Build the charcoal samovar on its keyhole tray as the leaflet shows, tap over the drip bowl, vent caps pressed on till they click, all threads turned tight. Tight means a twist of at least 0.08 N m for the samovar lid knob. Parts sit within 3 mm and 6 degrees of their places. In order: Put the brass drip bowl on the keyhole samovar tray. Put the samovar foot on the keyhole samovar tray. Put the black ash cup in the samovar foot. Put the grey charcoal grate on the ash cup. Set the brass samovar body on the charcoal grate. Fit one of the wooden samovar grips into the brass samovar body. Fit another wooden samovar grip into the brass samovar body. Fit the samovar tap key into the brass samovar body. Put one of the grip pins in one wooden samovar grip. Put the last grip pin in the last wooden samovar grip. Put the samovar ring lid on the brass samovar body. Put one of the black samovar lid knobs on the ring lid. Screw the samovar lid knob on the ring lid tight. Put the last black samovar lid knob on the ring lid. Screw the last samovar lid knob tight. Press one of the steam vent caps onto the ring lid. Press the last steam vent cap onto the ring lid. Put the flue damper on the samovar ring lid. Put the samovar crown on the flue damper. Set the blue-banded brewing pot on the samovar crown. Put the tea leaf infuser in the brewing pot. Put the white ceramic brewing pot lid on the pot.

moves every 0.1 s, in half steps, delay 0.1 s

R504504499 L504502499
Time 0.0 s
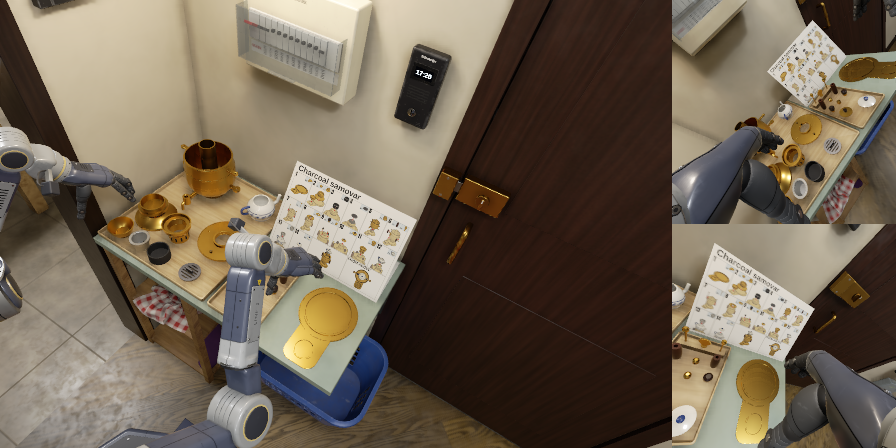C548 R499700382500600500577500563096t515488623i521606624m504606625r487607622l472604602e485700304 L383692420500600500422500437096t515512623i521394624m504394625r487393622l472396602e322702386

R504500499 L504498500
R504490500e494480511 L504490500e495492491
R503478501e494468511 L504478499e495480491
R502468499e495458510 L504466499e495470491
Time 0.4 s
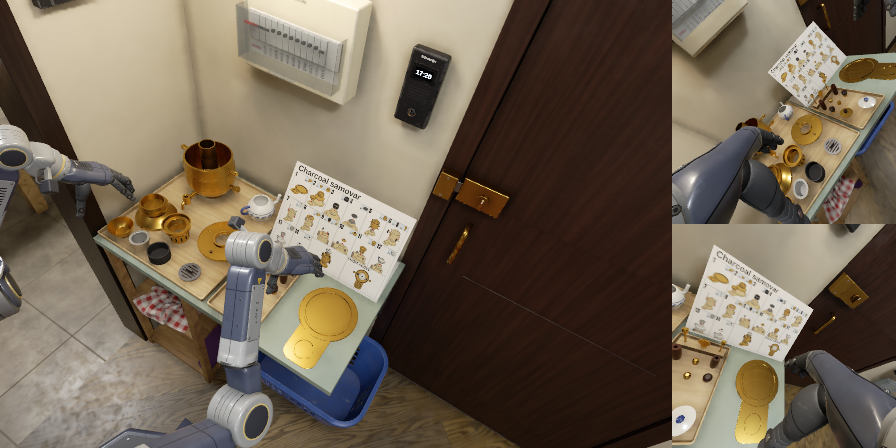C548 R500698382500600500577500563096t515488623i521606624m504606625r487607622l472604602e485699304 L383690420500600500423500437096t515512623i521394624m504394625r487393622l472396602e322700386

R504460499e495452510 L504456499e494460496
R504456500e494448513 L504452500e497458497
R504458500e494448513 L504456500e498462494
R504462499e494450511 L504460500e495464491
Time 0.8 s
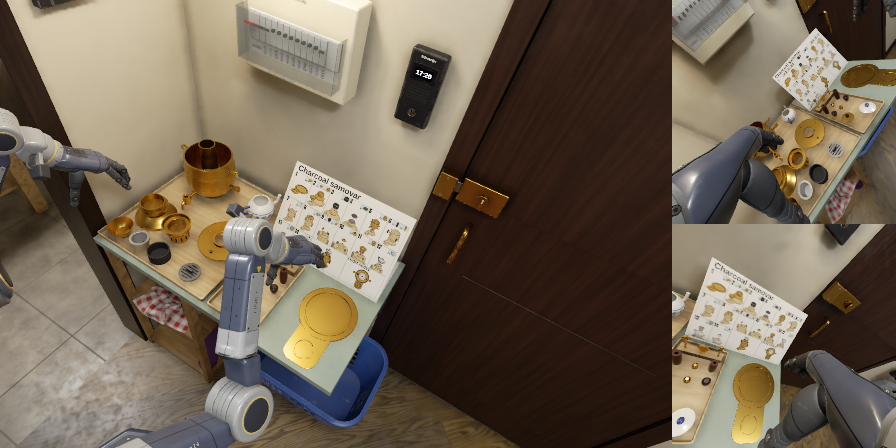C548 R499689382500600500577500563096t515488623i521606624m504606625r487607622l472604602e485690304 L383680420500600500423500437096t515512623i521394624m504394625r487393622l472396602e322691387

R504464499e493452509 L504462499e494464490
R504462499e493452509 L504462499e491462488
R503462501e494450511 L504462499e492462490
R503462501e494452511 L504460500e495464493
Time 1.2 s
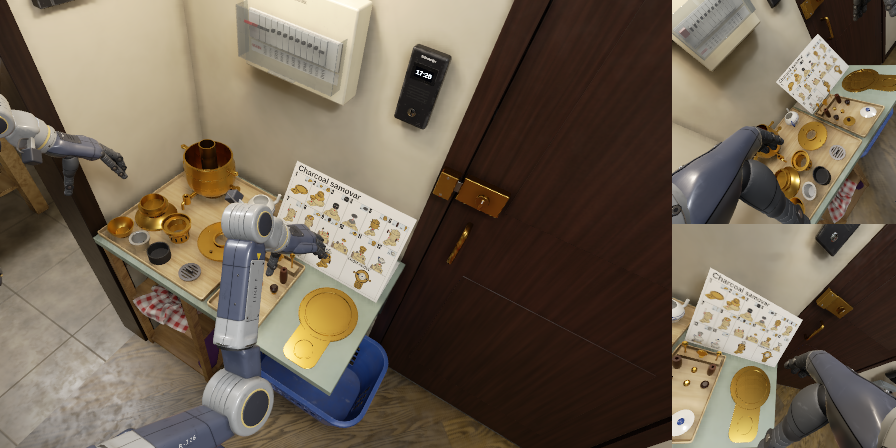C548 R499679382500600500578500563096t515488623i521606624m504606625r487607622l472604602e485681304 L383671420500600500423500437096t515512623i521394624m504394625r487393622l472396602e322682386

R504462500e494452511 L504460500e497464493
R504462499e493452509 L504462500e495464491
R504464499e493454509 L504462499e494464490
R504464499e493454509 L504462499e494464490
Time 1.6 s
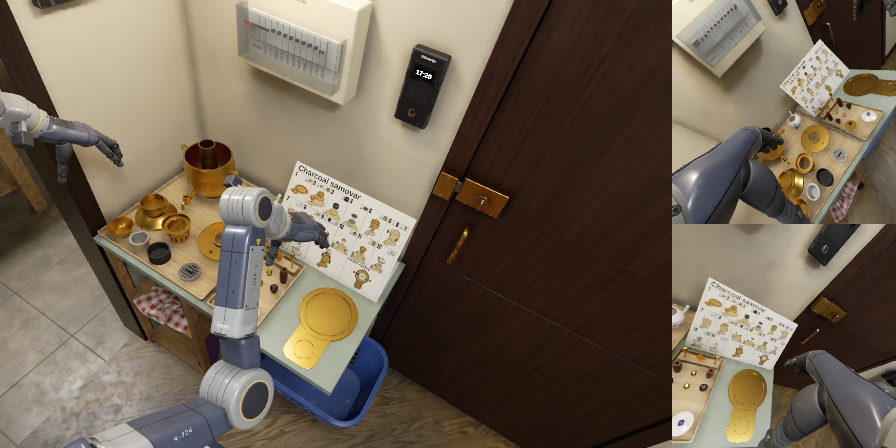C548 R499670382500600500577500563096t515488623i521606624m504606625r487607622l472604602e485672304 L383662420500600500423500437096t515512623i521394624m504394625r487393622l472396602e322673387

R504464500e493452509 L506462500e492464490
R504464500e494452511 L506462500e495464491
R504464500e494452511 L504462500e495464491
R504470499e493456509 L504468500e493470488
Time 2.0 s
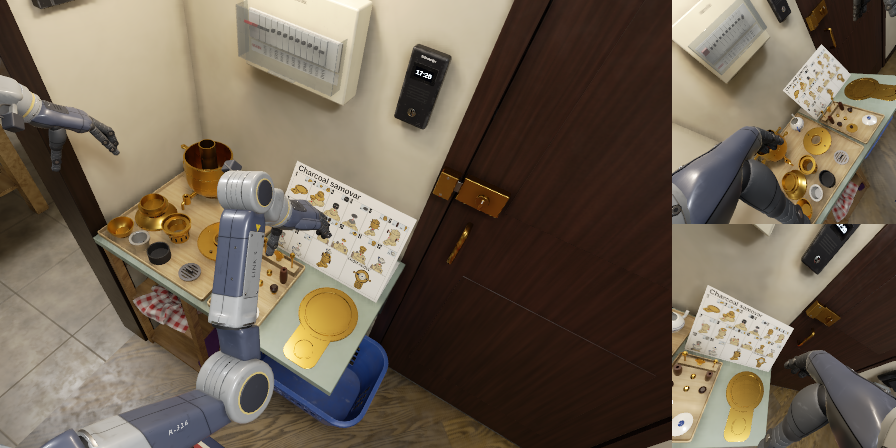C548 R499661382500600500578500563096t515488623i521606624m504606625r487607622l472604602e485663304 L383653420500600500423500437096t515512623i521394624m504394625r487393622l472396602e322664387

R504480499e492466507 L504478499e494480483
Re492478507 L504490499e494494485
hold
R503504501
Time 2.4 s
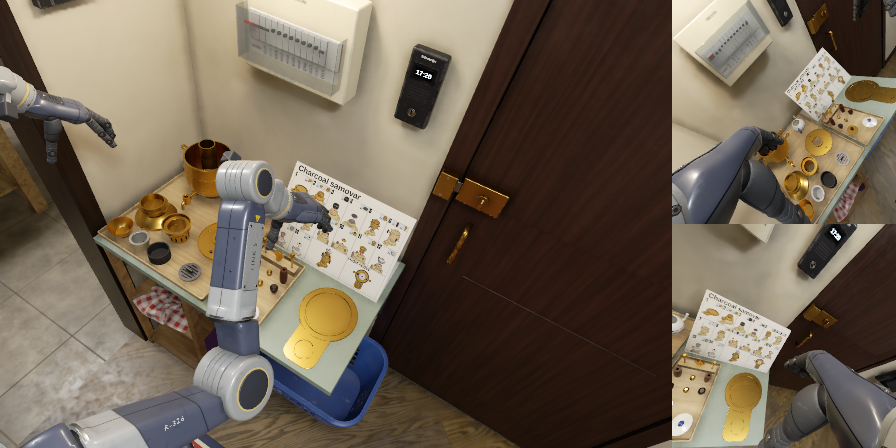C548 R499657382500600500578500563096t515488623i521606624m504606625r487607622l472604602e485657304 L383649420500600500422500437096t515512623i521394624m504394625r487393622l472396602e322658385

hold
hold
hold
L504502499
L500508500498498501500
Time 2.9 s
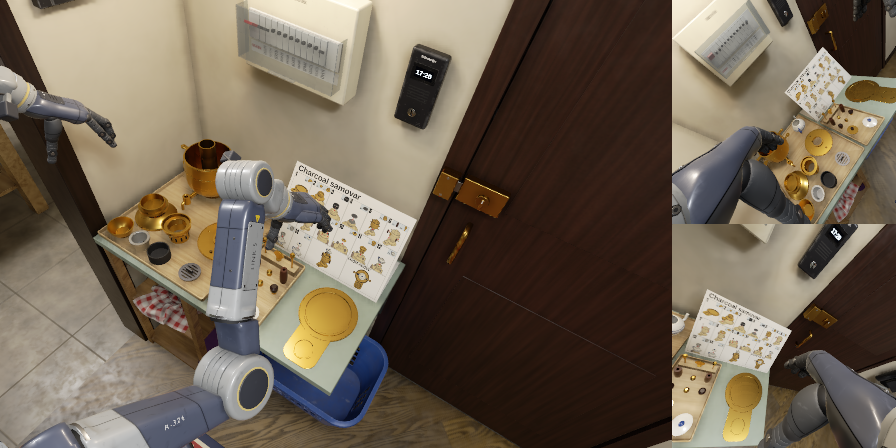C548 R499657382500600500578500563096t515488623i521606624m504606625r487607622l472604602e485657304 L383649420500600500422500437096t515512623i521394624m504394625r487393622l472396602e322658386

L494514502
L488522502496496501500e482514470
L483530500494494502500e479516463
L476538499492492501500e479522457
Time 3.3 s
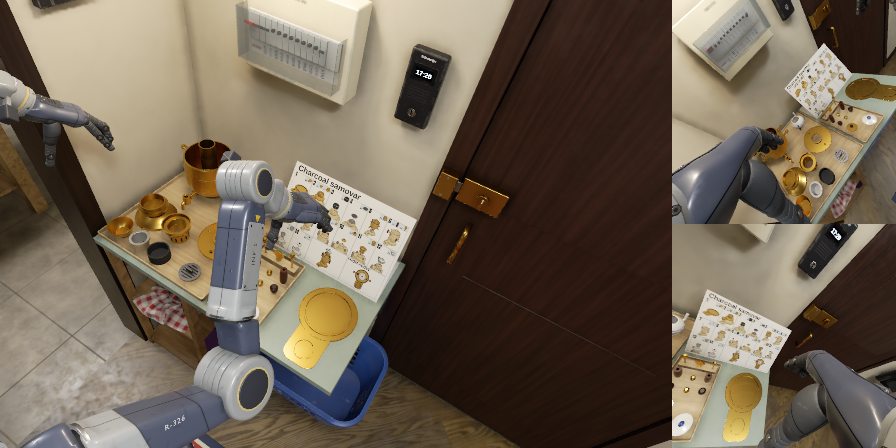C548 R499657382500600500578500563096t515488623i521606624m504606625r487607622l472604602e485657304 L380652420500600498424498435096t515512623i521394624m504394625r487393622l472396602e321660383

L471544498492492501500e478526449
L469552497492490501500e478528442
L467558493489490500500e479530435
L465564488489488498500e483532427
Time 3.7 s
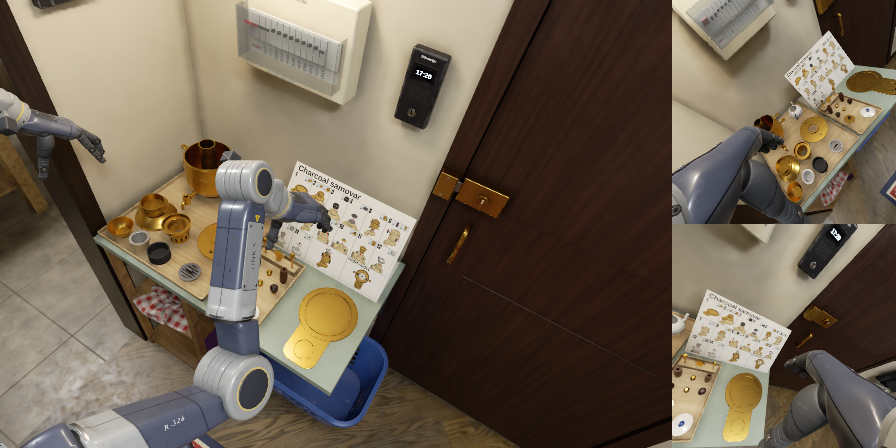C548 R499657382500600500578500563096t515488623i521606624m504606625r487607622l472604602e485657304 L373663419500600491429494430096t515512623i521394624m504394625r487393622l472396602e317665374

L464568484489488498500e489534421
L464572480488488496500e494534419
L469574476489488494500e500536416
L474576471489488494500e508536415
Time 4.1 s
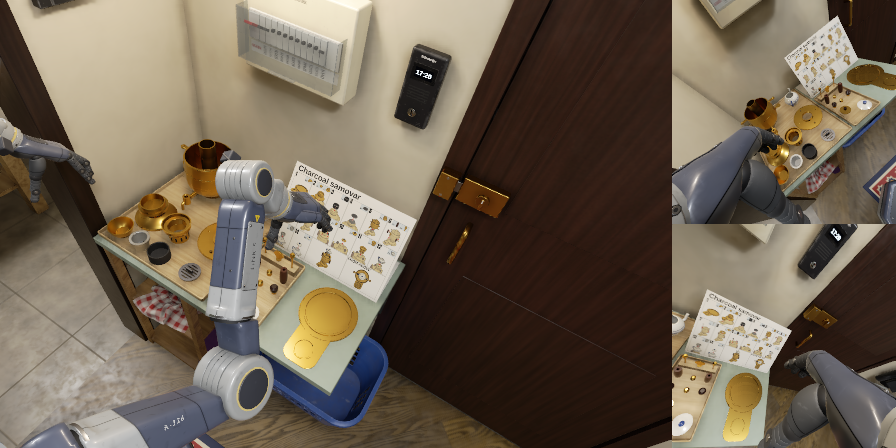C548 R499657382500600500577500563096t515488623i521606624m504606625r487607622l472604602e485657304 L364678415504598482435489425096t515512623i521394624m504394625r487393622l472396602e315672358

R504502500 L481574467490488491500e518534414
L489574466491486488500e527534415
L497570465495488487500e535534420
L505566468497488486500e543534428
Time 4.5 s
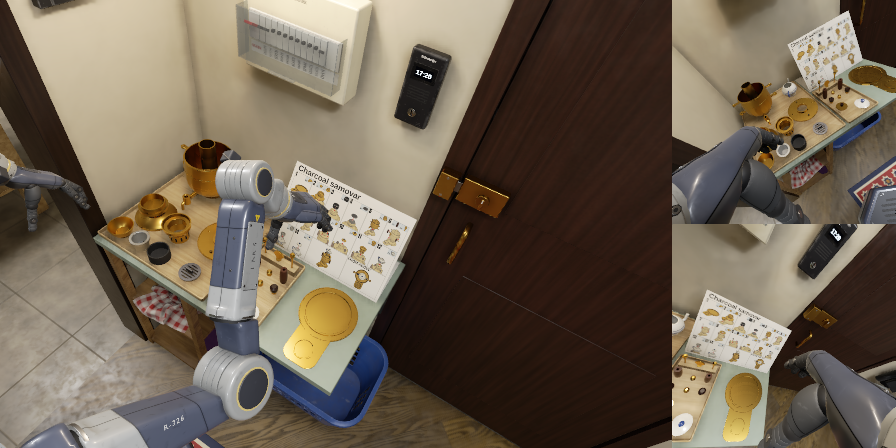C548 R499657382500600500577500563096t515488623i521606624m504606625r487607622l472604602e485657304 L360694408514596476442488420096t515512623i521394624m504394625r487393622l472396602e319681340

L515560473499488486500e550530436
L524552480502490484500e557528443
L530544488506490483500e561526453
L535536497511488483500
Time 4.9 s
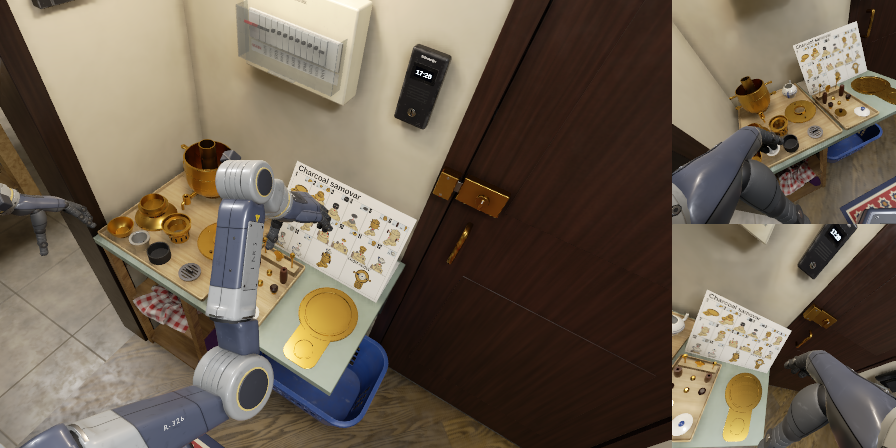C548 R499657382500600500577500563096t515488623i521606624m504606625r487607622l472604602e485657304 L364706403528593478447496415096t515512623i521394624m504394625r487393622l472396602e332689325

L538526505513488484500
L549516509511490483500e567524489
L564512511505496481500e574526508
L581510509498502484500e578526525
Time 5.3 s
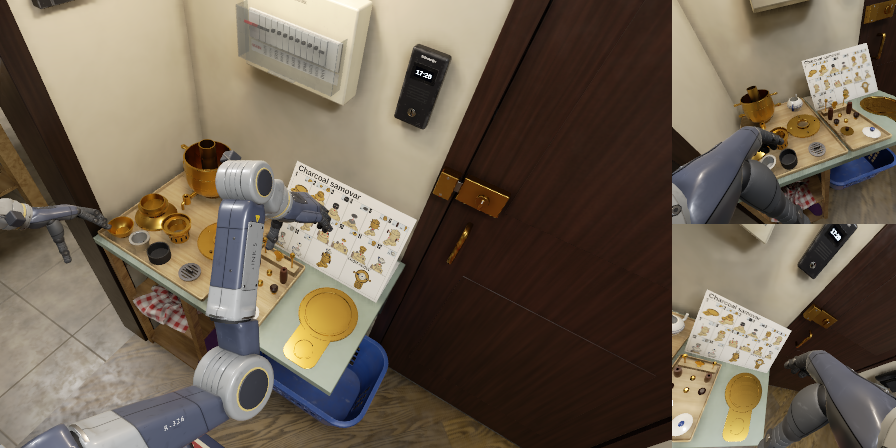C548 R499657382500600500578500563096t515488623i521606624m504606625r487607622l472604602e485657304 L374710405543590488455510411096t515512623i521394624m504394625r487393622l472396602e347694318

L583508509495508491500e578524541
L570506514496510501500e576522552
L550502524502510510500e571516561
L532498533507510519500e565512567
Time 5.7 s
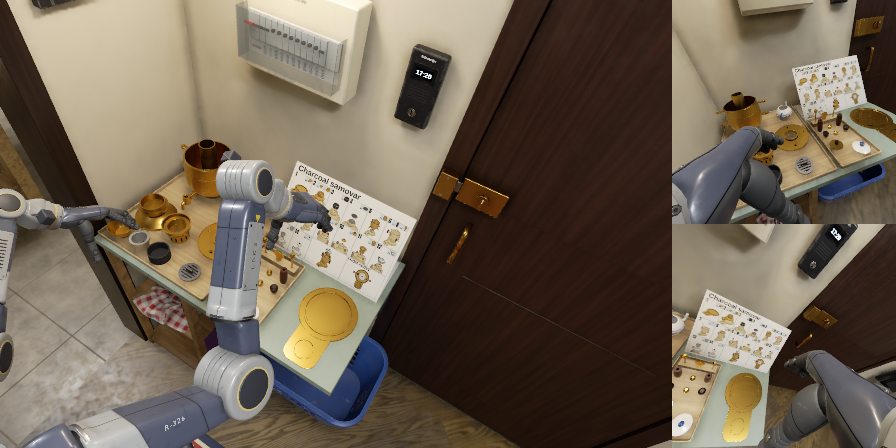C548 R499657382500600500578500563096t515488623i521606624m504606625r487607622l472604602e485657304 L389711408546588484450510414096t515512623i521394624m504394625r487393622l472396602e362699323

L518492540511510522500
L506484543511508524500
L501480540509506524500e530498568
L492478540509504524500e520496563
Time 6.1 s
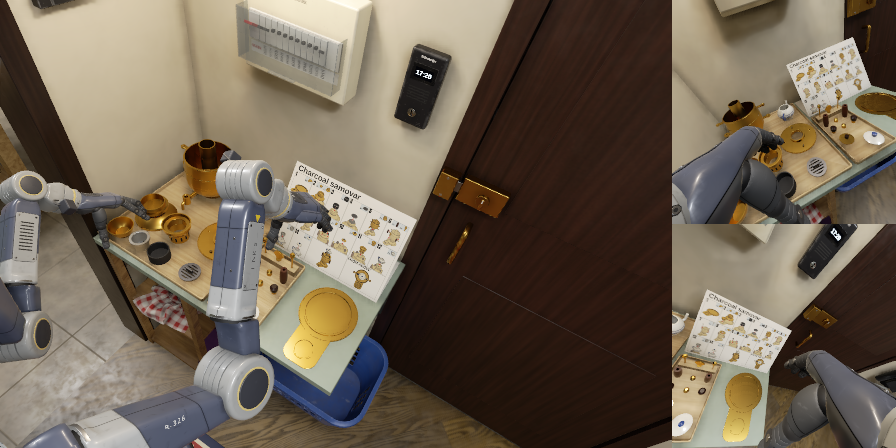C548 R499657382500600500578500563096t515488623i521606624m504606625r487607622l472604602e485657304 L391709417530595488443508418096t515512623i521394624m504394625r487393622l472396602e373700336

L483478539511502524500e513496561
L481478535511500522500e508494555
L480478531508500521500e502492551
L482478526507500519500e501492547
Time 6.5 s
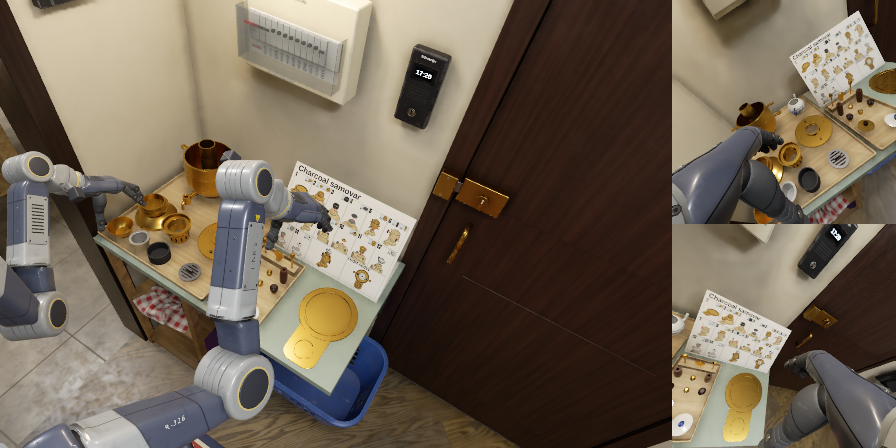C548 R499657382500600500578500563096t515488623i521606624m504606625r487607622l472604602e485657304 L386703426513599495441504419096t515512623i521394624m504394625r487393622l472396602e376700347

L483482522506500517500e498494539
L487486516505498513500e497494531
L492490512504498509500e497494525
L496494506502500506500e496494519
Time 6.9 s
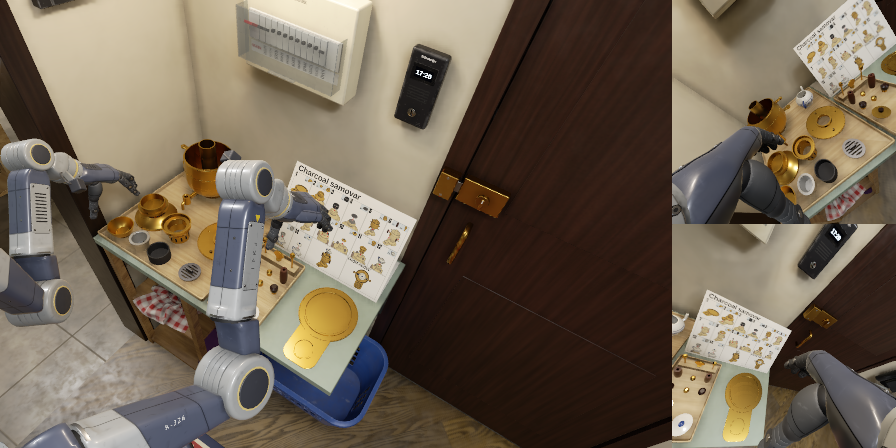C548 R499657382500600500578500563096t515488623i521606624m504606625r487607622l472604602e485657304 L382699430502600499441501419096t515512623i521394624m504394625r487393622l472396602e375698354

L499498503501500504500
hold
hold
hold
hold
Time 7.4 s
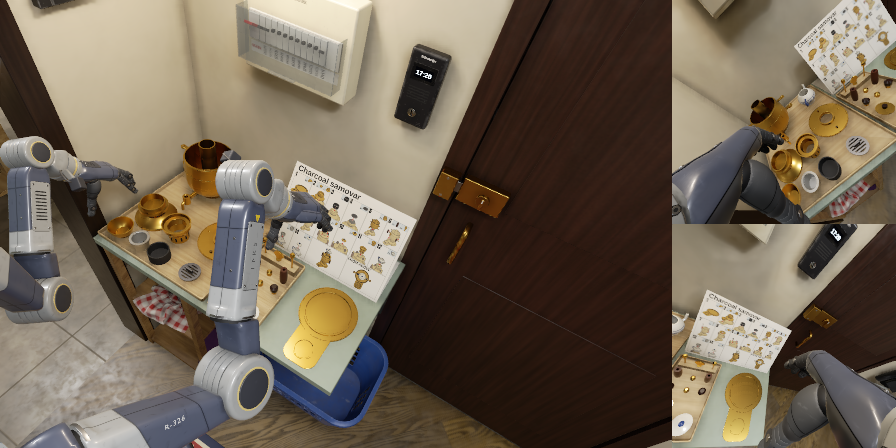C548 R499657382500600500578500563096t515488623i521606624m504606625r487607622l472604602e485657304 L381699431500600500441500419096t515512623i521394624m504394625r487393622l472396602e375698355

hold
L508504499
hold
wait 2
B502499500
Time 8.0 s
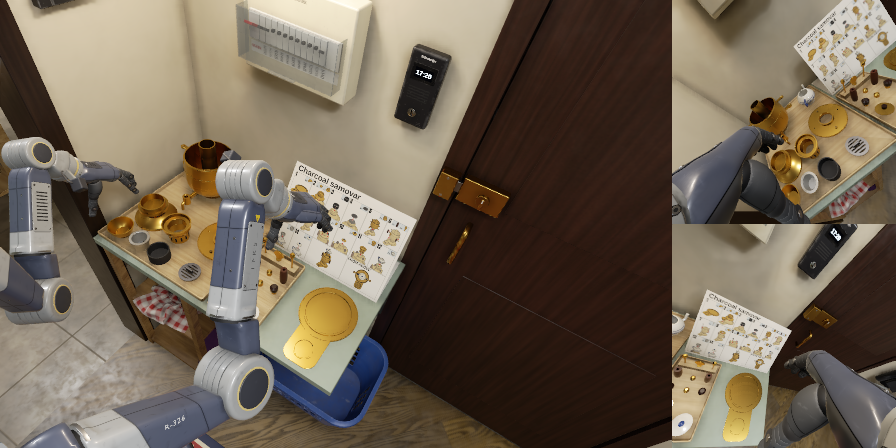C548 R499657382500600500578500563096t515488623i521606624m504606625r487607622l472604602e485657304 L382699431500600500441500419096t515512623i521394624m504394625r487393622l472396602e375698355

B509498502
B520496504
L510504503 B530493506
B538490507
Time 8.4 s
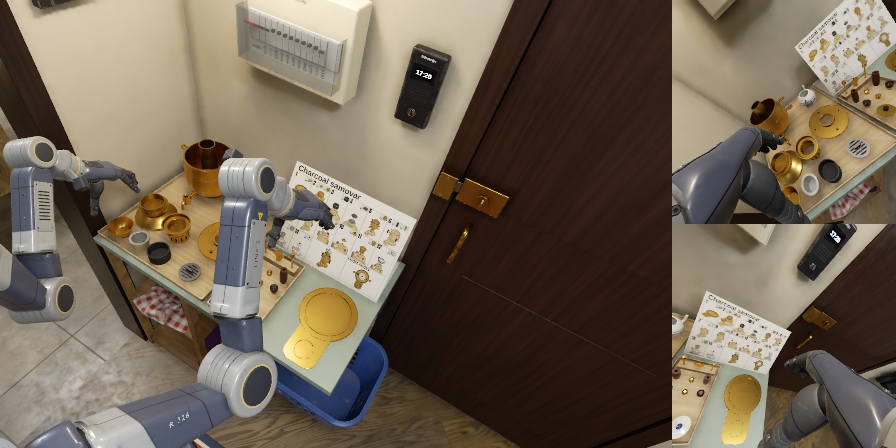C548 R501656384501600500577499564096t515488623i521606624m504606625r487607622l472604602e488657306 L383698432501600501442501419096t515512623i521394624m504394625r487393622l472396602e379698357

B544489508
B549488509
B552486510
B553486510
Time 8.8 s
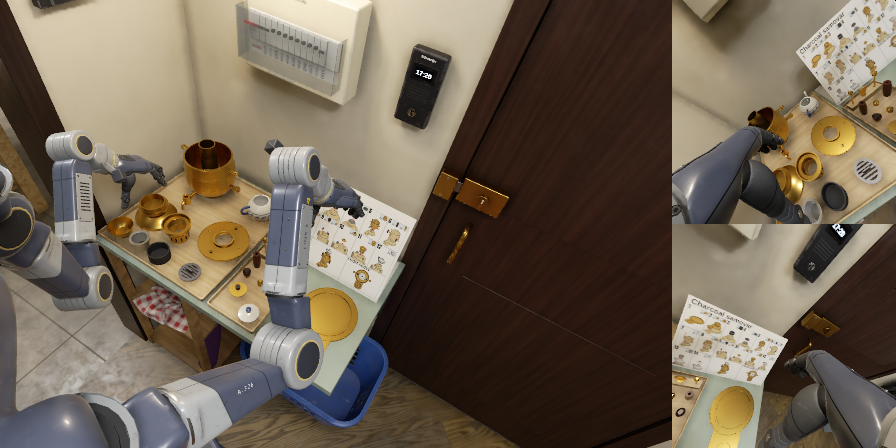C548 R519658396500600500576500565096t515488623i521606624m504606625r487607622l472604602e505657317 L400699442500600500444500417096t515512623i521394624m504394625r487393622l472396602e394698365

B550488509
B545490509
B539492508
B532494506
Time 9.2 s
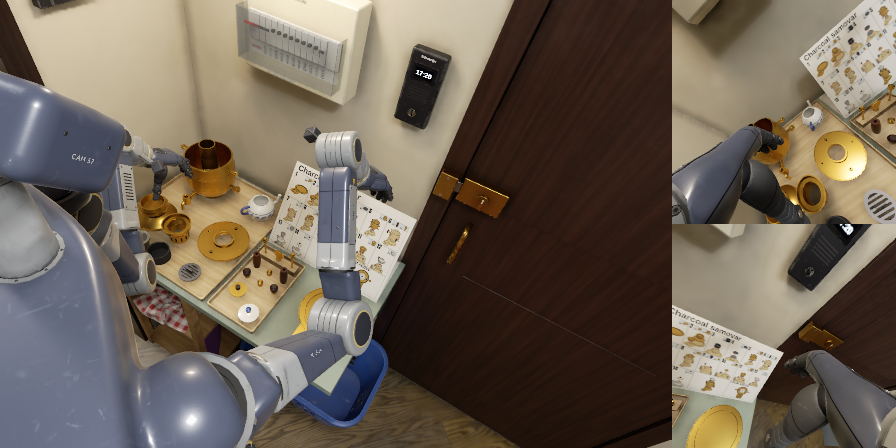C548 R535658410500600500574500568096t515488623i521606624m504606625r487607622l472604602e524656331 L415699452500600500446500416096t515512623i521394624m504394625r487393622l472396602e412698375

B524495504
L499496490500500500500 B514497503
hold
hold
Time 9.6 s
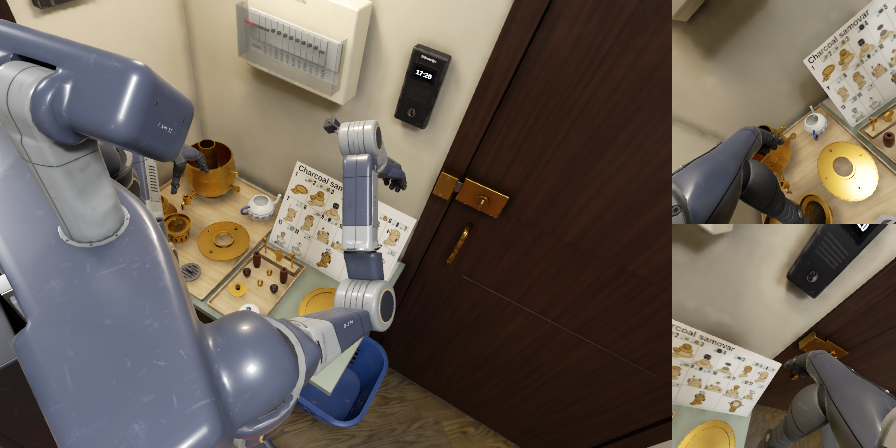C548 R544659420500600499572501569096t515488623i521606624m504606625r487607622l472604602e534657338 L423700460500600499448499415096t515512623i521394624m504394625r487393622l472396602e421698380

hold
hold
hold
hold
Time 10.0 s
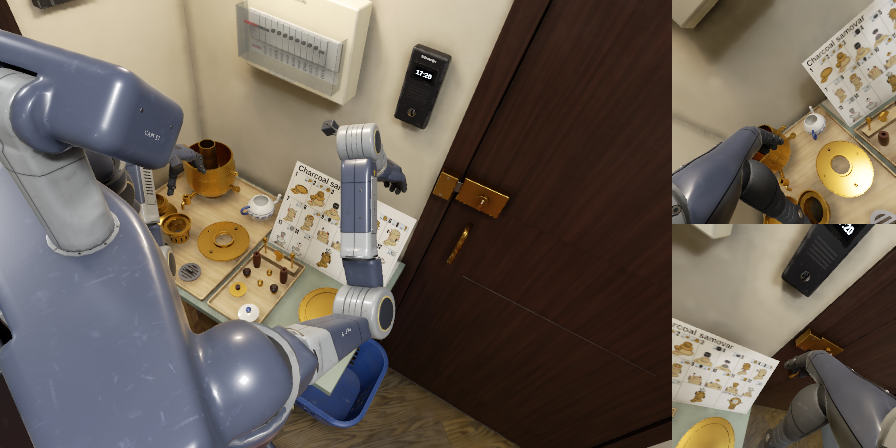C548 R542657415500600501573499569096t515488623i521606624m504606625r487607622l472604602e534658337 L421698456500600500448500415096t515512623i521394624m504394625r487393622l472396602e420698379

hold
hold
hold
hold
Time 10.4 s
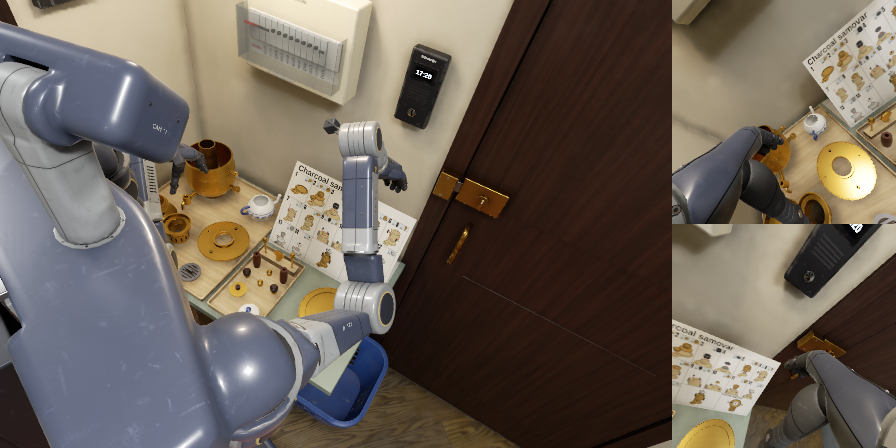C548 R544658418500600500573500569096t515488623i521606624m504606625r487607622l472604602e534657337 L423699458500600500447500415096t515512623i521394624m504394625r487393622l472396602e420698379

L499500496
Li501500500r500505501
Lm501500500r500528499l501515506
Li502500500m502500500r501560478l505546502
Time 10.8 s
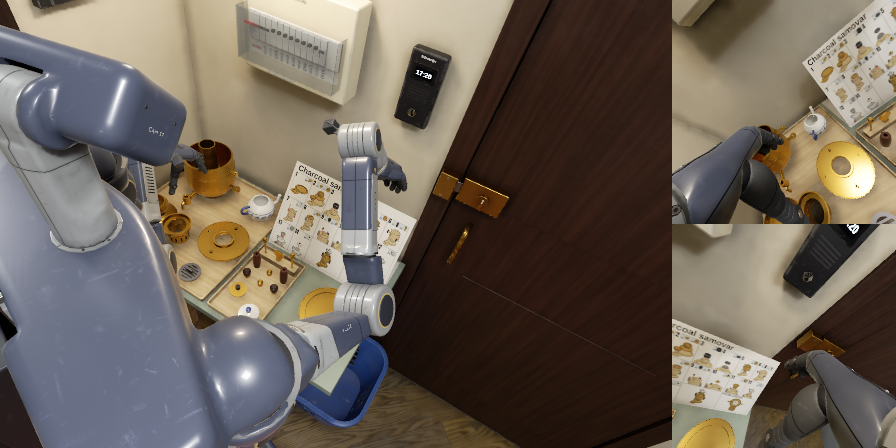C548 R543657417500600500573500569096t515488623i521606624m504606625r487607622l472604602e534657337 L422699457500600500448500415096t515512623i521394624m504394625r487394622l472396602e420698379

Lr502559452l507563478
Lr504535447l506548454
Ll503520458
Lr500500488l501502479
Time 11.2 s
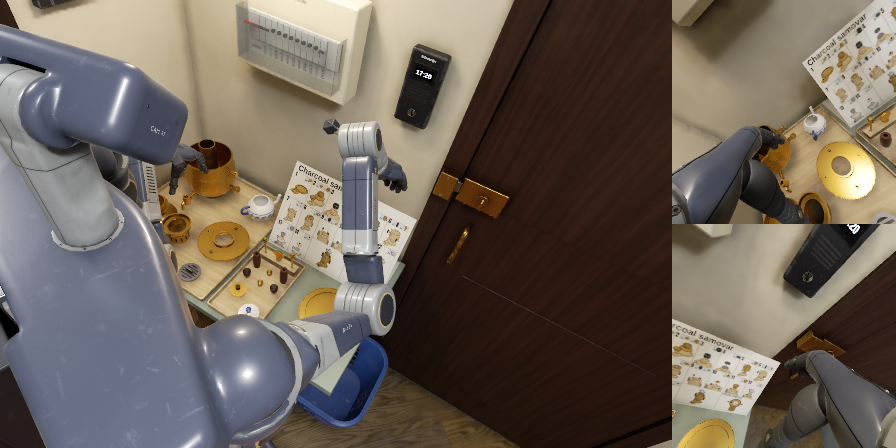C548 R543657417500600500573500569096t515488623i521606624m504606625r487607622l472604602e534657337 L422699457500600500448500415096t515512623i523394624m506394625r490460579l478460584e420698379

Ll500499493
R500506487 L493508498500498500500r500500499l500499497
R505520469504496499500 L474522497500494500500l500499497
R511536447508494500500 L449540497500488500500
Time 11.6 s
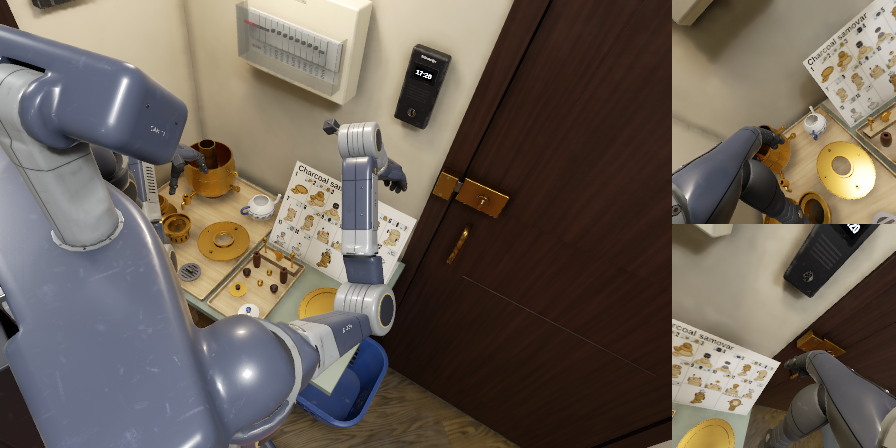C548 R543658417500600500573500569096t515488623i521606624m504606625r487607622l472604602e534658337 L422700458500600500448500415096t515512623i523394624m506394625r490460567l478461561e420698379

R518554421514490498500 L424560496500480500500
R521568404518486497500 L405576498502472499500l501500500
R522578393520482498500 L397584498502466499500
R523580391524478497500 L393586499501464502500
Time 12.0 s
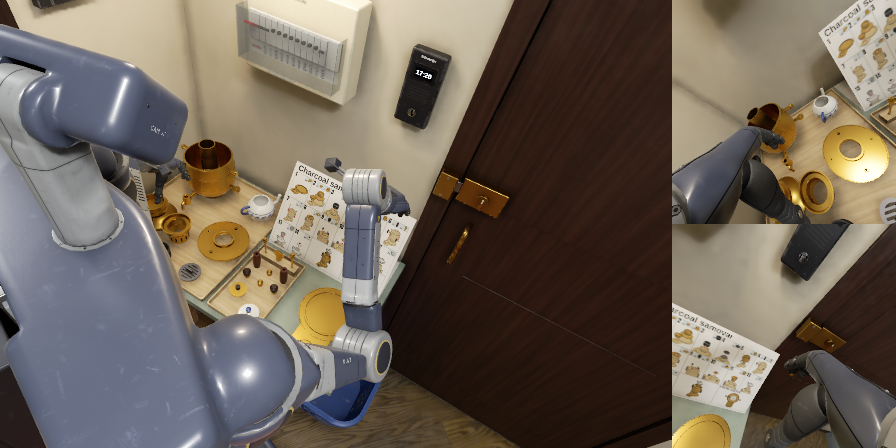C548 R547669402502599510567491574096t515488623i521606624m504606625r487607622l472604602e534676319 L406712458500600500461500408096t515512623i523394624m506394625r490460566l478461560e419700373

R524582388526478496500 L391588500501460502500
R522582389526478496500 L392588502502460501500
R522582389526476496500 L392588502502460501500
R525584390526476496500 L394586501501464502500
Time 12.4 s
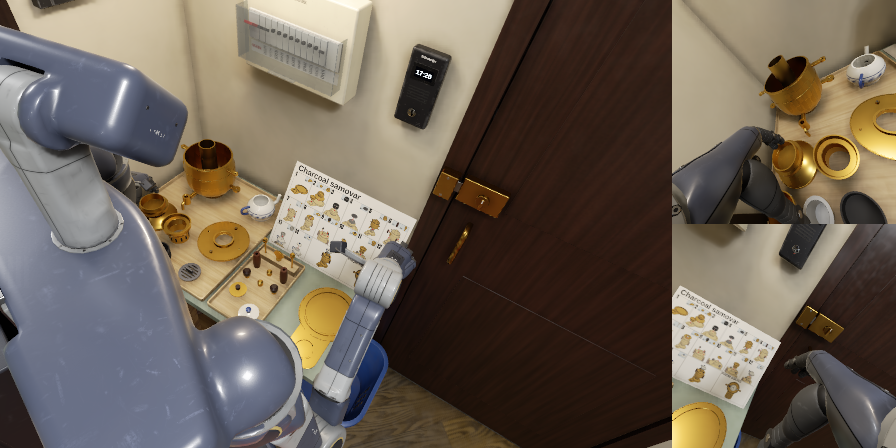C548 R552685379502595530554474580096t515488623i521606624m504606625r487607622l472604602e511697289 L383731459501600500489500401096t515512623i523394624m506394625r490460566l479461560e419700371

R527584389528476496500 L401584503501468502500
R525584390526478496500 L419574502501474502500
R527584389525478494500 L454558499501484502500
R526582394524478495500 L483540499502492501500
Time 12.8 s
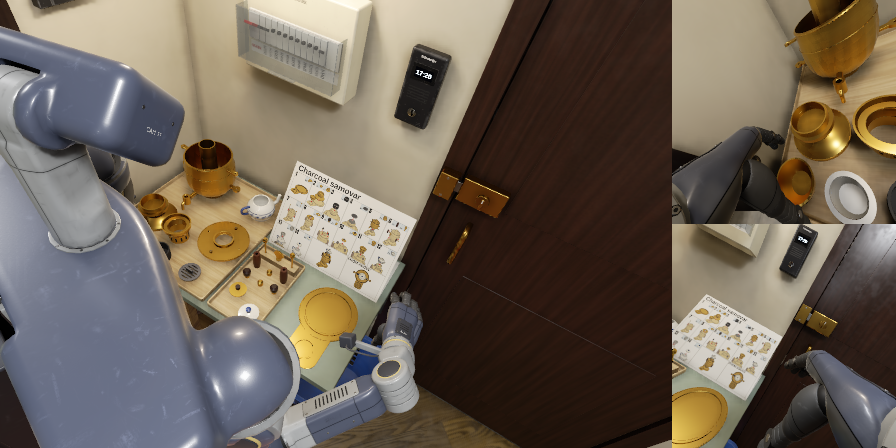C548 R556702356499587549539455580096t515488623i521606624m504606625r487607622l472604602e482700285 L362749460501600499513499401096t515512623i523394624m506394625r490460566l479461560e416699378

R524576401518482497500 L498520499502496501500
R520564414514484498500 L499506498501498502500
R512546438510488499500 L499502498
R507528462
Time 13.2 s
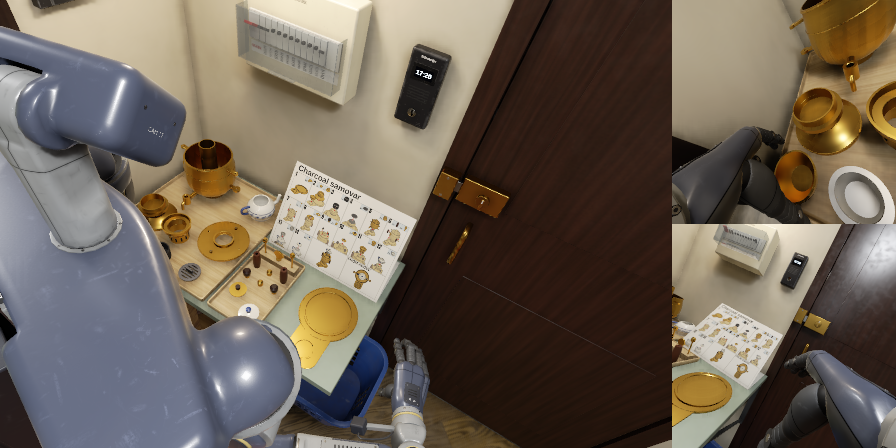C548 R561718336495578562527441576096t515488623i521606624m504606625r487607622l472604602e484700287 L359755460500600500517500401096t515512623i523394624m506394625r490460566l479461560e416699379

R502514480500496500500
R501506491
hold
R501504496
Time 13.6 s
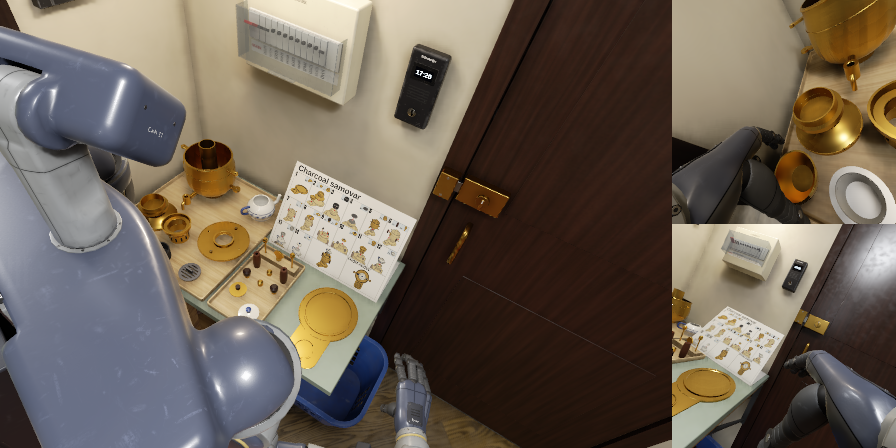C548 R562721331494577564525439576096t515488623i521606624m504606625r487607622l472604602e488700286 L359755460500600500517500401096t515512623i523394624m506394625r490460566l479461560e416699379

hold
hold
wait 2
L499500496
R501504496 L496498495
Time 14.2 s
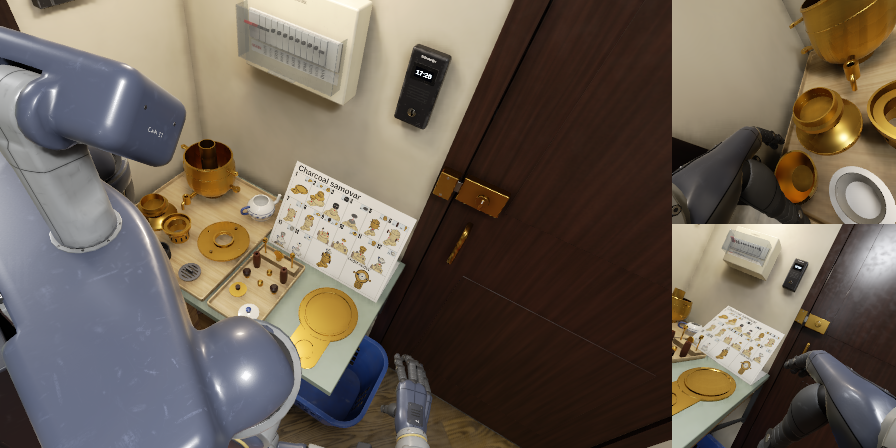C548 R562721331493577563525440576096t515488623i521606624m504606625r487607622l472604602e488700286 L359755460500600500517500401096t515512623i523394624m506394625r490460566l479461560e416699379

hold
hold
hold
R499502496 L501520498t500493501i500511501m500508500
L502536499t500488501i500515501m500512500
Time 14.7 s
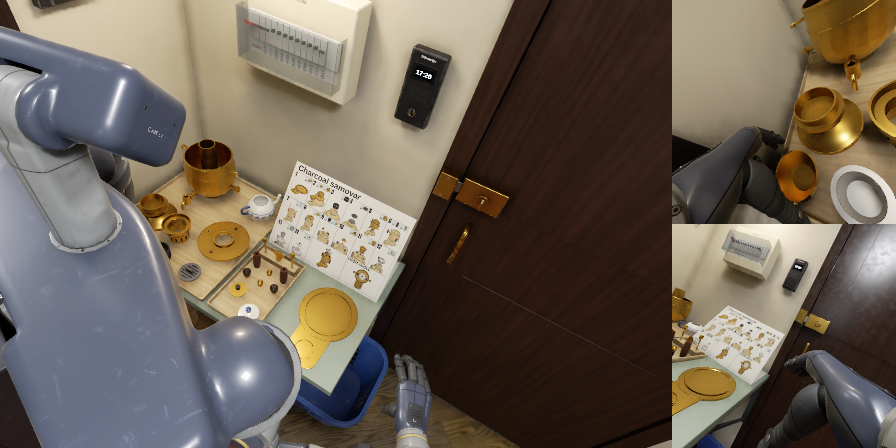C548 R562722331493577563525440576096t515488623i521606624m504606625r487607622l472604602e488700286 L359754460500600500517500401096t515512623i523394624m506394625r490460566l479461560e416699379

L502530499t500488501i501514500m500512500
L499514498t500488500i501504500m500512500
L501504496501498502500t500495500i500504500m500505500
Lt500501500i500501500m500505500
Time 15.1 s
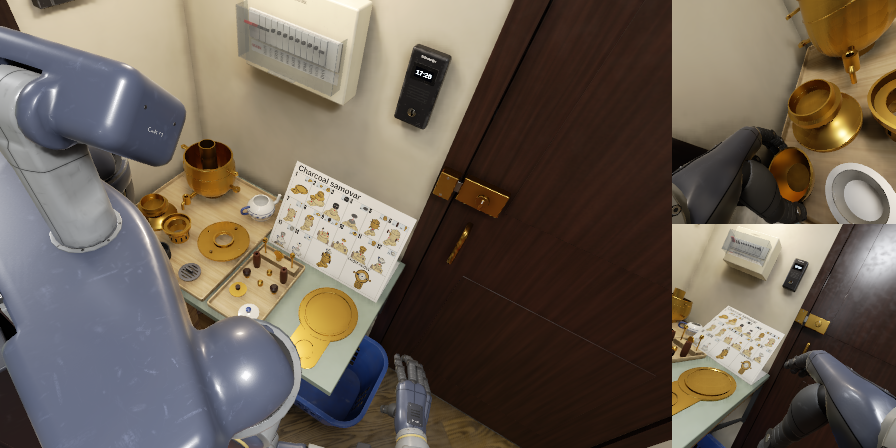C548 R562722331493577563525440576096t515488623i521606624m504606625r487607622l472604602e488700286 L359760461500600500517500401076t515500624i524409625m506408625r490460566l479461560e415698380

Lt500494501i499505501m500502500
L499496496t500484501i499508501m500505500r500500497l500500498
L499478496502502499500t501474499i499511500m500508499
L501452498502504499500t501475499i499512500m500509499r500500497l501500497
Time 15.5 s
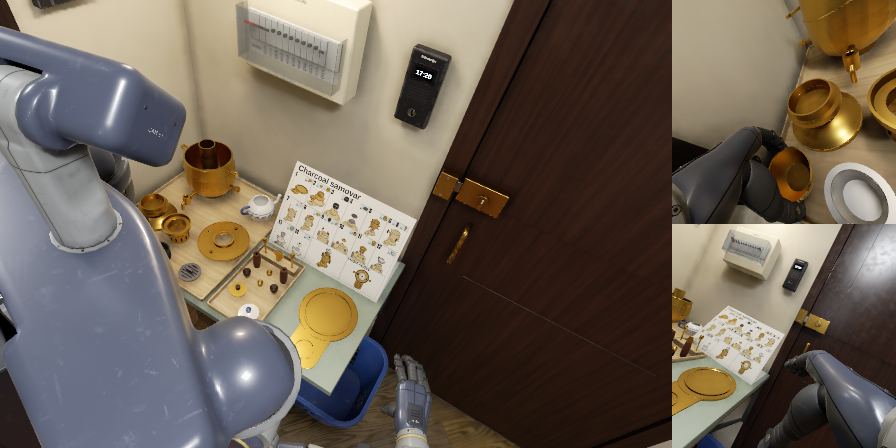C548 R562722331493577563525440576096t515488623i521606624m504606625r487607622l472604602e488700286 L359760461499600500518500402073t515498625i524410626m506410625r490460566l479461559e416698379

R501502496 L503420497500510500500i499513500m500510499r500500497l501499497
L513398494500514500500t501478499r500500497
L550408491500516500500r500500497l500500498
L590436487499518498500r500500497l500500498
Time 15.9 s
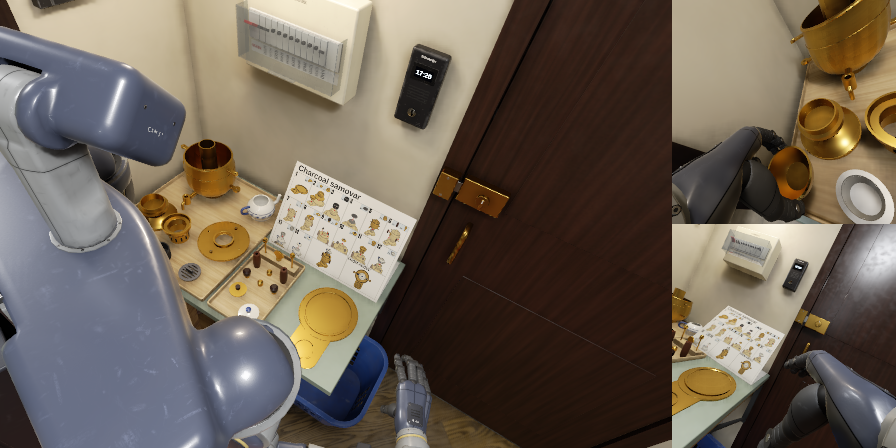C548 R562721331493577563525440576096t515488623i521606624m504606625r487607622l472604602e488700286 L360744461499600501511501401071t515496625i524410625m506410625r490460562l479460556e416699379

L617468485499520498500
L627492484499522498500r500499497l500499498
L631502483499524498500
L631502483500524500500
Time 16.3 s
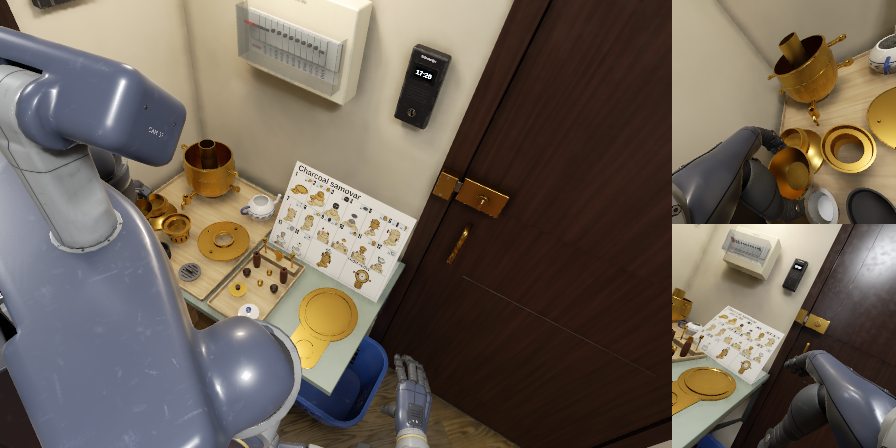C548 R562722330493577563525440576096t515488623i521606624m504606625r487607622l472604602e488700286 L383735458499600500496500400071t515496625i524410625m506410625r490460559l479460553e419700366

L631502483500526500500r500499499l500499498
L630502481499526498500
L628502475499526498500
L627502470500528500500t502478499r499499499
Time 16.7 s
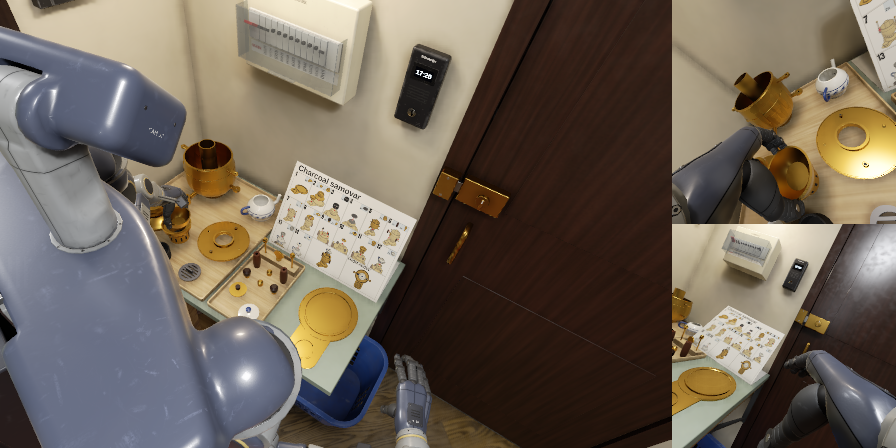C548 R562722330493577563525440576096t515488623i521606624m504606625r487607622l472604602e488700286 L412735454499600500477500403071t515496625i524410625m506410625r490459557l478459551e417700353

L626502462500528500500
L622502454501528498500
L619502445501528498500
L615500438500528500500
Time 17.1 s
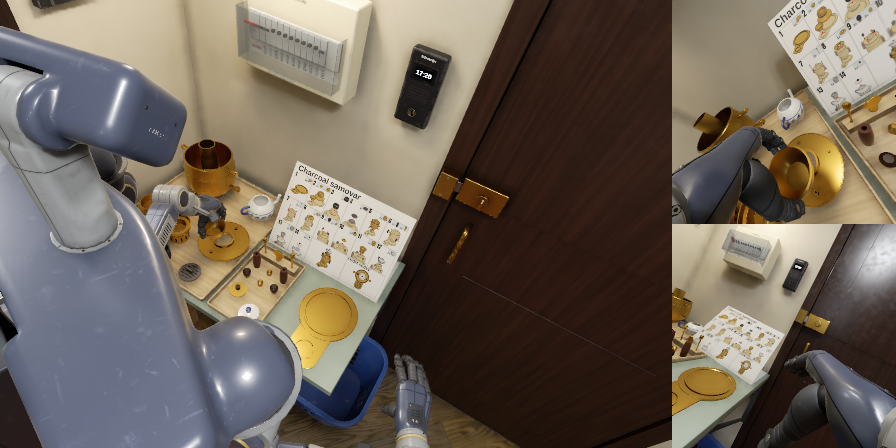C548 R562722331493577563525440576096t515488623i521606624m504606625r487607622l472604602e488700286 L440736447499600500457500410071t515496625i524410625m506410625r490458556l478458551e412699347

L610500429500530500500
L606502422499530498500
L602502415499528498500
L595502408500526500500
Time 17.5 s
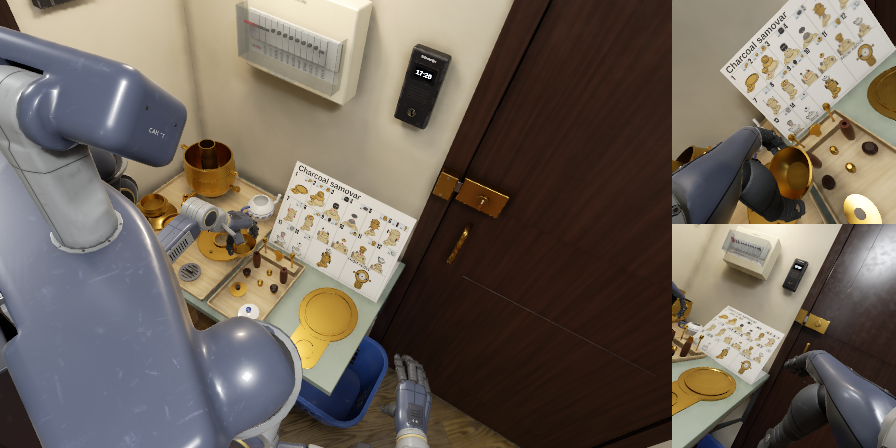C548 R562722331493577563525440576096t515488623i521606624m504606625r487607622l472604602e488700286 L464736432500600501438500421071t515496625i524410625m506410625r490458556l478458551e406697344

L589502402500526500500
L584502397500526500500
L580502392500526500500
L577502391498526501500
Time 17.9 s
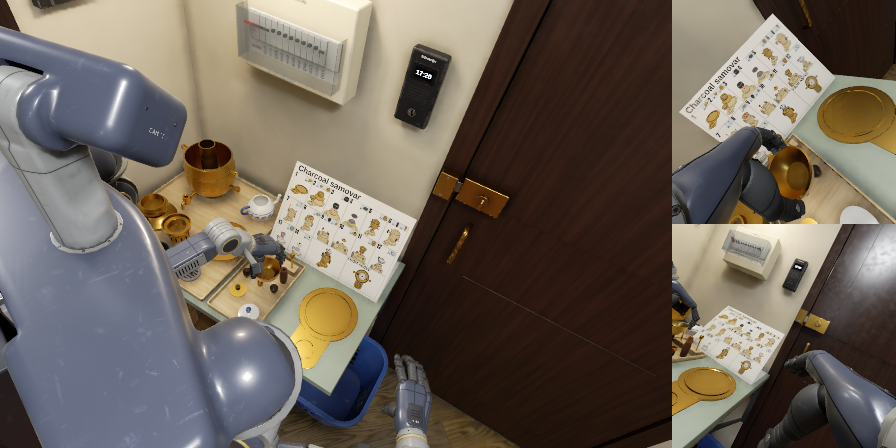C548 R562722330493577563525440576096t515488623i521606624m504606625r487607622l472604602e488700286 L484736411499600501424500435071t515496625i524410625m506410625r490458556l478458551e402697346

L578502393499524498500
L578504393499522498500
L576514393500522500500
L572528399500520500500
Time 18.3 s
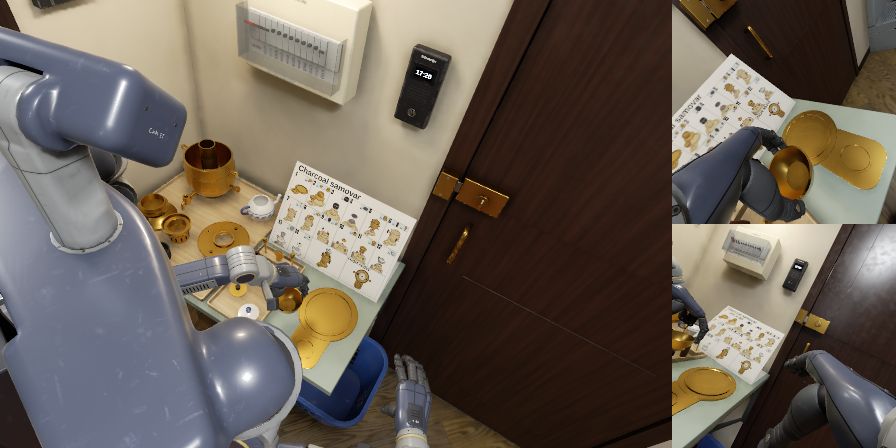C548 R562722330493577563525440576096t515488623i521606624m504606625r487607622l472604602e488700286 L501736387500600501413500450071t515496625i524410625m506410625r490458556l478458551e403698353

L556558422500518500500
L537582449498514501500t500478499r500499500
L517576472498510499500
L503554489499506498500
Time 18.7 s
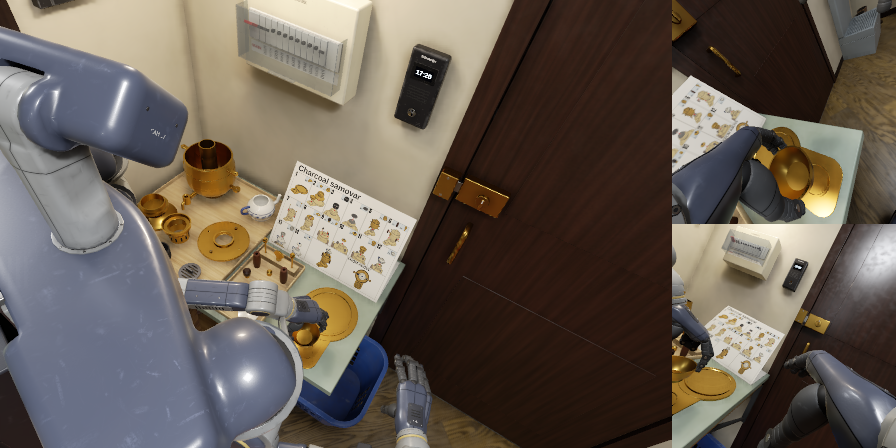C548 R562722330493577563525440576096t515488623i521606624m504606625r487607622l472604602e487700286 L513748370499600501407499463071t515496625i524410625m506410625r490458556l478458551e410700362

L498532499
L499518498
L501510498
L501506498500502500500
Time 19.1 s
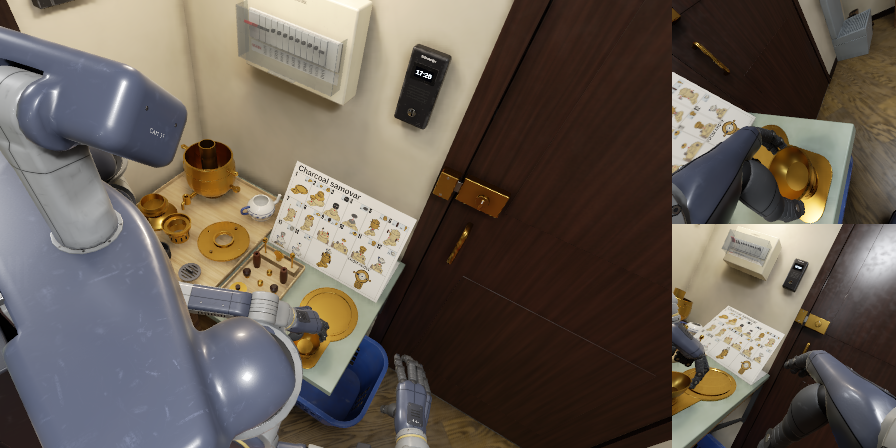C548 R562722331493577563525440576096t515488623i521606624m504606625r487607622l472604602e487700286 L513756369500600501406500465071t514496625i524410625m506410625r490457556l478458551e410700362

L499502498
hold
hold
L499508496
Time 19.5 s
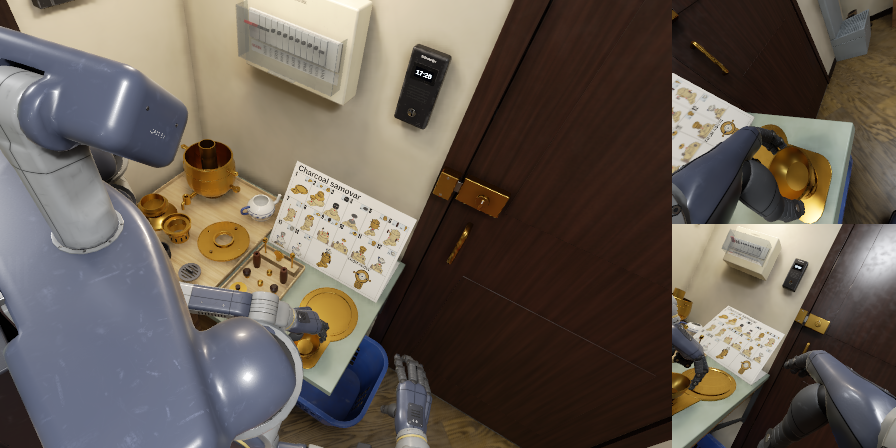C548 R562722331493577563525440576096t515488623i521606624m504606625r487607622l472604602e487700286 L513757370500600500406500466071t514496625i524410625m506410625r490457556l478458551e410700361

L497516497499500498500
L497518497
L499518498
hold
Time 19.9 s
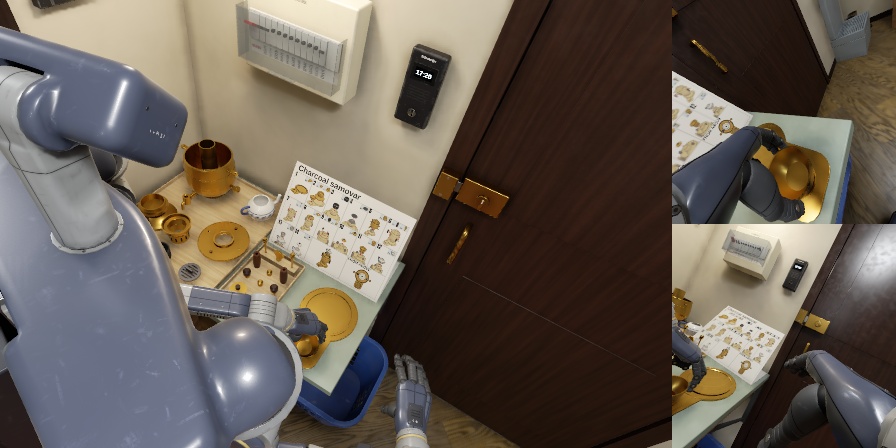C548 R562722331493577563525440576096t515488623i521606624m504606625r487607622l472604602e487700286 L513759370501600500406501466071t514496625i524410625m506410625r490457556l478458551e409700361

hold
hold
hold
L499502496t501489500i500507500m500505499
Lt500499500i500501500m500501500
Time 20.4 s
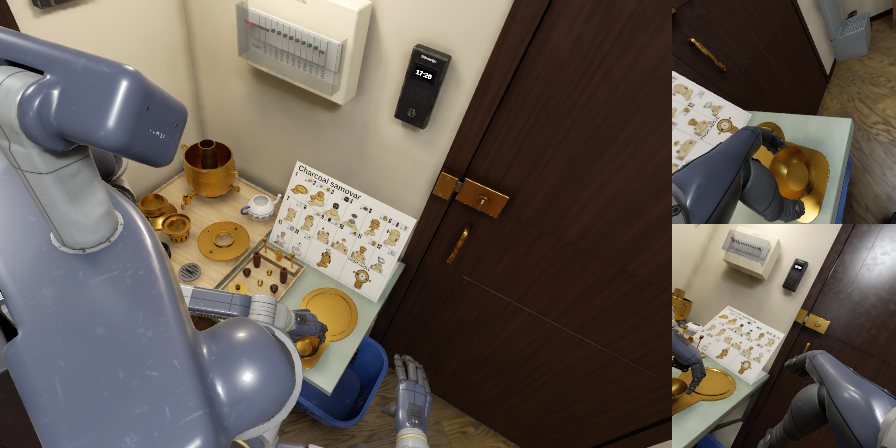C548 R562722331493577563525440576096t515488623i521606624m504606625r487607622l472604602e487700286 L513760370501600500406501466071t514496625i524410625m506410625r490457556l478458551e409700361

L501502496t500501500i500498500m500498500
Lt500501500
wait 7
L501502496t500499501
hold
hold
hold
Lt501502500r500502507l501502506
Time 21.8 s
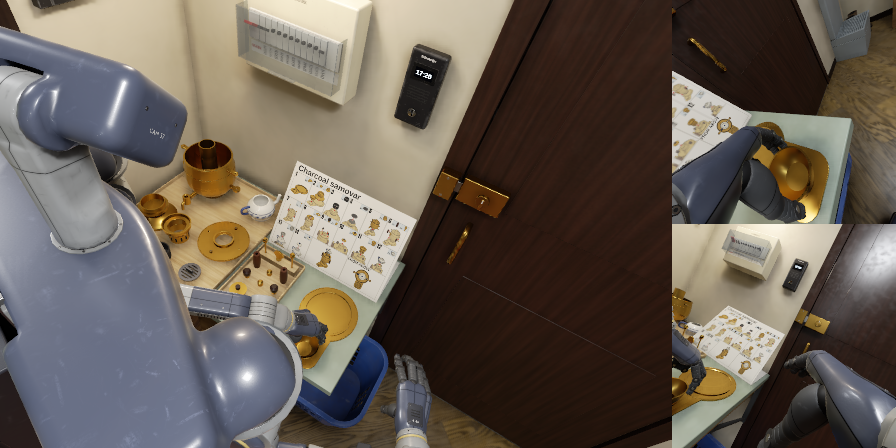C548 R562722331493577563525440576096t515488623i521606624m504606625r487607622l472604602e487700286 L513760370501600500406501466076t514499625i524407625m506408625r490457556l478458551e410700361

Lt501505499i500497500m501497500
Lt501509499i500491500m501490500
Lt500511498i500490500m500486500
Lt500509499r500500502l500500502
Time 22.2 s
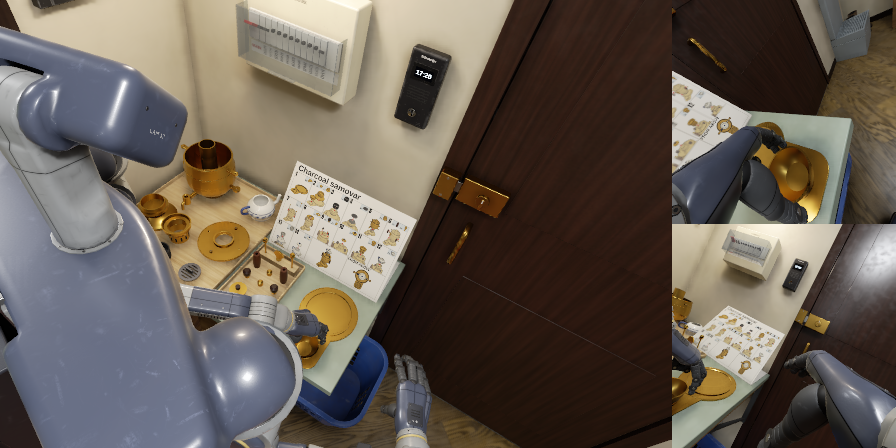C548 R562722331493577563525440576096t515488623i521606624m504606625r487607622l472604602e487700286 L513760370501600500406501466089t515505624i524401626m507402626r490459563l479460557e410700361

Li500495499r500500502
Lr500500502l500500502
hold
Lr500501501l500500501
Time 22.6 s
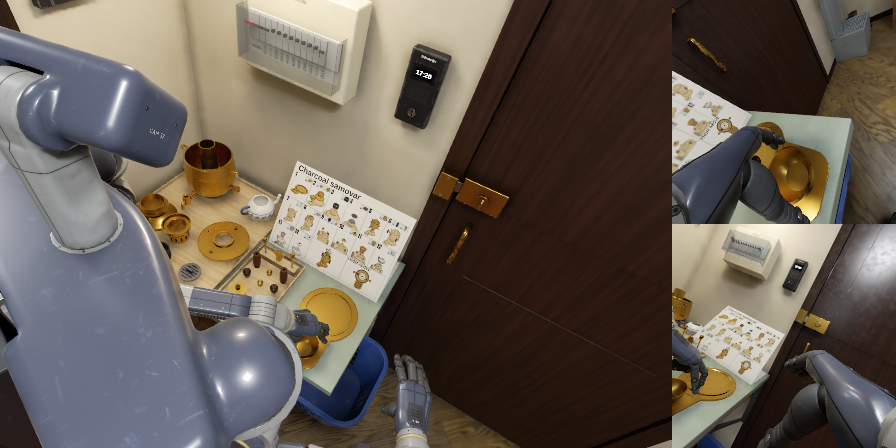C548 R562722331493577563525440576096t515488623i521606624m504606625r487607622l472604602e487700286 L513760370501600500406501466096t515512623i524395625m506394625r490459565l478461559e410700361

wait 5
L501498496
L499480496500498500500
L494464502500496500500
L466468525502492499500
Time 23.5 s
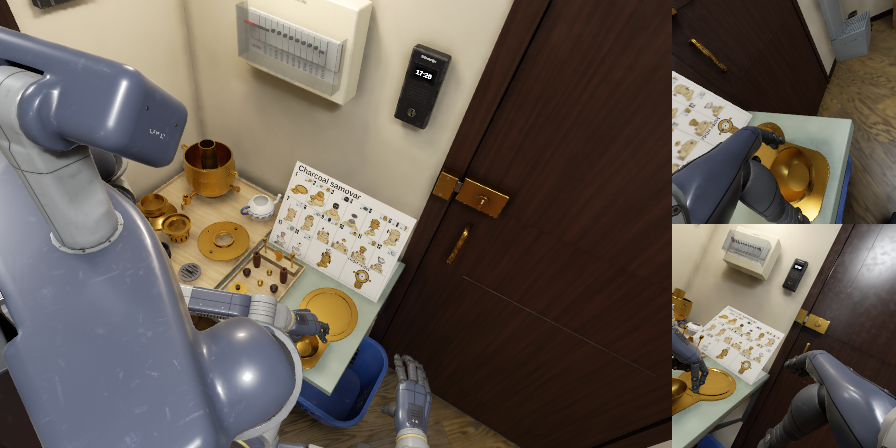C548 R562722331493577563525440576096t515488623i521606624m504606625r487607622l472604602e487700286 L513758370501600500406501465096t515512623i524395625m506394625r490460566l478461559e409700361

L432480552502488499500
L408488570500482500500
L400492576501478502500e459478429
L397492580501476502500
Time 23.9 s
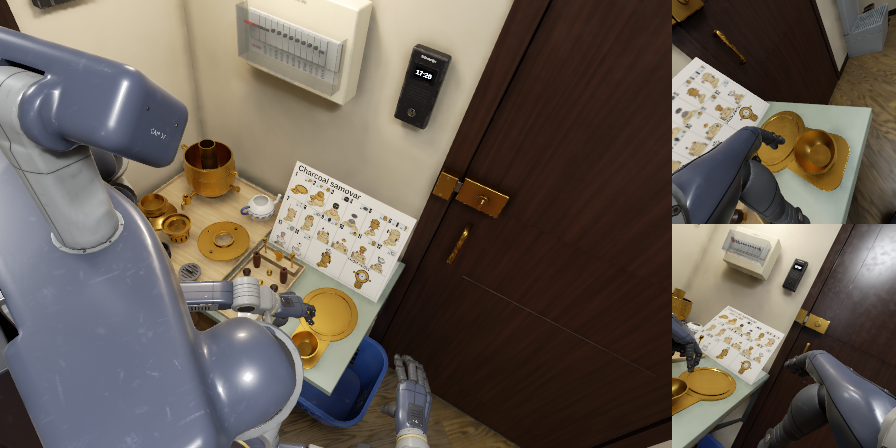C548 R562722330493577563525440576096t515488623i521606624m504606625r487607622l472604602e487700286 L500753380501600500410501457096t515512623i524395625m506394625r490460566l478461559e399697350

L397492581500474500500
L399492581500474500500
L399492581501472502500
L397490580501470502500
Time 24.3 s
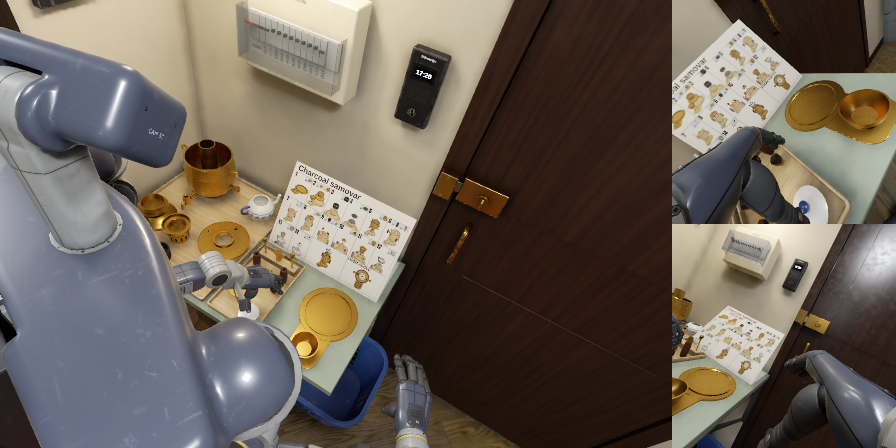C548 R562722330493577563525440576096t515488623i521606624m504606625r487607622l472604602e488700286 L478750399501600500420501441096t515512623i524395625m506394625r490460566l478461559e392692337

L397490580501470502500
L397490581501470502500
L397492581501468502500
L397490580501468502500
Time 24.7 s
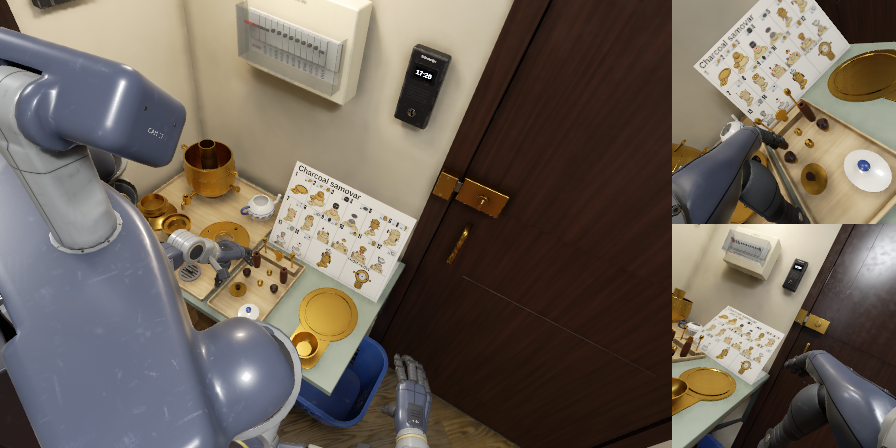C548 R562722330493577563525440576096t515488623i521606624m504606625r487607622l472604602e488700286 L455748418501600500435500424096t515512623i524395625m506394625r490460566l478461559e393690333

L397490580500468500500
L397490581500470500500
L399490581501470502500
L399490581501470502500
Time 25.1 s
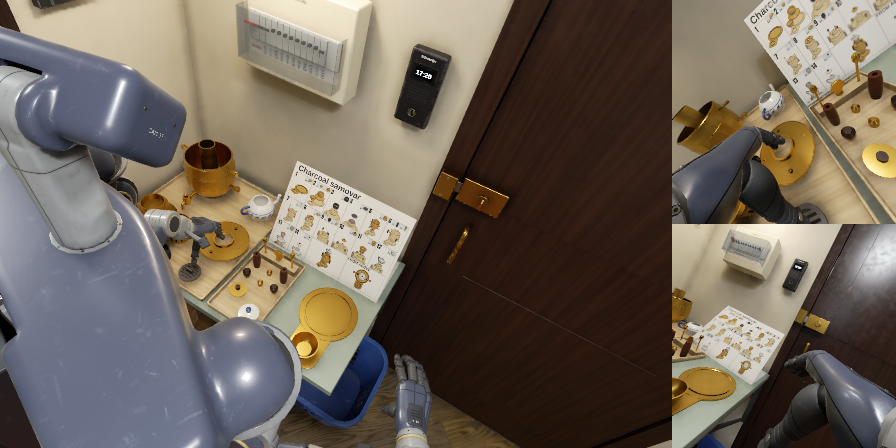C548 R562722330493577563525440576096t515488623i521606624m504606625r487607622l472604602e488700286 L432746437501600499455500411096t515512623i524395625m506394625r490460566l478461559e401694337

L397490580501470502500
L397490580501472502500
L397490580501472502500
L397488581502474501500
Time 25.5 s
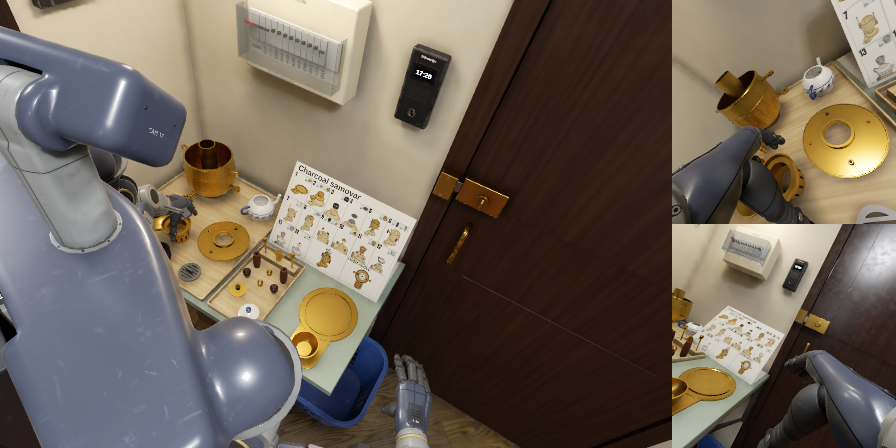C548 R562722331493577563525440576096t515488623i521606624m504606625r487607622l472604602e488700286 L410743456501600499476499403096t515512623i524395625m506394625r490460566l478461559e416700354

L399488579501476502500
L404490575501480502500
L414494566501484504500
L442510543501488504500
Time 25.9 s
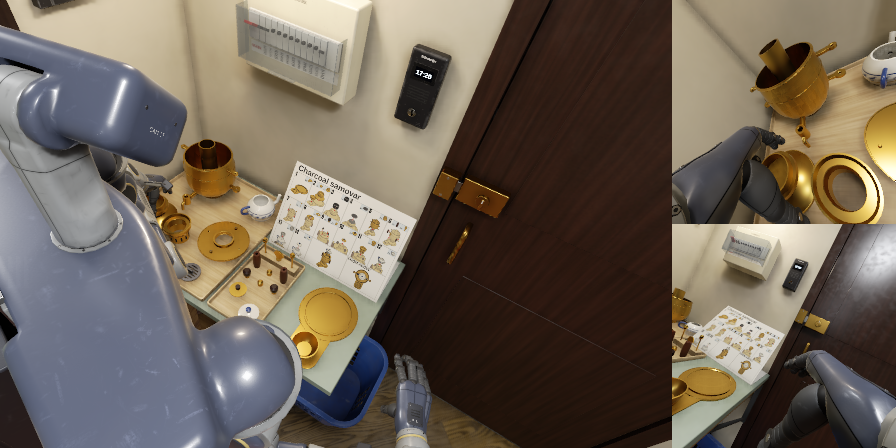C548 R562722331493577563525440576096t515488623i521606624m504606625r487607622l472604602e488700286 L389741474502600499494499400096t515512623i524395625m506394625r490460566l478461559e425697383

L472524519501492502500
L490522503
L497508497501498504500
L501502496
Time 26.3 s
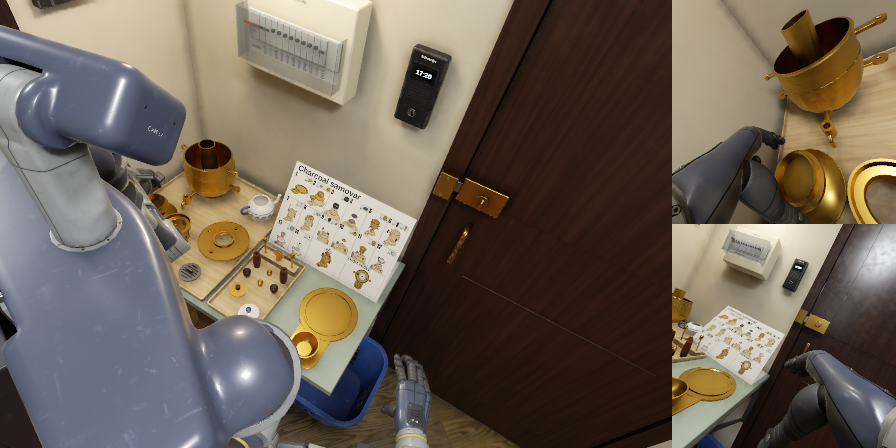C548 R562721331493577563525440576096t515488623i521606624m504606625r487607622l472604602e488700286 L380745481501600499500499400096t515512623i524395625m506394625r490460566l478461559e424694392

L501502498
hold
hold
hold
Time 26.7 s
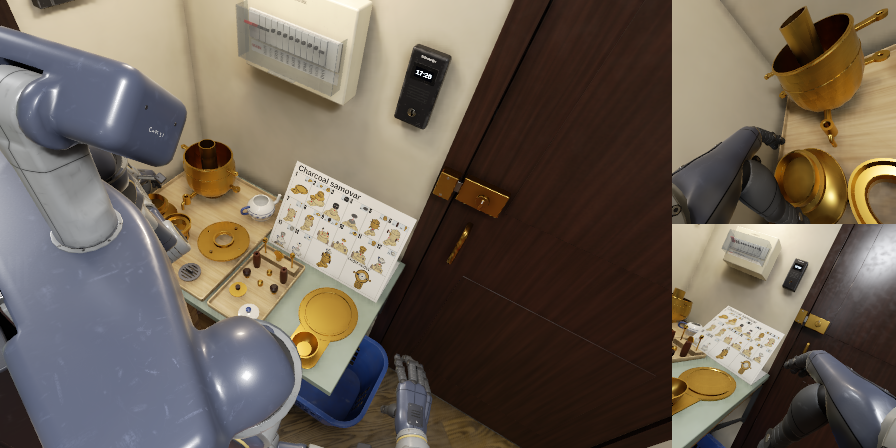C548 R562722331493577563525440576096t515488623i521606624m504606625r487607622l472604602e488700286 L380745481500600500500500400096t515512623i524395625m506394625r490460566l478461559e424694392

hold
hold
hold
L501498496
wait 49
L501520496502500499500t500490502i500505501m500504500
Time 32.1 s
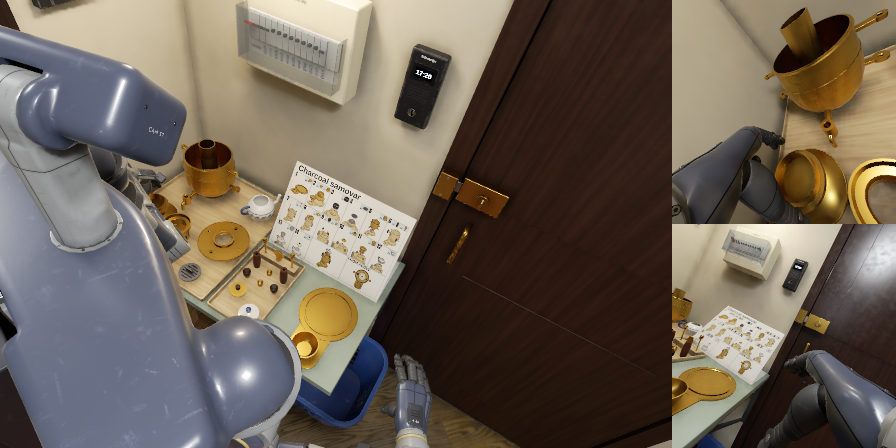C548 R562722331493577563525440576096t515488623i521606624m504606625r487607622l472604602e488700286 L380745481500600500500500400096t515512623i524395625m506394625r490460566l478461559e424694392

L499538496t500483502i500513501m500512500
L498530494t500484501i500511500
L501514496t500494500m500512500
Lt500503500i500498499m500505500
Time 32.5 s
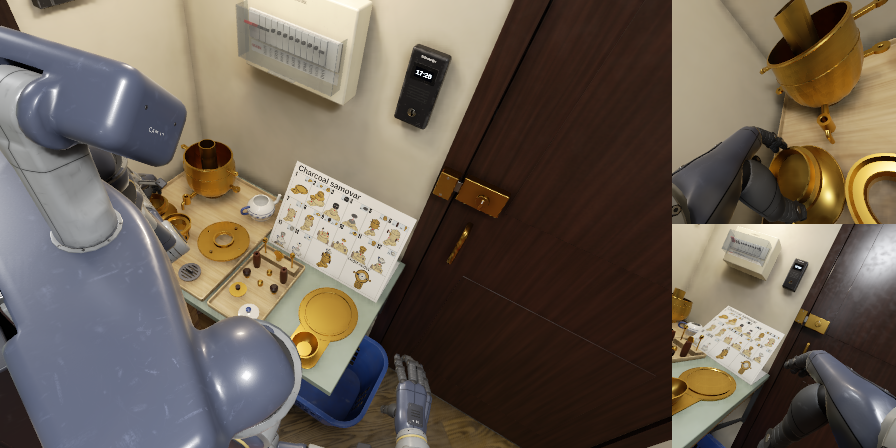C548 R562722331493577563525440576096t515488623i521606624m504606625r487607622l472604602e488700286 L380750481500600500500500400078t515499625i524407626m506404625r490460566l478461559e423694392

Li500495500m500505500
Lt500488501i500505501m500504500r500500499l501500499
L500498494t500487500r500499498
L500478494499502498500t500488500l501500498
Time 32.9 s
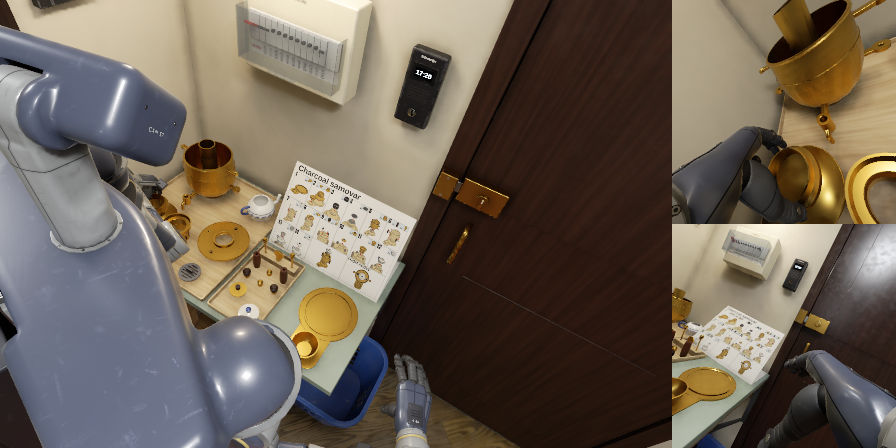C548 R562722331493577563525440576096t515488623i521606624m504606625r487607622l472604602e488700286 L380751482500600501500501400079t515500625i524405626m506407625r490460566l478461559e423694391

L501450496t500489500m500505500r500499498l500500498
L503412495500506500500i499506500r500500498
L512396486500510500500t500494500i499503500m500503500l500500499
L541408462500510500500t500507499i500500499m501500500r500500502l500500502
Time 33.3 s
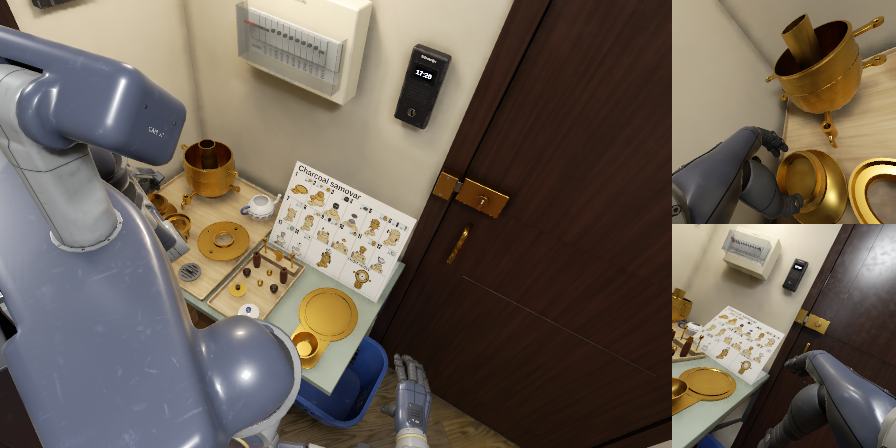C548 R562722331493577563525440576096t515488623i521606624m504606625r487607622l472604602e488700286 L380740481500600500498500400061t515488625i524412626m506411625r490459563l479460557e424694392

L554442452500510500500r500500502l500500502
L534476469r500500502
Lt500503500r500500502l500500501
hold
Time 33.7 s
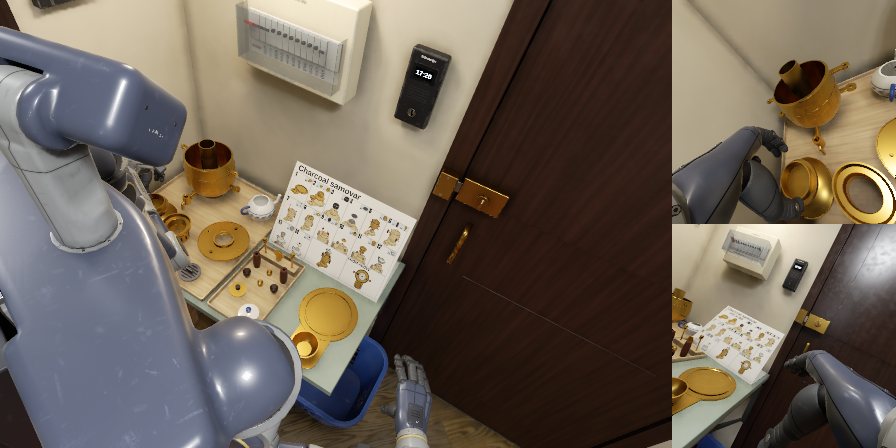C548 R562722330493577563525440576096t515488623i521606624m504606625r487607622l472604602e488700286 L388726474499600501491501400067t515494624i524412625m507412625r490459565l478461559e425696386

L499502498500500500500i500499500
L496514501500498500500t500509500i500491500m500491500
L489532505500496500500t500516499i500484500m500483500
L477556513500492500500t500516499i500485499m500484500
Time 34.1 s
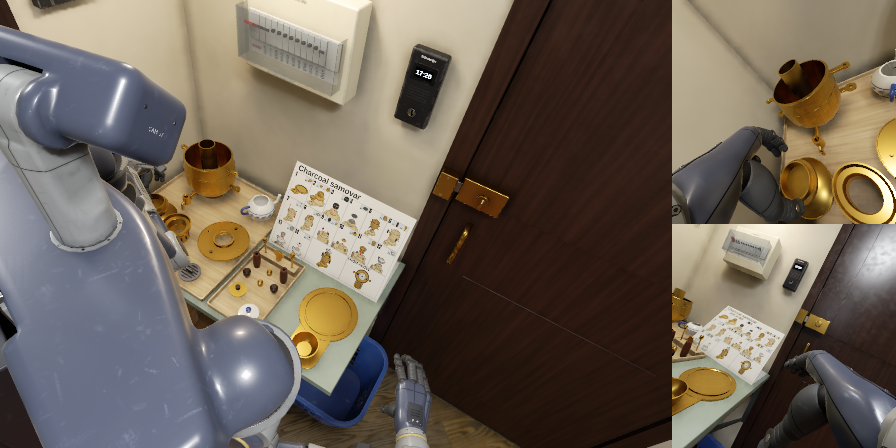C548 R562722331493577563525440576096t515488623i521606624m504606625r487607622l472604602e488700286 L388728475500600500492500400072t515496624i524410625m507410626r490459566l478461559e425696386

L469574522500488500500
L473570521500490500500i500498499
L481550514500494500500
L489528505
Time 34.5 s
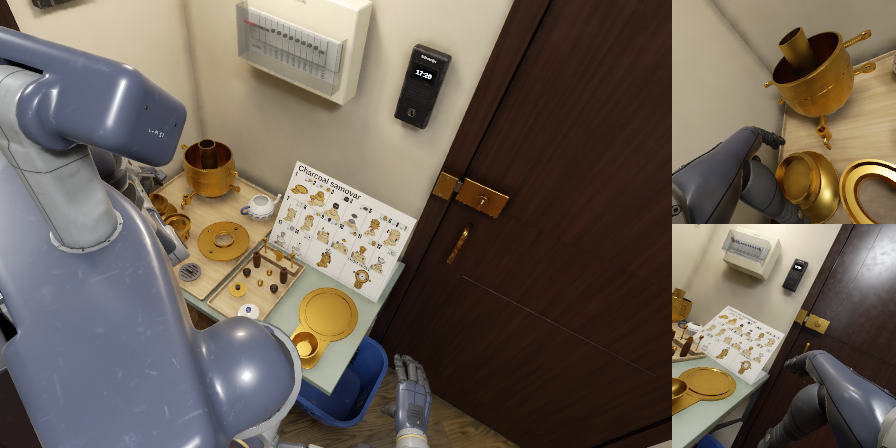C548 R562722331493577563525440576096t515488623i521606624m504606625r487607622l472604602e488700286 L382742480500600499498499400096t515512623i524397625m507394626r490459566l478461559e424695389

L496510499502498501500
L499502496
hold
hold
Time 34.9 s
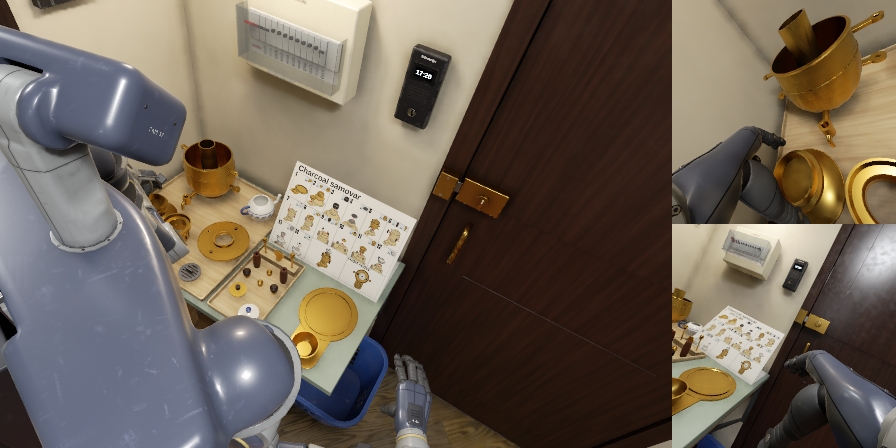C548 R562722330493577563525440576096t515488623i521606624m504606625r487607622l472604602e488700286 L381745481500600500500500400096t515512623i524398626m507394626r490459566l478461559e424695391

hold
hold
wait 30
L498518499t500487502i500506500m500508500
L496534499t500483502i500510500m500512500
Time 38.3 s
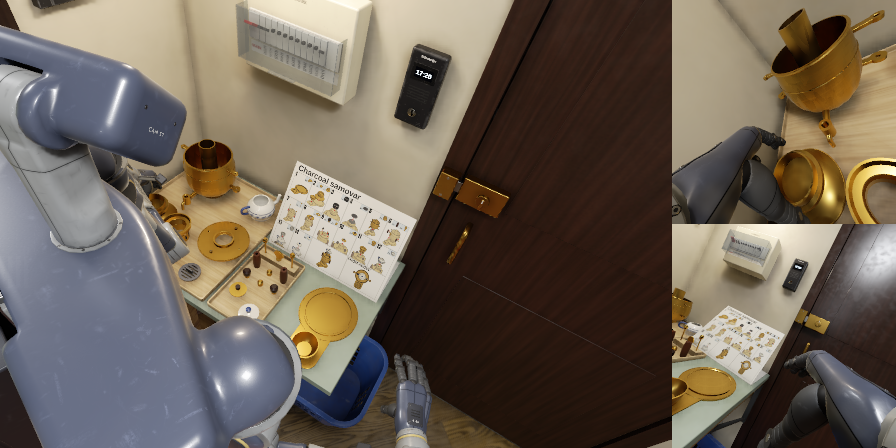C548 R562722331493577563525440576096t515488623i521606624m504606625r487607622l472604602e488700286 L381745481500600500500500400096t515512623i524398625m507394626r490459566l478461559e424695391

L498528499t500485501m500511500
L499514496500498500500t500497500i500508500m500511500
Lt500503500i500504500m500505500
Li500499500m500505500
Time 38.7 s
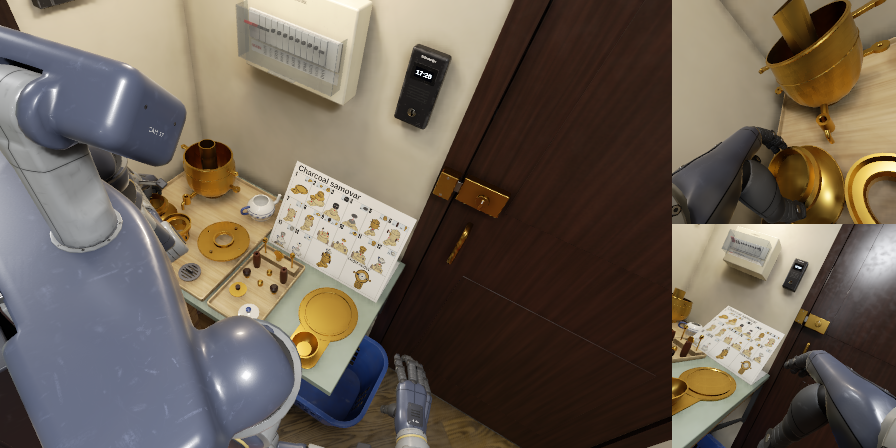C548 R562722331493577563525440576096t515488623i521606624m504606625r487607622l472604602e488700286 L380751481500600500500500400077t515499624i524408626m507407626r490459566l478461559e423694391

Lt500490501i500501500m500502500r500500499
L500498494t501476499i499509500m499509499r500500497l501500498
L500478494500502500500t502464497i499516500m499515498
L501450496500504500500t502464496i499518500m499519498r500500497l501500497
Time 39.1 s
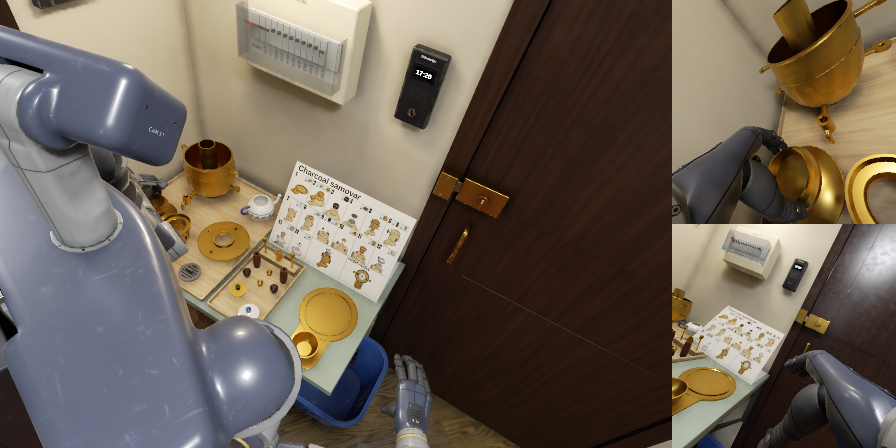C548 R562722331493577563525440576096t515488623i521606624m504606625r487607622l472604602e488700286 L380751481500600500500500400074t515498625i524409626m507408625r490459565l478461559e423694391

L501408498502506499500i499519500m500520497r500500497
L511380488502508499500l500500498
L541392462500510500500t501464495m500519497r500500497l500500498
L573424438500512500500l500499498
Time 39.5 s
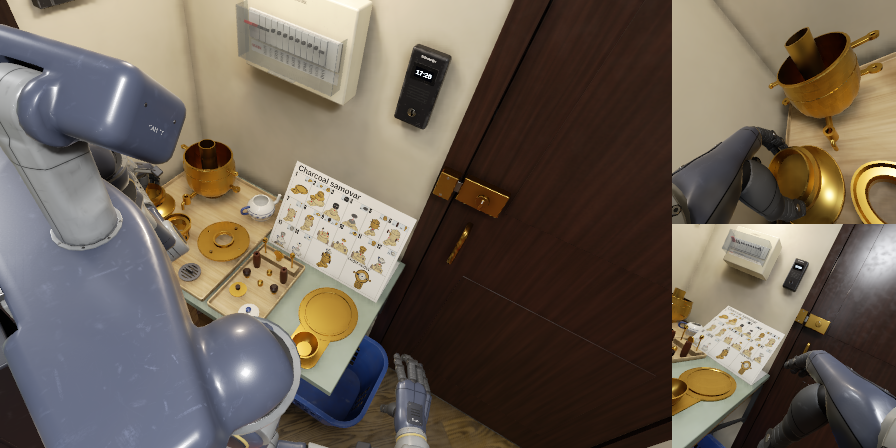C548 R562721331493577563525440576096t515488623i521606624m504606625r487607622l472604602e488700286 L381735481500600500496500400072t516497625i524410626m506409626r490460562l479460556e423694392

L594460419499514498500
L602480415499516498500r500499497l500499498
L603490412499516498500
L605492412499516498500
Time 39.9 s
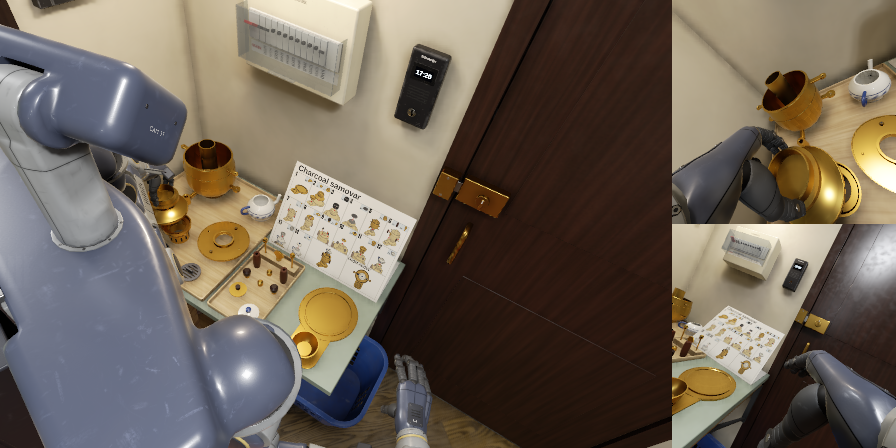C548 R562722330493577563525440576096t515488623i521606624m504606625r487607622l472604602e488700286 L399724465500600500485500401072t515497625i524410626m506409626r490459559l479459554e424699372

L605492412500518500500r500499498l500499498
L605492414500518500500
L608492417499518498500
L612492422499518498500
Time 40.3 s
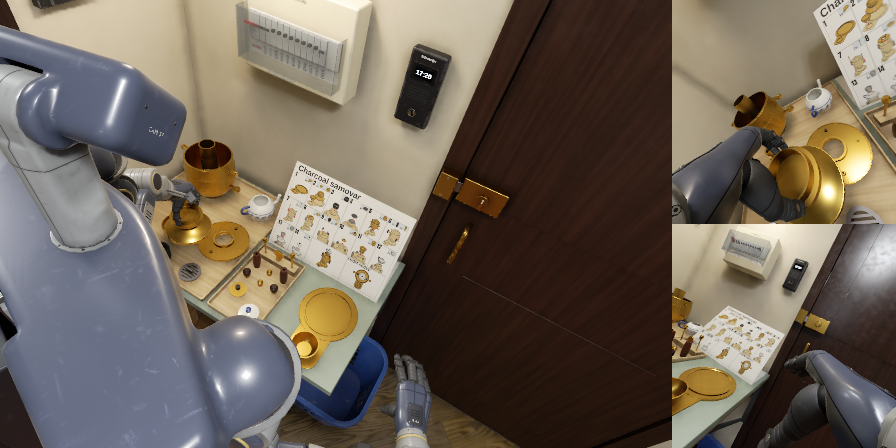C548 R562721331493577563525440576096t515488623i521606624m504606625r487607622l472604602e488700286 L422723447499600500472500404072t515497625i524410626m506409626r490458556l478458551e410699347

L613492426500518500500
L614492430500518500500
L618490433501520498500
L621490436501520498500
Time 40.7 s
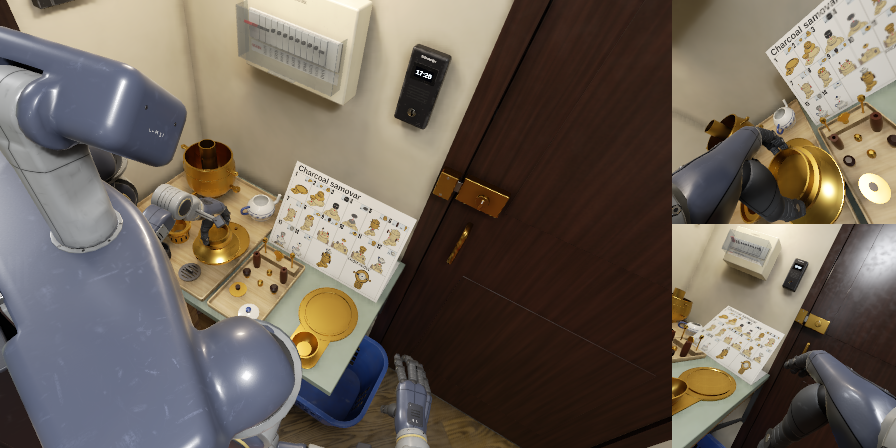C548 R562722331493577563525440576096t515488623i521606624m504606625r487607622l472604602e488700286 L447722430499600500460499409072t515497625i524410626m506409626r490458556l478458551e399695340

L622490442500518500500
L624490446500518500500
L625490451500518500500
L626492453500518500500
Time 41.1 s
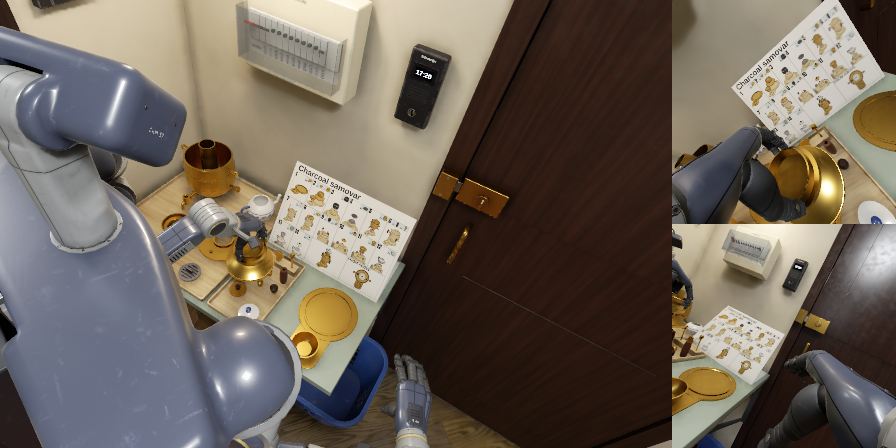C548 R562722331493577563525440576096t515488623i521606624m504606625r487607622l472604602e488700286 L473721418500600500447500415072t515497625i524410626m506409626r490458556l478458551e400697350

L626490455499518498500
L625490458499518498500
L626492460499516498500
L626500460500516500500
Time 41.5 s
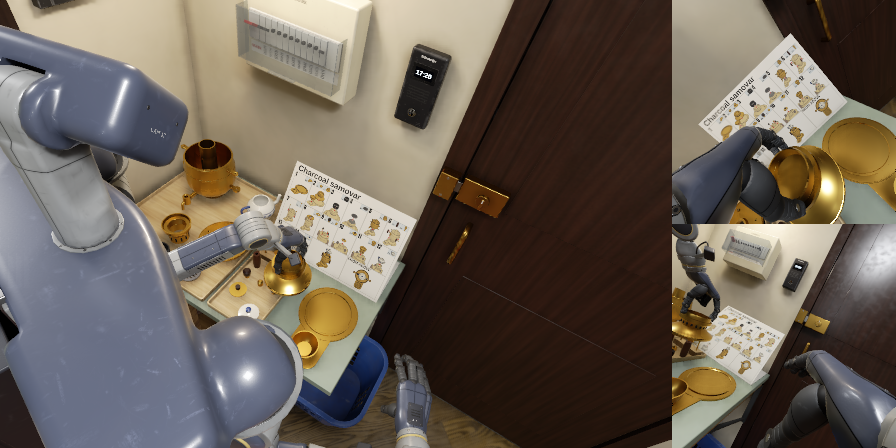C548 R562722331493577563525440576096t515488623i521606624m504606625r487607622l472604602e487700286 L501720409500600500436500423072t515497625i524410626m506409626r490458556l478458551e416700363

L616528463500516500500
L599560468499514498500
L564586478499512498500
L532596488501510498500
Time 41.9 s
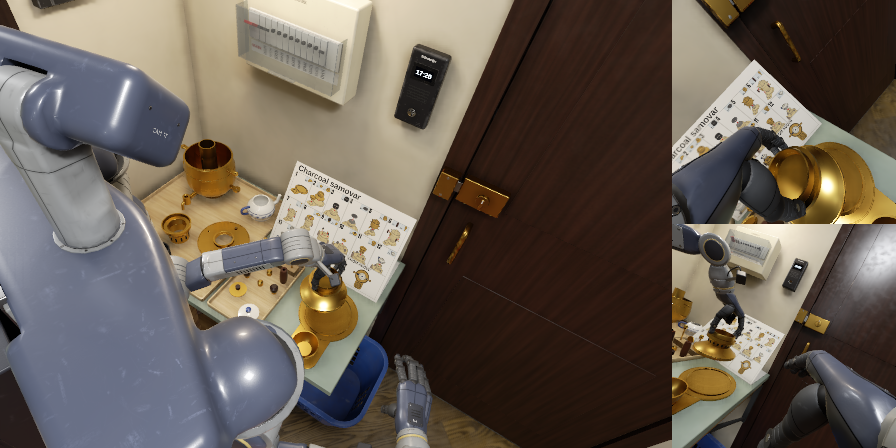C548 R562722331493577563525440576096t515488623i521606624m504606625r487607622l472604602e487700286 L526727401499600500427499431072t515497625i524410626m506409626r490458556l478458551e432698370

L511582495501506498500
L499556496499504498500
L498528499
L498512499
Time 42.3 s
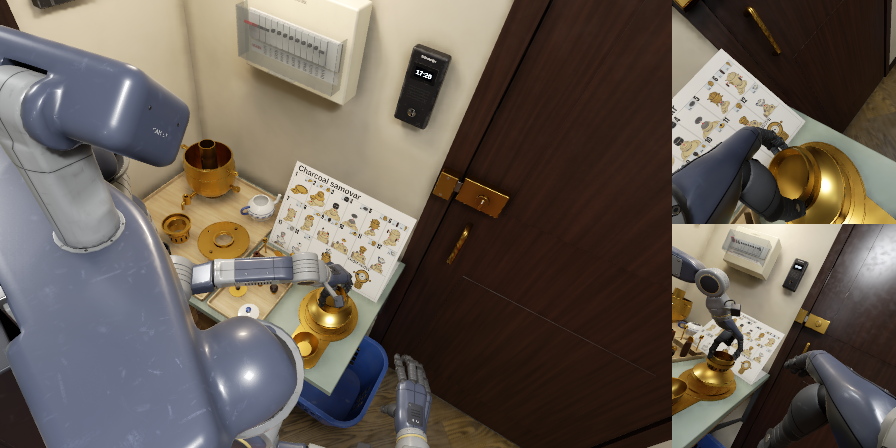C548 R562722331493577563525440576096t515488623i521606624m504606625r487607622l472604602e487700286 L531744399499600500424499435072t515497625i524410626m506409626r490458556l478458551e432698370

L499502498
L499500496
L499498496
Lt500464495i497518499m501519497r499499500
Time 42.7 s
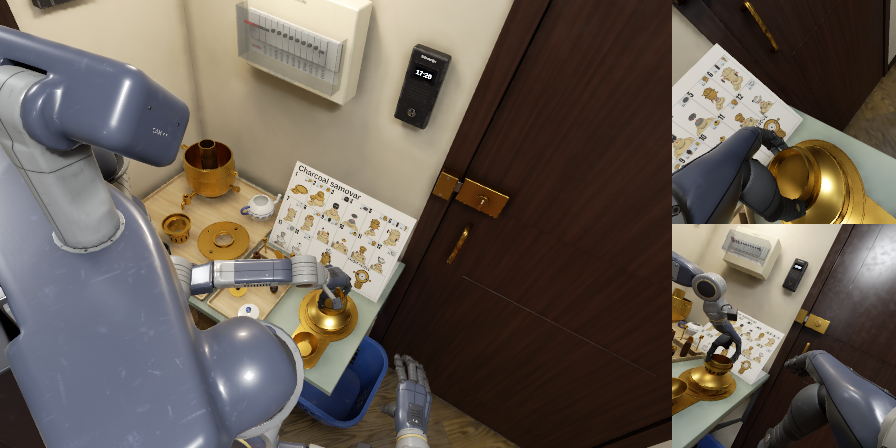C548 R562722331493577563525440576096t515488623i521606624m504606625r487607622l472604602e487700286 L531747399500600499424499435072t515497625i524410626m506409626r490458556l478458551e432698370

hold
hold
hold
L499504496501500498500t502465496m501518497
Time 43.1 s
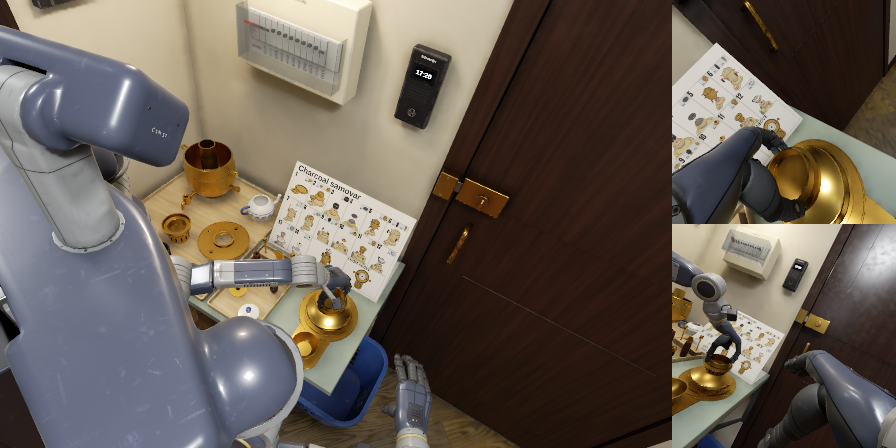C548 R562722331493577563525440576096t515488623i521606624m504606625r487607622l472604602e487700286 L531747399500600499424499435072t514497625i524410626m507409626r490457556l478458551e432698370

L499510496
L498514494499500498500
L501512496
L499506496
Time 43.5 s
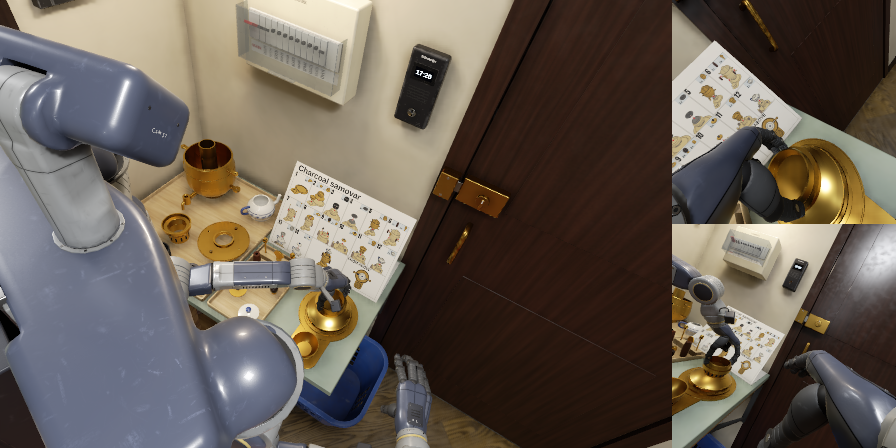C548 R562722331493577563525440576096t515488623i521606624m504606625r487607622l472604602e487700286 L531749399501600499424501436072t514497625i524410626m507409626r490457556l478458551e431699370

hold
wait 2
L499494496t503466496i498517500
hold
L500494494
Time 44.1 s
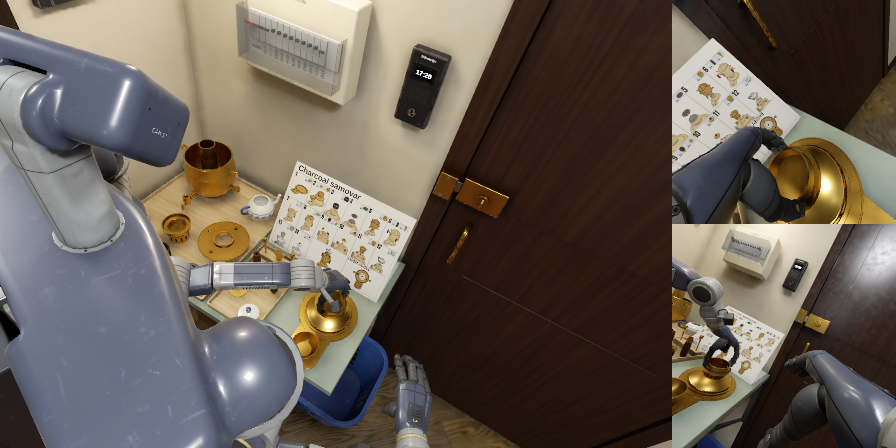C548 R562722331493577563525440576096t515488623i521606624m504606625r487607622l472604602e487700286 L531751399501600499424500435073t515497625i524410626m507409626r490457556l478458551e431699370

L500496494
L500498494t502464495m500518497
hold
L501498496
hold
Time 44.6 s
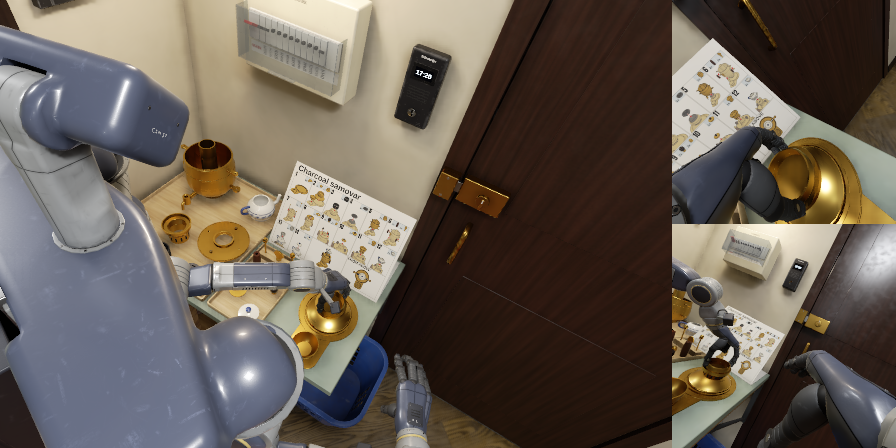C548 R562722331493577563525440576096t515488623i521606624m504606625r487607622l472604602e487700286 L531751399501600499424500435072t515497625i524410626m507409626r490457556l478458551e431699370

Lt502466496
Lt502468496i498516499m500517497
Lt502469497
Li498515500m500516498
L499496496t502471498i498514500m500515498
L499494496t501473498i498513500m500514498
Li498513500
L499494498
L499496498
L499498498
hold
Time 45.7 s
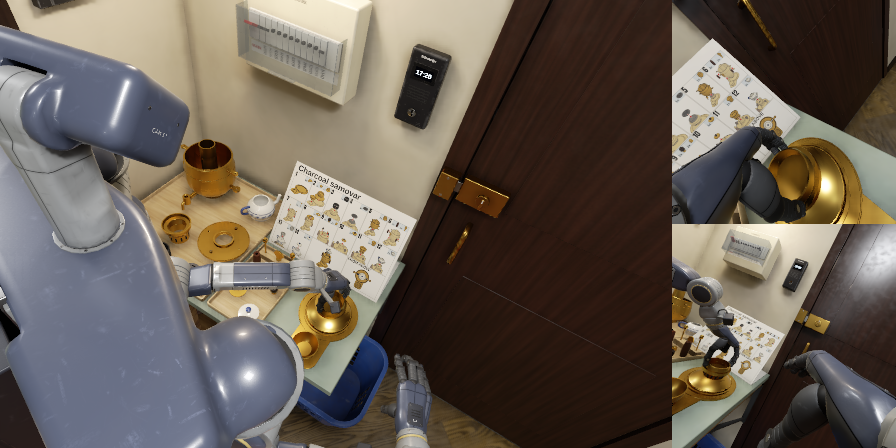C548 R562722331493577563525440576096t515488623i521606624m504606625r487607622l472604602e487700286 L531751399501600499424500436073t515497625i523410626m506409626r490457556l478458551e431699370

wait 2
L499502496t500486500i499506500m501507499
Lt500499500i500500501m500500501
L499502496t500501500i500498500m500498500
Lt500503500i500497500m500497500
Lt500503500i500497500m500497500
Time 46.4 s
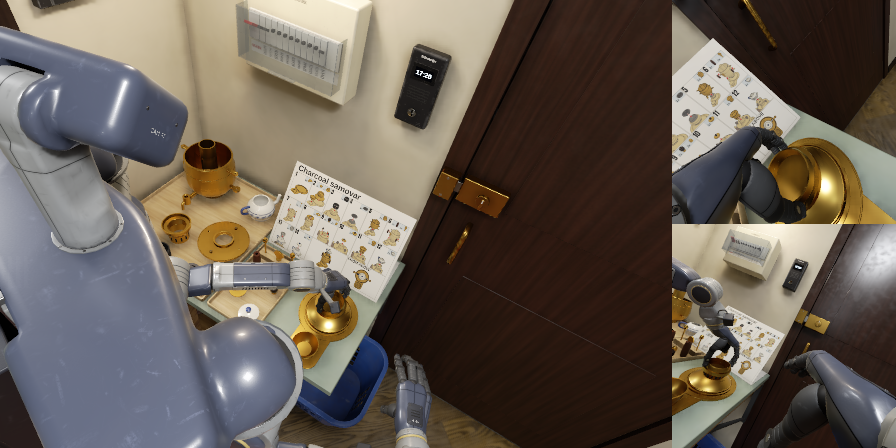C548 R562722330493577563525440576096t515488623i521606624m504606625r487607622l472604602e487700286 L531751399502600499424501435077t515499624i524408626m506407626r490457556l478458551e431699370

Lt500508500i500493500m500493500r500501502l500501501
Lt500508500i500493500m500492500r500501504l501503503
Ll501502505
Lt500501500i500498500r500501506
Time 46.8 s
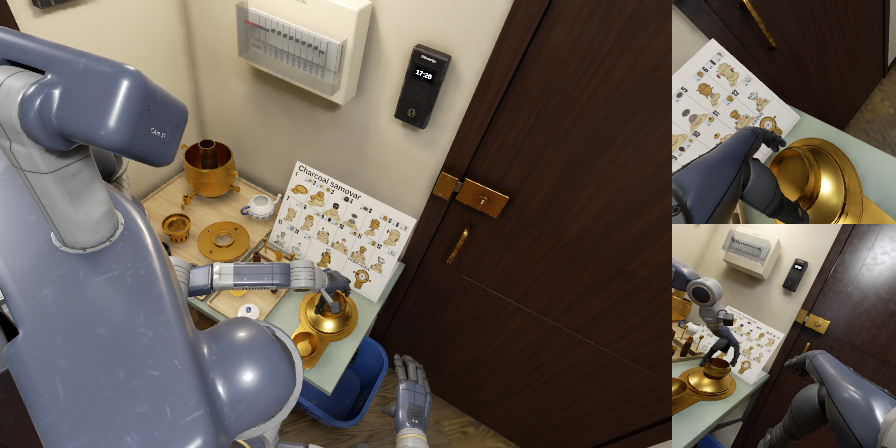C548 R562722331493577563525440576096t515488623i521606624m504606625r487607622l472604602e487700286 L531751399502600499424501435094t515508624i524400626m506399626r490458559l478460553e431699370

Ll500500502
Lr500501505l500500502
hold
L501490498l500500502
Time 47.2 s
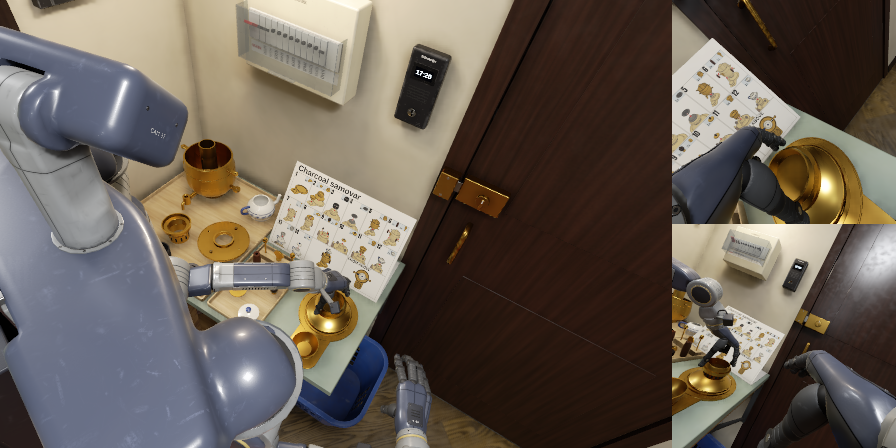C548 R562722331493577563525440576096t515488623i521606624m504606625r487607622l472604602e487700286 L531751399502600499424501435095t515508624i524398626m506398626r490460565l478461557e431699370

L499468498
L485450500500502500500l501500502
L460444506500504500500
L428460518500506500500
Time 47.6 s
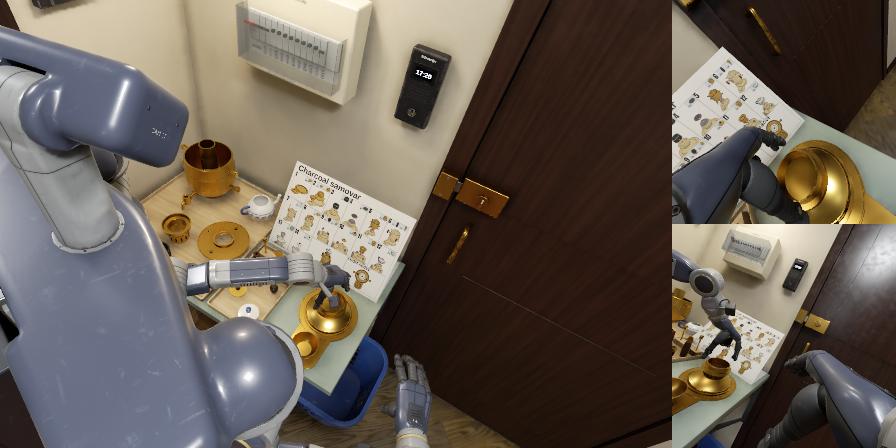C548 R562722331493577563525440576096t515488623i521606624m504606625r487607622l472604602e487700286 L528743400502600499423501436095t515508624i524399626m506398626r490460566l479461559e430699370

L393488526501508502500l500500501
L374508532501508502500
L368514534501508502500
L370514533501510502500
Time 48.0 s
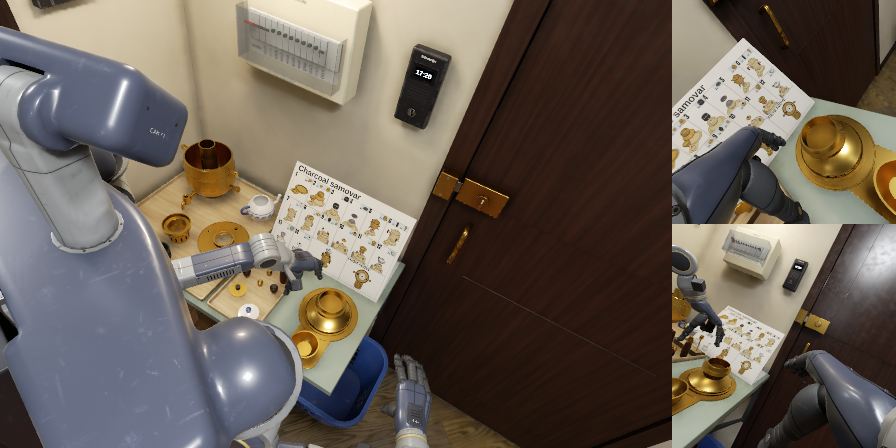C548 R562721331493577563525440576096t515488623i521606624m504606625r487607622l472604602e487700286 L505740407501600499419501441095t515508624i524399626m506398626r490460566l478461560e413700362

L370514533500510500500
L370514533500510500500
L370514533502510501500e478486461
L370514533502512501500
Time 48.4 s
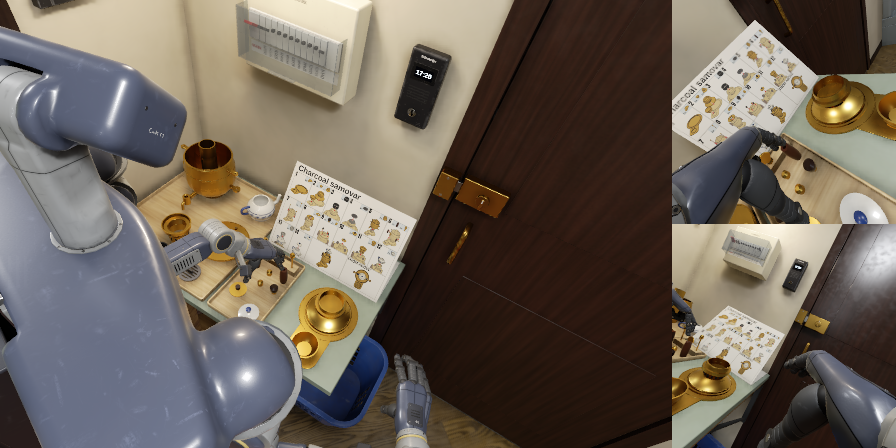C548 R562722330493577563525440576096t515488623i521606624m504606625r487607622l472604602e488700286 L476743415502600499415501447095t515508624i524399626m506398626r490460566l478461560e400697347

L370514533501512502500
L370512533501512502500
L371512531501512502500
L372514533501510502500
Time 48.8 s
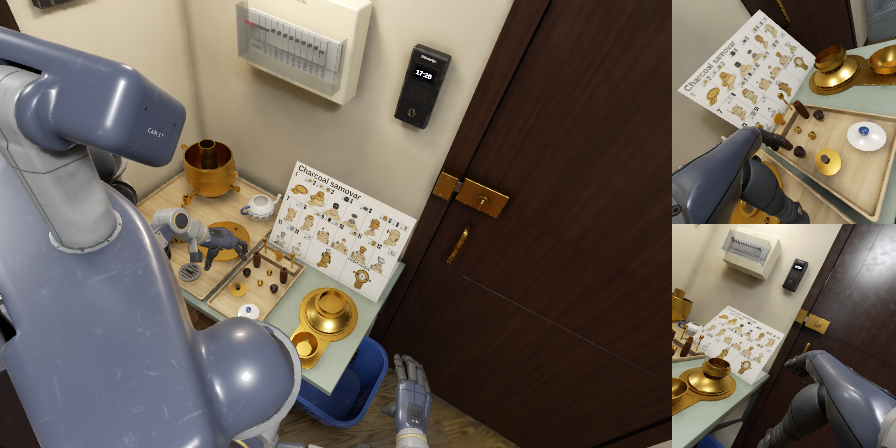C548 R562722331493577563525440576096t515488623i521606624m504606625r487607622l472604602e488700286 L447745424501600500411501454095t515508624i524399626m506398626r490460566l478461560e397694340

L370514533501510502500
L374512532501510502500
L382512530501510502500
L391514525501508502500
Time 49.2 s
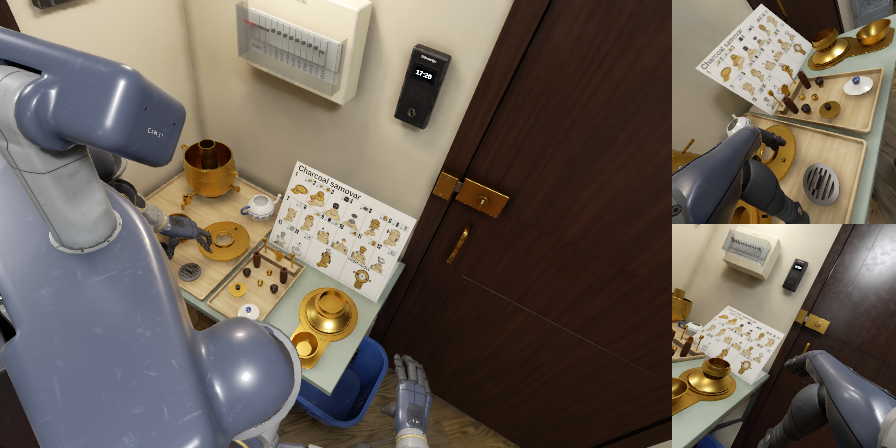C548 R562722330493577563525440576096t515488623i521606624m504606625r487607622l472604602e488700286 L419748432500600501408501460095t515508624i524399626m506398626r490460566l478461560e408698347

L402514522498506501500
L411512523498506501500
L432518518499506502500
L461528508499504504500
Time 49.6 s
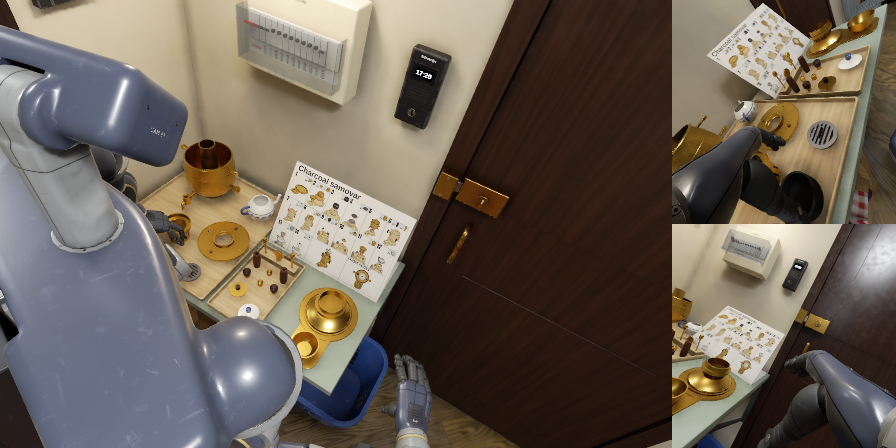C548 R562722331493577563525440576096t515488623i521606624m504606625r487607622l472604602e488700286 L398751439502600501407503464095t515508624i524399626m506398626r490460566l478461560e427698377

L485524500
L497510497
hold
L501502498
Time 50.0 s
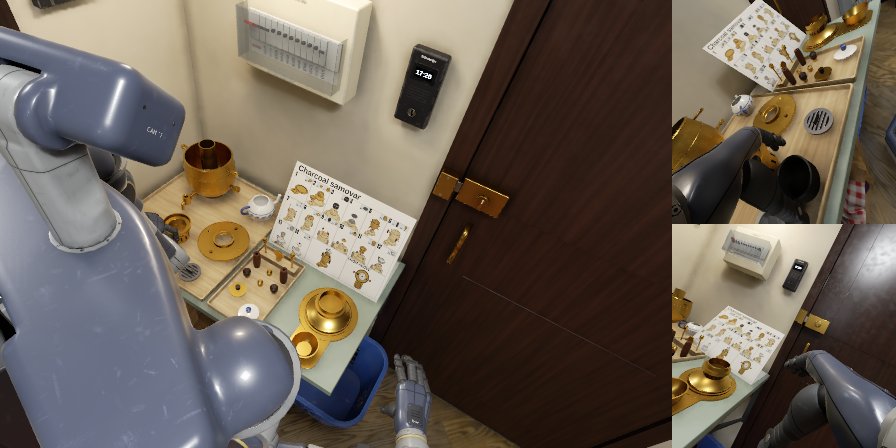C548 R562721330493577563525440576096t515488623i521606624m504606625r487607622l472604602e488700286 L395755439501600501406501466095t515508624i524399626m506398626r490460566l478461560e425697384

hold
hold
hold
hold
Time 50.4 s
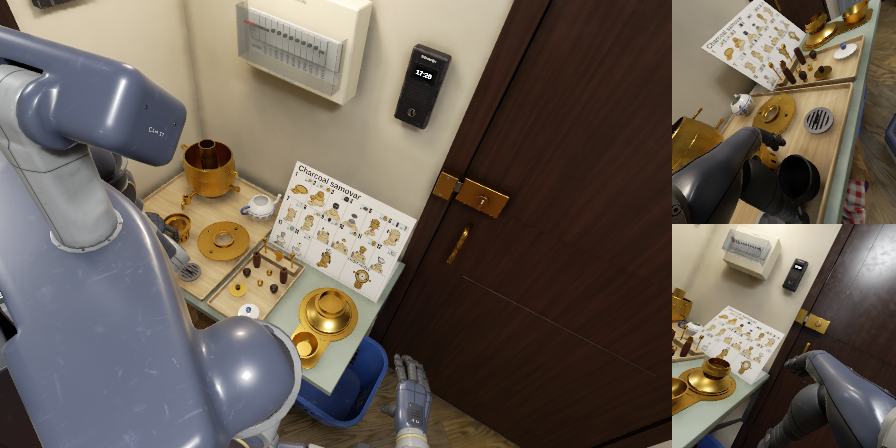C548 R562722331493577563525440576096t515488623i521606624m504606625r487607622l472604602e488700286 L395755439500600500406500466095t515508624i524399626m506398626r490460566l478461560e425697384

R501502496 L501516498t500497500m500502500
L501532498500502500500t500489500i500509500m500511500
L501526498t500489500
L501512498t500490500i500509499m500511500
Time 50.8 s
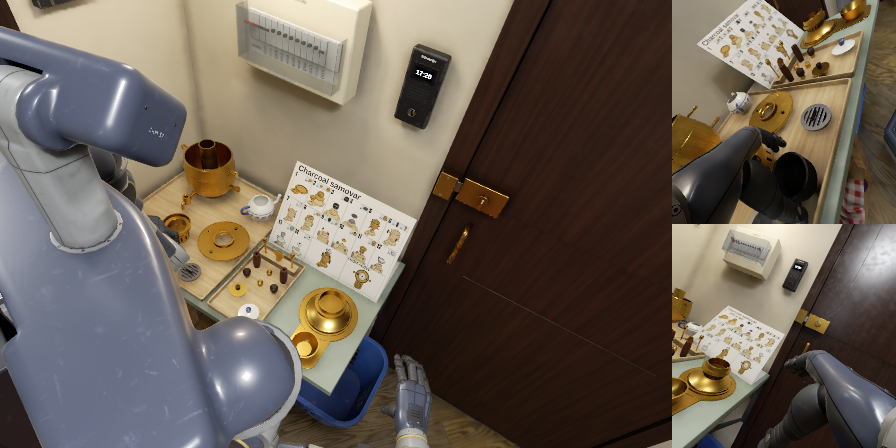C548 R562722330493577563525440576096t515488623i521606624m504606625r487607622l472604602e488700286 L395759440500600500406500466082t515501625i524404627m506404626r490460566l478461560e425697384

Lt500489500i500508499m500511500
Lt500495500i500510500m500506500
L501500496t500496500i500504500m500505500
L501496496t500501500i500499500m500501500
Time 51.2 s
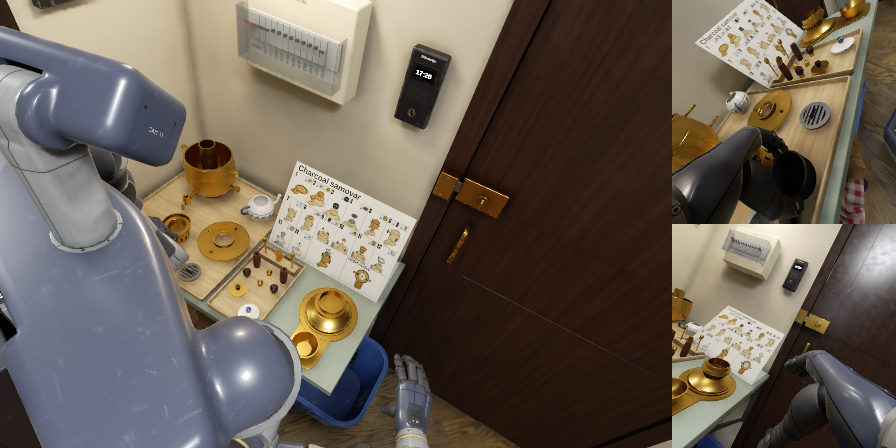C548 R562721330493577563525440576096t515488623i521606624m504606625r487607622l472604602e488700286 L395760440500600500406500467063t515492625i524415626m506414626r490460566l478461560e424697384

L501476498t500493500i500501500m500503499r500500499l501500499
L507454496500498500500t500486499i500506500m500506499r500500497l501500497
L538446486t501482498i499509499m500509498
L573450473498496501500t501484498i499511499m500510498r500500497l501500497
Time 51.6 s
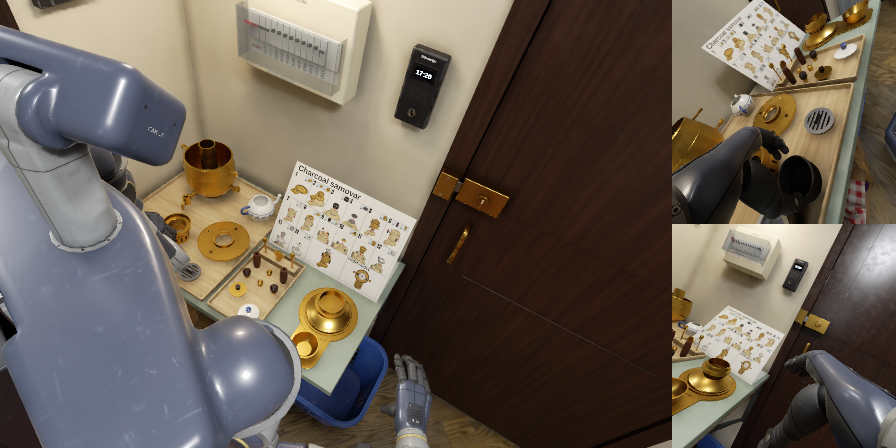C548 R562721331493577563525440576096t515488623i521606624m504606625r487607622l472604602e488700286 L396753440500600500406500466051t515484624i524418626m506419625r490460564l479461558e425697383

L600464465t499507500i500499500m500498500r500500502l500500502
L582484469500498500500t499512501m500495501r500500502l500500502
L538498480l500500503
L508504491r500500502
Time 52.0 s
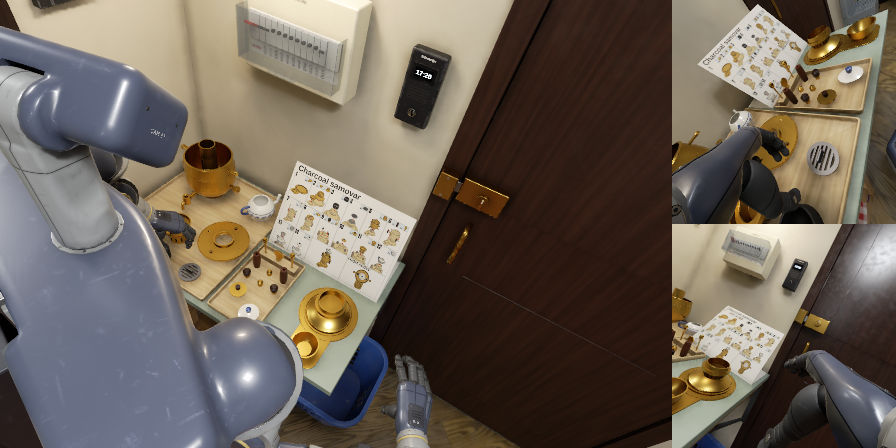C548 R562722330493577563525440576096t515488623i521606624m504606625r487607622l472604602e488700286 L412746434499600500406499465051t515485624i523419625m506420625r490460565l479461559e421700360

Lr500500501
hold
hold
hold
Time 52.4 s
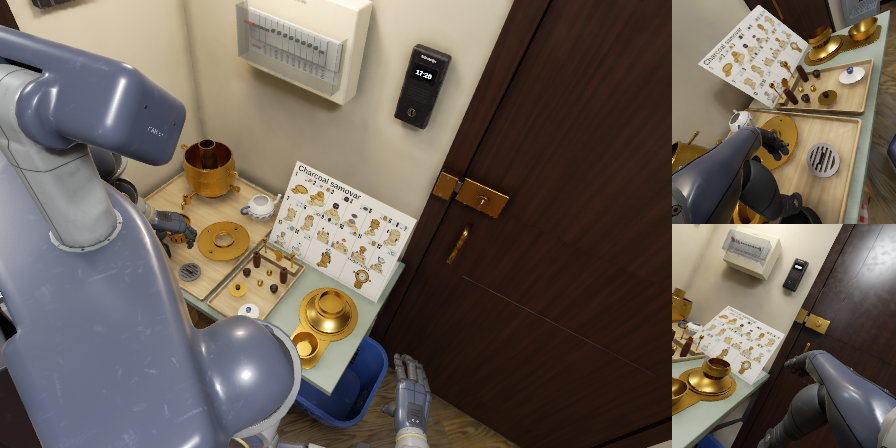C548 R562722331493577563525440576096t515488623i521606624m504606625r487607622l472604602e488700286 L412747435500600500407499464054t515488624i523419625m506419625r490460566l479461560e419700359

L483510499t500507500i500493500m500492500
L462520505t500516500i500484500m500484500
L443528513500502500500t500517500m500481500
L432532517502504499500t500514500i500491500
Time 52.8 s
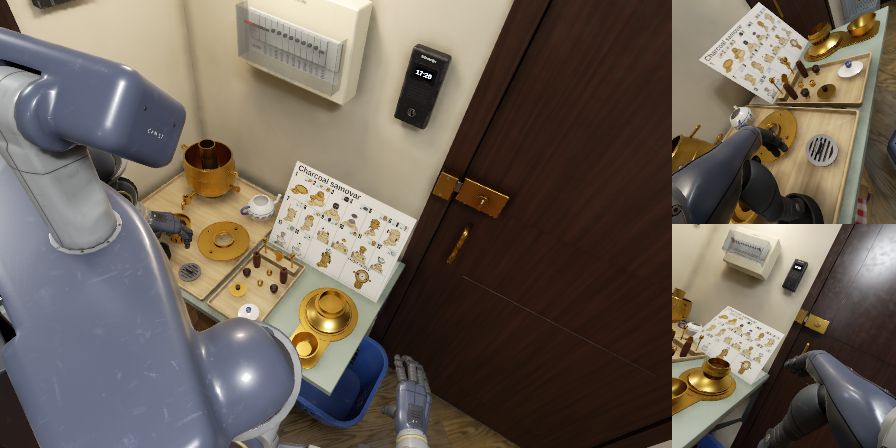C548 R562721330493577563525440576096t515488623i521606624m504606625r487607622l472604602e488700286 L407750436500600500407500464076t515498625i524407626m506408625r490460566l479461560e424700365

R499502498 L441526514i500494500
L458516507i500495500
L479508500
L493504496
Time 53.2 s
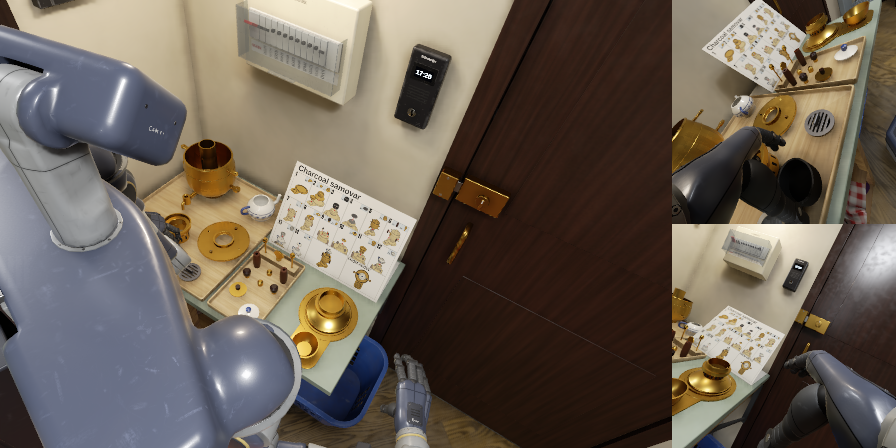C548 R562721331493577563525440576096t515488623i521606624m504606625r487607622l472604602e488700286 L395755440501600501406501466095t515508624i524398625m506399625r490460566l479461560e426697383

hold
hold
hold
hold
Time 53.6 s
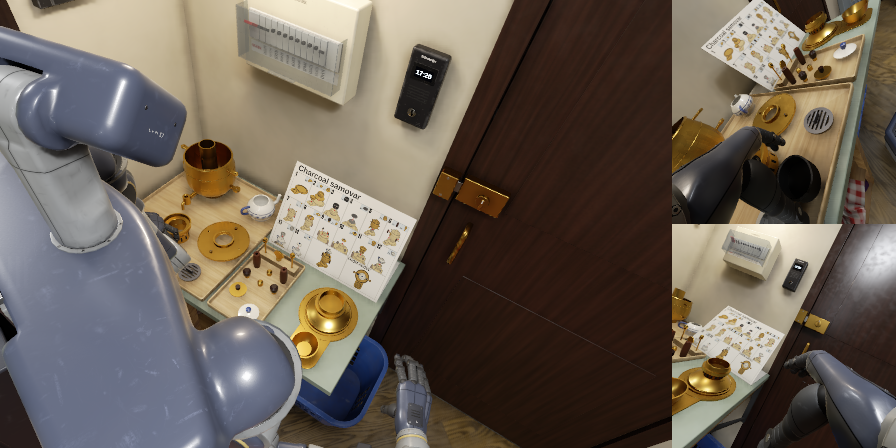C548 R562721331493577563525440576096t515488623i521606624m504606625r487607622l472604602e488700286 L395755439500600501406500466095t515508624i524398625m506398625r490460566l479461560e425697384

hold
L501518498t500491500i500507500m500509500
L501534498498500501500t500488500i500511500m500513500
L501526496t500489500i500510500m500513501
L501512498t500490499i500510499m500512500
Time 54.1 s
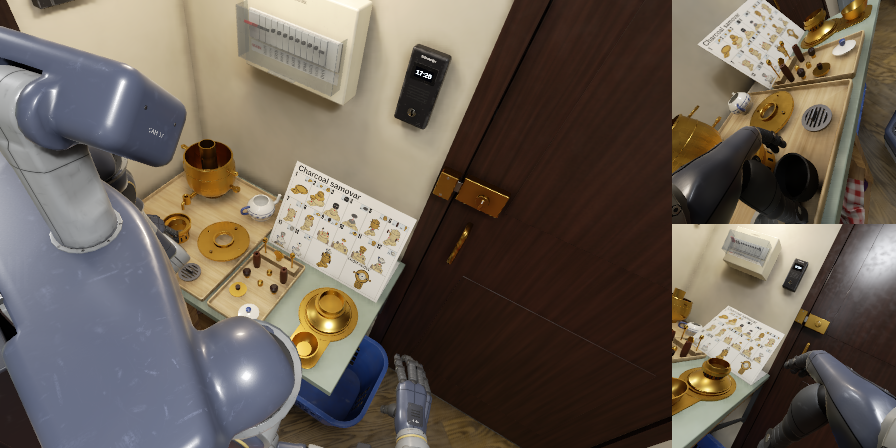C548 R562721330493577563525440576096t515488623i521606624m504606625r487607622l472604602e488700286 L395759439500600500406500466080t515501625i523405626m506406625r490460566l479461560e425697384

Lt500495500i500510500m500505500
Lt500494500i500504500m500505500
Lt500498500m500501500
L503496495t500491500i500502500m500504499r500500499l500500499
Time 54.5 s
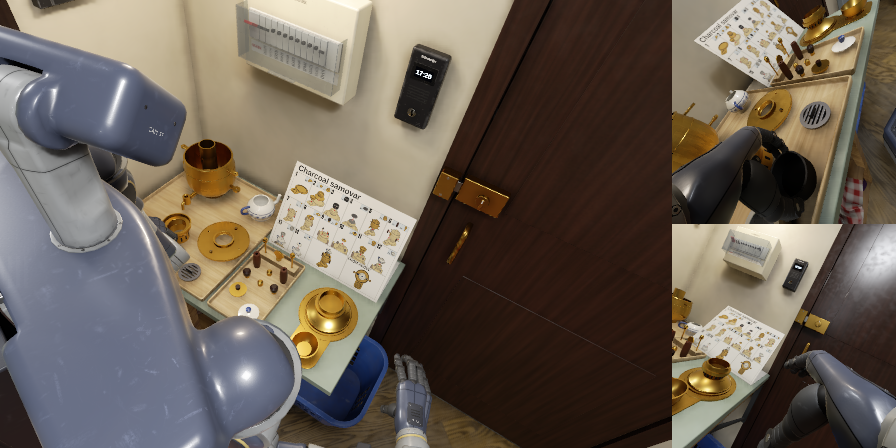C548 R562721331493577563525440576096t515488623i521606624m504606625r487607622l472604602e488700286 L395760440500600500406499466063t515493624i524415626m506415625r490460566l479461560e425697384

L503476495t500485500i500506500m500507499r500500497l500500497
L506454494t501481498i500509499m500509498l501500497
L538446486499498498500r500500497
L574448475499496498500t501482498i499509499m500510498r500500497l501499498
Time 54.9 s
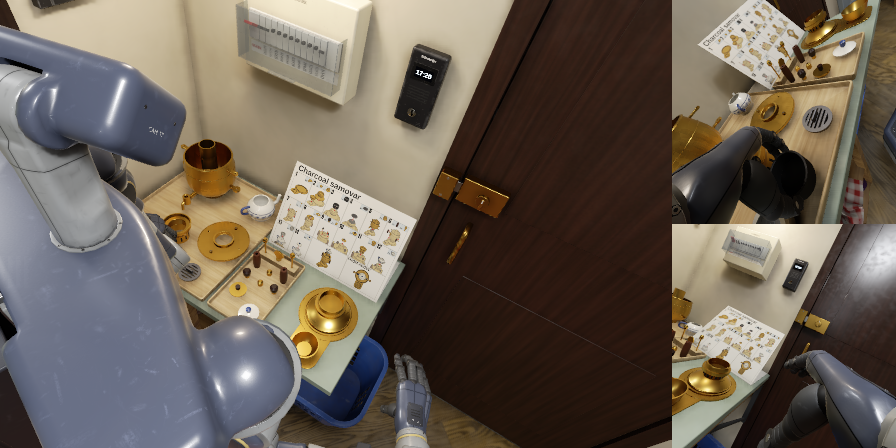C548 R562721331493577563525440576096t515488623i521606624m504606625r487607622l472604602e488700286 L395755439499600500406499466061t515491625i524415626m506415625r490460564l479461557e425697383

L600464465500496500500i499509500l501500498
L612480462500496500500r500500497l500500498
L619486459502496499500r500500497l500500498e394494378
L625488458501494498500e413482422
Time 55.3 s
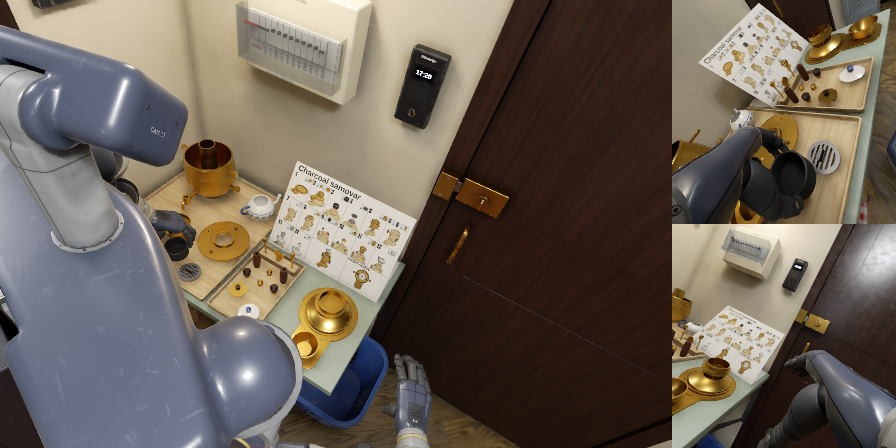C548 R562722330493577563525440576096t515488623i521606624m504606625r487607622l472604602e488700286 L415746434499600499407499464060t515491624i524416625m506416625r490460561l479461555e417700356

L629488458r500499497l500499498e443482459
L632488460501494498500
L632488460501494498500
L630486460502494499500r500499499l500499499
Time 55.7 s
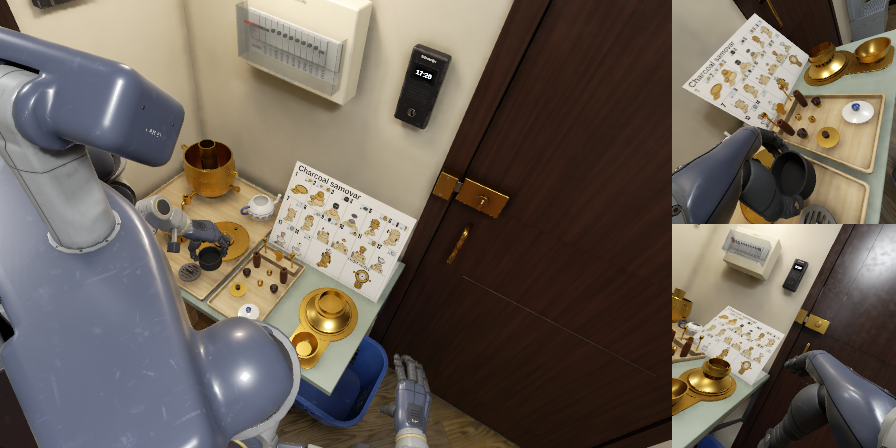C548 R562721331493577563525440576096t515488623i521606624m504606625r487607622l472604602e488700286 L442743425499600499408499461060t515491624i524416626m506416625r490459557l479460552e398695342

L630486460502494499500
L628484461501494498500
L628486461499494498500r499499499l500499499
L628486461500494500500
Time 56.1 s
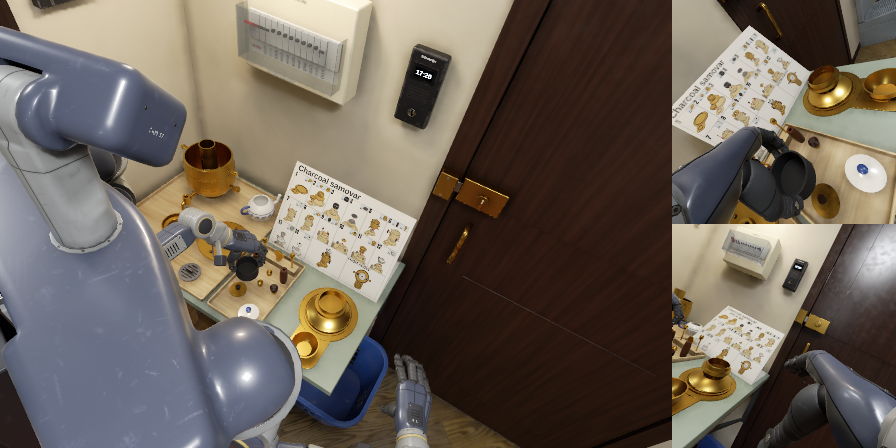C548 R562721331493577563525440576096t515488623i521606624m504606625r487607622l472604602e488700286 L470740417500600500410500457060t515491624i524416626m506416625r490459557l478459551e397696346

L628484461500494500500
L628484461
L628486459499496498500
L626486460502494499500
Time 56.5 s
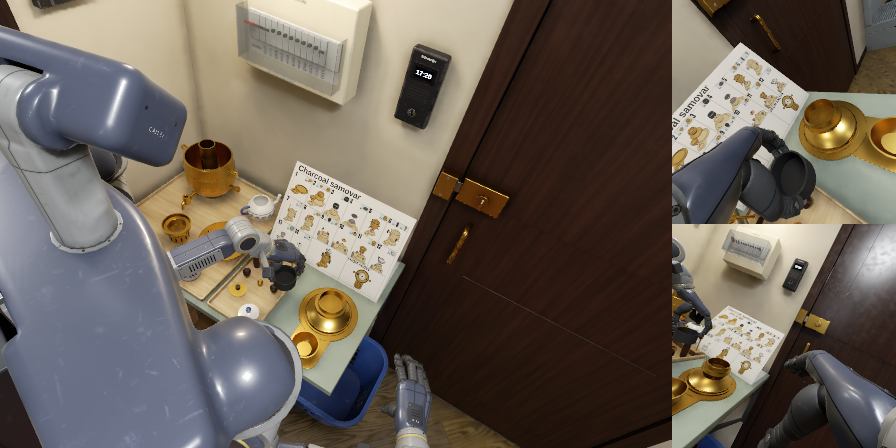C548 R562721331493577563525440576096t515488623i521606624m504606625r487607622l472604602e487700286 L499737409500600499411499454060t515491624i524416626m506416625r490458556l478458551e409700358

L621486463
L612490464499496498500
L580506474
L540526486
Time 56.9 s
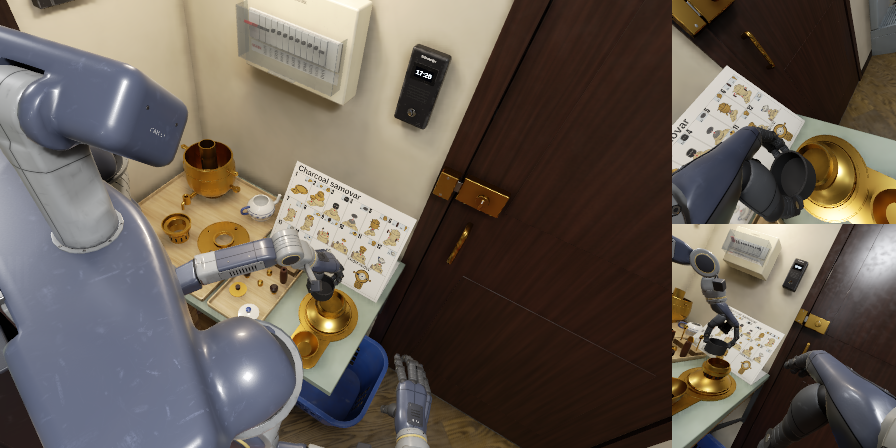C548 R562722331493577563525440576096t515488623i521606624m504606625r487607622l472604602e487700286 L525734401500600500413499451060t515491624i524416626m506416625r490458556l478458551e428699367

L512530492
L501518496
L497510497
hold
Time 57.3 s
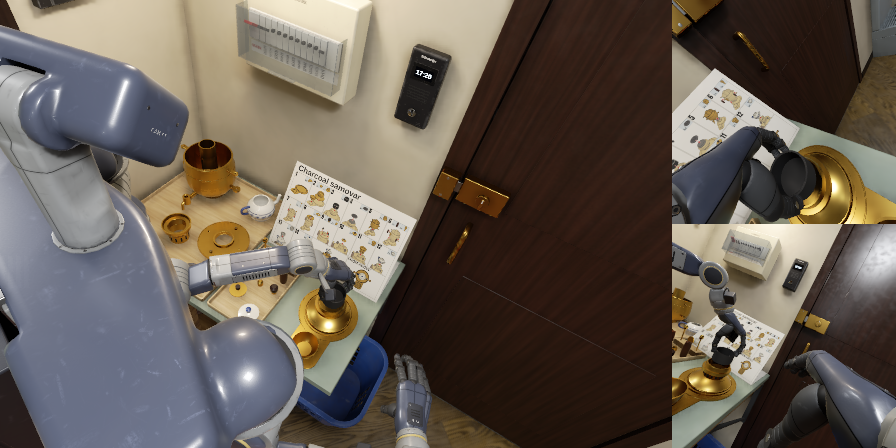C548 R562721331493577563525440576096t515488623i521606624m504606625r487607622l472604602e487700286 L531739399500600499413500450060t515491624i524416626m506416625r490458556l478458551e432699368

hold
hold
L499502496
hold
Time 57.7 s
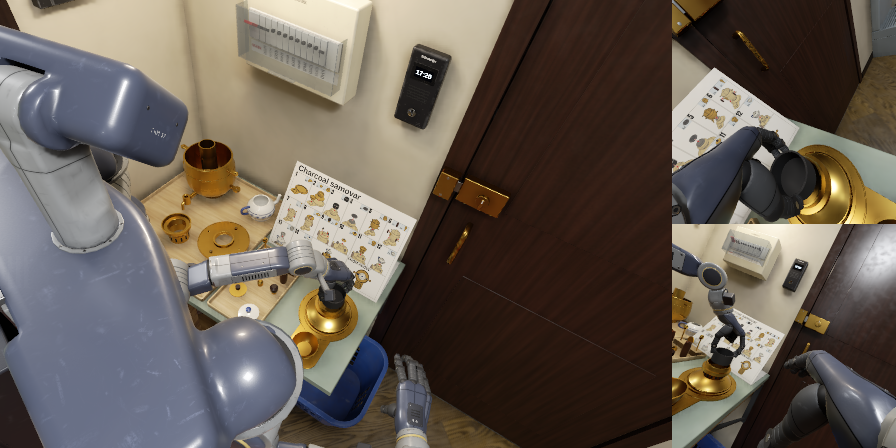C548 R562722331493577563525440576096t515488623i521606624m504606625r487607622l472604602e487700286 L531739399500600499413500450060t515491624i524416626m506416625r490458556l478458551e431699368

hold
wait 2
L499510498498500499500
L496518501493500498500
L496528501
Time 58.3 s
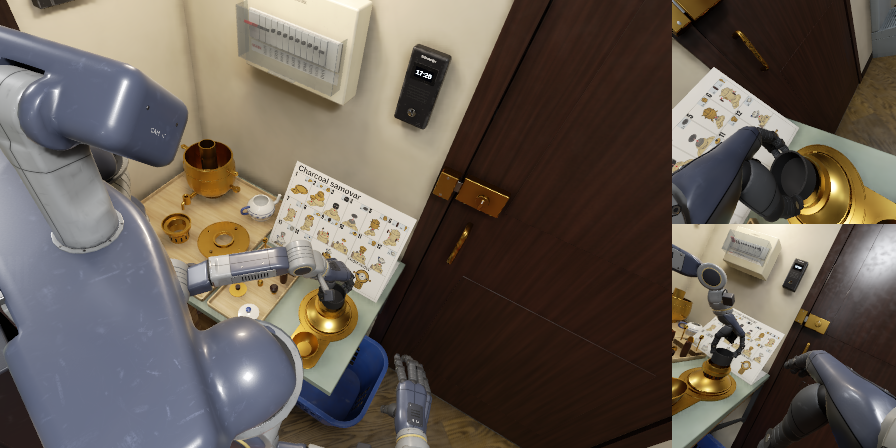C548 R562721331493577563525440576096t515488623i521606624m504606625r487607622l472604602e487700286 L531740399501600499413500450060t515491624i524416626m506416625r490458556l478458551e431699368

L499530498
L499528496
L499522496
hold
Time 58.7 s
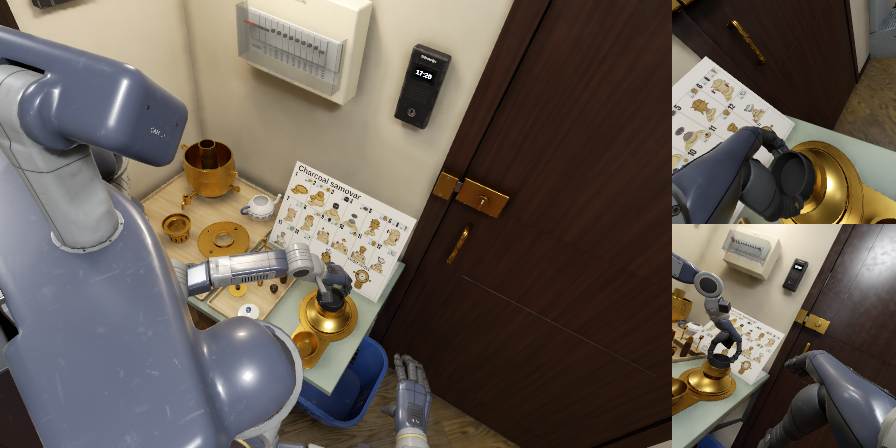C548 R562721331493577563525440576096t515488623i521606624m504606625r487607622l472604602e487700286 L530746400501600496413499450060t515491624i524416626m506416625r490458556l478458551e430699368

hold
hold
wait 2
L499504498
hold
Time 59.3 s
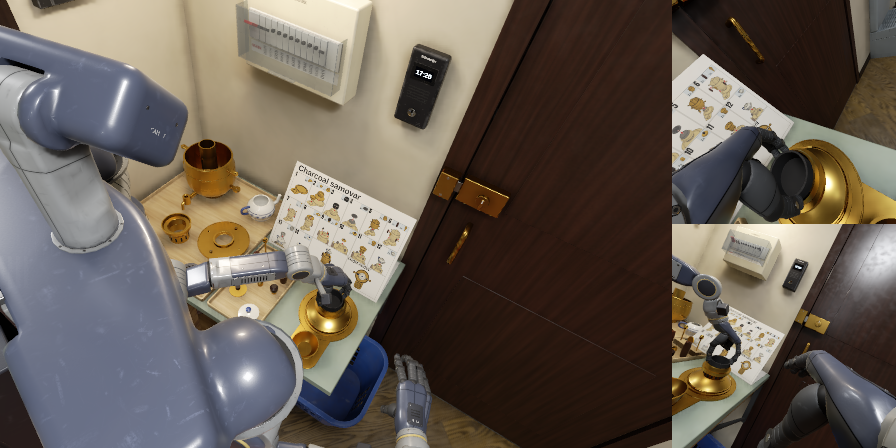C548 R562721331493577563525440576096t515488623i521606624m504606625r487607622l472604602e487700286 L530747400501600496413499450060t515491624i524416626m506416625r490458556l478458551e430699368

hold
Lt501486499i499506500m500507500r500499500
Lt500495500i500502500m500502500
L499504496t500501500i500499500m500499500r500501500
Lt500502500i500498500m500498500r500501500
Lt500503500i500496500m500496500
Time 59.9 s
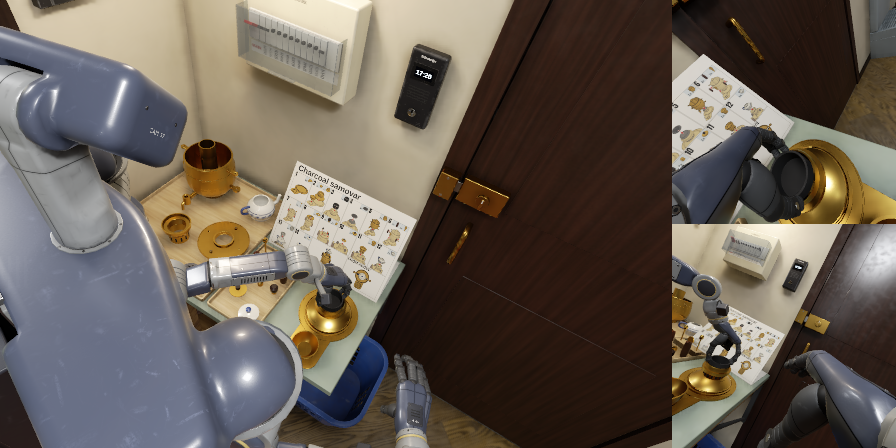C548 R562721331493577563525440576096t515488623i521606624m504606625r487607622l472604602e487700286 L530747400502600496413500450062t516493624i524415626m507416625r490457556l478458551e430699368

Lt500503500i500495500m500495500
Lt500506500i500494500m500491501r500501502l500502503
Lm500492501r500501506l500501504
Lt499503500m500496501l500501504
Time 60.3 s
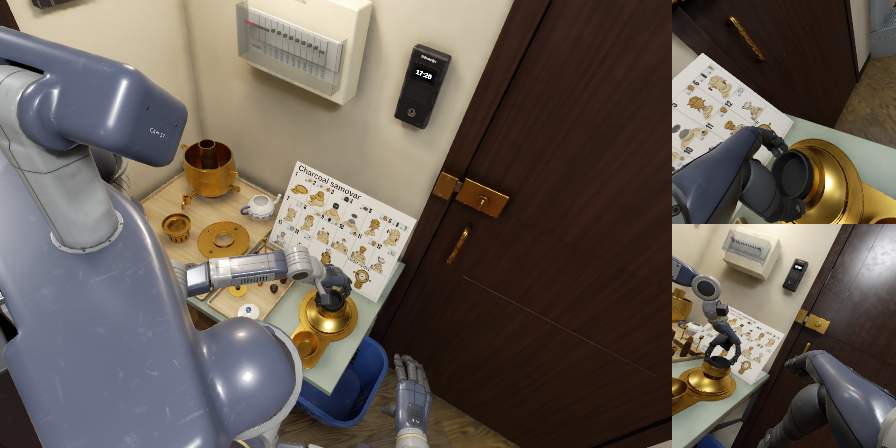C548 R562722331493577563525440576096t515488623i521606624m504606625r487607622l472604602e487700286 L530748400501600496413499450071t516497624i524410626m507410625r490459556l478458551e430699368

hold
L499498496m500501500r500500502l501502504
L499488496r500500502
L499480498r500500502
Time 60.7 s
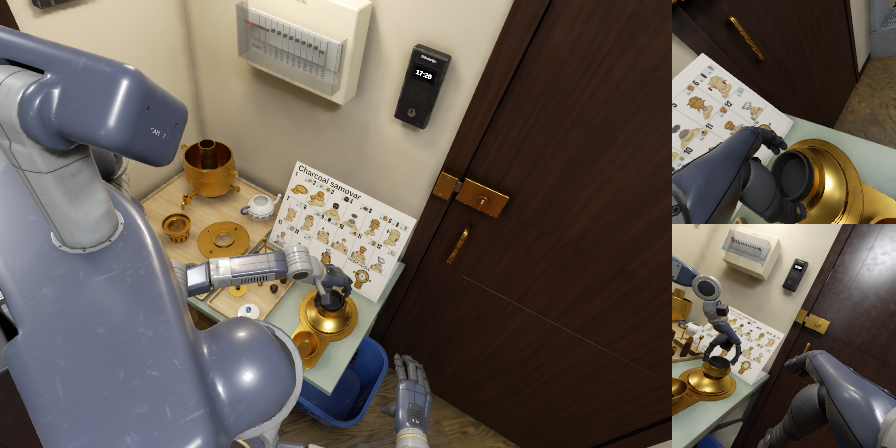C548 R562721331493577563525440576096t515488623i521606624m504606625r487607622l472604602e487700286 L530748400501600496413499450078t515500624i524408626m507406626r490459562l478460556e430699368

L501484498r500500502l501500502
Lr500500502
Lr500500502
hold
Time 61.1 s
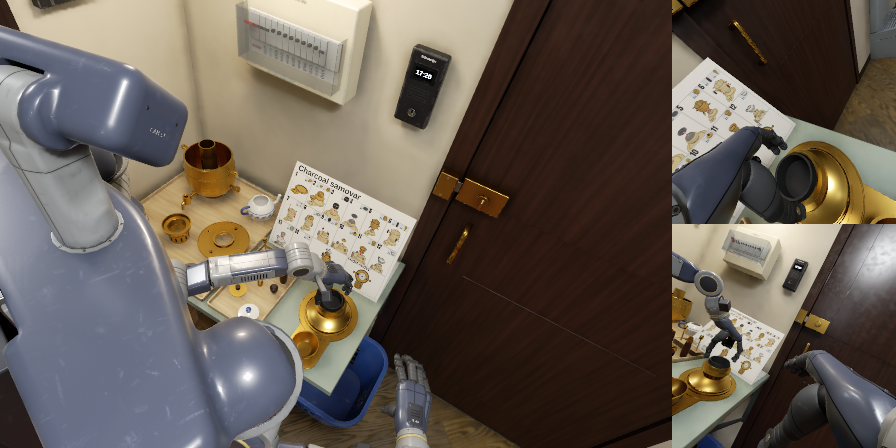C548 R562721331493577563525440576096t515488623i521606624m504606625r487607622l472604602e487700286 L530745400501600496413499450077t515500624i524408626m507407626r490460565l479461559e430699368

L499498496t500495500i500503500m500504500
L491482499500498500500t500488500i500511500m500512500
L477468501500496500500t500488500i500511500m500512500
L442478509501492502500t500488500i500511500m500512500
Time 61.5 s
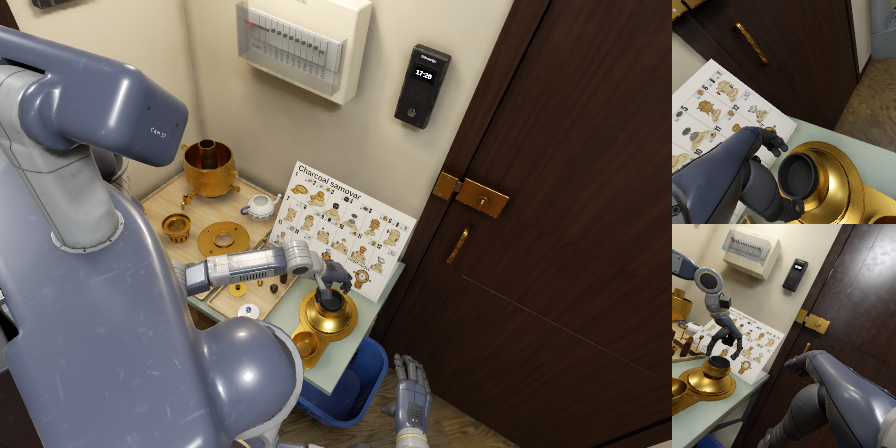C548 R562722331493577563525440576096t515488623i521606624m504606625r487607622l472604602e487700286 L529742400502600496414499449063t515492624i524414626m507414626r490459566l479461559e430699368

L405498517501488502500t500489500i500512500m500512500
L383512521502486501500t500490500i500512500m500513500
L377516523502486501500t500491500i500512500m500512500
L376518525501484502500t500491500i500506500m500506500
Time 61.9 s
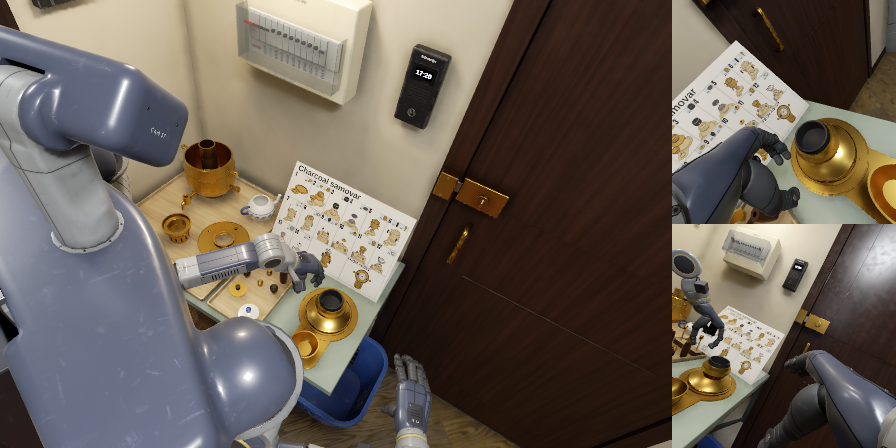C548 R562721331493577563525440576096t515488623i521606624m504606625r487607622l472604602e487700286 L508741405501600497419499442035t515479624i524429626m507430626r490459566l479461559e416700362

L378518525501482502500t500500499m500502499
L377518523502482501500t501494499i499505499m500505499r500500499l500500499
L375518523502482501500t501500500i500502500m500501500r500500501l500500501
L375518523501480502500t501493499i499504499m500503499r500500499l500500499e451476456
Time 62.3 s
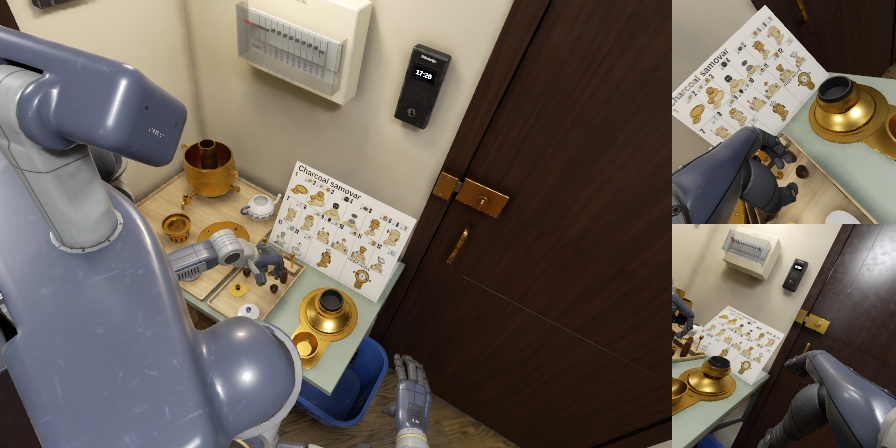C548 R562721331493577563525440576096t515488623i521606624m504606625r487607622l472604602e487700286 L481745411501600498427500432023t515474624i524435625m507436625r490459565l479461559e397697351

L377518523501480502500t500500501i500499500m500498500r500500501l500500501
L377518523502482501500t499499500
L376518525502482501500t499501501
L375518523502482501500
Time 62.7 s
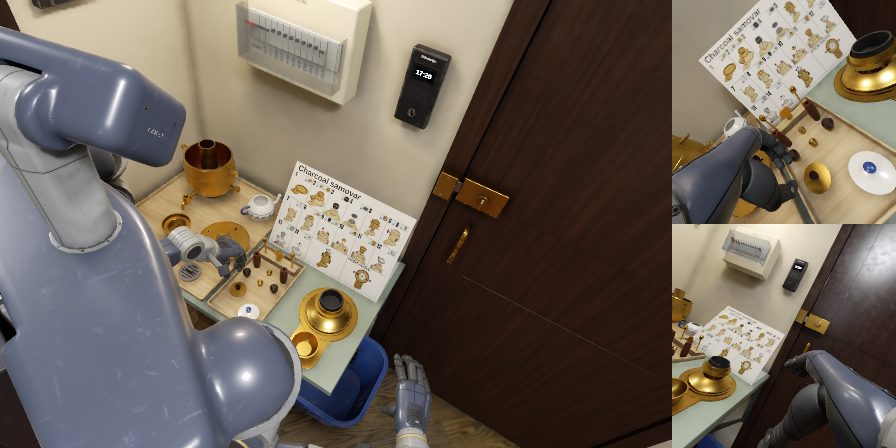C548 R562721331493577563525440576096t515488623i521606624m504606625r487607622l472604602e488700286 L453748418501600499438500422022t515472624i523435625m507435625r490460566l479461560e385689340

L377518523501484502500
L386518522501488502500
L401520520502490501500
L436528511502492501500
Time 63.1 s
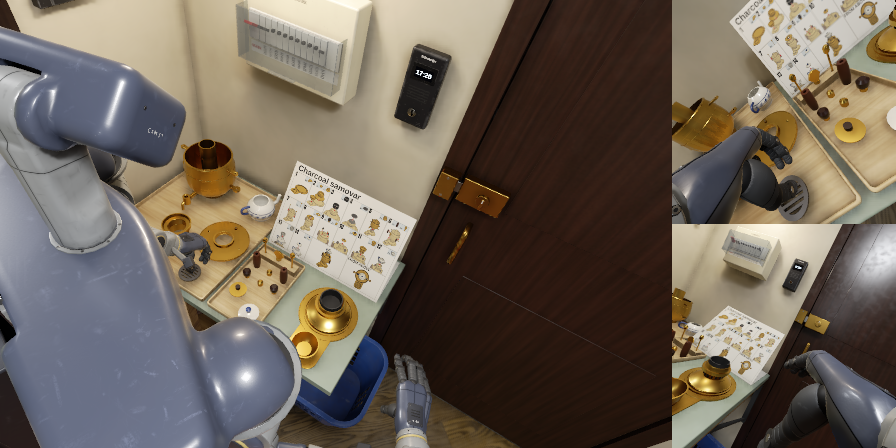C548 R562721331493577563525440576096t515488623i521606624m504606625r487607622l472604602e488700286 L427752424500600499447500415022t515472625i523435625m507435625r490460566l479461560e377683334

L471532502501494502500
L493524498
L499510496
L501504496
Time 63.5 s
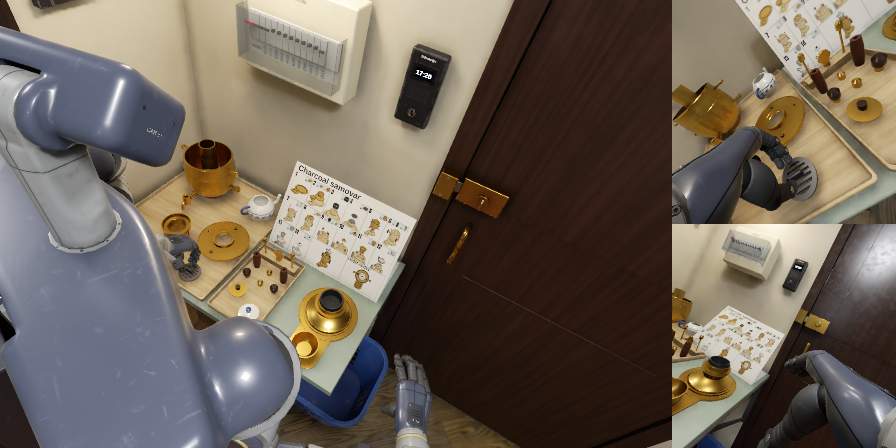C548 R562721331493577563525440576096t515488623i521606624m504606625r487607622l472604602e488700286 L421757426500600500450500414022t515472625i523435625m507435625r490460566l479461560e375681335

hold
hold
hold
hold
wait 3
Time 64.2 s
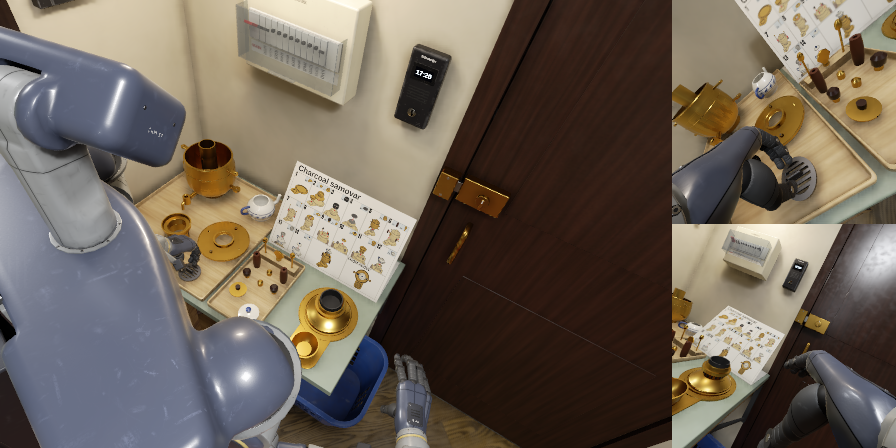C548 R562721331493577563525440576096t515488623i521606624m504606625r487607622l472604602e488700286 L421757425500600500450500414022t515472625i523435625m507435625r490460566l479461560e375681335

L501498496
hold
hold
L499502496
L499504498t500495500i500504500m500503500
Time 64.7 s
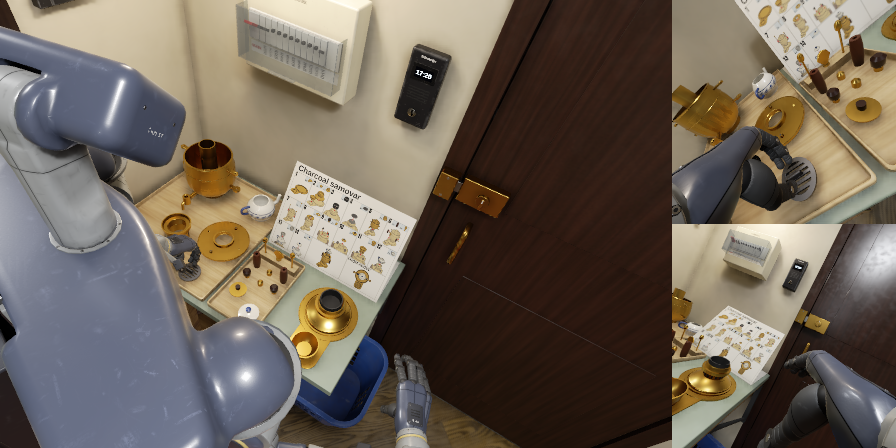C548 R562721331493577563525440576096t515488623i521606624m504606625r487607622l472604602e488700286 L421757425500600500450500414022t515472625i523435625m507435625r490460566l479461560e375681335

L499518498t500494500m500504500
L499532498t500494500i500505500m500504500
L499528498t500495500i500505500m500504500
L501514498t500495500i500505500m500504500
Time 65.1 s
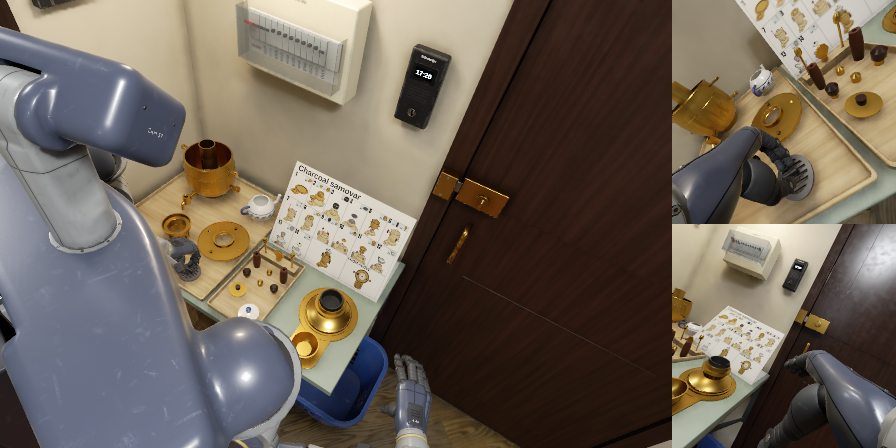C548 R562721331493577563525440576096t515488623i521606624m504606625r487607622l472604602e488700286 L421762426500600500450499414012t515466625i523440625m507438625r490460566l479461560e376682336

L501504496t500495500i500505500m500504500
Lt500495500i500505500m500505500
Lt500494500i500505500m500505500
Lt500499499i500500499m500505500
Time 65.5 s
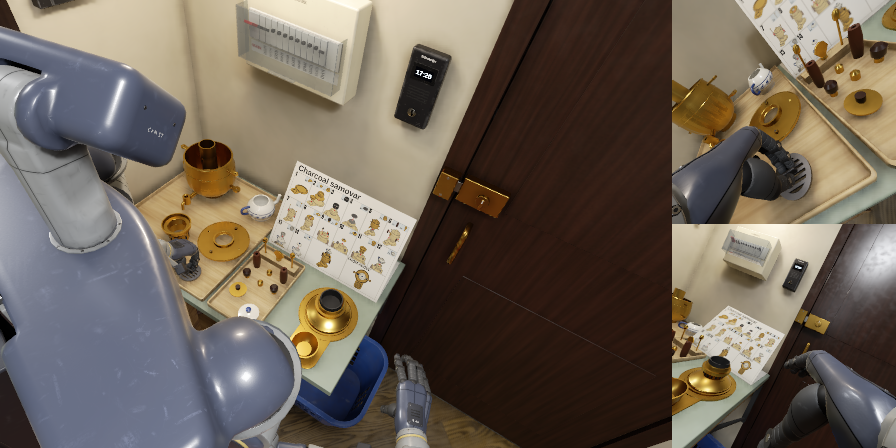C548 R562721331493577563525440576096t515488623i521606624m504606625r487607622l472604602e488700286 L421762426500600500450500414003t515462625i524444626m507443625r490460566l479461560e376683336

Lt500494498i499503499m500501499l500500499
Lt501487496i499506498m499503498r500500498l500500498
Lt502481493i498509497m499506496r500500497l501500497
Lt502480492i498510496m499508496
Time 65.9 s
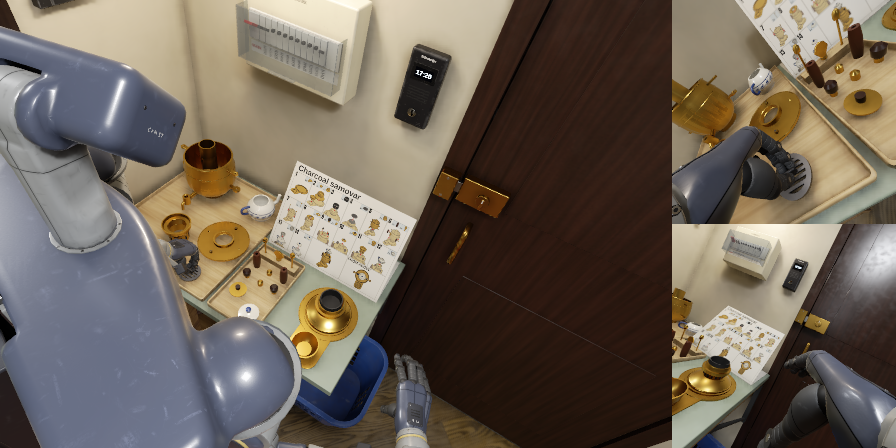C548 R562721331493577563525440576096t515488623i521606624m504606625r487607622l472604602e488700286 L421762426500600500450500414001t515460625i524445626m506444625r490460565l478461559e376683336

Lr500500497l501499497
L501496498r500500497
L501476498l500500498
L505454494r500500497l500500498
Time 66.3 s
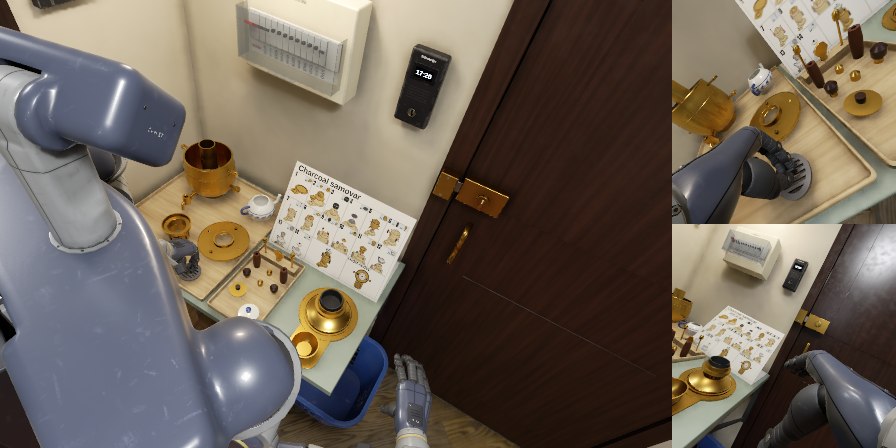C548 R562721331493577563525440576096t515488623i521606624m504606625r487607622l472604602e488700286 L421762426500600500450500414000t515460624i524445626m506444625r490460562l479460556e376683336

L536444487
L573444478r500499497l500499498e533522498
L603456475
L621472471r500499498l500499498
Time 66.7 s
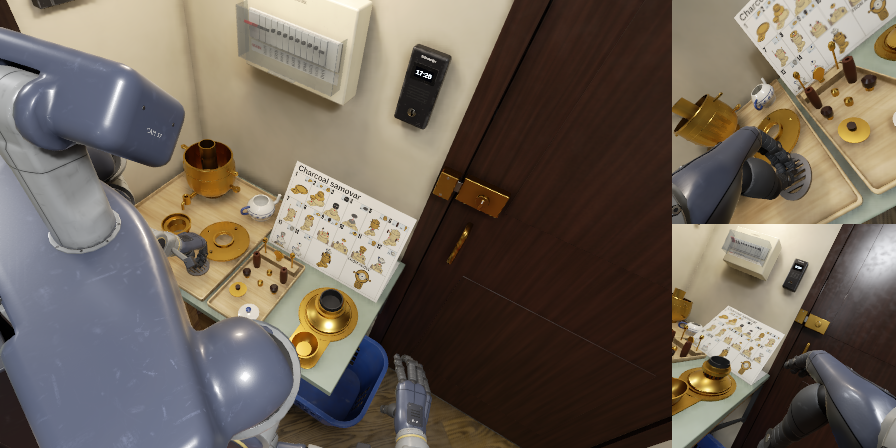C548 R562721330493577563525440576096t515488623i521606624m504606625r487607622l472604602e488700286 L432750423500600500450500414000t515460624i524446626m506444625r490459559l479460553e379683333

L629478469
L629478469r500499498l500499498
L628476467
L628478467
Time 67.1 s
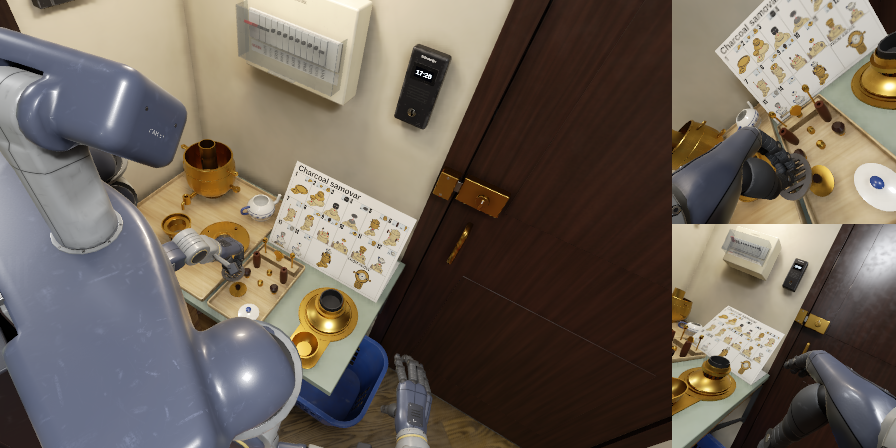C548 R562721331493577563525440576096t515488623i521606624m504606625r487607622l472604602e488700286 L460745416500600500450500414000t515460624i524446626m506444625r490458557l478459551e389690336

L630478467499500498500
L630478467
L630478467
L630480467
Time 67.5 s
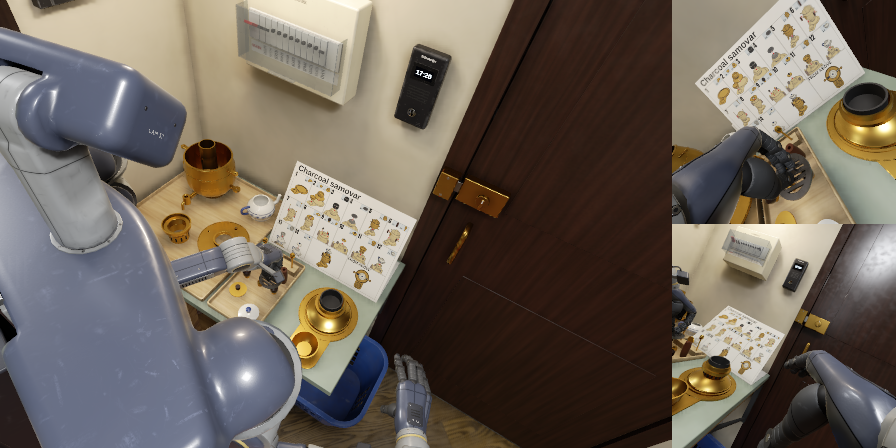C548 R562721331493577563525440576096t515488623i521606624m504606625r487607622l472604602e487700286 L489739409500600500450500414000t515460624i524446626m506444625r490458556l478458551e401698351

L628480467
L628478467
L622478469
L609484473
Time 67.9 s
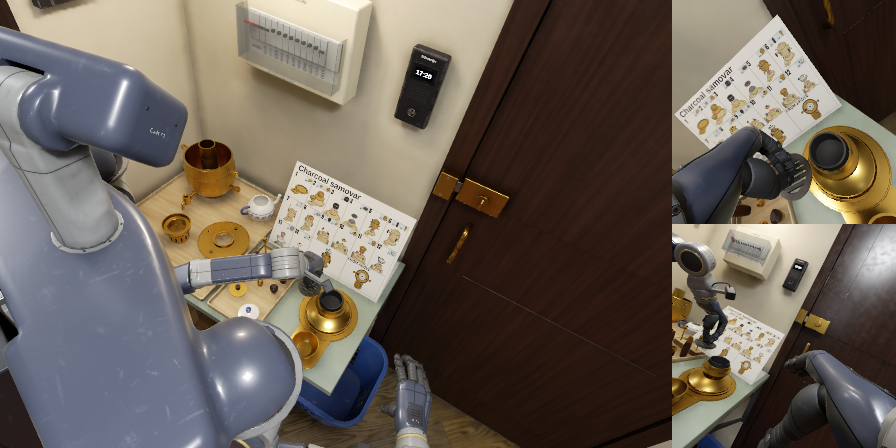C548 R562721331493577563525440576096t515488623i521606624m504606625r487607622l472604602e487700286 L517735402500600500450500414000t515460624i524446626m506444625r490458556l478458551e422700369

L573506480
L534526488
L511526495
L501516498
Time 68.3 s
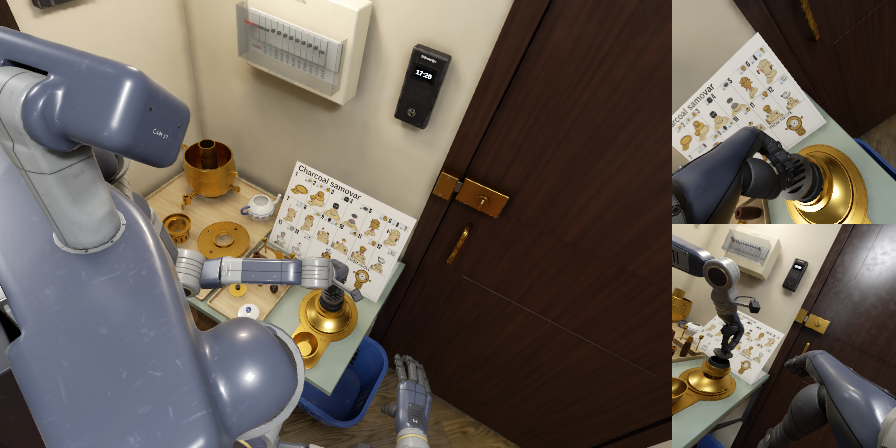C548 R562722331493577563525440576096t515488623i521606624m504606625r487607622l472604602e487700286 L530737399500600500450500414000t515460624i524446626m506444625r490458556l478458551e438696375

L499508498
L499506498
hold
hold
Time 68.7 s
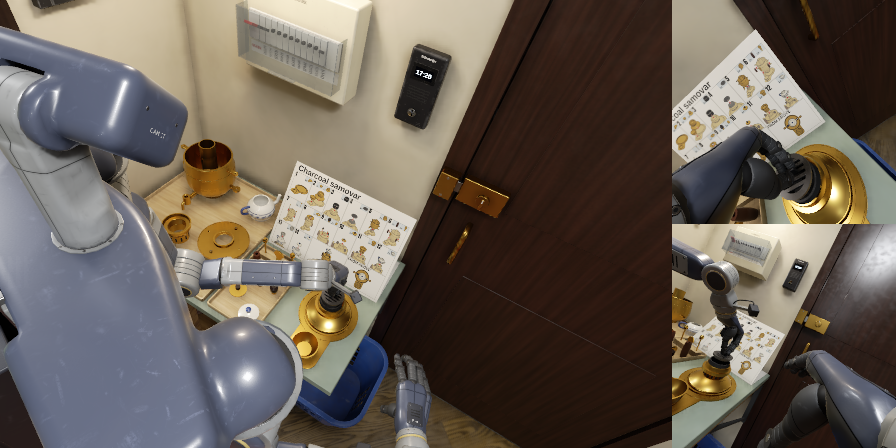C548 R562721331493577563525440576096t515488623i521606624m504606625r487607622l472604602e487700286 L530739399500600500450500414000t515460624i524446626m506444625r490458556l478458551e438696375

hold
L499500496
Lt503482493i497510496m499509496r499499500
hold
hold
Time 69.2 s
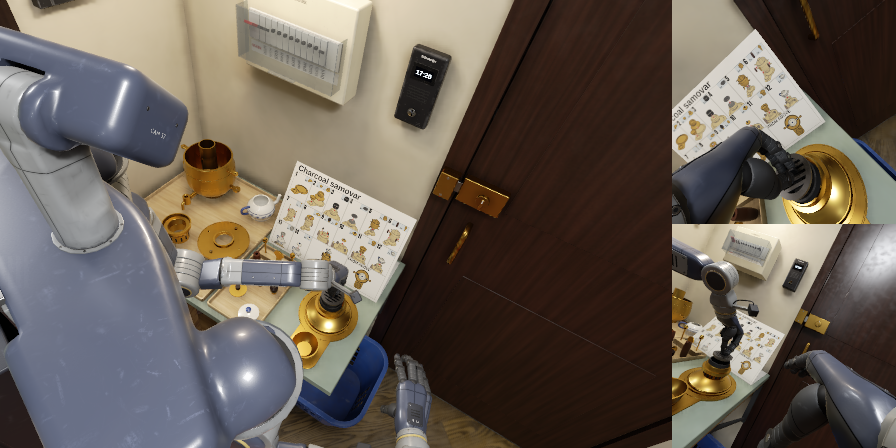C548 R562721331493577563525440576096t515488623i521606624m504606625r487607622l472604602e487700286 L530739399500600500450500414000t515460624i523445626m506445625r490458556l478458551e437696375

L499510496506496500500
L496518495508492500500
L498520494506494500500
L499518496
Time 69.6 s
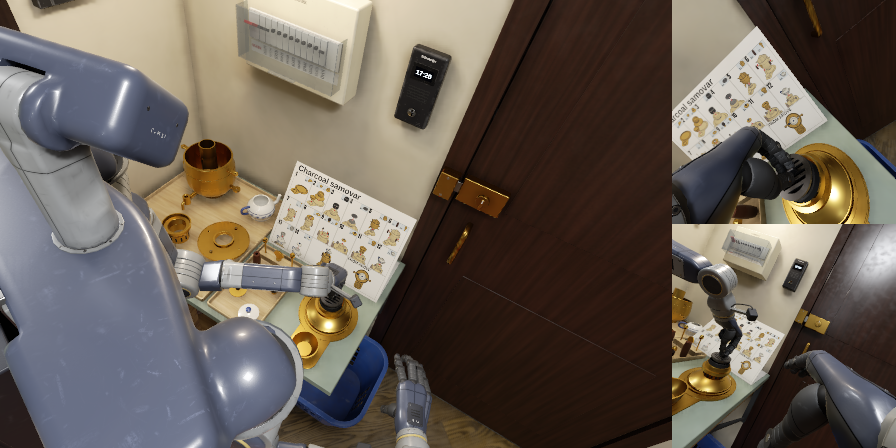C548 R562721331493577563525440576096t515488623i521606624m504606625r487607622l472604602e487700286 L530741399501600503453503412000t515460625i523445626m505445625r490457556l478458551e437697374

L499512498
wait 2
Lt502486495i499508497m500506497
Lt501495499i500503499m500502499
Lt500501500i500499500m500499500
Lt500502500i499498500m500498500
Lt500503500i500497500m500497500
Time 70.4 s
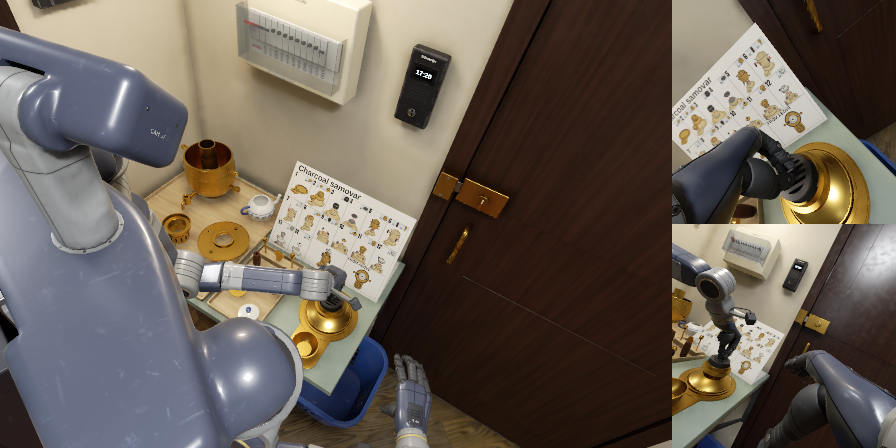C548 R562721331493577563525440576096t515488623i521606624m504606625r487607622l472604602e487700286 L530743399500600504453504412002t515461625i523445626m506444625r490457556l478458551e438697374

Lt500504500i500496500m500496500
Lt500506500i500495500m500495500r500501502l500501504
Li500496500m500497500r500502506l500501503
Lr500501504l501502506
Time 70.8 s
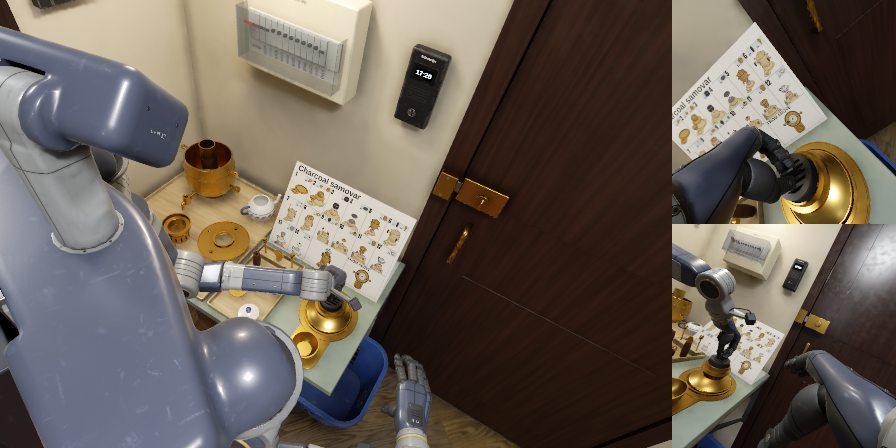C548 R562721331493577563525440576096t515488623i521606624m504606625r487607622l472604602e487700286 L530743399500600504453504412010t514465625i523440626m506440625r490457557l478459551e438697374

Li501499500l500501503
Lt501501499m501500500r500500502l500500503
Ll500500502
Lr500500502
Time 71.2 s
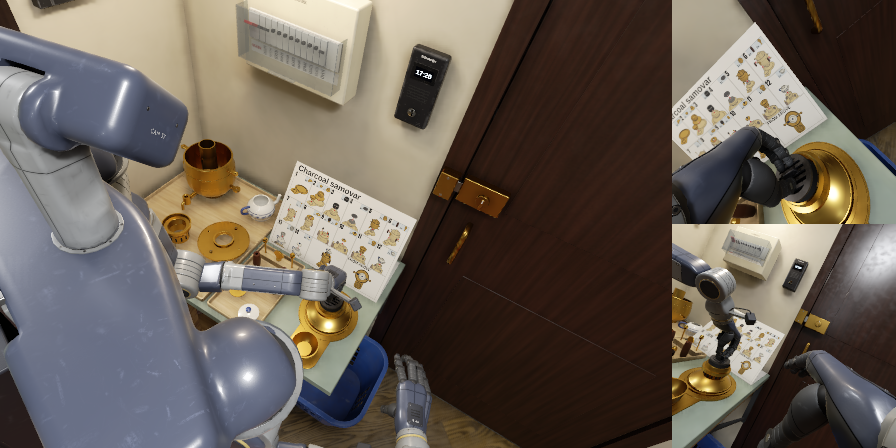C548 R562721331493577563525440576096t515488623i521606624m504606625r487607622l472604602e487700286 L530743399500600504453504412015t515468625i524438626m506438625r490459561l478460556e438697374

Lr500500502
L501498496t500500501r500500502l501500501
L501488496r500500502l501500501
L501476496
L499474498r500501501l500501501
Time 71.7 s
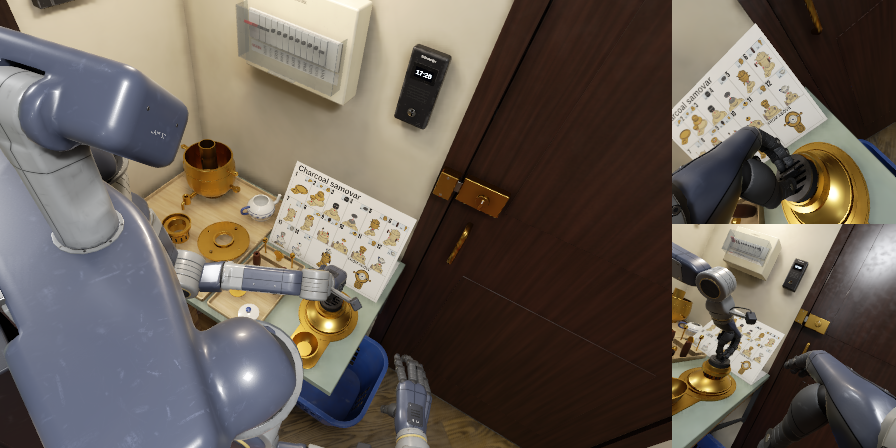C548 R562721331493577563525440576096t515488623i521606624m504606625r487607622l472604602e487700286 L530742399500600504453504412015t515469625i524438626m507438625r490459564l478460559e438696374

L499476498r500501501
hold
hold
hold
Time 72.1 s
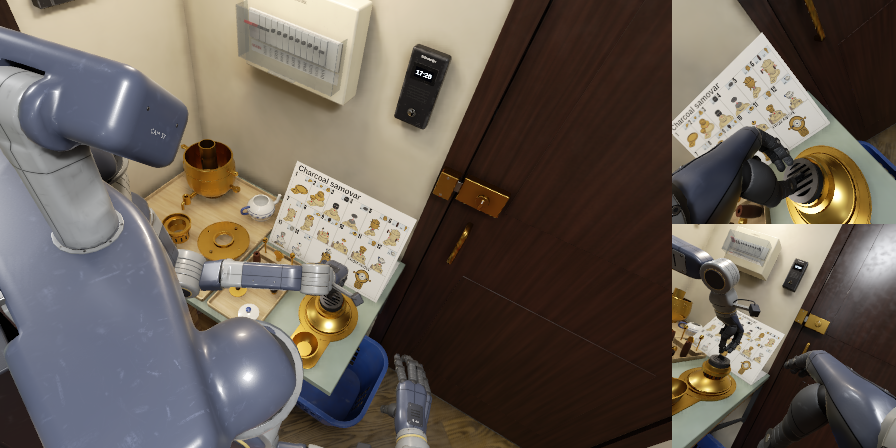C548 R562721331493577563525440576096t515488623i521606624m504606625r487607622l472604602e487700286 L530737399500600504453504412015t515468625i524438626m507438625r490460566l478461560e438696374

hold
L482496516t500503500i500497500m500496500
L461490537500502500500t500512500i500488500m500488500
L444486555t500520500i500481500m500480500
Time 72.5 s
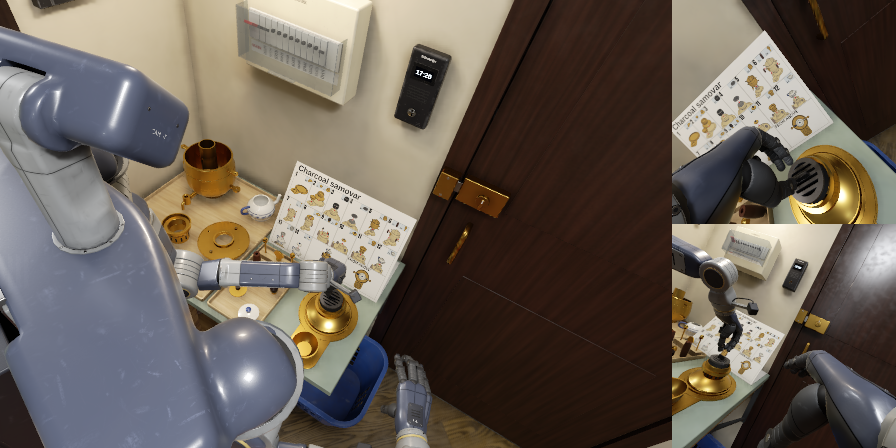C548 R562722330493577563525440576096t515488623i521606624m504606625r487607622l472604602e487700286 L527736402500600504453504412018t515470625i524436626m507436625r490460566l478461560e437697374

L431484569500502500500t500525500i500477500m500478501
L420484581500504500500t500523499i500477499m500477500
L414482589500504500500
L413480591500504500500
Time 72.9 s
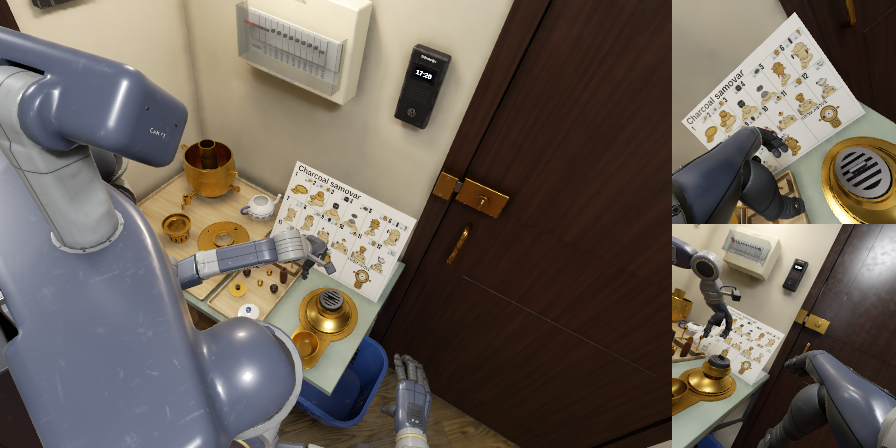C548 R562721331493577563525440576096t515488623i521606624m504606625r487607622l472604602e487700286 L512733419501600503451503413073t515497625i524409626m507409626r490460566l478461560e425699371

L412480589500506500500i500498500
L410478590500506500500t500501500
L410478590501506502500
L412480589501506502500
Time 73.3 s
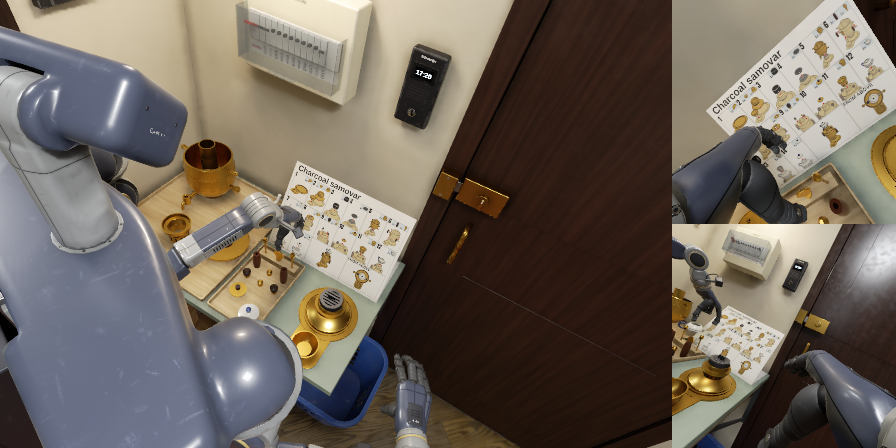C548 R562721331493577563525440576096t515488623i521606624m504606625r487607622l472604602e487700286 L493728440501600502447503415082t515502624i524405625m507405625r490460566l478461560e419700367

L413480591
L411478592500504500500
L410478590498506501500
L412478589500506500500
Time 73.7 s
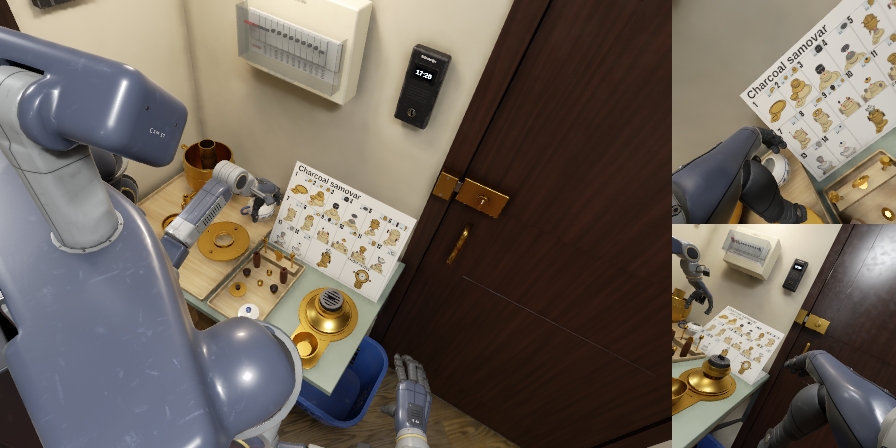C548 R562721331493577563525440576096t515488623i521606624m504606625r487607622l472604602e487700286 L474723461501600502444502417082t515502624i524405625m507405625r490460566l478461560e421700372

L412480589501506502500
L412480589501506502500
L410478590500506500500
L410476590500506500500
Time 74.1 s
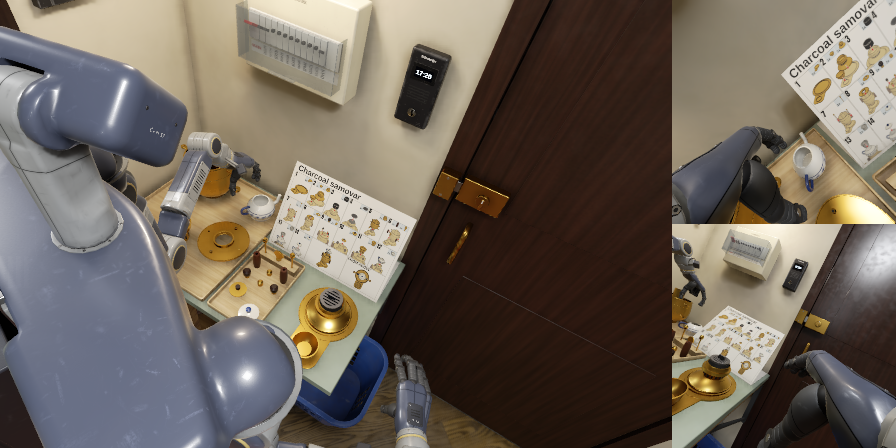C548 R562721331493577563525440576096t515488623i521606624m504606625r487607622l472604602e487700286 L454719482501600501440501420082t515502624i524405625m507405625r490460566l478461560e423696387

L412476589
L412478589501504502500
L414478587501504502500
L421478578
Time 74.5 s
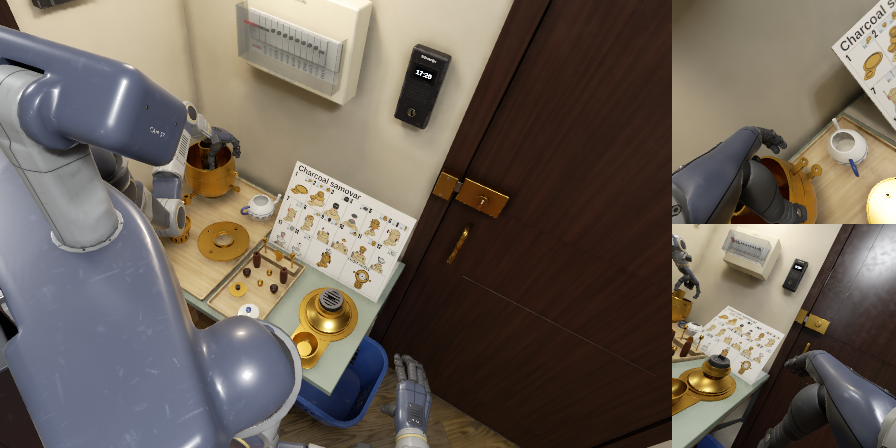C548 R562721331493577563525440576096t515488623i521606624m504606625r487607622l472604602e488700286 L435714503500600500437500422082t515502624i524405625m507405625r490460566l478461560e420686406

L432482565502502499500
L448486547
L464488532
L479492515501500502500
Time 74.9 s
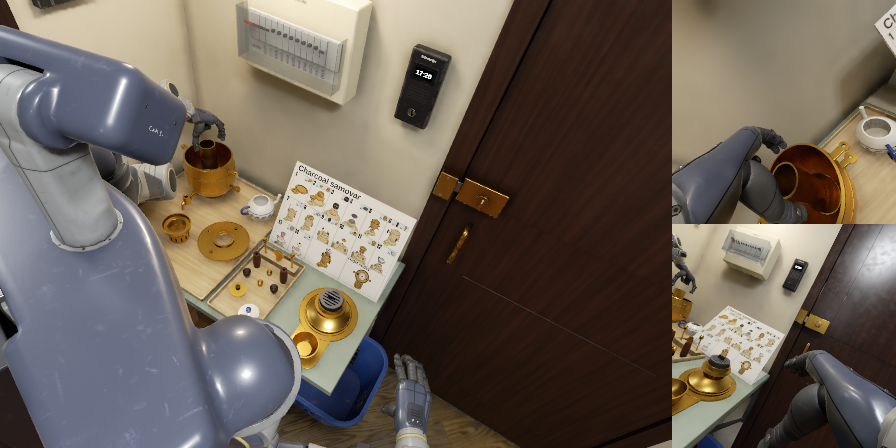C548 R562721331493577563525440576096t515488623i521606624m504606625r487607622l472604602e488700286 L422711518501600500436500423082t515502624i524405625m507405625r490460566l478461560e413672421

hold
L498498494
hold
hold
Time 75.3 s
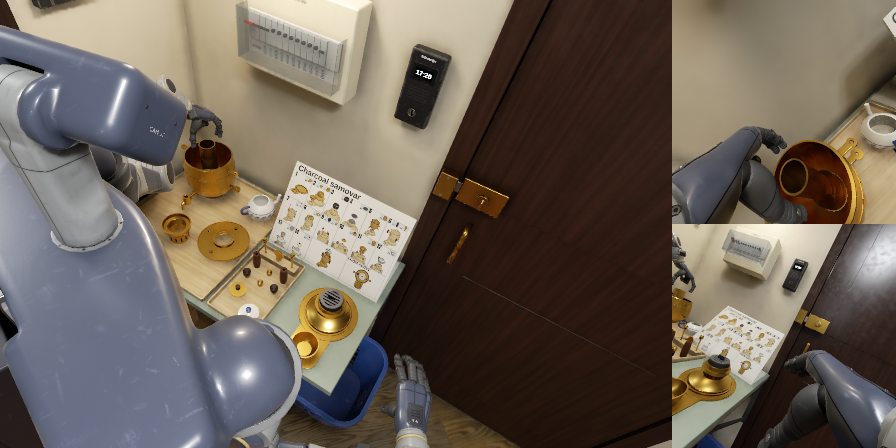C548 R562721331493577563525440576096t515488623i521606624m504606625r487607622l472604602e488700286 L420710520500600500436500423082t515502624i524405625m507405625r490460566l478461560e412668424

hold
L502534493t500490500i500509500m500508500
L502564493502502499500t500487500i500513500m500512500
L501552491t500487500i500512500m500512500
L500522492t500488500i500512500m500512500
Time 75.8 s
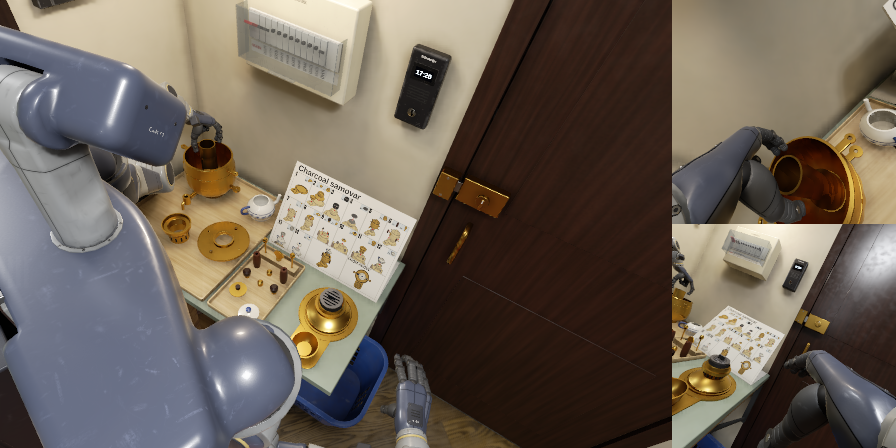C548 R562721330493577563525440576096t515488623i521606624m504606625r487607622l472604602e488700286 L420717520500600500435500424067t515494624i524412625m507411625r490460566l478461560e412669424

Lt500489500i500512500m500512500
L501500489t500501500i500503500m500504500
Lt500493499i499502499m500501499r500500499l501499499
Lt501479496i499508498m499506497r500500497l501499497
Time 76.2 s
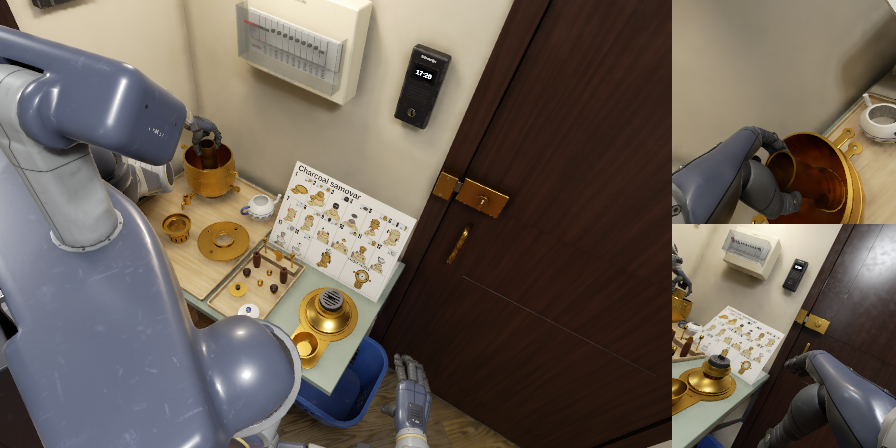C548 R562721331493577563525440576096t515488623i521606624m504606625r487607622l472604602e488700286 L420720520500600500435501424049t515487625i524422626m507423626r490460566l478461560e411669423

Lt503466492i498514498m499513496
Li499514498r500500497l501500497
Lt503466491i498519497m500517496r500500497l501500498
Ll501500498
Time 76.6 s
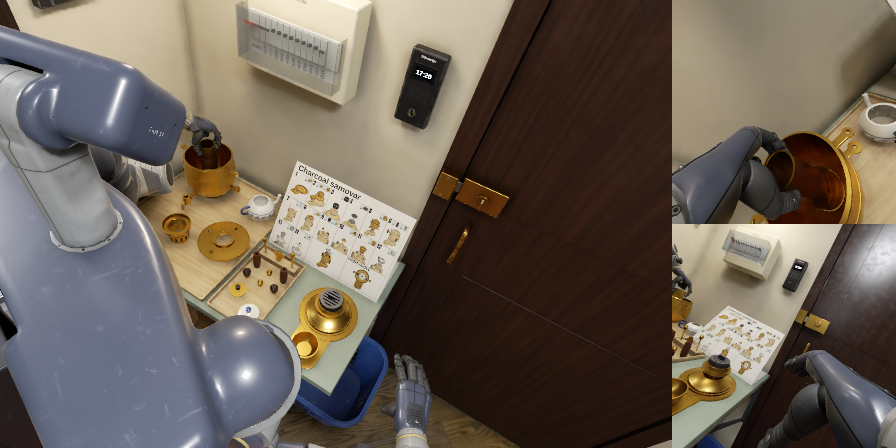C548 R562721331493577563525440576096t515488623i521606624m504606625r487607622l472604602e488700286 L420720520500600500435500424046t515484624i524422625m506423625r490460563l479460557e411669423

Lr500500497l500500498
Lt503465490l500500498
hold
Lr500499498l500499498
hold
L501494491
L502490493r500499498l500499499
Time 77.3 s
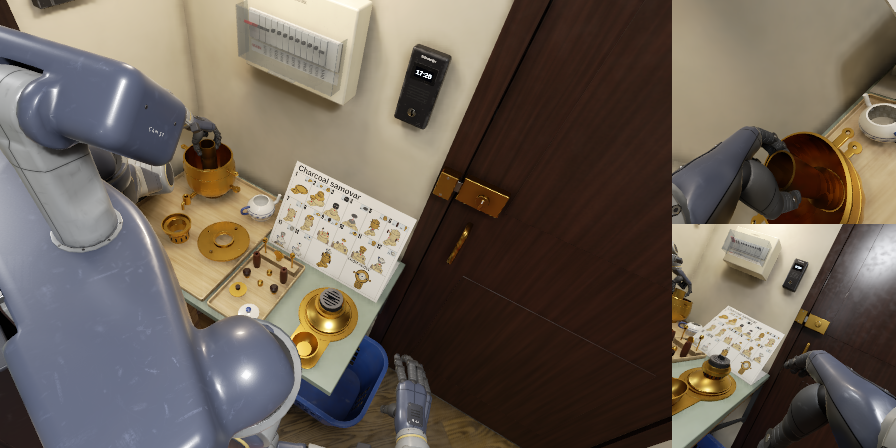C548 R562721331493577563525440576096t515488623i521606624m504606625r487607622l472604602e488700286 L420720520500600500435500424046t515484624i524423625m506424625r490459558l478460552e411669423

L502484493
L501478491
L501476491r500498499l500499499
L500474494
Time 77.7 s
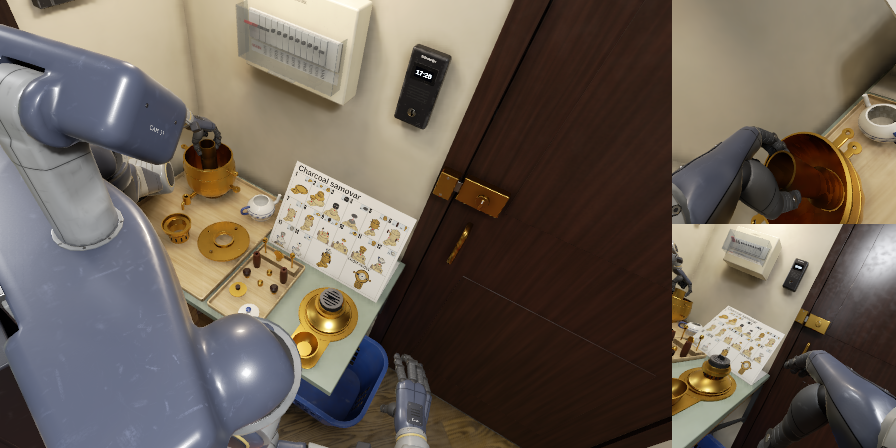C548 R562721331493577563525440576096t515488623i521606624m504606625r487607622l472604602e488701286 L420720520500600500435500424046t515484624i524423626m506423625r490458556l478459551e412670423

hold
L500478492
hold
L501476489
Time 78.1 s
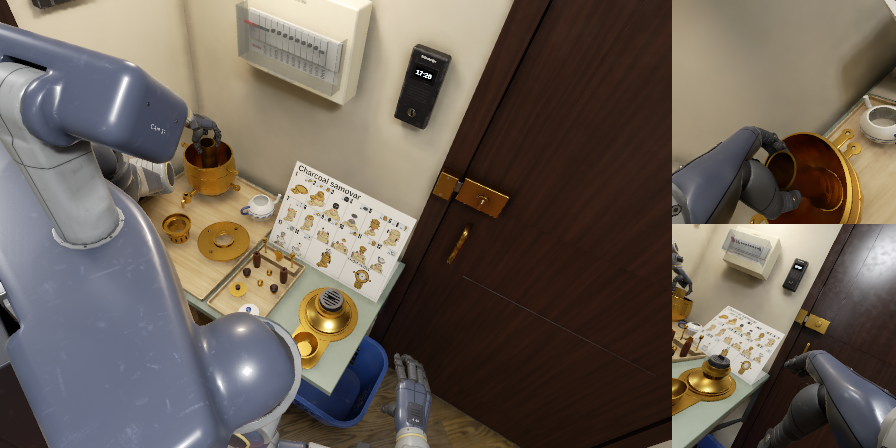C548 R562721331493577563525440576096t515488623i521606624m504606625r487607622l472604602e488700286 L420719520501600500435500424046t515484624i524423626m506423625r490457556l478458551e412670423

hold
L501482491
hold
hold
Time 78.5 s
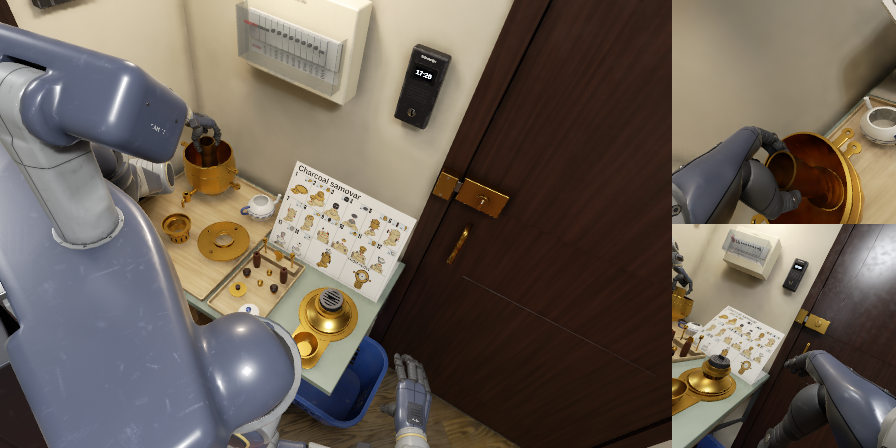C548 R562721331493577563525440576096t515488623i521606624m504606625r487607622l472604602e488700286 L420717520501600500435501424046t515484624i524423626m506423625r490457556l478458551e412670423

R498482507496504501500
R497466524492508502500
R492484563486512502500
R487512602478518505500
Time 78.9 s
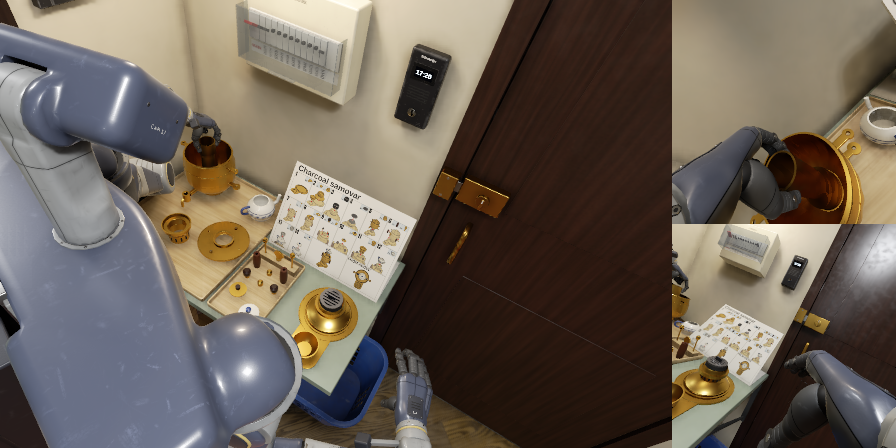C548 R562717334495579561527443577096t515488623i521606624m504606625r487607622l472604602e486700286 L420717520500600500435501424046t515484624i524423626m506423625r490457556l478458551e412670423

R484524626473524506500
R483528631468528506500
R482526620470526503500
R481524608471526502500
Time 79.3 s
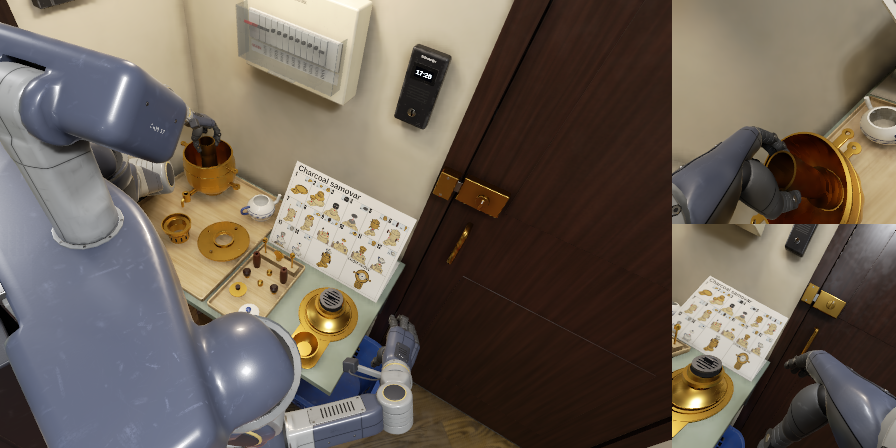C548 R559722360498590543543462582096t515488623i521606624m504606625r488607622l472604602e481700285 L420717521501600500435501424046t515484624i524423626m506423625r490457556l478458551e412670423

R470528601474526504500
R454530596473524502500
R439536590471524502500
R421542583471526502500
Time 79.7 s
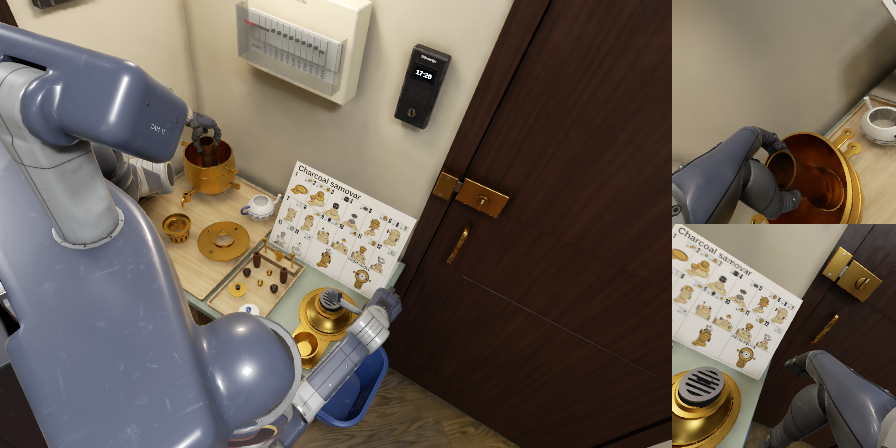C548 R553728383501597523559481579096t515488623i521606624m504606625r488607622l472604602e494700284 L420717520500600500435501424046t515484624i524423626m506423625r490457556l478458551e412670423

R411546573476524503500
R425546554482520501500
R447546533486514502500
R474544512494508502500e531480553
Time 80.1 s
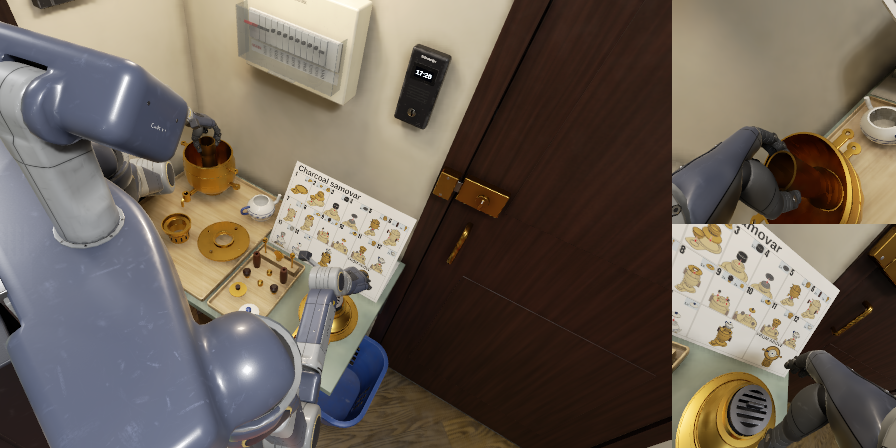C548 R536738399501600503572497570096t515488623i521606624m504606625r488607622l472604602e507697297 L420717521500600500435501424046t515484624i524423626m506423625r490457556l478458551e412670423

R495538497
R503524491
R499512490
hold
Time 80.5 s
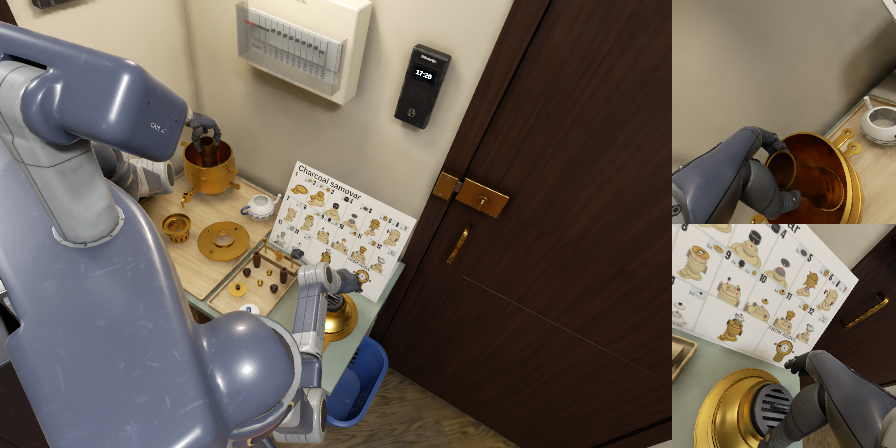C548 R533746402500600500574500567096t515488623i521606624m504606625r488607622l472604602e509696301 L420717520500600500435501424046t515484624i524423626m506423625r490457556l478458551e412670423

hold
Lt502465490
hold
hold
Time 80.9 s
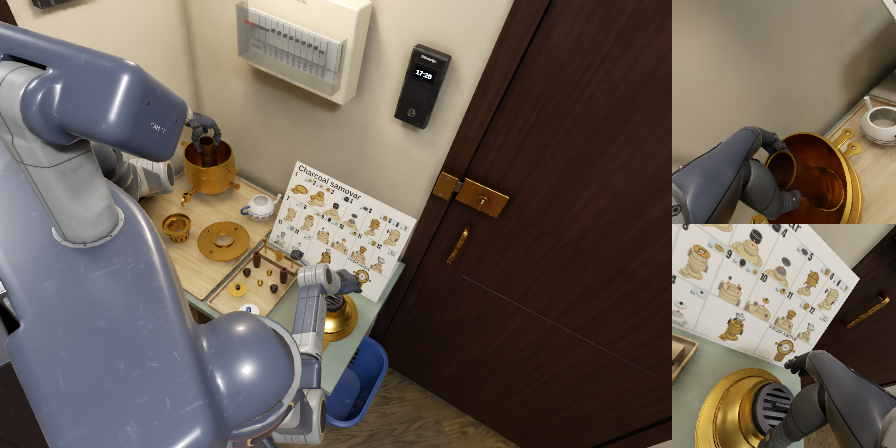C548 R532746402500600500574500567096t515488623i521606624m504606625r488607622l472604602e509696300 L420717520501600500435501424046t515484624i524423626m506423625r490457556l478458551e412670423

R503500495
R505500496
R506500498
hold
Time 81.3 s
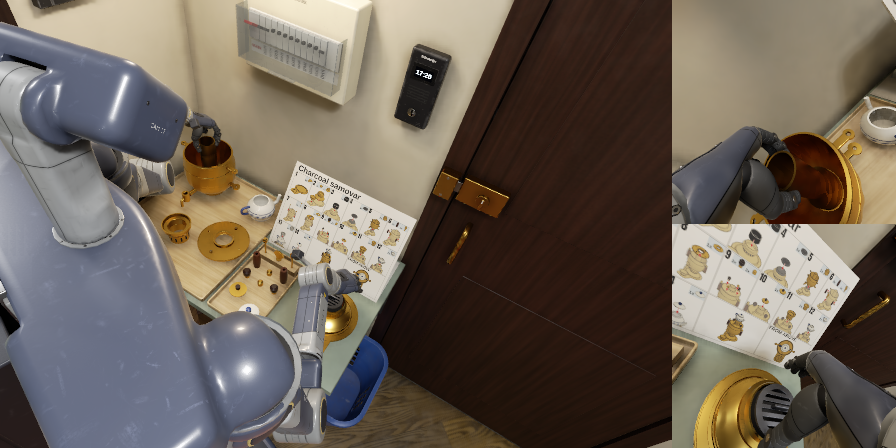C548 R533746402500600501574500567096t515488623i521606624m504606625r488607622l472604602e509696301 L420717520501600500435501424046t514484624i524423626m506423625r490457556l478458551e412670423

R503500495
R503500495
R503500495
hold
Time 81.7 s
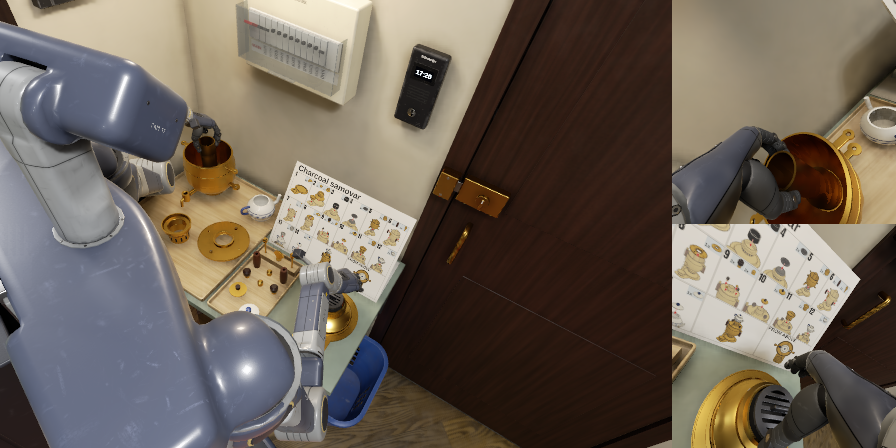C548 R534746403500600500574500567096t515488623i521606624m504606625r488607622l472604602e510696301 L420717520501600500435501424046t514484624i524423626m506423625r490457556l478458551e412670423

hold
hold
hold
R497500490
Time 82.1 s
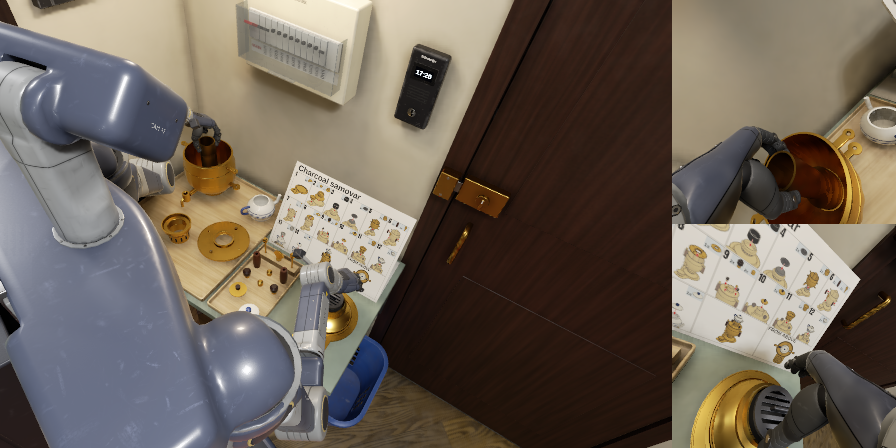C548 R534746403500600500574500567096t515487623i521606624m504606625r488607622l472604602e510696302 L420717520501600500435501424046t514484624i524423626m506423626r490457556l478458551e412670423

R495496489
R497480489
R500466487500498500500
R511460467506494500500
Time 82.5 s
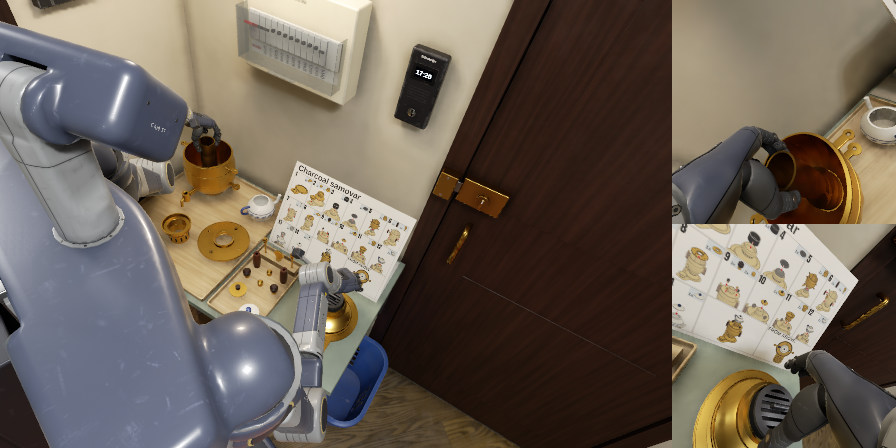C548 R533744402500600501574500567096t515487623i521606624m504606625r487607622l472604602e510696301 L420717520501600500435501424046t514484624i524423626m506423625r490457556l478458551e412670423

R522464441514488498500
R531472411520482496500
R540476392524476497500
R540478392528476496500
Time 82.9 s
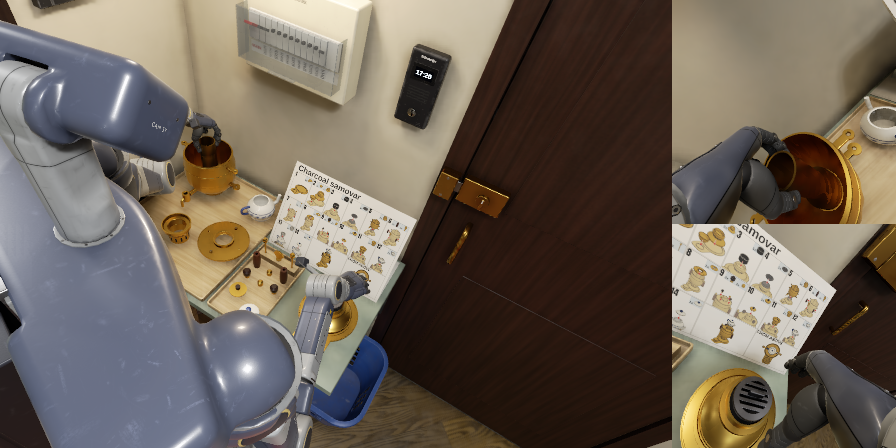C548 R537736392501600509568492573096t515487623i521606624m504606625r488607622l472604602e499700288 L420717521501600500435501424046t514484624i524423626m506423625r490457556l478458551e412670423

R537482403528478496500 L501486489
R537486409526478496500
R541486408526476496500
R540484404528476496500
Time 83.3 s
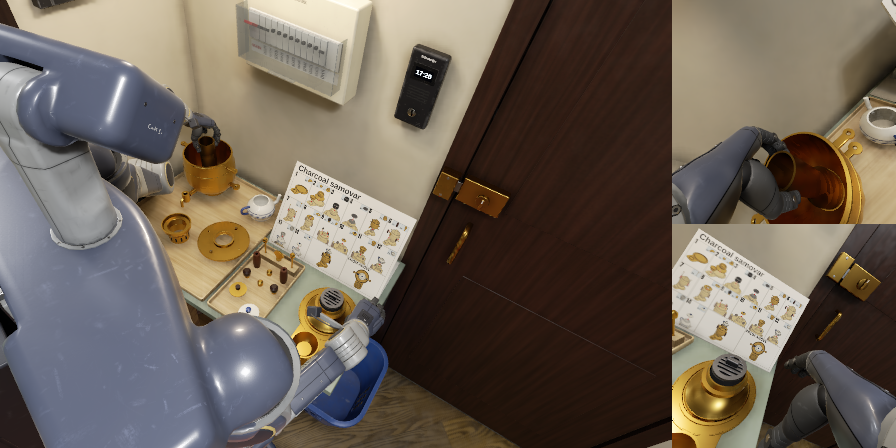C548 R545731372502596530555474580096t515487623i521606624m504606625r488607622l472604602e474699281 L419717520501600500435501424046t514484624i524423626m506423626r490457556l478458551e412670423

R542482397530474495500
R547480385532472495500
R550478384530474495500
R547480394526476496500
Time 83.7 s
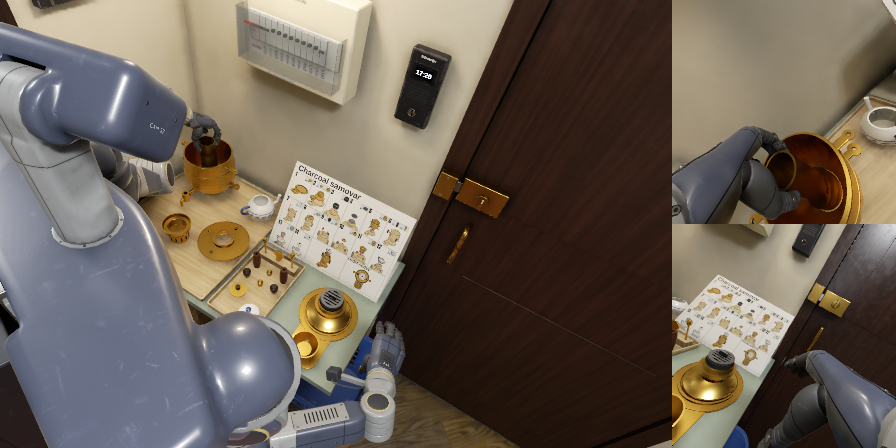C548 R554726351499587550538454580096t515487623i521606624m504606625r487607622l472604602e473699285 L420717520501600500435501424046t514484624i524423626m506423626r490457556l478458551e412670423

R536484414520482498500
R525490438513488500500
R516496462504492501500
R506500479
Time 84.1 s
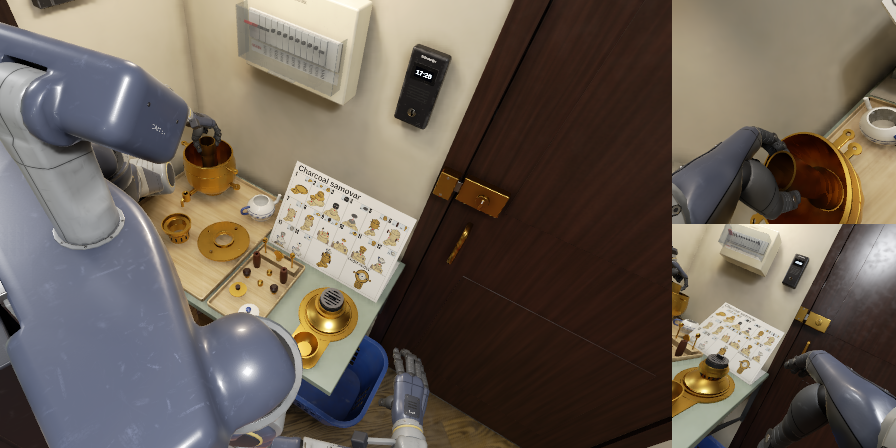C548 R562722333495578563526440576096t515487623i521606624m504606625r488607622l472604602e486700287 L420717520501600500435501424046t514484624i524423626m506423626r490457556l478458551e412670423

R501502489500498500500 Lt504465490
hold
hold
hold
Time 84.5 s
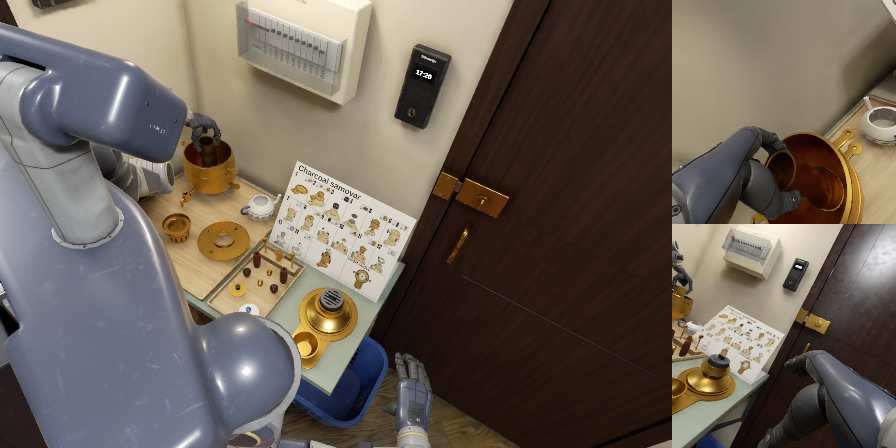C548 R562721331494577563524440576096t515487623i521606624m504606625r488607622l472604602e488700287 L420717520501600500435501424046t515484624i524423626m506423626r490457556l478458551e412670423

hold
hold
R502502493
hold
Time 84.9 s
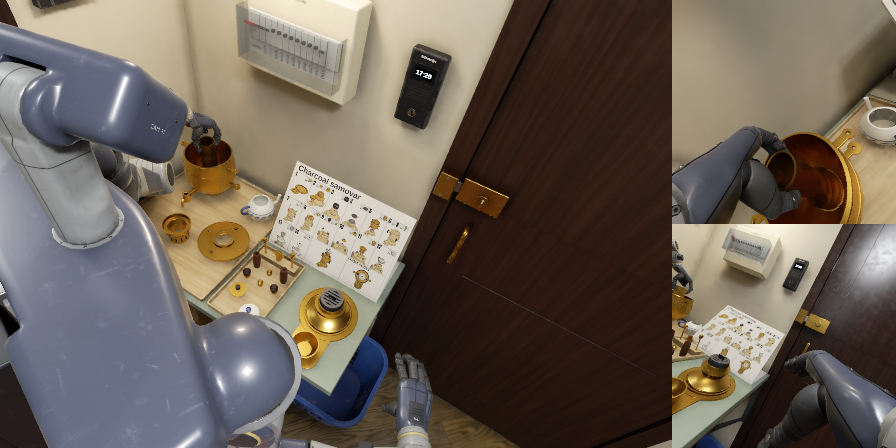C548 R563721331493577563524440576096t515487623i521606624m504606625r488607622l472604602e489700287 L420717520501600500435501424046t515484624i524423626m506423626r490457556l478458551e412670423

hold
hold
L501480489
L501472491
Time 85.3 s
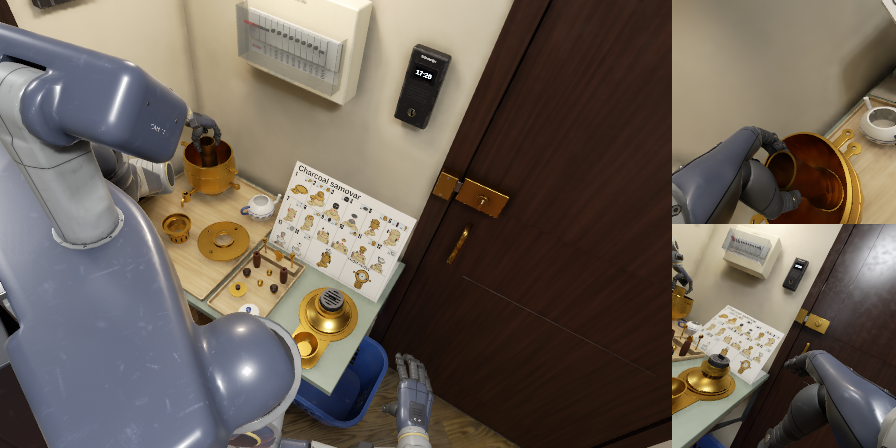C548 R563721331493578563524440576096t515487623i521606624m504606625r488607622l472604602e489700287 L420717520501600500435501424046t515484624i524423626m506423626r490457556l478458551e412670423

L501460491
L501446489
L504430486
L507418481
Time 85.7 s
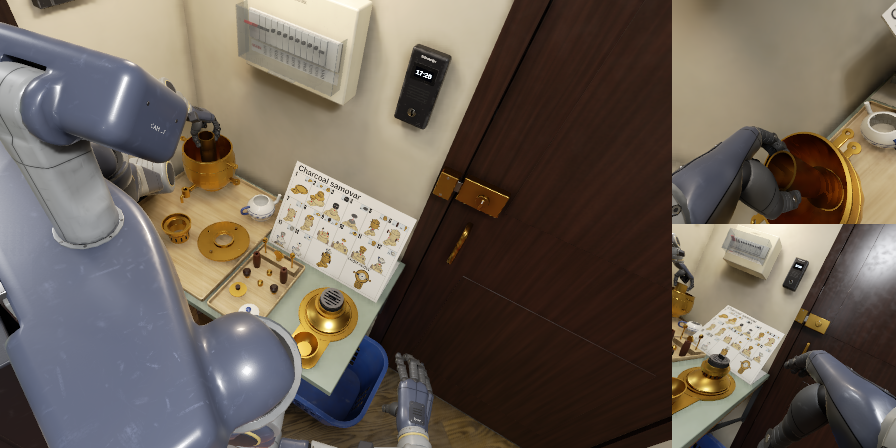C548 R563721331493578563524440576096t515487623i521606624m504606625r488607622l472604602e489700287 L420710520501600500435501424046t515484624i524423626m506423626r490457556l478458551e412669423

L514410471
L523410458
L533416444
L542422431
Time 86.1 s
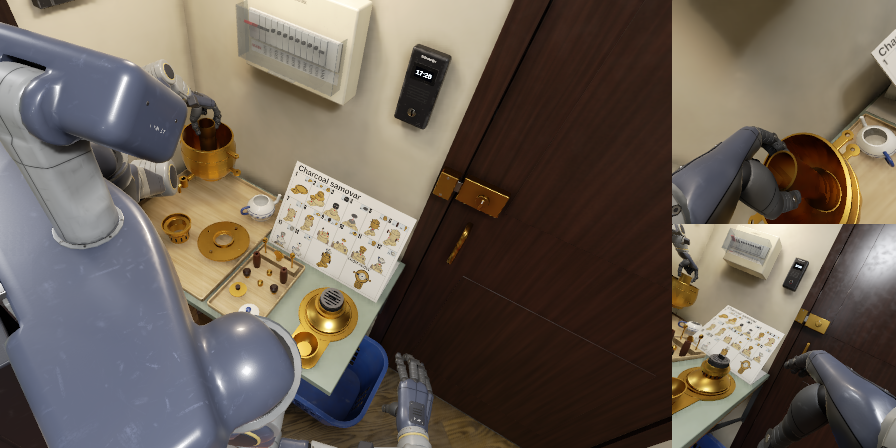C548 R563721331493578563524440576096t515487623i521606624m504606625r487607622l472604602e489700287 L423694514500600501435501424046t515484624i524423626m506423625r490457556l478458551e413670422

L552436415498500501500
L558452403
R500502494 L565470392
L571484384
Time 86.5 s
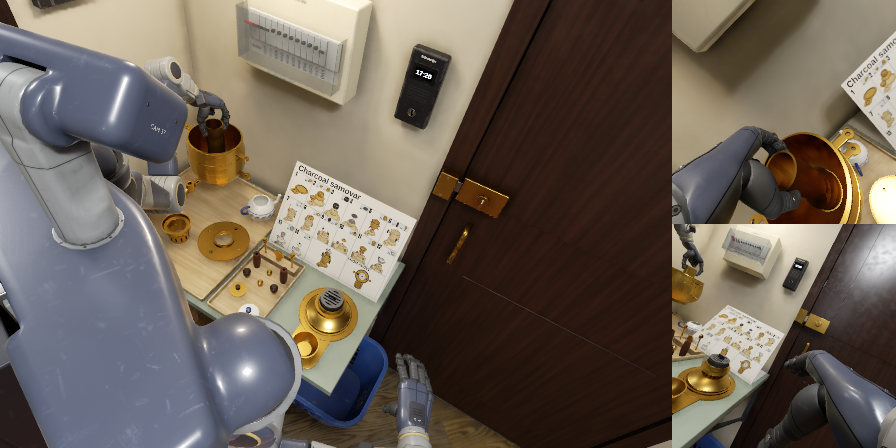C548 R563721331493578563524440576096t515487623i521606624m504606625r488607622l472604602e489700287 L435683496500600501435501424046t515484624i524423626m506423626r490457556l478458551e418678416

L575492383
L576494385498500501500
L578496386
L581498388
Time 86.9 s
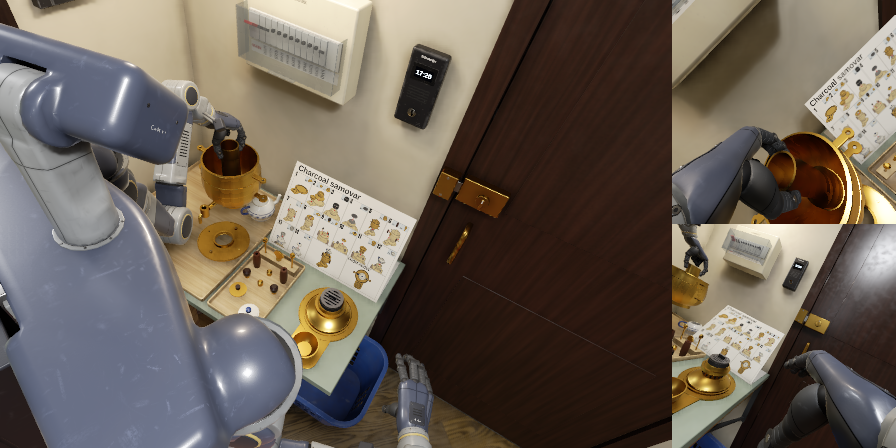C548 R563721331493578563524440576096t515487623i521606624m504606625r487607622l472604602e489700287 L451683472500600501436501424046t515484624i524423626m506423626r490457556l478458551e424688403

L584498391
L586496392
L592496397
L595496400
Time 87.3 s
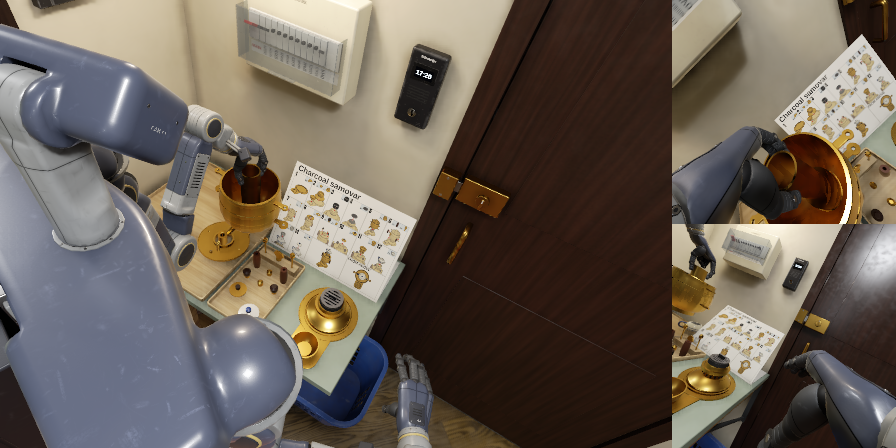C548 R563721331493578563524440576096t515487623i521606624m504606625r488607622l472604602e489700287 L469684448500600500436500424046t515484624i524423626m506423626r490457556l478458551e428694390

L597494406
L599494407e523498501
L602496410
L604496416
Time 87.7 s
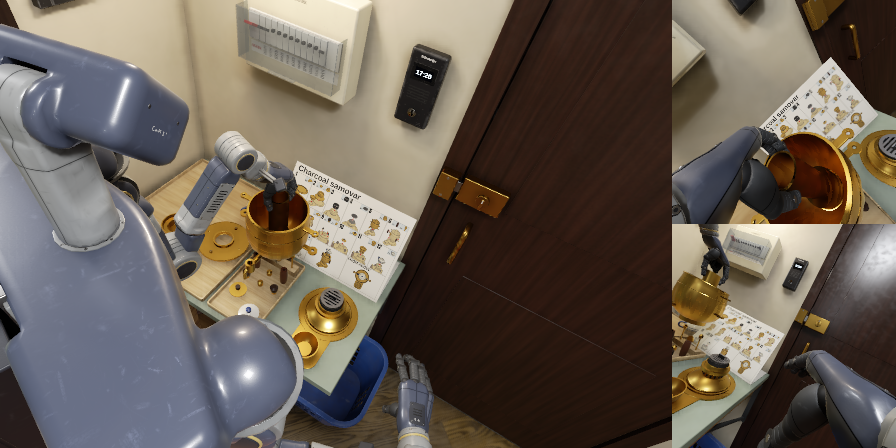C548 R563721331493578563524440576096t515487623i521606624m504606625r488607622l472604602e488700287 L490685428500600500435500424046t515484624i524423626m506423626r490457556l478458551e432695385

L605494418
L603496420
L593500428
L581502438
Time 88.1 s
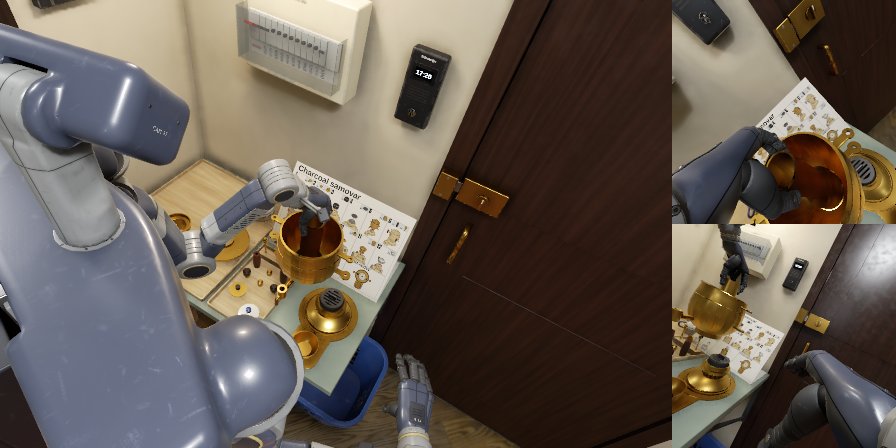C548 R563721331493578563524440576096t515487623i521606624m504606625r488607622l472604602e488700287 L513686411499600500435500424046t515484624i524423626m506423626r490457556l478458551e442692385

L568504448
L554506458
L540506467
L528506477
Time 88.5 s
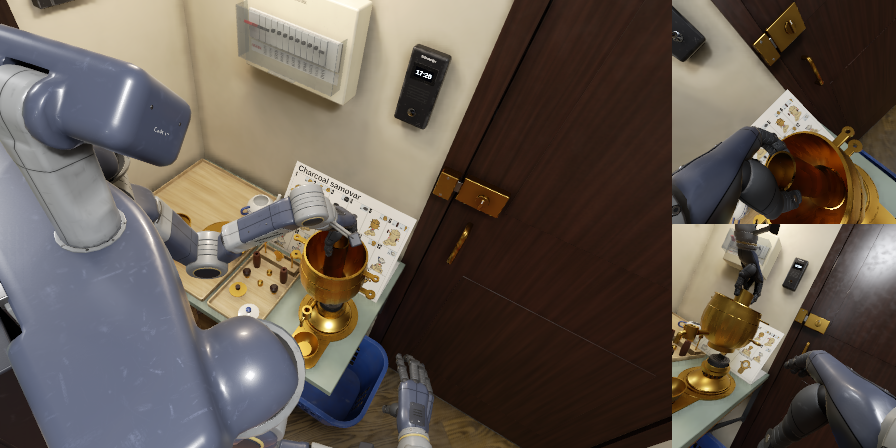C548 R563721331493577563524440576096t515487623i521606624m504606625r488607622l472604602e488700287 L527689401500600500435500424046t516484625i524423626m506424626r490457556l478458551e450689383

L514504485
L506504492
L500500494t501465490m500515495
hold
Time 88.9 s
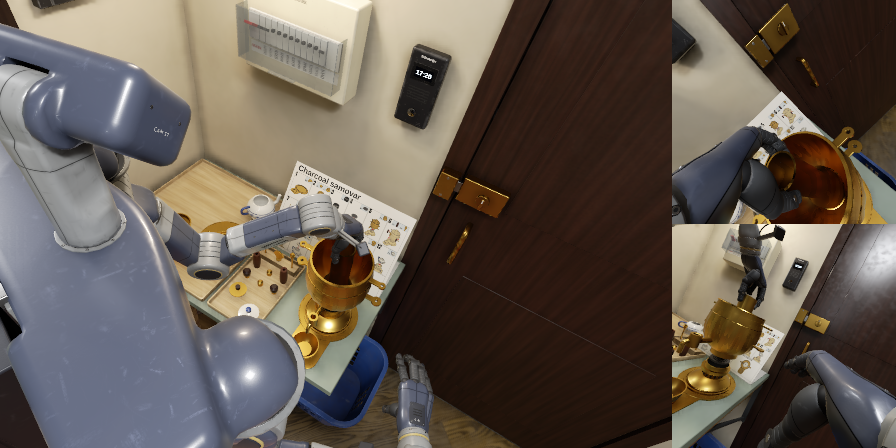C548 R563721331493577563524440576096t515487623i521606624m504606625r488607622l472604602e488700287 L531692398500600500435500424046t515484625i524423626m506423626r490457556l478458551e452689382

L499492496
L499494496
hold
hold
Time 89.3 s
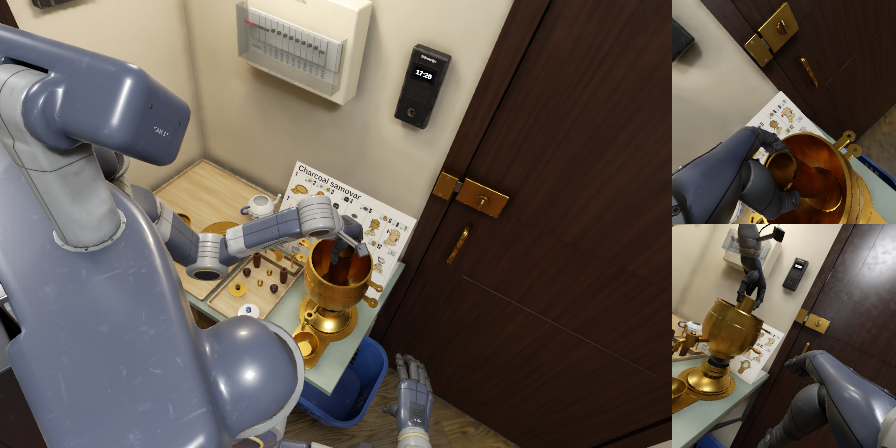C548 R563721331493577563524440576096t515487623i521606624m504606625r488607622l472604602e488700287 L530693398500600500435500424046t513484624i524423626m506423626r490457556l478458551e451689382

hold
hold
Lt504465490i498518496
L496490495
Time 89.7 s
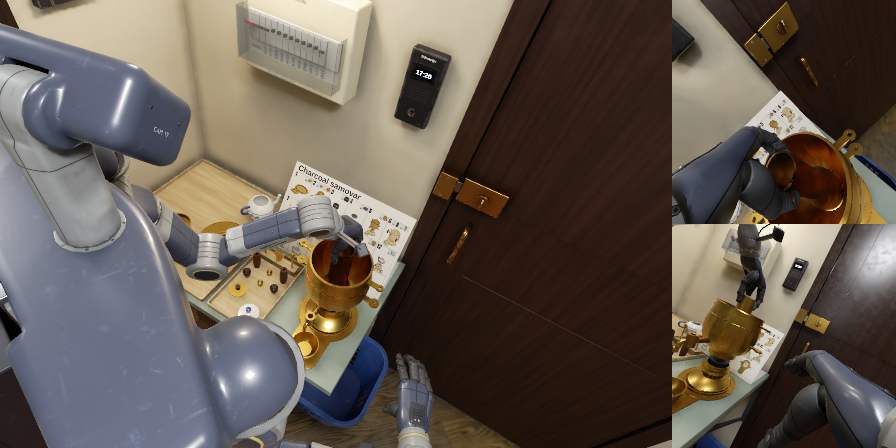C548 R563721331493577563524440576096t515487623i521606624m504606625r488607622l472604602e488700287 L531693398500600500435500424046t513484624i524423626m506423626r490457556l478458551e451689382

hold
hold
hold
L501500496500498500500
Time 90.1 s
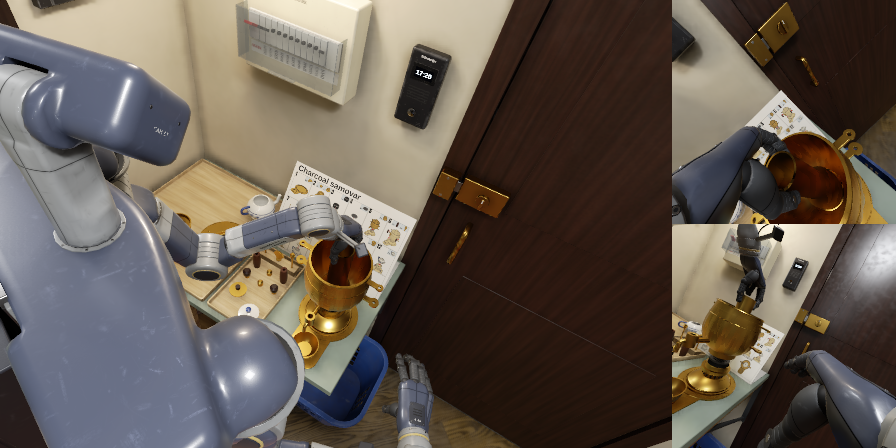C548 R563721331493577563524440576096t515487623i521606624m504606625r488607622l472604602e488700287 L530692398500600500435500424046t514484624i524423626m506423626r490457556l478458551e451689382

L501508498
L501514498501498502500
L501510496
L500502494500498500500
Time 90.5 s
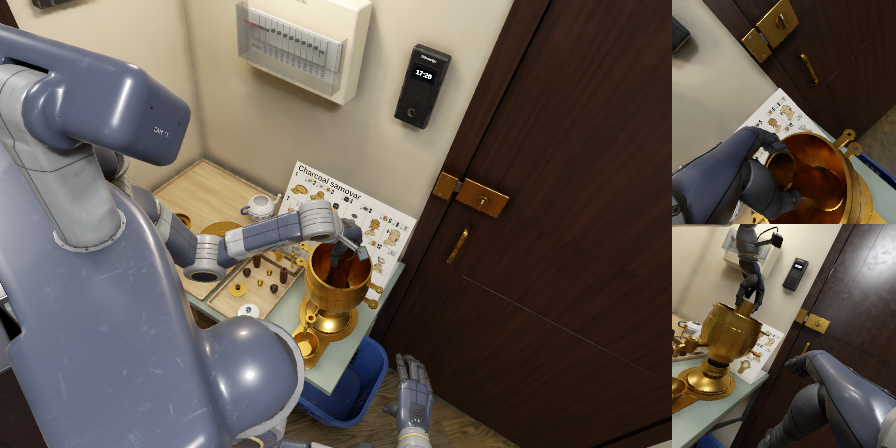C548 R563721331493577563524440576096t515487623i521606624m504606625r488607622l472604602e488700287 L531696399499600500437500423046t514484624i524423626m507423626r490457556l478458551e450690381

L501496496
hold
Lt504465490
hold
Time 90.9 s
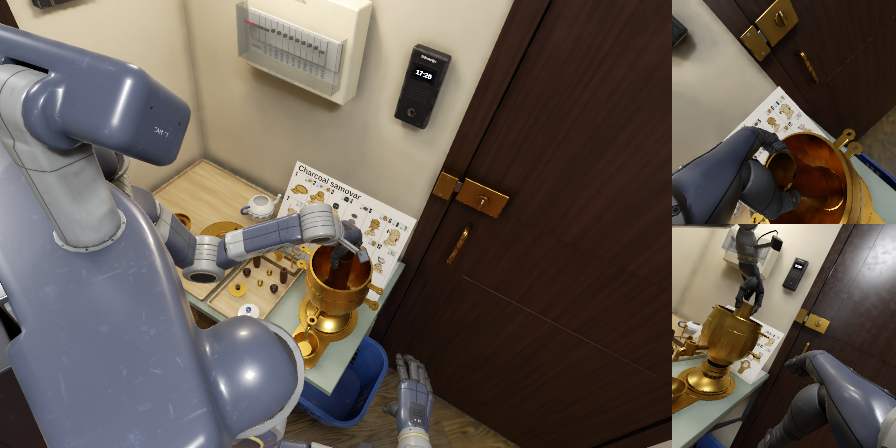C548 R563721331493577563524440576096t515487623i521606624m504606625r488607622l472604602e488700287 L531697399500600500437500422046t514484624i524423626m507423626r490457556l478458551e449690381

hold
L497504497
L495518497
L497524497
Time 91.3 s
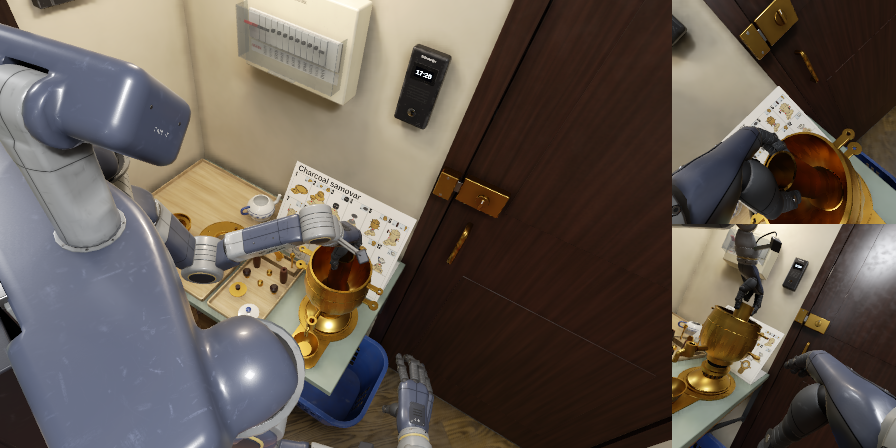C548 R563721331493577563524440576096t515487623i521606624m504606625r488607622l472604602e488700287 L531699399500600500437500422046t515484624i524423626m507423626r490457556l478458551e449690380

L499518496
L499514496
L499510496
L499502496
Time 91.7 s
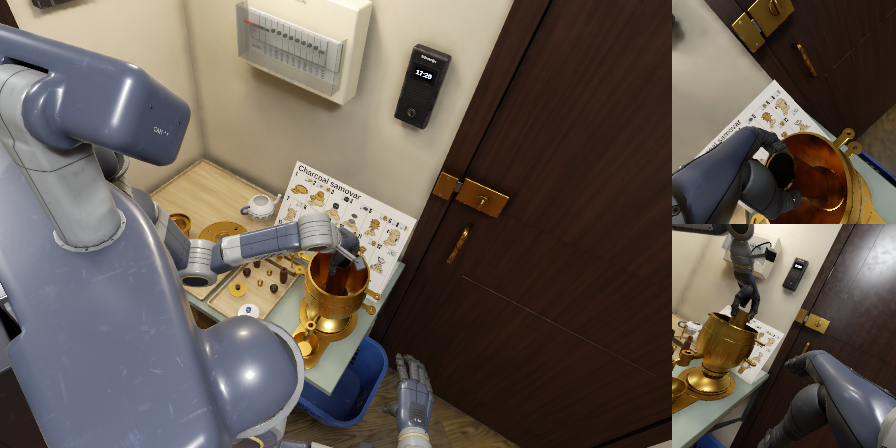C548 R563721331493577563524440576096t515487623i521606624m504606625r487607622l472604602e488700287 L530705399499600500437500422046t515484624i524423626m507423626r490457556l478458551e446692379

hold
hold
hold
L500504494t502482497i499510498m500508498
Lt501500500i500501500m500501500
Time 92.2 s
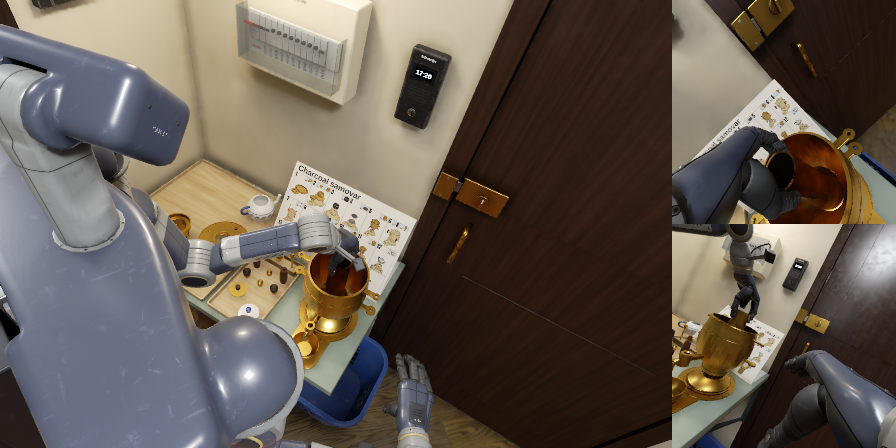C548 R563721331493577563524440576096t515487623i521606624m504606625r488607622l472604602e488700287 L531705399500600500437500422046t515484624i524423626m506423625r490457556l478458551e445693379

Lt500501500i500498500m500498500
Lt500503500i500497500m500497500
Lt500503500i500497500m500497500
Lt500504500i500497500m500497500
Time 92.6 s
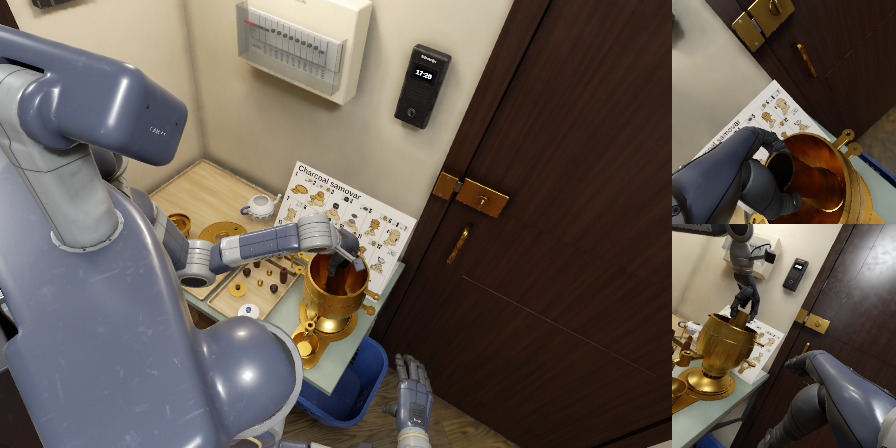C548 R563721331493577563524440576096t515487623i521606624m504606625r488607622l472604602e488700287 L531705399500600500437500422052t514487625i524420626m506420626r490457556l478458551e445693379

Li500498500
Li499500500
Lt501500500i500501500m500501500r500501502l500501501
Lt501498500r500502506l501503503
Lr500502505l501502506
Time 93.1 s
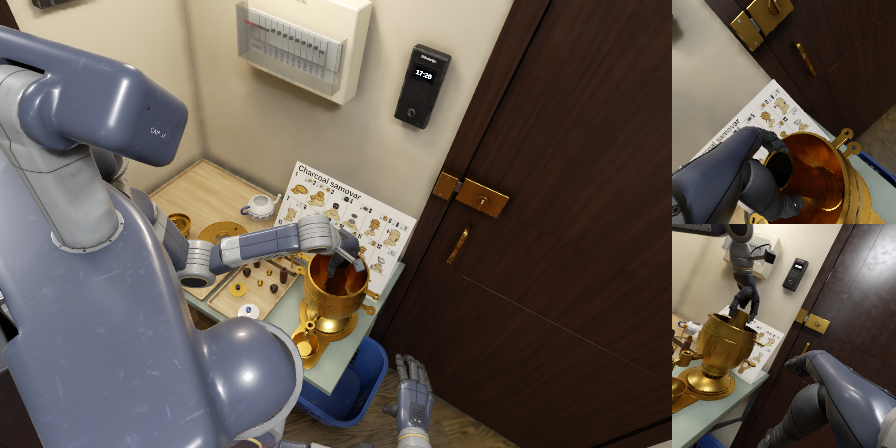C548 R563721331493577563524440576096t515487623i521606624m504606625r488607622l472604602e488700287 L530705399500600500437500422057t514490625i523419626m506418626r490457556l478458551e445693379

R501502496 Lt500497500m500501500r500503504l501501504
Lr500502503l500500502
L499502498t500499500r500501503l500500502
Lr500500502
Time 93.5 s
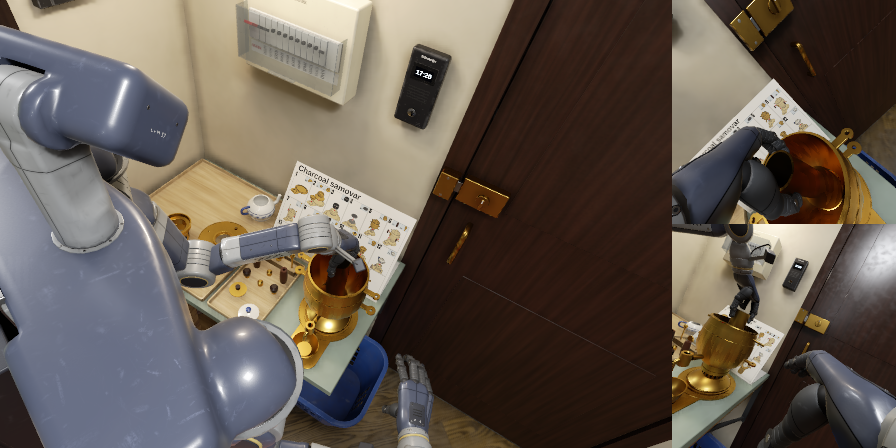C548 R563721331493577563524440576096t515487623i521606624m504606625r488607622l472604602e488700287 L530706399500600500437500422054t515488625i524419626m506419626r490461562l479460556e445693379

hold
Lr500499501l500500502
Li500501500r500499502
Lt500504500i500496500m500496500
Lt500505500i500495500m500494500
Lt500505500l501501501
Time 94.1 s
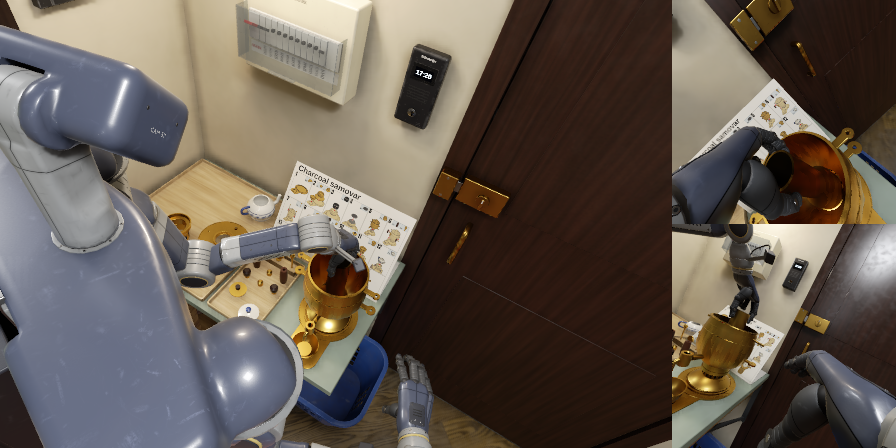C548 R563721331493577563524440576096t515487623i521606624m504606625r488607622l472604602e488700287 L530706399500600500437500422054t515488625i524419626m506419626r490460565l478460559e445693379

hold
L501498496
L501482496
L501464496
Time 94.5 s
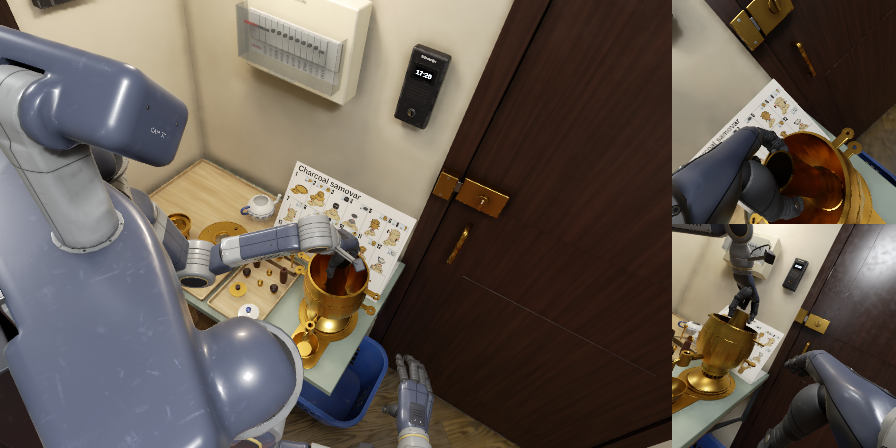C548 R563721331493577563524440576096t515487623i521606624m504606625r488607622l472604602e488700287 L530706399500600500437500422064t515492625i524414626m506413626r490460566l479461560e445693379

L501450496
L496448499500496500500
L474460512500486500500
L450482528500478500500
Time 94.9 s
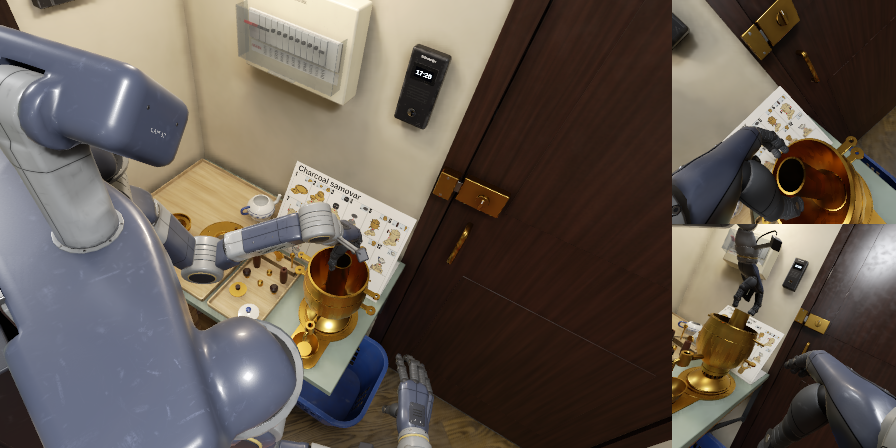C548 R563721331493577563524440576096t515487623i521606624m504606625r488607622l472604602e488700287 L530696399500600500438500421064t515493625i524414626m506413626r490460566l479461560e450690381

L425520544500470500500
L410550555500464500500
L405564558501460502500
L407566558502458501500
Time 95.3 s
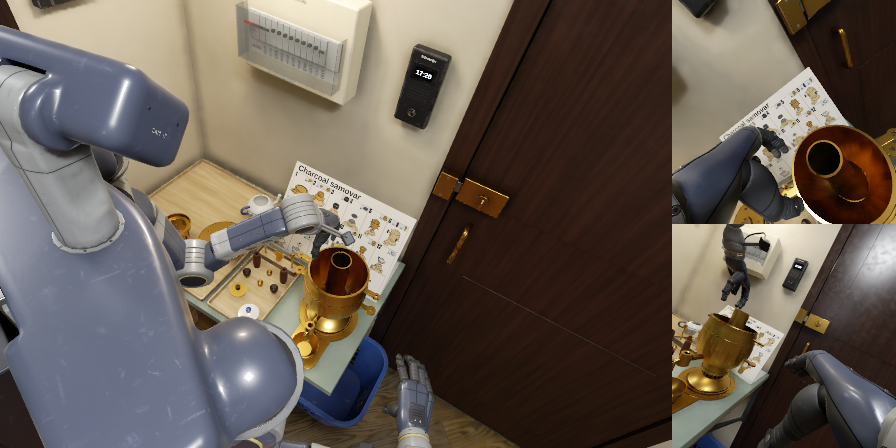C548 R563721331493577563524440576096t515487623i521606624m504606625r487607622l472604602e488700287 L515698409500600499456500410064t515493625i524414626m506413626r490460566l479461560e441694379

L406566556502458501500
L406566556500456500500
L406566556500456500500
L406568556501458502500
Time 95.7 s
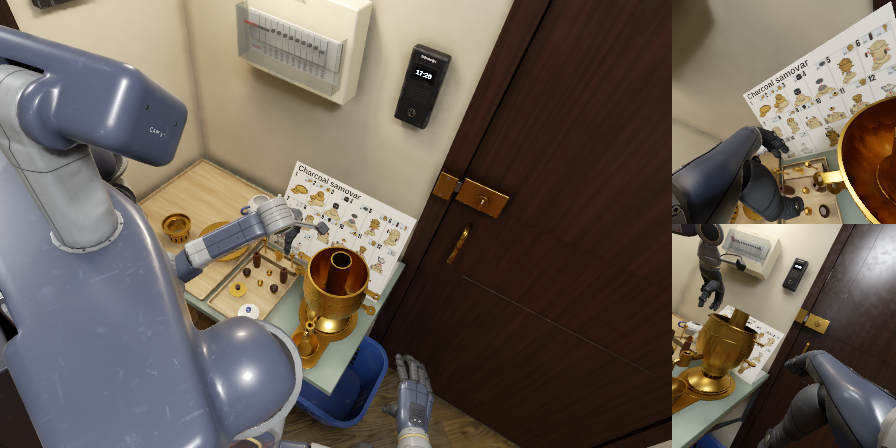C548 R563721331493577563524440576096t515487623i521606624m504606625r488607622l472604602e488700287 L495713423500600500488500401064t515493625i524414626m506413626r490460566l479461560e426699371

L413576552502460501500
L424586544502462499500
L445596531500466500500
L466598519501472502500
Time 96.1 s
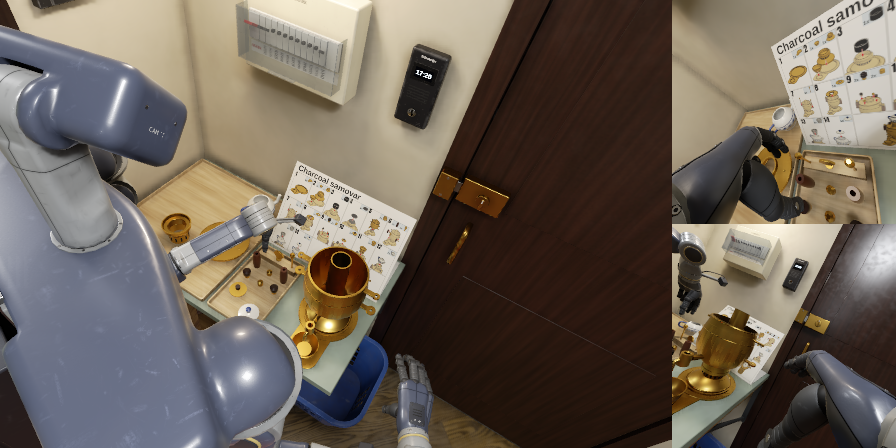C548 R563721331493577563524440576096t515487623i521606624m504606625r488607622l472604602e488700287 L476729435501600500518500402064t515493625i524414626m506413626r490460566l479461560e417700364

L485578507502482501500
L496550499502490499500
L499526496
L501510496500498500500
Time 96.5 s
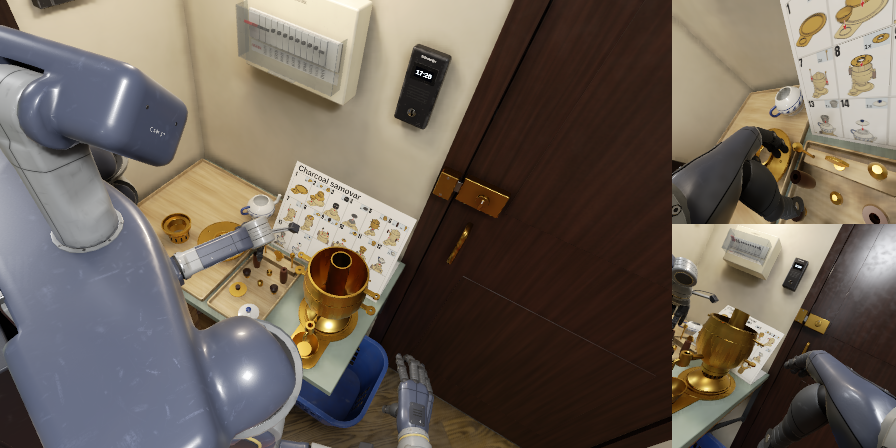C548 R563721331493577563524440576096t515487623i521606624m504606625r488607622l472604602e489700287 L471746438500600500533500406064t515493625i524414626m506413626r490460566l479461560e416700363

hold
L501500498
hold
hold
hold
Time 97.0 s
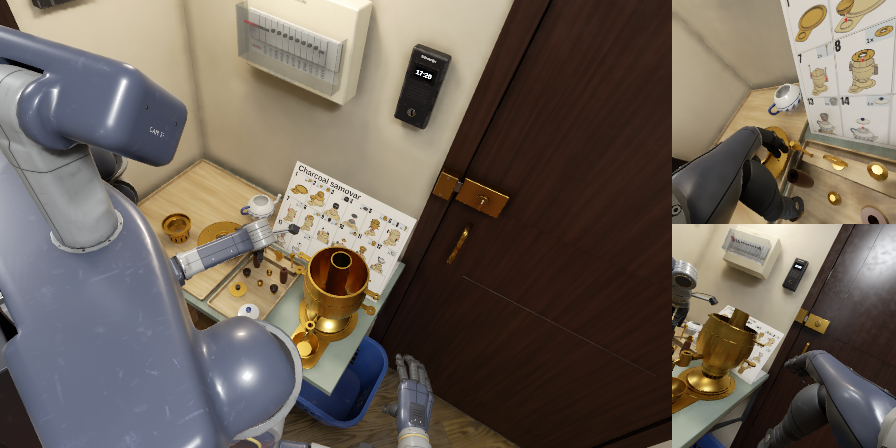C548 R563721331493577563524440576096t515487623i521606624m504606625r488607622l472604602e489700287 L472748438500600500534500406064t515493625i524414626m506413626r490460566l479461560e416700363

L499524496t500491500i500507500m500509500
L499544496t500488500i500511500m500512500
L499536496t500488500i500511500m500512500
L501516496502500501500t500490500i500513500m500513500
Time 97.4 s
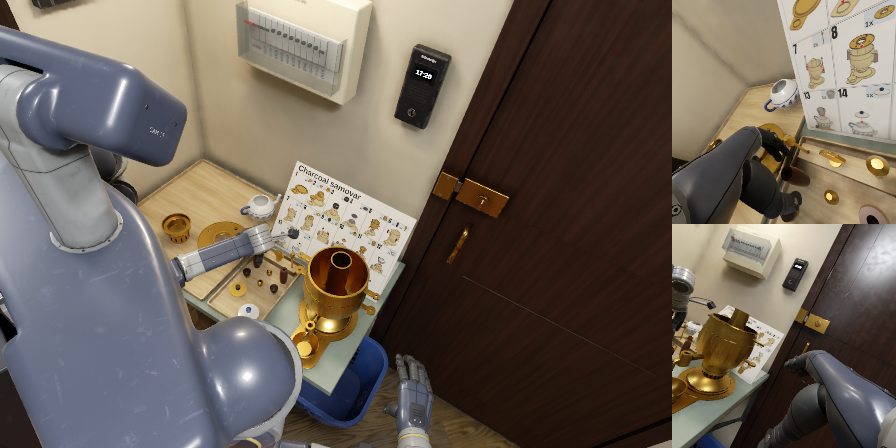C548 R563721331493577563524440576096t515487623i521606624m504606625r488607622l472604602e489700287 L471753438500600500534500406047t515484625i524422626m506423626r490460566l479461560e416700363

L501506496t500490500i500513500m500513500
Lt500490500i500513500m500513500
Lt500489499i500507499m500507499
L499500498t500497499
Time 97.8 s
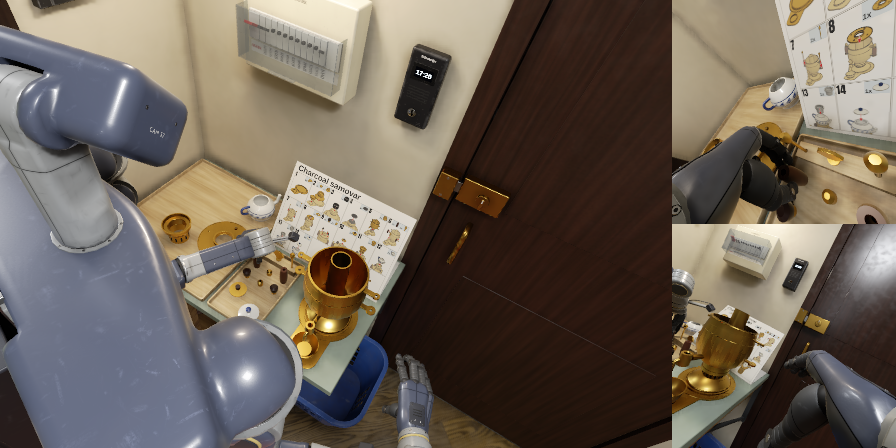C548 R563721331493577563524440576096t515487623i521606624m504606625r487607622l472604602e489700287 L471755438500600501534501406021t515473625i524437626m506437626r490460566l479461560e416700363

Lt501491497i499505498m500505497r500500498l500499498
Lt502484495i498509497m499509496r500500497l500500497
Lt502481494i498510497m499510496l501500497
L499496496i498510497m499511496r500500497l501500497
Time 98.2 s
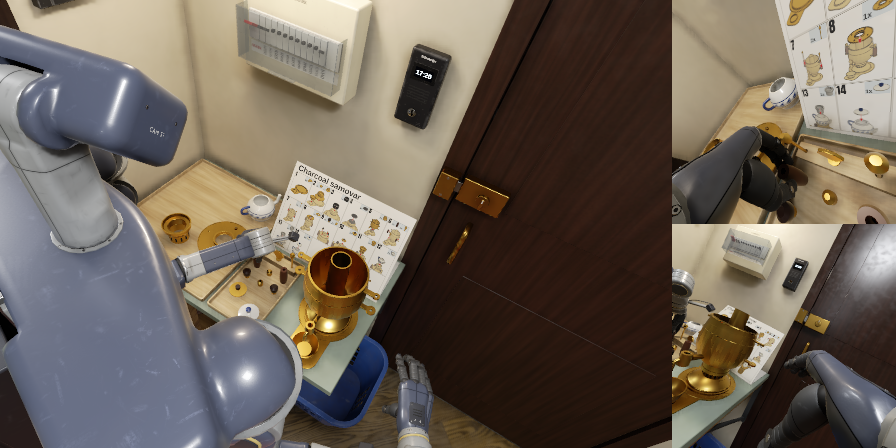C548 R563721331493577563524440576096t515487623i521606624m504606625r488607622l472604602e489700287 L471755438500600501534501406017t515471624i524439625m506438625r490460564l479461558e416700363

L499474496500506500500r500500497
L503448495500514500500l500500498
L513418488500532500500t501488497i499507498m500507497r499500497l500500498
L530398474500552500500l500500498
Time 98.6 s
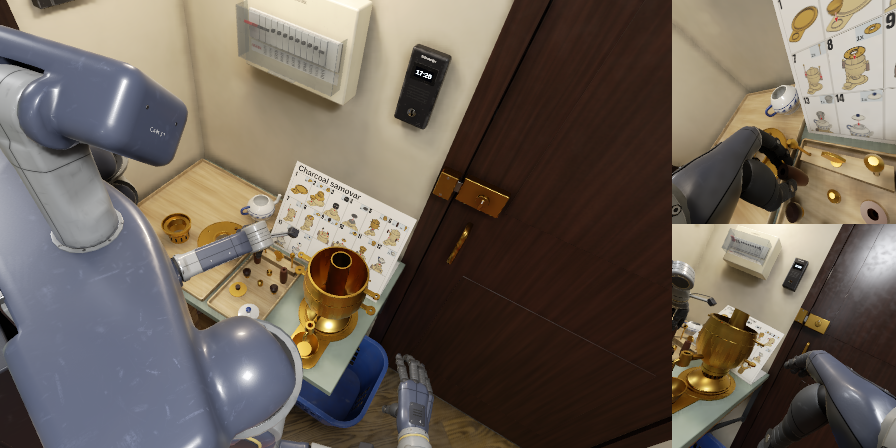C548 R563721331493577563524440576096t515487623i521606624m504606625r488607622l472604602e489700287 L472747438500600500526500403016t515471624i524439625m506439625r491460561l479461555e415700362

L557408453500566500500t501486496r500499497l500499498
L581428436500572500500t501484495i498508497m500508496l500499498
L592440430500570500500t501482494i498509497m500509496r500499498
L587444436500560500500t501481494m500510496r499499499l500499499
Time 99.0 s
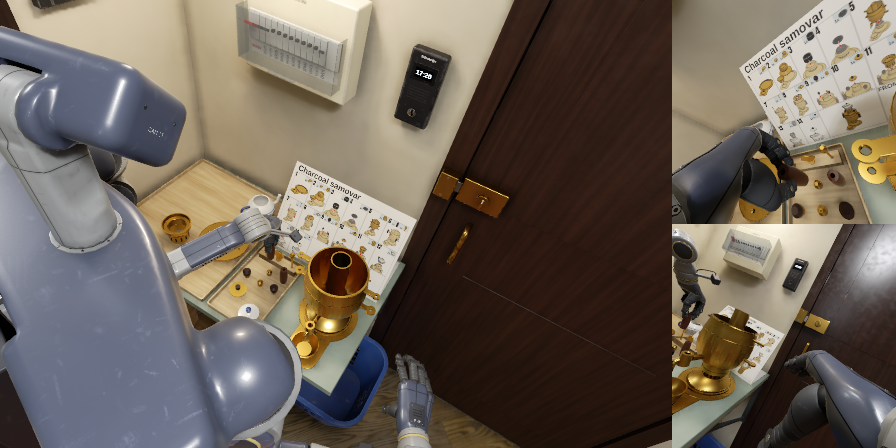C548 R563721330493577563524440576096t515487623i521606624m504606625r488607622l472604602e489700287 L485728427500600500477500403016t515471624i524440625m506439625r490459558l479460552e413700361

L566458449500542500500r499499499l500499499
L543472464500526500500
L521492481500512500500t502485496i499508498m500509496r500499499l500499499
L508504491t502488497i499506499m500508497r500499499
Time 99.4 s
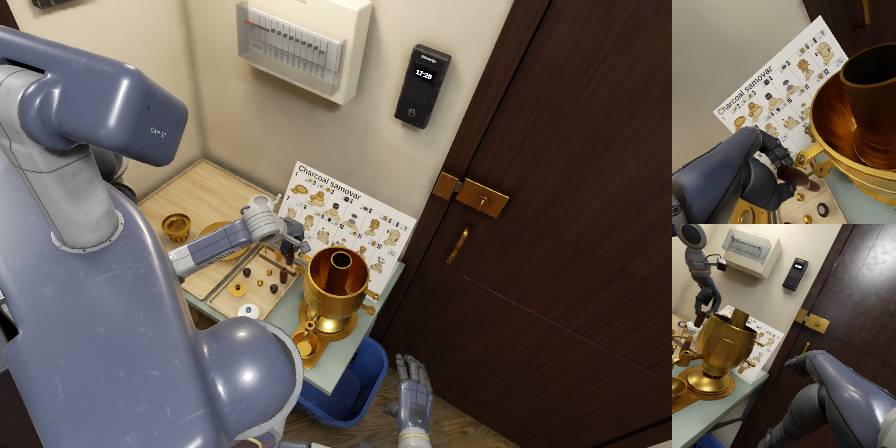C548 R563721331493577563524440576096t515487623i521606624m504606625r488607622l472604602e489700287 L498719418500600501450501413016t514470624i524440625m506439626r490458557l478459551e418700365

L501508496i499506498
L499506496
Lm500507497r500499500
hold
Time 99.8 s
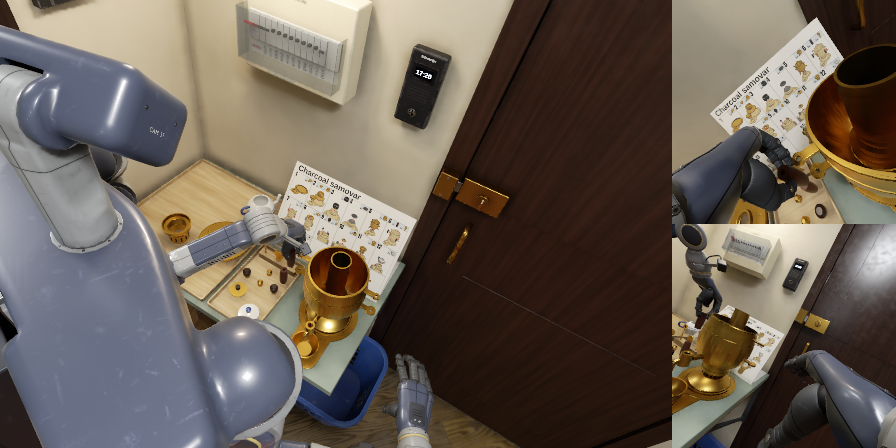C548 R563721331493577563524440576096t515487623i521606624m504606625r488607622l472604602e488700287 L499720417500600501450501413017t515471624i524440625m506439626r490458556l478458551e418700365

hold
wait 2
L503502495499500498500
L506500494499500496500
L508500493498500494500
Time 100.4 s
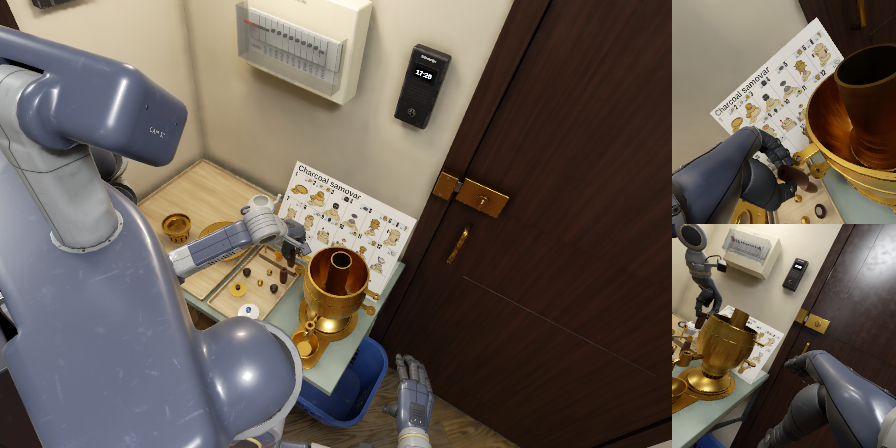C548 R563721331493577563524440576096t515487623i521606624m504606625r488607622l472604602e488700287 L499720417501600500450501413017t515471624i524440625m506439626r490457556l478458551e417700365

L510500493
L508504491
L508504491
L510502491503500503500
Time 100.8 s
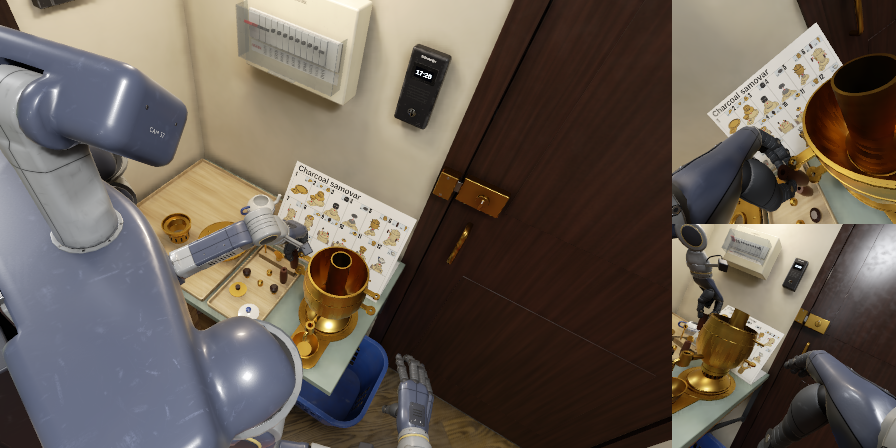C548 R563721331493577563524440576096t515487623i521606624m504606625r488607622l472604602e488700287 L501721416503600499450501413017t515471624i524440625m506439626r490457556l478458551e418700365

L514500490506500506500
L517500488504500507500
L515502487502500506500
L513502488
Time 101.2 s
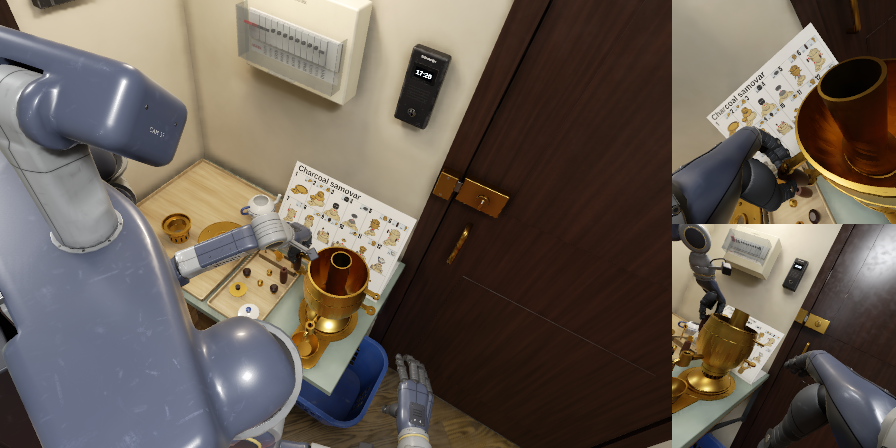C548 R563721331493577563524440576096t515487623i521606624m504606625r488607622l472604602e488700287 L503721415500600502450501413017t515471624i524440625m506439626r490457556l478458551e420700367

L510502491
L506500494
hold
L501502496
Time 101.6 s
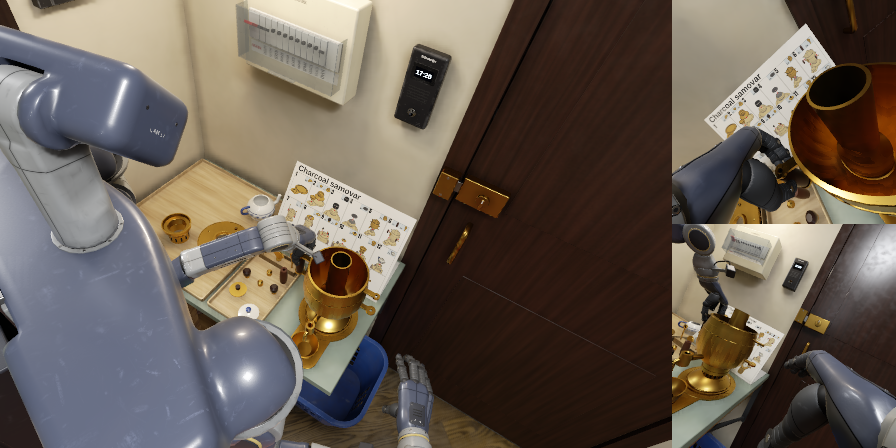C548 R563721331493577563524440576096t515487623i521606624m504606625r488607622l472604602e488700287 L506721414498600502450501413017t515471624i524440625m506439626r490457556l478458551e422700368

hold
hold
Lt502490498i499504499m500506498
Lt501497499i500501499m500502499
Lt500501500i500499500m500499500
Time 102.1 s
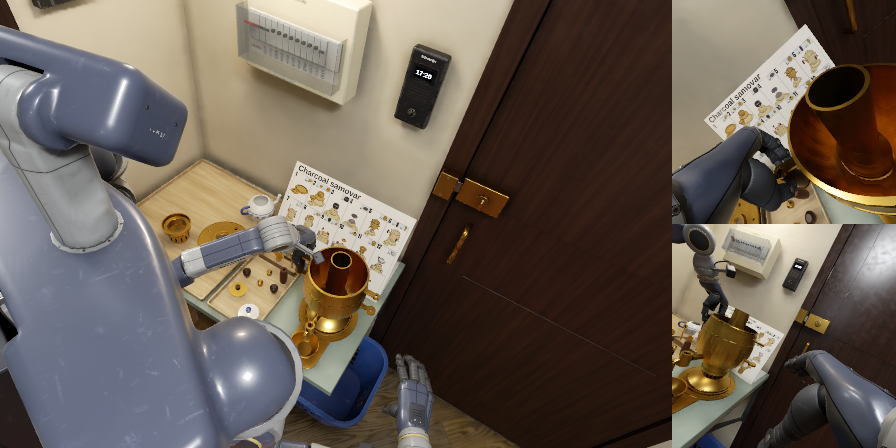C548 R563721331493577563524440576096t515487623i521606624m504606625r488607622l472604602e488700287 L506721414499600502450501413017t515471624i524440625m506439626r490457556l478458551e422700368

Lt500502500i500498500m500498500
Lt500503500i500497500m500496500
Lt500504500i500496500m500495500
Lt500511500i500487500m500486500r500502503l500502504
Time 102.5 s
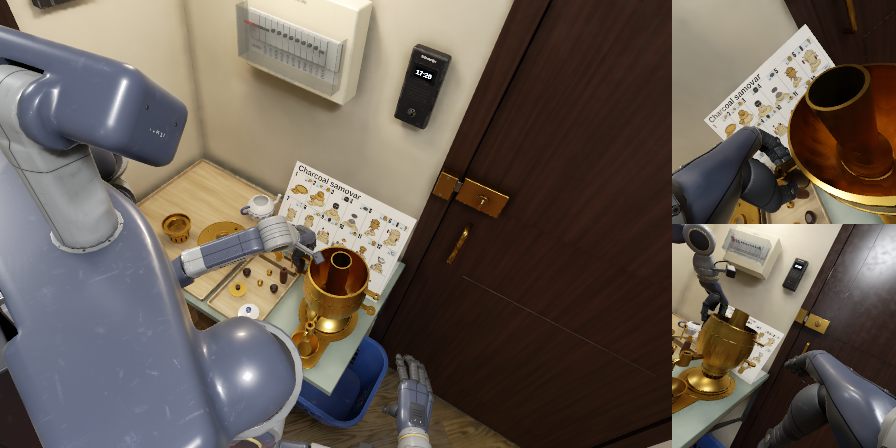C548 R563721331493577563524440576096t515487623i521606624m504606625r488607622l472604602e488700287 L506721414499600502450501413023t515474624i524437625m506436626r490457556l478458551e422700368

Lt500512500i499484500m500485499l500501503
Lt500509500r500502507l501502506
Lr500500504l501500503
Lm500498500r500500503l500500503
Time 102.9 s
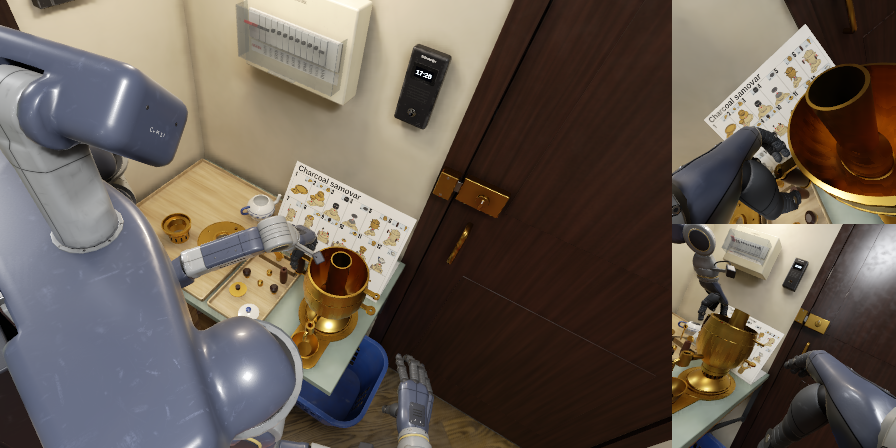C548 R563721331493577563524440576096t515487623i521606624m504606625r488607622l472604602e488700287 L506721414499600502450501413050t515486624i524421625m506421625r490459561l478460556e422700368

Lr500500502l500500502
Lr500500502
Lr500500502
L501498496r500500502l501500501
L501482496
L499464496r500501501
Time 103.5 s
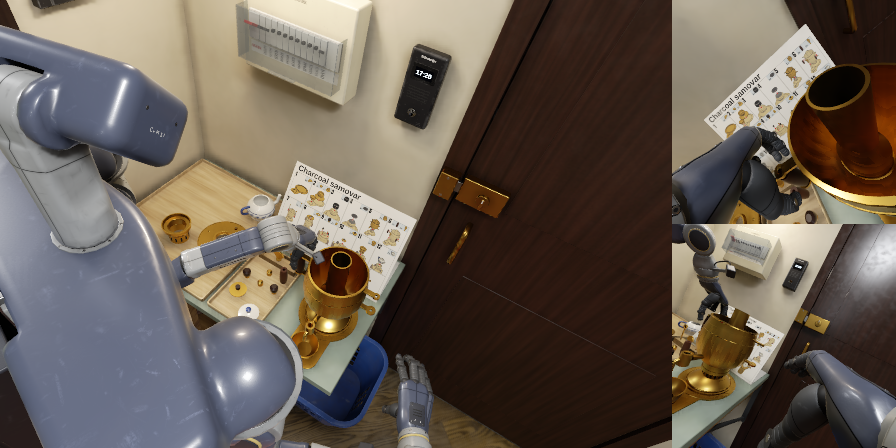C548 R563721331493577563524440576096t515487623i521606624m504606625r488607622l472604602e488700287 L506721414499600502450501413052t515487624i524420625m506420625r490459565l478460558e422700369

L496454499502504499500l500501501e520496525
L489460505502510501500
L466500527503524503500
L447548545502542506500
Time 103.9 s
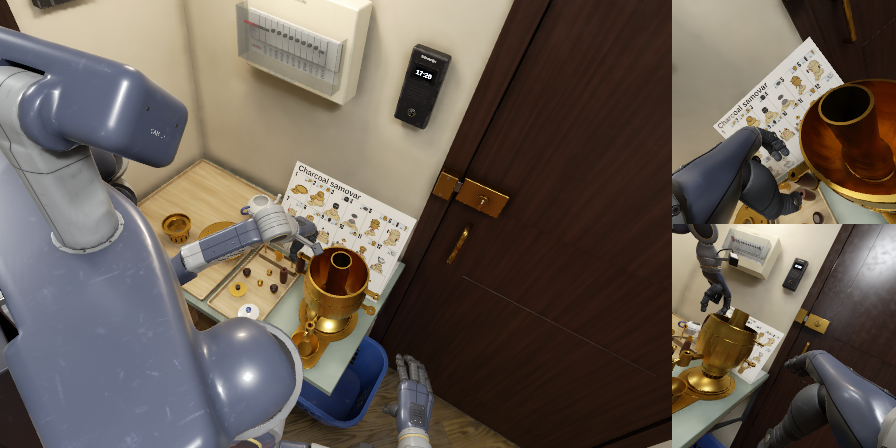C548 R563721331493577563524440576096t515487623i521606624m504606625r488607622l472604602e488700287 L505712415499600503447502415052t515487624i524420625m506420625r490460566l479461560e424700371

L446586544504554505500
L461608531506560505500
L479616513506558505500
L494610502505550503500
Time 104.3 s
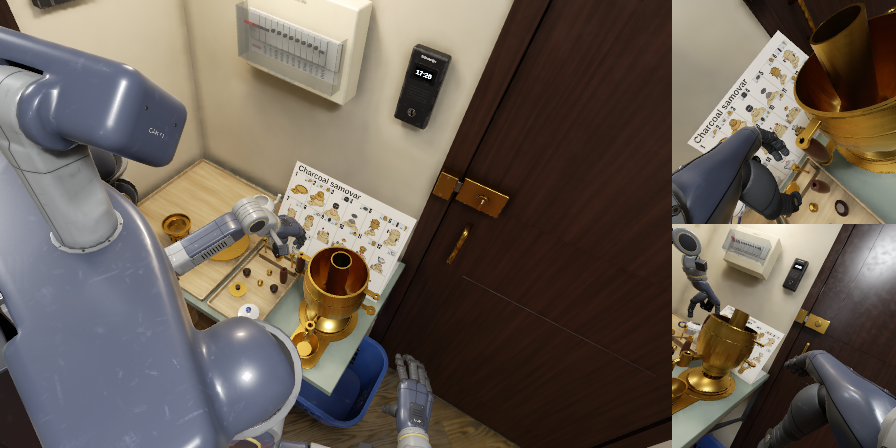C548 R562721331493577563524440576096t515487623i521606624m504606625r488607622l472604602e488700287 L495728424496600506419500441052t515487624i523420625m506420625r490460566l479461560e414700362

L501584496502534501500
L501556496502518501500
L499530496502508501500
hold
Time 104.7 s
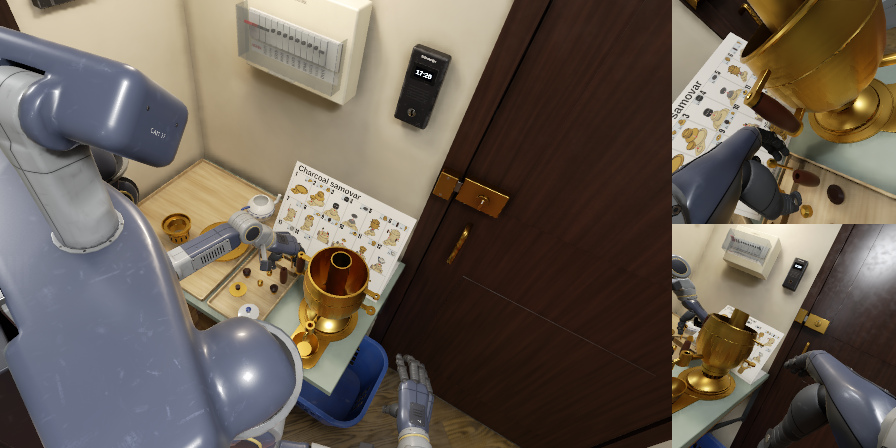C548 R563721331493577563524440576096t515487623i521606624m504606625r488607622l472604602e489700287 L494746425496599510406500465052t515487624i523420625m506420625r490460566l479461560e413700359

L499504496
L501502496
hold
hold
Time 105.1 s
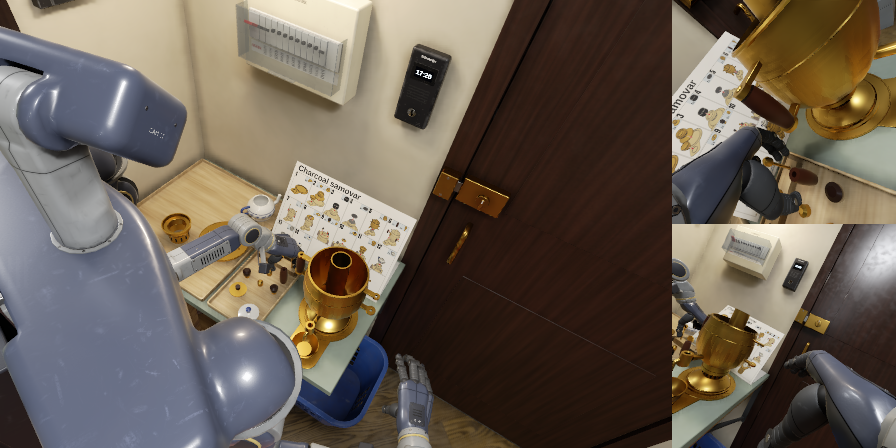C548 R563721331493577563524440576096t515487623i521606624m504606625r487607622l472604602e489700287 L494748425496599510406500466052t515487624i523420625m506420625r490460566l479461560e413700359

hold
L500524494500502500500t500491500i500508500m500508500
L500544494t500488500i500512500m500512500
L498536494t500488500i500512500m500512500
L499518496499500498500t500489500i500511500m500512500
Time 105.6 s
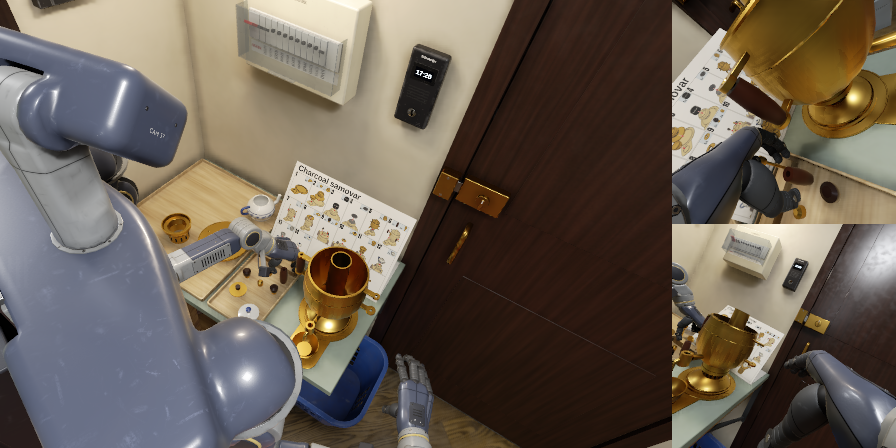C548 R563721331493577563524440576096t515487623i521606624m504606625r488607622l472604602e489700287 L494753424496599510406500466039t515480624i524427625m506426625r490460566l479461560e413700359

Lt500490500i500509500m500510500
Lt500497499i500502499m500502499
Lt501490497i499504499m500504498r500499498l500499498
Lt502483494i499507497m500507496r500500497l501500497
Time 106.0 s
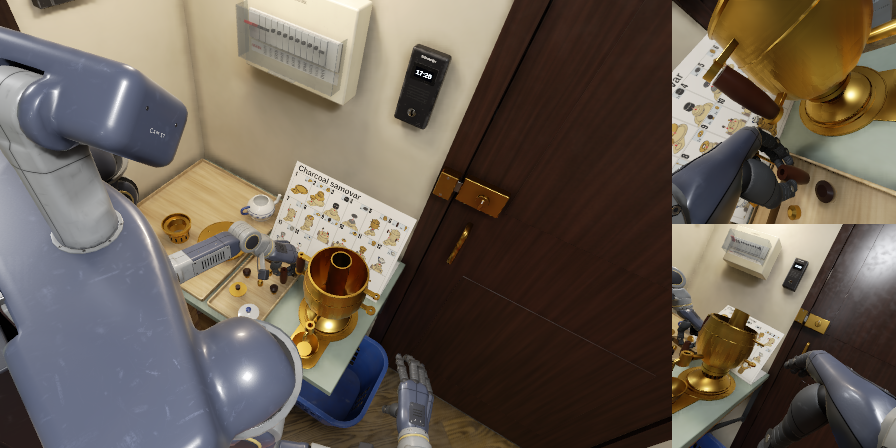C548 R563721331493577563524440576096t515487623i521606624m504606625r488607622l472604602e489700287 L494755424497600509406500466019t515471625i524437625m506437626r490460566l479461560e413700359

L501500498t502483494i499508498m499509497l501499497
L501496498t501483495i499510498m499510497r500500497l501499497
L501476496t501484495r500500497
L499452496500498500500i499510497l500500498
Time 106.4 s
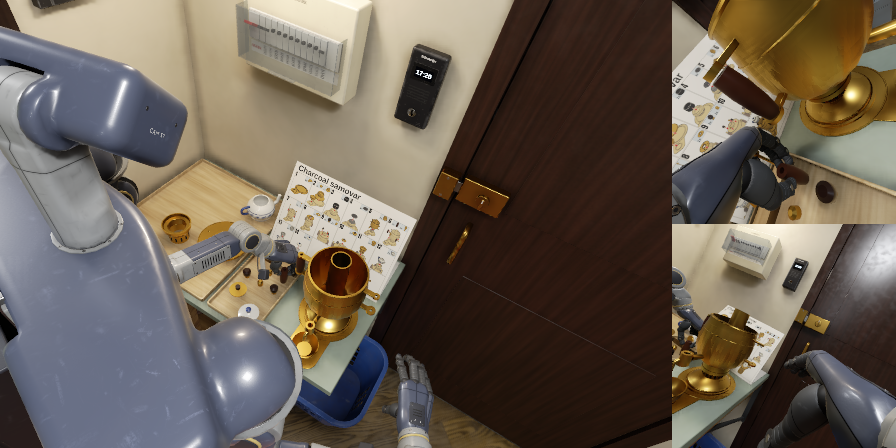C548 R563721331493577563524440576096t515487623i521606624m504606625r488607622l472604602e489700287 L494754424497600509406500466016t516468623i524437625m506437625r490460563l479460556e413700359

L499420496501494502500r500500497l500500498
L501394498501492502500
L501378498500492500500i498508497r500499497l500499498
L503372495500490500500
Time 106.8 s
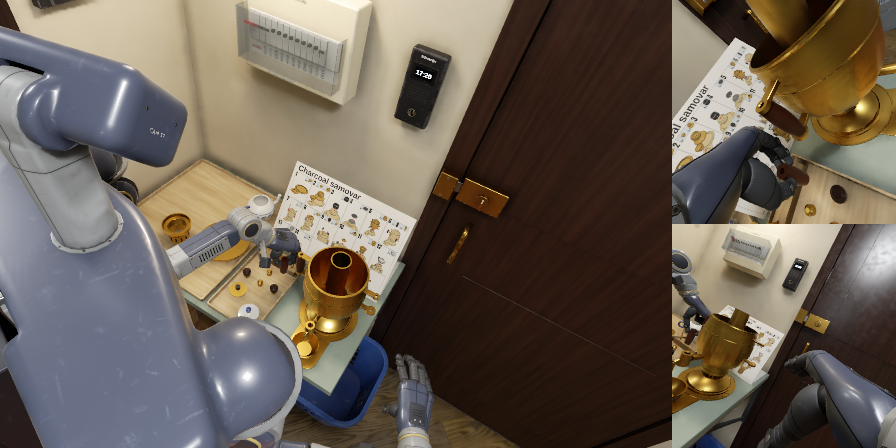C548 R563721331493577563524440576096t515487623i521606624m504606625r488607622l472604602e489700287 L494738424496599510407500463016t515469624i524439625m506438625r490460559l479460554e413700360

L511370495501488502500
L524374495499488502500r500499499l500499498
L550386493498488501500
L578402489500488500500
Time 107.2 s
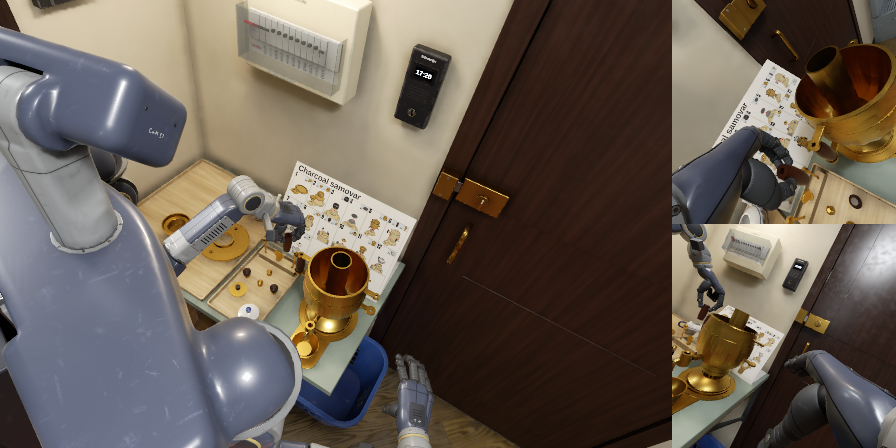C548 R563721331493577563524440576096t515487623i521606624m504606625r488607622l472604602e489700287 L496710424496599509411500455016t515469624i523438625m506438625r490459557l478459552e421700370

L604430485501486502500t500483494r499499499
L620452482501486502500
L625466472500486500500
L623474458499486498500
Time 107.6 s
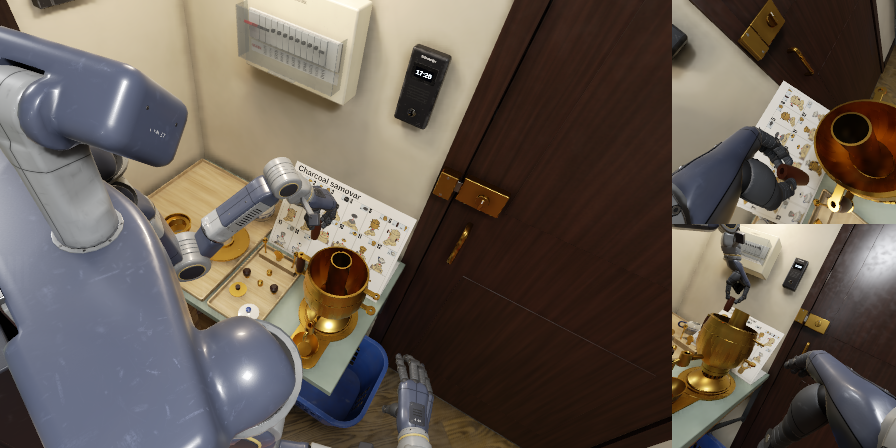C548 R563721331493577563524440576096t515487623i521606624m504606625r488607622l472604602e489700287 L517693422494599508416499446016t515469624i523438625m506437625r490458556l478458551e441692386

L613476438499486498500
L604476422502486499500
L591480407502486499500
L581484396501486498500
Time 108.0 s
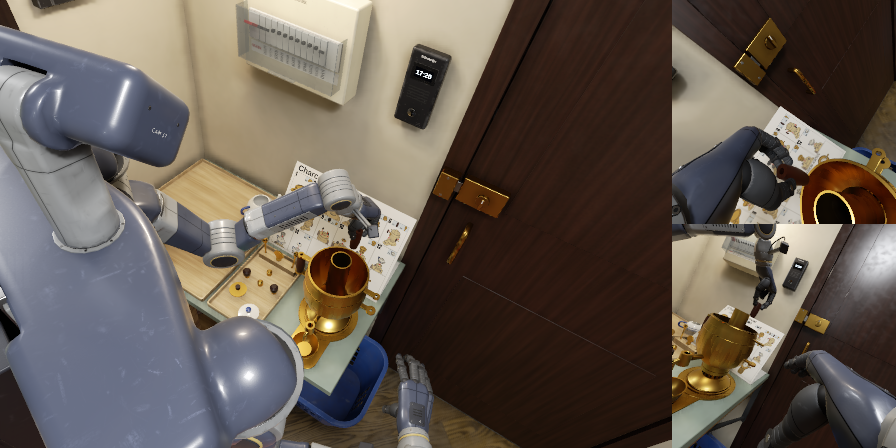C548 R563721331493577563524440576096t515487623i521606624m504606625r488607622l472604602e488700287 L542687410493599507422499437016t515469624i523438625m506437625r490458556l478458551e461681386

L572502392499488498500
L565528397500488500500
L549570420500488500500
L530604447499490498500
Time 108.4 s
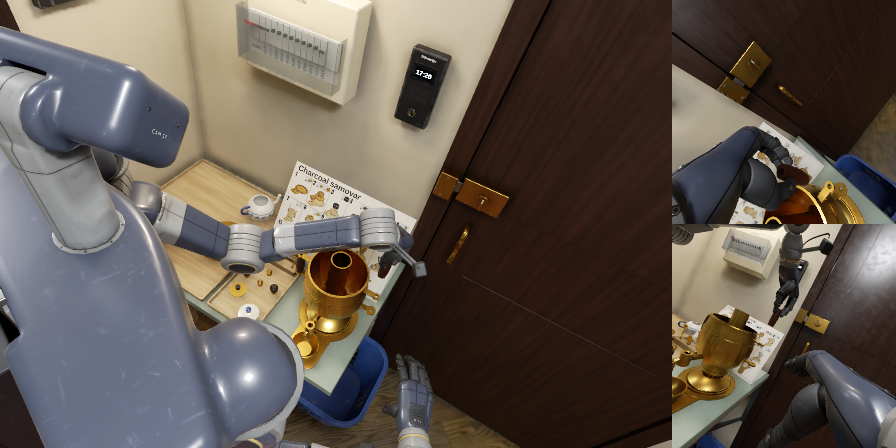C548 R563721330493577563524440576096t515487623i521606624m504606625r488607622l472604602e488700287 L558688387492599507429499430016t515469624i523438625m506437625r490458556l478458551e474672376

L513620475499492498500
L504612493501492498500
L498588499
L497560497500498500500
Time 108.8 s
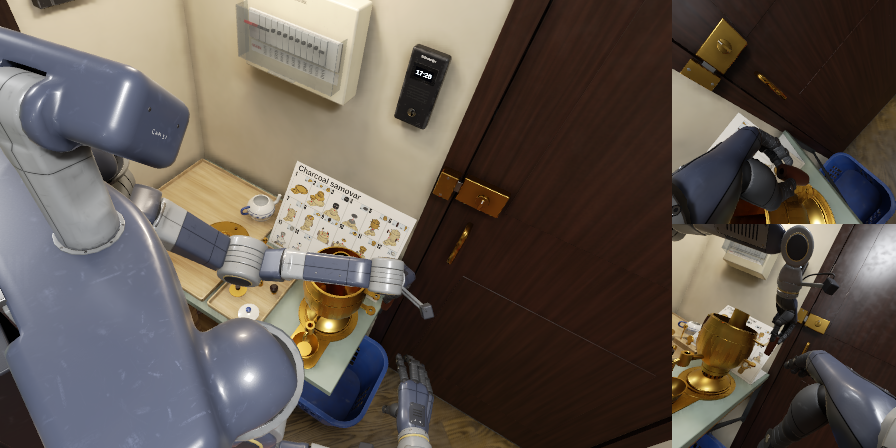C548 R563721331493577563524440576096t515487623i521606624m504606625r488607622l472604602e488700287 L563711380492599506434500425016t515469624i523438625m506437625r490458556l478458551e473675370

L499534496
L499518498
L499510498
hold
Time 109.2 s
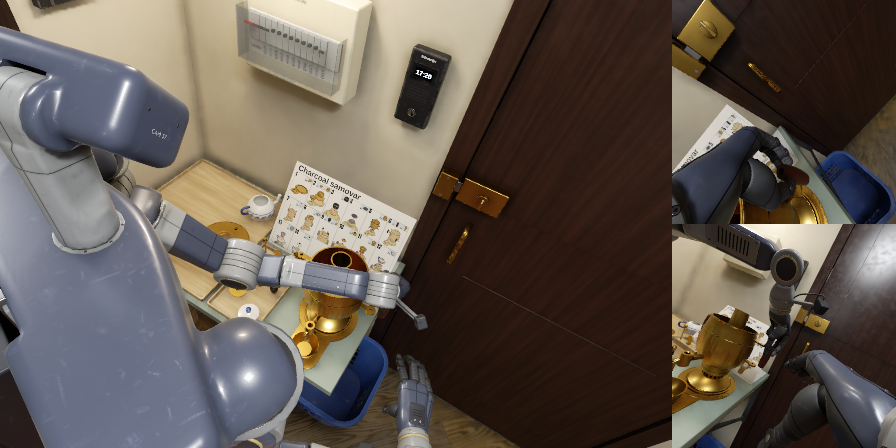C548 R563721331493577563524440576096t515487623i521606624m504606625r488607622l472604602e488700287 L563720380492599506435499424016t515469624i523438625m506437625r490458556l478458551e472676369

hold
hold
Lt500484495m500509496
hold
L499502498
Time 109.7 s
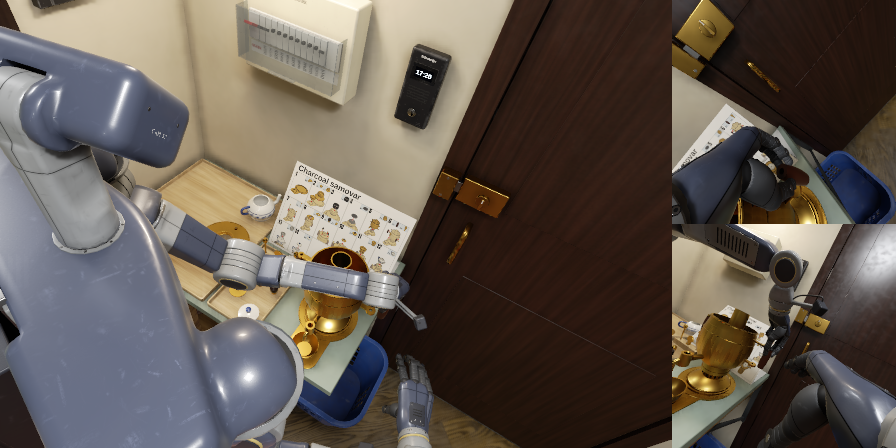C548 R563721331493577563524440576096t515487623i521606624m504606625r488607622l472604602e488700287 L563720380492599506435500424016t515469624i523438625m506437625r490458556l478458551e471676369

hold
hold
hold
L495502497504500499500
L494502500506500498500
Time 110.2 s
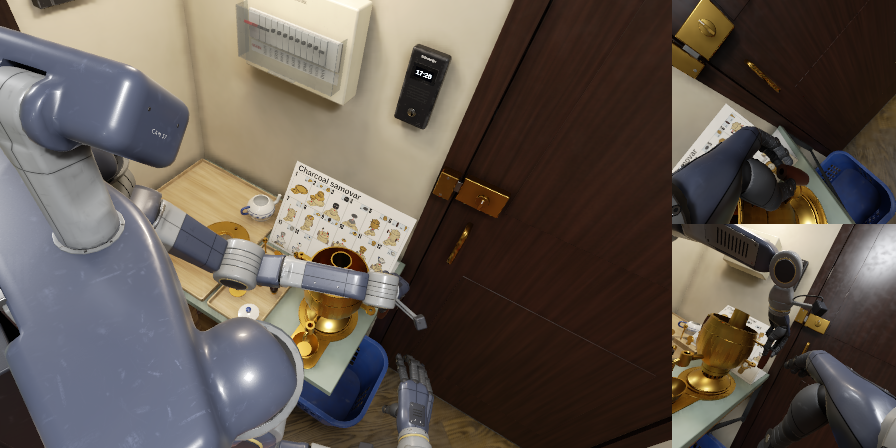C548 R563721331493577563524440576096t515487623i521606624m504606625r488607622l472604602e488700287 L563721381492599506435499424016t514469624i523439625m506438625r490458556l478458551e471676369

L490502501504500501500
L490502503503498503500
L492504502
L494504500499500498500
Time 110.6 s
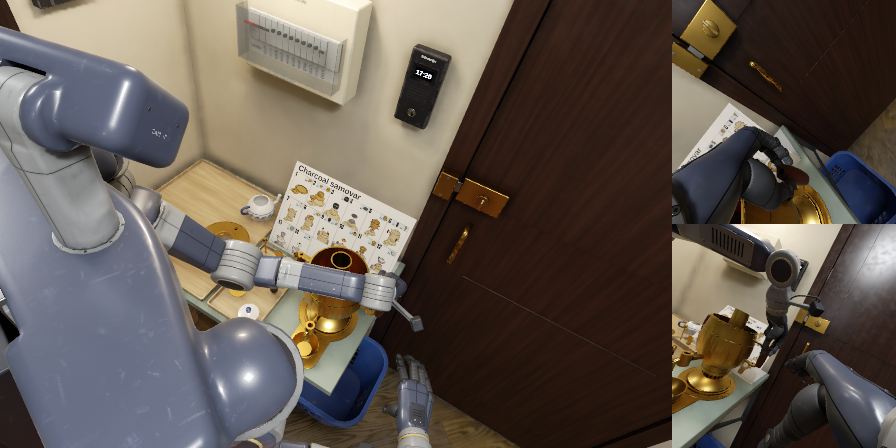C548 R563721331493577563524440576096t515487623i521606624m504606625r488607622l472604602e488700287 L561721382492599509435502424016t514469624i523439625m506438625r490458556l478458551e470678370

L490502501498502494500
L485502505498500494500
L483500507496500495500
L483500507496500495500
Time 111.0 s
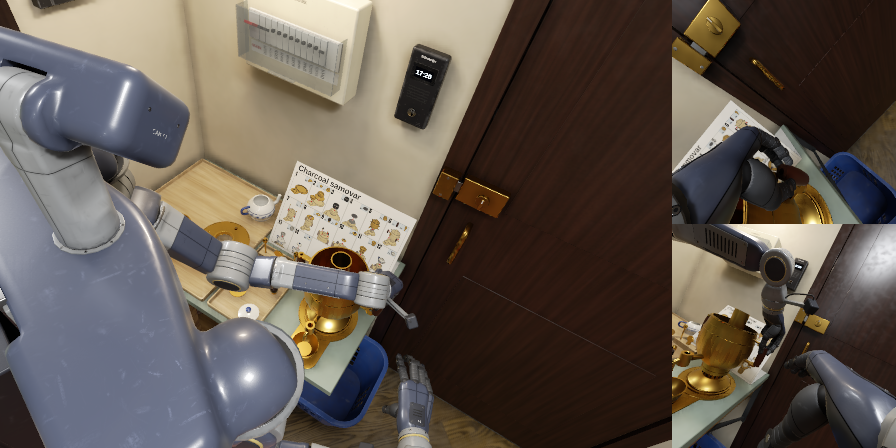C548 R563721331493577563524440576096t515487623i521606624m504606625r488607622l472604602e488700287 L559721383494600508435503424016t514469624i523439625m506438625r490458556l478458551e467681371

L487502504e487508519
L490502501
L494502500
L498502499
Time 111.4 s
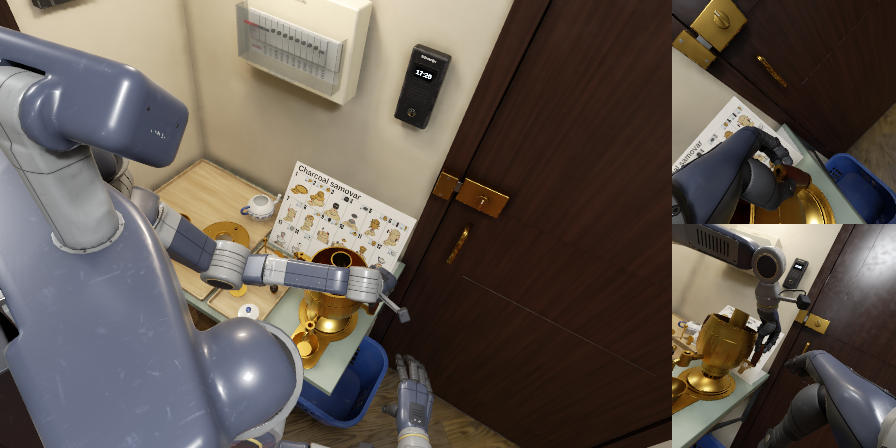C548 R563721331493577563524440576096t515487623i521606624m504606625r488607622l472604602e488700287 L556721384497600506435503424016t514469624i523439625m506438625r490458556l478458551e463683373

hold
L499502496
hold
hold
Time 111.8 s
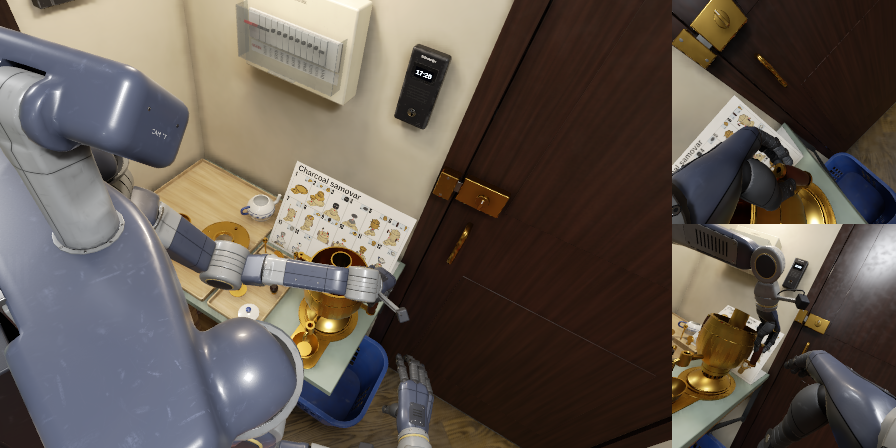C548 R563721331493577563524440576096t515487623i521606624m504606625r488607622l472604602e488700287 L556721385497600506435503424016t514469624i523439625m506438625r490458556l478458551e463684373

Lt501492498i499504499m500505498
Lt500499500i500500501m500501500
Lt500501500i500498500m500498500
Lt500502500i500497500m500497500
Lt500503500i500496500m500496500
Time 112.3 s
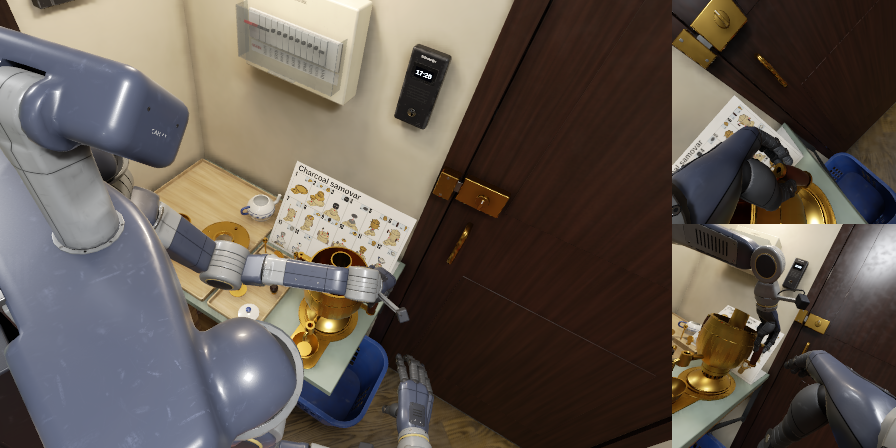C548 R563721331493577563524440576096t515487623i521606624m504606625r488607622l472604602e488700287 L556721384497600506435503424020t514471624i523437625m506436625r490458556l478458551e463684373

Lt500506500i500494500m500494500r500501502l500501501
Li500494500r501503503l501503503
Lr500502506l500501504
Lr500501504l500501503
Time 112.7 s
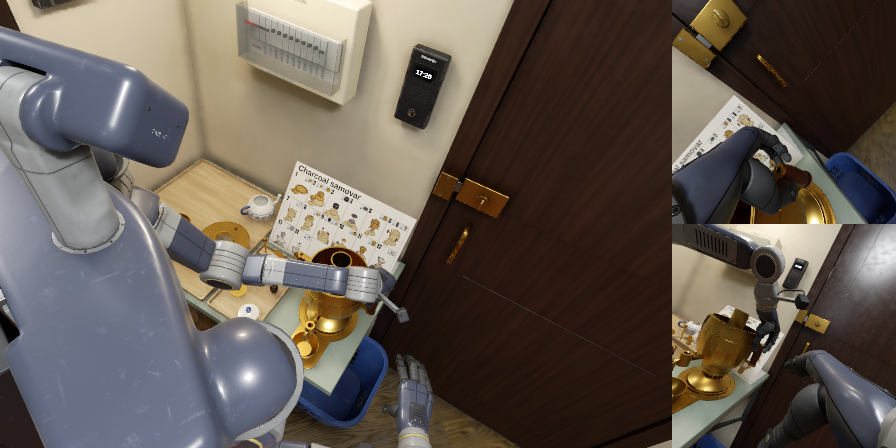C548 R563721331493577563524440576096t515487623i521606624m504606625r488607622l472604602e488700287 L556721385497600506435503424031t514476624i523430625m506430625r490460558l478460553e463684373

Lt501501500r500500503l500501506
Lr500500502
Lr500500502
L499492498r500500502
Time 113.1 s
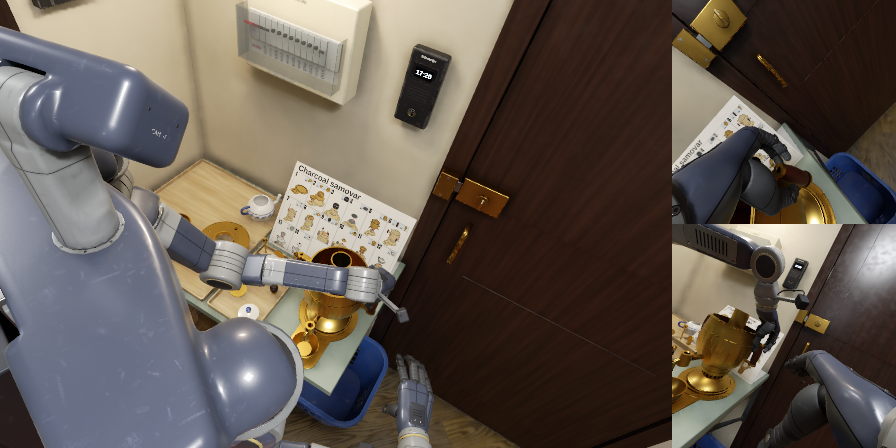C548 R563721331493577563524440576096t515487623i521606624m504606625r488607622l472604602e488700287 L556721384497600506435503424033t515477624i523429625m506429625r490460563l478461559e463684373

L499476498r500500502
L499466496r500500502
L501466496
L499476496
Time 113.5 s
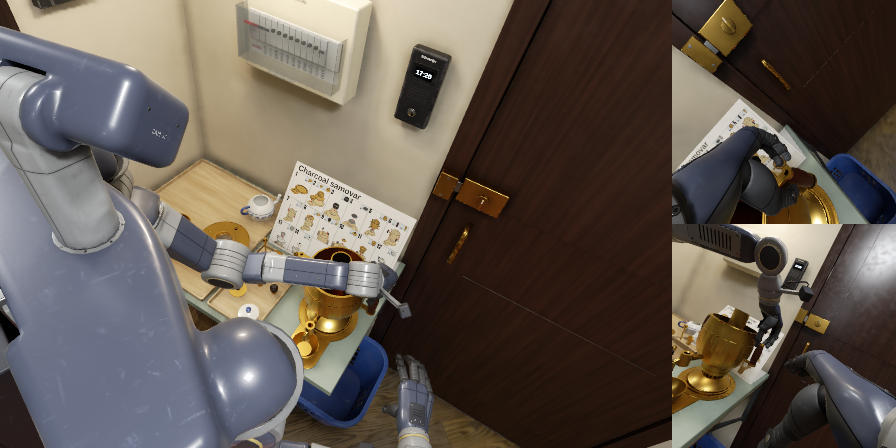C548 R563721331493577563524440576096t515487623i521606624m504606625r488607622l472604602e488700287 L556716385497600506435503424033t515477624i523429625m506429625r490460565l478461559e464683373

L501488496
hold
L499502498
hold
L499488498t500496500i500505500m500505500
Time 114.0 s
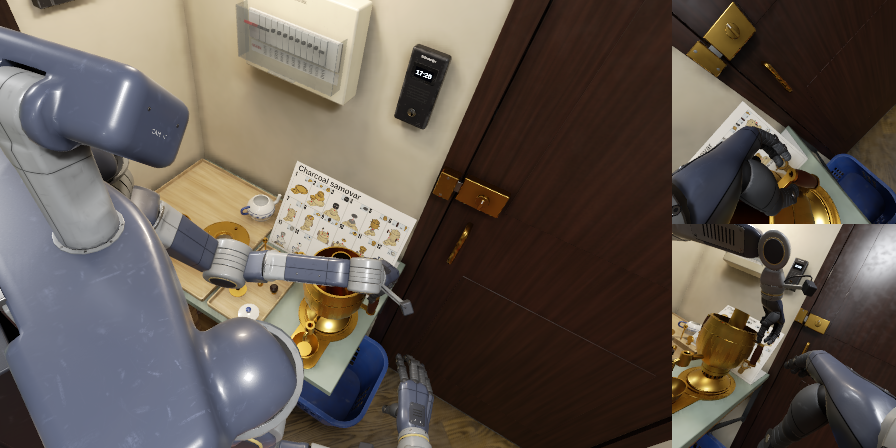C548 R563721331493577563524440576096t515487623i521606624m504606625r488607622l472604602e488700287 L556713384497600506435503424033t515477624i523429625m506429625r490460566l478461559e464682373

L499464498
L496440514502498499500
L489424541501496498500t500499500i500501500m500501500
L482440572501496498500t500493499i500503499m500503499r500499499l501499499
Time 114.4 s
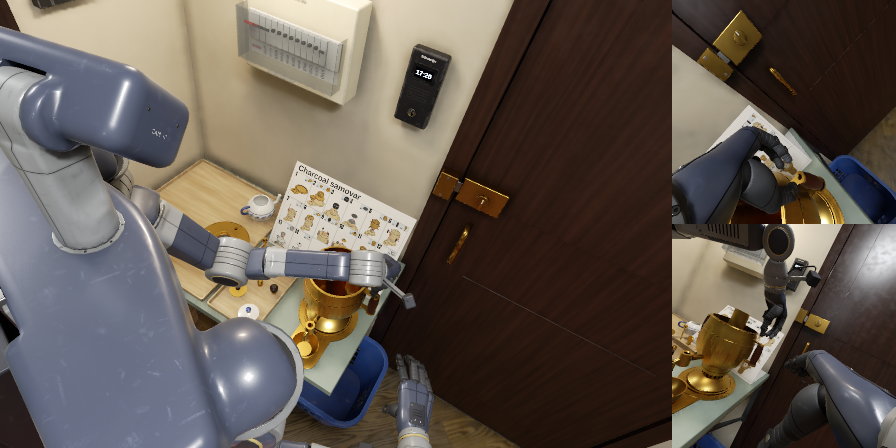C548 R563721331493577563524440576096t515487623i521606624m504606625r488607622l472604602e488700287 L555706386497600507436503423025t515474624i523434625m506434625r490460566l478461559e466681374

L475482604501496498500t500499500i500501500m500501500r500500501l501500500
L470518620501496498500t500493499i500504499m500504499r500500499l501500499
L468530623503496497500t500502501i500499501m501499501r500500501l500500501
L465536619503494497500
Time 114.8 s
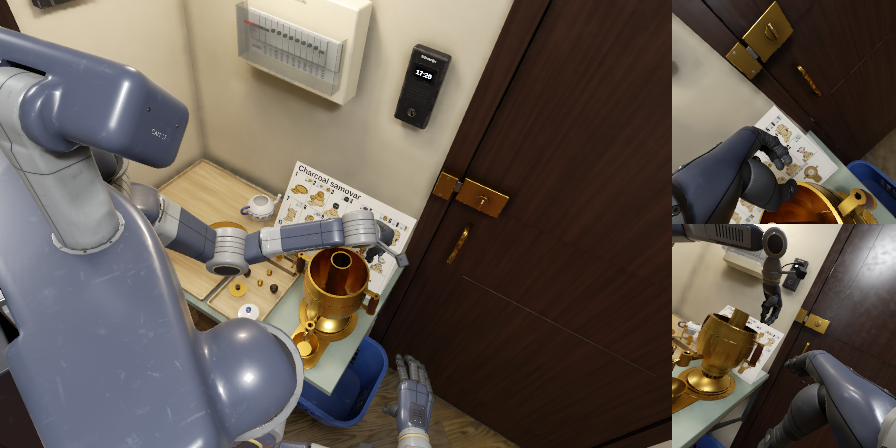C548 R563721331493577563524440576096t515487623i521606624m504606625r488607622l472604602e488700287 L551700408499600507438505421019t515470624i523436625m506436625r490460566l479461559e462682382

L458538615503494497500
L442542605503494497500i500499500m500499500
L423546590503494495500
L402548563503494495500
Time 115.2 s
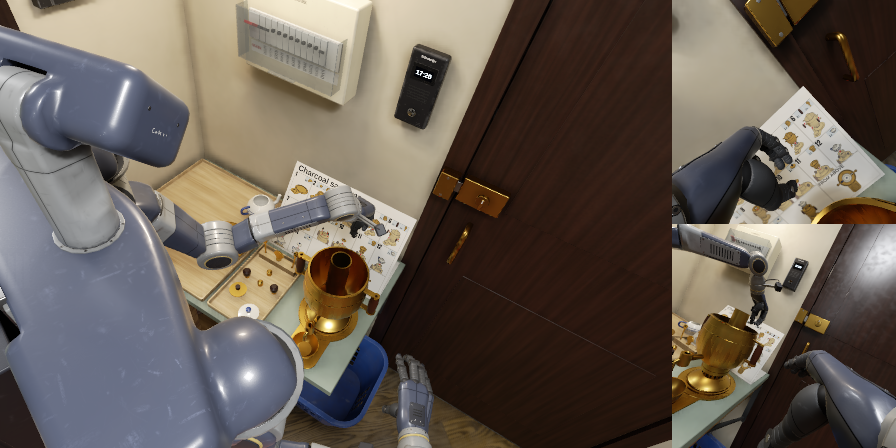C548 R563721331493577563524440576096t515487623i521606624m504606625r488607622l472604602e488700287 L542708434501600509442508419022t515472624i523435626m507435626r490460566l479461560e453686388

L386548537503494495500
L378546512503494497500
L376544492503494497500
L380548482501494498500
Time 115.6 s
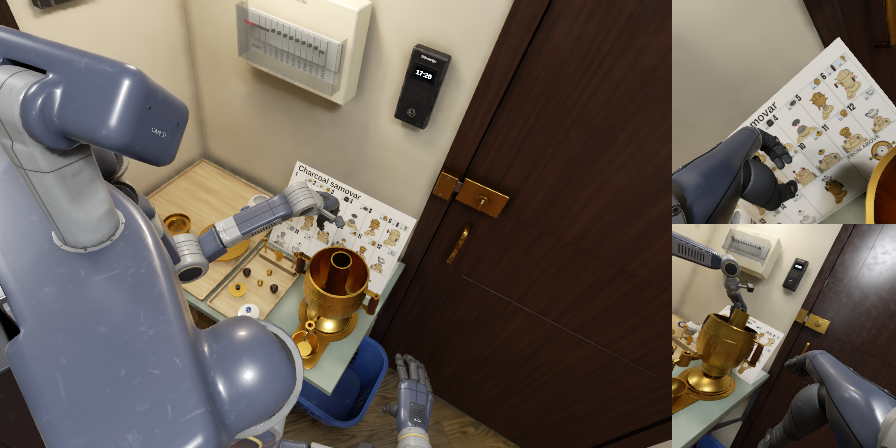C548 R563721331493577563524440576096t515487623i521606624m504606625r488607622l472604602e488700287 L518718445504599510446511417022t515472625i523434626m507435625r490460566l479461560e434696382

L383560481501496498500
L403578484501496498500
L433594487502496499500
L462590493502496499500
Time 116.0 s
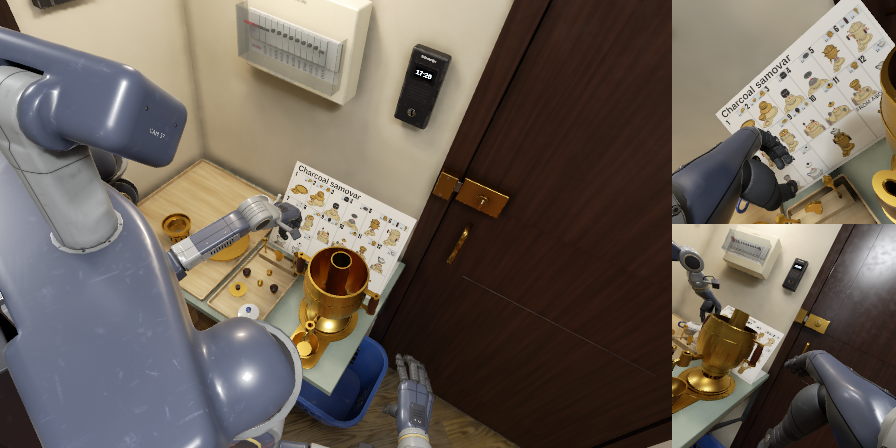C548 R563721330493577563524440576096t515487623i521606624m504606625r488607622l472604602e489700287 L493731442507599512449513415022t515472625i523434626m507435625r490460566l479461560e416700364

L486568494
L496540495
L501518496
L501506498
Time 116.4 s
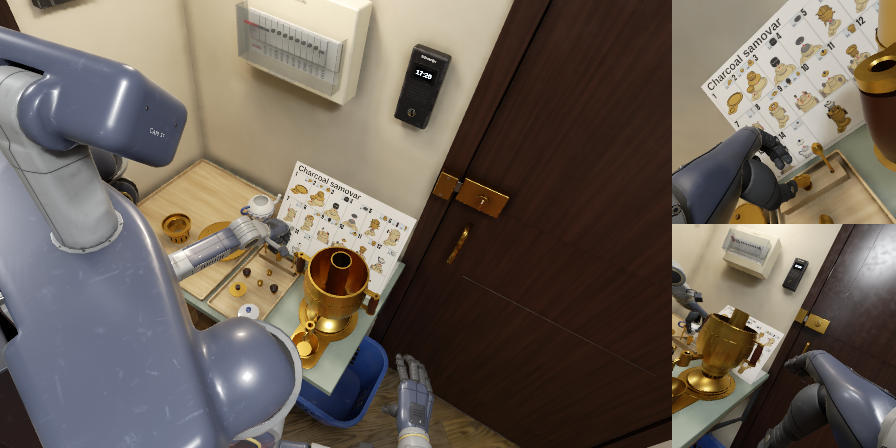C548 R563721331493577563524440576096t515487623i521606624m504606625r488607622l472604602e489700287 L488746441507599512451514414022t515472625i523434626m507435625r490460566l479461560e412700358

hold
hold
hold
L501522496t500494500i500506500m500505500
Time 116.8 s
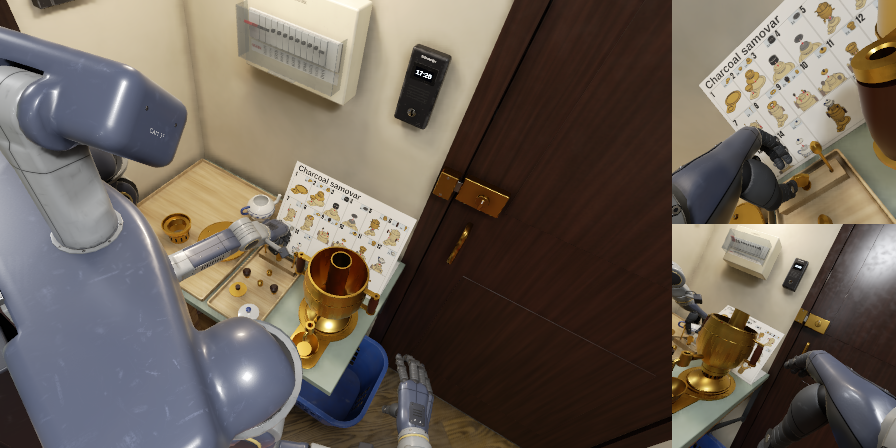C548 R563721331493577563524440576096t515487623i521606624m504606625r488607622l472604602e489700287 L488747441507599512451514414022t515472625i523434626m507435625r490460566l479461560e412700358

L500538494
L500530494500500500500i500506500m500506500
L501516496t500495500i500506500m500506500
Lt500495500i500506500m500506500
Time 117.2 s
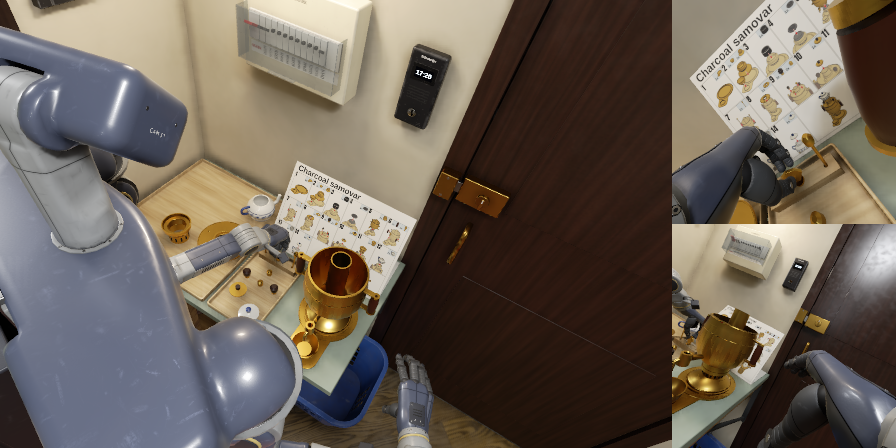C548 R563721331493577563524440576096t515487623i521606624m504606625r488607622l472604602e489700287 L488753441507599512451514414011t515466625i523440626m507440626r490460566l479461560e412700358

Lt500495500i500506500m500506500
Lt500495500i500506500m500506500
Lt500498499i500502499m500502499
Lt500493497i499503498m499502498r500500499l500500499
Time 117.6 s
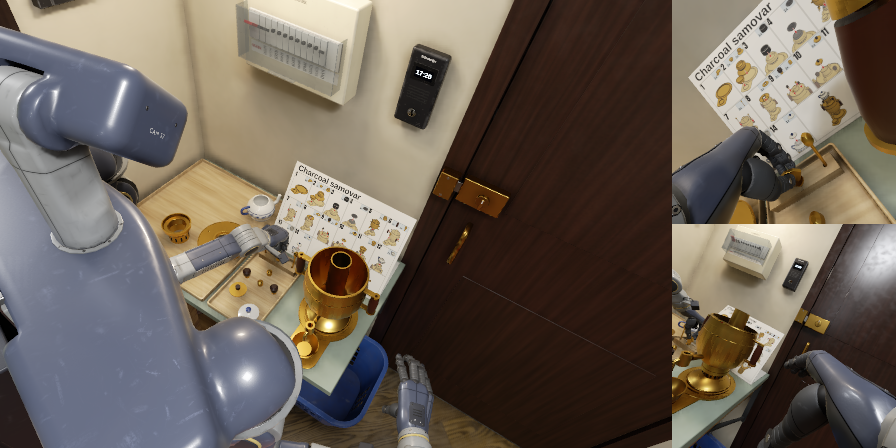C548 R563721331493577563524440576096t515487623i521606624m504606625r487607622l472604602e489700287 L489753441507599512451514414002t515463625i524446627m507446626r490460566l479461560e412700359

Lt501488496i498505497m499504497r500500497l501500497
Lt502486495i499502498m499505497
Li500501498r500500497
Lr500500497l501500497
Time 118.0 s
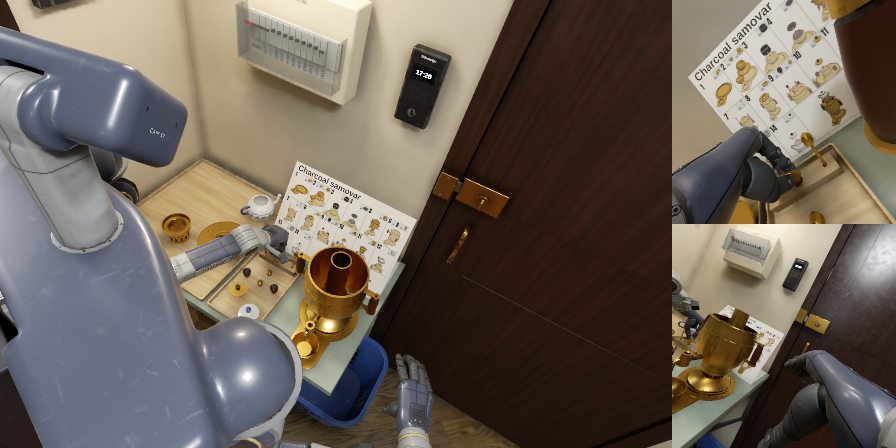C548 R563721331493577563524440576096t515487623i521606624m504606625r488607622l472604602e489700287 L489753441507599512451514414001t514463624i523449626m506446625r490460563l479461557e412700358

Lt502488496i499503497
Li499506497r500500497
L499496496t501490497r500500497l500500498
L499480496
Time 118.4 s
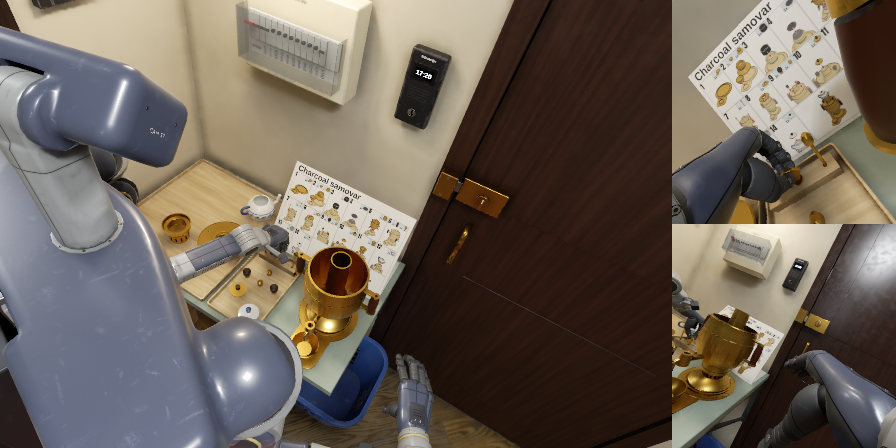C548 R563721331493577563524440576096t515487623i521606624m504606625r488607622l472604602e489700287 L488753441507599512451514414001t515461624i524446625m506446625r490460560l480461555e412700358

L501462496
L501446496r500499498l500499498
L501432496
L501408498
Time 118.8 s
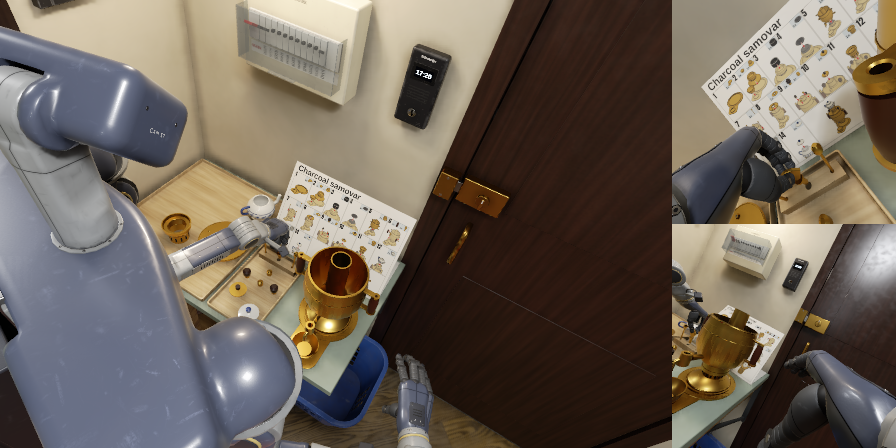C548 R563721331493577563524440576096t515487623i521606624m504606625r488607622l472604602e489700287 L488743441507599512451514414001t515462624i524446625m506446625r491460558l479460552e412700358

L502386493r499499499l500499499
L503380468
L506392438
L510426403r500498499l500499500
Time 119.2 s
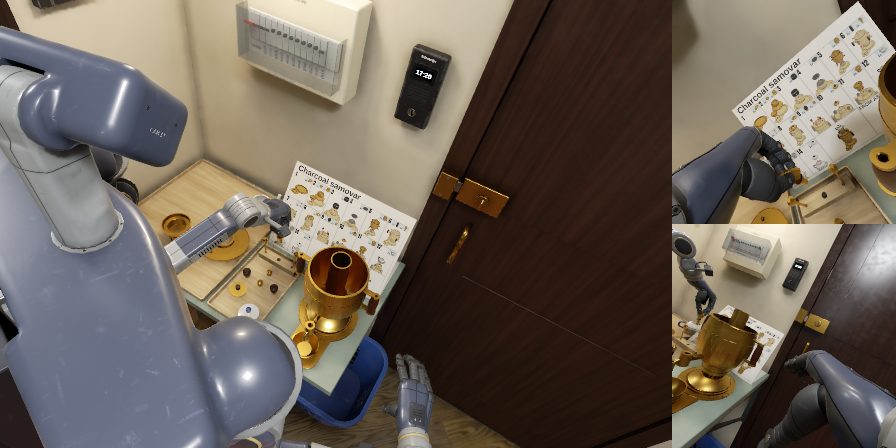C548 R563721331493577563524440576096t515487623i521606624m504606625r488607622l472604602e489700287 L489719437507599512451514414001t515462624i524446625m506446625r490459557l478459551e414700360

L514462374
L514484362498500501500
L518492361
L529496363
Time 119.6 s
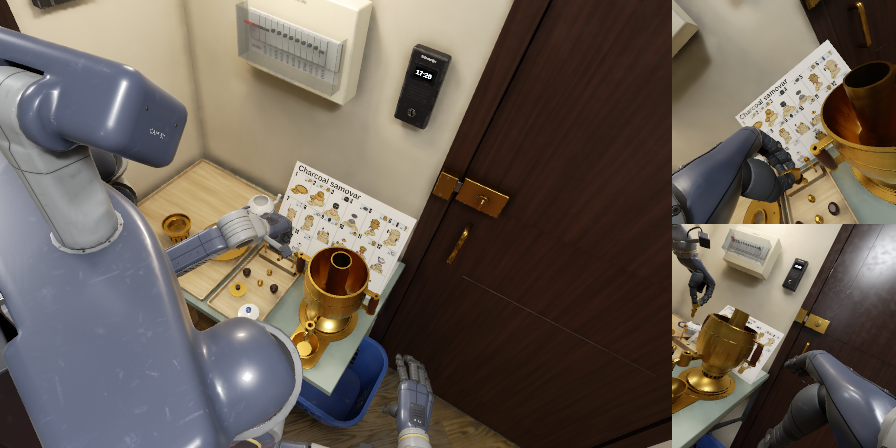C548 R563721330493577563524440576096t515487623i521606624m504606625r488607622l472604602e489700287 L491710411508599512451514414001t515462624i524446625m506446625r490457556l478458551e408700357

L544496370
L566494380
L584496393
L587514409
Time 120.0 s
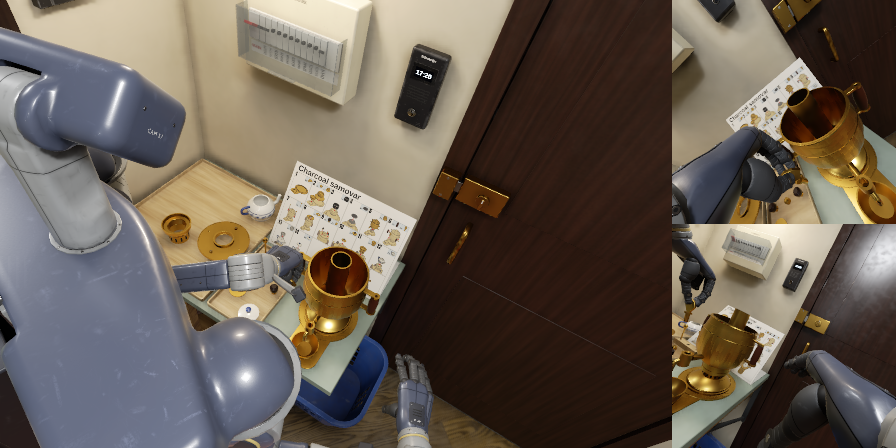C548 R563721331493577563524440576096t515487623i521606624m504606625r488607622l472604602e489700287 L502709384508599512451514414001t515462624i524446625m506446625r490457556l478458551e414700364

L576534427e581486534
L545546457
L516546483
L502534493
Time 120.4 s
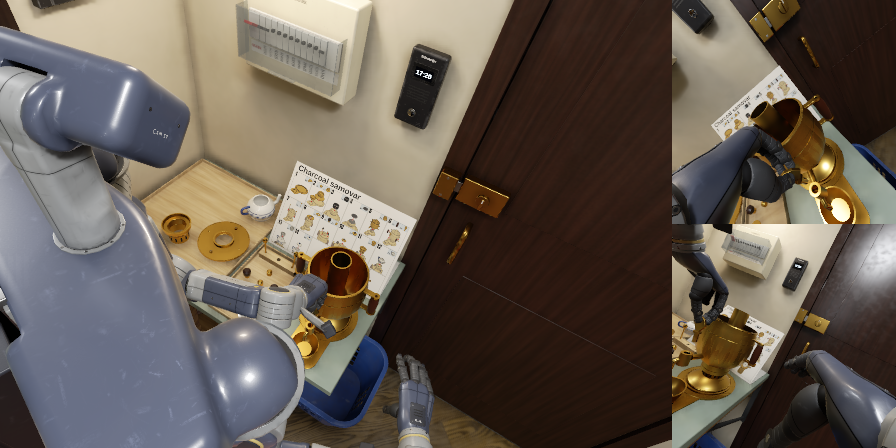C548 R563721331493577563524440576096t515487623i521606624m504606625r488607622l472604602e488700287 L515716372507599512451514414001t515462624i524446625m506446625r490457556l478458551e432698372

L501518496
L501510498
L501506498
hold
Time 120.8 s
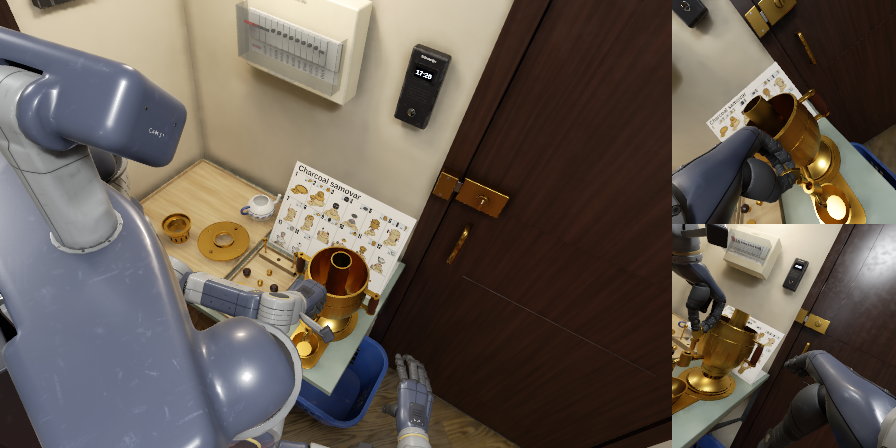C548 R563721331493577563524440576096t515487623i521606624m504606625r488607622l472604602e488700287 L515720372507599512451514414001t515462624i524446625m506446625r490457556l478458551e430699371

hold
hold
hold
L501502496
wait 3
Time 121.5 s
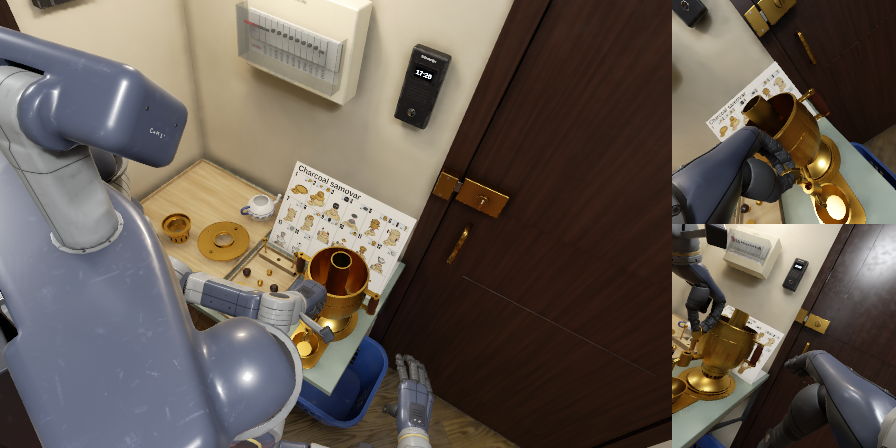C548 R563721331493577563524440576096t515487623i521606624m504606625r488607622l472604602e488700287 L515720372507599512451513414001t515462624i524446625m506446625r490457556l478458551e430699371

L501504498495502506500
L504508499493504511500
L504510499493502511500
L503510497496502507500
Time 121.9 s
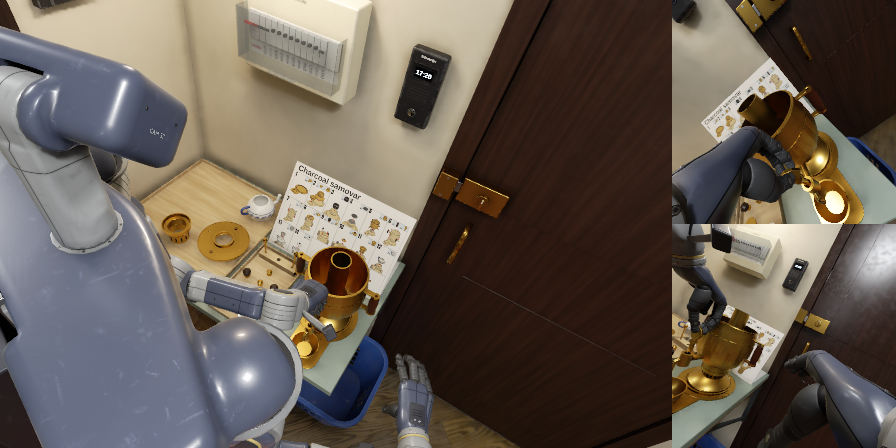C548 R563721331493577563524440576096t515487623i521606624m504606625r488607622l472604602e488700287 L515721372502600508449508414001t515462624i524446625m506446625r490457556l478458551e431698371

L501512496
L501510496
L501508498
hold
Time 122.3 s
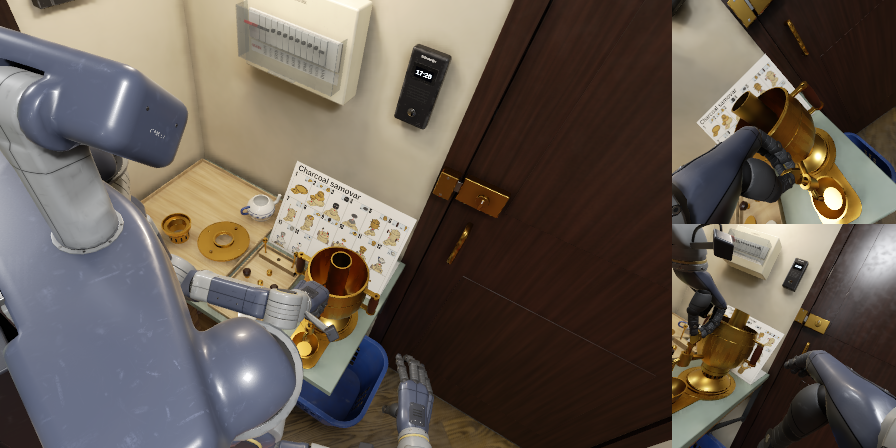C548 R563721331493577563524440576096t515487623i521606624m504606625r488607622l472604602e488700287 L515723372500600507448506415001t515462624i524446625m506446625r490457556l478458551e432698372

hold
hold
Lt501489496i498507497m500503498
hold
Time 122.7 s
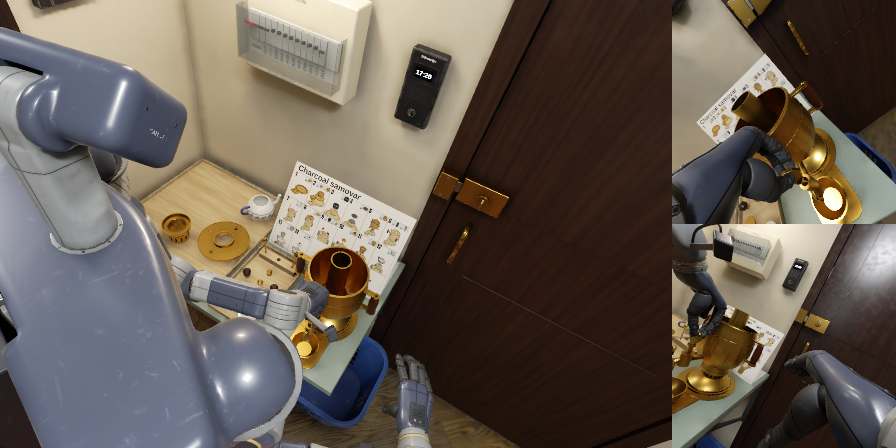C548 R563721331493577563524440576096t515487623i521606624m504606625r487607622l472604602e488700287 L515723372500600507448506415001t515462624i524446625m506446625r490457556l478458551e432698372

hold
L501508498
L501514498
L501518498
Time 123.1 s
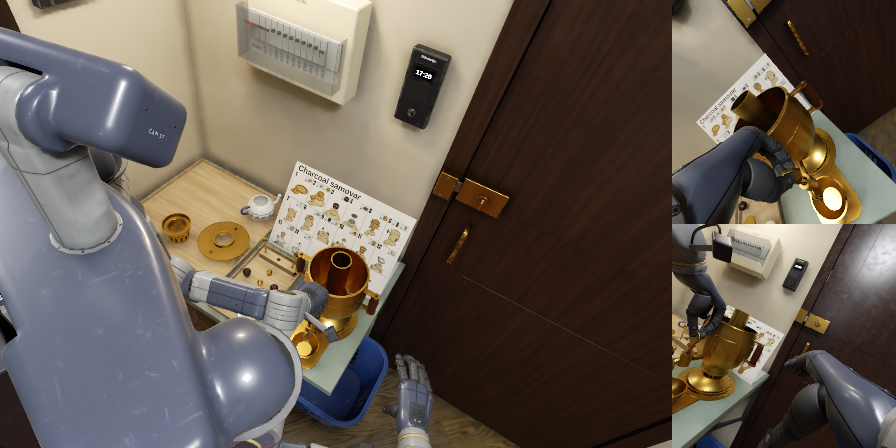C548 R563721330493577563524440576096t515487623i521606624m504606625r488607622l472604602e488700287 L515724372500600507448506415000t515462624i524447625m506446625r490457556l478458551e432698371

L502518499
L502518499
L502518501
L502512501
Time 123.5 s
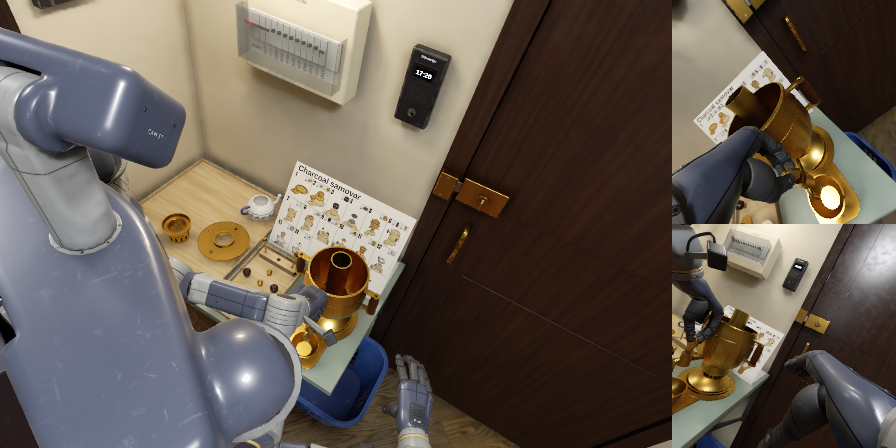C548 R563721330493577563524440576096t515487623i521606624m504606625r488607622l472604602e488700287 L515727372500600507448506415000t515462624i524447625m506447625r490457556l478458551e430699371

hold
hold
L502504501500500500500t500494498i499503499m500501499
L502504499504500499500t500499500i500500501m500500501
L502504499510500497500t500501500i500498500m500498500
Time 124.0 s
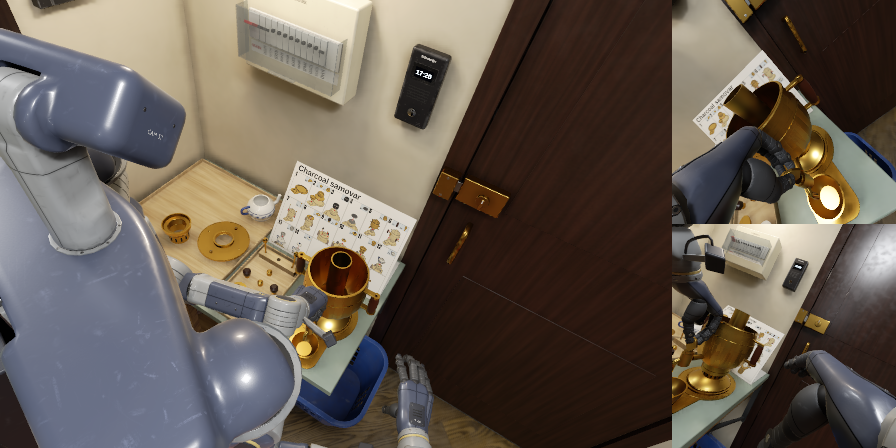C548 R563721330493577563524440576096t515487623i521606624m504606625r488607622l472604602e489700287 L515728372501600508448507415001t515463624i524447625m506447624r490457556l478458551e430699371

L501500498511500495500t500503500i500497500m500497500
L499484496t500503500i500495500m500495500
L498468494t500503500i500497500m500495500
L495468485t500501500m500496500
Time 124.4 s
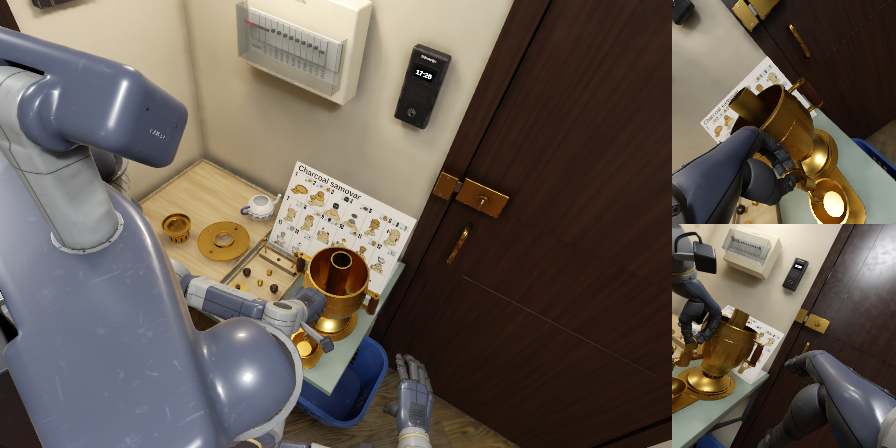C548 R563721331493577563524440576096t515487623i521606624m504606625r488607622l472604602e489700287 L515727372504599514449514415006t515466624i524443625m506445625r490457556l478458551e429699370

L491478478i500499500m500497500r500501501l500500501
L492490481i500498500r500502504l501502503
L497496489r500501503l501503504
Lr500501506l500501504
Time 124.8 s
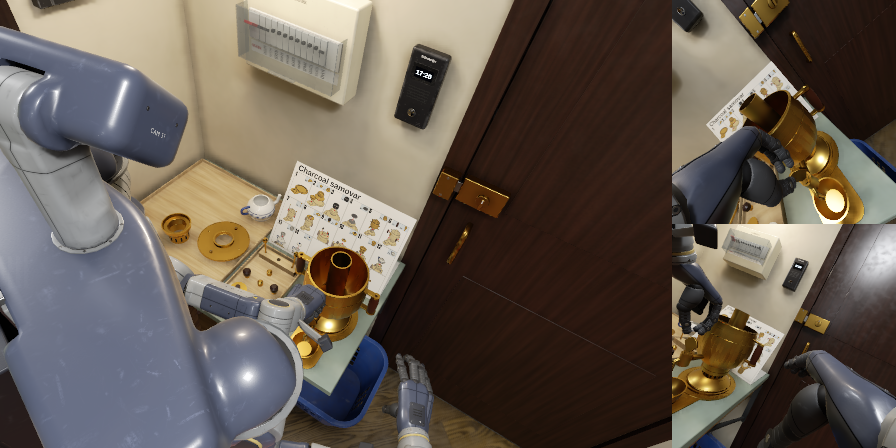C548 R563721331493577563524440576096t515487623i521606624m504606625r488607622l472604602e488700287 L514721369504599514449514415011t515467624i524441625m506441625r490458557l478458552e430699370

Lm500499500r500501505l500501502
Lr500500504l500500502
Lr500500502l500500502
Lr500500502
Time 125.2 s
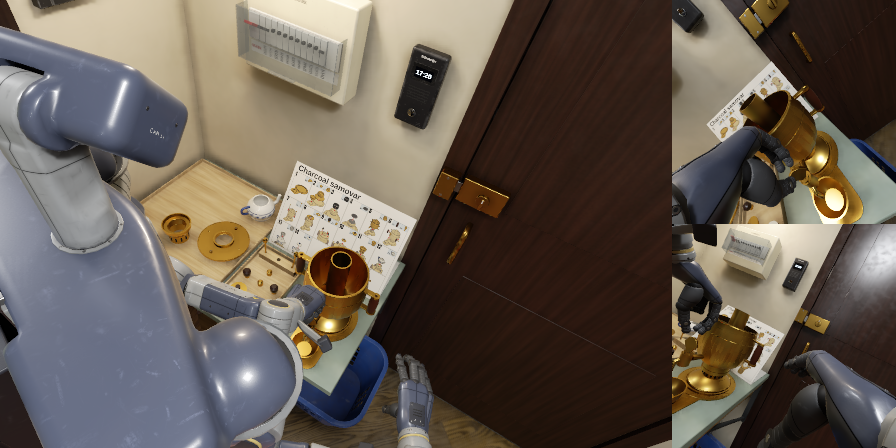C548 R563721331493577563524440576096t515487623i521606624m504606625r488607622l472604602e488700287 L513721369504599514449514415012t515467624i524440625m506440625r490459564l478461556e430699370

Ll500500502
L501502498502498499500t500502500i500498500m500499500
L503508503508490493500r500500501l501500501
L504514507511484488500t500501500l501500501
L504520507509484489500
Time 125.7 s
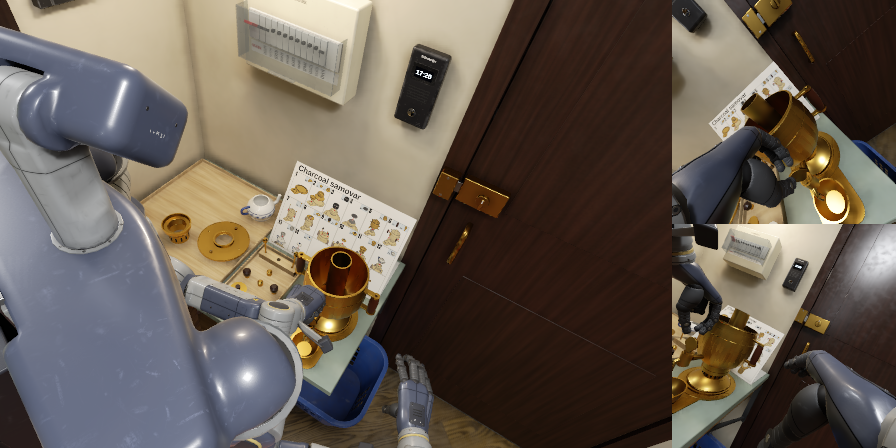C548 R563721331493577563524440576096t515487623i521606624m504606625r487607622l472604602e488700287 L514722370506598517452517414014t515468624i524439625m506439625r490459565l478460559e431699370

L504522505508488491500
L502524501
L501526498
L499518496
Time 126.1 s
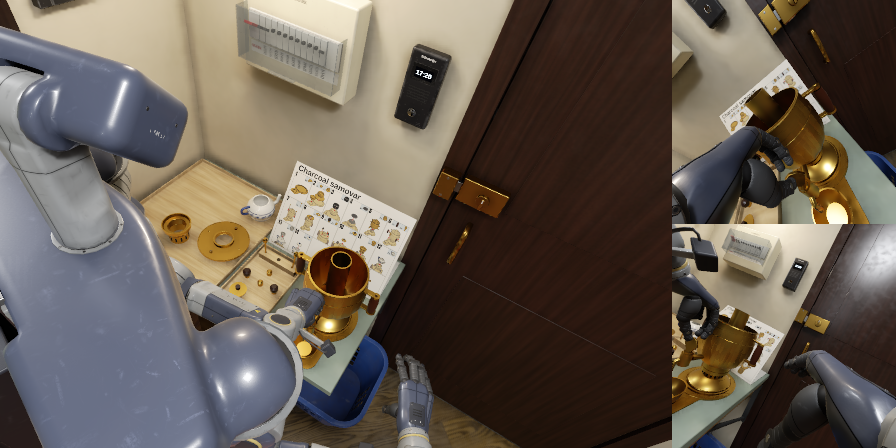C548 R563721331493577563524440576096t515487623i521606624m504606625r488607622l472604602e488700287 L515726372510597522461525411015t515468624i524438625m506438625r490459566l479460559e430699370

L499506496
hold
hold
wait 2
Lt500495500i500505500m500504500
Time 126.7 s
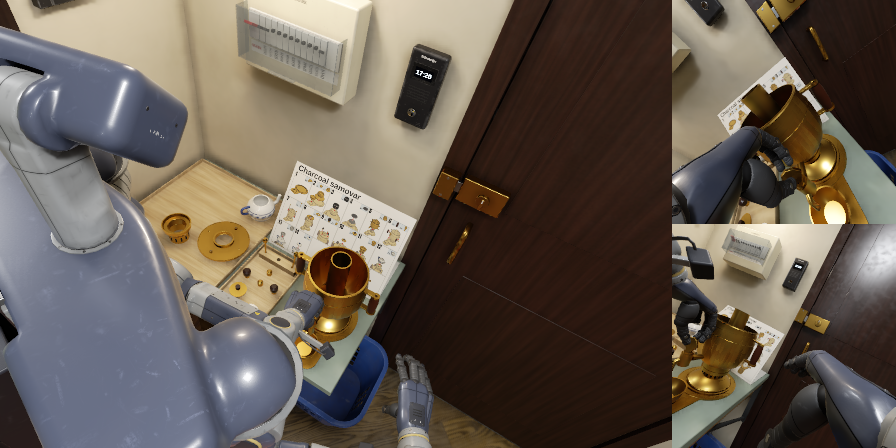C548 R563721331493577563524440576096t515487623i521606624m504606625r488607622l472604602e488700287 L515728372510597522461525411015t515468624i524438625m506438625r490459566l479460559e430699370

hold
Lt500495500i500505500m500504500
Lt500495500i500505500m500504500
Lt500495500i500505500m500504500
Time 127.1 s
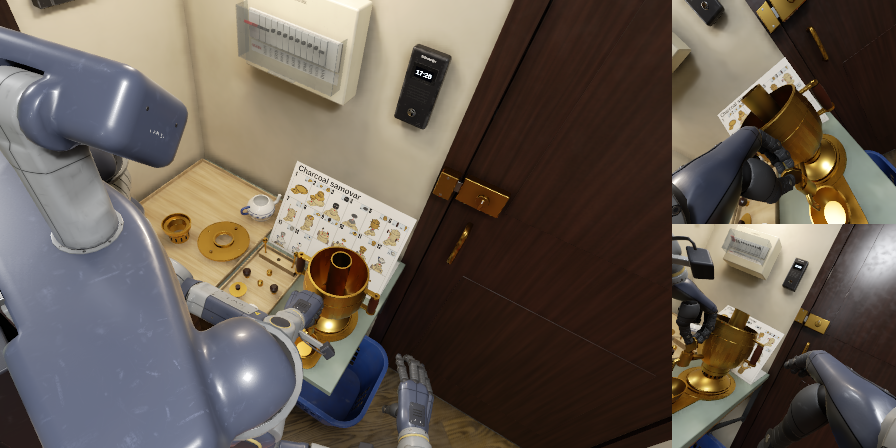C548 R563721331493577563524440576096t515487623i521606624m504606625r488607622l472604602e488700287 L515728372510597522460525411005t515463625i524443625m506443625r490459566l479460559e430699370

Lt500499500i500506500m500504500
Lt500497499i499502499m500500499
Lt501492497i499503498m500502498r500500498l500500499
Lt501490497r500500497l500500497
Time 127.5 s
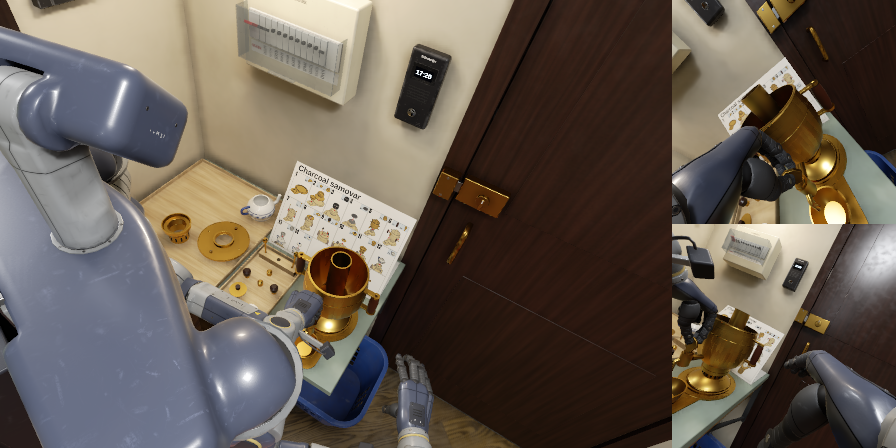C548 R563721331493577563524440576096t515487623i521606624m504606625r488607622l472604602e488700287 L515728372510597522461525411003t515463625i524446626m506444625r490459566l479460559e430699370

Li499504499m500504499
Lr500500497
Lr500500497l501499498
Li499505498l501499498
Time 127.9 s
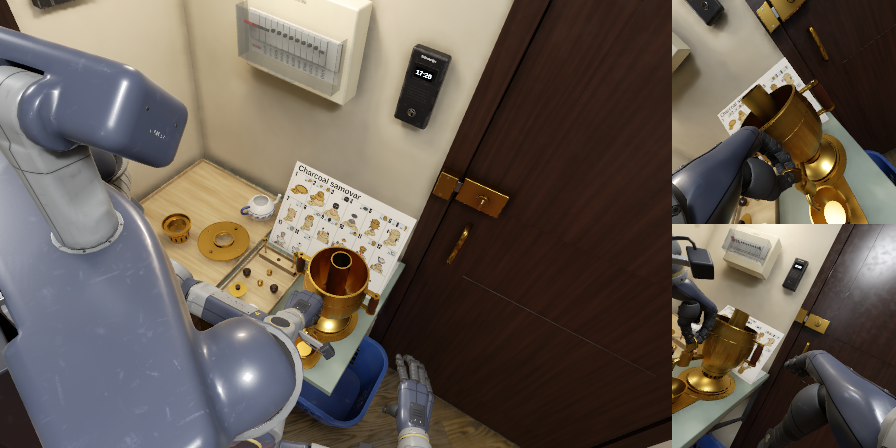C548 R563721331493577563524440576096t515487623i521606624m504606625r487607622l472604602e488700287 L515728372510597522460525411001t515461624i524445626m506444625r490459562l479460556e430699370

L501502496500502500500r500500497l500499498
L501502498500508500500
L501500498501512502500r500499498l500500498
L501500496501514502500
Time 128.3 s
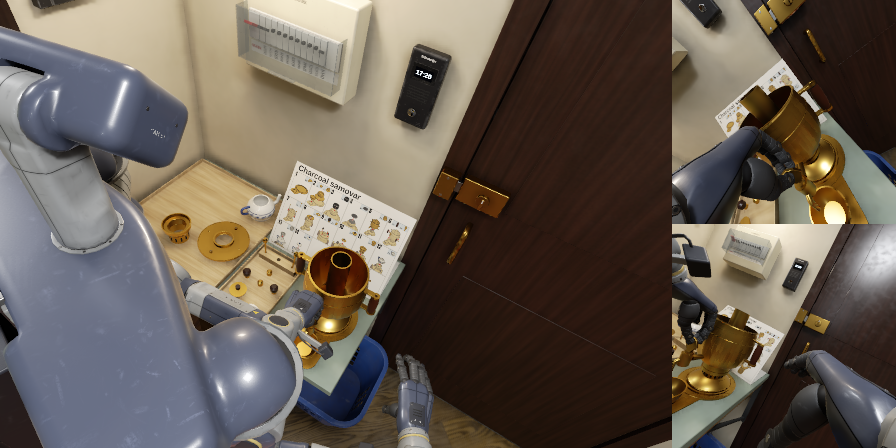C548 R563721331493577563524440576096t515487623i521606624m504606625r488607622l472604602e488700287 L515728372511597522457524413001t515461625i524445626m506444625r490459559l478459554e428699370

L501502496500512500500
Lr499499499l500499499
hold
hold
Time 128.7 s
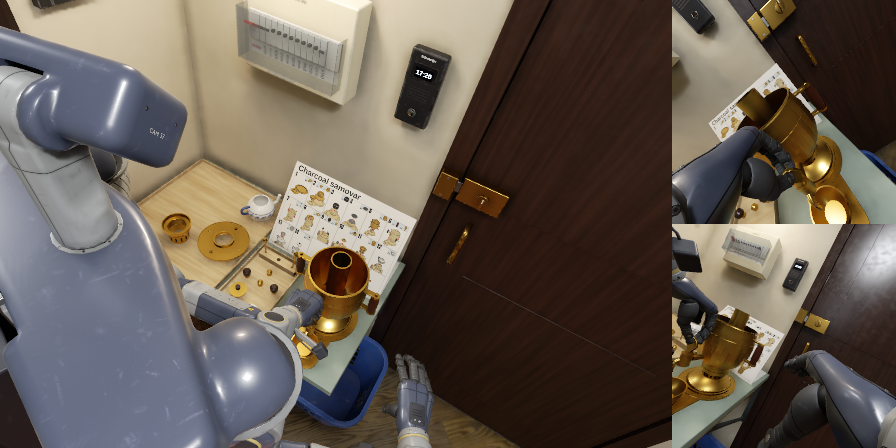C548 R563721331493577563524440576096t515487623i521606624m504606625r488607622l472604602e488700287 L515728372512597521451524416001t515461625i524446626m506444625r490458558l478459552e425700369

hold
hold
L501502496
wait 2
Lt501496499i500502499m500502499
Lt501500500i500501500m500501500
Lt500502500i500498500m500498500
Lt500503500i500497500m500497500
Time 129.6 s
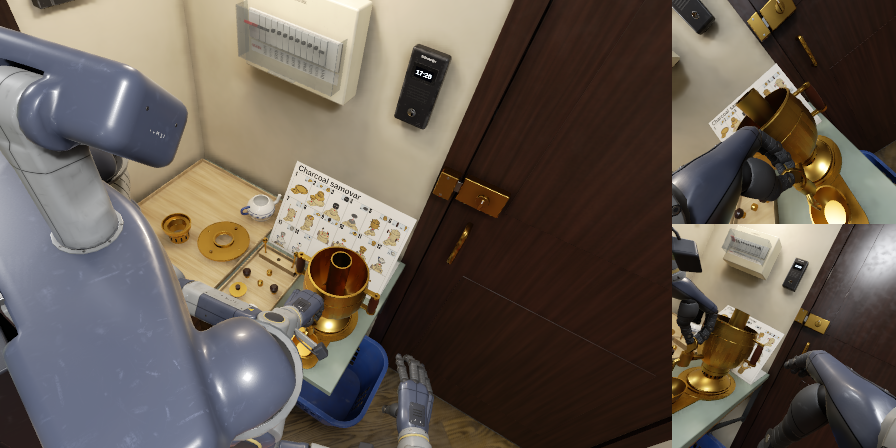C548 R563721331493577563524440576096t515487623i521606624m504606625r488607622l472604602e488700287 L515728372512597521451524416002t515462625i524445626m507444625r490458558l478458552e425700369

Lt500504500i500496500m500496500
Lt500504500i500495500m500496500r500500502l500500502
Lm500498500r500500503l500502504
Lr500500504l500501503
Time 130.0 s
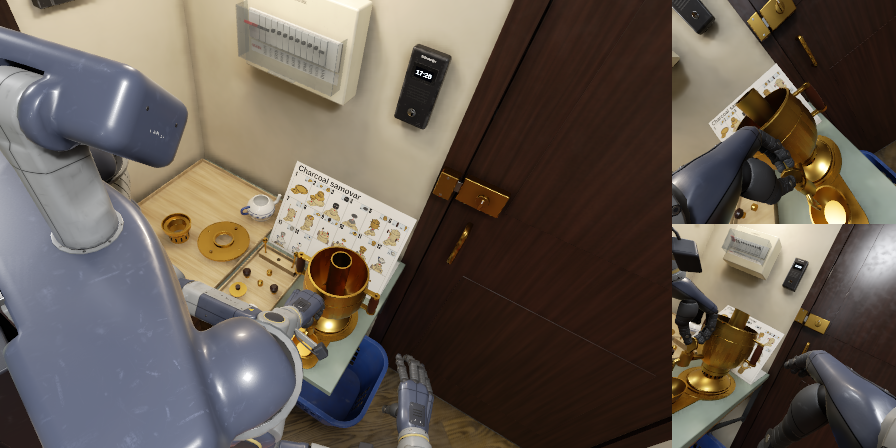C548 R563721331493577563524440576096t515487623i521606624m504606625r488607622l472604602e488700287 L515728372512597521451524416010t515466625i524441626m507440625r490458558l478458552e425700369

Lr500500503l501502504
hold
Li500501500r500500502l501501503
Lr500500502
L501492496l500500502
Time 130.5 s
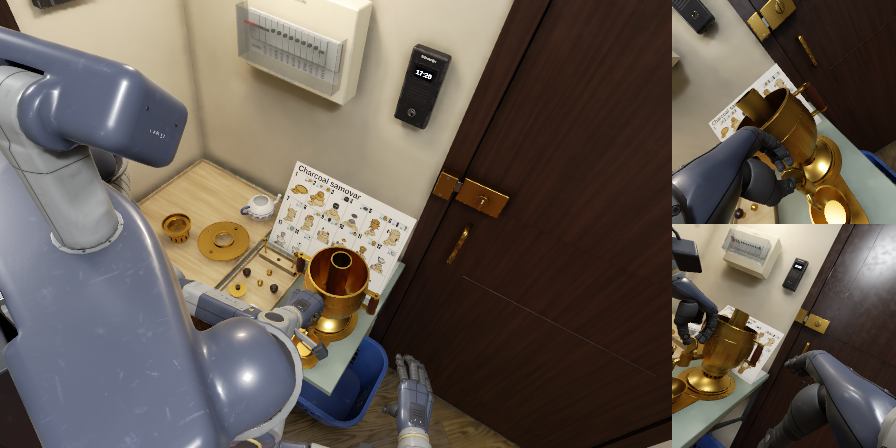C548 R563721331493577563524440576096t515487623i521606624m504606625r488607622l472604602e488700287 L515728372512597521451524416013t515467625i524439626m507439625r490458563l479461558e425700369

L501476496r500501501
L497468490r500501501
L492472481
L492482480r500501501
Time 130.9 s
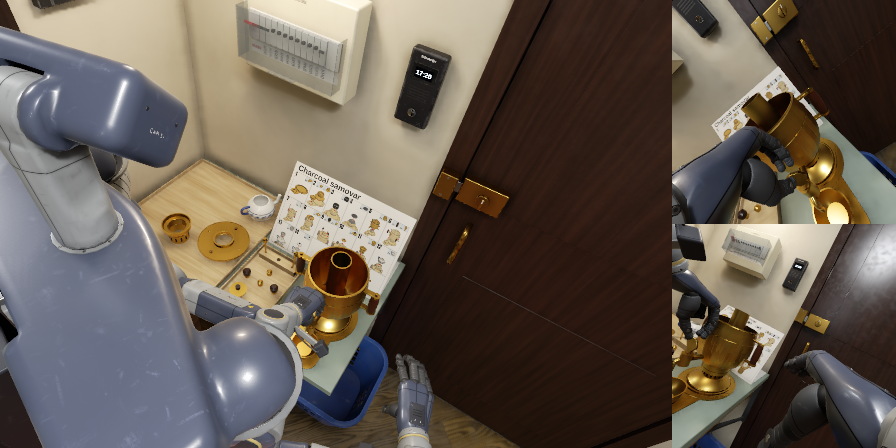C548 R563721331493577563524440576096t515487623i521606624m504606625r488607622l472604602e488700287 L515724371512597521451524416013t515467625i524440626m507439625r490459565l478461560e426699369

L495494485
L498500492
hold
hold
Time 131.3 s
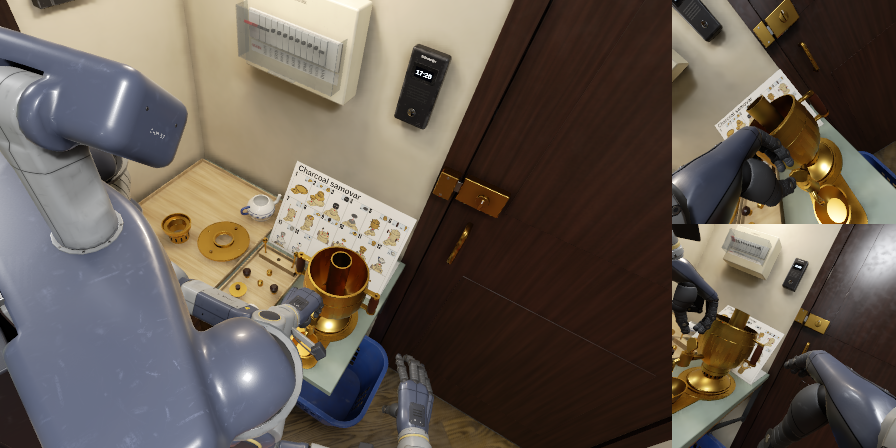C548 R563721331493577563524440576096t515487623i521606624m504606625r488607622l472604602e488700287 L513721369512597521451524416013t515467625i524440626m507439625r490460566l478461560e427699369

L501500496
hold
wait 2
L479506500t500507500i500492500m500493500
L454510506498500501500t500516500i500484500m500484500
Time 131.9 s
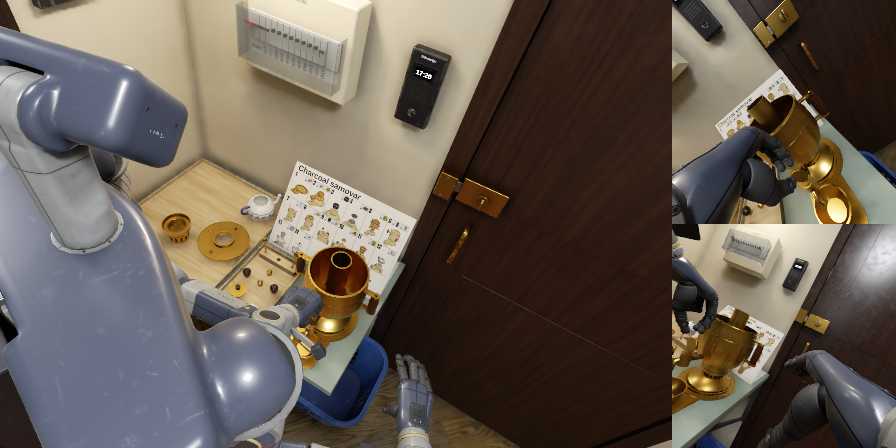C548 R563721331493577563524440576096t515487623i521606624m504606625r488607622l472604602e488700287 L513721369512597521451524416013t515467625i524440626m507439625r490460566l478461560e427699369

L426516516496500501500
L406518529495500504500m500491500
L401522545495500504500
L404524563495500504500
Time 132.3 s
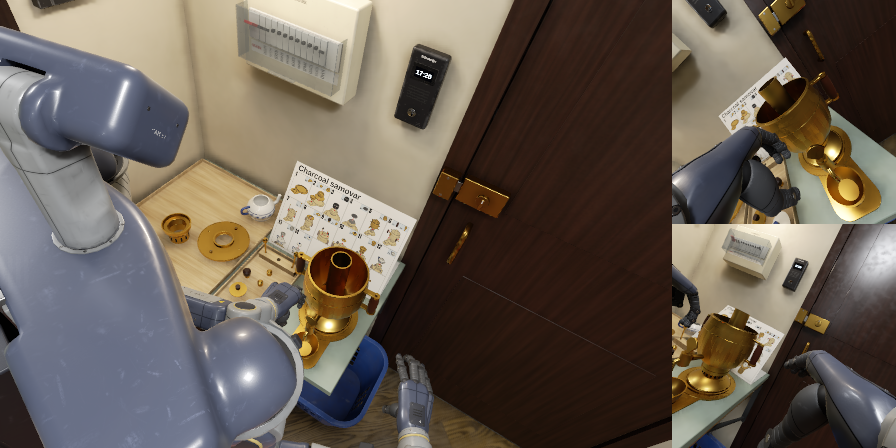C548 R563721331493577563524440576096t515487623i521606624m504606625r488607622l472604602e488700287 L498724373510598518451521415043t515482625i524424626m507424625r490460566l478461560e406700362

L417524584493498504500
L435522597493498504500
L456518610493500504500
L473516617493500504500
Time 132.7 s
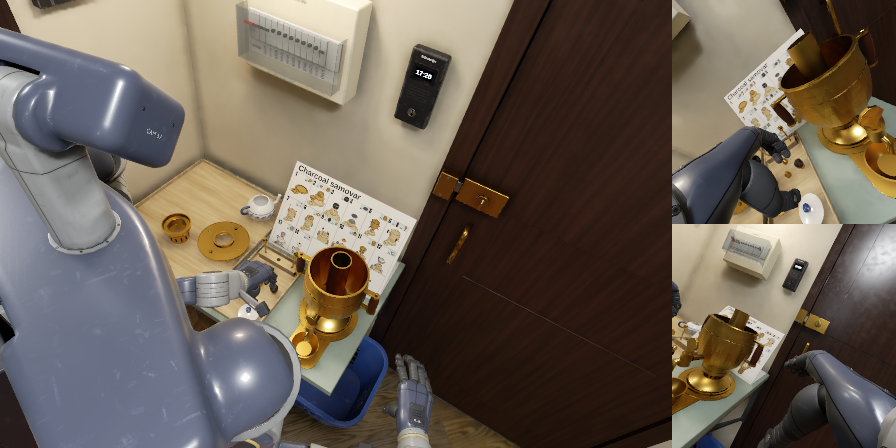C548 R563721330493577563524440576096t515487623i521606624m504606625r488607622l472604602e489700287 L480728392507599512451514414044t515483625i524424626m507424625r490460566l478461560e386692347

L489512621493500504500
L497512622492500507500
L499510621493500504500
L501510619493500504500
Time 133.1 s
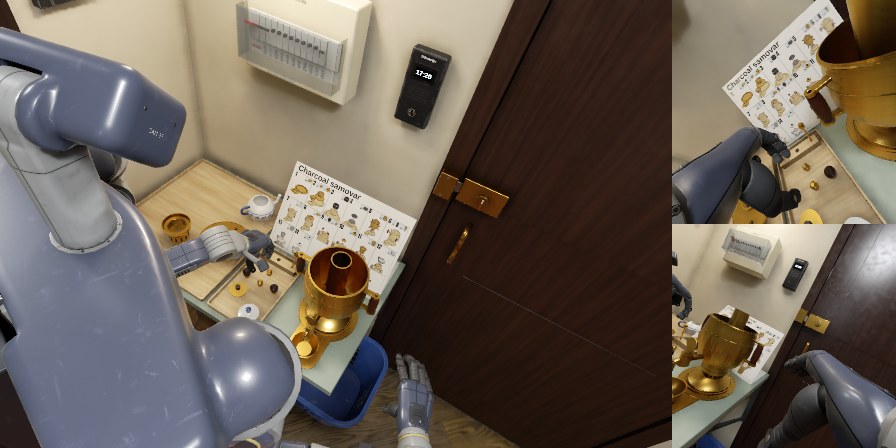C548 R563721331493577563524440576096t515487623i521606624m504606625r488607622l472604602e489700287 L477731419503600506450506413044t515483625i524424626m507424626r490460566l478461560e397696348

L500512611495500504500
L500516596497500503500
L499526559499500502500
L501530523
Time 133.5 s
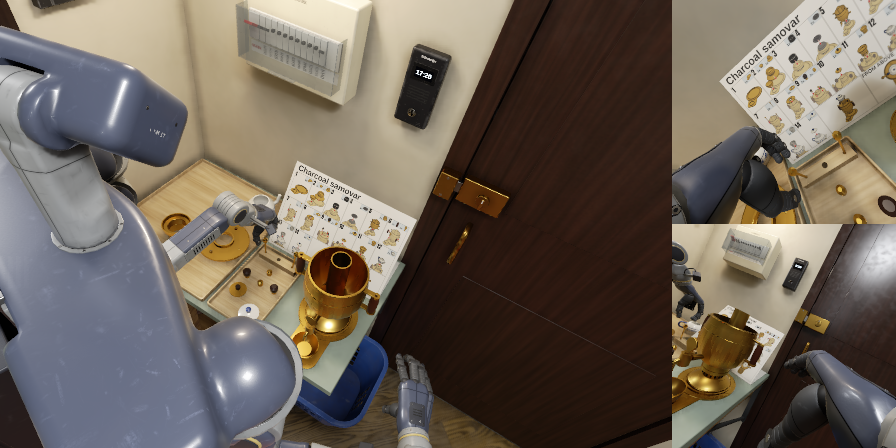C548 R563721331493577563524440576096t515487623i521606624m504606625r488607622l472604602e489700287 L477734444500600500450501413044t515483625i524424626m507424626r490460566l478461560e415700360

L501522502500500500500
L499510496
hold
hold
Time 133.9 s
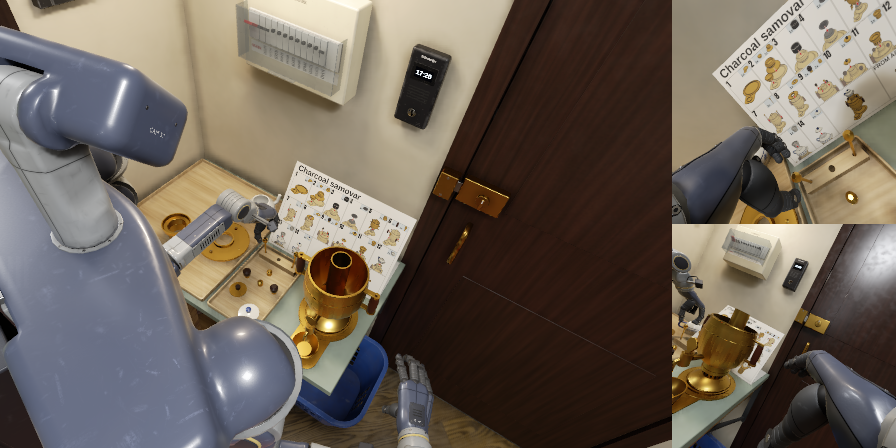C548 R563721330493577563524440576096t515487623i521606624m504606625r488607622l472604602e489700287 L477739447500600500450500413044t515483625i524424626m507424626r490460566l478461560e417700361

hold
L500522494t500490500i500510500m500509500
L500540492t500486500i500513500m500512500
L500534494t500486500i499514500m500513500
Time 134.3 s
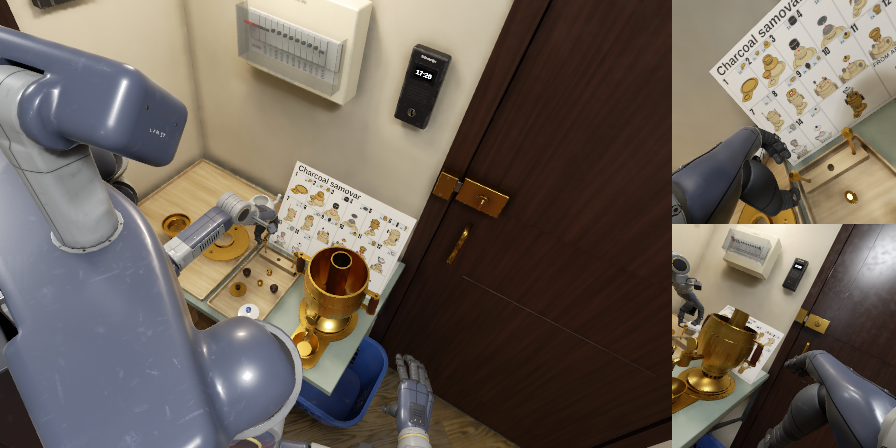C548 R563721331493577563524440576096t515487623i521606624m504606625r488607622l472604602e489700287 L477742447500600500450500413035t515479625i524429626m507428626r490460566l478461560e416700361

L501516496502500501500t500488500m500512500
Lt500496500i500507500m500506500
Lt500495499i500505499m500505499
Li500503499m500502499
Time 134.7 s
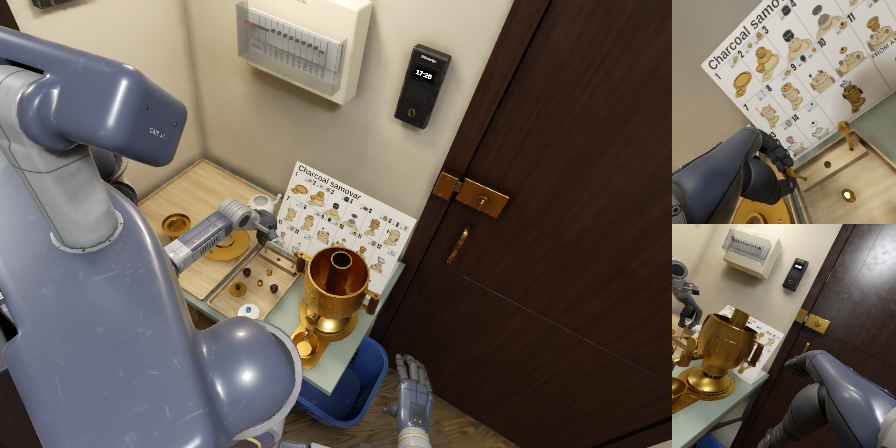C548 R563721331493577563524440576096t515487623i521606624m504606625r488607622l472604602e489700287 L477745447500600501450500413012t515467625i524441626m507440626r490460566l478461560e416700360

Lt501492497i499503498m499503498r500500498l501500498
Lt501490496i499504498m499504497r500500497
L499498496l501500497
L500480500t500490497i499506499m500506498r500500497l501500497
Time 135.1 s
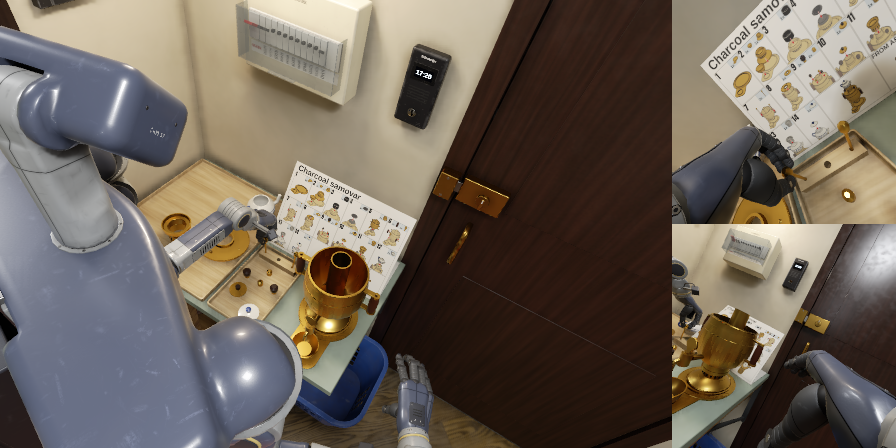C548 R563721331493577563524440576096t515487623i521606624m504606625r488607622l472604602e489700287 L477745447500600501450500413009t515465624i524442625m506441625r490460564l479461558e415700360

L501460502t500492498i499505499m500505499r500500497
L501440502500504500500l501500498
L503424497500508500500t501491498r500500497l500500498
L518404482500512500500
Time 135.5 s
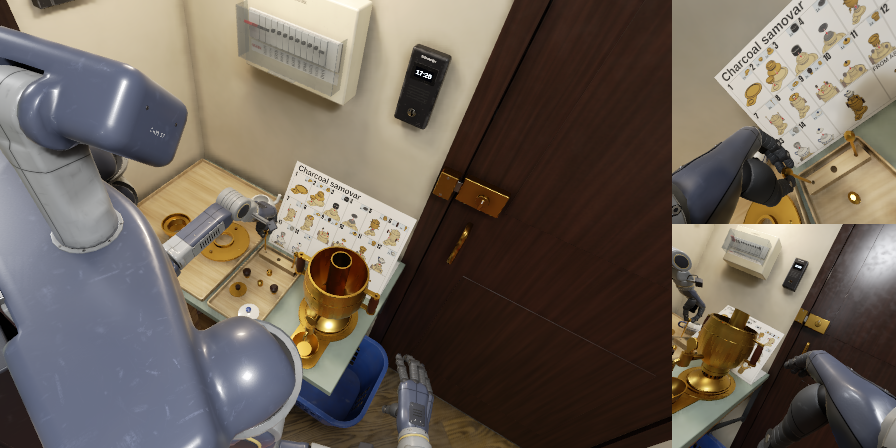C548 R563721331493577563524440576096t515487623i521606624m504606625r488607622l472604602e489700287 L477735448500600501448500414008t515465624i524443625m506441625r490460561l479461555e417700361

L532392461498516501500t501490497r500499497l500500498
L552396436500520500500t501489496i499505498m500506497l500499498
L565408419500522500500t501487496i499506498m500507497r500499498
L572414413498522501500r500499499l500499499
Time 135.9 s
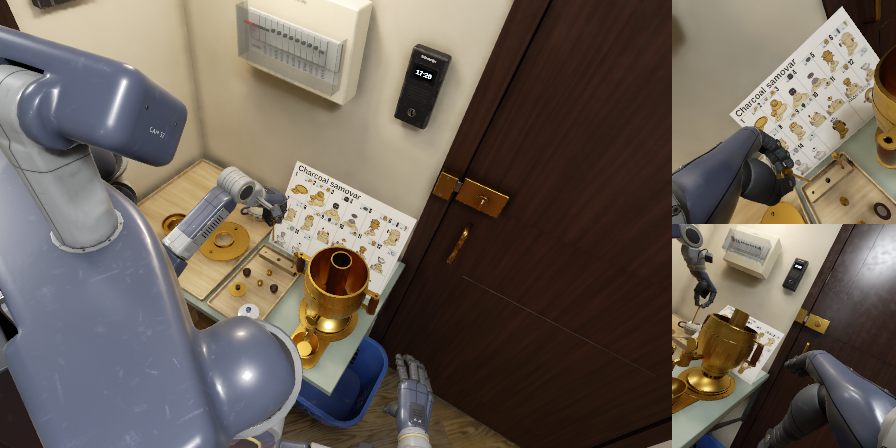C548 R563721331493577563524440576096t515487623i521606624m504606625r488607622l472604602e489700287 L485713438500600501438501422008t515465624i524442625m506441625r490459558l479460553e421700366

L570416414499522502500r500499499l500499499
L567420419501520502500r500499499
L563426424500518500500r500499499l500499499
L548442439498512501500
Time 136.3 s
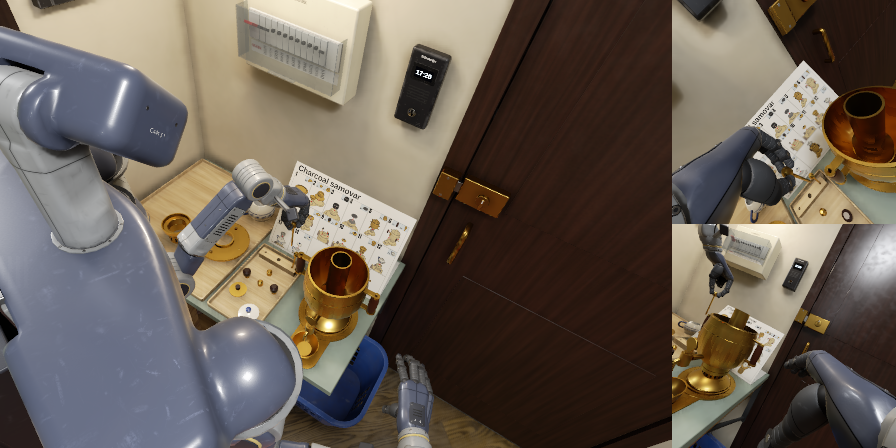C548 R563721331493577563524440576096t515487623i521606624m504606625r487607622l472604602e489700287 L500695421500600501426501432008t515464624i524443625m506441625r490458556l478459551e431698372

L531464459498506501500
L514488479
L503504491500502500500
hold
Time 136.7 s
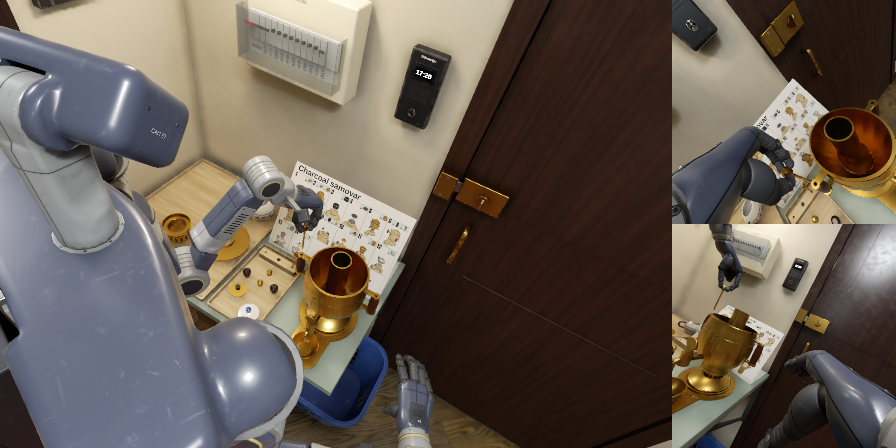C548 R563721331493577563524440576096t515487623i521606624m504606625r488607622l472604602e488700287 L506688414499600500424500435008t515464624i524443625m506441625r490458556l478459551e440696375

L499506498
hold
L501502496
hold
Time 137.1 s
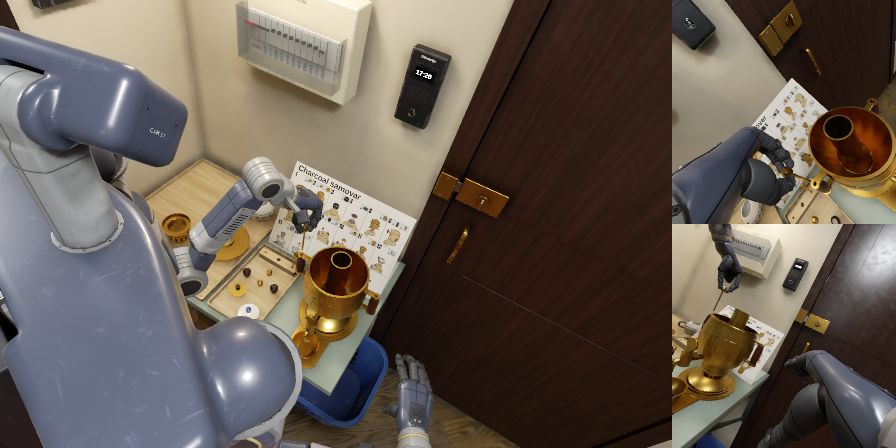C548 R563721331493577563524440576096t515487623i521606624m504606625r488607622l472604602e488700287 L506689414500600500423500436008t515464624i524443625m506441625r490458556l478459551e439696375

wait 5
L499500496
hold
hold
hold
L498508494
L498516492502500499500
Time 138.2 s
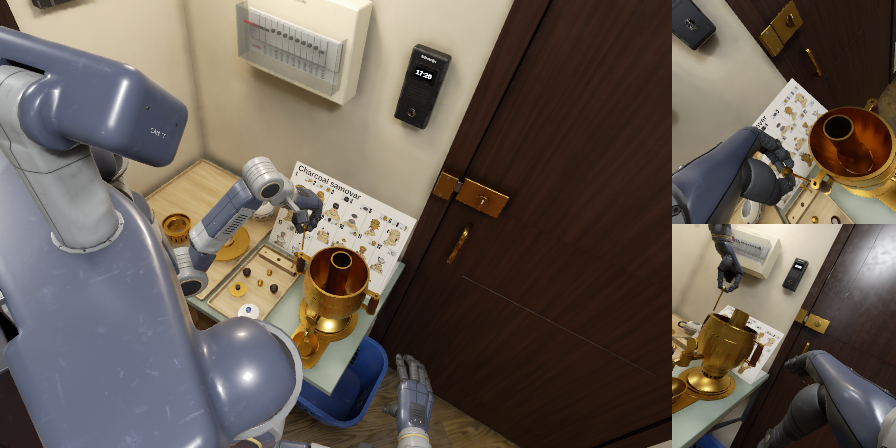C548 R563721331493577563524440576096t515487623i521606624m504606625r488607622l472604602e488700287 L505689414500600500423500436008t515464624i524443625m506441625r490458556l478459551e439696375

L498518492501500498500t500488496r499499500
L498516494
L499514496
L501514496
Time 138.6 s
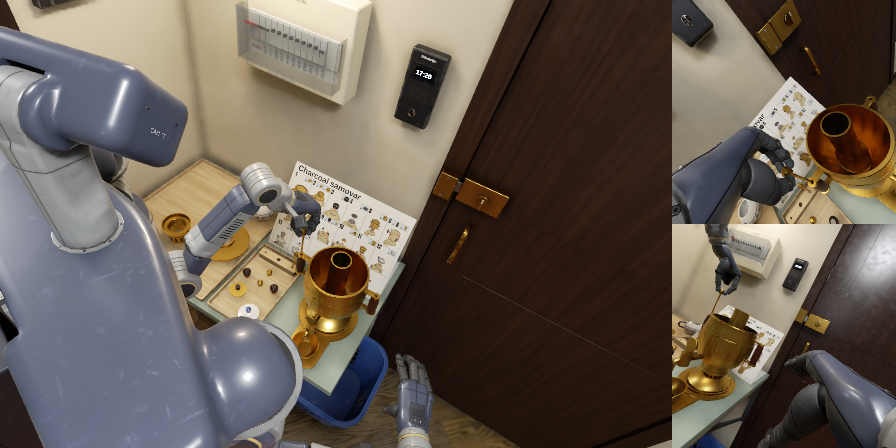C548 R563721331493577563524440576096t515487623i521606624m504606625r488607622l472604602e488700287 L505692413501600501423501436008t515464624i524443625m506441625r490457556l478459551e435697373

hold
L501504496
hold
hold
hold
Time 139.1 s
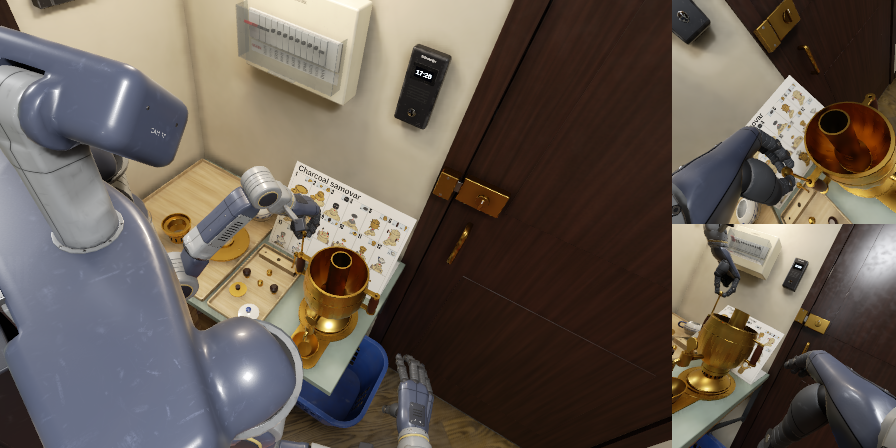C548 R563721331493577563524440576096t515487623i521606624m504606625r488607622l472604602e488700287 L505694413501600501423501436008t515464624i524443625m506441625r490457556l478459551e434698372

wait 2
L501508496502500499500
L501518496
L501528496
L499536496
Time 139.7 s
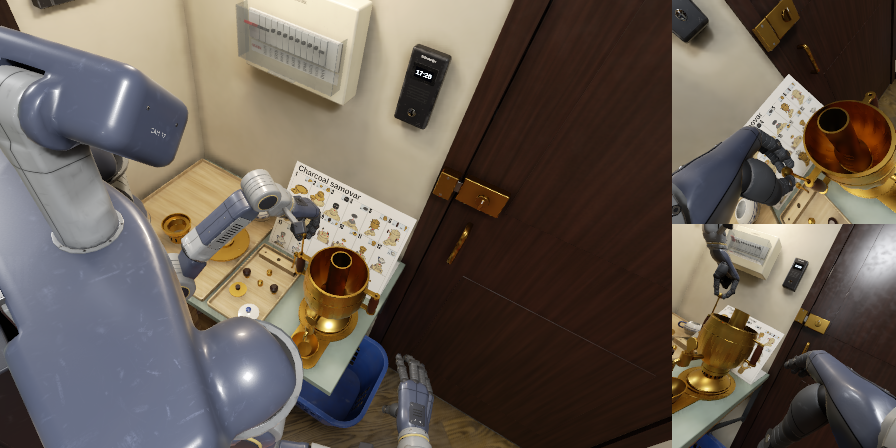C548 R563721331493577563524440576096t515487623i521606624m504606625r487607622l472604602e488700287 L505696413501600501423502436008t515464624i524443625m506441625r490457556l478459551e432698371

L499542496
L501546496
L501544496
L499538496
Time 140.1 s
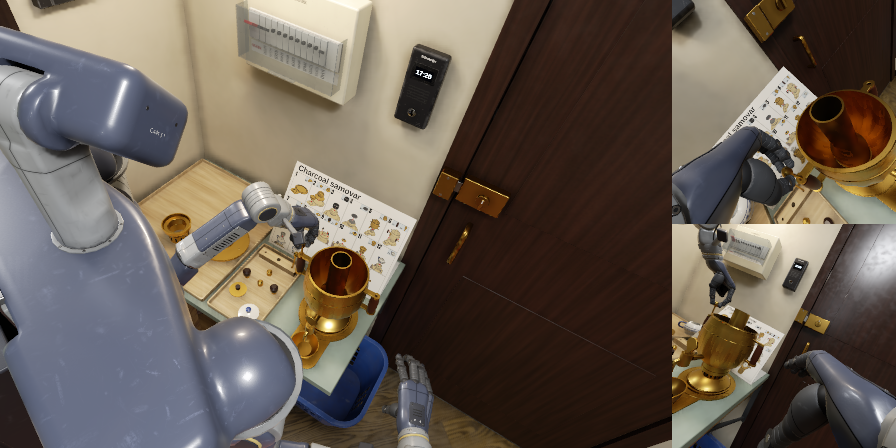C548 R563721331493577563524440576096t515487623i521606624m504606625r488607622l472604602e488700287 L505706413501600501423501436008t515464624i524443625m506441625r490457556l478459551e427699368

L499530496
L499524496
L501520496
L501518496
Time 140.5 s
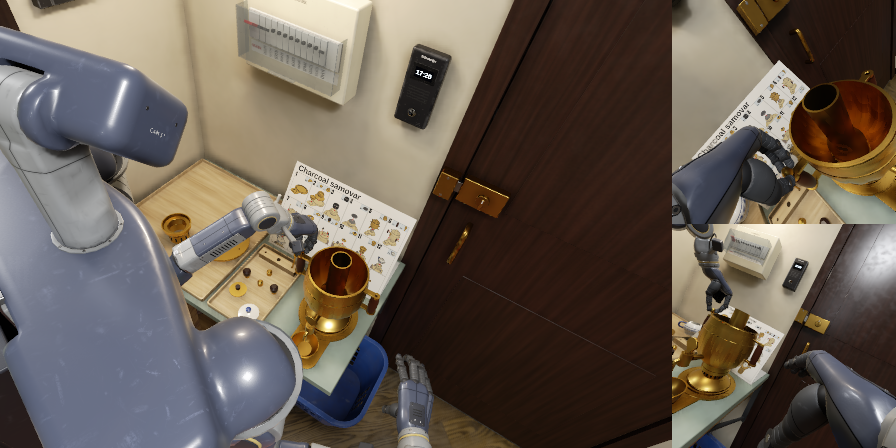C548 R563721331493577563524440576096t515487623i521606624m504606625r488607622l472604602e488700287 L505712413501600501423502436008t515464624i524443625m506441625r490457556l478459551e423700366

L501512496
hold
hold
Lt500491497i499505498m500506497
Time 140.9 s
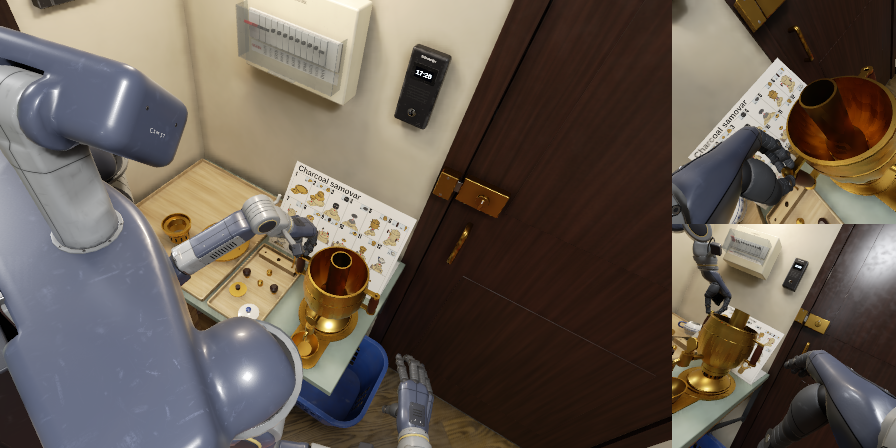C548 R563721331493577563524440576096t515487623i521606624m504606625r488607622l472604602e488700287 L505714413501600501423502436007t515464624i524443625m506441625r490457556l478459551e422700365

Lt500497499i500502499m500502499
Lt500501500i500499500m500499500
Lt500502500i500497500m500498500
Lt500503500i500496500m500497500
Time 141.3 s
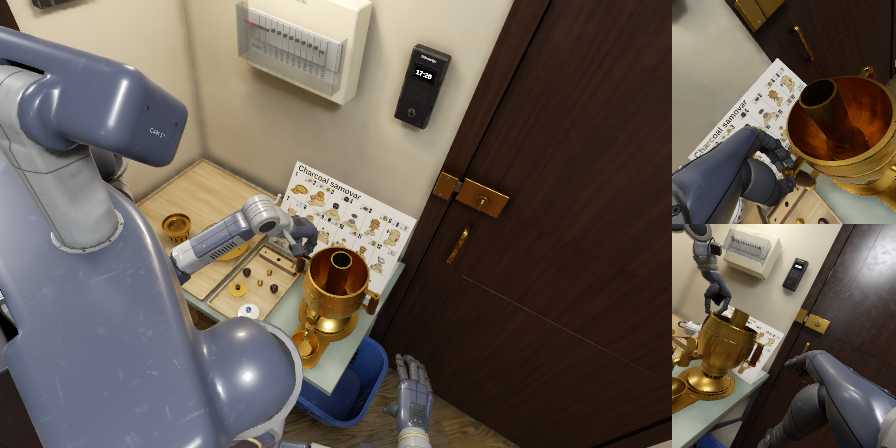C548 R563721331493577563524440576096t515487623i521606624m504606625r488607622l472604602e488700287 L505714413501600501423502436010t515466624i524442625m506440626r490457556l478459551e422700365

Lt500504500i500496500m500496500
Lt500511500i500488500m500488500r500502503l500500503
Lt500514500i500485500m500486500r501503504l500501503
Lr500502506l501502506
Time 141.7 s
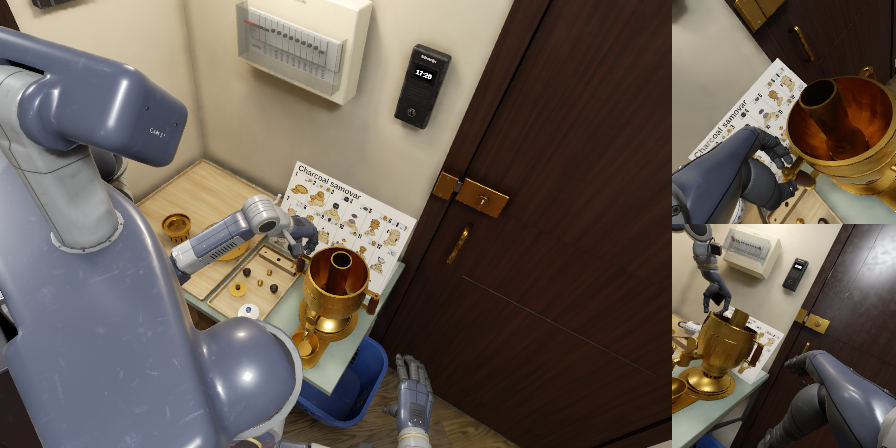C548 R563721331493577563524440576096t515487623i521606624m504606625r488607622l472604602e488700287 L505714413501600501423502436026t515473624i524433625m506432626r490458558l478459552e422700365

Ll501501503
Lr500500503l500500503
Lr500500502l500500502
L499498496r500500502
L499482496r500500502
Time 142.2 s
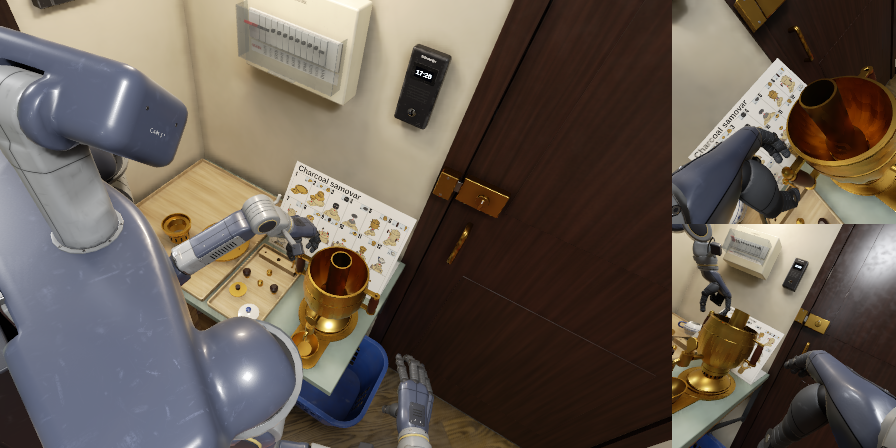C548 R563721331493577563524440576096t515487623i521606624m504606625r488607622l472604602e488700287 L505714413501600501423502436043t515482624i524424625m506424625r490460563l478460557e422700365

L498470501r500500502l501500501
L494492521501496502500
L486526544499490502500
L480560565498486501500l500501501
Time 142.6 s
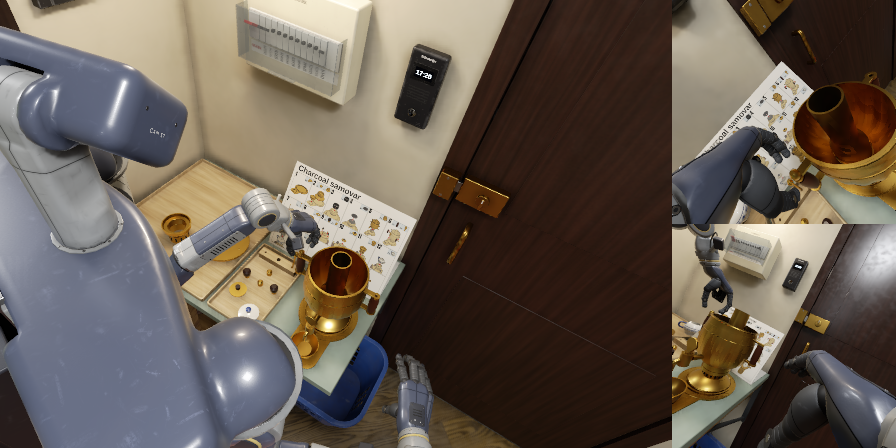C548 R563721330493577563524440576096t515487623i521606624m504606625r488607622l472604602e488700287 L505710415501600502424502435044t515482624i524424625m506424625r490460565l479460559e424700367

L477582576500484500500
L480594565500484500500
L484596545500486500500
L492578521500490500500
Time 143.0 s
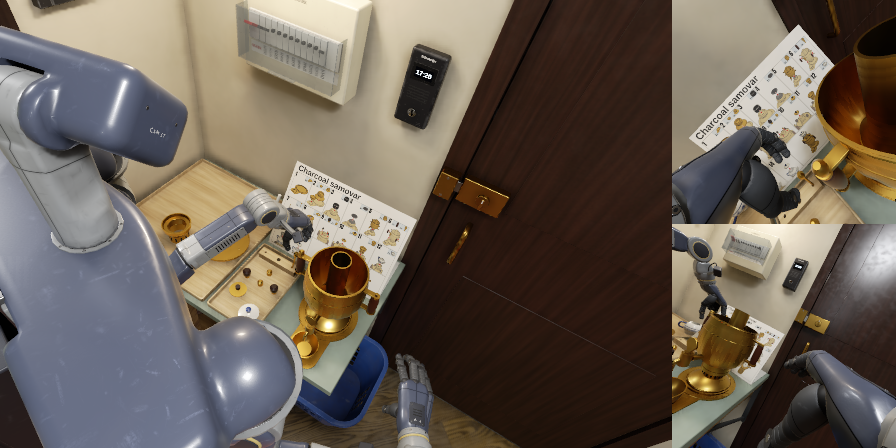C548 R563721331493577563524440576096t515487623i521606624m504606625r488607622l472604602e488700287 L501726431500600500432500427044t515482624i524424625m506424625r490460566l478461560e422700366

L497552505
L499526498502498499500
L499512496
hold
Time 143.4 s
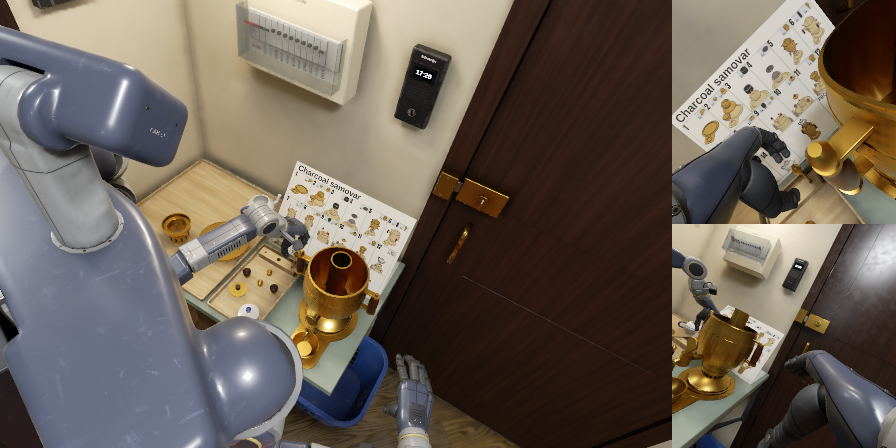C548 R563721331493577563524440576096t515487623i521606624m504606625r488607622l472604602e488700287 L500738434500600500435500424044t515482624i524424625m506424625r490460566l478461560e421700365

hold
hold
L511512501t500495500i500505500m500505500
L518522505
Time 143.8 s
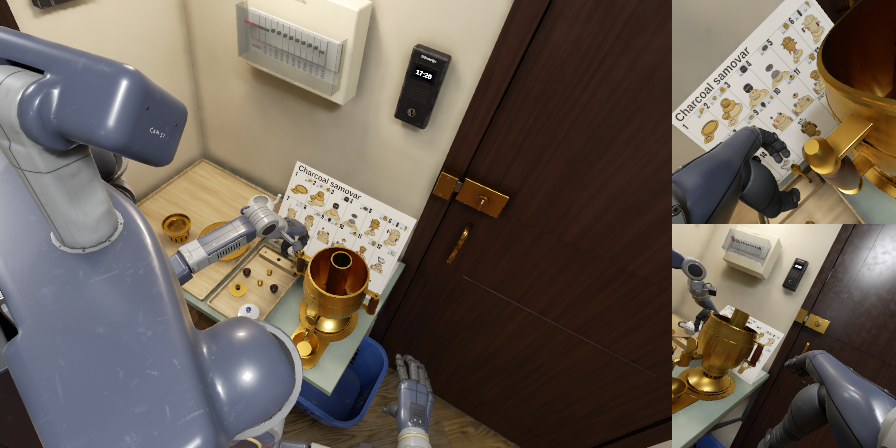C548 R563721331493577563524440576096t515487623i521606624m504606625r488607622l472604602e488700287 L499739434500600500435500424044t515482624i524424625m506424625r490460566l478461560e421700365

L513528502m500505500
L506530498i499501500m500502500
L501520496t501493499i499503500m500503499r500500498l500499498
L499506496502498499500t500499500i500501500m500502500r500500501l501500500
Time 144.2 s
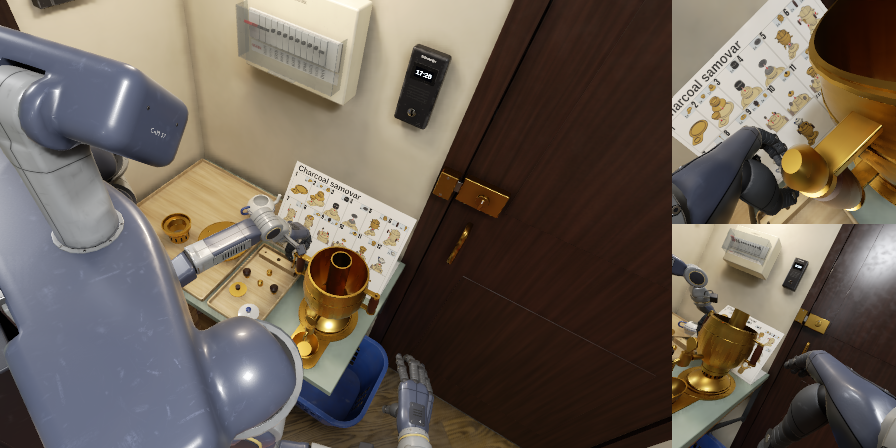C548 R563721331493577563524440576096t515487623i521606624m504606625r488607622l472604602e488700287 L502745435500600500435500424034t515478624i524429625m506429625r490460566l478461560e422700366

Lt501494499i500503500m500504499r500500499l501500499
L499500496500500500500t500503500i500499500m500499500r500500501l500500501
hold
Ll500500501
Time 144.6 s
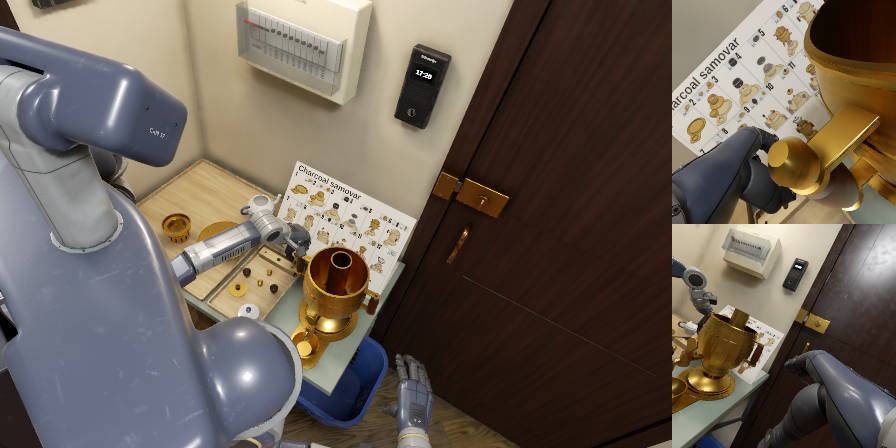C548 R563721331493577563524440576096t515487623i521606624m504606625r487607622l472604602e488700287 L502745435500600500436500423027t516473624i524431625m506432625r490460565l479461559e422700366

Lt500498500i500504500m500504500
L501500496t500490500i500511500m500511500
Li500511500m500511500
Lt500490500m500505500
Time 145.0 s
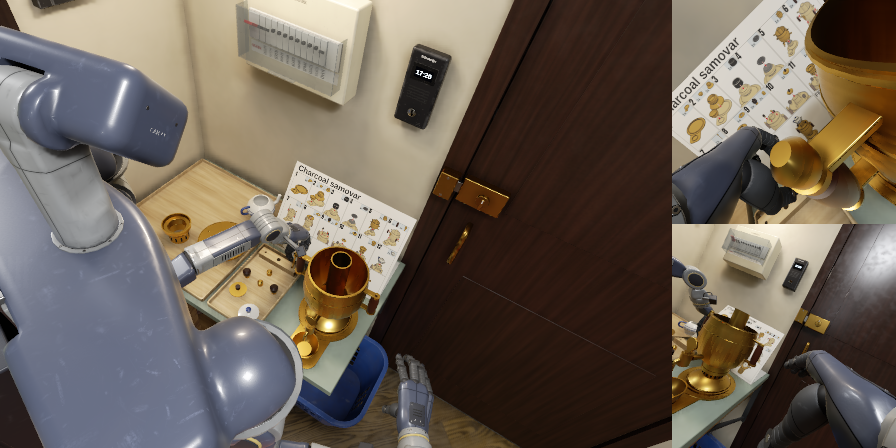C548 R563721331493577563524440576096t515487623i521606624m504606625r488607622l472604602e488700287 L502745435500600500436500423025t515474624i523434625m506434625r490460566l479461560e422700366

Lt500498500i500505500m500504500
Lt500503500i500501500m500501500
Lt500498499i500502499m500504499l500500499
Lt501491497i499503498m500504498r500500497l501500497
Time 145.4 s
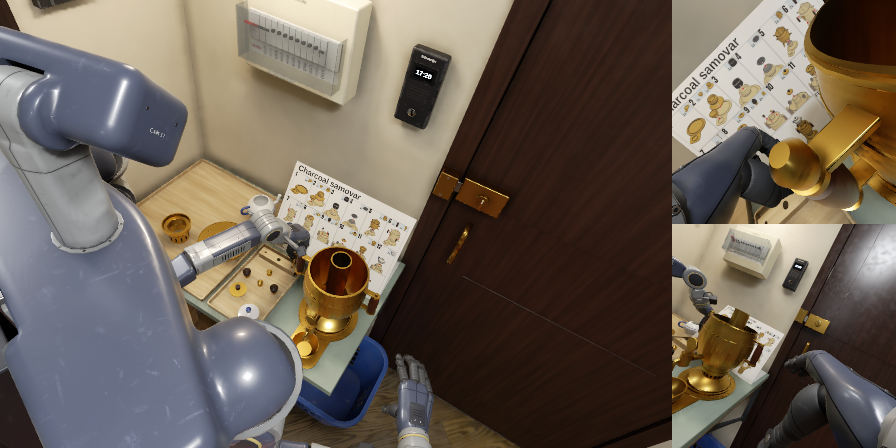C548 R563721331493577563524440576096t515487623i521606624m504606625r488607622l472604602e488700287 L502745435500600500436500423012t515468624i524442625m506441625r490460566l479461560e422700366

L499498496t501487496i499505498m499506497
L492482494r500500497
L488460493i499506498m499506497r500500497l501500497
L488440493t500490497
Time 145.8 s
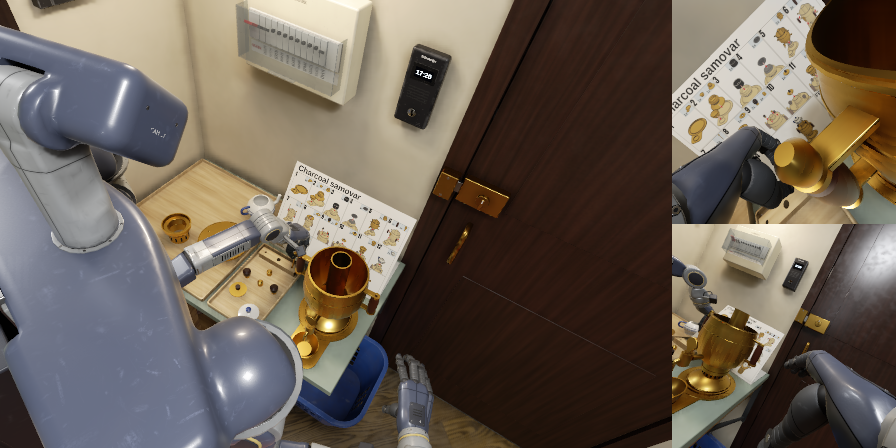C548 R563721331493577563524440576096t515487623i521606624m504606625r488607622l472604602e488700287 L501744435500600500436500423008t516466623i523443624m506442625r490460563l479461557e422700366

L492422494500504500500r500500497
L497398497500506500500i499505499r500500497l500500498
L501376498501508502500
L501364496501510502500
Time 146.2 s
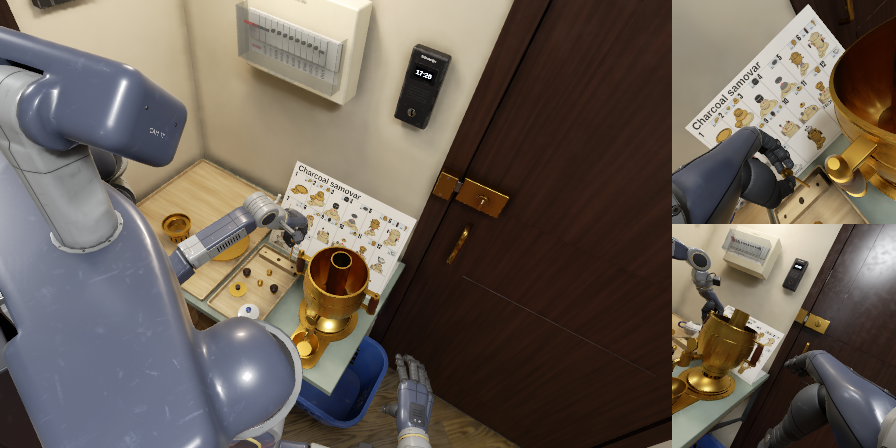C548 R563721331493577563524440576096t515487623i521606624m504606625r488607622l472604602e488700287 L499726435501600500434501425008t515466623i523443624m505442624r490460560l479461554e423700367

L505362494500512500500t500489497r500499498l500499498
L522368491498512501500
L548378487499512502500
L586410480501512502500i499506498r500499499l500499499
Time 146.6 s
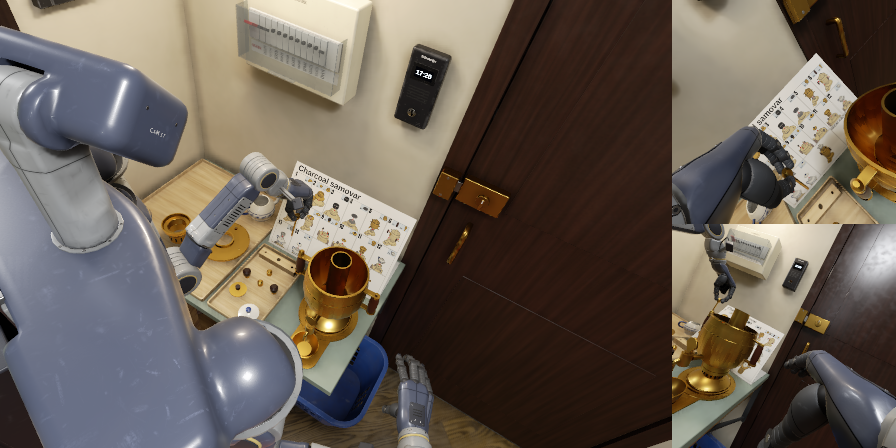C548 R563721331493577563524440576096t515487623i521606624m504606625r488607622l472604602e489700287 L501697434501600500428501430008t515466623i523443625m505442624r490460557l479460552e436696377

L615448473500512500500
L628476461500512500500
L625490445500512500500m501506498r499499499l500499500
L612498422500512500500
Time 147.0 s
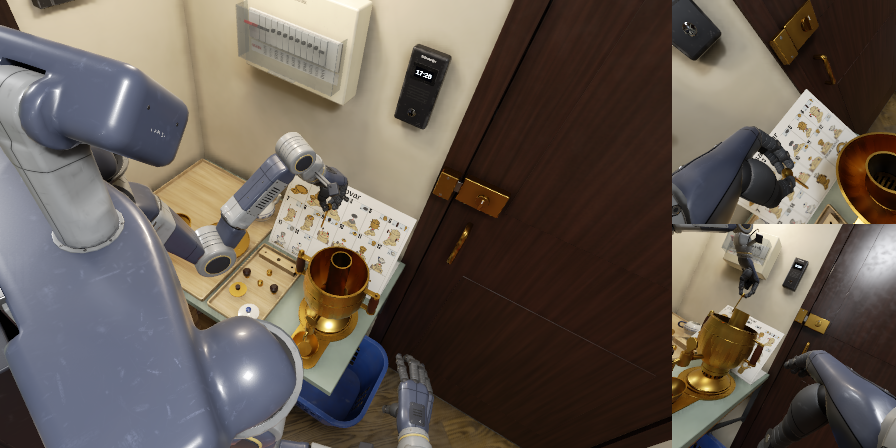C548 R563721331493577563524440576096t515487623i521606624m504606625r488607622l472604602e488700287 L524683429499600500422500437008t515466624i523444625m505442624r490459557l478459551e454686385

L597500401501512498500
L580500384501512498500
L564500374499510498500
L554500377499508498500
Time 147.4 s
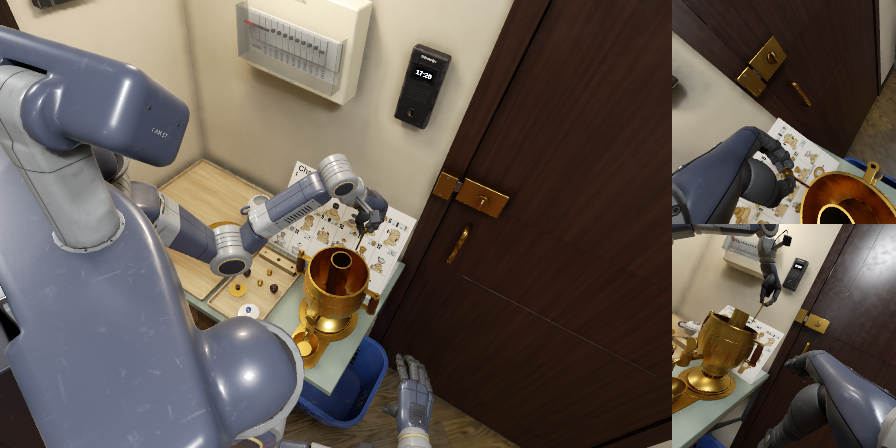C548 R563721331493577563524440576096t515487623i521606624m504606625r488607622l472604602e488700287 L546683409499600500417499445008t515466624i523444625m507442625r490458556l478458551e464680380

L548506389500508500500
L532520426500506500500
L516534462
L504530486499502498500
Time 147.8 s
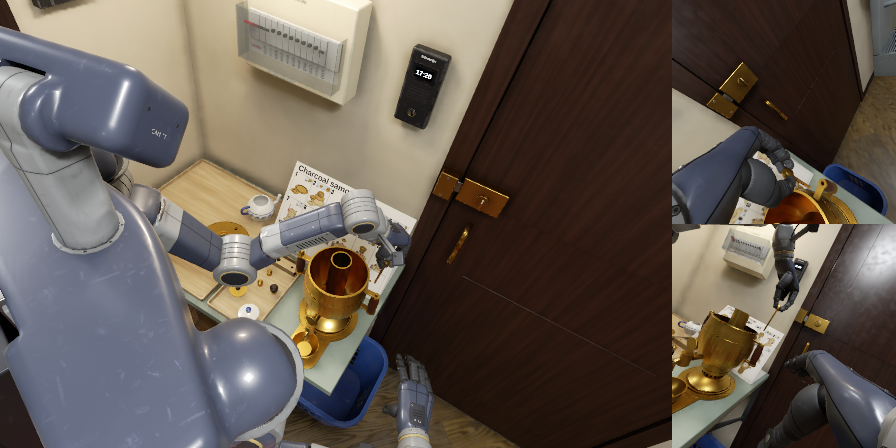C548 R563721330493577563524440576096t515487623i521606624m504606625r487607622l472604602e488700287 L555684386499600500414500449008t515466624i523444625m507442625r490458556l478458551e469678373

L500518494
L499508496
L499506496
hold
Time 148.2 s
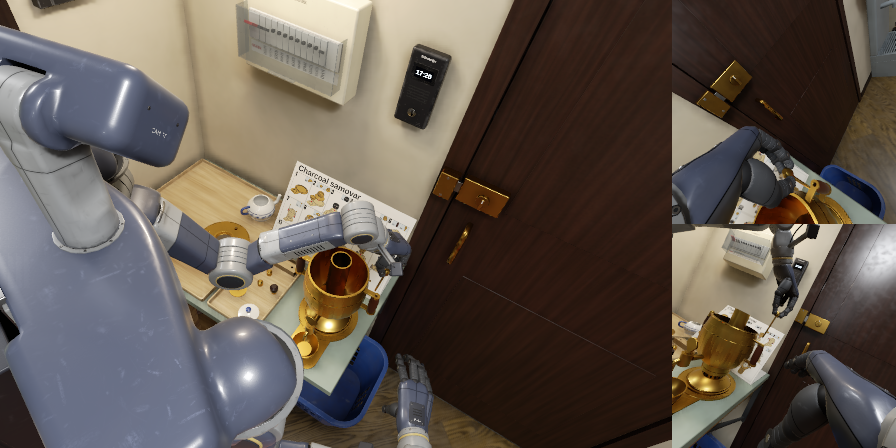C548 R563721331493577563524440576096t515487623i521606624m504606625r488607622l472604602e488700287 L556689385500600500413500450008t515466624i523444625m507442625r490458556l478458551e467680372

hold
hold
hold
hold
L499508496498500494500
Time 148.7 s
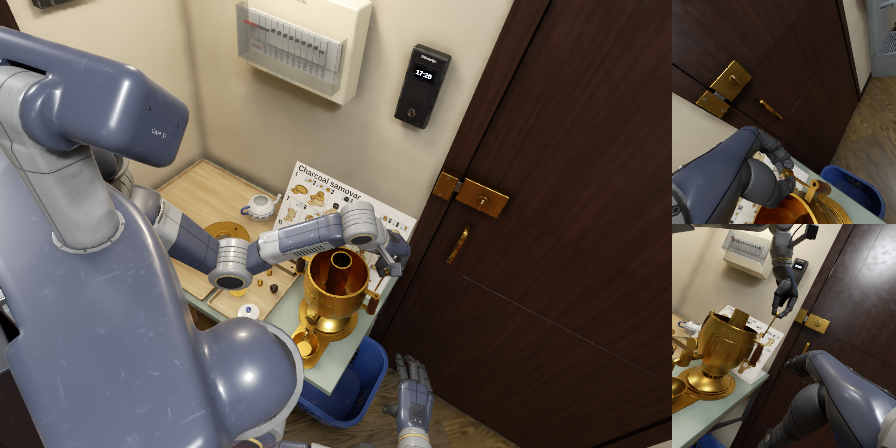C548 R563721331493577563524440576096t515487623i521606624m504606625r488607622l472604602e488700287 L556689385500600500413500450008t515466624i523444625m507442625r490458556l478458551e467680372

L497516497497500489500
L496518499496500487500
L496514499497500490500
L497514497498500494500
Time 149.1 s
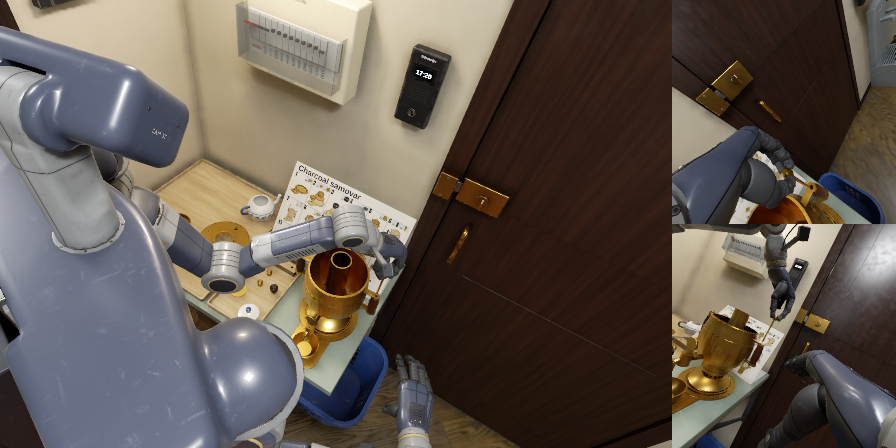C548 R563721331493577563524440576096t515487623i521606624m504606625r488607622l472604602e488700287 L556692385508600497413505450008t515466624i523444625m507442625r490458556l478458551e463684372

L501514496
hold
hold
L499502498
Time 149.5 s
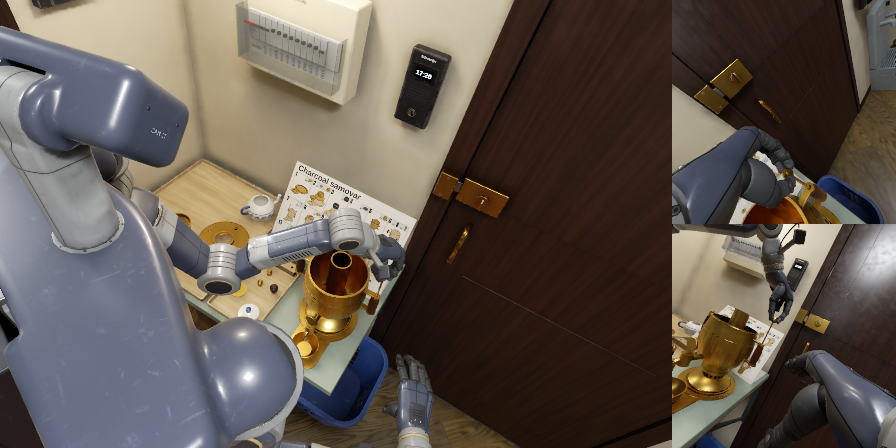C548 R563721331493577563524440576096t515487623i521606624m504606625r488607622l472604602e488700287 L556694385510599496414506450008t515466624i523444625m507442625r490458556l478458551e461685372

hold
hold
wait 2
L499508496
L499518496
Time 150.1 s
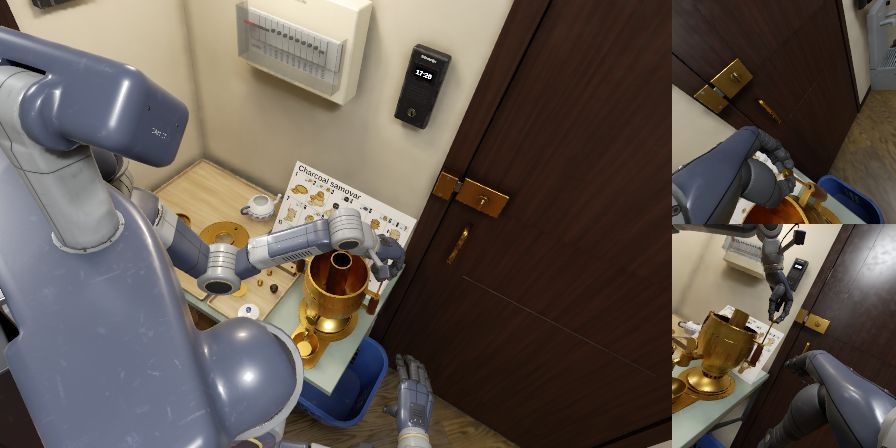C548 R563721331493577563524440576096t515487623i521606624m504606625r488607622l472604602e488700287 L556694385510599496414507450008t515466624i523444625m507442625r490458556l478458551e461685372

L499528496
L499536496
L499544498
L499548498
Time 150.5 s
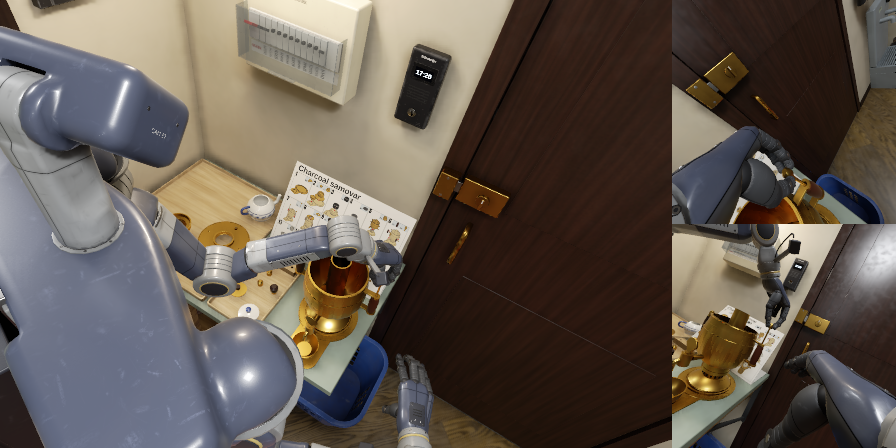C548 R563721331493577563524440576096t515487623i521606624m504606625r488607622l472604602e488700287 L556701385509599496414506450008t515466624i523444625m507442625r490458556l478458551e458687371

L499544496
L499536496
L499528496
L499524496
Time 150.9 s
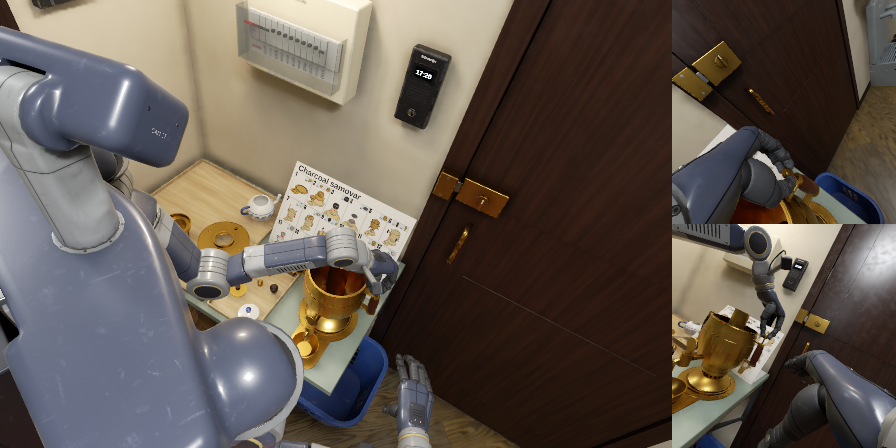C548 R563721331493577563524440576096t515487623i521606624m504606625r487607622l472604602e488700287 L556709385509599496414506450008t515466624i523444625m507442625r490458556l478458551e455689371

L499522496t501493498i500503499m499504499r500499500
L499520496
L499512496
hold
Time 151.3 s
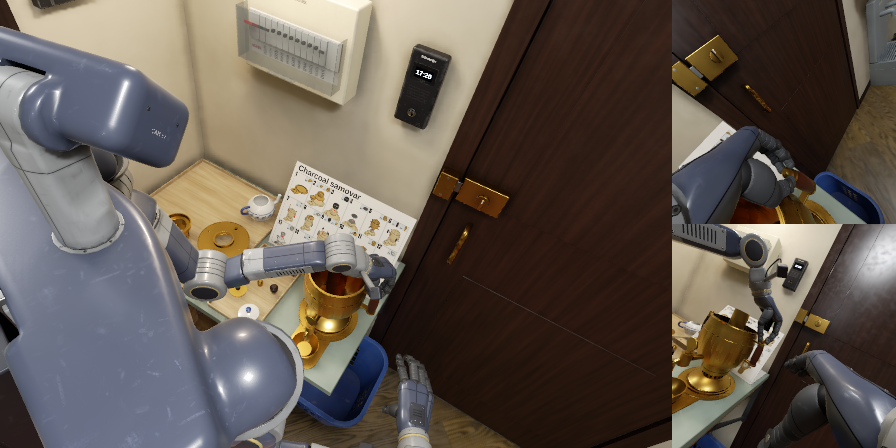C548 R563721331493577563524440576096t515487623i521606624m504606625r488607622l472604602e488700287 L555714385509599496414506450008t516466624i524443625m506442625r490457556l478458551e453690370

hold
hold
L498502494500502500500
hold
hold
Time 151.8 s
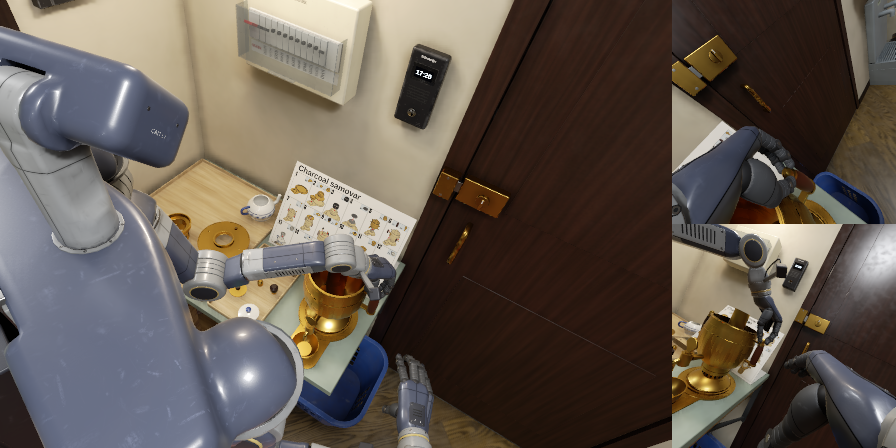C548 R563721331493577563524440576096t515487623i521606624m504606625r488607622l472604602e488700287 L555714385510599496413507451008t516466624i524443625m506442625r490457556l478458551e453691370

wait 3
Lt500496499i499502499m500502499
Lt500501500i500501500m500501500
Lt500502500i500499500m500498500
Lt500503500i500497500m500497500
Lt500504500i500496500m500496500
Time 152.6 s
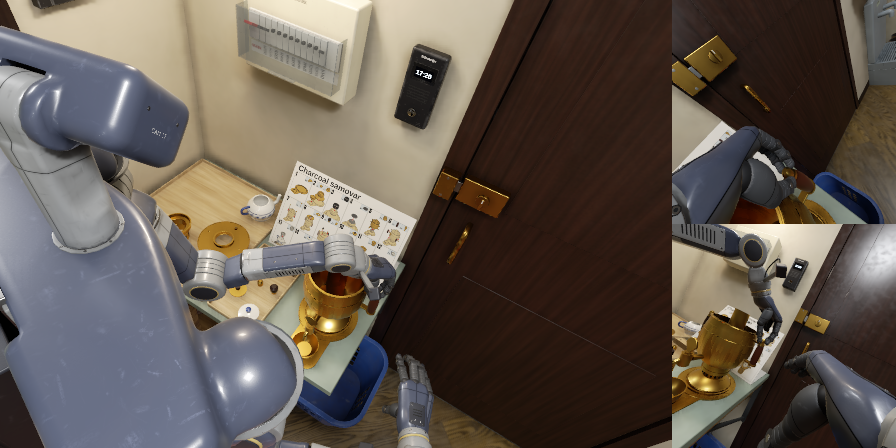C548 R563721331493577563524440576096t515487623i521606624m504606625r488607622l472604602e488700287 L555714385510599496413507451011t516467624i524443625m506441626r490457556l478458551e453691370

Lt500508500i500489500m500490500r500501502l500501501
Lt500516501i500482500m500483500r500501504l500500503
Lt500522501i500477500m500480500l500501503
Lt500526500i500474500m500477500r500501506l501502506
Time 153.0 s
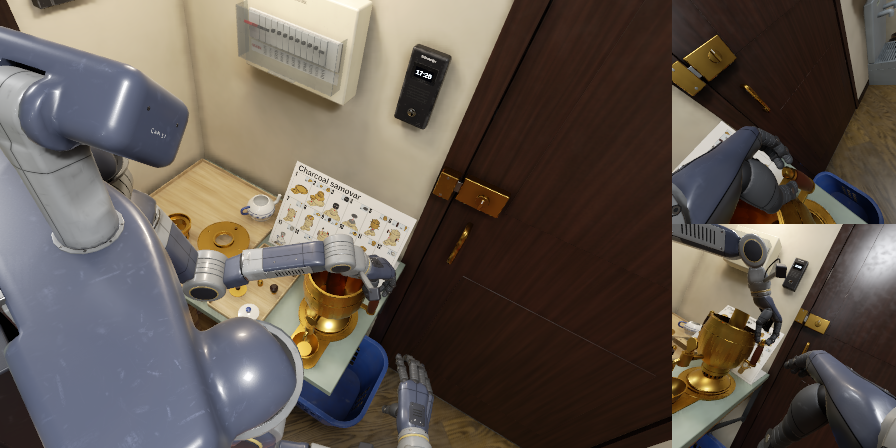C548 R563721331493577563524440576096t515487623i521606624m504606625r488607622l472604602e488700287 L555714385510599496413506451029t515476624i524432625m506431626r490458558l478459552e453691370

Li500481500m500481500r500501505
Lr500501505l500500503
Lr500500502l500500502
Lr500500502
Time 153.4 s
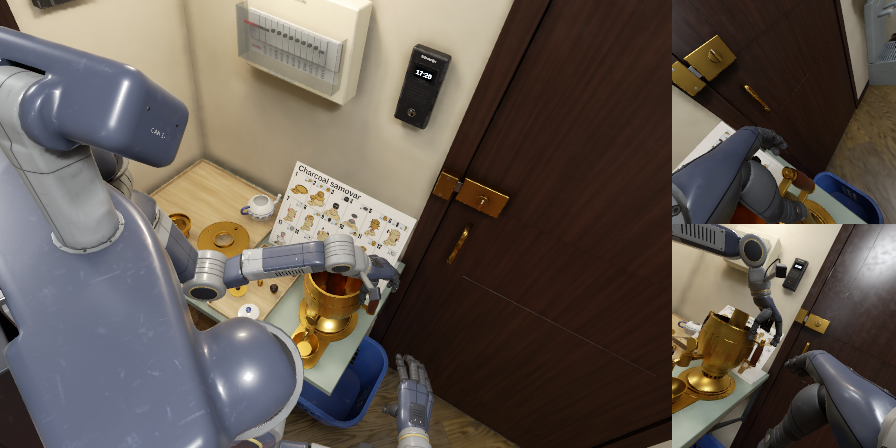C548 R563721331493577563524440576096t515487623i521606624m504606625r487607622l472604602e488700287 L555714385510599496413506451080t515501624i524406625m506406626r490459564l478461558e453691370

hold
L501490496
L501472496
L501446496
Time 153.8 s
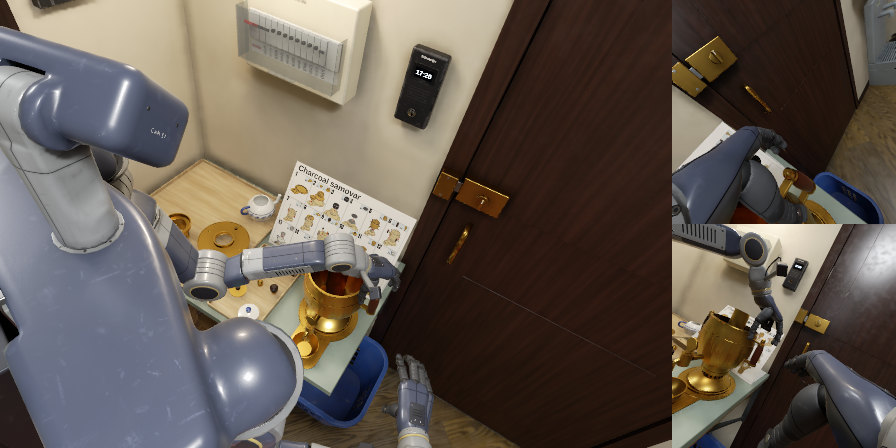C548 R563721331493577563524440576096t515487623i521606624m504606625r488607622l472604602e488700287 L555712385510599496413507451082t515502624i524405625m506405626r490459566l478461559e453690370

L499424496501500502500
L496402499
L490384503
L466404519501500502500
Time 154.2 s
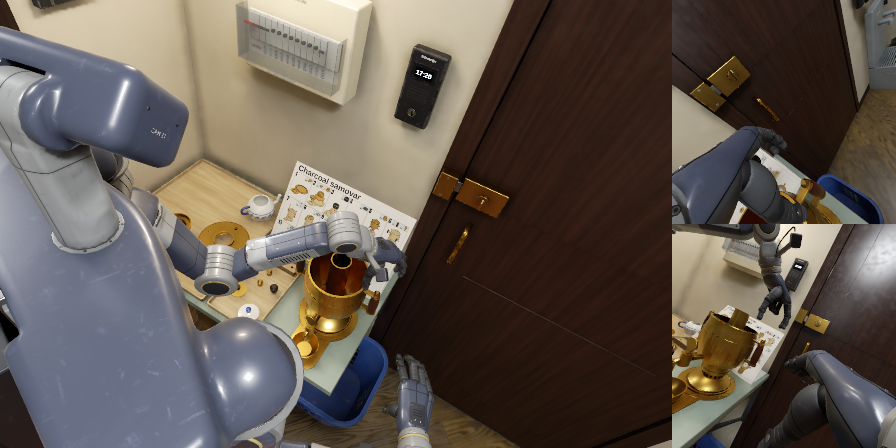C548 R563721331493577563524440576096t515487623i521606624m504606625r488607622l472604602e488700287 L555693385509600496413506451082t515502624i524405625m506405626r490459566l478461559e459687372

L429452541501500504500
L402502557
L396538563501500504500
L397556561
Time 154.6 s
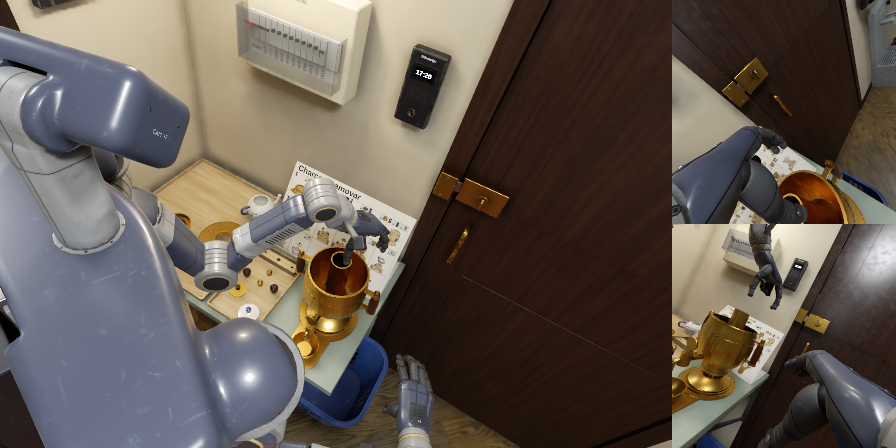C548 R563721331493577563524440576096t515487623i521606624m504606625r488607622l472604602e488700287 L539685395508600497413506451082t515502624i524405625m506405626r490459566l478461559e457687375

L399558560501500504500
L399558560
L399558560501498504500
L399558558
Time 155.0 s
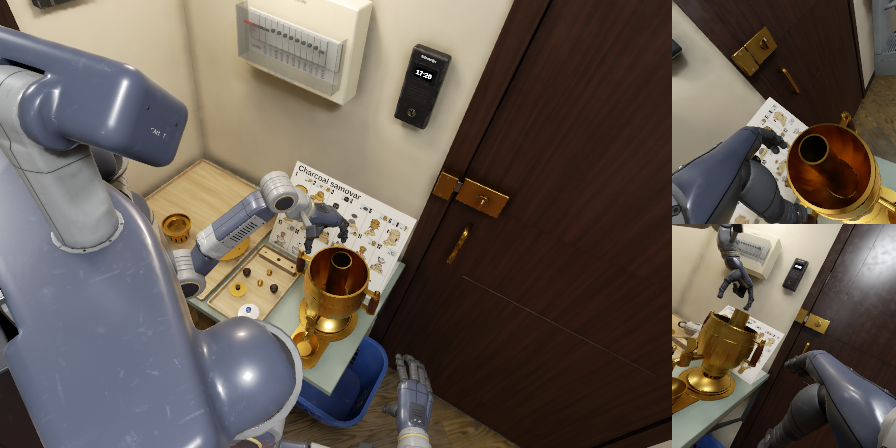C548 R563721331493577563524440576096t515487623i521606624m504606625r487607622l472604602e488700287 L517698410506600497413504451082t515502624i524405625m506405626r490459566l478461559e438696374

L399556560501500504500
L399556560
L399556560501500504500
L399556560
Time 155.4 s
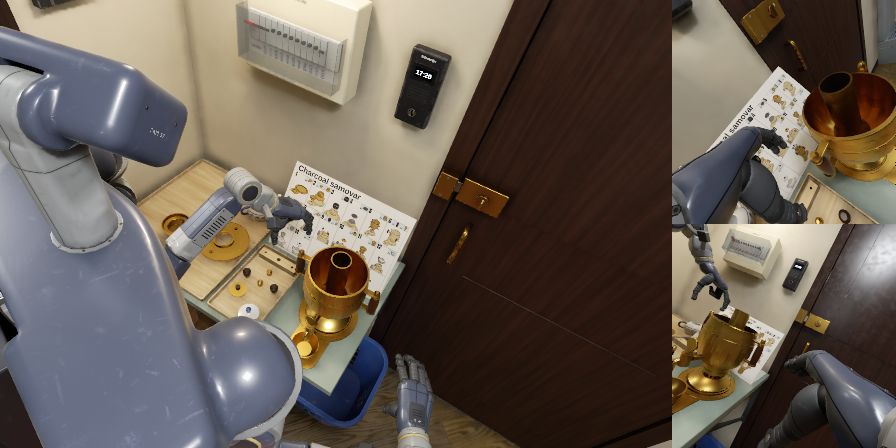C548 R563721331493577563524440576096t515487623i521606624m504606625r488607622l472604602e488700287 L494710424504600498413503451082t515502624i524405625m506405626r490459566l478461559e423700367

L401556559503500503500
L401556559
L399556558501500504500
L399556558
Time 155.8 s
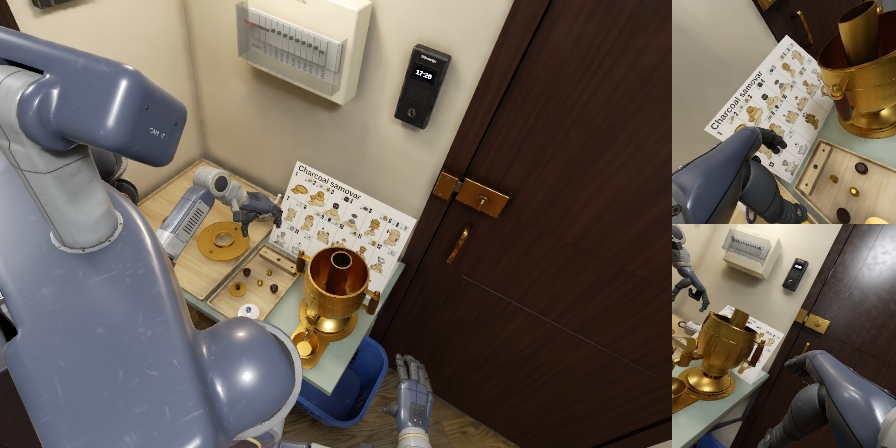C548 R563721331493577563524440576096t515487623i521606624m504606625r488607622l472604602e489700287 L473722439503600499413502450082t515502624i524405625m506405626r490459566l478461559e417700362

L399556560501498504500
L403562559
L410572555502500501500
L427584543503500503500
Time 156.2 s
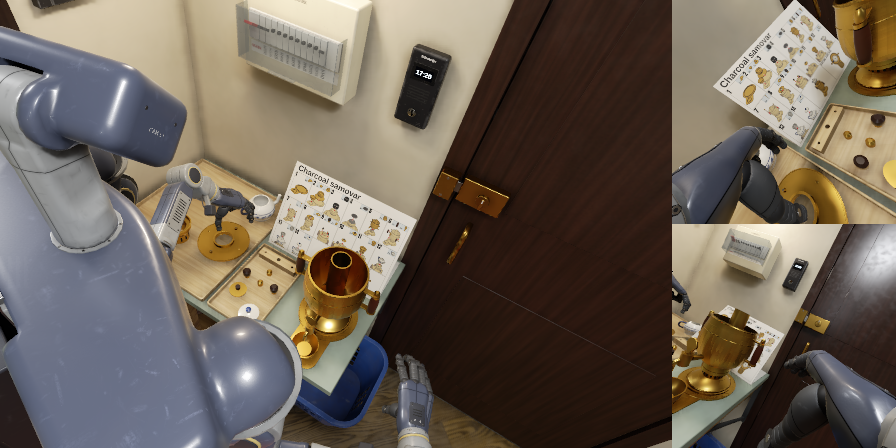C548 R563721331493577563524440576096t515487623i521606624m504606625r488607622l472604602e489700287 L451735452501600499414500450082t515502624i524405625m506405626r490459566l478461559e420700365

L449596526
L472588513
L490564503
L499536498
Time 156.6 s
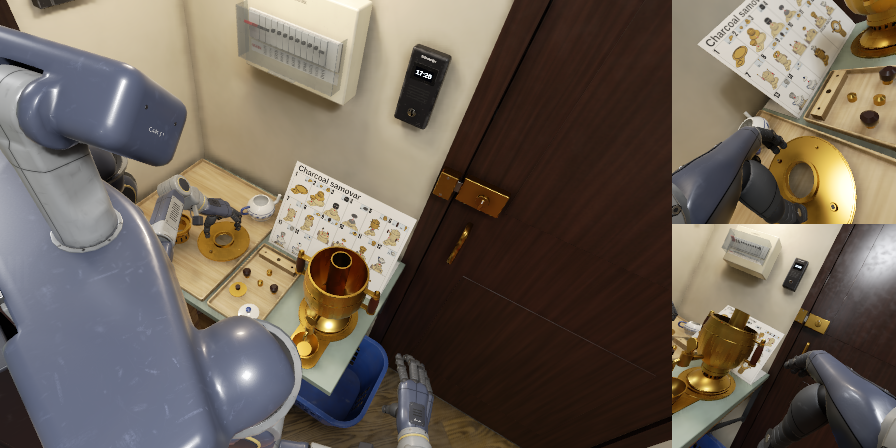C548 R563721331493577563524440576096t515487623i521606624m504606625r488607622l472604602e489700287 L441754459500600499414500450082t515502624i524405625m506405626r490459566l478461559e422700370

L499516496
L499506496
L501502496
hold
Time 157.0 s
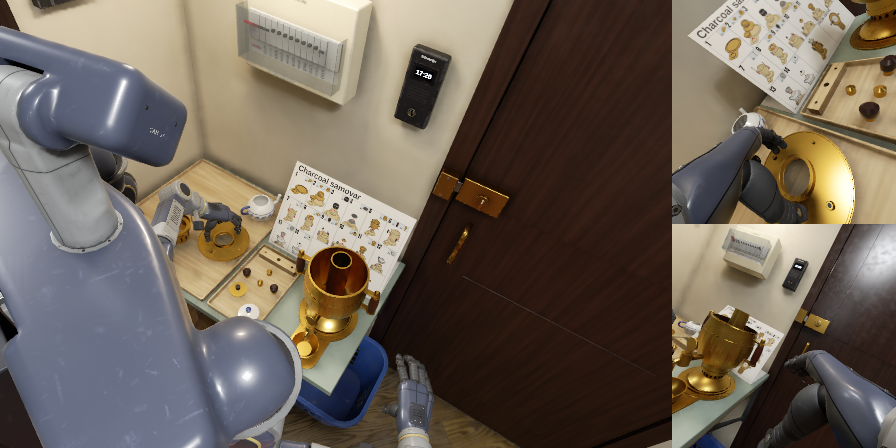C548 R563721331493577563524440576096t515487623i521606624m504606625r488607622l472604602e489700287 L441758459500600500414500450082t515502624i524405625m506405626r490459566l478461559e422700370

hold
hold
L501520496
L501536496
L501526496500502500500
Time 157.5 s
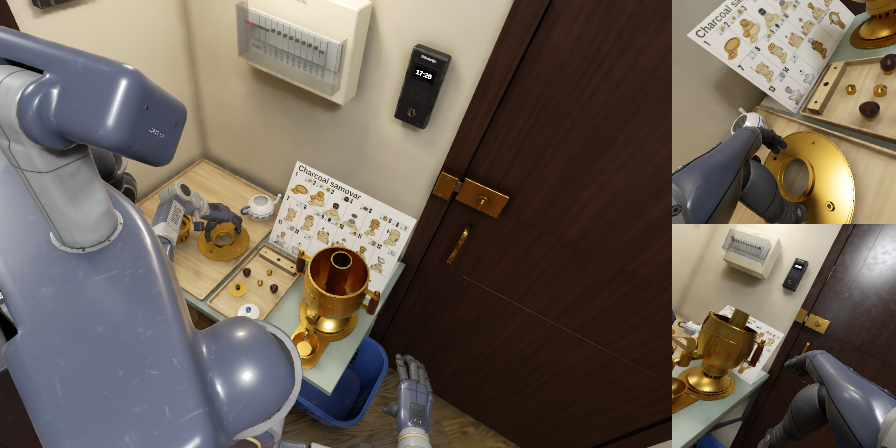C548 R563721331493577563524440576096t515487623i521606624m504606625r487607622l472604602e489700287 L441759459500600500414500450082t515502624i524405625m506405626r490459566l478461559e422700370

hold
hold
Lt500494500i500504500m500504500
Lt500487500i500512500m500512500
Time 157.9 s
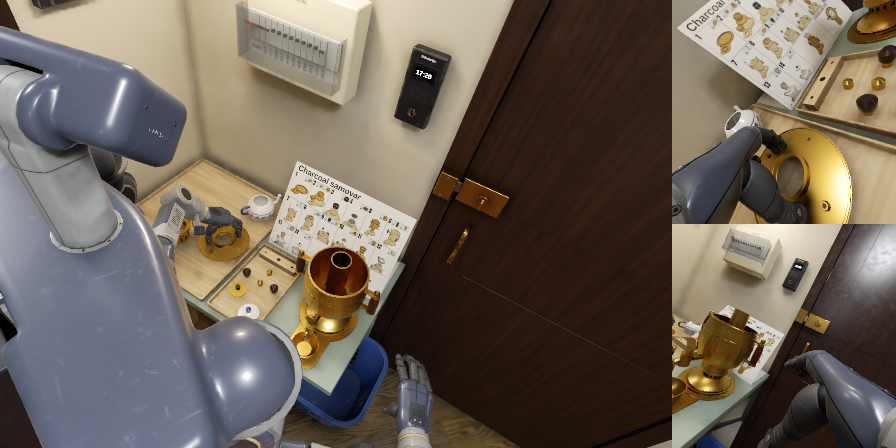C548 R563721331493577563524440576096t515487623i521606624m504606625r488607622l472604602e489700287 L441762459500600500413500451082t515502624i524405625m506405626r490459566l478461559e422700371

Li500512500
L499502496t499494500i500505500m500506500
Lt499499500
Lt500486500i499506500m500506499r500500499l501500499
Lt501473497i499514499m500512498r500500497l501500497
Lt502463493i498519498m500518496
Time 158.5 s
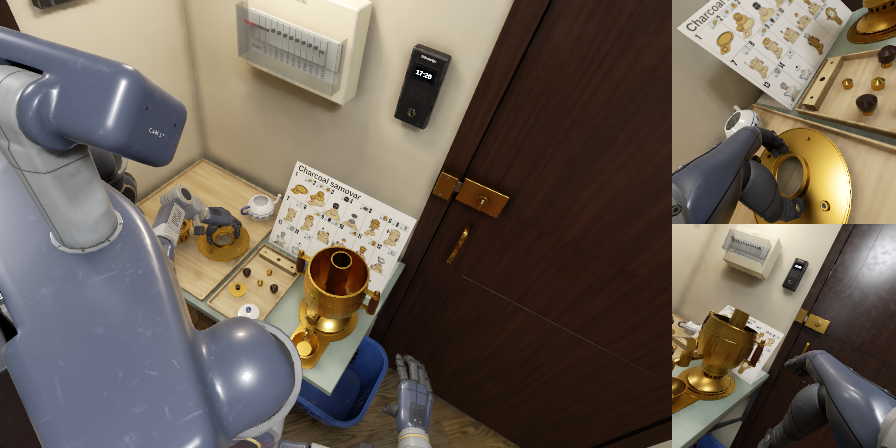C548 R563721330493577563524440576096t515487623i521606624m504606625r487607622l472604602e489700287 L441762459500600500413500451064t515493624i524414625m506414625r490459566l478461559e422700371

L499498498m500517497r500500497
L501478498i498519498m500518497r500500497l501500498
L501450498t501468494i498518498m500517497l501499498
L501414498t501472496i499515499m500515498r500500497l500499498
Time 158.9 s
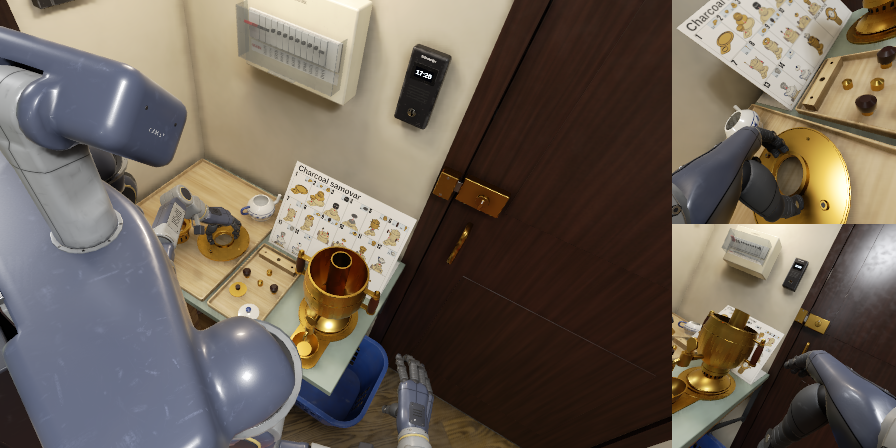C548 R563721331493577563524440576096t515487623i521606624m504606625r488607622l472604602e489700287 L441761458500600500413500451061t516491624i524415625m506414625r490460562l479461556e422700371

L501386496t501477497i499512499m500512498r500500497l500500498
L505372494t501481498i499510499m500510498l500500498
L510370491t501484499i499509500m500509499r500499497l500499498
L527374479t501485499i499508500m500508499l500499498
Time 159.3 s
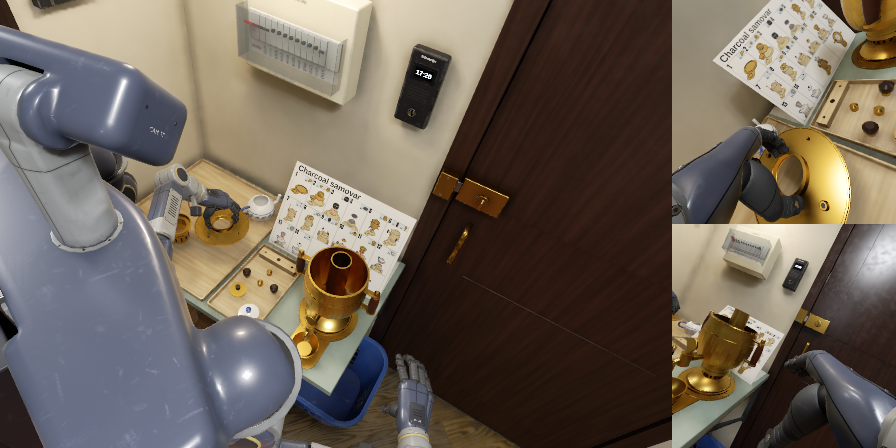C548 R563721331493577563524440576096t515487623i521606624m504606625r488607622l472604602e489700287 L442739458500600500413500451062t515491624i524415625m506414625r490460559l479460553e422700370

L548382466t501483499i499509500m500509499
L571400453t501475497i498512499m500512498r500499499l500499499
L589418442t502468495i498516498m500515497
L597436433t502467494m500516497r499499499
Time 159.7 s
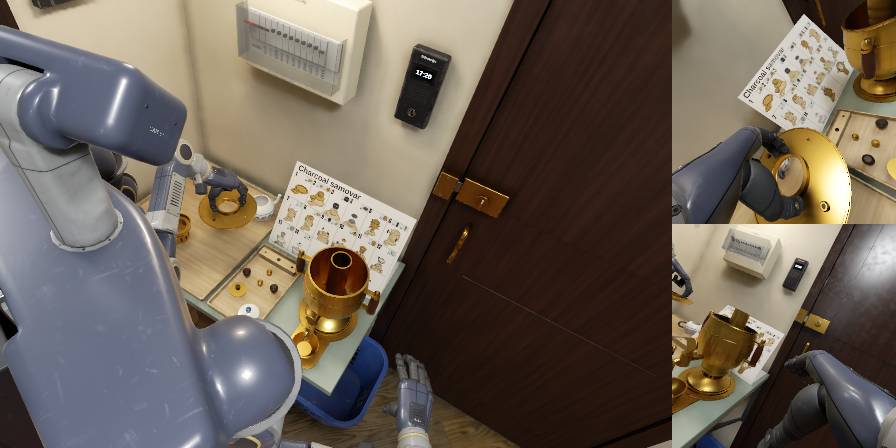C548 R563721331493577563524440576096t515487623i521606624m504606625r488607622l472604602e489700287 L451714452500600500413500450062t515492625i524416626m506415625r490459557l478459551e423699372

L600444432r499499499
L600448432t502469494m500515497
L600448432t502471496i499514499m500514498e537492520
L602448431t502474497i499513499m500513498
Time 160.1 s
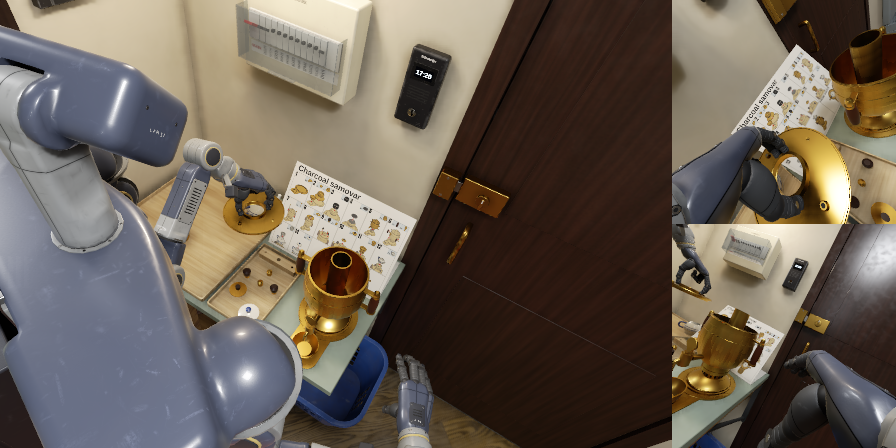C548 R563721331493577563524440576096t515487623i521606624m504606625r487607622l472604602e489700287 L473701438499600500413500450061t516491624i524416625m506415625r490458556l478458551e425699372

L602446431t501477497i499511499m500511498
L600446432t501480498i498510499m500510498
L602446429t501482498i498509499m500509498
L602448429
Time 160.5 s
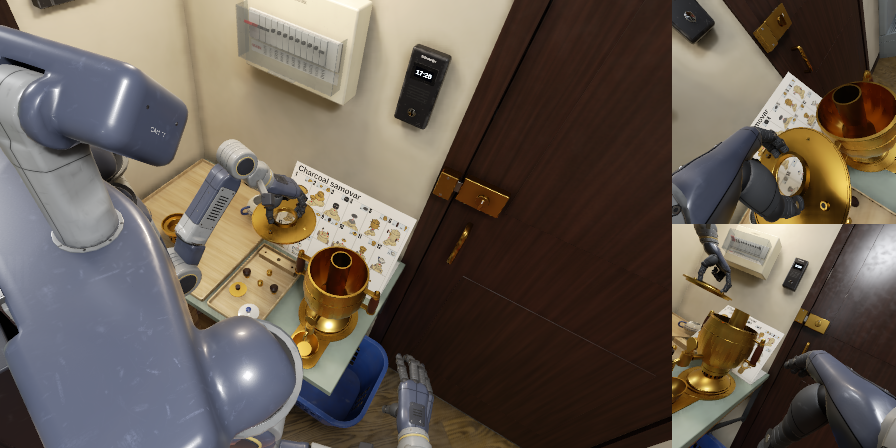C548 R563721331493577563524440576096t515487623i521606624m504606625r488607622l472604602e489700287 L495690423499600500413500450062t516492624i524416625m506414625r490458556l478458551e435697376

L600448432t501479498i499510499m500510498
L602452431t501477497i499512499m500511498
L600466432t501476497m500512498
L581512442
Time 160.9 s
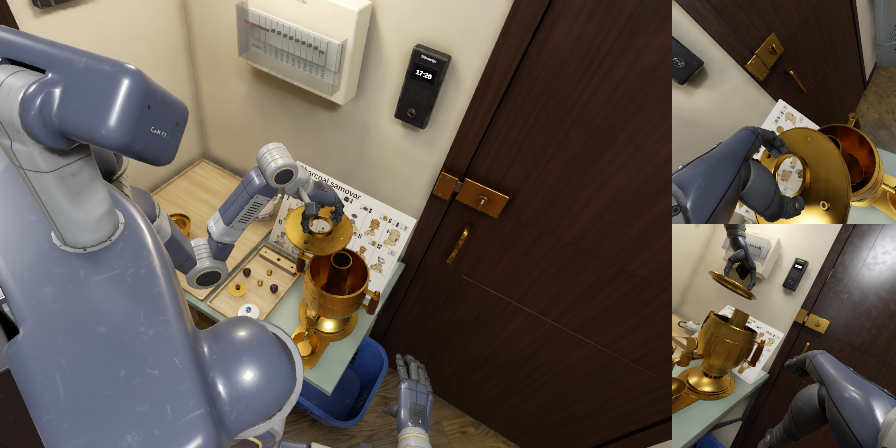C548 R563721331493577563524440576096t515487623i521606624m504606625r488607622l472604602e488700287 L517679408499600500413499450062t516492624i524416625m506415625r490458556l478458551e452690379

L556554458t500476497
L528566477
L508552491
L498532499
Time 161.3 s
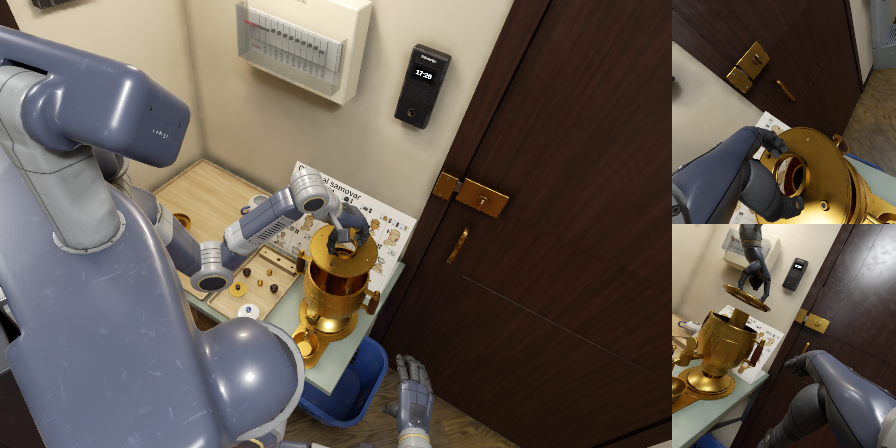C548 R563721330493577563524440576096t515487623i521606624m504606625r488607622l472604602e488700287 L531687399499600500413499451062t516492624i524416625m506415625r490458556l478458551e453689375

L498516499
L499508496
Lt501477497m500511498
hold
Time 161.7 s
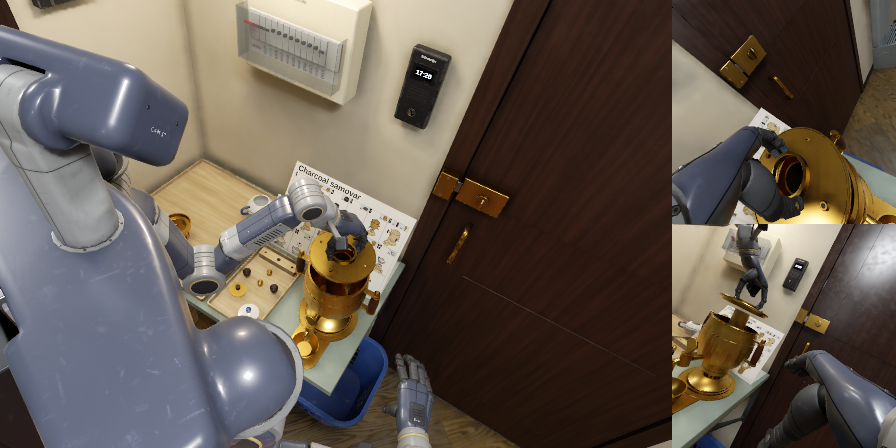C548 R563721331493577563524440576096t515487623i521606624m504606625r488607622l472604602e488700287 L531692399500600500413500451062t515492624i524416625m506415625r490458556l478458551e450691374

L499498496
hold
hold
hold
L501508496502500501500
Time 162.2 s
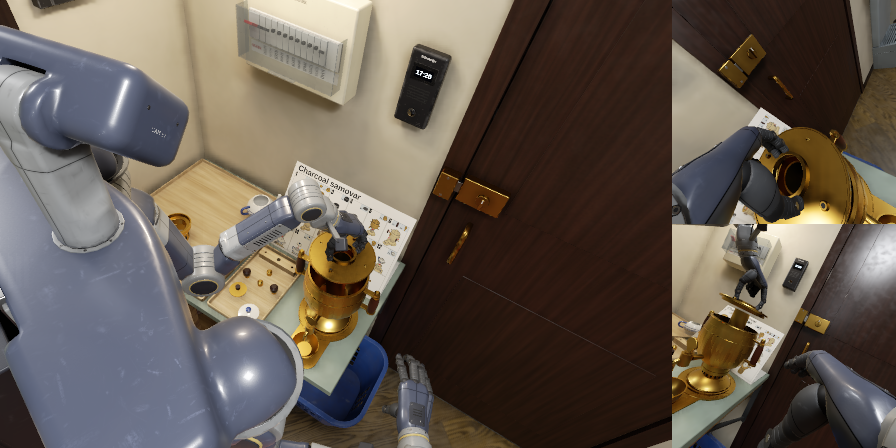C548 R563721331493577563524440576096t515487623i521606624m504606625r488607622l472604602e488700287 L531692399500600500413500451062t515492624i524416625m506415625r490458556l478458551e450691374

L500518494505500503500
L498526494
L499532496
L499536496
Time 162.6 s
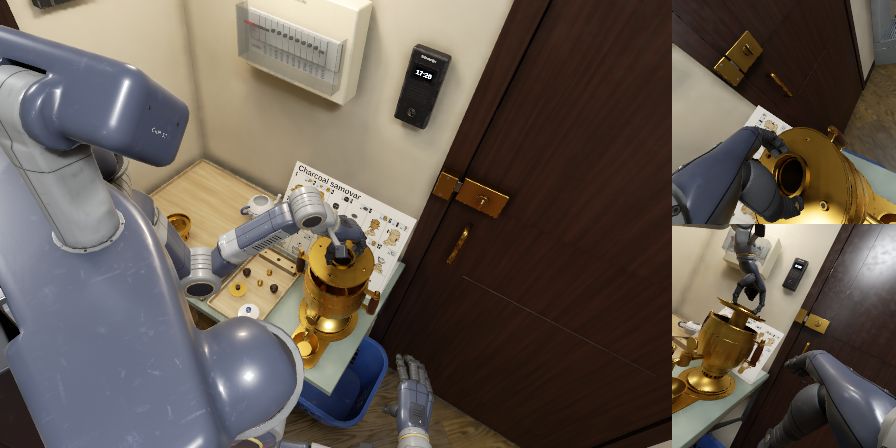C548 R563721331493577563524440576096t515487623i521606624m504606625r488607622l472604602e488700287 L531697399499600502413500451062t515492624i524416625m506415625r490458556l478458551e448692373

L499536496
L499532496
L499528496
L501524496
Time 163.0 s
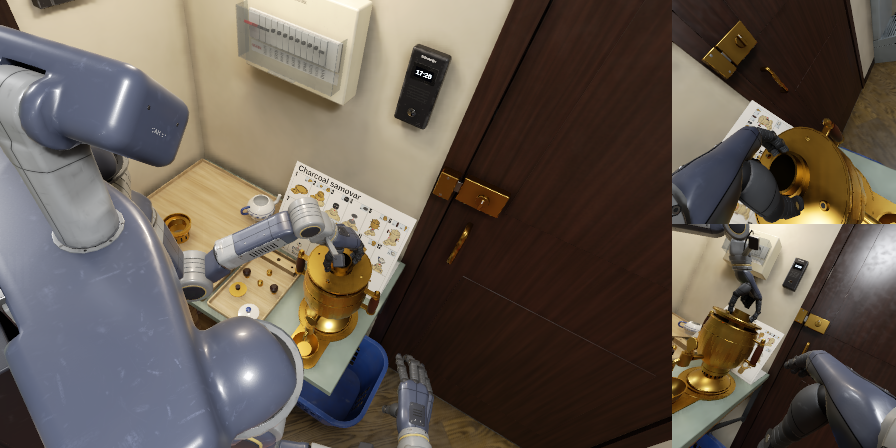C548 R563721331493577563524440576096t515487623i521606624m504606625r488607622l472604602e488700287 L531704399499600502413500451062t515492624i524416625m506415625r490458556l478458551e444695372

L501518496
L499510496
hold
hold
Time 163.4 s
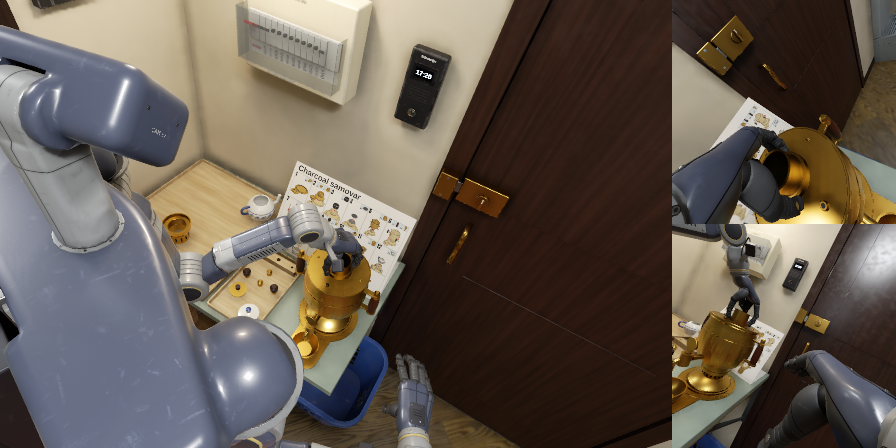C548 R563721331493577563524440576096t515487623i521606624m504606625r488607622l472604602e488700287 L531708399499600502413500451062t515492624i524416625m506414625r490458556l478458551e442695371

L499502496t500489500i500506500m500506500
Lt500501500i500501500m500501500
Lt500501500i500498500m500498500
Lt500502500i500497500m500497500
Lt500503500i500496500m500496500
Lt500508500i500493500m500492500r500501502l500501501
L501502498t500506500m500492500r501503503l500500503
Lt500503500m500493500r500502506l500501504
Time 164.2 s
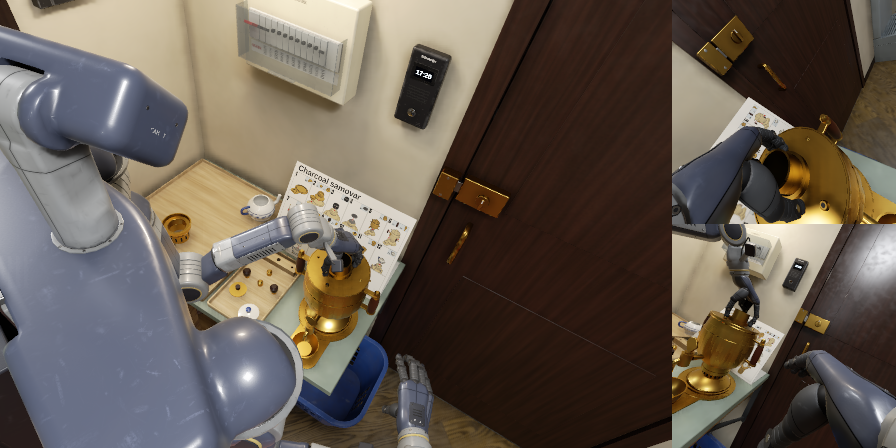C548 R563721331493577563524440576096t515487623i521606624m504606625r488607622l472604602e488700287 L530708399499600502413500451072t515497624i524410625m506410625r490458556l478458551e441695371

Li499499500m500495500r500501504l501503504
Lr500500503l501502505
Lm500499500r500500502
Lr500500502
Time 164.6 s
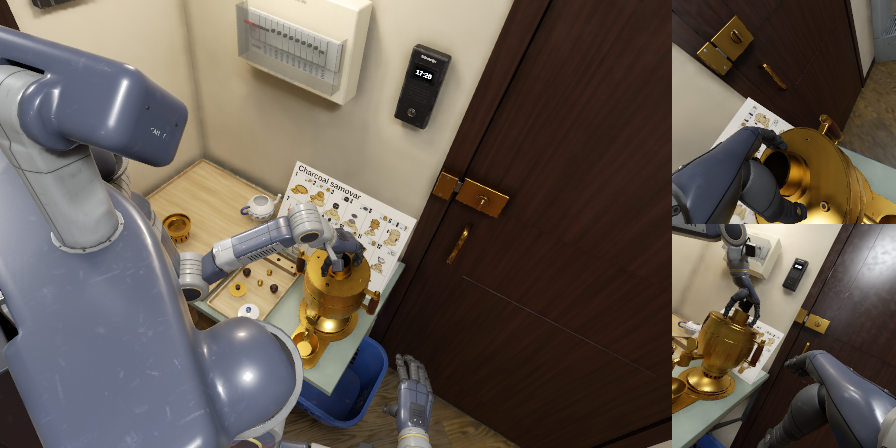C548 R563721331493577563524440576096t515487623i521606624m504606625r488607622l472604602e488700287 L531708399499600502413500451081t515500624i524407625m506402625r490460562l479461556e442695371

Lm501501500r500500502l500500502
Lr500500502
L499496496m501502500r500500502
L499484496m500502500
L501482496m499503500
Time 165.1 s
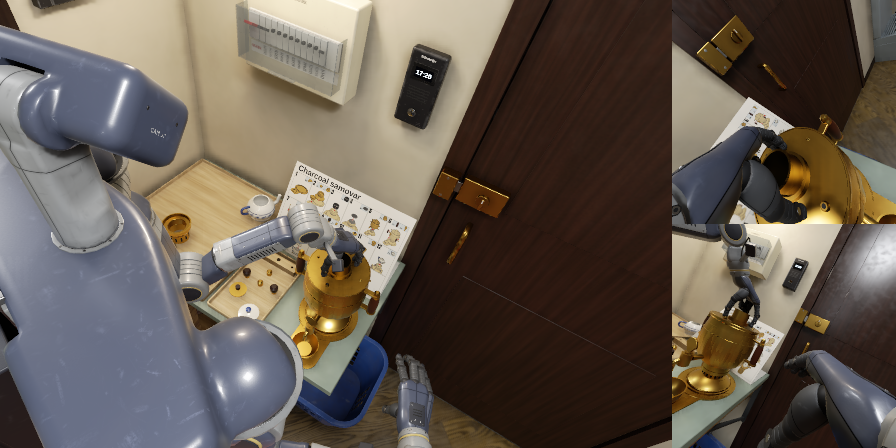C548 R563721331493577563524440576096t515487623i521606624m504606625r488607622l472604602e488700287 L531707399499600502413500451080t515500624i523407625m507403625r490460565l478461560e442695371

Lm499503500
hold
L499500496m500501500
hold
L499488496502498499500t500491500i500509500m500508500
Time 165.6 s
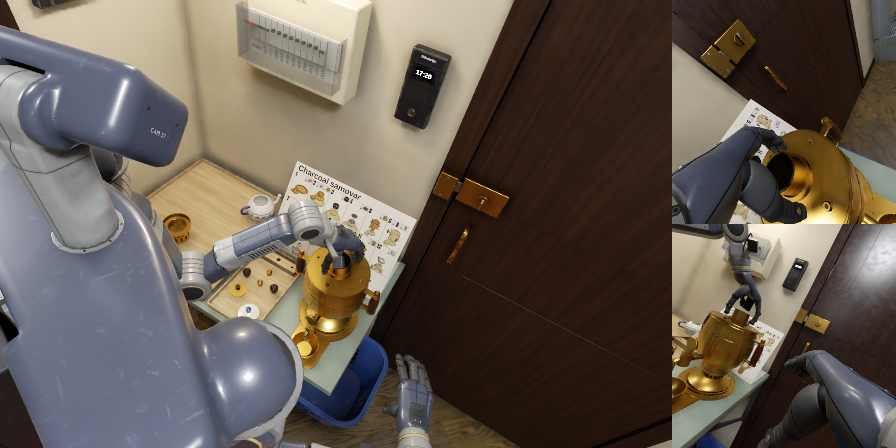C548 R563721331493577563524440576096t515487623i521606624m504606625r488607622l472604602e488700287 L531705399499600502413500451078t515500624i523407625m506407625r490460566l478461560e443695372

L499468498t500488500i500512500m500512500
L490446509500496500500t500495500i501500500m500503500
L473434533500494500500t500491500i500504500m500504500r500500499l501500499
L455458558500492500500t499498500i500504500m500503500r500500501l501500500
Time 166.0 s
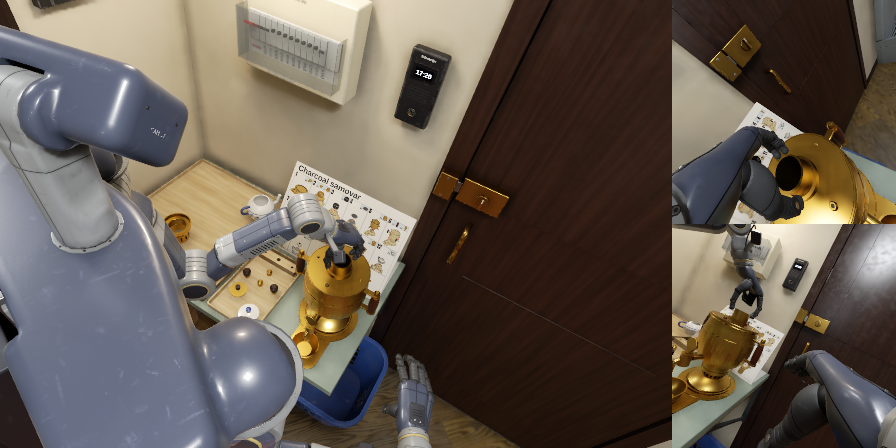C548 R563721331493577563524440576096t515487623i521606624m504606625r488607622l472604602e488700287 L530698400499600502414500449060t516491624i524415625m506415625r490460566l478461560e446694373

L438506577498490501500t500493500i500505500r500499500
L427546583498488501500t501480497i499510499m500512498r500499498l500500498
L419562577500488500500t500495500i500503500m500503500r500499500l499500500
L410566563502488499500t500505500i500499500m500499500r500500501l500500501
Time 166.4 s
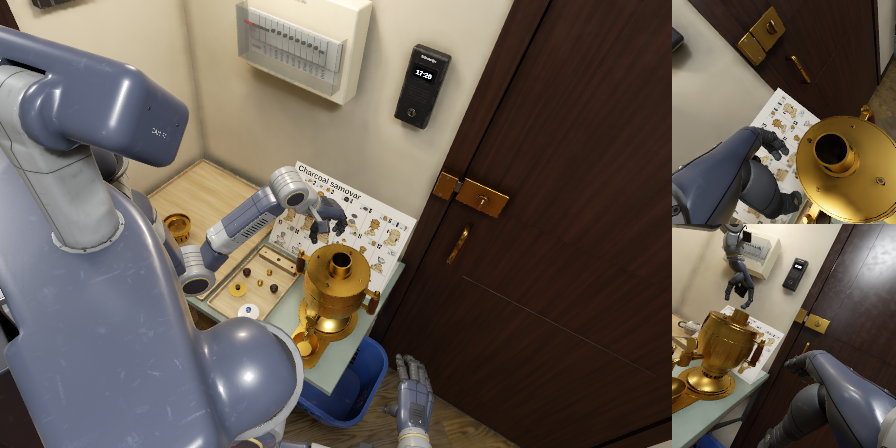C548 R563721331493577563524440576096t515487623i521606624m504606625r488607622l472604602e488700287 L517697417499600501418500443048t515483624i524420625m506420625r490459565l479461559e441695375

L403566544500488500500i501496500l500500501
L395564526500486500500
L390562509500486500500
L390566496500488500500
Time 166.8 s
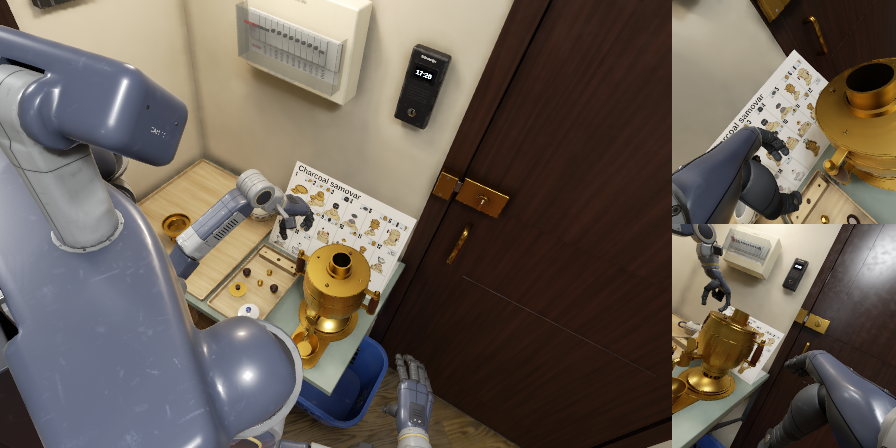C548 R563721331493577563524440576096t515487623i521606624m504606625r488607622l472604602e488700287 L496711428499600501424500435052t515487624i524419625m506419625r490459566l478461560e424700368

L395572490500488500500
L404584487500488500500
L421600488500488500500
L445610492500490500500
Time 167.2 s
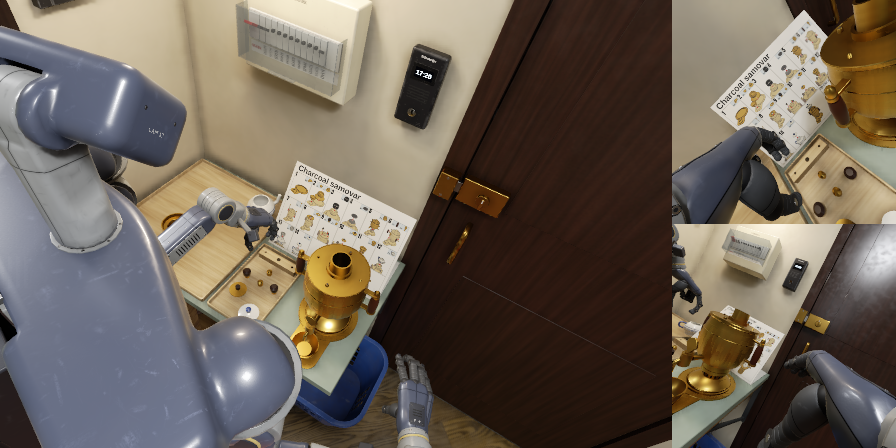C548 R563721330493577563524440576096t515487623i521606624m504606625r488607622l472604602e489700287 L473727428500600500430500428053t515487624i524419625m506419625r490459566l478461559e405699351

L469610495500492500500
L486594496502494499500
L496566495502496499500
L499538496
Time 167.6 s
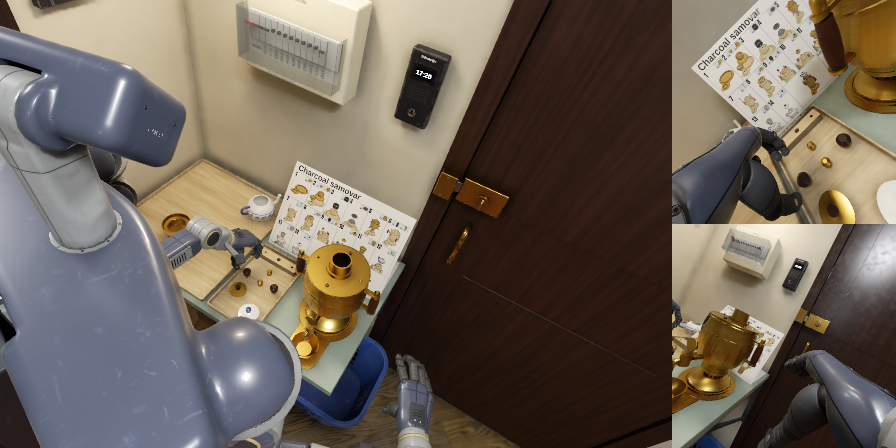C548 R563721331493577563524440576096t515487623i521606624m504606625r488607622l472604602e489700287 L465750427500600500435500424053t515487624i524419625m506419625r490459566l478461559e399696344

L501516496501498502500
L501506496
hold
hold
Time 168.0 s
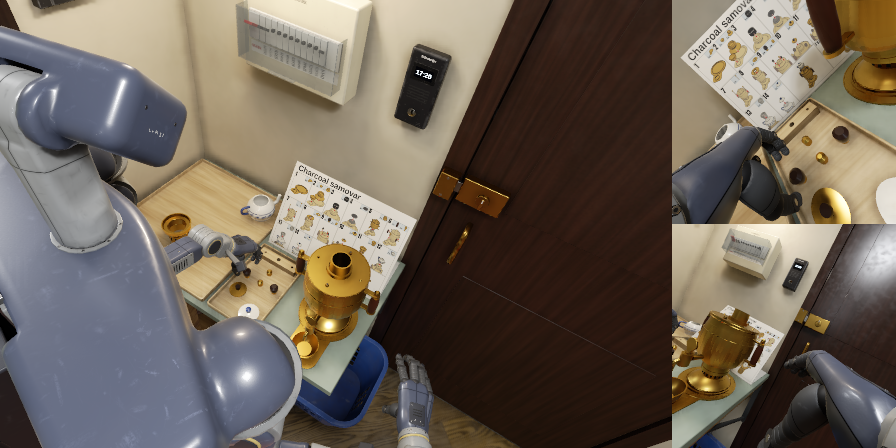C548 R563721331493577563524440576096t515487623i521606624m504606625r488607622l472604602e489700287 L465755427500600500436500423053t515487624i524419625m506419625r490459566l478461559e399696344

hold
hold
L501522498t500495500i500504500m500504500
L501542498499500498500t500487500i500512500m500512500
L501536498t500487500
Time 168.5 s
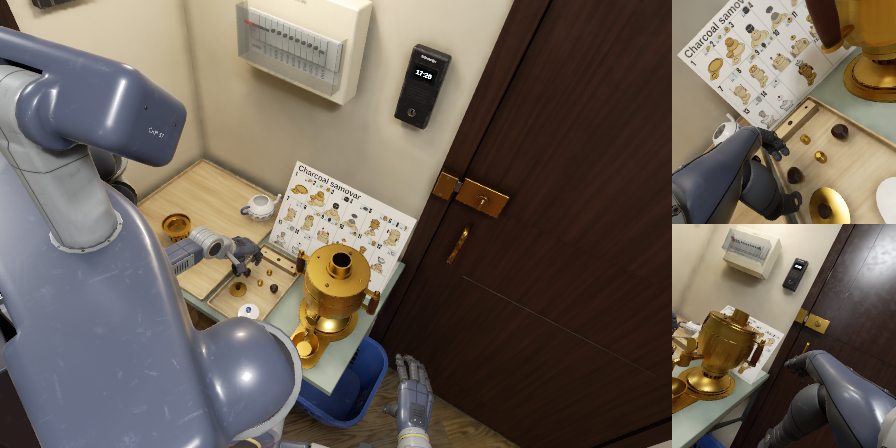C548 R563721331493577563524440576096t515487623i521606624m504606625r488607622l472604602e489700287 L465758427500600500436500423049t515485624i524421625m506421625r490459566l478461559e399696345

L501518498t500489500i500512500m500512500
Lt500490500i500510500m500510500
Lt500498500i499501500m500502500
Lt500499500i500502500m500502500
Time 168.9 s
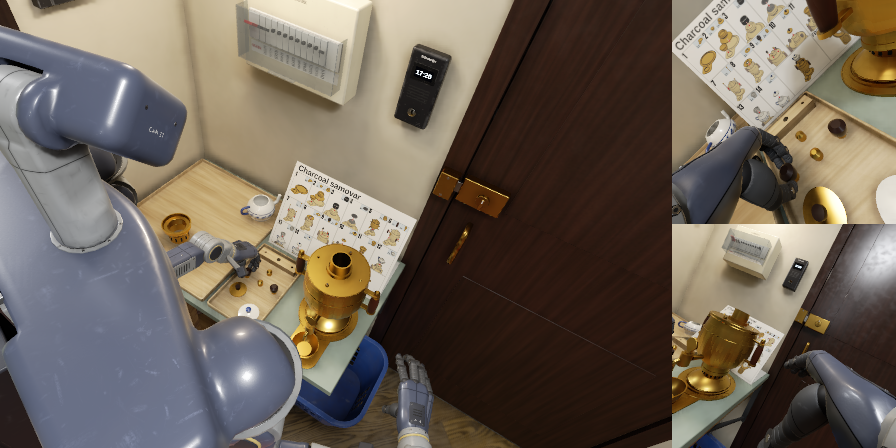C548 R563721331493577563524440576096t515487623i521606624m504606625r488607622l472604602e489700287 L465762427501600500436500423021t515472625i524436625m506436625r490459566l478461559e400696345

Lt500496499i499502500m500502499
Lt501490497i499507499m500506498r500500498l501500498
L501498496t501483495i499508498m500508497r500500497
L499478496501498502500i499508497m500508497l501500497
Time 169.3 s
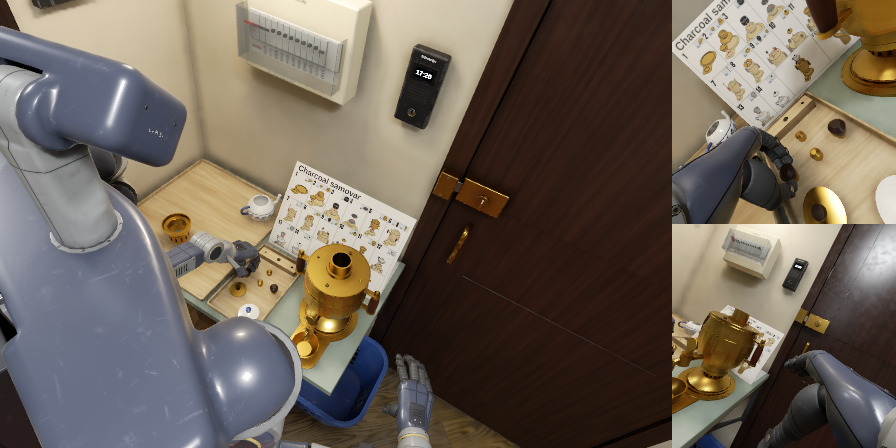C548 R563721331493577563524440576096t515487623i521606624m504606625r488607622l472604602e489700287 L465762427501600500436500423019t515471624i523436626m506436625r490459565l479461559e400696345

L499452496501494502500t501484495i499509497m500509497r500500497
L501422496500486500500r500500497l501500497
L503398497500478500500
L513386500500472500500m499508497r500500497l500500498
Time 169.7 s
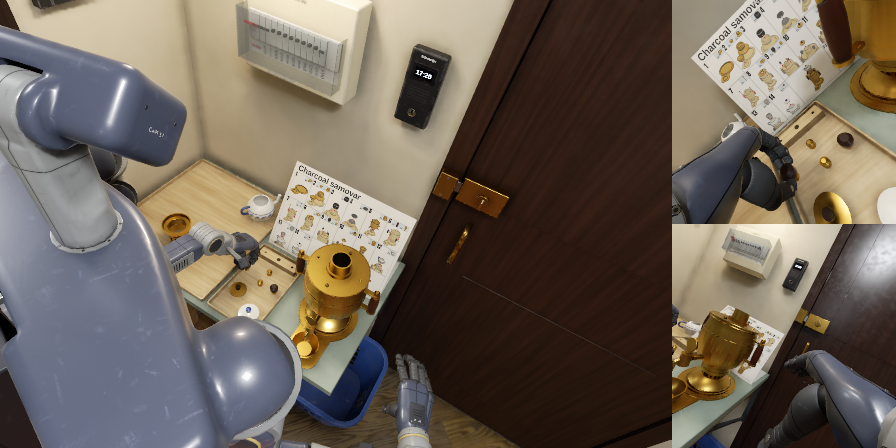C548 R563721331493577563524440576096t515487623i521606624m504606625r488607622l472604602e489700287 L465748427500600500442500419018t515470624i524437625m507437625r490460561l479461555e399696344

L530382501500468500500l500500498
L557394510500464500500
L584410516500460500500r500499497l500499498
L604426518499460502500
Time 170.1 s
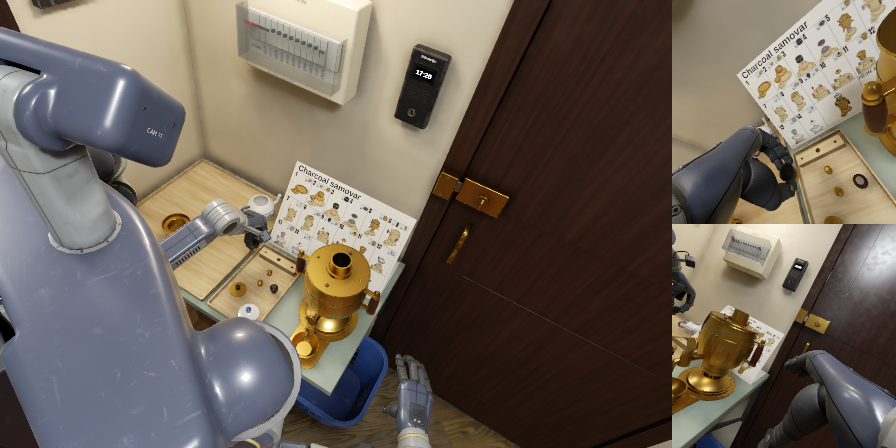C548 R563721330493577563524440576096t515487623i521606624m504606625r488607622l472604602e489700287 L474724429501600500464501407018t515470624i524437625m506437625r490460559l479461553e405698351

L613438514499460502500
L611438493500460500500
L603436469500460500500r499499499l500499499e627468561
L588434440500462500500
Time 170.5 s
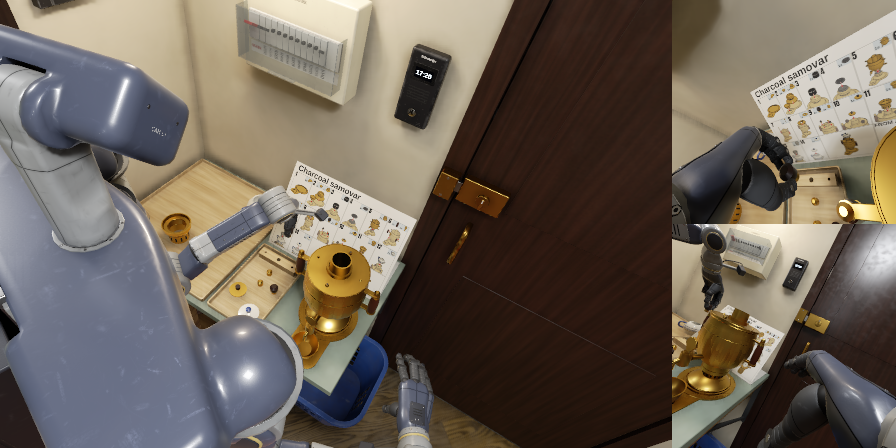C548 R563721331493578563524440576096t515487623i521606624m504606625r488607622l472604602e489700287 L498710430501600500494500400018t515470624i524437625m506437625r490459557l479460552e429699372

L574436419500466500500
L554448423500474500500
L541460435500480500500e570468468
L532474446498484501500e561472433
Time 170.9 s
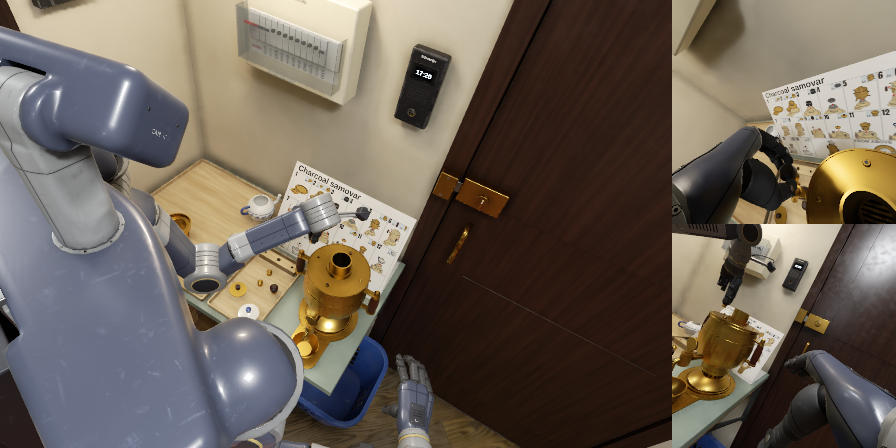C548 R563721330493577563524440576096t515487623i521606624m504606625r487607622l472604602e488700287 L512697415501600501518501402018t515470624i524437625m506437625r490458556l478459551e451691375

L522502456498490501500e536482439
L512522471500492500500e513494467
L505524488e503498491
L501516496
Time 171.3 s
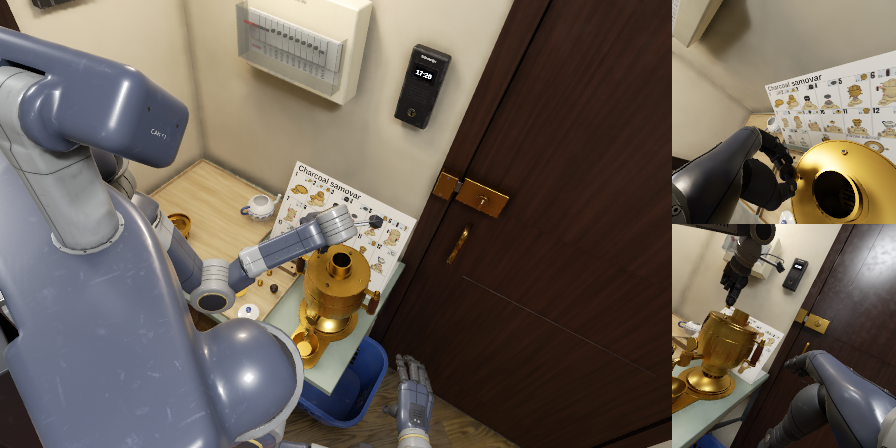C548 R563721330493577563524440576096t515487623i521606624m504606625r488607622l472604602e488700287 L517698407501600500526500403018t515470624i524437625m506437625r490458556l478459551e458688362

L499508498
hold
L501502496
hold
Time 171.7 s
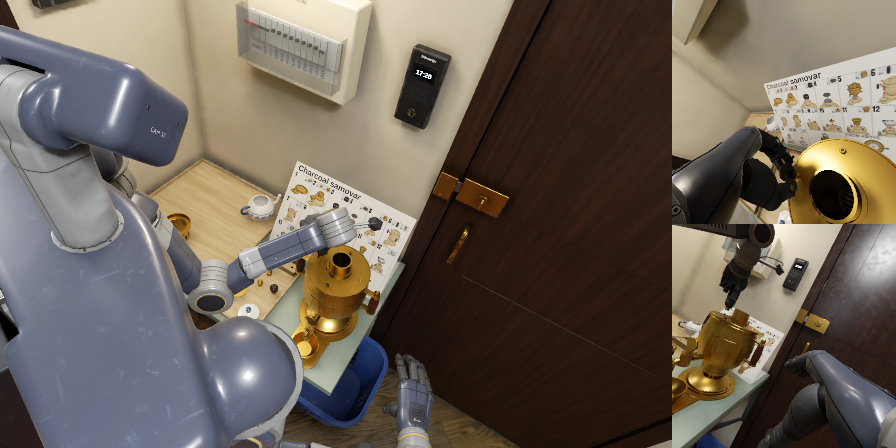C548 R563721331493577563524440576096t515487623i521606624m504606625r488607622l472604602e488700287 L517699408501600500526500403018t515470624i524437625m506437625r490458556l478459551e458688362

hold
hold
hold
L496508495508500500500
L496514493515500500500
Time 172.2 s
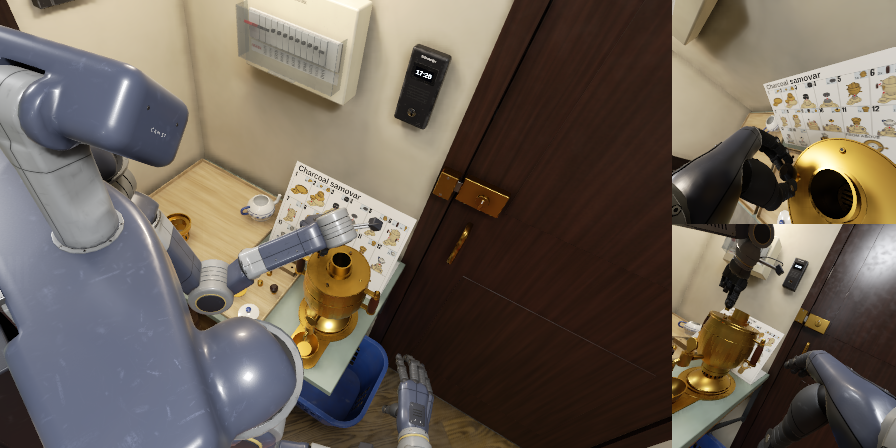C548 R563721331493577563524440576096t515487623i521606624m504606625r488607622l472604602e488700287 L517699408501600501526500403018t515470624i524437625m506437625r490458556l478459551e458688362

L498514494510500499500
L499512496504500499500
L499510496
L501510496
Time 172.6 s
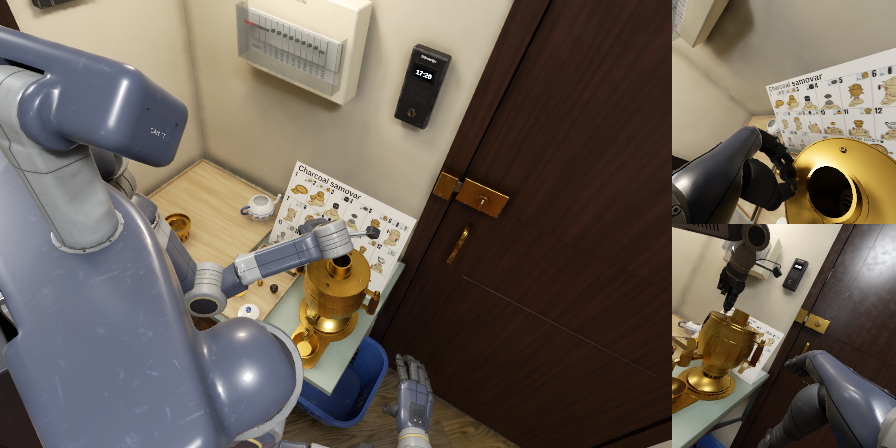C548 R563721331493577563524440576096t515487623i521606624m504606625r488607622l472604602e488700287 L516702407502600507526506404018t515470624i524437625m506437625r490458556l478459551e455690361

hold
hold
L499502496
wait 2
L499502496498546501500
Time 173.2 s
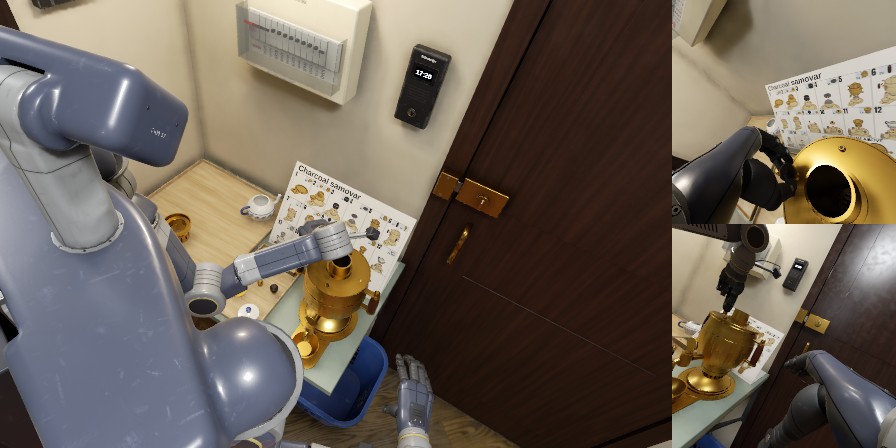C548 R563721331493577563524440576096t515487623i521606624m504606625r488607622l472604602e488700287 L516703407502600507526506404018t515470624i524437625m506437625r490458556l478459551e454690361

L499504496497590503500
L497502497497606503500
L497502497497608503500
L499502496497610503500
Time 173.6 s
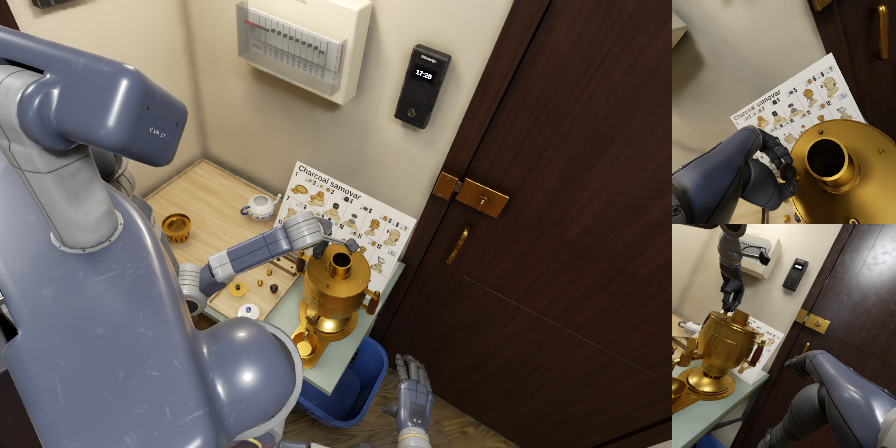C548 R563721331493577563524440576096t515487623i521606624m504606625r488607622l472604602e488700287 L516703407503600502464503407018t516470624i524437625m506437625r490458556l478459551e443695363

L499502496497610505500
L499502496499608504500
L499502496501602502500
L499500496500564500500
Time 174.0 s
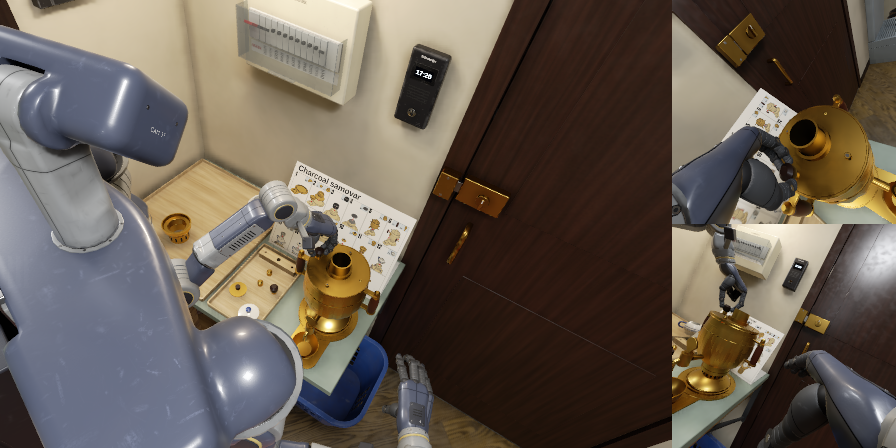C548 R563721331493577563524440576096t515487623i521606624m504606625r488607622l472604602e488700287 L516703407500600500407500462018t516470624i524437625m506438625r490458556l478459551e436698367

L499500496500522500500
hold
hold
L499502496500496500500t500492498i499504499m500504499r500499500
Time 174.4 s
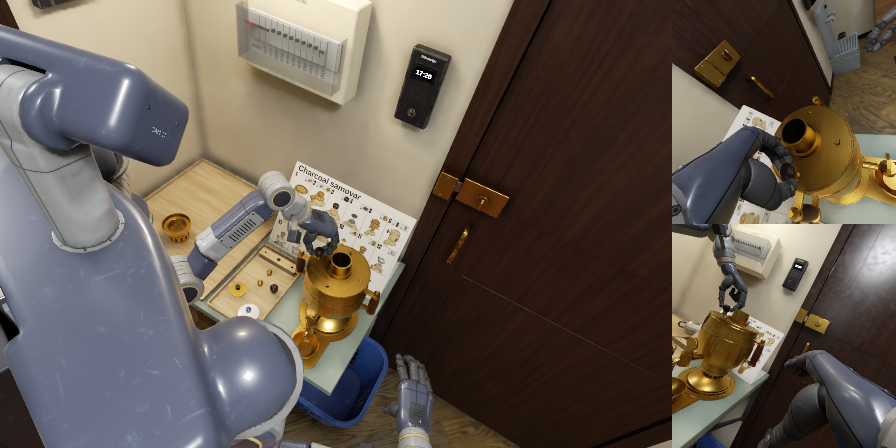C548 R563721331493577563524440576096t515487623i521606624m504606625r488607622l472604602e488700287 L516703407500600500402500480018t516470624i524437625m506438625r490458556l478459551e437697369

L499502496501486502500t501500500i500501500m500501500r500500499
L498502494501448502500t500502500i500498500m500499500r500501500
L500502494501410502500t500503500i500497500m500497500r500501500
L500502494500394500500t500503500i500496500m500496500
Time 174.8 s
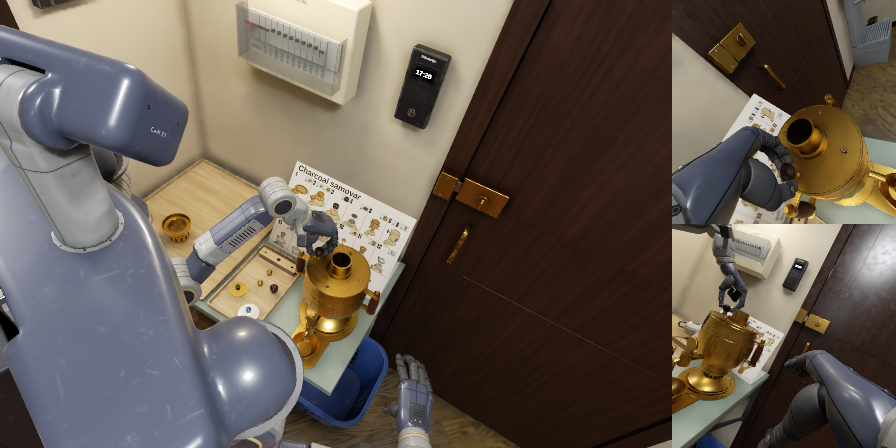C548 R563721331493577563524440576096t515487623i521606624m504606625r488607622l472604602e488700287 L516703407499600500411499455021t516472624i524435625m506436625r490459556l478459551e436697368

L503500495502390499500t500503500r500499500
L503498495502390501500
L505498496502390501500i500499500m500498500r500502502l500500503
L503500497502388501500r500501506l500501503e588460486
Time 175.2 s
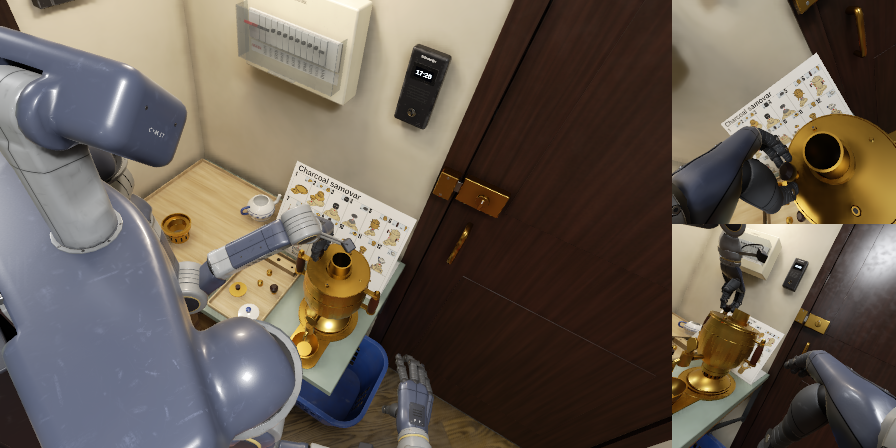C548 R563721331493577563524440576096t515487623i521606624m504606625r488607622l472604602e488700287 L516703407500600500472499404027t515475624i524432625m506433625r490458556l478459551e443695365

L501500496502396499500r500501505l501502506
L502498493500436500500r500500504l500501503
L501498496501478502500i500499500l500500503
Lm501500500r500500502l500500502
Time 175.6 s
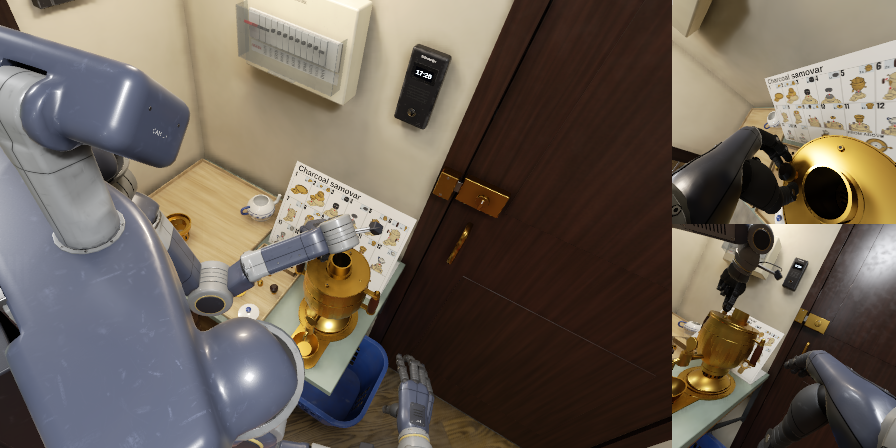C548 R563721331493577563524440576096t515487623i521606624m504606625r488607622l472604602e488700287 L517703407500600500532500405029t515475624i524432625m506431625r490460562l478460556e457688361

Lr500500502
Lt500497500i499504500m500504500r500500503l501501502
Lt500496500i499505500m500505500
L501502498500502500500i500505500m500505500r500500502
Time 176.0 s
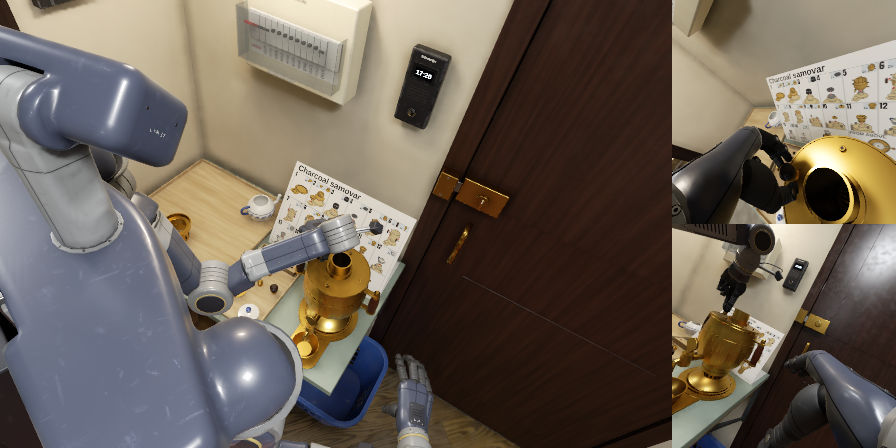C548 R563721331493577563524440576096t515487623i521606624m504606625r488607622l472604602e488700287 L517703407499600500532500405026t516474624i524433625m506433625r490460565l479461559e458688361

L499502498500504500500t499496500i500504500m500501500l500500501
L499500496500504500500t499500500i500501500m500501499
L501500496500504500500t501488497i499506498m500507497r500500499l500500499
L501502496500510500500t502477492i498511496m499512495r500500497l501500497
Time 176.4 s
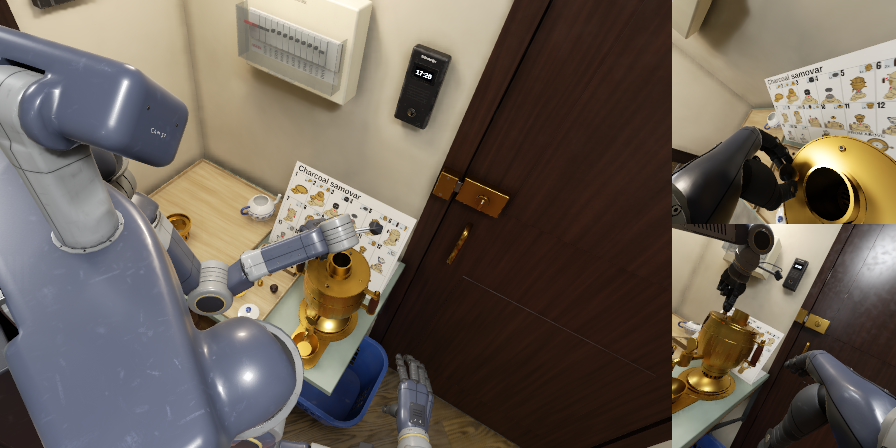C548 R563721331493577563524440576096t515487623i521606624m504606625r488607622l472604602e488700287 L517703407499600500530500405021t515471624i524435626m506435625r490460566l479461560e457688361

L499502496500548500500t502480493m499511496
L499502496500588500500m499511496r500500497l501499497
L497500497500606500500t502480493i499511497m500511496r500500497l501500497
L497500497500610500500t501478492i499512496m500512495
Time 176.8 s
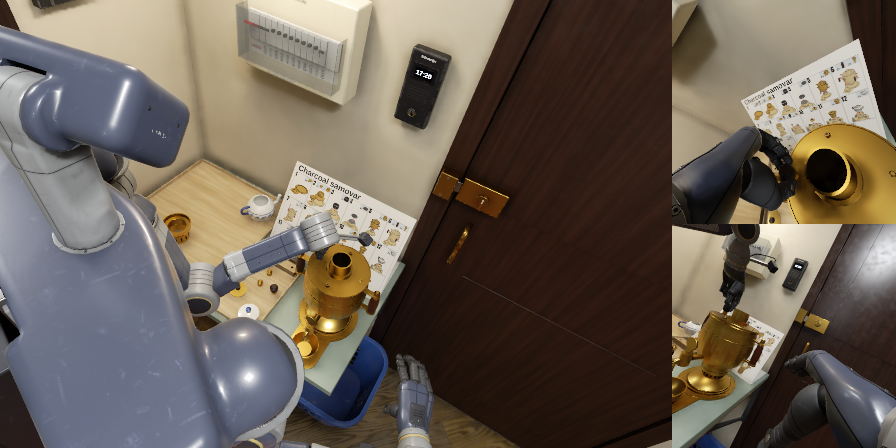C548 R563721330493577563524440576096t515487623i521606624m504606625r488607622l472604602e488700287 L517703407499600500485500401017t516469624i523437625m505437625r490460563l479461556e450693363

L497502497500610500500t501476491i498513496r500500497l500500498
L497502497500608500500t500476491r500500497l500500498
L498502499499608498500t500478492i498511497m500511496
L498500501499602498500t499479493r500499498l500499498
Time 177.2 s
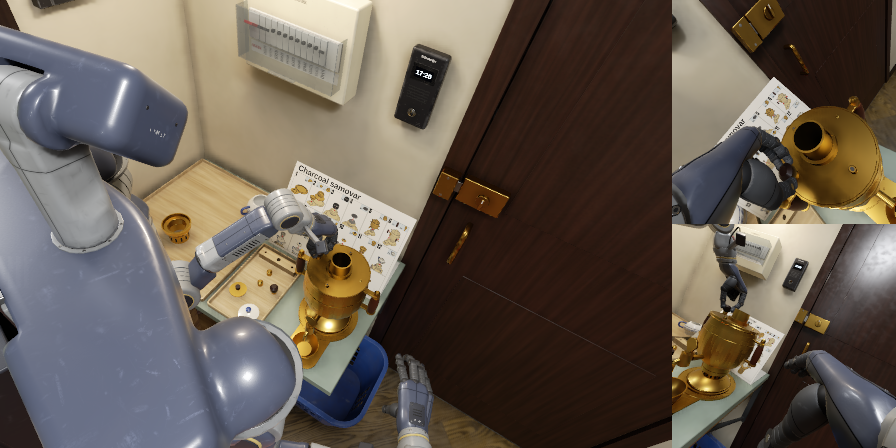C548 R563721331493577563524440576096t515487623i521606624m504606625r487607622l472604602e488700287 L516703407499600500417499445017t517469624i524437625m505437625r490460559l479461553e437697366

L498500501499564498500t499480493i498510496m501510496
Lt499482494i498509497m501509497
L499500496500504500500t498487496i498507498m500507498r499499499l500499499
Lt498491497i499505498m500505498
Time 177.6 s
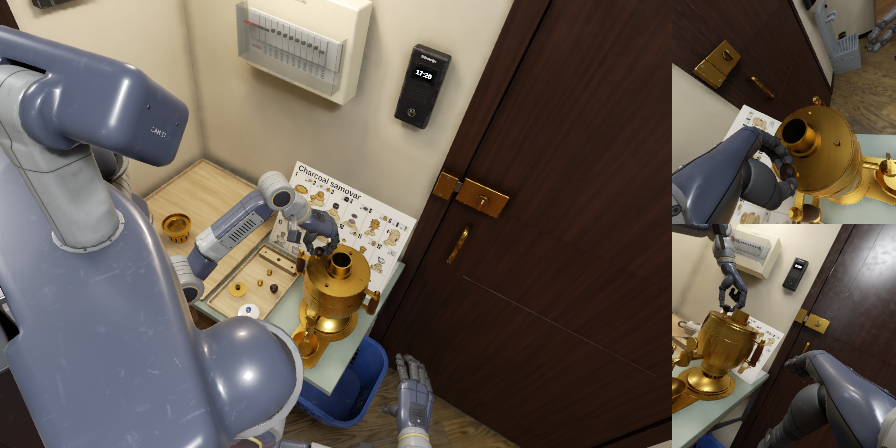C548 R563721331493577563524440576096t515487623i521606624m504606625r488607622l472604602e488700287 L516703407500600500402500480017t516469624i524437625m506437625r490459558l479460552e437697369

Lt498492498i499505499l500499499
Lt499494498i499504499m500504498r500499499
L499502496498496501500t500498500i500501500m500502500r501500500
L499502496499484502500t501500500i500499500m500499500l500501500
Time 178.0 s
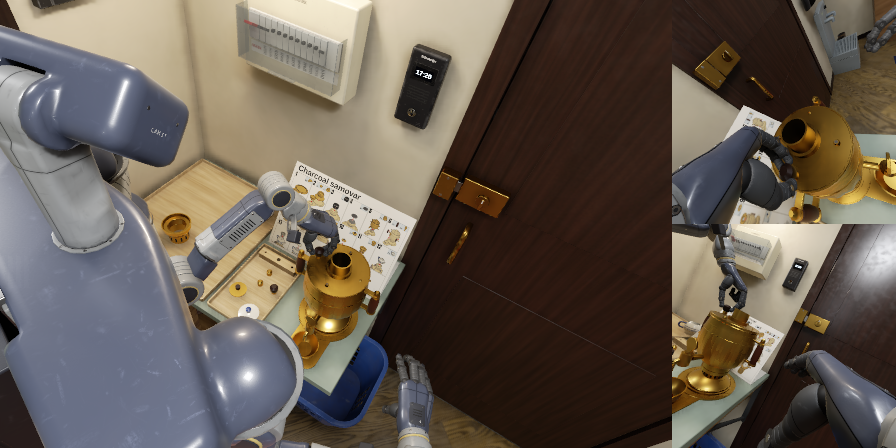C548 R563721331493577563524440576096t515487623i521606624m504606625r488607622l472604602e488700287 L516703407500600500402500480019t516470624i524437625m506436625r490458557l478459551e437697369

L499502496501448502500t500502500i500498500m500498500r500501501
L500502494501410502500t500503500i500497500m500497500
L501502491502394499500t500504500i500496500m500496500
L502500493502390499500
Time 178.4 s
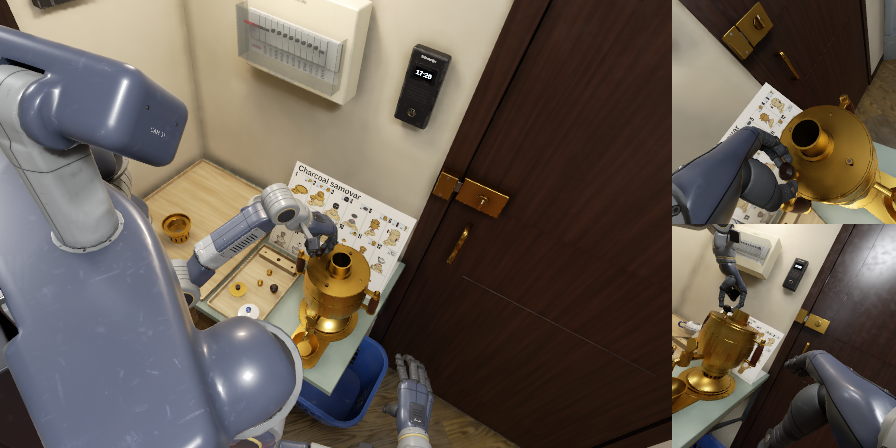C548 R563721331493577563524440576096t515487623i521606624m504606625r488607622l472604602e488700287 L516703407499600499422499437024t516472624i524433626m506433626r490459557l478460551e437697367

L503500495502390501500
L505500496501390502500r500500502l501500501
L503500497500390500500l501501505
L501500496502398501500t499501500r500499505
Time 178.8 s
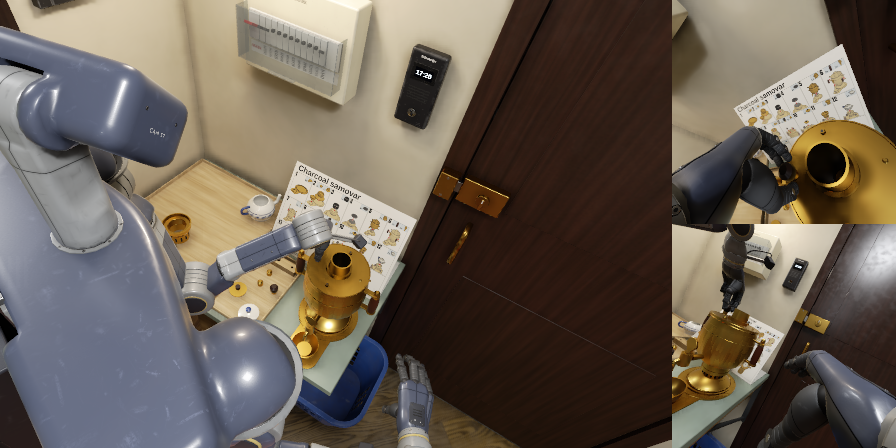C548 R563721331493577563524440576096t515487623i521606624m504606625r487607622l472604602e488700287 L517703407500600500494500400029t516475624i524431626m506430626r490460558l478460552e447694364

L501500496501436502500r500500504
Ll500500502
L497500497r500500502l500500502
L497500497500500500500r500500502
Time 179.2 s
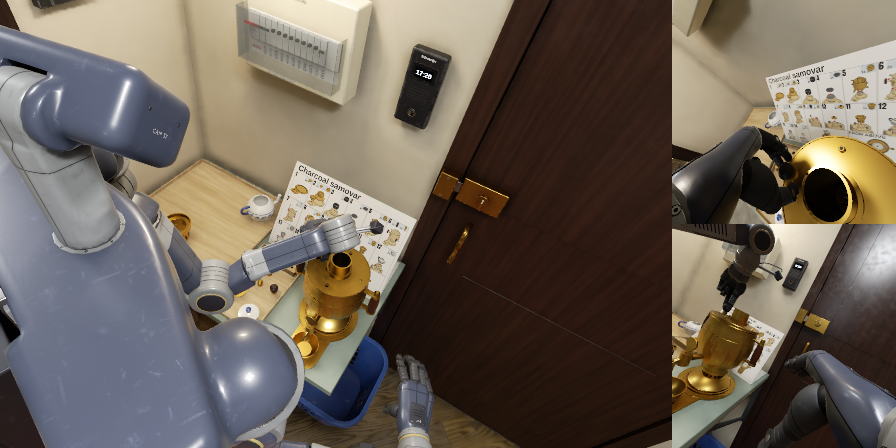C548 R563721331493577563524440576096t515487623i521606624m504606625r488607622l472604602e488700287 L517703407500600500532500405030t515476624i524431626m506430626r490459563l479461557e458688362

Ll500500502
Lt500496500i500505499m500505499r500501503l500500502
Li500506499m500506499
L501502496500502500500t500496500i500506500m500506500
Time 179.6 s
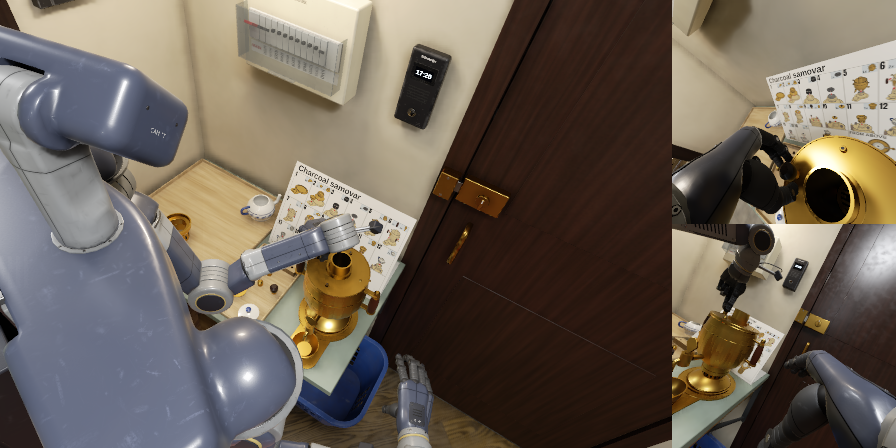C548 R563721331493577563524440576096t515487623i521606624m504606625r488607622l472604602e488700287 L517703407500600500532500405026t515474624i524433625m506433625r490460565l478461559e458688362

L501500496500504500500t500496500i499499500m501500500
L501500496500504500500t500499500i499500500m500501500
L501502496500504500500t501487496i499506498m500506497r500499498l501500499
L499502496500510500500t502476491i498513496m499513494r500500497l501500497
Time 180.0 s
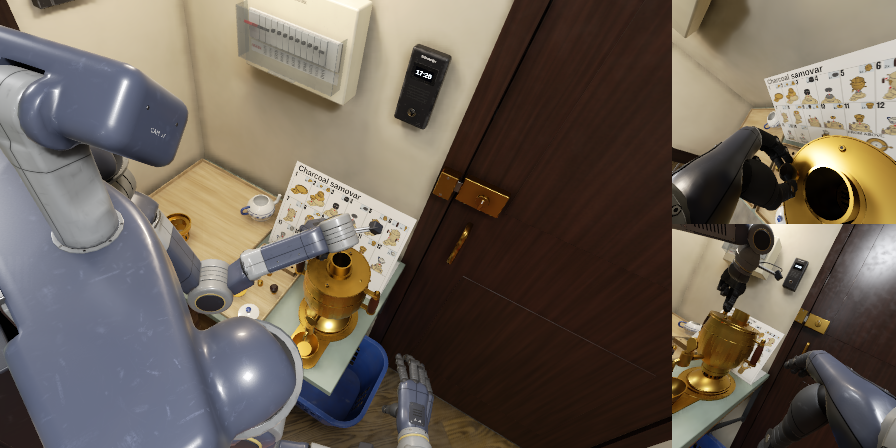C548 R563721331493577563524440576096t515487623i521606624m504606625r488607622l472604602e488700287 L517703407500600500530500405022t515471624i524434625m506434626r490460566l478461559e457688362

L499502496500548500500t503470487i498516494m499516492
L499500496500588500500t503472488m499515493r500500497
L497500497500606500500t503471488i498516495m500516494r500500497l500500498
L497500497502610499500l500500498
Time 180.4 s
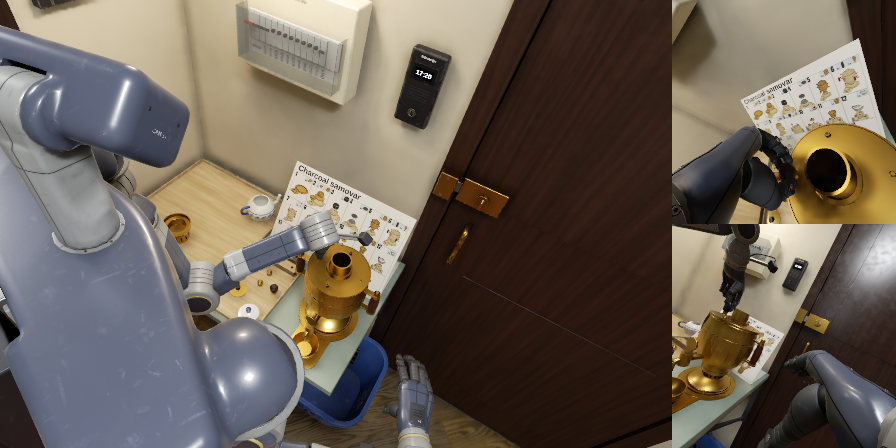C548 R563721331493577563524440576096t515487623i521606624m504606625r488607622l472604602e488700287 L517703407499600499485499401016t516468623i524437625m505436624r490460563l479461557e450693364

L497500497502610499500t502473488m500515494r500500497l501499498
L498502499500610500500t501475490i497513495m499513494r500500497l501499498
L498502499498610501500t500479492i497511496m499511495l500499498e493502517
L498500499499602498500t500482494i498510497m500510496r500499497l500500498
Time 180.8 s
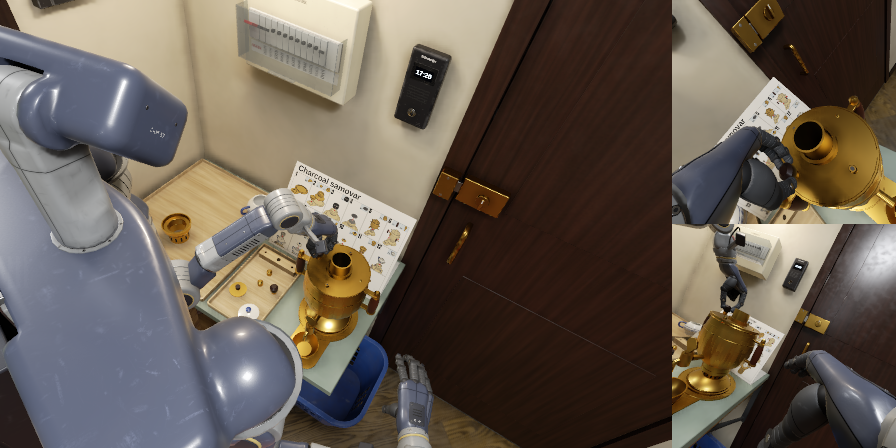C548 R563721331493577563524440576096t515487623i521606624m504606625r488607622l472604602e488700287 L516703407499600500417499445017t516468624i524437625m505436625r491460559l479460554e437697367

L499500498499564498500t500483494l500500498
L499500498499522498500t499484494i499510497m501509496r499499498l500499498
Lt499484495i498509497m500508497r499499499
hold
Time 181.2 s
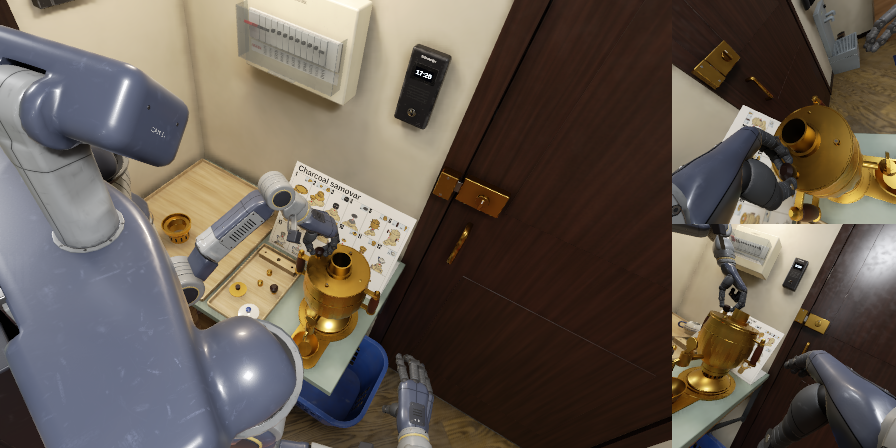C548 R563721331493577563524440576096t515487623i521606624m504606625r488607622l472604602e488700287 L516703407500600500402500481017t516469624i524437625m506436625r490459557l479459551e438697369

Lt500487496i498507498m500507497
L499500498500496500500t500495499i500502499m500502499
L499500498500486500500t501501500i501499500m500499500
L501502496501448502500t500502500i501498500m500498500
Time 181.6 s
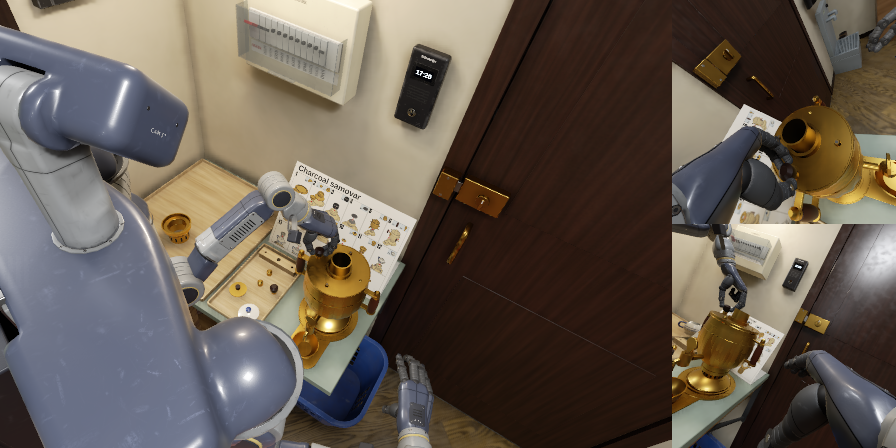C548 R563721331493577563524440576096t515487623i521606624m504606625r488607622l472604602e488700287 L516703407500600500402500478019t516470624i524436625m506435625r490459556l478459551e437697369

L500502494501410502500t500503500i500497500m500497500
L501502491500394500500t500503500i500497500m500497500
L502500493502390499500
L503500495502390501500
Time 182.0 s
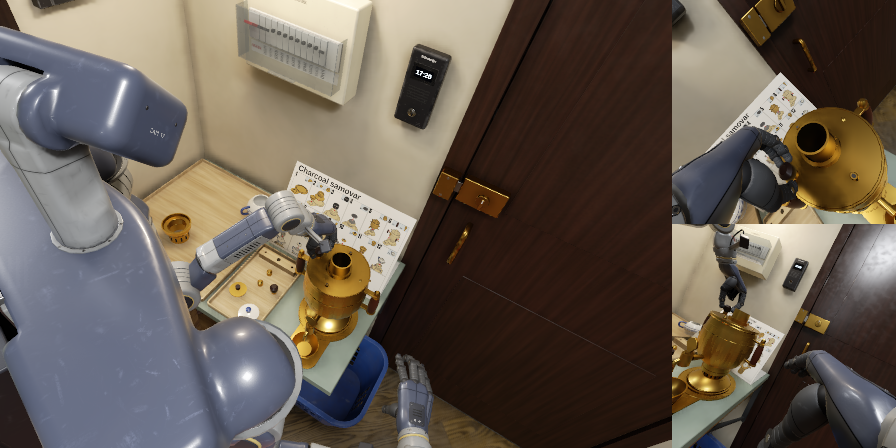C548 R563721331493577563524440576096t515487623i521606624m504606625r488607622l472604602e488700287 L516703407500600499436499423026t516473624i525432625m506432625r490459556l478459551e438697366

L503500495501390502500t500501500r500500502l500501501
L503500495501388502500t500501500i499499500r500501504l500501503
L501500498502396501500t500502500m500499500l500501503
L501500496502436501500r500501506l501501505
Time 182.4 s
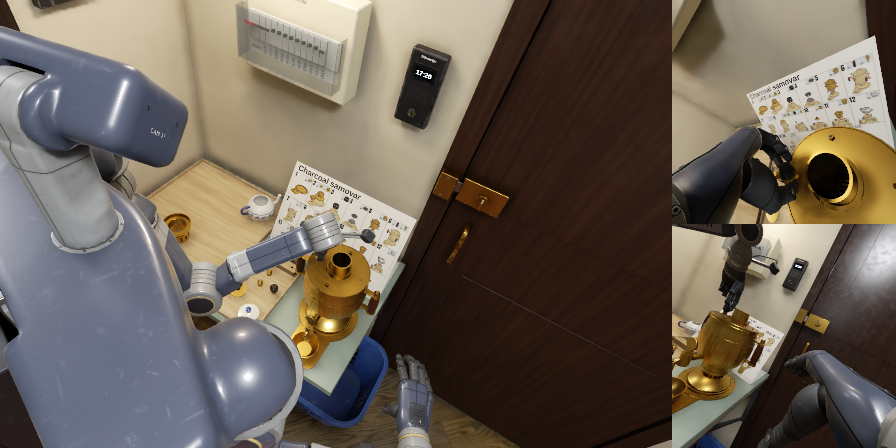C548 R563721331493577563524440576096t515487623i521606624m504606625r488607622l472604602e488700287 L517703407500600500514500401028t516474624i524431625m506432625r490459559l478460553e451692362

L498500494501478502500l500501503
Lr500500504l500500503
Lr500500502l500500502
Lt500497500i500503500m500504500r500500502l501501503
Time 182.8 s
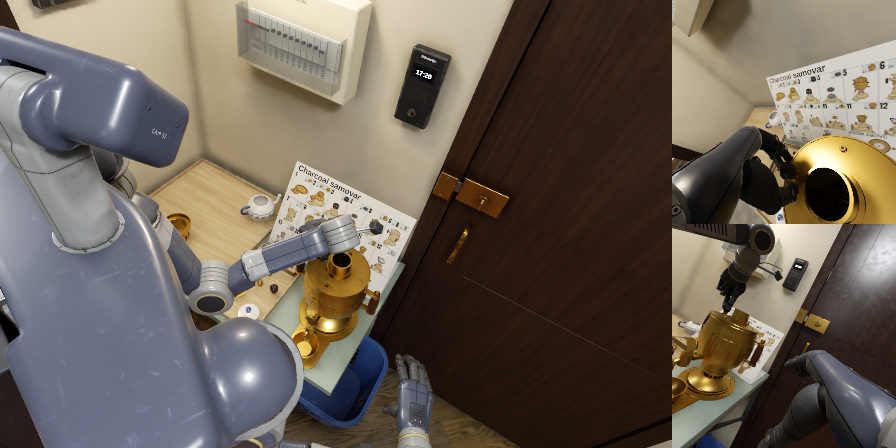C548 R563721331493577563524440576096t515487623i521606624m504606625r488607622l472604602e488700287 L516703407499600500532501405030t515475624i524431625m506431625r490460564l478460557e458688361

L501502498500502500500t500496500i500504500m500505500l501501502
Li500504500
L501502496500502500500t499497500i500505500
L501500496500504500500t499497500i500499500m501500500
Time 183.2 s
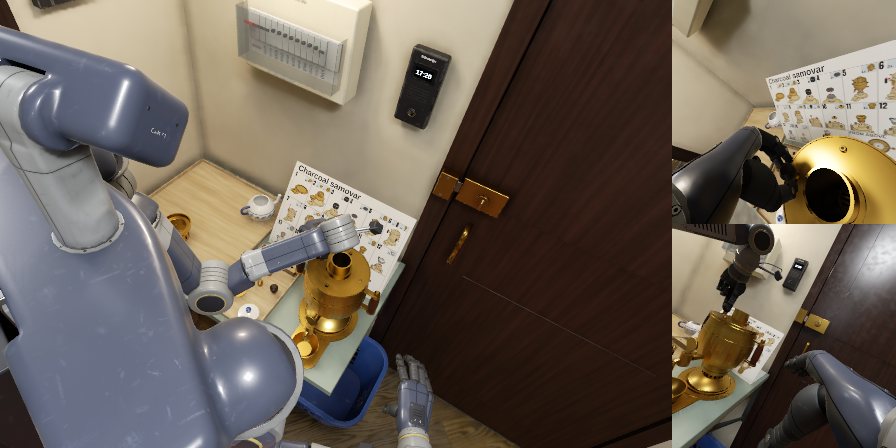C548 R563721331493577563524440576096t515487623i521606624m504606625r488607622l472604602e488700287 L517703407499600500531500405023t516472624i524434625m506434625r490460566l479461559e458688362

L501500496500504500500
L501502496500510500500t501491498i499506499m500506498r500499499l500500499
L499502496500548500500t502479493i498513496m499513495r500500497l500500498
L499502496500588500500t503478492i498514496m499514494l501500497
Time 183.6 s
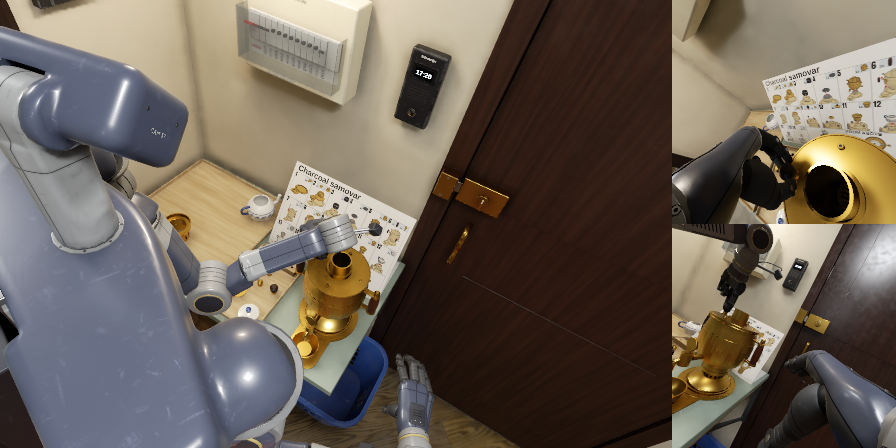C548 R563721331493577563524440576096t515487623i521606624m504606625r488607622l472604602e488700287 L517703407499600500522500403019t515469624i524435625m506435625r490460565l479461559e457689362

L497502497500606500500t502479492i498512496m500512495r500500497
L497502497500610500500t502478491r500500497l501499497
L497502497500610500500t502476491i498513496m500512495r500500497
L497502497500610500500r500500497l500500498
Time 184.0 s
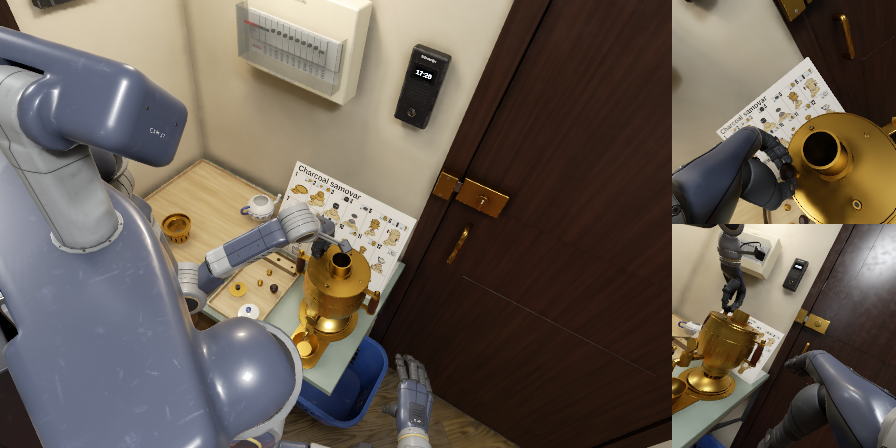C548 R563721331493577563524440576096t515487623i521606624m504606625r488607622l472604602e488700287 L516703407499600500446499416017t516469623i523436625m507436625r490460562l479461555e442696365

L497502497500610500500t501477491m499512495r500500497l500500498
L498500499499602498500t501478492i499512496m499511495l500500498
L499500498499564498500t501480492i499511496r500499498l500499498
L499500498t500481493m500510496r500499498
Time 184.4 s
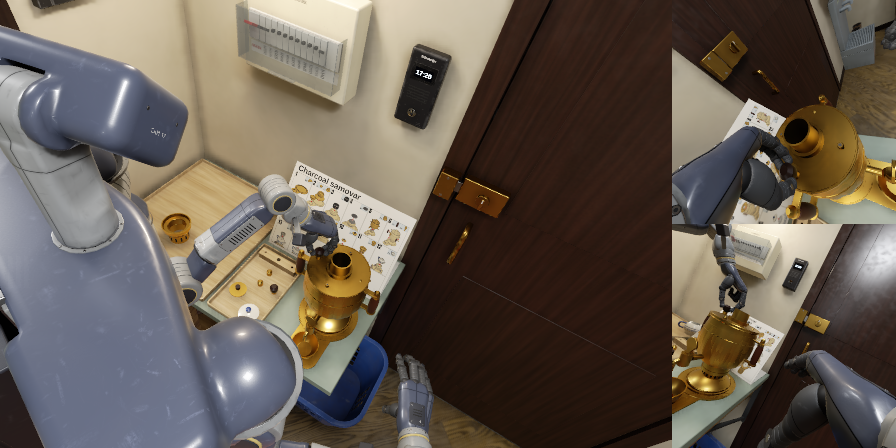C548 R563721331493577563524440576096t515487623i521606624m504606625r488607622l472604602e488700287 L516703407500600501403500477017t516468624i524436625m506436625r490460559l479460553e437697369

Li498510497l500499499
Lr500499499l500499499
Lt500485495i499508498m499508497
L499500496500496500500t500495499i500503499m500503499
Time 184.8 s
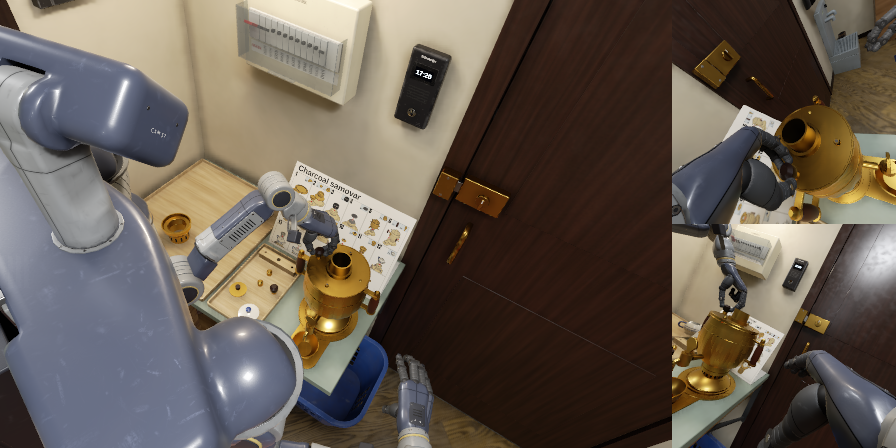C548 R563721331493577563524440576096t515487623i521606624m504606625r488607622l472604602e488700287 L516703407500600500402500480018t516469624i524436625m506436625r490459557l478459551e437697369

L499500496500486500500t500501500i500499500m500499500r500501501l500501501
L501502496501448502500t500502500i500498500m500498500
L500502494501410502500t500503500i500497500m500497500
L501502491500394500500t501503500i500497500m500497500
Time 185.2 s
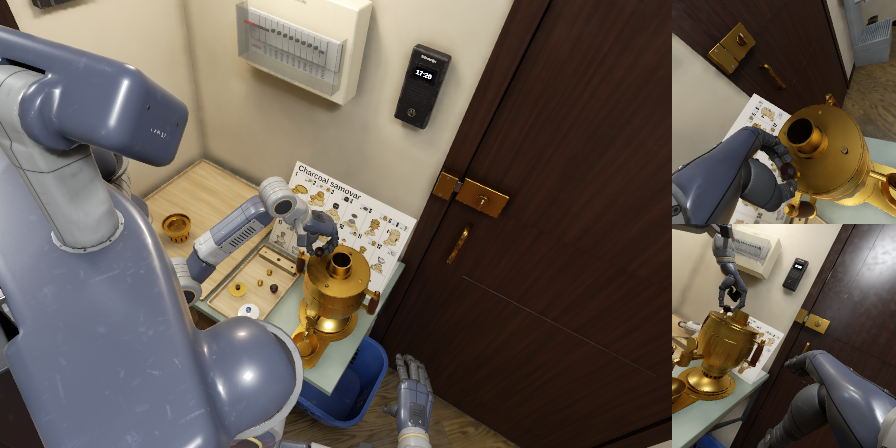C548 R563721331493577563524440576096t515487623i521606624m504606625r488607622l472604602e488700287 L516703407499600500411499454022t515471624i524434625m506434625r491460558l478460552e437697368

L502500493502390499500e543488483
L503500495502390501500i500499500
L503502497501390502500t500501500m500499500r500500502l501501503
L501502498501388502500t499502500r499499505
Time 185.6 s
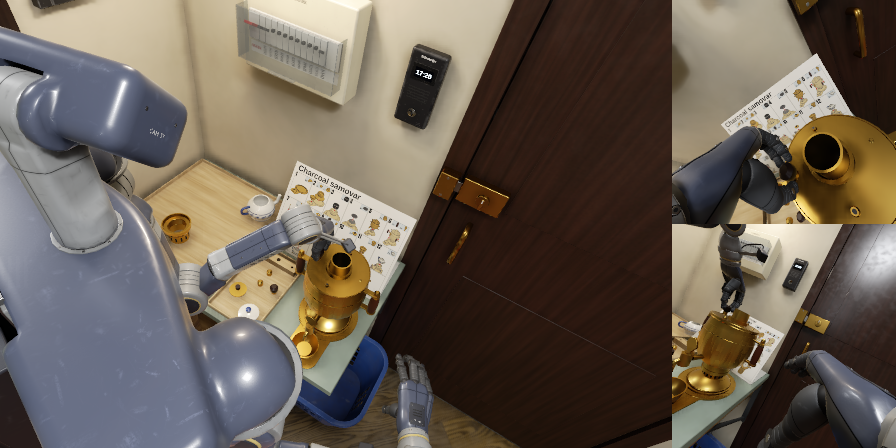C548 R563721330493577563524440576096t515487623i521606624m504606625r488607622l472604602e488700287 L516703407500600500472500404027t516474624i524432625m506432625r491460558l478460552e443696364

L501500496502396501500i499499500
L501498496502436501500r500501503l500500502
L499498496501478502500r500501503
Lr500501503l500500502
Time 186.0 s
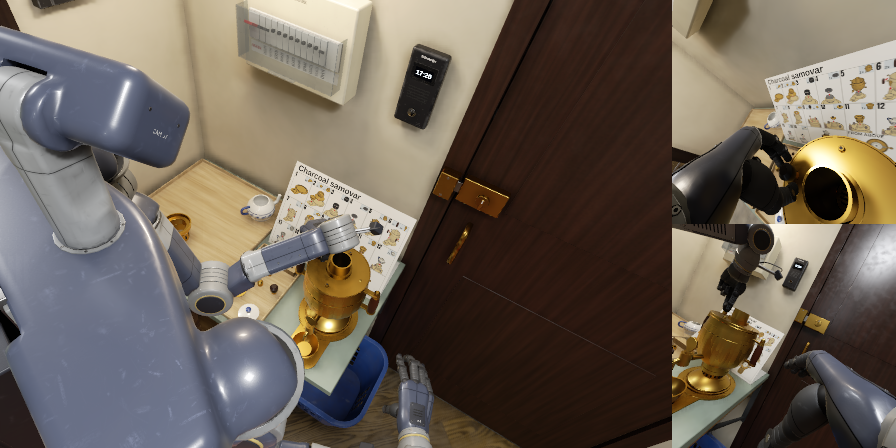C548 R563721331493577563524440576096t515487623i521606624m504606625r488607622l472604602e488700287 L517703407500600500532500405029t515475624i524431625m506431625r490460563l479461556e457688361

L497500497500500500500
Lt500497501i500504500m500504500r500499502l500500503
L501502496m500505500
L503502495500502500500t500496500i500505500m500505500
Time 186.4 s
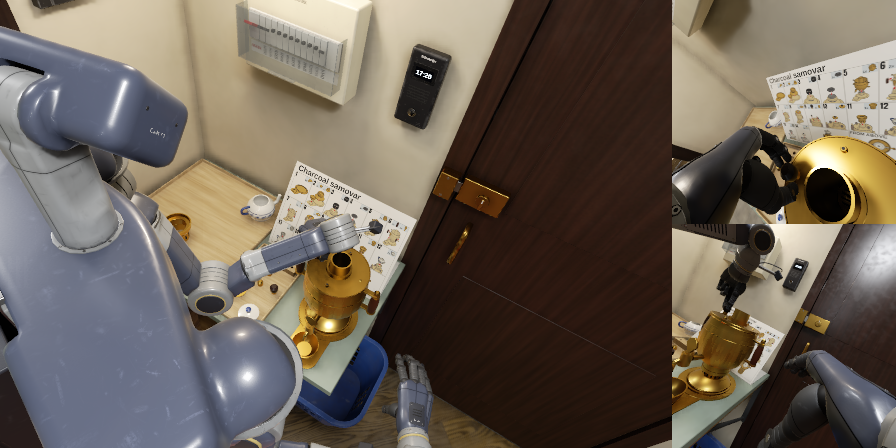C548 R563721331493577563524440576096t515487623i521606624m504606625r488607622l472604602e488700287 L516703407499600500532500405027t515474624i523433625m506433625r490460566l478461558e458688361

L501502498500504500500t500495500i500505500m500504500
L499502496500504500500t500492498i500503499m500503498r500500499l501500500
L501500496500504500500t501482494i499508497m500508496r500500497l501500498
L501500496500510500500t503472488i498513495m499513494
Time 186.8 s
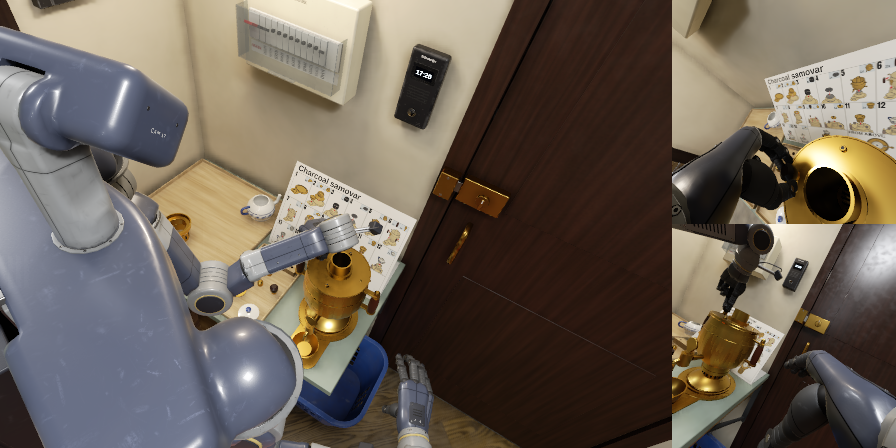C548 R563721331493577563524440576096t515487623i521606624m504606625r488607622l472604602e488700287 L517703407499600500530500405020t515470624i524436625m506436625r490460566l479461559e457688361

L499500496500548500500t502474490m499512495r500500497l501500497
L497500497500588500500t502474489i498515495m499514494r500500497
L497500497500606500500t502474490r500500497l501500497
L497502497500610500500t502475490m500513495r500500497
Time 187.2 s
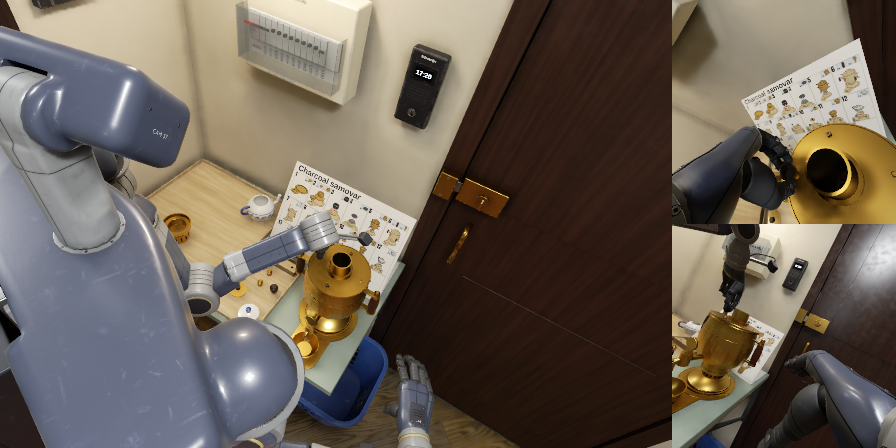C548 R563721331493577563524440576096t515487623i521606624m504606625r487607622l472604602e488700287 L517703407499600500485500401017t516468624i524436625m505437624r490460562l479461556e450693363

L497502497499610498500t502477491i497514495m500512495r500500497l500500498
L499502496499610498500t501479492i497513496m501510496l500500498
L499502498500610500500t501480493i498512496r500499497l500500498
L499500498500602500500t501481494i498511497m501509497l500499498
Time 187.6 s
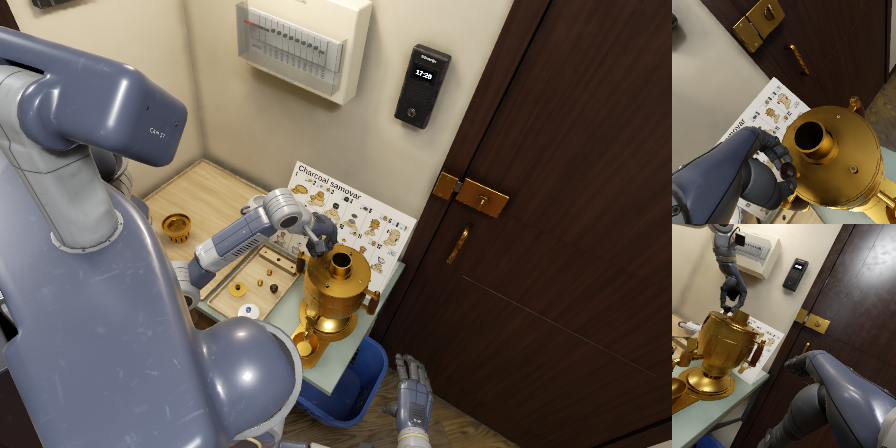C548 R563721331493577563524440576096t515487623i521606624m504606625r488607622l472604602e488700287 L516703407499600500417499445017t516468624i524436625m505437625r490460559l479461553e437697366

L499500496499564498500t501482494
L499500496t501483494m500509497r499499499
Lt501484495i498510497m500508497l500499499
Lt500485495i499509497m500507497r500499499
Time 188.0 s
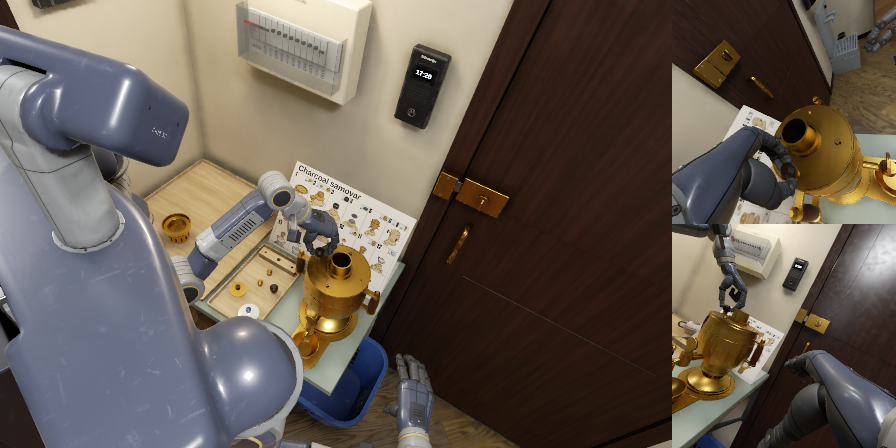C548 R563721331493577563524440576096t515487623i521606624m504606625r488607622l472604602e488700287 L516703407500600500402500480017t516469624i524436625m506437625r490459557l479460552e437697369

Lt500489497i499507498m500506498r500499499
L499500496500496500500t500496499i500502499m500502499r501500500
L501500496501486502500t500501500i500499500m500499500r500501501l500501501
L500502494501450502500t500502500i499498500m500498500
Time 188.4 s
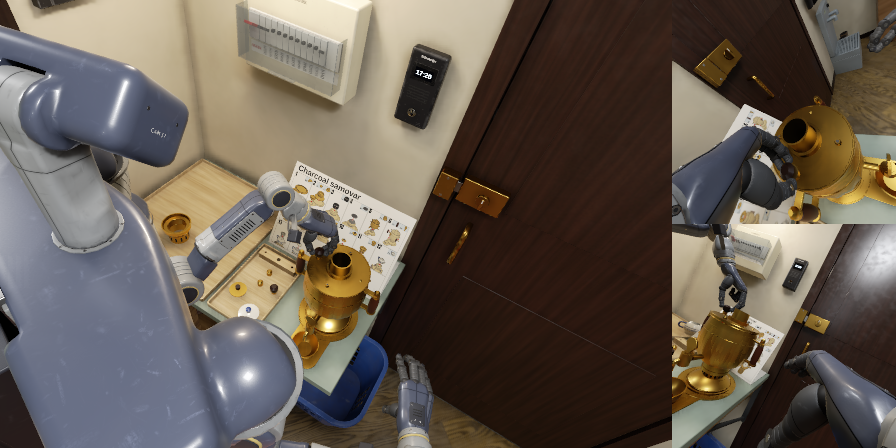C548 R563721331493577563524440576096t515487623i521606624m504606625r488607622l472604602e488700287 L516703407500600500403500478019t515470624i524435625m506436625r490458556l478459551e437697369

L500502494500410500500t500503500i499497500m500497500
L502502493502392499500t501503500i500496500m500496500
L502500493502390501500i500497500
L503500495501390502500t500502500i500499500r500500501l501500501
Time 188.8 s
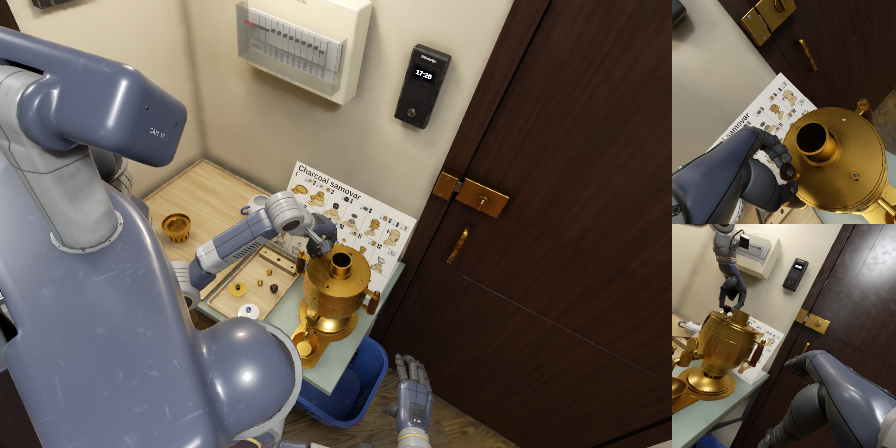C548 R563721330493577563524440576096t515487623i521606624m504606625r488607622l472604602e488700287 L516703407500600500436500423026t516473624i524431625m506432625r490459557l478460552e437697366

L505502496502390501500t500502500m500499500r500500503l501501502e577468485
L503502497502390501500t499502500r500501503l501501505
L501500496500396500500
L501498496501436502500r500499504
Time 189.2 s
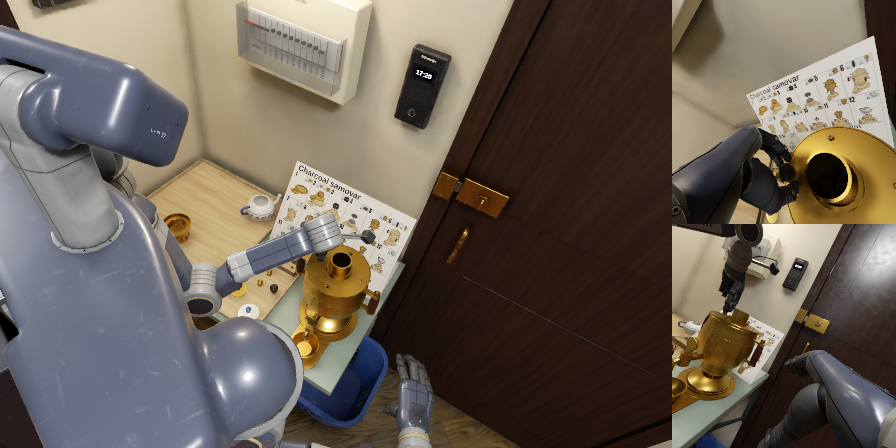C548 R563721331493577563524440576096t515487623i521606624m504606625r487607622l472604602e488700287 L517703407500600500513500401029t515475624i523431625m506431625r490460560l479461555e451692362

L501500496501478502500r500499504l500500502
Lr500500504l500500502
L497500497
Lt500496500i500504500m500504500r500501502l500500502
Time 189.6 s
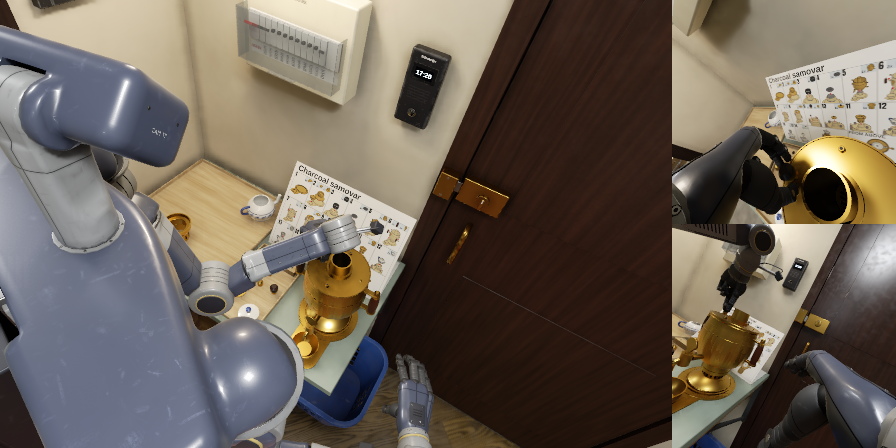C548 R563721331493577563524440576096t515487623i521606624m504606625r488607622l472604602e488700287 L517703407500600500532500405030t515476624i523431625m506431625r490459565l479461558e458688361

Lm500505500
L501502498500502500500t500496500i500504500m500505500
L501502498500504500500t500496500i500504500m500501500
L501500496500504500500t500501500i500501500m500501500
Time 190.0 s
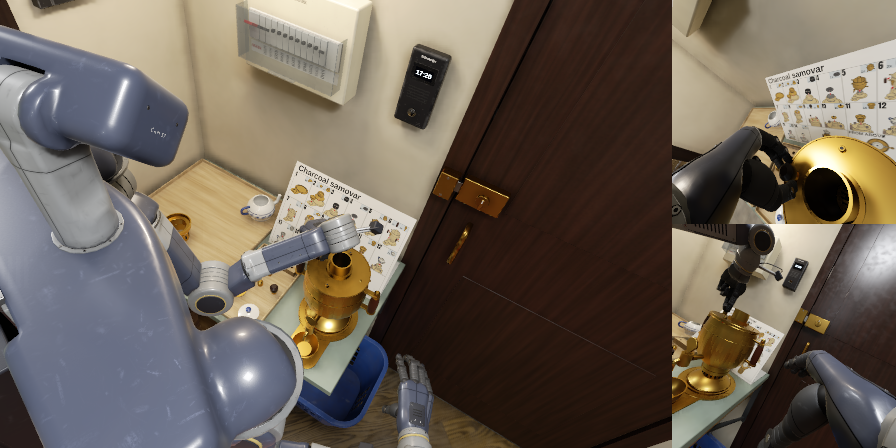C548 R563721331493577563524440576096t515487623i521606624m504606625r488607622l472604602e488700287 L517703407500600500531500405022t515472624i524435625m506435626r490460566l479461560e458688361

L501500496500504500500t501490498i499504499m500506498r500499498l500500498
L501502496502510499500t502482494i499509497m500510496r500500497l501500497
L499502496500548500500
L498502494500588500500t501481494i499509497m499510496r500500497l501499497
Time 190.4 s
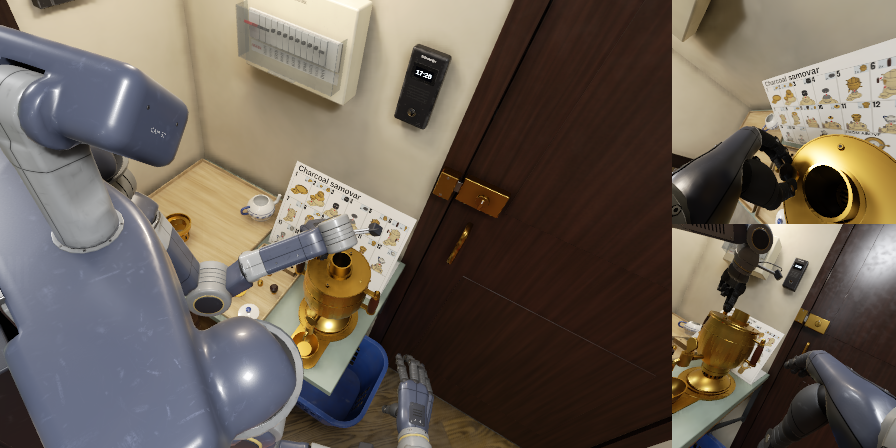C548 R563721331493577563524440576096t515487623i521606624m504606625r488607622l472604602e488700287 L517703407500600500522500403018t516469624i524436625m506435625r490460564l479461558e457689361

L497500497500606500500t501483494r500500497
L497502497500610500500t501480493i498510497m499511496l500500498
L497502497500610500500t501478492i498511496m500512495r500500497l500500498
L497502497500610500500t501476491i498512496l500500498
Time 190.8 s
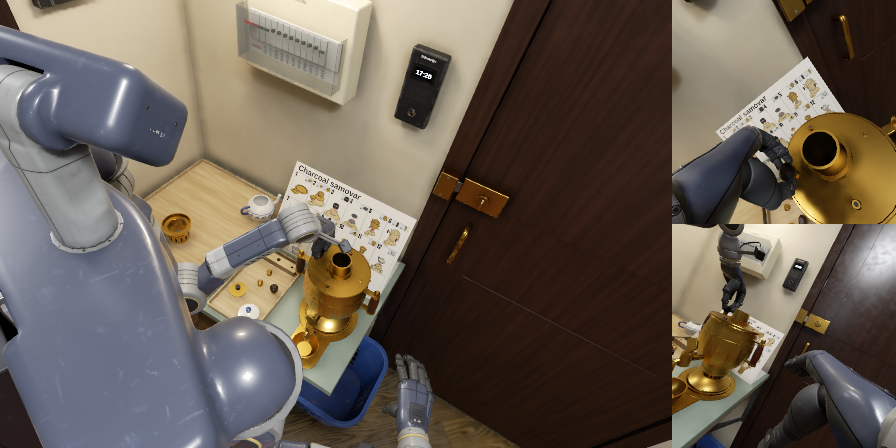C548 R563721331493577563524440576096t515487623i521606624m504606625r488607622l472604602e488700287 L517703407499600500446499416017t516469624i524436625m505436625r491460561l479460555e442696364

L498502499500610500500t501477491r500500497l500499498
L498500499499602498500t501478491r499499498l500499498
L498500499499562498500t501478492r499499498l500499498
L499500498499522498500
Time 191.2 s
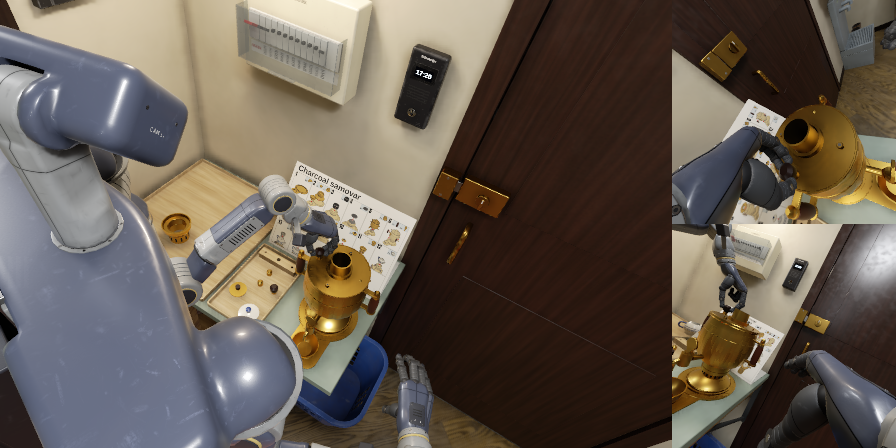C548 R563721331493577563524440576096t515487623i521606624m504606625r488607622l472604602e488700287 L516703407500600501403500476017t516468623i523436625m506436625r490460558l479460552e437697368

Lt500482494i499509497m500510496r500499499l500499499
Lt499487496i499507498m500507497l500499499
Lt500490497i499505499m500505498
L501500496501496502500t500497499i500502499m500502499
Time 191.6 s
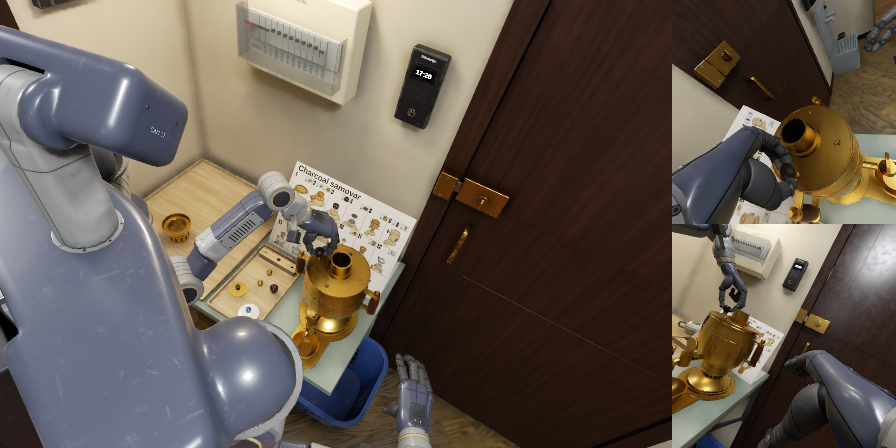C548 R563721331493577563524440576096t515487623i521606624m504606625r488607622l472604602e488700287 L516703407500600500402500481018t515469624i524436625m506436625r490459557l478458551e437697369

L501500496501484502500t501500500i500499500m500499500r500501500l500501501
L501502496500448500500t500502500i500498500m500498500
L500502494500412500500t501502500i500496500m500497500
L500502494500394500500t500503500m500497500
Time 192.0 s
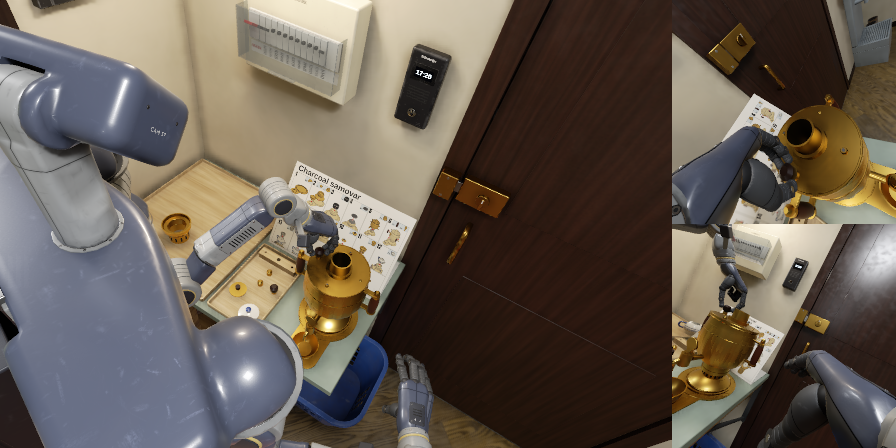C548 R563721331493577563524440576096t515487623i521606624m504606625r488607622l472604602e488700287 L516703407500600500411499455022t515471624i524434625m506434625r490459557l478459552e437697368

L503500495501390502500i500498500m500498500
L503500495502390501500r500500502l501500501
L503502497502388501500t500502500l501501504
L503502497501388502500i500499500r500500505l501501503
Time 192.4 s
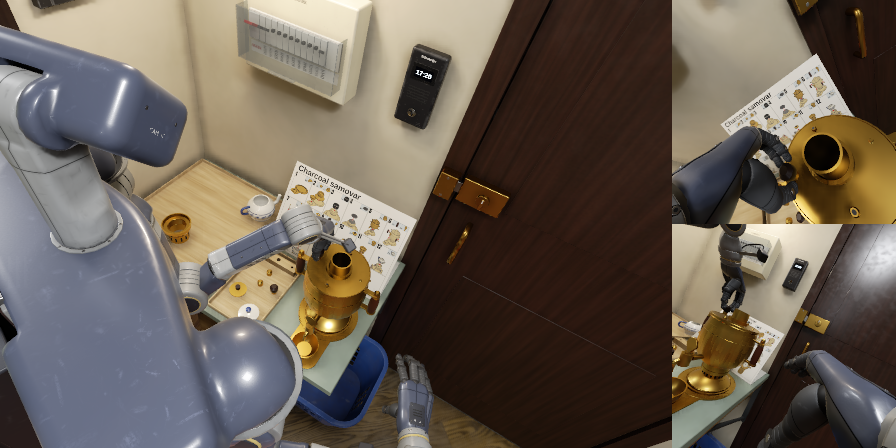C548 R563721331493577563524440576096t515487623i521606624m504606625r488607622l472604602e488700287 L517703407500600500473500404027t515474624i524432625m506432625r490460558l478459552e443695364

L501500496501398502500m501499500l501502503e586454488
L498498494502436501500l501502503
L498500494r500500502
Lr500500502l500500502
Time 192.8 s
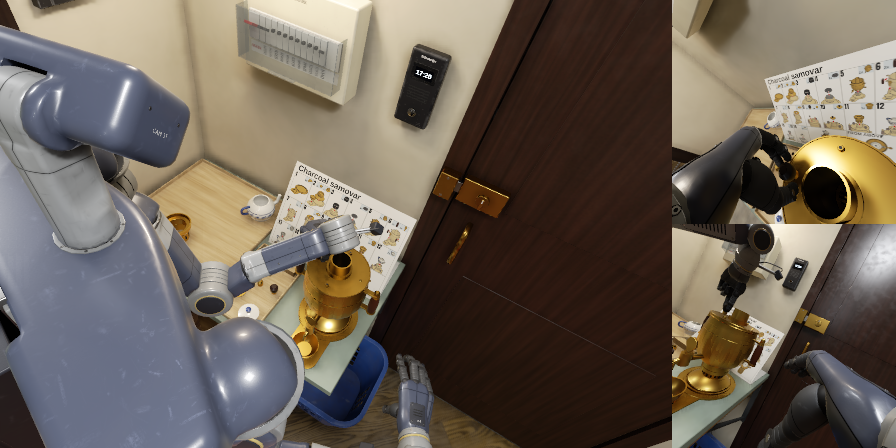C548 R563721331493577563524440576096t515487623i521606624m504606625r488607622l472604602e488700287 L517703407500600501532501405029t515475624i524431625m506431625r490460562l479462557e457688361

Lr500500502
Lt500497500i500503500m500504500r500500503l500499502
Li500504500m500505500
L503500495500502500500t500497500m500505500
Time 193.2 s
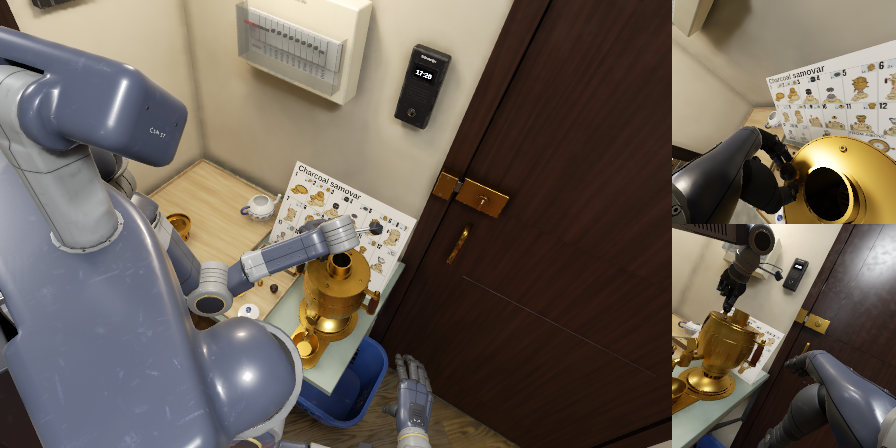C548 R563721331493577563524440576096t515487623i521606624m504606625r488607622l472604602e488700287 L517703407500600501532501405027t515474624i524432625m507432625r490460565l479461559e458688361

L501500496t500497501i500504501m500501500
L501500496500504500500i500504500
L499502496t499497500i500499500
L499502496500510500500t500494498i499504498m500505498r500500499l500500499
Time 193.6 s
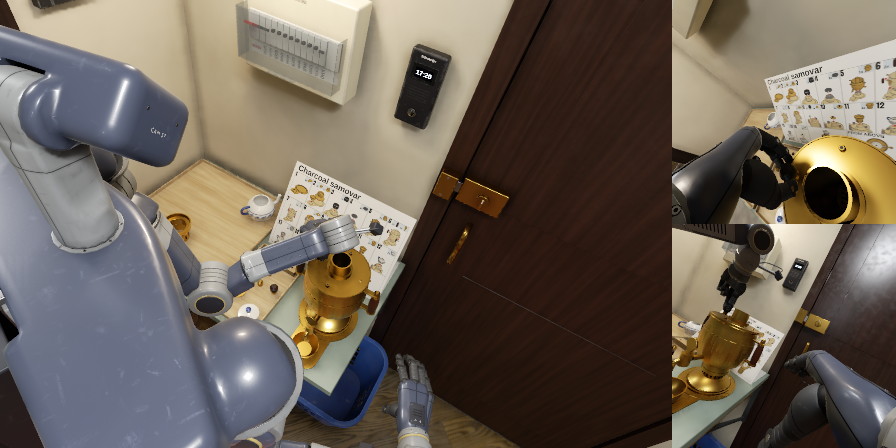C548 R563721331493577563524440576096t515487623i521606624m504606625r488607622l472604602e488700287 L517703407500600500530501405022t516471625i524435626m507434626r490460566l479461560e458688361

L499502496500548500500t501485495i498508498m499509497r500500497l500500498
L499502496498588501500t501483494i498511497m499511496l501500497
L497500497500606500500i499509497r500500497
L497502497500610500500t501482494i499510497m500510496r500500497l501499497
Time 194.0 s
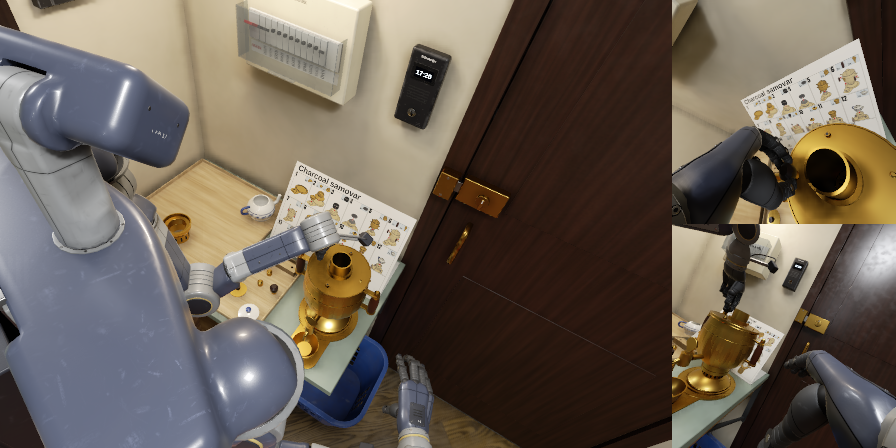C548 R563721331493577563524440576096t515487623i521606624m504606625r487607622l472604602e488700287 L517703407499600499485499401018t516469624i523436625m506436625r490460563l479461557e450692362

L497502497500610500500t501480493i499511497m500511496r500500497
L497500497500610500500t502477491i498512496m500512495r500500497l500500498
L498502499500610500500i498511496r500500497l500500498
L498500499499602498500t501479492m500511495l500500498
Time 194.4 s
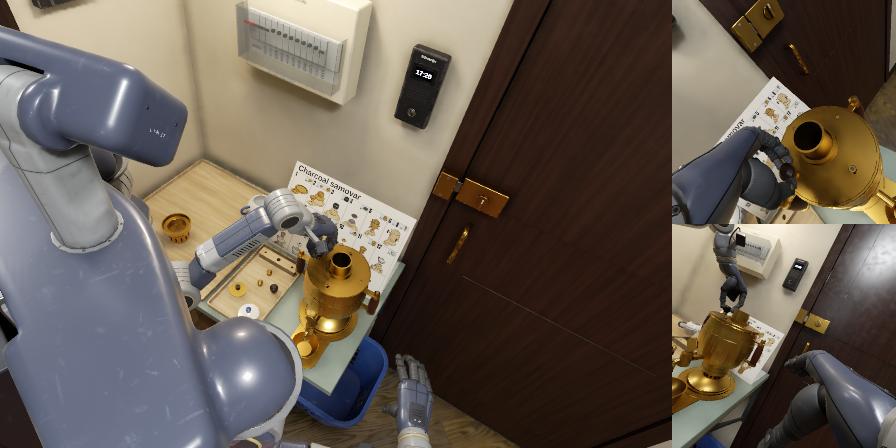C548 R563721331493577563524440576096t515487623i521606624m504606625r487607622l472604602e488700287 L516703407498600500417499445017t516469624i524437625m506436625r490460560l479460554e437697366

L498500499499564498500i498510497m500511496r500499497l500499498
L499500498t501480493l500499498
Lt501481493m499510496
Li499510497r499499499l500499499
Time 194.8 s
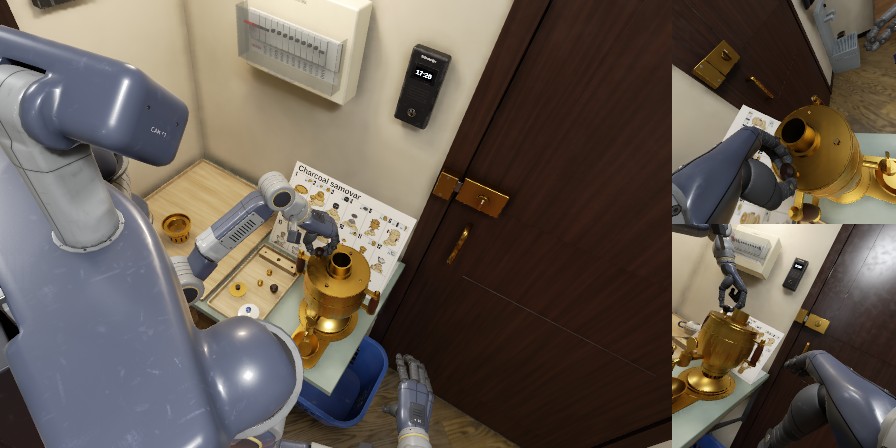C548 R563721331493577563524440576096t515487623i521606624m504606625r488607622l472604602e488700287 L516703407500600501402500481018t516469624i524437625m506436625r491459557l479459552e437697369

Lt500486496i499507498m500508497
L501500498500496500500t500495499i500502499m501503499r500499500
L501500496500486500500t500501500i500499500m501499500r501501501l500501501
L501500496500448500500t500502500i500497500m500498500
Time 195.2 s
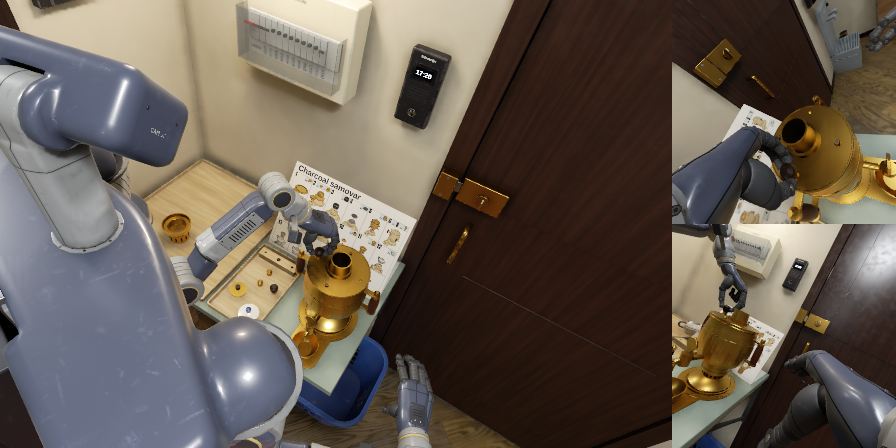C548 R563721331493577563524440576096t515487623i521606624m504606625r488607622l472604602e488700287 L516703407500600500402500478019t515470624i524437625m506436625r490458557l478459551e437697369

L500502494500410500500t501503500i499496500m500497500
L502502493501394502500t501503500i499496500m500496500
L502502493501390502500i500498500
L503500495502390501500t500502500i500499500r500500501l501500501
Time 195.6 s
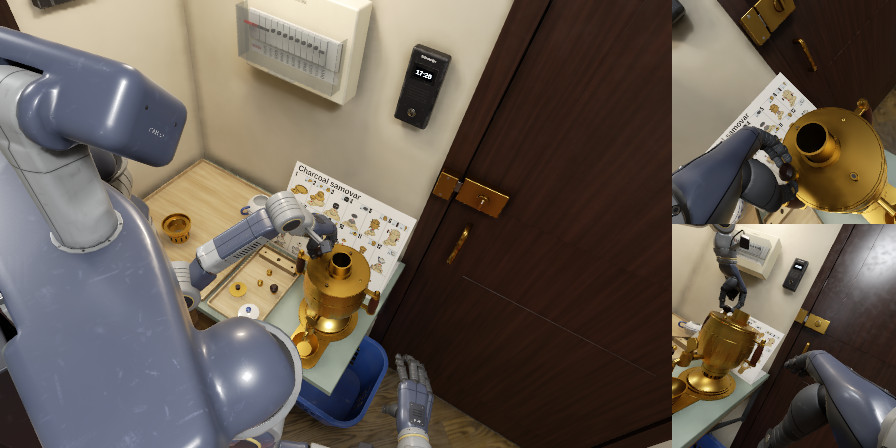C548 R563721330493577563524440576096t515487623i521606624m504606625r488607622l472604602e488700287 L516703407499600499436499423027t516473624i523432625m506432625r491460557l478460552e438697366

L503500497502390501500r499500503l500500502
L503500495502390501500t499501500i500499500r499501504l500501505
L501500496501396502500t499501500r499500506e584454487
L499500496501436502500l500500503
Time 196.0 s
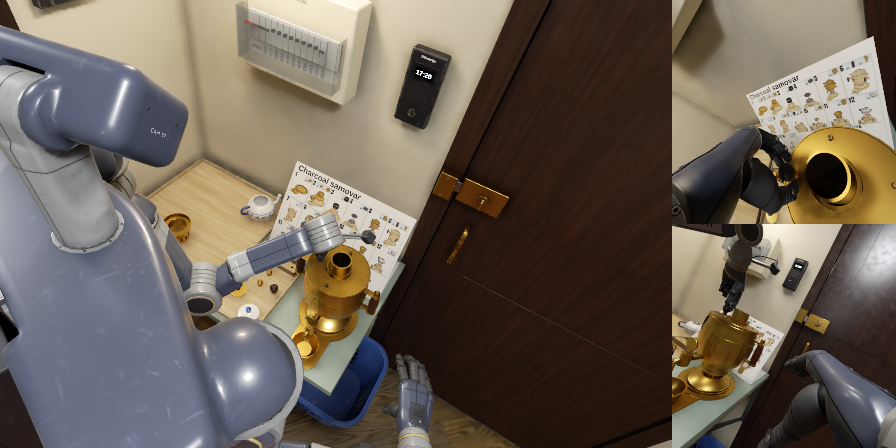C548 R563721331493577563524440576096t515487623i521606624m504606625r488607622l472604602e488700287 L517703407500600500513500401029t516475624i524431625m506431625r490460561l478460555e451692363

L498500494501478502500r500499503l501500502
Lr500500502
L499500496500500500500l500500502
Lt500497500i500503500m500504500r500500501l500500502
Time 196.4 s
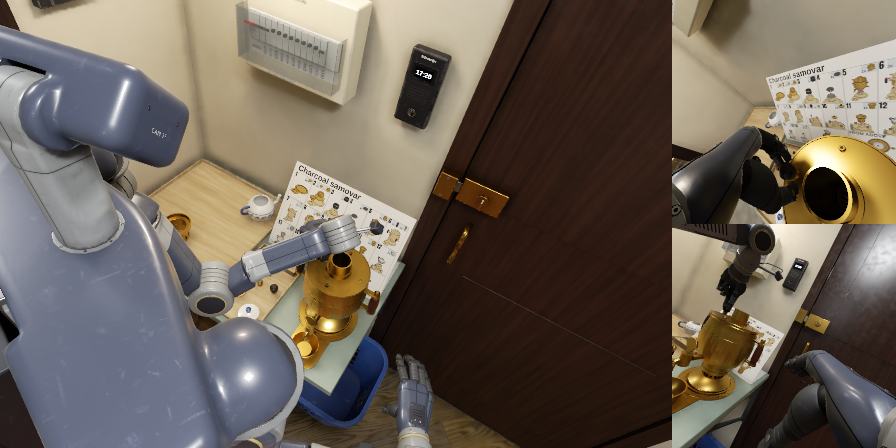C548 R563721331493577563524440576096t515487623i521606624m504606625r488607622l472604602e488700287 L517703407499600500532500405030t515475624i524431625m506430625r490460565l479461558e458688361

L501502498500502500500t500496500i500504500m500505500
Lt500496500m500505500
L501502496500504500500t500496500i500504500m500500499
Lt500501500i500499500m500501499
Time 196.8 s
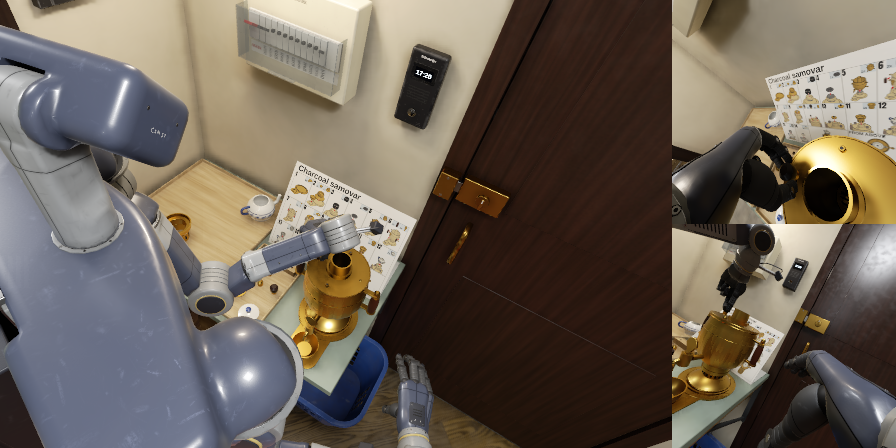C548 R563721331493577563524440576096t515487623i521606624m504606625r488607622l472604602e488700287 L517703407499600500531500405022t515471624i524434625m506434626r490460566l479461560e458688361

L501502496500504500500t500493498i499503499m500505498r500500499l500500499
L499500496500510500500t501483495i499508498m499510497r500500497l500500497
L499500496500548500500t502477491i498512496m499513495l501500497
L499502496500588500500t502480493i499510497m499511496r500500497
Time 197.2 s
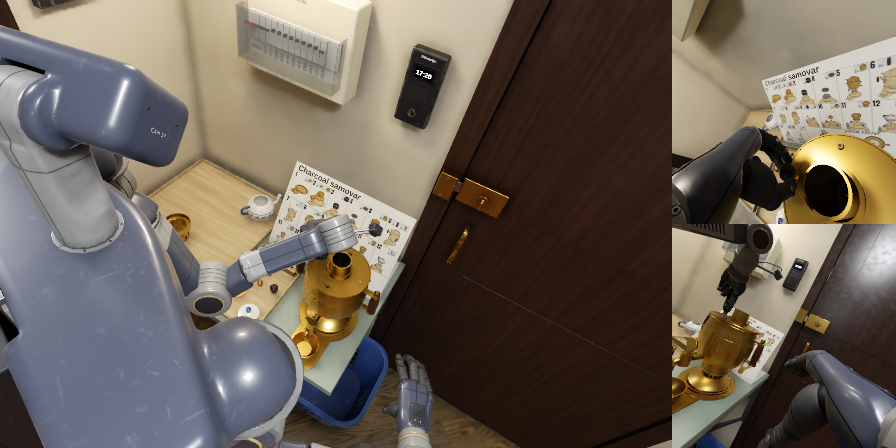C548 R563721331493577563524440576096t515487623i521606624m504606625r488607622l472604602e488700287 L517703407499600500522500403018t516469624i524436625m506435625r490460564l478461558e457689361

L497502497500606500500t502479493i499511497m500512496r500500497l501499498
L495500497500610500500t502476491i499512496m500514495l501500498
L497502497500610500500t502473489i498513496m500515494r500500497l500500498
L498502499499608498500i497514495r500500497l500500498
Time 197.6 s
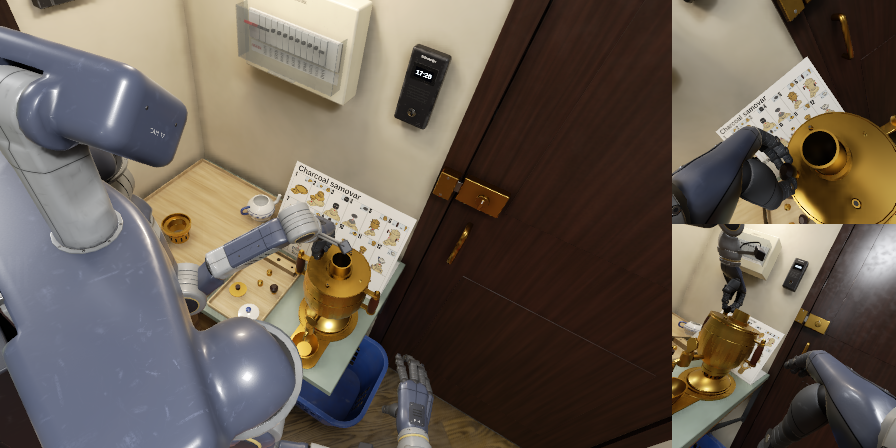C548 R563721331493577563524440576096t515487623i521606624m504606625r488607622l472604602e488700287 L516703407499600500446499416017t516468624i524436625m506436625r490460561l479460555e442696364

L498502499499608498500t501475490i498512496m500514494l500500498
L498502499500602500500t501476491m500513495r500499497l500499498
L500500500500564500500t500478492i498511497m500512495l500499498
L499500498499524498500t500479492i498510497
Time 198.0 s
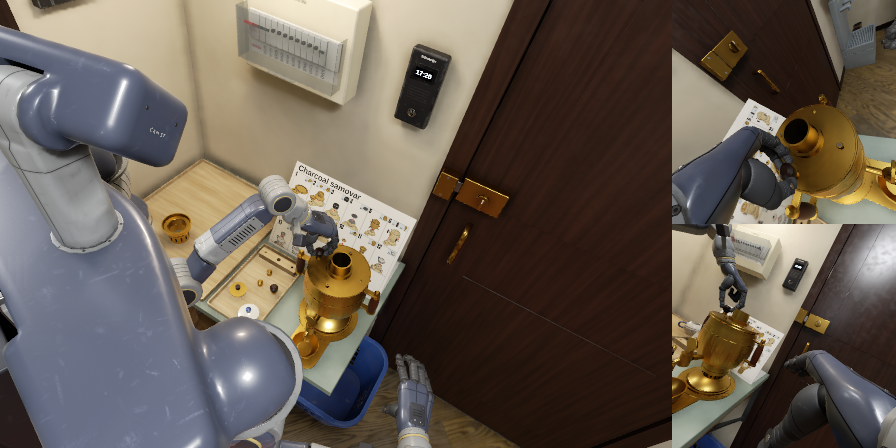C548 R563721331493577563524440576096t515487623i521606624m504606625r488607622l472604602e488700287 L516703407499600501403499476017t516468624i524437625m506436625r490459558l479460553e437697368

Lt500481493i498509497m500511495r500499499l500499499
Lt499482494i499508498m500510496l500499499
Lt499487496i499506498m500508497
L499502496501494502500t500495499i500502499m500503499
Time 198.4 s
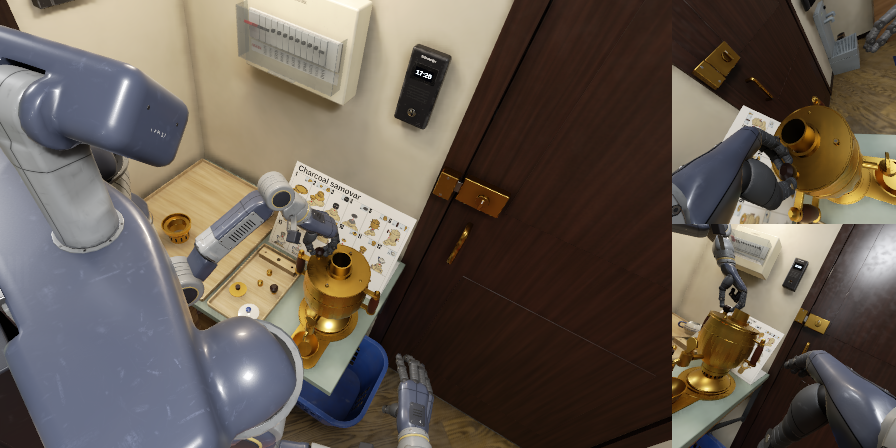C548 R563721331493577563524440576096t515487623i521606624m504606625r488607622l472604602e488700287 L516703407500600500402500481017t516468624i524436625m506436625r490458556l478458551e437697369

L501502496501484502500t500501500i500499500m500499500r500501500l500501501
L501502496498448501500t500502500i500498500m500498500
L501502496500412500500t501503500i500496500m500497500
L502502493502394501500t501503500i500496500m500496500
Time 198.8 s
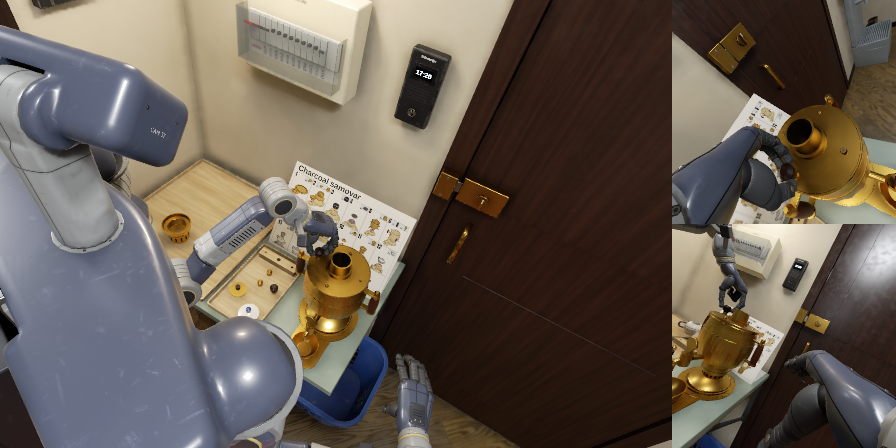C548 R563721331493577563524440576096t515487623i521606624m504606625r488607622l472604602e488700287 L516703407500600499411499454022t515471624i524434625m506434625r490459557l478459552e437697368

L502500493502390501500m500497500
L503500495502390499500t500503500i500499500m500499500r500501502l501500502
L503500497500390500500t499502500r500499504l501502503
L503500497501390502500r500500505l501501505
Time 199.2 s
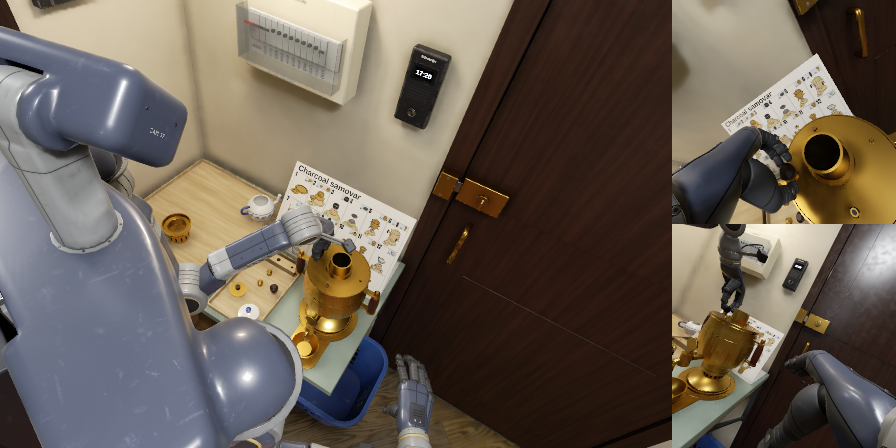C548 R563721330493577563524440576096t515487623i521606624m504606625r488607622l472604602e488700287 L517703407500600500473500404028t516474624i524431625m506431625r491460558l478459553e443696364

L503500495501396502500t499501500r500500503l500501504e588454488
L500500494501436502500r499500502l500500504
L498500494501478502500r499500502l500500502
Lr500500502l500500502
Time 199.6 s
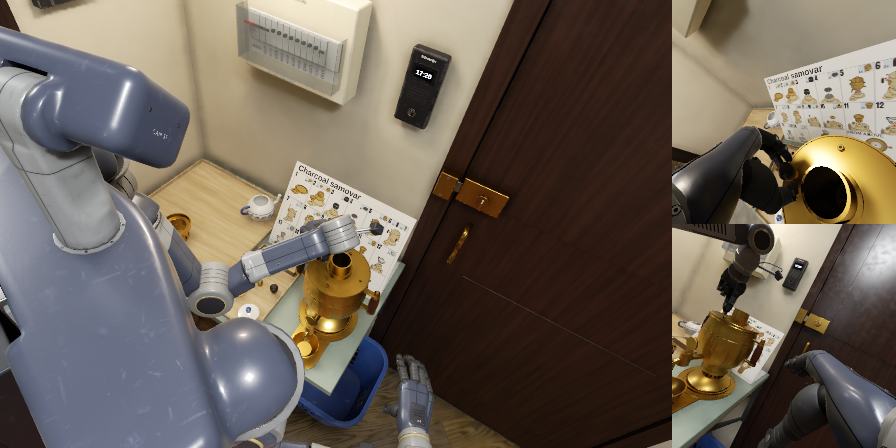C548 R563721331493577563524440576096t515487623i521606624m504606625r488607622l472604602e488701287 L517703407499600500532500405029t515475624i524431625m506431625r490459562l478461558e458688361

Lr500500502
Lt500497500i499503500m500504500r500500503
L503502497500502500500t500496500i499504500m500505500
Lm500505500l501500500
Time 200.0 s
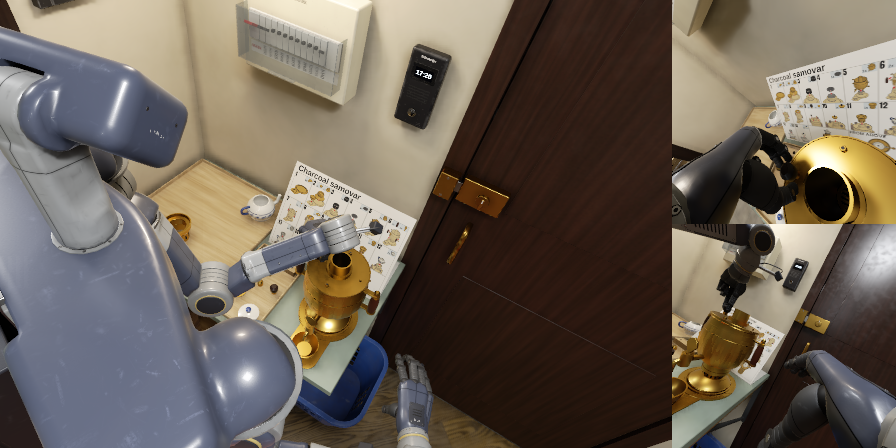C548 R563721331493577563524440576096t515487623i521606624m504606625r488607622l472604602e488701287 L517703407499600500532500405026t515474624i524433625m506433625r490460565l478461559e458688361

L501500496500504500500t500497500i500501500m500500499
Lt500497500i500498500m500499499
L499502496500504500500t500496499i500502500m500504499
L499502496500510500500t501486496i499508498m500510497r500500498l500500498
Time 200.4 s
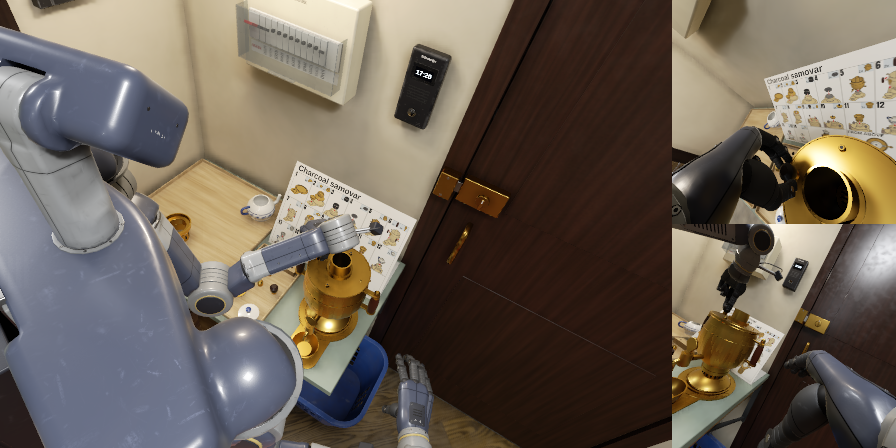C548 R563721331493577563524440576096t515487623i521606624m504606625r488607622l472604602e488701287 L517703407499600500530500405022t515470624i524433625m506434625r490460566l479461560e458688361

L499502496500548500500t502477491i498513496m500514495r500500497
L499502496500588500500t502474490i498513496m500514494l501500497
L497500497500606500500t502473489i498513496m499515494r500500497
L497500497500610500500t503472488i498514495m499516493r500500497l501499497
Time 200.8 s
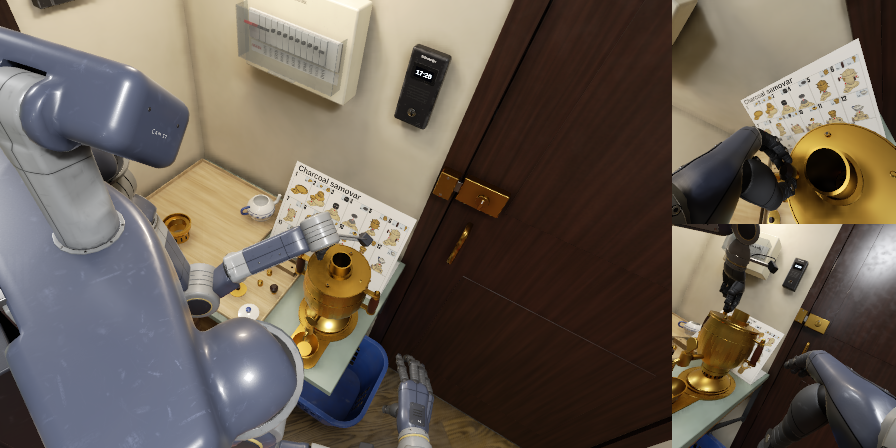C548 R563721331493577563524440576096t515487623i521606624m504606625r488607622l472604602e488701287 L517703407499600500485499401017t516468623i523436625m506436625r490460563l479461557e450693362

L497502497500610500500t502473488
L497502497499608498500t502474489i499513496m500514494r500500497l500500498
L498502499499608498500t501476490i499512496l500500498
L498500499500602500500t501477491m500513494r500499497l500500498
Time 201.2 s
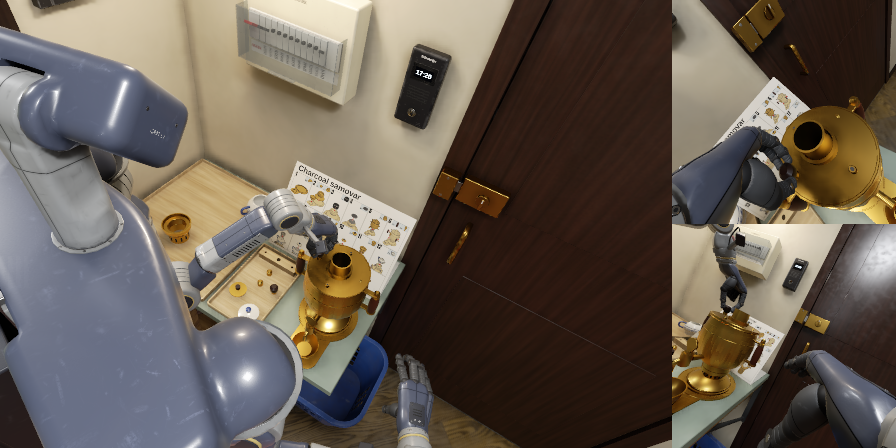C548 R563721331493577563524440576096t515487623i521606624m504606625r488607622l472604602e488701287 L516703407499600500417499444017t517468623i524436625m505436625r490460560l479460554e437698366

L499500498500564500500t500479492i498511497m501512495l500499498
L499500498499524498500t500480492i498510497r500499498l500499498
Lt499484494i499508498m501510496r500499498
Lt498489496i499505498m500508497l500499499
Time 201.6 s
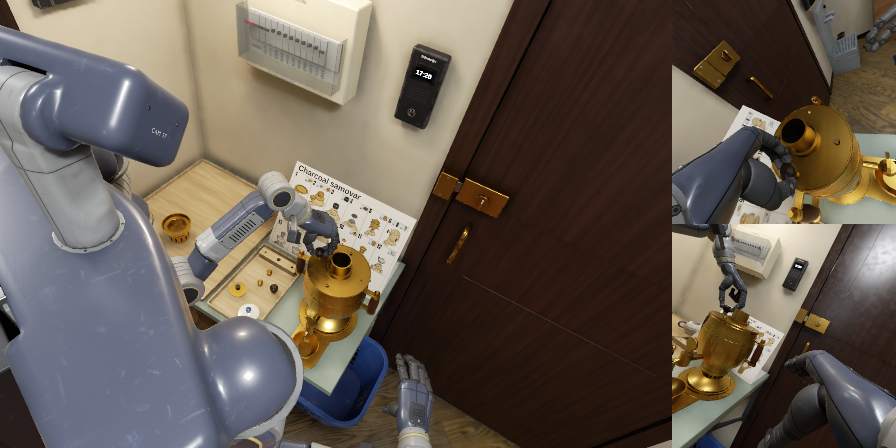C548 R563721331493577563524440576096t515487623i521606624m504606625r488607622l472604602e488701287 L516703407500600500402500481017t516468623i524436625m506436625r490459557l478459552e438697369

Lt499491498i499504499m500506498
L501500496501494502500t500497499i499501499m500502499r500500501
L501500496501484502500t501500500i500499500m500499500l500501501
L501502496500448500500t501501500i500498500m500498500
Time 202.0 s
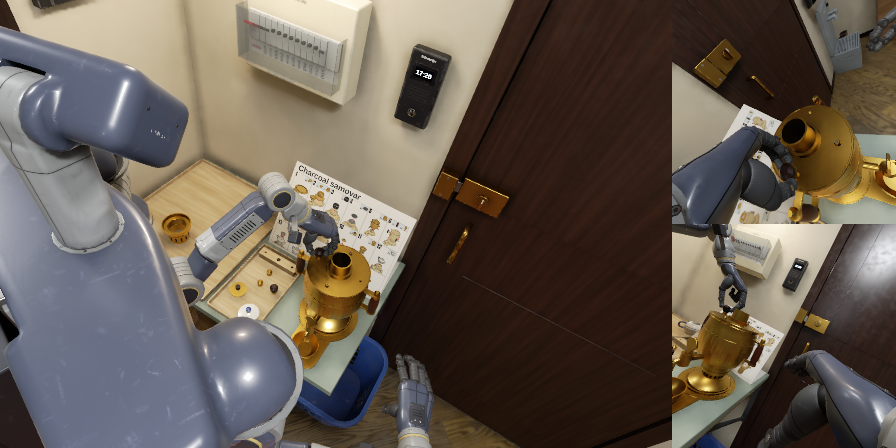C548 R563721331493577563524440576096t515487623i521606624m504606625r488607622l472604602e488701287 L516703407500600500403500478019t516470624i524436625m506436625r490458557l478458551e438697369

L501502496500412500500t501502500i500497500m500497500
L502502493500394500500t500502500i500496500m500497500
L502500493501390502500
L503500495502390501500t500503500i500499500m500498500r500500502l501500502
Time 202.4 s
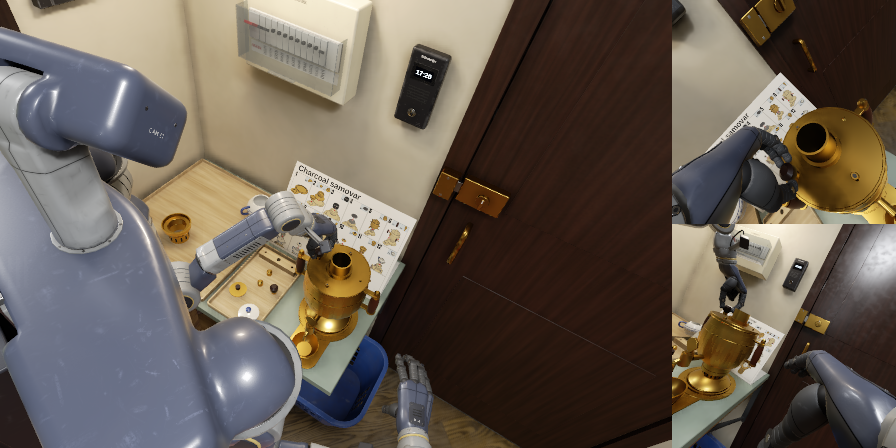C548 R563721330493577563524440576096t515487623i521606624m504606625r488607622l472604602e488701287 L516703407500600499436499423025t516472624i524432625m506432625r490458557l478459552e438697366

L503502497502388501500t499503500r500500504l501501504
L503502497501388502500r500501503l500501503e588458486
L501500498501396502500i500500501l501502503
L500498494502436501500t499501501r500500502l501501503
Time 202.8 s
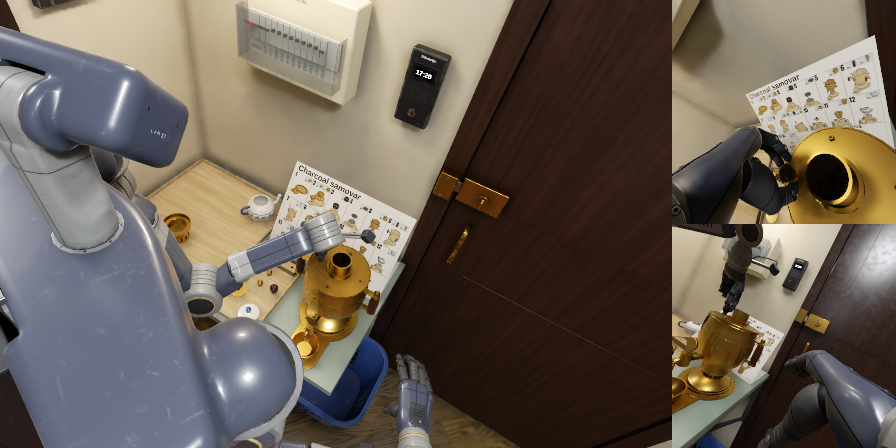C548 R563721331493577563524440576096t515487623i521606624m504606625r488607622l472604602e488700287 L517703407500600499514499401029t516475624i524431625m506431625r490459561l478460555e452692362

L499500496502478501500r500500502
Ll500500502
L499500496r500500502
Lt500495500i500506500m500504500r500501503l500500502
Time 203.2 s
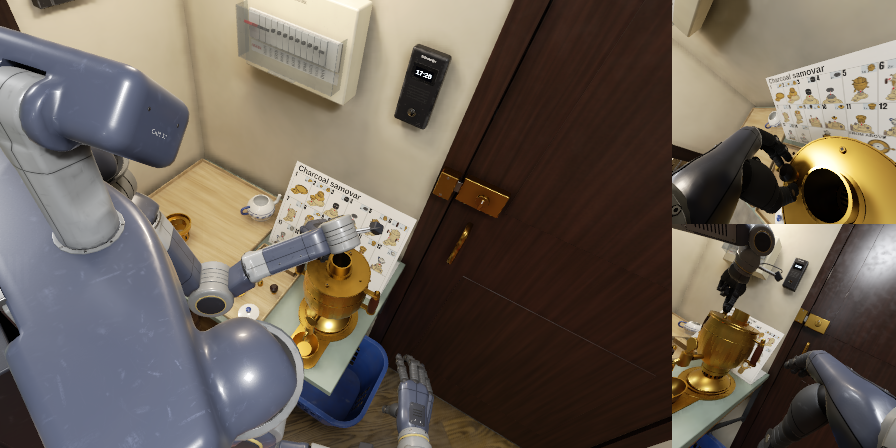C548 R563721331493577563524440576096t515487623i521606624m504606625r488607622l472604602e488700287 L517703407500600501532501405030t515476625i524431626m506431625r490459563l479461558e458688361

Lt500494500m500505500
L501502496500502500500t500494500i500506500m500505500
L501502498500504500500t500497499i499503499m500501499
Lt501490497i499506498m500504498r499499498l500499498
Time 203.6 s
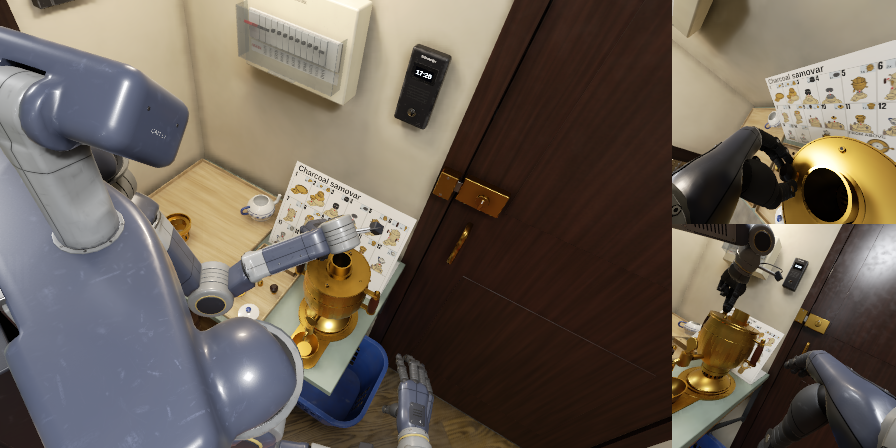C548 R563721331493577563524440576096t515487623i521606624m504606625r488607622l472604602e488700287 L517703407500600500531501405021t515471625i524436626m506434626r491460566l479461560e458688361

L499500496500504500500t502482494i498509497m500508497r500500497l501500497
L499500496500510500500t502478492i498511496m499510496l501500497
L499500496500548500500t501484495i499509497m499507497r500500497l501500497
L499500496500588500500t501485495r500500497
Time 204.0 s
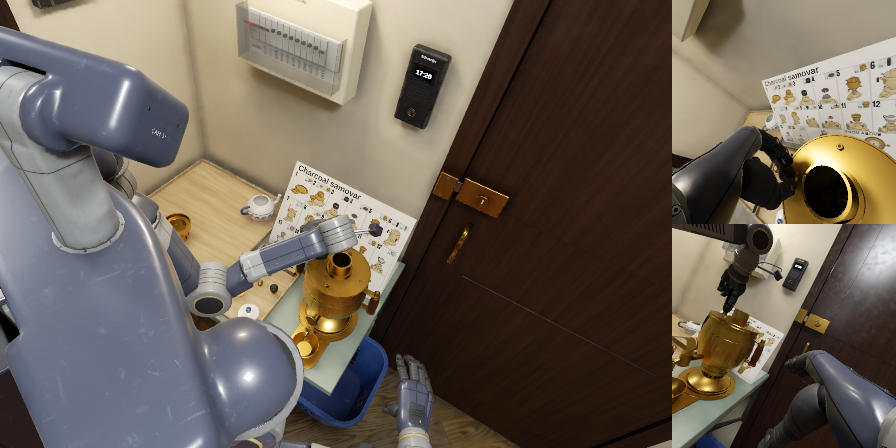C548 R563721331493577563524440576096t515487623i521606624m504606625r488607622l472604602e488700287 L517703407499600500522500403017t515469624i523437625m506435625r491460563l479461557e457689361

L494500495500606500500i499508498l500500497
L494500495500610500500t501483494i498509497m500508497r500500497l500500498
L497500497500610500500t501481493i498510497m500509497l500500498
L497500497500608500500t501479492i498512496m500510496r500499497l500499498
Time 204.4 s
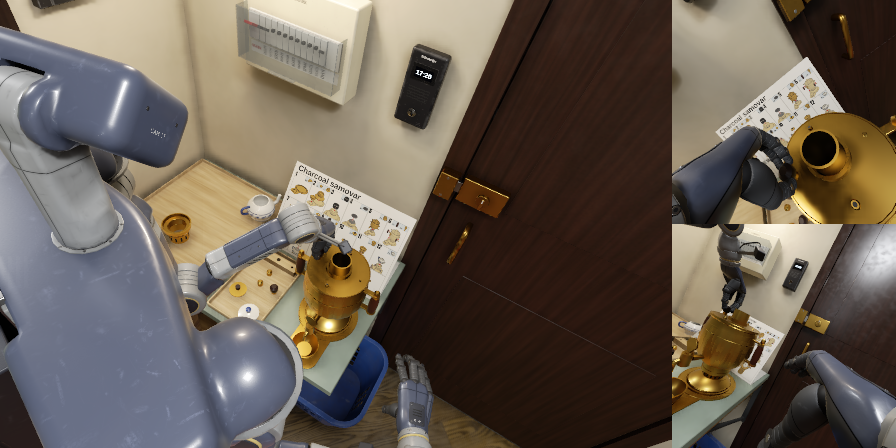C548 R563721331493577563524440576096t515487623i521606624m504606625r488607622l472604602e488700287 L517703407499600500446499416017t516468624i524437625m505435624r491460559l479461554e442696364

L498500499499608498500
L498500499499602498500
L499500498499564498500i498511496r499499499l500499499
Lt500480493
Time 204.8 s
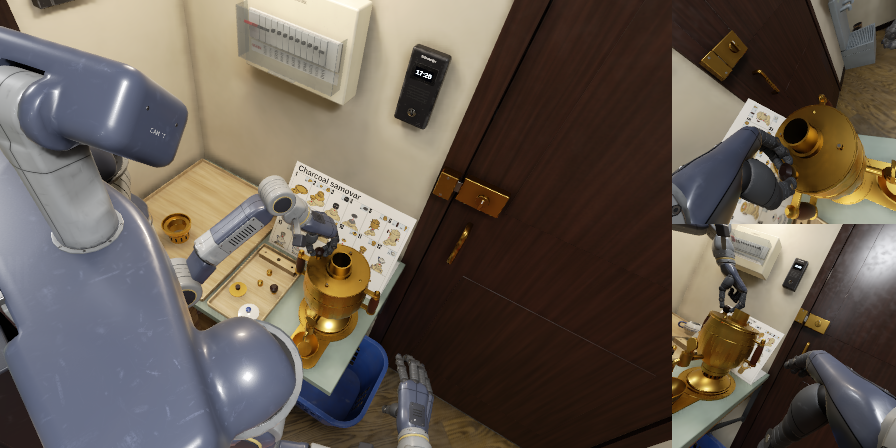C548 R563721331493577563524440576096t515487623i521606624m504606625r488607622l472604602e488700287 L516703407500600501403500476017t516468624i524437625m505435624r491459557l479460552e437697368

L501500496500504500500
Lt500481494i498510497m500509497r500499499l500499499
hold
Lt500486496i499507498m500507498
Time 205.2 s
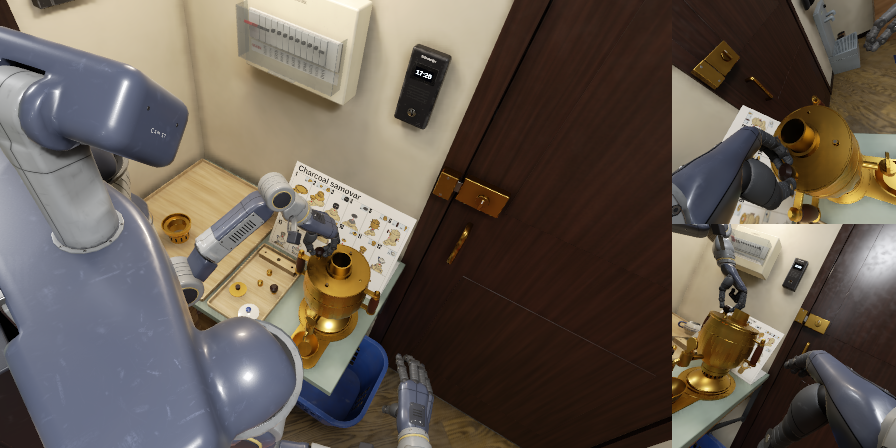C548 R563721331493577563524440576096t515487623i521606624m504606625r488607622l472604602e488700287 L516703407500600501402500481017t515468624i524438625m505435625r490458556l478459551e437697369

L499500496498496501500t500495498i500503499m500502499
L499500496498484501500t500501500i500499500m500499500r500501501l500501501
L501502496501448502500t500502500i500498500m500498500
L501502496502412501500t500503500i500497500m500497500
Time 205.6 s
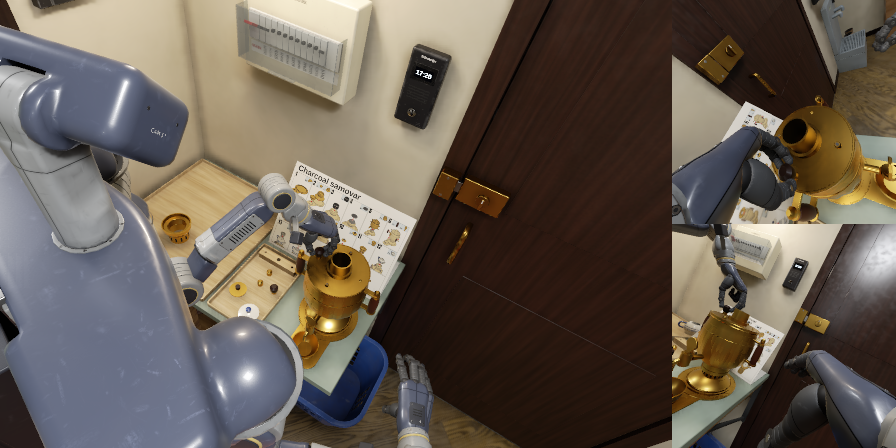C548 R563721331493577563524440576096t515487623i521606624m504606625r487607622l472604602e488700287 L516703407499600499404499470020t515470624i524436625m505434625r490459556l478459551e437697368

L500500494502394499500t501503500i500496500m500497500
L503500495500390500500
L503502497501390502500
L503502497502390501500t500502500m500501500r500500502l501500501e577468485
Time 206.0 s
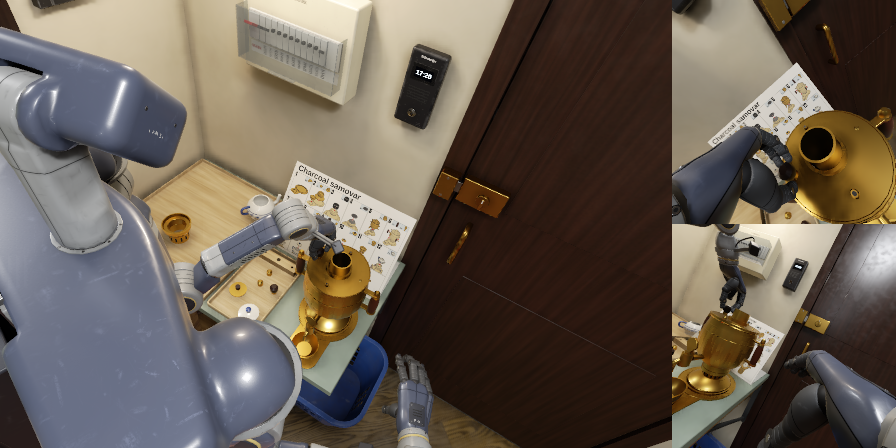C548 R563721330493577563524440576096t515487623i521606624m504606625r488607622l472604602e488700287 L517703407500600499453499411027t515473624i524432625m505431625r490459557l478459552e440697365

L503500497502390501500i500499500l501501504
L503500495501396502500t500502500m501500500r500501506l501501503
L501500496501436502500r500501504l501502503
L499500496501478502500l501501503
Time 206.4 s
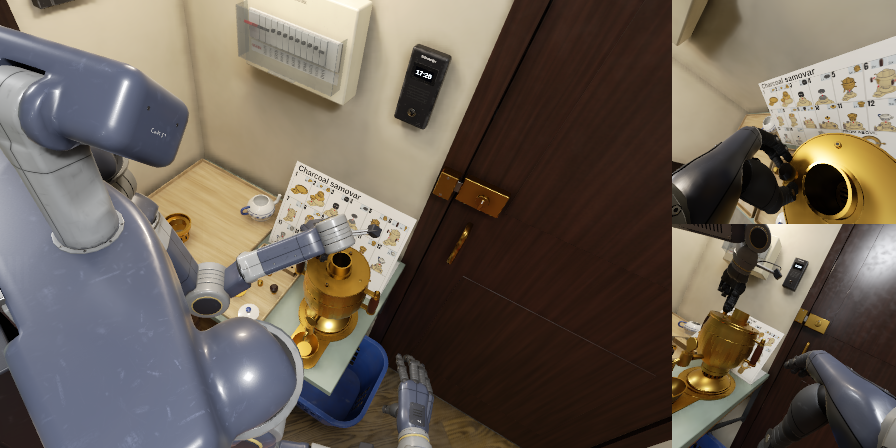C548 R563721331493577563524440576096t515487623i521606624m504606625r488607622l472604602e488700287 L517703407500600500528500404029t515475624i524431625m506431625r490460561l479460555e456689361

Lr500500502l500501502
Li499500500r500500502l500500502
Lt500497500i499504500m500504500r500500503l500500503
L501502496500502500500t500496500i500505500m500505500
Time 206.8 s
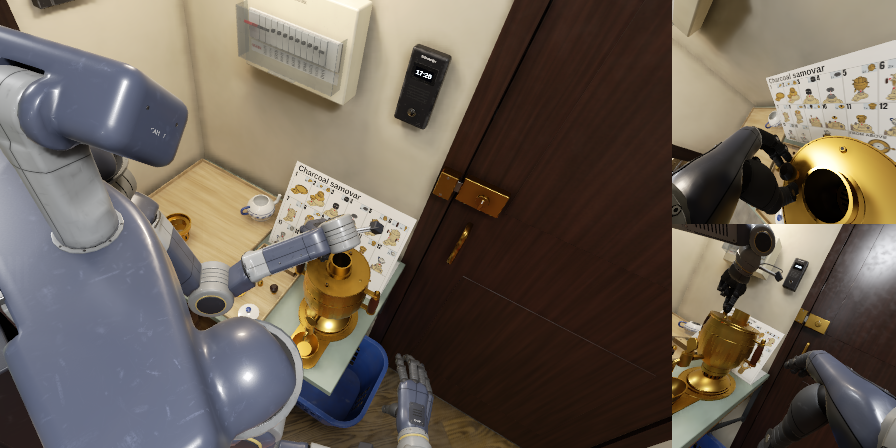C548 R563721331493577563524440576096t515487623i521606624m504606625r488607622l472604602e488700287 L517703407499600500532500405029t515475624i524431625m506431625r490460564l479461558e458688360

Li500505500
L501502496500504500500t500497500i500500499m500499500
Lt500497500i500499500
L501500496500504500500t500496499i499504499m500503499l500500499
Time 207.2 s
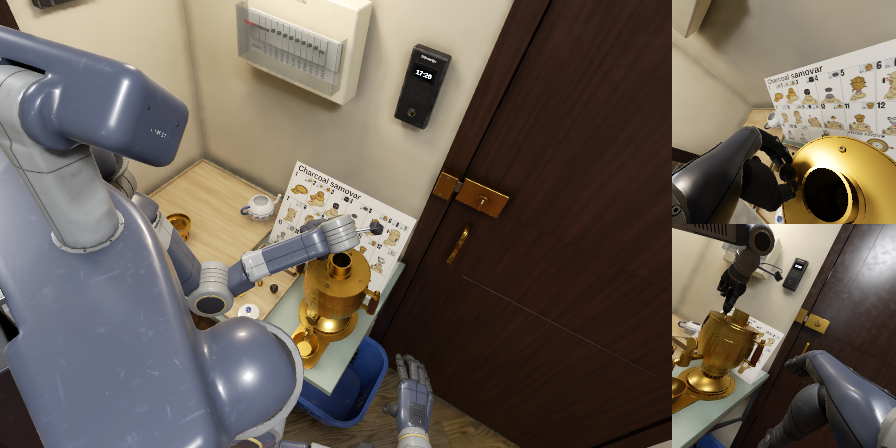C548 R563721331493577563524440576096t515487623i521606624m504606625r488607622l472604602e488700287 L517703407499600500530500405022t515471624i524434625m506433625r490460566l479461560e458688361

L499500496500510500500t501484495i499511498m500511497r500499498l500499498
L497502497500548500500t503473489i498517495m499516494r500500497l501500497
L497502497500588500500t503470487i498516494m499516493l501500497
L496500495500606500500i497515495r500500497l501500497
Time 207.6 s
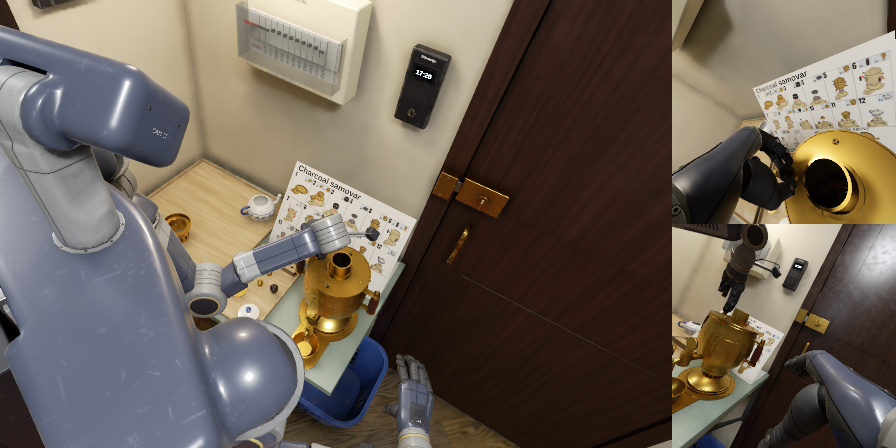C548 R563721331493577563524440576096t515487623i521606624m504606625r488607622l472604602e488700287 L517703407499600500505500400017t516468623i524438625m506436625r490460564l479461558e454690361

L496500495500610500500t502473489i497514495m500514494r500500497
L497502497500610500500t502475491i497513496r500500497l500500498
L498502499499608498500t501478492i498513496m500512495r500500497l500500498
L498502499499608498500t501480493i498511497m500511496l500499498
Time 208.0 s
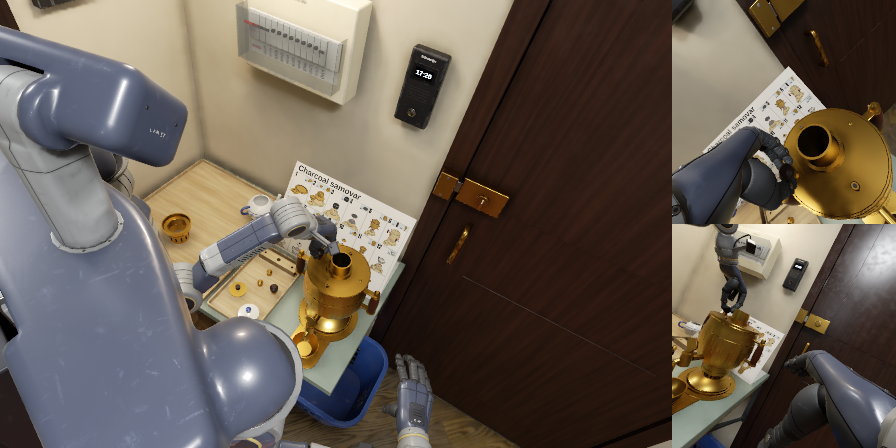C548 R563721331493577563524440576096t515487623i521606624m504606625r488607622l472604602e488700287 L517703407499600500430499429017t516468624i523437625m506436625r491460560l479461555e439697365

L498502499499602498500t500483494i499509497m500509497r500499497l500499498
L498500499499564498500t500485495i499508497m500508497l500499498
L499500498500524500500t500487496i499507498
L499500498500504500500t500488496m500507497r499499499l500499499
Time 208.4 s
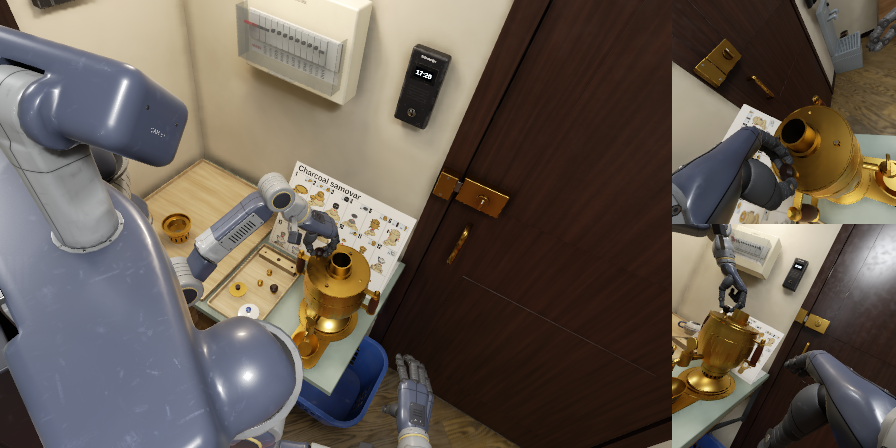C548 R563721331493577563524440576096t515487623i521606624m504606625r488607622l472604602e488700287 L516703407500600500402500480017t516469624i524438625m506436625r491459557l479460552e437697368

Lt500486496m500508497
L499500496500498500500t500489497i499506498m500506498
L499502496500496500500t500496499i500502499m500502499r501500500
L501502496500486500500t500501500i500499500m500499500r501501500l500501500
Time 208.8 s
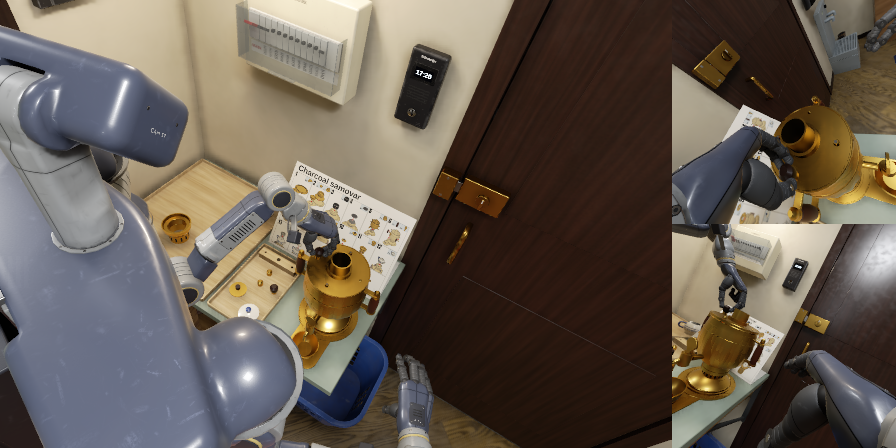C548 R563721331493577563524440576096t515487623i521606624m504606625r488607622l472604602e488700287 L516703407500600500402500480018t516469624i524437625m506435625r490459557l478459551e437697369

L501502496501448502500t500502500i500498500m500498500
L501502496501410502500t500503500i500496500m500497500
L502502493500394500500t500504500i500496500m500496500
L503500495500390500500t500503500
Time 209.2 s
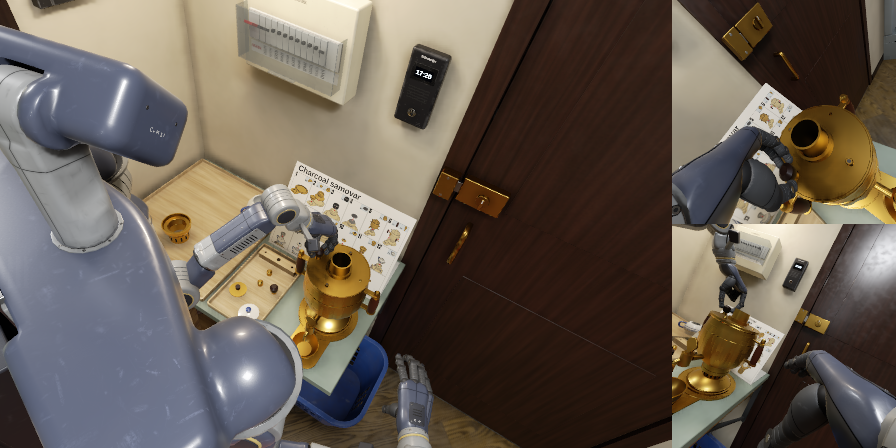C548 R563721331493577563524440576096t515487623i521606624m504606625r488607622l472604602e488700287 L516704407499600500422499438024t515472624i525434625m506433625r491460557l478460551e437697366

L503500497502390501500i500497500m500499500r500500502l501500501
L505500496502390501500t500501500l500500503e579470484
L503500497501390502500i499499500r499500505l500501503
L503500495501398502500l500501506
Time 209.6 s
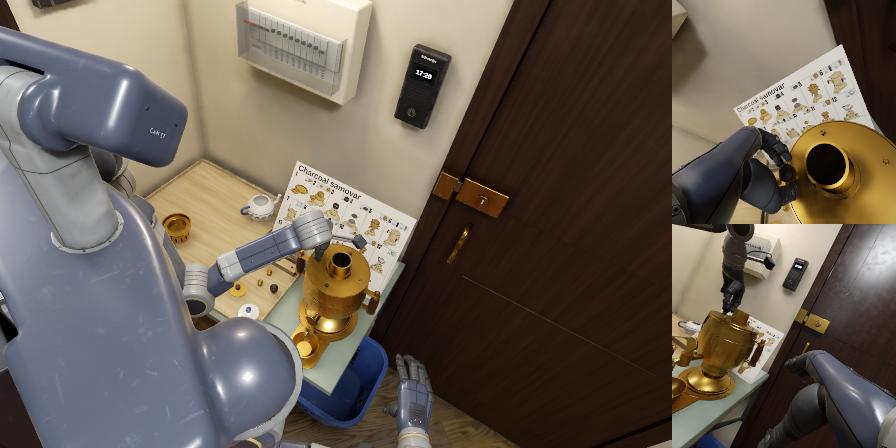C548 R563721331493577563524440576096t515487623i521606624m504606625r488607622l472604602e488700287 L517703407500600500493500400029t515475624i525431625m506431625r491460559l478460553e447694362

L501500496502436501500t500501500l501501504
L499500496500476500500r500500502l501500504
Lr500500502
Lr500500502
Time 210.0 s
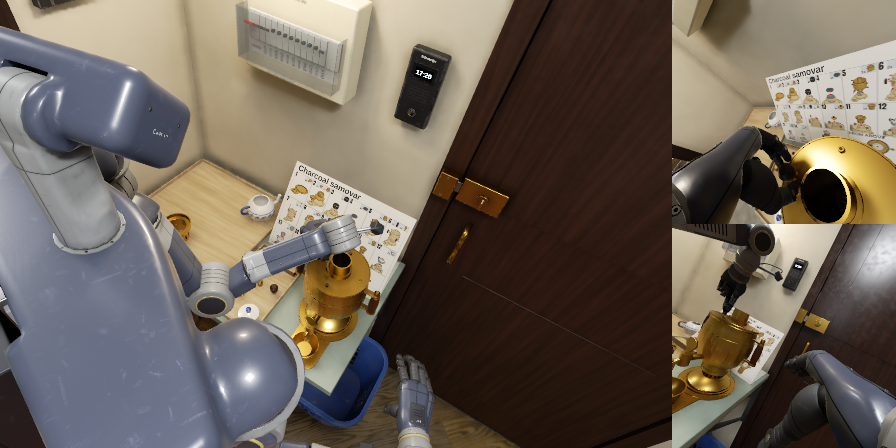C548 R563721331493577563524440576096t515487623i521606624m504606625r488607622l472604602e488700287 L517703407500600500533500405030t515475624i524431625m506431625r490460563l479461558e458688360

Lt500497500i500504500m500504500r500500503l500500501
L501502496500502500500t500496500i500505500m500505500
L501502496500504500500i500505500m500505500
Lt500497501i500504500m500501500
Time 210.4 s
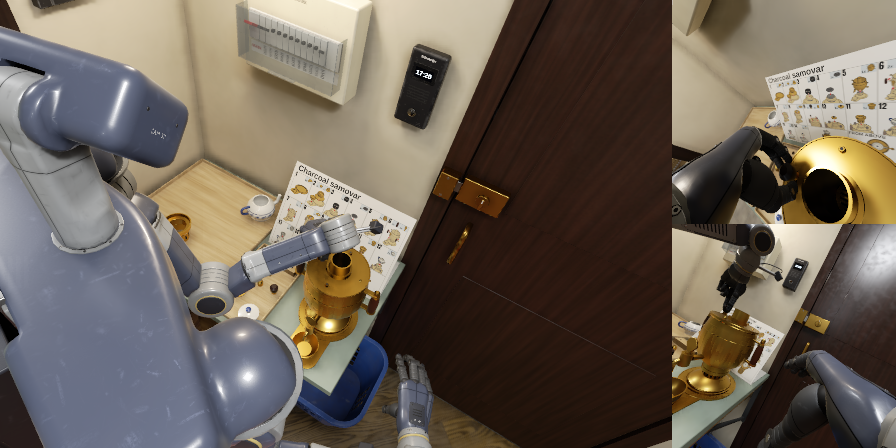C548 R563721331493577563524440576096t515487623i521606624m504606625r488607622l472604602e488700287 L517703407500600500532500405024t515473624i524434626m506434626r490460566l479461560e458688360

L501500496500504500500t500497501i500500499
Lt500499500i500501499m500501499
L501502496501510502500t501490496i499507498m500507497r500500499l500500499
L499502496500548500500t502479492i498513497m500513495r500500497l500500497
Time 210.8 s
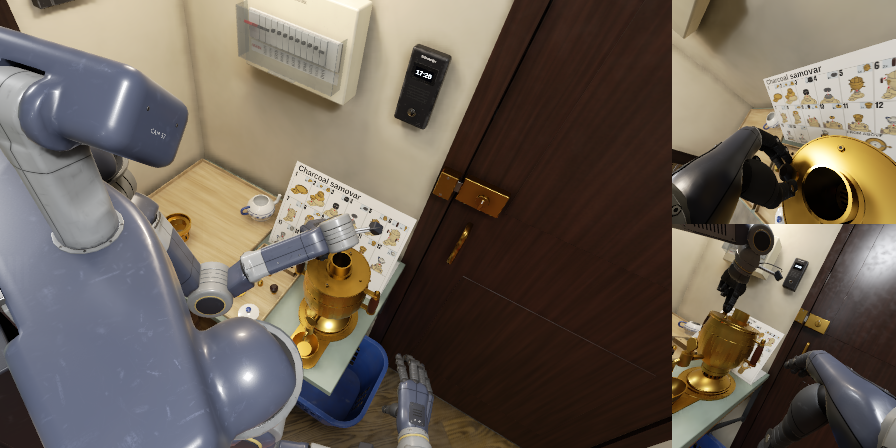C548 R563721331493577563524440576096t515487623i521606624m504606625r488607622l472604602e488700287 L517703407500600500529500404021t515471625i524435625m506434625r490460566l479461560e458688360

L499502496500588500500t503473489i498515495m500515494l501500497
L496500495500606500500t502472488i498515495m499515494r500500497
L496500495500610500500t502472489i498514495m499514494r500500497l501499497
L497502497500610500500t502474490i498513496
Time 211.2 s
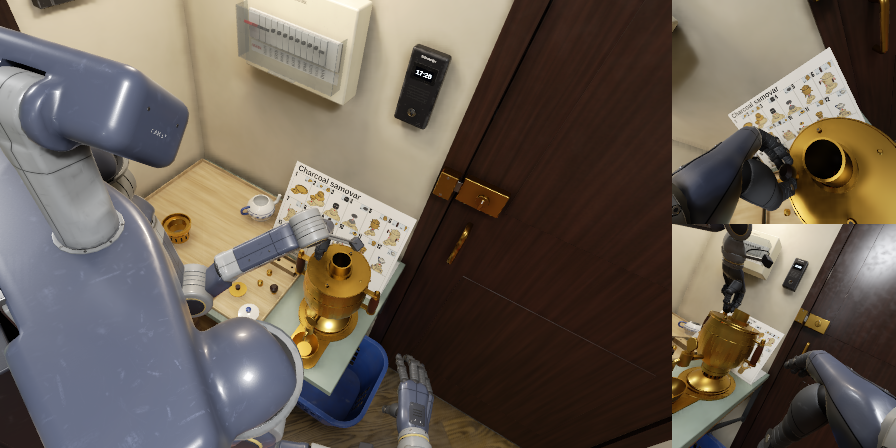C548 R563721331493577563524440576096t515487623i521606624m504606625r487607622l472604602e488700287 L517703407499600499465499406016t516469623i524438625m506436625r490460563l479461557e446694363

L497502497499610498500t501476491i498512496m500513495r500500497
L498502499499610498500t501479492i498510496m500511495r500500497l500500498
L498500499500602500500t501482493i498509497m500510496l500500498
L498500499499562498500t500484495i498507498m500509497r500499497l500500498
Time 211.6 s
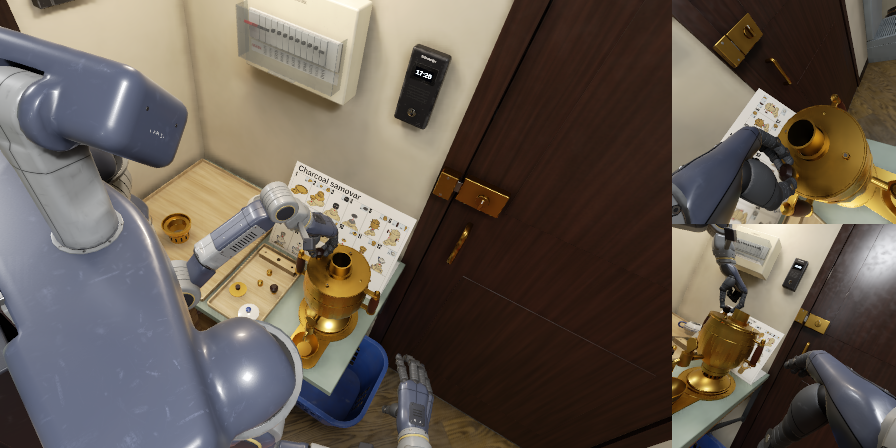C548 R563721331493577563524440576096t515487623i521606624m504606625r488607622l472604602e488700287 L516703407499600500407499463016t516469624i524438625m505436625r490460559l479460554e437698366

L498500499499522498500t500485495m501508497l500499498
L499500496
Lt500486496r499499499
Lt500489497i499506498m500506498
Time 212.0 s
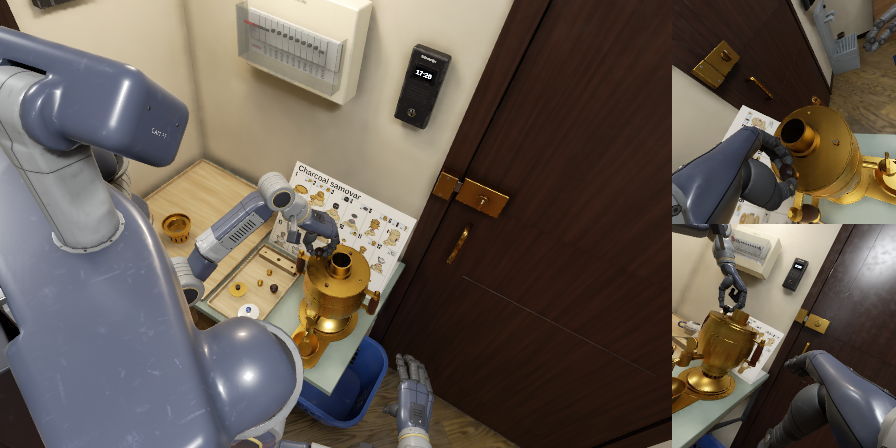C548 R563721331493577563524440576096t515487623i521606624m504606625r487607622l472604602e488700287 L516703407500600500402500481017t516469624i524438625m506436625r490459557l479459551e437697369

L499500496500496500500t500496499i500502499m500502499r500499500
L499500496500484500500t500501500i500499500m500499500r501501500
L501502496501448502500t500502500i500498500m500498500
L501502496501410502500t500503500i500496500m500497500
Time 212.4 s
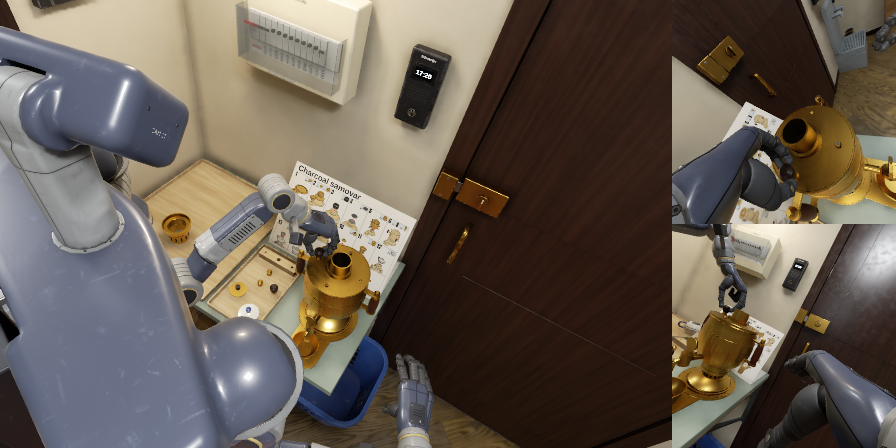C548 R563721331493577563524440576096t515487623i521606624m504606625r488607622l472604602e488700287 L516703407500600500404500471020t516471624i525437625m506434625r491459557l479459551e437697368

L501502496500394500500t500503500i500496500m500496500
L503502495500390500500
L505500494502390501500i500498500m500499500r500500501l500501501
L505500496502390501500t500501500i499498500r499500504l501502503
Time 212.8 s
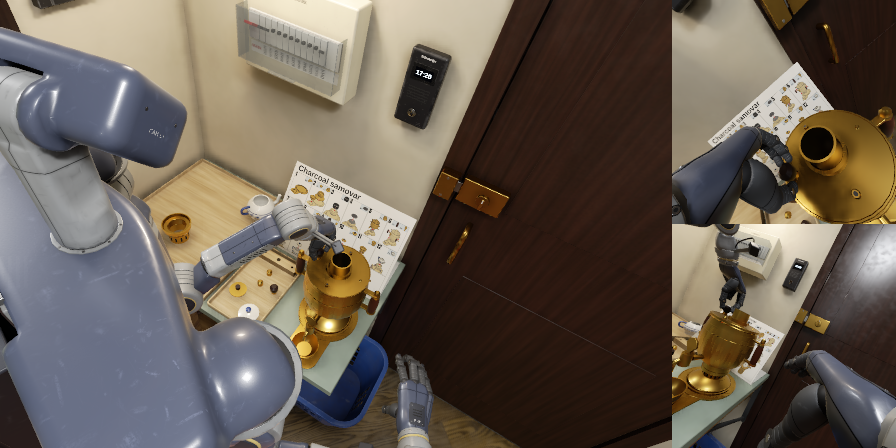C548 R563721330493577563524440576096t515487623i521606624m504606625r488607622l472604602e488700287 L516704407500600499454499411027t515474624i525433625m506430625r491460557l479459551e440697364

L503500497501390502500t500501500r499500507l500501505e587458484
L501500498501398502500t500502500l500501504
L500500494501436502500r500501503
Lr500500502l500500502
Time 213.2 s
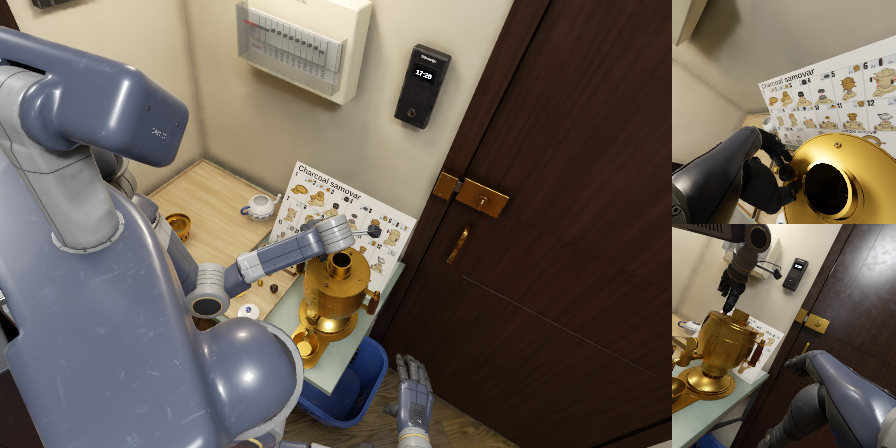C548 R563721331493577563524440576096t515487623i521606624m504606625r488607622l472604602e488700287 L517703407500600500528500404029t515475624i524431625m506431625r490460563l478461556e456689360

L497502497500496500500r500500502
hold
Lr500500502l501500502
Lt500497500i500503500m500504500
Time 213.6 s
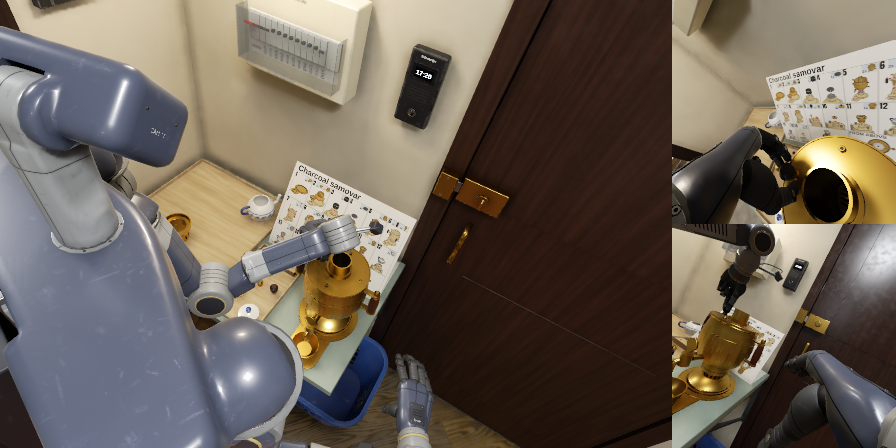C548 R563721331493577563524440576096t515487623i521606624m504606625r488607622l472604602e488700287 L517703407500600500532500405030t515476624i524431625m506431625r490460565l478461558e458688360

L503500497500502500500t500496500i500504500m500505500
L501500498i500504500m500505500l500500501
L499500496500504500500t500497500i500504500m500500499
L499502496500504500500t500497500i500504500
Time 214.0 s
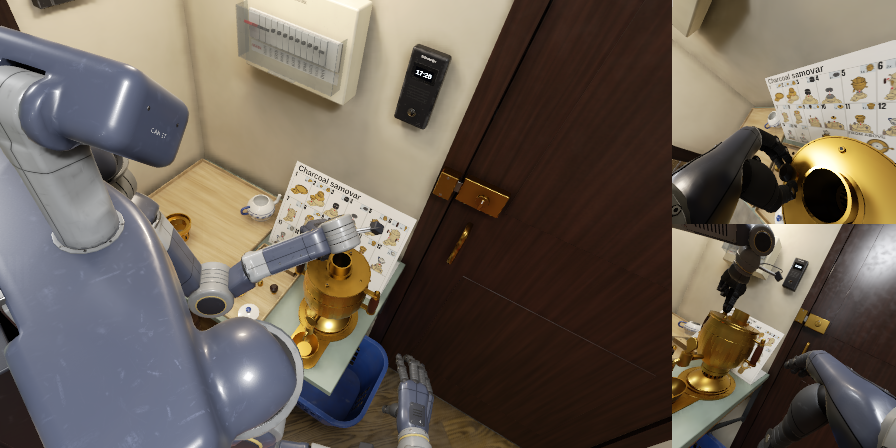C548 R563721331493577563524440576096t515487623i521606624m504606625r488607622l472604602e488700287 L517703407500600500531500405023t515472624i524435625m506434626r490460566l479461559e458688360

L501502496500504500500i500499500
L501500496500510500500i500502500m500502500
L499502496500548500500t501490497i499506498m500507498r500500497l500500498
L497502497500588500500t501485495i499509497m500509497l501500497
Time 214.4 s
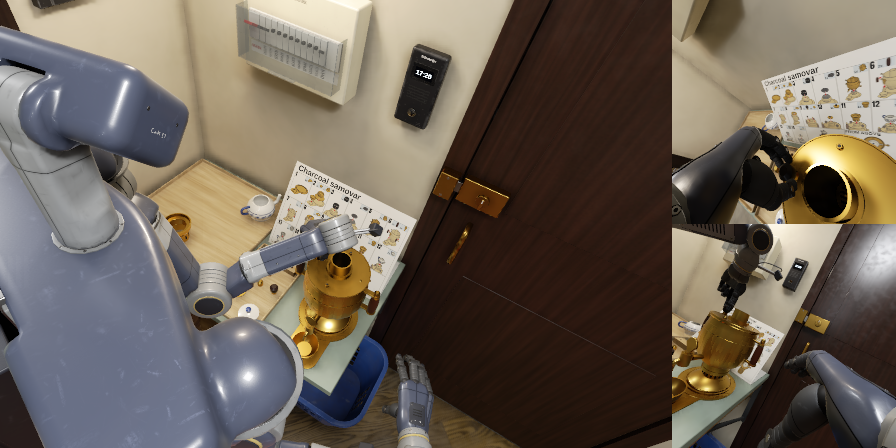C548 R563721331493577563524440576096t515487623i521606624m504606625r488607622l472604602e488700287 L517703407500600500522500402021t515470624i524435626m506433625r490460566l479461560e457688360

L496502495500606500500t501482494i499509497m499510496r500500497
L496500495500610500500t501480493i498510497m499510496r500500497l501499497
L497500497500610500500t501477491i498511496m499512495r500500497
L497500497499608498500t501475490i498513496m500513495r500500497l500500498
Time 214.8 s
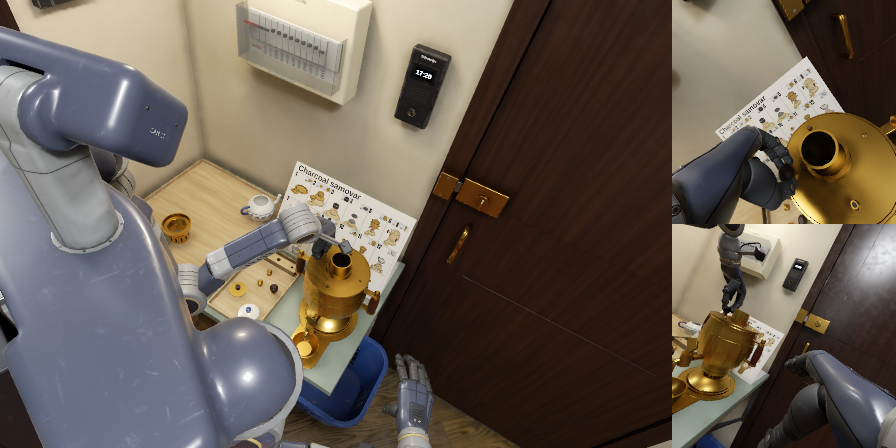C548 R563721331493577563524440576096t515487623i521606624m504606625r488607622l472604602e488700287 L517704407499600500446499416017t516468623i524437625m506435625r490460562l479460556e442696363

L496500499499608498500t501472488i498514495m500515494r500500497l500500498
L498500499499602498500t501473489l500500498
L498500501499564498500t501475489i497512495m500514494r500499497l500499498
L499500498499524498500t501476490i498511496m500513495l500499498
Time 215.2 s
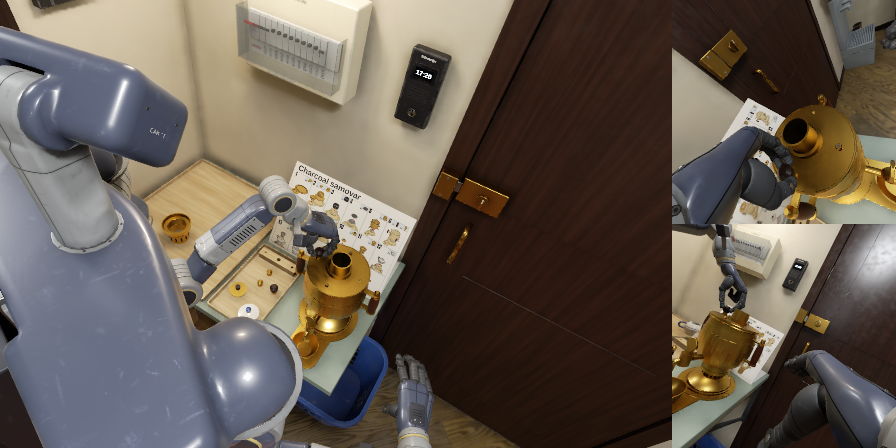C548 R563721331493577563524440576096t515487623i521606624m504606625r488607622l472604602e488700287 L516704407499600500403499476016t516468623i524438625m506435625r490460559l479460553e437697368

Lt500478491i498510496m500512495
Lt499482493i498508497m500510496r500499499l500499499
L499500496500498500500t499490497i499505499m500507498
L499500496500494500500t500496499i500502499m500502499
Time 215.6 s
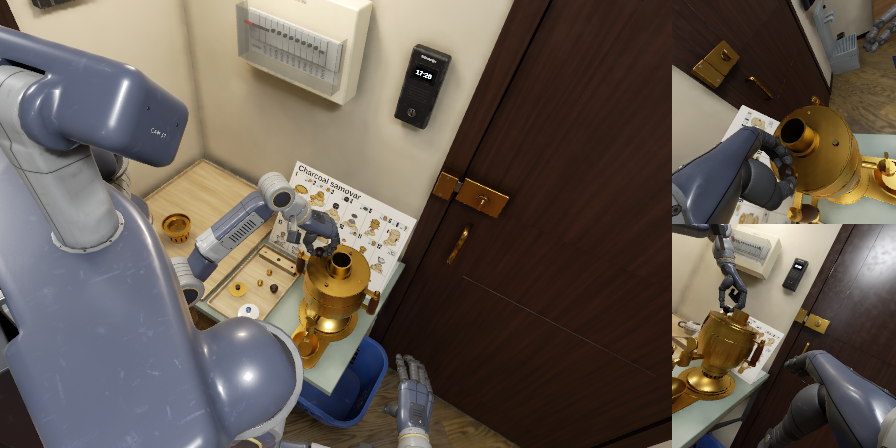C548 R563721331493577563524440576096t515487623i521606624m504606625r488607622l472604602e488700287 L516704407500600500402500481017t516468623i524438625m506435625r490459557l478459552e438697368

L501500496500486500500t500501500i501500500m500499500r500501501l500501501
L501502496501450502500t500502500i500498500m500498500
L501502496501410502500t501502500i500497500m500497500
L501500496501392502500t501502500i499497500m500497500
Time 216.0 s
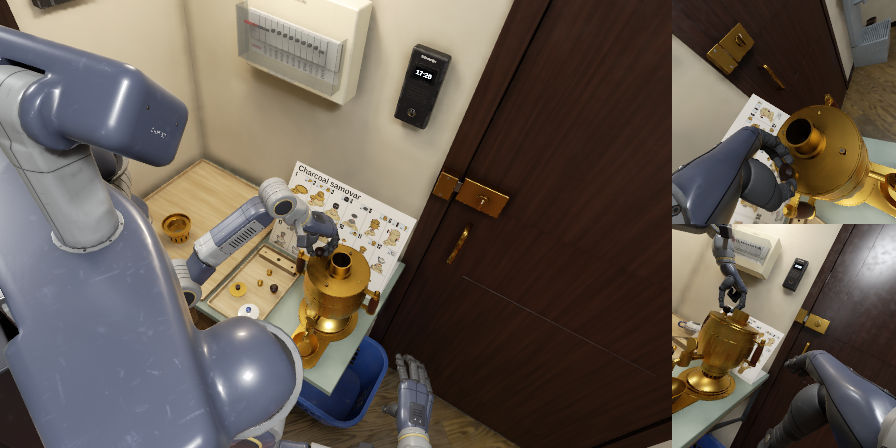C548 R563721331493577563524440576096t515487623i521606624m504606625r488607622l472604602e488700287 L516704407499600500411499455021t516470624i525436625m506432625r491460558l478459552e437697367

L503500495502390499500
L503502497502390499500i499499500m500500499
L502502499501390502500t500501500m500502500
L501500498501390502500
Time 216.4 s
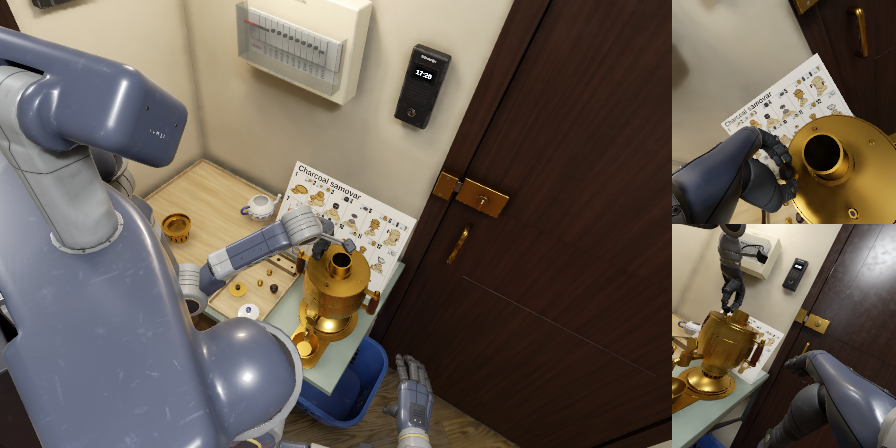C548 R563721331493577563524440576096t515487623i521606624m504606625r488607622l472604602e488700287 L517704407500600500473500404025t517472624i524433625m506430625r491460558l478460552e443696363

L501500498501398502500t499502500i500499500r500500502l501500502
L501500496501436502500t499503500m500499500r500501503l501502503e558466493
Li500498500m500499500r500499504l501502503
L499500496500496500500t499502500r500500504l501502503
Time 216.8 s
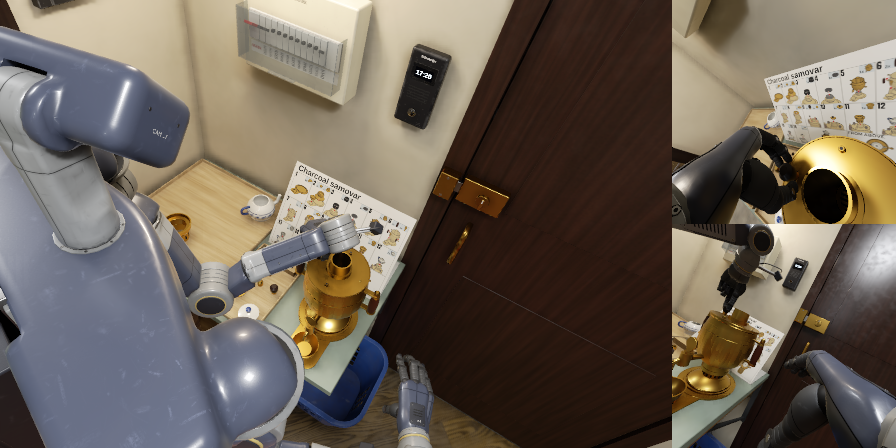C548 R563721331493577563524440576096t515487623i521606624m504606625r487607622l472604602e488700287 L517703407499600500532500405027t516474624i524432625m506431625r491460560l479461555e458688360

Lt499501500l500500502
Lt499501500l500500502
Lt500501501r499500502
L501502496l500500502
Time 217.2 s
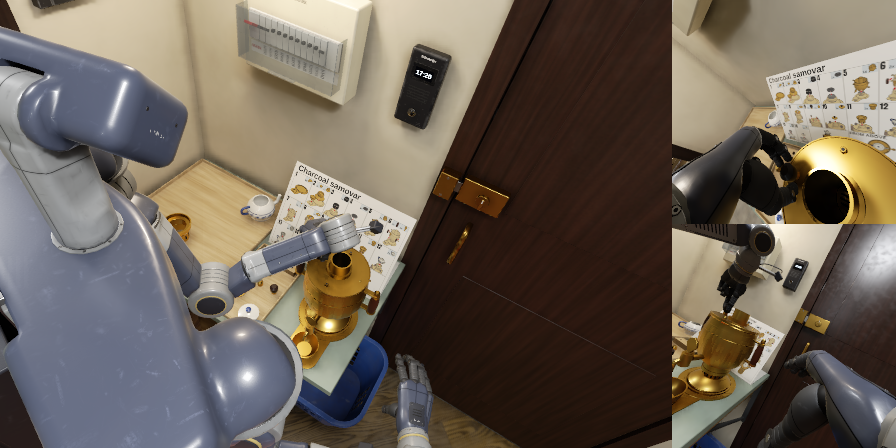C548 R563721331493577563524440576096t515487623i521606624m504606625r488607622l472604602e488700287 L517703407500600500532500405030t515475624i524431625m506431625r491460563l479462557e458688360

L501502496r500500502
hold
L499502496
hold
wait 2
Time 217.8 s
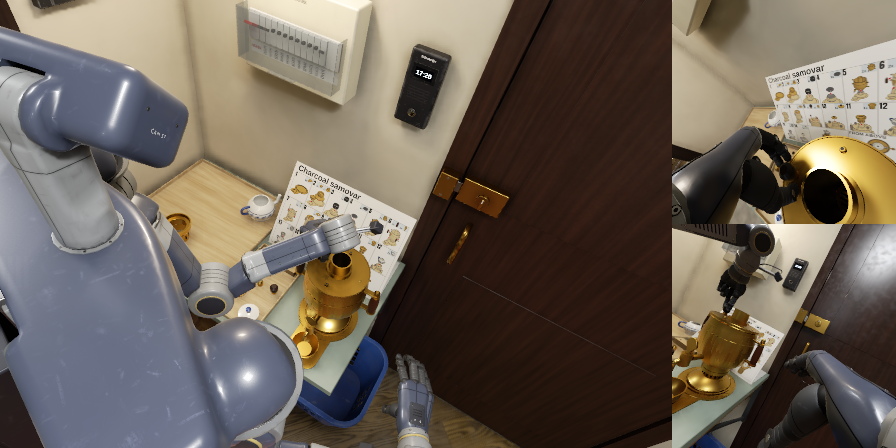C548 R563721331493577563524440576096t515487623i521606624m504606625r488607622l472604602e488700287 L517704407500600500532500405030t515476625i524431625m506431625r490460566l479462559e458688360

L501502498500502500500t500495500i500504500m500504500
hold
L499500496500504500500t500495500m500505500
Lt500496500i500504500m500499500
L501502496500502500500t500498499i499500500m500501499
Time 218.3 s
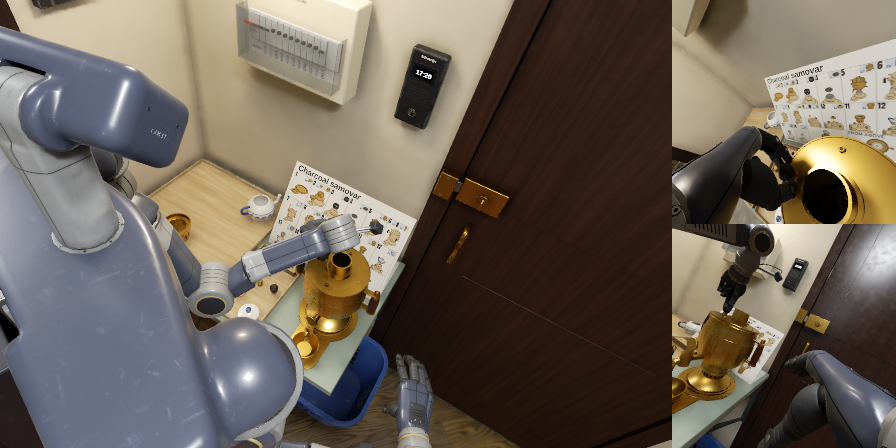C548 R563721331493577563524440576096t515487623i521606624m504606625r488607622l472604602e488700287 L517704407500600500531500405023t515472625i524434625m506433625r490460566l479462559e458688360

L501502496502510499500t501489497i499504499m500506498r500499498l500499499
L498502494500548500500t502481493i499508497m500511496r500500497l501500497
L498500494500588500500t502479493i499510497m499512496l501499497
L496500495500606500500t501479492i499511497m499512495r500500497
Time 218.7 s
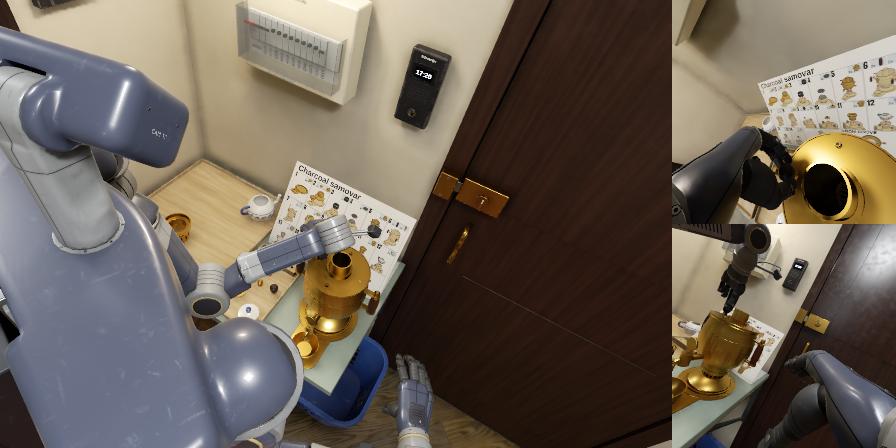C548 R563721331493577563524440576096t515487623i521606624m504606625r488607622l472604602e488700287 L517704407500600500515500401018t516468624i523435625m506434625r490460564l479461558e454690361

L496500495500610500500t501476490i498512496m499514494r500500497l501500498
L496500495500610500500t502473489i498513496m500514494l500500498
L497500497500610500500t502472488i498514495m500515494r500500497l500500498
L497500497499610498500t501473489l500500498
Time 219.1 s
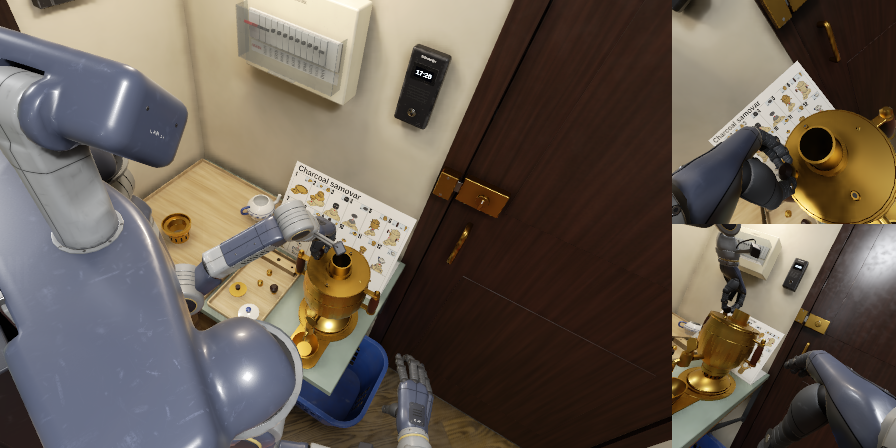C548 R563721331493577563524440576096t515487623i521606624m504606625r488607622l472604602e488700287 L516704407499600500438499422017t516467623i524436625m505435625r491460561l479461555e439697364

L497500497499602498500t501475489i498513495m500514494r499499497l500499498
L499500498499564498500t501476490i498511496m500513494l500499498
Lt501478491m500512495
Lt501479492i498510497r500499499l500499499
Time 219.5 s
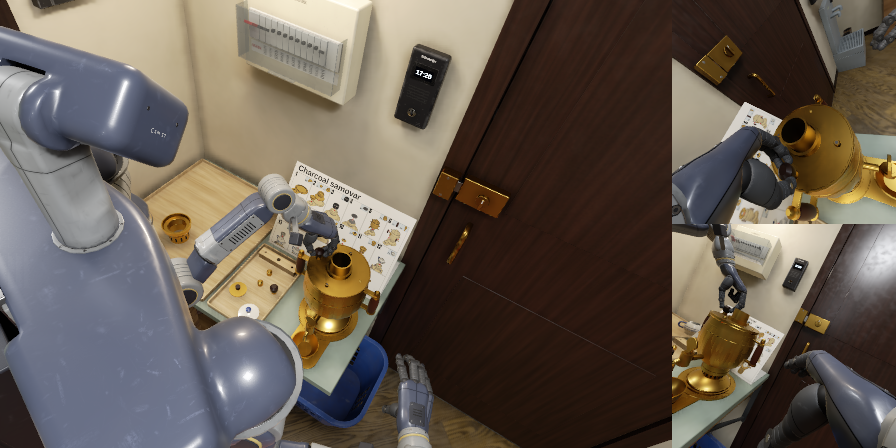C548 R563721331493577563524440576096t515487623i521606624m504606625r487607622l472604602e488700287 L516704407500600500402500479017t516468623i524437624m506435625r490459558l479460552e437697368

L499500496500500500500
L499500496r500499499l500499499
hold
Lt500480493m500511496r500499499
Lr500498499
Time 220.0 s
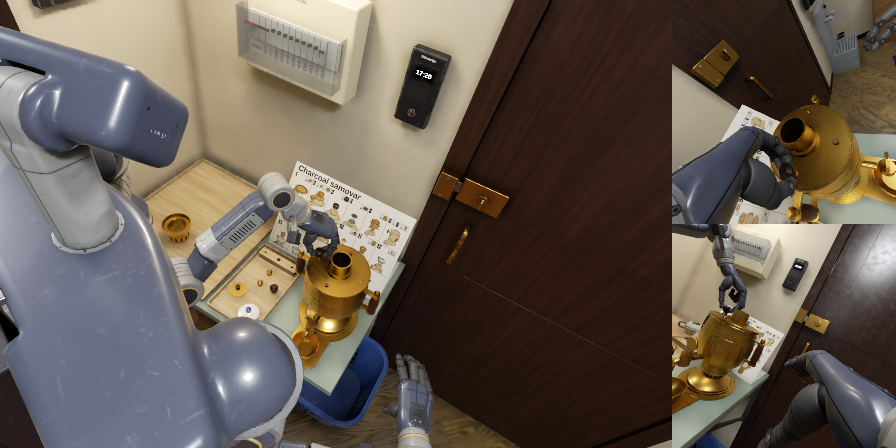C548 R563721331493577563524440576096t515487623i521606624m504606625r488607622l472604602e488700287 L516704407500600500402500481017t516468624i524436625m506435625r490458556l478458551e437697368

L499498496
Li499509497
hold
hold
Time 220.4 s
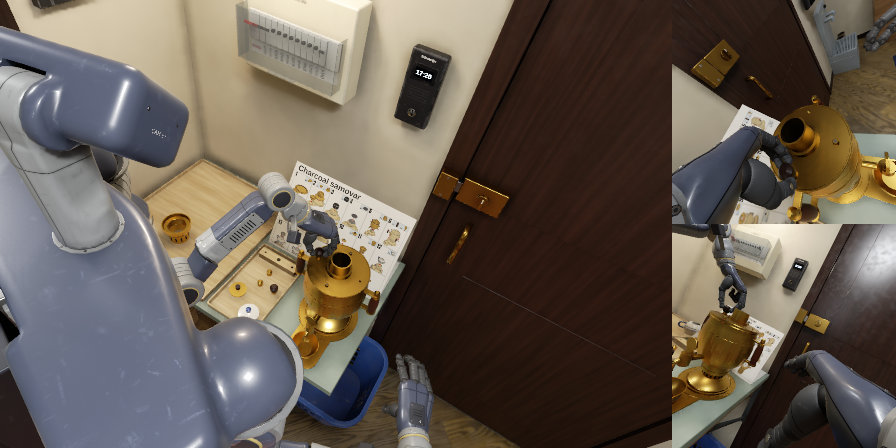C548 R563721331493577563524440576096t515487623i521606624m504606625r488607622l472604602e488700287 L516704407500600500402500481017t516468624i524436625m506435625r490457556l478458551e438697368

L499500496500496500500t500490497i499505499m500506498
L499500496500484500500t500501500i499500500m500501500
L501500496501448502500t500502500i500498500m500499500
L501500496501412502500t500502500i500497500m500497500
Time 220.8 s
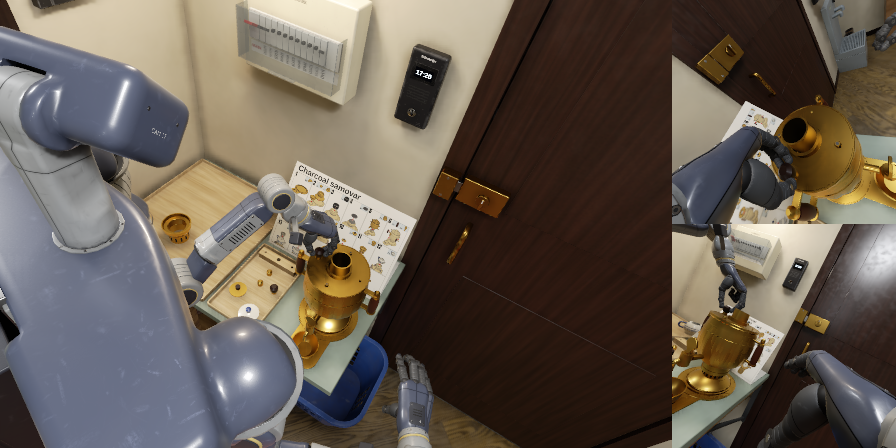C548 R563721331493577563524440576096t515487623i521606624m504606625r488607622l472604602e488700287 L516704407500600500405500470020t515469624i524436625m506434625r490457556l478458551e437697368

L500500494502394499500t500503500i500496500m500496500
L503502495502390499500
L503502497501390502500m500499500
L504500499501390502500t500503500i500501500m500501500r500502502l500501502
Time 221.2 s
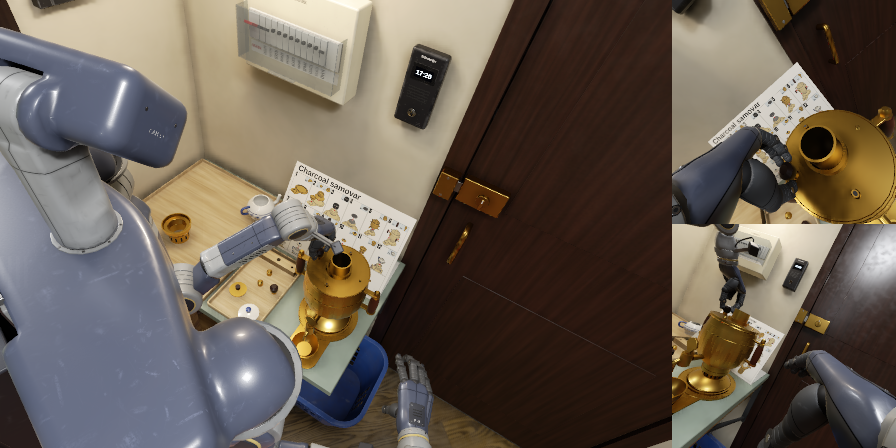C548 R563721330493577563524440576096t515487623i521606624m504606625r488607622l472604602e488700287 L516704407500600500454500411027t515472624i524431625m506430626r490457556l478458551e440697364

L504500499502390501500i500501500r500501504l500501503e588458486
L501500498501398502500i500500501r500502507l501503504
L500500494501436502500i500499500l501501505
Lr500500504
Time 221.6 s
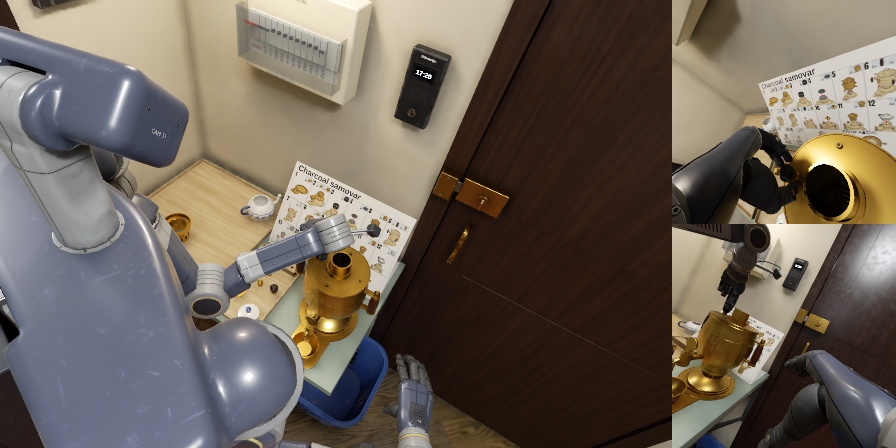C548 R563721331493577563524440576096t515487623i521606624m504606625r488607622l472604602e488700287 L517703407500600500528500404028t515475624i524432626m506431625r490459561l478461554e456689360

L497502497500496500500r500500502l500500503
Lt500501500r500500502
Ll500500502
hold
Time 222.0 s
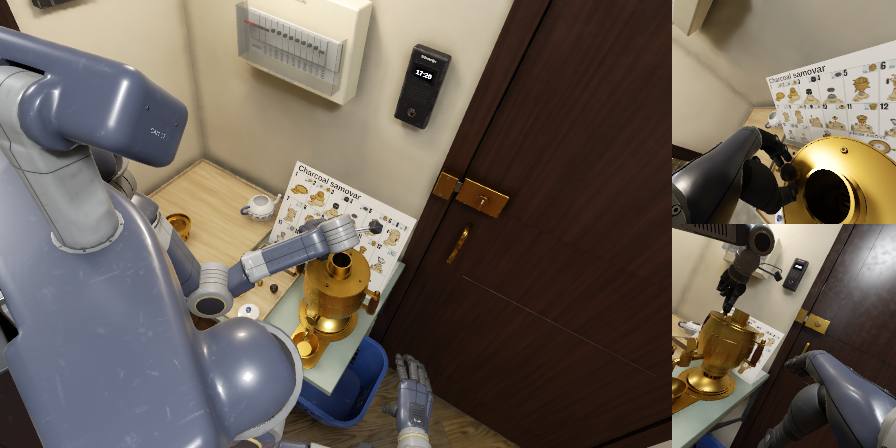C548 R563721331493577563524440576096t515487623i521606624m504606625r488607622l472604602e488700287 L517703407500600500532500405029t515475624i524431625m506431625r490459564l478461558e458688360

Lr500501501
L503502497
Lr500501501
hold
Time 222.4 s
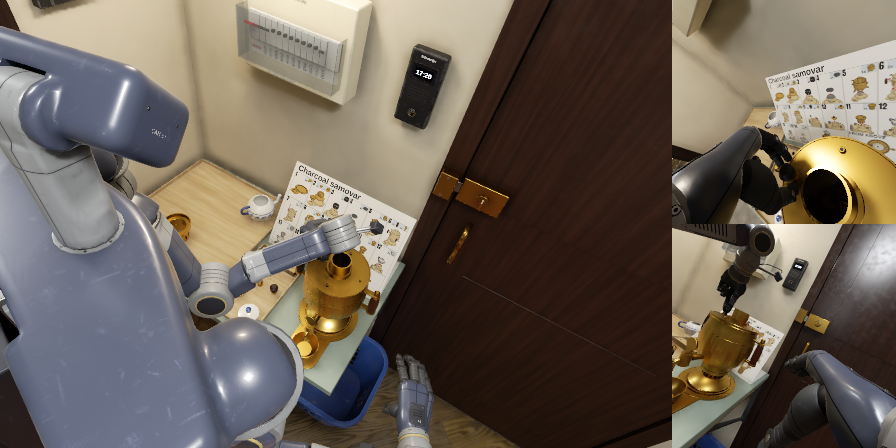C548 R563721331493577563524440576096t515487623i521606624m504606625r488607622l472604602e488700287 L517703407500600500532500405029t515476624i524431625m506431625r490460565l478461559e458688360

hold
L499502496500502500500t500496501i500504501m500505500
hold
L501500496500502500500t500496500i500505500m500506500
L501500496500504500500t500499499i500502499m500502499
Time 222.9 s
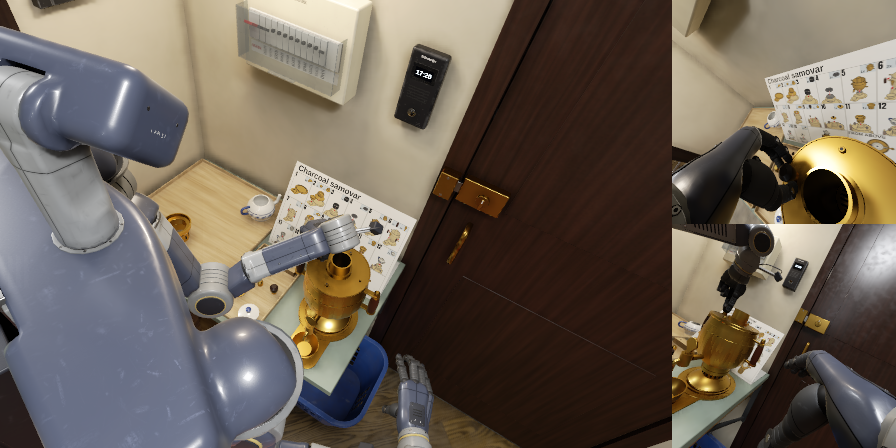C548 R563721331493577563524440576096t515487623i521606624m504606625r488607622l472604602e488700287 L517704407500600500531500405023t515473625i524434626m506434626r490460566l478461559e458688360

L501500496500504500500t501493498i499504499m500504498r500500499
L501502496500510500500t501486496i499507498m500507497r500500497l500500497
L499502496500548500500t502479494i498510497m499511496l501500497
L498500494500588500500t502479493i498510496m499512495r500500497
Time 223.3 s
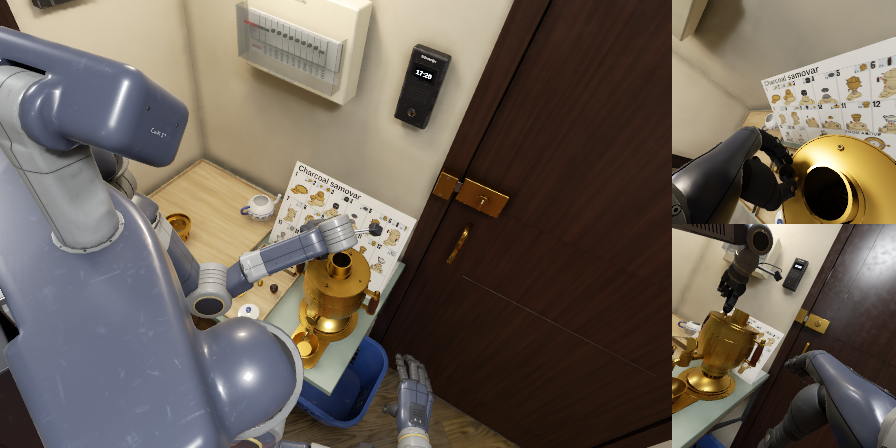C548 R563721331493577563524440576096t515487623i521606624m504606625r488607622l472604602e488700287 L517704407500600500522500403019t515470624i524437625m507435625r490460564l478461558e457689360

L496500495500606500500i498510497r500500497l501499498
L494502495500610500500t501478492i499511496m500512495l501500498
L494500495500610500500t501476491i499512496m500513495r500500497l500500498
L497500497500610500500r500500497l500500498
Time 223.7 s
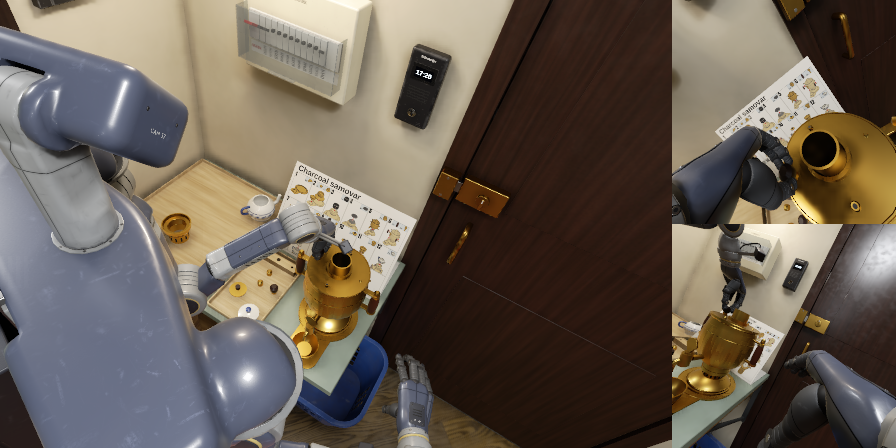C548 R563721331493577563524440576096t515487623i521606624m504606625r488607622l472604602e488700287 L517704407499600500446499416017t516469624i524437625m506436625r491460561l479460555e442696363

L497502497499610498500t500478492m500512495l500500498
L497500497499602498500t500479492i498510496r500499498l500499498
L498500499499564498500t500481493i498509497m500511495l500499498
L499500498t500482494r499499498
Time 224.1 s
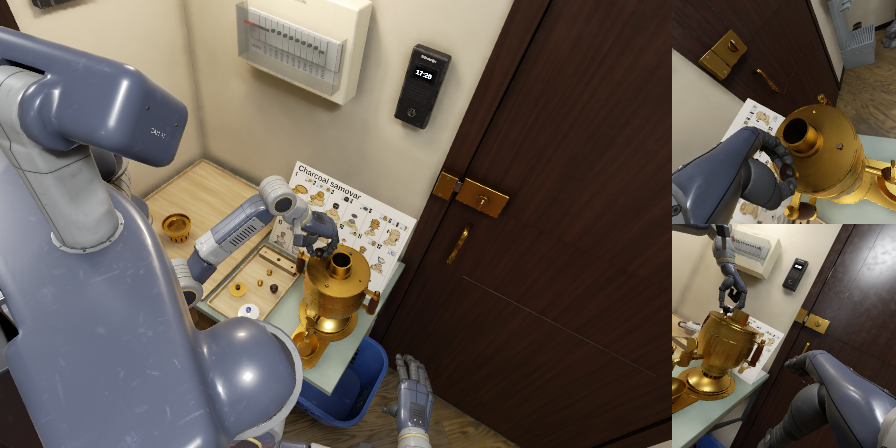C548 R563721331493577563524440576096t515487623i521606624m504606625r488607622l472604602e488700287 L516704407499600500403499476017t516469624i524438625m507436625r491460558l479460552e437697367

L499500496500504500500t499486495i499507498m499508496r499499499l500499499
Lt499489497i499505499m499507498r499499499l500499499
Lr500498499
Lt500488496i498506498m500508497
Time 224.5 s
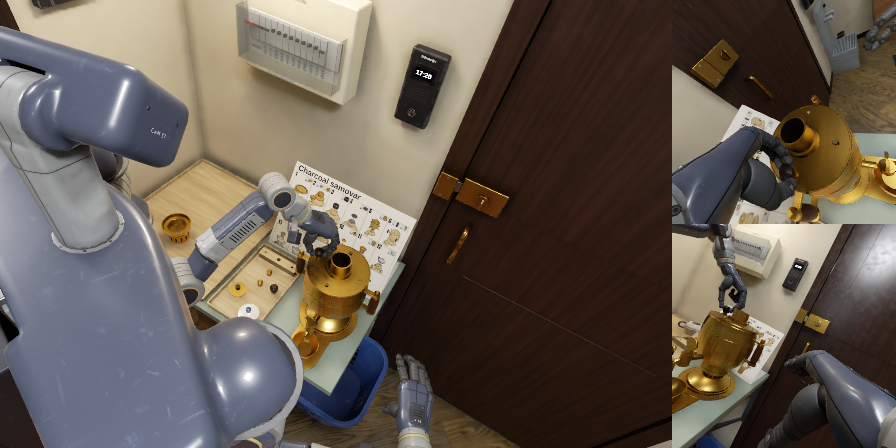C548 R563721330493577563524440576096t515487623i521606624m504606625r488607622l472604602e488700287 L516704407499600500402499481018t515469624i524437625m506435626r490458556l478458551e438697368

Lt500487496
Lt500488496i499506498
L497500497
Lt500487496i499507498
Lt500485496m500509497
Lt500483494i499509497m500511496
Lt500480493i498511497m500512495
L499500496500498500500t500490497i499505499m500506498
L499500496500494500500t500501500i499500500m499500500
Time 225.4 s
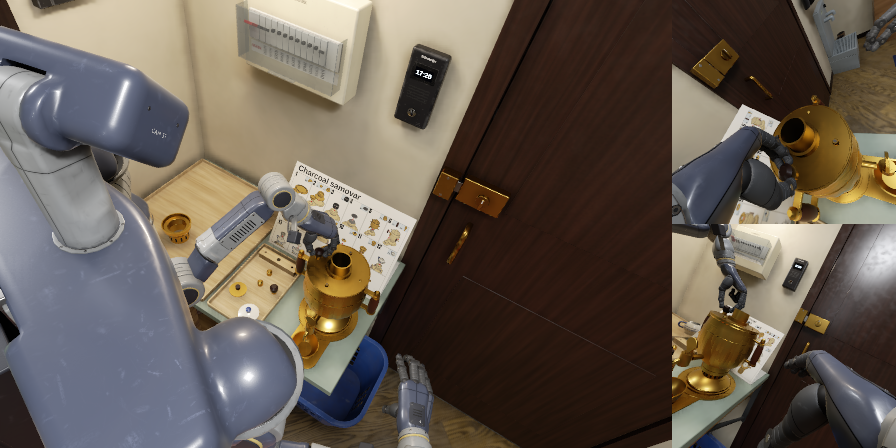C548 R563721331493577563524440576096t515487623i521606624m504606625r488607622l472604602e488700287 L516704407499600500402499481017t515468624i524437625m507435625r490457556l478458551e438697368

L499500496500468500500t500502500i500498500m499499500
L499502496501426502500t500503500i500497500m500498500
L500502494501398502500t500504500i500497500m500497500
L503502495502388499500t500503500
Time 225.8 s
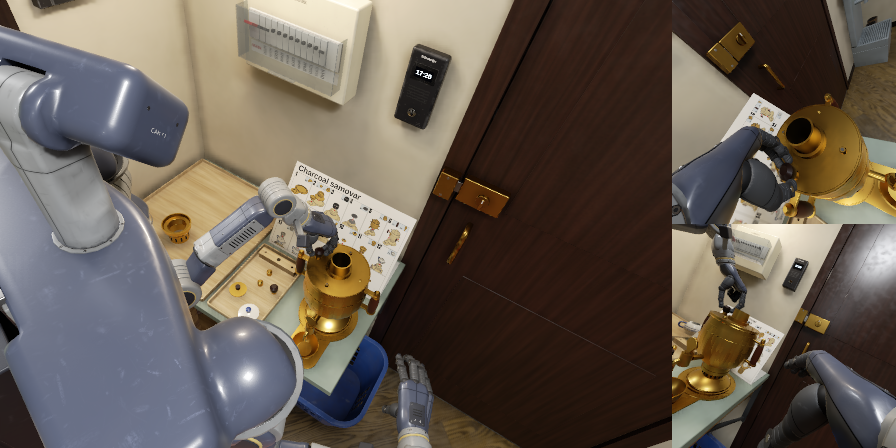C548 R563721331493577563524440576096t515487623i521606624m504606625r488607622l472604602e488700287 L516704407499600499411499454022t515471624i524434626m506433626r490457556l478458551e436698366

L503500497502388499500i500499499m500498499
L503500497502388501500
L503500497502412501500
L501500496502458501500t500501500i500499500m500501500r500500503l500501503
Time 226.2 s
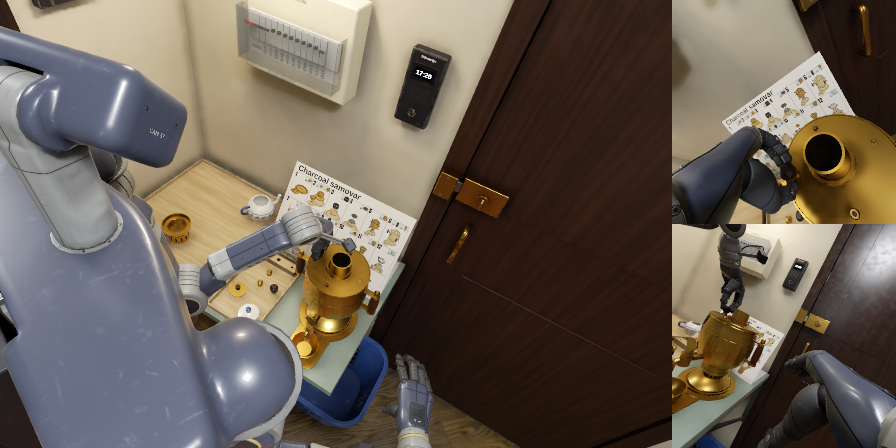C548 R563721331493577563524440576096t515487623i521606624m504606625r488607622l472604602e488700287 L516704407500600500475500403027t515474624i524432625m506430625r490457556l478458551e445695363

L499500496500490500500m500501500r500501504e516492497
Lt500502501i500499501r500502507l501502506
Ll500501503
Lr500500503l500500503
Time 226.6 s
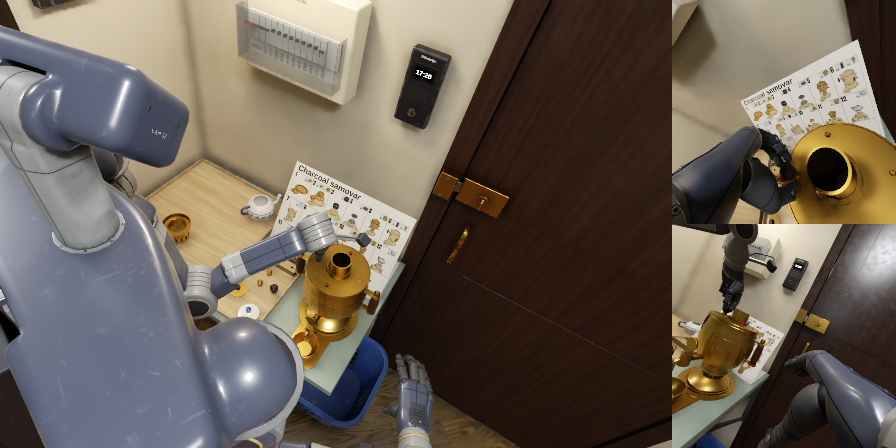C548 R563721331493577563524440576096t515487623i521606624m504606625r488607622l472604602e488700287 L516703407500600500494500400029t515475624i524431625m506431625r490458560l478460554e449693361

Lt500495500i500505500m500504500r500501504l500501504
L501502498500502500500t500494500i500506500
Lt500494500i500506500m500504500l501501502
L499502496500502500500t500499500i500501500
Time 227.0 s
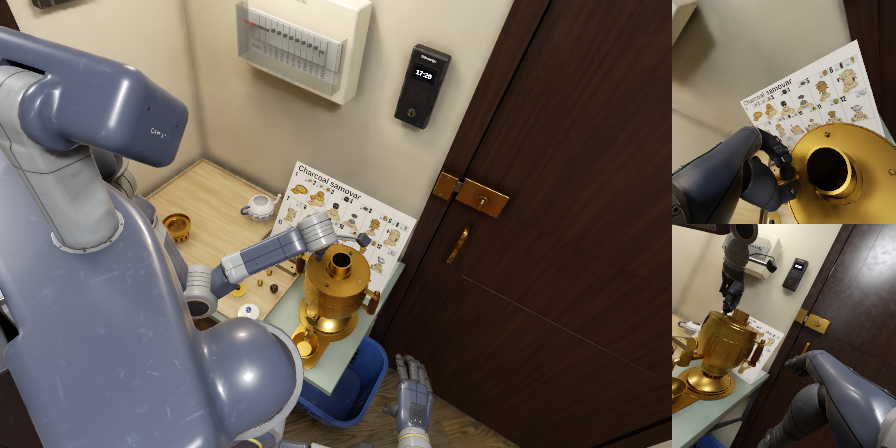C548 R563721331493577563524440576096t515487623i521606624m504606625r488607622l472604602e488700287 L517703407500600500493500400023t515472625i524434626m506433625r490460566l478461559e449693361

L498502494501504502500t501489496i499506498m500505498r500499499l501500499
L498502494501504502500t502478492i498511496m500510496r500500497l500500497
L499502496500528500500t502475490i498514495m500512495l501500497
L497502497498574501500r500500497
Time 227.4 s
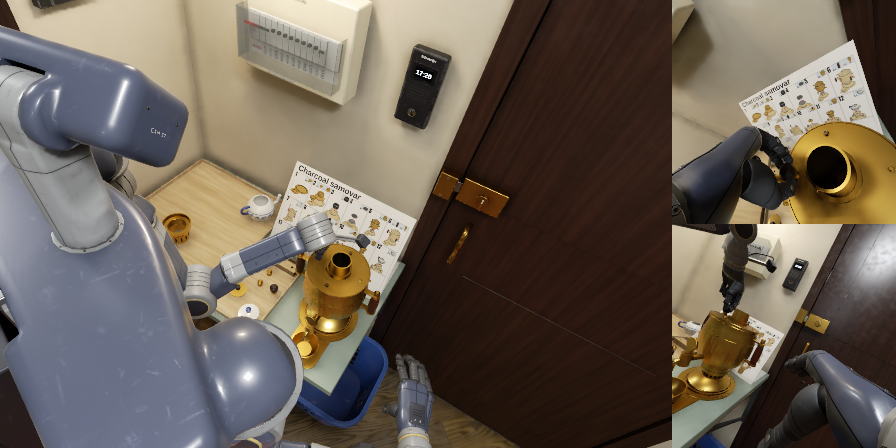C548 R563721331493577563524440576096t515487623i521606624m504606625r488607622l472604602e488700287 L516704407499600500491500400018t515469624i524436625m506435625r490460565l479461559e449693361

L496502495498606501500t502475490i498514495m499512495r500500497l501499497
L496502495500616500500t502476491i497513496r500500497
L497500497501590498500t502477492r500500497
L499500496501544498500t502478492m500511496r500500497l500500498
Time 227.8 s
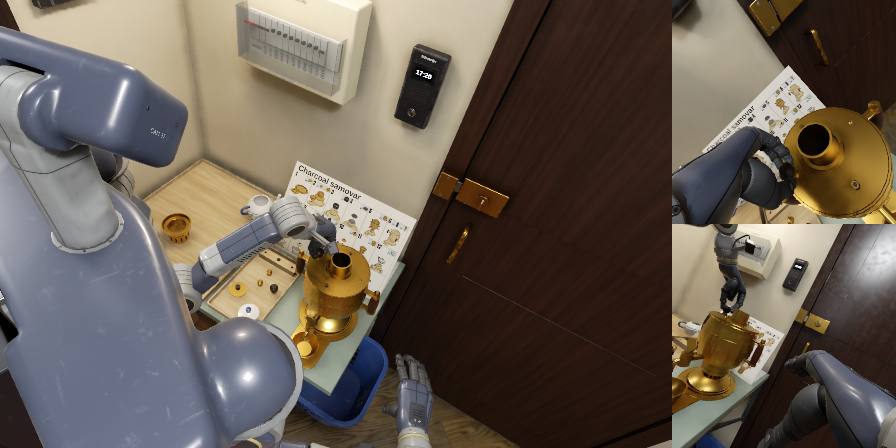C548 R563721331493577563524440576096t515487623i521606624m504606625r488607622l472604602e488700287 L516704407499600500429499430017t515468624i525437625m506435625r490460561l479460555e438697364

Lt502480493i498512496m500510496l500500498
Lt501482494r500499497l500500498
Lt501483495i498511497m500509497l500499498
L499500496500498500500t500491498i499505499m500505499r500500499l500499500
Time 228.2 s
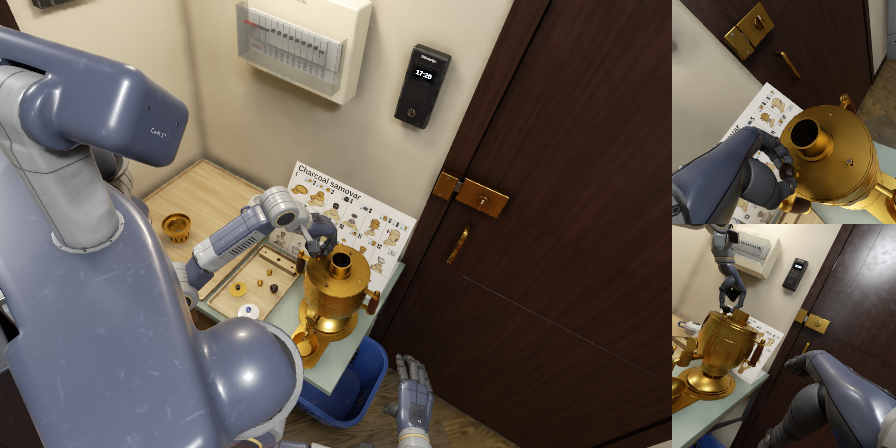C548 R563721331493577563524440576096t515487623i521606624m504606625r488607622l472604602e488700287 L516704407500600501417500445017t515468624i524437625m506435625r491460558l479460553e436698365

L499500496500494500500t500499500i499500500m500501500r500501501l500500501
L501502496500470500500t500501500i500499500m500499500
L501502496499430502500t500502499i500497499m500497499r500500501
L501502498501402502500t500503499i500496499m500496499
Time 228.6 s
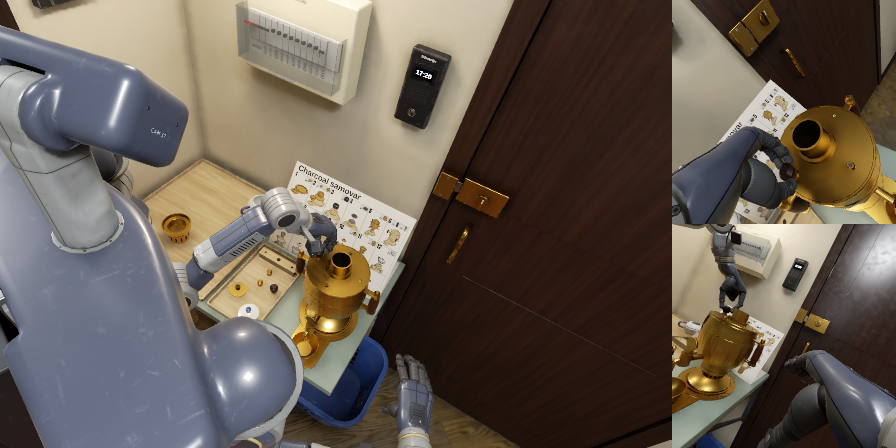C548 R563721331493577563524440576096t515487623i521606624m504606625r488607622l472604602e488700287 L516704407500600500423500437020t515470624i524435626m506434625r491460558l479460553e436698365

L503502497502394499500t500503500i500497500
L503500495502418499500m500499500
L501498496502460501500t500503500r500500502l500500502
L499500498r500501503
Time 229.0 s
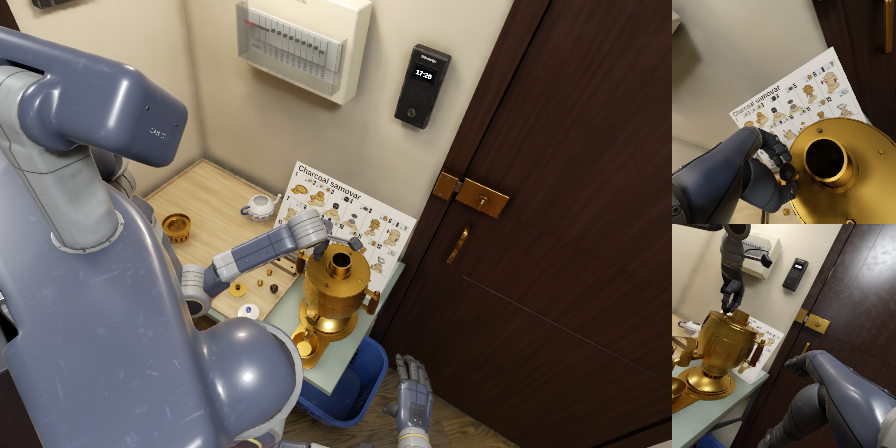C548 R563721331493577563524440576096t515487623i521606624m504606625r488607622l472604602e488700287 L516704407500600500481500402027t515473624i524431625m506431624r491460559l479460553e446694362

Lt500502500m501500501r499499504
Lr499499504l500500502
Lt500497501i499506500m501504501r499499505l500501505
L503500495500502500500m500505500
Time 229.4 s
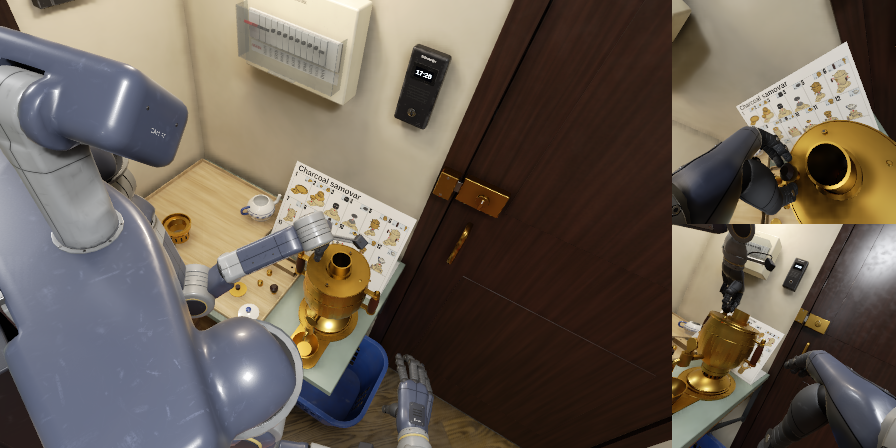C548 R563721331493577563524440576096t515487623i521606624m504606625r488607622l472604602e488700287 L516704407499600501486501401029t515475624i524431626m506431625r490460563l478460555e447694362

Lt500496500i500506500m500505500r500500502
L499502496500504500500t500499500i500502500m500501500
L499502496t501492498i499505498m500504498r500500499l501500499
L499502496500504500500t502481494i498509496m499509496r500500497l501500497
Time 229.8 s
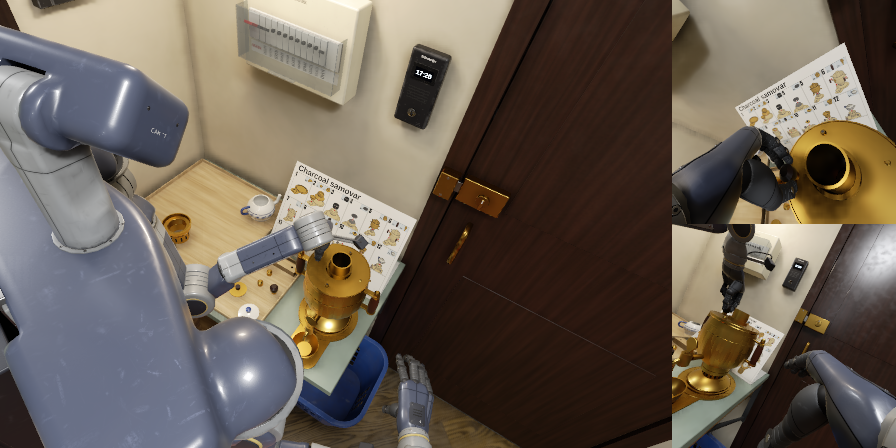C548 R563721331493577563524440576096t515487623i521606624m504606625r488607622l472604602e488700287 L517704407499600501484500401022t515472624i524436626m507435626r490460566l478461560e447694362

L499502496500524500500t503474490i498513495m499512494
L498500494500562500500m499512495r500500497l501500497
L496500495498588501500t502474490i498514496m500512495r500500497l501499498
L497500497500596500500t502474490i498515495m500513495l501499498
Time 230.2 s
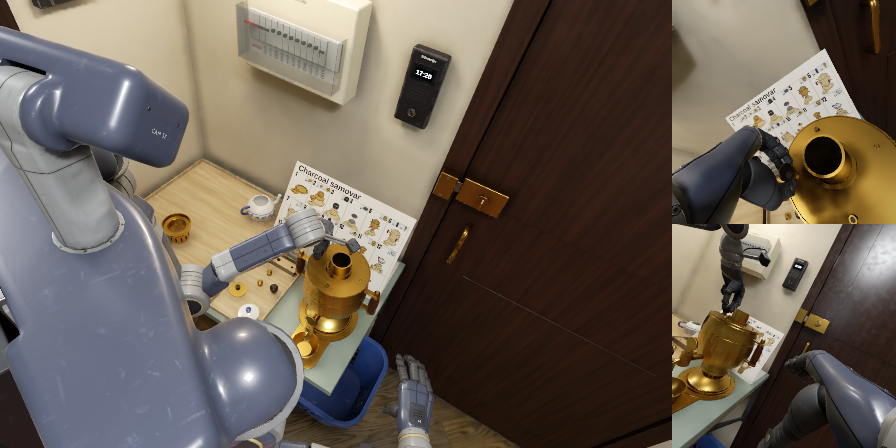C548 R563721330493577563524440576096t515487623i521606624m504606625r488607622l472604602e488700287 L516704407499600500462500407017t516469624i524437625m506436624r490460563l479461557e443696363

L497500497501574498500t500475490m500512495r500500497l500500498
L499500496499536498500t498477491i498515495m500510496l500500498
L500500494500510500500t496479492i498514495m500508496r500499497l500500498
Lt495481493i498513496m500508497r500499497l500499498
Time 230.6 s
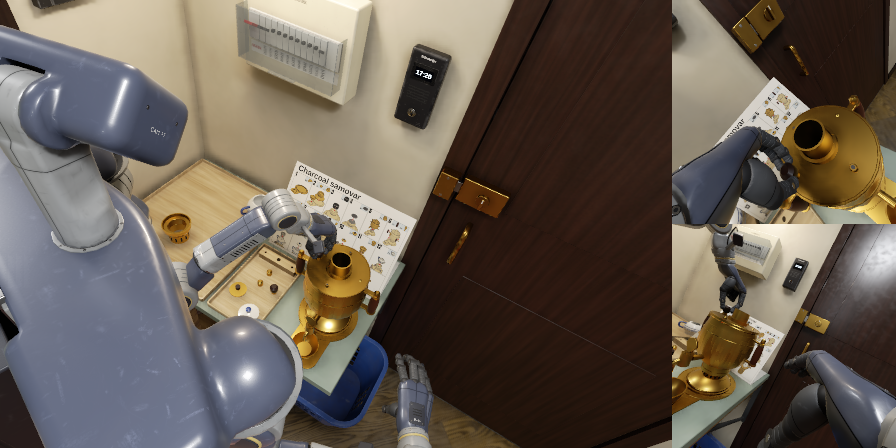C548 R563721331493577563524440576096t515487623i521606624m504606625r488607622l472604602e488700287 L516704407500600500421500438017t519469624i524436625m506438624r490460560l479460554e436698365

Lt494483494i498512496m500507497
L499500496500498500500t497491497i499506498m500504498r500500499
L499500496500494500500t501500500i499500500m500501500r500501502l500501501
L501500496500476500500t501502500i500498500m500499500
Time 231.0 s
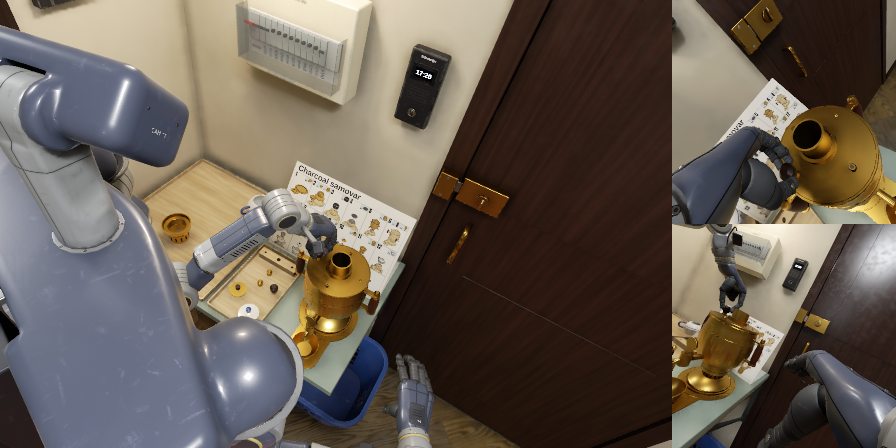C548 R563721331493577563524440576096t515487623i521606624m504606625r488607622l472604602e488700287 L516704407500600500422500438017t518469624i524436625m506437625r490459557l479459552e436698365

L500500494501446502500t501503500i500497500m500498500
L502502493501424502500t500503500i500497500m500497500
L505502494500418500500t499505500i500495500m500495500r500500502l501500502
L503500495502436499500t498505500m500495500l501501502
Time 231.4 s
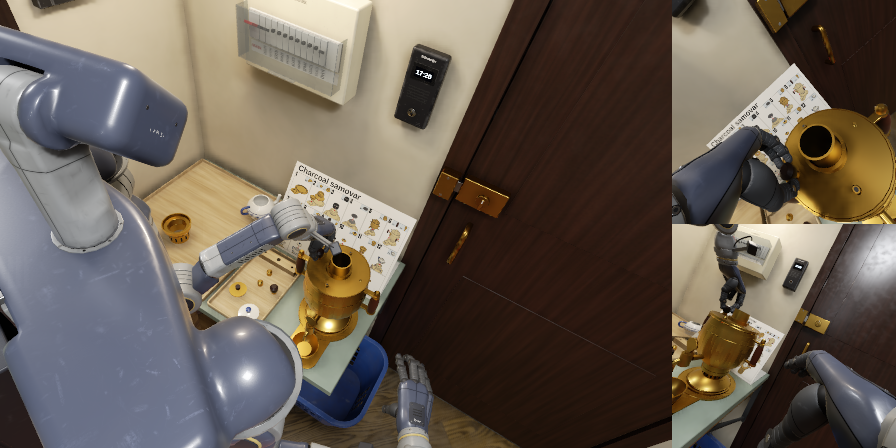C548 R563721331493577563524440576096t515487623i521606624m504606625r488607622l472604602e488700287 L516704407499600500449500414024t519472624i524433626m506434625r490460559l478460553e440697364

L501500496502468499500t497504500r500500502l501501503
Lr500500502l500500502
Lt498501501r500500502l500500502
Lr500500502l500500502
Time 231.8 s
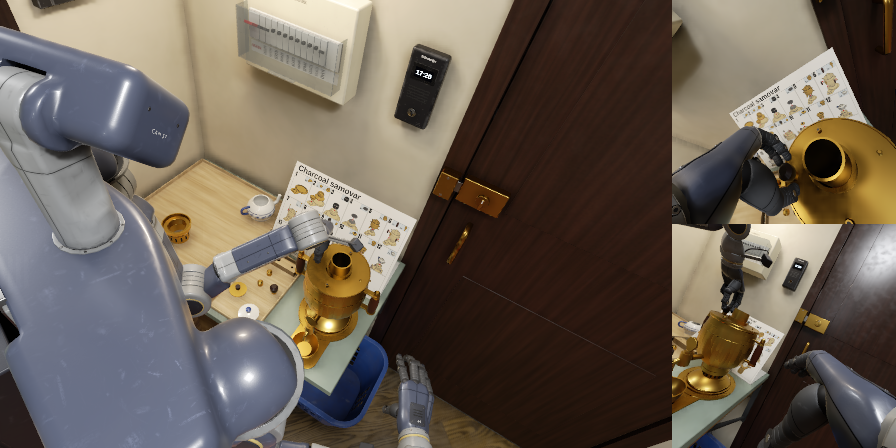C548 R563721331493577563524440576096t515487623i521606624m504606625r488607622l472604602e488700287 L517704407500600500476501403033t517477624i524429626m506429625r490460562l479461556e445695363

Lt499496500i500506500m501504500r500500503l500500503
L501502496501502502500t499494500
Li500506500m500504500
L499500496500504500500t500496500i500505500m500505500
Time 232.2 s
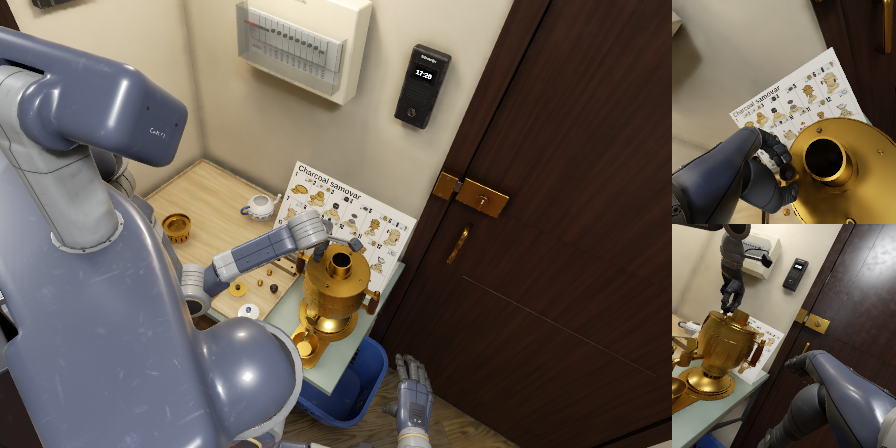C548 R563721331493577563524440576096t515487623i521606624m504606625r488607622l472604602e488700287 L517704407500600500476500403027t515474624i524433626m507432625r490460565l479461559e445695363

L499500496t500496500
L499502496500502500500t500497499i499503499m500501499
L501502496500502500500t501488497i498507498m500504498r500499498l500499499
L501500496500502500500t502480493i498511496m499509496r500500497l501500497
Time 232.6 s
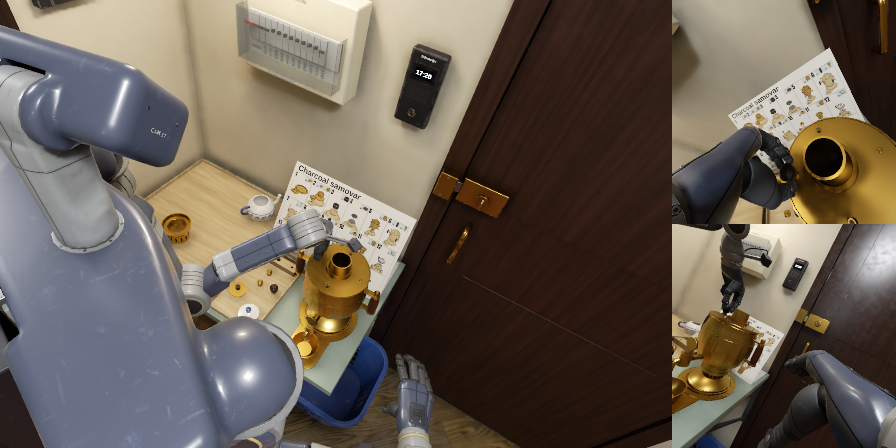C548 R563721331493577563524440576096t515487623i521606624m504606625r488607622l472604602e488700287 L516704407500600500474500404021t515471625i524436626m507434625r490460566l479461559e445695363

L499500496500518500500t502476491i498513495m499511495
L499500496500544500500i498513495r500500497l501499497
L499500496500562500500t502476491i498514495m500511496r500500497l501500497
L497500497500568500500t501476491i498515495m500512496
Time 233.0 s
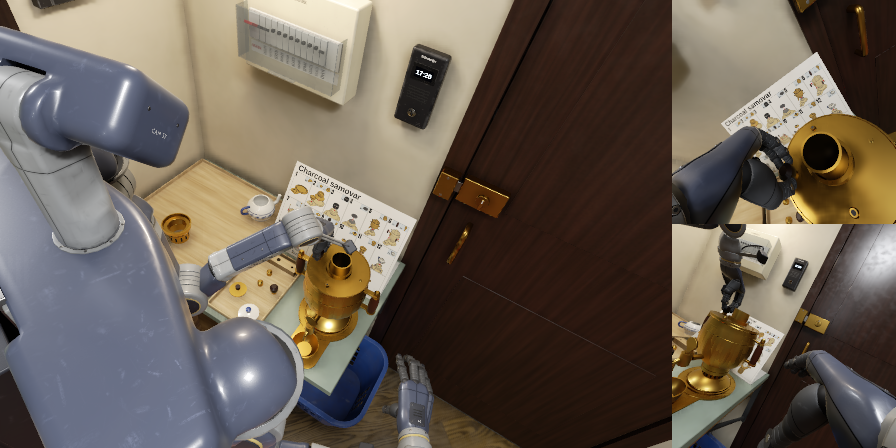C548 R563721331493577563524440576096t515487623i521606624m504606625r488607622l472604602e488700287 L517704407499600500458500409017t516468624i524437625m505435624r490460562l479461556e442696364

L499500496500554500500t499475490r500500497l500500498
L498500494500526500500t496476491m500510496l500500498
Lt494479492i497514496m501509497r500499497
Lt493482493i497513496m501508497l500499498
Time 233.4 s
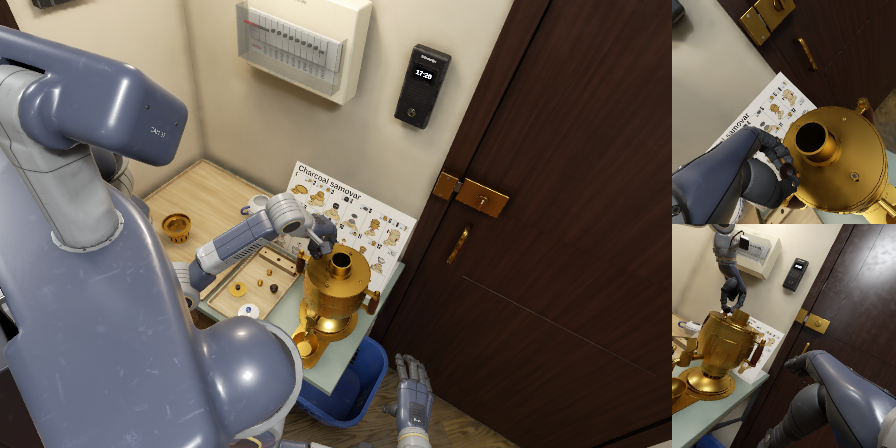C548 R563721331493577563524440576096t515487623i521606624m504606625r488607622l472604602e488700287 L516704407499600500428500430016t520467624i525437625m505437624r491460559l479460553e437697365

Lt492484494i498511497m501507497
Lt492488496i498509497m501505498r499499499
L501500496500502500500t491489496m501504498l500499499
Lt491490496r499499499
L499502496r500499499
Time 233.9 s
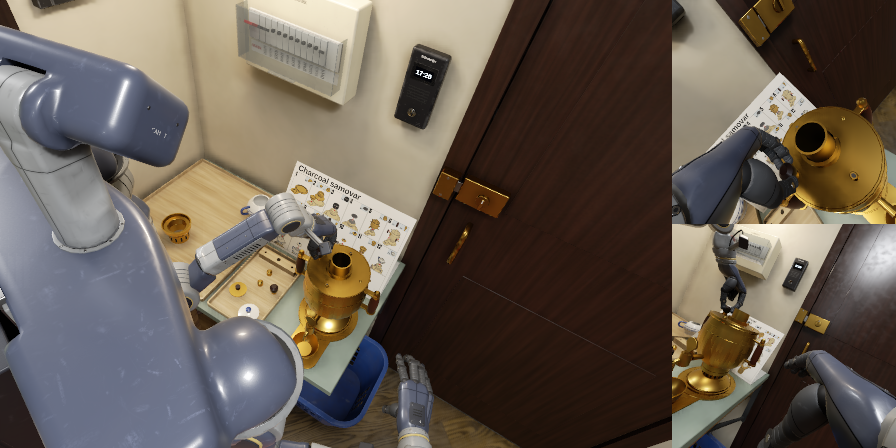C548 R563721331493577563524440576096t515487623i521606624m504606625r488607622l472604602e488700287 L516704407500600500428500430017t518468624i524436626m506436625r490459557l479459551e437697365

Lt494487495i499510497m500507497r500498499
Lt495484494i499510497m500509497
Lt497479492i498512496m500512496
Lt497479492i498512496
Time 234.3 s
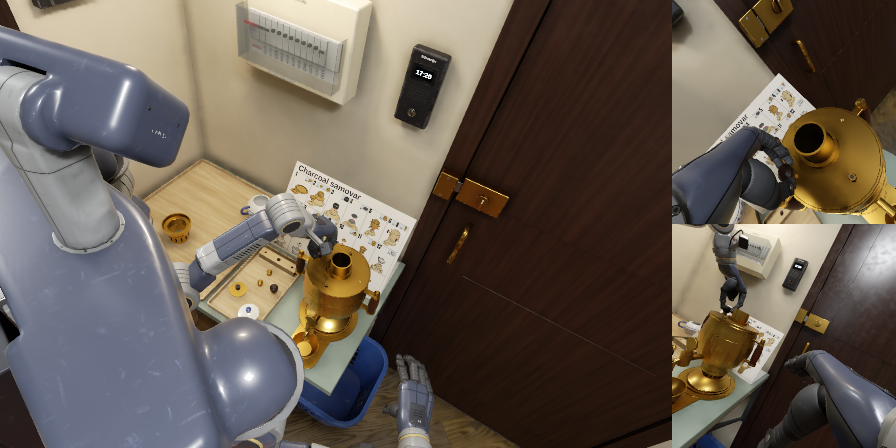C548 R563721331493577563524440576096t515487623i521606624m504606625r488607622l472604602e488700287 L517704407500600500428500431017t515468623i524438625m506434625r490457556l478459551e437697365

Lm500512495
L497500497
Lt497480493i498510497
hold
Lt497482494i498509497m500511496
Lt496483494m500510496
Lt496485495i498508498m500509497
Lt496486495
hold
Lt496487496
Lt496488496i499507498m500509497
Lt496489496
Li499506498m500508497
L497502497500502500500t496488496i499507498m500509497
L497502497500512500500t496485495i498508497m500510496
L495502497501522502500t497483494i498509497m500511496
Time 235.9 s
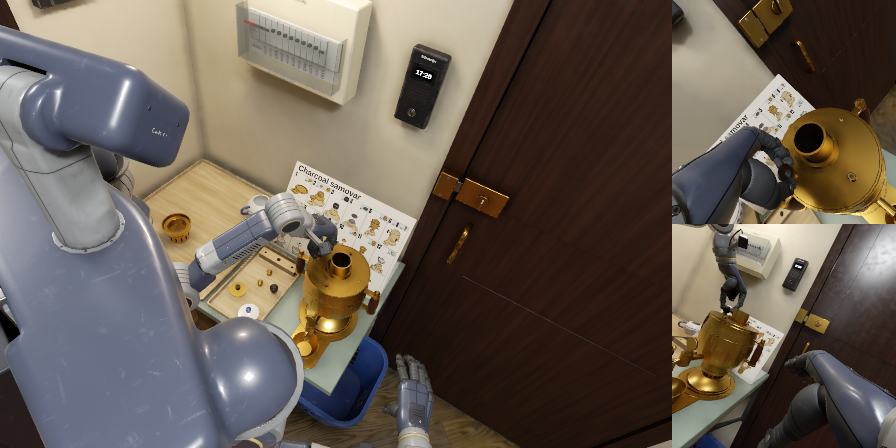C548 R563721331493577563524440576096t515487623i521606624m504606625r488607622l472604602e488700287 L517704407500600500427500432017t515468624i524439625m506434625r490457556l478459551e437697365

L495502497501530502500e507498502
L495500497500532500500
L495500497500532500500t495483494
L495500497500530500500
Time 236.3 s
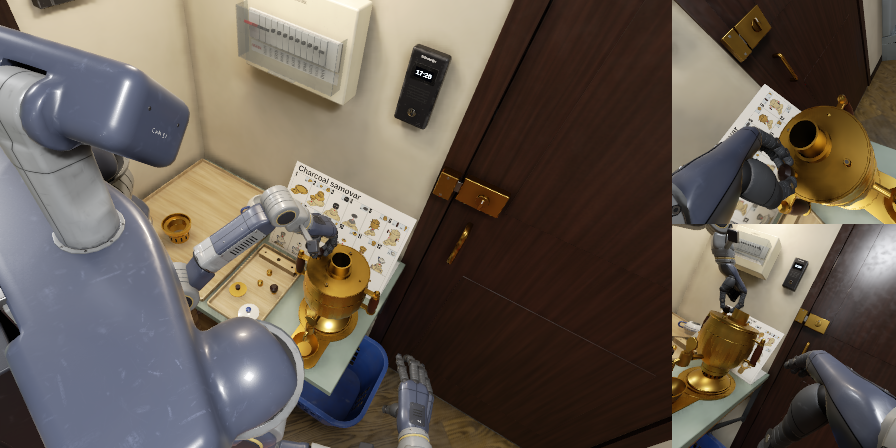C548 R563721331493577563524440576096t515487623i521606624m504606625r488607622l472604602e488700287 L516704406500600500414500449016t517467624i524439625m506434625r490457556l478459551e436698365

L496500499500518500500m499512495
Lt494485494i499506498
Lt494486495i499505498
hold
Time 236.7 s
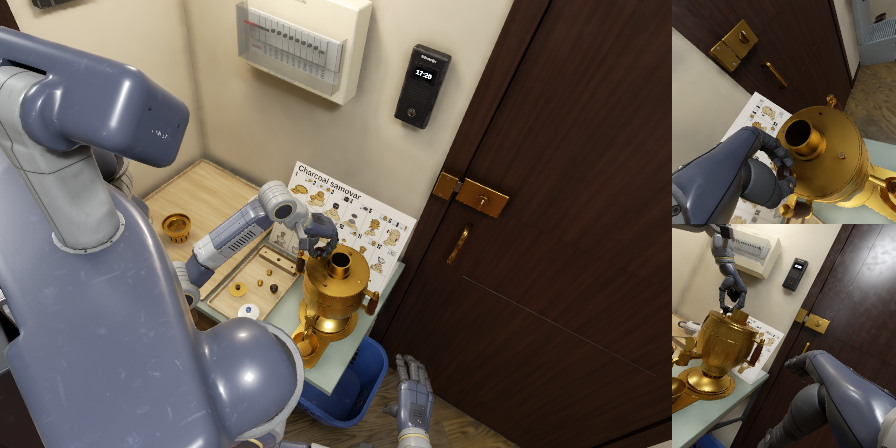C548 R563721330493577563524440576096t515487623i521606624m504606625r488607622l472604602e488700287 L516704406500600500409500459014t516466623i524441625m506433625r490457556l478459551e436698366

hold
Lt496490497i499503499m500509497
Lt499497499i500501500m500503499
Lt500501500i500499500m500499500
Lt500502500i500498500m500498500
Lt499504500i500497500m500497500
Lt499505500i500495500m500497500
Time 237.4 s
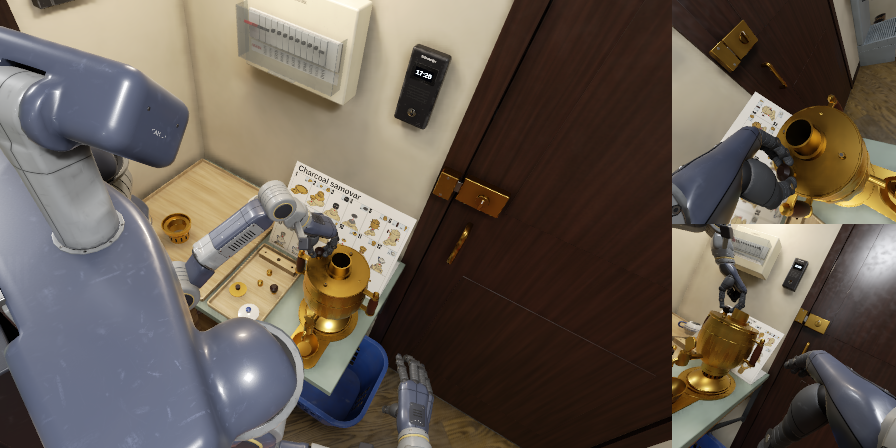C548 R563721330493577563524440576096t515487623i521606624m504606625r488607622l472604602e488700287 L516704406500600500409500459019t516468624i524438625m505430626r490457556l478459551e436698366

Lt499514500i501484500m500488499r500501502l501502503
L499502498t500516501i499480500m501487500r500502506l500502505
Lm501492500r500502504l500501504
Lt500507500i499494500m501499500r500502506l500500502
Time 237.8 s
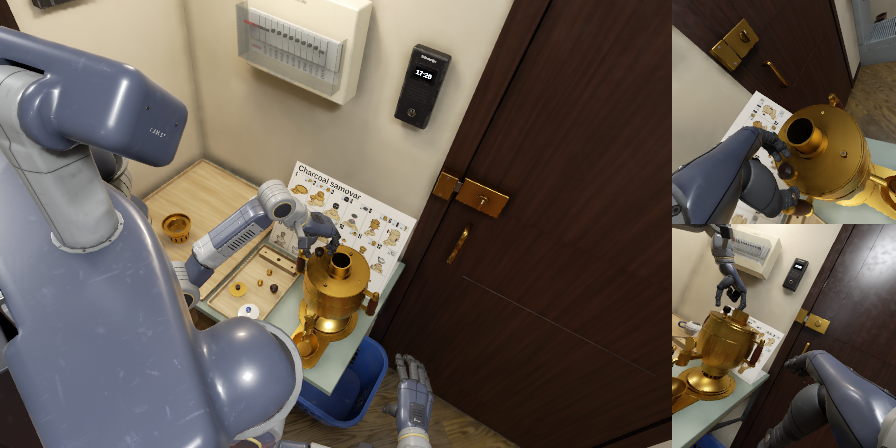C548 R563721331493577563524440576096t515487623i521606624m504606625r488607622l472604602e488700287 L516704407500600500409500459048t515482624i524421625m506418626r490458560l478461554e436698366

Lt500503500i500501500r500501505l500500502
hold
hold
Lr500500501l501500502
L499496496r500500501
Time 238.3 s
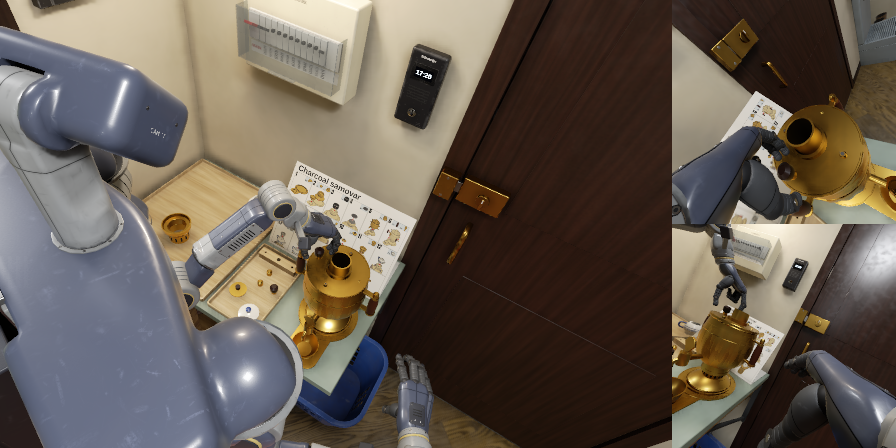C548 R563721331493577563524440576096t515487623i521606624m504606625r488607622l472604602e488700287 L516704407500600500409500459053t515487624i524419625m507419625r490460565l478461557e436698366

L499480496
L501462496l500500502
L501440496500496500500
L491434499500490500500
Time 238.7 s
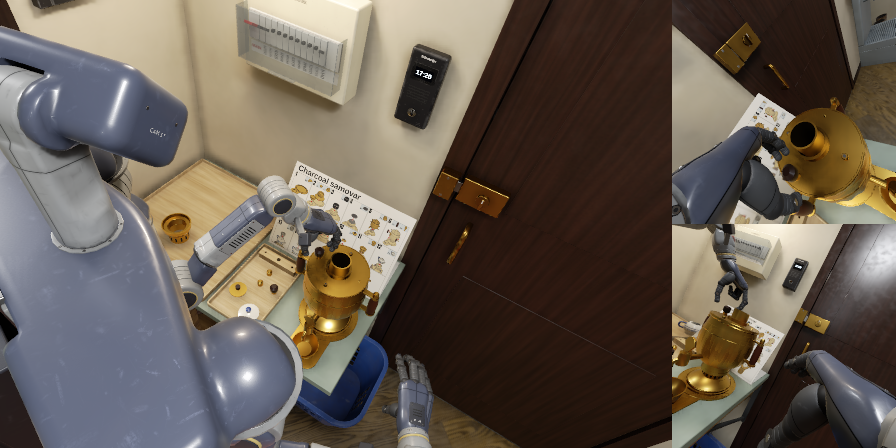C548 R563721331493577563524440576096t515487623i521606624m504606625r488607622l472604602e488700287 L516699407500600500409500459053t515487624i524419625m507419625r490460566l479461559e439697367

L458462507501484502500
L427500514501480502500
L407542518500476500500
L407572518500474500500
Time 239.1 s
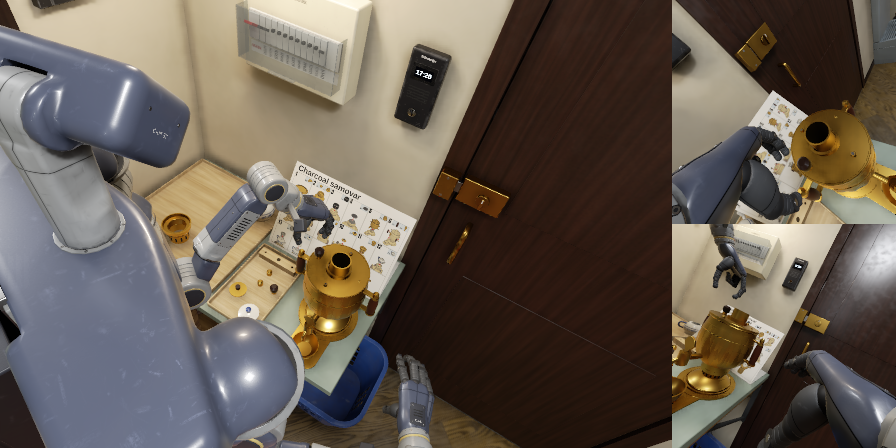C548 R563721331493577563524440576096t515487623i521606624m504606625r488607622l472604602e488700287 L508691409500600500414500449053t515487624i524419625m507419625r490460566l479461560e440696367

L421594516501472502500
L439606512501470502500
L460616506500472500500
L479622500502472499500
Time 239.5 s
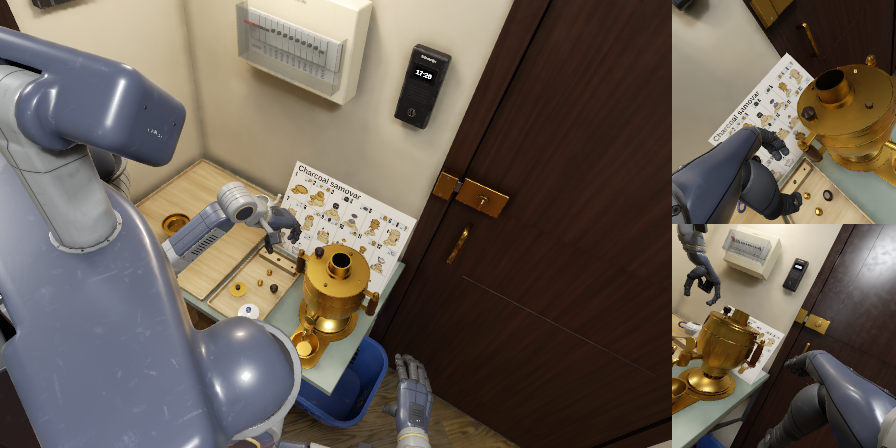C548 R562721331493577563524440576096t515487623i521606624m504606625r488607622l472604602e488700287 L490710414499600500427499432053t515487624i524419625m507419625r490460566l479461560e414700360

L491626499502472501500
L499626496502476499500
L501618496502480499500
L503602495500484500500
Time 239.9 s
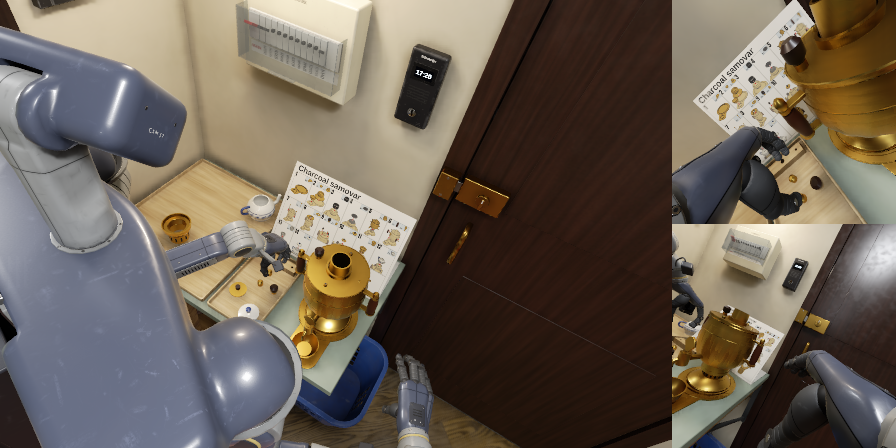C548 R563721331493577563524440576096t515487623i521606624m504606625r488607622l472604602e489700287 L487737414499600500442500419053t515487624i524419625m507419625r490460566l479461560e401699357

L503574497500488500500
L501546498502492499500
L501522496
L499508496
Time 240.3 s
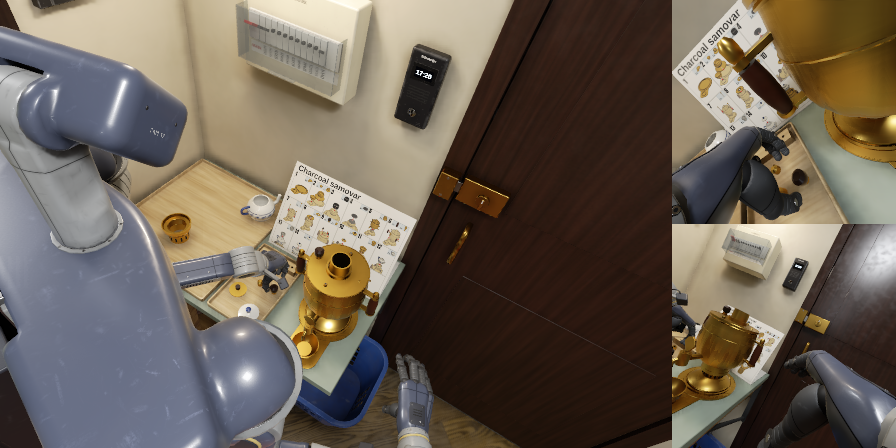C548 R563721331493577563524440576096t515487623i521606624m504606625r488607622l472604602e489700287 L487754414499600500450500414053t515487624i524419625m507419625r490460566l479461560e401699358

L499504496500500500500
hold
hold
hold
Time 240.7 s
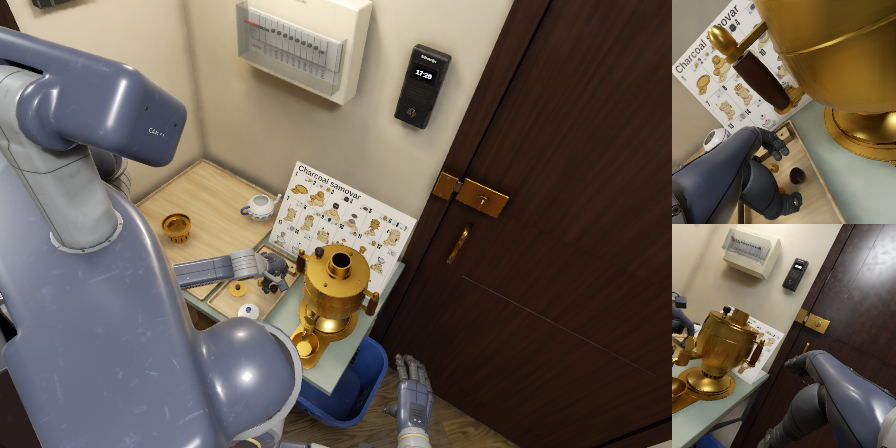C548 R563721331493577563524440576096t515487623i521606624m504606625r488607622l472604602e489700287 L487755414500600500450500413053t515487624i524419625m507419625r490460566l479461560e401699358

L501500496
hold
L503500495
hold
L501500496
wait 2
L499524496t500495500i500505500m500505500
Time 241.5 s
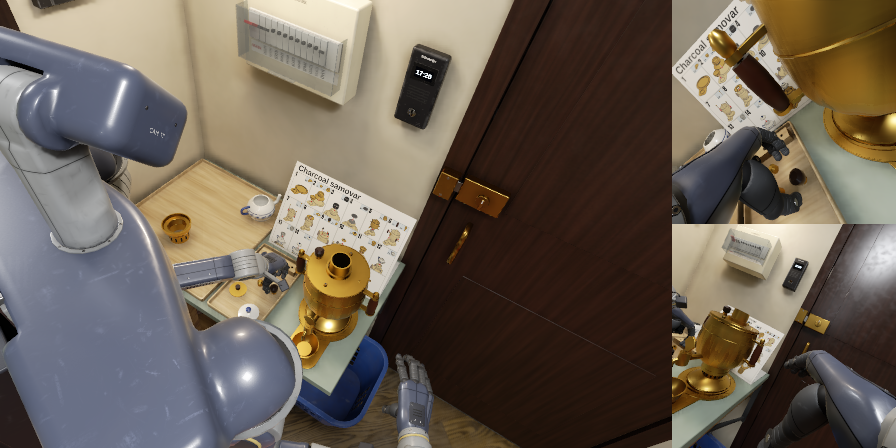C548 R563721331493577563524440576096t515487623i521606624m504606625r488607622l472604602e489700287 L488755414500600500450500413053t515487624i524419625m507419625r490460566l479461560e402699358

L499544496t500488500i500512500m500512500
L501536496499500498500t500488500i500512500m500512500
L501518496t500489500i500512500m500512500
Lt500490500m500506500
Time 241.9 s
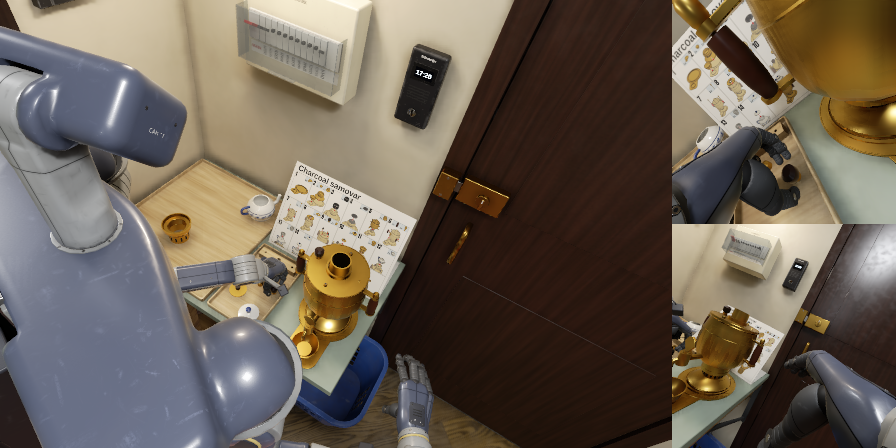C548 R563721331493577563524440576096t515487623i521606624m504606625r488607622l472604602e489700287 L488761414500600500450500413034t515478625i524429625m507429626r490460566l479461560e402699358

Lt500497500i500505500m500506500
Lt500496500i500504500m500504500
Lt500495498i499503499m500504498r500500499l500500499
Lt501487496i499504498m499505497r500500497l500500497
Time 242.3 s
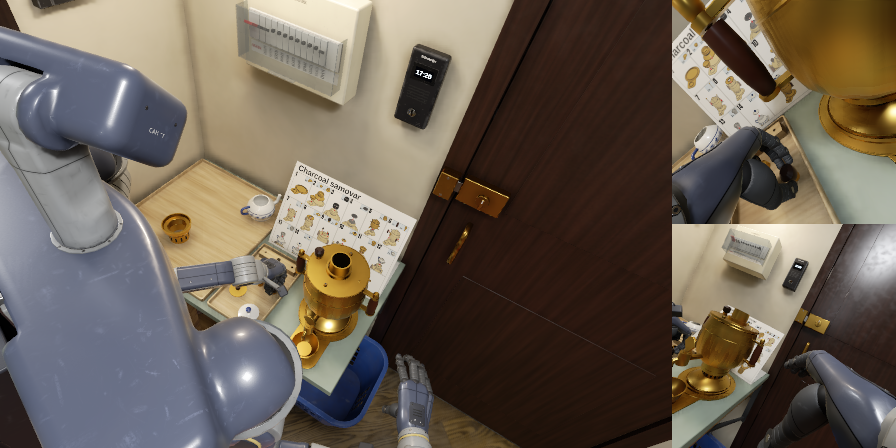C548 R563721331493577563524440576096t515487623i521606624m504606625r488607622l472604602e489700287 L487762414500600500450500413021t515472625i524436626m507436626r490460566l479461560e402699358

L501498496t502482494i499506497m499507496l501500497
L501476496500498500500i499507498r500500497
L499446496500494500500i499508498m500508497r500500497l501499498
L499412496501490502500l501500498
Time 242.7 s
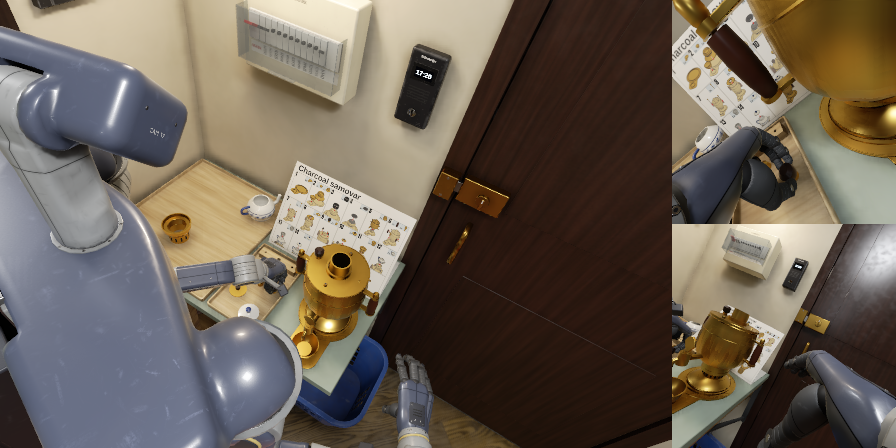C548 R563721331493577563524440576096t515487623i521606624m504606625r488607622l472604602e489700287 L488760414500600500451500413018t516469624i524436625m506436625r490460563l479461557e402699358

L501386496501486502500t501485496r500500497l500500498
L501370496500480500500r500500497l500500498
L501362496500476500500
L501360496501476502500t501485495r500499497l500499498
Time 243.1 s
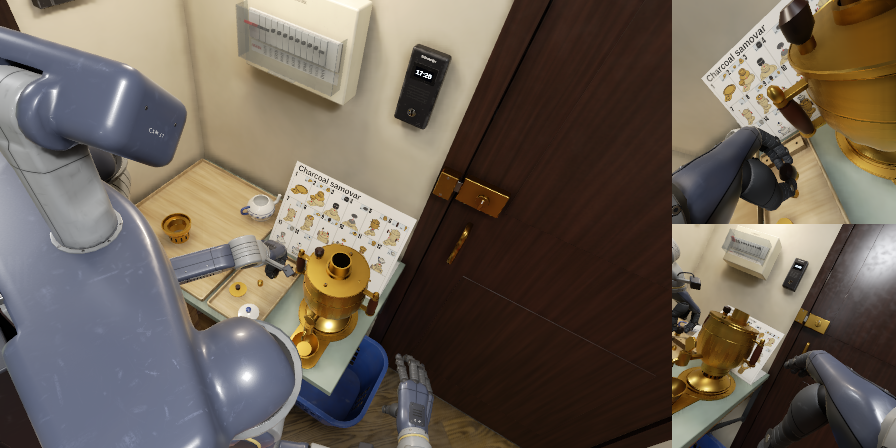C548 R563721331493577563524440576096t515487623i521606624m504606625r488607622l472604602e489700287 L487736414501600500460500408018t515470624i524437625m506437625r490460560l479460554e404699358

L505362494499474502500
L518364490499472502500
L537372483501472502500r499499499l500499498e651482529
L570396468501470502500
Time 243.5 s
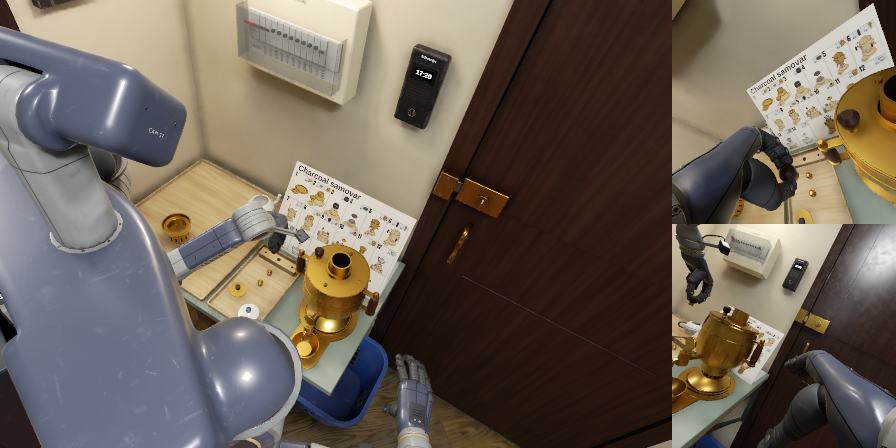C548 R563721331493577563524440576096t515487623i521606624m504606625r488607622l472604602e489700287 L489706413501600500479500402018t515470624i524437625m506436625r490459557l479459552e423700364

L601426455498470501500e651450502
L620456449500472500500r500498499e634440480
L629480444501474502500e615434465
L629492444500474500500e604424450
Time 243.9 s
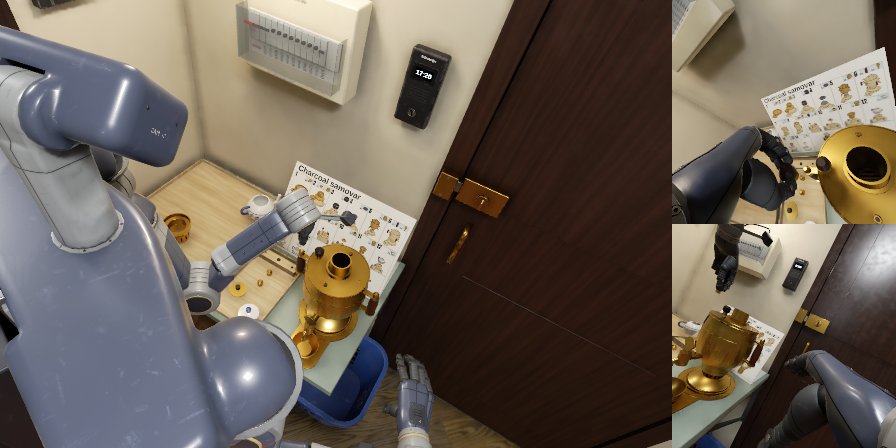C548 R563721331493577563524440576096t515487623i521606624m504606625r488607622l472604602e488700287 L509689405501600500501500400018t515470624i524437625m506436625r490458556l478458551e453691362

L626498447499476498500e594412438
L614518449500480500500e577414451
L597538456502484499500e557430481
L559550474501488498500
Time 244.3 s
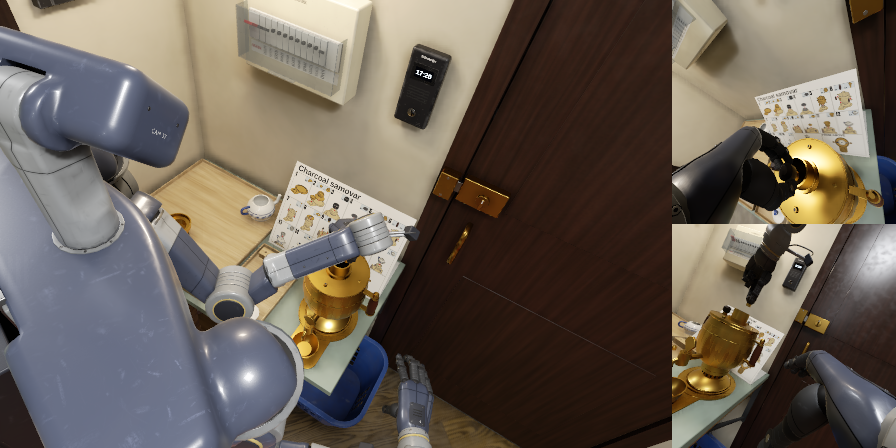C548 R563721330493577563524440576096t515487623i521606624m504606625r488607622l472604602e488700287 L536689394499600499519500402018t515470624i524437625m506436625r490457556l478458551e473673349

L522550489499492498500
L502536499
L498520501
L499510498
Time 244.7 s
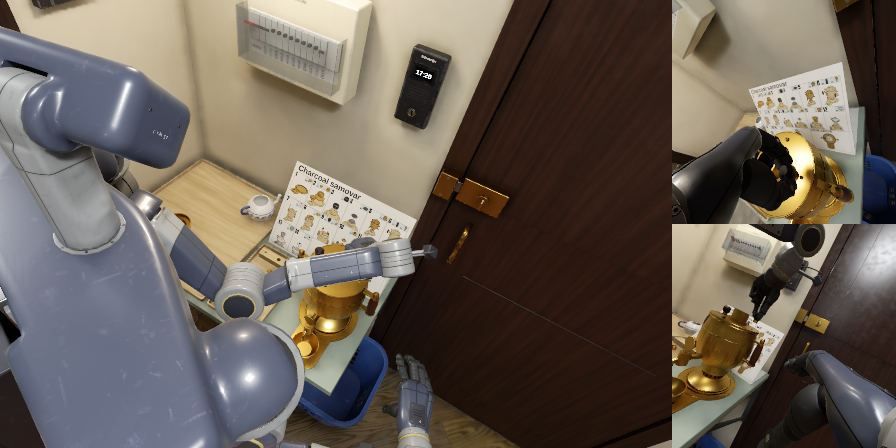C548 R563721331493577563524440576096t515487623i521606624m504606625r488607622l472604602e488701287 L543698390499600500526500403018t515470624i524437625m506436625r490457556l478458551e476669348

L499506496
L499504496
hold
hold
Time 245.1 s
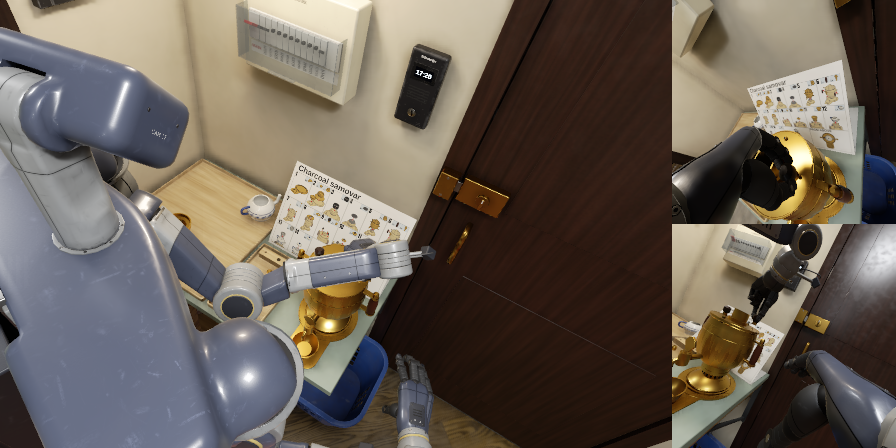C548 R563721330493577563524440576096t515487623i521606624m504606625r488607622l472604602e488701287 L543699391500600500526500403018t515470624i524437625m506436625r490457556l478458551e475670348

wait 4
L499502498
hold
hold
hold
L498508494503500497500
L500516492506500494500
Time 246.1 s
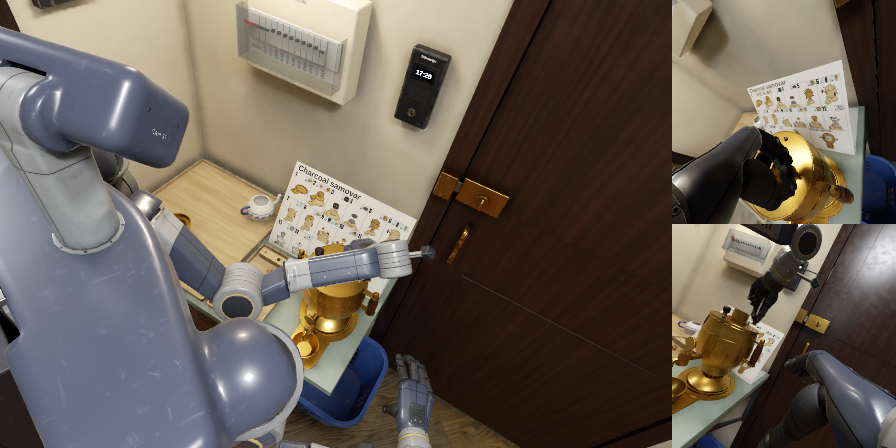C548 R563721331493577563524440576096t515487623i521606624m504606625r488607622l472604602e488701287 L543699391500600500526500403018t515470624i524437625m506436625r490457556l478458551e475670348

L500516494t500485496i498508498
L499512496
L499508498
L499508498
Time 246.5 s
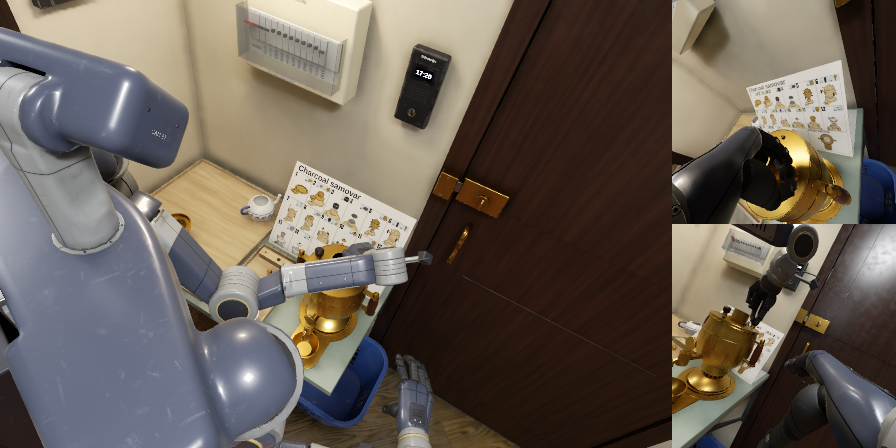C548 R563721331493577563524440576096t515487623i521606624m504606625r487607622l472604602e488701287 L543702390502600502526502403018t515470624i523437625m506436625r490457556l478458551e473672348

L499506496
hold
L499504496
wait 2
L499504496500544500500
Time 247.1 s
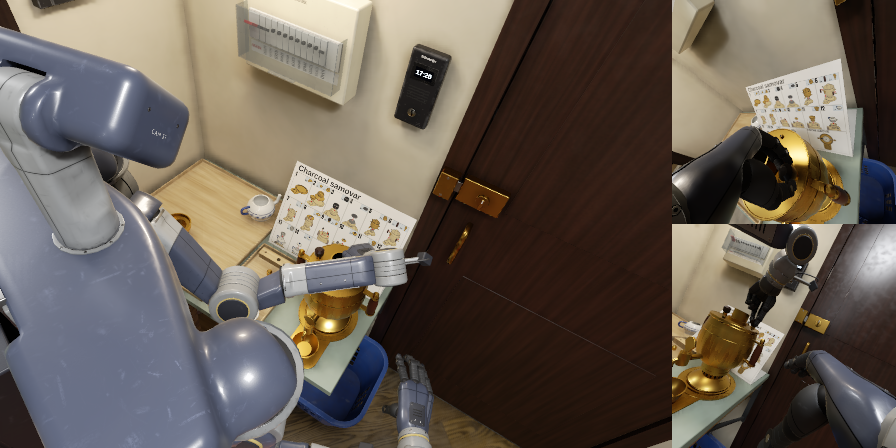C548 R563721331493577563524440576096t515487623i521606624m504606625r488607622l472604602e488700287 L544703390503600502526502403018t514470624i523437625m506437625r490457556l478458551e473672348

L499504496501590502500
L496504495501608502500
L496504495501610502500
L497504497501610502500
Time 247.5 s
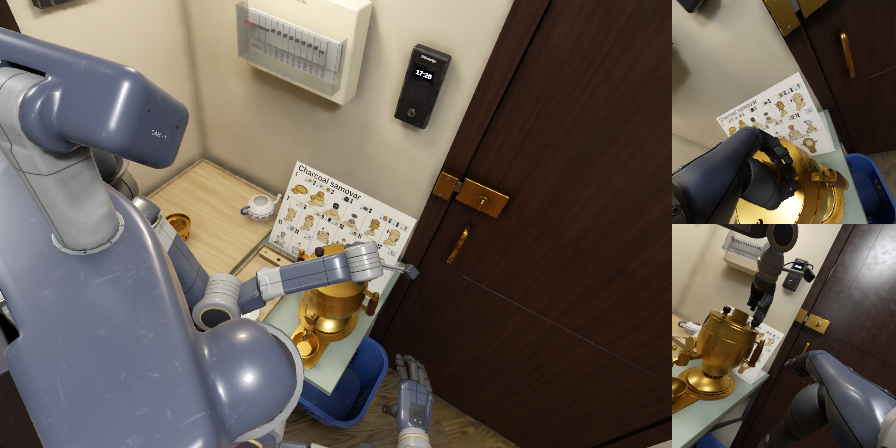C548 R563721331493577563524440576096t515487623i521606624m504606625r488607622l472604602e488701287 L543703390503600500474501404018t515470624i523437625m506437625r490457556l478458551e463683350

L497504497501608502500
L497504497502608501500
L497502497502602501500
L499502496502564499500
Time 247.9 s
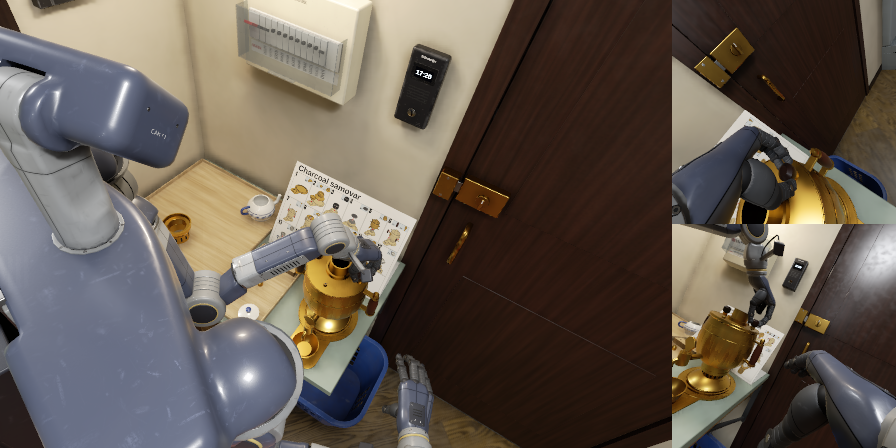C548 R563721331493577563524440576096t515487623i521606624m504606625r488607622l472604602e488701287 L543703390501600499412500453018t515470624i523437625m506437625r490457556l478458551e454690357

L499502496502524499500
hold
hold
L499502496500496500500t501489497i499507498m500506499
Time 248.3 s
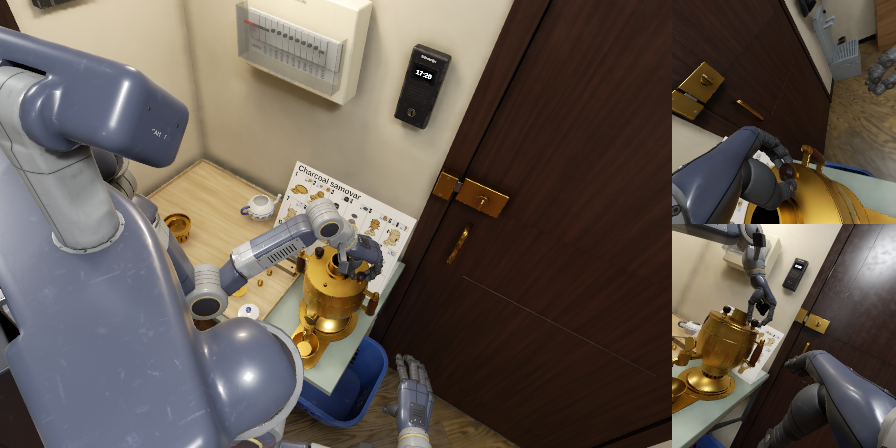C548 R563721331493577563524440576096t515487623i521606624m504606625r488607622l472604602e488701287 L543703390501600501402501480018t515470624i523437625m506436625r490457556l478458551e454690360

L499502496500486500500t500496499i500502499m500502499
L499502496500448500500t500501500i500499500m500499500e509494481
L499502496499410502500t500502500i500498500m500498499
L500502494500394500500t500503500i499497500m500497500
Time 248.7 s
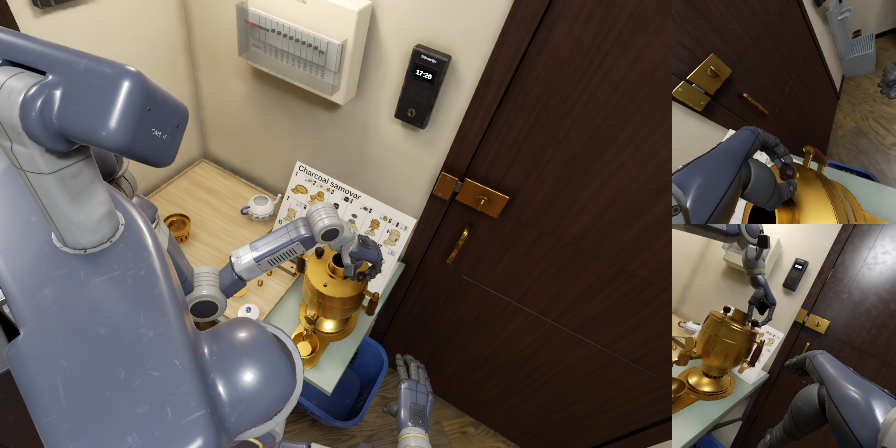C548 R563721331493577563524440576096t515487623i521606624m504606625r487607622l472604602e488701287 L543703390501600500407501463020t515471624i524436625m506435625r490457556l478458551e454690358

L503502495500390500500t500504500i499497500m500497500
L503500495500390500500i500497500m500497500
L503498497500390500500i500498500m500499500
L503498497501390502500t501501500r500500503l500501501
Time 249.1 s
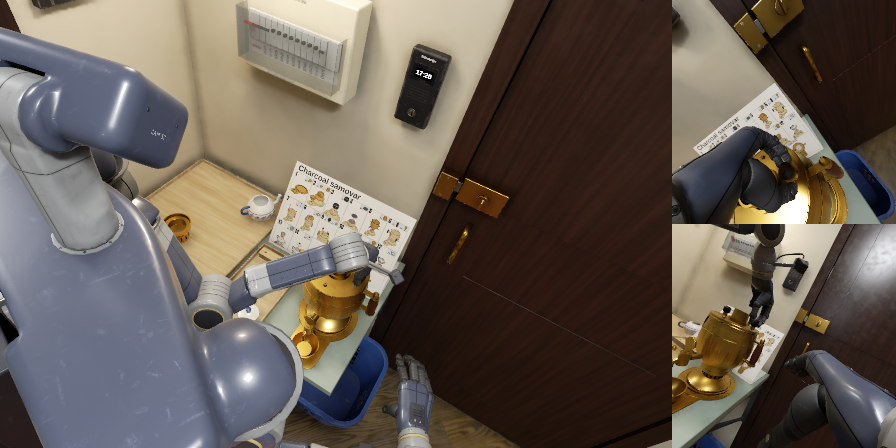C548 R563721331493577563524440576096t515487623i521606624m504606625r488607622l472604602e488701287 L543703390501600499464499407028t514474624i523432625m506431625r490457556l478458551e462684350

L503498497501398502500r500503506l501502505
L501498498502436499500r500502504l500502504
L499498498502478499500t500501500i501500500m500499500r500502506
L497500497r500501505l500500505
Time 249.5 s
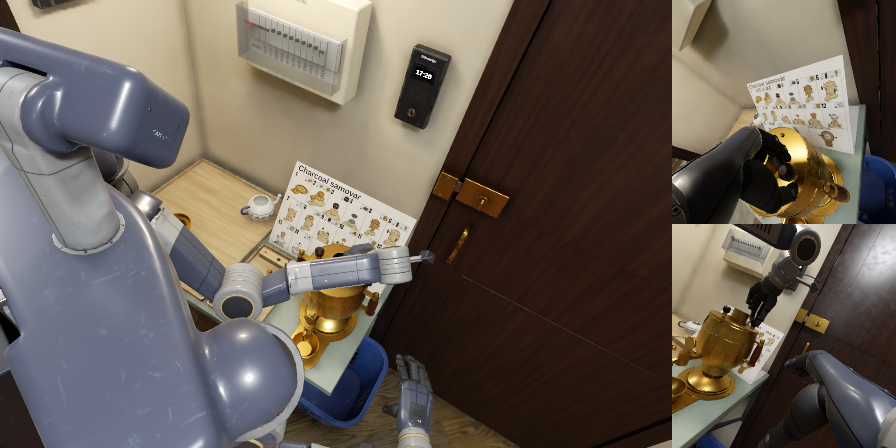C548 R563721331493577563524440576096t515487623i521606624m504606625r488607622l472604602e488701287 L544703390501600500531500405029t515475624i523431625m506431625r490459561l478460554e476670348

Ll501500504
Lt500496500i500504500m500503500l501500504
Lt500495500i500505500m500504500r500500501
L499502496500502500500i500505500
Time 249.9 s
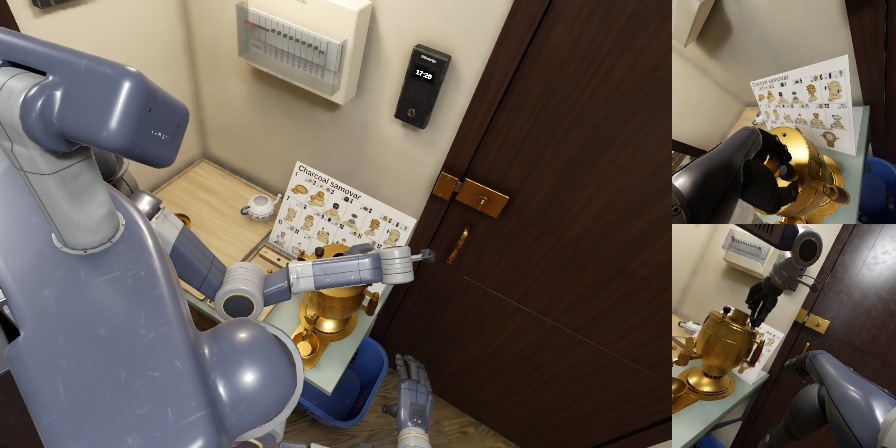C548 R563721331493577563524440576096t515487623i521606624m504606625r488607622l472604602e488701287 L544703390501600500532500405028t515475624i524432625m506432625r490460566l479461559e476669348

L499502496500504500500t500496500i500504500m500499500
Lt500497499i499502499m500502499
L501502496500502500500t501485495i498507497m499507497r500499498l500500498
L499502496500510500500t502475490i498513495m499513495r500500497
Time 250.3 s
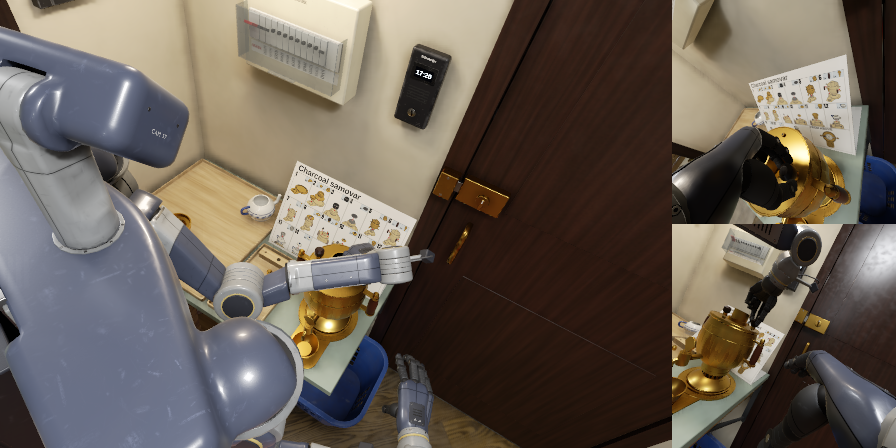C548 R563721331493577563524440576096t515487623i521606624m504606625r488607622l472604602e488701287 L544703390501600500531500405021t515471624i524435626m507434625r490460566l479461560e476670348

L499502496500548500500t503475491i498514496m499513495l501500497
L499502496500588500500i498514496m500513495r500500497
L497502497500608500500t503474490i498514495m500513495r500500497l501499497
L498502499502610499500t503472488i498516494m500514494r500500497
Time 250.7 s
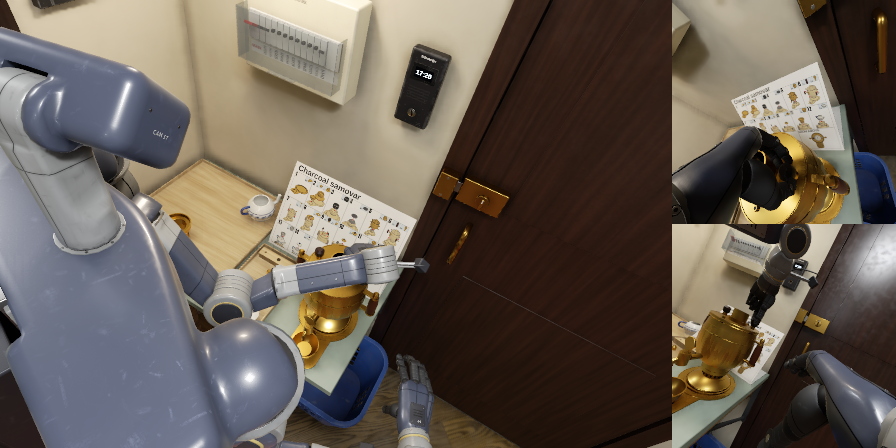C548 R563721330493577563524440576096t515487623i521606624m504606625r487607622l472604602e488701287 L544703390500600500496500400017t516468624i524436625m506436624r490460563l479461557e468678349

L498502499502610499500t502474489i498515495m500513495r500500497l500500498e448542528
L499502498500610500500t501475490i498513496m500512496r500500497l500500498
L500502500500610500500t500477491m500511496l500500498
L498502501501602498500t500479492i498512496r500499498l500499498
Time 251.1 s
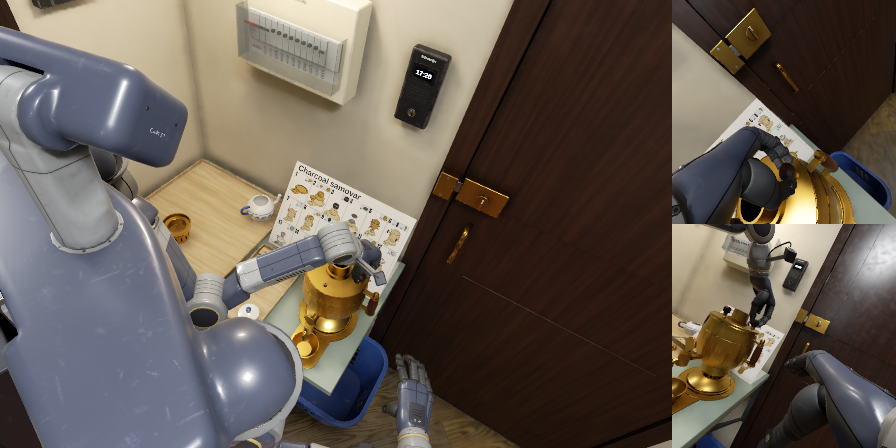C548 R563721331493577563524440576096t515487623i521606624m504606625r488607622l472604602e488700287 L543703390500600500423499436017t516468624i524437625m506436625r490460559l479460554e456689354

L500502500501564498500t500481493i498510497m499510496r500499498l500499498
Lt500483494m499509497
Lt499484494i498509497m500508497r499499499l500499499
L499502496500500500500t499484495
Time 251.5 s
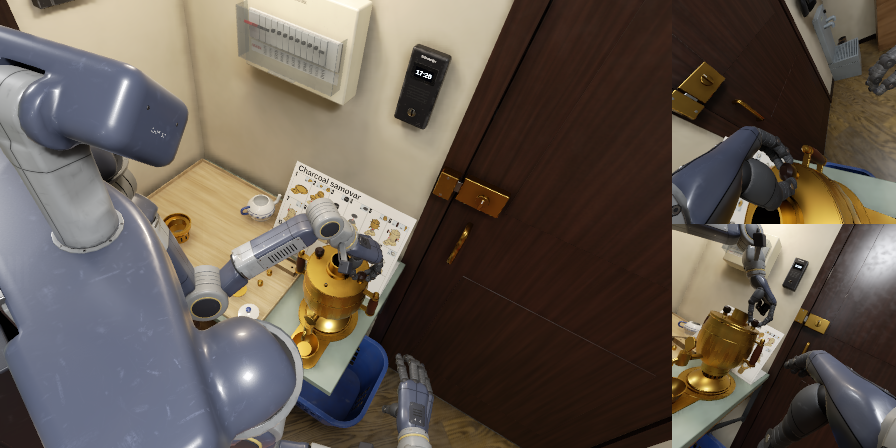C548 R563721331493577563524440576096t515487623i521606624m504606625r488607622l472604602e488700287 L543703390501600501402501480017t516468624i525437625m506436625r490459557l478459551e455690359

Lr500498499
Lt500487496i498507498m500506497
L499502496500496500500t500495498i499502499m500502499r501500500
L499502496500486500500t500501500i500499500m500499500r500501500
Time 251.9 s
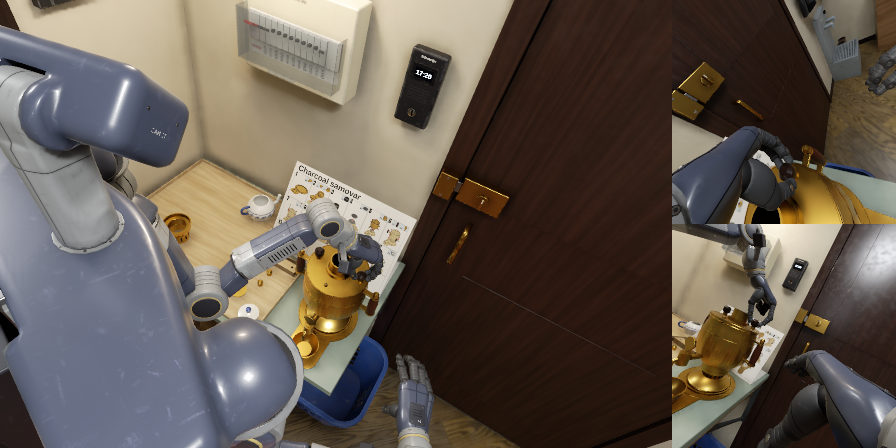C548 R563721331493577563524440576096t515487623i521606624m504606625r488607622l472604602e488700287 L543703390501600500402501480018t515469624i524437625m506436625r490458556l478458551e454690359

L499502496498448501500t500502500i500498500m500498500
L500502494498410501500t500503500i500497500m500497500r499501500
L502502493501394502500t501503500i500497500
L502500493502390501500m500498500
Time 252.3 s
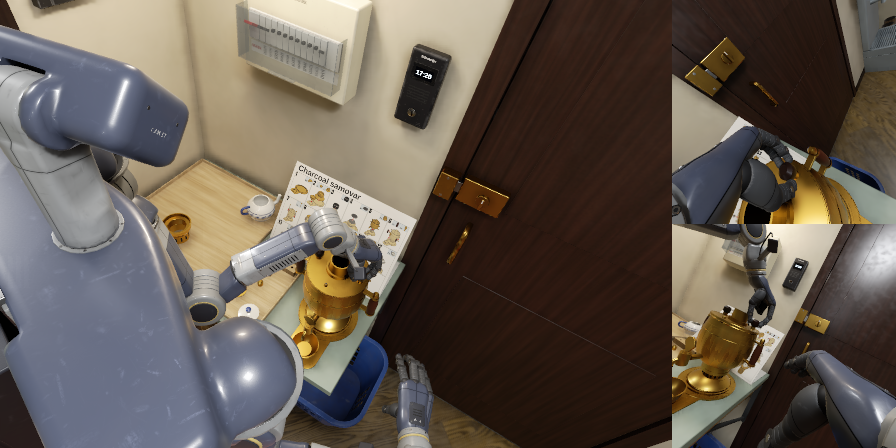C548 R563721331493577563524440576096t515487623i521606624m504606625r488607622l472604602e488700287 L543703390501600499416500446023t515471624i524434625m506433625r490459556l478458551e455690355

L503498495502390499500
L503500497500390500500t500501500i500499500r500500502l500501502
L501500498500390500500t499502500l501502503
L501498496501398502500i499499500r500501505l501503504
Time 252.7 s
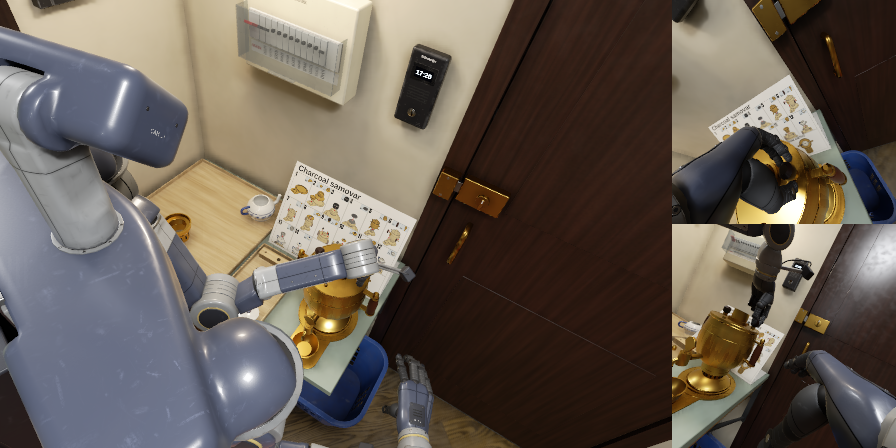C548 R563721330493577563524440576096t515487623i521606624m504606625r488607622l472604602e488700287 L544703390501600499483500401027t516473624i525432625m506431625r490459557l478459551e466681349

L499498496501436502500l501501505
L499498498502476499500t500501501
Lr500500502l500500502
Lr500500502l500500502
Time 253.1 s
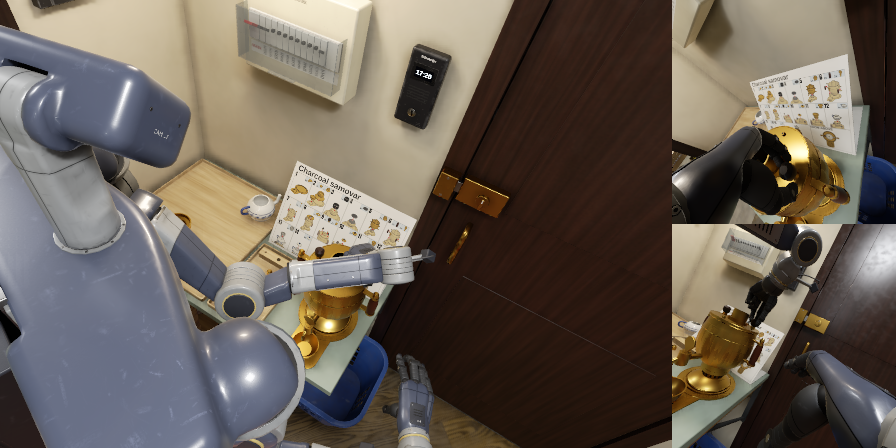C548 R563721331493577563524440576096t515487623i521606624m504606625r488607622l472604602e488700287 L544703390501600501533500405029t515475624i524431625m507431625r490460562l479461557e476669348

Lt500496500i500504500m500503500r500500504l500500502
L499502496500502500500t500494500m500504501
Li500504500
L499502496500504500500t500498500i500501500m499500500
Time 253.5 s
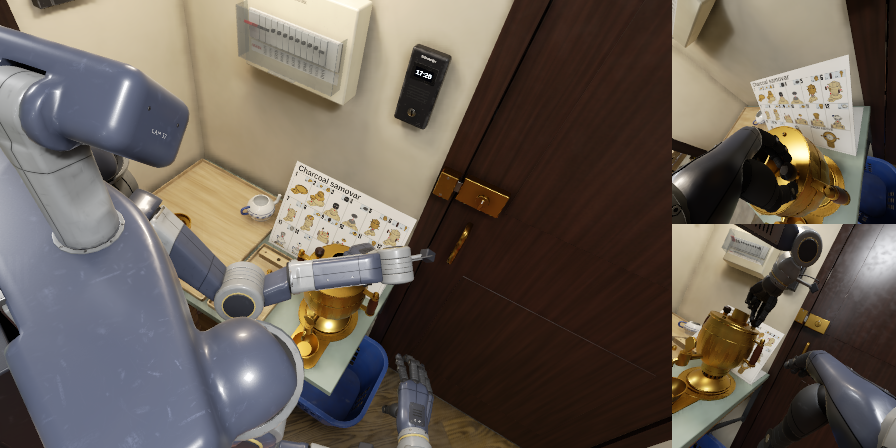C548 R563721331493577563524440576096t515487623i521606624m504606625r488607622l472604602e488700287 L544703390501600501532500405024t515473624i524433625m507433625r490460565l478461559e476669348

Lt501492498i499504499m499504498r500500499
L501502496500504500500t502480493i499510497m499509496r500500497l501500498
L501502496500510500500t503473489i498514495m499513494
L499502496500548500500t502481493i499511497m500509497r500500497l501500497e473534500
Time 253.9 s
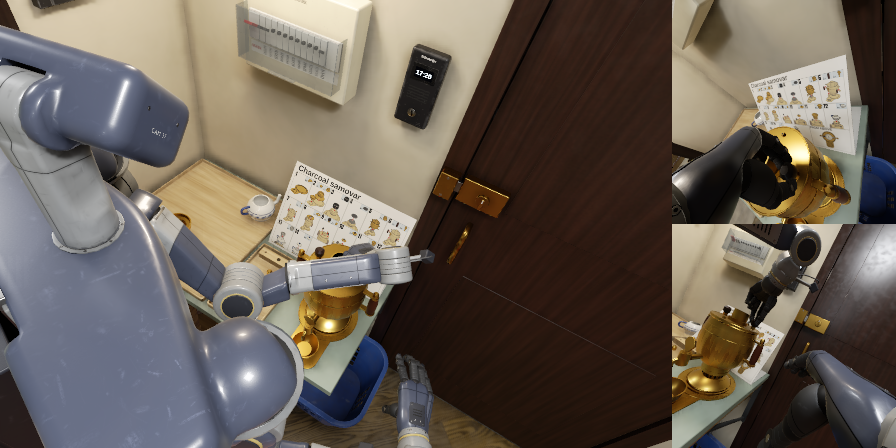C548 R563721331493577563524440576096t515487623i521606624m504606625r488607622l472604602e488700287 L544703390501600500530500405019t515469624i524435625m506435625r490460565l479461559e475670348

L499502496500588500500t501481494i498512497m500510497r500500497
L497502497500606500500t501479492i498513496m500510496l501500498
L497502497500610500500t502477491i498514496m500512496r500500497l500500498
L498502499502610499500t502476490m500512495l500500498
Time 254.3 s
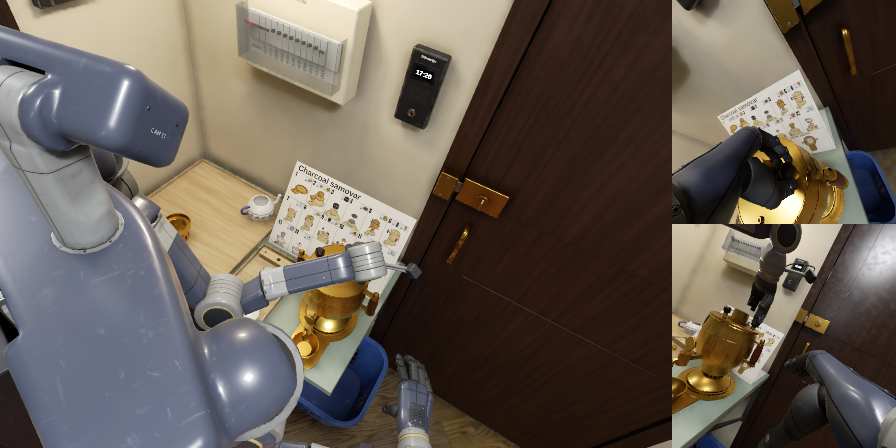C548 R563721331493577563524440576096t515487623i521606624m504606625r488607622l472604602e488700287 L543703390500600500475500403017t516468624i524435625m506436625r490460561l479461556e464681348

L499502498502610499500t502476491r500499497l500500498
L499502498500610500500t501478492i498513496m500510496l500499498
L499502498500602500500t501479492i498512496m500509496r500499498l500499498
L499502498501564498500t501481494i498511497m500508497r500499498
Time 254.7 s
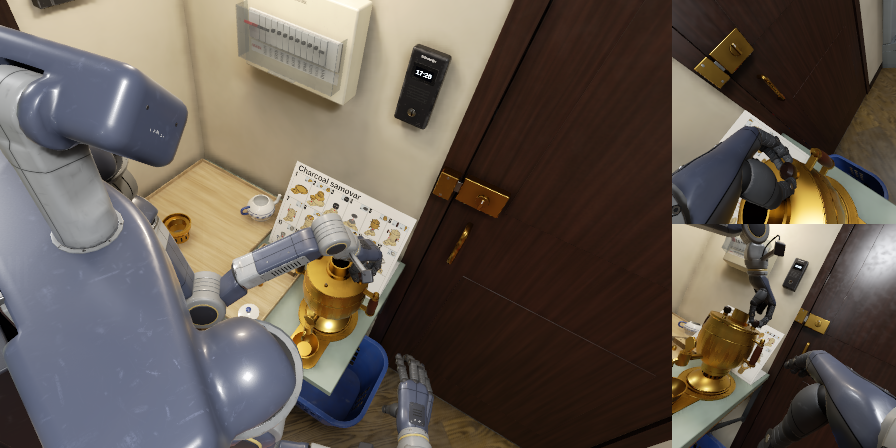C548 R563721331493577563524440576096t515487623i521606624m504606625r488607622l472604602e488700287 L543703390500600500412500453017t515468624i524436625m506436625r490460558l479460553e455689356

L499502498t501483494i498510497l500499499
L499500496500504500500t501484494m500507497r500499499l500499499
Lt501484495i498509497r499498499
L499502498t500485495m500506498
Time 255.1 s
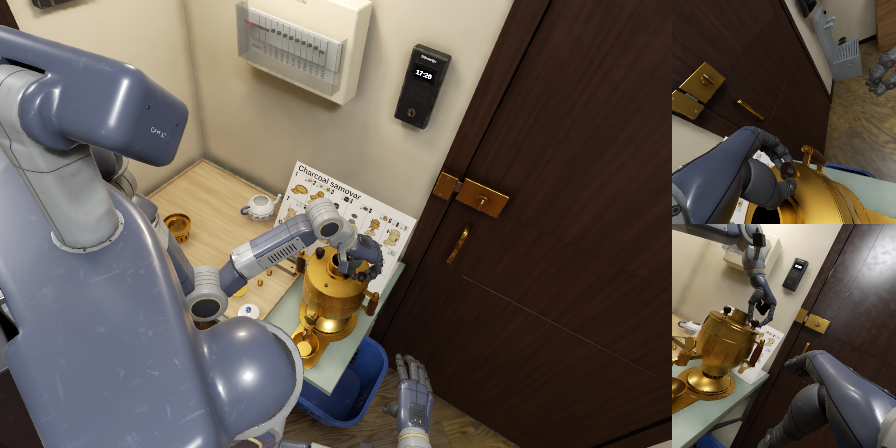C548 R563721331493577563524440576096t515487623i521606624m504606625r488607622l472604602e488700287 L543703390501600500402501480017t515468624i524435625m506436625r490459557l478459552e454690359

Lt500487496i499507498m500505498r500499500
L499502498500496500500t500496499i500502500m500502500r500501500
L499502496500484500500t500501500i500499500m500499500r501501500
L501502496501448502500t500502500i500498500m500498500
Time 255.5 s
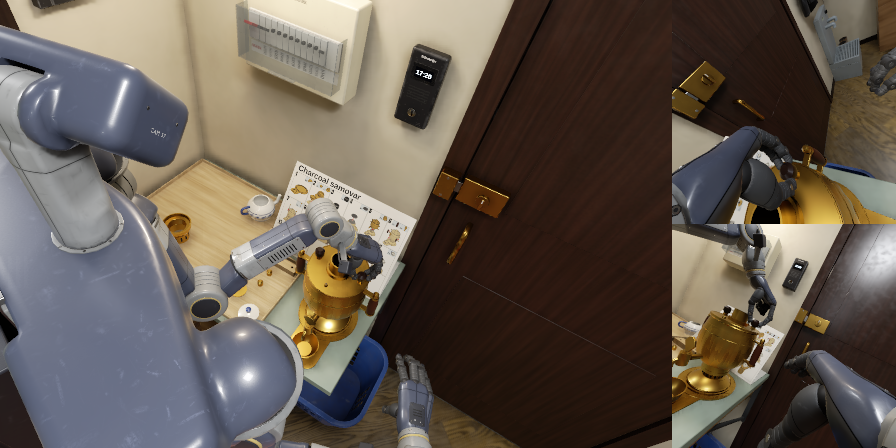C548 R563721331493577563524440576096t515487623i521606624m504606625r488607622l472604602e488700287 L543703390501600500403501478019t515469624i524435626m506436625r490458556l478459551e454690359

L500502494499410502500t500503500i500497500m500497500e517488468
L502502493500394500500t500503500i500497500m500496500
L502500493500390500500m500498500
L502500493500390500500t500502500i500499500m500499500r500501502l500501501
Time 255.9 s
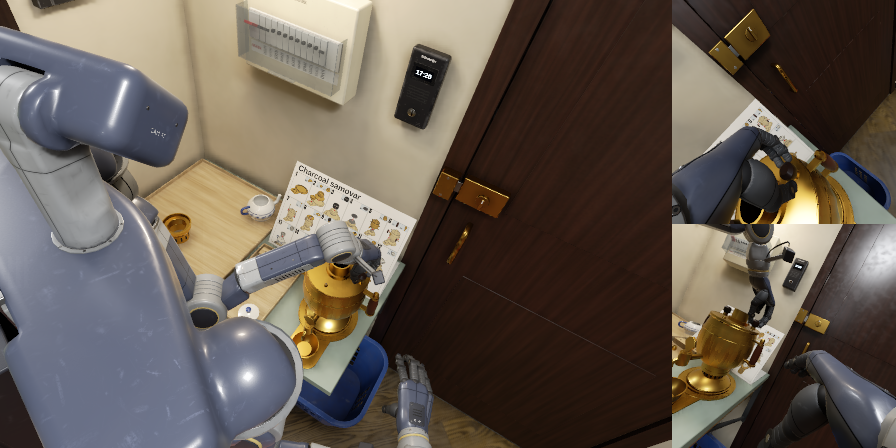C548 R563721331493577563524440576096t515487623i521606624m504606625r488607622l472604602e488700287 L543703390500600499436500423026t515473624i524431626m506432625r491458556l478459551e456688352

L503500495502390501500t500502500r499501504l501503503
L501500498501390502500t500502500m500499500l501502505
L501498498500396500500r499501506l500501503
L499498496502436501500l500500502
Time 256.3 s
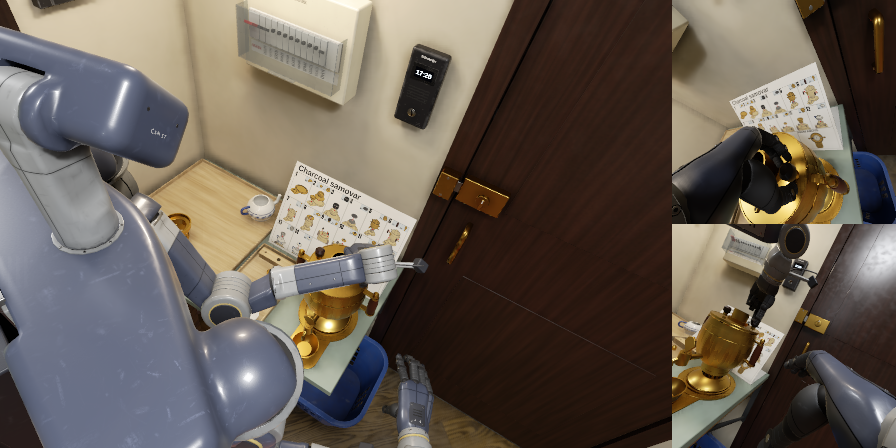C548 R563721331493577563524440576096t515487623i521606624m504606625r488607622l472604602e488700287 L544703390501600499514499401029t515475624i524431626m506431625r490459560l479461555e470676347

L499498496502478501500r500500504l500500502
Lr500500502
Lr500500502l501500502
Lt500497500i500505500m500504500r500500502l501500503
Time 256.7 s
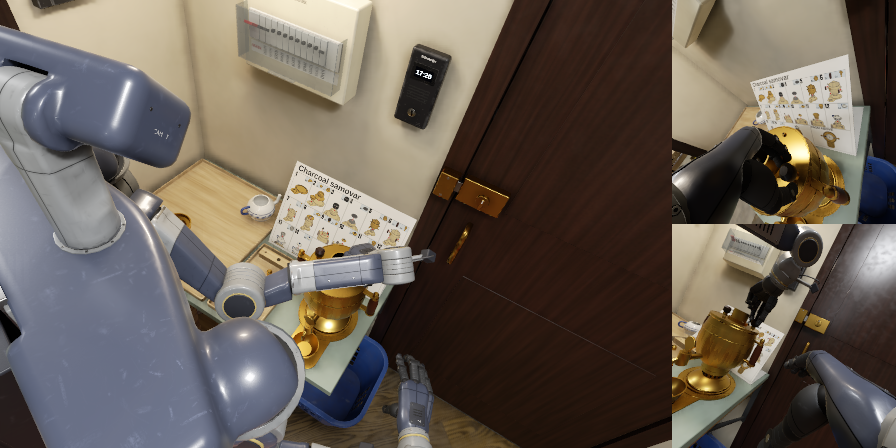C548 R563721331493577563524440576096t515487623i521606624m504606625r488607622l472604602e488700287 L544703390500600501532501405029t515475624i524431626m506431625r490460565l478461557e476669348

Lt500496500i500506500m500505500
L499502496500502500500i500506500
L499502496500504500500t500497500i500501499m500504500
L501502496500504500500t500501500i500502499m500501500
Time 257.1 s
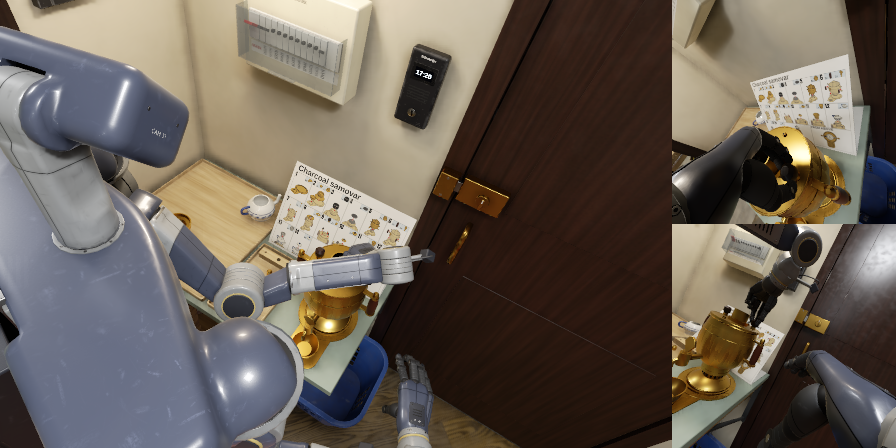C548 R563721331493577563524440576096t515487623i521606624m504606625r488607622l472604602e488700287 L544703390500600501532501405022t515472624i524435626m506435625r490460566l479461560e476669348

L501502496500504500500t501489497i499507498m500505498r500500498l500500499
L499502496500510500500t502478492i498513496m499510495r500500497l500500497
L499502496500548500500m499511495l501500497
L499502496500588500500i498513496r500500497
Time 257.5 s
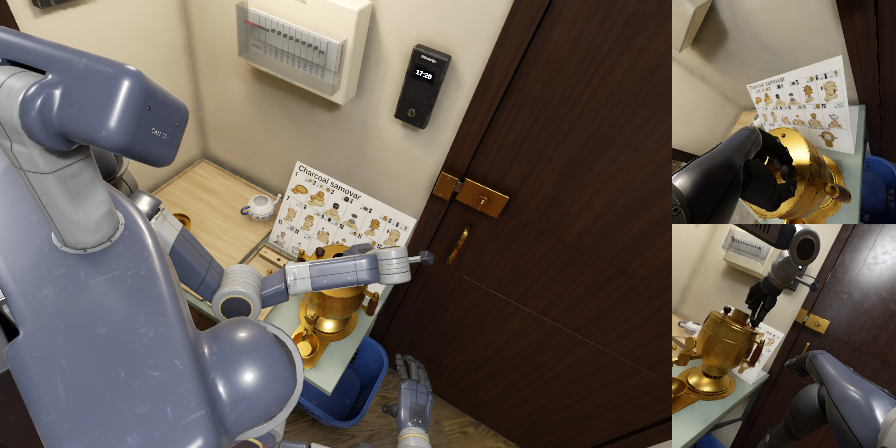C548 R563721331493577563524440576096t515487623i521606624m504606625r488607622l472604602e488700287 L544703390500600500523500403018t515469623i524437625m506437624r490460564l479461558e475670348

L497502497500606500500t502479493i498513496m500510496r500500497l501499497
L497502497500610500500t503476491i497515495m500512495e439558521
L498502499502610499500t503474490i497516495r500500497
L499502498502610499500t503475490i497515495r500500497l500500498
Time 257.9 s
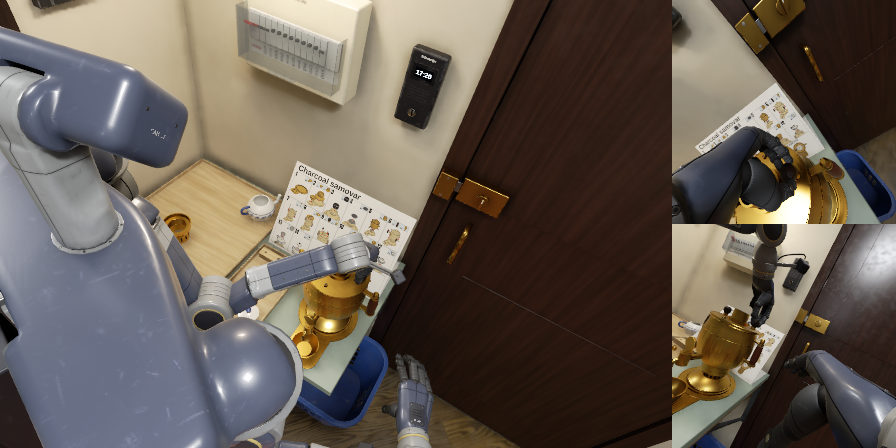C548 R563721331493577563524440576096t515487623i521606624m504606625r487607622l472604602e488700287 L543703390500600500446500416017t515469623i524437625m506438624r490460561l479460555e461685349

L499502498500610500500t502477492m500510496l500500498
L498502499500602500500t502478492i498513495r500499497l500500498
L498502499502564499500t501480493i498513496m500509496l500499498
Lt501481494i498512496m500508497
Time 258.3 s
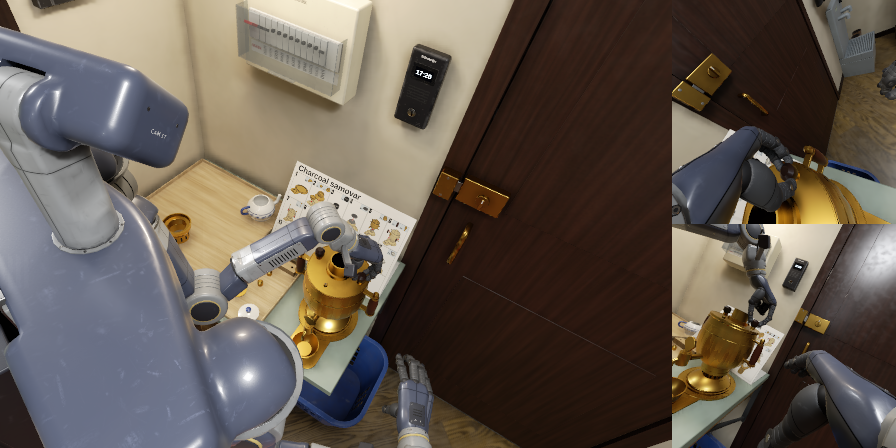C548 R563721331493577563524440576096t515487623i521606624m504606625r488607622l472604602e488701287 L543703390501600501403501476017t515469623i524437625m506438625r490460558l479460552e455690357

Lt500485496i498510497m500506498r500499499
L499502498498500501500t500489497i499508498m501504499l500499499
L499502498t500490497r500499499
Li499507498r499499499
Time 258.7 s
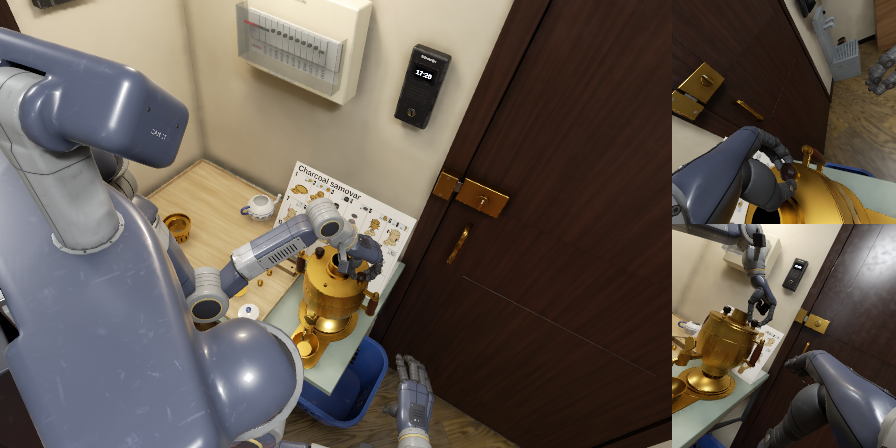C548 R563721330493577563524440576096t515487623i521606624m504606625r488607622l472604602e488701287 L543703390501600500402501481018t515470624i524437625m506437625r490459557l478459551e455690358

Lt500491497m500504498r499498499
Lt500491498
hold
L497504497t501488497i498508498m500505498
Lt501487496
Lt501486496i498509497
Lt501485496i498510497m500507498
Lt501484495i498511496m499508497
L499504496500498500500t501492498i499506499m500504499
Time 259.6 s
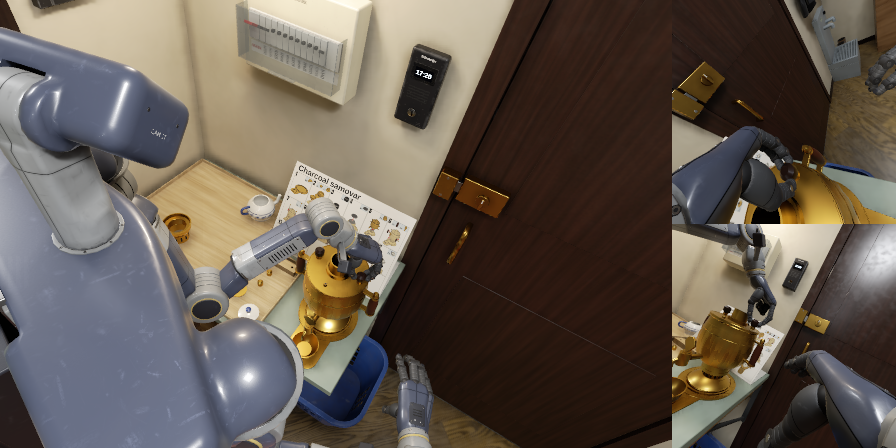C548 R563721331493577563524440576096t515487623i521606624m504606625r488607622l472604602e488701287 L543703390501600500402501480018t515470624i524437625m507437625r490457556l478458551e455690358

L499504496500494500500t500501500i500500501m500499500
L499504496501468502500t500502500i500498500m501498500
L501504496501428502500t500503500i500497500m500497500
L502502493500400500500t500504500i500497499m500496500
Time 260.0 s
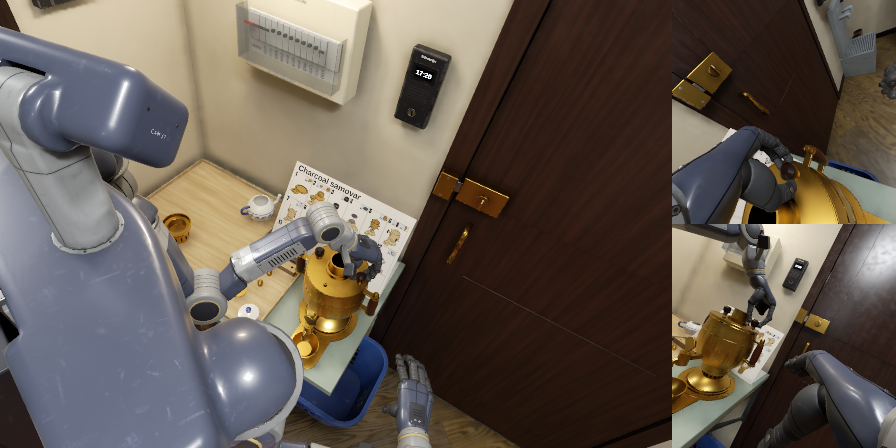C548 R563721331493577563524440576096t515487623i521606624m504606625r488607622l472604602e488701287 L543703391500600500407500463022t514471624i524434626m507435625r490457556l478458551e454690357

L501500491500390500500
L502498493502390499500t500501500i500497500
L505498494502390499500t501501500m500499500r500501502l500501501e569440473
L505498496500390500500m500499500r500502506l501502505
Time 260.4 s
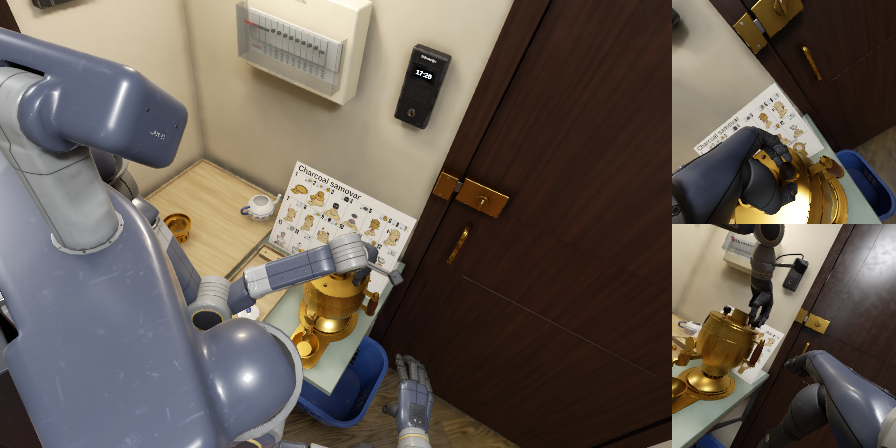C548 R563721330493577563524440576096t515487623i521606624m504606625r488607622l472604602e488701287 L543704390501600500463500407028t514474624i524431626m506432625r490457556l478458551e460686350

L503498495500390500500r500502504l500502504
L501498496502414501500r500501507l501501506
L499496498502460501500t500501501r500501505
L499498498500490500500l501500504
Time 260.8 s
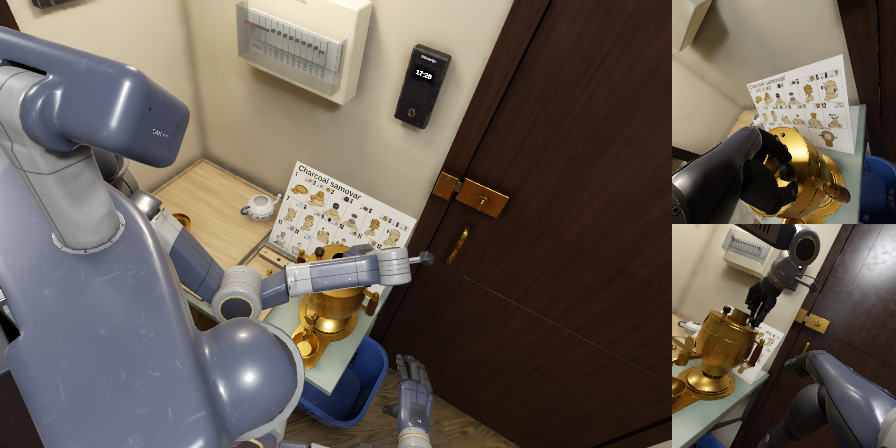C548 R563721331493577563524440576096t515487623i521606624m504606625r488607622l472604602e488700287 L544703390500600501531501405029t515475624i524430626m507431625r490459563l478461556e475670347

L497500497r500500502l500500502
hold
Lt500494500i499507500m499505500
L499502496500502500500
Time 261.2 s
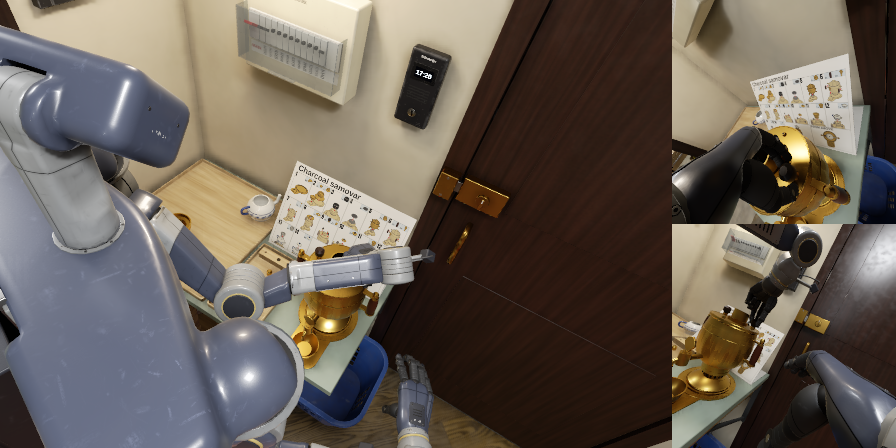C548 R563721331493577563524440576096t515487623i521606624m504606625r487607622l472604602e488700287 L544703390500600500532500405030t515476625i524431626m507432625r490460566l478461559e476668347

Lt500494499
L499502496500504500500i500502499m500501499
L499502496500504500500t501489497i499506498m500504498r500500498l501500498
L499502496500504500500t502481493i499510496m500508496r500500497
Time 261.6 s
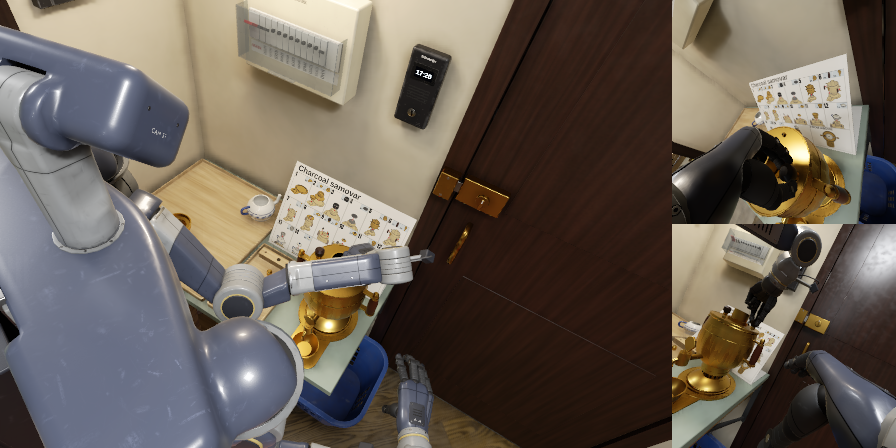C548 R563721331493577563524440576096t515487623i521606624m504606625r488607622l472604602e488700287 L544703390500600500530500405021t515471624i524436626m506435625r490460566l478461559e476669347

L499502496500528500500t502476491i498512496m500511496l501500497
L499502496500570500500t502476491i498513496m500511496r500500497
L497502497500598500500t501484495i499509497m500507497r500500497l501500498
L497502497502608499500t502481494i499510497m499509497l500500498
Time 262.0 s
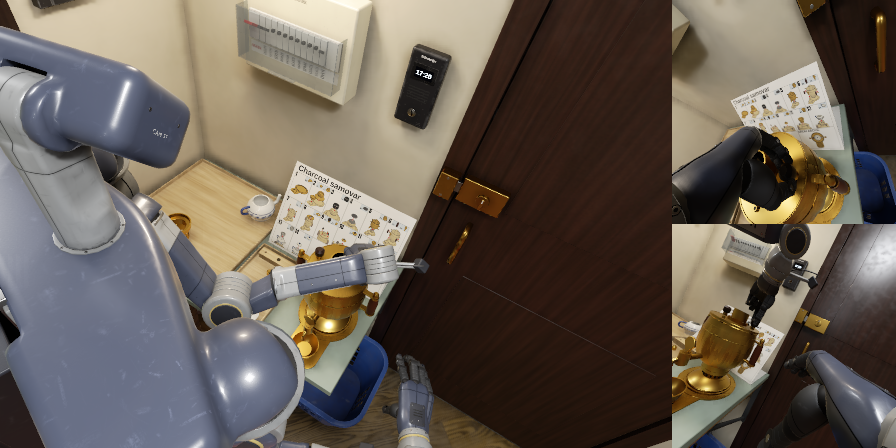C548 R563721330493577563524440576096t515487623i521606624m504606625r488607622l472604602e488700287 L544703390500600500495500400017t515469624i524437625m506436625r490460562l479461556e470675347

L498502499502610499500t501479492i498511496m499510496r500500497l500500498
L498502499500610500500t502476492i498513496m499512496l500500498
L498502501500610500500t501477492m500511496r500499497l500499498
L498502501500610500500t501478492l500499498e493510540
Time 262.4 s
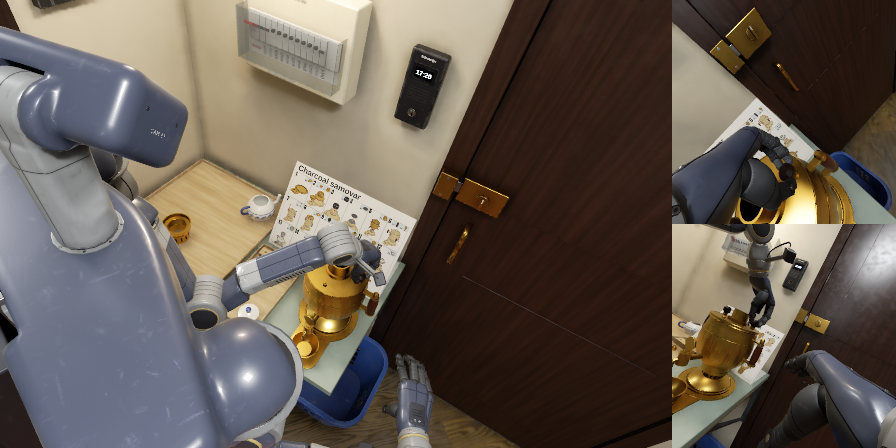C548 R563721331493577563524440576096t515487623i521606624m504606625r488607622l472604602e488700287 L543703390500600500423500436017t516469624i524437625m506436625r490460559l479460554e456688352

L500502500501584498500t501479493i498511496m500510496r500499498
L500502500499540498500t501482494i497510497m500509497r500499498l500499499
Lt501483495i498509497m500508497l500499499
Lt500485495i498508497r500499499
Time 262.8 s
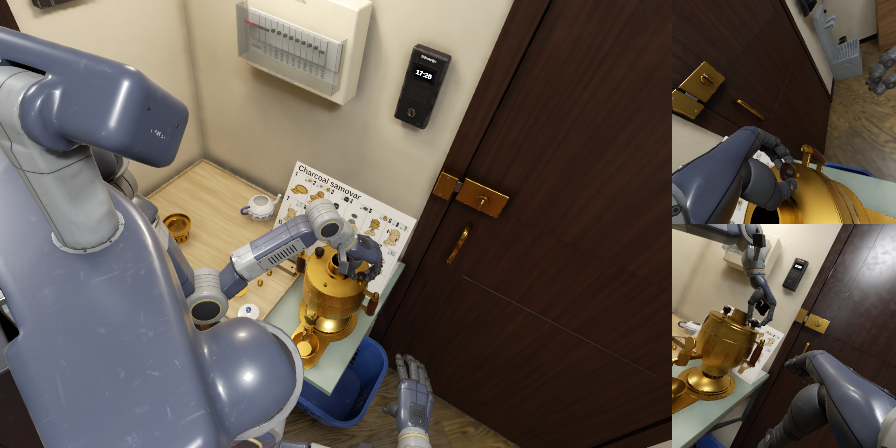C548 R563721331493577563524440576096t515487623i521606624m504606625r488607622l472604602e488700287 L543703390501600501402501480017t516469624i524437625m506436625r490459557l478459552e455690357

L499502498500500500500m500507497r500498499
Lt499491497i499505498m500505498
Lt500490497
L499502498500498500500t500495499i499503499m500503499r499500500
L499502498500494500500t500499500i500501500m500501500r500501500
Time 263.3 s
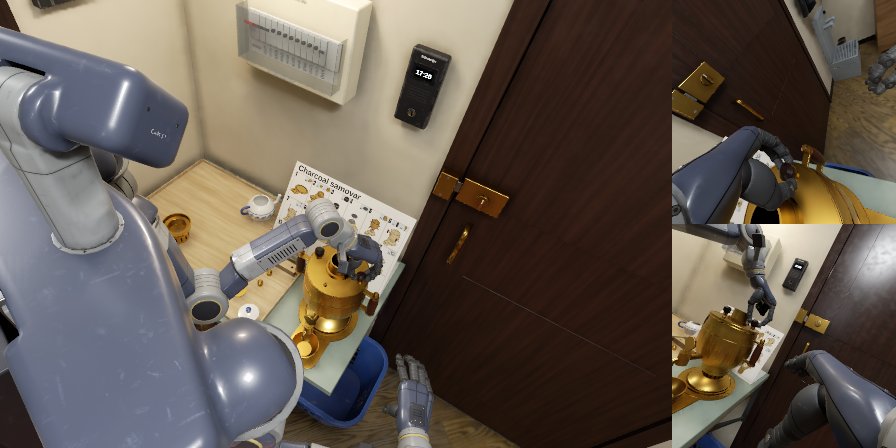C548 R563721331493577563524440576096t515487623i521606624m504606625r488607622l472604602e488700287 L543703390501600500402501480018t516470624i524437625m506436625r490457556l478458551e455690357

L499502496500468500500t500501500i500499500m500499500
L499502496499428502500t500502500i500497500m500497500
L500502494499400502500t500503500i500496500m500496500
L502500493500390500500t500503500
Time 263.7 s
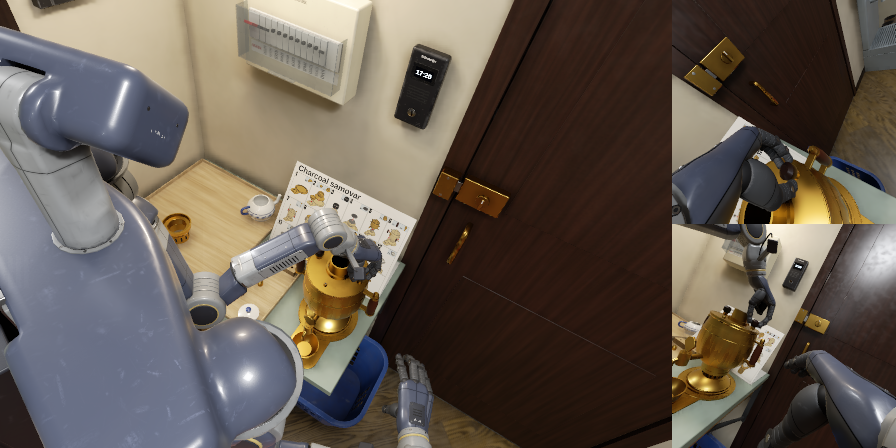C548 R563721331493577563524440576096t515487623i521606624m504606625r487607622l472604602e488700287 L543703391500600499416500446023t516472624i525434625m506434625r490458556l478458551e455690355

L504500493502390499500
L505500494502390499500t500502500i499499500r500501504l500501501
L503500495500390500500i499499500l501502505
L501500498501390502500r500502507l500501504
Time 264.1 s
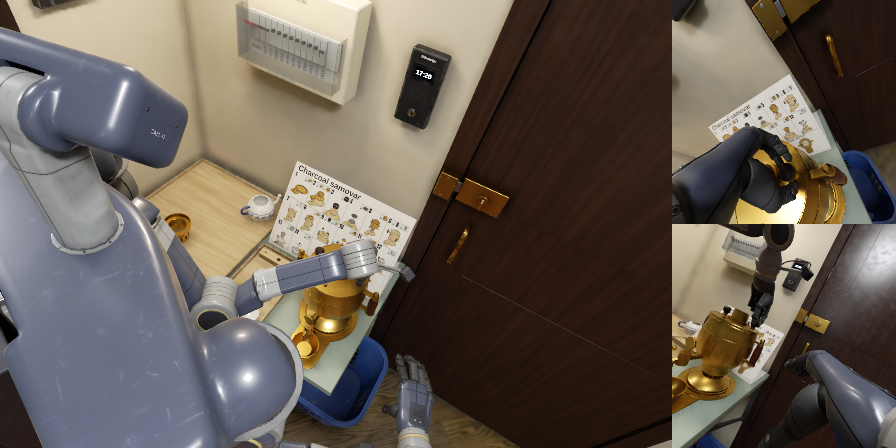C548 R563721330493577563524440576096t515487623i521606624m504606625r487607622l472604602e488700287 L543703390501600500484500401028t515474624i524432625m506431625r490458558l478459552e464682348

L501498498501414502500l500501503
L501498496500460500500r500500504l500500502
L499500496500490500500r500500502
Lm500499500r500500502l501500502
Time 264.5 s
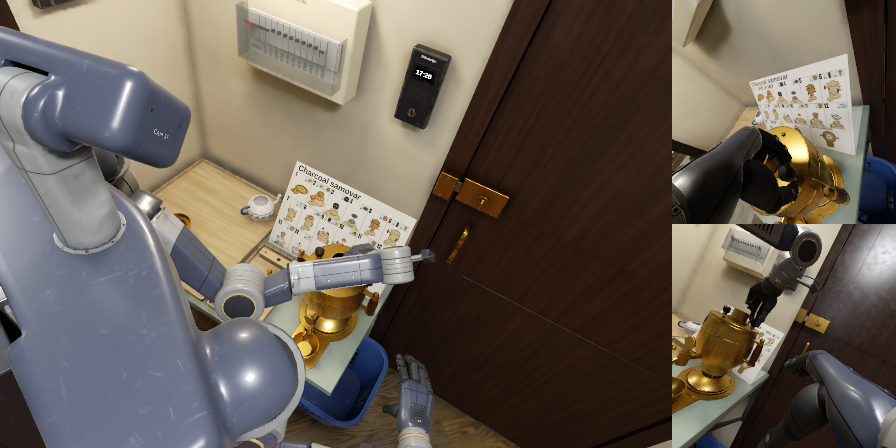C548 R563721331493577563524440576096t515487623i521606624m504606625r487607622l472604602e488700287 L544703390500600500532500405029t515475624i524431625m506431625r490460564l478460556e476669347

Lr500500502
L499500496500502500500t500496500i500505500m500505500l501501503
hold
L499502496500502500500t500496500i500505500
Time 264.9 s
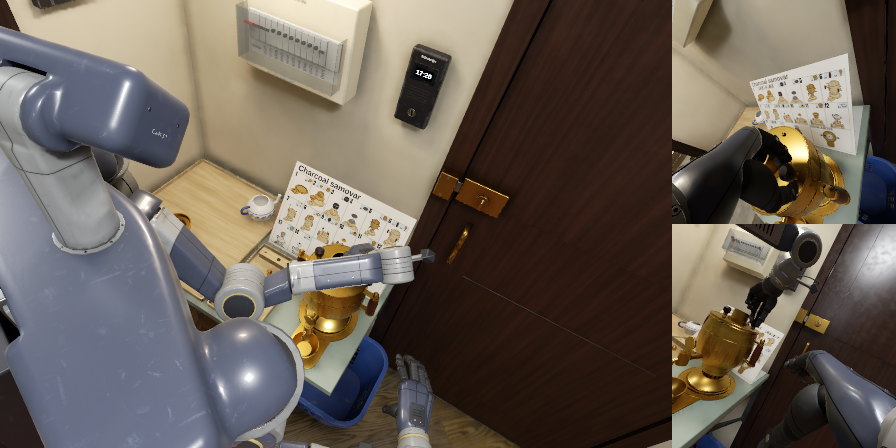C548 R563721331493577563524440576096t515487623i521606624m504606625r488607622l472604602e488700287 L544703390500600500532500405025t516473624i524433625m507433625r490460566l479461559e476669347

L499502496500504500500t499496500i500504500m499500500
Lt500494498i499504499m499504498l500500499
L501502496500504500500t501483494i499508497m499509496r500500497l500500498
L499502496500528500500t502480493i498510496m500511495l501500497
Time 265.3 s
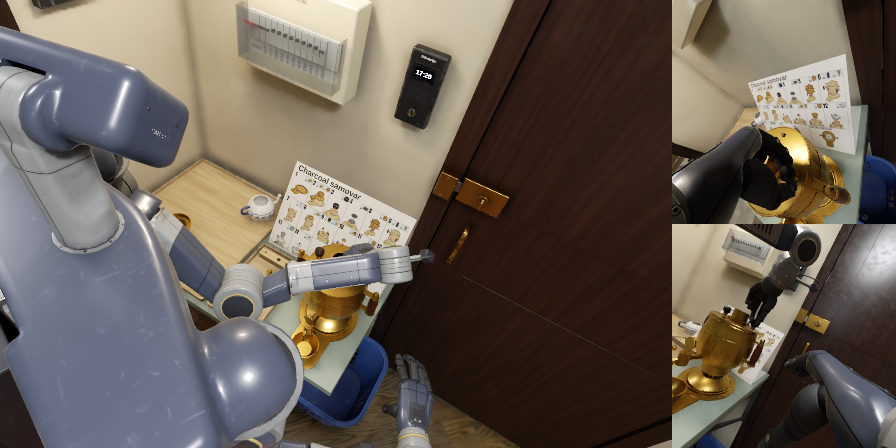C548 R563721331493577563524440576096t515487623i521606624m504606625r488607622l472604602e488700287 L544703390500600500530500405020t515470624i524436626m506435625r490460566l479461559e476669347

L499502496500570500500t502482494m500510496e453554498
L497502497502600499500t501481494m500510496r500500497l501500497
L497502497502608499500t502479493i498510497m500511496
L497502497502610499500t502476491i498512496m500512495r499500497l500500497
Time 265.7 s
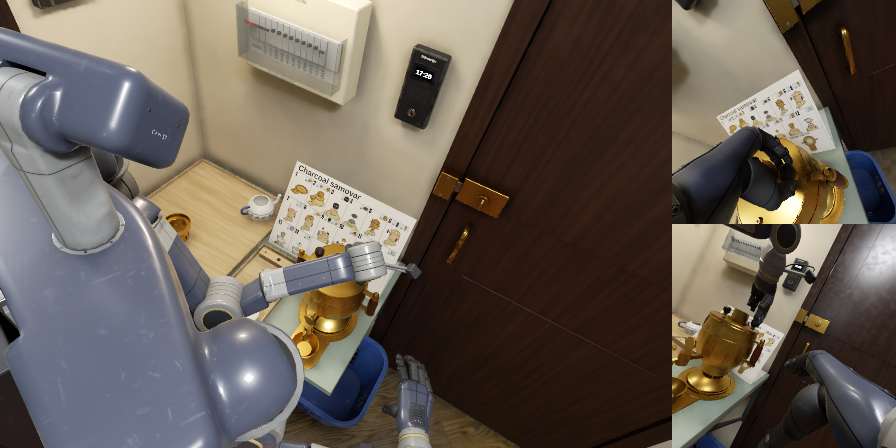C548 R563721330493577563524440576096t515487623i521606624m504606625r488607622l472604602e488701287 L544703390500600500475500403017t516469624i523437625m506436624r491460562l480461556e466680346

L498502499500610500500t502474489i498513495m500514494r499500497
L498502501500610500500i498514495l500500498
L498502501502610499500t501475491i498513496m499513495r500499497l500499498
L500500500501584498500t501476491
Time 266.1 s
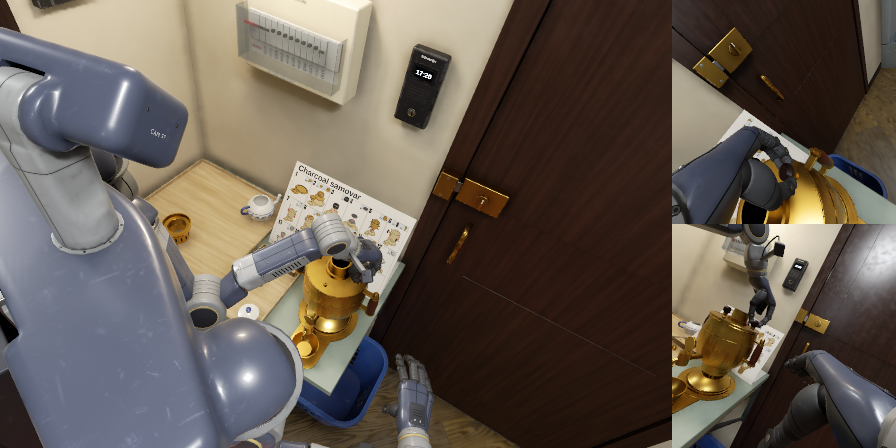C548 R563721331493577563524440576096t515487623i521606624m504606625r488607622l472604602e488700287 L543703390500600500411500454017t516468623i524437625m507436624r490460559l479461553e455689353

L500500500499540498500t501477491i498512496m499512495l500499499
L500502500t501479492i498511496m500511495r500499499l500499499
Lt500482493i498510496m500510496
Lt500483494i499509497r500499499l500499499
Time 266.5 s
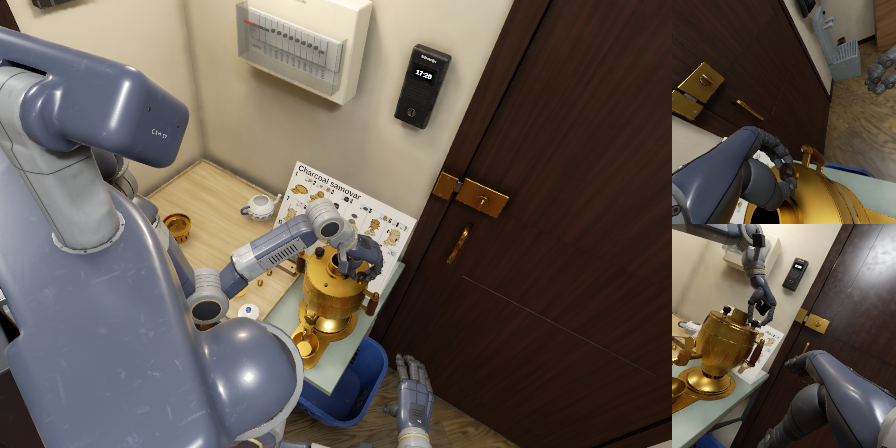C548 R563721331493577563524440576096t515487623i521606624m504606625r488607622l472604602e488701287 L543703390501600500402501480017t516468624i524437625m506436625r490459557l478460551e455690357

L499502498500498500500t500491498i499505499m500505499
L499502498500494500500t500499500i500500501m499500500r500501500l500501501
L499502498501468502500t500501500i500499500m500499500l500501501
L499502496499428502500t500502500i500497500m500497500e511490474
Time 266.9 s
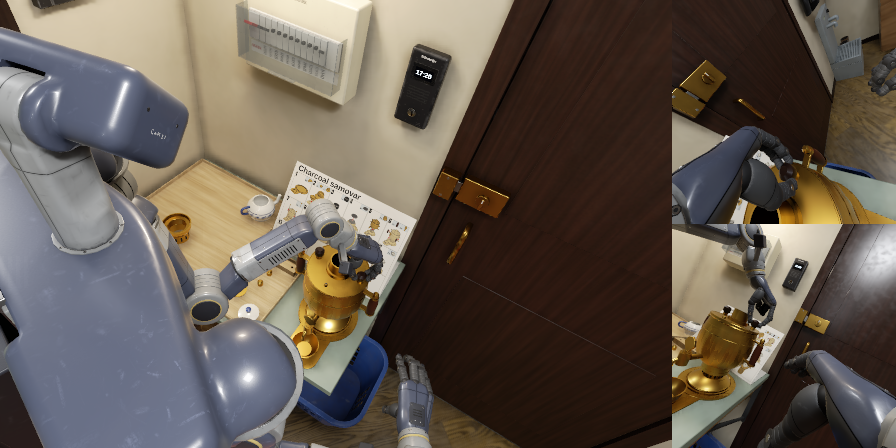C548 R563721331493577563524440576096t515487623i521606624m504606625r488607622l472604602e488700287 L543703390501600500403501475019t516470624i524436626m506435625r490459557l478460551e455690357

L500502494500400500500t500503499i500497499m500496499
L502502493500390500500t500503500i499497500m500496500
L502500493500390500500m500499500
L502500493500390500500t499502500i500499500m500500501r500500503l501501503
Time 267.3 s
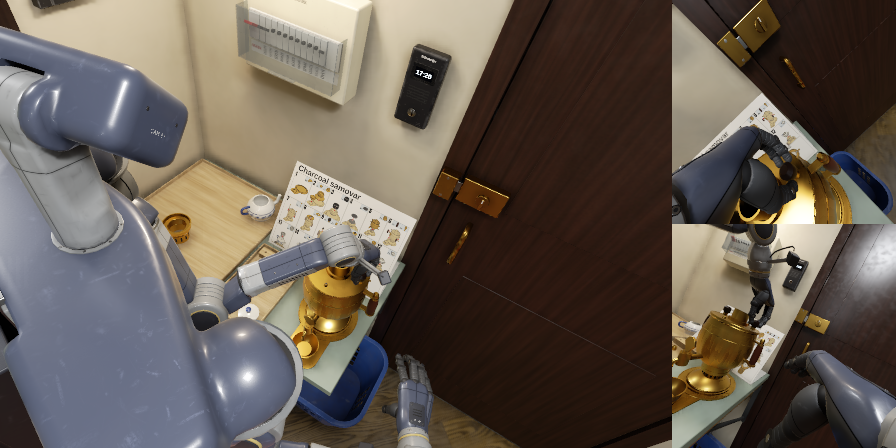C548 R563721331493577563524440576096t515487623i521606624m504606625r488607622l472604602e488700287 L543703390501600499445500416026t516473624i524432625m506431625r490459557l478460552e458687350

L503500495501390502500t499502500
L503500497501390502500i500499500m500499500r500499505
L501498496502414501500t499501501r500500505l500500505
L499498496502458499500
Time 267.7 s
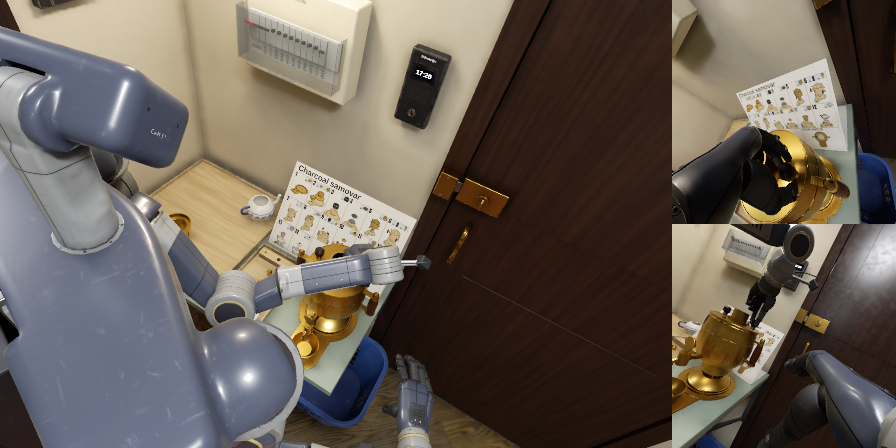C548 R563721331493577563524440576096t515487623i521606624m504606625r488607622l472604602e488700287 L544703390501600500523500403029t515475624i524431625m506431625r490459561l479461555e472673346

L497500497500490500500r500501503
Lr500500502
hold
Lt500494500i500505500m500504500r500500501l501500501
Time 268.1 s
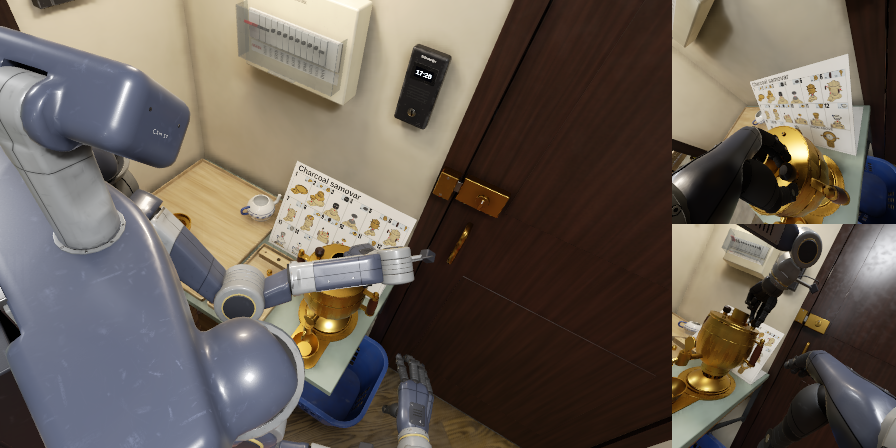C548 R563721331493577563524440576096t515487623i521606624m504606625r488607622l472604602e488700287 L544703390500600501532500405030t515475625i523431625m506431625r490460565l478461559e476668346

L499502496500502500500
Lt500494500i500505500m500505500
L499502496500504500500t500499500i500501500m499500500
Lt501490497i499505498m500504498r500500499l500500499
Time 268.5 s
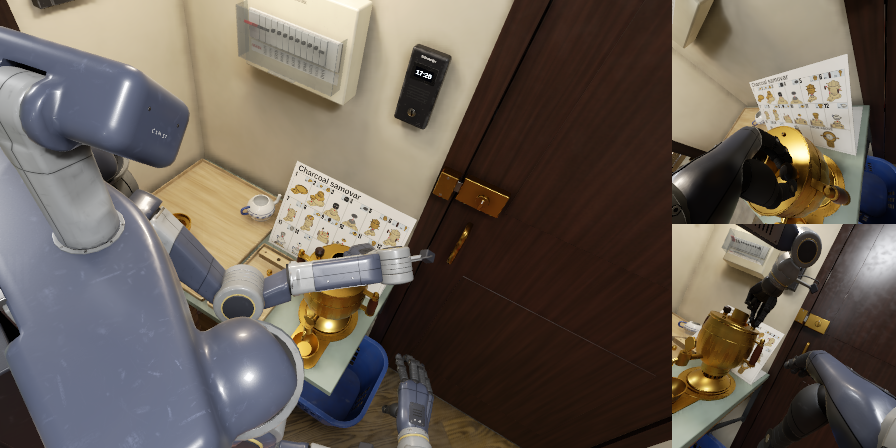C548 R563721331493577563524440576096t515487623i521606624m504606625r487607622l472604602e488700287 L544703390500600500531500405021t515471625i524434626m506435625r490460566l479461560e476669346

L499502496500504500500t502480492i499510496m500509496r500500497l500500497
L499502496500528500500t502477491i499512496m500510496
L499502496500570500500r500500497l501500497
L497502497500600500500t502476491i498513496m499511496r500500497l501499497e437568505
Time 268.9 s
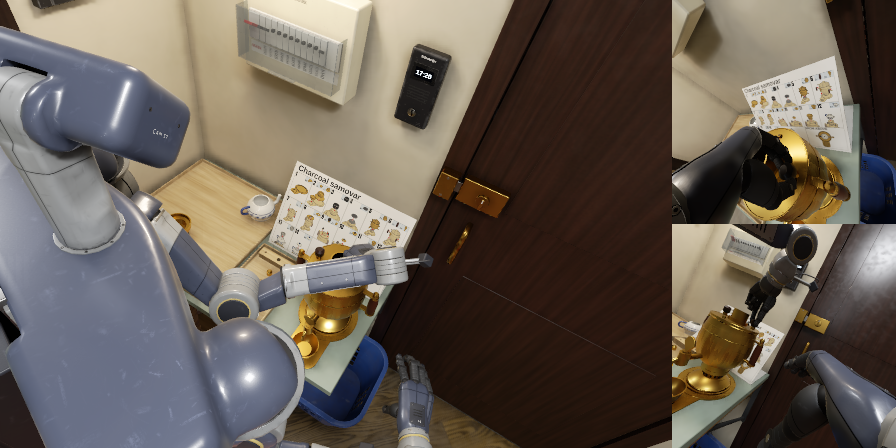C548 R563721331493577563524440576096t515487623i521606624m504606625r487607622l472604602e488700287 L544703390500600500515500401017t515468623i524436625m506435624r490460563l479461557e474671346

L498502499500608500500t503475490i497513496m499512495
L498502499502610499500t503472488i497515495m499513494r500500497l500500498
L499502498502610499500m500514494r499500497l500500498
L500502500500610500500t502473489m500513495l500500498
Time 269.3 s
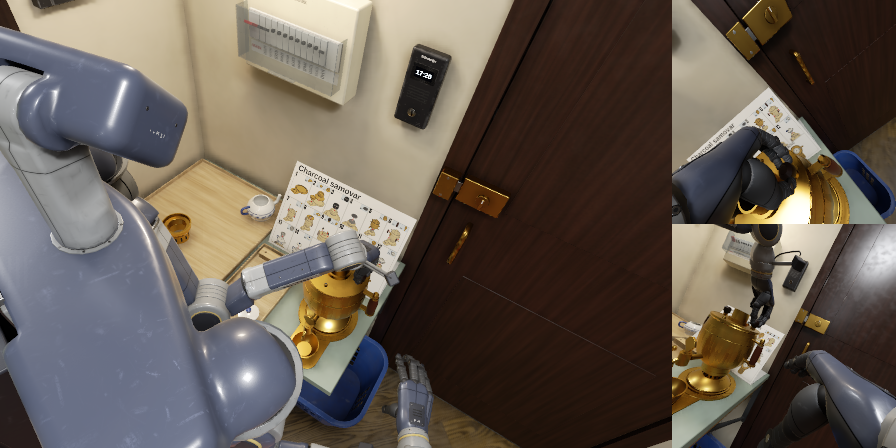C548 R563721331493577563524440576096t515487623i521606624m504606625r488607622l472604602e488700287 L543703390500600500438500422017t516468623i524436625m505436624r491460560l479460554e459685348

L498502501500610500500
L498500501501584498500t502475490i498514496m500512496r500499498l500499498
L499500498499540498500t501476491i498513496m500511496
Lt501478492i498512497m500510496
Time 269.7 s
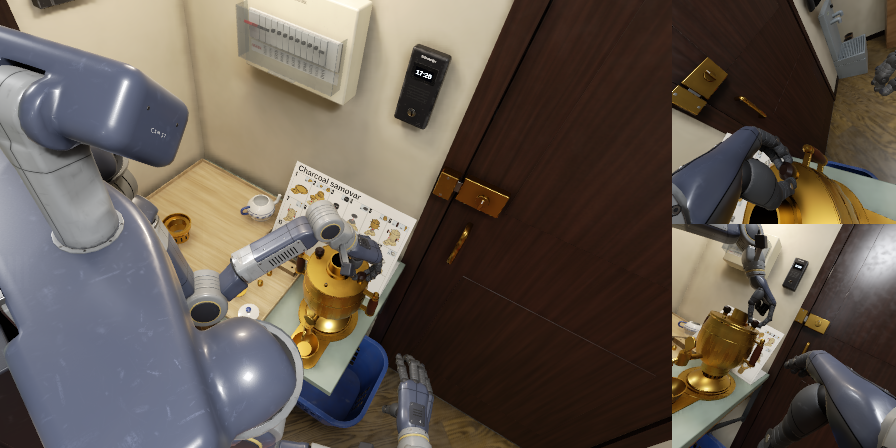C548 R563721331493577563524440576096t515487623i521606624m504606625r488607622l472604602e488700287 L543703391501600501402501479017t516468624i524436625m506436625r490460557l479460552e455689356

Lt501480493i498511497r500498499l500499499
L499500498500500500500t501481494i498510497m500509497
Lt500483494i498509497m500508497
Lt500484495m500507497
Lt500485495i498508497m500506497
Lt500489497i499506498m500505498
L499502498500496500500t500496499i500502500m500502500
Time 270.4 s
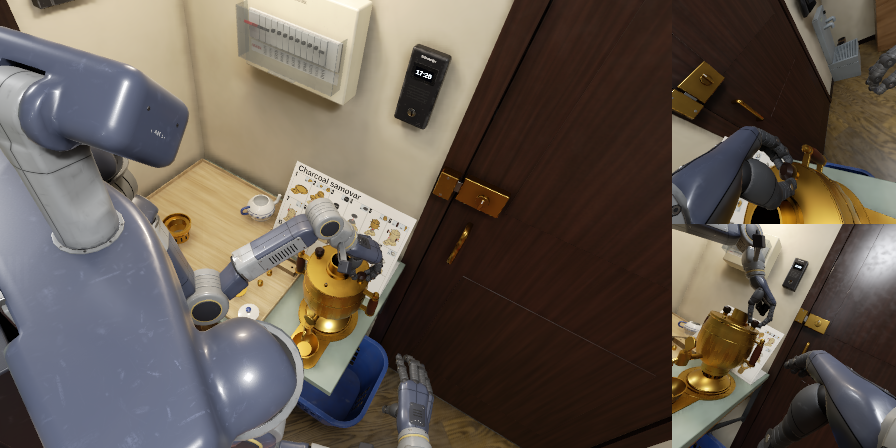C548 R563721330493577563524440576096t515487623i521606624m504606625r488607622l472604602e488700287 L543703391501600500402501480018t515469624i524436625m506436625r490458556l478458551e455689357

L499502496500486500500t500501500i500499500m500499500
L501502496501448502500t500502500i500498500m500498500
L500502494501410502500t500503500i500497500m500497500
L501502491500394500500t500504500i500497500m500496500e528478462
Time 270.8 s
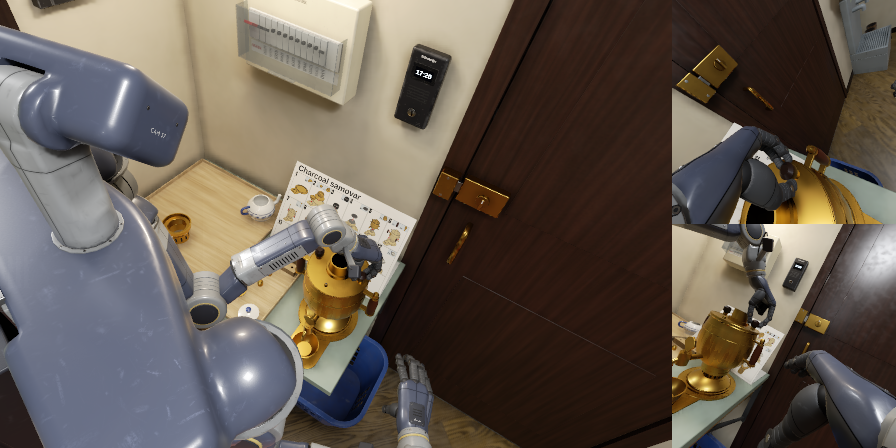C548 R563721331493577563524440576096t515487623i521606624m504606625r488607622l472604602e488700287 L543703391500600500411500454022t515471624i524434625m506434625r490458556l478458551e455689355

L502500493500390500500i500497500m500498500
L502500493500390500500t500503500i500499500m500499500r500502502l500501501
L503500495500390500500r500502506l501502505
L501502496501388502500r500500505l500502504
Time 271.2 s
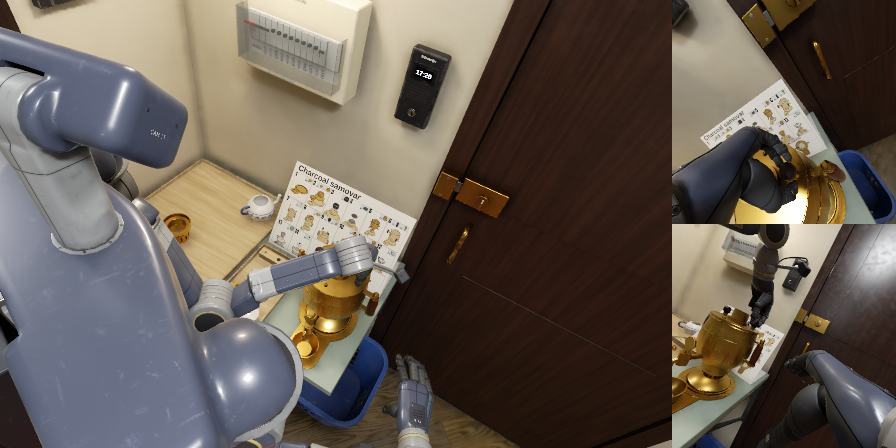C548 R563721330493577563524440576096t515487623i521606624m504606625r488607622l472604602e488700287 L543703390501600499473500404029t515475624i524431625m506431625r490459557l478459551e462683347

L501500498501396502500r500500504l500500505
L501498496502436501500r500500502l500501504
L499498496r500500502l501501504
Lm500499500r500500502
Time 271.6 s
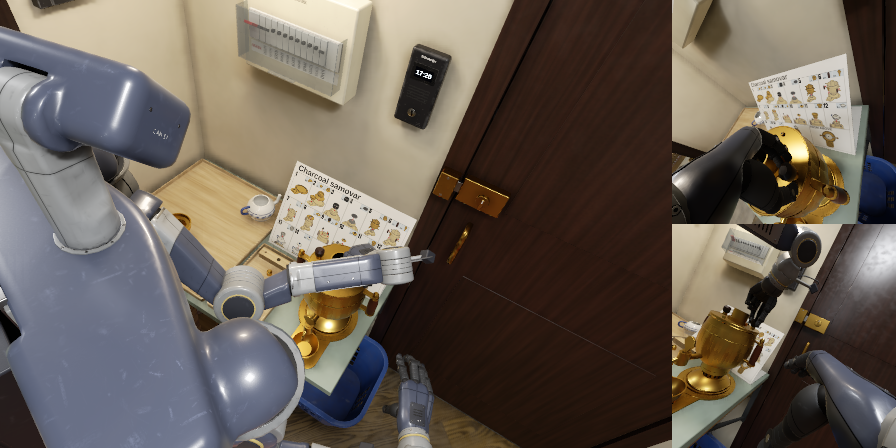C548 R563721331493577563524440576096t515487623i521606624m504606625r487607622l472604602e488700287 L544703390500600501532500405029t515475624i524431625m506431625r490459562l478461557e476668346

Lr500500502
Lt500496500i500505500m500504500r500501503l500500501
hold
L499502496500502500500t500496500i499506500m500505500
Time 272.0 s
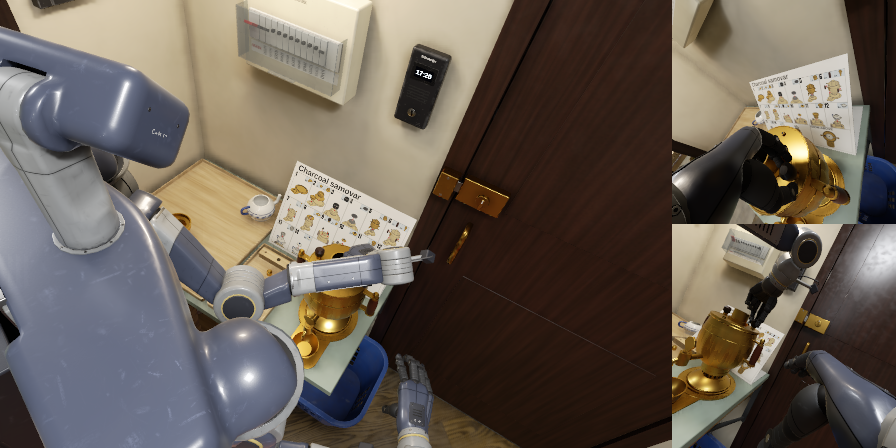C548 R563721331493577563524440576096t515487623i521606624m504606625r488607622l472604602e488700287 L544703390500600500532500405025t515474624i524433626m506433625r490460565l479461559e476668346

L499502496t500496500i499501500m500499500
L499502496500504500500t500497499i499503499m500502499
Lt501485495i499509497m499507497r500499498l500499498
L499502496500510500500t502475490i498515495m499513495r500500497l501500497
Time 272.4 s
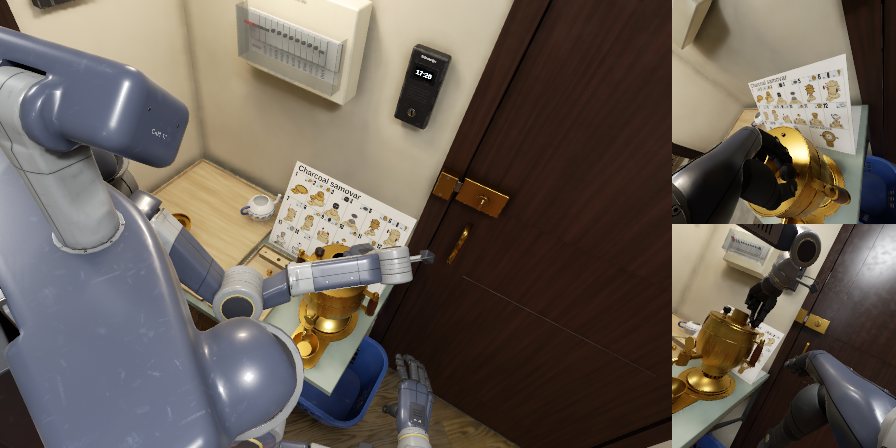C548 R563721331493577563524440576096t515487623i521606624m504606625r488607622l472604602e488700287 L544703390500600500530500405021t515471624i524435626m506435625r490460566l479461560e476669346

L499502496500548500500t503471488i498517494m499514494l501499497
L499502496500588500500t503471488i497517494m500514494r500500497l501499497
L497502497500606500500r500500497
L497502497500610500500t502473490m500513495l500500498e439558519
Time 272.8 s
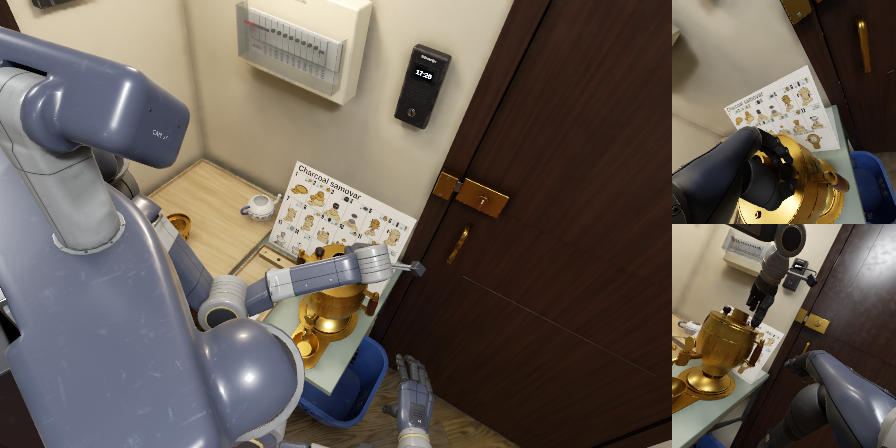C548 R563721330493577563524440576096t515487623i521606624m504606625r488607622l472604602e488700287 L544703390500600500485500401017t516468623i524437625m506437624r490460562l479460556e468677346

L498502499502610499500t502475490i498515495m500512495r500500497l500500498
L499502498502610499500t501477492i498514496m500511496l500500498
L500502500500610500500t501480492i498512496m500510496r500500497l500499498
L500502500499602498500t501482494i498511497m500509497r499499498l500499498
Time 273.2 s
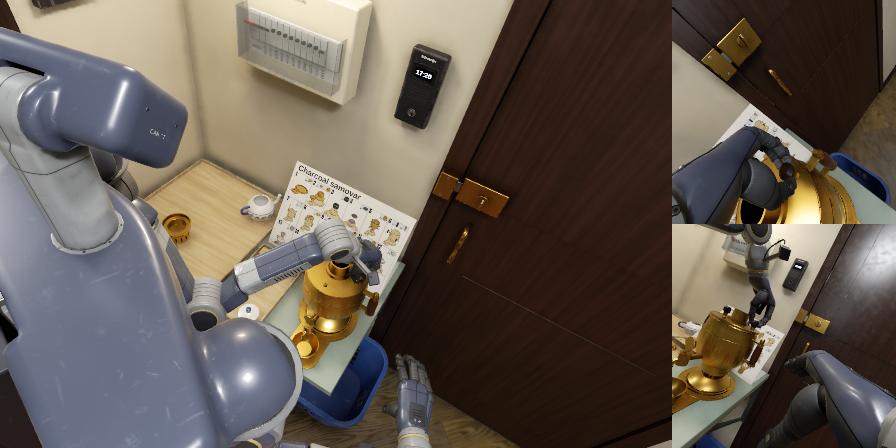C548 R563721331493577563524440576096t515487623i521606624m504606625r487607622l472604602e488700287 L543703390500600500417500444017t516469624i524437625m506437625r491460559l479460553e456688350

L500500500499564498500t501484495i498509497m500508497
L500500500499522498500t500485495m500507497r500499499l500499499
Lr500499499l500499499
L499500496500500500500t500486496m500506498
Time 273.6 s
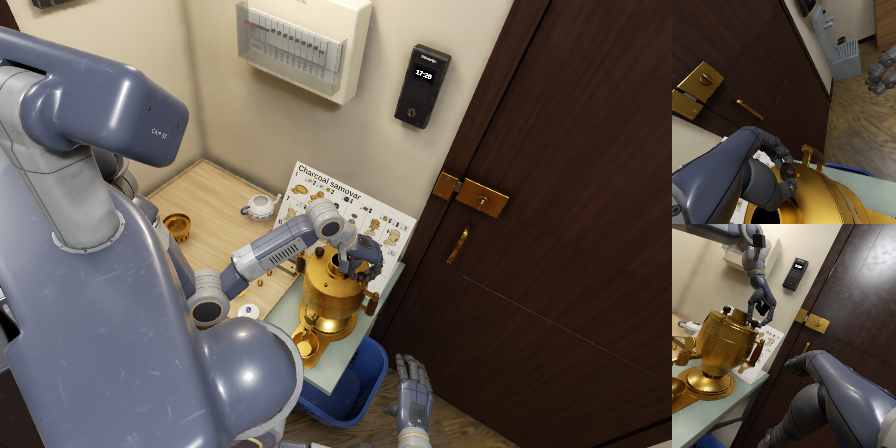C548 R563721331493577563524440576096t515487623i521606624m504606625r488607622l472604602e488701287 L543703391501600500402501480018t516469624i524437625m506437625r490459557l478459552e455689356

Lt500484495m499507497r500499499
Lt500487496i499507498m500506498
L499502498500496500500t500495499i500502499m500502499
L499502498500484500500t500501500i500499500m501499500r500501500
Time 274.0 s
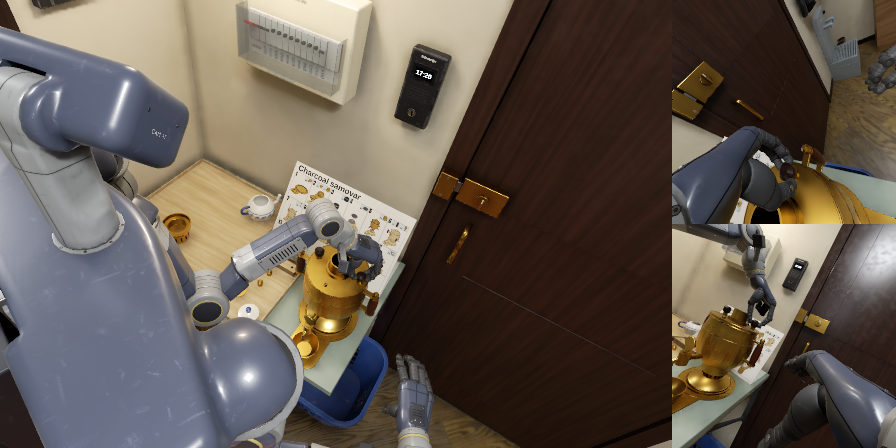C548 R563721331493577563524440576096t515487623i521606624m504606625r488607622l472604602e488700287 L543703390501600500402501480018t515469624i524437625m506437625r490458556l478458551e455689356

L499502496501448502500t500502500i500498500m500498500
L500502494501410502500t500503500i499497500m500497500
L502502493500394500500t500503500i500497500m500497500e526476463
L502500493500390500500m500497500
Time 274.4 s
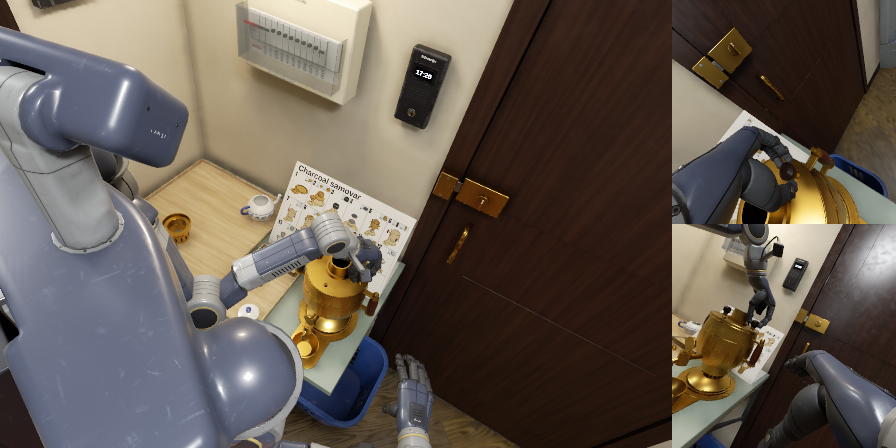C548 R563721331493577563524440576096t515487623i521606624m504606625r487607622l472604602e488700287 L543704391500600500422500437024t515472624i524434625m506434625r490459556l478458551e455689352

L502500493500390500500t500502500i500497500r500500503l500502503
L503500495502390499500t500502500r500501504l500501503
L501502496501390502500i499499500r500501507l501502506
L501500496501396502500l500500503
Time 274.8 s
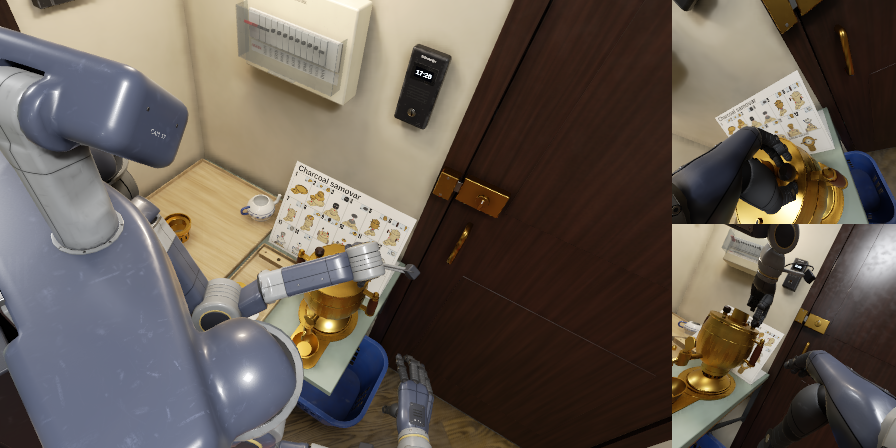C548 R563721330493577563524440576096t515487623i521606624m504606625r488607622l472604602e488700287 L544704390501600500494500400029t515475624i524430625m506431625r490460560l478459554e466679345

L499498498502436501500r500500504l500500503
L499498498502478499500l500500502
Lr500500502
Lm500499501
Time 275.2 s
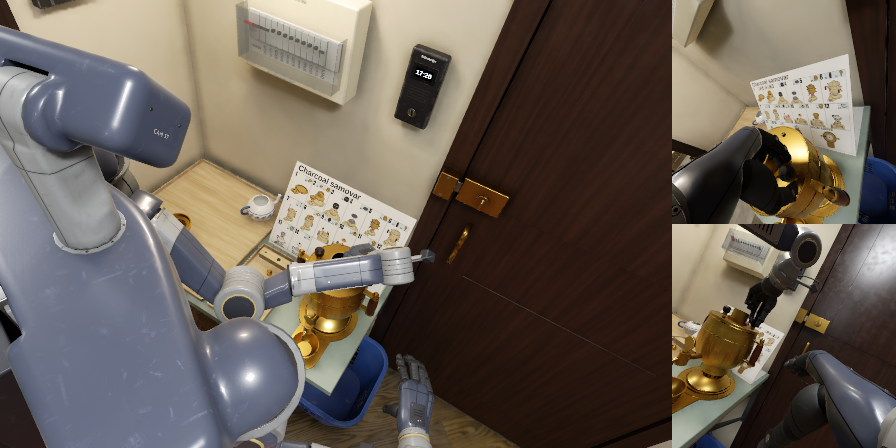C548 R563721331493577563524440576096t515487623i521606624m504606625r487607622l472604602e488700287 L544703390501600501533501405029t515475624i524431626m506431625r490460564l478460558e476668346

Ll500501501
hold
L499502496t500497501i500505500m500506500l501501501
L499502496500502500500
Lt500496501i500506500m500506500
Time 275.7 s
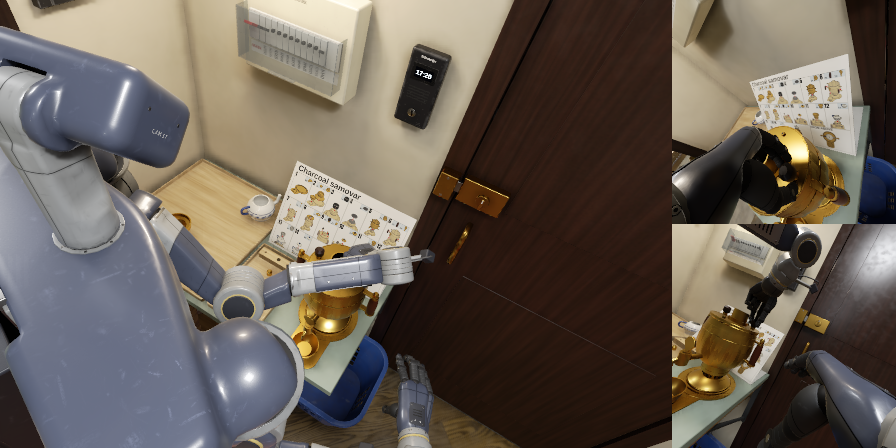C548 R563721331493577563524440576096t515487623i521606624m504606625r488607622l472604602e488700287 L544703390501600501532500405026t515474624i524433626m507433626r490460566l479461559e476668346

L499502496500504500500t500497500i500502500m500502499
Lt500492498i500504499m499505498l500500499
L500502494500504500500t501486496i499506498m499507497r500500497l500500498
L501502496500528500500t501485495i499508498m499508497l501500497
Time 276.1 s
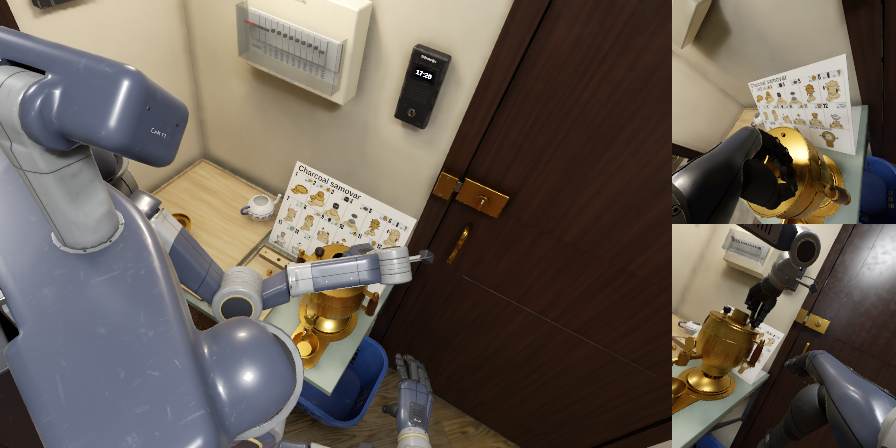C548 R563721331493577563524440576096t515487623i521606624m504606625r488607622l472604602e488700287 L544703390501600500530500405020t515471625i524436626m506436626r490460566l479461559e475669345

L499502496500570500500t501485495i499509497m500510496r500500497
L497500497500598500500t501485495r500500497l501500497
L497500497500608500500t501483495i498510497m500510496e437562513
L498502499502610499500t501482494r500500497l500500498
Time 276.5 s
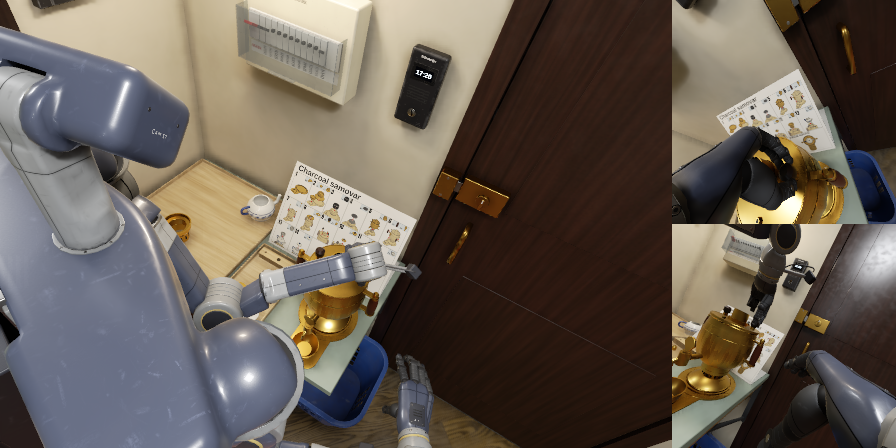C548 R563721330493577563524440576096t515487623i521606624m504606625r488607622l472604602e488700287 L544704390500600499475499403018t516470624i524437625m506437625r491460562l480461555e466679345

L498502499502610499500r499500497l500500498
L498502501502610499500l500500498
L498502501502610499500t500483495m500509497r500499498l500499498
L499500502502584499500
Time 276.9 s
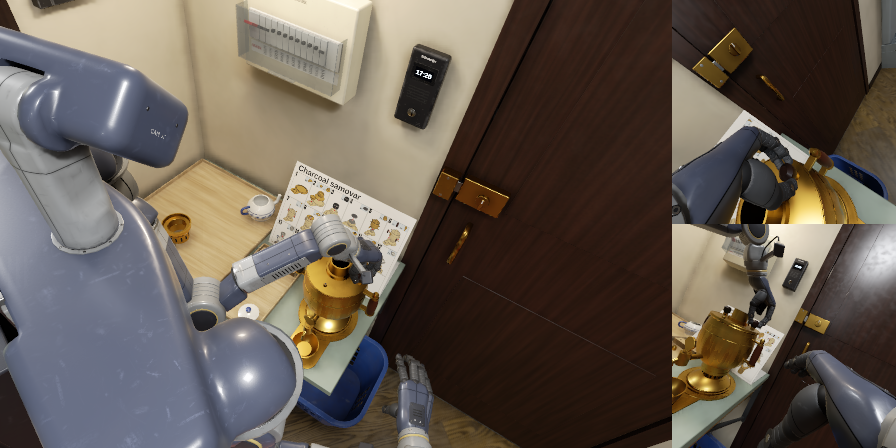C548 R563721331493577563524440576096t515487623i521606624m504606625r488607622l472604602e488700287 L543704390500600500411500454018t516470624i523437625m506437625r490461559l479461553e455688351

L499500502500540500500
Lt499484495i499509497r499499499l500499499
Lt499485495i499508497m499508497
Lt499486496i499508498m499507497r499499499l500499499
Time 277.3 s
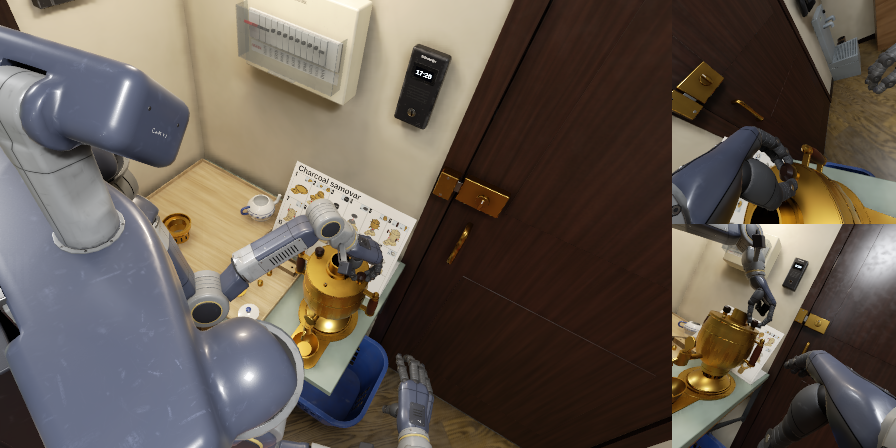C548 R563721331493577563524440576096t515487623i521606624m504606625r488607622l472604602e488700287 L543704390501600501402501480018t516470624i524437625m507437625r490459557l479460552e455689355

L499500498500498500500t499493498i499504499m500504499
L499500498500494500500t501500500i499500500m501500500r501500501l500501501
L499502496500468500500t500502500i500499500m501499500r501501501l500501501
L499502496498428501500t500502500i500497500m500497500
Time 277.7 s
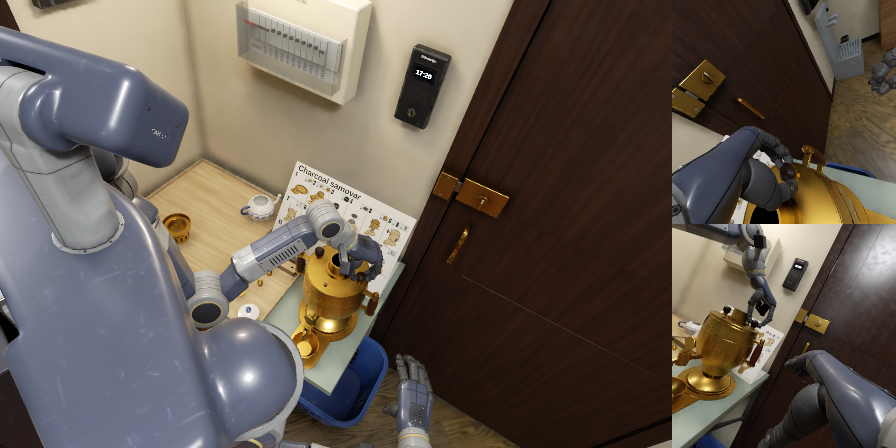C548 R563721331493577563524440576096t515487623i521606624m504606625r488607622l472604602e488700287 L543703391501600500403501475020t516471624i524436626m507436626r490459557l478460552e455689355

L500502494498400501500t500503500i500496500m500496500e521482464
L501502491501390502500t500504500i500496500m500495500r500500502l501500502
L503502491501390502500t499503500r500501503l501502503
L503500495500390500500r499499505l500501505
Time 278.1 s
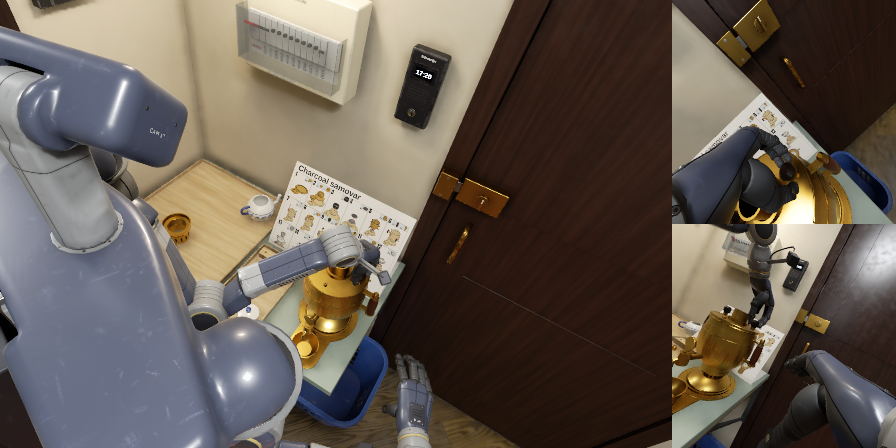C548 R563721331493577563524440576096t515487623i521606624m504606625r488607622l472604602e488700287 L543704390500600499445500416028t516475624i524432626m507432626r491460559l479460553e458686348

L501500496500390500500r499500504
L501500498501390502500r499499503l500500502
L501500498502414501500r500500502l501500502
L499498496502458501500r500500502
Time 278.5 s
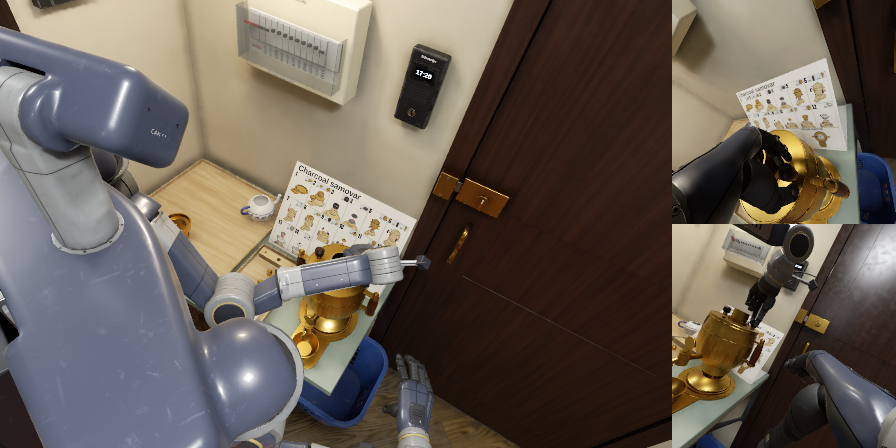C548 R563721331493577563524440576096t515487623i521606624m504606625r488607622l472604602e488700287 L544703390501600500523500403030t515476624i524431626m507430626r490460564l478461557e472673344

Lr500500502
Ll500500501
Lm499500499
hold
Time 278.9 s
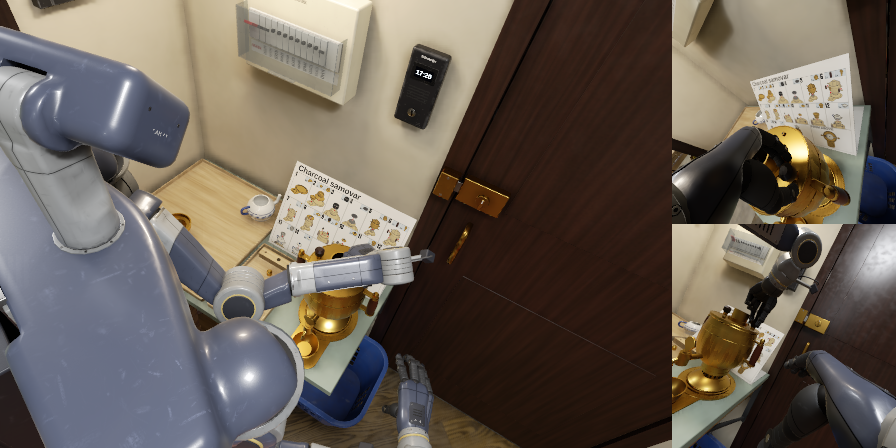C548 R563721331493577563524440576096t515487623i521606624m504606625r488607622l472604602e488700287 L544703390500600501533500405030t515476624i524431626m507430626r490460566l479461559e476668345

Lt500496500i500505500m499505500
L499502496500502500500t500495500i500506500
Lt500495500i500506500
L499502496500502500500t500496500m500500499
L499502496500504500500t500497499i499503499m500503499
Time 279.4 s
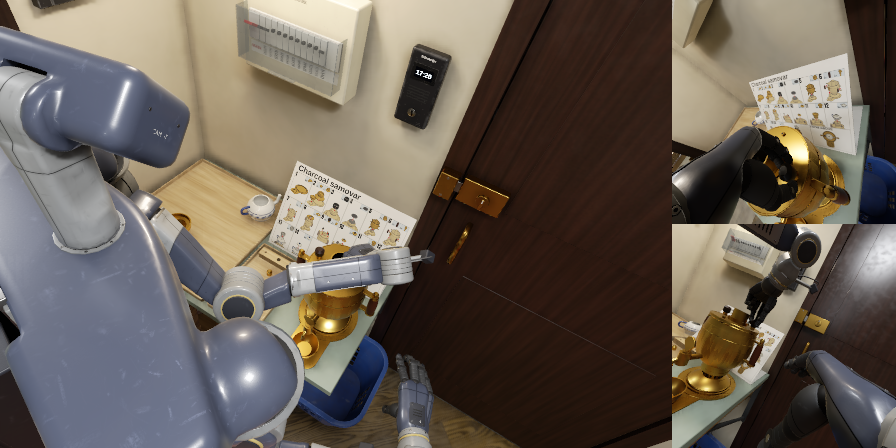C548 R563721331493577563524440576096t515487623i521606624m504606625r488607622l472604602e488700287 L544703390500600500532500405022t515472624i524436626m506434626r490459566l479461559e476668345

Lt501487496i499508497m500507497r500500498l500499498
L499502496500510500500t502478492i498512496m499512496r500500497l501500497
L499502496500548500500t501483495i499509497m500509497l501499497
L499502496500588500500t501483495i498510497r500500497l501499497
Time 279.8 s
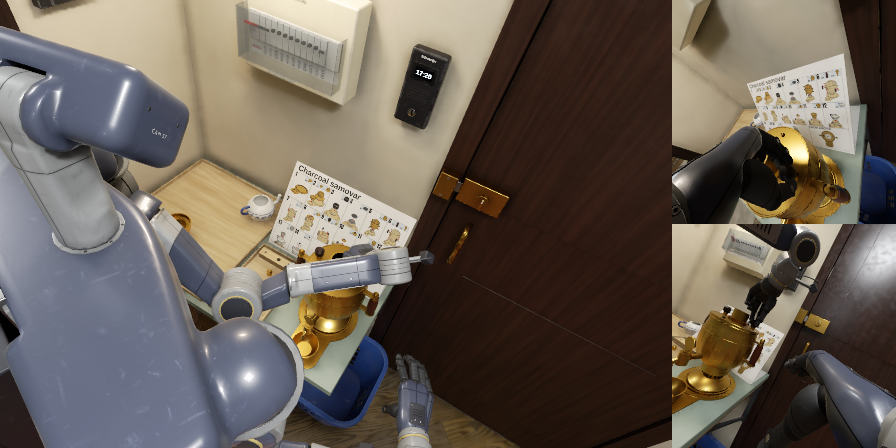C548 R563721331493577563524440576096t515487623i521606624m504606625r488607622l472604602e488700287 L544704390500600500527500404018t516470624i524437625m506436625r490459564l479461558e475669345

L497500497500606500500t501483494m500509497r500500497e435568507
L498502499502610499500t501481493i498511496m500510496l500500498
L500502500502610499500t501480493r500500497l500500498
L500502500502610499500l500500498
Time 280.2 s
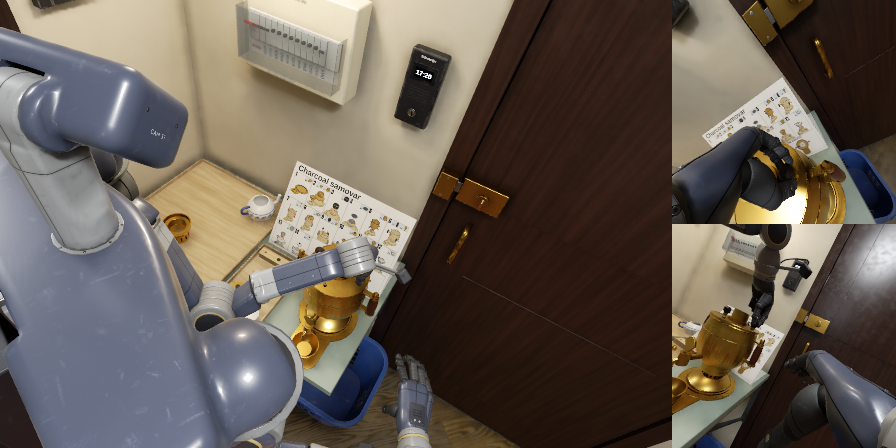C548 R563721331493577563524440576096t515487623i521606624m504606625r488607622l472604602e488700287 L543704390500600500455500411017t516469624i524438625m506437625r490459561l479460555e461684345

L499502502500610500500i498510497r500499497l500499498
L499500502499602498500l500499498
L499500502499564498500t500481493r500499498
Lt500481494i498510497m499509497r500499499l500499499
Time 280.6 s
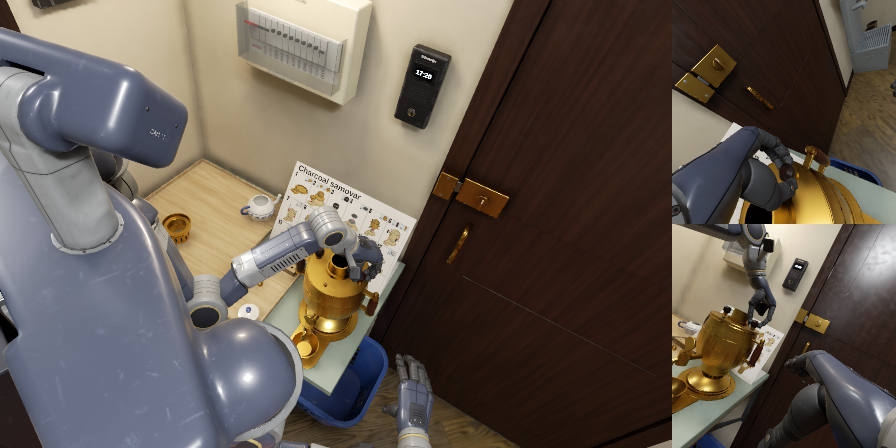C548 R563721331493577563524440576096t515487623i521606624m504606625r488607622l472604602e488700287 L543704390500600500404500471017t517470624i524438625m507437625r490459558l478459552e456689354

L499500498t499482494r500499499
Lt499483494i498510497m499508497
Lt499487496i498507498m500506498
L499500498500496500500t500496499i499502499m500502499
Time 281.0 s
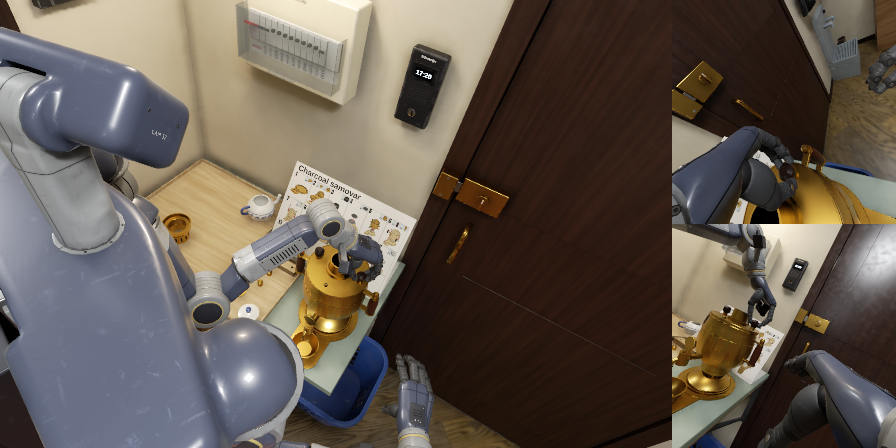C548 R563721330493577563524440576096t515487623i521606624m504606625r487607622l472604602e488700287 L543704390500600500402500480017t516469624i524438625m506437625r490458556l478458551e456689355

L499500498500486500500t500501500i500499500m500499500
L499502498500448500500t500502500i500498500m500498500e504492480
L499502496500410500500t500503500i500497500m500497500
L501502491500394500500t500503500i500497500m500496500
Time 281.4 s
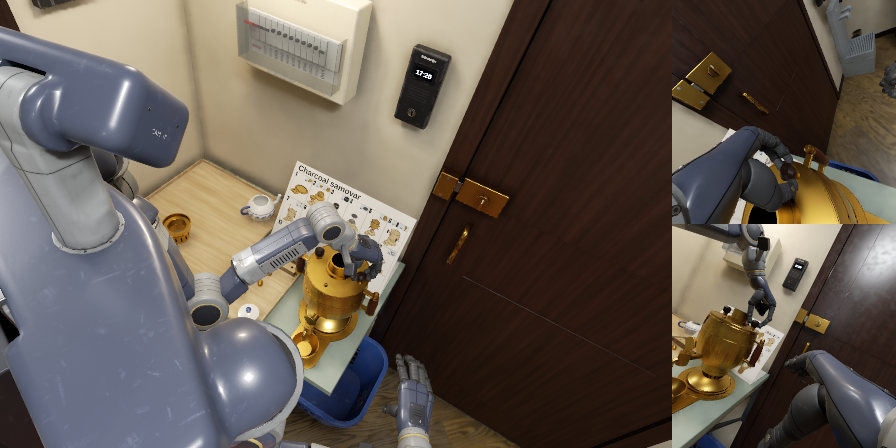C548 R563721331493577563524440576096t515487623i521606624m504606625r487607622l472604602e488700287 L543704391501600500407500463021t516472624i525435626m506435625r490458556l478458551e455689352

L501502491501390502500
L502500493501390502500i500497500r500501501l500501501
L502500493500388500500t499501500r500501504l501502503
L503502495500388500500m500499500l500501503
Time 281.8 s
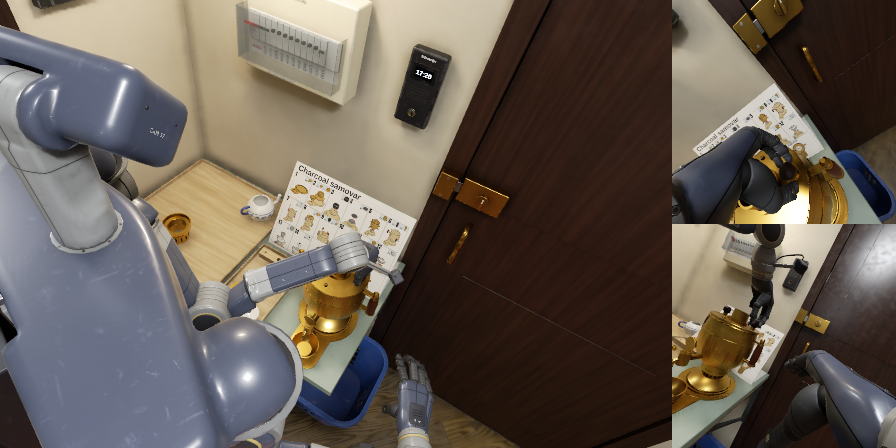C548 R563721330493577563524440576096t515487623i521606624m504606625r488607622l472604602e488700287 L543704390500600499463500407027t516474624i525432626m506432625r490458557l478458551e462682345

L501500496501398502500t499501500i499500500r500501507l501501505
L499498496502438501500
L499498496502478501500r500501505l500500503
Ll500500502
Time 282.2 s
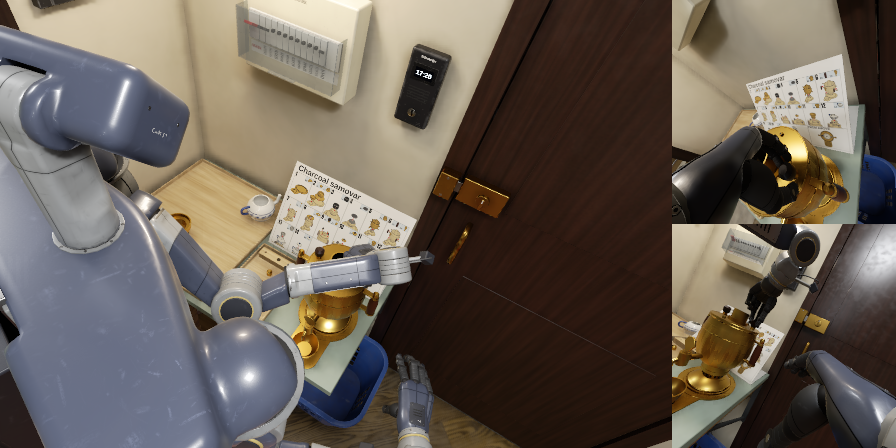C548 R563721331493577563524440576096t515487623i521606624m504606625r488607622l472604602e488700287 L544703390501600501530500405029t516475624i524431625m506431625r490460563l479460556e476668345

L497500497l500500502
Lt500497500i500504500m500504500l500501502
Li500505500m500505500
L499502496499502498500t500496500i500505500
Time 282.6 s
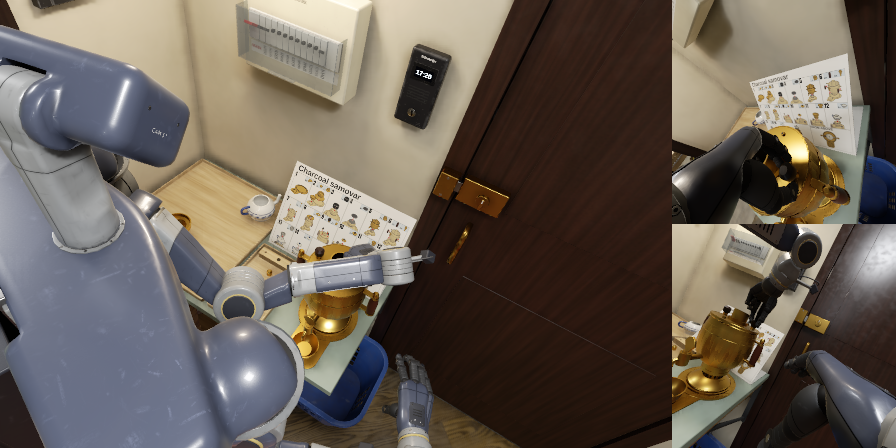C548 R563721331493577563524440576096t515487623i521606624m504606625r488607622l472604602e488700287 L544703390500600501532501405026t516474624i523433626m506433625r490460566l478461559e476667345

Lt499497501i500502500m500499500
L498502494500504500500t499497501i500500499m500499500
Lt500501500i500502500m500501500
L499502496500510500500t501489496i499508498m500507498r500499499l501500499
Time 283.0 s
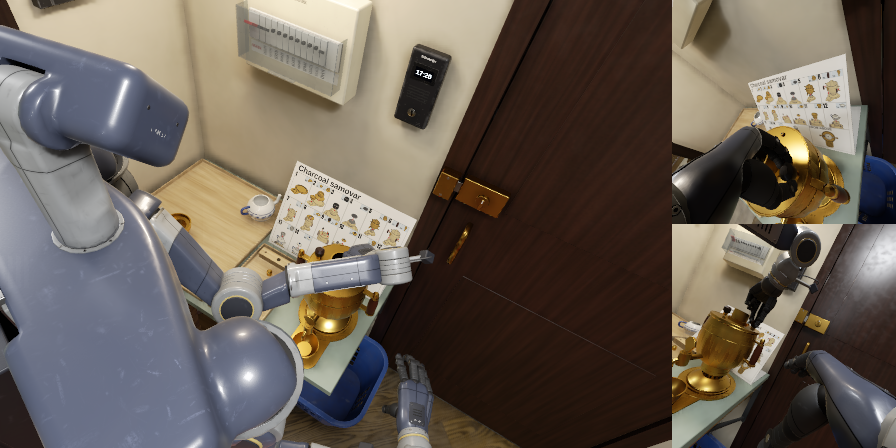C548 R563721331493577563524440576096t515487623i521606624m504606625r488607622l472604602e488700287 L544703390501600500530500405022t515471625i524434625m506434625r490460566l478461560e475668345

L499502498500548500500t502478491i498514496m499513495r500500497l501500497
L499502496500588500500t502476491i498514495m499513495
L497502497500606500500t502481494i499511497m500509497r500500497e437568505
L498502499502610499500t502480493i498512496m500510496r500500497l501499497
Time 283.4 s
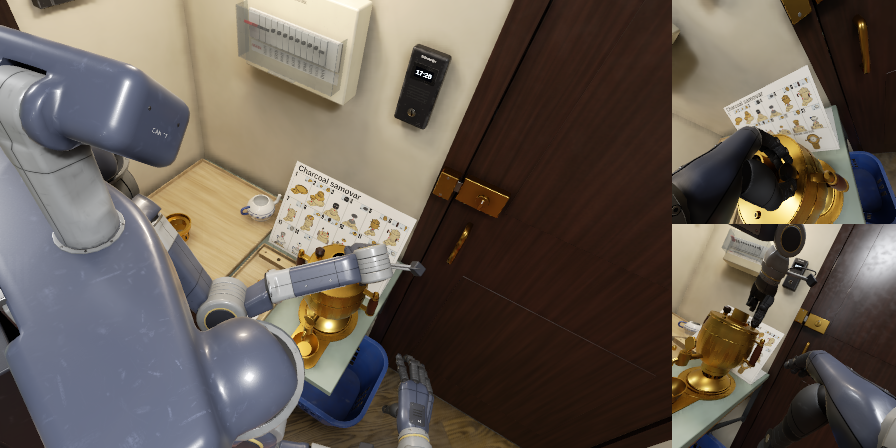C548 R563721331493577563524440576096t515487623i521606624m504606625r488607622l472604602e488700287 L544704390501600499485500401017t515469624i524437625m506437625r490460563l479461557e468677344

L498502499502610499500t502477492i498513496
L498502499502610501500t502478492i498512496r500500497
L498502501500610500500t501480493m500509496r500500497l500500498
L499502502500602500500t501481493i498511496l500500498
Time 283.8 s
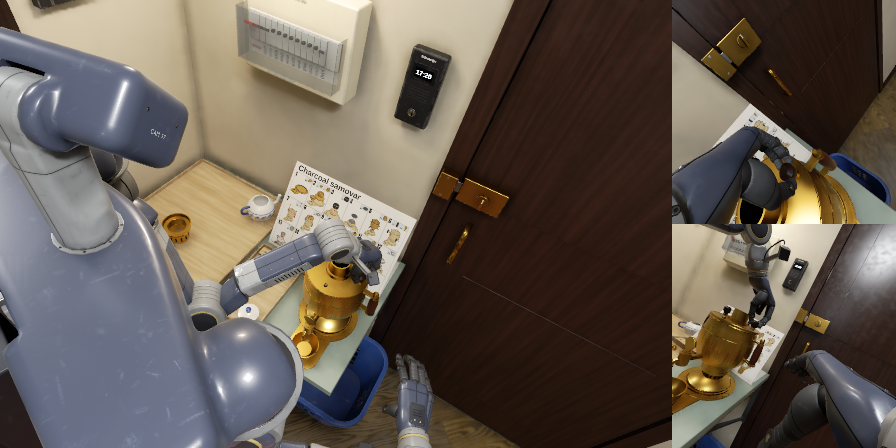C548 R563721331493577563524440576096t515487623i521606624m504606625r488607622l472604602e488700287 L543704390500600500417500445017t516469624i524437625m506437625r491460560l479460554e456687348

L501500502501564498500t501482494m500508497r499499498l500500498
Li498510497r499499498l500499498
hold
hold
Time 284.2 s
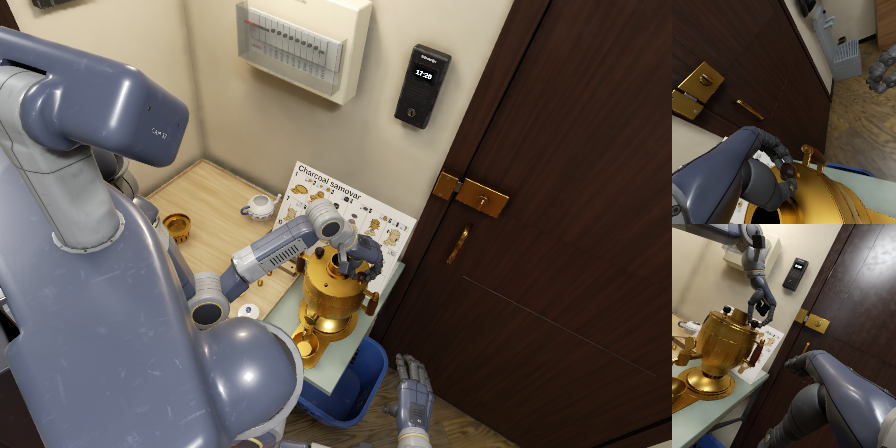C548 R563721331493577563524440576096t515487623i521606624m504606625r488607622l472604602e488700287 L543704391501600501402501480018t516469624i524437625m507437625r490459557l479460552e456689354

L499502496498496501500t500491497i499505498m500504498
L499502496498486501500t500501500i500501500m500501500r500500501l500501501
L499502496501448502500t500502500i500499500m500499500
L498502494501410502500t500503500i500497500m500498500
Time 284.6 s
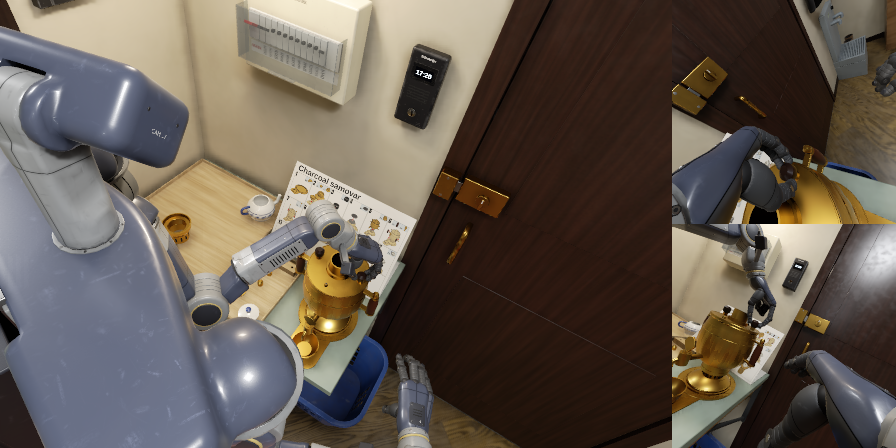C548 R563721331493577563524440576096t515487623i521606624m504606625r488607622l472604602e488700287 L543704391501600500404501471020t516471624i524436625m507436625r490459557l478460552e456689354

L500502492500394500500t500503500i500496500m500496500e526474461
L502502493500390500500
L502500493500390500500
L503500495501390502500t500501500m500499500r500500502l501500502
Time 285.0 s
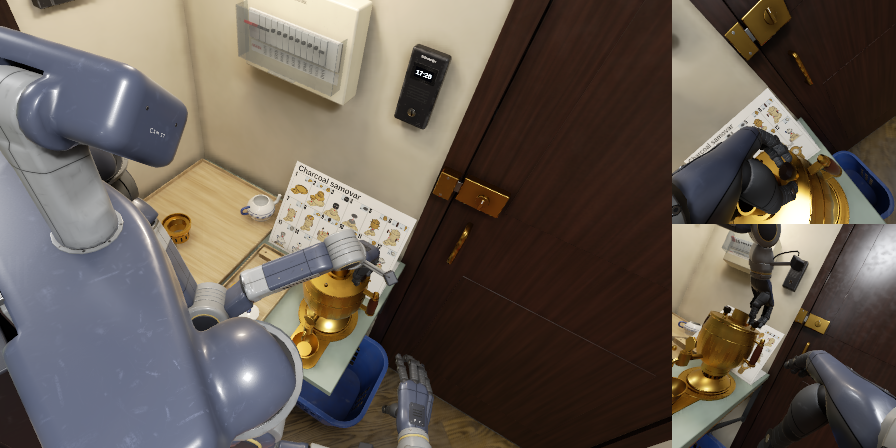C548 R563721330493577563524440576096t515487623i521606624m504606625r488607622l472604602e488700287 L543704390501600499454500411027t515474624i524432626m507432625r490459558l478460552e459685345

L503502495501390502500m500499500l501501505
L501500498501396502500t500501501r500499505
L499498496502436501500r500500504
L497498497502478499500r500500504l500500503
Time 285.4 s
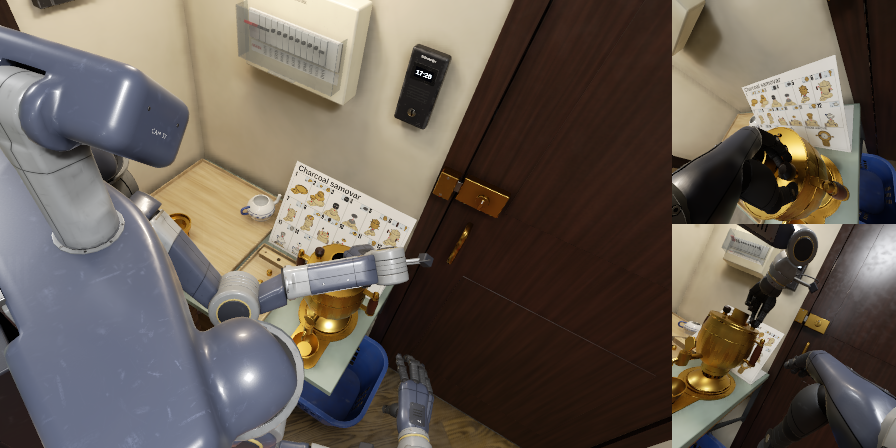C548 R563721331493577563524440576096t515487623i521606624m504606625r488607622l472604602e488700287 L544704390500600500529500404029t515475624i524432626m507431625r490459562l479461557e474669343

Lt500501500
L497500497i500499500r500500502
Lt500495500i500505500m499504500r500500502l500500501
Li500506500m499505500
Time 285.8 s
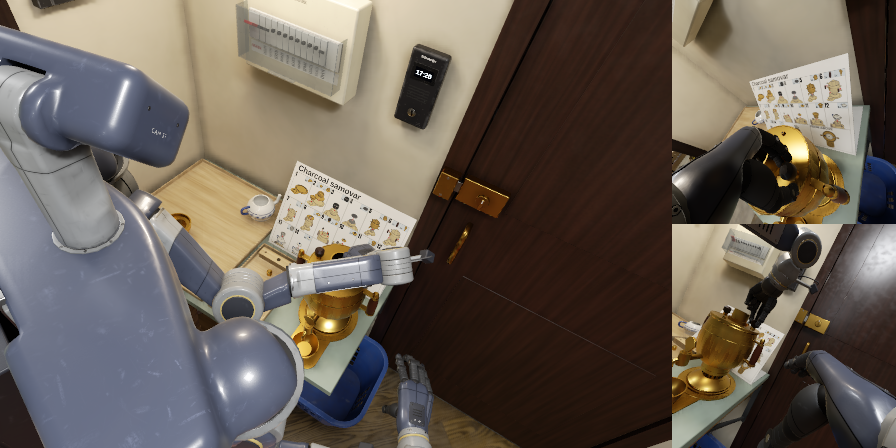C548 R563721331493577563524440576096t515487623i521606624m504606625r488607622l472604602e488700287 L544704390501600500532500405029t515476625i524431626m507431625r490459565l479461559e476667344

L499502496500502500500t500494500m499505500
L499502496500504500500t500497499i499502499m500501499
Lt501490497i499505498m500504498r500500498l500499498
L499502496500502500500t501486495i498507497m500506497r500500497l501500497
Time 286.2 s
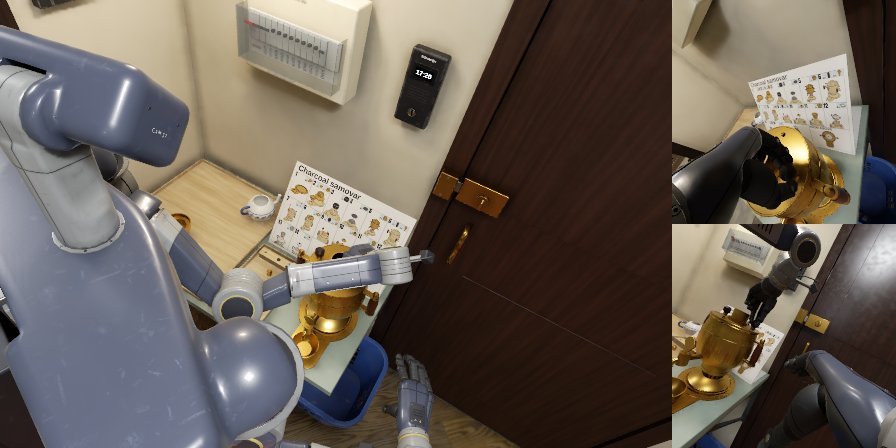C548 R563721331493577563524440576096t515487623i521606624m504606625r488607622l472604602e488700287 L544704390501600500530500405021t515471625i524435626m506435625r490459566l479461560e476668344

L499502496500510500500t501485495i499508497l501499497
L499502496500548500500t501483494i498509497m499508497r500500497l501499497
L499502496500588500500t501481494i498511497m499509497r500500497
L497502497500606500500t502479492i498512496m500510496l500500498
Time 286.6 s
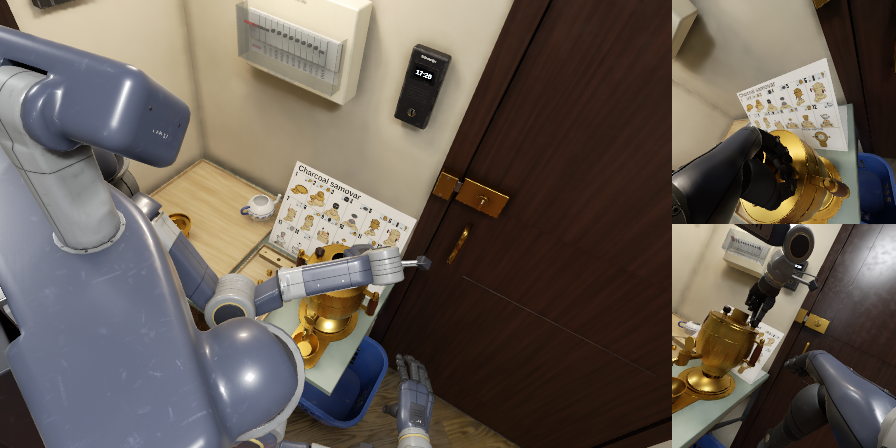C548 R563721331493577563524440576096t515487623i521606624m504606625r488607622l472604602e488700287 L544704390500600500506500400018t516469624i524436625m506436624r490459562l479460556e472672343

L498502499502610499500t502476491i498514496m500511496r500500497l500500498e443558517
L498502499502610499500t502473489i498515495m500512495l500500498
L500502500502610499500r500499497l500499498
L500502500500610500500t502474489l500499498
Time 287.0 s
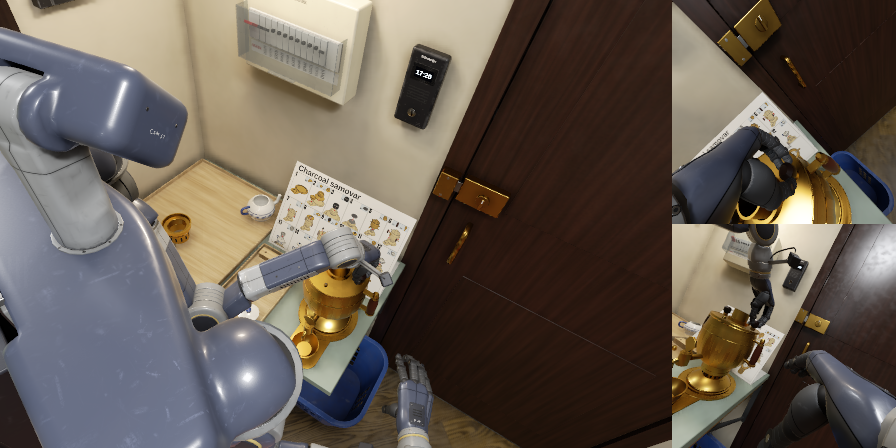C548 R563721331493577563524440576096t515487623i521606624m504606625r488607622l472604602e488700287 L543704390500600500430500428017t516468624i523436625m506436624r490459559l479460553e458685346

L498500501500602500500t502475490i498513495m500511495r500499498
L500500500501564498500t501477491i499513496m500510496l500499499
L500500500499524498500t501479492i499512496r499499499l500499499
Lt500480492m499509496
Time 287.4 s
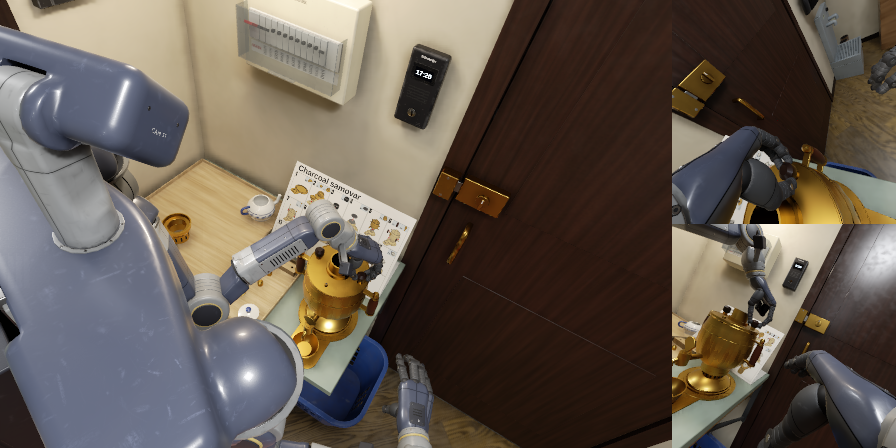C548 R563721331493577563524440576096t515487623i521606624m504606625r488607622l472604602e488700287 L543704391501600501402501480017t516468624i524436625m506436625r490458557l478459552e456689353

Lt499487496i498508498m500506498r500499499
L499500496500498500500t499488496i498507498m500505498r500499499
hold
L499500498500498500500t500494498i500504499m500503499
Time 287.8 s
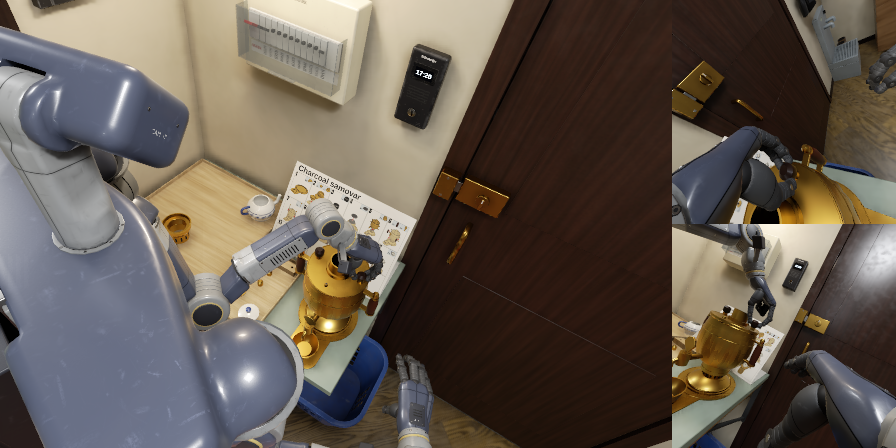C548 R563721330493577563524440576096t515487623i521606624m504606625r488607622l472604602e488700287 L543704391501600500402501480018t515469624i524436625m506436625r490457556l478458551e456689353

L499502498500494500500t500499500i501500500m500501500r500501500
L499502496501468502500t500501500i500499500m500499500
L500502494501428502500t500502500i500497500m500497500
L501502491500400500500t500503500i500496500m499496500e518480463
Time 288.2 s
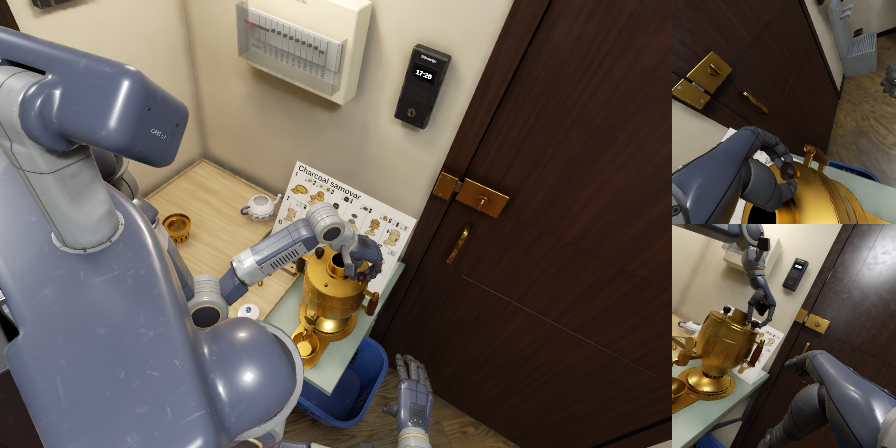C548 R563721331493577563524440576096t515487623i521606624m504606625r488607622l472604602e488700287 L543704391500600500407500463021t515471624i524434625m506435625r490458556l478458551e456689352

L501502491500392500500e535468462
L502500493500390500500t500503500i500499500m500499500r500501502l500501501
L503500495501388502500i499500500m500499500r500501503l501503503
L503500495501390502500i499500500r500501507l500501504
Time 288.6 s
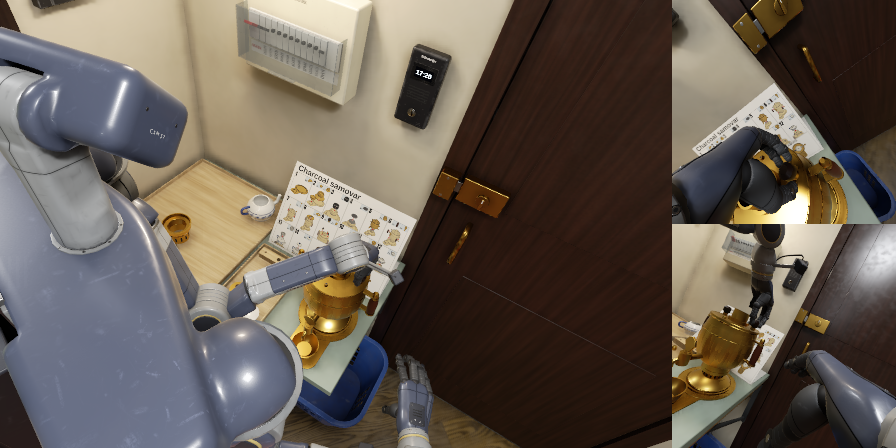C548 R563721330493577563524440576096t515487623i521606624m504606625r488607622l472604602e488700287 L544704390501600499463500407027t515474624i525431625m506431625r490459557l478459551e461683344

L501502496501390502500m500499500r500501506l500501503
L499500496502414499500t500501500
L499496496502458499500t500501501r500500503l500500503
L497500497r500500502
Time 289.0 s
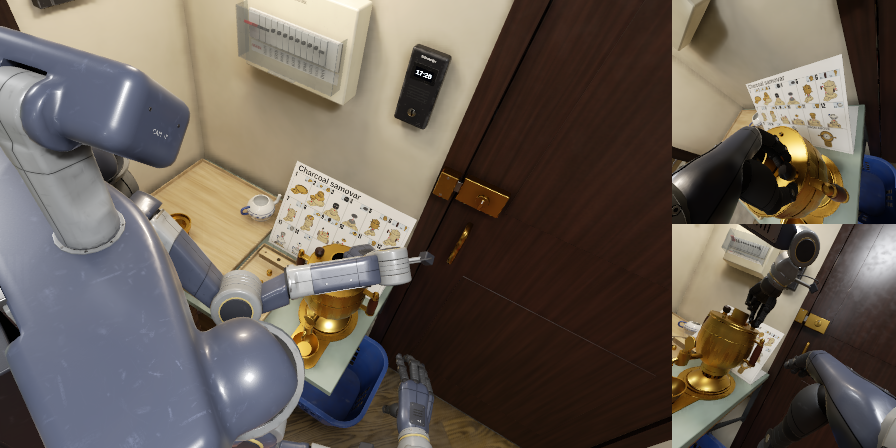C548 R563721331493577563524440576096t515487623i521606624m504606625r488607622l472604602e488700287 L544704390501600501531500405029t515475624i524431625m506431625r490460563l478460555e475668343

Lr500500502
Ll501500502
Lt500494500i500505500m500504500l501501502
L497502497500502500500
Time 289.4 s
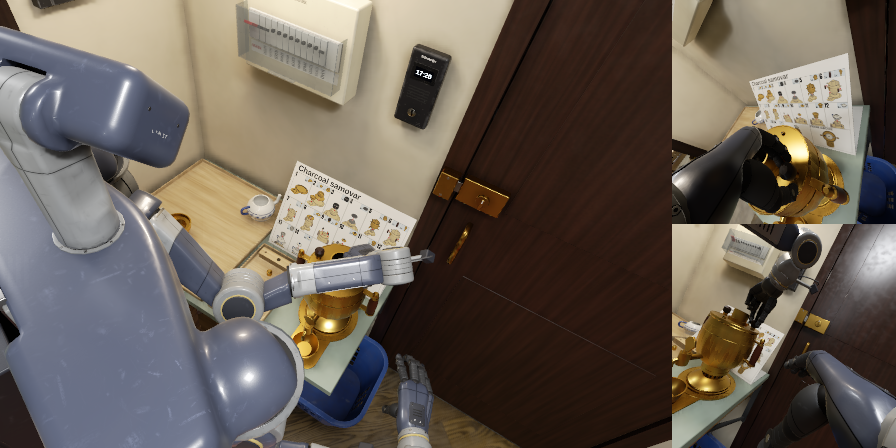C548 R563721331493577563524440576096t515487623i521606624m504606625r488607622l472604602e488700287 L544704390501600500532500405029t515476625i524431625m506431625r490460566l478460558e476667344

L497502497500504500500t500494500i500505500m500505500
Lt500499500i500501500m500502500
L501502496500502500500t501488496i499506498m500504498r500500499l500500499
L501502496500504500500t502478492i498511496m499509496r500500497l500500497
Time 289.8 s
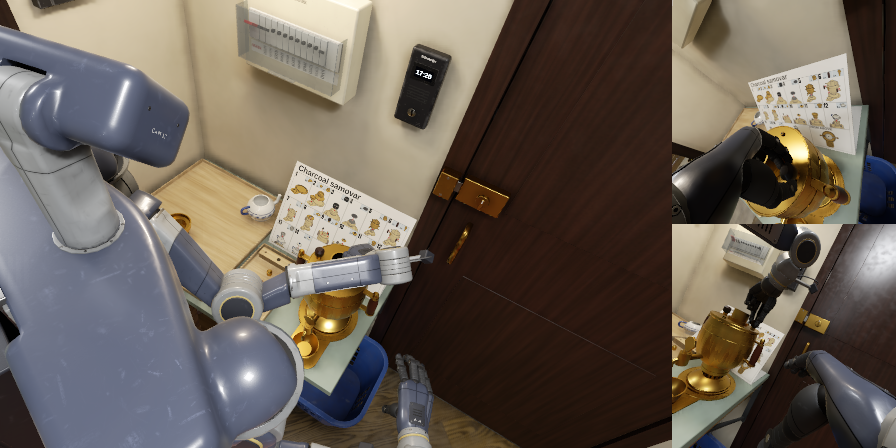C548 R563721331493577563524440576096t515487623i521606624m504606625r488607622l472604602e488700287 L544704390501600500531500405021t515471625i524434626m507435625r490460566l479461559e476668344

L501502496500528500500t502477492i498512496m499510496l501500497
L499502496500570500500t502485495i499509498m500507498r500500497
L497502497500600500500t502484494i499510497m500507497r500500497l501499498e437568498
L497502497502608499500t502483494l500500498
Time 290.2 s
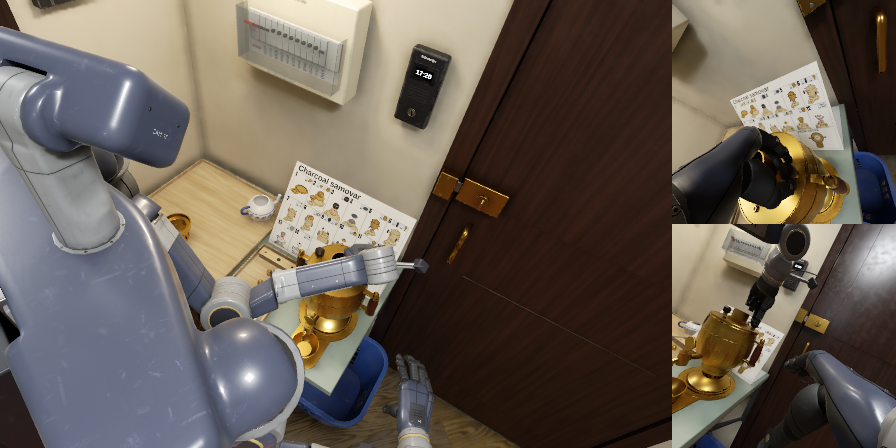C548 R563721331493577563524440576096t515487623i521606624m504606625r487607622l472604602e488700287 L544704390500600500495500400018t515468624i524435625m506435625r490460562l479461556e470674343

L499502498502610499500t502481493i498512496m500508496r500500497l500500498
L499502498502610499500t502478492i498513496m500509496r500500497l500500498
L500502500500610500500t502476491i498514496m500510496l500499498
L500502500500610500500r500499498l500499498
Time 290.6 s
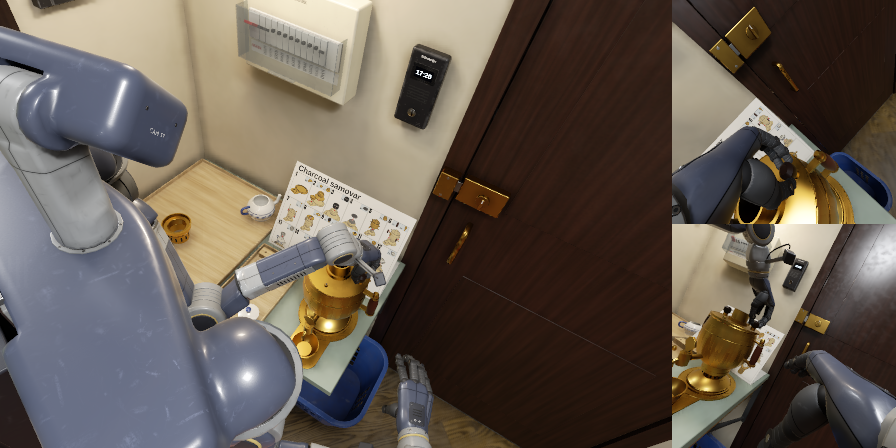C548 R563721331493577563524440576096t515487623i521606624m504606625r488607622l472604602e488700287 L543704390500600500423500436017t515468624i524436625m506436624r490460559l479460554e457686346

L500500500501586498500l500499498
L499500498501542498500t503477491i497512496r500499499
Lt502478492m499508497r499499499l500499499
L499500496t502482494i498510497m500506498
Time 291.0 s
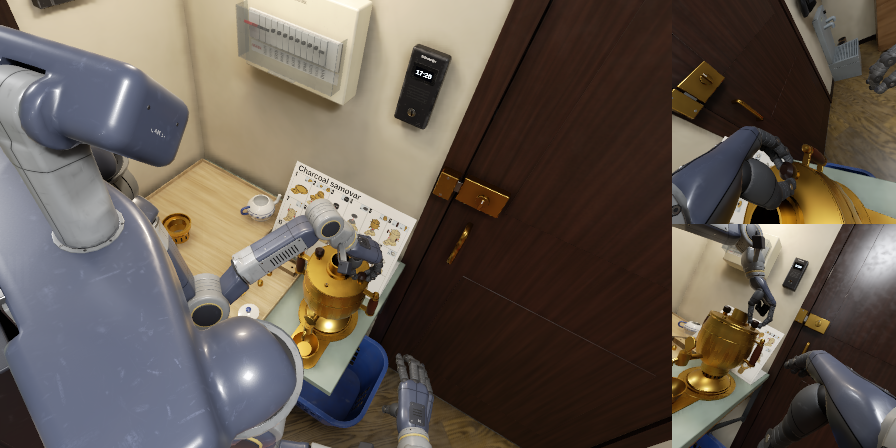C548 R563721331493577563524440576096t515487623i521606624m504606625r488607622l472604602e488700287 L543704391501600500402501481017t515468624i524436625m506436624r491459557l478459551e456688353

Lt501487496i499507498m500504499r499499499
Lt502488497r500499499
Lt502489497
Lr500498499
Lm500504499
Lt501489497
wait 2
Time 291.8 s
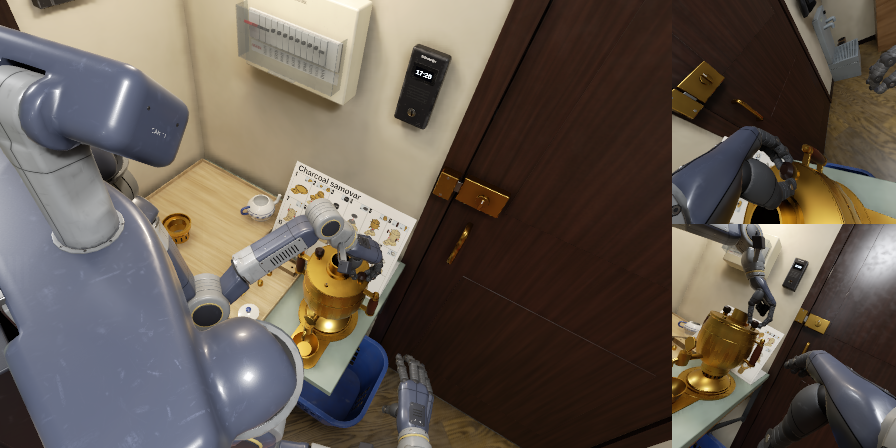C548 R563721331493577563524440576096t515487623i521606624m504606625r488607622l472604602e488700287 L543704391501600500402501480018t515469624i524435625m506436625r490457556l478458551e456688353

L499500496501496502500t501495498i499503499m500502499
L499500496501484502500t500499500i500499500m500499500
L501500496500448500500t500501500i500499500m500498500e508492479
L500500494500412500500t500502500i500497500m500497500
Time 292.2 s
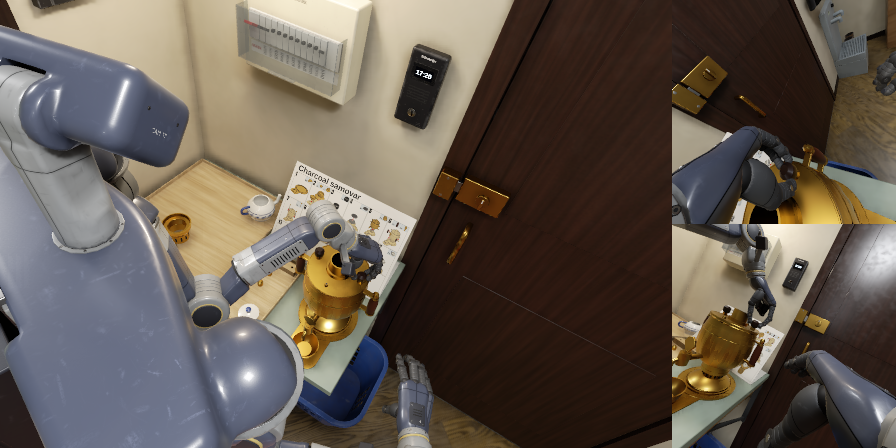C548 R563721331493577563524440576096t515487623i521606624m504606625r487607622l472604602e488700287 L543704391500600500405500470020t515470624i524434626m506435625r490457556l478458551e456688352

L501502491500394500500t501503500i500497500m500496500
L504502493500390500500t501504500i500497500
L505502494500388500500t500504500m500499500r500501502l500501501
L503500497501388502500r500502504l500501504
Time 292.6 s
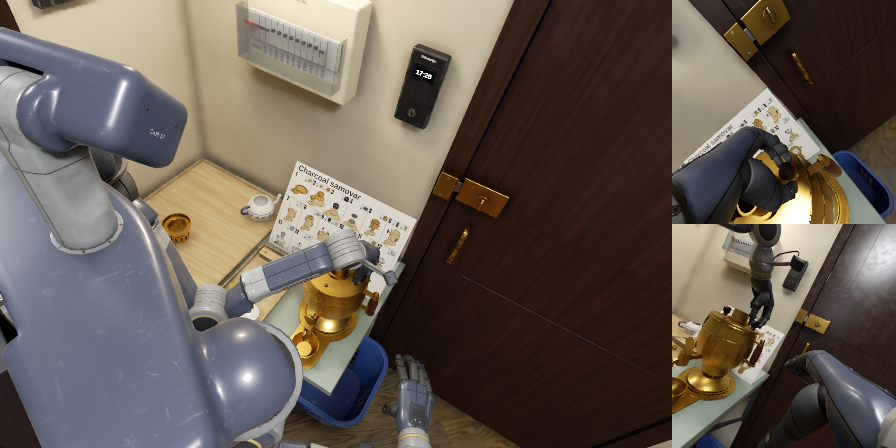C548 R563721330493577563524440576096t515487623i521606624m504606625r488607622l472604602e488700287 L544704390501600499454500411028t515473624i524431626m506431625r490457556l478458551e459684344

L501500498501390502500r500504505l500501503
L501498498502398501500r500501506l501501505
L499498498502436501500m500499500l500500503
Lr500499503l500500503
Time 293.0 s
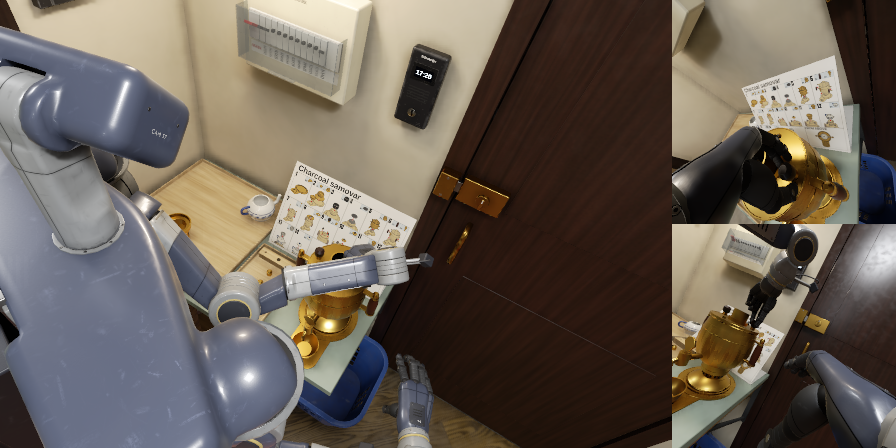C548 R563721331493577563524440576096t515487623i521606624m504606625r488607622l472604602e488700287 L544704390500600500528500404029t515475624i524430626m506431625r490460562l478460556e474669343

L497500497500496500500r500500502l500500502
Lr500500502
hold
Lt500496500i499505500m500504500r500500501l501501501
L501502498500502500500i499506500l501501501
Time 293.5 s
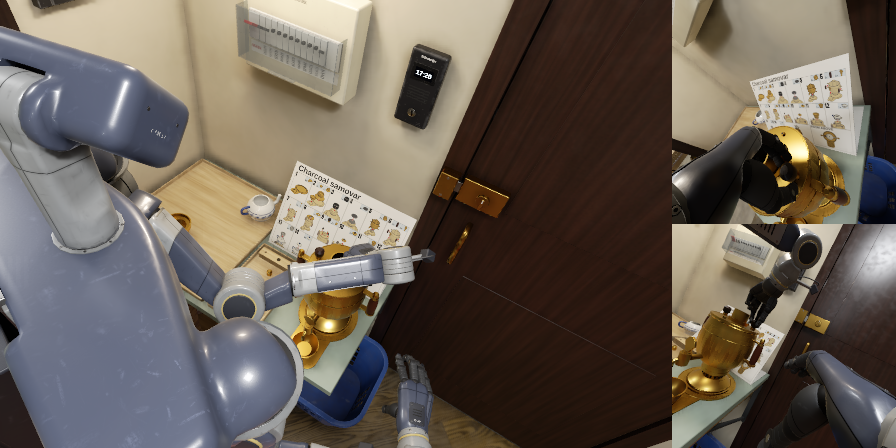C548 R563721331493577563524440576096t515487623i521606624m504606625r488607622l472604602e488700287 L544703390500600500533500405030t515475624i524430626m506430625r490459565l478460558e477666344

Lt500496500i500506500m500505500
L499502496500504500500t500496500i500504500m500499500
Li500503499m500501499
L499502496500504500500t501486495i499508497m500507497r500500498l500500498
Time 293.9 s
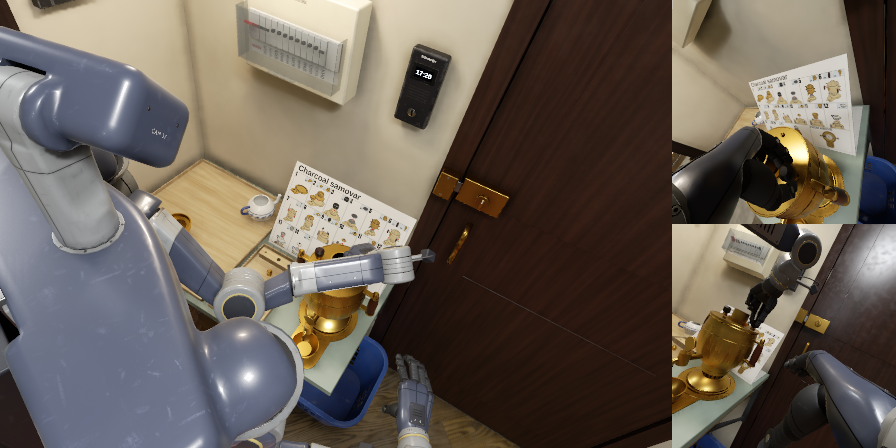C548 R563721331493577563524440576096t515487623i521606624m504606625r488607622l472604602e488700287 L544703391500600500531500405021t515471624i524436626m506434625r490459566l479461559e476667344

L499502496500510500500t503475490i498514495m499513495r500500497
L499502496500548500500t503472488i497515494m499513495l501500497
L499502496500588500500t503471488i497516494m499514495r500500497e443564492
L497500497502606499500t502475490i498515495m500512495r500500497l501499498
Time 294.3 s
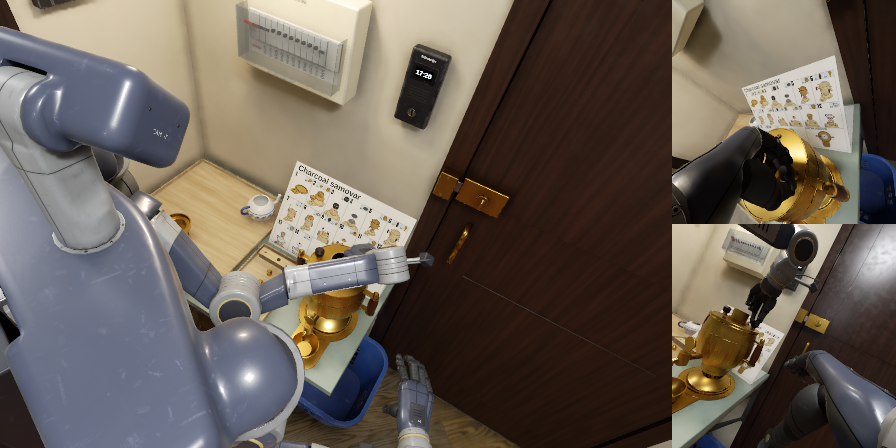C548 R563721331493577563524440576096t515487623i521606624m504606625r488607622l472604602e488700287 L544704390500600500515500401017t516468623i524437625m506436624r490459563l479461557e473671343

L497500497502610499500t503473489i498516495m500513495l501500498
L498502499502610499500t502474489i498515495m500512495r500500497l500500498
L498502501500610500500t502476491i497513496m500511496l500500498
L498502501500610500500t502478492i498512496m500510496r500499497l500500498
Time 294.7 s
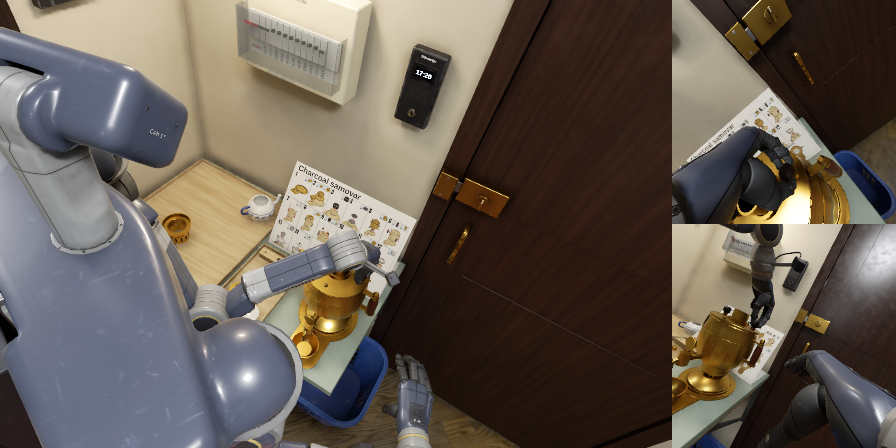C548 R563721331493577563524440576096t515487623i521606624m504606625r488607622l472604602e488700287 L544704390500600500438500422017t515469624i524438625m506436624r490460560l479461555e459685344

L499502502500602500500t501480493i498511496m500509497l500499498
L500500500499564498500t501482494i498510496m500508497r500499498
L500500500499522498500t500484495i498509497m500507498l500499499
Lr499499499l500499499
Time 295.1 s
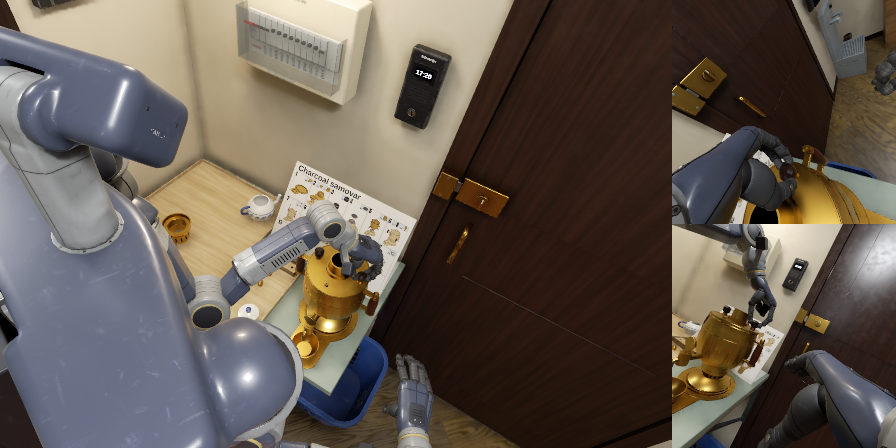C548 R563721331493577563524440576096t515487623i521606624m504606625r488607622l472604602e488700287 L544704391501600500402501479017t515469624i524437625m506436625r490459557l479460552e457688352

hold
Lt500487496i499507498m500506498r500499499
L499502498500496500500t500496499i499503499m500502499r501500500
L499502498500486500500t500501500i500499500m500499500l500501501
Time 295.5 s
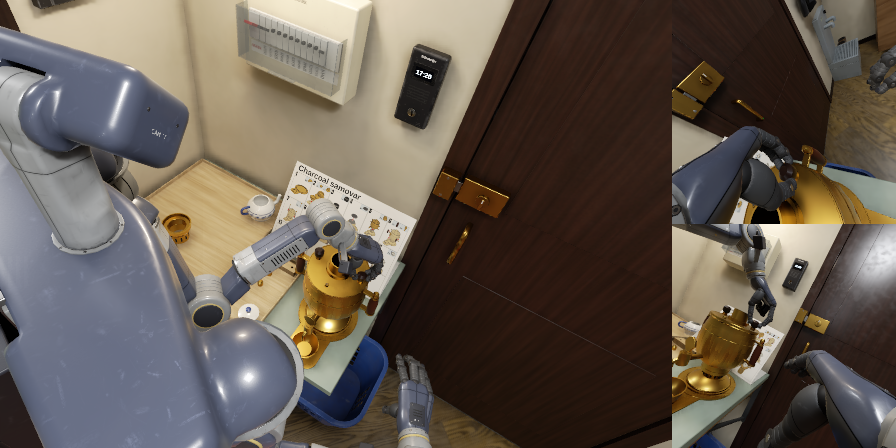C548 R563721330493577563524440576096t515487623i521606624m504606625r488607622l472604602e488700287 L544704391501600500402501480018t515469624i524437625m506436625r490458556l478459551e457688352

L499502496501448502500t500502500i500498500m500498500e508492479
L499502496499410502500t500503500i500497500m500497500
L501502491500394500500t500503500i500497500m500496500
L501500491500390500500t500503500m500498500
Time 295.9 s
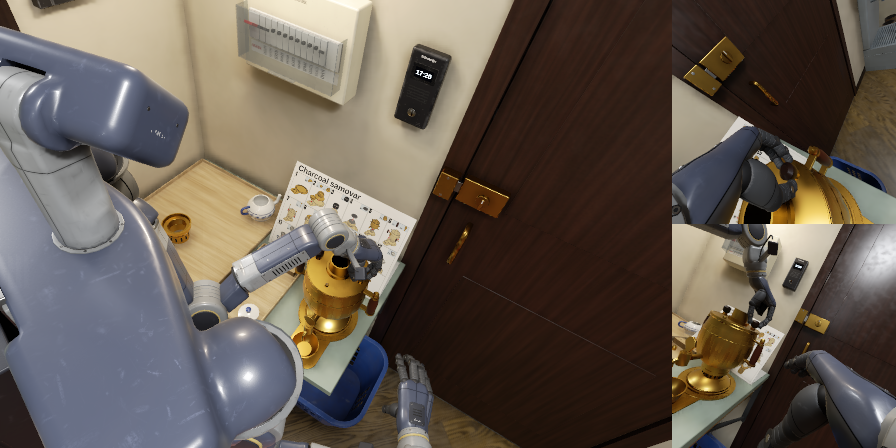C548 R563721331493577563524440576096t515487623i521606624m504606625r488607622l472604602e488701287 L543704391500600500416500446023t515472624i524434625m506434625r491458557l478460552e457687347

L502500493500390500500i500498500r500501501
L503500495501390502500t500502500r499501504l501500502
L503502495501390502500m500499500l501501505
L503500497502396501500
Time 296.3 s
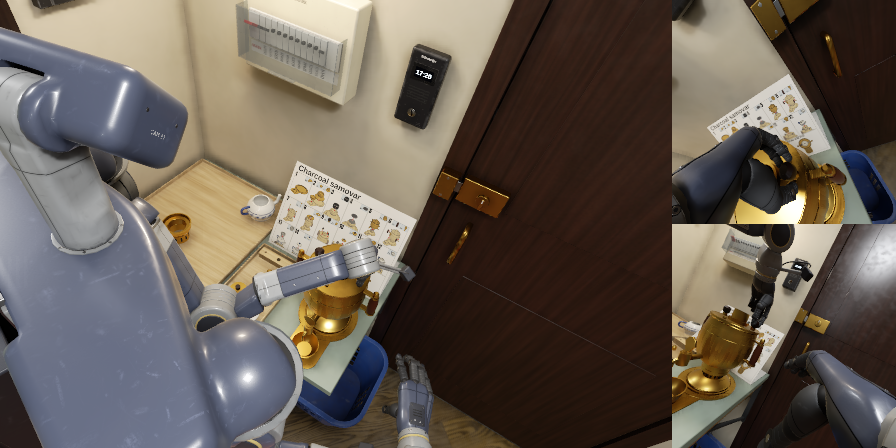C548 R563721330493577563524440576096t515487623i521606624m504606625r488607622l472604602e488700287 L544704390501600499483499401028t515474624i524431625m506432625r491459558l478460553e466678341

L501498498502436501500r500501505
L499498496500478500500r500501505l500500503
Ll500500502
Ll500500502
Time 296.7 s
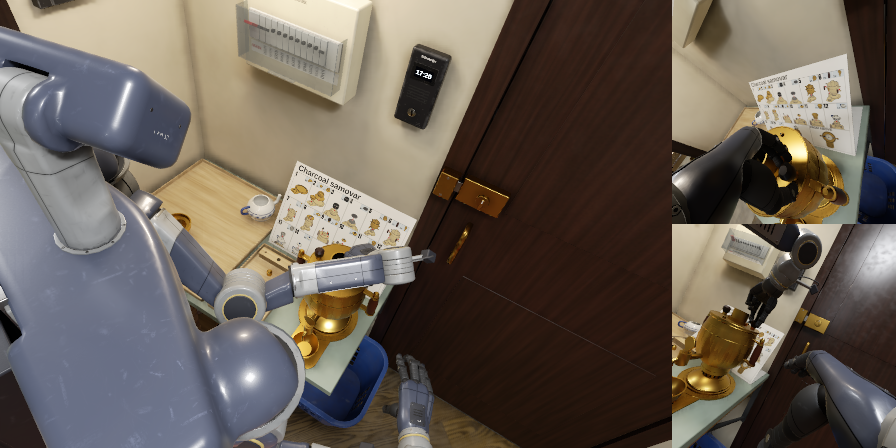C548 R563721331493577563524440576096t515487623i521606624m504606625r488607622l472604602e488701287 L544704390500600500532500405029t515475624i524431625m506431625r490460564l479461557e477666343

hold
Lm501500500
hold
L499502496
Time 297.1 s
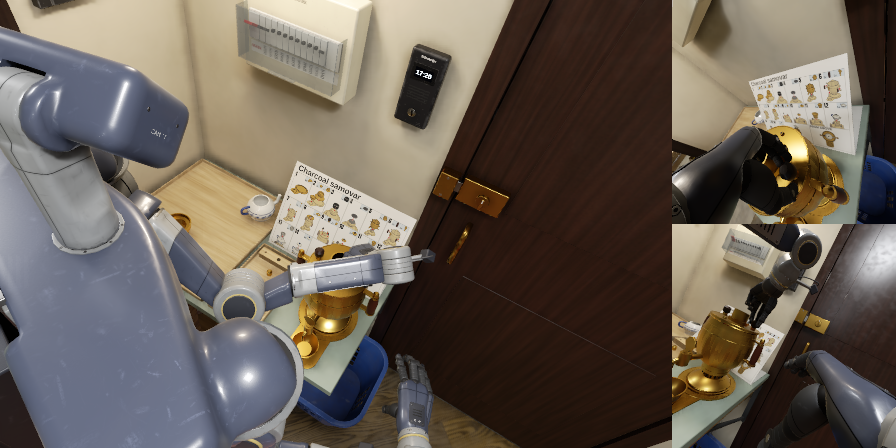C548 R563721331493577563524440576096t515487623i521606624m504606625r488607622l472604602e488700287 L544704390500600500532500405029t515475624i524431625m506430625r490460566l478461559e477666343

L499502496
hold
Lm499500500
hold
Lt500496500i499505500m500505500
Lm500504500
L499502498500502500500i500506500m500505500
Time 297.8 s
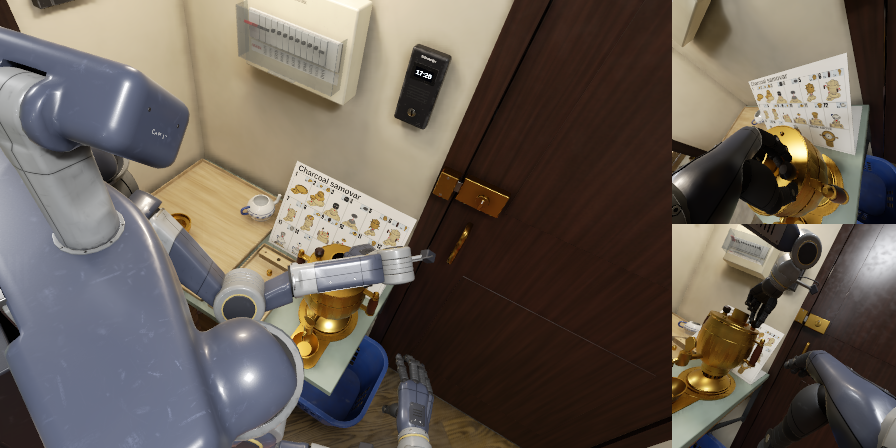C548 R563721331493577563524440576096t515487623i521606624m504606625r488607622l472604602e488700287 L544704390500600500532500405026t515474624i524433626m506432625r490460566l478461559e477666343

L499502496500504500500t500497501i500500499m500499500
L501502496502504499500t500497500
L501502496502504499500t500501500i499502500m500501500
L499500496500528500500t501490497i499509499m500508498r500499499l501500499
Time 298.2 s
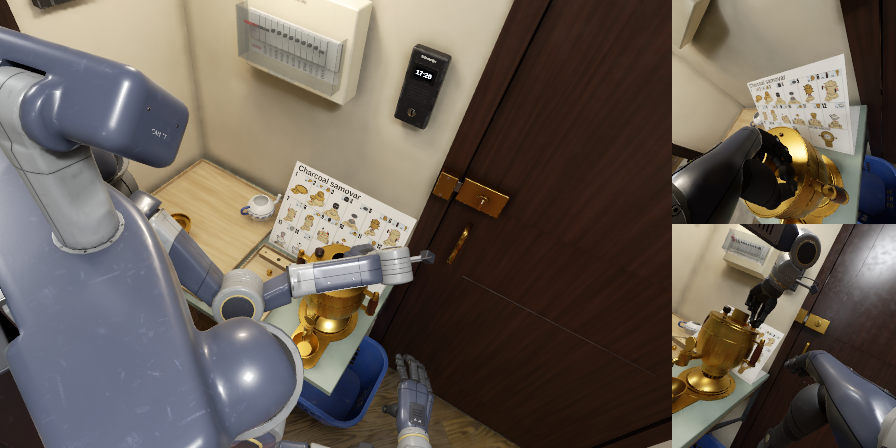C548 R563721331493577563524440576096t515487623i521606624m504606625r488607622l472604602e488700287 L544704390501600500530500405022t515470624i524434625m506433625r490460566l478461559e476667343

L499502496500570500500t502480493i498514497m499513496r500500497l501500497e457550490
L497502497500598500500t503473489i498516494m499514494
L497502497502608499500i498514495r500500497
L497502497502610499500t502473490i498515495m500513495r500500497l501500498
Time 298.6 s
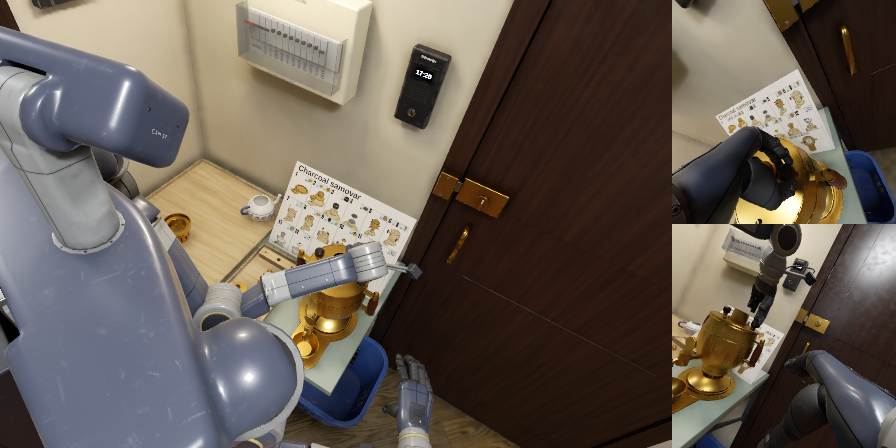C548 R563721331493577563524440576096t515487623i521606624m504606625r488607622l472604602e488700287 L544704390500600499475499403017t516469624i524438625m505436625r490460563l479461557e467677341

L498500499502610499500t502475490i498513495l501499498
L498502501502610499500t501477492i498513496m500512496r500500497l500500498
L499502502500610500500t501481493i498511496m500510496l500500498
L499500502500586500500t500484495i498509498m500508497r500499497l500500498
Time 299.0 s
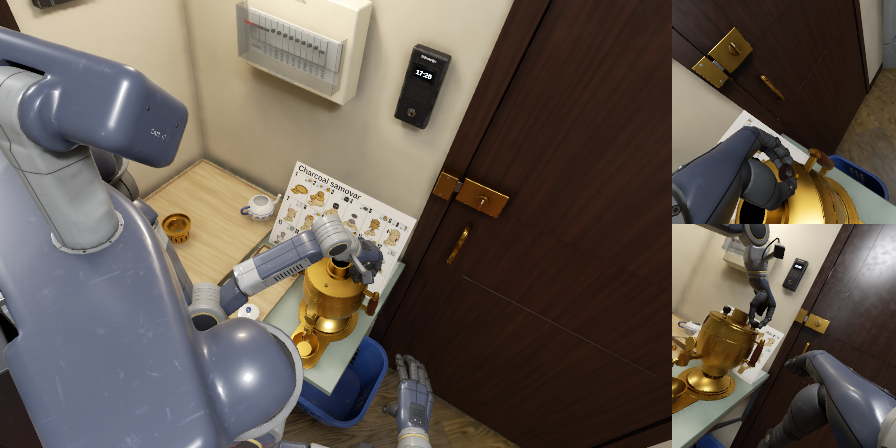C548 R563721331493577563524440576096t515487623i521606624m504606625r488607622l472604602e488700287 L544704390500600500412500453017t516469624i525438625m506436625r490460560l479460554e456687347

L500500500501540498500t500486496i498508498m500507497l500499498
L499500498500510500500t500488497i498507498m500506498r500499498l500499498
Lt499490497i498506498m500505498r500499498
Lt499493498i499504498m500504498l500499499
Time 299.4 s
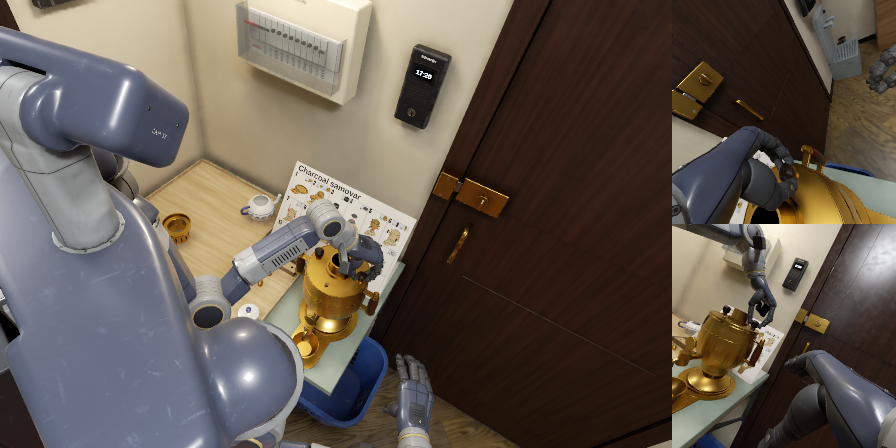C548 R563721331493577563524440576096t515487623i521606624m504606625r488607622l472604602e488700287 L544704391500600501402501481018t516470624i524438626m506436625r490459557l479460552e457688351

L499502498500496500500t500496499i500502499m500502499r500499500
L499502498500494500500t500499500i500501500m500501500r500501501l500500501
L499502496500468500500t500501500i500499500m500499500e507492488
L499502496500426500500t500502500i500497500m500497500
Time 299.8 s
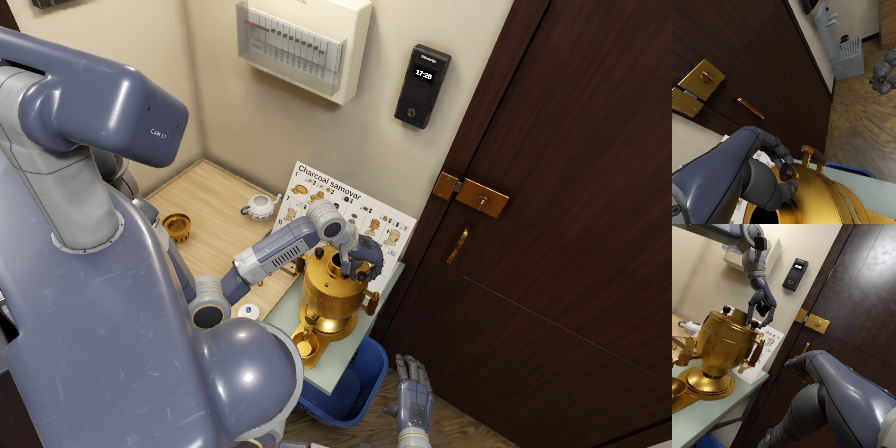C548 R563721331493577563524440576096t515487623i521606624m504606625r488607622l472604602e488700287 L544704391500600500403501475020t516471624i524437626m506435626r490459557l478459552e457688351

L500502494500398500500t500504500i500497500m500496500
L502502493500388500500t500505500i500494500m500495500r500500502l500500501
L503500495500388500500t500503500i499495500m500498500l501502503
L503500495501388502500i499497500r500499504
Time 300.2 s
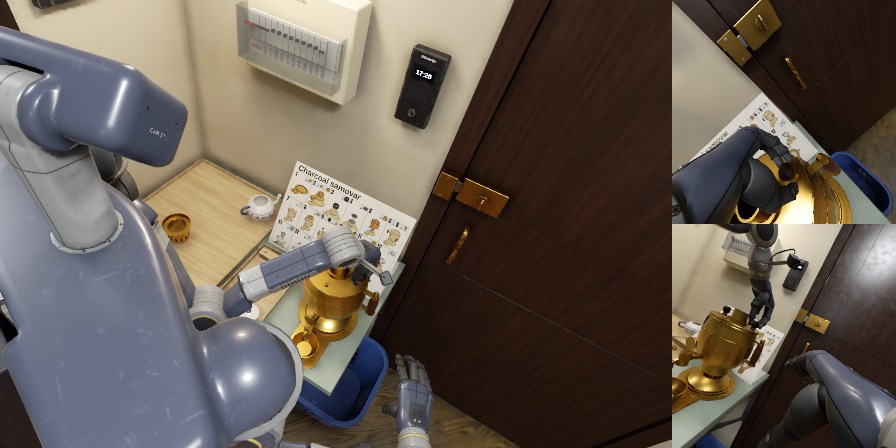C548 R563721331493577563524440576096t515487623i521606624m504606625r488607622l472604602e488700287 L544704391501600499447500415029t516475624i524432626m506431626r491460558l478459553e459684343

L503500495501412502500r500500504l501502503
L501498498502458501500l500500502
Ll500500502
Lr499500502l500500502
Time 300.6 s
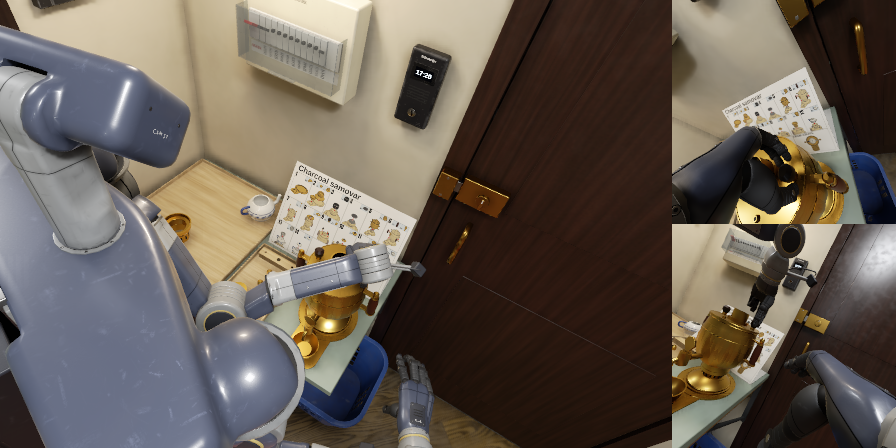C548 R563721331493577563524440576096t515487623i521606624m504606625r488607622l472604602e488700287 L544704391501600501494501400030t516476624i524430626m506431625r491460563l479461556e468675341

L498502494500500500500t499500500
Li500501500r500500502l500500502
L501502496r500500502
Lt500495500i500506500m500505500
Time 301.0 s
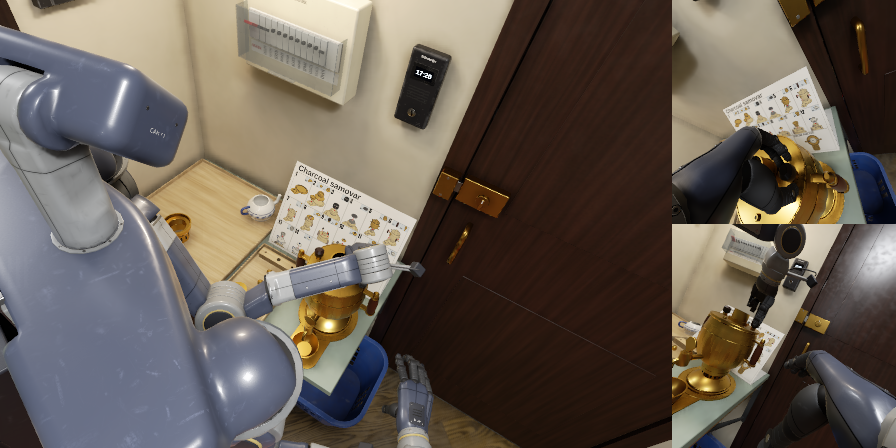C548 R563721331493577563524440576096t515487623i521606624m504606625r488607622l472604602e488700287 L544704390501600501494501400030t515476624i523431626m506431625r490460565l479461559e468675341

L499502498500502500500i500506500
L499502498500504500500i500506500m500505500
L499502496t500496500m500500499
L498502494500502500500t501493498i500505498m500504498
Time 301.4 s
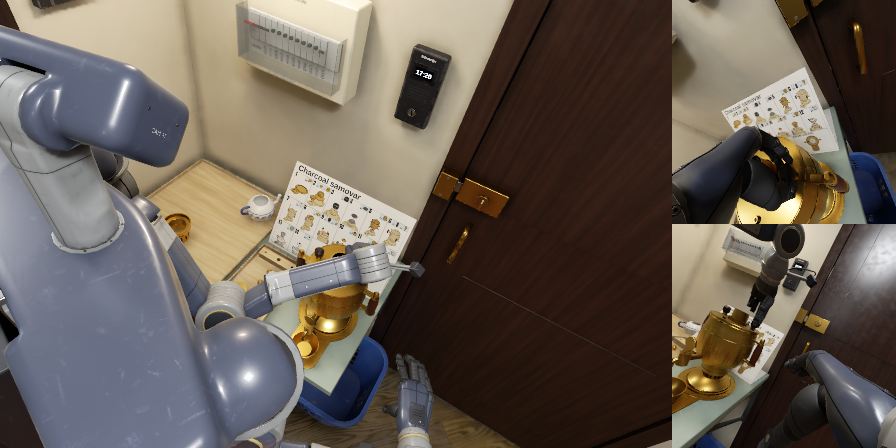C548 R563721331493577563524440576096t515487623i521606624m504606625r488607622l472604602e488700287 L544704391500600500492500400021t515472624i524436626m506435626r490460566l478461559e468675341

L498502494500504500500t502482494i499510496m500510496r500500497l501499498
L499502496500530500500t502482494i498511496m500511496
L499502496500574500500t501484495i498509497m500509497r500500497l501499497e465538509
L497502497500604500500t501483495m499509497r500500497l501500497
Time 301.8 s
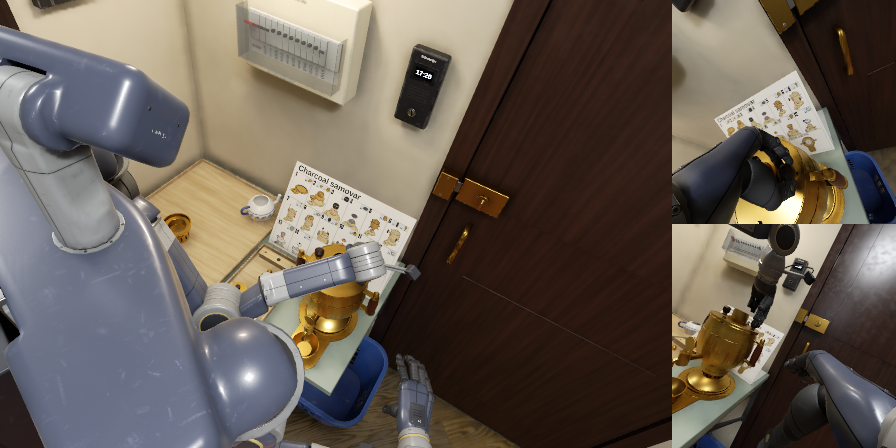C548 R563721330493577563524440576096t515487623i521606624m504606625r488607622l472604602e488700287 L544704390500600500475500403017t516469624i524438625m506436625r490460563l479461557e466677341

L498502499502612499500t501482494i498510497m499510497
L498500501502592499500t502479493i498512497m500511496r500500497l500500498
L500500500502546499500t501477491i498512496m500511495r500500497l500500498
Lt500478492m500510496l500500498
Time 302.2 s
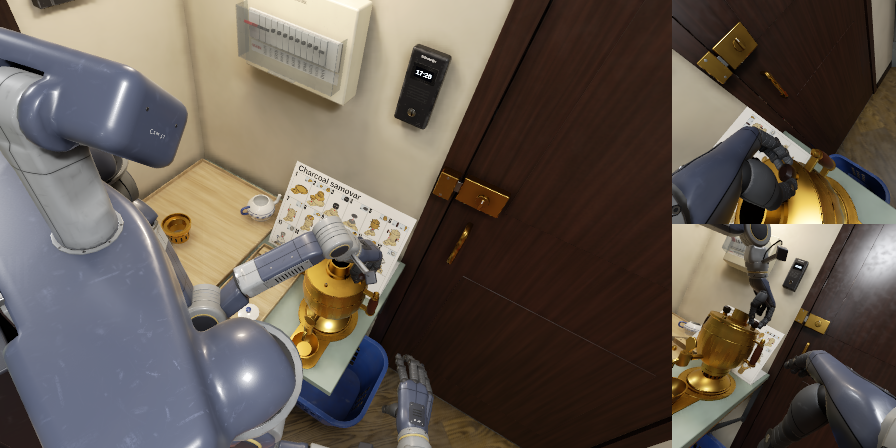C548 R563721331493577563524440576096t515487623i521606624m504606625r488607622l472604602e488700287 L544704391500600500418500443017t517470624i523438625m506437625r490460560l479460554e457686345

Lt499481493i499510496m500508496r500499497l500499498
L499500496500500500500t499483494i499509497m500508497l500499498
Li499508497m500507497
Lt498484495r500499499l500499499
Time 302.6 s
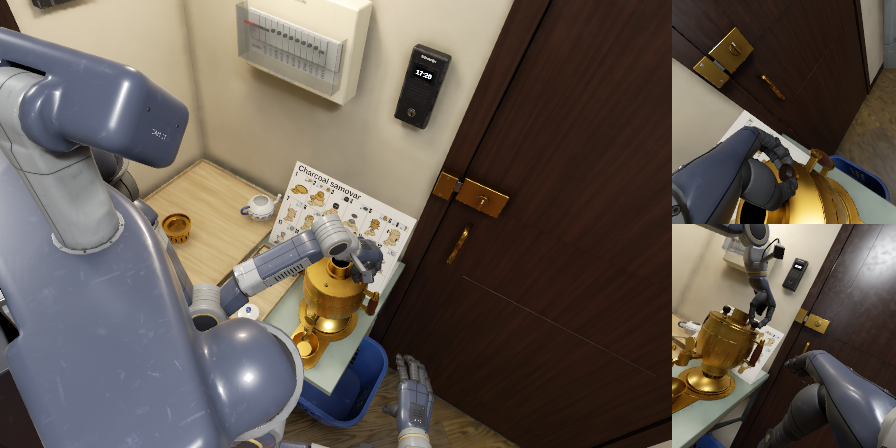C548 R563721331493577563524440576096t515487623i521606624m504606625r488607622l472604602e488700287 L544704391501600500417501444017t517470624i524438625m506437625r490459557l478459552e457687346

hold
hold
Lr499499499
L497498497
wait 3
L499500498500496500500t499490498i499505499m500504499
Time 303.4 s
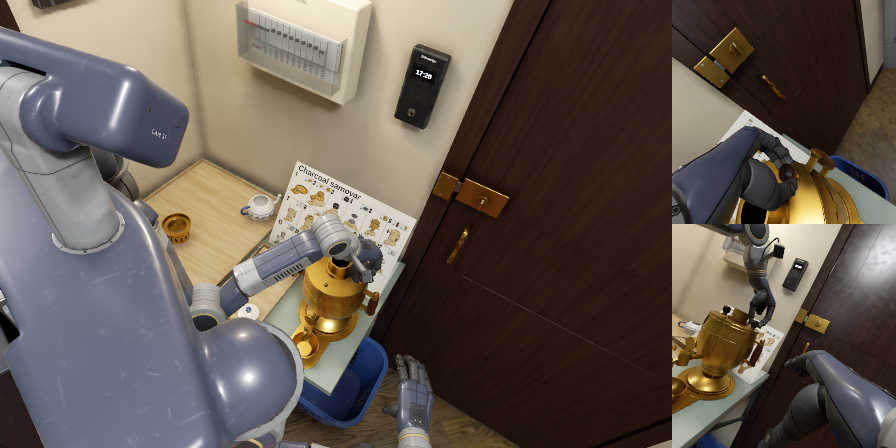C548 R563721331493577563524440576096t515487623i521606624m504606625r488607622l472604602e488700287 L544704391501600500417501444017t516470624i524438625m506437625r490458556l478459551e457687346

L499500498500486500500t500499500i500501500m500501500
L499502496500450500500t500501500i500499500m500499500
L501502496500414500500t500502500i500497500m500497500
L500500494500398500500t500503500i500497500m500496500
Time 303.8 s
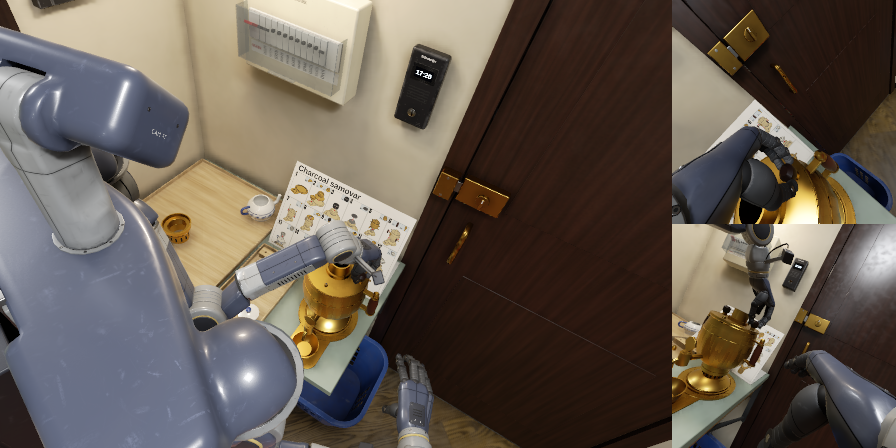C548 R563721331493577563524440576096t515487623i521606624m504606625r488607622l472604602e488700287 L544704391501600500435500424021t516472624i525436625m506435625r490458556l478459551e458686344

L502498493500400500500t500503500i500497500
L503498495502438499500
L501500498502478501500i500498500r500500501l500500501
Li499498500m500499500r500500503l500500503
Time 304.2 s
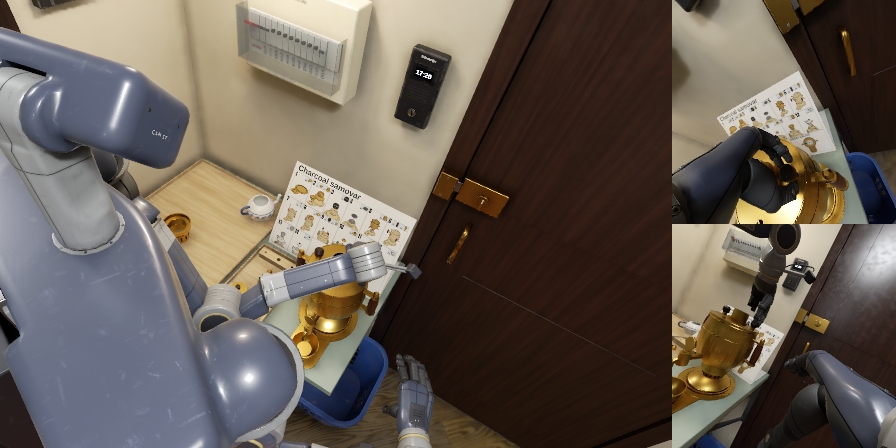C548 R563721330493577563524440576096t515487623i521606624m504606625r488607622l472604602e488700287 L544703391501600501486501401027t516475624i524433625m506432626r490458556l478459551e466677340

Lr500501504l500501503
Lt499501500r500502507l501502505
Li500499500r500500504l501501503
Lr500500504l500500503
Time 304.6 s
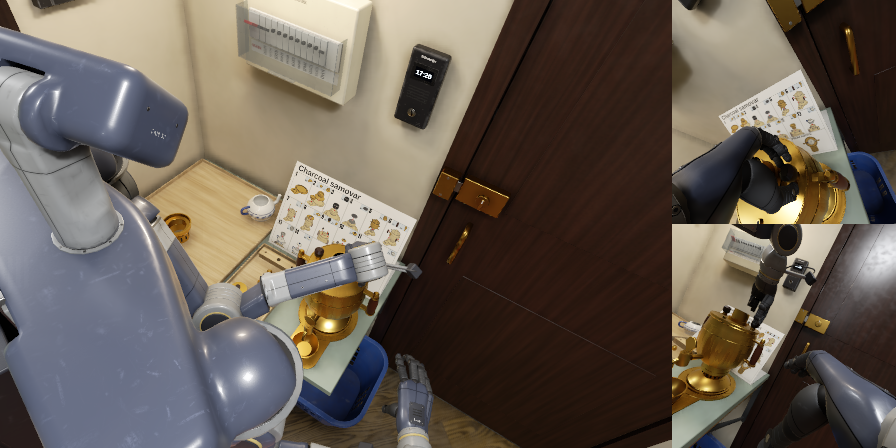C548 R563721331493577563524440576096t515487623i521606624m504606625r488607622l472604602e488700287 L544703391500600501487501401029t516475624i524431625m506431626r490459562l478460556e467677340

L501504496r500500502l500500502
Lr500500502
Lr500500502
Lr500500501l501500501
Lr500501501
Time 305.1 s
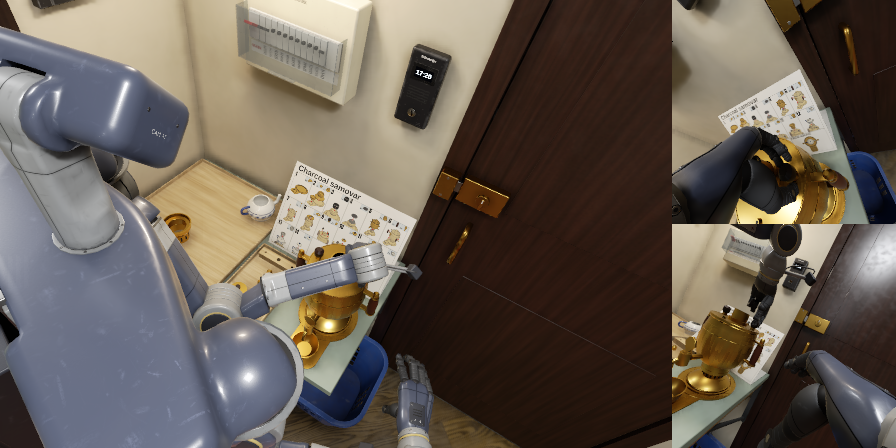C548 R563721331493577563524440576096t515487623i521606624m504606625r488607622l472604602e488700287 L544704391500600501486501401030t515476624i524431625m506431626r490459565l478460559e467677340

Lt500495500i500505500m500505500l501501501
L501500496500502500500
Li500505500m500505500
L499502496500504500500t500496500i500504500m500500499
Lt500493498i499504499m500505498r500500499
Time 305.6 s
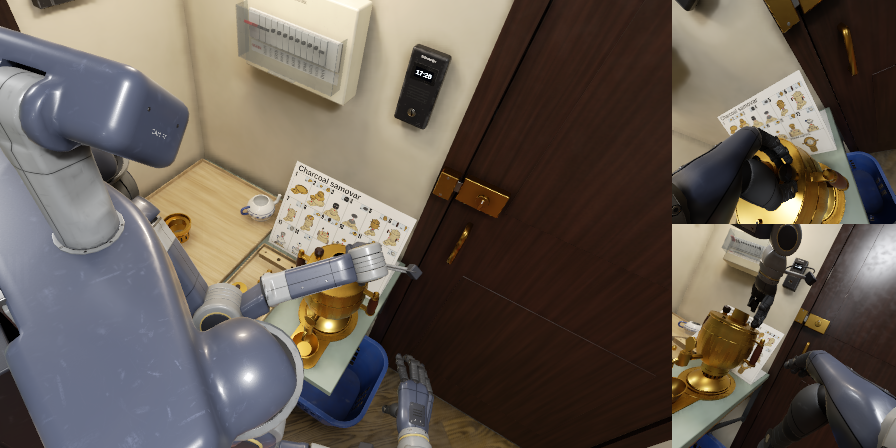C548 R563721331493577563524440576096t515487623i521606624m504606625r488607622l472604602e488700287 L544704391500600501485501401021t515471624i524436626m506435626r490460566l479461559e467677340

L500502494500504500500t501485495i499507497m500509496r500500497l500500498
L501502496500524500500t502481493i498509496m500511495l501500497e493506504
L499502496500562500500t501483494i499509497m500510496r500500497
L498502499500588500500t500481494i499510497m500511496r500500497l501499497
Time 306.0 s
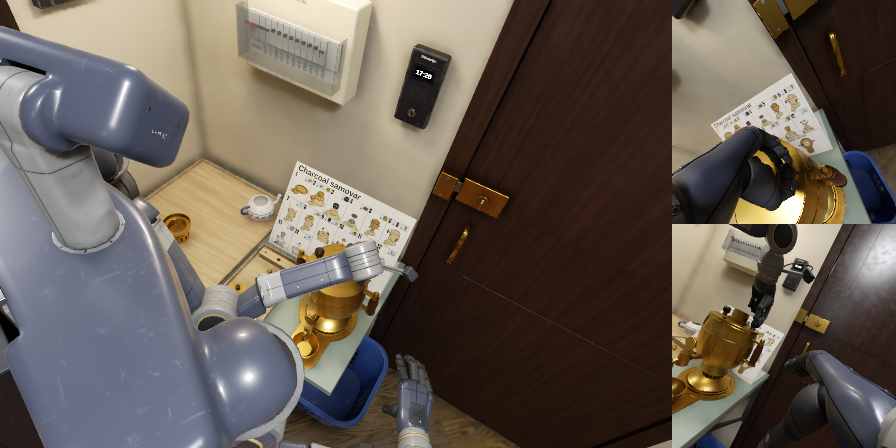C548 R563721331493577563524440576096t515487623i521606624m504606625r488607622l472604602e488700287 L544704390500600500470500404018t517469624i523437625m506436625r490460563l479461557e465678340

L498500499500596500500t499480493i499511497
L498500501502574499500t498478492i498512496m500511496r500500497l500500498
L500500500502536499500t496476491m500511496r500499497l500500498
Lt494475490i498512496l500500498
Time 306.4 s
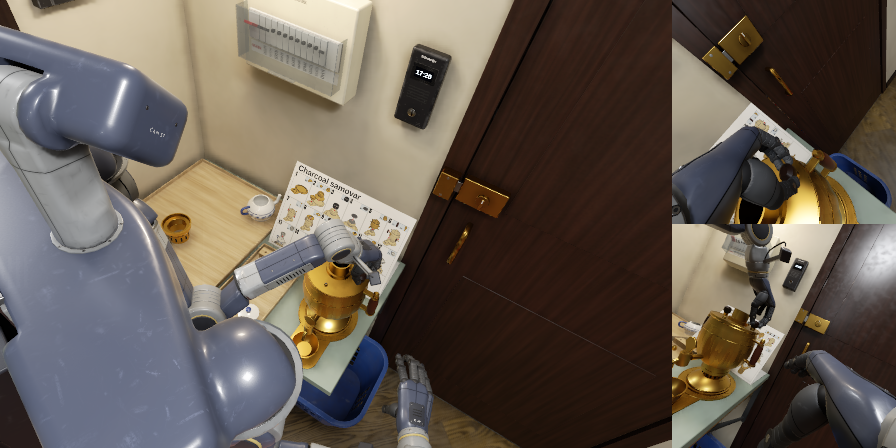C548 R563721331493577563524440576096t515487623i521606624m504606625r487607622l472604602e488700287 L544704391500600500422501437016t521469624i524438625m506438624r490460560l479461554e457686344

Lr500499497l500499498
Lt492477491i498510496m500509496l500499498
Lt496489496i499505498m500505498r500500499l500500499
Lt501500500i499500500m500501500r500500501l500501501
Lt500502500i500499500m500499500
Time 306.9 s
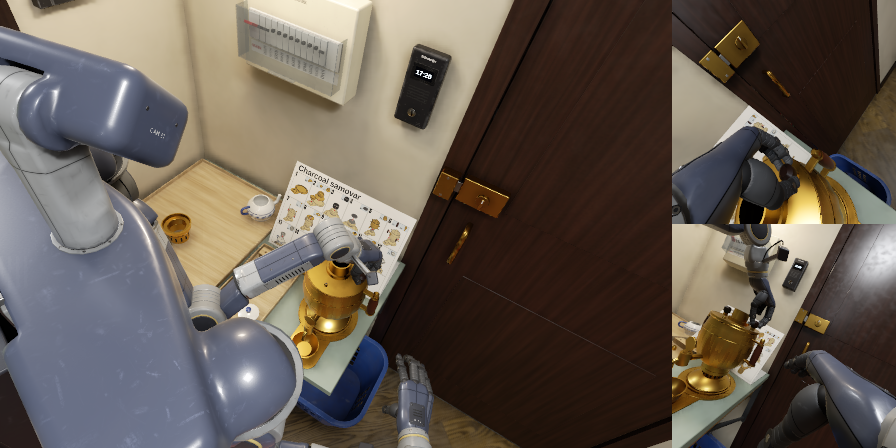C548 R563721330493577563524440576096t515487623i521606624m504606625r488607622l472604602e488700287 L544704390500600500421501438017t521469624i524438624m505438625r490459557l478460552e457686345

Lt500502500i500497500m500497500
L499502496t499503500i500496500m500496500
Lt498504500i500494500m500493500r500500502l501500502
Lt495505500m501494500l501500503
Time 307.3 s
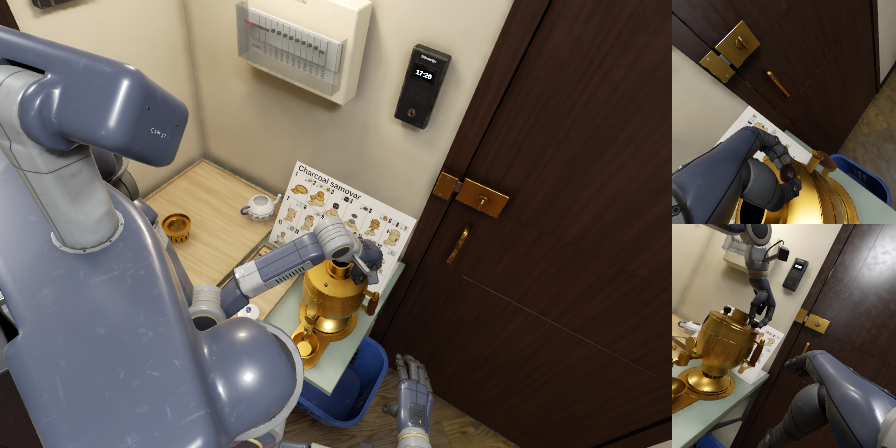C548 R563721331493577563524440576096t515487623i521606624m504606625r488607622l472604602e488700287 L544704391500600500422501438024t522473624i523434625m505435625r490459558l478461553e457686345

Lt495503500l501501503
Lt496502500i500498500r500500502l500500502
Ll500500502
Lt499500500r500500502l500500502
Lt499500500r500500502
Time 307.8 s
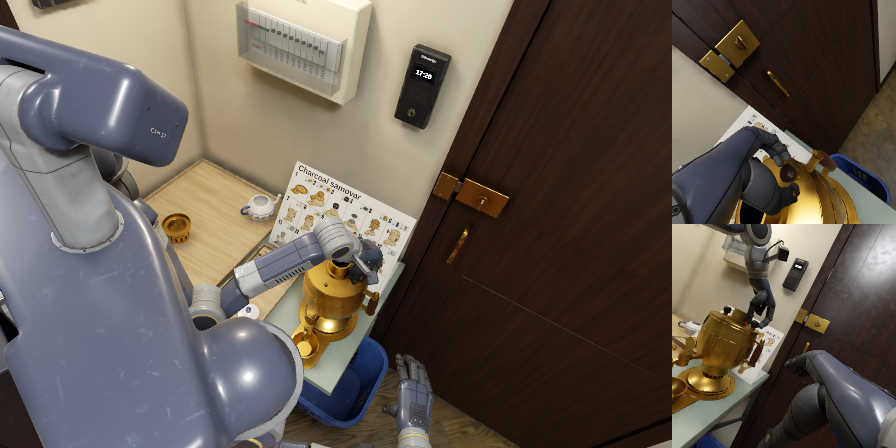C548 R563721331493577563524440576096t515487623i521606624m504606625r488607622l472604602e488700287 L544704391500600500422500438033t516477624i524429625m506430625r490459562l479461557e457686345

L499490496r500500502l500500502
L499472496r500500502
L501448498500502500500r500500502
L499428498500504500500r500500502
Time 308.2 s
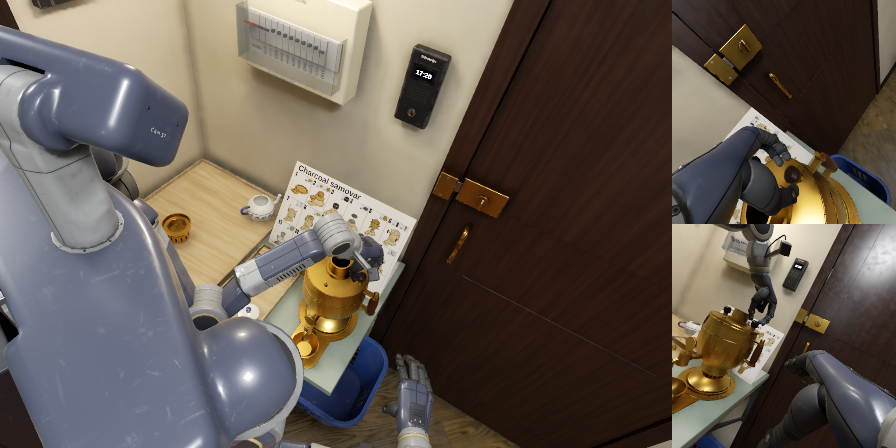C548 R563721331493577563524440576096t515487623i521606624m504606625r488607622l472604602e488700287 L544700391500600500421500438033t515477624i524429625m506430625r490459564l478461559e458685345

L492436521500508500500e543470510
L479472563502510501500
L470510595502510501500
L466538609500512500500
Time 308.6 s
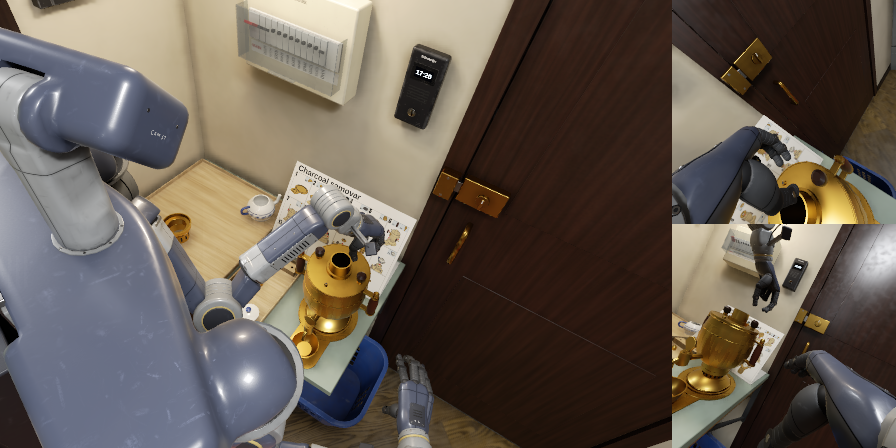C548 R563721330493577563524440576096t515487623i521606624m504606625r488607622l472604602e488700287 L541689400500600501418501443033t515477624i524429625m506430625r490459566l478461559e465681346

L462556608500514500500
L456560603502514499500
L441564589502514499500e486514550
L423568570502514501500e472520538
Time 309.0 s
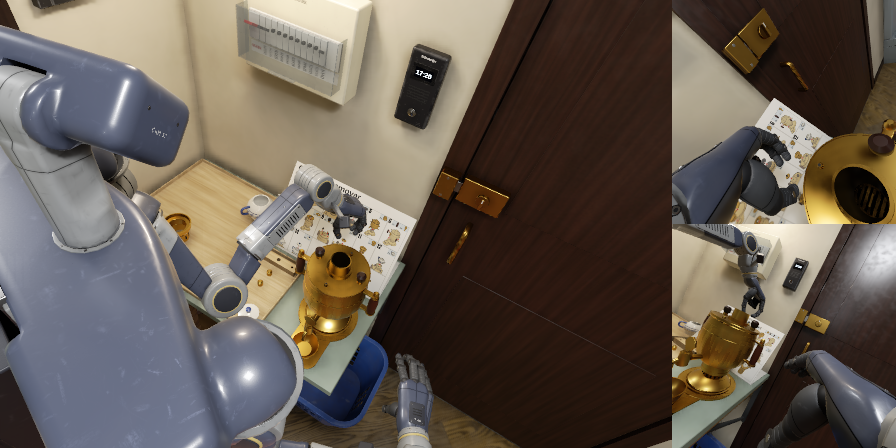C548 R563721331493577563524440576096t515487623i521606624m504606625r488607622l472604602e488700287 L533701425500600501412501452033t515477624i523429625m506430625r490459566l478461559e463684358

L406568541504514501500e453532525
L392566510502514499500
L388562482502514499500
L387558465502516501500
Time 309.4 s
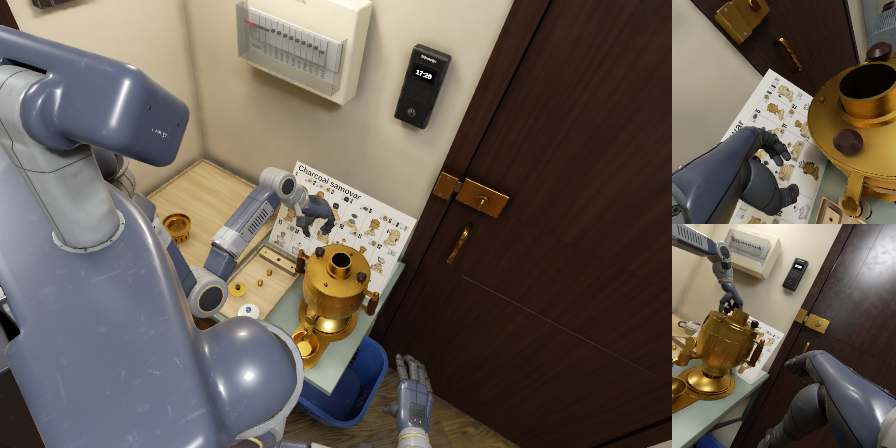C548 R563721331493577563524440576096t515487623i521606624m504606625r488607622l472604602e488700287 L511716432500600503408501462033t515477624i523429625m506430625r490459566l478461559e451692361

L390558456501516502500
L394564453501514502500
L403580456501512502500
L418598464501512502500
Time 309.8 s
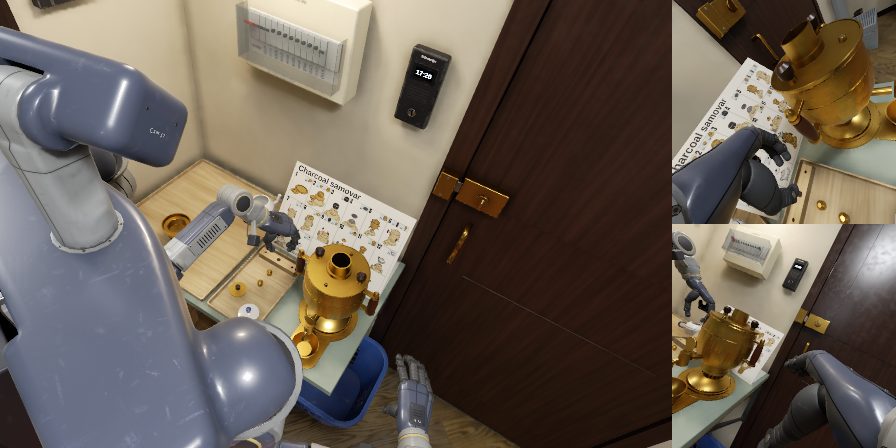C548 R563721330493577563524440576096t515487623i521606624m504606625r488607622l472604602e488700287 L488729425500600505404501473033t515477624i523429625m506430625r490459566l478461559e420700358

L440610474501512502500
L464612484501510502500
L484596488i500500501e499500502
L495568491502504499500
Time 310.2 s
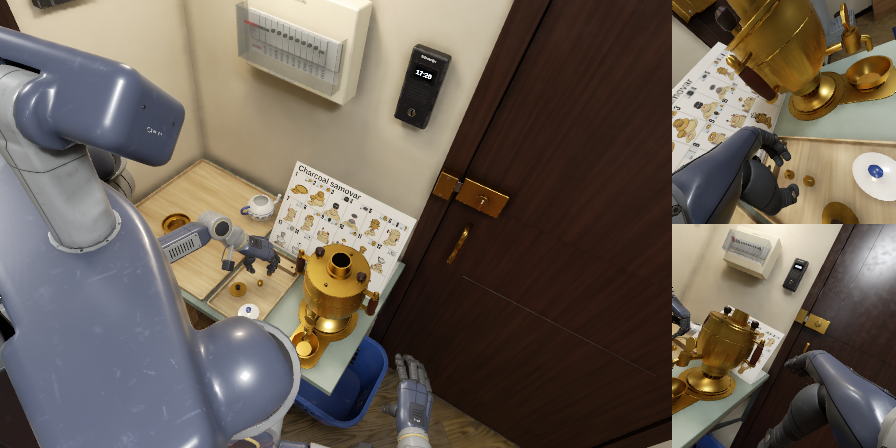C548 R563721331493577563524440576096t515487623i521606624m504606625r488607622l472604602e489700287 L476752420499600505402500481033t515477624i523429625m506430625r490459566l478461559e396697359

L498538494
L499518496
hold
hold
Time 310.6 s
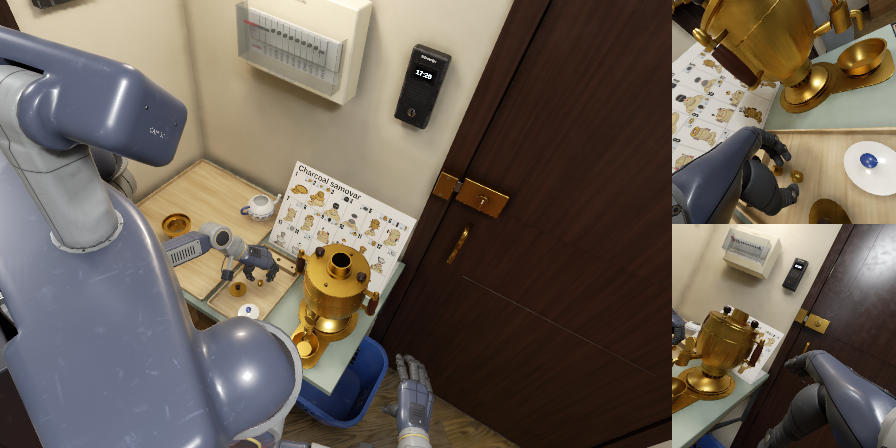C548 R563721331493577563524440576096t515487623i521606624m504606625r488607622l472604602e489700287 L476760420500600505402501482033t515477624i523429626m506430625r490459566l478461559e395697360

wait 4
L499498496
hold
hold
hold
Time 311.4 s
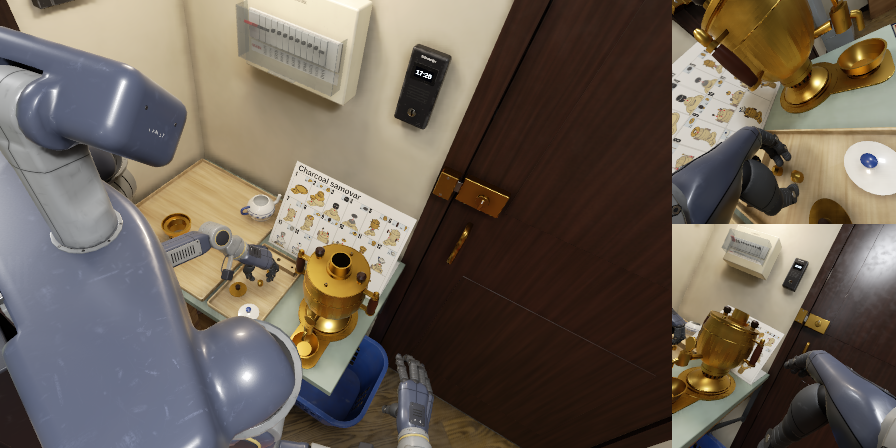C548 R563721331493577563524440576096t515487623i521606624m504606625r487607622l472604602e489700287 L476759420500600505402501482033t515477624i523429626m506430625r490459566l478461559e396697360

L499512496501502502500
L497522497
L499524496
L499522496501500502500
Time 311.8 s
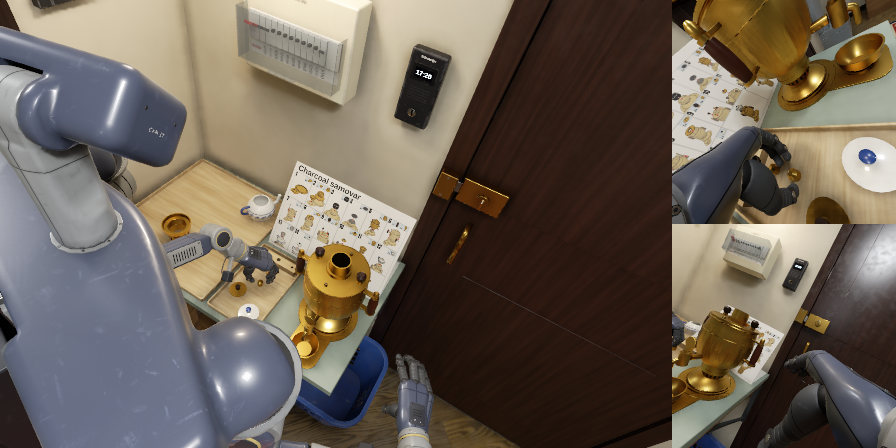C548 R563721331493577563524440576096t515487623i521606624m504606625r488607622l472604602e489700287 L476762421499600505401500483033t515477624i523429626m506430625r490459566l478461559e397698360

L499514496
hold
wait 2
Lt500493501i500509500m500508501
Lt500489501i500513500m500511501
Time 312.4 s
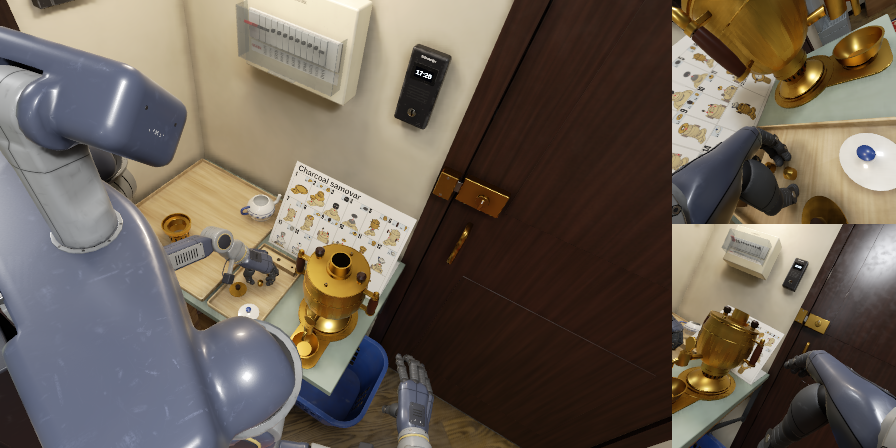C548 R563721331493577563524440576096t515487623i521606624m504606625r488607622l472604602e489700287 L476765421499600505401500483033t515477624i523429626m506430625r490459566l478461559e398698360

Lt500489500m500512500
Lt500494499m500506499
Lt500495498i500504498
Lt501484495i499509497m499506497r500500498l501499498
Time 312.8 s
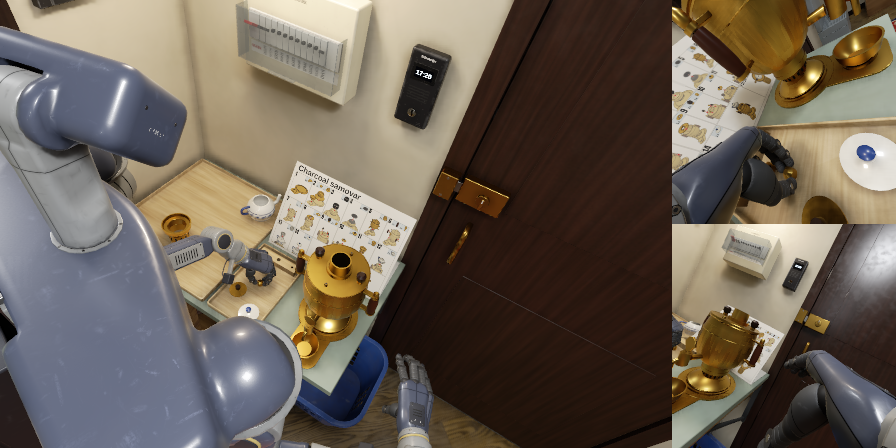C548 R563721331493577563524440576096t515487623i521606624m504606625r488607622l472604602e489700287 L476765421499600505401500483013t515468625i524440626m506441626r490459566l478461559e398698360

Lt503474490i498513495m499511495r500500497
Lt504471487i497515494m499513493l501499497
L499486496t504474489m500512494r500500497
L499464496500502500500t503476490r500500497l500500498
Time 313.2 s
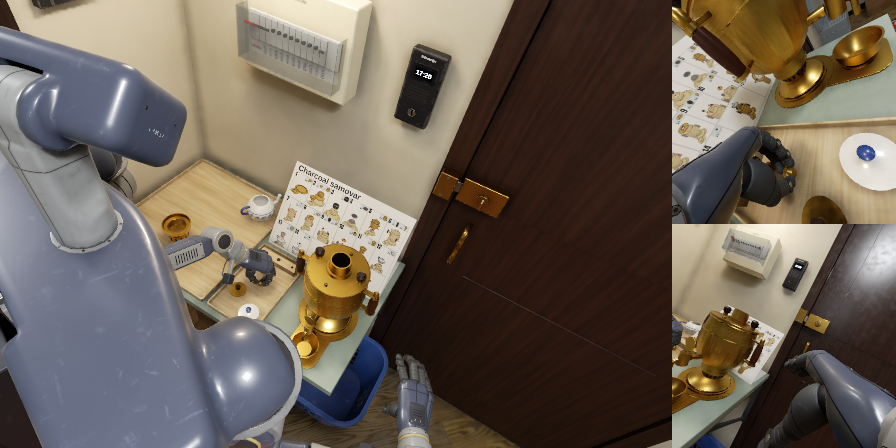C548 R563721331493577563524440576096t515487623i521606624m504606625r488607622l472604602e489700287 L476765421499600505401499483008t515465624i525441626m506442625r490459563l479460557e398698360

L499432496500504500500t503478491l500500498
L499402496500508500500t502479492i496514495m499510495r500500497l500500498
L500382487500512500500t502481493i497512496m499509496l500499498
L508376472501514502500t502482494r500499497l500499498
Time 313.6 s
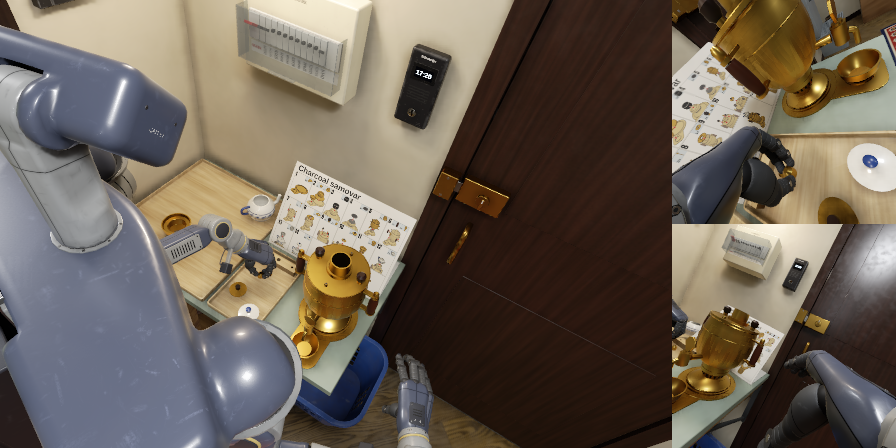C548 R563721331493577563524440576096t515487623i521606624m504606625r488607622l472604602e489700287 L476750421499600505401500487008t515465624i525441625m506442625r490459560l479460554e397698359

L519384452501514502500t502484495m500508497l500499498
L532398426500516500500t502484495i497511496m500507497r499499498l500499498
L542414406500518500500t502485495i497510496m500506497r499499498
L553426398501518502500t502486496i498509497m500505498
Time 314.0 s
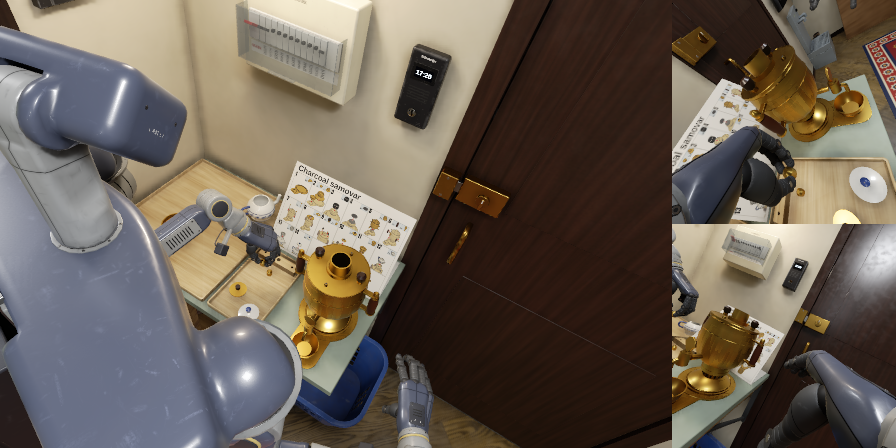C548 R563721331493577563524440576096t515487623i521606624m504606625r488607622l472604602e489700287 L480725411500600505400500498009t515466624i524442626m506442625r490458557l478459552e400698360

L565430405501518502500t501487496i499508497m500504498r500499499
L580428421500518500500
L593426442498518501500t501488496e672494466
L603426462498516501500e690472465
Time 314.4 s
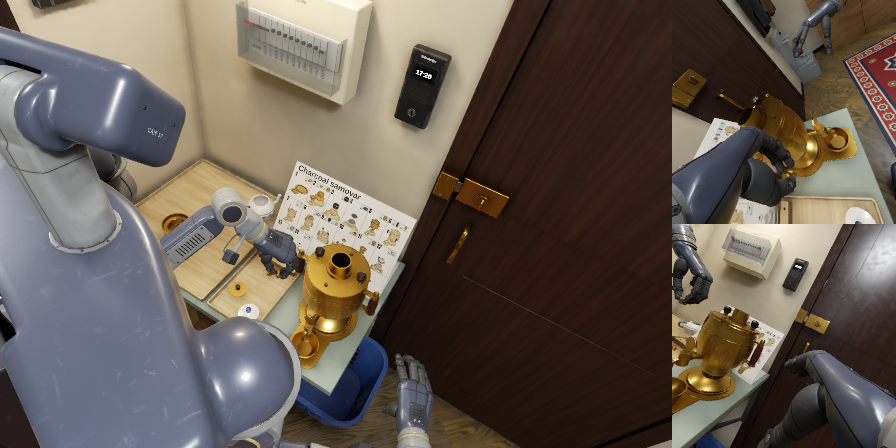C548 R563721331493577563524440576096t515487623i521606624m504606625r488607622l472604602e489700287 L494708392501600506401500512009t515466624i524442626m506442625r490458556l478458551e414700359

L608442476500514500500e664458477
L603464489502512499500t502486496i497509497m500505498
L577494493499510498500t502485495i497510497m500506498
L537526497499506498500
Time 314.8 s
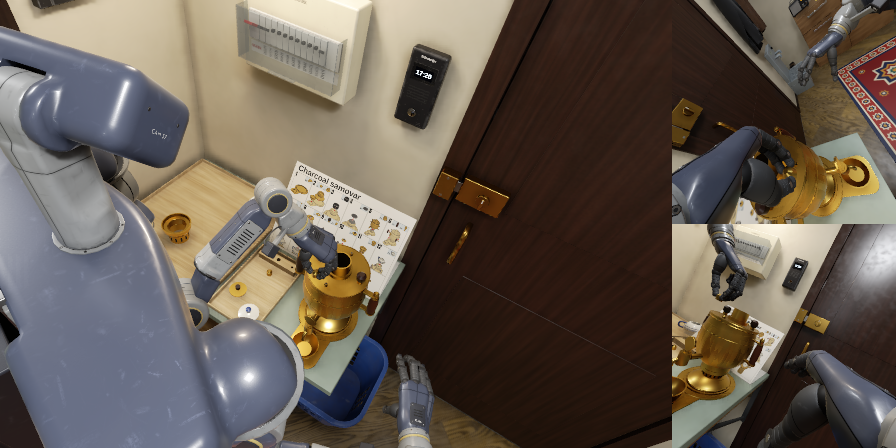C548 R563721330493577563524440576096t515487623i521606624m504606625r488607622l472604602e488700287 L517696386500600505403499523009t515466624i524442626m506442625r490457556l478458551e447693353

L510538497i498511496
L499528496i498510496
L499514496t502486495m500505497
Lt502487496i498509497m500504498
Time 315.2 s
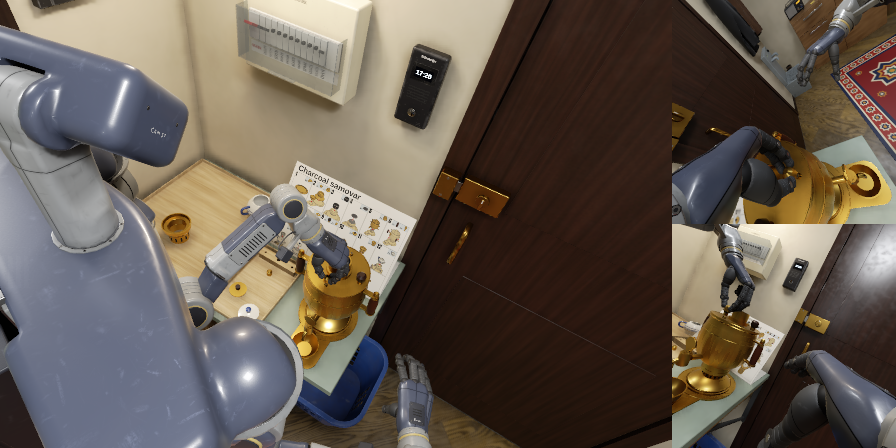C548 R563721331493577563524440576096t515487623i521606624m504606625r488607622l472604602e488700287 L522701386501600505403499525009t515466624i524442626m506442625r490457556l478458551e446693353

L501504496
L501504496t502485495i498510496m500505498
Lt501484495i498511496
hold
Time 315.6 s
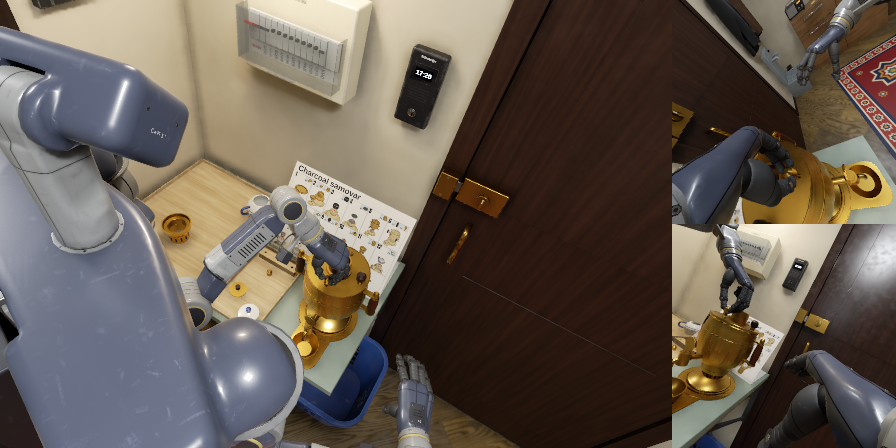C548 R563721331493577563524440576096t515487623i521606624m504606625r488607622l472604602e488700287 L522702386501600505403500525010t516466624i523441626m506442625r490457556l478458551e446694354

hold
hold
L499508498495502497500
L498514501493502496500
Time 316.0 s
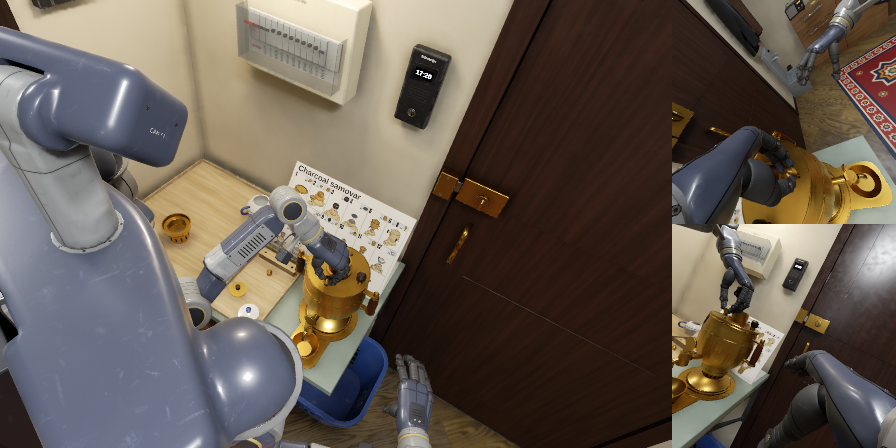C548 R563721331493577563524440576096t515487623i521606624m504606625r488607622l472604602e488700287 L522702386501600505403500525009t515466624i524441626m506442625r490457556l478458551e446694354

L496514501493500496500
L497512497
L499512496t502485495i498510496
L501510496
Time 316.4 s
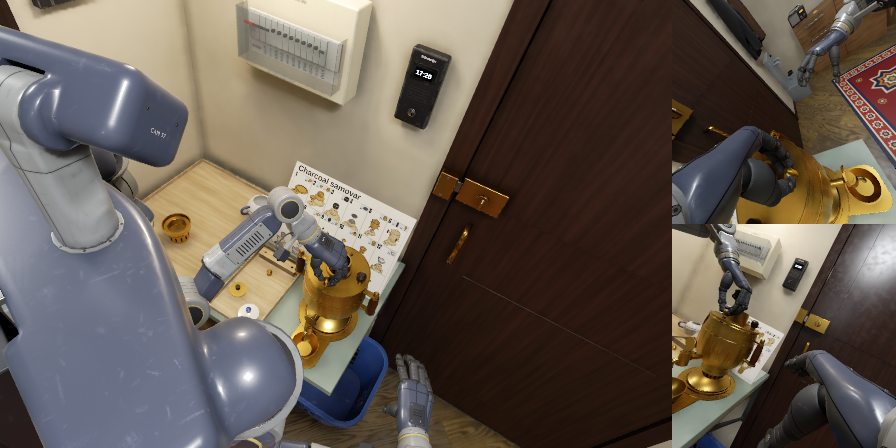C548 R563721331493577563524440576096t515487623i521606624m504606625r487607622l472604602e488700287 L521705387504600500403504526009t515466624i524441626m506442625r490457556l478458551e444695354

L501506496
hold
L499502496
Lt502484494i498511496m500506497
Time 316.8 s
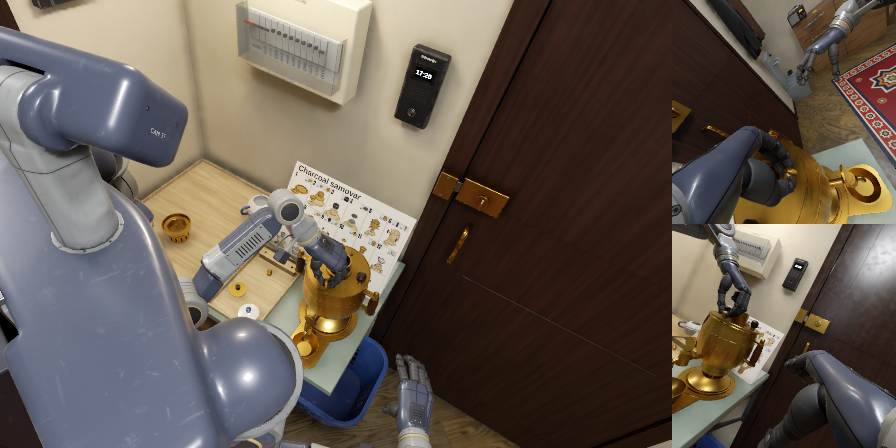C548 R563721331493577563524440576096t515487623i521606624m504606625r488607622l472604602e488700287 L522706387504600500403503526009t515466624i524441625m506442625r490457556l478458551e443695354

hold
hold
L499506496t502482494i498512495m500507497
L499510496t503481493i498513495
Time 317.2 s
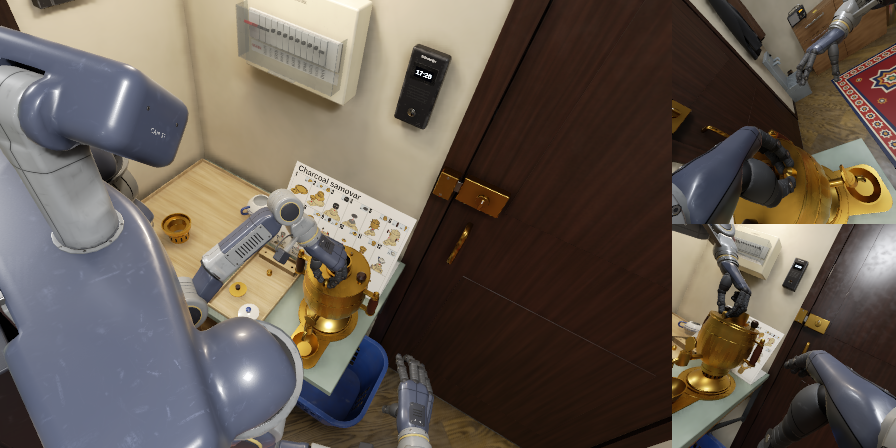C548 R563721331493577563524440576096t515487623i521606624m504606625r488607622l472604602e488700287 L522706387504600500403504526009t515466624i524441625m506442625r490457556l478458551e443695354

L499512496t503480493
L499514496
L499516496
L499520496
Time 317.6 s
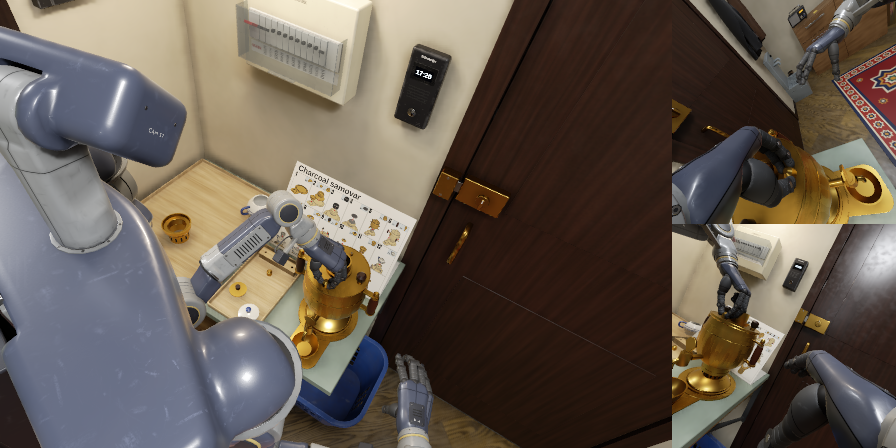C548 R563721331493577563524440576096t515487623i521606624m504606625r488607622l472604602e488700287 L522707387504600500403504526009t515466624i525442625m507442625r490457556l478458551e442695354

hold
L499516496
L499510496
L499502496
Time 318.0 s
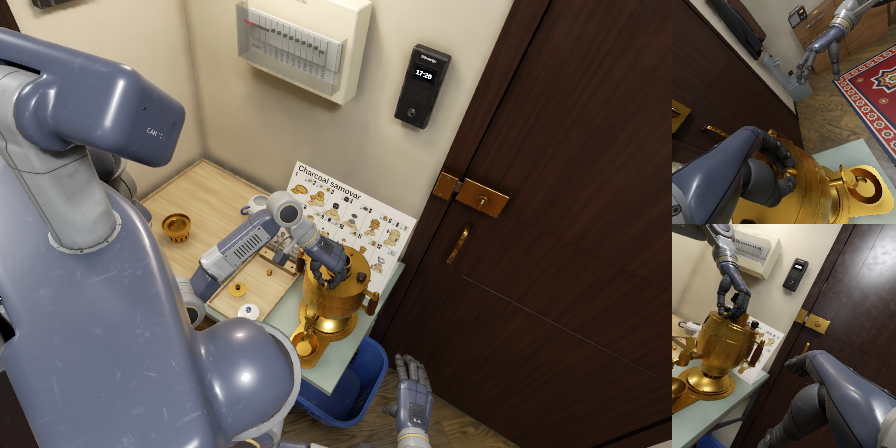C548 R563721331493577563524440576096t515487623i521606624m504606625r488607622l472604602e489700287 L522707387505600500403504526009t515466624i525442625m507442625r490457556l478458551e442695354

L501498496
L502494493
L504492493
Lt503482494m499507497
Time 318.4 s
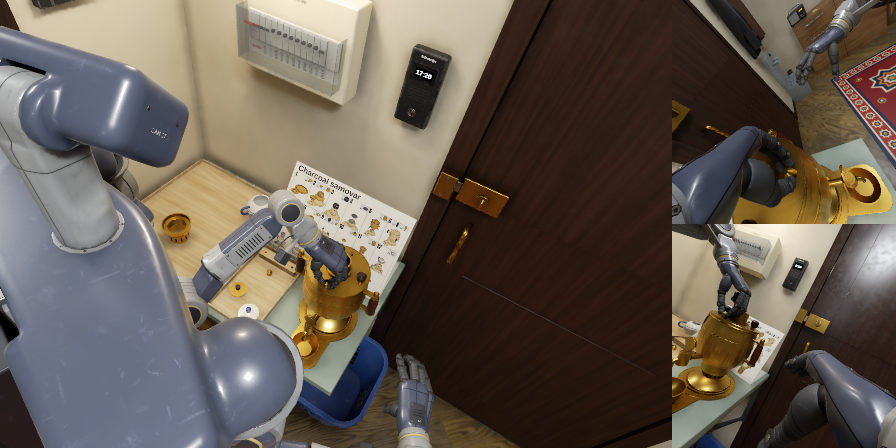C548 R563721331493577563524440576096t515487623i521606624m504606625r488607622l472604602e488700287 L522706386503600500403503526009t515466624i525442625m507442625r490457556l478458551e443695354

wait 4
Lt503483495i497511496m500505498
hold
hold
L501504496t502485495
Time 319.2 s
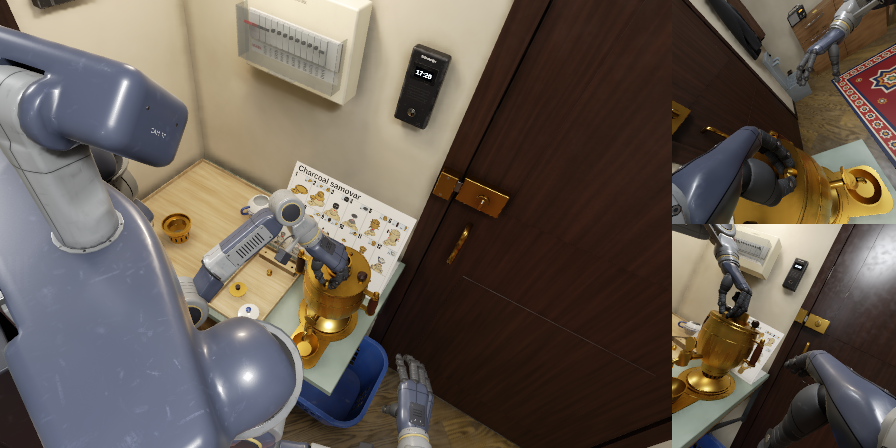C548 R563721331493577563524440576096t515487623i521606624m504606625r488607622l472604602e488700287 L522706386504600500403503526009t516466624i525442625m506442625r490457556l478458551e443695354

L501508496t502487495i497510496m500504498
Lt502488496
Li497509497
L499502496t502486495i498511496
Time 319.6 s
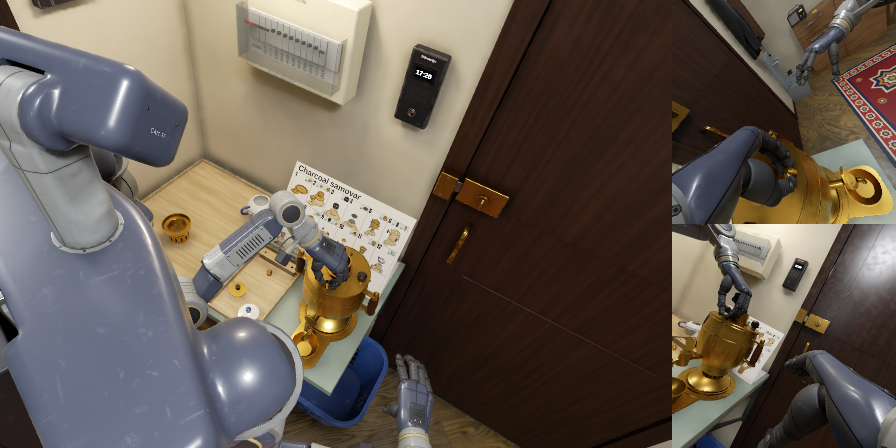C548 R563721331493577563524440576096t515487623i521606624m504606625r488607622l472604602e488700287 L522707386504600500403504526010t516467624i524441626m506442625r490457556l478458551e443695354

Lt502483495m500505498
Li498512496
Lt502483494i497512495
Lt502484494
L499504496t502486495i497511496
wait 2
Lt501492498i499506498m500503499
Lt499500500i500501500m500501500
Lt500502500i500499500m500498500
Lt500503500i500497500m500497500
Lt500503500i500496500m500496500
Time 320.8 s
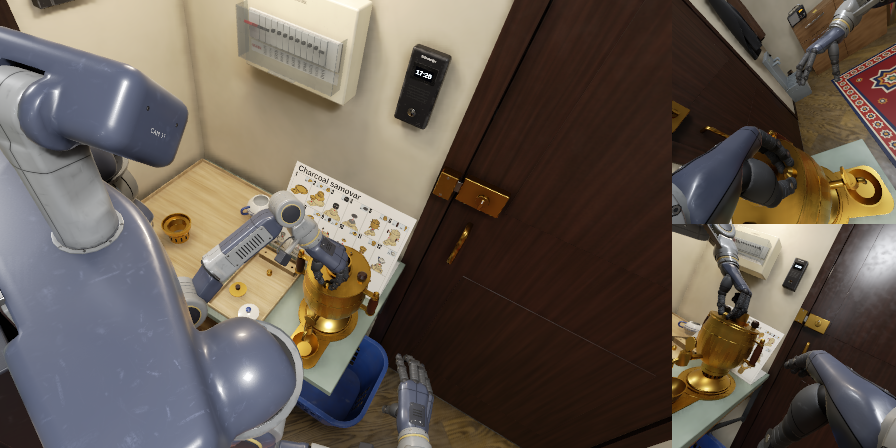C548 R563721331493577563524440576096t515487623i521606624m504606625r488607622l472604602e488700287 L522707386504600500403504526013t516468624i524440626m507441625r490457556l478458551e443695354

Lt500507500i500492500m500491500r500501502l500501501
Lt500507500i500490500m500489500r500503503l500501503
Li500493500m500492500r500502506l500501503
Lm500497500r500501504l501501506
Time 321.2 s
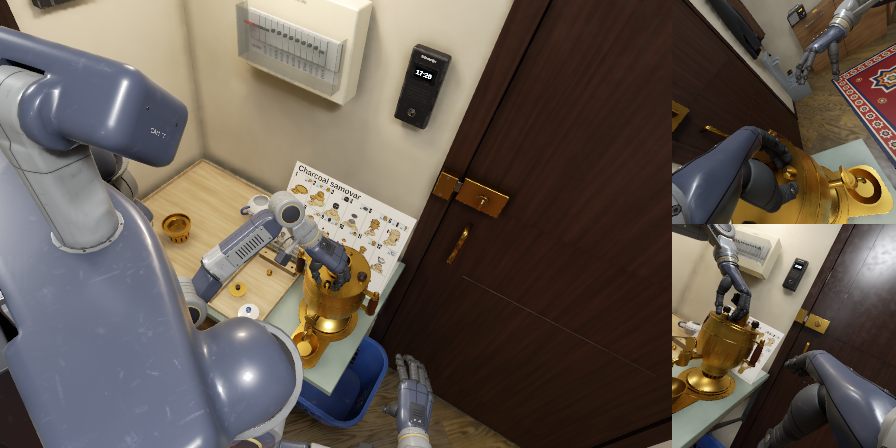C548 R563721331493577563524440576096t515487623i521606624m504606625r488607622l472604602e488700287 L522707386504600500403503526029t515475624i524431626m507431625r490460558l478459553e443695354

Lr500500503
L501490496r500500502l501501504
L501470496r500500502l500501502
L495444497r500500502e551478501
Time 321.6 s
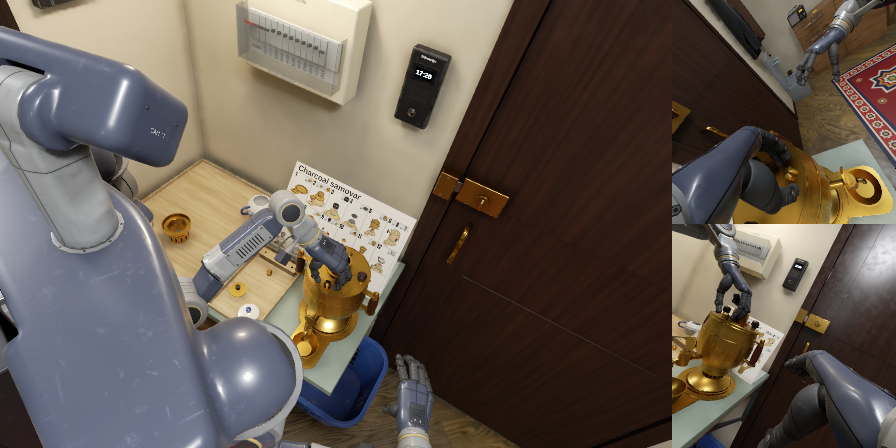C548 R563721331493577563524440576096t515487623i521606624m504606625r488607622l472604602e488700287 L522705386504600500403504526032t515476624i524429626m507429625r490460563l479461558e443695354

L489420499r500500502l500500501e566470503
L463442503501502502500r500500502
L421500514
L394546528501504502500
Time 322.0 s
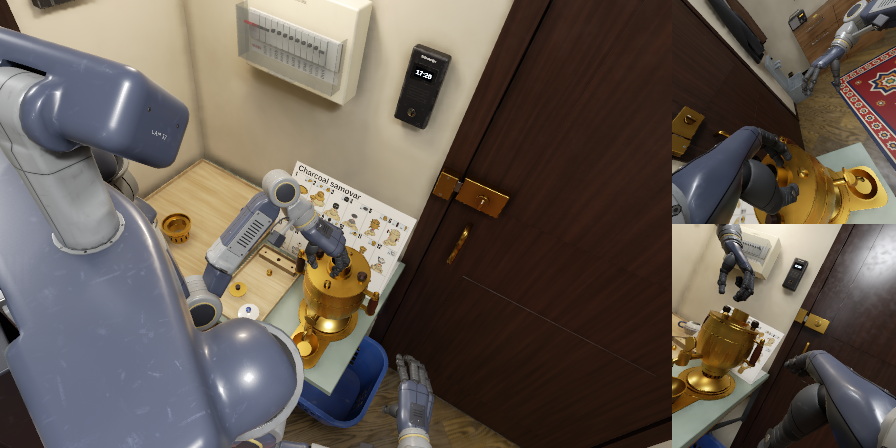C548 R563721330493577563524440576096t515487623i521606624m504606625r487607622l472604602e488700287 L517693387504600500404503527032t515476624i524429626m507430625r490460565l479461559e451692354

L389564540
L402568555499504502500
L422566574
L441564589501504504500e527494521
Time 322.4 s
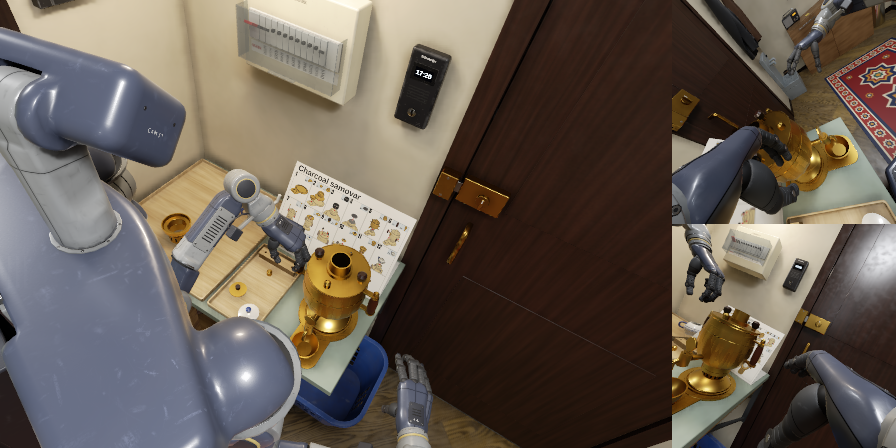C548 R562721331493577563524440576096t515487623i521606624m504606625r488607622l472604602e488700287 L494706399503600500404503529032t515476624i524429626m507430625r490460566l479461560e432699358

L456562601
L465568598501504502500
L469584589501504502500
L475600568
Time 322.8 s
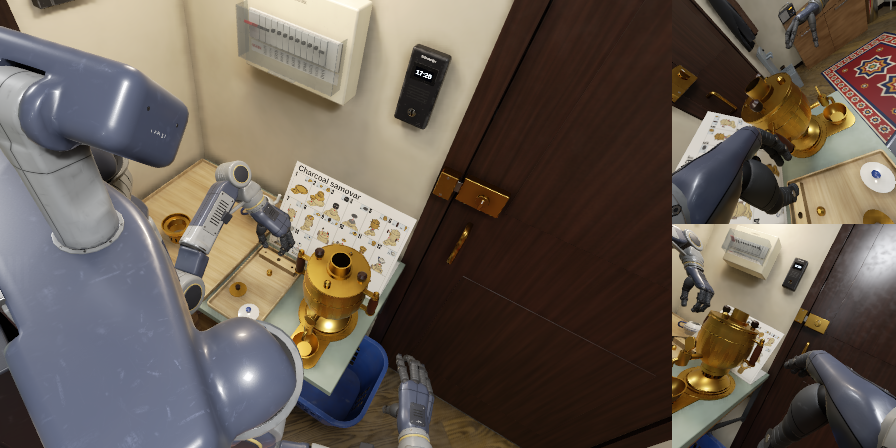C548 R563721331493577563524440576096t515487623i521606624m504606625r488607622l472604602e489700287 L485721421501600500405501532032t515476624i524429626m507430625r490460566l479461560e438697363

L482616545502502501500
L492622521502504501500e511494524
L499618502e512494517
L501598496502502501500
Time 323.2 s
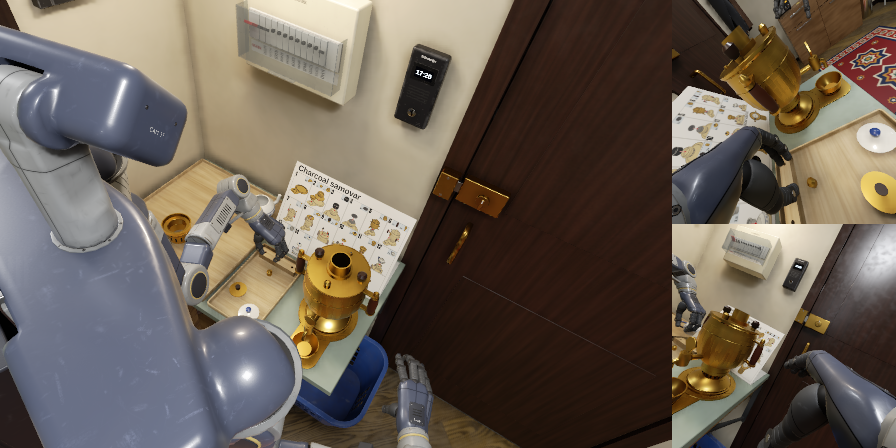C548 R563721331493577563524440576096t515487623i521606624m504606625r488607622l472604602e488700287 L482746431501600499406501534032t515476624i524429626m507430625r490460566l479461560e439697368

L500570494
L500540494502500501500
L500518494
hold
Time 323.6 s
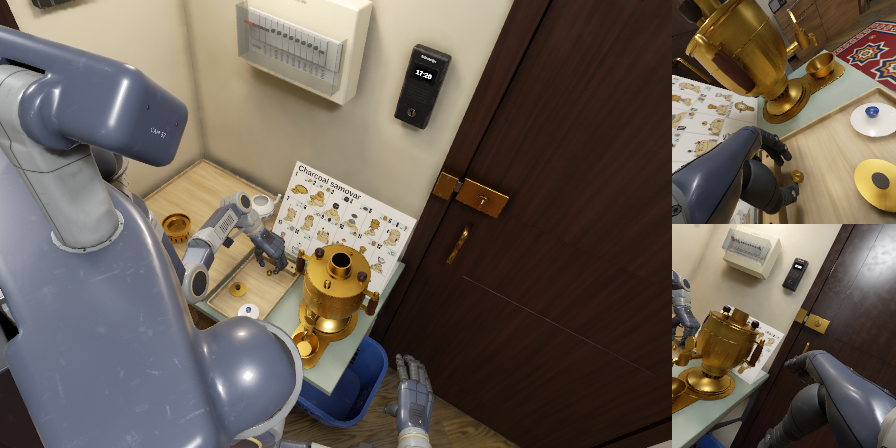C548 R563721331493577563524440576096t515487623i521606624m504606625r487607622l472604602e489700287 L482759431500600500406500535032t515476624i524429626m507430625r490460566l479461560e439697369

hold
hold
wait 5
L500510494
L500522492
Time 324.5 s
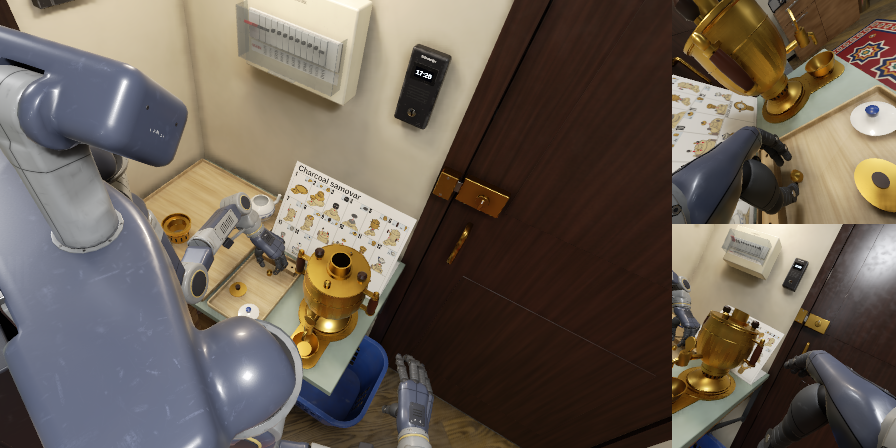C548 R563721331493577563524440576096t515487623i521606624m504606625r488607622l472604602e488700287 L482759431500600500406500535032t515476624i524429626m507430625r490460566l479461560e439697369

L498526494
L498522494
L501512496
hold
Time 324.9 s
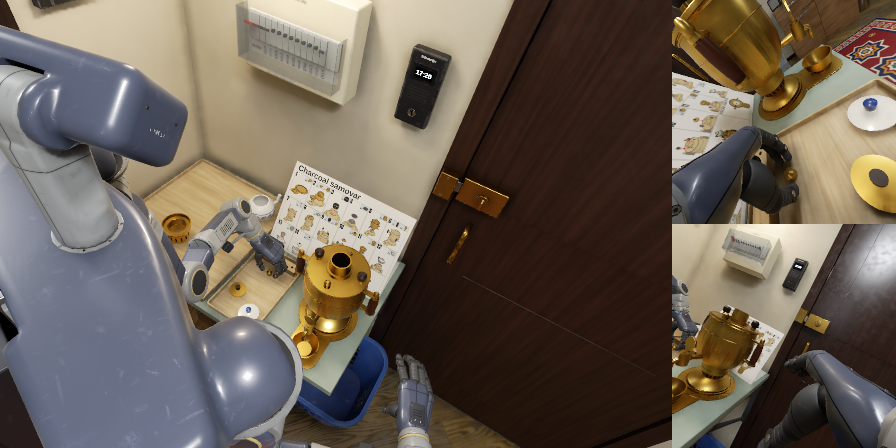C548 R563721331493577563524440576096t515487623i521606624m504606625r488607622l472604602e488700287 L482764431500600500406500535032t515476624i524429626m507430625r490460566l479461560e439697369

hold
hold
Lt500492500i500510500m500509500
L498500494t500488500i500513500m500512500
Lt499489500i499508499m500511500
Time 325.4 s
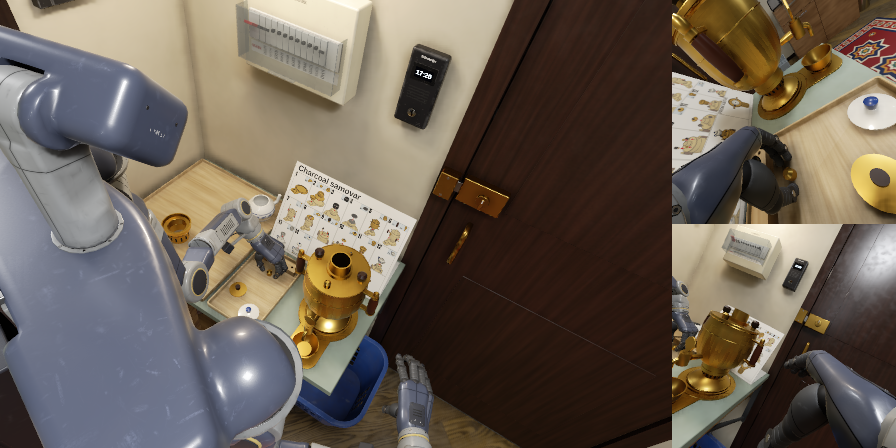C548 R563721331493577563524440576096t515487623i521606624m504606625r488607622l472604602e488700287 L482765431500600500406500535029t516475624i524431626m507431625r490460566l479461560e439697370

Lt500496500i499506499
Lt500496499i499505499m499503499
Lt501485494i499510497m499508496r500499498l500500498
Lt503474489i498513495m499512493r500500497l501500497
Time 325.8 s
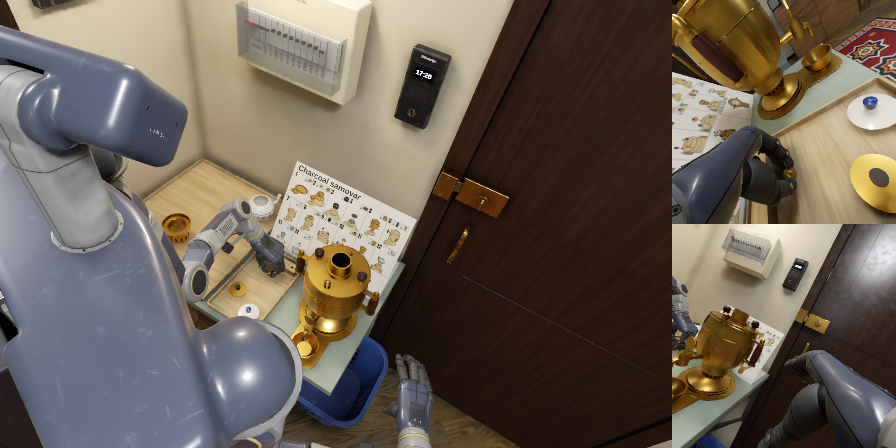C548 R563721331493577563524440576096t515487623i521606624m504606625r488607622l472604602e488700287 L482764431500600500406500535012t515468625i524441626m507440626r490460566l479461560e439697370

Lt502478491i498511496m499511495
L501486496t501485495i498507498m500508497r500500497l501499497
L501462496i498508497m500508496r500500497
L500432494500498500500m500508496l500500498
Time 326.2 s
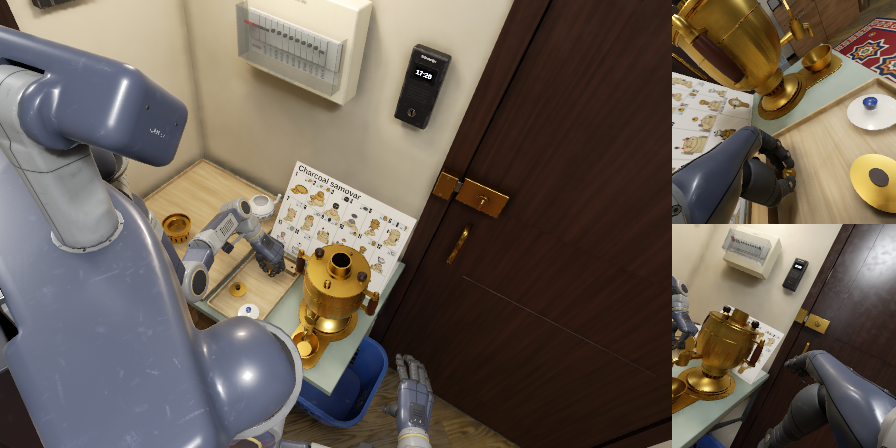C548 R563721331493577563524440576096t515487623i521606624m504606625r488607622l472604602e488700287 L482763431500600500406500535009t515465624i524442626m506441625r490460563l479461556e439697369

L498402494t501486495i498508497r500500497l500500498
L503380495500498500500e529490512
L510370497500496500500t501483494i498508497r500499497l500499498e546482521
L530372501498496501500t502481493i498510497m500509496l500499498
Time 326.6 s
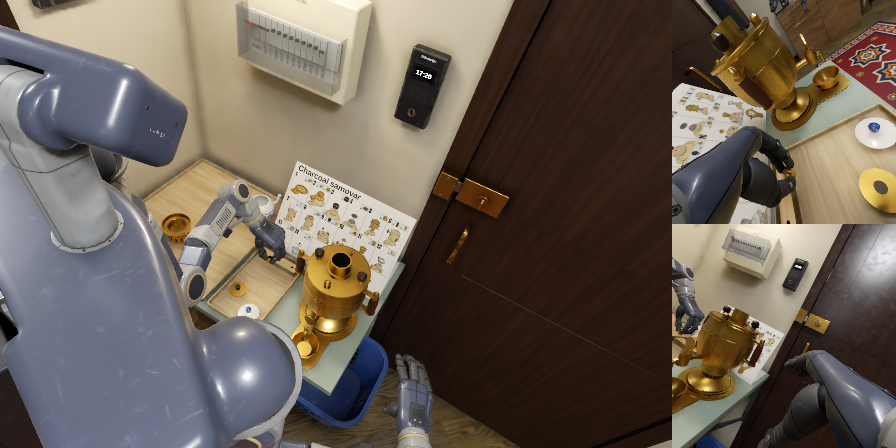C548 R563721331493577563524440576096t515487623i521606624m504606625r488607622l472604602e489700287 L482743431500600501406500534009t515466624i523442625m506441625r490460559l479460554e439697367

L557384508498496501500t502479492i498511496m500510495
L584404516500496500500r499499499l500499498
L607428522500496500500t501482493i499509496m499509496
L620444516500496500500t501486495i499507497m499507497r500499499
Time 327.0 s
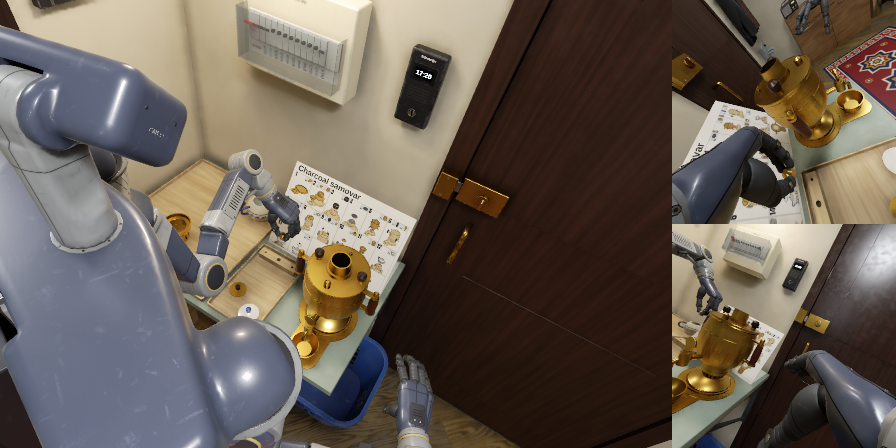C548 R563721331493577563524440576096t515487623i521606624m504606625r488607622l472604602e489700287 L494718433500600500405500531009t515466624i523443625m506441625r490459557l478459552e451691373

L625450498500496500500r500499499e573440532
L618452468500496500500t501483494i498508497m500509496r500498499e562448510
L606450436502496499500t502479492i498510496m500510495e546462488
L591452414t502477491i498511496m500511495e534474473
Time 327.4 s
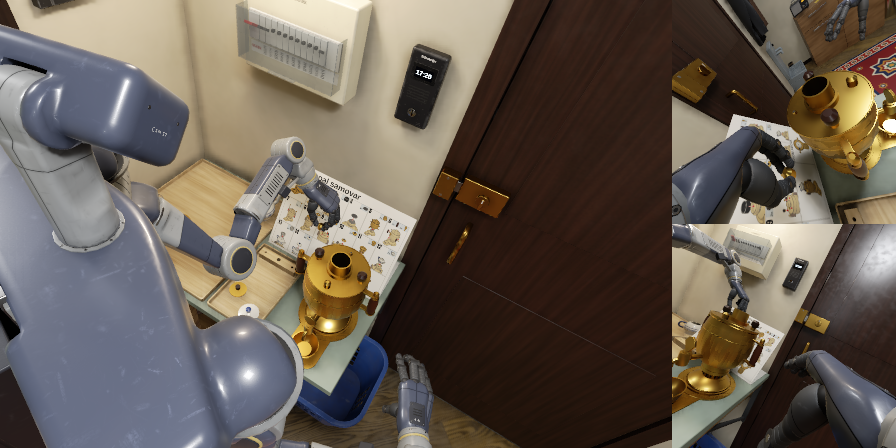C548 R563721331493578563524440576096t515487623i521606624m504606625r488607622l472604602e488700287 L520706433500600499404500528009t515466624i524443625m506441625r490458556l478458551e466680376

L575456404502498499500e526482467
L553478419500498500500i497511496e515488474
L531510451499498498500
L514526477t502479492
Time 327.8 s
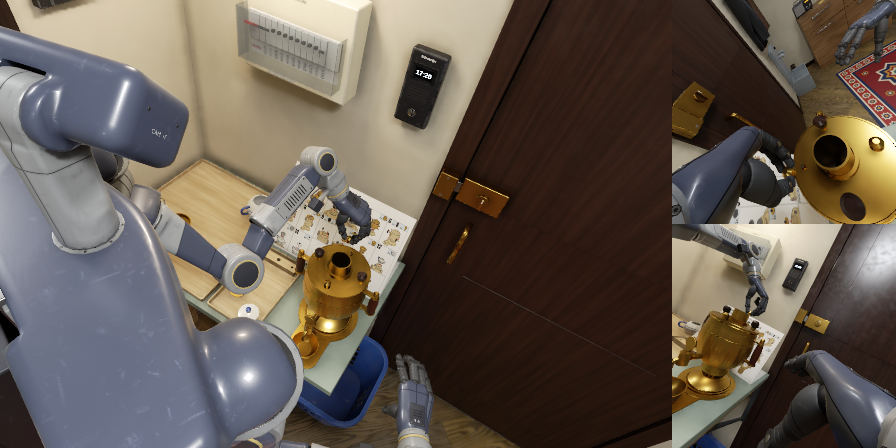C548 R563721330493577563524440576096t515487623i521606624m504606625r488607622l472604602e488700287 L537697415499600500403499526009t515465624i524443625m506441625r490457556l478458551e470678367

L503522491
L499514496t502483494i498509497m499509496
L499508496t501487496i499507498m500507497
hold
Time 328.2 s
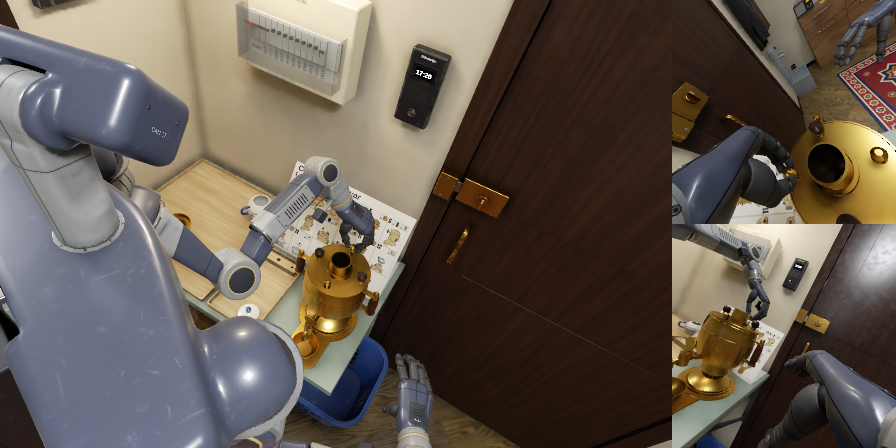C548 R563721331493577563524440576096t515487623i521606624m504606625r488607622l472604602e488700287 L538702412500600500403500526009t515466624i524443625m506441625r490457556l478458551e469679365

Lm500507497
hold
L499502496
Lt501487496i498506498m500506497
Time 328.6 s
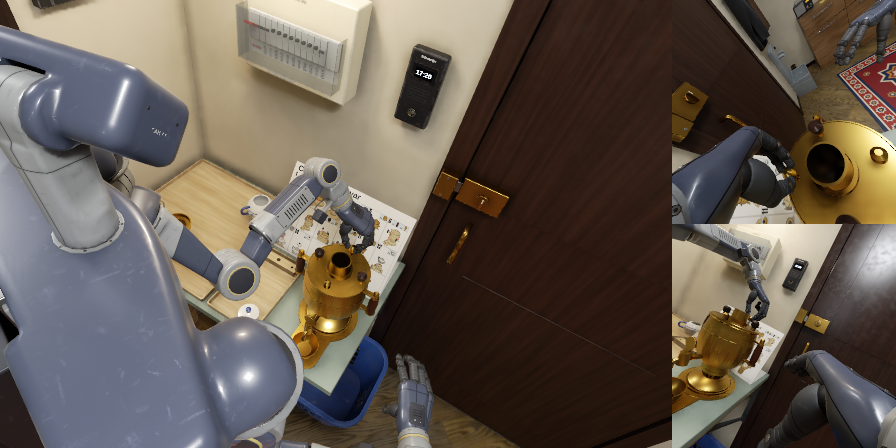C548 R563721331493577563524440576096t515487623i521606624m504606625r488607622l472604602e488700287 L539702412500600500403500526009t515466624i524443626m506441625r490457556l478458551e468679365

hold
hold
L497506497498500499500
L495512497494500495500
L498514499
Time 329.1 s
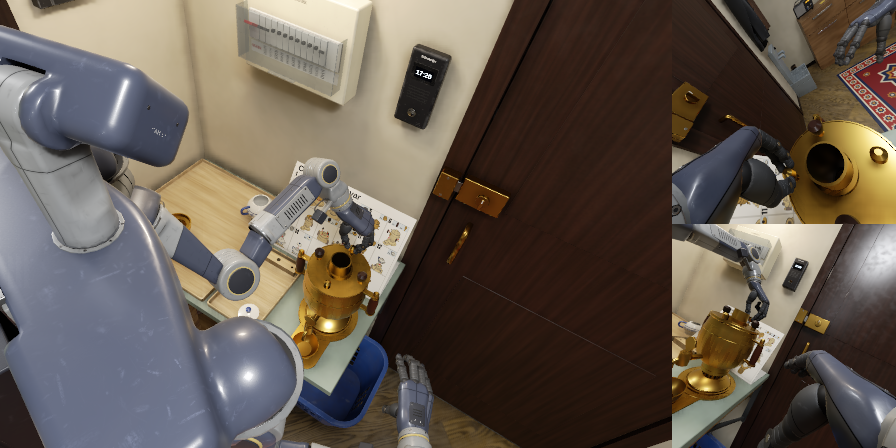C548 R563721331493577563524440576096t515487623i521606624m504606625r488607622l472604602e488700287 L538703412501600499403501526010t515466624i524443626m507441625r490457556l478458551e468680365

L499512498
L499512496
L498510494
hold
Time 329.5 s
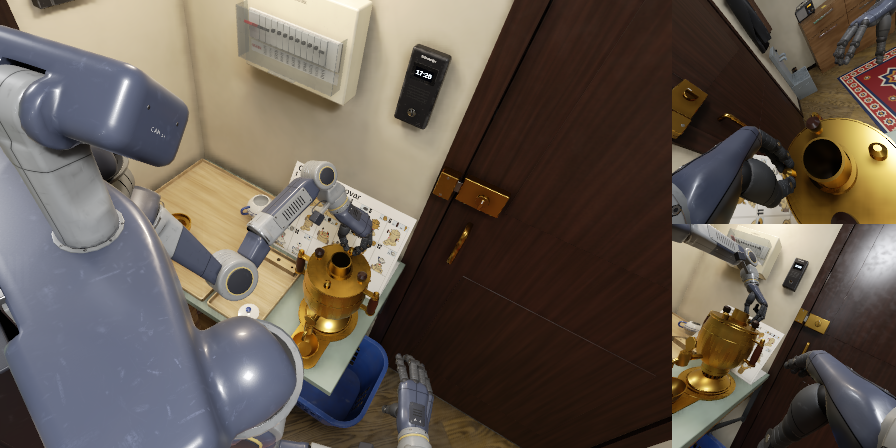C548 R563721331493577563524440576096t515487623i521606624m504606625r488607622l472604602e488700287 L538705412502600497403503526010t515466624i524443626m507441625r490457556l478458551e467681365

L499504496
hold
hold
hold
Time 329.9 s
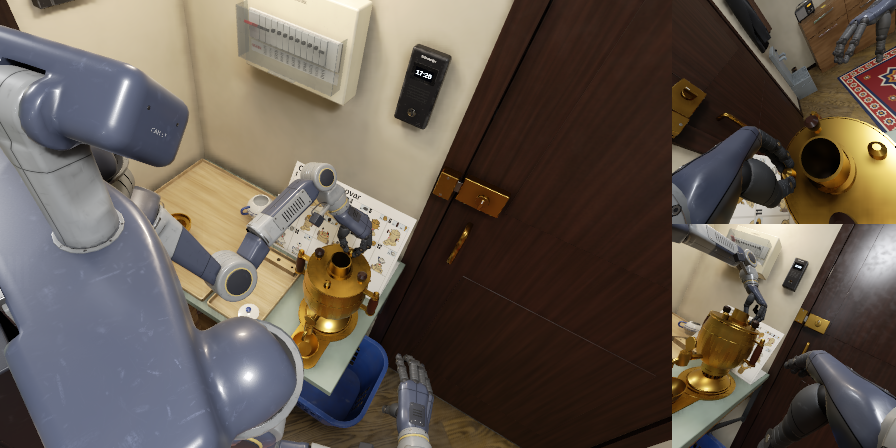C548 R563721331493577563524440576096t515487623i521606624m504606625r488607622l472604602e488700287 L538706412502600497403503526010t515466624i524442626m507441625r490457556l478458551e467681365

L499504496
L499508496
L499510496
L499512496500500500500t502485495i499507497m499507497
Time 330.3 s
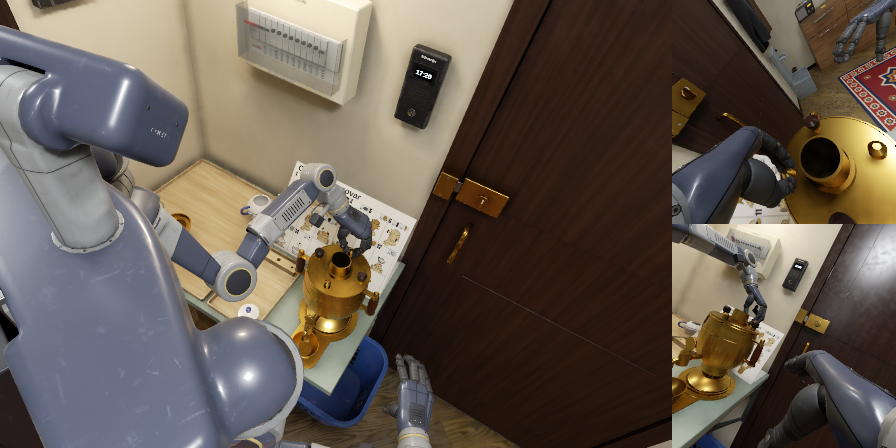C548 R563721331493577563524440576096t515487623i521606624m504606625r488607622l472604602e488700287 L538706412503600497403503526010t515466624i524443626m507441625r490457556l478458551e467681365

L499516496t502483494i498509497m499508497
L499518496t502480492i498510496m499510496
Lt503477491i498512495m500511495
Lt503476490i498512495m500511495
L499508496t503475490
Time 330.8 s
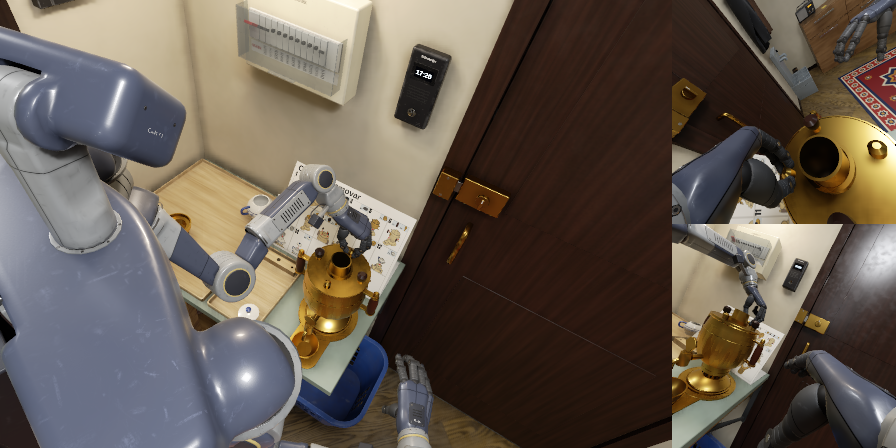C548 R563721330493577563524440576096t515487623i521606624m504606625r488607622l472604602e488700287 L538707412503600498403504526008t515466624i524443625m506441624r490457556l478458551e466681365

L499500496
L499496496
L499492496t502477490
L499492496t501484495i498508497m499508497
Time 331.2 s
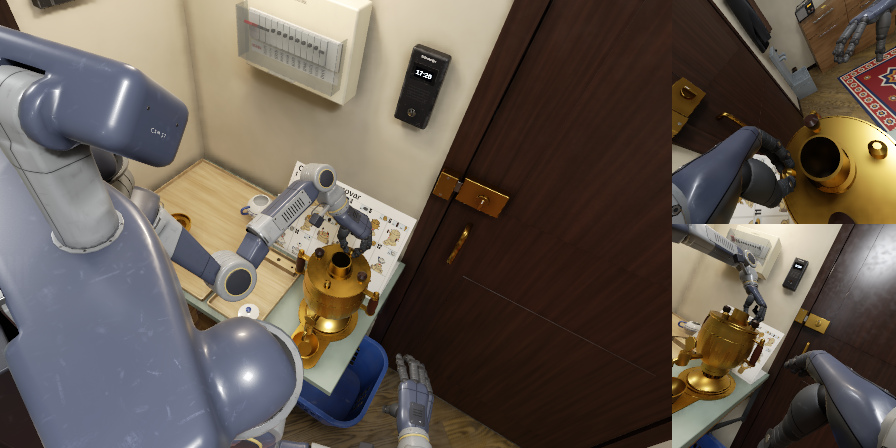C548 R563721331493577563524440576096t515487623i521606624m504606625r488607622l472604602e488700287 L538707412502600497403503526008t515466624i524443625m506441625r490457556l478458551e467681365

L499492496t501484494
Lt502482493i497509496
Lt502480493i497510496m500509496
Lt502481493
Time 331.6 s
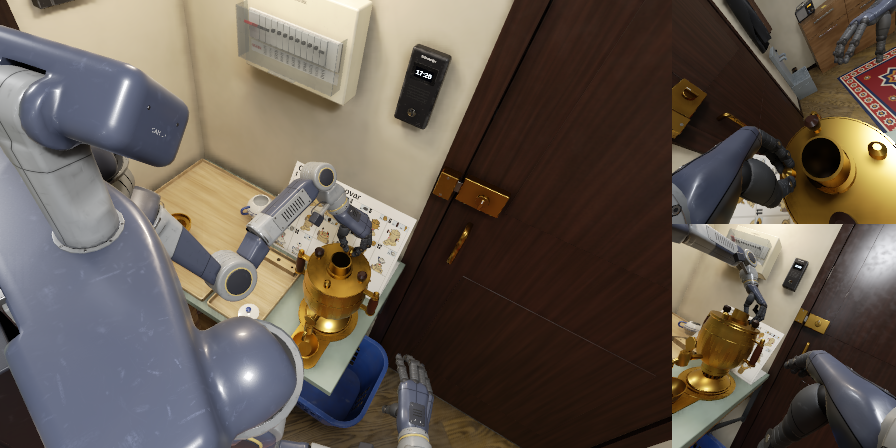C548 R563721331493577563524440576096t515487623i521606624m504606625r488607622l472604602e488700287 L538706412503600497403503526009t515466624i524443625m505441625r490457556l478458551e467681366

Lt502480493i498511496
Lt502479492
hold
hold
L499504496t501480493
L499508496
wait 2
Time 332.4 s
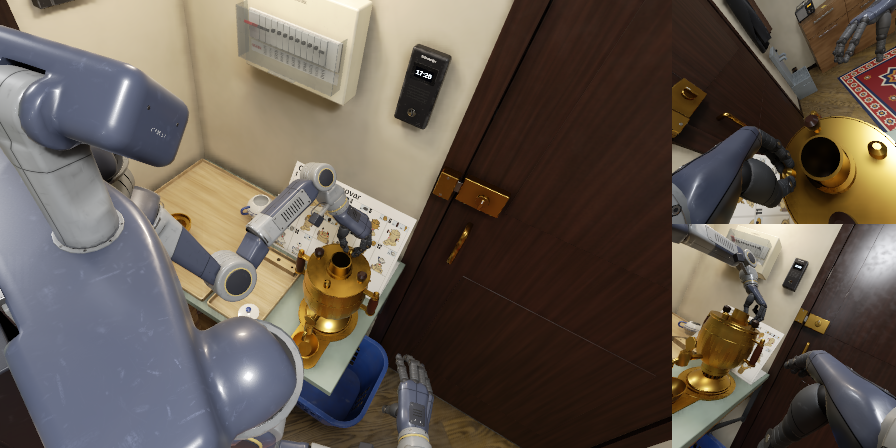C548 R563721331493577563524440576096t515487623i521606624m504606625r488607622l472604602e488700287 L538707413503600497403503526009t515466624i524443625m506441625r490457556l478458551e466681366

Lt501482493i498510496m500508496
hold
R500502500501500502500 Lt501483494i498509497
R500500519500500506500
R500498542499502511500 Lt501481493i497510496m500509496
R501496573497504518500 Lt501482493
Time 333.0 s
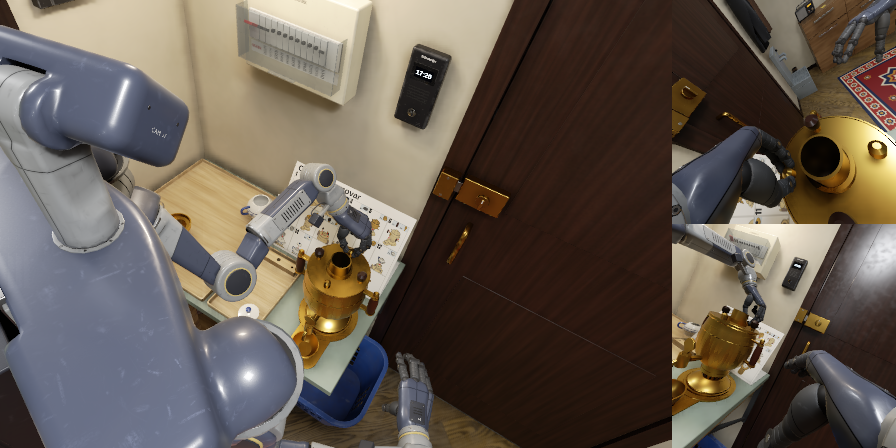C548 R563721333492577563526441576096t515487623i521606624m504606625r487607622l472604602e488700287 L538707413503600497403503526009t515466624i524443625m506441625r490457556l478458551e466681366

R500496596497504526500
R501494613496506535500
R501494619495508539500
R500494617496508535500 Lt501487496i499507498m499506498
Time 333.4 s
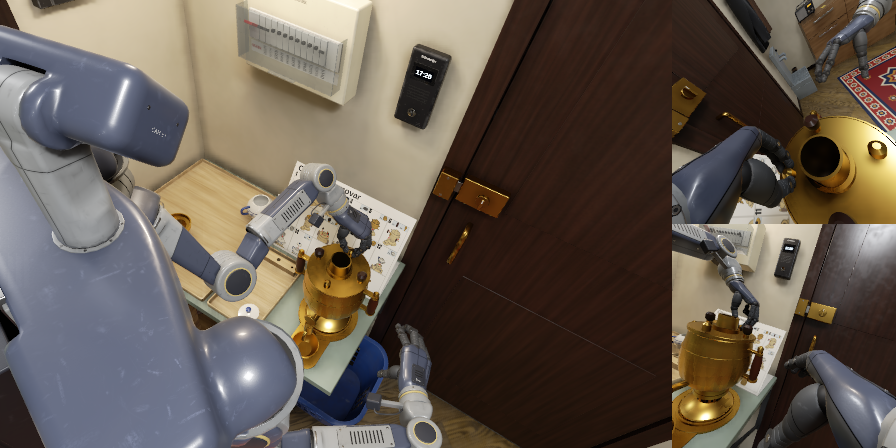C548 R563720353478576561539449577096t515487623i521606624m504606625r487607622l472604602e491700286 L538707413503600497403503526009t515466624i523443625m507441625r490457556l478458551e466681366

R499496607497506530500
R497504585498504520500 Li499507497
R496514562499504511500 Lm500506497
R493522546
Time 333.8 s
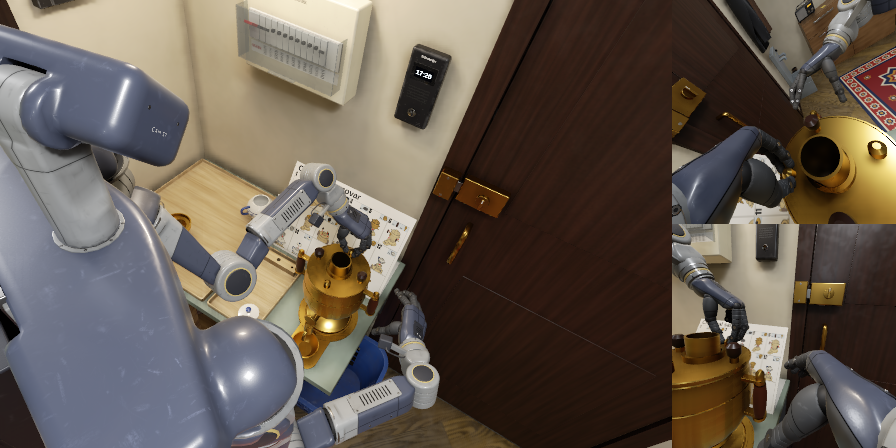C548 R562719376464571560551462577096t515488623i521606624m504606625r488607622l472604602e500699288 L538707413503600497403503526009t515466624i524443625m506441625r490457556l478458551e466681365

R491524538
R490526530
R492524523 Lt501485495i498508497m500507497
R495514512
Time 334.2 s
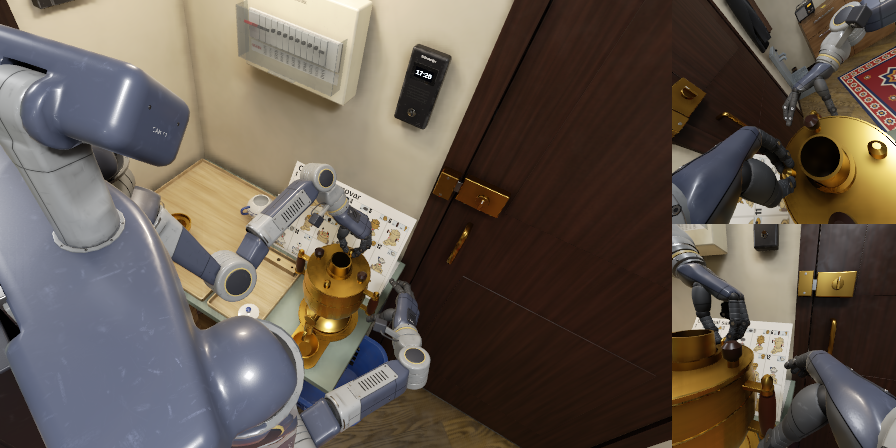C548 R561724386463571560553463576096t515488623i521606624m504606625r488607622l472604602e503699290 L538707413503600497403503526009t515466624i524443625m506441625r490457556l478458551e466681365

R499506502 Lt501484495
R499502498
hold
hold
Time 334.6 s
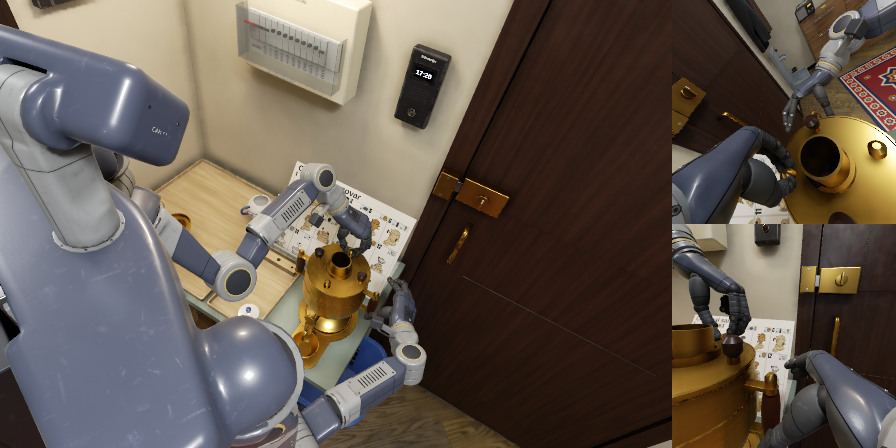C548 R560726389464571561553462576096t515488623i521606624m504606625r488607622l472604602e503699291 L538707413503600497403503526009t515466624i524443625m506441625r490457556l478458551e466681365

hold
hold
R499500496
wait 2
R501500502
R504500505
R504500505
R501502504
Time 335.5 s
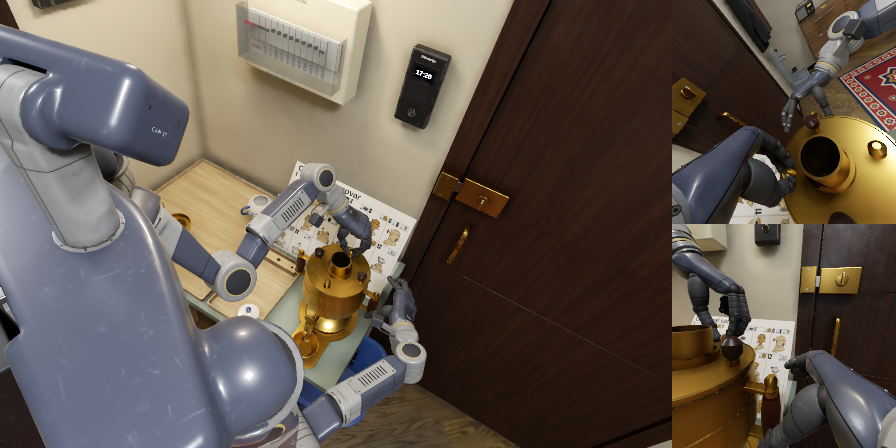C548 R561726390464571561553462576096t515488623i521606624m504606625r488607622l472604602e504699291 L538707413503600497403503526009t515466624i524443625m506441625r490457556l478458551e466681365

R501502502
R502500501
Lt501484494i498509497
R502500499 Lt501485495i498508497
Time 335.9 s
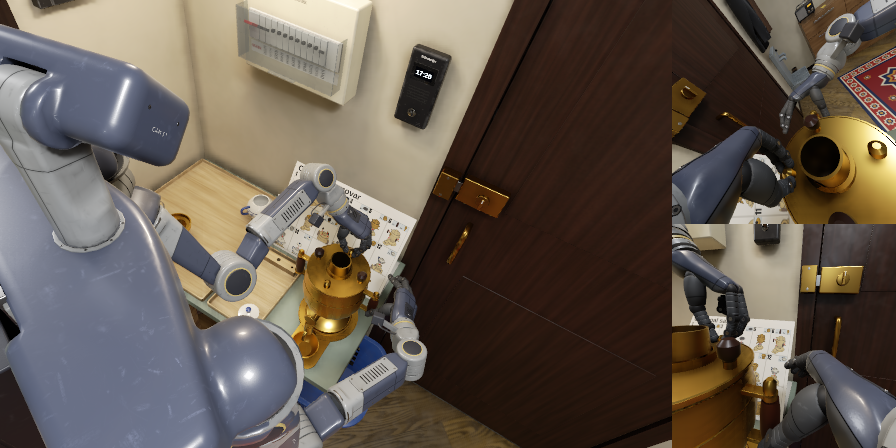C548 R561726391464571561553463576096t515487623i521606624m504606625r488607622l472604602e505698292 L538707413503600497403503526009t515466624i524443625m506441625r490457556l478458551e466681365

hold
hold
hold
hold
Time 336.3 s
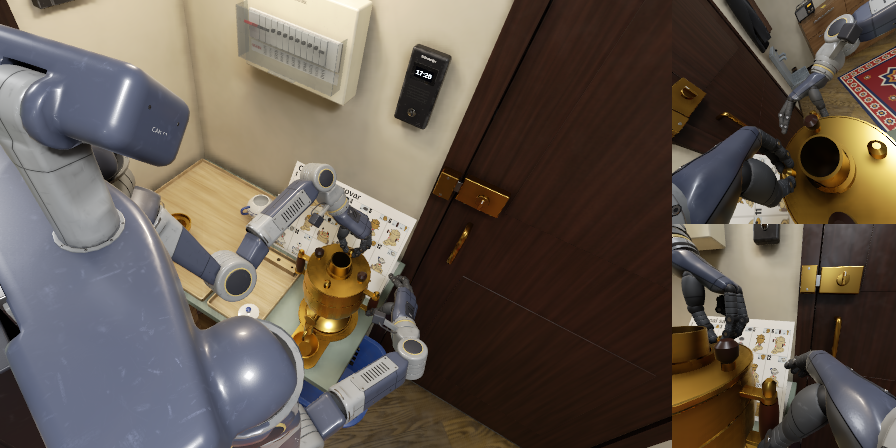C548 R562726391464571561553462576096t515487623i521606624m504606625r488607622l472604602e506698292 L538707413503600497403503526009t515466624i524443625m506441625r490457556l478458551e466681365

hold
hold
Rt500501501
hold
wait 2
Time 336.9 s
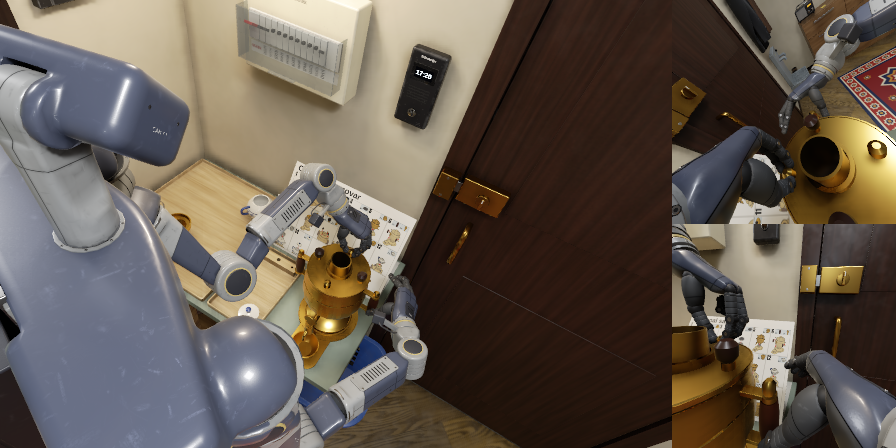C548 R562726391464571561553462576096t515488623i521606624m504606625r488607622l472604602e506698292 L538707413503600497403503526009t515466624i524443625m506441625r490457556l478458551e466681365

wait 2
R498502494
R495500489
R499490475
R507478462
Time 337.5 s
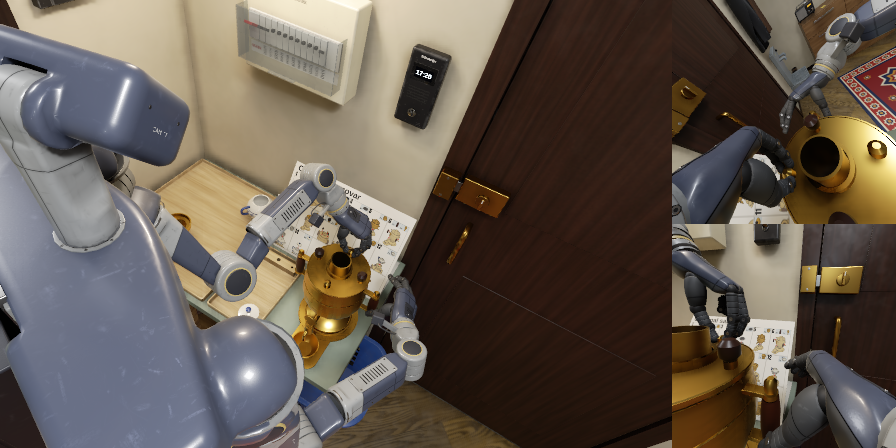C548 R561725390464571561553463576096t515488623i521606624m504606625r488607622l472604602e505698292 L538707413503600497403503526009t515466624i524442625m506441625r490457556l478458551e466681365

R510472449
R510472436501500498500
R507484414502498487500
R502496389503494476500
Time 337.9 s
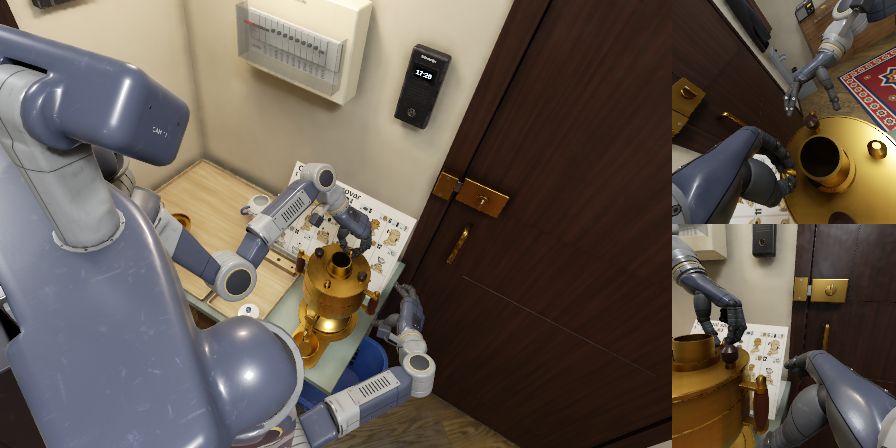C548 R563719378466571561552461576096t515488623i521606624m504606625r488607622l472604602e501699289 L538707413502600497403503526009t515466624i524442625m506441625r490457556l478458551e466681365

R496504371505492467500
R496508363507492462500
R497510367505492463500
R498510375504494465500 Lt501484494i498509497
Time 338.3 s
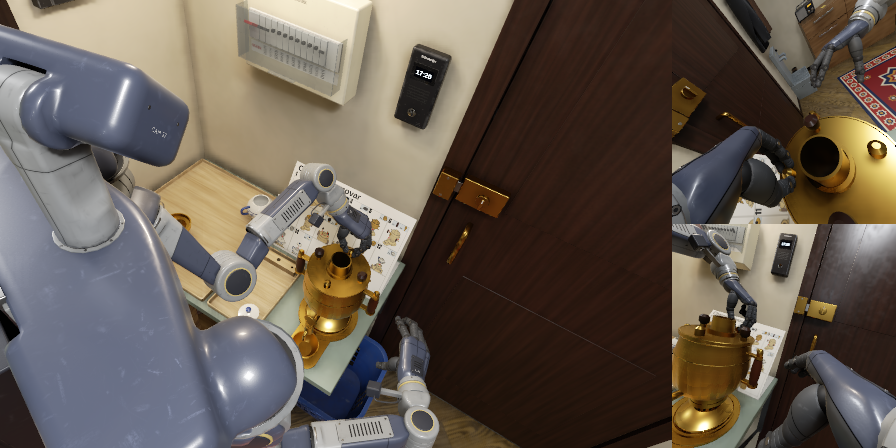C548 R563720351482576562537447576096t515488623i521606624m504606625r488607622l472604602e490700286 L538707413503600497403503526009t515466624i524442625m506441625r490457556l478458551e466681365

R497508401503494476500 Lt501481493i498510496m500509496
R498506432502496487500 Lt501485495i498508497m500507497
R500504460502498493500
R502504480 Lt501484494i498509497
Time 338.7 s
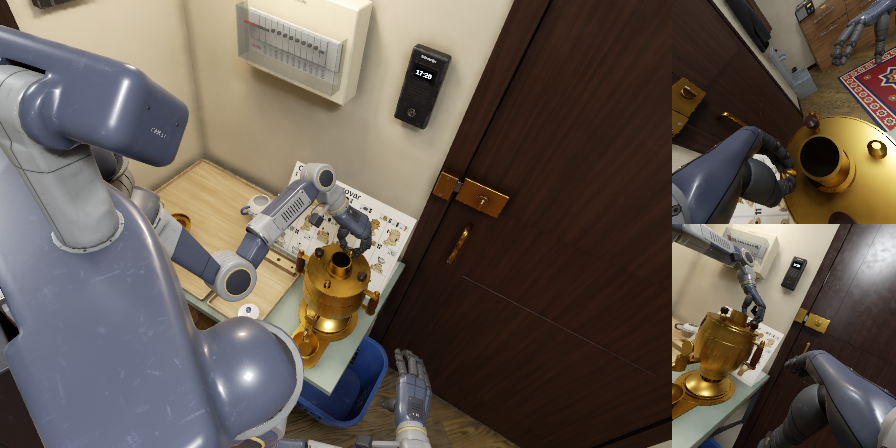C548 R562721333493577564526440576096t515488623i521606624m504606625r487607622l472604602e487700287 L538707413503600497403503526009t515466624i524443625m506441625r490457556l478458551e466681366

Lt500486495i499508497
R501502496
hold
hold
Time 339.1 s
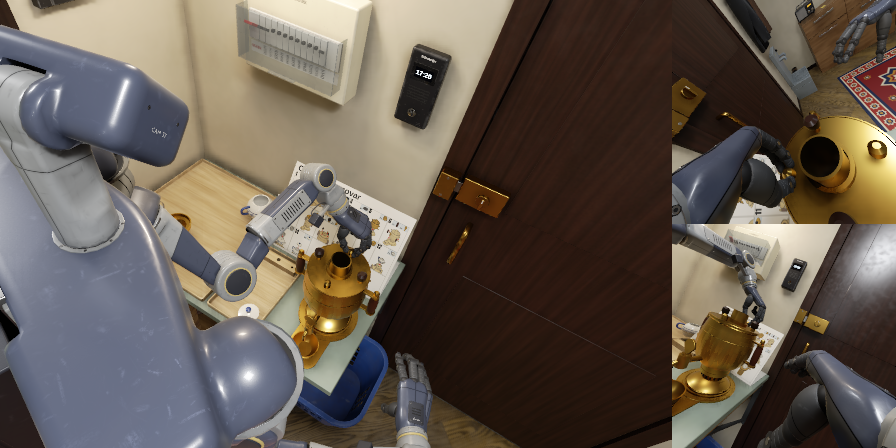C548 R562721331493577564525440576096t515488623i521606624m504606625r487607622l472604602e488700287 L538707413503600497403503526009t515466624i524443625m506441625r490457556l478458551e466681366

hold
hold
hold
hold
hold
hold
hold
Lt501485495i498508497
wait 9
Lt501486495m500506497
Lt501493498i499504499m500503499
Lt500501500i500499500m500499500
Lt500502500i500498500m500498500
Lt500503500i500497500m500497500
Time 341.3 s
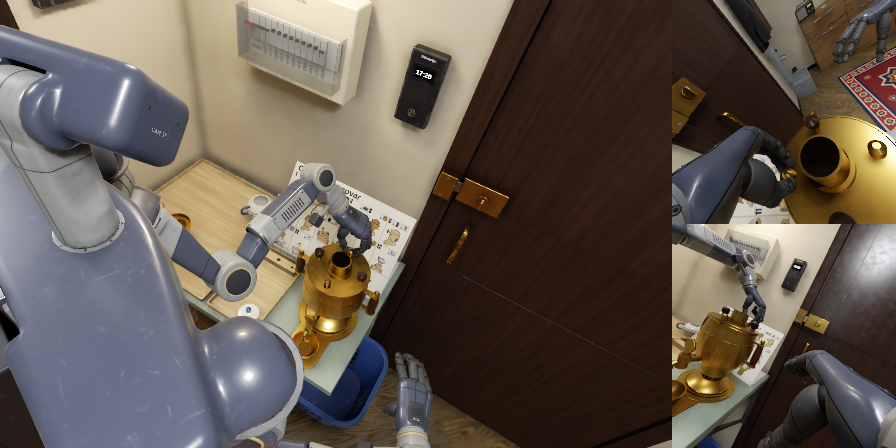C548 R562721331493577564525440576096t515488623i521606624m504606625r488607622l472604602e488700287 L538707413503600497403503526012t515467624i524442625m506440625r490457556l478458551e466681366

Lt500503500i500496500m500497500
Lt500508500i500490500m500492500r500502502l500501502
Lt500513500i500485500m500487500r500501504l500501503
Lt500511500r500502507l501502506
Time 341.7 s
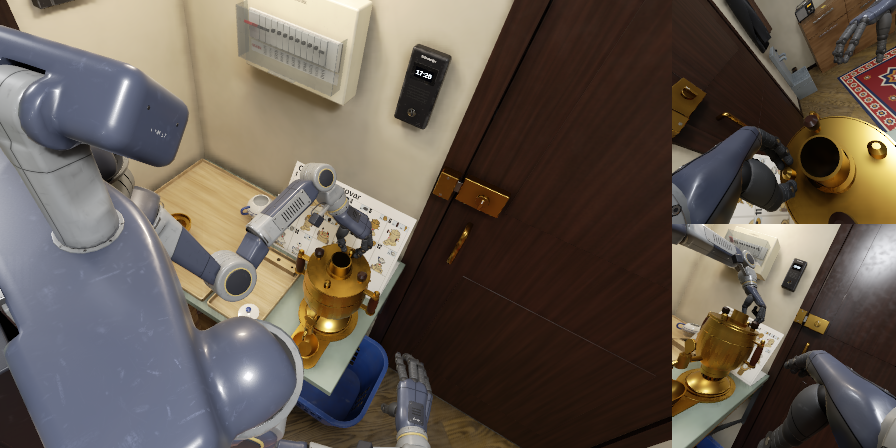C548 R562721331493577564525440576096t515488623i521606624m504606625r488607622l472604602e488700287 L538706412503600497403503526024t515473624i524434625m507434625r490458557l478459551e466681366

Ll500500504
Lr500500504l500500502
Lr500500502l500500502
Lr500500502
L499488496
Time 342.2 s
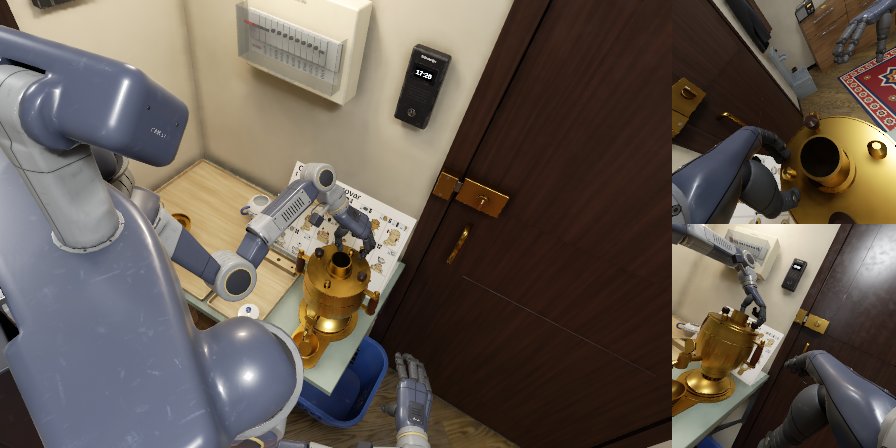C548 R562721331493577564525440576096t515488623i521606624m504606625r488607622l472604602e488700287 L538707413503600497403503526043t515482624i524424625m507425625r490459563l478460556e466681366

L499470496500498500500r500500502l500500502
L498444499500492500500r500501501
L494422500500486500500r500501501e533468511
L471446513500480500500l501501501e517482509
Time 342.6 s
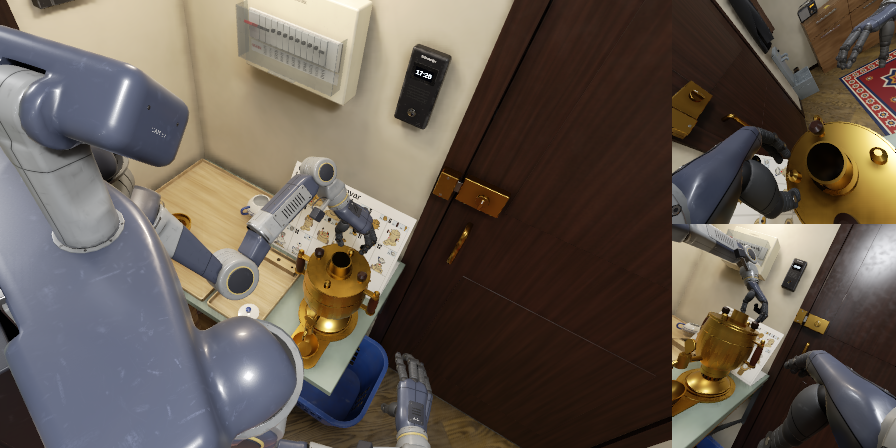C548 R562721331493577564525440576096t515488623i521606624m504606625r488607622l472604602e488700287 L538700413503600497403503523043t515482624i524424625m507425625r490459566l478460559e468680366

L433500533501476502500e486512510
L408544547501470502500
L400562549501466502500
L398566537501464502500
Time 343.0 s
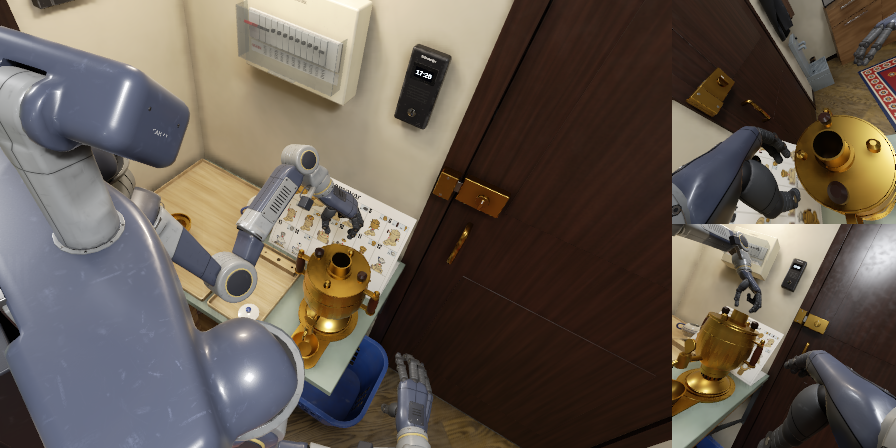C548 R562721331493577564525440576096t515488623i521606624m504606625r488607622l472604602e488700287 L526697420503600498400503505043t515482624i524424625m507424625r490460566l479461560e465683365

L395566519501464502500
L393564497501462502500e416546471
L389560479499462504500e389544465
L399552470499466504500e368538478
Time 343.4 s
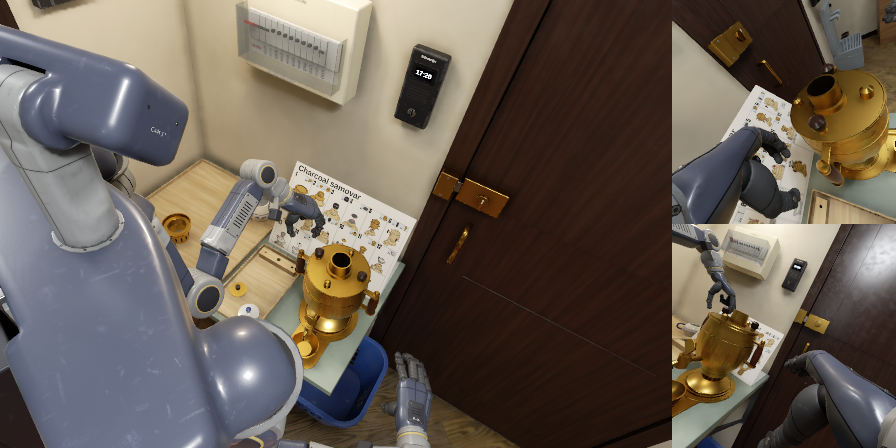C548 R562721332493577564525440576096t515488623i521606624m504606625r488607622l472604602e488700287 L503711426503600499403502477043t515482624i524424625m507424625r490460566l479461560e446694359

L415542469501472502500
L427534472501476502500
L427536474501474504500e353486524
L420550470501470502500e359466505
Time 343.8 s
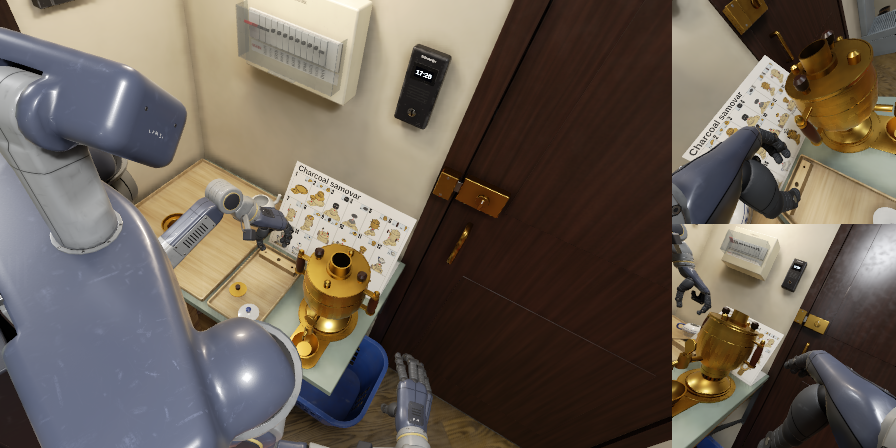C548 R562721331493577564525440576096t515488623i521606624m504606625r488607622l472604602e488700287 L484719421502600500410501456043t515482624i524424625m507424625r490460566l479461560e408700360

L416562465501468502500
L424582465501470502500
L439600471500470500500
L458608479498472501500
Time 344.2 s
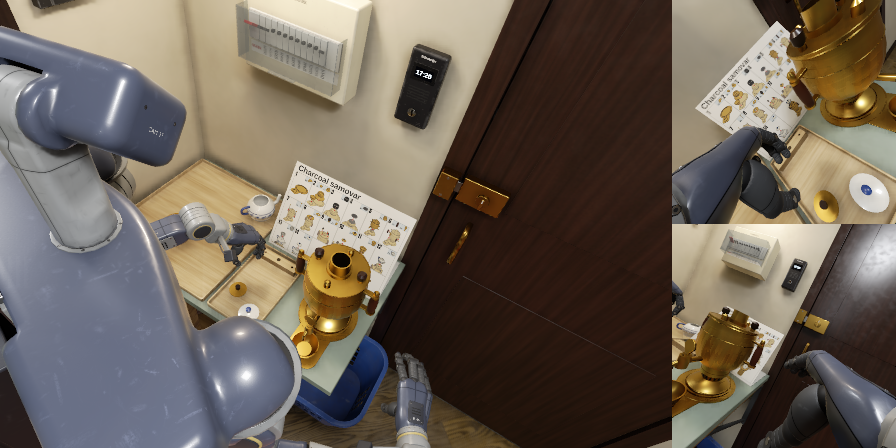C548 R562721331493577564525440576096t515488623i521606624m504606625r488607622l472604602e488700287 L466732415500600501422501437043t515482624i524424625m507424625r490460566l479461560e377689359

L479604486499478502500
L493580492501486502500
L498550494502492499500
L499526496500496500500
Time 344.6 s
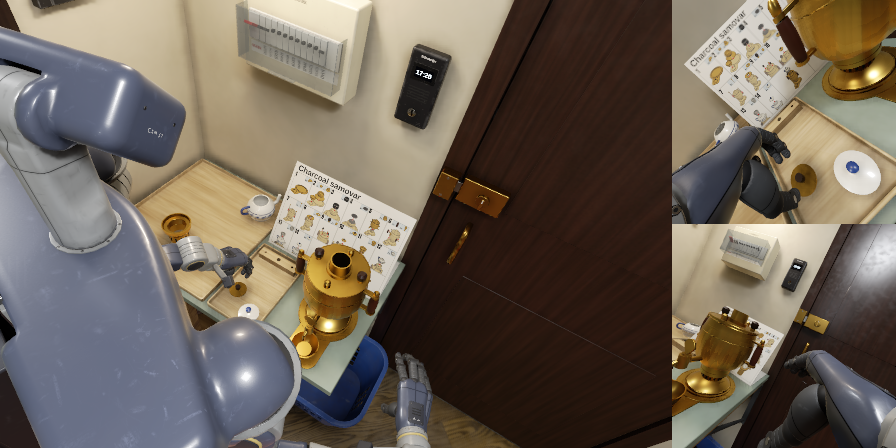C548 R562721331493577564525440576096t515488623i521606624m504606625r488607622l472604602e488700287 L460754413500600500434500425043t515482624i524424625m507424625r490460566l479461560e376688352

L499510496
hold
L501502496
L501502496
hold
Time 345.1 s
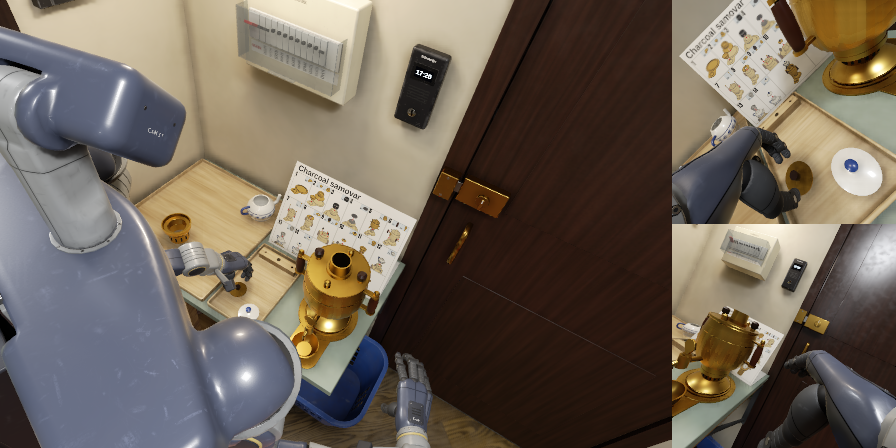C548 R562721331493577564525440576096t515488623i521606624m504606625r488607622l472604602e488700287 L460757413500600499436499424043t515482624i524424625m507424625r490460566l479461560e377688352

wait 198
L501518496502498499500t500497500i499503500m500503500
L501534496t500489500i499512500m500512500
L498528494t500489500i500512500
L499514496t500489500i500512500m500512500
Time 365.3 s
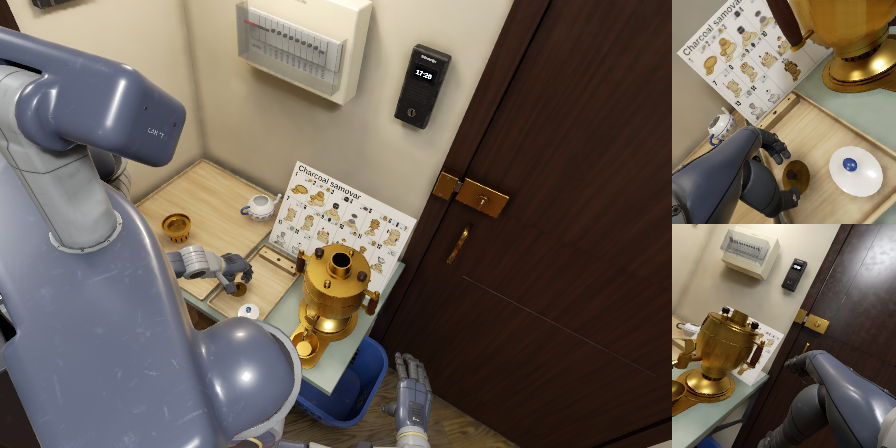C548 R562721331493577564525440576096t515488623i521606624m504606625r488607622l472604602e488700287 L460760413500600500436500423036t515479624i524428626m507428625r490460566l479461560e378689351

Lt500490500i500506500m500505500
Lt500492500i500506500m500505500
Lt500497500i500505500m500505500
Lt500499500i500502500m500502500
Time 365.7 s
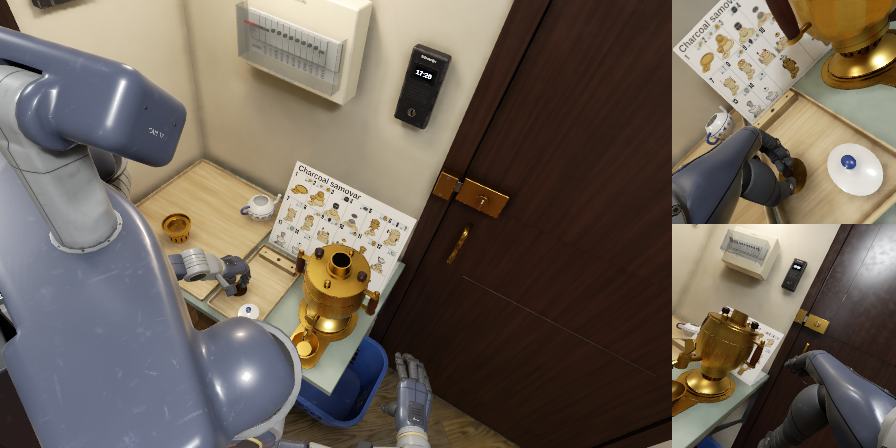C548 R562721331493577564525440576096t515488623i521606624m504606625r488607622l472604602e488700287 L460762413500600500436500423012t515466624i524440626m507439625r490460566l479461560e379689351

Lt501496499i499502499m500502499r500500499l500500499
L500498494t501489497i499504498m499503498r500500497l500500497
L502478493t502486495i499506498m499505497l501500497
L507454489502502501500r500500497
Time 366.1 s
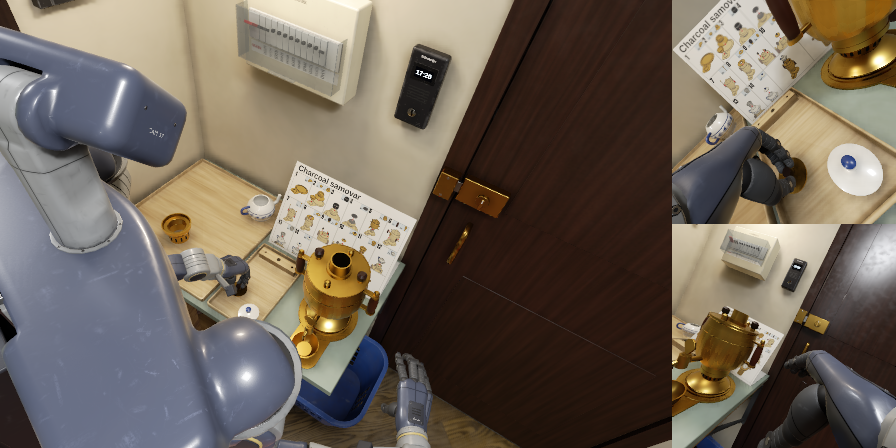C548 R562721331493577564525440576096t515488623i521606624m504606625r488607622l472604602e488700287 L460762413500600500436500423008t515465624i524442625m506441625r490460565l479461559e379689351

L529430472502506501500t501487496i499508498m500506498r500500497l501499497e498502515
L549412454500508500500t501489496i498509497
L563402445500510500500r500500497
L567398444500510500500i498508497m500506497r500500497l500500498
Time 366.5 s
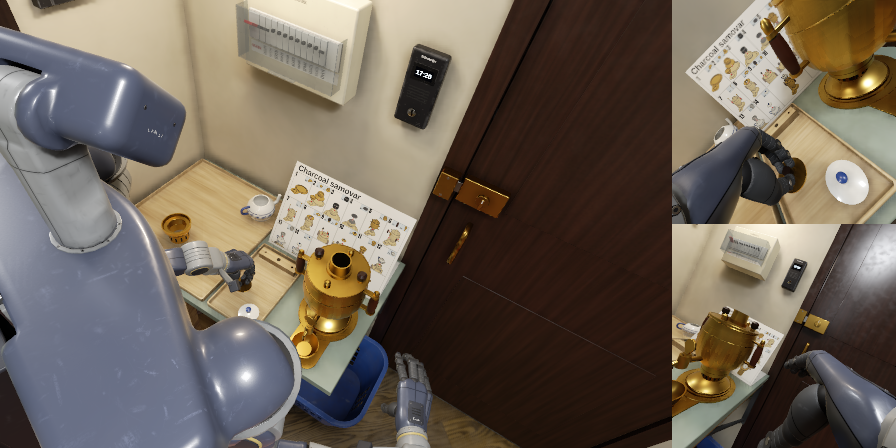C548 R562721331493577564525440576096t515488623i521606624m504606625r488607622l472604602e488700287 L466747408500600501434501425006t515463624i524442626m506442625r490460561l479460555e377688353

L570398447500510500500
L573398453499512502500t501488496r500499497l500500498
L576396462499514502500
L581396471500514500500
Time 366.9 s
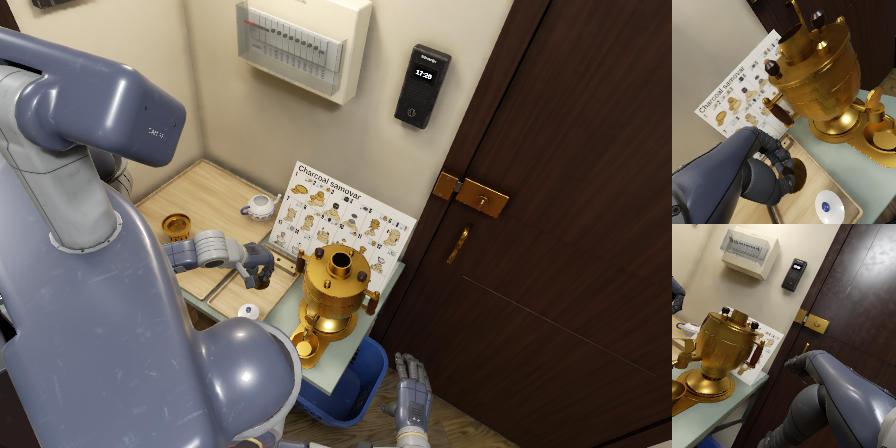C548 R562721331493577564525440576096t515488623i521606624m504606625r488607622l472604602e488700287 L481724398500600501428501431006t515464624i524443625m506443625r490460558l479460553e388695357

L587400482500514500500m500505498r499499499l500499499
L590402493500512500500
L593404503500512500500
L593406511500512500500t500488496r500498499l500499499
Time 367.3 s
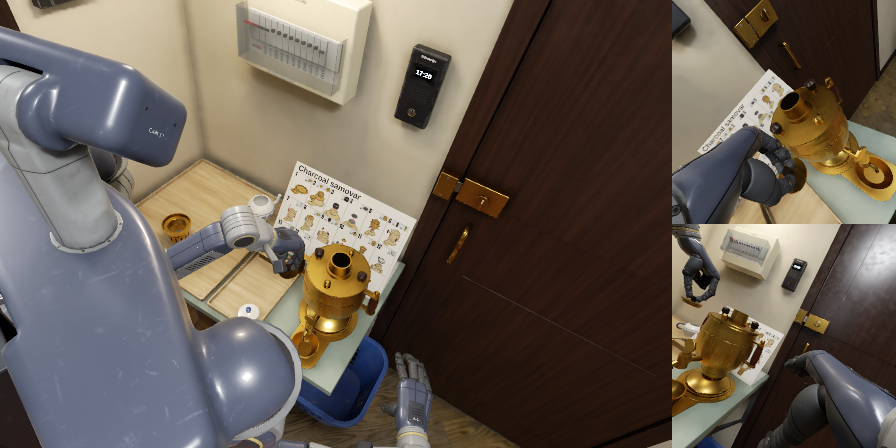C548 R562721331493577564525440576096t515488623i521606624m504606625r488607622l472604602e488700287 L500702394500600501421501438006t515464624i524443625m506443625r490459557l478459552e420700362

L595408515500512500500
R499502496 L595418515500512500500e635440524
L586464514500510500500
L572516509501508498500
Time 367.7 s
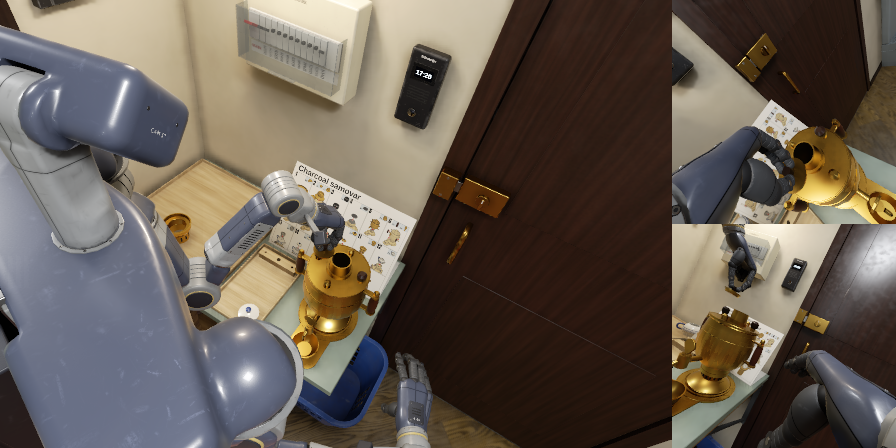C548 R562721331493577564525440576096t515488623i521606624m504606625r488607622l472604602e488700287 L520682397499600500416500446006t515464624i524443625m506442625r490457556l478458551e452691366

L542546506501504498500
L513550500
L499536498
L499520496
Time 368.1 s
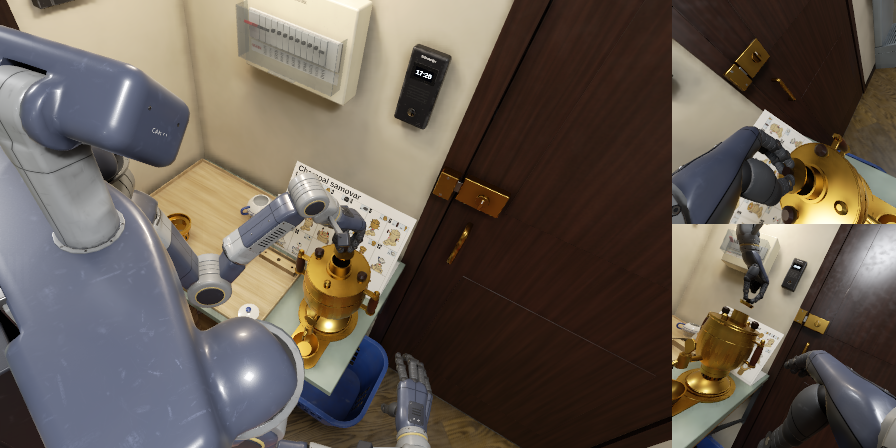C548 R562721331493577564525440576096t515488623i521606624m504606625r488607622l472604602e487700287 L531688399499600500414500449006t515464624i524443625m506442625r490457556l478458551e454690367

L501510496
L501506496
hold
hold
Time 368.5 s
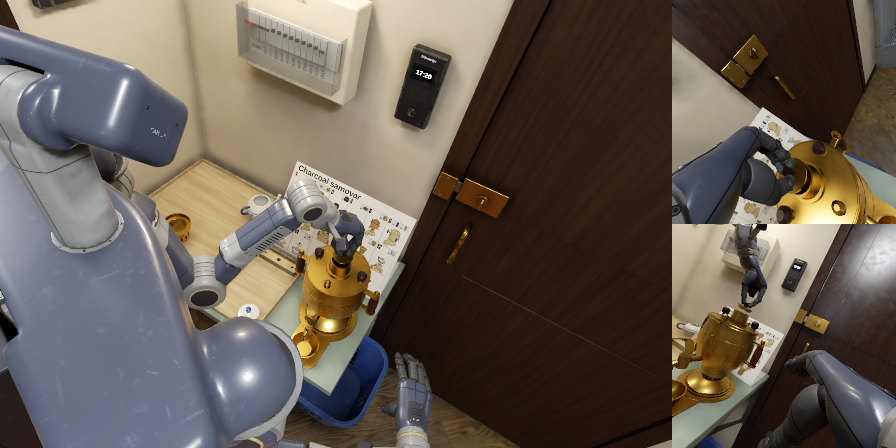C548 R562721331493577564525440576096t515488623i521606624m504606625r488607622l472604602e488700287 L531691399500600501414500449006t515464624i524443625m506442625r490457556l478458551e452691366

hold
hold
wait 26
L497512497500502494500
L494520495501502489500
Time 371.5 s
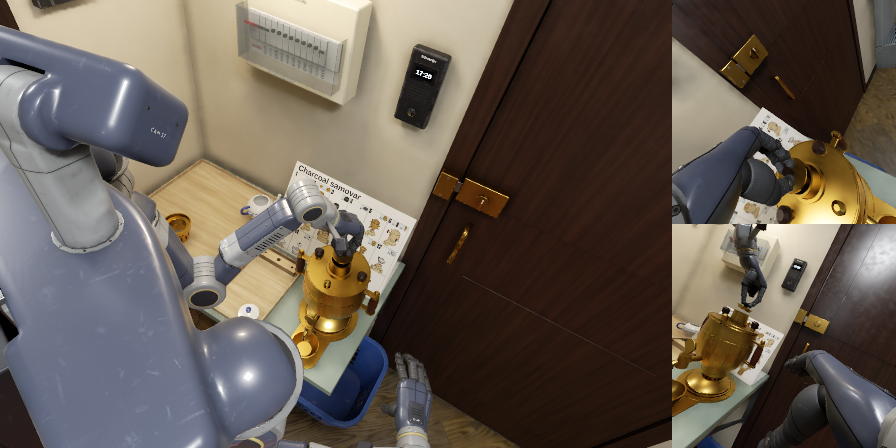C548 R562721331493577564525440576096t515488623i521606624m504606625r488607622l472604602e488700287 L531691399501600501414501450006t515464624i524443625m506442625r490457556l478458551e452691366

L494522495501500491500
L499520496
L501514496
hold
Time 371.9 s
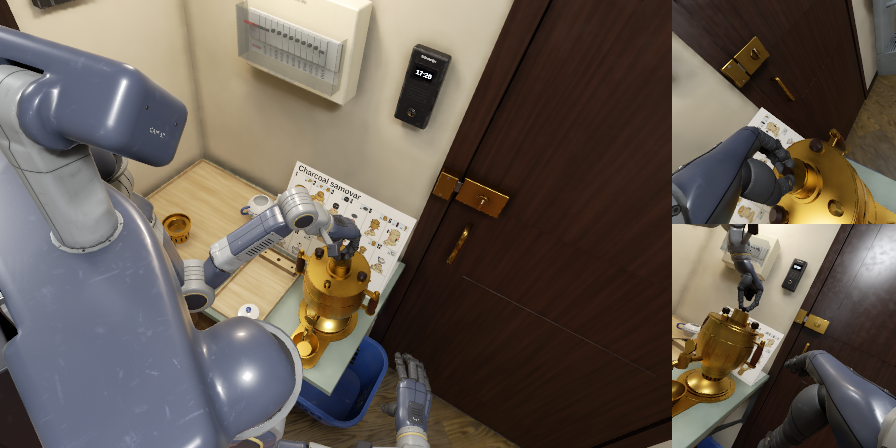C548 R562721331493577564525440576096t515488623i521606624m504606625r488607622l472604602e488700287 L530696399506600501414506450006t515464624i524443625m506442625r490457556l478458551e446694366

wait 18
Lt502488497i498508497
hold
hold
Lt501490496i499507497m500504498
Lt501496499i499503499m500502499
Lt500501500i500499500m500499500
Lt500502500i500498500m500498500
Lt500503500i500497500m500497500
Lt500504500i500496500m500496500
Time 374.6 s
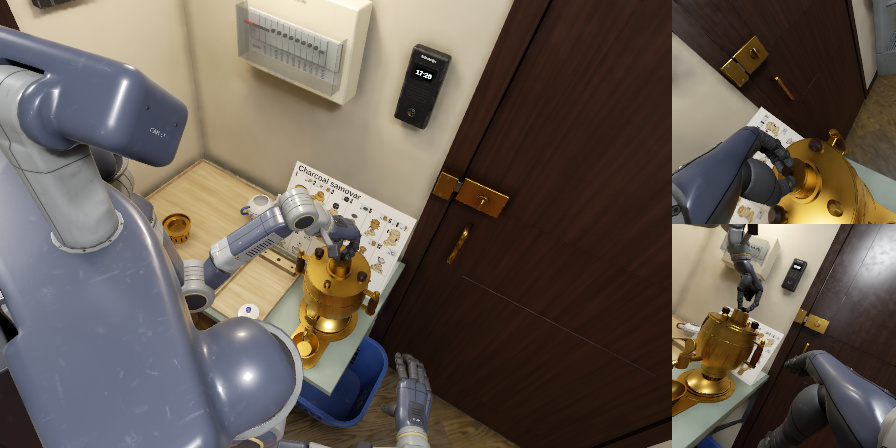C548 R562721331493577564525440576096t515488623i521606624m504606625r488607622l472604602e488700287 L530696399506600501414505450010t515466624i524441625m506440625r490457556l478458551e446694365

Lt500507500i500492500m500492500r500501504l500501503
Li500494500m500494500
Lr500502507l501502506
Ll500501504
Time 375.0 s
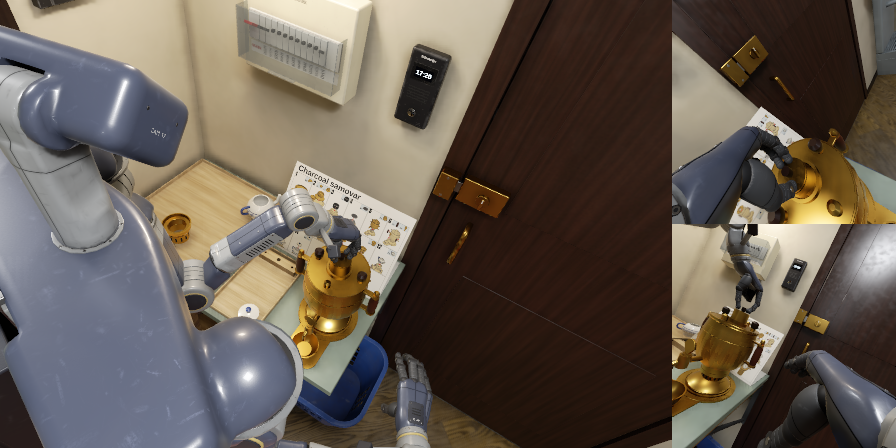C548 R562721331493577564525440576096t515488623i521606624m504606625r488607622l472604602e488700287 L530696399506600501414505450024t514472624i524434625m506433625r490458559l478459553e446694365

Lr500500503l500500503
Lr500500502l500500502
L499500498r500500502
L499490496
L499478496l501500501
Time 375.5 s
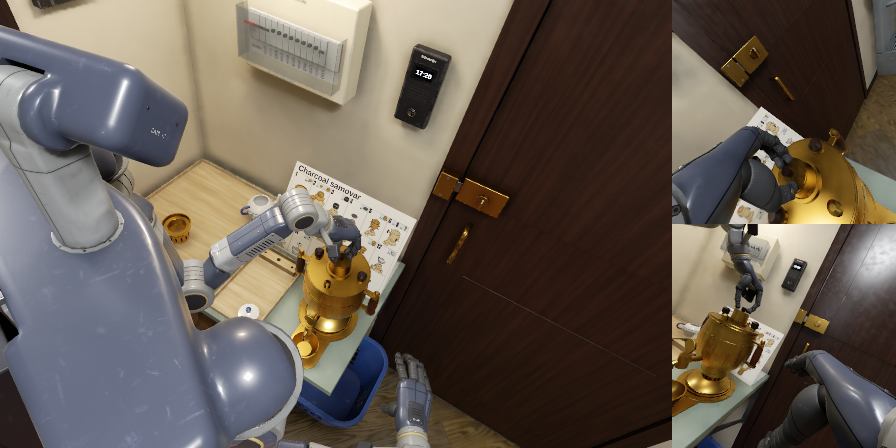C548 R562721331493577564525440576096t515488623i521606624m504606625r488607622l472604602e488700287 L530696399506600501414505450025t514473624i524433625m506433625r490459564l478460558e446694366

L501474496r500501501
L501476496
L501484496l500501501
hold
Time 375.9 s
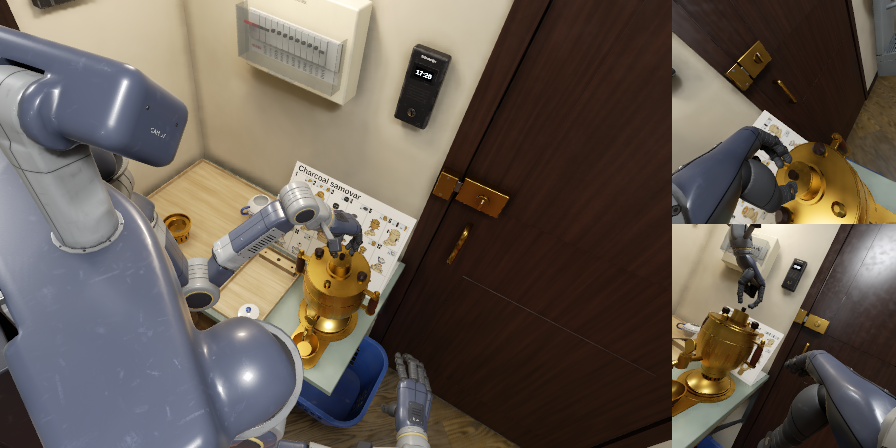C548 R562721331493577564525440576096t515488623i521606624m504606625r488607622l472604602e488700287 L530691399506600501414505450025t514473624i524433625m506433625r490460566l479460559e449693366

L499500496
hold
hold
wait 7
L485510511500498500500t501505500i500495500m500495500
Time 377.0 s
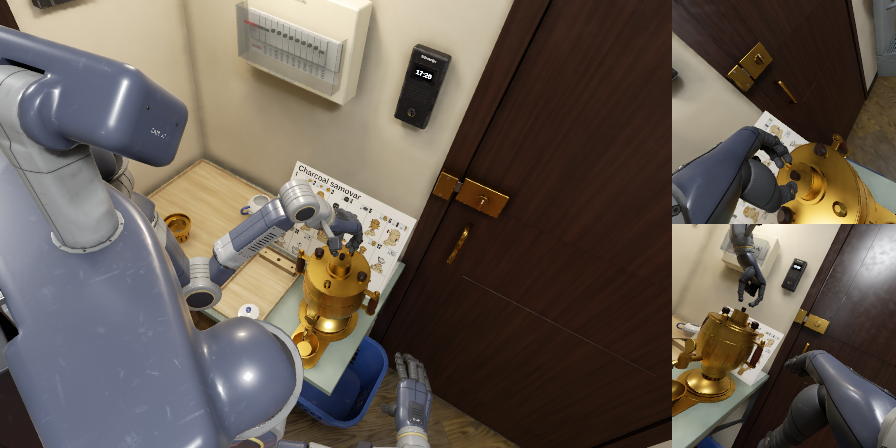C548 R562721331493577564525440576096t515488623i521606624m504606625r488607622l472604602e488700287 L530690399506600501414505450025t514473624i524433625m506433625r490460566l478461560e449693366

L464520528500494500500t501513500i500487500m500487500
L439532548501490502500t500521500i500479500m500480500
L421542564501486502500t500525500i500475500m500475500
L410548569500482500500t500525500i500477500m500474500
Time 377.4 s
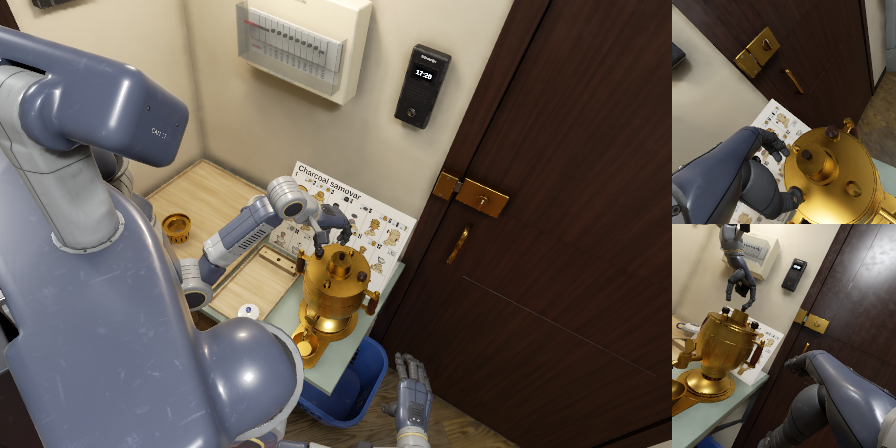C548 R562721331493577564525440576096t515488623i521606624m504606625r488607622l472604602e488700287 L520695408505600501417505445056t515488624i524417626m506417625r490460566l478461560e444695367

L405550571500480500500t500518499i500484499m500481500
L401550568499478502500t500511498
L398550564499478502500i500495499m500496500
L397552561501476502500
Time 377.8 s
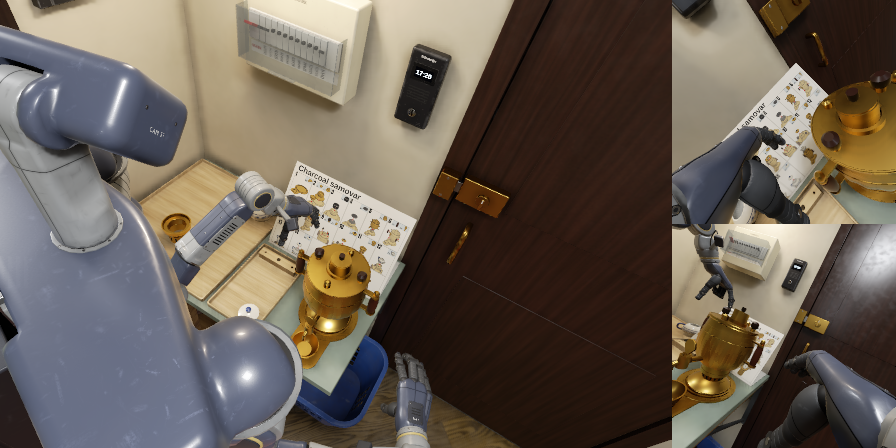C548 R562721331493577564525440576096t515488623i521606624m504606625r488607622l472604602e488700287 L499706424504600501426504433096t515511623i524397625m507395625r490460566l478461560e429699365

L395552559501474502500
L394550555501474502500
L390550552499474502500
L389552548499474502500
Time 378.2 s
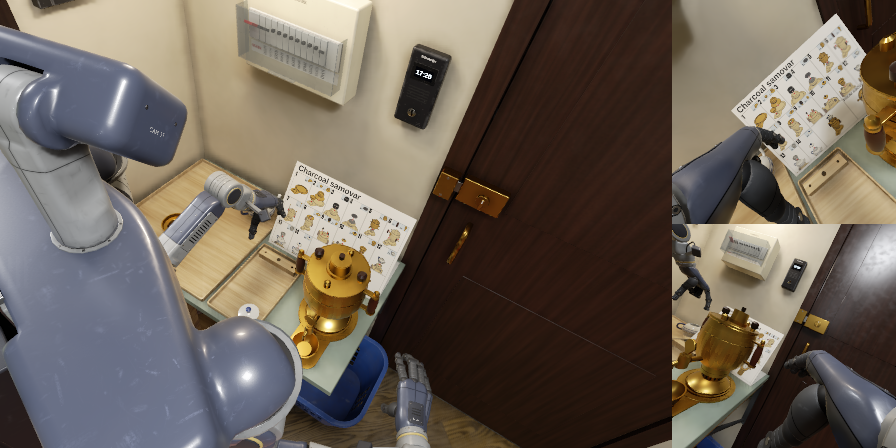C548 R562721331493577564525440576096t515488623i521606624m504606625r488607622l472604602e488700287 L476717438503600501440503420096t515512623i524394624m507394626r490460566l478461560e417700360

L388552545501474502500
L387550541501474502500
L386550539501476502500
L383550536501476502500
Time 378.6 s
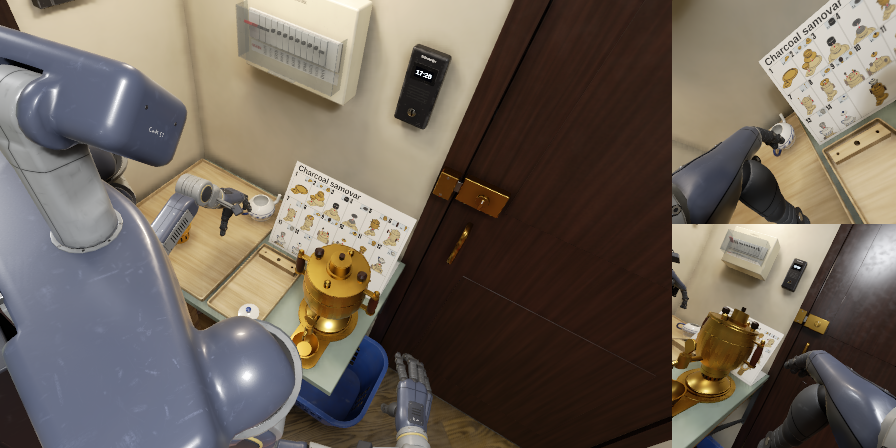C548 R562721331493577564525440576096t515488623i521606624m504606625r488607622l472604602e488700287 L451728449502600501457501410096t515512623i524394624m507394626r490460566l478461560e411700355

L382550532501476502500
L381550528499478502500
L384548523499480502500
L389544519501482502500
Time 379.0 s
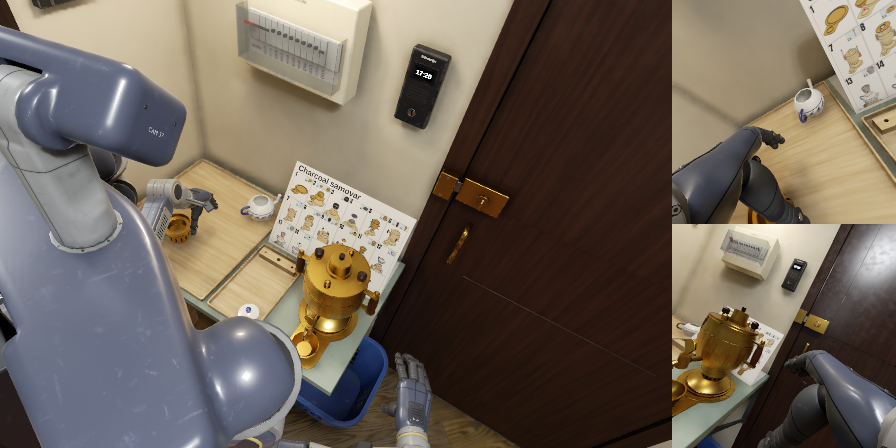C548 R562721331493577564525440576096t515488623i521606624m504606625r488607622l472604602e488700287 L425739457501600500473500404096t515512623i524394624m507394626r490460566l478461560e413700354

L400540516501486502500
L426528510501490502500
L453518504501494502500
L475510499
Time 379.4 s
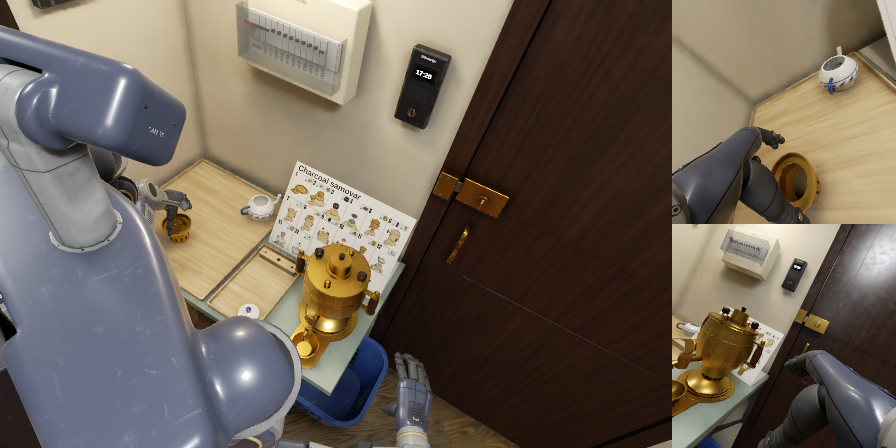C548 R562721331493577564525440576096t515488623i521606624m504606625r488607622l472604602e488700287 L406746461500600500482500402096t515512623i524394624m507394626r490460566l478461560e419700359

L491504497
hold
L501500496
hold
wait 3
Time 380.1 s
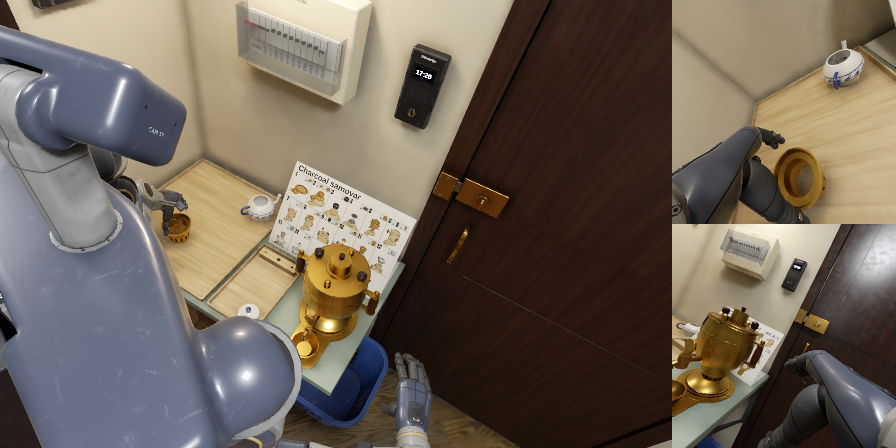C548 R562721331493577564525440576096t515488623i521606624m504606625r488607622l472604602e488700287 L404747462500600500482500402096t515512623i524394624m507394626r490460566l478461560e420700361

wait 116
L501514498
L501526498502498499500
L501528498
L501524496
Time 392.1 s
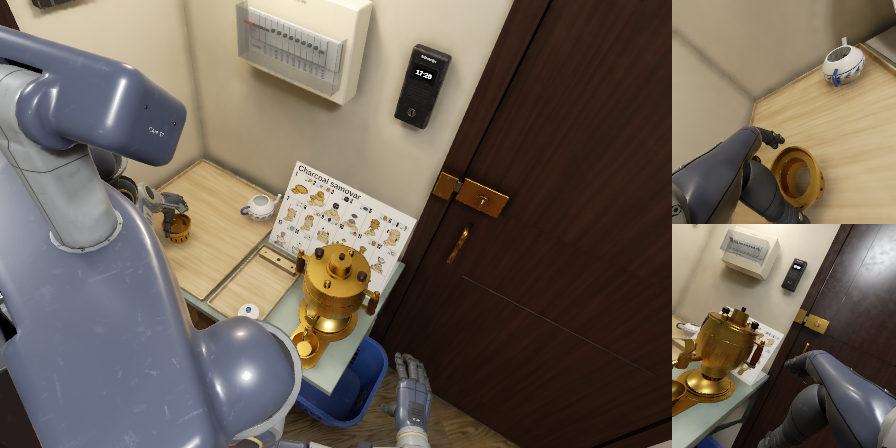C548 R562721331493577564525440576096t515488623i521606624m504606625r487607622l472604602e488700287 L404750462500600500483500401096t515512623i524394624m507394626r490460566l478461560e420700361

L500514494
hold
hold
hold
hold
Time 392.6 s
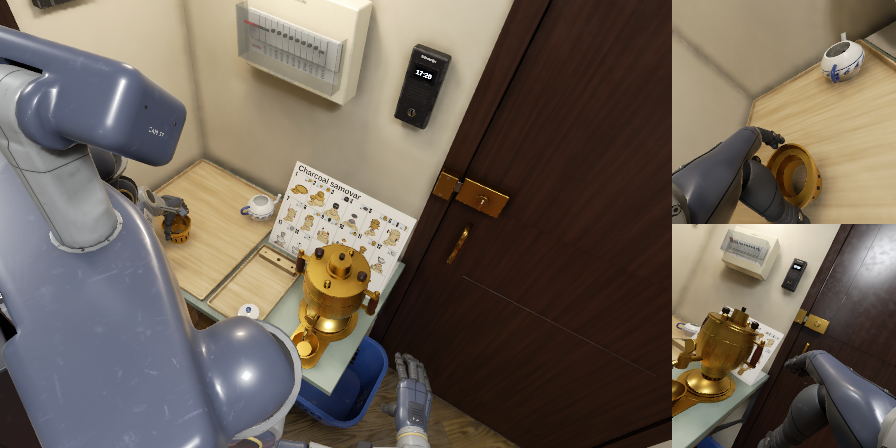C548 R562721331493577564525440576096t515488623i521606624m504606625r488607622l472604602e488700287 L404753462500600500483501401096t515512623i524394624m507394626r490460566l478461560e420700360

L501502496
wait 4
Lt500496501i500504501m500502500
Lt500490502i500508502m500510500
L501500496i500508501m500512500
Lt500493501i500506500m500504500
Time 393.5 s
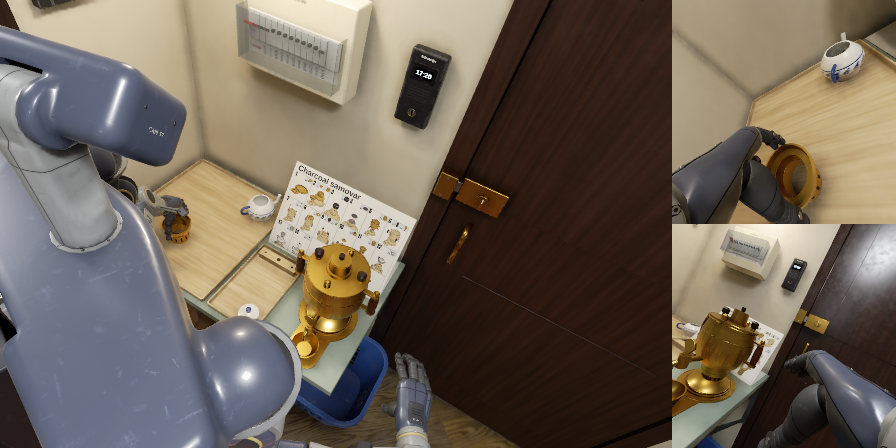C548 R562721331493577564525440576096t515488623i521606624m504606625r488607622l472604602e488700287 L404753462500600500483500401096t515508624i524398625m506397626r490460566l478461560e420700360

Lt500501500i500499500m500504500
Lt500491502i499502501l500500499
Lt501479502i499509502m500509500r500500497l501499498
Lt501467500i499515502m500514499l501499497
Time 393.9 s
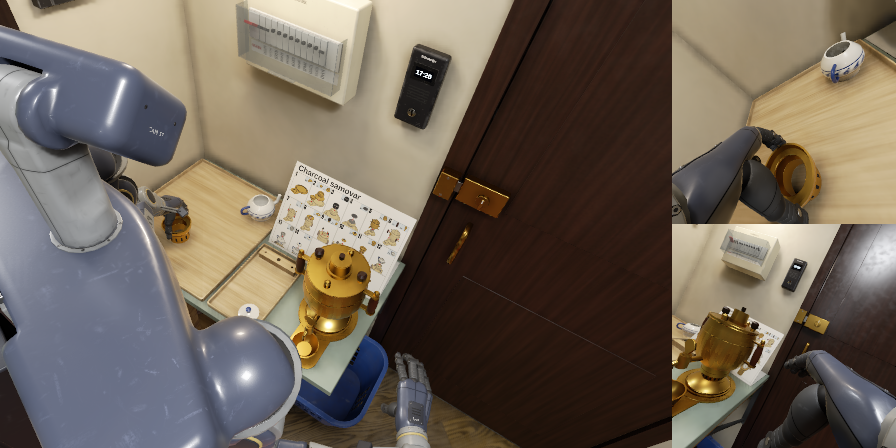C548 R562721331493577564525440576096t515488623i521606624m504606625r488607622l472604602e488700287 L404753462500600500483500401089t515505624i524400626m506403625r490460566l478461559e420700360

Lt501469500r500500497
L505484494i499515502m500516499r500500497l501500498
L513460494500502500500r500500497l500500498
L543444489501506502500r500500497l500500498
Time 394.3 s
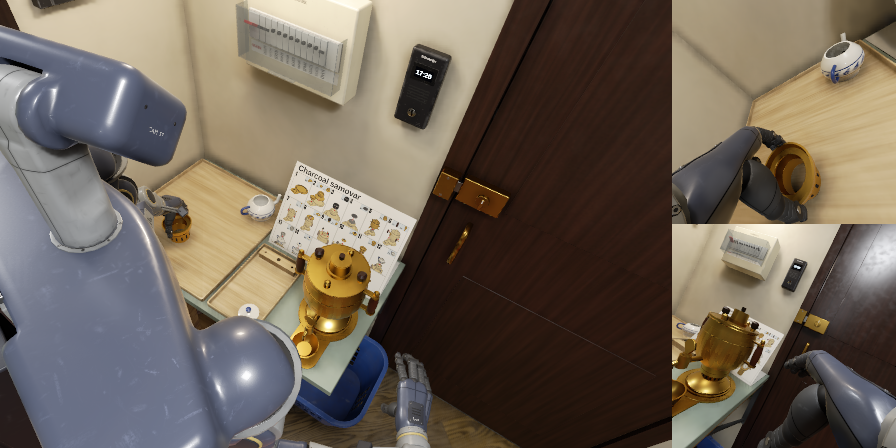C548 R562721331493577564525440576096t515488623i521606624m504606625r488607622l472604602e488700287 L404752462500600500483500401084t515501625i524401626m506403625r490460562l479460556e420700360

L580440482501510502500
L608436477500512500500r500499497l500499498
L618434475499512498500
L618434475500514500500
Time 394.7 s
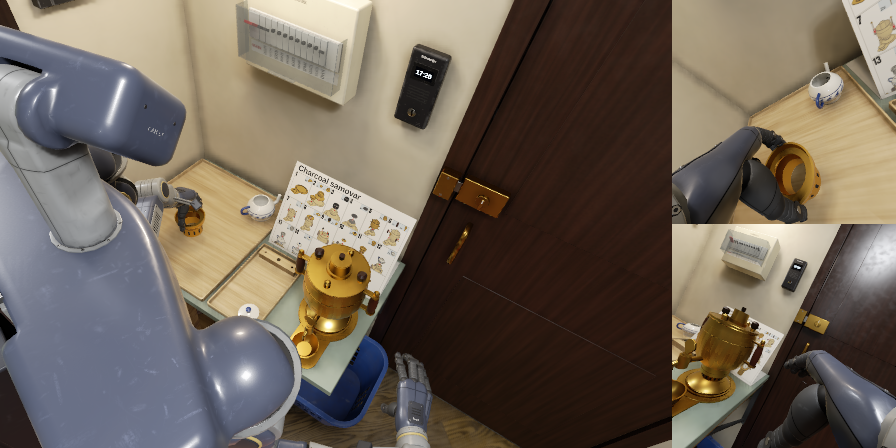C548 R562721331493577564525440576096t515488623i521606624m504606625r488607622l472604602e488700287 L420739459500600501476500403084t515501625i524401626m506403625r490460559l479460554e415700355

L618434476500516500500r500499498l500499498
L620434474499518498500
L618432470499518498500
L615432465500518500500r499499499
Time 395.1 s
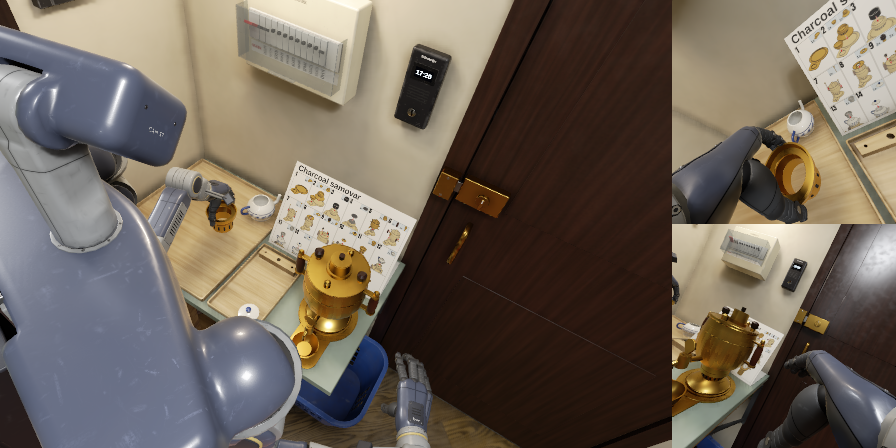C548 R562721331493577564525440576096t515488623i521606624m504606625r488607622l472604602e488700287 L446724454500600501465500406084t515501625i524401626m506403625r490459557l478459552e415700357

L613432459500518500500e568498544
L611430454500520500500e575494542
L611430447500520500500
L606430443500518500500
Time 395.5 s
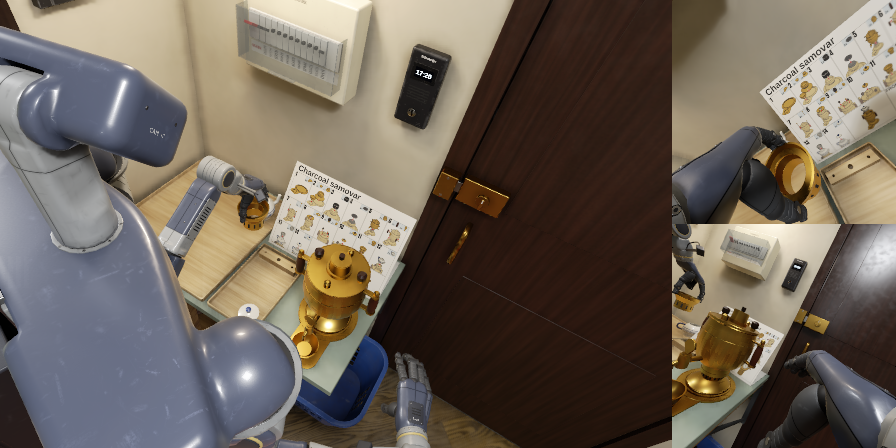C548 R562721331493577564525440576096t515488623i521606624m504606625r488607622l472604602e488700287 L471709445500600501452500412084t515501625i524401626m506403625r490458556l478458551e425700364

L602430437500520500500
L598430430499520498500
L597432427498518499500
L593432421498518501500
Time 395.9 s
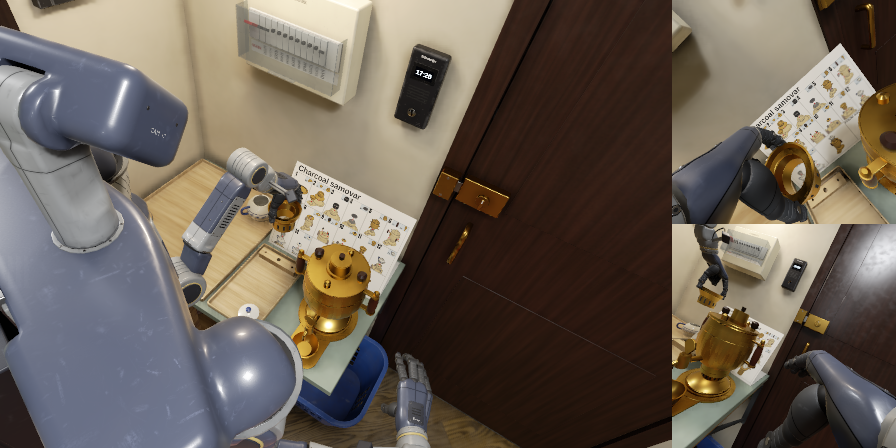C548 R562721331493577564525440576096t515488623i521606624m504606625r488607622l472604602e488700287 L494693432500600501440501420084t515501625i524401626m506403625r490458556l478458551e439697369

L591432420500518500500
L590432418500516500500
L589432416500514500500
L586448419500514500500
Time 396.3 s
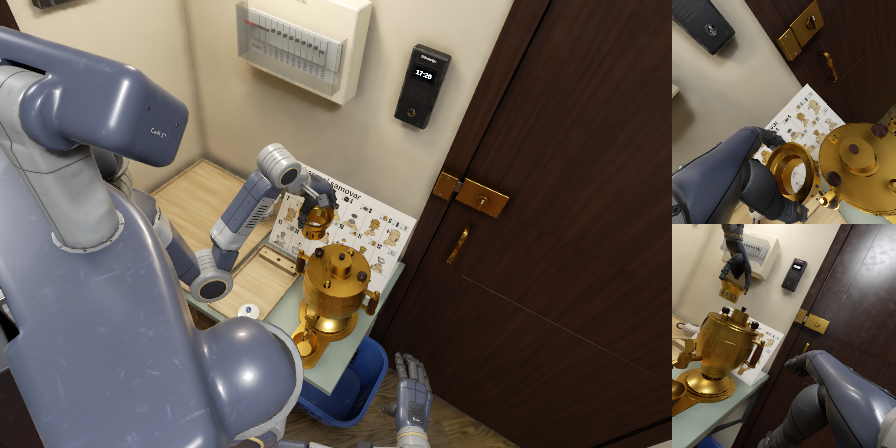C548 R562721331493577564525440576096t515488623i521606624m504606625r488607622l472604602e488700287 L514678415500600500430500428084t515501625i524401626m506403625r490458556l478458551e456689370

L580474426500512500500
L555506448499510498500
L523532474499506498500
L504538493t499472500r500499500
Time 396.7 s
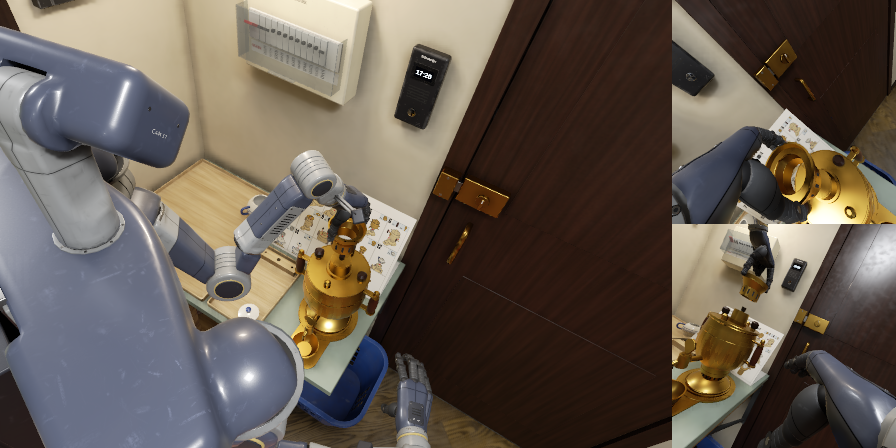C548 R562721331493577564525440576096t515488623i521606624m504606625r487607622l472604602e488700287 L530672400500600500424500435084t515501625i524401626m506403625r490458556l478458551e465682367

L499524498
L499510496
L499506496
hold
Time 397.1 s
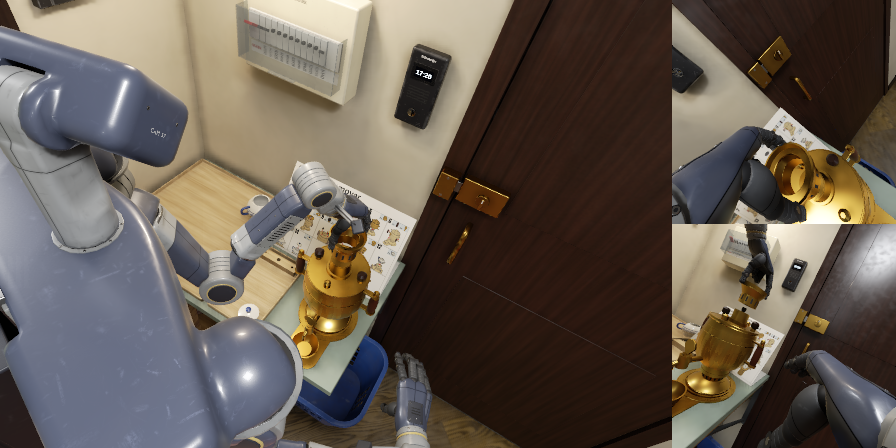C548 R562721332493577564525440576096t515488623i521606624m504606625r488607622l472604602e487700287 L531678400500600500424500435084t514501625i524401626m506403625r490457556l478458551e462685366

hold
L499500496
Lt502472500
hold
hold
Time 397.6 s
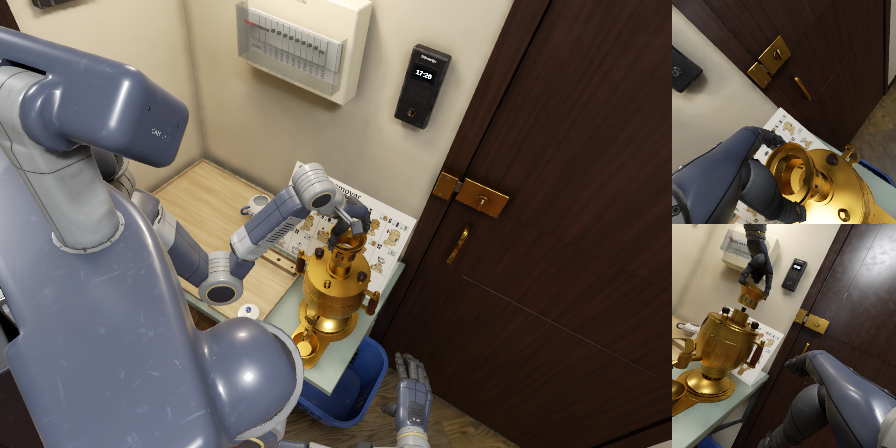C548 R562721331493577564525440576096t515488623i521606624m504606625r488607622l472604602e488700287 L531678400500600500424500435084t514501625i524402626m506403625r490457556l478458551e462685366

hold
hold
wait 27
L498510494
L496522493499500498500
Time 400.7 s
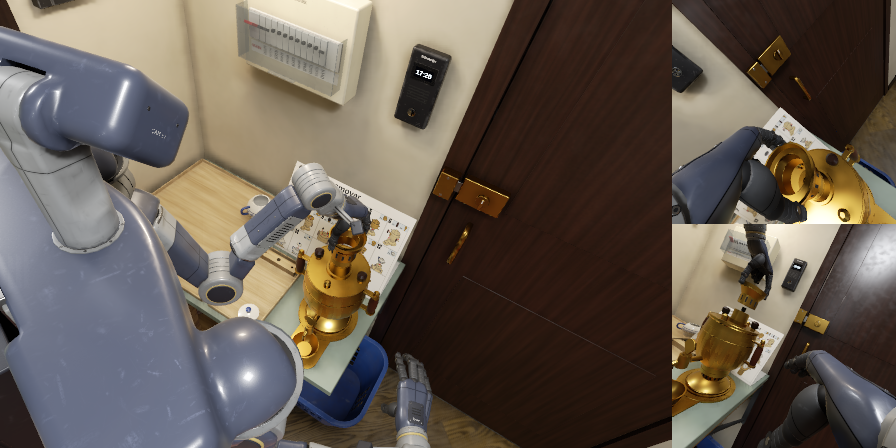C548 R562721331493577564525440576096t515488623i521606624m504606625r488607622l472604602e488700287 L531678400500600500424500435084t515501625i524401626m506403625r490457556l478458551e462685366

L496534493e480514496
L498540494
L500542494
L501540496
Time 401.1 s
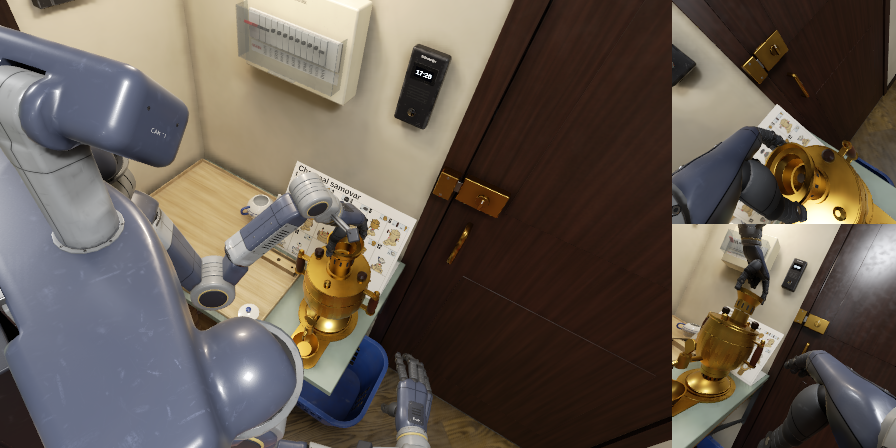C548 R562721331493577564525440576096t515488623i521606624m504606625r488607622l472604602e488700287 L530684399501600499424500436084t515501625i524402626m506403625r490457556l478458551e457689364

L501532496
L499524496
L499514496
hold
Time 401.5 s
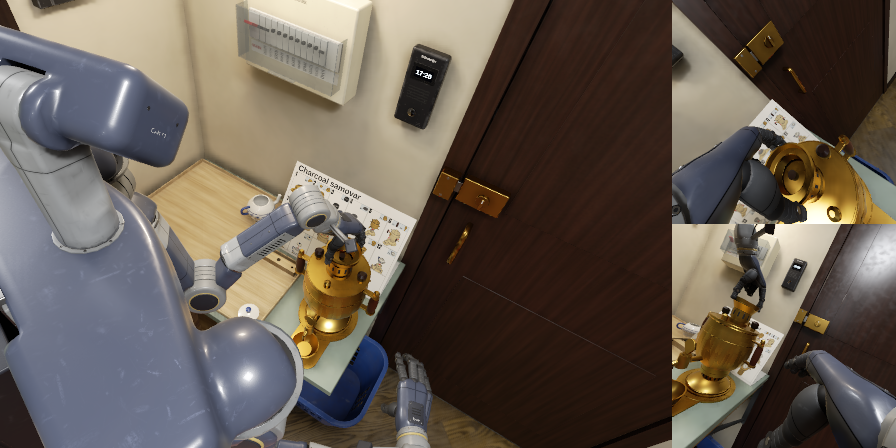C548 R562721331493577564525440576096t515488623i521606624m504606625r488607622l472604602e488700287 L530692399501600499424500436084t515501625i524402626m506403625r490457556l478458551e453691364

hold
hold
Lt502473500i498516502m500516500
hold
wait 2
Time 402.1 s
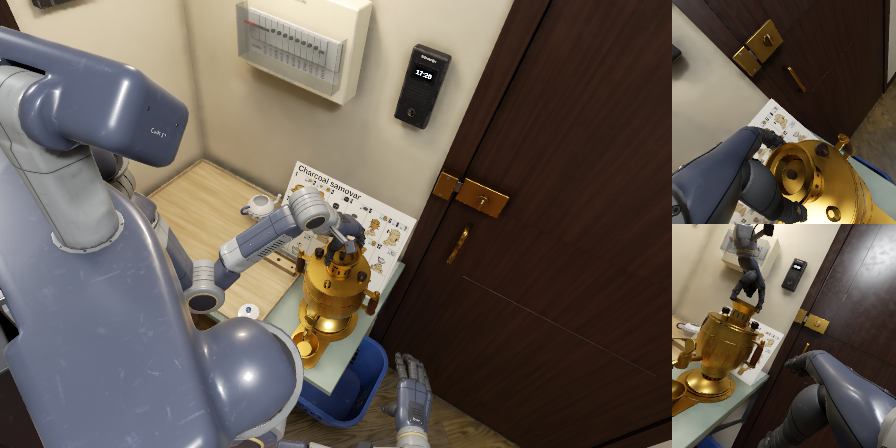C548 R562721331493577564525440576096t515488623i521606624m504606625r487607622l472604602e488700287 L530692399501600499424500435084t515502625i524402626m506403626r490457556l478458551e452691364

hold
hold
hold
hold
hold
hold
hold
hold
hold
Lt500472500i499515502
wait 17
Lt499472500
hold
hold
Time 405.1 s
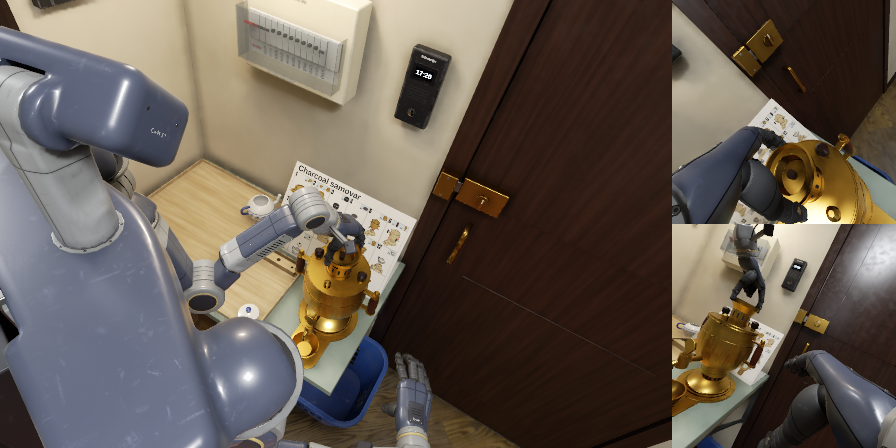C548 R562721331493577564525440576096t515488623i521606624m504606625r488607622l472604602e488700287 L530692399501600499424500435084t515502625i524402626m506403626r490457556l478458551e452691364

Lt500482501i499510501m500510500
Lt501496500i500502500m500503500
Lt501501500i500499500m500499500
Lt501501500i500498500m500498500
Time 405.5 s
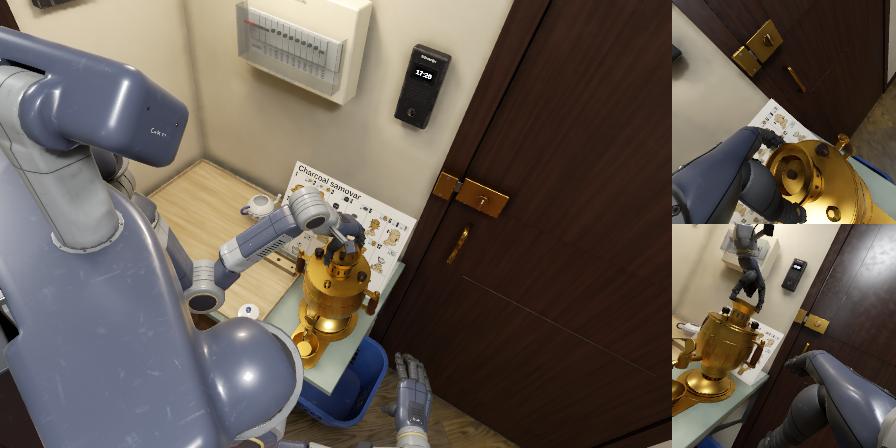C548 R562721331493577564525440576096t515488623i521606624m504606625r488607622l472604602e488700287 L530692399501600499424500435085t514503624i524402626m506403626r490457556l478458551e452691364

hold
hold
Lt500499501
hold
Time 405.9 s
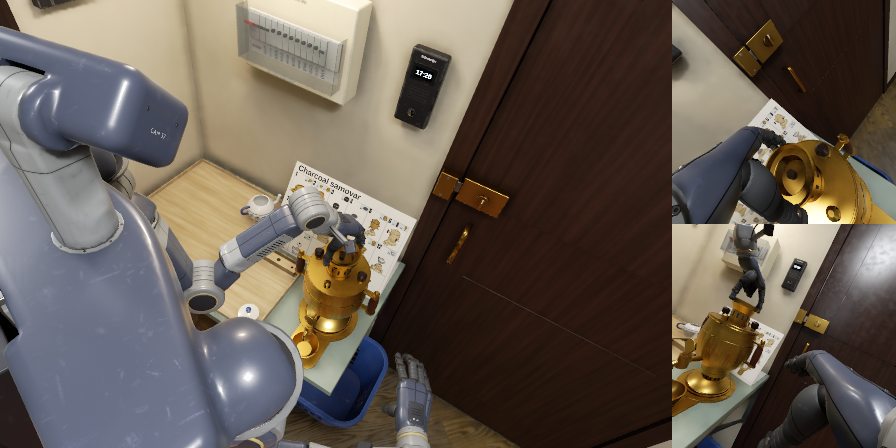C548 R562721331493577564525440576096t515488623i521606624m504606625r488607622l472604602e488700287 L530692399501600499424500436089t515505624i524400625m506401626r490457556l478458551e452691364

Lt500498501i500501501
hold
Lt500497500i500501500
Lt500499500i499499499r500502510l501503508
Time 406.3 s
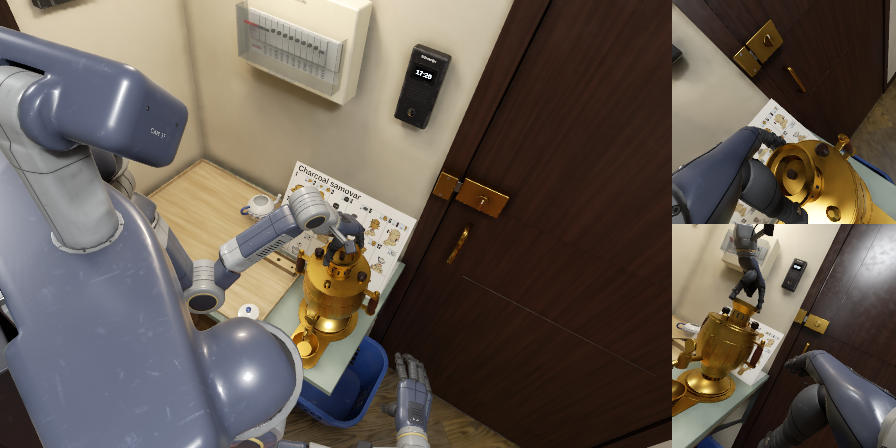C548 R562721331493577564525440576096t515488623i521606624m504606625r488607622l472604602e488700287 L530692399501600499424500436090t515505625i524399626m506401626r490457556l478458551e452691364

Lt500495501i499501500m500502500r500502509
Lt501489502i499503501m500505500r500501504l501501504
Lt501488502i500503501r500500497l501499498
Lt501489502r500500497
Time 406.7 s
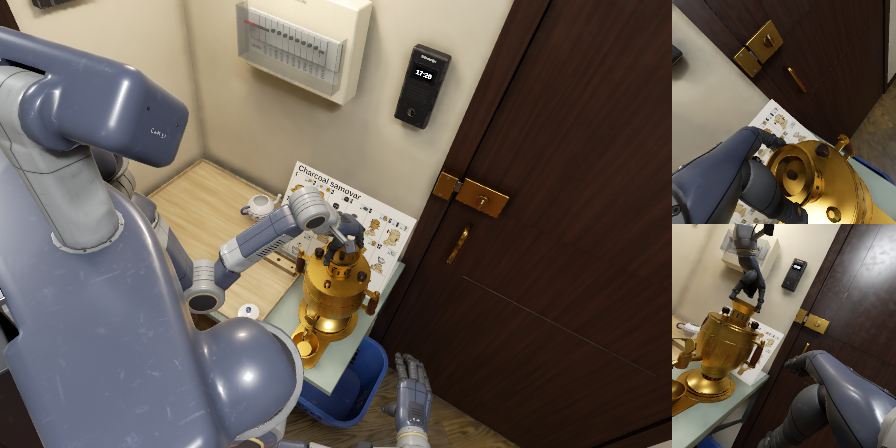C548 R562721331493577564525440576096t515488623i521606624m504606625r488607622l472604602e488700287 L530692399501600499424501436088t515504625i524400626m506403626r490459563l479461558e452691364

Lt500491502r500500497l501500498
Lt500493501m500503500r500500497l500500498
Ll500500498
Lt500490501i500504501m500505500r500499497l500500498
Lm500504500r500500498
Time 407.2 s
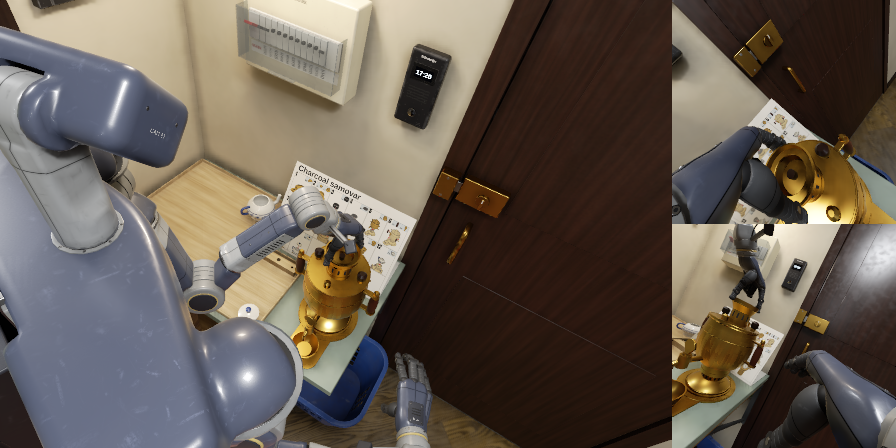C548 R562721331493577564525440576096t515488623i521606624m504606625r488607622l472604602e488700287 L530692399501600499424500436088t515504625i524399626m506403626r490459559l479460554e452691364

Lt500496501i500502500m500502500r500500499
L501502498t500501500i500499500m500499500r500500501l500500501
L502488499t500502500i500498499m500498500
L502466499t500502500m500497500r500500501
L487454506500498500500t500503499i500499500m500496500
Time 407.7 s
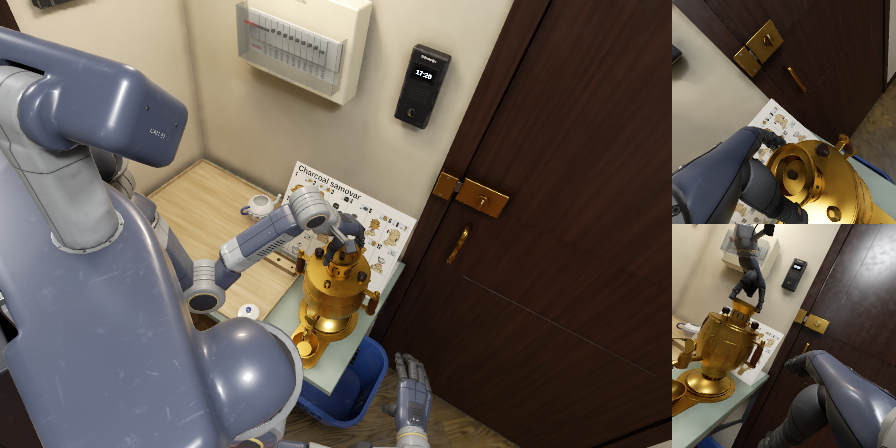C548 R562721331493577564525440576096t515488623i521606624m504606625r488607622l472604602e488700287 L530691399501600499424500435091t515506625i524399626m506401626r490459559l479460553e453691364

L467456521500494500500t500504499i500498500m500494500r500500502l500500502
L440484543500490500500t500504499i500498500m500495500l501501502
L415520564500488500500t500504499i500498499m500496500r500500502l501501503
L401544574501486502500r500500502
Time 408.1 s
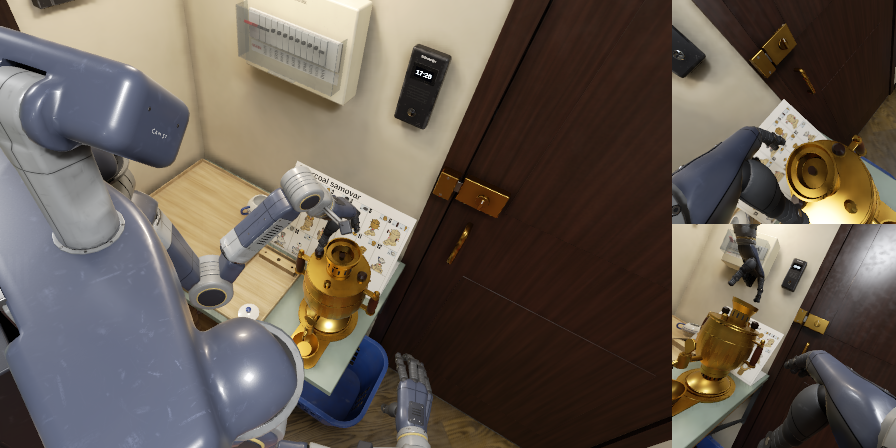C548 R562721331493577564525440576096t515488623i521606624m504606625r487607622l472604602e488700287 L523683405501600499426501432096t515510624i524397625m506395626r490459560l478461555e455690366

L400550576501486502500r500500502l500500502
L406548581500484500500i499499500r500500502l500500502
L413548585500482500500r500500502
L420548593501482502500r500500502l500500502
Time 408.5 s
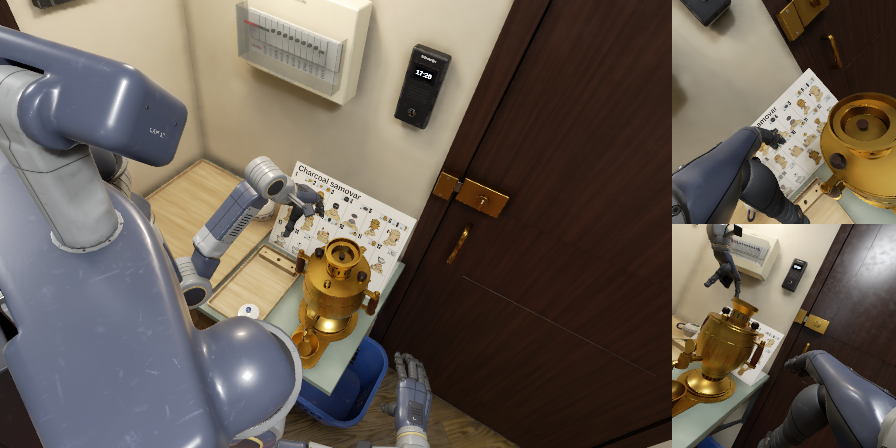C548 R562721331493577564525440576096t515488623i521606624m504606625r488607622l472604602e488700287 L502693423501600499434500425096t515512623i524395624m506394626r490459563l479461558e441696368

L426546600502482501500r500500502
L434544606502482501500
L440542610502482501500r500500501
L447538614502482501500i500499500e539480547
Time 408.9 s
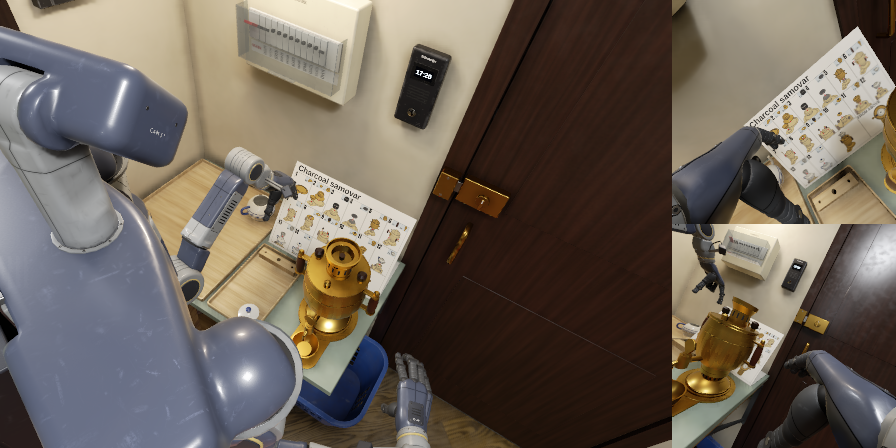C548 R562721331493577564525440576096t515488623i521606624m504606625r488607622l472604602e488700287 L486703446501600499445500416096t515512623i523395624m506394626r490459565l479462559e436697371

L452538617502482499500
L458540615502484499500
L457544613502484501500
L461562604502484501500
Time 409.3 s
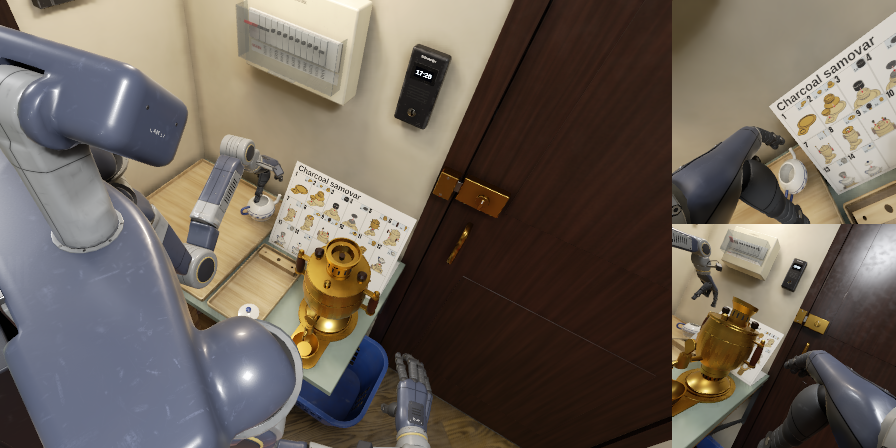C548 R562721331493577564525440576096t515488623i521606624m504606625r488607622l472604602e488700287 L475712473501600499456500410096t515512623i523395625m506394626r490459566l479461560e443693381

L467584590502484499500
L477600561502486499500
L488608535504488501500
L495594512504492501500
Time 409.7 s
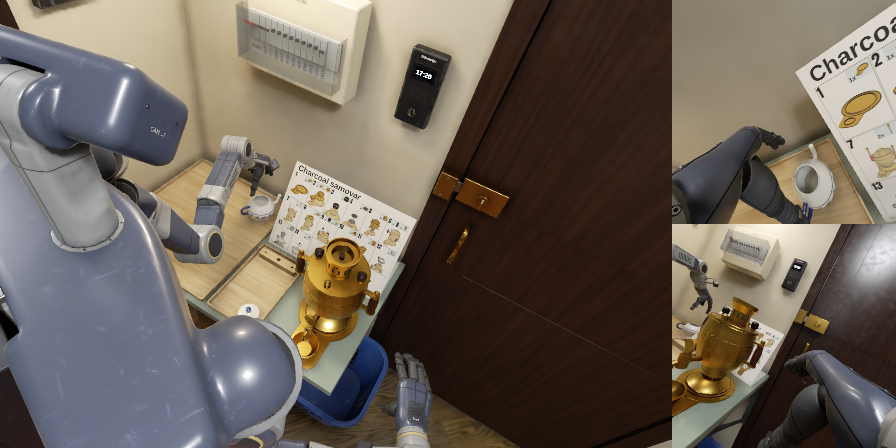C548 R562721331493577564525440576096t515488623i521606624m504606625r488607622l472604602e488700287 L468730493500600499467499406096t515512623i523395625m506394626r490459566l479461560e444689391

L502566499502496501500
L503538495
L503516495502498499500
hold
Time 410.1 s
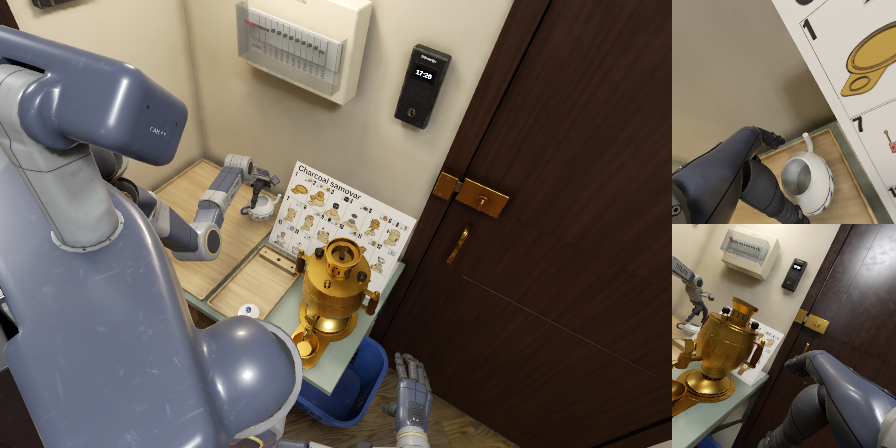C548 R562721331493577564525440576096t515488623i521606624m504606625r488607622l472604602e488700287 L467745495500600500471500404096t515512623i523395625m506394626r490459566l479461560e443689392

L502502493
hold
hold
hold
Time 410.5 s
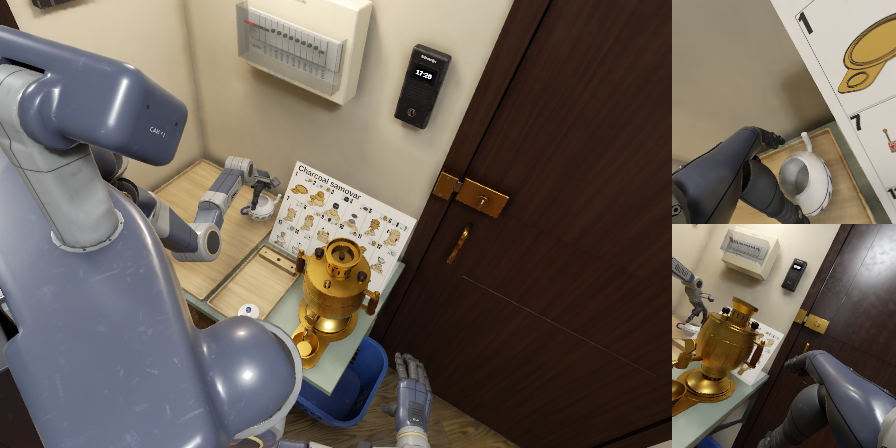C548 R562721331493577564525440576096t515488623i521606624m504606625r488607622l472604602e488700287 L467746495500600500472500404096t515512623i523395625m506394626r490459566l479461560e443689392

L499498496
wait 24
L500514494
L500530494
L500538494
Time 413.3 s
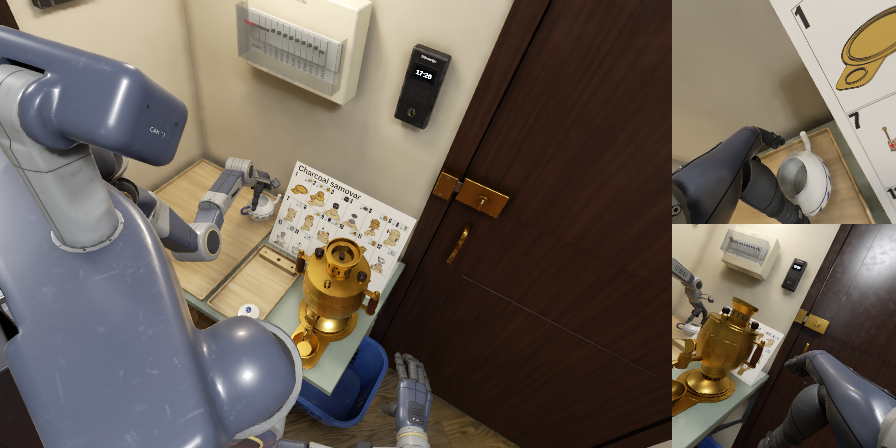C548 R562721331493577564525440576096t515488623i521606624m504606625r488607622l472604602e488700287 L468748495500600500472500404096t515512623i523395625m506394626r490459566l479461560e442689392

L501538496
L498534494
L498528494
L498516494
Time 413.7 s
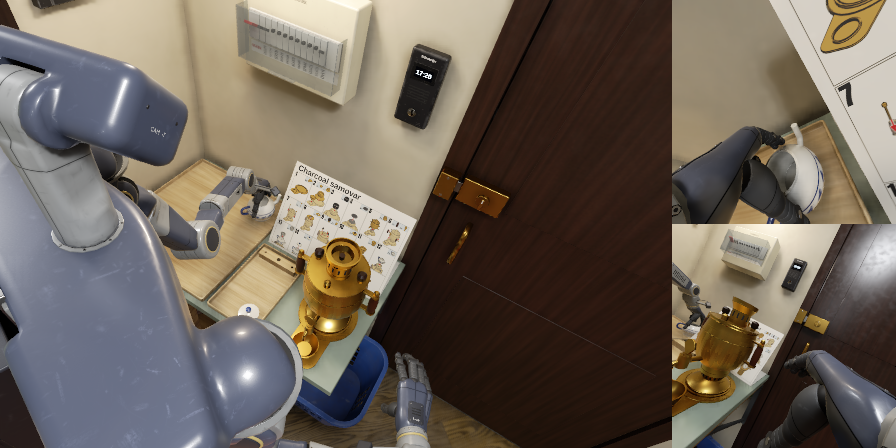C548 R562721331493577564525440576096t515488623i521606624m504606625r487607622l472604602e488700287 L468757495500600500472500404096t515512623i523395625m506394626r490459566l479461560e442689393

L498504494
hold
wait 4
L499498496i501498499
hold
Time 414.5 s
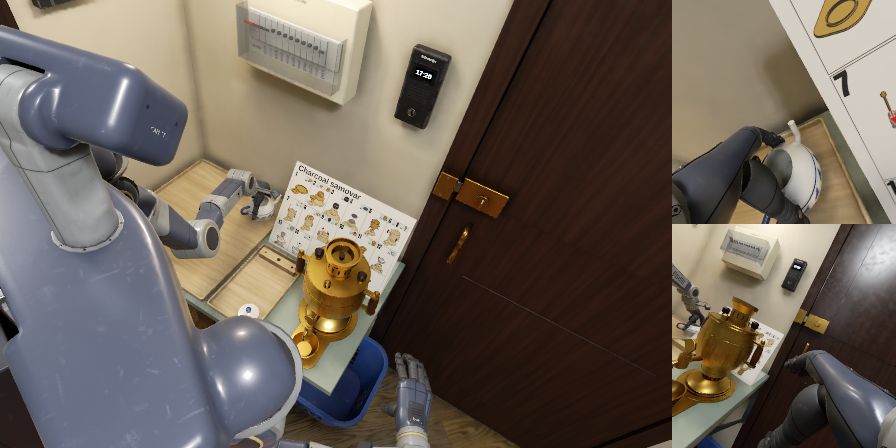C548 R562721331493577564525440576096t515488623i521606624m504606625r488607622l472604602e488700287 L468758495500600500472500404096t515512623i523395625m506394626r490459566l479461560e442689394

hold
Li500496499
hold
hold
Li500501500
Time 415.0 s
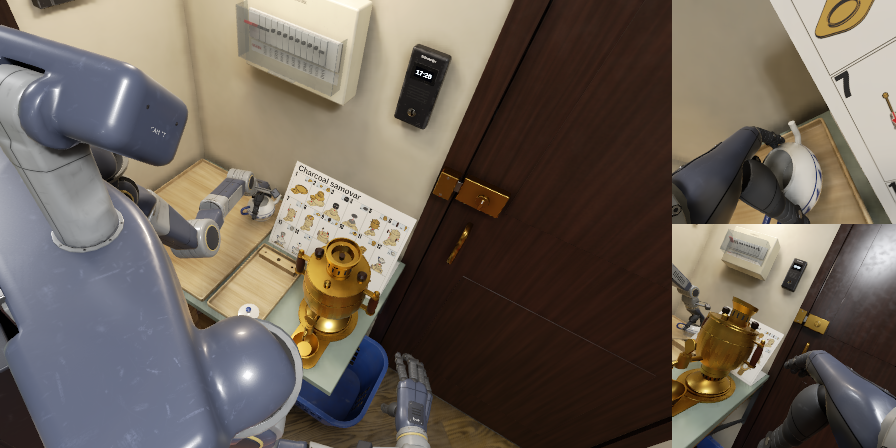C548 R562721331493577564525440576096t515488623i521606624m504606625r488607622l472604602e488700287 L468758495500600500472500404096t515512623i524394624m506394626r490459566l479461560e442689394

L498498494
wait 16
Lt500495501i500508501m500505499
hold
Lm500504500
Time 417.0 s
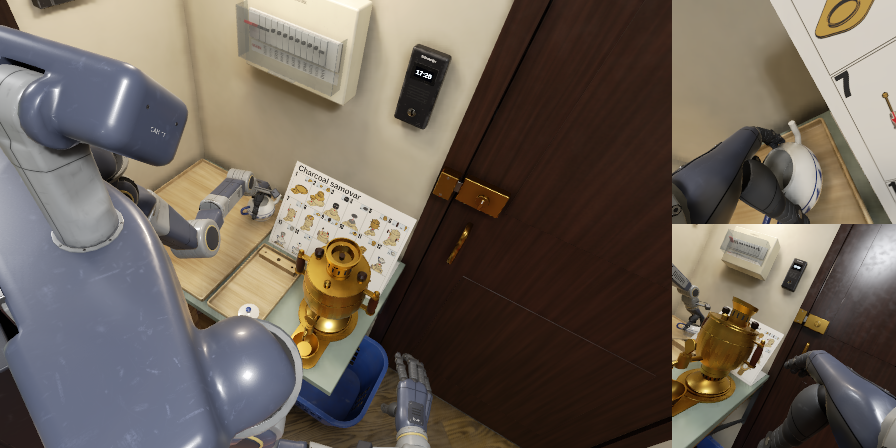C548 R562721331493577564525440576096t515488623i521606624m504606625r488607622l472604602e488700287 L468758495500600500472500404096t515510624i524399625m506396625r490459566l479461560e442689394

hold
Lt501485503i499508502m500506501r500500499l500499499
L498498494t501473503i499514502m500512500r500500497l501500497
Lt501466503i499518502m500515500
Lr500500497l501499497
L498486494r500500497l501499497
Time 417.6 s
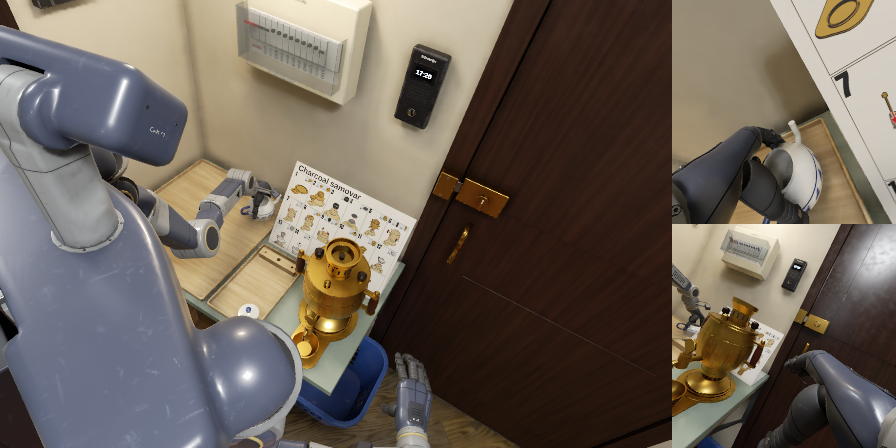C548 R562721331493577564525440576096t515488623i521606624m504606625r487607622l472604602e488700287 L468758495500600500472500404092t515508624i524401625m506400625r490459563l479461557e442689394

L499464496500502500500t500469502
L501430496500508500500r500500497l500500498
L501396496500514500500
L501374491500516500500t501469502r499499497l500500498e516484518
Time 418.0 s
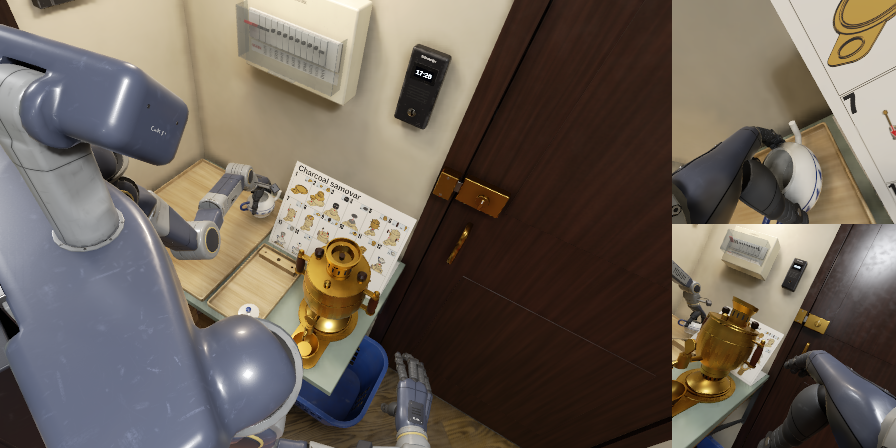C548 R562721332493577564525440576096t515488623i521606624m504606625r488607622l472604602e488700287 L467750495500600500469500405091t514507624i524401625m506400625r491459560l479460554e442689393

L502366487500520500500e520480525
L510370470500524500500
L519378446500524500500t502469502r500499498l500499499
L530396420498526501500
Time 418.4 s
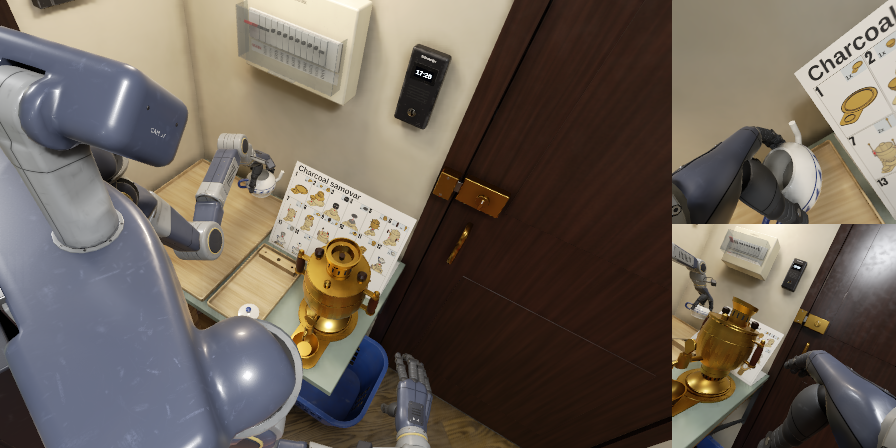C548 R562721331493577564525440576096t515488623i521606624m504606625r488607622l472604602e488701287 L468723493500600501456501410091t514507624i524401625m506400625r490459558l479460552e444689393

L539420396498528501500
L544438382500528500500r500499499l500499499
L546450377498530501500
L548454377498530501500
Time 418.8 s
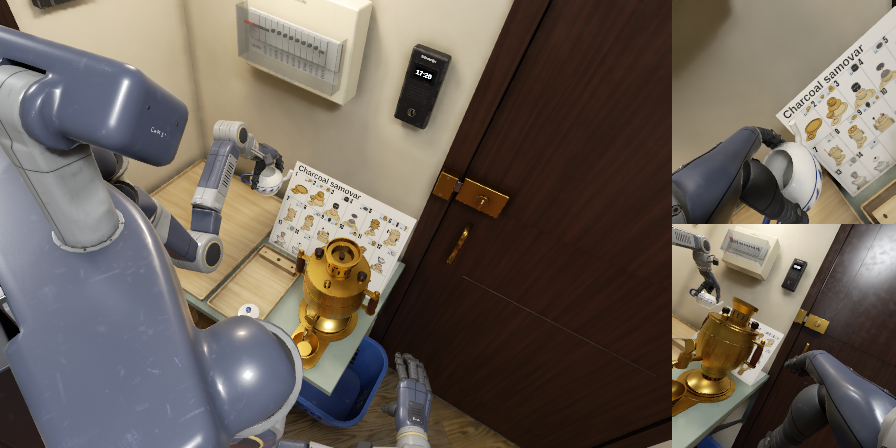C548 R562721331493577564525440576096t515488623i521606624m504606625r488607622l472604602e488701287 L476704472500600501439501421091t514507624i524401625m506400625r490458556l478459551e444692385

L548454377498530501500
L553452379498530499500
L561452383498530501500
L571450389498530501500
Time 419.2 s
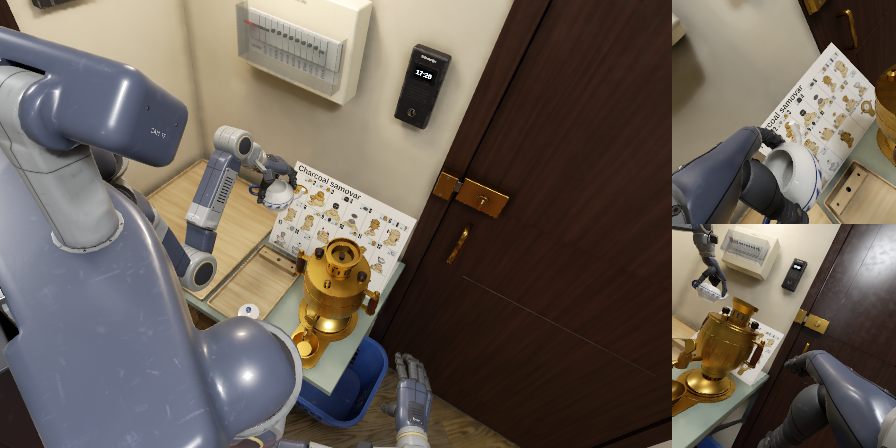C548 R562721331493577564525440576096t515488623i521606624m504606625r487607622l472604602e488701287 L486694447500600501423501437091t515507624i524401625m506400625r490457556l478458551e441695377

L579446394498530501500e547478502
L585446401498528501500e557472503
L588444406498526501500
L592444411498526501500
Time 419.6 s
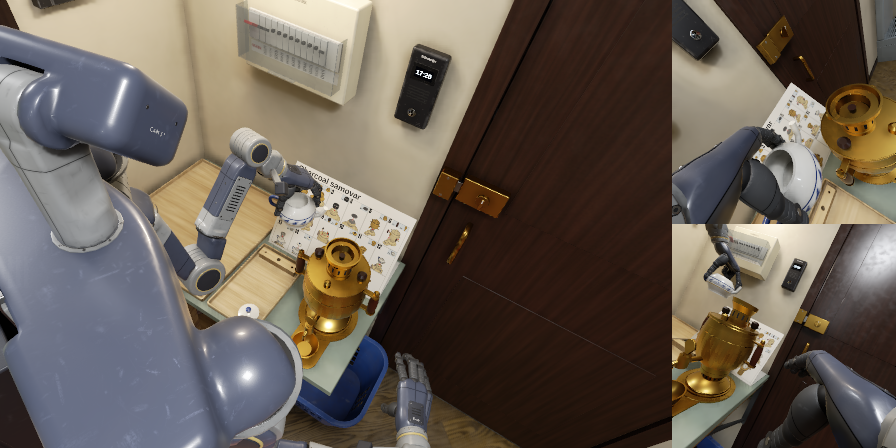C548 R562721331493577564525440576096t515488623i521606624m504606625r488607622l472604602e488700287 L502683424500600501411500455091t515507624i524401625m506400625r490457556l478458551e449692375

L596444416500524500500
L592458424499522498500
L585482428499518498500
L563510445500514500500
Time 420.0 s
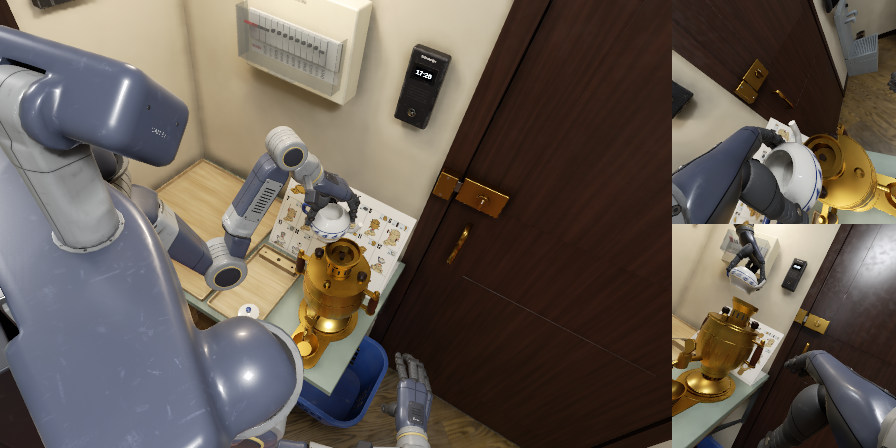C548 R562721331493577564525440576096t515488623i521606624m504606625r488607622l472604602e488700287 L522672406500600500404500472091t515507624i524401625m506400625r490457556l478458551e462684375

L531532472500510500500
L507536489499506498500
L499526496
L498512499
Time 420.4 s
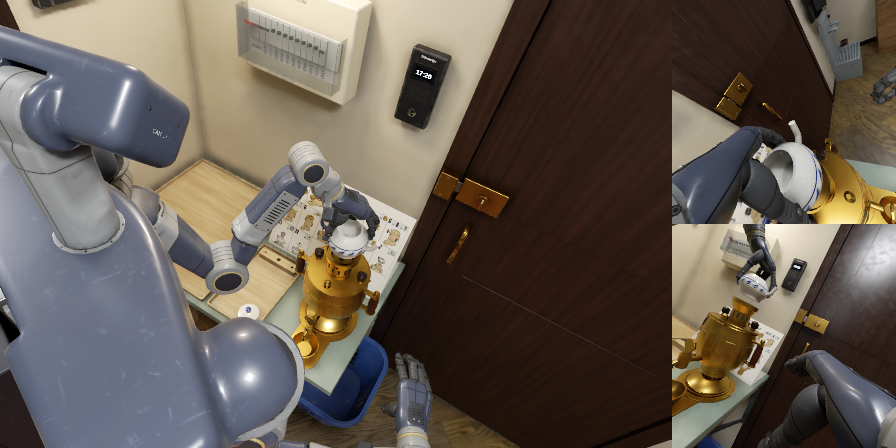C548 R562721331493577564525440576096t515488623i521606624m504606625r488607622l472604602e487700287 L531676399499600500402499480091t515507624i524401625m506400625r490457556l478458551e462684372

L499506496
hold
L501502496
hold
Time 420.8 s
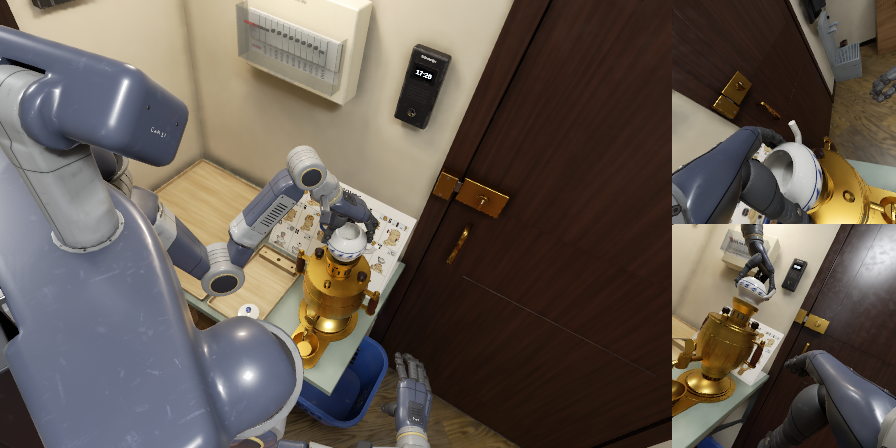C548 R562721331493577564525440576096t515488623i521606624m504606625r488607622l472604602e488700287 L531678399500600500402500480091t515507624i524401625m506400625r490457556l478458551e461685372

hold
hold
hold
hold
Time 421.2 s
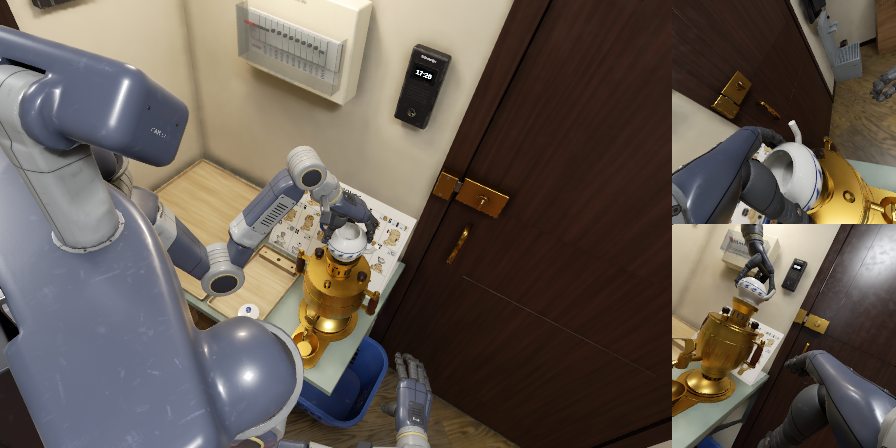C548 R562721331493577564525440576096t515488623i521606624m504606625r488607622l472604602e488700287 L531678399500600500402500480091t515507624i524401625m506400625r490457556l478458551e461685372

Lt502470502i498518502
hold
hold
L501500496
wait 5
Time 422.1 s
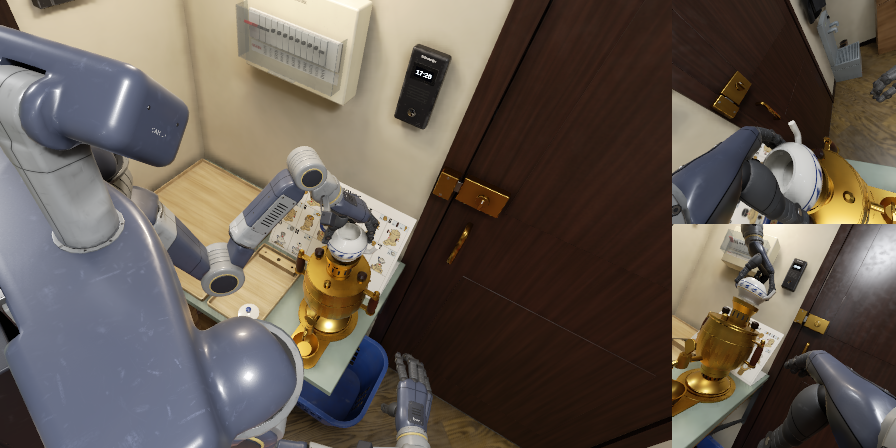C548 R562721331493577564525440576096t515488623i521606624m504606625r488607622l472604602e488700287 L531678399500600500402500480091t515507624i524401625m506400625r490457556l478458551e461685372

hold
hold
hold
hold
hold
hold
Lt500470502m500514500
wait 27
L499502496
L497508497502498501500
L497516497502496501500
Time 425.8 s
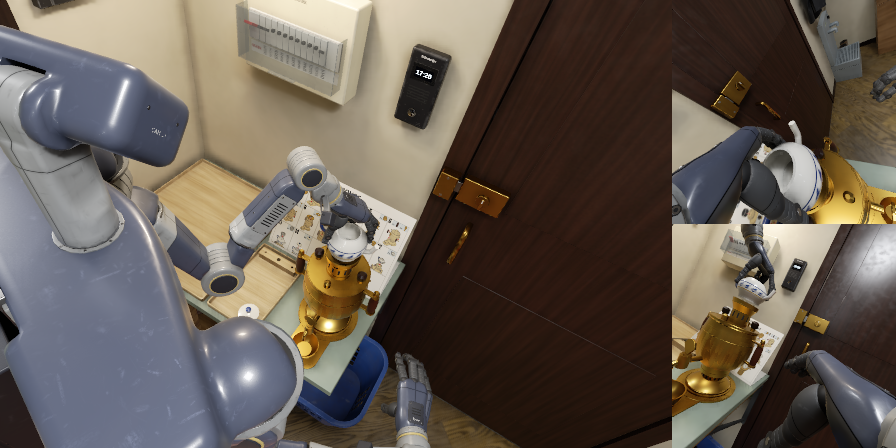C548 R562721331493577564525440576096t515488623i521606624m504606625r488607622l472604602e488700287 L531679399500600500402500480091t515507624i524401625m506400625r490457556l478458551e460685372

L497520497
L499520496
L499512496
hold
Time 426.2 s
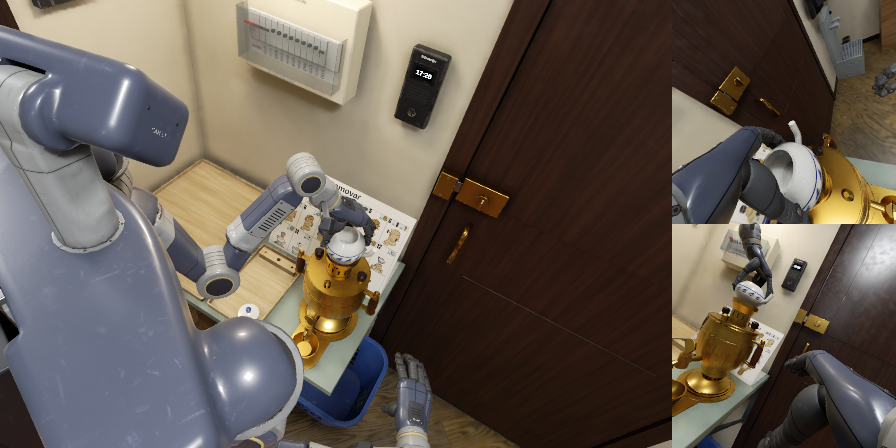C548 R562721331493577564525440576096t515488623i521606624m504606625r488607622l472604602e488700287 L530682400499600501402500478091t515507624i524401625m506400625r490457556l478458551e458687371

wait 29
Lt500471502m501515500
hold
hold
hold
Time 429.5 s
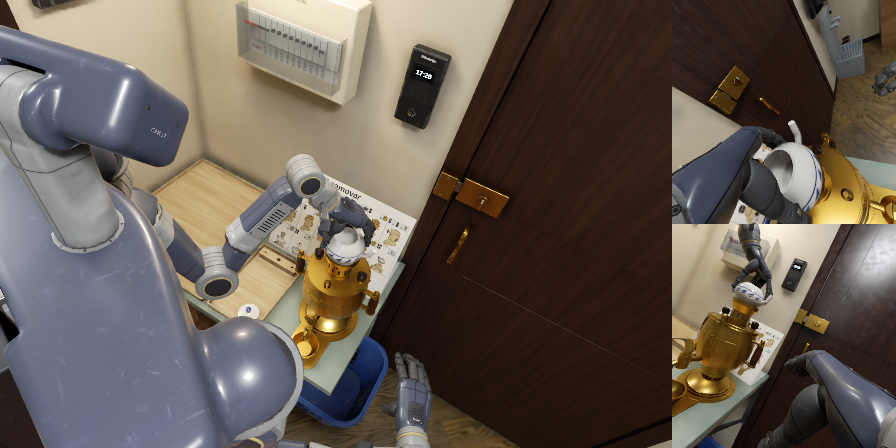C548 R562721331493577564525440576096t515488623i521606624m504606625r488607622l472604602e488700287 L530683400499600501402500478091t514507624i524401625m507401625r490457556l478458551e457688371

hold
hold
hold
hold
hold
L501502496t501474503i498516502m500513501
Lt501489502i499507501m500506500
Lt500501500i500499500m500499500
Lt500501500i500498500m500498500
Lt500501500i500497500m500497500
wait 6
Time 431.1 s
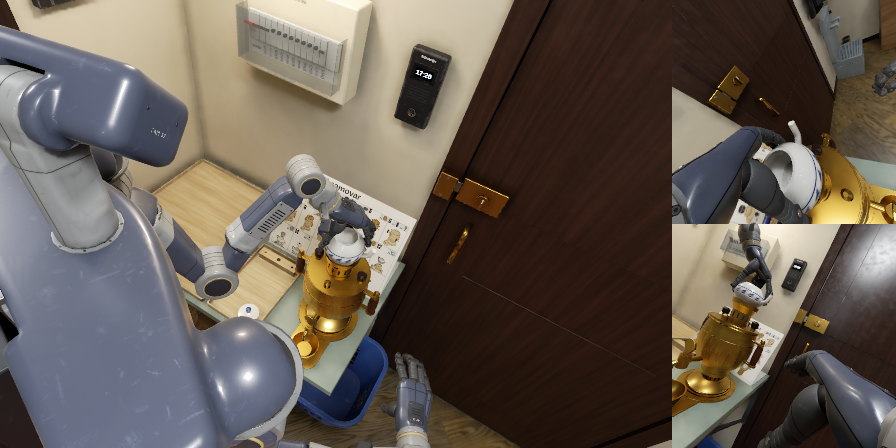C548 R562721331493577564525440576096t515488623i521606624m504606625r488607622l472604602e488700287 L531683399499600501402499478096t514511623i524398625m507397626r490457556l478458551e457688371

hold
hold
hold
Lt500499500
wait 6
Lt500499500
Lt500501500i500496499m500497500r500501502l500501501
L499500496t501501500m500496500r500501504l500501504
L497492497r500503504l500501503
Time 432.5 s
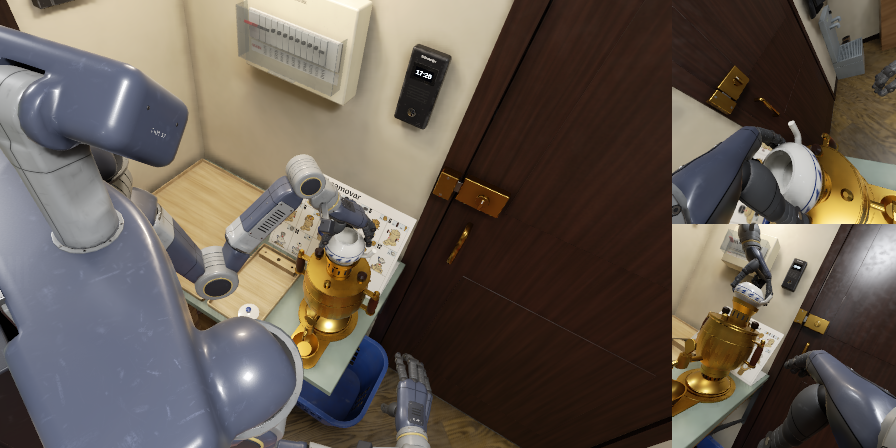C548 R562721331493577564525440576096t515488623i521606624m504606625r488607622l472604602e488700287 L530683399499600501402500478096t514511623i524395624m507396626r490458557l478459551e457688371

L499472496t501501500r500501506l501501505
L501454496r500501503
L500446494500498500500r500500503l500500503
L490450503500494500500r500500502l500500502
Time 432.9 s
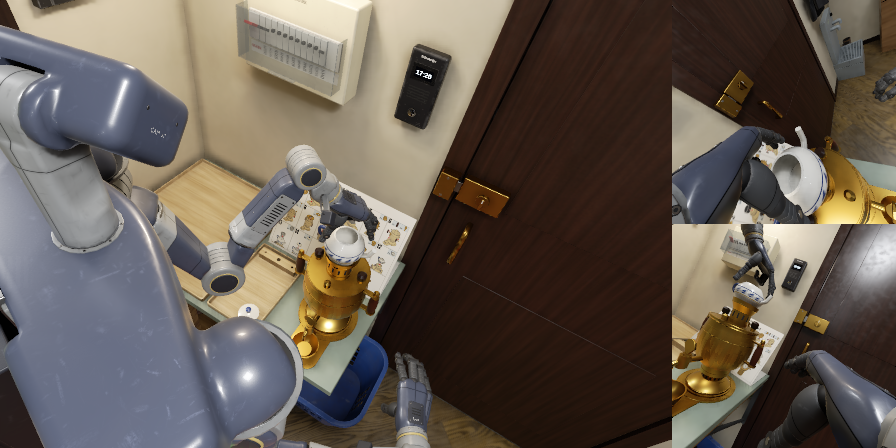C548 R562721331493577564525440576096t515488623i521606624m504606625r488607622l472604602e488700287 L530676400499600501402500478096t515512623i524394624m507394626r490460562l479460557e461685372

L475458520500490500500r500500502e524476518
L453482544500486500500r500500502
L432526567501482502500r500500502l501500501
L418558581501478502500
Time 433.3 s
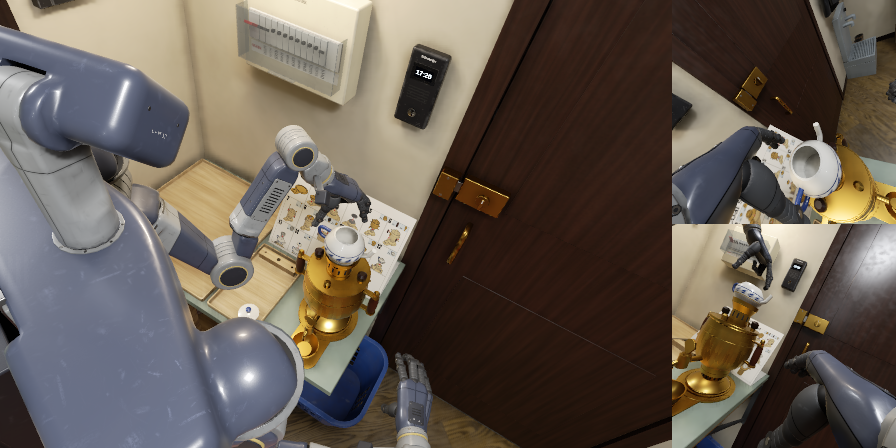C548 R562721331493577564525440576096t515488623i521606624m504606625r488607622l472604602e488700287 L523670407500600501405500469096t515512623i524394624m507394626r490460565l478460558e465682374

L413568585500476500500
L414568583502474499500l500501501
L416566580502472499500
L413566577500472500500
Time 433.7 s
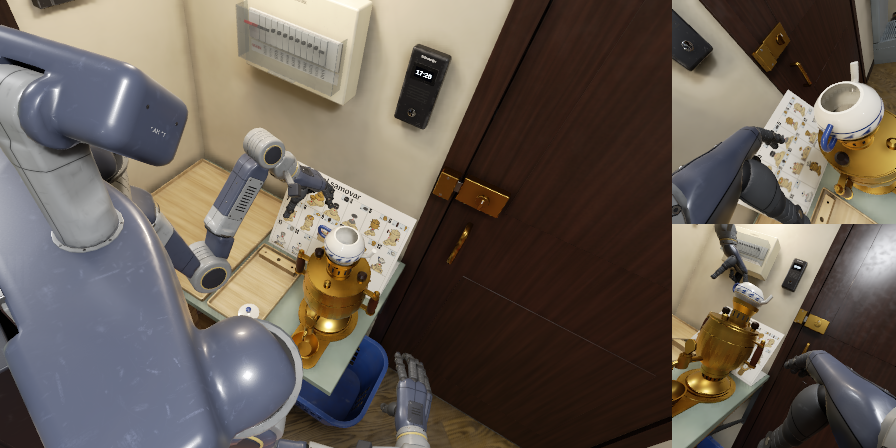C548 R562721332493577564525440576096t515488623i521606624m504606625r488607622l472604602e488700287 L505684427500600501412500452096t515512623i524394624m507394626r490460566l479461559e451691376

L410568574501470502500
L405570567501470502500
L399570560502468499500
L392568552502468499500
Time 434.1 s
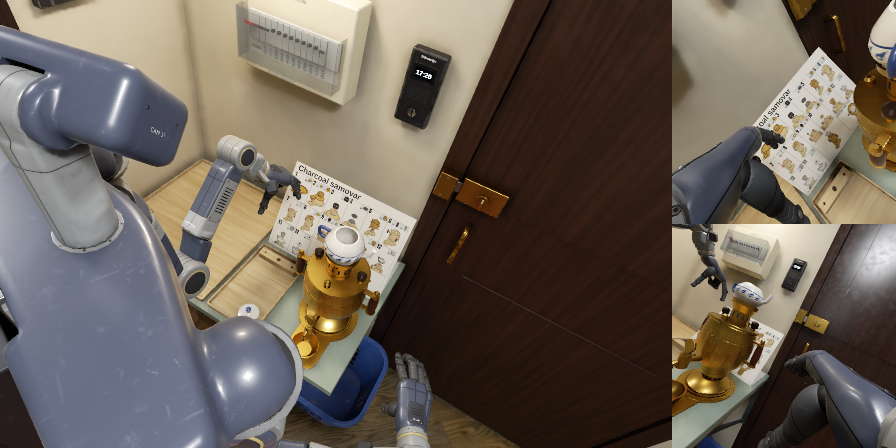C548 R562721331493577564525440576096t515488623i521606624m504606625r488607622l472604602e488700287 L484699443499600500425499434096t515512623i524394624m507394626r490460566l479461560e438696374

L389566540500468500500
L386568531500468500500
L383568521502468499500
L380566511502468501500
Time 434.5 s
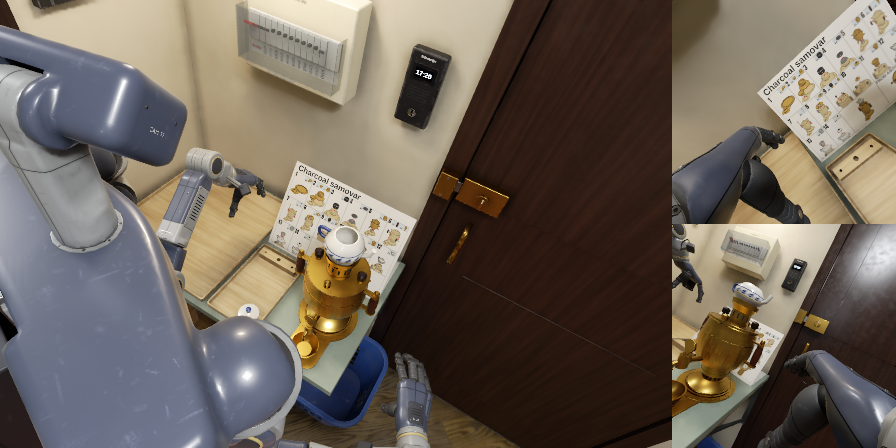C548 R562721331493577564525440576096t515488623i521606624m504606625r488607622l472604602e488700287 L460714453500600500444500417096t515512623i524394624m507394626r490460566l479461560e426700367

L377562502501468502500
L375560494500470500500
L375560488500470500500
L376560484500472500500
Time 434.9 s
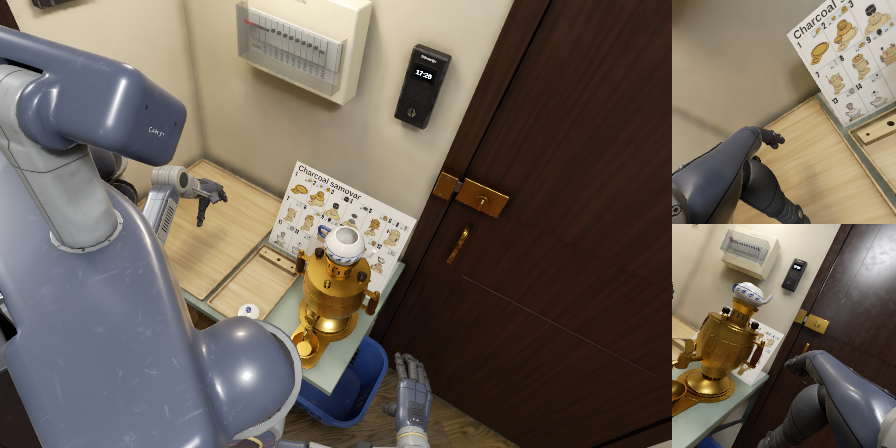C548 R562721331493577564525440576096t515488623i521606624m504606625r488607622l472604602e488700287 L432727454500600500465500406096t515512623i524394624m507394626r490460566l479461560e415700357

L377558481502472499500
L377558479502474501500
L377558479501476502500
L380556482500478500500
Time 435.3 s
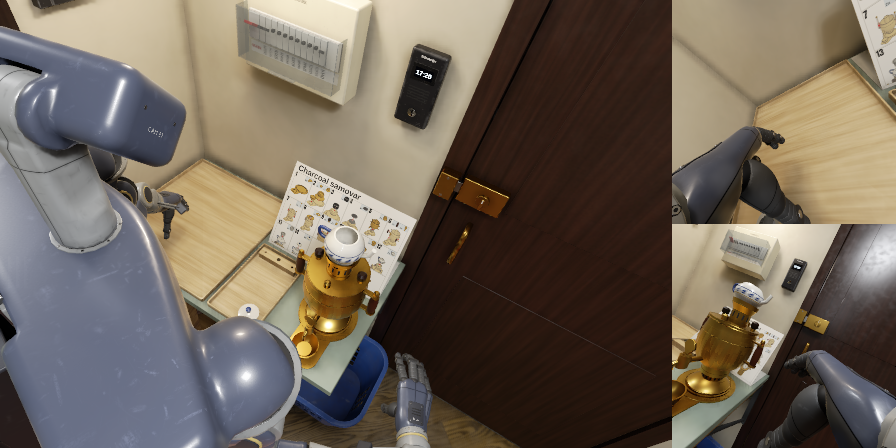C548 R562721331493577564525440576096t515488623i521606624m504606625r487607622l472604602e488700287 L405740451500600500484500401096t515512623i524394624m507394626r490460566l479461560e411699348

L387554484500480500500
L404546485501484502500
L433532487501488502500
L462518491
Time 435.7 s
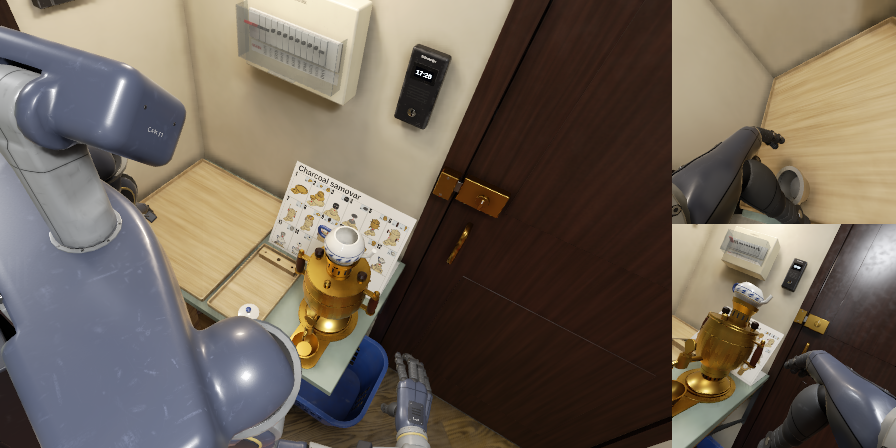C548 R562721331493577564525440576096t515488623i521606624m504606625r488607622l472604602e488700287 L382751449501600500498500400096t515512623i524394624m507394626r490460566l479461560e417700354

L483508493
L494502495
L499502496500498500500
L501502496
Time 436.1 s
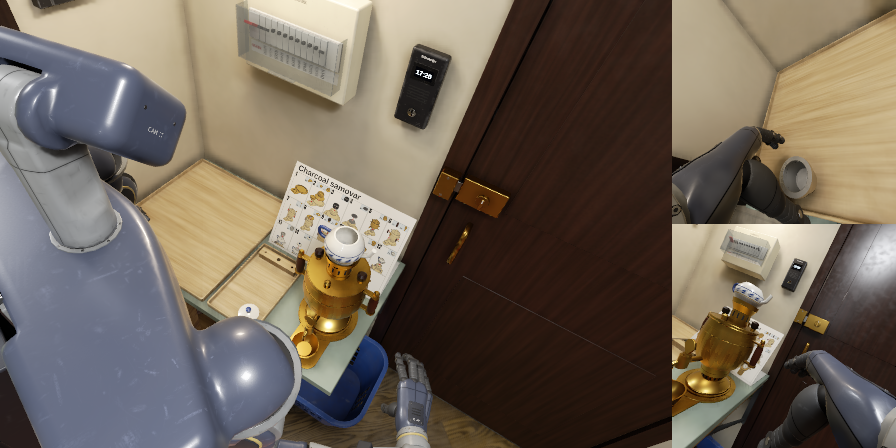C548 R562721331493577564525440576096t515488623i521606624m504606625r487607622l472604602e488700287 L378752449500600500500500400096t515512623i524394624m507394626r490460566l479461560e419700358

hold
hold
hold
L501500496
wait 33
L503518495501500502500t500494501i500511501m500507499
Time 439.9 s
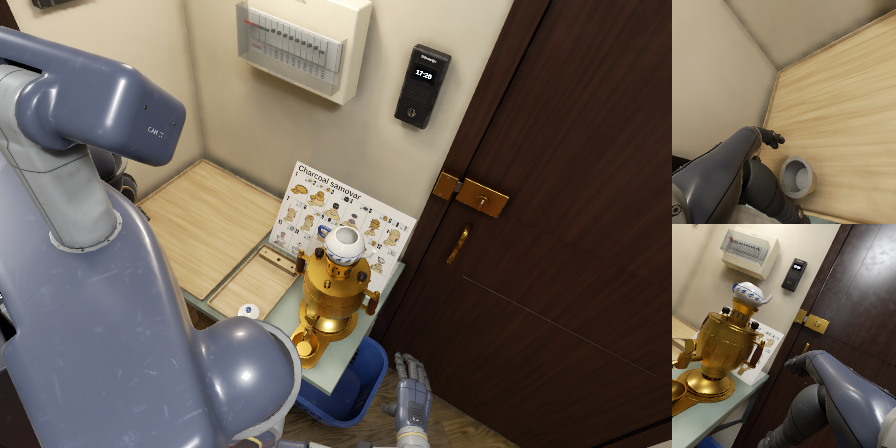C548 R562721331493577564525440576096t515488623i521606624m504606625r488607622l472604602e488700287 L378753449500600500500500400096t515512623i524394624m507394626r490460566l479461560e419700358

L505534494t500488501i500516501m500512499
L505528494t500488501i500514501m500511500
L503514497t500487500i500512500m500513500
Lt500488500i500513500m500513500
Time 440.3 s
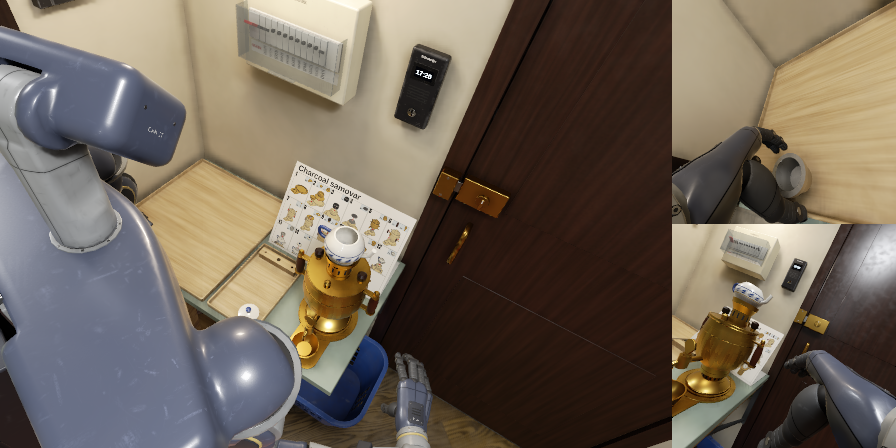C548 R562721331493577564525440576096t515488623i521606624m504606625r488607622l472604602e488700287 L378758449500600500500500400078t515500624i524409625m507405625r490460566l479461560e419700357

L501502496t500487500m500512500
Lt500494500i500505500m500505500
Lt500501500i499500500m500505500
Lt500498500i499502500m500501500
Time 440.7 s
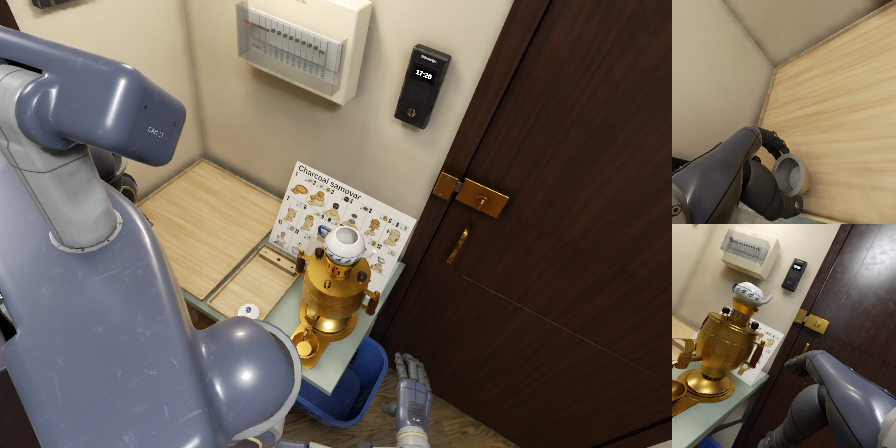C548 R562721331493577564525440576096t515488623i521606624m504606625r488607622l472604602e488700287 L378758449500600500500500400058t515491624i524419625m507417625r490460566l479461560e419700357

Lt500492500i499505500m500503500r500500498l500499498
Lt501485499i500507499m500504499r500500497l501500497
L503496495t501484499i500507499m500505499
L509476495500502500500t501484499i500509499m499507499r500500497l501499497
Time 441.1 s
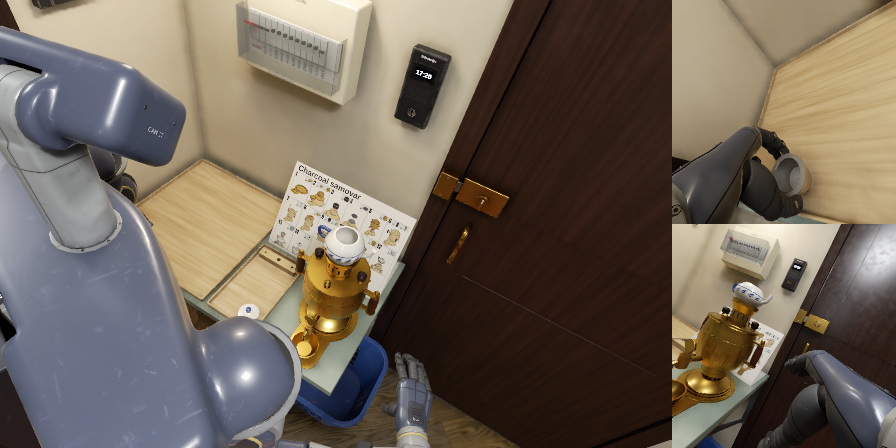C548 R562721331493577564525440576096t515488623i521606624m504606625r488607622l472604602e488700287 L378758449500600500500500400056t515490624i524419625m507419625r490460564l479461558e419700357

L524454497500506500500r500500497l501500497
L559442503500510500500
L597436508500514500500r500500497l500500498
L618434510500518500500
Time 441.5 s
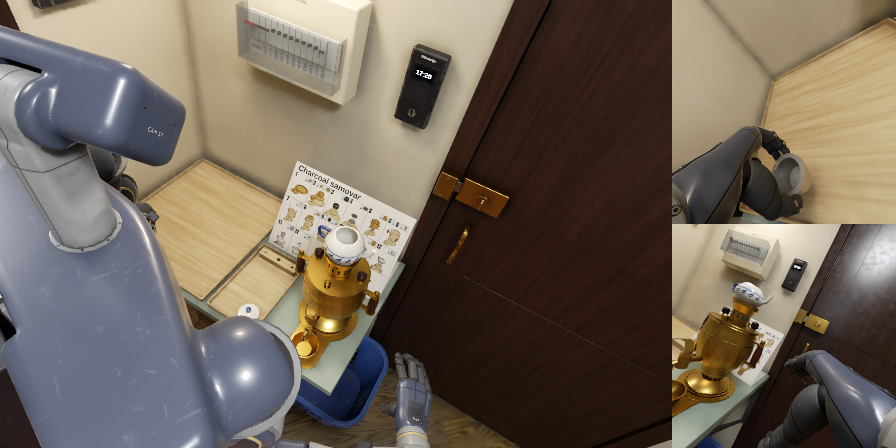C548 R562721331493577564525440576096t515488623i521606624m504606625r488607622l472604602e488700287 L388748450500600500494500400055t515489625i524420625m506419625r490460561l480461554e416700353

L624432510502520499500i499509499r500499497l500500498
L624430510500522500500
L624430510500522500500l500499498
L625430512500524500500r499499499
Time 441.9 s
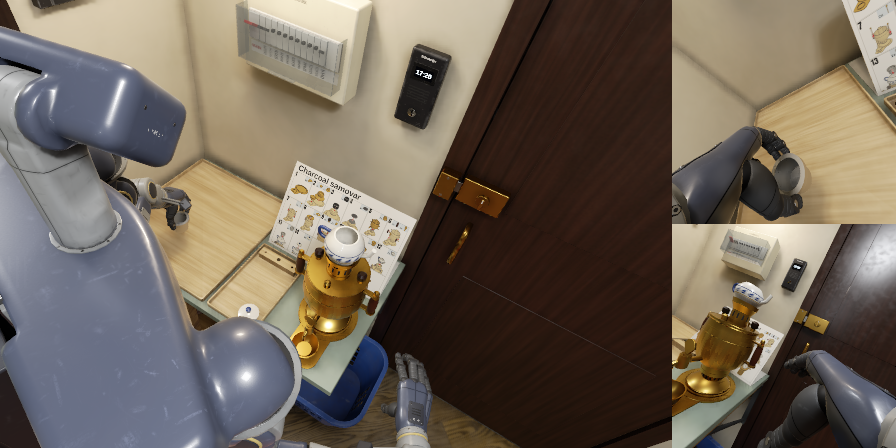C548 R562721331493577564525440576096t515488623i521606624m504606625r488607622l472604602e488700287 L415732452499600500479500402055t515489625i524420625m506419625r491459558l479461552e411699349

L624430510499526498500
L625428504499526498500
L623426498500526500500m501506499r500499499l500499499e573498574
L621424492500528500500
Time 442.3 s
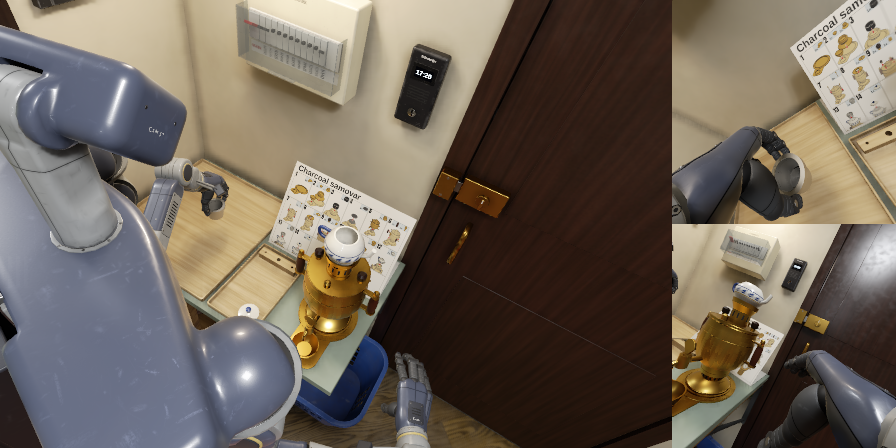C548 R562721331493577564525440576096t515488623i521606624m504606625r488607622l472604602e488700287 L442716454499600500461500408055t515489625i524420625m506419625r490459557l479459551e418700359

L623424484499528498500
L618422475500528500500
L613420466500528500500
L609418454500528500500
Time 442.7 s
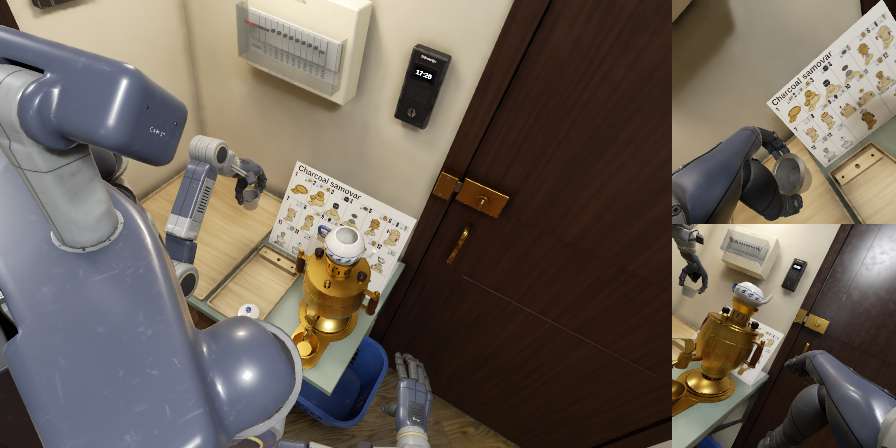C548 R562721331493577564525440576096t515488623i521606624m504606625r488607622l472604602e488700287 L469699450499600500442500419055t515489625i524420625m507419625r490458556l478458551e432698371

L607418446499528498500
L602420437499528498500
L595420429500528500500
L591420422500526500500
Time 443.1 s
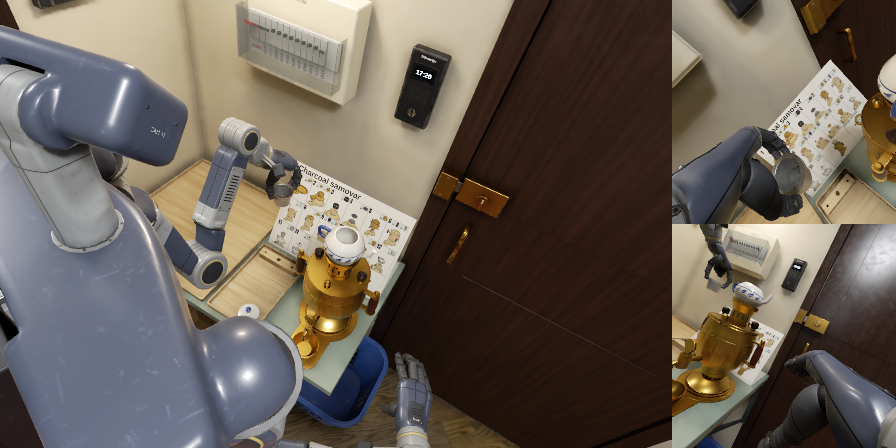C548 R562721331493577564525440576096t515488623i521606624m504606625r488607622l472604602e488700287 L492681438500600500426500433055t515489625i524420625m507419625r490458556l478458551e448692379

L588420419500524500500
L579428422500522500500
L572434426500520500500e572444489
L571434424500520500500e589430443
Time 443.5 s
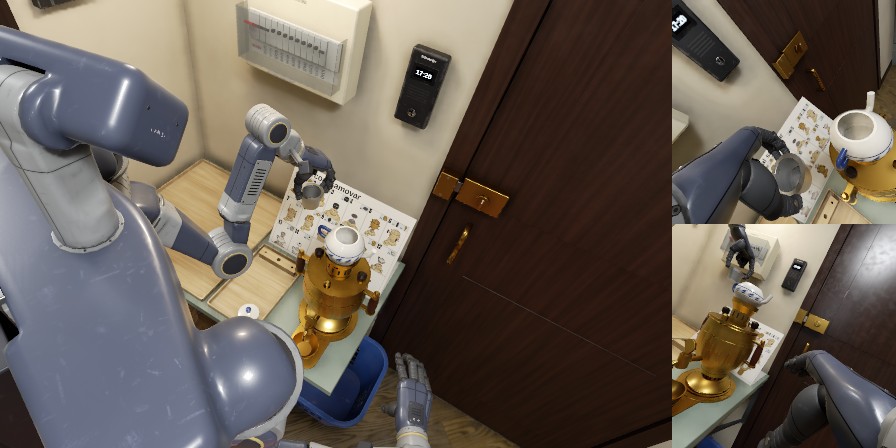C548 R562721331493577564525440576096t515488623i521606624m504606625r488607622l472604602e488700287 L510664422499600501415500447055t515489625i524420625m507419625r490458556l478458551e463682381

L578430413498522499500e589418423
L578456412498520499500e555440435
L568504423500516500500e512486459
L547540448502514499500e487518479
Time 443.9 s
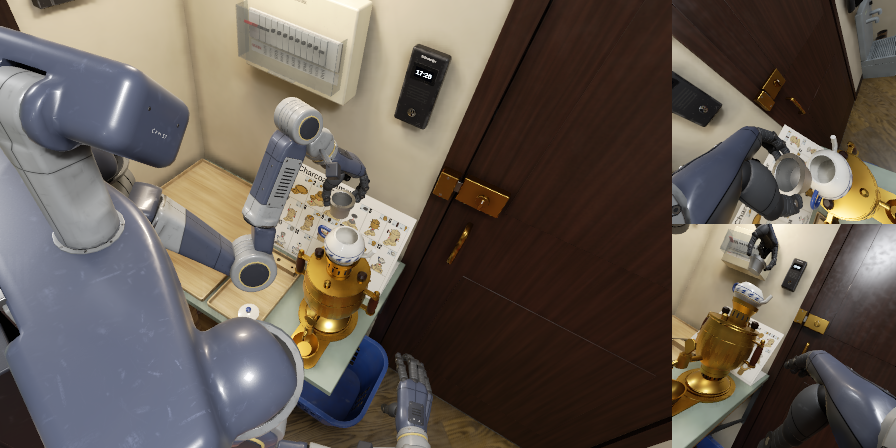C548 R562721331493577564525440576096t515488623i521606624m504606625r488607622l472604602e488700287 L526653404500600499408499460055t515489625i524420625m507419625r490458556l478458551e479668365

L522554475502510499500
L506546492
L501528496499502498500
L501514496
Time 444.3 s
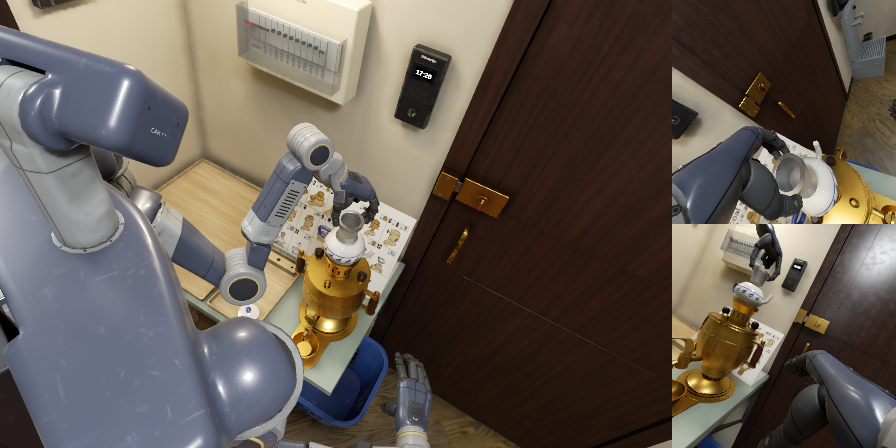C548 R562721332493577564525440576096t515488623i521606624m504606625r488607622l472604602e487700287 L531663399499600500406500466055t515489625i524420625m507419625r490458556l478458551e474673360

L501506496
hold
L499502496t502485498i498509499r500499500
hold
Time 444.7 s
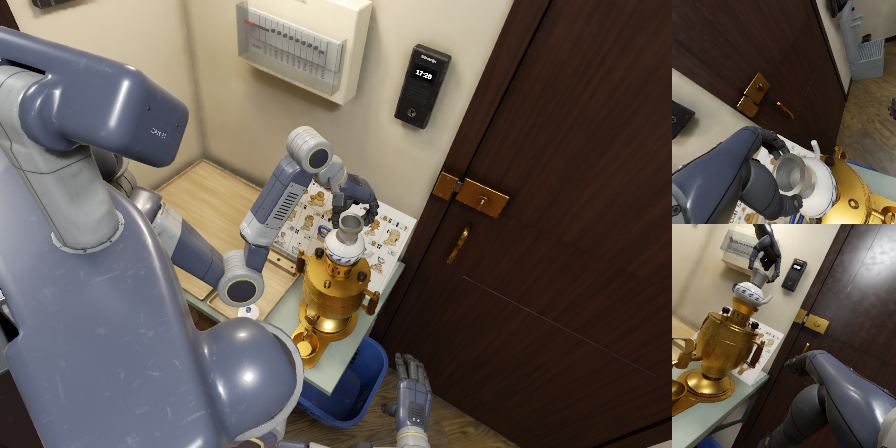C548 R562721331493577564525440576096t515488623i521606624m504606625r488607622l472604602e488700287 L531664399500600500406500466055t515489625i524420625m507419625r490458556l478458551e473675360

hold
hold
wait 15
Lt500485499
hold
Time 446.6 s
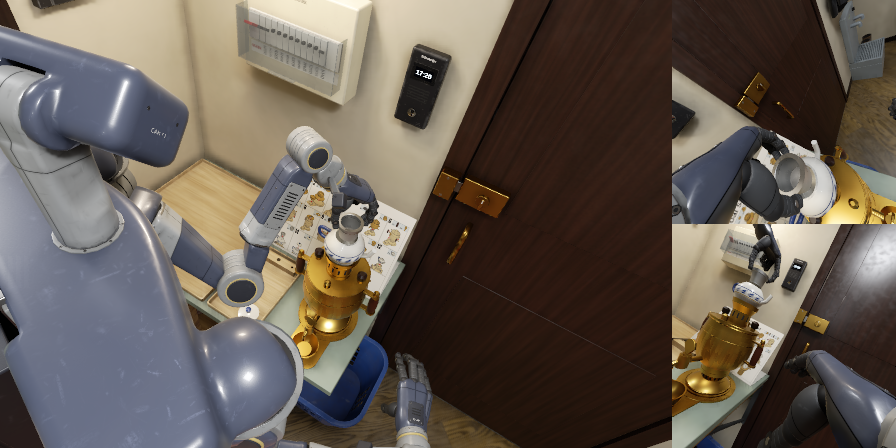C548 R562721331493577564525440576096t515488623i521606624m504606625r488607622l472604602e488700287 L531664399500600500406500466055t515489624i524420625m507419625r490457556l478458551e473675360

hold
hold
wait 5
L499510496501500502500
L498518499502500501500
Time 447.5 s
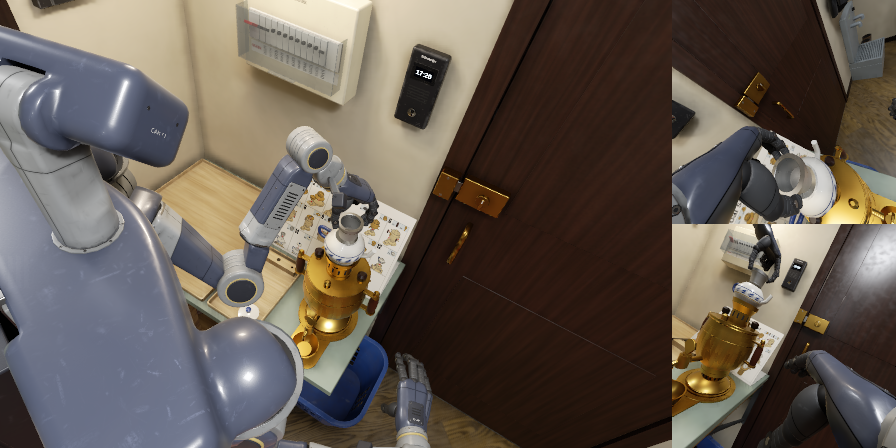C548 R562721331493577564525440576096t515488623i521606624m504606625r488607622l472604602e488700287 L531664399500600500406500466055t515490624i524420625m507419625r490457556l478458551e473675360

L498526499
L499530496
L501530496
L499528496
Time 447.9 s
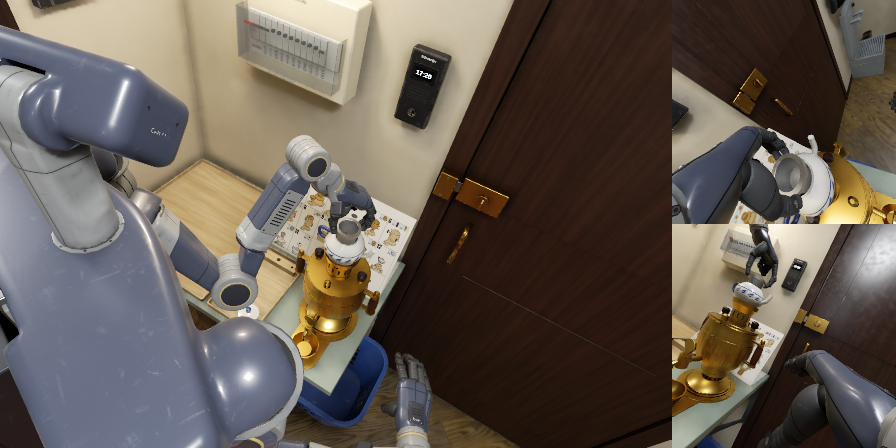C548 R562721331493577564525440576096t515488623i521606624m504606625r488607622l472604602e488700287 L530670400499600501406500466055t515490624i524420625m507419625r490457556l478458551e470678360

L499524496
L500518494
L501510496
hold
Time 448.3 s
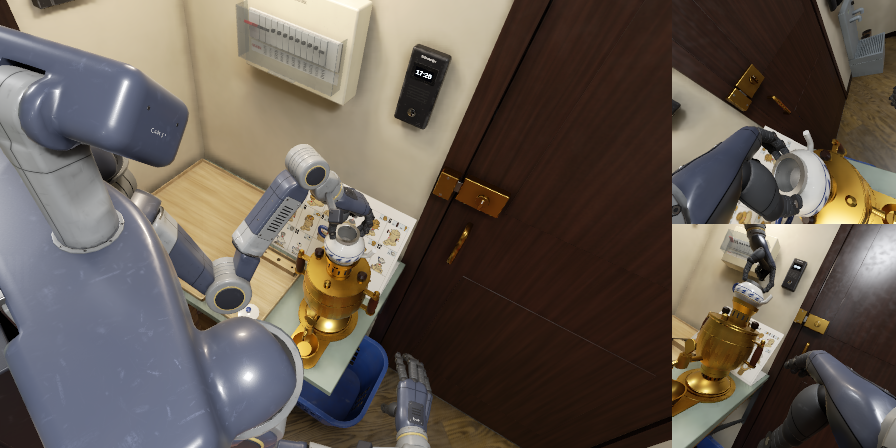C548 R562721331493577564525440576096t515488623i521606624m504606625r488607622l472604602e488700287 L530674400500600501406500466055t515490624i524420625m507419625r490457556l478458551e467681359

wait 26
Lt501486499i500508500m499506499
Lt501494500i500503500m500503500
Lt500501500i500499500m500499500
Lt500502500i499498500m501498500
Lt500502500i499498500m500497500
hold
Li500499500m500499500
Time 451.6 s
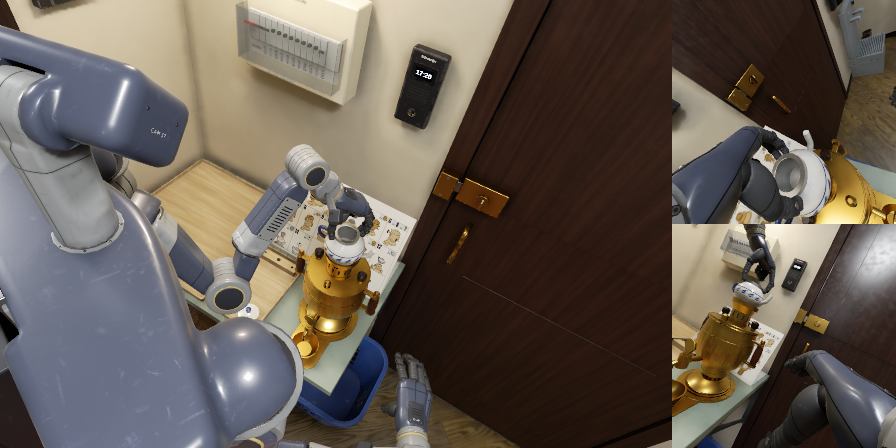C548 R562721331493577564525440576096t515488623i521606624m504606625r488607622l472604602e488700287 L530674400500600501406500466060t515492624i523417625m507417625r490457556l478458551e466681359

Li500498500m500499500r500501501l500501501
Lt500499500r500502504
Ll500501504
Lr500501507l501501504
Lt500499500
Lr500500504l501502503
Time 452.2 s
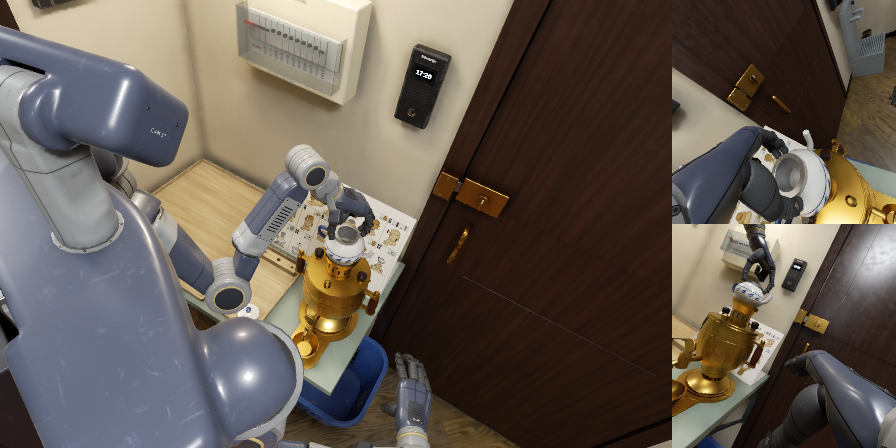C548 R562721331493577564525440576096t515488623i521606624m504606625r488607622l472604602e488700287 L530674400500600501406500466061t515492624i523416625m507416625r490459561l478460554e466681359

hold
Ll500500502
Ll500500501
hold
Lt500505500i500495500m500494500l500500501
L498500494r500500501l500500501
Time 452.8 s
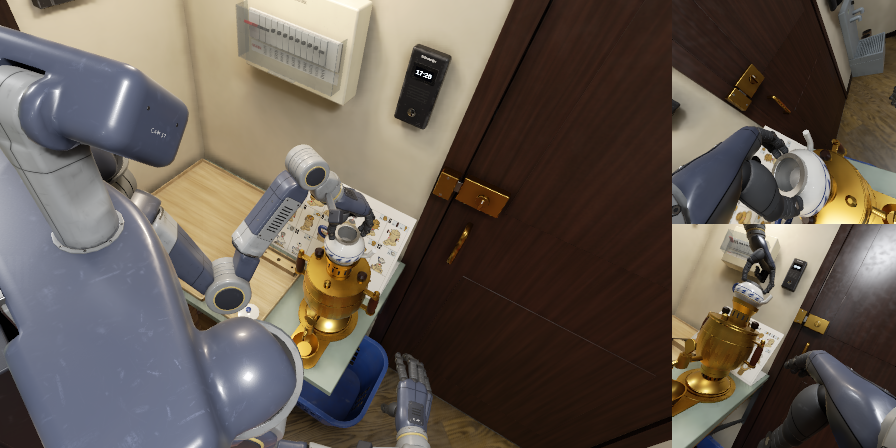C548 R562721331493577564525440576096t515488623i521606624m504606625r488607622l472604602e488700287 L530674400500600501406500466061t515492624i523416625m507416625r490459565l479461558e466681359

L498498494
L498488494l500500501
L499480496
hold
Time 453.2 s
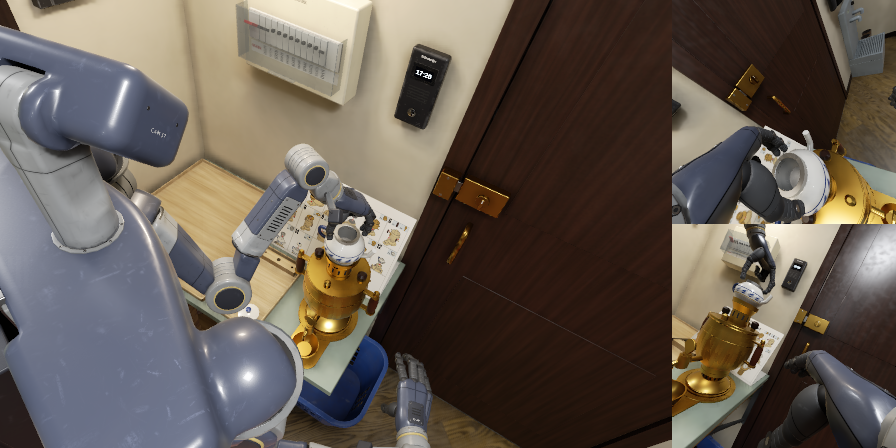C548 R562721331493577564525440576096t515488623i521606624m504606625r488607622l472604602e488700287 L530673399500600501406500466071t515496624i523411625m507410625r490459566l478461559e467681359

L501496496
hold
hold
L499502496
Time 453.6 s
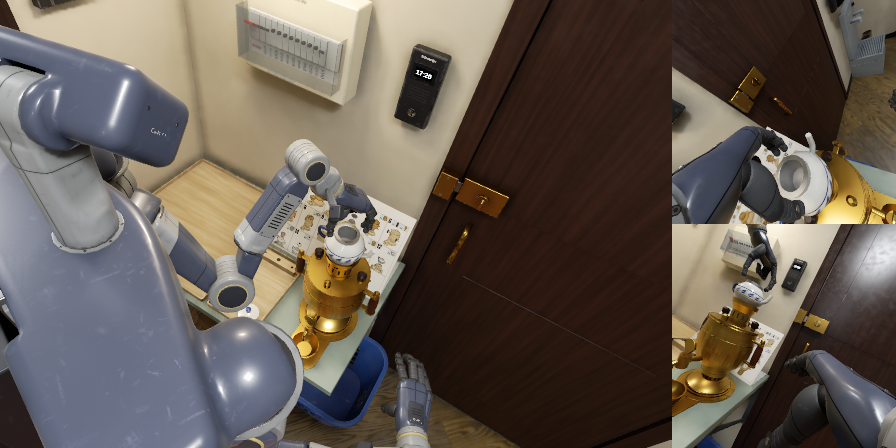C548 R562721331493577564525440576096t515488623i521606624m504606625r488607622l472604602e488700287 L530671400500600501406500466071t515496624i523411625m507410625r490459566l478461559e468680360

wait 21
L501476496t500493500i500506500m500507500
L501446496500498500500t500488500i500512500m500512500
L501410496t500488500m500512500
L496390493501496502500t500498500i500501500m500501500e565416522
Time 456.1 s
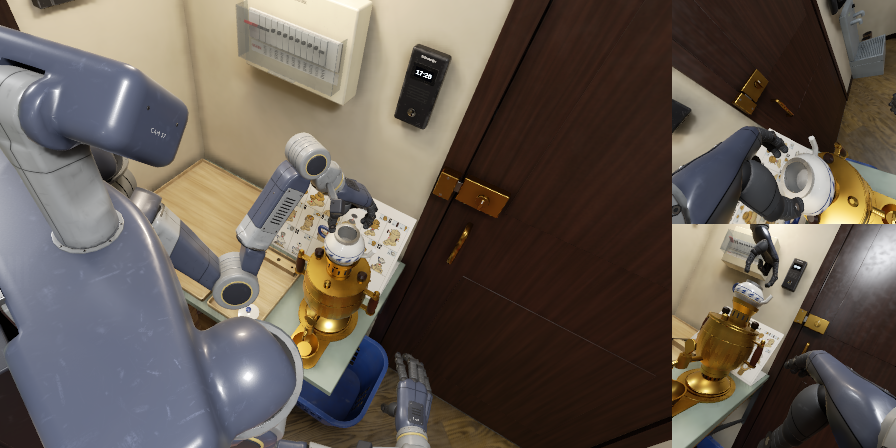C548 R562721331493577564525440576096t515488623i521606624m504606625r488607622l472604602e488700287 L530665399500600501406500466060t515491624i523416626m507416625r490459566l478461559e472676360

L476402484502496499500t501494499i500502499m500503499r500500499l501499499e558414476
L454434472502496499500t500502500i501500500m500501500r500501500l501500501e541418421
L436502463t500496500i500504500m500505500l501500500e502476418
L428574457499496502500t500499500i500501500m500501500l500500501e457554448
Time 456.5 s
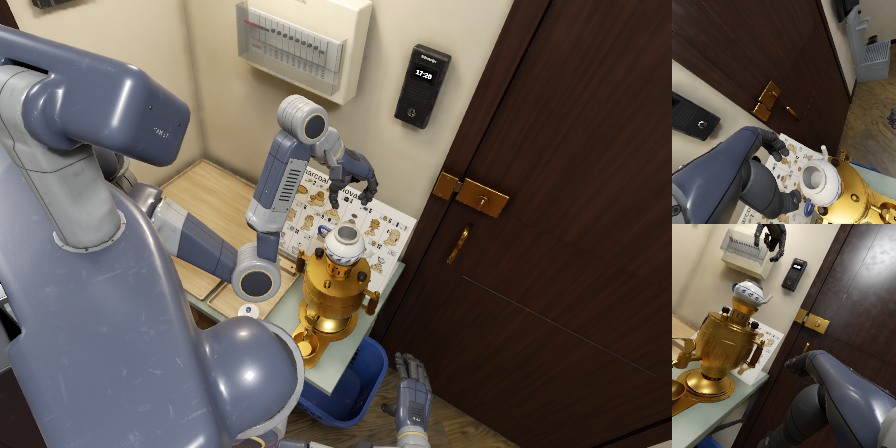C548 R562721332493577564525440576096t515488623i521606624m504606625r488607622l472604602e488700287 L525645398500600501407501463047t515484624i523421625m507422625r490459565l479461559e483659352

L426612462t500496500i500502500m500501500e426598470
L429620465501494502500t500499500e405606477
L432620469501494502500t500496500i500502500m500502500e385604485
L434620470501494502500t500501500i500501500m500501500e365598502
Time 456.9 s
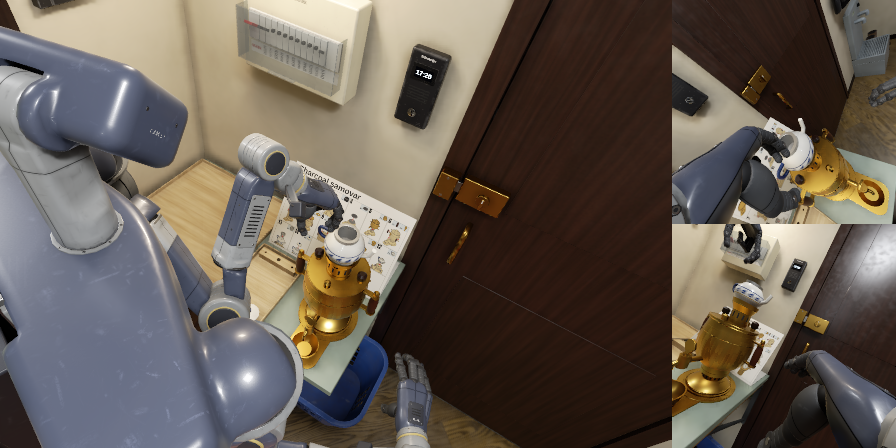C548 R562721331493577564525440576096t515488623i521606624m504606625r488607622l472604602e488700287 L509665390500600500408500460044t515482624i524423625m507423625r490460566l479461560e466677341

L443606478t500501500e363580519
L452588485500496500500i500499500m500499500
L459580489
L464578492501496502500
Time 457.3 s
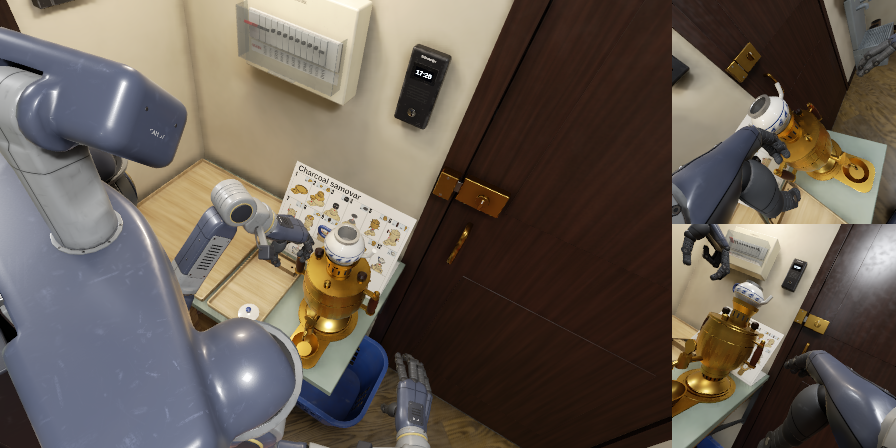C548 R562721331493577564525440576096t515488623i521606624m504606625r488607622l472604602e488700287 L497688386500600501410500457043t515482624i524424625m507424625r490460566l479461560e434696344

L468572497
L470568499500498500500e381492610
L470570499500496500500e390476586
L463592501e384460565
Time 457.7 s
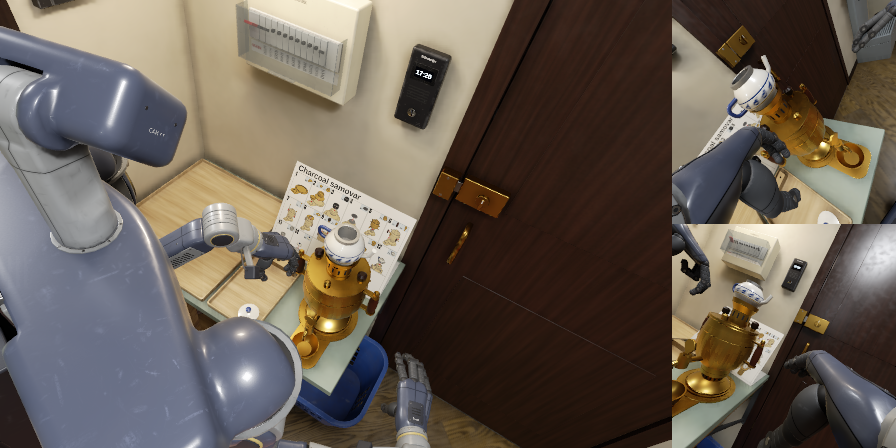C548 R562721331493577564525440576096t515488623i521606624m504606625r488607622l472604602e488700287 L490703386500600501410500455044t515483624i524423625m507424625r490460566l479461560e404699369

L456616505498496501500
L449630511498494499500
L451630517
L456626520500496500500e450464509
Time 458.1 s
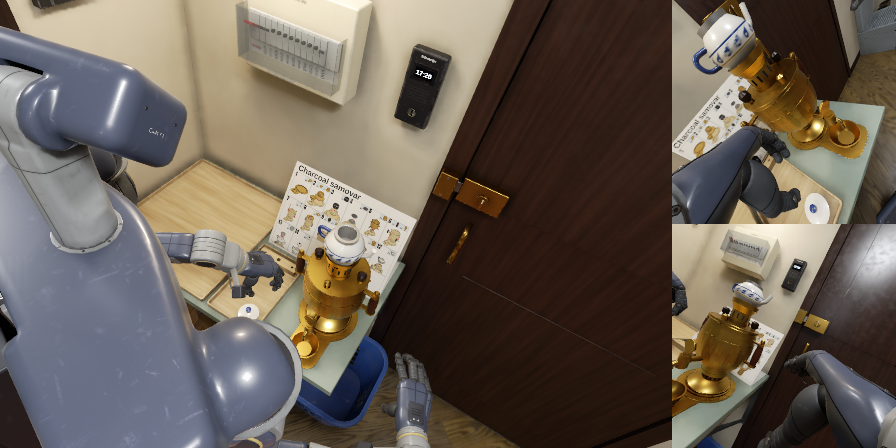C548 R562721331493577564525440576096t515488623i521606624m504606625r488607622l472604602e488700287 L481726388500600500412500452044t515483624i524423625m507423625r490460566l479461560e380688382

L460618519e472478504
L469592514e485490500
L480560508502498499500e494496500
L488532502e499498502
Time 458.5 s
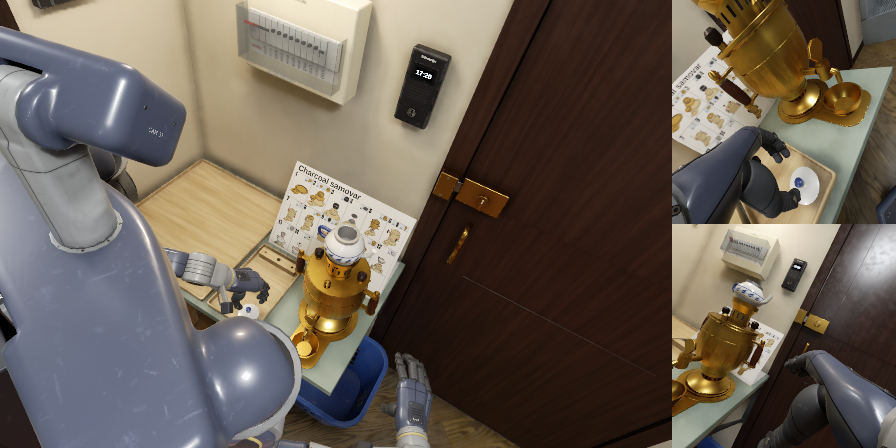C548 R562721331493577564525440576096t515488623i521606624m504606625r487607622l472604602e488700287 L472751393499600500413499451044t515483624i524423625m507423625r490460566l479461560e372683382

L493514498500500500500e502498506
hold
L499502496
hold
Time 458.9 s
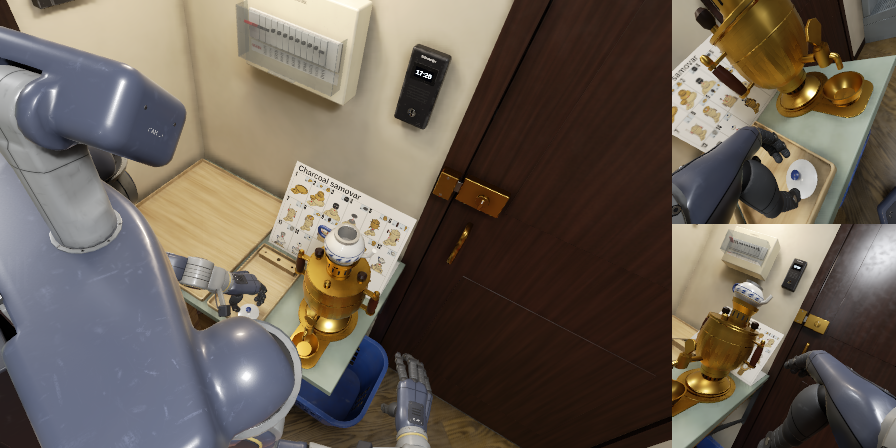C548 R562721331493577564525440576096t515488623i521606624m504606625r488607622l472604602e488700287 L471755394500600500413500450044t515483624i524423625m507423625r490460566l479461560e372683381

hold
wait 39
L501522496t500492500i500508500m500508500
L503540495t500488500i500512500m500512500
L500534494t500488500i500512500m500512500
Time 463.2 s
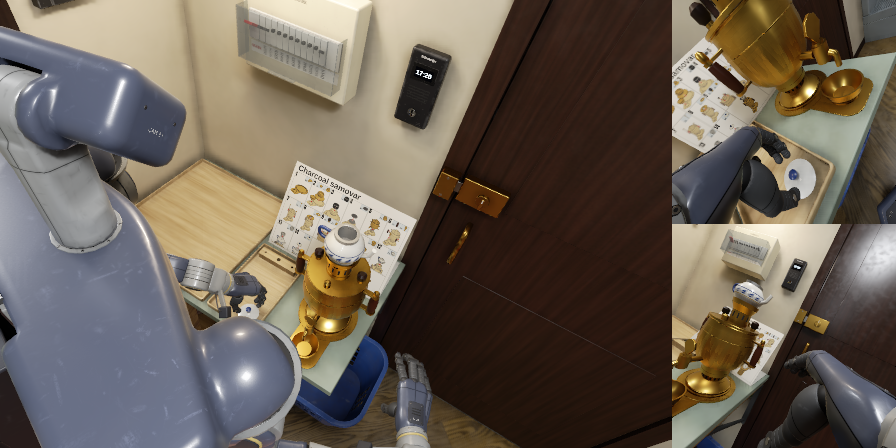C548 R562721331493577564525440576096t515488623i521606624m504606625r488607622l472604602e488700287 L471758394500600500413500450037t515479624i524427625m507427625r490460566l479461560e372683380

L498516494t500489500i500512500m500512500
L499506496t500495500i500503500m500502500
Lt500496499i500502499m500502499l500500499
Lt500498500i500504500m500504500l501500500
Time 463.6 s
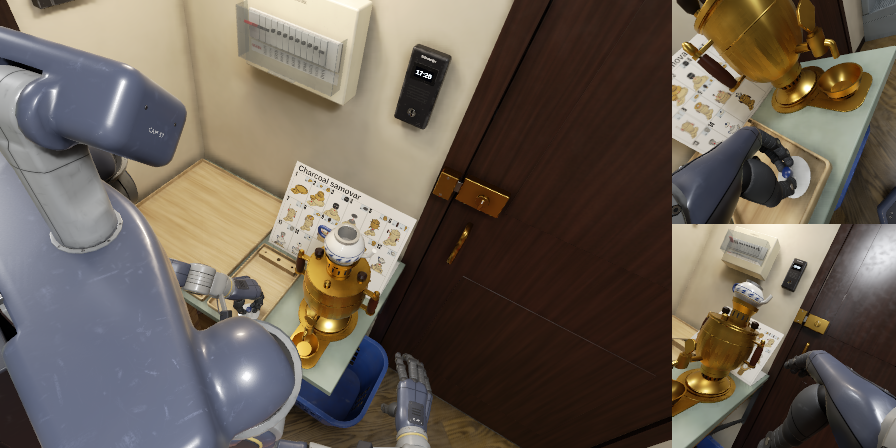C548 R562721331493577564525440576096t515488623i521606624m504606625r488607622l472604602e488700287 L471761394500600500413500450014t515468624i524439625m507438625r490460566l479461560e374685379

Lt500496500m500505500l500500501
Ll500500501
L498498494t500497499i499500499m500501499
L498480494t501492497i499502498m499503498r500499498l500500498
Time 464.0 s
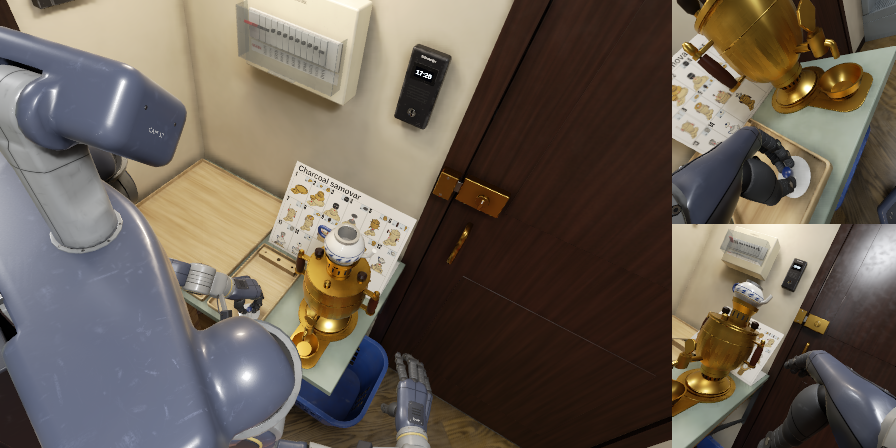C548 R562721331493577564525440576096t515488623i521606624m504606625r488607622l472604602e488700287 L471761394500600500413500450010t515467625i524442626m507441626r490460566l479461560e374685379

L504456493t501487495i499505498m499505497r500500497l501500497
L518424484i499506498m499506497e501494523
L530402476t500490497r500500497l501499497e513504521
L539390471t500493498m500505498r500500497e526516511
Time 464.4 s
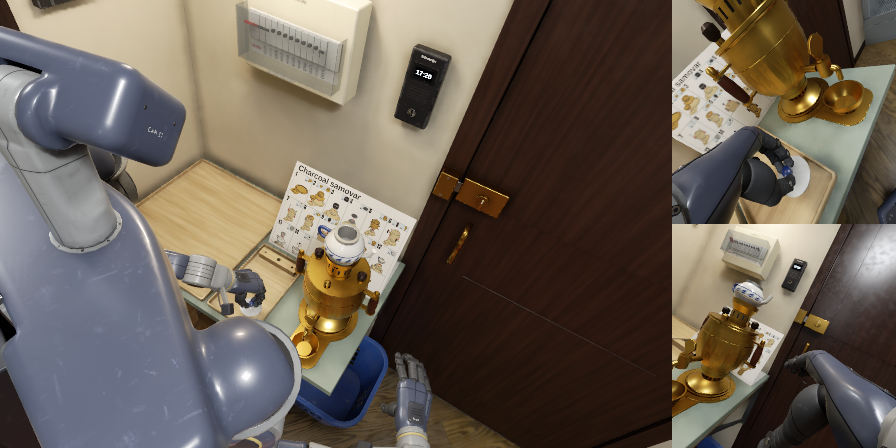C548 R562721331493577564525440576096t515488623i521606624m504606625r488607622l472604602e488700287 L474748392500600500413500450008t516464623i524441625m506441625r490460563l479461557e373684381

L543384470t500491497l500500498e544530499
L544380472t500489496i499506498m500506497r500500497l500500498e562542485
L544382474t500488496l500500498
L542392481r500499497l500499498
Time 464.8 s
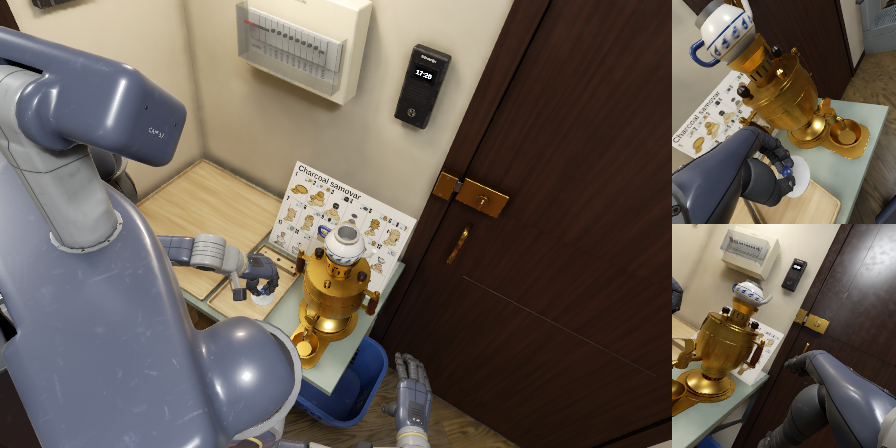C548 R562721331493577564525440576096t515488623i521606624m504606625r488607622l472604602e488700287 L483722387500600500413500450008t515464624i524442625m506441625r491460560l479460554e382689381

L540402486m500506498l500499498
L539410490l500499498
L538416495r499499499e654516386
L539422497t500491497l500499499e661492384
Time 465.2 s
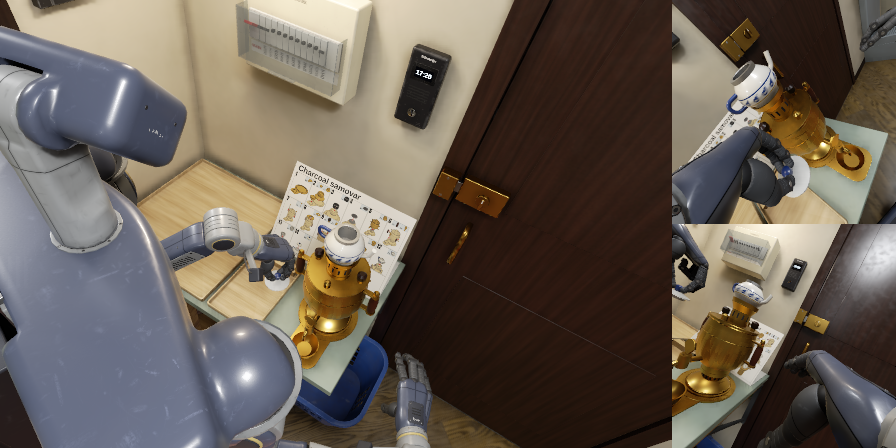C548 R562721331493577564525440576096t515488623i521606624m504606625r488607622l472604602e488700287 L492700385500600500413500450008t515464624i524442625m506441625r491459557l479459552e407700365

L541420498t500492498i499504499m500505498r499499499l500499499
L548412506t500493498r500499499
L554406513m500504498r500498499
L561398521
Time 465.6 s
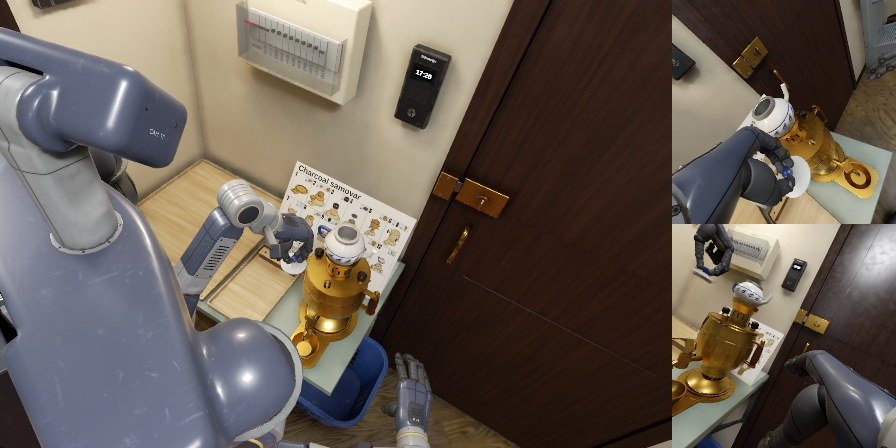C548 R562721331493577564525440576096t515488623i521606624m504606625r488607622l472604602e488700287 L502682386500600500413499450008t515465624i524442625m506441625r490458556l478458551e441694343

L566392526e648388492
L568390530e632364479
L569396529t500491497m500505498e608352476
L576410531t501489497i499505498e582366496
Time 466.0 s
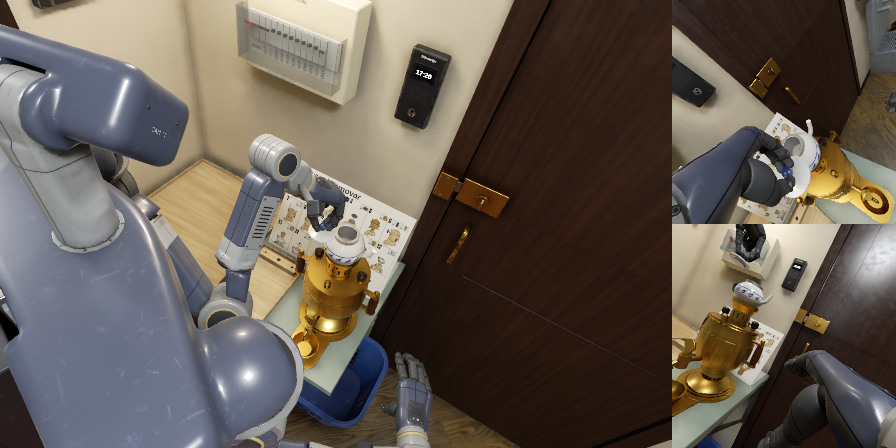C548 R562721332493577564525440576096t515488623i521606624m504606625r488607622l472604602e488700287 L516658393499600500413499450008t515465624i524442625m506441625r490457556l478458551e471671338

L576444529t501488496i499506498m500506497e554410521
L554518521e515486523
L528576510e487540512
L511580501e479548506
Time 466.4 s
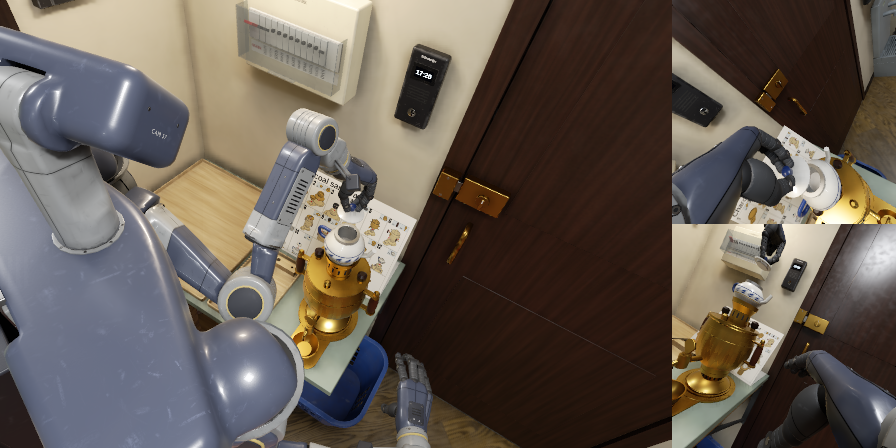C548 R562721331493577564525440576096t515488623i521606624m504606625r487607622l472604602e488700287 L530654399499600500413499450008t515464624i524442625m506441625r490457556l478458551e481653337

L503554495
L500530494
L500516494t500493498i499504499m500504499
L501508496
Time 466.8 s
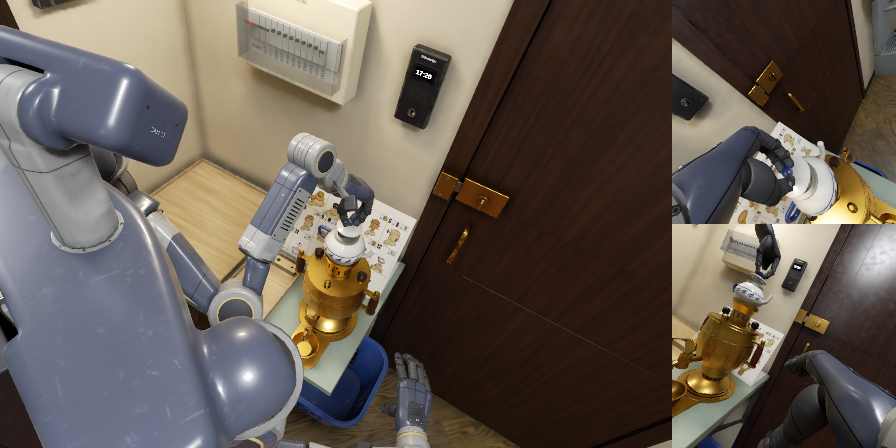C548 R562721331493577564525440576096t515488623i521606624m504606625r488607622l472604602e487700287 L530664400500600500413500450008t515464624i524442625m506441625r490457556l478458551e477661336

L501506496
Lm500505498
hold
hold
hold
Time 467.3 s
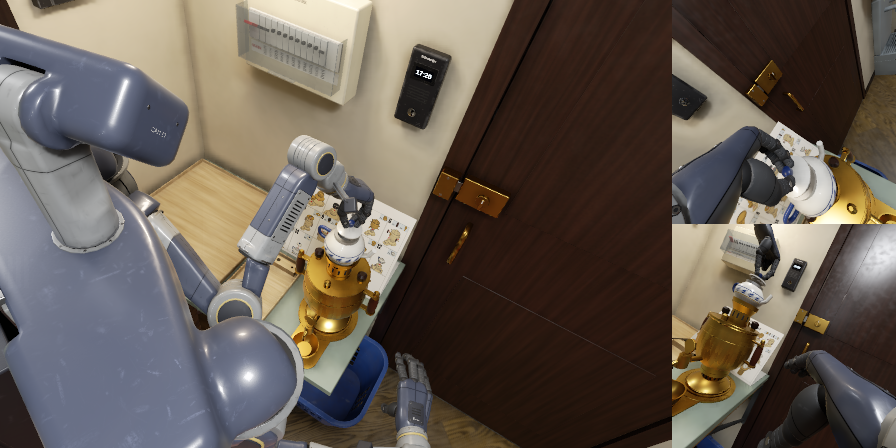C548 R562721331493577564525440576096t515488623i521606624m504606625r488607622l472604602e488700287 L531664399500600500413500450008t515465624i524442625m507441625r490457556l478458551e476662335

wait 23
L499502496
L496510495503500497500
L494518495504500493500
L496518495
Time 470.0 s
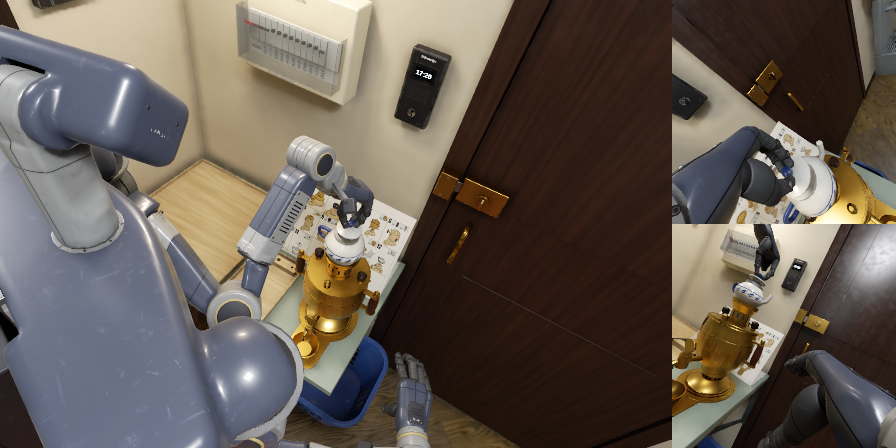C548 R562721331493577564525440576096t515488623i521606624m504606625r488607622l472604602e488700287 L530665399501600501413501450008t515465624i524442625m507441625r490457556l478458551e475663335

L498516494
L499512496
hold
hold
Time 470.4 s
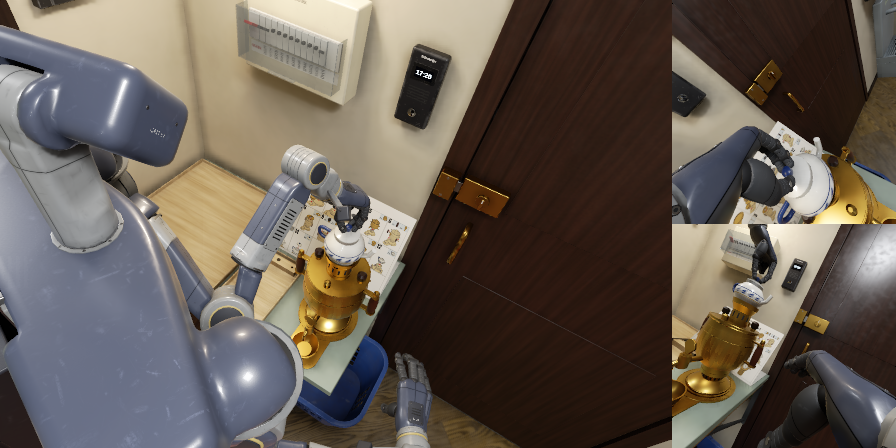C548 R562721331493577564525440576096t515488623i521606624m504606625r488607622l472604602e488700287 L530669399503600502413503450008t515465624i524442625m507441625r490457556l478458551e473666334

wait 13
Lt501493498
Lt501497499i500502499m500502499
Lt500501500i500499500m500499500
Lt500502500i500498500m500498500
Lt500503500i500497500m500497500
Lt500504500i500496500m500496500
Lt500506500i500493500m500493500r500501502l500501501
Lr500502506l501502505
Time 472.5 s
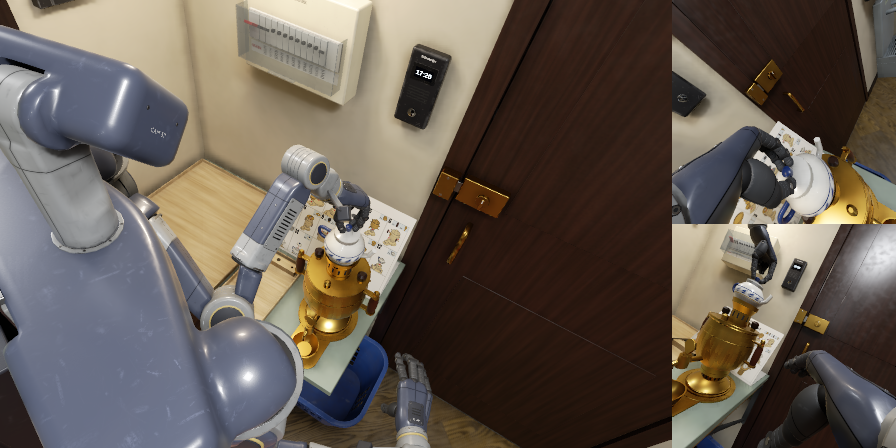C548 R562721331493577564525440576096t515488623i521606624m504606625r488607622l472604602e488700287 L530669399503600502413503450015t515468624i524439625m507438625r490457556l478458551e473666334

Lr500501504l500502504
Lr500503504l501502504
Lt500501500r500502504l500501504
hold
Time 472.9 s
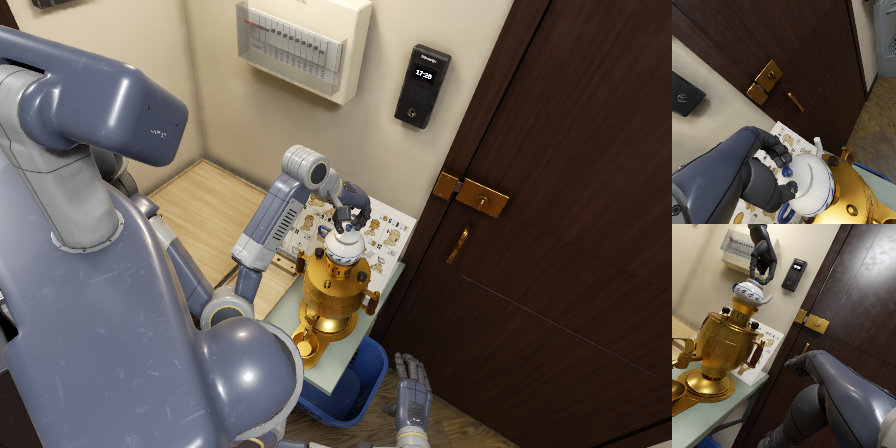C548 R562721331493577564525440576096t515488623i521606624m504606625r488607622l472604602e488700287 L530669399503600502413503450025t515473624i524433625m507432625r490459561l478460555e473666334

hold
L501492496r500500502l501500502
L501480496
L501474496r500499501
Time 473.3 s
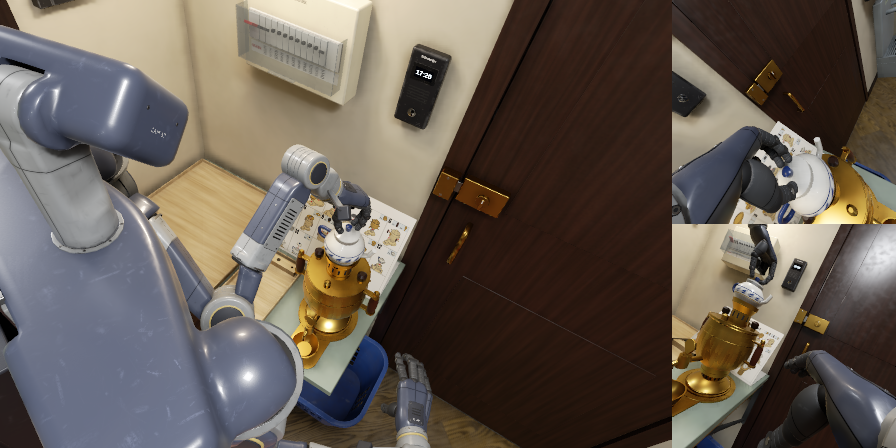C548 R562721331493577564525440576096t515488623i521606624m504606625r488607622l472604602e488700287 L530668399503600502413504450026t515473624i524433625m507432625r490461564l478461559e473666335

L498476494r500499501
L499484496
hold
hold
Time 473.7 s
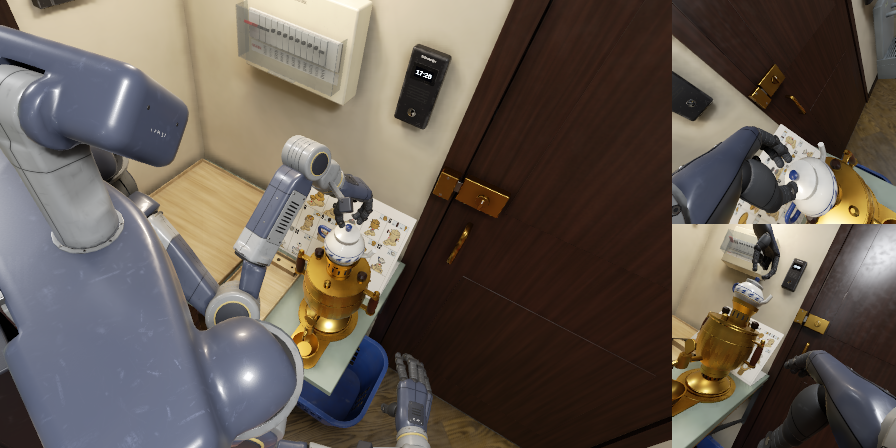C548 R562721331493577564525440576096t515488623i521606624m504606625r488607622l472604602e488700287 L530663399503600502413504450026t515473624i524433625m507432625r490460566l479461560e475663335

hold
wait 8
L492484500t500507500i500493500m500494500
L477474507t500512500i500488500m500488500e524474518
L451502523501498502500e513494521
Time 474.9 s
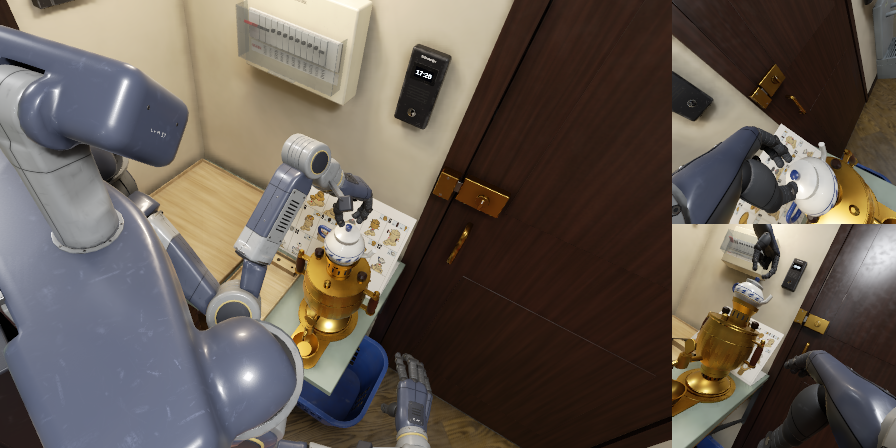C548 R562721331493577564525440576096t515488623i521606624m504606625r488607622l472604602e488700287 L529661400503600501413503450028t515475624i524432625m507431625r490460566l479461560e476662336

L426540537501496502500e496524528
L410560546500496500500e488538537
L404564550499496502500e489540539
L404566550499494502500e488538543
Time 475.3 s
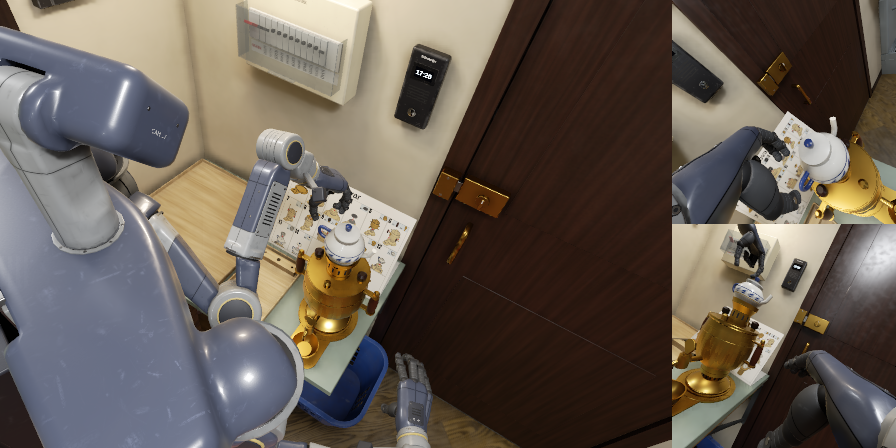C548 R562721331493577564525440576096t515488623i521606624m504606625r488607622l472604602e488700287 L515667408503600502414503448049t515485624i524421625m507420625r490460566l479461560e474667338

L406568549499494502500e487536546
L404568548499496502500e485534548
L406566548499496502500e485530553
L412562546501496502500e487526552
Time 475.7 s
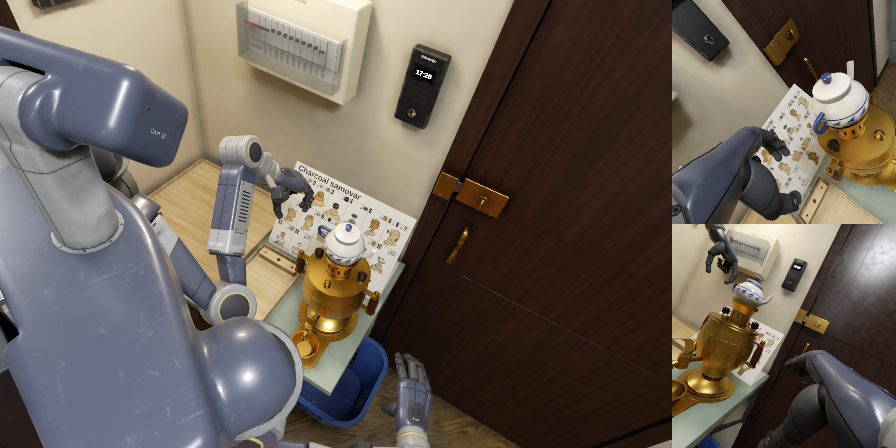C548 R562721331493577564525440576096t515488623i521606624m504606625r488607622l472604602e488700287 L494681420501600500416501445050t515485624i524421625m507420625r490460566l479461560e469676345

L420556539501496502500
L440542529
L463526515
L483514505
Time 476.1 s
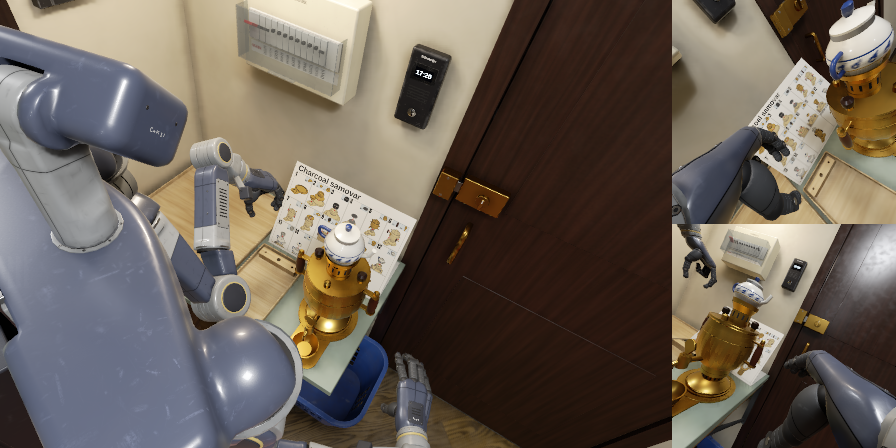C548 R562721331493577564525440576096t515488623i521606624m504606625r488607622l472604602e488700287 L477693430500600500418501443050t515485624i524421625m507420625r490460566l479461560e465682352

L493508498
hold
hold
hold
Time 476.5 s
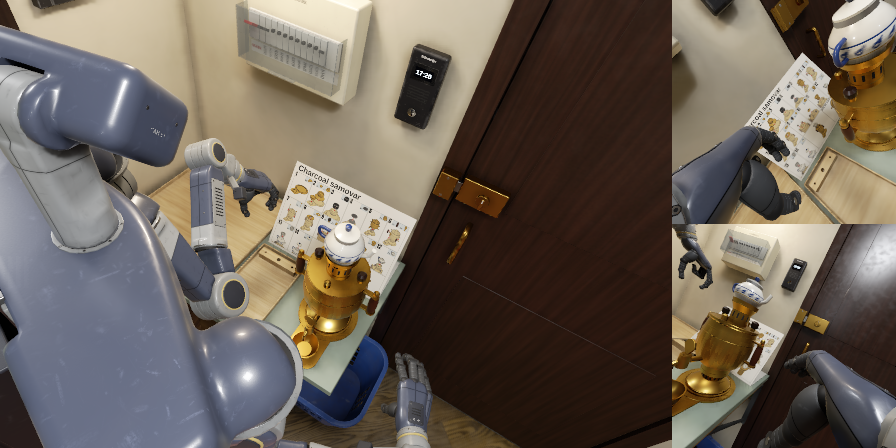C548 R562721331493577564525440576096t515488623i521606624m504606625r488607622l472604602e488700287 L474695432500600500418500443050t515485624i524421625m507420625r490460566l479461560e464683353

hold
hold
hold
hold
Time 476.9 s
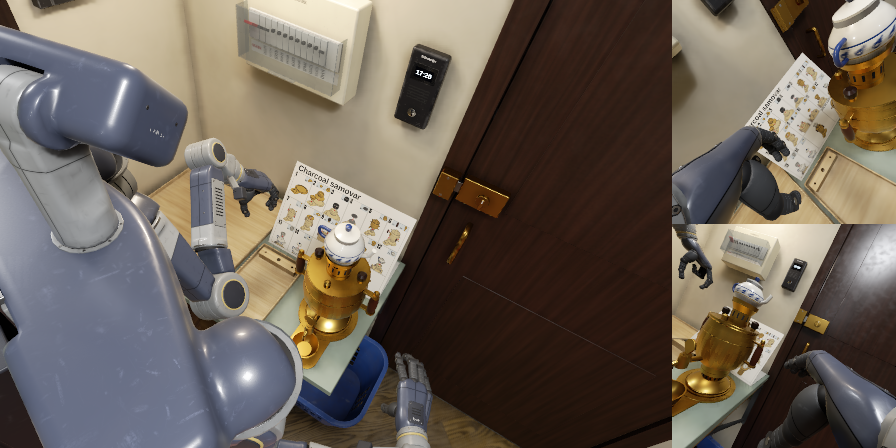C548 R562721331493577564525440576096t515488623i521606624m504606625r487607622l472604602e488700287 L474695432500600500418500443050t515485624i524421625m507420625r490460566l479461560e464683353

hold
hold
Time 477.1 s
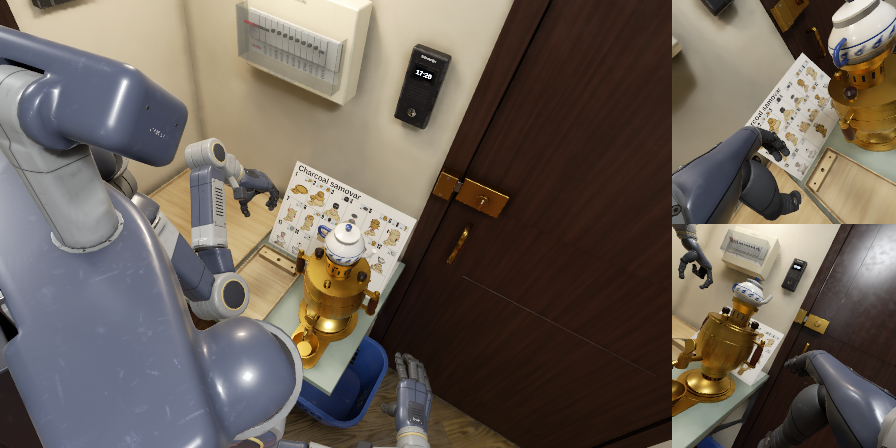C548 R562721331493577564525440576096t515488623i521606624m504606625r488607622l472604602e488700287 L474695432500600500418500443050t515485624i524421625m507420625r490460566l479461560e464683353

hold
hold
hold
hold
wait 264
done
